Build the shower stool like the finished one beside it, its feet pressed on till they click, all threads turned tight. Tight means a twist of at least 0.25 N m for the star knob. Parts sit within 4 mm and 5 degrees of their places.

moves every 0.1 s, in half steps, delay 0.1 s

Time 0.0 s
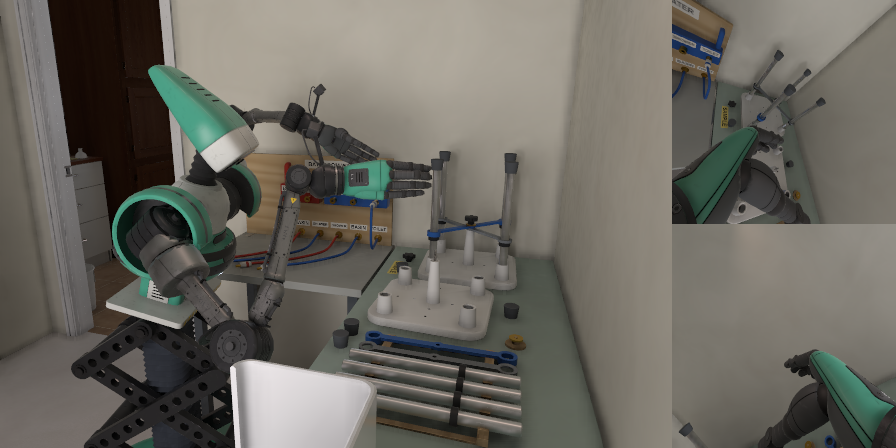C515 R534540502572520567570477432096t515488623i521606624m504606625r487607622l472604602e456612454 L520538588577532444456463418096t515512623i521394624m504394625r487393622l472396602e418522657

hold
Lm500502500
Li498500500m500519499r500511501l500502501
Li496500500m500544485r500542494l502524507
Li495500500m502555462r502563467l506554496
Lm502540457r503550448l507560468
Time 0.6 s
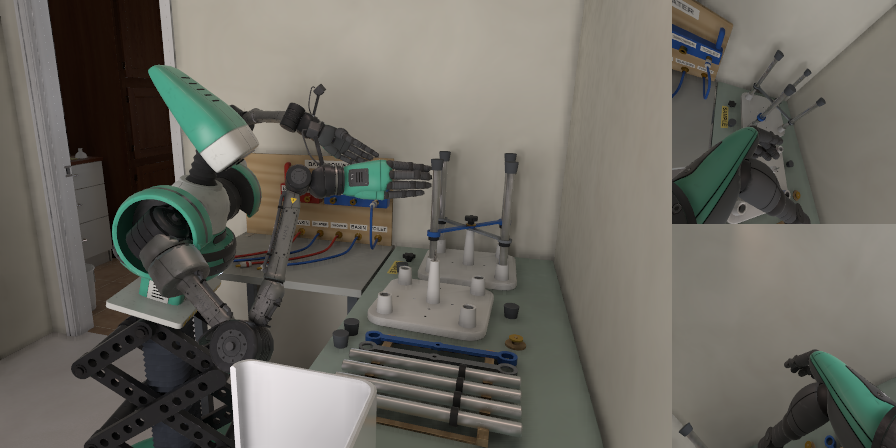C515 R534540502572520567570477432096t515488623i521606624m504606625r487607622l472604602e456612454 L520538588576532444456463418086t515512623i518395624m504429617r487424620l473412608e418522657

Li498500500m502517470l505538455
Ll501511465
Lm500501494l500500486
Lm500500495r500500498l500498495
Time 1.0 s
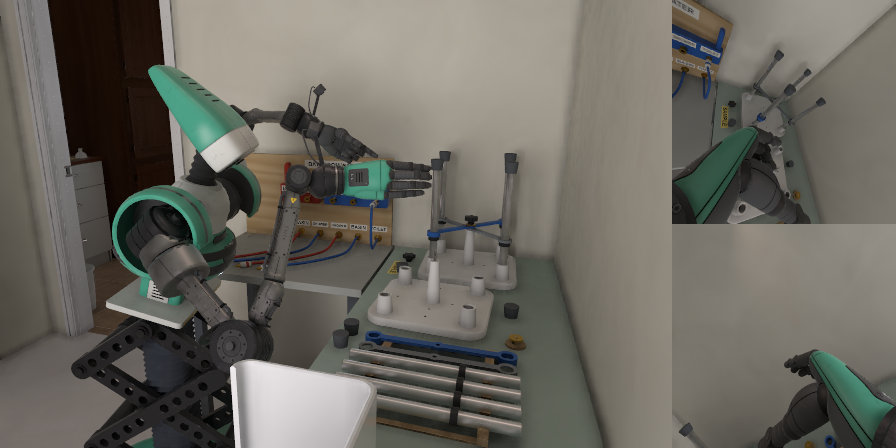C515 R534540502572520567570477432096t515488623i521606624m504606625r487607622l472604602e456612454 L520538588576532444456463418072t515512623i515395624m506457579r490461571l478462564e418522657

Lr500499496l501499497
Ri501500500r500489501l500498501 Lr500499496
Ri502500500m501500500r500458494l502476507 Lr500500498l500500499
Ri502500500m502500500r502437467l506446496 Lr500500499
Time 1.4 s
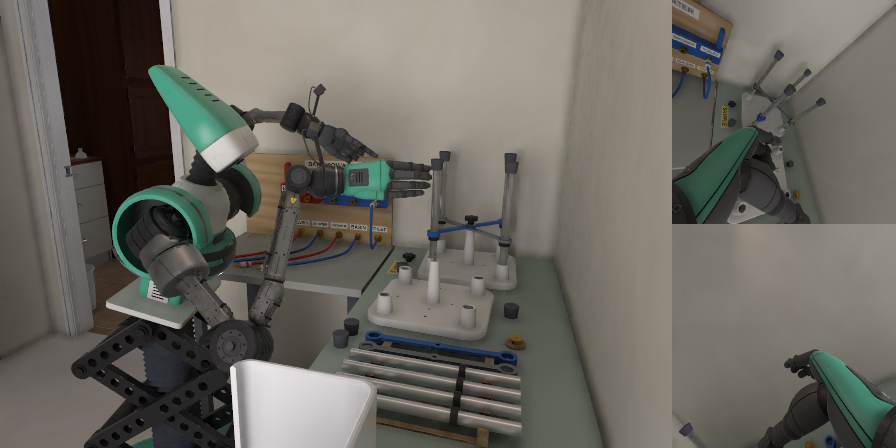C515 R534540502572520567570477432096t515488623i522605624m504606625r487589622l472597606e456612454 L520538588576532444456463418072t515512623i515394624m506457574r490460567l479461560e418522657

Rm502500500r503450448l507440468
Rr502478457l505462455
Rl501489465
Rl500500486
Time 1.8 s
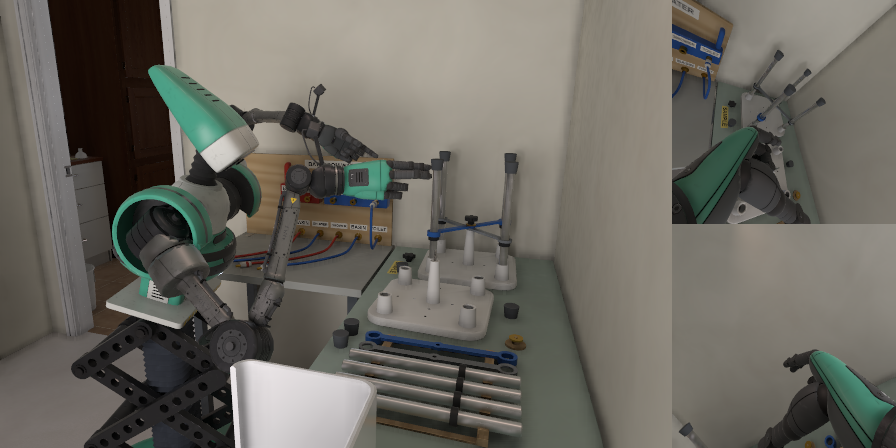C515 R534540502572520567570477432096t515488623i523606624m506606625r490539572l479537570e456612454 L520538588576532444456463418072t515512623i515394624m506457574r490460566l479461560e418522657

Rr500500498l500502495
Rr500500498l500501497
Rr500500498l501500498 L498502496494500502500
Rr500500498l501500499 L497506490486500505500
L493508482478500507500e498498498
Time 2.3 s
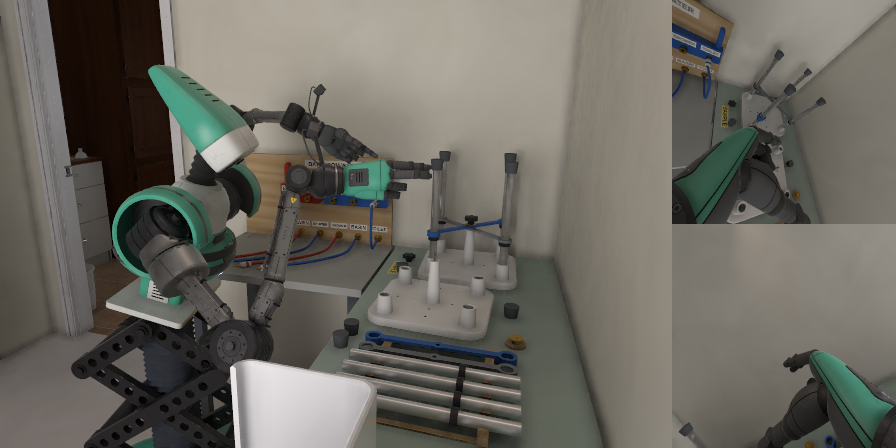C515 R534540502572520567570477432096t515488623i523606624m506606625r490539568l478539560e456612454 L520538588576532444456462419072t515512623i515394624m506457574r490460566l479461560e418523657

L491510475469500510500e494496496
R498498500r500501499 L488512469459500516500e496498498
L486514463449498519500e498498500
L482512459441496523500e498498500
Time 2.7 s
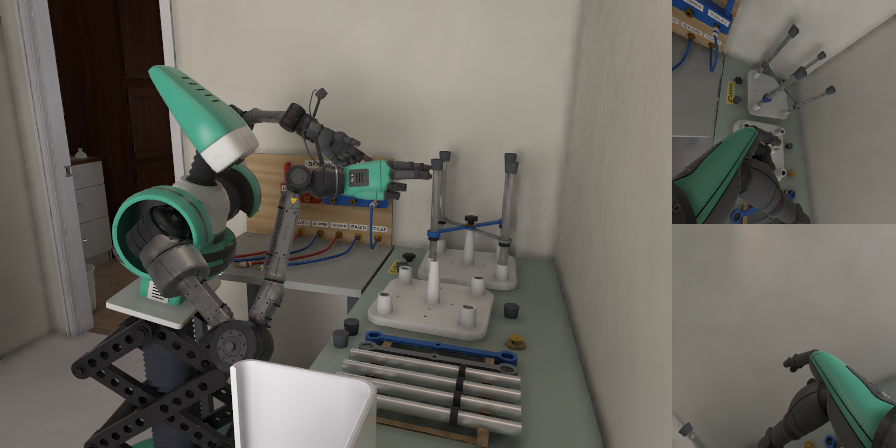C515 R534541502572520567570477432096t515488623i523606624m506606625r490540567l479539560e456612454 L518540583574525438460441429072t515512623i515394624m506457574r490460566l479461560e417522657

L479512453432494528500e498500500
L477506449424490534500e496498498
L475502446416486537500e496500498
L473494446409484543500e498500500
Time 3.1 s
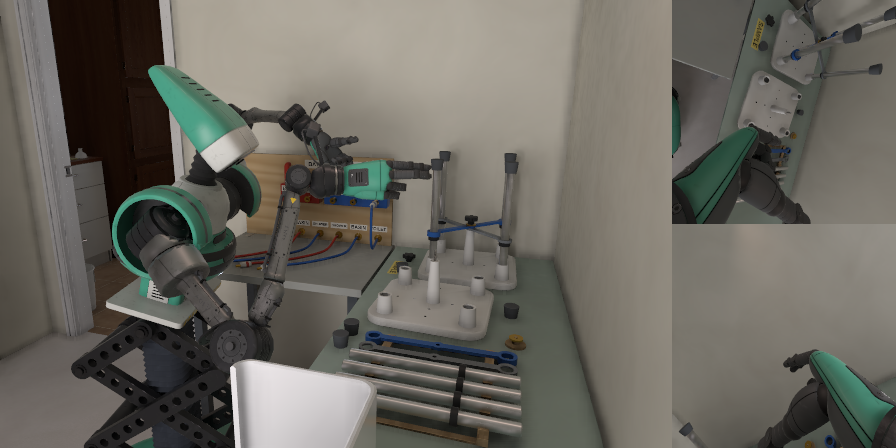C515 R534540502572520567570477432096t515488623i523606624m506606625r490540566l479539560e456612454 L513541571576505435483406472072t515512623i515394624m506457574r490460566l479461560e416521656

L471488446405482551500e498500502
L473480448400478558500e498500500
L477474453396474564500e500502500
L482466457392470568500e500502500
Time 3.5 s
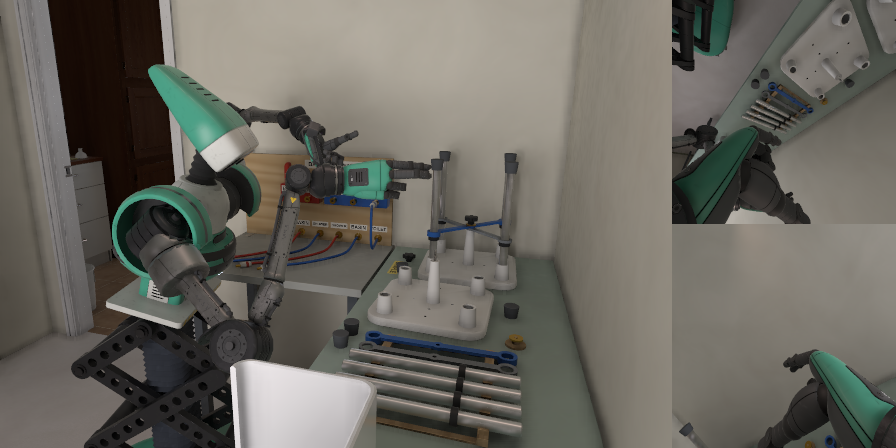C515 R534540502572520567570477432096t515488623i523606624m506606625r490540566l479539560e456612454 L508539562585495447514406532072t515512623i515394624m506457574r490460566l479461560e415520655

L488458465390470574500e498500500
L494454474387470578500e498500500
L501450482387468582500
L508452492385466584500
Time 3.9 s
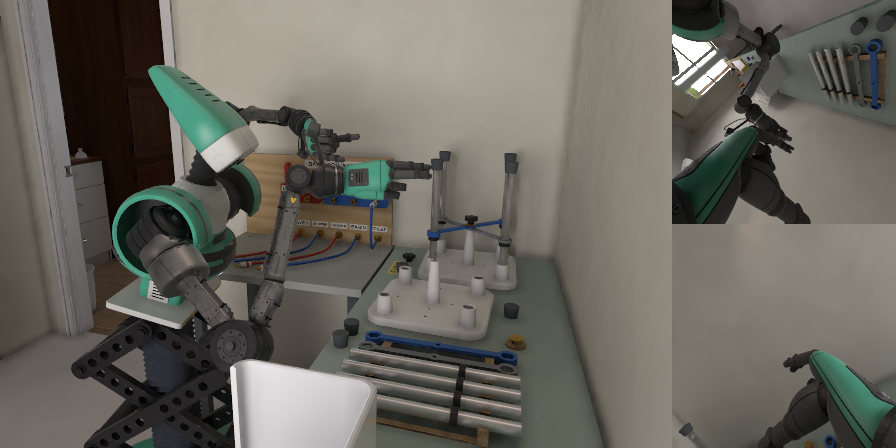C515 R534540502572520567570477432096t515488623i523606624m506606625r490540566l479539560e456612454 L506530555594515470532485593072t515512623i515394624m506457574r490460566l479461560e414519654

L516452503385466584500
L521456513385466584500
L529462526387466582500
L532472536389466578500e498498498
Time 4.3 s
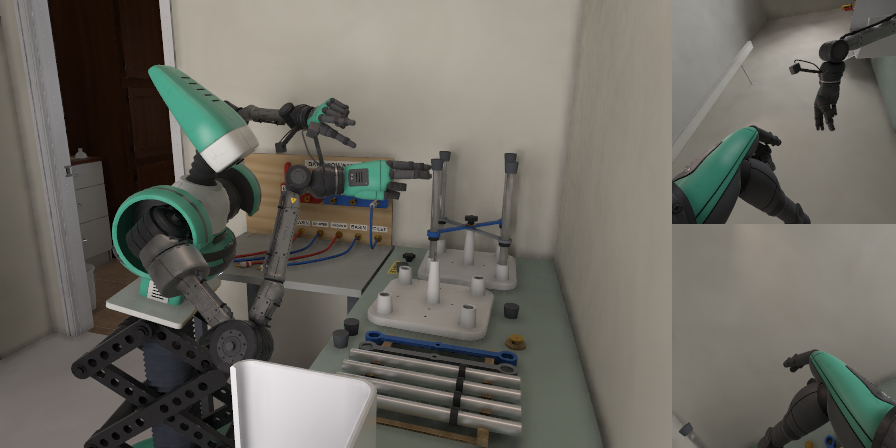C515 R534540502572520567570477432096t515488623i523606624m506606625r490540566l479539560e456612454 L509523555584544468497562579072t515512623i515394624m506457574r490460566l479461560e414519654

L536482544392464574500e496498498
L535494548394460570500e496496496
L533506554400460564500e496496494
L527516556406460559500e494496494
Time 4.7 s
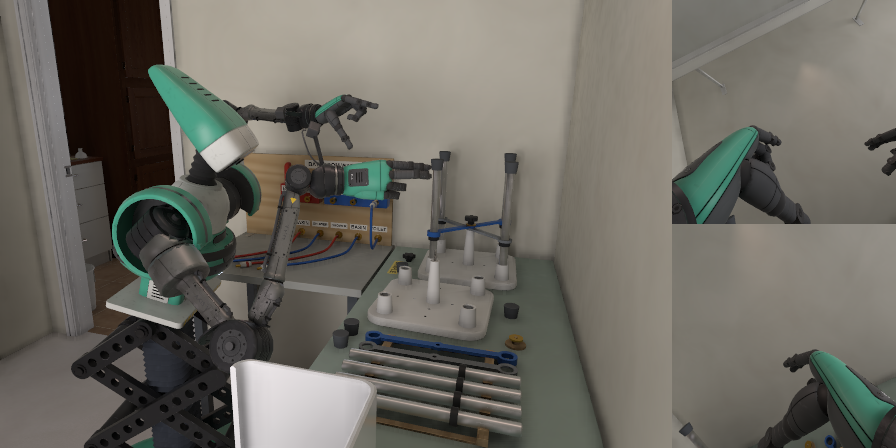C515 R534541502572520567570477432096t515488623i523606624m506606625r490540566l479539560e456612454 L516519563567553448441581507072t515512623i515394624m506457574r490460566l479461560e413518653

L521524557413458555500e494496494
L517532555421458552500e494494494
L511536551427460546500e494494492
L505540546436460540500
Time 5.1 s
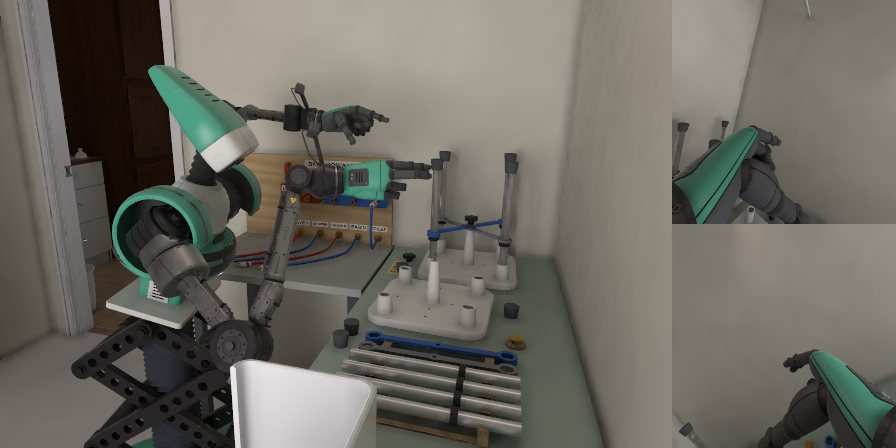C515 R534540502572520567570477432096t515488623i523606624m506606625r490540566l479539560e456612454 L521524575564542436423535446072t515512623i515394624m506457574r490460566l479461560e412518653

L500542540446462537500
L496538534454466531500
L492534530462470526500
L491528524469476522500
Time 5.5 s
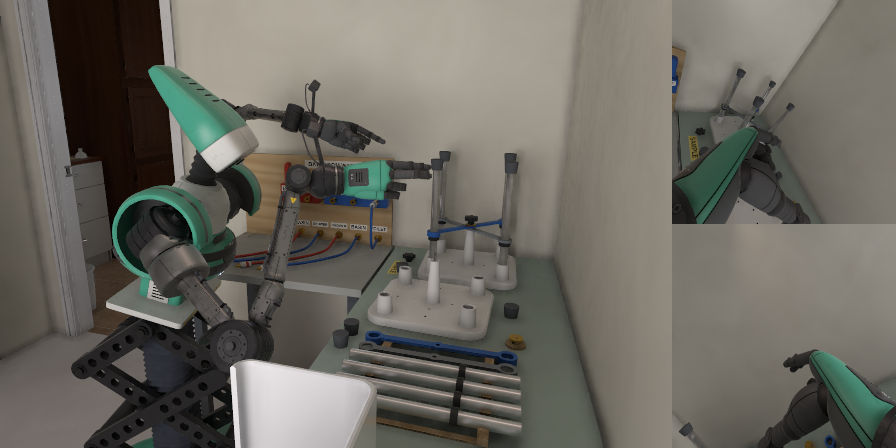C515 R534540502572520567570477432096t515488623i523606624m506606625r490540566l479539560e456612454 L522532584572533439439487422072t515512623i515394624m506457574r490460566l479461560e412518652

L493522518477482517500e496496496
L495516512485488511500
L496510506492492508500
hold
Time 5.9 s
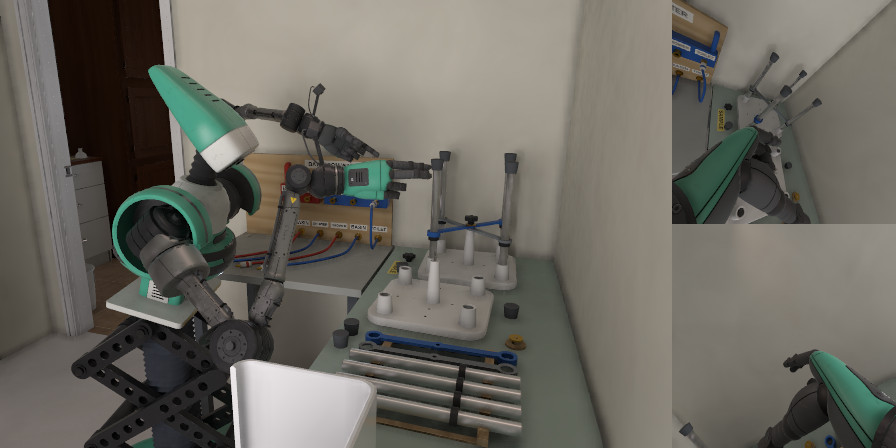C515 R534540502572520567570477432096t515488623i523606624m506606625r490540566l479539560e456612454 L520537588576532444455464418072t515512623i515394624m506457574r490460566l479461560e411517652

hold
hold
R498492500e503500512 L498492500
R496474500500500498500e504496538 L496476502e511492517
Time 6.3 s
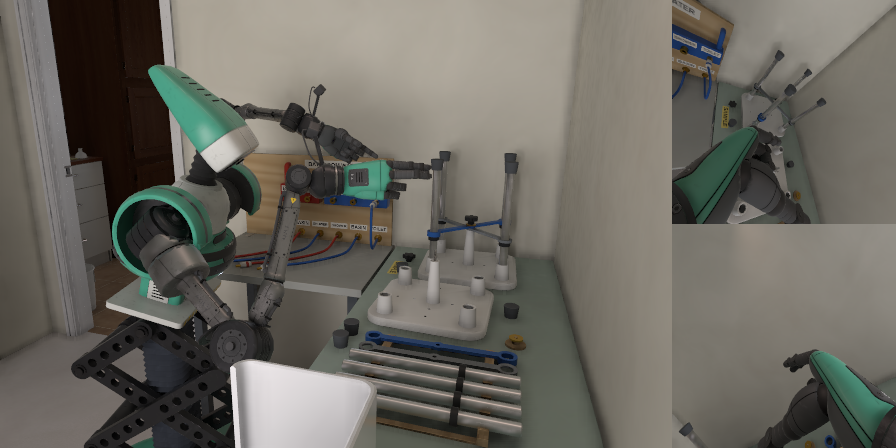C515 R534540502572520567570477432096t515488623i523606624m506606625r490540566l479539560e456612454 L520538588577532444456463418072t515512623i515394624m506457574r490460566l479461560e411517651

R494456502e501484556 L494458502500500498500e519478523
R494444502e498470562 L494446502e517464521
R496446502e497464560 L496446502e515456513
R500452498e493464556 L502452500e515456511
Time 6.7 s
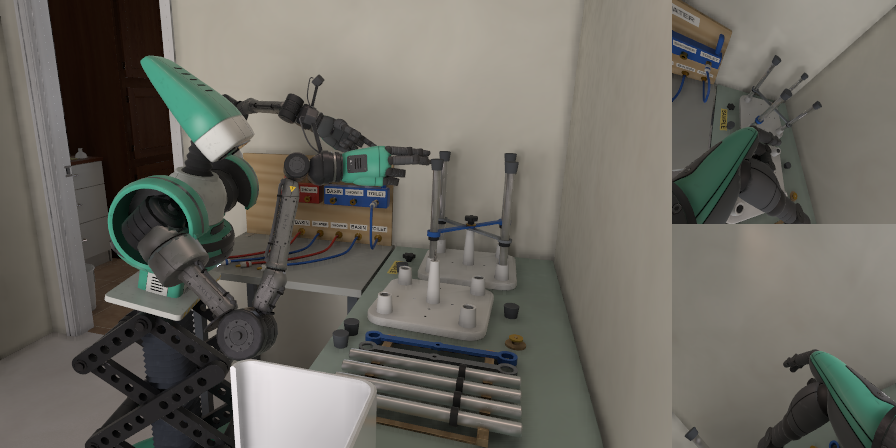C515 R533530502572519567569476432096t515488623i523606624m506606625r490540566l479539560e457606468 L519528589577532444456464418072t515512623i515394624m506457574r490460566l479461560e414511656

R506466498e485470551 L506466498e516458509
R508482498500500502500e479480549 L508482498500500502500e518464509
R506500500e486496539 L506498500e516484507
Le508500504
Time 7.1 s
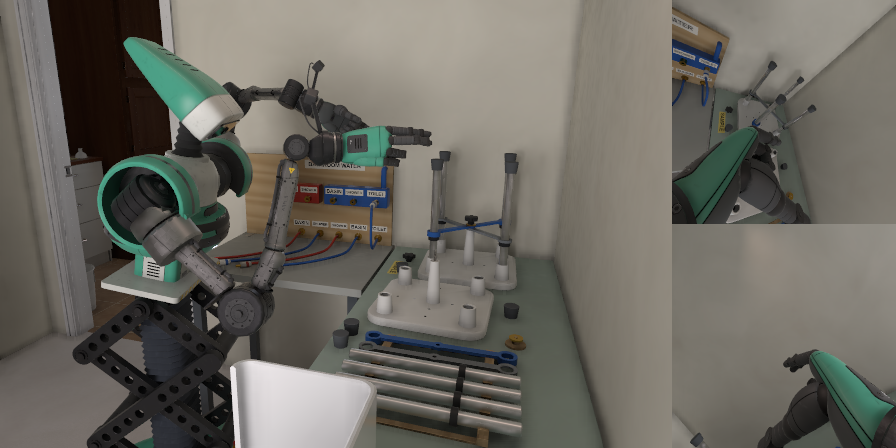C515 R534524502572519567570477432096t515488623i523606624m506606625r490540566l479539560e454601475 L520522588577532444456463418072t515512623i515394624m506457574r490460566l479461560e417504657

hold
L500496498
hold
B500500502
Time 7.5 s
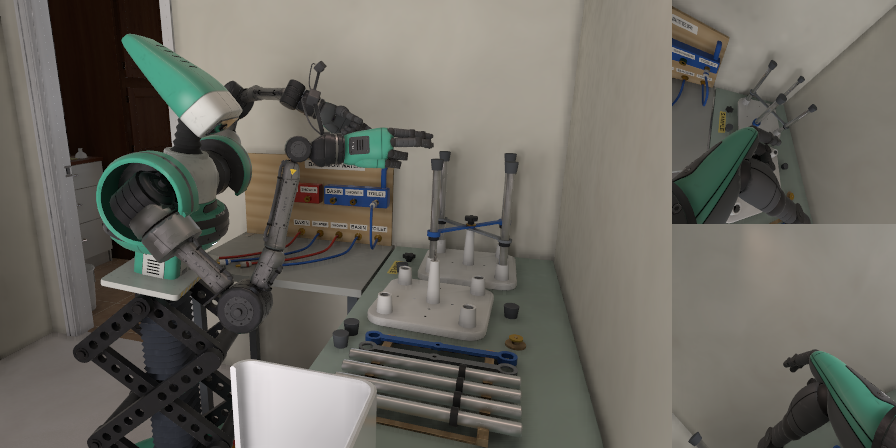C515 R535525502572520567570477432096t515488623i523606624m506606625r490540566l479539560e453602478 L520523588576533444456463418072t515512623i515394624m506457574r490460566l479461560e418504657

B501501509
B504503521
B506504533
B508505545
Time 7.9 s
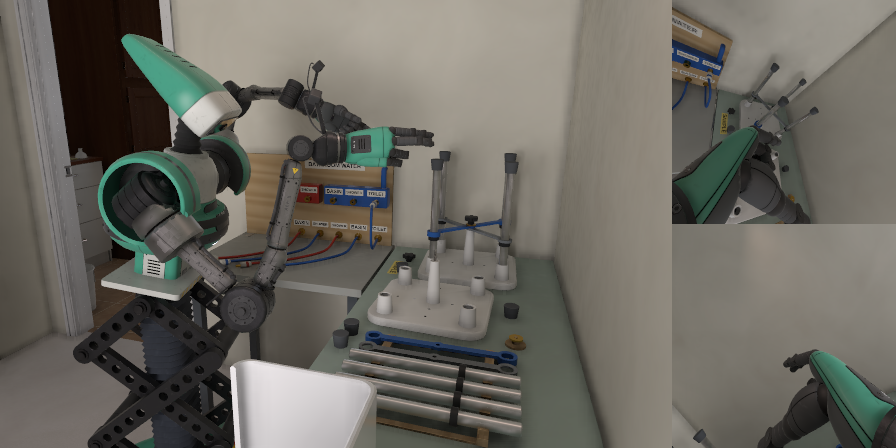C515 R536525506570520569572477434096t515488623i523606624m506606625r490540566l479539560e456602480 L519522592578532447458463417072t515512623i515394624m506457574r490460566l479461560e415504658

B509507555
B511508564
B512509571
B512510576
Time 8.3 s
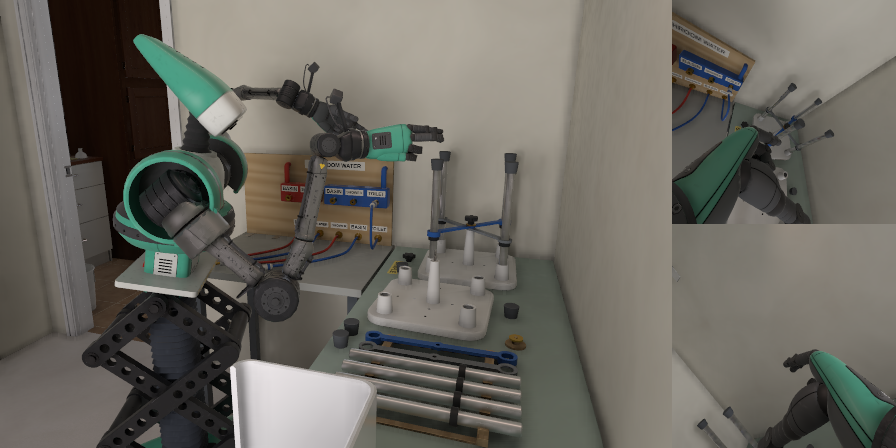C515 R545525531558520579581477446096t515488623i523606624m506606625r490540566l479539560e470602493 L515522613585532459472463411072t515512623i515394624m506457574r490460566l479461560e402504663

B513510578
B513510579
B513510578
B512510574
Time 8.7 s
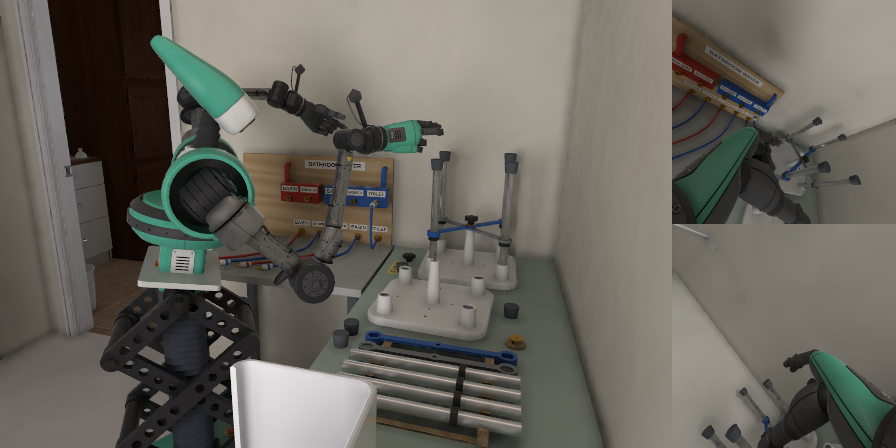C515 R551525570539520590591477466096t515488623i523606624m506606625r490540566l479539560e486602515 L503522643592532480492463407072t515512623i515394624m506457574r490460566l479461560e382504665

B511508568
B510507561
B509506552
B507505542
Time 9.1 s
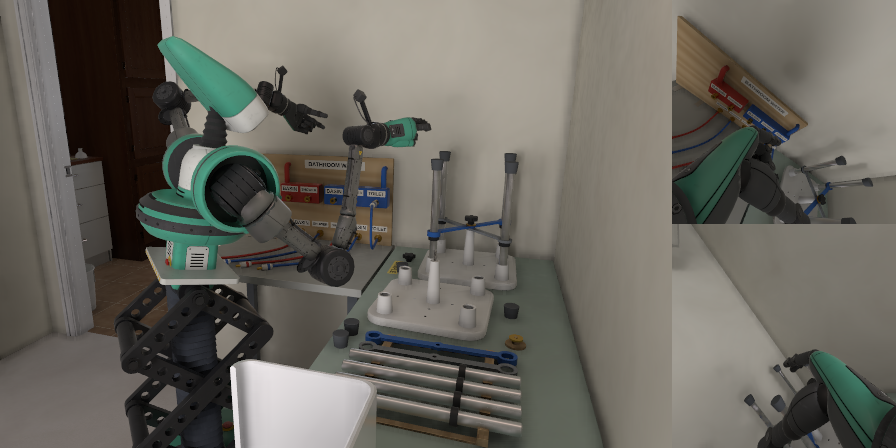C515 R548525608518520596596477487096t515488623i523606624m506606625r490540566l479539560e497602542 L484522669595532501513463408072t515512623i515394624m506457574r490460566l479461560e360504663

B505504530
B503502518
hold
hold
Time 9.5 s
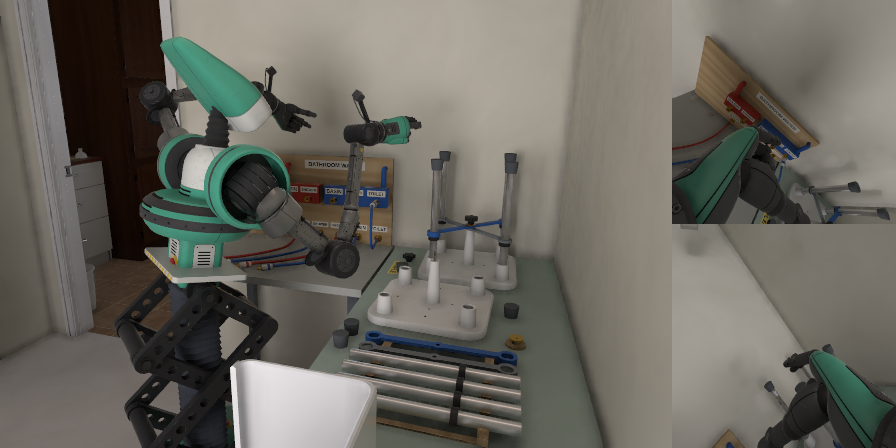C515 R544525621510520597597477495096t515488623i523606624m506606625r490540566l479539560e499602550 L477522677594532508520463409072t515512623i515394624m506457574r490460566l479461560e354504662

hold
hold
hold
R508512494496500500500t500502500i500495501m500498500e511500475
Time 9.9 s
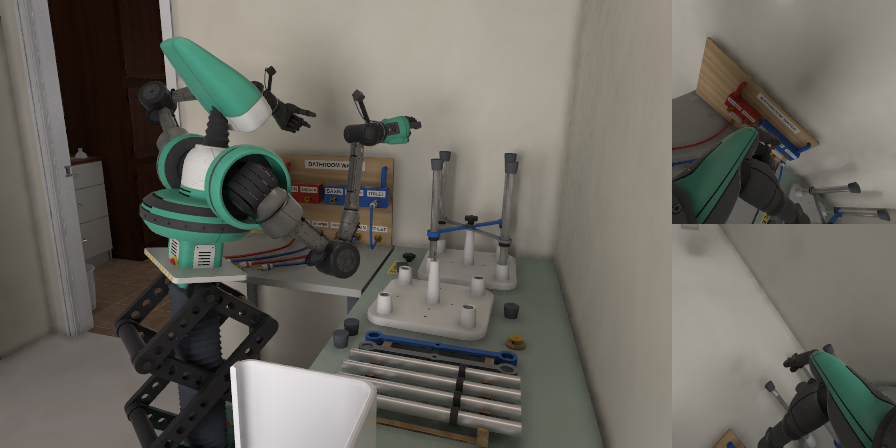C515 R545525620510520597597477494096t515488623i523606624m506606625r490540566l479539560e499602549 L477522676594532508520463409072t515512623i515394624m506457574r490460566l479461560e354504662

R521526483490502497500t500507501i500490501m500493500e521500449
R536544472482502497500t500512501i500486501m500488500e520504439
R544556464476502497500t500514501i501488500m500488500e509506440
R552568461472502496500t500511500i501489500m500488500e504508438
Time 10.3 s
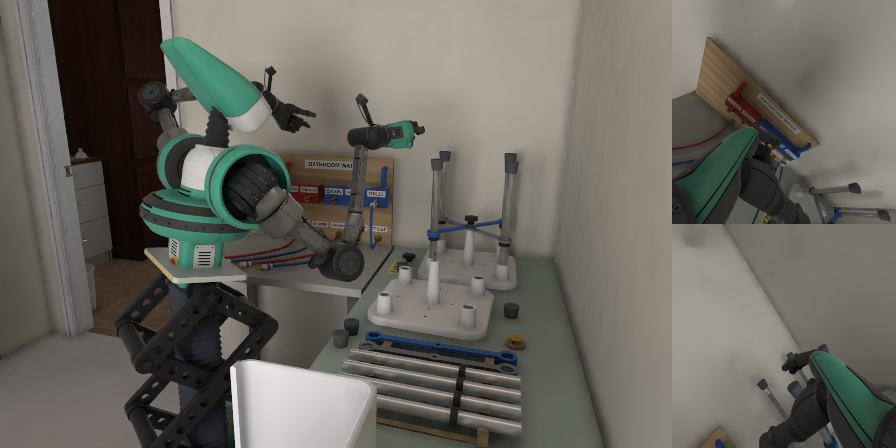C515 R549530617512526596597475495087t515495624i523595626m506599625r490540566l479539560e502602541 L477522677594532508520463409072t515512623i515394624m506457574r490460566l479461560e354504662

R557574457470504494500t500510500i500491500m500488500
R561578455468504496500t500505500i500495500m500490500
R559578455468502496500t500506500i500497500m500495500
R559578455468502496500t500506500i500497500
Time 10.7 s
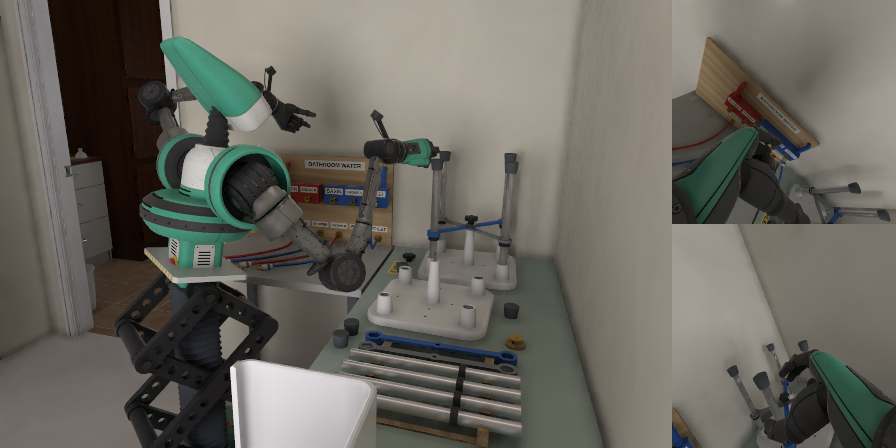C515 R560547608515546588596472499060t515508624i524583626m506584625r490540566l479539560e502604528 L477522677594532508520463409072t515512623i515394624m506457574r490460566l479461560e354504662

R559578457468504494500t501525497i499487499m500490498r500500497l500500498
R559576457468504494500t500501500i500499500m500499500r500500499l500500499
R559576457468504494500i500503500e498500468
R559576457468504494500r500500501l500500501e497500476
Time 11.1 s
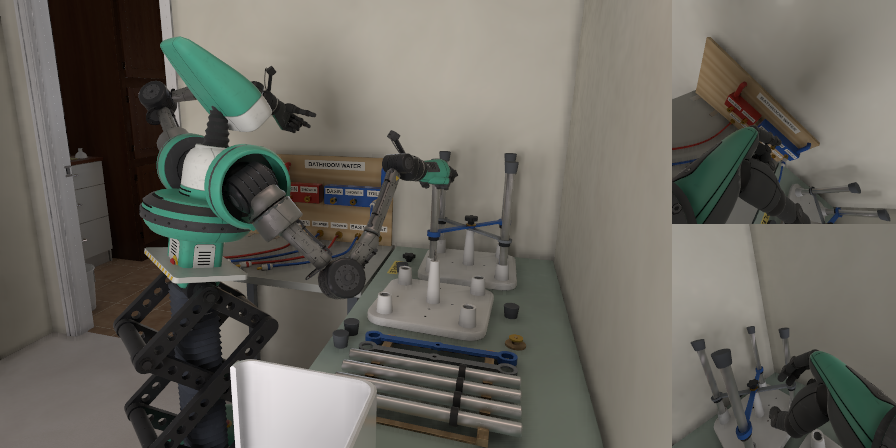C515 R573564598518564575595469504037t515524624i523575625m506577624r490540565l479539559e502603517 L477522676594532508520463409072t515512623i515394624m506457574r490460566l479461560e354504662

R559578457468504496500i500503500
R559578457468504496500
R559580457468504494500
R558578459468504494500
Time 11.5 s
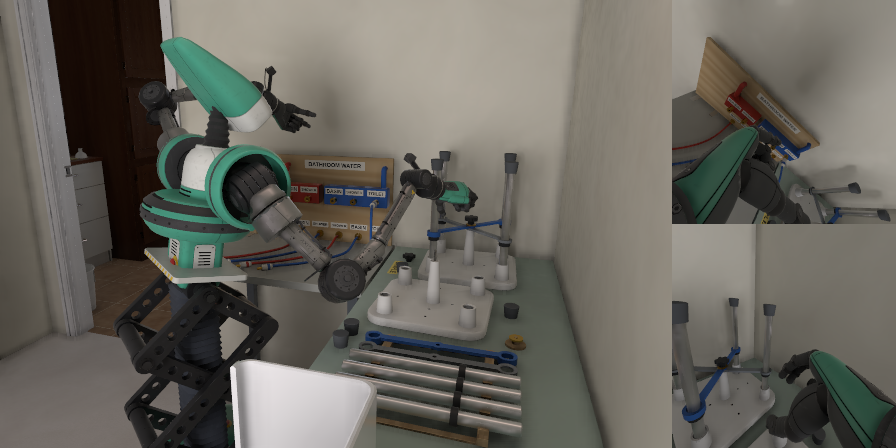C515 R586581588522579557594467509053t515513624i524581625m506581625r490540566l479539559e502602512 L477522677594532508520463409072t515512623i515394624m506457574r490460566l479461560e354504662

R558578459470504494500
R558578459470504494500
R558580459468504494500
R559578457468504494500
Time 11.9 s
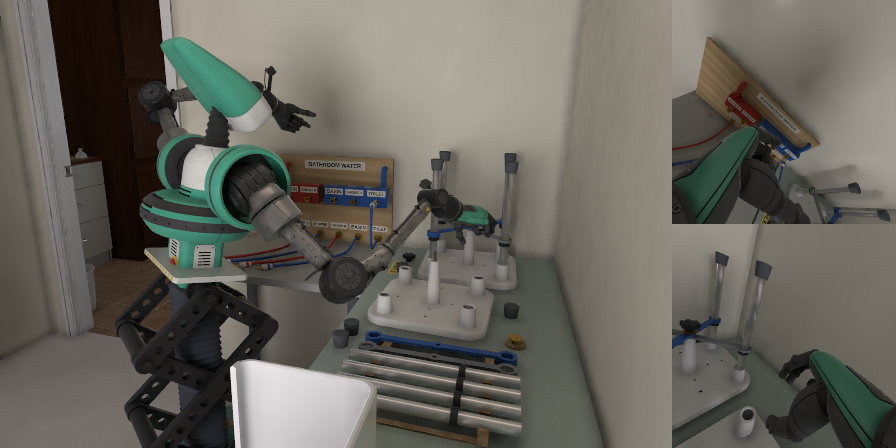C515 R598599578526589538593466514054t515513624i524581625m506581625r490540566l479539559e503601508 L477522677594532508520463409072t515512623i515394624m506457574r490460566l479461560e354504662

R558578459470504494500
R558578465472502494500
R554580473476502497500
R549576485484502497500
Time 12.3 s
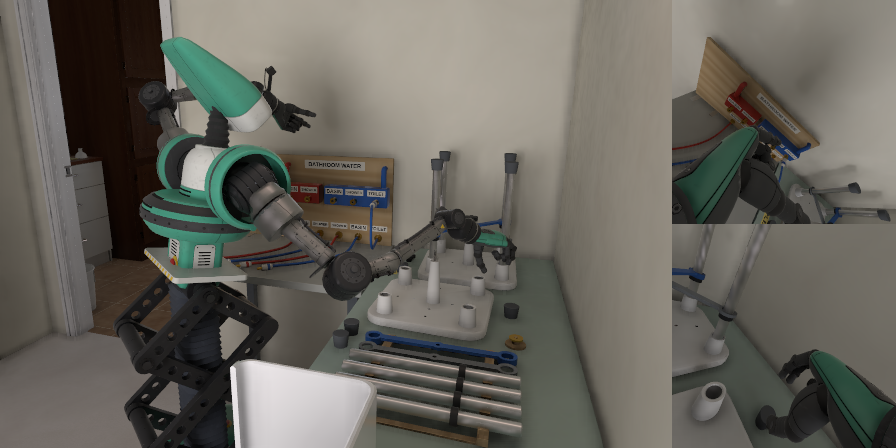C515 R611616569530594516592467520054t515513624i524581625m506581625r490540566l479539559e505598510 L477522676594532508520463409072t515512623i515394624m506457574r490460566l479461560e354504662

R542570496490502497500
R532556502
R522538505
R510518505500500498500
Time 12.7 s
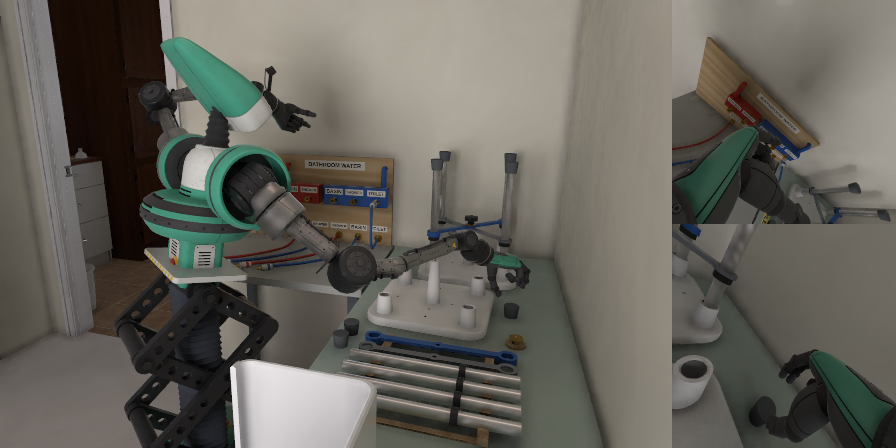C515 R620631566531595508592468522054t515513624i524581625m506581625r490540566l479539559e508597517 L477522677594532508520463409072t515512623i515394624m506457574r490460566l479461560e354504662

hold
R500500502
hold
hold
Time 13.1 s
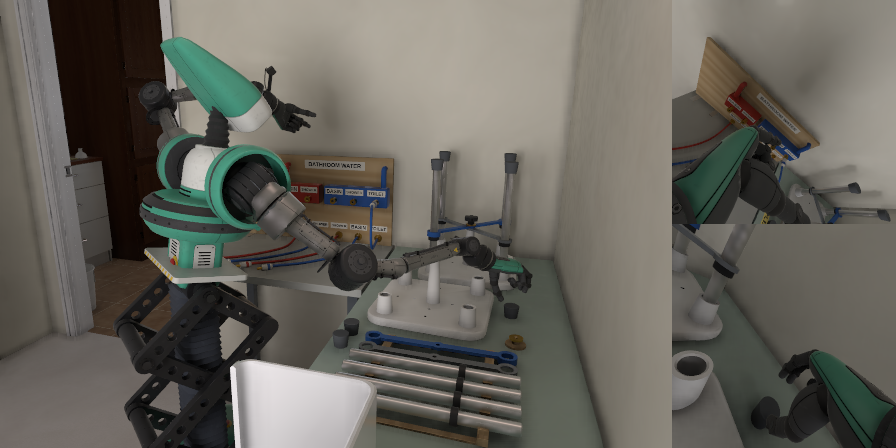C515 R621634566532595507592467522054t515513624i524581625m506581625r490540566l479539559e509597519 L477522676594532508520463409072t515512623i515394624m506457574r490460566l479461560e354504662

hold
R500510494
R503520490498502502500
R502528492
R502528498
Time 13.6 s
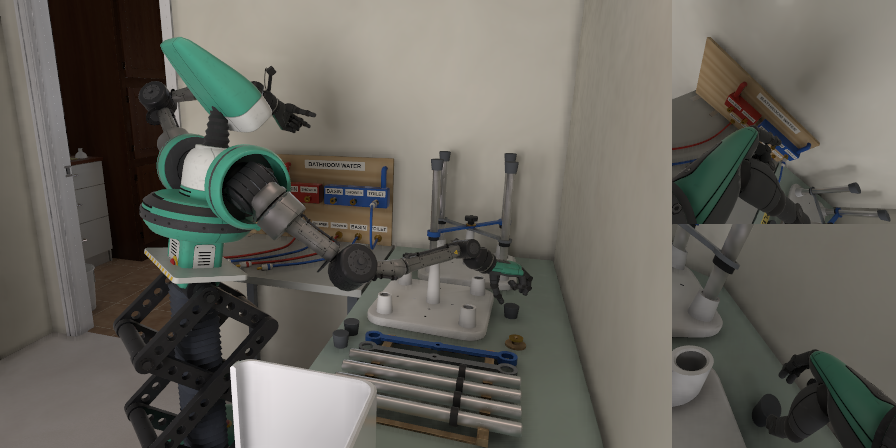C515 R622636565531595507592468522054t515513624i524581625m506581625r490540566l479539559e508597519 L477522676594532508520463409072t515512623i515394624m506457574r490460566l479461560e354504662

R500530500
R500530500
R500526500
R500524500
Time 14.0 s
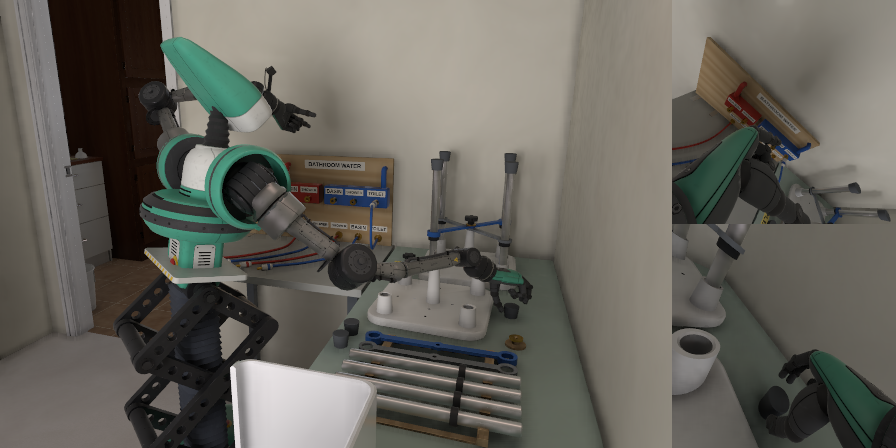C515 R622642565531595506592468522054t515513624i524581625m506581625r490540566l479539559e508597521 L477522677594532508520463409072t515512623i515394624m506457574r490460566l479461560e354504662

R500514500
hold
hold
hold
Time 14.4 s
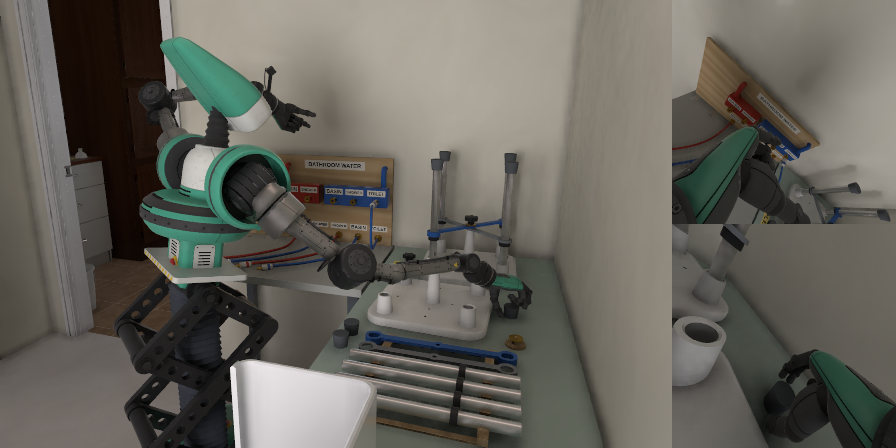C515 R622645565531595506592468522053t515513624i524581625m506581625r490540566l479539559e508597522 L477522676594532508520463409072t515512623i515394624m506457574r490460566l479461560e354504662

Rt500506500i500495500m500495500
hold
Ri500495500m500495500
Rt500504500i500495500m500495500
Rt500504500i500495500m500495500
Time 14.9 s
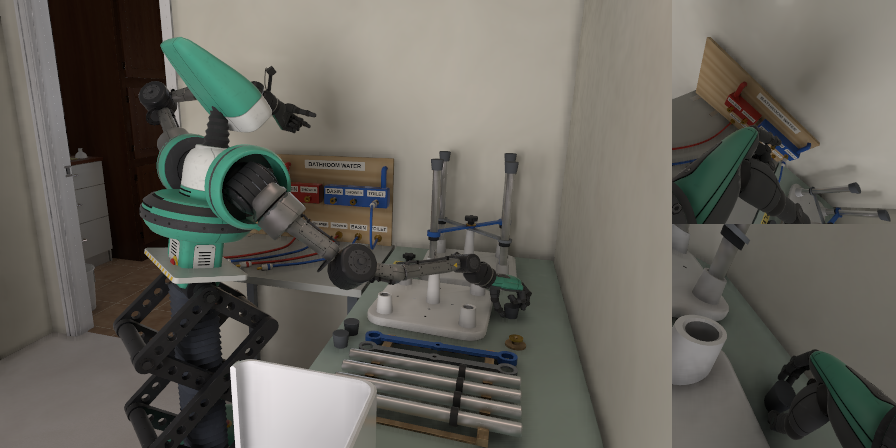C515 R622646565531595506592469522041t515519624i524575626m506575625r490540566l479539559e508598522 L477522677594532508520463409072t515512623i515394624m506457574r490460566l479461560e354504662

Ri500495500m500495500
Rt500504500i500495500m500495500
Rt500500499i500499500m500499500
Rt501512498i499495499m500495498r500500499l500500499
Rt502524494i499490497m500490496r500500497l500500497
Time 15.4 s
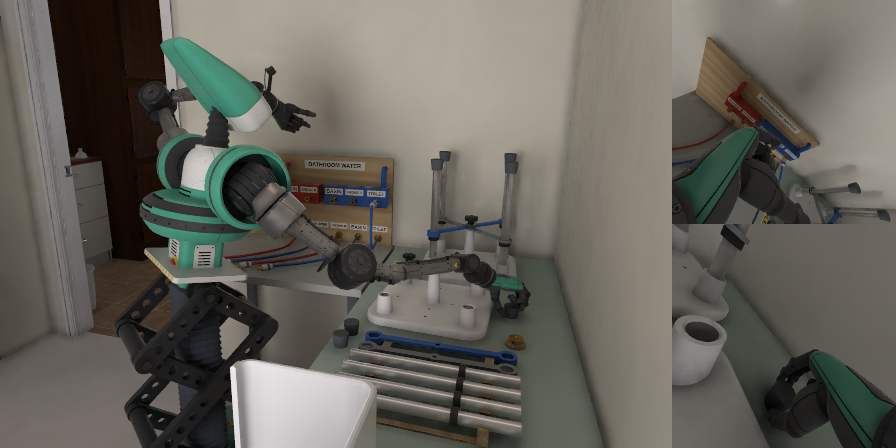C515 R622646565531595506592468522036t515520624i524571626m506571626r490540566l479539559e508598522 L477522676594532508520463409072t515512623i515394624m506457574r490460566l479461560e354504662

Rt503532490i498485496m500486495l501500497
Rm500486495r500500497
Rt502530490i498485496m500484495r500500497l501501498
Rl501501498
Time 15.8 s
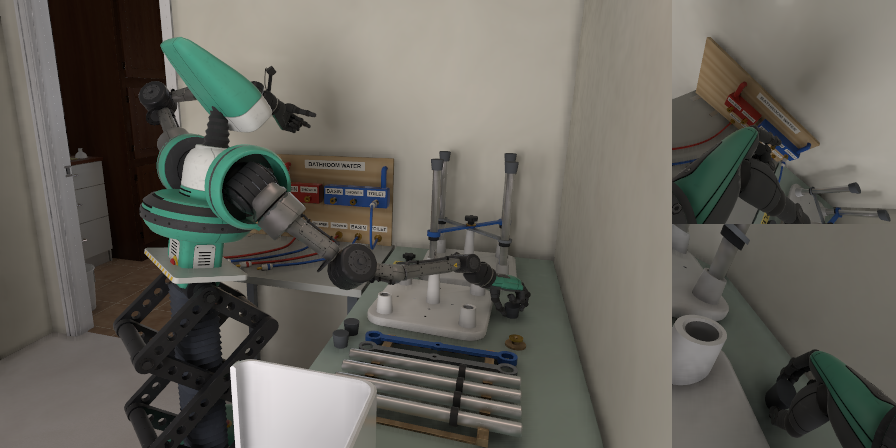C515 R622646565531595506592468522031t516524624i523569625m506570625r490540562l479539556e508598522 L477522676594532508520463409072t515512623i515394624m506457574r490460566l479461560e354504662

Rr500500497l500500498
Rl500500498
Rr500501497l500500498
R500490500
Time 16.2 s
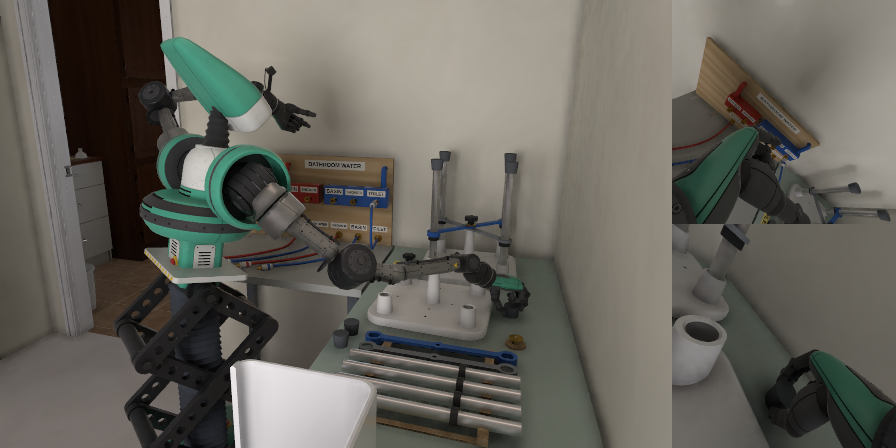C515 R622646565531595506592468522031t515523624i524568625m507570625r490540559l479540554e508598522 L477522676594532508520463409072t515512623i515394624m506457574r490460566l479461560e354504662

R500476500r500501498l500501498
R498458498
R498444498
R500440498r499501499l500501499
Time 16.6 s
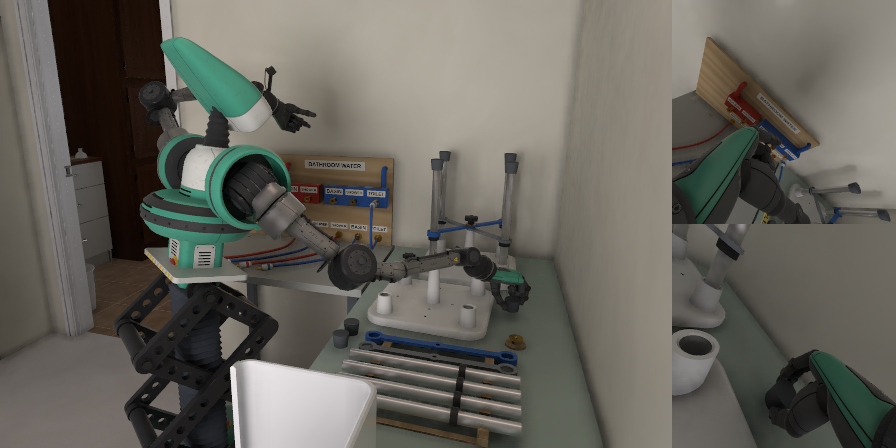C515 R622638565531595506592468522031t515523624i524568625m507570625r490541557l478541551e508597520 L477522677594532508520463409072t515512623i515394624m506457574r490460566l479461560e354504662

R500450500
R500468500
R500486500i499487496r500502499
hold
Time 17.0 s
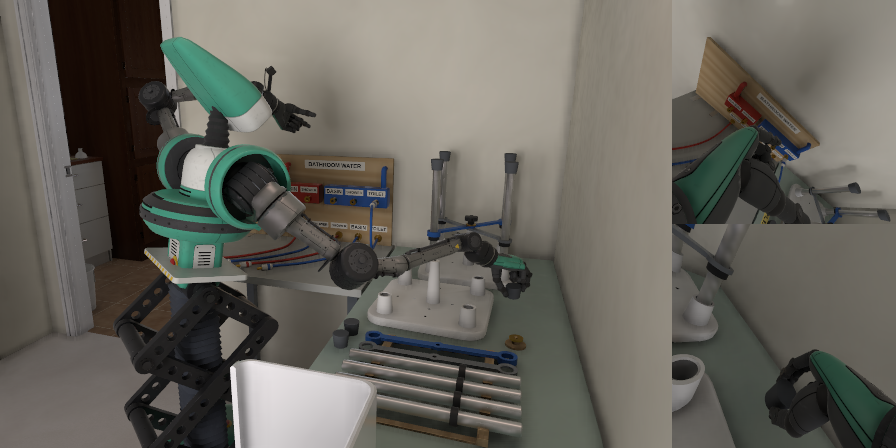C515 R622631565531595506592468522031t515523624i524568625m507570625r490542556l478542551e509596518 L477522677594532508520463409072t515512623i515394624m506457574r490460566l479461560e354504662

hold
hold
hold
hold
L500500498e500492494
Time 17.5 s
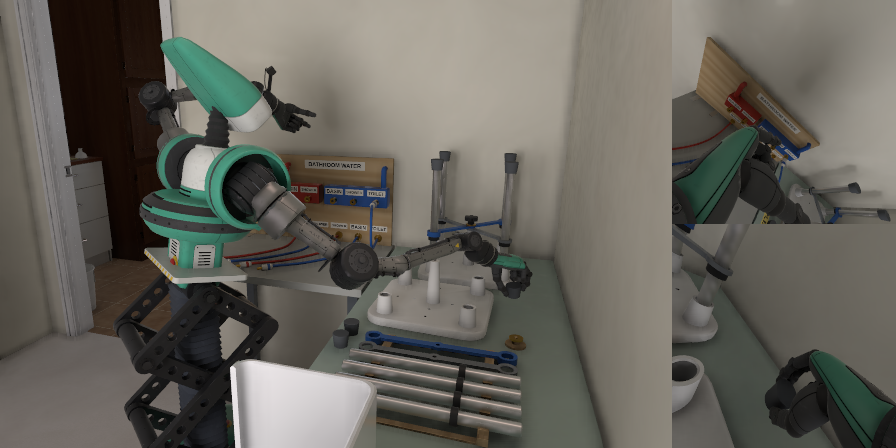C515 R622631565531595506592468522030t515523624i525568625m507569625r490543556l478542551e509596518 L477522676594532508520463409072t515512623i515394624m506457574r490460566l479461560e354504662

Le500492492
hold
hold
R489490513
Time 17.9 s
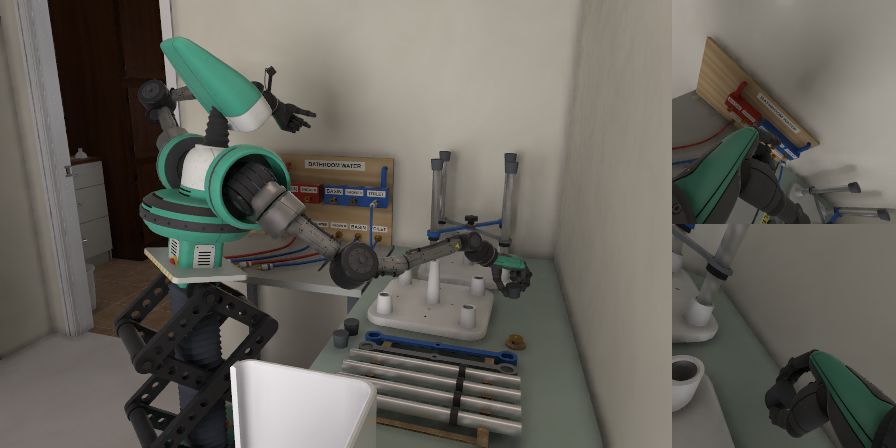C515 R622631565531595506592468522030t515523624i525568625m507569625r490543556l478542551e509596518 L477522676594532508520463409072t515512623i515394624m506457574r490460566l479461560e354503661

R476480531500500502500
R459470550
R448462565500500504500e493508510
R442456575
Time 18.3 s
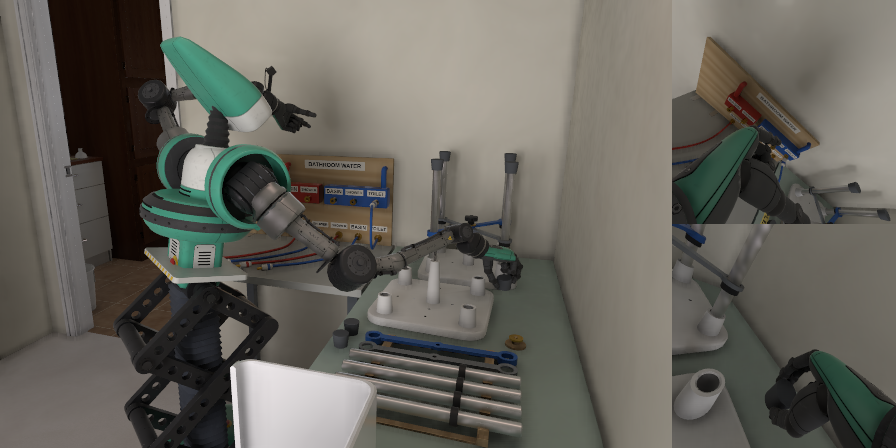C515 R614625575529595506593470522030t515523624i525568625m507569625r490543556l478542551e508598519 L477522676594532508520463409072t515512623i515394624m506457574r490460566l479461560e354503661

R439452579498500504500t504531489
R437454581
R437454581500500504500
R433462578500500504500
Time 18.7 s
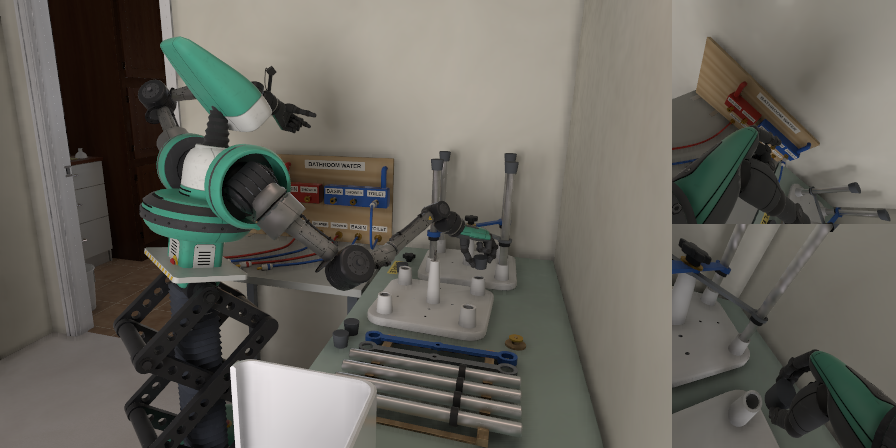C515 R603617590528596506593472522030t516524624i525568625m507570625r490543556l478542551e507599524 L477522676594532508520463409072t515512623i515394624m506457574r490460566l479461560e354503661

R430470576500500504500 L500498500
R424482574500500504500
R418492571
R414508565498500504500e480516529
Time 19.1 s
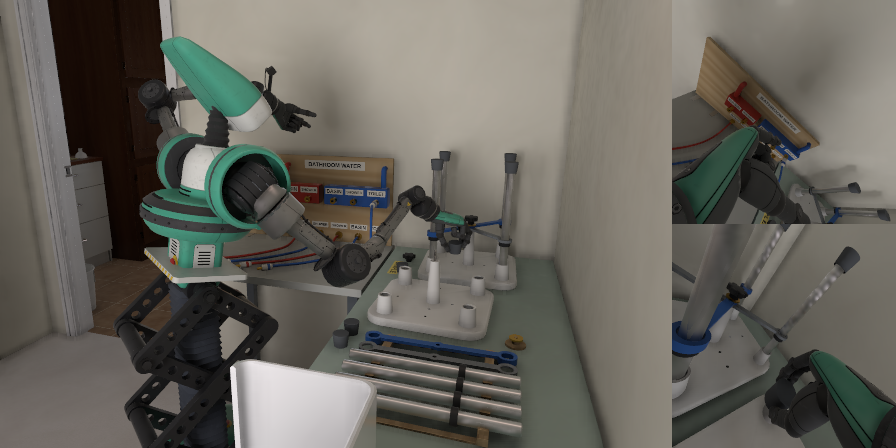C515 R588612606525597505594474522030t516524624i525568625m507570625r490543556l478542551e505601533 L477522676594532508520463409072t515512623i515394624m506457574r490460566l479461560e354503661

R412520559e479518525
R411532553e471524520
R409538551500500502500
R411540549
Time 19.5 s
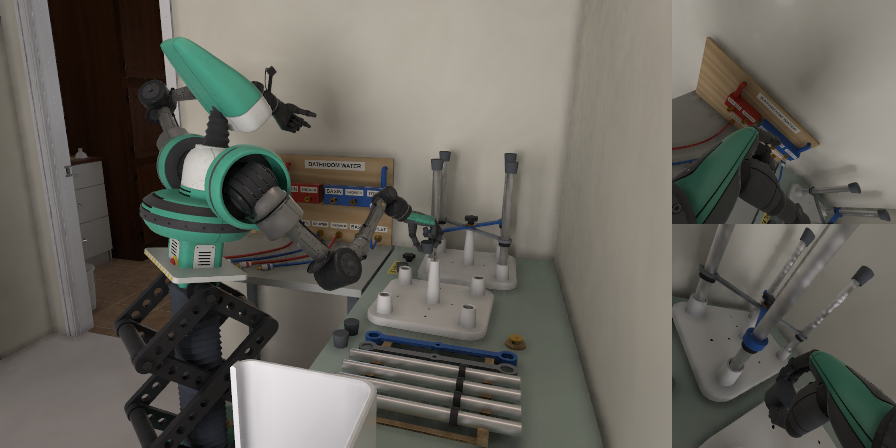C515 R569617618524597504594476522030t516524624i525568625m507570625r490543556l478542551e500605538 L477522676594532508520463409072t515512623i515394624m506457574r490460566l479461560e355503661

R411542549500500502500e475516515
R411542547e487506509
R417542545500500502500e499498510
R439544543e497498516
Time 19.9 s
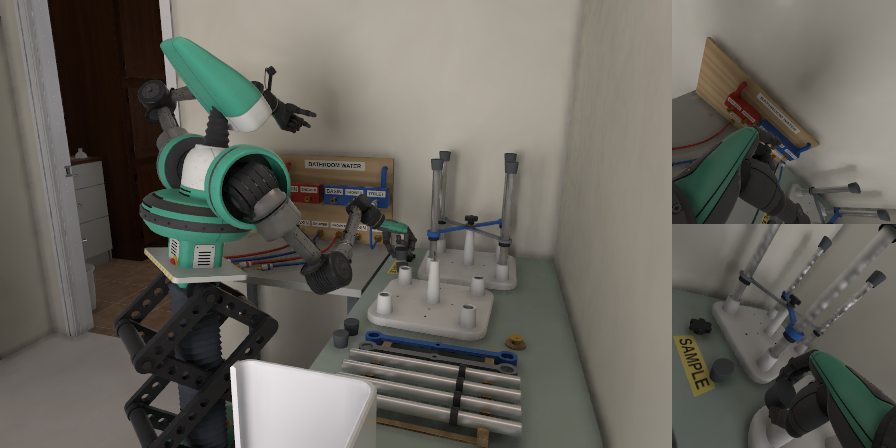C515 R550626629523597504595476522030t516524624i525568625m507570625r490543556l478542551e494609542 L477522676594532508520463409072t515512623i515394624m506457574r490460566l479461560e354503661

R466548536
R488542529
R501534522
R505518510
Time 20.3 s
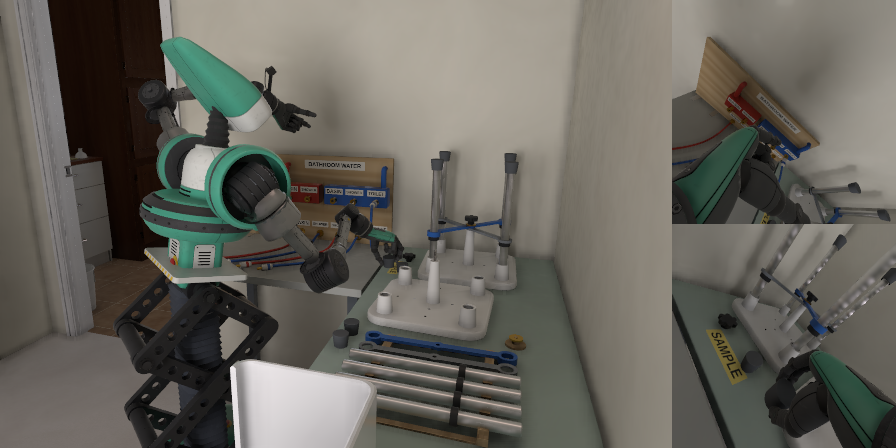C515 R544636637522597504595477522030t516524624i525568625m507570625r490543556l478542551e492609546 L477522676594532508520463409072t515512623i515394624m506457574r490460566l479461560e354503661

hold
hold
hold
hold
R500502500494500502500
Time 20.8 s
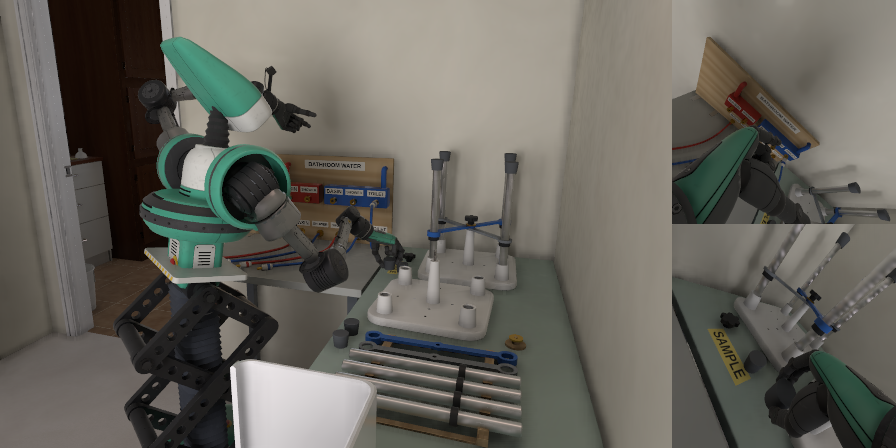C515 R544637637522597504595477522030t516524624i525568625m507570625r490543556l478542551e492609547 L477522676594532508520463409072t515512623i515394624m506457574r490460566l479461560e354503661

R498506500490500503500
R496512502492500502500
R498518500494500500500
R500520500
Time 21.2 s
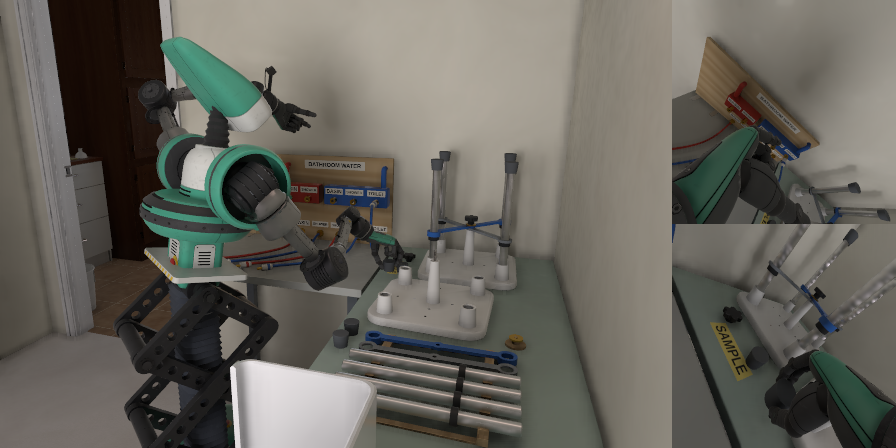C515 R543639637521598499595480523030t516524624i525568625m507570625r490543556l478542551e492608548 L477522676594532508520463409072t515512623i515394624m506457574r490460566l479461560e354503661

R500520500
R498522500
R498522500
R500520500
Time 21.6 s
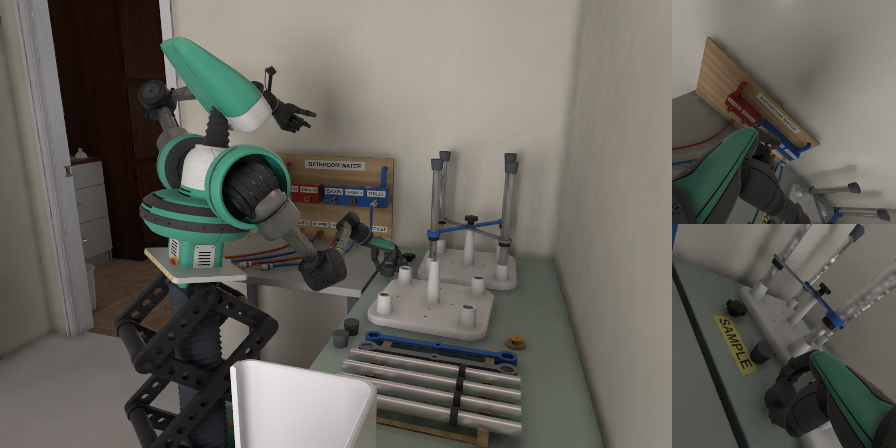C515 R543644637521598498595480523030t516524624i525568625m507570625r490543556l478542551e491609549 L477522676594532508520463409072t515512623i515394624m506457574r490460566l479461560e354503661

R500516500
R500510500
hold
R500500500
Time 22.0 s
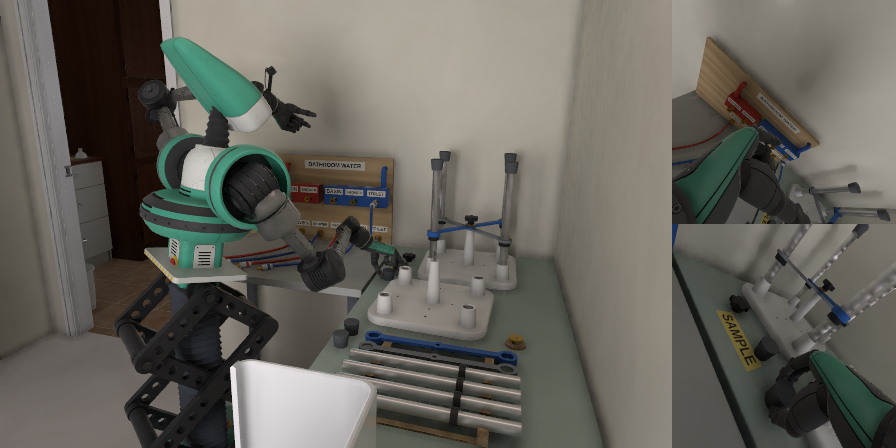C515 R543647637521598498595480523030t516524624i525568625m507570625r490543556l478542551e490609549 L477522676594532508520463409072t515512623i515394624m506457574r490460566l479461560e354503661

hold
Rt501524493i498490498m499489496
Rt500508499i499497500m500496499
Rt500499500i500501500m500501500
Rt500499500
Rt500499500i500502500m500502500
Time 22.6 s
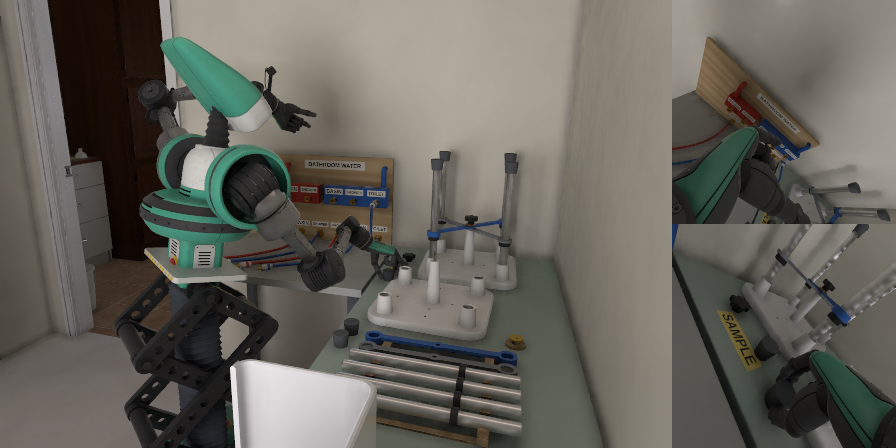C515 R543647637521598498595480523034t516521625i525570625m507571625r490543556l478542551e490609549 L477522676594532508520463409072t515512623i515394624m506457574r490460566l479461560e354503661

Rt500499500i500502500m500502500
Rt500495500i500506500m500506500r500499501l500499501
Rt500491500i500511500m500510500r500499502
Rt499492500i499508500m500507500r500498506l501498505
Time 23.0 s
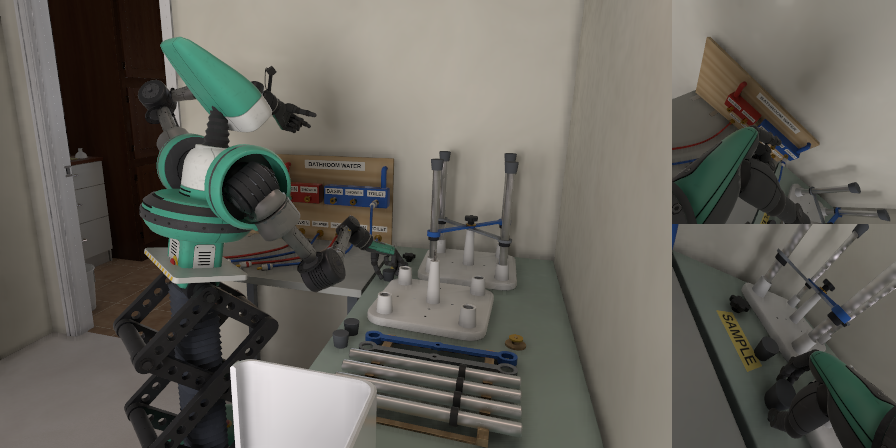C515 R543647637521598498595480523039t516519625i525573625m507574625r490543556l478542551e490609549 L477522676594532508520463409072t515512623i515394624m506457574r490460566l479461560e354503661

Rt499496500i499505500m500504500r500499504l501499504
Rr500497504l501499506
Rr500499505
Rl500499504
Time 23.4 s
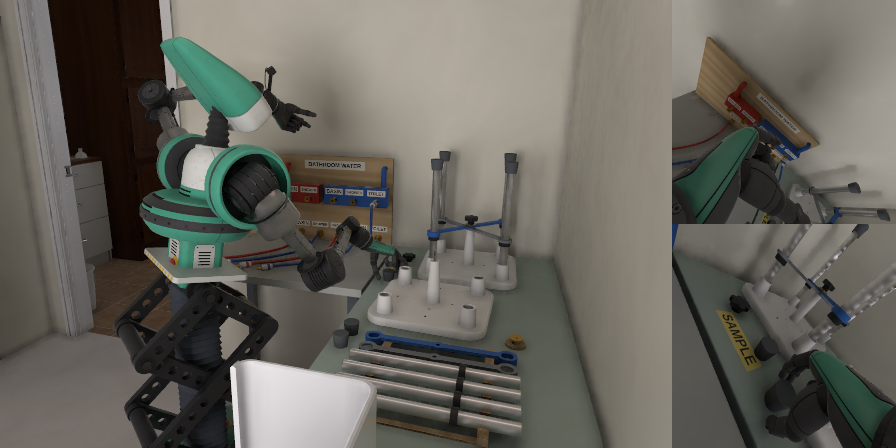C515 R543647637521598498595480523054t515512625i524581625m507581625r490541561l479540556e490609549 L477522676594532508520463409072t515512623i515394624m506457574r490460566l479461560e354503661

Rr500501503l500500502
hold
hold
R498478500
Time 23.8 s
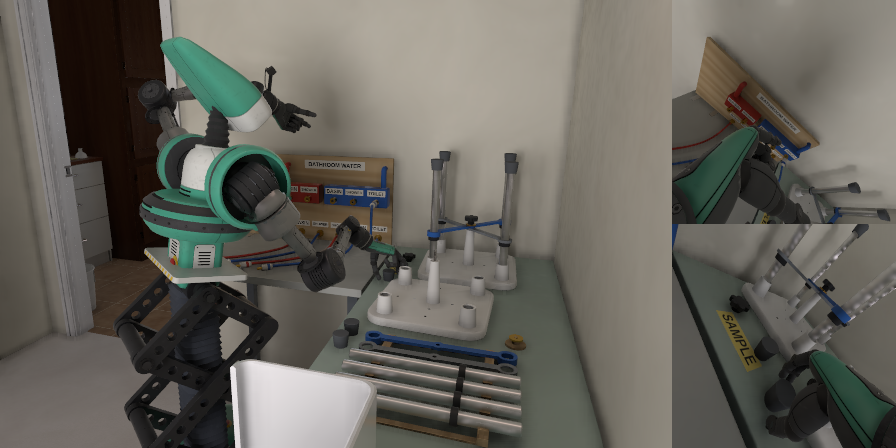C515 R543647637521598498595480523054t515512625i524581625m507581625r490540566l478539560e490609549 L477522676594532508520463409072t515512623i515394624m506457574r490460566l479461560e354503661

R496456498
R495434488502502498500e515494491
R496426472506506494500e515496477
R501428442511512489500
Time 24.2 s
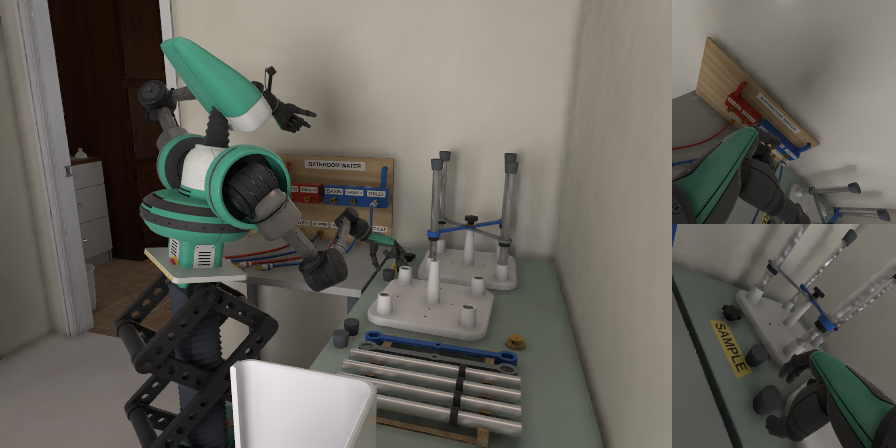C515 R543636635522597499595478522054t515512625i524581625m507581625r490540566l478539560e492609548 L477522676594532508520463409072t515512623i515394624m506457574r490460566l479461560e354503661

R507438414517516485500
R510444400519518481500
R510444398519520479500
R511448406519518481500
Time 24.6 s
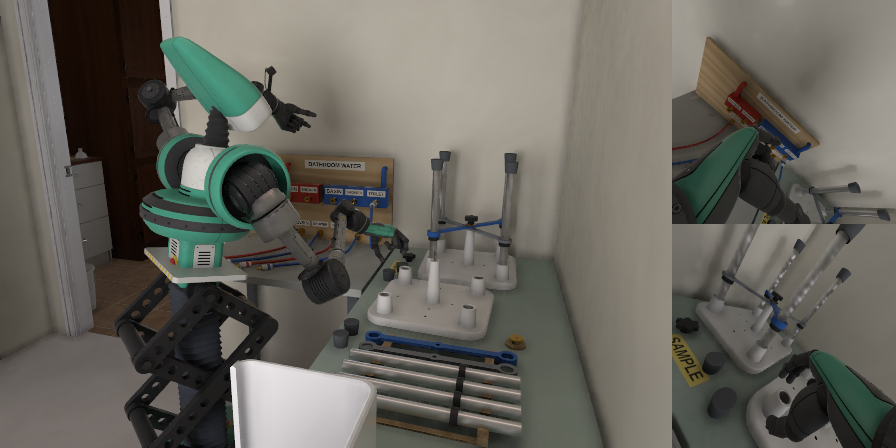C515 R544623618535594508593465508054t515512625i524581625m507581625r490540566l478539560e493611534 L477522676594532508520463409072t515512623i515394624m506457574r490460566l479461560e354503661

R509456418517516485500e500500430
R508466438511512489500
R506478458507510490500
R503490480
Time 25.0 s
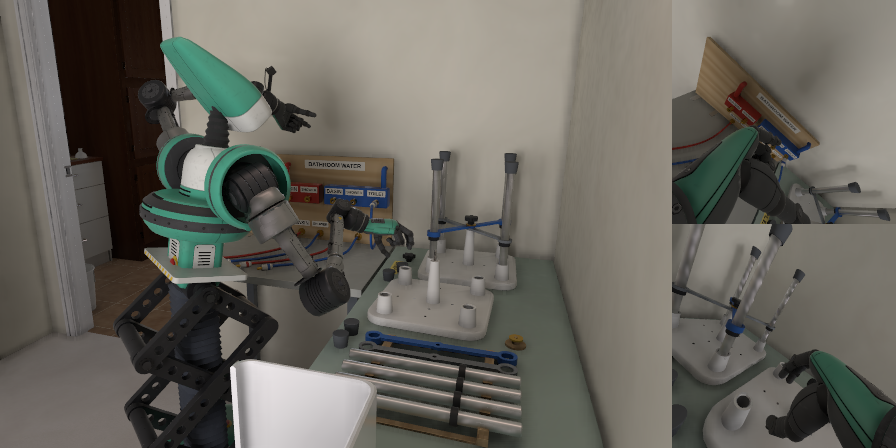C515 R547613603545588514589455494054t515512625i524581625m507581625r490540566l478539560e492612519 L477522676594532508520463409072t515512623i515394624m506457574r490460566l479461560e354503661

hold
R500498500500500500500
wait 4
R500500500
hold
hold
R500496500 L498496498
R500484500e475500509 L496486498e498490504
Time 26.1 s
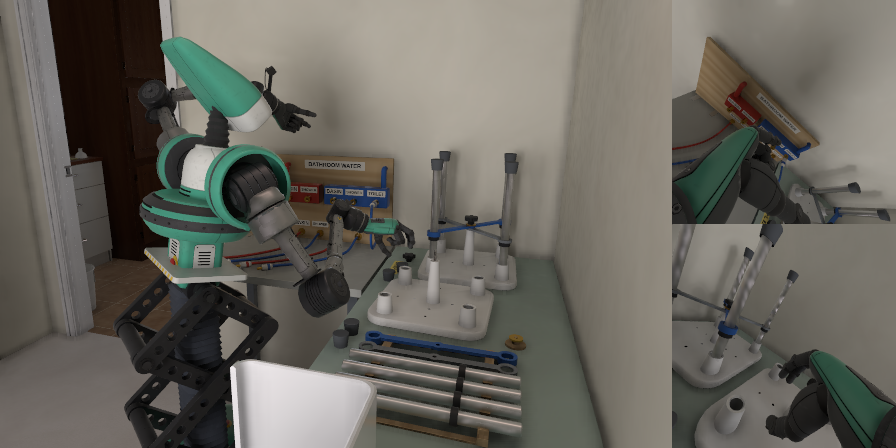C515 R547613602547587514588454493054t515512625i524581625m507581625r490540566l478539560e492612517 L477522676594532508520463409072t515512623i515394624m506457574r490460566l479461560e354503661

R500466500e457494516 L496470498e498474506
R498454500502500498500e451480517 L496454498e498458502
R498448498e455474517 L496448498500500498500e498452498
R500446498e461470520 L498446498e498450496
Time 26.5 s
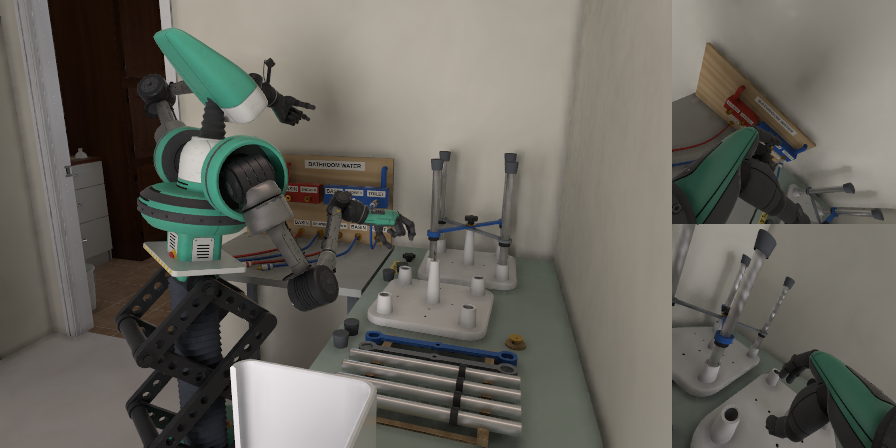C515 R547605602547587515588453492054t515512625i524581625m507581625r490540566l478539560e485610520 L476515676594532508520463409072t515512623i515394624m506457574r490460566l479461560e354498661

R500454500e467466516 L502454498e500452496
R500460500e471464510 L502460500e500454498
R500460500e473462510 L502460502e500454498
R500460500e475462511 L500460500e500454498
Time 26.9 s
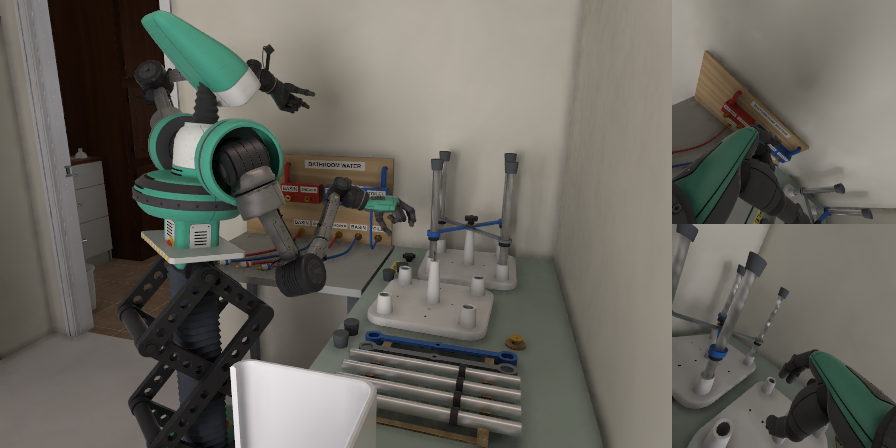C515 R547595602547587515588453492054t515512625i524581625m507581625r490540566l478539560e478603523 L476504676595531508520463409072t515512623i515394624m506457574r490460566l479461560e354488660

R498462500e475462511 L500462500e500454498
R500460500e475462513 L500460500e500454498
R500460500e475462513 L500462502e500454498
R500462500e473462514 L502460502e500454498
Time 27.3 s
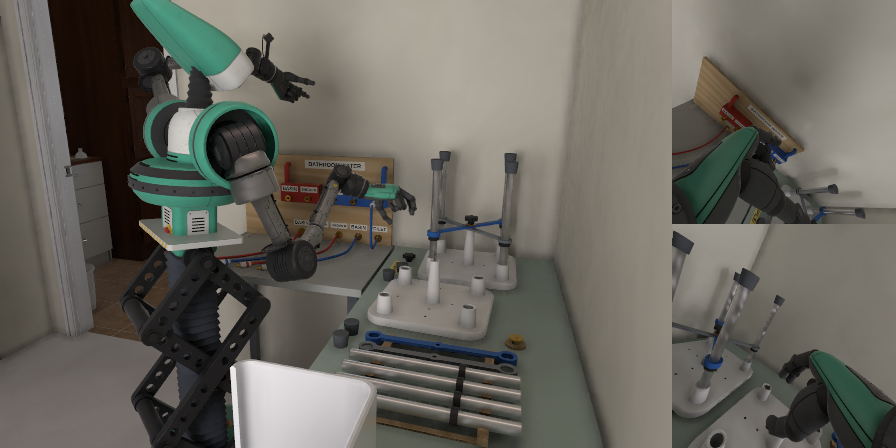C515 R547586602547587515588453492054t515512625i524581625m507581625r490540566l478539560e473595525 L476496676595531508520463409072t515512623i515394624m506457574r490460566l479461560e354478660

R500462500e471462516 L502462500500500502500e502456500
R500464500500500500500e467462518 L502464500e502458502
R500474500e465464516 L502474500e502460504
R500488500e465476516 L502486502e502476506
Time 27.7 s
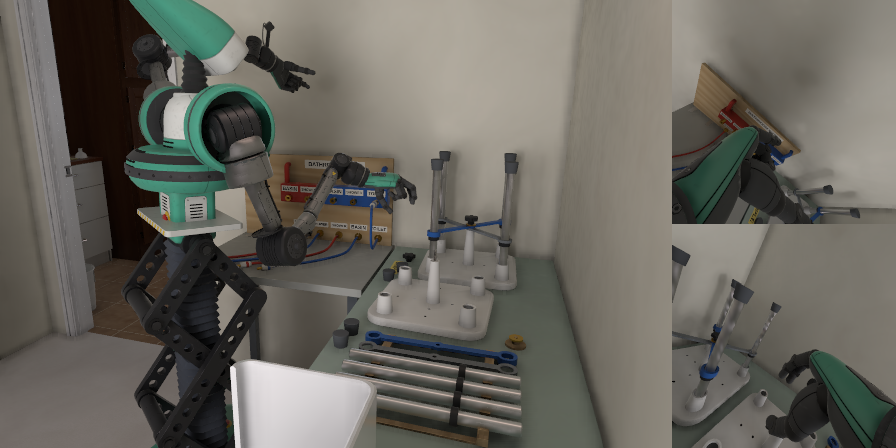C515 R547579602547587514588454492054t515512625i524581625m507581625r490540566l478539560e467587529 L477488676594532508520463409072t515512623i515394624m506457574r490460566l479461560e354469660

Re477492513
R500502500500500502500
L500500500
R502496500500500500500
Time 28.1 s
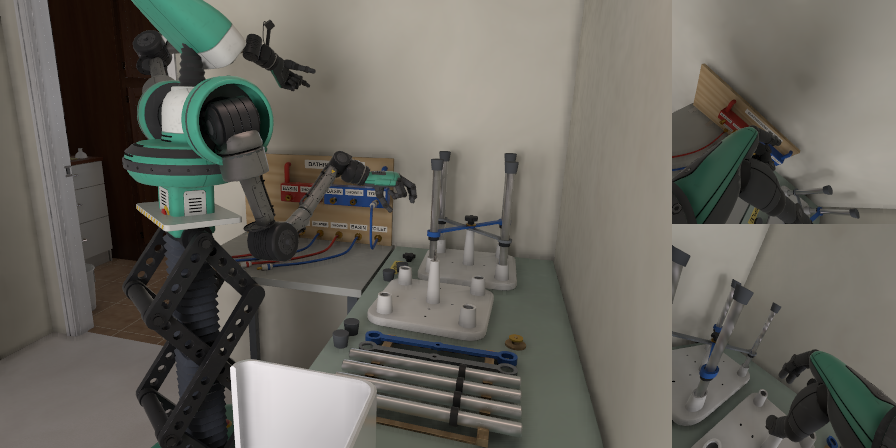C515 R547578602546588514589454493054t515512625i524581625m507581625r490540566l478539560e461584531 L477488676594532508521463409072t515512623i515394624m506457574r490460566l479461560e354466660

Ri500499500m500499500
R498504492500504502500t500505500i500495500m500495500e504500492
R499514482502508506500e513500481
R502530468505512510500i500495500m500495500e520498467
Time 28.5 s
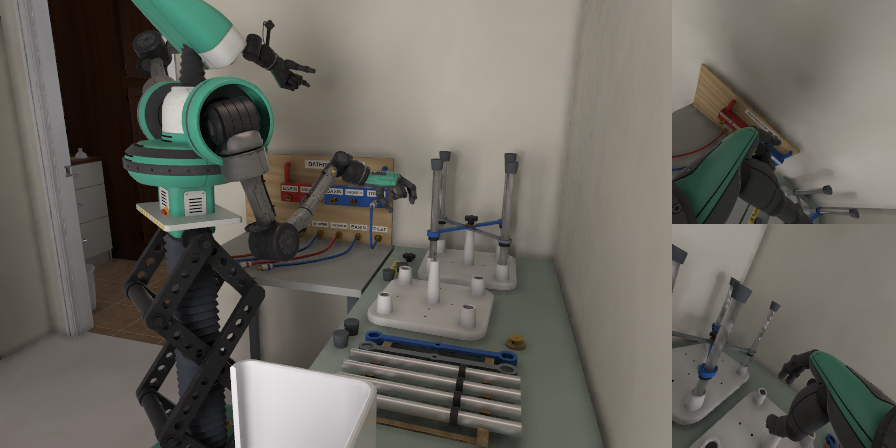C515 R547579601546588514589455491049t515514625i524578625m507579625r490540566l478539560e462584531 L477487676594532508520463409072t515512623i515394624m506457574r490460566l479461560e354466660

R505546454507518516500t500504500i500496500m500496500e522498457
R505560440507524520500t500508499i500496500m500496499l501500499e521496453
R506568430509528525500t500502500i500499500m500499500l501500500e502500464
R506572426510532527500t500507499i500496500m500496499e481504477
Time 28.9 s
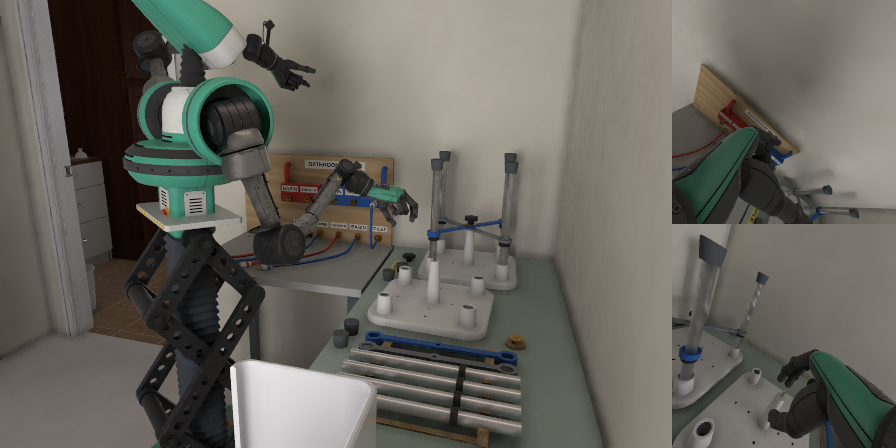C515 R547592588535593512591470473037t515522624i524573625m507573625r490540566l479539559e466584520 L477487676594532508520463409072t515512623i515394624m506457574r490460566l479461560e354466660

R506574424510532527500t500498500i500501500m500501500e483504477
R506574424508532527500e487504477
R506576422508532527500e494502474
R507572420509534525500e491500477
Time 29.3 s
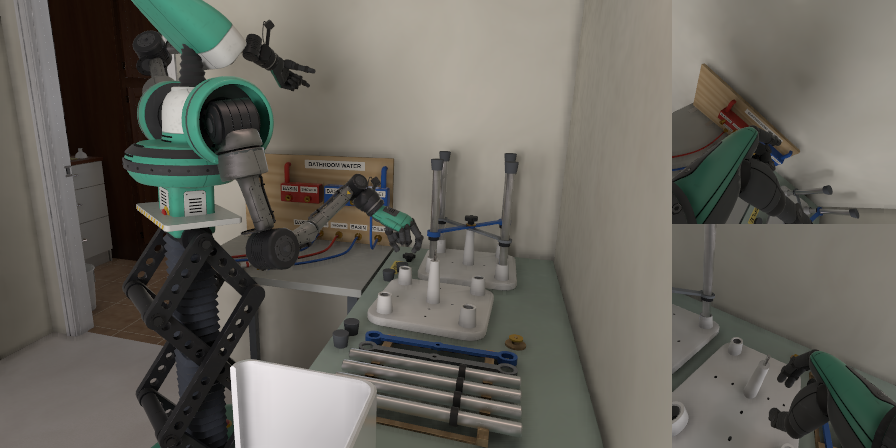C515 R548606574521597513587488453038t515521624i524574625m507574625r490540566l479539560e463585517 L477488676594532508520463409072t515512623i515394624m506457574r490460566l479461560e354466660

R507566416509536525500
R503556410507538522500
R500544404505542520500
R498532400501548516500
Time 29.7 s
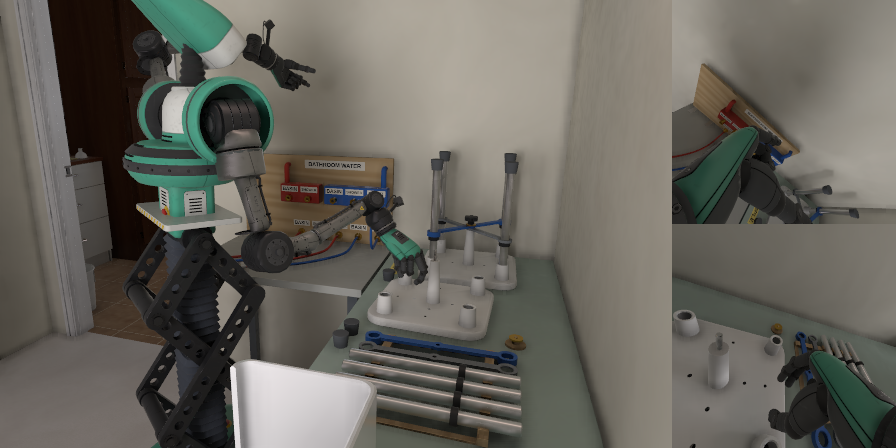C515 R548620555508598515572505430039t515520624i524574625m507574625r490540566l479539560e460585513 L477487676594532508520463409072t515512623i515394624m506457574r490460566l479461560e354466660

R498520398499550512500
R498508396495552510500e504498492
R496498396493552510500
R496490396492552508500
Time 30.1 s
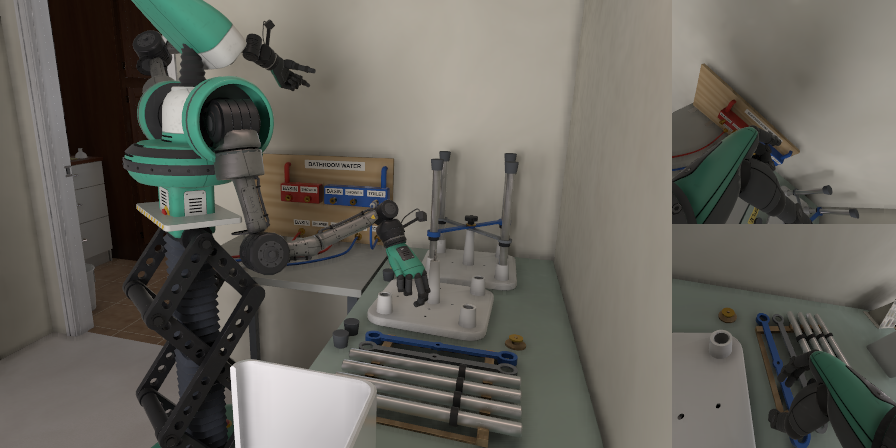C515 R547623533505599513541510409039t515520624i524574625m507574625r490540566l479539560e459585512 L477487676594532508520463409072t515512623i515394624m506457574r490460566l479461560e354466660

R496488398492552508500
R498488398492552508500
R498490398492552506500
R498494400492550506500
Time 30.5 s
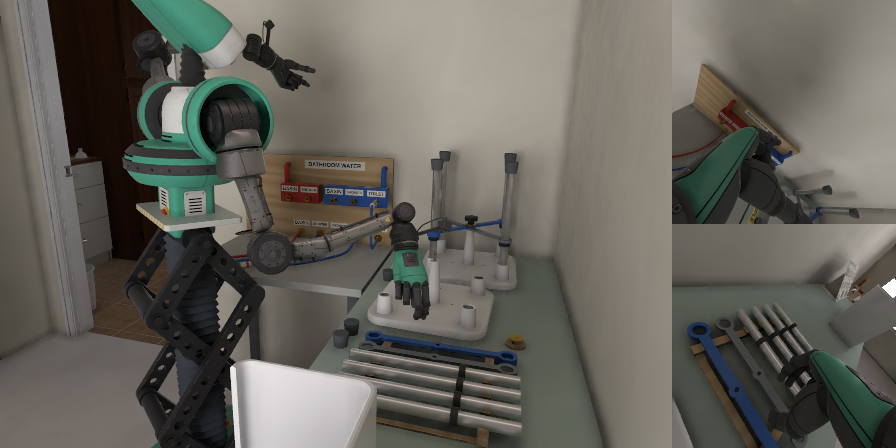C515 R546621508503600505498505400039t515520624i524574625m507574625r490540566l479539560e463584511 L477487676594532508520463409072t515512623i515394624m506457574r490460566l479461560e354466660

R502500404492548506500
R511518418494538506500
R522538439496526504500
R526546461496516502500
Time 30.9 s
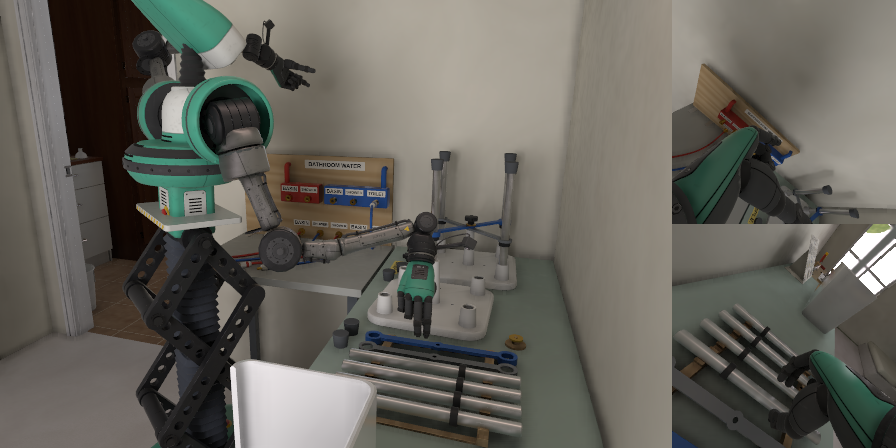C515 R547624492500600501472501404039t515520624i524574625m507574625r490540566l479539560e468582510 L477487676594532508520463409072t515512623i515394624m506457574r490460566l479461560e354466660

R523540481
R514526495
R506510498
hold
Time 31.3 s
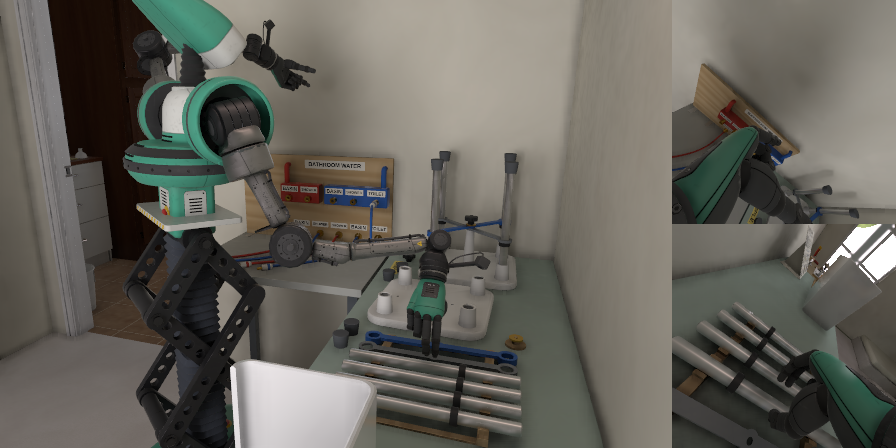C515 R551631488500600500467500406039t515520624i524574625m507574625r490540566l479539560e474580511 L477487676594532508520463409072t515512623i515394624m506457574r490460566l479461560e354466660

hold
hold
R500502500
R498516500
R496532500502500502500
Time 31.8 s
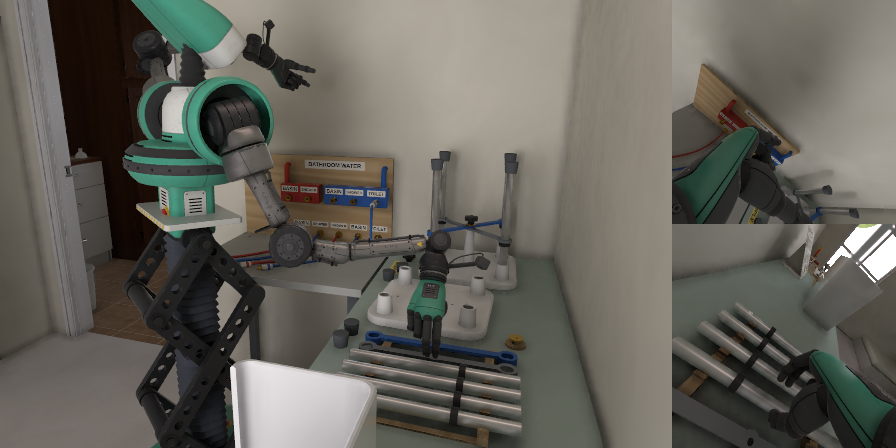C515 R551632488500600500468500405039t515520624i524574625m507574625r490540566l479539560e474580511 L477487676594532508520463409072t515512623i515394624m506457574r490460566l479461560e354466660

R496540500
R498538500
R500534500
R500530500
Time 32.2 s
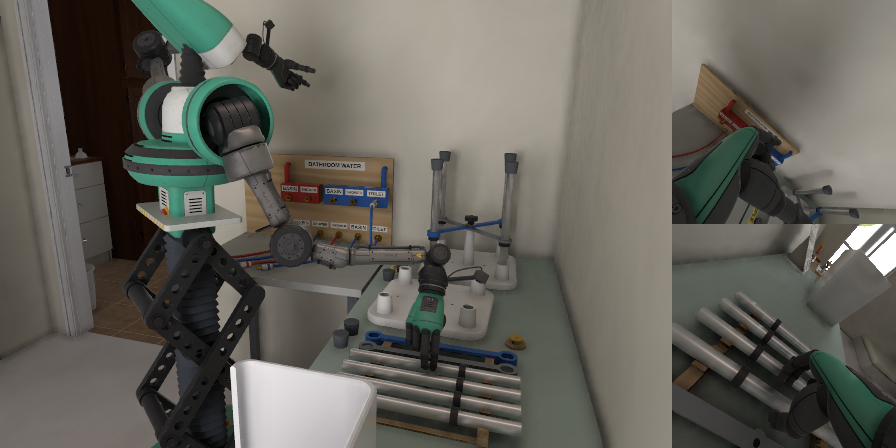C515 R550641488499600501467500405039t515520624i524574625m507574625r490540566l479539560e475580512 L477487676594532508520463409072t515512623i515394624m506457574r490460566l479461560e354466660

R500518500
Rm500501501
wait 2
Rt500505500i500495500m500496501
hold
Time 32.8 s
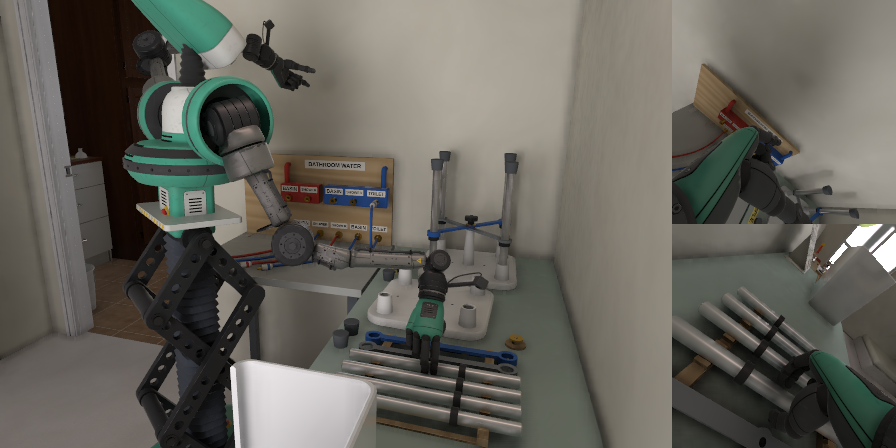C515 R551642488499600500467500405038t515520624i524574625m507572625r490540566l479539560e475580513 L477487676594532508520463409072t515512623i515394624m506457574r490460566l479461560e354466660

Ri500495500m500495500
Rt500504500i500495500m500494500
Rt500504500i500495500m500494500
Rt500504500i500495500m500495500
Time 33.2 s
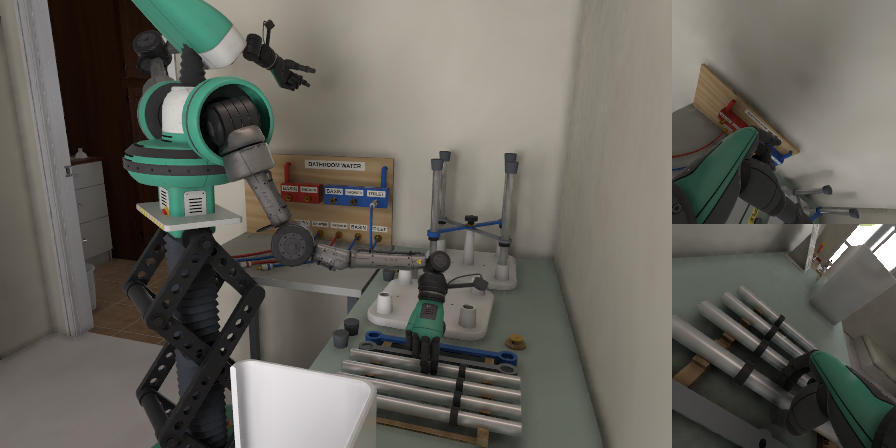C515 R550643488499600501467500405027t515525624i524568625m507566625r490540566l479539560e475580512 L477487676594532508520463409072t515512623i515394624m506457574r490460566l479461560e354466660

Rt500499500i500495500m500499500
Ri500495500
Rt500502500i500499500m500498499
Rt500510498i499498499m499495498r500500499l500500499
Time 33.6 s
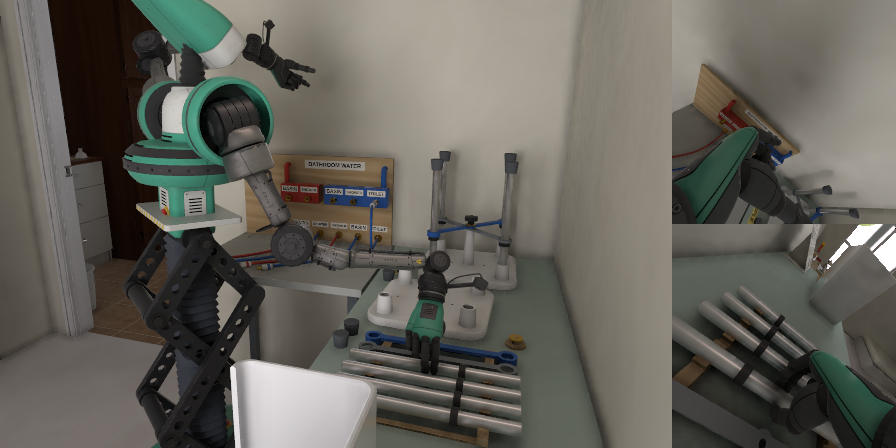C515 R550643487499600501467500405022t515525625i524563626m507563626r490540566l479539560e475580512 L477487676594532508520463409072t515512623i515394624m506457574r490460566l479461560e354466660

Rt501516496i499495498m499492497r500500497l500500497
Rt502519494i499492497m499491496
Rt502518495r500500497l501500497
Rm500490496r500500497
Rl501500498
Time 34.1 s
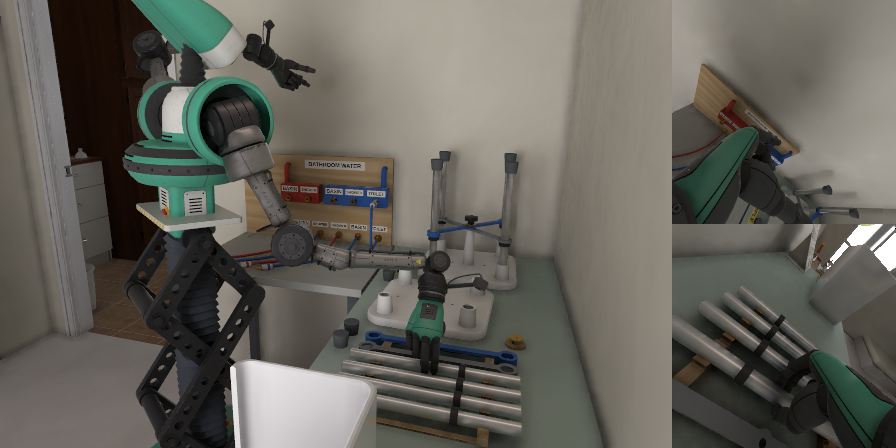C515 R550643488499600501467500405019t515528624i524562625m506562625r490540562l479539556e475580512 L477487676594532508520463409072t515512623i515394624m506457574r490460566l479461560e354466660

Rr500500497l500500498
hold
R500490500r500501497l500500498
R500474500
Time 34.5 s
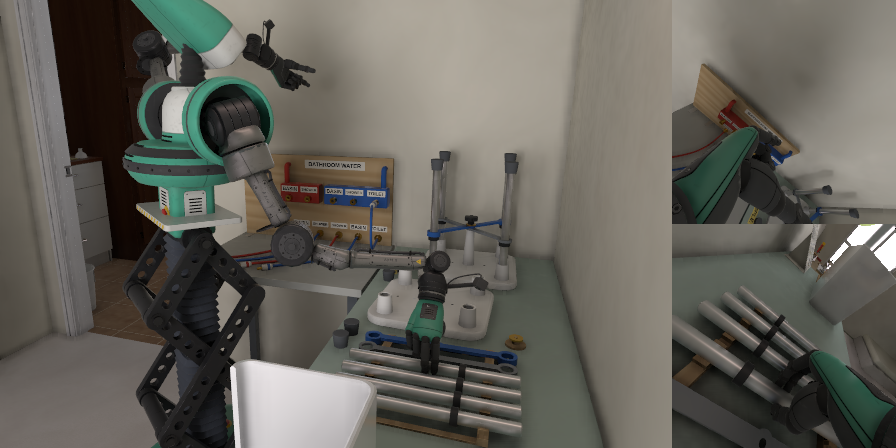C515 R550643488499600501467500405019t515528624i524562625m507562625r490540559l479539554e475580512 L477487676594532508520463409072t515512623i515394624m506457574r490460566l479461560e354466660

R500452500
R500434502500498500500r499501498l500501499
R507428518492492502500
R518434543480482505500
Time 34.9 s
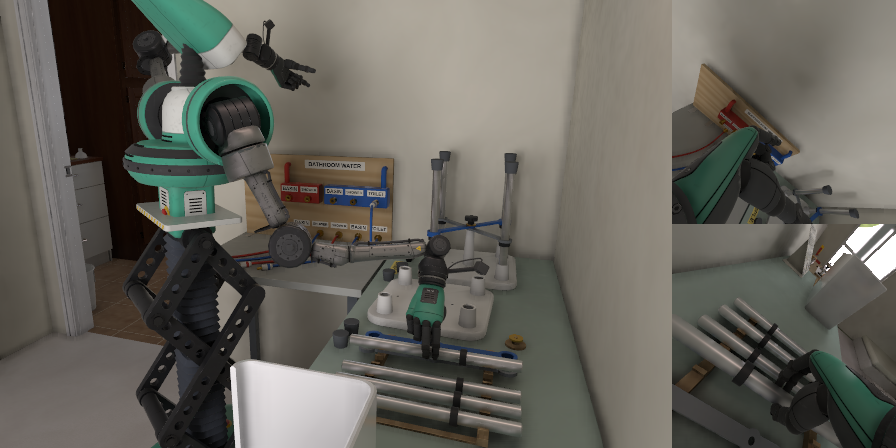C515 R551632488499600500469500405019t515528624i524562625m507562625r490541557l479540552e474580512 L477487676594532508520463409072t515512623i515394624m506457574r490460566l479461560e354466660

R528444566469474508500r500502499l500501499
R533454580465468510500
R535460586461466510500e529488550
R535460588461464510500e522488567
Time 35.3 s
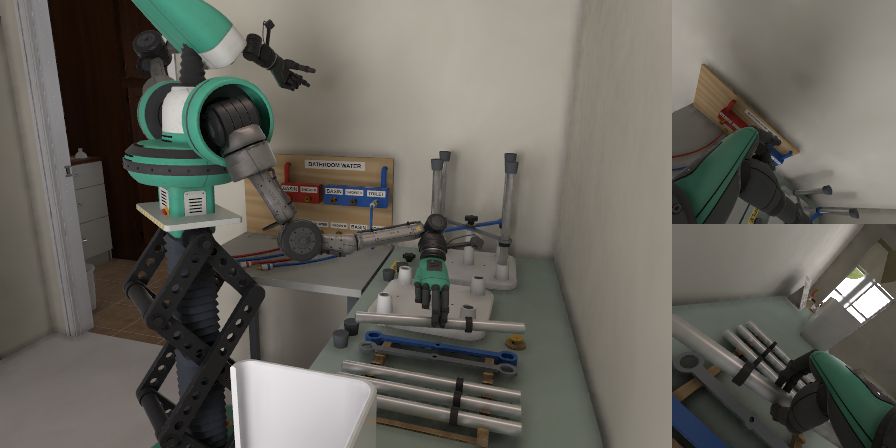C515 R557621501495597477489477403019t515528624i524562625m507562625r490543556l478541551e478578515 L477487676594532508521463409072t515512623i515394624m506457574r490460566l479461560e354466660

R535458588461464510500e522484565
R533460588461464510500
R533462586461464510500
R533462586461464510500
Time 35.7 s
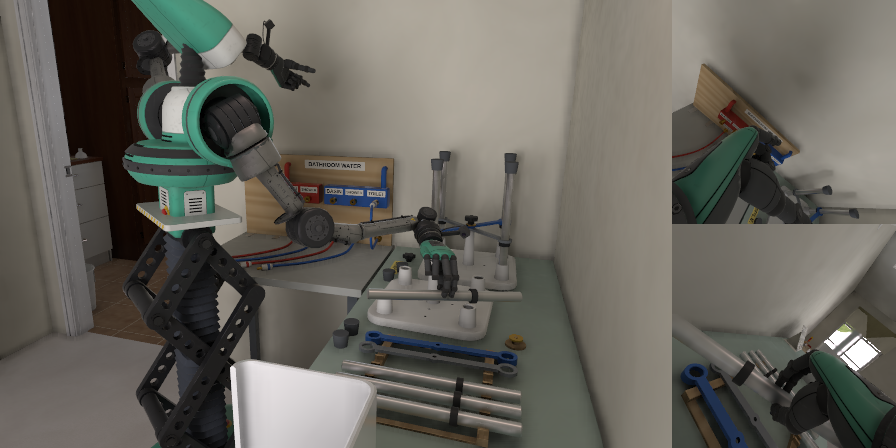C515 R565611521498584446520447417019t515528624i524562625m507562625r490543556l478541551e485574531 L477487676594532508521463409072t515512623i515394624m506457574r490460566l479461560e354466660

R531462586461464510500
R531462584461464510500
R531462584463464510500
R531462584463466510500
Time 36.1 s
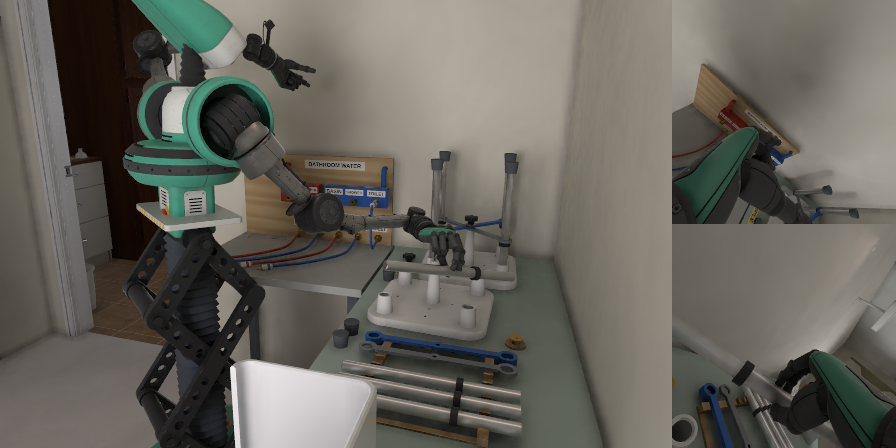C515 R572604536508568427541431440019t516528624i524562625m507562625r490543556l478541551e489569538 L477487676594532508521463409072t515512623i515394624m506457574r490460566l479461560e354466660

R529464582461464510500
R530464578461464510500
R528468574463464512500
R526470570463464514500
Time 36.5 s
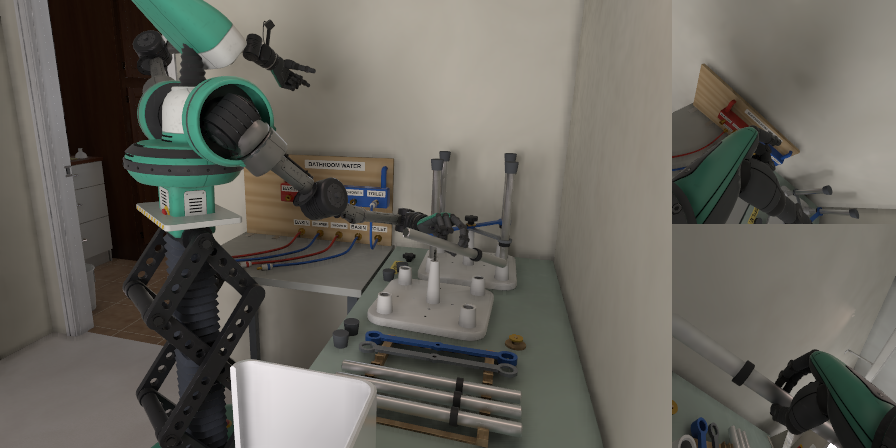C515 R580594555526544414560423478019t516528624i524562625m507562625r490543556l478541551e491561550 L477487676594532508521463409072t515512623i515394624m506457574r490460566l479461560e354466660

R524472566463464514500
R523474559463464514500
R523476553465464514500
R521478547465464516500
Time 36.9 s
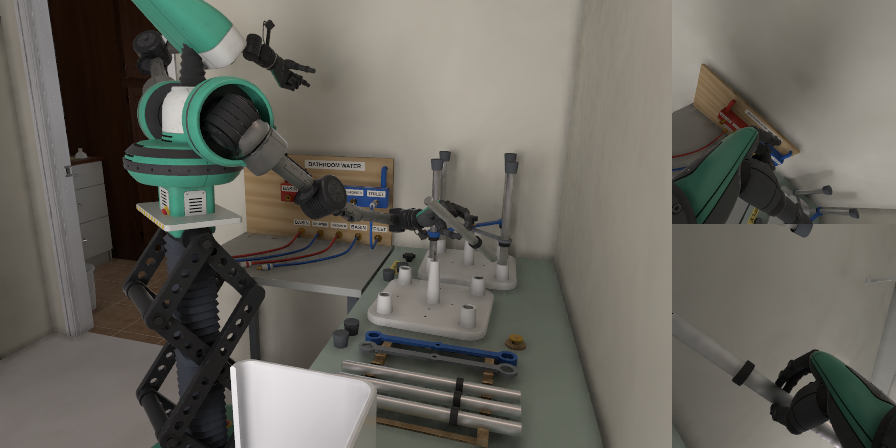C515 R586588568545524414569429516019t516528624i524562625m507562625r490543556l478541551e491563549 L477487676594532508520463409072t515512623i515394624m506457574r490460566l479461560e354466660

R519478545463464518500
R518480541463464518500
R518480539465464518500
R518480537465464518500
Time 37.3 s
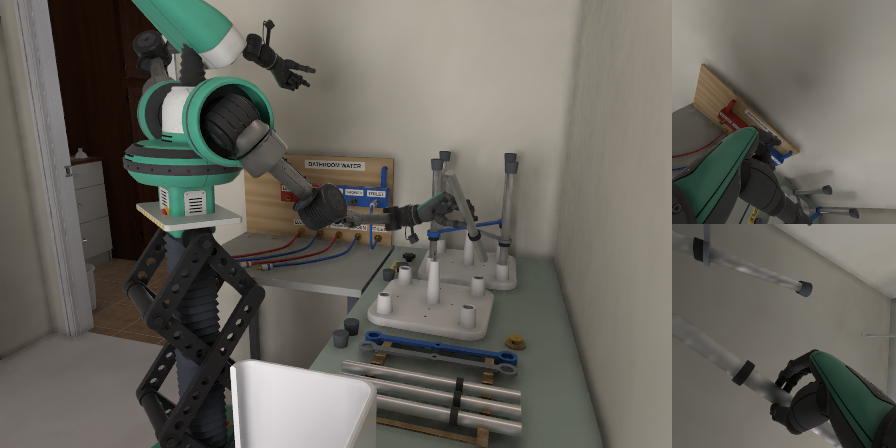C515 R590583577561511422569445547019t516528624i524562625m507562625r490543556l478541551e491566542 L477487676594532508520463409072t515512623i515394624m506457574r490460566l479461560e354466660

R518480537463464518500
R518480537463464518500
R518478537463464518500t500518495i498492498m499492497
R520478537465464520500
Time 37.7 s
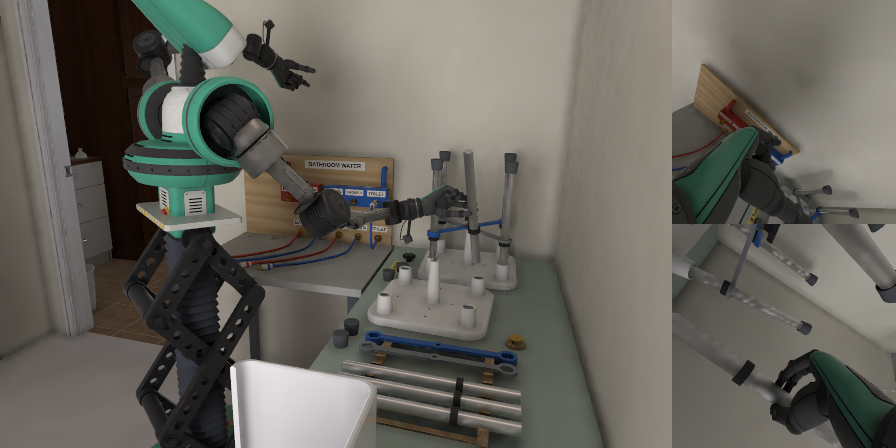C515 R595579586579501439559470575019t516528624i524562625m507562625r490543556l478541551e492567531 L477487676594532508520463409072t515512623i515394624m506457574r490460566l479461560e354466660

R522486531467466518500
R529498526469468514500
R529514514477476511500
R528524502490488507500
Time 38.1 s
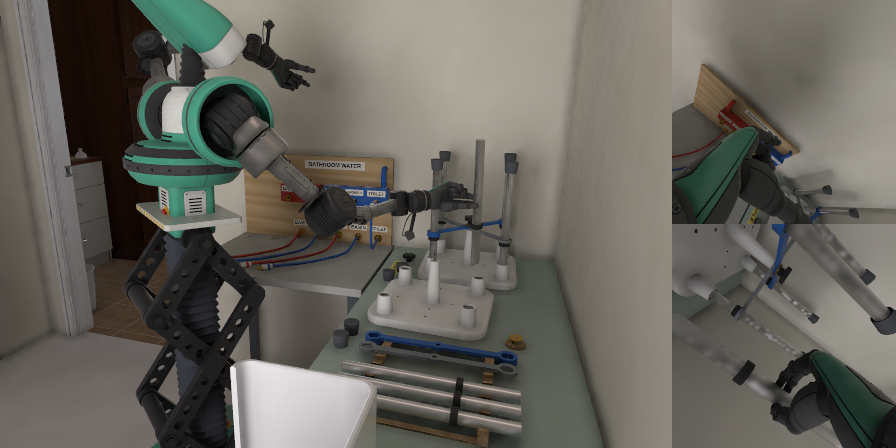C515 R600577593591498459541496591019t515528624i523563625m506562626r490543556l478541551e496565525 L477487676594532508520463409072t515512623i515394624m506457574r490460566l479461560e354466660

R518524497
R508510498
hold
R498498500500500500500
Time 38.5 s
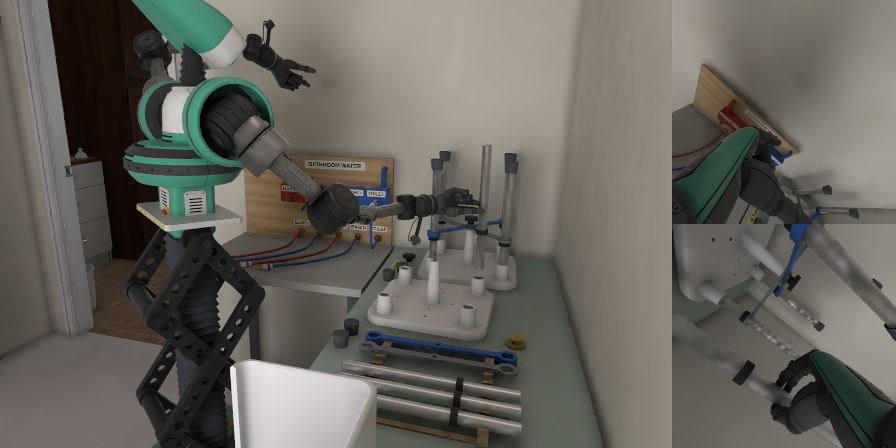C515 R604581593592499462538500592019t515528624i523563625m506562626r490543556l478541551e497563525 L477487676594532508520463409072t515512623i515394624m506457574r490460566l479461560e354466660

hold
hold
hold
R504504502496500502500
R506510504492500504500
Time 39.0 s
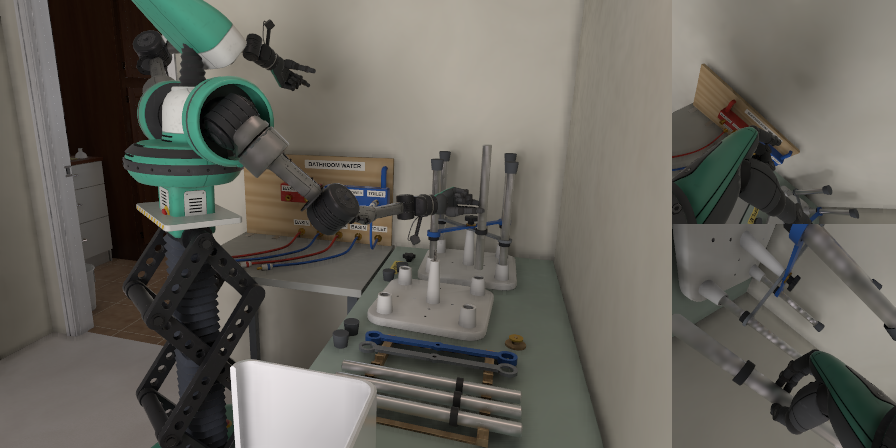C515 R604581593592499462538500592019t515528624i523563625m506562626r490543556l478541551e497564525 L477487676594532508520463409072t515512623i515394624m506457574r490460566l479461560e354466660

R504516504494500504500t499517495i499491497
R502522502
R500522500
R500522500
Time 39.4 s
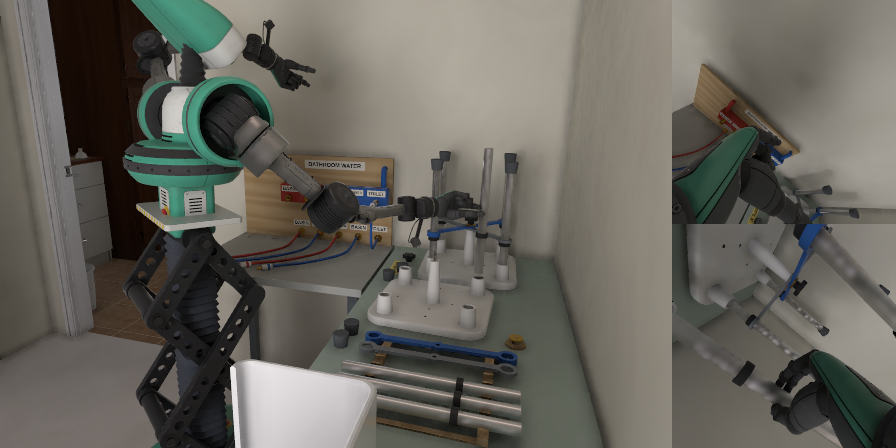C515 R605586594592500462538504592019t514528624i523562625m506562626r490543556l478541551e497563528 L477487676594532508521463409072t515512623i515394624m506457574r490460566l479461560e354466660

R500526500
R500530502
R500542500
R500554498t506517495m500490496
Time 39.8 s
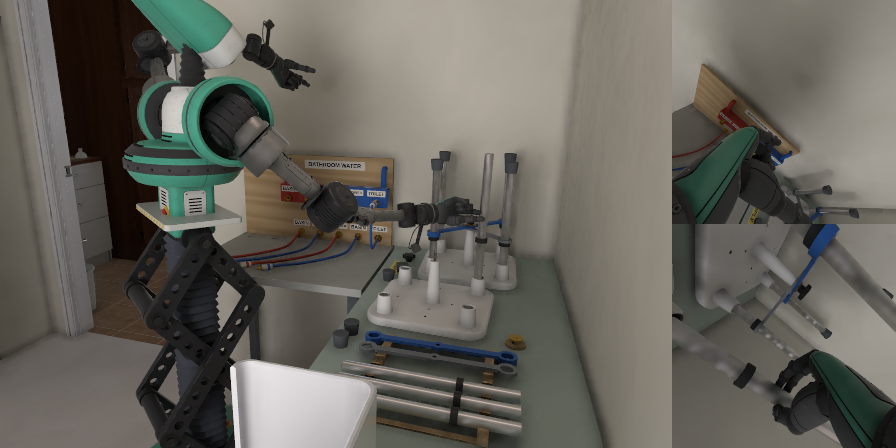C515 R605589594592499462538504592019t510528624i523562625m506563626r490543556l478541551e497563530 L477487676594532508520463409072t515512623i515394624m506457574r490460566l479461560e354466660

R500554498t508517495
R500548498
R500532498t509517495
hold
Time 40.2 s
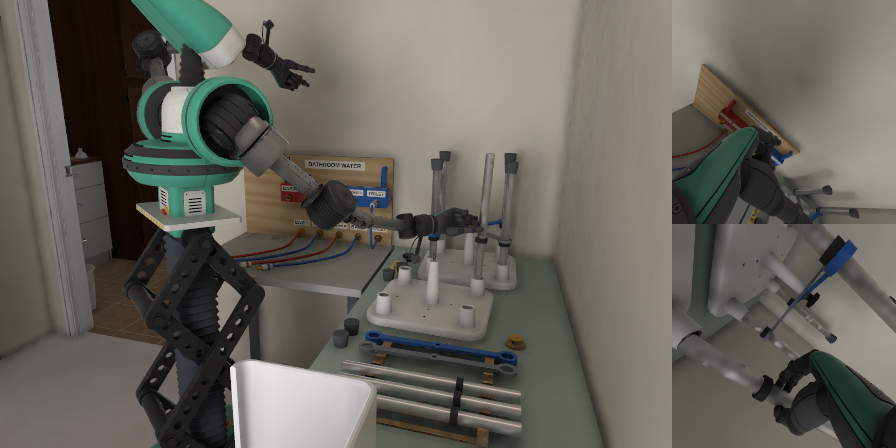C515 R605598594592500462538504592019t510528624i523562625m506563626r490543556l478541551e496563535 L477487676594532508520463409072t515512623i515394624m506457574r490460566l479461560e354466660

R498510498
hold
hold
hold
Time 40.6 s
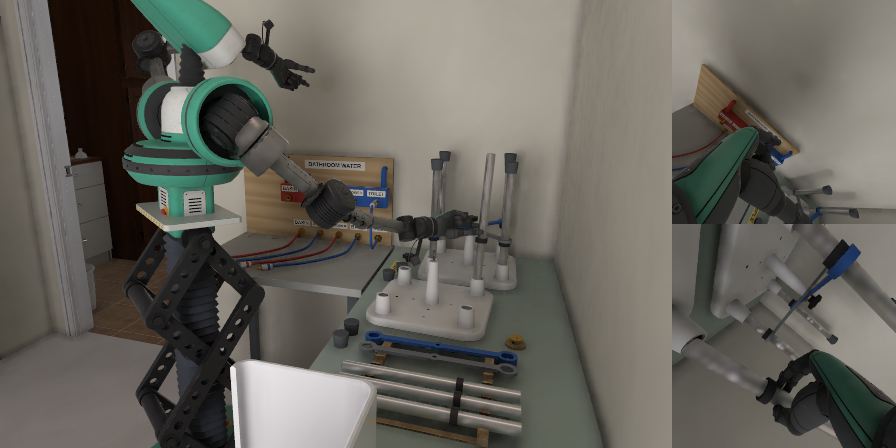C515 R605599594592499461538504592019t512528624i523561625m506563626r490543556l478541551e496563536 L477487676594532508520463409072t515512623i515394624m506457574r490460566l479461560e354466660

Rt508518495
hold
hold
Rt509518495
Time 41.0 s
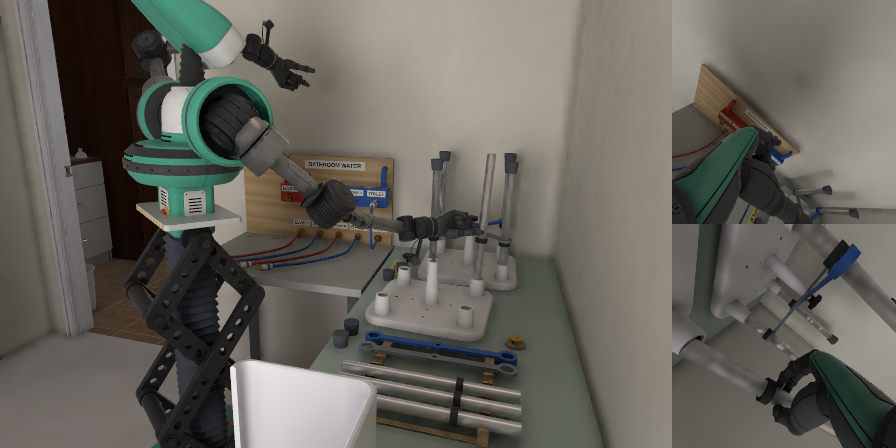C515 R605599594592500462538504592019t512528624i523561625m506563626r490543556l478541551e496563536 L477487676594532508520463409072t515512623i515394624m506457574r490460566l479461560e354466660

hold
hold
hold
hold
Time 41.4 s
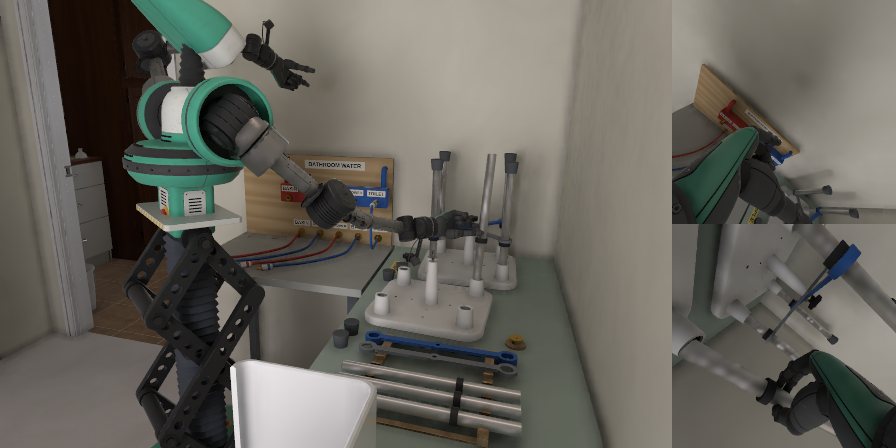C515 R605599594592500462538504592019t513528624i523561625m506563626r490543556l478541551e496563536 L477487676594532508520463409072t515512623i515394624m506457574r490460566l479461560e354466660

hold
hold
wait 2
Rt509518495
hold
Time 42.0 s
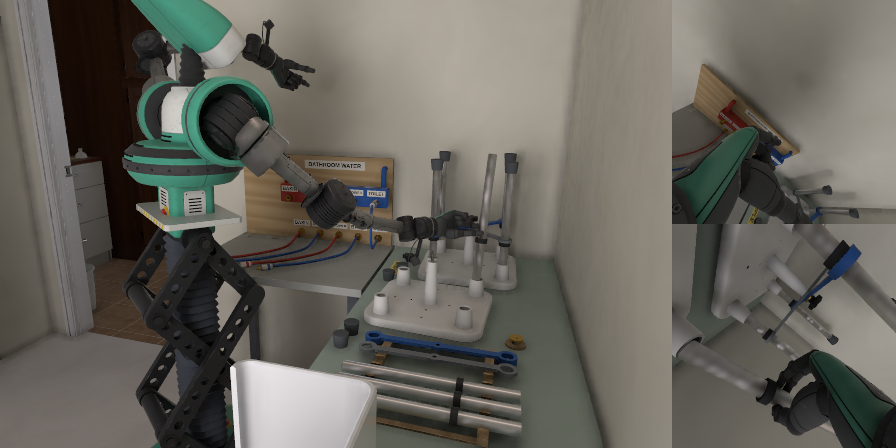C515 R605599594592500462538504592019t513527624i523561625m506563626r490543556l478541551e496563536 L477487676594532508520463409072t515512623i515394624m506457574r490460566l479461560e354466660

hold
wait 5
R500508498500498500500
hold
hold
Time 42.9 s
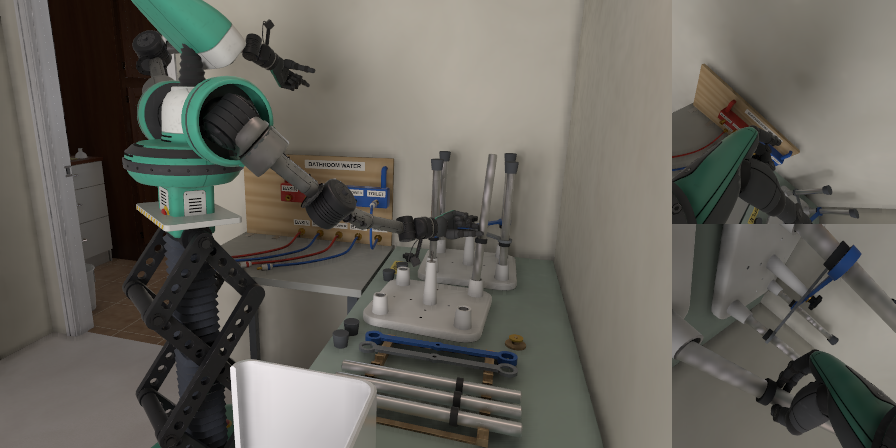C515 R605599594593499462538505592020t514527624i523561625m506563626r490543556l478541551e496563536 L477487676594532508520463409072t515512623i515394624m506457574r490460566l479461560e354466660

R498506498
hold
hold
hold
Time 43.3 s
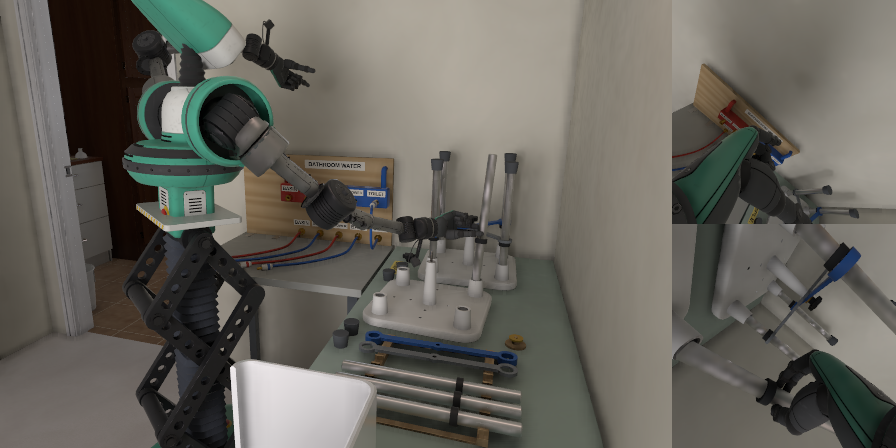C515 R605599594593499462538505593020t514527624i523561625m506563626r490543556l478541551e496563535 L477487676594532508520463409072t515512623i515394624m506457574r490460566l479461560e354466660

R500498498
R500488498
R500480498
R500476500
R498478500
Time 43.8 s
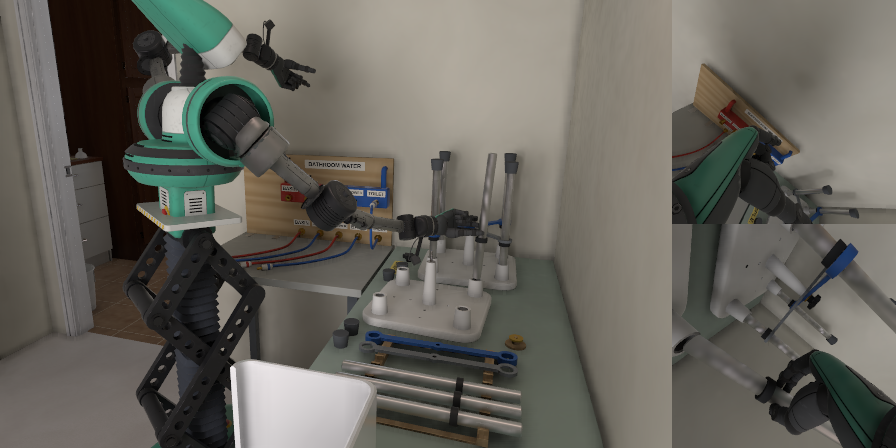C515 R605597594593500462538505593019t519527624i523562625m506561626r490543556l478541551e496563533 L477487676594532508520463409072t515512623i515394624m506457574r490460566l479461560e354466660

R498480500500502500500t497518495m500494497
hold
R500494498
Rt497518495
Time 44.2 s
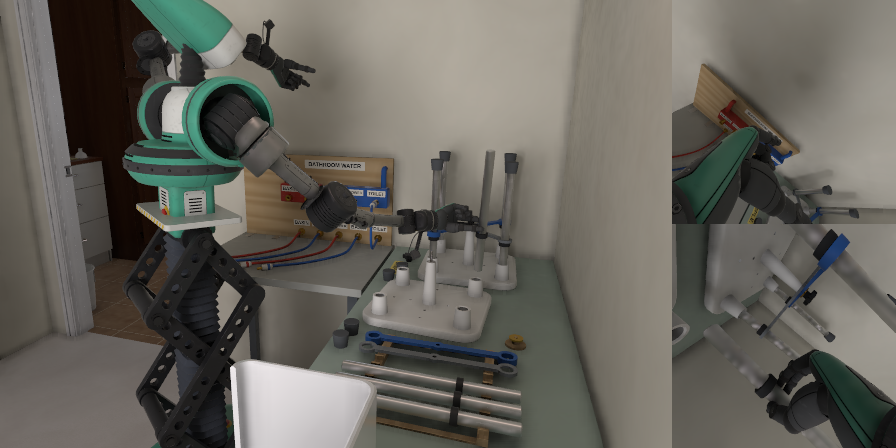C515 R604594594592500462538505592019t521527624i523562625m506560625r490543556l478541551e496564532 L477487676594532508520463409072t515512623i515394624m506457574r490460566l479461560e354466660

R500498500
Rt496517495
hold
hold
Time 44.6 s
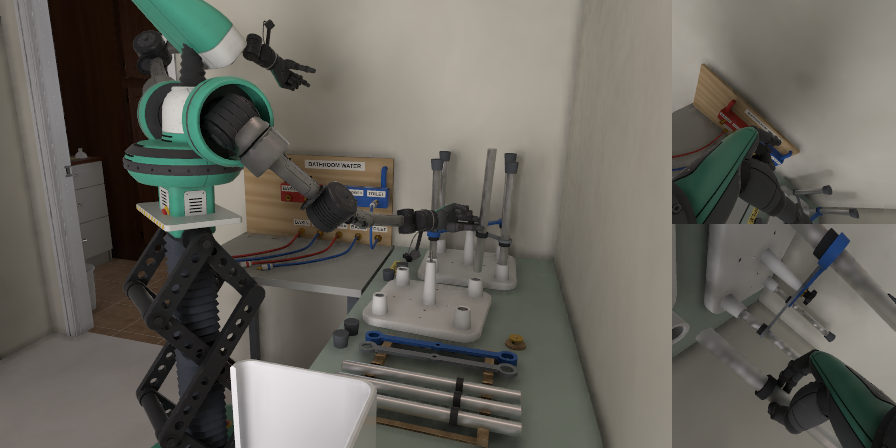C515 R605594594592500462538505592019t519528624i523562625m507561625r490543556l478541551e496564532 L477487676594532508520463409072t515512623i515394624m506457574r490460566l479461560e354466660

hold
hold
hold
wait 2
R496502496500500498500t498517495m499491496
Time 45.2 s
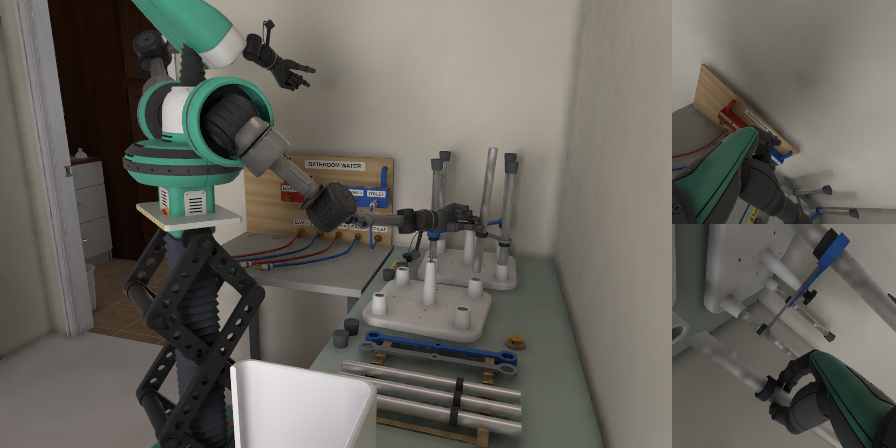C515 R605594594592500462538505592019t517528624i523562625m507562625r490543556l478541551e496564532 L477487676594532508520463409072t515512623i515394624m506457574r490460566l479461560e354466660

R494504494
R492504492500502496500
R494502492498502494500
R492506494498502496500
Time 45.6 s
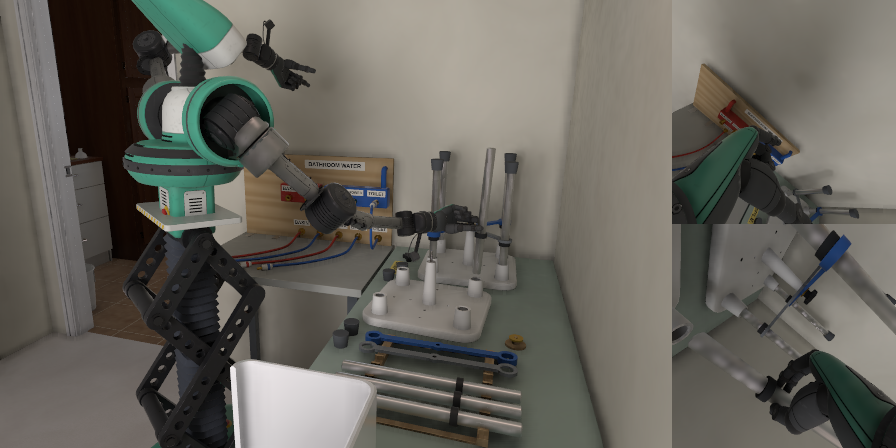C515 R603594593592498461539504592019t516528624i523562625m506562625r490543556l478541551e496564531 L477487676594532508520463409072t515512623i515394624m506457574r490460566l479461560e354466660

R492506494498502496500
R492504494500502496500t498517495
R494504494500502496500
hold
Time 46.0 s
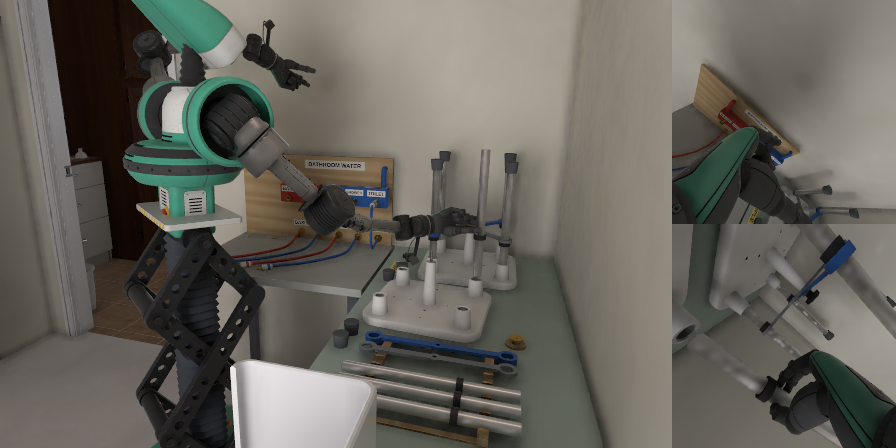C515 R602595591591495460540503591019t516528624i523562625m506562625r490543556l478541551e495565530 L477487676594532508520463409072t515512623i515394624m506457574r490460566l479461560e354466660

hold
hold
hold
hold
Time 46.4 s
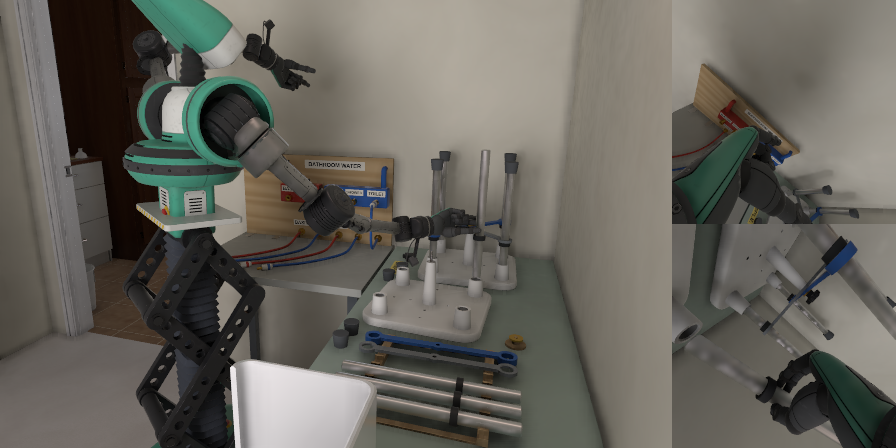C515 R602596591591494459541503591019t515528624i523562625m506563626r490543556l478541551e495565530 L477487676594532508520463409072t515512623i515394624m506457574r490460566l479461560e354466660

R500498498
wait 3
R500500502
R500502504
R500502506t498517495i499493498m500490496
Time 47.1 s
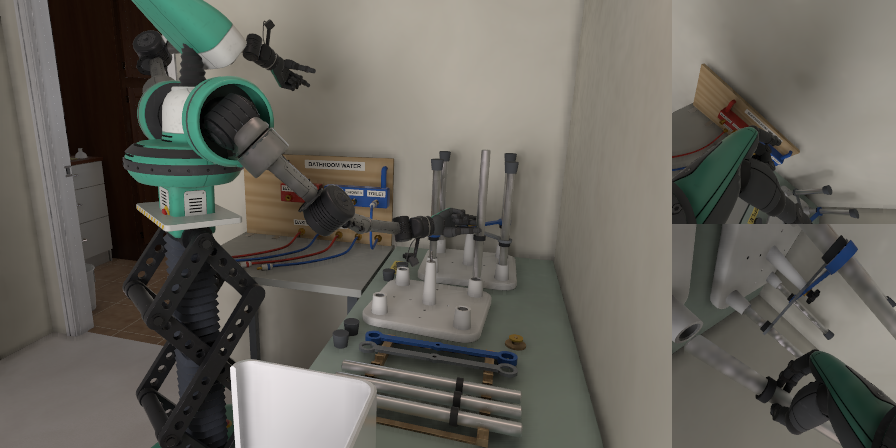C515 R602596591591494459541503591019t515528624i523562625m506563626r490543556l478541551e495565530 L477487676594532508520463409072t515512623i515394624m506457574r490460566l479461560e354466660

R502502504
R502502504
R500502504
R500502504
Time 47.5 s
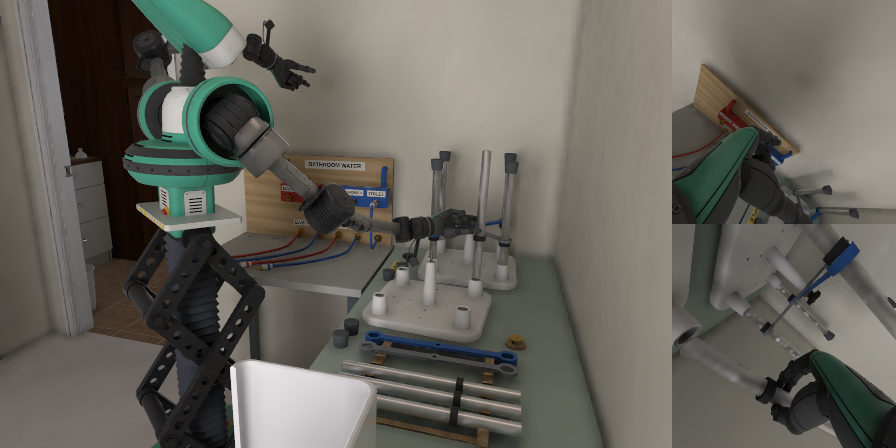C515 R602596592591494459541503591019t514528624i523562625m507563626r490543556l478541551e495565532 L477487676594532508520463409072t515512623i515394624m506457574r490460566l479461560e354466660

R500502504
hold
hold
hold
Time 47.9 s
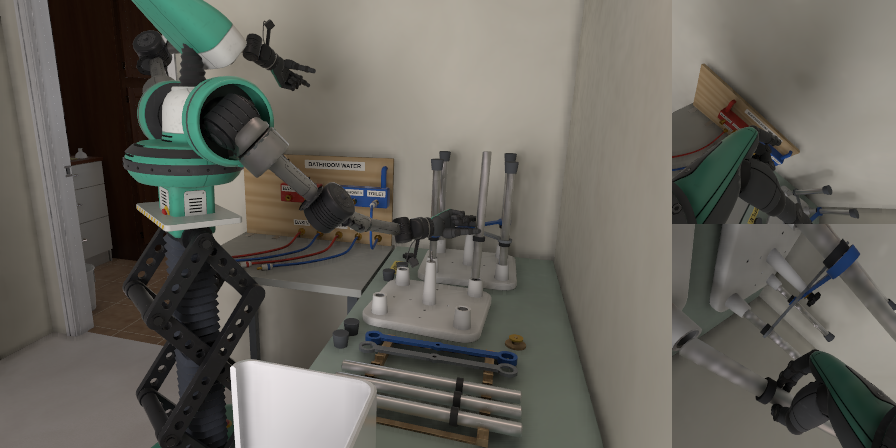C515 R602597593591494459541503591019t514528624i523562625m507563626r490543556l478541551e495565533 L477487676594532508520463409072t515512623i515394624m506457574r490460566l479461560e354466660

hold
hold
Rt498503500i498493498m499499500
hold
hold
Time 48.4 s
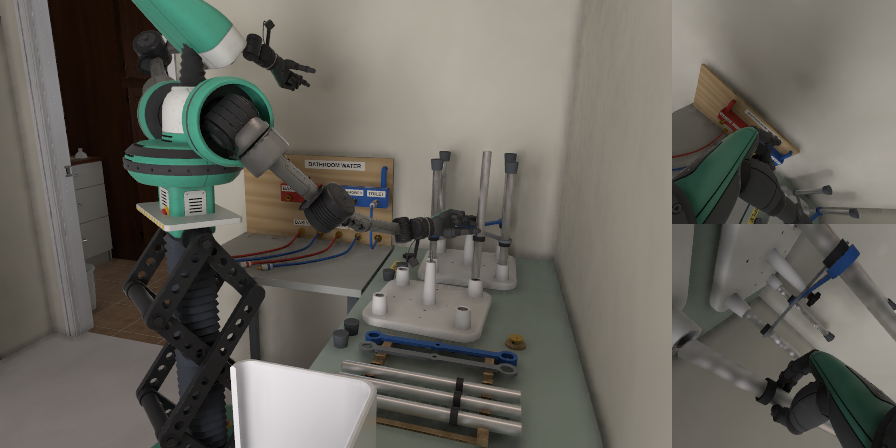C515 R602597593591494459541503591021t512525625i522560625m506563626r490543556l478541551e495565533 L477487676594532508520463409072t515512623i515394624m506457574r490460566l479461560e354466660

Rt501506499i499496498m500499499
hold
Ri499496499
Rt501505500m499499500
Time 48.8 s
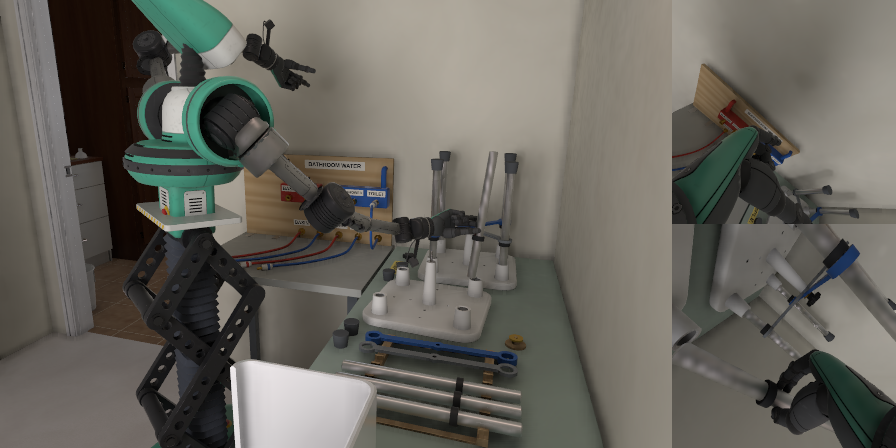C515 R602597593591494459541503591021t512525625i521560624m506563626r490543556l478541551e495565533 L477487676594532508520463409072t515512623i515394624m506457574r490460566l479461560e354466660

hold
hold
hold
hold
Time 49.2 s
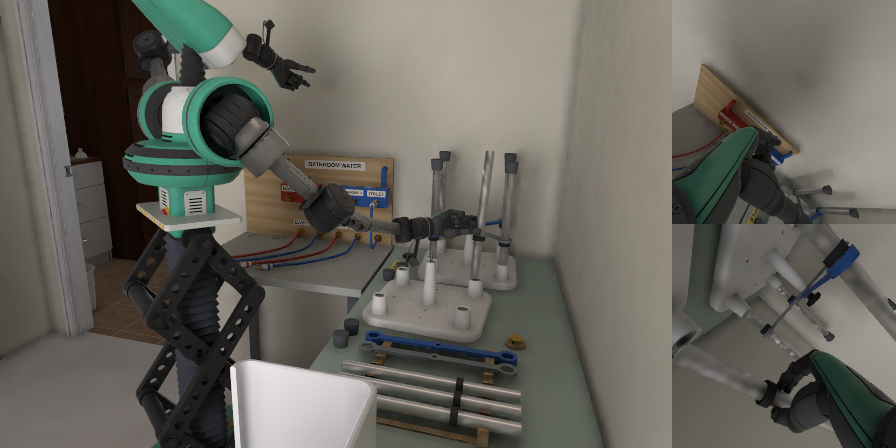C515 R602597593591494459541503591022t512525626i521559625m505563626r490543556l478541551e495565533 L477487676594532508520463409072t515512623i515394624m506457574r490460566l479461560e354466660

R500500498502498498500
R500500498506498496500
R498500496508498494500t501505500
R498498498508498494500t501504500i499494498
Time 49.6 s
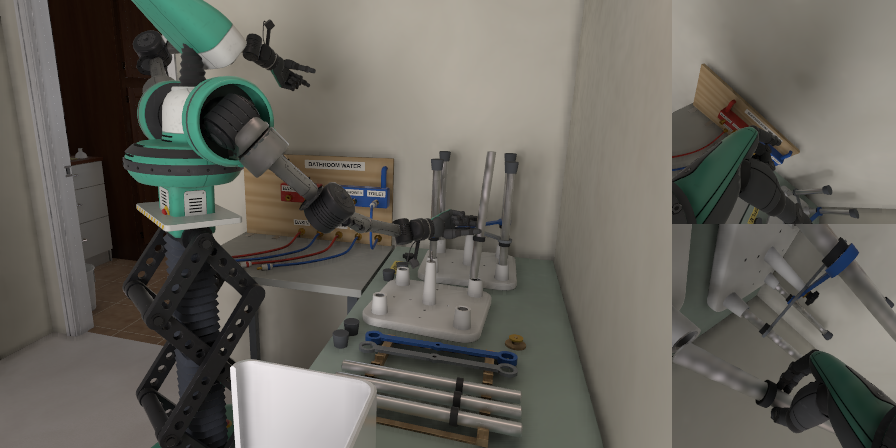C515 R602597592591494460540500592022t512525626i521559625m505563626r490543556l478541551e495565533 L477487676594532508520463409072t515512623i515394624m506457574r490460566l479461560e354466660

R498498496508498494500m499499500
R498498498508498494500
R498498498508500496500t500504500
R498498498508500496500
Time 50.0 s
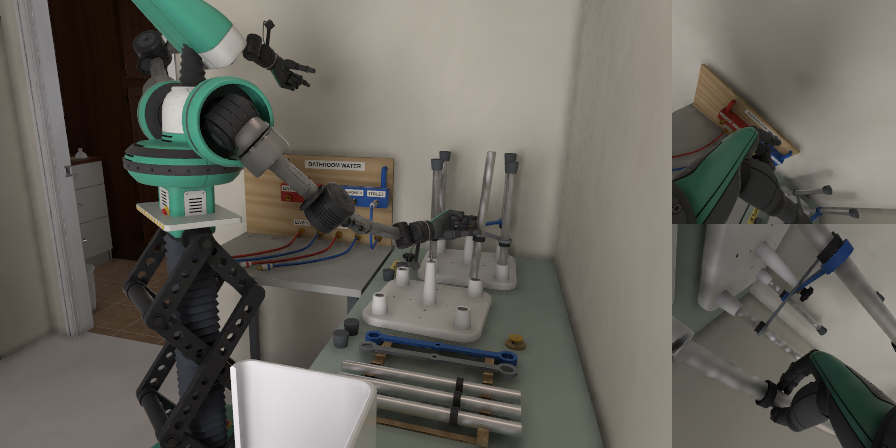C515 R602597592592493461539493592022t512523626i520559624m504562626r490543556l478541551e495565533 L477487676594532508520463409072t515512623i515394624m506457574r490460566l479461560e354466660

R498498498506498494500
R498500498506498494500
R500498498
hold
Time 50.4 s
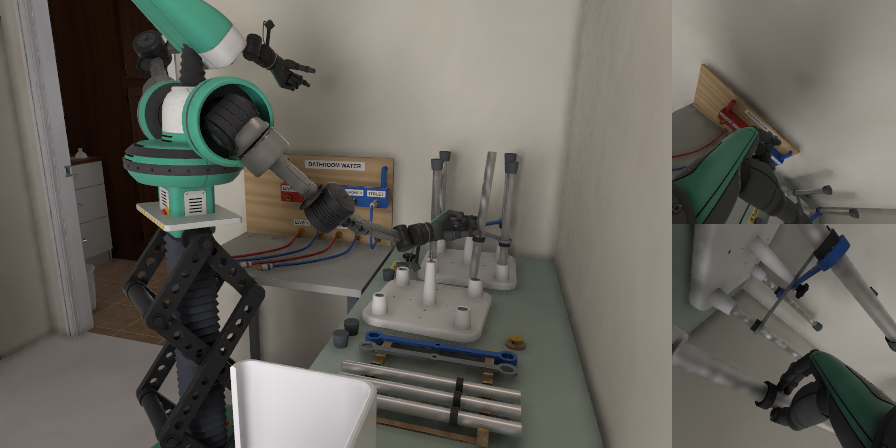C515 R602597591592492461538487592022t512523627i520558624m504562626r490543556l478541551e495564533 L477487676594532508520463409072t515512623i515394624m506457574r490460566l479461560e354466660

hold
hold
hold
R508502502
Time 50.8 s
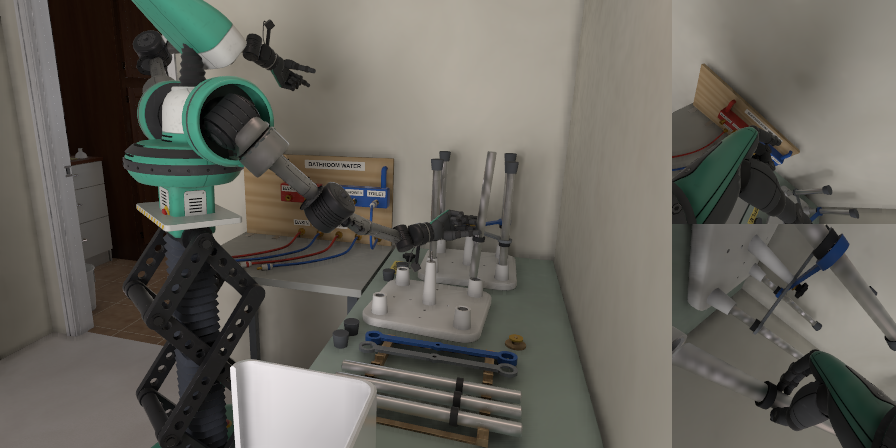C515 R602597591592492461538487592022t512523627i520558624m504562626r490543556l478541551e495564533 L477487676594532508520463409072t515512623i515394624m506457574r490460566l479461560e354466660

R516502505
R514504505
R506506502
R502508500
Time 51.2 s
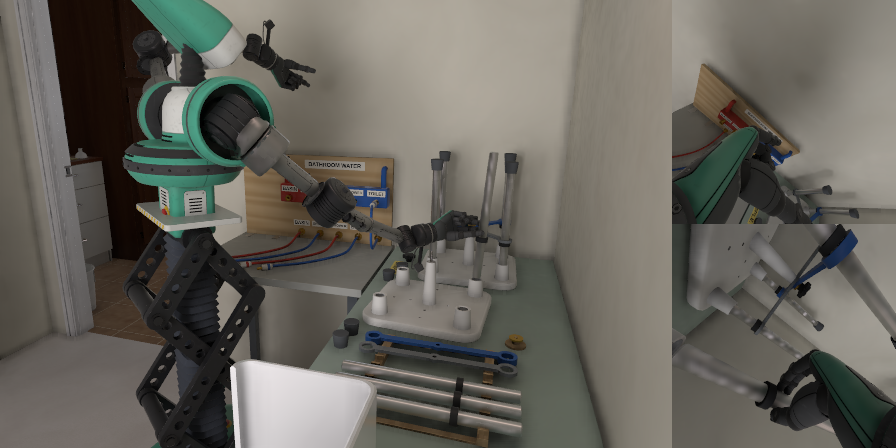C515 R604598592592492461538487592022t512523627i520558624m504562626r490543556l478541551e496562538 L477487676594532508521463409072t515512623i515394624m506457574r490460566l479461560e354466660

R500506502
hold
hold
hold
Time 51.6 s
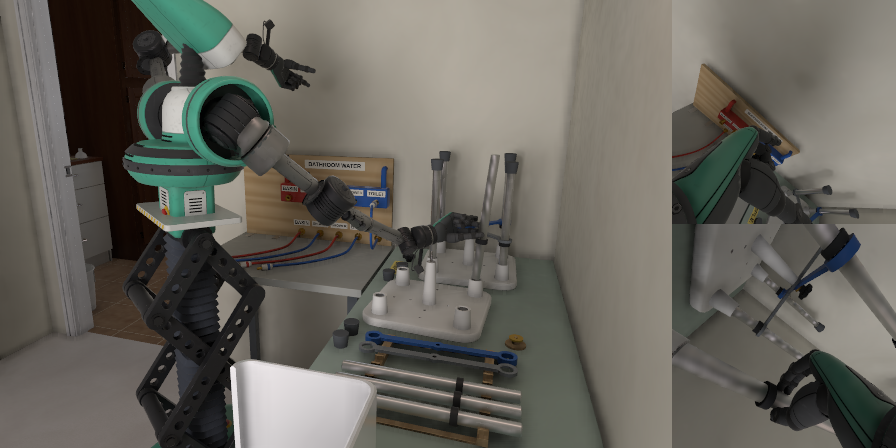C515 R604599592592492461538487592022t512523627i520558624m504562626r490543556l478541551e496562540 L477487676594532508520463409072t515512623i515394624m506457574r490460566l479461560e354466660

R500504498
R500508498
R496508500
R492506500
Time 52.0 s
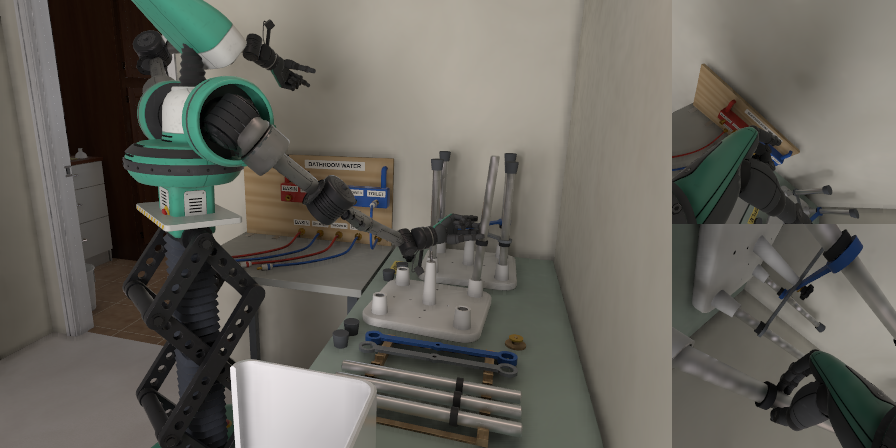C515 R604600592592492461538487592022t512523627i520558624m504562626r490543556l478541551e495561541 L477487676594532508520463409072t515512623i515394624m506457574r490460566l479461560e354466660

R490506499
R490508497
R490508499
R492508500
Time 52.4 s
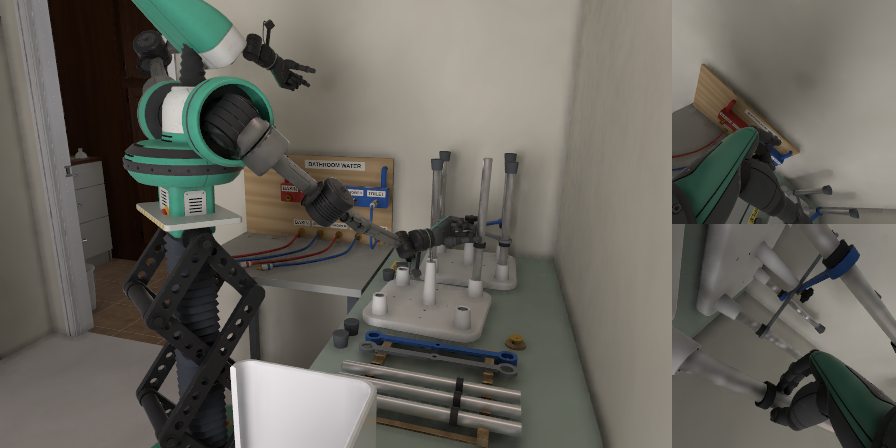C515 R602602592592492461538487592022t512523627i520558624m504562626r490543556l478541551e495563540 L477487676594532508520463409072t515512623i515394624m506457574r490460566l479461560e354466660

R496506502
hold
R500498500
hold
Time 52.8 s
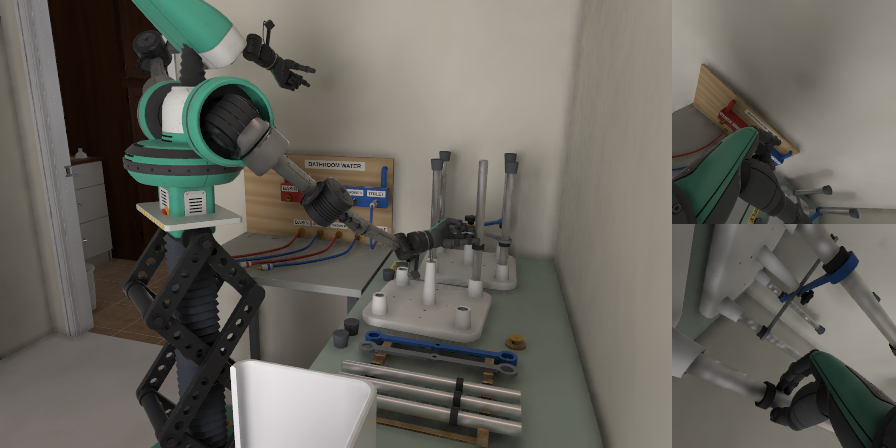C515 R602603592592492461538487592022t512523627i520558624m504562626r490543556l478541551e494563541 L477487676594532508520463409072t515512623i515394624m506457574r490460566l479461560e354466660

hold
hold
R500508498498500504500
R500514496498500506500
R500518496496500506500
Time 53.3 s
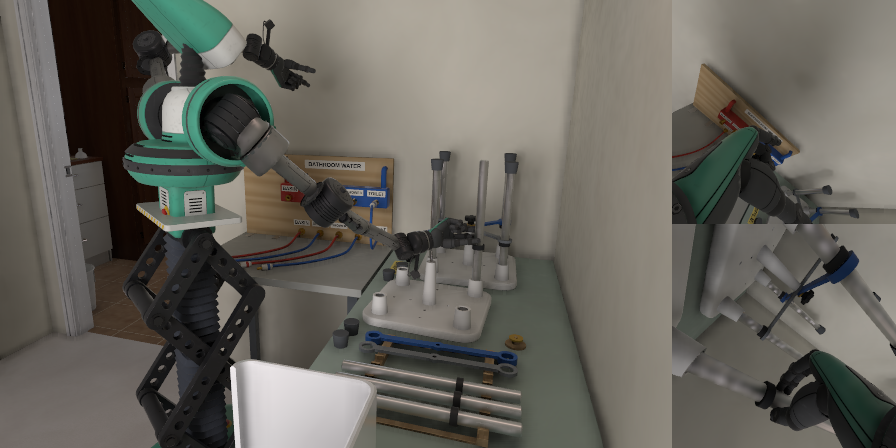C515 R602604592592493461538488592022t512523627i520558624m504562626r490543556l478541551e494563541 L477487676594532508520463409072t515512623i515394624m506457574r490460566l479461560e354466660

R500518498496500506500
R500518500496500506500
R500518500496500506500
R500516502496500506500
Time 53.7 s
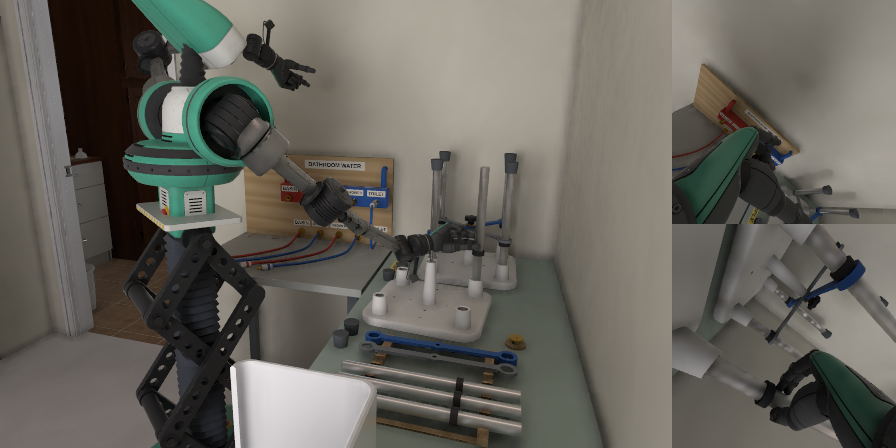C515 R602608591592495461539492592022t512523627i520558624m504562626r490543556l478541551e494563543 L477487676594532508520463409072t515512623i515394624m506457574r490460566l479461560e354466660

R500516500496500506500
R500510500498500504500
hold
hold
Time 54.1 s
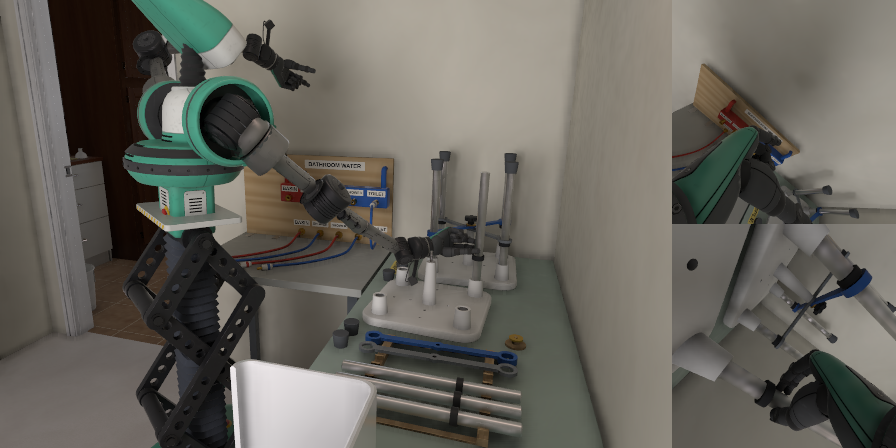C515 R602611591592498461539496592022t512523627i520558624m504562626r490543556l478541551e493562546 L477487676594532508521463409072t515512623i515394624m506457574r490460566l479461560e354466660

R500500498
hold
hold
Rt500504500i500497499
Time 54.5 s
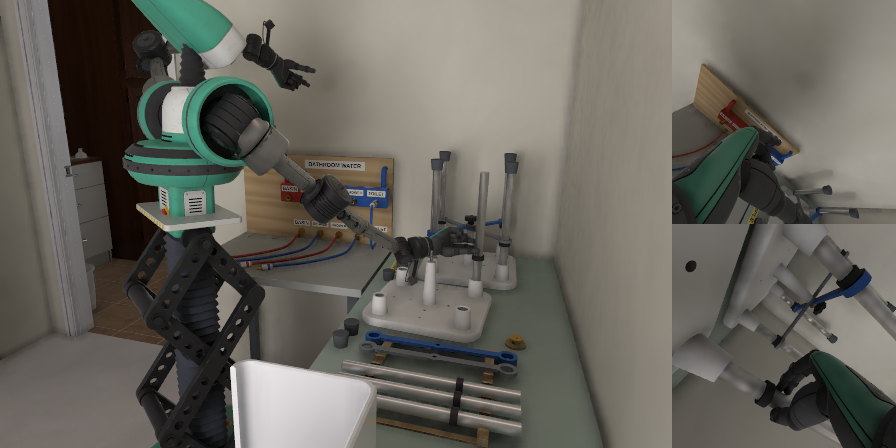C515 R602611591592498461539496592022t512523627i520558624m504562626r490543556l478541551e493562545 L477487676594532508520463409072t515512623i515394624m506457574r490460566l479461560e354466660

Rt500501500i500499500
Rt500499500i500501500m500501500
Rt500499500i500501500m500502500
R500500500t500498500i500502500m500503500
Rt500497499i500503500m500503500
Rt501495499i500506500m500505500r500499501l500499501
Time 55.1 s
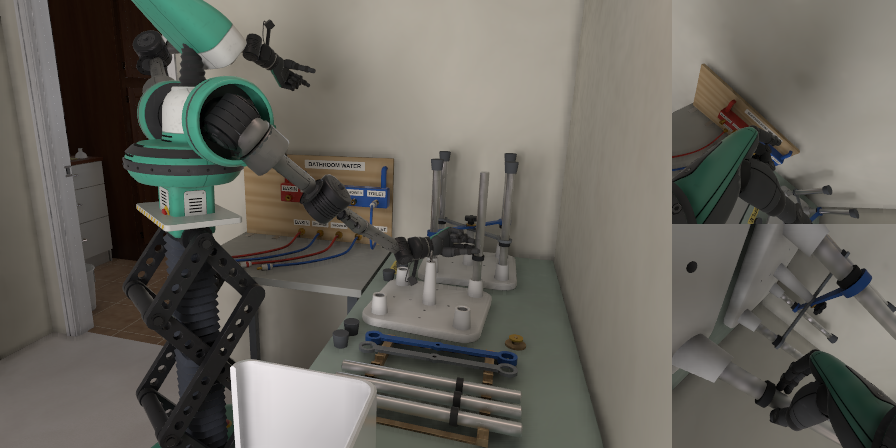C515 R602611591592498461539496592026t512521627i520560624m504564626r490543556l478541551e493562545 L477487676594532508520463409072t515512623i515394624m506457574r490460566l479461560e354466660

Rt502495498i501513501m501510500r500499502l501498503
Rt502498499i502511501m501508500r500498506l501498505
Rt502502499i503506501m502504500r500499504
Ri502502500m501500499r500497504
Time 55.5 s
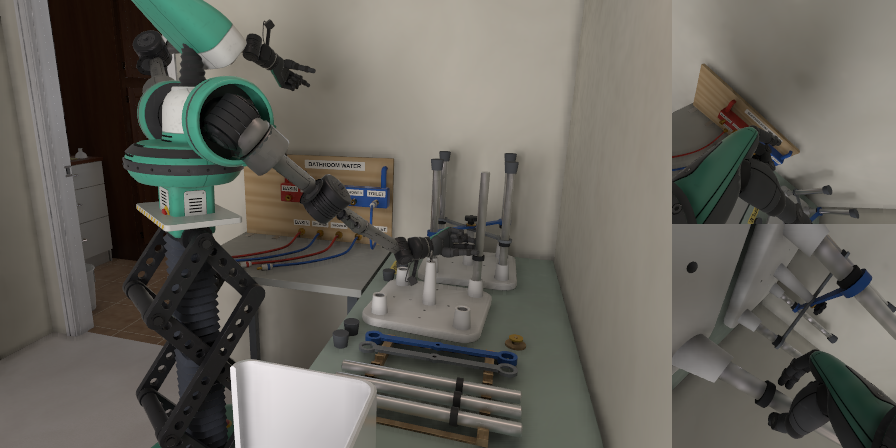C515 R602611591592498461539496592041t513516625i521571625m505573626r490542559l479539554e493562546 L477487676594532508520463409072t515512623i515394624m506457574r490460566l479461560e354466660

Rt501503499r500499505l500500502
hold
Ri501500500l500500502
hold
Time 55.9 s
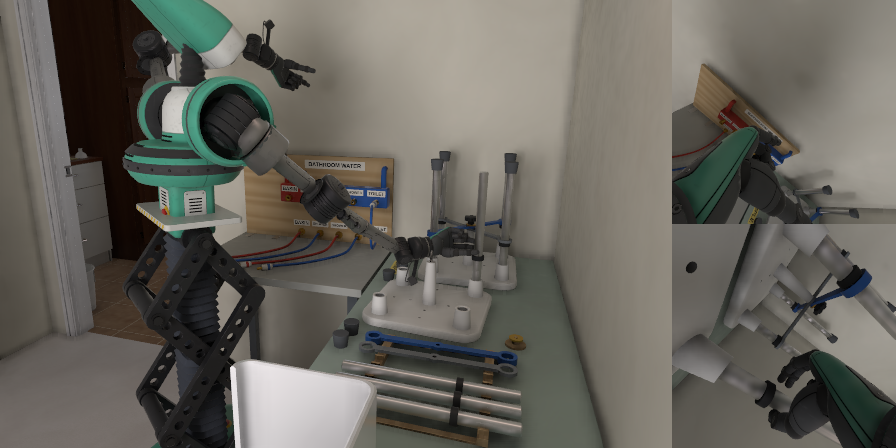C515 R602611591592498461539496592038t515520624i523573625m506573625r490540565l478539557e493562546 L477487676594532508520463409072t515512623i515394624m506457574r490460566l479461560e354466660

Rr500500501l500500502
hold
hold
hold
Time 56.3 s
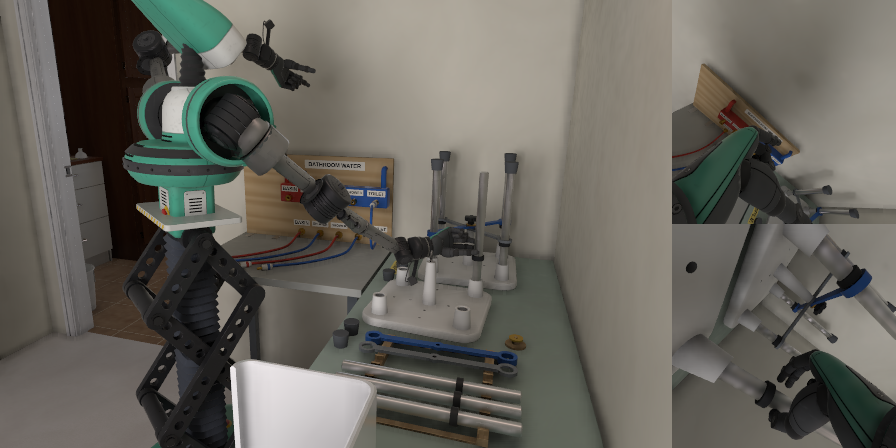C515 R602611591592498461539496592038t515520624i524573625m506573625r490540566l478539559e493562546 L477487676594532508520463409072t515512623i515394624m506457574r490460566l479461560e354466660

Rl501500500
hold
hold
hold
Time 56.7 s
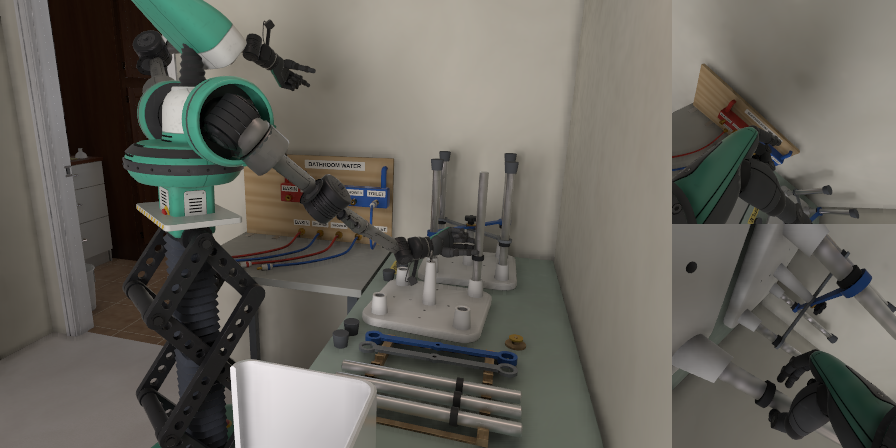C515 R602611591592498461539496592038t515520624i524573625m506573625r490540566l479539560e493562546 L477487676594532508520463409072t515512623i515394624m506457574r490460566l479461560e354466660

hold
R482492507
R461484514
R443472513504504500500
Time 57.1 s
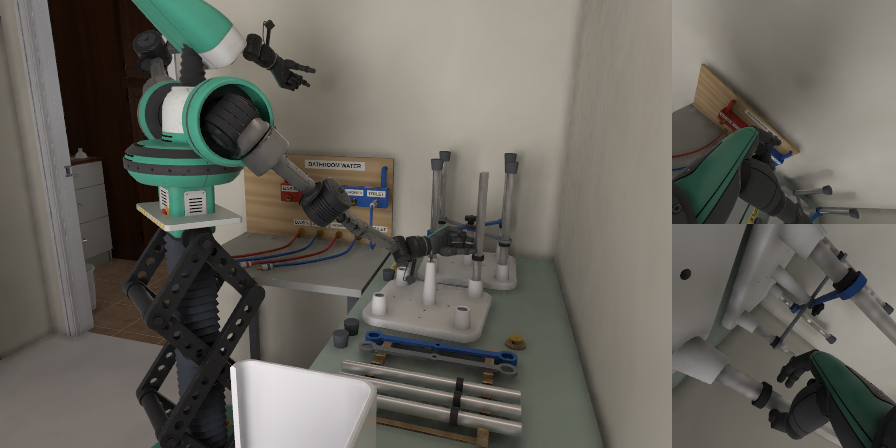C515 R599610593592498461539496592038t515520624i524573625m506573625r490540566l479539560e493563543 L477487676594532508520463409072t515512623i515394624m506457574r490460566l479461560e354466660

R434462506508508496500
R441458479519520491500
R457458449529532488500
R468458434535538486500
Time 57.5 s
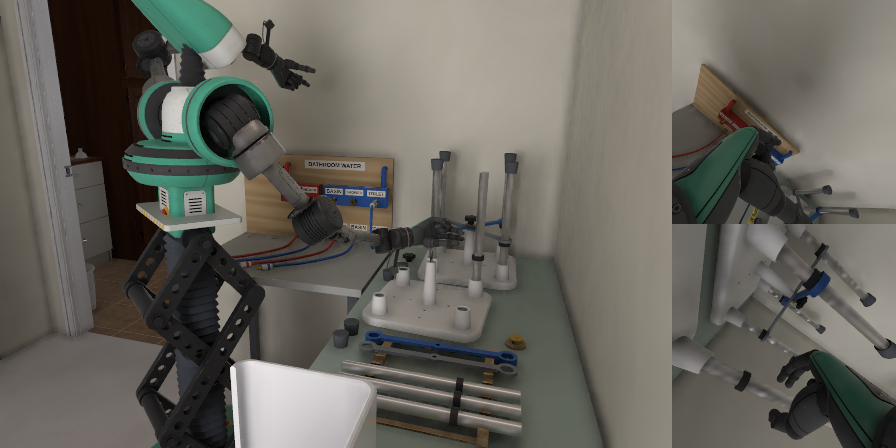C515 R587603590588499452547486587038t515520624i524573625m506573625r490540566l479539560e488571530 L477487676594532508520463409072t515512623i515394624m506457574r490460566l479461560e354466660

R470460428537540484500
R470460426537540482500
R470458426537540482500
R472456426537542482500
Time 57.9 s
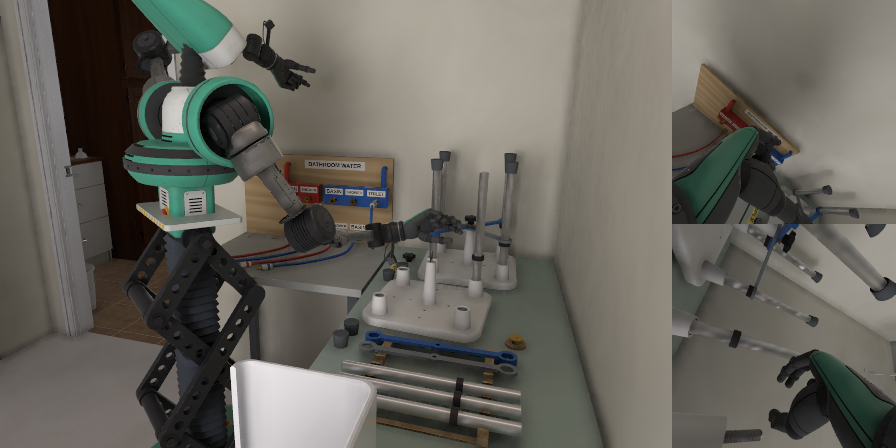C515 R580594574571506430565459564038t515520624i524573625m506573625r490540566l479539560e484575526 L477487676594532508520463409072t515512623i515394624m506457574r490460566l479461560e354466660

R472458426537542482500e496504496
R472458426537542482500e498502496
R472458424535542482500
R472462422537542484500
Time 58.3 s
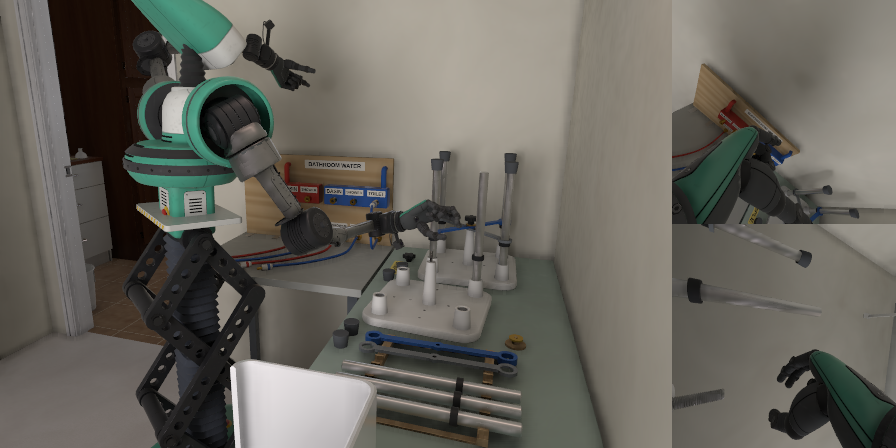C515 R573586558550519415573438529038t515520624i524573625m506573625r490540566l479539560e482576524 L477487676594532508520463409072t515512623i515394624m506457574r490460566l479461560e354466660

R472470422537542484500
R472480424537542482500
R472490424535540482500e477512513
R472500424535540482500e465518524
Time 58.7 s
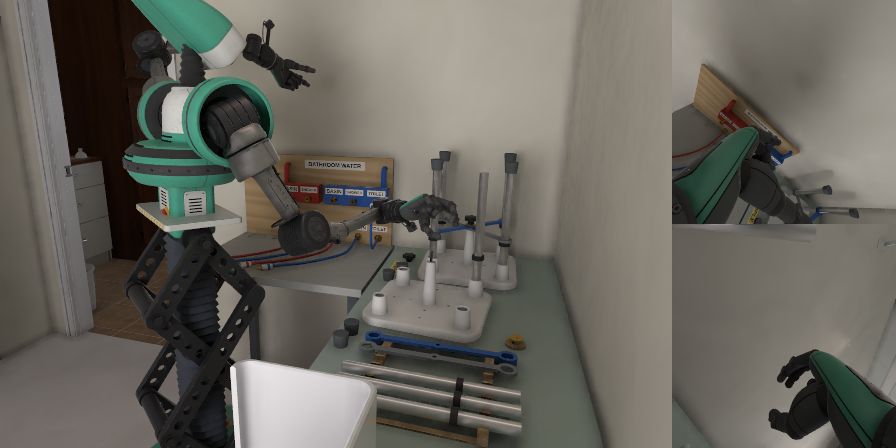C515 R567581541528538412568427490038t515520624i524573625m506573625r490540566l479539560e481577523 L477487676594532508520463409072t515512623i515394624m506457574r490460566l479461560e354466660

R472512422535542484500e471514522
R471526420537542484500
R473536420537540482500
R473546420535540482500
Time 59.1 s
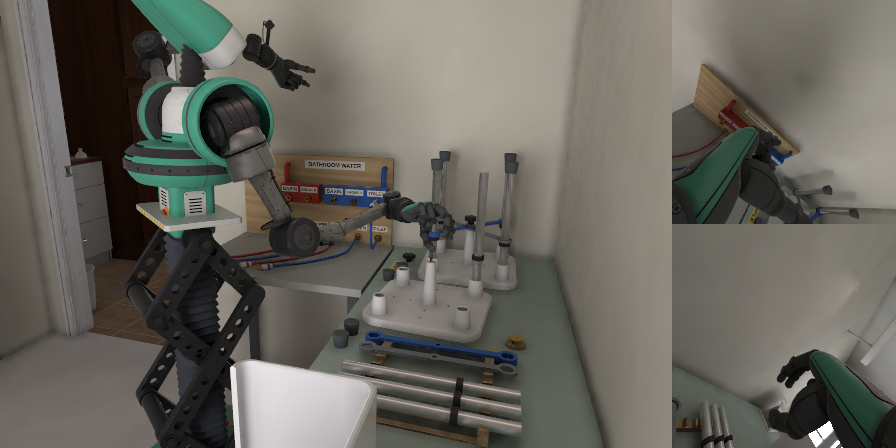C515 R560585525508559420551428453038t515520624i524573625m506573625r490540566l479539560e475580526 L477487676594532508520463409072t515512623i515394624m506457574r490460566l479461560e354466660

R473552420535540484500
R471554420535540484500
R471554420537540484500
R469556418537540486500
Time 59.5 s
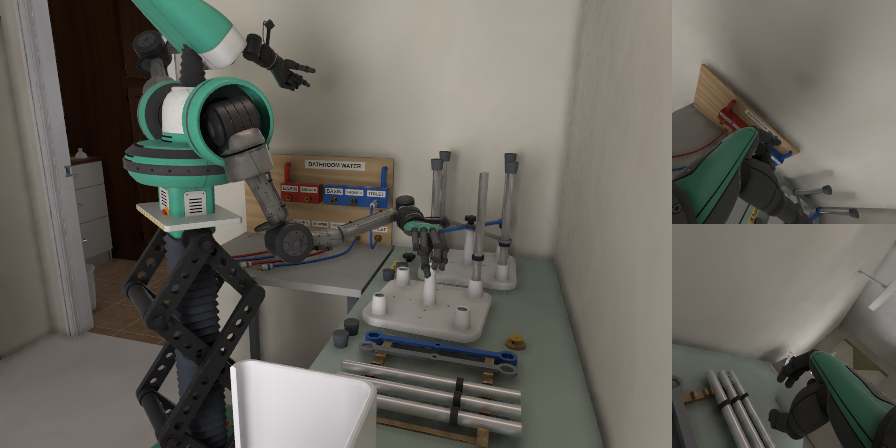C515 R553597508496578437524440424038t515520624i524573625m506573625r490540566l479539560e471582524 L477487676594532508520463409072t515512623i515394624m506457574r490460566l479461560e354466660

R471556418535540486500
R471554416535540484500
R469556418535540484500
R473560420533536486500
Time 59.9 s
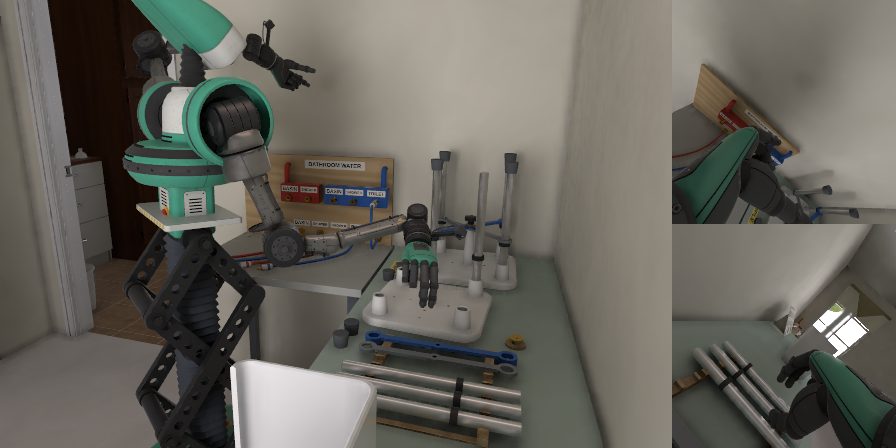C515 R546610491491592463493462408038t515520624i524573625m506573625r490540566l479539560e468583523 L477487676594532508520463409072t515512623i515394624m506457574r490460566l479461560e354466660

R482564427531532488500
R495566440523524491500e511494477
R511566457514516493500e519492477
R518558473506508496500
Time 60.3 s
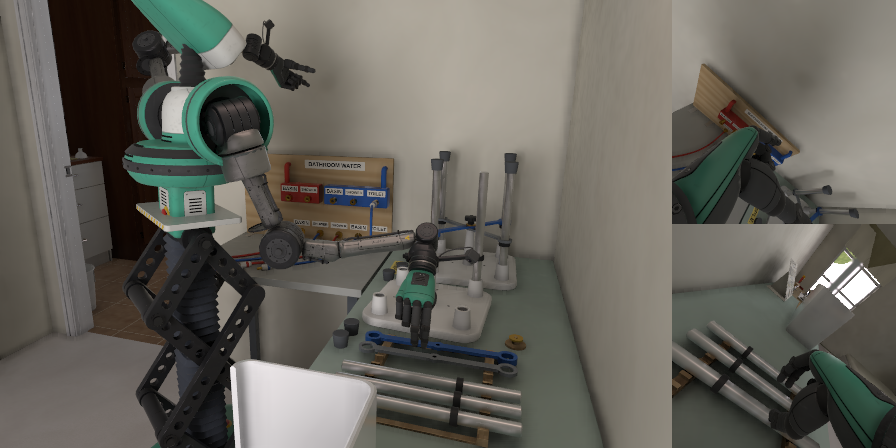C515 R543624478493598483471482406038t515520624i524573625m506573625r490540566l479539560e468583520 L477487676594532508520463409072t515512623i515394624m506457574r490460566l479461560e354466660

R517542487
R510520495
hold
hold
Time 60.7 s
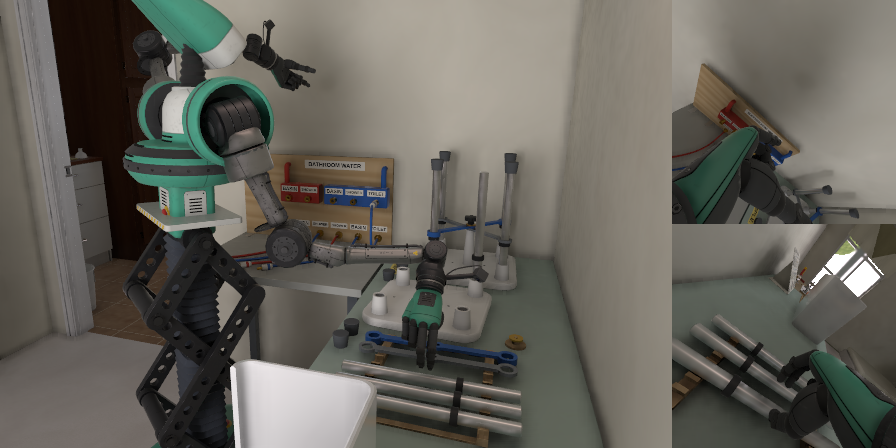C515 R546631475494599485468484406038t515520624i524573625m506573625r490540566l479539560e472581518 L477487676594532508520463409072t515512623i515394624m506457574r490460566l479461560e354466660

hold
R500500500
hold
R500502500
R500516500
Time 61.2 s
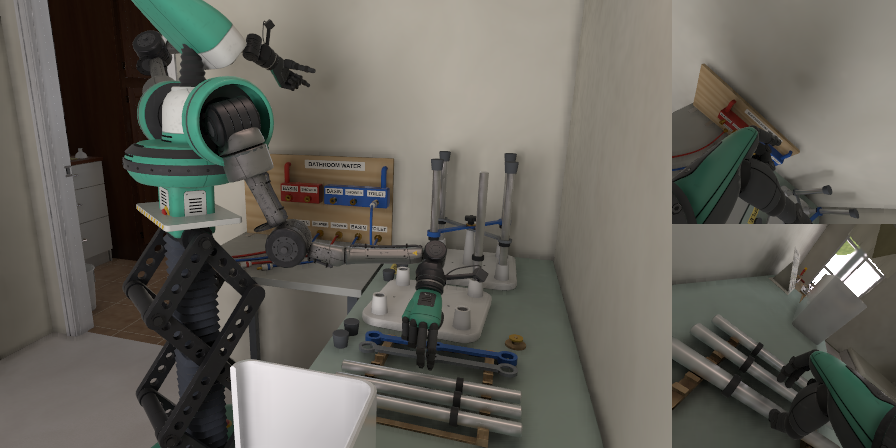C515 R546631475494599485469484406038t515520624i524573625m506573625r490540566l479539560e472581518 L477487676594532508520463409072t515512623i515394624m506457574r490460566l479461560e354466660

R500530502
R500538502
R500538500
R500536498
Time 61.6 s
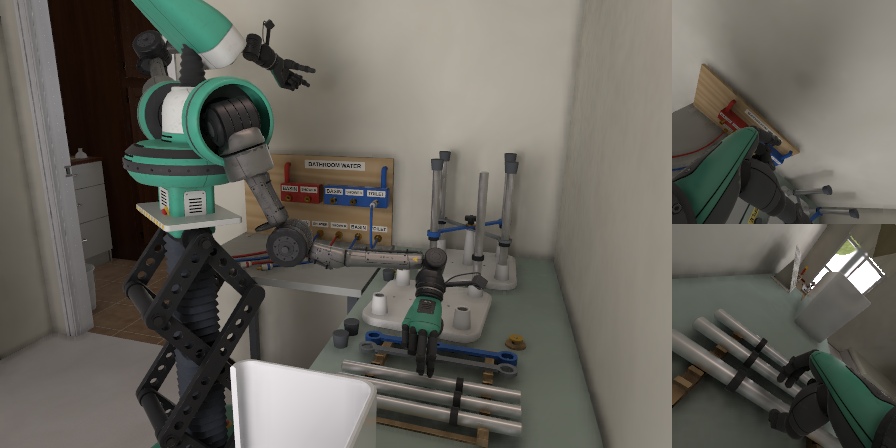C515 R546637476494599485469484406038t515520624i524573625m506573625r490540566l479539560e473581518 L477487676594532508520463409072t515512623i515394624m506457574r490460566l479461560e354466660

R500530500
R500518500
hold
hold
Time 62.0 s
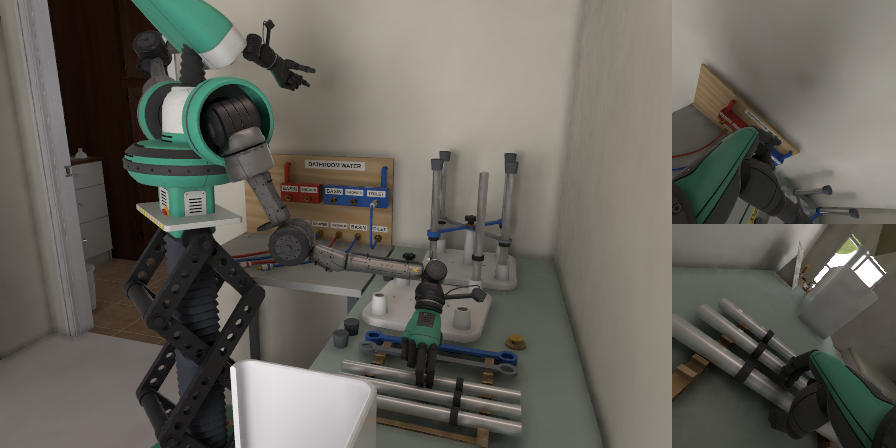C515 R546643475494599485469484406038t515520624i524573625m506573625r490540566l479539560e474581518 L477487676594532508520463409072t515512623i515394624m506457574r490460566l479461560e354466660

Rt500502500i500497500m500498500
Rt500504500i500495500m500496500
Rm500496500
Rt500504500i500495500m500496500
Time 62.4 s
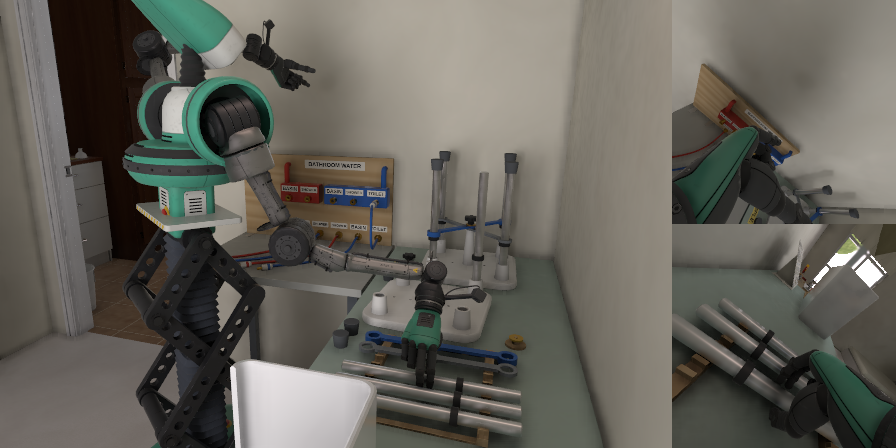C515 R546643475494599485468484406032t515523624i524569625m506570625r490540566l479539560e474581518 L477487676594532508520463409072t515512623i515394624m506457574r490460566l479461560e354466660

Rt500504500i500495500m500496500
Ri500495500m500496500
Rt500504500i500495500m500496500
Rt500504500i499500500m500496500
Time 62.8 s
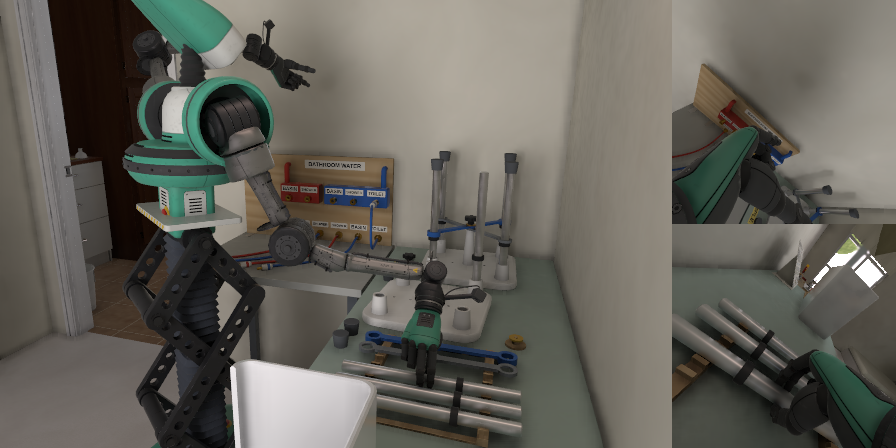C515 R546643475494599485468484406024t515526624i524564626m506565625r490540566l479539560e474581518 L477487676594532508520463409072t515512623i515394624m506457574r490460566l479461560e354466660

Rt500499500m500496500
Rt500503499i499497499m500499499
Rt501510498i500493499m500497499r500500498l500500499
Rt502517496i499491498m500495498r500500497l500500497
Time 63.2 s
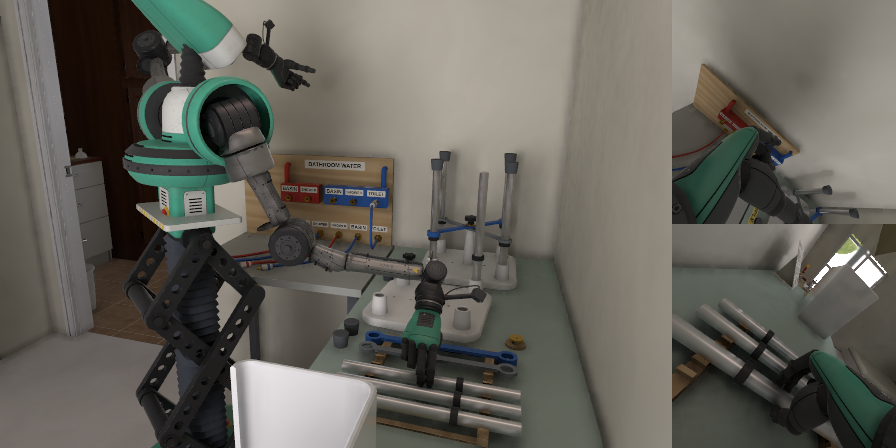C515 R546643475494599486469484406021t515527624i523563625m506564625r490540566l479539559e474581518 L477487676594532508520463409072t515512623i515394624m506457574r490460566l479461560e354466660

Rt502518495i499491497m500493497r500500497
Rt501518495i499489497m500492497r500500497l501500497
Rr500500497
Rr500500497l501501498
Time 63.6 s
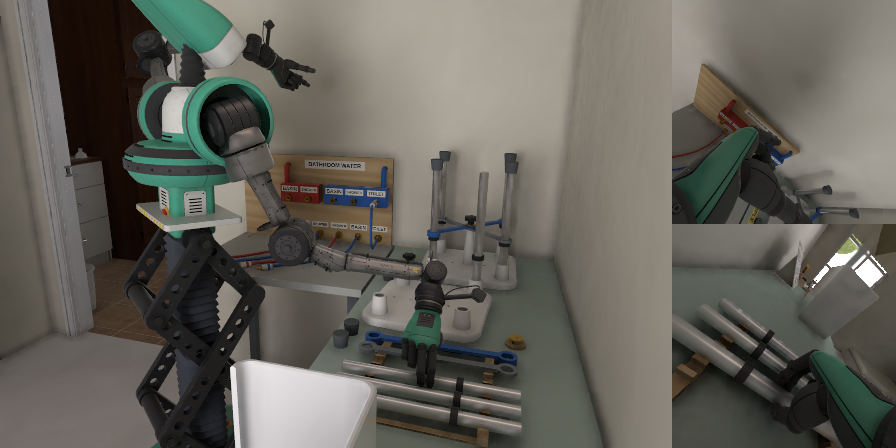C515 R546643475494599485468484406020t515528624i524562626m506563625r490540562l479539556e474581518 L477487676594532508520463409072t515512623i515394624m506457574r490460566l479461560e354466660

Ri498490497r500500497l500500498
R500498500502500500500
R500484500t502518495r500501497l500500498
R498464500500500500500
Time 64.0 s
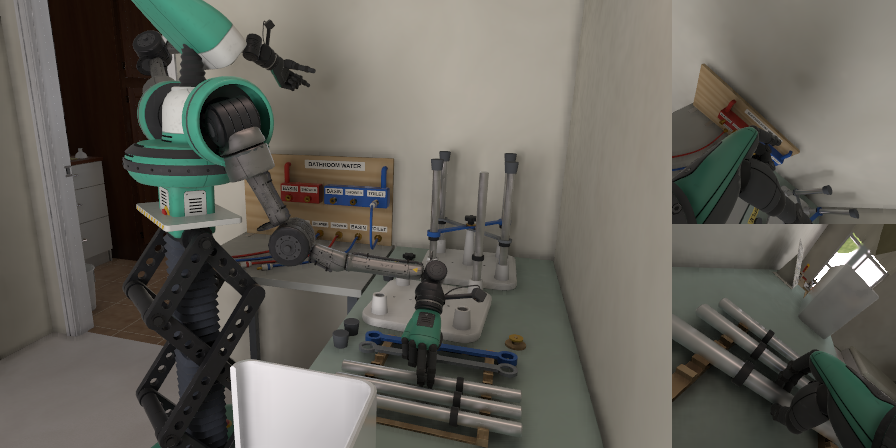C515 R546642475494599486468485406020t515528624i524562626m507563625r491540559l479539553e474581518 L477487676594532508520463409072t515512623i515394624m506457574r490460566l479461560e354466660

R498440502
R502426506496496502500r499501499l500501499
R509428519485484509500
R514440533477474517500
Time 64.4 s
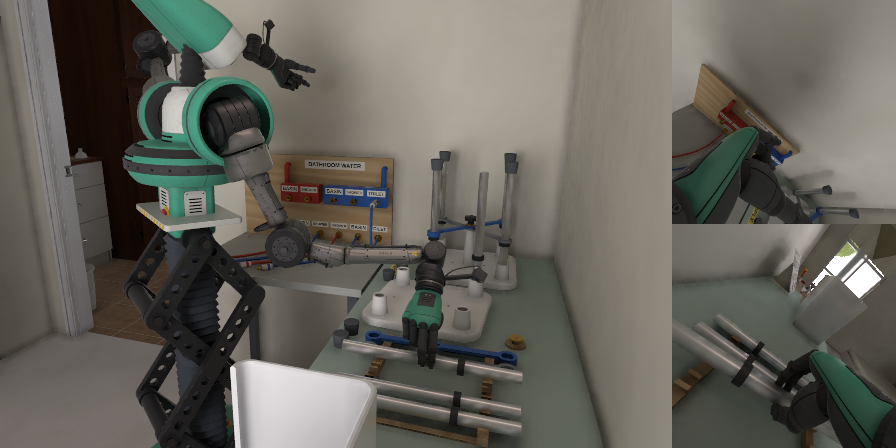C515 R546630476493598484471482406020t515528624i524562626m507563625r490541557l479540552e472582519 L477487676594532508520463409072t515512623i515394624m506457574r490460566l479461560e354466660

R520450543471466520500r500501499l500501499
R521456547469462520500
R521462547469462520500
R519462547467462522500
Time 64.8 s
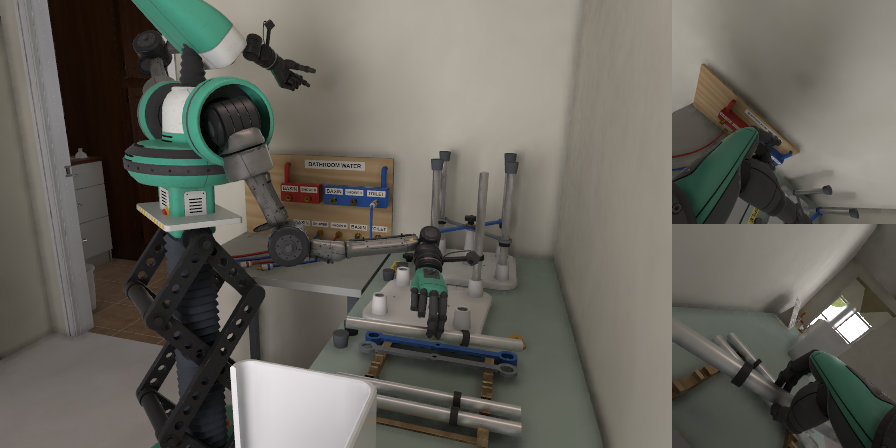C515 R550619484486591460499460408020t515528624i524562626m507563625r490542556l478541551e472582519 L477487676594532508521463409072t515512623i515394624m506457574r490460566l479461560e354466660

R517462547467462522500
R517462545469462520500
R517464545469462520500
R517464547469462520500e490504501
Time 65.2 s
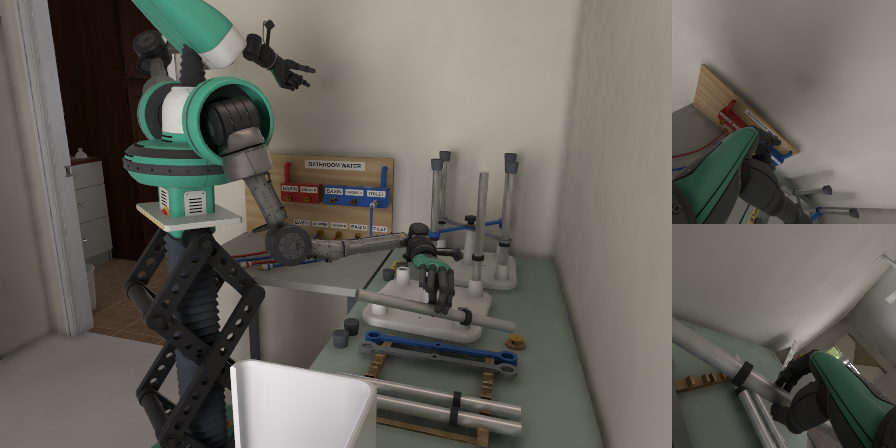C515 R554611493487576436531442425020t515528624i524562626m507563625r490542556l478542551e471582518 L477487676594532508521463409072t515512623i515394624m506457574r490460566l479461560e354466660

R517464547469462520500e488504503
R517464547469462520500e488504493
R515464545467462522500 L500500500
R515464545467462522500
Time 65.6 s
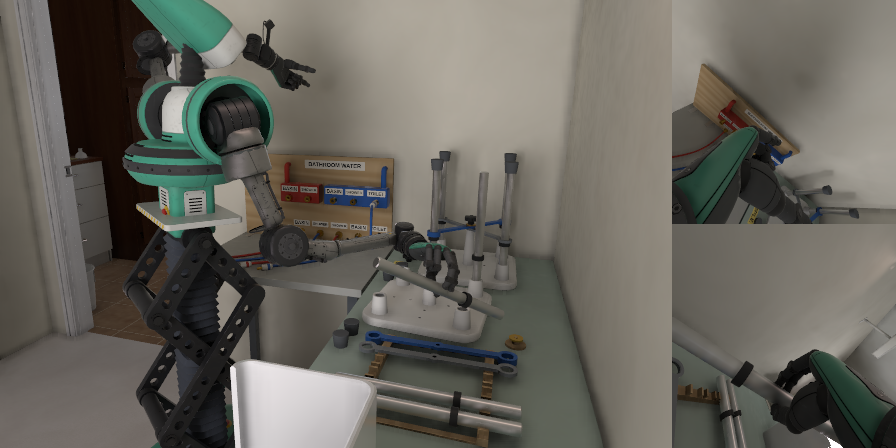C515 R559603503497557418559435452020t515528624i524562626m507563625r490542556l478542551e469582518 L477487676594532508521463409072t515512623i515394624m506457574r490460566l479461560e354466660

R517466545469462520500
R515466547469462520500
R515466547467462520500
R515466547467462520500
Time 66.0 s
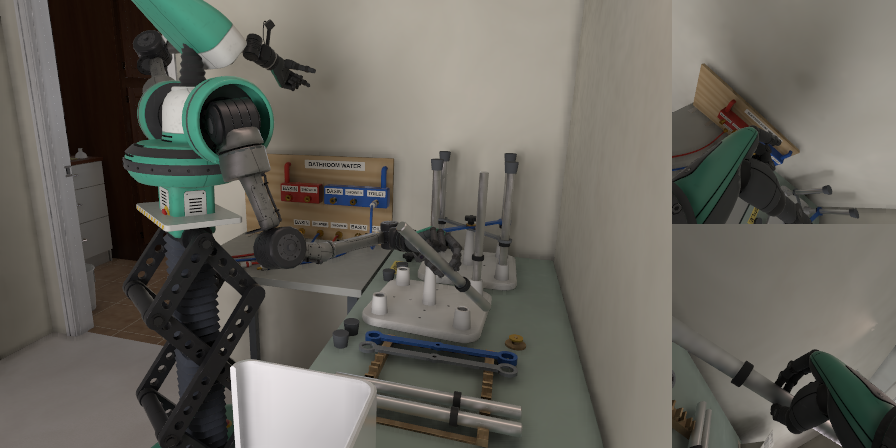C515 R563595513514537408578438487020t515528624i524562626m507563625r490542556l478542551e467583513 L477487676594532508520463409072t515512623i515394624m506457574r490460566l479461560e354466660

R515466545469462522500
R516466543469462522500
R516466543469462520500
R515466545469462520500
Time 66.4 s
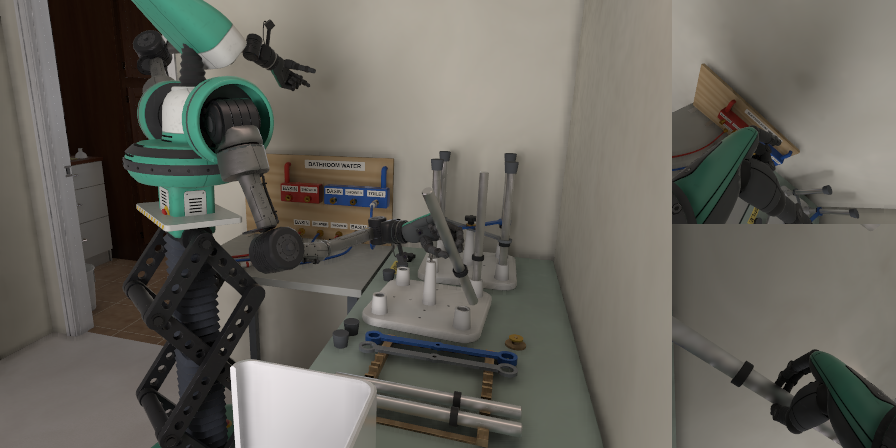C515 R568586524538517409585455527020t515528624i524562626m507563625r490542556l478542551e467581503 L477487676594532508520463409072t515512623i515394624m506457574r490460566l479461560e354466660

R516466543467462522500t503518495r500501499
R516464543467462522500
R516464541469462520500
R516466539471462520500e521472453
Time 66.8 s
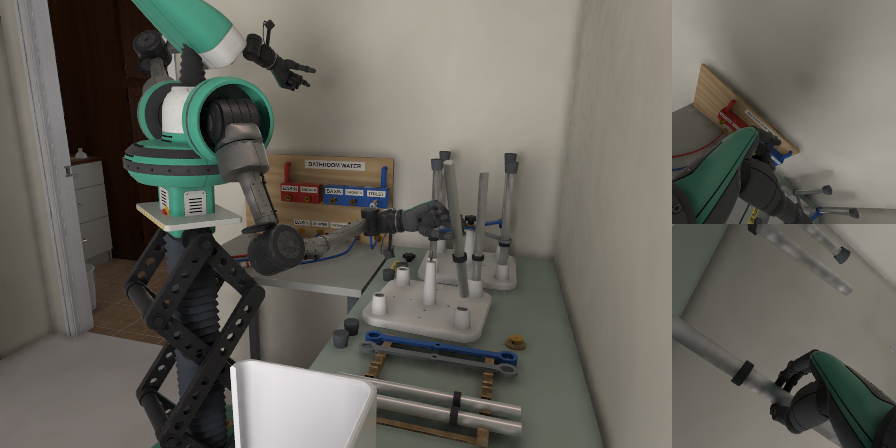C515 R572579533558505419580476555020t516528624i524562626m507563625r490543556l478542551e467579497 L477487676594532508520463409072t515512623i515394624m506457574r490460566l479461560e354466660

R516476533473466518500
R514486527477472515500
R513500517485482511500
R512512507492490508500
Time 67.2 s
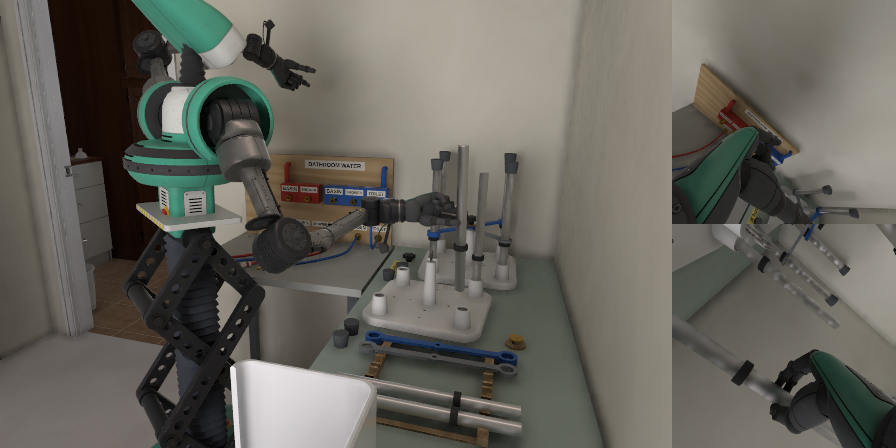C515 R576575540575500434566498575020t516528624i524562626m507563625r490543556l478542551e472573488 L477487676594532508520463409072t515512623i515394624m506457574r490460566l479461560e354466660

R510520499496494504500
R508522496
R508522494
R508522494
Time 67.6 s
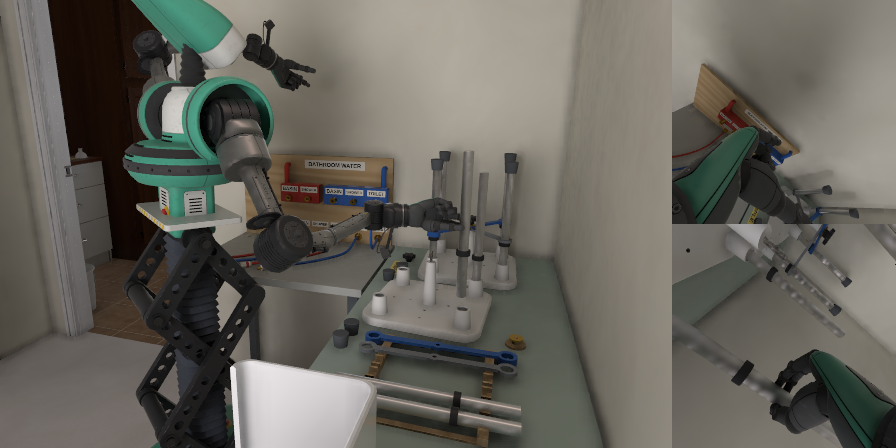C515 R578580540577500436564501577020t516528624i524562626m507563625r490543556l478542551e472573487 L477487676594532508520463409072t515512623i515394624m506457574r490460566l479461560e354466660

R506520494i498489496m499494498
R504518494
R502510496
hold
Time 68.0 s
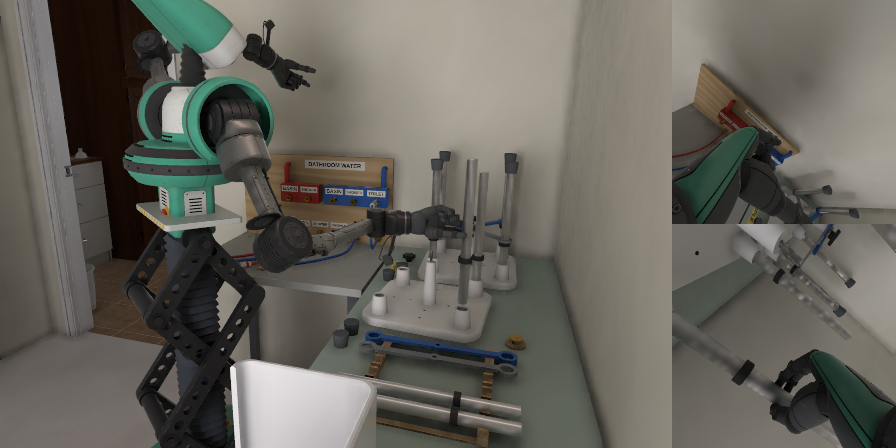C515 R579583539577500436564501577020t516528624i524562626m506562625r490543556l478542551e472573488 L477487676594532508520463409072t515512623i515394624m506457574r490460566l479461560e354466660

hold
hold
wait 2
R504502506496500500500
R507504510494500500500
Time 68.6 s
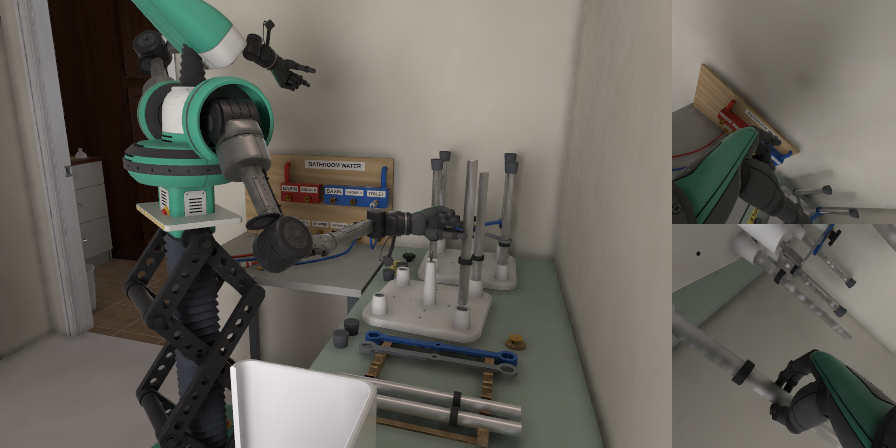C515 R579583539577500436564501577020t516528624i524562626m506562625r490543556l478542551e472573488 L477487676594532508520463409072t515512623i515394624m506457574r490460566l479461560e354466660

R506510508
R502514502498500500500
R498516500
R498514500
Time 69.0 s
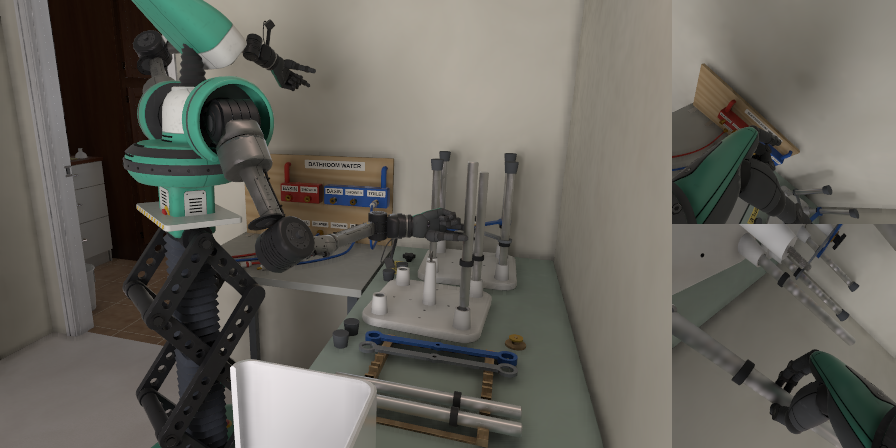C515 R580586540577498436564503577020t516528624i524562626m506562625r490543556l478542551e473574490 L477487676594532508521463409072t515512623i515394624m506457574r490460566l479461560e354466660

R500510500
Rt501518495m500494498
hold
hold
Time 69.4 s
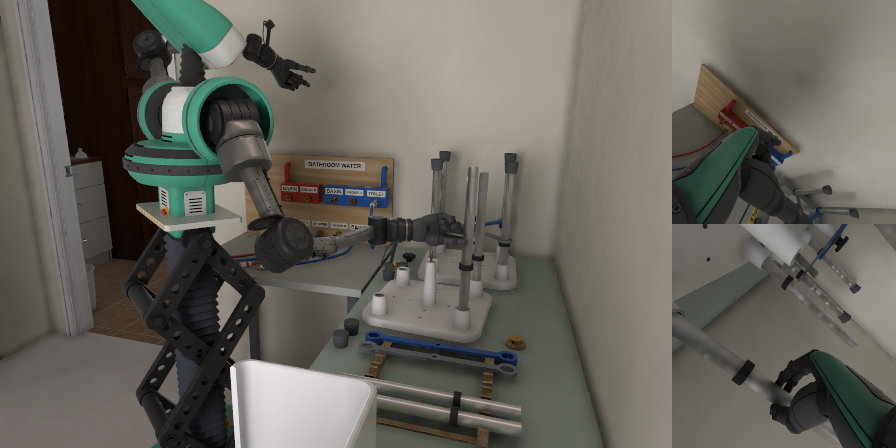C515 R580588540577498436564503577020t516528624i524562625m506563625r490543556l478542551e472574490 L477487676594532508520463409072t515512623i515394624m506457574r490460566l479461560e354466660

hold
hold
R498510498
R498522498500500498500
R498534500
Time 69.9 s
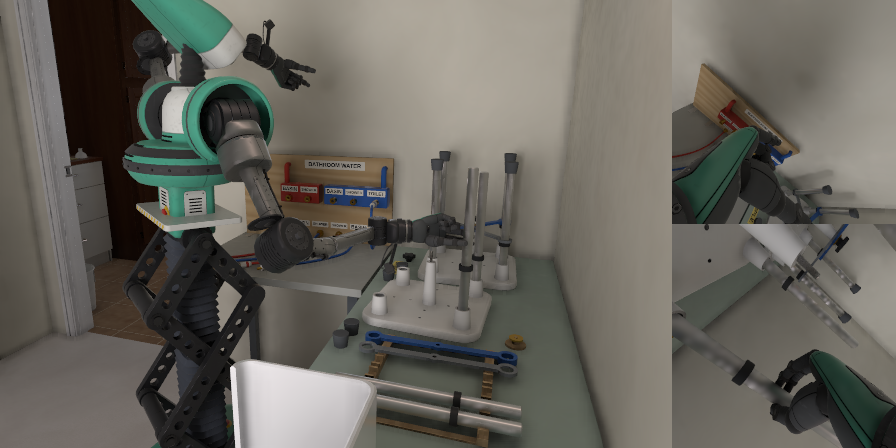C515 R580589540577498436564503577020t516528624i524562625m506563625r490543556l478542551e472574490 L477487676594532508520463409072t515512623i515394624m506457574r490460566l479461560e354466660

R500540500
R500542500
R500538500
R500522500
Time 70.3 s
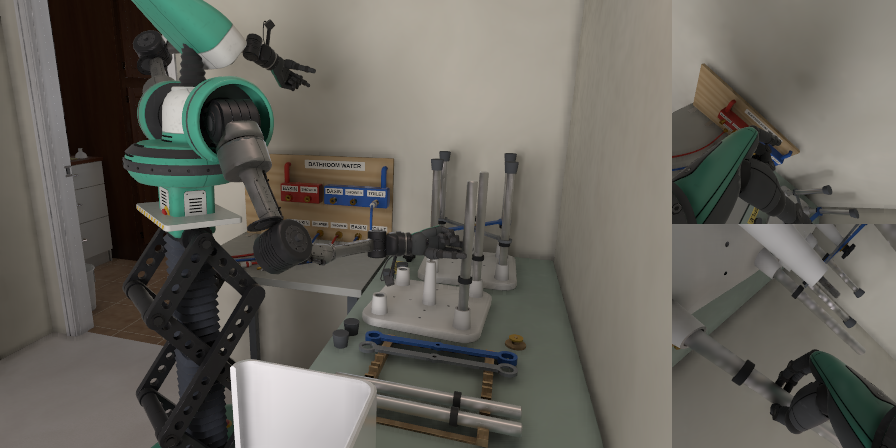C515 R580598540577498436564503577020t516528624i524562625m506563625r490543556l478542551e471576492 L477487676594532508521463409072t515512623i515394624m506457574r490460566l479461560e354466660

hold
R500500500
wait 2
Rt501509498i499495499m500497499
Rt501500500i500499500m500499500
Rt500499500i500501500m500501500
Rt500499500i500502500m500502500
Rt500499500i500502500m500503500
Rt500498500i500503500m500503500
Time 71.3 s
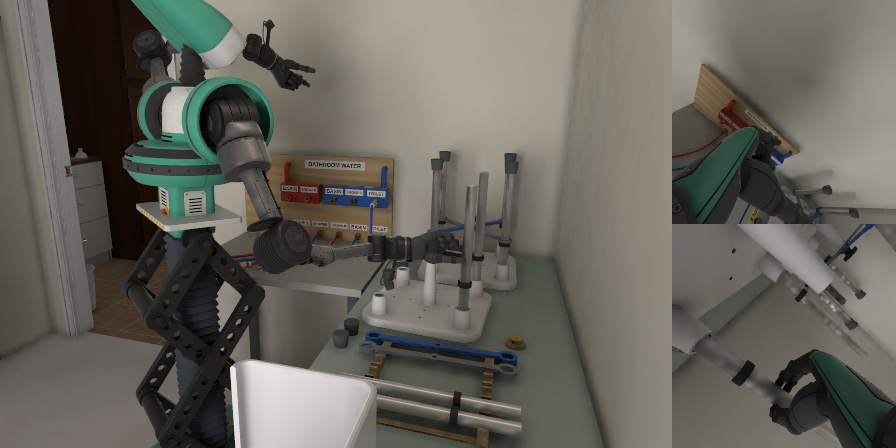C515 R580600540577498436564503577023t515525625i524564626m506564625r490543556l478542551e471576493 L477487676594532508520463409072t515512623i515394624m506457574r490460566l479461560e354466660

Rt500493500i500509500m500508500r500499504l500499503
Rt500495500
Rr500498507l501498506
Rm500502500r500499504
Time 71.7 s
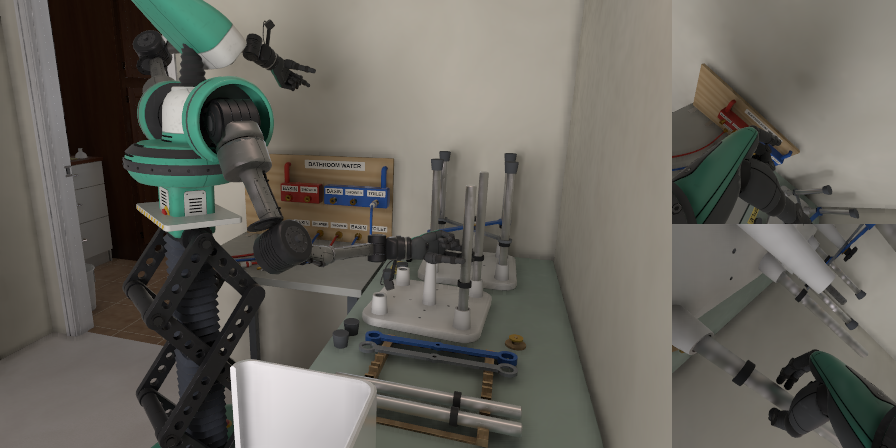C515 R580600540577498436564503577036t515520625i524572626m506571625r490542559l478541553e471576493 L477487676594532508520463409072t515512623i515394624m506457574r490460566l479461560e354466660

Rr500500504l500500503
Rr500500502l500500502
Rr500500502l500500502
Rr500500502
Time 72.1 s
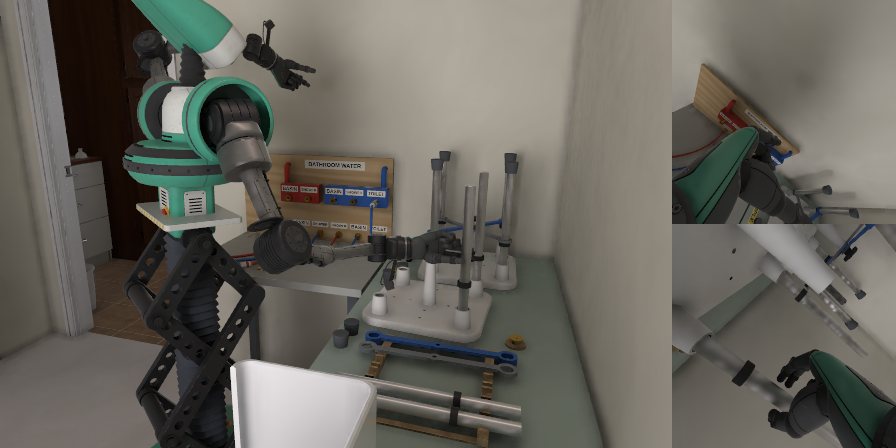C515 R580600540577498436564503577039t515520625i524573626m506573626r490541564l478540558e471576493 L477487676594532508520463409072t515512623i515394624m506457574r490460566l479461560e354466660

Rt500501500r500500502
hold
hold
R483500513t500499500m500501500
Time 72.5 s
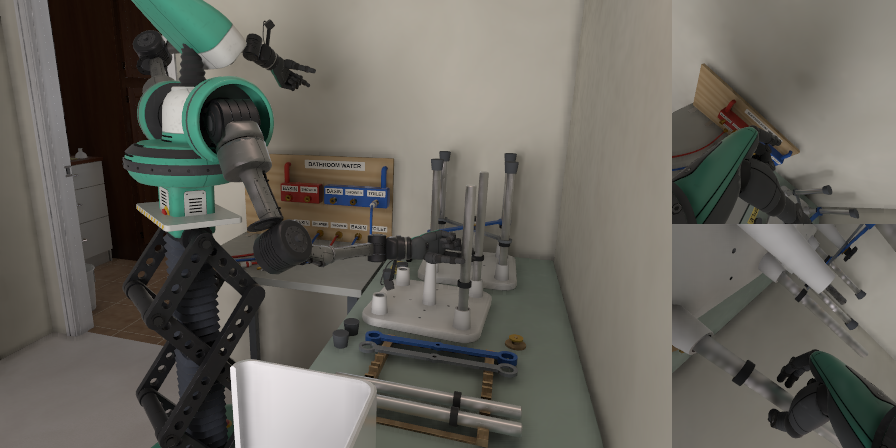C515 R580600540577498436564503577038t515520625i524573626m506573626r490541566l478539559e471576493 L477487676594532508520463409072t515512623i515394624m506457574r490460566l479461560e354466660

R464500528t500499500
R446498537504506496500
R440494535511514491500
R449490519521524483500
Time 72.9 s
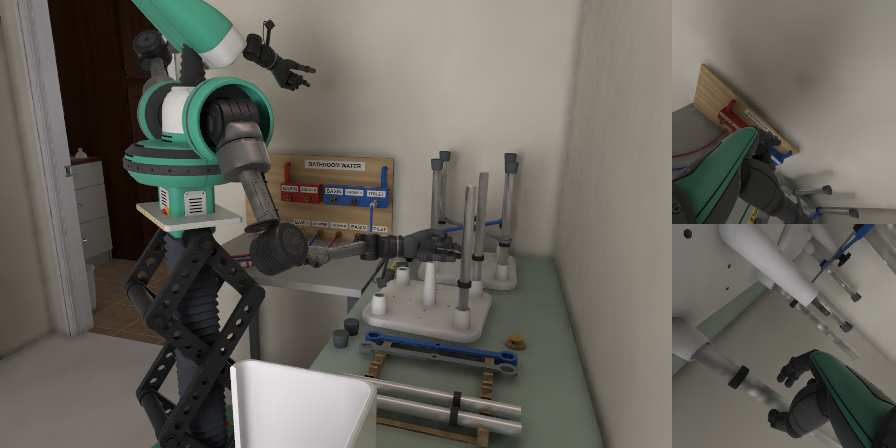C515 R573600545576498435565501576039t515520625i524573626m506574626r490541566l478539559e468578495 L477487676594532508521463409072t515512623i515394624m506457574r490460566l479461560e354466660

R464484498529534476500
R475482483532538474500
R477484477532540474500
R478488471534540474500
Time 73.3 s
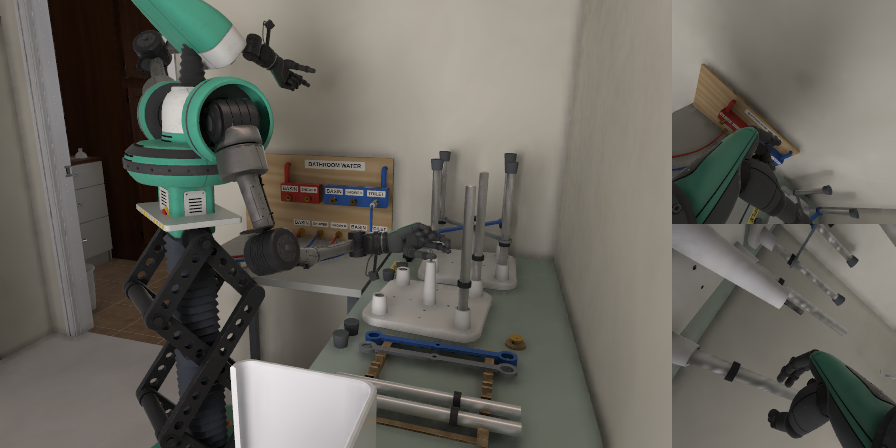C515 R564597545560501420578477558039t515520625i524573626m506574626r490541566l478539559e464583505 L477487676594532508521463409072t515512623i515394624m506457574r490460566l479461560e354466660

R478494465534538474500
R480500457532538474500
R481506447531540476500
R481512439531540476500
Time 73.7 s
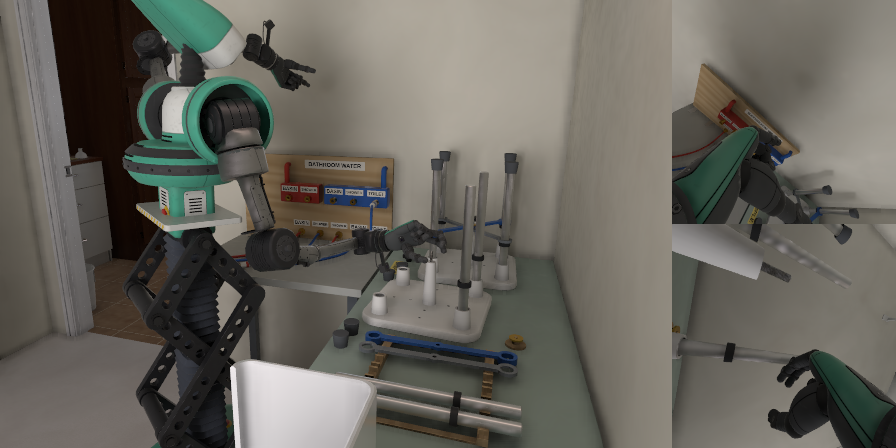C515 R558596535533515407583449522039t515520625i524573626m506574626r490541566l478539559e463584516 L477487676594532508521463409072t515512623i515394624m506457574r490460566l479461560e354466660

R482520433531538476500
R484522429532538474500
R484522427534540474500
R482520425533540476500
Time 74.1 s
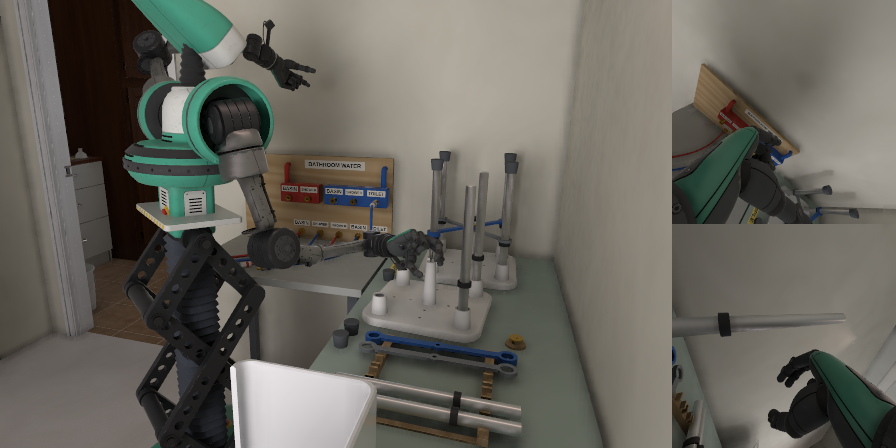C515 R554600523514530406575434490039t515520625i524573626m506574626r490541566l478539559e463584518 L477487676594532508520463409072t515512623i515394624m506457574r490460566l479461560e354466660

R482520425531538476500
R482520425532538474500
R482520425534538474500
R482520423533538476500
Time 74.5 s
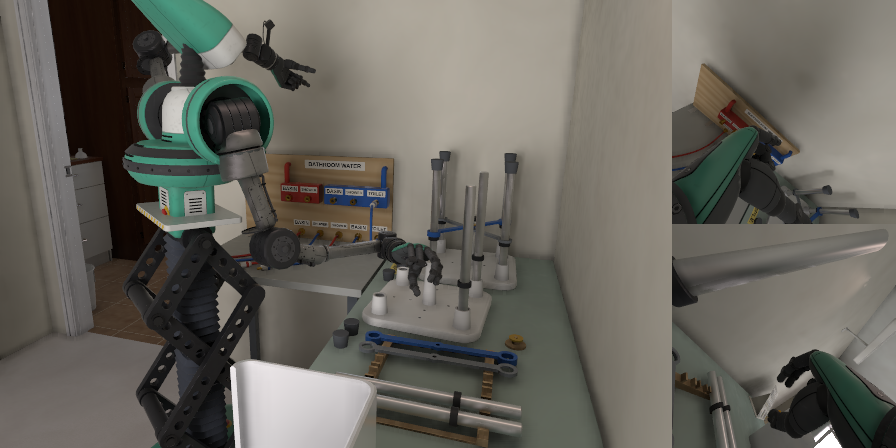C515 R549606505494554416550429450039t515520625i524573626m506574626r490541566l478539559e464584519 L477487676594532508520463409072t515512623i515394624m506457574r490460566l479461560e354466660

R480522423531538476500
R480522423531538476500
R480522423531538476500
R480520423531540476500e503498486
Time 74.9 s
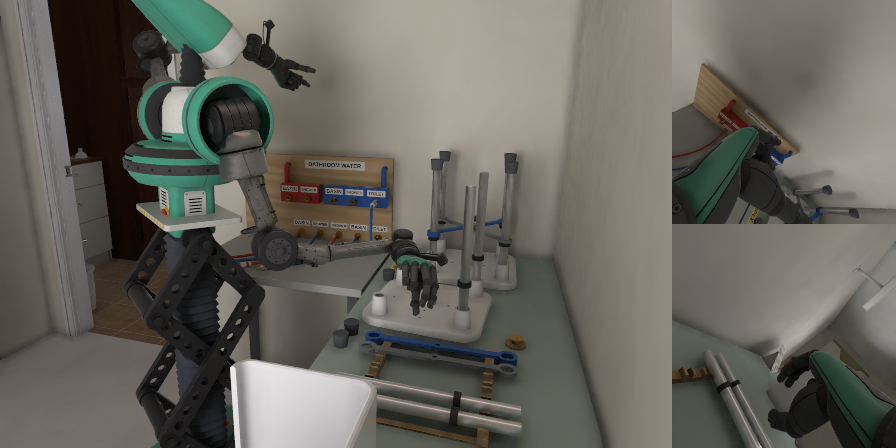C515 R544611491486572432523436427039t515520625i524573626m506574626r490541566l478539559e464584519 L477487676594532508520463409072t515512623i515394624m506457574r490460566l479461560e354466660

R481522421532538474500
R481526421532538474500
R484534423531536478500
R498546434525528481500
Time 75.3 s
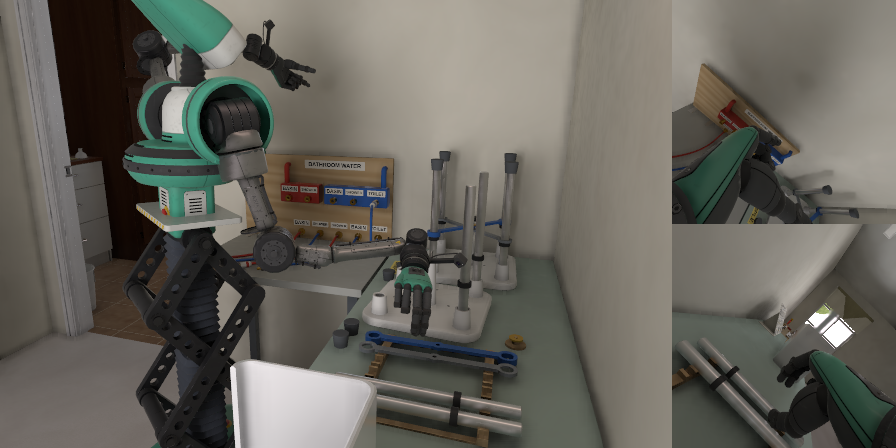C515 R540617475485589456489454412039t515520625i524573626m506574626r490541566l478539559e464584516 L477487676594532508520463409072t515512623i515394624m506457574r490460566l479461560e354466660

R511558447517520487500
R518554465506510492500
R517542481
R510522493500500500500
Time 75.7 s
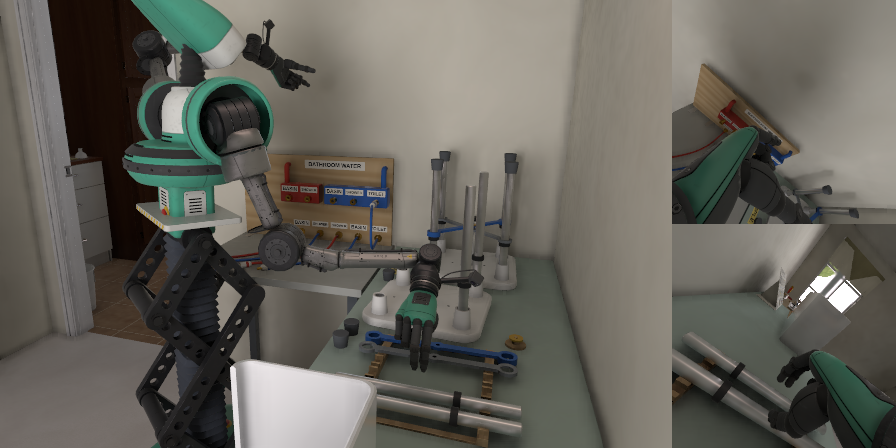C515 R542629464489595471470469410039t515520625i524573626m506574626r490541566l478539559e471582515 L477487676594532508520463409072t515512623i515394624m506457574r490460566l479461560e354466660

hold
hold
hold
hold
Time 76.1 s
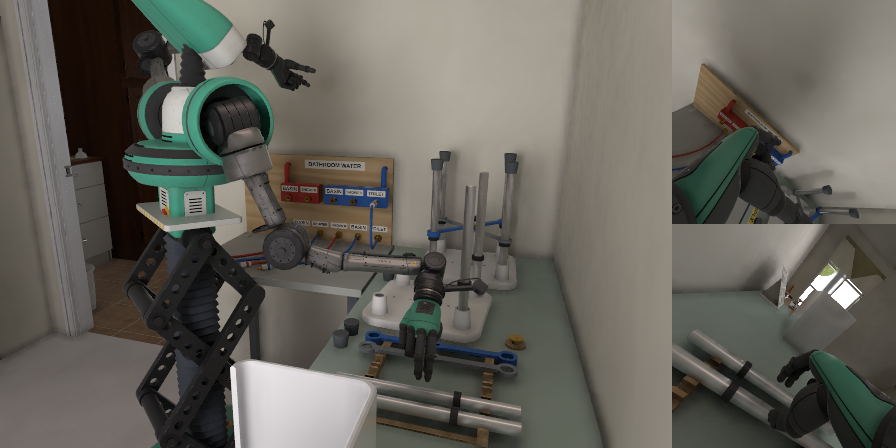C515 R542631463489595471470469410039t515520625i524573626m506574626r490541566l478539559e471582514 L477487676594532508520463409072t515512623i515394624m506457574r490460566l479461560e354466660

R498516502
R498534502
R498542502502502500500
R498538500
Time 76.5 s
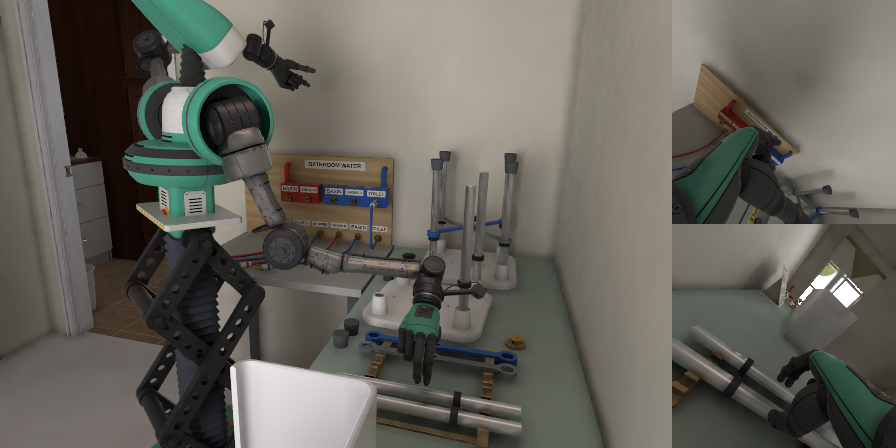C515 R542634463489595471470469410039t515520625i524573626m506574626r490541566l478539559e472581515 L477487676594532508520463409072t515512623i515394624m506457574r490460566l479461560e354466660

R500536500
R500532500
R500518500
hold
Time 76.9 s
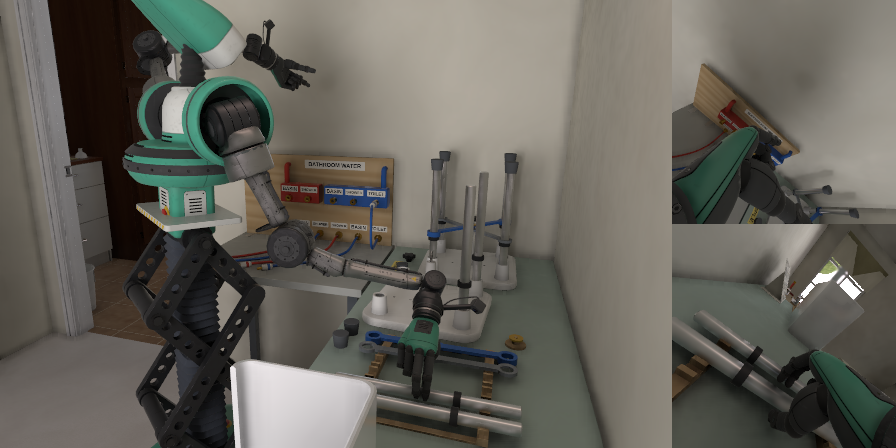C515 R542642464489595472469470410039t515520625i524573626m506574626r490541566l478539559e474580515 L477487676594532508520463409072t515512623i515394624m506457574r490460566l479461560e354466660

hold
Rt500504500i500495500m500497500
Rt500506500i500493500m500494500
Rt500506500i500493500
Rt500506500i500493500m500494500
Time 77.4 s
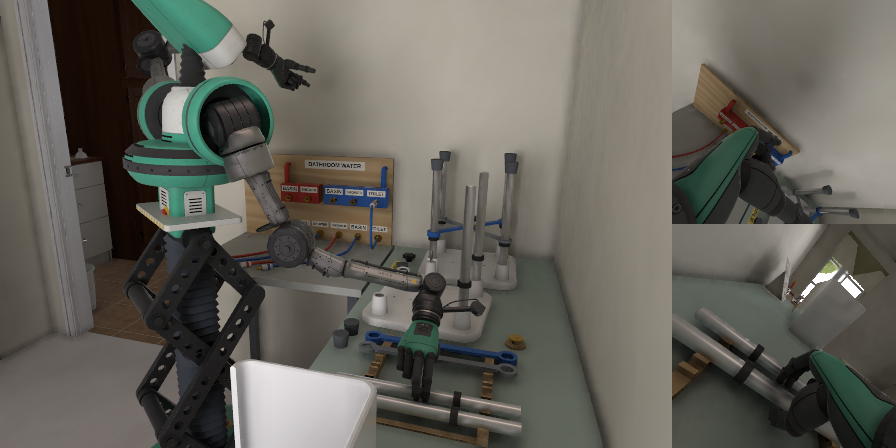C515 R542643464489595472469470410030t515524625i524568626m506570626r490541566l478539559e474580515 L477487676594532508520463409072t515512623i515394624m506457574r490460566l479461560e354466660

Rt500505500i500493500m500494500
Rt500505500m500494500
Rt500500499i500499499m500494500
Rt500505499i499495499m500498499
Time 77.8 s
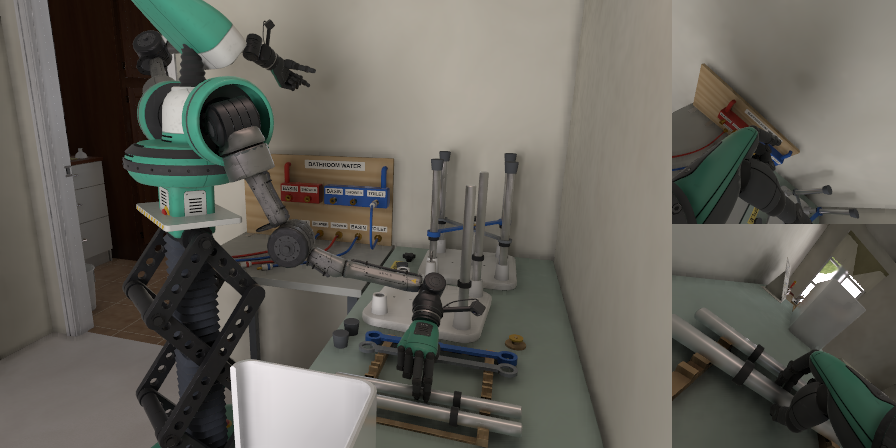C515 R542643464489595472469470410022t515527625i524563627m506564626r490541566l478539559e474580515 L477487676594532508520463409072t515512623i515394624m506457574r490460566l479461560e354466660

Rt501512497i499492498m500496498r500500498l501500499
Rt501519495i498489497m500494497r500500497l501500497
Rt501520494i498489496m499492496
Ri498488496r500500497l501500497
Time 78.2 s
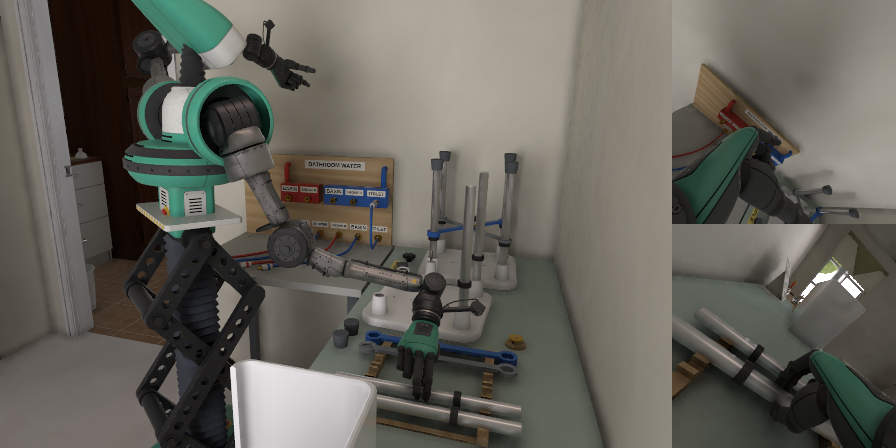C515 R542643464489595472469470410020t515528625i524562626m507563626r490541565l479539558e474580515 L477487676594532508520463409072t515512623i515394624m506457574r490460566l479461560e354466660

Rt502519494r500500497
Rm500493497l500500498
Rr500500497l500500498
R500496500
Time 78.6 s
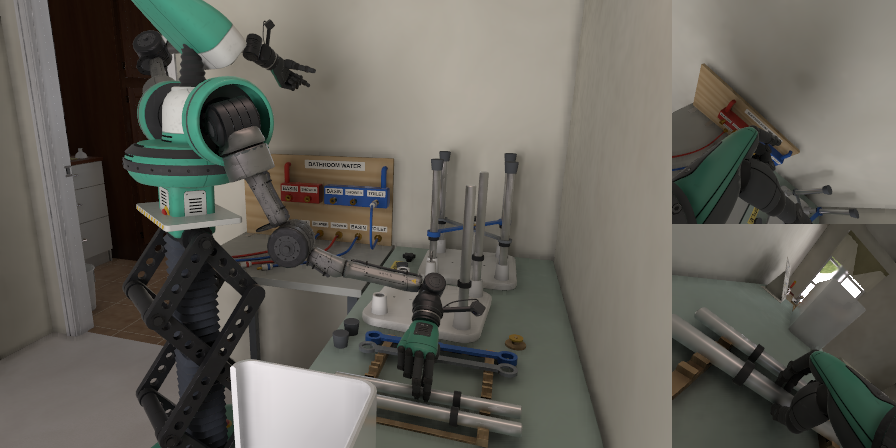C515 R542643464489595472469470410019t515528624i524562626m506563625r490540561l479539555e474580515 L477487676594532508520463409072t515512623i515394624m506457574r490460566l479461560e354466660

R500482500r500500497l500501498
R500464500
R498442502498498500500
R497426510498494502500r499501499l500501499
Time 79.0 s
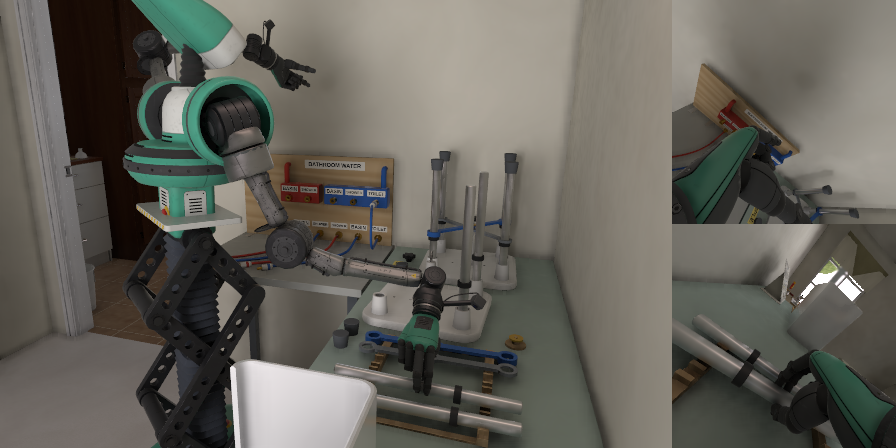C515 R542638464489595472470470410019t515528624i524562626m506563625r491540558l479540552e473581515 L477487676594532508521463409072t515512623i515394624m506457574r490460566l479461560e354466660

R494428534496484508500
R493436560493470514500
R489444580491460520500r500501499l500501499
R487448589489454521500
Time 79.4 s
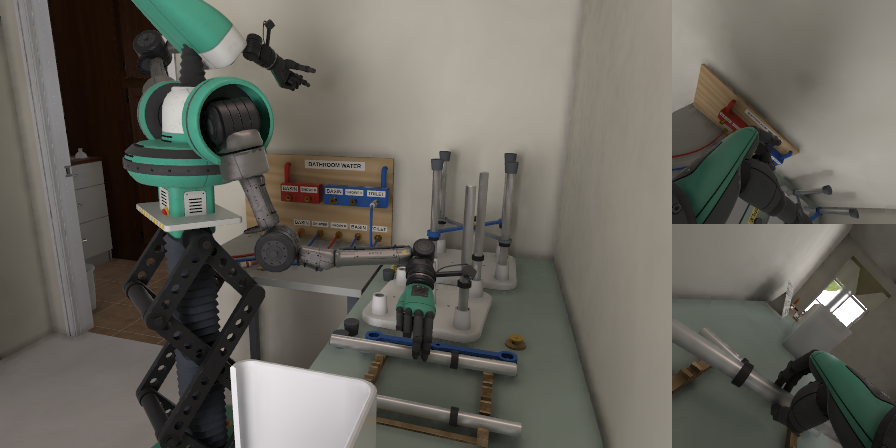C515 R541622475487593465491463407019t515528624i524562626m506563625r490541557l478542551e463585517 L477487676594532508521463409072t515512623i515394624m506457574r490460566l479461560e354466660

R487450593489452523500
R487452595489452523500e458508496
R487450593489452521500
R485452593489452521500
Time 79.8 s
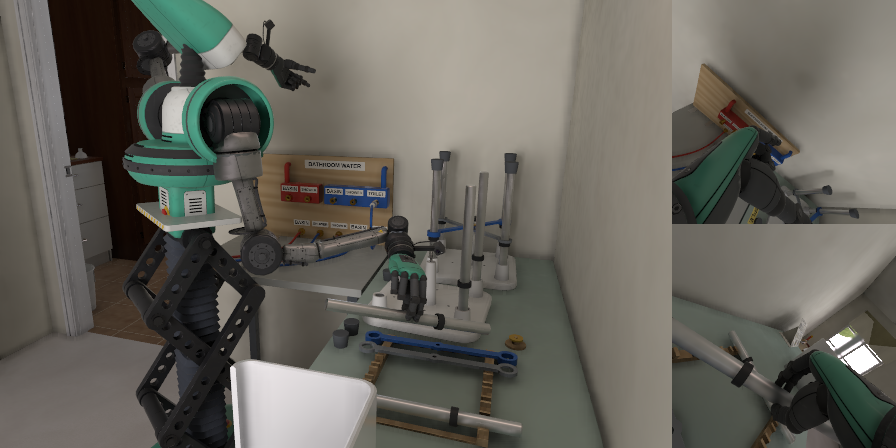C515 R538612492487587453525458413019t515528624i524562626m506563625r490542556l478542551e456586517 L477487676594532508521463409072t515512623i515394624m506457574r490460566l479461560e354466660

R485450593489452523500
R487450593489452523500
R487450593487450521500
R489452594487452521500
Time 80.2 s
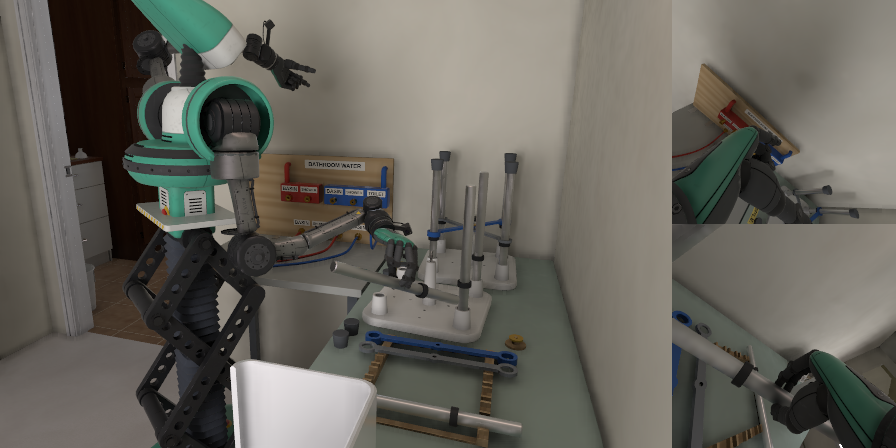C515 R535600514493580440564458436019t515528624i524562626m506563625r490542556l478542551e450587517 L477487676594532508521463409072t515512623i515394624m506457574r490460566l479461560e354466660

R490454598485452521500e510500503
R494456602481454519500e520498507
R498460604477454517500
R502464606473456514500
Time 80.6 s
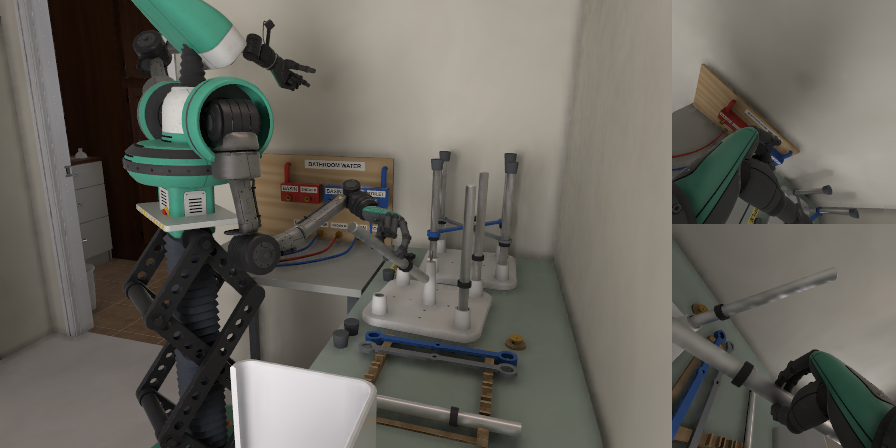C515 R534592532502572431585462464019t515528624i524562626m506563625r490542556l478542551e452587518 L477487676594532508521463409072t515512623i515394624m506457574r490460566l479461560e354466660

R506468609469458510500
R510472611467460508500
R514478611466462506500
R516480609464462504500
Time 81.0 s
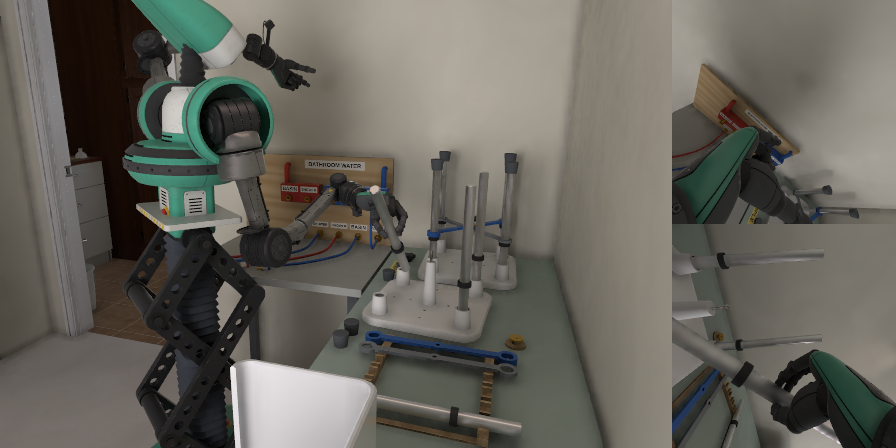C515 R536584558523553418594466504019t515528624i524562626m506563625r490542556l478542551e460585527 L477487676594532508521463409072t515512623i515394624m506457574r490460566l479461560e354466660

R518482609462462502500
R518482609462462502500
R518480607462462502500
R516480607464462502500
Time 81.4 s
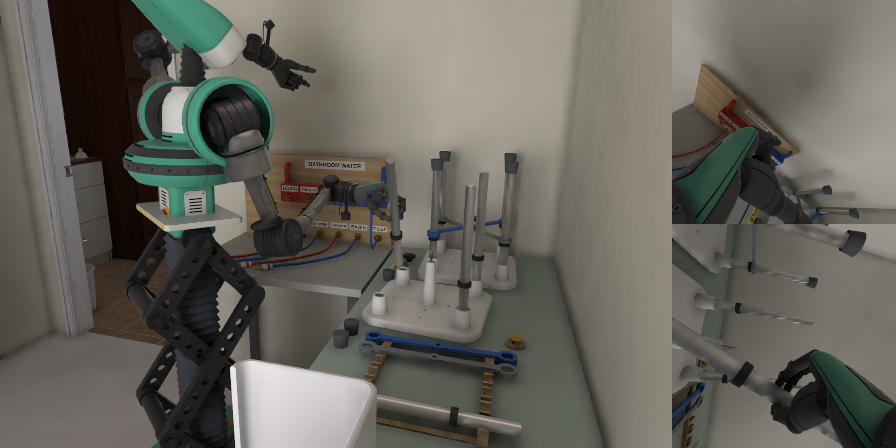C515 R540580578542532415590472534019t515528624i524562626m506563625r490542556l478542551e464583534 L477487676594532508521463409072t515512623i515394624m506457574r490460566l479461560e354466660

R516482607464462502500
R518482603464462502500
R517482595466464502500
R515484585470468502500
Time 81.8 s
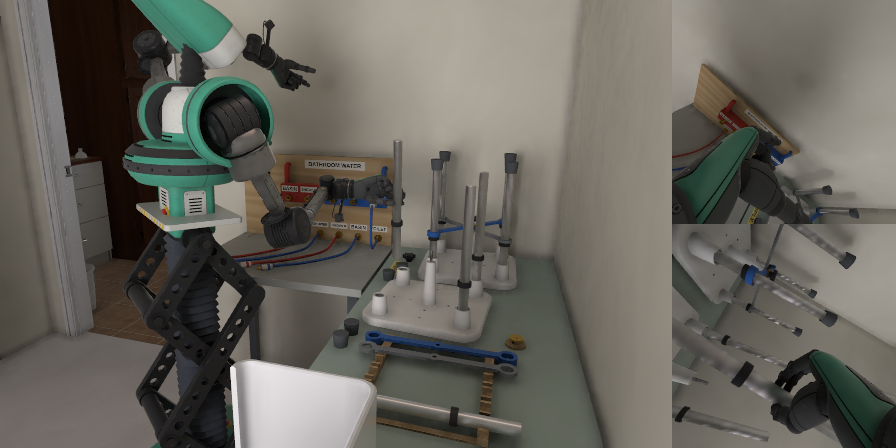C515 R544575603566508425575489565019t515528624i524562626m506563625r490542556l478542551e470578544 L477487676594532508521463409072t515512623i515394624m506457574r490460566l479461560e354466660

R516494565476474503500
R515504545482480503500
R515514525490488501500
R511518511496492500500
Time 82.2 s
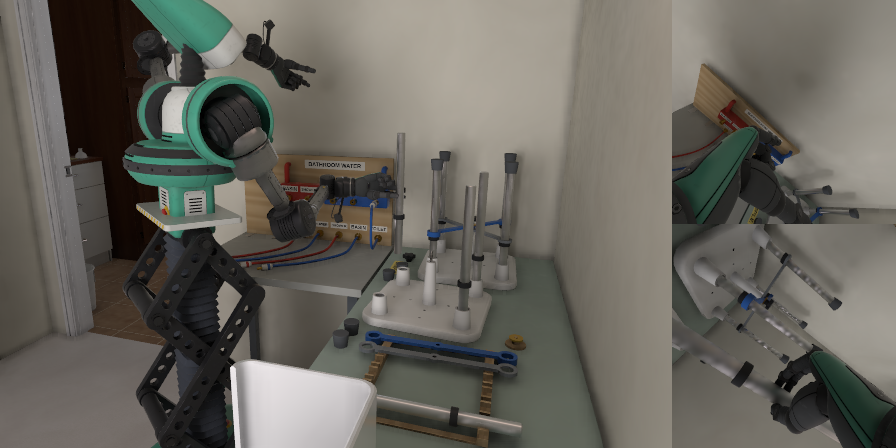C515 R547575614575500434566500575019t515528624i524562626m506563625r490542556l478542551e472576547 L477487676594532508521463409072t515512623i515394624m506457574r490460566l479461560e354466660

R510522503498496500500
R508524496
R508522496
R508522494
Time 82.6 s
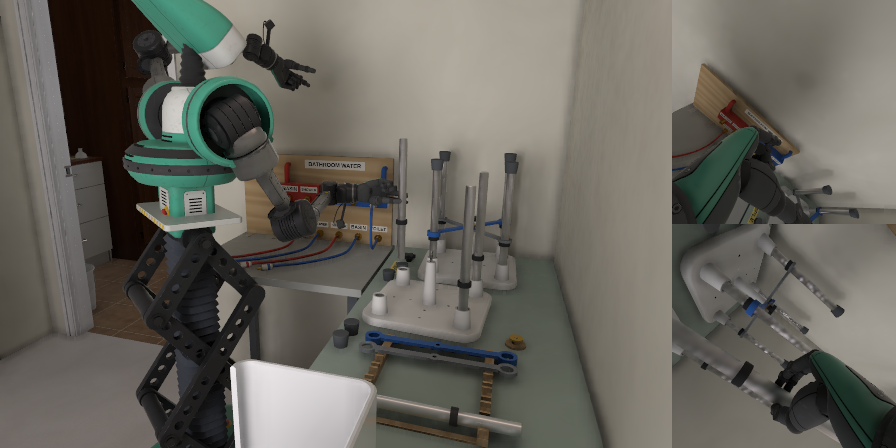C515 R549580614577499436564501577019t515528624i524562626m506563625r490542556l478542551e473576547 L477487676594532508520463409072t515512623i515394624m506457574r490460566l479461560e354466660

R508520494
R506518494
hold
hold
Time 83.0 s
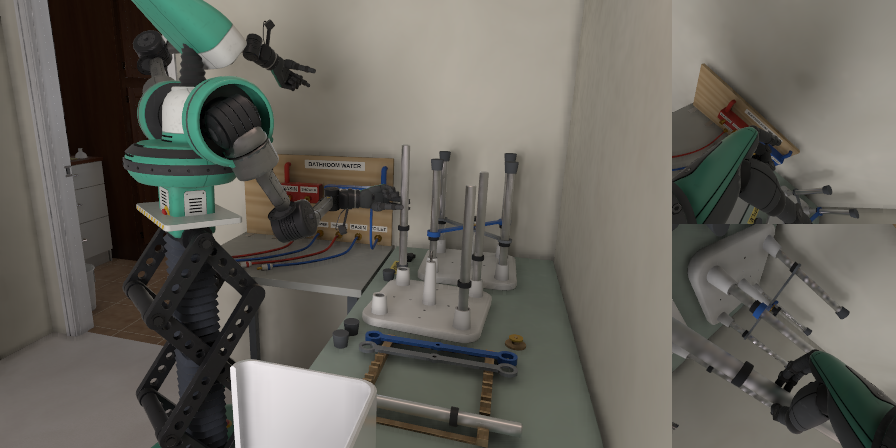C515 R551584613577499436564501577019t515528624i524562626m506563625r490542556l478542551e473576546 L477487676594532508520463409072t515512623i515394624m506457574r490460566l479461560e354466660

hold
R500500500
hold
hold
Rt503519494r500501499
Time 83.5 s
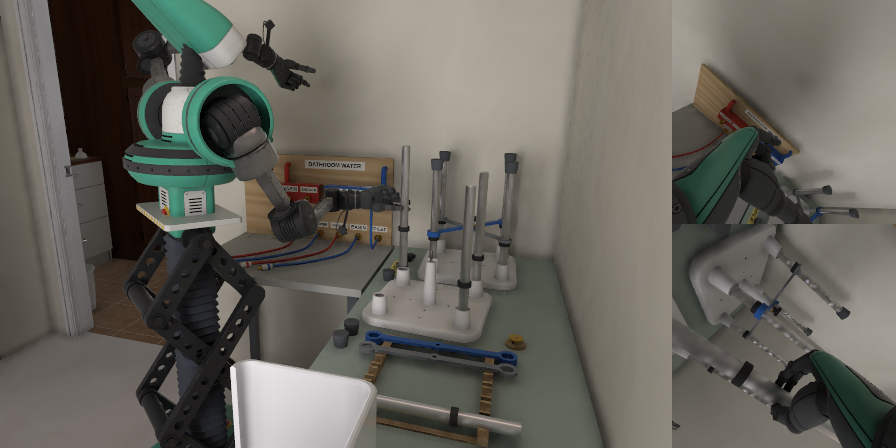C515 R551584613577499436564501577019t515528624i524562626m506563625r490542556l478542551e473576546 L477487676594532508520463409072t515512623i515394624m506457574r490460566l479461560e354466660

hold
hold
R500502502
R502506502502500500500
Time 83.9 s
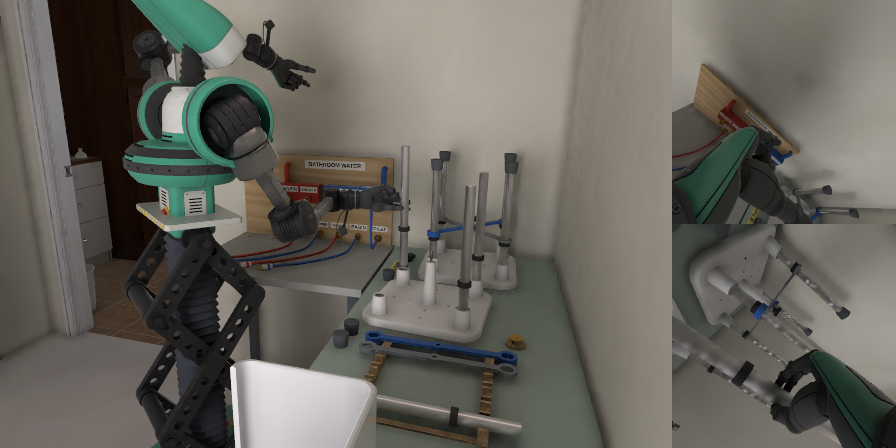C515 R551584614577499436564501577019t515528624i524562626m506563625r490543556l478542551e473576547 L477487676594532508520463409072t515512623i515394624m506457574r490460566l479461560e354466660

R504506502
R504506502502500500500
hold
hold
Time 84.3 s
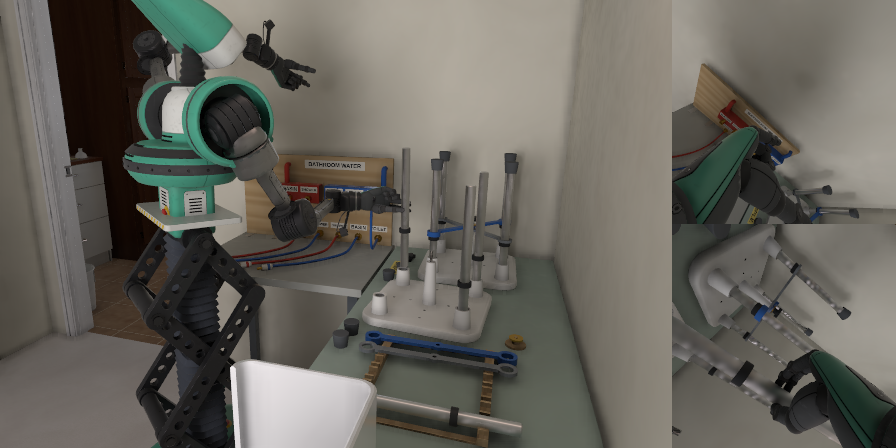C515 R551586614577500436564500577019t515528624i524562626m506563625r490543556l478542551e473576547 L477487676594532508520463409072t515512623i515394624m506457574r490460566l479461560e354466660

hold
R500504500
R500508500500500502500
hold
hold
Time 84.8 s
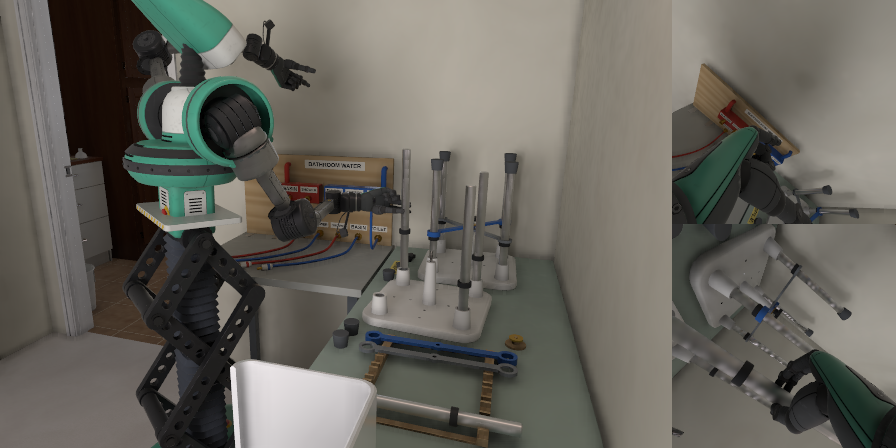C515 R551587614577500436564500577019t515528624i524562626m506563625r490543556l478542551e473576547 L477487676594532508520463409072t515512623i515394624m506457574r490460566l479461560e354466660

R500500500
hold
hold
hold
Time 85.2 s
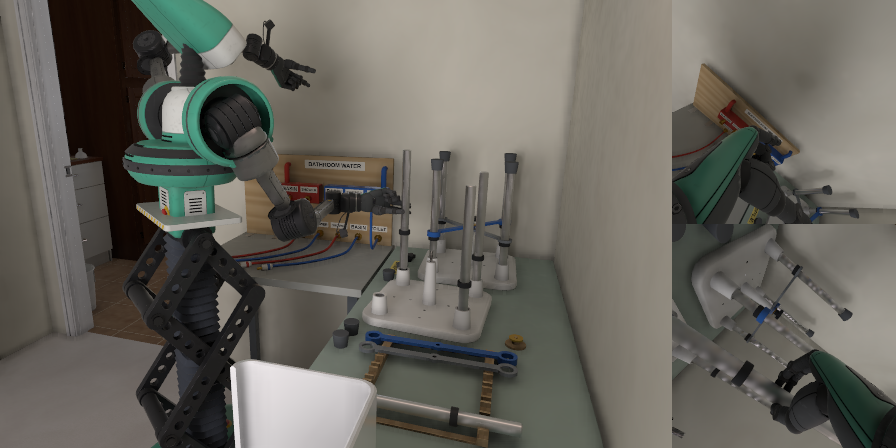C515 R552587614577501436564501577019t515528624i524562626m506563625r490543556l478542551e473576548 L477487676594532508520463409072t515512623i515394624m506457574r490460566l479461560e354466660

R500502498
R498506498498500500500
R498510498
R500508500
hold
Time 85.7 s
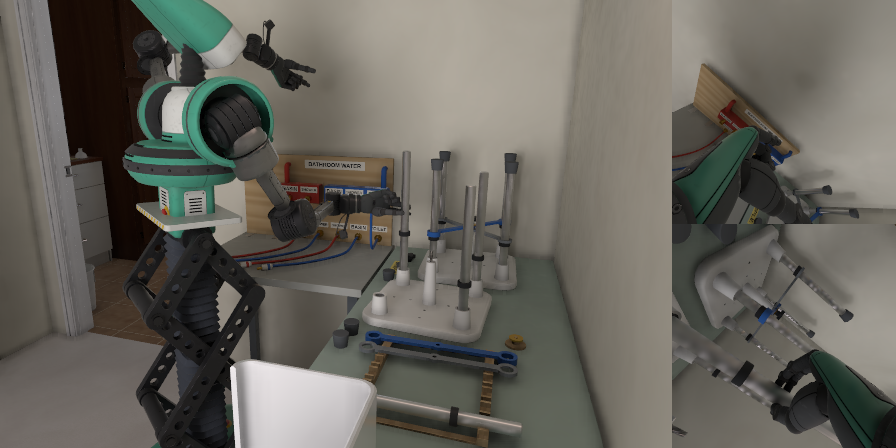C515 R551588614577500436564501577019t515528624i524562626m506563625r490543556l478542551e472576547 L477487676594532508520463409072t515512623i515394624m506457574r490460566l479461560e354466660

R500500500
hold
hold
R500510500
R498522500
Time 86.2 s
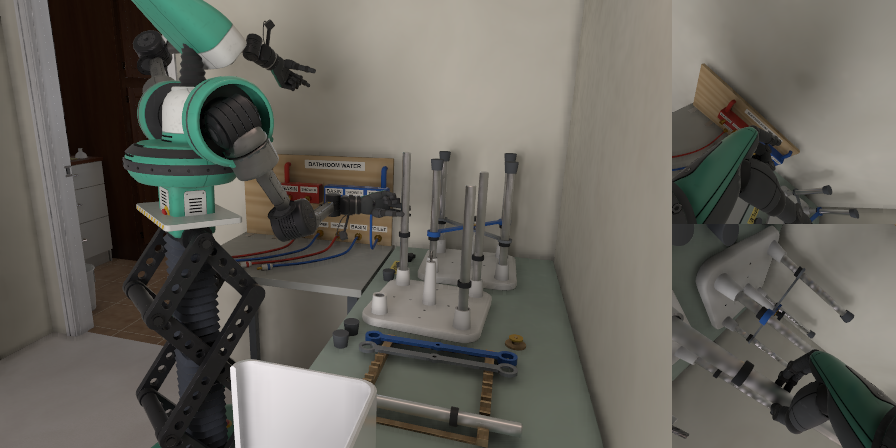C515 R551589614577500436564501577019t515528624i524562626m506563625r490543556l478542551e472576548 L477487676594532508520463409072t515512623i515394624m506457574r490460566l479461560e354466660

R498534500
R500540500
R500540500
R500536500500498502500e510494505
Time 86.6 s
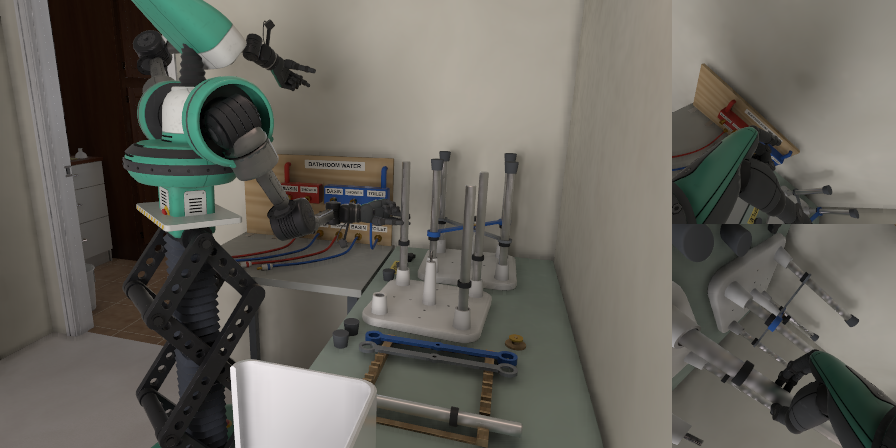C515 R551597614577500436564501577019t516528624i524562626m506563625r490543556l478542551e472575549 L477487676594532508521463409072t515512623i515394624m506457574r490460566l479461560e354466660

R500522500e512494501
Re506498500
hold
hold
hold
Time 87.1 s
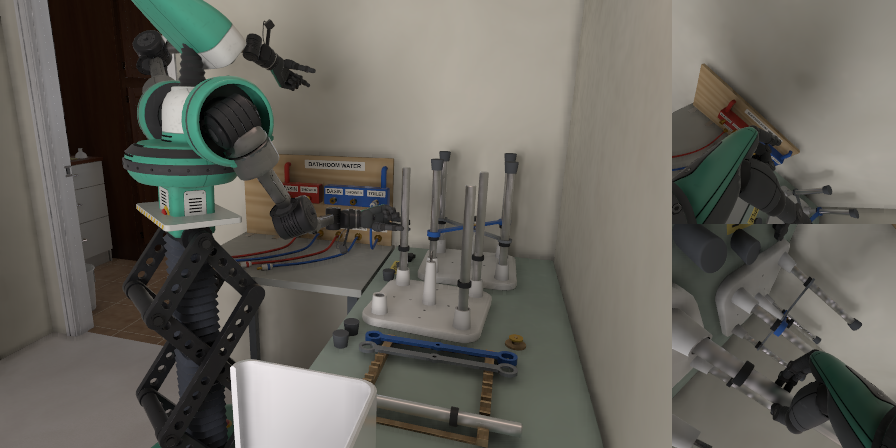C515 R551600614577500437563502577019t515528624i524562626m506563625r490543556l478542551e473574549 L477487676594532508520463409072t515512623i515394624m506457574r490460566l479461560e354466660

Rt502514496i498491497m500495498
Rt501505499i500497499m500498499
Rt500499500i500501500m500501500
Rt500499500i500501500m500501500
Rt500499500i500502500m500502500
R500500500t500498500i500502500m500503500
Rt501495500i500507500m500506500r500499501l500499501
Rt500493500i500509499m500508500r500499502
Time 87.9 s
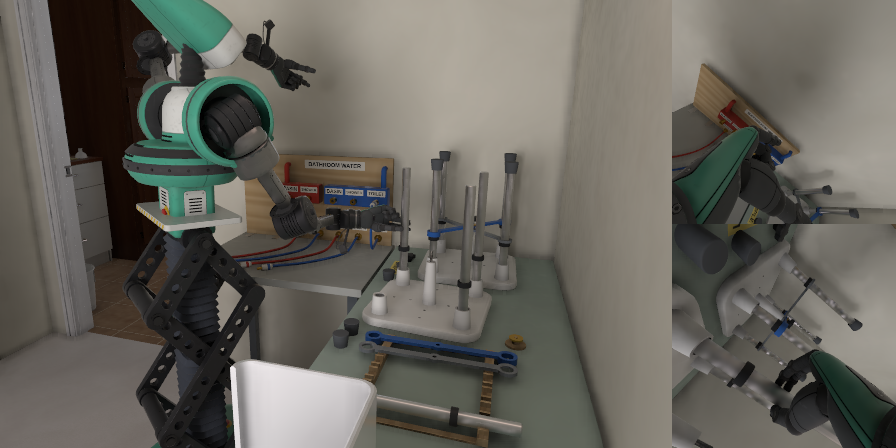C515 R551601614577501437563502577025t515525624i524565626m506566625r490543556l478542551e473575549 L477487676594532508520463409072t515512623i515394624m506457574r490460566l479461560e354466660

Rt500496500m500506500r500500505l501498505
Rr500499504l500499503
Ri500501500r500499507l501499506
hold
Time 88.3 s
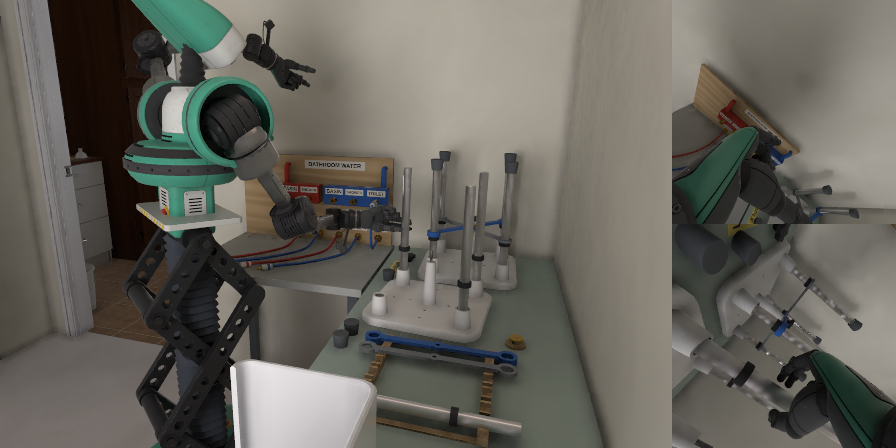C515 R551601614577501437563502577039t515520624i524574625m506573625r490541561l478540555e473575549 L477487676594532508520463409072t515512623i515394624m506457574r490460566l479461560e354466660

Rr500499504l501499504
hold
Rr500500501
hold
hold
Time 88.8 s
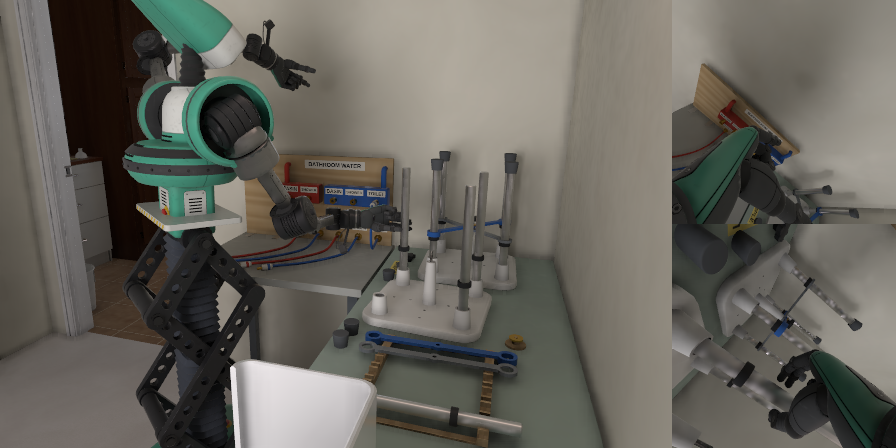C515 R551601614577501437563502577039t515520624i524574625m506573625r490540566l479539559e473575549 L477487676594532508520463409072t515512623i515394624m506457574r490460566l479461560e354466660

R483500513e501494512
R467498524e501490520
R446496525502504498500e499490520
R437494510506508496500e499496510
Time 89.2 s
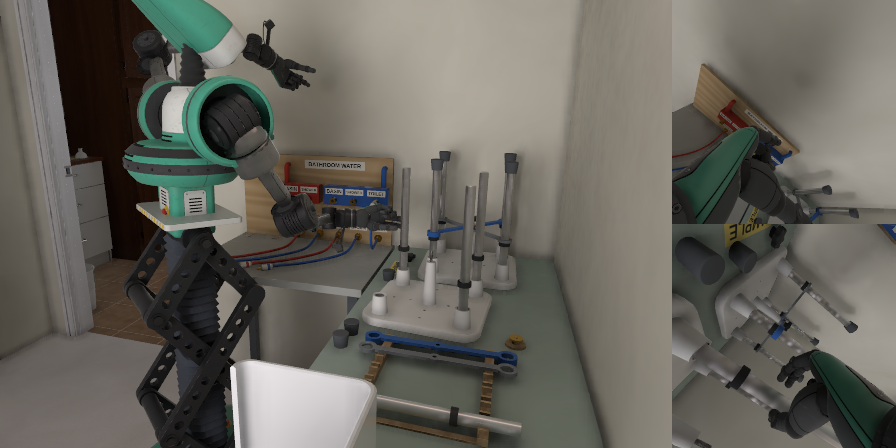C515 R545600618577501436564501577039t515520624i524574625m506573625r490540566l479539559e473573552 L477487676594532508521463409072t515512623i515394624m506457574r490460566l479461560e354466660

R446488467510512493500e501514474
R461482420515518489500
R472484394517522487500
R476484388519524485500
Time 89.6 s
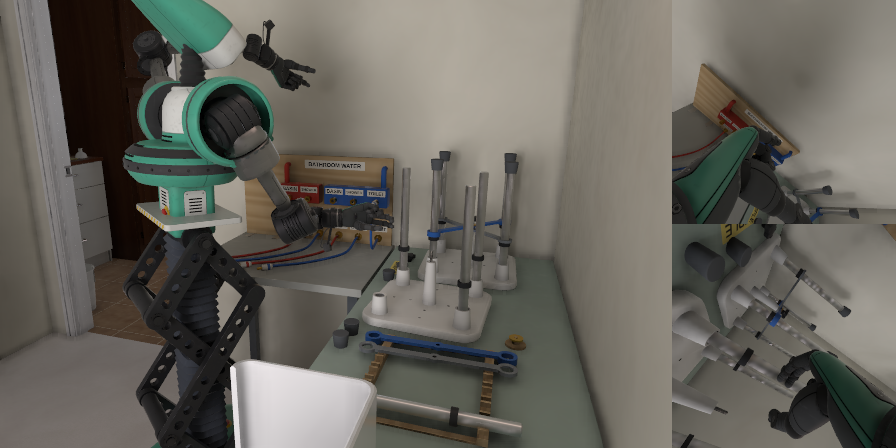C515 R535597605569502428572489569039t515520624i524574625m506573625r490540566l479539559e473578542 L477487676594532508520463409072t515512623i515394624m506457574r490460566l479461560e354466660

R482492389521528483500
R488498391523532479500
R494506391525536477500
R500512390529538476500
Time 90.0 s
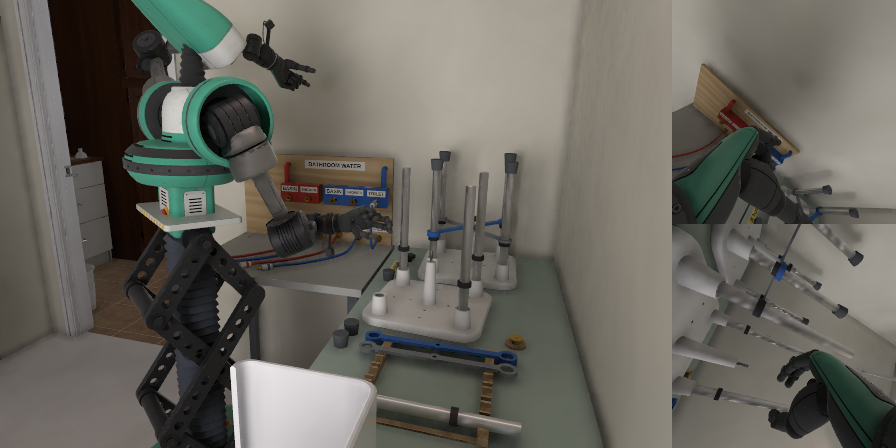C515 R532596584556506417580471552039t515520624i524574625m506573625r490540566l479539559e472580532 L477487676594532508520463409072t515512623i515394624m506457574r490460566l479461560e354466660

R504516388531540476500e474514468
R508516388531540476500e459516474
R506516390530540474500e459516478
R506516390530540474500e469510476
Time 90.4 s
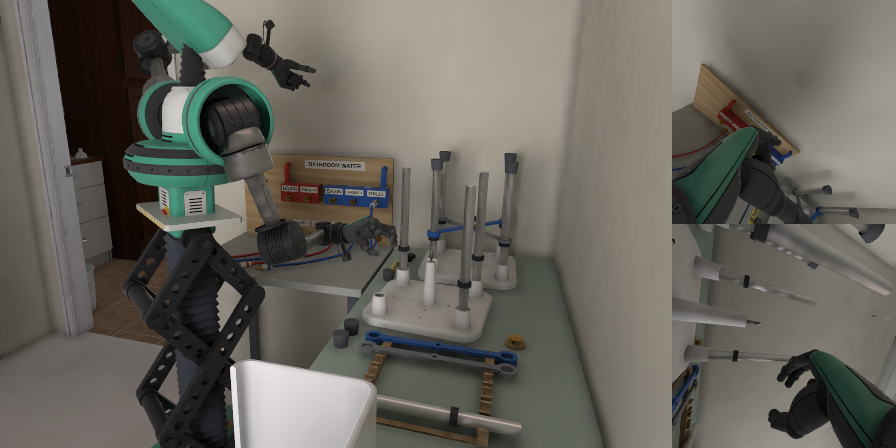C515 R532600561534519408584449520039t515520624i524574625m506573625r490540566l479539559e467583524 L477487676594532508520463409072t515512623i515394624m506457574r490460566l479461560e354466660

R506518388530540474500e471510478
R509516386532540474500e467508482
R507518386531540476500e467508486
R507516386531540476500e473506486
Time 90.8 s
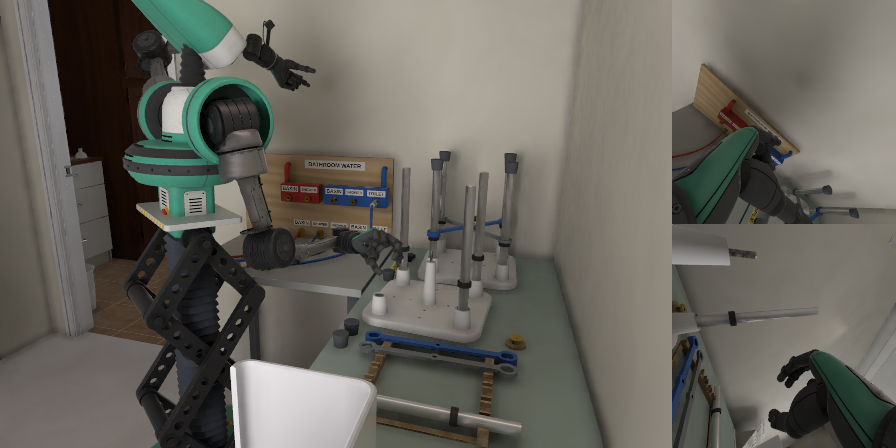C515 R532604538512536407573434484039t515520624i524574625m506573625r490540566l479539559e461585520 L477487676594532508520463409072t515512623i515394624m506457574r490460566l479461560e354466660

R507516386529540476500e481504483
R507516386530540474500e485502481
R505516384530540474500
R505516382531538476500
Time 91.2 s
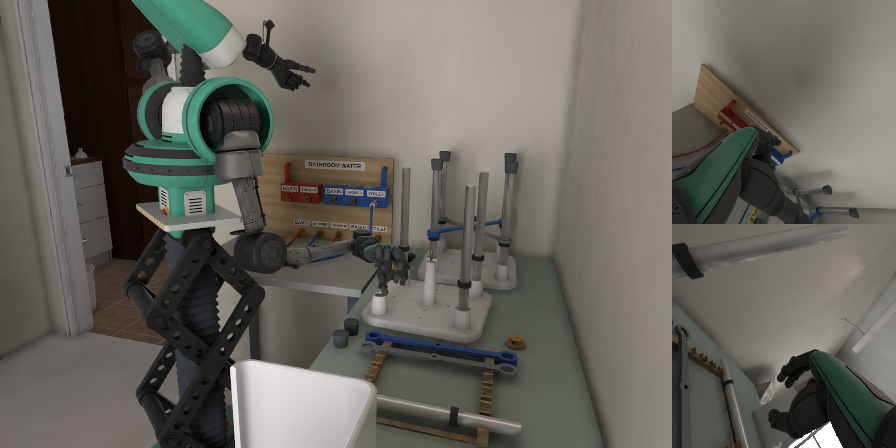C515 R532609515495555417551430450039t515520624i524574625m506573625r490540566l479539559e456586516 L477487676594532508520463409072t515512623i515394624m506457574r490460566l479461560e354466660

R505516382531538476500
R505516382529540476500
R503516382529540476500
R503516382532538474500
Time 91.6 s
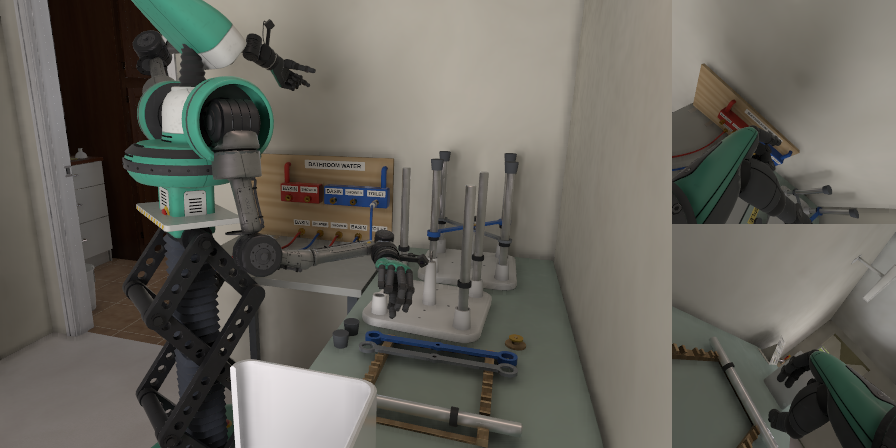C515 R532613491485574435521438425039t515520624i524574625m506573625r490540566l479539559e455586512 L477487676594532508520463409072t515512623i515394624m506457574r490460566l479461560e354466660

R503516382532538474500
R503516382529538476500
R505522386527536478500
R508530396525532479500
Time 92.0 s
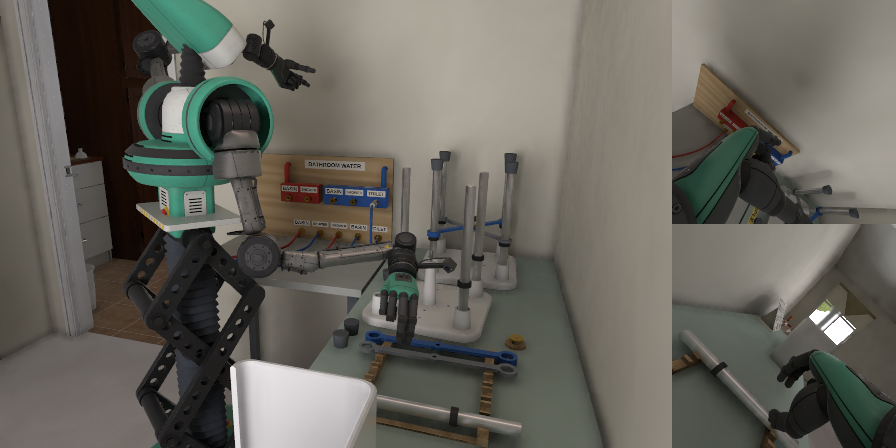C515 R533618465485591460485458410039t515520624i524574625m506573625r490540566l479539559e458585508 L477487676594532508520463409072t515512623i515394624m506457574r490460566l479461560e354466660

R515542417519524483500
R520552437511514489500
R520550459504506494500
R517538477
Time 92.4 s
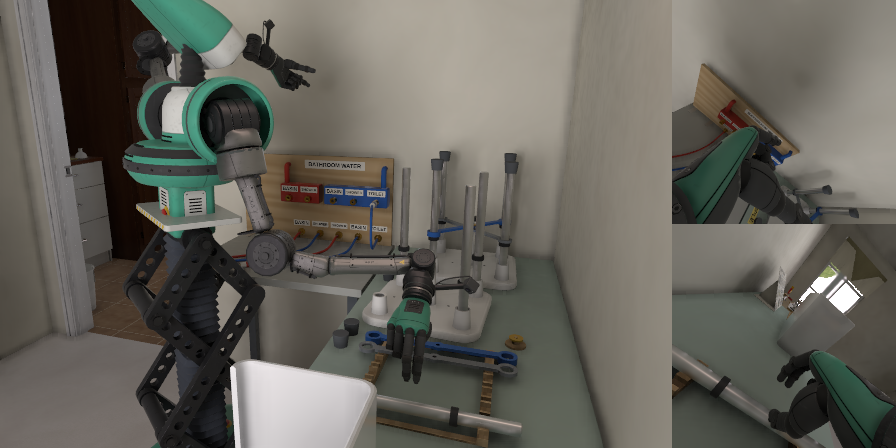C515 R536629453489595471471469409039t515520624i524574625m506573625r490540566l479539559e465583506 L477487676594532508520463409072t515512623i515394624m506457574r490460566l479461560e354466660

R509520488
R502506496
hold
hold
R500512500500502500500
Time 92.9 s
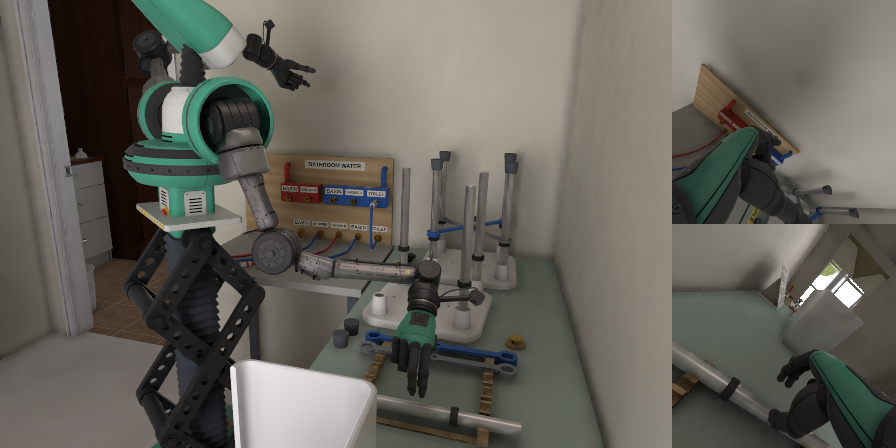C515 R538631451489595471471469410039t515520624i524574625m506573625r490540566l479539559e467582506 L477487676594532508520463409072t515512623i515394624m506457574r490460566l479461560e354466660

R502526498
R502532498
R502532498
R502530498
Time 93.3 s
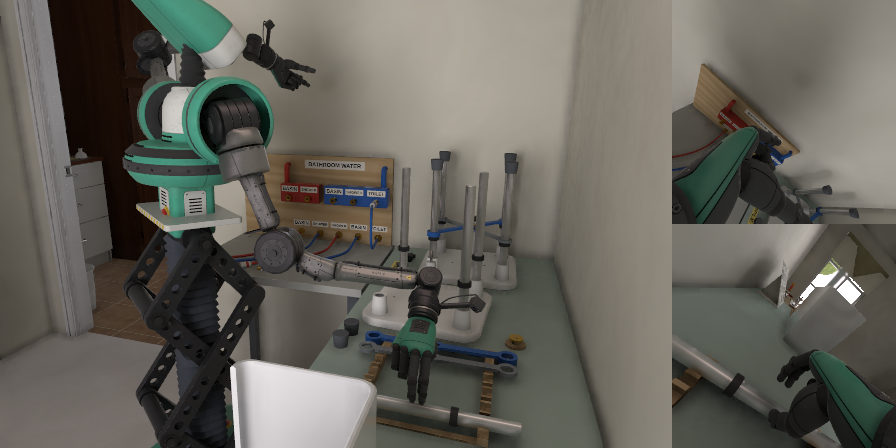C515 R538637451489595471470469410039t515520624i524574625m506573625r490540566l479539559e469581507 L477487676594532508520463409072t515512623i515394624m506457574r490460566l479461560e354466660

R500528500
R500526500
R500524500
R500514500500502500500
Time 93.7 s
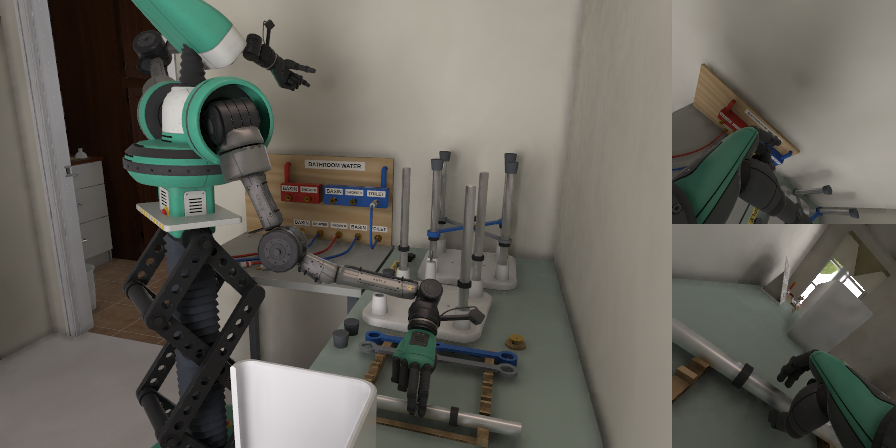C515 R538642451489595471470469410039t515520624i524574625m506573625r490540566l479539559e470581507 L477487676594532508520463409072t515512623i515394624m506457574r490460566l479461560e354466660

hold
hold
hold
Rt500505500i500495500m500495500
hold
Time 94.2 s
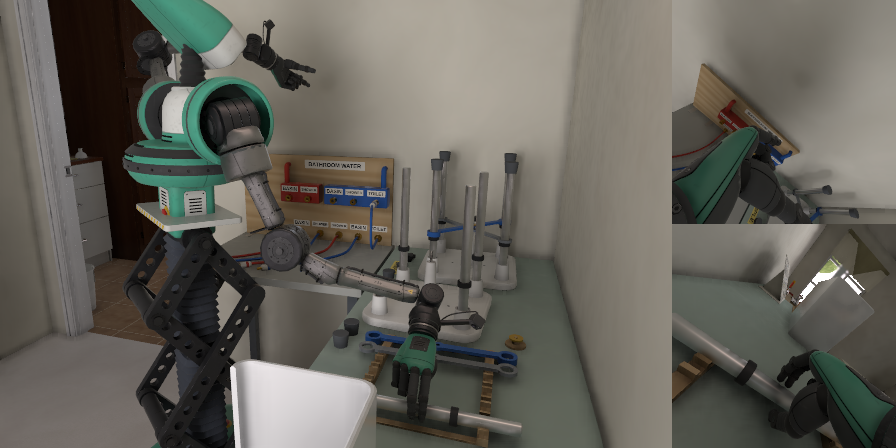C515 R538644451489595471469469410039t515520624i524574625m506573625r490540566l479539559e472580507 L477487676594532508520463409072t515512623i515394624m506457574r490460566l479461560e354466660

Rt500505500i500495500m500495500
Rt500505500i500495500m500495500
Rt500504500i500495500m500495500
Rt500505500i500495500m500495500
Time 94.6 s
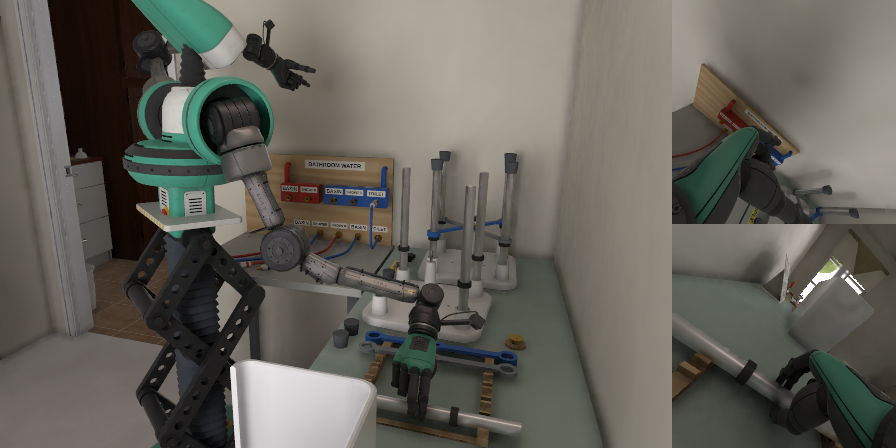C515 R538644451489595471469469410026t515526624i524568625m506567625r490540566l479539559e472580507 L477487676594532508520463409072t515512623i515394624m506457574r490460566l479461560e354466660

Rt500505500i500495500m500495500
Rt500500499i500497500m500500499
Rt501507498i499497499m500497498r500500499
Rt501514496i498495498m500494497r500500497l500500498
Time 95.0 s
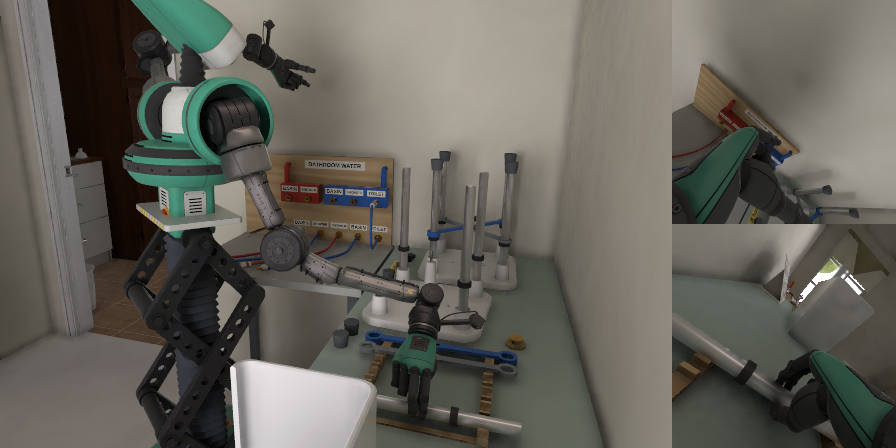C515 R538644451489595471469469410021t515527625i524563626m506564625r490540566l479539559e471580507 L477487676594532508520463409072t515512623i515394624m506457574r490460566l479461560e354466660

Rt502519494i498493497m499492497
Rt502518495r500500497l501500497
Ri499492497r500500497
Ri499492498m500492497l501501497
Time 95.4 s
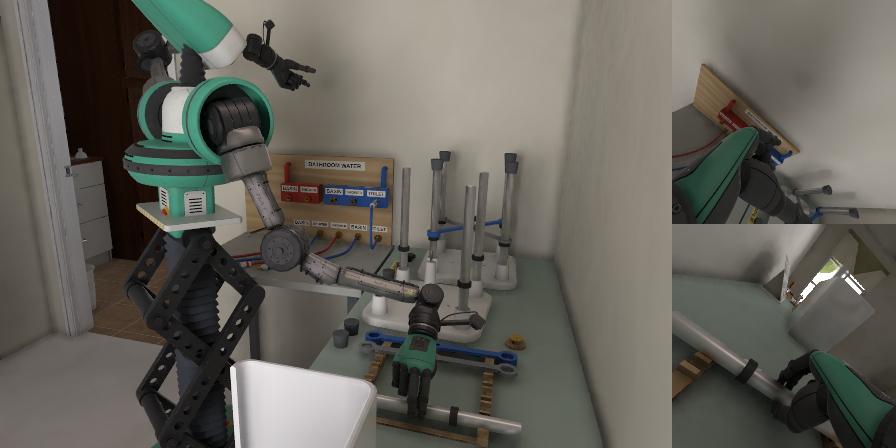C515 R538644451489595471469469410018t515530624i523563625m506563625r490540562l479539557e472580507 L477487676594532508520463409072t515512623i515394624m506457574r490460566l479461560e354466660

Rt501516495r500500497
hold
Rr500500497l500500498
hold
hold
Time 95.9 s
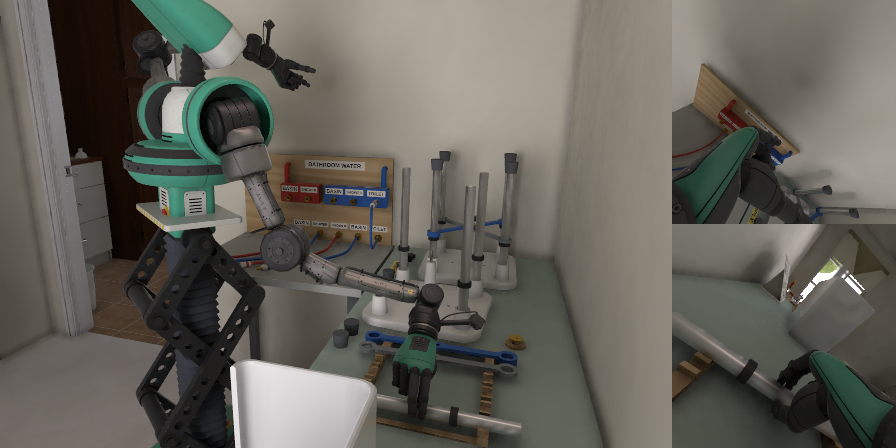C515 R538644451489595471469469410018t515530624i523563625m506563625r491540559l479540554e472580507 L477487676594532508520463409072t515512623i515394624m506457574r490460566l479461560e354466660

R500498500r499501498l500501499
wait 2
R500480500r500502499l500501499
R500460500
R500438504498498500500
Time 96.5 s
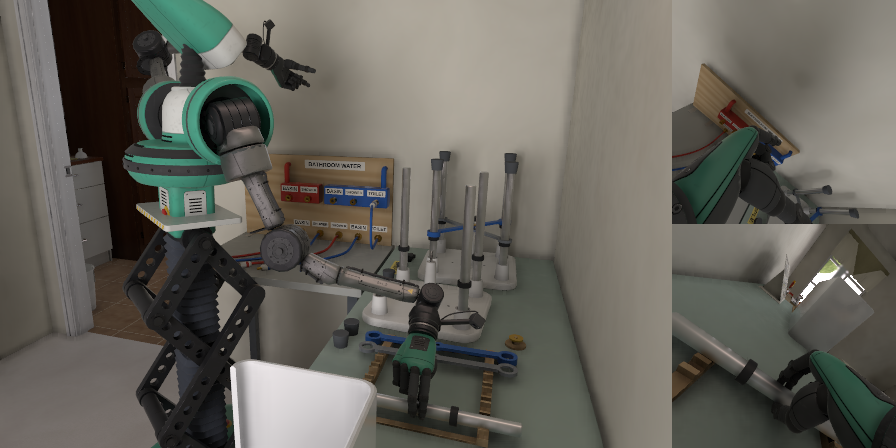C515 R538643451489595471469469410018t515530624i523563625m506563625r490541556l479541552e471581507 L477487676594532508520463409072t515512623i515394624m506457574r490460566l479461560e354466660

R497426510496494502500e475508491
R494430534485484509500
R493444558475472515500
R492456576469466518500
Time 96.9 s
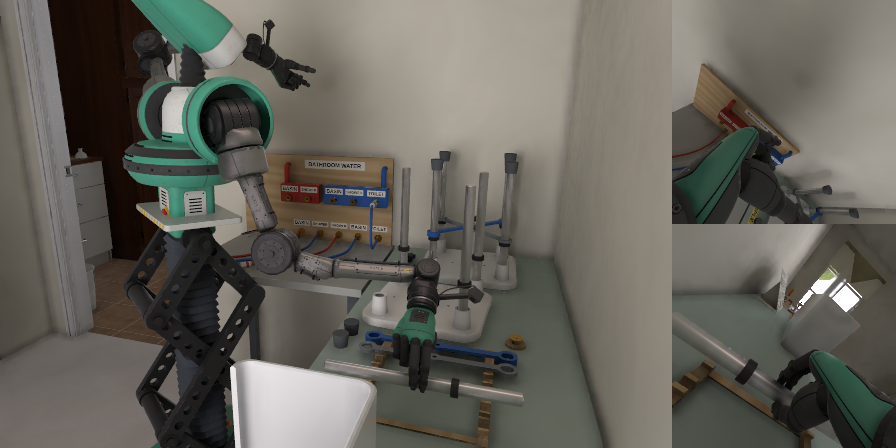C515 R538629454488593466475464410018t515530624i523563625m506563625r490543556l478542551e465582506 L477487676594532508520463409072t515512623i515394624m506457574r490460566l479461560e354466660

R489460582467462520500
R489464584465460520500
R487466581465462520500
R487468581465462520500
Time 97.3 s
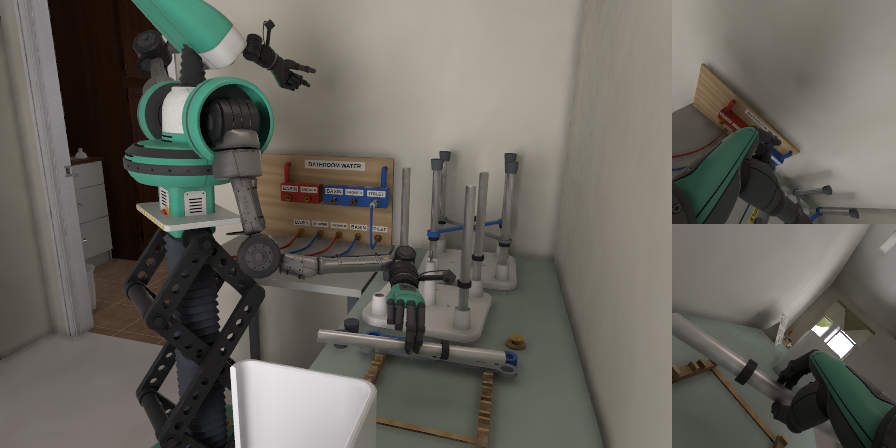C515 R536619469488581442506442419018t515530624i523563625m506563625r490543556l478542551e456585507 L477487676594532508521463409072t515512623i515394624m506457574r490460566l479461560e354466660

R487466579467462520500
R487466579467460520500
R487466579465462520500
R486466577465462520500e473500490
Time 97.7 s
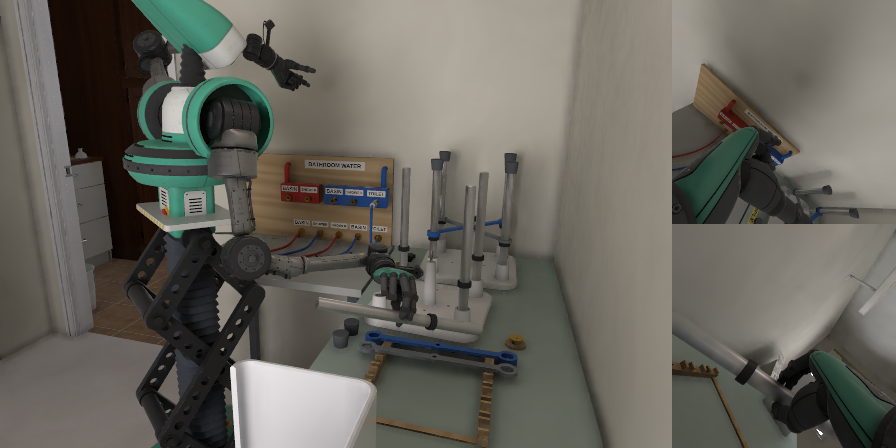C515 R534611486498562422536427441018t515530624i523563625m506563625r490543556l478542551e449585504 L477487676594532508521463409072t515512623i515394624m506457574r490460566l479461560e354466660

R486466575467462520500e470500492
R486466577467460520500e475496485
R488466575465460520500e481492477
R488466573465460520500e471494486
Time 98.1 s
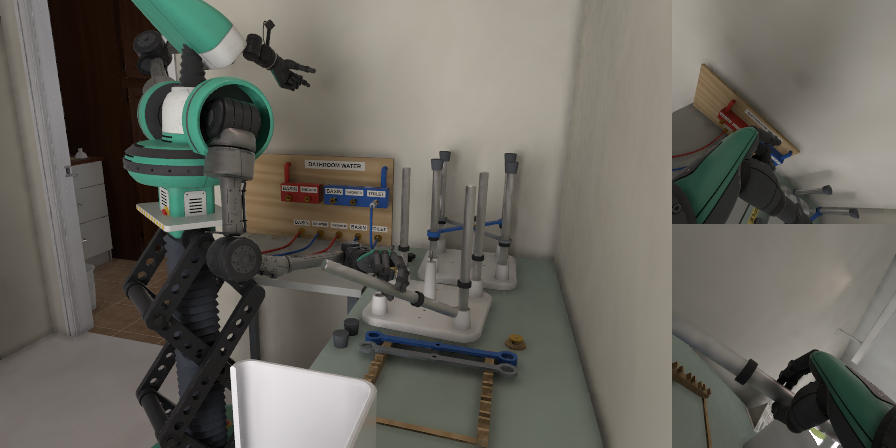C515 R531604502514541410559424474018t515530624i523563625m506563625r490543556l478542551e443585502 L477487676594532508521463409072t515512623i515394624m506457574r490460566l479461560e354466660

R486464573465462520500e469496488
R486464573465462520500
R486464573465460520500
R488464571465460520500
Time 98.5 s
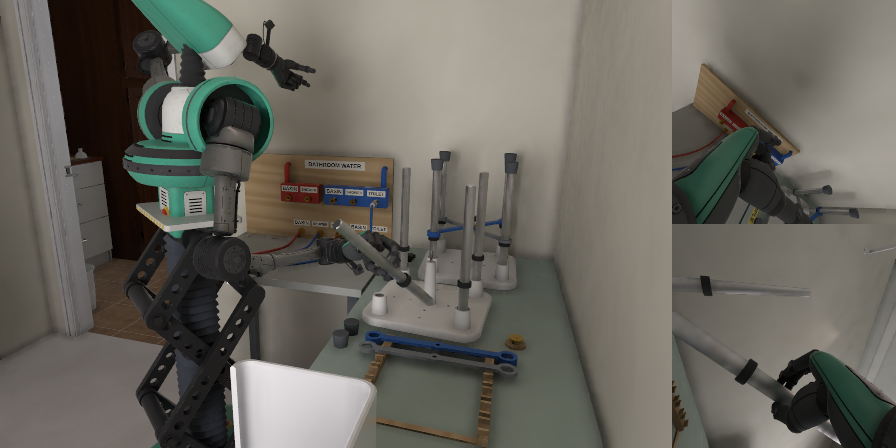C515 R529595519535522409573432512018t515530624i523563625m506563625r490543556l478542551e438584498 L477488676594532508521463409072t515512623i515394624m506457574r490460566l479461560e354466660

R488464571467460520500
R488464571467460520500
R488462571465460520500
R488462569465460520500
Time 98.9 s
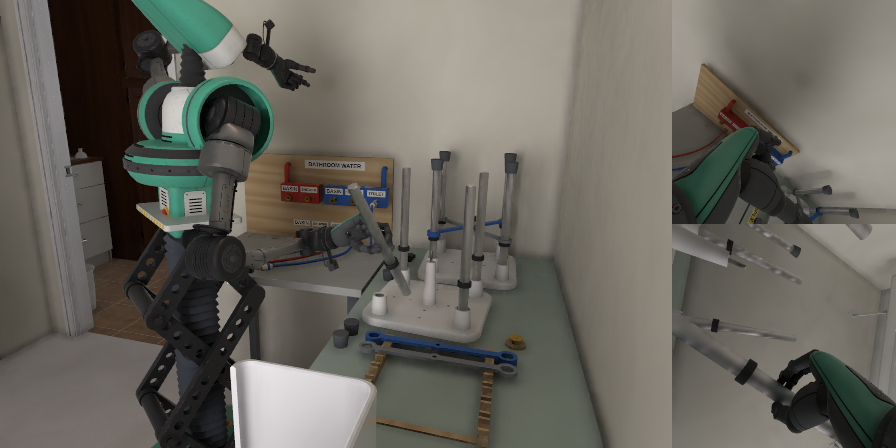C515 R527586537561506421572454553013t515533623i523561625m506561624r490543556l478542551e437580489 L477487676594532508520463409072t515512623i515394624m506457574r490460566l479461560e354466660

R488462569465460520500t501508498i500496499m500496499
R490464570465460520500
R492466568467462520500i500497499m500498500
R495472558471466518500t500504499i499496499m500498500
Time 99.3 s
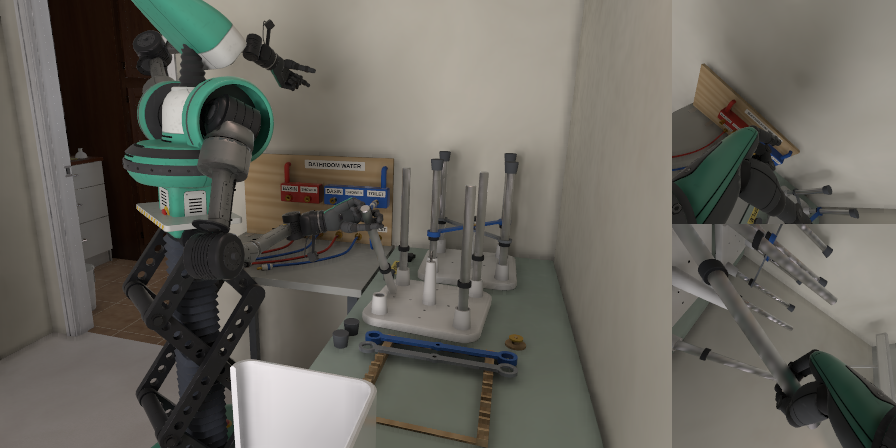C515 R525579551579499439560478577000t517544620i523556624m506555622r490543556l478542551e438578485 L477487676594532508520463409072t515512623i515394624m506457574r490460566l479461560e354466660

R495482546477472515500t499505498m500498500
R500498530483480511500t499506498
R505512518490486507500i500495499
R510522509m500499500
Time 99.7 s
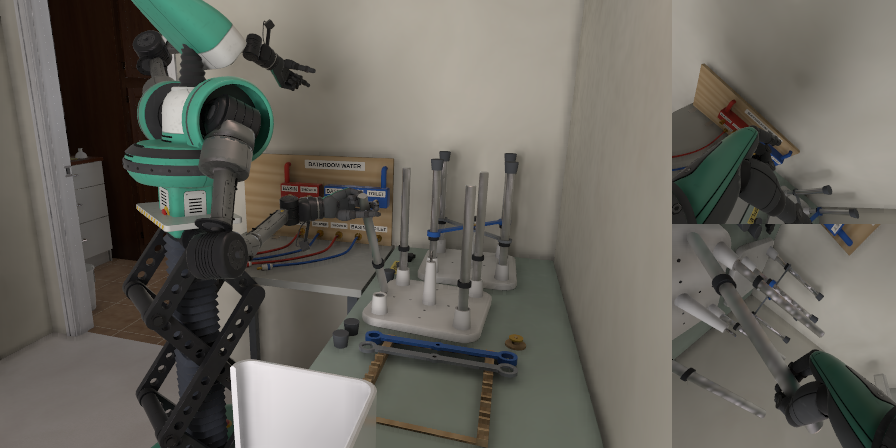C515 R525575562590498457543499590000t517543621i522556624m506552622r490543555l478542551e441577483 L477487676594532508520463409072t515512623i515394624m506457574r490460566l479461560e354466660

R510528503498496504500
R510528499t498508497
R510530497
R510528497
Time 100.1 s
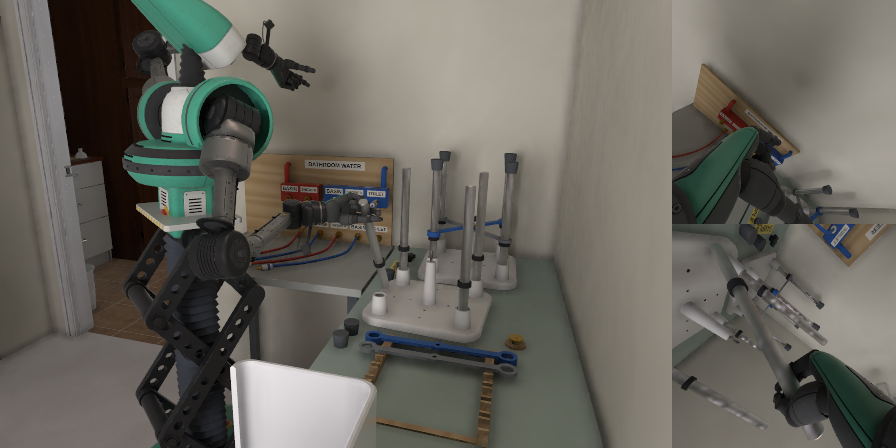C515 R526579563591499459541500591000t518542622i523557624m506552622r490543555l478542551e442577482 L477487676594532508520463409072t515512623i515394624m506457574r490460566l479461560e354466660

R510526497
hold
R504510498
hold
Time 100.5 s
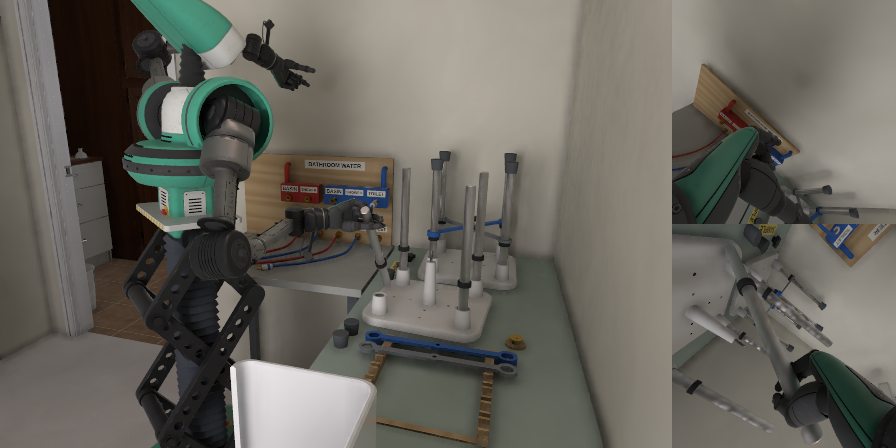C515 R528583562591500460540499591000t519540622i522557625m506552622r490543556l478542551e442577482 L477487676594532508520463409072t515512623i515394624m506457574r490460566l479461560e354466660

Rt495510496
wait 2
Lm500500501
Rt494510497 Li502500500m500499511
Li505500500m499490532
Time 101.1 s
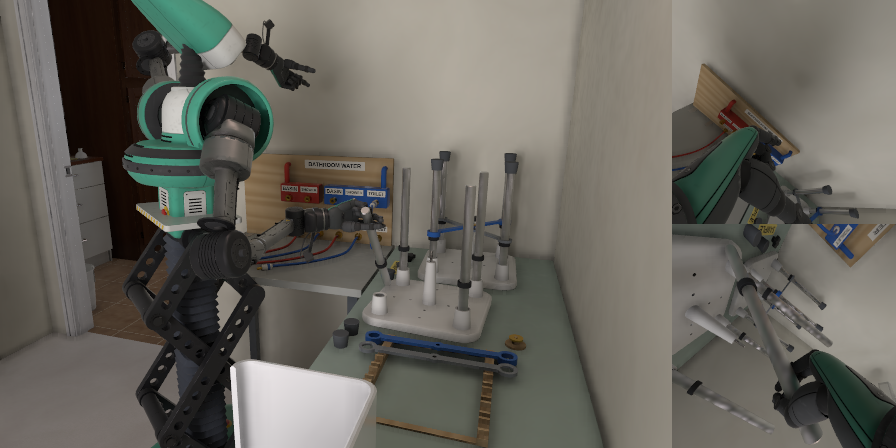C515 R528583562591500460540499591000t519541622i522558625m506552622r490543556l478542551e442577482 L477487676594532508520463409072t515512623i515395624m506457575r490460566l479461560e354466660

Li507499500m499462546
Li506499500m501441536
Lm501457518
Rt493511496i500495499 Lm501476501
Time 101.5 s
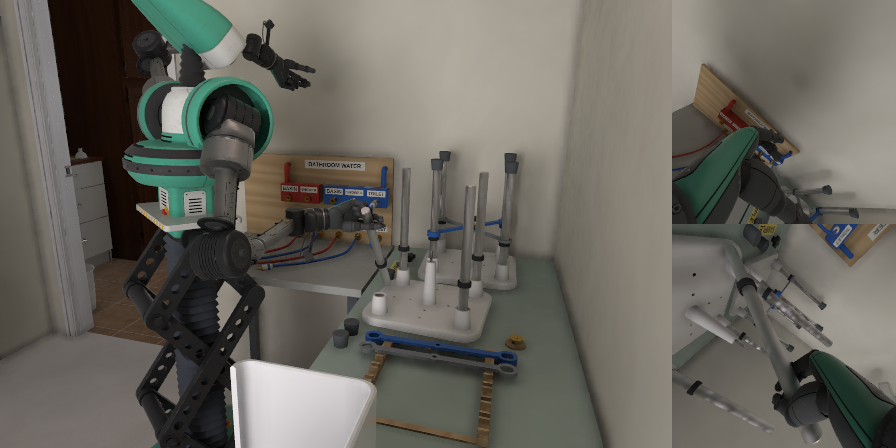C515 R528583562591500460540499591000t519540622i522558625m506552622r490543556l478542551e442577482 L477487676594532508520463409095t515512623i523394624m506411625r490460566l479461560e354466660

Lm500489499
hold
hold
L504500502506502502500
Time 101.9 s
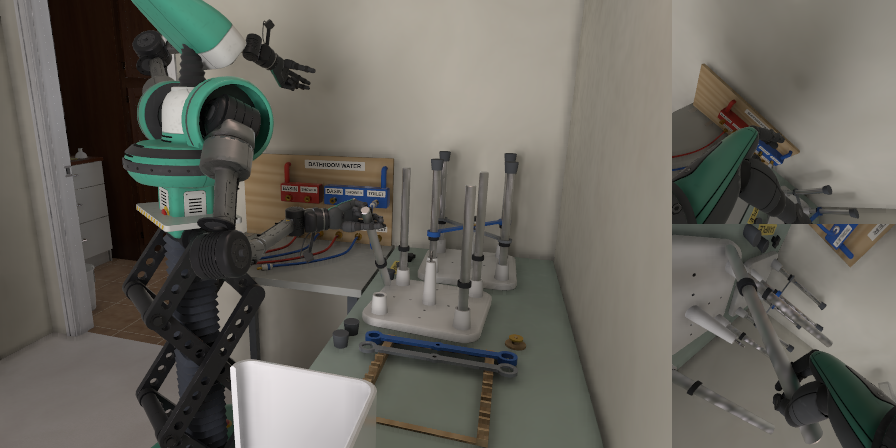C515 R528583562591500460540499591000t518540622i522559625m506552622r490543556l478542551e442577482 L477487676594532508520463409096t515512623i524394624m506394625r490460566l479461560e354466660

L510500507514506503500
L516502509524508505500e510504509
L520504509534510508500e513506513
L524504507543514511500e517506515
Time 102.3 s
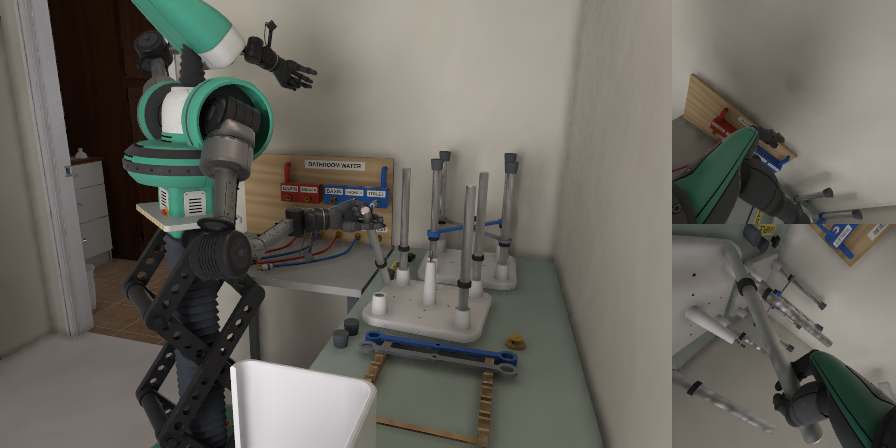C515 R528583562591500460540499591000t518540622i522559625m506552622r490543556l478542551e442577482 L479488678593535509516479404096t515512623i524394624m506394625r490460566l479461560e356466662

L528504504551518511500e517506515
L532504498557520511500e521508517
Rt493510496i501493498 L535508490561522512500e523510517
L535508482563524512500e523512519
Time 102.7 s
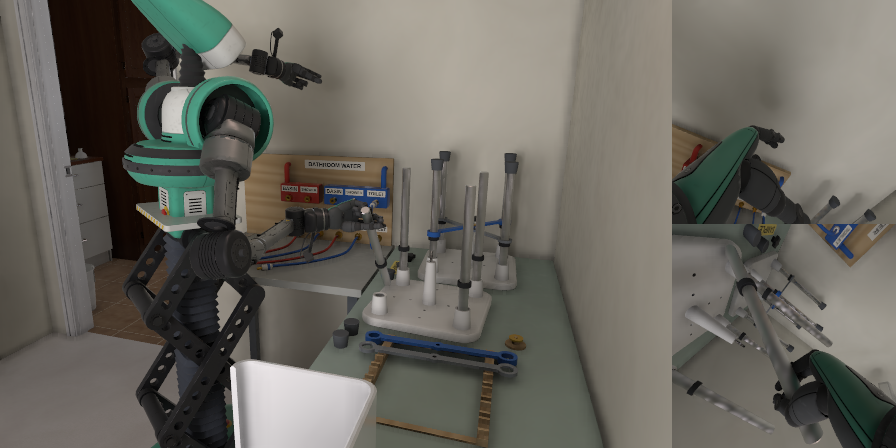C515 R528583562591500460540499591000t518540622i522559625m506552622r490543556l478542551e442577482 L486489677592539510502521402096t515512623i524394624m506394625r490460566l479461560e361468665

L536510474563526512500e521512519
L532510466562526510500e521514519
L528514460560524507500e521514517
L524514457556524505500e519514515
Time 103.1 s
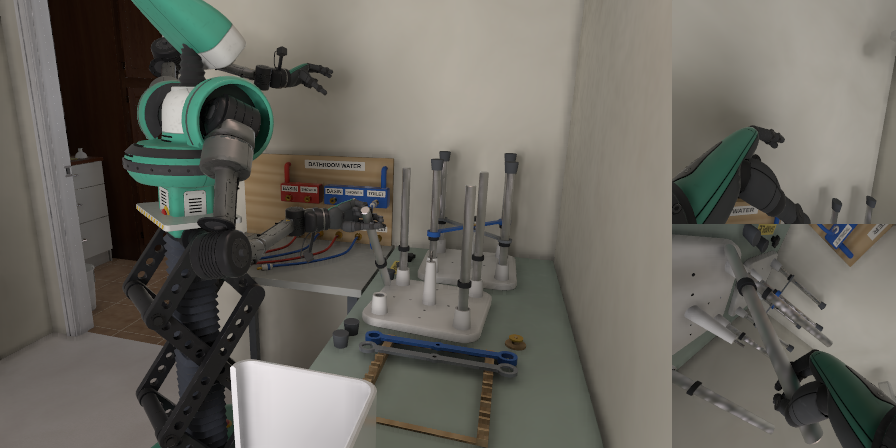C515 R528583562591500460540498591000t518540622i523559625m506552622r490543556l478542551e442576482 L492491672590541511484557419096t515512623i524394624m506394625r490460566l479461560e364469668

L520514457548522505500e515514515
L514512461540518504500e511512513
L510512469532514502500e509510511
L507510476522510501500e508508506
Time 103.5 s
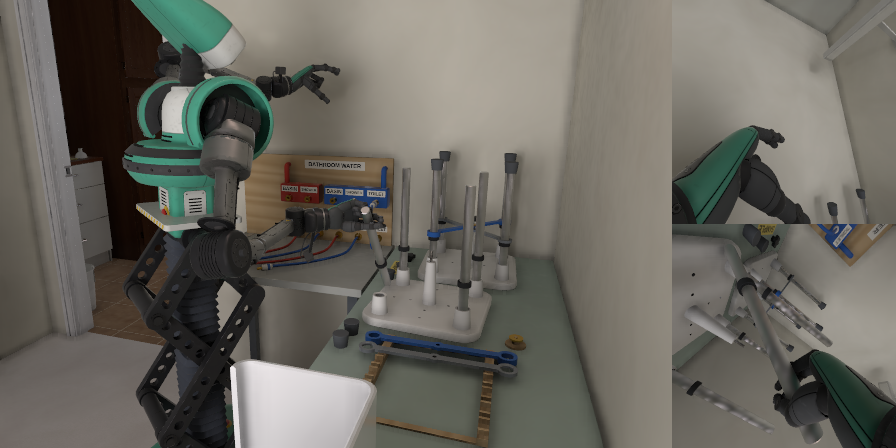C515 R528583562591500460540498591000t518540622i523559625m506552622r490543556l478542551e442576482 L495494663591541512472579446096t515512623i524394624m506394625r490460566l479461560e368472671

L505506488512506501500e504506504
L502502496e500504502
Le498500500
hold
hold
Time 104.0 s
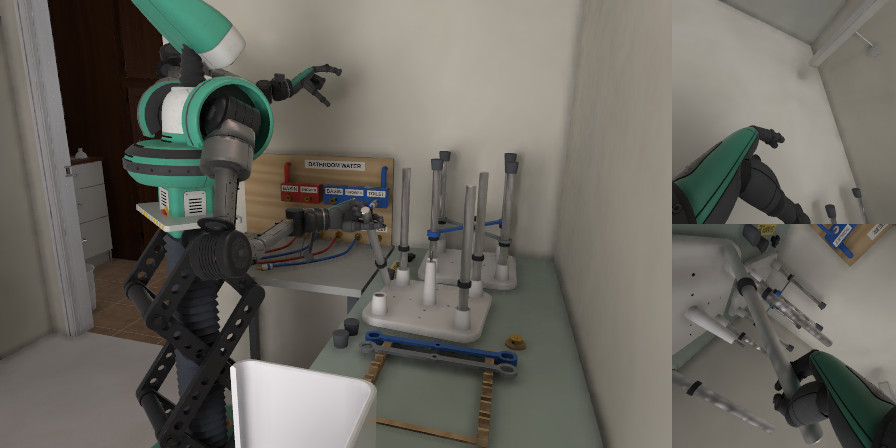C515 R528583562591500460540498591000t518540622i523559625m506552622r490543556l478542551e442577482 L496495661591540512470583453096t515512623i524394624m506394625r490460566l479461560e369473672

hold
Le497516512
Le497528520
L500502502t500498501i500507502m500504501e495534522
L494516502502504502500t500492501i500513501m500509500e489538519
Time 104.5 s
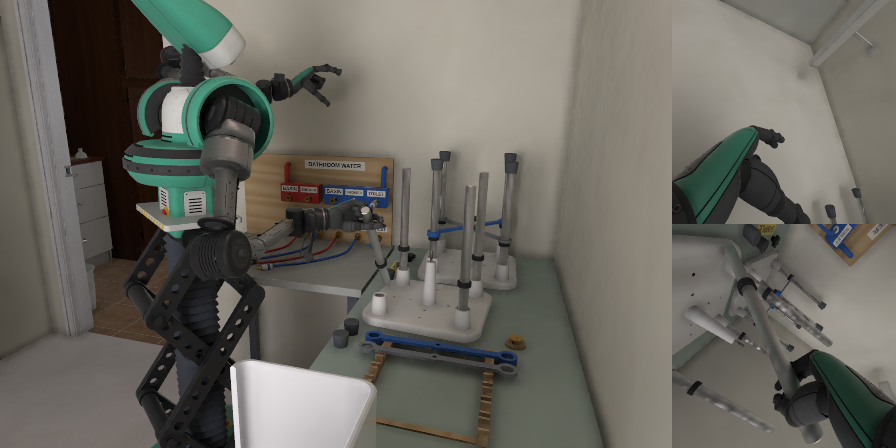C515 R528583562591500459540498591000t518540622i523559625m506552622r490543556l478542551e442576482 L496495661591540512470583453096t515512623i524394624m506394625r490460566l479461560e369476673

L488536501504506506500t500488501i500515501m500512500e481540517
L478558501505510512500t500487501i500511500m500511500
L472580500505512516500i500511500m500512500
L466592502507514518500i500510500m500512500
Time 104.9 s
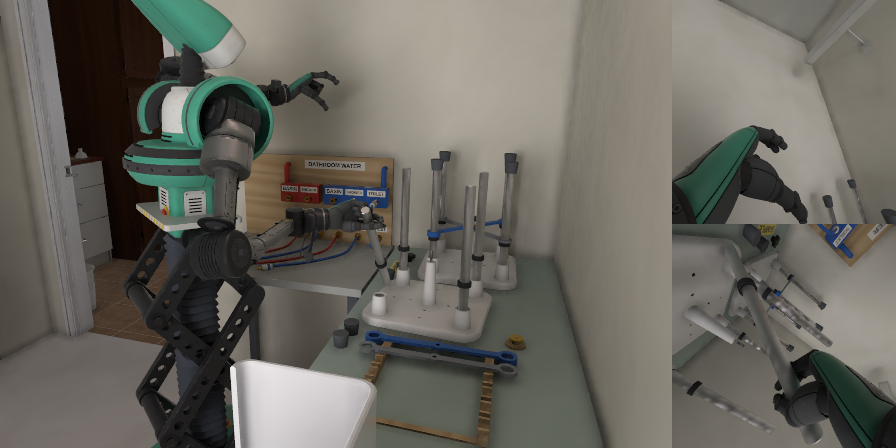C515 R528583562591500460540498591000t518540622i523559625m506552622r490543556l478542551e442576482 L493502660589544509464583457078t515501626i524410626m506406625r490460566l479461560e365484677

L464600502509514521500t500497498i500504500m500510500
L462602504509516523500t500492499i500503500m500505500
L462604502507516522500t500501500i500501500m500501500
L464602502507514522500t500485499i500510499m500509498r500500498l500500499
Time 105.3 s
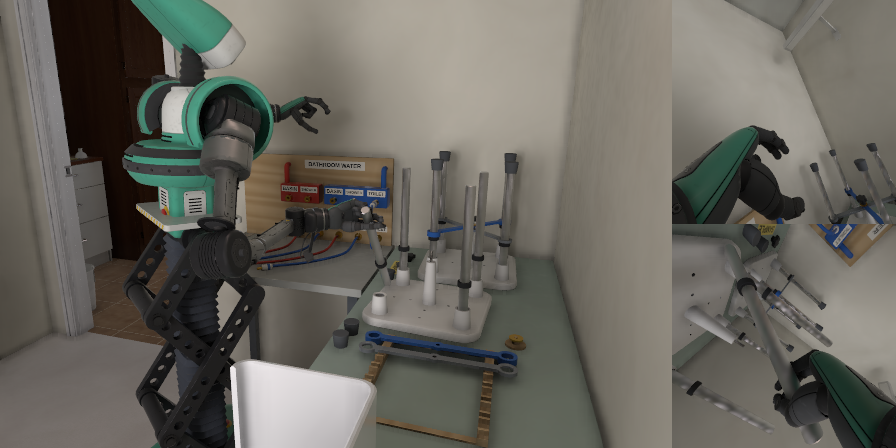C515 R528583562591500460540498591000t518540622i523559625m506552622r490543556l478542551e442576482 L485523660583556503448579466060t515493624i524418626m506418625r490460566l479461560e355499679

L466600502509514523500t500497500i500501500m501501500r499500500
L466600500509516523500t500496500i500498500r500500501e450614469
L466600496509518521500m500496501r500500501e462572470
L468604494517516521500l501500501
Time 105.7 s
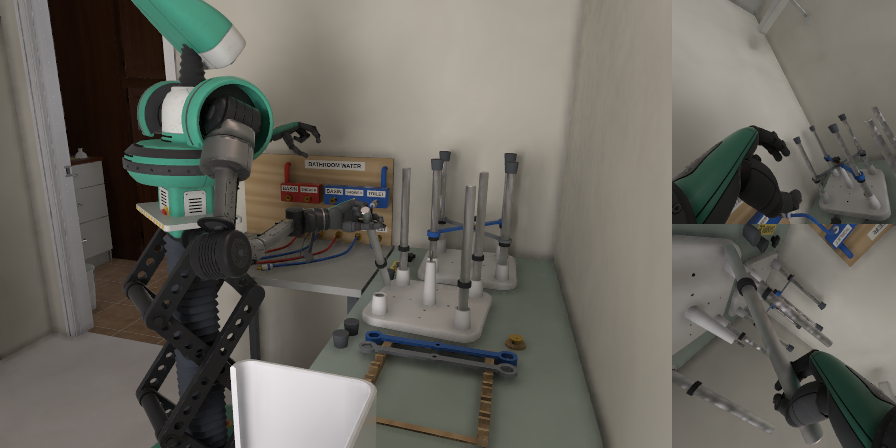C515 R528583562591500460540498591000t518540622i523559625m506552622r490543556l478542551e442577482 L477545660574568498434571477051t515487624i524421625m507421625r490460566l478461559e343522674

L475602485525516517500
L485590475535514512500t500499500
L498574468544514507500
L508556462548514501500
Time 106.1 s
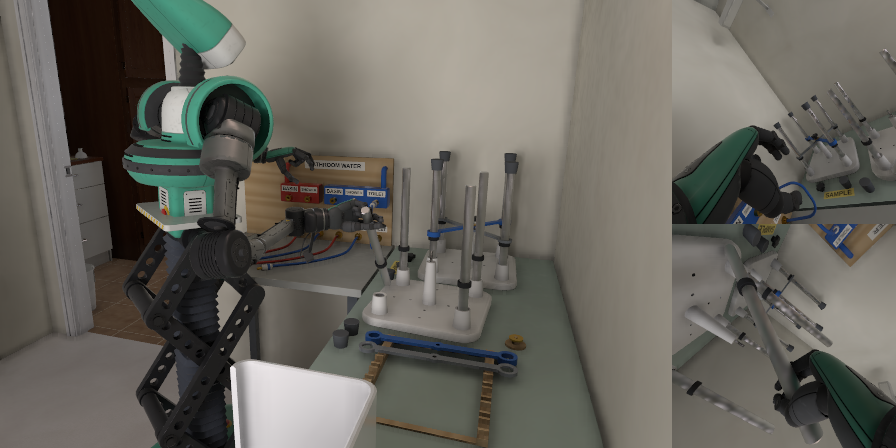C515 R528583562591500459540498591000t518540622i523559625m506552622r490543556l478542551e442576482 L471566657565576503424565497053t515487625i524420625m506420625r490460566l479461560e340528671

L515544457550512497500
Ri500494499 L519534451550512493500
L523528451551510491500
L527524453551510489500
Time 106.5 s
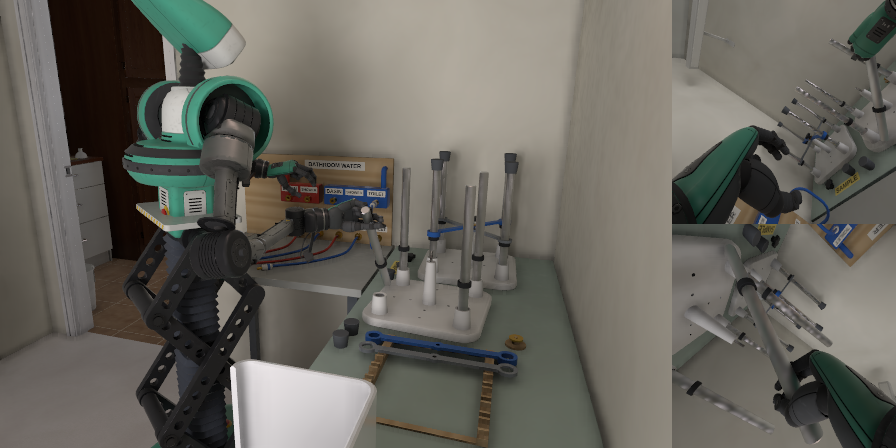C515 R528583562591500460540498591000t518540622i523560626m506552622r490543556l478542551e442576482 L475576647569567526428562531052t515487625i524420625m506420625r490460566l479461560e345545668

L527522453553510489500
L527522453553510489500
L527522453551512489500
L527522453551512489500
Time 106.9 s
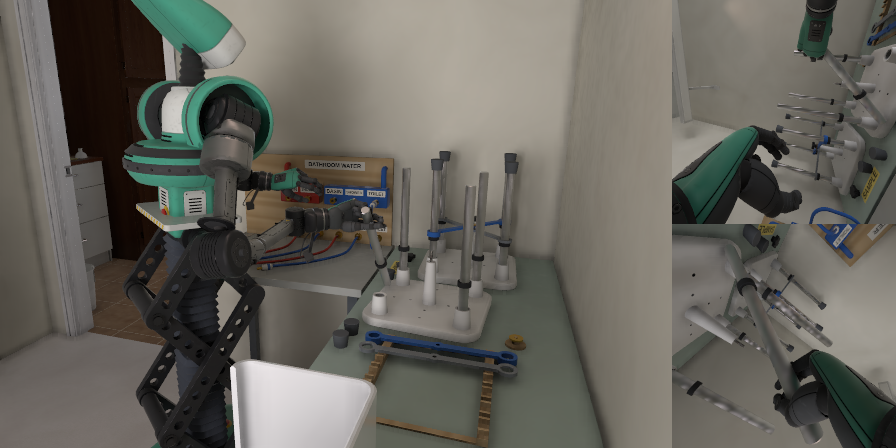C515 R528583562591500460540498591001t517540622i523560626m506552622r490543556l478542551e442576482 L480579640576550542435552555052t515487625i524420625m506420625r490460566l479461560e349556663

L525522455551510489500
L524522457551510489500
L526522457551512489500
L526524457553512489500
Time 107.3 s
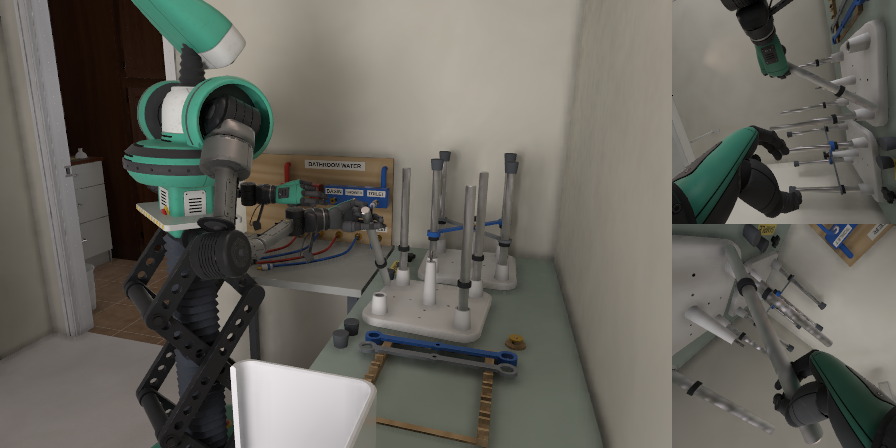C515 R528583562591500460540498591001t517540622i523560626m506552622r490543556l478542551e442576482 L486583630583525551444533576052t515487625i524420625m506420625r490460566l479461560e354566656

L526524457553510489500
L528522460551510489500
L528520462551510489500
L528522462551512489500
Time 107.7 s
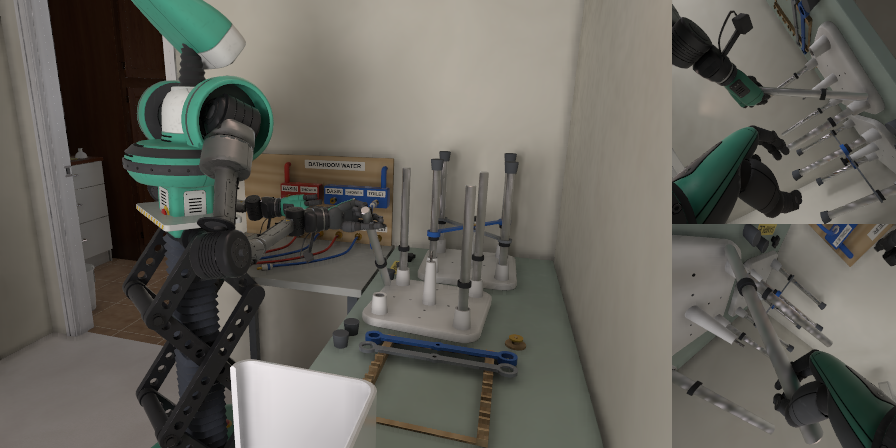C515 R528583562591500460540498591001t517540622i523560626m506552622r490543556l478542551e442576482 L491587621587498549451505587052t515487625i524420625m506420625r490460566l479461560e360573650

L528522462551512489500
L530524458551510489500
L533530452551510489500
L535536448545510491500
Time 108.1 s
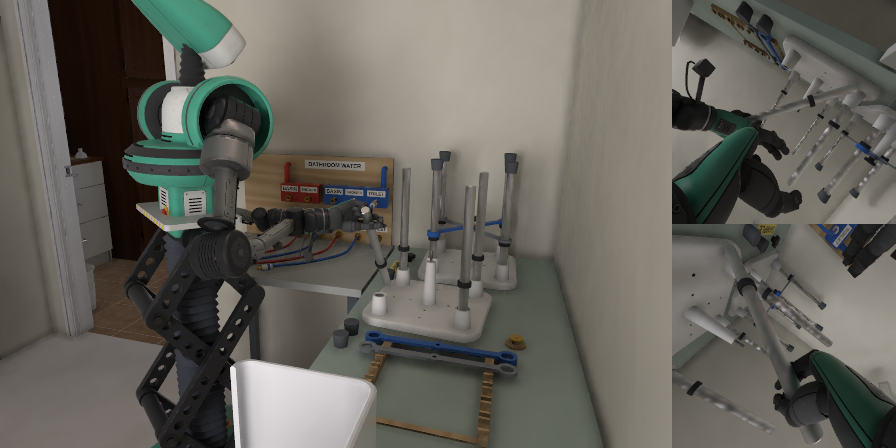C515 R528583562591500460540498591001t517540622i523560626m506552622r490543556l478542551e442576482 L498590612589473537457476587052t515487625i524420625m506420625r490460566l479461560e369576649

L537538446535508492500
L537540446524506495500
L535542448516504497500
L533542448510502501500
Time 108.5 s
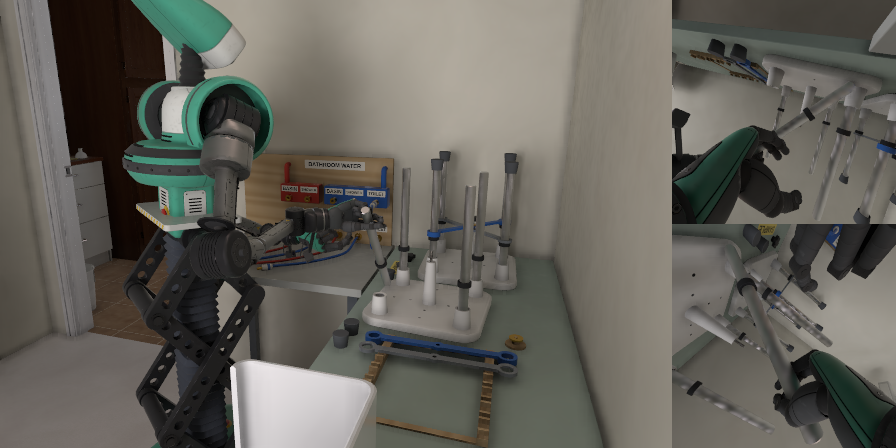C515 R528583562591500460540498591001t517540622i523560626m506552622r490543556l478542551e442576482 L506599598588458522459455579052t515487625i524420625m506420625r490460566l479461560e384580643

L531544448
L531546448
L533544450
L529538456
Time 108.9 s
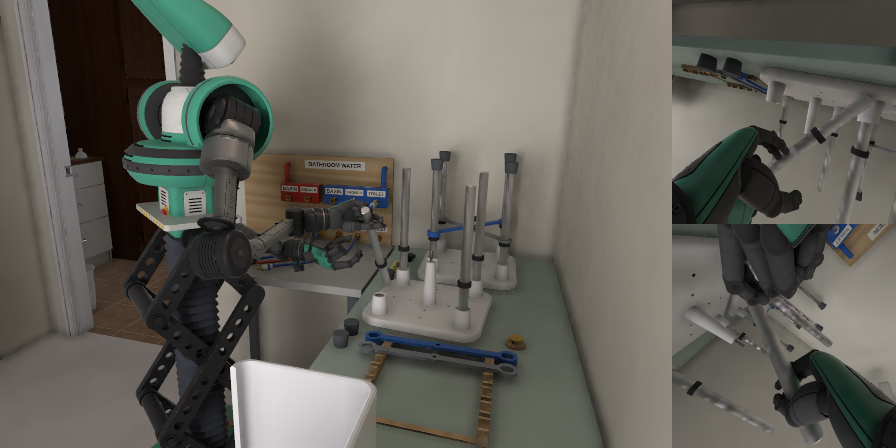C515 R528583562591500460540498591001t517540622i523560626m506552622r490543556l478542551e442576482 L513608587588457520459453578052t515487625i524420625m506420625r490460566l479461560e395583634

L522530465
L513518479
L504508492500500500500
L500502500
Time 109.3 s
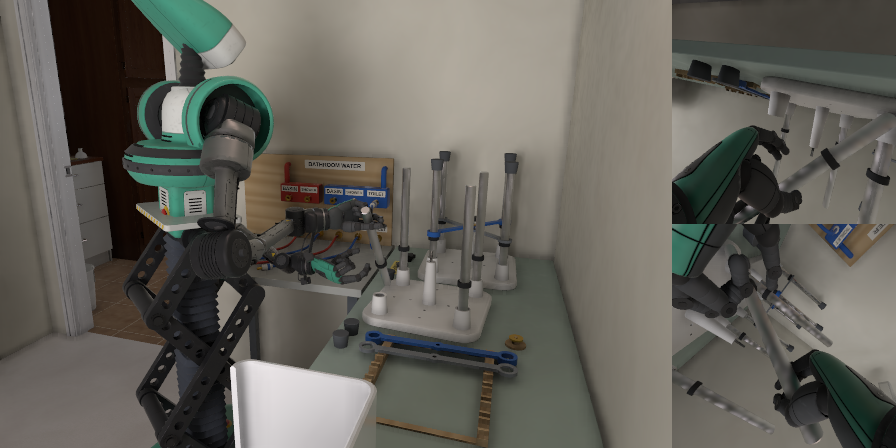C515 R528584562591500460540498591001t517540622i523560626m506552622r490543556l478542551e442576482 L517614580588458520459453578052t515487625i524420625m506420625r490460566l479461560e400583629

hold
hold
hold
L508488498
L516478499
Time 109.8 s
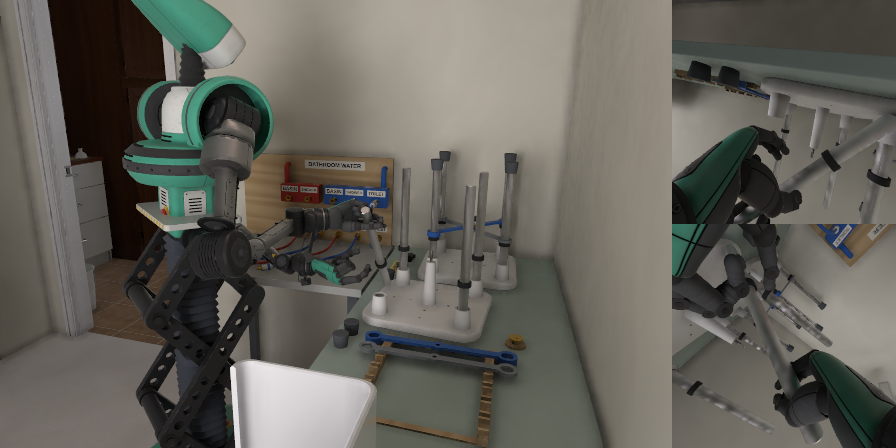C515 R528583562591500460540498591001t517540622i523560626m506552622r490543556l478542551e442576482 L517614581588457520459453578052t515487625i524420625m506420625r490460566l479461560e400583629

L522474497
L524476499
L526480503
L526484505
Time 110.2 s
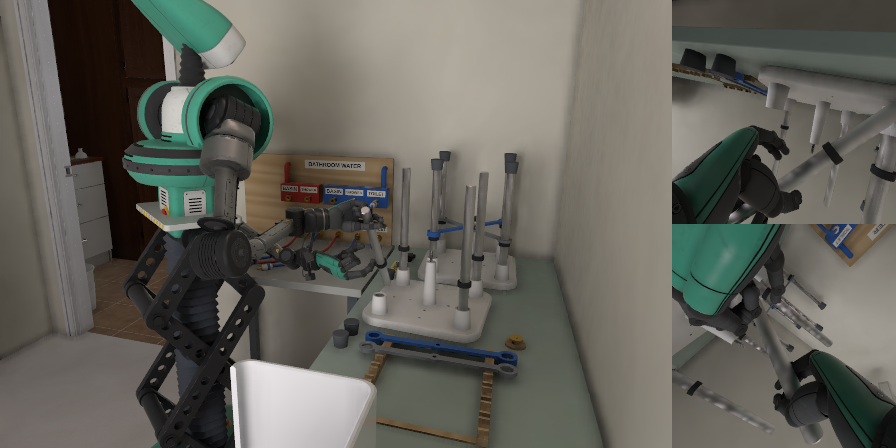C515 R528583562591500460540498591001t517540622i523560626m506552622r490543556l478542551e442576482 L521609580588457520459453578052t515487625i524420625m506420625r490460566l479461560e401582628

L526488505
L522490505
L514494505
hold
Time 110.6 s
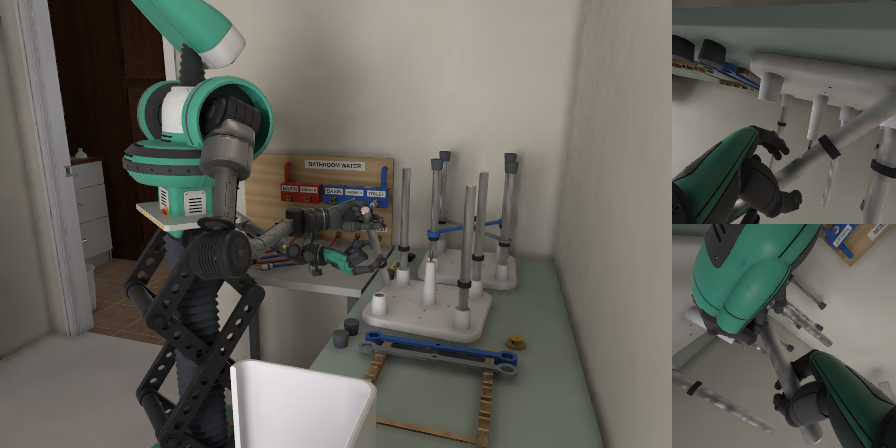C515 R528583562591500460540498591001t517540622i523560626m506552622r490543556l478542551e442576482 L526606581588457520459453578052t515487625i524420625m506420625r490460566l479461560e405581628

hold
hold
Lt500495500i500505500m500505500
hold
Lt500495500i500505500m500505500
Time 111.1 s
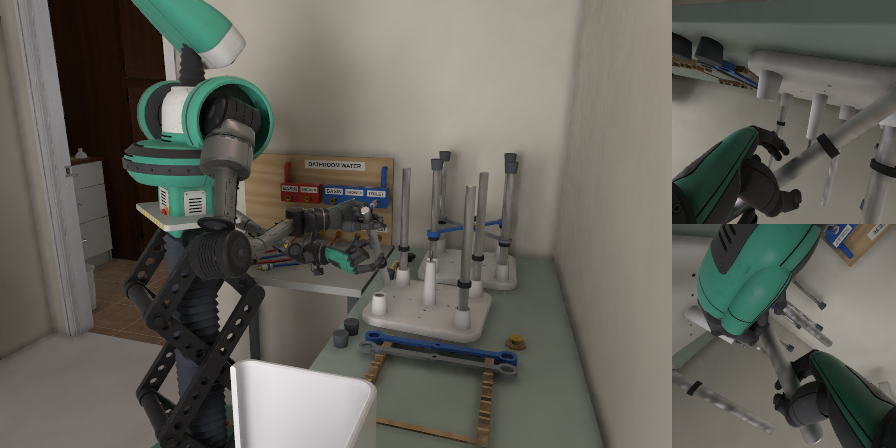C515 R528583562591500460540498591001t517540622i523560626m506552622r490543556l478542551e442576482 L526606581588457520459453578045t515483625i524423625m506423625r490460566l479461560e406581628

Lt500496500i500505500m500505500
Lt500496500i500505500m500505500
Lt500496500i500505500m500505500
Lt500495500i500505500m500505500
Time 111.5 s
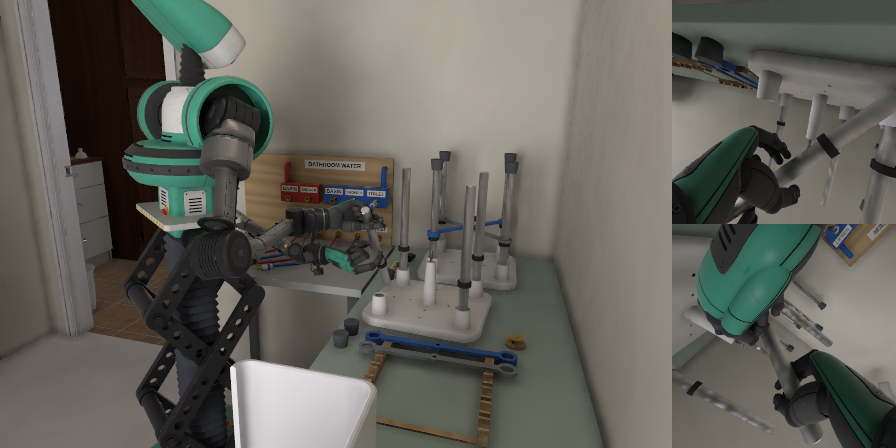C515 R528583562591500460540498591001t517540622i523560626m506552622r490543556l478542551e442576482 L526606581588457520459453578036t515479625i524429625m506429625r490460566l479461560e406581628

Lt500495500i500505500m500505500
Lt500495500i500505500m500505500
Lt500495500i500505500m500505500
Lt499495500i500505500m500505500
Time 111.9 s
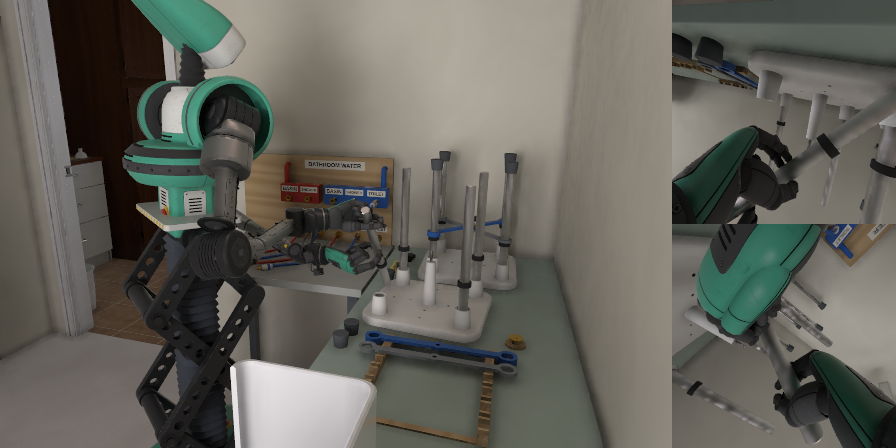C515 R528583562591500460540498591001t517541622i523560626m506552622r490543556l478542551e442576482 L526606581588458520459453578022t515473625i524435626m506436626r490460566l479461560e405581628

Lt499499500i500501500m500501500
Lt500493498i499504499m500503498r500500499l500500499
Lt501486496i499506498m500506497r500500497l500500497
Lt502482494i499509497m500509496
Lr500500497l501500497
Lt501483495i499510497m500510497r500500497l501499497
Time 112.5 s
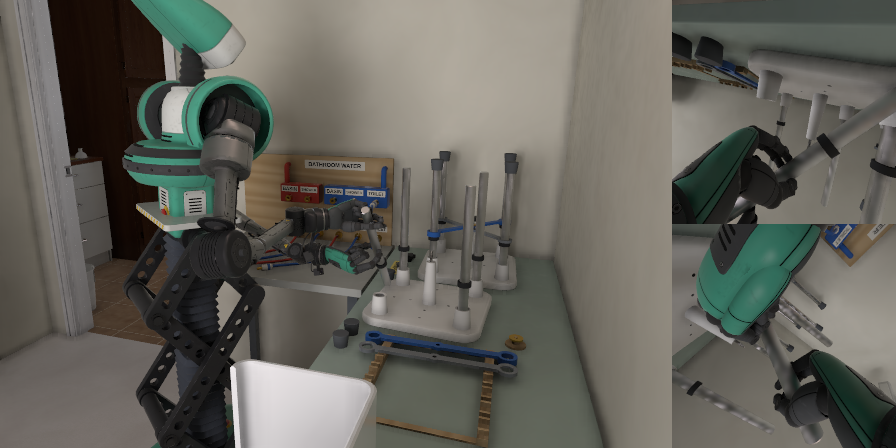C515 R528583562591500460540498591001t517541622i523560626m506552622r490543556l478542551e442576482 L526606581588457520459453578020t516471624i524436626m506436625r490460564l479461557e406581628

Rt492509496i500492497 Lr500500497
Lr500500497l500500498
Lr500500497l500500498
hold
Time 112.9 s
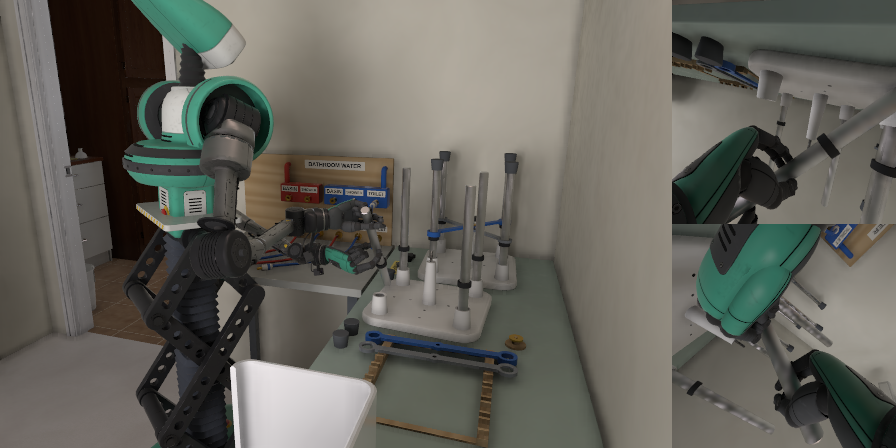C515 R528584562591500460540498591000t517541622i523559624m506552622r490543556l478542551e442576482 L526606581588457520459453578020t516471624i524436625m507437626r490460560l479460554e406581628

Rt496505498i500497499 Lt502482495m499509496r500499498l500499498
Rt501500500i500501500
Rt500499500m500501500
Rt499499500i500501500m500502500 Lr499499499l500499499
Rt499498500i500502500m500503500
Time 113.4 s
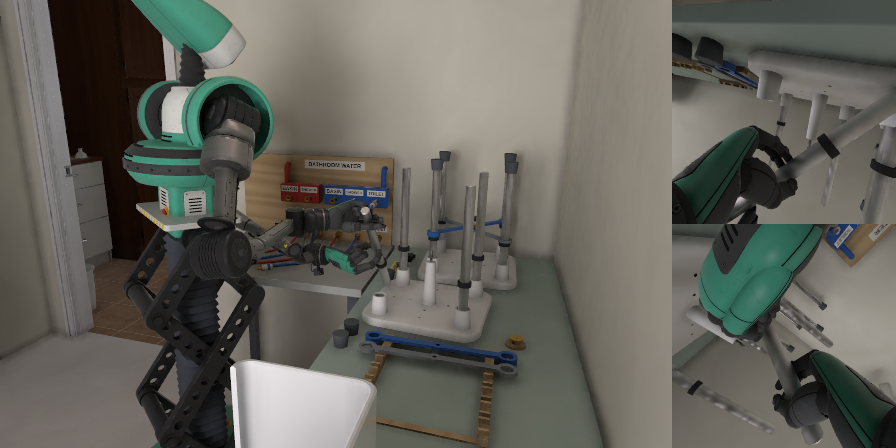C515 R528584562591500459541499591002t518539622i523560625m506552622r490543556l478542551e442576482 L526606581588457520459453578020t516471624i524436625m507437625r490459558l479459552e406581628

Rt499498500i500502500m500504500
R500500498498500500500t498489501i501509500m500513502r500499504l500499503 Lr500499499
Rt497479501i501517500m500519502
R500500500t497475501i501523499m500522502r500497504l501498506
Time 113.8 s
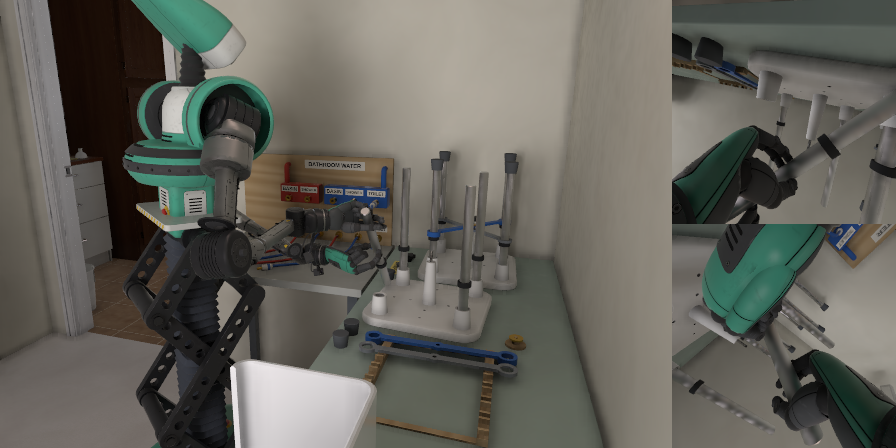C515 R528584562591499459541501591012t517535623i523565625m506558623r490542557l478541552e442576482 L526606582588458520459453578020t516471624i524437625m507436625r490459557l478458551e405581628

R500500500t499478501i500519500m500521501r500499505
Rt500485501i500513501m500517501r500499505l500500503
Ri500505501r500500504l500500502
hold
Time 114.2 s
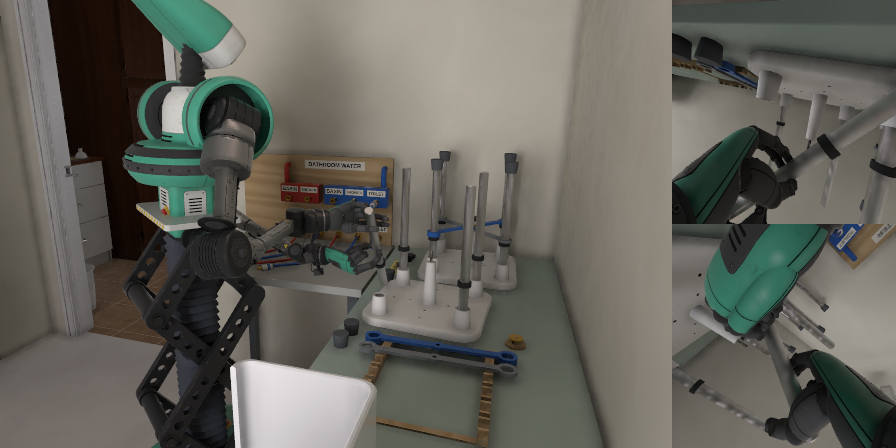C515 R528584562591499459541501591065t515507624i523589625m506585625r490540563l479540557e442576482 L526606582588458520459453578020t515471624i524437625m507436625r490458556l478458551e405581628

Rt500499500m500502500r500500503
Rl500500501
hold
hold
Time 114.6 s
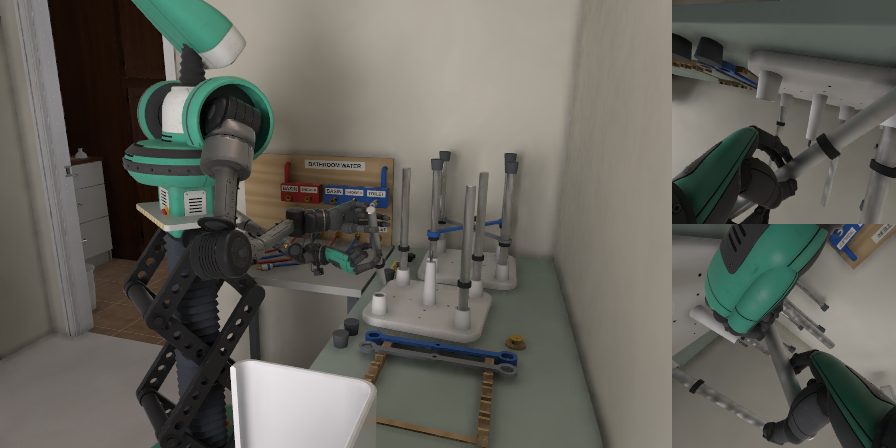C515 R528584562591499459541501591072t515503625i524591625m506590625r490540566l478539559e442576482 L526606582588458520459453578020t515471624i524437625m507436625r490458556l478458551e405581628

R482498507
R463496514r499500500
R449494517
R445494517r500500499
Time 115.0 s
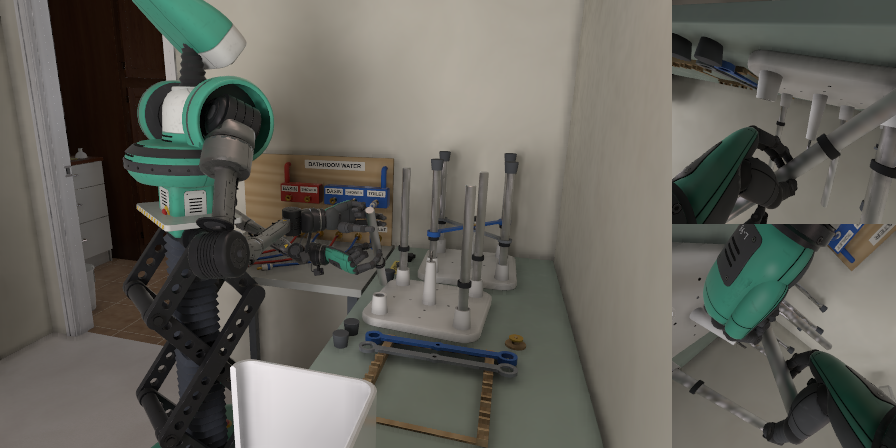C515 R524584563591499459541501591072t515503625i524591625m506590625r490540567l478540559e440577483 L527606581588458520459453578020t515471624i524437625m507436625r490458556l478458551e405581628

R445498511e480500501
R448502495e483492487
R452514459500502500500e485470455 Lt503482495r500499499
R458526423500502502500
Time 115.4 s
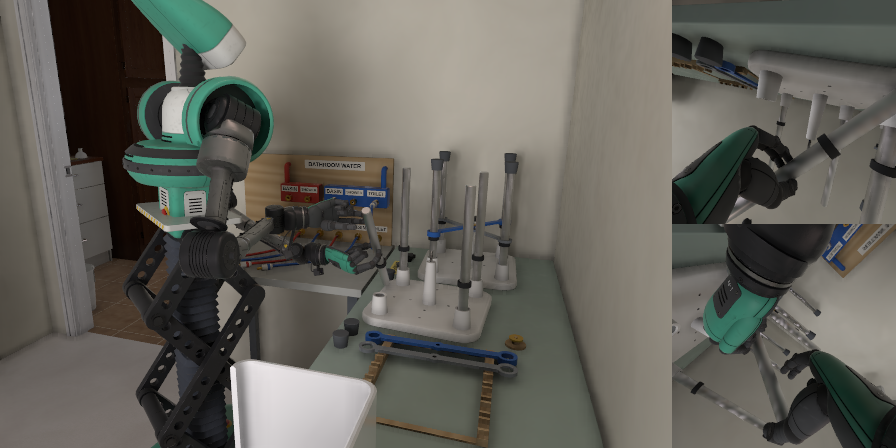C515 R511584564591499459541501591072t515503625i524591625m506590625r490540566l478540559e435574479 L526606582588458520459453578020t516471625i524437625m507437625r490458556l478458551e405581628

R465536404500504506500
R474542402499508512500
R501548414501516526500
R528554429502524540500 L500496500
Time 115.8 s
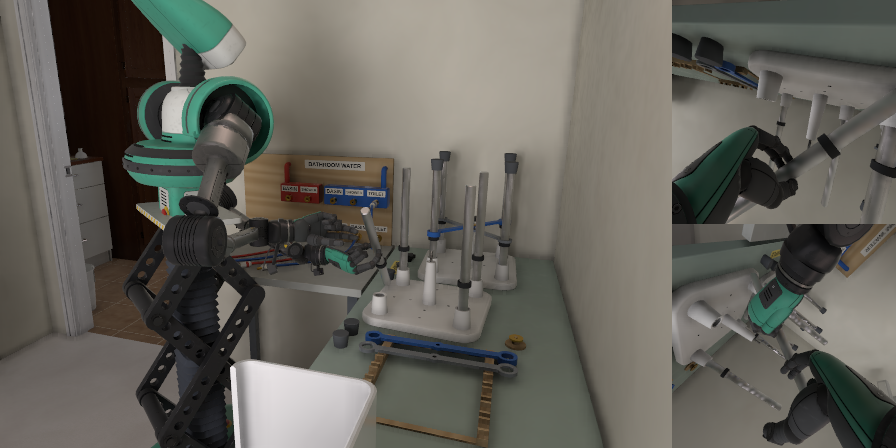C515 R505591547590504457543503590072t515503625i524591625m506590625r490540566l478540559e434563467 L526606581588457520459453578020t516471625i524437625m507437625r490457556l478458551e405581628

R547556445501530548500 L498486496
R553558453501530550500e503522518 L497476490
R555556455503528550500e519526521 L497468484500502500500
R555556453503528550500e529528522 L497464482498502500500
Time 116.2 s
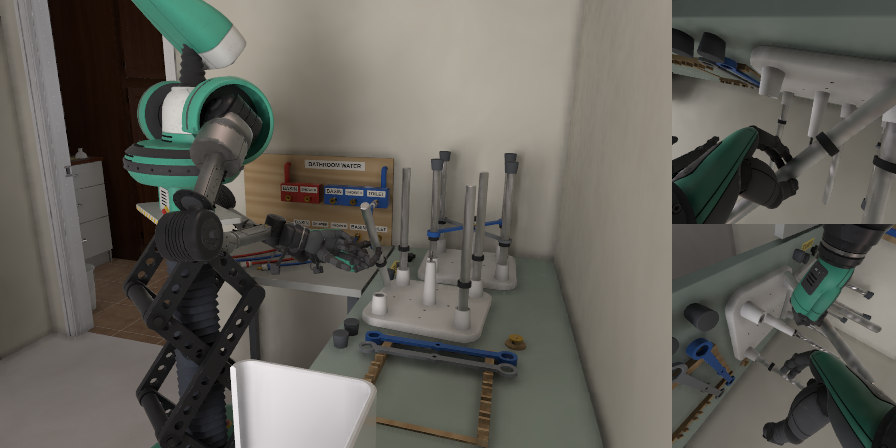C515 R513603533575530441556518581072t515503625i524591625m506590625r490540566l478540559e433562467 L526604580588458520459453578020t517472625i524437625m507437625r490457556l478458551e404582628

R555556453503528552500e539530524 L495464482494506504500
R559554453507526552500 L497462480488512507500
R565546452513520551500 L499454478479520513500
R571538448521514549500 L499448476471528516500
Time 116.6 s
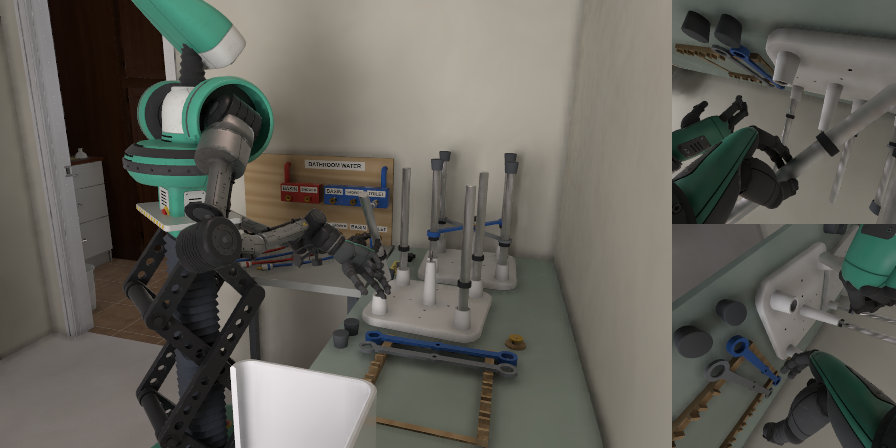C515 R524616522546554429561538569072t515503625i524591625m506590625r490540566l478540559e441568472 L525596576590461518465455582020t517472625i524437625m507437625r490457556l478458551e401583626

R575524446531506548500 L499442474467532518500
R579510448540500542500 L500438470467534520500
R577494452546494533500 L500434468467534520500t501481494m499507497
R573484454551490527500 L500436470467534520500e594400604
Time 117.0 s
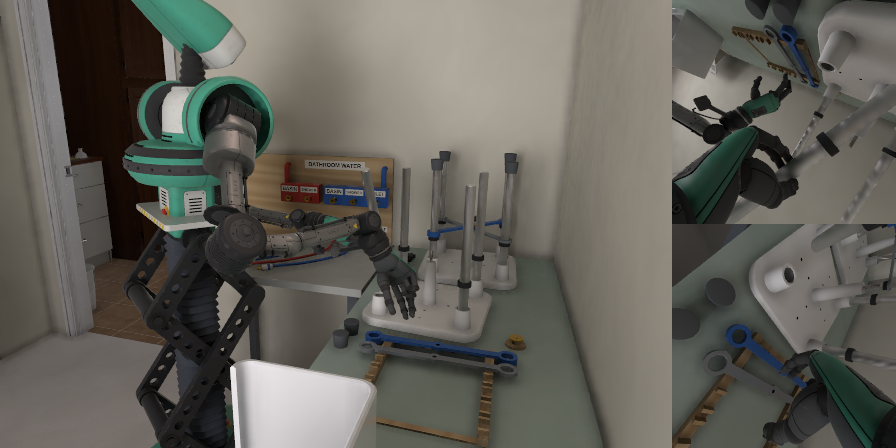C515 R541622510517581444550542576072t515503625i524591625m506590625r490540566l478540559e456565470 L525584569598478501493475597020t517472625i524437625m506437625r490457556l478458551e409575641

R571478458553488521500 L501446476469530520500e601376590
R568476462555488517500 L501460478471528518500
R564476464551488515500 L505480484479520513500
R556480469543488513500 L507500488485514509500
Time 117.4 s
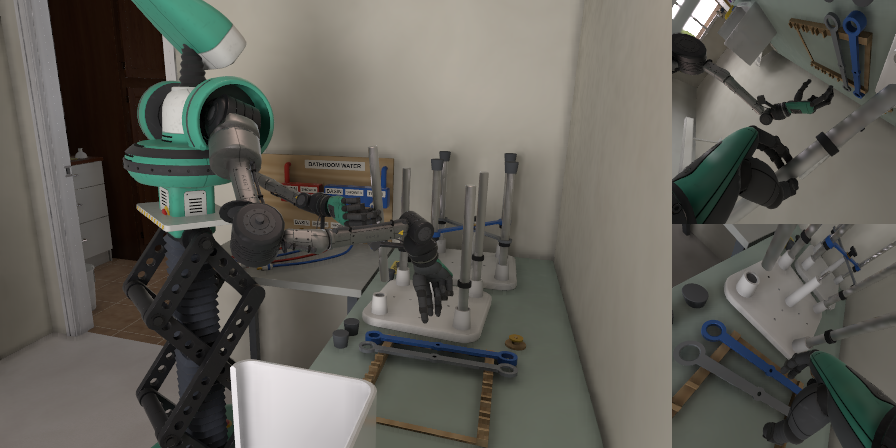C515 R554619503508596475540520589072t515503625i524591625m506590625r490540566l478540559e464562469 L525575563598490486514495599020t517471625i524437625m506437625r490457556l478458551e424556654

R541484476533492510500 L507512490492510506500t500482494
R525490485522494507500 L506516496
R512494493510496503500 L506518498
L504516498
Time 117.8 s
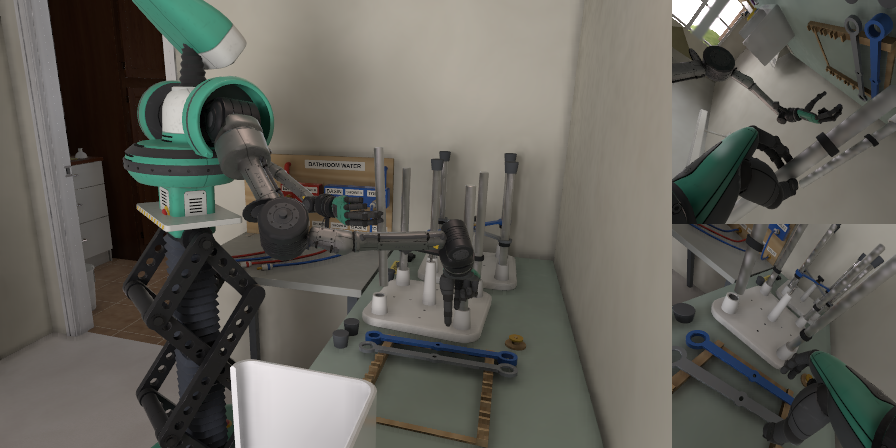C515 R563615498501600500534499594072t515503625i524591625m506590625r490540566l478540559e475560474 L526577561598494479521503598020t516471624i524437625m506437625r490457556l478458551e431548654

L502510500
L500504500
hold
hold
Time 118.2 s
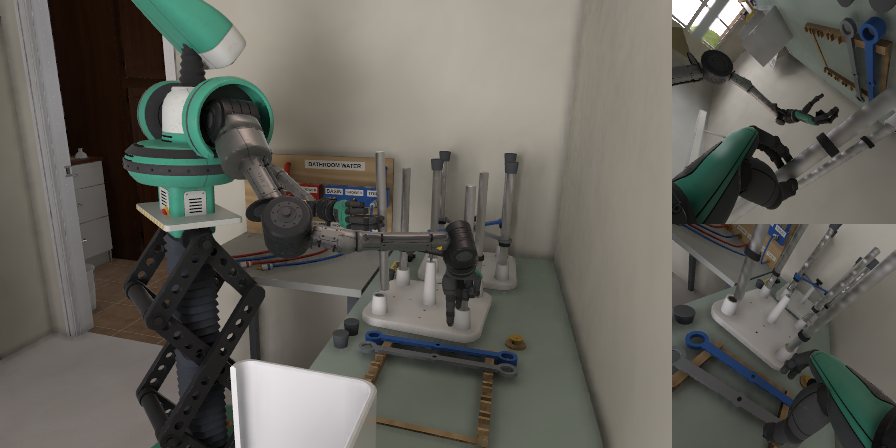C515 R564615498501600501533498594072t515503625i524591625m506590625r490540566l478540559e476560474 L527580561597493479521502598020t516471624i524437625m506437625r490457556l478458551e432548652

hold
L500498500
hold
hold
R498500502
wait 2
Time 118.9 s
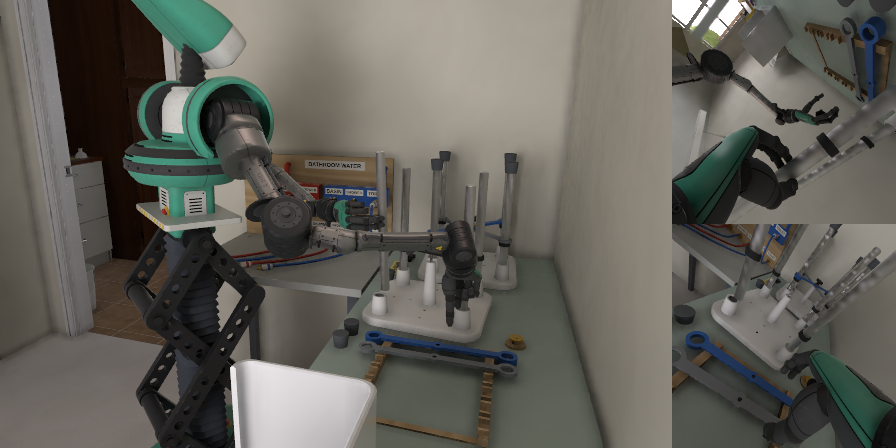C515 R564615498501600501533498594072t515503625i524591625m506590625r490540566l478540559e476560474 L527580561598493479521502598020t516471624i524437625m506437625r490457556l478458551e432548652

hold
L498502500504500504500
L496504500508500506500
L496502502510500507500
L496502502510500507500
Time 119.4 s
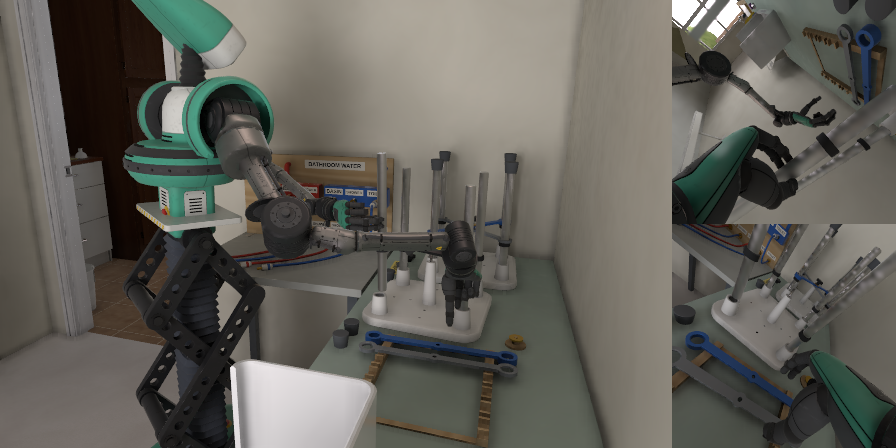C515 R564615498501600501533498594072t515503625i524591625m506590625r490540566l478540559e476560474 L527581561598497479521499598020t516471624i524437625m506437625r490457556l478458551e432548653

Lt499482494m500507498
hold
hold
hold
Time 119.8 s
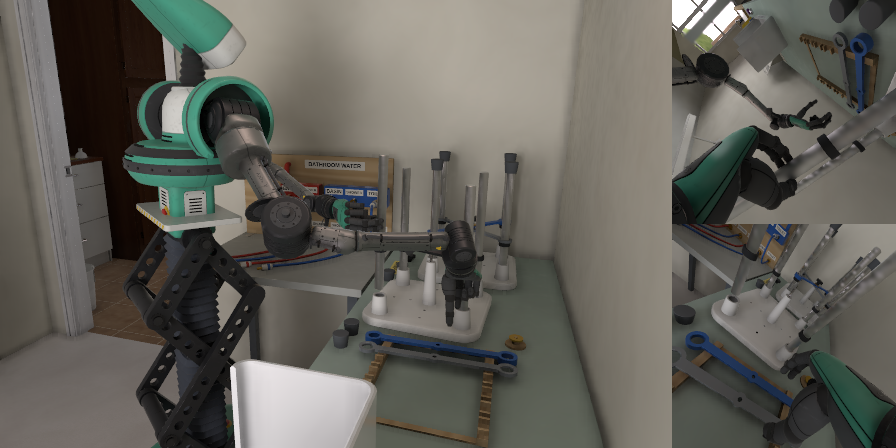C515 R564615498501600501533498594072t515503625i524591625m506590625r490540566l478540559e476560474 L526581561598500479521497598020t515471624i524437625m506436626r490457556l478458551e431548654

hold
L502502498
L502506498
L502506498t502482495
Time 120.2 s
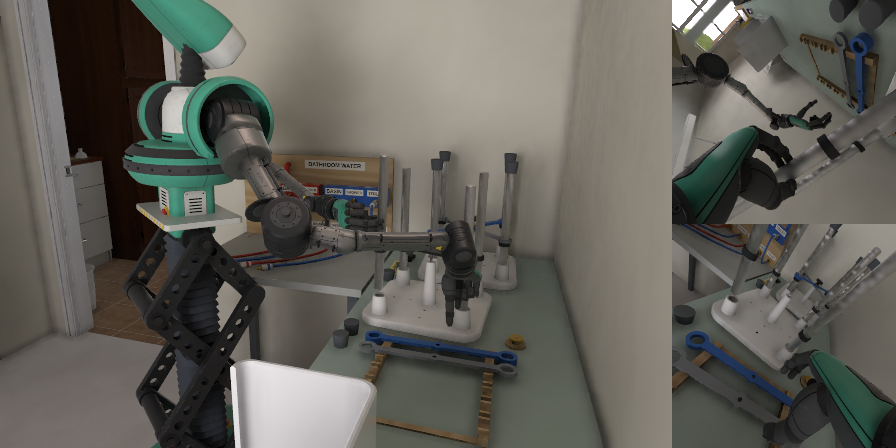C515 R564615498501600501533498594072t515503625i524591625m506590625r490540566l478540559e476560474 L527581561598500479521497598020t515471624i524437625m506436626r490457556l478458551e432548653

L502506498
hold
hold
hold
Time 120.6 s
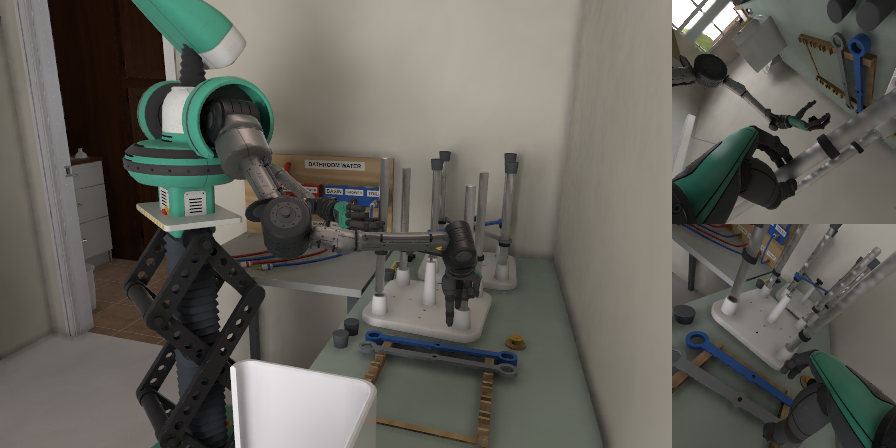C515 R564615498501600501533498594072t515503625i524591625m506590625r490540566l478540559e476560474 L527583561598500479521497598020t515471624i524437625m506436626r490457556l478458551e432548652

hold
L500502500496500498500
L498504502494500498500
L496504502492500498500
L496502502494500498500
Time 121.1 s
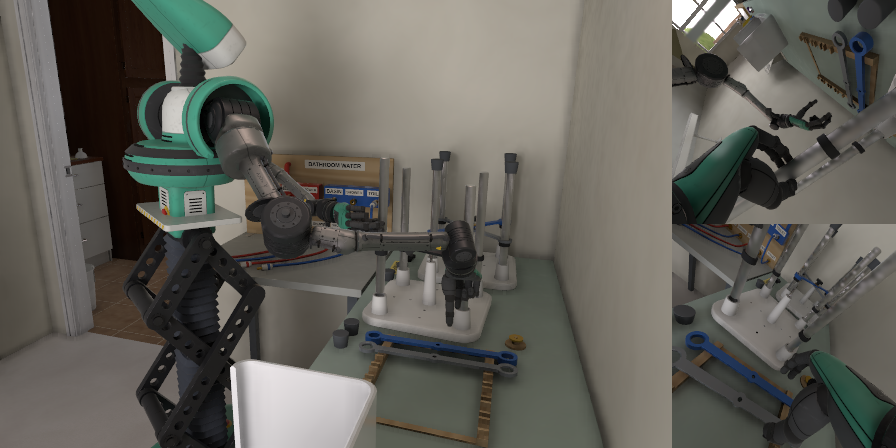C515 R564615498501600501533498594072t515503625i524591625m506590625r490540566l478540559e476560474 L527583561598499479521499598020t515471624i524437625m506436626r490457556l478458551e432548652

L498502500496500498500
hold
hold
hold
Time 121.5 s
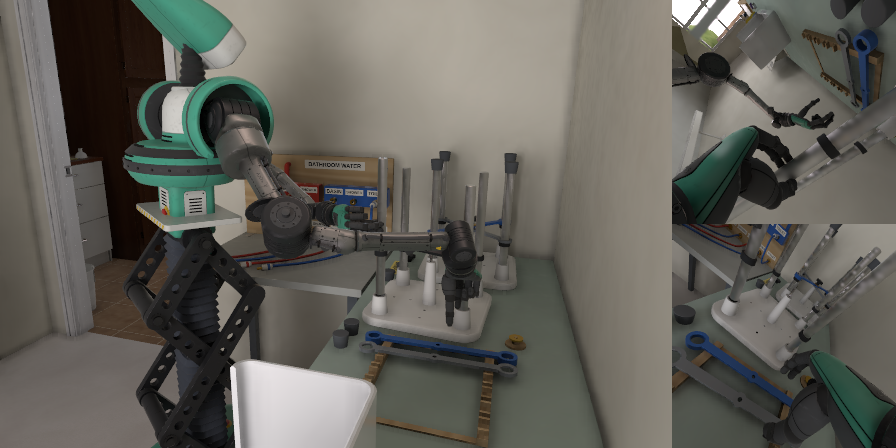C515 R564615498501600501533498594072t515503625i524591625m506590625r490540566l478540559e476560474 L526583561598497479521502598020t515471624i524437625m506436626r490457556l478458551e432549652

L500502500
L502506500
L502510500
L500510502
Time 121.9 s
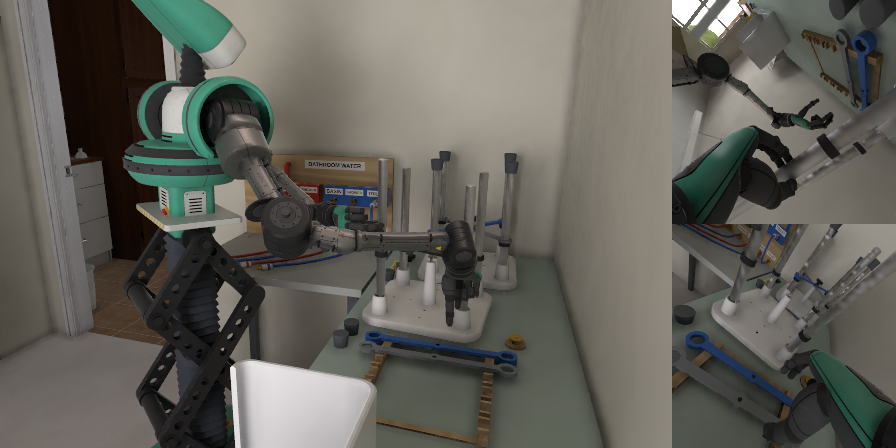C515 R564615498501600501533498594072t515503625i524591625m506590625r490540566l478540559e476560474 L527584561598497479521502598020t515471624i524437625m506436626r490457556l478458551e432549651

Lt503482494m500509496
hold
hold
L500512500
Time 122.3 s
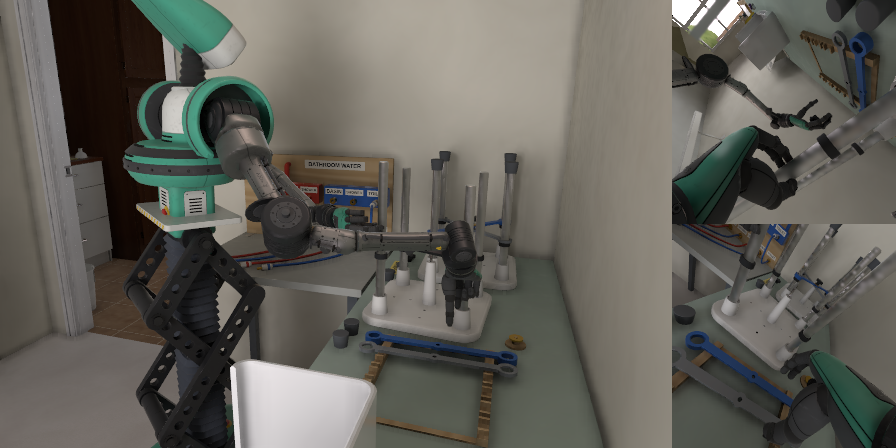C515 R564615498501600501533498594072t515503625i524591625m506590625r490540566l478540559e476560474 L527585561598497479521502598020t516471624i524437625m507437625r490457556l478458551e433549651

L500526500
L498538500
L498540500
L500540500
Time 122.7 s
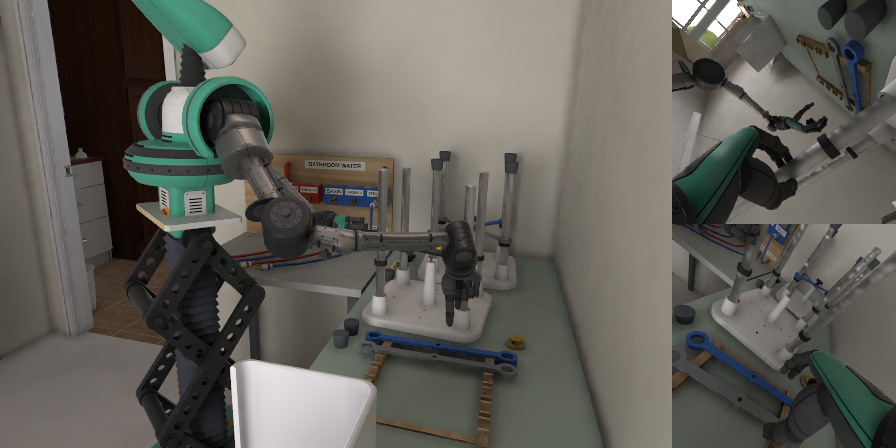C515 R564615498501600501533498594072t515503625i524591625m506590625r490540566l478540559e476560474 L527592561598497479521501598020t516471624i524437625m507437625r490457556l478458551e433550649

L500534500
L498520500
hold
hold
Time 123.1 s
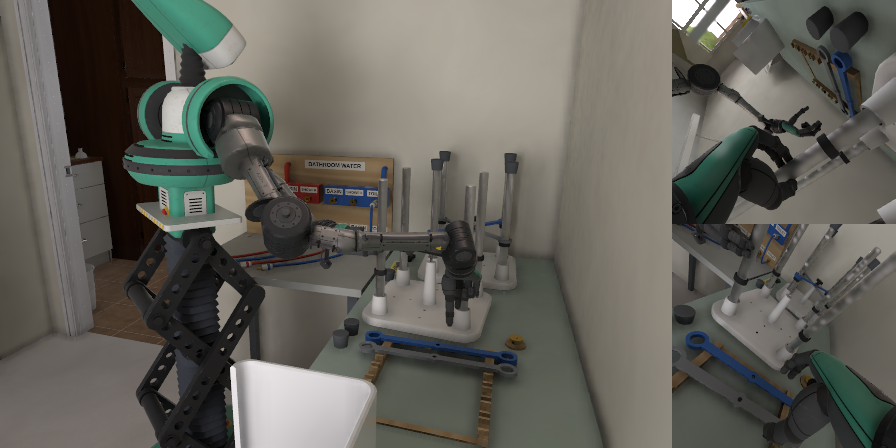C515 R563615498501600501533498594072t515503625i524591625m506590625r490540566l478540559e476560474 L527597561598496479521502598020t515471624i524437625m507437625r490457556l478458551e434552646

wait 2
Lt502491498i499504499m499504499
L500502500t501500500i500501500m500501500
Lt500501500i500499500m500499500
Lt500501500i500498500m500498500
Lt500501500i500497500m500497500
Lt500502500i500497500m500497500
Lt500507500i500492500m500492500r500501504l500502502
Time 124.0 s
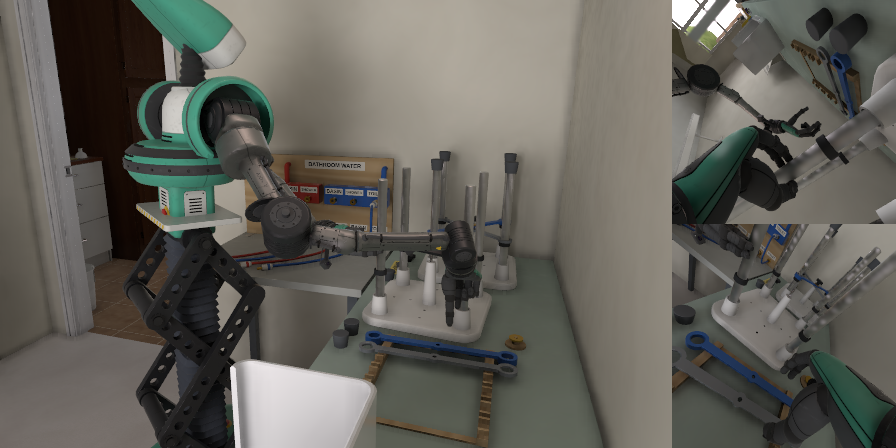C515 R564615498501600501533498594072t515503625i524591625m506590625r490540566l478540559e476560474 L527597561598497479521502598025t515474624i524435625m507434626r490457556l478458551e434552646

Lt500506500l501503503
Lt500504500r500502507l500502505
Lt500501500
Lr500500503l500500502
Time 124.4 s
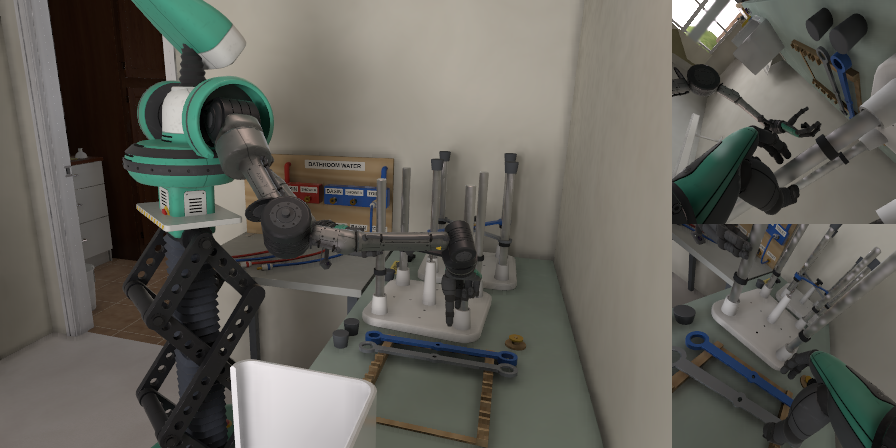C515 R564615498501600501533498594072t515503625i524591625m506590625r490540566l478540559e476560474 L527597561598497479521502598038t515480624i524427625m507427626r490459560l479461554e434552646

Lr500500502l501500502
Lr500500502
Lr500500502
Lr500500502l500500502
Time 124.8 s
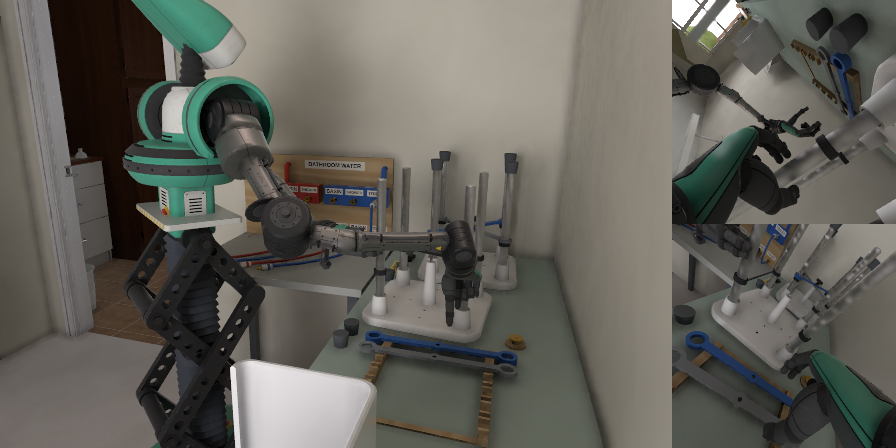C515 R564615498501600501533498594072t515503625i524591625m506590625r490540566l478540559e476560474 L527597561598497479521502598039t515480624i524427625m507426626r490459564l479461557e434552646

hold
hold
hold
R500502500m500499500 L496500502
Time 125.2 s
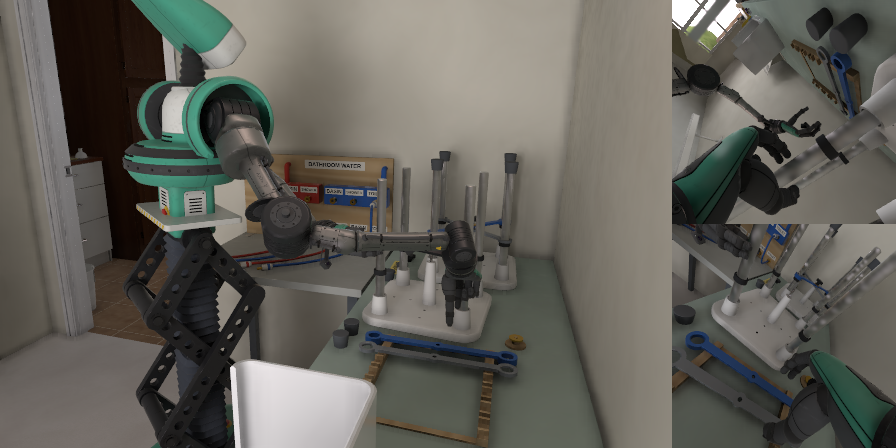C515 R564615498501600501533498594072t515503625i524591625m506590625r490540566l478540559e476560474 L527597561598497479521502598039t515480624i524427625m507426626r490459566l479461559e434552646

R500518500t500505500i500494500m500494500 L480500505
R500538500t500511500i500489500m500488500 L461502510
R500558500500502498500t500511500i500489500m500488500 L441504519498500502500
R500570502t500510500i500488500m500488500 L424506526496498508500
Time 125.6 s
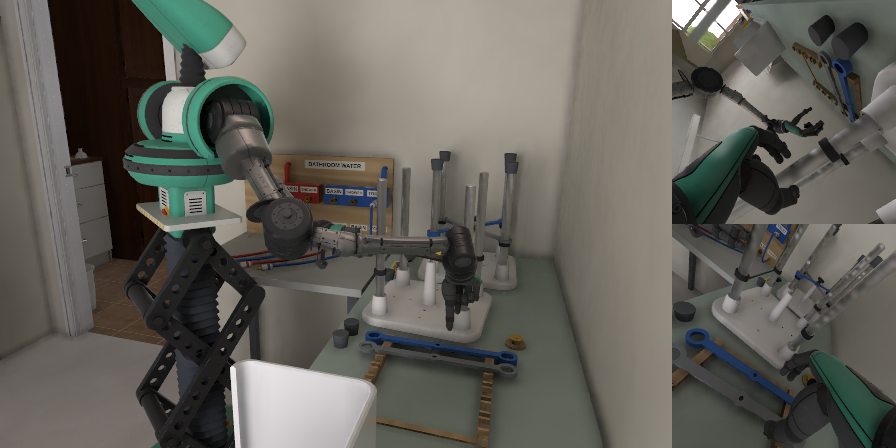C515 R564619498501600501533498594061t515508625i524585626m506584625r490540566l478540559e476561475 L523598562598497479521502598039t515480624i524427625m507426626r490459566l479461559e431553649

R500562502t500510500i500495500m500495500 L422510540489494519500
R500544500500500498500t500504500i500495500m500495500 L425512552482488531500
R500522500t500503500i500496500 L426516560478486541500
R500508500i500498500m500499500 L428516564475486545500
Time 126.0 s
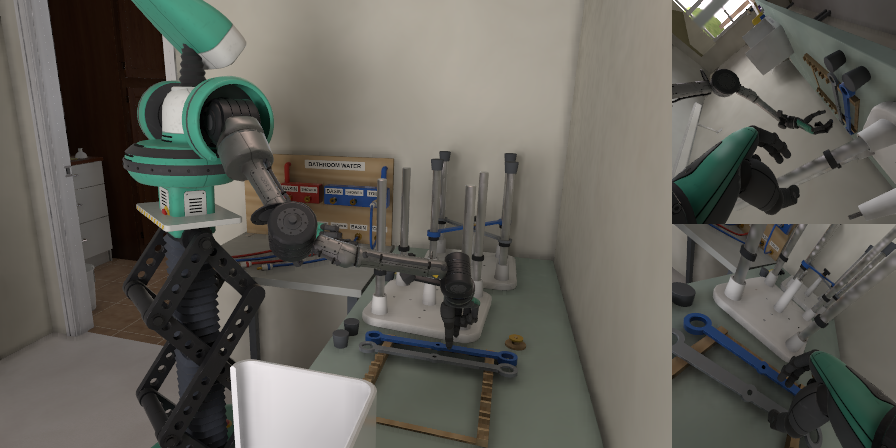C515 R564633498502600502534498594039t515520625i524574626m506573625r490540566l478540559e478564480 L505601572598512484514514598039t515480624i524427625m507426626r490459566l479461559e413555663

Rt500507498i500496499m500497499r500500499l501500499 L428516568475484545500
Rt500502500i500498500m500499500r500501500l501500500 L428518568475484545500
Rt500507499i500496499m500496499r500500499l500500499 L430518568475484545500
Rt500498501i500501501m500501501r500500501l500499501 L430518568475484545500
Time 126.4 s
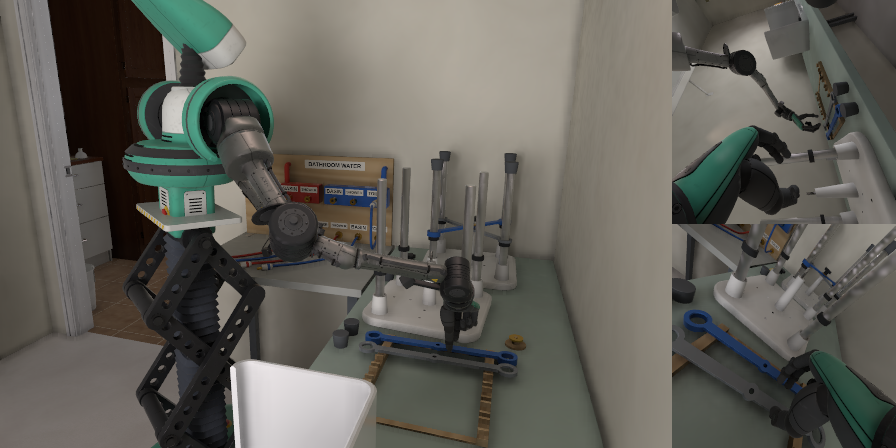C515 R564633498502600502534498594032t515524624i524570625m506571625r490540566l479540559e478564480 L489605586590542490495533594039t515480624i524427625m507426626r490459566l479461559e396551674

Ri500502500 L430518568475484545500
L432518568475484545500
L432520570477484545500
L432520570477486547500
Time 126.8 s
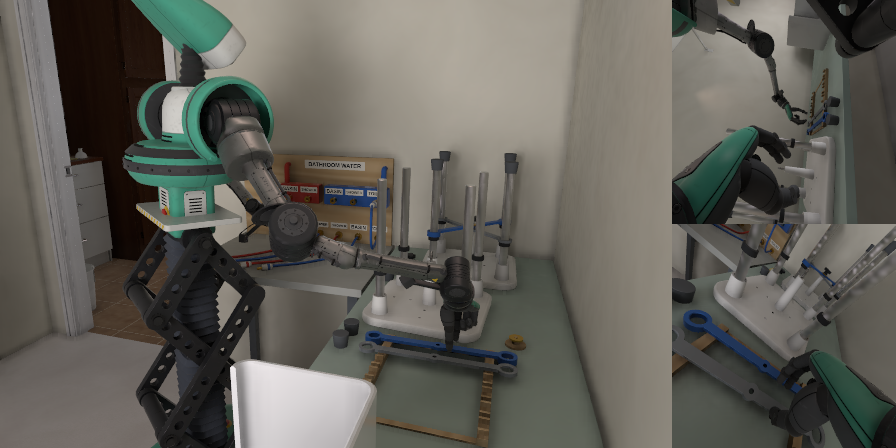C515 R564633498502600502534498594034t515522625i524571625m506571626r490540567l479539560e478564480 L474610601573568490471544585039t515480624i524427625m507426626r490459566l479461559e382541680

L432520568475486547500
L436518566475484545500
L444518561480486539500
L453516551482490533500
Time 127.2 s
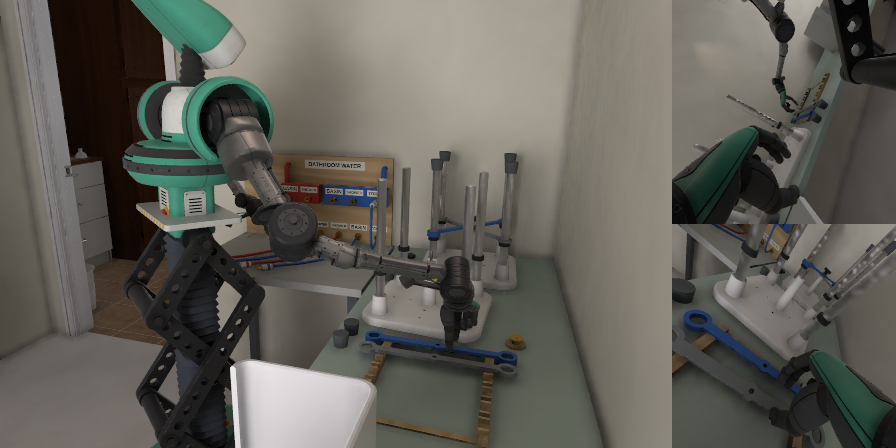C515 R564633498502600501534498594034t515522625i524572625m506571626r490540567l479539560e478564480 L459615615549586483448544573039t515480624i524427625m507426626r490459566l479461559e376527684

L466512538489492525500
L479508525493496518500e504478502
L489504511
L496502506
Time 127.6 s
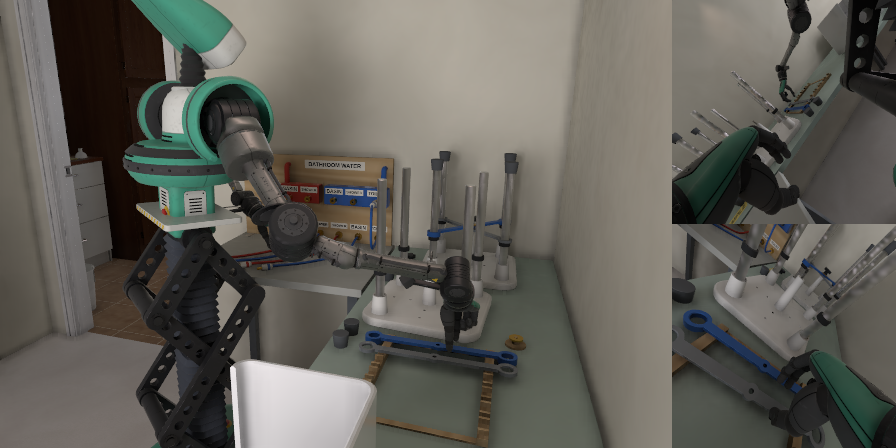C515 R564633498502600501534498594034t515522625i524572625m506571626r490540567l479539560e478564480 L452617622536591479438540567039t515480624i524427625m507426626r490459566l479461559e377521685

L500500502500500500500
hold
hold
hold
R500516500
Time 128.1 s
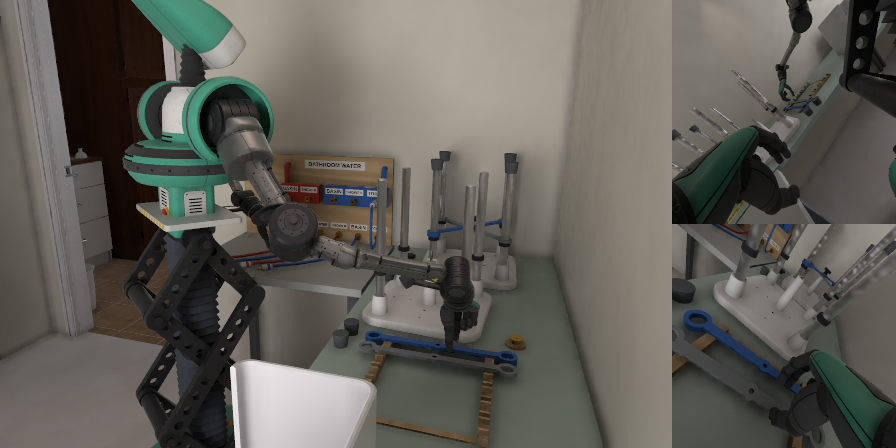C515 R564633498502600501534498594034t515522625i524572625m506571626r490540567l479539560e478564480 L451618622535591478437540567039t515480624i524427625m507426626r490459566l479461559e377521685

R502532502
R502540502
R502540500
R500538500
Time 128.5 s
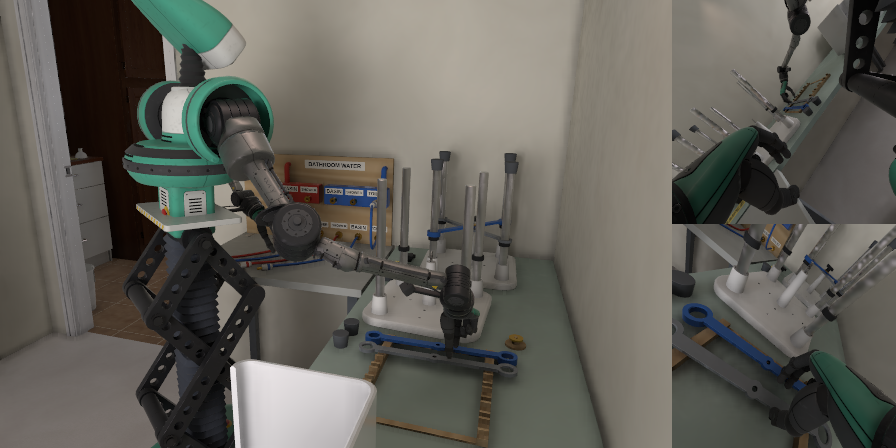C515 R564640498502600501534498594034t515522625i524572625m506571626r490540567l479539560e481565484 L451618622535591478437540567039t515480624i524427625m507426626r490459566l479461559e377521685

R500530502
R500518500
hold
hold
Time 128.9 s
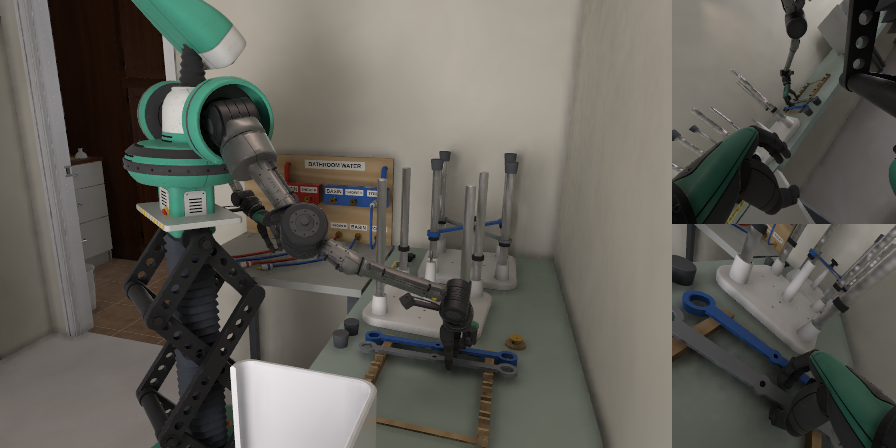C515 R564645498502600501534498594034t515522625i524572625m506571626r490540567l479539560e483566487 L451618622535591478437540567039t515480624i524427625m507426626r490459566l479461559e377521685

hold
Rt500509501i498496501m497495501
Rt502518497i499491498m498491497
Rt502520496i499491498m499491497
Rt503521494i500491498m500491497
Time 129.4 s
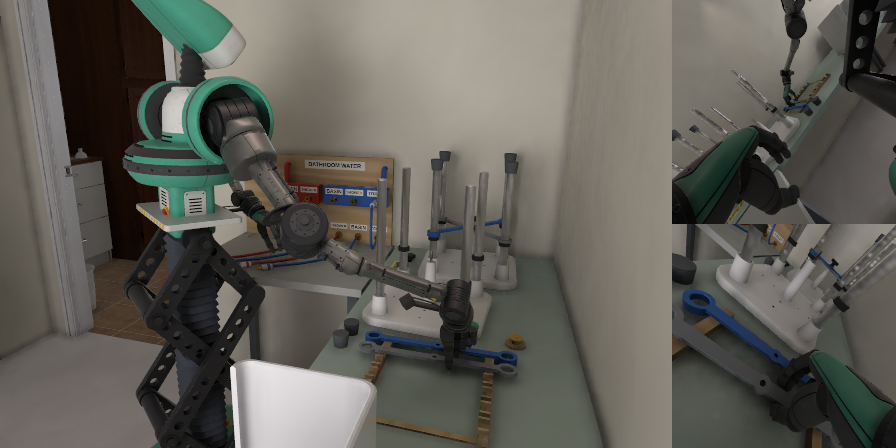C515 R564645498502600501534498594017t516533624i522565625m504565625r490540567l479539560e483566487 L451618622535591478437540567039t515480624i524427625m507426626r490459566l479461559e377521685

Rt502520493i499491497m500491496
Rt501520493
Rt501521492
hold
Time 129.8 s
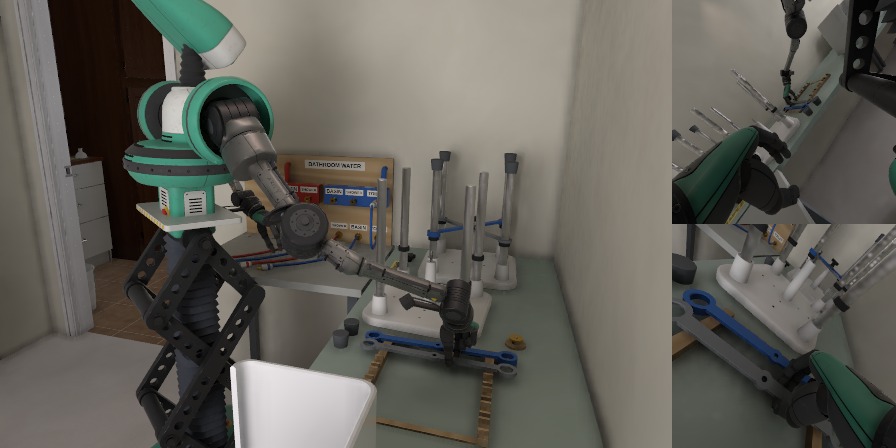C515 R564645498502600501534498594015t517535624i522565624m504565624r490540567l479539560e483566487 L451618622535591478437540567039t515480624i524427625m507426626r490459566l479461559e377521685

hold
R500480500
R500460500
R500438498
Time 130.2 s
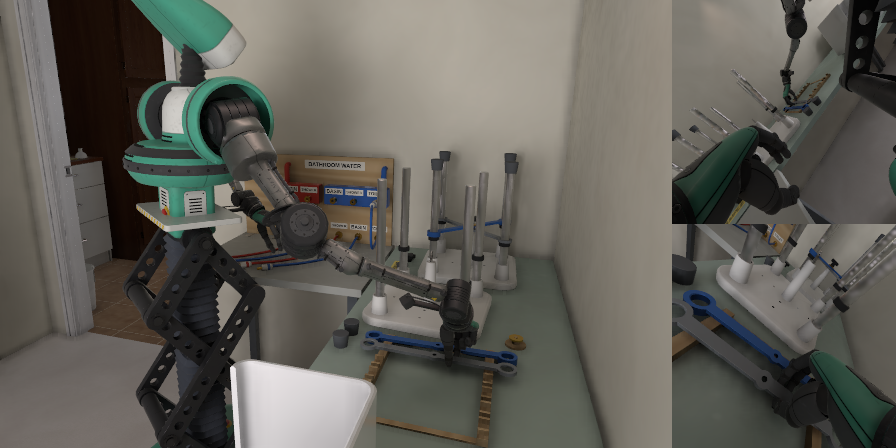C515 R564643498502600501534498594014t517536624i522566624m504565624r490540567l479539560e481566484 L452618622535591478437540567039t515480624i524427625m507426626r490459566l479461559e377521685

R506424494502500502500
R525414483502500506500
R546414475502498508500
R556420471501496510500 L500500500
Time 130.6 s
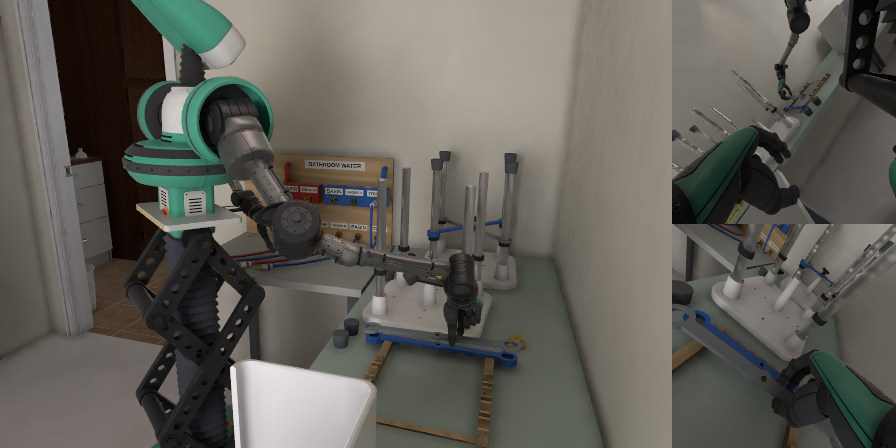C515 R566629496501600502534498594014t517536624i522566624m504564624r490540567l479539560e481562480 L451618622535591478437540567039t515480624i524427625m507426626r490459566l479461559e377521685

R556426471501498512500
R551418477501502510500
R543402488504508508500
R530394506504516506500
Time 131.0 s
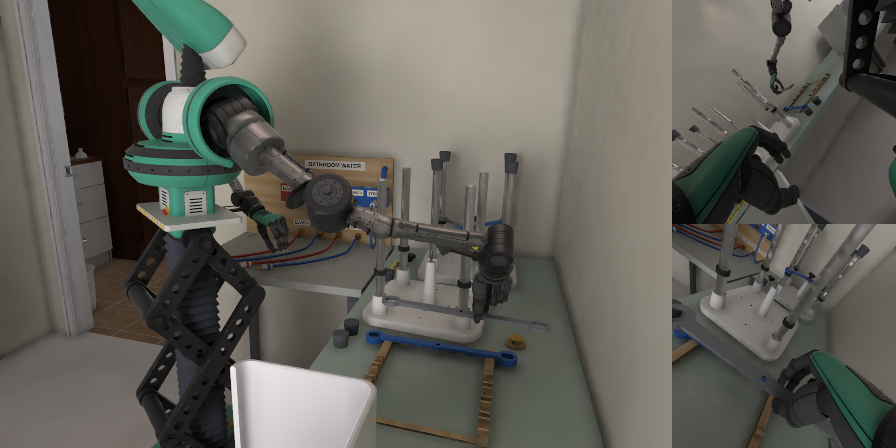C515 R577612491493600503533499594014t517536624i522566624m504564624r490540567l479539560e497549485 L451618622535591478437540567039t515480624i524427625m507426626r490459566l479461559e377521685

R513398525504522502500
R498402540504528500500
R489400547506532500500
R485398551508532498500
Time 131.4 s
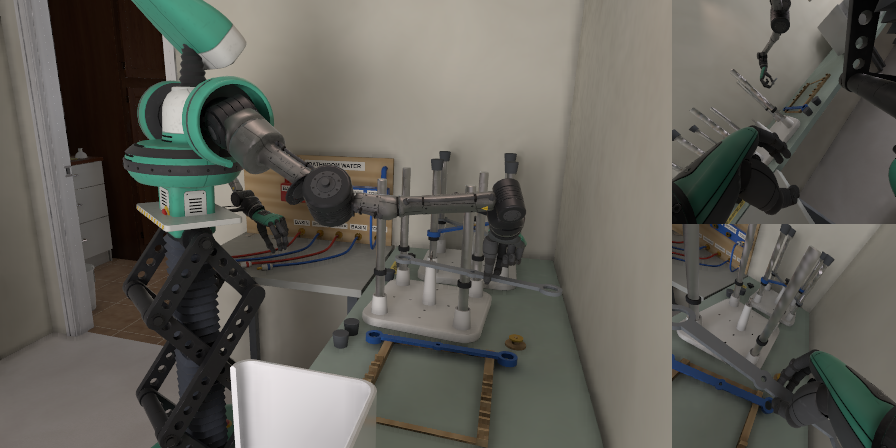C515 R581588497492599508550497587014t517536624i522566624m504564624r490540567l479539560e492548478 L451618622535591478437540567039t515480624i524427625m507426626r490459566l479461559e377521685

R485398553508532498500
R487400553506534498500
R487400553506534498500
R485402557506532498500
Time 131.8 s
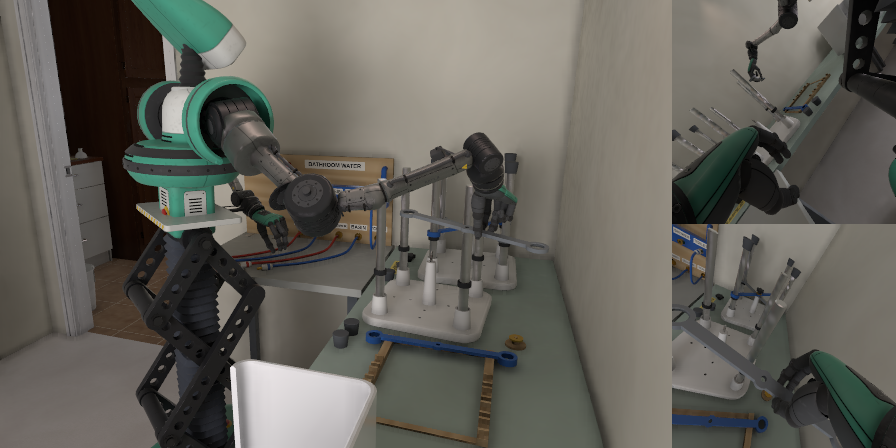C515 R578567508497599514569492572014t517536624i522566624m504564624r490540567l479539560e487550474 L451618622535591478437540567039t515480624i524427625m507426626r490459566l479461559e377521685

R484406565504530498500
R482416575502528500500
R479428585500526500500e518470497
R477442595498522502500e526458497
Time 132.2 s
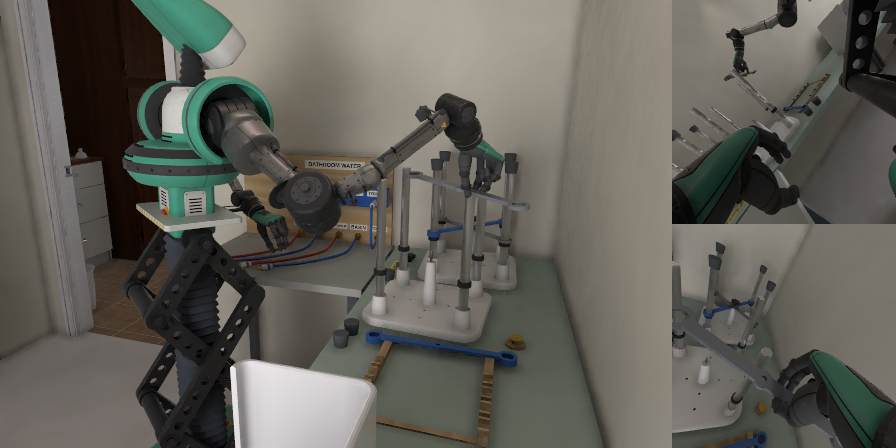C515 R575550521501599517581490558014t517536624i522566624m504564624r490540567l479539560e489548474 L451618622535591478437540567039t515480624i524427625m507426626r490459566l479461559e377521685

R476454603496516502500
R476466607494512502500
R474474609492510502500
R476482605492508502500
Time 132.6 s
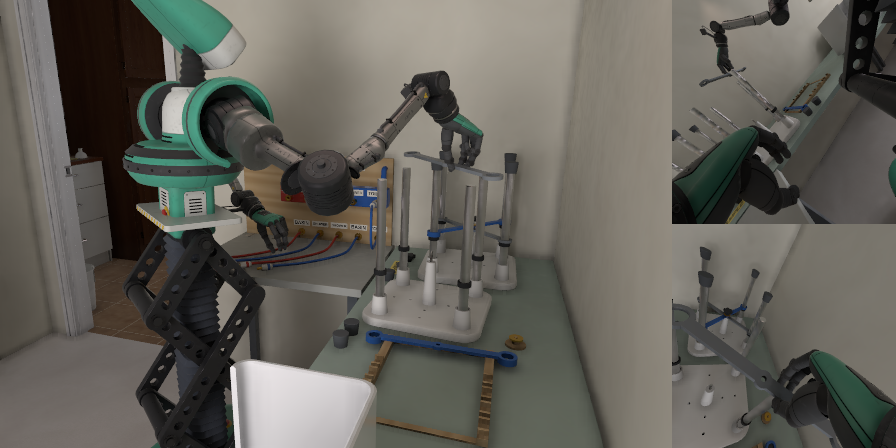C515 R570540542502599513588492547014t517536624i522566624m504564624r490540567l479539560e496538475 L451618622535591478437540567039t515480624i524427625m507426626r490459566l479461559e377521685

R480488597494506502500
R487498579494504502500
R499512554
R508522533500502500500
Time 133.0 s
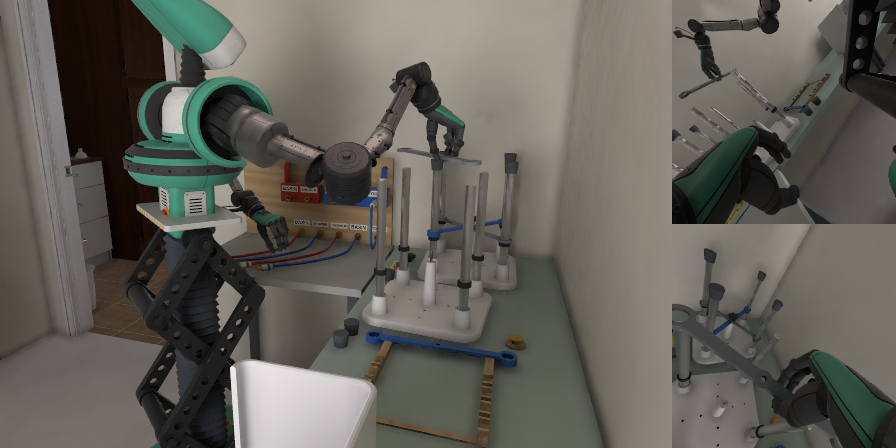C515 R566538562501600506590497543014t517536624i522566624m504564624r490540567l479539560e506537489 L451618622535591478437540567039t515480624i524427625m507426626r490459566l479461559e377521685

R515526517
R514520509
R506512502
R502502500500500500500
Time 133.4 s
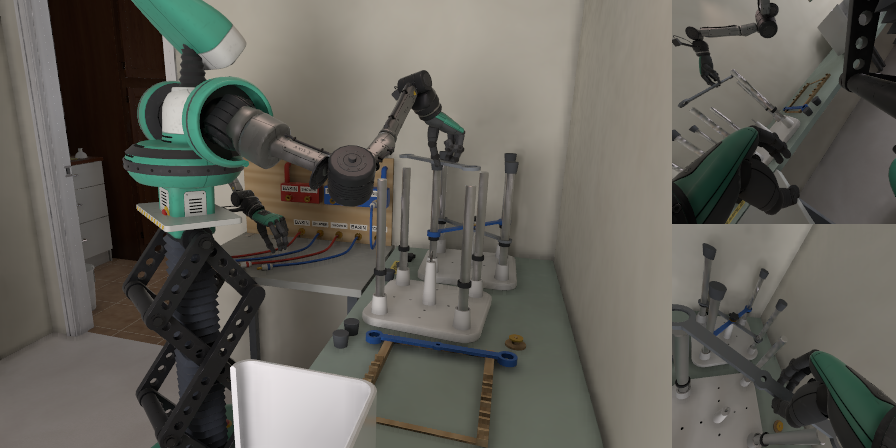C515 R569542567500600506591497542014t517536624i522566624m504564624r490540567l479539560e507539493 L451618622535591478437540567039t515480624i524427625m507426626r490459566l479461559e377521685

R500498500
hold
hold
hold
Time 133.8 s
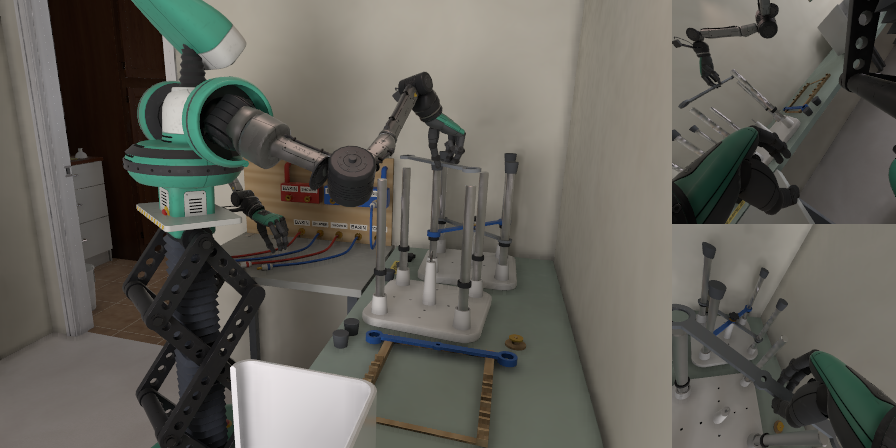C515 R569543567500600506591497542014t517536624i522566624m504564624r490540567l479539560e507539493 L451618622535591478437540567039t515480624i524427625m507426626r490459566l479461559e377521685

hold
R500508498502500502500
R500516498502498504500
R500522500502498504500
R500524500
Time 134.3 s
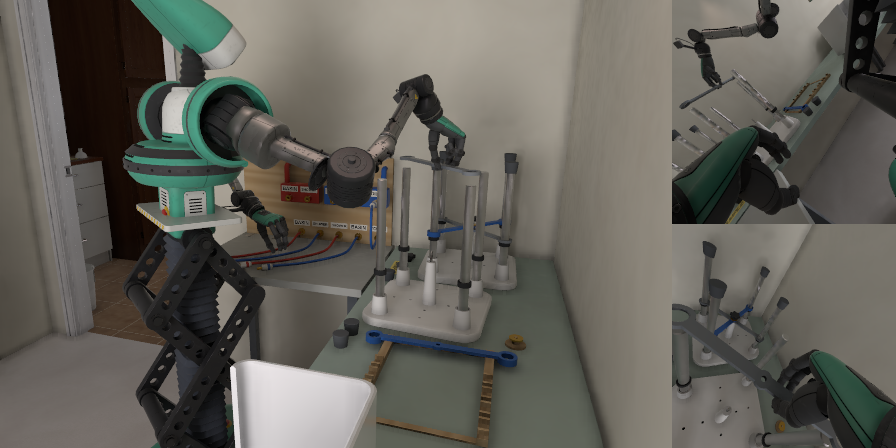C515 R569545567499600507590498543014t517536624i522566624m504564624r490540567l479539560e506540492 L451618622535591478437540567039t515480624i524427625m507426626r490459566l479461559e377521685

R500526500
R500524500
R498524500
R498520500
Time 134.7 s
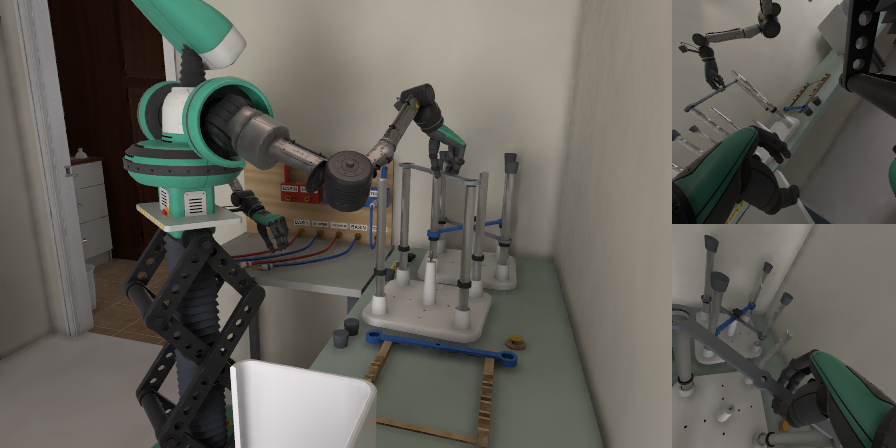C515 R569550567498600507590499543014t517536624i522566624m504564624r490540567l479539560e505542491 L451618622535591478437540567039t515480624i524427625m507426626r490459566l479461559e377521685

R500512500
hold
R500500500
hold
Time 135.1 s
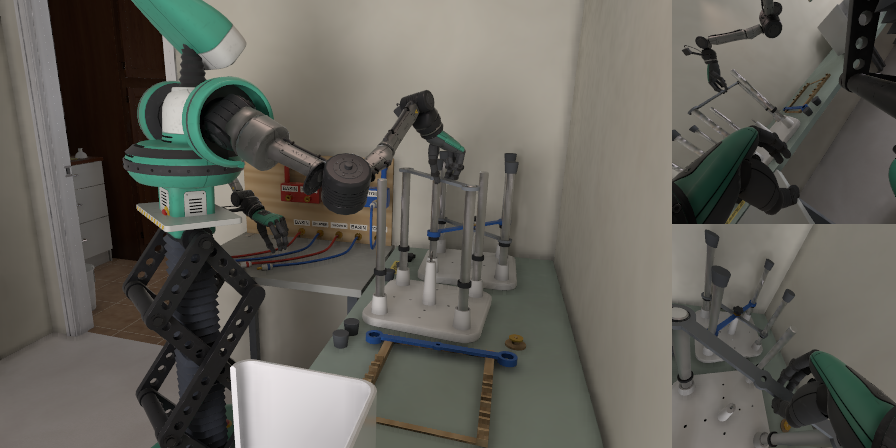C515 R569553567498600507590499543014t517536624i522566624m504564624r490540567l479539560e504543490 L451618622535591478437540567039t515480624i524427625m507426626r490459566l479461559e377521685

hold
hold
R500516500
R500536500502500498500
R498558500
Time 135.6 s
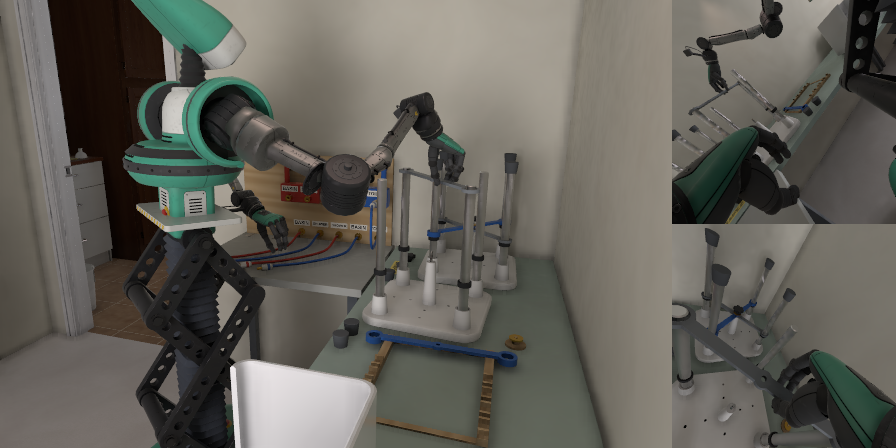C515 R569557567499600507590498543014t517536624i522566624m504564624r490540567l479539560e503544489 L451618622535591478437540567039t515480624i524427625m507426626r490459566l479461559e377521685

R498570498
R500586498
R500594500
R500598502
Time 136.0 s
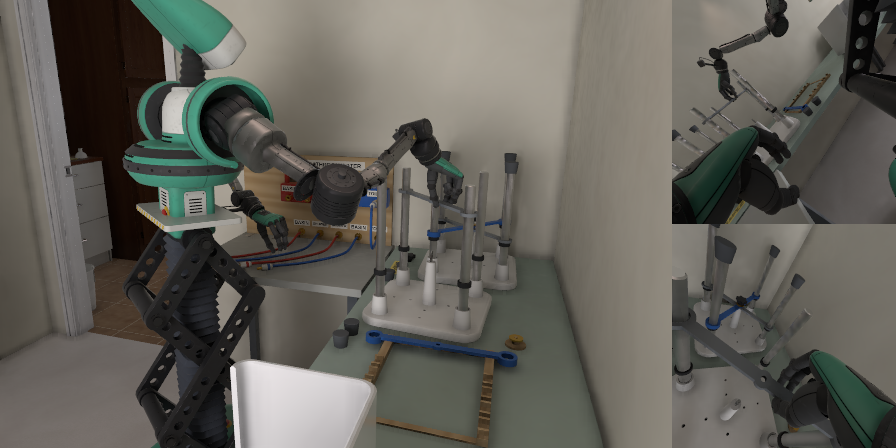C515 R569575567499600508590498543014t517536624i522566624m504564624r490540567l479539560e499548486 L451618622535591478437540567039t515480624i524427625m507426626r490459566l479461559e377521685

R500596500
R498596500
R498594500
R498578500
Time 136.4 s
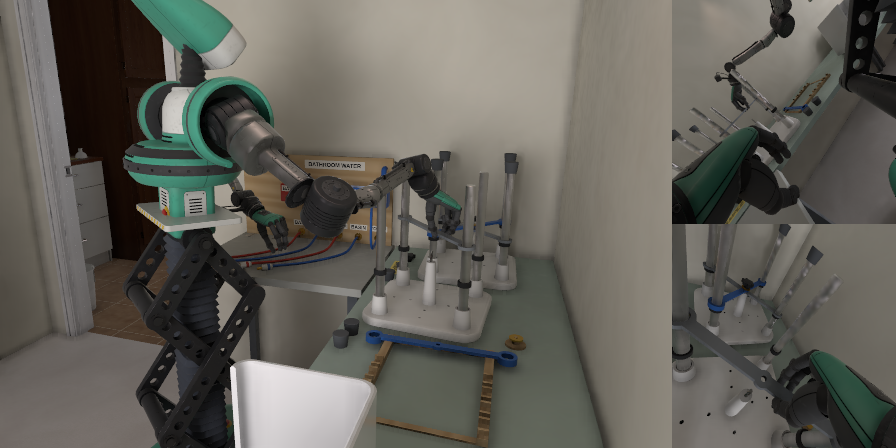C515 R569595566499600508590498543014t517536624i522566624m504564624r490540567l479539560e494554486 L451618622535591478437540567039t515480624i524427625m507426626r490459566l479461559e377521685

R500560500
R500544500
R500534500
R500528500
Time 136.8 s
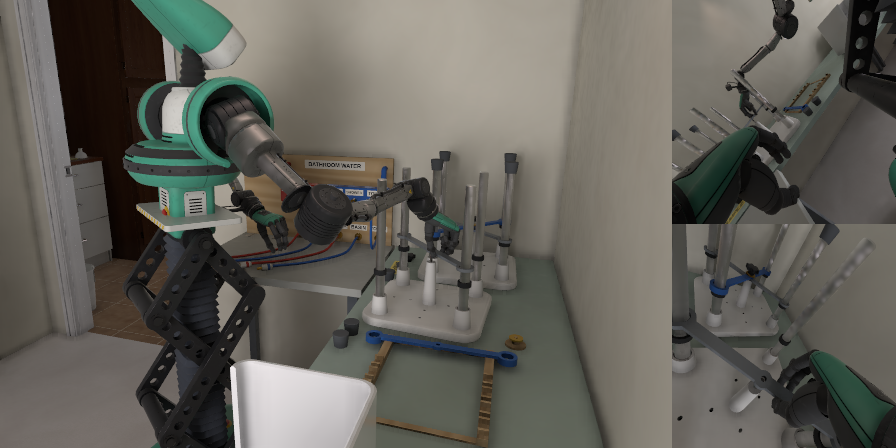C515 R569606566499600508590498543014t517536624i522566624m504564624r490540567l479539560e492558487 L451618622535591478437540567039t515480624i524427625m507426626r490459566l479461559e377521685

R500528500
R498526500
R498522500
R500514500
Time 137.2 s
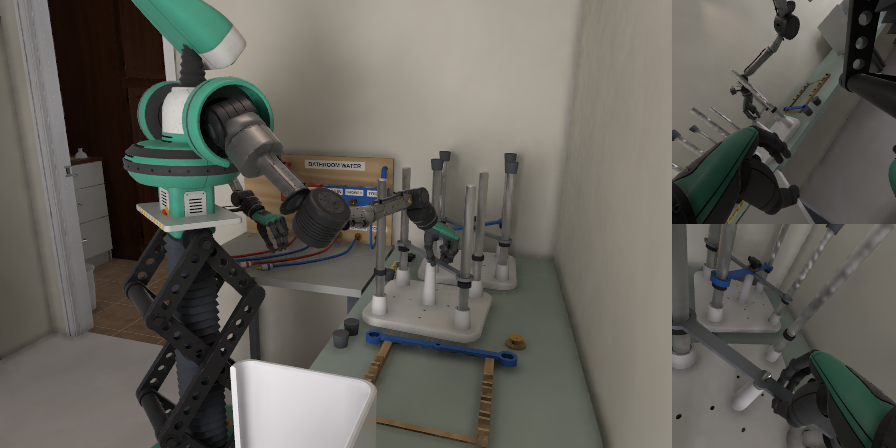C515 R569612566499600508590498543014t517536624i522566624m504564624r490540567l479539560e491560488 L451618622535591478437540567039t515480624i524427625m507426626r490459566l479461559e377521685

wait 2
R500502500t501516495i499493498m500494498
Rt500505498i500497499m500498499
Rt500499500i500501500m500501500
Rt500499500i500501500m500501500
Rt500498500i500502500m500502500
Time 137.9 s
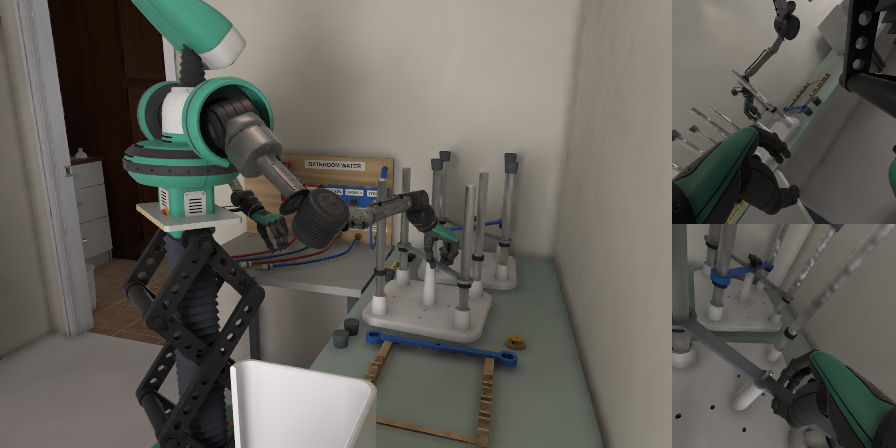C515 R569612566499600508590497543017t517534624i522567624m503566624r490540567l479539560e491560489 L451618622535591478437540567039t515480624i524427625m507426626r490459566l479461559e377521685

Rt500498500i500502500m500502500
Rt500493500i500505500m500505500
Rt499491500i501505501m502505501
Rt498492500i501503501m502503501
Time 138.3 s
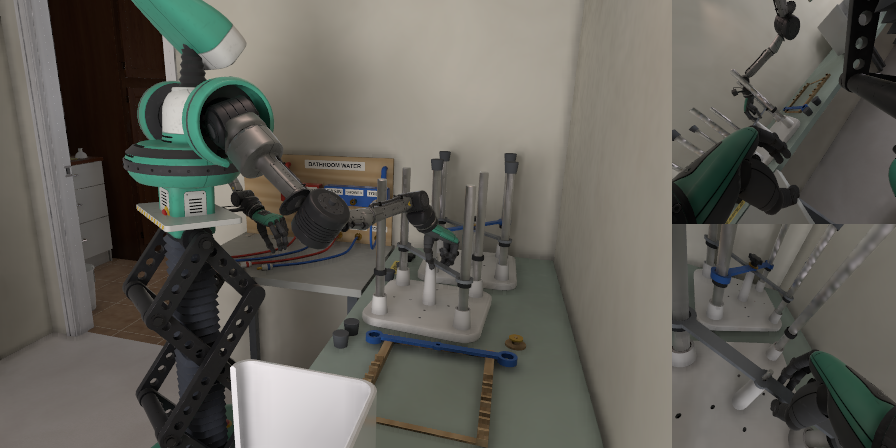C515 R569613566499600508590498543026t517529624i522571624m503570624r490540567l479539560e491560489 L451618622535591478437540567039t515480624i524427625m507426626r490459566l479461559e377521685

Ri501500501m502500501
Ri501498500
Ri501498500
Rm501500500
Ri500499500
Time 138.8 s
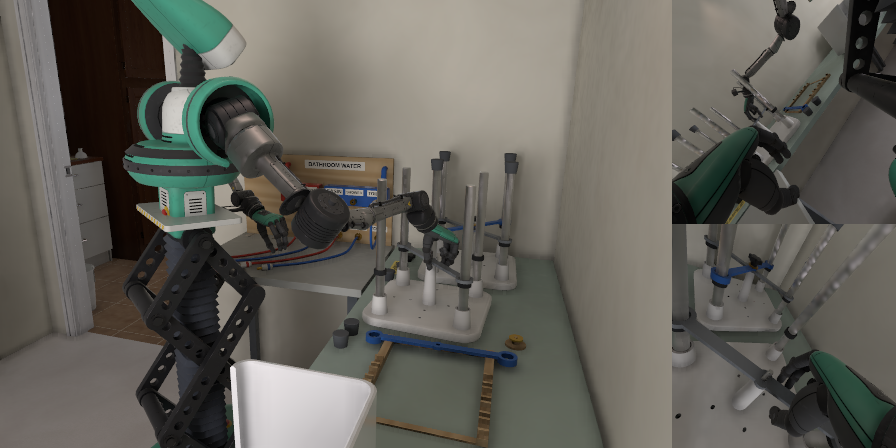C515 R569612566499600508590497543033t515523624i524571625m506571625r490540567l479539560e491560489 L451618622535591478437540567039t515480624i524427625m507426626r490459566l479461559e377521685

hold
R500496500
R500478498
R500456498
R498434498r500500499
R494416498498496500500
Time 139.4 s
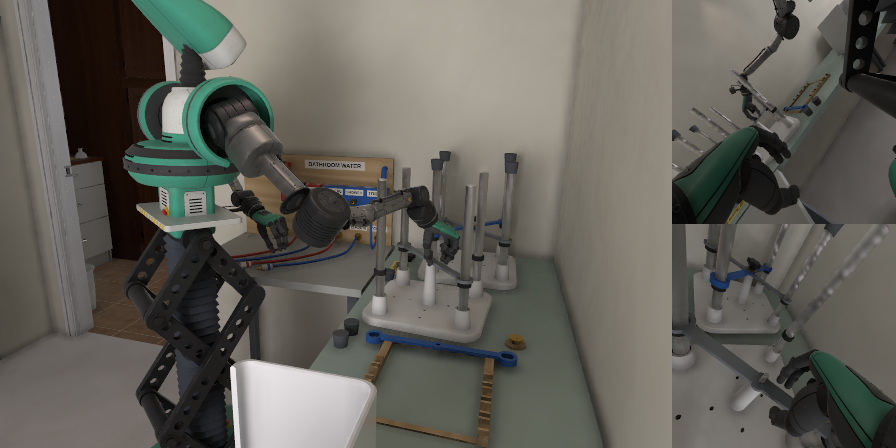C515 R569608566499600508590497543032t515523624i524571625m507571625r490540567l479539560e492558488 L451618622535591478437540567039t515480624i524427625m507426626r490459566l479461559e377521685

R487402489498486502500
R479398483496478504500
R473396474496472504500
R468400468496468502500
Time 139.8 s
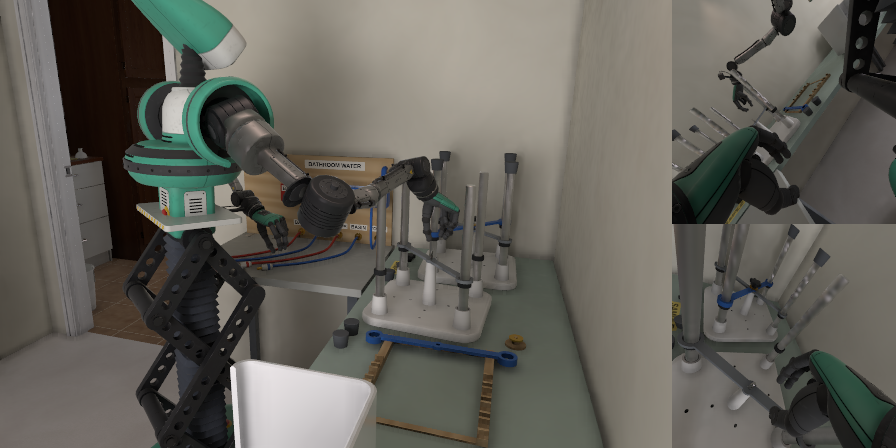C515 R566588564498600506586499551032t515523624i524571625m507571625r490540566l479539560e495551483 L451618622535591478437540567039t515480624i524427625m507426626r490459566l479461559e377521685

R463432452496462500500
R460466436494458498500e472410424
R464492436496464498500
R473510450498472498500e469446454
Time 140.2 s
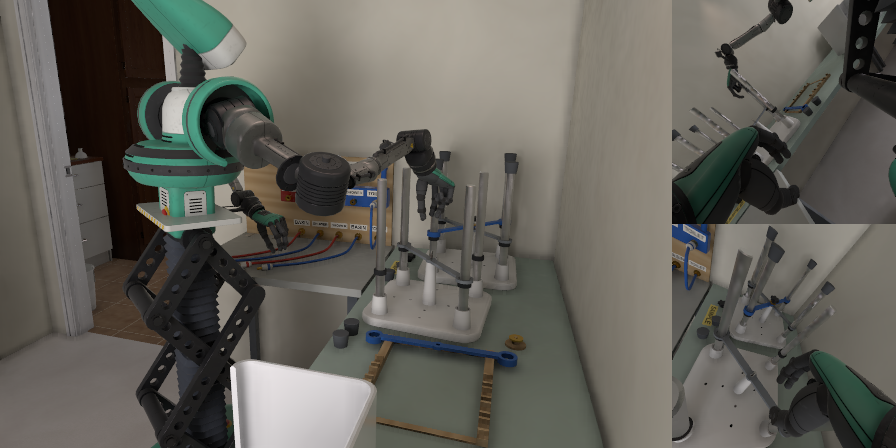C515 R559574555498600502570500571032t515523624i524571625m507571625r490540566l479539560e492536470 L451618622535591478437540567039t515480624i524427625m507426626r490459566l479461559e377521685

R480526461498478498500e465516476
R484528461498482496500e459558488
R482532459498484496500
R479552449498482494500
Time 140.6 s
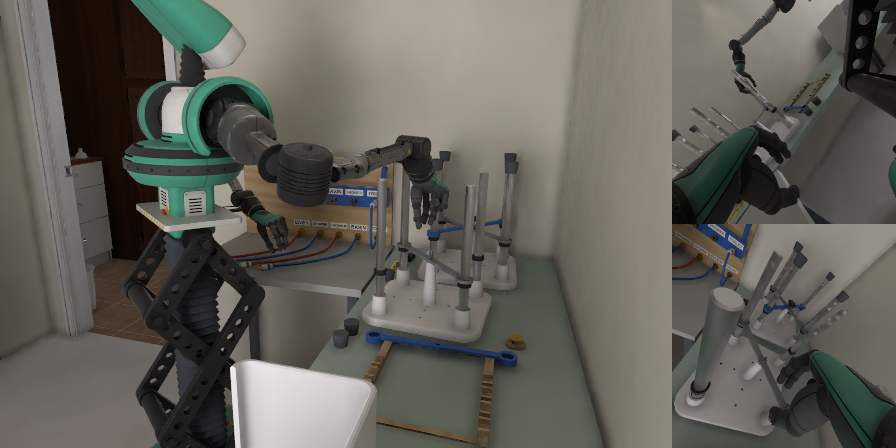C515 R554577546501600500557499582032t515523624i524571625m507571625r490540566l479539560e484535463 L451618622535591478437540567039t515480624i524427625m507426626r490459566l479461559e377521685

R475580440496480492500
R477596441496484492500
R481600447496486492500
R483600451496488492500
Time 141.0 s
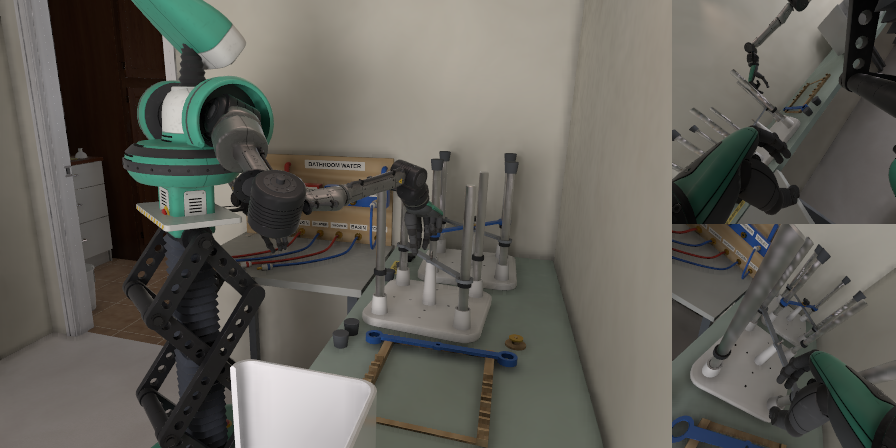C515 R550592534507600499546498589032t515523624i524571625m507571625r490540566l479539560e471547461 L451618622535591478437540567039t515480624i524427625m507426626r490459566l479461559e377521685

R483600453496488492500
R489600455498488492500
R494600460498490494500
R506594470498494496500
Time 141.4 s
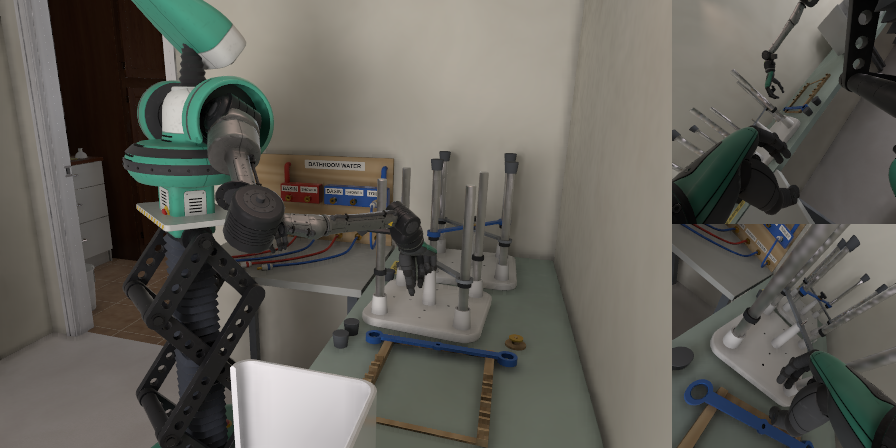C515 R547614523513599498538497593032t515523624i524571625m507571625r490540566l479539560e462554462 L451618622535591478437540567039t515480624i524427625m507426626r490459566l479461559e377521685

R517582483498496496500
R522562493
R520544499500498500500
R512522501
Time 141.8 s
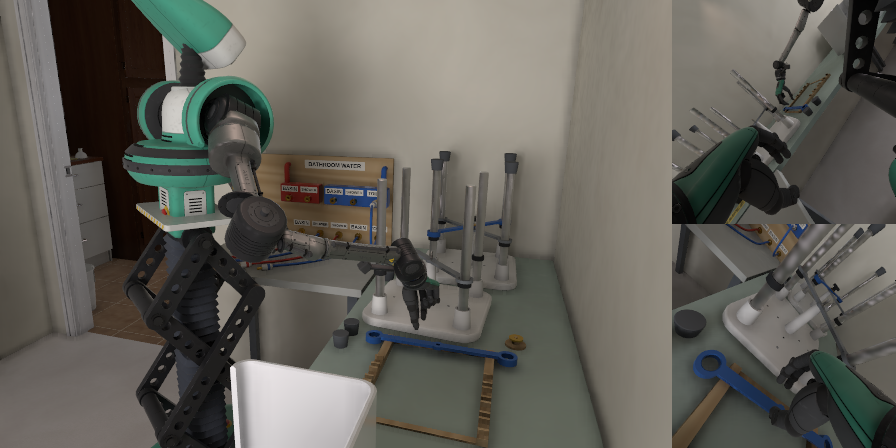C515 R550631518515599497534497594032t515523624i524571625m507571625r490540566l479539560e463559466 L451618622535591478437540567039t515480624i524427625m507426626r490459566l479461559e377521685

R504506500
hold
hold
R502510500500500498500
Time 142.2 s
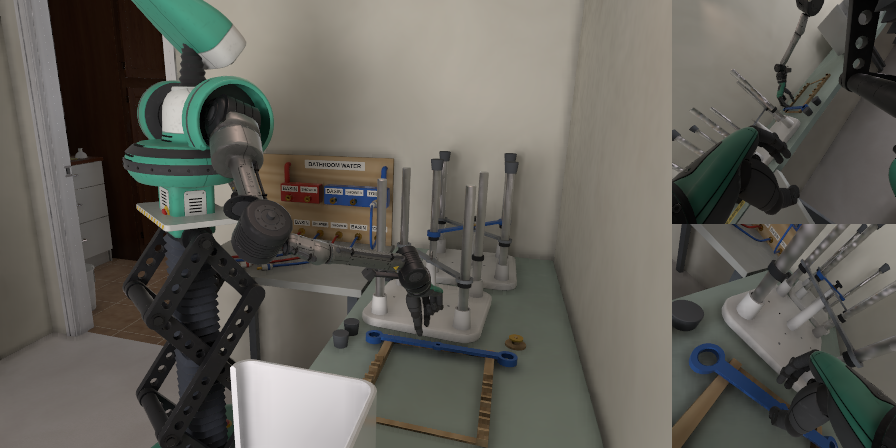C515 R551634518515599497534497594032t515523624i524571625m507571625r490540566l479539560e465561468 L451618622535591478437540567039t515480624i524427625m507426626r490459566l479461559e377521685

R506524500
R506530502
R506530502
R504530502
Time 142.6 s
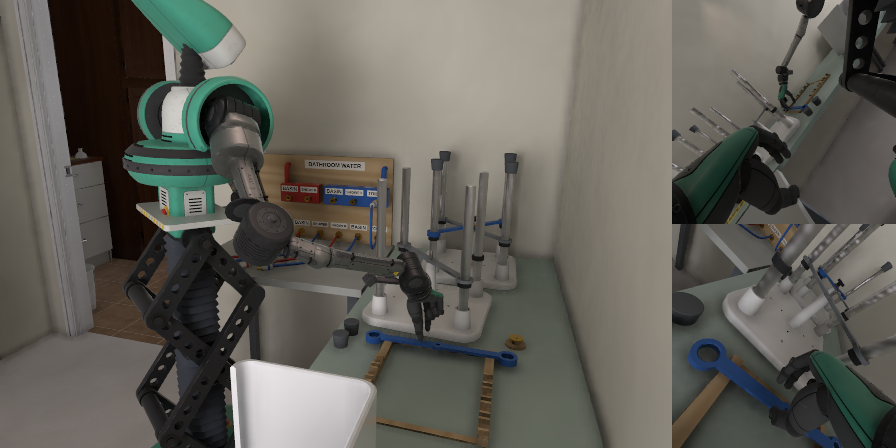C515 R552639518515599497534497594032t515523624i524571625m507571625r490540566l479539560e465563470 L451618622535591478437540567039t515480624i524427625m507426626r490459566l479461559e377521685

R502528500
R500526500
R500522500
R500512500
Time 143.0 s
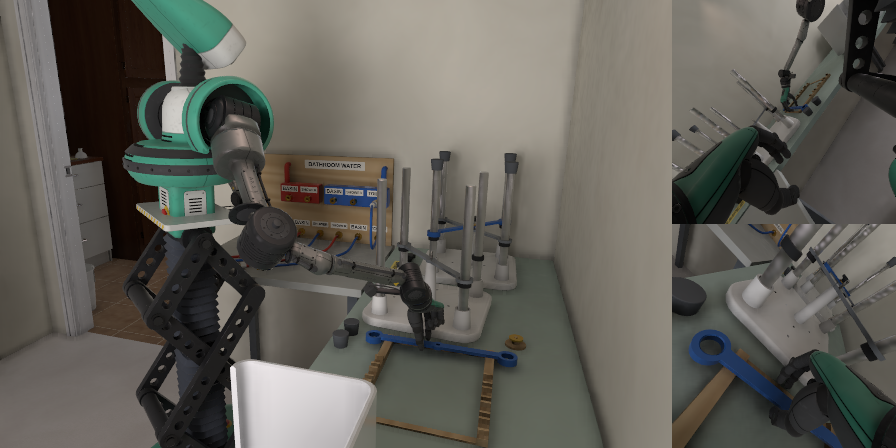C515 R552645519515599497534497594032t515523624i524571625m507571625r490540566l479539560e466566474 L451618622535591478437540567039t515480624i524427625m507426626r490459566l479461559e377521685

hold
hold
R500502500t500509501i497501500m497495501
Rt502517497m498491497
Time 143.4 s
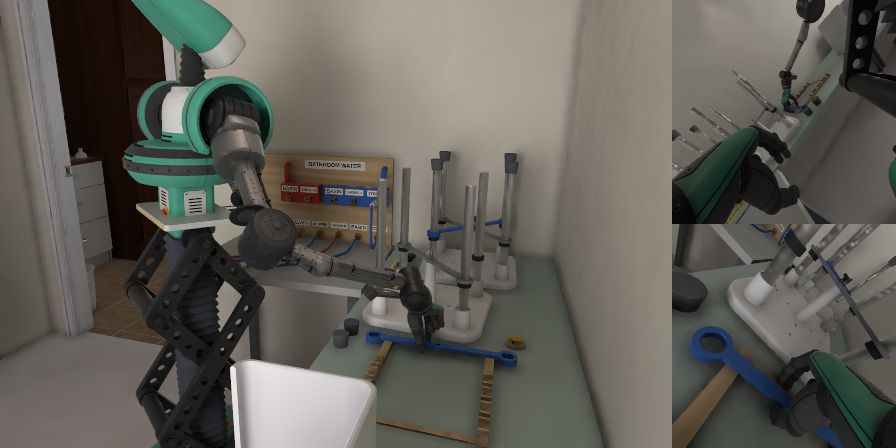C515 R552646519516599497534497594032t515523624i524570625m506571625r490540566l479539560e466566475 L451618622535591478437540567039t515480624i524427625m507426626r490459566l479461559e377521685

R500502500t502518496i499496500m498491496
Rt503520494i501490498m500491496
Rt502519493m500491496
Rt501519493
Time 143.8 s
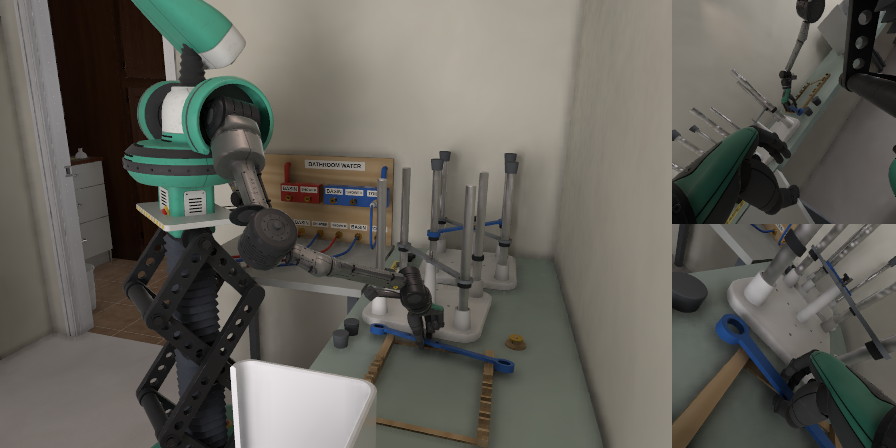C515 R552646519516599497534497594005t518543621i522565624m504562622r490540566l479539560e466566475 L451618622535591478437540567039t515480624i524427625m507426626r490459566l479461559e377521685

Rt501516493i500497499m500492496
Rt501513494i500497499m500492495
Rt502509496i500496499m501492495
Rt502504499m501492495
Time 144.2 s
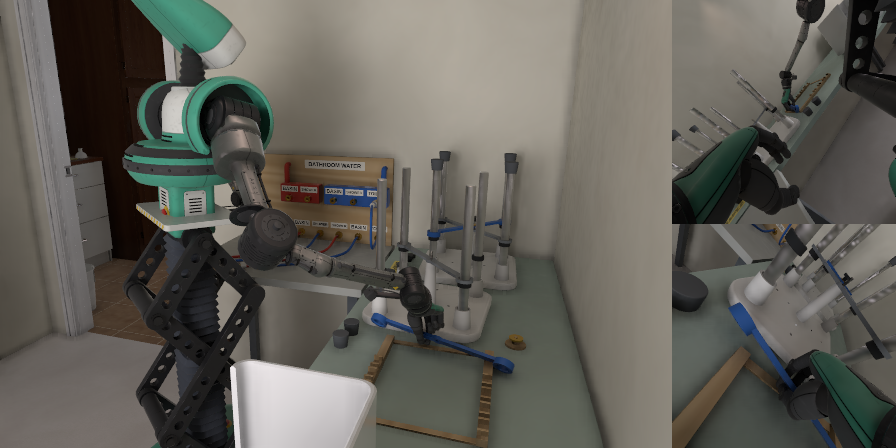C515 R552646519516599497534497594000t518556617i523563624m504552617r490540566l479539560e466566475 L451618622535591478437540567039t515480624i524427625m507426626r490459566l479461559e377521685

Rt502502499m501493494
Rm500493495
Rm500493494
Rr500500501
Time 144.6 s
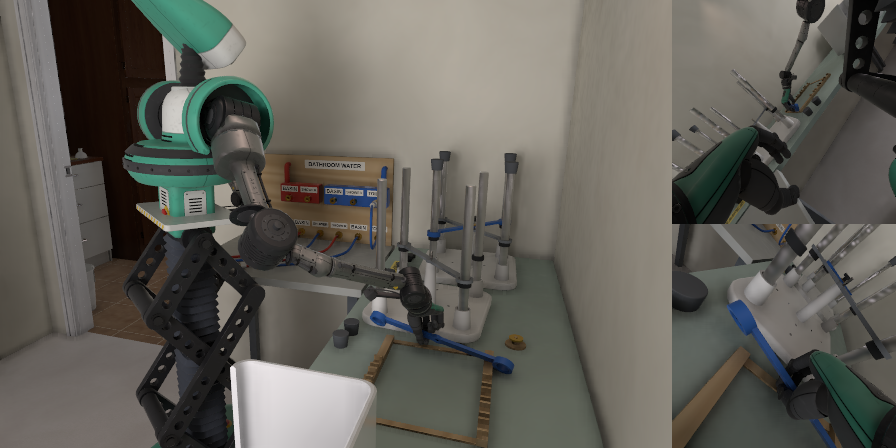C515 R552646519516599497534497594000t519554618i523563624m506547613r490540565l479539560e466566475 L451618622535591478437540567039t515480624i524427625m507426626r490459566l479461559e377521685

Rm500496496
R502500498t501505498m500497497
Rt501507498
Rt501509497
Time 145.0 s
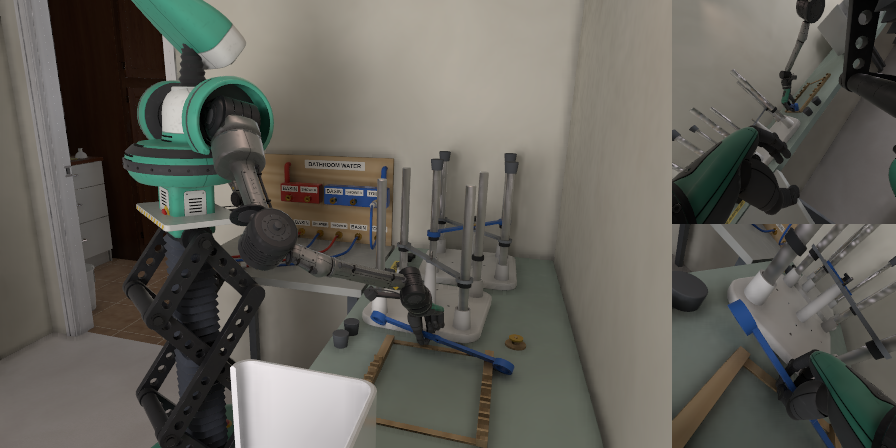C515 R553646518516599497534497594000t519554618i523563624m505545612r490540565l479539560e466566475 L451618622535591478437540567039t515480624i524427625m507426626r490459566l479461559e377521685

Rt501509497m500498498
Rt501509496
Rt501510495
hold
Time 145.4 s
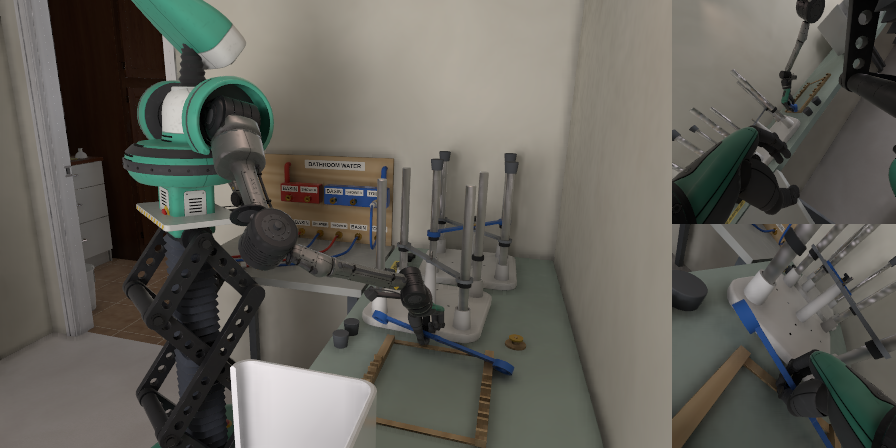C515 R553646518516599497534497594000t519556619i524564624m505545612r490540565l479539560e467566475 L451618622535591478437540567039t515480624i524427625m507426626r490459566l479461559e377521685

Rt500502497
hold
hold
R496502492
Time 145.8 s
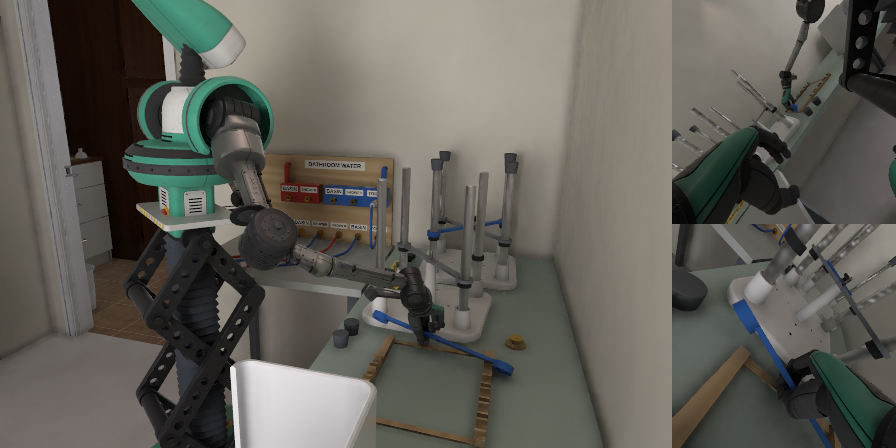C515 R553646518516599497534497594000t519554618i523563624m505544611r490540566l479539560e467566475 L451618622535591478437540567039t515480624i524427625m507426626r490459566l479461559e377521685

R493502484
R491502479
R493502478
R493502480
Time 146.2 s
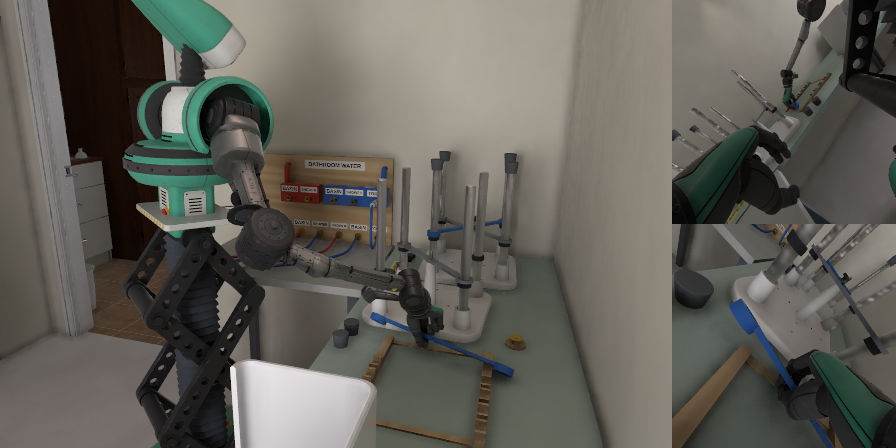C515 R551646515516599497534497594000t519554618i523563624m505544610r490540566l479539560e465566474 L451618622535591478437540567039t515480624i524427625m507426626r490459566l479461559e377521685

R495502482
R495502484t500503497
R495502486
R497500490
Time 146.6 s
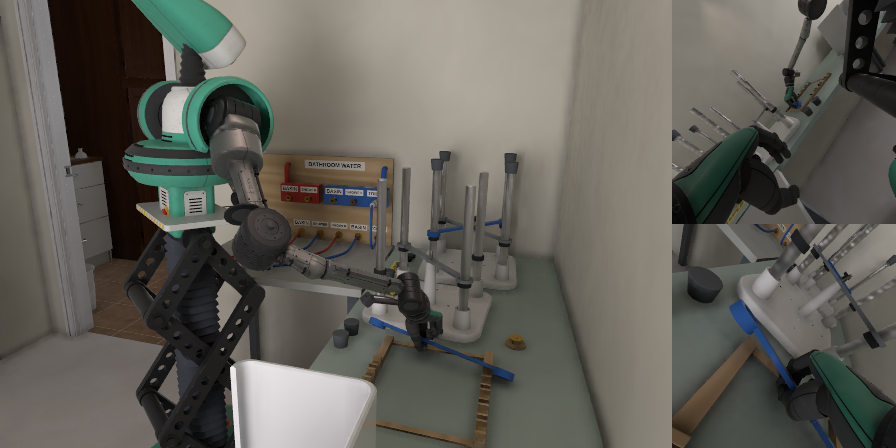C515 R550647511516599497534497594000t519554617i523562624m505543610r490540566l479539560e463566472 L451618622535591478437540567039t515480624i524427625m507426626r490459566l479461559e377521685

hold
Rt500503498
Rt500503497
Rt500502498i499497499
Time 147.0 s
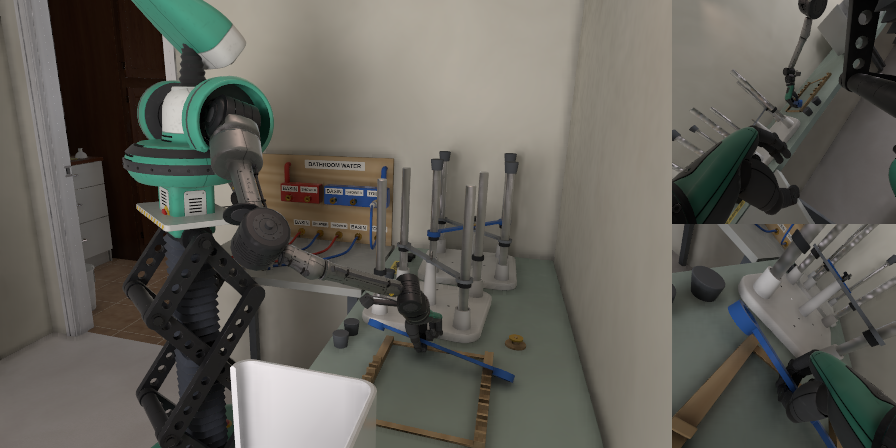C515 R550647511516599497534497594000t519553616i523562624m505543610r490540566l479539560e463565472 L451618622535591478437540567039t515480624i524427625m507426626r490459566l479461559e377521685

Rt500501500i500499500
Rt500500501i500501500m500501500
Rt500499500i500502500m500502500
Rt500498500i500502500m501503501
Rt500497500i500502500m501503501
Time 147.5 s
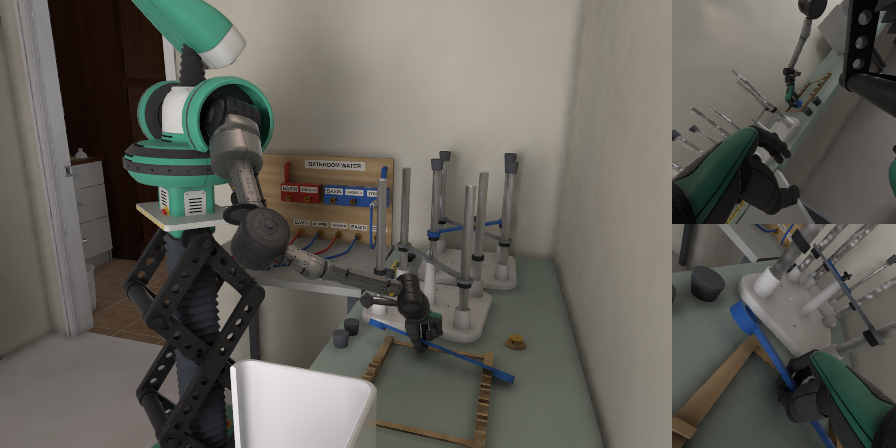C515 R550647511516599497534497594000t519552617i523564624m505544610r490540566l479539560e463565472 L451618622535591478437540567039t515480624i524427625m507426626r490459566l479461559e377521685

Rt498486504i500507501m502509506
Rt497473506i500514501m503521510
Rt496469506i500517501m501532512
Rt498477504m499532509
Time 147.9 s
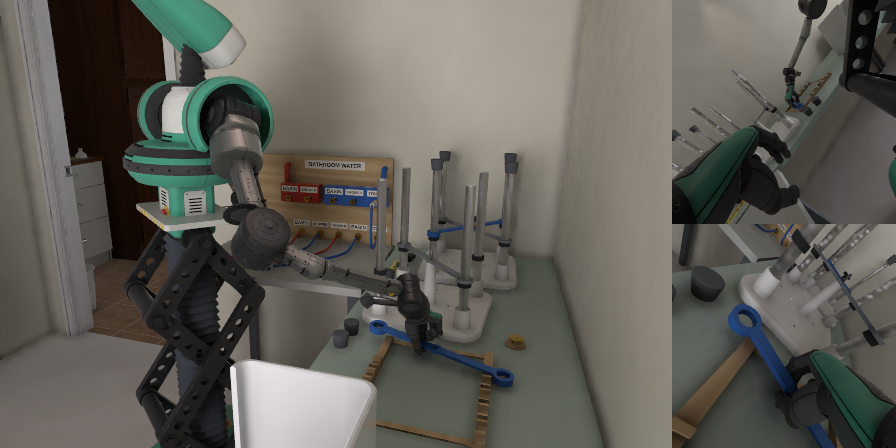C515 R550647511516599497534497594009t518539620i524571625m507555616r490540566l479539560e463565472 L451618622535591478437540567039t515480624i524427625m507426626r490459566l479461559e377521685

Rt499487502i500504501m499516505
Ri500502500m499502501
Ri500501500
Rt500499500
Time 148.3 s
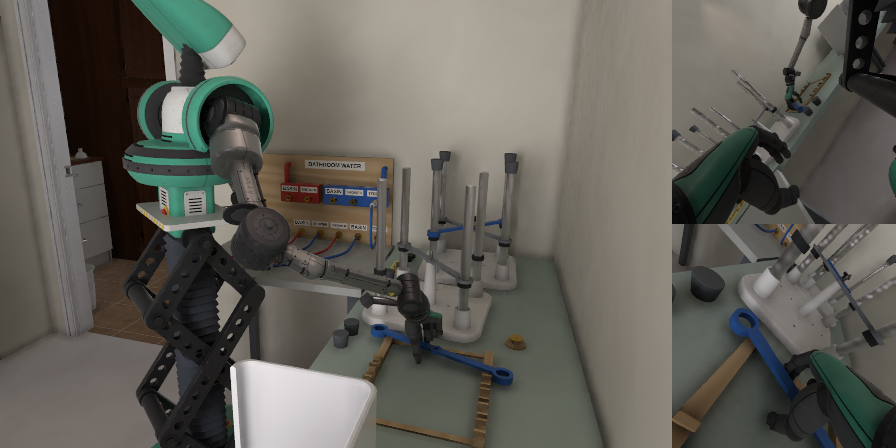C515 R550647511516599497534497594051t515516624i524582626m507582625r490540566l479539560e463565472 L451618622535591478437540567039t515480624i524427625m507426626r490459566l479461559e377521685

Rm500499500
hold
Rt500499500
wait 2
R500498502500508500500t500505500i500494500m500495500
R500498506500514500500i500489500e494494492
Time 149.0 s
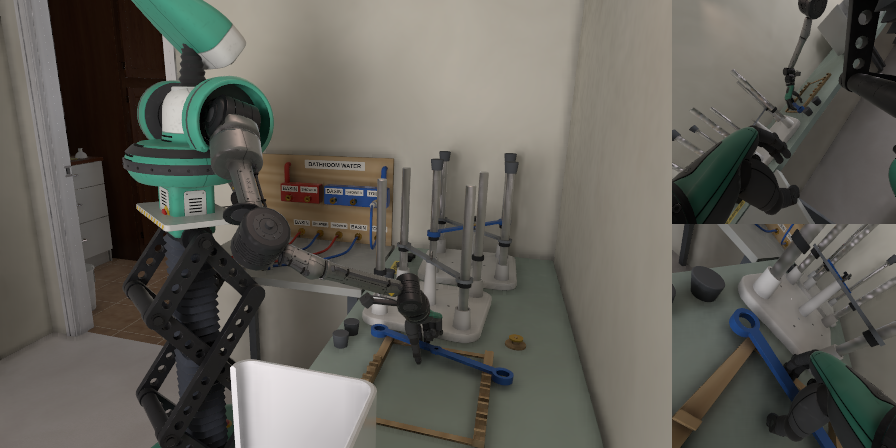C515 R550647511516599497535498594051t515515624i524582625m507579625r490540566l479539560e463565472 L451618622535591478437540567039t515480624i524427625m507426626r490459566l479461559e377521685

R501496510500520500500i500493500m500495500
R503494510500524498500t500504500i500495500m500496500
R501494510500526500500i500499500m500499500
R501494510500526500500t500510498i500495499m500496499r500500498l500501498
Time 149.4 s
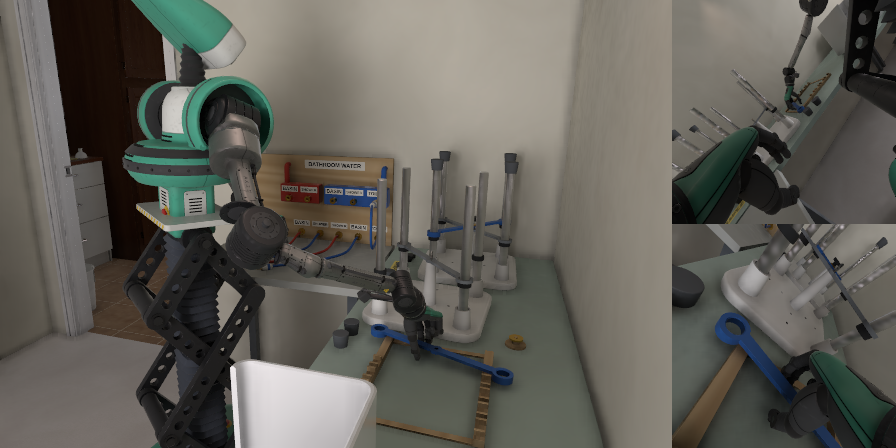C515 R550646512515599495549497587037t515520624i524573625m507572625r490540566l479539560e462564471 L451618622535591478437540567039t515480624i524427625m507426626r490459566l479461559e377521685

R502496508500522500500t500501500i500499500m500499500r499500500l500501500
R502498506500516500500t500508498i500495499m500495499r500500499l500500499
R502498504t500497501i500501501m500501501r500500501l500500501
R500498502
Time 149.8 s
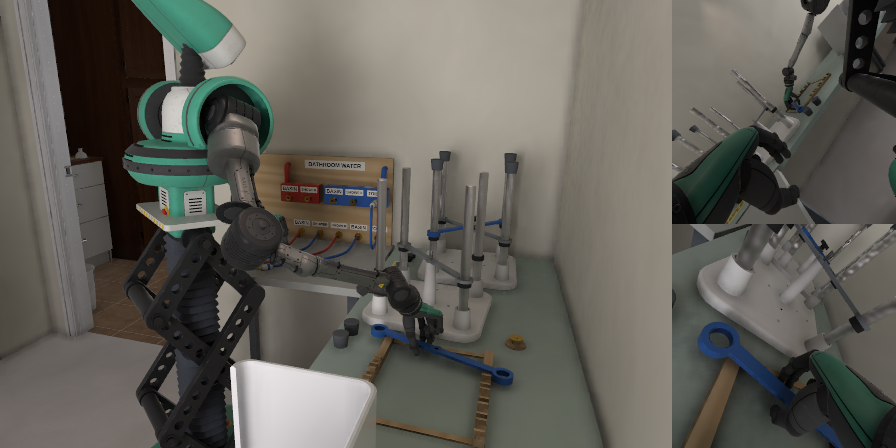C515 R550646514514599493560497580027t515527623i524569625m507569624r490540565l478539559e460565470 L451618622535591478437540567039t515480624i524427625m507426626r490459566l479461559e377521685

hold
Ri500501500
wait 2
R500496500500502502500t500499500
R502490502
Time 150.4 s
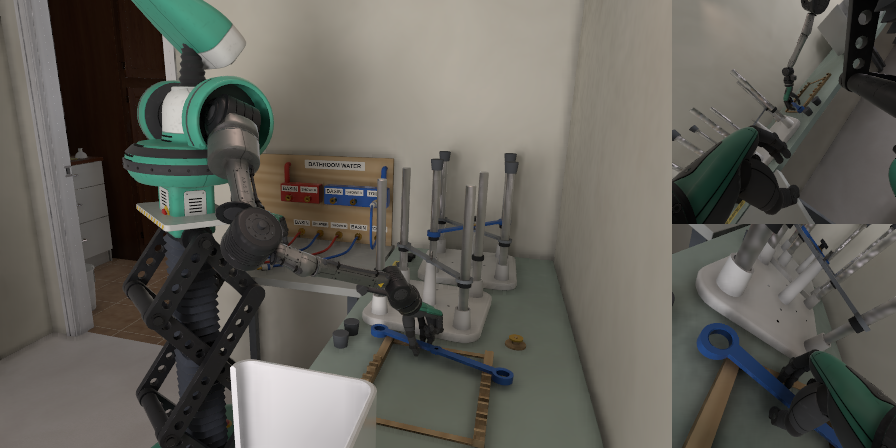C515 R550645514514599493561497579034t515523625i524571626m507571625r490540566l478539560e459565470 L451618622535591478437540567039t515480624i524427625m507426626r490459566l479461559e377521685

R504488502500502504500
R502490502
hold
hold
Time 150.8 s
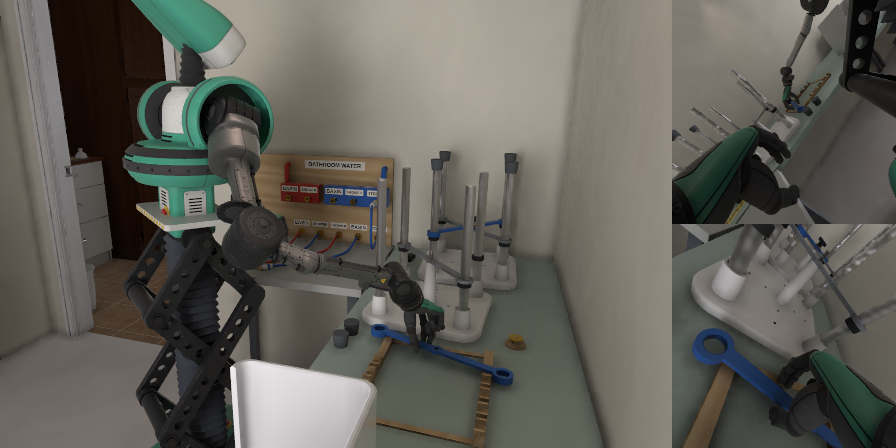C515 R551643515512599493562499579034t515522625i524571626m507571625r490540566l478539560e460564470 L451618622535591478437540567039t515480624i524427625m507426626r490459566l479461559e377521685

hold
Rt500509501i498496501m497495501
Rt502518497i499491498m498491497
Rt502519496i499490498m498491497
Rt503520494i499491498m500491497
Rt502520493i499491497m500491496
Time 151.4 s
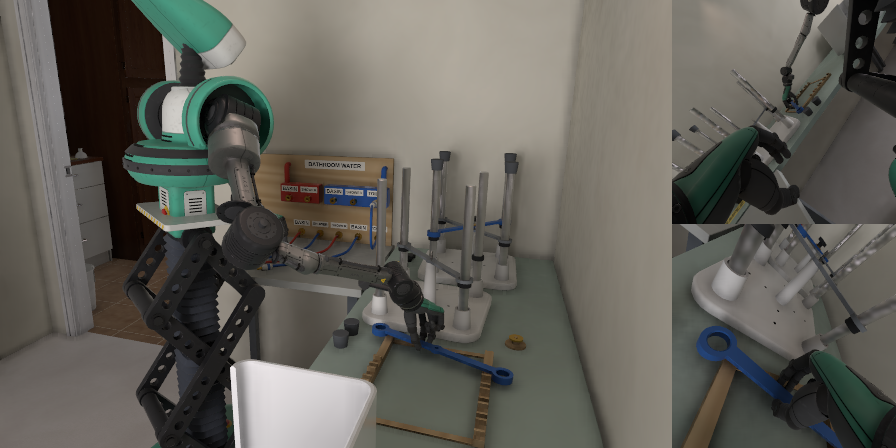C515 R551644515512599493562499579016t516534624i523565625m504565624r490540566l478539560e460564470 L451618622535591478437540567039t515480624i524427625m507426626r490459566l479461559e377521685

hold
Rt501520492m500491496
hold
hold
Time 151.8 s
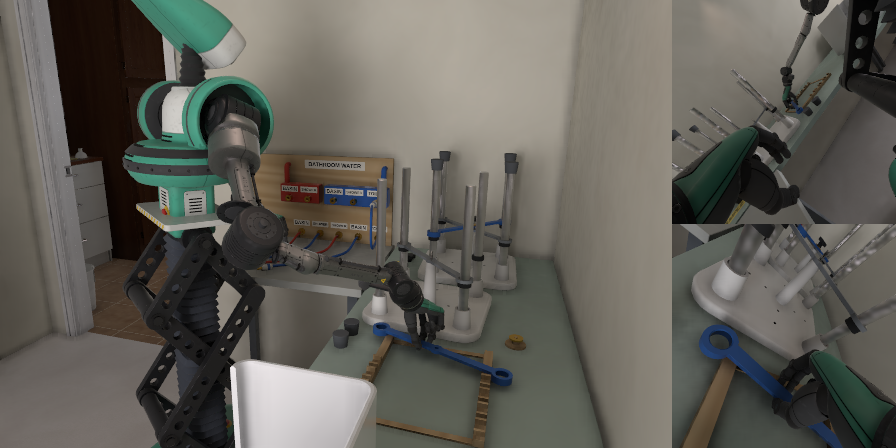C515 R551644515512599493562499579015t516535624i522565625m504564624r490540566l478539560e460564470 L451618622535591478437540567039t515480624i524427625m507426626r490459566l479461559e377521685

hold
hold
R500498502
hold
hold
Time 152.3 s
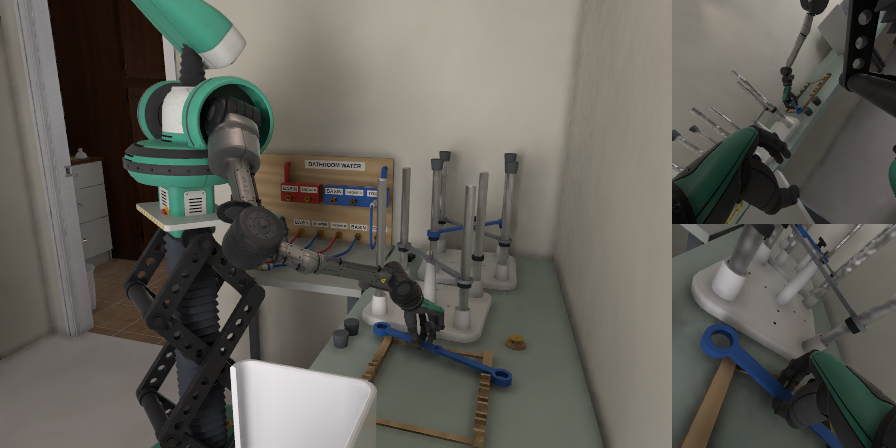C515 R551644515512599493562499579014t516536624i522566625m503565624r490540566l478539560e460564470 L451618622535591478437540567039t515480624i524427625m507426626r490459566l479461559e377521685

hold
R498484500
R498466498
R500448498
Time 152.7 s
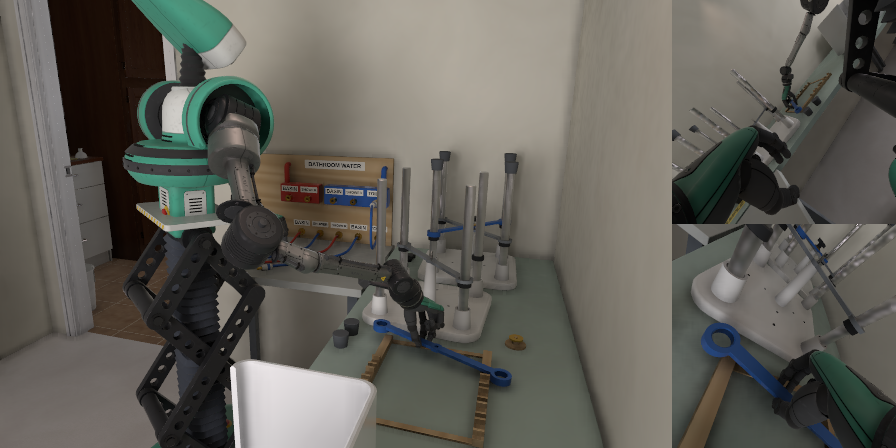C515 R551641515512599493562498579014t516536624i522566625m503565624r490540566l478539560e460564470 L451618622535591478437540567039t515480624i524427625m507426626r490459566l479461559e377521685

R500440498
R500444500
R500458500
R502476500
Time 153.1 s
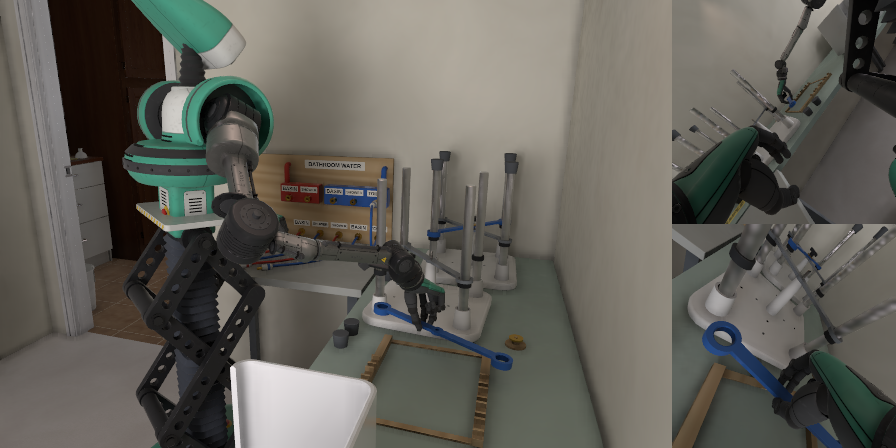C515 R551630515512599493561498579014t516536624i522566625m503565624r490540566l478539560e459560465 L451618622535591478437540567039t515480624i524427625m507426626r490459566l479461559e377521685

R500492500
hold
hold
Re494512508
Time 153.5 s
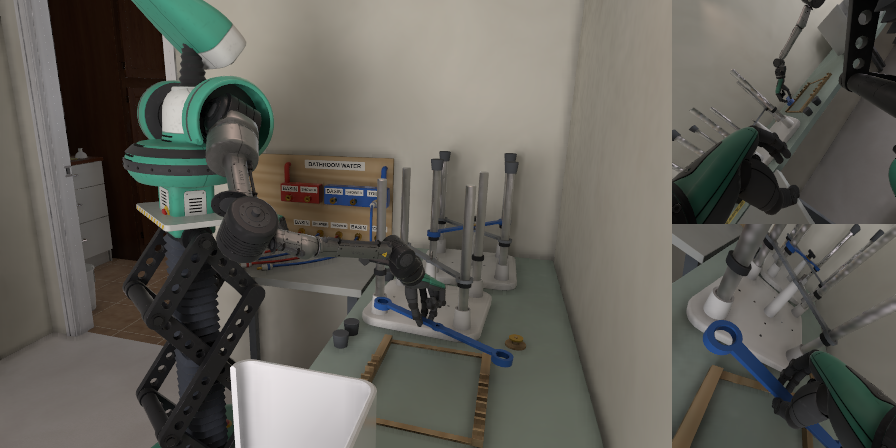C515 R551628515512599493561498579014t516536624i522566625m503565624r490540566l478539560e459559464 L451618622535591478437540567039t515480624i524427625m507426626r490459566l479461559e377521685

Re483534523
R500498500e476550539
Re475554547
Re477550551
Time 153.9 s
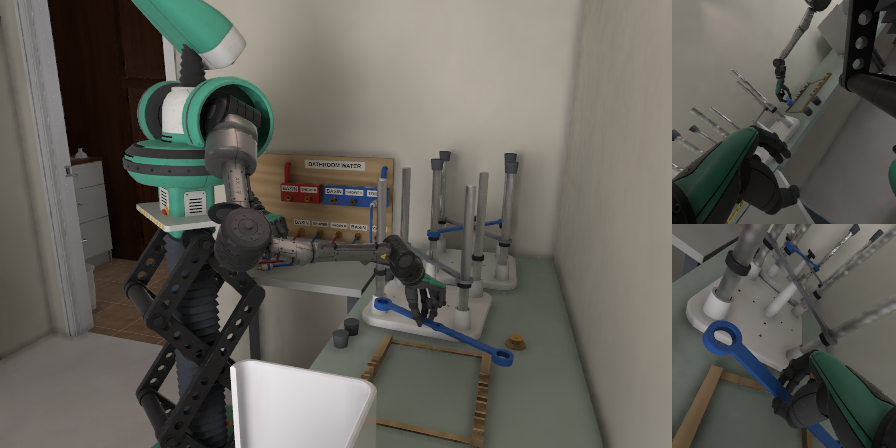C515 R551628515512599493562498579014t516536624i522566625m503565624r490540566l478539560e456565469 L451618622535591478437540567039t515480624i524427625m507426626r490459566l479461559e377521685

Re481546555
Re490530539
hold
hold
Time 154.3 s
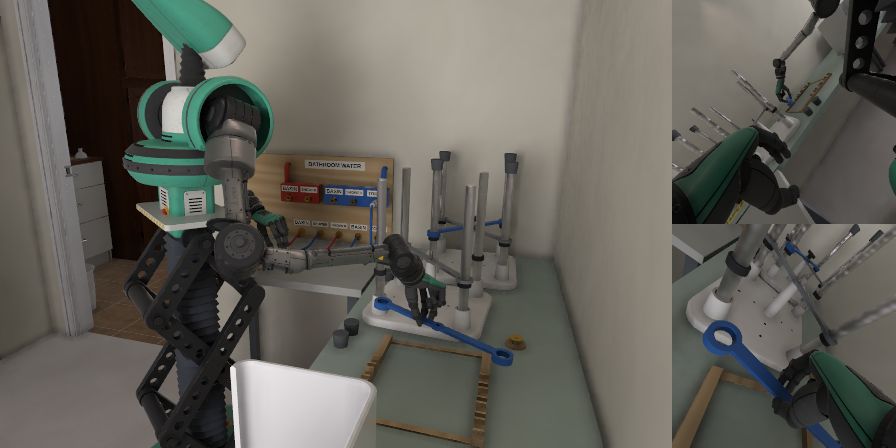C515 R551628515512599493561498579014t516536624i522566625m503565624r490540566l478539560e452574479 L451618622535591478437540567039t515480624i524427625m507426626r490459566l479461559e377521685

R500498500
hold
hold
R500484504500498500500
R502466508500496500500
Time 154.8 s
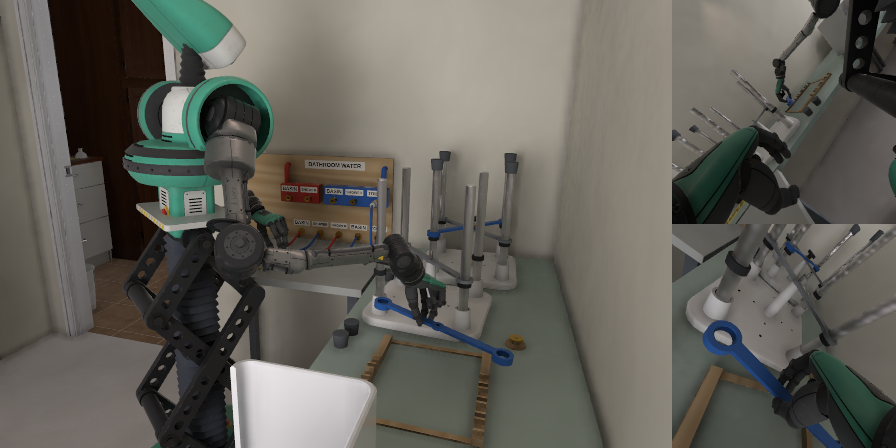C515 R551628515512599493561499579014t516536624i522566625m503565624r490540566l478539560e452574479 L451618622535591478437540567039t515480624i524427625m507426626r490459566l479461559e377521685

R501440514500492500500
R501418520500488498500
R501402524500486498500
R501394524500486500500
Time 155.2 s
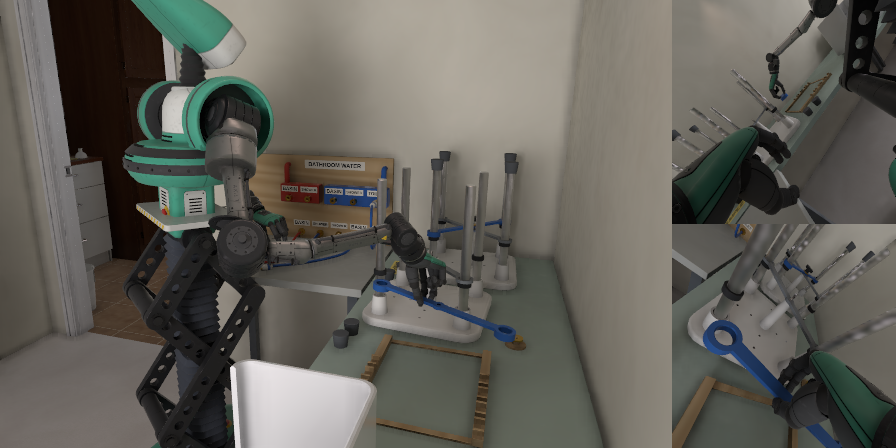C515 R551614518513599494556498583014t516536624i522566625m503565624r490540566l478539560e454572476 L451618622535591478437540567039t515480624i524427625m507426626r490459566l479461559e377521685

R501392526500484500500
R503394526500484498500
R503394526500484498500
R503392524500484500500
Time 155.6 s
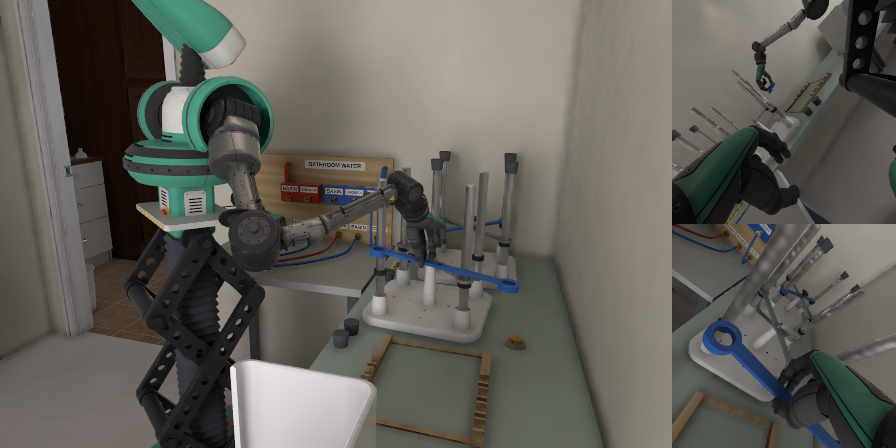C515 R551592524515599495546497589014t517536624i522566625m503565624r490540566l478539560e461567473 L451618622535591478437540567039t515480624i524427625m507426626r490459566l479461559e377521685

R501392524500486500500
R501394526500486500500
R503394526500484498500
R503394526498484498500
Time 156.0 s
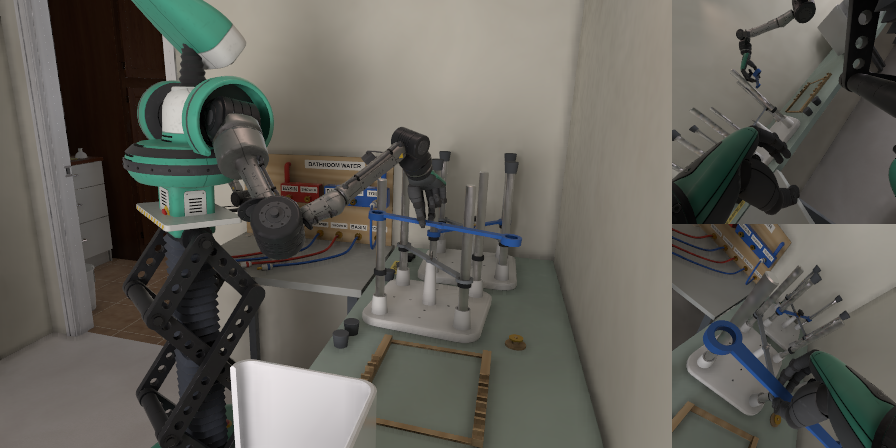C515 R552569530515599497536498593014t517536624i522566625m503565624r490540566l478539560e472560471 L451618622535591478437540567039t515480624i524427625m507426626r490459566l479461559e377521685

R503394526500484500500
R501394526500484500500
R501394524500486498500
R503396526500484498500
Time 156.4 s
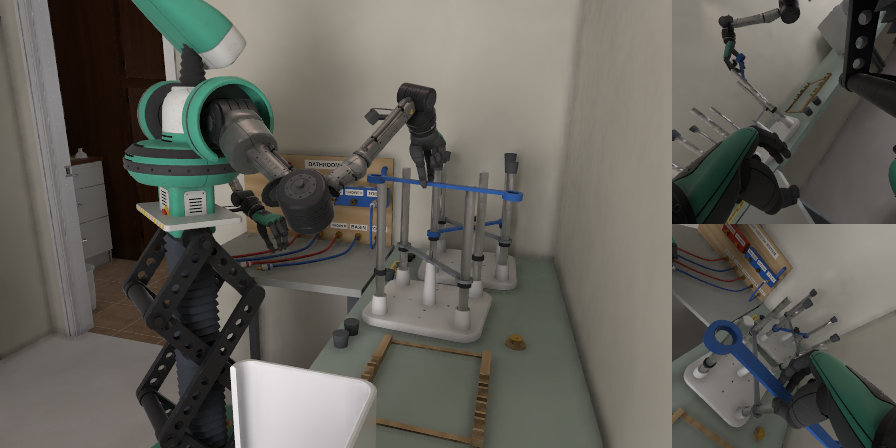C515 R552546536517599498525498597014t517536624i522566625m503565624r490540566l478539560e485547470 L451618622535591478437540567039t515480624i524427625m507426626r490459566l479461559e377521685

R502414530500482498500
R502438534500480498500
R502454536502480500500e524440505
R504464542502476498500e536478532
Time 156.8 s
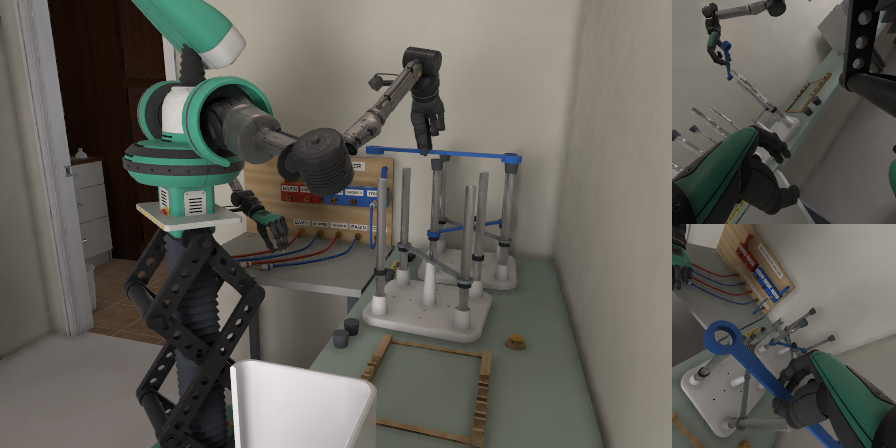C515 R553529543517598500510498599014t517536623i522566625m503565624r490540566l478539560e495526470 L451618622535591478437540567039t515480624i524427625m507426626r490459566l479461559e377521685

R504484562502464496500e552520567
R505504584500452494500
R505520590500450494500
R505528580500456496500
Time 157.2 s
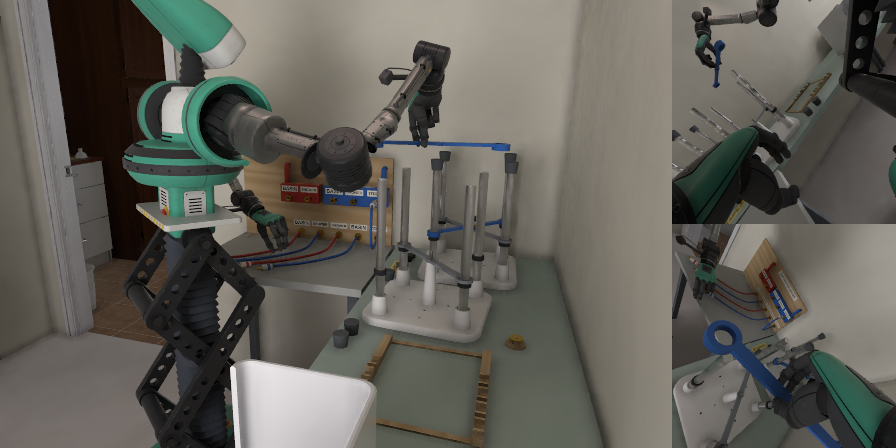C515 R554528556519598505484498599014t517536623i522566625m503565624r490540566l478539560e504529481 L451618622535591478437540567039t515480624i524427625m507426626r490459566l479461559e377521685

R507530560500468496500
R508528543500478498500
R510528527502486498500
R513528519502492498500
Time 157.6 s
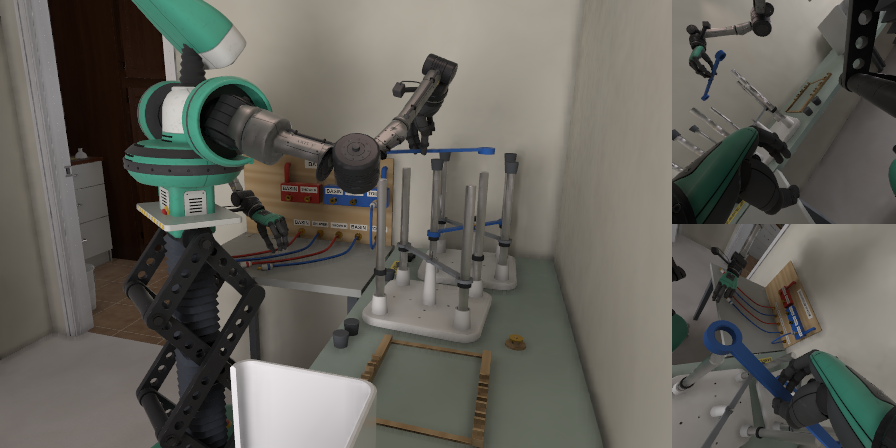C515 R556536569519598510462498592014t517536623i522566625m503565624r490540566l478539560e510534496 L451618622535591478437540567039t515480624i524427625m507426626r490459566l479461559e377521685

R515528513
R513524511500498500500
hold
hold
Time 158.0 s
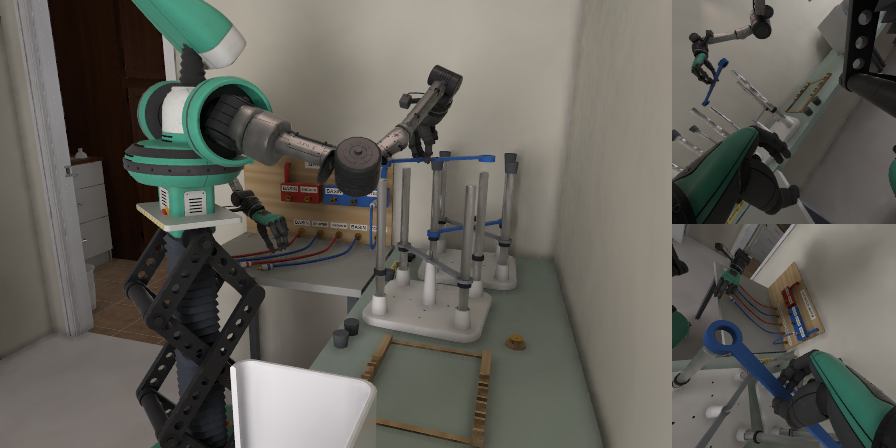C515 R558541571519598510460498591014t517536623i522566625m503565624r490540566l478539560e510535498 L451618622535591478437540567039t515480624i524427625m507426626r490459566l479461559e377521685

hold
hold
hold
R500500500
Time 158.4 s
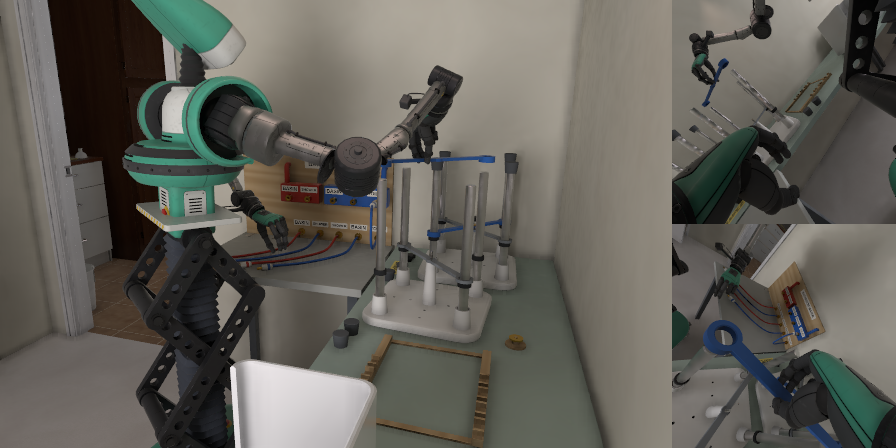C515 R558541571519598510460498592014t517536623i522566625m503565624r490540566l478539560e510535498 L451618622535591478437540567039t515480624i524427625m507426626r490459566l479461559e377521685

hold
hold
R498506500500498498500
R496516502
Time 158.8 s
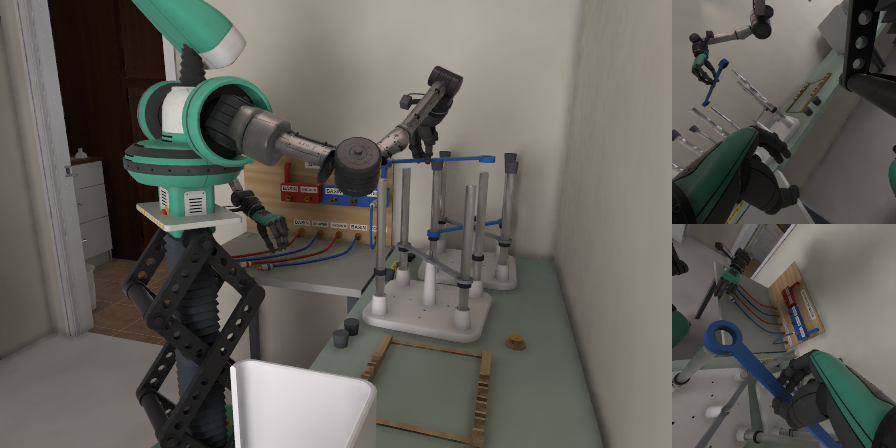C515 R558541571519598510460498591014t517536623i522566625m503565624r490540566l478539560e510535498 L451618622535591478437540567039t515480624i524427625m507426626r490459566l479461559e377521685

R496522502502498498500
R498526500
R500526498
R500526500
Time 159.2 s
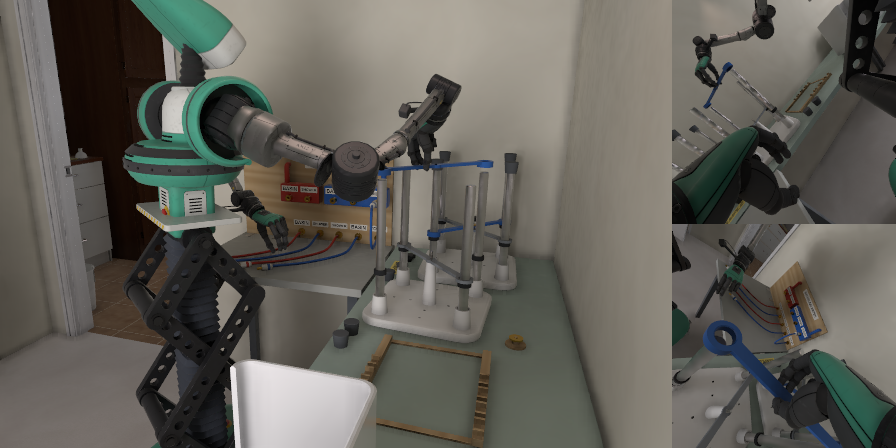C515 R558547572520597511459498591014t517536623i522566625m503565624r490540566l478539560e508538496 L451618622535591478437540567039t515480624i524427625m507426626r490459566l479461559e377521685

R498524500
R498520500
R500510500
hold
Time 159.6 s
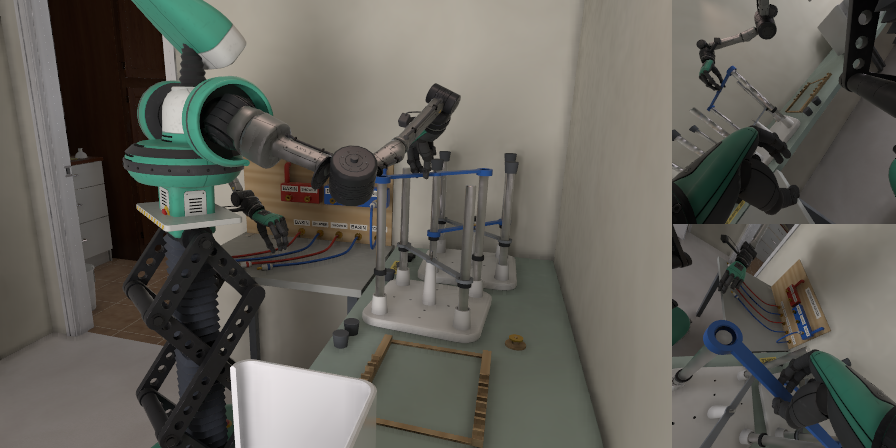C515 R558551572520597511459498591014t517536623i522566625m503565624r490540566l478539560e507539495 L451618622535591478437540567039t515480624i524427625m507426626r490459566l479461559e377521685

R500500500
hold
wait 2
R500516500
R500536500
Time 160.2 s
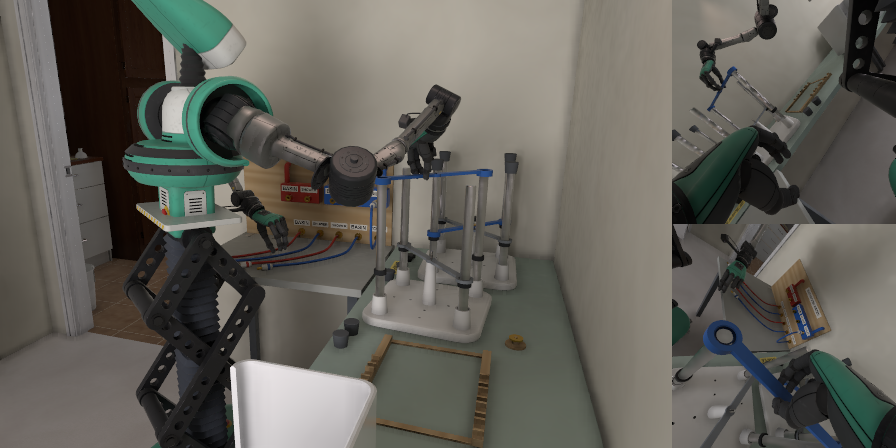C515 R558551572520597511459498591014t517536623i522566625m503565624r490540566l478539560e507539495 L451618622535591478437540567039t515480624i524427625m507426626r490459566l479461559e377521685

R500556500
R500570500
R500586500500500502500
R500594500
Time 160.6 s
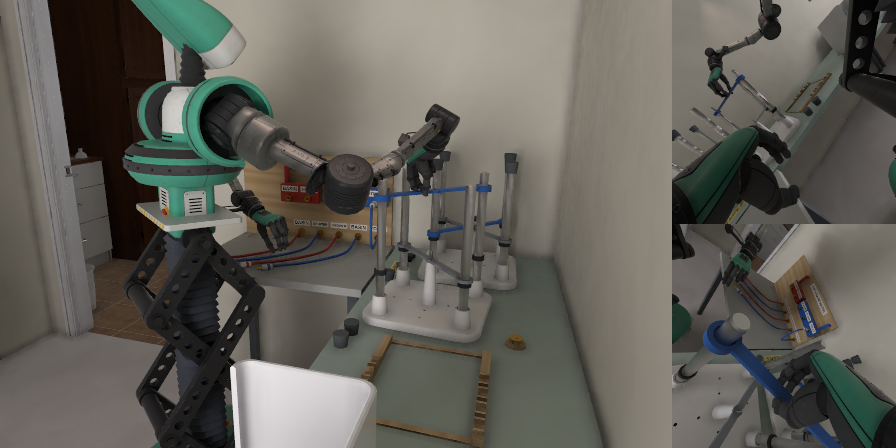C515 R558564572520597511459498591014t517536623i522566625m503565624r490540566l478539560e505543493 L451618622535591478437540567039t515480624i524427625m507426626r490459566l479461559e377521685

R498596500
R498596500
R500596498e484522495
R500594500
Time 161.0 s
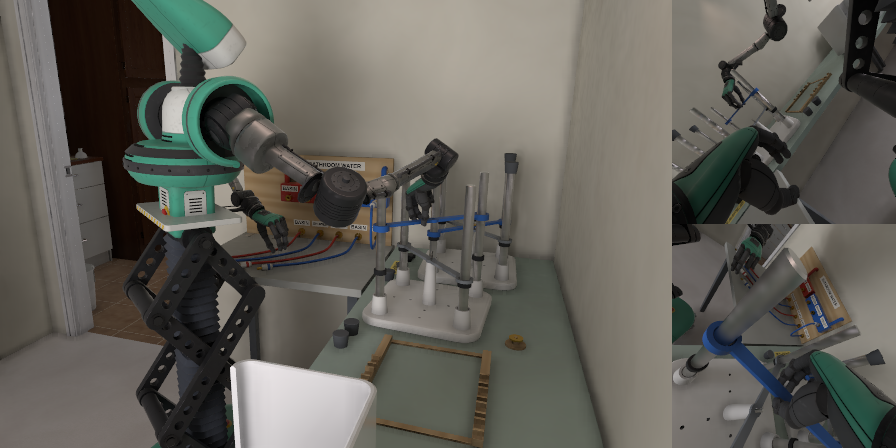C515 R558588571519598511459498591014t517536623i522566625m503565624r490540566l478539560e500551492 L451618622535591478437540567039t515480624i524427625m507426626r490459566l479461559e377521685

R500578500
R498560500
R498542500
R498532500
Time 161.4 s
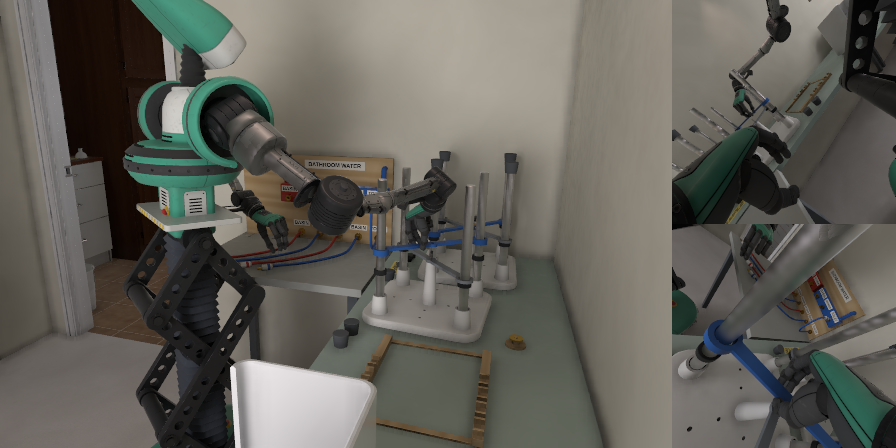C515 R558601571519598511459498591014t517536623i522566625m503565624r490540566l478539560e499554493 L451618622535591478437540567039t515480624i524427625m507426626r490459566l479461559e377521685

R500528500
R500528500500500498500
R500526500
R500522500
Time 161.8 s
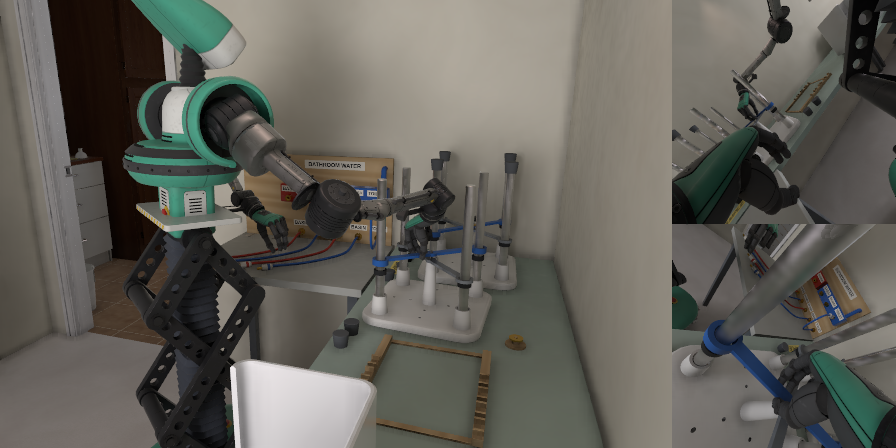C515 R558608571520597510459499591014t517536623i522566625m503565624r490540566l478539560e497556494 L451618622535591478437540567039t515480624i524427625m507426626r490459566l479461559e377521685

R500514500
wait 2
Rt501515495i499493498m500493497
Rt500505498i500498499m500498499
Rt500499500i500501500m500501500
Rt500499500i500501500m500501500
Rt500498500i500502500m500502500
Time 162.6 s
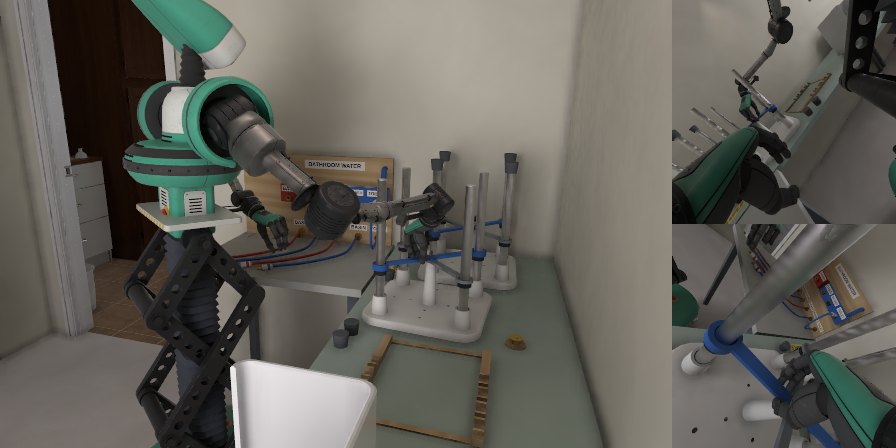C515 R558610571520597510459499591018t516534624i522568625m503566624r490540566l478539560e497557495 L451618622535591478437540567039t515480624i524427625m507426626r490459566l479461559e377521685

Rt500498500i500502500m500502500
Rt500493500i500504500m500504500
Rt499491501i501504501m502504501
Ri501502501m502502501
Rt499495500i501499500m502500500
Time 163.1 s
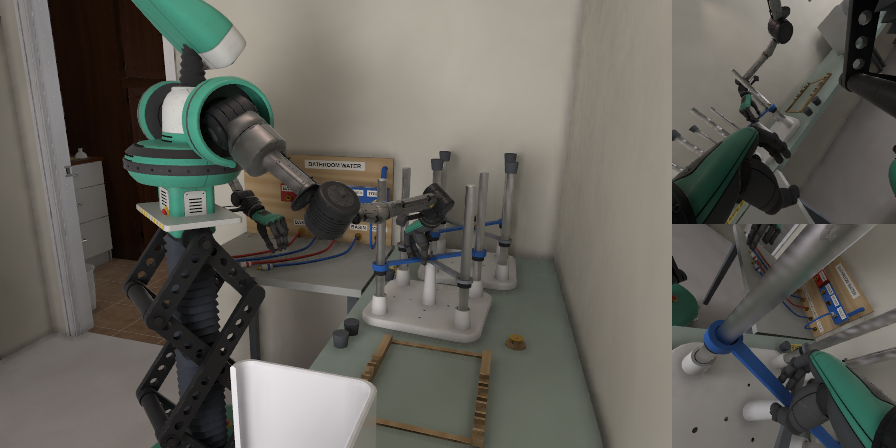C515 R558610571520597510459499591030t516526624i523572625m504571625r490540566l478539560e497557495 L451618622535591478437540567039t515480624i524427625m507426626r490459566l479461559e377521685

Rm501499500
Rm501500500
hold
hold
R500480500 L503502488494494502500
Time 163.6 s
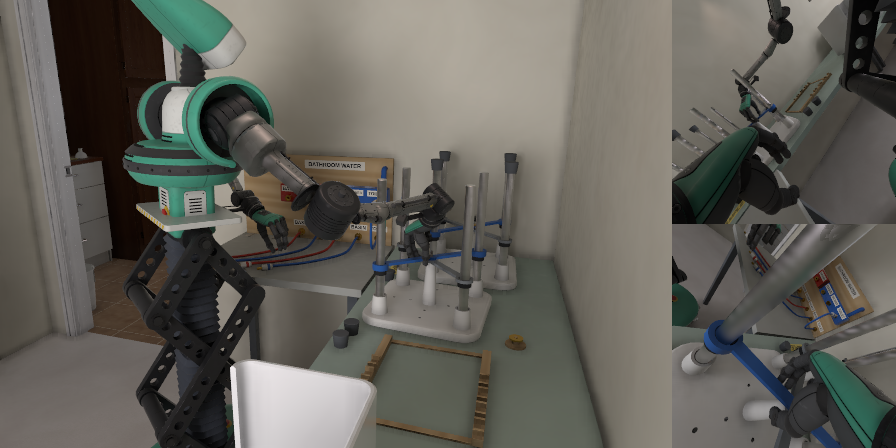C515 R558610571520597510459499591033t515523624i523571625m506571625r490540566l478539560e497557495 L451618622535591478437540567039t515480624i524427625m507426626r490459566l479461559e377521685

R500460500 L505504474490488503500
R502436500 L510502463484478505500
R508422502 L518496461478470507500
R523420513498500496500 L527478492482464507500
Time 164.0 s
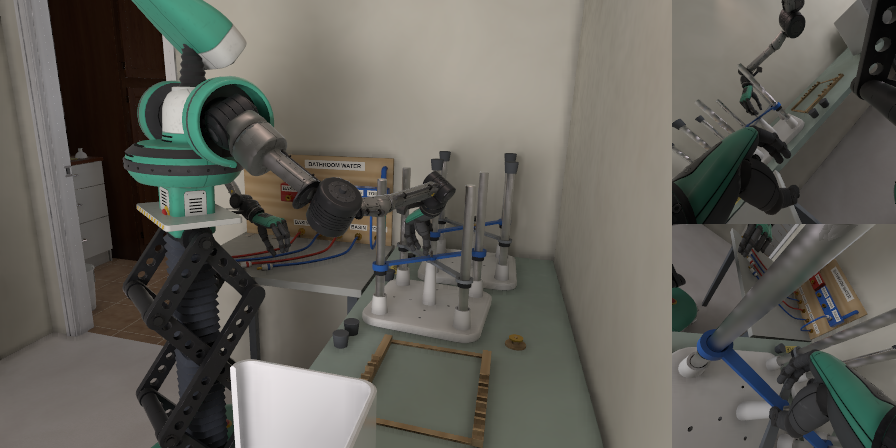C515 R558600571520597511459499591033t515523624i523571625m506571625r490540566l478539560e498555493 L453618616535590474429544555039t515480624i524427625m507426626r490459566l479461559e374527684

R541426524496502492500 L532458528492464506500
R557428525496508492500 L535444556498470504500
R569428516496516496500 L538438572504474502500
R575440490498530504500 L537436580508476502500
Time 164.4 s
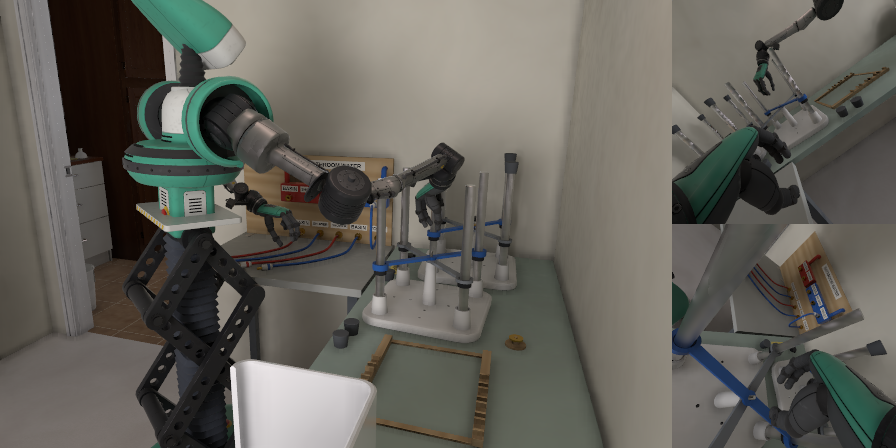C515 R570583576525597507464503593033t515523624i523571625m506571625r490540566l478539560e506548501 L461607625538590478416543533039t515480624i524427625m507426626r490459566l479461559e365527682

R574450462499540510500 L535436582508476502500
R569460444501548516500 L535436582508476504500
R566464438501550518500 L535438582508476504500e492454502
R564470434501550518500 L537436582508478504500e494462500
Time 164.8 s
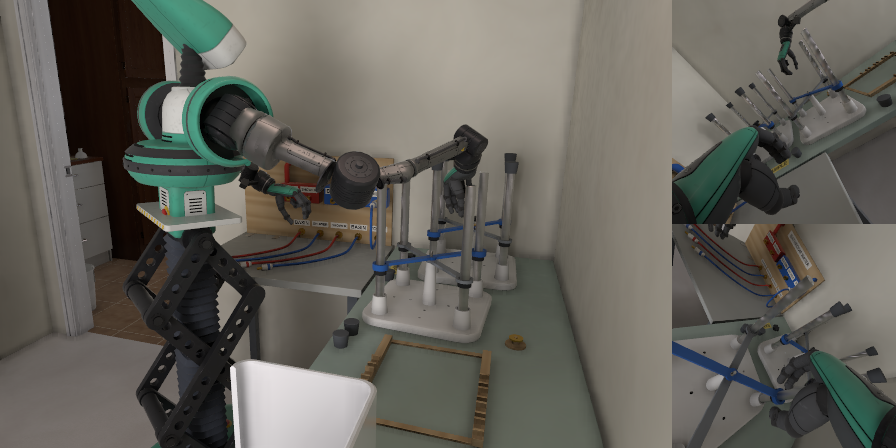C515 R583574567517599501491500600033t515523624i523571625m506571625r490540566l478539560e509543504 L468596641538592489411540522039t515480624i524427625m507426626r490459566l479461559e364518683

R562472431503548516500 L537438580508478502500e500464500
R560478425503548514500e506478500 L536440578508478502500e504464500
R557484415503550514500e509470490 L532444570506480502500e502472500
R547496407503548510500 L523458553504484502500e504486498
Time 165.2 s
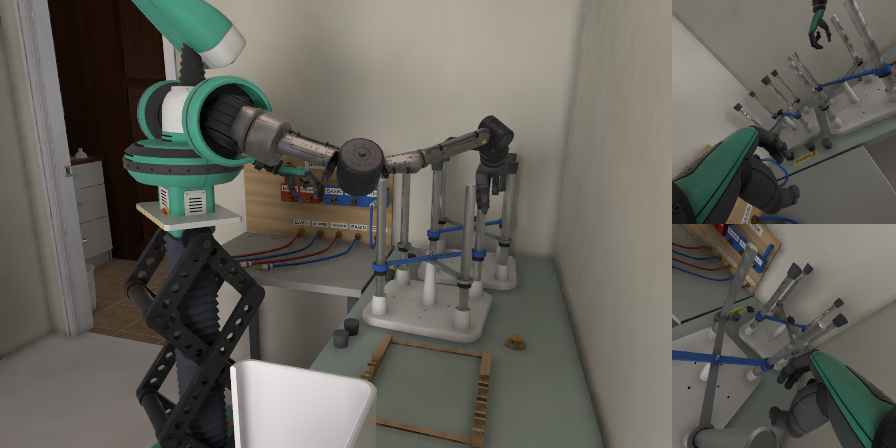C515 R595570551504600500527499596033t515523624i523571625m506571625r490540566l478539560e511536505 L476583658537593500408537509039t515480624i524427625m507426626r490459566l479461559e363510683

R538498400504544504500 L518468537504490502500e504492500
R523512405502536502500 L507484518502494502500
R515514415502528498500
R506516434502520496500
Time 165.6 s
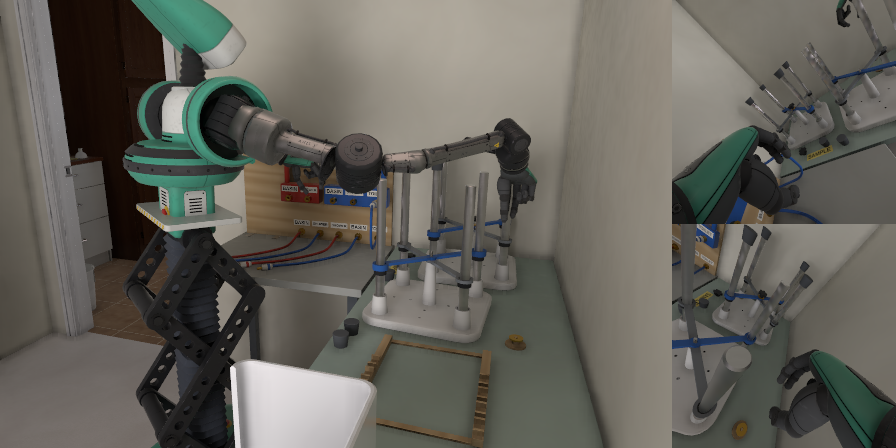C515 R602570531500600502554498584033t515523624i523571625m506571625r490540566l478539560e511533498 L479578665536593504407535504039t515480624i524427625m507426626r490459566l479461559e364508683

R503512454500512496500
R501506476500506498500
hold
hold
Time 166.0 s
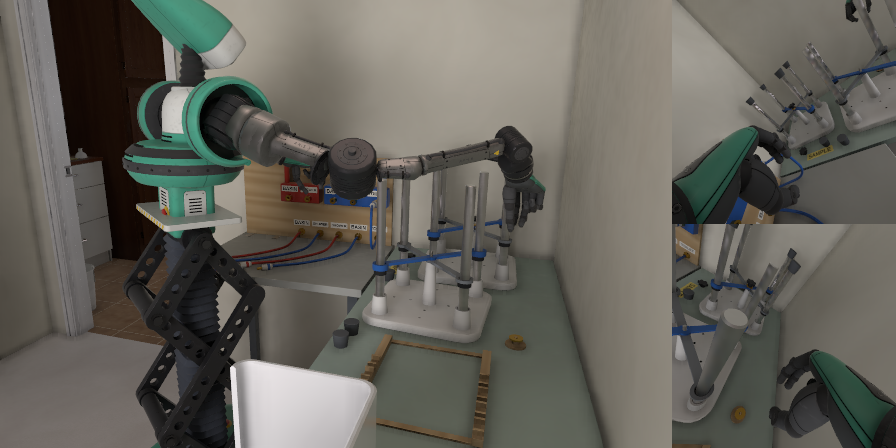C515 R603572523503600503561496579033t515523624i523571625m506571625r490540566l478539560e507535492 L479578665536593504407536504039t515480624i524427625m507426626r490459566l479461559e363508683

hold
L500500500
R498506500 L500504500e496512502
R498516500e500520502 L500516500e494532500
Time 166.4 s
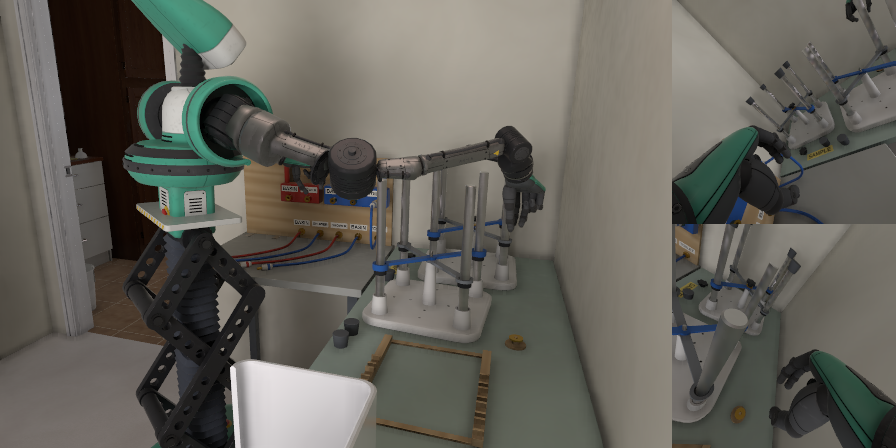C515 R603573523503600503561496579033t515523624i523571625m506571625r490540566l478539560e507535491 L479578665536593504407536504039t515480624i524427625m507426626r490459566l479461559e363509683

R500528500e502538504 L500530502e492552502
R502540502e504550504 L500540502e490564501
R500550500500500502500e504558502 L500550500e492570502
R500556500e502560502 L500556500500500500500e496572502
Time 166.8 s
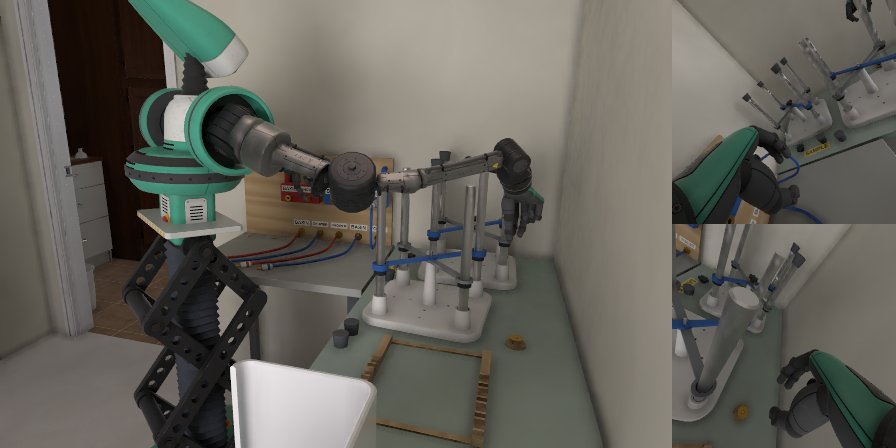C515 R603581523502600503561496579033t515523624i523571625m506571625r490540566l478539560e508545492 L479587665536593504407535504039t515480624i524427625m507426626r490459566l479461559e362521683

R500552500e502556500 L500550500e496564502
R500544500e502552498 L500542500e496556502
R500540500e502550498 L500540500500500500500e496554502
R500542500e502550498 L498544500e498554502
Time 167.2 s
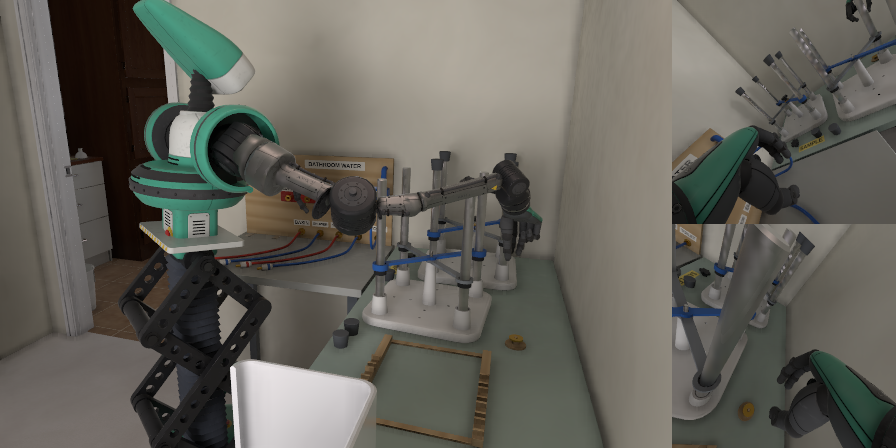C515 R603591523502600503561497579033t515523624i523571625m506571625r490540566l478539560e508554492 L479596665536593504407535504039t515480624i524427625m507426626r490459566l479461559e361531683

R500538500e502548498 L500540500e498550502
R500536500e502546496 L500536500e498548502
R500538500e502548496 L500538500e498548502
R498542498e502550496 L500542500e498550502
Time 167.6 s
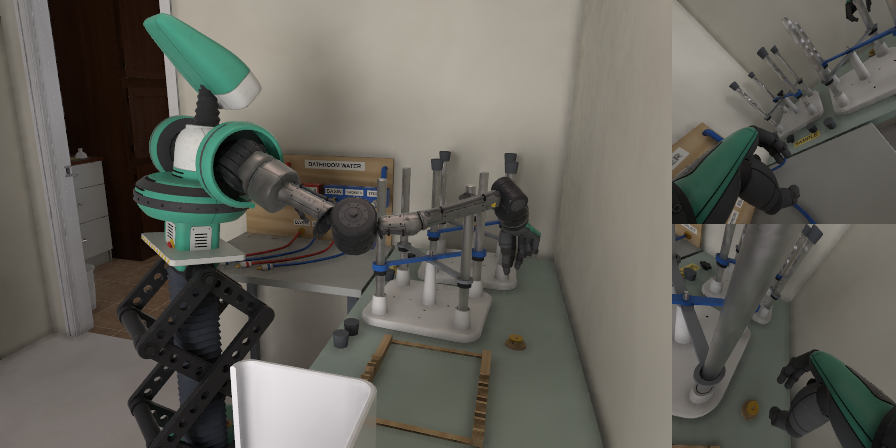C515 R603600523502600503561496579033t515523624i523571625m506571625r490540566l478539560e508567491 L479606665535593504406535504039t515480624i524427625m507426626r490459566l479461559e360544684

R498540498e502548496 L500538500e498548502
R500536500e504546496 L500536500e498544502
R500538500e504548498 L500538500e500546502
R500538500e504548496 L500538500e500544502
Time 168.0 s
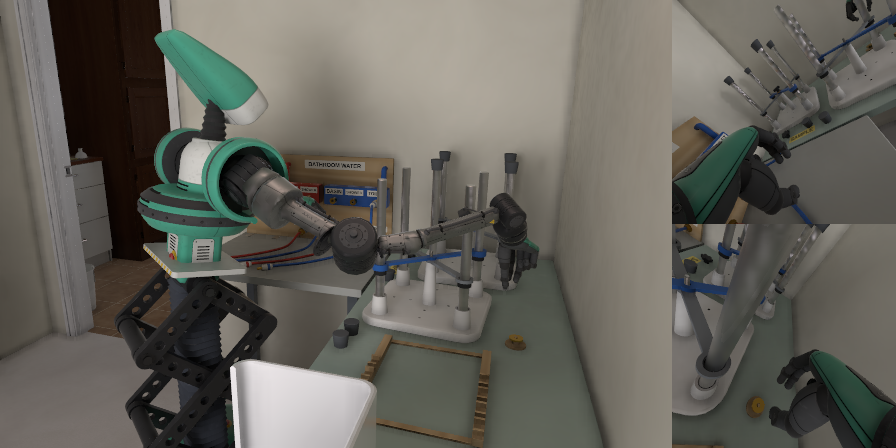C515 R603608523502600503561496579033t515523624i523571625m506571625r490540566l478539560e509575491 L479613665535593504407535504039t515480624i524427625m507426626r490459566l479461559e360552684

R500538500e504550496 L498538500e498546502
R498536500e504552496 L500536500e498548502
R498530500e504550496 L498532498e498544502
R500518498e504542496 L500520500502500500500e496536502
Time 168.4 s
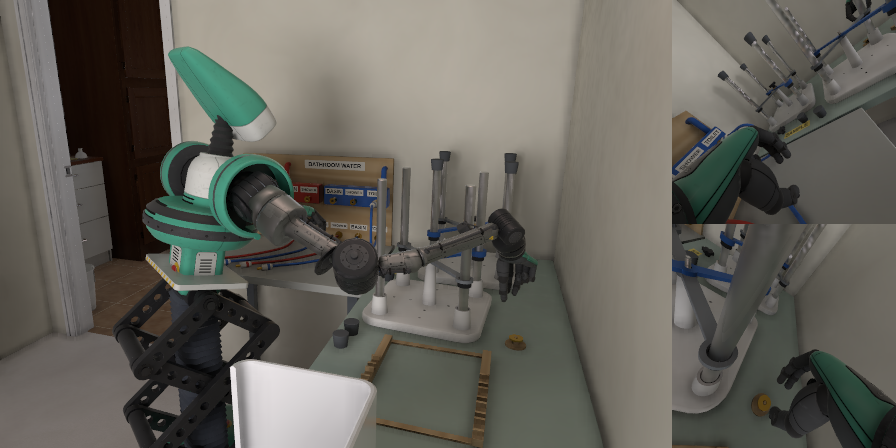C515 R603616523502600503561497579033t515523624i523571625m506571625r490540566l478539560e509586490 L479621665535593504406535504039t515480624i524427625m507426626r490459566l479461559e360562685

Re504524498 L500506500e496520500
hold
R498496500
hold
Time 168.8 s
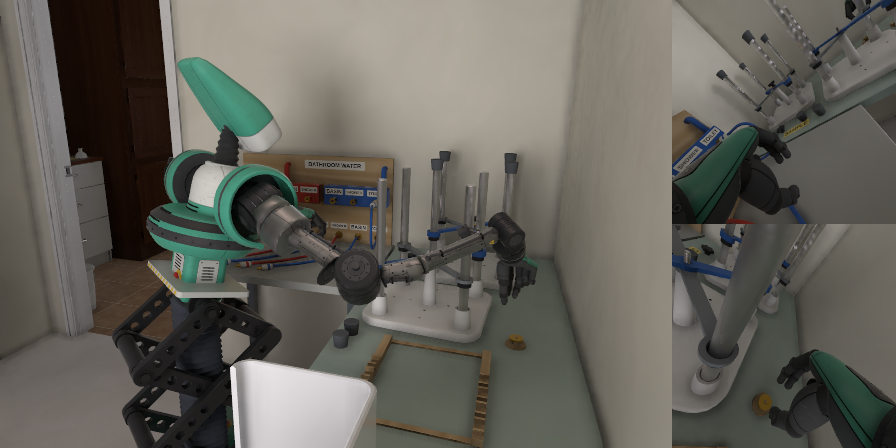C515 R603617523502600503561496579033t515523624i523571625m506571625r490540566l478539560e510591489 L479622665536593505407535504039t515480624i524427625m507426626r490459566l479461559e359567685

hold
R510524503t500498500i500502500m500502500
R520542503498500498500t500492500i500508500m500508500
R530560506
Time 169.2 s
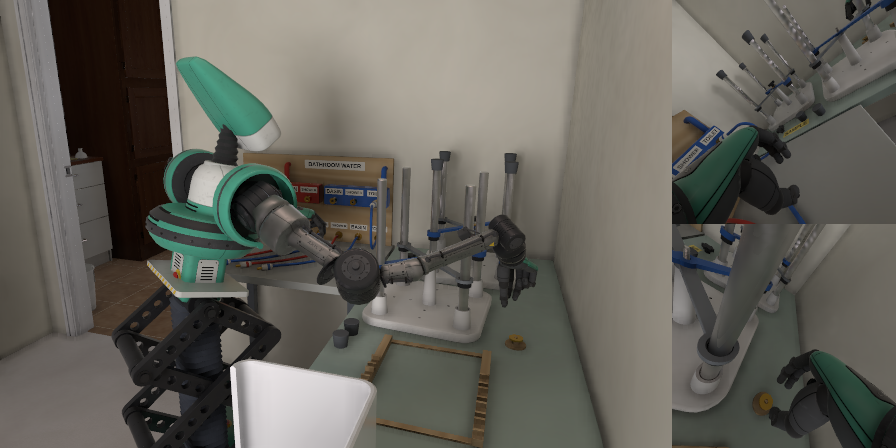C515 R604620523502600503561496579035t515522624i523572625m506572625r490540566l478539560e510591490 L479623665535593505407535504039t515480624i524427625m507426626r490459566l479461559e359566685

R536566506
R532560508
R524544505
R512524503498500498500
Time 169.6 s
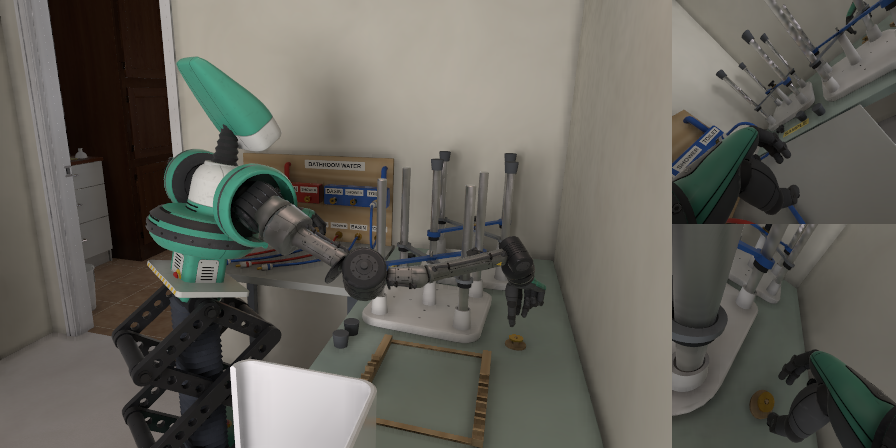C515 R610632524502600502561497579048t515515624i523579625m506579625r490540566l478539560e514593497 L479623665535593505406535504039t515480624i524427625m507426626r490459566l479461559e359566685

hold
hold
hold
R500516500
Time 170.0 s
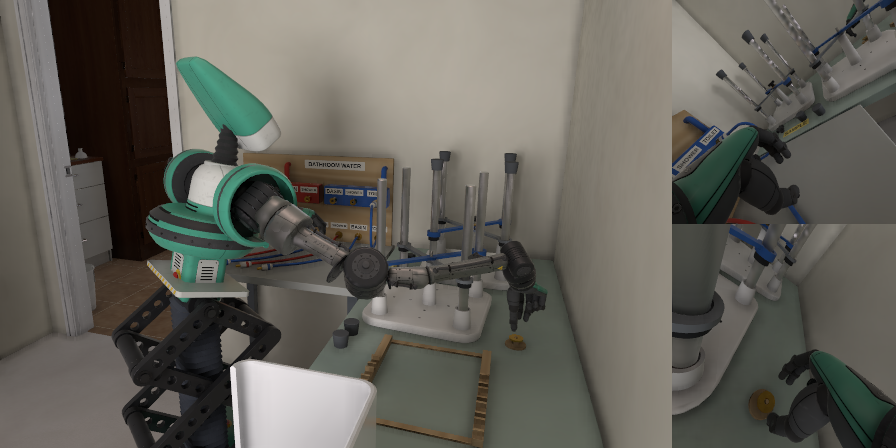C515 R611634524503600502561497579049t515515624i523579625m506579625r490540566l478539560e515593499 L479623665535593505407535504039t515480624i524427625m507426626r490459566l479461559e359566685

R500532500500498498500
R500538500
R500536500
R500534500
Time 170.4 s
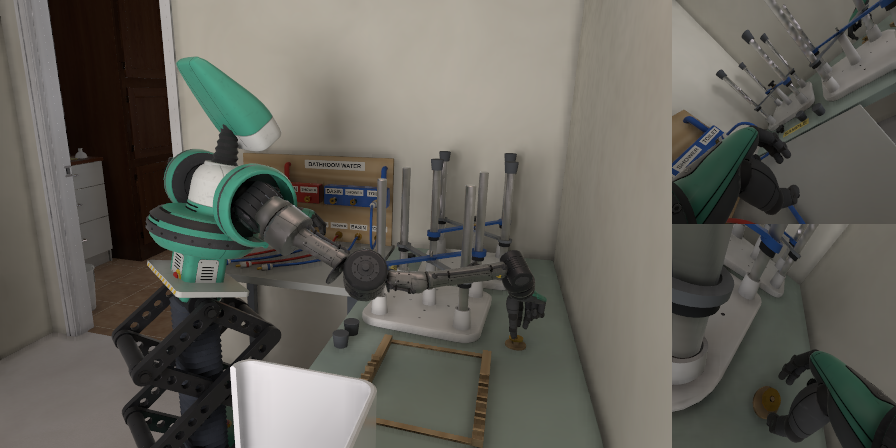C515 R611640524504600502560496580049t515515624i523579625m506579625r490540566l478539560e515595500 L479623665535593505406535504039t515480624i524427625m507426626r490459566l479461559e359566685

R500532500
R500518500
R500506500
hold
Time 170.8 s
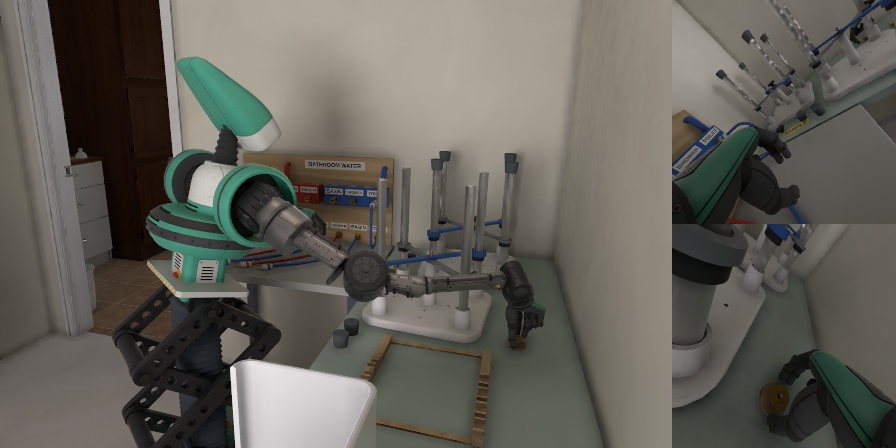C515 R611646524504600501560496580049t515515624i523579625m506579625r490540566l478539560e515596502 L479623665535593505406535504039t515480624i524427625m507426626r490459566l479461559e359566685

hold
Rt500505500i500496500m500495500
hold
Rt500505500i500495500m500495500
Rt500504500i500496500m500495500
Ri500496500m500496500
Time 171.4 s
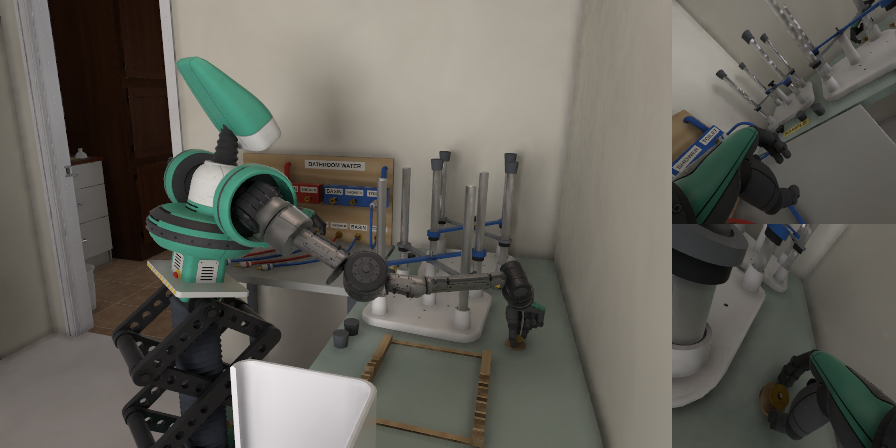C515 R611646524504600501560496580040t515520624i523575625m506574625r490540566l478539560e515596502 L479623665535593505406535504039t515480624i524427625m507426626r490459566l479461559e359566685

Rt500503500i500496500m500495500
Rt500503500i500496500m500496500
Rt500503500i500496500m500496500
Rt500503500i500496500m500495500
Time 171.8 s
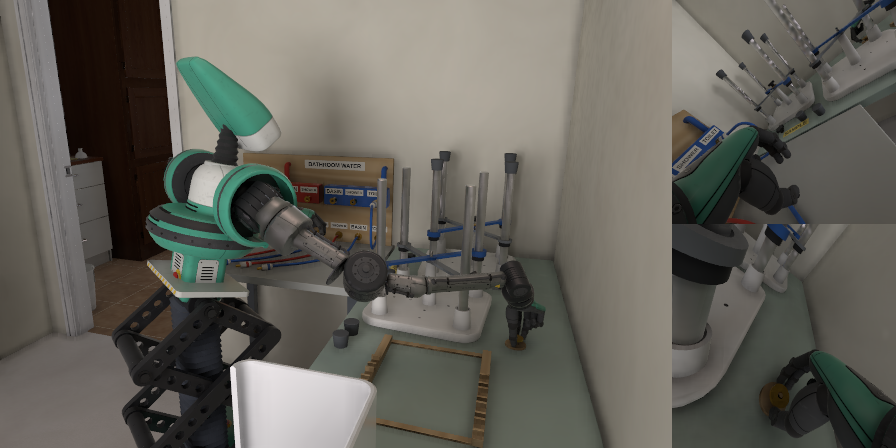C515 R611646524504600501560496580031t515523624i523569625m506568625r490540566l478539560e515596502 L479623665535593505406535504039t515480624i524427625m507426626r490459566l479461559e359566685

Rt500504500i500496500
Rt500499500i500501500m500498500
Rt500504499i500499499l501500499
Rt500509498i500497499m500498498r500500497l501500497
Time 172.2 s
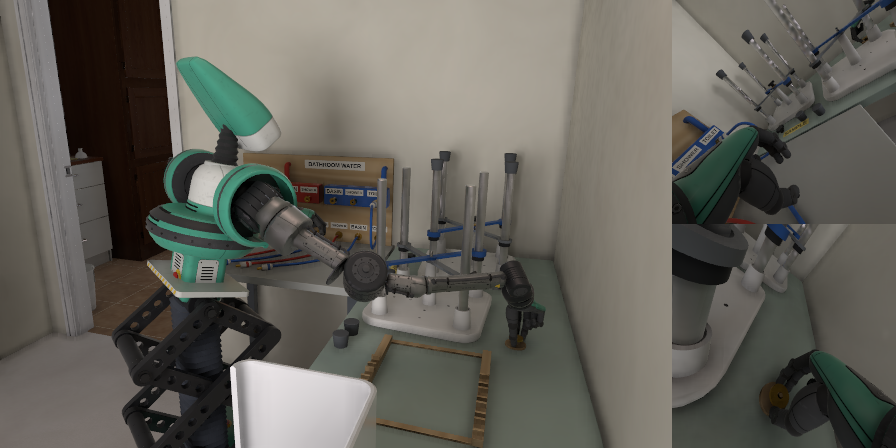C515 R611646524504600501560496580028t515523624i523568625m506565625r490540566l478539560e515596502 L479623665535593505406535504039t515480624i524427625m507426626r490459566l479461559e359567685

hold
Ri499496500m500497499r500500497l501500497
Rt501507499m500496499r500500497l501500498
Ri499495499l500500498
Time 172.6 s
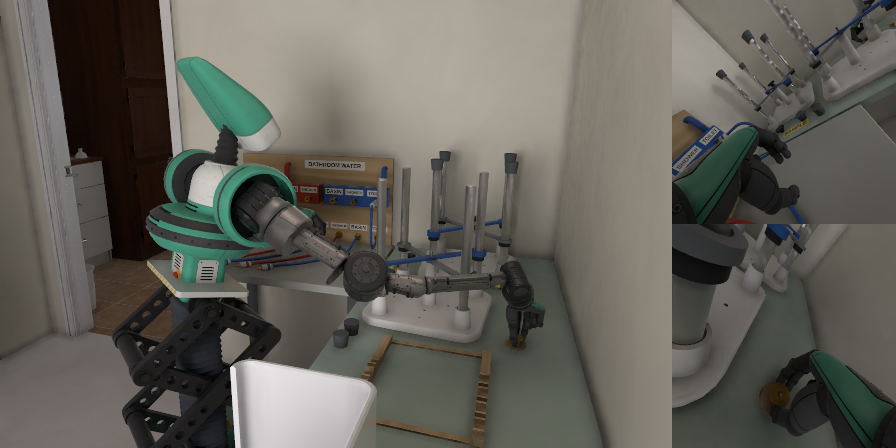C515 R611646524504600501560496580025t515526624i523567626m506565625r490540562l479539556e515596502 L479623665535593505406535504039t515480624i524427625m507426626r490459566l479461559e359567685

Rt501507499m500496499r500500497l500500498
Rt500505499i500497499m500497500r500500497l500500498
Rl500501498
Ri500496500r500501498l500501498
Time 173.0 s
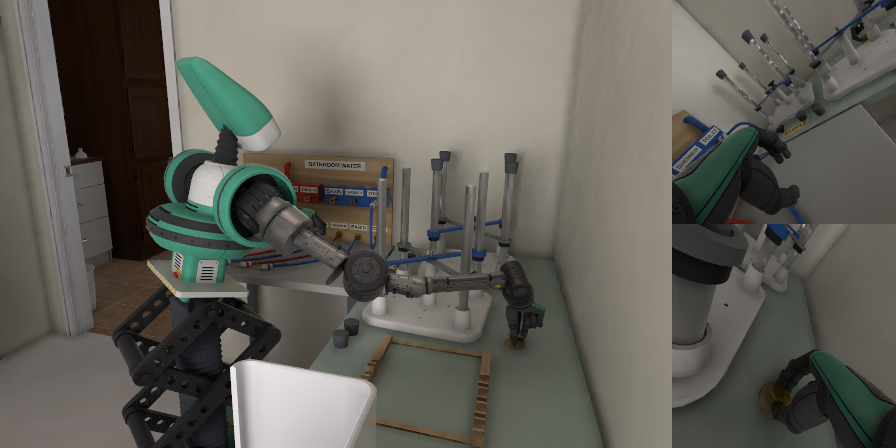C515 R611646524504600501560496580017t516531623i523564625m506561624r490540559l479540554e515596502 L479623665535593505406535504039t515480624i524427625m507426626r490459566l479461559e359567685

Rt500505499r500501498l500501498
Ri500496499m500498499
Rt500505499i500496499m500497499r500501499l500501499
R498490500i499496499
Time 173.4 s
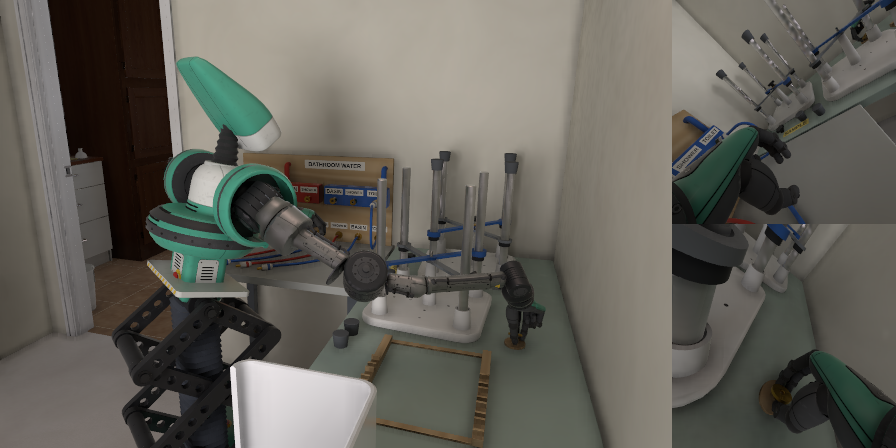C515 R611646524504600501560496580014t515532623i524563625m506559624r490541557l478541551e515596502 L479623665535593505406535504039t515480624i524427625m507426626r490459566l479461559e359567685

R498474500t501505499r499502499
R500452500i499496499m500499500
R500432500t500501500i500498500m500500501
R494416500t500499501m500501501r500500502l501500501
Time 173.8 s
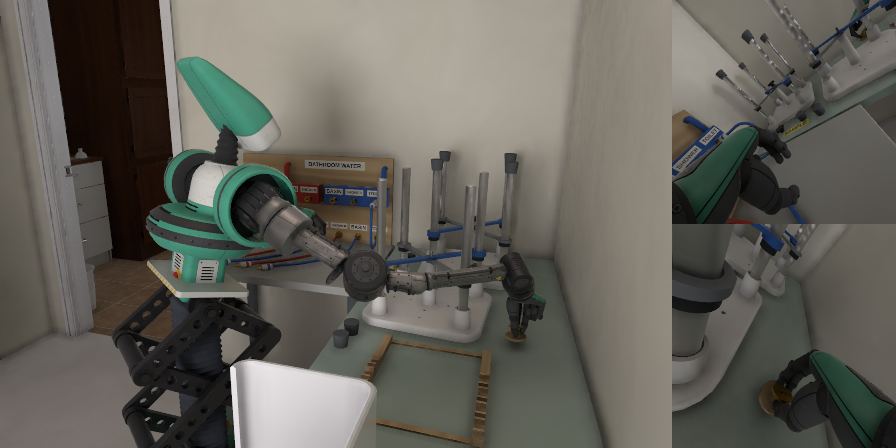C515 R611637524504600501560496580011t515533623i523562625m506557624r490542556l478542551e515594500 L479623665535593505406535504039t515480624i524427625m507426626r490459566l479461559e359567685

R488406503t500500501l501499502
R482398505t500502500m500499500r500499503l501499503
R480392507t501504499i500498499
R477390509i500497499
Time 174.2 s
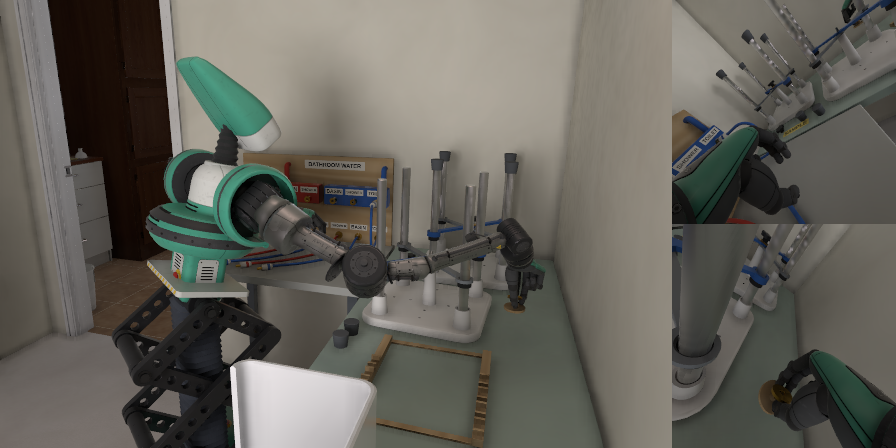C515 R609618525505600501560496580012t515532624i523562625m506557624r490542559l479541554e514591496 L479623665535593505406535504039t515480624i524427625m507426626r490459566l479461559e359567685

R477390509t501504499i500496499m500499500
R477392509500500502500t501504499m500499500
R477390509t501505499m500498500r500501499l500500499
R477390511t501506498i499495499m500498499r500501498l500501498
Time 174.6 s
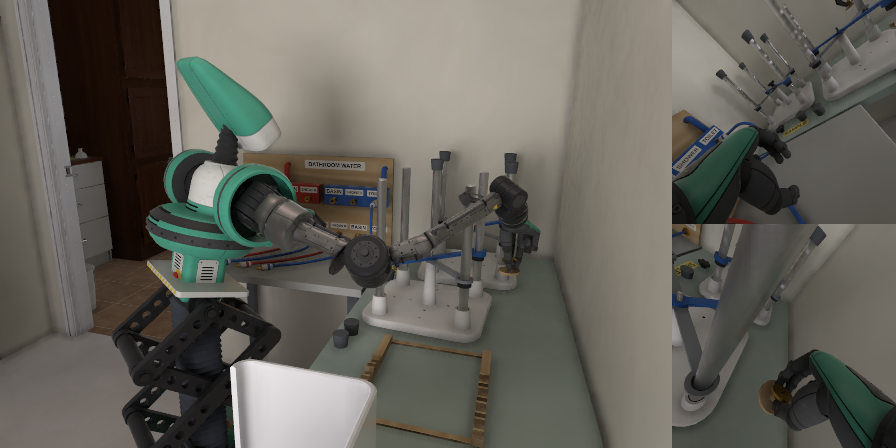C515 R604595527504600502560496580010t515533624i524561625m506556624r490541560l479541554e516584494 L479623665535593505406535504039t515480624i524427625m507426626r490459566l479461559e359567685

R477390509500500500500t501506498
R477390509t501507498i499494498r500501498l500501498
R477390509m500499500r500501498
R477390511t501506499
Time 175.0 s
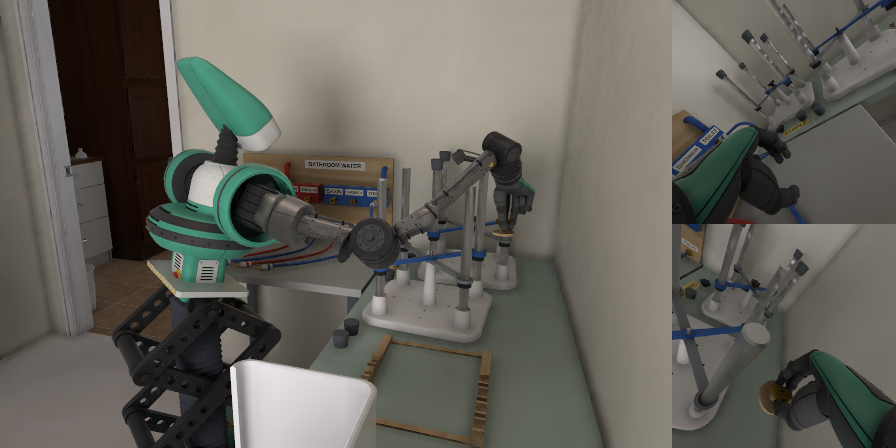C515 R599572530504600502560496580008t515535623i524561625m506555624r490543557l478542552e520576497 L479623665535593505406535504039t515480624i524427625m507426626r490459566l479461559e359567685

R477390511498500500500
R475390513
R471392516
R462402530500502500500e505440524
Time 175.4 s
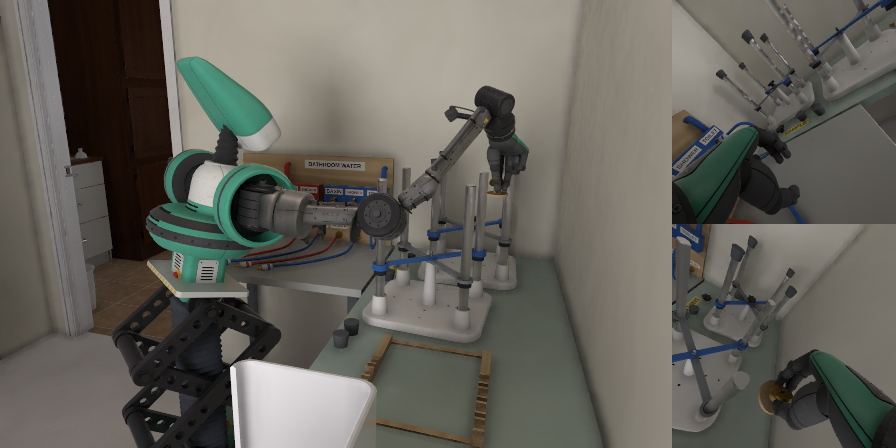C515 R594546533504600501560497580008t515534624i524561625m506554624r490543556l478542551e524559506 L479623665535593505406535504039t515480624i524427625m507426626r490459566l479461559e359567685

R453418549t502507498i498493499e498452508
R444446567500502498500e494476492
R437478579e493498480
R437504587502502500500e492506471
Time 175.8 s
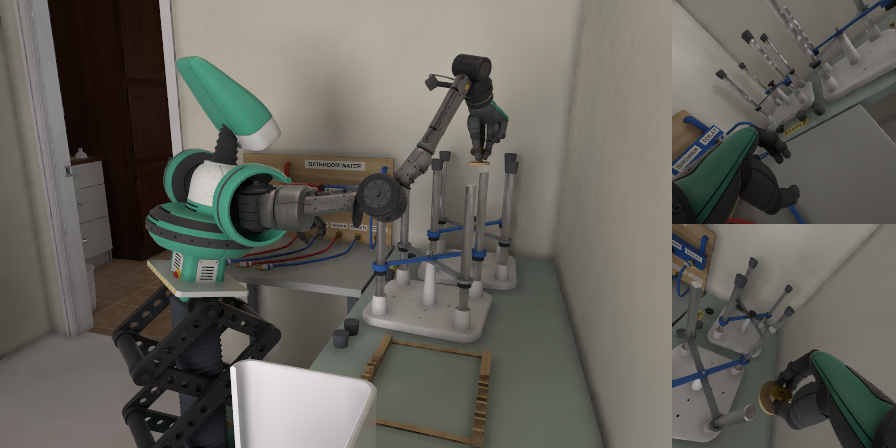C515 R584534544505600501561496579008t515534624i524561626m506554624r490543556l478542551e524553506 L479623665535593505407535504039t515480624i524427625m507426626r490459566l479461559e359566685

R437524589502502502500e493512476
R441536587502502502500
R443550583502502502500
R450568573502502502500
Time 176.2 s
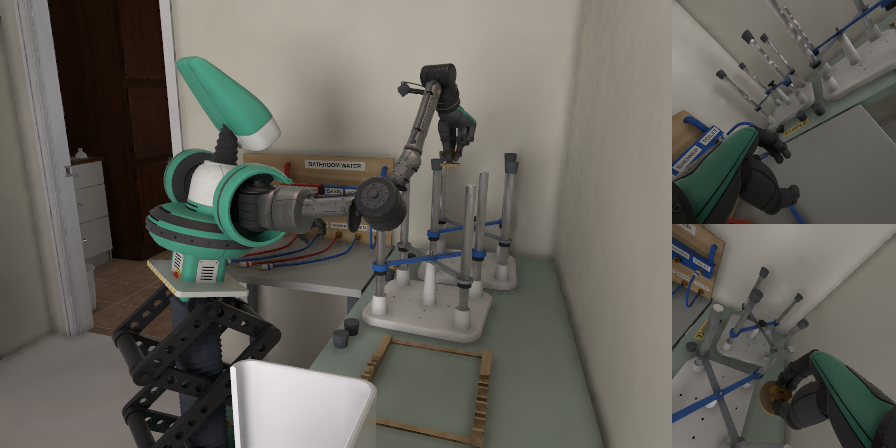C515 R571539562504600501562497578008t515534624i524561626m506554624r490543556l478542551e523555502 L479623665535593505406535504039t515480624i524427625m507426626r490459566l479461559e359566685

R461584558
R472596540
R483604523
R491610510
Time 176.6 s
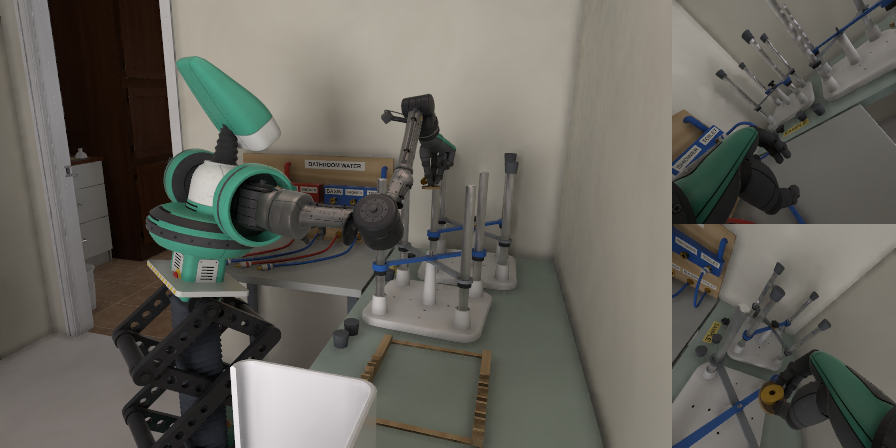C515 R564557574504600501563497578008t515534624i524561626m506554624r490543556l478542551e521564498 L479623665535593505406535504039t515480624i524427625m507426626r490459566l479461559e359566685

R498612502t502508498i499492497m500500501
R500610500502500500500
R500606500
R504594502t502507498i499493498m500501500
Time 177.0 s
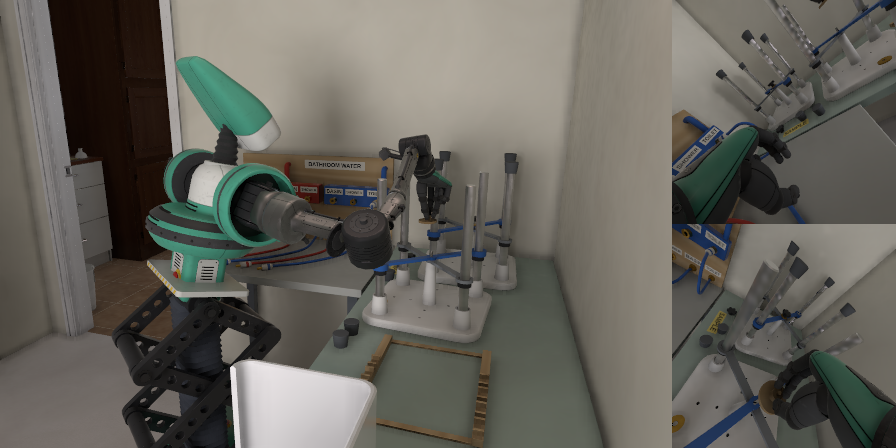C515 R563581574504600502563496578008t515534624i524561626m506554625r490543556l478542551e515570487 L479623665535593505406535504039t515480624i524427625m507426626r490459566l479461559e359566685

R512578505t502506498
R518560507i499494498r500500501l501499501
R520546509t502503499i499495498m500499499r500499502
R514528507m500499500r500499502l501499502
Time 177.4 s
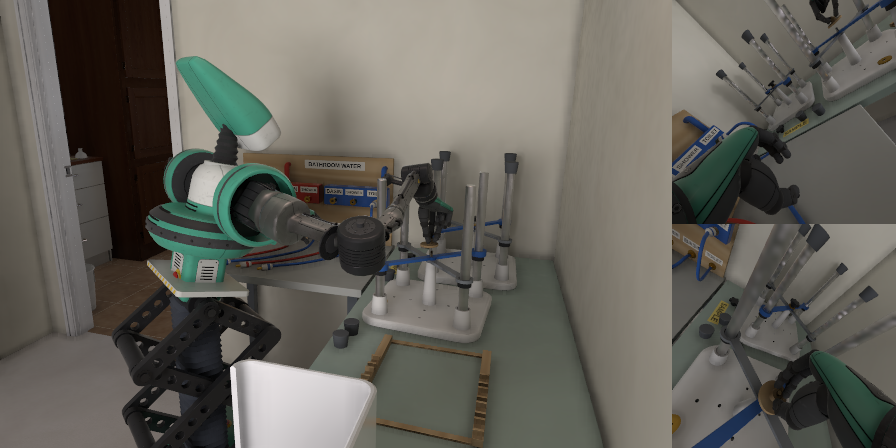C515 R566597575504600502563496578009t515534624i524561626m506555625r490543557l478541552e512572483 L479623665535593505406535504039t515480624i524427625m507426626r490459566l479461559e359566685

R506512502r500499502
R502502500500500500500l500500502
hold
hold
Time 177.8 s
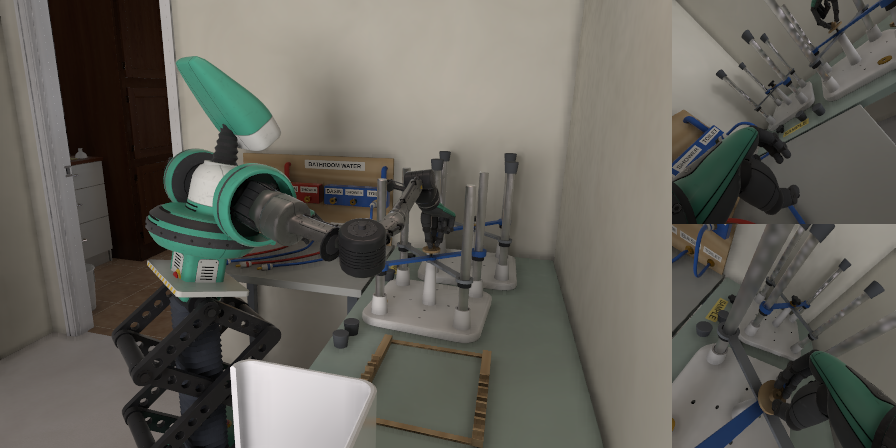C515 R567599576503600502563496578009t515533624i524561625m506554625r490542559l479541554e512574484 L479623665535593505406535504039t515480624i524427625m507426626r490459566l479461559e359566685

R498484500
R498468500
R500458500
R500456500
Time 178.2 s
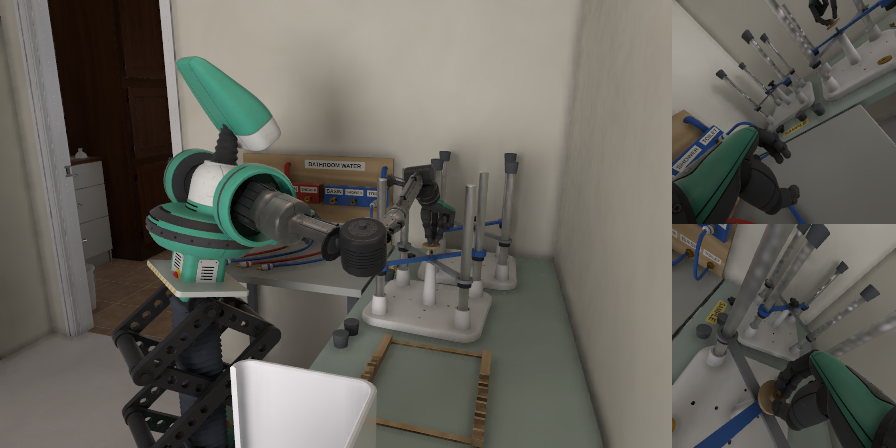C515 R567594576503600502563496578009t515533624i524561625m506554625r490542559l478541554e513573485 L479623665535593505406535504039t515480624i524427625m507426626r490459566l479461559e359566685

R500442500
R500426498
R500408498
R500394500e528478542
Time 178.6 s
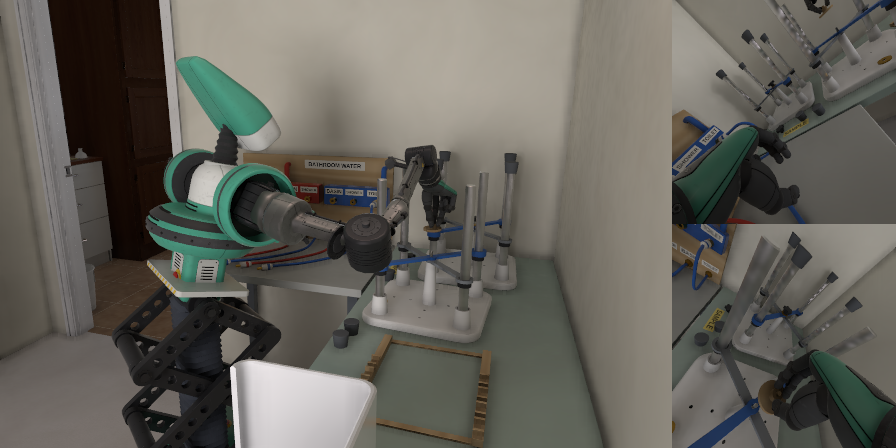C515 R567582576503600502563496578009t515533624i524561625m506554625r490542559l478541554e515572488 L479623665535593505406535504039t515480624i524427625m507426626r490459566l479461559e359566685

R500388500e529470548
R500388500
R500388500
R500388496
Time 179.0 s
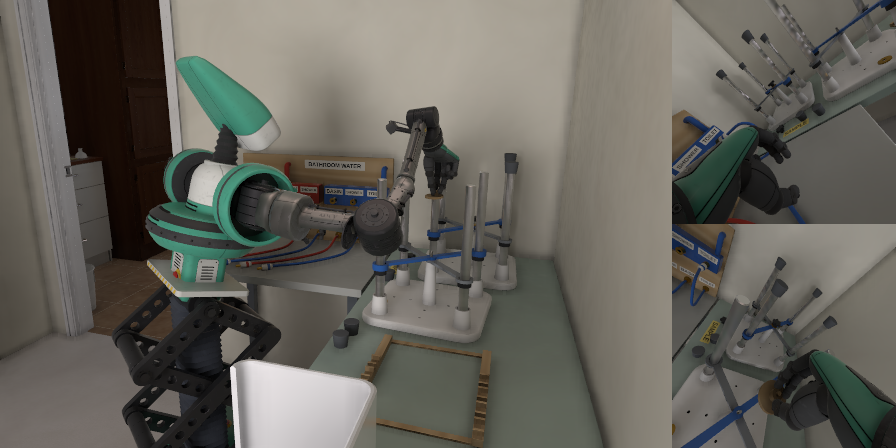C515 R567559576503600502563496578009t515533624i524561625m506554625r490542559l478541554e521567498 L479623665535593505406535504039t515480624i524427625m507426626r490459566l479461559e359566685

R509390484498502498500
R522400471
R539424450500502500500
R556452431t501506499
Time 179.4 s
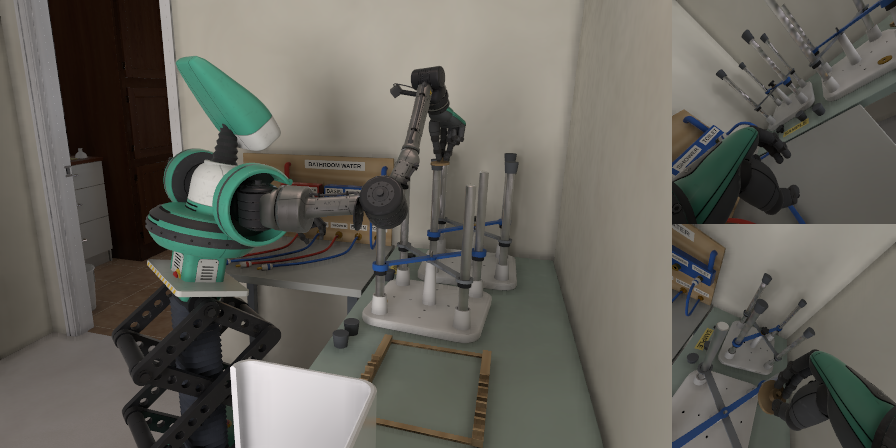C515 R570537572503600502563496577009t516533624i524561625m506554625r490542559l478541554e525556509 L479623665535593505407535504039t515480624i524427625m507426626r490459566l479461559e359566685

R565480418500504500500t501507498m500499499l500500499
R569502414t501508498i499494499r500500499
R569514414t502508498r500501498l500500498
R567518414500504500500t502508498i498493498l500501498
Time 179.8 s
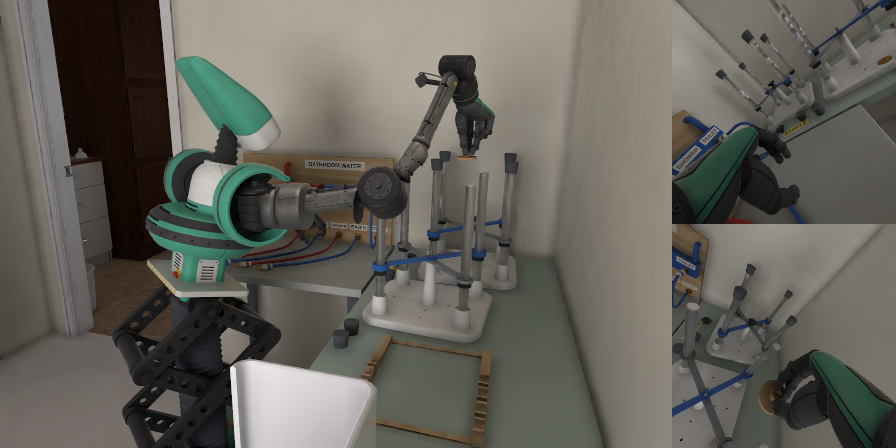C515 R584534554503600502565497576008t515534624i524561626m506554624r490542559l478541553e524551508 L479623665535593505406535504039t515480624i524427625m507426626r490459566l479461559e359566685

R567520414t502508498i498492497m500499500r500501498
R567522416500504498500
R565532420
R562544423498502498500
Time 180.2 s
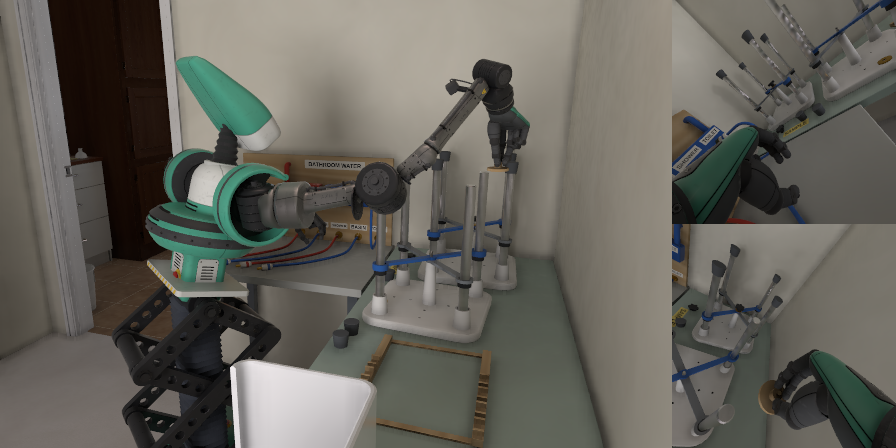C515 R600540534503600502567496574008t515534624i524561626m506553624r490543557l478542552e523547507 L479623665535593505407535504039t515480624i524427625m507426626r490459566l479461559e359566685

R554564435498502500500
R543582450
R528598468500502498500e496560458
R515606483t502508498i499493498m500501501l501500499e489576443
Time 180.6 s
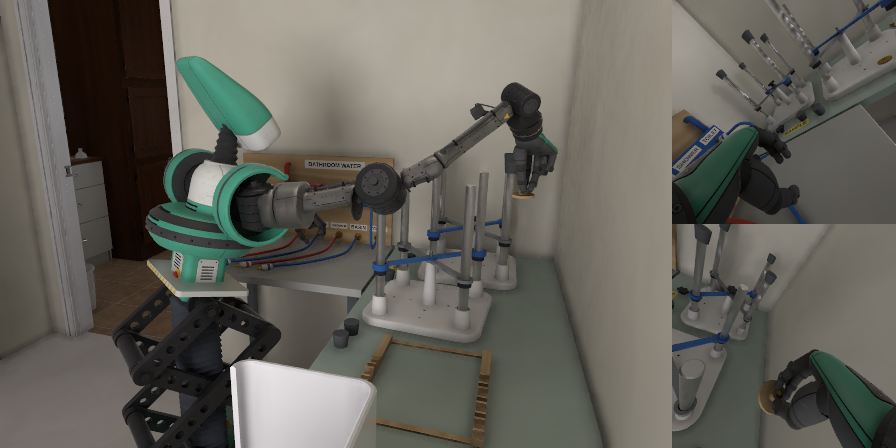C515 R609554523503600502568497574008t515534624i524561626m506553624r490543557l478542552e523548506 L479623665535593505406535504039t515480624i524427625m507426626r490459566l479461559e359566685

R504612492t502507498m500502501l501500500e483574441
R500612500m500501500
R498612502t502508498i498492498
R500612502m500498499
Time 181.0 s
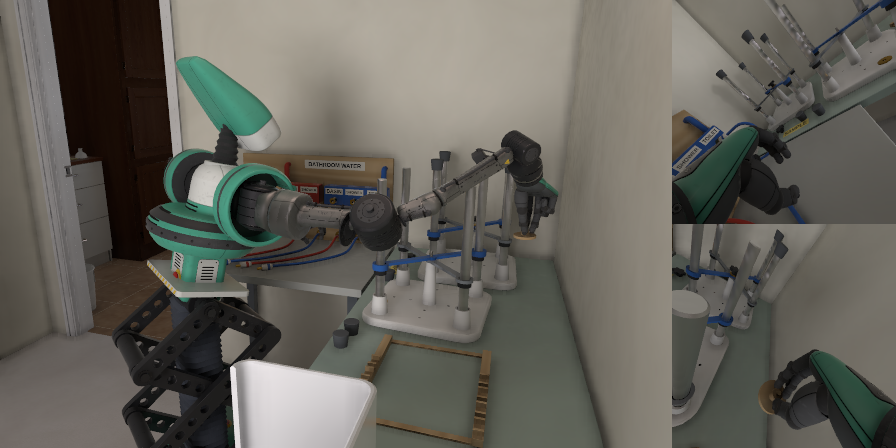C515 R610577522504600501568497573008t515534624i524561626m506554625r490543557l479542551e520563494 L479623665535593505406535504039t515480624i524427625m507426626r490459566l479461559e359566685

R500612500m500499500
R500612500502500502500t502507498i499493498
R498612500t502506498m500501500r499500501
R498610502m500501500l500499501e485522483
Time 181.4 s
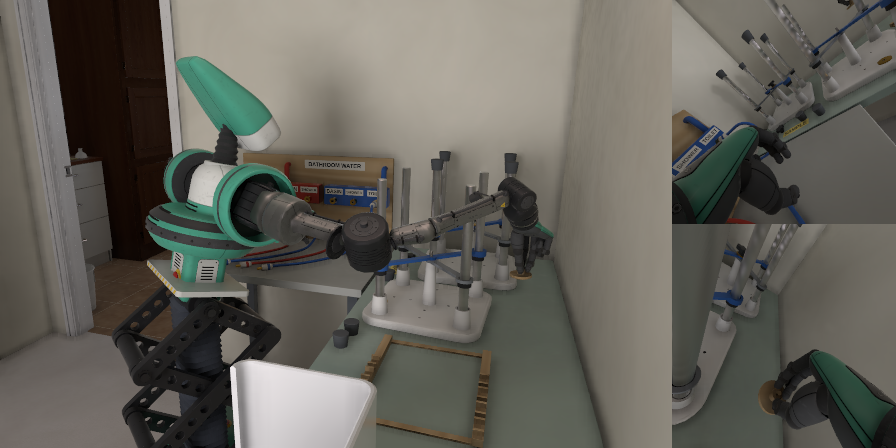C515 R610601522503600502568497573008t515534624i524561626m506554625r490543557l479542552e515572487 L479623665535593505406535504039t515480624i524427625m507426626r490459566l479461559e359566685

R500608500e489520489
R500604500m500499500
R500590500t501504499i499495498r500499501l501500501
R498574502r500499502
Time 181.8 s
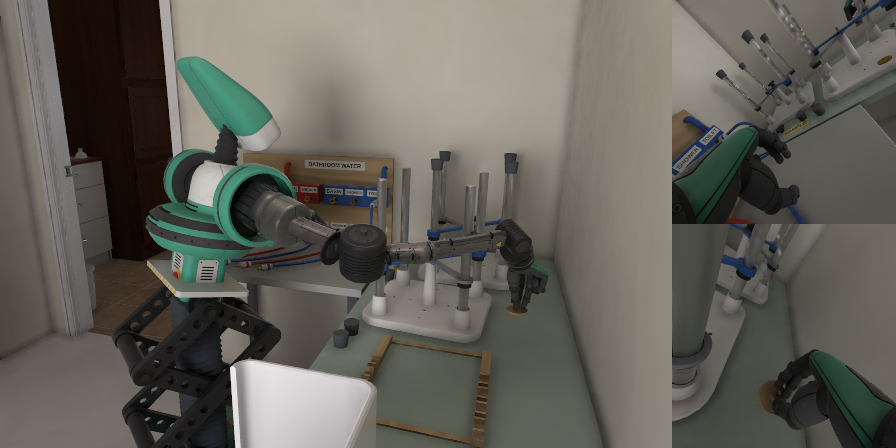C515 R610624522503600501568497573008t515534624i524561626m506554624r490543558l478541552e512577485 L479623665535593505406535504039t515480624i524427625m507426626r490459566l479461559e359566685

R498562502m500501500l501500502
R500556500t501506498
R500550500t501507498i499494498
R500540500t501504499i499495499
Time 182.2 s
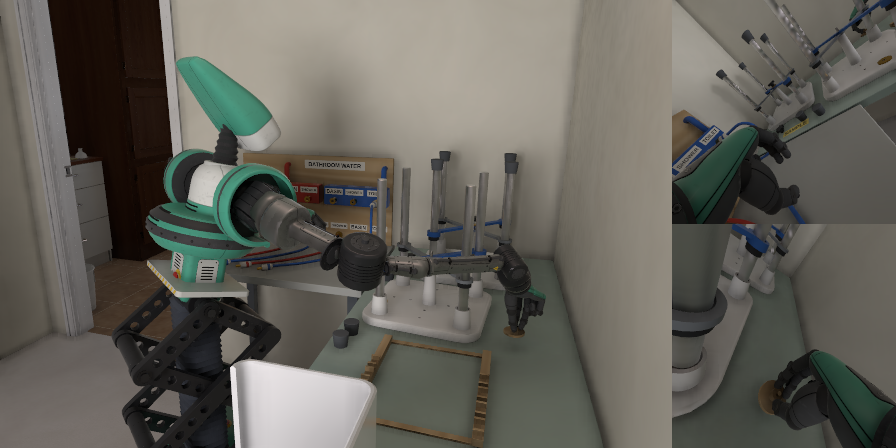C515 R610637522503600501568497573009t515534624i524561626m506554624r490542560l479541554e512582487 L479623665535593505406535504039t515480624i524427625m507426626r490459566l479461559e359566685

R500522502m500499500
R500506500t502504499
hold
hold
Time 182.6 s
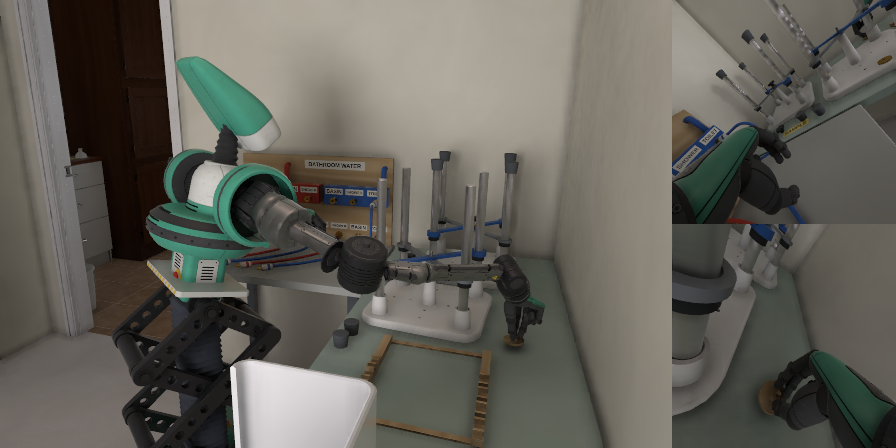C515 R610641522503600501568497573009t515533624i524561626m506554625r490542560l479541554e512584488 L479623665535593505406535504039t515480624i524427625m507426626r490459566l479461559e359566685

R500506500
R500512500
R500516500
R500516500
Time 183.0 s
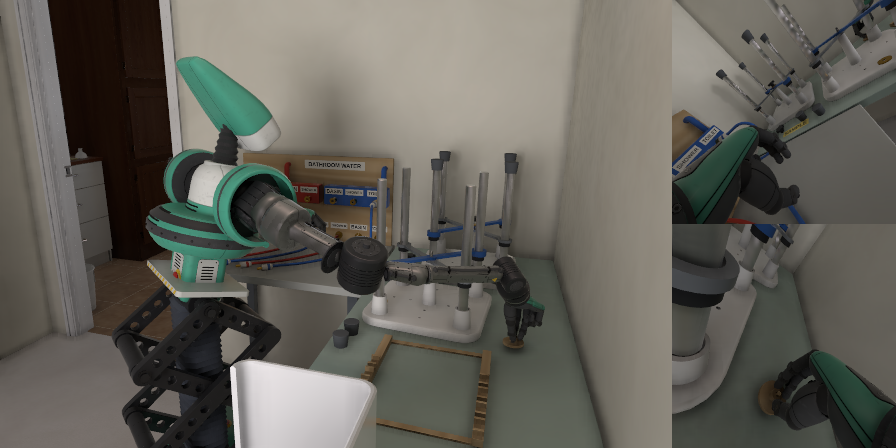C515 R610643522503600501568497573009t515533624i524561626m506554624r490542560l479541554e512584489 L479623665535593505406535504039t515480624i524427625m507426626r490459566l479461559e359566685

R498514502
R500512500
R500508500
hold
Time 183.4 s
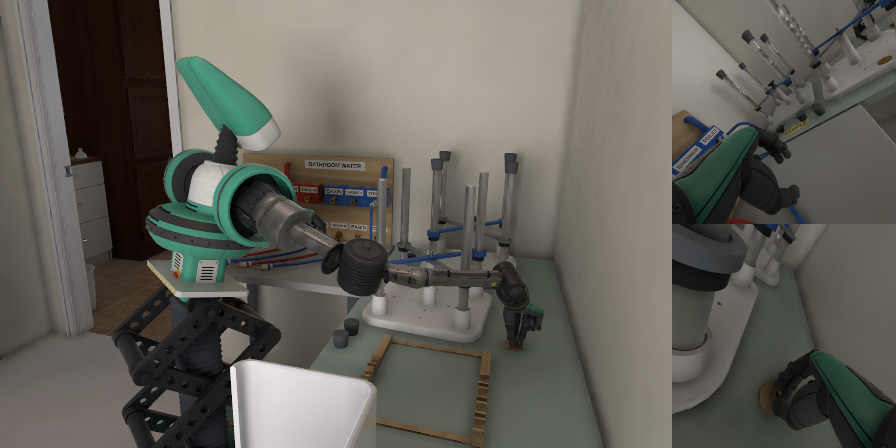C515 R610646522503600501569497573009t515533624i524561626m506554624r490542560l479541554e512586489 L479623665535593505407535504039t515480624i524427625m507426626r490459566l479461559e359566685

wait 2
Rt501503499i500497499
Rt500499500i500499500
Ri500501500m500501500
Rt500498500i500502500m500502500
Rt500498500i500503500m500503500
Rt500497500i500503500m500504500
Rt500490500i499509499m500512500r500500502l500500502
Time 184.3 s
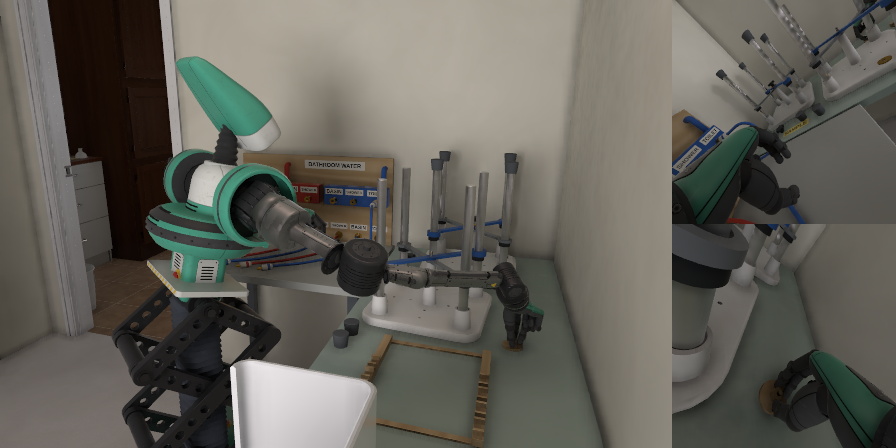C515 R610646522503600501568497573012t515532624i524562626m506556624r490542560l479541554e513586490 L479623665535593505406535504039t515480624i524427625m507426626r490459566l479461559e359566685

Rt500486500i499512499m500514501l500498503
Rt500485501i499509500r500500503
Rt500489500i500502500l501499503
Rt500493500m500502500r500500502
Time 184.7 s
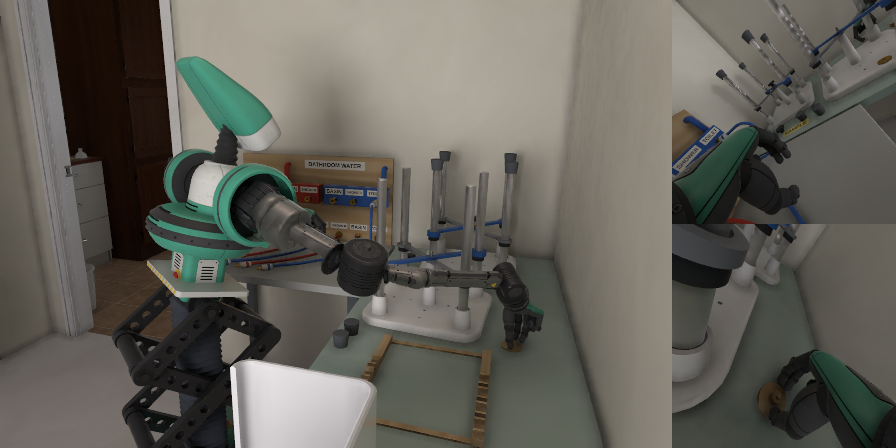C515 R610646522503600501568497573036t515520624i523573625m506569625r490542562l478539557e513586490 L479623665535593505407535504039t515480624i524427625m507426626r490459566l479461559e359566685

Rt500502500r500500502
Rt500505500i500499500l500500501
Rt500506500r500499501
hold
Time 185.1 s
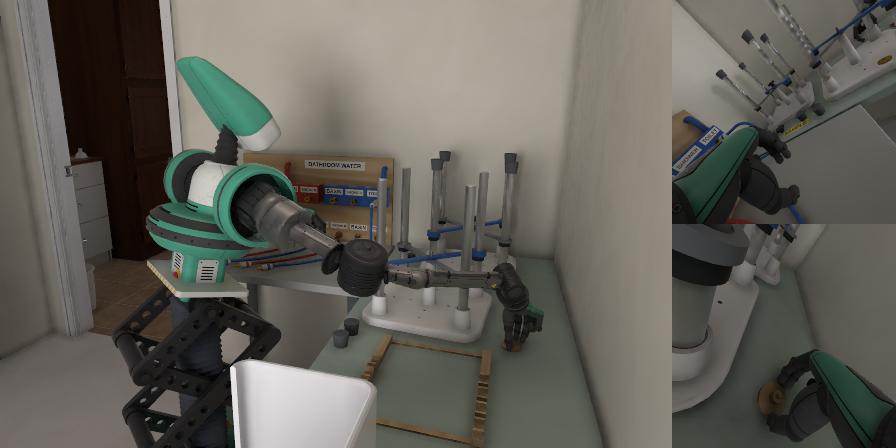C515 R610646522503600501568497573039t515518624i523572625m506571625r490542565l479539559e513586490 L479623665535593505406535504039t515480624i524427625m507426626r490459566l479461559e359566685

Rt500502500r500499501
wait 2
Rt500501500 Lt500501500i499498500m500501499
Lt500508502i498489502m499512492
Lt500520501i495478501m498523477
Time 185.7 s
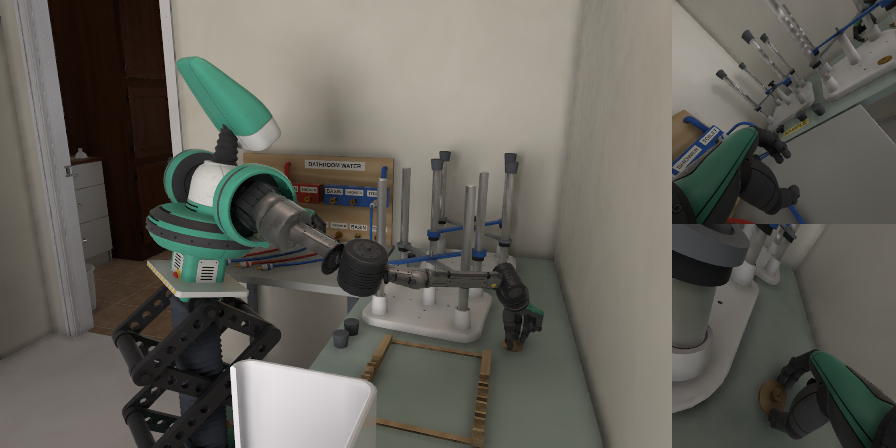C515 R610646522503600501568497573036t515521624i523572625m506571625r490540566l479539560e513586490 L479623665535593505406535504039t515480624i524426626m507427626r490459566l479461559e359566685

Lt500527499i494473498m499527460
Lt500523497i493480496m501515462
Li496490497m501506475
Lm501502492
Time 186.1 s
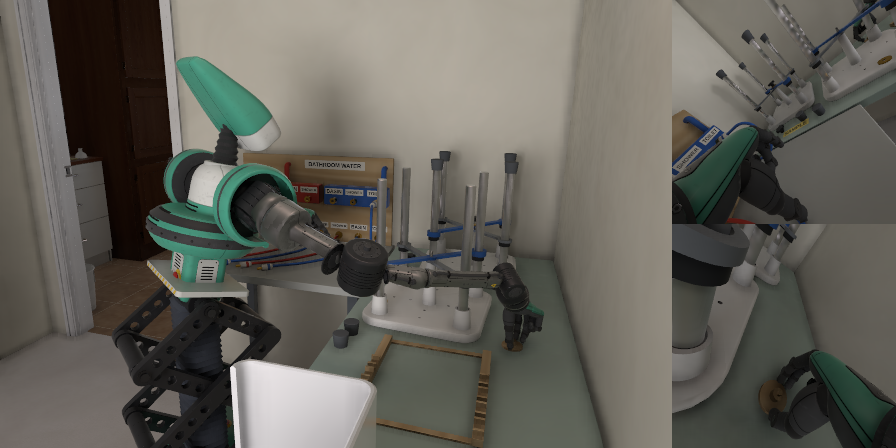C515 R610646522503600501568497573035t515521624i523572625m506571625r490540566l479539560e513586490 L479623665535593505406535504065t515507625i517398625m506456586r490459566l479461559e359566685

Lm500501496
hold
hold
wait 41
R500478500 L506482496498502500500
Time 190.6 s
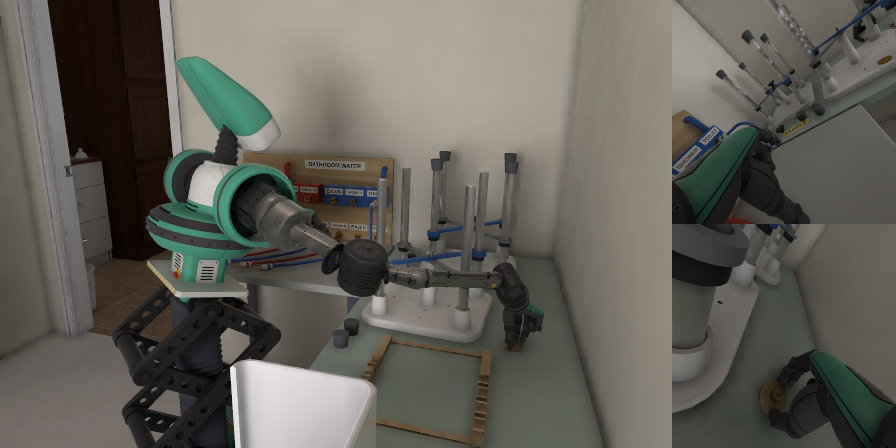C515 R610646522503600501568497573035t515521624i523572625m506571625r490540566l479539560e513586490 L479623665535593505406535504071t515512623i515395624m506457575r490459566l479461559e359566685

R500454500 L516460493498506500500
R508428502t500501500 L527436492496508500500
R517412511 L535418488496510502500
R533402522498502502500 L543404486494512502500
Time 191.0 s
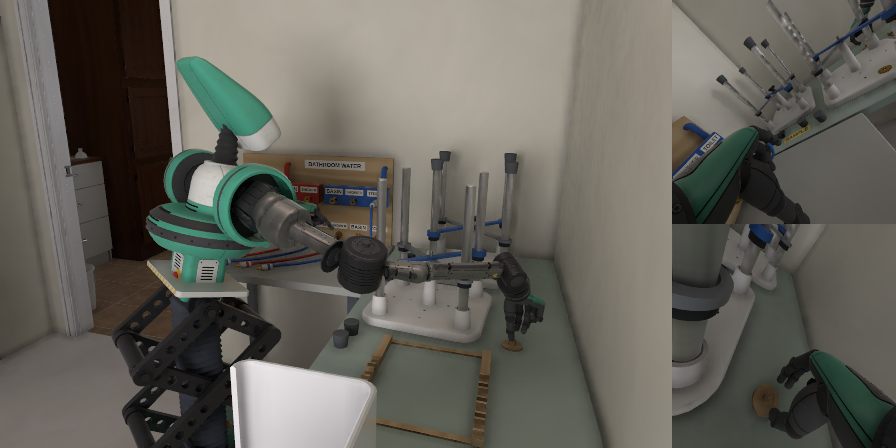C515 R610638522503600501568497573035t515521624i523572625m506571625r490540566l479539560e513583488 L482615664535594502407535507071t515512623i515395624m506457575r490459566l479461559e361566686

R546400531496504502500 L545400485494514502500
R552398535496504502500 L545398485492514502500
R550400533496504502500 L541402484492514502500
R536416528 L533420486494510502500
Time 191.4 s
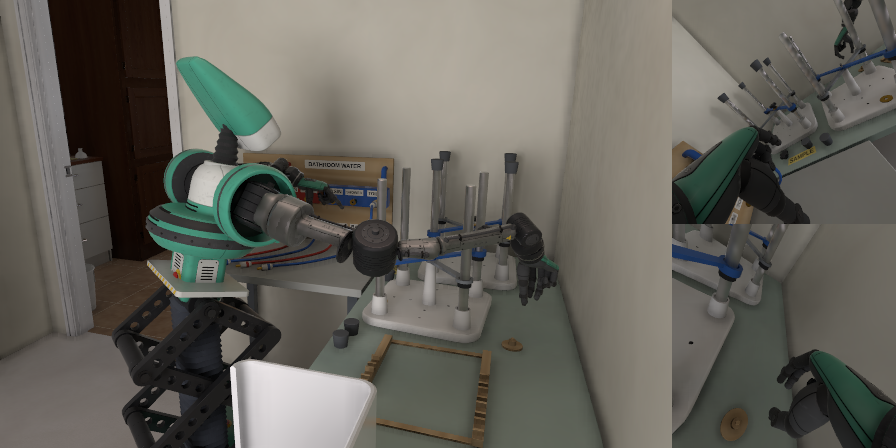C515 R619617528502600500570499571035t515522624i523572625m506571625r490540566l479539560e521577500 L491595661534594495407534514071t515512623i515395624m506457575r490459566l479461559e371566690

R523434521498504500500 L525440489496508502500
R517448517498504498500 L521450491498506500500
R517450517498504498500 L520452493498506500500
R513448519498506498500 L518456493496506500500
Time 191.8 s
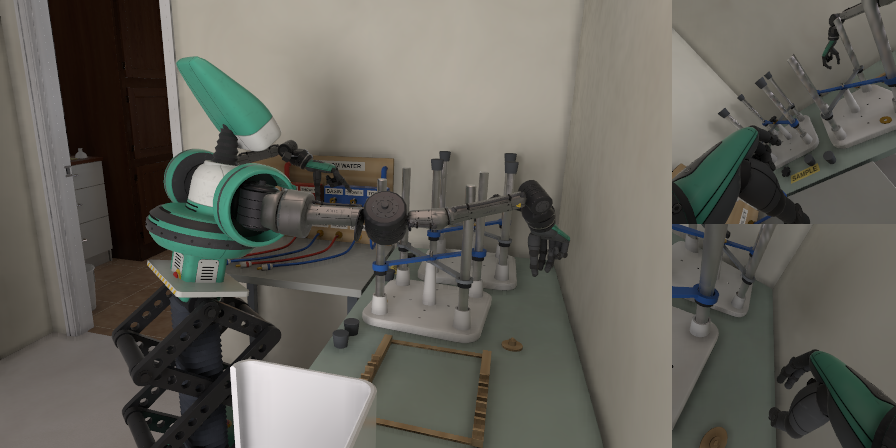C515 R625603533501600499572500570035t515522624i523572625m506571625r490540566l479539560e527565514 L497581658532594490408533519071t515512623i515395624m506457575r490459566l479461559e381565692

R503446522498508496500 L518456495496506500500
R497450522498508496500 L516458493498506502500
R495450520500508494500 L519456491498506502500
R491442525502512492500e492506461 L516460493498504500500
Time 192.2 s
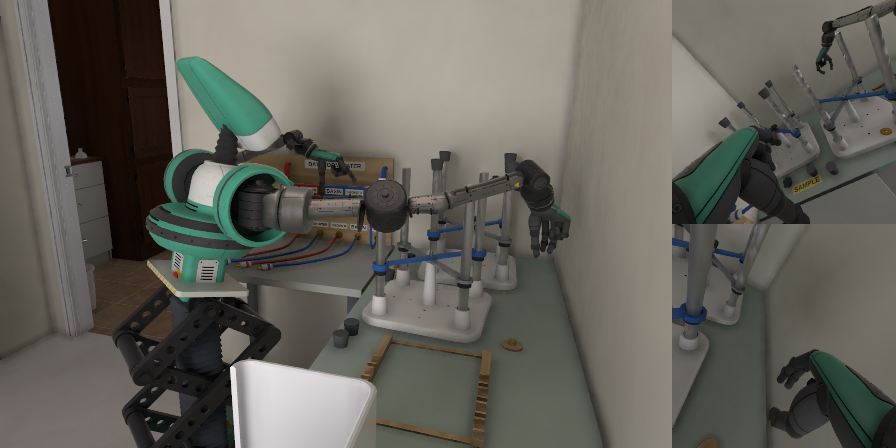C515 R626592537503600497575500566035t515522624i523572625m506571625r490540566l479539560e527560517 L501572657531594486408533523071t515512623i515395624m506457575r490459566l479461559e389564693

R476432531503518490500 L514466497498504500500
R462424536503520486500 L510472497
R448420541503524482500 L506484496
R437416546503528480500
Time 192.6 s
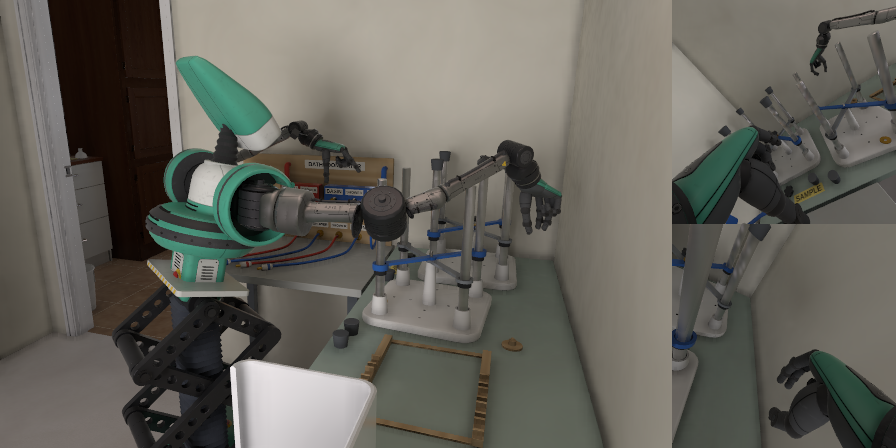C515 R622578543511599498582492557035t515522624i523572625m506571625r490540566l479539560e525563507 L504564656529594484409533525071t515512623i515395624m506457575r490459566l479461559e395562693

R431414548505530480500
R431412548505530478500
R433412548505530478500
R435414548505528480500
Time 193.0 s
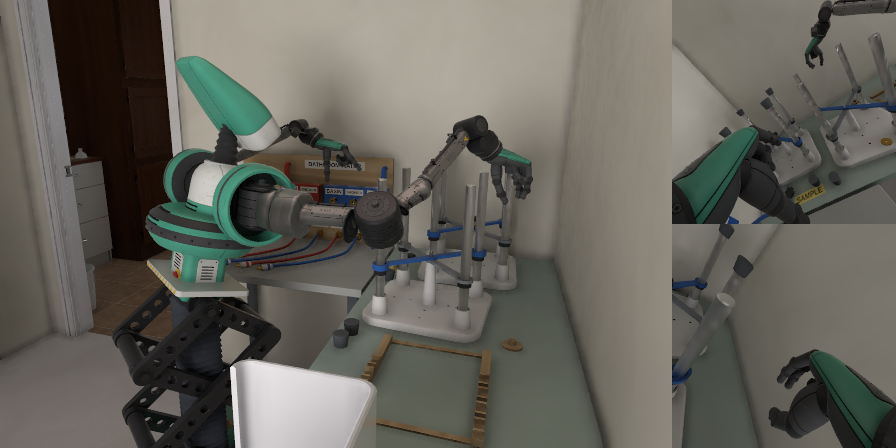C515 R609560553525597497590478538035t515522624i523572625m506571625r490540566l479539560e522563498 L505564655530594484409533525071t515512623i515395624m506457575r490459566l479461559e395562693

R439420545505526482500
R446430539503524482500e509476525
R458448530503518486500e507474520
R473466518500512492500e505480516
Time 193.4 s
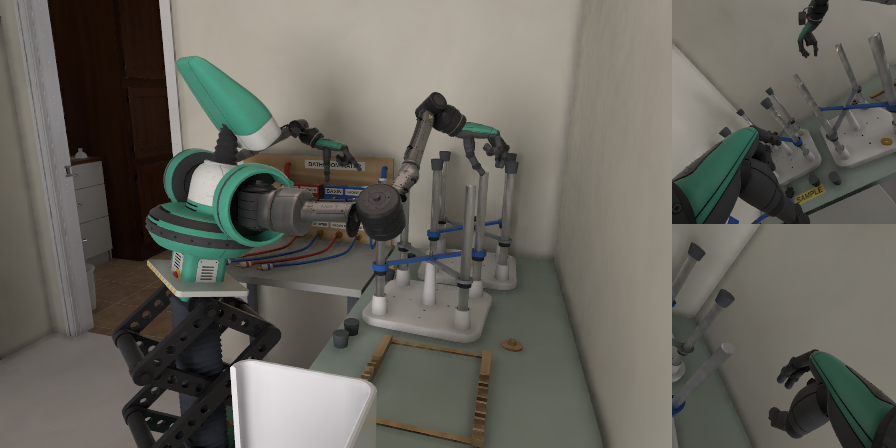C515 R597543562538592494591464520035t515522624i523572625m506571625r490540566l479539560e523559502 L505564656530594484409533525071t515512623i515395624m506457575r490459566l479461559e395562693

R488484507
R498494502
hold
hold
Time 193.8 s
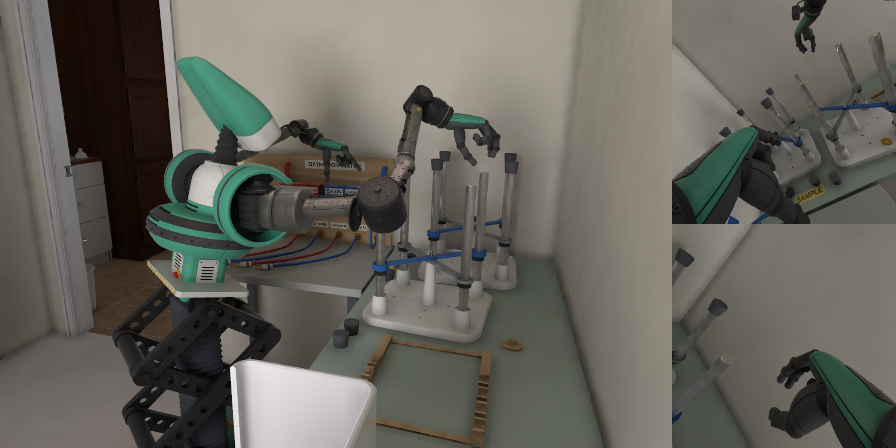C515 R594539565541591492591461515035t515522624i523572625m506571625r490540566l479539560e524556504 L505564656530594484409533525071t515512623i515395624m506457575r490459566l479461559e396562693

hold
R498496500 L498496500
R498484498502500500500e502500508 L498486500e506506496
R496466498502500498500e499492516 L496468498e510502493
R494452498e497480518 L496454498500500498500e511488487
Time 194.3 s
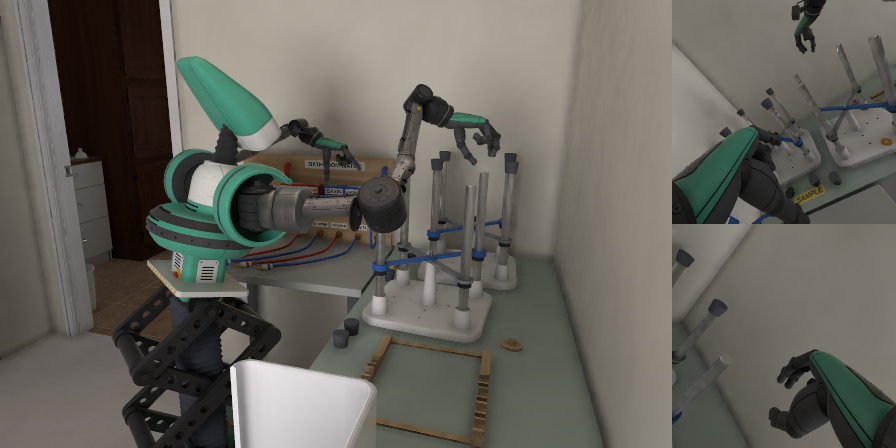C515 R594536565541591493591461515035t515522624i523572625m506571625r490540566l479539560e524556506 L505561656530594484409533525071t515512623i515395624m506457575r490459566l479461559e397562692

R494446498e495470522 L496446498e513478487
R498446498e495468524 L498446498e515476487
R502454500e495470520 L500456500e511474487
R502462502e493468514 L502462502e507472486
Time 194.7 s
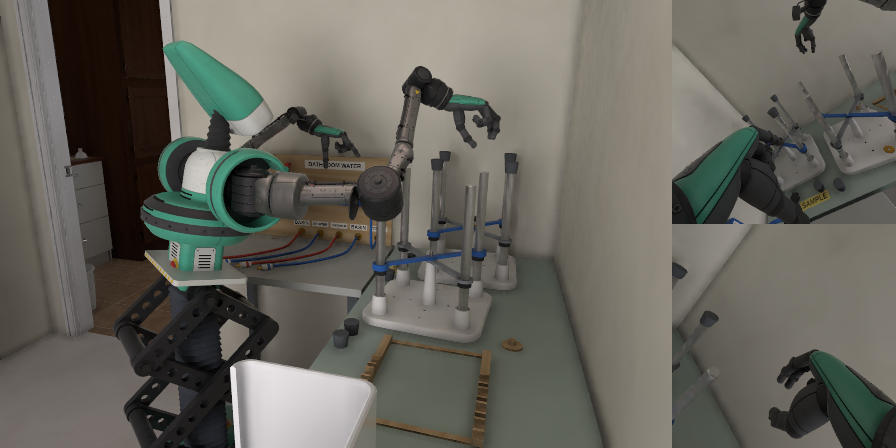C515 R593525564541591493591460514035t515522624i523572625m506571625r490540566l479539560e523549511 L504550655531594484409534525071t515512623i515395624m506457575r490459566l479461559e399557689

R500464502e491468510 L502464500e505472486
R500462500e491468510 L500462500e505470486
R500460500e491468514 L500460500e507470486
R502462502e491470516 L500462500e509472486
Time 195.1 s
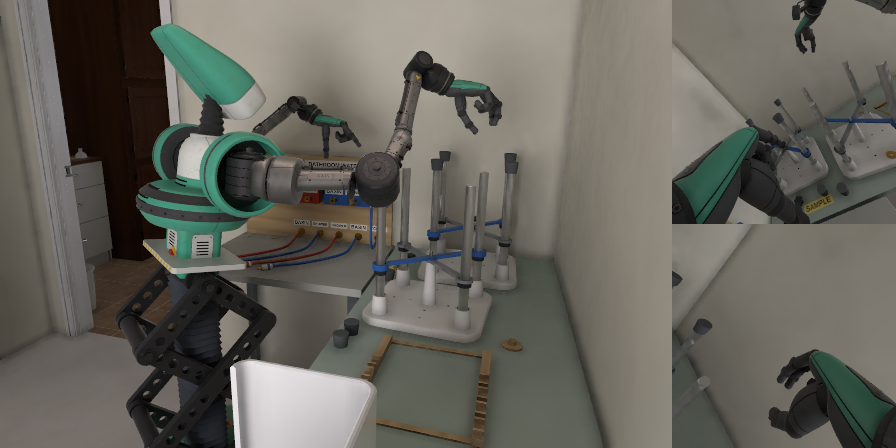C515 R593518564541591492591460515035t515522624i523572625m506571625r490540566l479539560e522543513 L504543655531594484409534525071t515512623i515395624m506457575r490459566l479461559e400553687

R504468502e493474518 L502468502500500502500e509478484
R504480502e491482516 L502480502e505484484
R502494502500500502500e495496516 L502492502e505498488
Re499504510 L502502500
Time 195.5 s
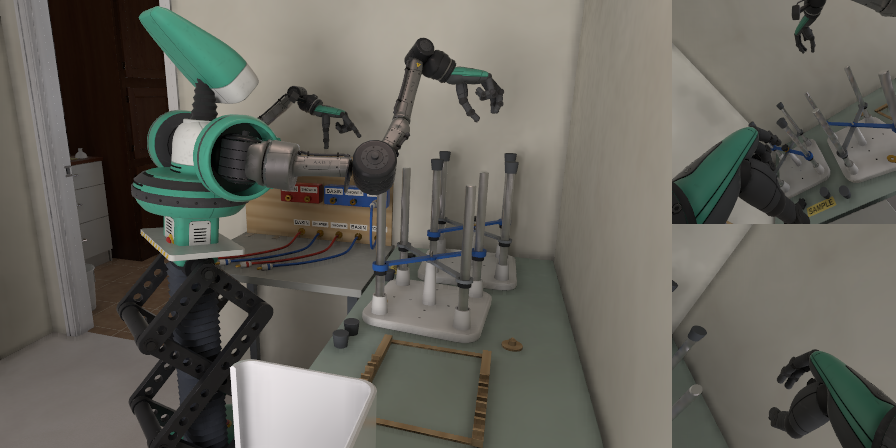C515 R594511565541591492591460515035t515522624i523572625m506571625r490540566l479539560e519538517 L505535656530594484409533525071t515512623i515395624m506457575r490459566l479461559e402548683

hold
hold
hold
hold
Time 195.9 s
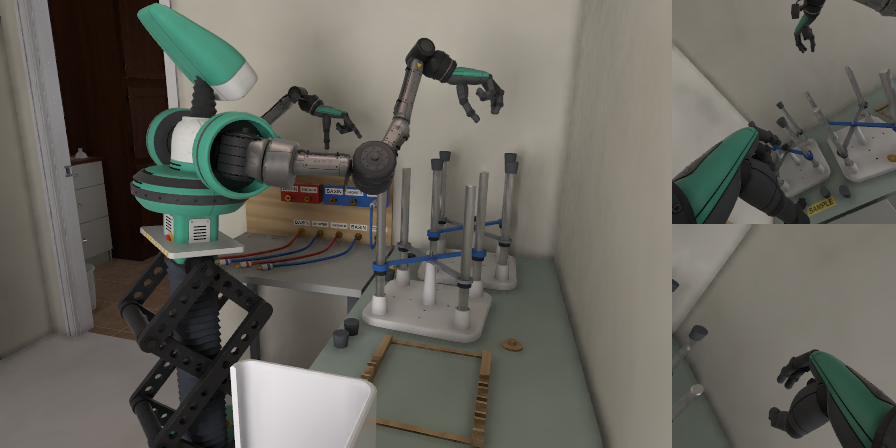C515 R594512565540591492591461515035t515522624i523572625m506571625r490540566l479539560e520538517 L505536656530594484409533525071t515512623i515395624m506457575r490459566l479461559e402549683

B500500499
B500500493
B501499483
B502498471
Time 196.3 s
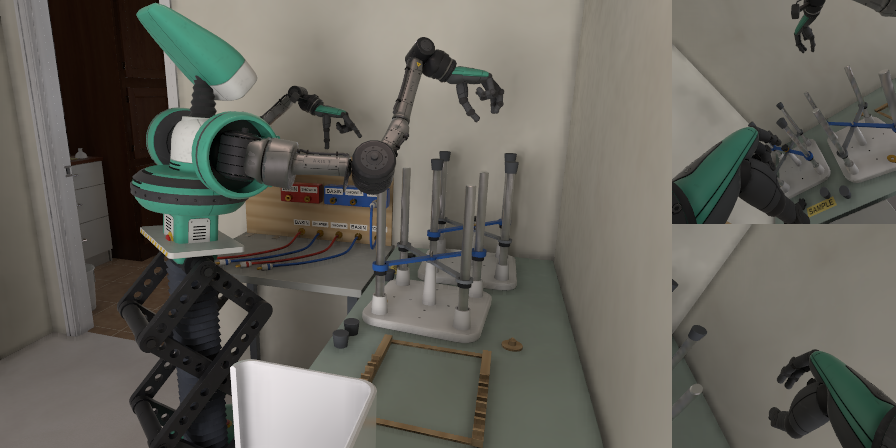C515 R594511564540591492591461514035t515522624i523572625m506571625r490540566l479539560e519538516 L505536655530594484409533526071t515512623i515395624m506457575r490459566l479461559e403549684

B502498460
B503498449
B503497440
B504497433
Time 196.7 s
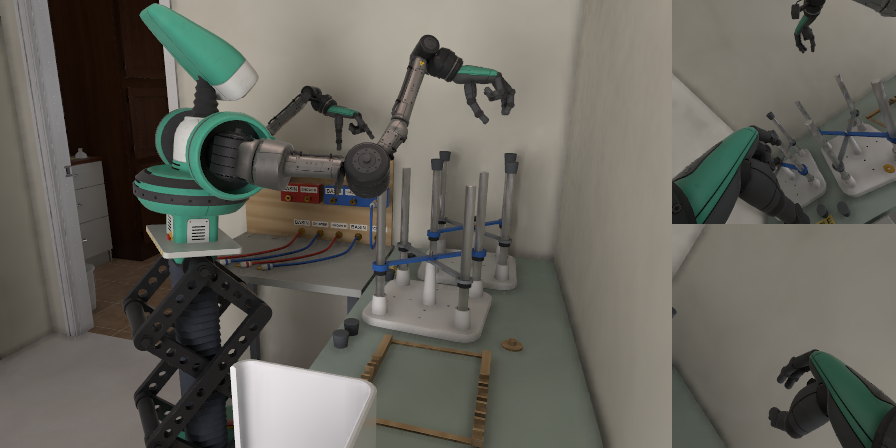C515 R594512543539591488592461504035t515522624i523572625m506571625r490540566l479539560e515538504 L516536643528594481413533536071t515512623i515395624m506457575r490459566l479461559e418549683

B504497427
B505497423
B505496421
B504496420
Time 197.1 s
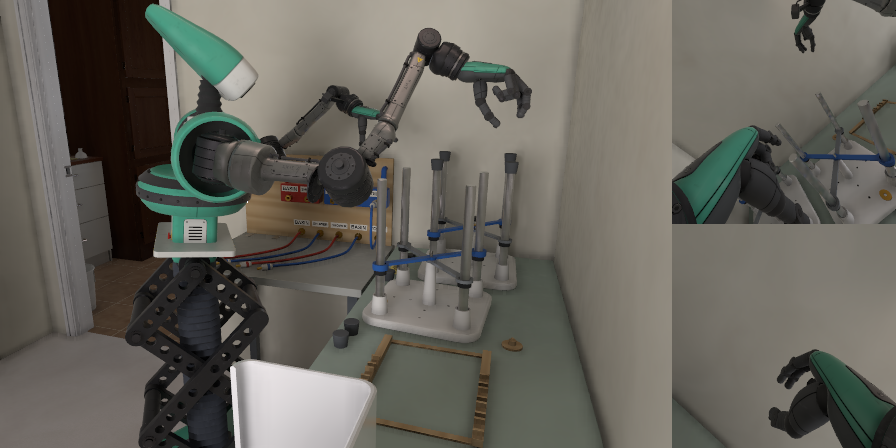C515 R588511504536591480591461484035t515522624i523572625m506571625r490540566l479539560e502538483 L533536619523594476422533553071t515512623i515395624m506457575r490459566l479461559e445549678

B504496421
B504496424
B504497429
B504497436
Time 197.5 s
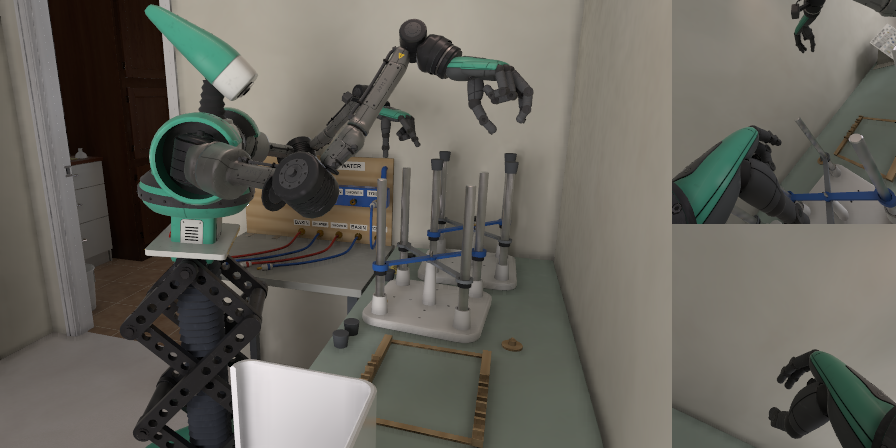C515 R572511463530591472585461464035t515522624i523572625m506571625r490540566l479539560e483538463 L545536588517594471437533570071t515512623i515395624m506457575r490459566l479461559e473549666

R500498502 B503498444
B503498454
L498498502 B502498464
B502499475
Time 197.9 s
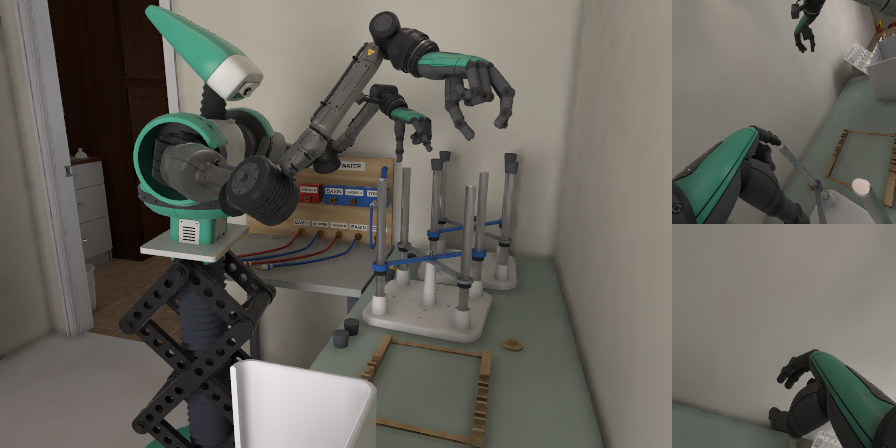C515 R554512437525591468577461450035t515522624i523572625m506571625r490540566l479539560e467538452 L549536564512594469449533580071t515512623i515395624m506457575r490459566l479461559e491549654

B501500487
hold
hold
hold
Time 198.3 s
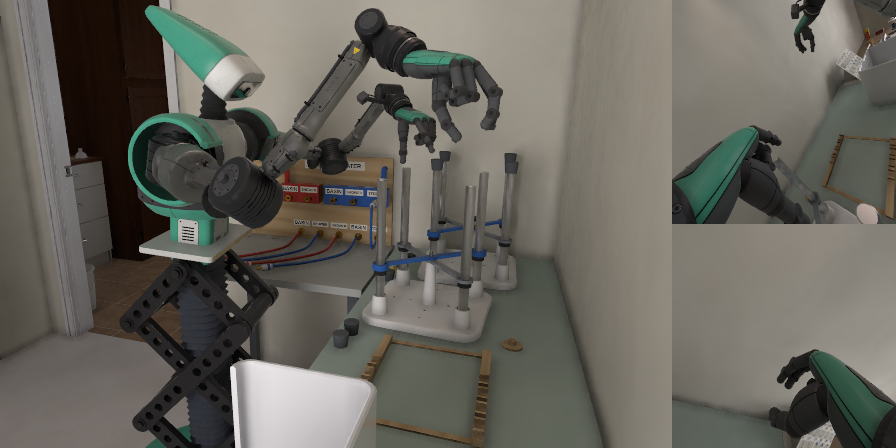C515 R549511431523591466575461446035t515522624i523572625m506571625r490540566l479539560e462538449 L549536558510594468453533582071t515512623i515395624m506457575r490459566l479461559e496549650

hold
hold
hold
hold
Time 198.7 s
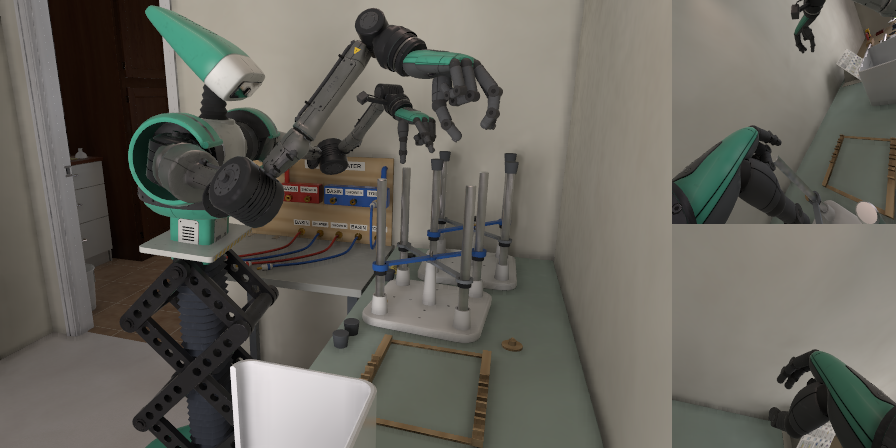C515 R549511431523591466575461446035t515522624i523572625m506571625r490540566l479539560e462538449 L549536558510594468453533582071t515512623i515395624m506457575r490459566l479461559e496549650

hold
hold
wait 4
L496516506502498500500t501498501i500509502
L493536512502496502500t500493501i499514502
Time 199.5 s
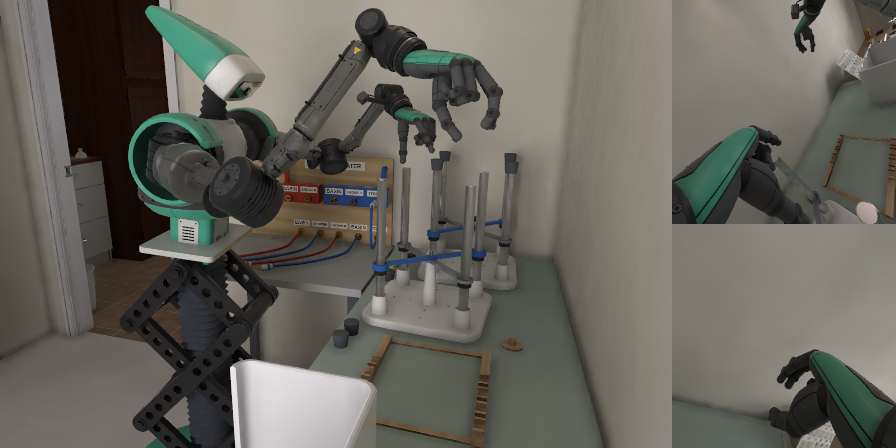C515 R549511431523591466575461446035t515522624i523572625m506571625r490540566l479539560e462538449 L549536558510594468453533582071t515512623i515395624m506457575r490459566l479461559e495549650

L489560521504492502500t500489501i499516496
L484578529506490502500t500487501i500512492
L482590533506488504500i501511485
L482596533506486504500i501510487
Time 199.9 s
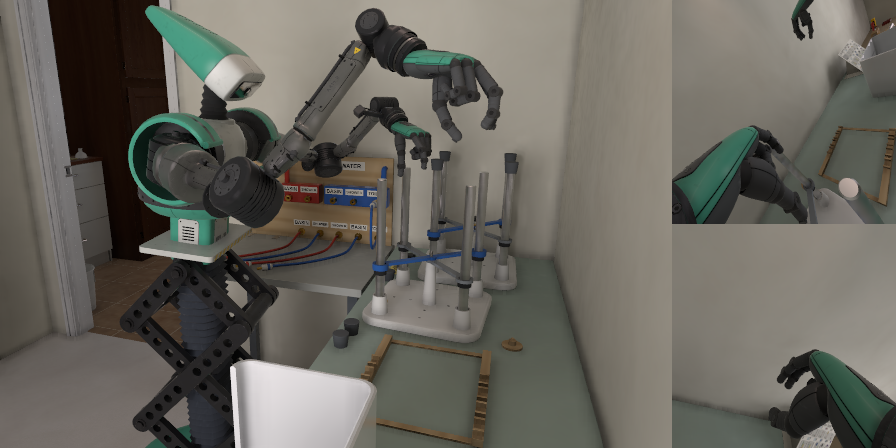C515 R549511431523591466575461446035t515522624i523572625m506571625r490540566l479539560e462538449 L547548562511595471448530580051t515501626i515414621m506457575r490459566l479461559e490553656

L482598533506486504500t500499497i500503492
L482600535508488504500t500495493i500502497
L482600535508488504500t500490485i500501499
L482598533508488504500t500489484
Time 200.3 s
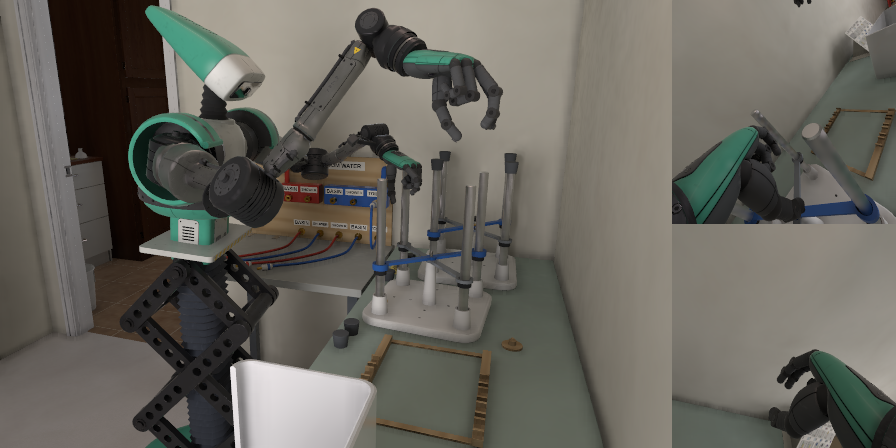C515 R549511431523591466575461446035t515522624i523572625m506571625r490540566l479539560e462538449 L543569569510597476440525576040t515494623i516422608m506457575r490459566l479461559e480557665

L482598533506488504500t500494494i500502499m500500499
L482598535506486504500t500498502i501505498m500500498r500500498l500500499
L482600535508486504500t501499497i500499500m501500500r500501500l501500500e467496522
L482600533508488504500t500499498i500501500m501500500
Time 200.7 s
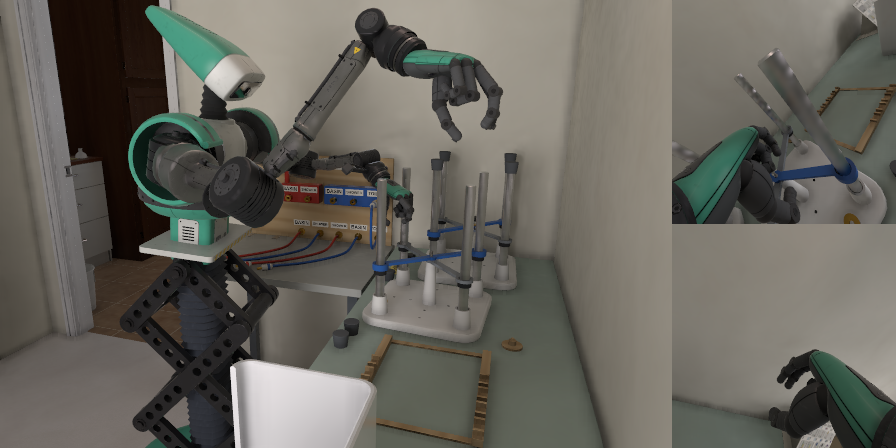C515 R549511431523591466575461446035t515522624i523572625m506571625r490540566l479539560e462538449 L540590577509598481432520571028t516484611i516425607m506457574r490459566l478461559e470558672

L482598535506488504500t500495497i501504499m500500498r500500498l500499498
L482598533508486504500t500500498i500499501m499500500r500499500l500500501
L483598519510482507500i499497501l500500501
L484592501512478507500i499496501r500500501
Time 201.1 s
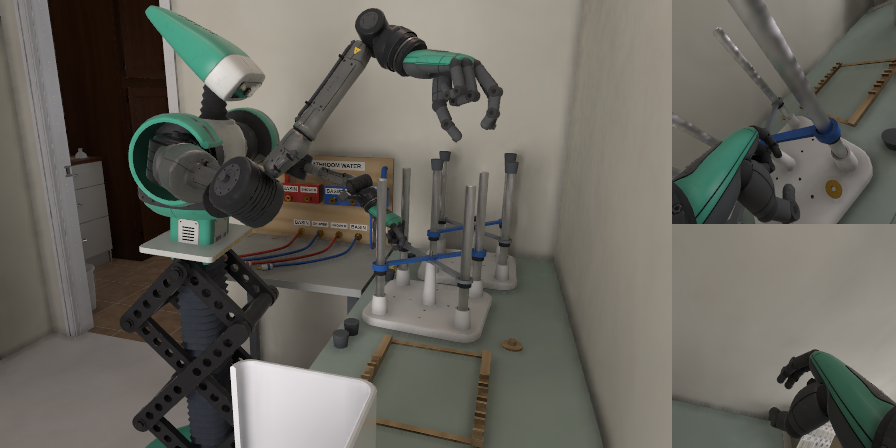C515 R549511431523591466575461446035t515522624i523572625m506571625r490540566l479539560e463538449 L536611584507599487425514565024t516481608i517428607m506457573r490460565l479461558e464559675

L485576479514474509500
L488556463514474507500
L494534464510478505500
L496520472508484504500
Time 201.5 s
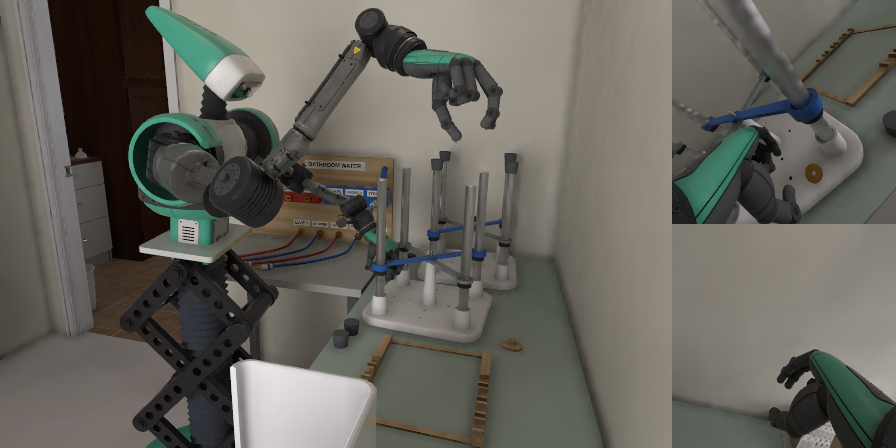C515 R549511431523591466575461446035t515522624i523572625m506571625r490540566l479539560e463538449 L533628581502600497414504551028t516483607i516424608m506457574r490460566l479461560e465571668

L497508484
hold
hold
hold
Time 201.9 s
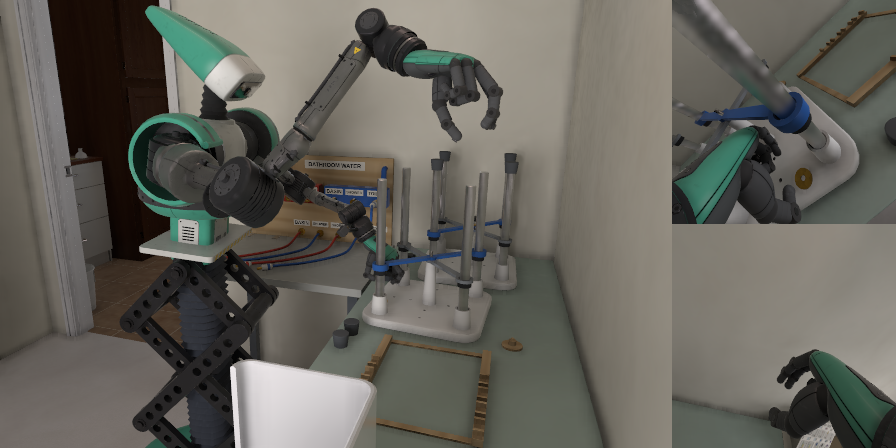C515 R549511431523591466575461446035t515522624i523572625m506571625r490540566l479539560e463538449 L532631578501600500411500545028t516483607i516424608m506457574r490460566l479461560e466576663

L498514498
L498530496
L496538494502500502500
L496538496502498502500
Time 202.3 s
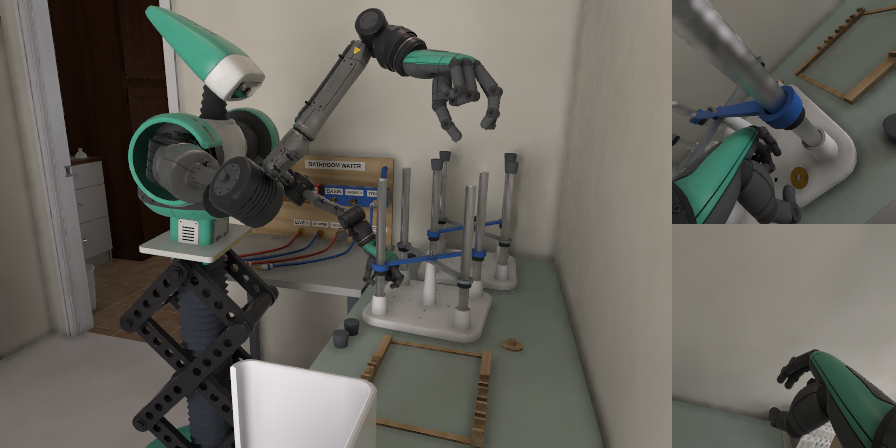C515 R549511431523591466575461446035t515522624i523572625m506571625r490540566l479539560e463538449 L532635577500600500411500545028t516483607i516424608m506457574r490460566l479461560e466577662

L496538496
L498536498
L498530500
L498526500
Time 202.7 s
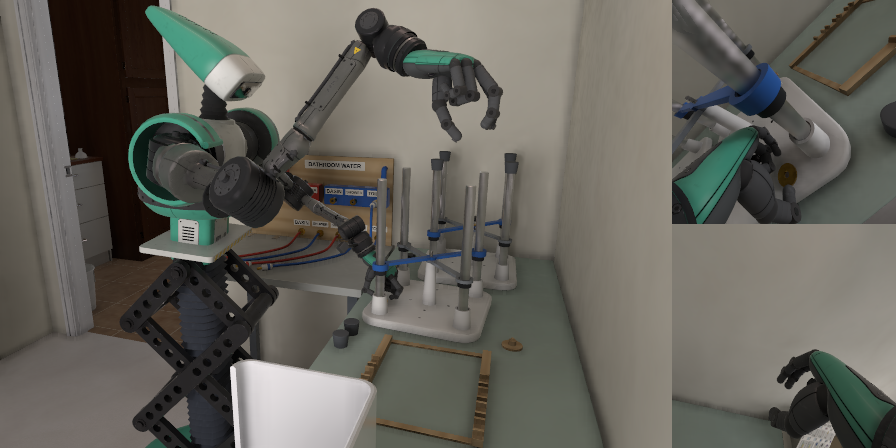C515 R549511431523591466575461446035t515522624i523572625m506571625r490540566l479539560e463538449 L531643576499600501411499545028t516483607i516424608m506457574r490460566l479461560e465581659

L500520500
L500514502
L500508502
hold
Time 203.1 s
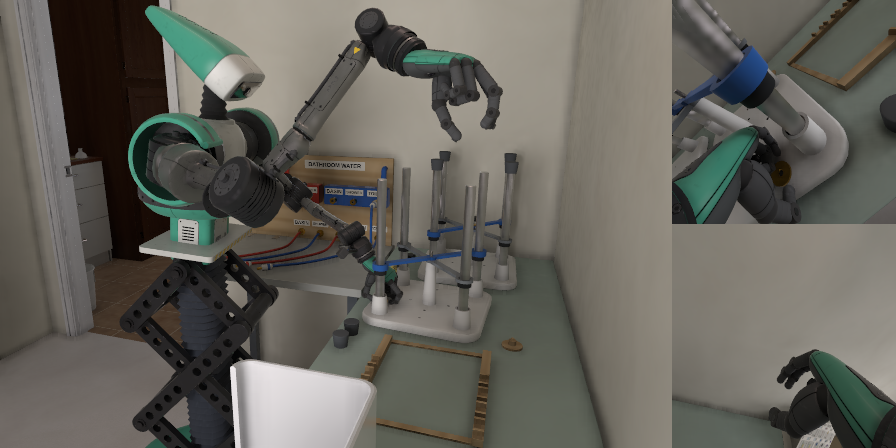C515 R549511431523591466575461446035t515522624i523572625m506571625r490540566l479539560e463538449 L531646576500600501411500545028t516483607i516424607m506457574r490460566l479461560e464582658

hold
Li500499501
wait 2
L500502504
L502498508
L504500508
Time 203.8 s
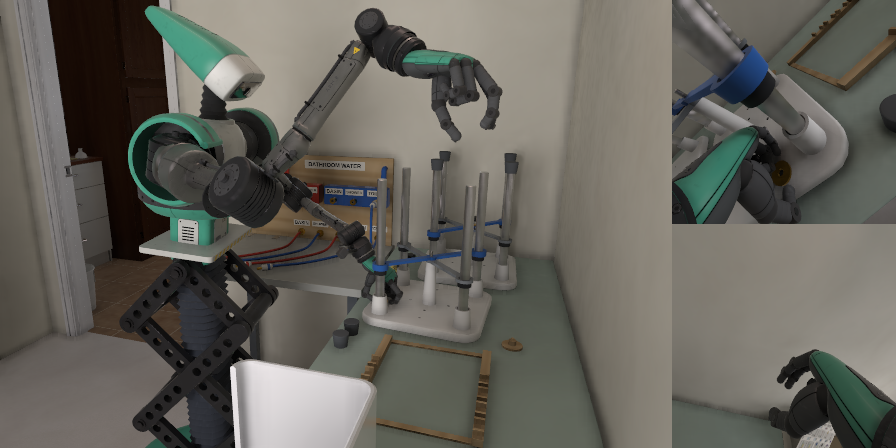C515 R549511431523591466575461446035t515522624i523572625m506571625r490540566l479539560e463538449 L531646576500600501411499545028t516483607i516424607m506457574r490460566l479461560e464582658

L504504508
hold
Li499498502
hold
hold
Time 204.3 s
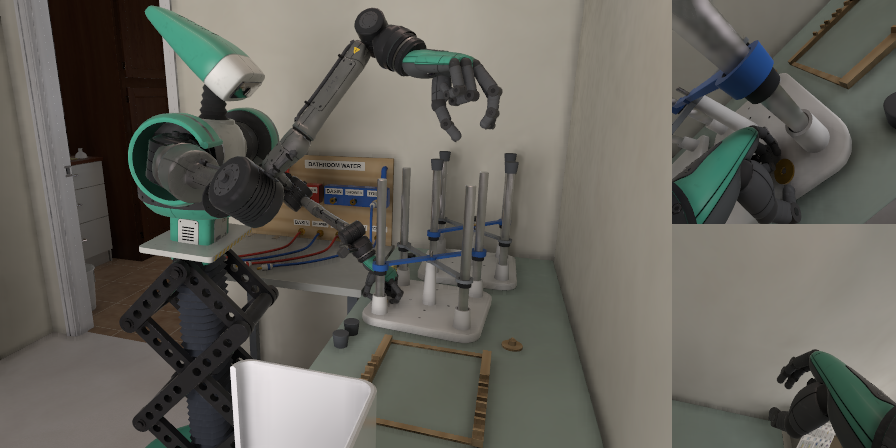C515 R549511431523591466575461446035t515522624i523572625m506571625r490540566l479539560e463538449 L532646577500600500411500545028t516483607i516424608m506457574r490460566l479461560e464581659

hold
Lt500494500i500505501
Li500505500
Li501505500
Li501505500
Lt501499500i501505501
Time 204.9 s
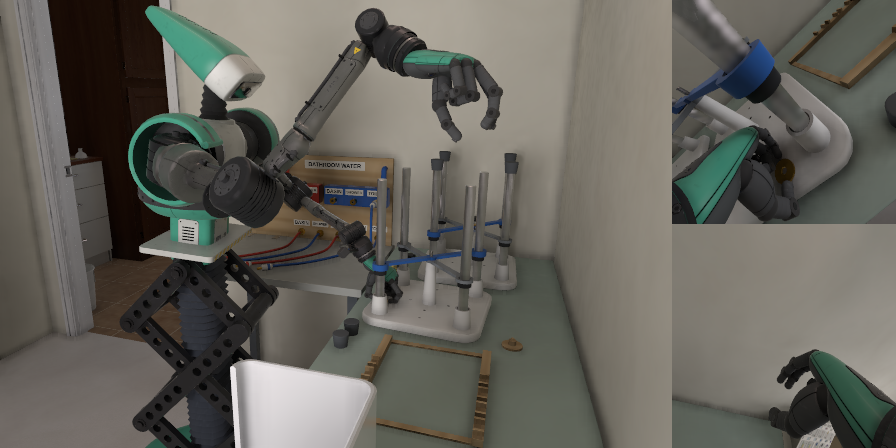C515 R549511431523591466575461446035t515522624i523572625m506571625r490540566l479539560e463538449 L532646578500600500411500545020t516477607i517429607m506457574r490460566l479461560e464581659

Li500504501
Lt501497500i500504501
Lt500500499i500501500
Lt500498499i500502499m501500499r500500499l500500499
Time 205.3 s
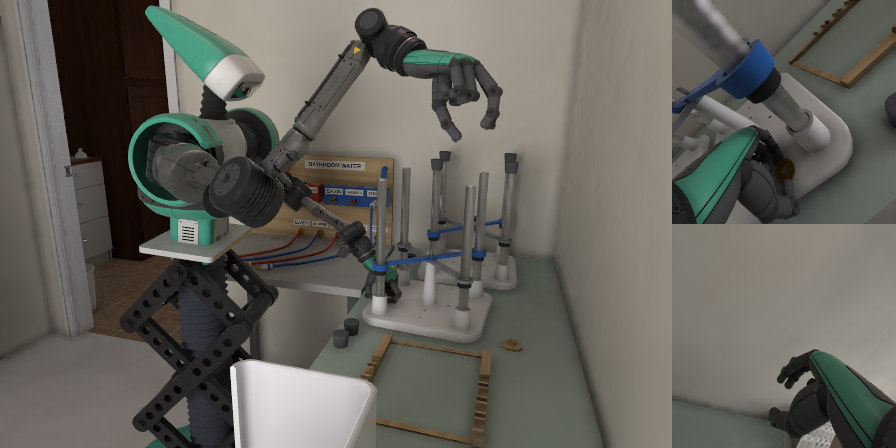C515 R549511431523591466575461446035t515522624i523572625m506571625r490540566l479539560e463538449 L532646578500600501411500545017t517477607i517433608m506457574r490460566l479461560e464581659

Lt500497499i501503499m501500497r500500497l500500497
Lt500496499i500504499l501500497
Lm500500497r500500497
Lm500500497r500500497l501499498
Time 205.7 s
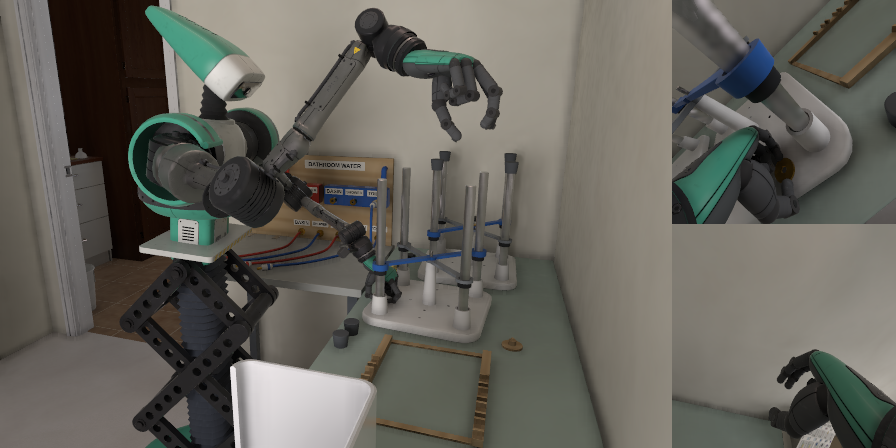C515 R549511431523591466575461446035t515522624i523572625m506571625r490540566l479539560e463538449 L532646578500600501411499545016t517476607i517433607m507457571r490460563l479461557e464581659

Lm500500497l500500498
Lm500500497r500500497l500500498
L498498500m500500497l500500498
L498492500
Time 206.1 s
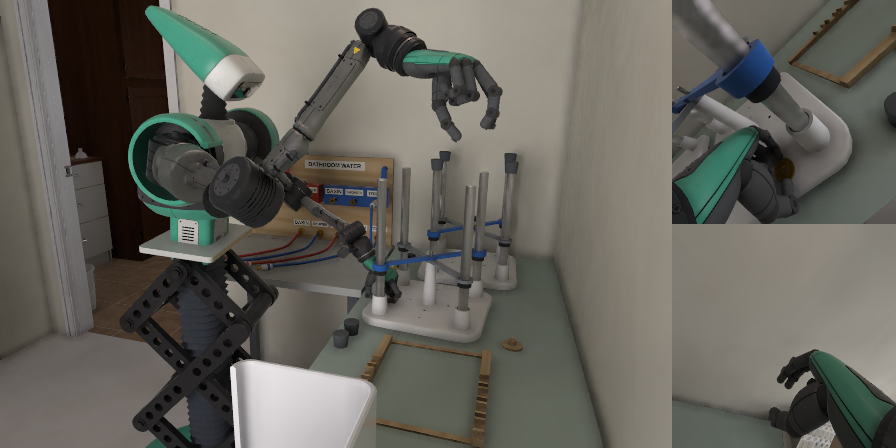C515 R549511431523591466575461446035t515522624i523572625m506571625r490540566l479539560e463538449 L531646578500600501411499545016t517475607i517433607m507457567r491460560l479460554e464581659

L500486500m500499498r499499498l500499499
L500480500
L500480500
L500482500
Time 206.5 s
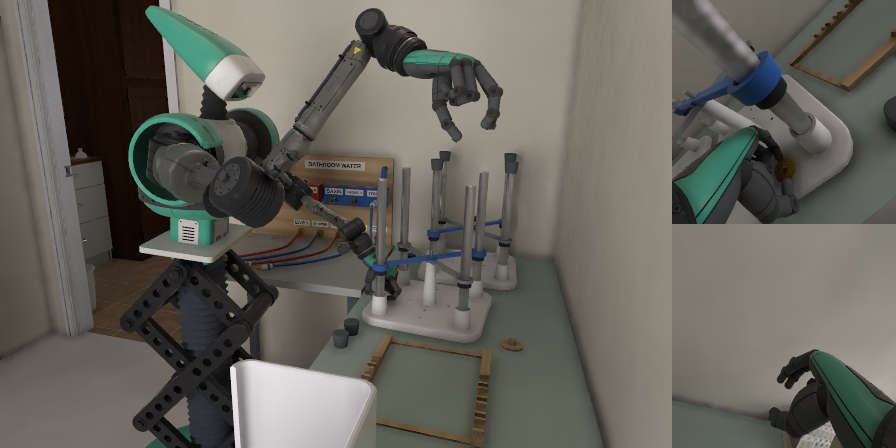C515 R549511431523591466575461446035t515522624i523572625m506571625r490540566l479539560e463538449 L531642578500600501410499545016t517475607i517433608m507456565r490459558l478460553e464580660

L500486500r500498499l500499499
hold
L500498500
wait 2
L500480500e508488506
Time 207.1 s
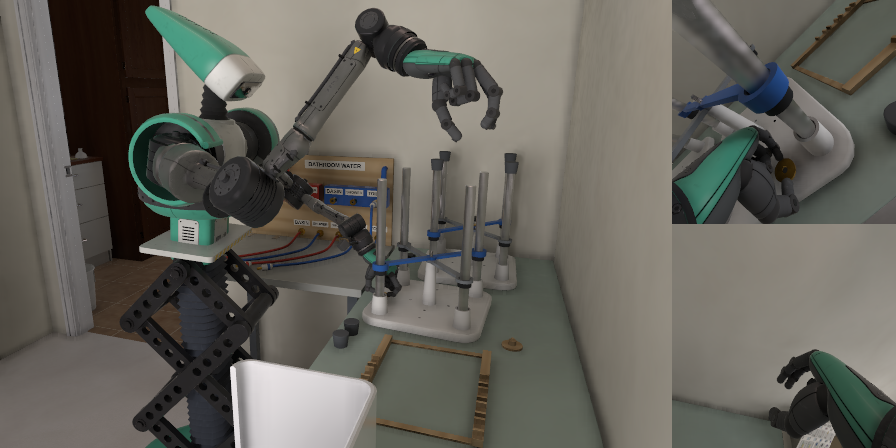C515 R549511431523591466575461446035t515522624i523572625m506571625r490540566l479539560e463538449 L531641578500600501411499545016t517475607i517433608m507456565r490457557l478459552e465580660

L500456502
L500436508500498498500
L497426514498494496500
L496412528496488492500
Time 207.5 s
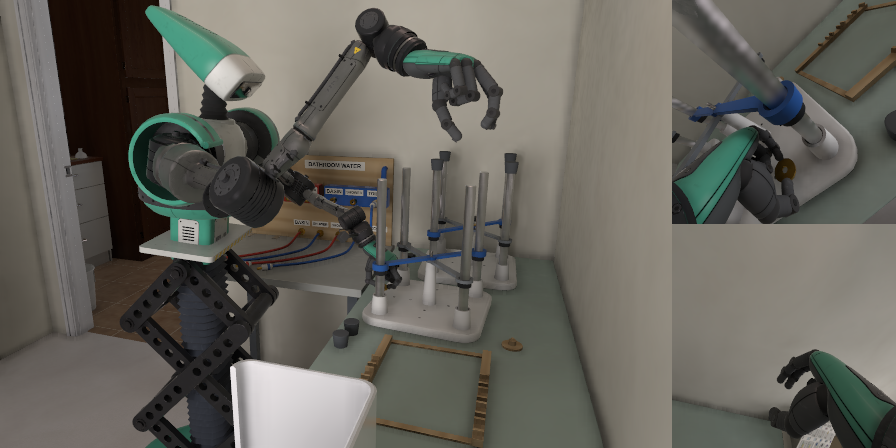C515 R549511431523591466575461446035t515522624i523572625m506571625r490540566l479539560e463538449 L531631579501600501410500544016t517475607i517433608m507456565r490457557l478459552e466575664

L496404542497486490500
L495398546497484490500
L502394542497482490500
L514392529494484492500
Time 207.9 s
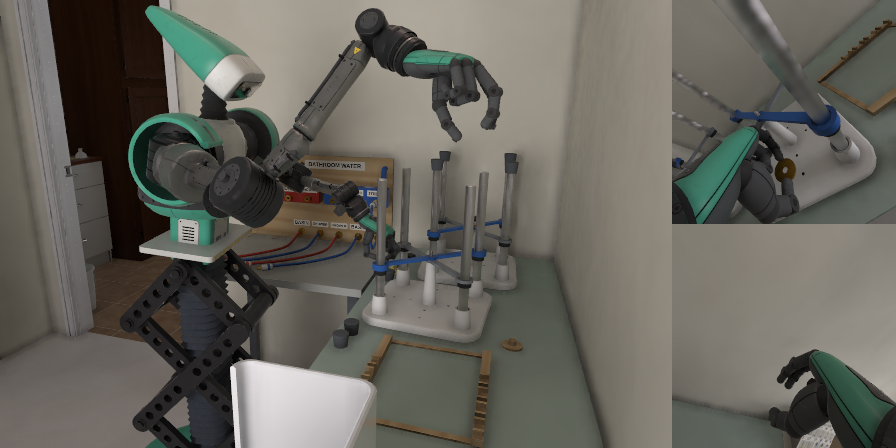C515 R549511431523591466575461446035t515522624i523572625m506571625r490540566l479539560e463538449 L531613586507600499407507535016t517475607i517433608m507456565r490457557l478459552e463567671

L529394514494486496500
L546402493494488500500e546500475
L562410475496490504500e569518450
L570418462496494506500
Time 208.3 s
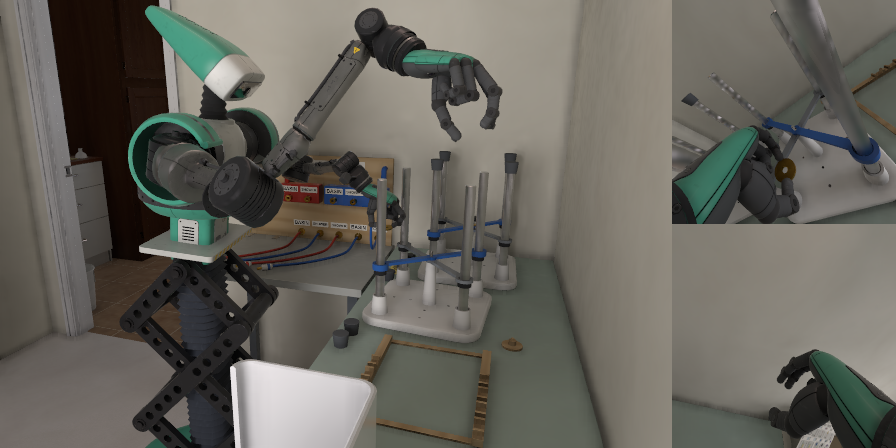C515 R549511431523591466575461446035t515522624i523572625m506571625r490540566l479539560e462538449 L537591589511599496404512524016t517475607i517433608m507456565r490457557l478459552e467561672

L573430454494496508500
L577462452491498512500
L575502458491496514500
L558552475491496512500
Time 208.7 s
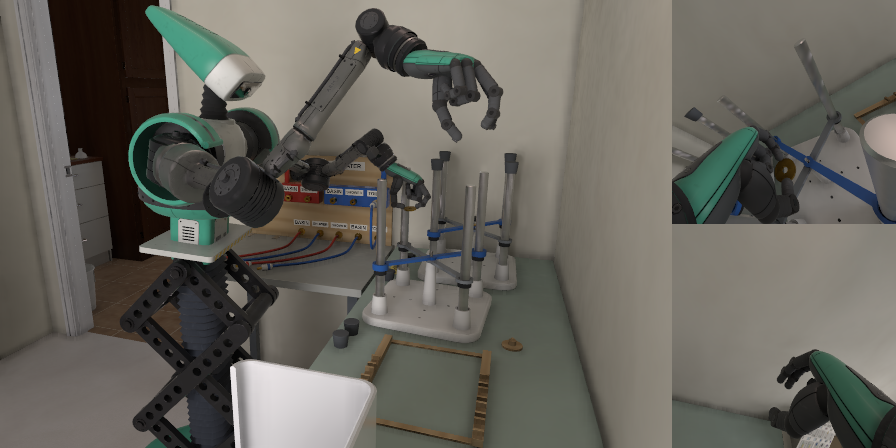C515 R549511431523591466575461446035t515522624i523572625m506571625r490540566l479539560e463538449 L552577580505600492402507521016t517475607i517433608m507456565r490457557l478459552e484565656

L539586490492496508500
L526590497494496506500
L524574499496498504500
L522556497t499498499i501505498
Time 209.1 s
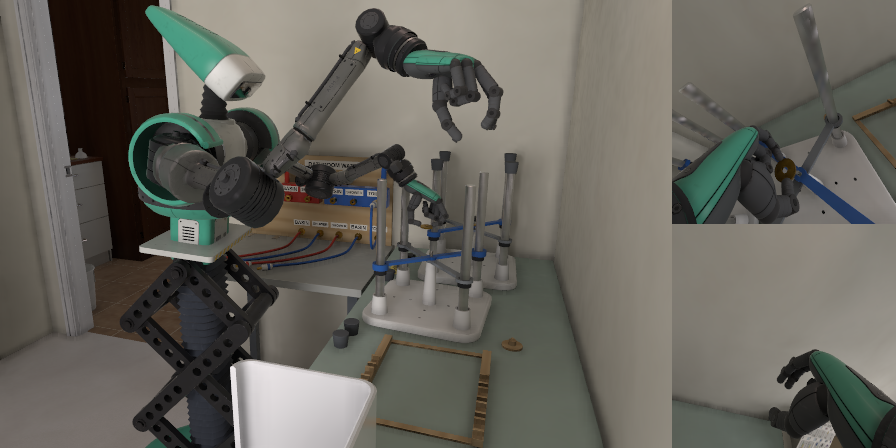C515 R549511431523591466575461446035t515522624i523572625m506571625r490540566l479539560e463538449 L562591576497599486402500518016t517475607i517433608m507456565r490457557l478459552e486570649

L518542495
L510522497
L504508500
hold
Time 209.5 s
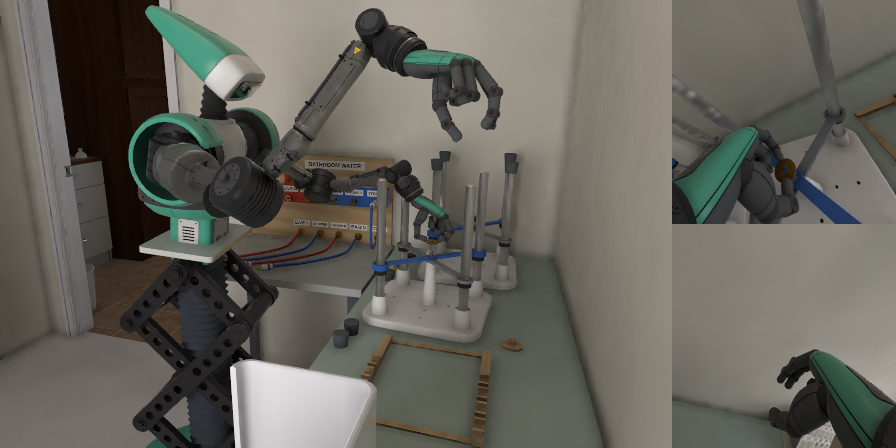C515 R549511431523591466575461446035t515522624i523572625m506571625r490540566l479539560e462538449 L565600575496599485402499518016t517475607i517433608m507456565r490457557l478459552e486572647

hold
hold
L500506502498498500500
L500514504496498500500
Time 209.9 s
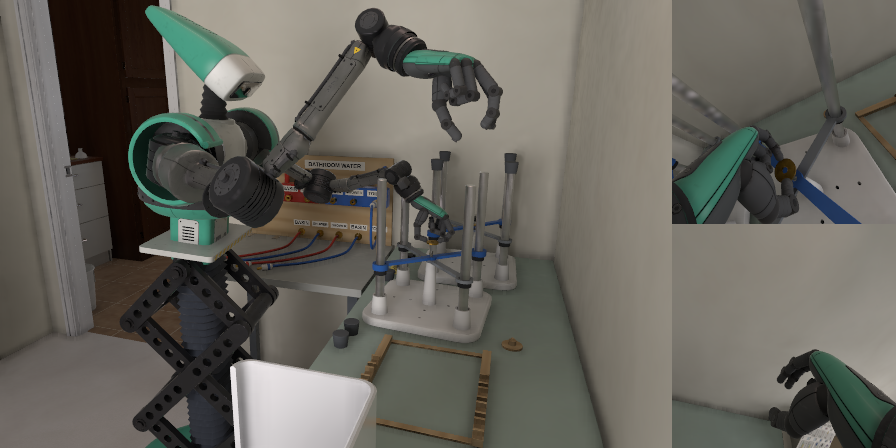C515 R549511431523591466575461446035t515522624i523572625m506571625r490540566l479539560e462538449 L566601575497599485402500517016t517475607i517433608m507456565r490457557l478459552e485573647

L500516504
L498516502
L498516502
L500514500
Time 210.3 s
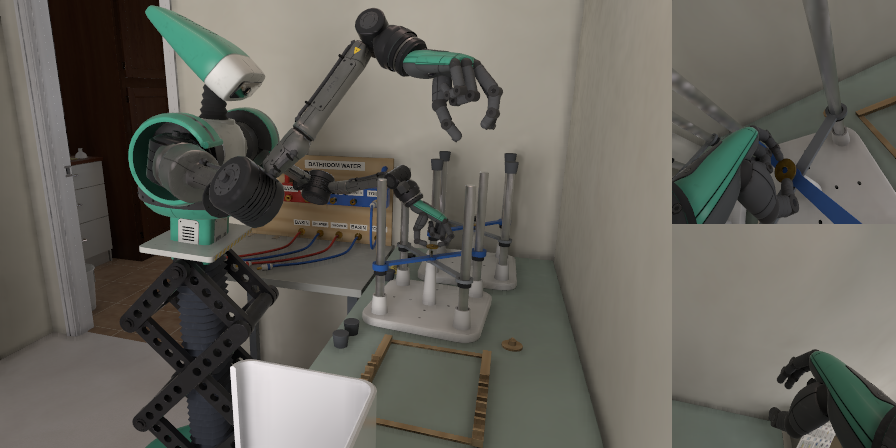C515 R549511431523591466575461446035t515522624i523572625m506571625r490540566l479539560e462538449 L566604575497599484401500517016t517475607i517433608m507456565r490457557l478459552e484574648

L500508500
hold
hold
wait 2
L498504500
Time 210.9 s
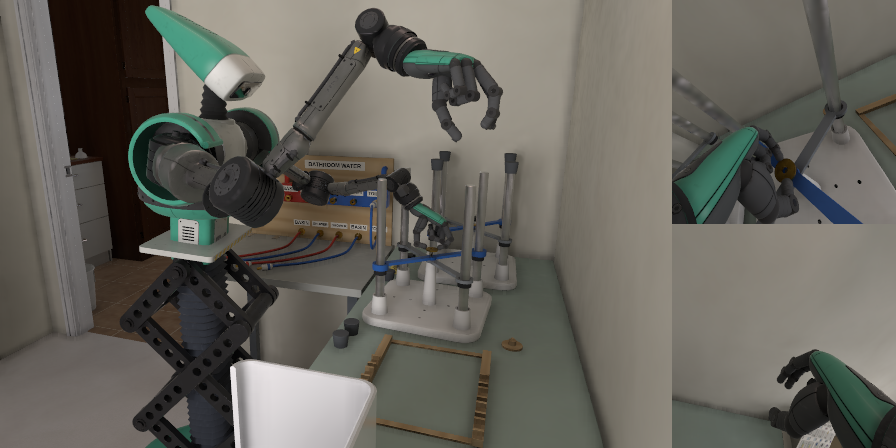C515 R549511431523591466575461446035t515522624i523572625m506571625r490540566l479539560e462538449 L566606576497599484401500517016t517475607i517433608m507456565r490457557l478459552e484574648

L498508500
L498512500
L500512500
L500512500
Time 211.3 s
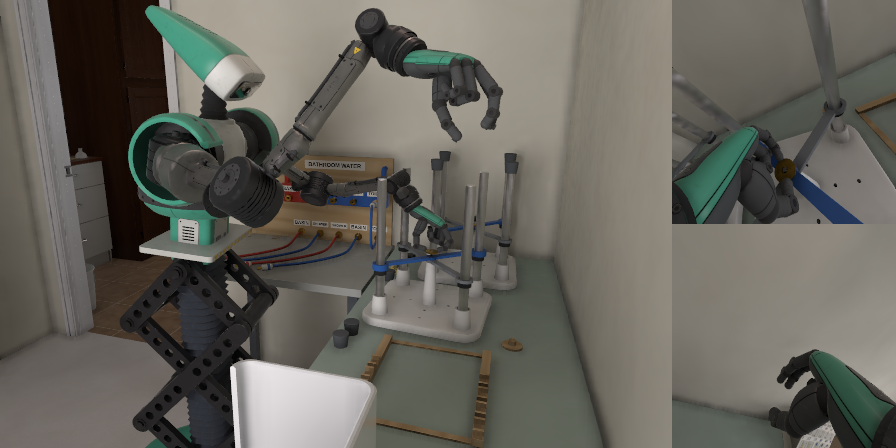C515 R549511431523591466575461446035t515522624i523572625m506571625r490540566l479539560e462538449 L565608576497599484401500517016t517475607i517433608m507456565r490457557l478459552e483575648

L500510500
L498506500
hold
hold
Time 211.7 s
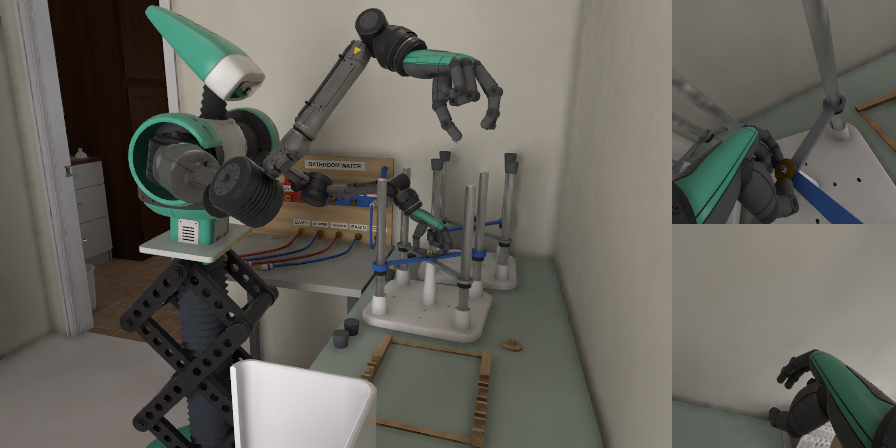C515 R549511431523591466575461446035t515522624i523572625m506571625r490540566l479539560e462538449 L565610576497599484401500517016t517475607i517433608m507456565r490457557l478459552e483575648

L500500500
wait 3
Lt499499499i500503499
Lt501500500i500501500
Lt500501500i500499500
Lt500502500i500498500
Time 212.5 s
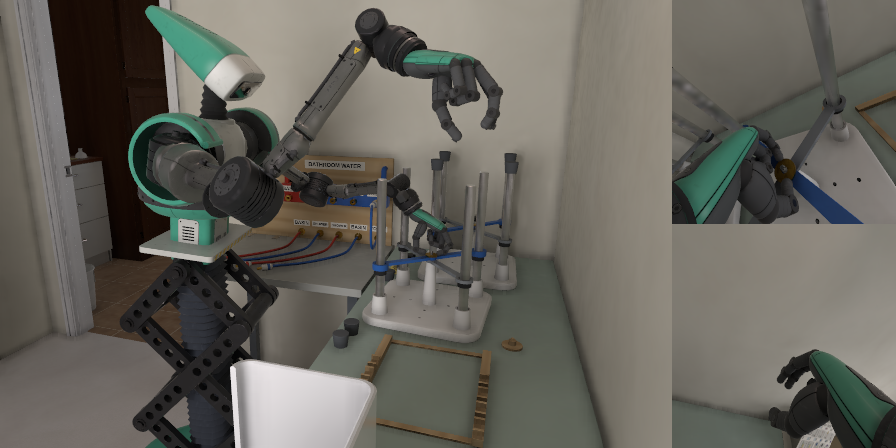C515 R549511431523591466575461446035t515522624i523572625m506571625r490540566l479539560e462538449 L565610576497599484401500517016t517475607i517433608m507456565r490457557l478459552e483576648

Lt499503500i500497500
Lt499505500i499494500m500501504r500500503l500500502
Lm500500506r500500504l501502505
Lm500501507r500502505l500501504
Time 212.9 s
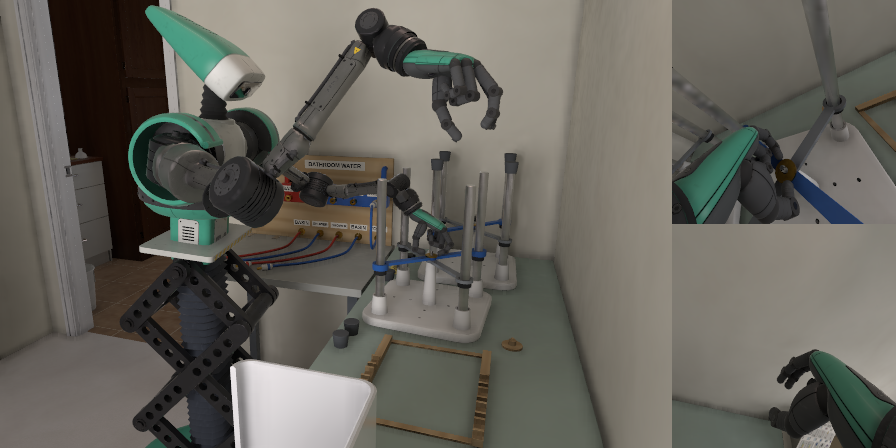C515 R549511431523591466575461446035t515522624i523572625m506571625r490540566l479539560e462538449 L565610575497599484401500517021t516478607i517429608m507456566r490457558l478459552e483576648

Lm500500505r500501503
Li500499500r500500502l500500502
Lm500500502r500500502
Lr500500502
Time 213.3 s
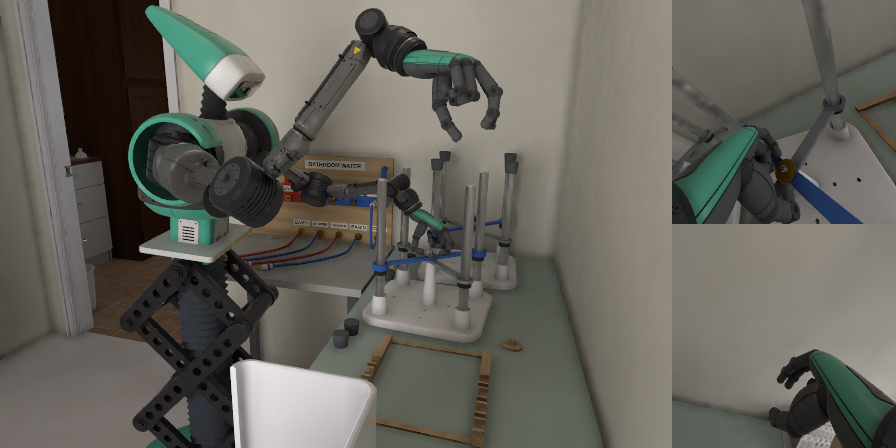C515 R549511431523591466575461446035t515522624i523572625m506571625r490540566l479539560e462538449 L565610575497599484401500517025t516481607i516426608m507457573r490458563l478460557e483576648

Ll501500501
Lr500501501
Lr500501501
L500492500r500501501l500501501
L500480500
L500466500r500500501e510484505
L500456500
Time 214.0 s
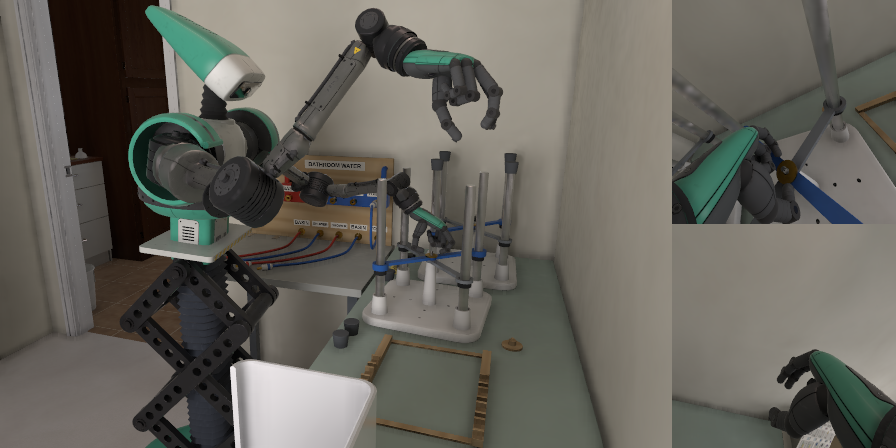C515 R549511431523591466575461446035t515522624i523572625m506571625r490540566l479539560e462538449 L565608575497599484401500517025t516481607i516425608m507457574r490460566l478461559e483575648

L500456500
L498464500
L500476500
hold
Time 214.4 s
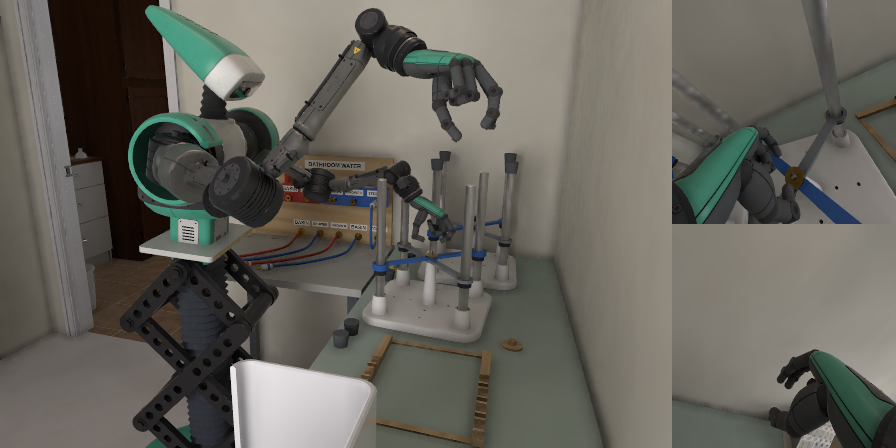C515 R549511431523591466575461446035t515522624i523572625m506571625r490540566l479539560e462538449 L565599575497599484401500517025t516481607i516425608m507457574r490460566l478461559e485572648

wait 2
Lt501500501i500499502
Lt501504508i498493510
Lt501514515i498481516
Lt500525515i499476513
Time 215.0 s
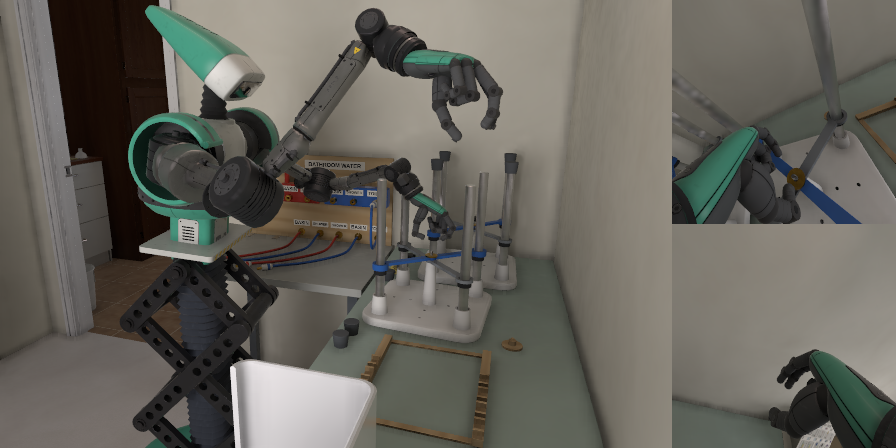C515 R549511431523591466575461446035t515522624i523572625m506571625r490540566l479539560e462538449 L565598575497599484401500517030t517483612i515420616m507457574r490460566l478461559e485572648

Lt500526507i501482505
Lt499517501i501489499
Lt499507499
hold
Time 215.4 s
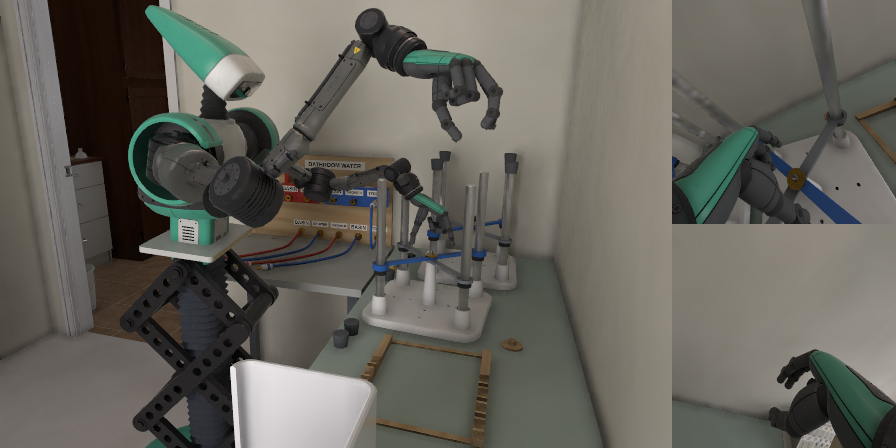C515 R549511431523591466575461446035t515522624i523572625m506571625r490540566l479539560e462538449 L565598575497599484401500517068t517510624i515397624m507457574r490460566l478461559e485572648

Lt499500500
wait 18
L500478500t500497501i500509502
L500452500t500492501i500515502
L500422500t500488501i500516501
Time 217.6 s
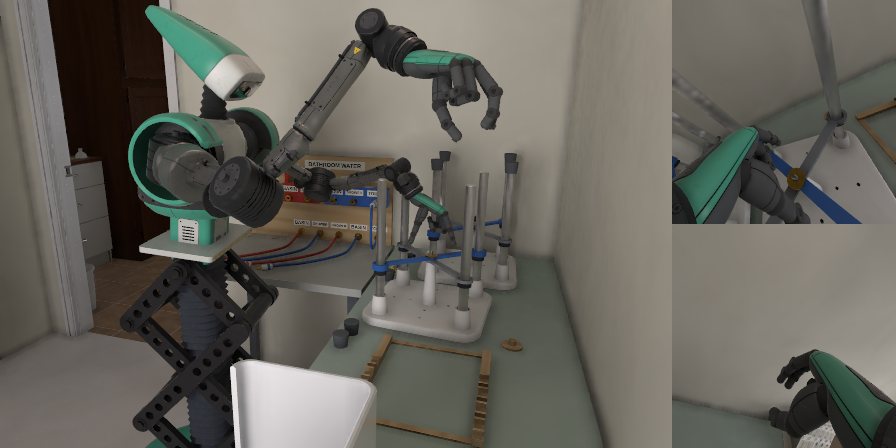C515 R549511431523591466575461446035t515522624i523572625m506571625r490540566l479539560e462538449 L565597575497599484401500517070t515511623i515396624m507457574r490460566l478461559e486571648

L498404500t500488500i500512500
L500390500t499489500i500512500
L500386500498500502500t500488500i500506500
L500384502t500488500i500505500
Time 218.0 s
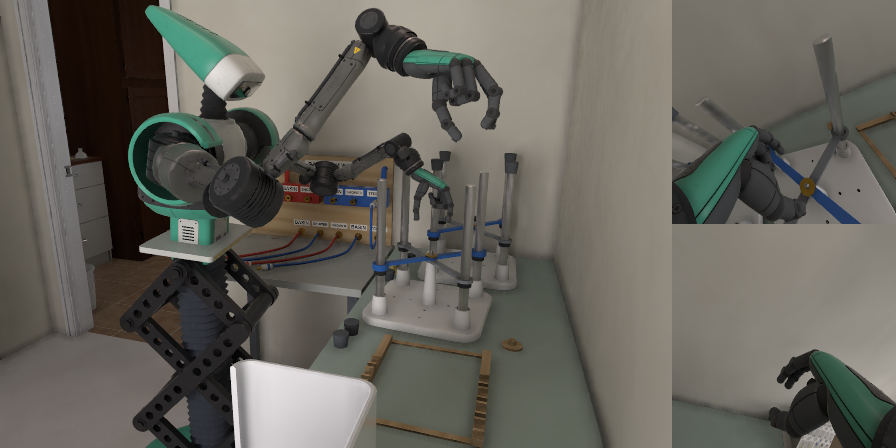C515 R549511431523591466575461446035t515522624i523572625m506571625r490540566l479539560e462538449 L565575576497599484401500517043t515495624i515418625m507457574r490460566l478461559e493563646

L500386508500498500500t500498500i500503500
L499390526502490502500t500496500i500508500m500500498r500500498l501500498e526444494
L497400546502480504500t500498500i500502500m499500500r500501500l501500500
L496422574502468504500t500497500r500500501l500500501
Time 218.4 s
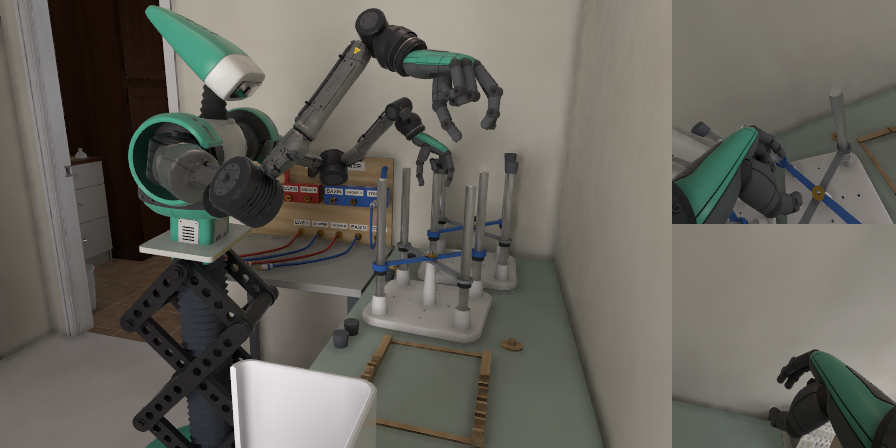C515 R549511431523591466575461446035t515522624i523572625m506571625r490540566l479539560e462538449 L565554578497599483401499514034t515488625i515422625m507457574r490460566l479461559e497555643

L497448594502458504500t500498500m500500501r500500501
L496472608504452504500i500499500
L495488614506452506500e473470557
L495496616504450506500e466460564
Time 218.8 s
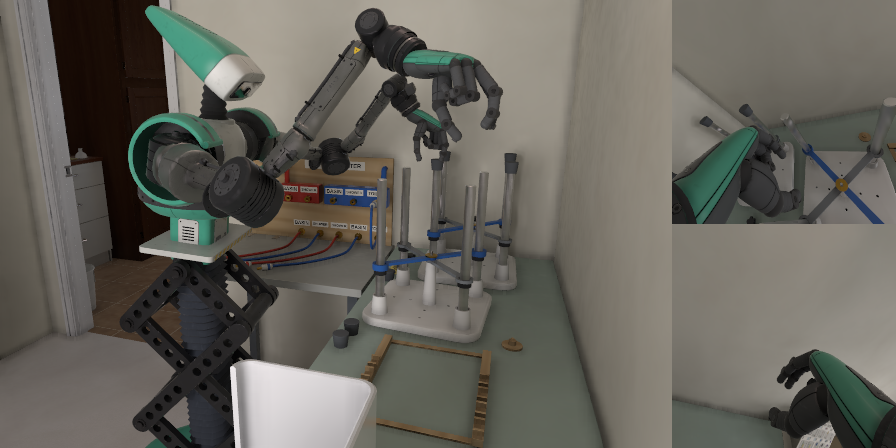C515 R549511431523591466575461446035t515522624i523572625m506571625r490540566l479539560e462538449 L565542596499599484401496485031t515485625i515422625m506457574r490460566l478461560e497548649

L495498616504450506500e465464558
L495500614504450506500e467470546
L495502614506450506500e470468540
L495500614506450506500
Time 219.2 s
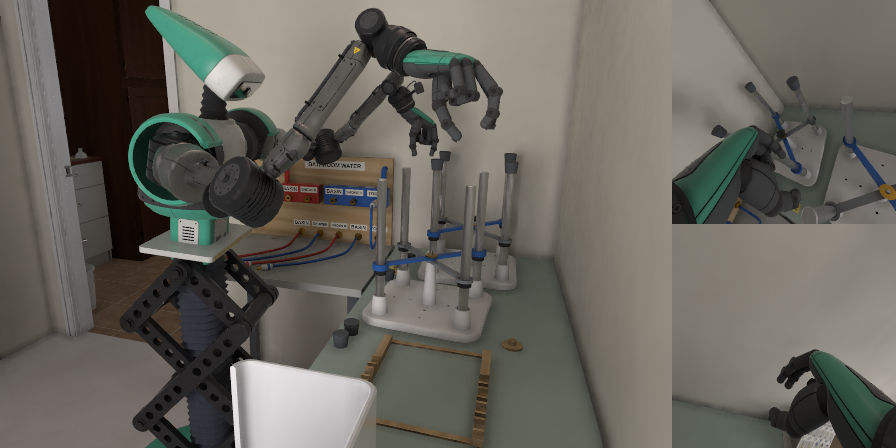C515 R549511431523591466575461446035t515522624i523572625m506571625r490540566l479539560e462538449 L564542621499599486413493451031t515485625i515422625m506457574r490460566l478461560e489541661

L495500616504450506500
L495500614504450506500
L495500614504450506500e485478515
L495502614506450506500e485468515
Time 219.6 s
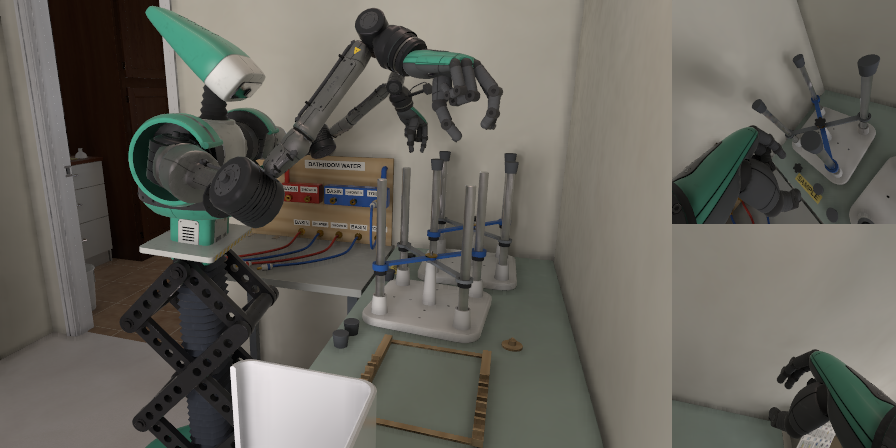C515 R549511431523591466575461446035t515522624i523572625m506571625r490540566l479539560e463538449 L564542646500599489437491423031t515485625i515422625m506457574r490460566l478461560e485537666

L496508612506450504500e483470515
L496528606504452504500e489488509
L496548598504456504500e492502508
L498574574504468504500
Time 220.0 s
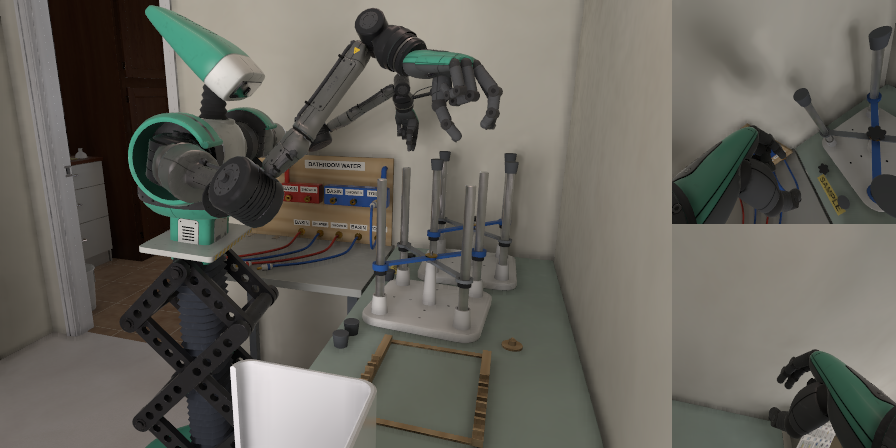C515 R549511431523591466575461446035t515522624i523572625m506571625r490540566l479539560e462538449 L563544669499600491470491405031t515485625i515422625m506457574r490460566l478461560e482532669

L499594552504478502500
L501606526502488500500
L499610510
L498612502
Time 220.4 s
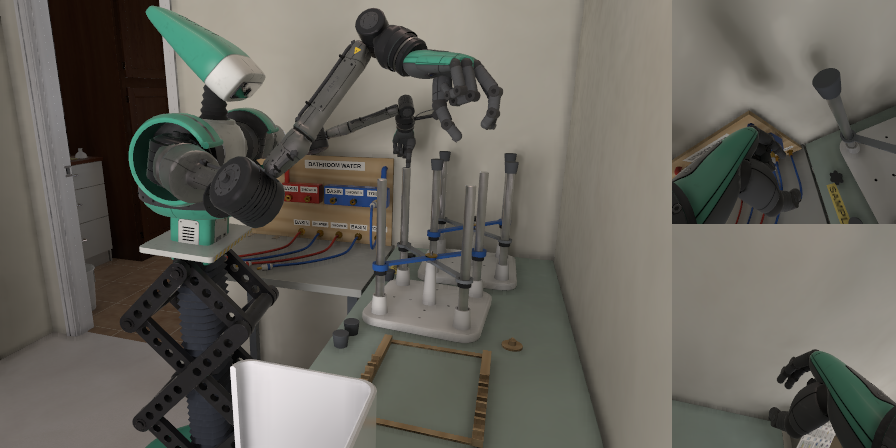C515 R549511431523591466575461446035t515522624i523572625m506571625r490540566l479539560e463538449 L563563681499600492488492401031t515485625i515422625m506457574r490460566l478461560e479537671

L498614498
L500614498502500500500
L500612500
L500612500
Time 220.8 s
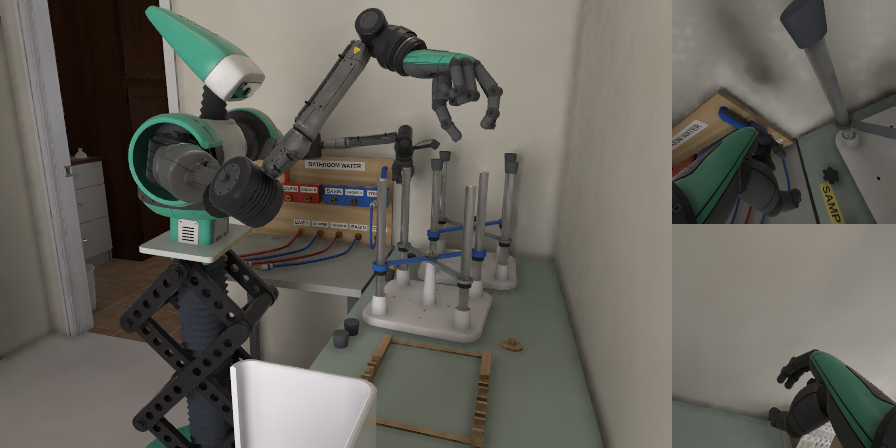C515 R549511431523591466575461446035t515522624i523572625m506571625r490540566l479539560e463538449 L563588681499600493488493401031t515485625i515422625m506457574r490460566l478461560e475543673

L500612500
L504612502
L508608504
L514596507e520530473
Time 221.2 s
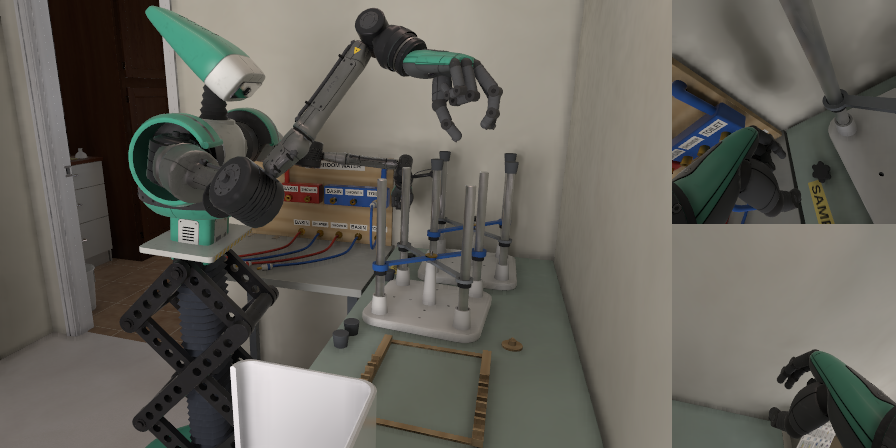C515 R549511431523591466575461446035t515522624i523572625m506571625r490540566l479539560e463538449 L563612682498600493488493401031t515485625i515422625m506457574r490460566l478461560e476550671

L519582511
L521562511
L518544509
L510520505
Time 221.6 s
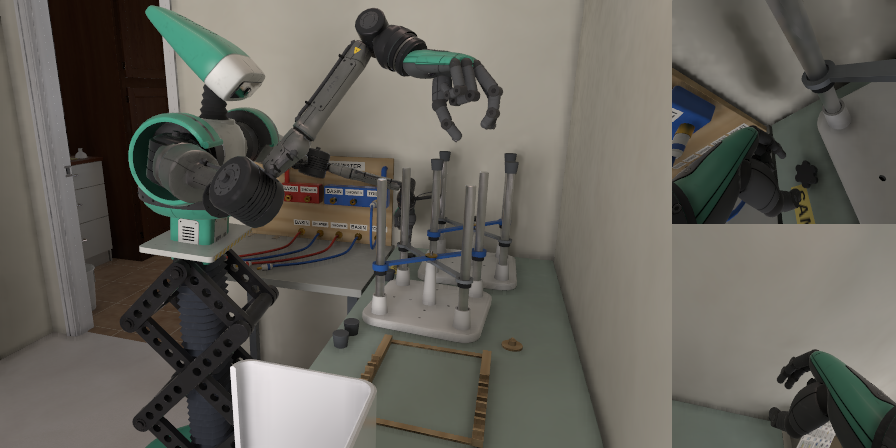C515 R549511431523591466575461446035t515522624i523572625m506571625r490540566l479539560e463538449 L567630684498600493488492401031t515485625i515422625m506457574r490460566l478461560e481557664

hold
L500500500
hold
hold
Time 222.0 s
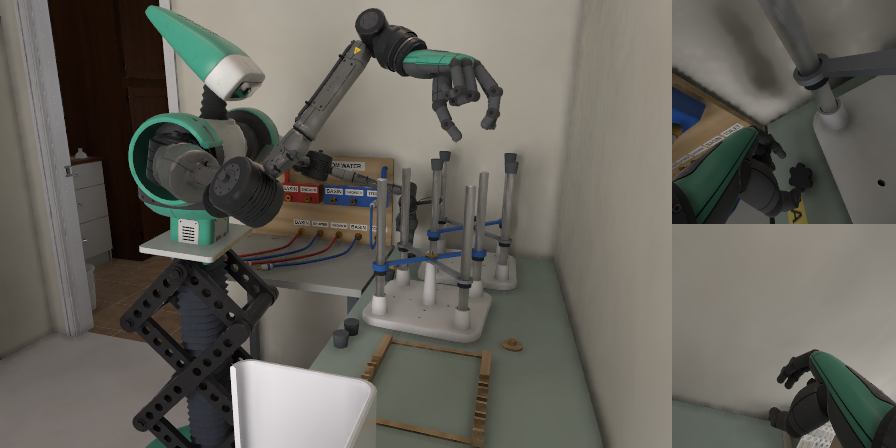C515 R549511431523591466575461446035t515522624i523572625m506571625r490540566l479539560e463538449 L568633684499600493488493401031t515485625i515422625m506457574r490460566l478461560e483558662

L500498500
hold
hold
L500498500
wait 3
L498510500498502500500
L496520500498504500500
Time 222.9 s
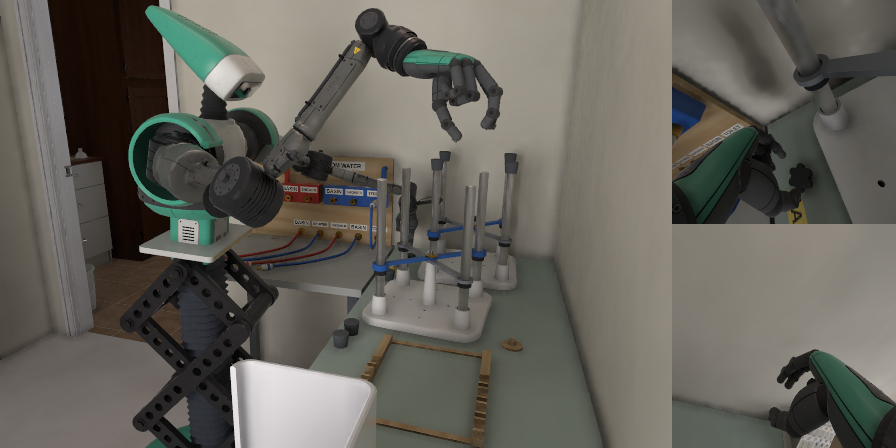C515 R549511431523591466575461446035t515522624i523572625m506571625r490540566l479539560e463538449 L568633684499600493488493401031t515485625i515422625m506457574r490460566l478461560e483558662

L496528500
L496530500
L498532500
L498530500
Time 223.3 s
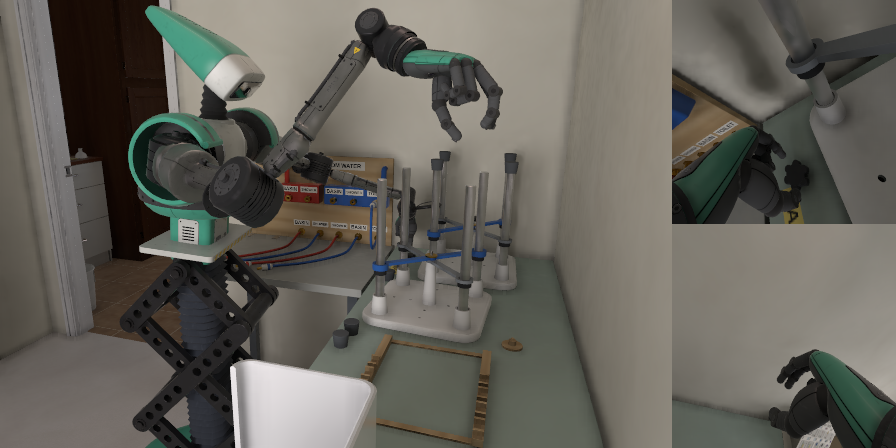C515 R549511431523591466575461446035t515522624i523572625m506571625r490540566l479539560e463538449 L567638684499600492486492401031t515485625i515422625m506457574r490460566l478461560e483560661

L500528500
L498524500
L500514498
hold
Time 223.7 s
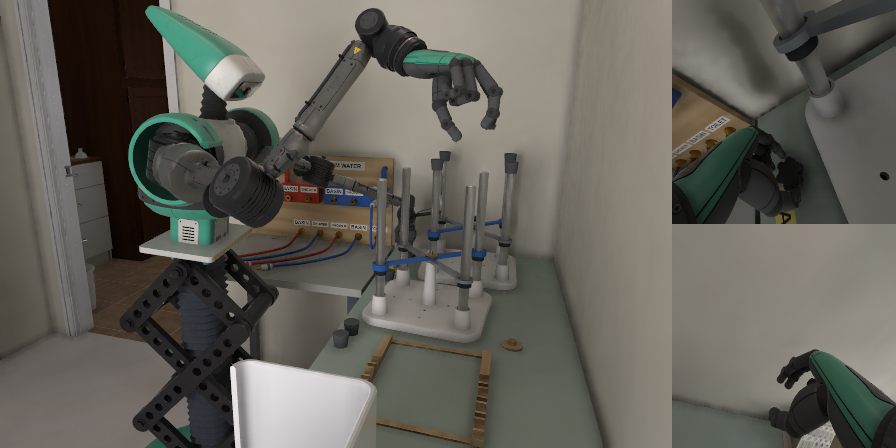C515 R549511431523591466575461446035t515522624i523572625m506571625r490540566l479539560e463538449 L567644684499600492486492401031t515485625i515422625m506457574r490460566l478461560e484563658

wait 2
Lt500498500i500502500
Lt501492499i501508499m500500499r500500498l501500499
Lt500497500i500503500m500499500r500500499l501500500
Lt500501500i500499500r500500501
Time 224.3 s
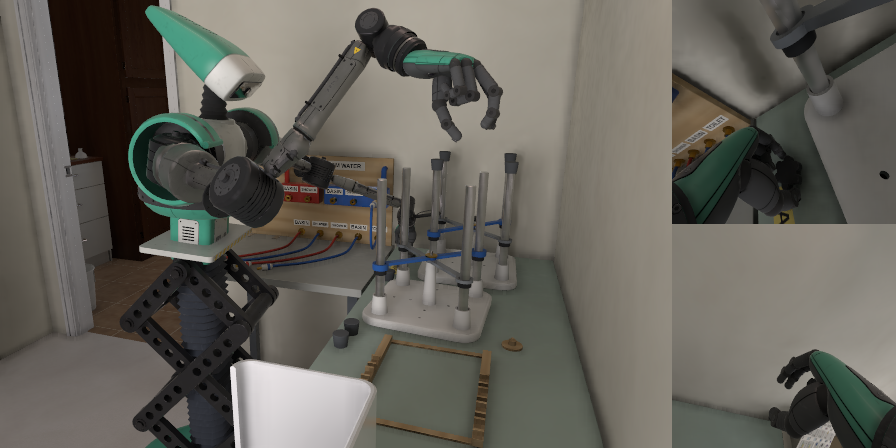C515 R549511431523591466575461446035t515522624i523572625m506571625r490540566l479539560e463538449 L567645684499600492486492401027t515482624i515425625m506457574r490460566l479461560e484563657

Lm500500501r500500501
hold
hold
Lt500494500i500505500
hold
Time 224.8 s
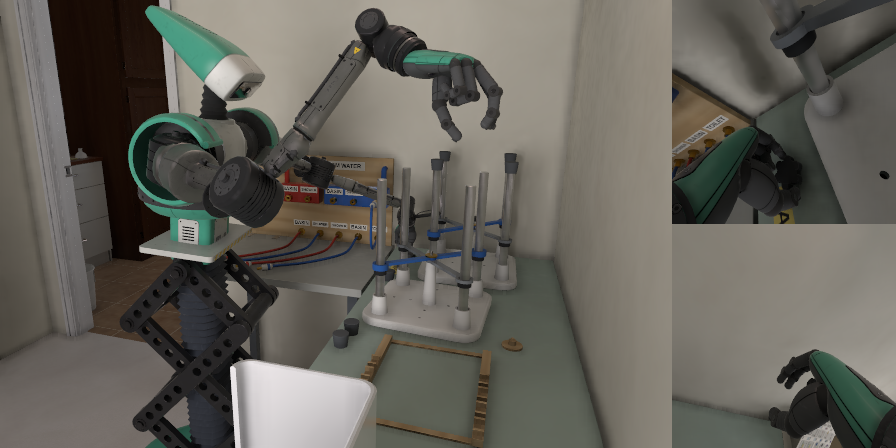C515 R549511431523591466575461446035t515522624i523572625m506571625r490540566l479539560e463538449 L567645684499600492486492401028t515483624i515424625m506456575r490460566l479461560e484563657

hold
Lt499500500i499500500
Lt500494499i500506499m500500499r500500499l500500499
Lt501489498i502512498m500500497r500500497l500500497
Lt501493499i501508499
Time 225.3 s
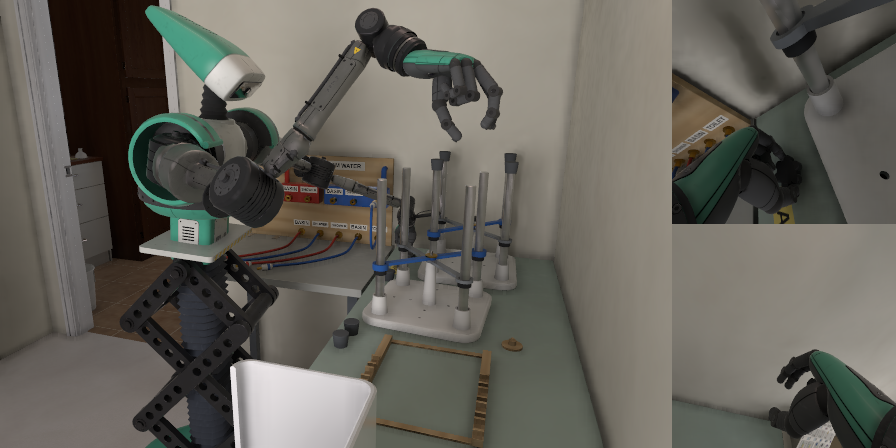C515 R549511431523591466575461446035t515522624i523572625m506571625r490540566l479539560e463538449 L567645684499600492486492401021t515478624i515428625m506457574r490460566l479461559e484563657

Lt501492499i501508499m500500497r500500497l501500497
Lm500500497r500500497l501499497
Lt501491498i501508498m500500497r500500497
Li501509498m500500497r500500497l500500498
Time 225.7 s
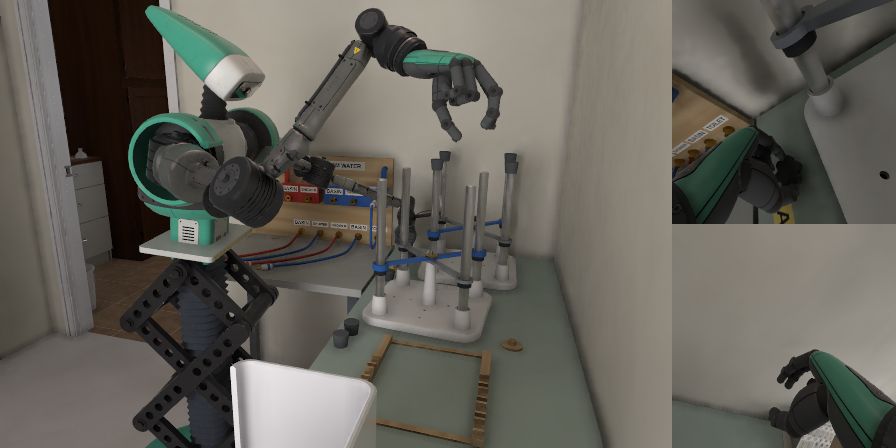C515 R549511431523591466575461446035t515522624i523572625m506571625r490540566l479539560e463538449 L567645684499600492486492401020t515478624i515429625m506456570r490460562l479461556e484563657

L500492500m500500497r500500497l500500498
L500476500t500490498i501510498m500500497l500500498
L500458500m500500497r500499498l500499498
L500442500m500500497
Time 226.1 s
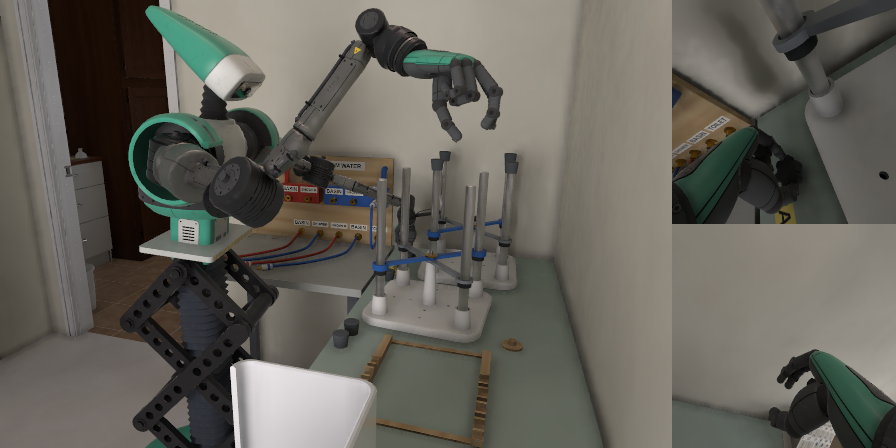C515 R549511431523591466575461446035t515522624i523572625m506571625r490540566l479539560e463538449 L567643684499600492486492401020t515477624i515429625m506456566r491460559l479460553e484562658

L500440500t501489498i501511498m500499498l500499499
L500450500r499499499l500499499
L500468500t501488498i501512498m500499499
Li501512497r499499499
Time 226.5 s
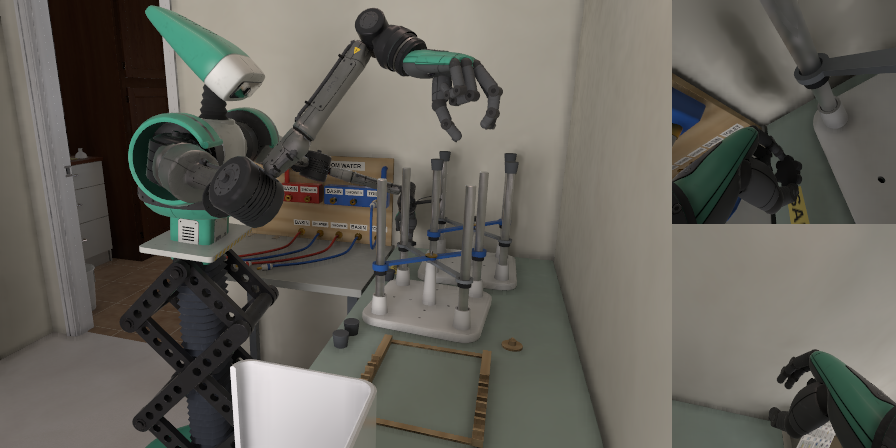C515 R549511431523591466575461446035t515522624i523572625m506571625r490540566l479539560e463538449 L567631684499600492486492401020t515477624i515429625m506455563r490459557l478459551e481557664

L500498500500502502500i502513497r500498499
L500500500t501487497
hold
Lt501486497i501513497
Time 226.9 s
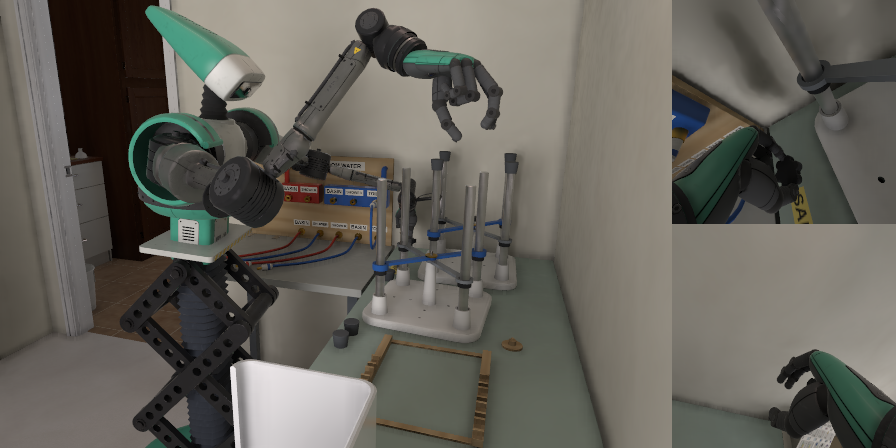C515 R549511431523591466575461446035t515522624i523572625m506571625r490540566l479539560e463538449 L567630684498600492485492401020t515477624i516429625m506455563r490457556l478459551e481557664

R498494500 L500494500t501486497i501514497
R496478500e507490512 L500478500e496494496
R496460502500500498500e513478523 L500460500500500498500t501485497e493488490
R496446502e512464527 L498448500i502515496e491482483
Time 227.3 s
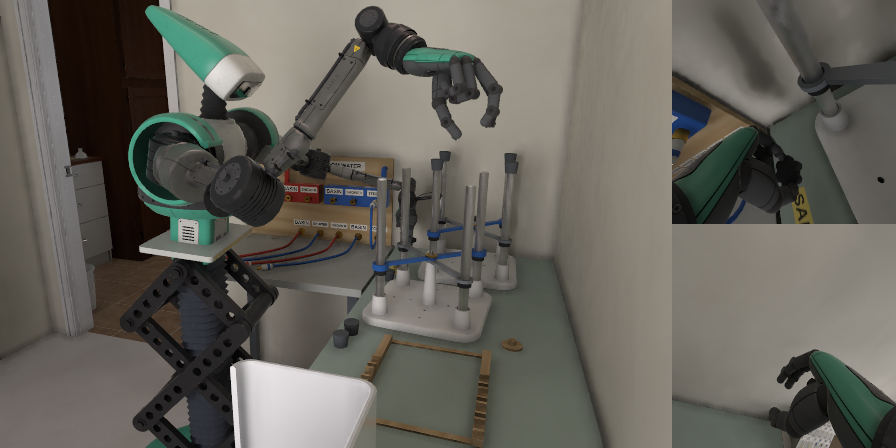C515 R549510430523591466575461446035t515522624i523572625m506571625r490540566l479539560e463538450 L568628684498600492485492401020t515477624i515429625m506455563r490457556l478459551e481557664

R498444502e511458525 L496446500t501485496e493480482
R500454500e507460520 L498454500e497478480
R502462500e505464518 L498462500t501484496i502516496e499478478
R504466498e505468518 L500468498500500502500e501478474
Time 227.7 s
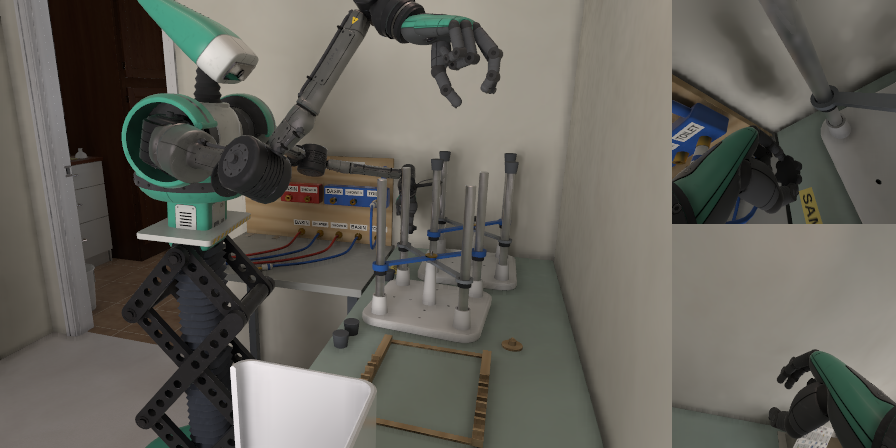C515 R548498431524591466575460446035t515522624i523572625m506571625r490540566l479539560e466529455 L567616684499600492485492401020t515477624i515430625m506455563r490457556l478459551e479552660

R504478498500500502500e505476518 L498478500t501483496e504482472
Re505494514 L498494500e501498478
Le501506490
hold
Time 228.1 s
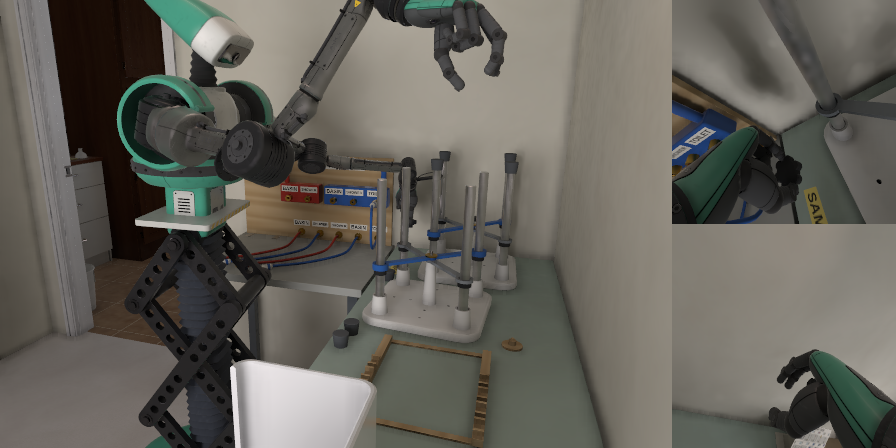C515 R549493431523591466575461446035t515522624i523572625m506571625r490540566l479539560e466524459 L567612684498600492485492401020t515477624i515430625m506455563r490457556l478459551e480549655

hold
hold
L498478500
L498456500
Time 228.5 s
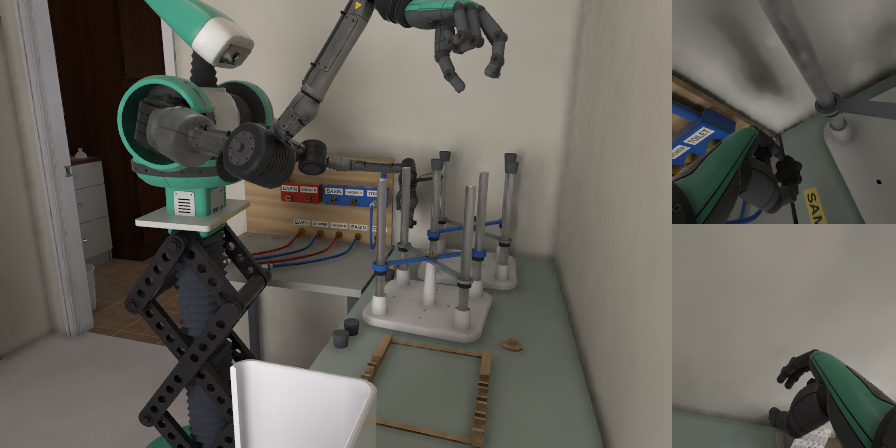C515 R549494431523591466575461446035t515522624i523572625m506571625r490540566l479539560e467525459 L567612684498600492486492401020t515477624i515430625m506455563r490457556l478459551e480550655

L500428500
L500408500
L500394500
L500392500
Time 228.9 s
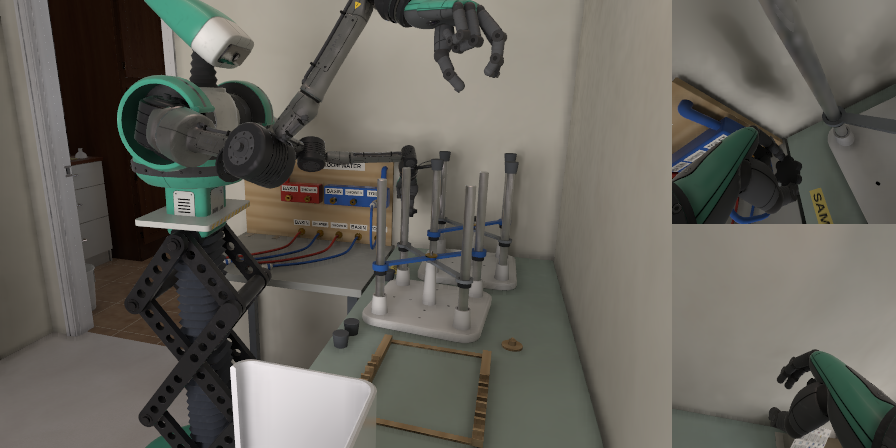C515 R549494431523591466575461446035t515522624i523572625m506571625r490540566l479539560e467525459 L567596684498600492485492401020t515477624i515430625m506455563r490457556l478459551e478546660

L500388500
L500390498
L498390500
L500390500
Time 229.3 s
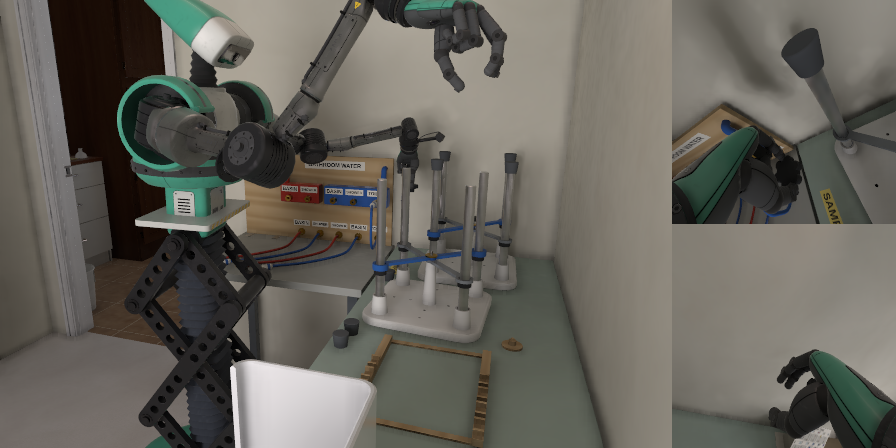C515 R549494431523591466575461446035t515522624i523572625m506571625r490540566l479539560e467525459 L567576684498600492485492401020t515477624i515430625m506455563r490457556l478459551e480541661

L500390500
L500390498e522450495
L500390498
L498390500
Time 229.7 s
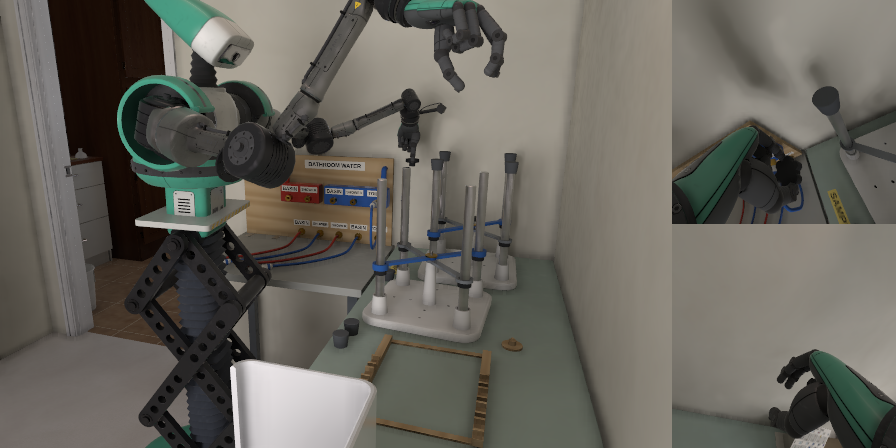C515 R549494431523591466575461446035t515522624i523572625m506571625r490540566l479539560e467525459 L567552684498600492485492401020t515477624i515430625m506455563r490457556l478459551e484532661

R500500500 L498392500498500500500
L500392500
L500396498
L500406498
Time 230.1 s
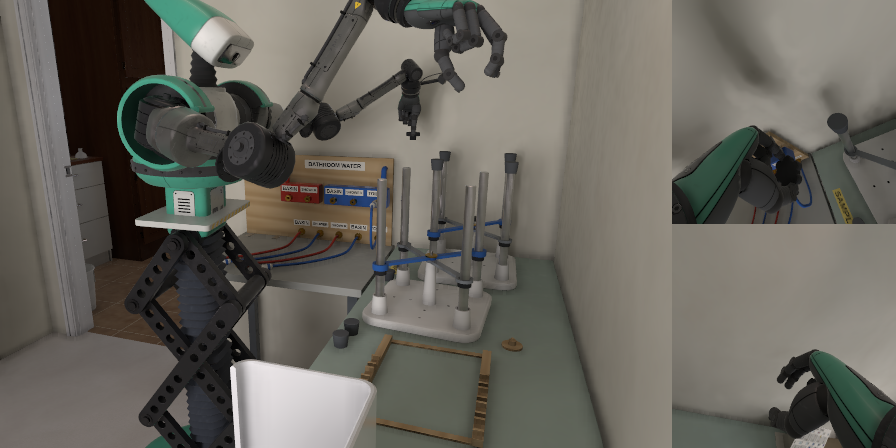C515 R549494431523591466575461446035t515522624i523572625m506571625r490540566l479539560e467525459 L567529684498600492486491401020t515477624i515430625m506455563r490457556l478459551e489519657

L500428500
L500450500
L500474500
hold
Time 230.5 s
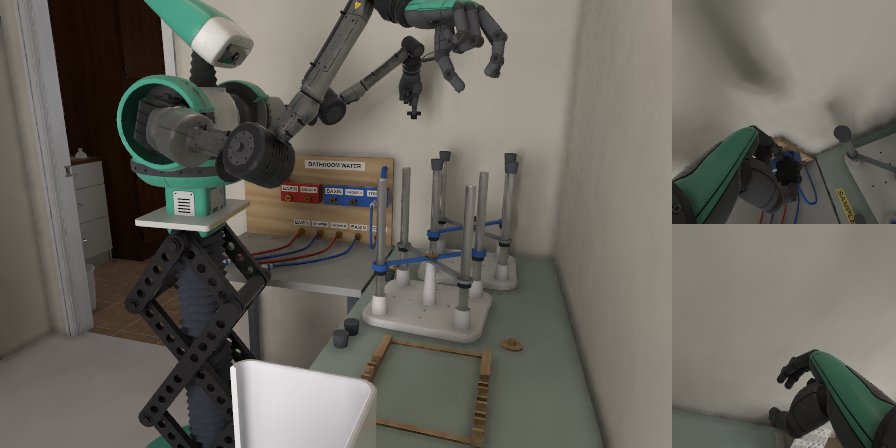C515 R549494430523591466575461446035t515522624i523572625m506571625r490540566l479539560e467525459 L567513684498600492486492401020t515477624i515430625m506455563r490457556l478459551e493508652

hold
hold
hold
L500500496
L507504484
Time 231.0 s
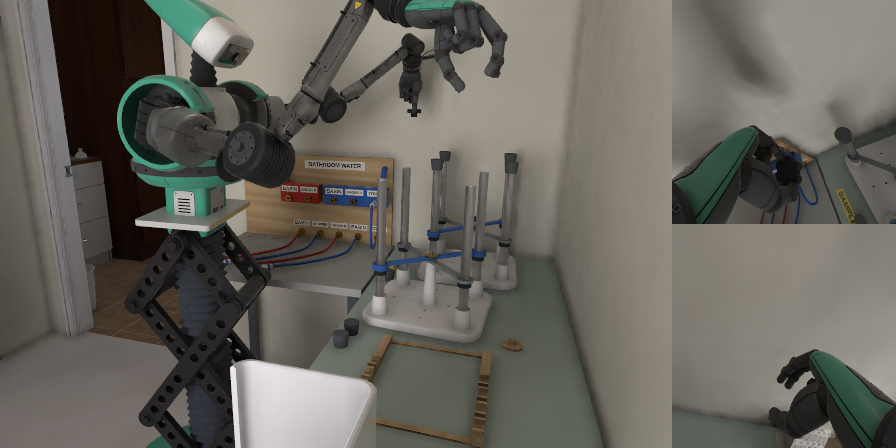C515 R549494431523591466575461446035t515522624i523572625m506571625r490540566l479539560e467525459 L567512684498600492486492401020t515477624i515430625m506455563r490457556l478459551e493507652

L522510463e509492486
L538518436e512492473
L549528407e518492459
L557544375500502500500e527500443
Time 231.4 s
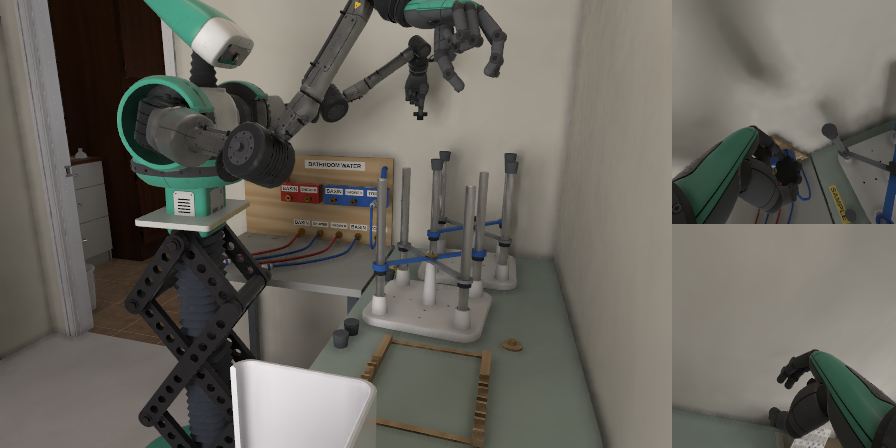C515 R549494431523591466575461446035t515522624i523572625m506571625r490540566l479539560e467525459 L573515674498600492486492401020t515477624i515430625m506455563r490457556l478459551e495506649

L557560347e530504434
L550580323e528510429
L535598306500498498500e526522427
L514616296500494498500e520530427
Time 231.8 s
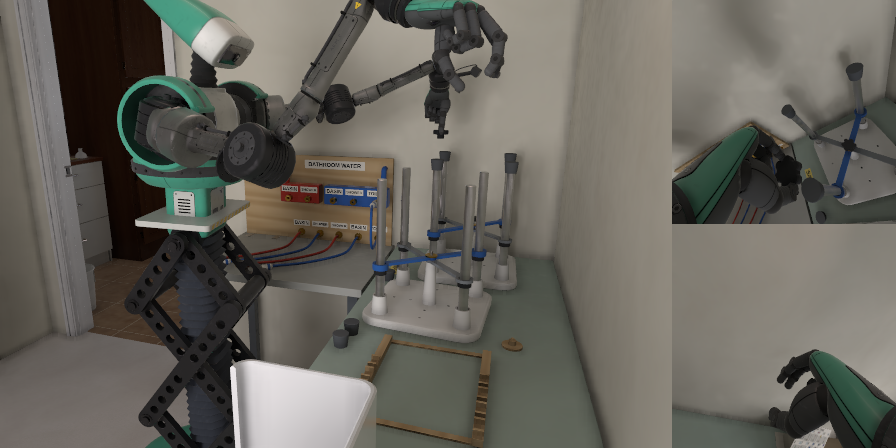C515 R549494431523591466575461446035t515522624i523572625m506571625r490540566l479539560e467525459 L584530640498600493485492401020t515477624i515430625m506455563r490457556l478459551e500507635

L490630299500492498500e514538433
L465634316498490500500t500484496e509538442
L445632343498488500500e504536458
L435622372498486500500e502530468
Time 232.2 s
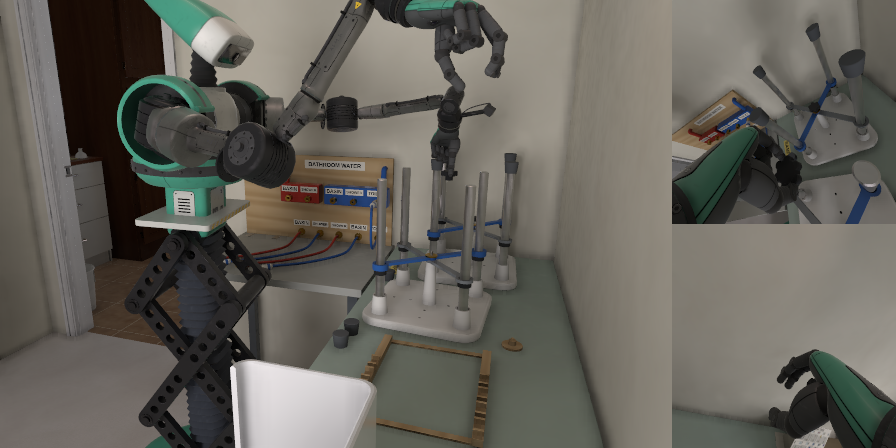C515 R549494430523591466575461446035t515522624i523572625m506571625r490540566l479539560e467525459 L578561596500600493492493401020t514477624i515430625m506455563r490457556l478459551e504516619

L432606402498486500500e501524476
L434588426498486502500e499520482
L443570447498488502500e499514488
L456550465500492500500e500510494
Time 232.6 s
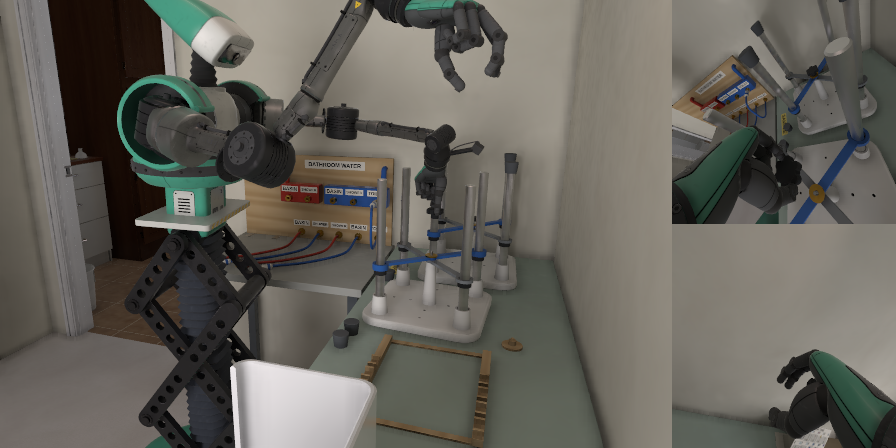C515 R549494431523591466575461446035t515522624i523572625m506571625r490540566l479539560e467525459 L565581579501600493502493400020t514477624i515430625m506455563r490457556l478459551e504520615

L473528480500494500500e500504496
L488512491
L496502498
hold
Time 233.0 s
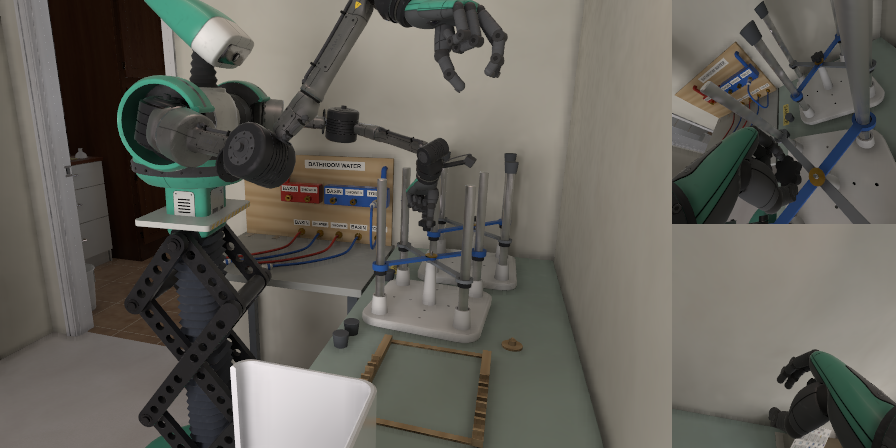C515 R549494431523591466575461446035t515522624i523572625m506571625r490540566l479539560e467525459 L561585576501600493505493400020t514477624i515430625m506455563r490457556l478459551e504521614

hold
L502510500498500502500
L504524500
L510534497
L518534495
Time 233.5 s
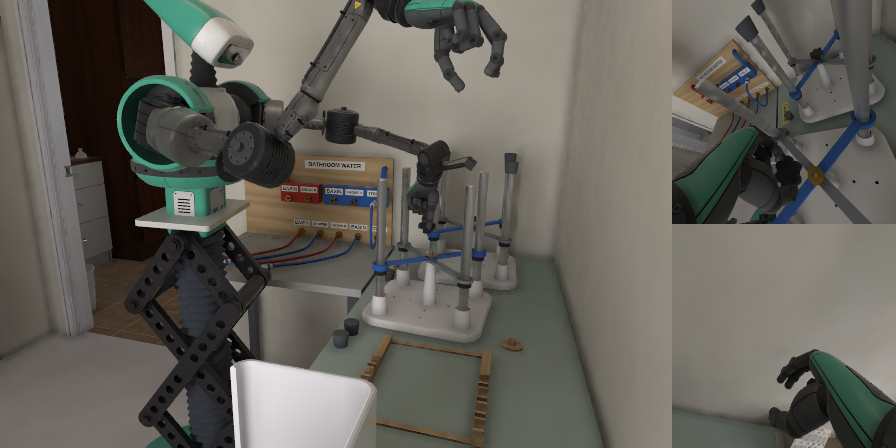C515 R549494431523591466575461446035t515522624i523572625m506571625r490540566l479539560e467525459 L562588576500600492505492400020t514477624i515430625m506455563r490457556l478459551e503523612

L518530495
L514522497
L508512498
hold
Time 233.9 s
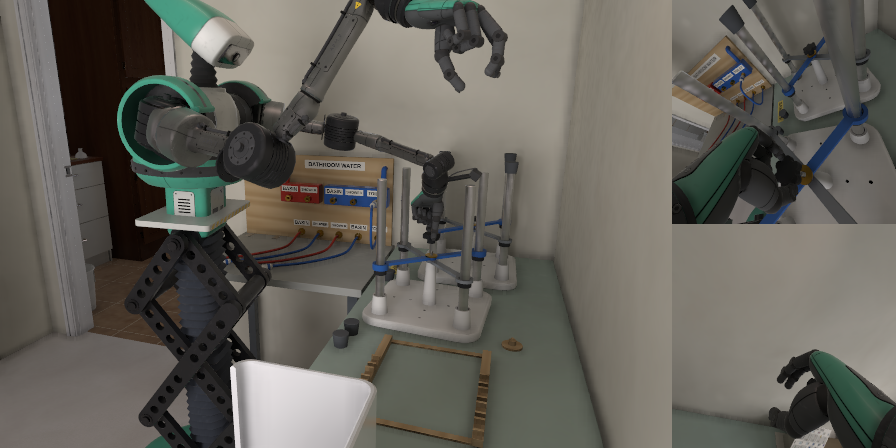C515 R549494431523591466575461446035t515522624i523572625m506571625r490540566l479539560e467525459 L565594575500600492505492400020t514477624i515430625m506455563r490457556l478459551e503526607

hold
hold
hold
L500502500506500500500
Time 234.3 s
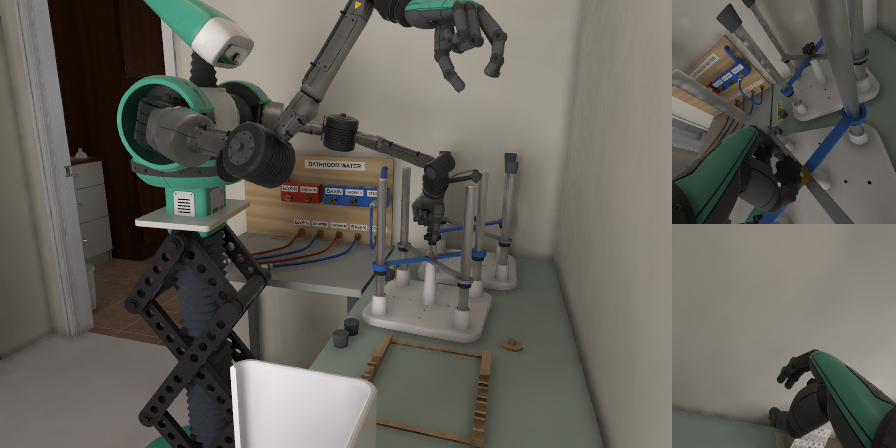C515 R549494431523591466575461446035t515522624i523572625m506571625r490540566l479539560e467525459 L565594575500600492505492400020t514477624i515430625m506455563r490457556l478459551e503526606

L500506500508500502500
L500514500506500502500
L500516502
L500518502
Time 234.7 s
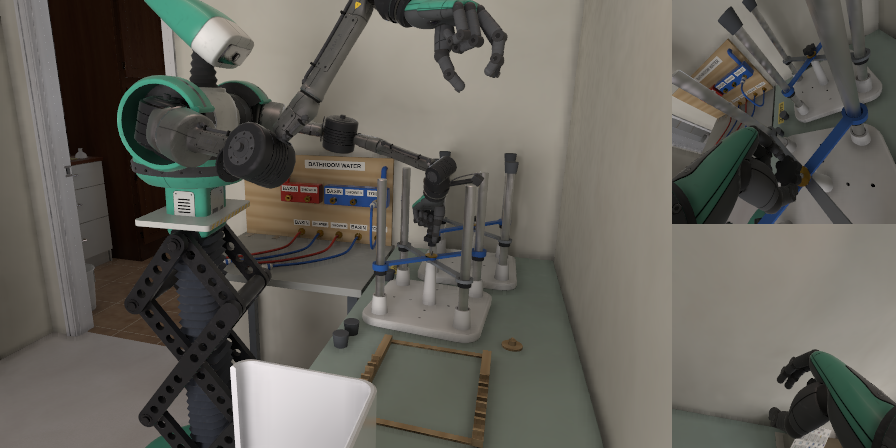C515 R549494430523591466575461446035t515522624i523572625m506571625r490540566l479539560e467525459 L566596576499600496505496400020t514477624i515430625m506455563r490457556l478459551e502528602

L500518500
L500518500
L500516500
hold
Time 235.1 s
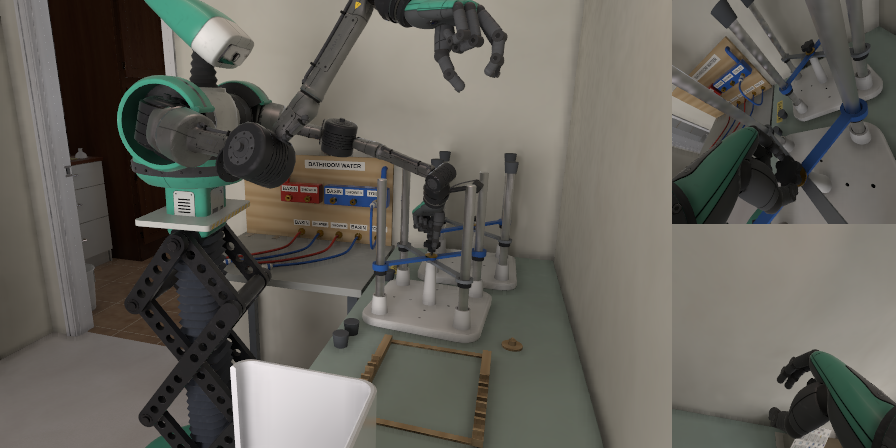C515 R549494431523591466575461446035t515522624i523572625m506571625r490540566l479539560e467525459 L566600576499600496505496400020t514477624i515430625m506455563r490457556l478459551e501529601

L500502500
Lt503484497
hold
L500500500500506498500
L500500500500536498500
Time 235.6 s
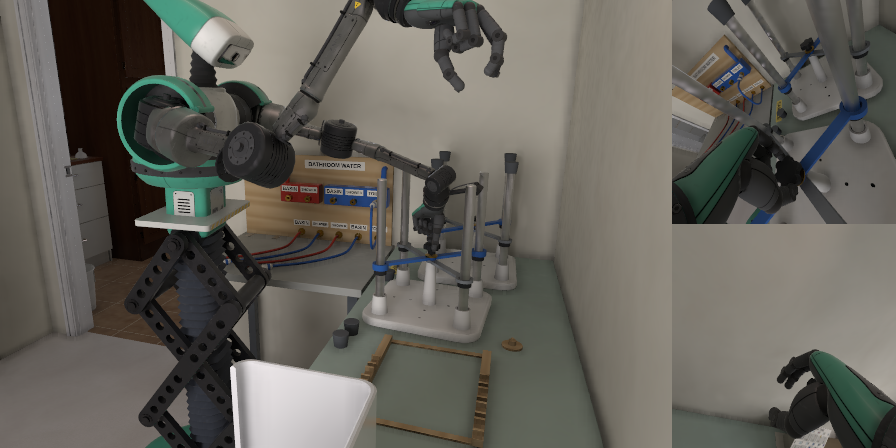C515 R549494431523591466575461446035t515522624i523572625m506571625r490540566l479539560e467525459 L566601575499600496505496400019t514476624i515430625m506455563r490457556l478459551e501530601

L502500500500570500500e511480581
L502500500500590500500
L500500500502596500500
L500500500502598500500e497472586
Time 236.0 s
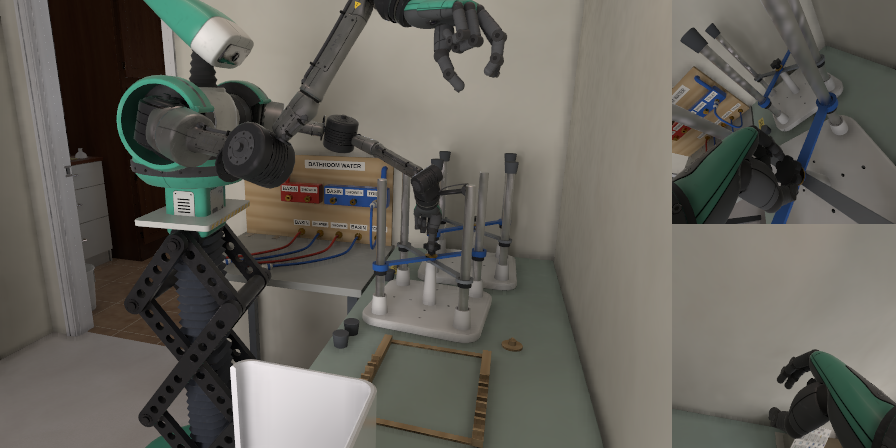C515 R549494431523591466575461446035t515522624i523572625m506571625r490540566l479539560e467525459 L565601575498600496464496407019t515476624i514429625m506455563r490457556l478459551e503527615

L500500498500598500500
L500502498500598500500
L500500498500598500500t500484496e482480573
L498500500500596500500
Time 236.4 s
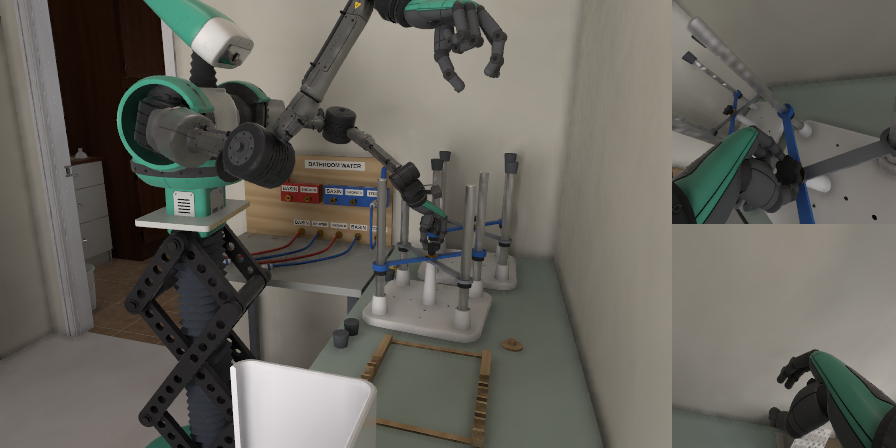C515 R549494431523591466575461446035t515522624i523572625m506571625r490540566l479539560e467525459 L565601575496600499411496454019t515476624i514429625m506455563r490457556l478459551e501522633

L498502500498596500500
L498502500498596500500e481488547
L496502500500594500500
L498500500500566500500e493486516
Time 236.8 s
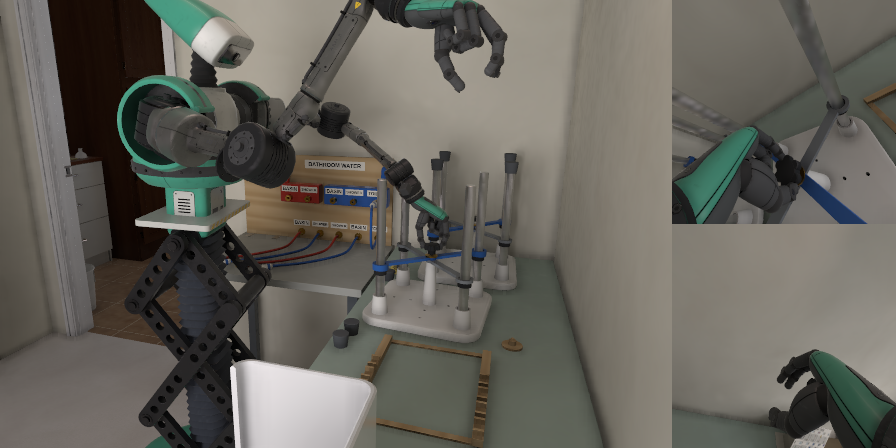C515 R549494431523591466575461446035t515522624i523572625m506571625r490540566l479539560e467525459 L565601575496600502403496523019t515476624i514429625m506455563r490457556l478459551e497519645

L500500500498530500500
hold
hold
Lt501487497i503516496
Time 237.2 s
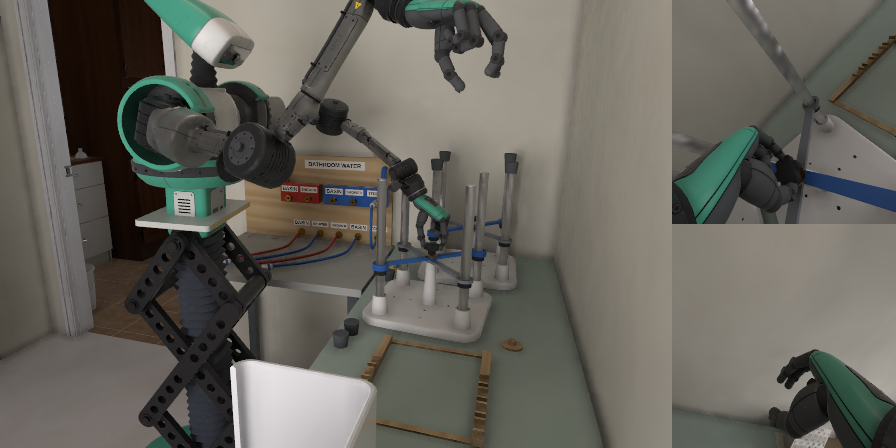C515 R549494431523591466575461446035t515522624i523572625m506571625r490540566l479539560e467525459 L565601576497600502414496551019t514475624i514429625m506455563r490457556l478459551e496517647

Lt500494499i501507499
Lt500501500i499500500
Li500499500
Lt500501500i500498500
Li500499500
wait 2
L502482500506508506500
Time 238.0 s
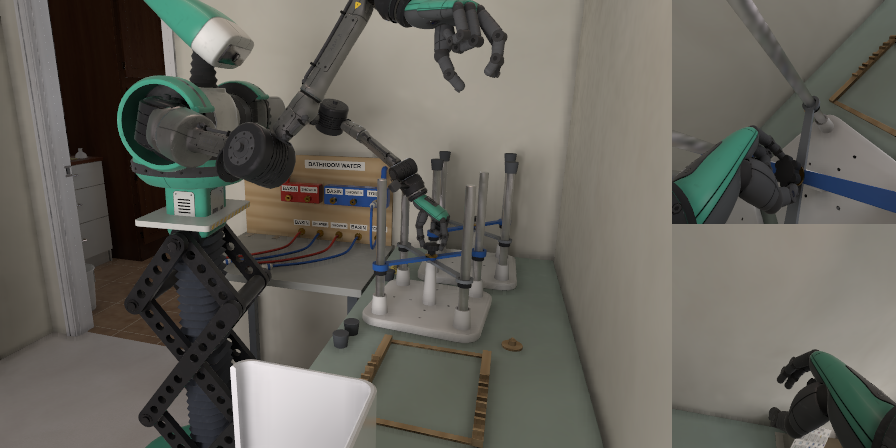C515 R549494431523591466575461446035t515522624i523572625m506571625r490540566l479539560e467525459 L565601576497600502414496551022t514478624i514426625m506455563r490457556l478459551e496517647

L506466498507508512500
L506468498503476510500e505498490
L500484500502436504500t501501500i501501500m500501504r500501502l500501502e500526496
L500494502502410500500m500502507r500502506l500502505e503532488
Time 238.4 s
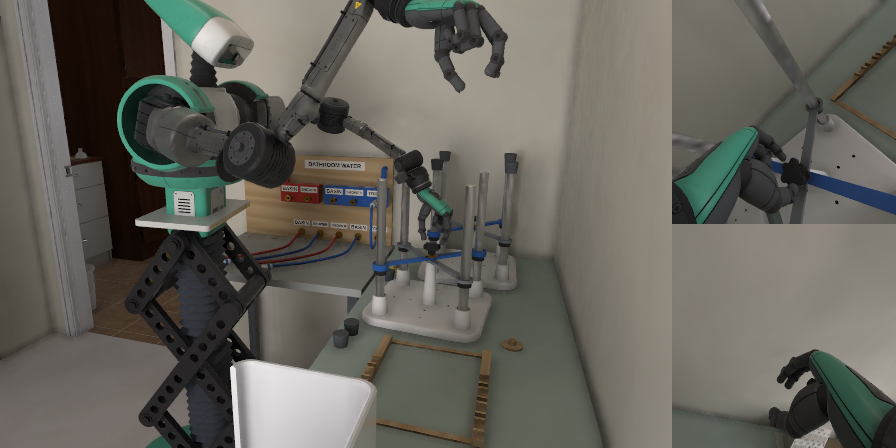C515 R549494431523591466575461446035t515522624i523572625m506571625r490540566l479539560e467525459 L565596576490599505410489541022t514478624i514426625m506455563r490457556l478459551e497516646

L502498502500394498500m500502507r500501505l500501504
L502498502500384498500t500501500m500500506
L500498500500380500500m500499505r500500502l500500502e526510425
L498498500502378500500r500500502
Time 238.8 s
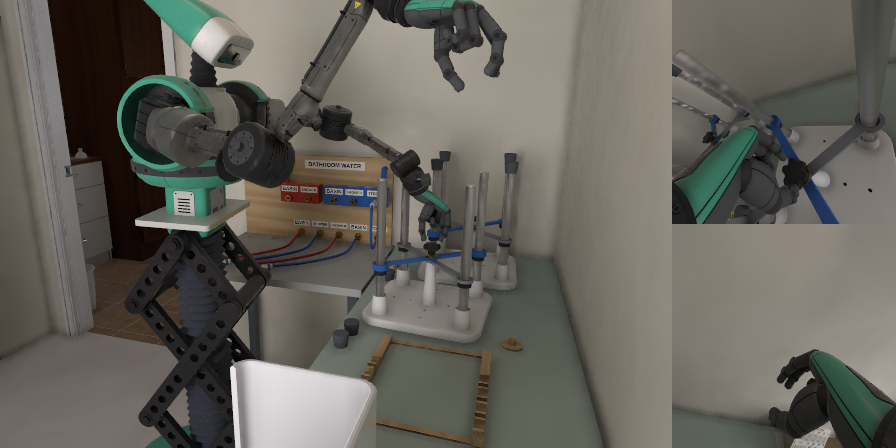C515 R549494431523591466575461446035t515522624i523572625m506571625r490540566l479539560e467525459 L565596576489599496407489466022t515479624i515427626m506457571r490459561l478460555e499521639

L498498500502378500500r500500502
L496502502502380500500r500500502l501500502e514516403
L496506502502380502500r500500502
L498510500502398500500
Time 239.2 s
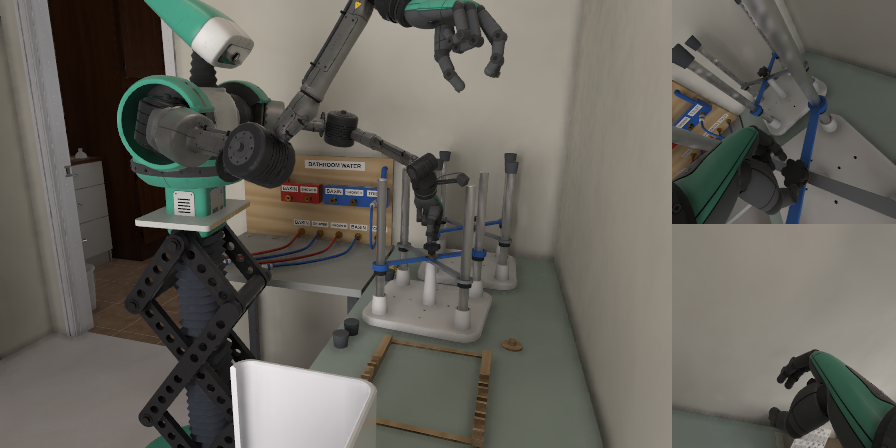C515 R549494431523591466575461446035t515522624i523572625m506571625r490540566l479539560e467525459 L566596576497599489478489403023t515479624i515427626m506456574r490459564l479460558e503525616

L496526498502442500500r500501501l500500501
L498530500500500500500r500501501e499508490
L502520502500562500500l500501501
L504506502500602500500i500501500
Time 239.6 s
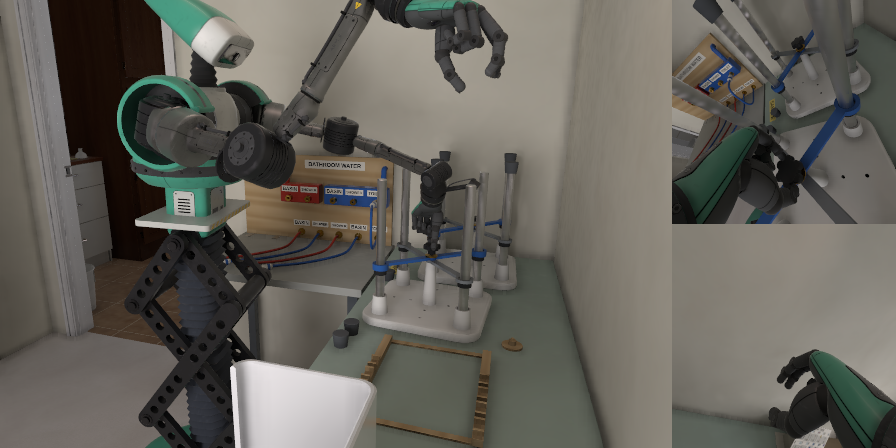C515 R549494430523591466575461446035t515522624i523572625m506571625r490540566l479539560e467525459 L565601576498599489493489401023t515479624i515426626m506456574r490460566l478460559e502528609

L502502500500618500500
L502500500498622500500i500502500
L500500498498622500500
L500500498500620500500t499498500e479480583
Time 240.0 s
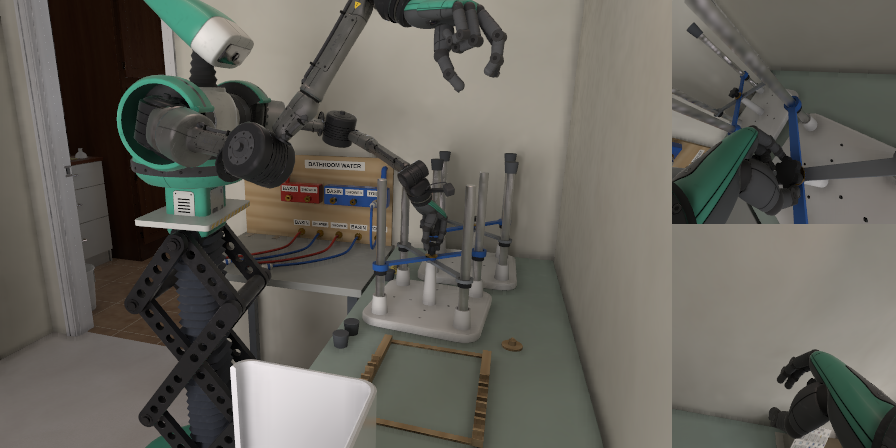C515 R549494431523591466575461446035t515522624i523572625m506571625r490540566l479539560e467525459 L565601576490599494420489440025t516481624i515426626m506456574r490460566l478461560e502525628

L500500498500620500500
L498498498498616500500t499497500i501503499
L498496500498606500500e483490543
L500494500498594500500
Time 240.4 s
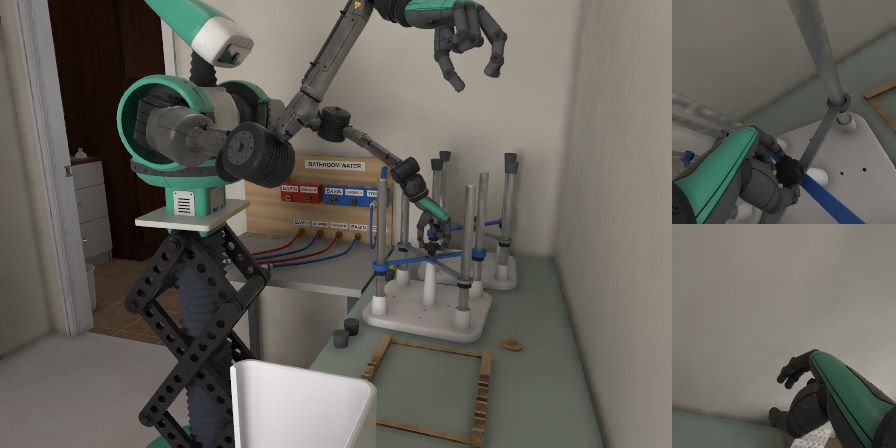C515 R549494431523591466575461446035t515522624i523572625m506571625r490540566l479539560e467525459 L565601576489599503403488520024t516479625i515425625m506456574r490460566l478461560e498522642

L502484498498566500500t498499500
L500472498498532500500t500493499i501506499
L500470500498484500500t500487497i501511498m500500497r500500497l501499498e493502512
L500482502498438500500t501488497i501511498e498520500
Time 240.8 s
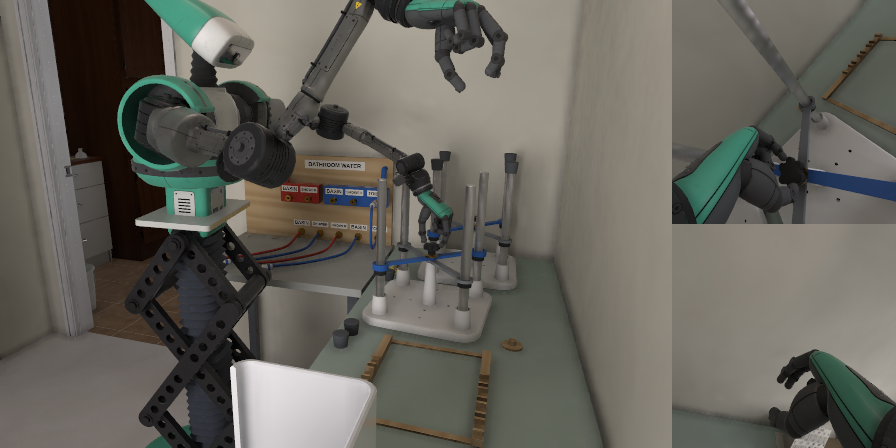C515 R549494431523591466575461446035t515522624i523572625m506571625r490540566l479539560e467525459 L565597575490599506415489551014t515473624i516431624m506456573r490460565l479461559e496521647

L500492502500410500500t500507501i499496501m500500501r500500501l500500501e505524484
L502494502500394498500m500500502r500500502e514514467
L502498502500382498500r500500502
L502500500500378500500m500500501e526510427
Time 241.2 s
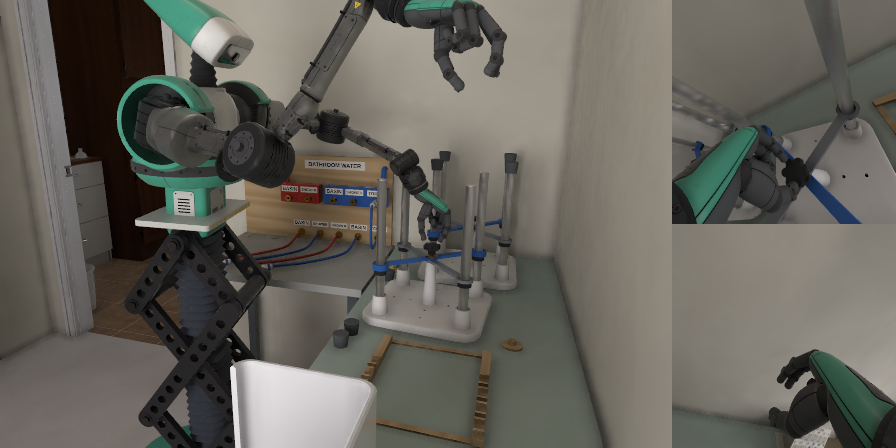C515 R549494431523591466575461446035t515522624i523572625m506571625r490540566l479539560e467525459 L565596576489599498402489481022t515478624i515428625m507456574r490460566l478461560e498525641

L500500500502378500500
L498498500502378500500e521510407
L496502502502378502500
L496504502502378502500e510514392
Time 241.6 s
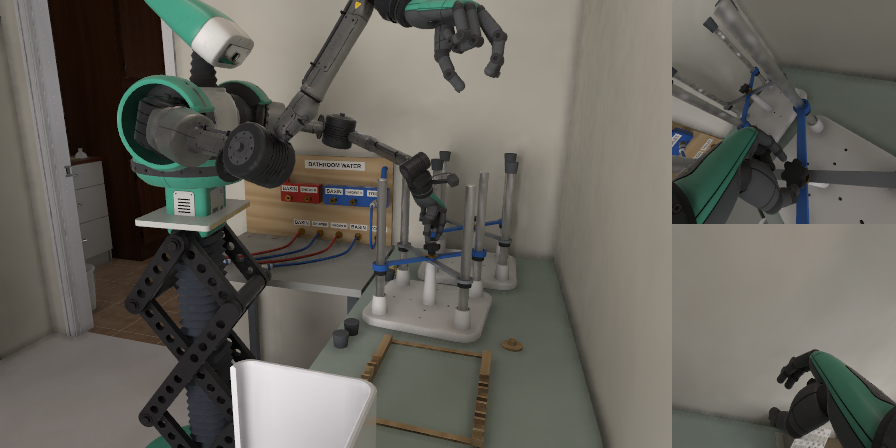C515 R549494431523591466575461446035t515522624i523572625m506571625r490540566l479539560e467525459 L566596576495599490453488412023t515480625i515427625m507456574r490460566l478461560e502528623

L494510500502390502500
L496520498502434500500
L498530500502488500500
L502522500500550500500
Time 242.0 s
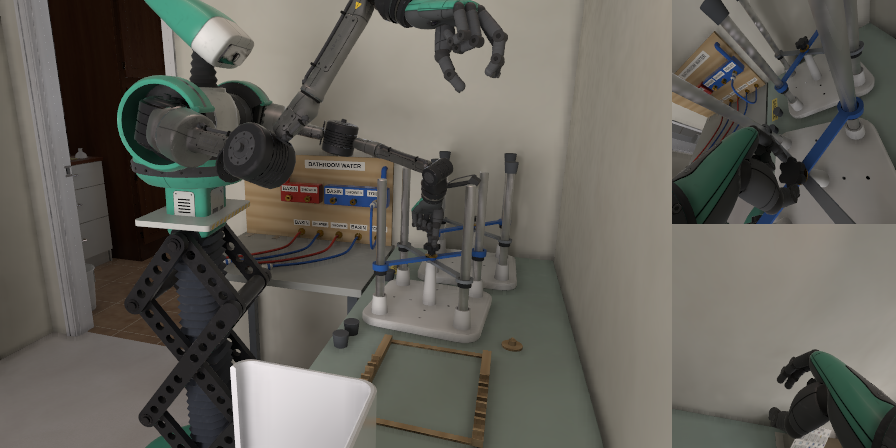C515 R549494430523591466575461446035t515522624i523572625m506571625r490540566l479539560e467525459 L565599576499599489502489401023t515480625i515427625m507456574r490460566l478461560e502530609

L504510502500596500500
L502502502500618500500t499499500
L500500500498622500500
L500500498498622500500t499497499e485478595
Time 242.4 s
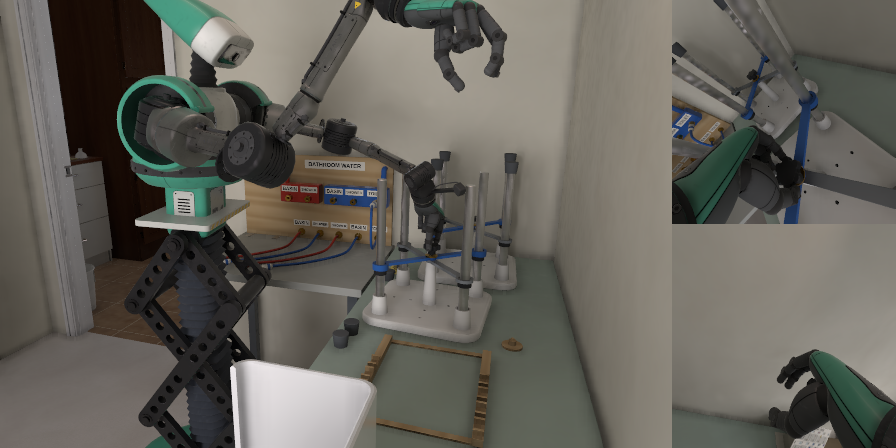C515 R549494431523591466575461446035t515522624i523572625m506571625r490540566l479539560e467525459 L565601576492599492439489422025t516481625i515426625m507456574r490460566l478461560e502530622

L500500498500620500500t498497499i500502500
L500500498500620500500
L498500498498618500500t498497500i501503500e478488563
L498496500498610500500
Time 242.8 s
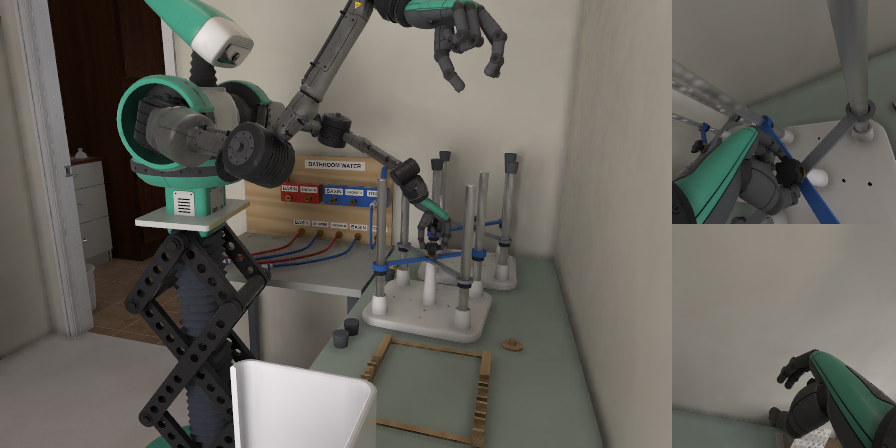C515 R549494431523591466575461446035t515522624i523572625m506571625r490540566l479539560e467525459 L565602575488599501401488497024t516480624i515426625m507456574r490460566l478461560e498527640

L500494500498600500500
L502486500498572500500t498498500
L500472500498536500500i500505499
L500470500498488500500
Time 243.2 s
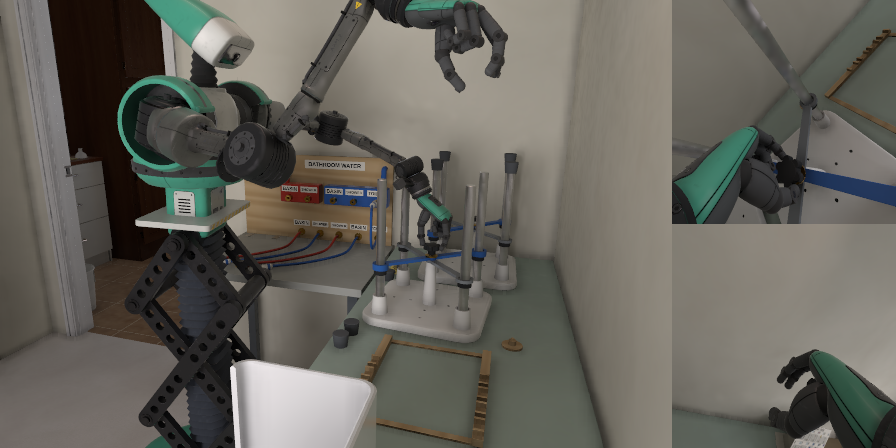C515 R549494431523591466575461446035t515522624i523572625m506571625r490540566l479539560e467525459 L565600576491599507417489555024t515479625i515426626m507456574r490460566l478461560e495525647

L500480500498440500500t500499500i500505500e498518498
L500492502500408500500t501501500i500500501e503528484
L502496502500392500500i500498500
L502498502500382500500
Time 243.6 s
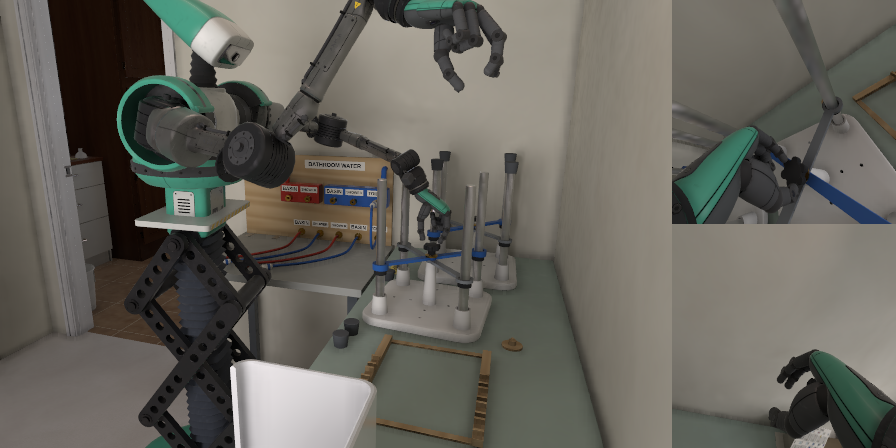C515 R549494431523591466575461446035t515522624i523572625m506571625r490540566l479539560e467525459 L565596576489599502401489513021t514478625i515429626m507456574r490460566l478461560e495527646

L500500500500378500500
L500500502502378500500e525512415
L498500502502378500500e523502407
L498498500502378500500
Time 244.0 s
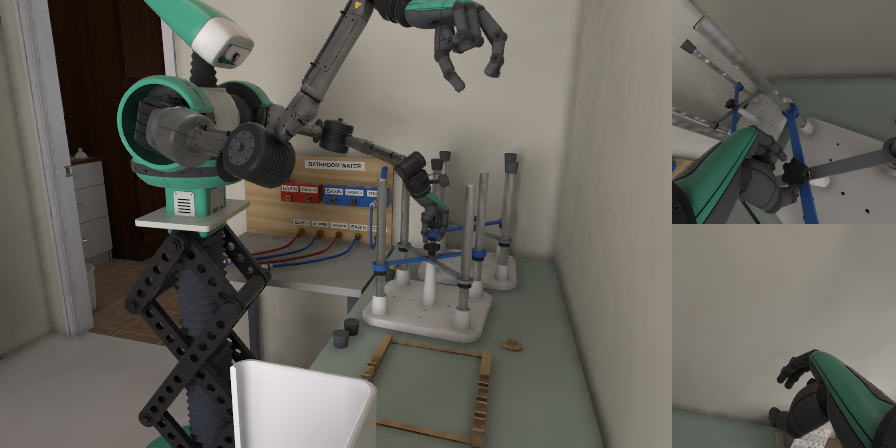C515 R549494431523591466575461446035t515522624i523572625m506571625r490540566l479539560e467525459 L565596576491599492427488433022t514479625i515428625m507456574r490460566l478461560e499531633

L496504500502378502500
L494512500502390502500
L494524500504432502500
L496532500502488500500
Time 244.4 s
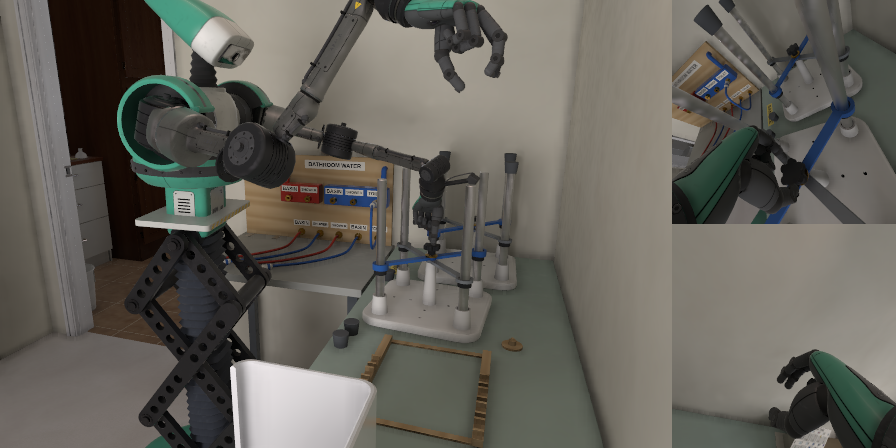C515 R549494430523591466575461446035t515522624i523572625m506571625r490540566l479539560e467525459 L565598576499599489502489401022t514479625i515428625m507456574r490460566l478461560e501534609

L500522502500550500500
L504508502500596500500
L504502502500618500500e496488604
L502502500498622500500
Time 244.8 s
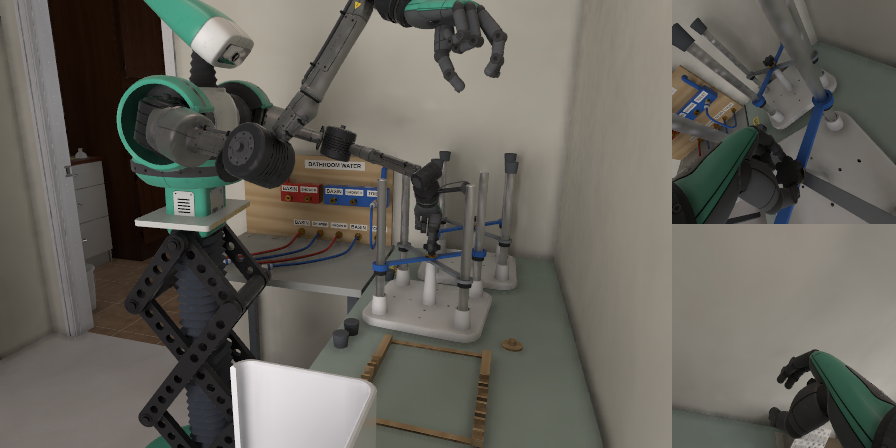C515 R549494431523591466575461446035t515522624i523572625m506571625r490540566l479539560e467525459 L565601576494599491458489410024t515481625i515426625m507456574r490460566l478461560e501535617

L500502498498620500500
L500500498500620500500e479482587
L500500498500620500500t500497499
L500500498498618500500t499497499
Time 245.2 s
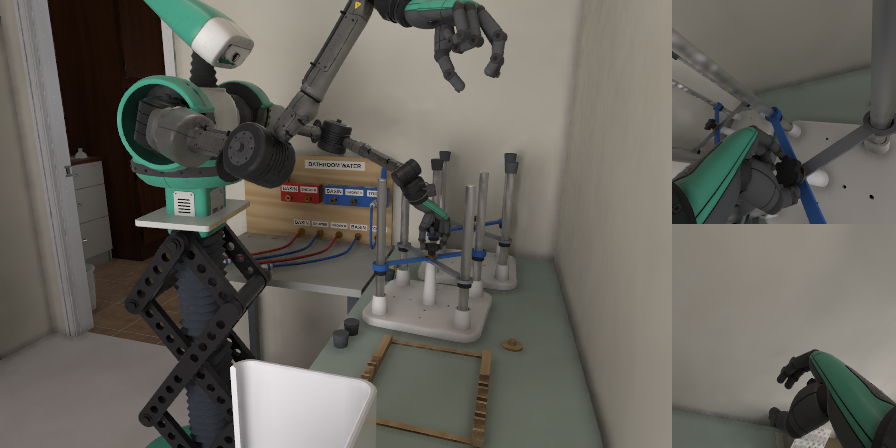C515 R549494431523591466575461446035t515522624i523572625m506571625r490540566l479539560e467525459 L565602576488599500402489486025t516481625i515426625m507456574r490460566l478461560e497531640

L500500500498610500500t499497499i500503500e481486547
L500500500498602500500
L500498498498572500500
L502498498498534500500i501504500
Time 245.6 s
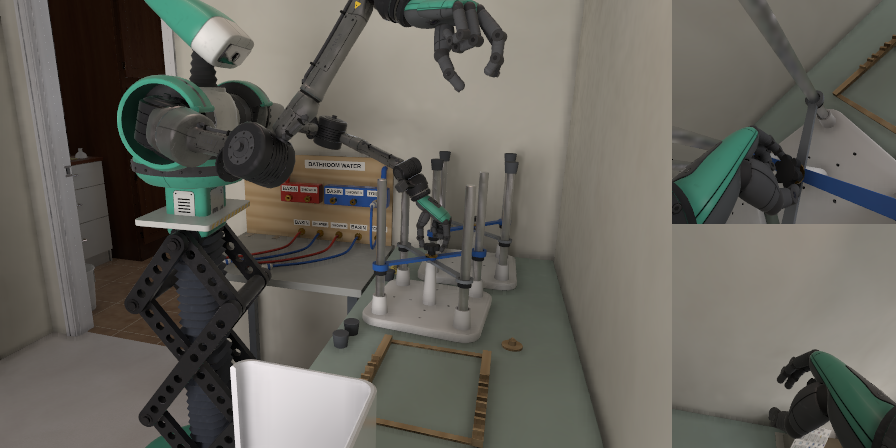C515 R549494431523591466575461446035t515522624i523572625m506571625r490540566l479539560e467525459 L565602576491599507414489549024t516480624i515425625m507456574r490460566l478461560e494529646

L502498500
Lt499497500i501504500
Li500504500
hold
Li500505500
hold
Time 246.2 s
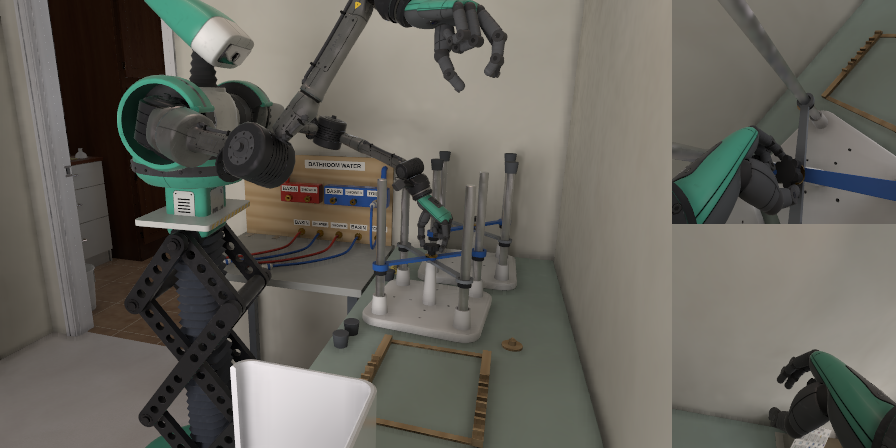C515 R549494431523591466575461446035t515522624i523572625m506571625r490540566l479539560e467525459 L565602576491599507418489556024t515480624i515427626m507456574r490460566l478461560e494529647

Lt499496500i501504499
L500488500t498496500i501504499
L500470500
L500464498498476500500t499496499
L498478500500436500500t500498500i500503499
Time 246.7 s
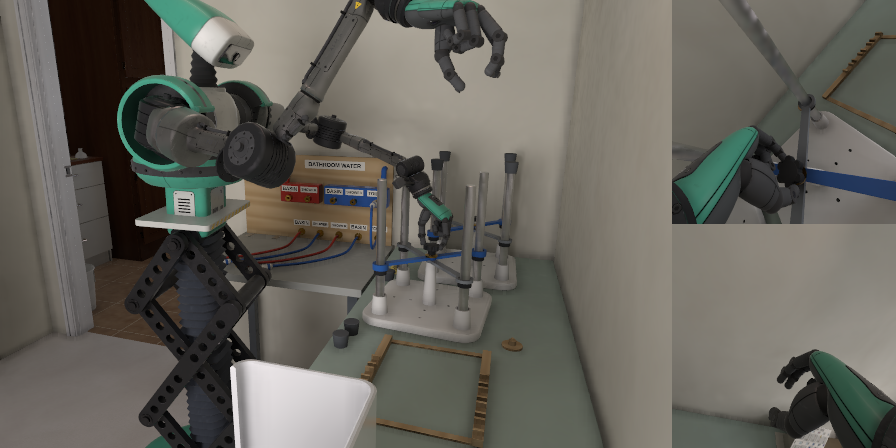C515 R549494431523591466575461446035t515522624i523572625m506571625r490540566l479539560e467525459 L566598576491599506417489555020t514477625i515430625m507456574r490460566l478461560e494528648

L500490502500406500500t501502500i500498500
L502496500500390500500i499497500
L502500502500382500500
L500500502502380500500e526512427
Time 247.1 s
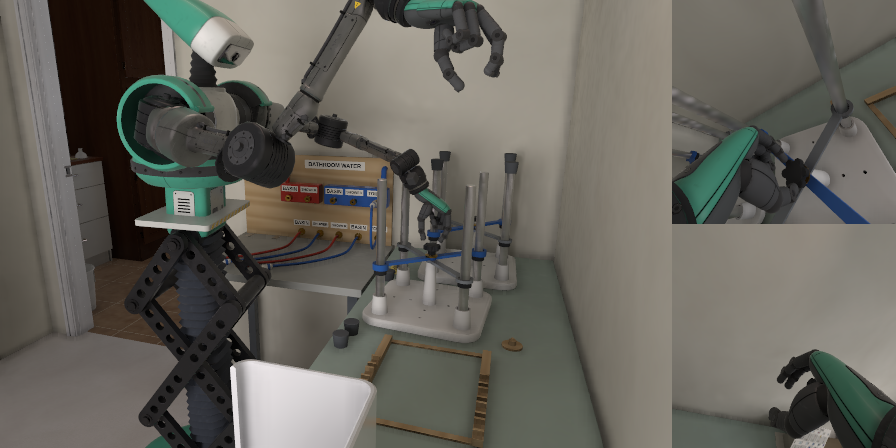C515 R549494431523591466575461446035t515522624i523572625m506571625r490540566l479539560e467525459 L565596576489599500401489500021t514478624i515429625m507456574r490460566l478461560e496528644

L498500502502378500500i500499500
L498500502502378500500
L496502502502380502500e514514399
L494506500502380502500
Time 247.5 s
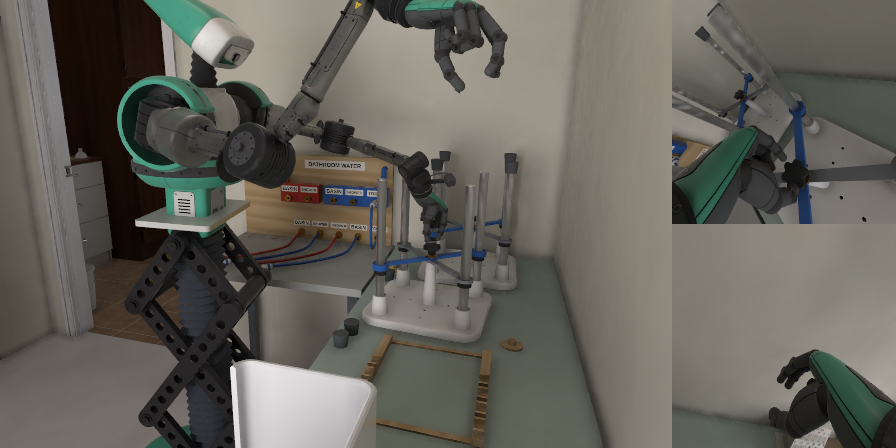C515 R549494431523591466575461446035t515522624i523572625m506571625r490540566l479539560e467525459 L566596576493599491437489423022t515479624i515427625m507456574r490460566l478461560e500532628

L494512500502394502500
L494528500502438502500
L498530500502494500500
L502520502500556498500e501504550
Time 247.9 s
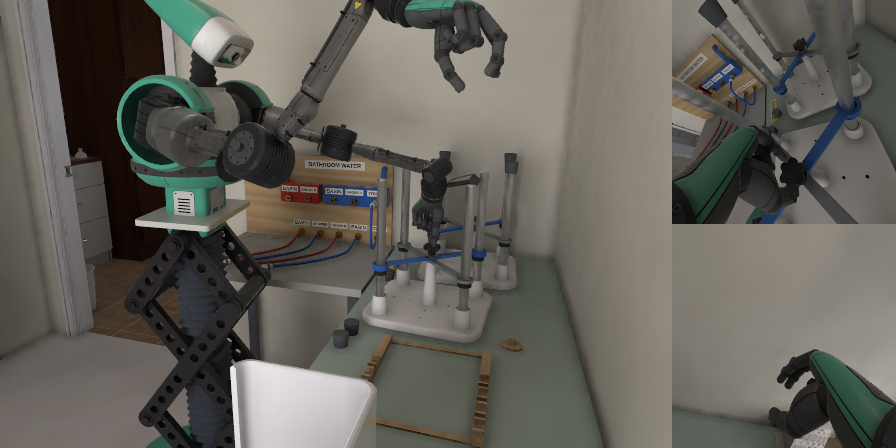C515 R549494430523591466575461446035t515522624i523572625m506571625r490540566l479539560e467525459 L565599576499599489502489401022t515479624i515427625m507456574r490460566l478461560e501534609

L502508502498600500500e503494592
L500502502500618500500e494494606
L500500500500620500500t500499500
L502500498500620500500t499499500
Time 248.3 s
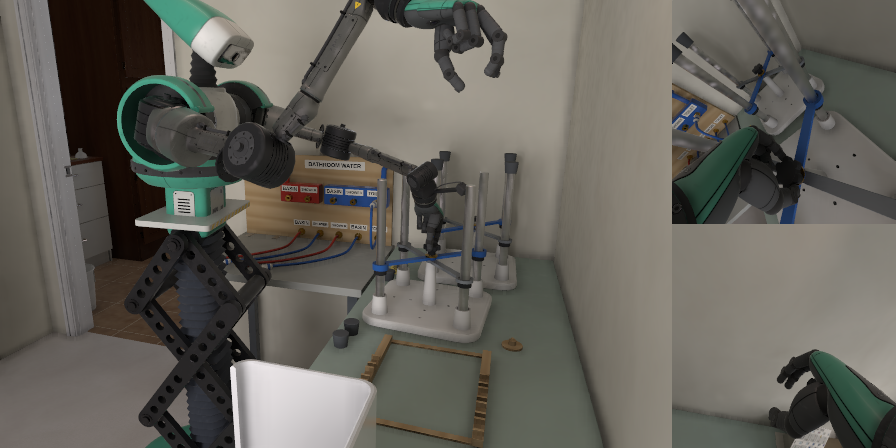C515 R549494431523591466575461446035t515522624i523572625m506571625r490540566l479539560e467525459 L565601576493599491446489417024t516480625i515426625m507456574r490460566l478461560e500534623

L502500498498620500500
L500500498498622500500i500502500e478484577
L498498498498620500500t498498499
L500494498498612500500
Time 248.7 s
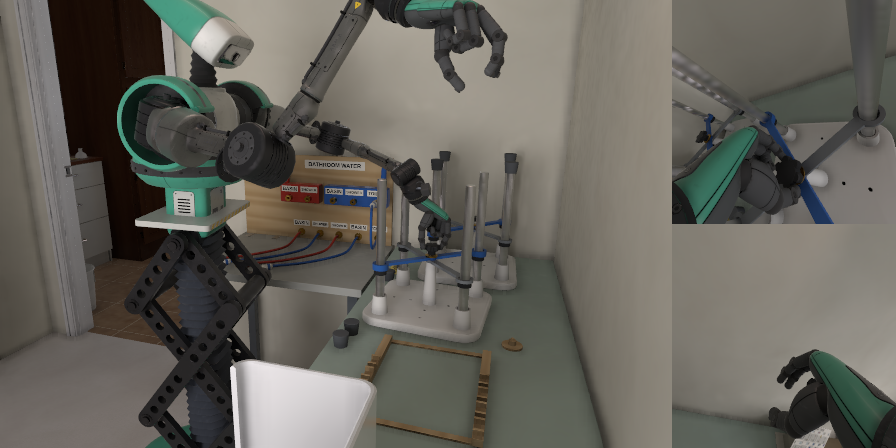C515 R549494431523591466575461446035t515522624i523572625m506571625r490540566l479539560e467525459 L565602575488599500401488488024t516480625i515426625m507456574r490460566l478461560e496532641

L500492498498602500500i501503500e491484525
L502480498498568498500t498498500e497478514
L502468500498526498500i501504500e499478510
L500472500498474500500
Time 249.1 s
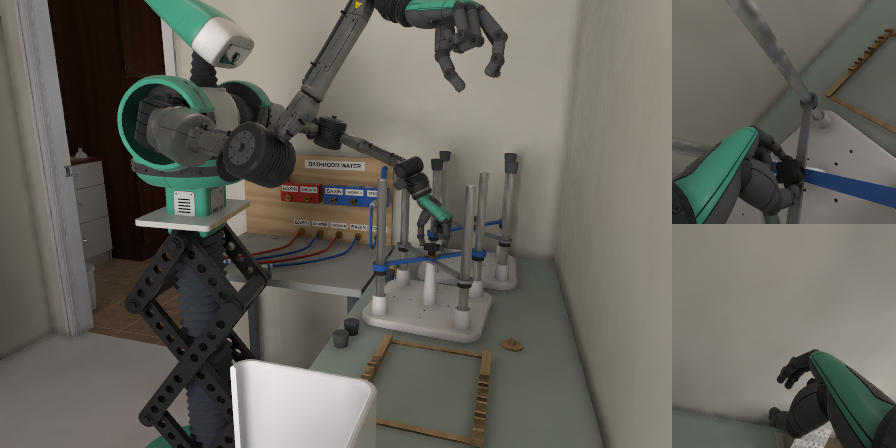C515 R549494431523591466575461446035t515522624i523572625m506571625r490540566l479539560e467525459 L566599575492599507418489556023t514479624i515427626m507456574r490460566l478461560e494528648

L500484502498430502500t501500500i500501500
L500492500500406500500t501501500i499499500
L502498500500392500500
L502500502500382500500i500499500e523508441
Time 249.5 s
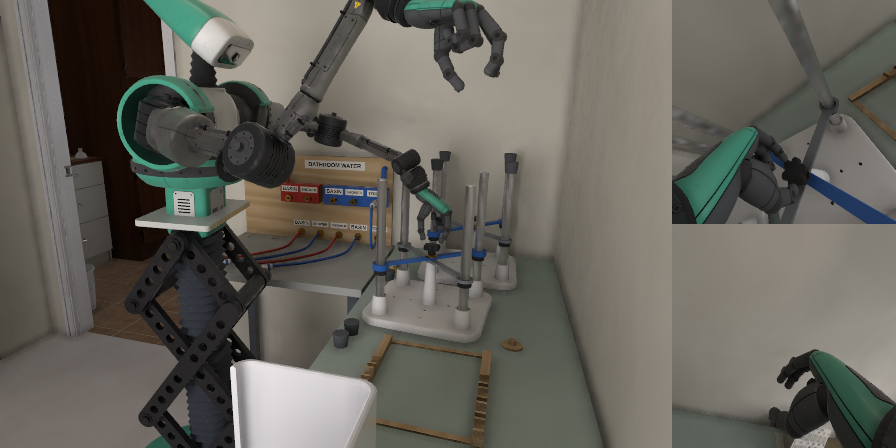C515 R549494431523591466575461446035t515522624i523572625m506571625r490540566l479539560e467525459 L565596576489599501401489509022t514479624i515428626m507456574r490460566l478461560e496528644

L500500502502378500500
L500498502502378500500
L496500502502378500500e519516407
L496502502502380502500
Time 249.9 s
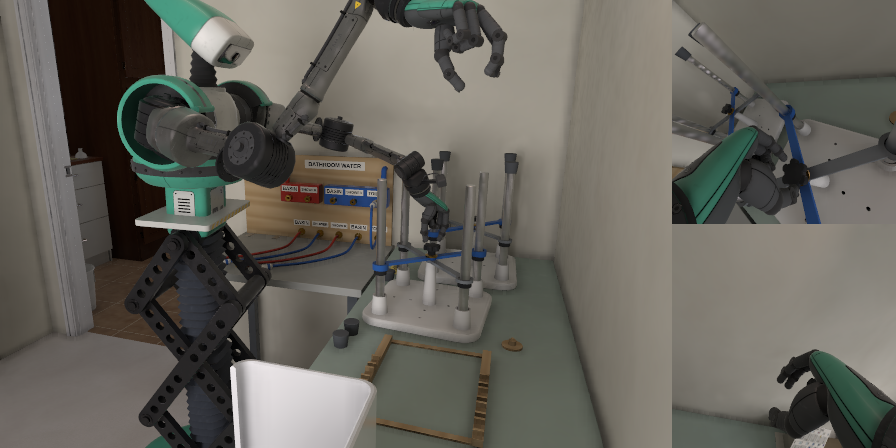C515 R549494431523591466575461446035t515522624i523572625m506571625r490540566l479539560e467525459 L566596576492599491430488429022t514479624i515428626m507456574r490460566l478461560e501531627

L496504500502380502500
L494514500502396502500
L494526500502442502500
L498530500502500500500e499506488
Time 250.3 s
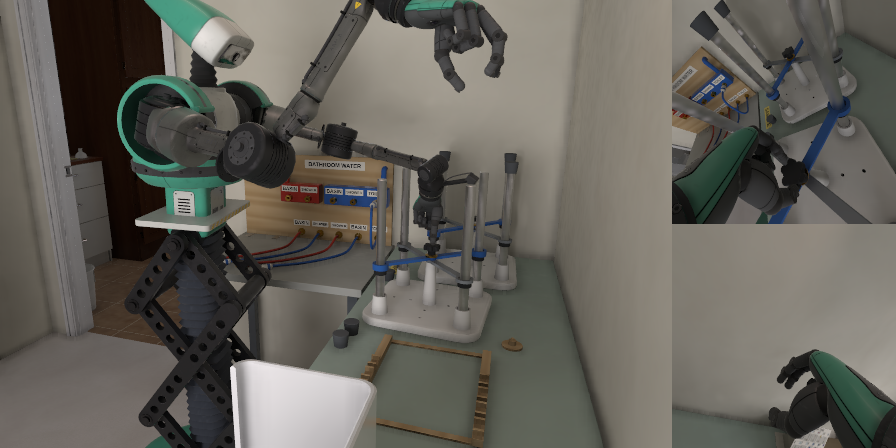C515 R549494431523591466575461446035t515522624i523572625m506571625r490540566l479539560e467525459 L566597576499599489495489401022t515479624i515428626m507456574r490460566l478461560e501533611

L502518500500562498500e503498552
L504508502500604500500
L502502502500620500500t500499500
L502502500498620500500
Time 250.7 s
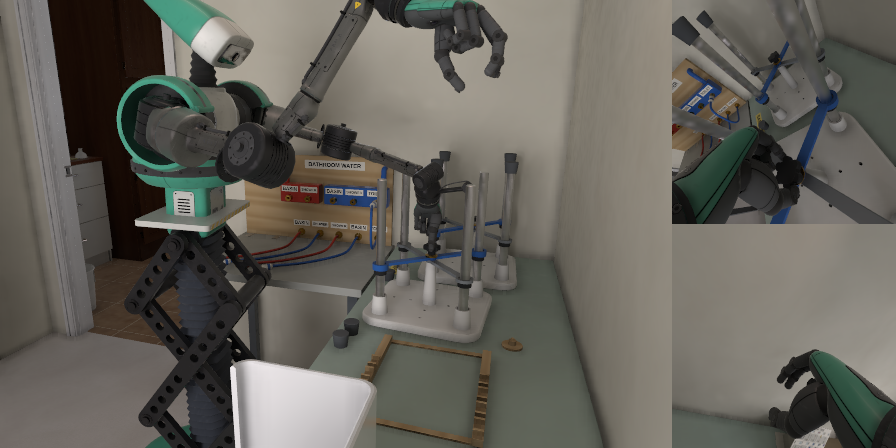C515 R549494430523591466575461446035t515522624i523572625m506571625r490540566l479539560e467525459 L566601576495599490463489408025t515481624i515426626m507456574r490460566l478461560e501534618

L502500498498620500500
L500500498500620500500t499497500i500502499
L500500498500622500500e478486573
L500500498498618500500t499496500
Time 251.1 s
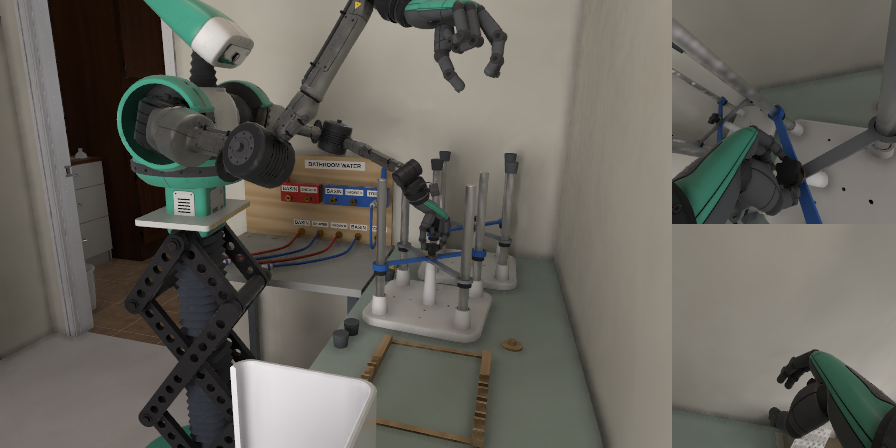C515 R549494431523591466575461446035t515522624i523572625m506571625r490540566l479539560e467525459 L565602575489599499403489480025t516481624i515426625m507456574r490460566l478461560e497531641

L500496498498608500500i500503500
L500492500498598500500
L500480500498566500500e495486516
L502468500498524498500i501505500
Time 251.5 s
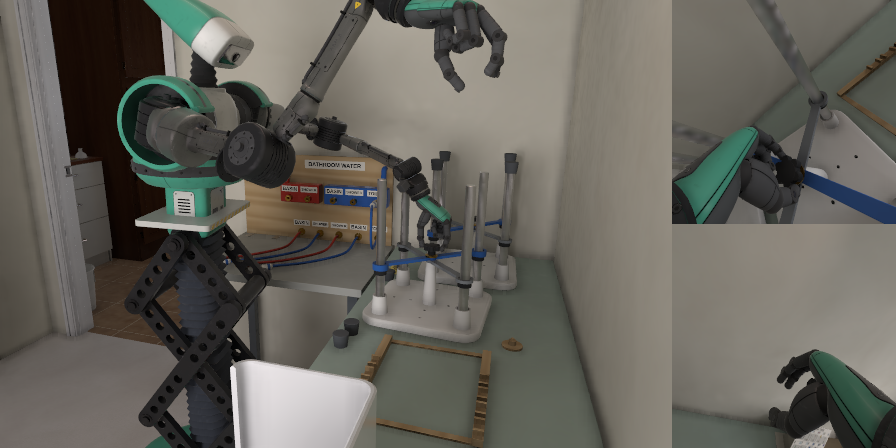C515 R549494431523591466575461446035t515522624i523572625m506571625r490540566l479539560e467525459 L565601575490599506412488546024t516479625i514425625m507456574r490460566l478461560e494530647

L502472498498472500500e496510502
L500484500498426500500t500501500i501502500e496532492
L500494502500396500500i500499500
L502498502500384500500i499498500
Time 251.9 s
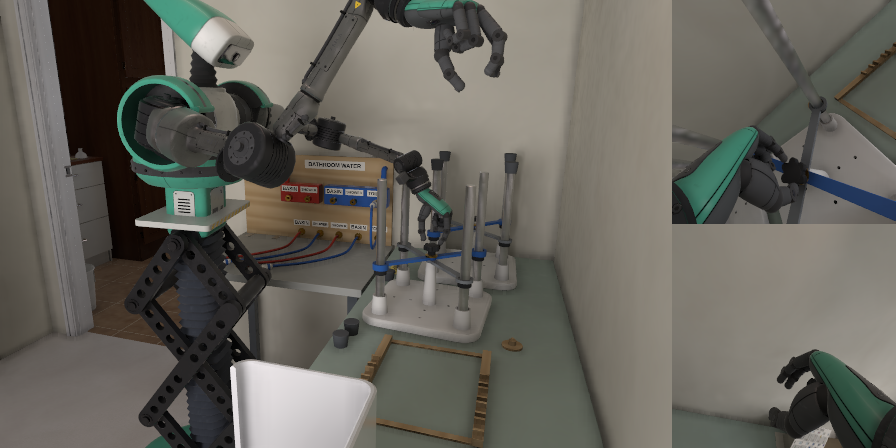C515 R549494431523591466575461446035t515522624i523572625m506571625r490540566l479539560e467525459 L565596575489599504407489534020t515478625i516429625m507456574r490460566l478461560e494531647

L502500502500380500500t500501500
L500500502502378500500e525512421
L498500502502378500500e527504409
L498498502502378500500
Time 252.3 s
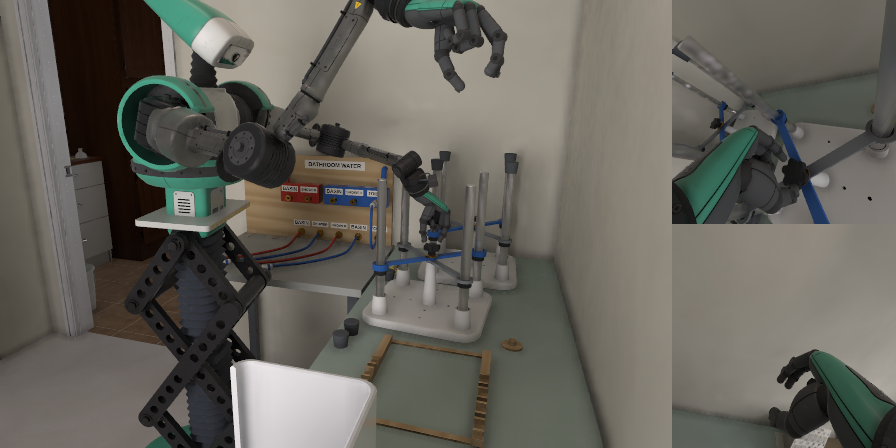C515 R549494431523591466575461446035t515522624i523572625m506571625r490540566l479539560e467525459 L565596576490599494413488452022t515479625i515428625m507456574r490460566l478461560e497535636

L496502502502378500500e516504397
L496504500502378502500
L496512500502404502500
L494530500502452502500
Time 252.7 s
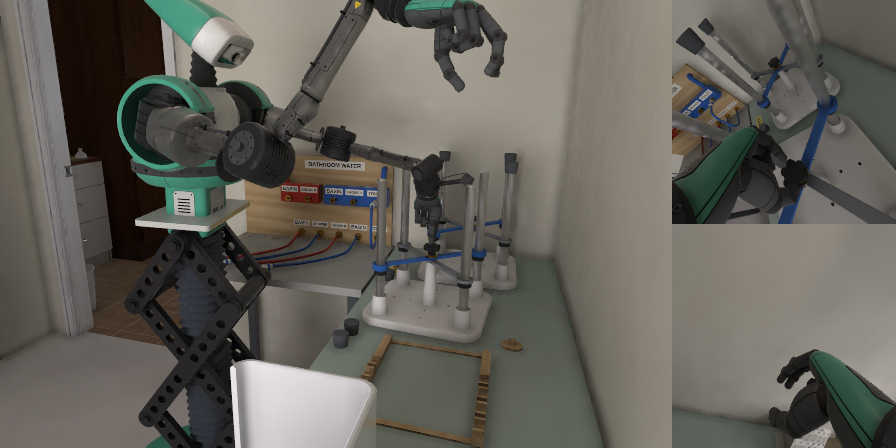C515 R549494431523591466575461446035t515522624i523572625m506571625r490540566l479539560e467525459 L566597576498599488491488401022t515479625i515428625m507456574r490460566l478461560e501536610

L498530500502514500500
L502516500500572498500
L504506502500608498500i501501500
L502502502500620500500
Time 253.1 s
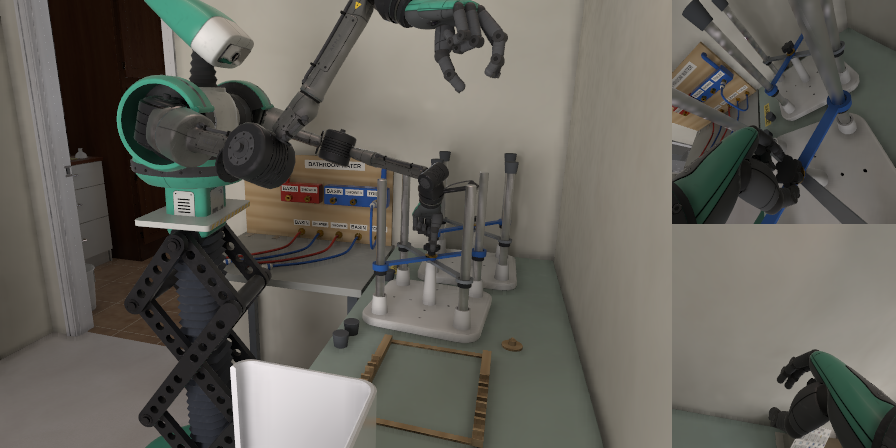C515 R549494430523591466575461446035t515522624i523572625m506571625r490540566l479539560e467525459 L565601575497599490480489403024t515480625i514426625m507456574r490460566l478461560e500538614

L502500500500620500500
L502500498500620500500t499497500e483484593
L500500498498620500500t499496499
L500500498498622502500i500502499
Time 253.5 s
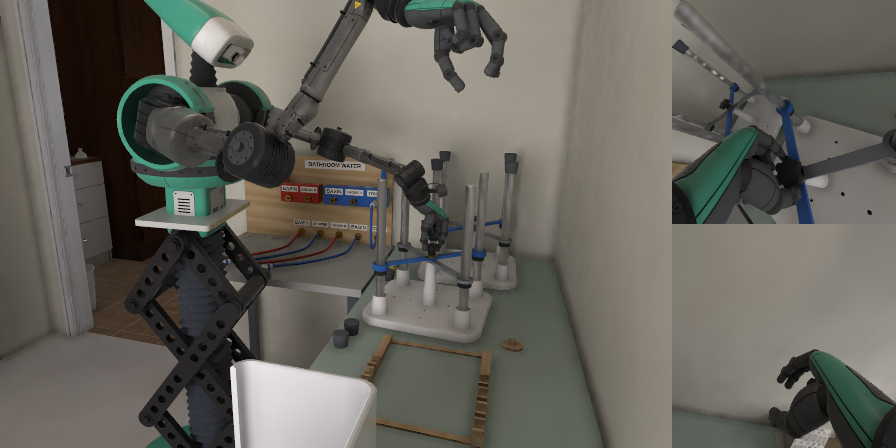C515 R549494431523591466575461446035t515522624i523572625m506571625r490540566l479539560e467525459 L565602575490599497408489463025t516481625i515426626m507456574r490460566l478461560e496536638

L500500498498616500500t499496499e481484555
L500500498498606500500i500504500
L500498498498592500500
L502498500498558500500
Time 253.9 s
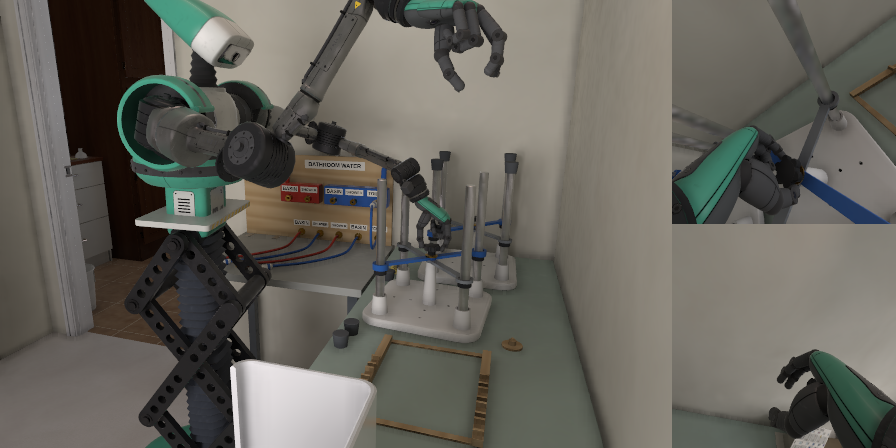C515 R549493431523591466575461446035t515522624i523572625m506571625r490540566l479539560e467525459 L565602575489599505406488533024t516480624i515425625m507456574r490460566l478461560e494533646

Li501505500
Li501505499
Lt499496499
Lt498495500
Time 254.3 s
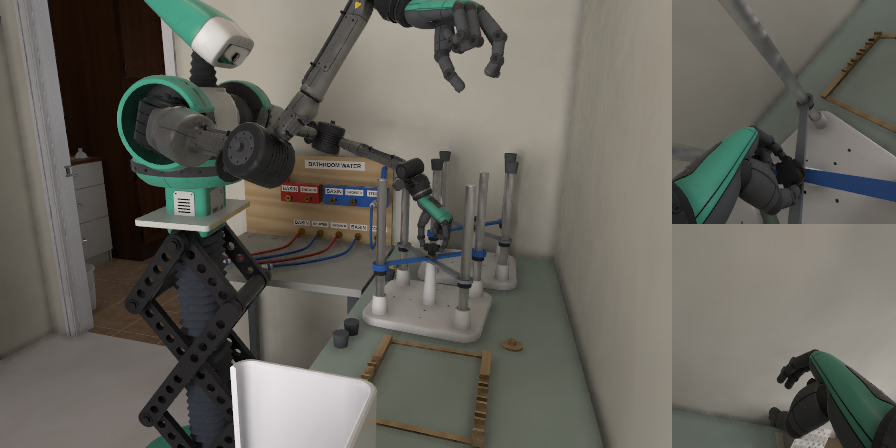C515 R549494431523591466575461446035t515522624i523572625m506571625r490540566l479539560e467525459 L565602575491599506418489556024t515480624i515426626m507456574r490460566l478461560e493533647

hold
hold
L500482500i500505499
L500466500500494500500t499495499
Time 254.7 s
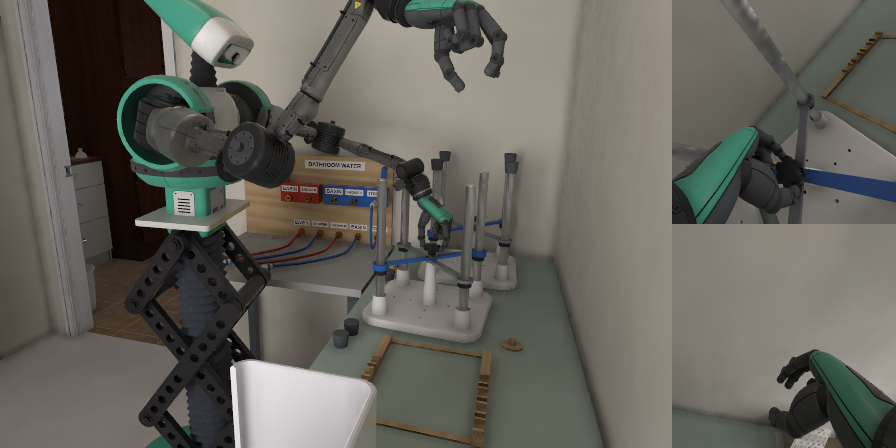C515 R549494431523591466575461446035t515522624i523572625m506571625r490540566l479539560e467525459 L565602575491599506418489556024t515480625i515427625m507456574r490460566l478461560e493533647

L500468500500458500500
L498486502500420500500t501501500i500500501
L500494500500396500500t501503500i500497501
L500498500500384500500
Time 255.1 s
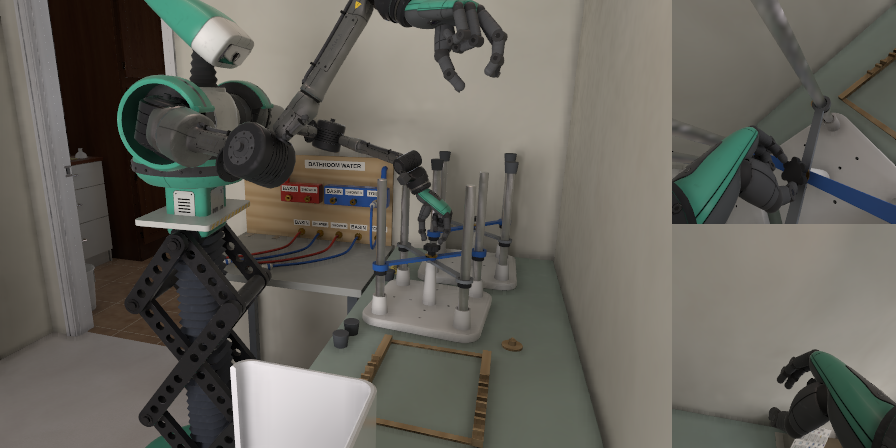C515 R549494431523591466575461446035t515522624i523572625m506571625r490540566l479539560e467525459 L565597576489599503405489530018t514476624i515430625m507456574r490460566l478461560e493532647

L502498500502380500500i500498500
L500500500502378500500t500501500e525512419
L498500500502378500500
L496500502502378500500
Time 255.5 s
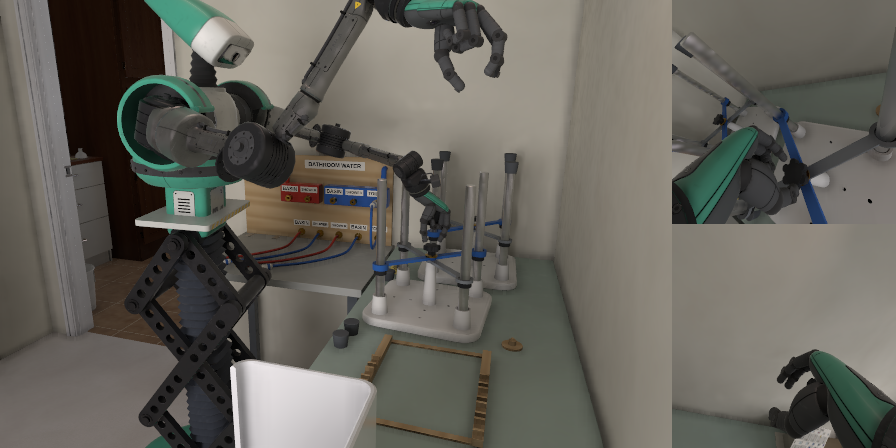C515 R549494431523591466575461446035t515522624i523572625m506571625r490540566l479539560e467525459 L566596576490599494415488448022t515478624i515427625m507456574r490460566l478461560e498535635

L494504502502378502500
L494508500504380502500e507500386
L494520500504414502500e501496410
L496530500
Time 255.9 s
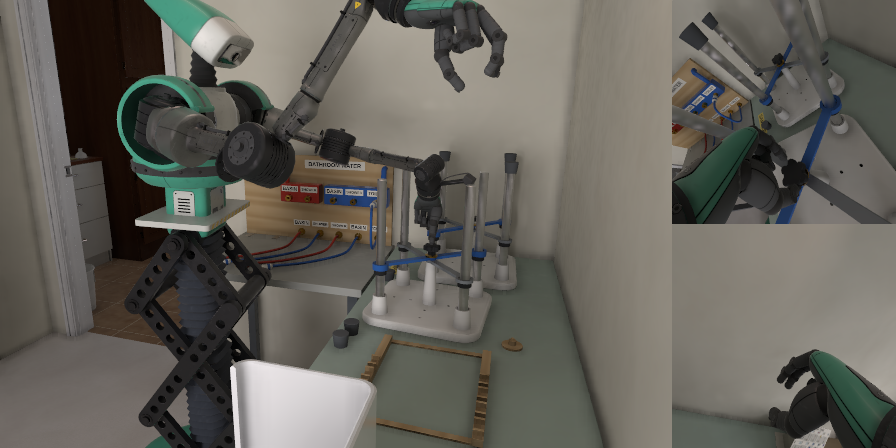C515 R549494431523591466575461446035t515522624i523572625m506571625r490540566l479539560e467525459 L566597576499599489495489401022t515479624i515427625m507456574r490460566l478461560e500537609

L500526500500526500500
L502514500498582498500
L502504502498612498500
L500502500500620500500
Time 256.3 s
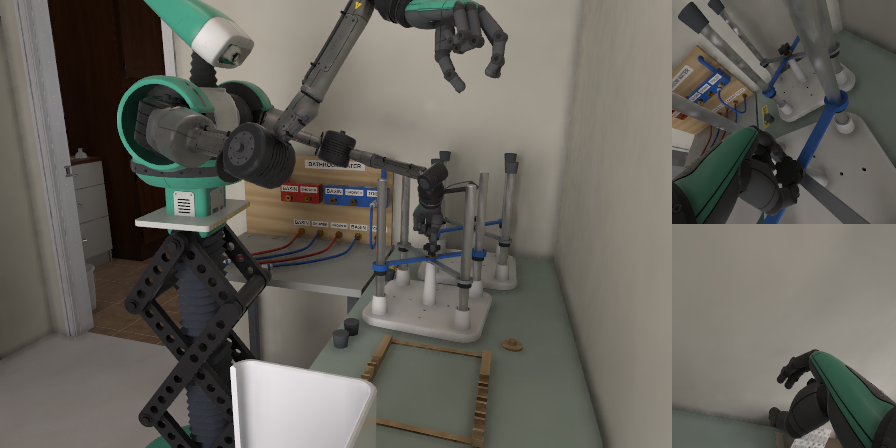C515 R549494430523591466575461446035t515522624i523572625m506571625r490540566l479539560e467525459 L566602576497599489476489404024t515480624i515426625m507456574r490460566l478461560e500539615

L500500498500622500500
L500500498500622500500
L500500498498620500500t499498500i500502500e479482583
L500500498498620500500
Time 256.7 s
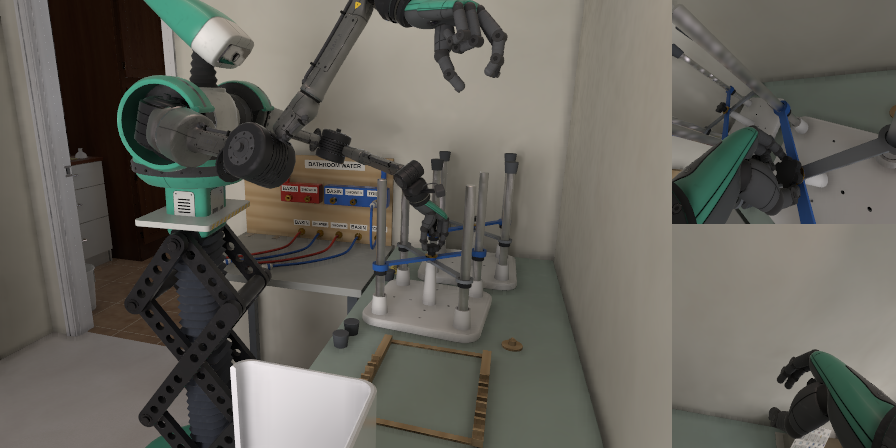C515 R549494430523591466575461446035t515522624i523572625m506571625r490540566l479539560e467525459 L565602575489599497406489467024t516480624i515426625m507456574r490460566l478461560e495537639

L500496498498616500500
L500494498498612500500t498498500e490472535
L502486498498588500500i500504499e501458520
L502472500498546498500e505460510
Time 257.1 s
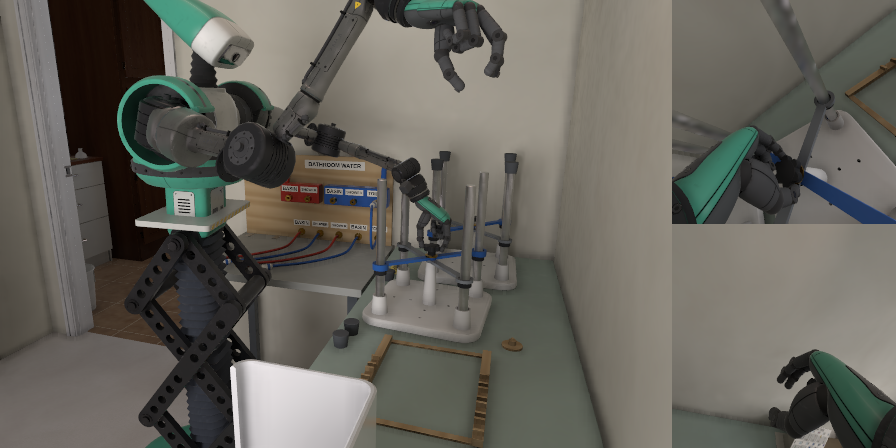C515 R549494431523591466575461446035t515522624i523572625m506571625r490540566l479539560e467525459 L565602575489599505409488539024t516479624i515425626m507456574r490460566l478461560e493534646

L502470500498494500500e504472506
L500478500498446500500
L500490502500414500500t501500500i500499500
L502494502500396500500t501501500
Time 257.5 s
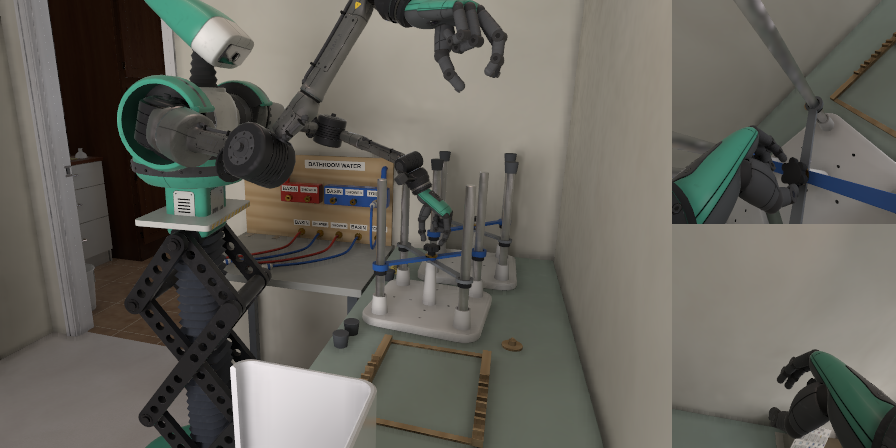C515 R549494431523591466575461446035t515522624i523572625m506571625r490540566l479539560e467525459 L565597575490599505410489541021t514478624i515429625m507456574r490460566l478461560e494528647

L502498500500386500500e523506447
L502498500500380500500
L500498502502378500500
L498500502502378500500e521514407
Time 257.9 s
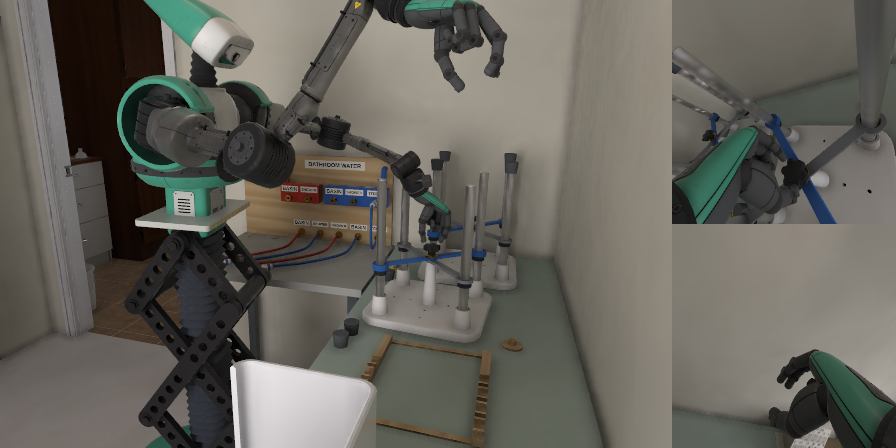C515 R549494431523591466575461446035t515522624i523572625m506571625r490540566l479539560e467525459 L566596576490599494412488454022t515479624i515428625m507456574r490460566l478461560e499530634

L496502502502378500500
L496502502502378502500
L494510500502384504500
L494522500502424502500
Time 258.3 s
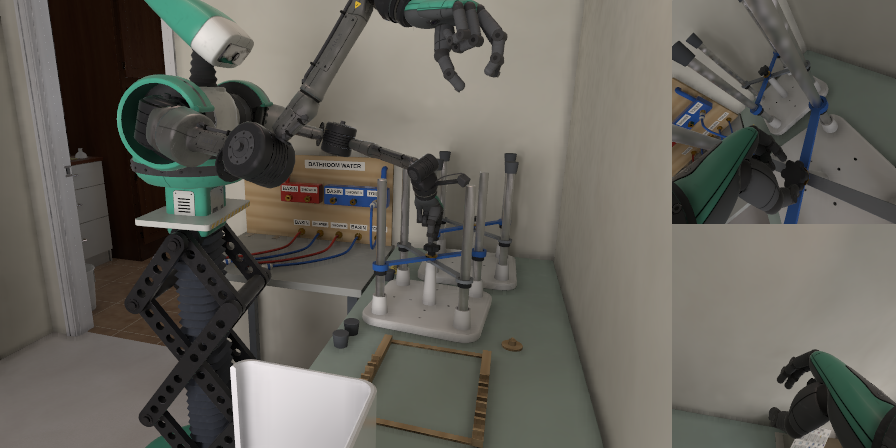C515 R549494431523591466575461446035t515522624i523572625m506571625r490540566l479539560e467525459 L566597576496599489469488406022t515479624i515428625m507456574r490460566l478461560e501533619

L496532500502474500500
L502524502500538498500e502506530
L502510500500590500500i500500501e501496582
L502504502500616500500e496494604
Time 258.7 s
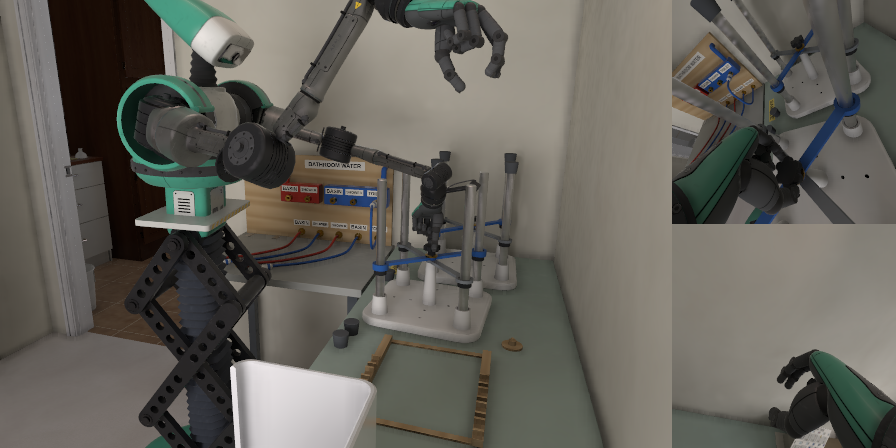C515 R549494430523591466575461446035t515522624i523572625m506571625r490540566l479539560e467525459 L566601576498599489491489401024t515480624i515426625m507456574r490460566l478461560e501535611

L502500500498620500500
L500500498498620500500t499498500
L500500498500622500500
L500500498500622500500t498497499i501502499e477484579
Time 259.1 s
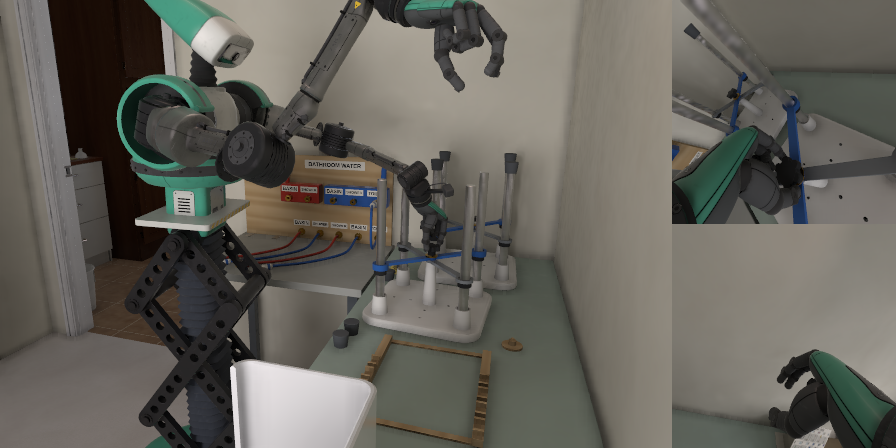C515 R549494431523591466575461446035t515522624i523572625m506571625r490540566l479539560e467525459 L566602576490599494420489442025t516481625i515426626m507456574r490460566l478461560e499533631

L500500498498620500500i501503499
L500496498498612500500
L500492498498604500500t498497500
L502484500498580498500i501504500e495486520
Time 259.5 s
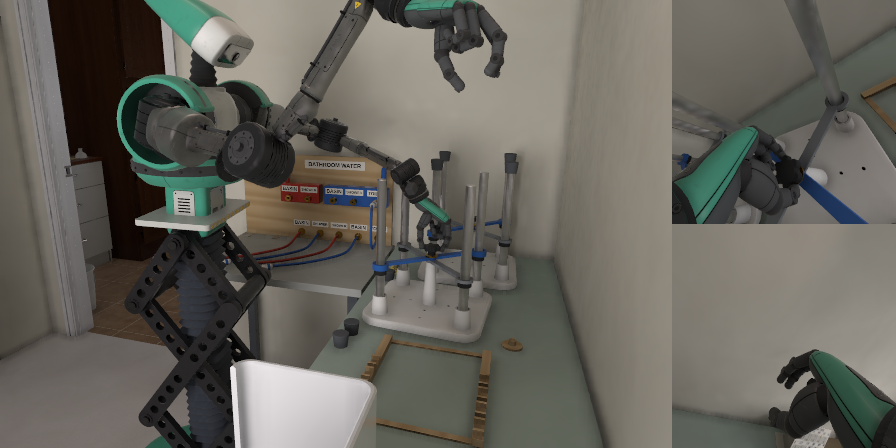C515 R549494431523591466575461446035t515522624i523572625m506571625r490540566l479539560e467525459 L565602575489599504403488523024t516480624i515425625m507456574r490460566l478461560e495531645

L502472500496542498500t498497500
L500470500498494500500i500505500e498500506
L498480500500442502500t500499500e498510496
L500490502500406500500t501501500i499500500
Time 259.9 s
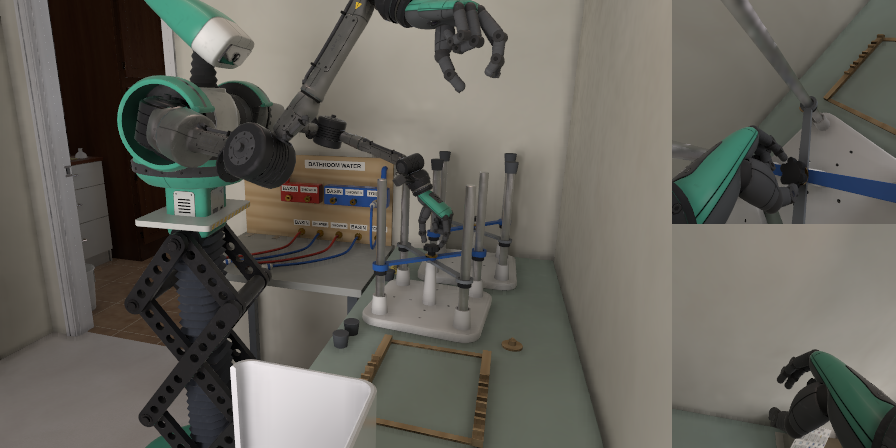C515 R549494431523591466575461446035t515522624i523572625m506571625r490540566l479539560e467525459 L565598575491599506416489552020t514477624i516429625m507456574r490460566l478461560e494529648

L502494502500388500500t501502500i499498500
L502498502500382500500
L502500502500378498500i500498500e526512429
L500500502502378498500
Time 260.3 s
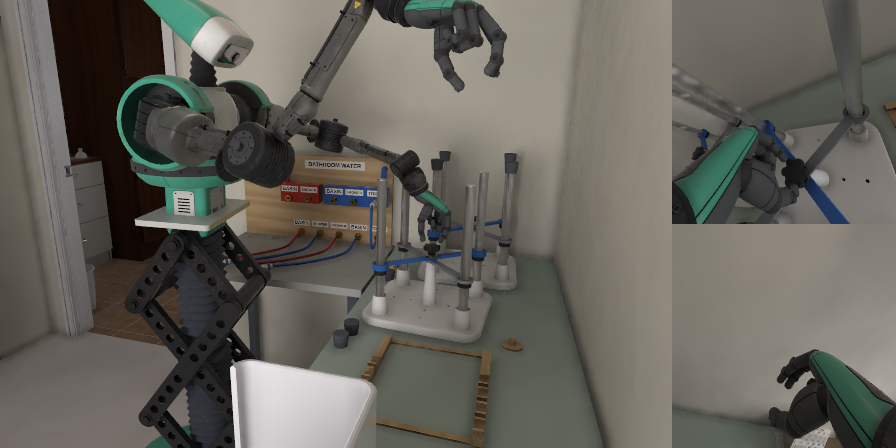C515 R549494431523591466575461446035t515522624i523572625m506571625r490540566l479539560e467525459 L565596576488599497403488481022t515479624i515428625m507456574r490460566l478461560e496532641

L498498502502378500500
L496500500502378502500e516510397
L496506500502378502500
L496510500502390502500
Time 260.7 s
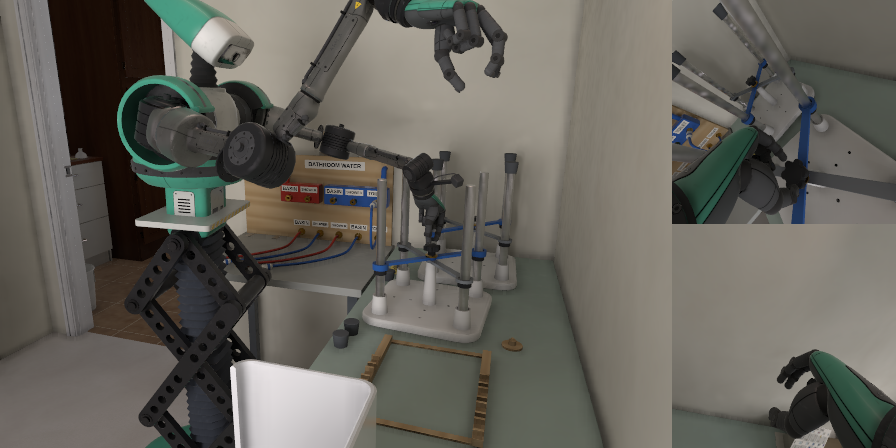C515 R549494431523591466575461446035t515522624i523572625m506571625r490540566l479539560e467525459 L566597576494599490453488413023t515479624i515427625m507456574r490460566l478461560e500535623

L494524500502434502500
L498530500502488500500
L502522502502550498500
L502508502500596500500
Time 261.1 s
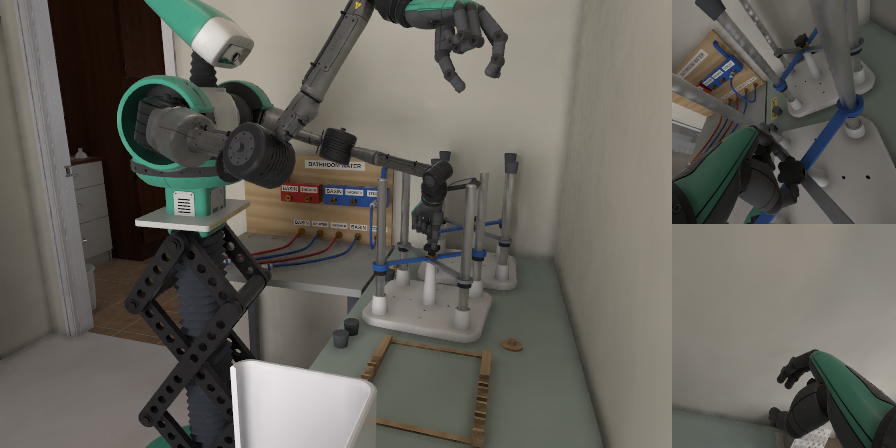C515 R549494430523591466575461446035t515522624i523572625m506571625r490540566l479539560e467525459 L565601575499599489500489401023t515479624i515427625m507456574r490460566l478461560e500537608

L502502502498618500500i500502500
L502502500498620500500
L500500498500620500500t499498500e485484595
L500500498500622500500t499497500
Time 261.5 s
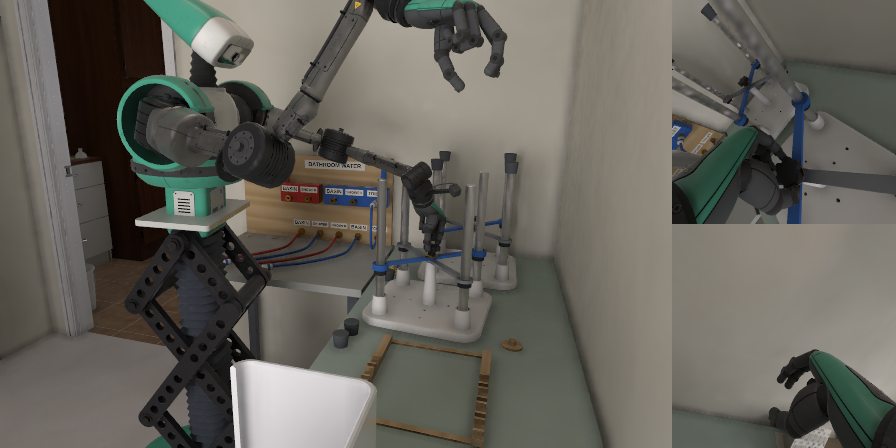C515 R549494431523591466575461446035t515522624i523572625m506571625r490540566l479539560e467525459 L565602576491599493424489436025t516481625i515426626m507456574r490460566l478461560e498536632

L500500498498622500500i501502500
L500500498498620500500t499496500e478482565
L500500498498610500500i501503499
L500500498498602500500t498496499i500504499
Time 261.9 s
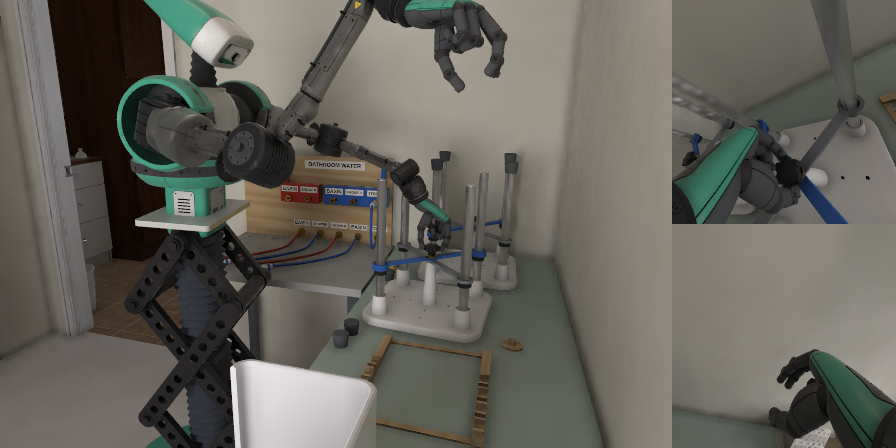C515 R549494431523591466575461446035t515522624i523572625m506571625r490540566l479539560e467525459 L565602575488599502401488508025t516480625i515426626m507456574r490460566l478461560e495534643

L502498500498572498500
L502498500498534498500
Li501505499
hold
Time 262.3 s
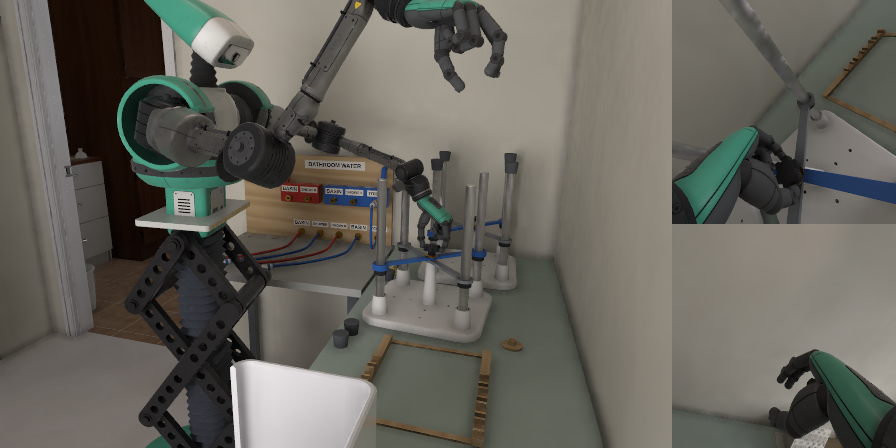C515 R549494431523591466575461446035t515522624i523572625m506571625r490540566l479539560e467525459 L565602575492599507418489556024t515480624i515426625m507456574r490460566l478461560e493533647

hold
L500480500498502500500t498495499i500504500
L500464500500498500500i500504500
L500466500500464500500
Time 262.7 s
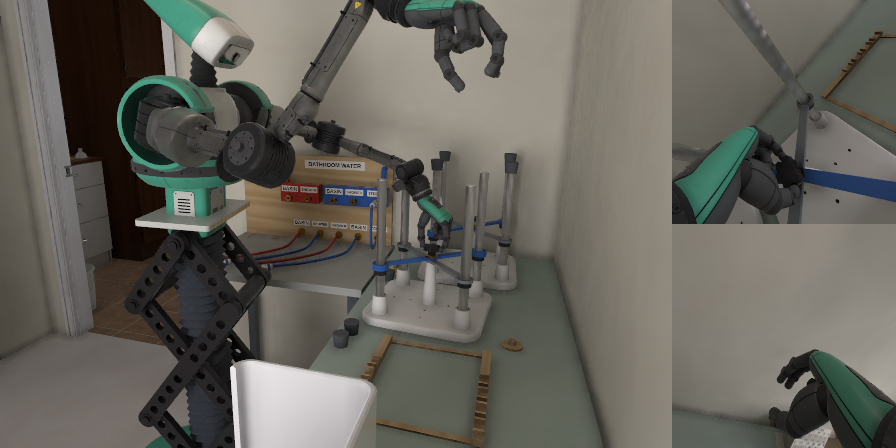C515 R549494431523591466575461446035t515522624i523572625m506571625r490540566l479539560e467525459 L566600576492599506418490556021t514478624i515428625m507456574r490460566l478461560e493532648

L500484500500424500500t501501500i500500501
L500496500500398500500t502503501i500498501
L500498500500386500500i500497500
L500500502500380500500
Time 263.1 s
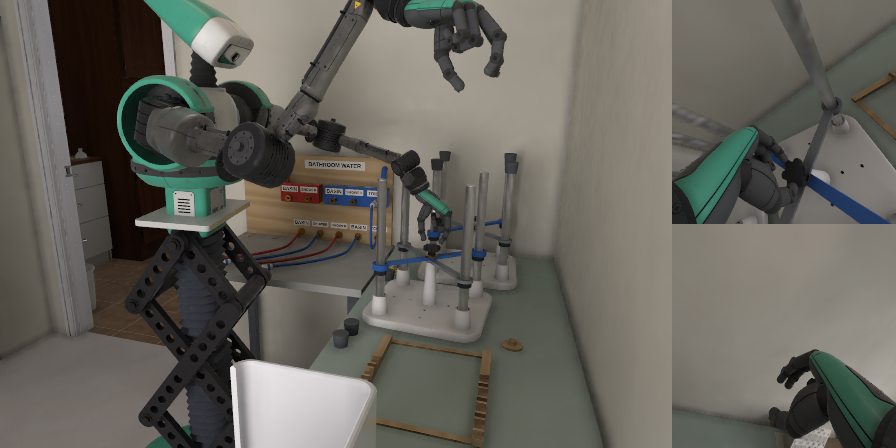C515 R549494431523591466575461446035t515522624i523572625m506571625r490540566l479539560e467525459 L565597576489599500401489504021t515478624i515429626m507456574r490460566l478461560e495533643

L500500502500378500500e527512421
L498500502502378500500
L496500502502378502500
L494504500502378502500
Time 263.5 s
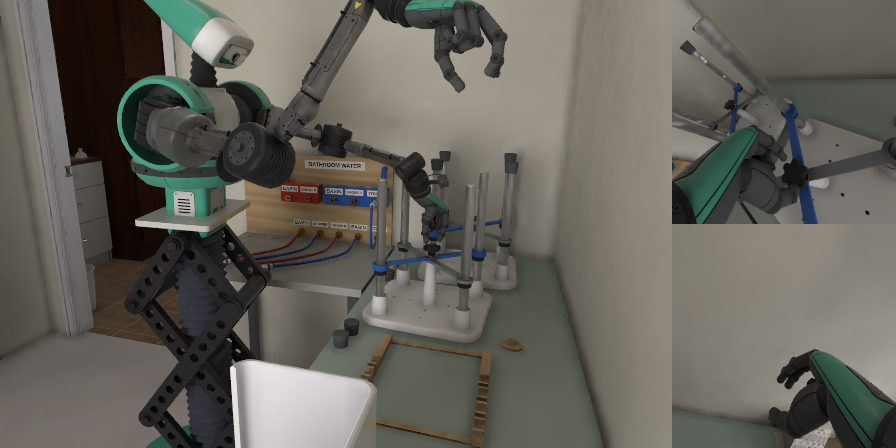C515 R549494431523591466575461446035t515522624i523572625m506571625r490540566l479539560e467525459 L566596576492599492426489433023t515479624i515427625m507456574r490460566l478461560e499535631

L494508500502378502500e509500384
L494518500502408502500
L496528500502456502500
L498530502502520500500
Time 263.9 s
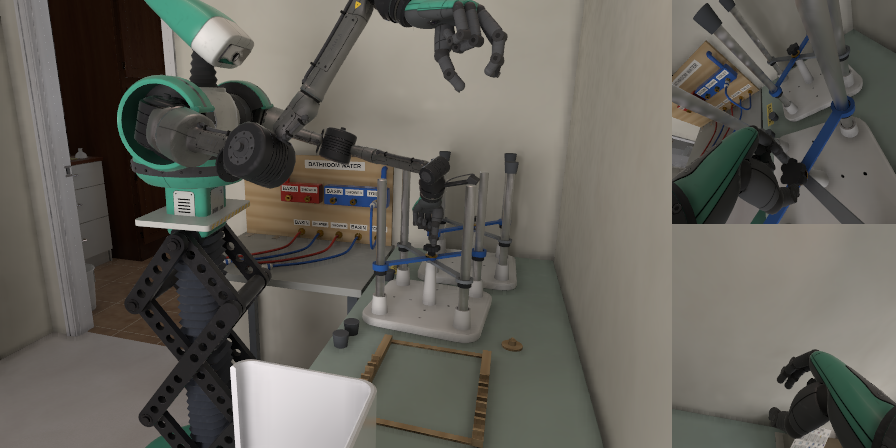C515 R549494430523591466575461446035t515522624i523572625m506571625r490540566l479539560e467525459 L566598576499599489498489401023t515479625i515427625m507456574r490460566l478461560e500536610

L504514502500578500500
L504504502498612500500
L502502500498622500500i500501500
L500500498500622498500i500502500
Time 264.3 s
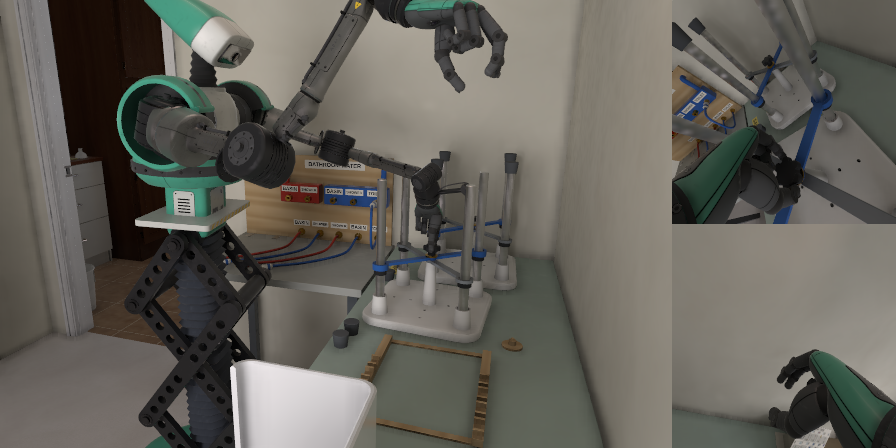C515 R549494430523591466575461446035t515522624i523572625m506571625r490540566l479539560e467525459 L566602576494599490457489410025t516481625i515426625m507456574r490460566l478461560e499538620

L500500498500622498500t498498499
L500500498500622500500t498497499e479482585
L498500498498622500500t497497499i500503500
L498498500498618500500
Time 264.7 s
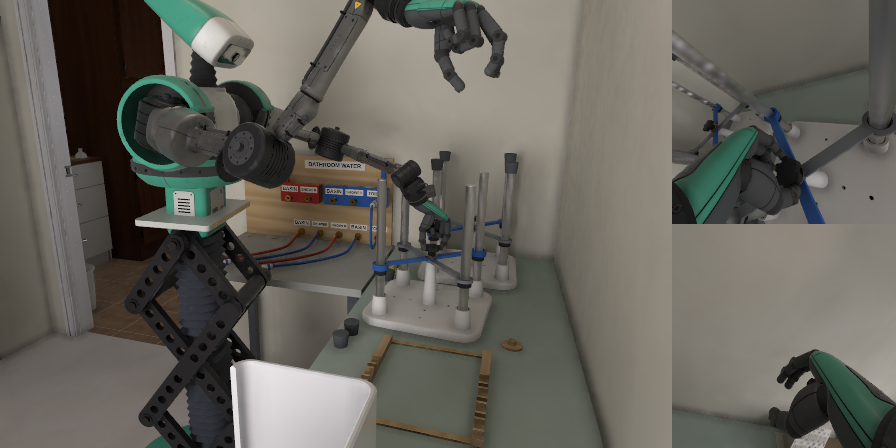C515 R549494430523591466575461446035t515522624i523572625m506571625r490540566l479539560e467525459 L565602575489599500401489488025t516480624i515426625m507456574r490460566l478461560e495536642

L498494500498614500500e488480537
L500486500498592500500e499466520
L502474500498550500500i500505499e503468510
L504468500498500500500t498498500e500486506
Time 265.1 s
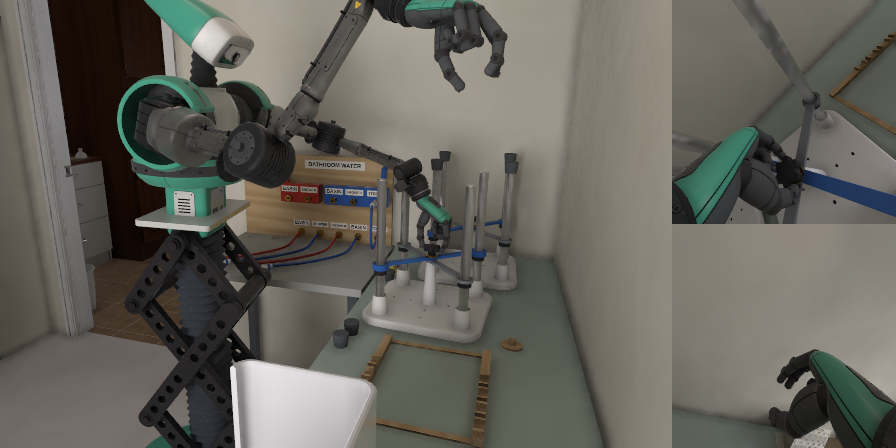C515 R549494431523591466575461446035t515522624i523572625m506571625r490540566l479539560e467525459 L565601575491599506416489552024t515480624i515425626m507456574r490460566l478461560e493532647

L500478500498450500500t500499500i501504499e500502500
L500490502500414500500t501501500i501500500e505506486
L500496502500392500500t501501501i500498501e514508469
L502496500500382500500
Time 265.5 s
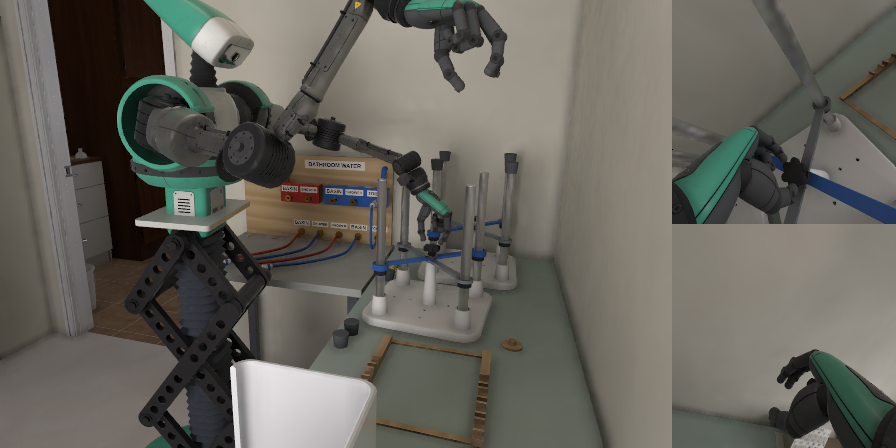C515 R549494431523591466575461446035t515522624i523572625m506571625r490540566l479539560e467525459 L565597576489599503405489528020t514478624i515429625m507456574r490460566l478461560e494531647

L502498500500378500500
L500498502502376500500e525512417
L498500502502376500500
L498500502502378500500
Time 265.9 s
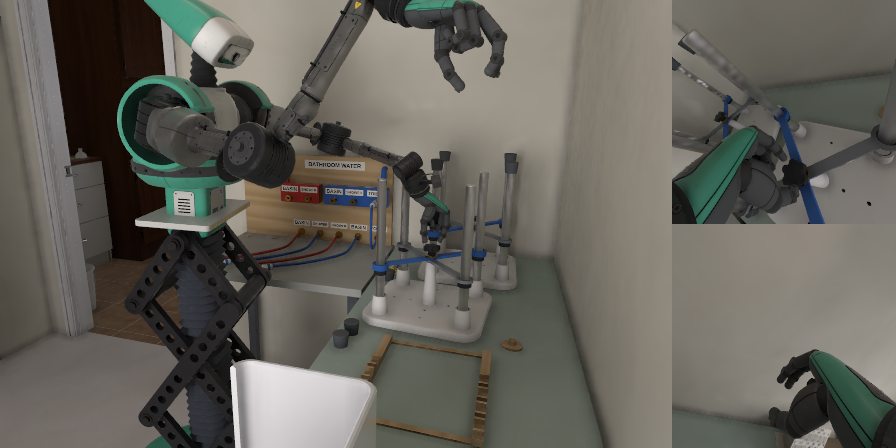C515 R549494431523591466575461446035t515522624i523572625m506571625r490540566l479539560e467525459 L566596576492599492424489437022t514479625i515427626m507456574r490460566l478461560e499534629

L496504502502378502500
L494508500502382502500e507502386
L494522498502422502500
L498530500502474500500
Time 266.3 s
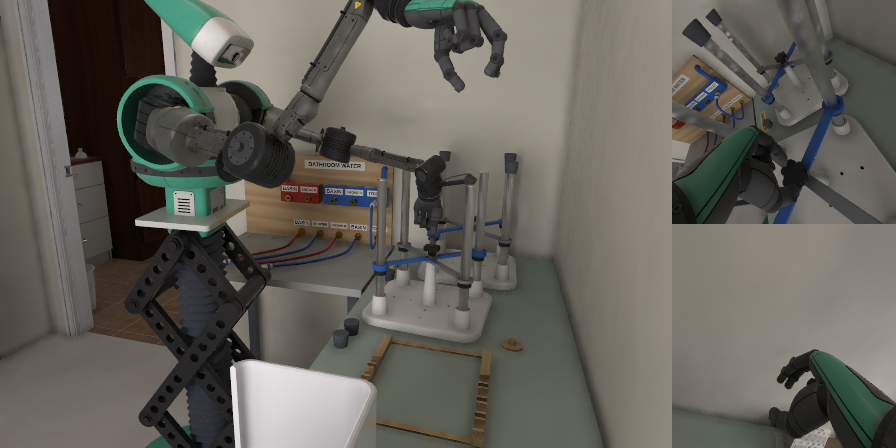C515 R549494431523591466575461446035t515522624i523572625m506571625r490540566l479539560e467525459 L566598576499599489497489401022t514479625i515427626m507456574r490460566l478461560e500536609

L500524502500540500500
L502510500500592500500
L502504502500616500500i500502499
L502502500498622500500t500499499
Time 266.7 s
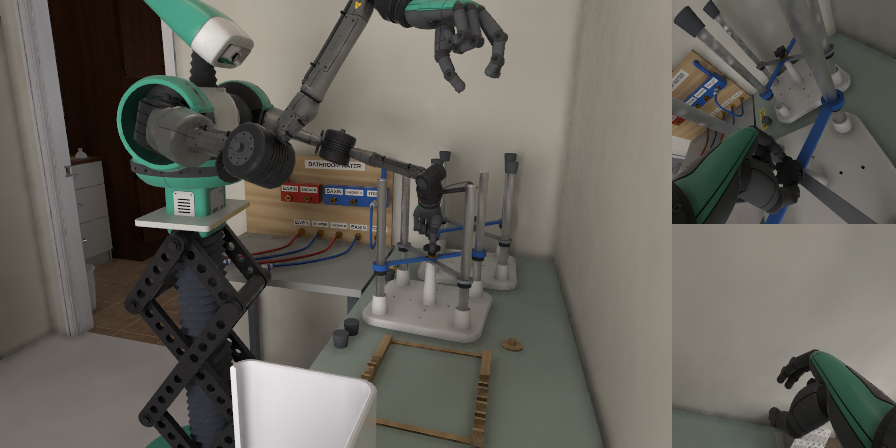C515 R549494430523591466575461446035t515522624i523572625m506571625r490540566l479539560e467525459 L566602576496599490471489405024t515480625i515426626m507456574r490460566l478461560e500538616

L502502498498622500500
L500500498500622500500t499498499e481482591
L500500498500622498500t499497499
L500500498498622500500i501502500
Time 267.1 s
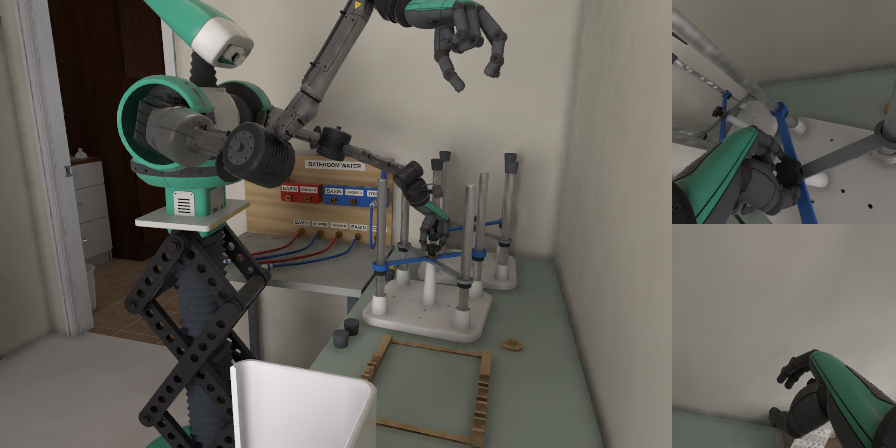C515 R549494431523591466575461446035t515522624i523572625m506571625r490540566l479539560e467525459 L565602575489599497408489462025t516481624i515426625m507456574r490460566l478461560e497536636

L500500498498614500500e481484549
L500498498498604500500
L502498500498580500500t499497500
L502498500498542500500t498497500i500504500
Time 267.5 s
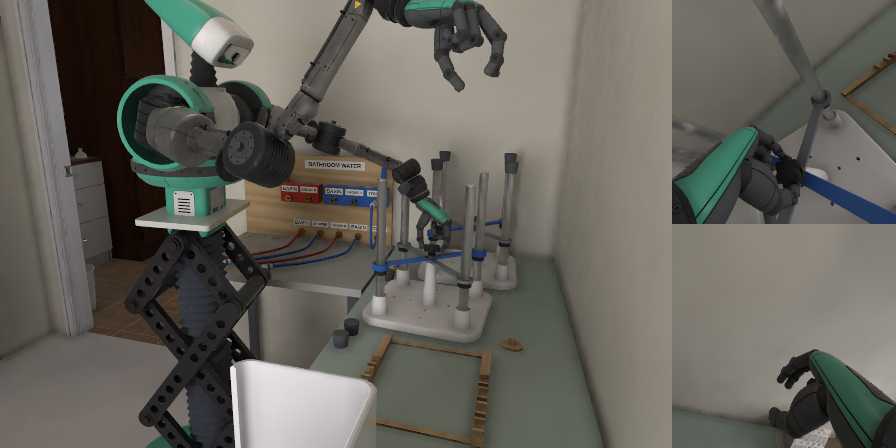C515 R549493431523591466575461446035t515522624i523572625m506571625r490540566l479539560e467525459 L565602575490599506410489542024t516480624i515426625m507456574r490460566l478461560e493533646

hold
hold
L502498500498500500500
Lt498496500
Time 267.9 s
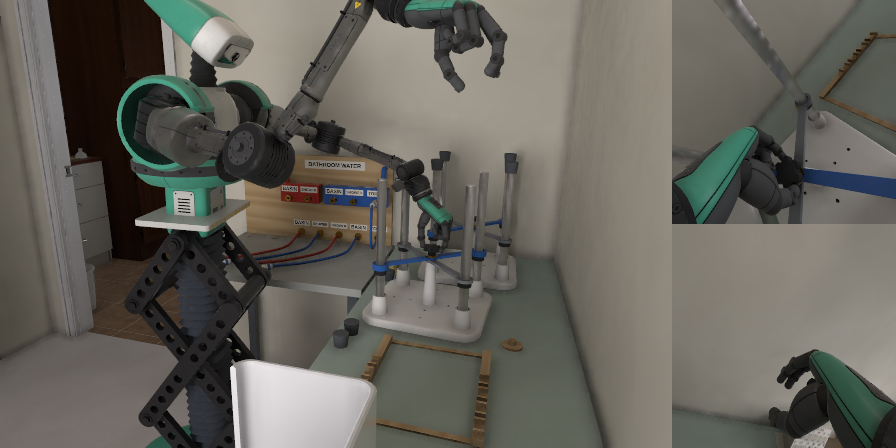C515 R549494431523591466575461446035t515522624i523572625m506571625r490540566l479539560e467525459 L565602575492599507419489558024t515480624i515427626m507456574r490460566l478461560e493533647

hold
Li501503499
L500500500
L500492500t498495499
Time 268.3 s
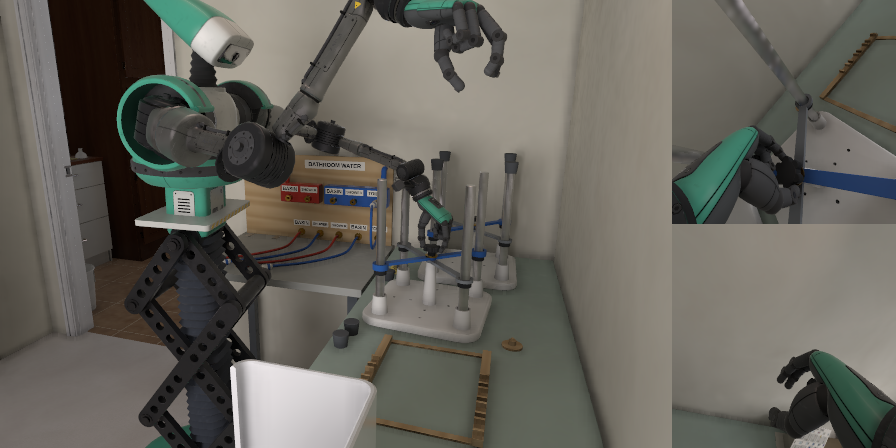C515 R549494431523591466575461446035t515522624i523572625m506571625r490540566l479539560e467525459 L565602575492599506419490558024t515480625i515427625m507456574r490460566l478461560e493533647

L500474500i500503500
L500464502500484500500
L500474502500446500500
L498490500500414502500t501502500i500499500
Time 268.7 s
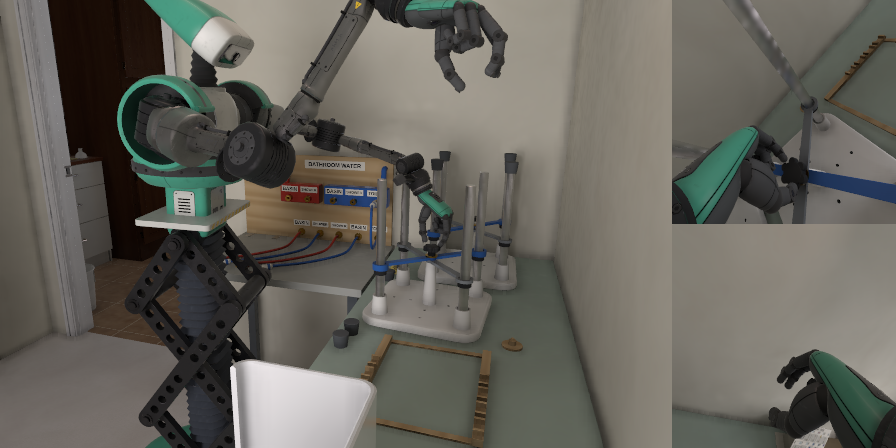C515 R549494431523591466575461446035t515522624i523572625m506571625r490540566l479539560e467525459 L566597576491599505411490544018t513476624i515430625m507456574r490460566l478461560e493531648

L498496500500402500500i500498500e516500471
L500500500500400500500
L502500500502398500500t501502500
L500502502502396502500
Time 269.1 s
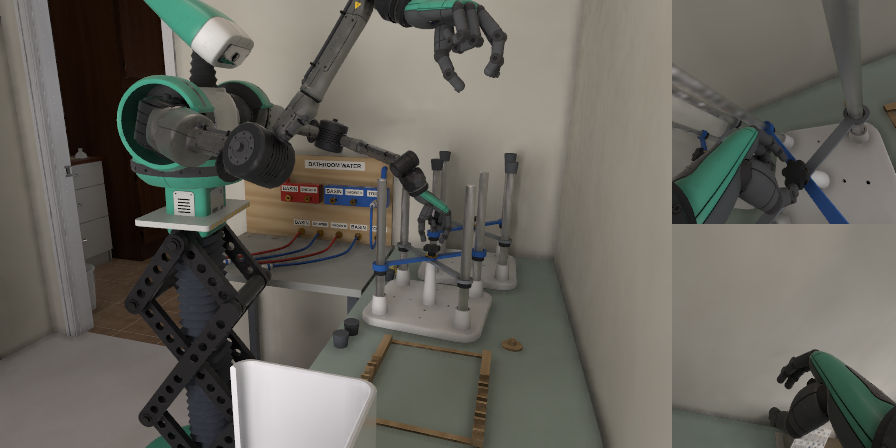C515 R549494431523591466575461446035t515522624i523572625m506571625r490540566l479539560e467525459 L566597576489599496404489474022t515479624i515428625m507456574r490460566l478461560e496533640

L498500502502398500500e520510427
L496502502502398500500
L496500500502398502500
L494504500502398502500
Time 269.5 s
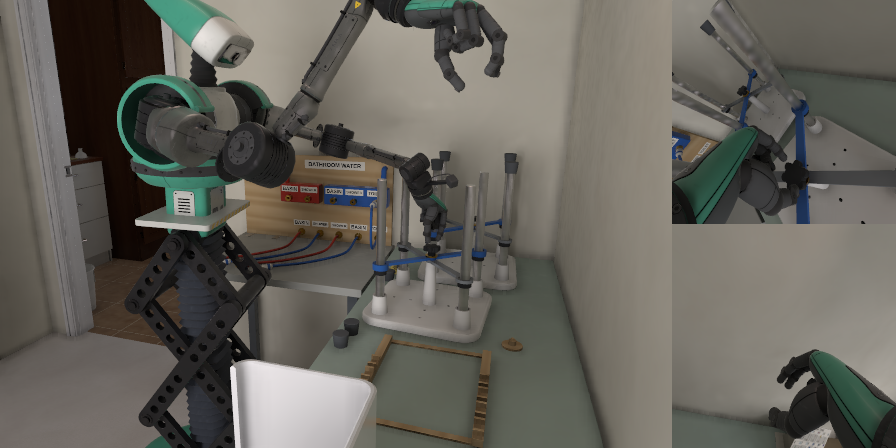C515 R549494431523591466575461446035t515522624i523572625m506571625r490540566l479539560e467525459 L566597576494599491440489421023t515479624i515428625m507456574r490460566l478461560e499534629

L494506500502398502500e508502404
L494514500502414502500
L496524500502452500500
L498528500
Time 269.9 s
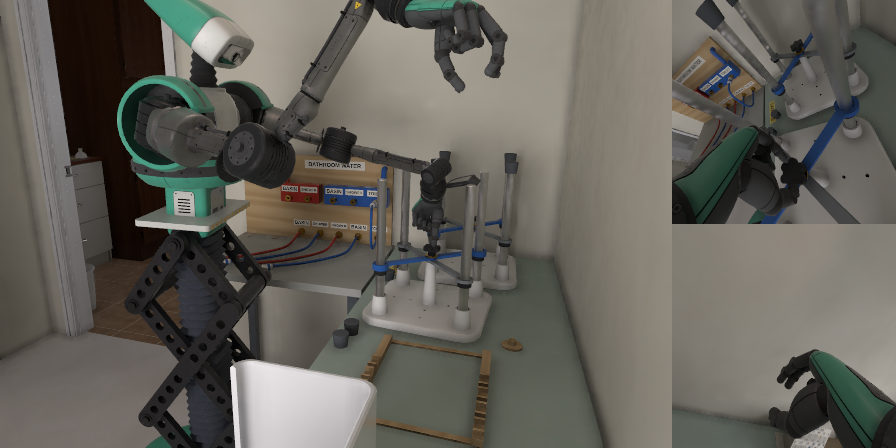C515 R549494430523591466575461446035t515522624i523572625m506571625r490540566l479539560e467525459 L565600576499599489503489401023t515480624i515428625m507456574r490460566l478461560e500536608

L500518502
hold
L500502502500500500500i499500500
L500500500
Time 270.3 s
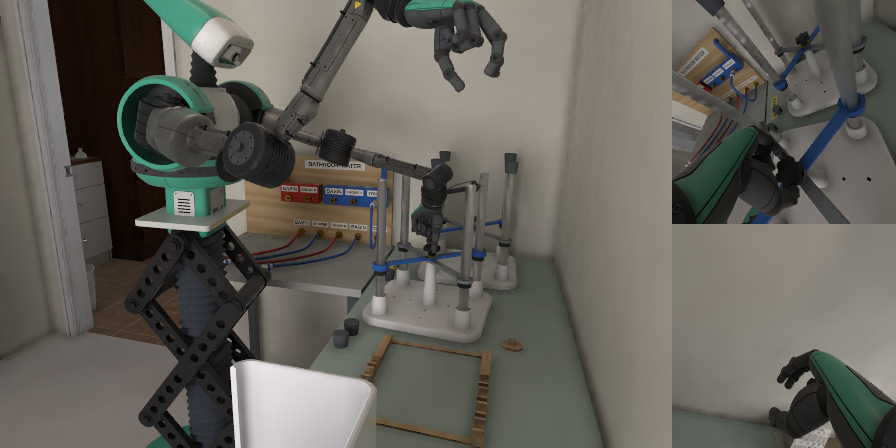C515 R549494431523591466575461446035t515522624i523572625m506571625r490540566l479539560e467525459 L565602576500599489503489401024t515480624i515427625m507456574r490460566l478461560e500537607

hold
Lt500498501
hold
hold
Lt500498500
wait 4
Lt500498499i501500500
hold
hold
hold
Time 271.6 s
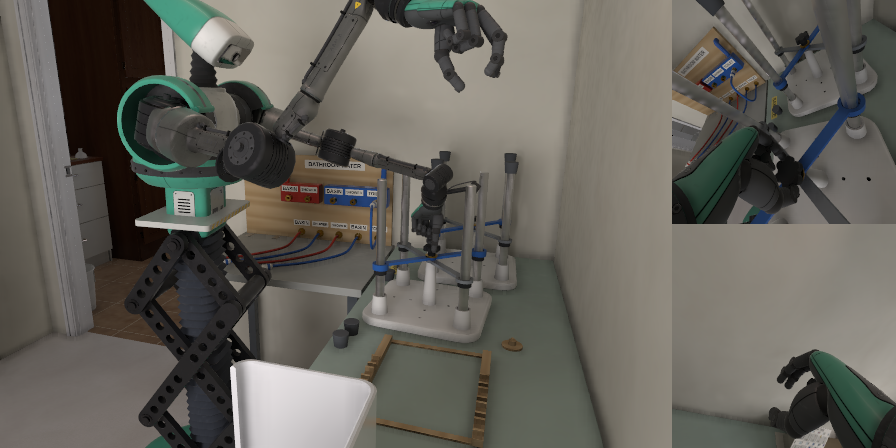C515 R549494431523591466575461446035t515522624i523572625m506571625r490540566l479539560e467525459 L565602576500599489503490401023t515479624i516427625m507456574r490460566l478461560e500537607

hold
Li499500500
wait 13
Lt501497500
hold
hold
hold
hold
hold
hold
hold
hold
hold
hold
Lt500498499
hold
hold
hold
hold
hold
hold
Lt500498500
hold
hold
hold
hold
hold
hold
L500504502500526500500
L502508500500552500500
L500506502498562500500t500497500
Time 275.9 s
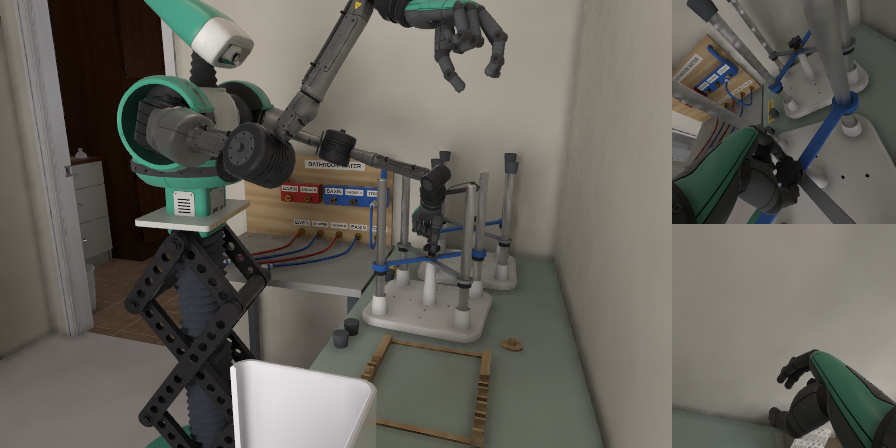C515 R549494430523591466575461446035t515522624i523572625m506571625r490540566l479539560e467525459 L566603576498599490485490402023t516479624i515426625m507456574r490460566l478461560e500538611

L500502500498564500500e498496562
L500500500500564500500
L500500500500564500500t498497500i501502500
L500500500500564500500
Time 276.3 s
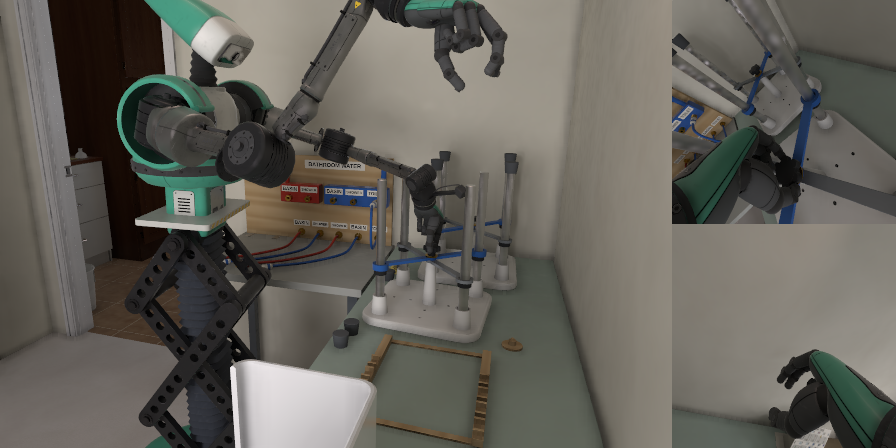C515 R549494431523591466575461446035t515522624i523572625m506571625r490540566l479539560e467524459 L565603576494599491448489415023t517479625i514426625m507456574r490460566l478461560e500537621

L502500500498564500500t497497500
L502500500498564500500t496497500e493488552
L500500500500564500500i501503500
L500500500500564498500
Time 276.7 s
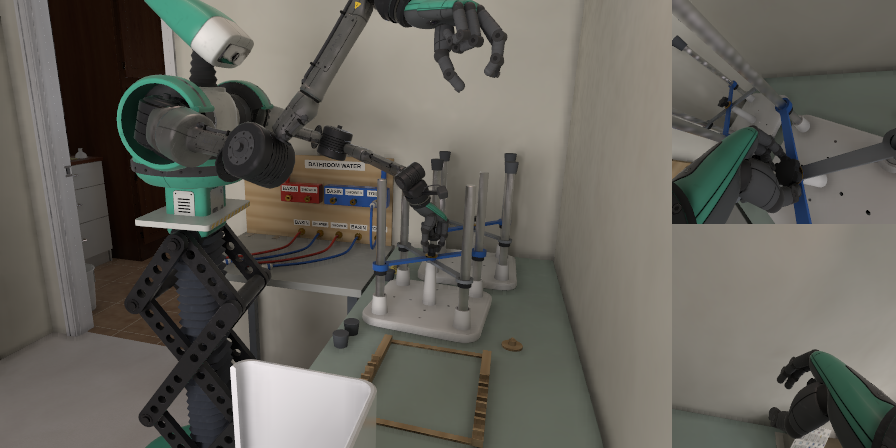C515 R549494431523591466575461446035t515522624i523572625m506571625r490540566l479539560e467525459 L565603575490599494416489448024t517480625i515425626m507456574r490460566l478461560e498536632

L502500500498564498500t495497499i501505500
L502500500498564500500
L500500502500560500500t493496499i501506499
L500498502500538500500i501507499
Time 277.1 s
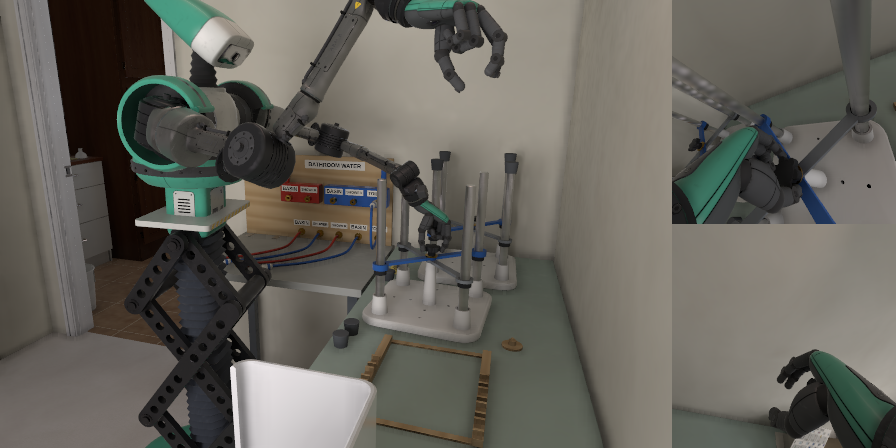C515 R549494430523591466575461446035t515522624i523572625m506571625r490540566l479539560e467525459 L565603575489599500401489495025t517481625i515425626m507456574r490460566l478461560e495534642

Lt493495498
Li500504499
hold
Li499501499
Lt498495499
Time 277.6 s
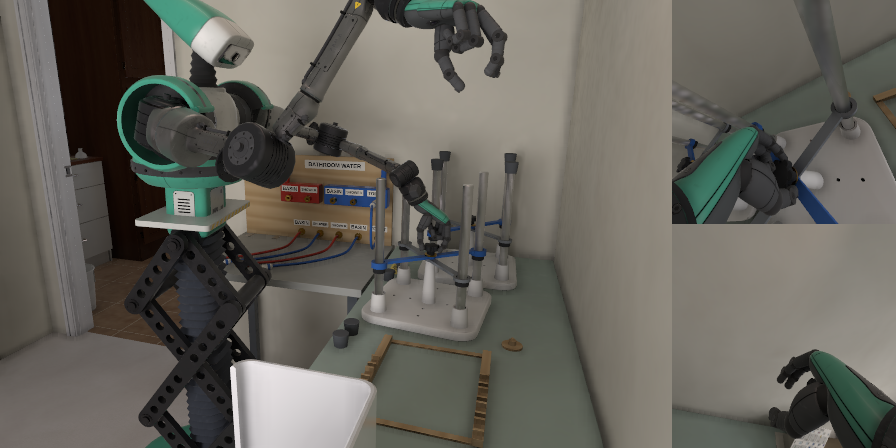C515 R549494430523591466575461446035t515522624i523572625m506571625r490540566l479539560e467525459 L565603575489599500401489502022t513480624i516430625m507456574r490460566l478461560e495534643

Li499500500
Lt499495499i499499500
L504498506500504500500
L501498512500518500500t500496500e495488516
L501498518500534500500i500499501
L501498514500542500500
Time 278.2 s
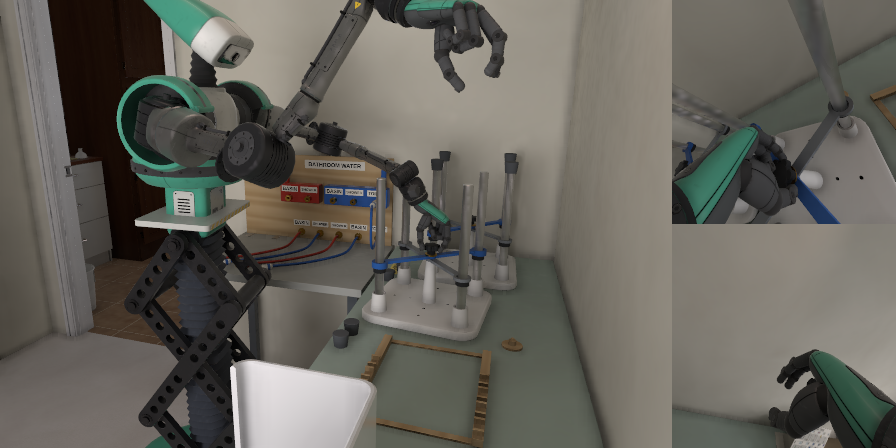C515 R549494430523591466575461446035t515522624i523572625m506571625r490540566l479539560e467525459 L565603576489599501401489507021t514478624i515428625m507456574r490460566l478461560e494533644

L502498508500544500500
L502498502500546500500t498499500
L502498502498542500500
L502498500498528498500t498500500
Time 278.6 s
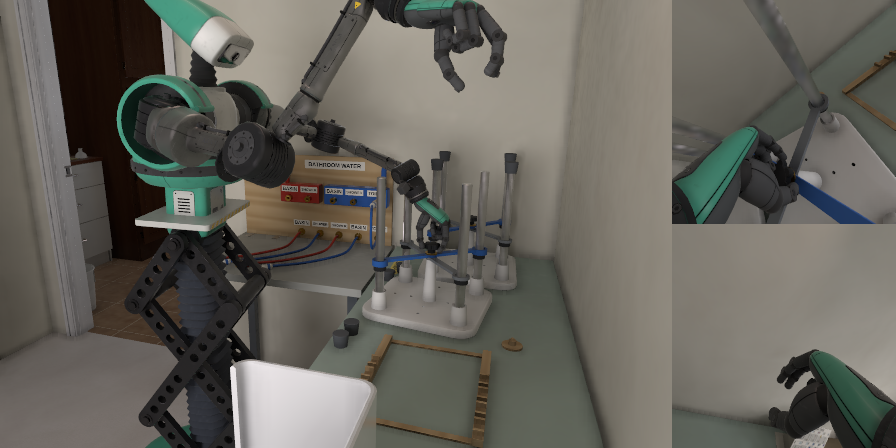C515 R549494431523591466575461446035t515522624i523572625m506571625r490540566l479539560e467525459 L565603578490599505410489542021t516477624i515427626m507456574r490460566l478461560e493532648

hold
L504498502500502500500i500500499
Lt496500500
Li500499500
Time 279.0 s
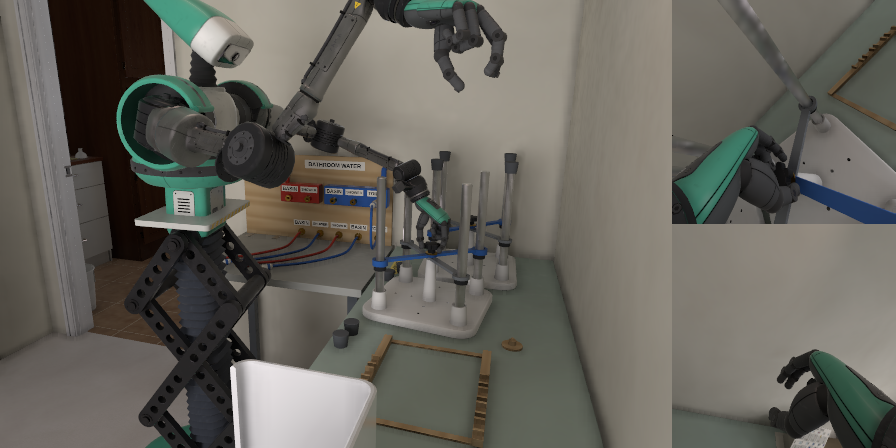C515 R549494430523591466575461446035t515522624i523572625m506571625r490540566l479539560e467525459 L565603577491599505414490549021t516478625i515428625m507456574r490460566l478461560e492532648

Lt496500499
hold
hold
Lt495500500
Lt495500500
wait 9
Lt495499499
hold
hold
hold
Lt496498500
hold
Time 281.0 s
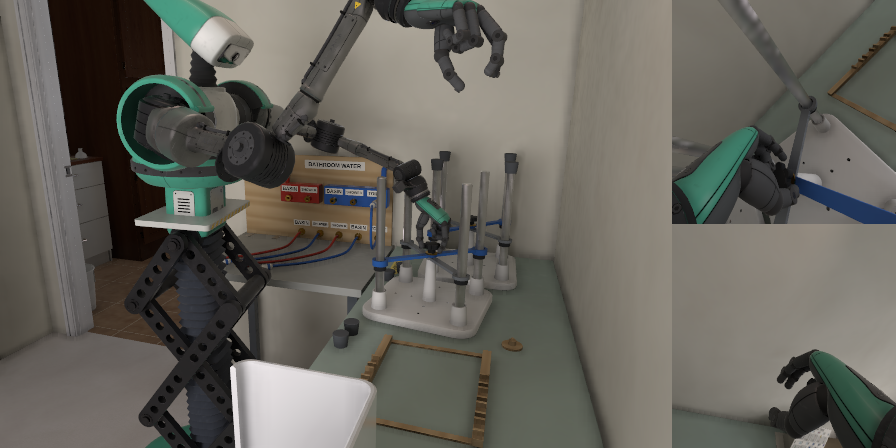C515 R549494430523591466575461446035t515522624i523572625m506571625r490540566l479539560e467525459 L565603577491599505414489549023t515479624i515427625m507456574r490460566l478461560e492532648

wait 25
Lt496498499
hold
hold
hold
hold
hold
hold
hold
hold
hold
hold
hold
hold
hold
hold
Lt496499500
hold
hold
hold
hold
Lt497498500
hold
hold
hold
hold
hold
hold
Lt496499499
hold
hold
hold
Lt497498499
hold
hold
hold
hold
hold
hold
Lt496499500
hold
hold
hold
Lt496498500
hold
hold
hold
hold
hold
hold
hold
hold
hold
hold
Lt496499499
hold
hold
hold
hold
hold
Lt496498499
hold
hold
hold
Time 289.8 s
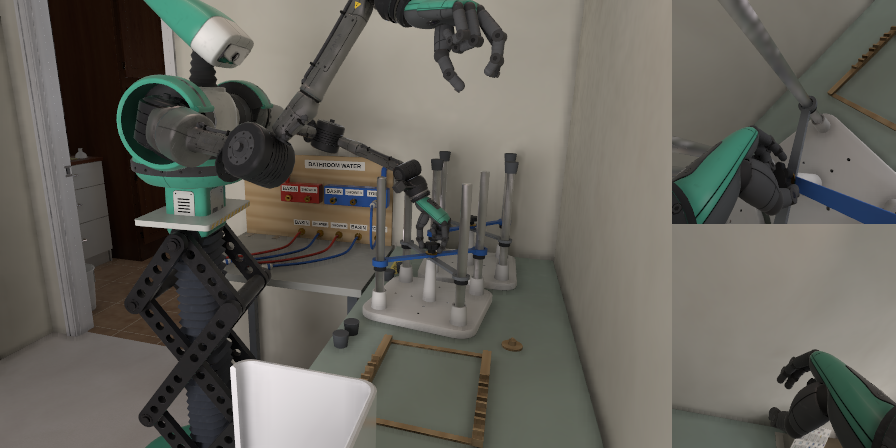C515 R549494430523591466575461446035t515522624i523572625m506571625r490540566l479539560e467525459 L565603577491599505414489549023t515479624i515427625m507456574r490460566l478461560e492532648

Lt496498500
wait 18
Lt496499500
hold
hold
hold
hold
hold
hold
Lt496498499
hold
hold
hold
hold
hold
Lt497499499
L502490502t497503500i500497500
L502480502t497504500
L504470502t497504500i500497500
L502470502500492500500
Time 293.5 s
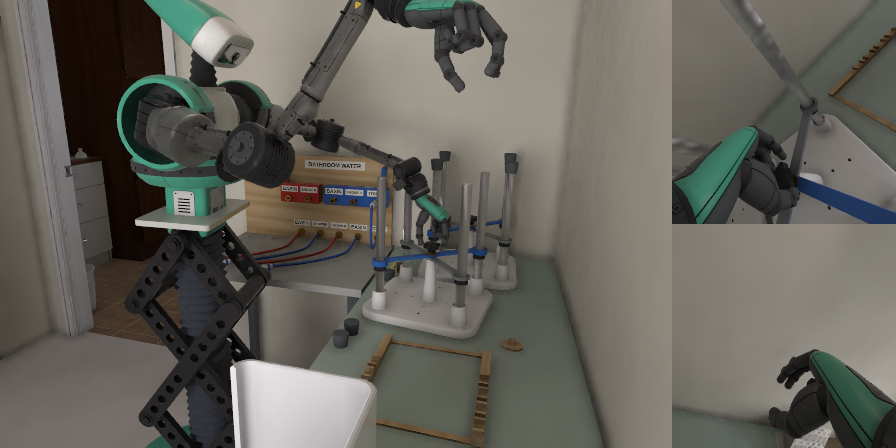C515 R549494431523591466575461446035t515522624i523572625m506571625r490540566l479539560e467525459 L565601578491599505413490549028t513483624i515424625m507456574r490460566l478461560e492532649

L502480506500456502500t502501500e500504498
L503492514502414502500t503500500
L505496516502392500500
L507496518502386498500
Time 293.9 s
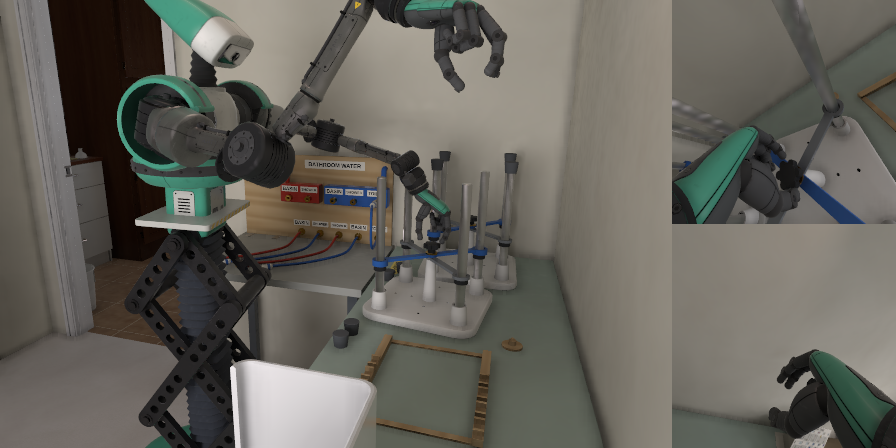C515 R549494431523591466575461446035t515522624i523572625m506571625r490540566l479539560e467525459 L566597580488599501401488510029t514484624i515423625m507456574r490460566l478461560e493532648

L505498512500386498500
L502500506500386500500e526512425
L498500502502386500500e529502416
L498498500502386500500
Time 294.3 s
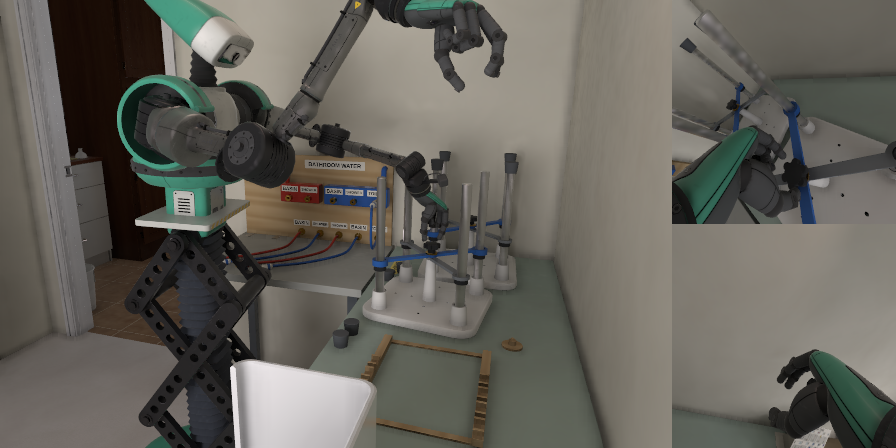C515 R549494431523591466575461446035t515522624i523572625m506571625r490540566l479539560e467525459 L567597582492599491433488427029t515484624i515423625m507456574r490460566l478461560e498535633

L496500500502386502500
L496502500502394502500e512500401
L494512500502432502500
L498516500502474500500
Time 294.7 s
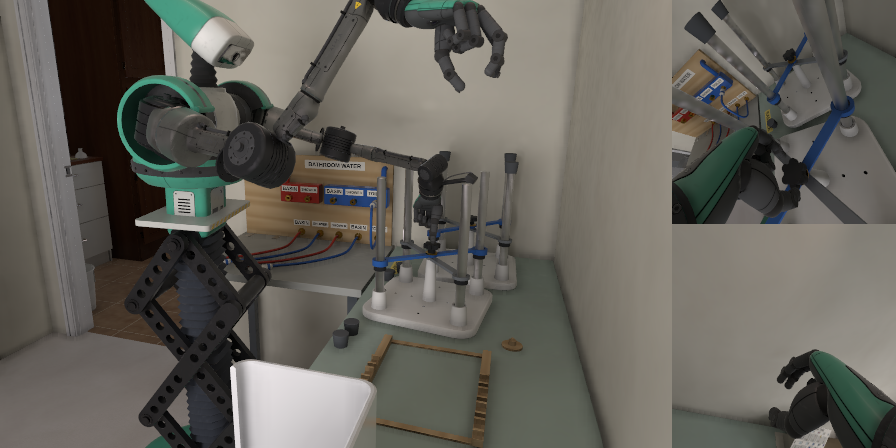C515 R549494431523591466575461446035t515522624i523572625m506571625r490540566l479539560e467525459 L567597582498599489493489401029t515484624i515423625m507456574r490460566l478461560e501536618

L498524502
L500524500
L500518500
hold
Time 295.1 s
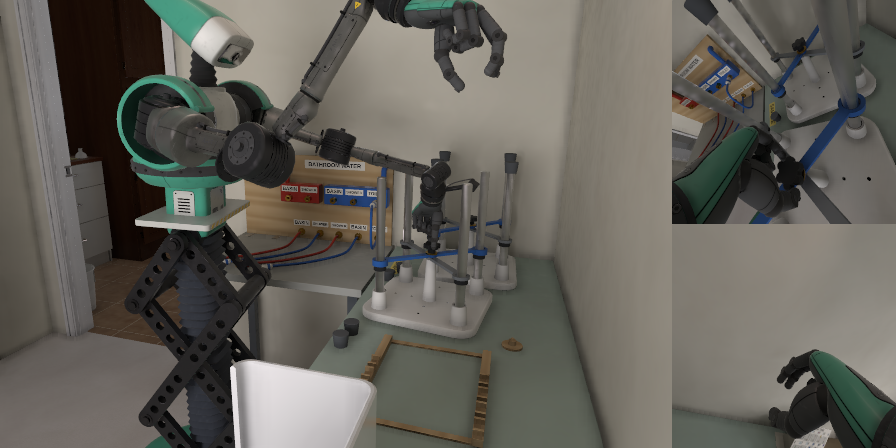C515 R549494431523591466575461446035t515522624i523572625m506571625r490540566l479539560e467525459 L567602582499599489498489401029t515484624i515423625m507456574r490460566l478461560e500537613

hold
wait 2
Lt500495500i500505500
hold
Li500505500
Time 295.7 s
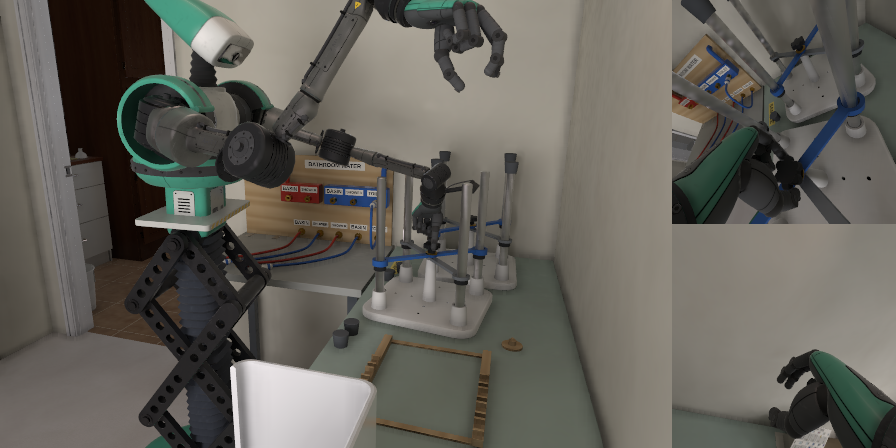C515 R549494431523591466575461446035t515522624i523572625m506571625r490540566l479539560e467525459 L567602582499599489497489401028t515483624i515424625m507456574r490460566l478461560e500537613

Lt500496500i500505500
Lt500501500i500501500
Lt501493499i501508498m500500499r500500499l501500499
Lt501487498i502513497m500500497r500500497l501500497
Lt501486497i501514497
Lt501488498i501511498m500500497r500500497l501500497
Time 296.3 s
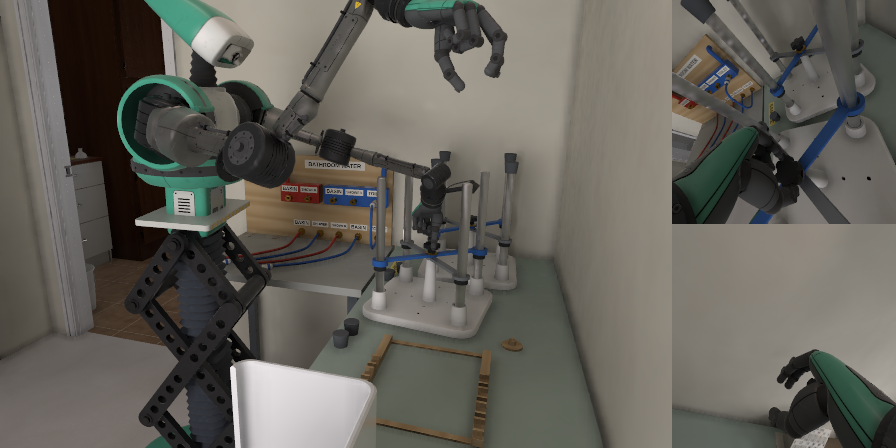C515 R549494431523591466575461446035t515522624i523572625m506571625r490540566l479539560e467525459 L567602582499599489497489401020t515478624i516430625m507456572r490460564l479461558e500537613

Lm500500497r500500497l501500497
Lt501488497i501512497m500500497r500500497
Lt501489498i501511498m500500497r500500497l500500498
Lm500500497r500500497l500500498
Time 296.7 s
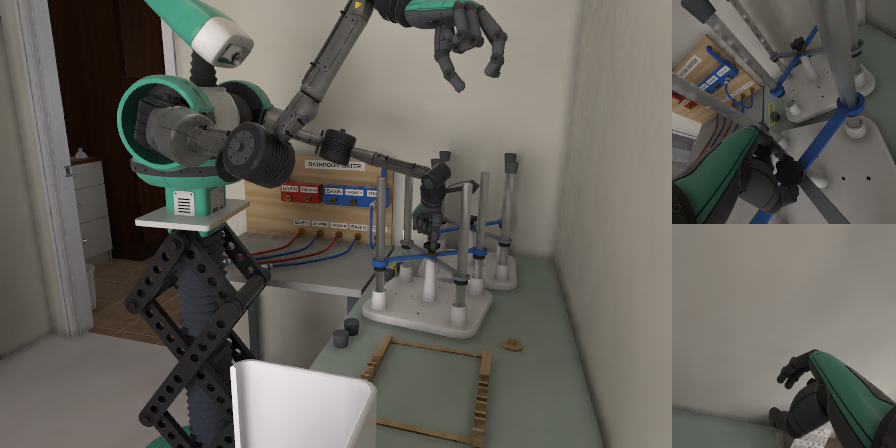C515 R549494431523591466575461446035t515522624i523572625m506571625r490540566l479539560e467525459 L567602582499599489497489401020t515478624i515430625m507456569r491460560l480461555e500537613

L500500500500514500500t501488497i501512497m500500497l500500498
L500504498500540500500t501489498i501511498m500500497r499499498l500499498
L502506498498560500500m500500497
L502506500498568500500t498487498i503514497m500499498l500499499
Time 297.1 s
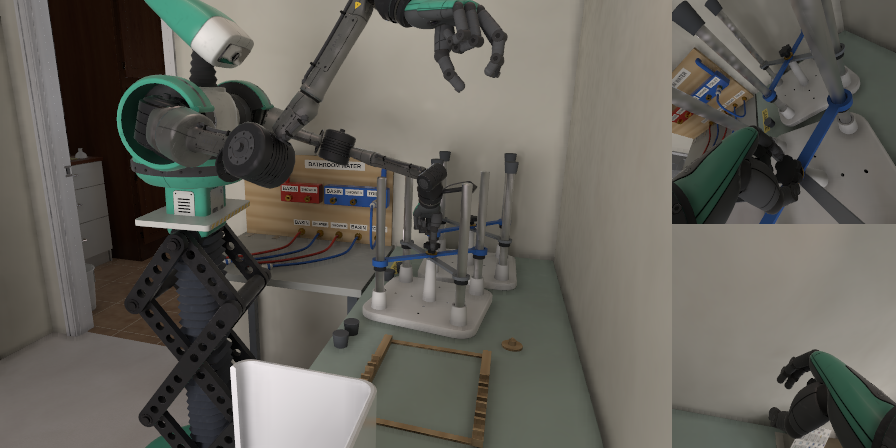C515 R549494431523591466575461446035t515522624i523572625m506571625r490540566l479539560e467525459 L566602582497599490479490403020t518477624i514430625m507456565r490460558l479460552e500538616

L502506500500554500500t497485496i503517495r500499499l500499499
L502506498500528500500t497482495i504520494m500499499
Lt496479494i504521493r500498499l500499499
Lt495477494i504524493
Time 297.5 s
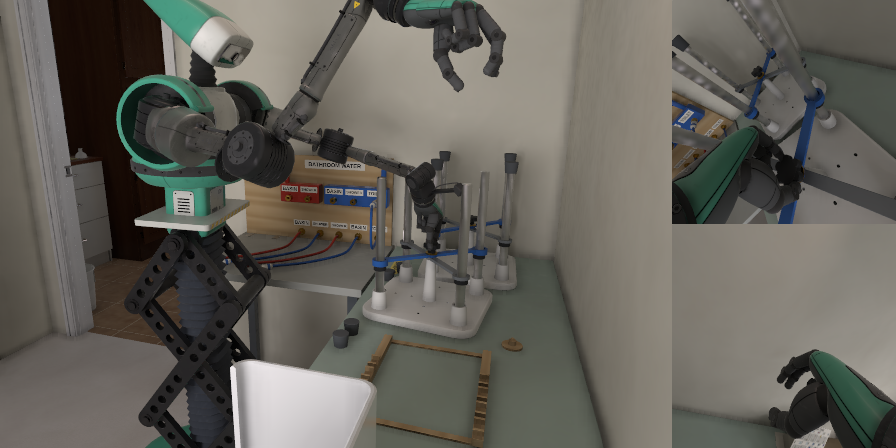C515 R549493431523591466575461446035t515522624i523572625m506571625r490540566l479539560e467525459 L566603582494599491452489413019t520477624i514430625m507455563r490459556l478459551e499538625

Lt495476493i505525492
Lt494476493
Lt494477493
hold
hold
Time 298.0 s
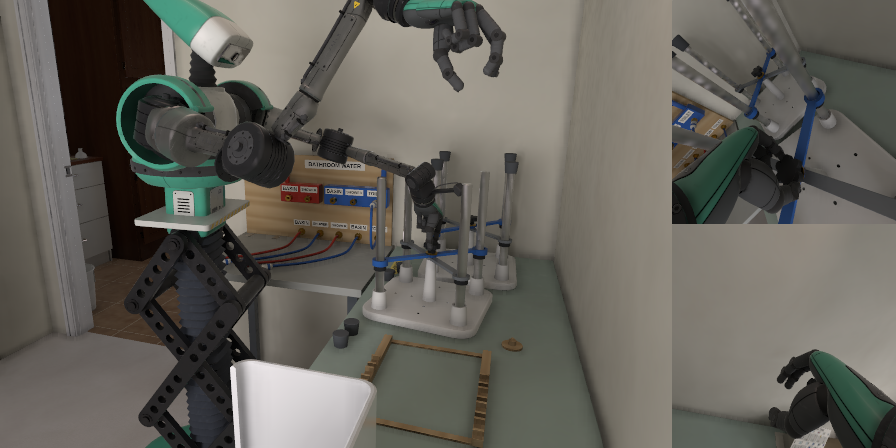C515 R548493431523591466575461446035t515522624i523572625m506571625r490540566l479539560e467525459 L566603582494599491452489413019t519476624i516430625m507455563r490457556l478458551e499538625

L504504498498528500500e499492524
L504504498498548500500
L502504500500538500500
Lt493477493
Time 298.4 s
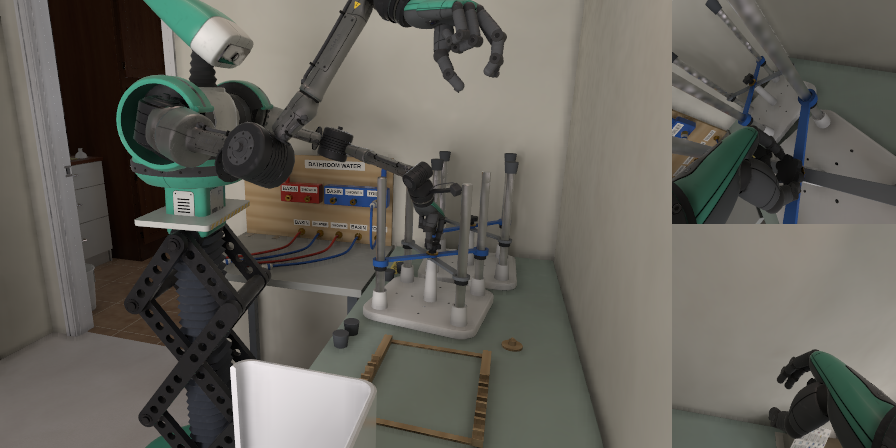C515 R549494430523591466575461446035t515522624i523572625m506571625r490540566l479539560e467525459 L567603582492599492436489424019t520476624i516430625m507455563r490457556l478458551e498536630

hold
Lt490476493
hold
hold
L502504498498520500500
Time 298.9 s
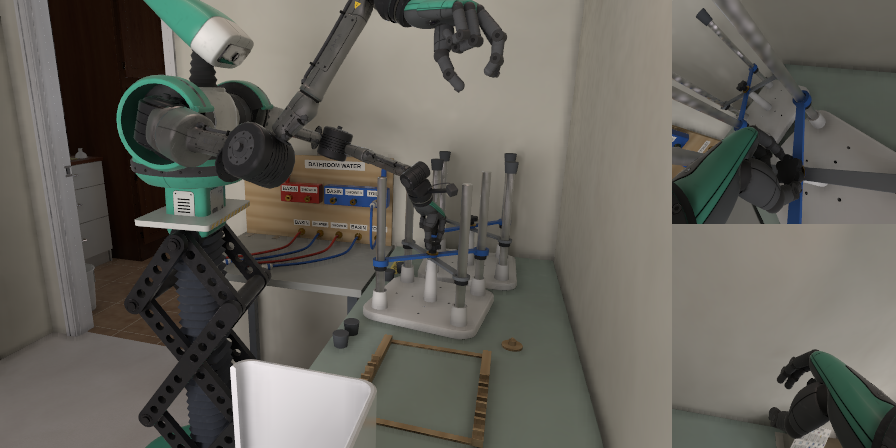C515 R549494430523591466575461446035t515522624i523572625m506571625r490540566l479539560e467525459 L567603582492599493434489425019t520477624i516430625m507455563r490457556l478458551e498536631

L504504496500532500500
L504504496500526500500
Lt490476492
L502504498
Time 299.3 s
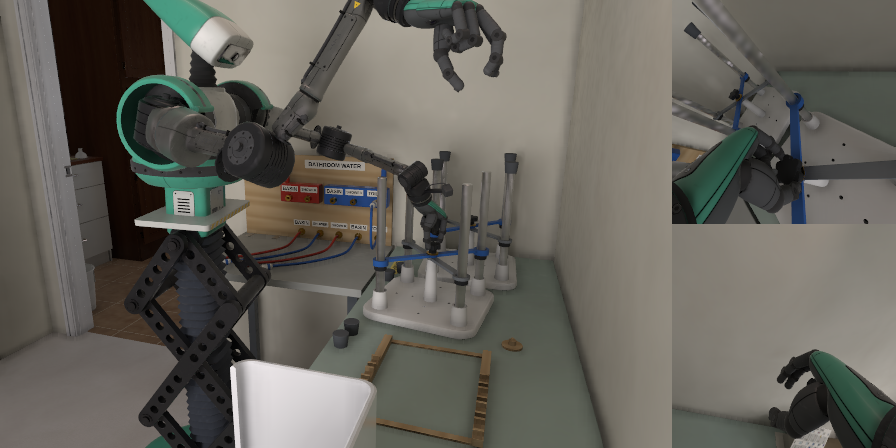C515 R548493431523591466575461446035t515522624i523572625m506571625r490540566l479539560e467525459 L567603582491599494425489435019t519477624i516430625m507455563r490457556l478458551e498536633

hold
hold
Lt489476492i504526491
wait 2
Lt493488497i502513497
Lt501500500i501500500
Lt501501500i501499500
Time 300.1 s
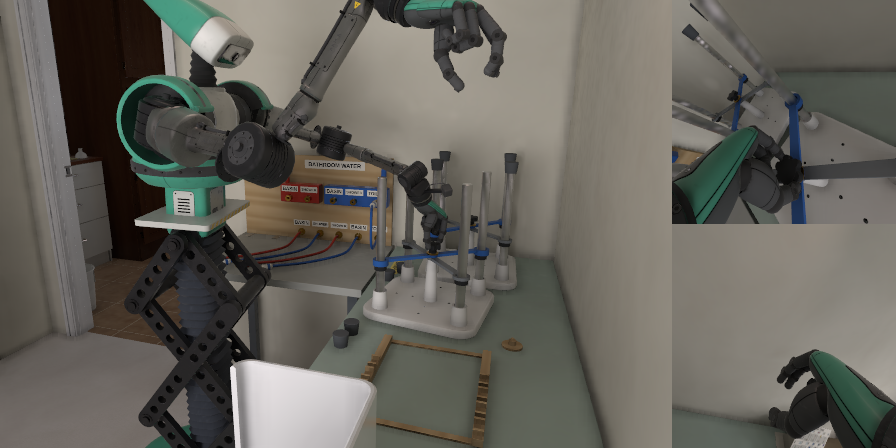C515 R549494431523591466575461446035t515522624i523572625m506571625r490540566l479539560e467525459 L567603581491599494425489435019t519477624i514430625m507455563r490457556l478458551e498536633

Lt500501500i501499500
Lt499502500i501498500
Lt499502500i501498500
Lt499504500i501497500
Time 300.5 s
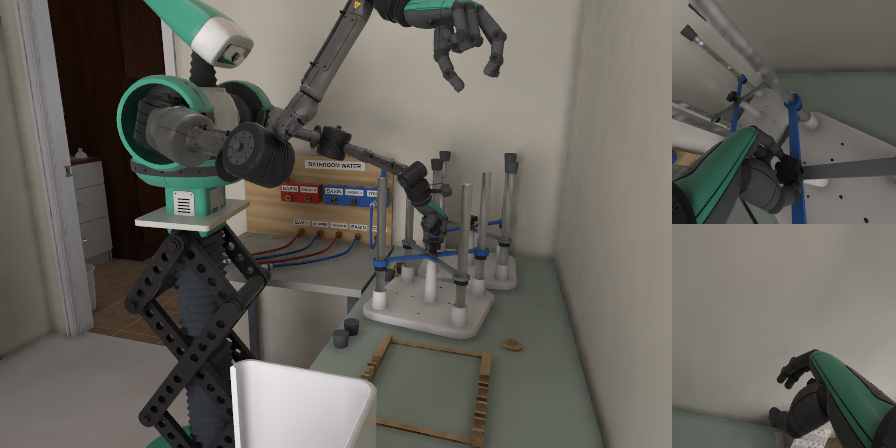C515 R549494431523591466575461446035t515522624i523572625m506571625r490540566l479539560e467525459 L567603581491599494424489436024t520479624i515427625m507455563r490457556l478458551e498536633

Lt499503500
hold
hold
Li500501500
Lt500499500
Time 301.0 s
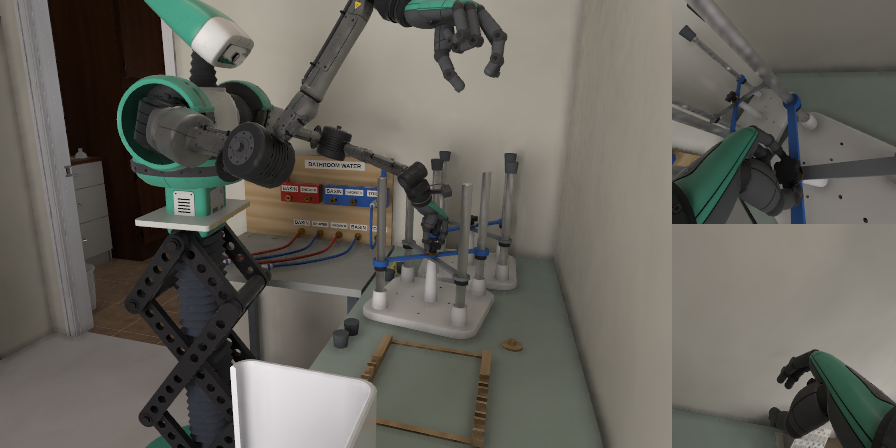C515 R549494431523591466575461446035t515522624i523572625m506571625r490540566l479539560e467525459 L567603581491599494423489437028t519483624i516424625m507455563r490457556l478458551e498536633

Lt499500500m500500501r500500501l500500501
R496508506t500494500i500506500m500507500 L500488500
R489522515500498500500t500490500i500510500m500510500 L500468500
R482540529502494500500 L492444502498500496500
R474560543502492500500t500495500i500504500 L480428507497500490500e493470544
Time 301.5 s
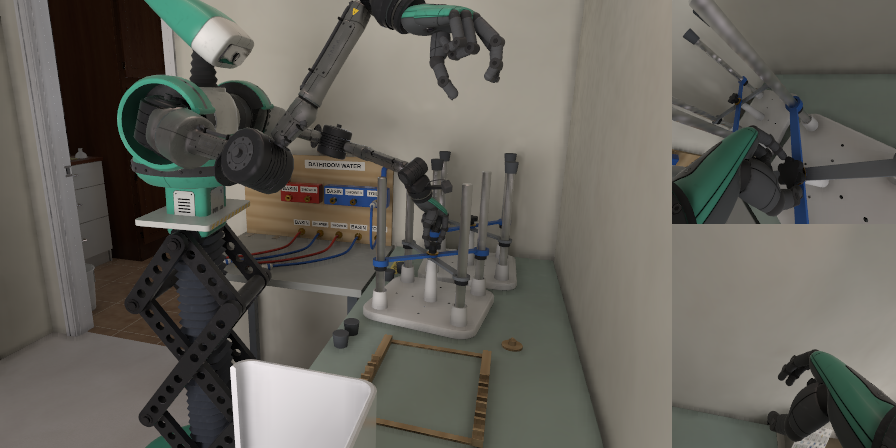C515 R548497433524591467576461447049t515515624i523579625m506579625r490540566l479539560e466527459 L567599581491599494423489437028t519482624i516425625m507455563r490457557l478458552e498535634

R467574554502490500500 L459420518493498482500t499500500m500501505r500500502l501502503
R465580558504490502500 L434422526490496471500t498500500i500499500m500502507r500503504l500501503
R462582562504490502500 L420426535490498467500t497500500m500501507r500502506l501503504
R462584562504490502500 L413436545492498469500m500500505l501502503
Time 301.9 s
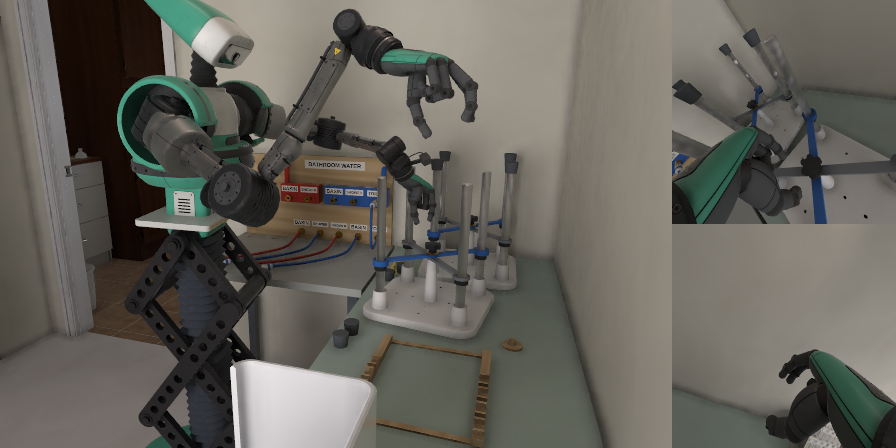C515 R540515446526592470580462453054t515512624i523581625m506581625r490540566l479539560e457545458 L555581586511599487423500436027t517482624i516424625m507457570r490460561l478460555e491529653

R464584560504490502500 L415450555497500478500m500500504r500500504l501501503
R464584560504490502500 L420470570505504490500e433474578
R464584560504490502500 L427492580512506501500r500500502e432472570
R466584560504488500500 L433512586517506511500l500500501
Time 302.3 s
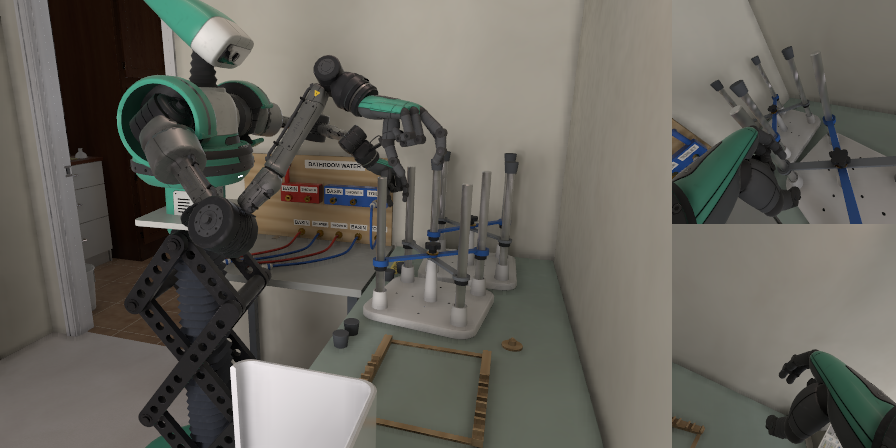C515 R533530458527592474583463457054t515512624i523581625m506581625r490540566l479539560e450556459 L541573598521597487423509437027t516483624i516424625m507457574r490460565l479461558e481526666

R466584560504488502500 L437536583521502513500r500500501l500500501
R464582560502490502500 L442556571520498509500
R465584558502490502500 L445576553516494503500l500499501
R466584560504490500500 L448592535510488495500
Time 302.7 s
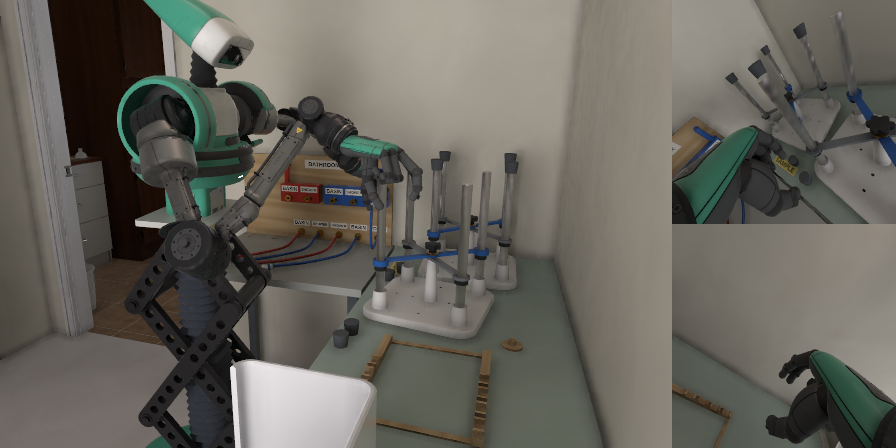C515 R525551472529593478586465465054t515512624i523581625m506581625r490540566l479539560e433570463 L526585616515599501422513439027t515483624i516424625m507457574r490460566l478461559e466524677

R466584560504490500500 L453602521509484488500
R464584560504490502500e427522512 L457606512507484486500
R465584558504490502500 L459604510505484484500
R467584558502490502500 L461596508503484484500e518550473
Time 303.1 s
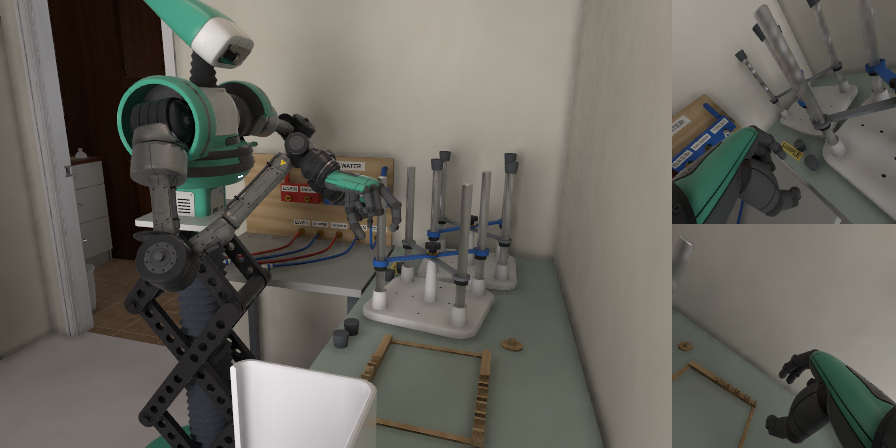C515 R519566484530594482589466469054t515512624i523581625m506581625r490540566l479539560e421575466 L518604619523597507430521432027t515483624i516424625m507457574r490460566l478461560e467531675

R466584560502490500500 L468580506503488488500e516544473
R466582560504488500500 L478556503502492492500
R464582560504488500500 L486532503502494496500
R464584560504490502500
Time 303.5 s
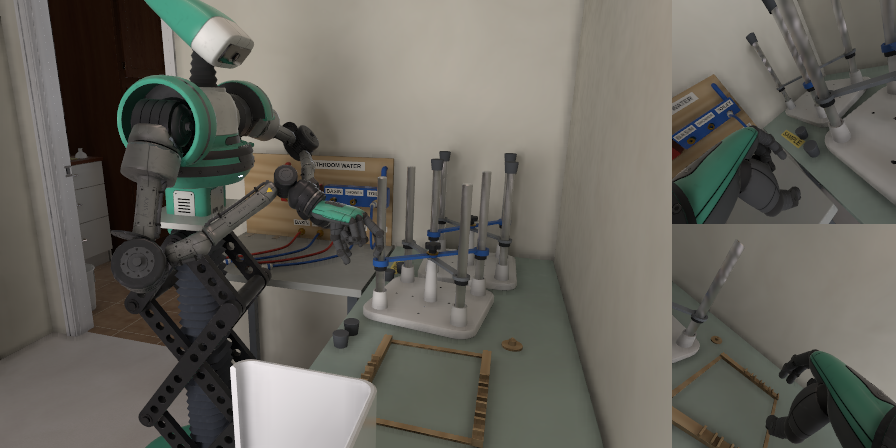C515 R510586498531594487591467477054t515512624i523581625m506581625r490540566l479539560e404578469 L512619621530595512438528426027t515483624i516424625m507457574r490460566l478461560e470541670

R466584560502490500500 L500502500
R466584560502490500500
R466582560504490500500
R466582560504490500500e469500516
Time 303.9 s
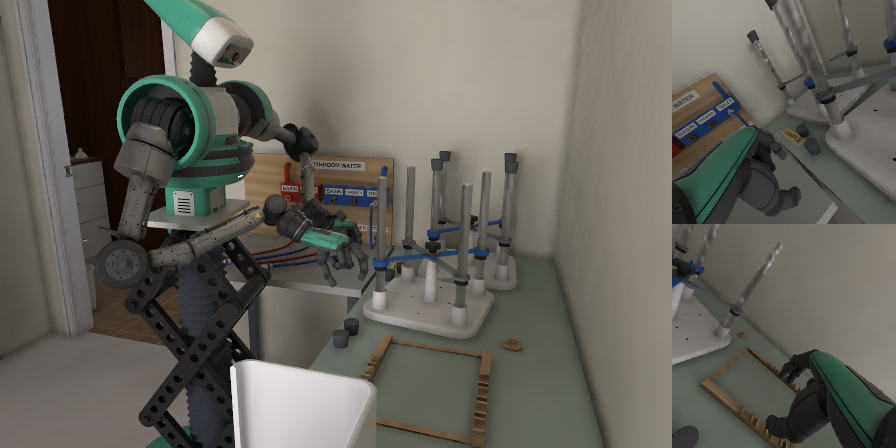C515 R504602510531594490593467482054t515512624i523581625m506581625r490540566l479539560e396578473 L512620621530595512439528426027t515483624i516424625m507457574r490460566l478461560e470541669

R471584558502490500500
R477586553502490502500
R491584546502492502500
R506580532502494500500
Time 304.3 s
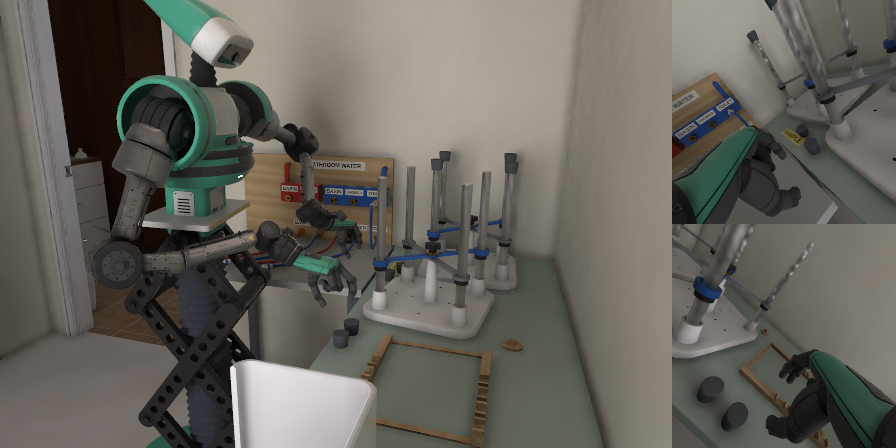C515 R498623523531595494594468489054t515512624i523581625m506581625r490540566l479539560e390580480 L512620621530595512439528426027t515483624i516424625m507457574r490460566l478461560e470541669

R517566521
R519550511
R516530505
hold
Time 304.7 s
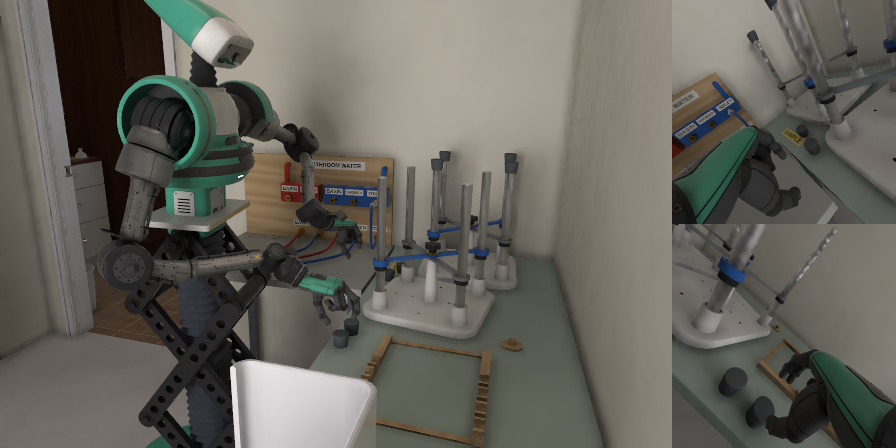C515 R501634526531595495594468490054t515512624i523581625m506581625r490540566l479539560e393582484 L512620621530595512439528426027t515483624i516424625m507457574r490460566l478461560e470541669

hold
hold
hold
R500500500
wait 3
R498510498
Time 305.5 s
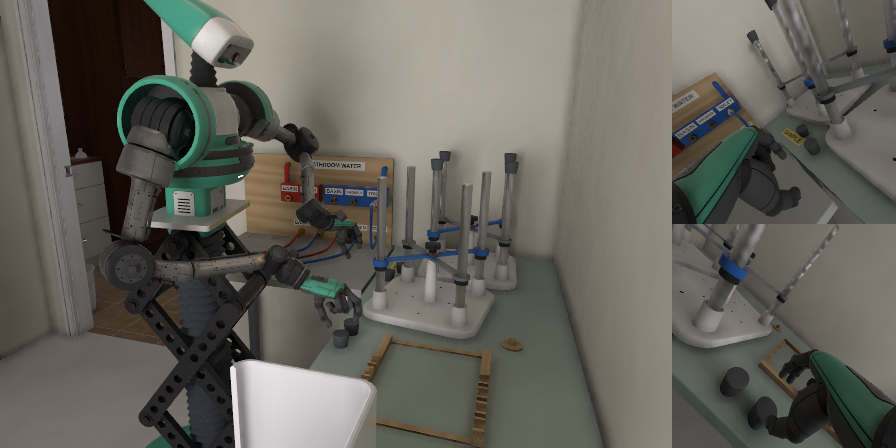C515 R502634526531595495594468490054t515512624i523581625m506581625r490540566l479539560e393582484 L512620621530595512439528426027t515483624i516424625m507457574r490460566l478461560e470541669

R496522498500498500500
R496530498
R498530498
R498530500
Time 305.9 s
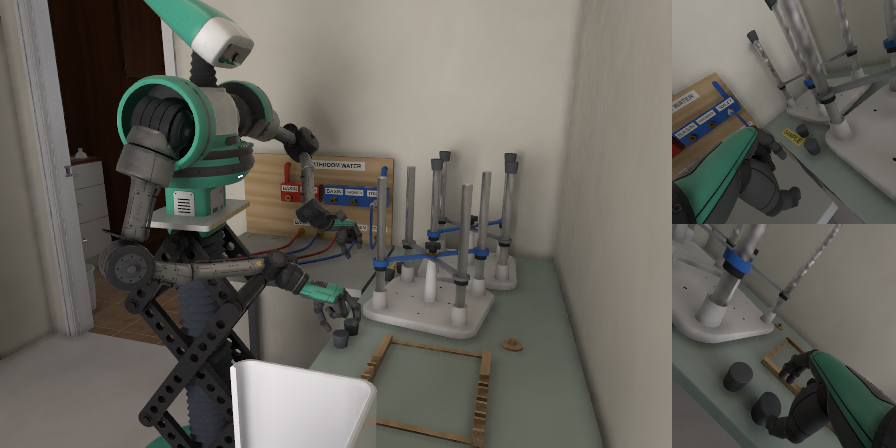C515 R501639526531595495594468491054t515512624i523581625m506581625r490540566l479539560e393582485 L512620621530595512439528426027t515483624i516424625m507457574r490460566l478461560e470541669

R500530500
R500528500e508502502
R500522500
R500514500
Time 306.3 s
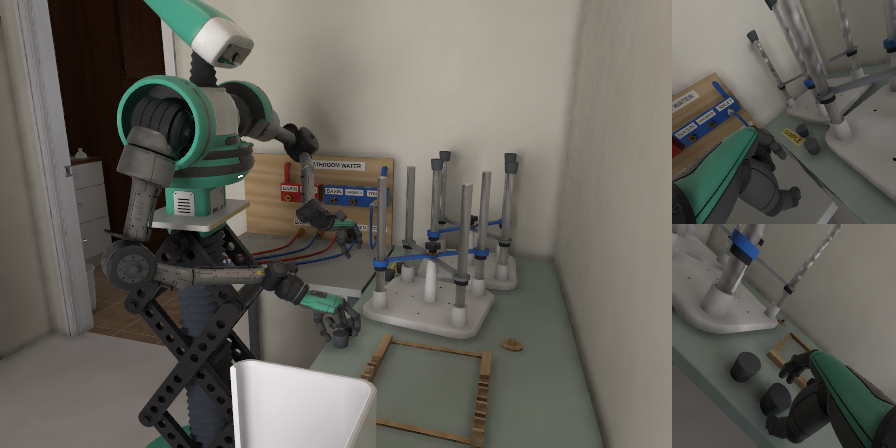C515 R501645526531595495594468491054t515512624i523581625m506581625r490540566l479539560e394583486 L512620621530595512439528426027t515483624i516424625m507457574r490460566l478461560e470541669

hold
hold
L500500500
Rt500504501i500497500m500497500
Rt500506500i500495500m500495500
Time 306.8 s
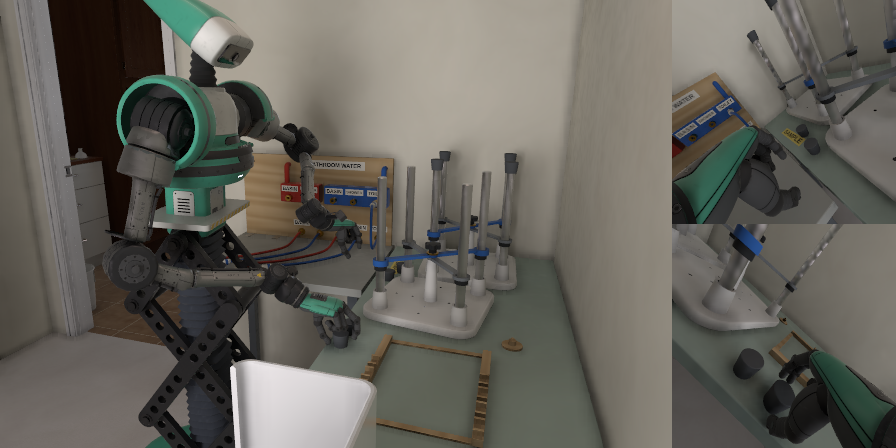C515 R501646526531595496595469491053t515513624i523581625m506581625r490540566l479539560e394583486 L512620621530595512439528426027t515483624i516424625m507457574r490460566l478461560e470541669

Ri500495500
Rt500504500i500495500m500495500
Rt500503500i500495500m500495500
Rt500503500i500495500m500495500
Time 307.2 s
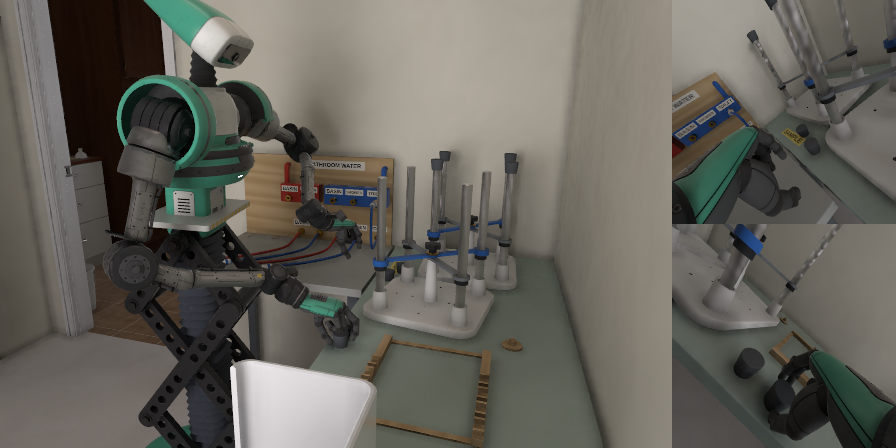C515 R501646526531595496595469491041t515519624i523575625m506575625r490540566l479539560e394583486 L512620621530595512439528426027t515483624i516424625m507457574r490460566l478461560e470541669

Rt500503500i500495500m500495500
Rt500500501i500498500m500495500
Rt500499500i500501500m500495500
Rt501511498i500494499m500496498r500500499l500500499
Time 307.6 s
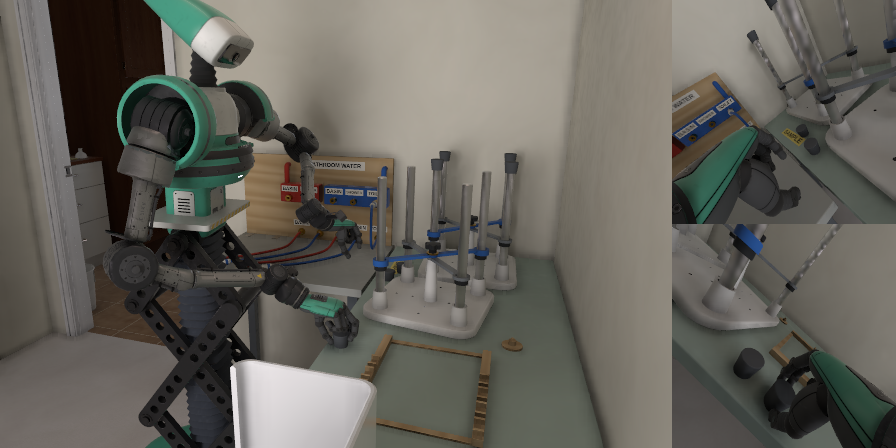C515 R501646526531595496594468491036t515520625i524571626m506570626r490540566l479539560e394583486 L512620621530595512439528426027t515483624i516424625m507457574r490460566l478461560e470541669

Rt502524494i499488497m500491496r500500497l501500497
Rt502525493m500491496
Rt502520495r500500497l501501497
Rt502521494i498488497m500491497r500500497l501501497
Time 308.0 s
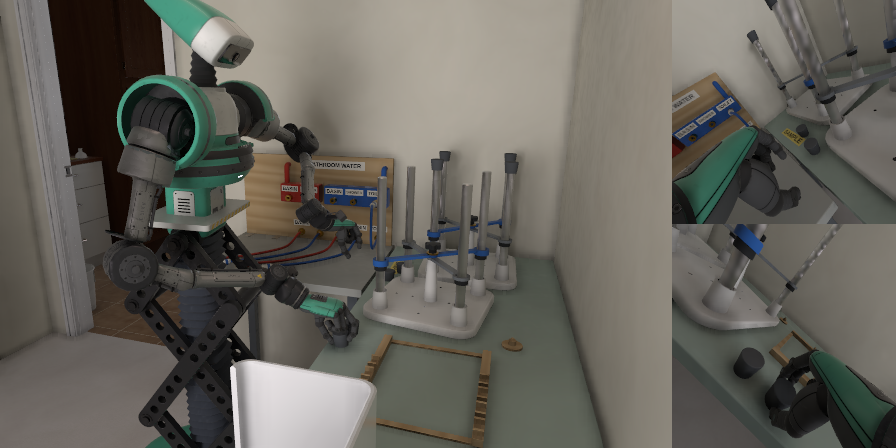C515 R501647526531595496594469491031t515523624i524570625m506568624r490540563l479539557e394583486 L512620621530595512439528426027t515483624i516424625m507457574r490460566l478461560e470541669

hold
Rr500500497l500500498
hold
R500496500r500501497l500500498
R500482500
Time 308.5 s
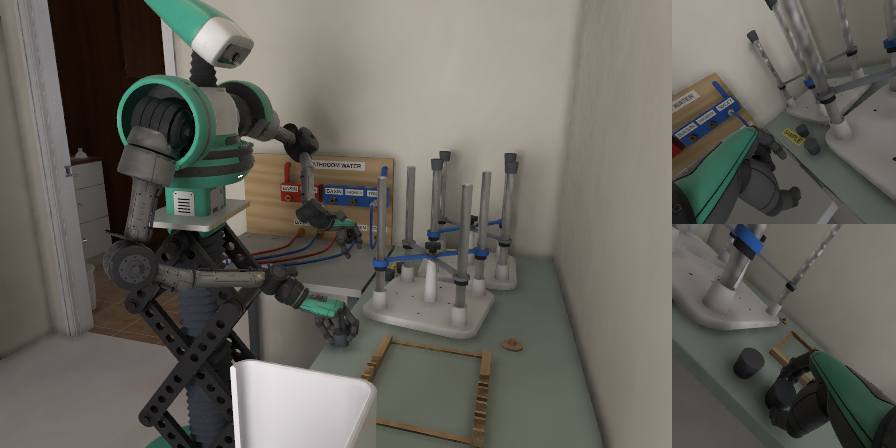C515 R501647526531595496594468491031t515523624i524570625m506568624r490540559l479540554e394583486 L512620621530595512439528426027t515483624i516424625m507457574r490460566l478461560e470541669

R500464500
R500444500r500501498l500501499
R504428500
R520418503500498502500
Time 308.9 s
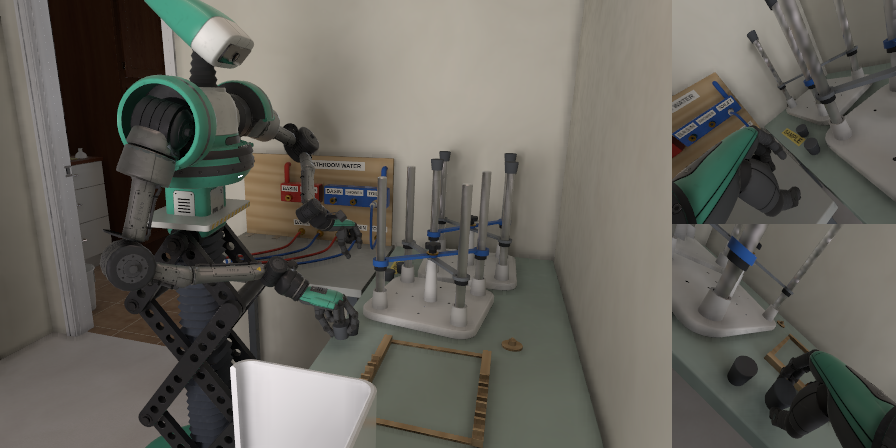C515 R501639526531595496594468491031t515523624i524570625m506568624r490541557l479540552e393582485 L512620621530595512439528426027t515483624i516424625m507457574r490460566l478461560e470541669

R540414508r499502499l500501499e541506488
R555412513500498502500e560510495
R563412516500496502500
R565412516502496504500
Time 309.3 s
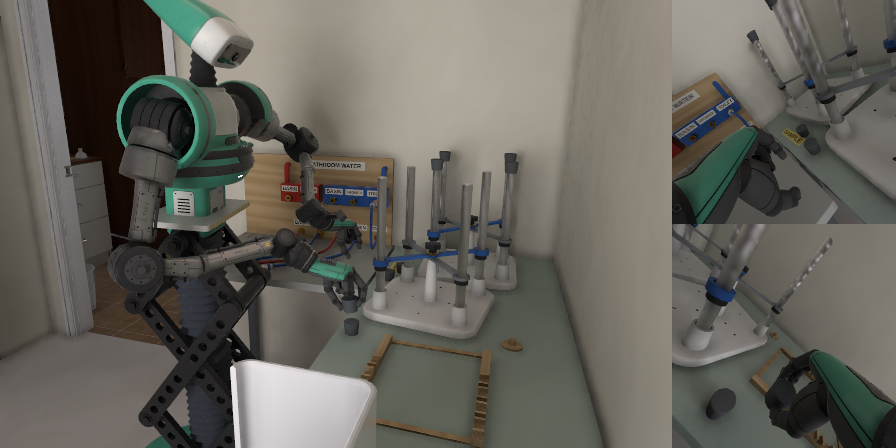C515 R508622527531595496595469492031t515523624i524570625m506568624r490543556l478542551e400583483 L512620621530595512439528426027t515483624i516424625m507457574r490460566l478461560e470541670

R565412514502496504500
R565412514500496502500
R567412514500496502500
R567412516500496502500
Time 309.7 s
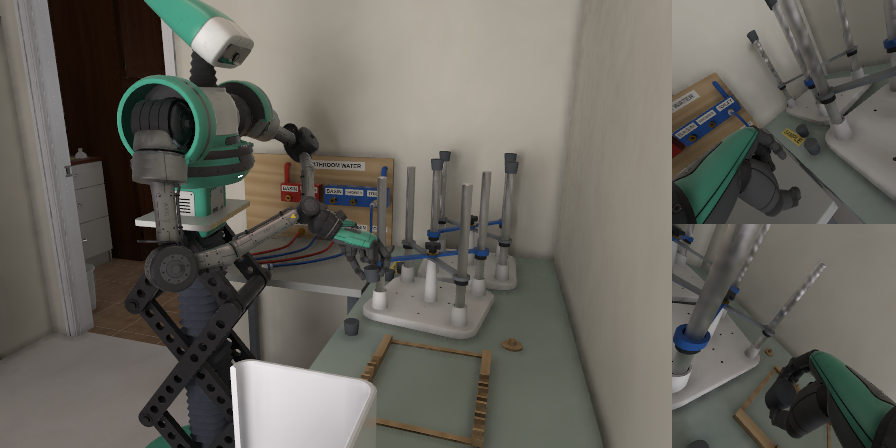C515 R524601531528596497596472495031t515523624i524570625m506568624r489543556l478542551e422584488 L512620621530595512439528426027t515483624i516424625m507457574r490460566l478461560e470541669

R565412516500496502500e602476508
R565412516500496502500e609462492
R565412514500496502500t502522494i499487497e611446480
R565412514t502524493i499486497m500490497e607434478
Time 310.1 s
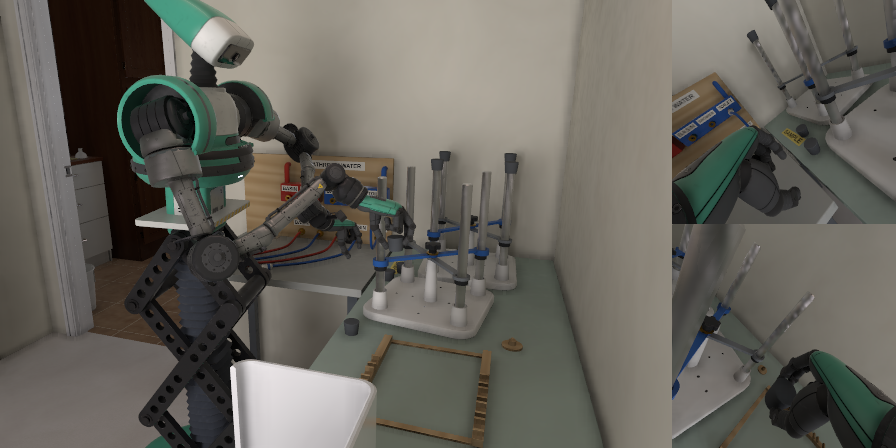C515 R537585534527596498596473497031t515523624i524570625m506568624r489543556l478542551e439580489 L512620621530595512439528426027t515483624i516424625m507457574r490460566l478461560e470541669

R565414514500498502500t503526492i498486496m500489497e601424484
R567414516500496502500t503529491i497484496m499488496e595414485
R567412516502496502500t503530490i497484495m499487496e587404485
R565412514502496502500e574406498
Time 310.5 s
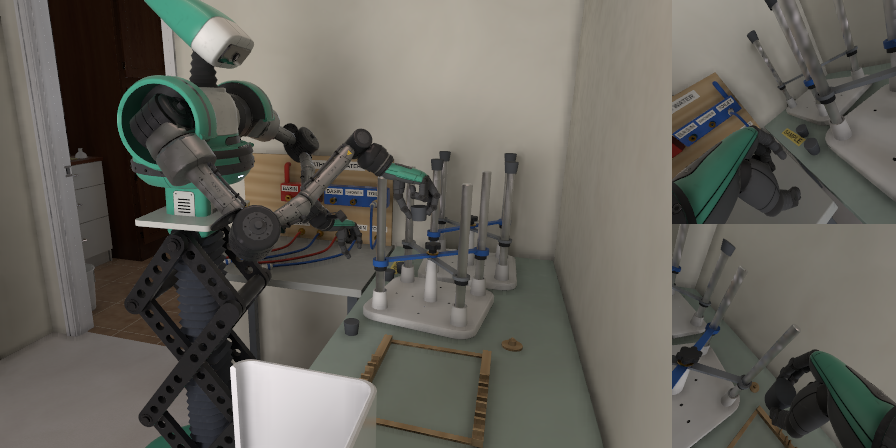C515 R553564537525597498597475499030t515523624i524569625m506568625r489543556l478542551e465559485 L512620621530595512439528426027t515483624i516424625m507457574r490460566l478461560e470541669

R565410514e563418520
R565412514500496500500
R565418516500496502500
R563438516
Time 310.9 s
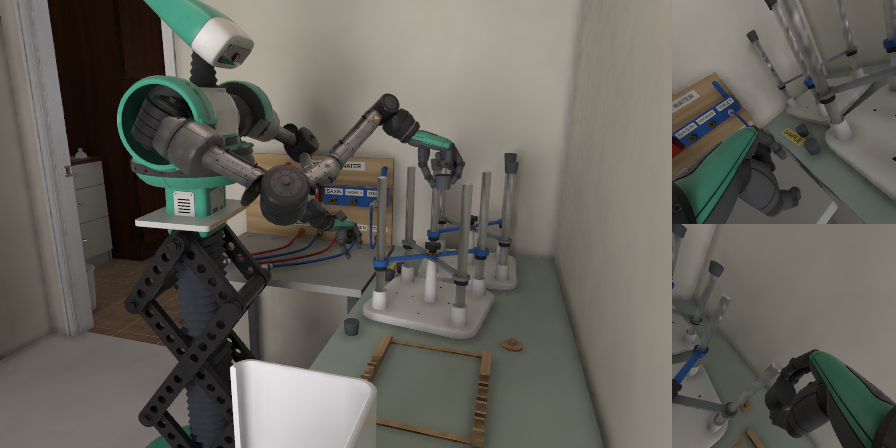C515 R565548540523597499597477501030t515523624i523569625m505567625r489543556l478542551e475546489 L512620621530595512439528426027t515483624i516424625m507457574r490460566l478461560e470541670

R559466513500498500500
R548498509
R532516506
R516518503
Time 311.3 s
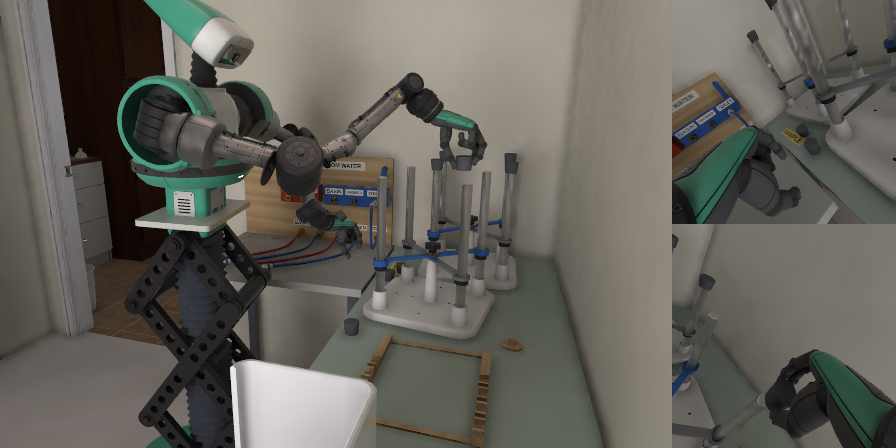C515 R578540543522598500598478503030t515523624i523569625m505567625r489543556l478542551e481534497 L512620621530595512439528426027t515483624i516424625m507457574r490460566l478461560e470541670

hold
hold
hold
hold
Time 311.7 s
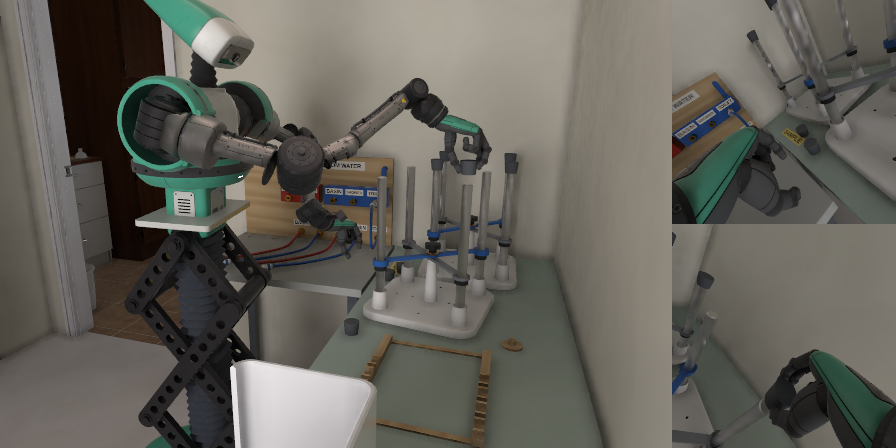C515 R580542543522597500597478503030t515523624i523569625m505567625r489543556l478542551e481535498 L512620621530595512439528426027t515483624i516424625m507457574r490460566l478461560e470541670

R500506498504500500500
R500514498506500500500
R500520498
R500522500
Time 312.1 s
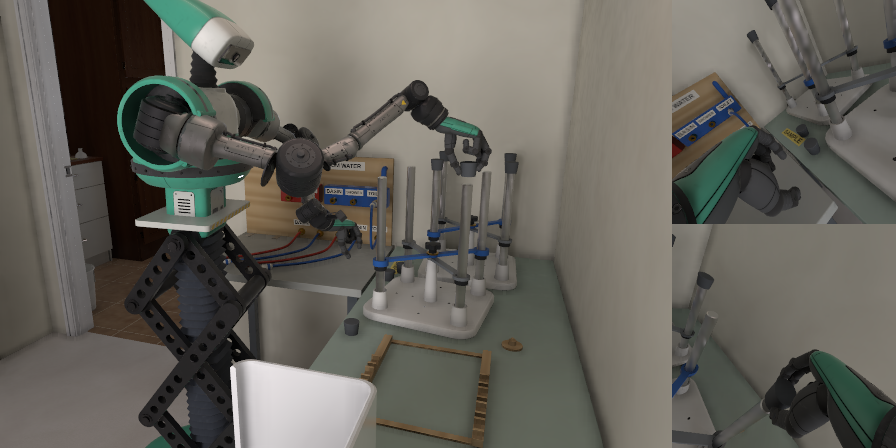C515 R580544543522597502597478502030t515523624i523569625m505567625r489543556l478542551e480537498 L512620621530595512439528426027t515483624i516424625m507457574r490460566l478461560e470541670

R500522502
R500522502
R498524500
R498526500
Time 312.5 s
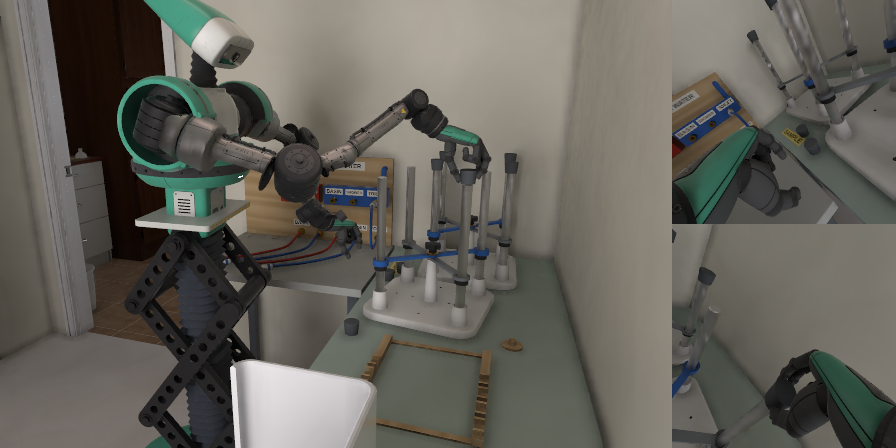C515 R580548543522597502597478502030t515523624i523569625m505567625r489543556l478542551e480538498 L512620621530595512439528426027t515483624i516424625m507457574r490460566l478461560e470541670

R500526500
R500522500
R500514500
R500504500
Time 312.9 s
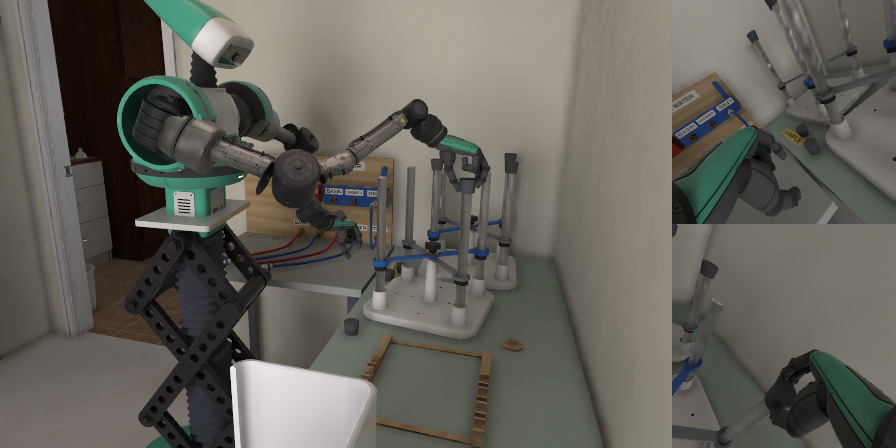C515 R580554543522597502597478502030t515523624i523569625m505567625r489543556l478542551e478541497 L512620621530595512439528426027t515483624i516424625m507457574r490460566l478461560e470541670

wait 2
Rt502523493i499488497m500491497
Rt501508498i500496499m500497499
Rt500499500i500501500m500501500
Rt500499500m500501500
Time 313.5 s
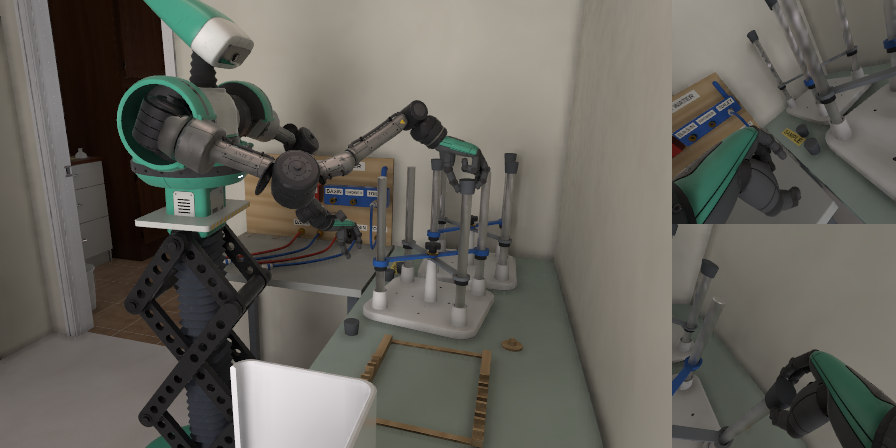C515 R580554543522597502597478502032t515522624i524571625m505569625r489543556l478542551e478542497 L512620621530595512439528426027t515483624i516424625m507457574r490460566l478461560e470541670

Rt500498500i499501500m500501500
Rt500498500i500502500m500502500
Rt500495500i500506500m500506500r500499501l500499501
Rt500494500i500507500m500508500r500499502
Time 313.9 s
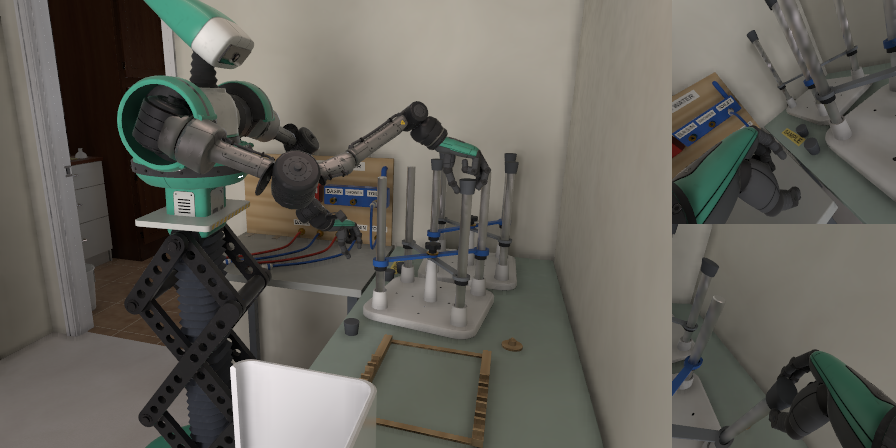C515 R580555543522597502597478502038t514519624i524574625m505572625r489543556l478541551e478542497 L512620621530595512439528426027t515483624i516424625m507457574r490460566l478461560e470541670

Rt501496500i500504500m501506500r500498506l501498505
Rr500499504l501499504
R500496500r500499506l501498504
R500486500r500499505l501499503
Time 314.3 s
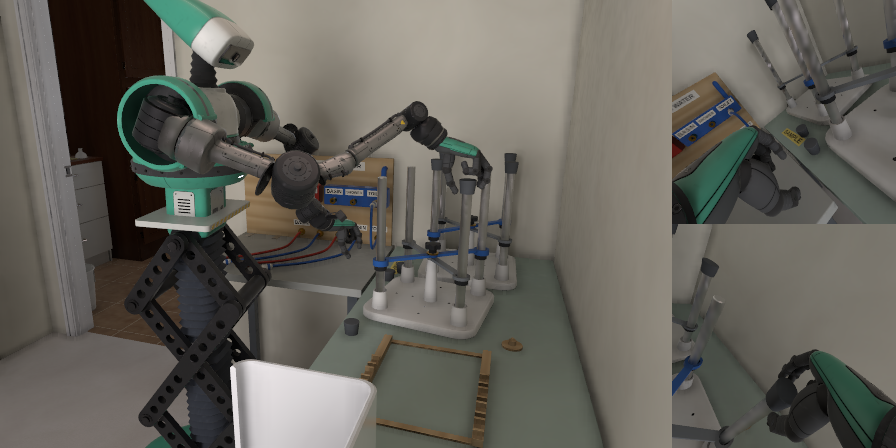C515 R580555543522597502597478502047t515516624i524578625m506578625r490541561l478540555e478542497 L512620621530595512439528426027t515483624i516424625m507457574r490460566l478461560e470541670

R498474500
R500466500498500506500l501500502
R502466500497500510500r500500501
R502470502497500512500e513456511
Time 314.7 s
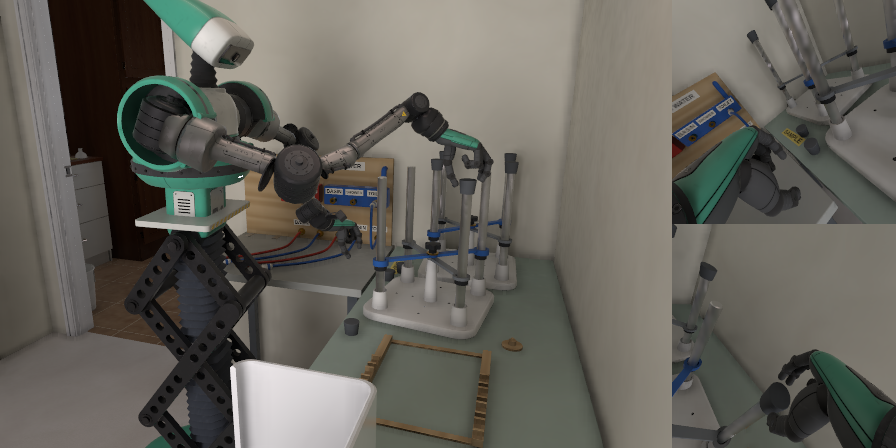C515 R580548543519598501598481502047t515515624i524578625m506578625r490540565l479538558e480537499 L512620621530595512439528426027t515483624i516424625m507457574r490460566l478461560e470541670

R502480500497500512500l500501501e512458507
hold
hold
R500498500
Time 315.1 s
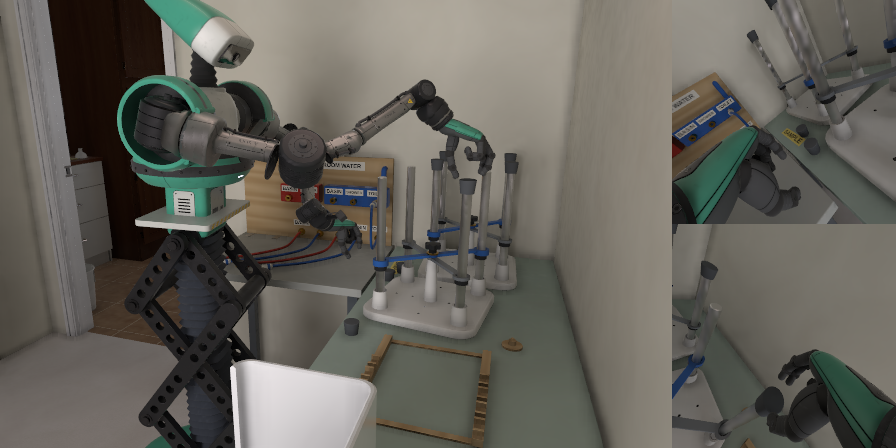C515 R580546543514599500599486503047t515515624i524578625m506578625r490540566l479539559e482531500 L512620621530595512439528426027t515483624i516424625m507457574r490460566l478461560e470541669

hold
Rt500503500i500497500m500497500
Rt500505500i500495500m500495500
Ri500495500m500495500
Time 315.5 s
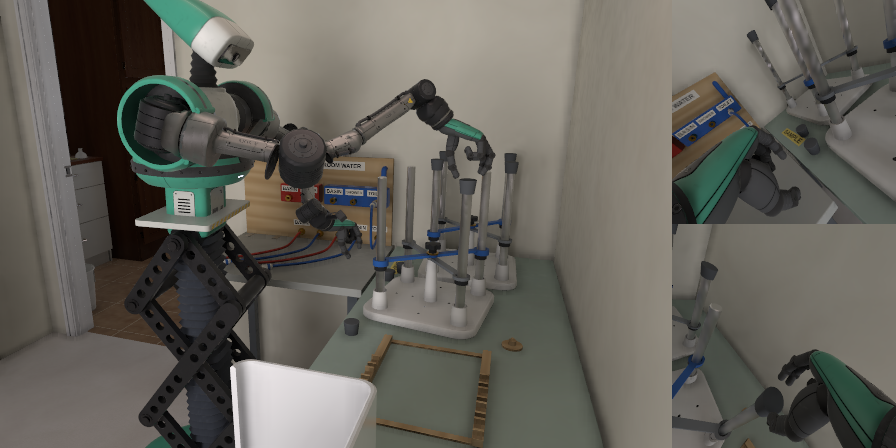C515 R580546543514599500599486503044t515517624i524576625m506576625r490540566l479539559e482531500 L512620621530595512439528426027t515483624i516424625m507457574r490460566l478461560e470541670

Rt500504500i500495500m500495500
Rt500503500i500495500m500495500
Rt500503500i500495500m500495500
Rt500503500i500495500m500495500
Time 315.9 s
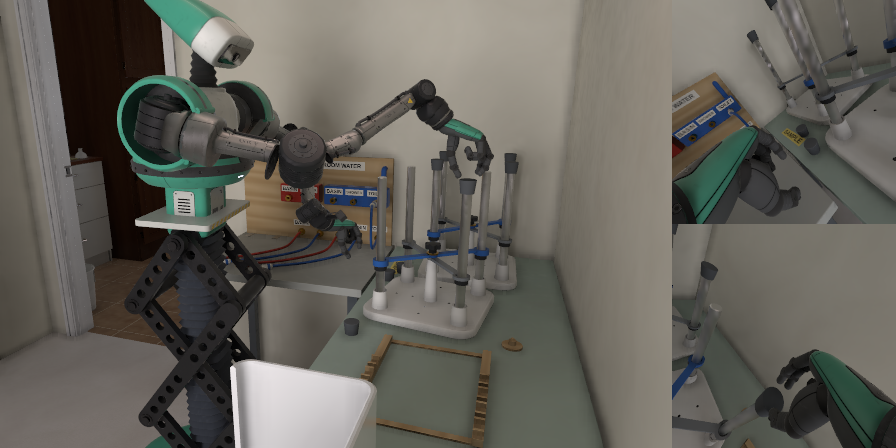C515 R580546543514599500599486503032t515522624i524569625m506569625r490540566l479539559e482531500 L512620621530595512439528426027t515483624i516424625m507457574r490460566l478461560e470541670

Rt500503500i500495500m500495500
Rt500504500i500495500m500495500
Ri500495500m500495500
Rt499504500i500495500m500495500
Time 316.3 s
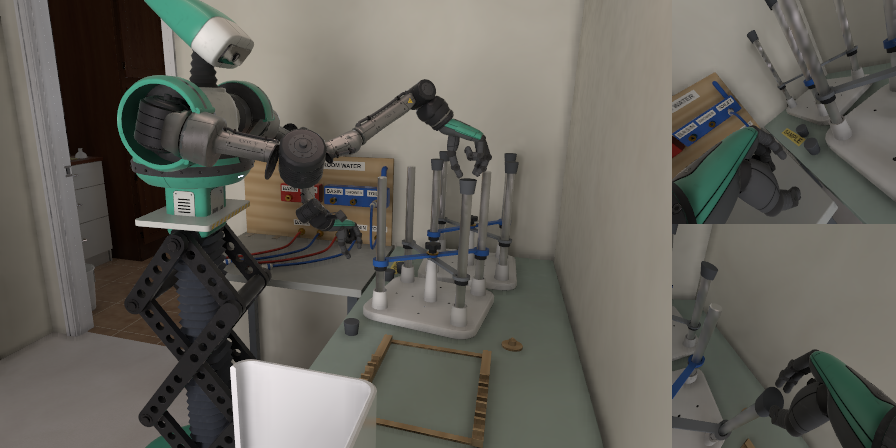C515 R580546543514599500599486503022t516526624i524562625m506562625r490540566l479539559e482531500 L512620621530595512439528426027t515483624i516424625m507457574r490460566l478461560e470541670

Rt499504500i500495500m500495500
Rt500504500i500495500m500495500
Rt500504500i500495500m500495500
Rt500504500i500494500m500495500
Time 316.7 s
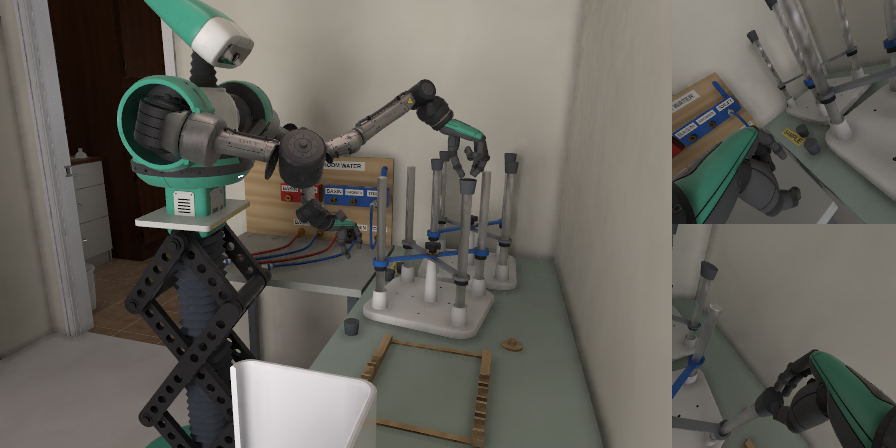C515 R580546543514599500599486503011t515530624i524556626m506556625r490540566l479539559e482531500 L512620621530595512439528426027t515483624i516424625m507457574r490460566l478461560e470541670

Rt500504500i500494500m500495500
Rt500504501m500496500
Rt500504500
R500502500t500505500
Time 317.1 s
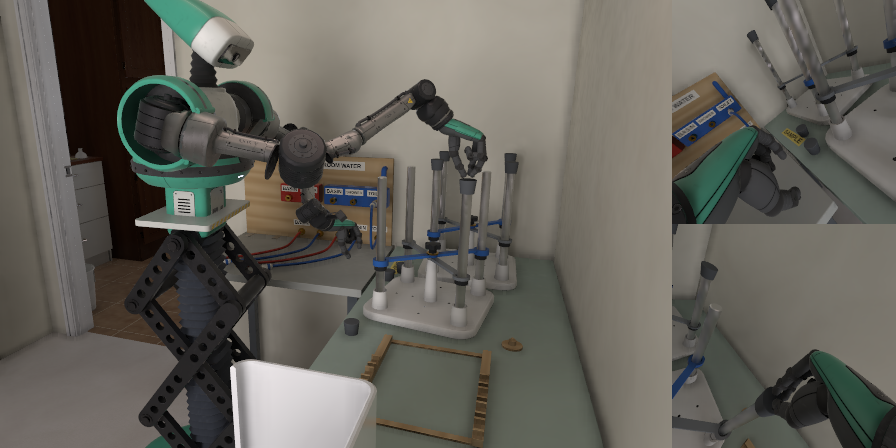C515 R580546543514599500599486503002t515534625i524551626m506551626r490540566l479539559e482531500 L512620621530595512439528426027t515483624i516424625m507457574r490460566l478461560e470541670

R502508500t500506500
R502516500t500505500e502498496
R502522500m500499500e500500492
R502530498t501506498i499497499m500497499e501502490
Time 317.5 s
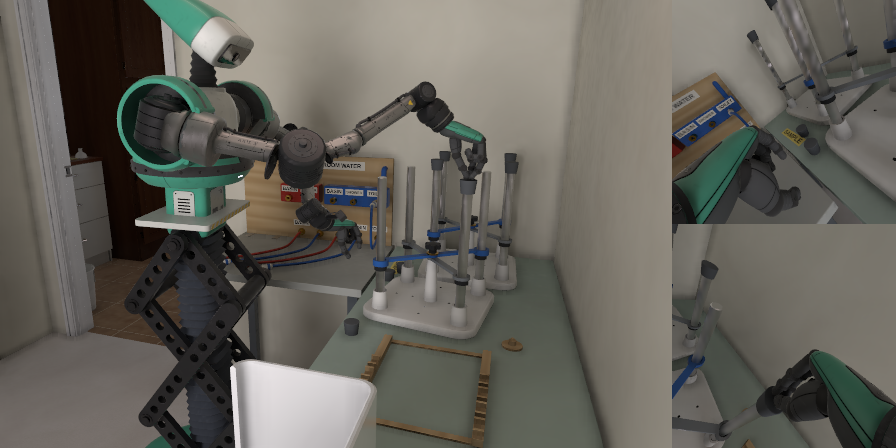C515 R580547543514599500599486503000t515541625i524551626m506551626r490540566l479539559e482531500 L512620621530595512439528426027t515483624i516424625m507457574r490460566l478461560e470541669

R504540498t501510496i498494498m499494497r500500497l500500498
R506546496t502515494i497491496m499491495
R508550496498502504500t503518492i497489495m499489494r500500497l501500497
R510554497r500500497
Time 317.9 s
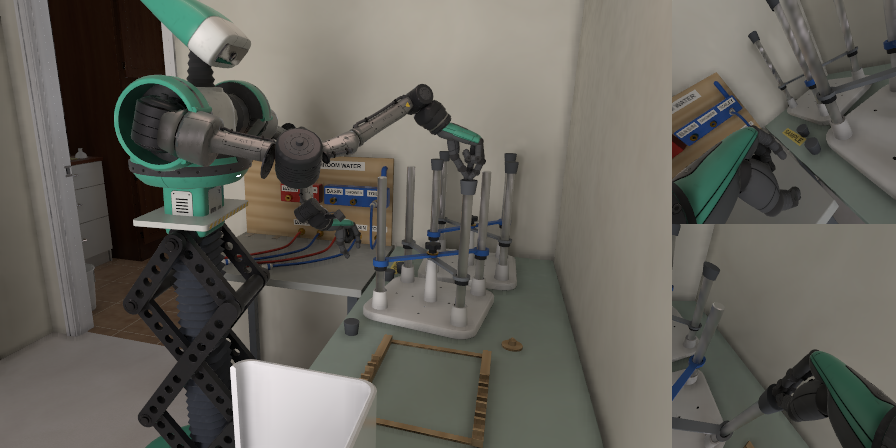C515 R579548544516599501599484503000t514545623i523550625m506551625r490540563l479539557e482531498 L511619621530595512439529426027t515483624i516424625m507457574r490460566l478461560e470541669

R510558497l501501498
R512562497r500500497l501501498
R512562495l500500498
Rr500501497l500500498
hold
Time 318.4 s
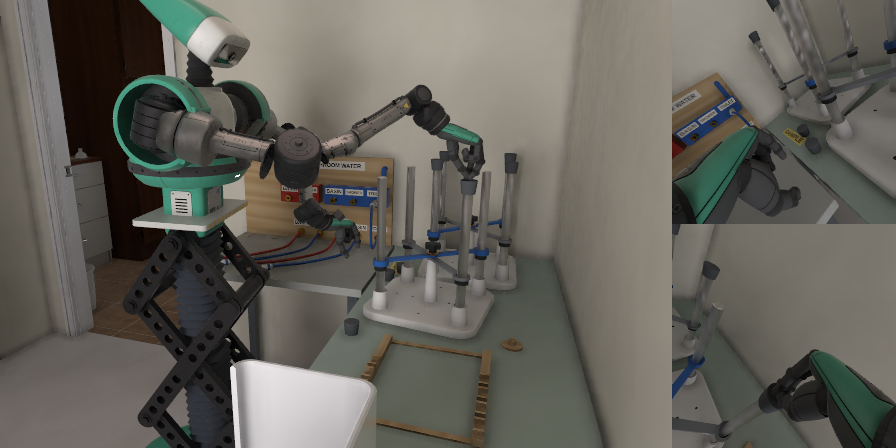C515 R579548544517599500599483503000t515546622i524550625m507551625r490540560l479540554e482532498 L511619621530595512439529426027t515483624i516424625m507457574r490460566l478461560e470541669

Rr500501498l500501498
R512558495t503515494i497491496m499490495
R512544495t502504498i499500499m499499498r500500501l500500501
R512524497t500483502i502517502m500516501l501498503
R512500497t500468502i502526501m500526501r500499505l501499506
R506474496t501465502i501528500m500525500l500499503 L506502500500500500500
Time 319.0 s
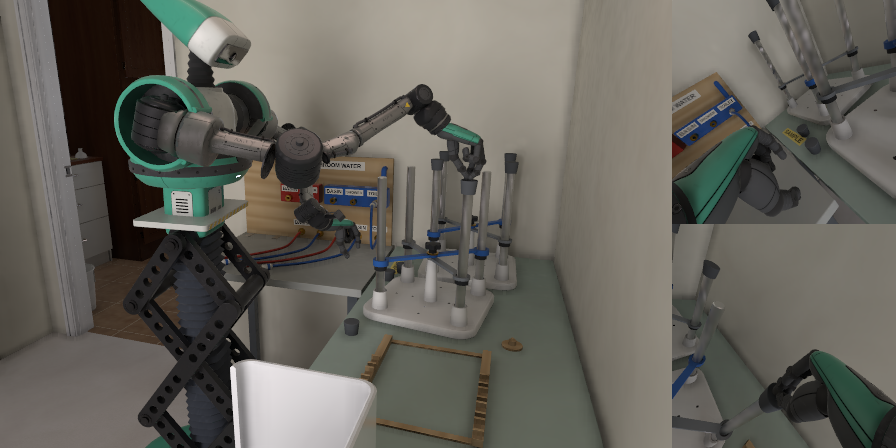C515 R579548544515599500599485503000t515545622i523552625m506555625r490541559l478540554e482531499 L511619621530595512439529426027t515483624i516424625m507457574r490460566l478461560e470541670

R482458499t501466501i499519498m500516500l500500502
R454458501t500485500i499508499r500500502l500500502
R428494502500498498500t500499500r500500502
R412538505t499505501r500500502
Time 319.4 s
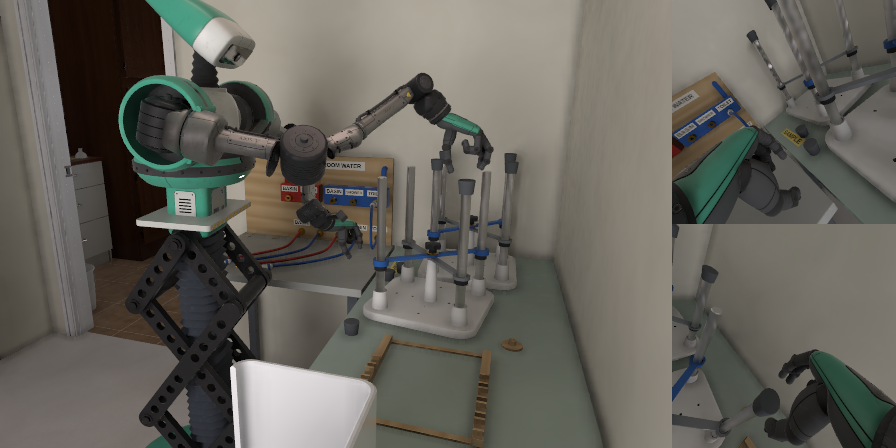C515 R575541544514599500599486502060t515507624i524582625m507581626r490540563l478539558e481532494 L512620621530595512439529426027t515483624i516424625m507457574r490460566l478461560e470541670

R406562505500498500500r500500502l500500501e465572444
R406568503500498500500r500500502e459566446
R406572503500498500500t500501500e453566449
R408576501502496498500
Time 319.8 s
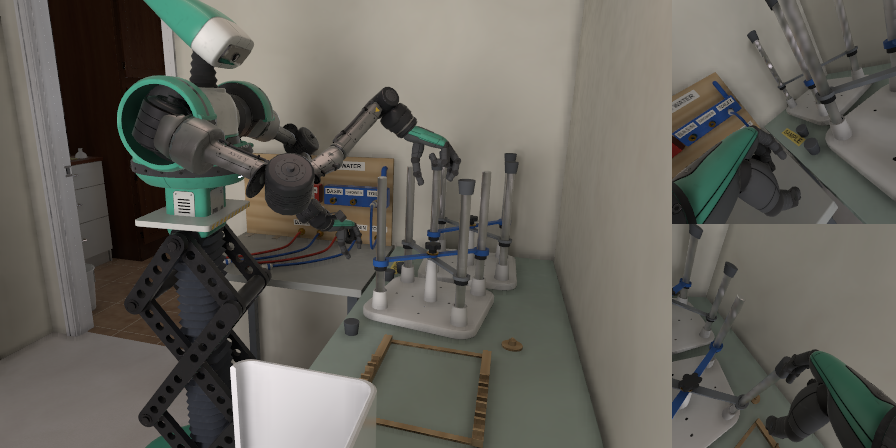C515 R558551544516599500599484504055t515512625i524582625m507581626r490540565l478539559e475544486 L512620621530595512439529426027t515483624i516424625m507457574r490460566l478461560e470541670

R414582499502494498500
R422586496500494496500
R428592494500492496500
R432596492500492496500
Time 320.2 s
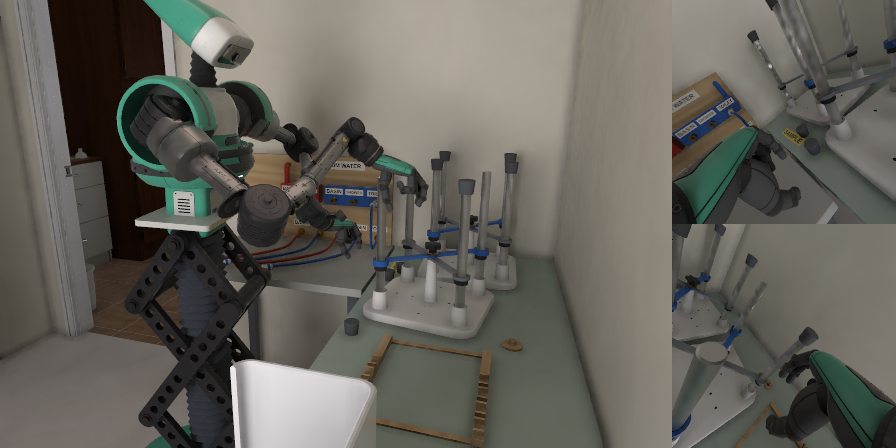C515 R540568544519598501598481507054t515512625i524582625m507581626r490540566l478539559e463557476 L512620621530595512439529426027t515483624i516424625m507457574r490460566l478461560e470541670

R434596492500492494500e428534456
R436596492500492494500e426526456
R436596490502492494500e424522460
R436596490502492494500
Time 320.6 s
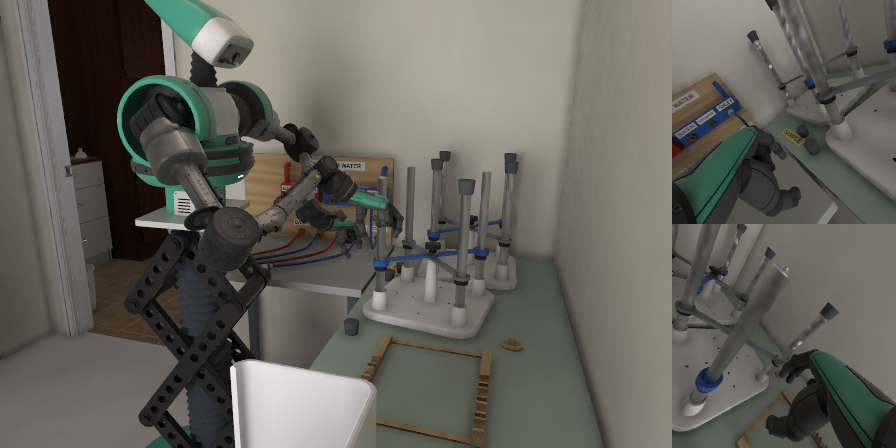C515 R524590543523597503596476513054t515512625i524582625m507581626r490540566l478539559e443566465 L512620621530595512439529426027t515483624i516424625m507457574r490460566l478461560e470541670

R436596490500492492500
R438596492500492492500
R444598495500492494500
R454598495502492494500
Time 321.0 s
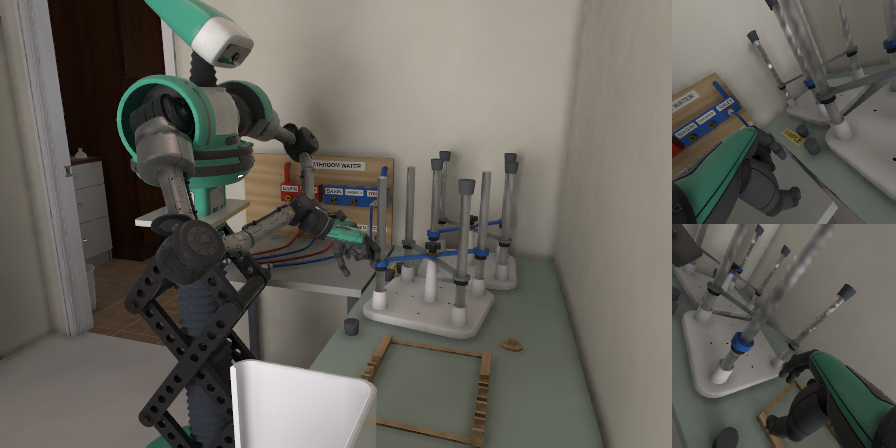C515 R511611541528596505594471519054t515512625i524582625m507581626r490540566l478539559e428569460 L512620621530595512439529426027t515483624i516424625m507457574r490460566l478461560e470541669

R476594501500494496500e470512504
R498584506500496498500e493516518
R514564509
R516546507
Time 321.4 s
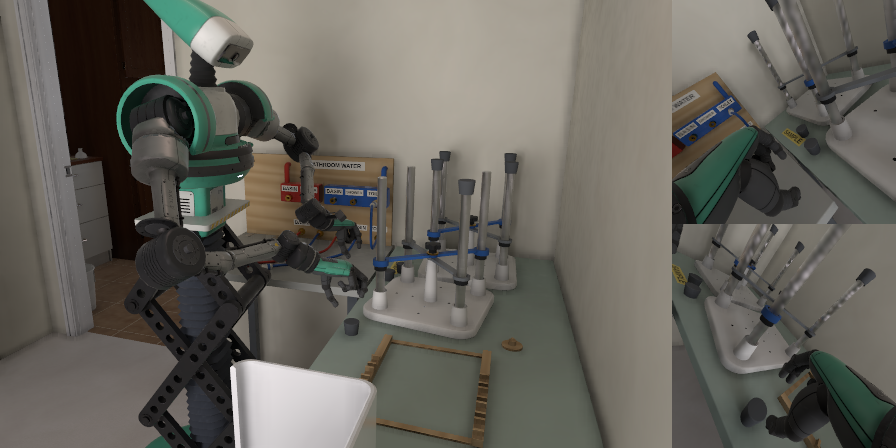C515 R506628541531595506592469523054t515512625i524582625m507581626r490540566l478539559e424572462 L512620621530595512439529426027t515483624i516424625m507457574r490460566l478461560e470541670

R512522505
hold
hold
hold
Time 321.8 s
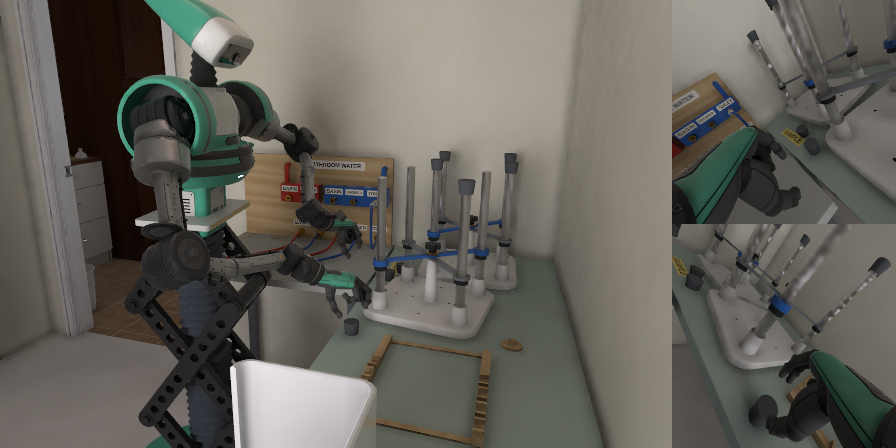C515 R509634542530595507592469523054t515512625i524582625m507581626r490540566l478539559e425574465 L512620621530595512439529426027t515483624i516424625m507457574r490460566l478461560e470541670

hold
R500514498500500498500
R498530498
R498538498
R500536500
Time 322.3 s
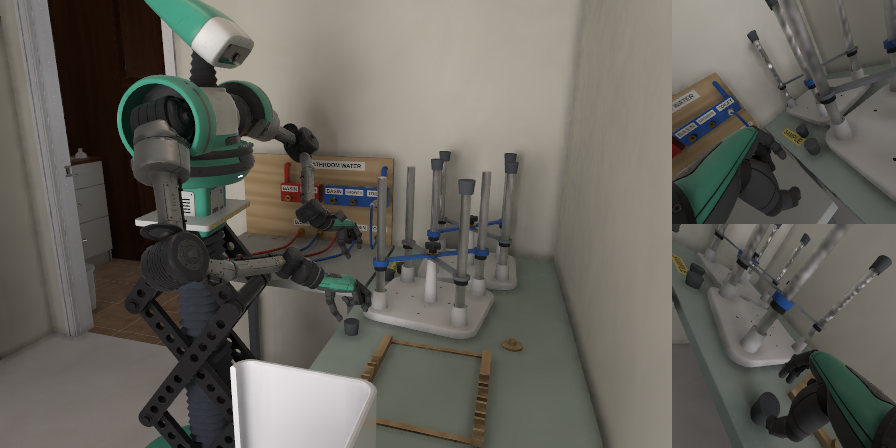C515 R508637542531595506592468523054t515512625i524582625m507581626r490540566l478539559e424575466 L512620621530595512439529426027t515483624i516424625m507457574r490460566l478461560e470541670

R500536500
R500532500
R500520500
hold
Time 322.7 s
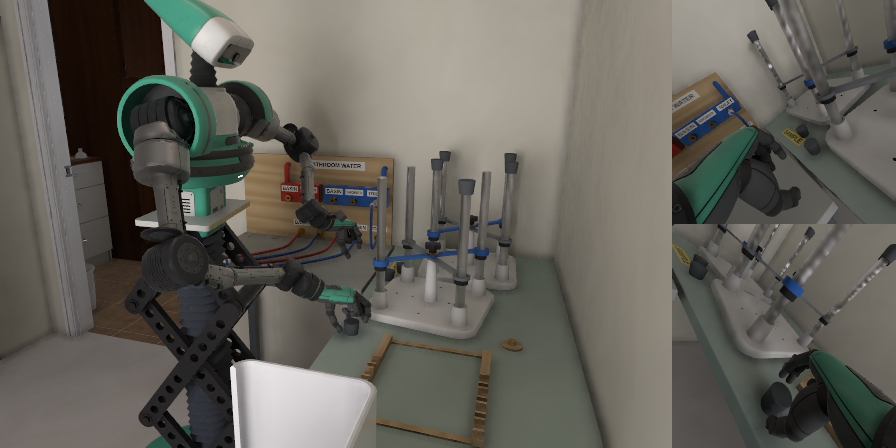C515 R508646542531595507592468523054t515512625i524582625m507581626r490540566l478539559e423577469 L512620621530595512439529426027t515483624i516424625m507457574r490460566l478461560e470541670

hold
Rt500502500i500497500m500497500
Rt500505500i500495500m500495500
Ri500495500m500494500
Rt500504500i500495500m500494500
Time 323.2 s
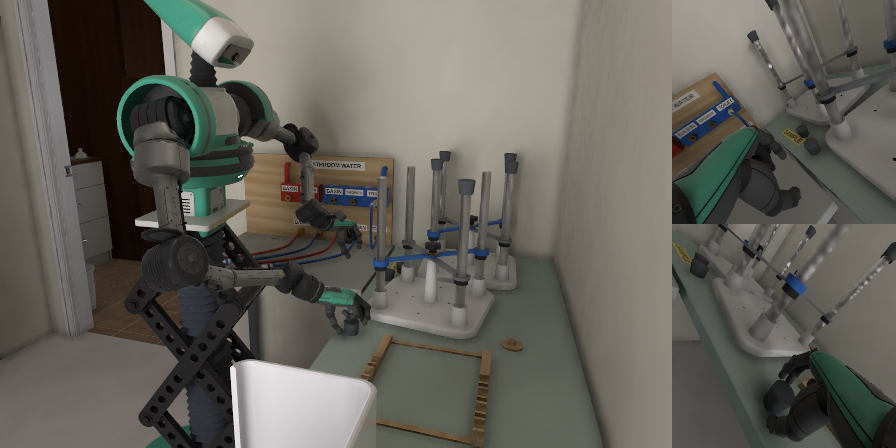C515 R508646542531595506592468523050t515514625i524579625m507579626r490540566l478539559e423577469 L512620621530595512439529426027t515483624i516424625m507457574r490460566l478461560e470541670

Rt500504500i500495500m500494500
Rt500504500i500495500m500494500
Rt500505500i500495500m500494500
Rt500500499i500495500m500499500
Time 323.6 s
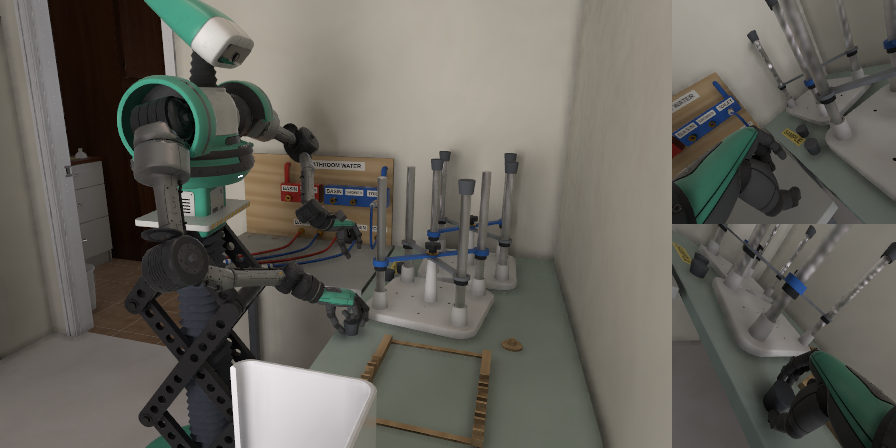C515 R508646542531595506592468523038t515519625i524573625m507572626r490540566l478539559e423577469 L512620621530595512439529426027t515483624i516424625m507457574r490460566l478461560e470541670

Ri500498500
Rt501513498i499496499m499493498r500500499l501500499
Rt502525495i499491498m499488496r500500497l501500497
Rt502525495
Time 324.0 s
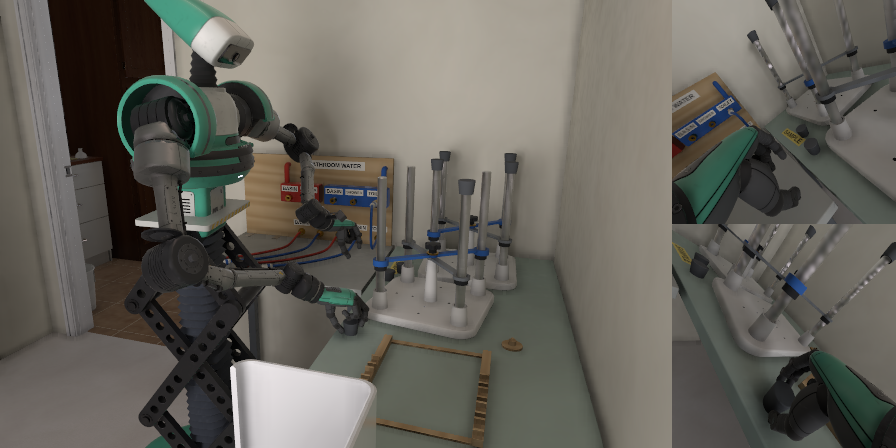C515 R508646542531595507592468523036t515519624i524570625m506570626r490540566l478539559e423577469 L512620621530595512439529426027t515483624i516424625m507457574r490460566l478461560e470541670

Rt502523494i499489497m500488496r500500497l501500497
Rt502523494i498488497m500487496r500500497l501500498
Rt502524493m500487495r500500497l500500498
Ri498488497r500500497l500500498
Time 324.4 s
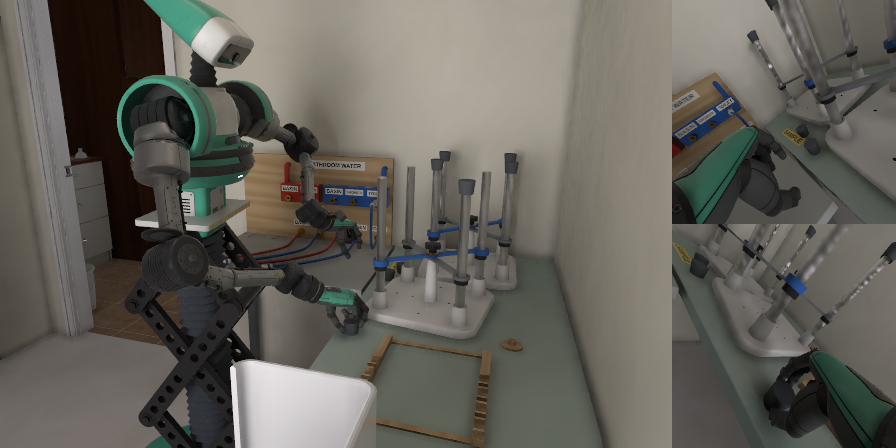C515 R508646542531595507592468523032t515522624i524570625m506569626r490540562l479539556e423577469 L512620621530595512439529426027t515483624i516424625m507457574r490460566l478461560e470541670

Rt502525493r500500497l500500498
R500496498t501526492i498487496m500487495l500501498
R500482498r500501498l500501498e507492488
R500464500t502527492i498487497
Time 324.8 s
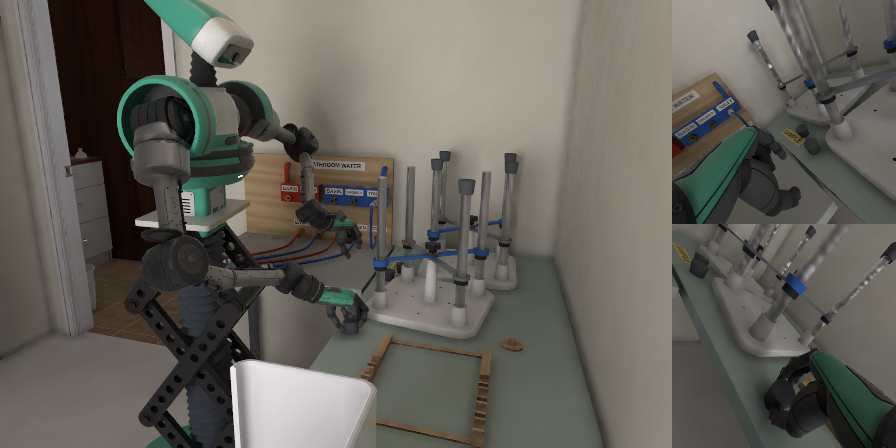C515 R508646542531595507592468523031t515523624i524569625m506567625r491540559l479540553e423577469 L512620621530595512439529426027t515483624i516424625m507457574r490460566l478461560e470541670

R500442500l500501499
R500424502t503528491m499487495r499501499
R502410508496496500500i499486496l500501499e519478475
R505400514494494500500t503531490i499485496m500486495r499501499e529478480
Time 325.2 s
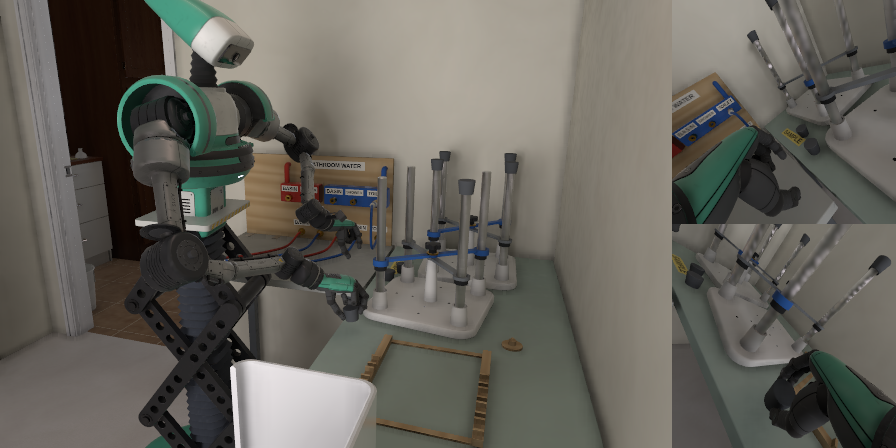C515 R508634542531595507592468523031t514523624i523569625m506567625r490541557l478541552e424574465 L512620621530595512439529426027t515483624i516424625m507457574r490460566l478461560e470541670

R507394518494492500500r500501499e535480486
R509392523492492500500r500502499e538482494
R509392525492492498500e546484501
R509390525492492498500e550482507
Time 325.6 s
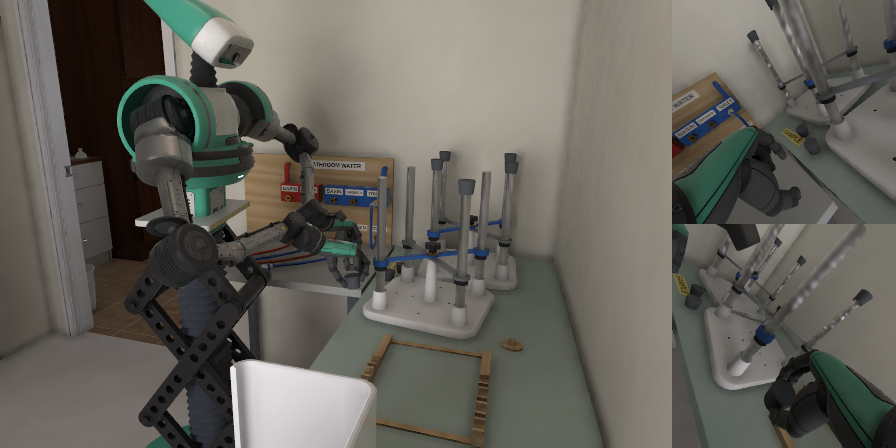C515 R510612545532595504590469529030t514523624i525569625m507567625r490542556l478542551e431570462 L512620621530595512439529426027t515483624i516424625m507457574r490460566l478461560e470541670

R509392523490492499500e553484511
R511388525490490497500e557480517
R509392525492490498500e561480522
R511390525492492498500e565476528
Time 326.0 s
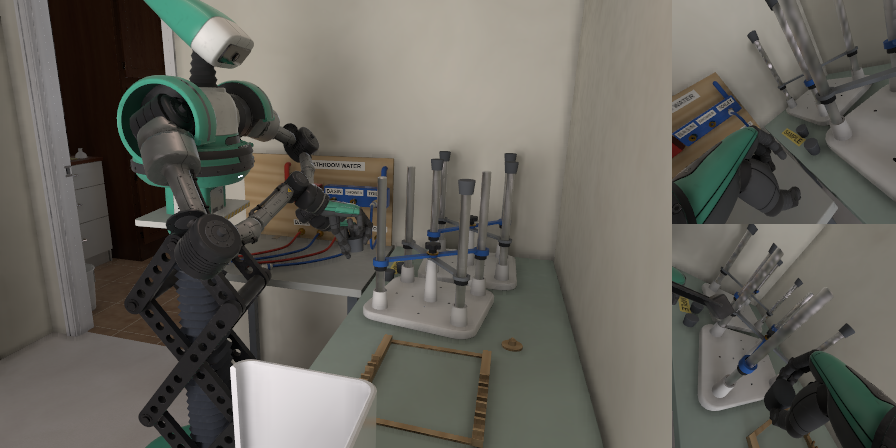C515 R513586551534594499587469538030t514523624i525569625m507567625r490543556l478542551e445565465 L512620621530595512439529426027t515483624i516424625m507457574r490460566l478461560e470541670

R511392525492492500500e568472534
R513390525494492500500e568464538
R518394529498490504500t505531490e568462542
R528396532502490508500e565458546
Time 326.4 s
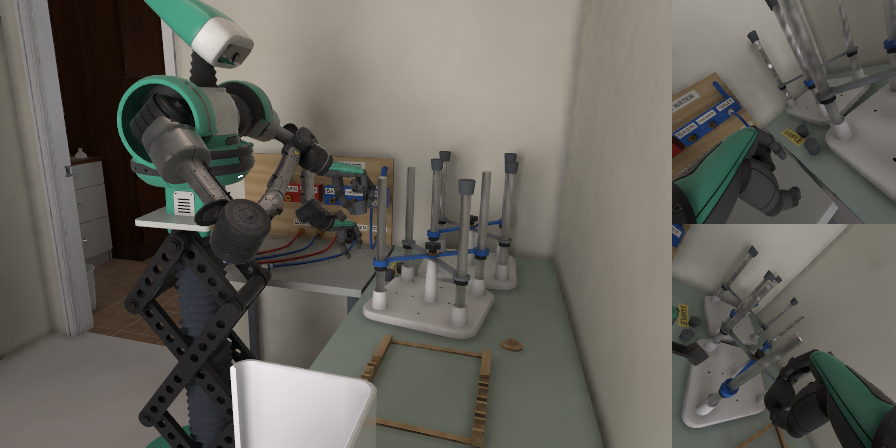C515 R515566556534594497585470543030t514523624i525569625m507567625r490543556l478542551e456560470 L512620621530595512439529426027t515483624i516424625m507457574r490460566l478461560e470541669

R538404536509488513500e561458550
R544412539513488515500
R548438539513488515500e542460540
R548464537513492513500e531456522
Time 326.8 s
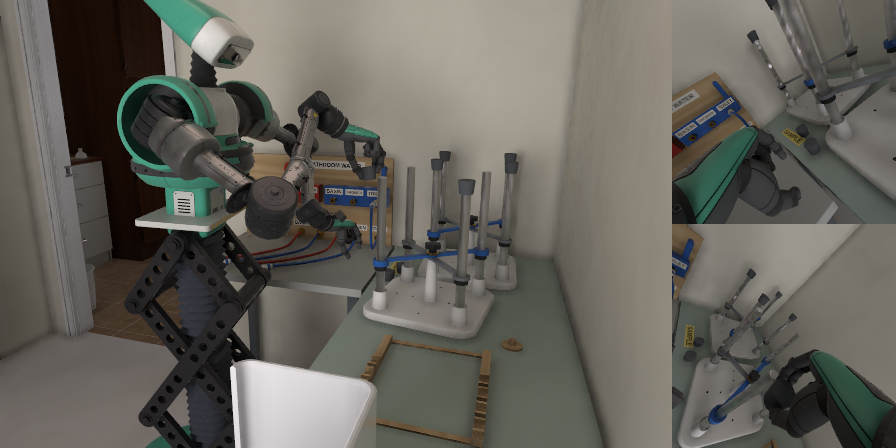C515 R522546563526596504583475549030t515523624i525569625m507567625r490543556l478542551e469551481 L512620621530595512439529426027t515483624i516424625m507457574r490460566l478461560e470541670

R539496526510496509500e516474507
R527518516
R514520505
R504508500i497485495
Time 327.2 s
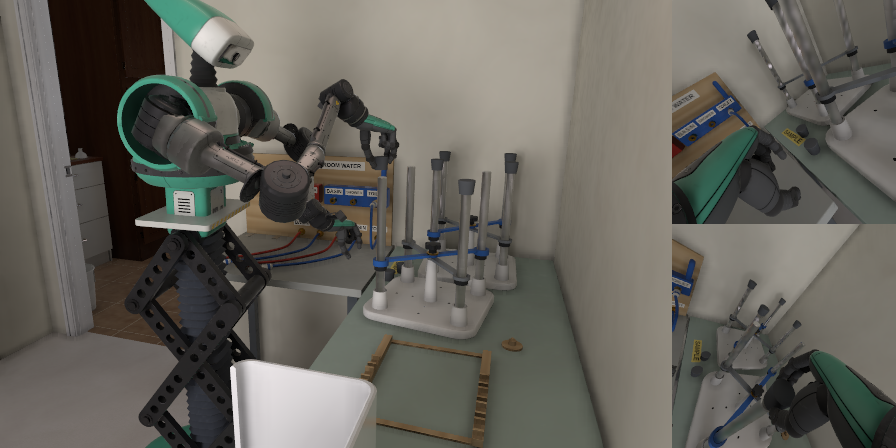C515 R530543570519597511583478551030t515523624i525569625m507567625r490543556l478542551e474546485 L512620621530595512439529426027t515483624i516424625m507457574r490460566l478461560e470541670

L500498500
R500500500
hold
hold
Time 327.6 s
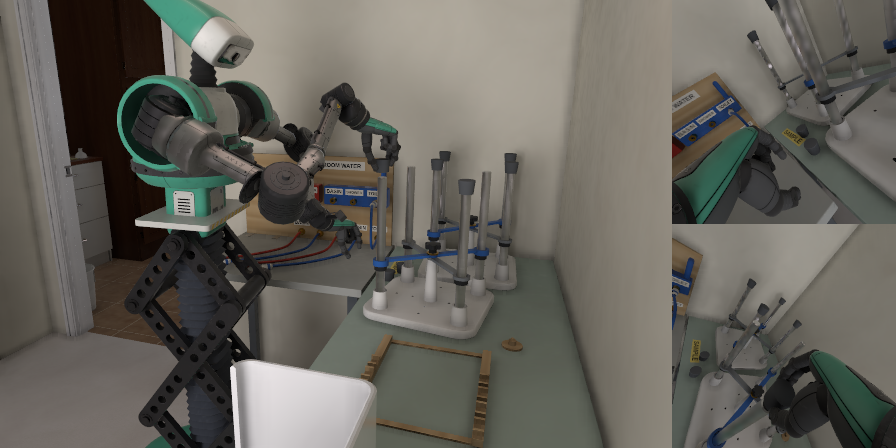C515 R531544570520597512583477551030t515523624i524569625m507567625r490543556l478542551e473546484 L512620621530595512439529426027t515483624i516424625m507457574r490460566l478461560e470541670

hold
R500504498504500504500
R502510498506500506500
R502516498
R500520500
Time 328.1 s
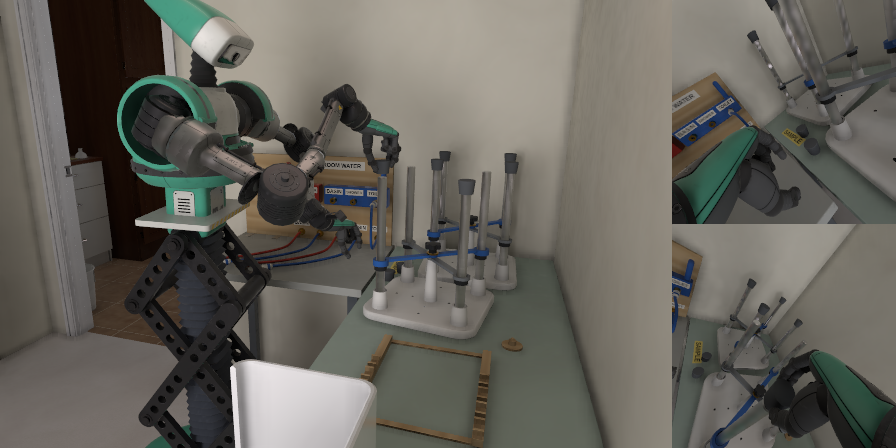C515 R531545570517598514584478550030t515522624i524569625m507567625r490543556l478542551e473547484 L512620621530595512439529426027t515483624i516424625m507457574r490460566l478461560e470541670

R498526500
R498528500
R500526500
R500524500
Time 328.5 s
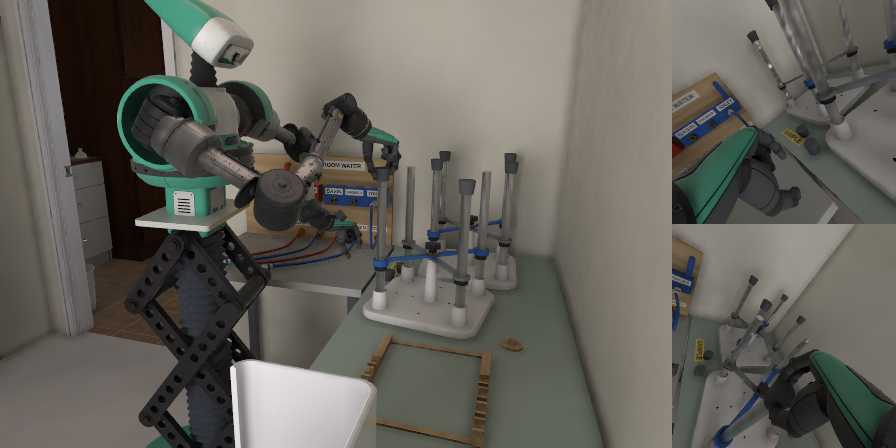C515 R531551570517598514584478550030t515522624i524569625m507567625r490543556l478542551e471550483 L512620621530595512439529426027t515483624i516424625m507457574r490460566l478461560e470541670

R500514500
hold
hold
Rt502524493i498489497m499490497
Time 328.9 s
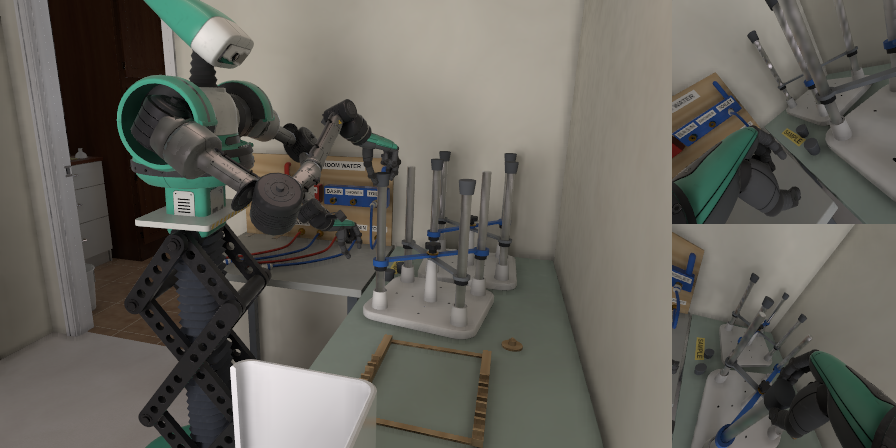C515 R531553570517598514584478550030t515523624i524569625m507567625r490543556l478542551e470551483 L512620621530595512439529426027t515483624i516424625m507457574r490460566l478461560e470541670

Rt501508498i499496499m500497499
Rt500499500i500501500m500501500
Rt500499500i500501500
R500502500t500498500i500501500m500501500
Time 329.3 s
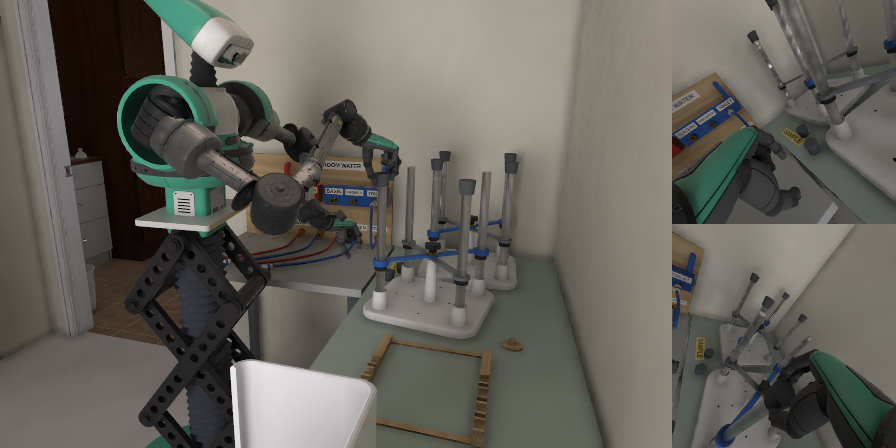C515 R531553570517598514584478550034t515520624i524571625m507569625r490543556l478542551e470551483 L512620621530595512439529426027t515483624i516424625m507457574r490460566l478461560e470541670

Rt500498500i500502500m500502500
Rt500495500i500505500m500507500r500499501l500499501
Rt500495500i500507500m500508500r500499502
Rt500497500i500505500r500498506l501498505
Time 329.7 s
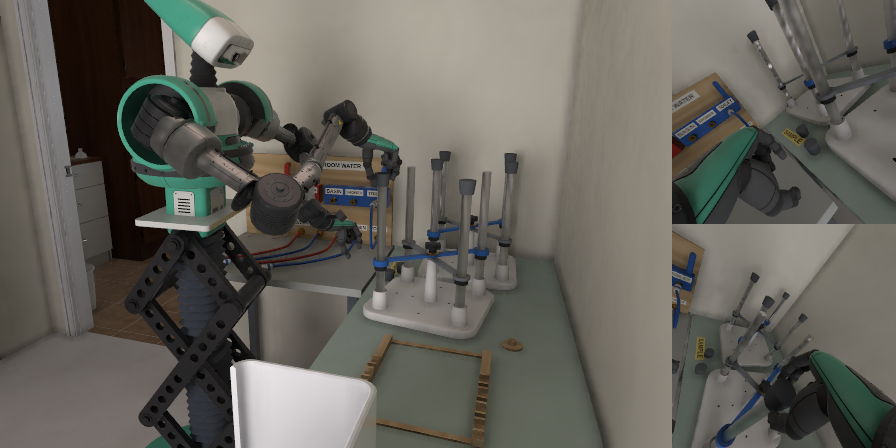C515 R531553570517598514584478550044t515516624i524576625m507575625r490542557l478541551e470551483 L512620621530595512439529426027t515483624i516424625m507457574r490460566l478461560e470541670

Rr500499504l501499504
R500498500r500499507
R500486500r500499505l500500502
R500474500r500499503
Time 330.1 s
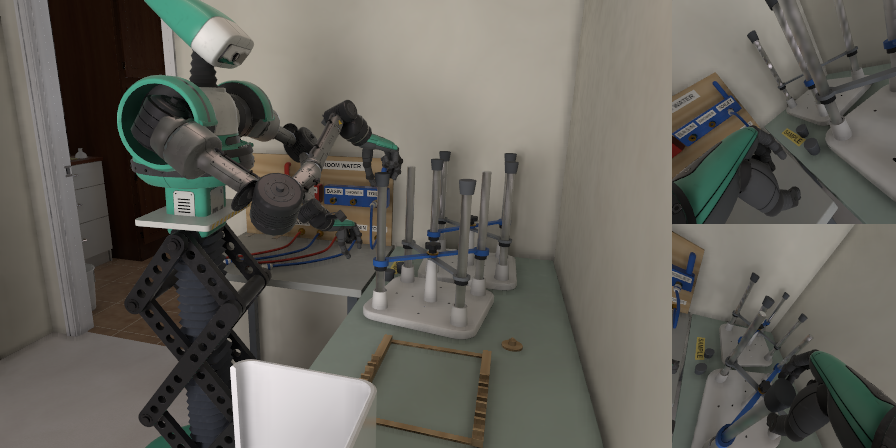C515 R531553570517598514584478550047t515515624i524578625m507577625r490541563l479540556e470551483 L512620621530595512439529426027t515483624i516424625m507457574r490460566l478461560e470541670

R500466502496500504500r500500502l500500502
R500466502492500508500r500500501
R500472504490500507500l500500502
R502482502492500506500
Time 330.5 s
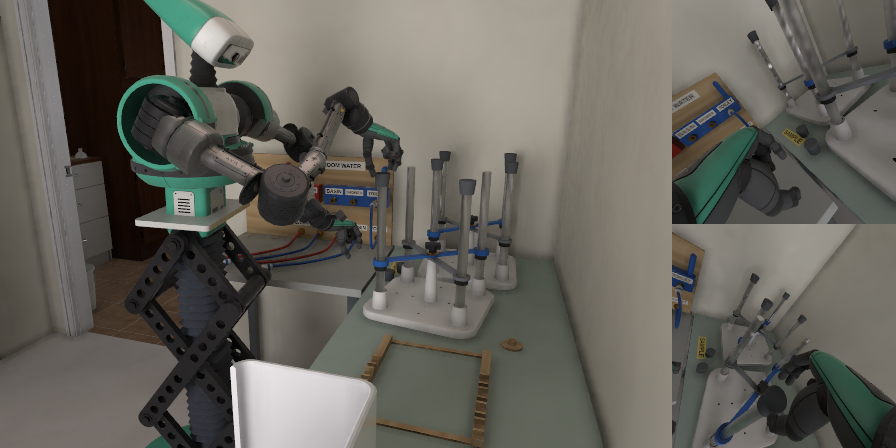C515 R531546570513599509584484551047t515515624i524578625m507577625r490540566l478539558e474545486 L512620621530595512439529426027t515483624i516424625m507457574r490460566l478461560e470541670

R500490502494500504500
Rl501500501
hold
hold
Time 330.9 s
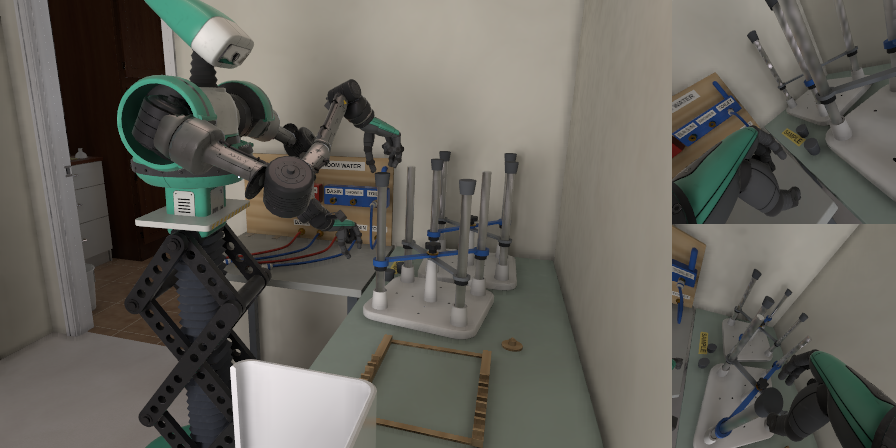C515 R531545570511599507585487552047t515515624i524578625m507577625r490540566l479539559e476543488 L512620621530595512439529426027t515483624i516424625m507457574r490460566l478461560e470541670

Rt500505500i500495500m500495500
hold
Rt500505500m500495500
Rt500504500i500496500m500495500
Rt500504500i500496500m500495500
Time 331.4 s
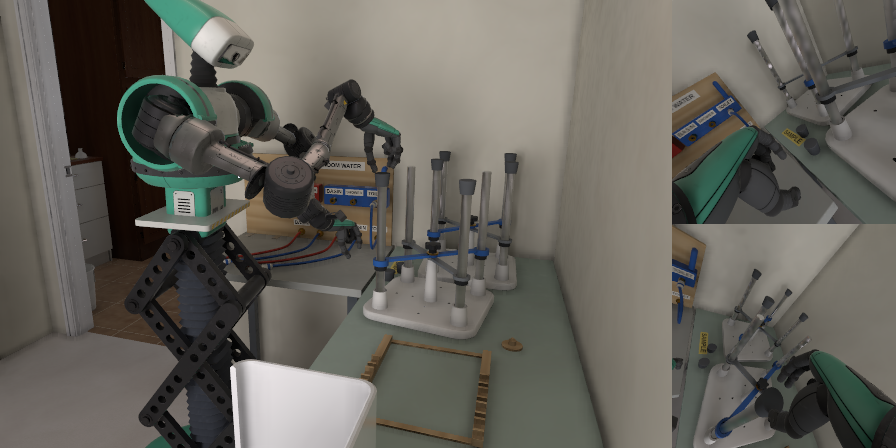C515 R531545570511599507585487552037t515520624i524573625m507572625r490540566l479539559e476543488 L512620621530595512439529426027t515483624i516424625m507457574r490460566l478461560e470541670

Rt500504500m500495500
Rt500504500i500496500m500495500
Rt500504500m500495500
Rt500505500i500496500m500495500
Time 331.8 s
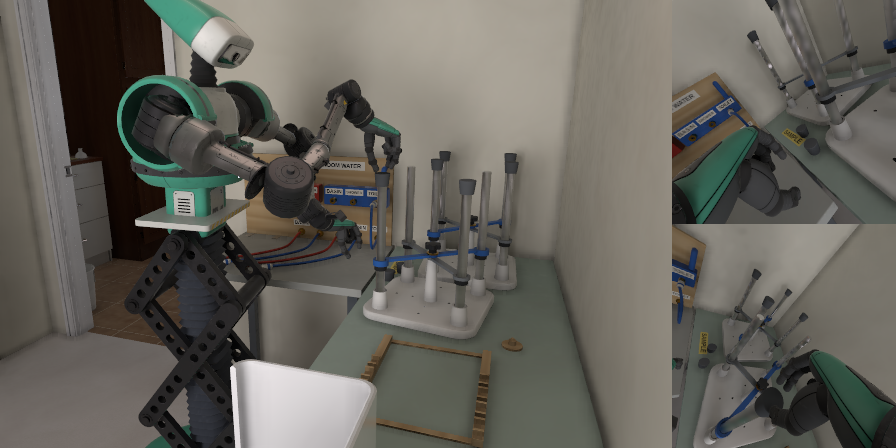C515 R531545570511599507585487552027t515525624i524568625m507565625r490540566l479539559e476544488 L512620621530595512439529426027t515483624i516424625m507457574r490460566l478461560e470541670

Rt500505500i500496500m500495500
Rt500505500m500495500
Rt500505500i500496500m500495500
Rt500505500i500496501m500495500
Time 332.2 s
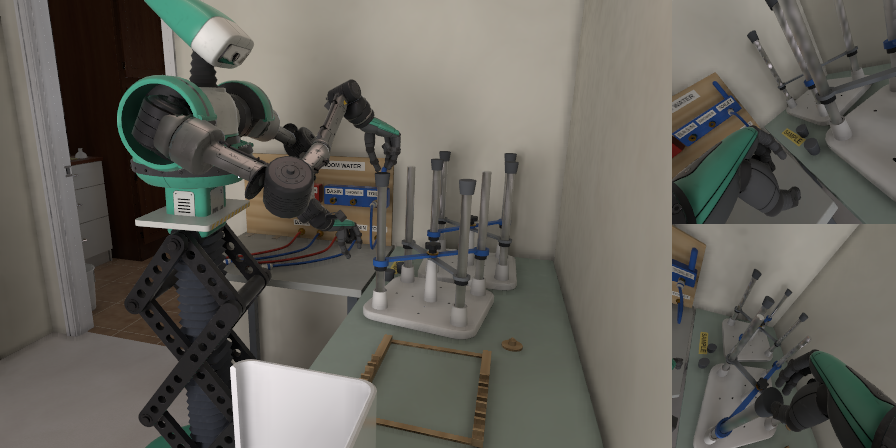C515 R531545570511599507585487552016t515531625i524564625m507559625r490540566l479539559e476544488 L512620621530595512439529426027t515483624i516424625m507457574r490460566l478461560e470541670

Rt500505500m500495500
Rt499505500i500495500m500494500
Rt499505500i500493500
Rt500505500i500493500
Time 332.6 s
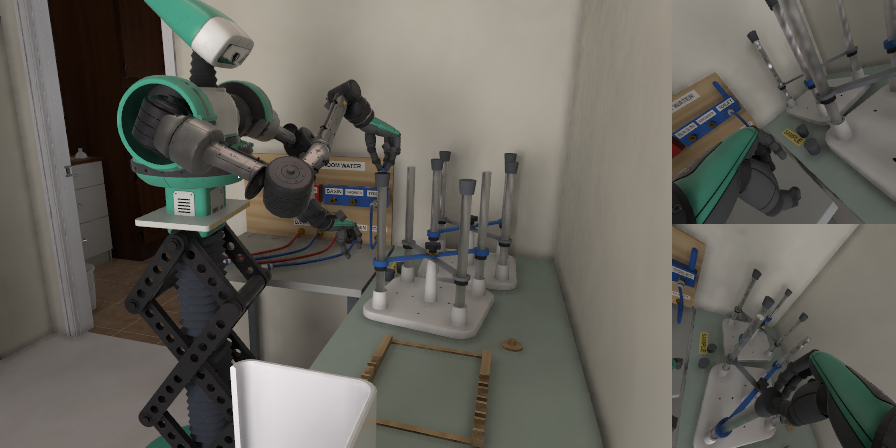C515 R531545570511599507585487552004t515537625i524558626m507552626r490540566l479539559e476543488 L512620621530595512439529426027t515483624i516424625m507457574r490460566l478461560e470541670

Rt500505500i500493500
R500504500t500503499i499497499m499498499
R502512500t501510496i498494497m499495497r500500498l500500499
R502522500502502500500t501513495i498493497m499493497r500500497l500500497
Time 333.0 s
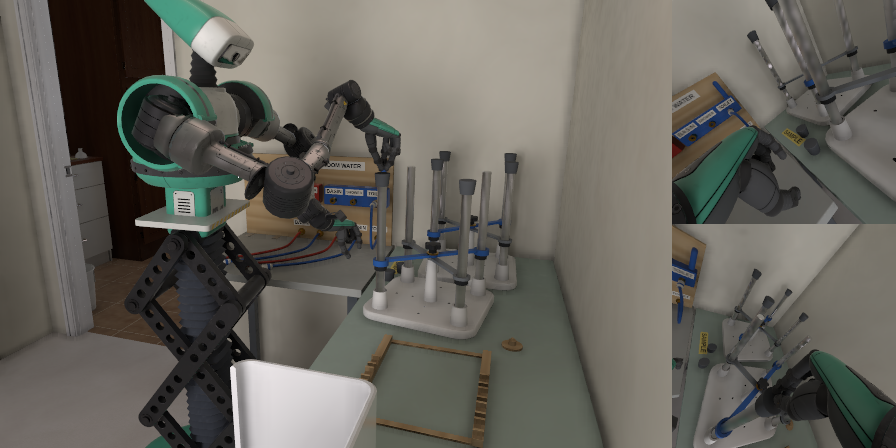C515 R531546570511599507585487552000t515541624i523551626m506551625r490540566l479539559e475544488 L512620621530595512439529426027t515483624i516424625m507457574r490460566l478461560e470541670

R502526500t502518493i499493497m499492496r500500497l501500497
R502534500t502515495i499495498m500494497r500500497
R504546500t503520492i498493496m499491495r500500497l501501498
R508552502t503516493i498495497m499492495r500500497l500500498
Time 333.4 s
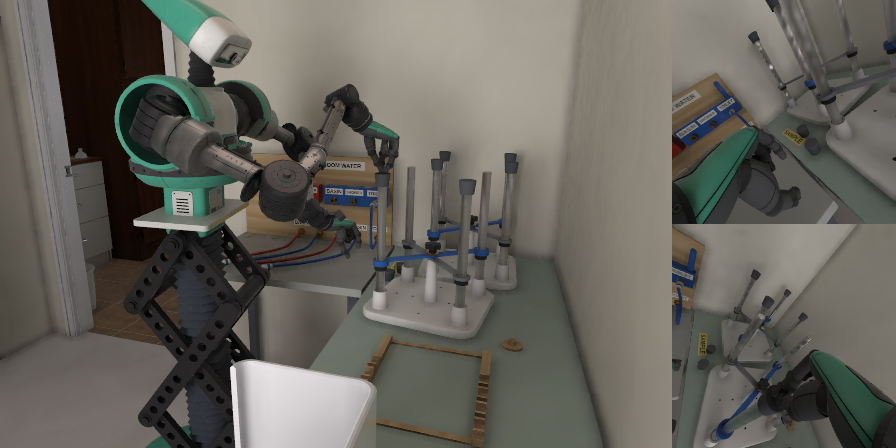C515 R530547570513599509585484551000t514545623i523548625m506551625r490540562l479540556e474546487 L511619620530595512439529426027t515483624i516424625m507457574r490460566l478461560e470541669

R508556500i498494497r500500497l500500498
R510560499t505516493i498494497m501489495r500500497l500500498
R510564499i498494496l500501498
R510566501i498494497r500501498l500501498
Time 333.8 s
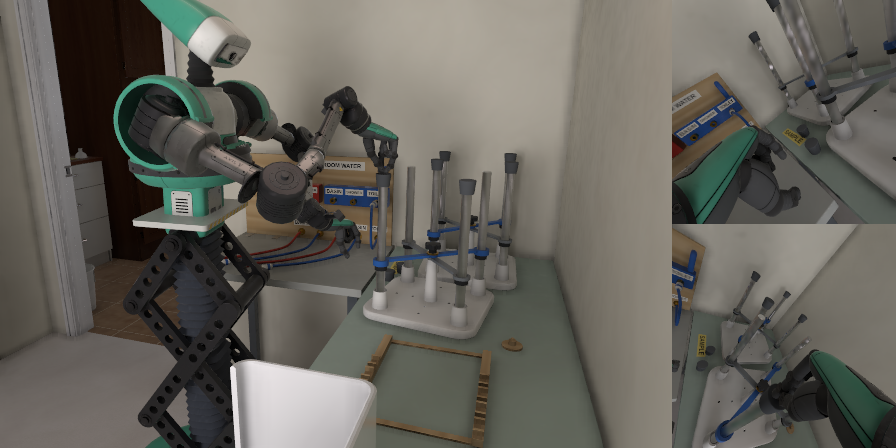C515 R530547570515598509584482551000t513547622i523546624m505552624r490540559l479540553e474546486 L511619620530594512439529426027t515483624i516424625m507457574r490460566l478461560e470541669

Ri498494497
hold
Ri498494497r499501499l500501499
hold
R510558501t504511495i499498498m500491496
R510542501t503496501i502510502m501503500r500500502l500500502
R510524501t502478503i503524503m501517501r500499506l501498504
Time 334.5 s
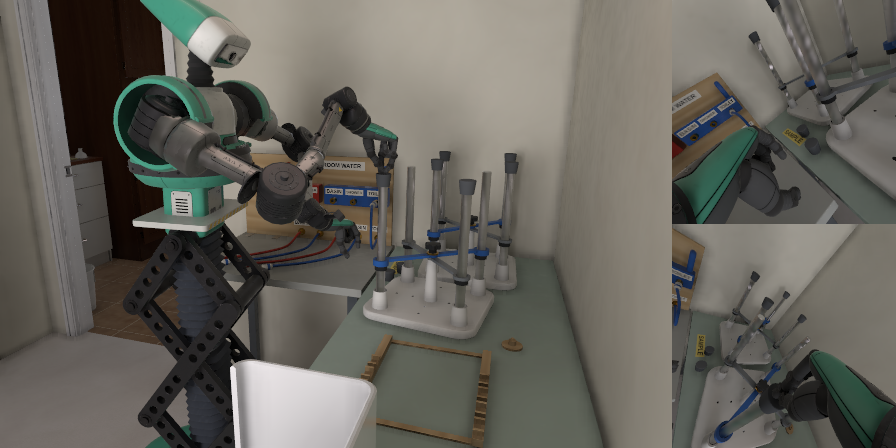C515 R530548570515598509584482551000t513547621i522547624m505553624r490541557l478542551e474546487 L511619620530595512439529426027t515483624i516424625m507457574r490460566l478461560e470541669

R510504501t502472503i502523501m501521501l501498507
R508482498t503471503i502527501m501517501
R502456498t502473502i500518498r500500502l500499504
R498444498t501486500i499507499r500500502e518458501
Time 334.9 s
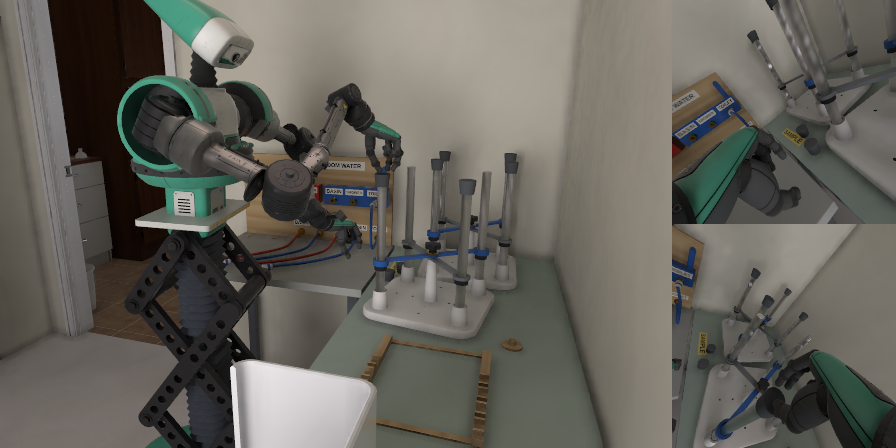C515 R531546571511599507585486551029t515527624i524569626m506572625r490540563l479540558e475545488 L512620621530595512439529426027t515483624i516424625m507457574r490460566l478461560e470541670

R496452500t500499500i499501500r500500502e517450491
R498470500t499505501r500500502e511460489
R500486500
Ri500499500
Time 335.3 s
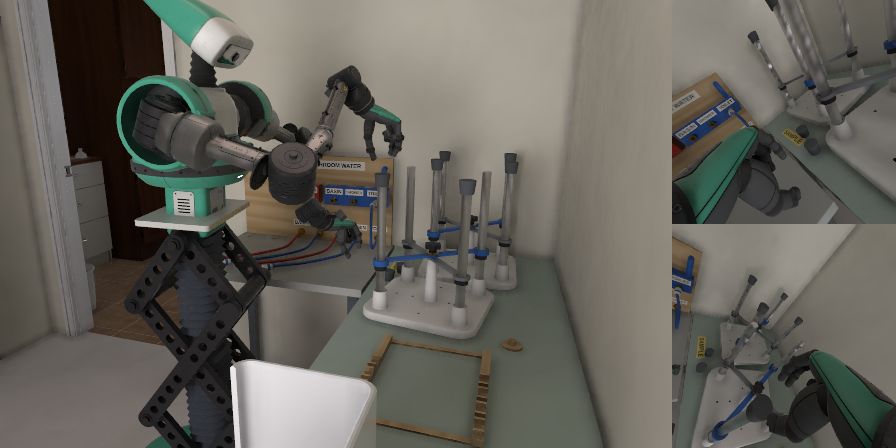C515 R531536570512599508585486551044t515516624i523575625m506575626r490540565l478539560e478536487 L512619621530595512439529426027t515483624i516424625m507457574r490460566l478461560e470541670

Rt500501500
hold
Lt499501500i500498500m499500501
R500500500 Lt499507502i501491502m499499512
Lt500518501i504481501m498489532
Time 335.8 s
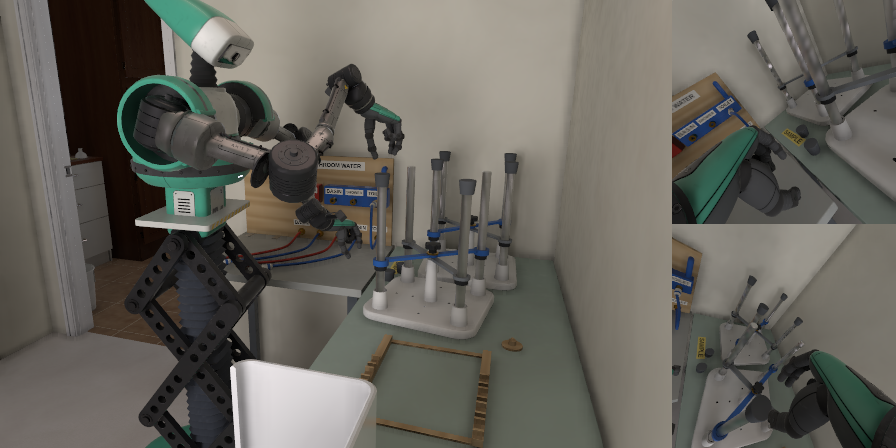C515 R531536570511599508585486551040t515519625i523574625m506575626r490540566l479539560e478535487 L512620621530595512439529426028t515483624i516424625m506457574r490460566l478461560e470541670

Lt500524499i505479500m499460546
Lt500522497i506481497m501441536
Li505489498m502451517
Lm502473502
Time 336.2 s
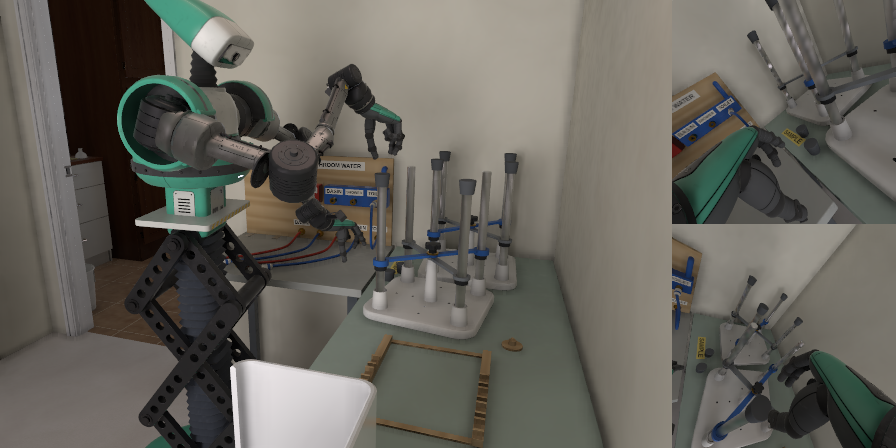C515 R531536570511599508585486551040t515519625i523574625m506575626r490540566l479539560e478536487 L512620621530595512439529426091t515509624i522398625m505410625r490460566l478461560e470541670

hold
hold
hold
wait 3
L513500511502502500500t500495501i500503501m500501500
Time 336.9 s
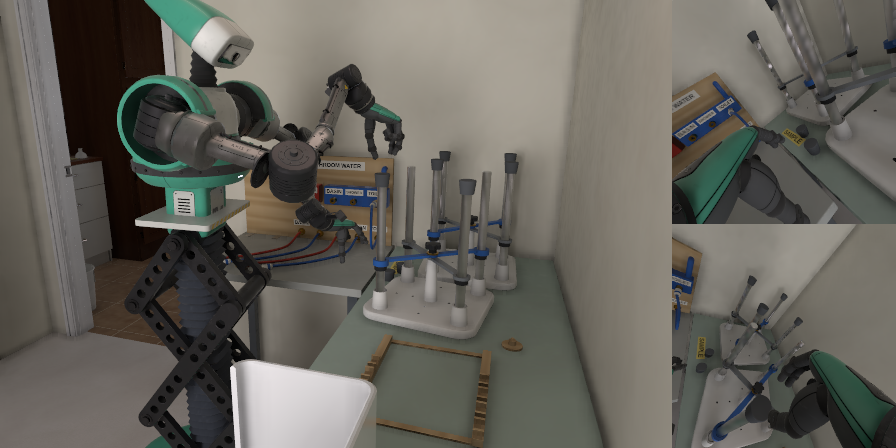C515 R531536570511599508585486551040t515519625i523574625m506575626r490540566l479539560e478536487 L512620621530595512439529426096t515512623i524394624m507394625r490460566l478461560e470541670

L531500524504506502500t500489501i500509501m500507500
L552500541504510502500t500484501i500513501m500512500
L567500554506512502500t500487500i500512500m500512500
L577500562508514504500t500488500i500510500m500512500
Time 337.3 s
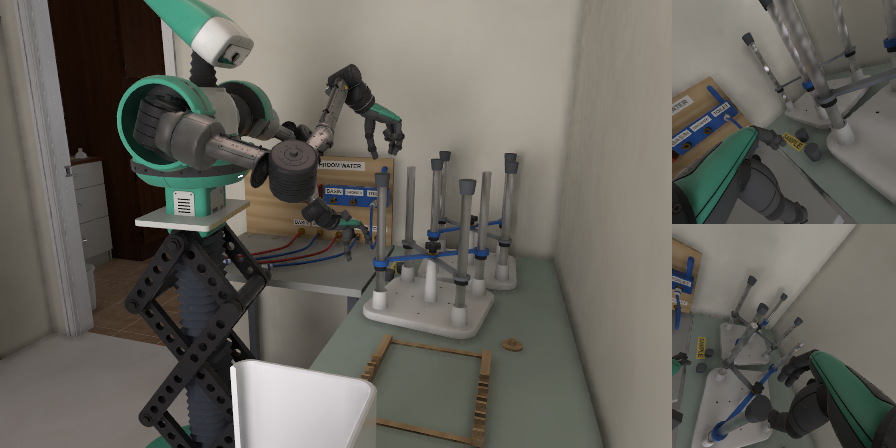C515 R531536570511599508585486551040t515519625i523574625m506575626r490540566l479539560e478536487 L520620627529595513435530430079t515499624i524406626m506403625r490460566l478461560e468537673

L580500565508516504500t500494500i500511500m500512500
L584500567508516504500i500499500m500501500
L584502567508516504500t501490500i500502500m500502500r500500499l501500499e502478506
L583508563508514502500t500498500i500502500m500503500r500500501l501500500
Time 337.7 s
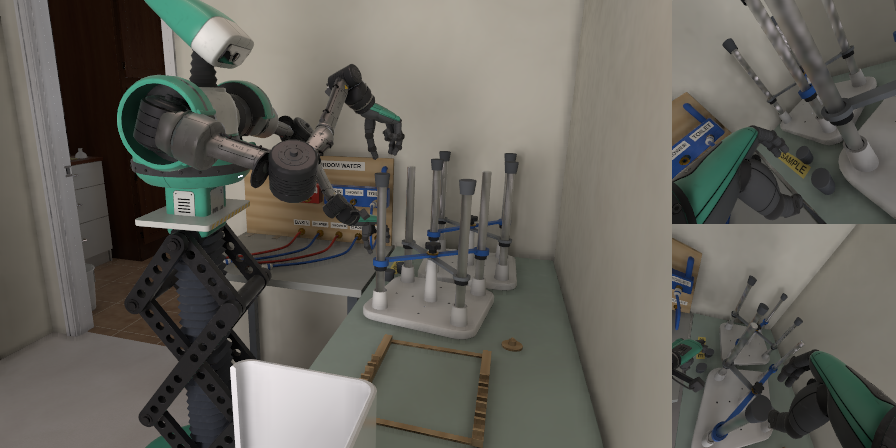C515 R531536570511599508585486551040t515519625i523574625m506575626r490540566l479539560e478536487 L535621639528595515427531439062t515491624i524415626m506414625r490460566l478461560e466533675

L577518559508514502500t500499500i500503500r500500501
L565536546506510502500t500501500i500499500m500501500
L552546531504506500500t500490499i500504499m500504499r500500498l500500499
L535546516t500501500i500501500m500502500r500500499l500501500
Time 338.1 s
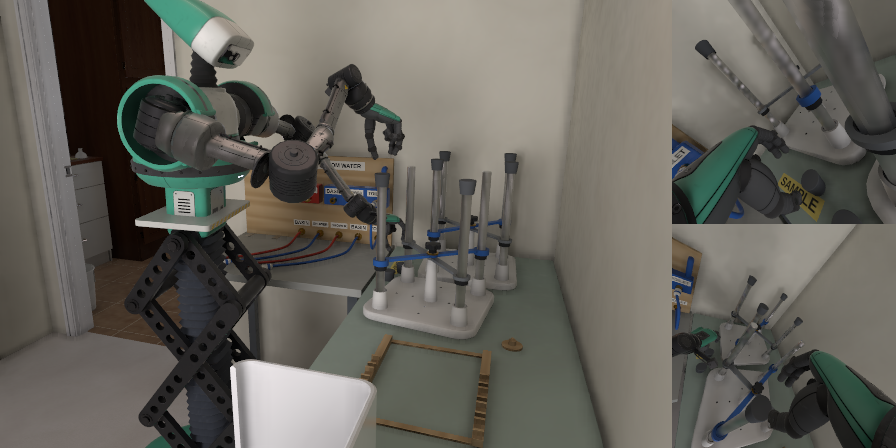C515 R531536570511599508585486551040t515519625i523574625m506575626r490540566l479539560e478536487 L551625651527595517421532448057t515487624i524416626m506416625r490460567l479461560e469533673

L522536507t500496500i500502500m500504500
L510520501t500505500m500500501r500500501l500500501
hold
L500500500t500504500m500499500
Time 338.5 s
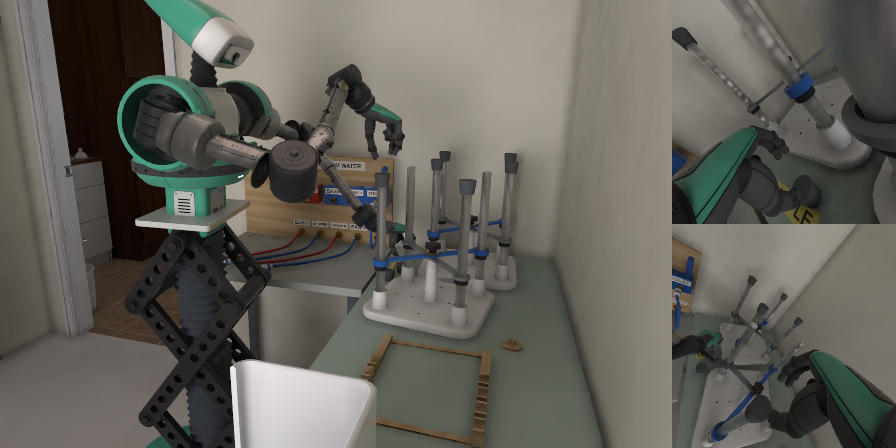C515 R531536570511599508585486551040t515519625i523574625m506575626r490540566l479539560e478536487 L557632653527595518421533449050t515484624i524418626m506419625r490460566l479461560e473537669

hold
hold
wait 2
L496512498500500502500
L492524498
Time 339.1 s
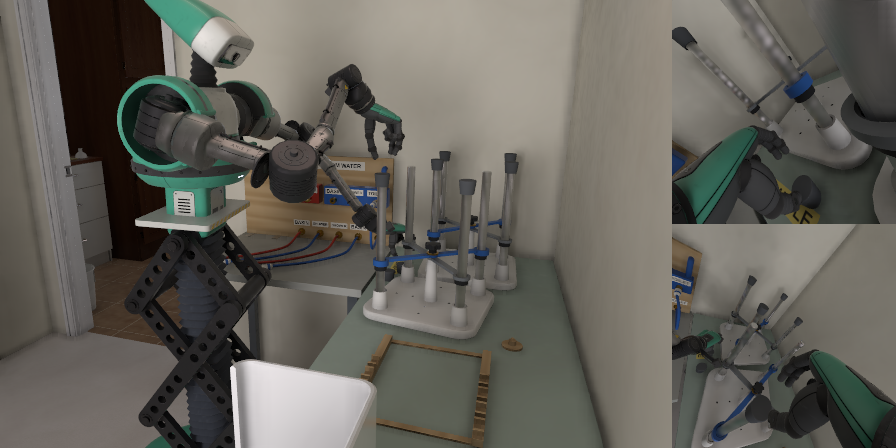C515 R531536570511599508585486551040t515519625i523574625m506575626r490540566l479539560e478536487 L557632654527594518421533449054t515488624i524418626m506418625r490460566l479461560e473537669

L494530498
L496530500
L498532500
L500532500
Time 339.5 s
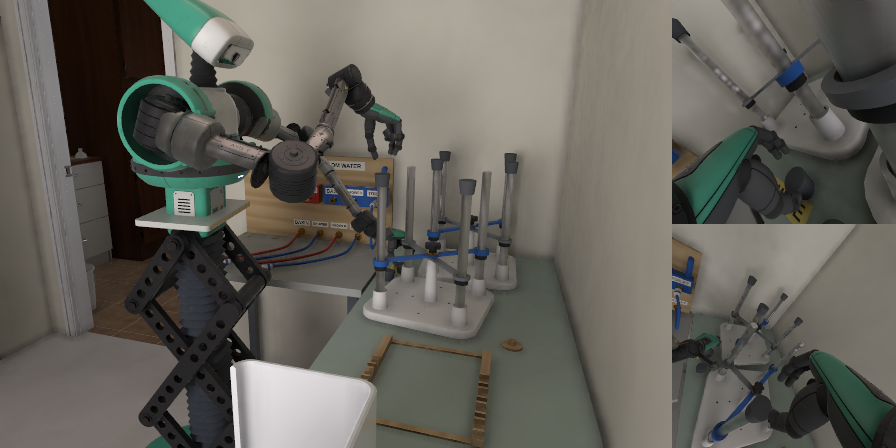C515 R531536570511599508585486551040t515519625i523574625m506575626r490540566l479539560e478536487 L556639653527595518420532449054t515488624i524418626m506418625r490460566l479461560e474542666

L500528500e511512485
L498524500
hold
L498504500
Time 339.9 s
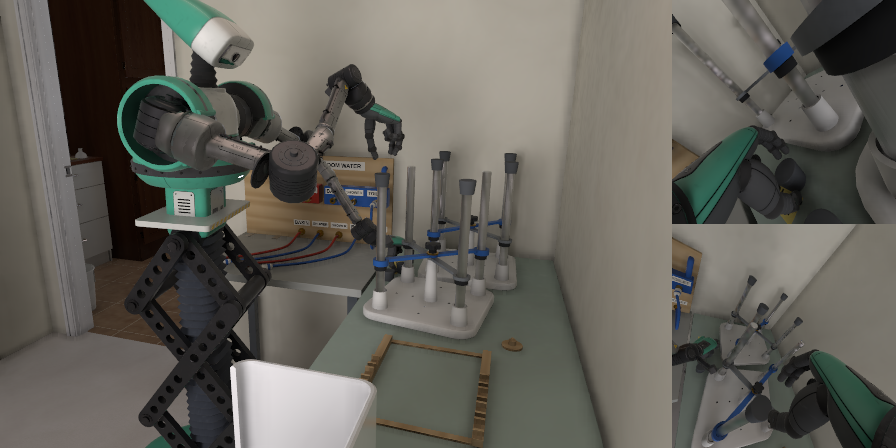C515 R531536570511599508585486551040t515519625i523574625m506575626r490540566l479539560e478536487 L556644653527595518420532449054t515488624i524418626m506418625r490460566l479461560e475544664

hold
L500500500
Lt500497500i500503500m500503500
Lt500495500i500505500m500505500
Lt500495500i500505500m500505500
Lt500496500i500505500m500505500
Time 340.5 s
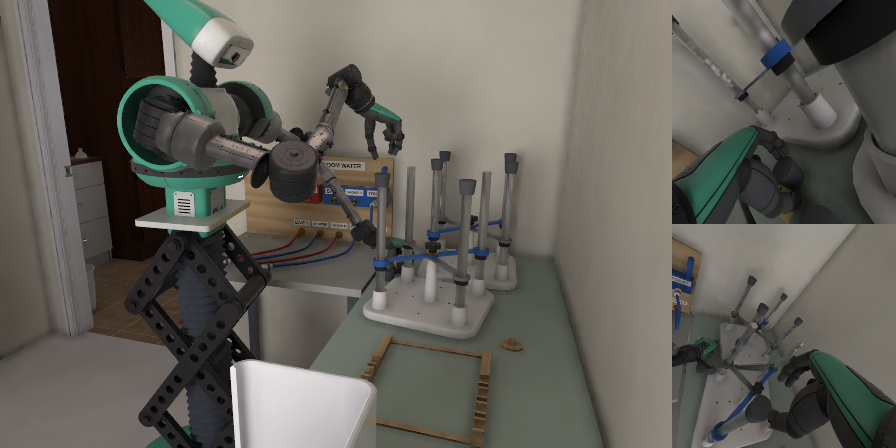C515 R531536570511599508585486551040t515519625i523574625m506575626r490540566l479539560e478536487 L556645653527595518420532449050t515485624i524421626m506421625r490460566l479461560e476544663

Lt500496500i500505500m500505500
Li500506500m500505500
Lt500496500i500506500m500505500
Lt499500500i500506500m500505500
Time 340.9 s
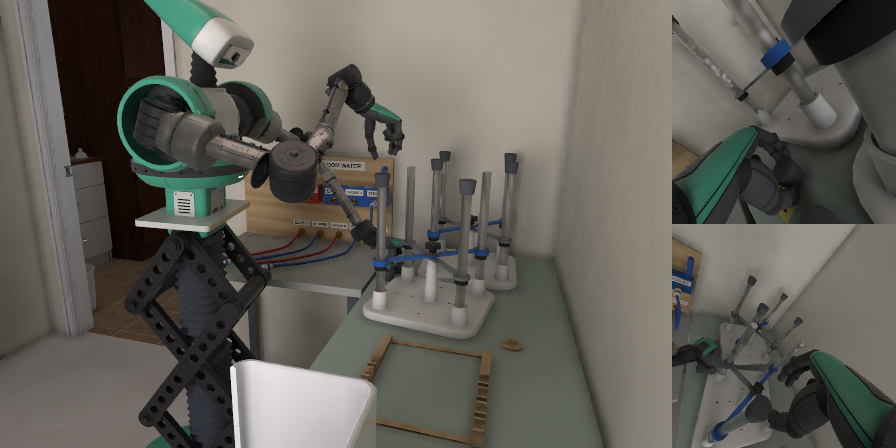C515 R531536570511599508585486551040t515519625i523574625m506575626r490540566l479539560e478536487 L556645653527595518420532449039t515481624i524428626m506427625r490460566l479461560e476544663

Lt500496499i500503499m500502499
Lt501483497i499507498m500507498r500500498l500500498
Lt503471492i498512496m499511495r500500497l501500497
Lt503468490i498514496m499513495r500500497
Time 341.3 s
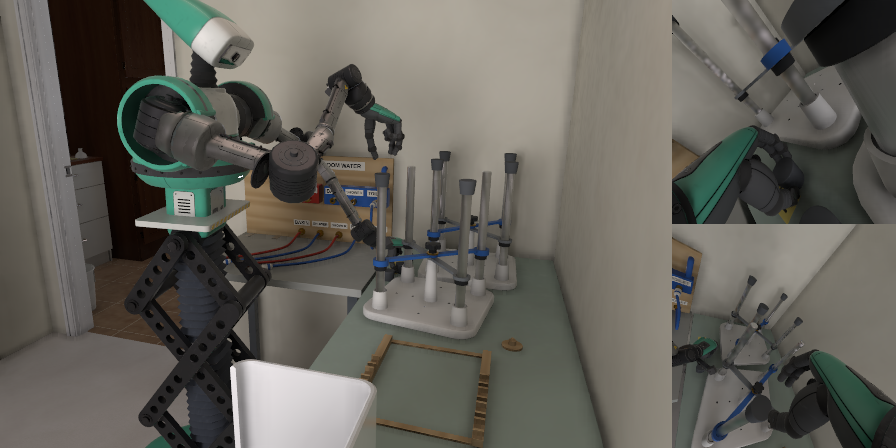C515 R531536570511599508585486551040t515519625i523574625m506575626r490540566l479539560e478536487 L556645653527595518420532449034t515479624i524431625m506430625r490460565l479461559e476544663

Lt503469490i498516496m499515495r500500497l501499497
Lr500500497
Lt502477494i499512497m501511497r500500497l500500498
Lt502479495i499510498r500500497l500500498
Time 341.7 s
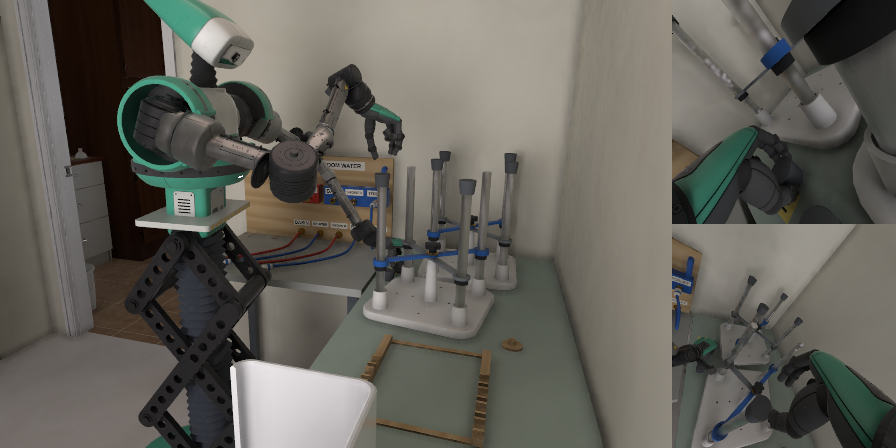C515 R531536570511599508585486551040t515519625i523574625m506575626r490540566l479539560e478536487 L556645653527595518420532449031t515477624i524433625m505431625r490460561l479460555e476544663

Ll500500498
L500496500i498510497r500499497l500499498
L500482500
L500464500
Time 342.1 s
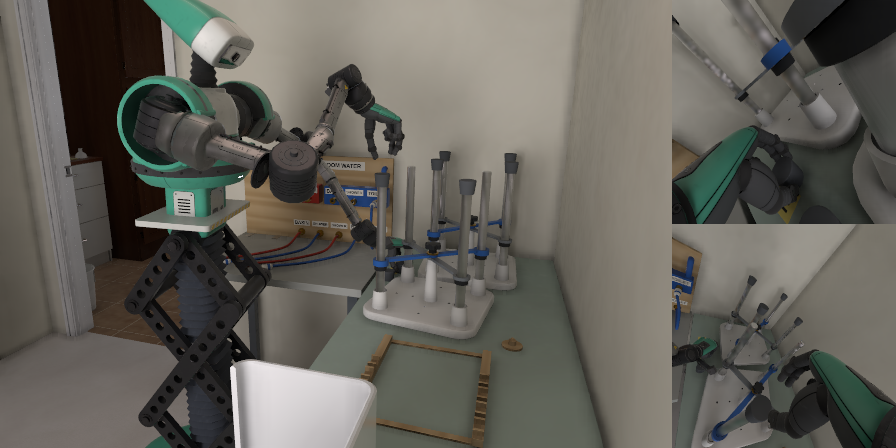C515 R531536570511599508585486551040t515519625i523574625m506575626r490540566l479539560e478536487 L556645653526595518420532449032t515478624i525433625m507430625r491460559l479460553e475544663

L500442500t502477494i498509498m499510497r499499499l500499498
L500426498
L502412492t502476493
L503404484498502502500t503473492i498512497m500512496r500499499
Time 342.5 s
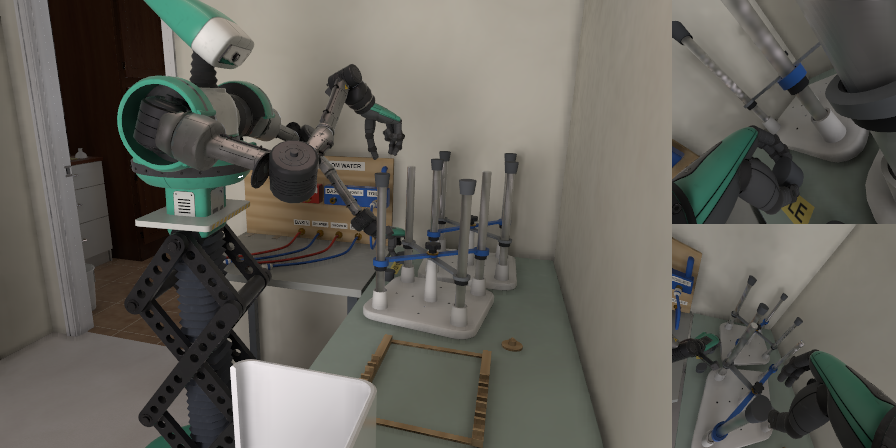C515 R531536570511599508585486551040t515519625i523574625m506575626r490540566l479539560e478536487 L556632653527595518420532449032t515478624i524433625m505431625r490459557l478459551e472536671

L503396478498504502500t503470490i498513496m500514495e480450529
L505392476500504502500t503469490i498514496r500498499
L505392474500504502500
L503394474
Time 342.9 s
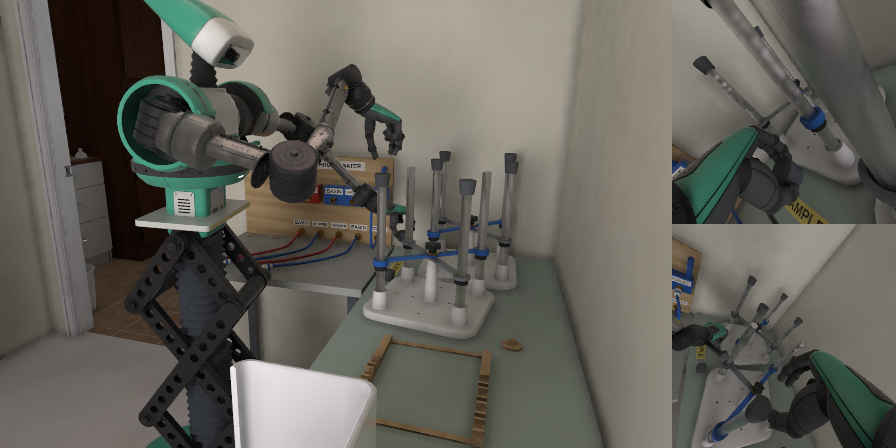C515 R531536570511599508585486551040t515519625i523574625m506575626r490540566l479539560e478536487 L557612649526595517419531450031t516478624i524433625m505431625r490457556l478458551e468528675

L503394474500502502500
L504392472500504502500
L506392472
L505392474498504502500
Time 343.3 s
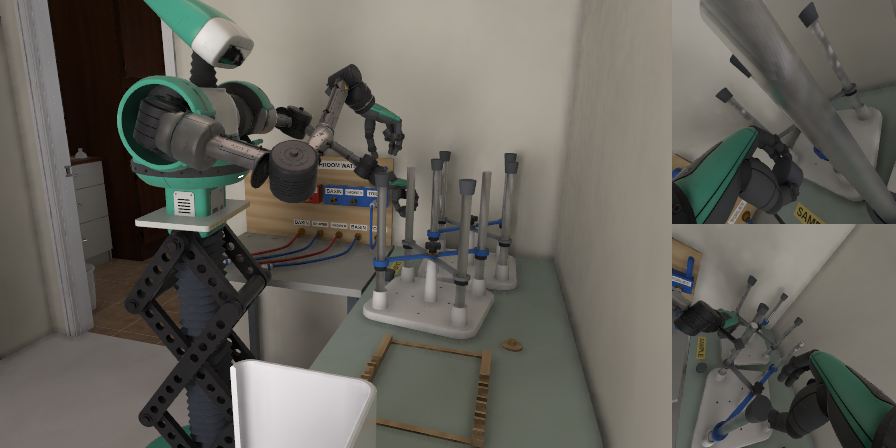C515 R531536570511599508585486551040t515519625i523574625m506575626r490540566l479539560e478536487 L558590643526595516418530452031t516478624i524433625m505431625r490457556l478458551e464522678

L505392474
L505392474500504500500e504474500
L504394472500504500500
L504392472500504502500
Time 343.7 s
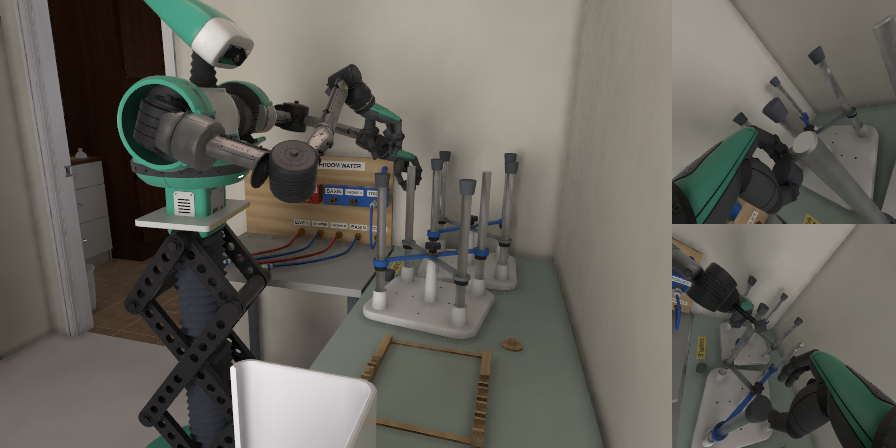C515 R531536570511599508585486551040t515519625i523574625m506575626r490540566l479539560e478536487 L559564637526595515416530455031t516478624i524433625m505431625r490457556l478458551e464516679

L504394472
L505392474498502502500
L505392474498504502500
L505392474
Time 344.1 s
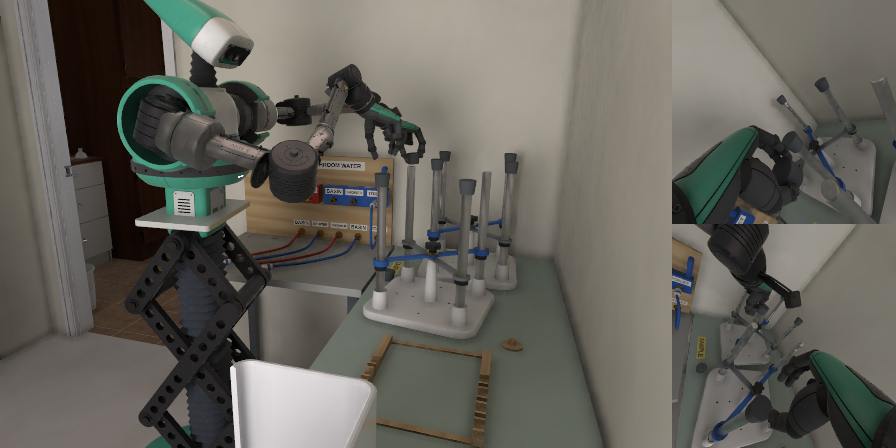C515 R531536570511599508585486551040t515519625i523574625m506575626r490540566l479539560e478536487 L560544632525596514415529456031t516478624i524433625m505431625r490457556l478458551e467514677

L506392472500504500500
Re500500500 L510396467500506500500e538466472
L524406457500506502500
L543426446498508502500
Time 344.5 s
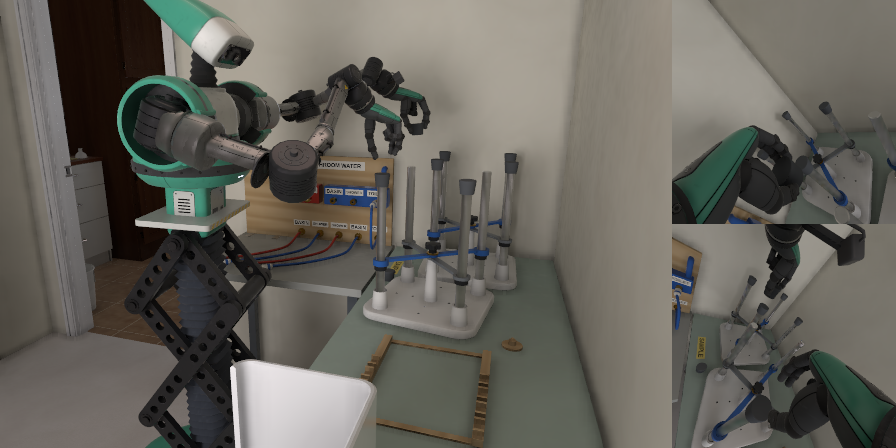C515 R531536570511599508585486551040t515519625i523574625m506575626r490540566l479539560e478536487 L561521626525596513413528459031t516478624i524433625m505431625r490457556l478458551e474508672

L562468437498508502500t502470490i498514495
L576506434500508502500
L580536438500510502500
L579552442498510500500
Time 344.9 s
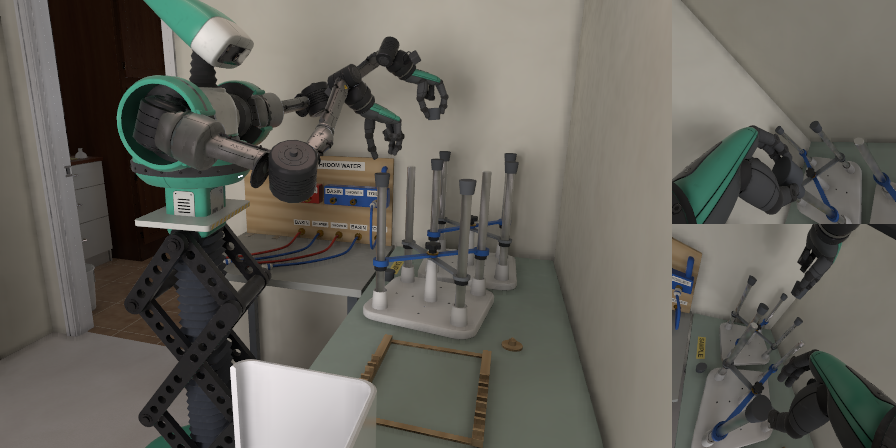C515 R531536570512599508585486551040t515519625i523574625m506575626r490540566l479539560e478536487 L573513613523597511410525464031t515478624i524433625m505431625r490457556l478458551e487504660

L577560446498508500500e537510446
L575560446500508500500
L575558446500508500500
L571560450498506500500
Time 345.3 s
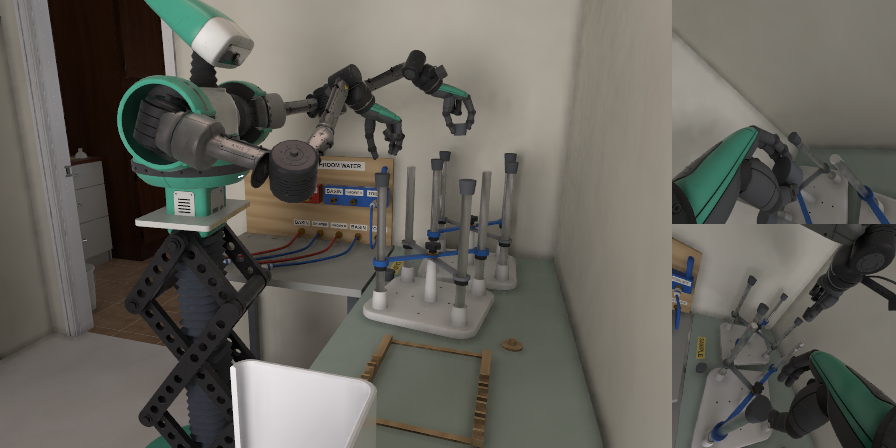C515 R531536570512599508585486551040t515519625i523574625m506575626r490540566l479539560e478536487 L591525600522597508407523470031t515478624i524433625m505431625r490457556l478458551e497507643

L560556463500504500500
L547552477500504498500
L535544490
L524536497
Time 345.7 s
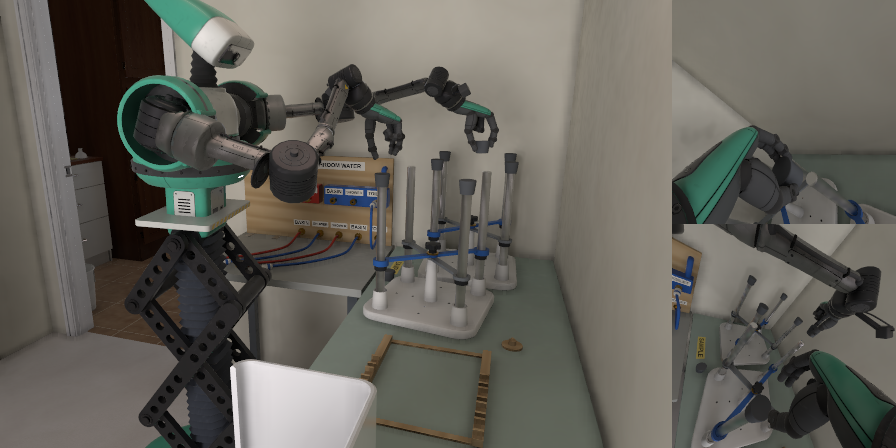C515 R531536570511599508585486551040t515519625i523574625m506575626r490540566l479539560e478536487 L603536592521597507406522473031t515477624i524433625m505431625r490457556l478458551e501510632

L512522501t501473491i497512497m501512496
Lt501478494i498509498m501510497
L500500500
Lt502479494m500510497
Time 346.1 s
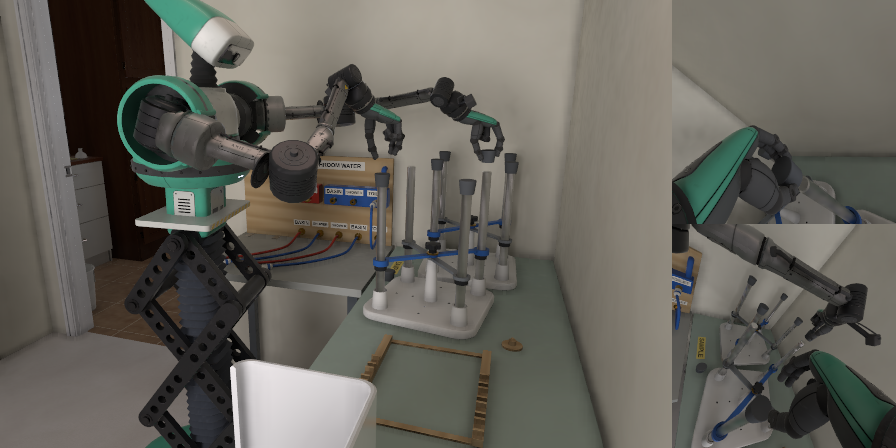C515 R531536570511599508585486551040t515519625i523574625m506575626r490540566l479539560e478536487 L605540592522597507406523473031t514477624i524432625m507430625r490457556l478458551e502511631

Li498510497
hold
hold
L500506500502500500500
L500514498506500500500
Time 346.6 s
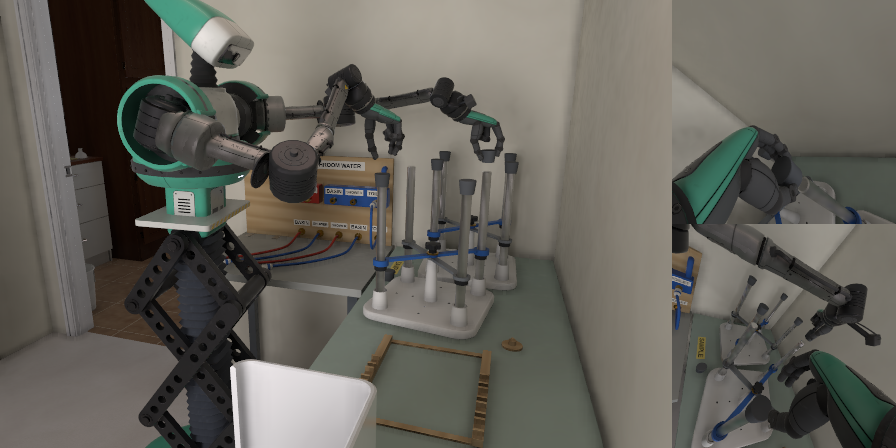C515 R531536570511599508585486551040t515519625i523574625m506575626r490540566l479539560e478536487 L605541592522597507407523473031t514477624i523432625m507430625r490457556l478458551e502512631

L500520498
L500522498
L500524500
L500524500
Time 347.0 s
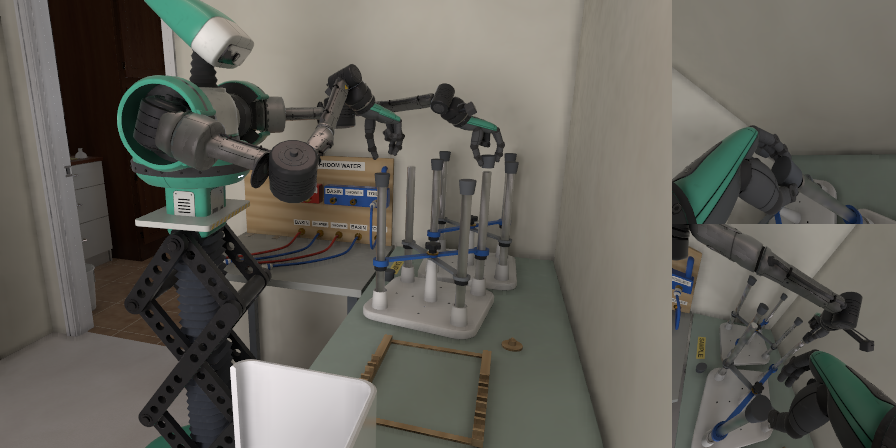C515 R531536570511599508585486551040t515519625i523574625m506575626r490540566l479539560e478536487 L606545592522597510406524474031t514477624i523432625m507430625r490457556l478458551e502513631

L500524500e500502502
L498526500
L498528502t503477494i499511498
L502528500t503479495i499510498
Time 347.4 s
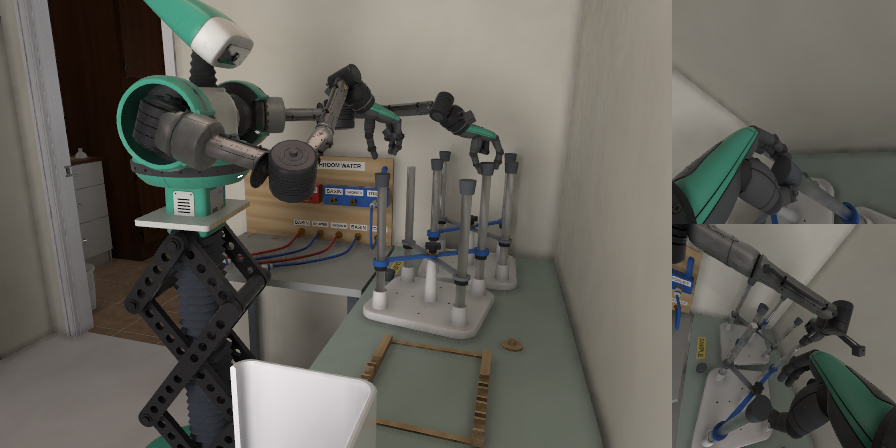C515 R531536570512599508585486551040t515519625i523574625m506575626r490540566l479539560e478536487 L605550592522597510406524474031t514477624i523433625m507431625r490457556l478458551e502514631

L502516500
hold
Lt504475493i498511497m499511496
Lt504472491i498513496m499513495
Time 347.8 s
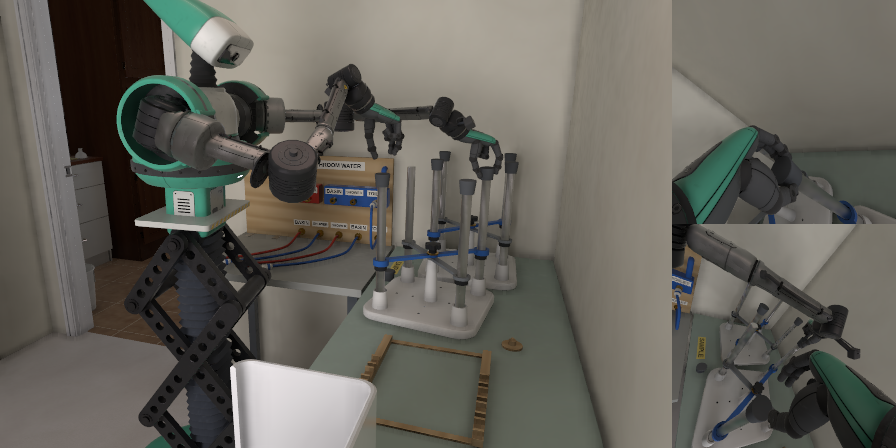C515 R531536570512599508585486551040t515519625i523574625m506575626r490540566l479539560e478536487 L605553592522597509406524474031t515477624i524433625m506431625r490457556l478458551e502516631

Lt503478494i498510497m500510497
Lt501493499i500503499m500503499
Lt500501500i500499500m501499500
Lt500502500i500499500m500499500
Lt500502500i500498500m500498500
Lt500502500i500498500m500498500
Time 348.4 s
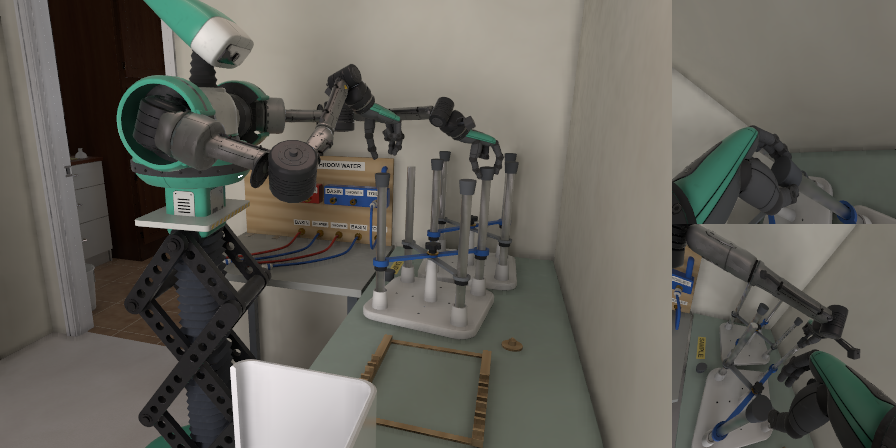C515 R531536570511599508585486551040t515519625i523574625m506575626r490540566l479539560e478536487 L605553592522597509406524474034t515479624i524431625m507429625r490457556l478458551e502516631

Lt500505500i500493500m500495500r500501501l500501501
Lt500505500i500492500m500494500r500500503
Lt500503500i500494500r500501504l500501504
Lr500503505
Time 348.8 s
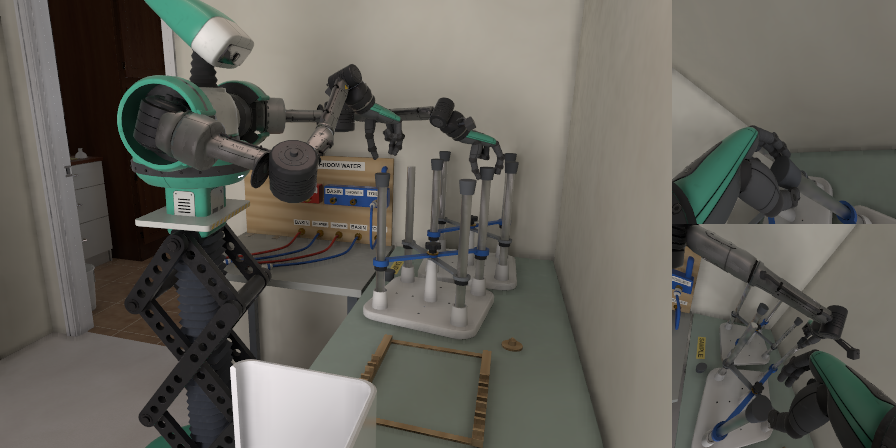C515 R531536570511599508585486551040t515519625i523574625m506575626r490540566l479539560e478536487 L606553592522597509406524474044t514484624i524425625m507424625r490457557l478459551e502516631

L500498500r500502506l501501506
L500486500t501500500r500500504
L500472500500500502500r500500503l501501504
L500464502498502506500r500500502
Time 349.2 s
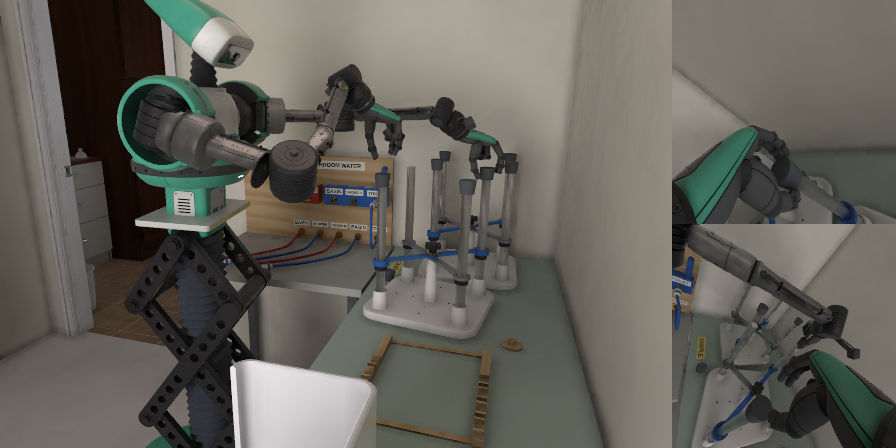C515 R531536570511599508585486551040t515519625i523574625m506575626r490540566l479539560e478536487 L606552592522597509406524474048t515485624i524422625m506422625r490459564l479461558e502516631

L498466502495502510500
L500472502493502512500
L500482502493502512500
L500492502
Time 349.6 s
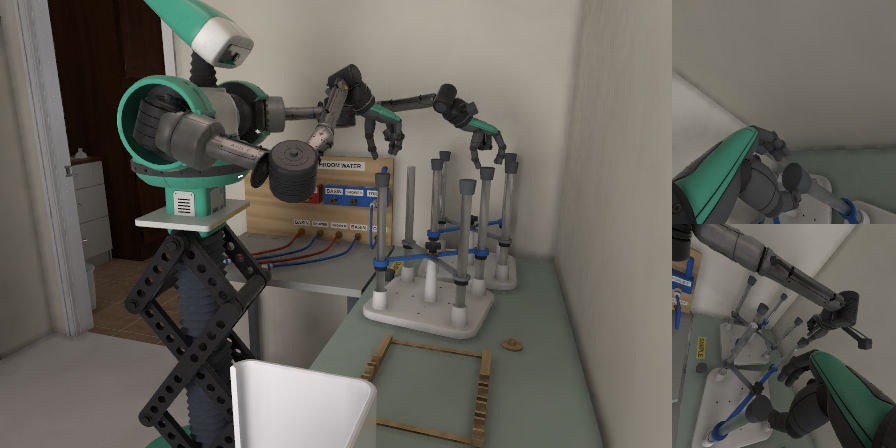C515 R531536570511599508585486551040t515519625i523574625m506575626r490540566l479539560e478536487 L605545592516598506405517474048t515485624i524422625m506422625r490459566l479461559e502512629

hold
Lr500501500
hold
Lt500497500i500503500m500503500
Lt500495500i500505500m500505500
Li500505500m500505500
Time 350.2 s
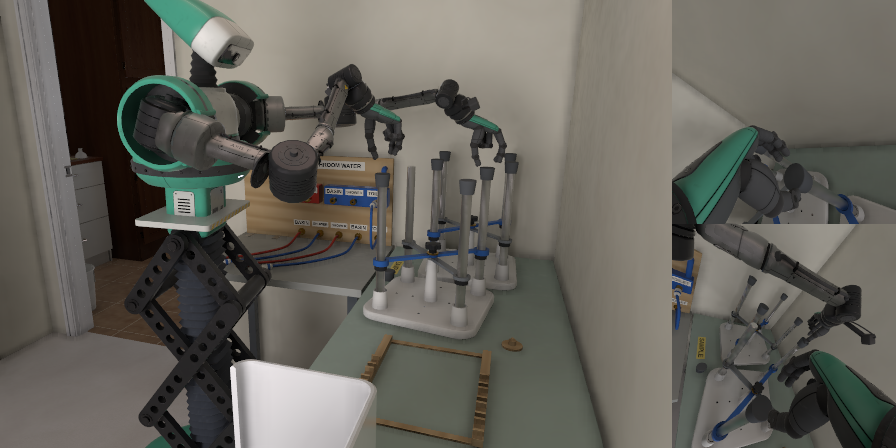C515 R531536570511599508585486551040t515519625i523574625m506575626r490540566l479539560e478536487 L605544592513599505404514475045t515483624i524424625m506424625r490460566l479461559e502512628

Lt500496500i500505500m500505500
Lt500497500i500505500m500505500
Lt500497500i500505500m500505500
Lt500497500i500505500m500505500
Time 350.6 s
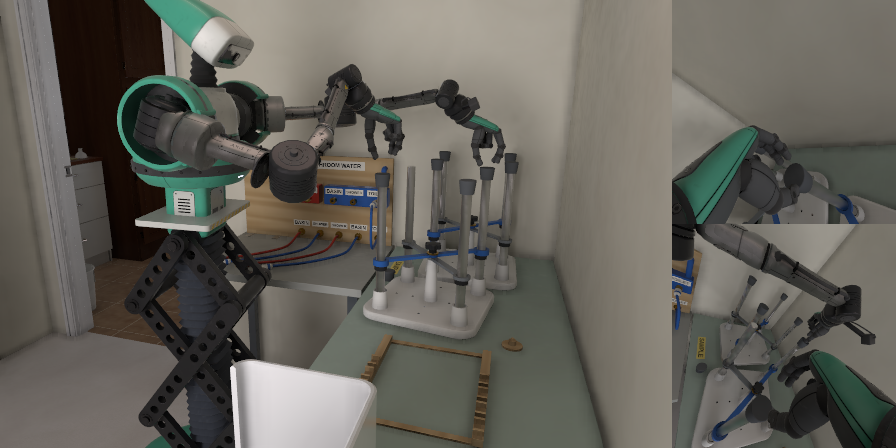C515 R531536570511599508585486551040t515519625i523574625m506575626r490540566l479539560e478536487 L605544592513599505404514475033t515478624i524431625m506430625r490460566l479461559e502512628

Lt500496500i500505500m500505500
L500498500500500502500i500505500m500505500
Lt500496500i500505500m500505500
L500498500500500500500t500496500i500505500m500505500
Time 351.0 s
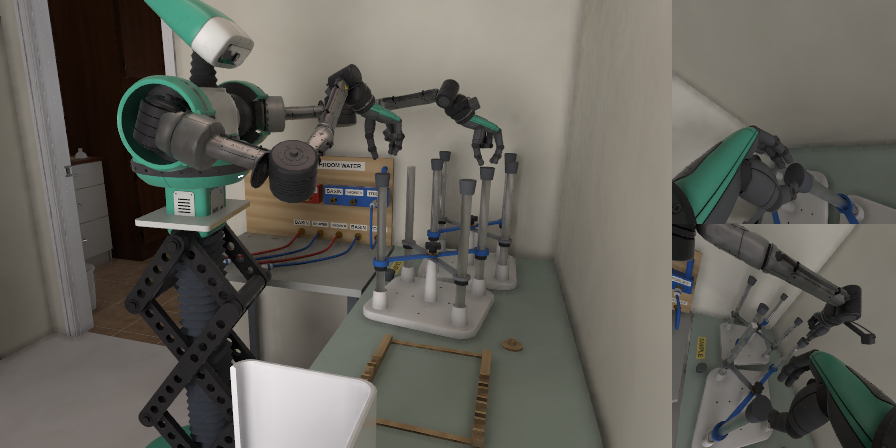C515 R531536570511599508585486551040t515519625i523574625m506575626r490540566l479539560e478536487 L606544592512599505404513474022t515474624i524438625m506437625r490460566l479461559e503511628

Lt500496500i500505500m500505500
Lt499496500i500505500m500505500
Lt499496500i500505500m500505500
Lt500496500i500505500m500505500
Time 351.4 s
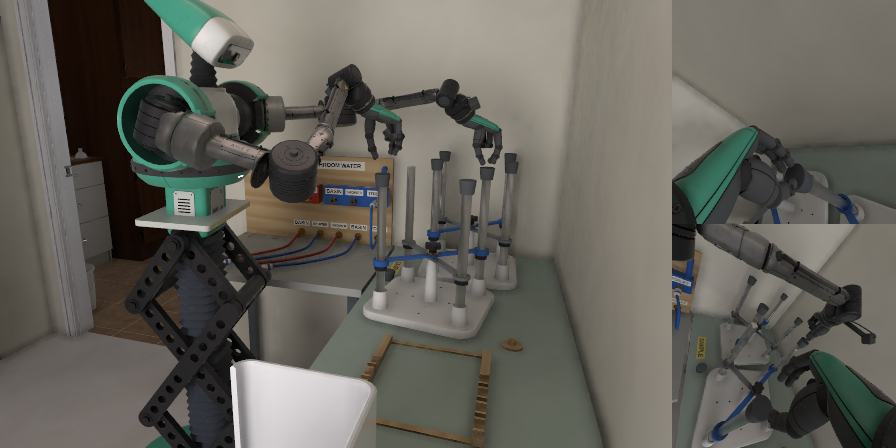C515 R531536570511599508585486551040t515519625i523574625m506575626r490540566l479539560e478536487 L606544592513599505404514475012t515470624i524443626m506443625r490460566l479461559e503511628

Lt500495500i500506500m500506500
Lt500495500
Lt500495500
L500500500t500495500
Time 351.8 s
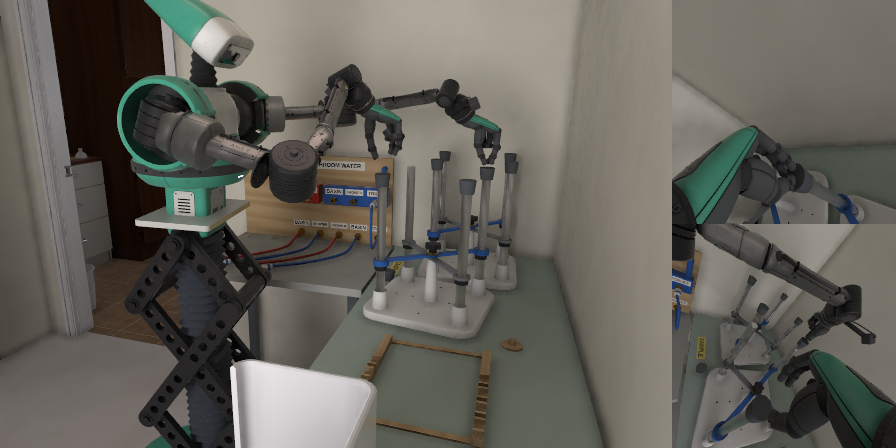C515 R531536570511599508585486551040t515519625i523574625m506575626r490540566l479539560e478536487 L606544592513599505404514475000t515463624i524449626m506449626r490460566l479461559e503511628

L500508500t500495500
L502518500t500495500
L502524500t500497499i500502499m500502499
L502526500t501491497i499505498m499505498r500499499l500500499
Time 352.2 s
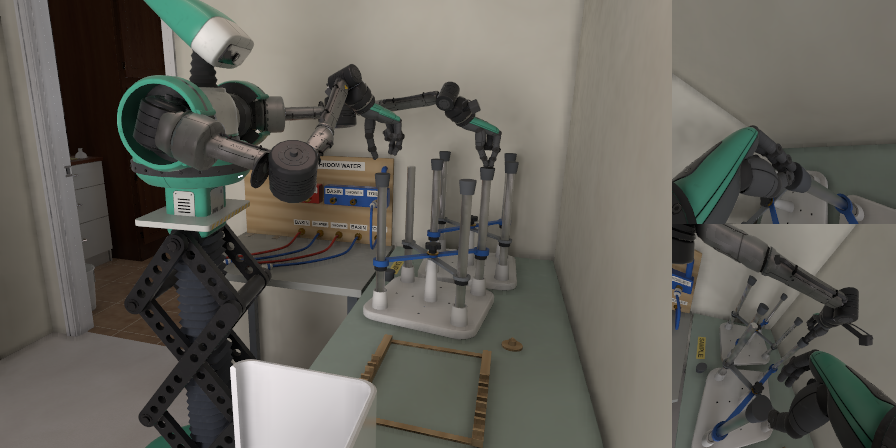C515 R531536570511599508585486551040t515519625i523574625m506575626r490540566l479539560e478536487 L606546592513599505404514475000t515460625i524449626m506449626r490460566l479461559e503512628

L502536502t502485494i498507497m499508496r500500497l500500497
L506542504t503481492i497510496m499510494r500500497l501500497
L508546504r500500497
L508550504r500500497l501499497
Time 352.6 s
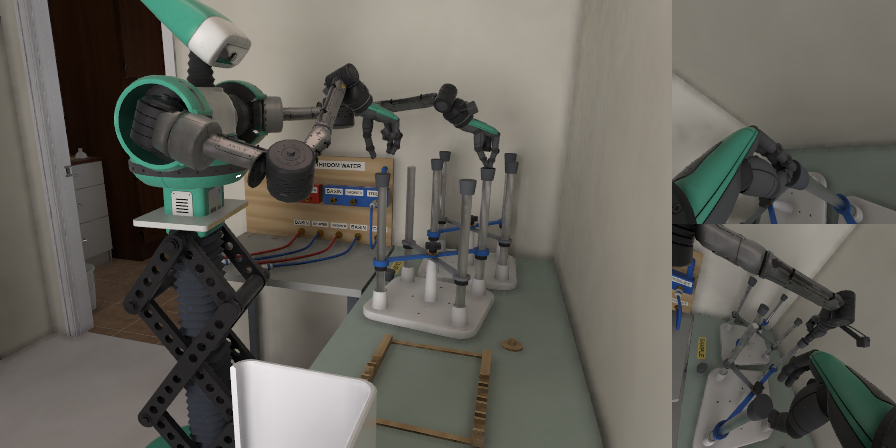C515 R530536570512599508585486551040t515519625i523574625m506575626r490540566l479539560e478536487 L605547592514599504404515475000t515455623i524451625m507450625r490460563l479461557e502513628

L508554504
L510558505r500500497l500500498
Lr500499497l500500498
L510558505l500500498
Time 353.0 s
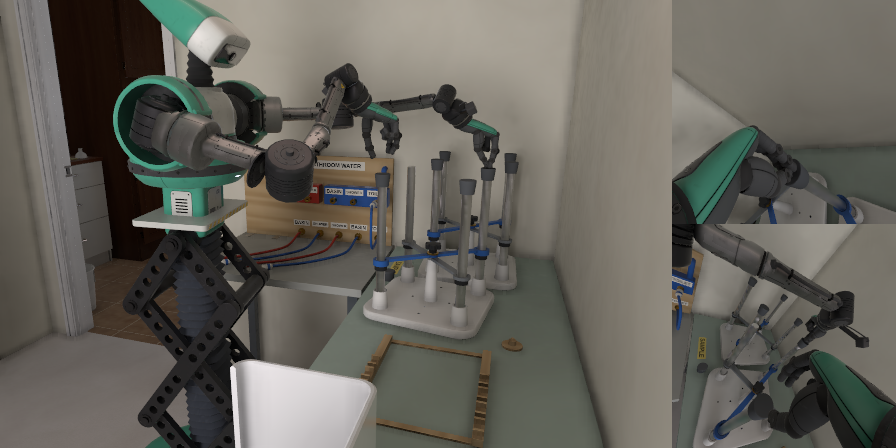C515 R530536570512599508585486551040t515519625i523574625m506575626r490540566l479539560e478536487 L605547592515599504405516475000t515454622i525451625m507449625r490460560l479461554e502514628

Lr500499498l500499498
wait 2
L510562505r499499499l500499499
L510566505
hold
Lr500499499l500499500
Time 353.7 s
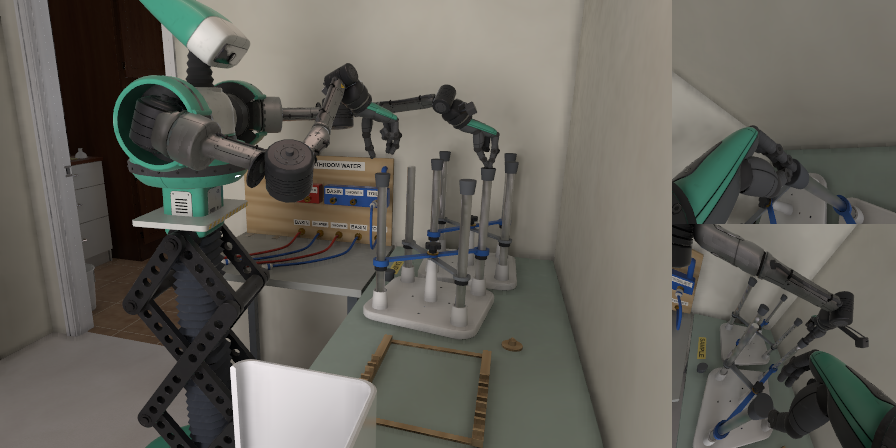C515 R529535570512599508585486551040t515519625i523574625m506575626r490540566l479539560e478536487 L605547592516599504405516475000t516454622i525451625m507449625r490458557l478459551e502514628

hold
hold
R513506485500498500500 L510548505t501489495i497506497m498507497r500500501
R508510466504496498500 L510530505t500506500i500493500m500493500r500500503l500500502
R501512442506494498500 L510508505t500526502i500475501m500476501r500502508l501503505
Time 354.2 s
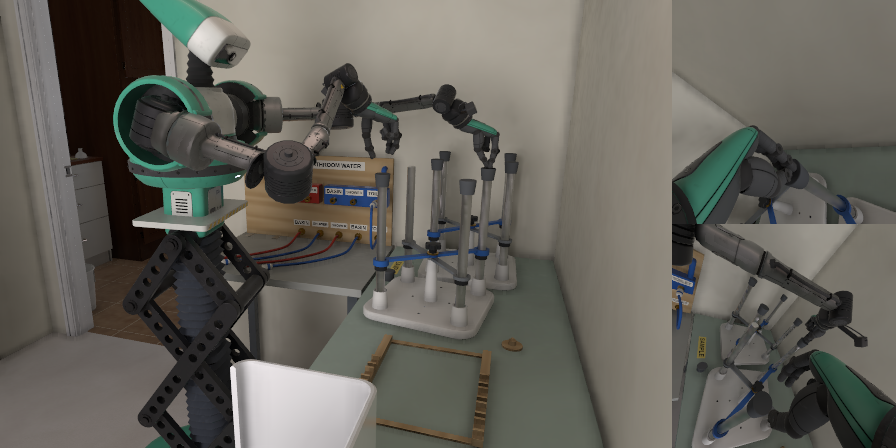C515 R530536568513599508584485552040t515519625i523574625m506575626r490540566l479539560e478536486 L605547592515599504404516475000t515454622i524450625m507449624r490458556l478458551e502514628

R492514423508494496500 L506484504t500533503i502472501m501475501r500501506l501503507e500480496
R487512411510492495500 L498452504t500536503i500473500m499478501r500501503
R480512403512490495500 L480430505t500526500i498488499r500500502l500500504
R476512398512490495500 L443442513500496498500t500506500m499495500r500500502l500500502
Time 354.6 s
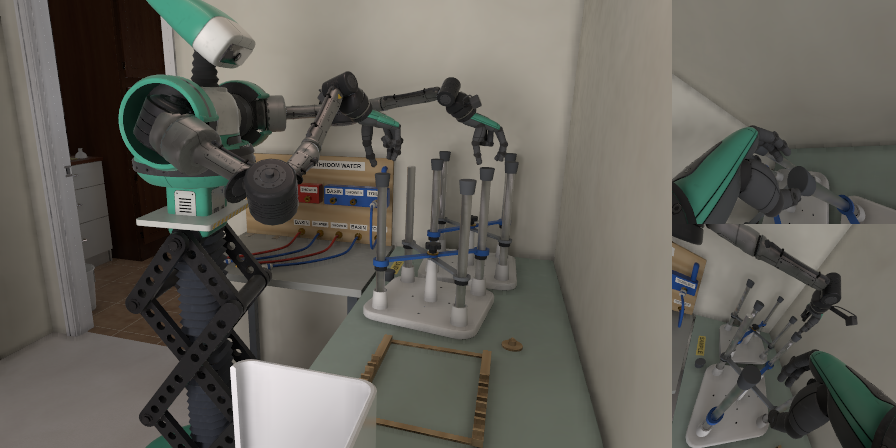C515 R528538552516597516581478555040t515519625i523574625m506575626r490540566l479539560e469543471 L606541593513599505404513474053t515488625i525420626m507421626r490459563l479461558e503510628

R476512400512492493500 L411472523502494496500t500497500i499500500r500500502
R480514403510492495500 L396494532502494496500
R481516405510490495500 L394500536500494498500r500501501e454504598
R483514409510490495500 L392500532500492498500
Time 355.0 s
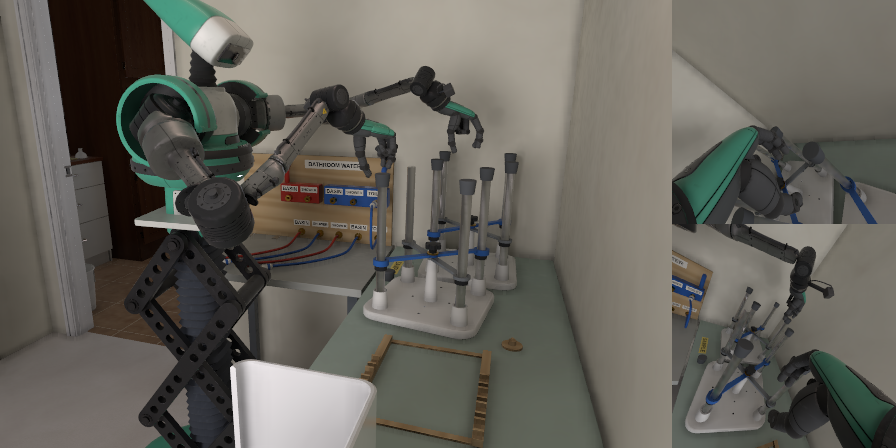C515 R523541531520595525576469557040t515519625i523574625m506575626r490540566l479539560e451548454 L587535598516599506406517471056t515489625i524419625m506419626r490459565l478461560e497510644

R485512419510492497500 L390500530502492498500t500499500
R490506437508494496500 L390498530502494498500
R492506459 L390502532502494500500
R497504482 L392506532502492500500e447496555
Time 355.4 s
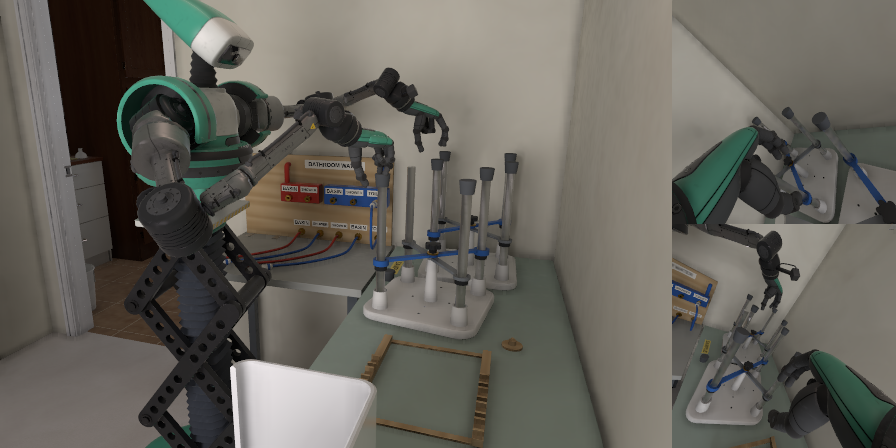C515 R520543515522592533572462559040t515519625i523574625m506575626r490540566l479539560e434549444 L564535604519598508408520467055t515488625i524419625m506419626r490460566l478461560e487511661

R500502496500500500500 L394512534502492498500
L402526536502492498500
L410548537502492498500
L432572536502492498500
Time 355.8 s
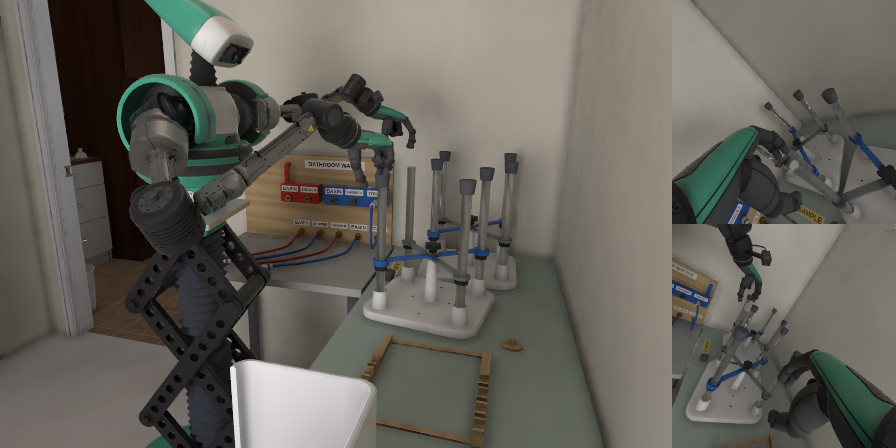C515 R520543514522592533571462559040t515519625i523574625m506575626r490540566l479539560e431548443 L543539612521597510410523462055t515488625i524419625m506419626r490460566l478461560e475511672

L454590535502492498500
L476602535502492498500
L492608532502494498500
L500610528502494498500
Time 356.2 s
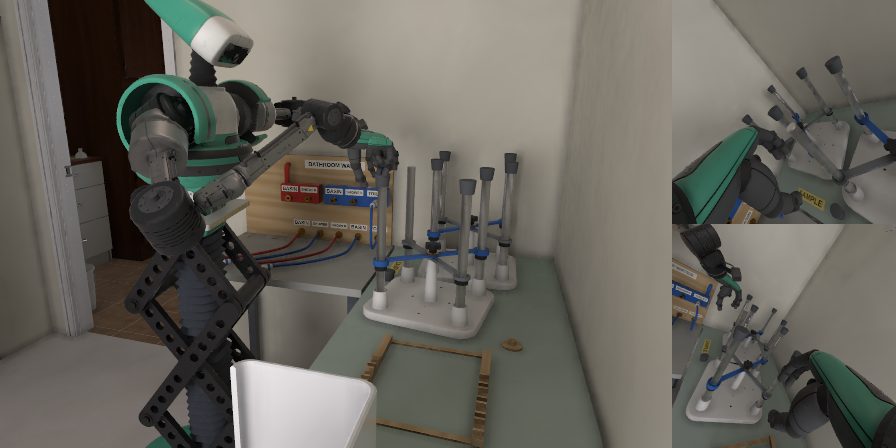C515 R520543514522592533571462559040t515519625i523574625m506575626r490540566l479539560e431548443 L535561620522597513413526457055t515488625i524419625m506419626r490460566l478461560e463517680

L503608526502494496500
L503608526500494496500
L502608528500494496500
L502606528502494496500
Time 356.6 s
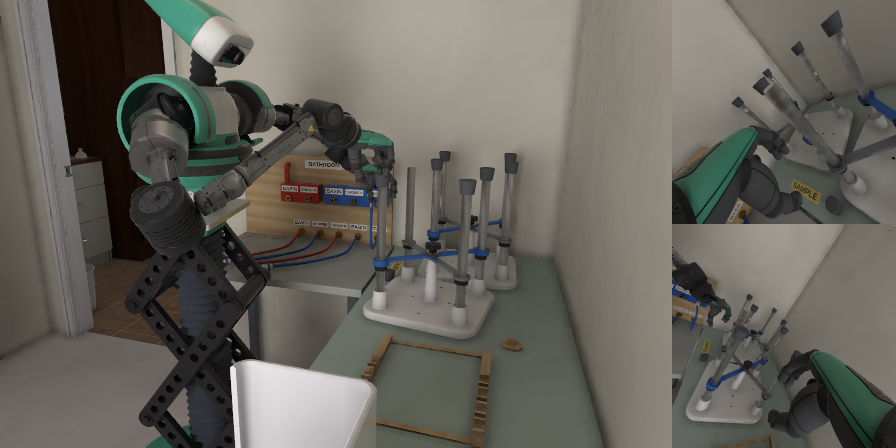C515 R520543514522592533571462559040t515519625i523574625m506575626r490540566l479539560e431548443 L535581625524596514416528454055t515488625i524419625m506419626r490460566l478461560e462520680

L503606526502494496500e517526489
L503608526e521524485
L504606526500496496500
L506604526502494496500
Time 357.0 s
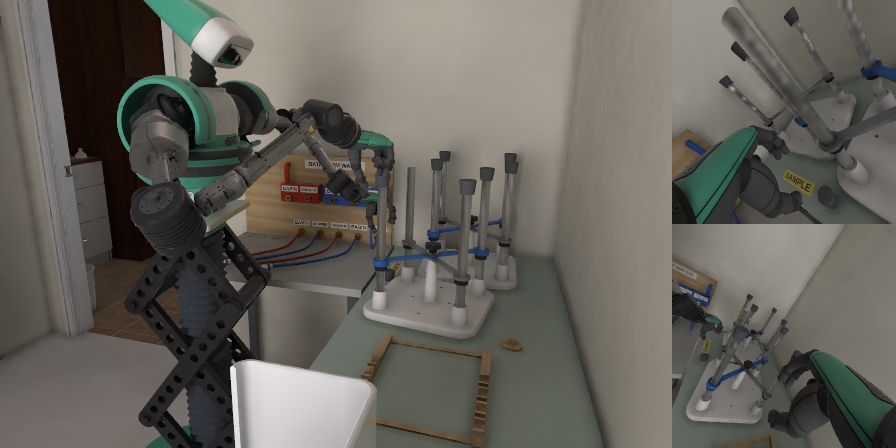C515 R520543514522592533571462559040t515519625i523574625m506575626r490540566l479539560e432548443 L536607632526595517419531450055t515488625i524419625m506419626r490460566l478461560e466528677

L511600523
L519590517500498498500
L525578513500498498500
L524558509e524526473
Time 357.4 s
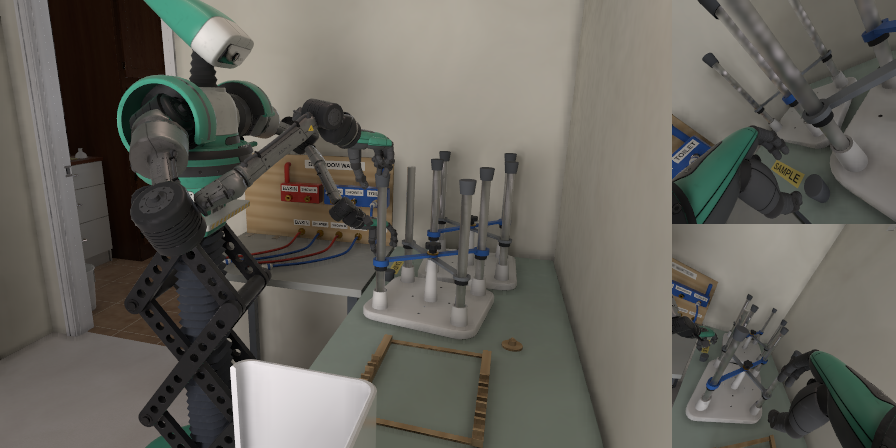C515 R520543514522592533571462559040t515519625i523574625m506575626r490540566l479539560e432548443 L539625635527595518420532449055t515488625i524419625m506419626r490460566l478461560e470534672

L518540505
L512518503
L502506500
hold
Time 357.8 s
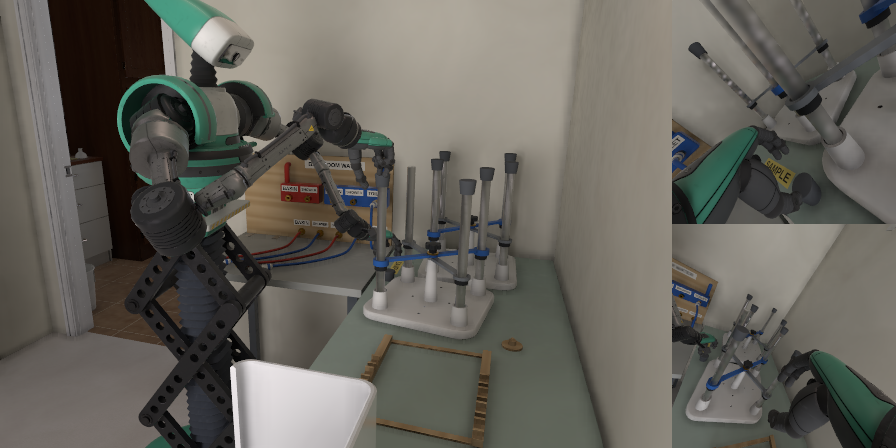C515 R520543514522592533571462559040t515519625i523574625m506575626r490540566l479539560e432548443 L543632636527595518421532449055t515488625i524419625m506419626r490460566l478461560e473539668

hold
hold
L498512500
L496524498500500502500
L496530498
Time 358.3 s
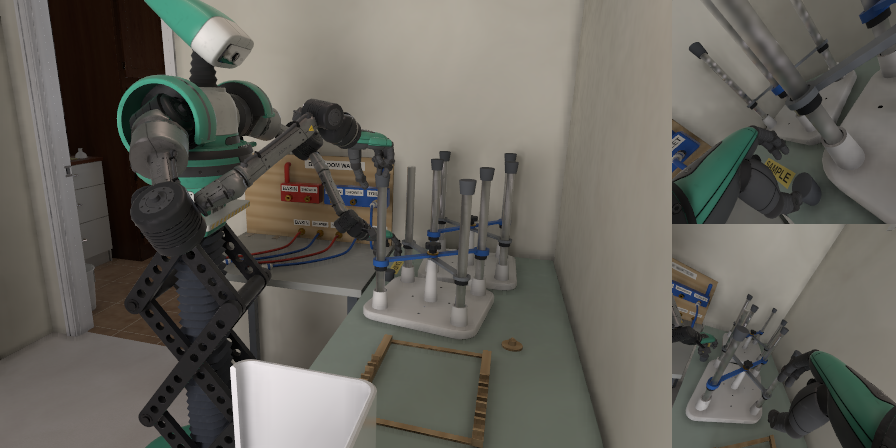C515 R520543514522592533571462559040t515519625i523574625m506575626r490540566l479539560e432548443 L542633636527595518421532449055t515488625i524419625m506419626r490460566l478461560e473539668

L498530500
L498530500
L500530498
L500528500
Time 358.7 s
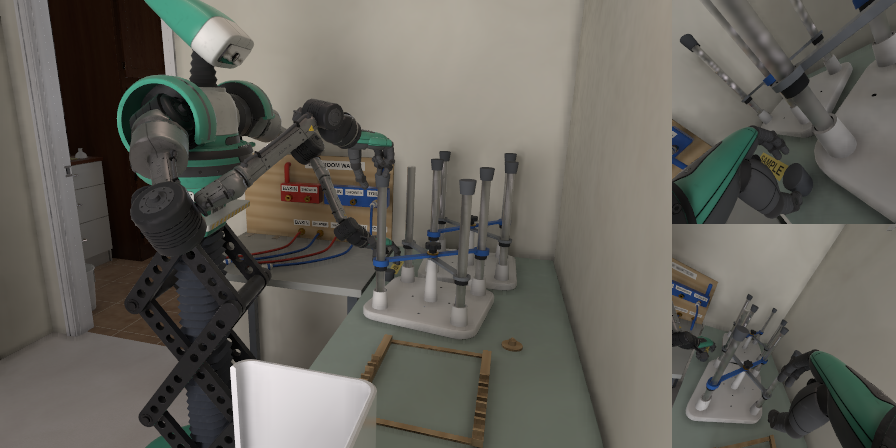C515 R520543514522592533571462559040t515519625i523574625m506575626r490540566l479539560e432548443 L542640636526595518420532449055t515488625i524419625m506419626r490460566l478461560e474543665

L500524500
hold
L498504500
hold
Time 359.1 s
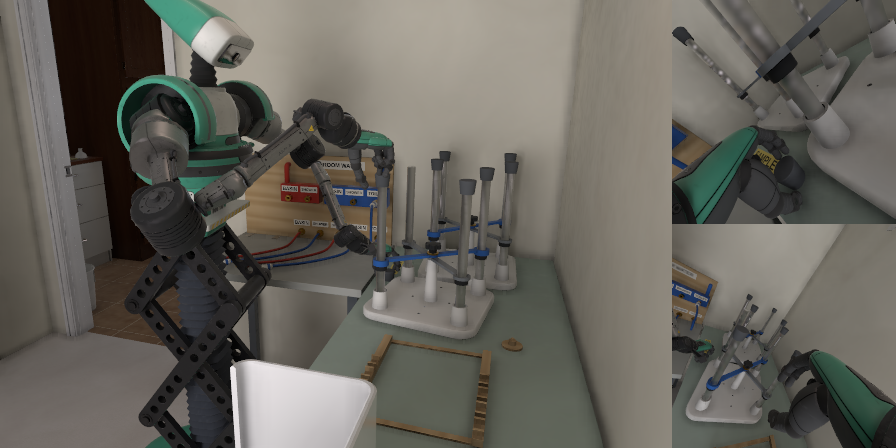C515 R520543514522592533571462559040t515519625i523574625m506575626r490540566l479539560e432548443 L542645636526595518420532449055t515488625i524419625m506419626r490460566l478461560e475546663

hold
Lt500497500i500503500m500503500
Lt500495500i500505500m500505500
Li500505500m500505500
Lt500496500i500505500m500506500
Lt500496500i500505500m500506500
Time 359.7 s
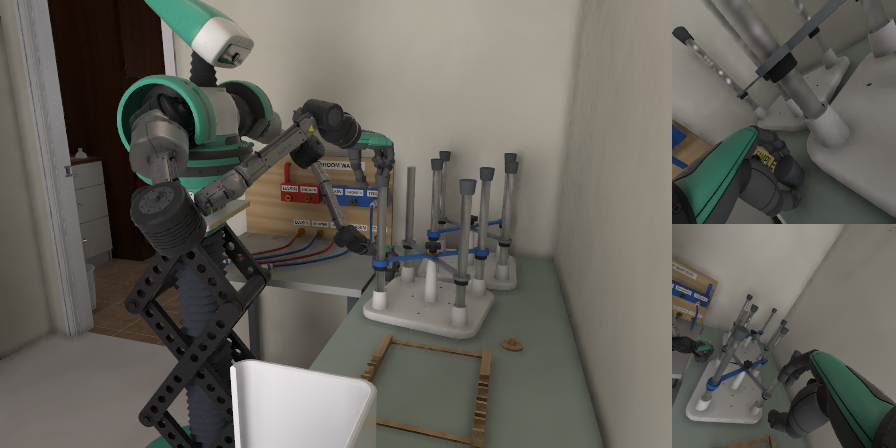C515 R520543514522592533571462559040t515519625i523574625m506575626r490540566l479539560e432548443 L542645636526595518420532449045t515484625i524424626m506424626r490460566l478461560e475546663

Lt500496500i500505500m500506500
Lt500496500i500505500m500506500
Lt499500500i500506500m500503500
Lt500494499i500503500m500503499
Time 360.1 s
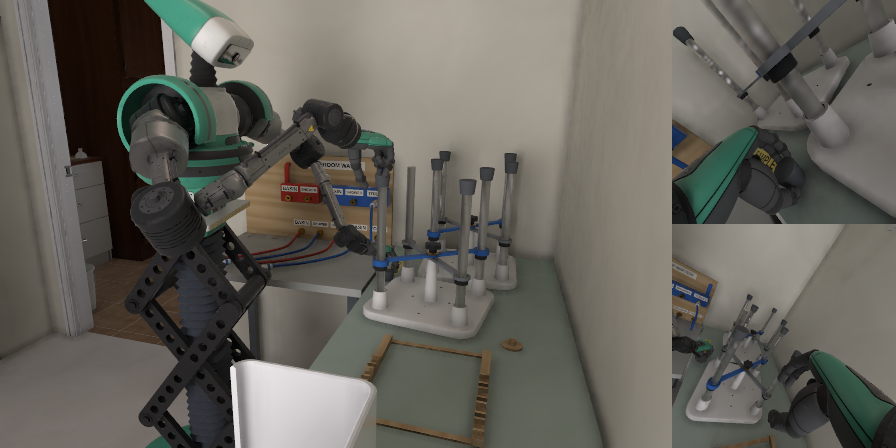C515 R520543514522592533571462559040t515519625i523574625m506575626r490540566l479539560e432548443 L542645636526595518420532449037t515481625i524429626m506430626r490460566l478461560e475546663

Lt501481496i499507498m500508497r500499498l501500498
Lt503470491i498512496m500513494r500500497
Lt503468490i498514496m500514494r500500497l501500497
Lt503468490i498515496m500516495r500500497
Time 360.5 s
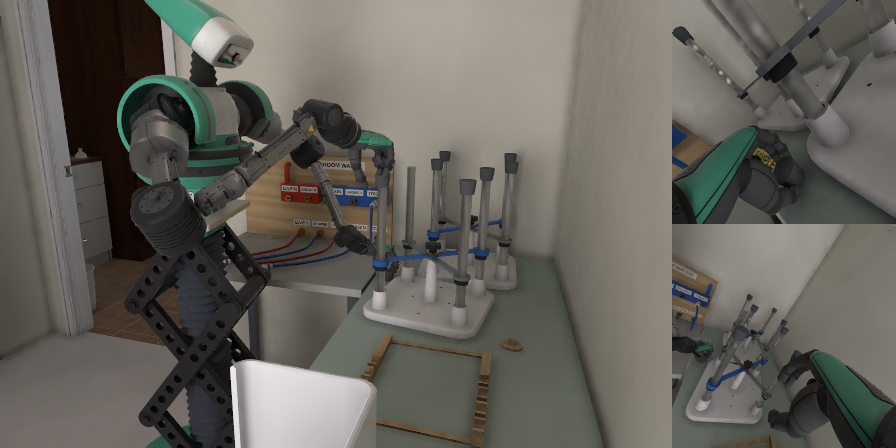C515 R520543514522592533571462559040t515519625i523574625m506575626r490540566l479539560e432548443 L542645636526595518420532449033t515478624i524431625m506431625r490460563l479461557e475546663

Lr500500497l501500497
Li498515496m499515495r500500497
Lm499515494r500500497l500500498
Lr500499497l500500498
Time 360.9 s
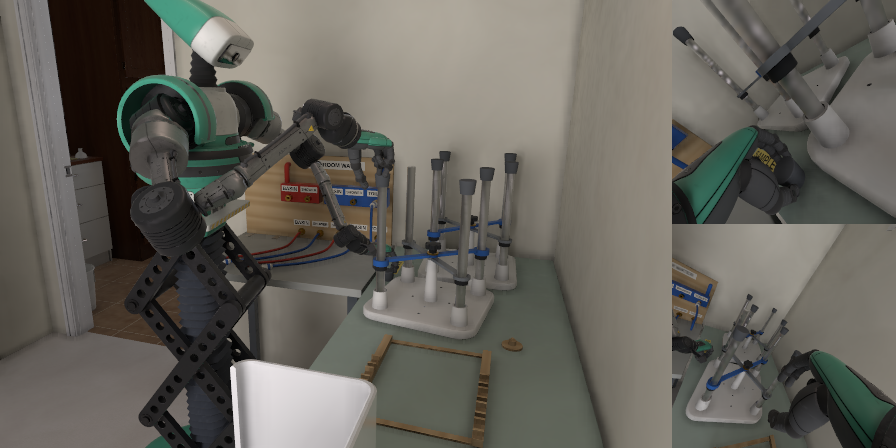C515 R520543514522592533571462559040t515519625i523574625m506575626r490540566l479539560e432548443 L542645636526595518420532449032t515478624i524431625m506432625r490460560l479461555e475546663

L500496500
L500482500r500499498l500499498
L502464500e499476514
L500442500e495464524
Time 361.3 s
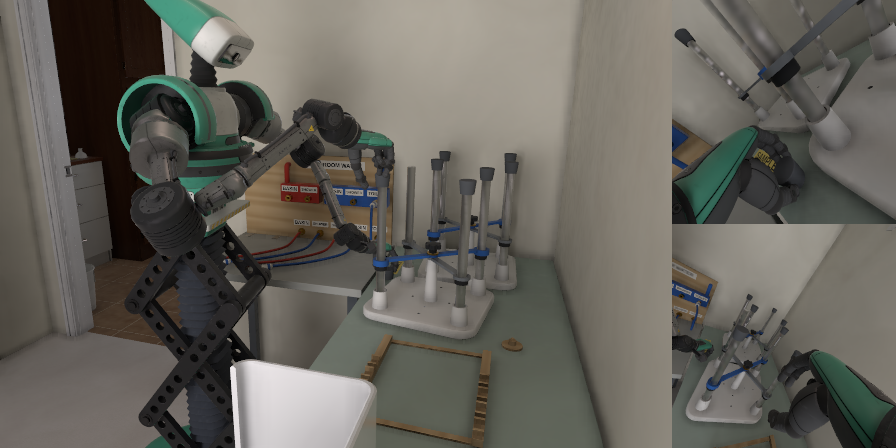C515 R520543514522592533571462559040t515519625i523574625m506575626r490540566l479539560e432548443 L542642636526595518420532448032t515479624i524431625m506432625r490459557l479460552e475545664

L498424498r499499499l500499499e488458531
L494410494498498500500e482456535
L493402488498498502500
L489394483498498502500r500498499l500499499
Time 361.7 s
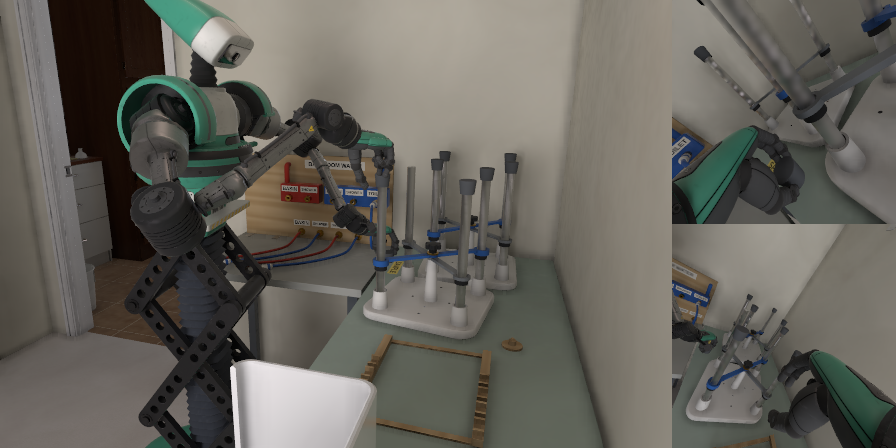C515 R520543514522592533571462559040t515519625i523574625m506575626r490540566l479539560e432548443 L541626635526595517421531448032t515479624i524431625m506432625r490458556l478459551e472536670

L487392481498498502500
L487390479498498504500
L489390477
L493390478498500502500
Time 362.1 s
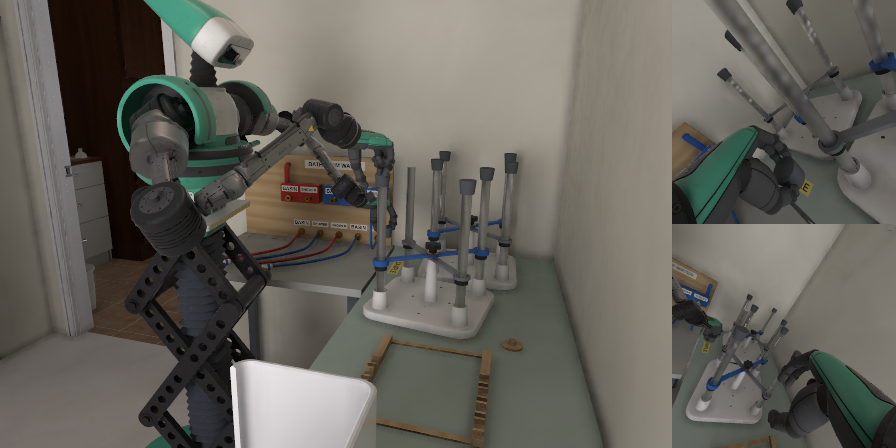C515 R520543514522592533571462559040t515519625i523574625m506575626r490540566l479539560e432548443 L538600630524596516421529446032t515479624i524431625m506432625r490457555l478458550e466526677

L495390480498502504500
L499390480498504504500
L501390480496506504500
L505390480496508504500e496468504
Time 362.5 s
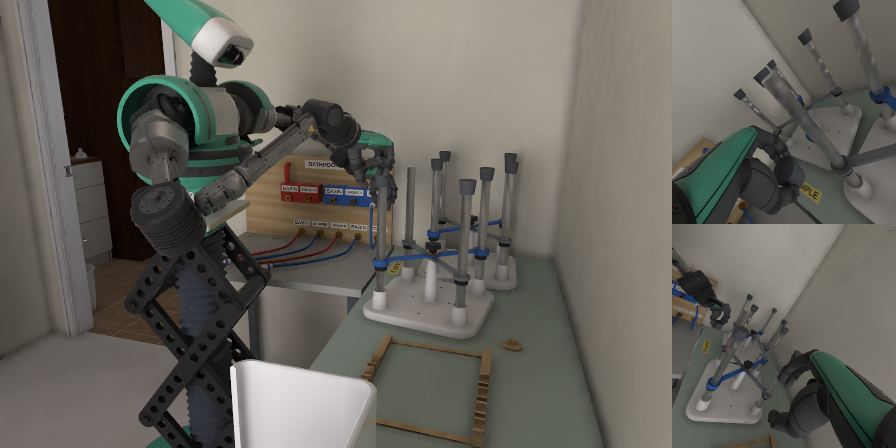C515 R520543514522592533571462559040t515519625i523574625m506575626r490540566l479539560e432548443 L538576626522597514419526448032t515479624i524431625m506432625r490457555l478458550e463520679

L509390480496508504500
L513390479498510504500
L517392479498514504500
L533398482498520504500
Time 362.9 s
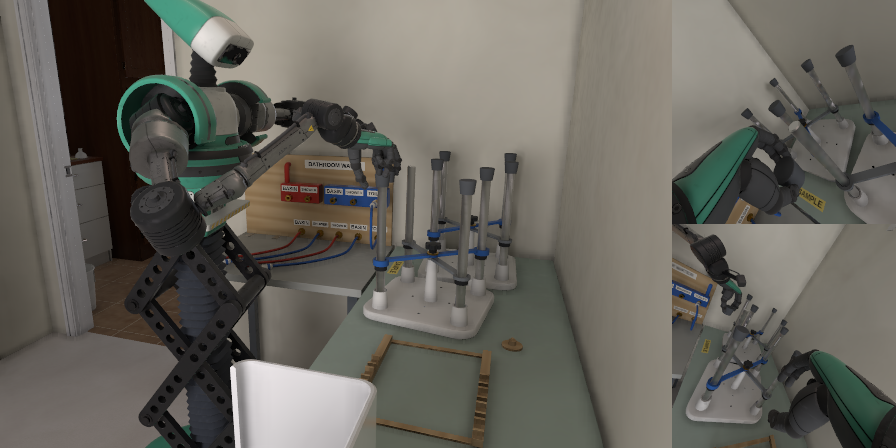C515 R520543514522592533571462559040t515519625i523574625m506575626r490540566l479539560e432548443 L539556622521597511415523453032t515479624i524431625m506432625r490457555l478458550e463516679

L547410487500526502500
L557438491502526500500
L556470495502522500500
L546502499502514498500
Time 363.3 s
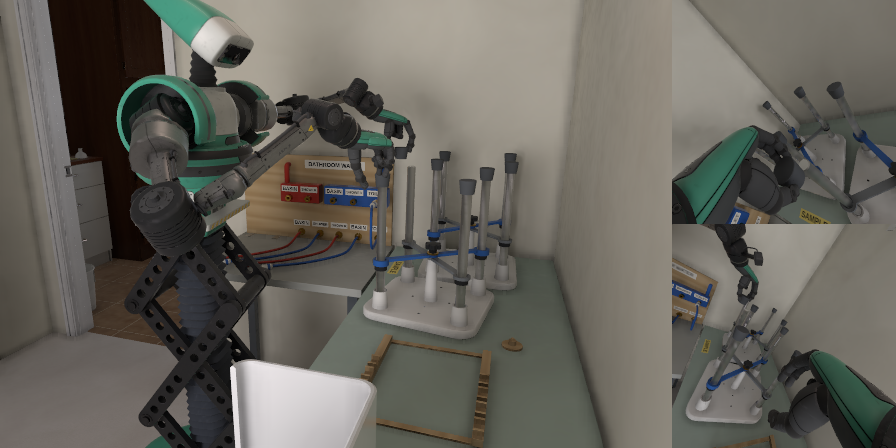C515 R520543514522592533571462559040t515519625i523574625m506575626r490540566l479539560e432548443 L549540619520598508408522469032t515479624i524431625m506432625r490457555l478458550e467513678

L532520500
L516518501
L504508500500500500500
hold
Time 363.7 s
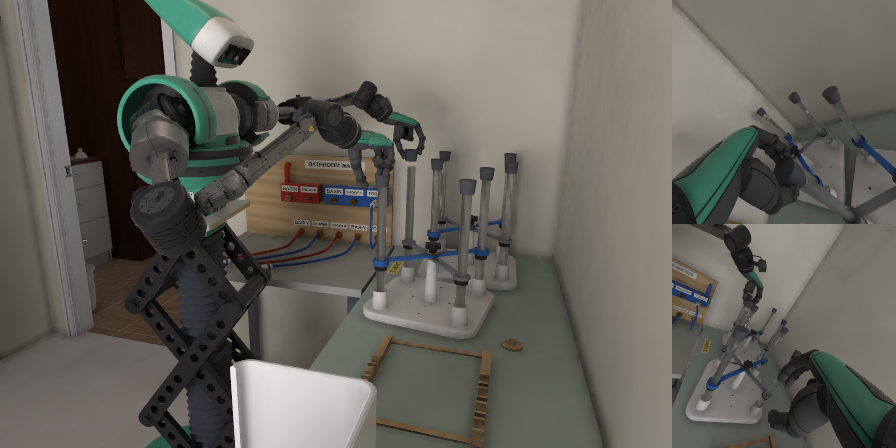C515 R520543514522592533571462559040t515519625i523574625m506575626r490540566l479539560e432548443 L555542619521597507406523473032t515479624i524431625m506432625r490457555l478458550e469514676

hold
L500498500
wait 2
L502506500502500494500
L502512498504500492500
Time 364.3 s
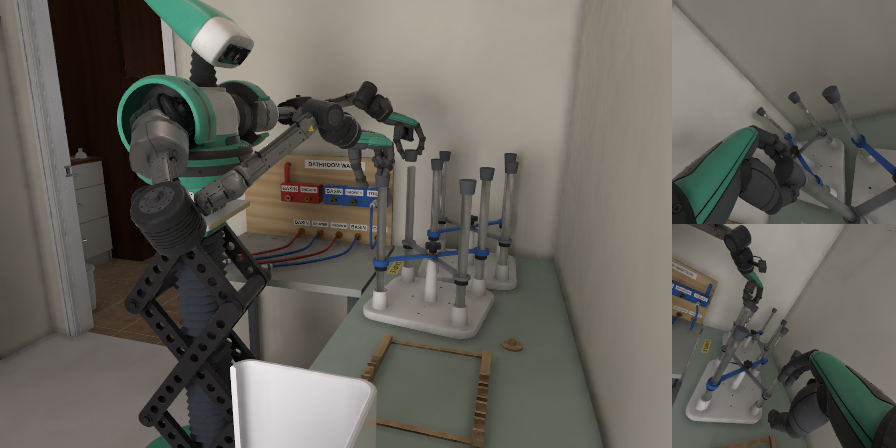C515 R520543514522592533571462559040t515519625i523574625m506575626r490540566l479539560e432548443 L556542619522597508406523473032t515479624i524431625m506432625r490457555l478458550e469514676

L500518498502500494500
L500522498
L500526500
L500528502e496496504
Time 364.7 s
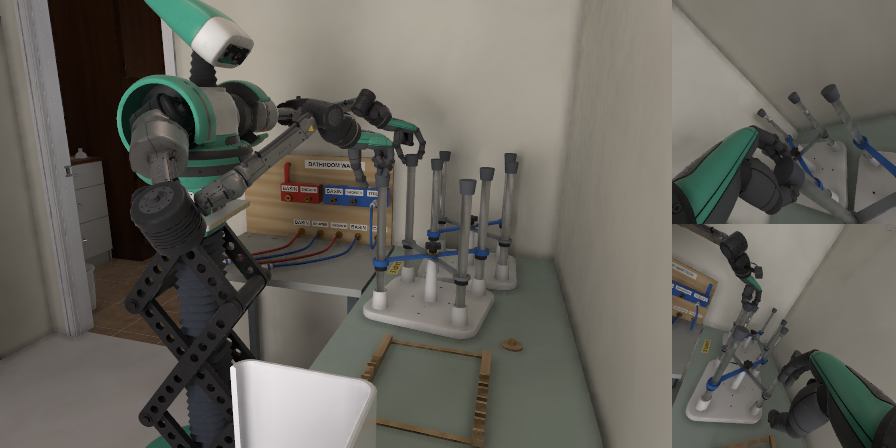C515 R520543514522592533571462559040t515519625i523574625m506575626r490540566l479539560e432548443 L556547619525596509407527473032t515479624i524431625m506432625r490457555l478458550e469515676

L500526502e498500500
L500524500e498504502
L498516498
L500506500
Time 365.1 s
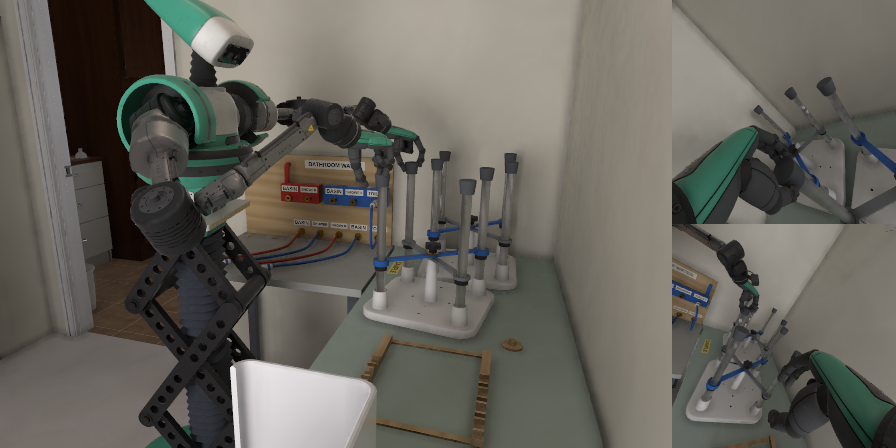C515 R520543514522592533571462559040t515519625i523574625m506575626r490540566l479539560e432548443 L556552619525596509407527473032t515478624i524431625m506432625r490457555l478458550e468515677

hold
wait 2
Lt501477494i499511498m500510497
Lt500493499i500503499m500503499
Lt500501500i500499500m500499500
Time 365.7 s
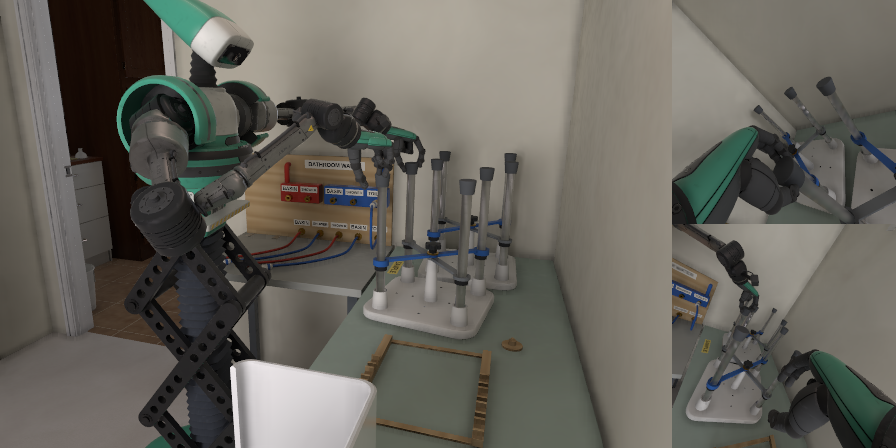C515 R520543514522592533571462559040t515519625i523574625m506575626r490540566l479539560e432548443 L556552619525596509407527473033t515479624i524431625m506431625r490457555l478458550e468515677

Lt500501500m500499500
Lt500502500i499499500m500499500
Lt500502500i500498500m500498500
Lt500505500i500494500m500493500r500501502l500501501
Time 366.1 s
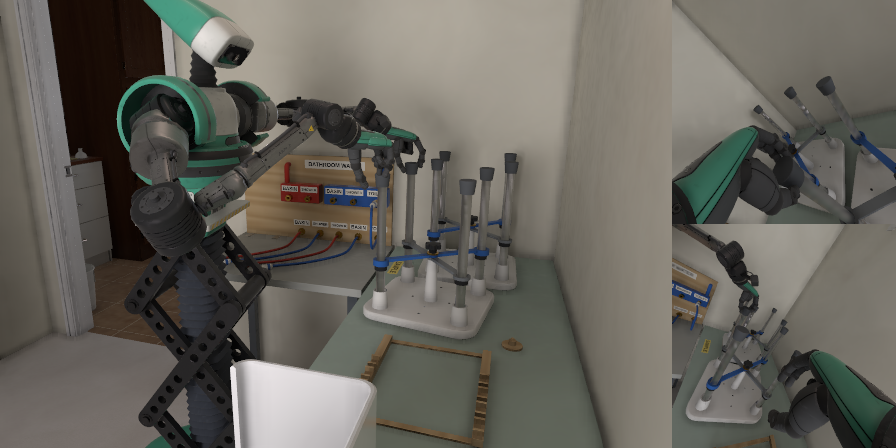C515 R520543514522592533571462559040t515519625i523574625m506575626r490540566l479539560e432548443 L556553619525596509407527473037t515481624i524429625m506430625r490457555l478458550e468515677

Li500493500m500493500r500502504l500501503
Lt500502500i500496500r500504505l501502506
Lr500502506l500501504
L500496500r500501503l500500502
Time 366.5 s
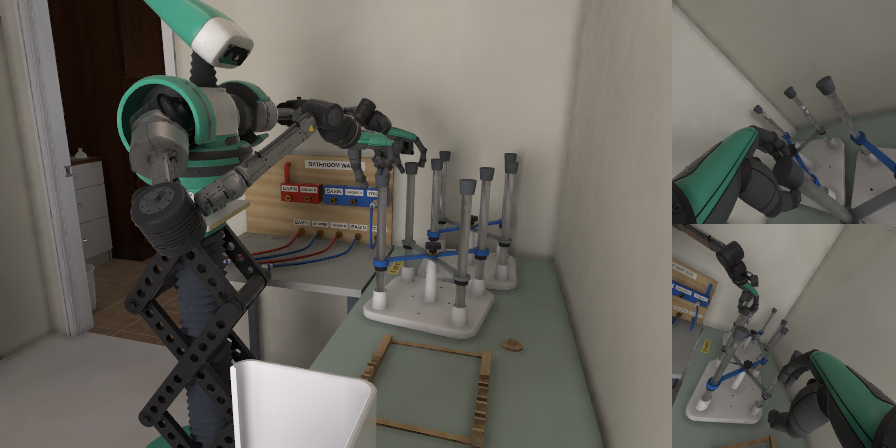C515 R520543514522592533571462559040t515519625i523574625m506575626r490540566l479539560e432548443 L556553619525596509407527473048t515485624i524423625m506423625r490459559l478460554e468515677

L500484500m501500500r500500502l500500502
L500470500500500502500r500500502
L500466500497502510500
L500468500495502516500r500500502l501500502
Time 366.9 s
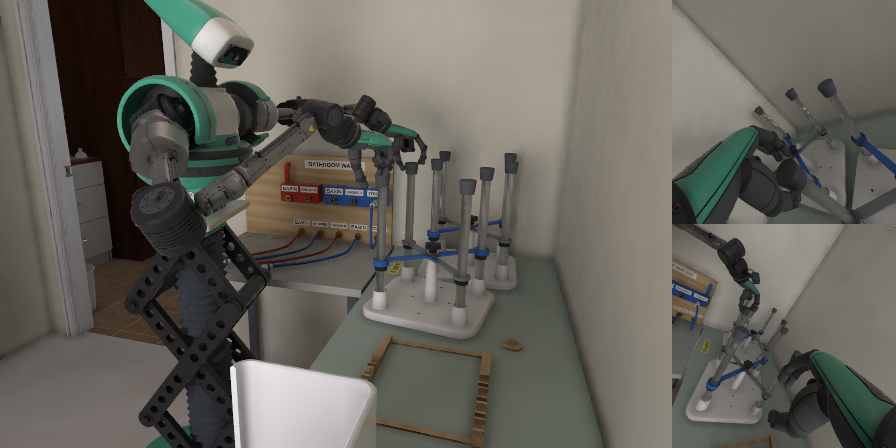C515 R520543514522592533571462559040t515519625i523574625m506575626r490540566l479539560e432548443 L556550619525597509407526473048t515485624i524423625m506422625r490460563l478460557e468515677

L500476500493502516500r500500502
L502484500495502514500
Ll500501501
hold
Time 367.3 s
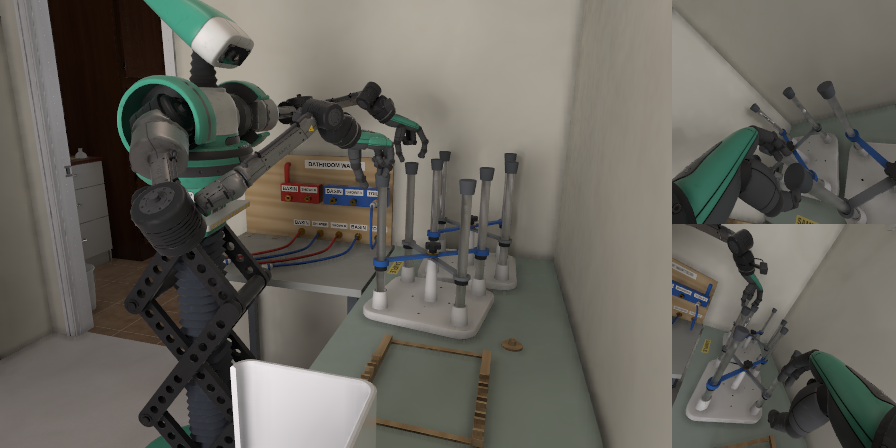C515 R520543514522592533571462559040t515519625i523574625m506575626r490540566l479539560e432548443 L556545619514599505405515474048t515485624i524423625m507422625r490460566l479460559e470513675

hold
Lt500496500i500503500m500504500
Lt500495500i500505500m500505500
Lt500495500i500505500m500505500
Lt500495500i500505500m500505500
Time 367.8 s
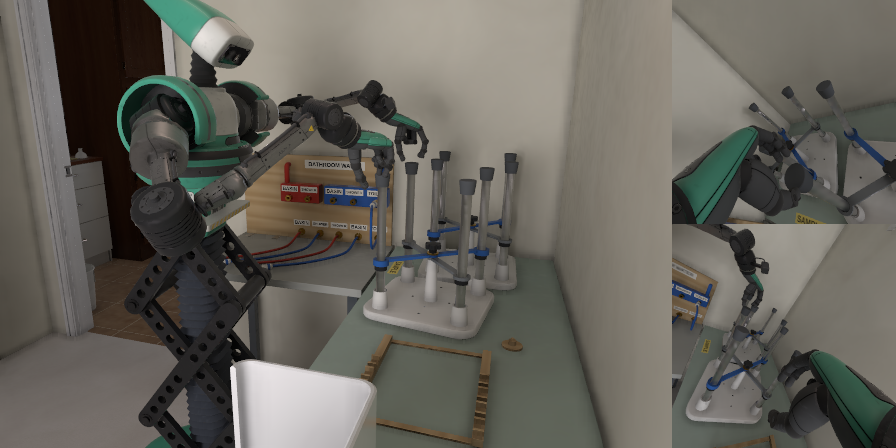C515 R520543514522592533571462559040t515519625i523574625m506575626r490540566l479539560e432548443 L556544619513599505404514474042t515482625i524425625m507425625r490460566l478461560e470513675

Lt500496500i500505500m500505500
Lt500496500i500505500m500505500
Lt500495500i500505500m500506500
Lt500495500i500505500m500506500
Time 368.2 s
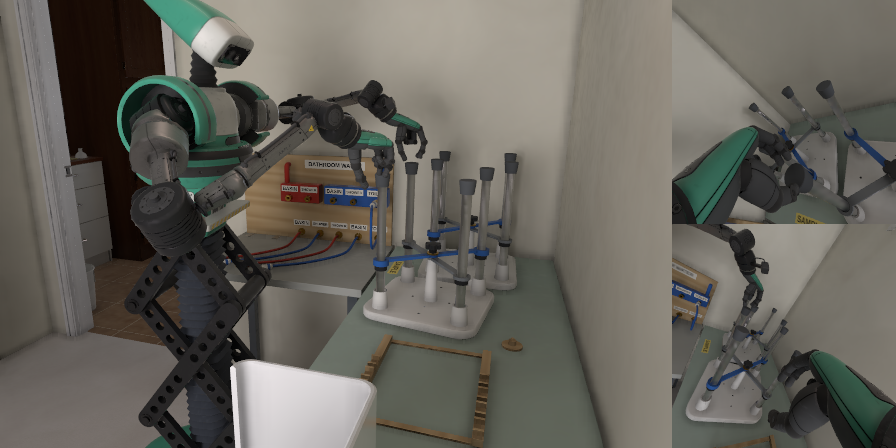C515 R520543514522592533571462559040t515519625i523574625m506575626r490540566l479539560e432548443 L556544619513599505404514474029t515476625i524432625m507432626r490460566l478461560e470513675

Lt500495500i500505500m500506500
Lt500495500i500505500m500506500
Lt500495500i500505500m500506500
Lt500495500i500505500m500506500
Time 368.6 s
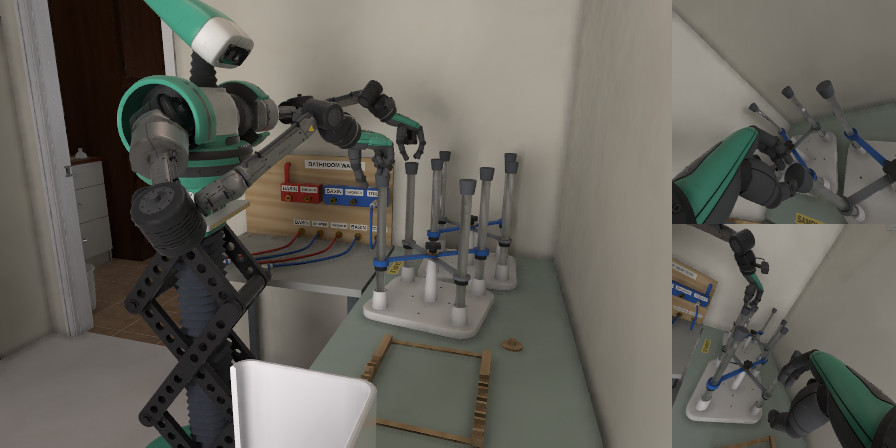C515 R520543514522592533571462559040t515519625i523574625m506575626r490540566l479539560e432548443 L556544619513599505404514474018t515471625i524438625m507439626r490460566l478461560e470513675

Lt500495500i500505500m500506500
Lt500495500i500506500m500506500
Lt500495500i500506500m500505500
Lt500494500i500506500
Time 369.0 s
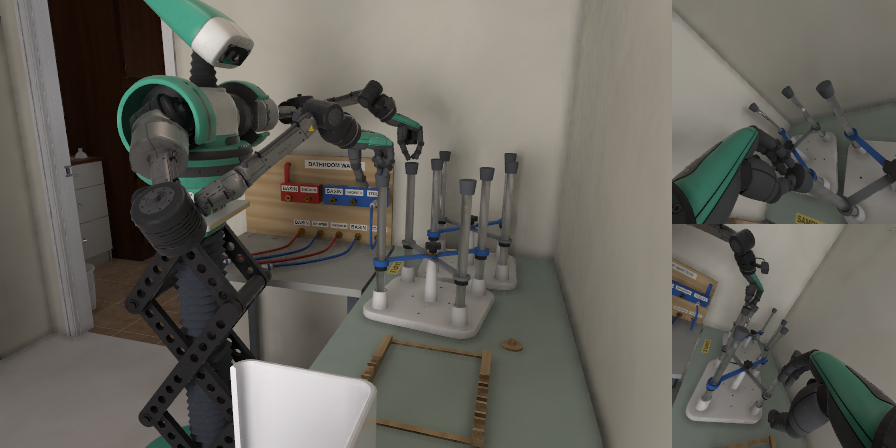C515 R520543514522592533571462559040t515519625i523574625m506575626r490540566l479539560e432548443 L556544619513599505404514474005t515465625i524444626m507447626r490460566l478461560e470513675

Lt500494500
L500508500t500497499m500501499
L502516500t500494498i499503498m499503498r500500499l501500499
L502522500498498502500t500491497i498505498m499504498r500499498l501499498
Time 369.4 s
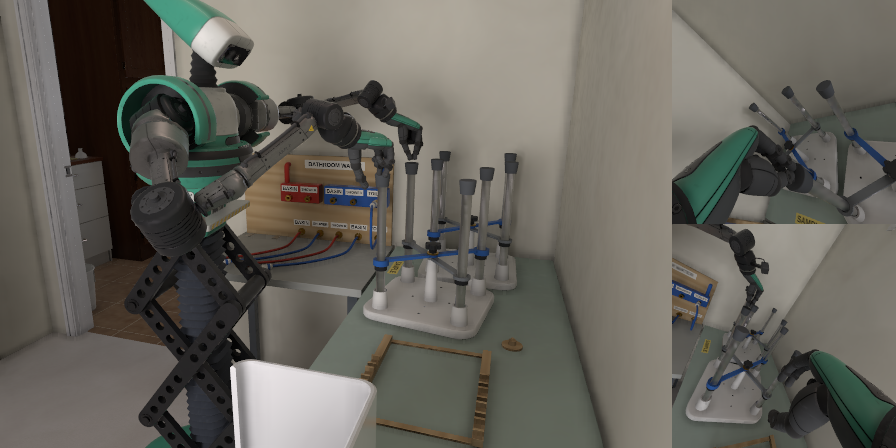C515 R520543514522592533571462559040t515519625i523574625m506575626r490540566l479539560e432548443 L556545619513599505404514474000t515460625i524449626m507449626r490460566l478461560e470513675

L502524500t500494498i499502499m500502499r500500497l501500497
L500532502500500502500t501488496i498506498m500506497r500500497l500500497
L502542504t503481492i497511495m499510494r500500497
L504550504r500500497l500500498
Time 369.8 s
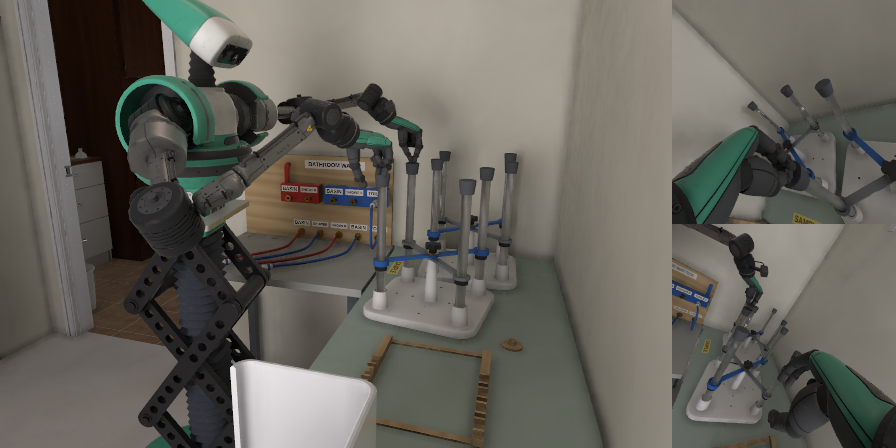C515 R519543514522592533571462559040t515519625i523574625m506575626r490540566l479539560e432548443 L556547618514599504405515474000t515456623i524449626m507449626r490460563l479461557e470514675

L506554504r500500497l501499498
L506558504r500500497l501499498
L506562504r500499497l500499498
L506566504l500500498
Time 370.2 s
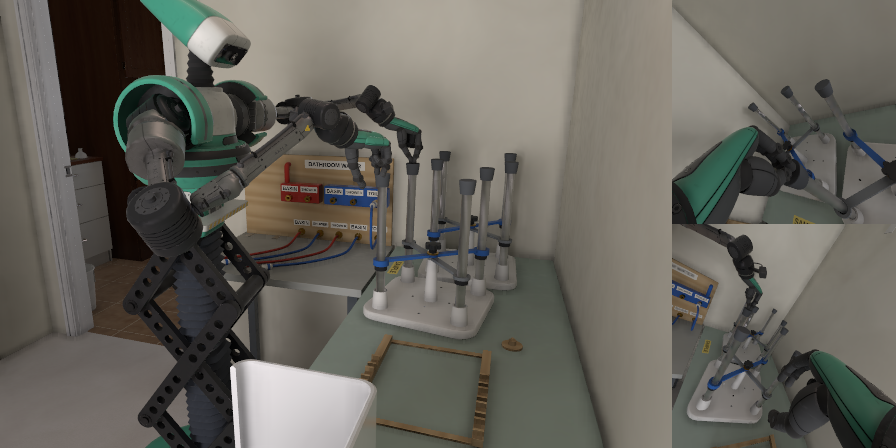C515 R519543514523592533571461559040t515519625i523574625m506575626r490540566l479539560e431548443 L556547618516599504405517474000t515453622i524449625m506448625r490460559l479460554e470514676

L512508505500500502500
Lr499499499l500499499
L514508503l500499499
Lr500499499
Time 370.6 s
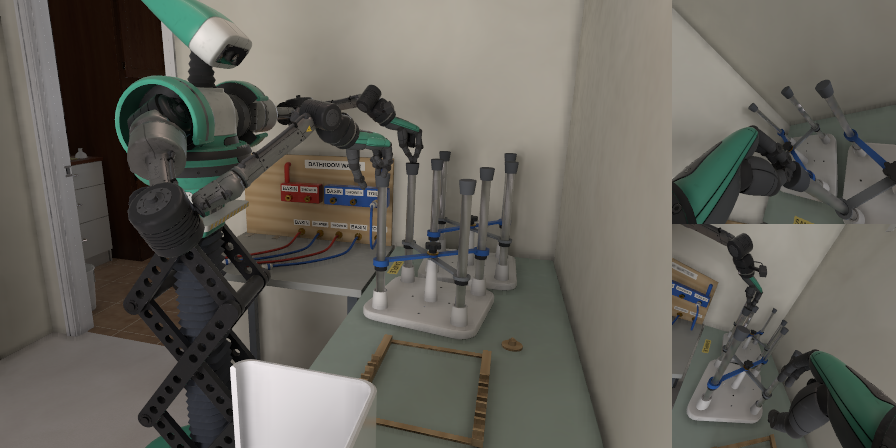C515 R520543514522592533571462559040t515519625i523574625m506575626r490540566l479539560e432548443 L557547619516599504405516474000t515454623i524450625m506450625r490459557l479459552e470514676

Lr500499499l500499499
hold
L502504500r500499499
Lt502485492i497510496
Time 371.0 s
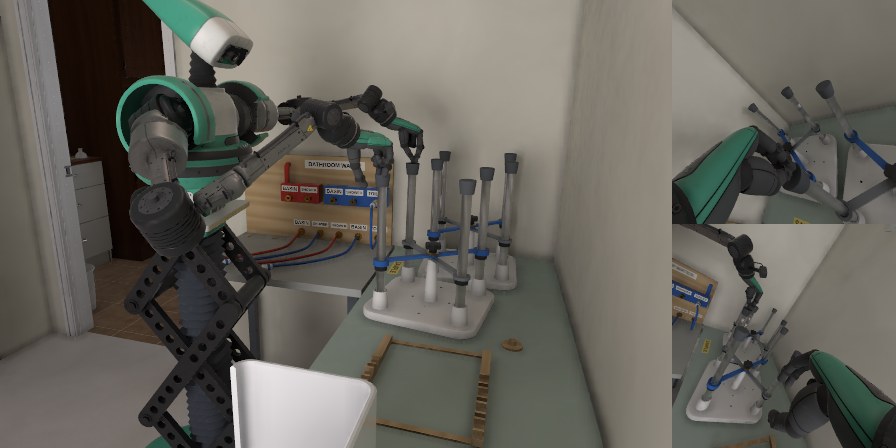C515 R520543514522592533571462559040t515519625i523574625m506575626r490540566l479539560e432548443 L557547619516599504405517474000t515454623i524449625m506450625r490458556l478458551e470514676

L502502500
L500496502500500500500t502489495i498506497m499506497r500500501l500500501
L500488502t500507500i500492500m500490500r500502503l501502504
L498486500500500498500t500525502i501477501m500477501r500502506l501503507
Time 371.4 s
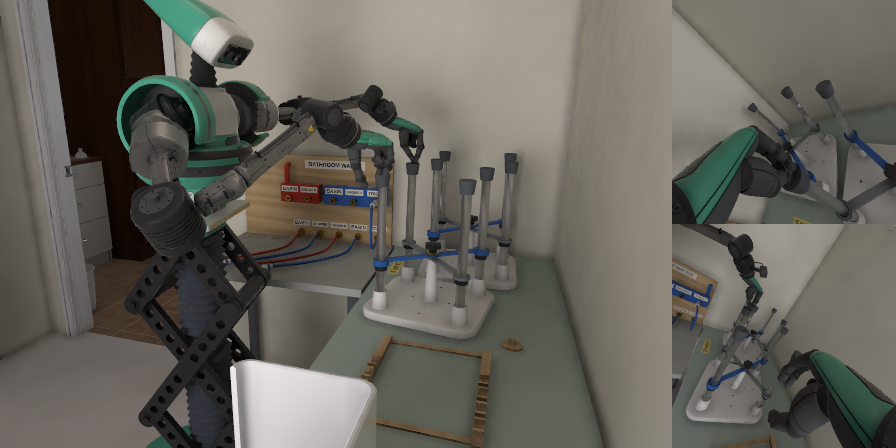C515 R520543514522592533571462559040t515519625i523574625m506575626r490540566l479539560e432548443 L557547619516599504405516474000t515455623i524449625m506450625r490458556l478458551e470514676

L496490498502500494500t500530502i501476501m501473501l500501504
L496496500502500494500i500480500l500500502
L496500500502502494500t500511500m500491500r500500502l500500502
L496500500502502494500r500500502
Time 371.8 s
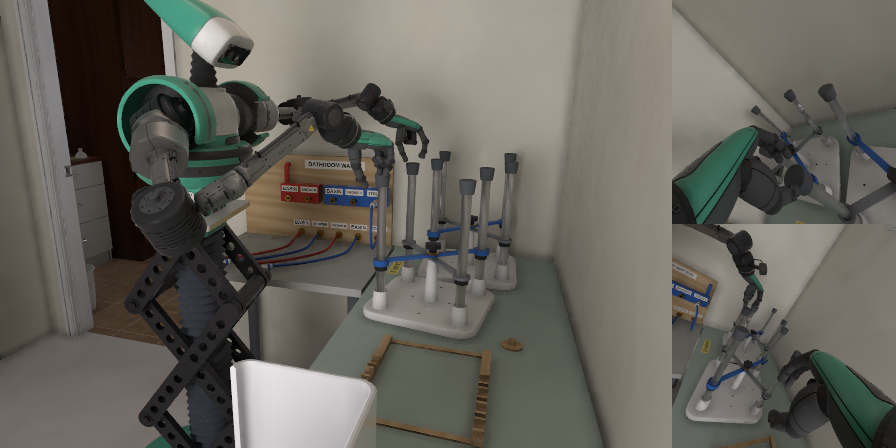C515 R520543514522592533571462559040t515519625i523574625m506575626r490540566l479539560e432548443 L557545619518598505405519474043t515482624i524425626m507424626r490459562l478460556e469514676

L496500500502500494500r500500502
L496498500502500494500r500500502l501500501
L496498500502500494500r500500502l501500501
Lr500500502
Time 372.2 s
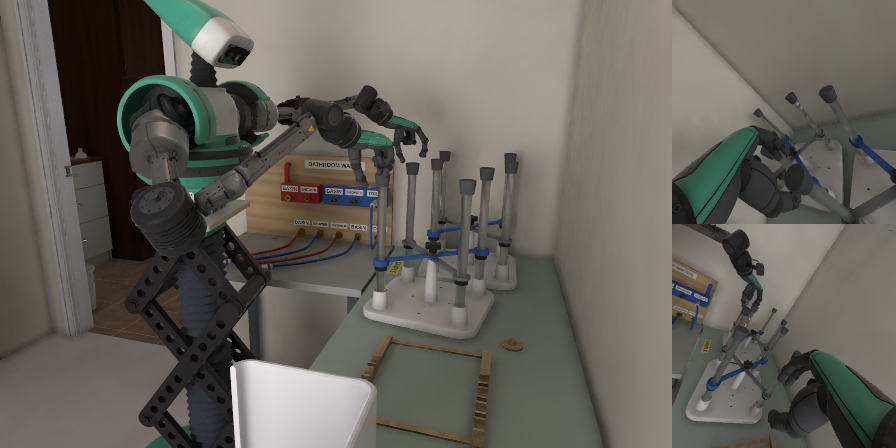C515 R520543514522592533571462559040t515519625i523574625m506575626r490540566l479539560e432548443 L556545619523597507406524475050t515486624i524421626m506421626r490460564l478461558e468514677

hold
hold
L500500500
L500506500
L500516500
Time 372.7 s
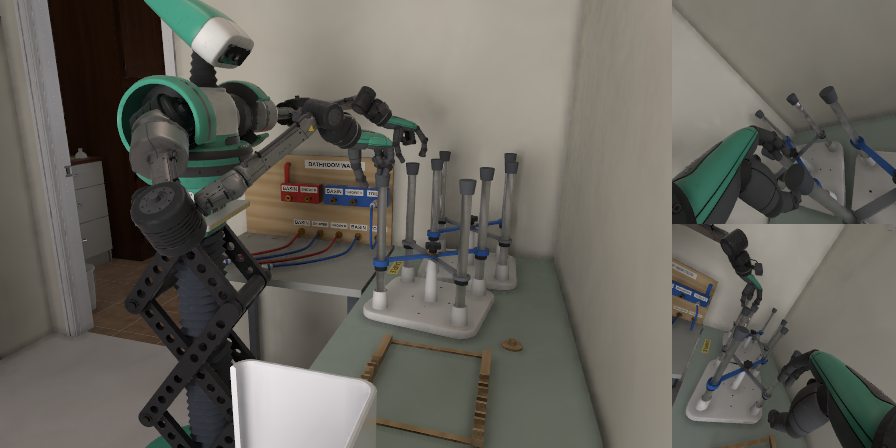C515 R520543514522592533571462559040t515519625i523574625m506575626r490540566l479539560e432548443 L556545619524597507406525476050t515486624i524421626m506421626r490460566l479461559e468514677

L500524500
L500526500
L500526500
R500500500 L498524500
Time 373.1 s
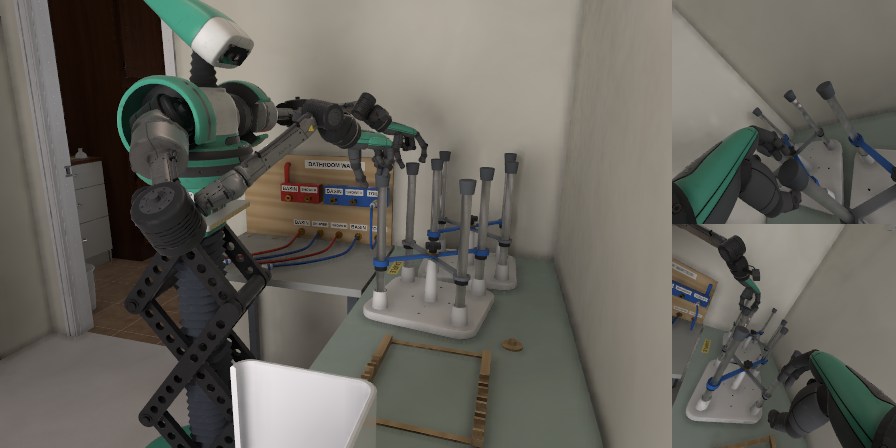C515 R520543514522592533571462559040t515519625i523574625m506575626r490540566l479539560e432548443 L556550619524597507406525476050t515486624i524421626m506421626r490460566l479461559e467516677

L498516502
hold
L500500500
hold
Lt500499500i500501500m500501500
Lt500495500i500505500m500506500
hold
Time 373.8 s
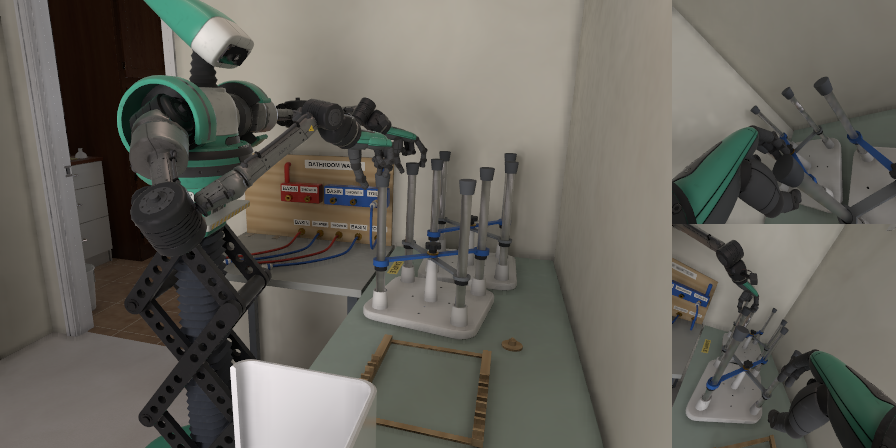C515 R520543514522592533571462559040t515519625i523574625m506575626r490540566l479539560e432548443 L556553619524597507406525475050t515485624i524421626m506421626r490460566l479461559e467516677

Lt500495500i500506500m500506500
L500500500t500496500i500506500m500506500
Lt500496500i500501500m500501500
Lt500496500
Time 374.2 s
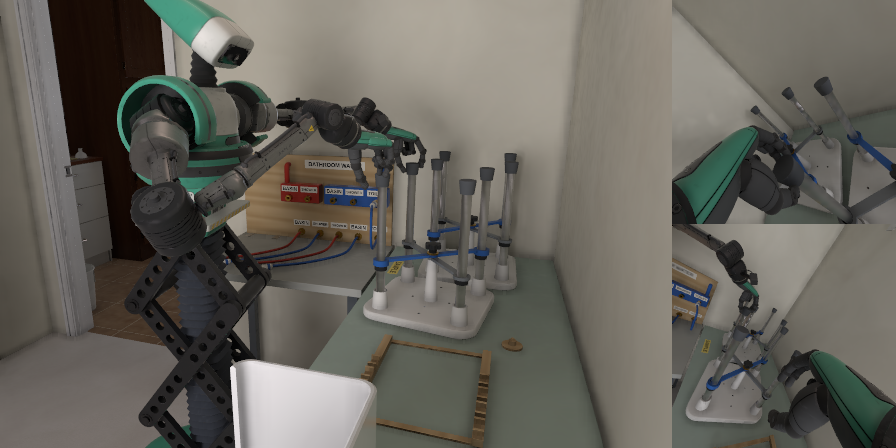C515 R520543514522592533571462559040t515519625i523574625m506575626r490540566l479539560e432548443 L556553619524597507406525475038t515480624i524427626m506427626r490460566l479461559e467516677

Lt500498499i499504499m500503499
Lt500492499i499509499m500508498r500500498l500500499
Lt501486497i499512498m500511497r500500497l500500497
Lt501484496
Lt501482496i499510498m500509497r500500497l501500497
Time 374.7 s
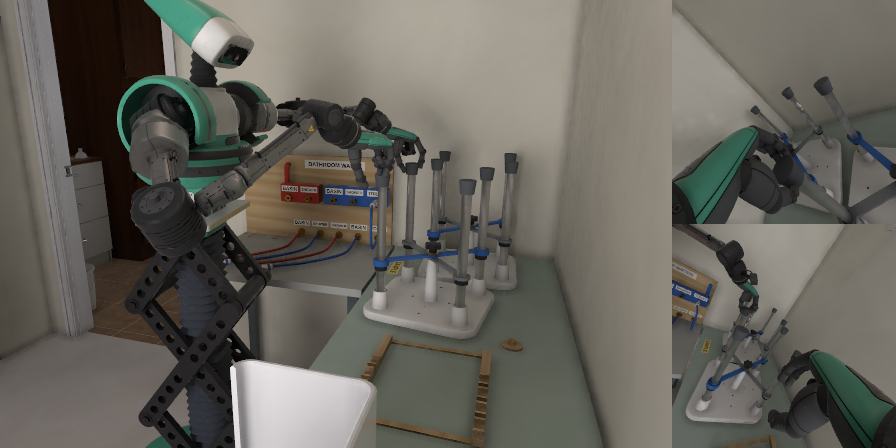C515 R520543514522592533571462559040t515519625i523574625m506575626r490540566l479539560e432548443 L556553619524597507406525475033t515478624i524430626m506430625r490460564l479461557e467516677

Lr500500497
Ll501499498
Lr500500497l500500498
hold
L500498500r500499497l500500498
L500496500
L500494500
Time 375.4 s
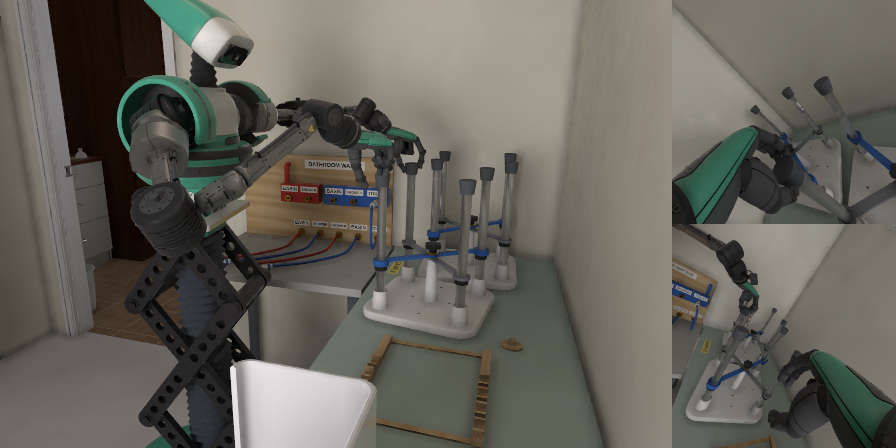C515 R520543514522592533571462559040t515519625i523574625m506575626r490540566l479539560e432548443 L556553619524597507406525475033t515478624i524430626m507430625r491460559l479460553e467516677

L500492500r499499498l500499499
hold
hold
Lr500498499l500499499
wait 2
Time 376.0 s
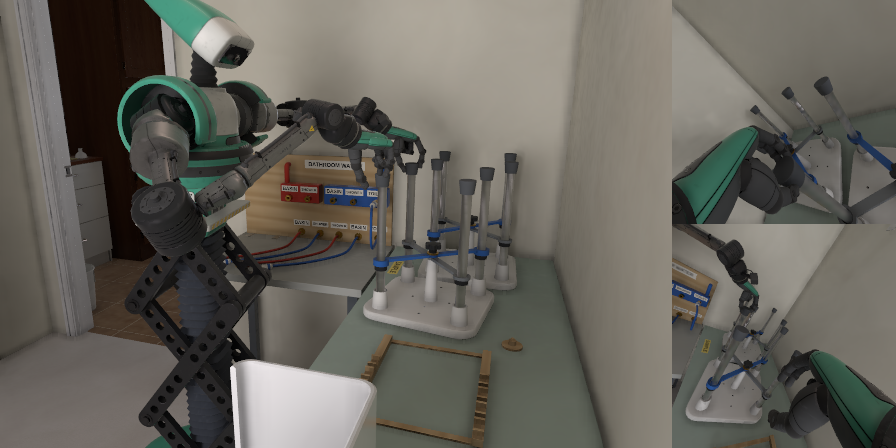C515 R520543514522592533571462559040t515519625i523574625m506575626r490540566l479539560e432548443 L556552619524597507406525475033t515479624i524431626m506431625r490457556l478459551e467516677

L498496498t501487497i499506498m500506498
L498498498t500496500i500502500m500502500r500501500
L498500500t500501500i500499500m500499500
Lt500501500i500499500m500499500
Lt500501500i500498500m500498500
Lt500502500i500498500m500498500
Lt500506500i500492500m500493500r500501502l500501501
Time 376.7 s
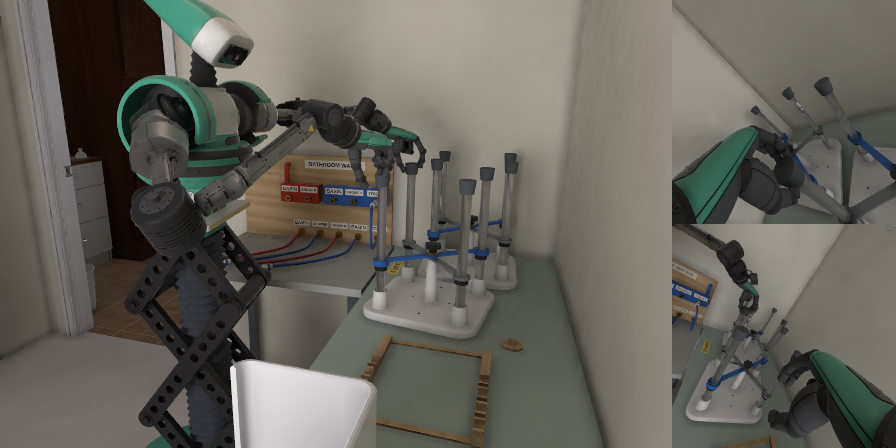C515 R520543514522592533571462559040t515519625i523574625m506575626r490540566l479539560e432548443 L556552619524597507406525476038t515481625i525428626m507428626r490458556l478458551e467516677

Li499492499m500492499r500503503l501503503
Lm500494499r500501506l501502505
Lt500501500r500501504
Lr500500503l500500502
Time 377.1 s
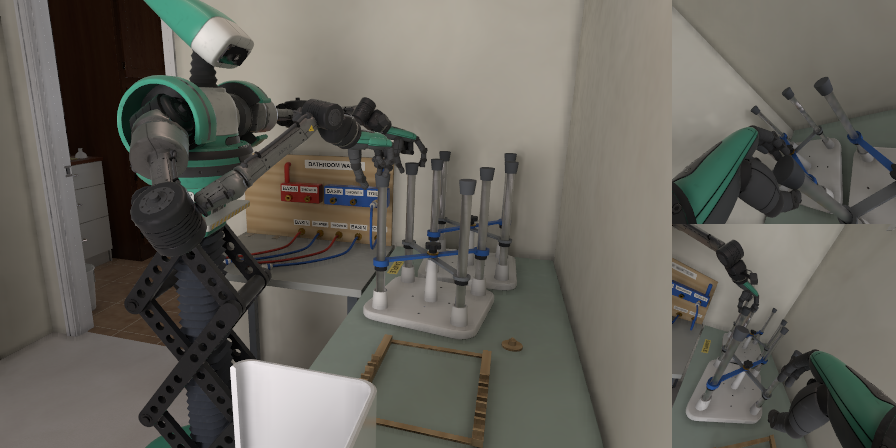C515 R520543514522592533571462559040t515519625i523574625m506575626r490540566l479539560e432548443 L556553619524597507406525476051t515486625i524421625m507421625r490460559l479461554e467516677

Lr500500502l500500503
L500490500i500501500r500500502
L500472498r500500502l500500503
L498454500r500500502
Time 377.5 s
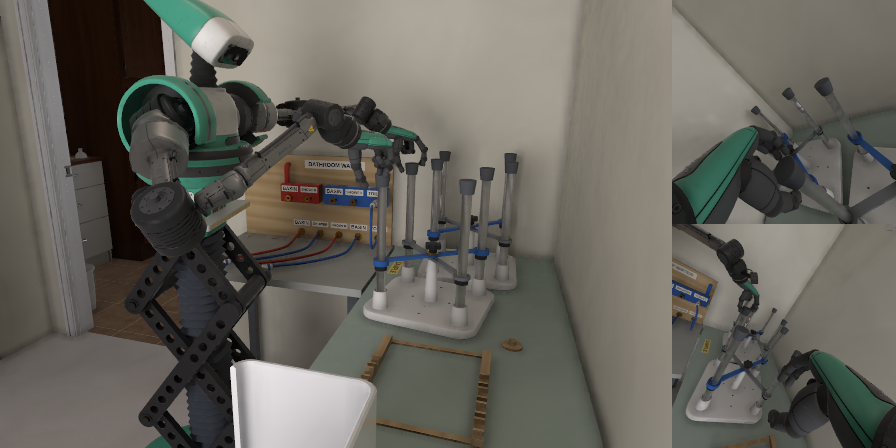C515 R520543514522592533571462559040t515519625i523574625m506575626r490540566l479539560e432548443 L556551619524597507406525476051t515486625i524420625m507420625r490460563l478461558e467516677

L496442502r500500502
L485442513r500500502
L468454530500496500500
L453468545500494500500
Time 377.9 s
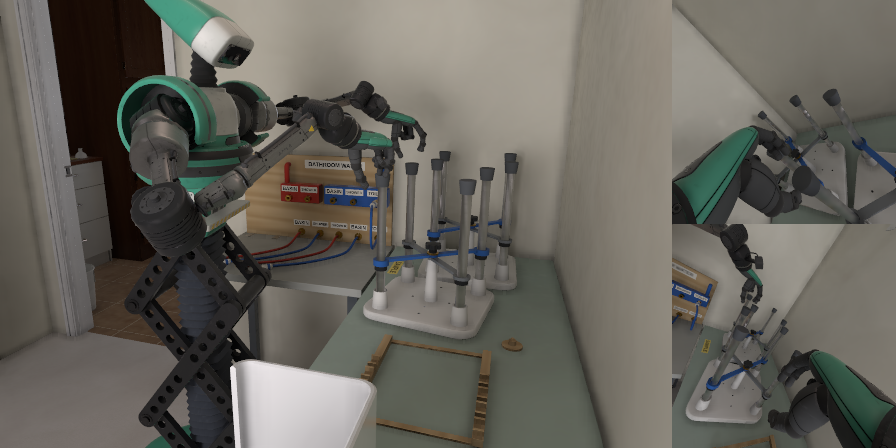C515 R520543514522592533571462559040t515519625i523574625m506575626r490540566l479539560e432548443 L553539622524597507407525474051t515486625i524421625m507420625r490460566l478461559e464513679

L443476553500494500500
L441484557500494500500
L443486557500492500500
L451488547
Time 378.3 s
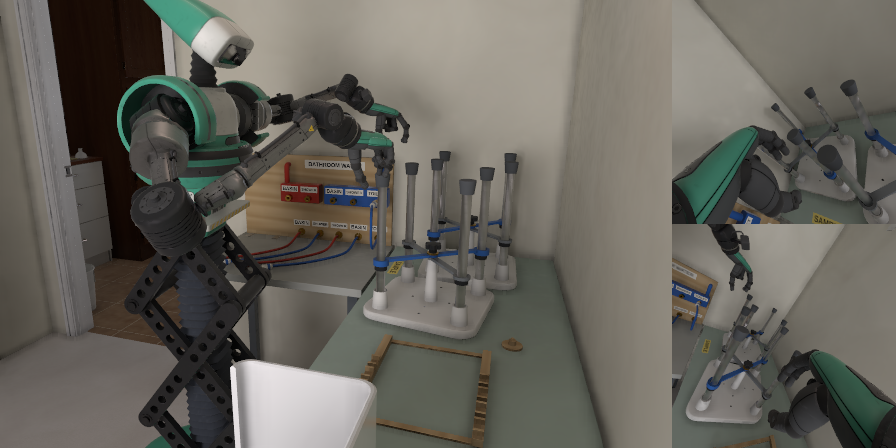C515 R520543514522592533571462559040t515519625i523574625m506575626r490540566l479539560e432548443 L541535634525597508408526470051t515486625i524421625m507420625r490460566l478461559e449512685

L464490534502496502500
L479494521502496502500
L491498510500498500500
hold
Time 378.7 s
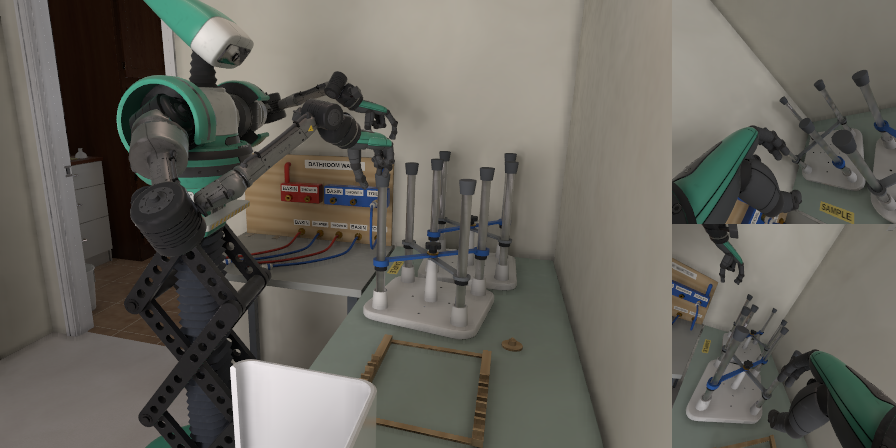C515 R520543514522592533571462559040t515519625i523574625m506575626r490540566l479539560e432548443 L536534639524597510409526468051t515486625i524421625m507420625r490460566l478461559e442511686

R500500500
hold
hold
hold
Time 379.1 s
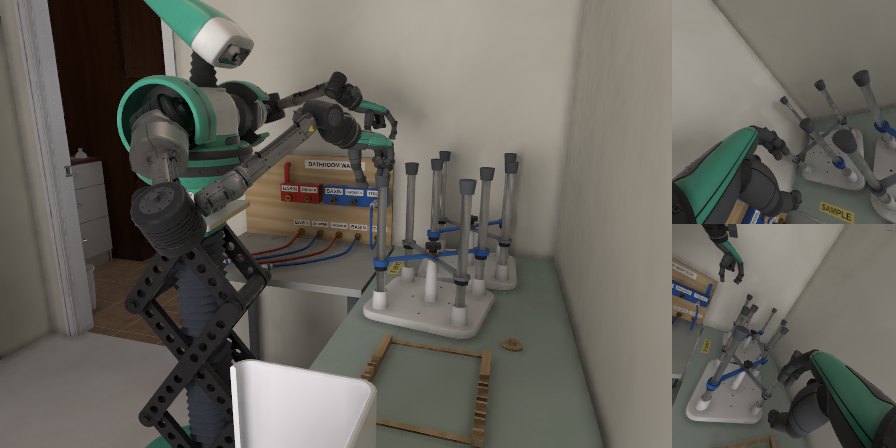C515 R520543514522592533571462559040t515519625i523574625m506575626r490540566l479539560e432548443 L536534639524597509409526468051t515486625i524421625m507420625r490460566l478461559e441511686

hold
hold
hold
hold
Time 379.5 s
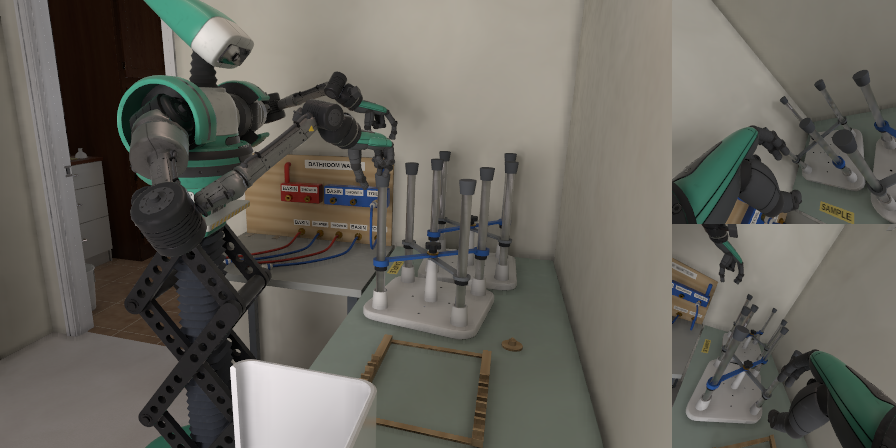C515 R520543514522592533571462559040t515519625i523574625m506575626r490540566l479539560e432548443 L536534639524597509409526468051t515486625i524421625m507420625r490460566l478461559e441511686

done
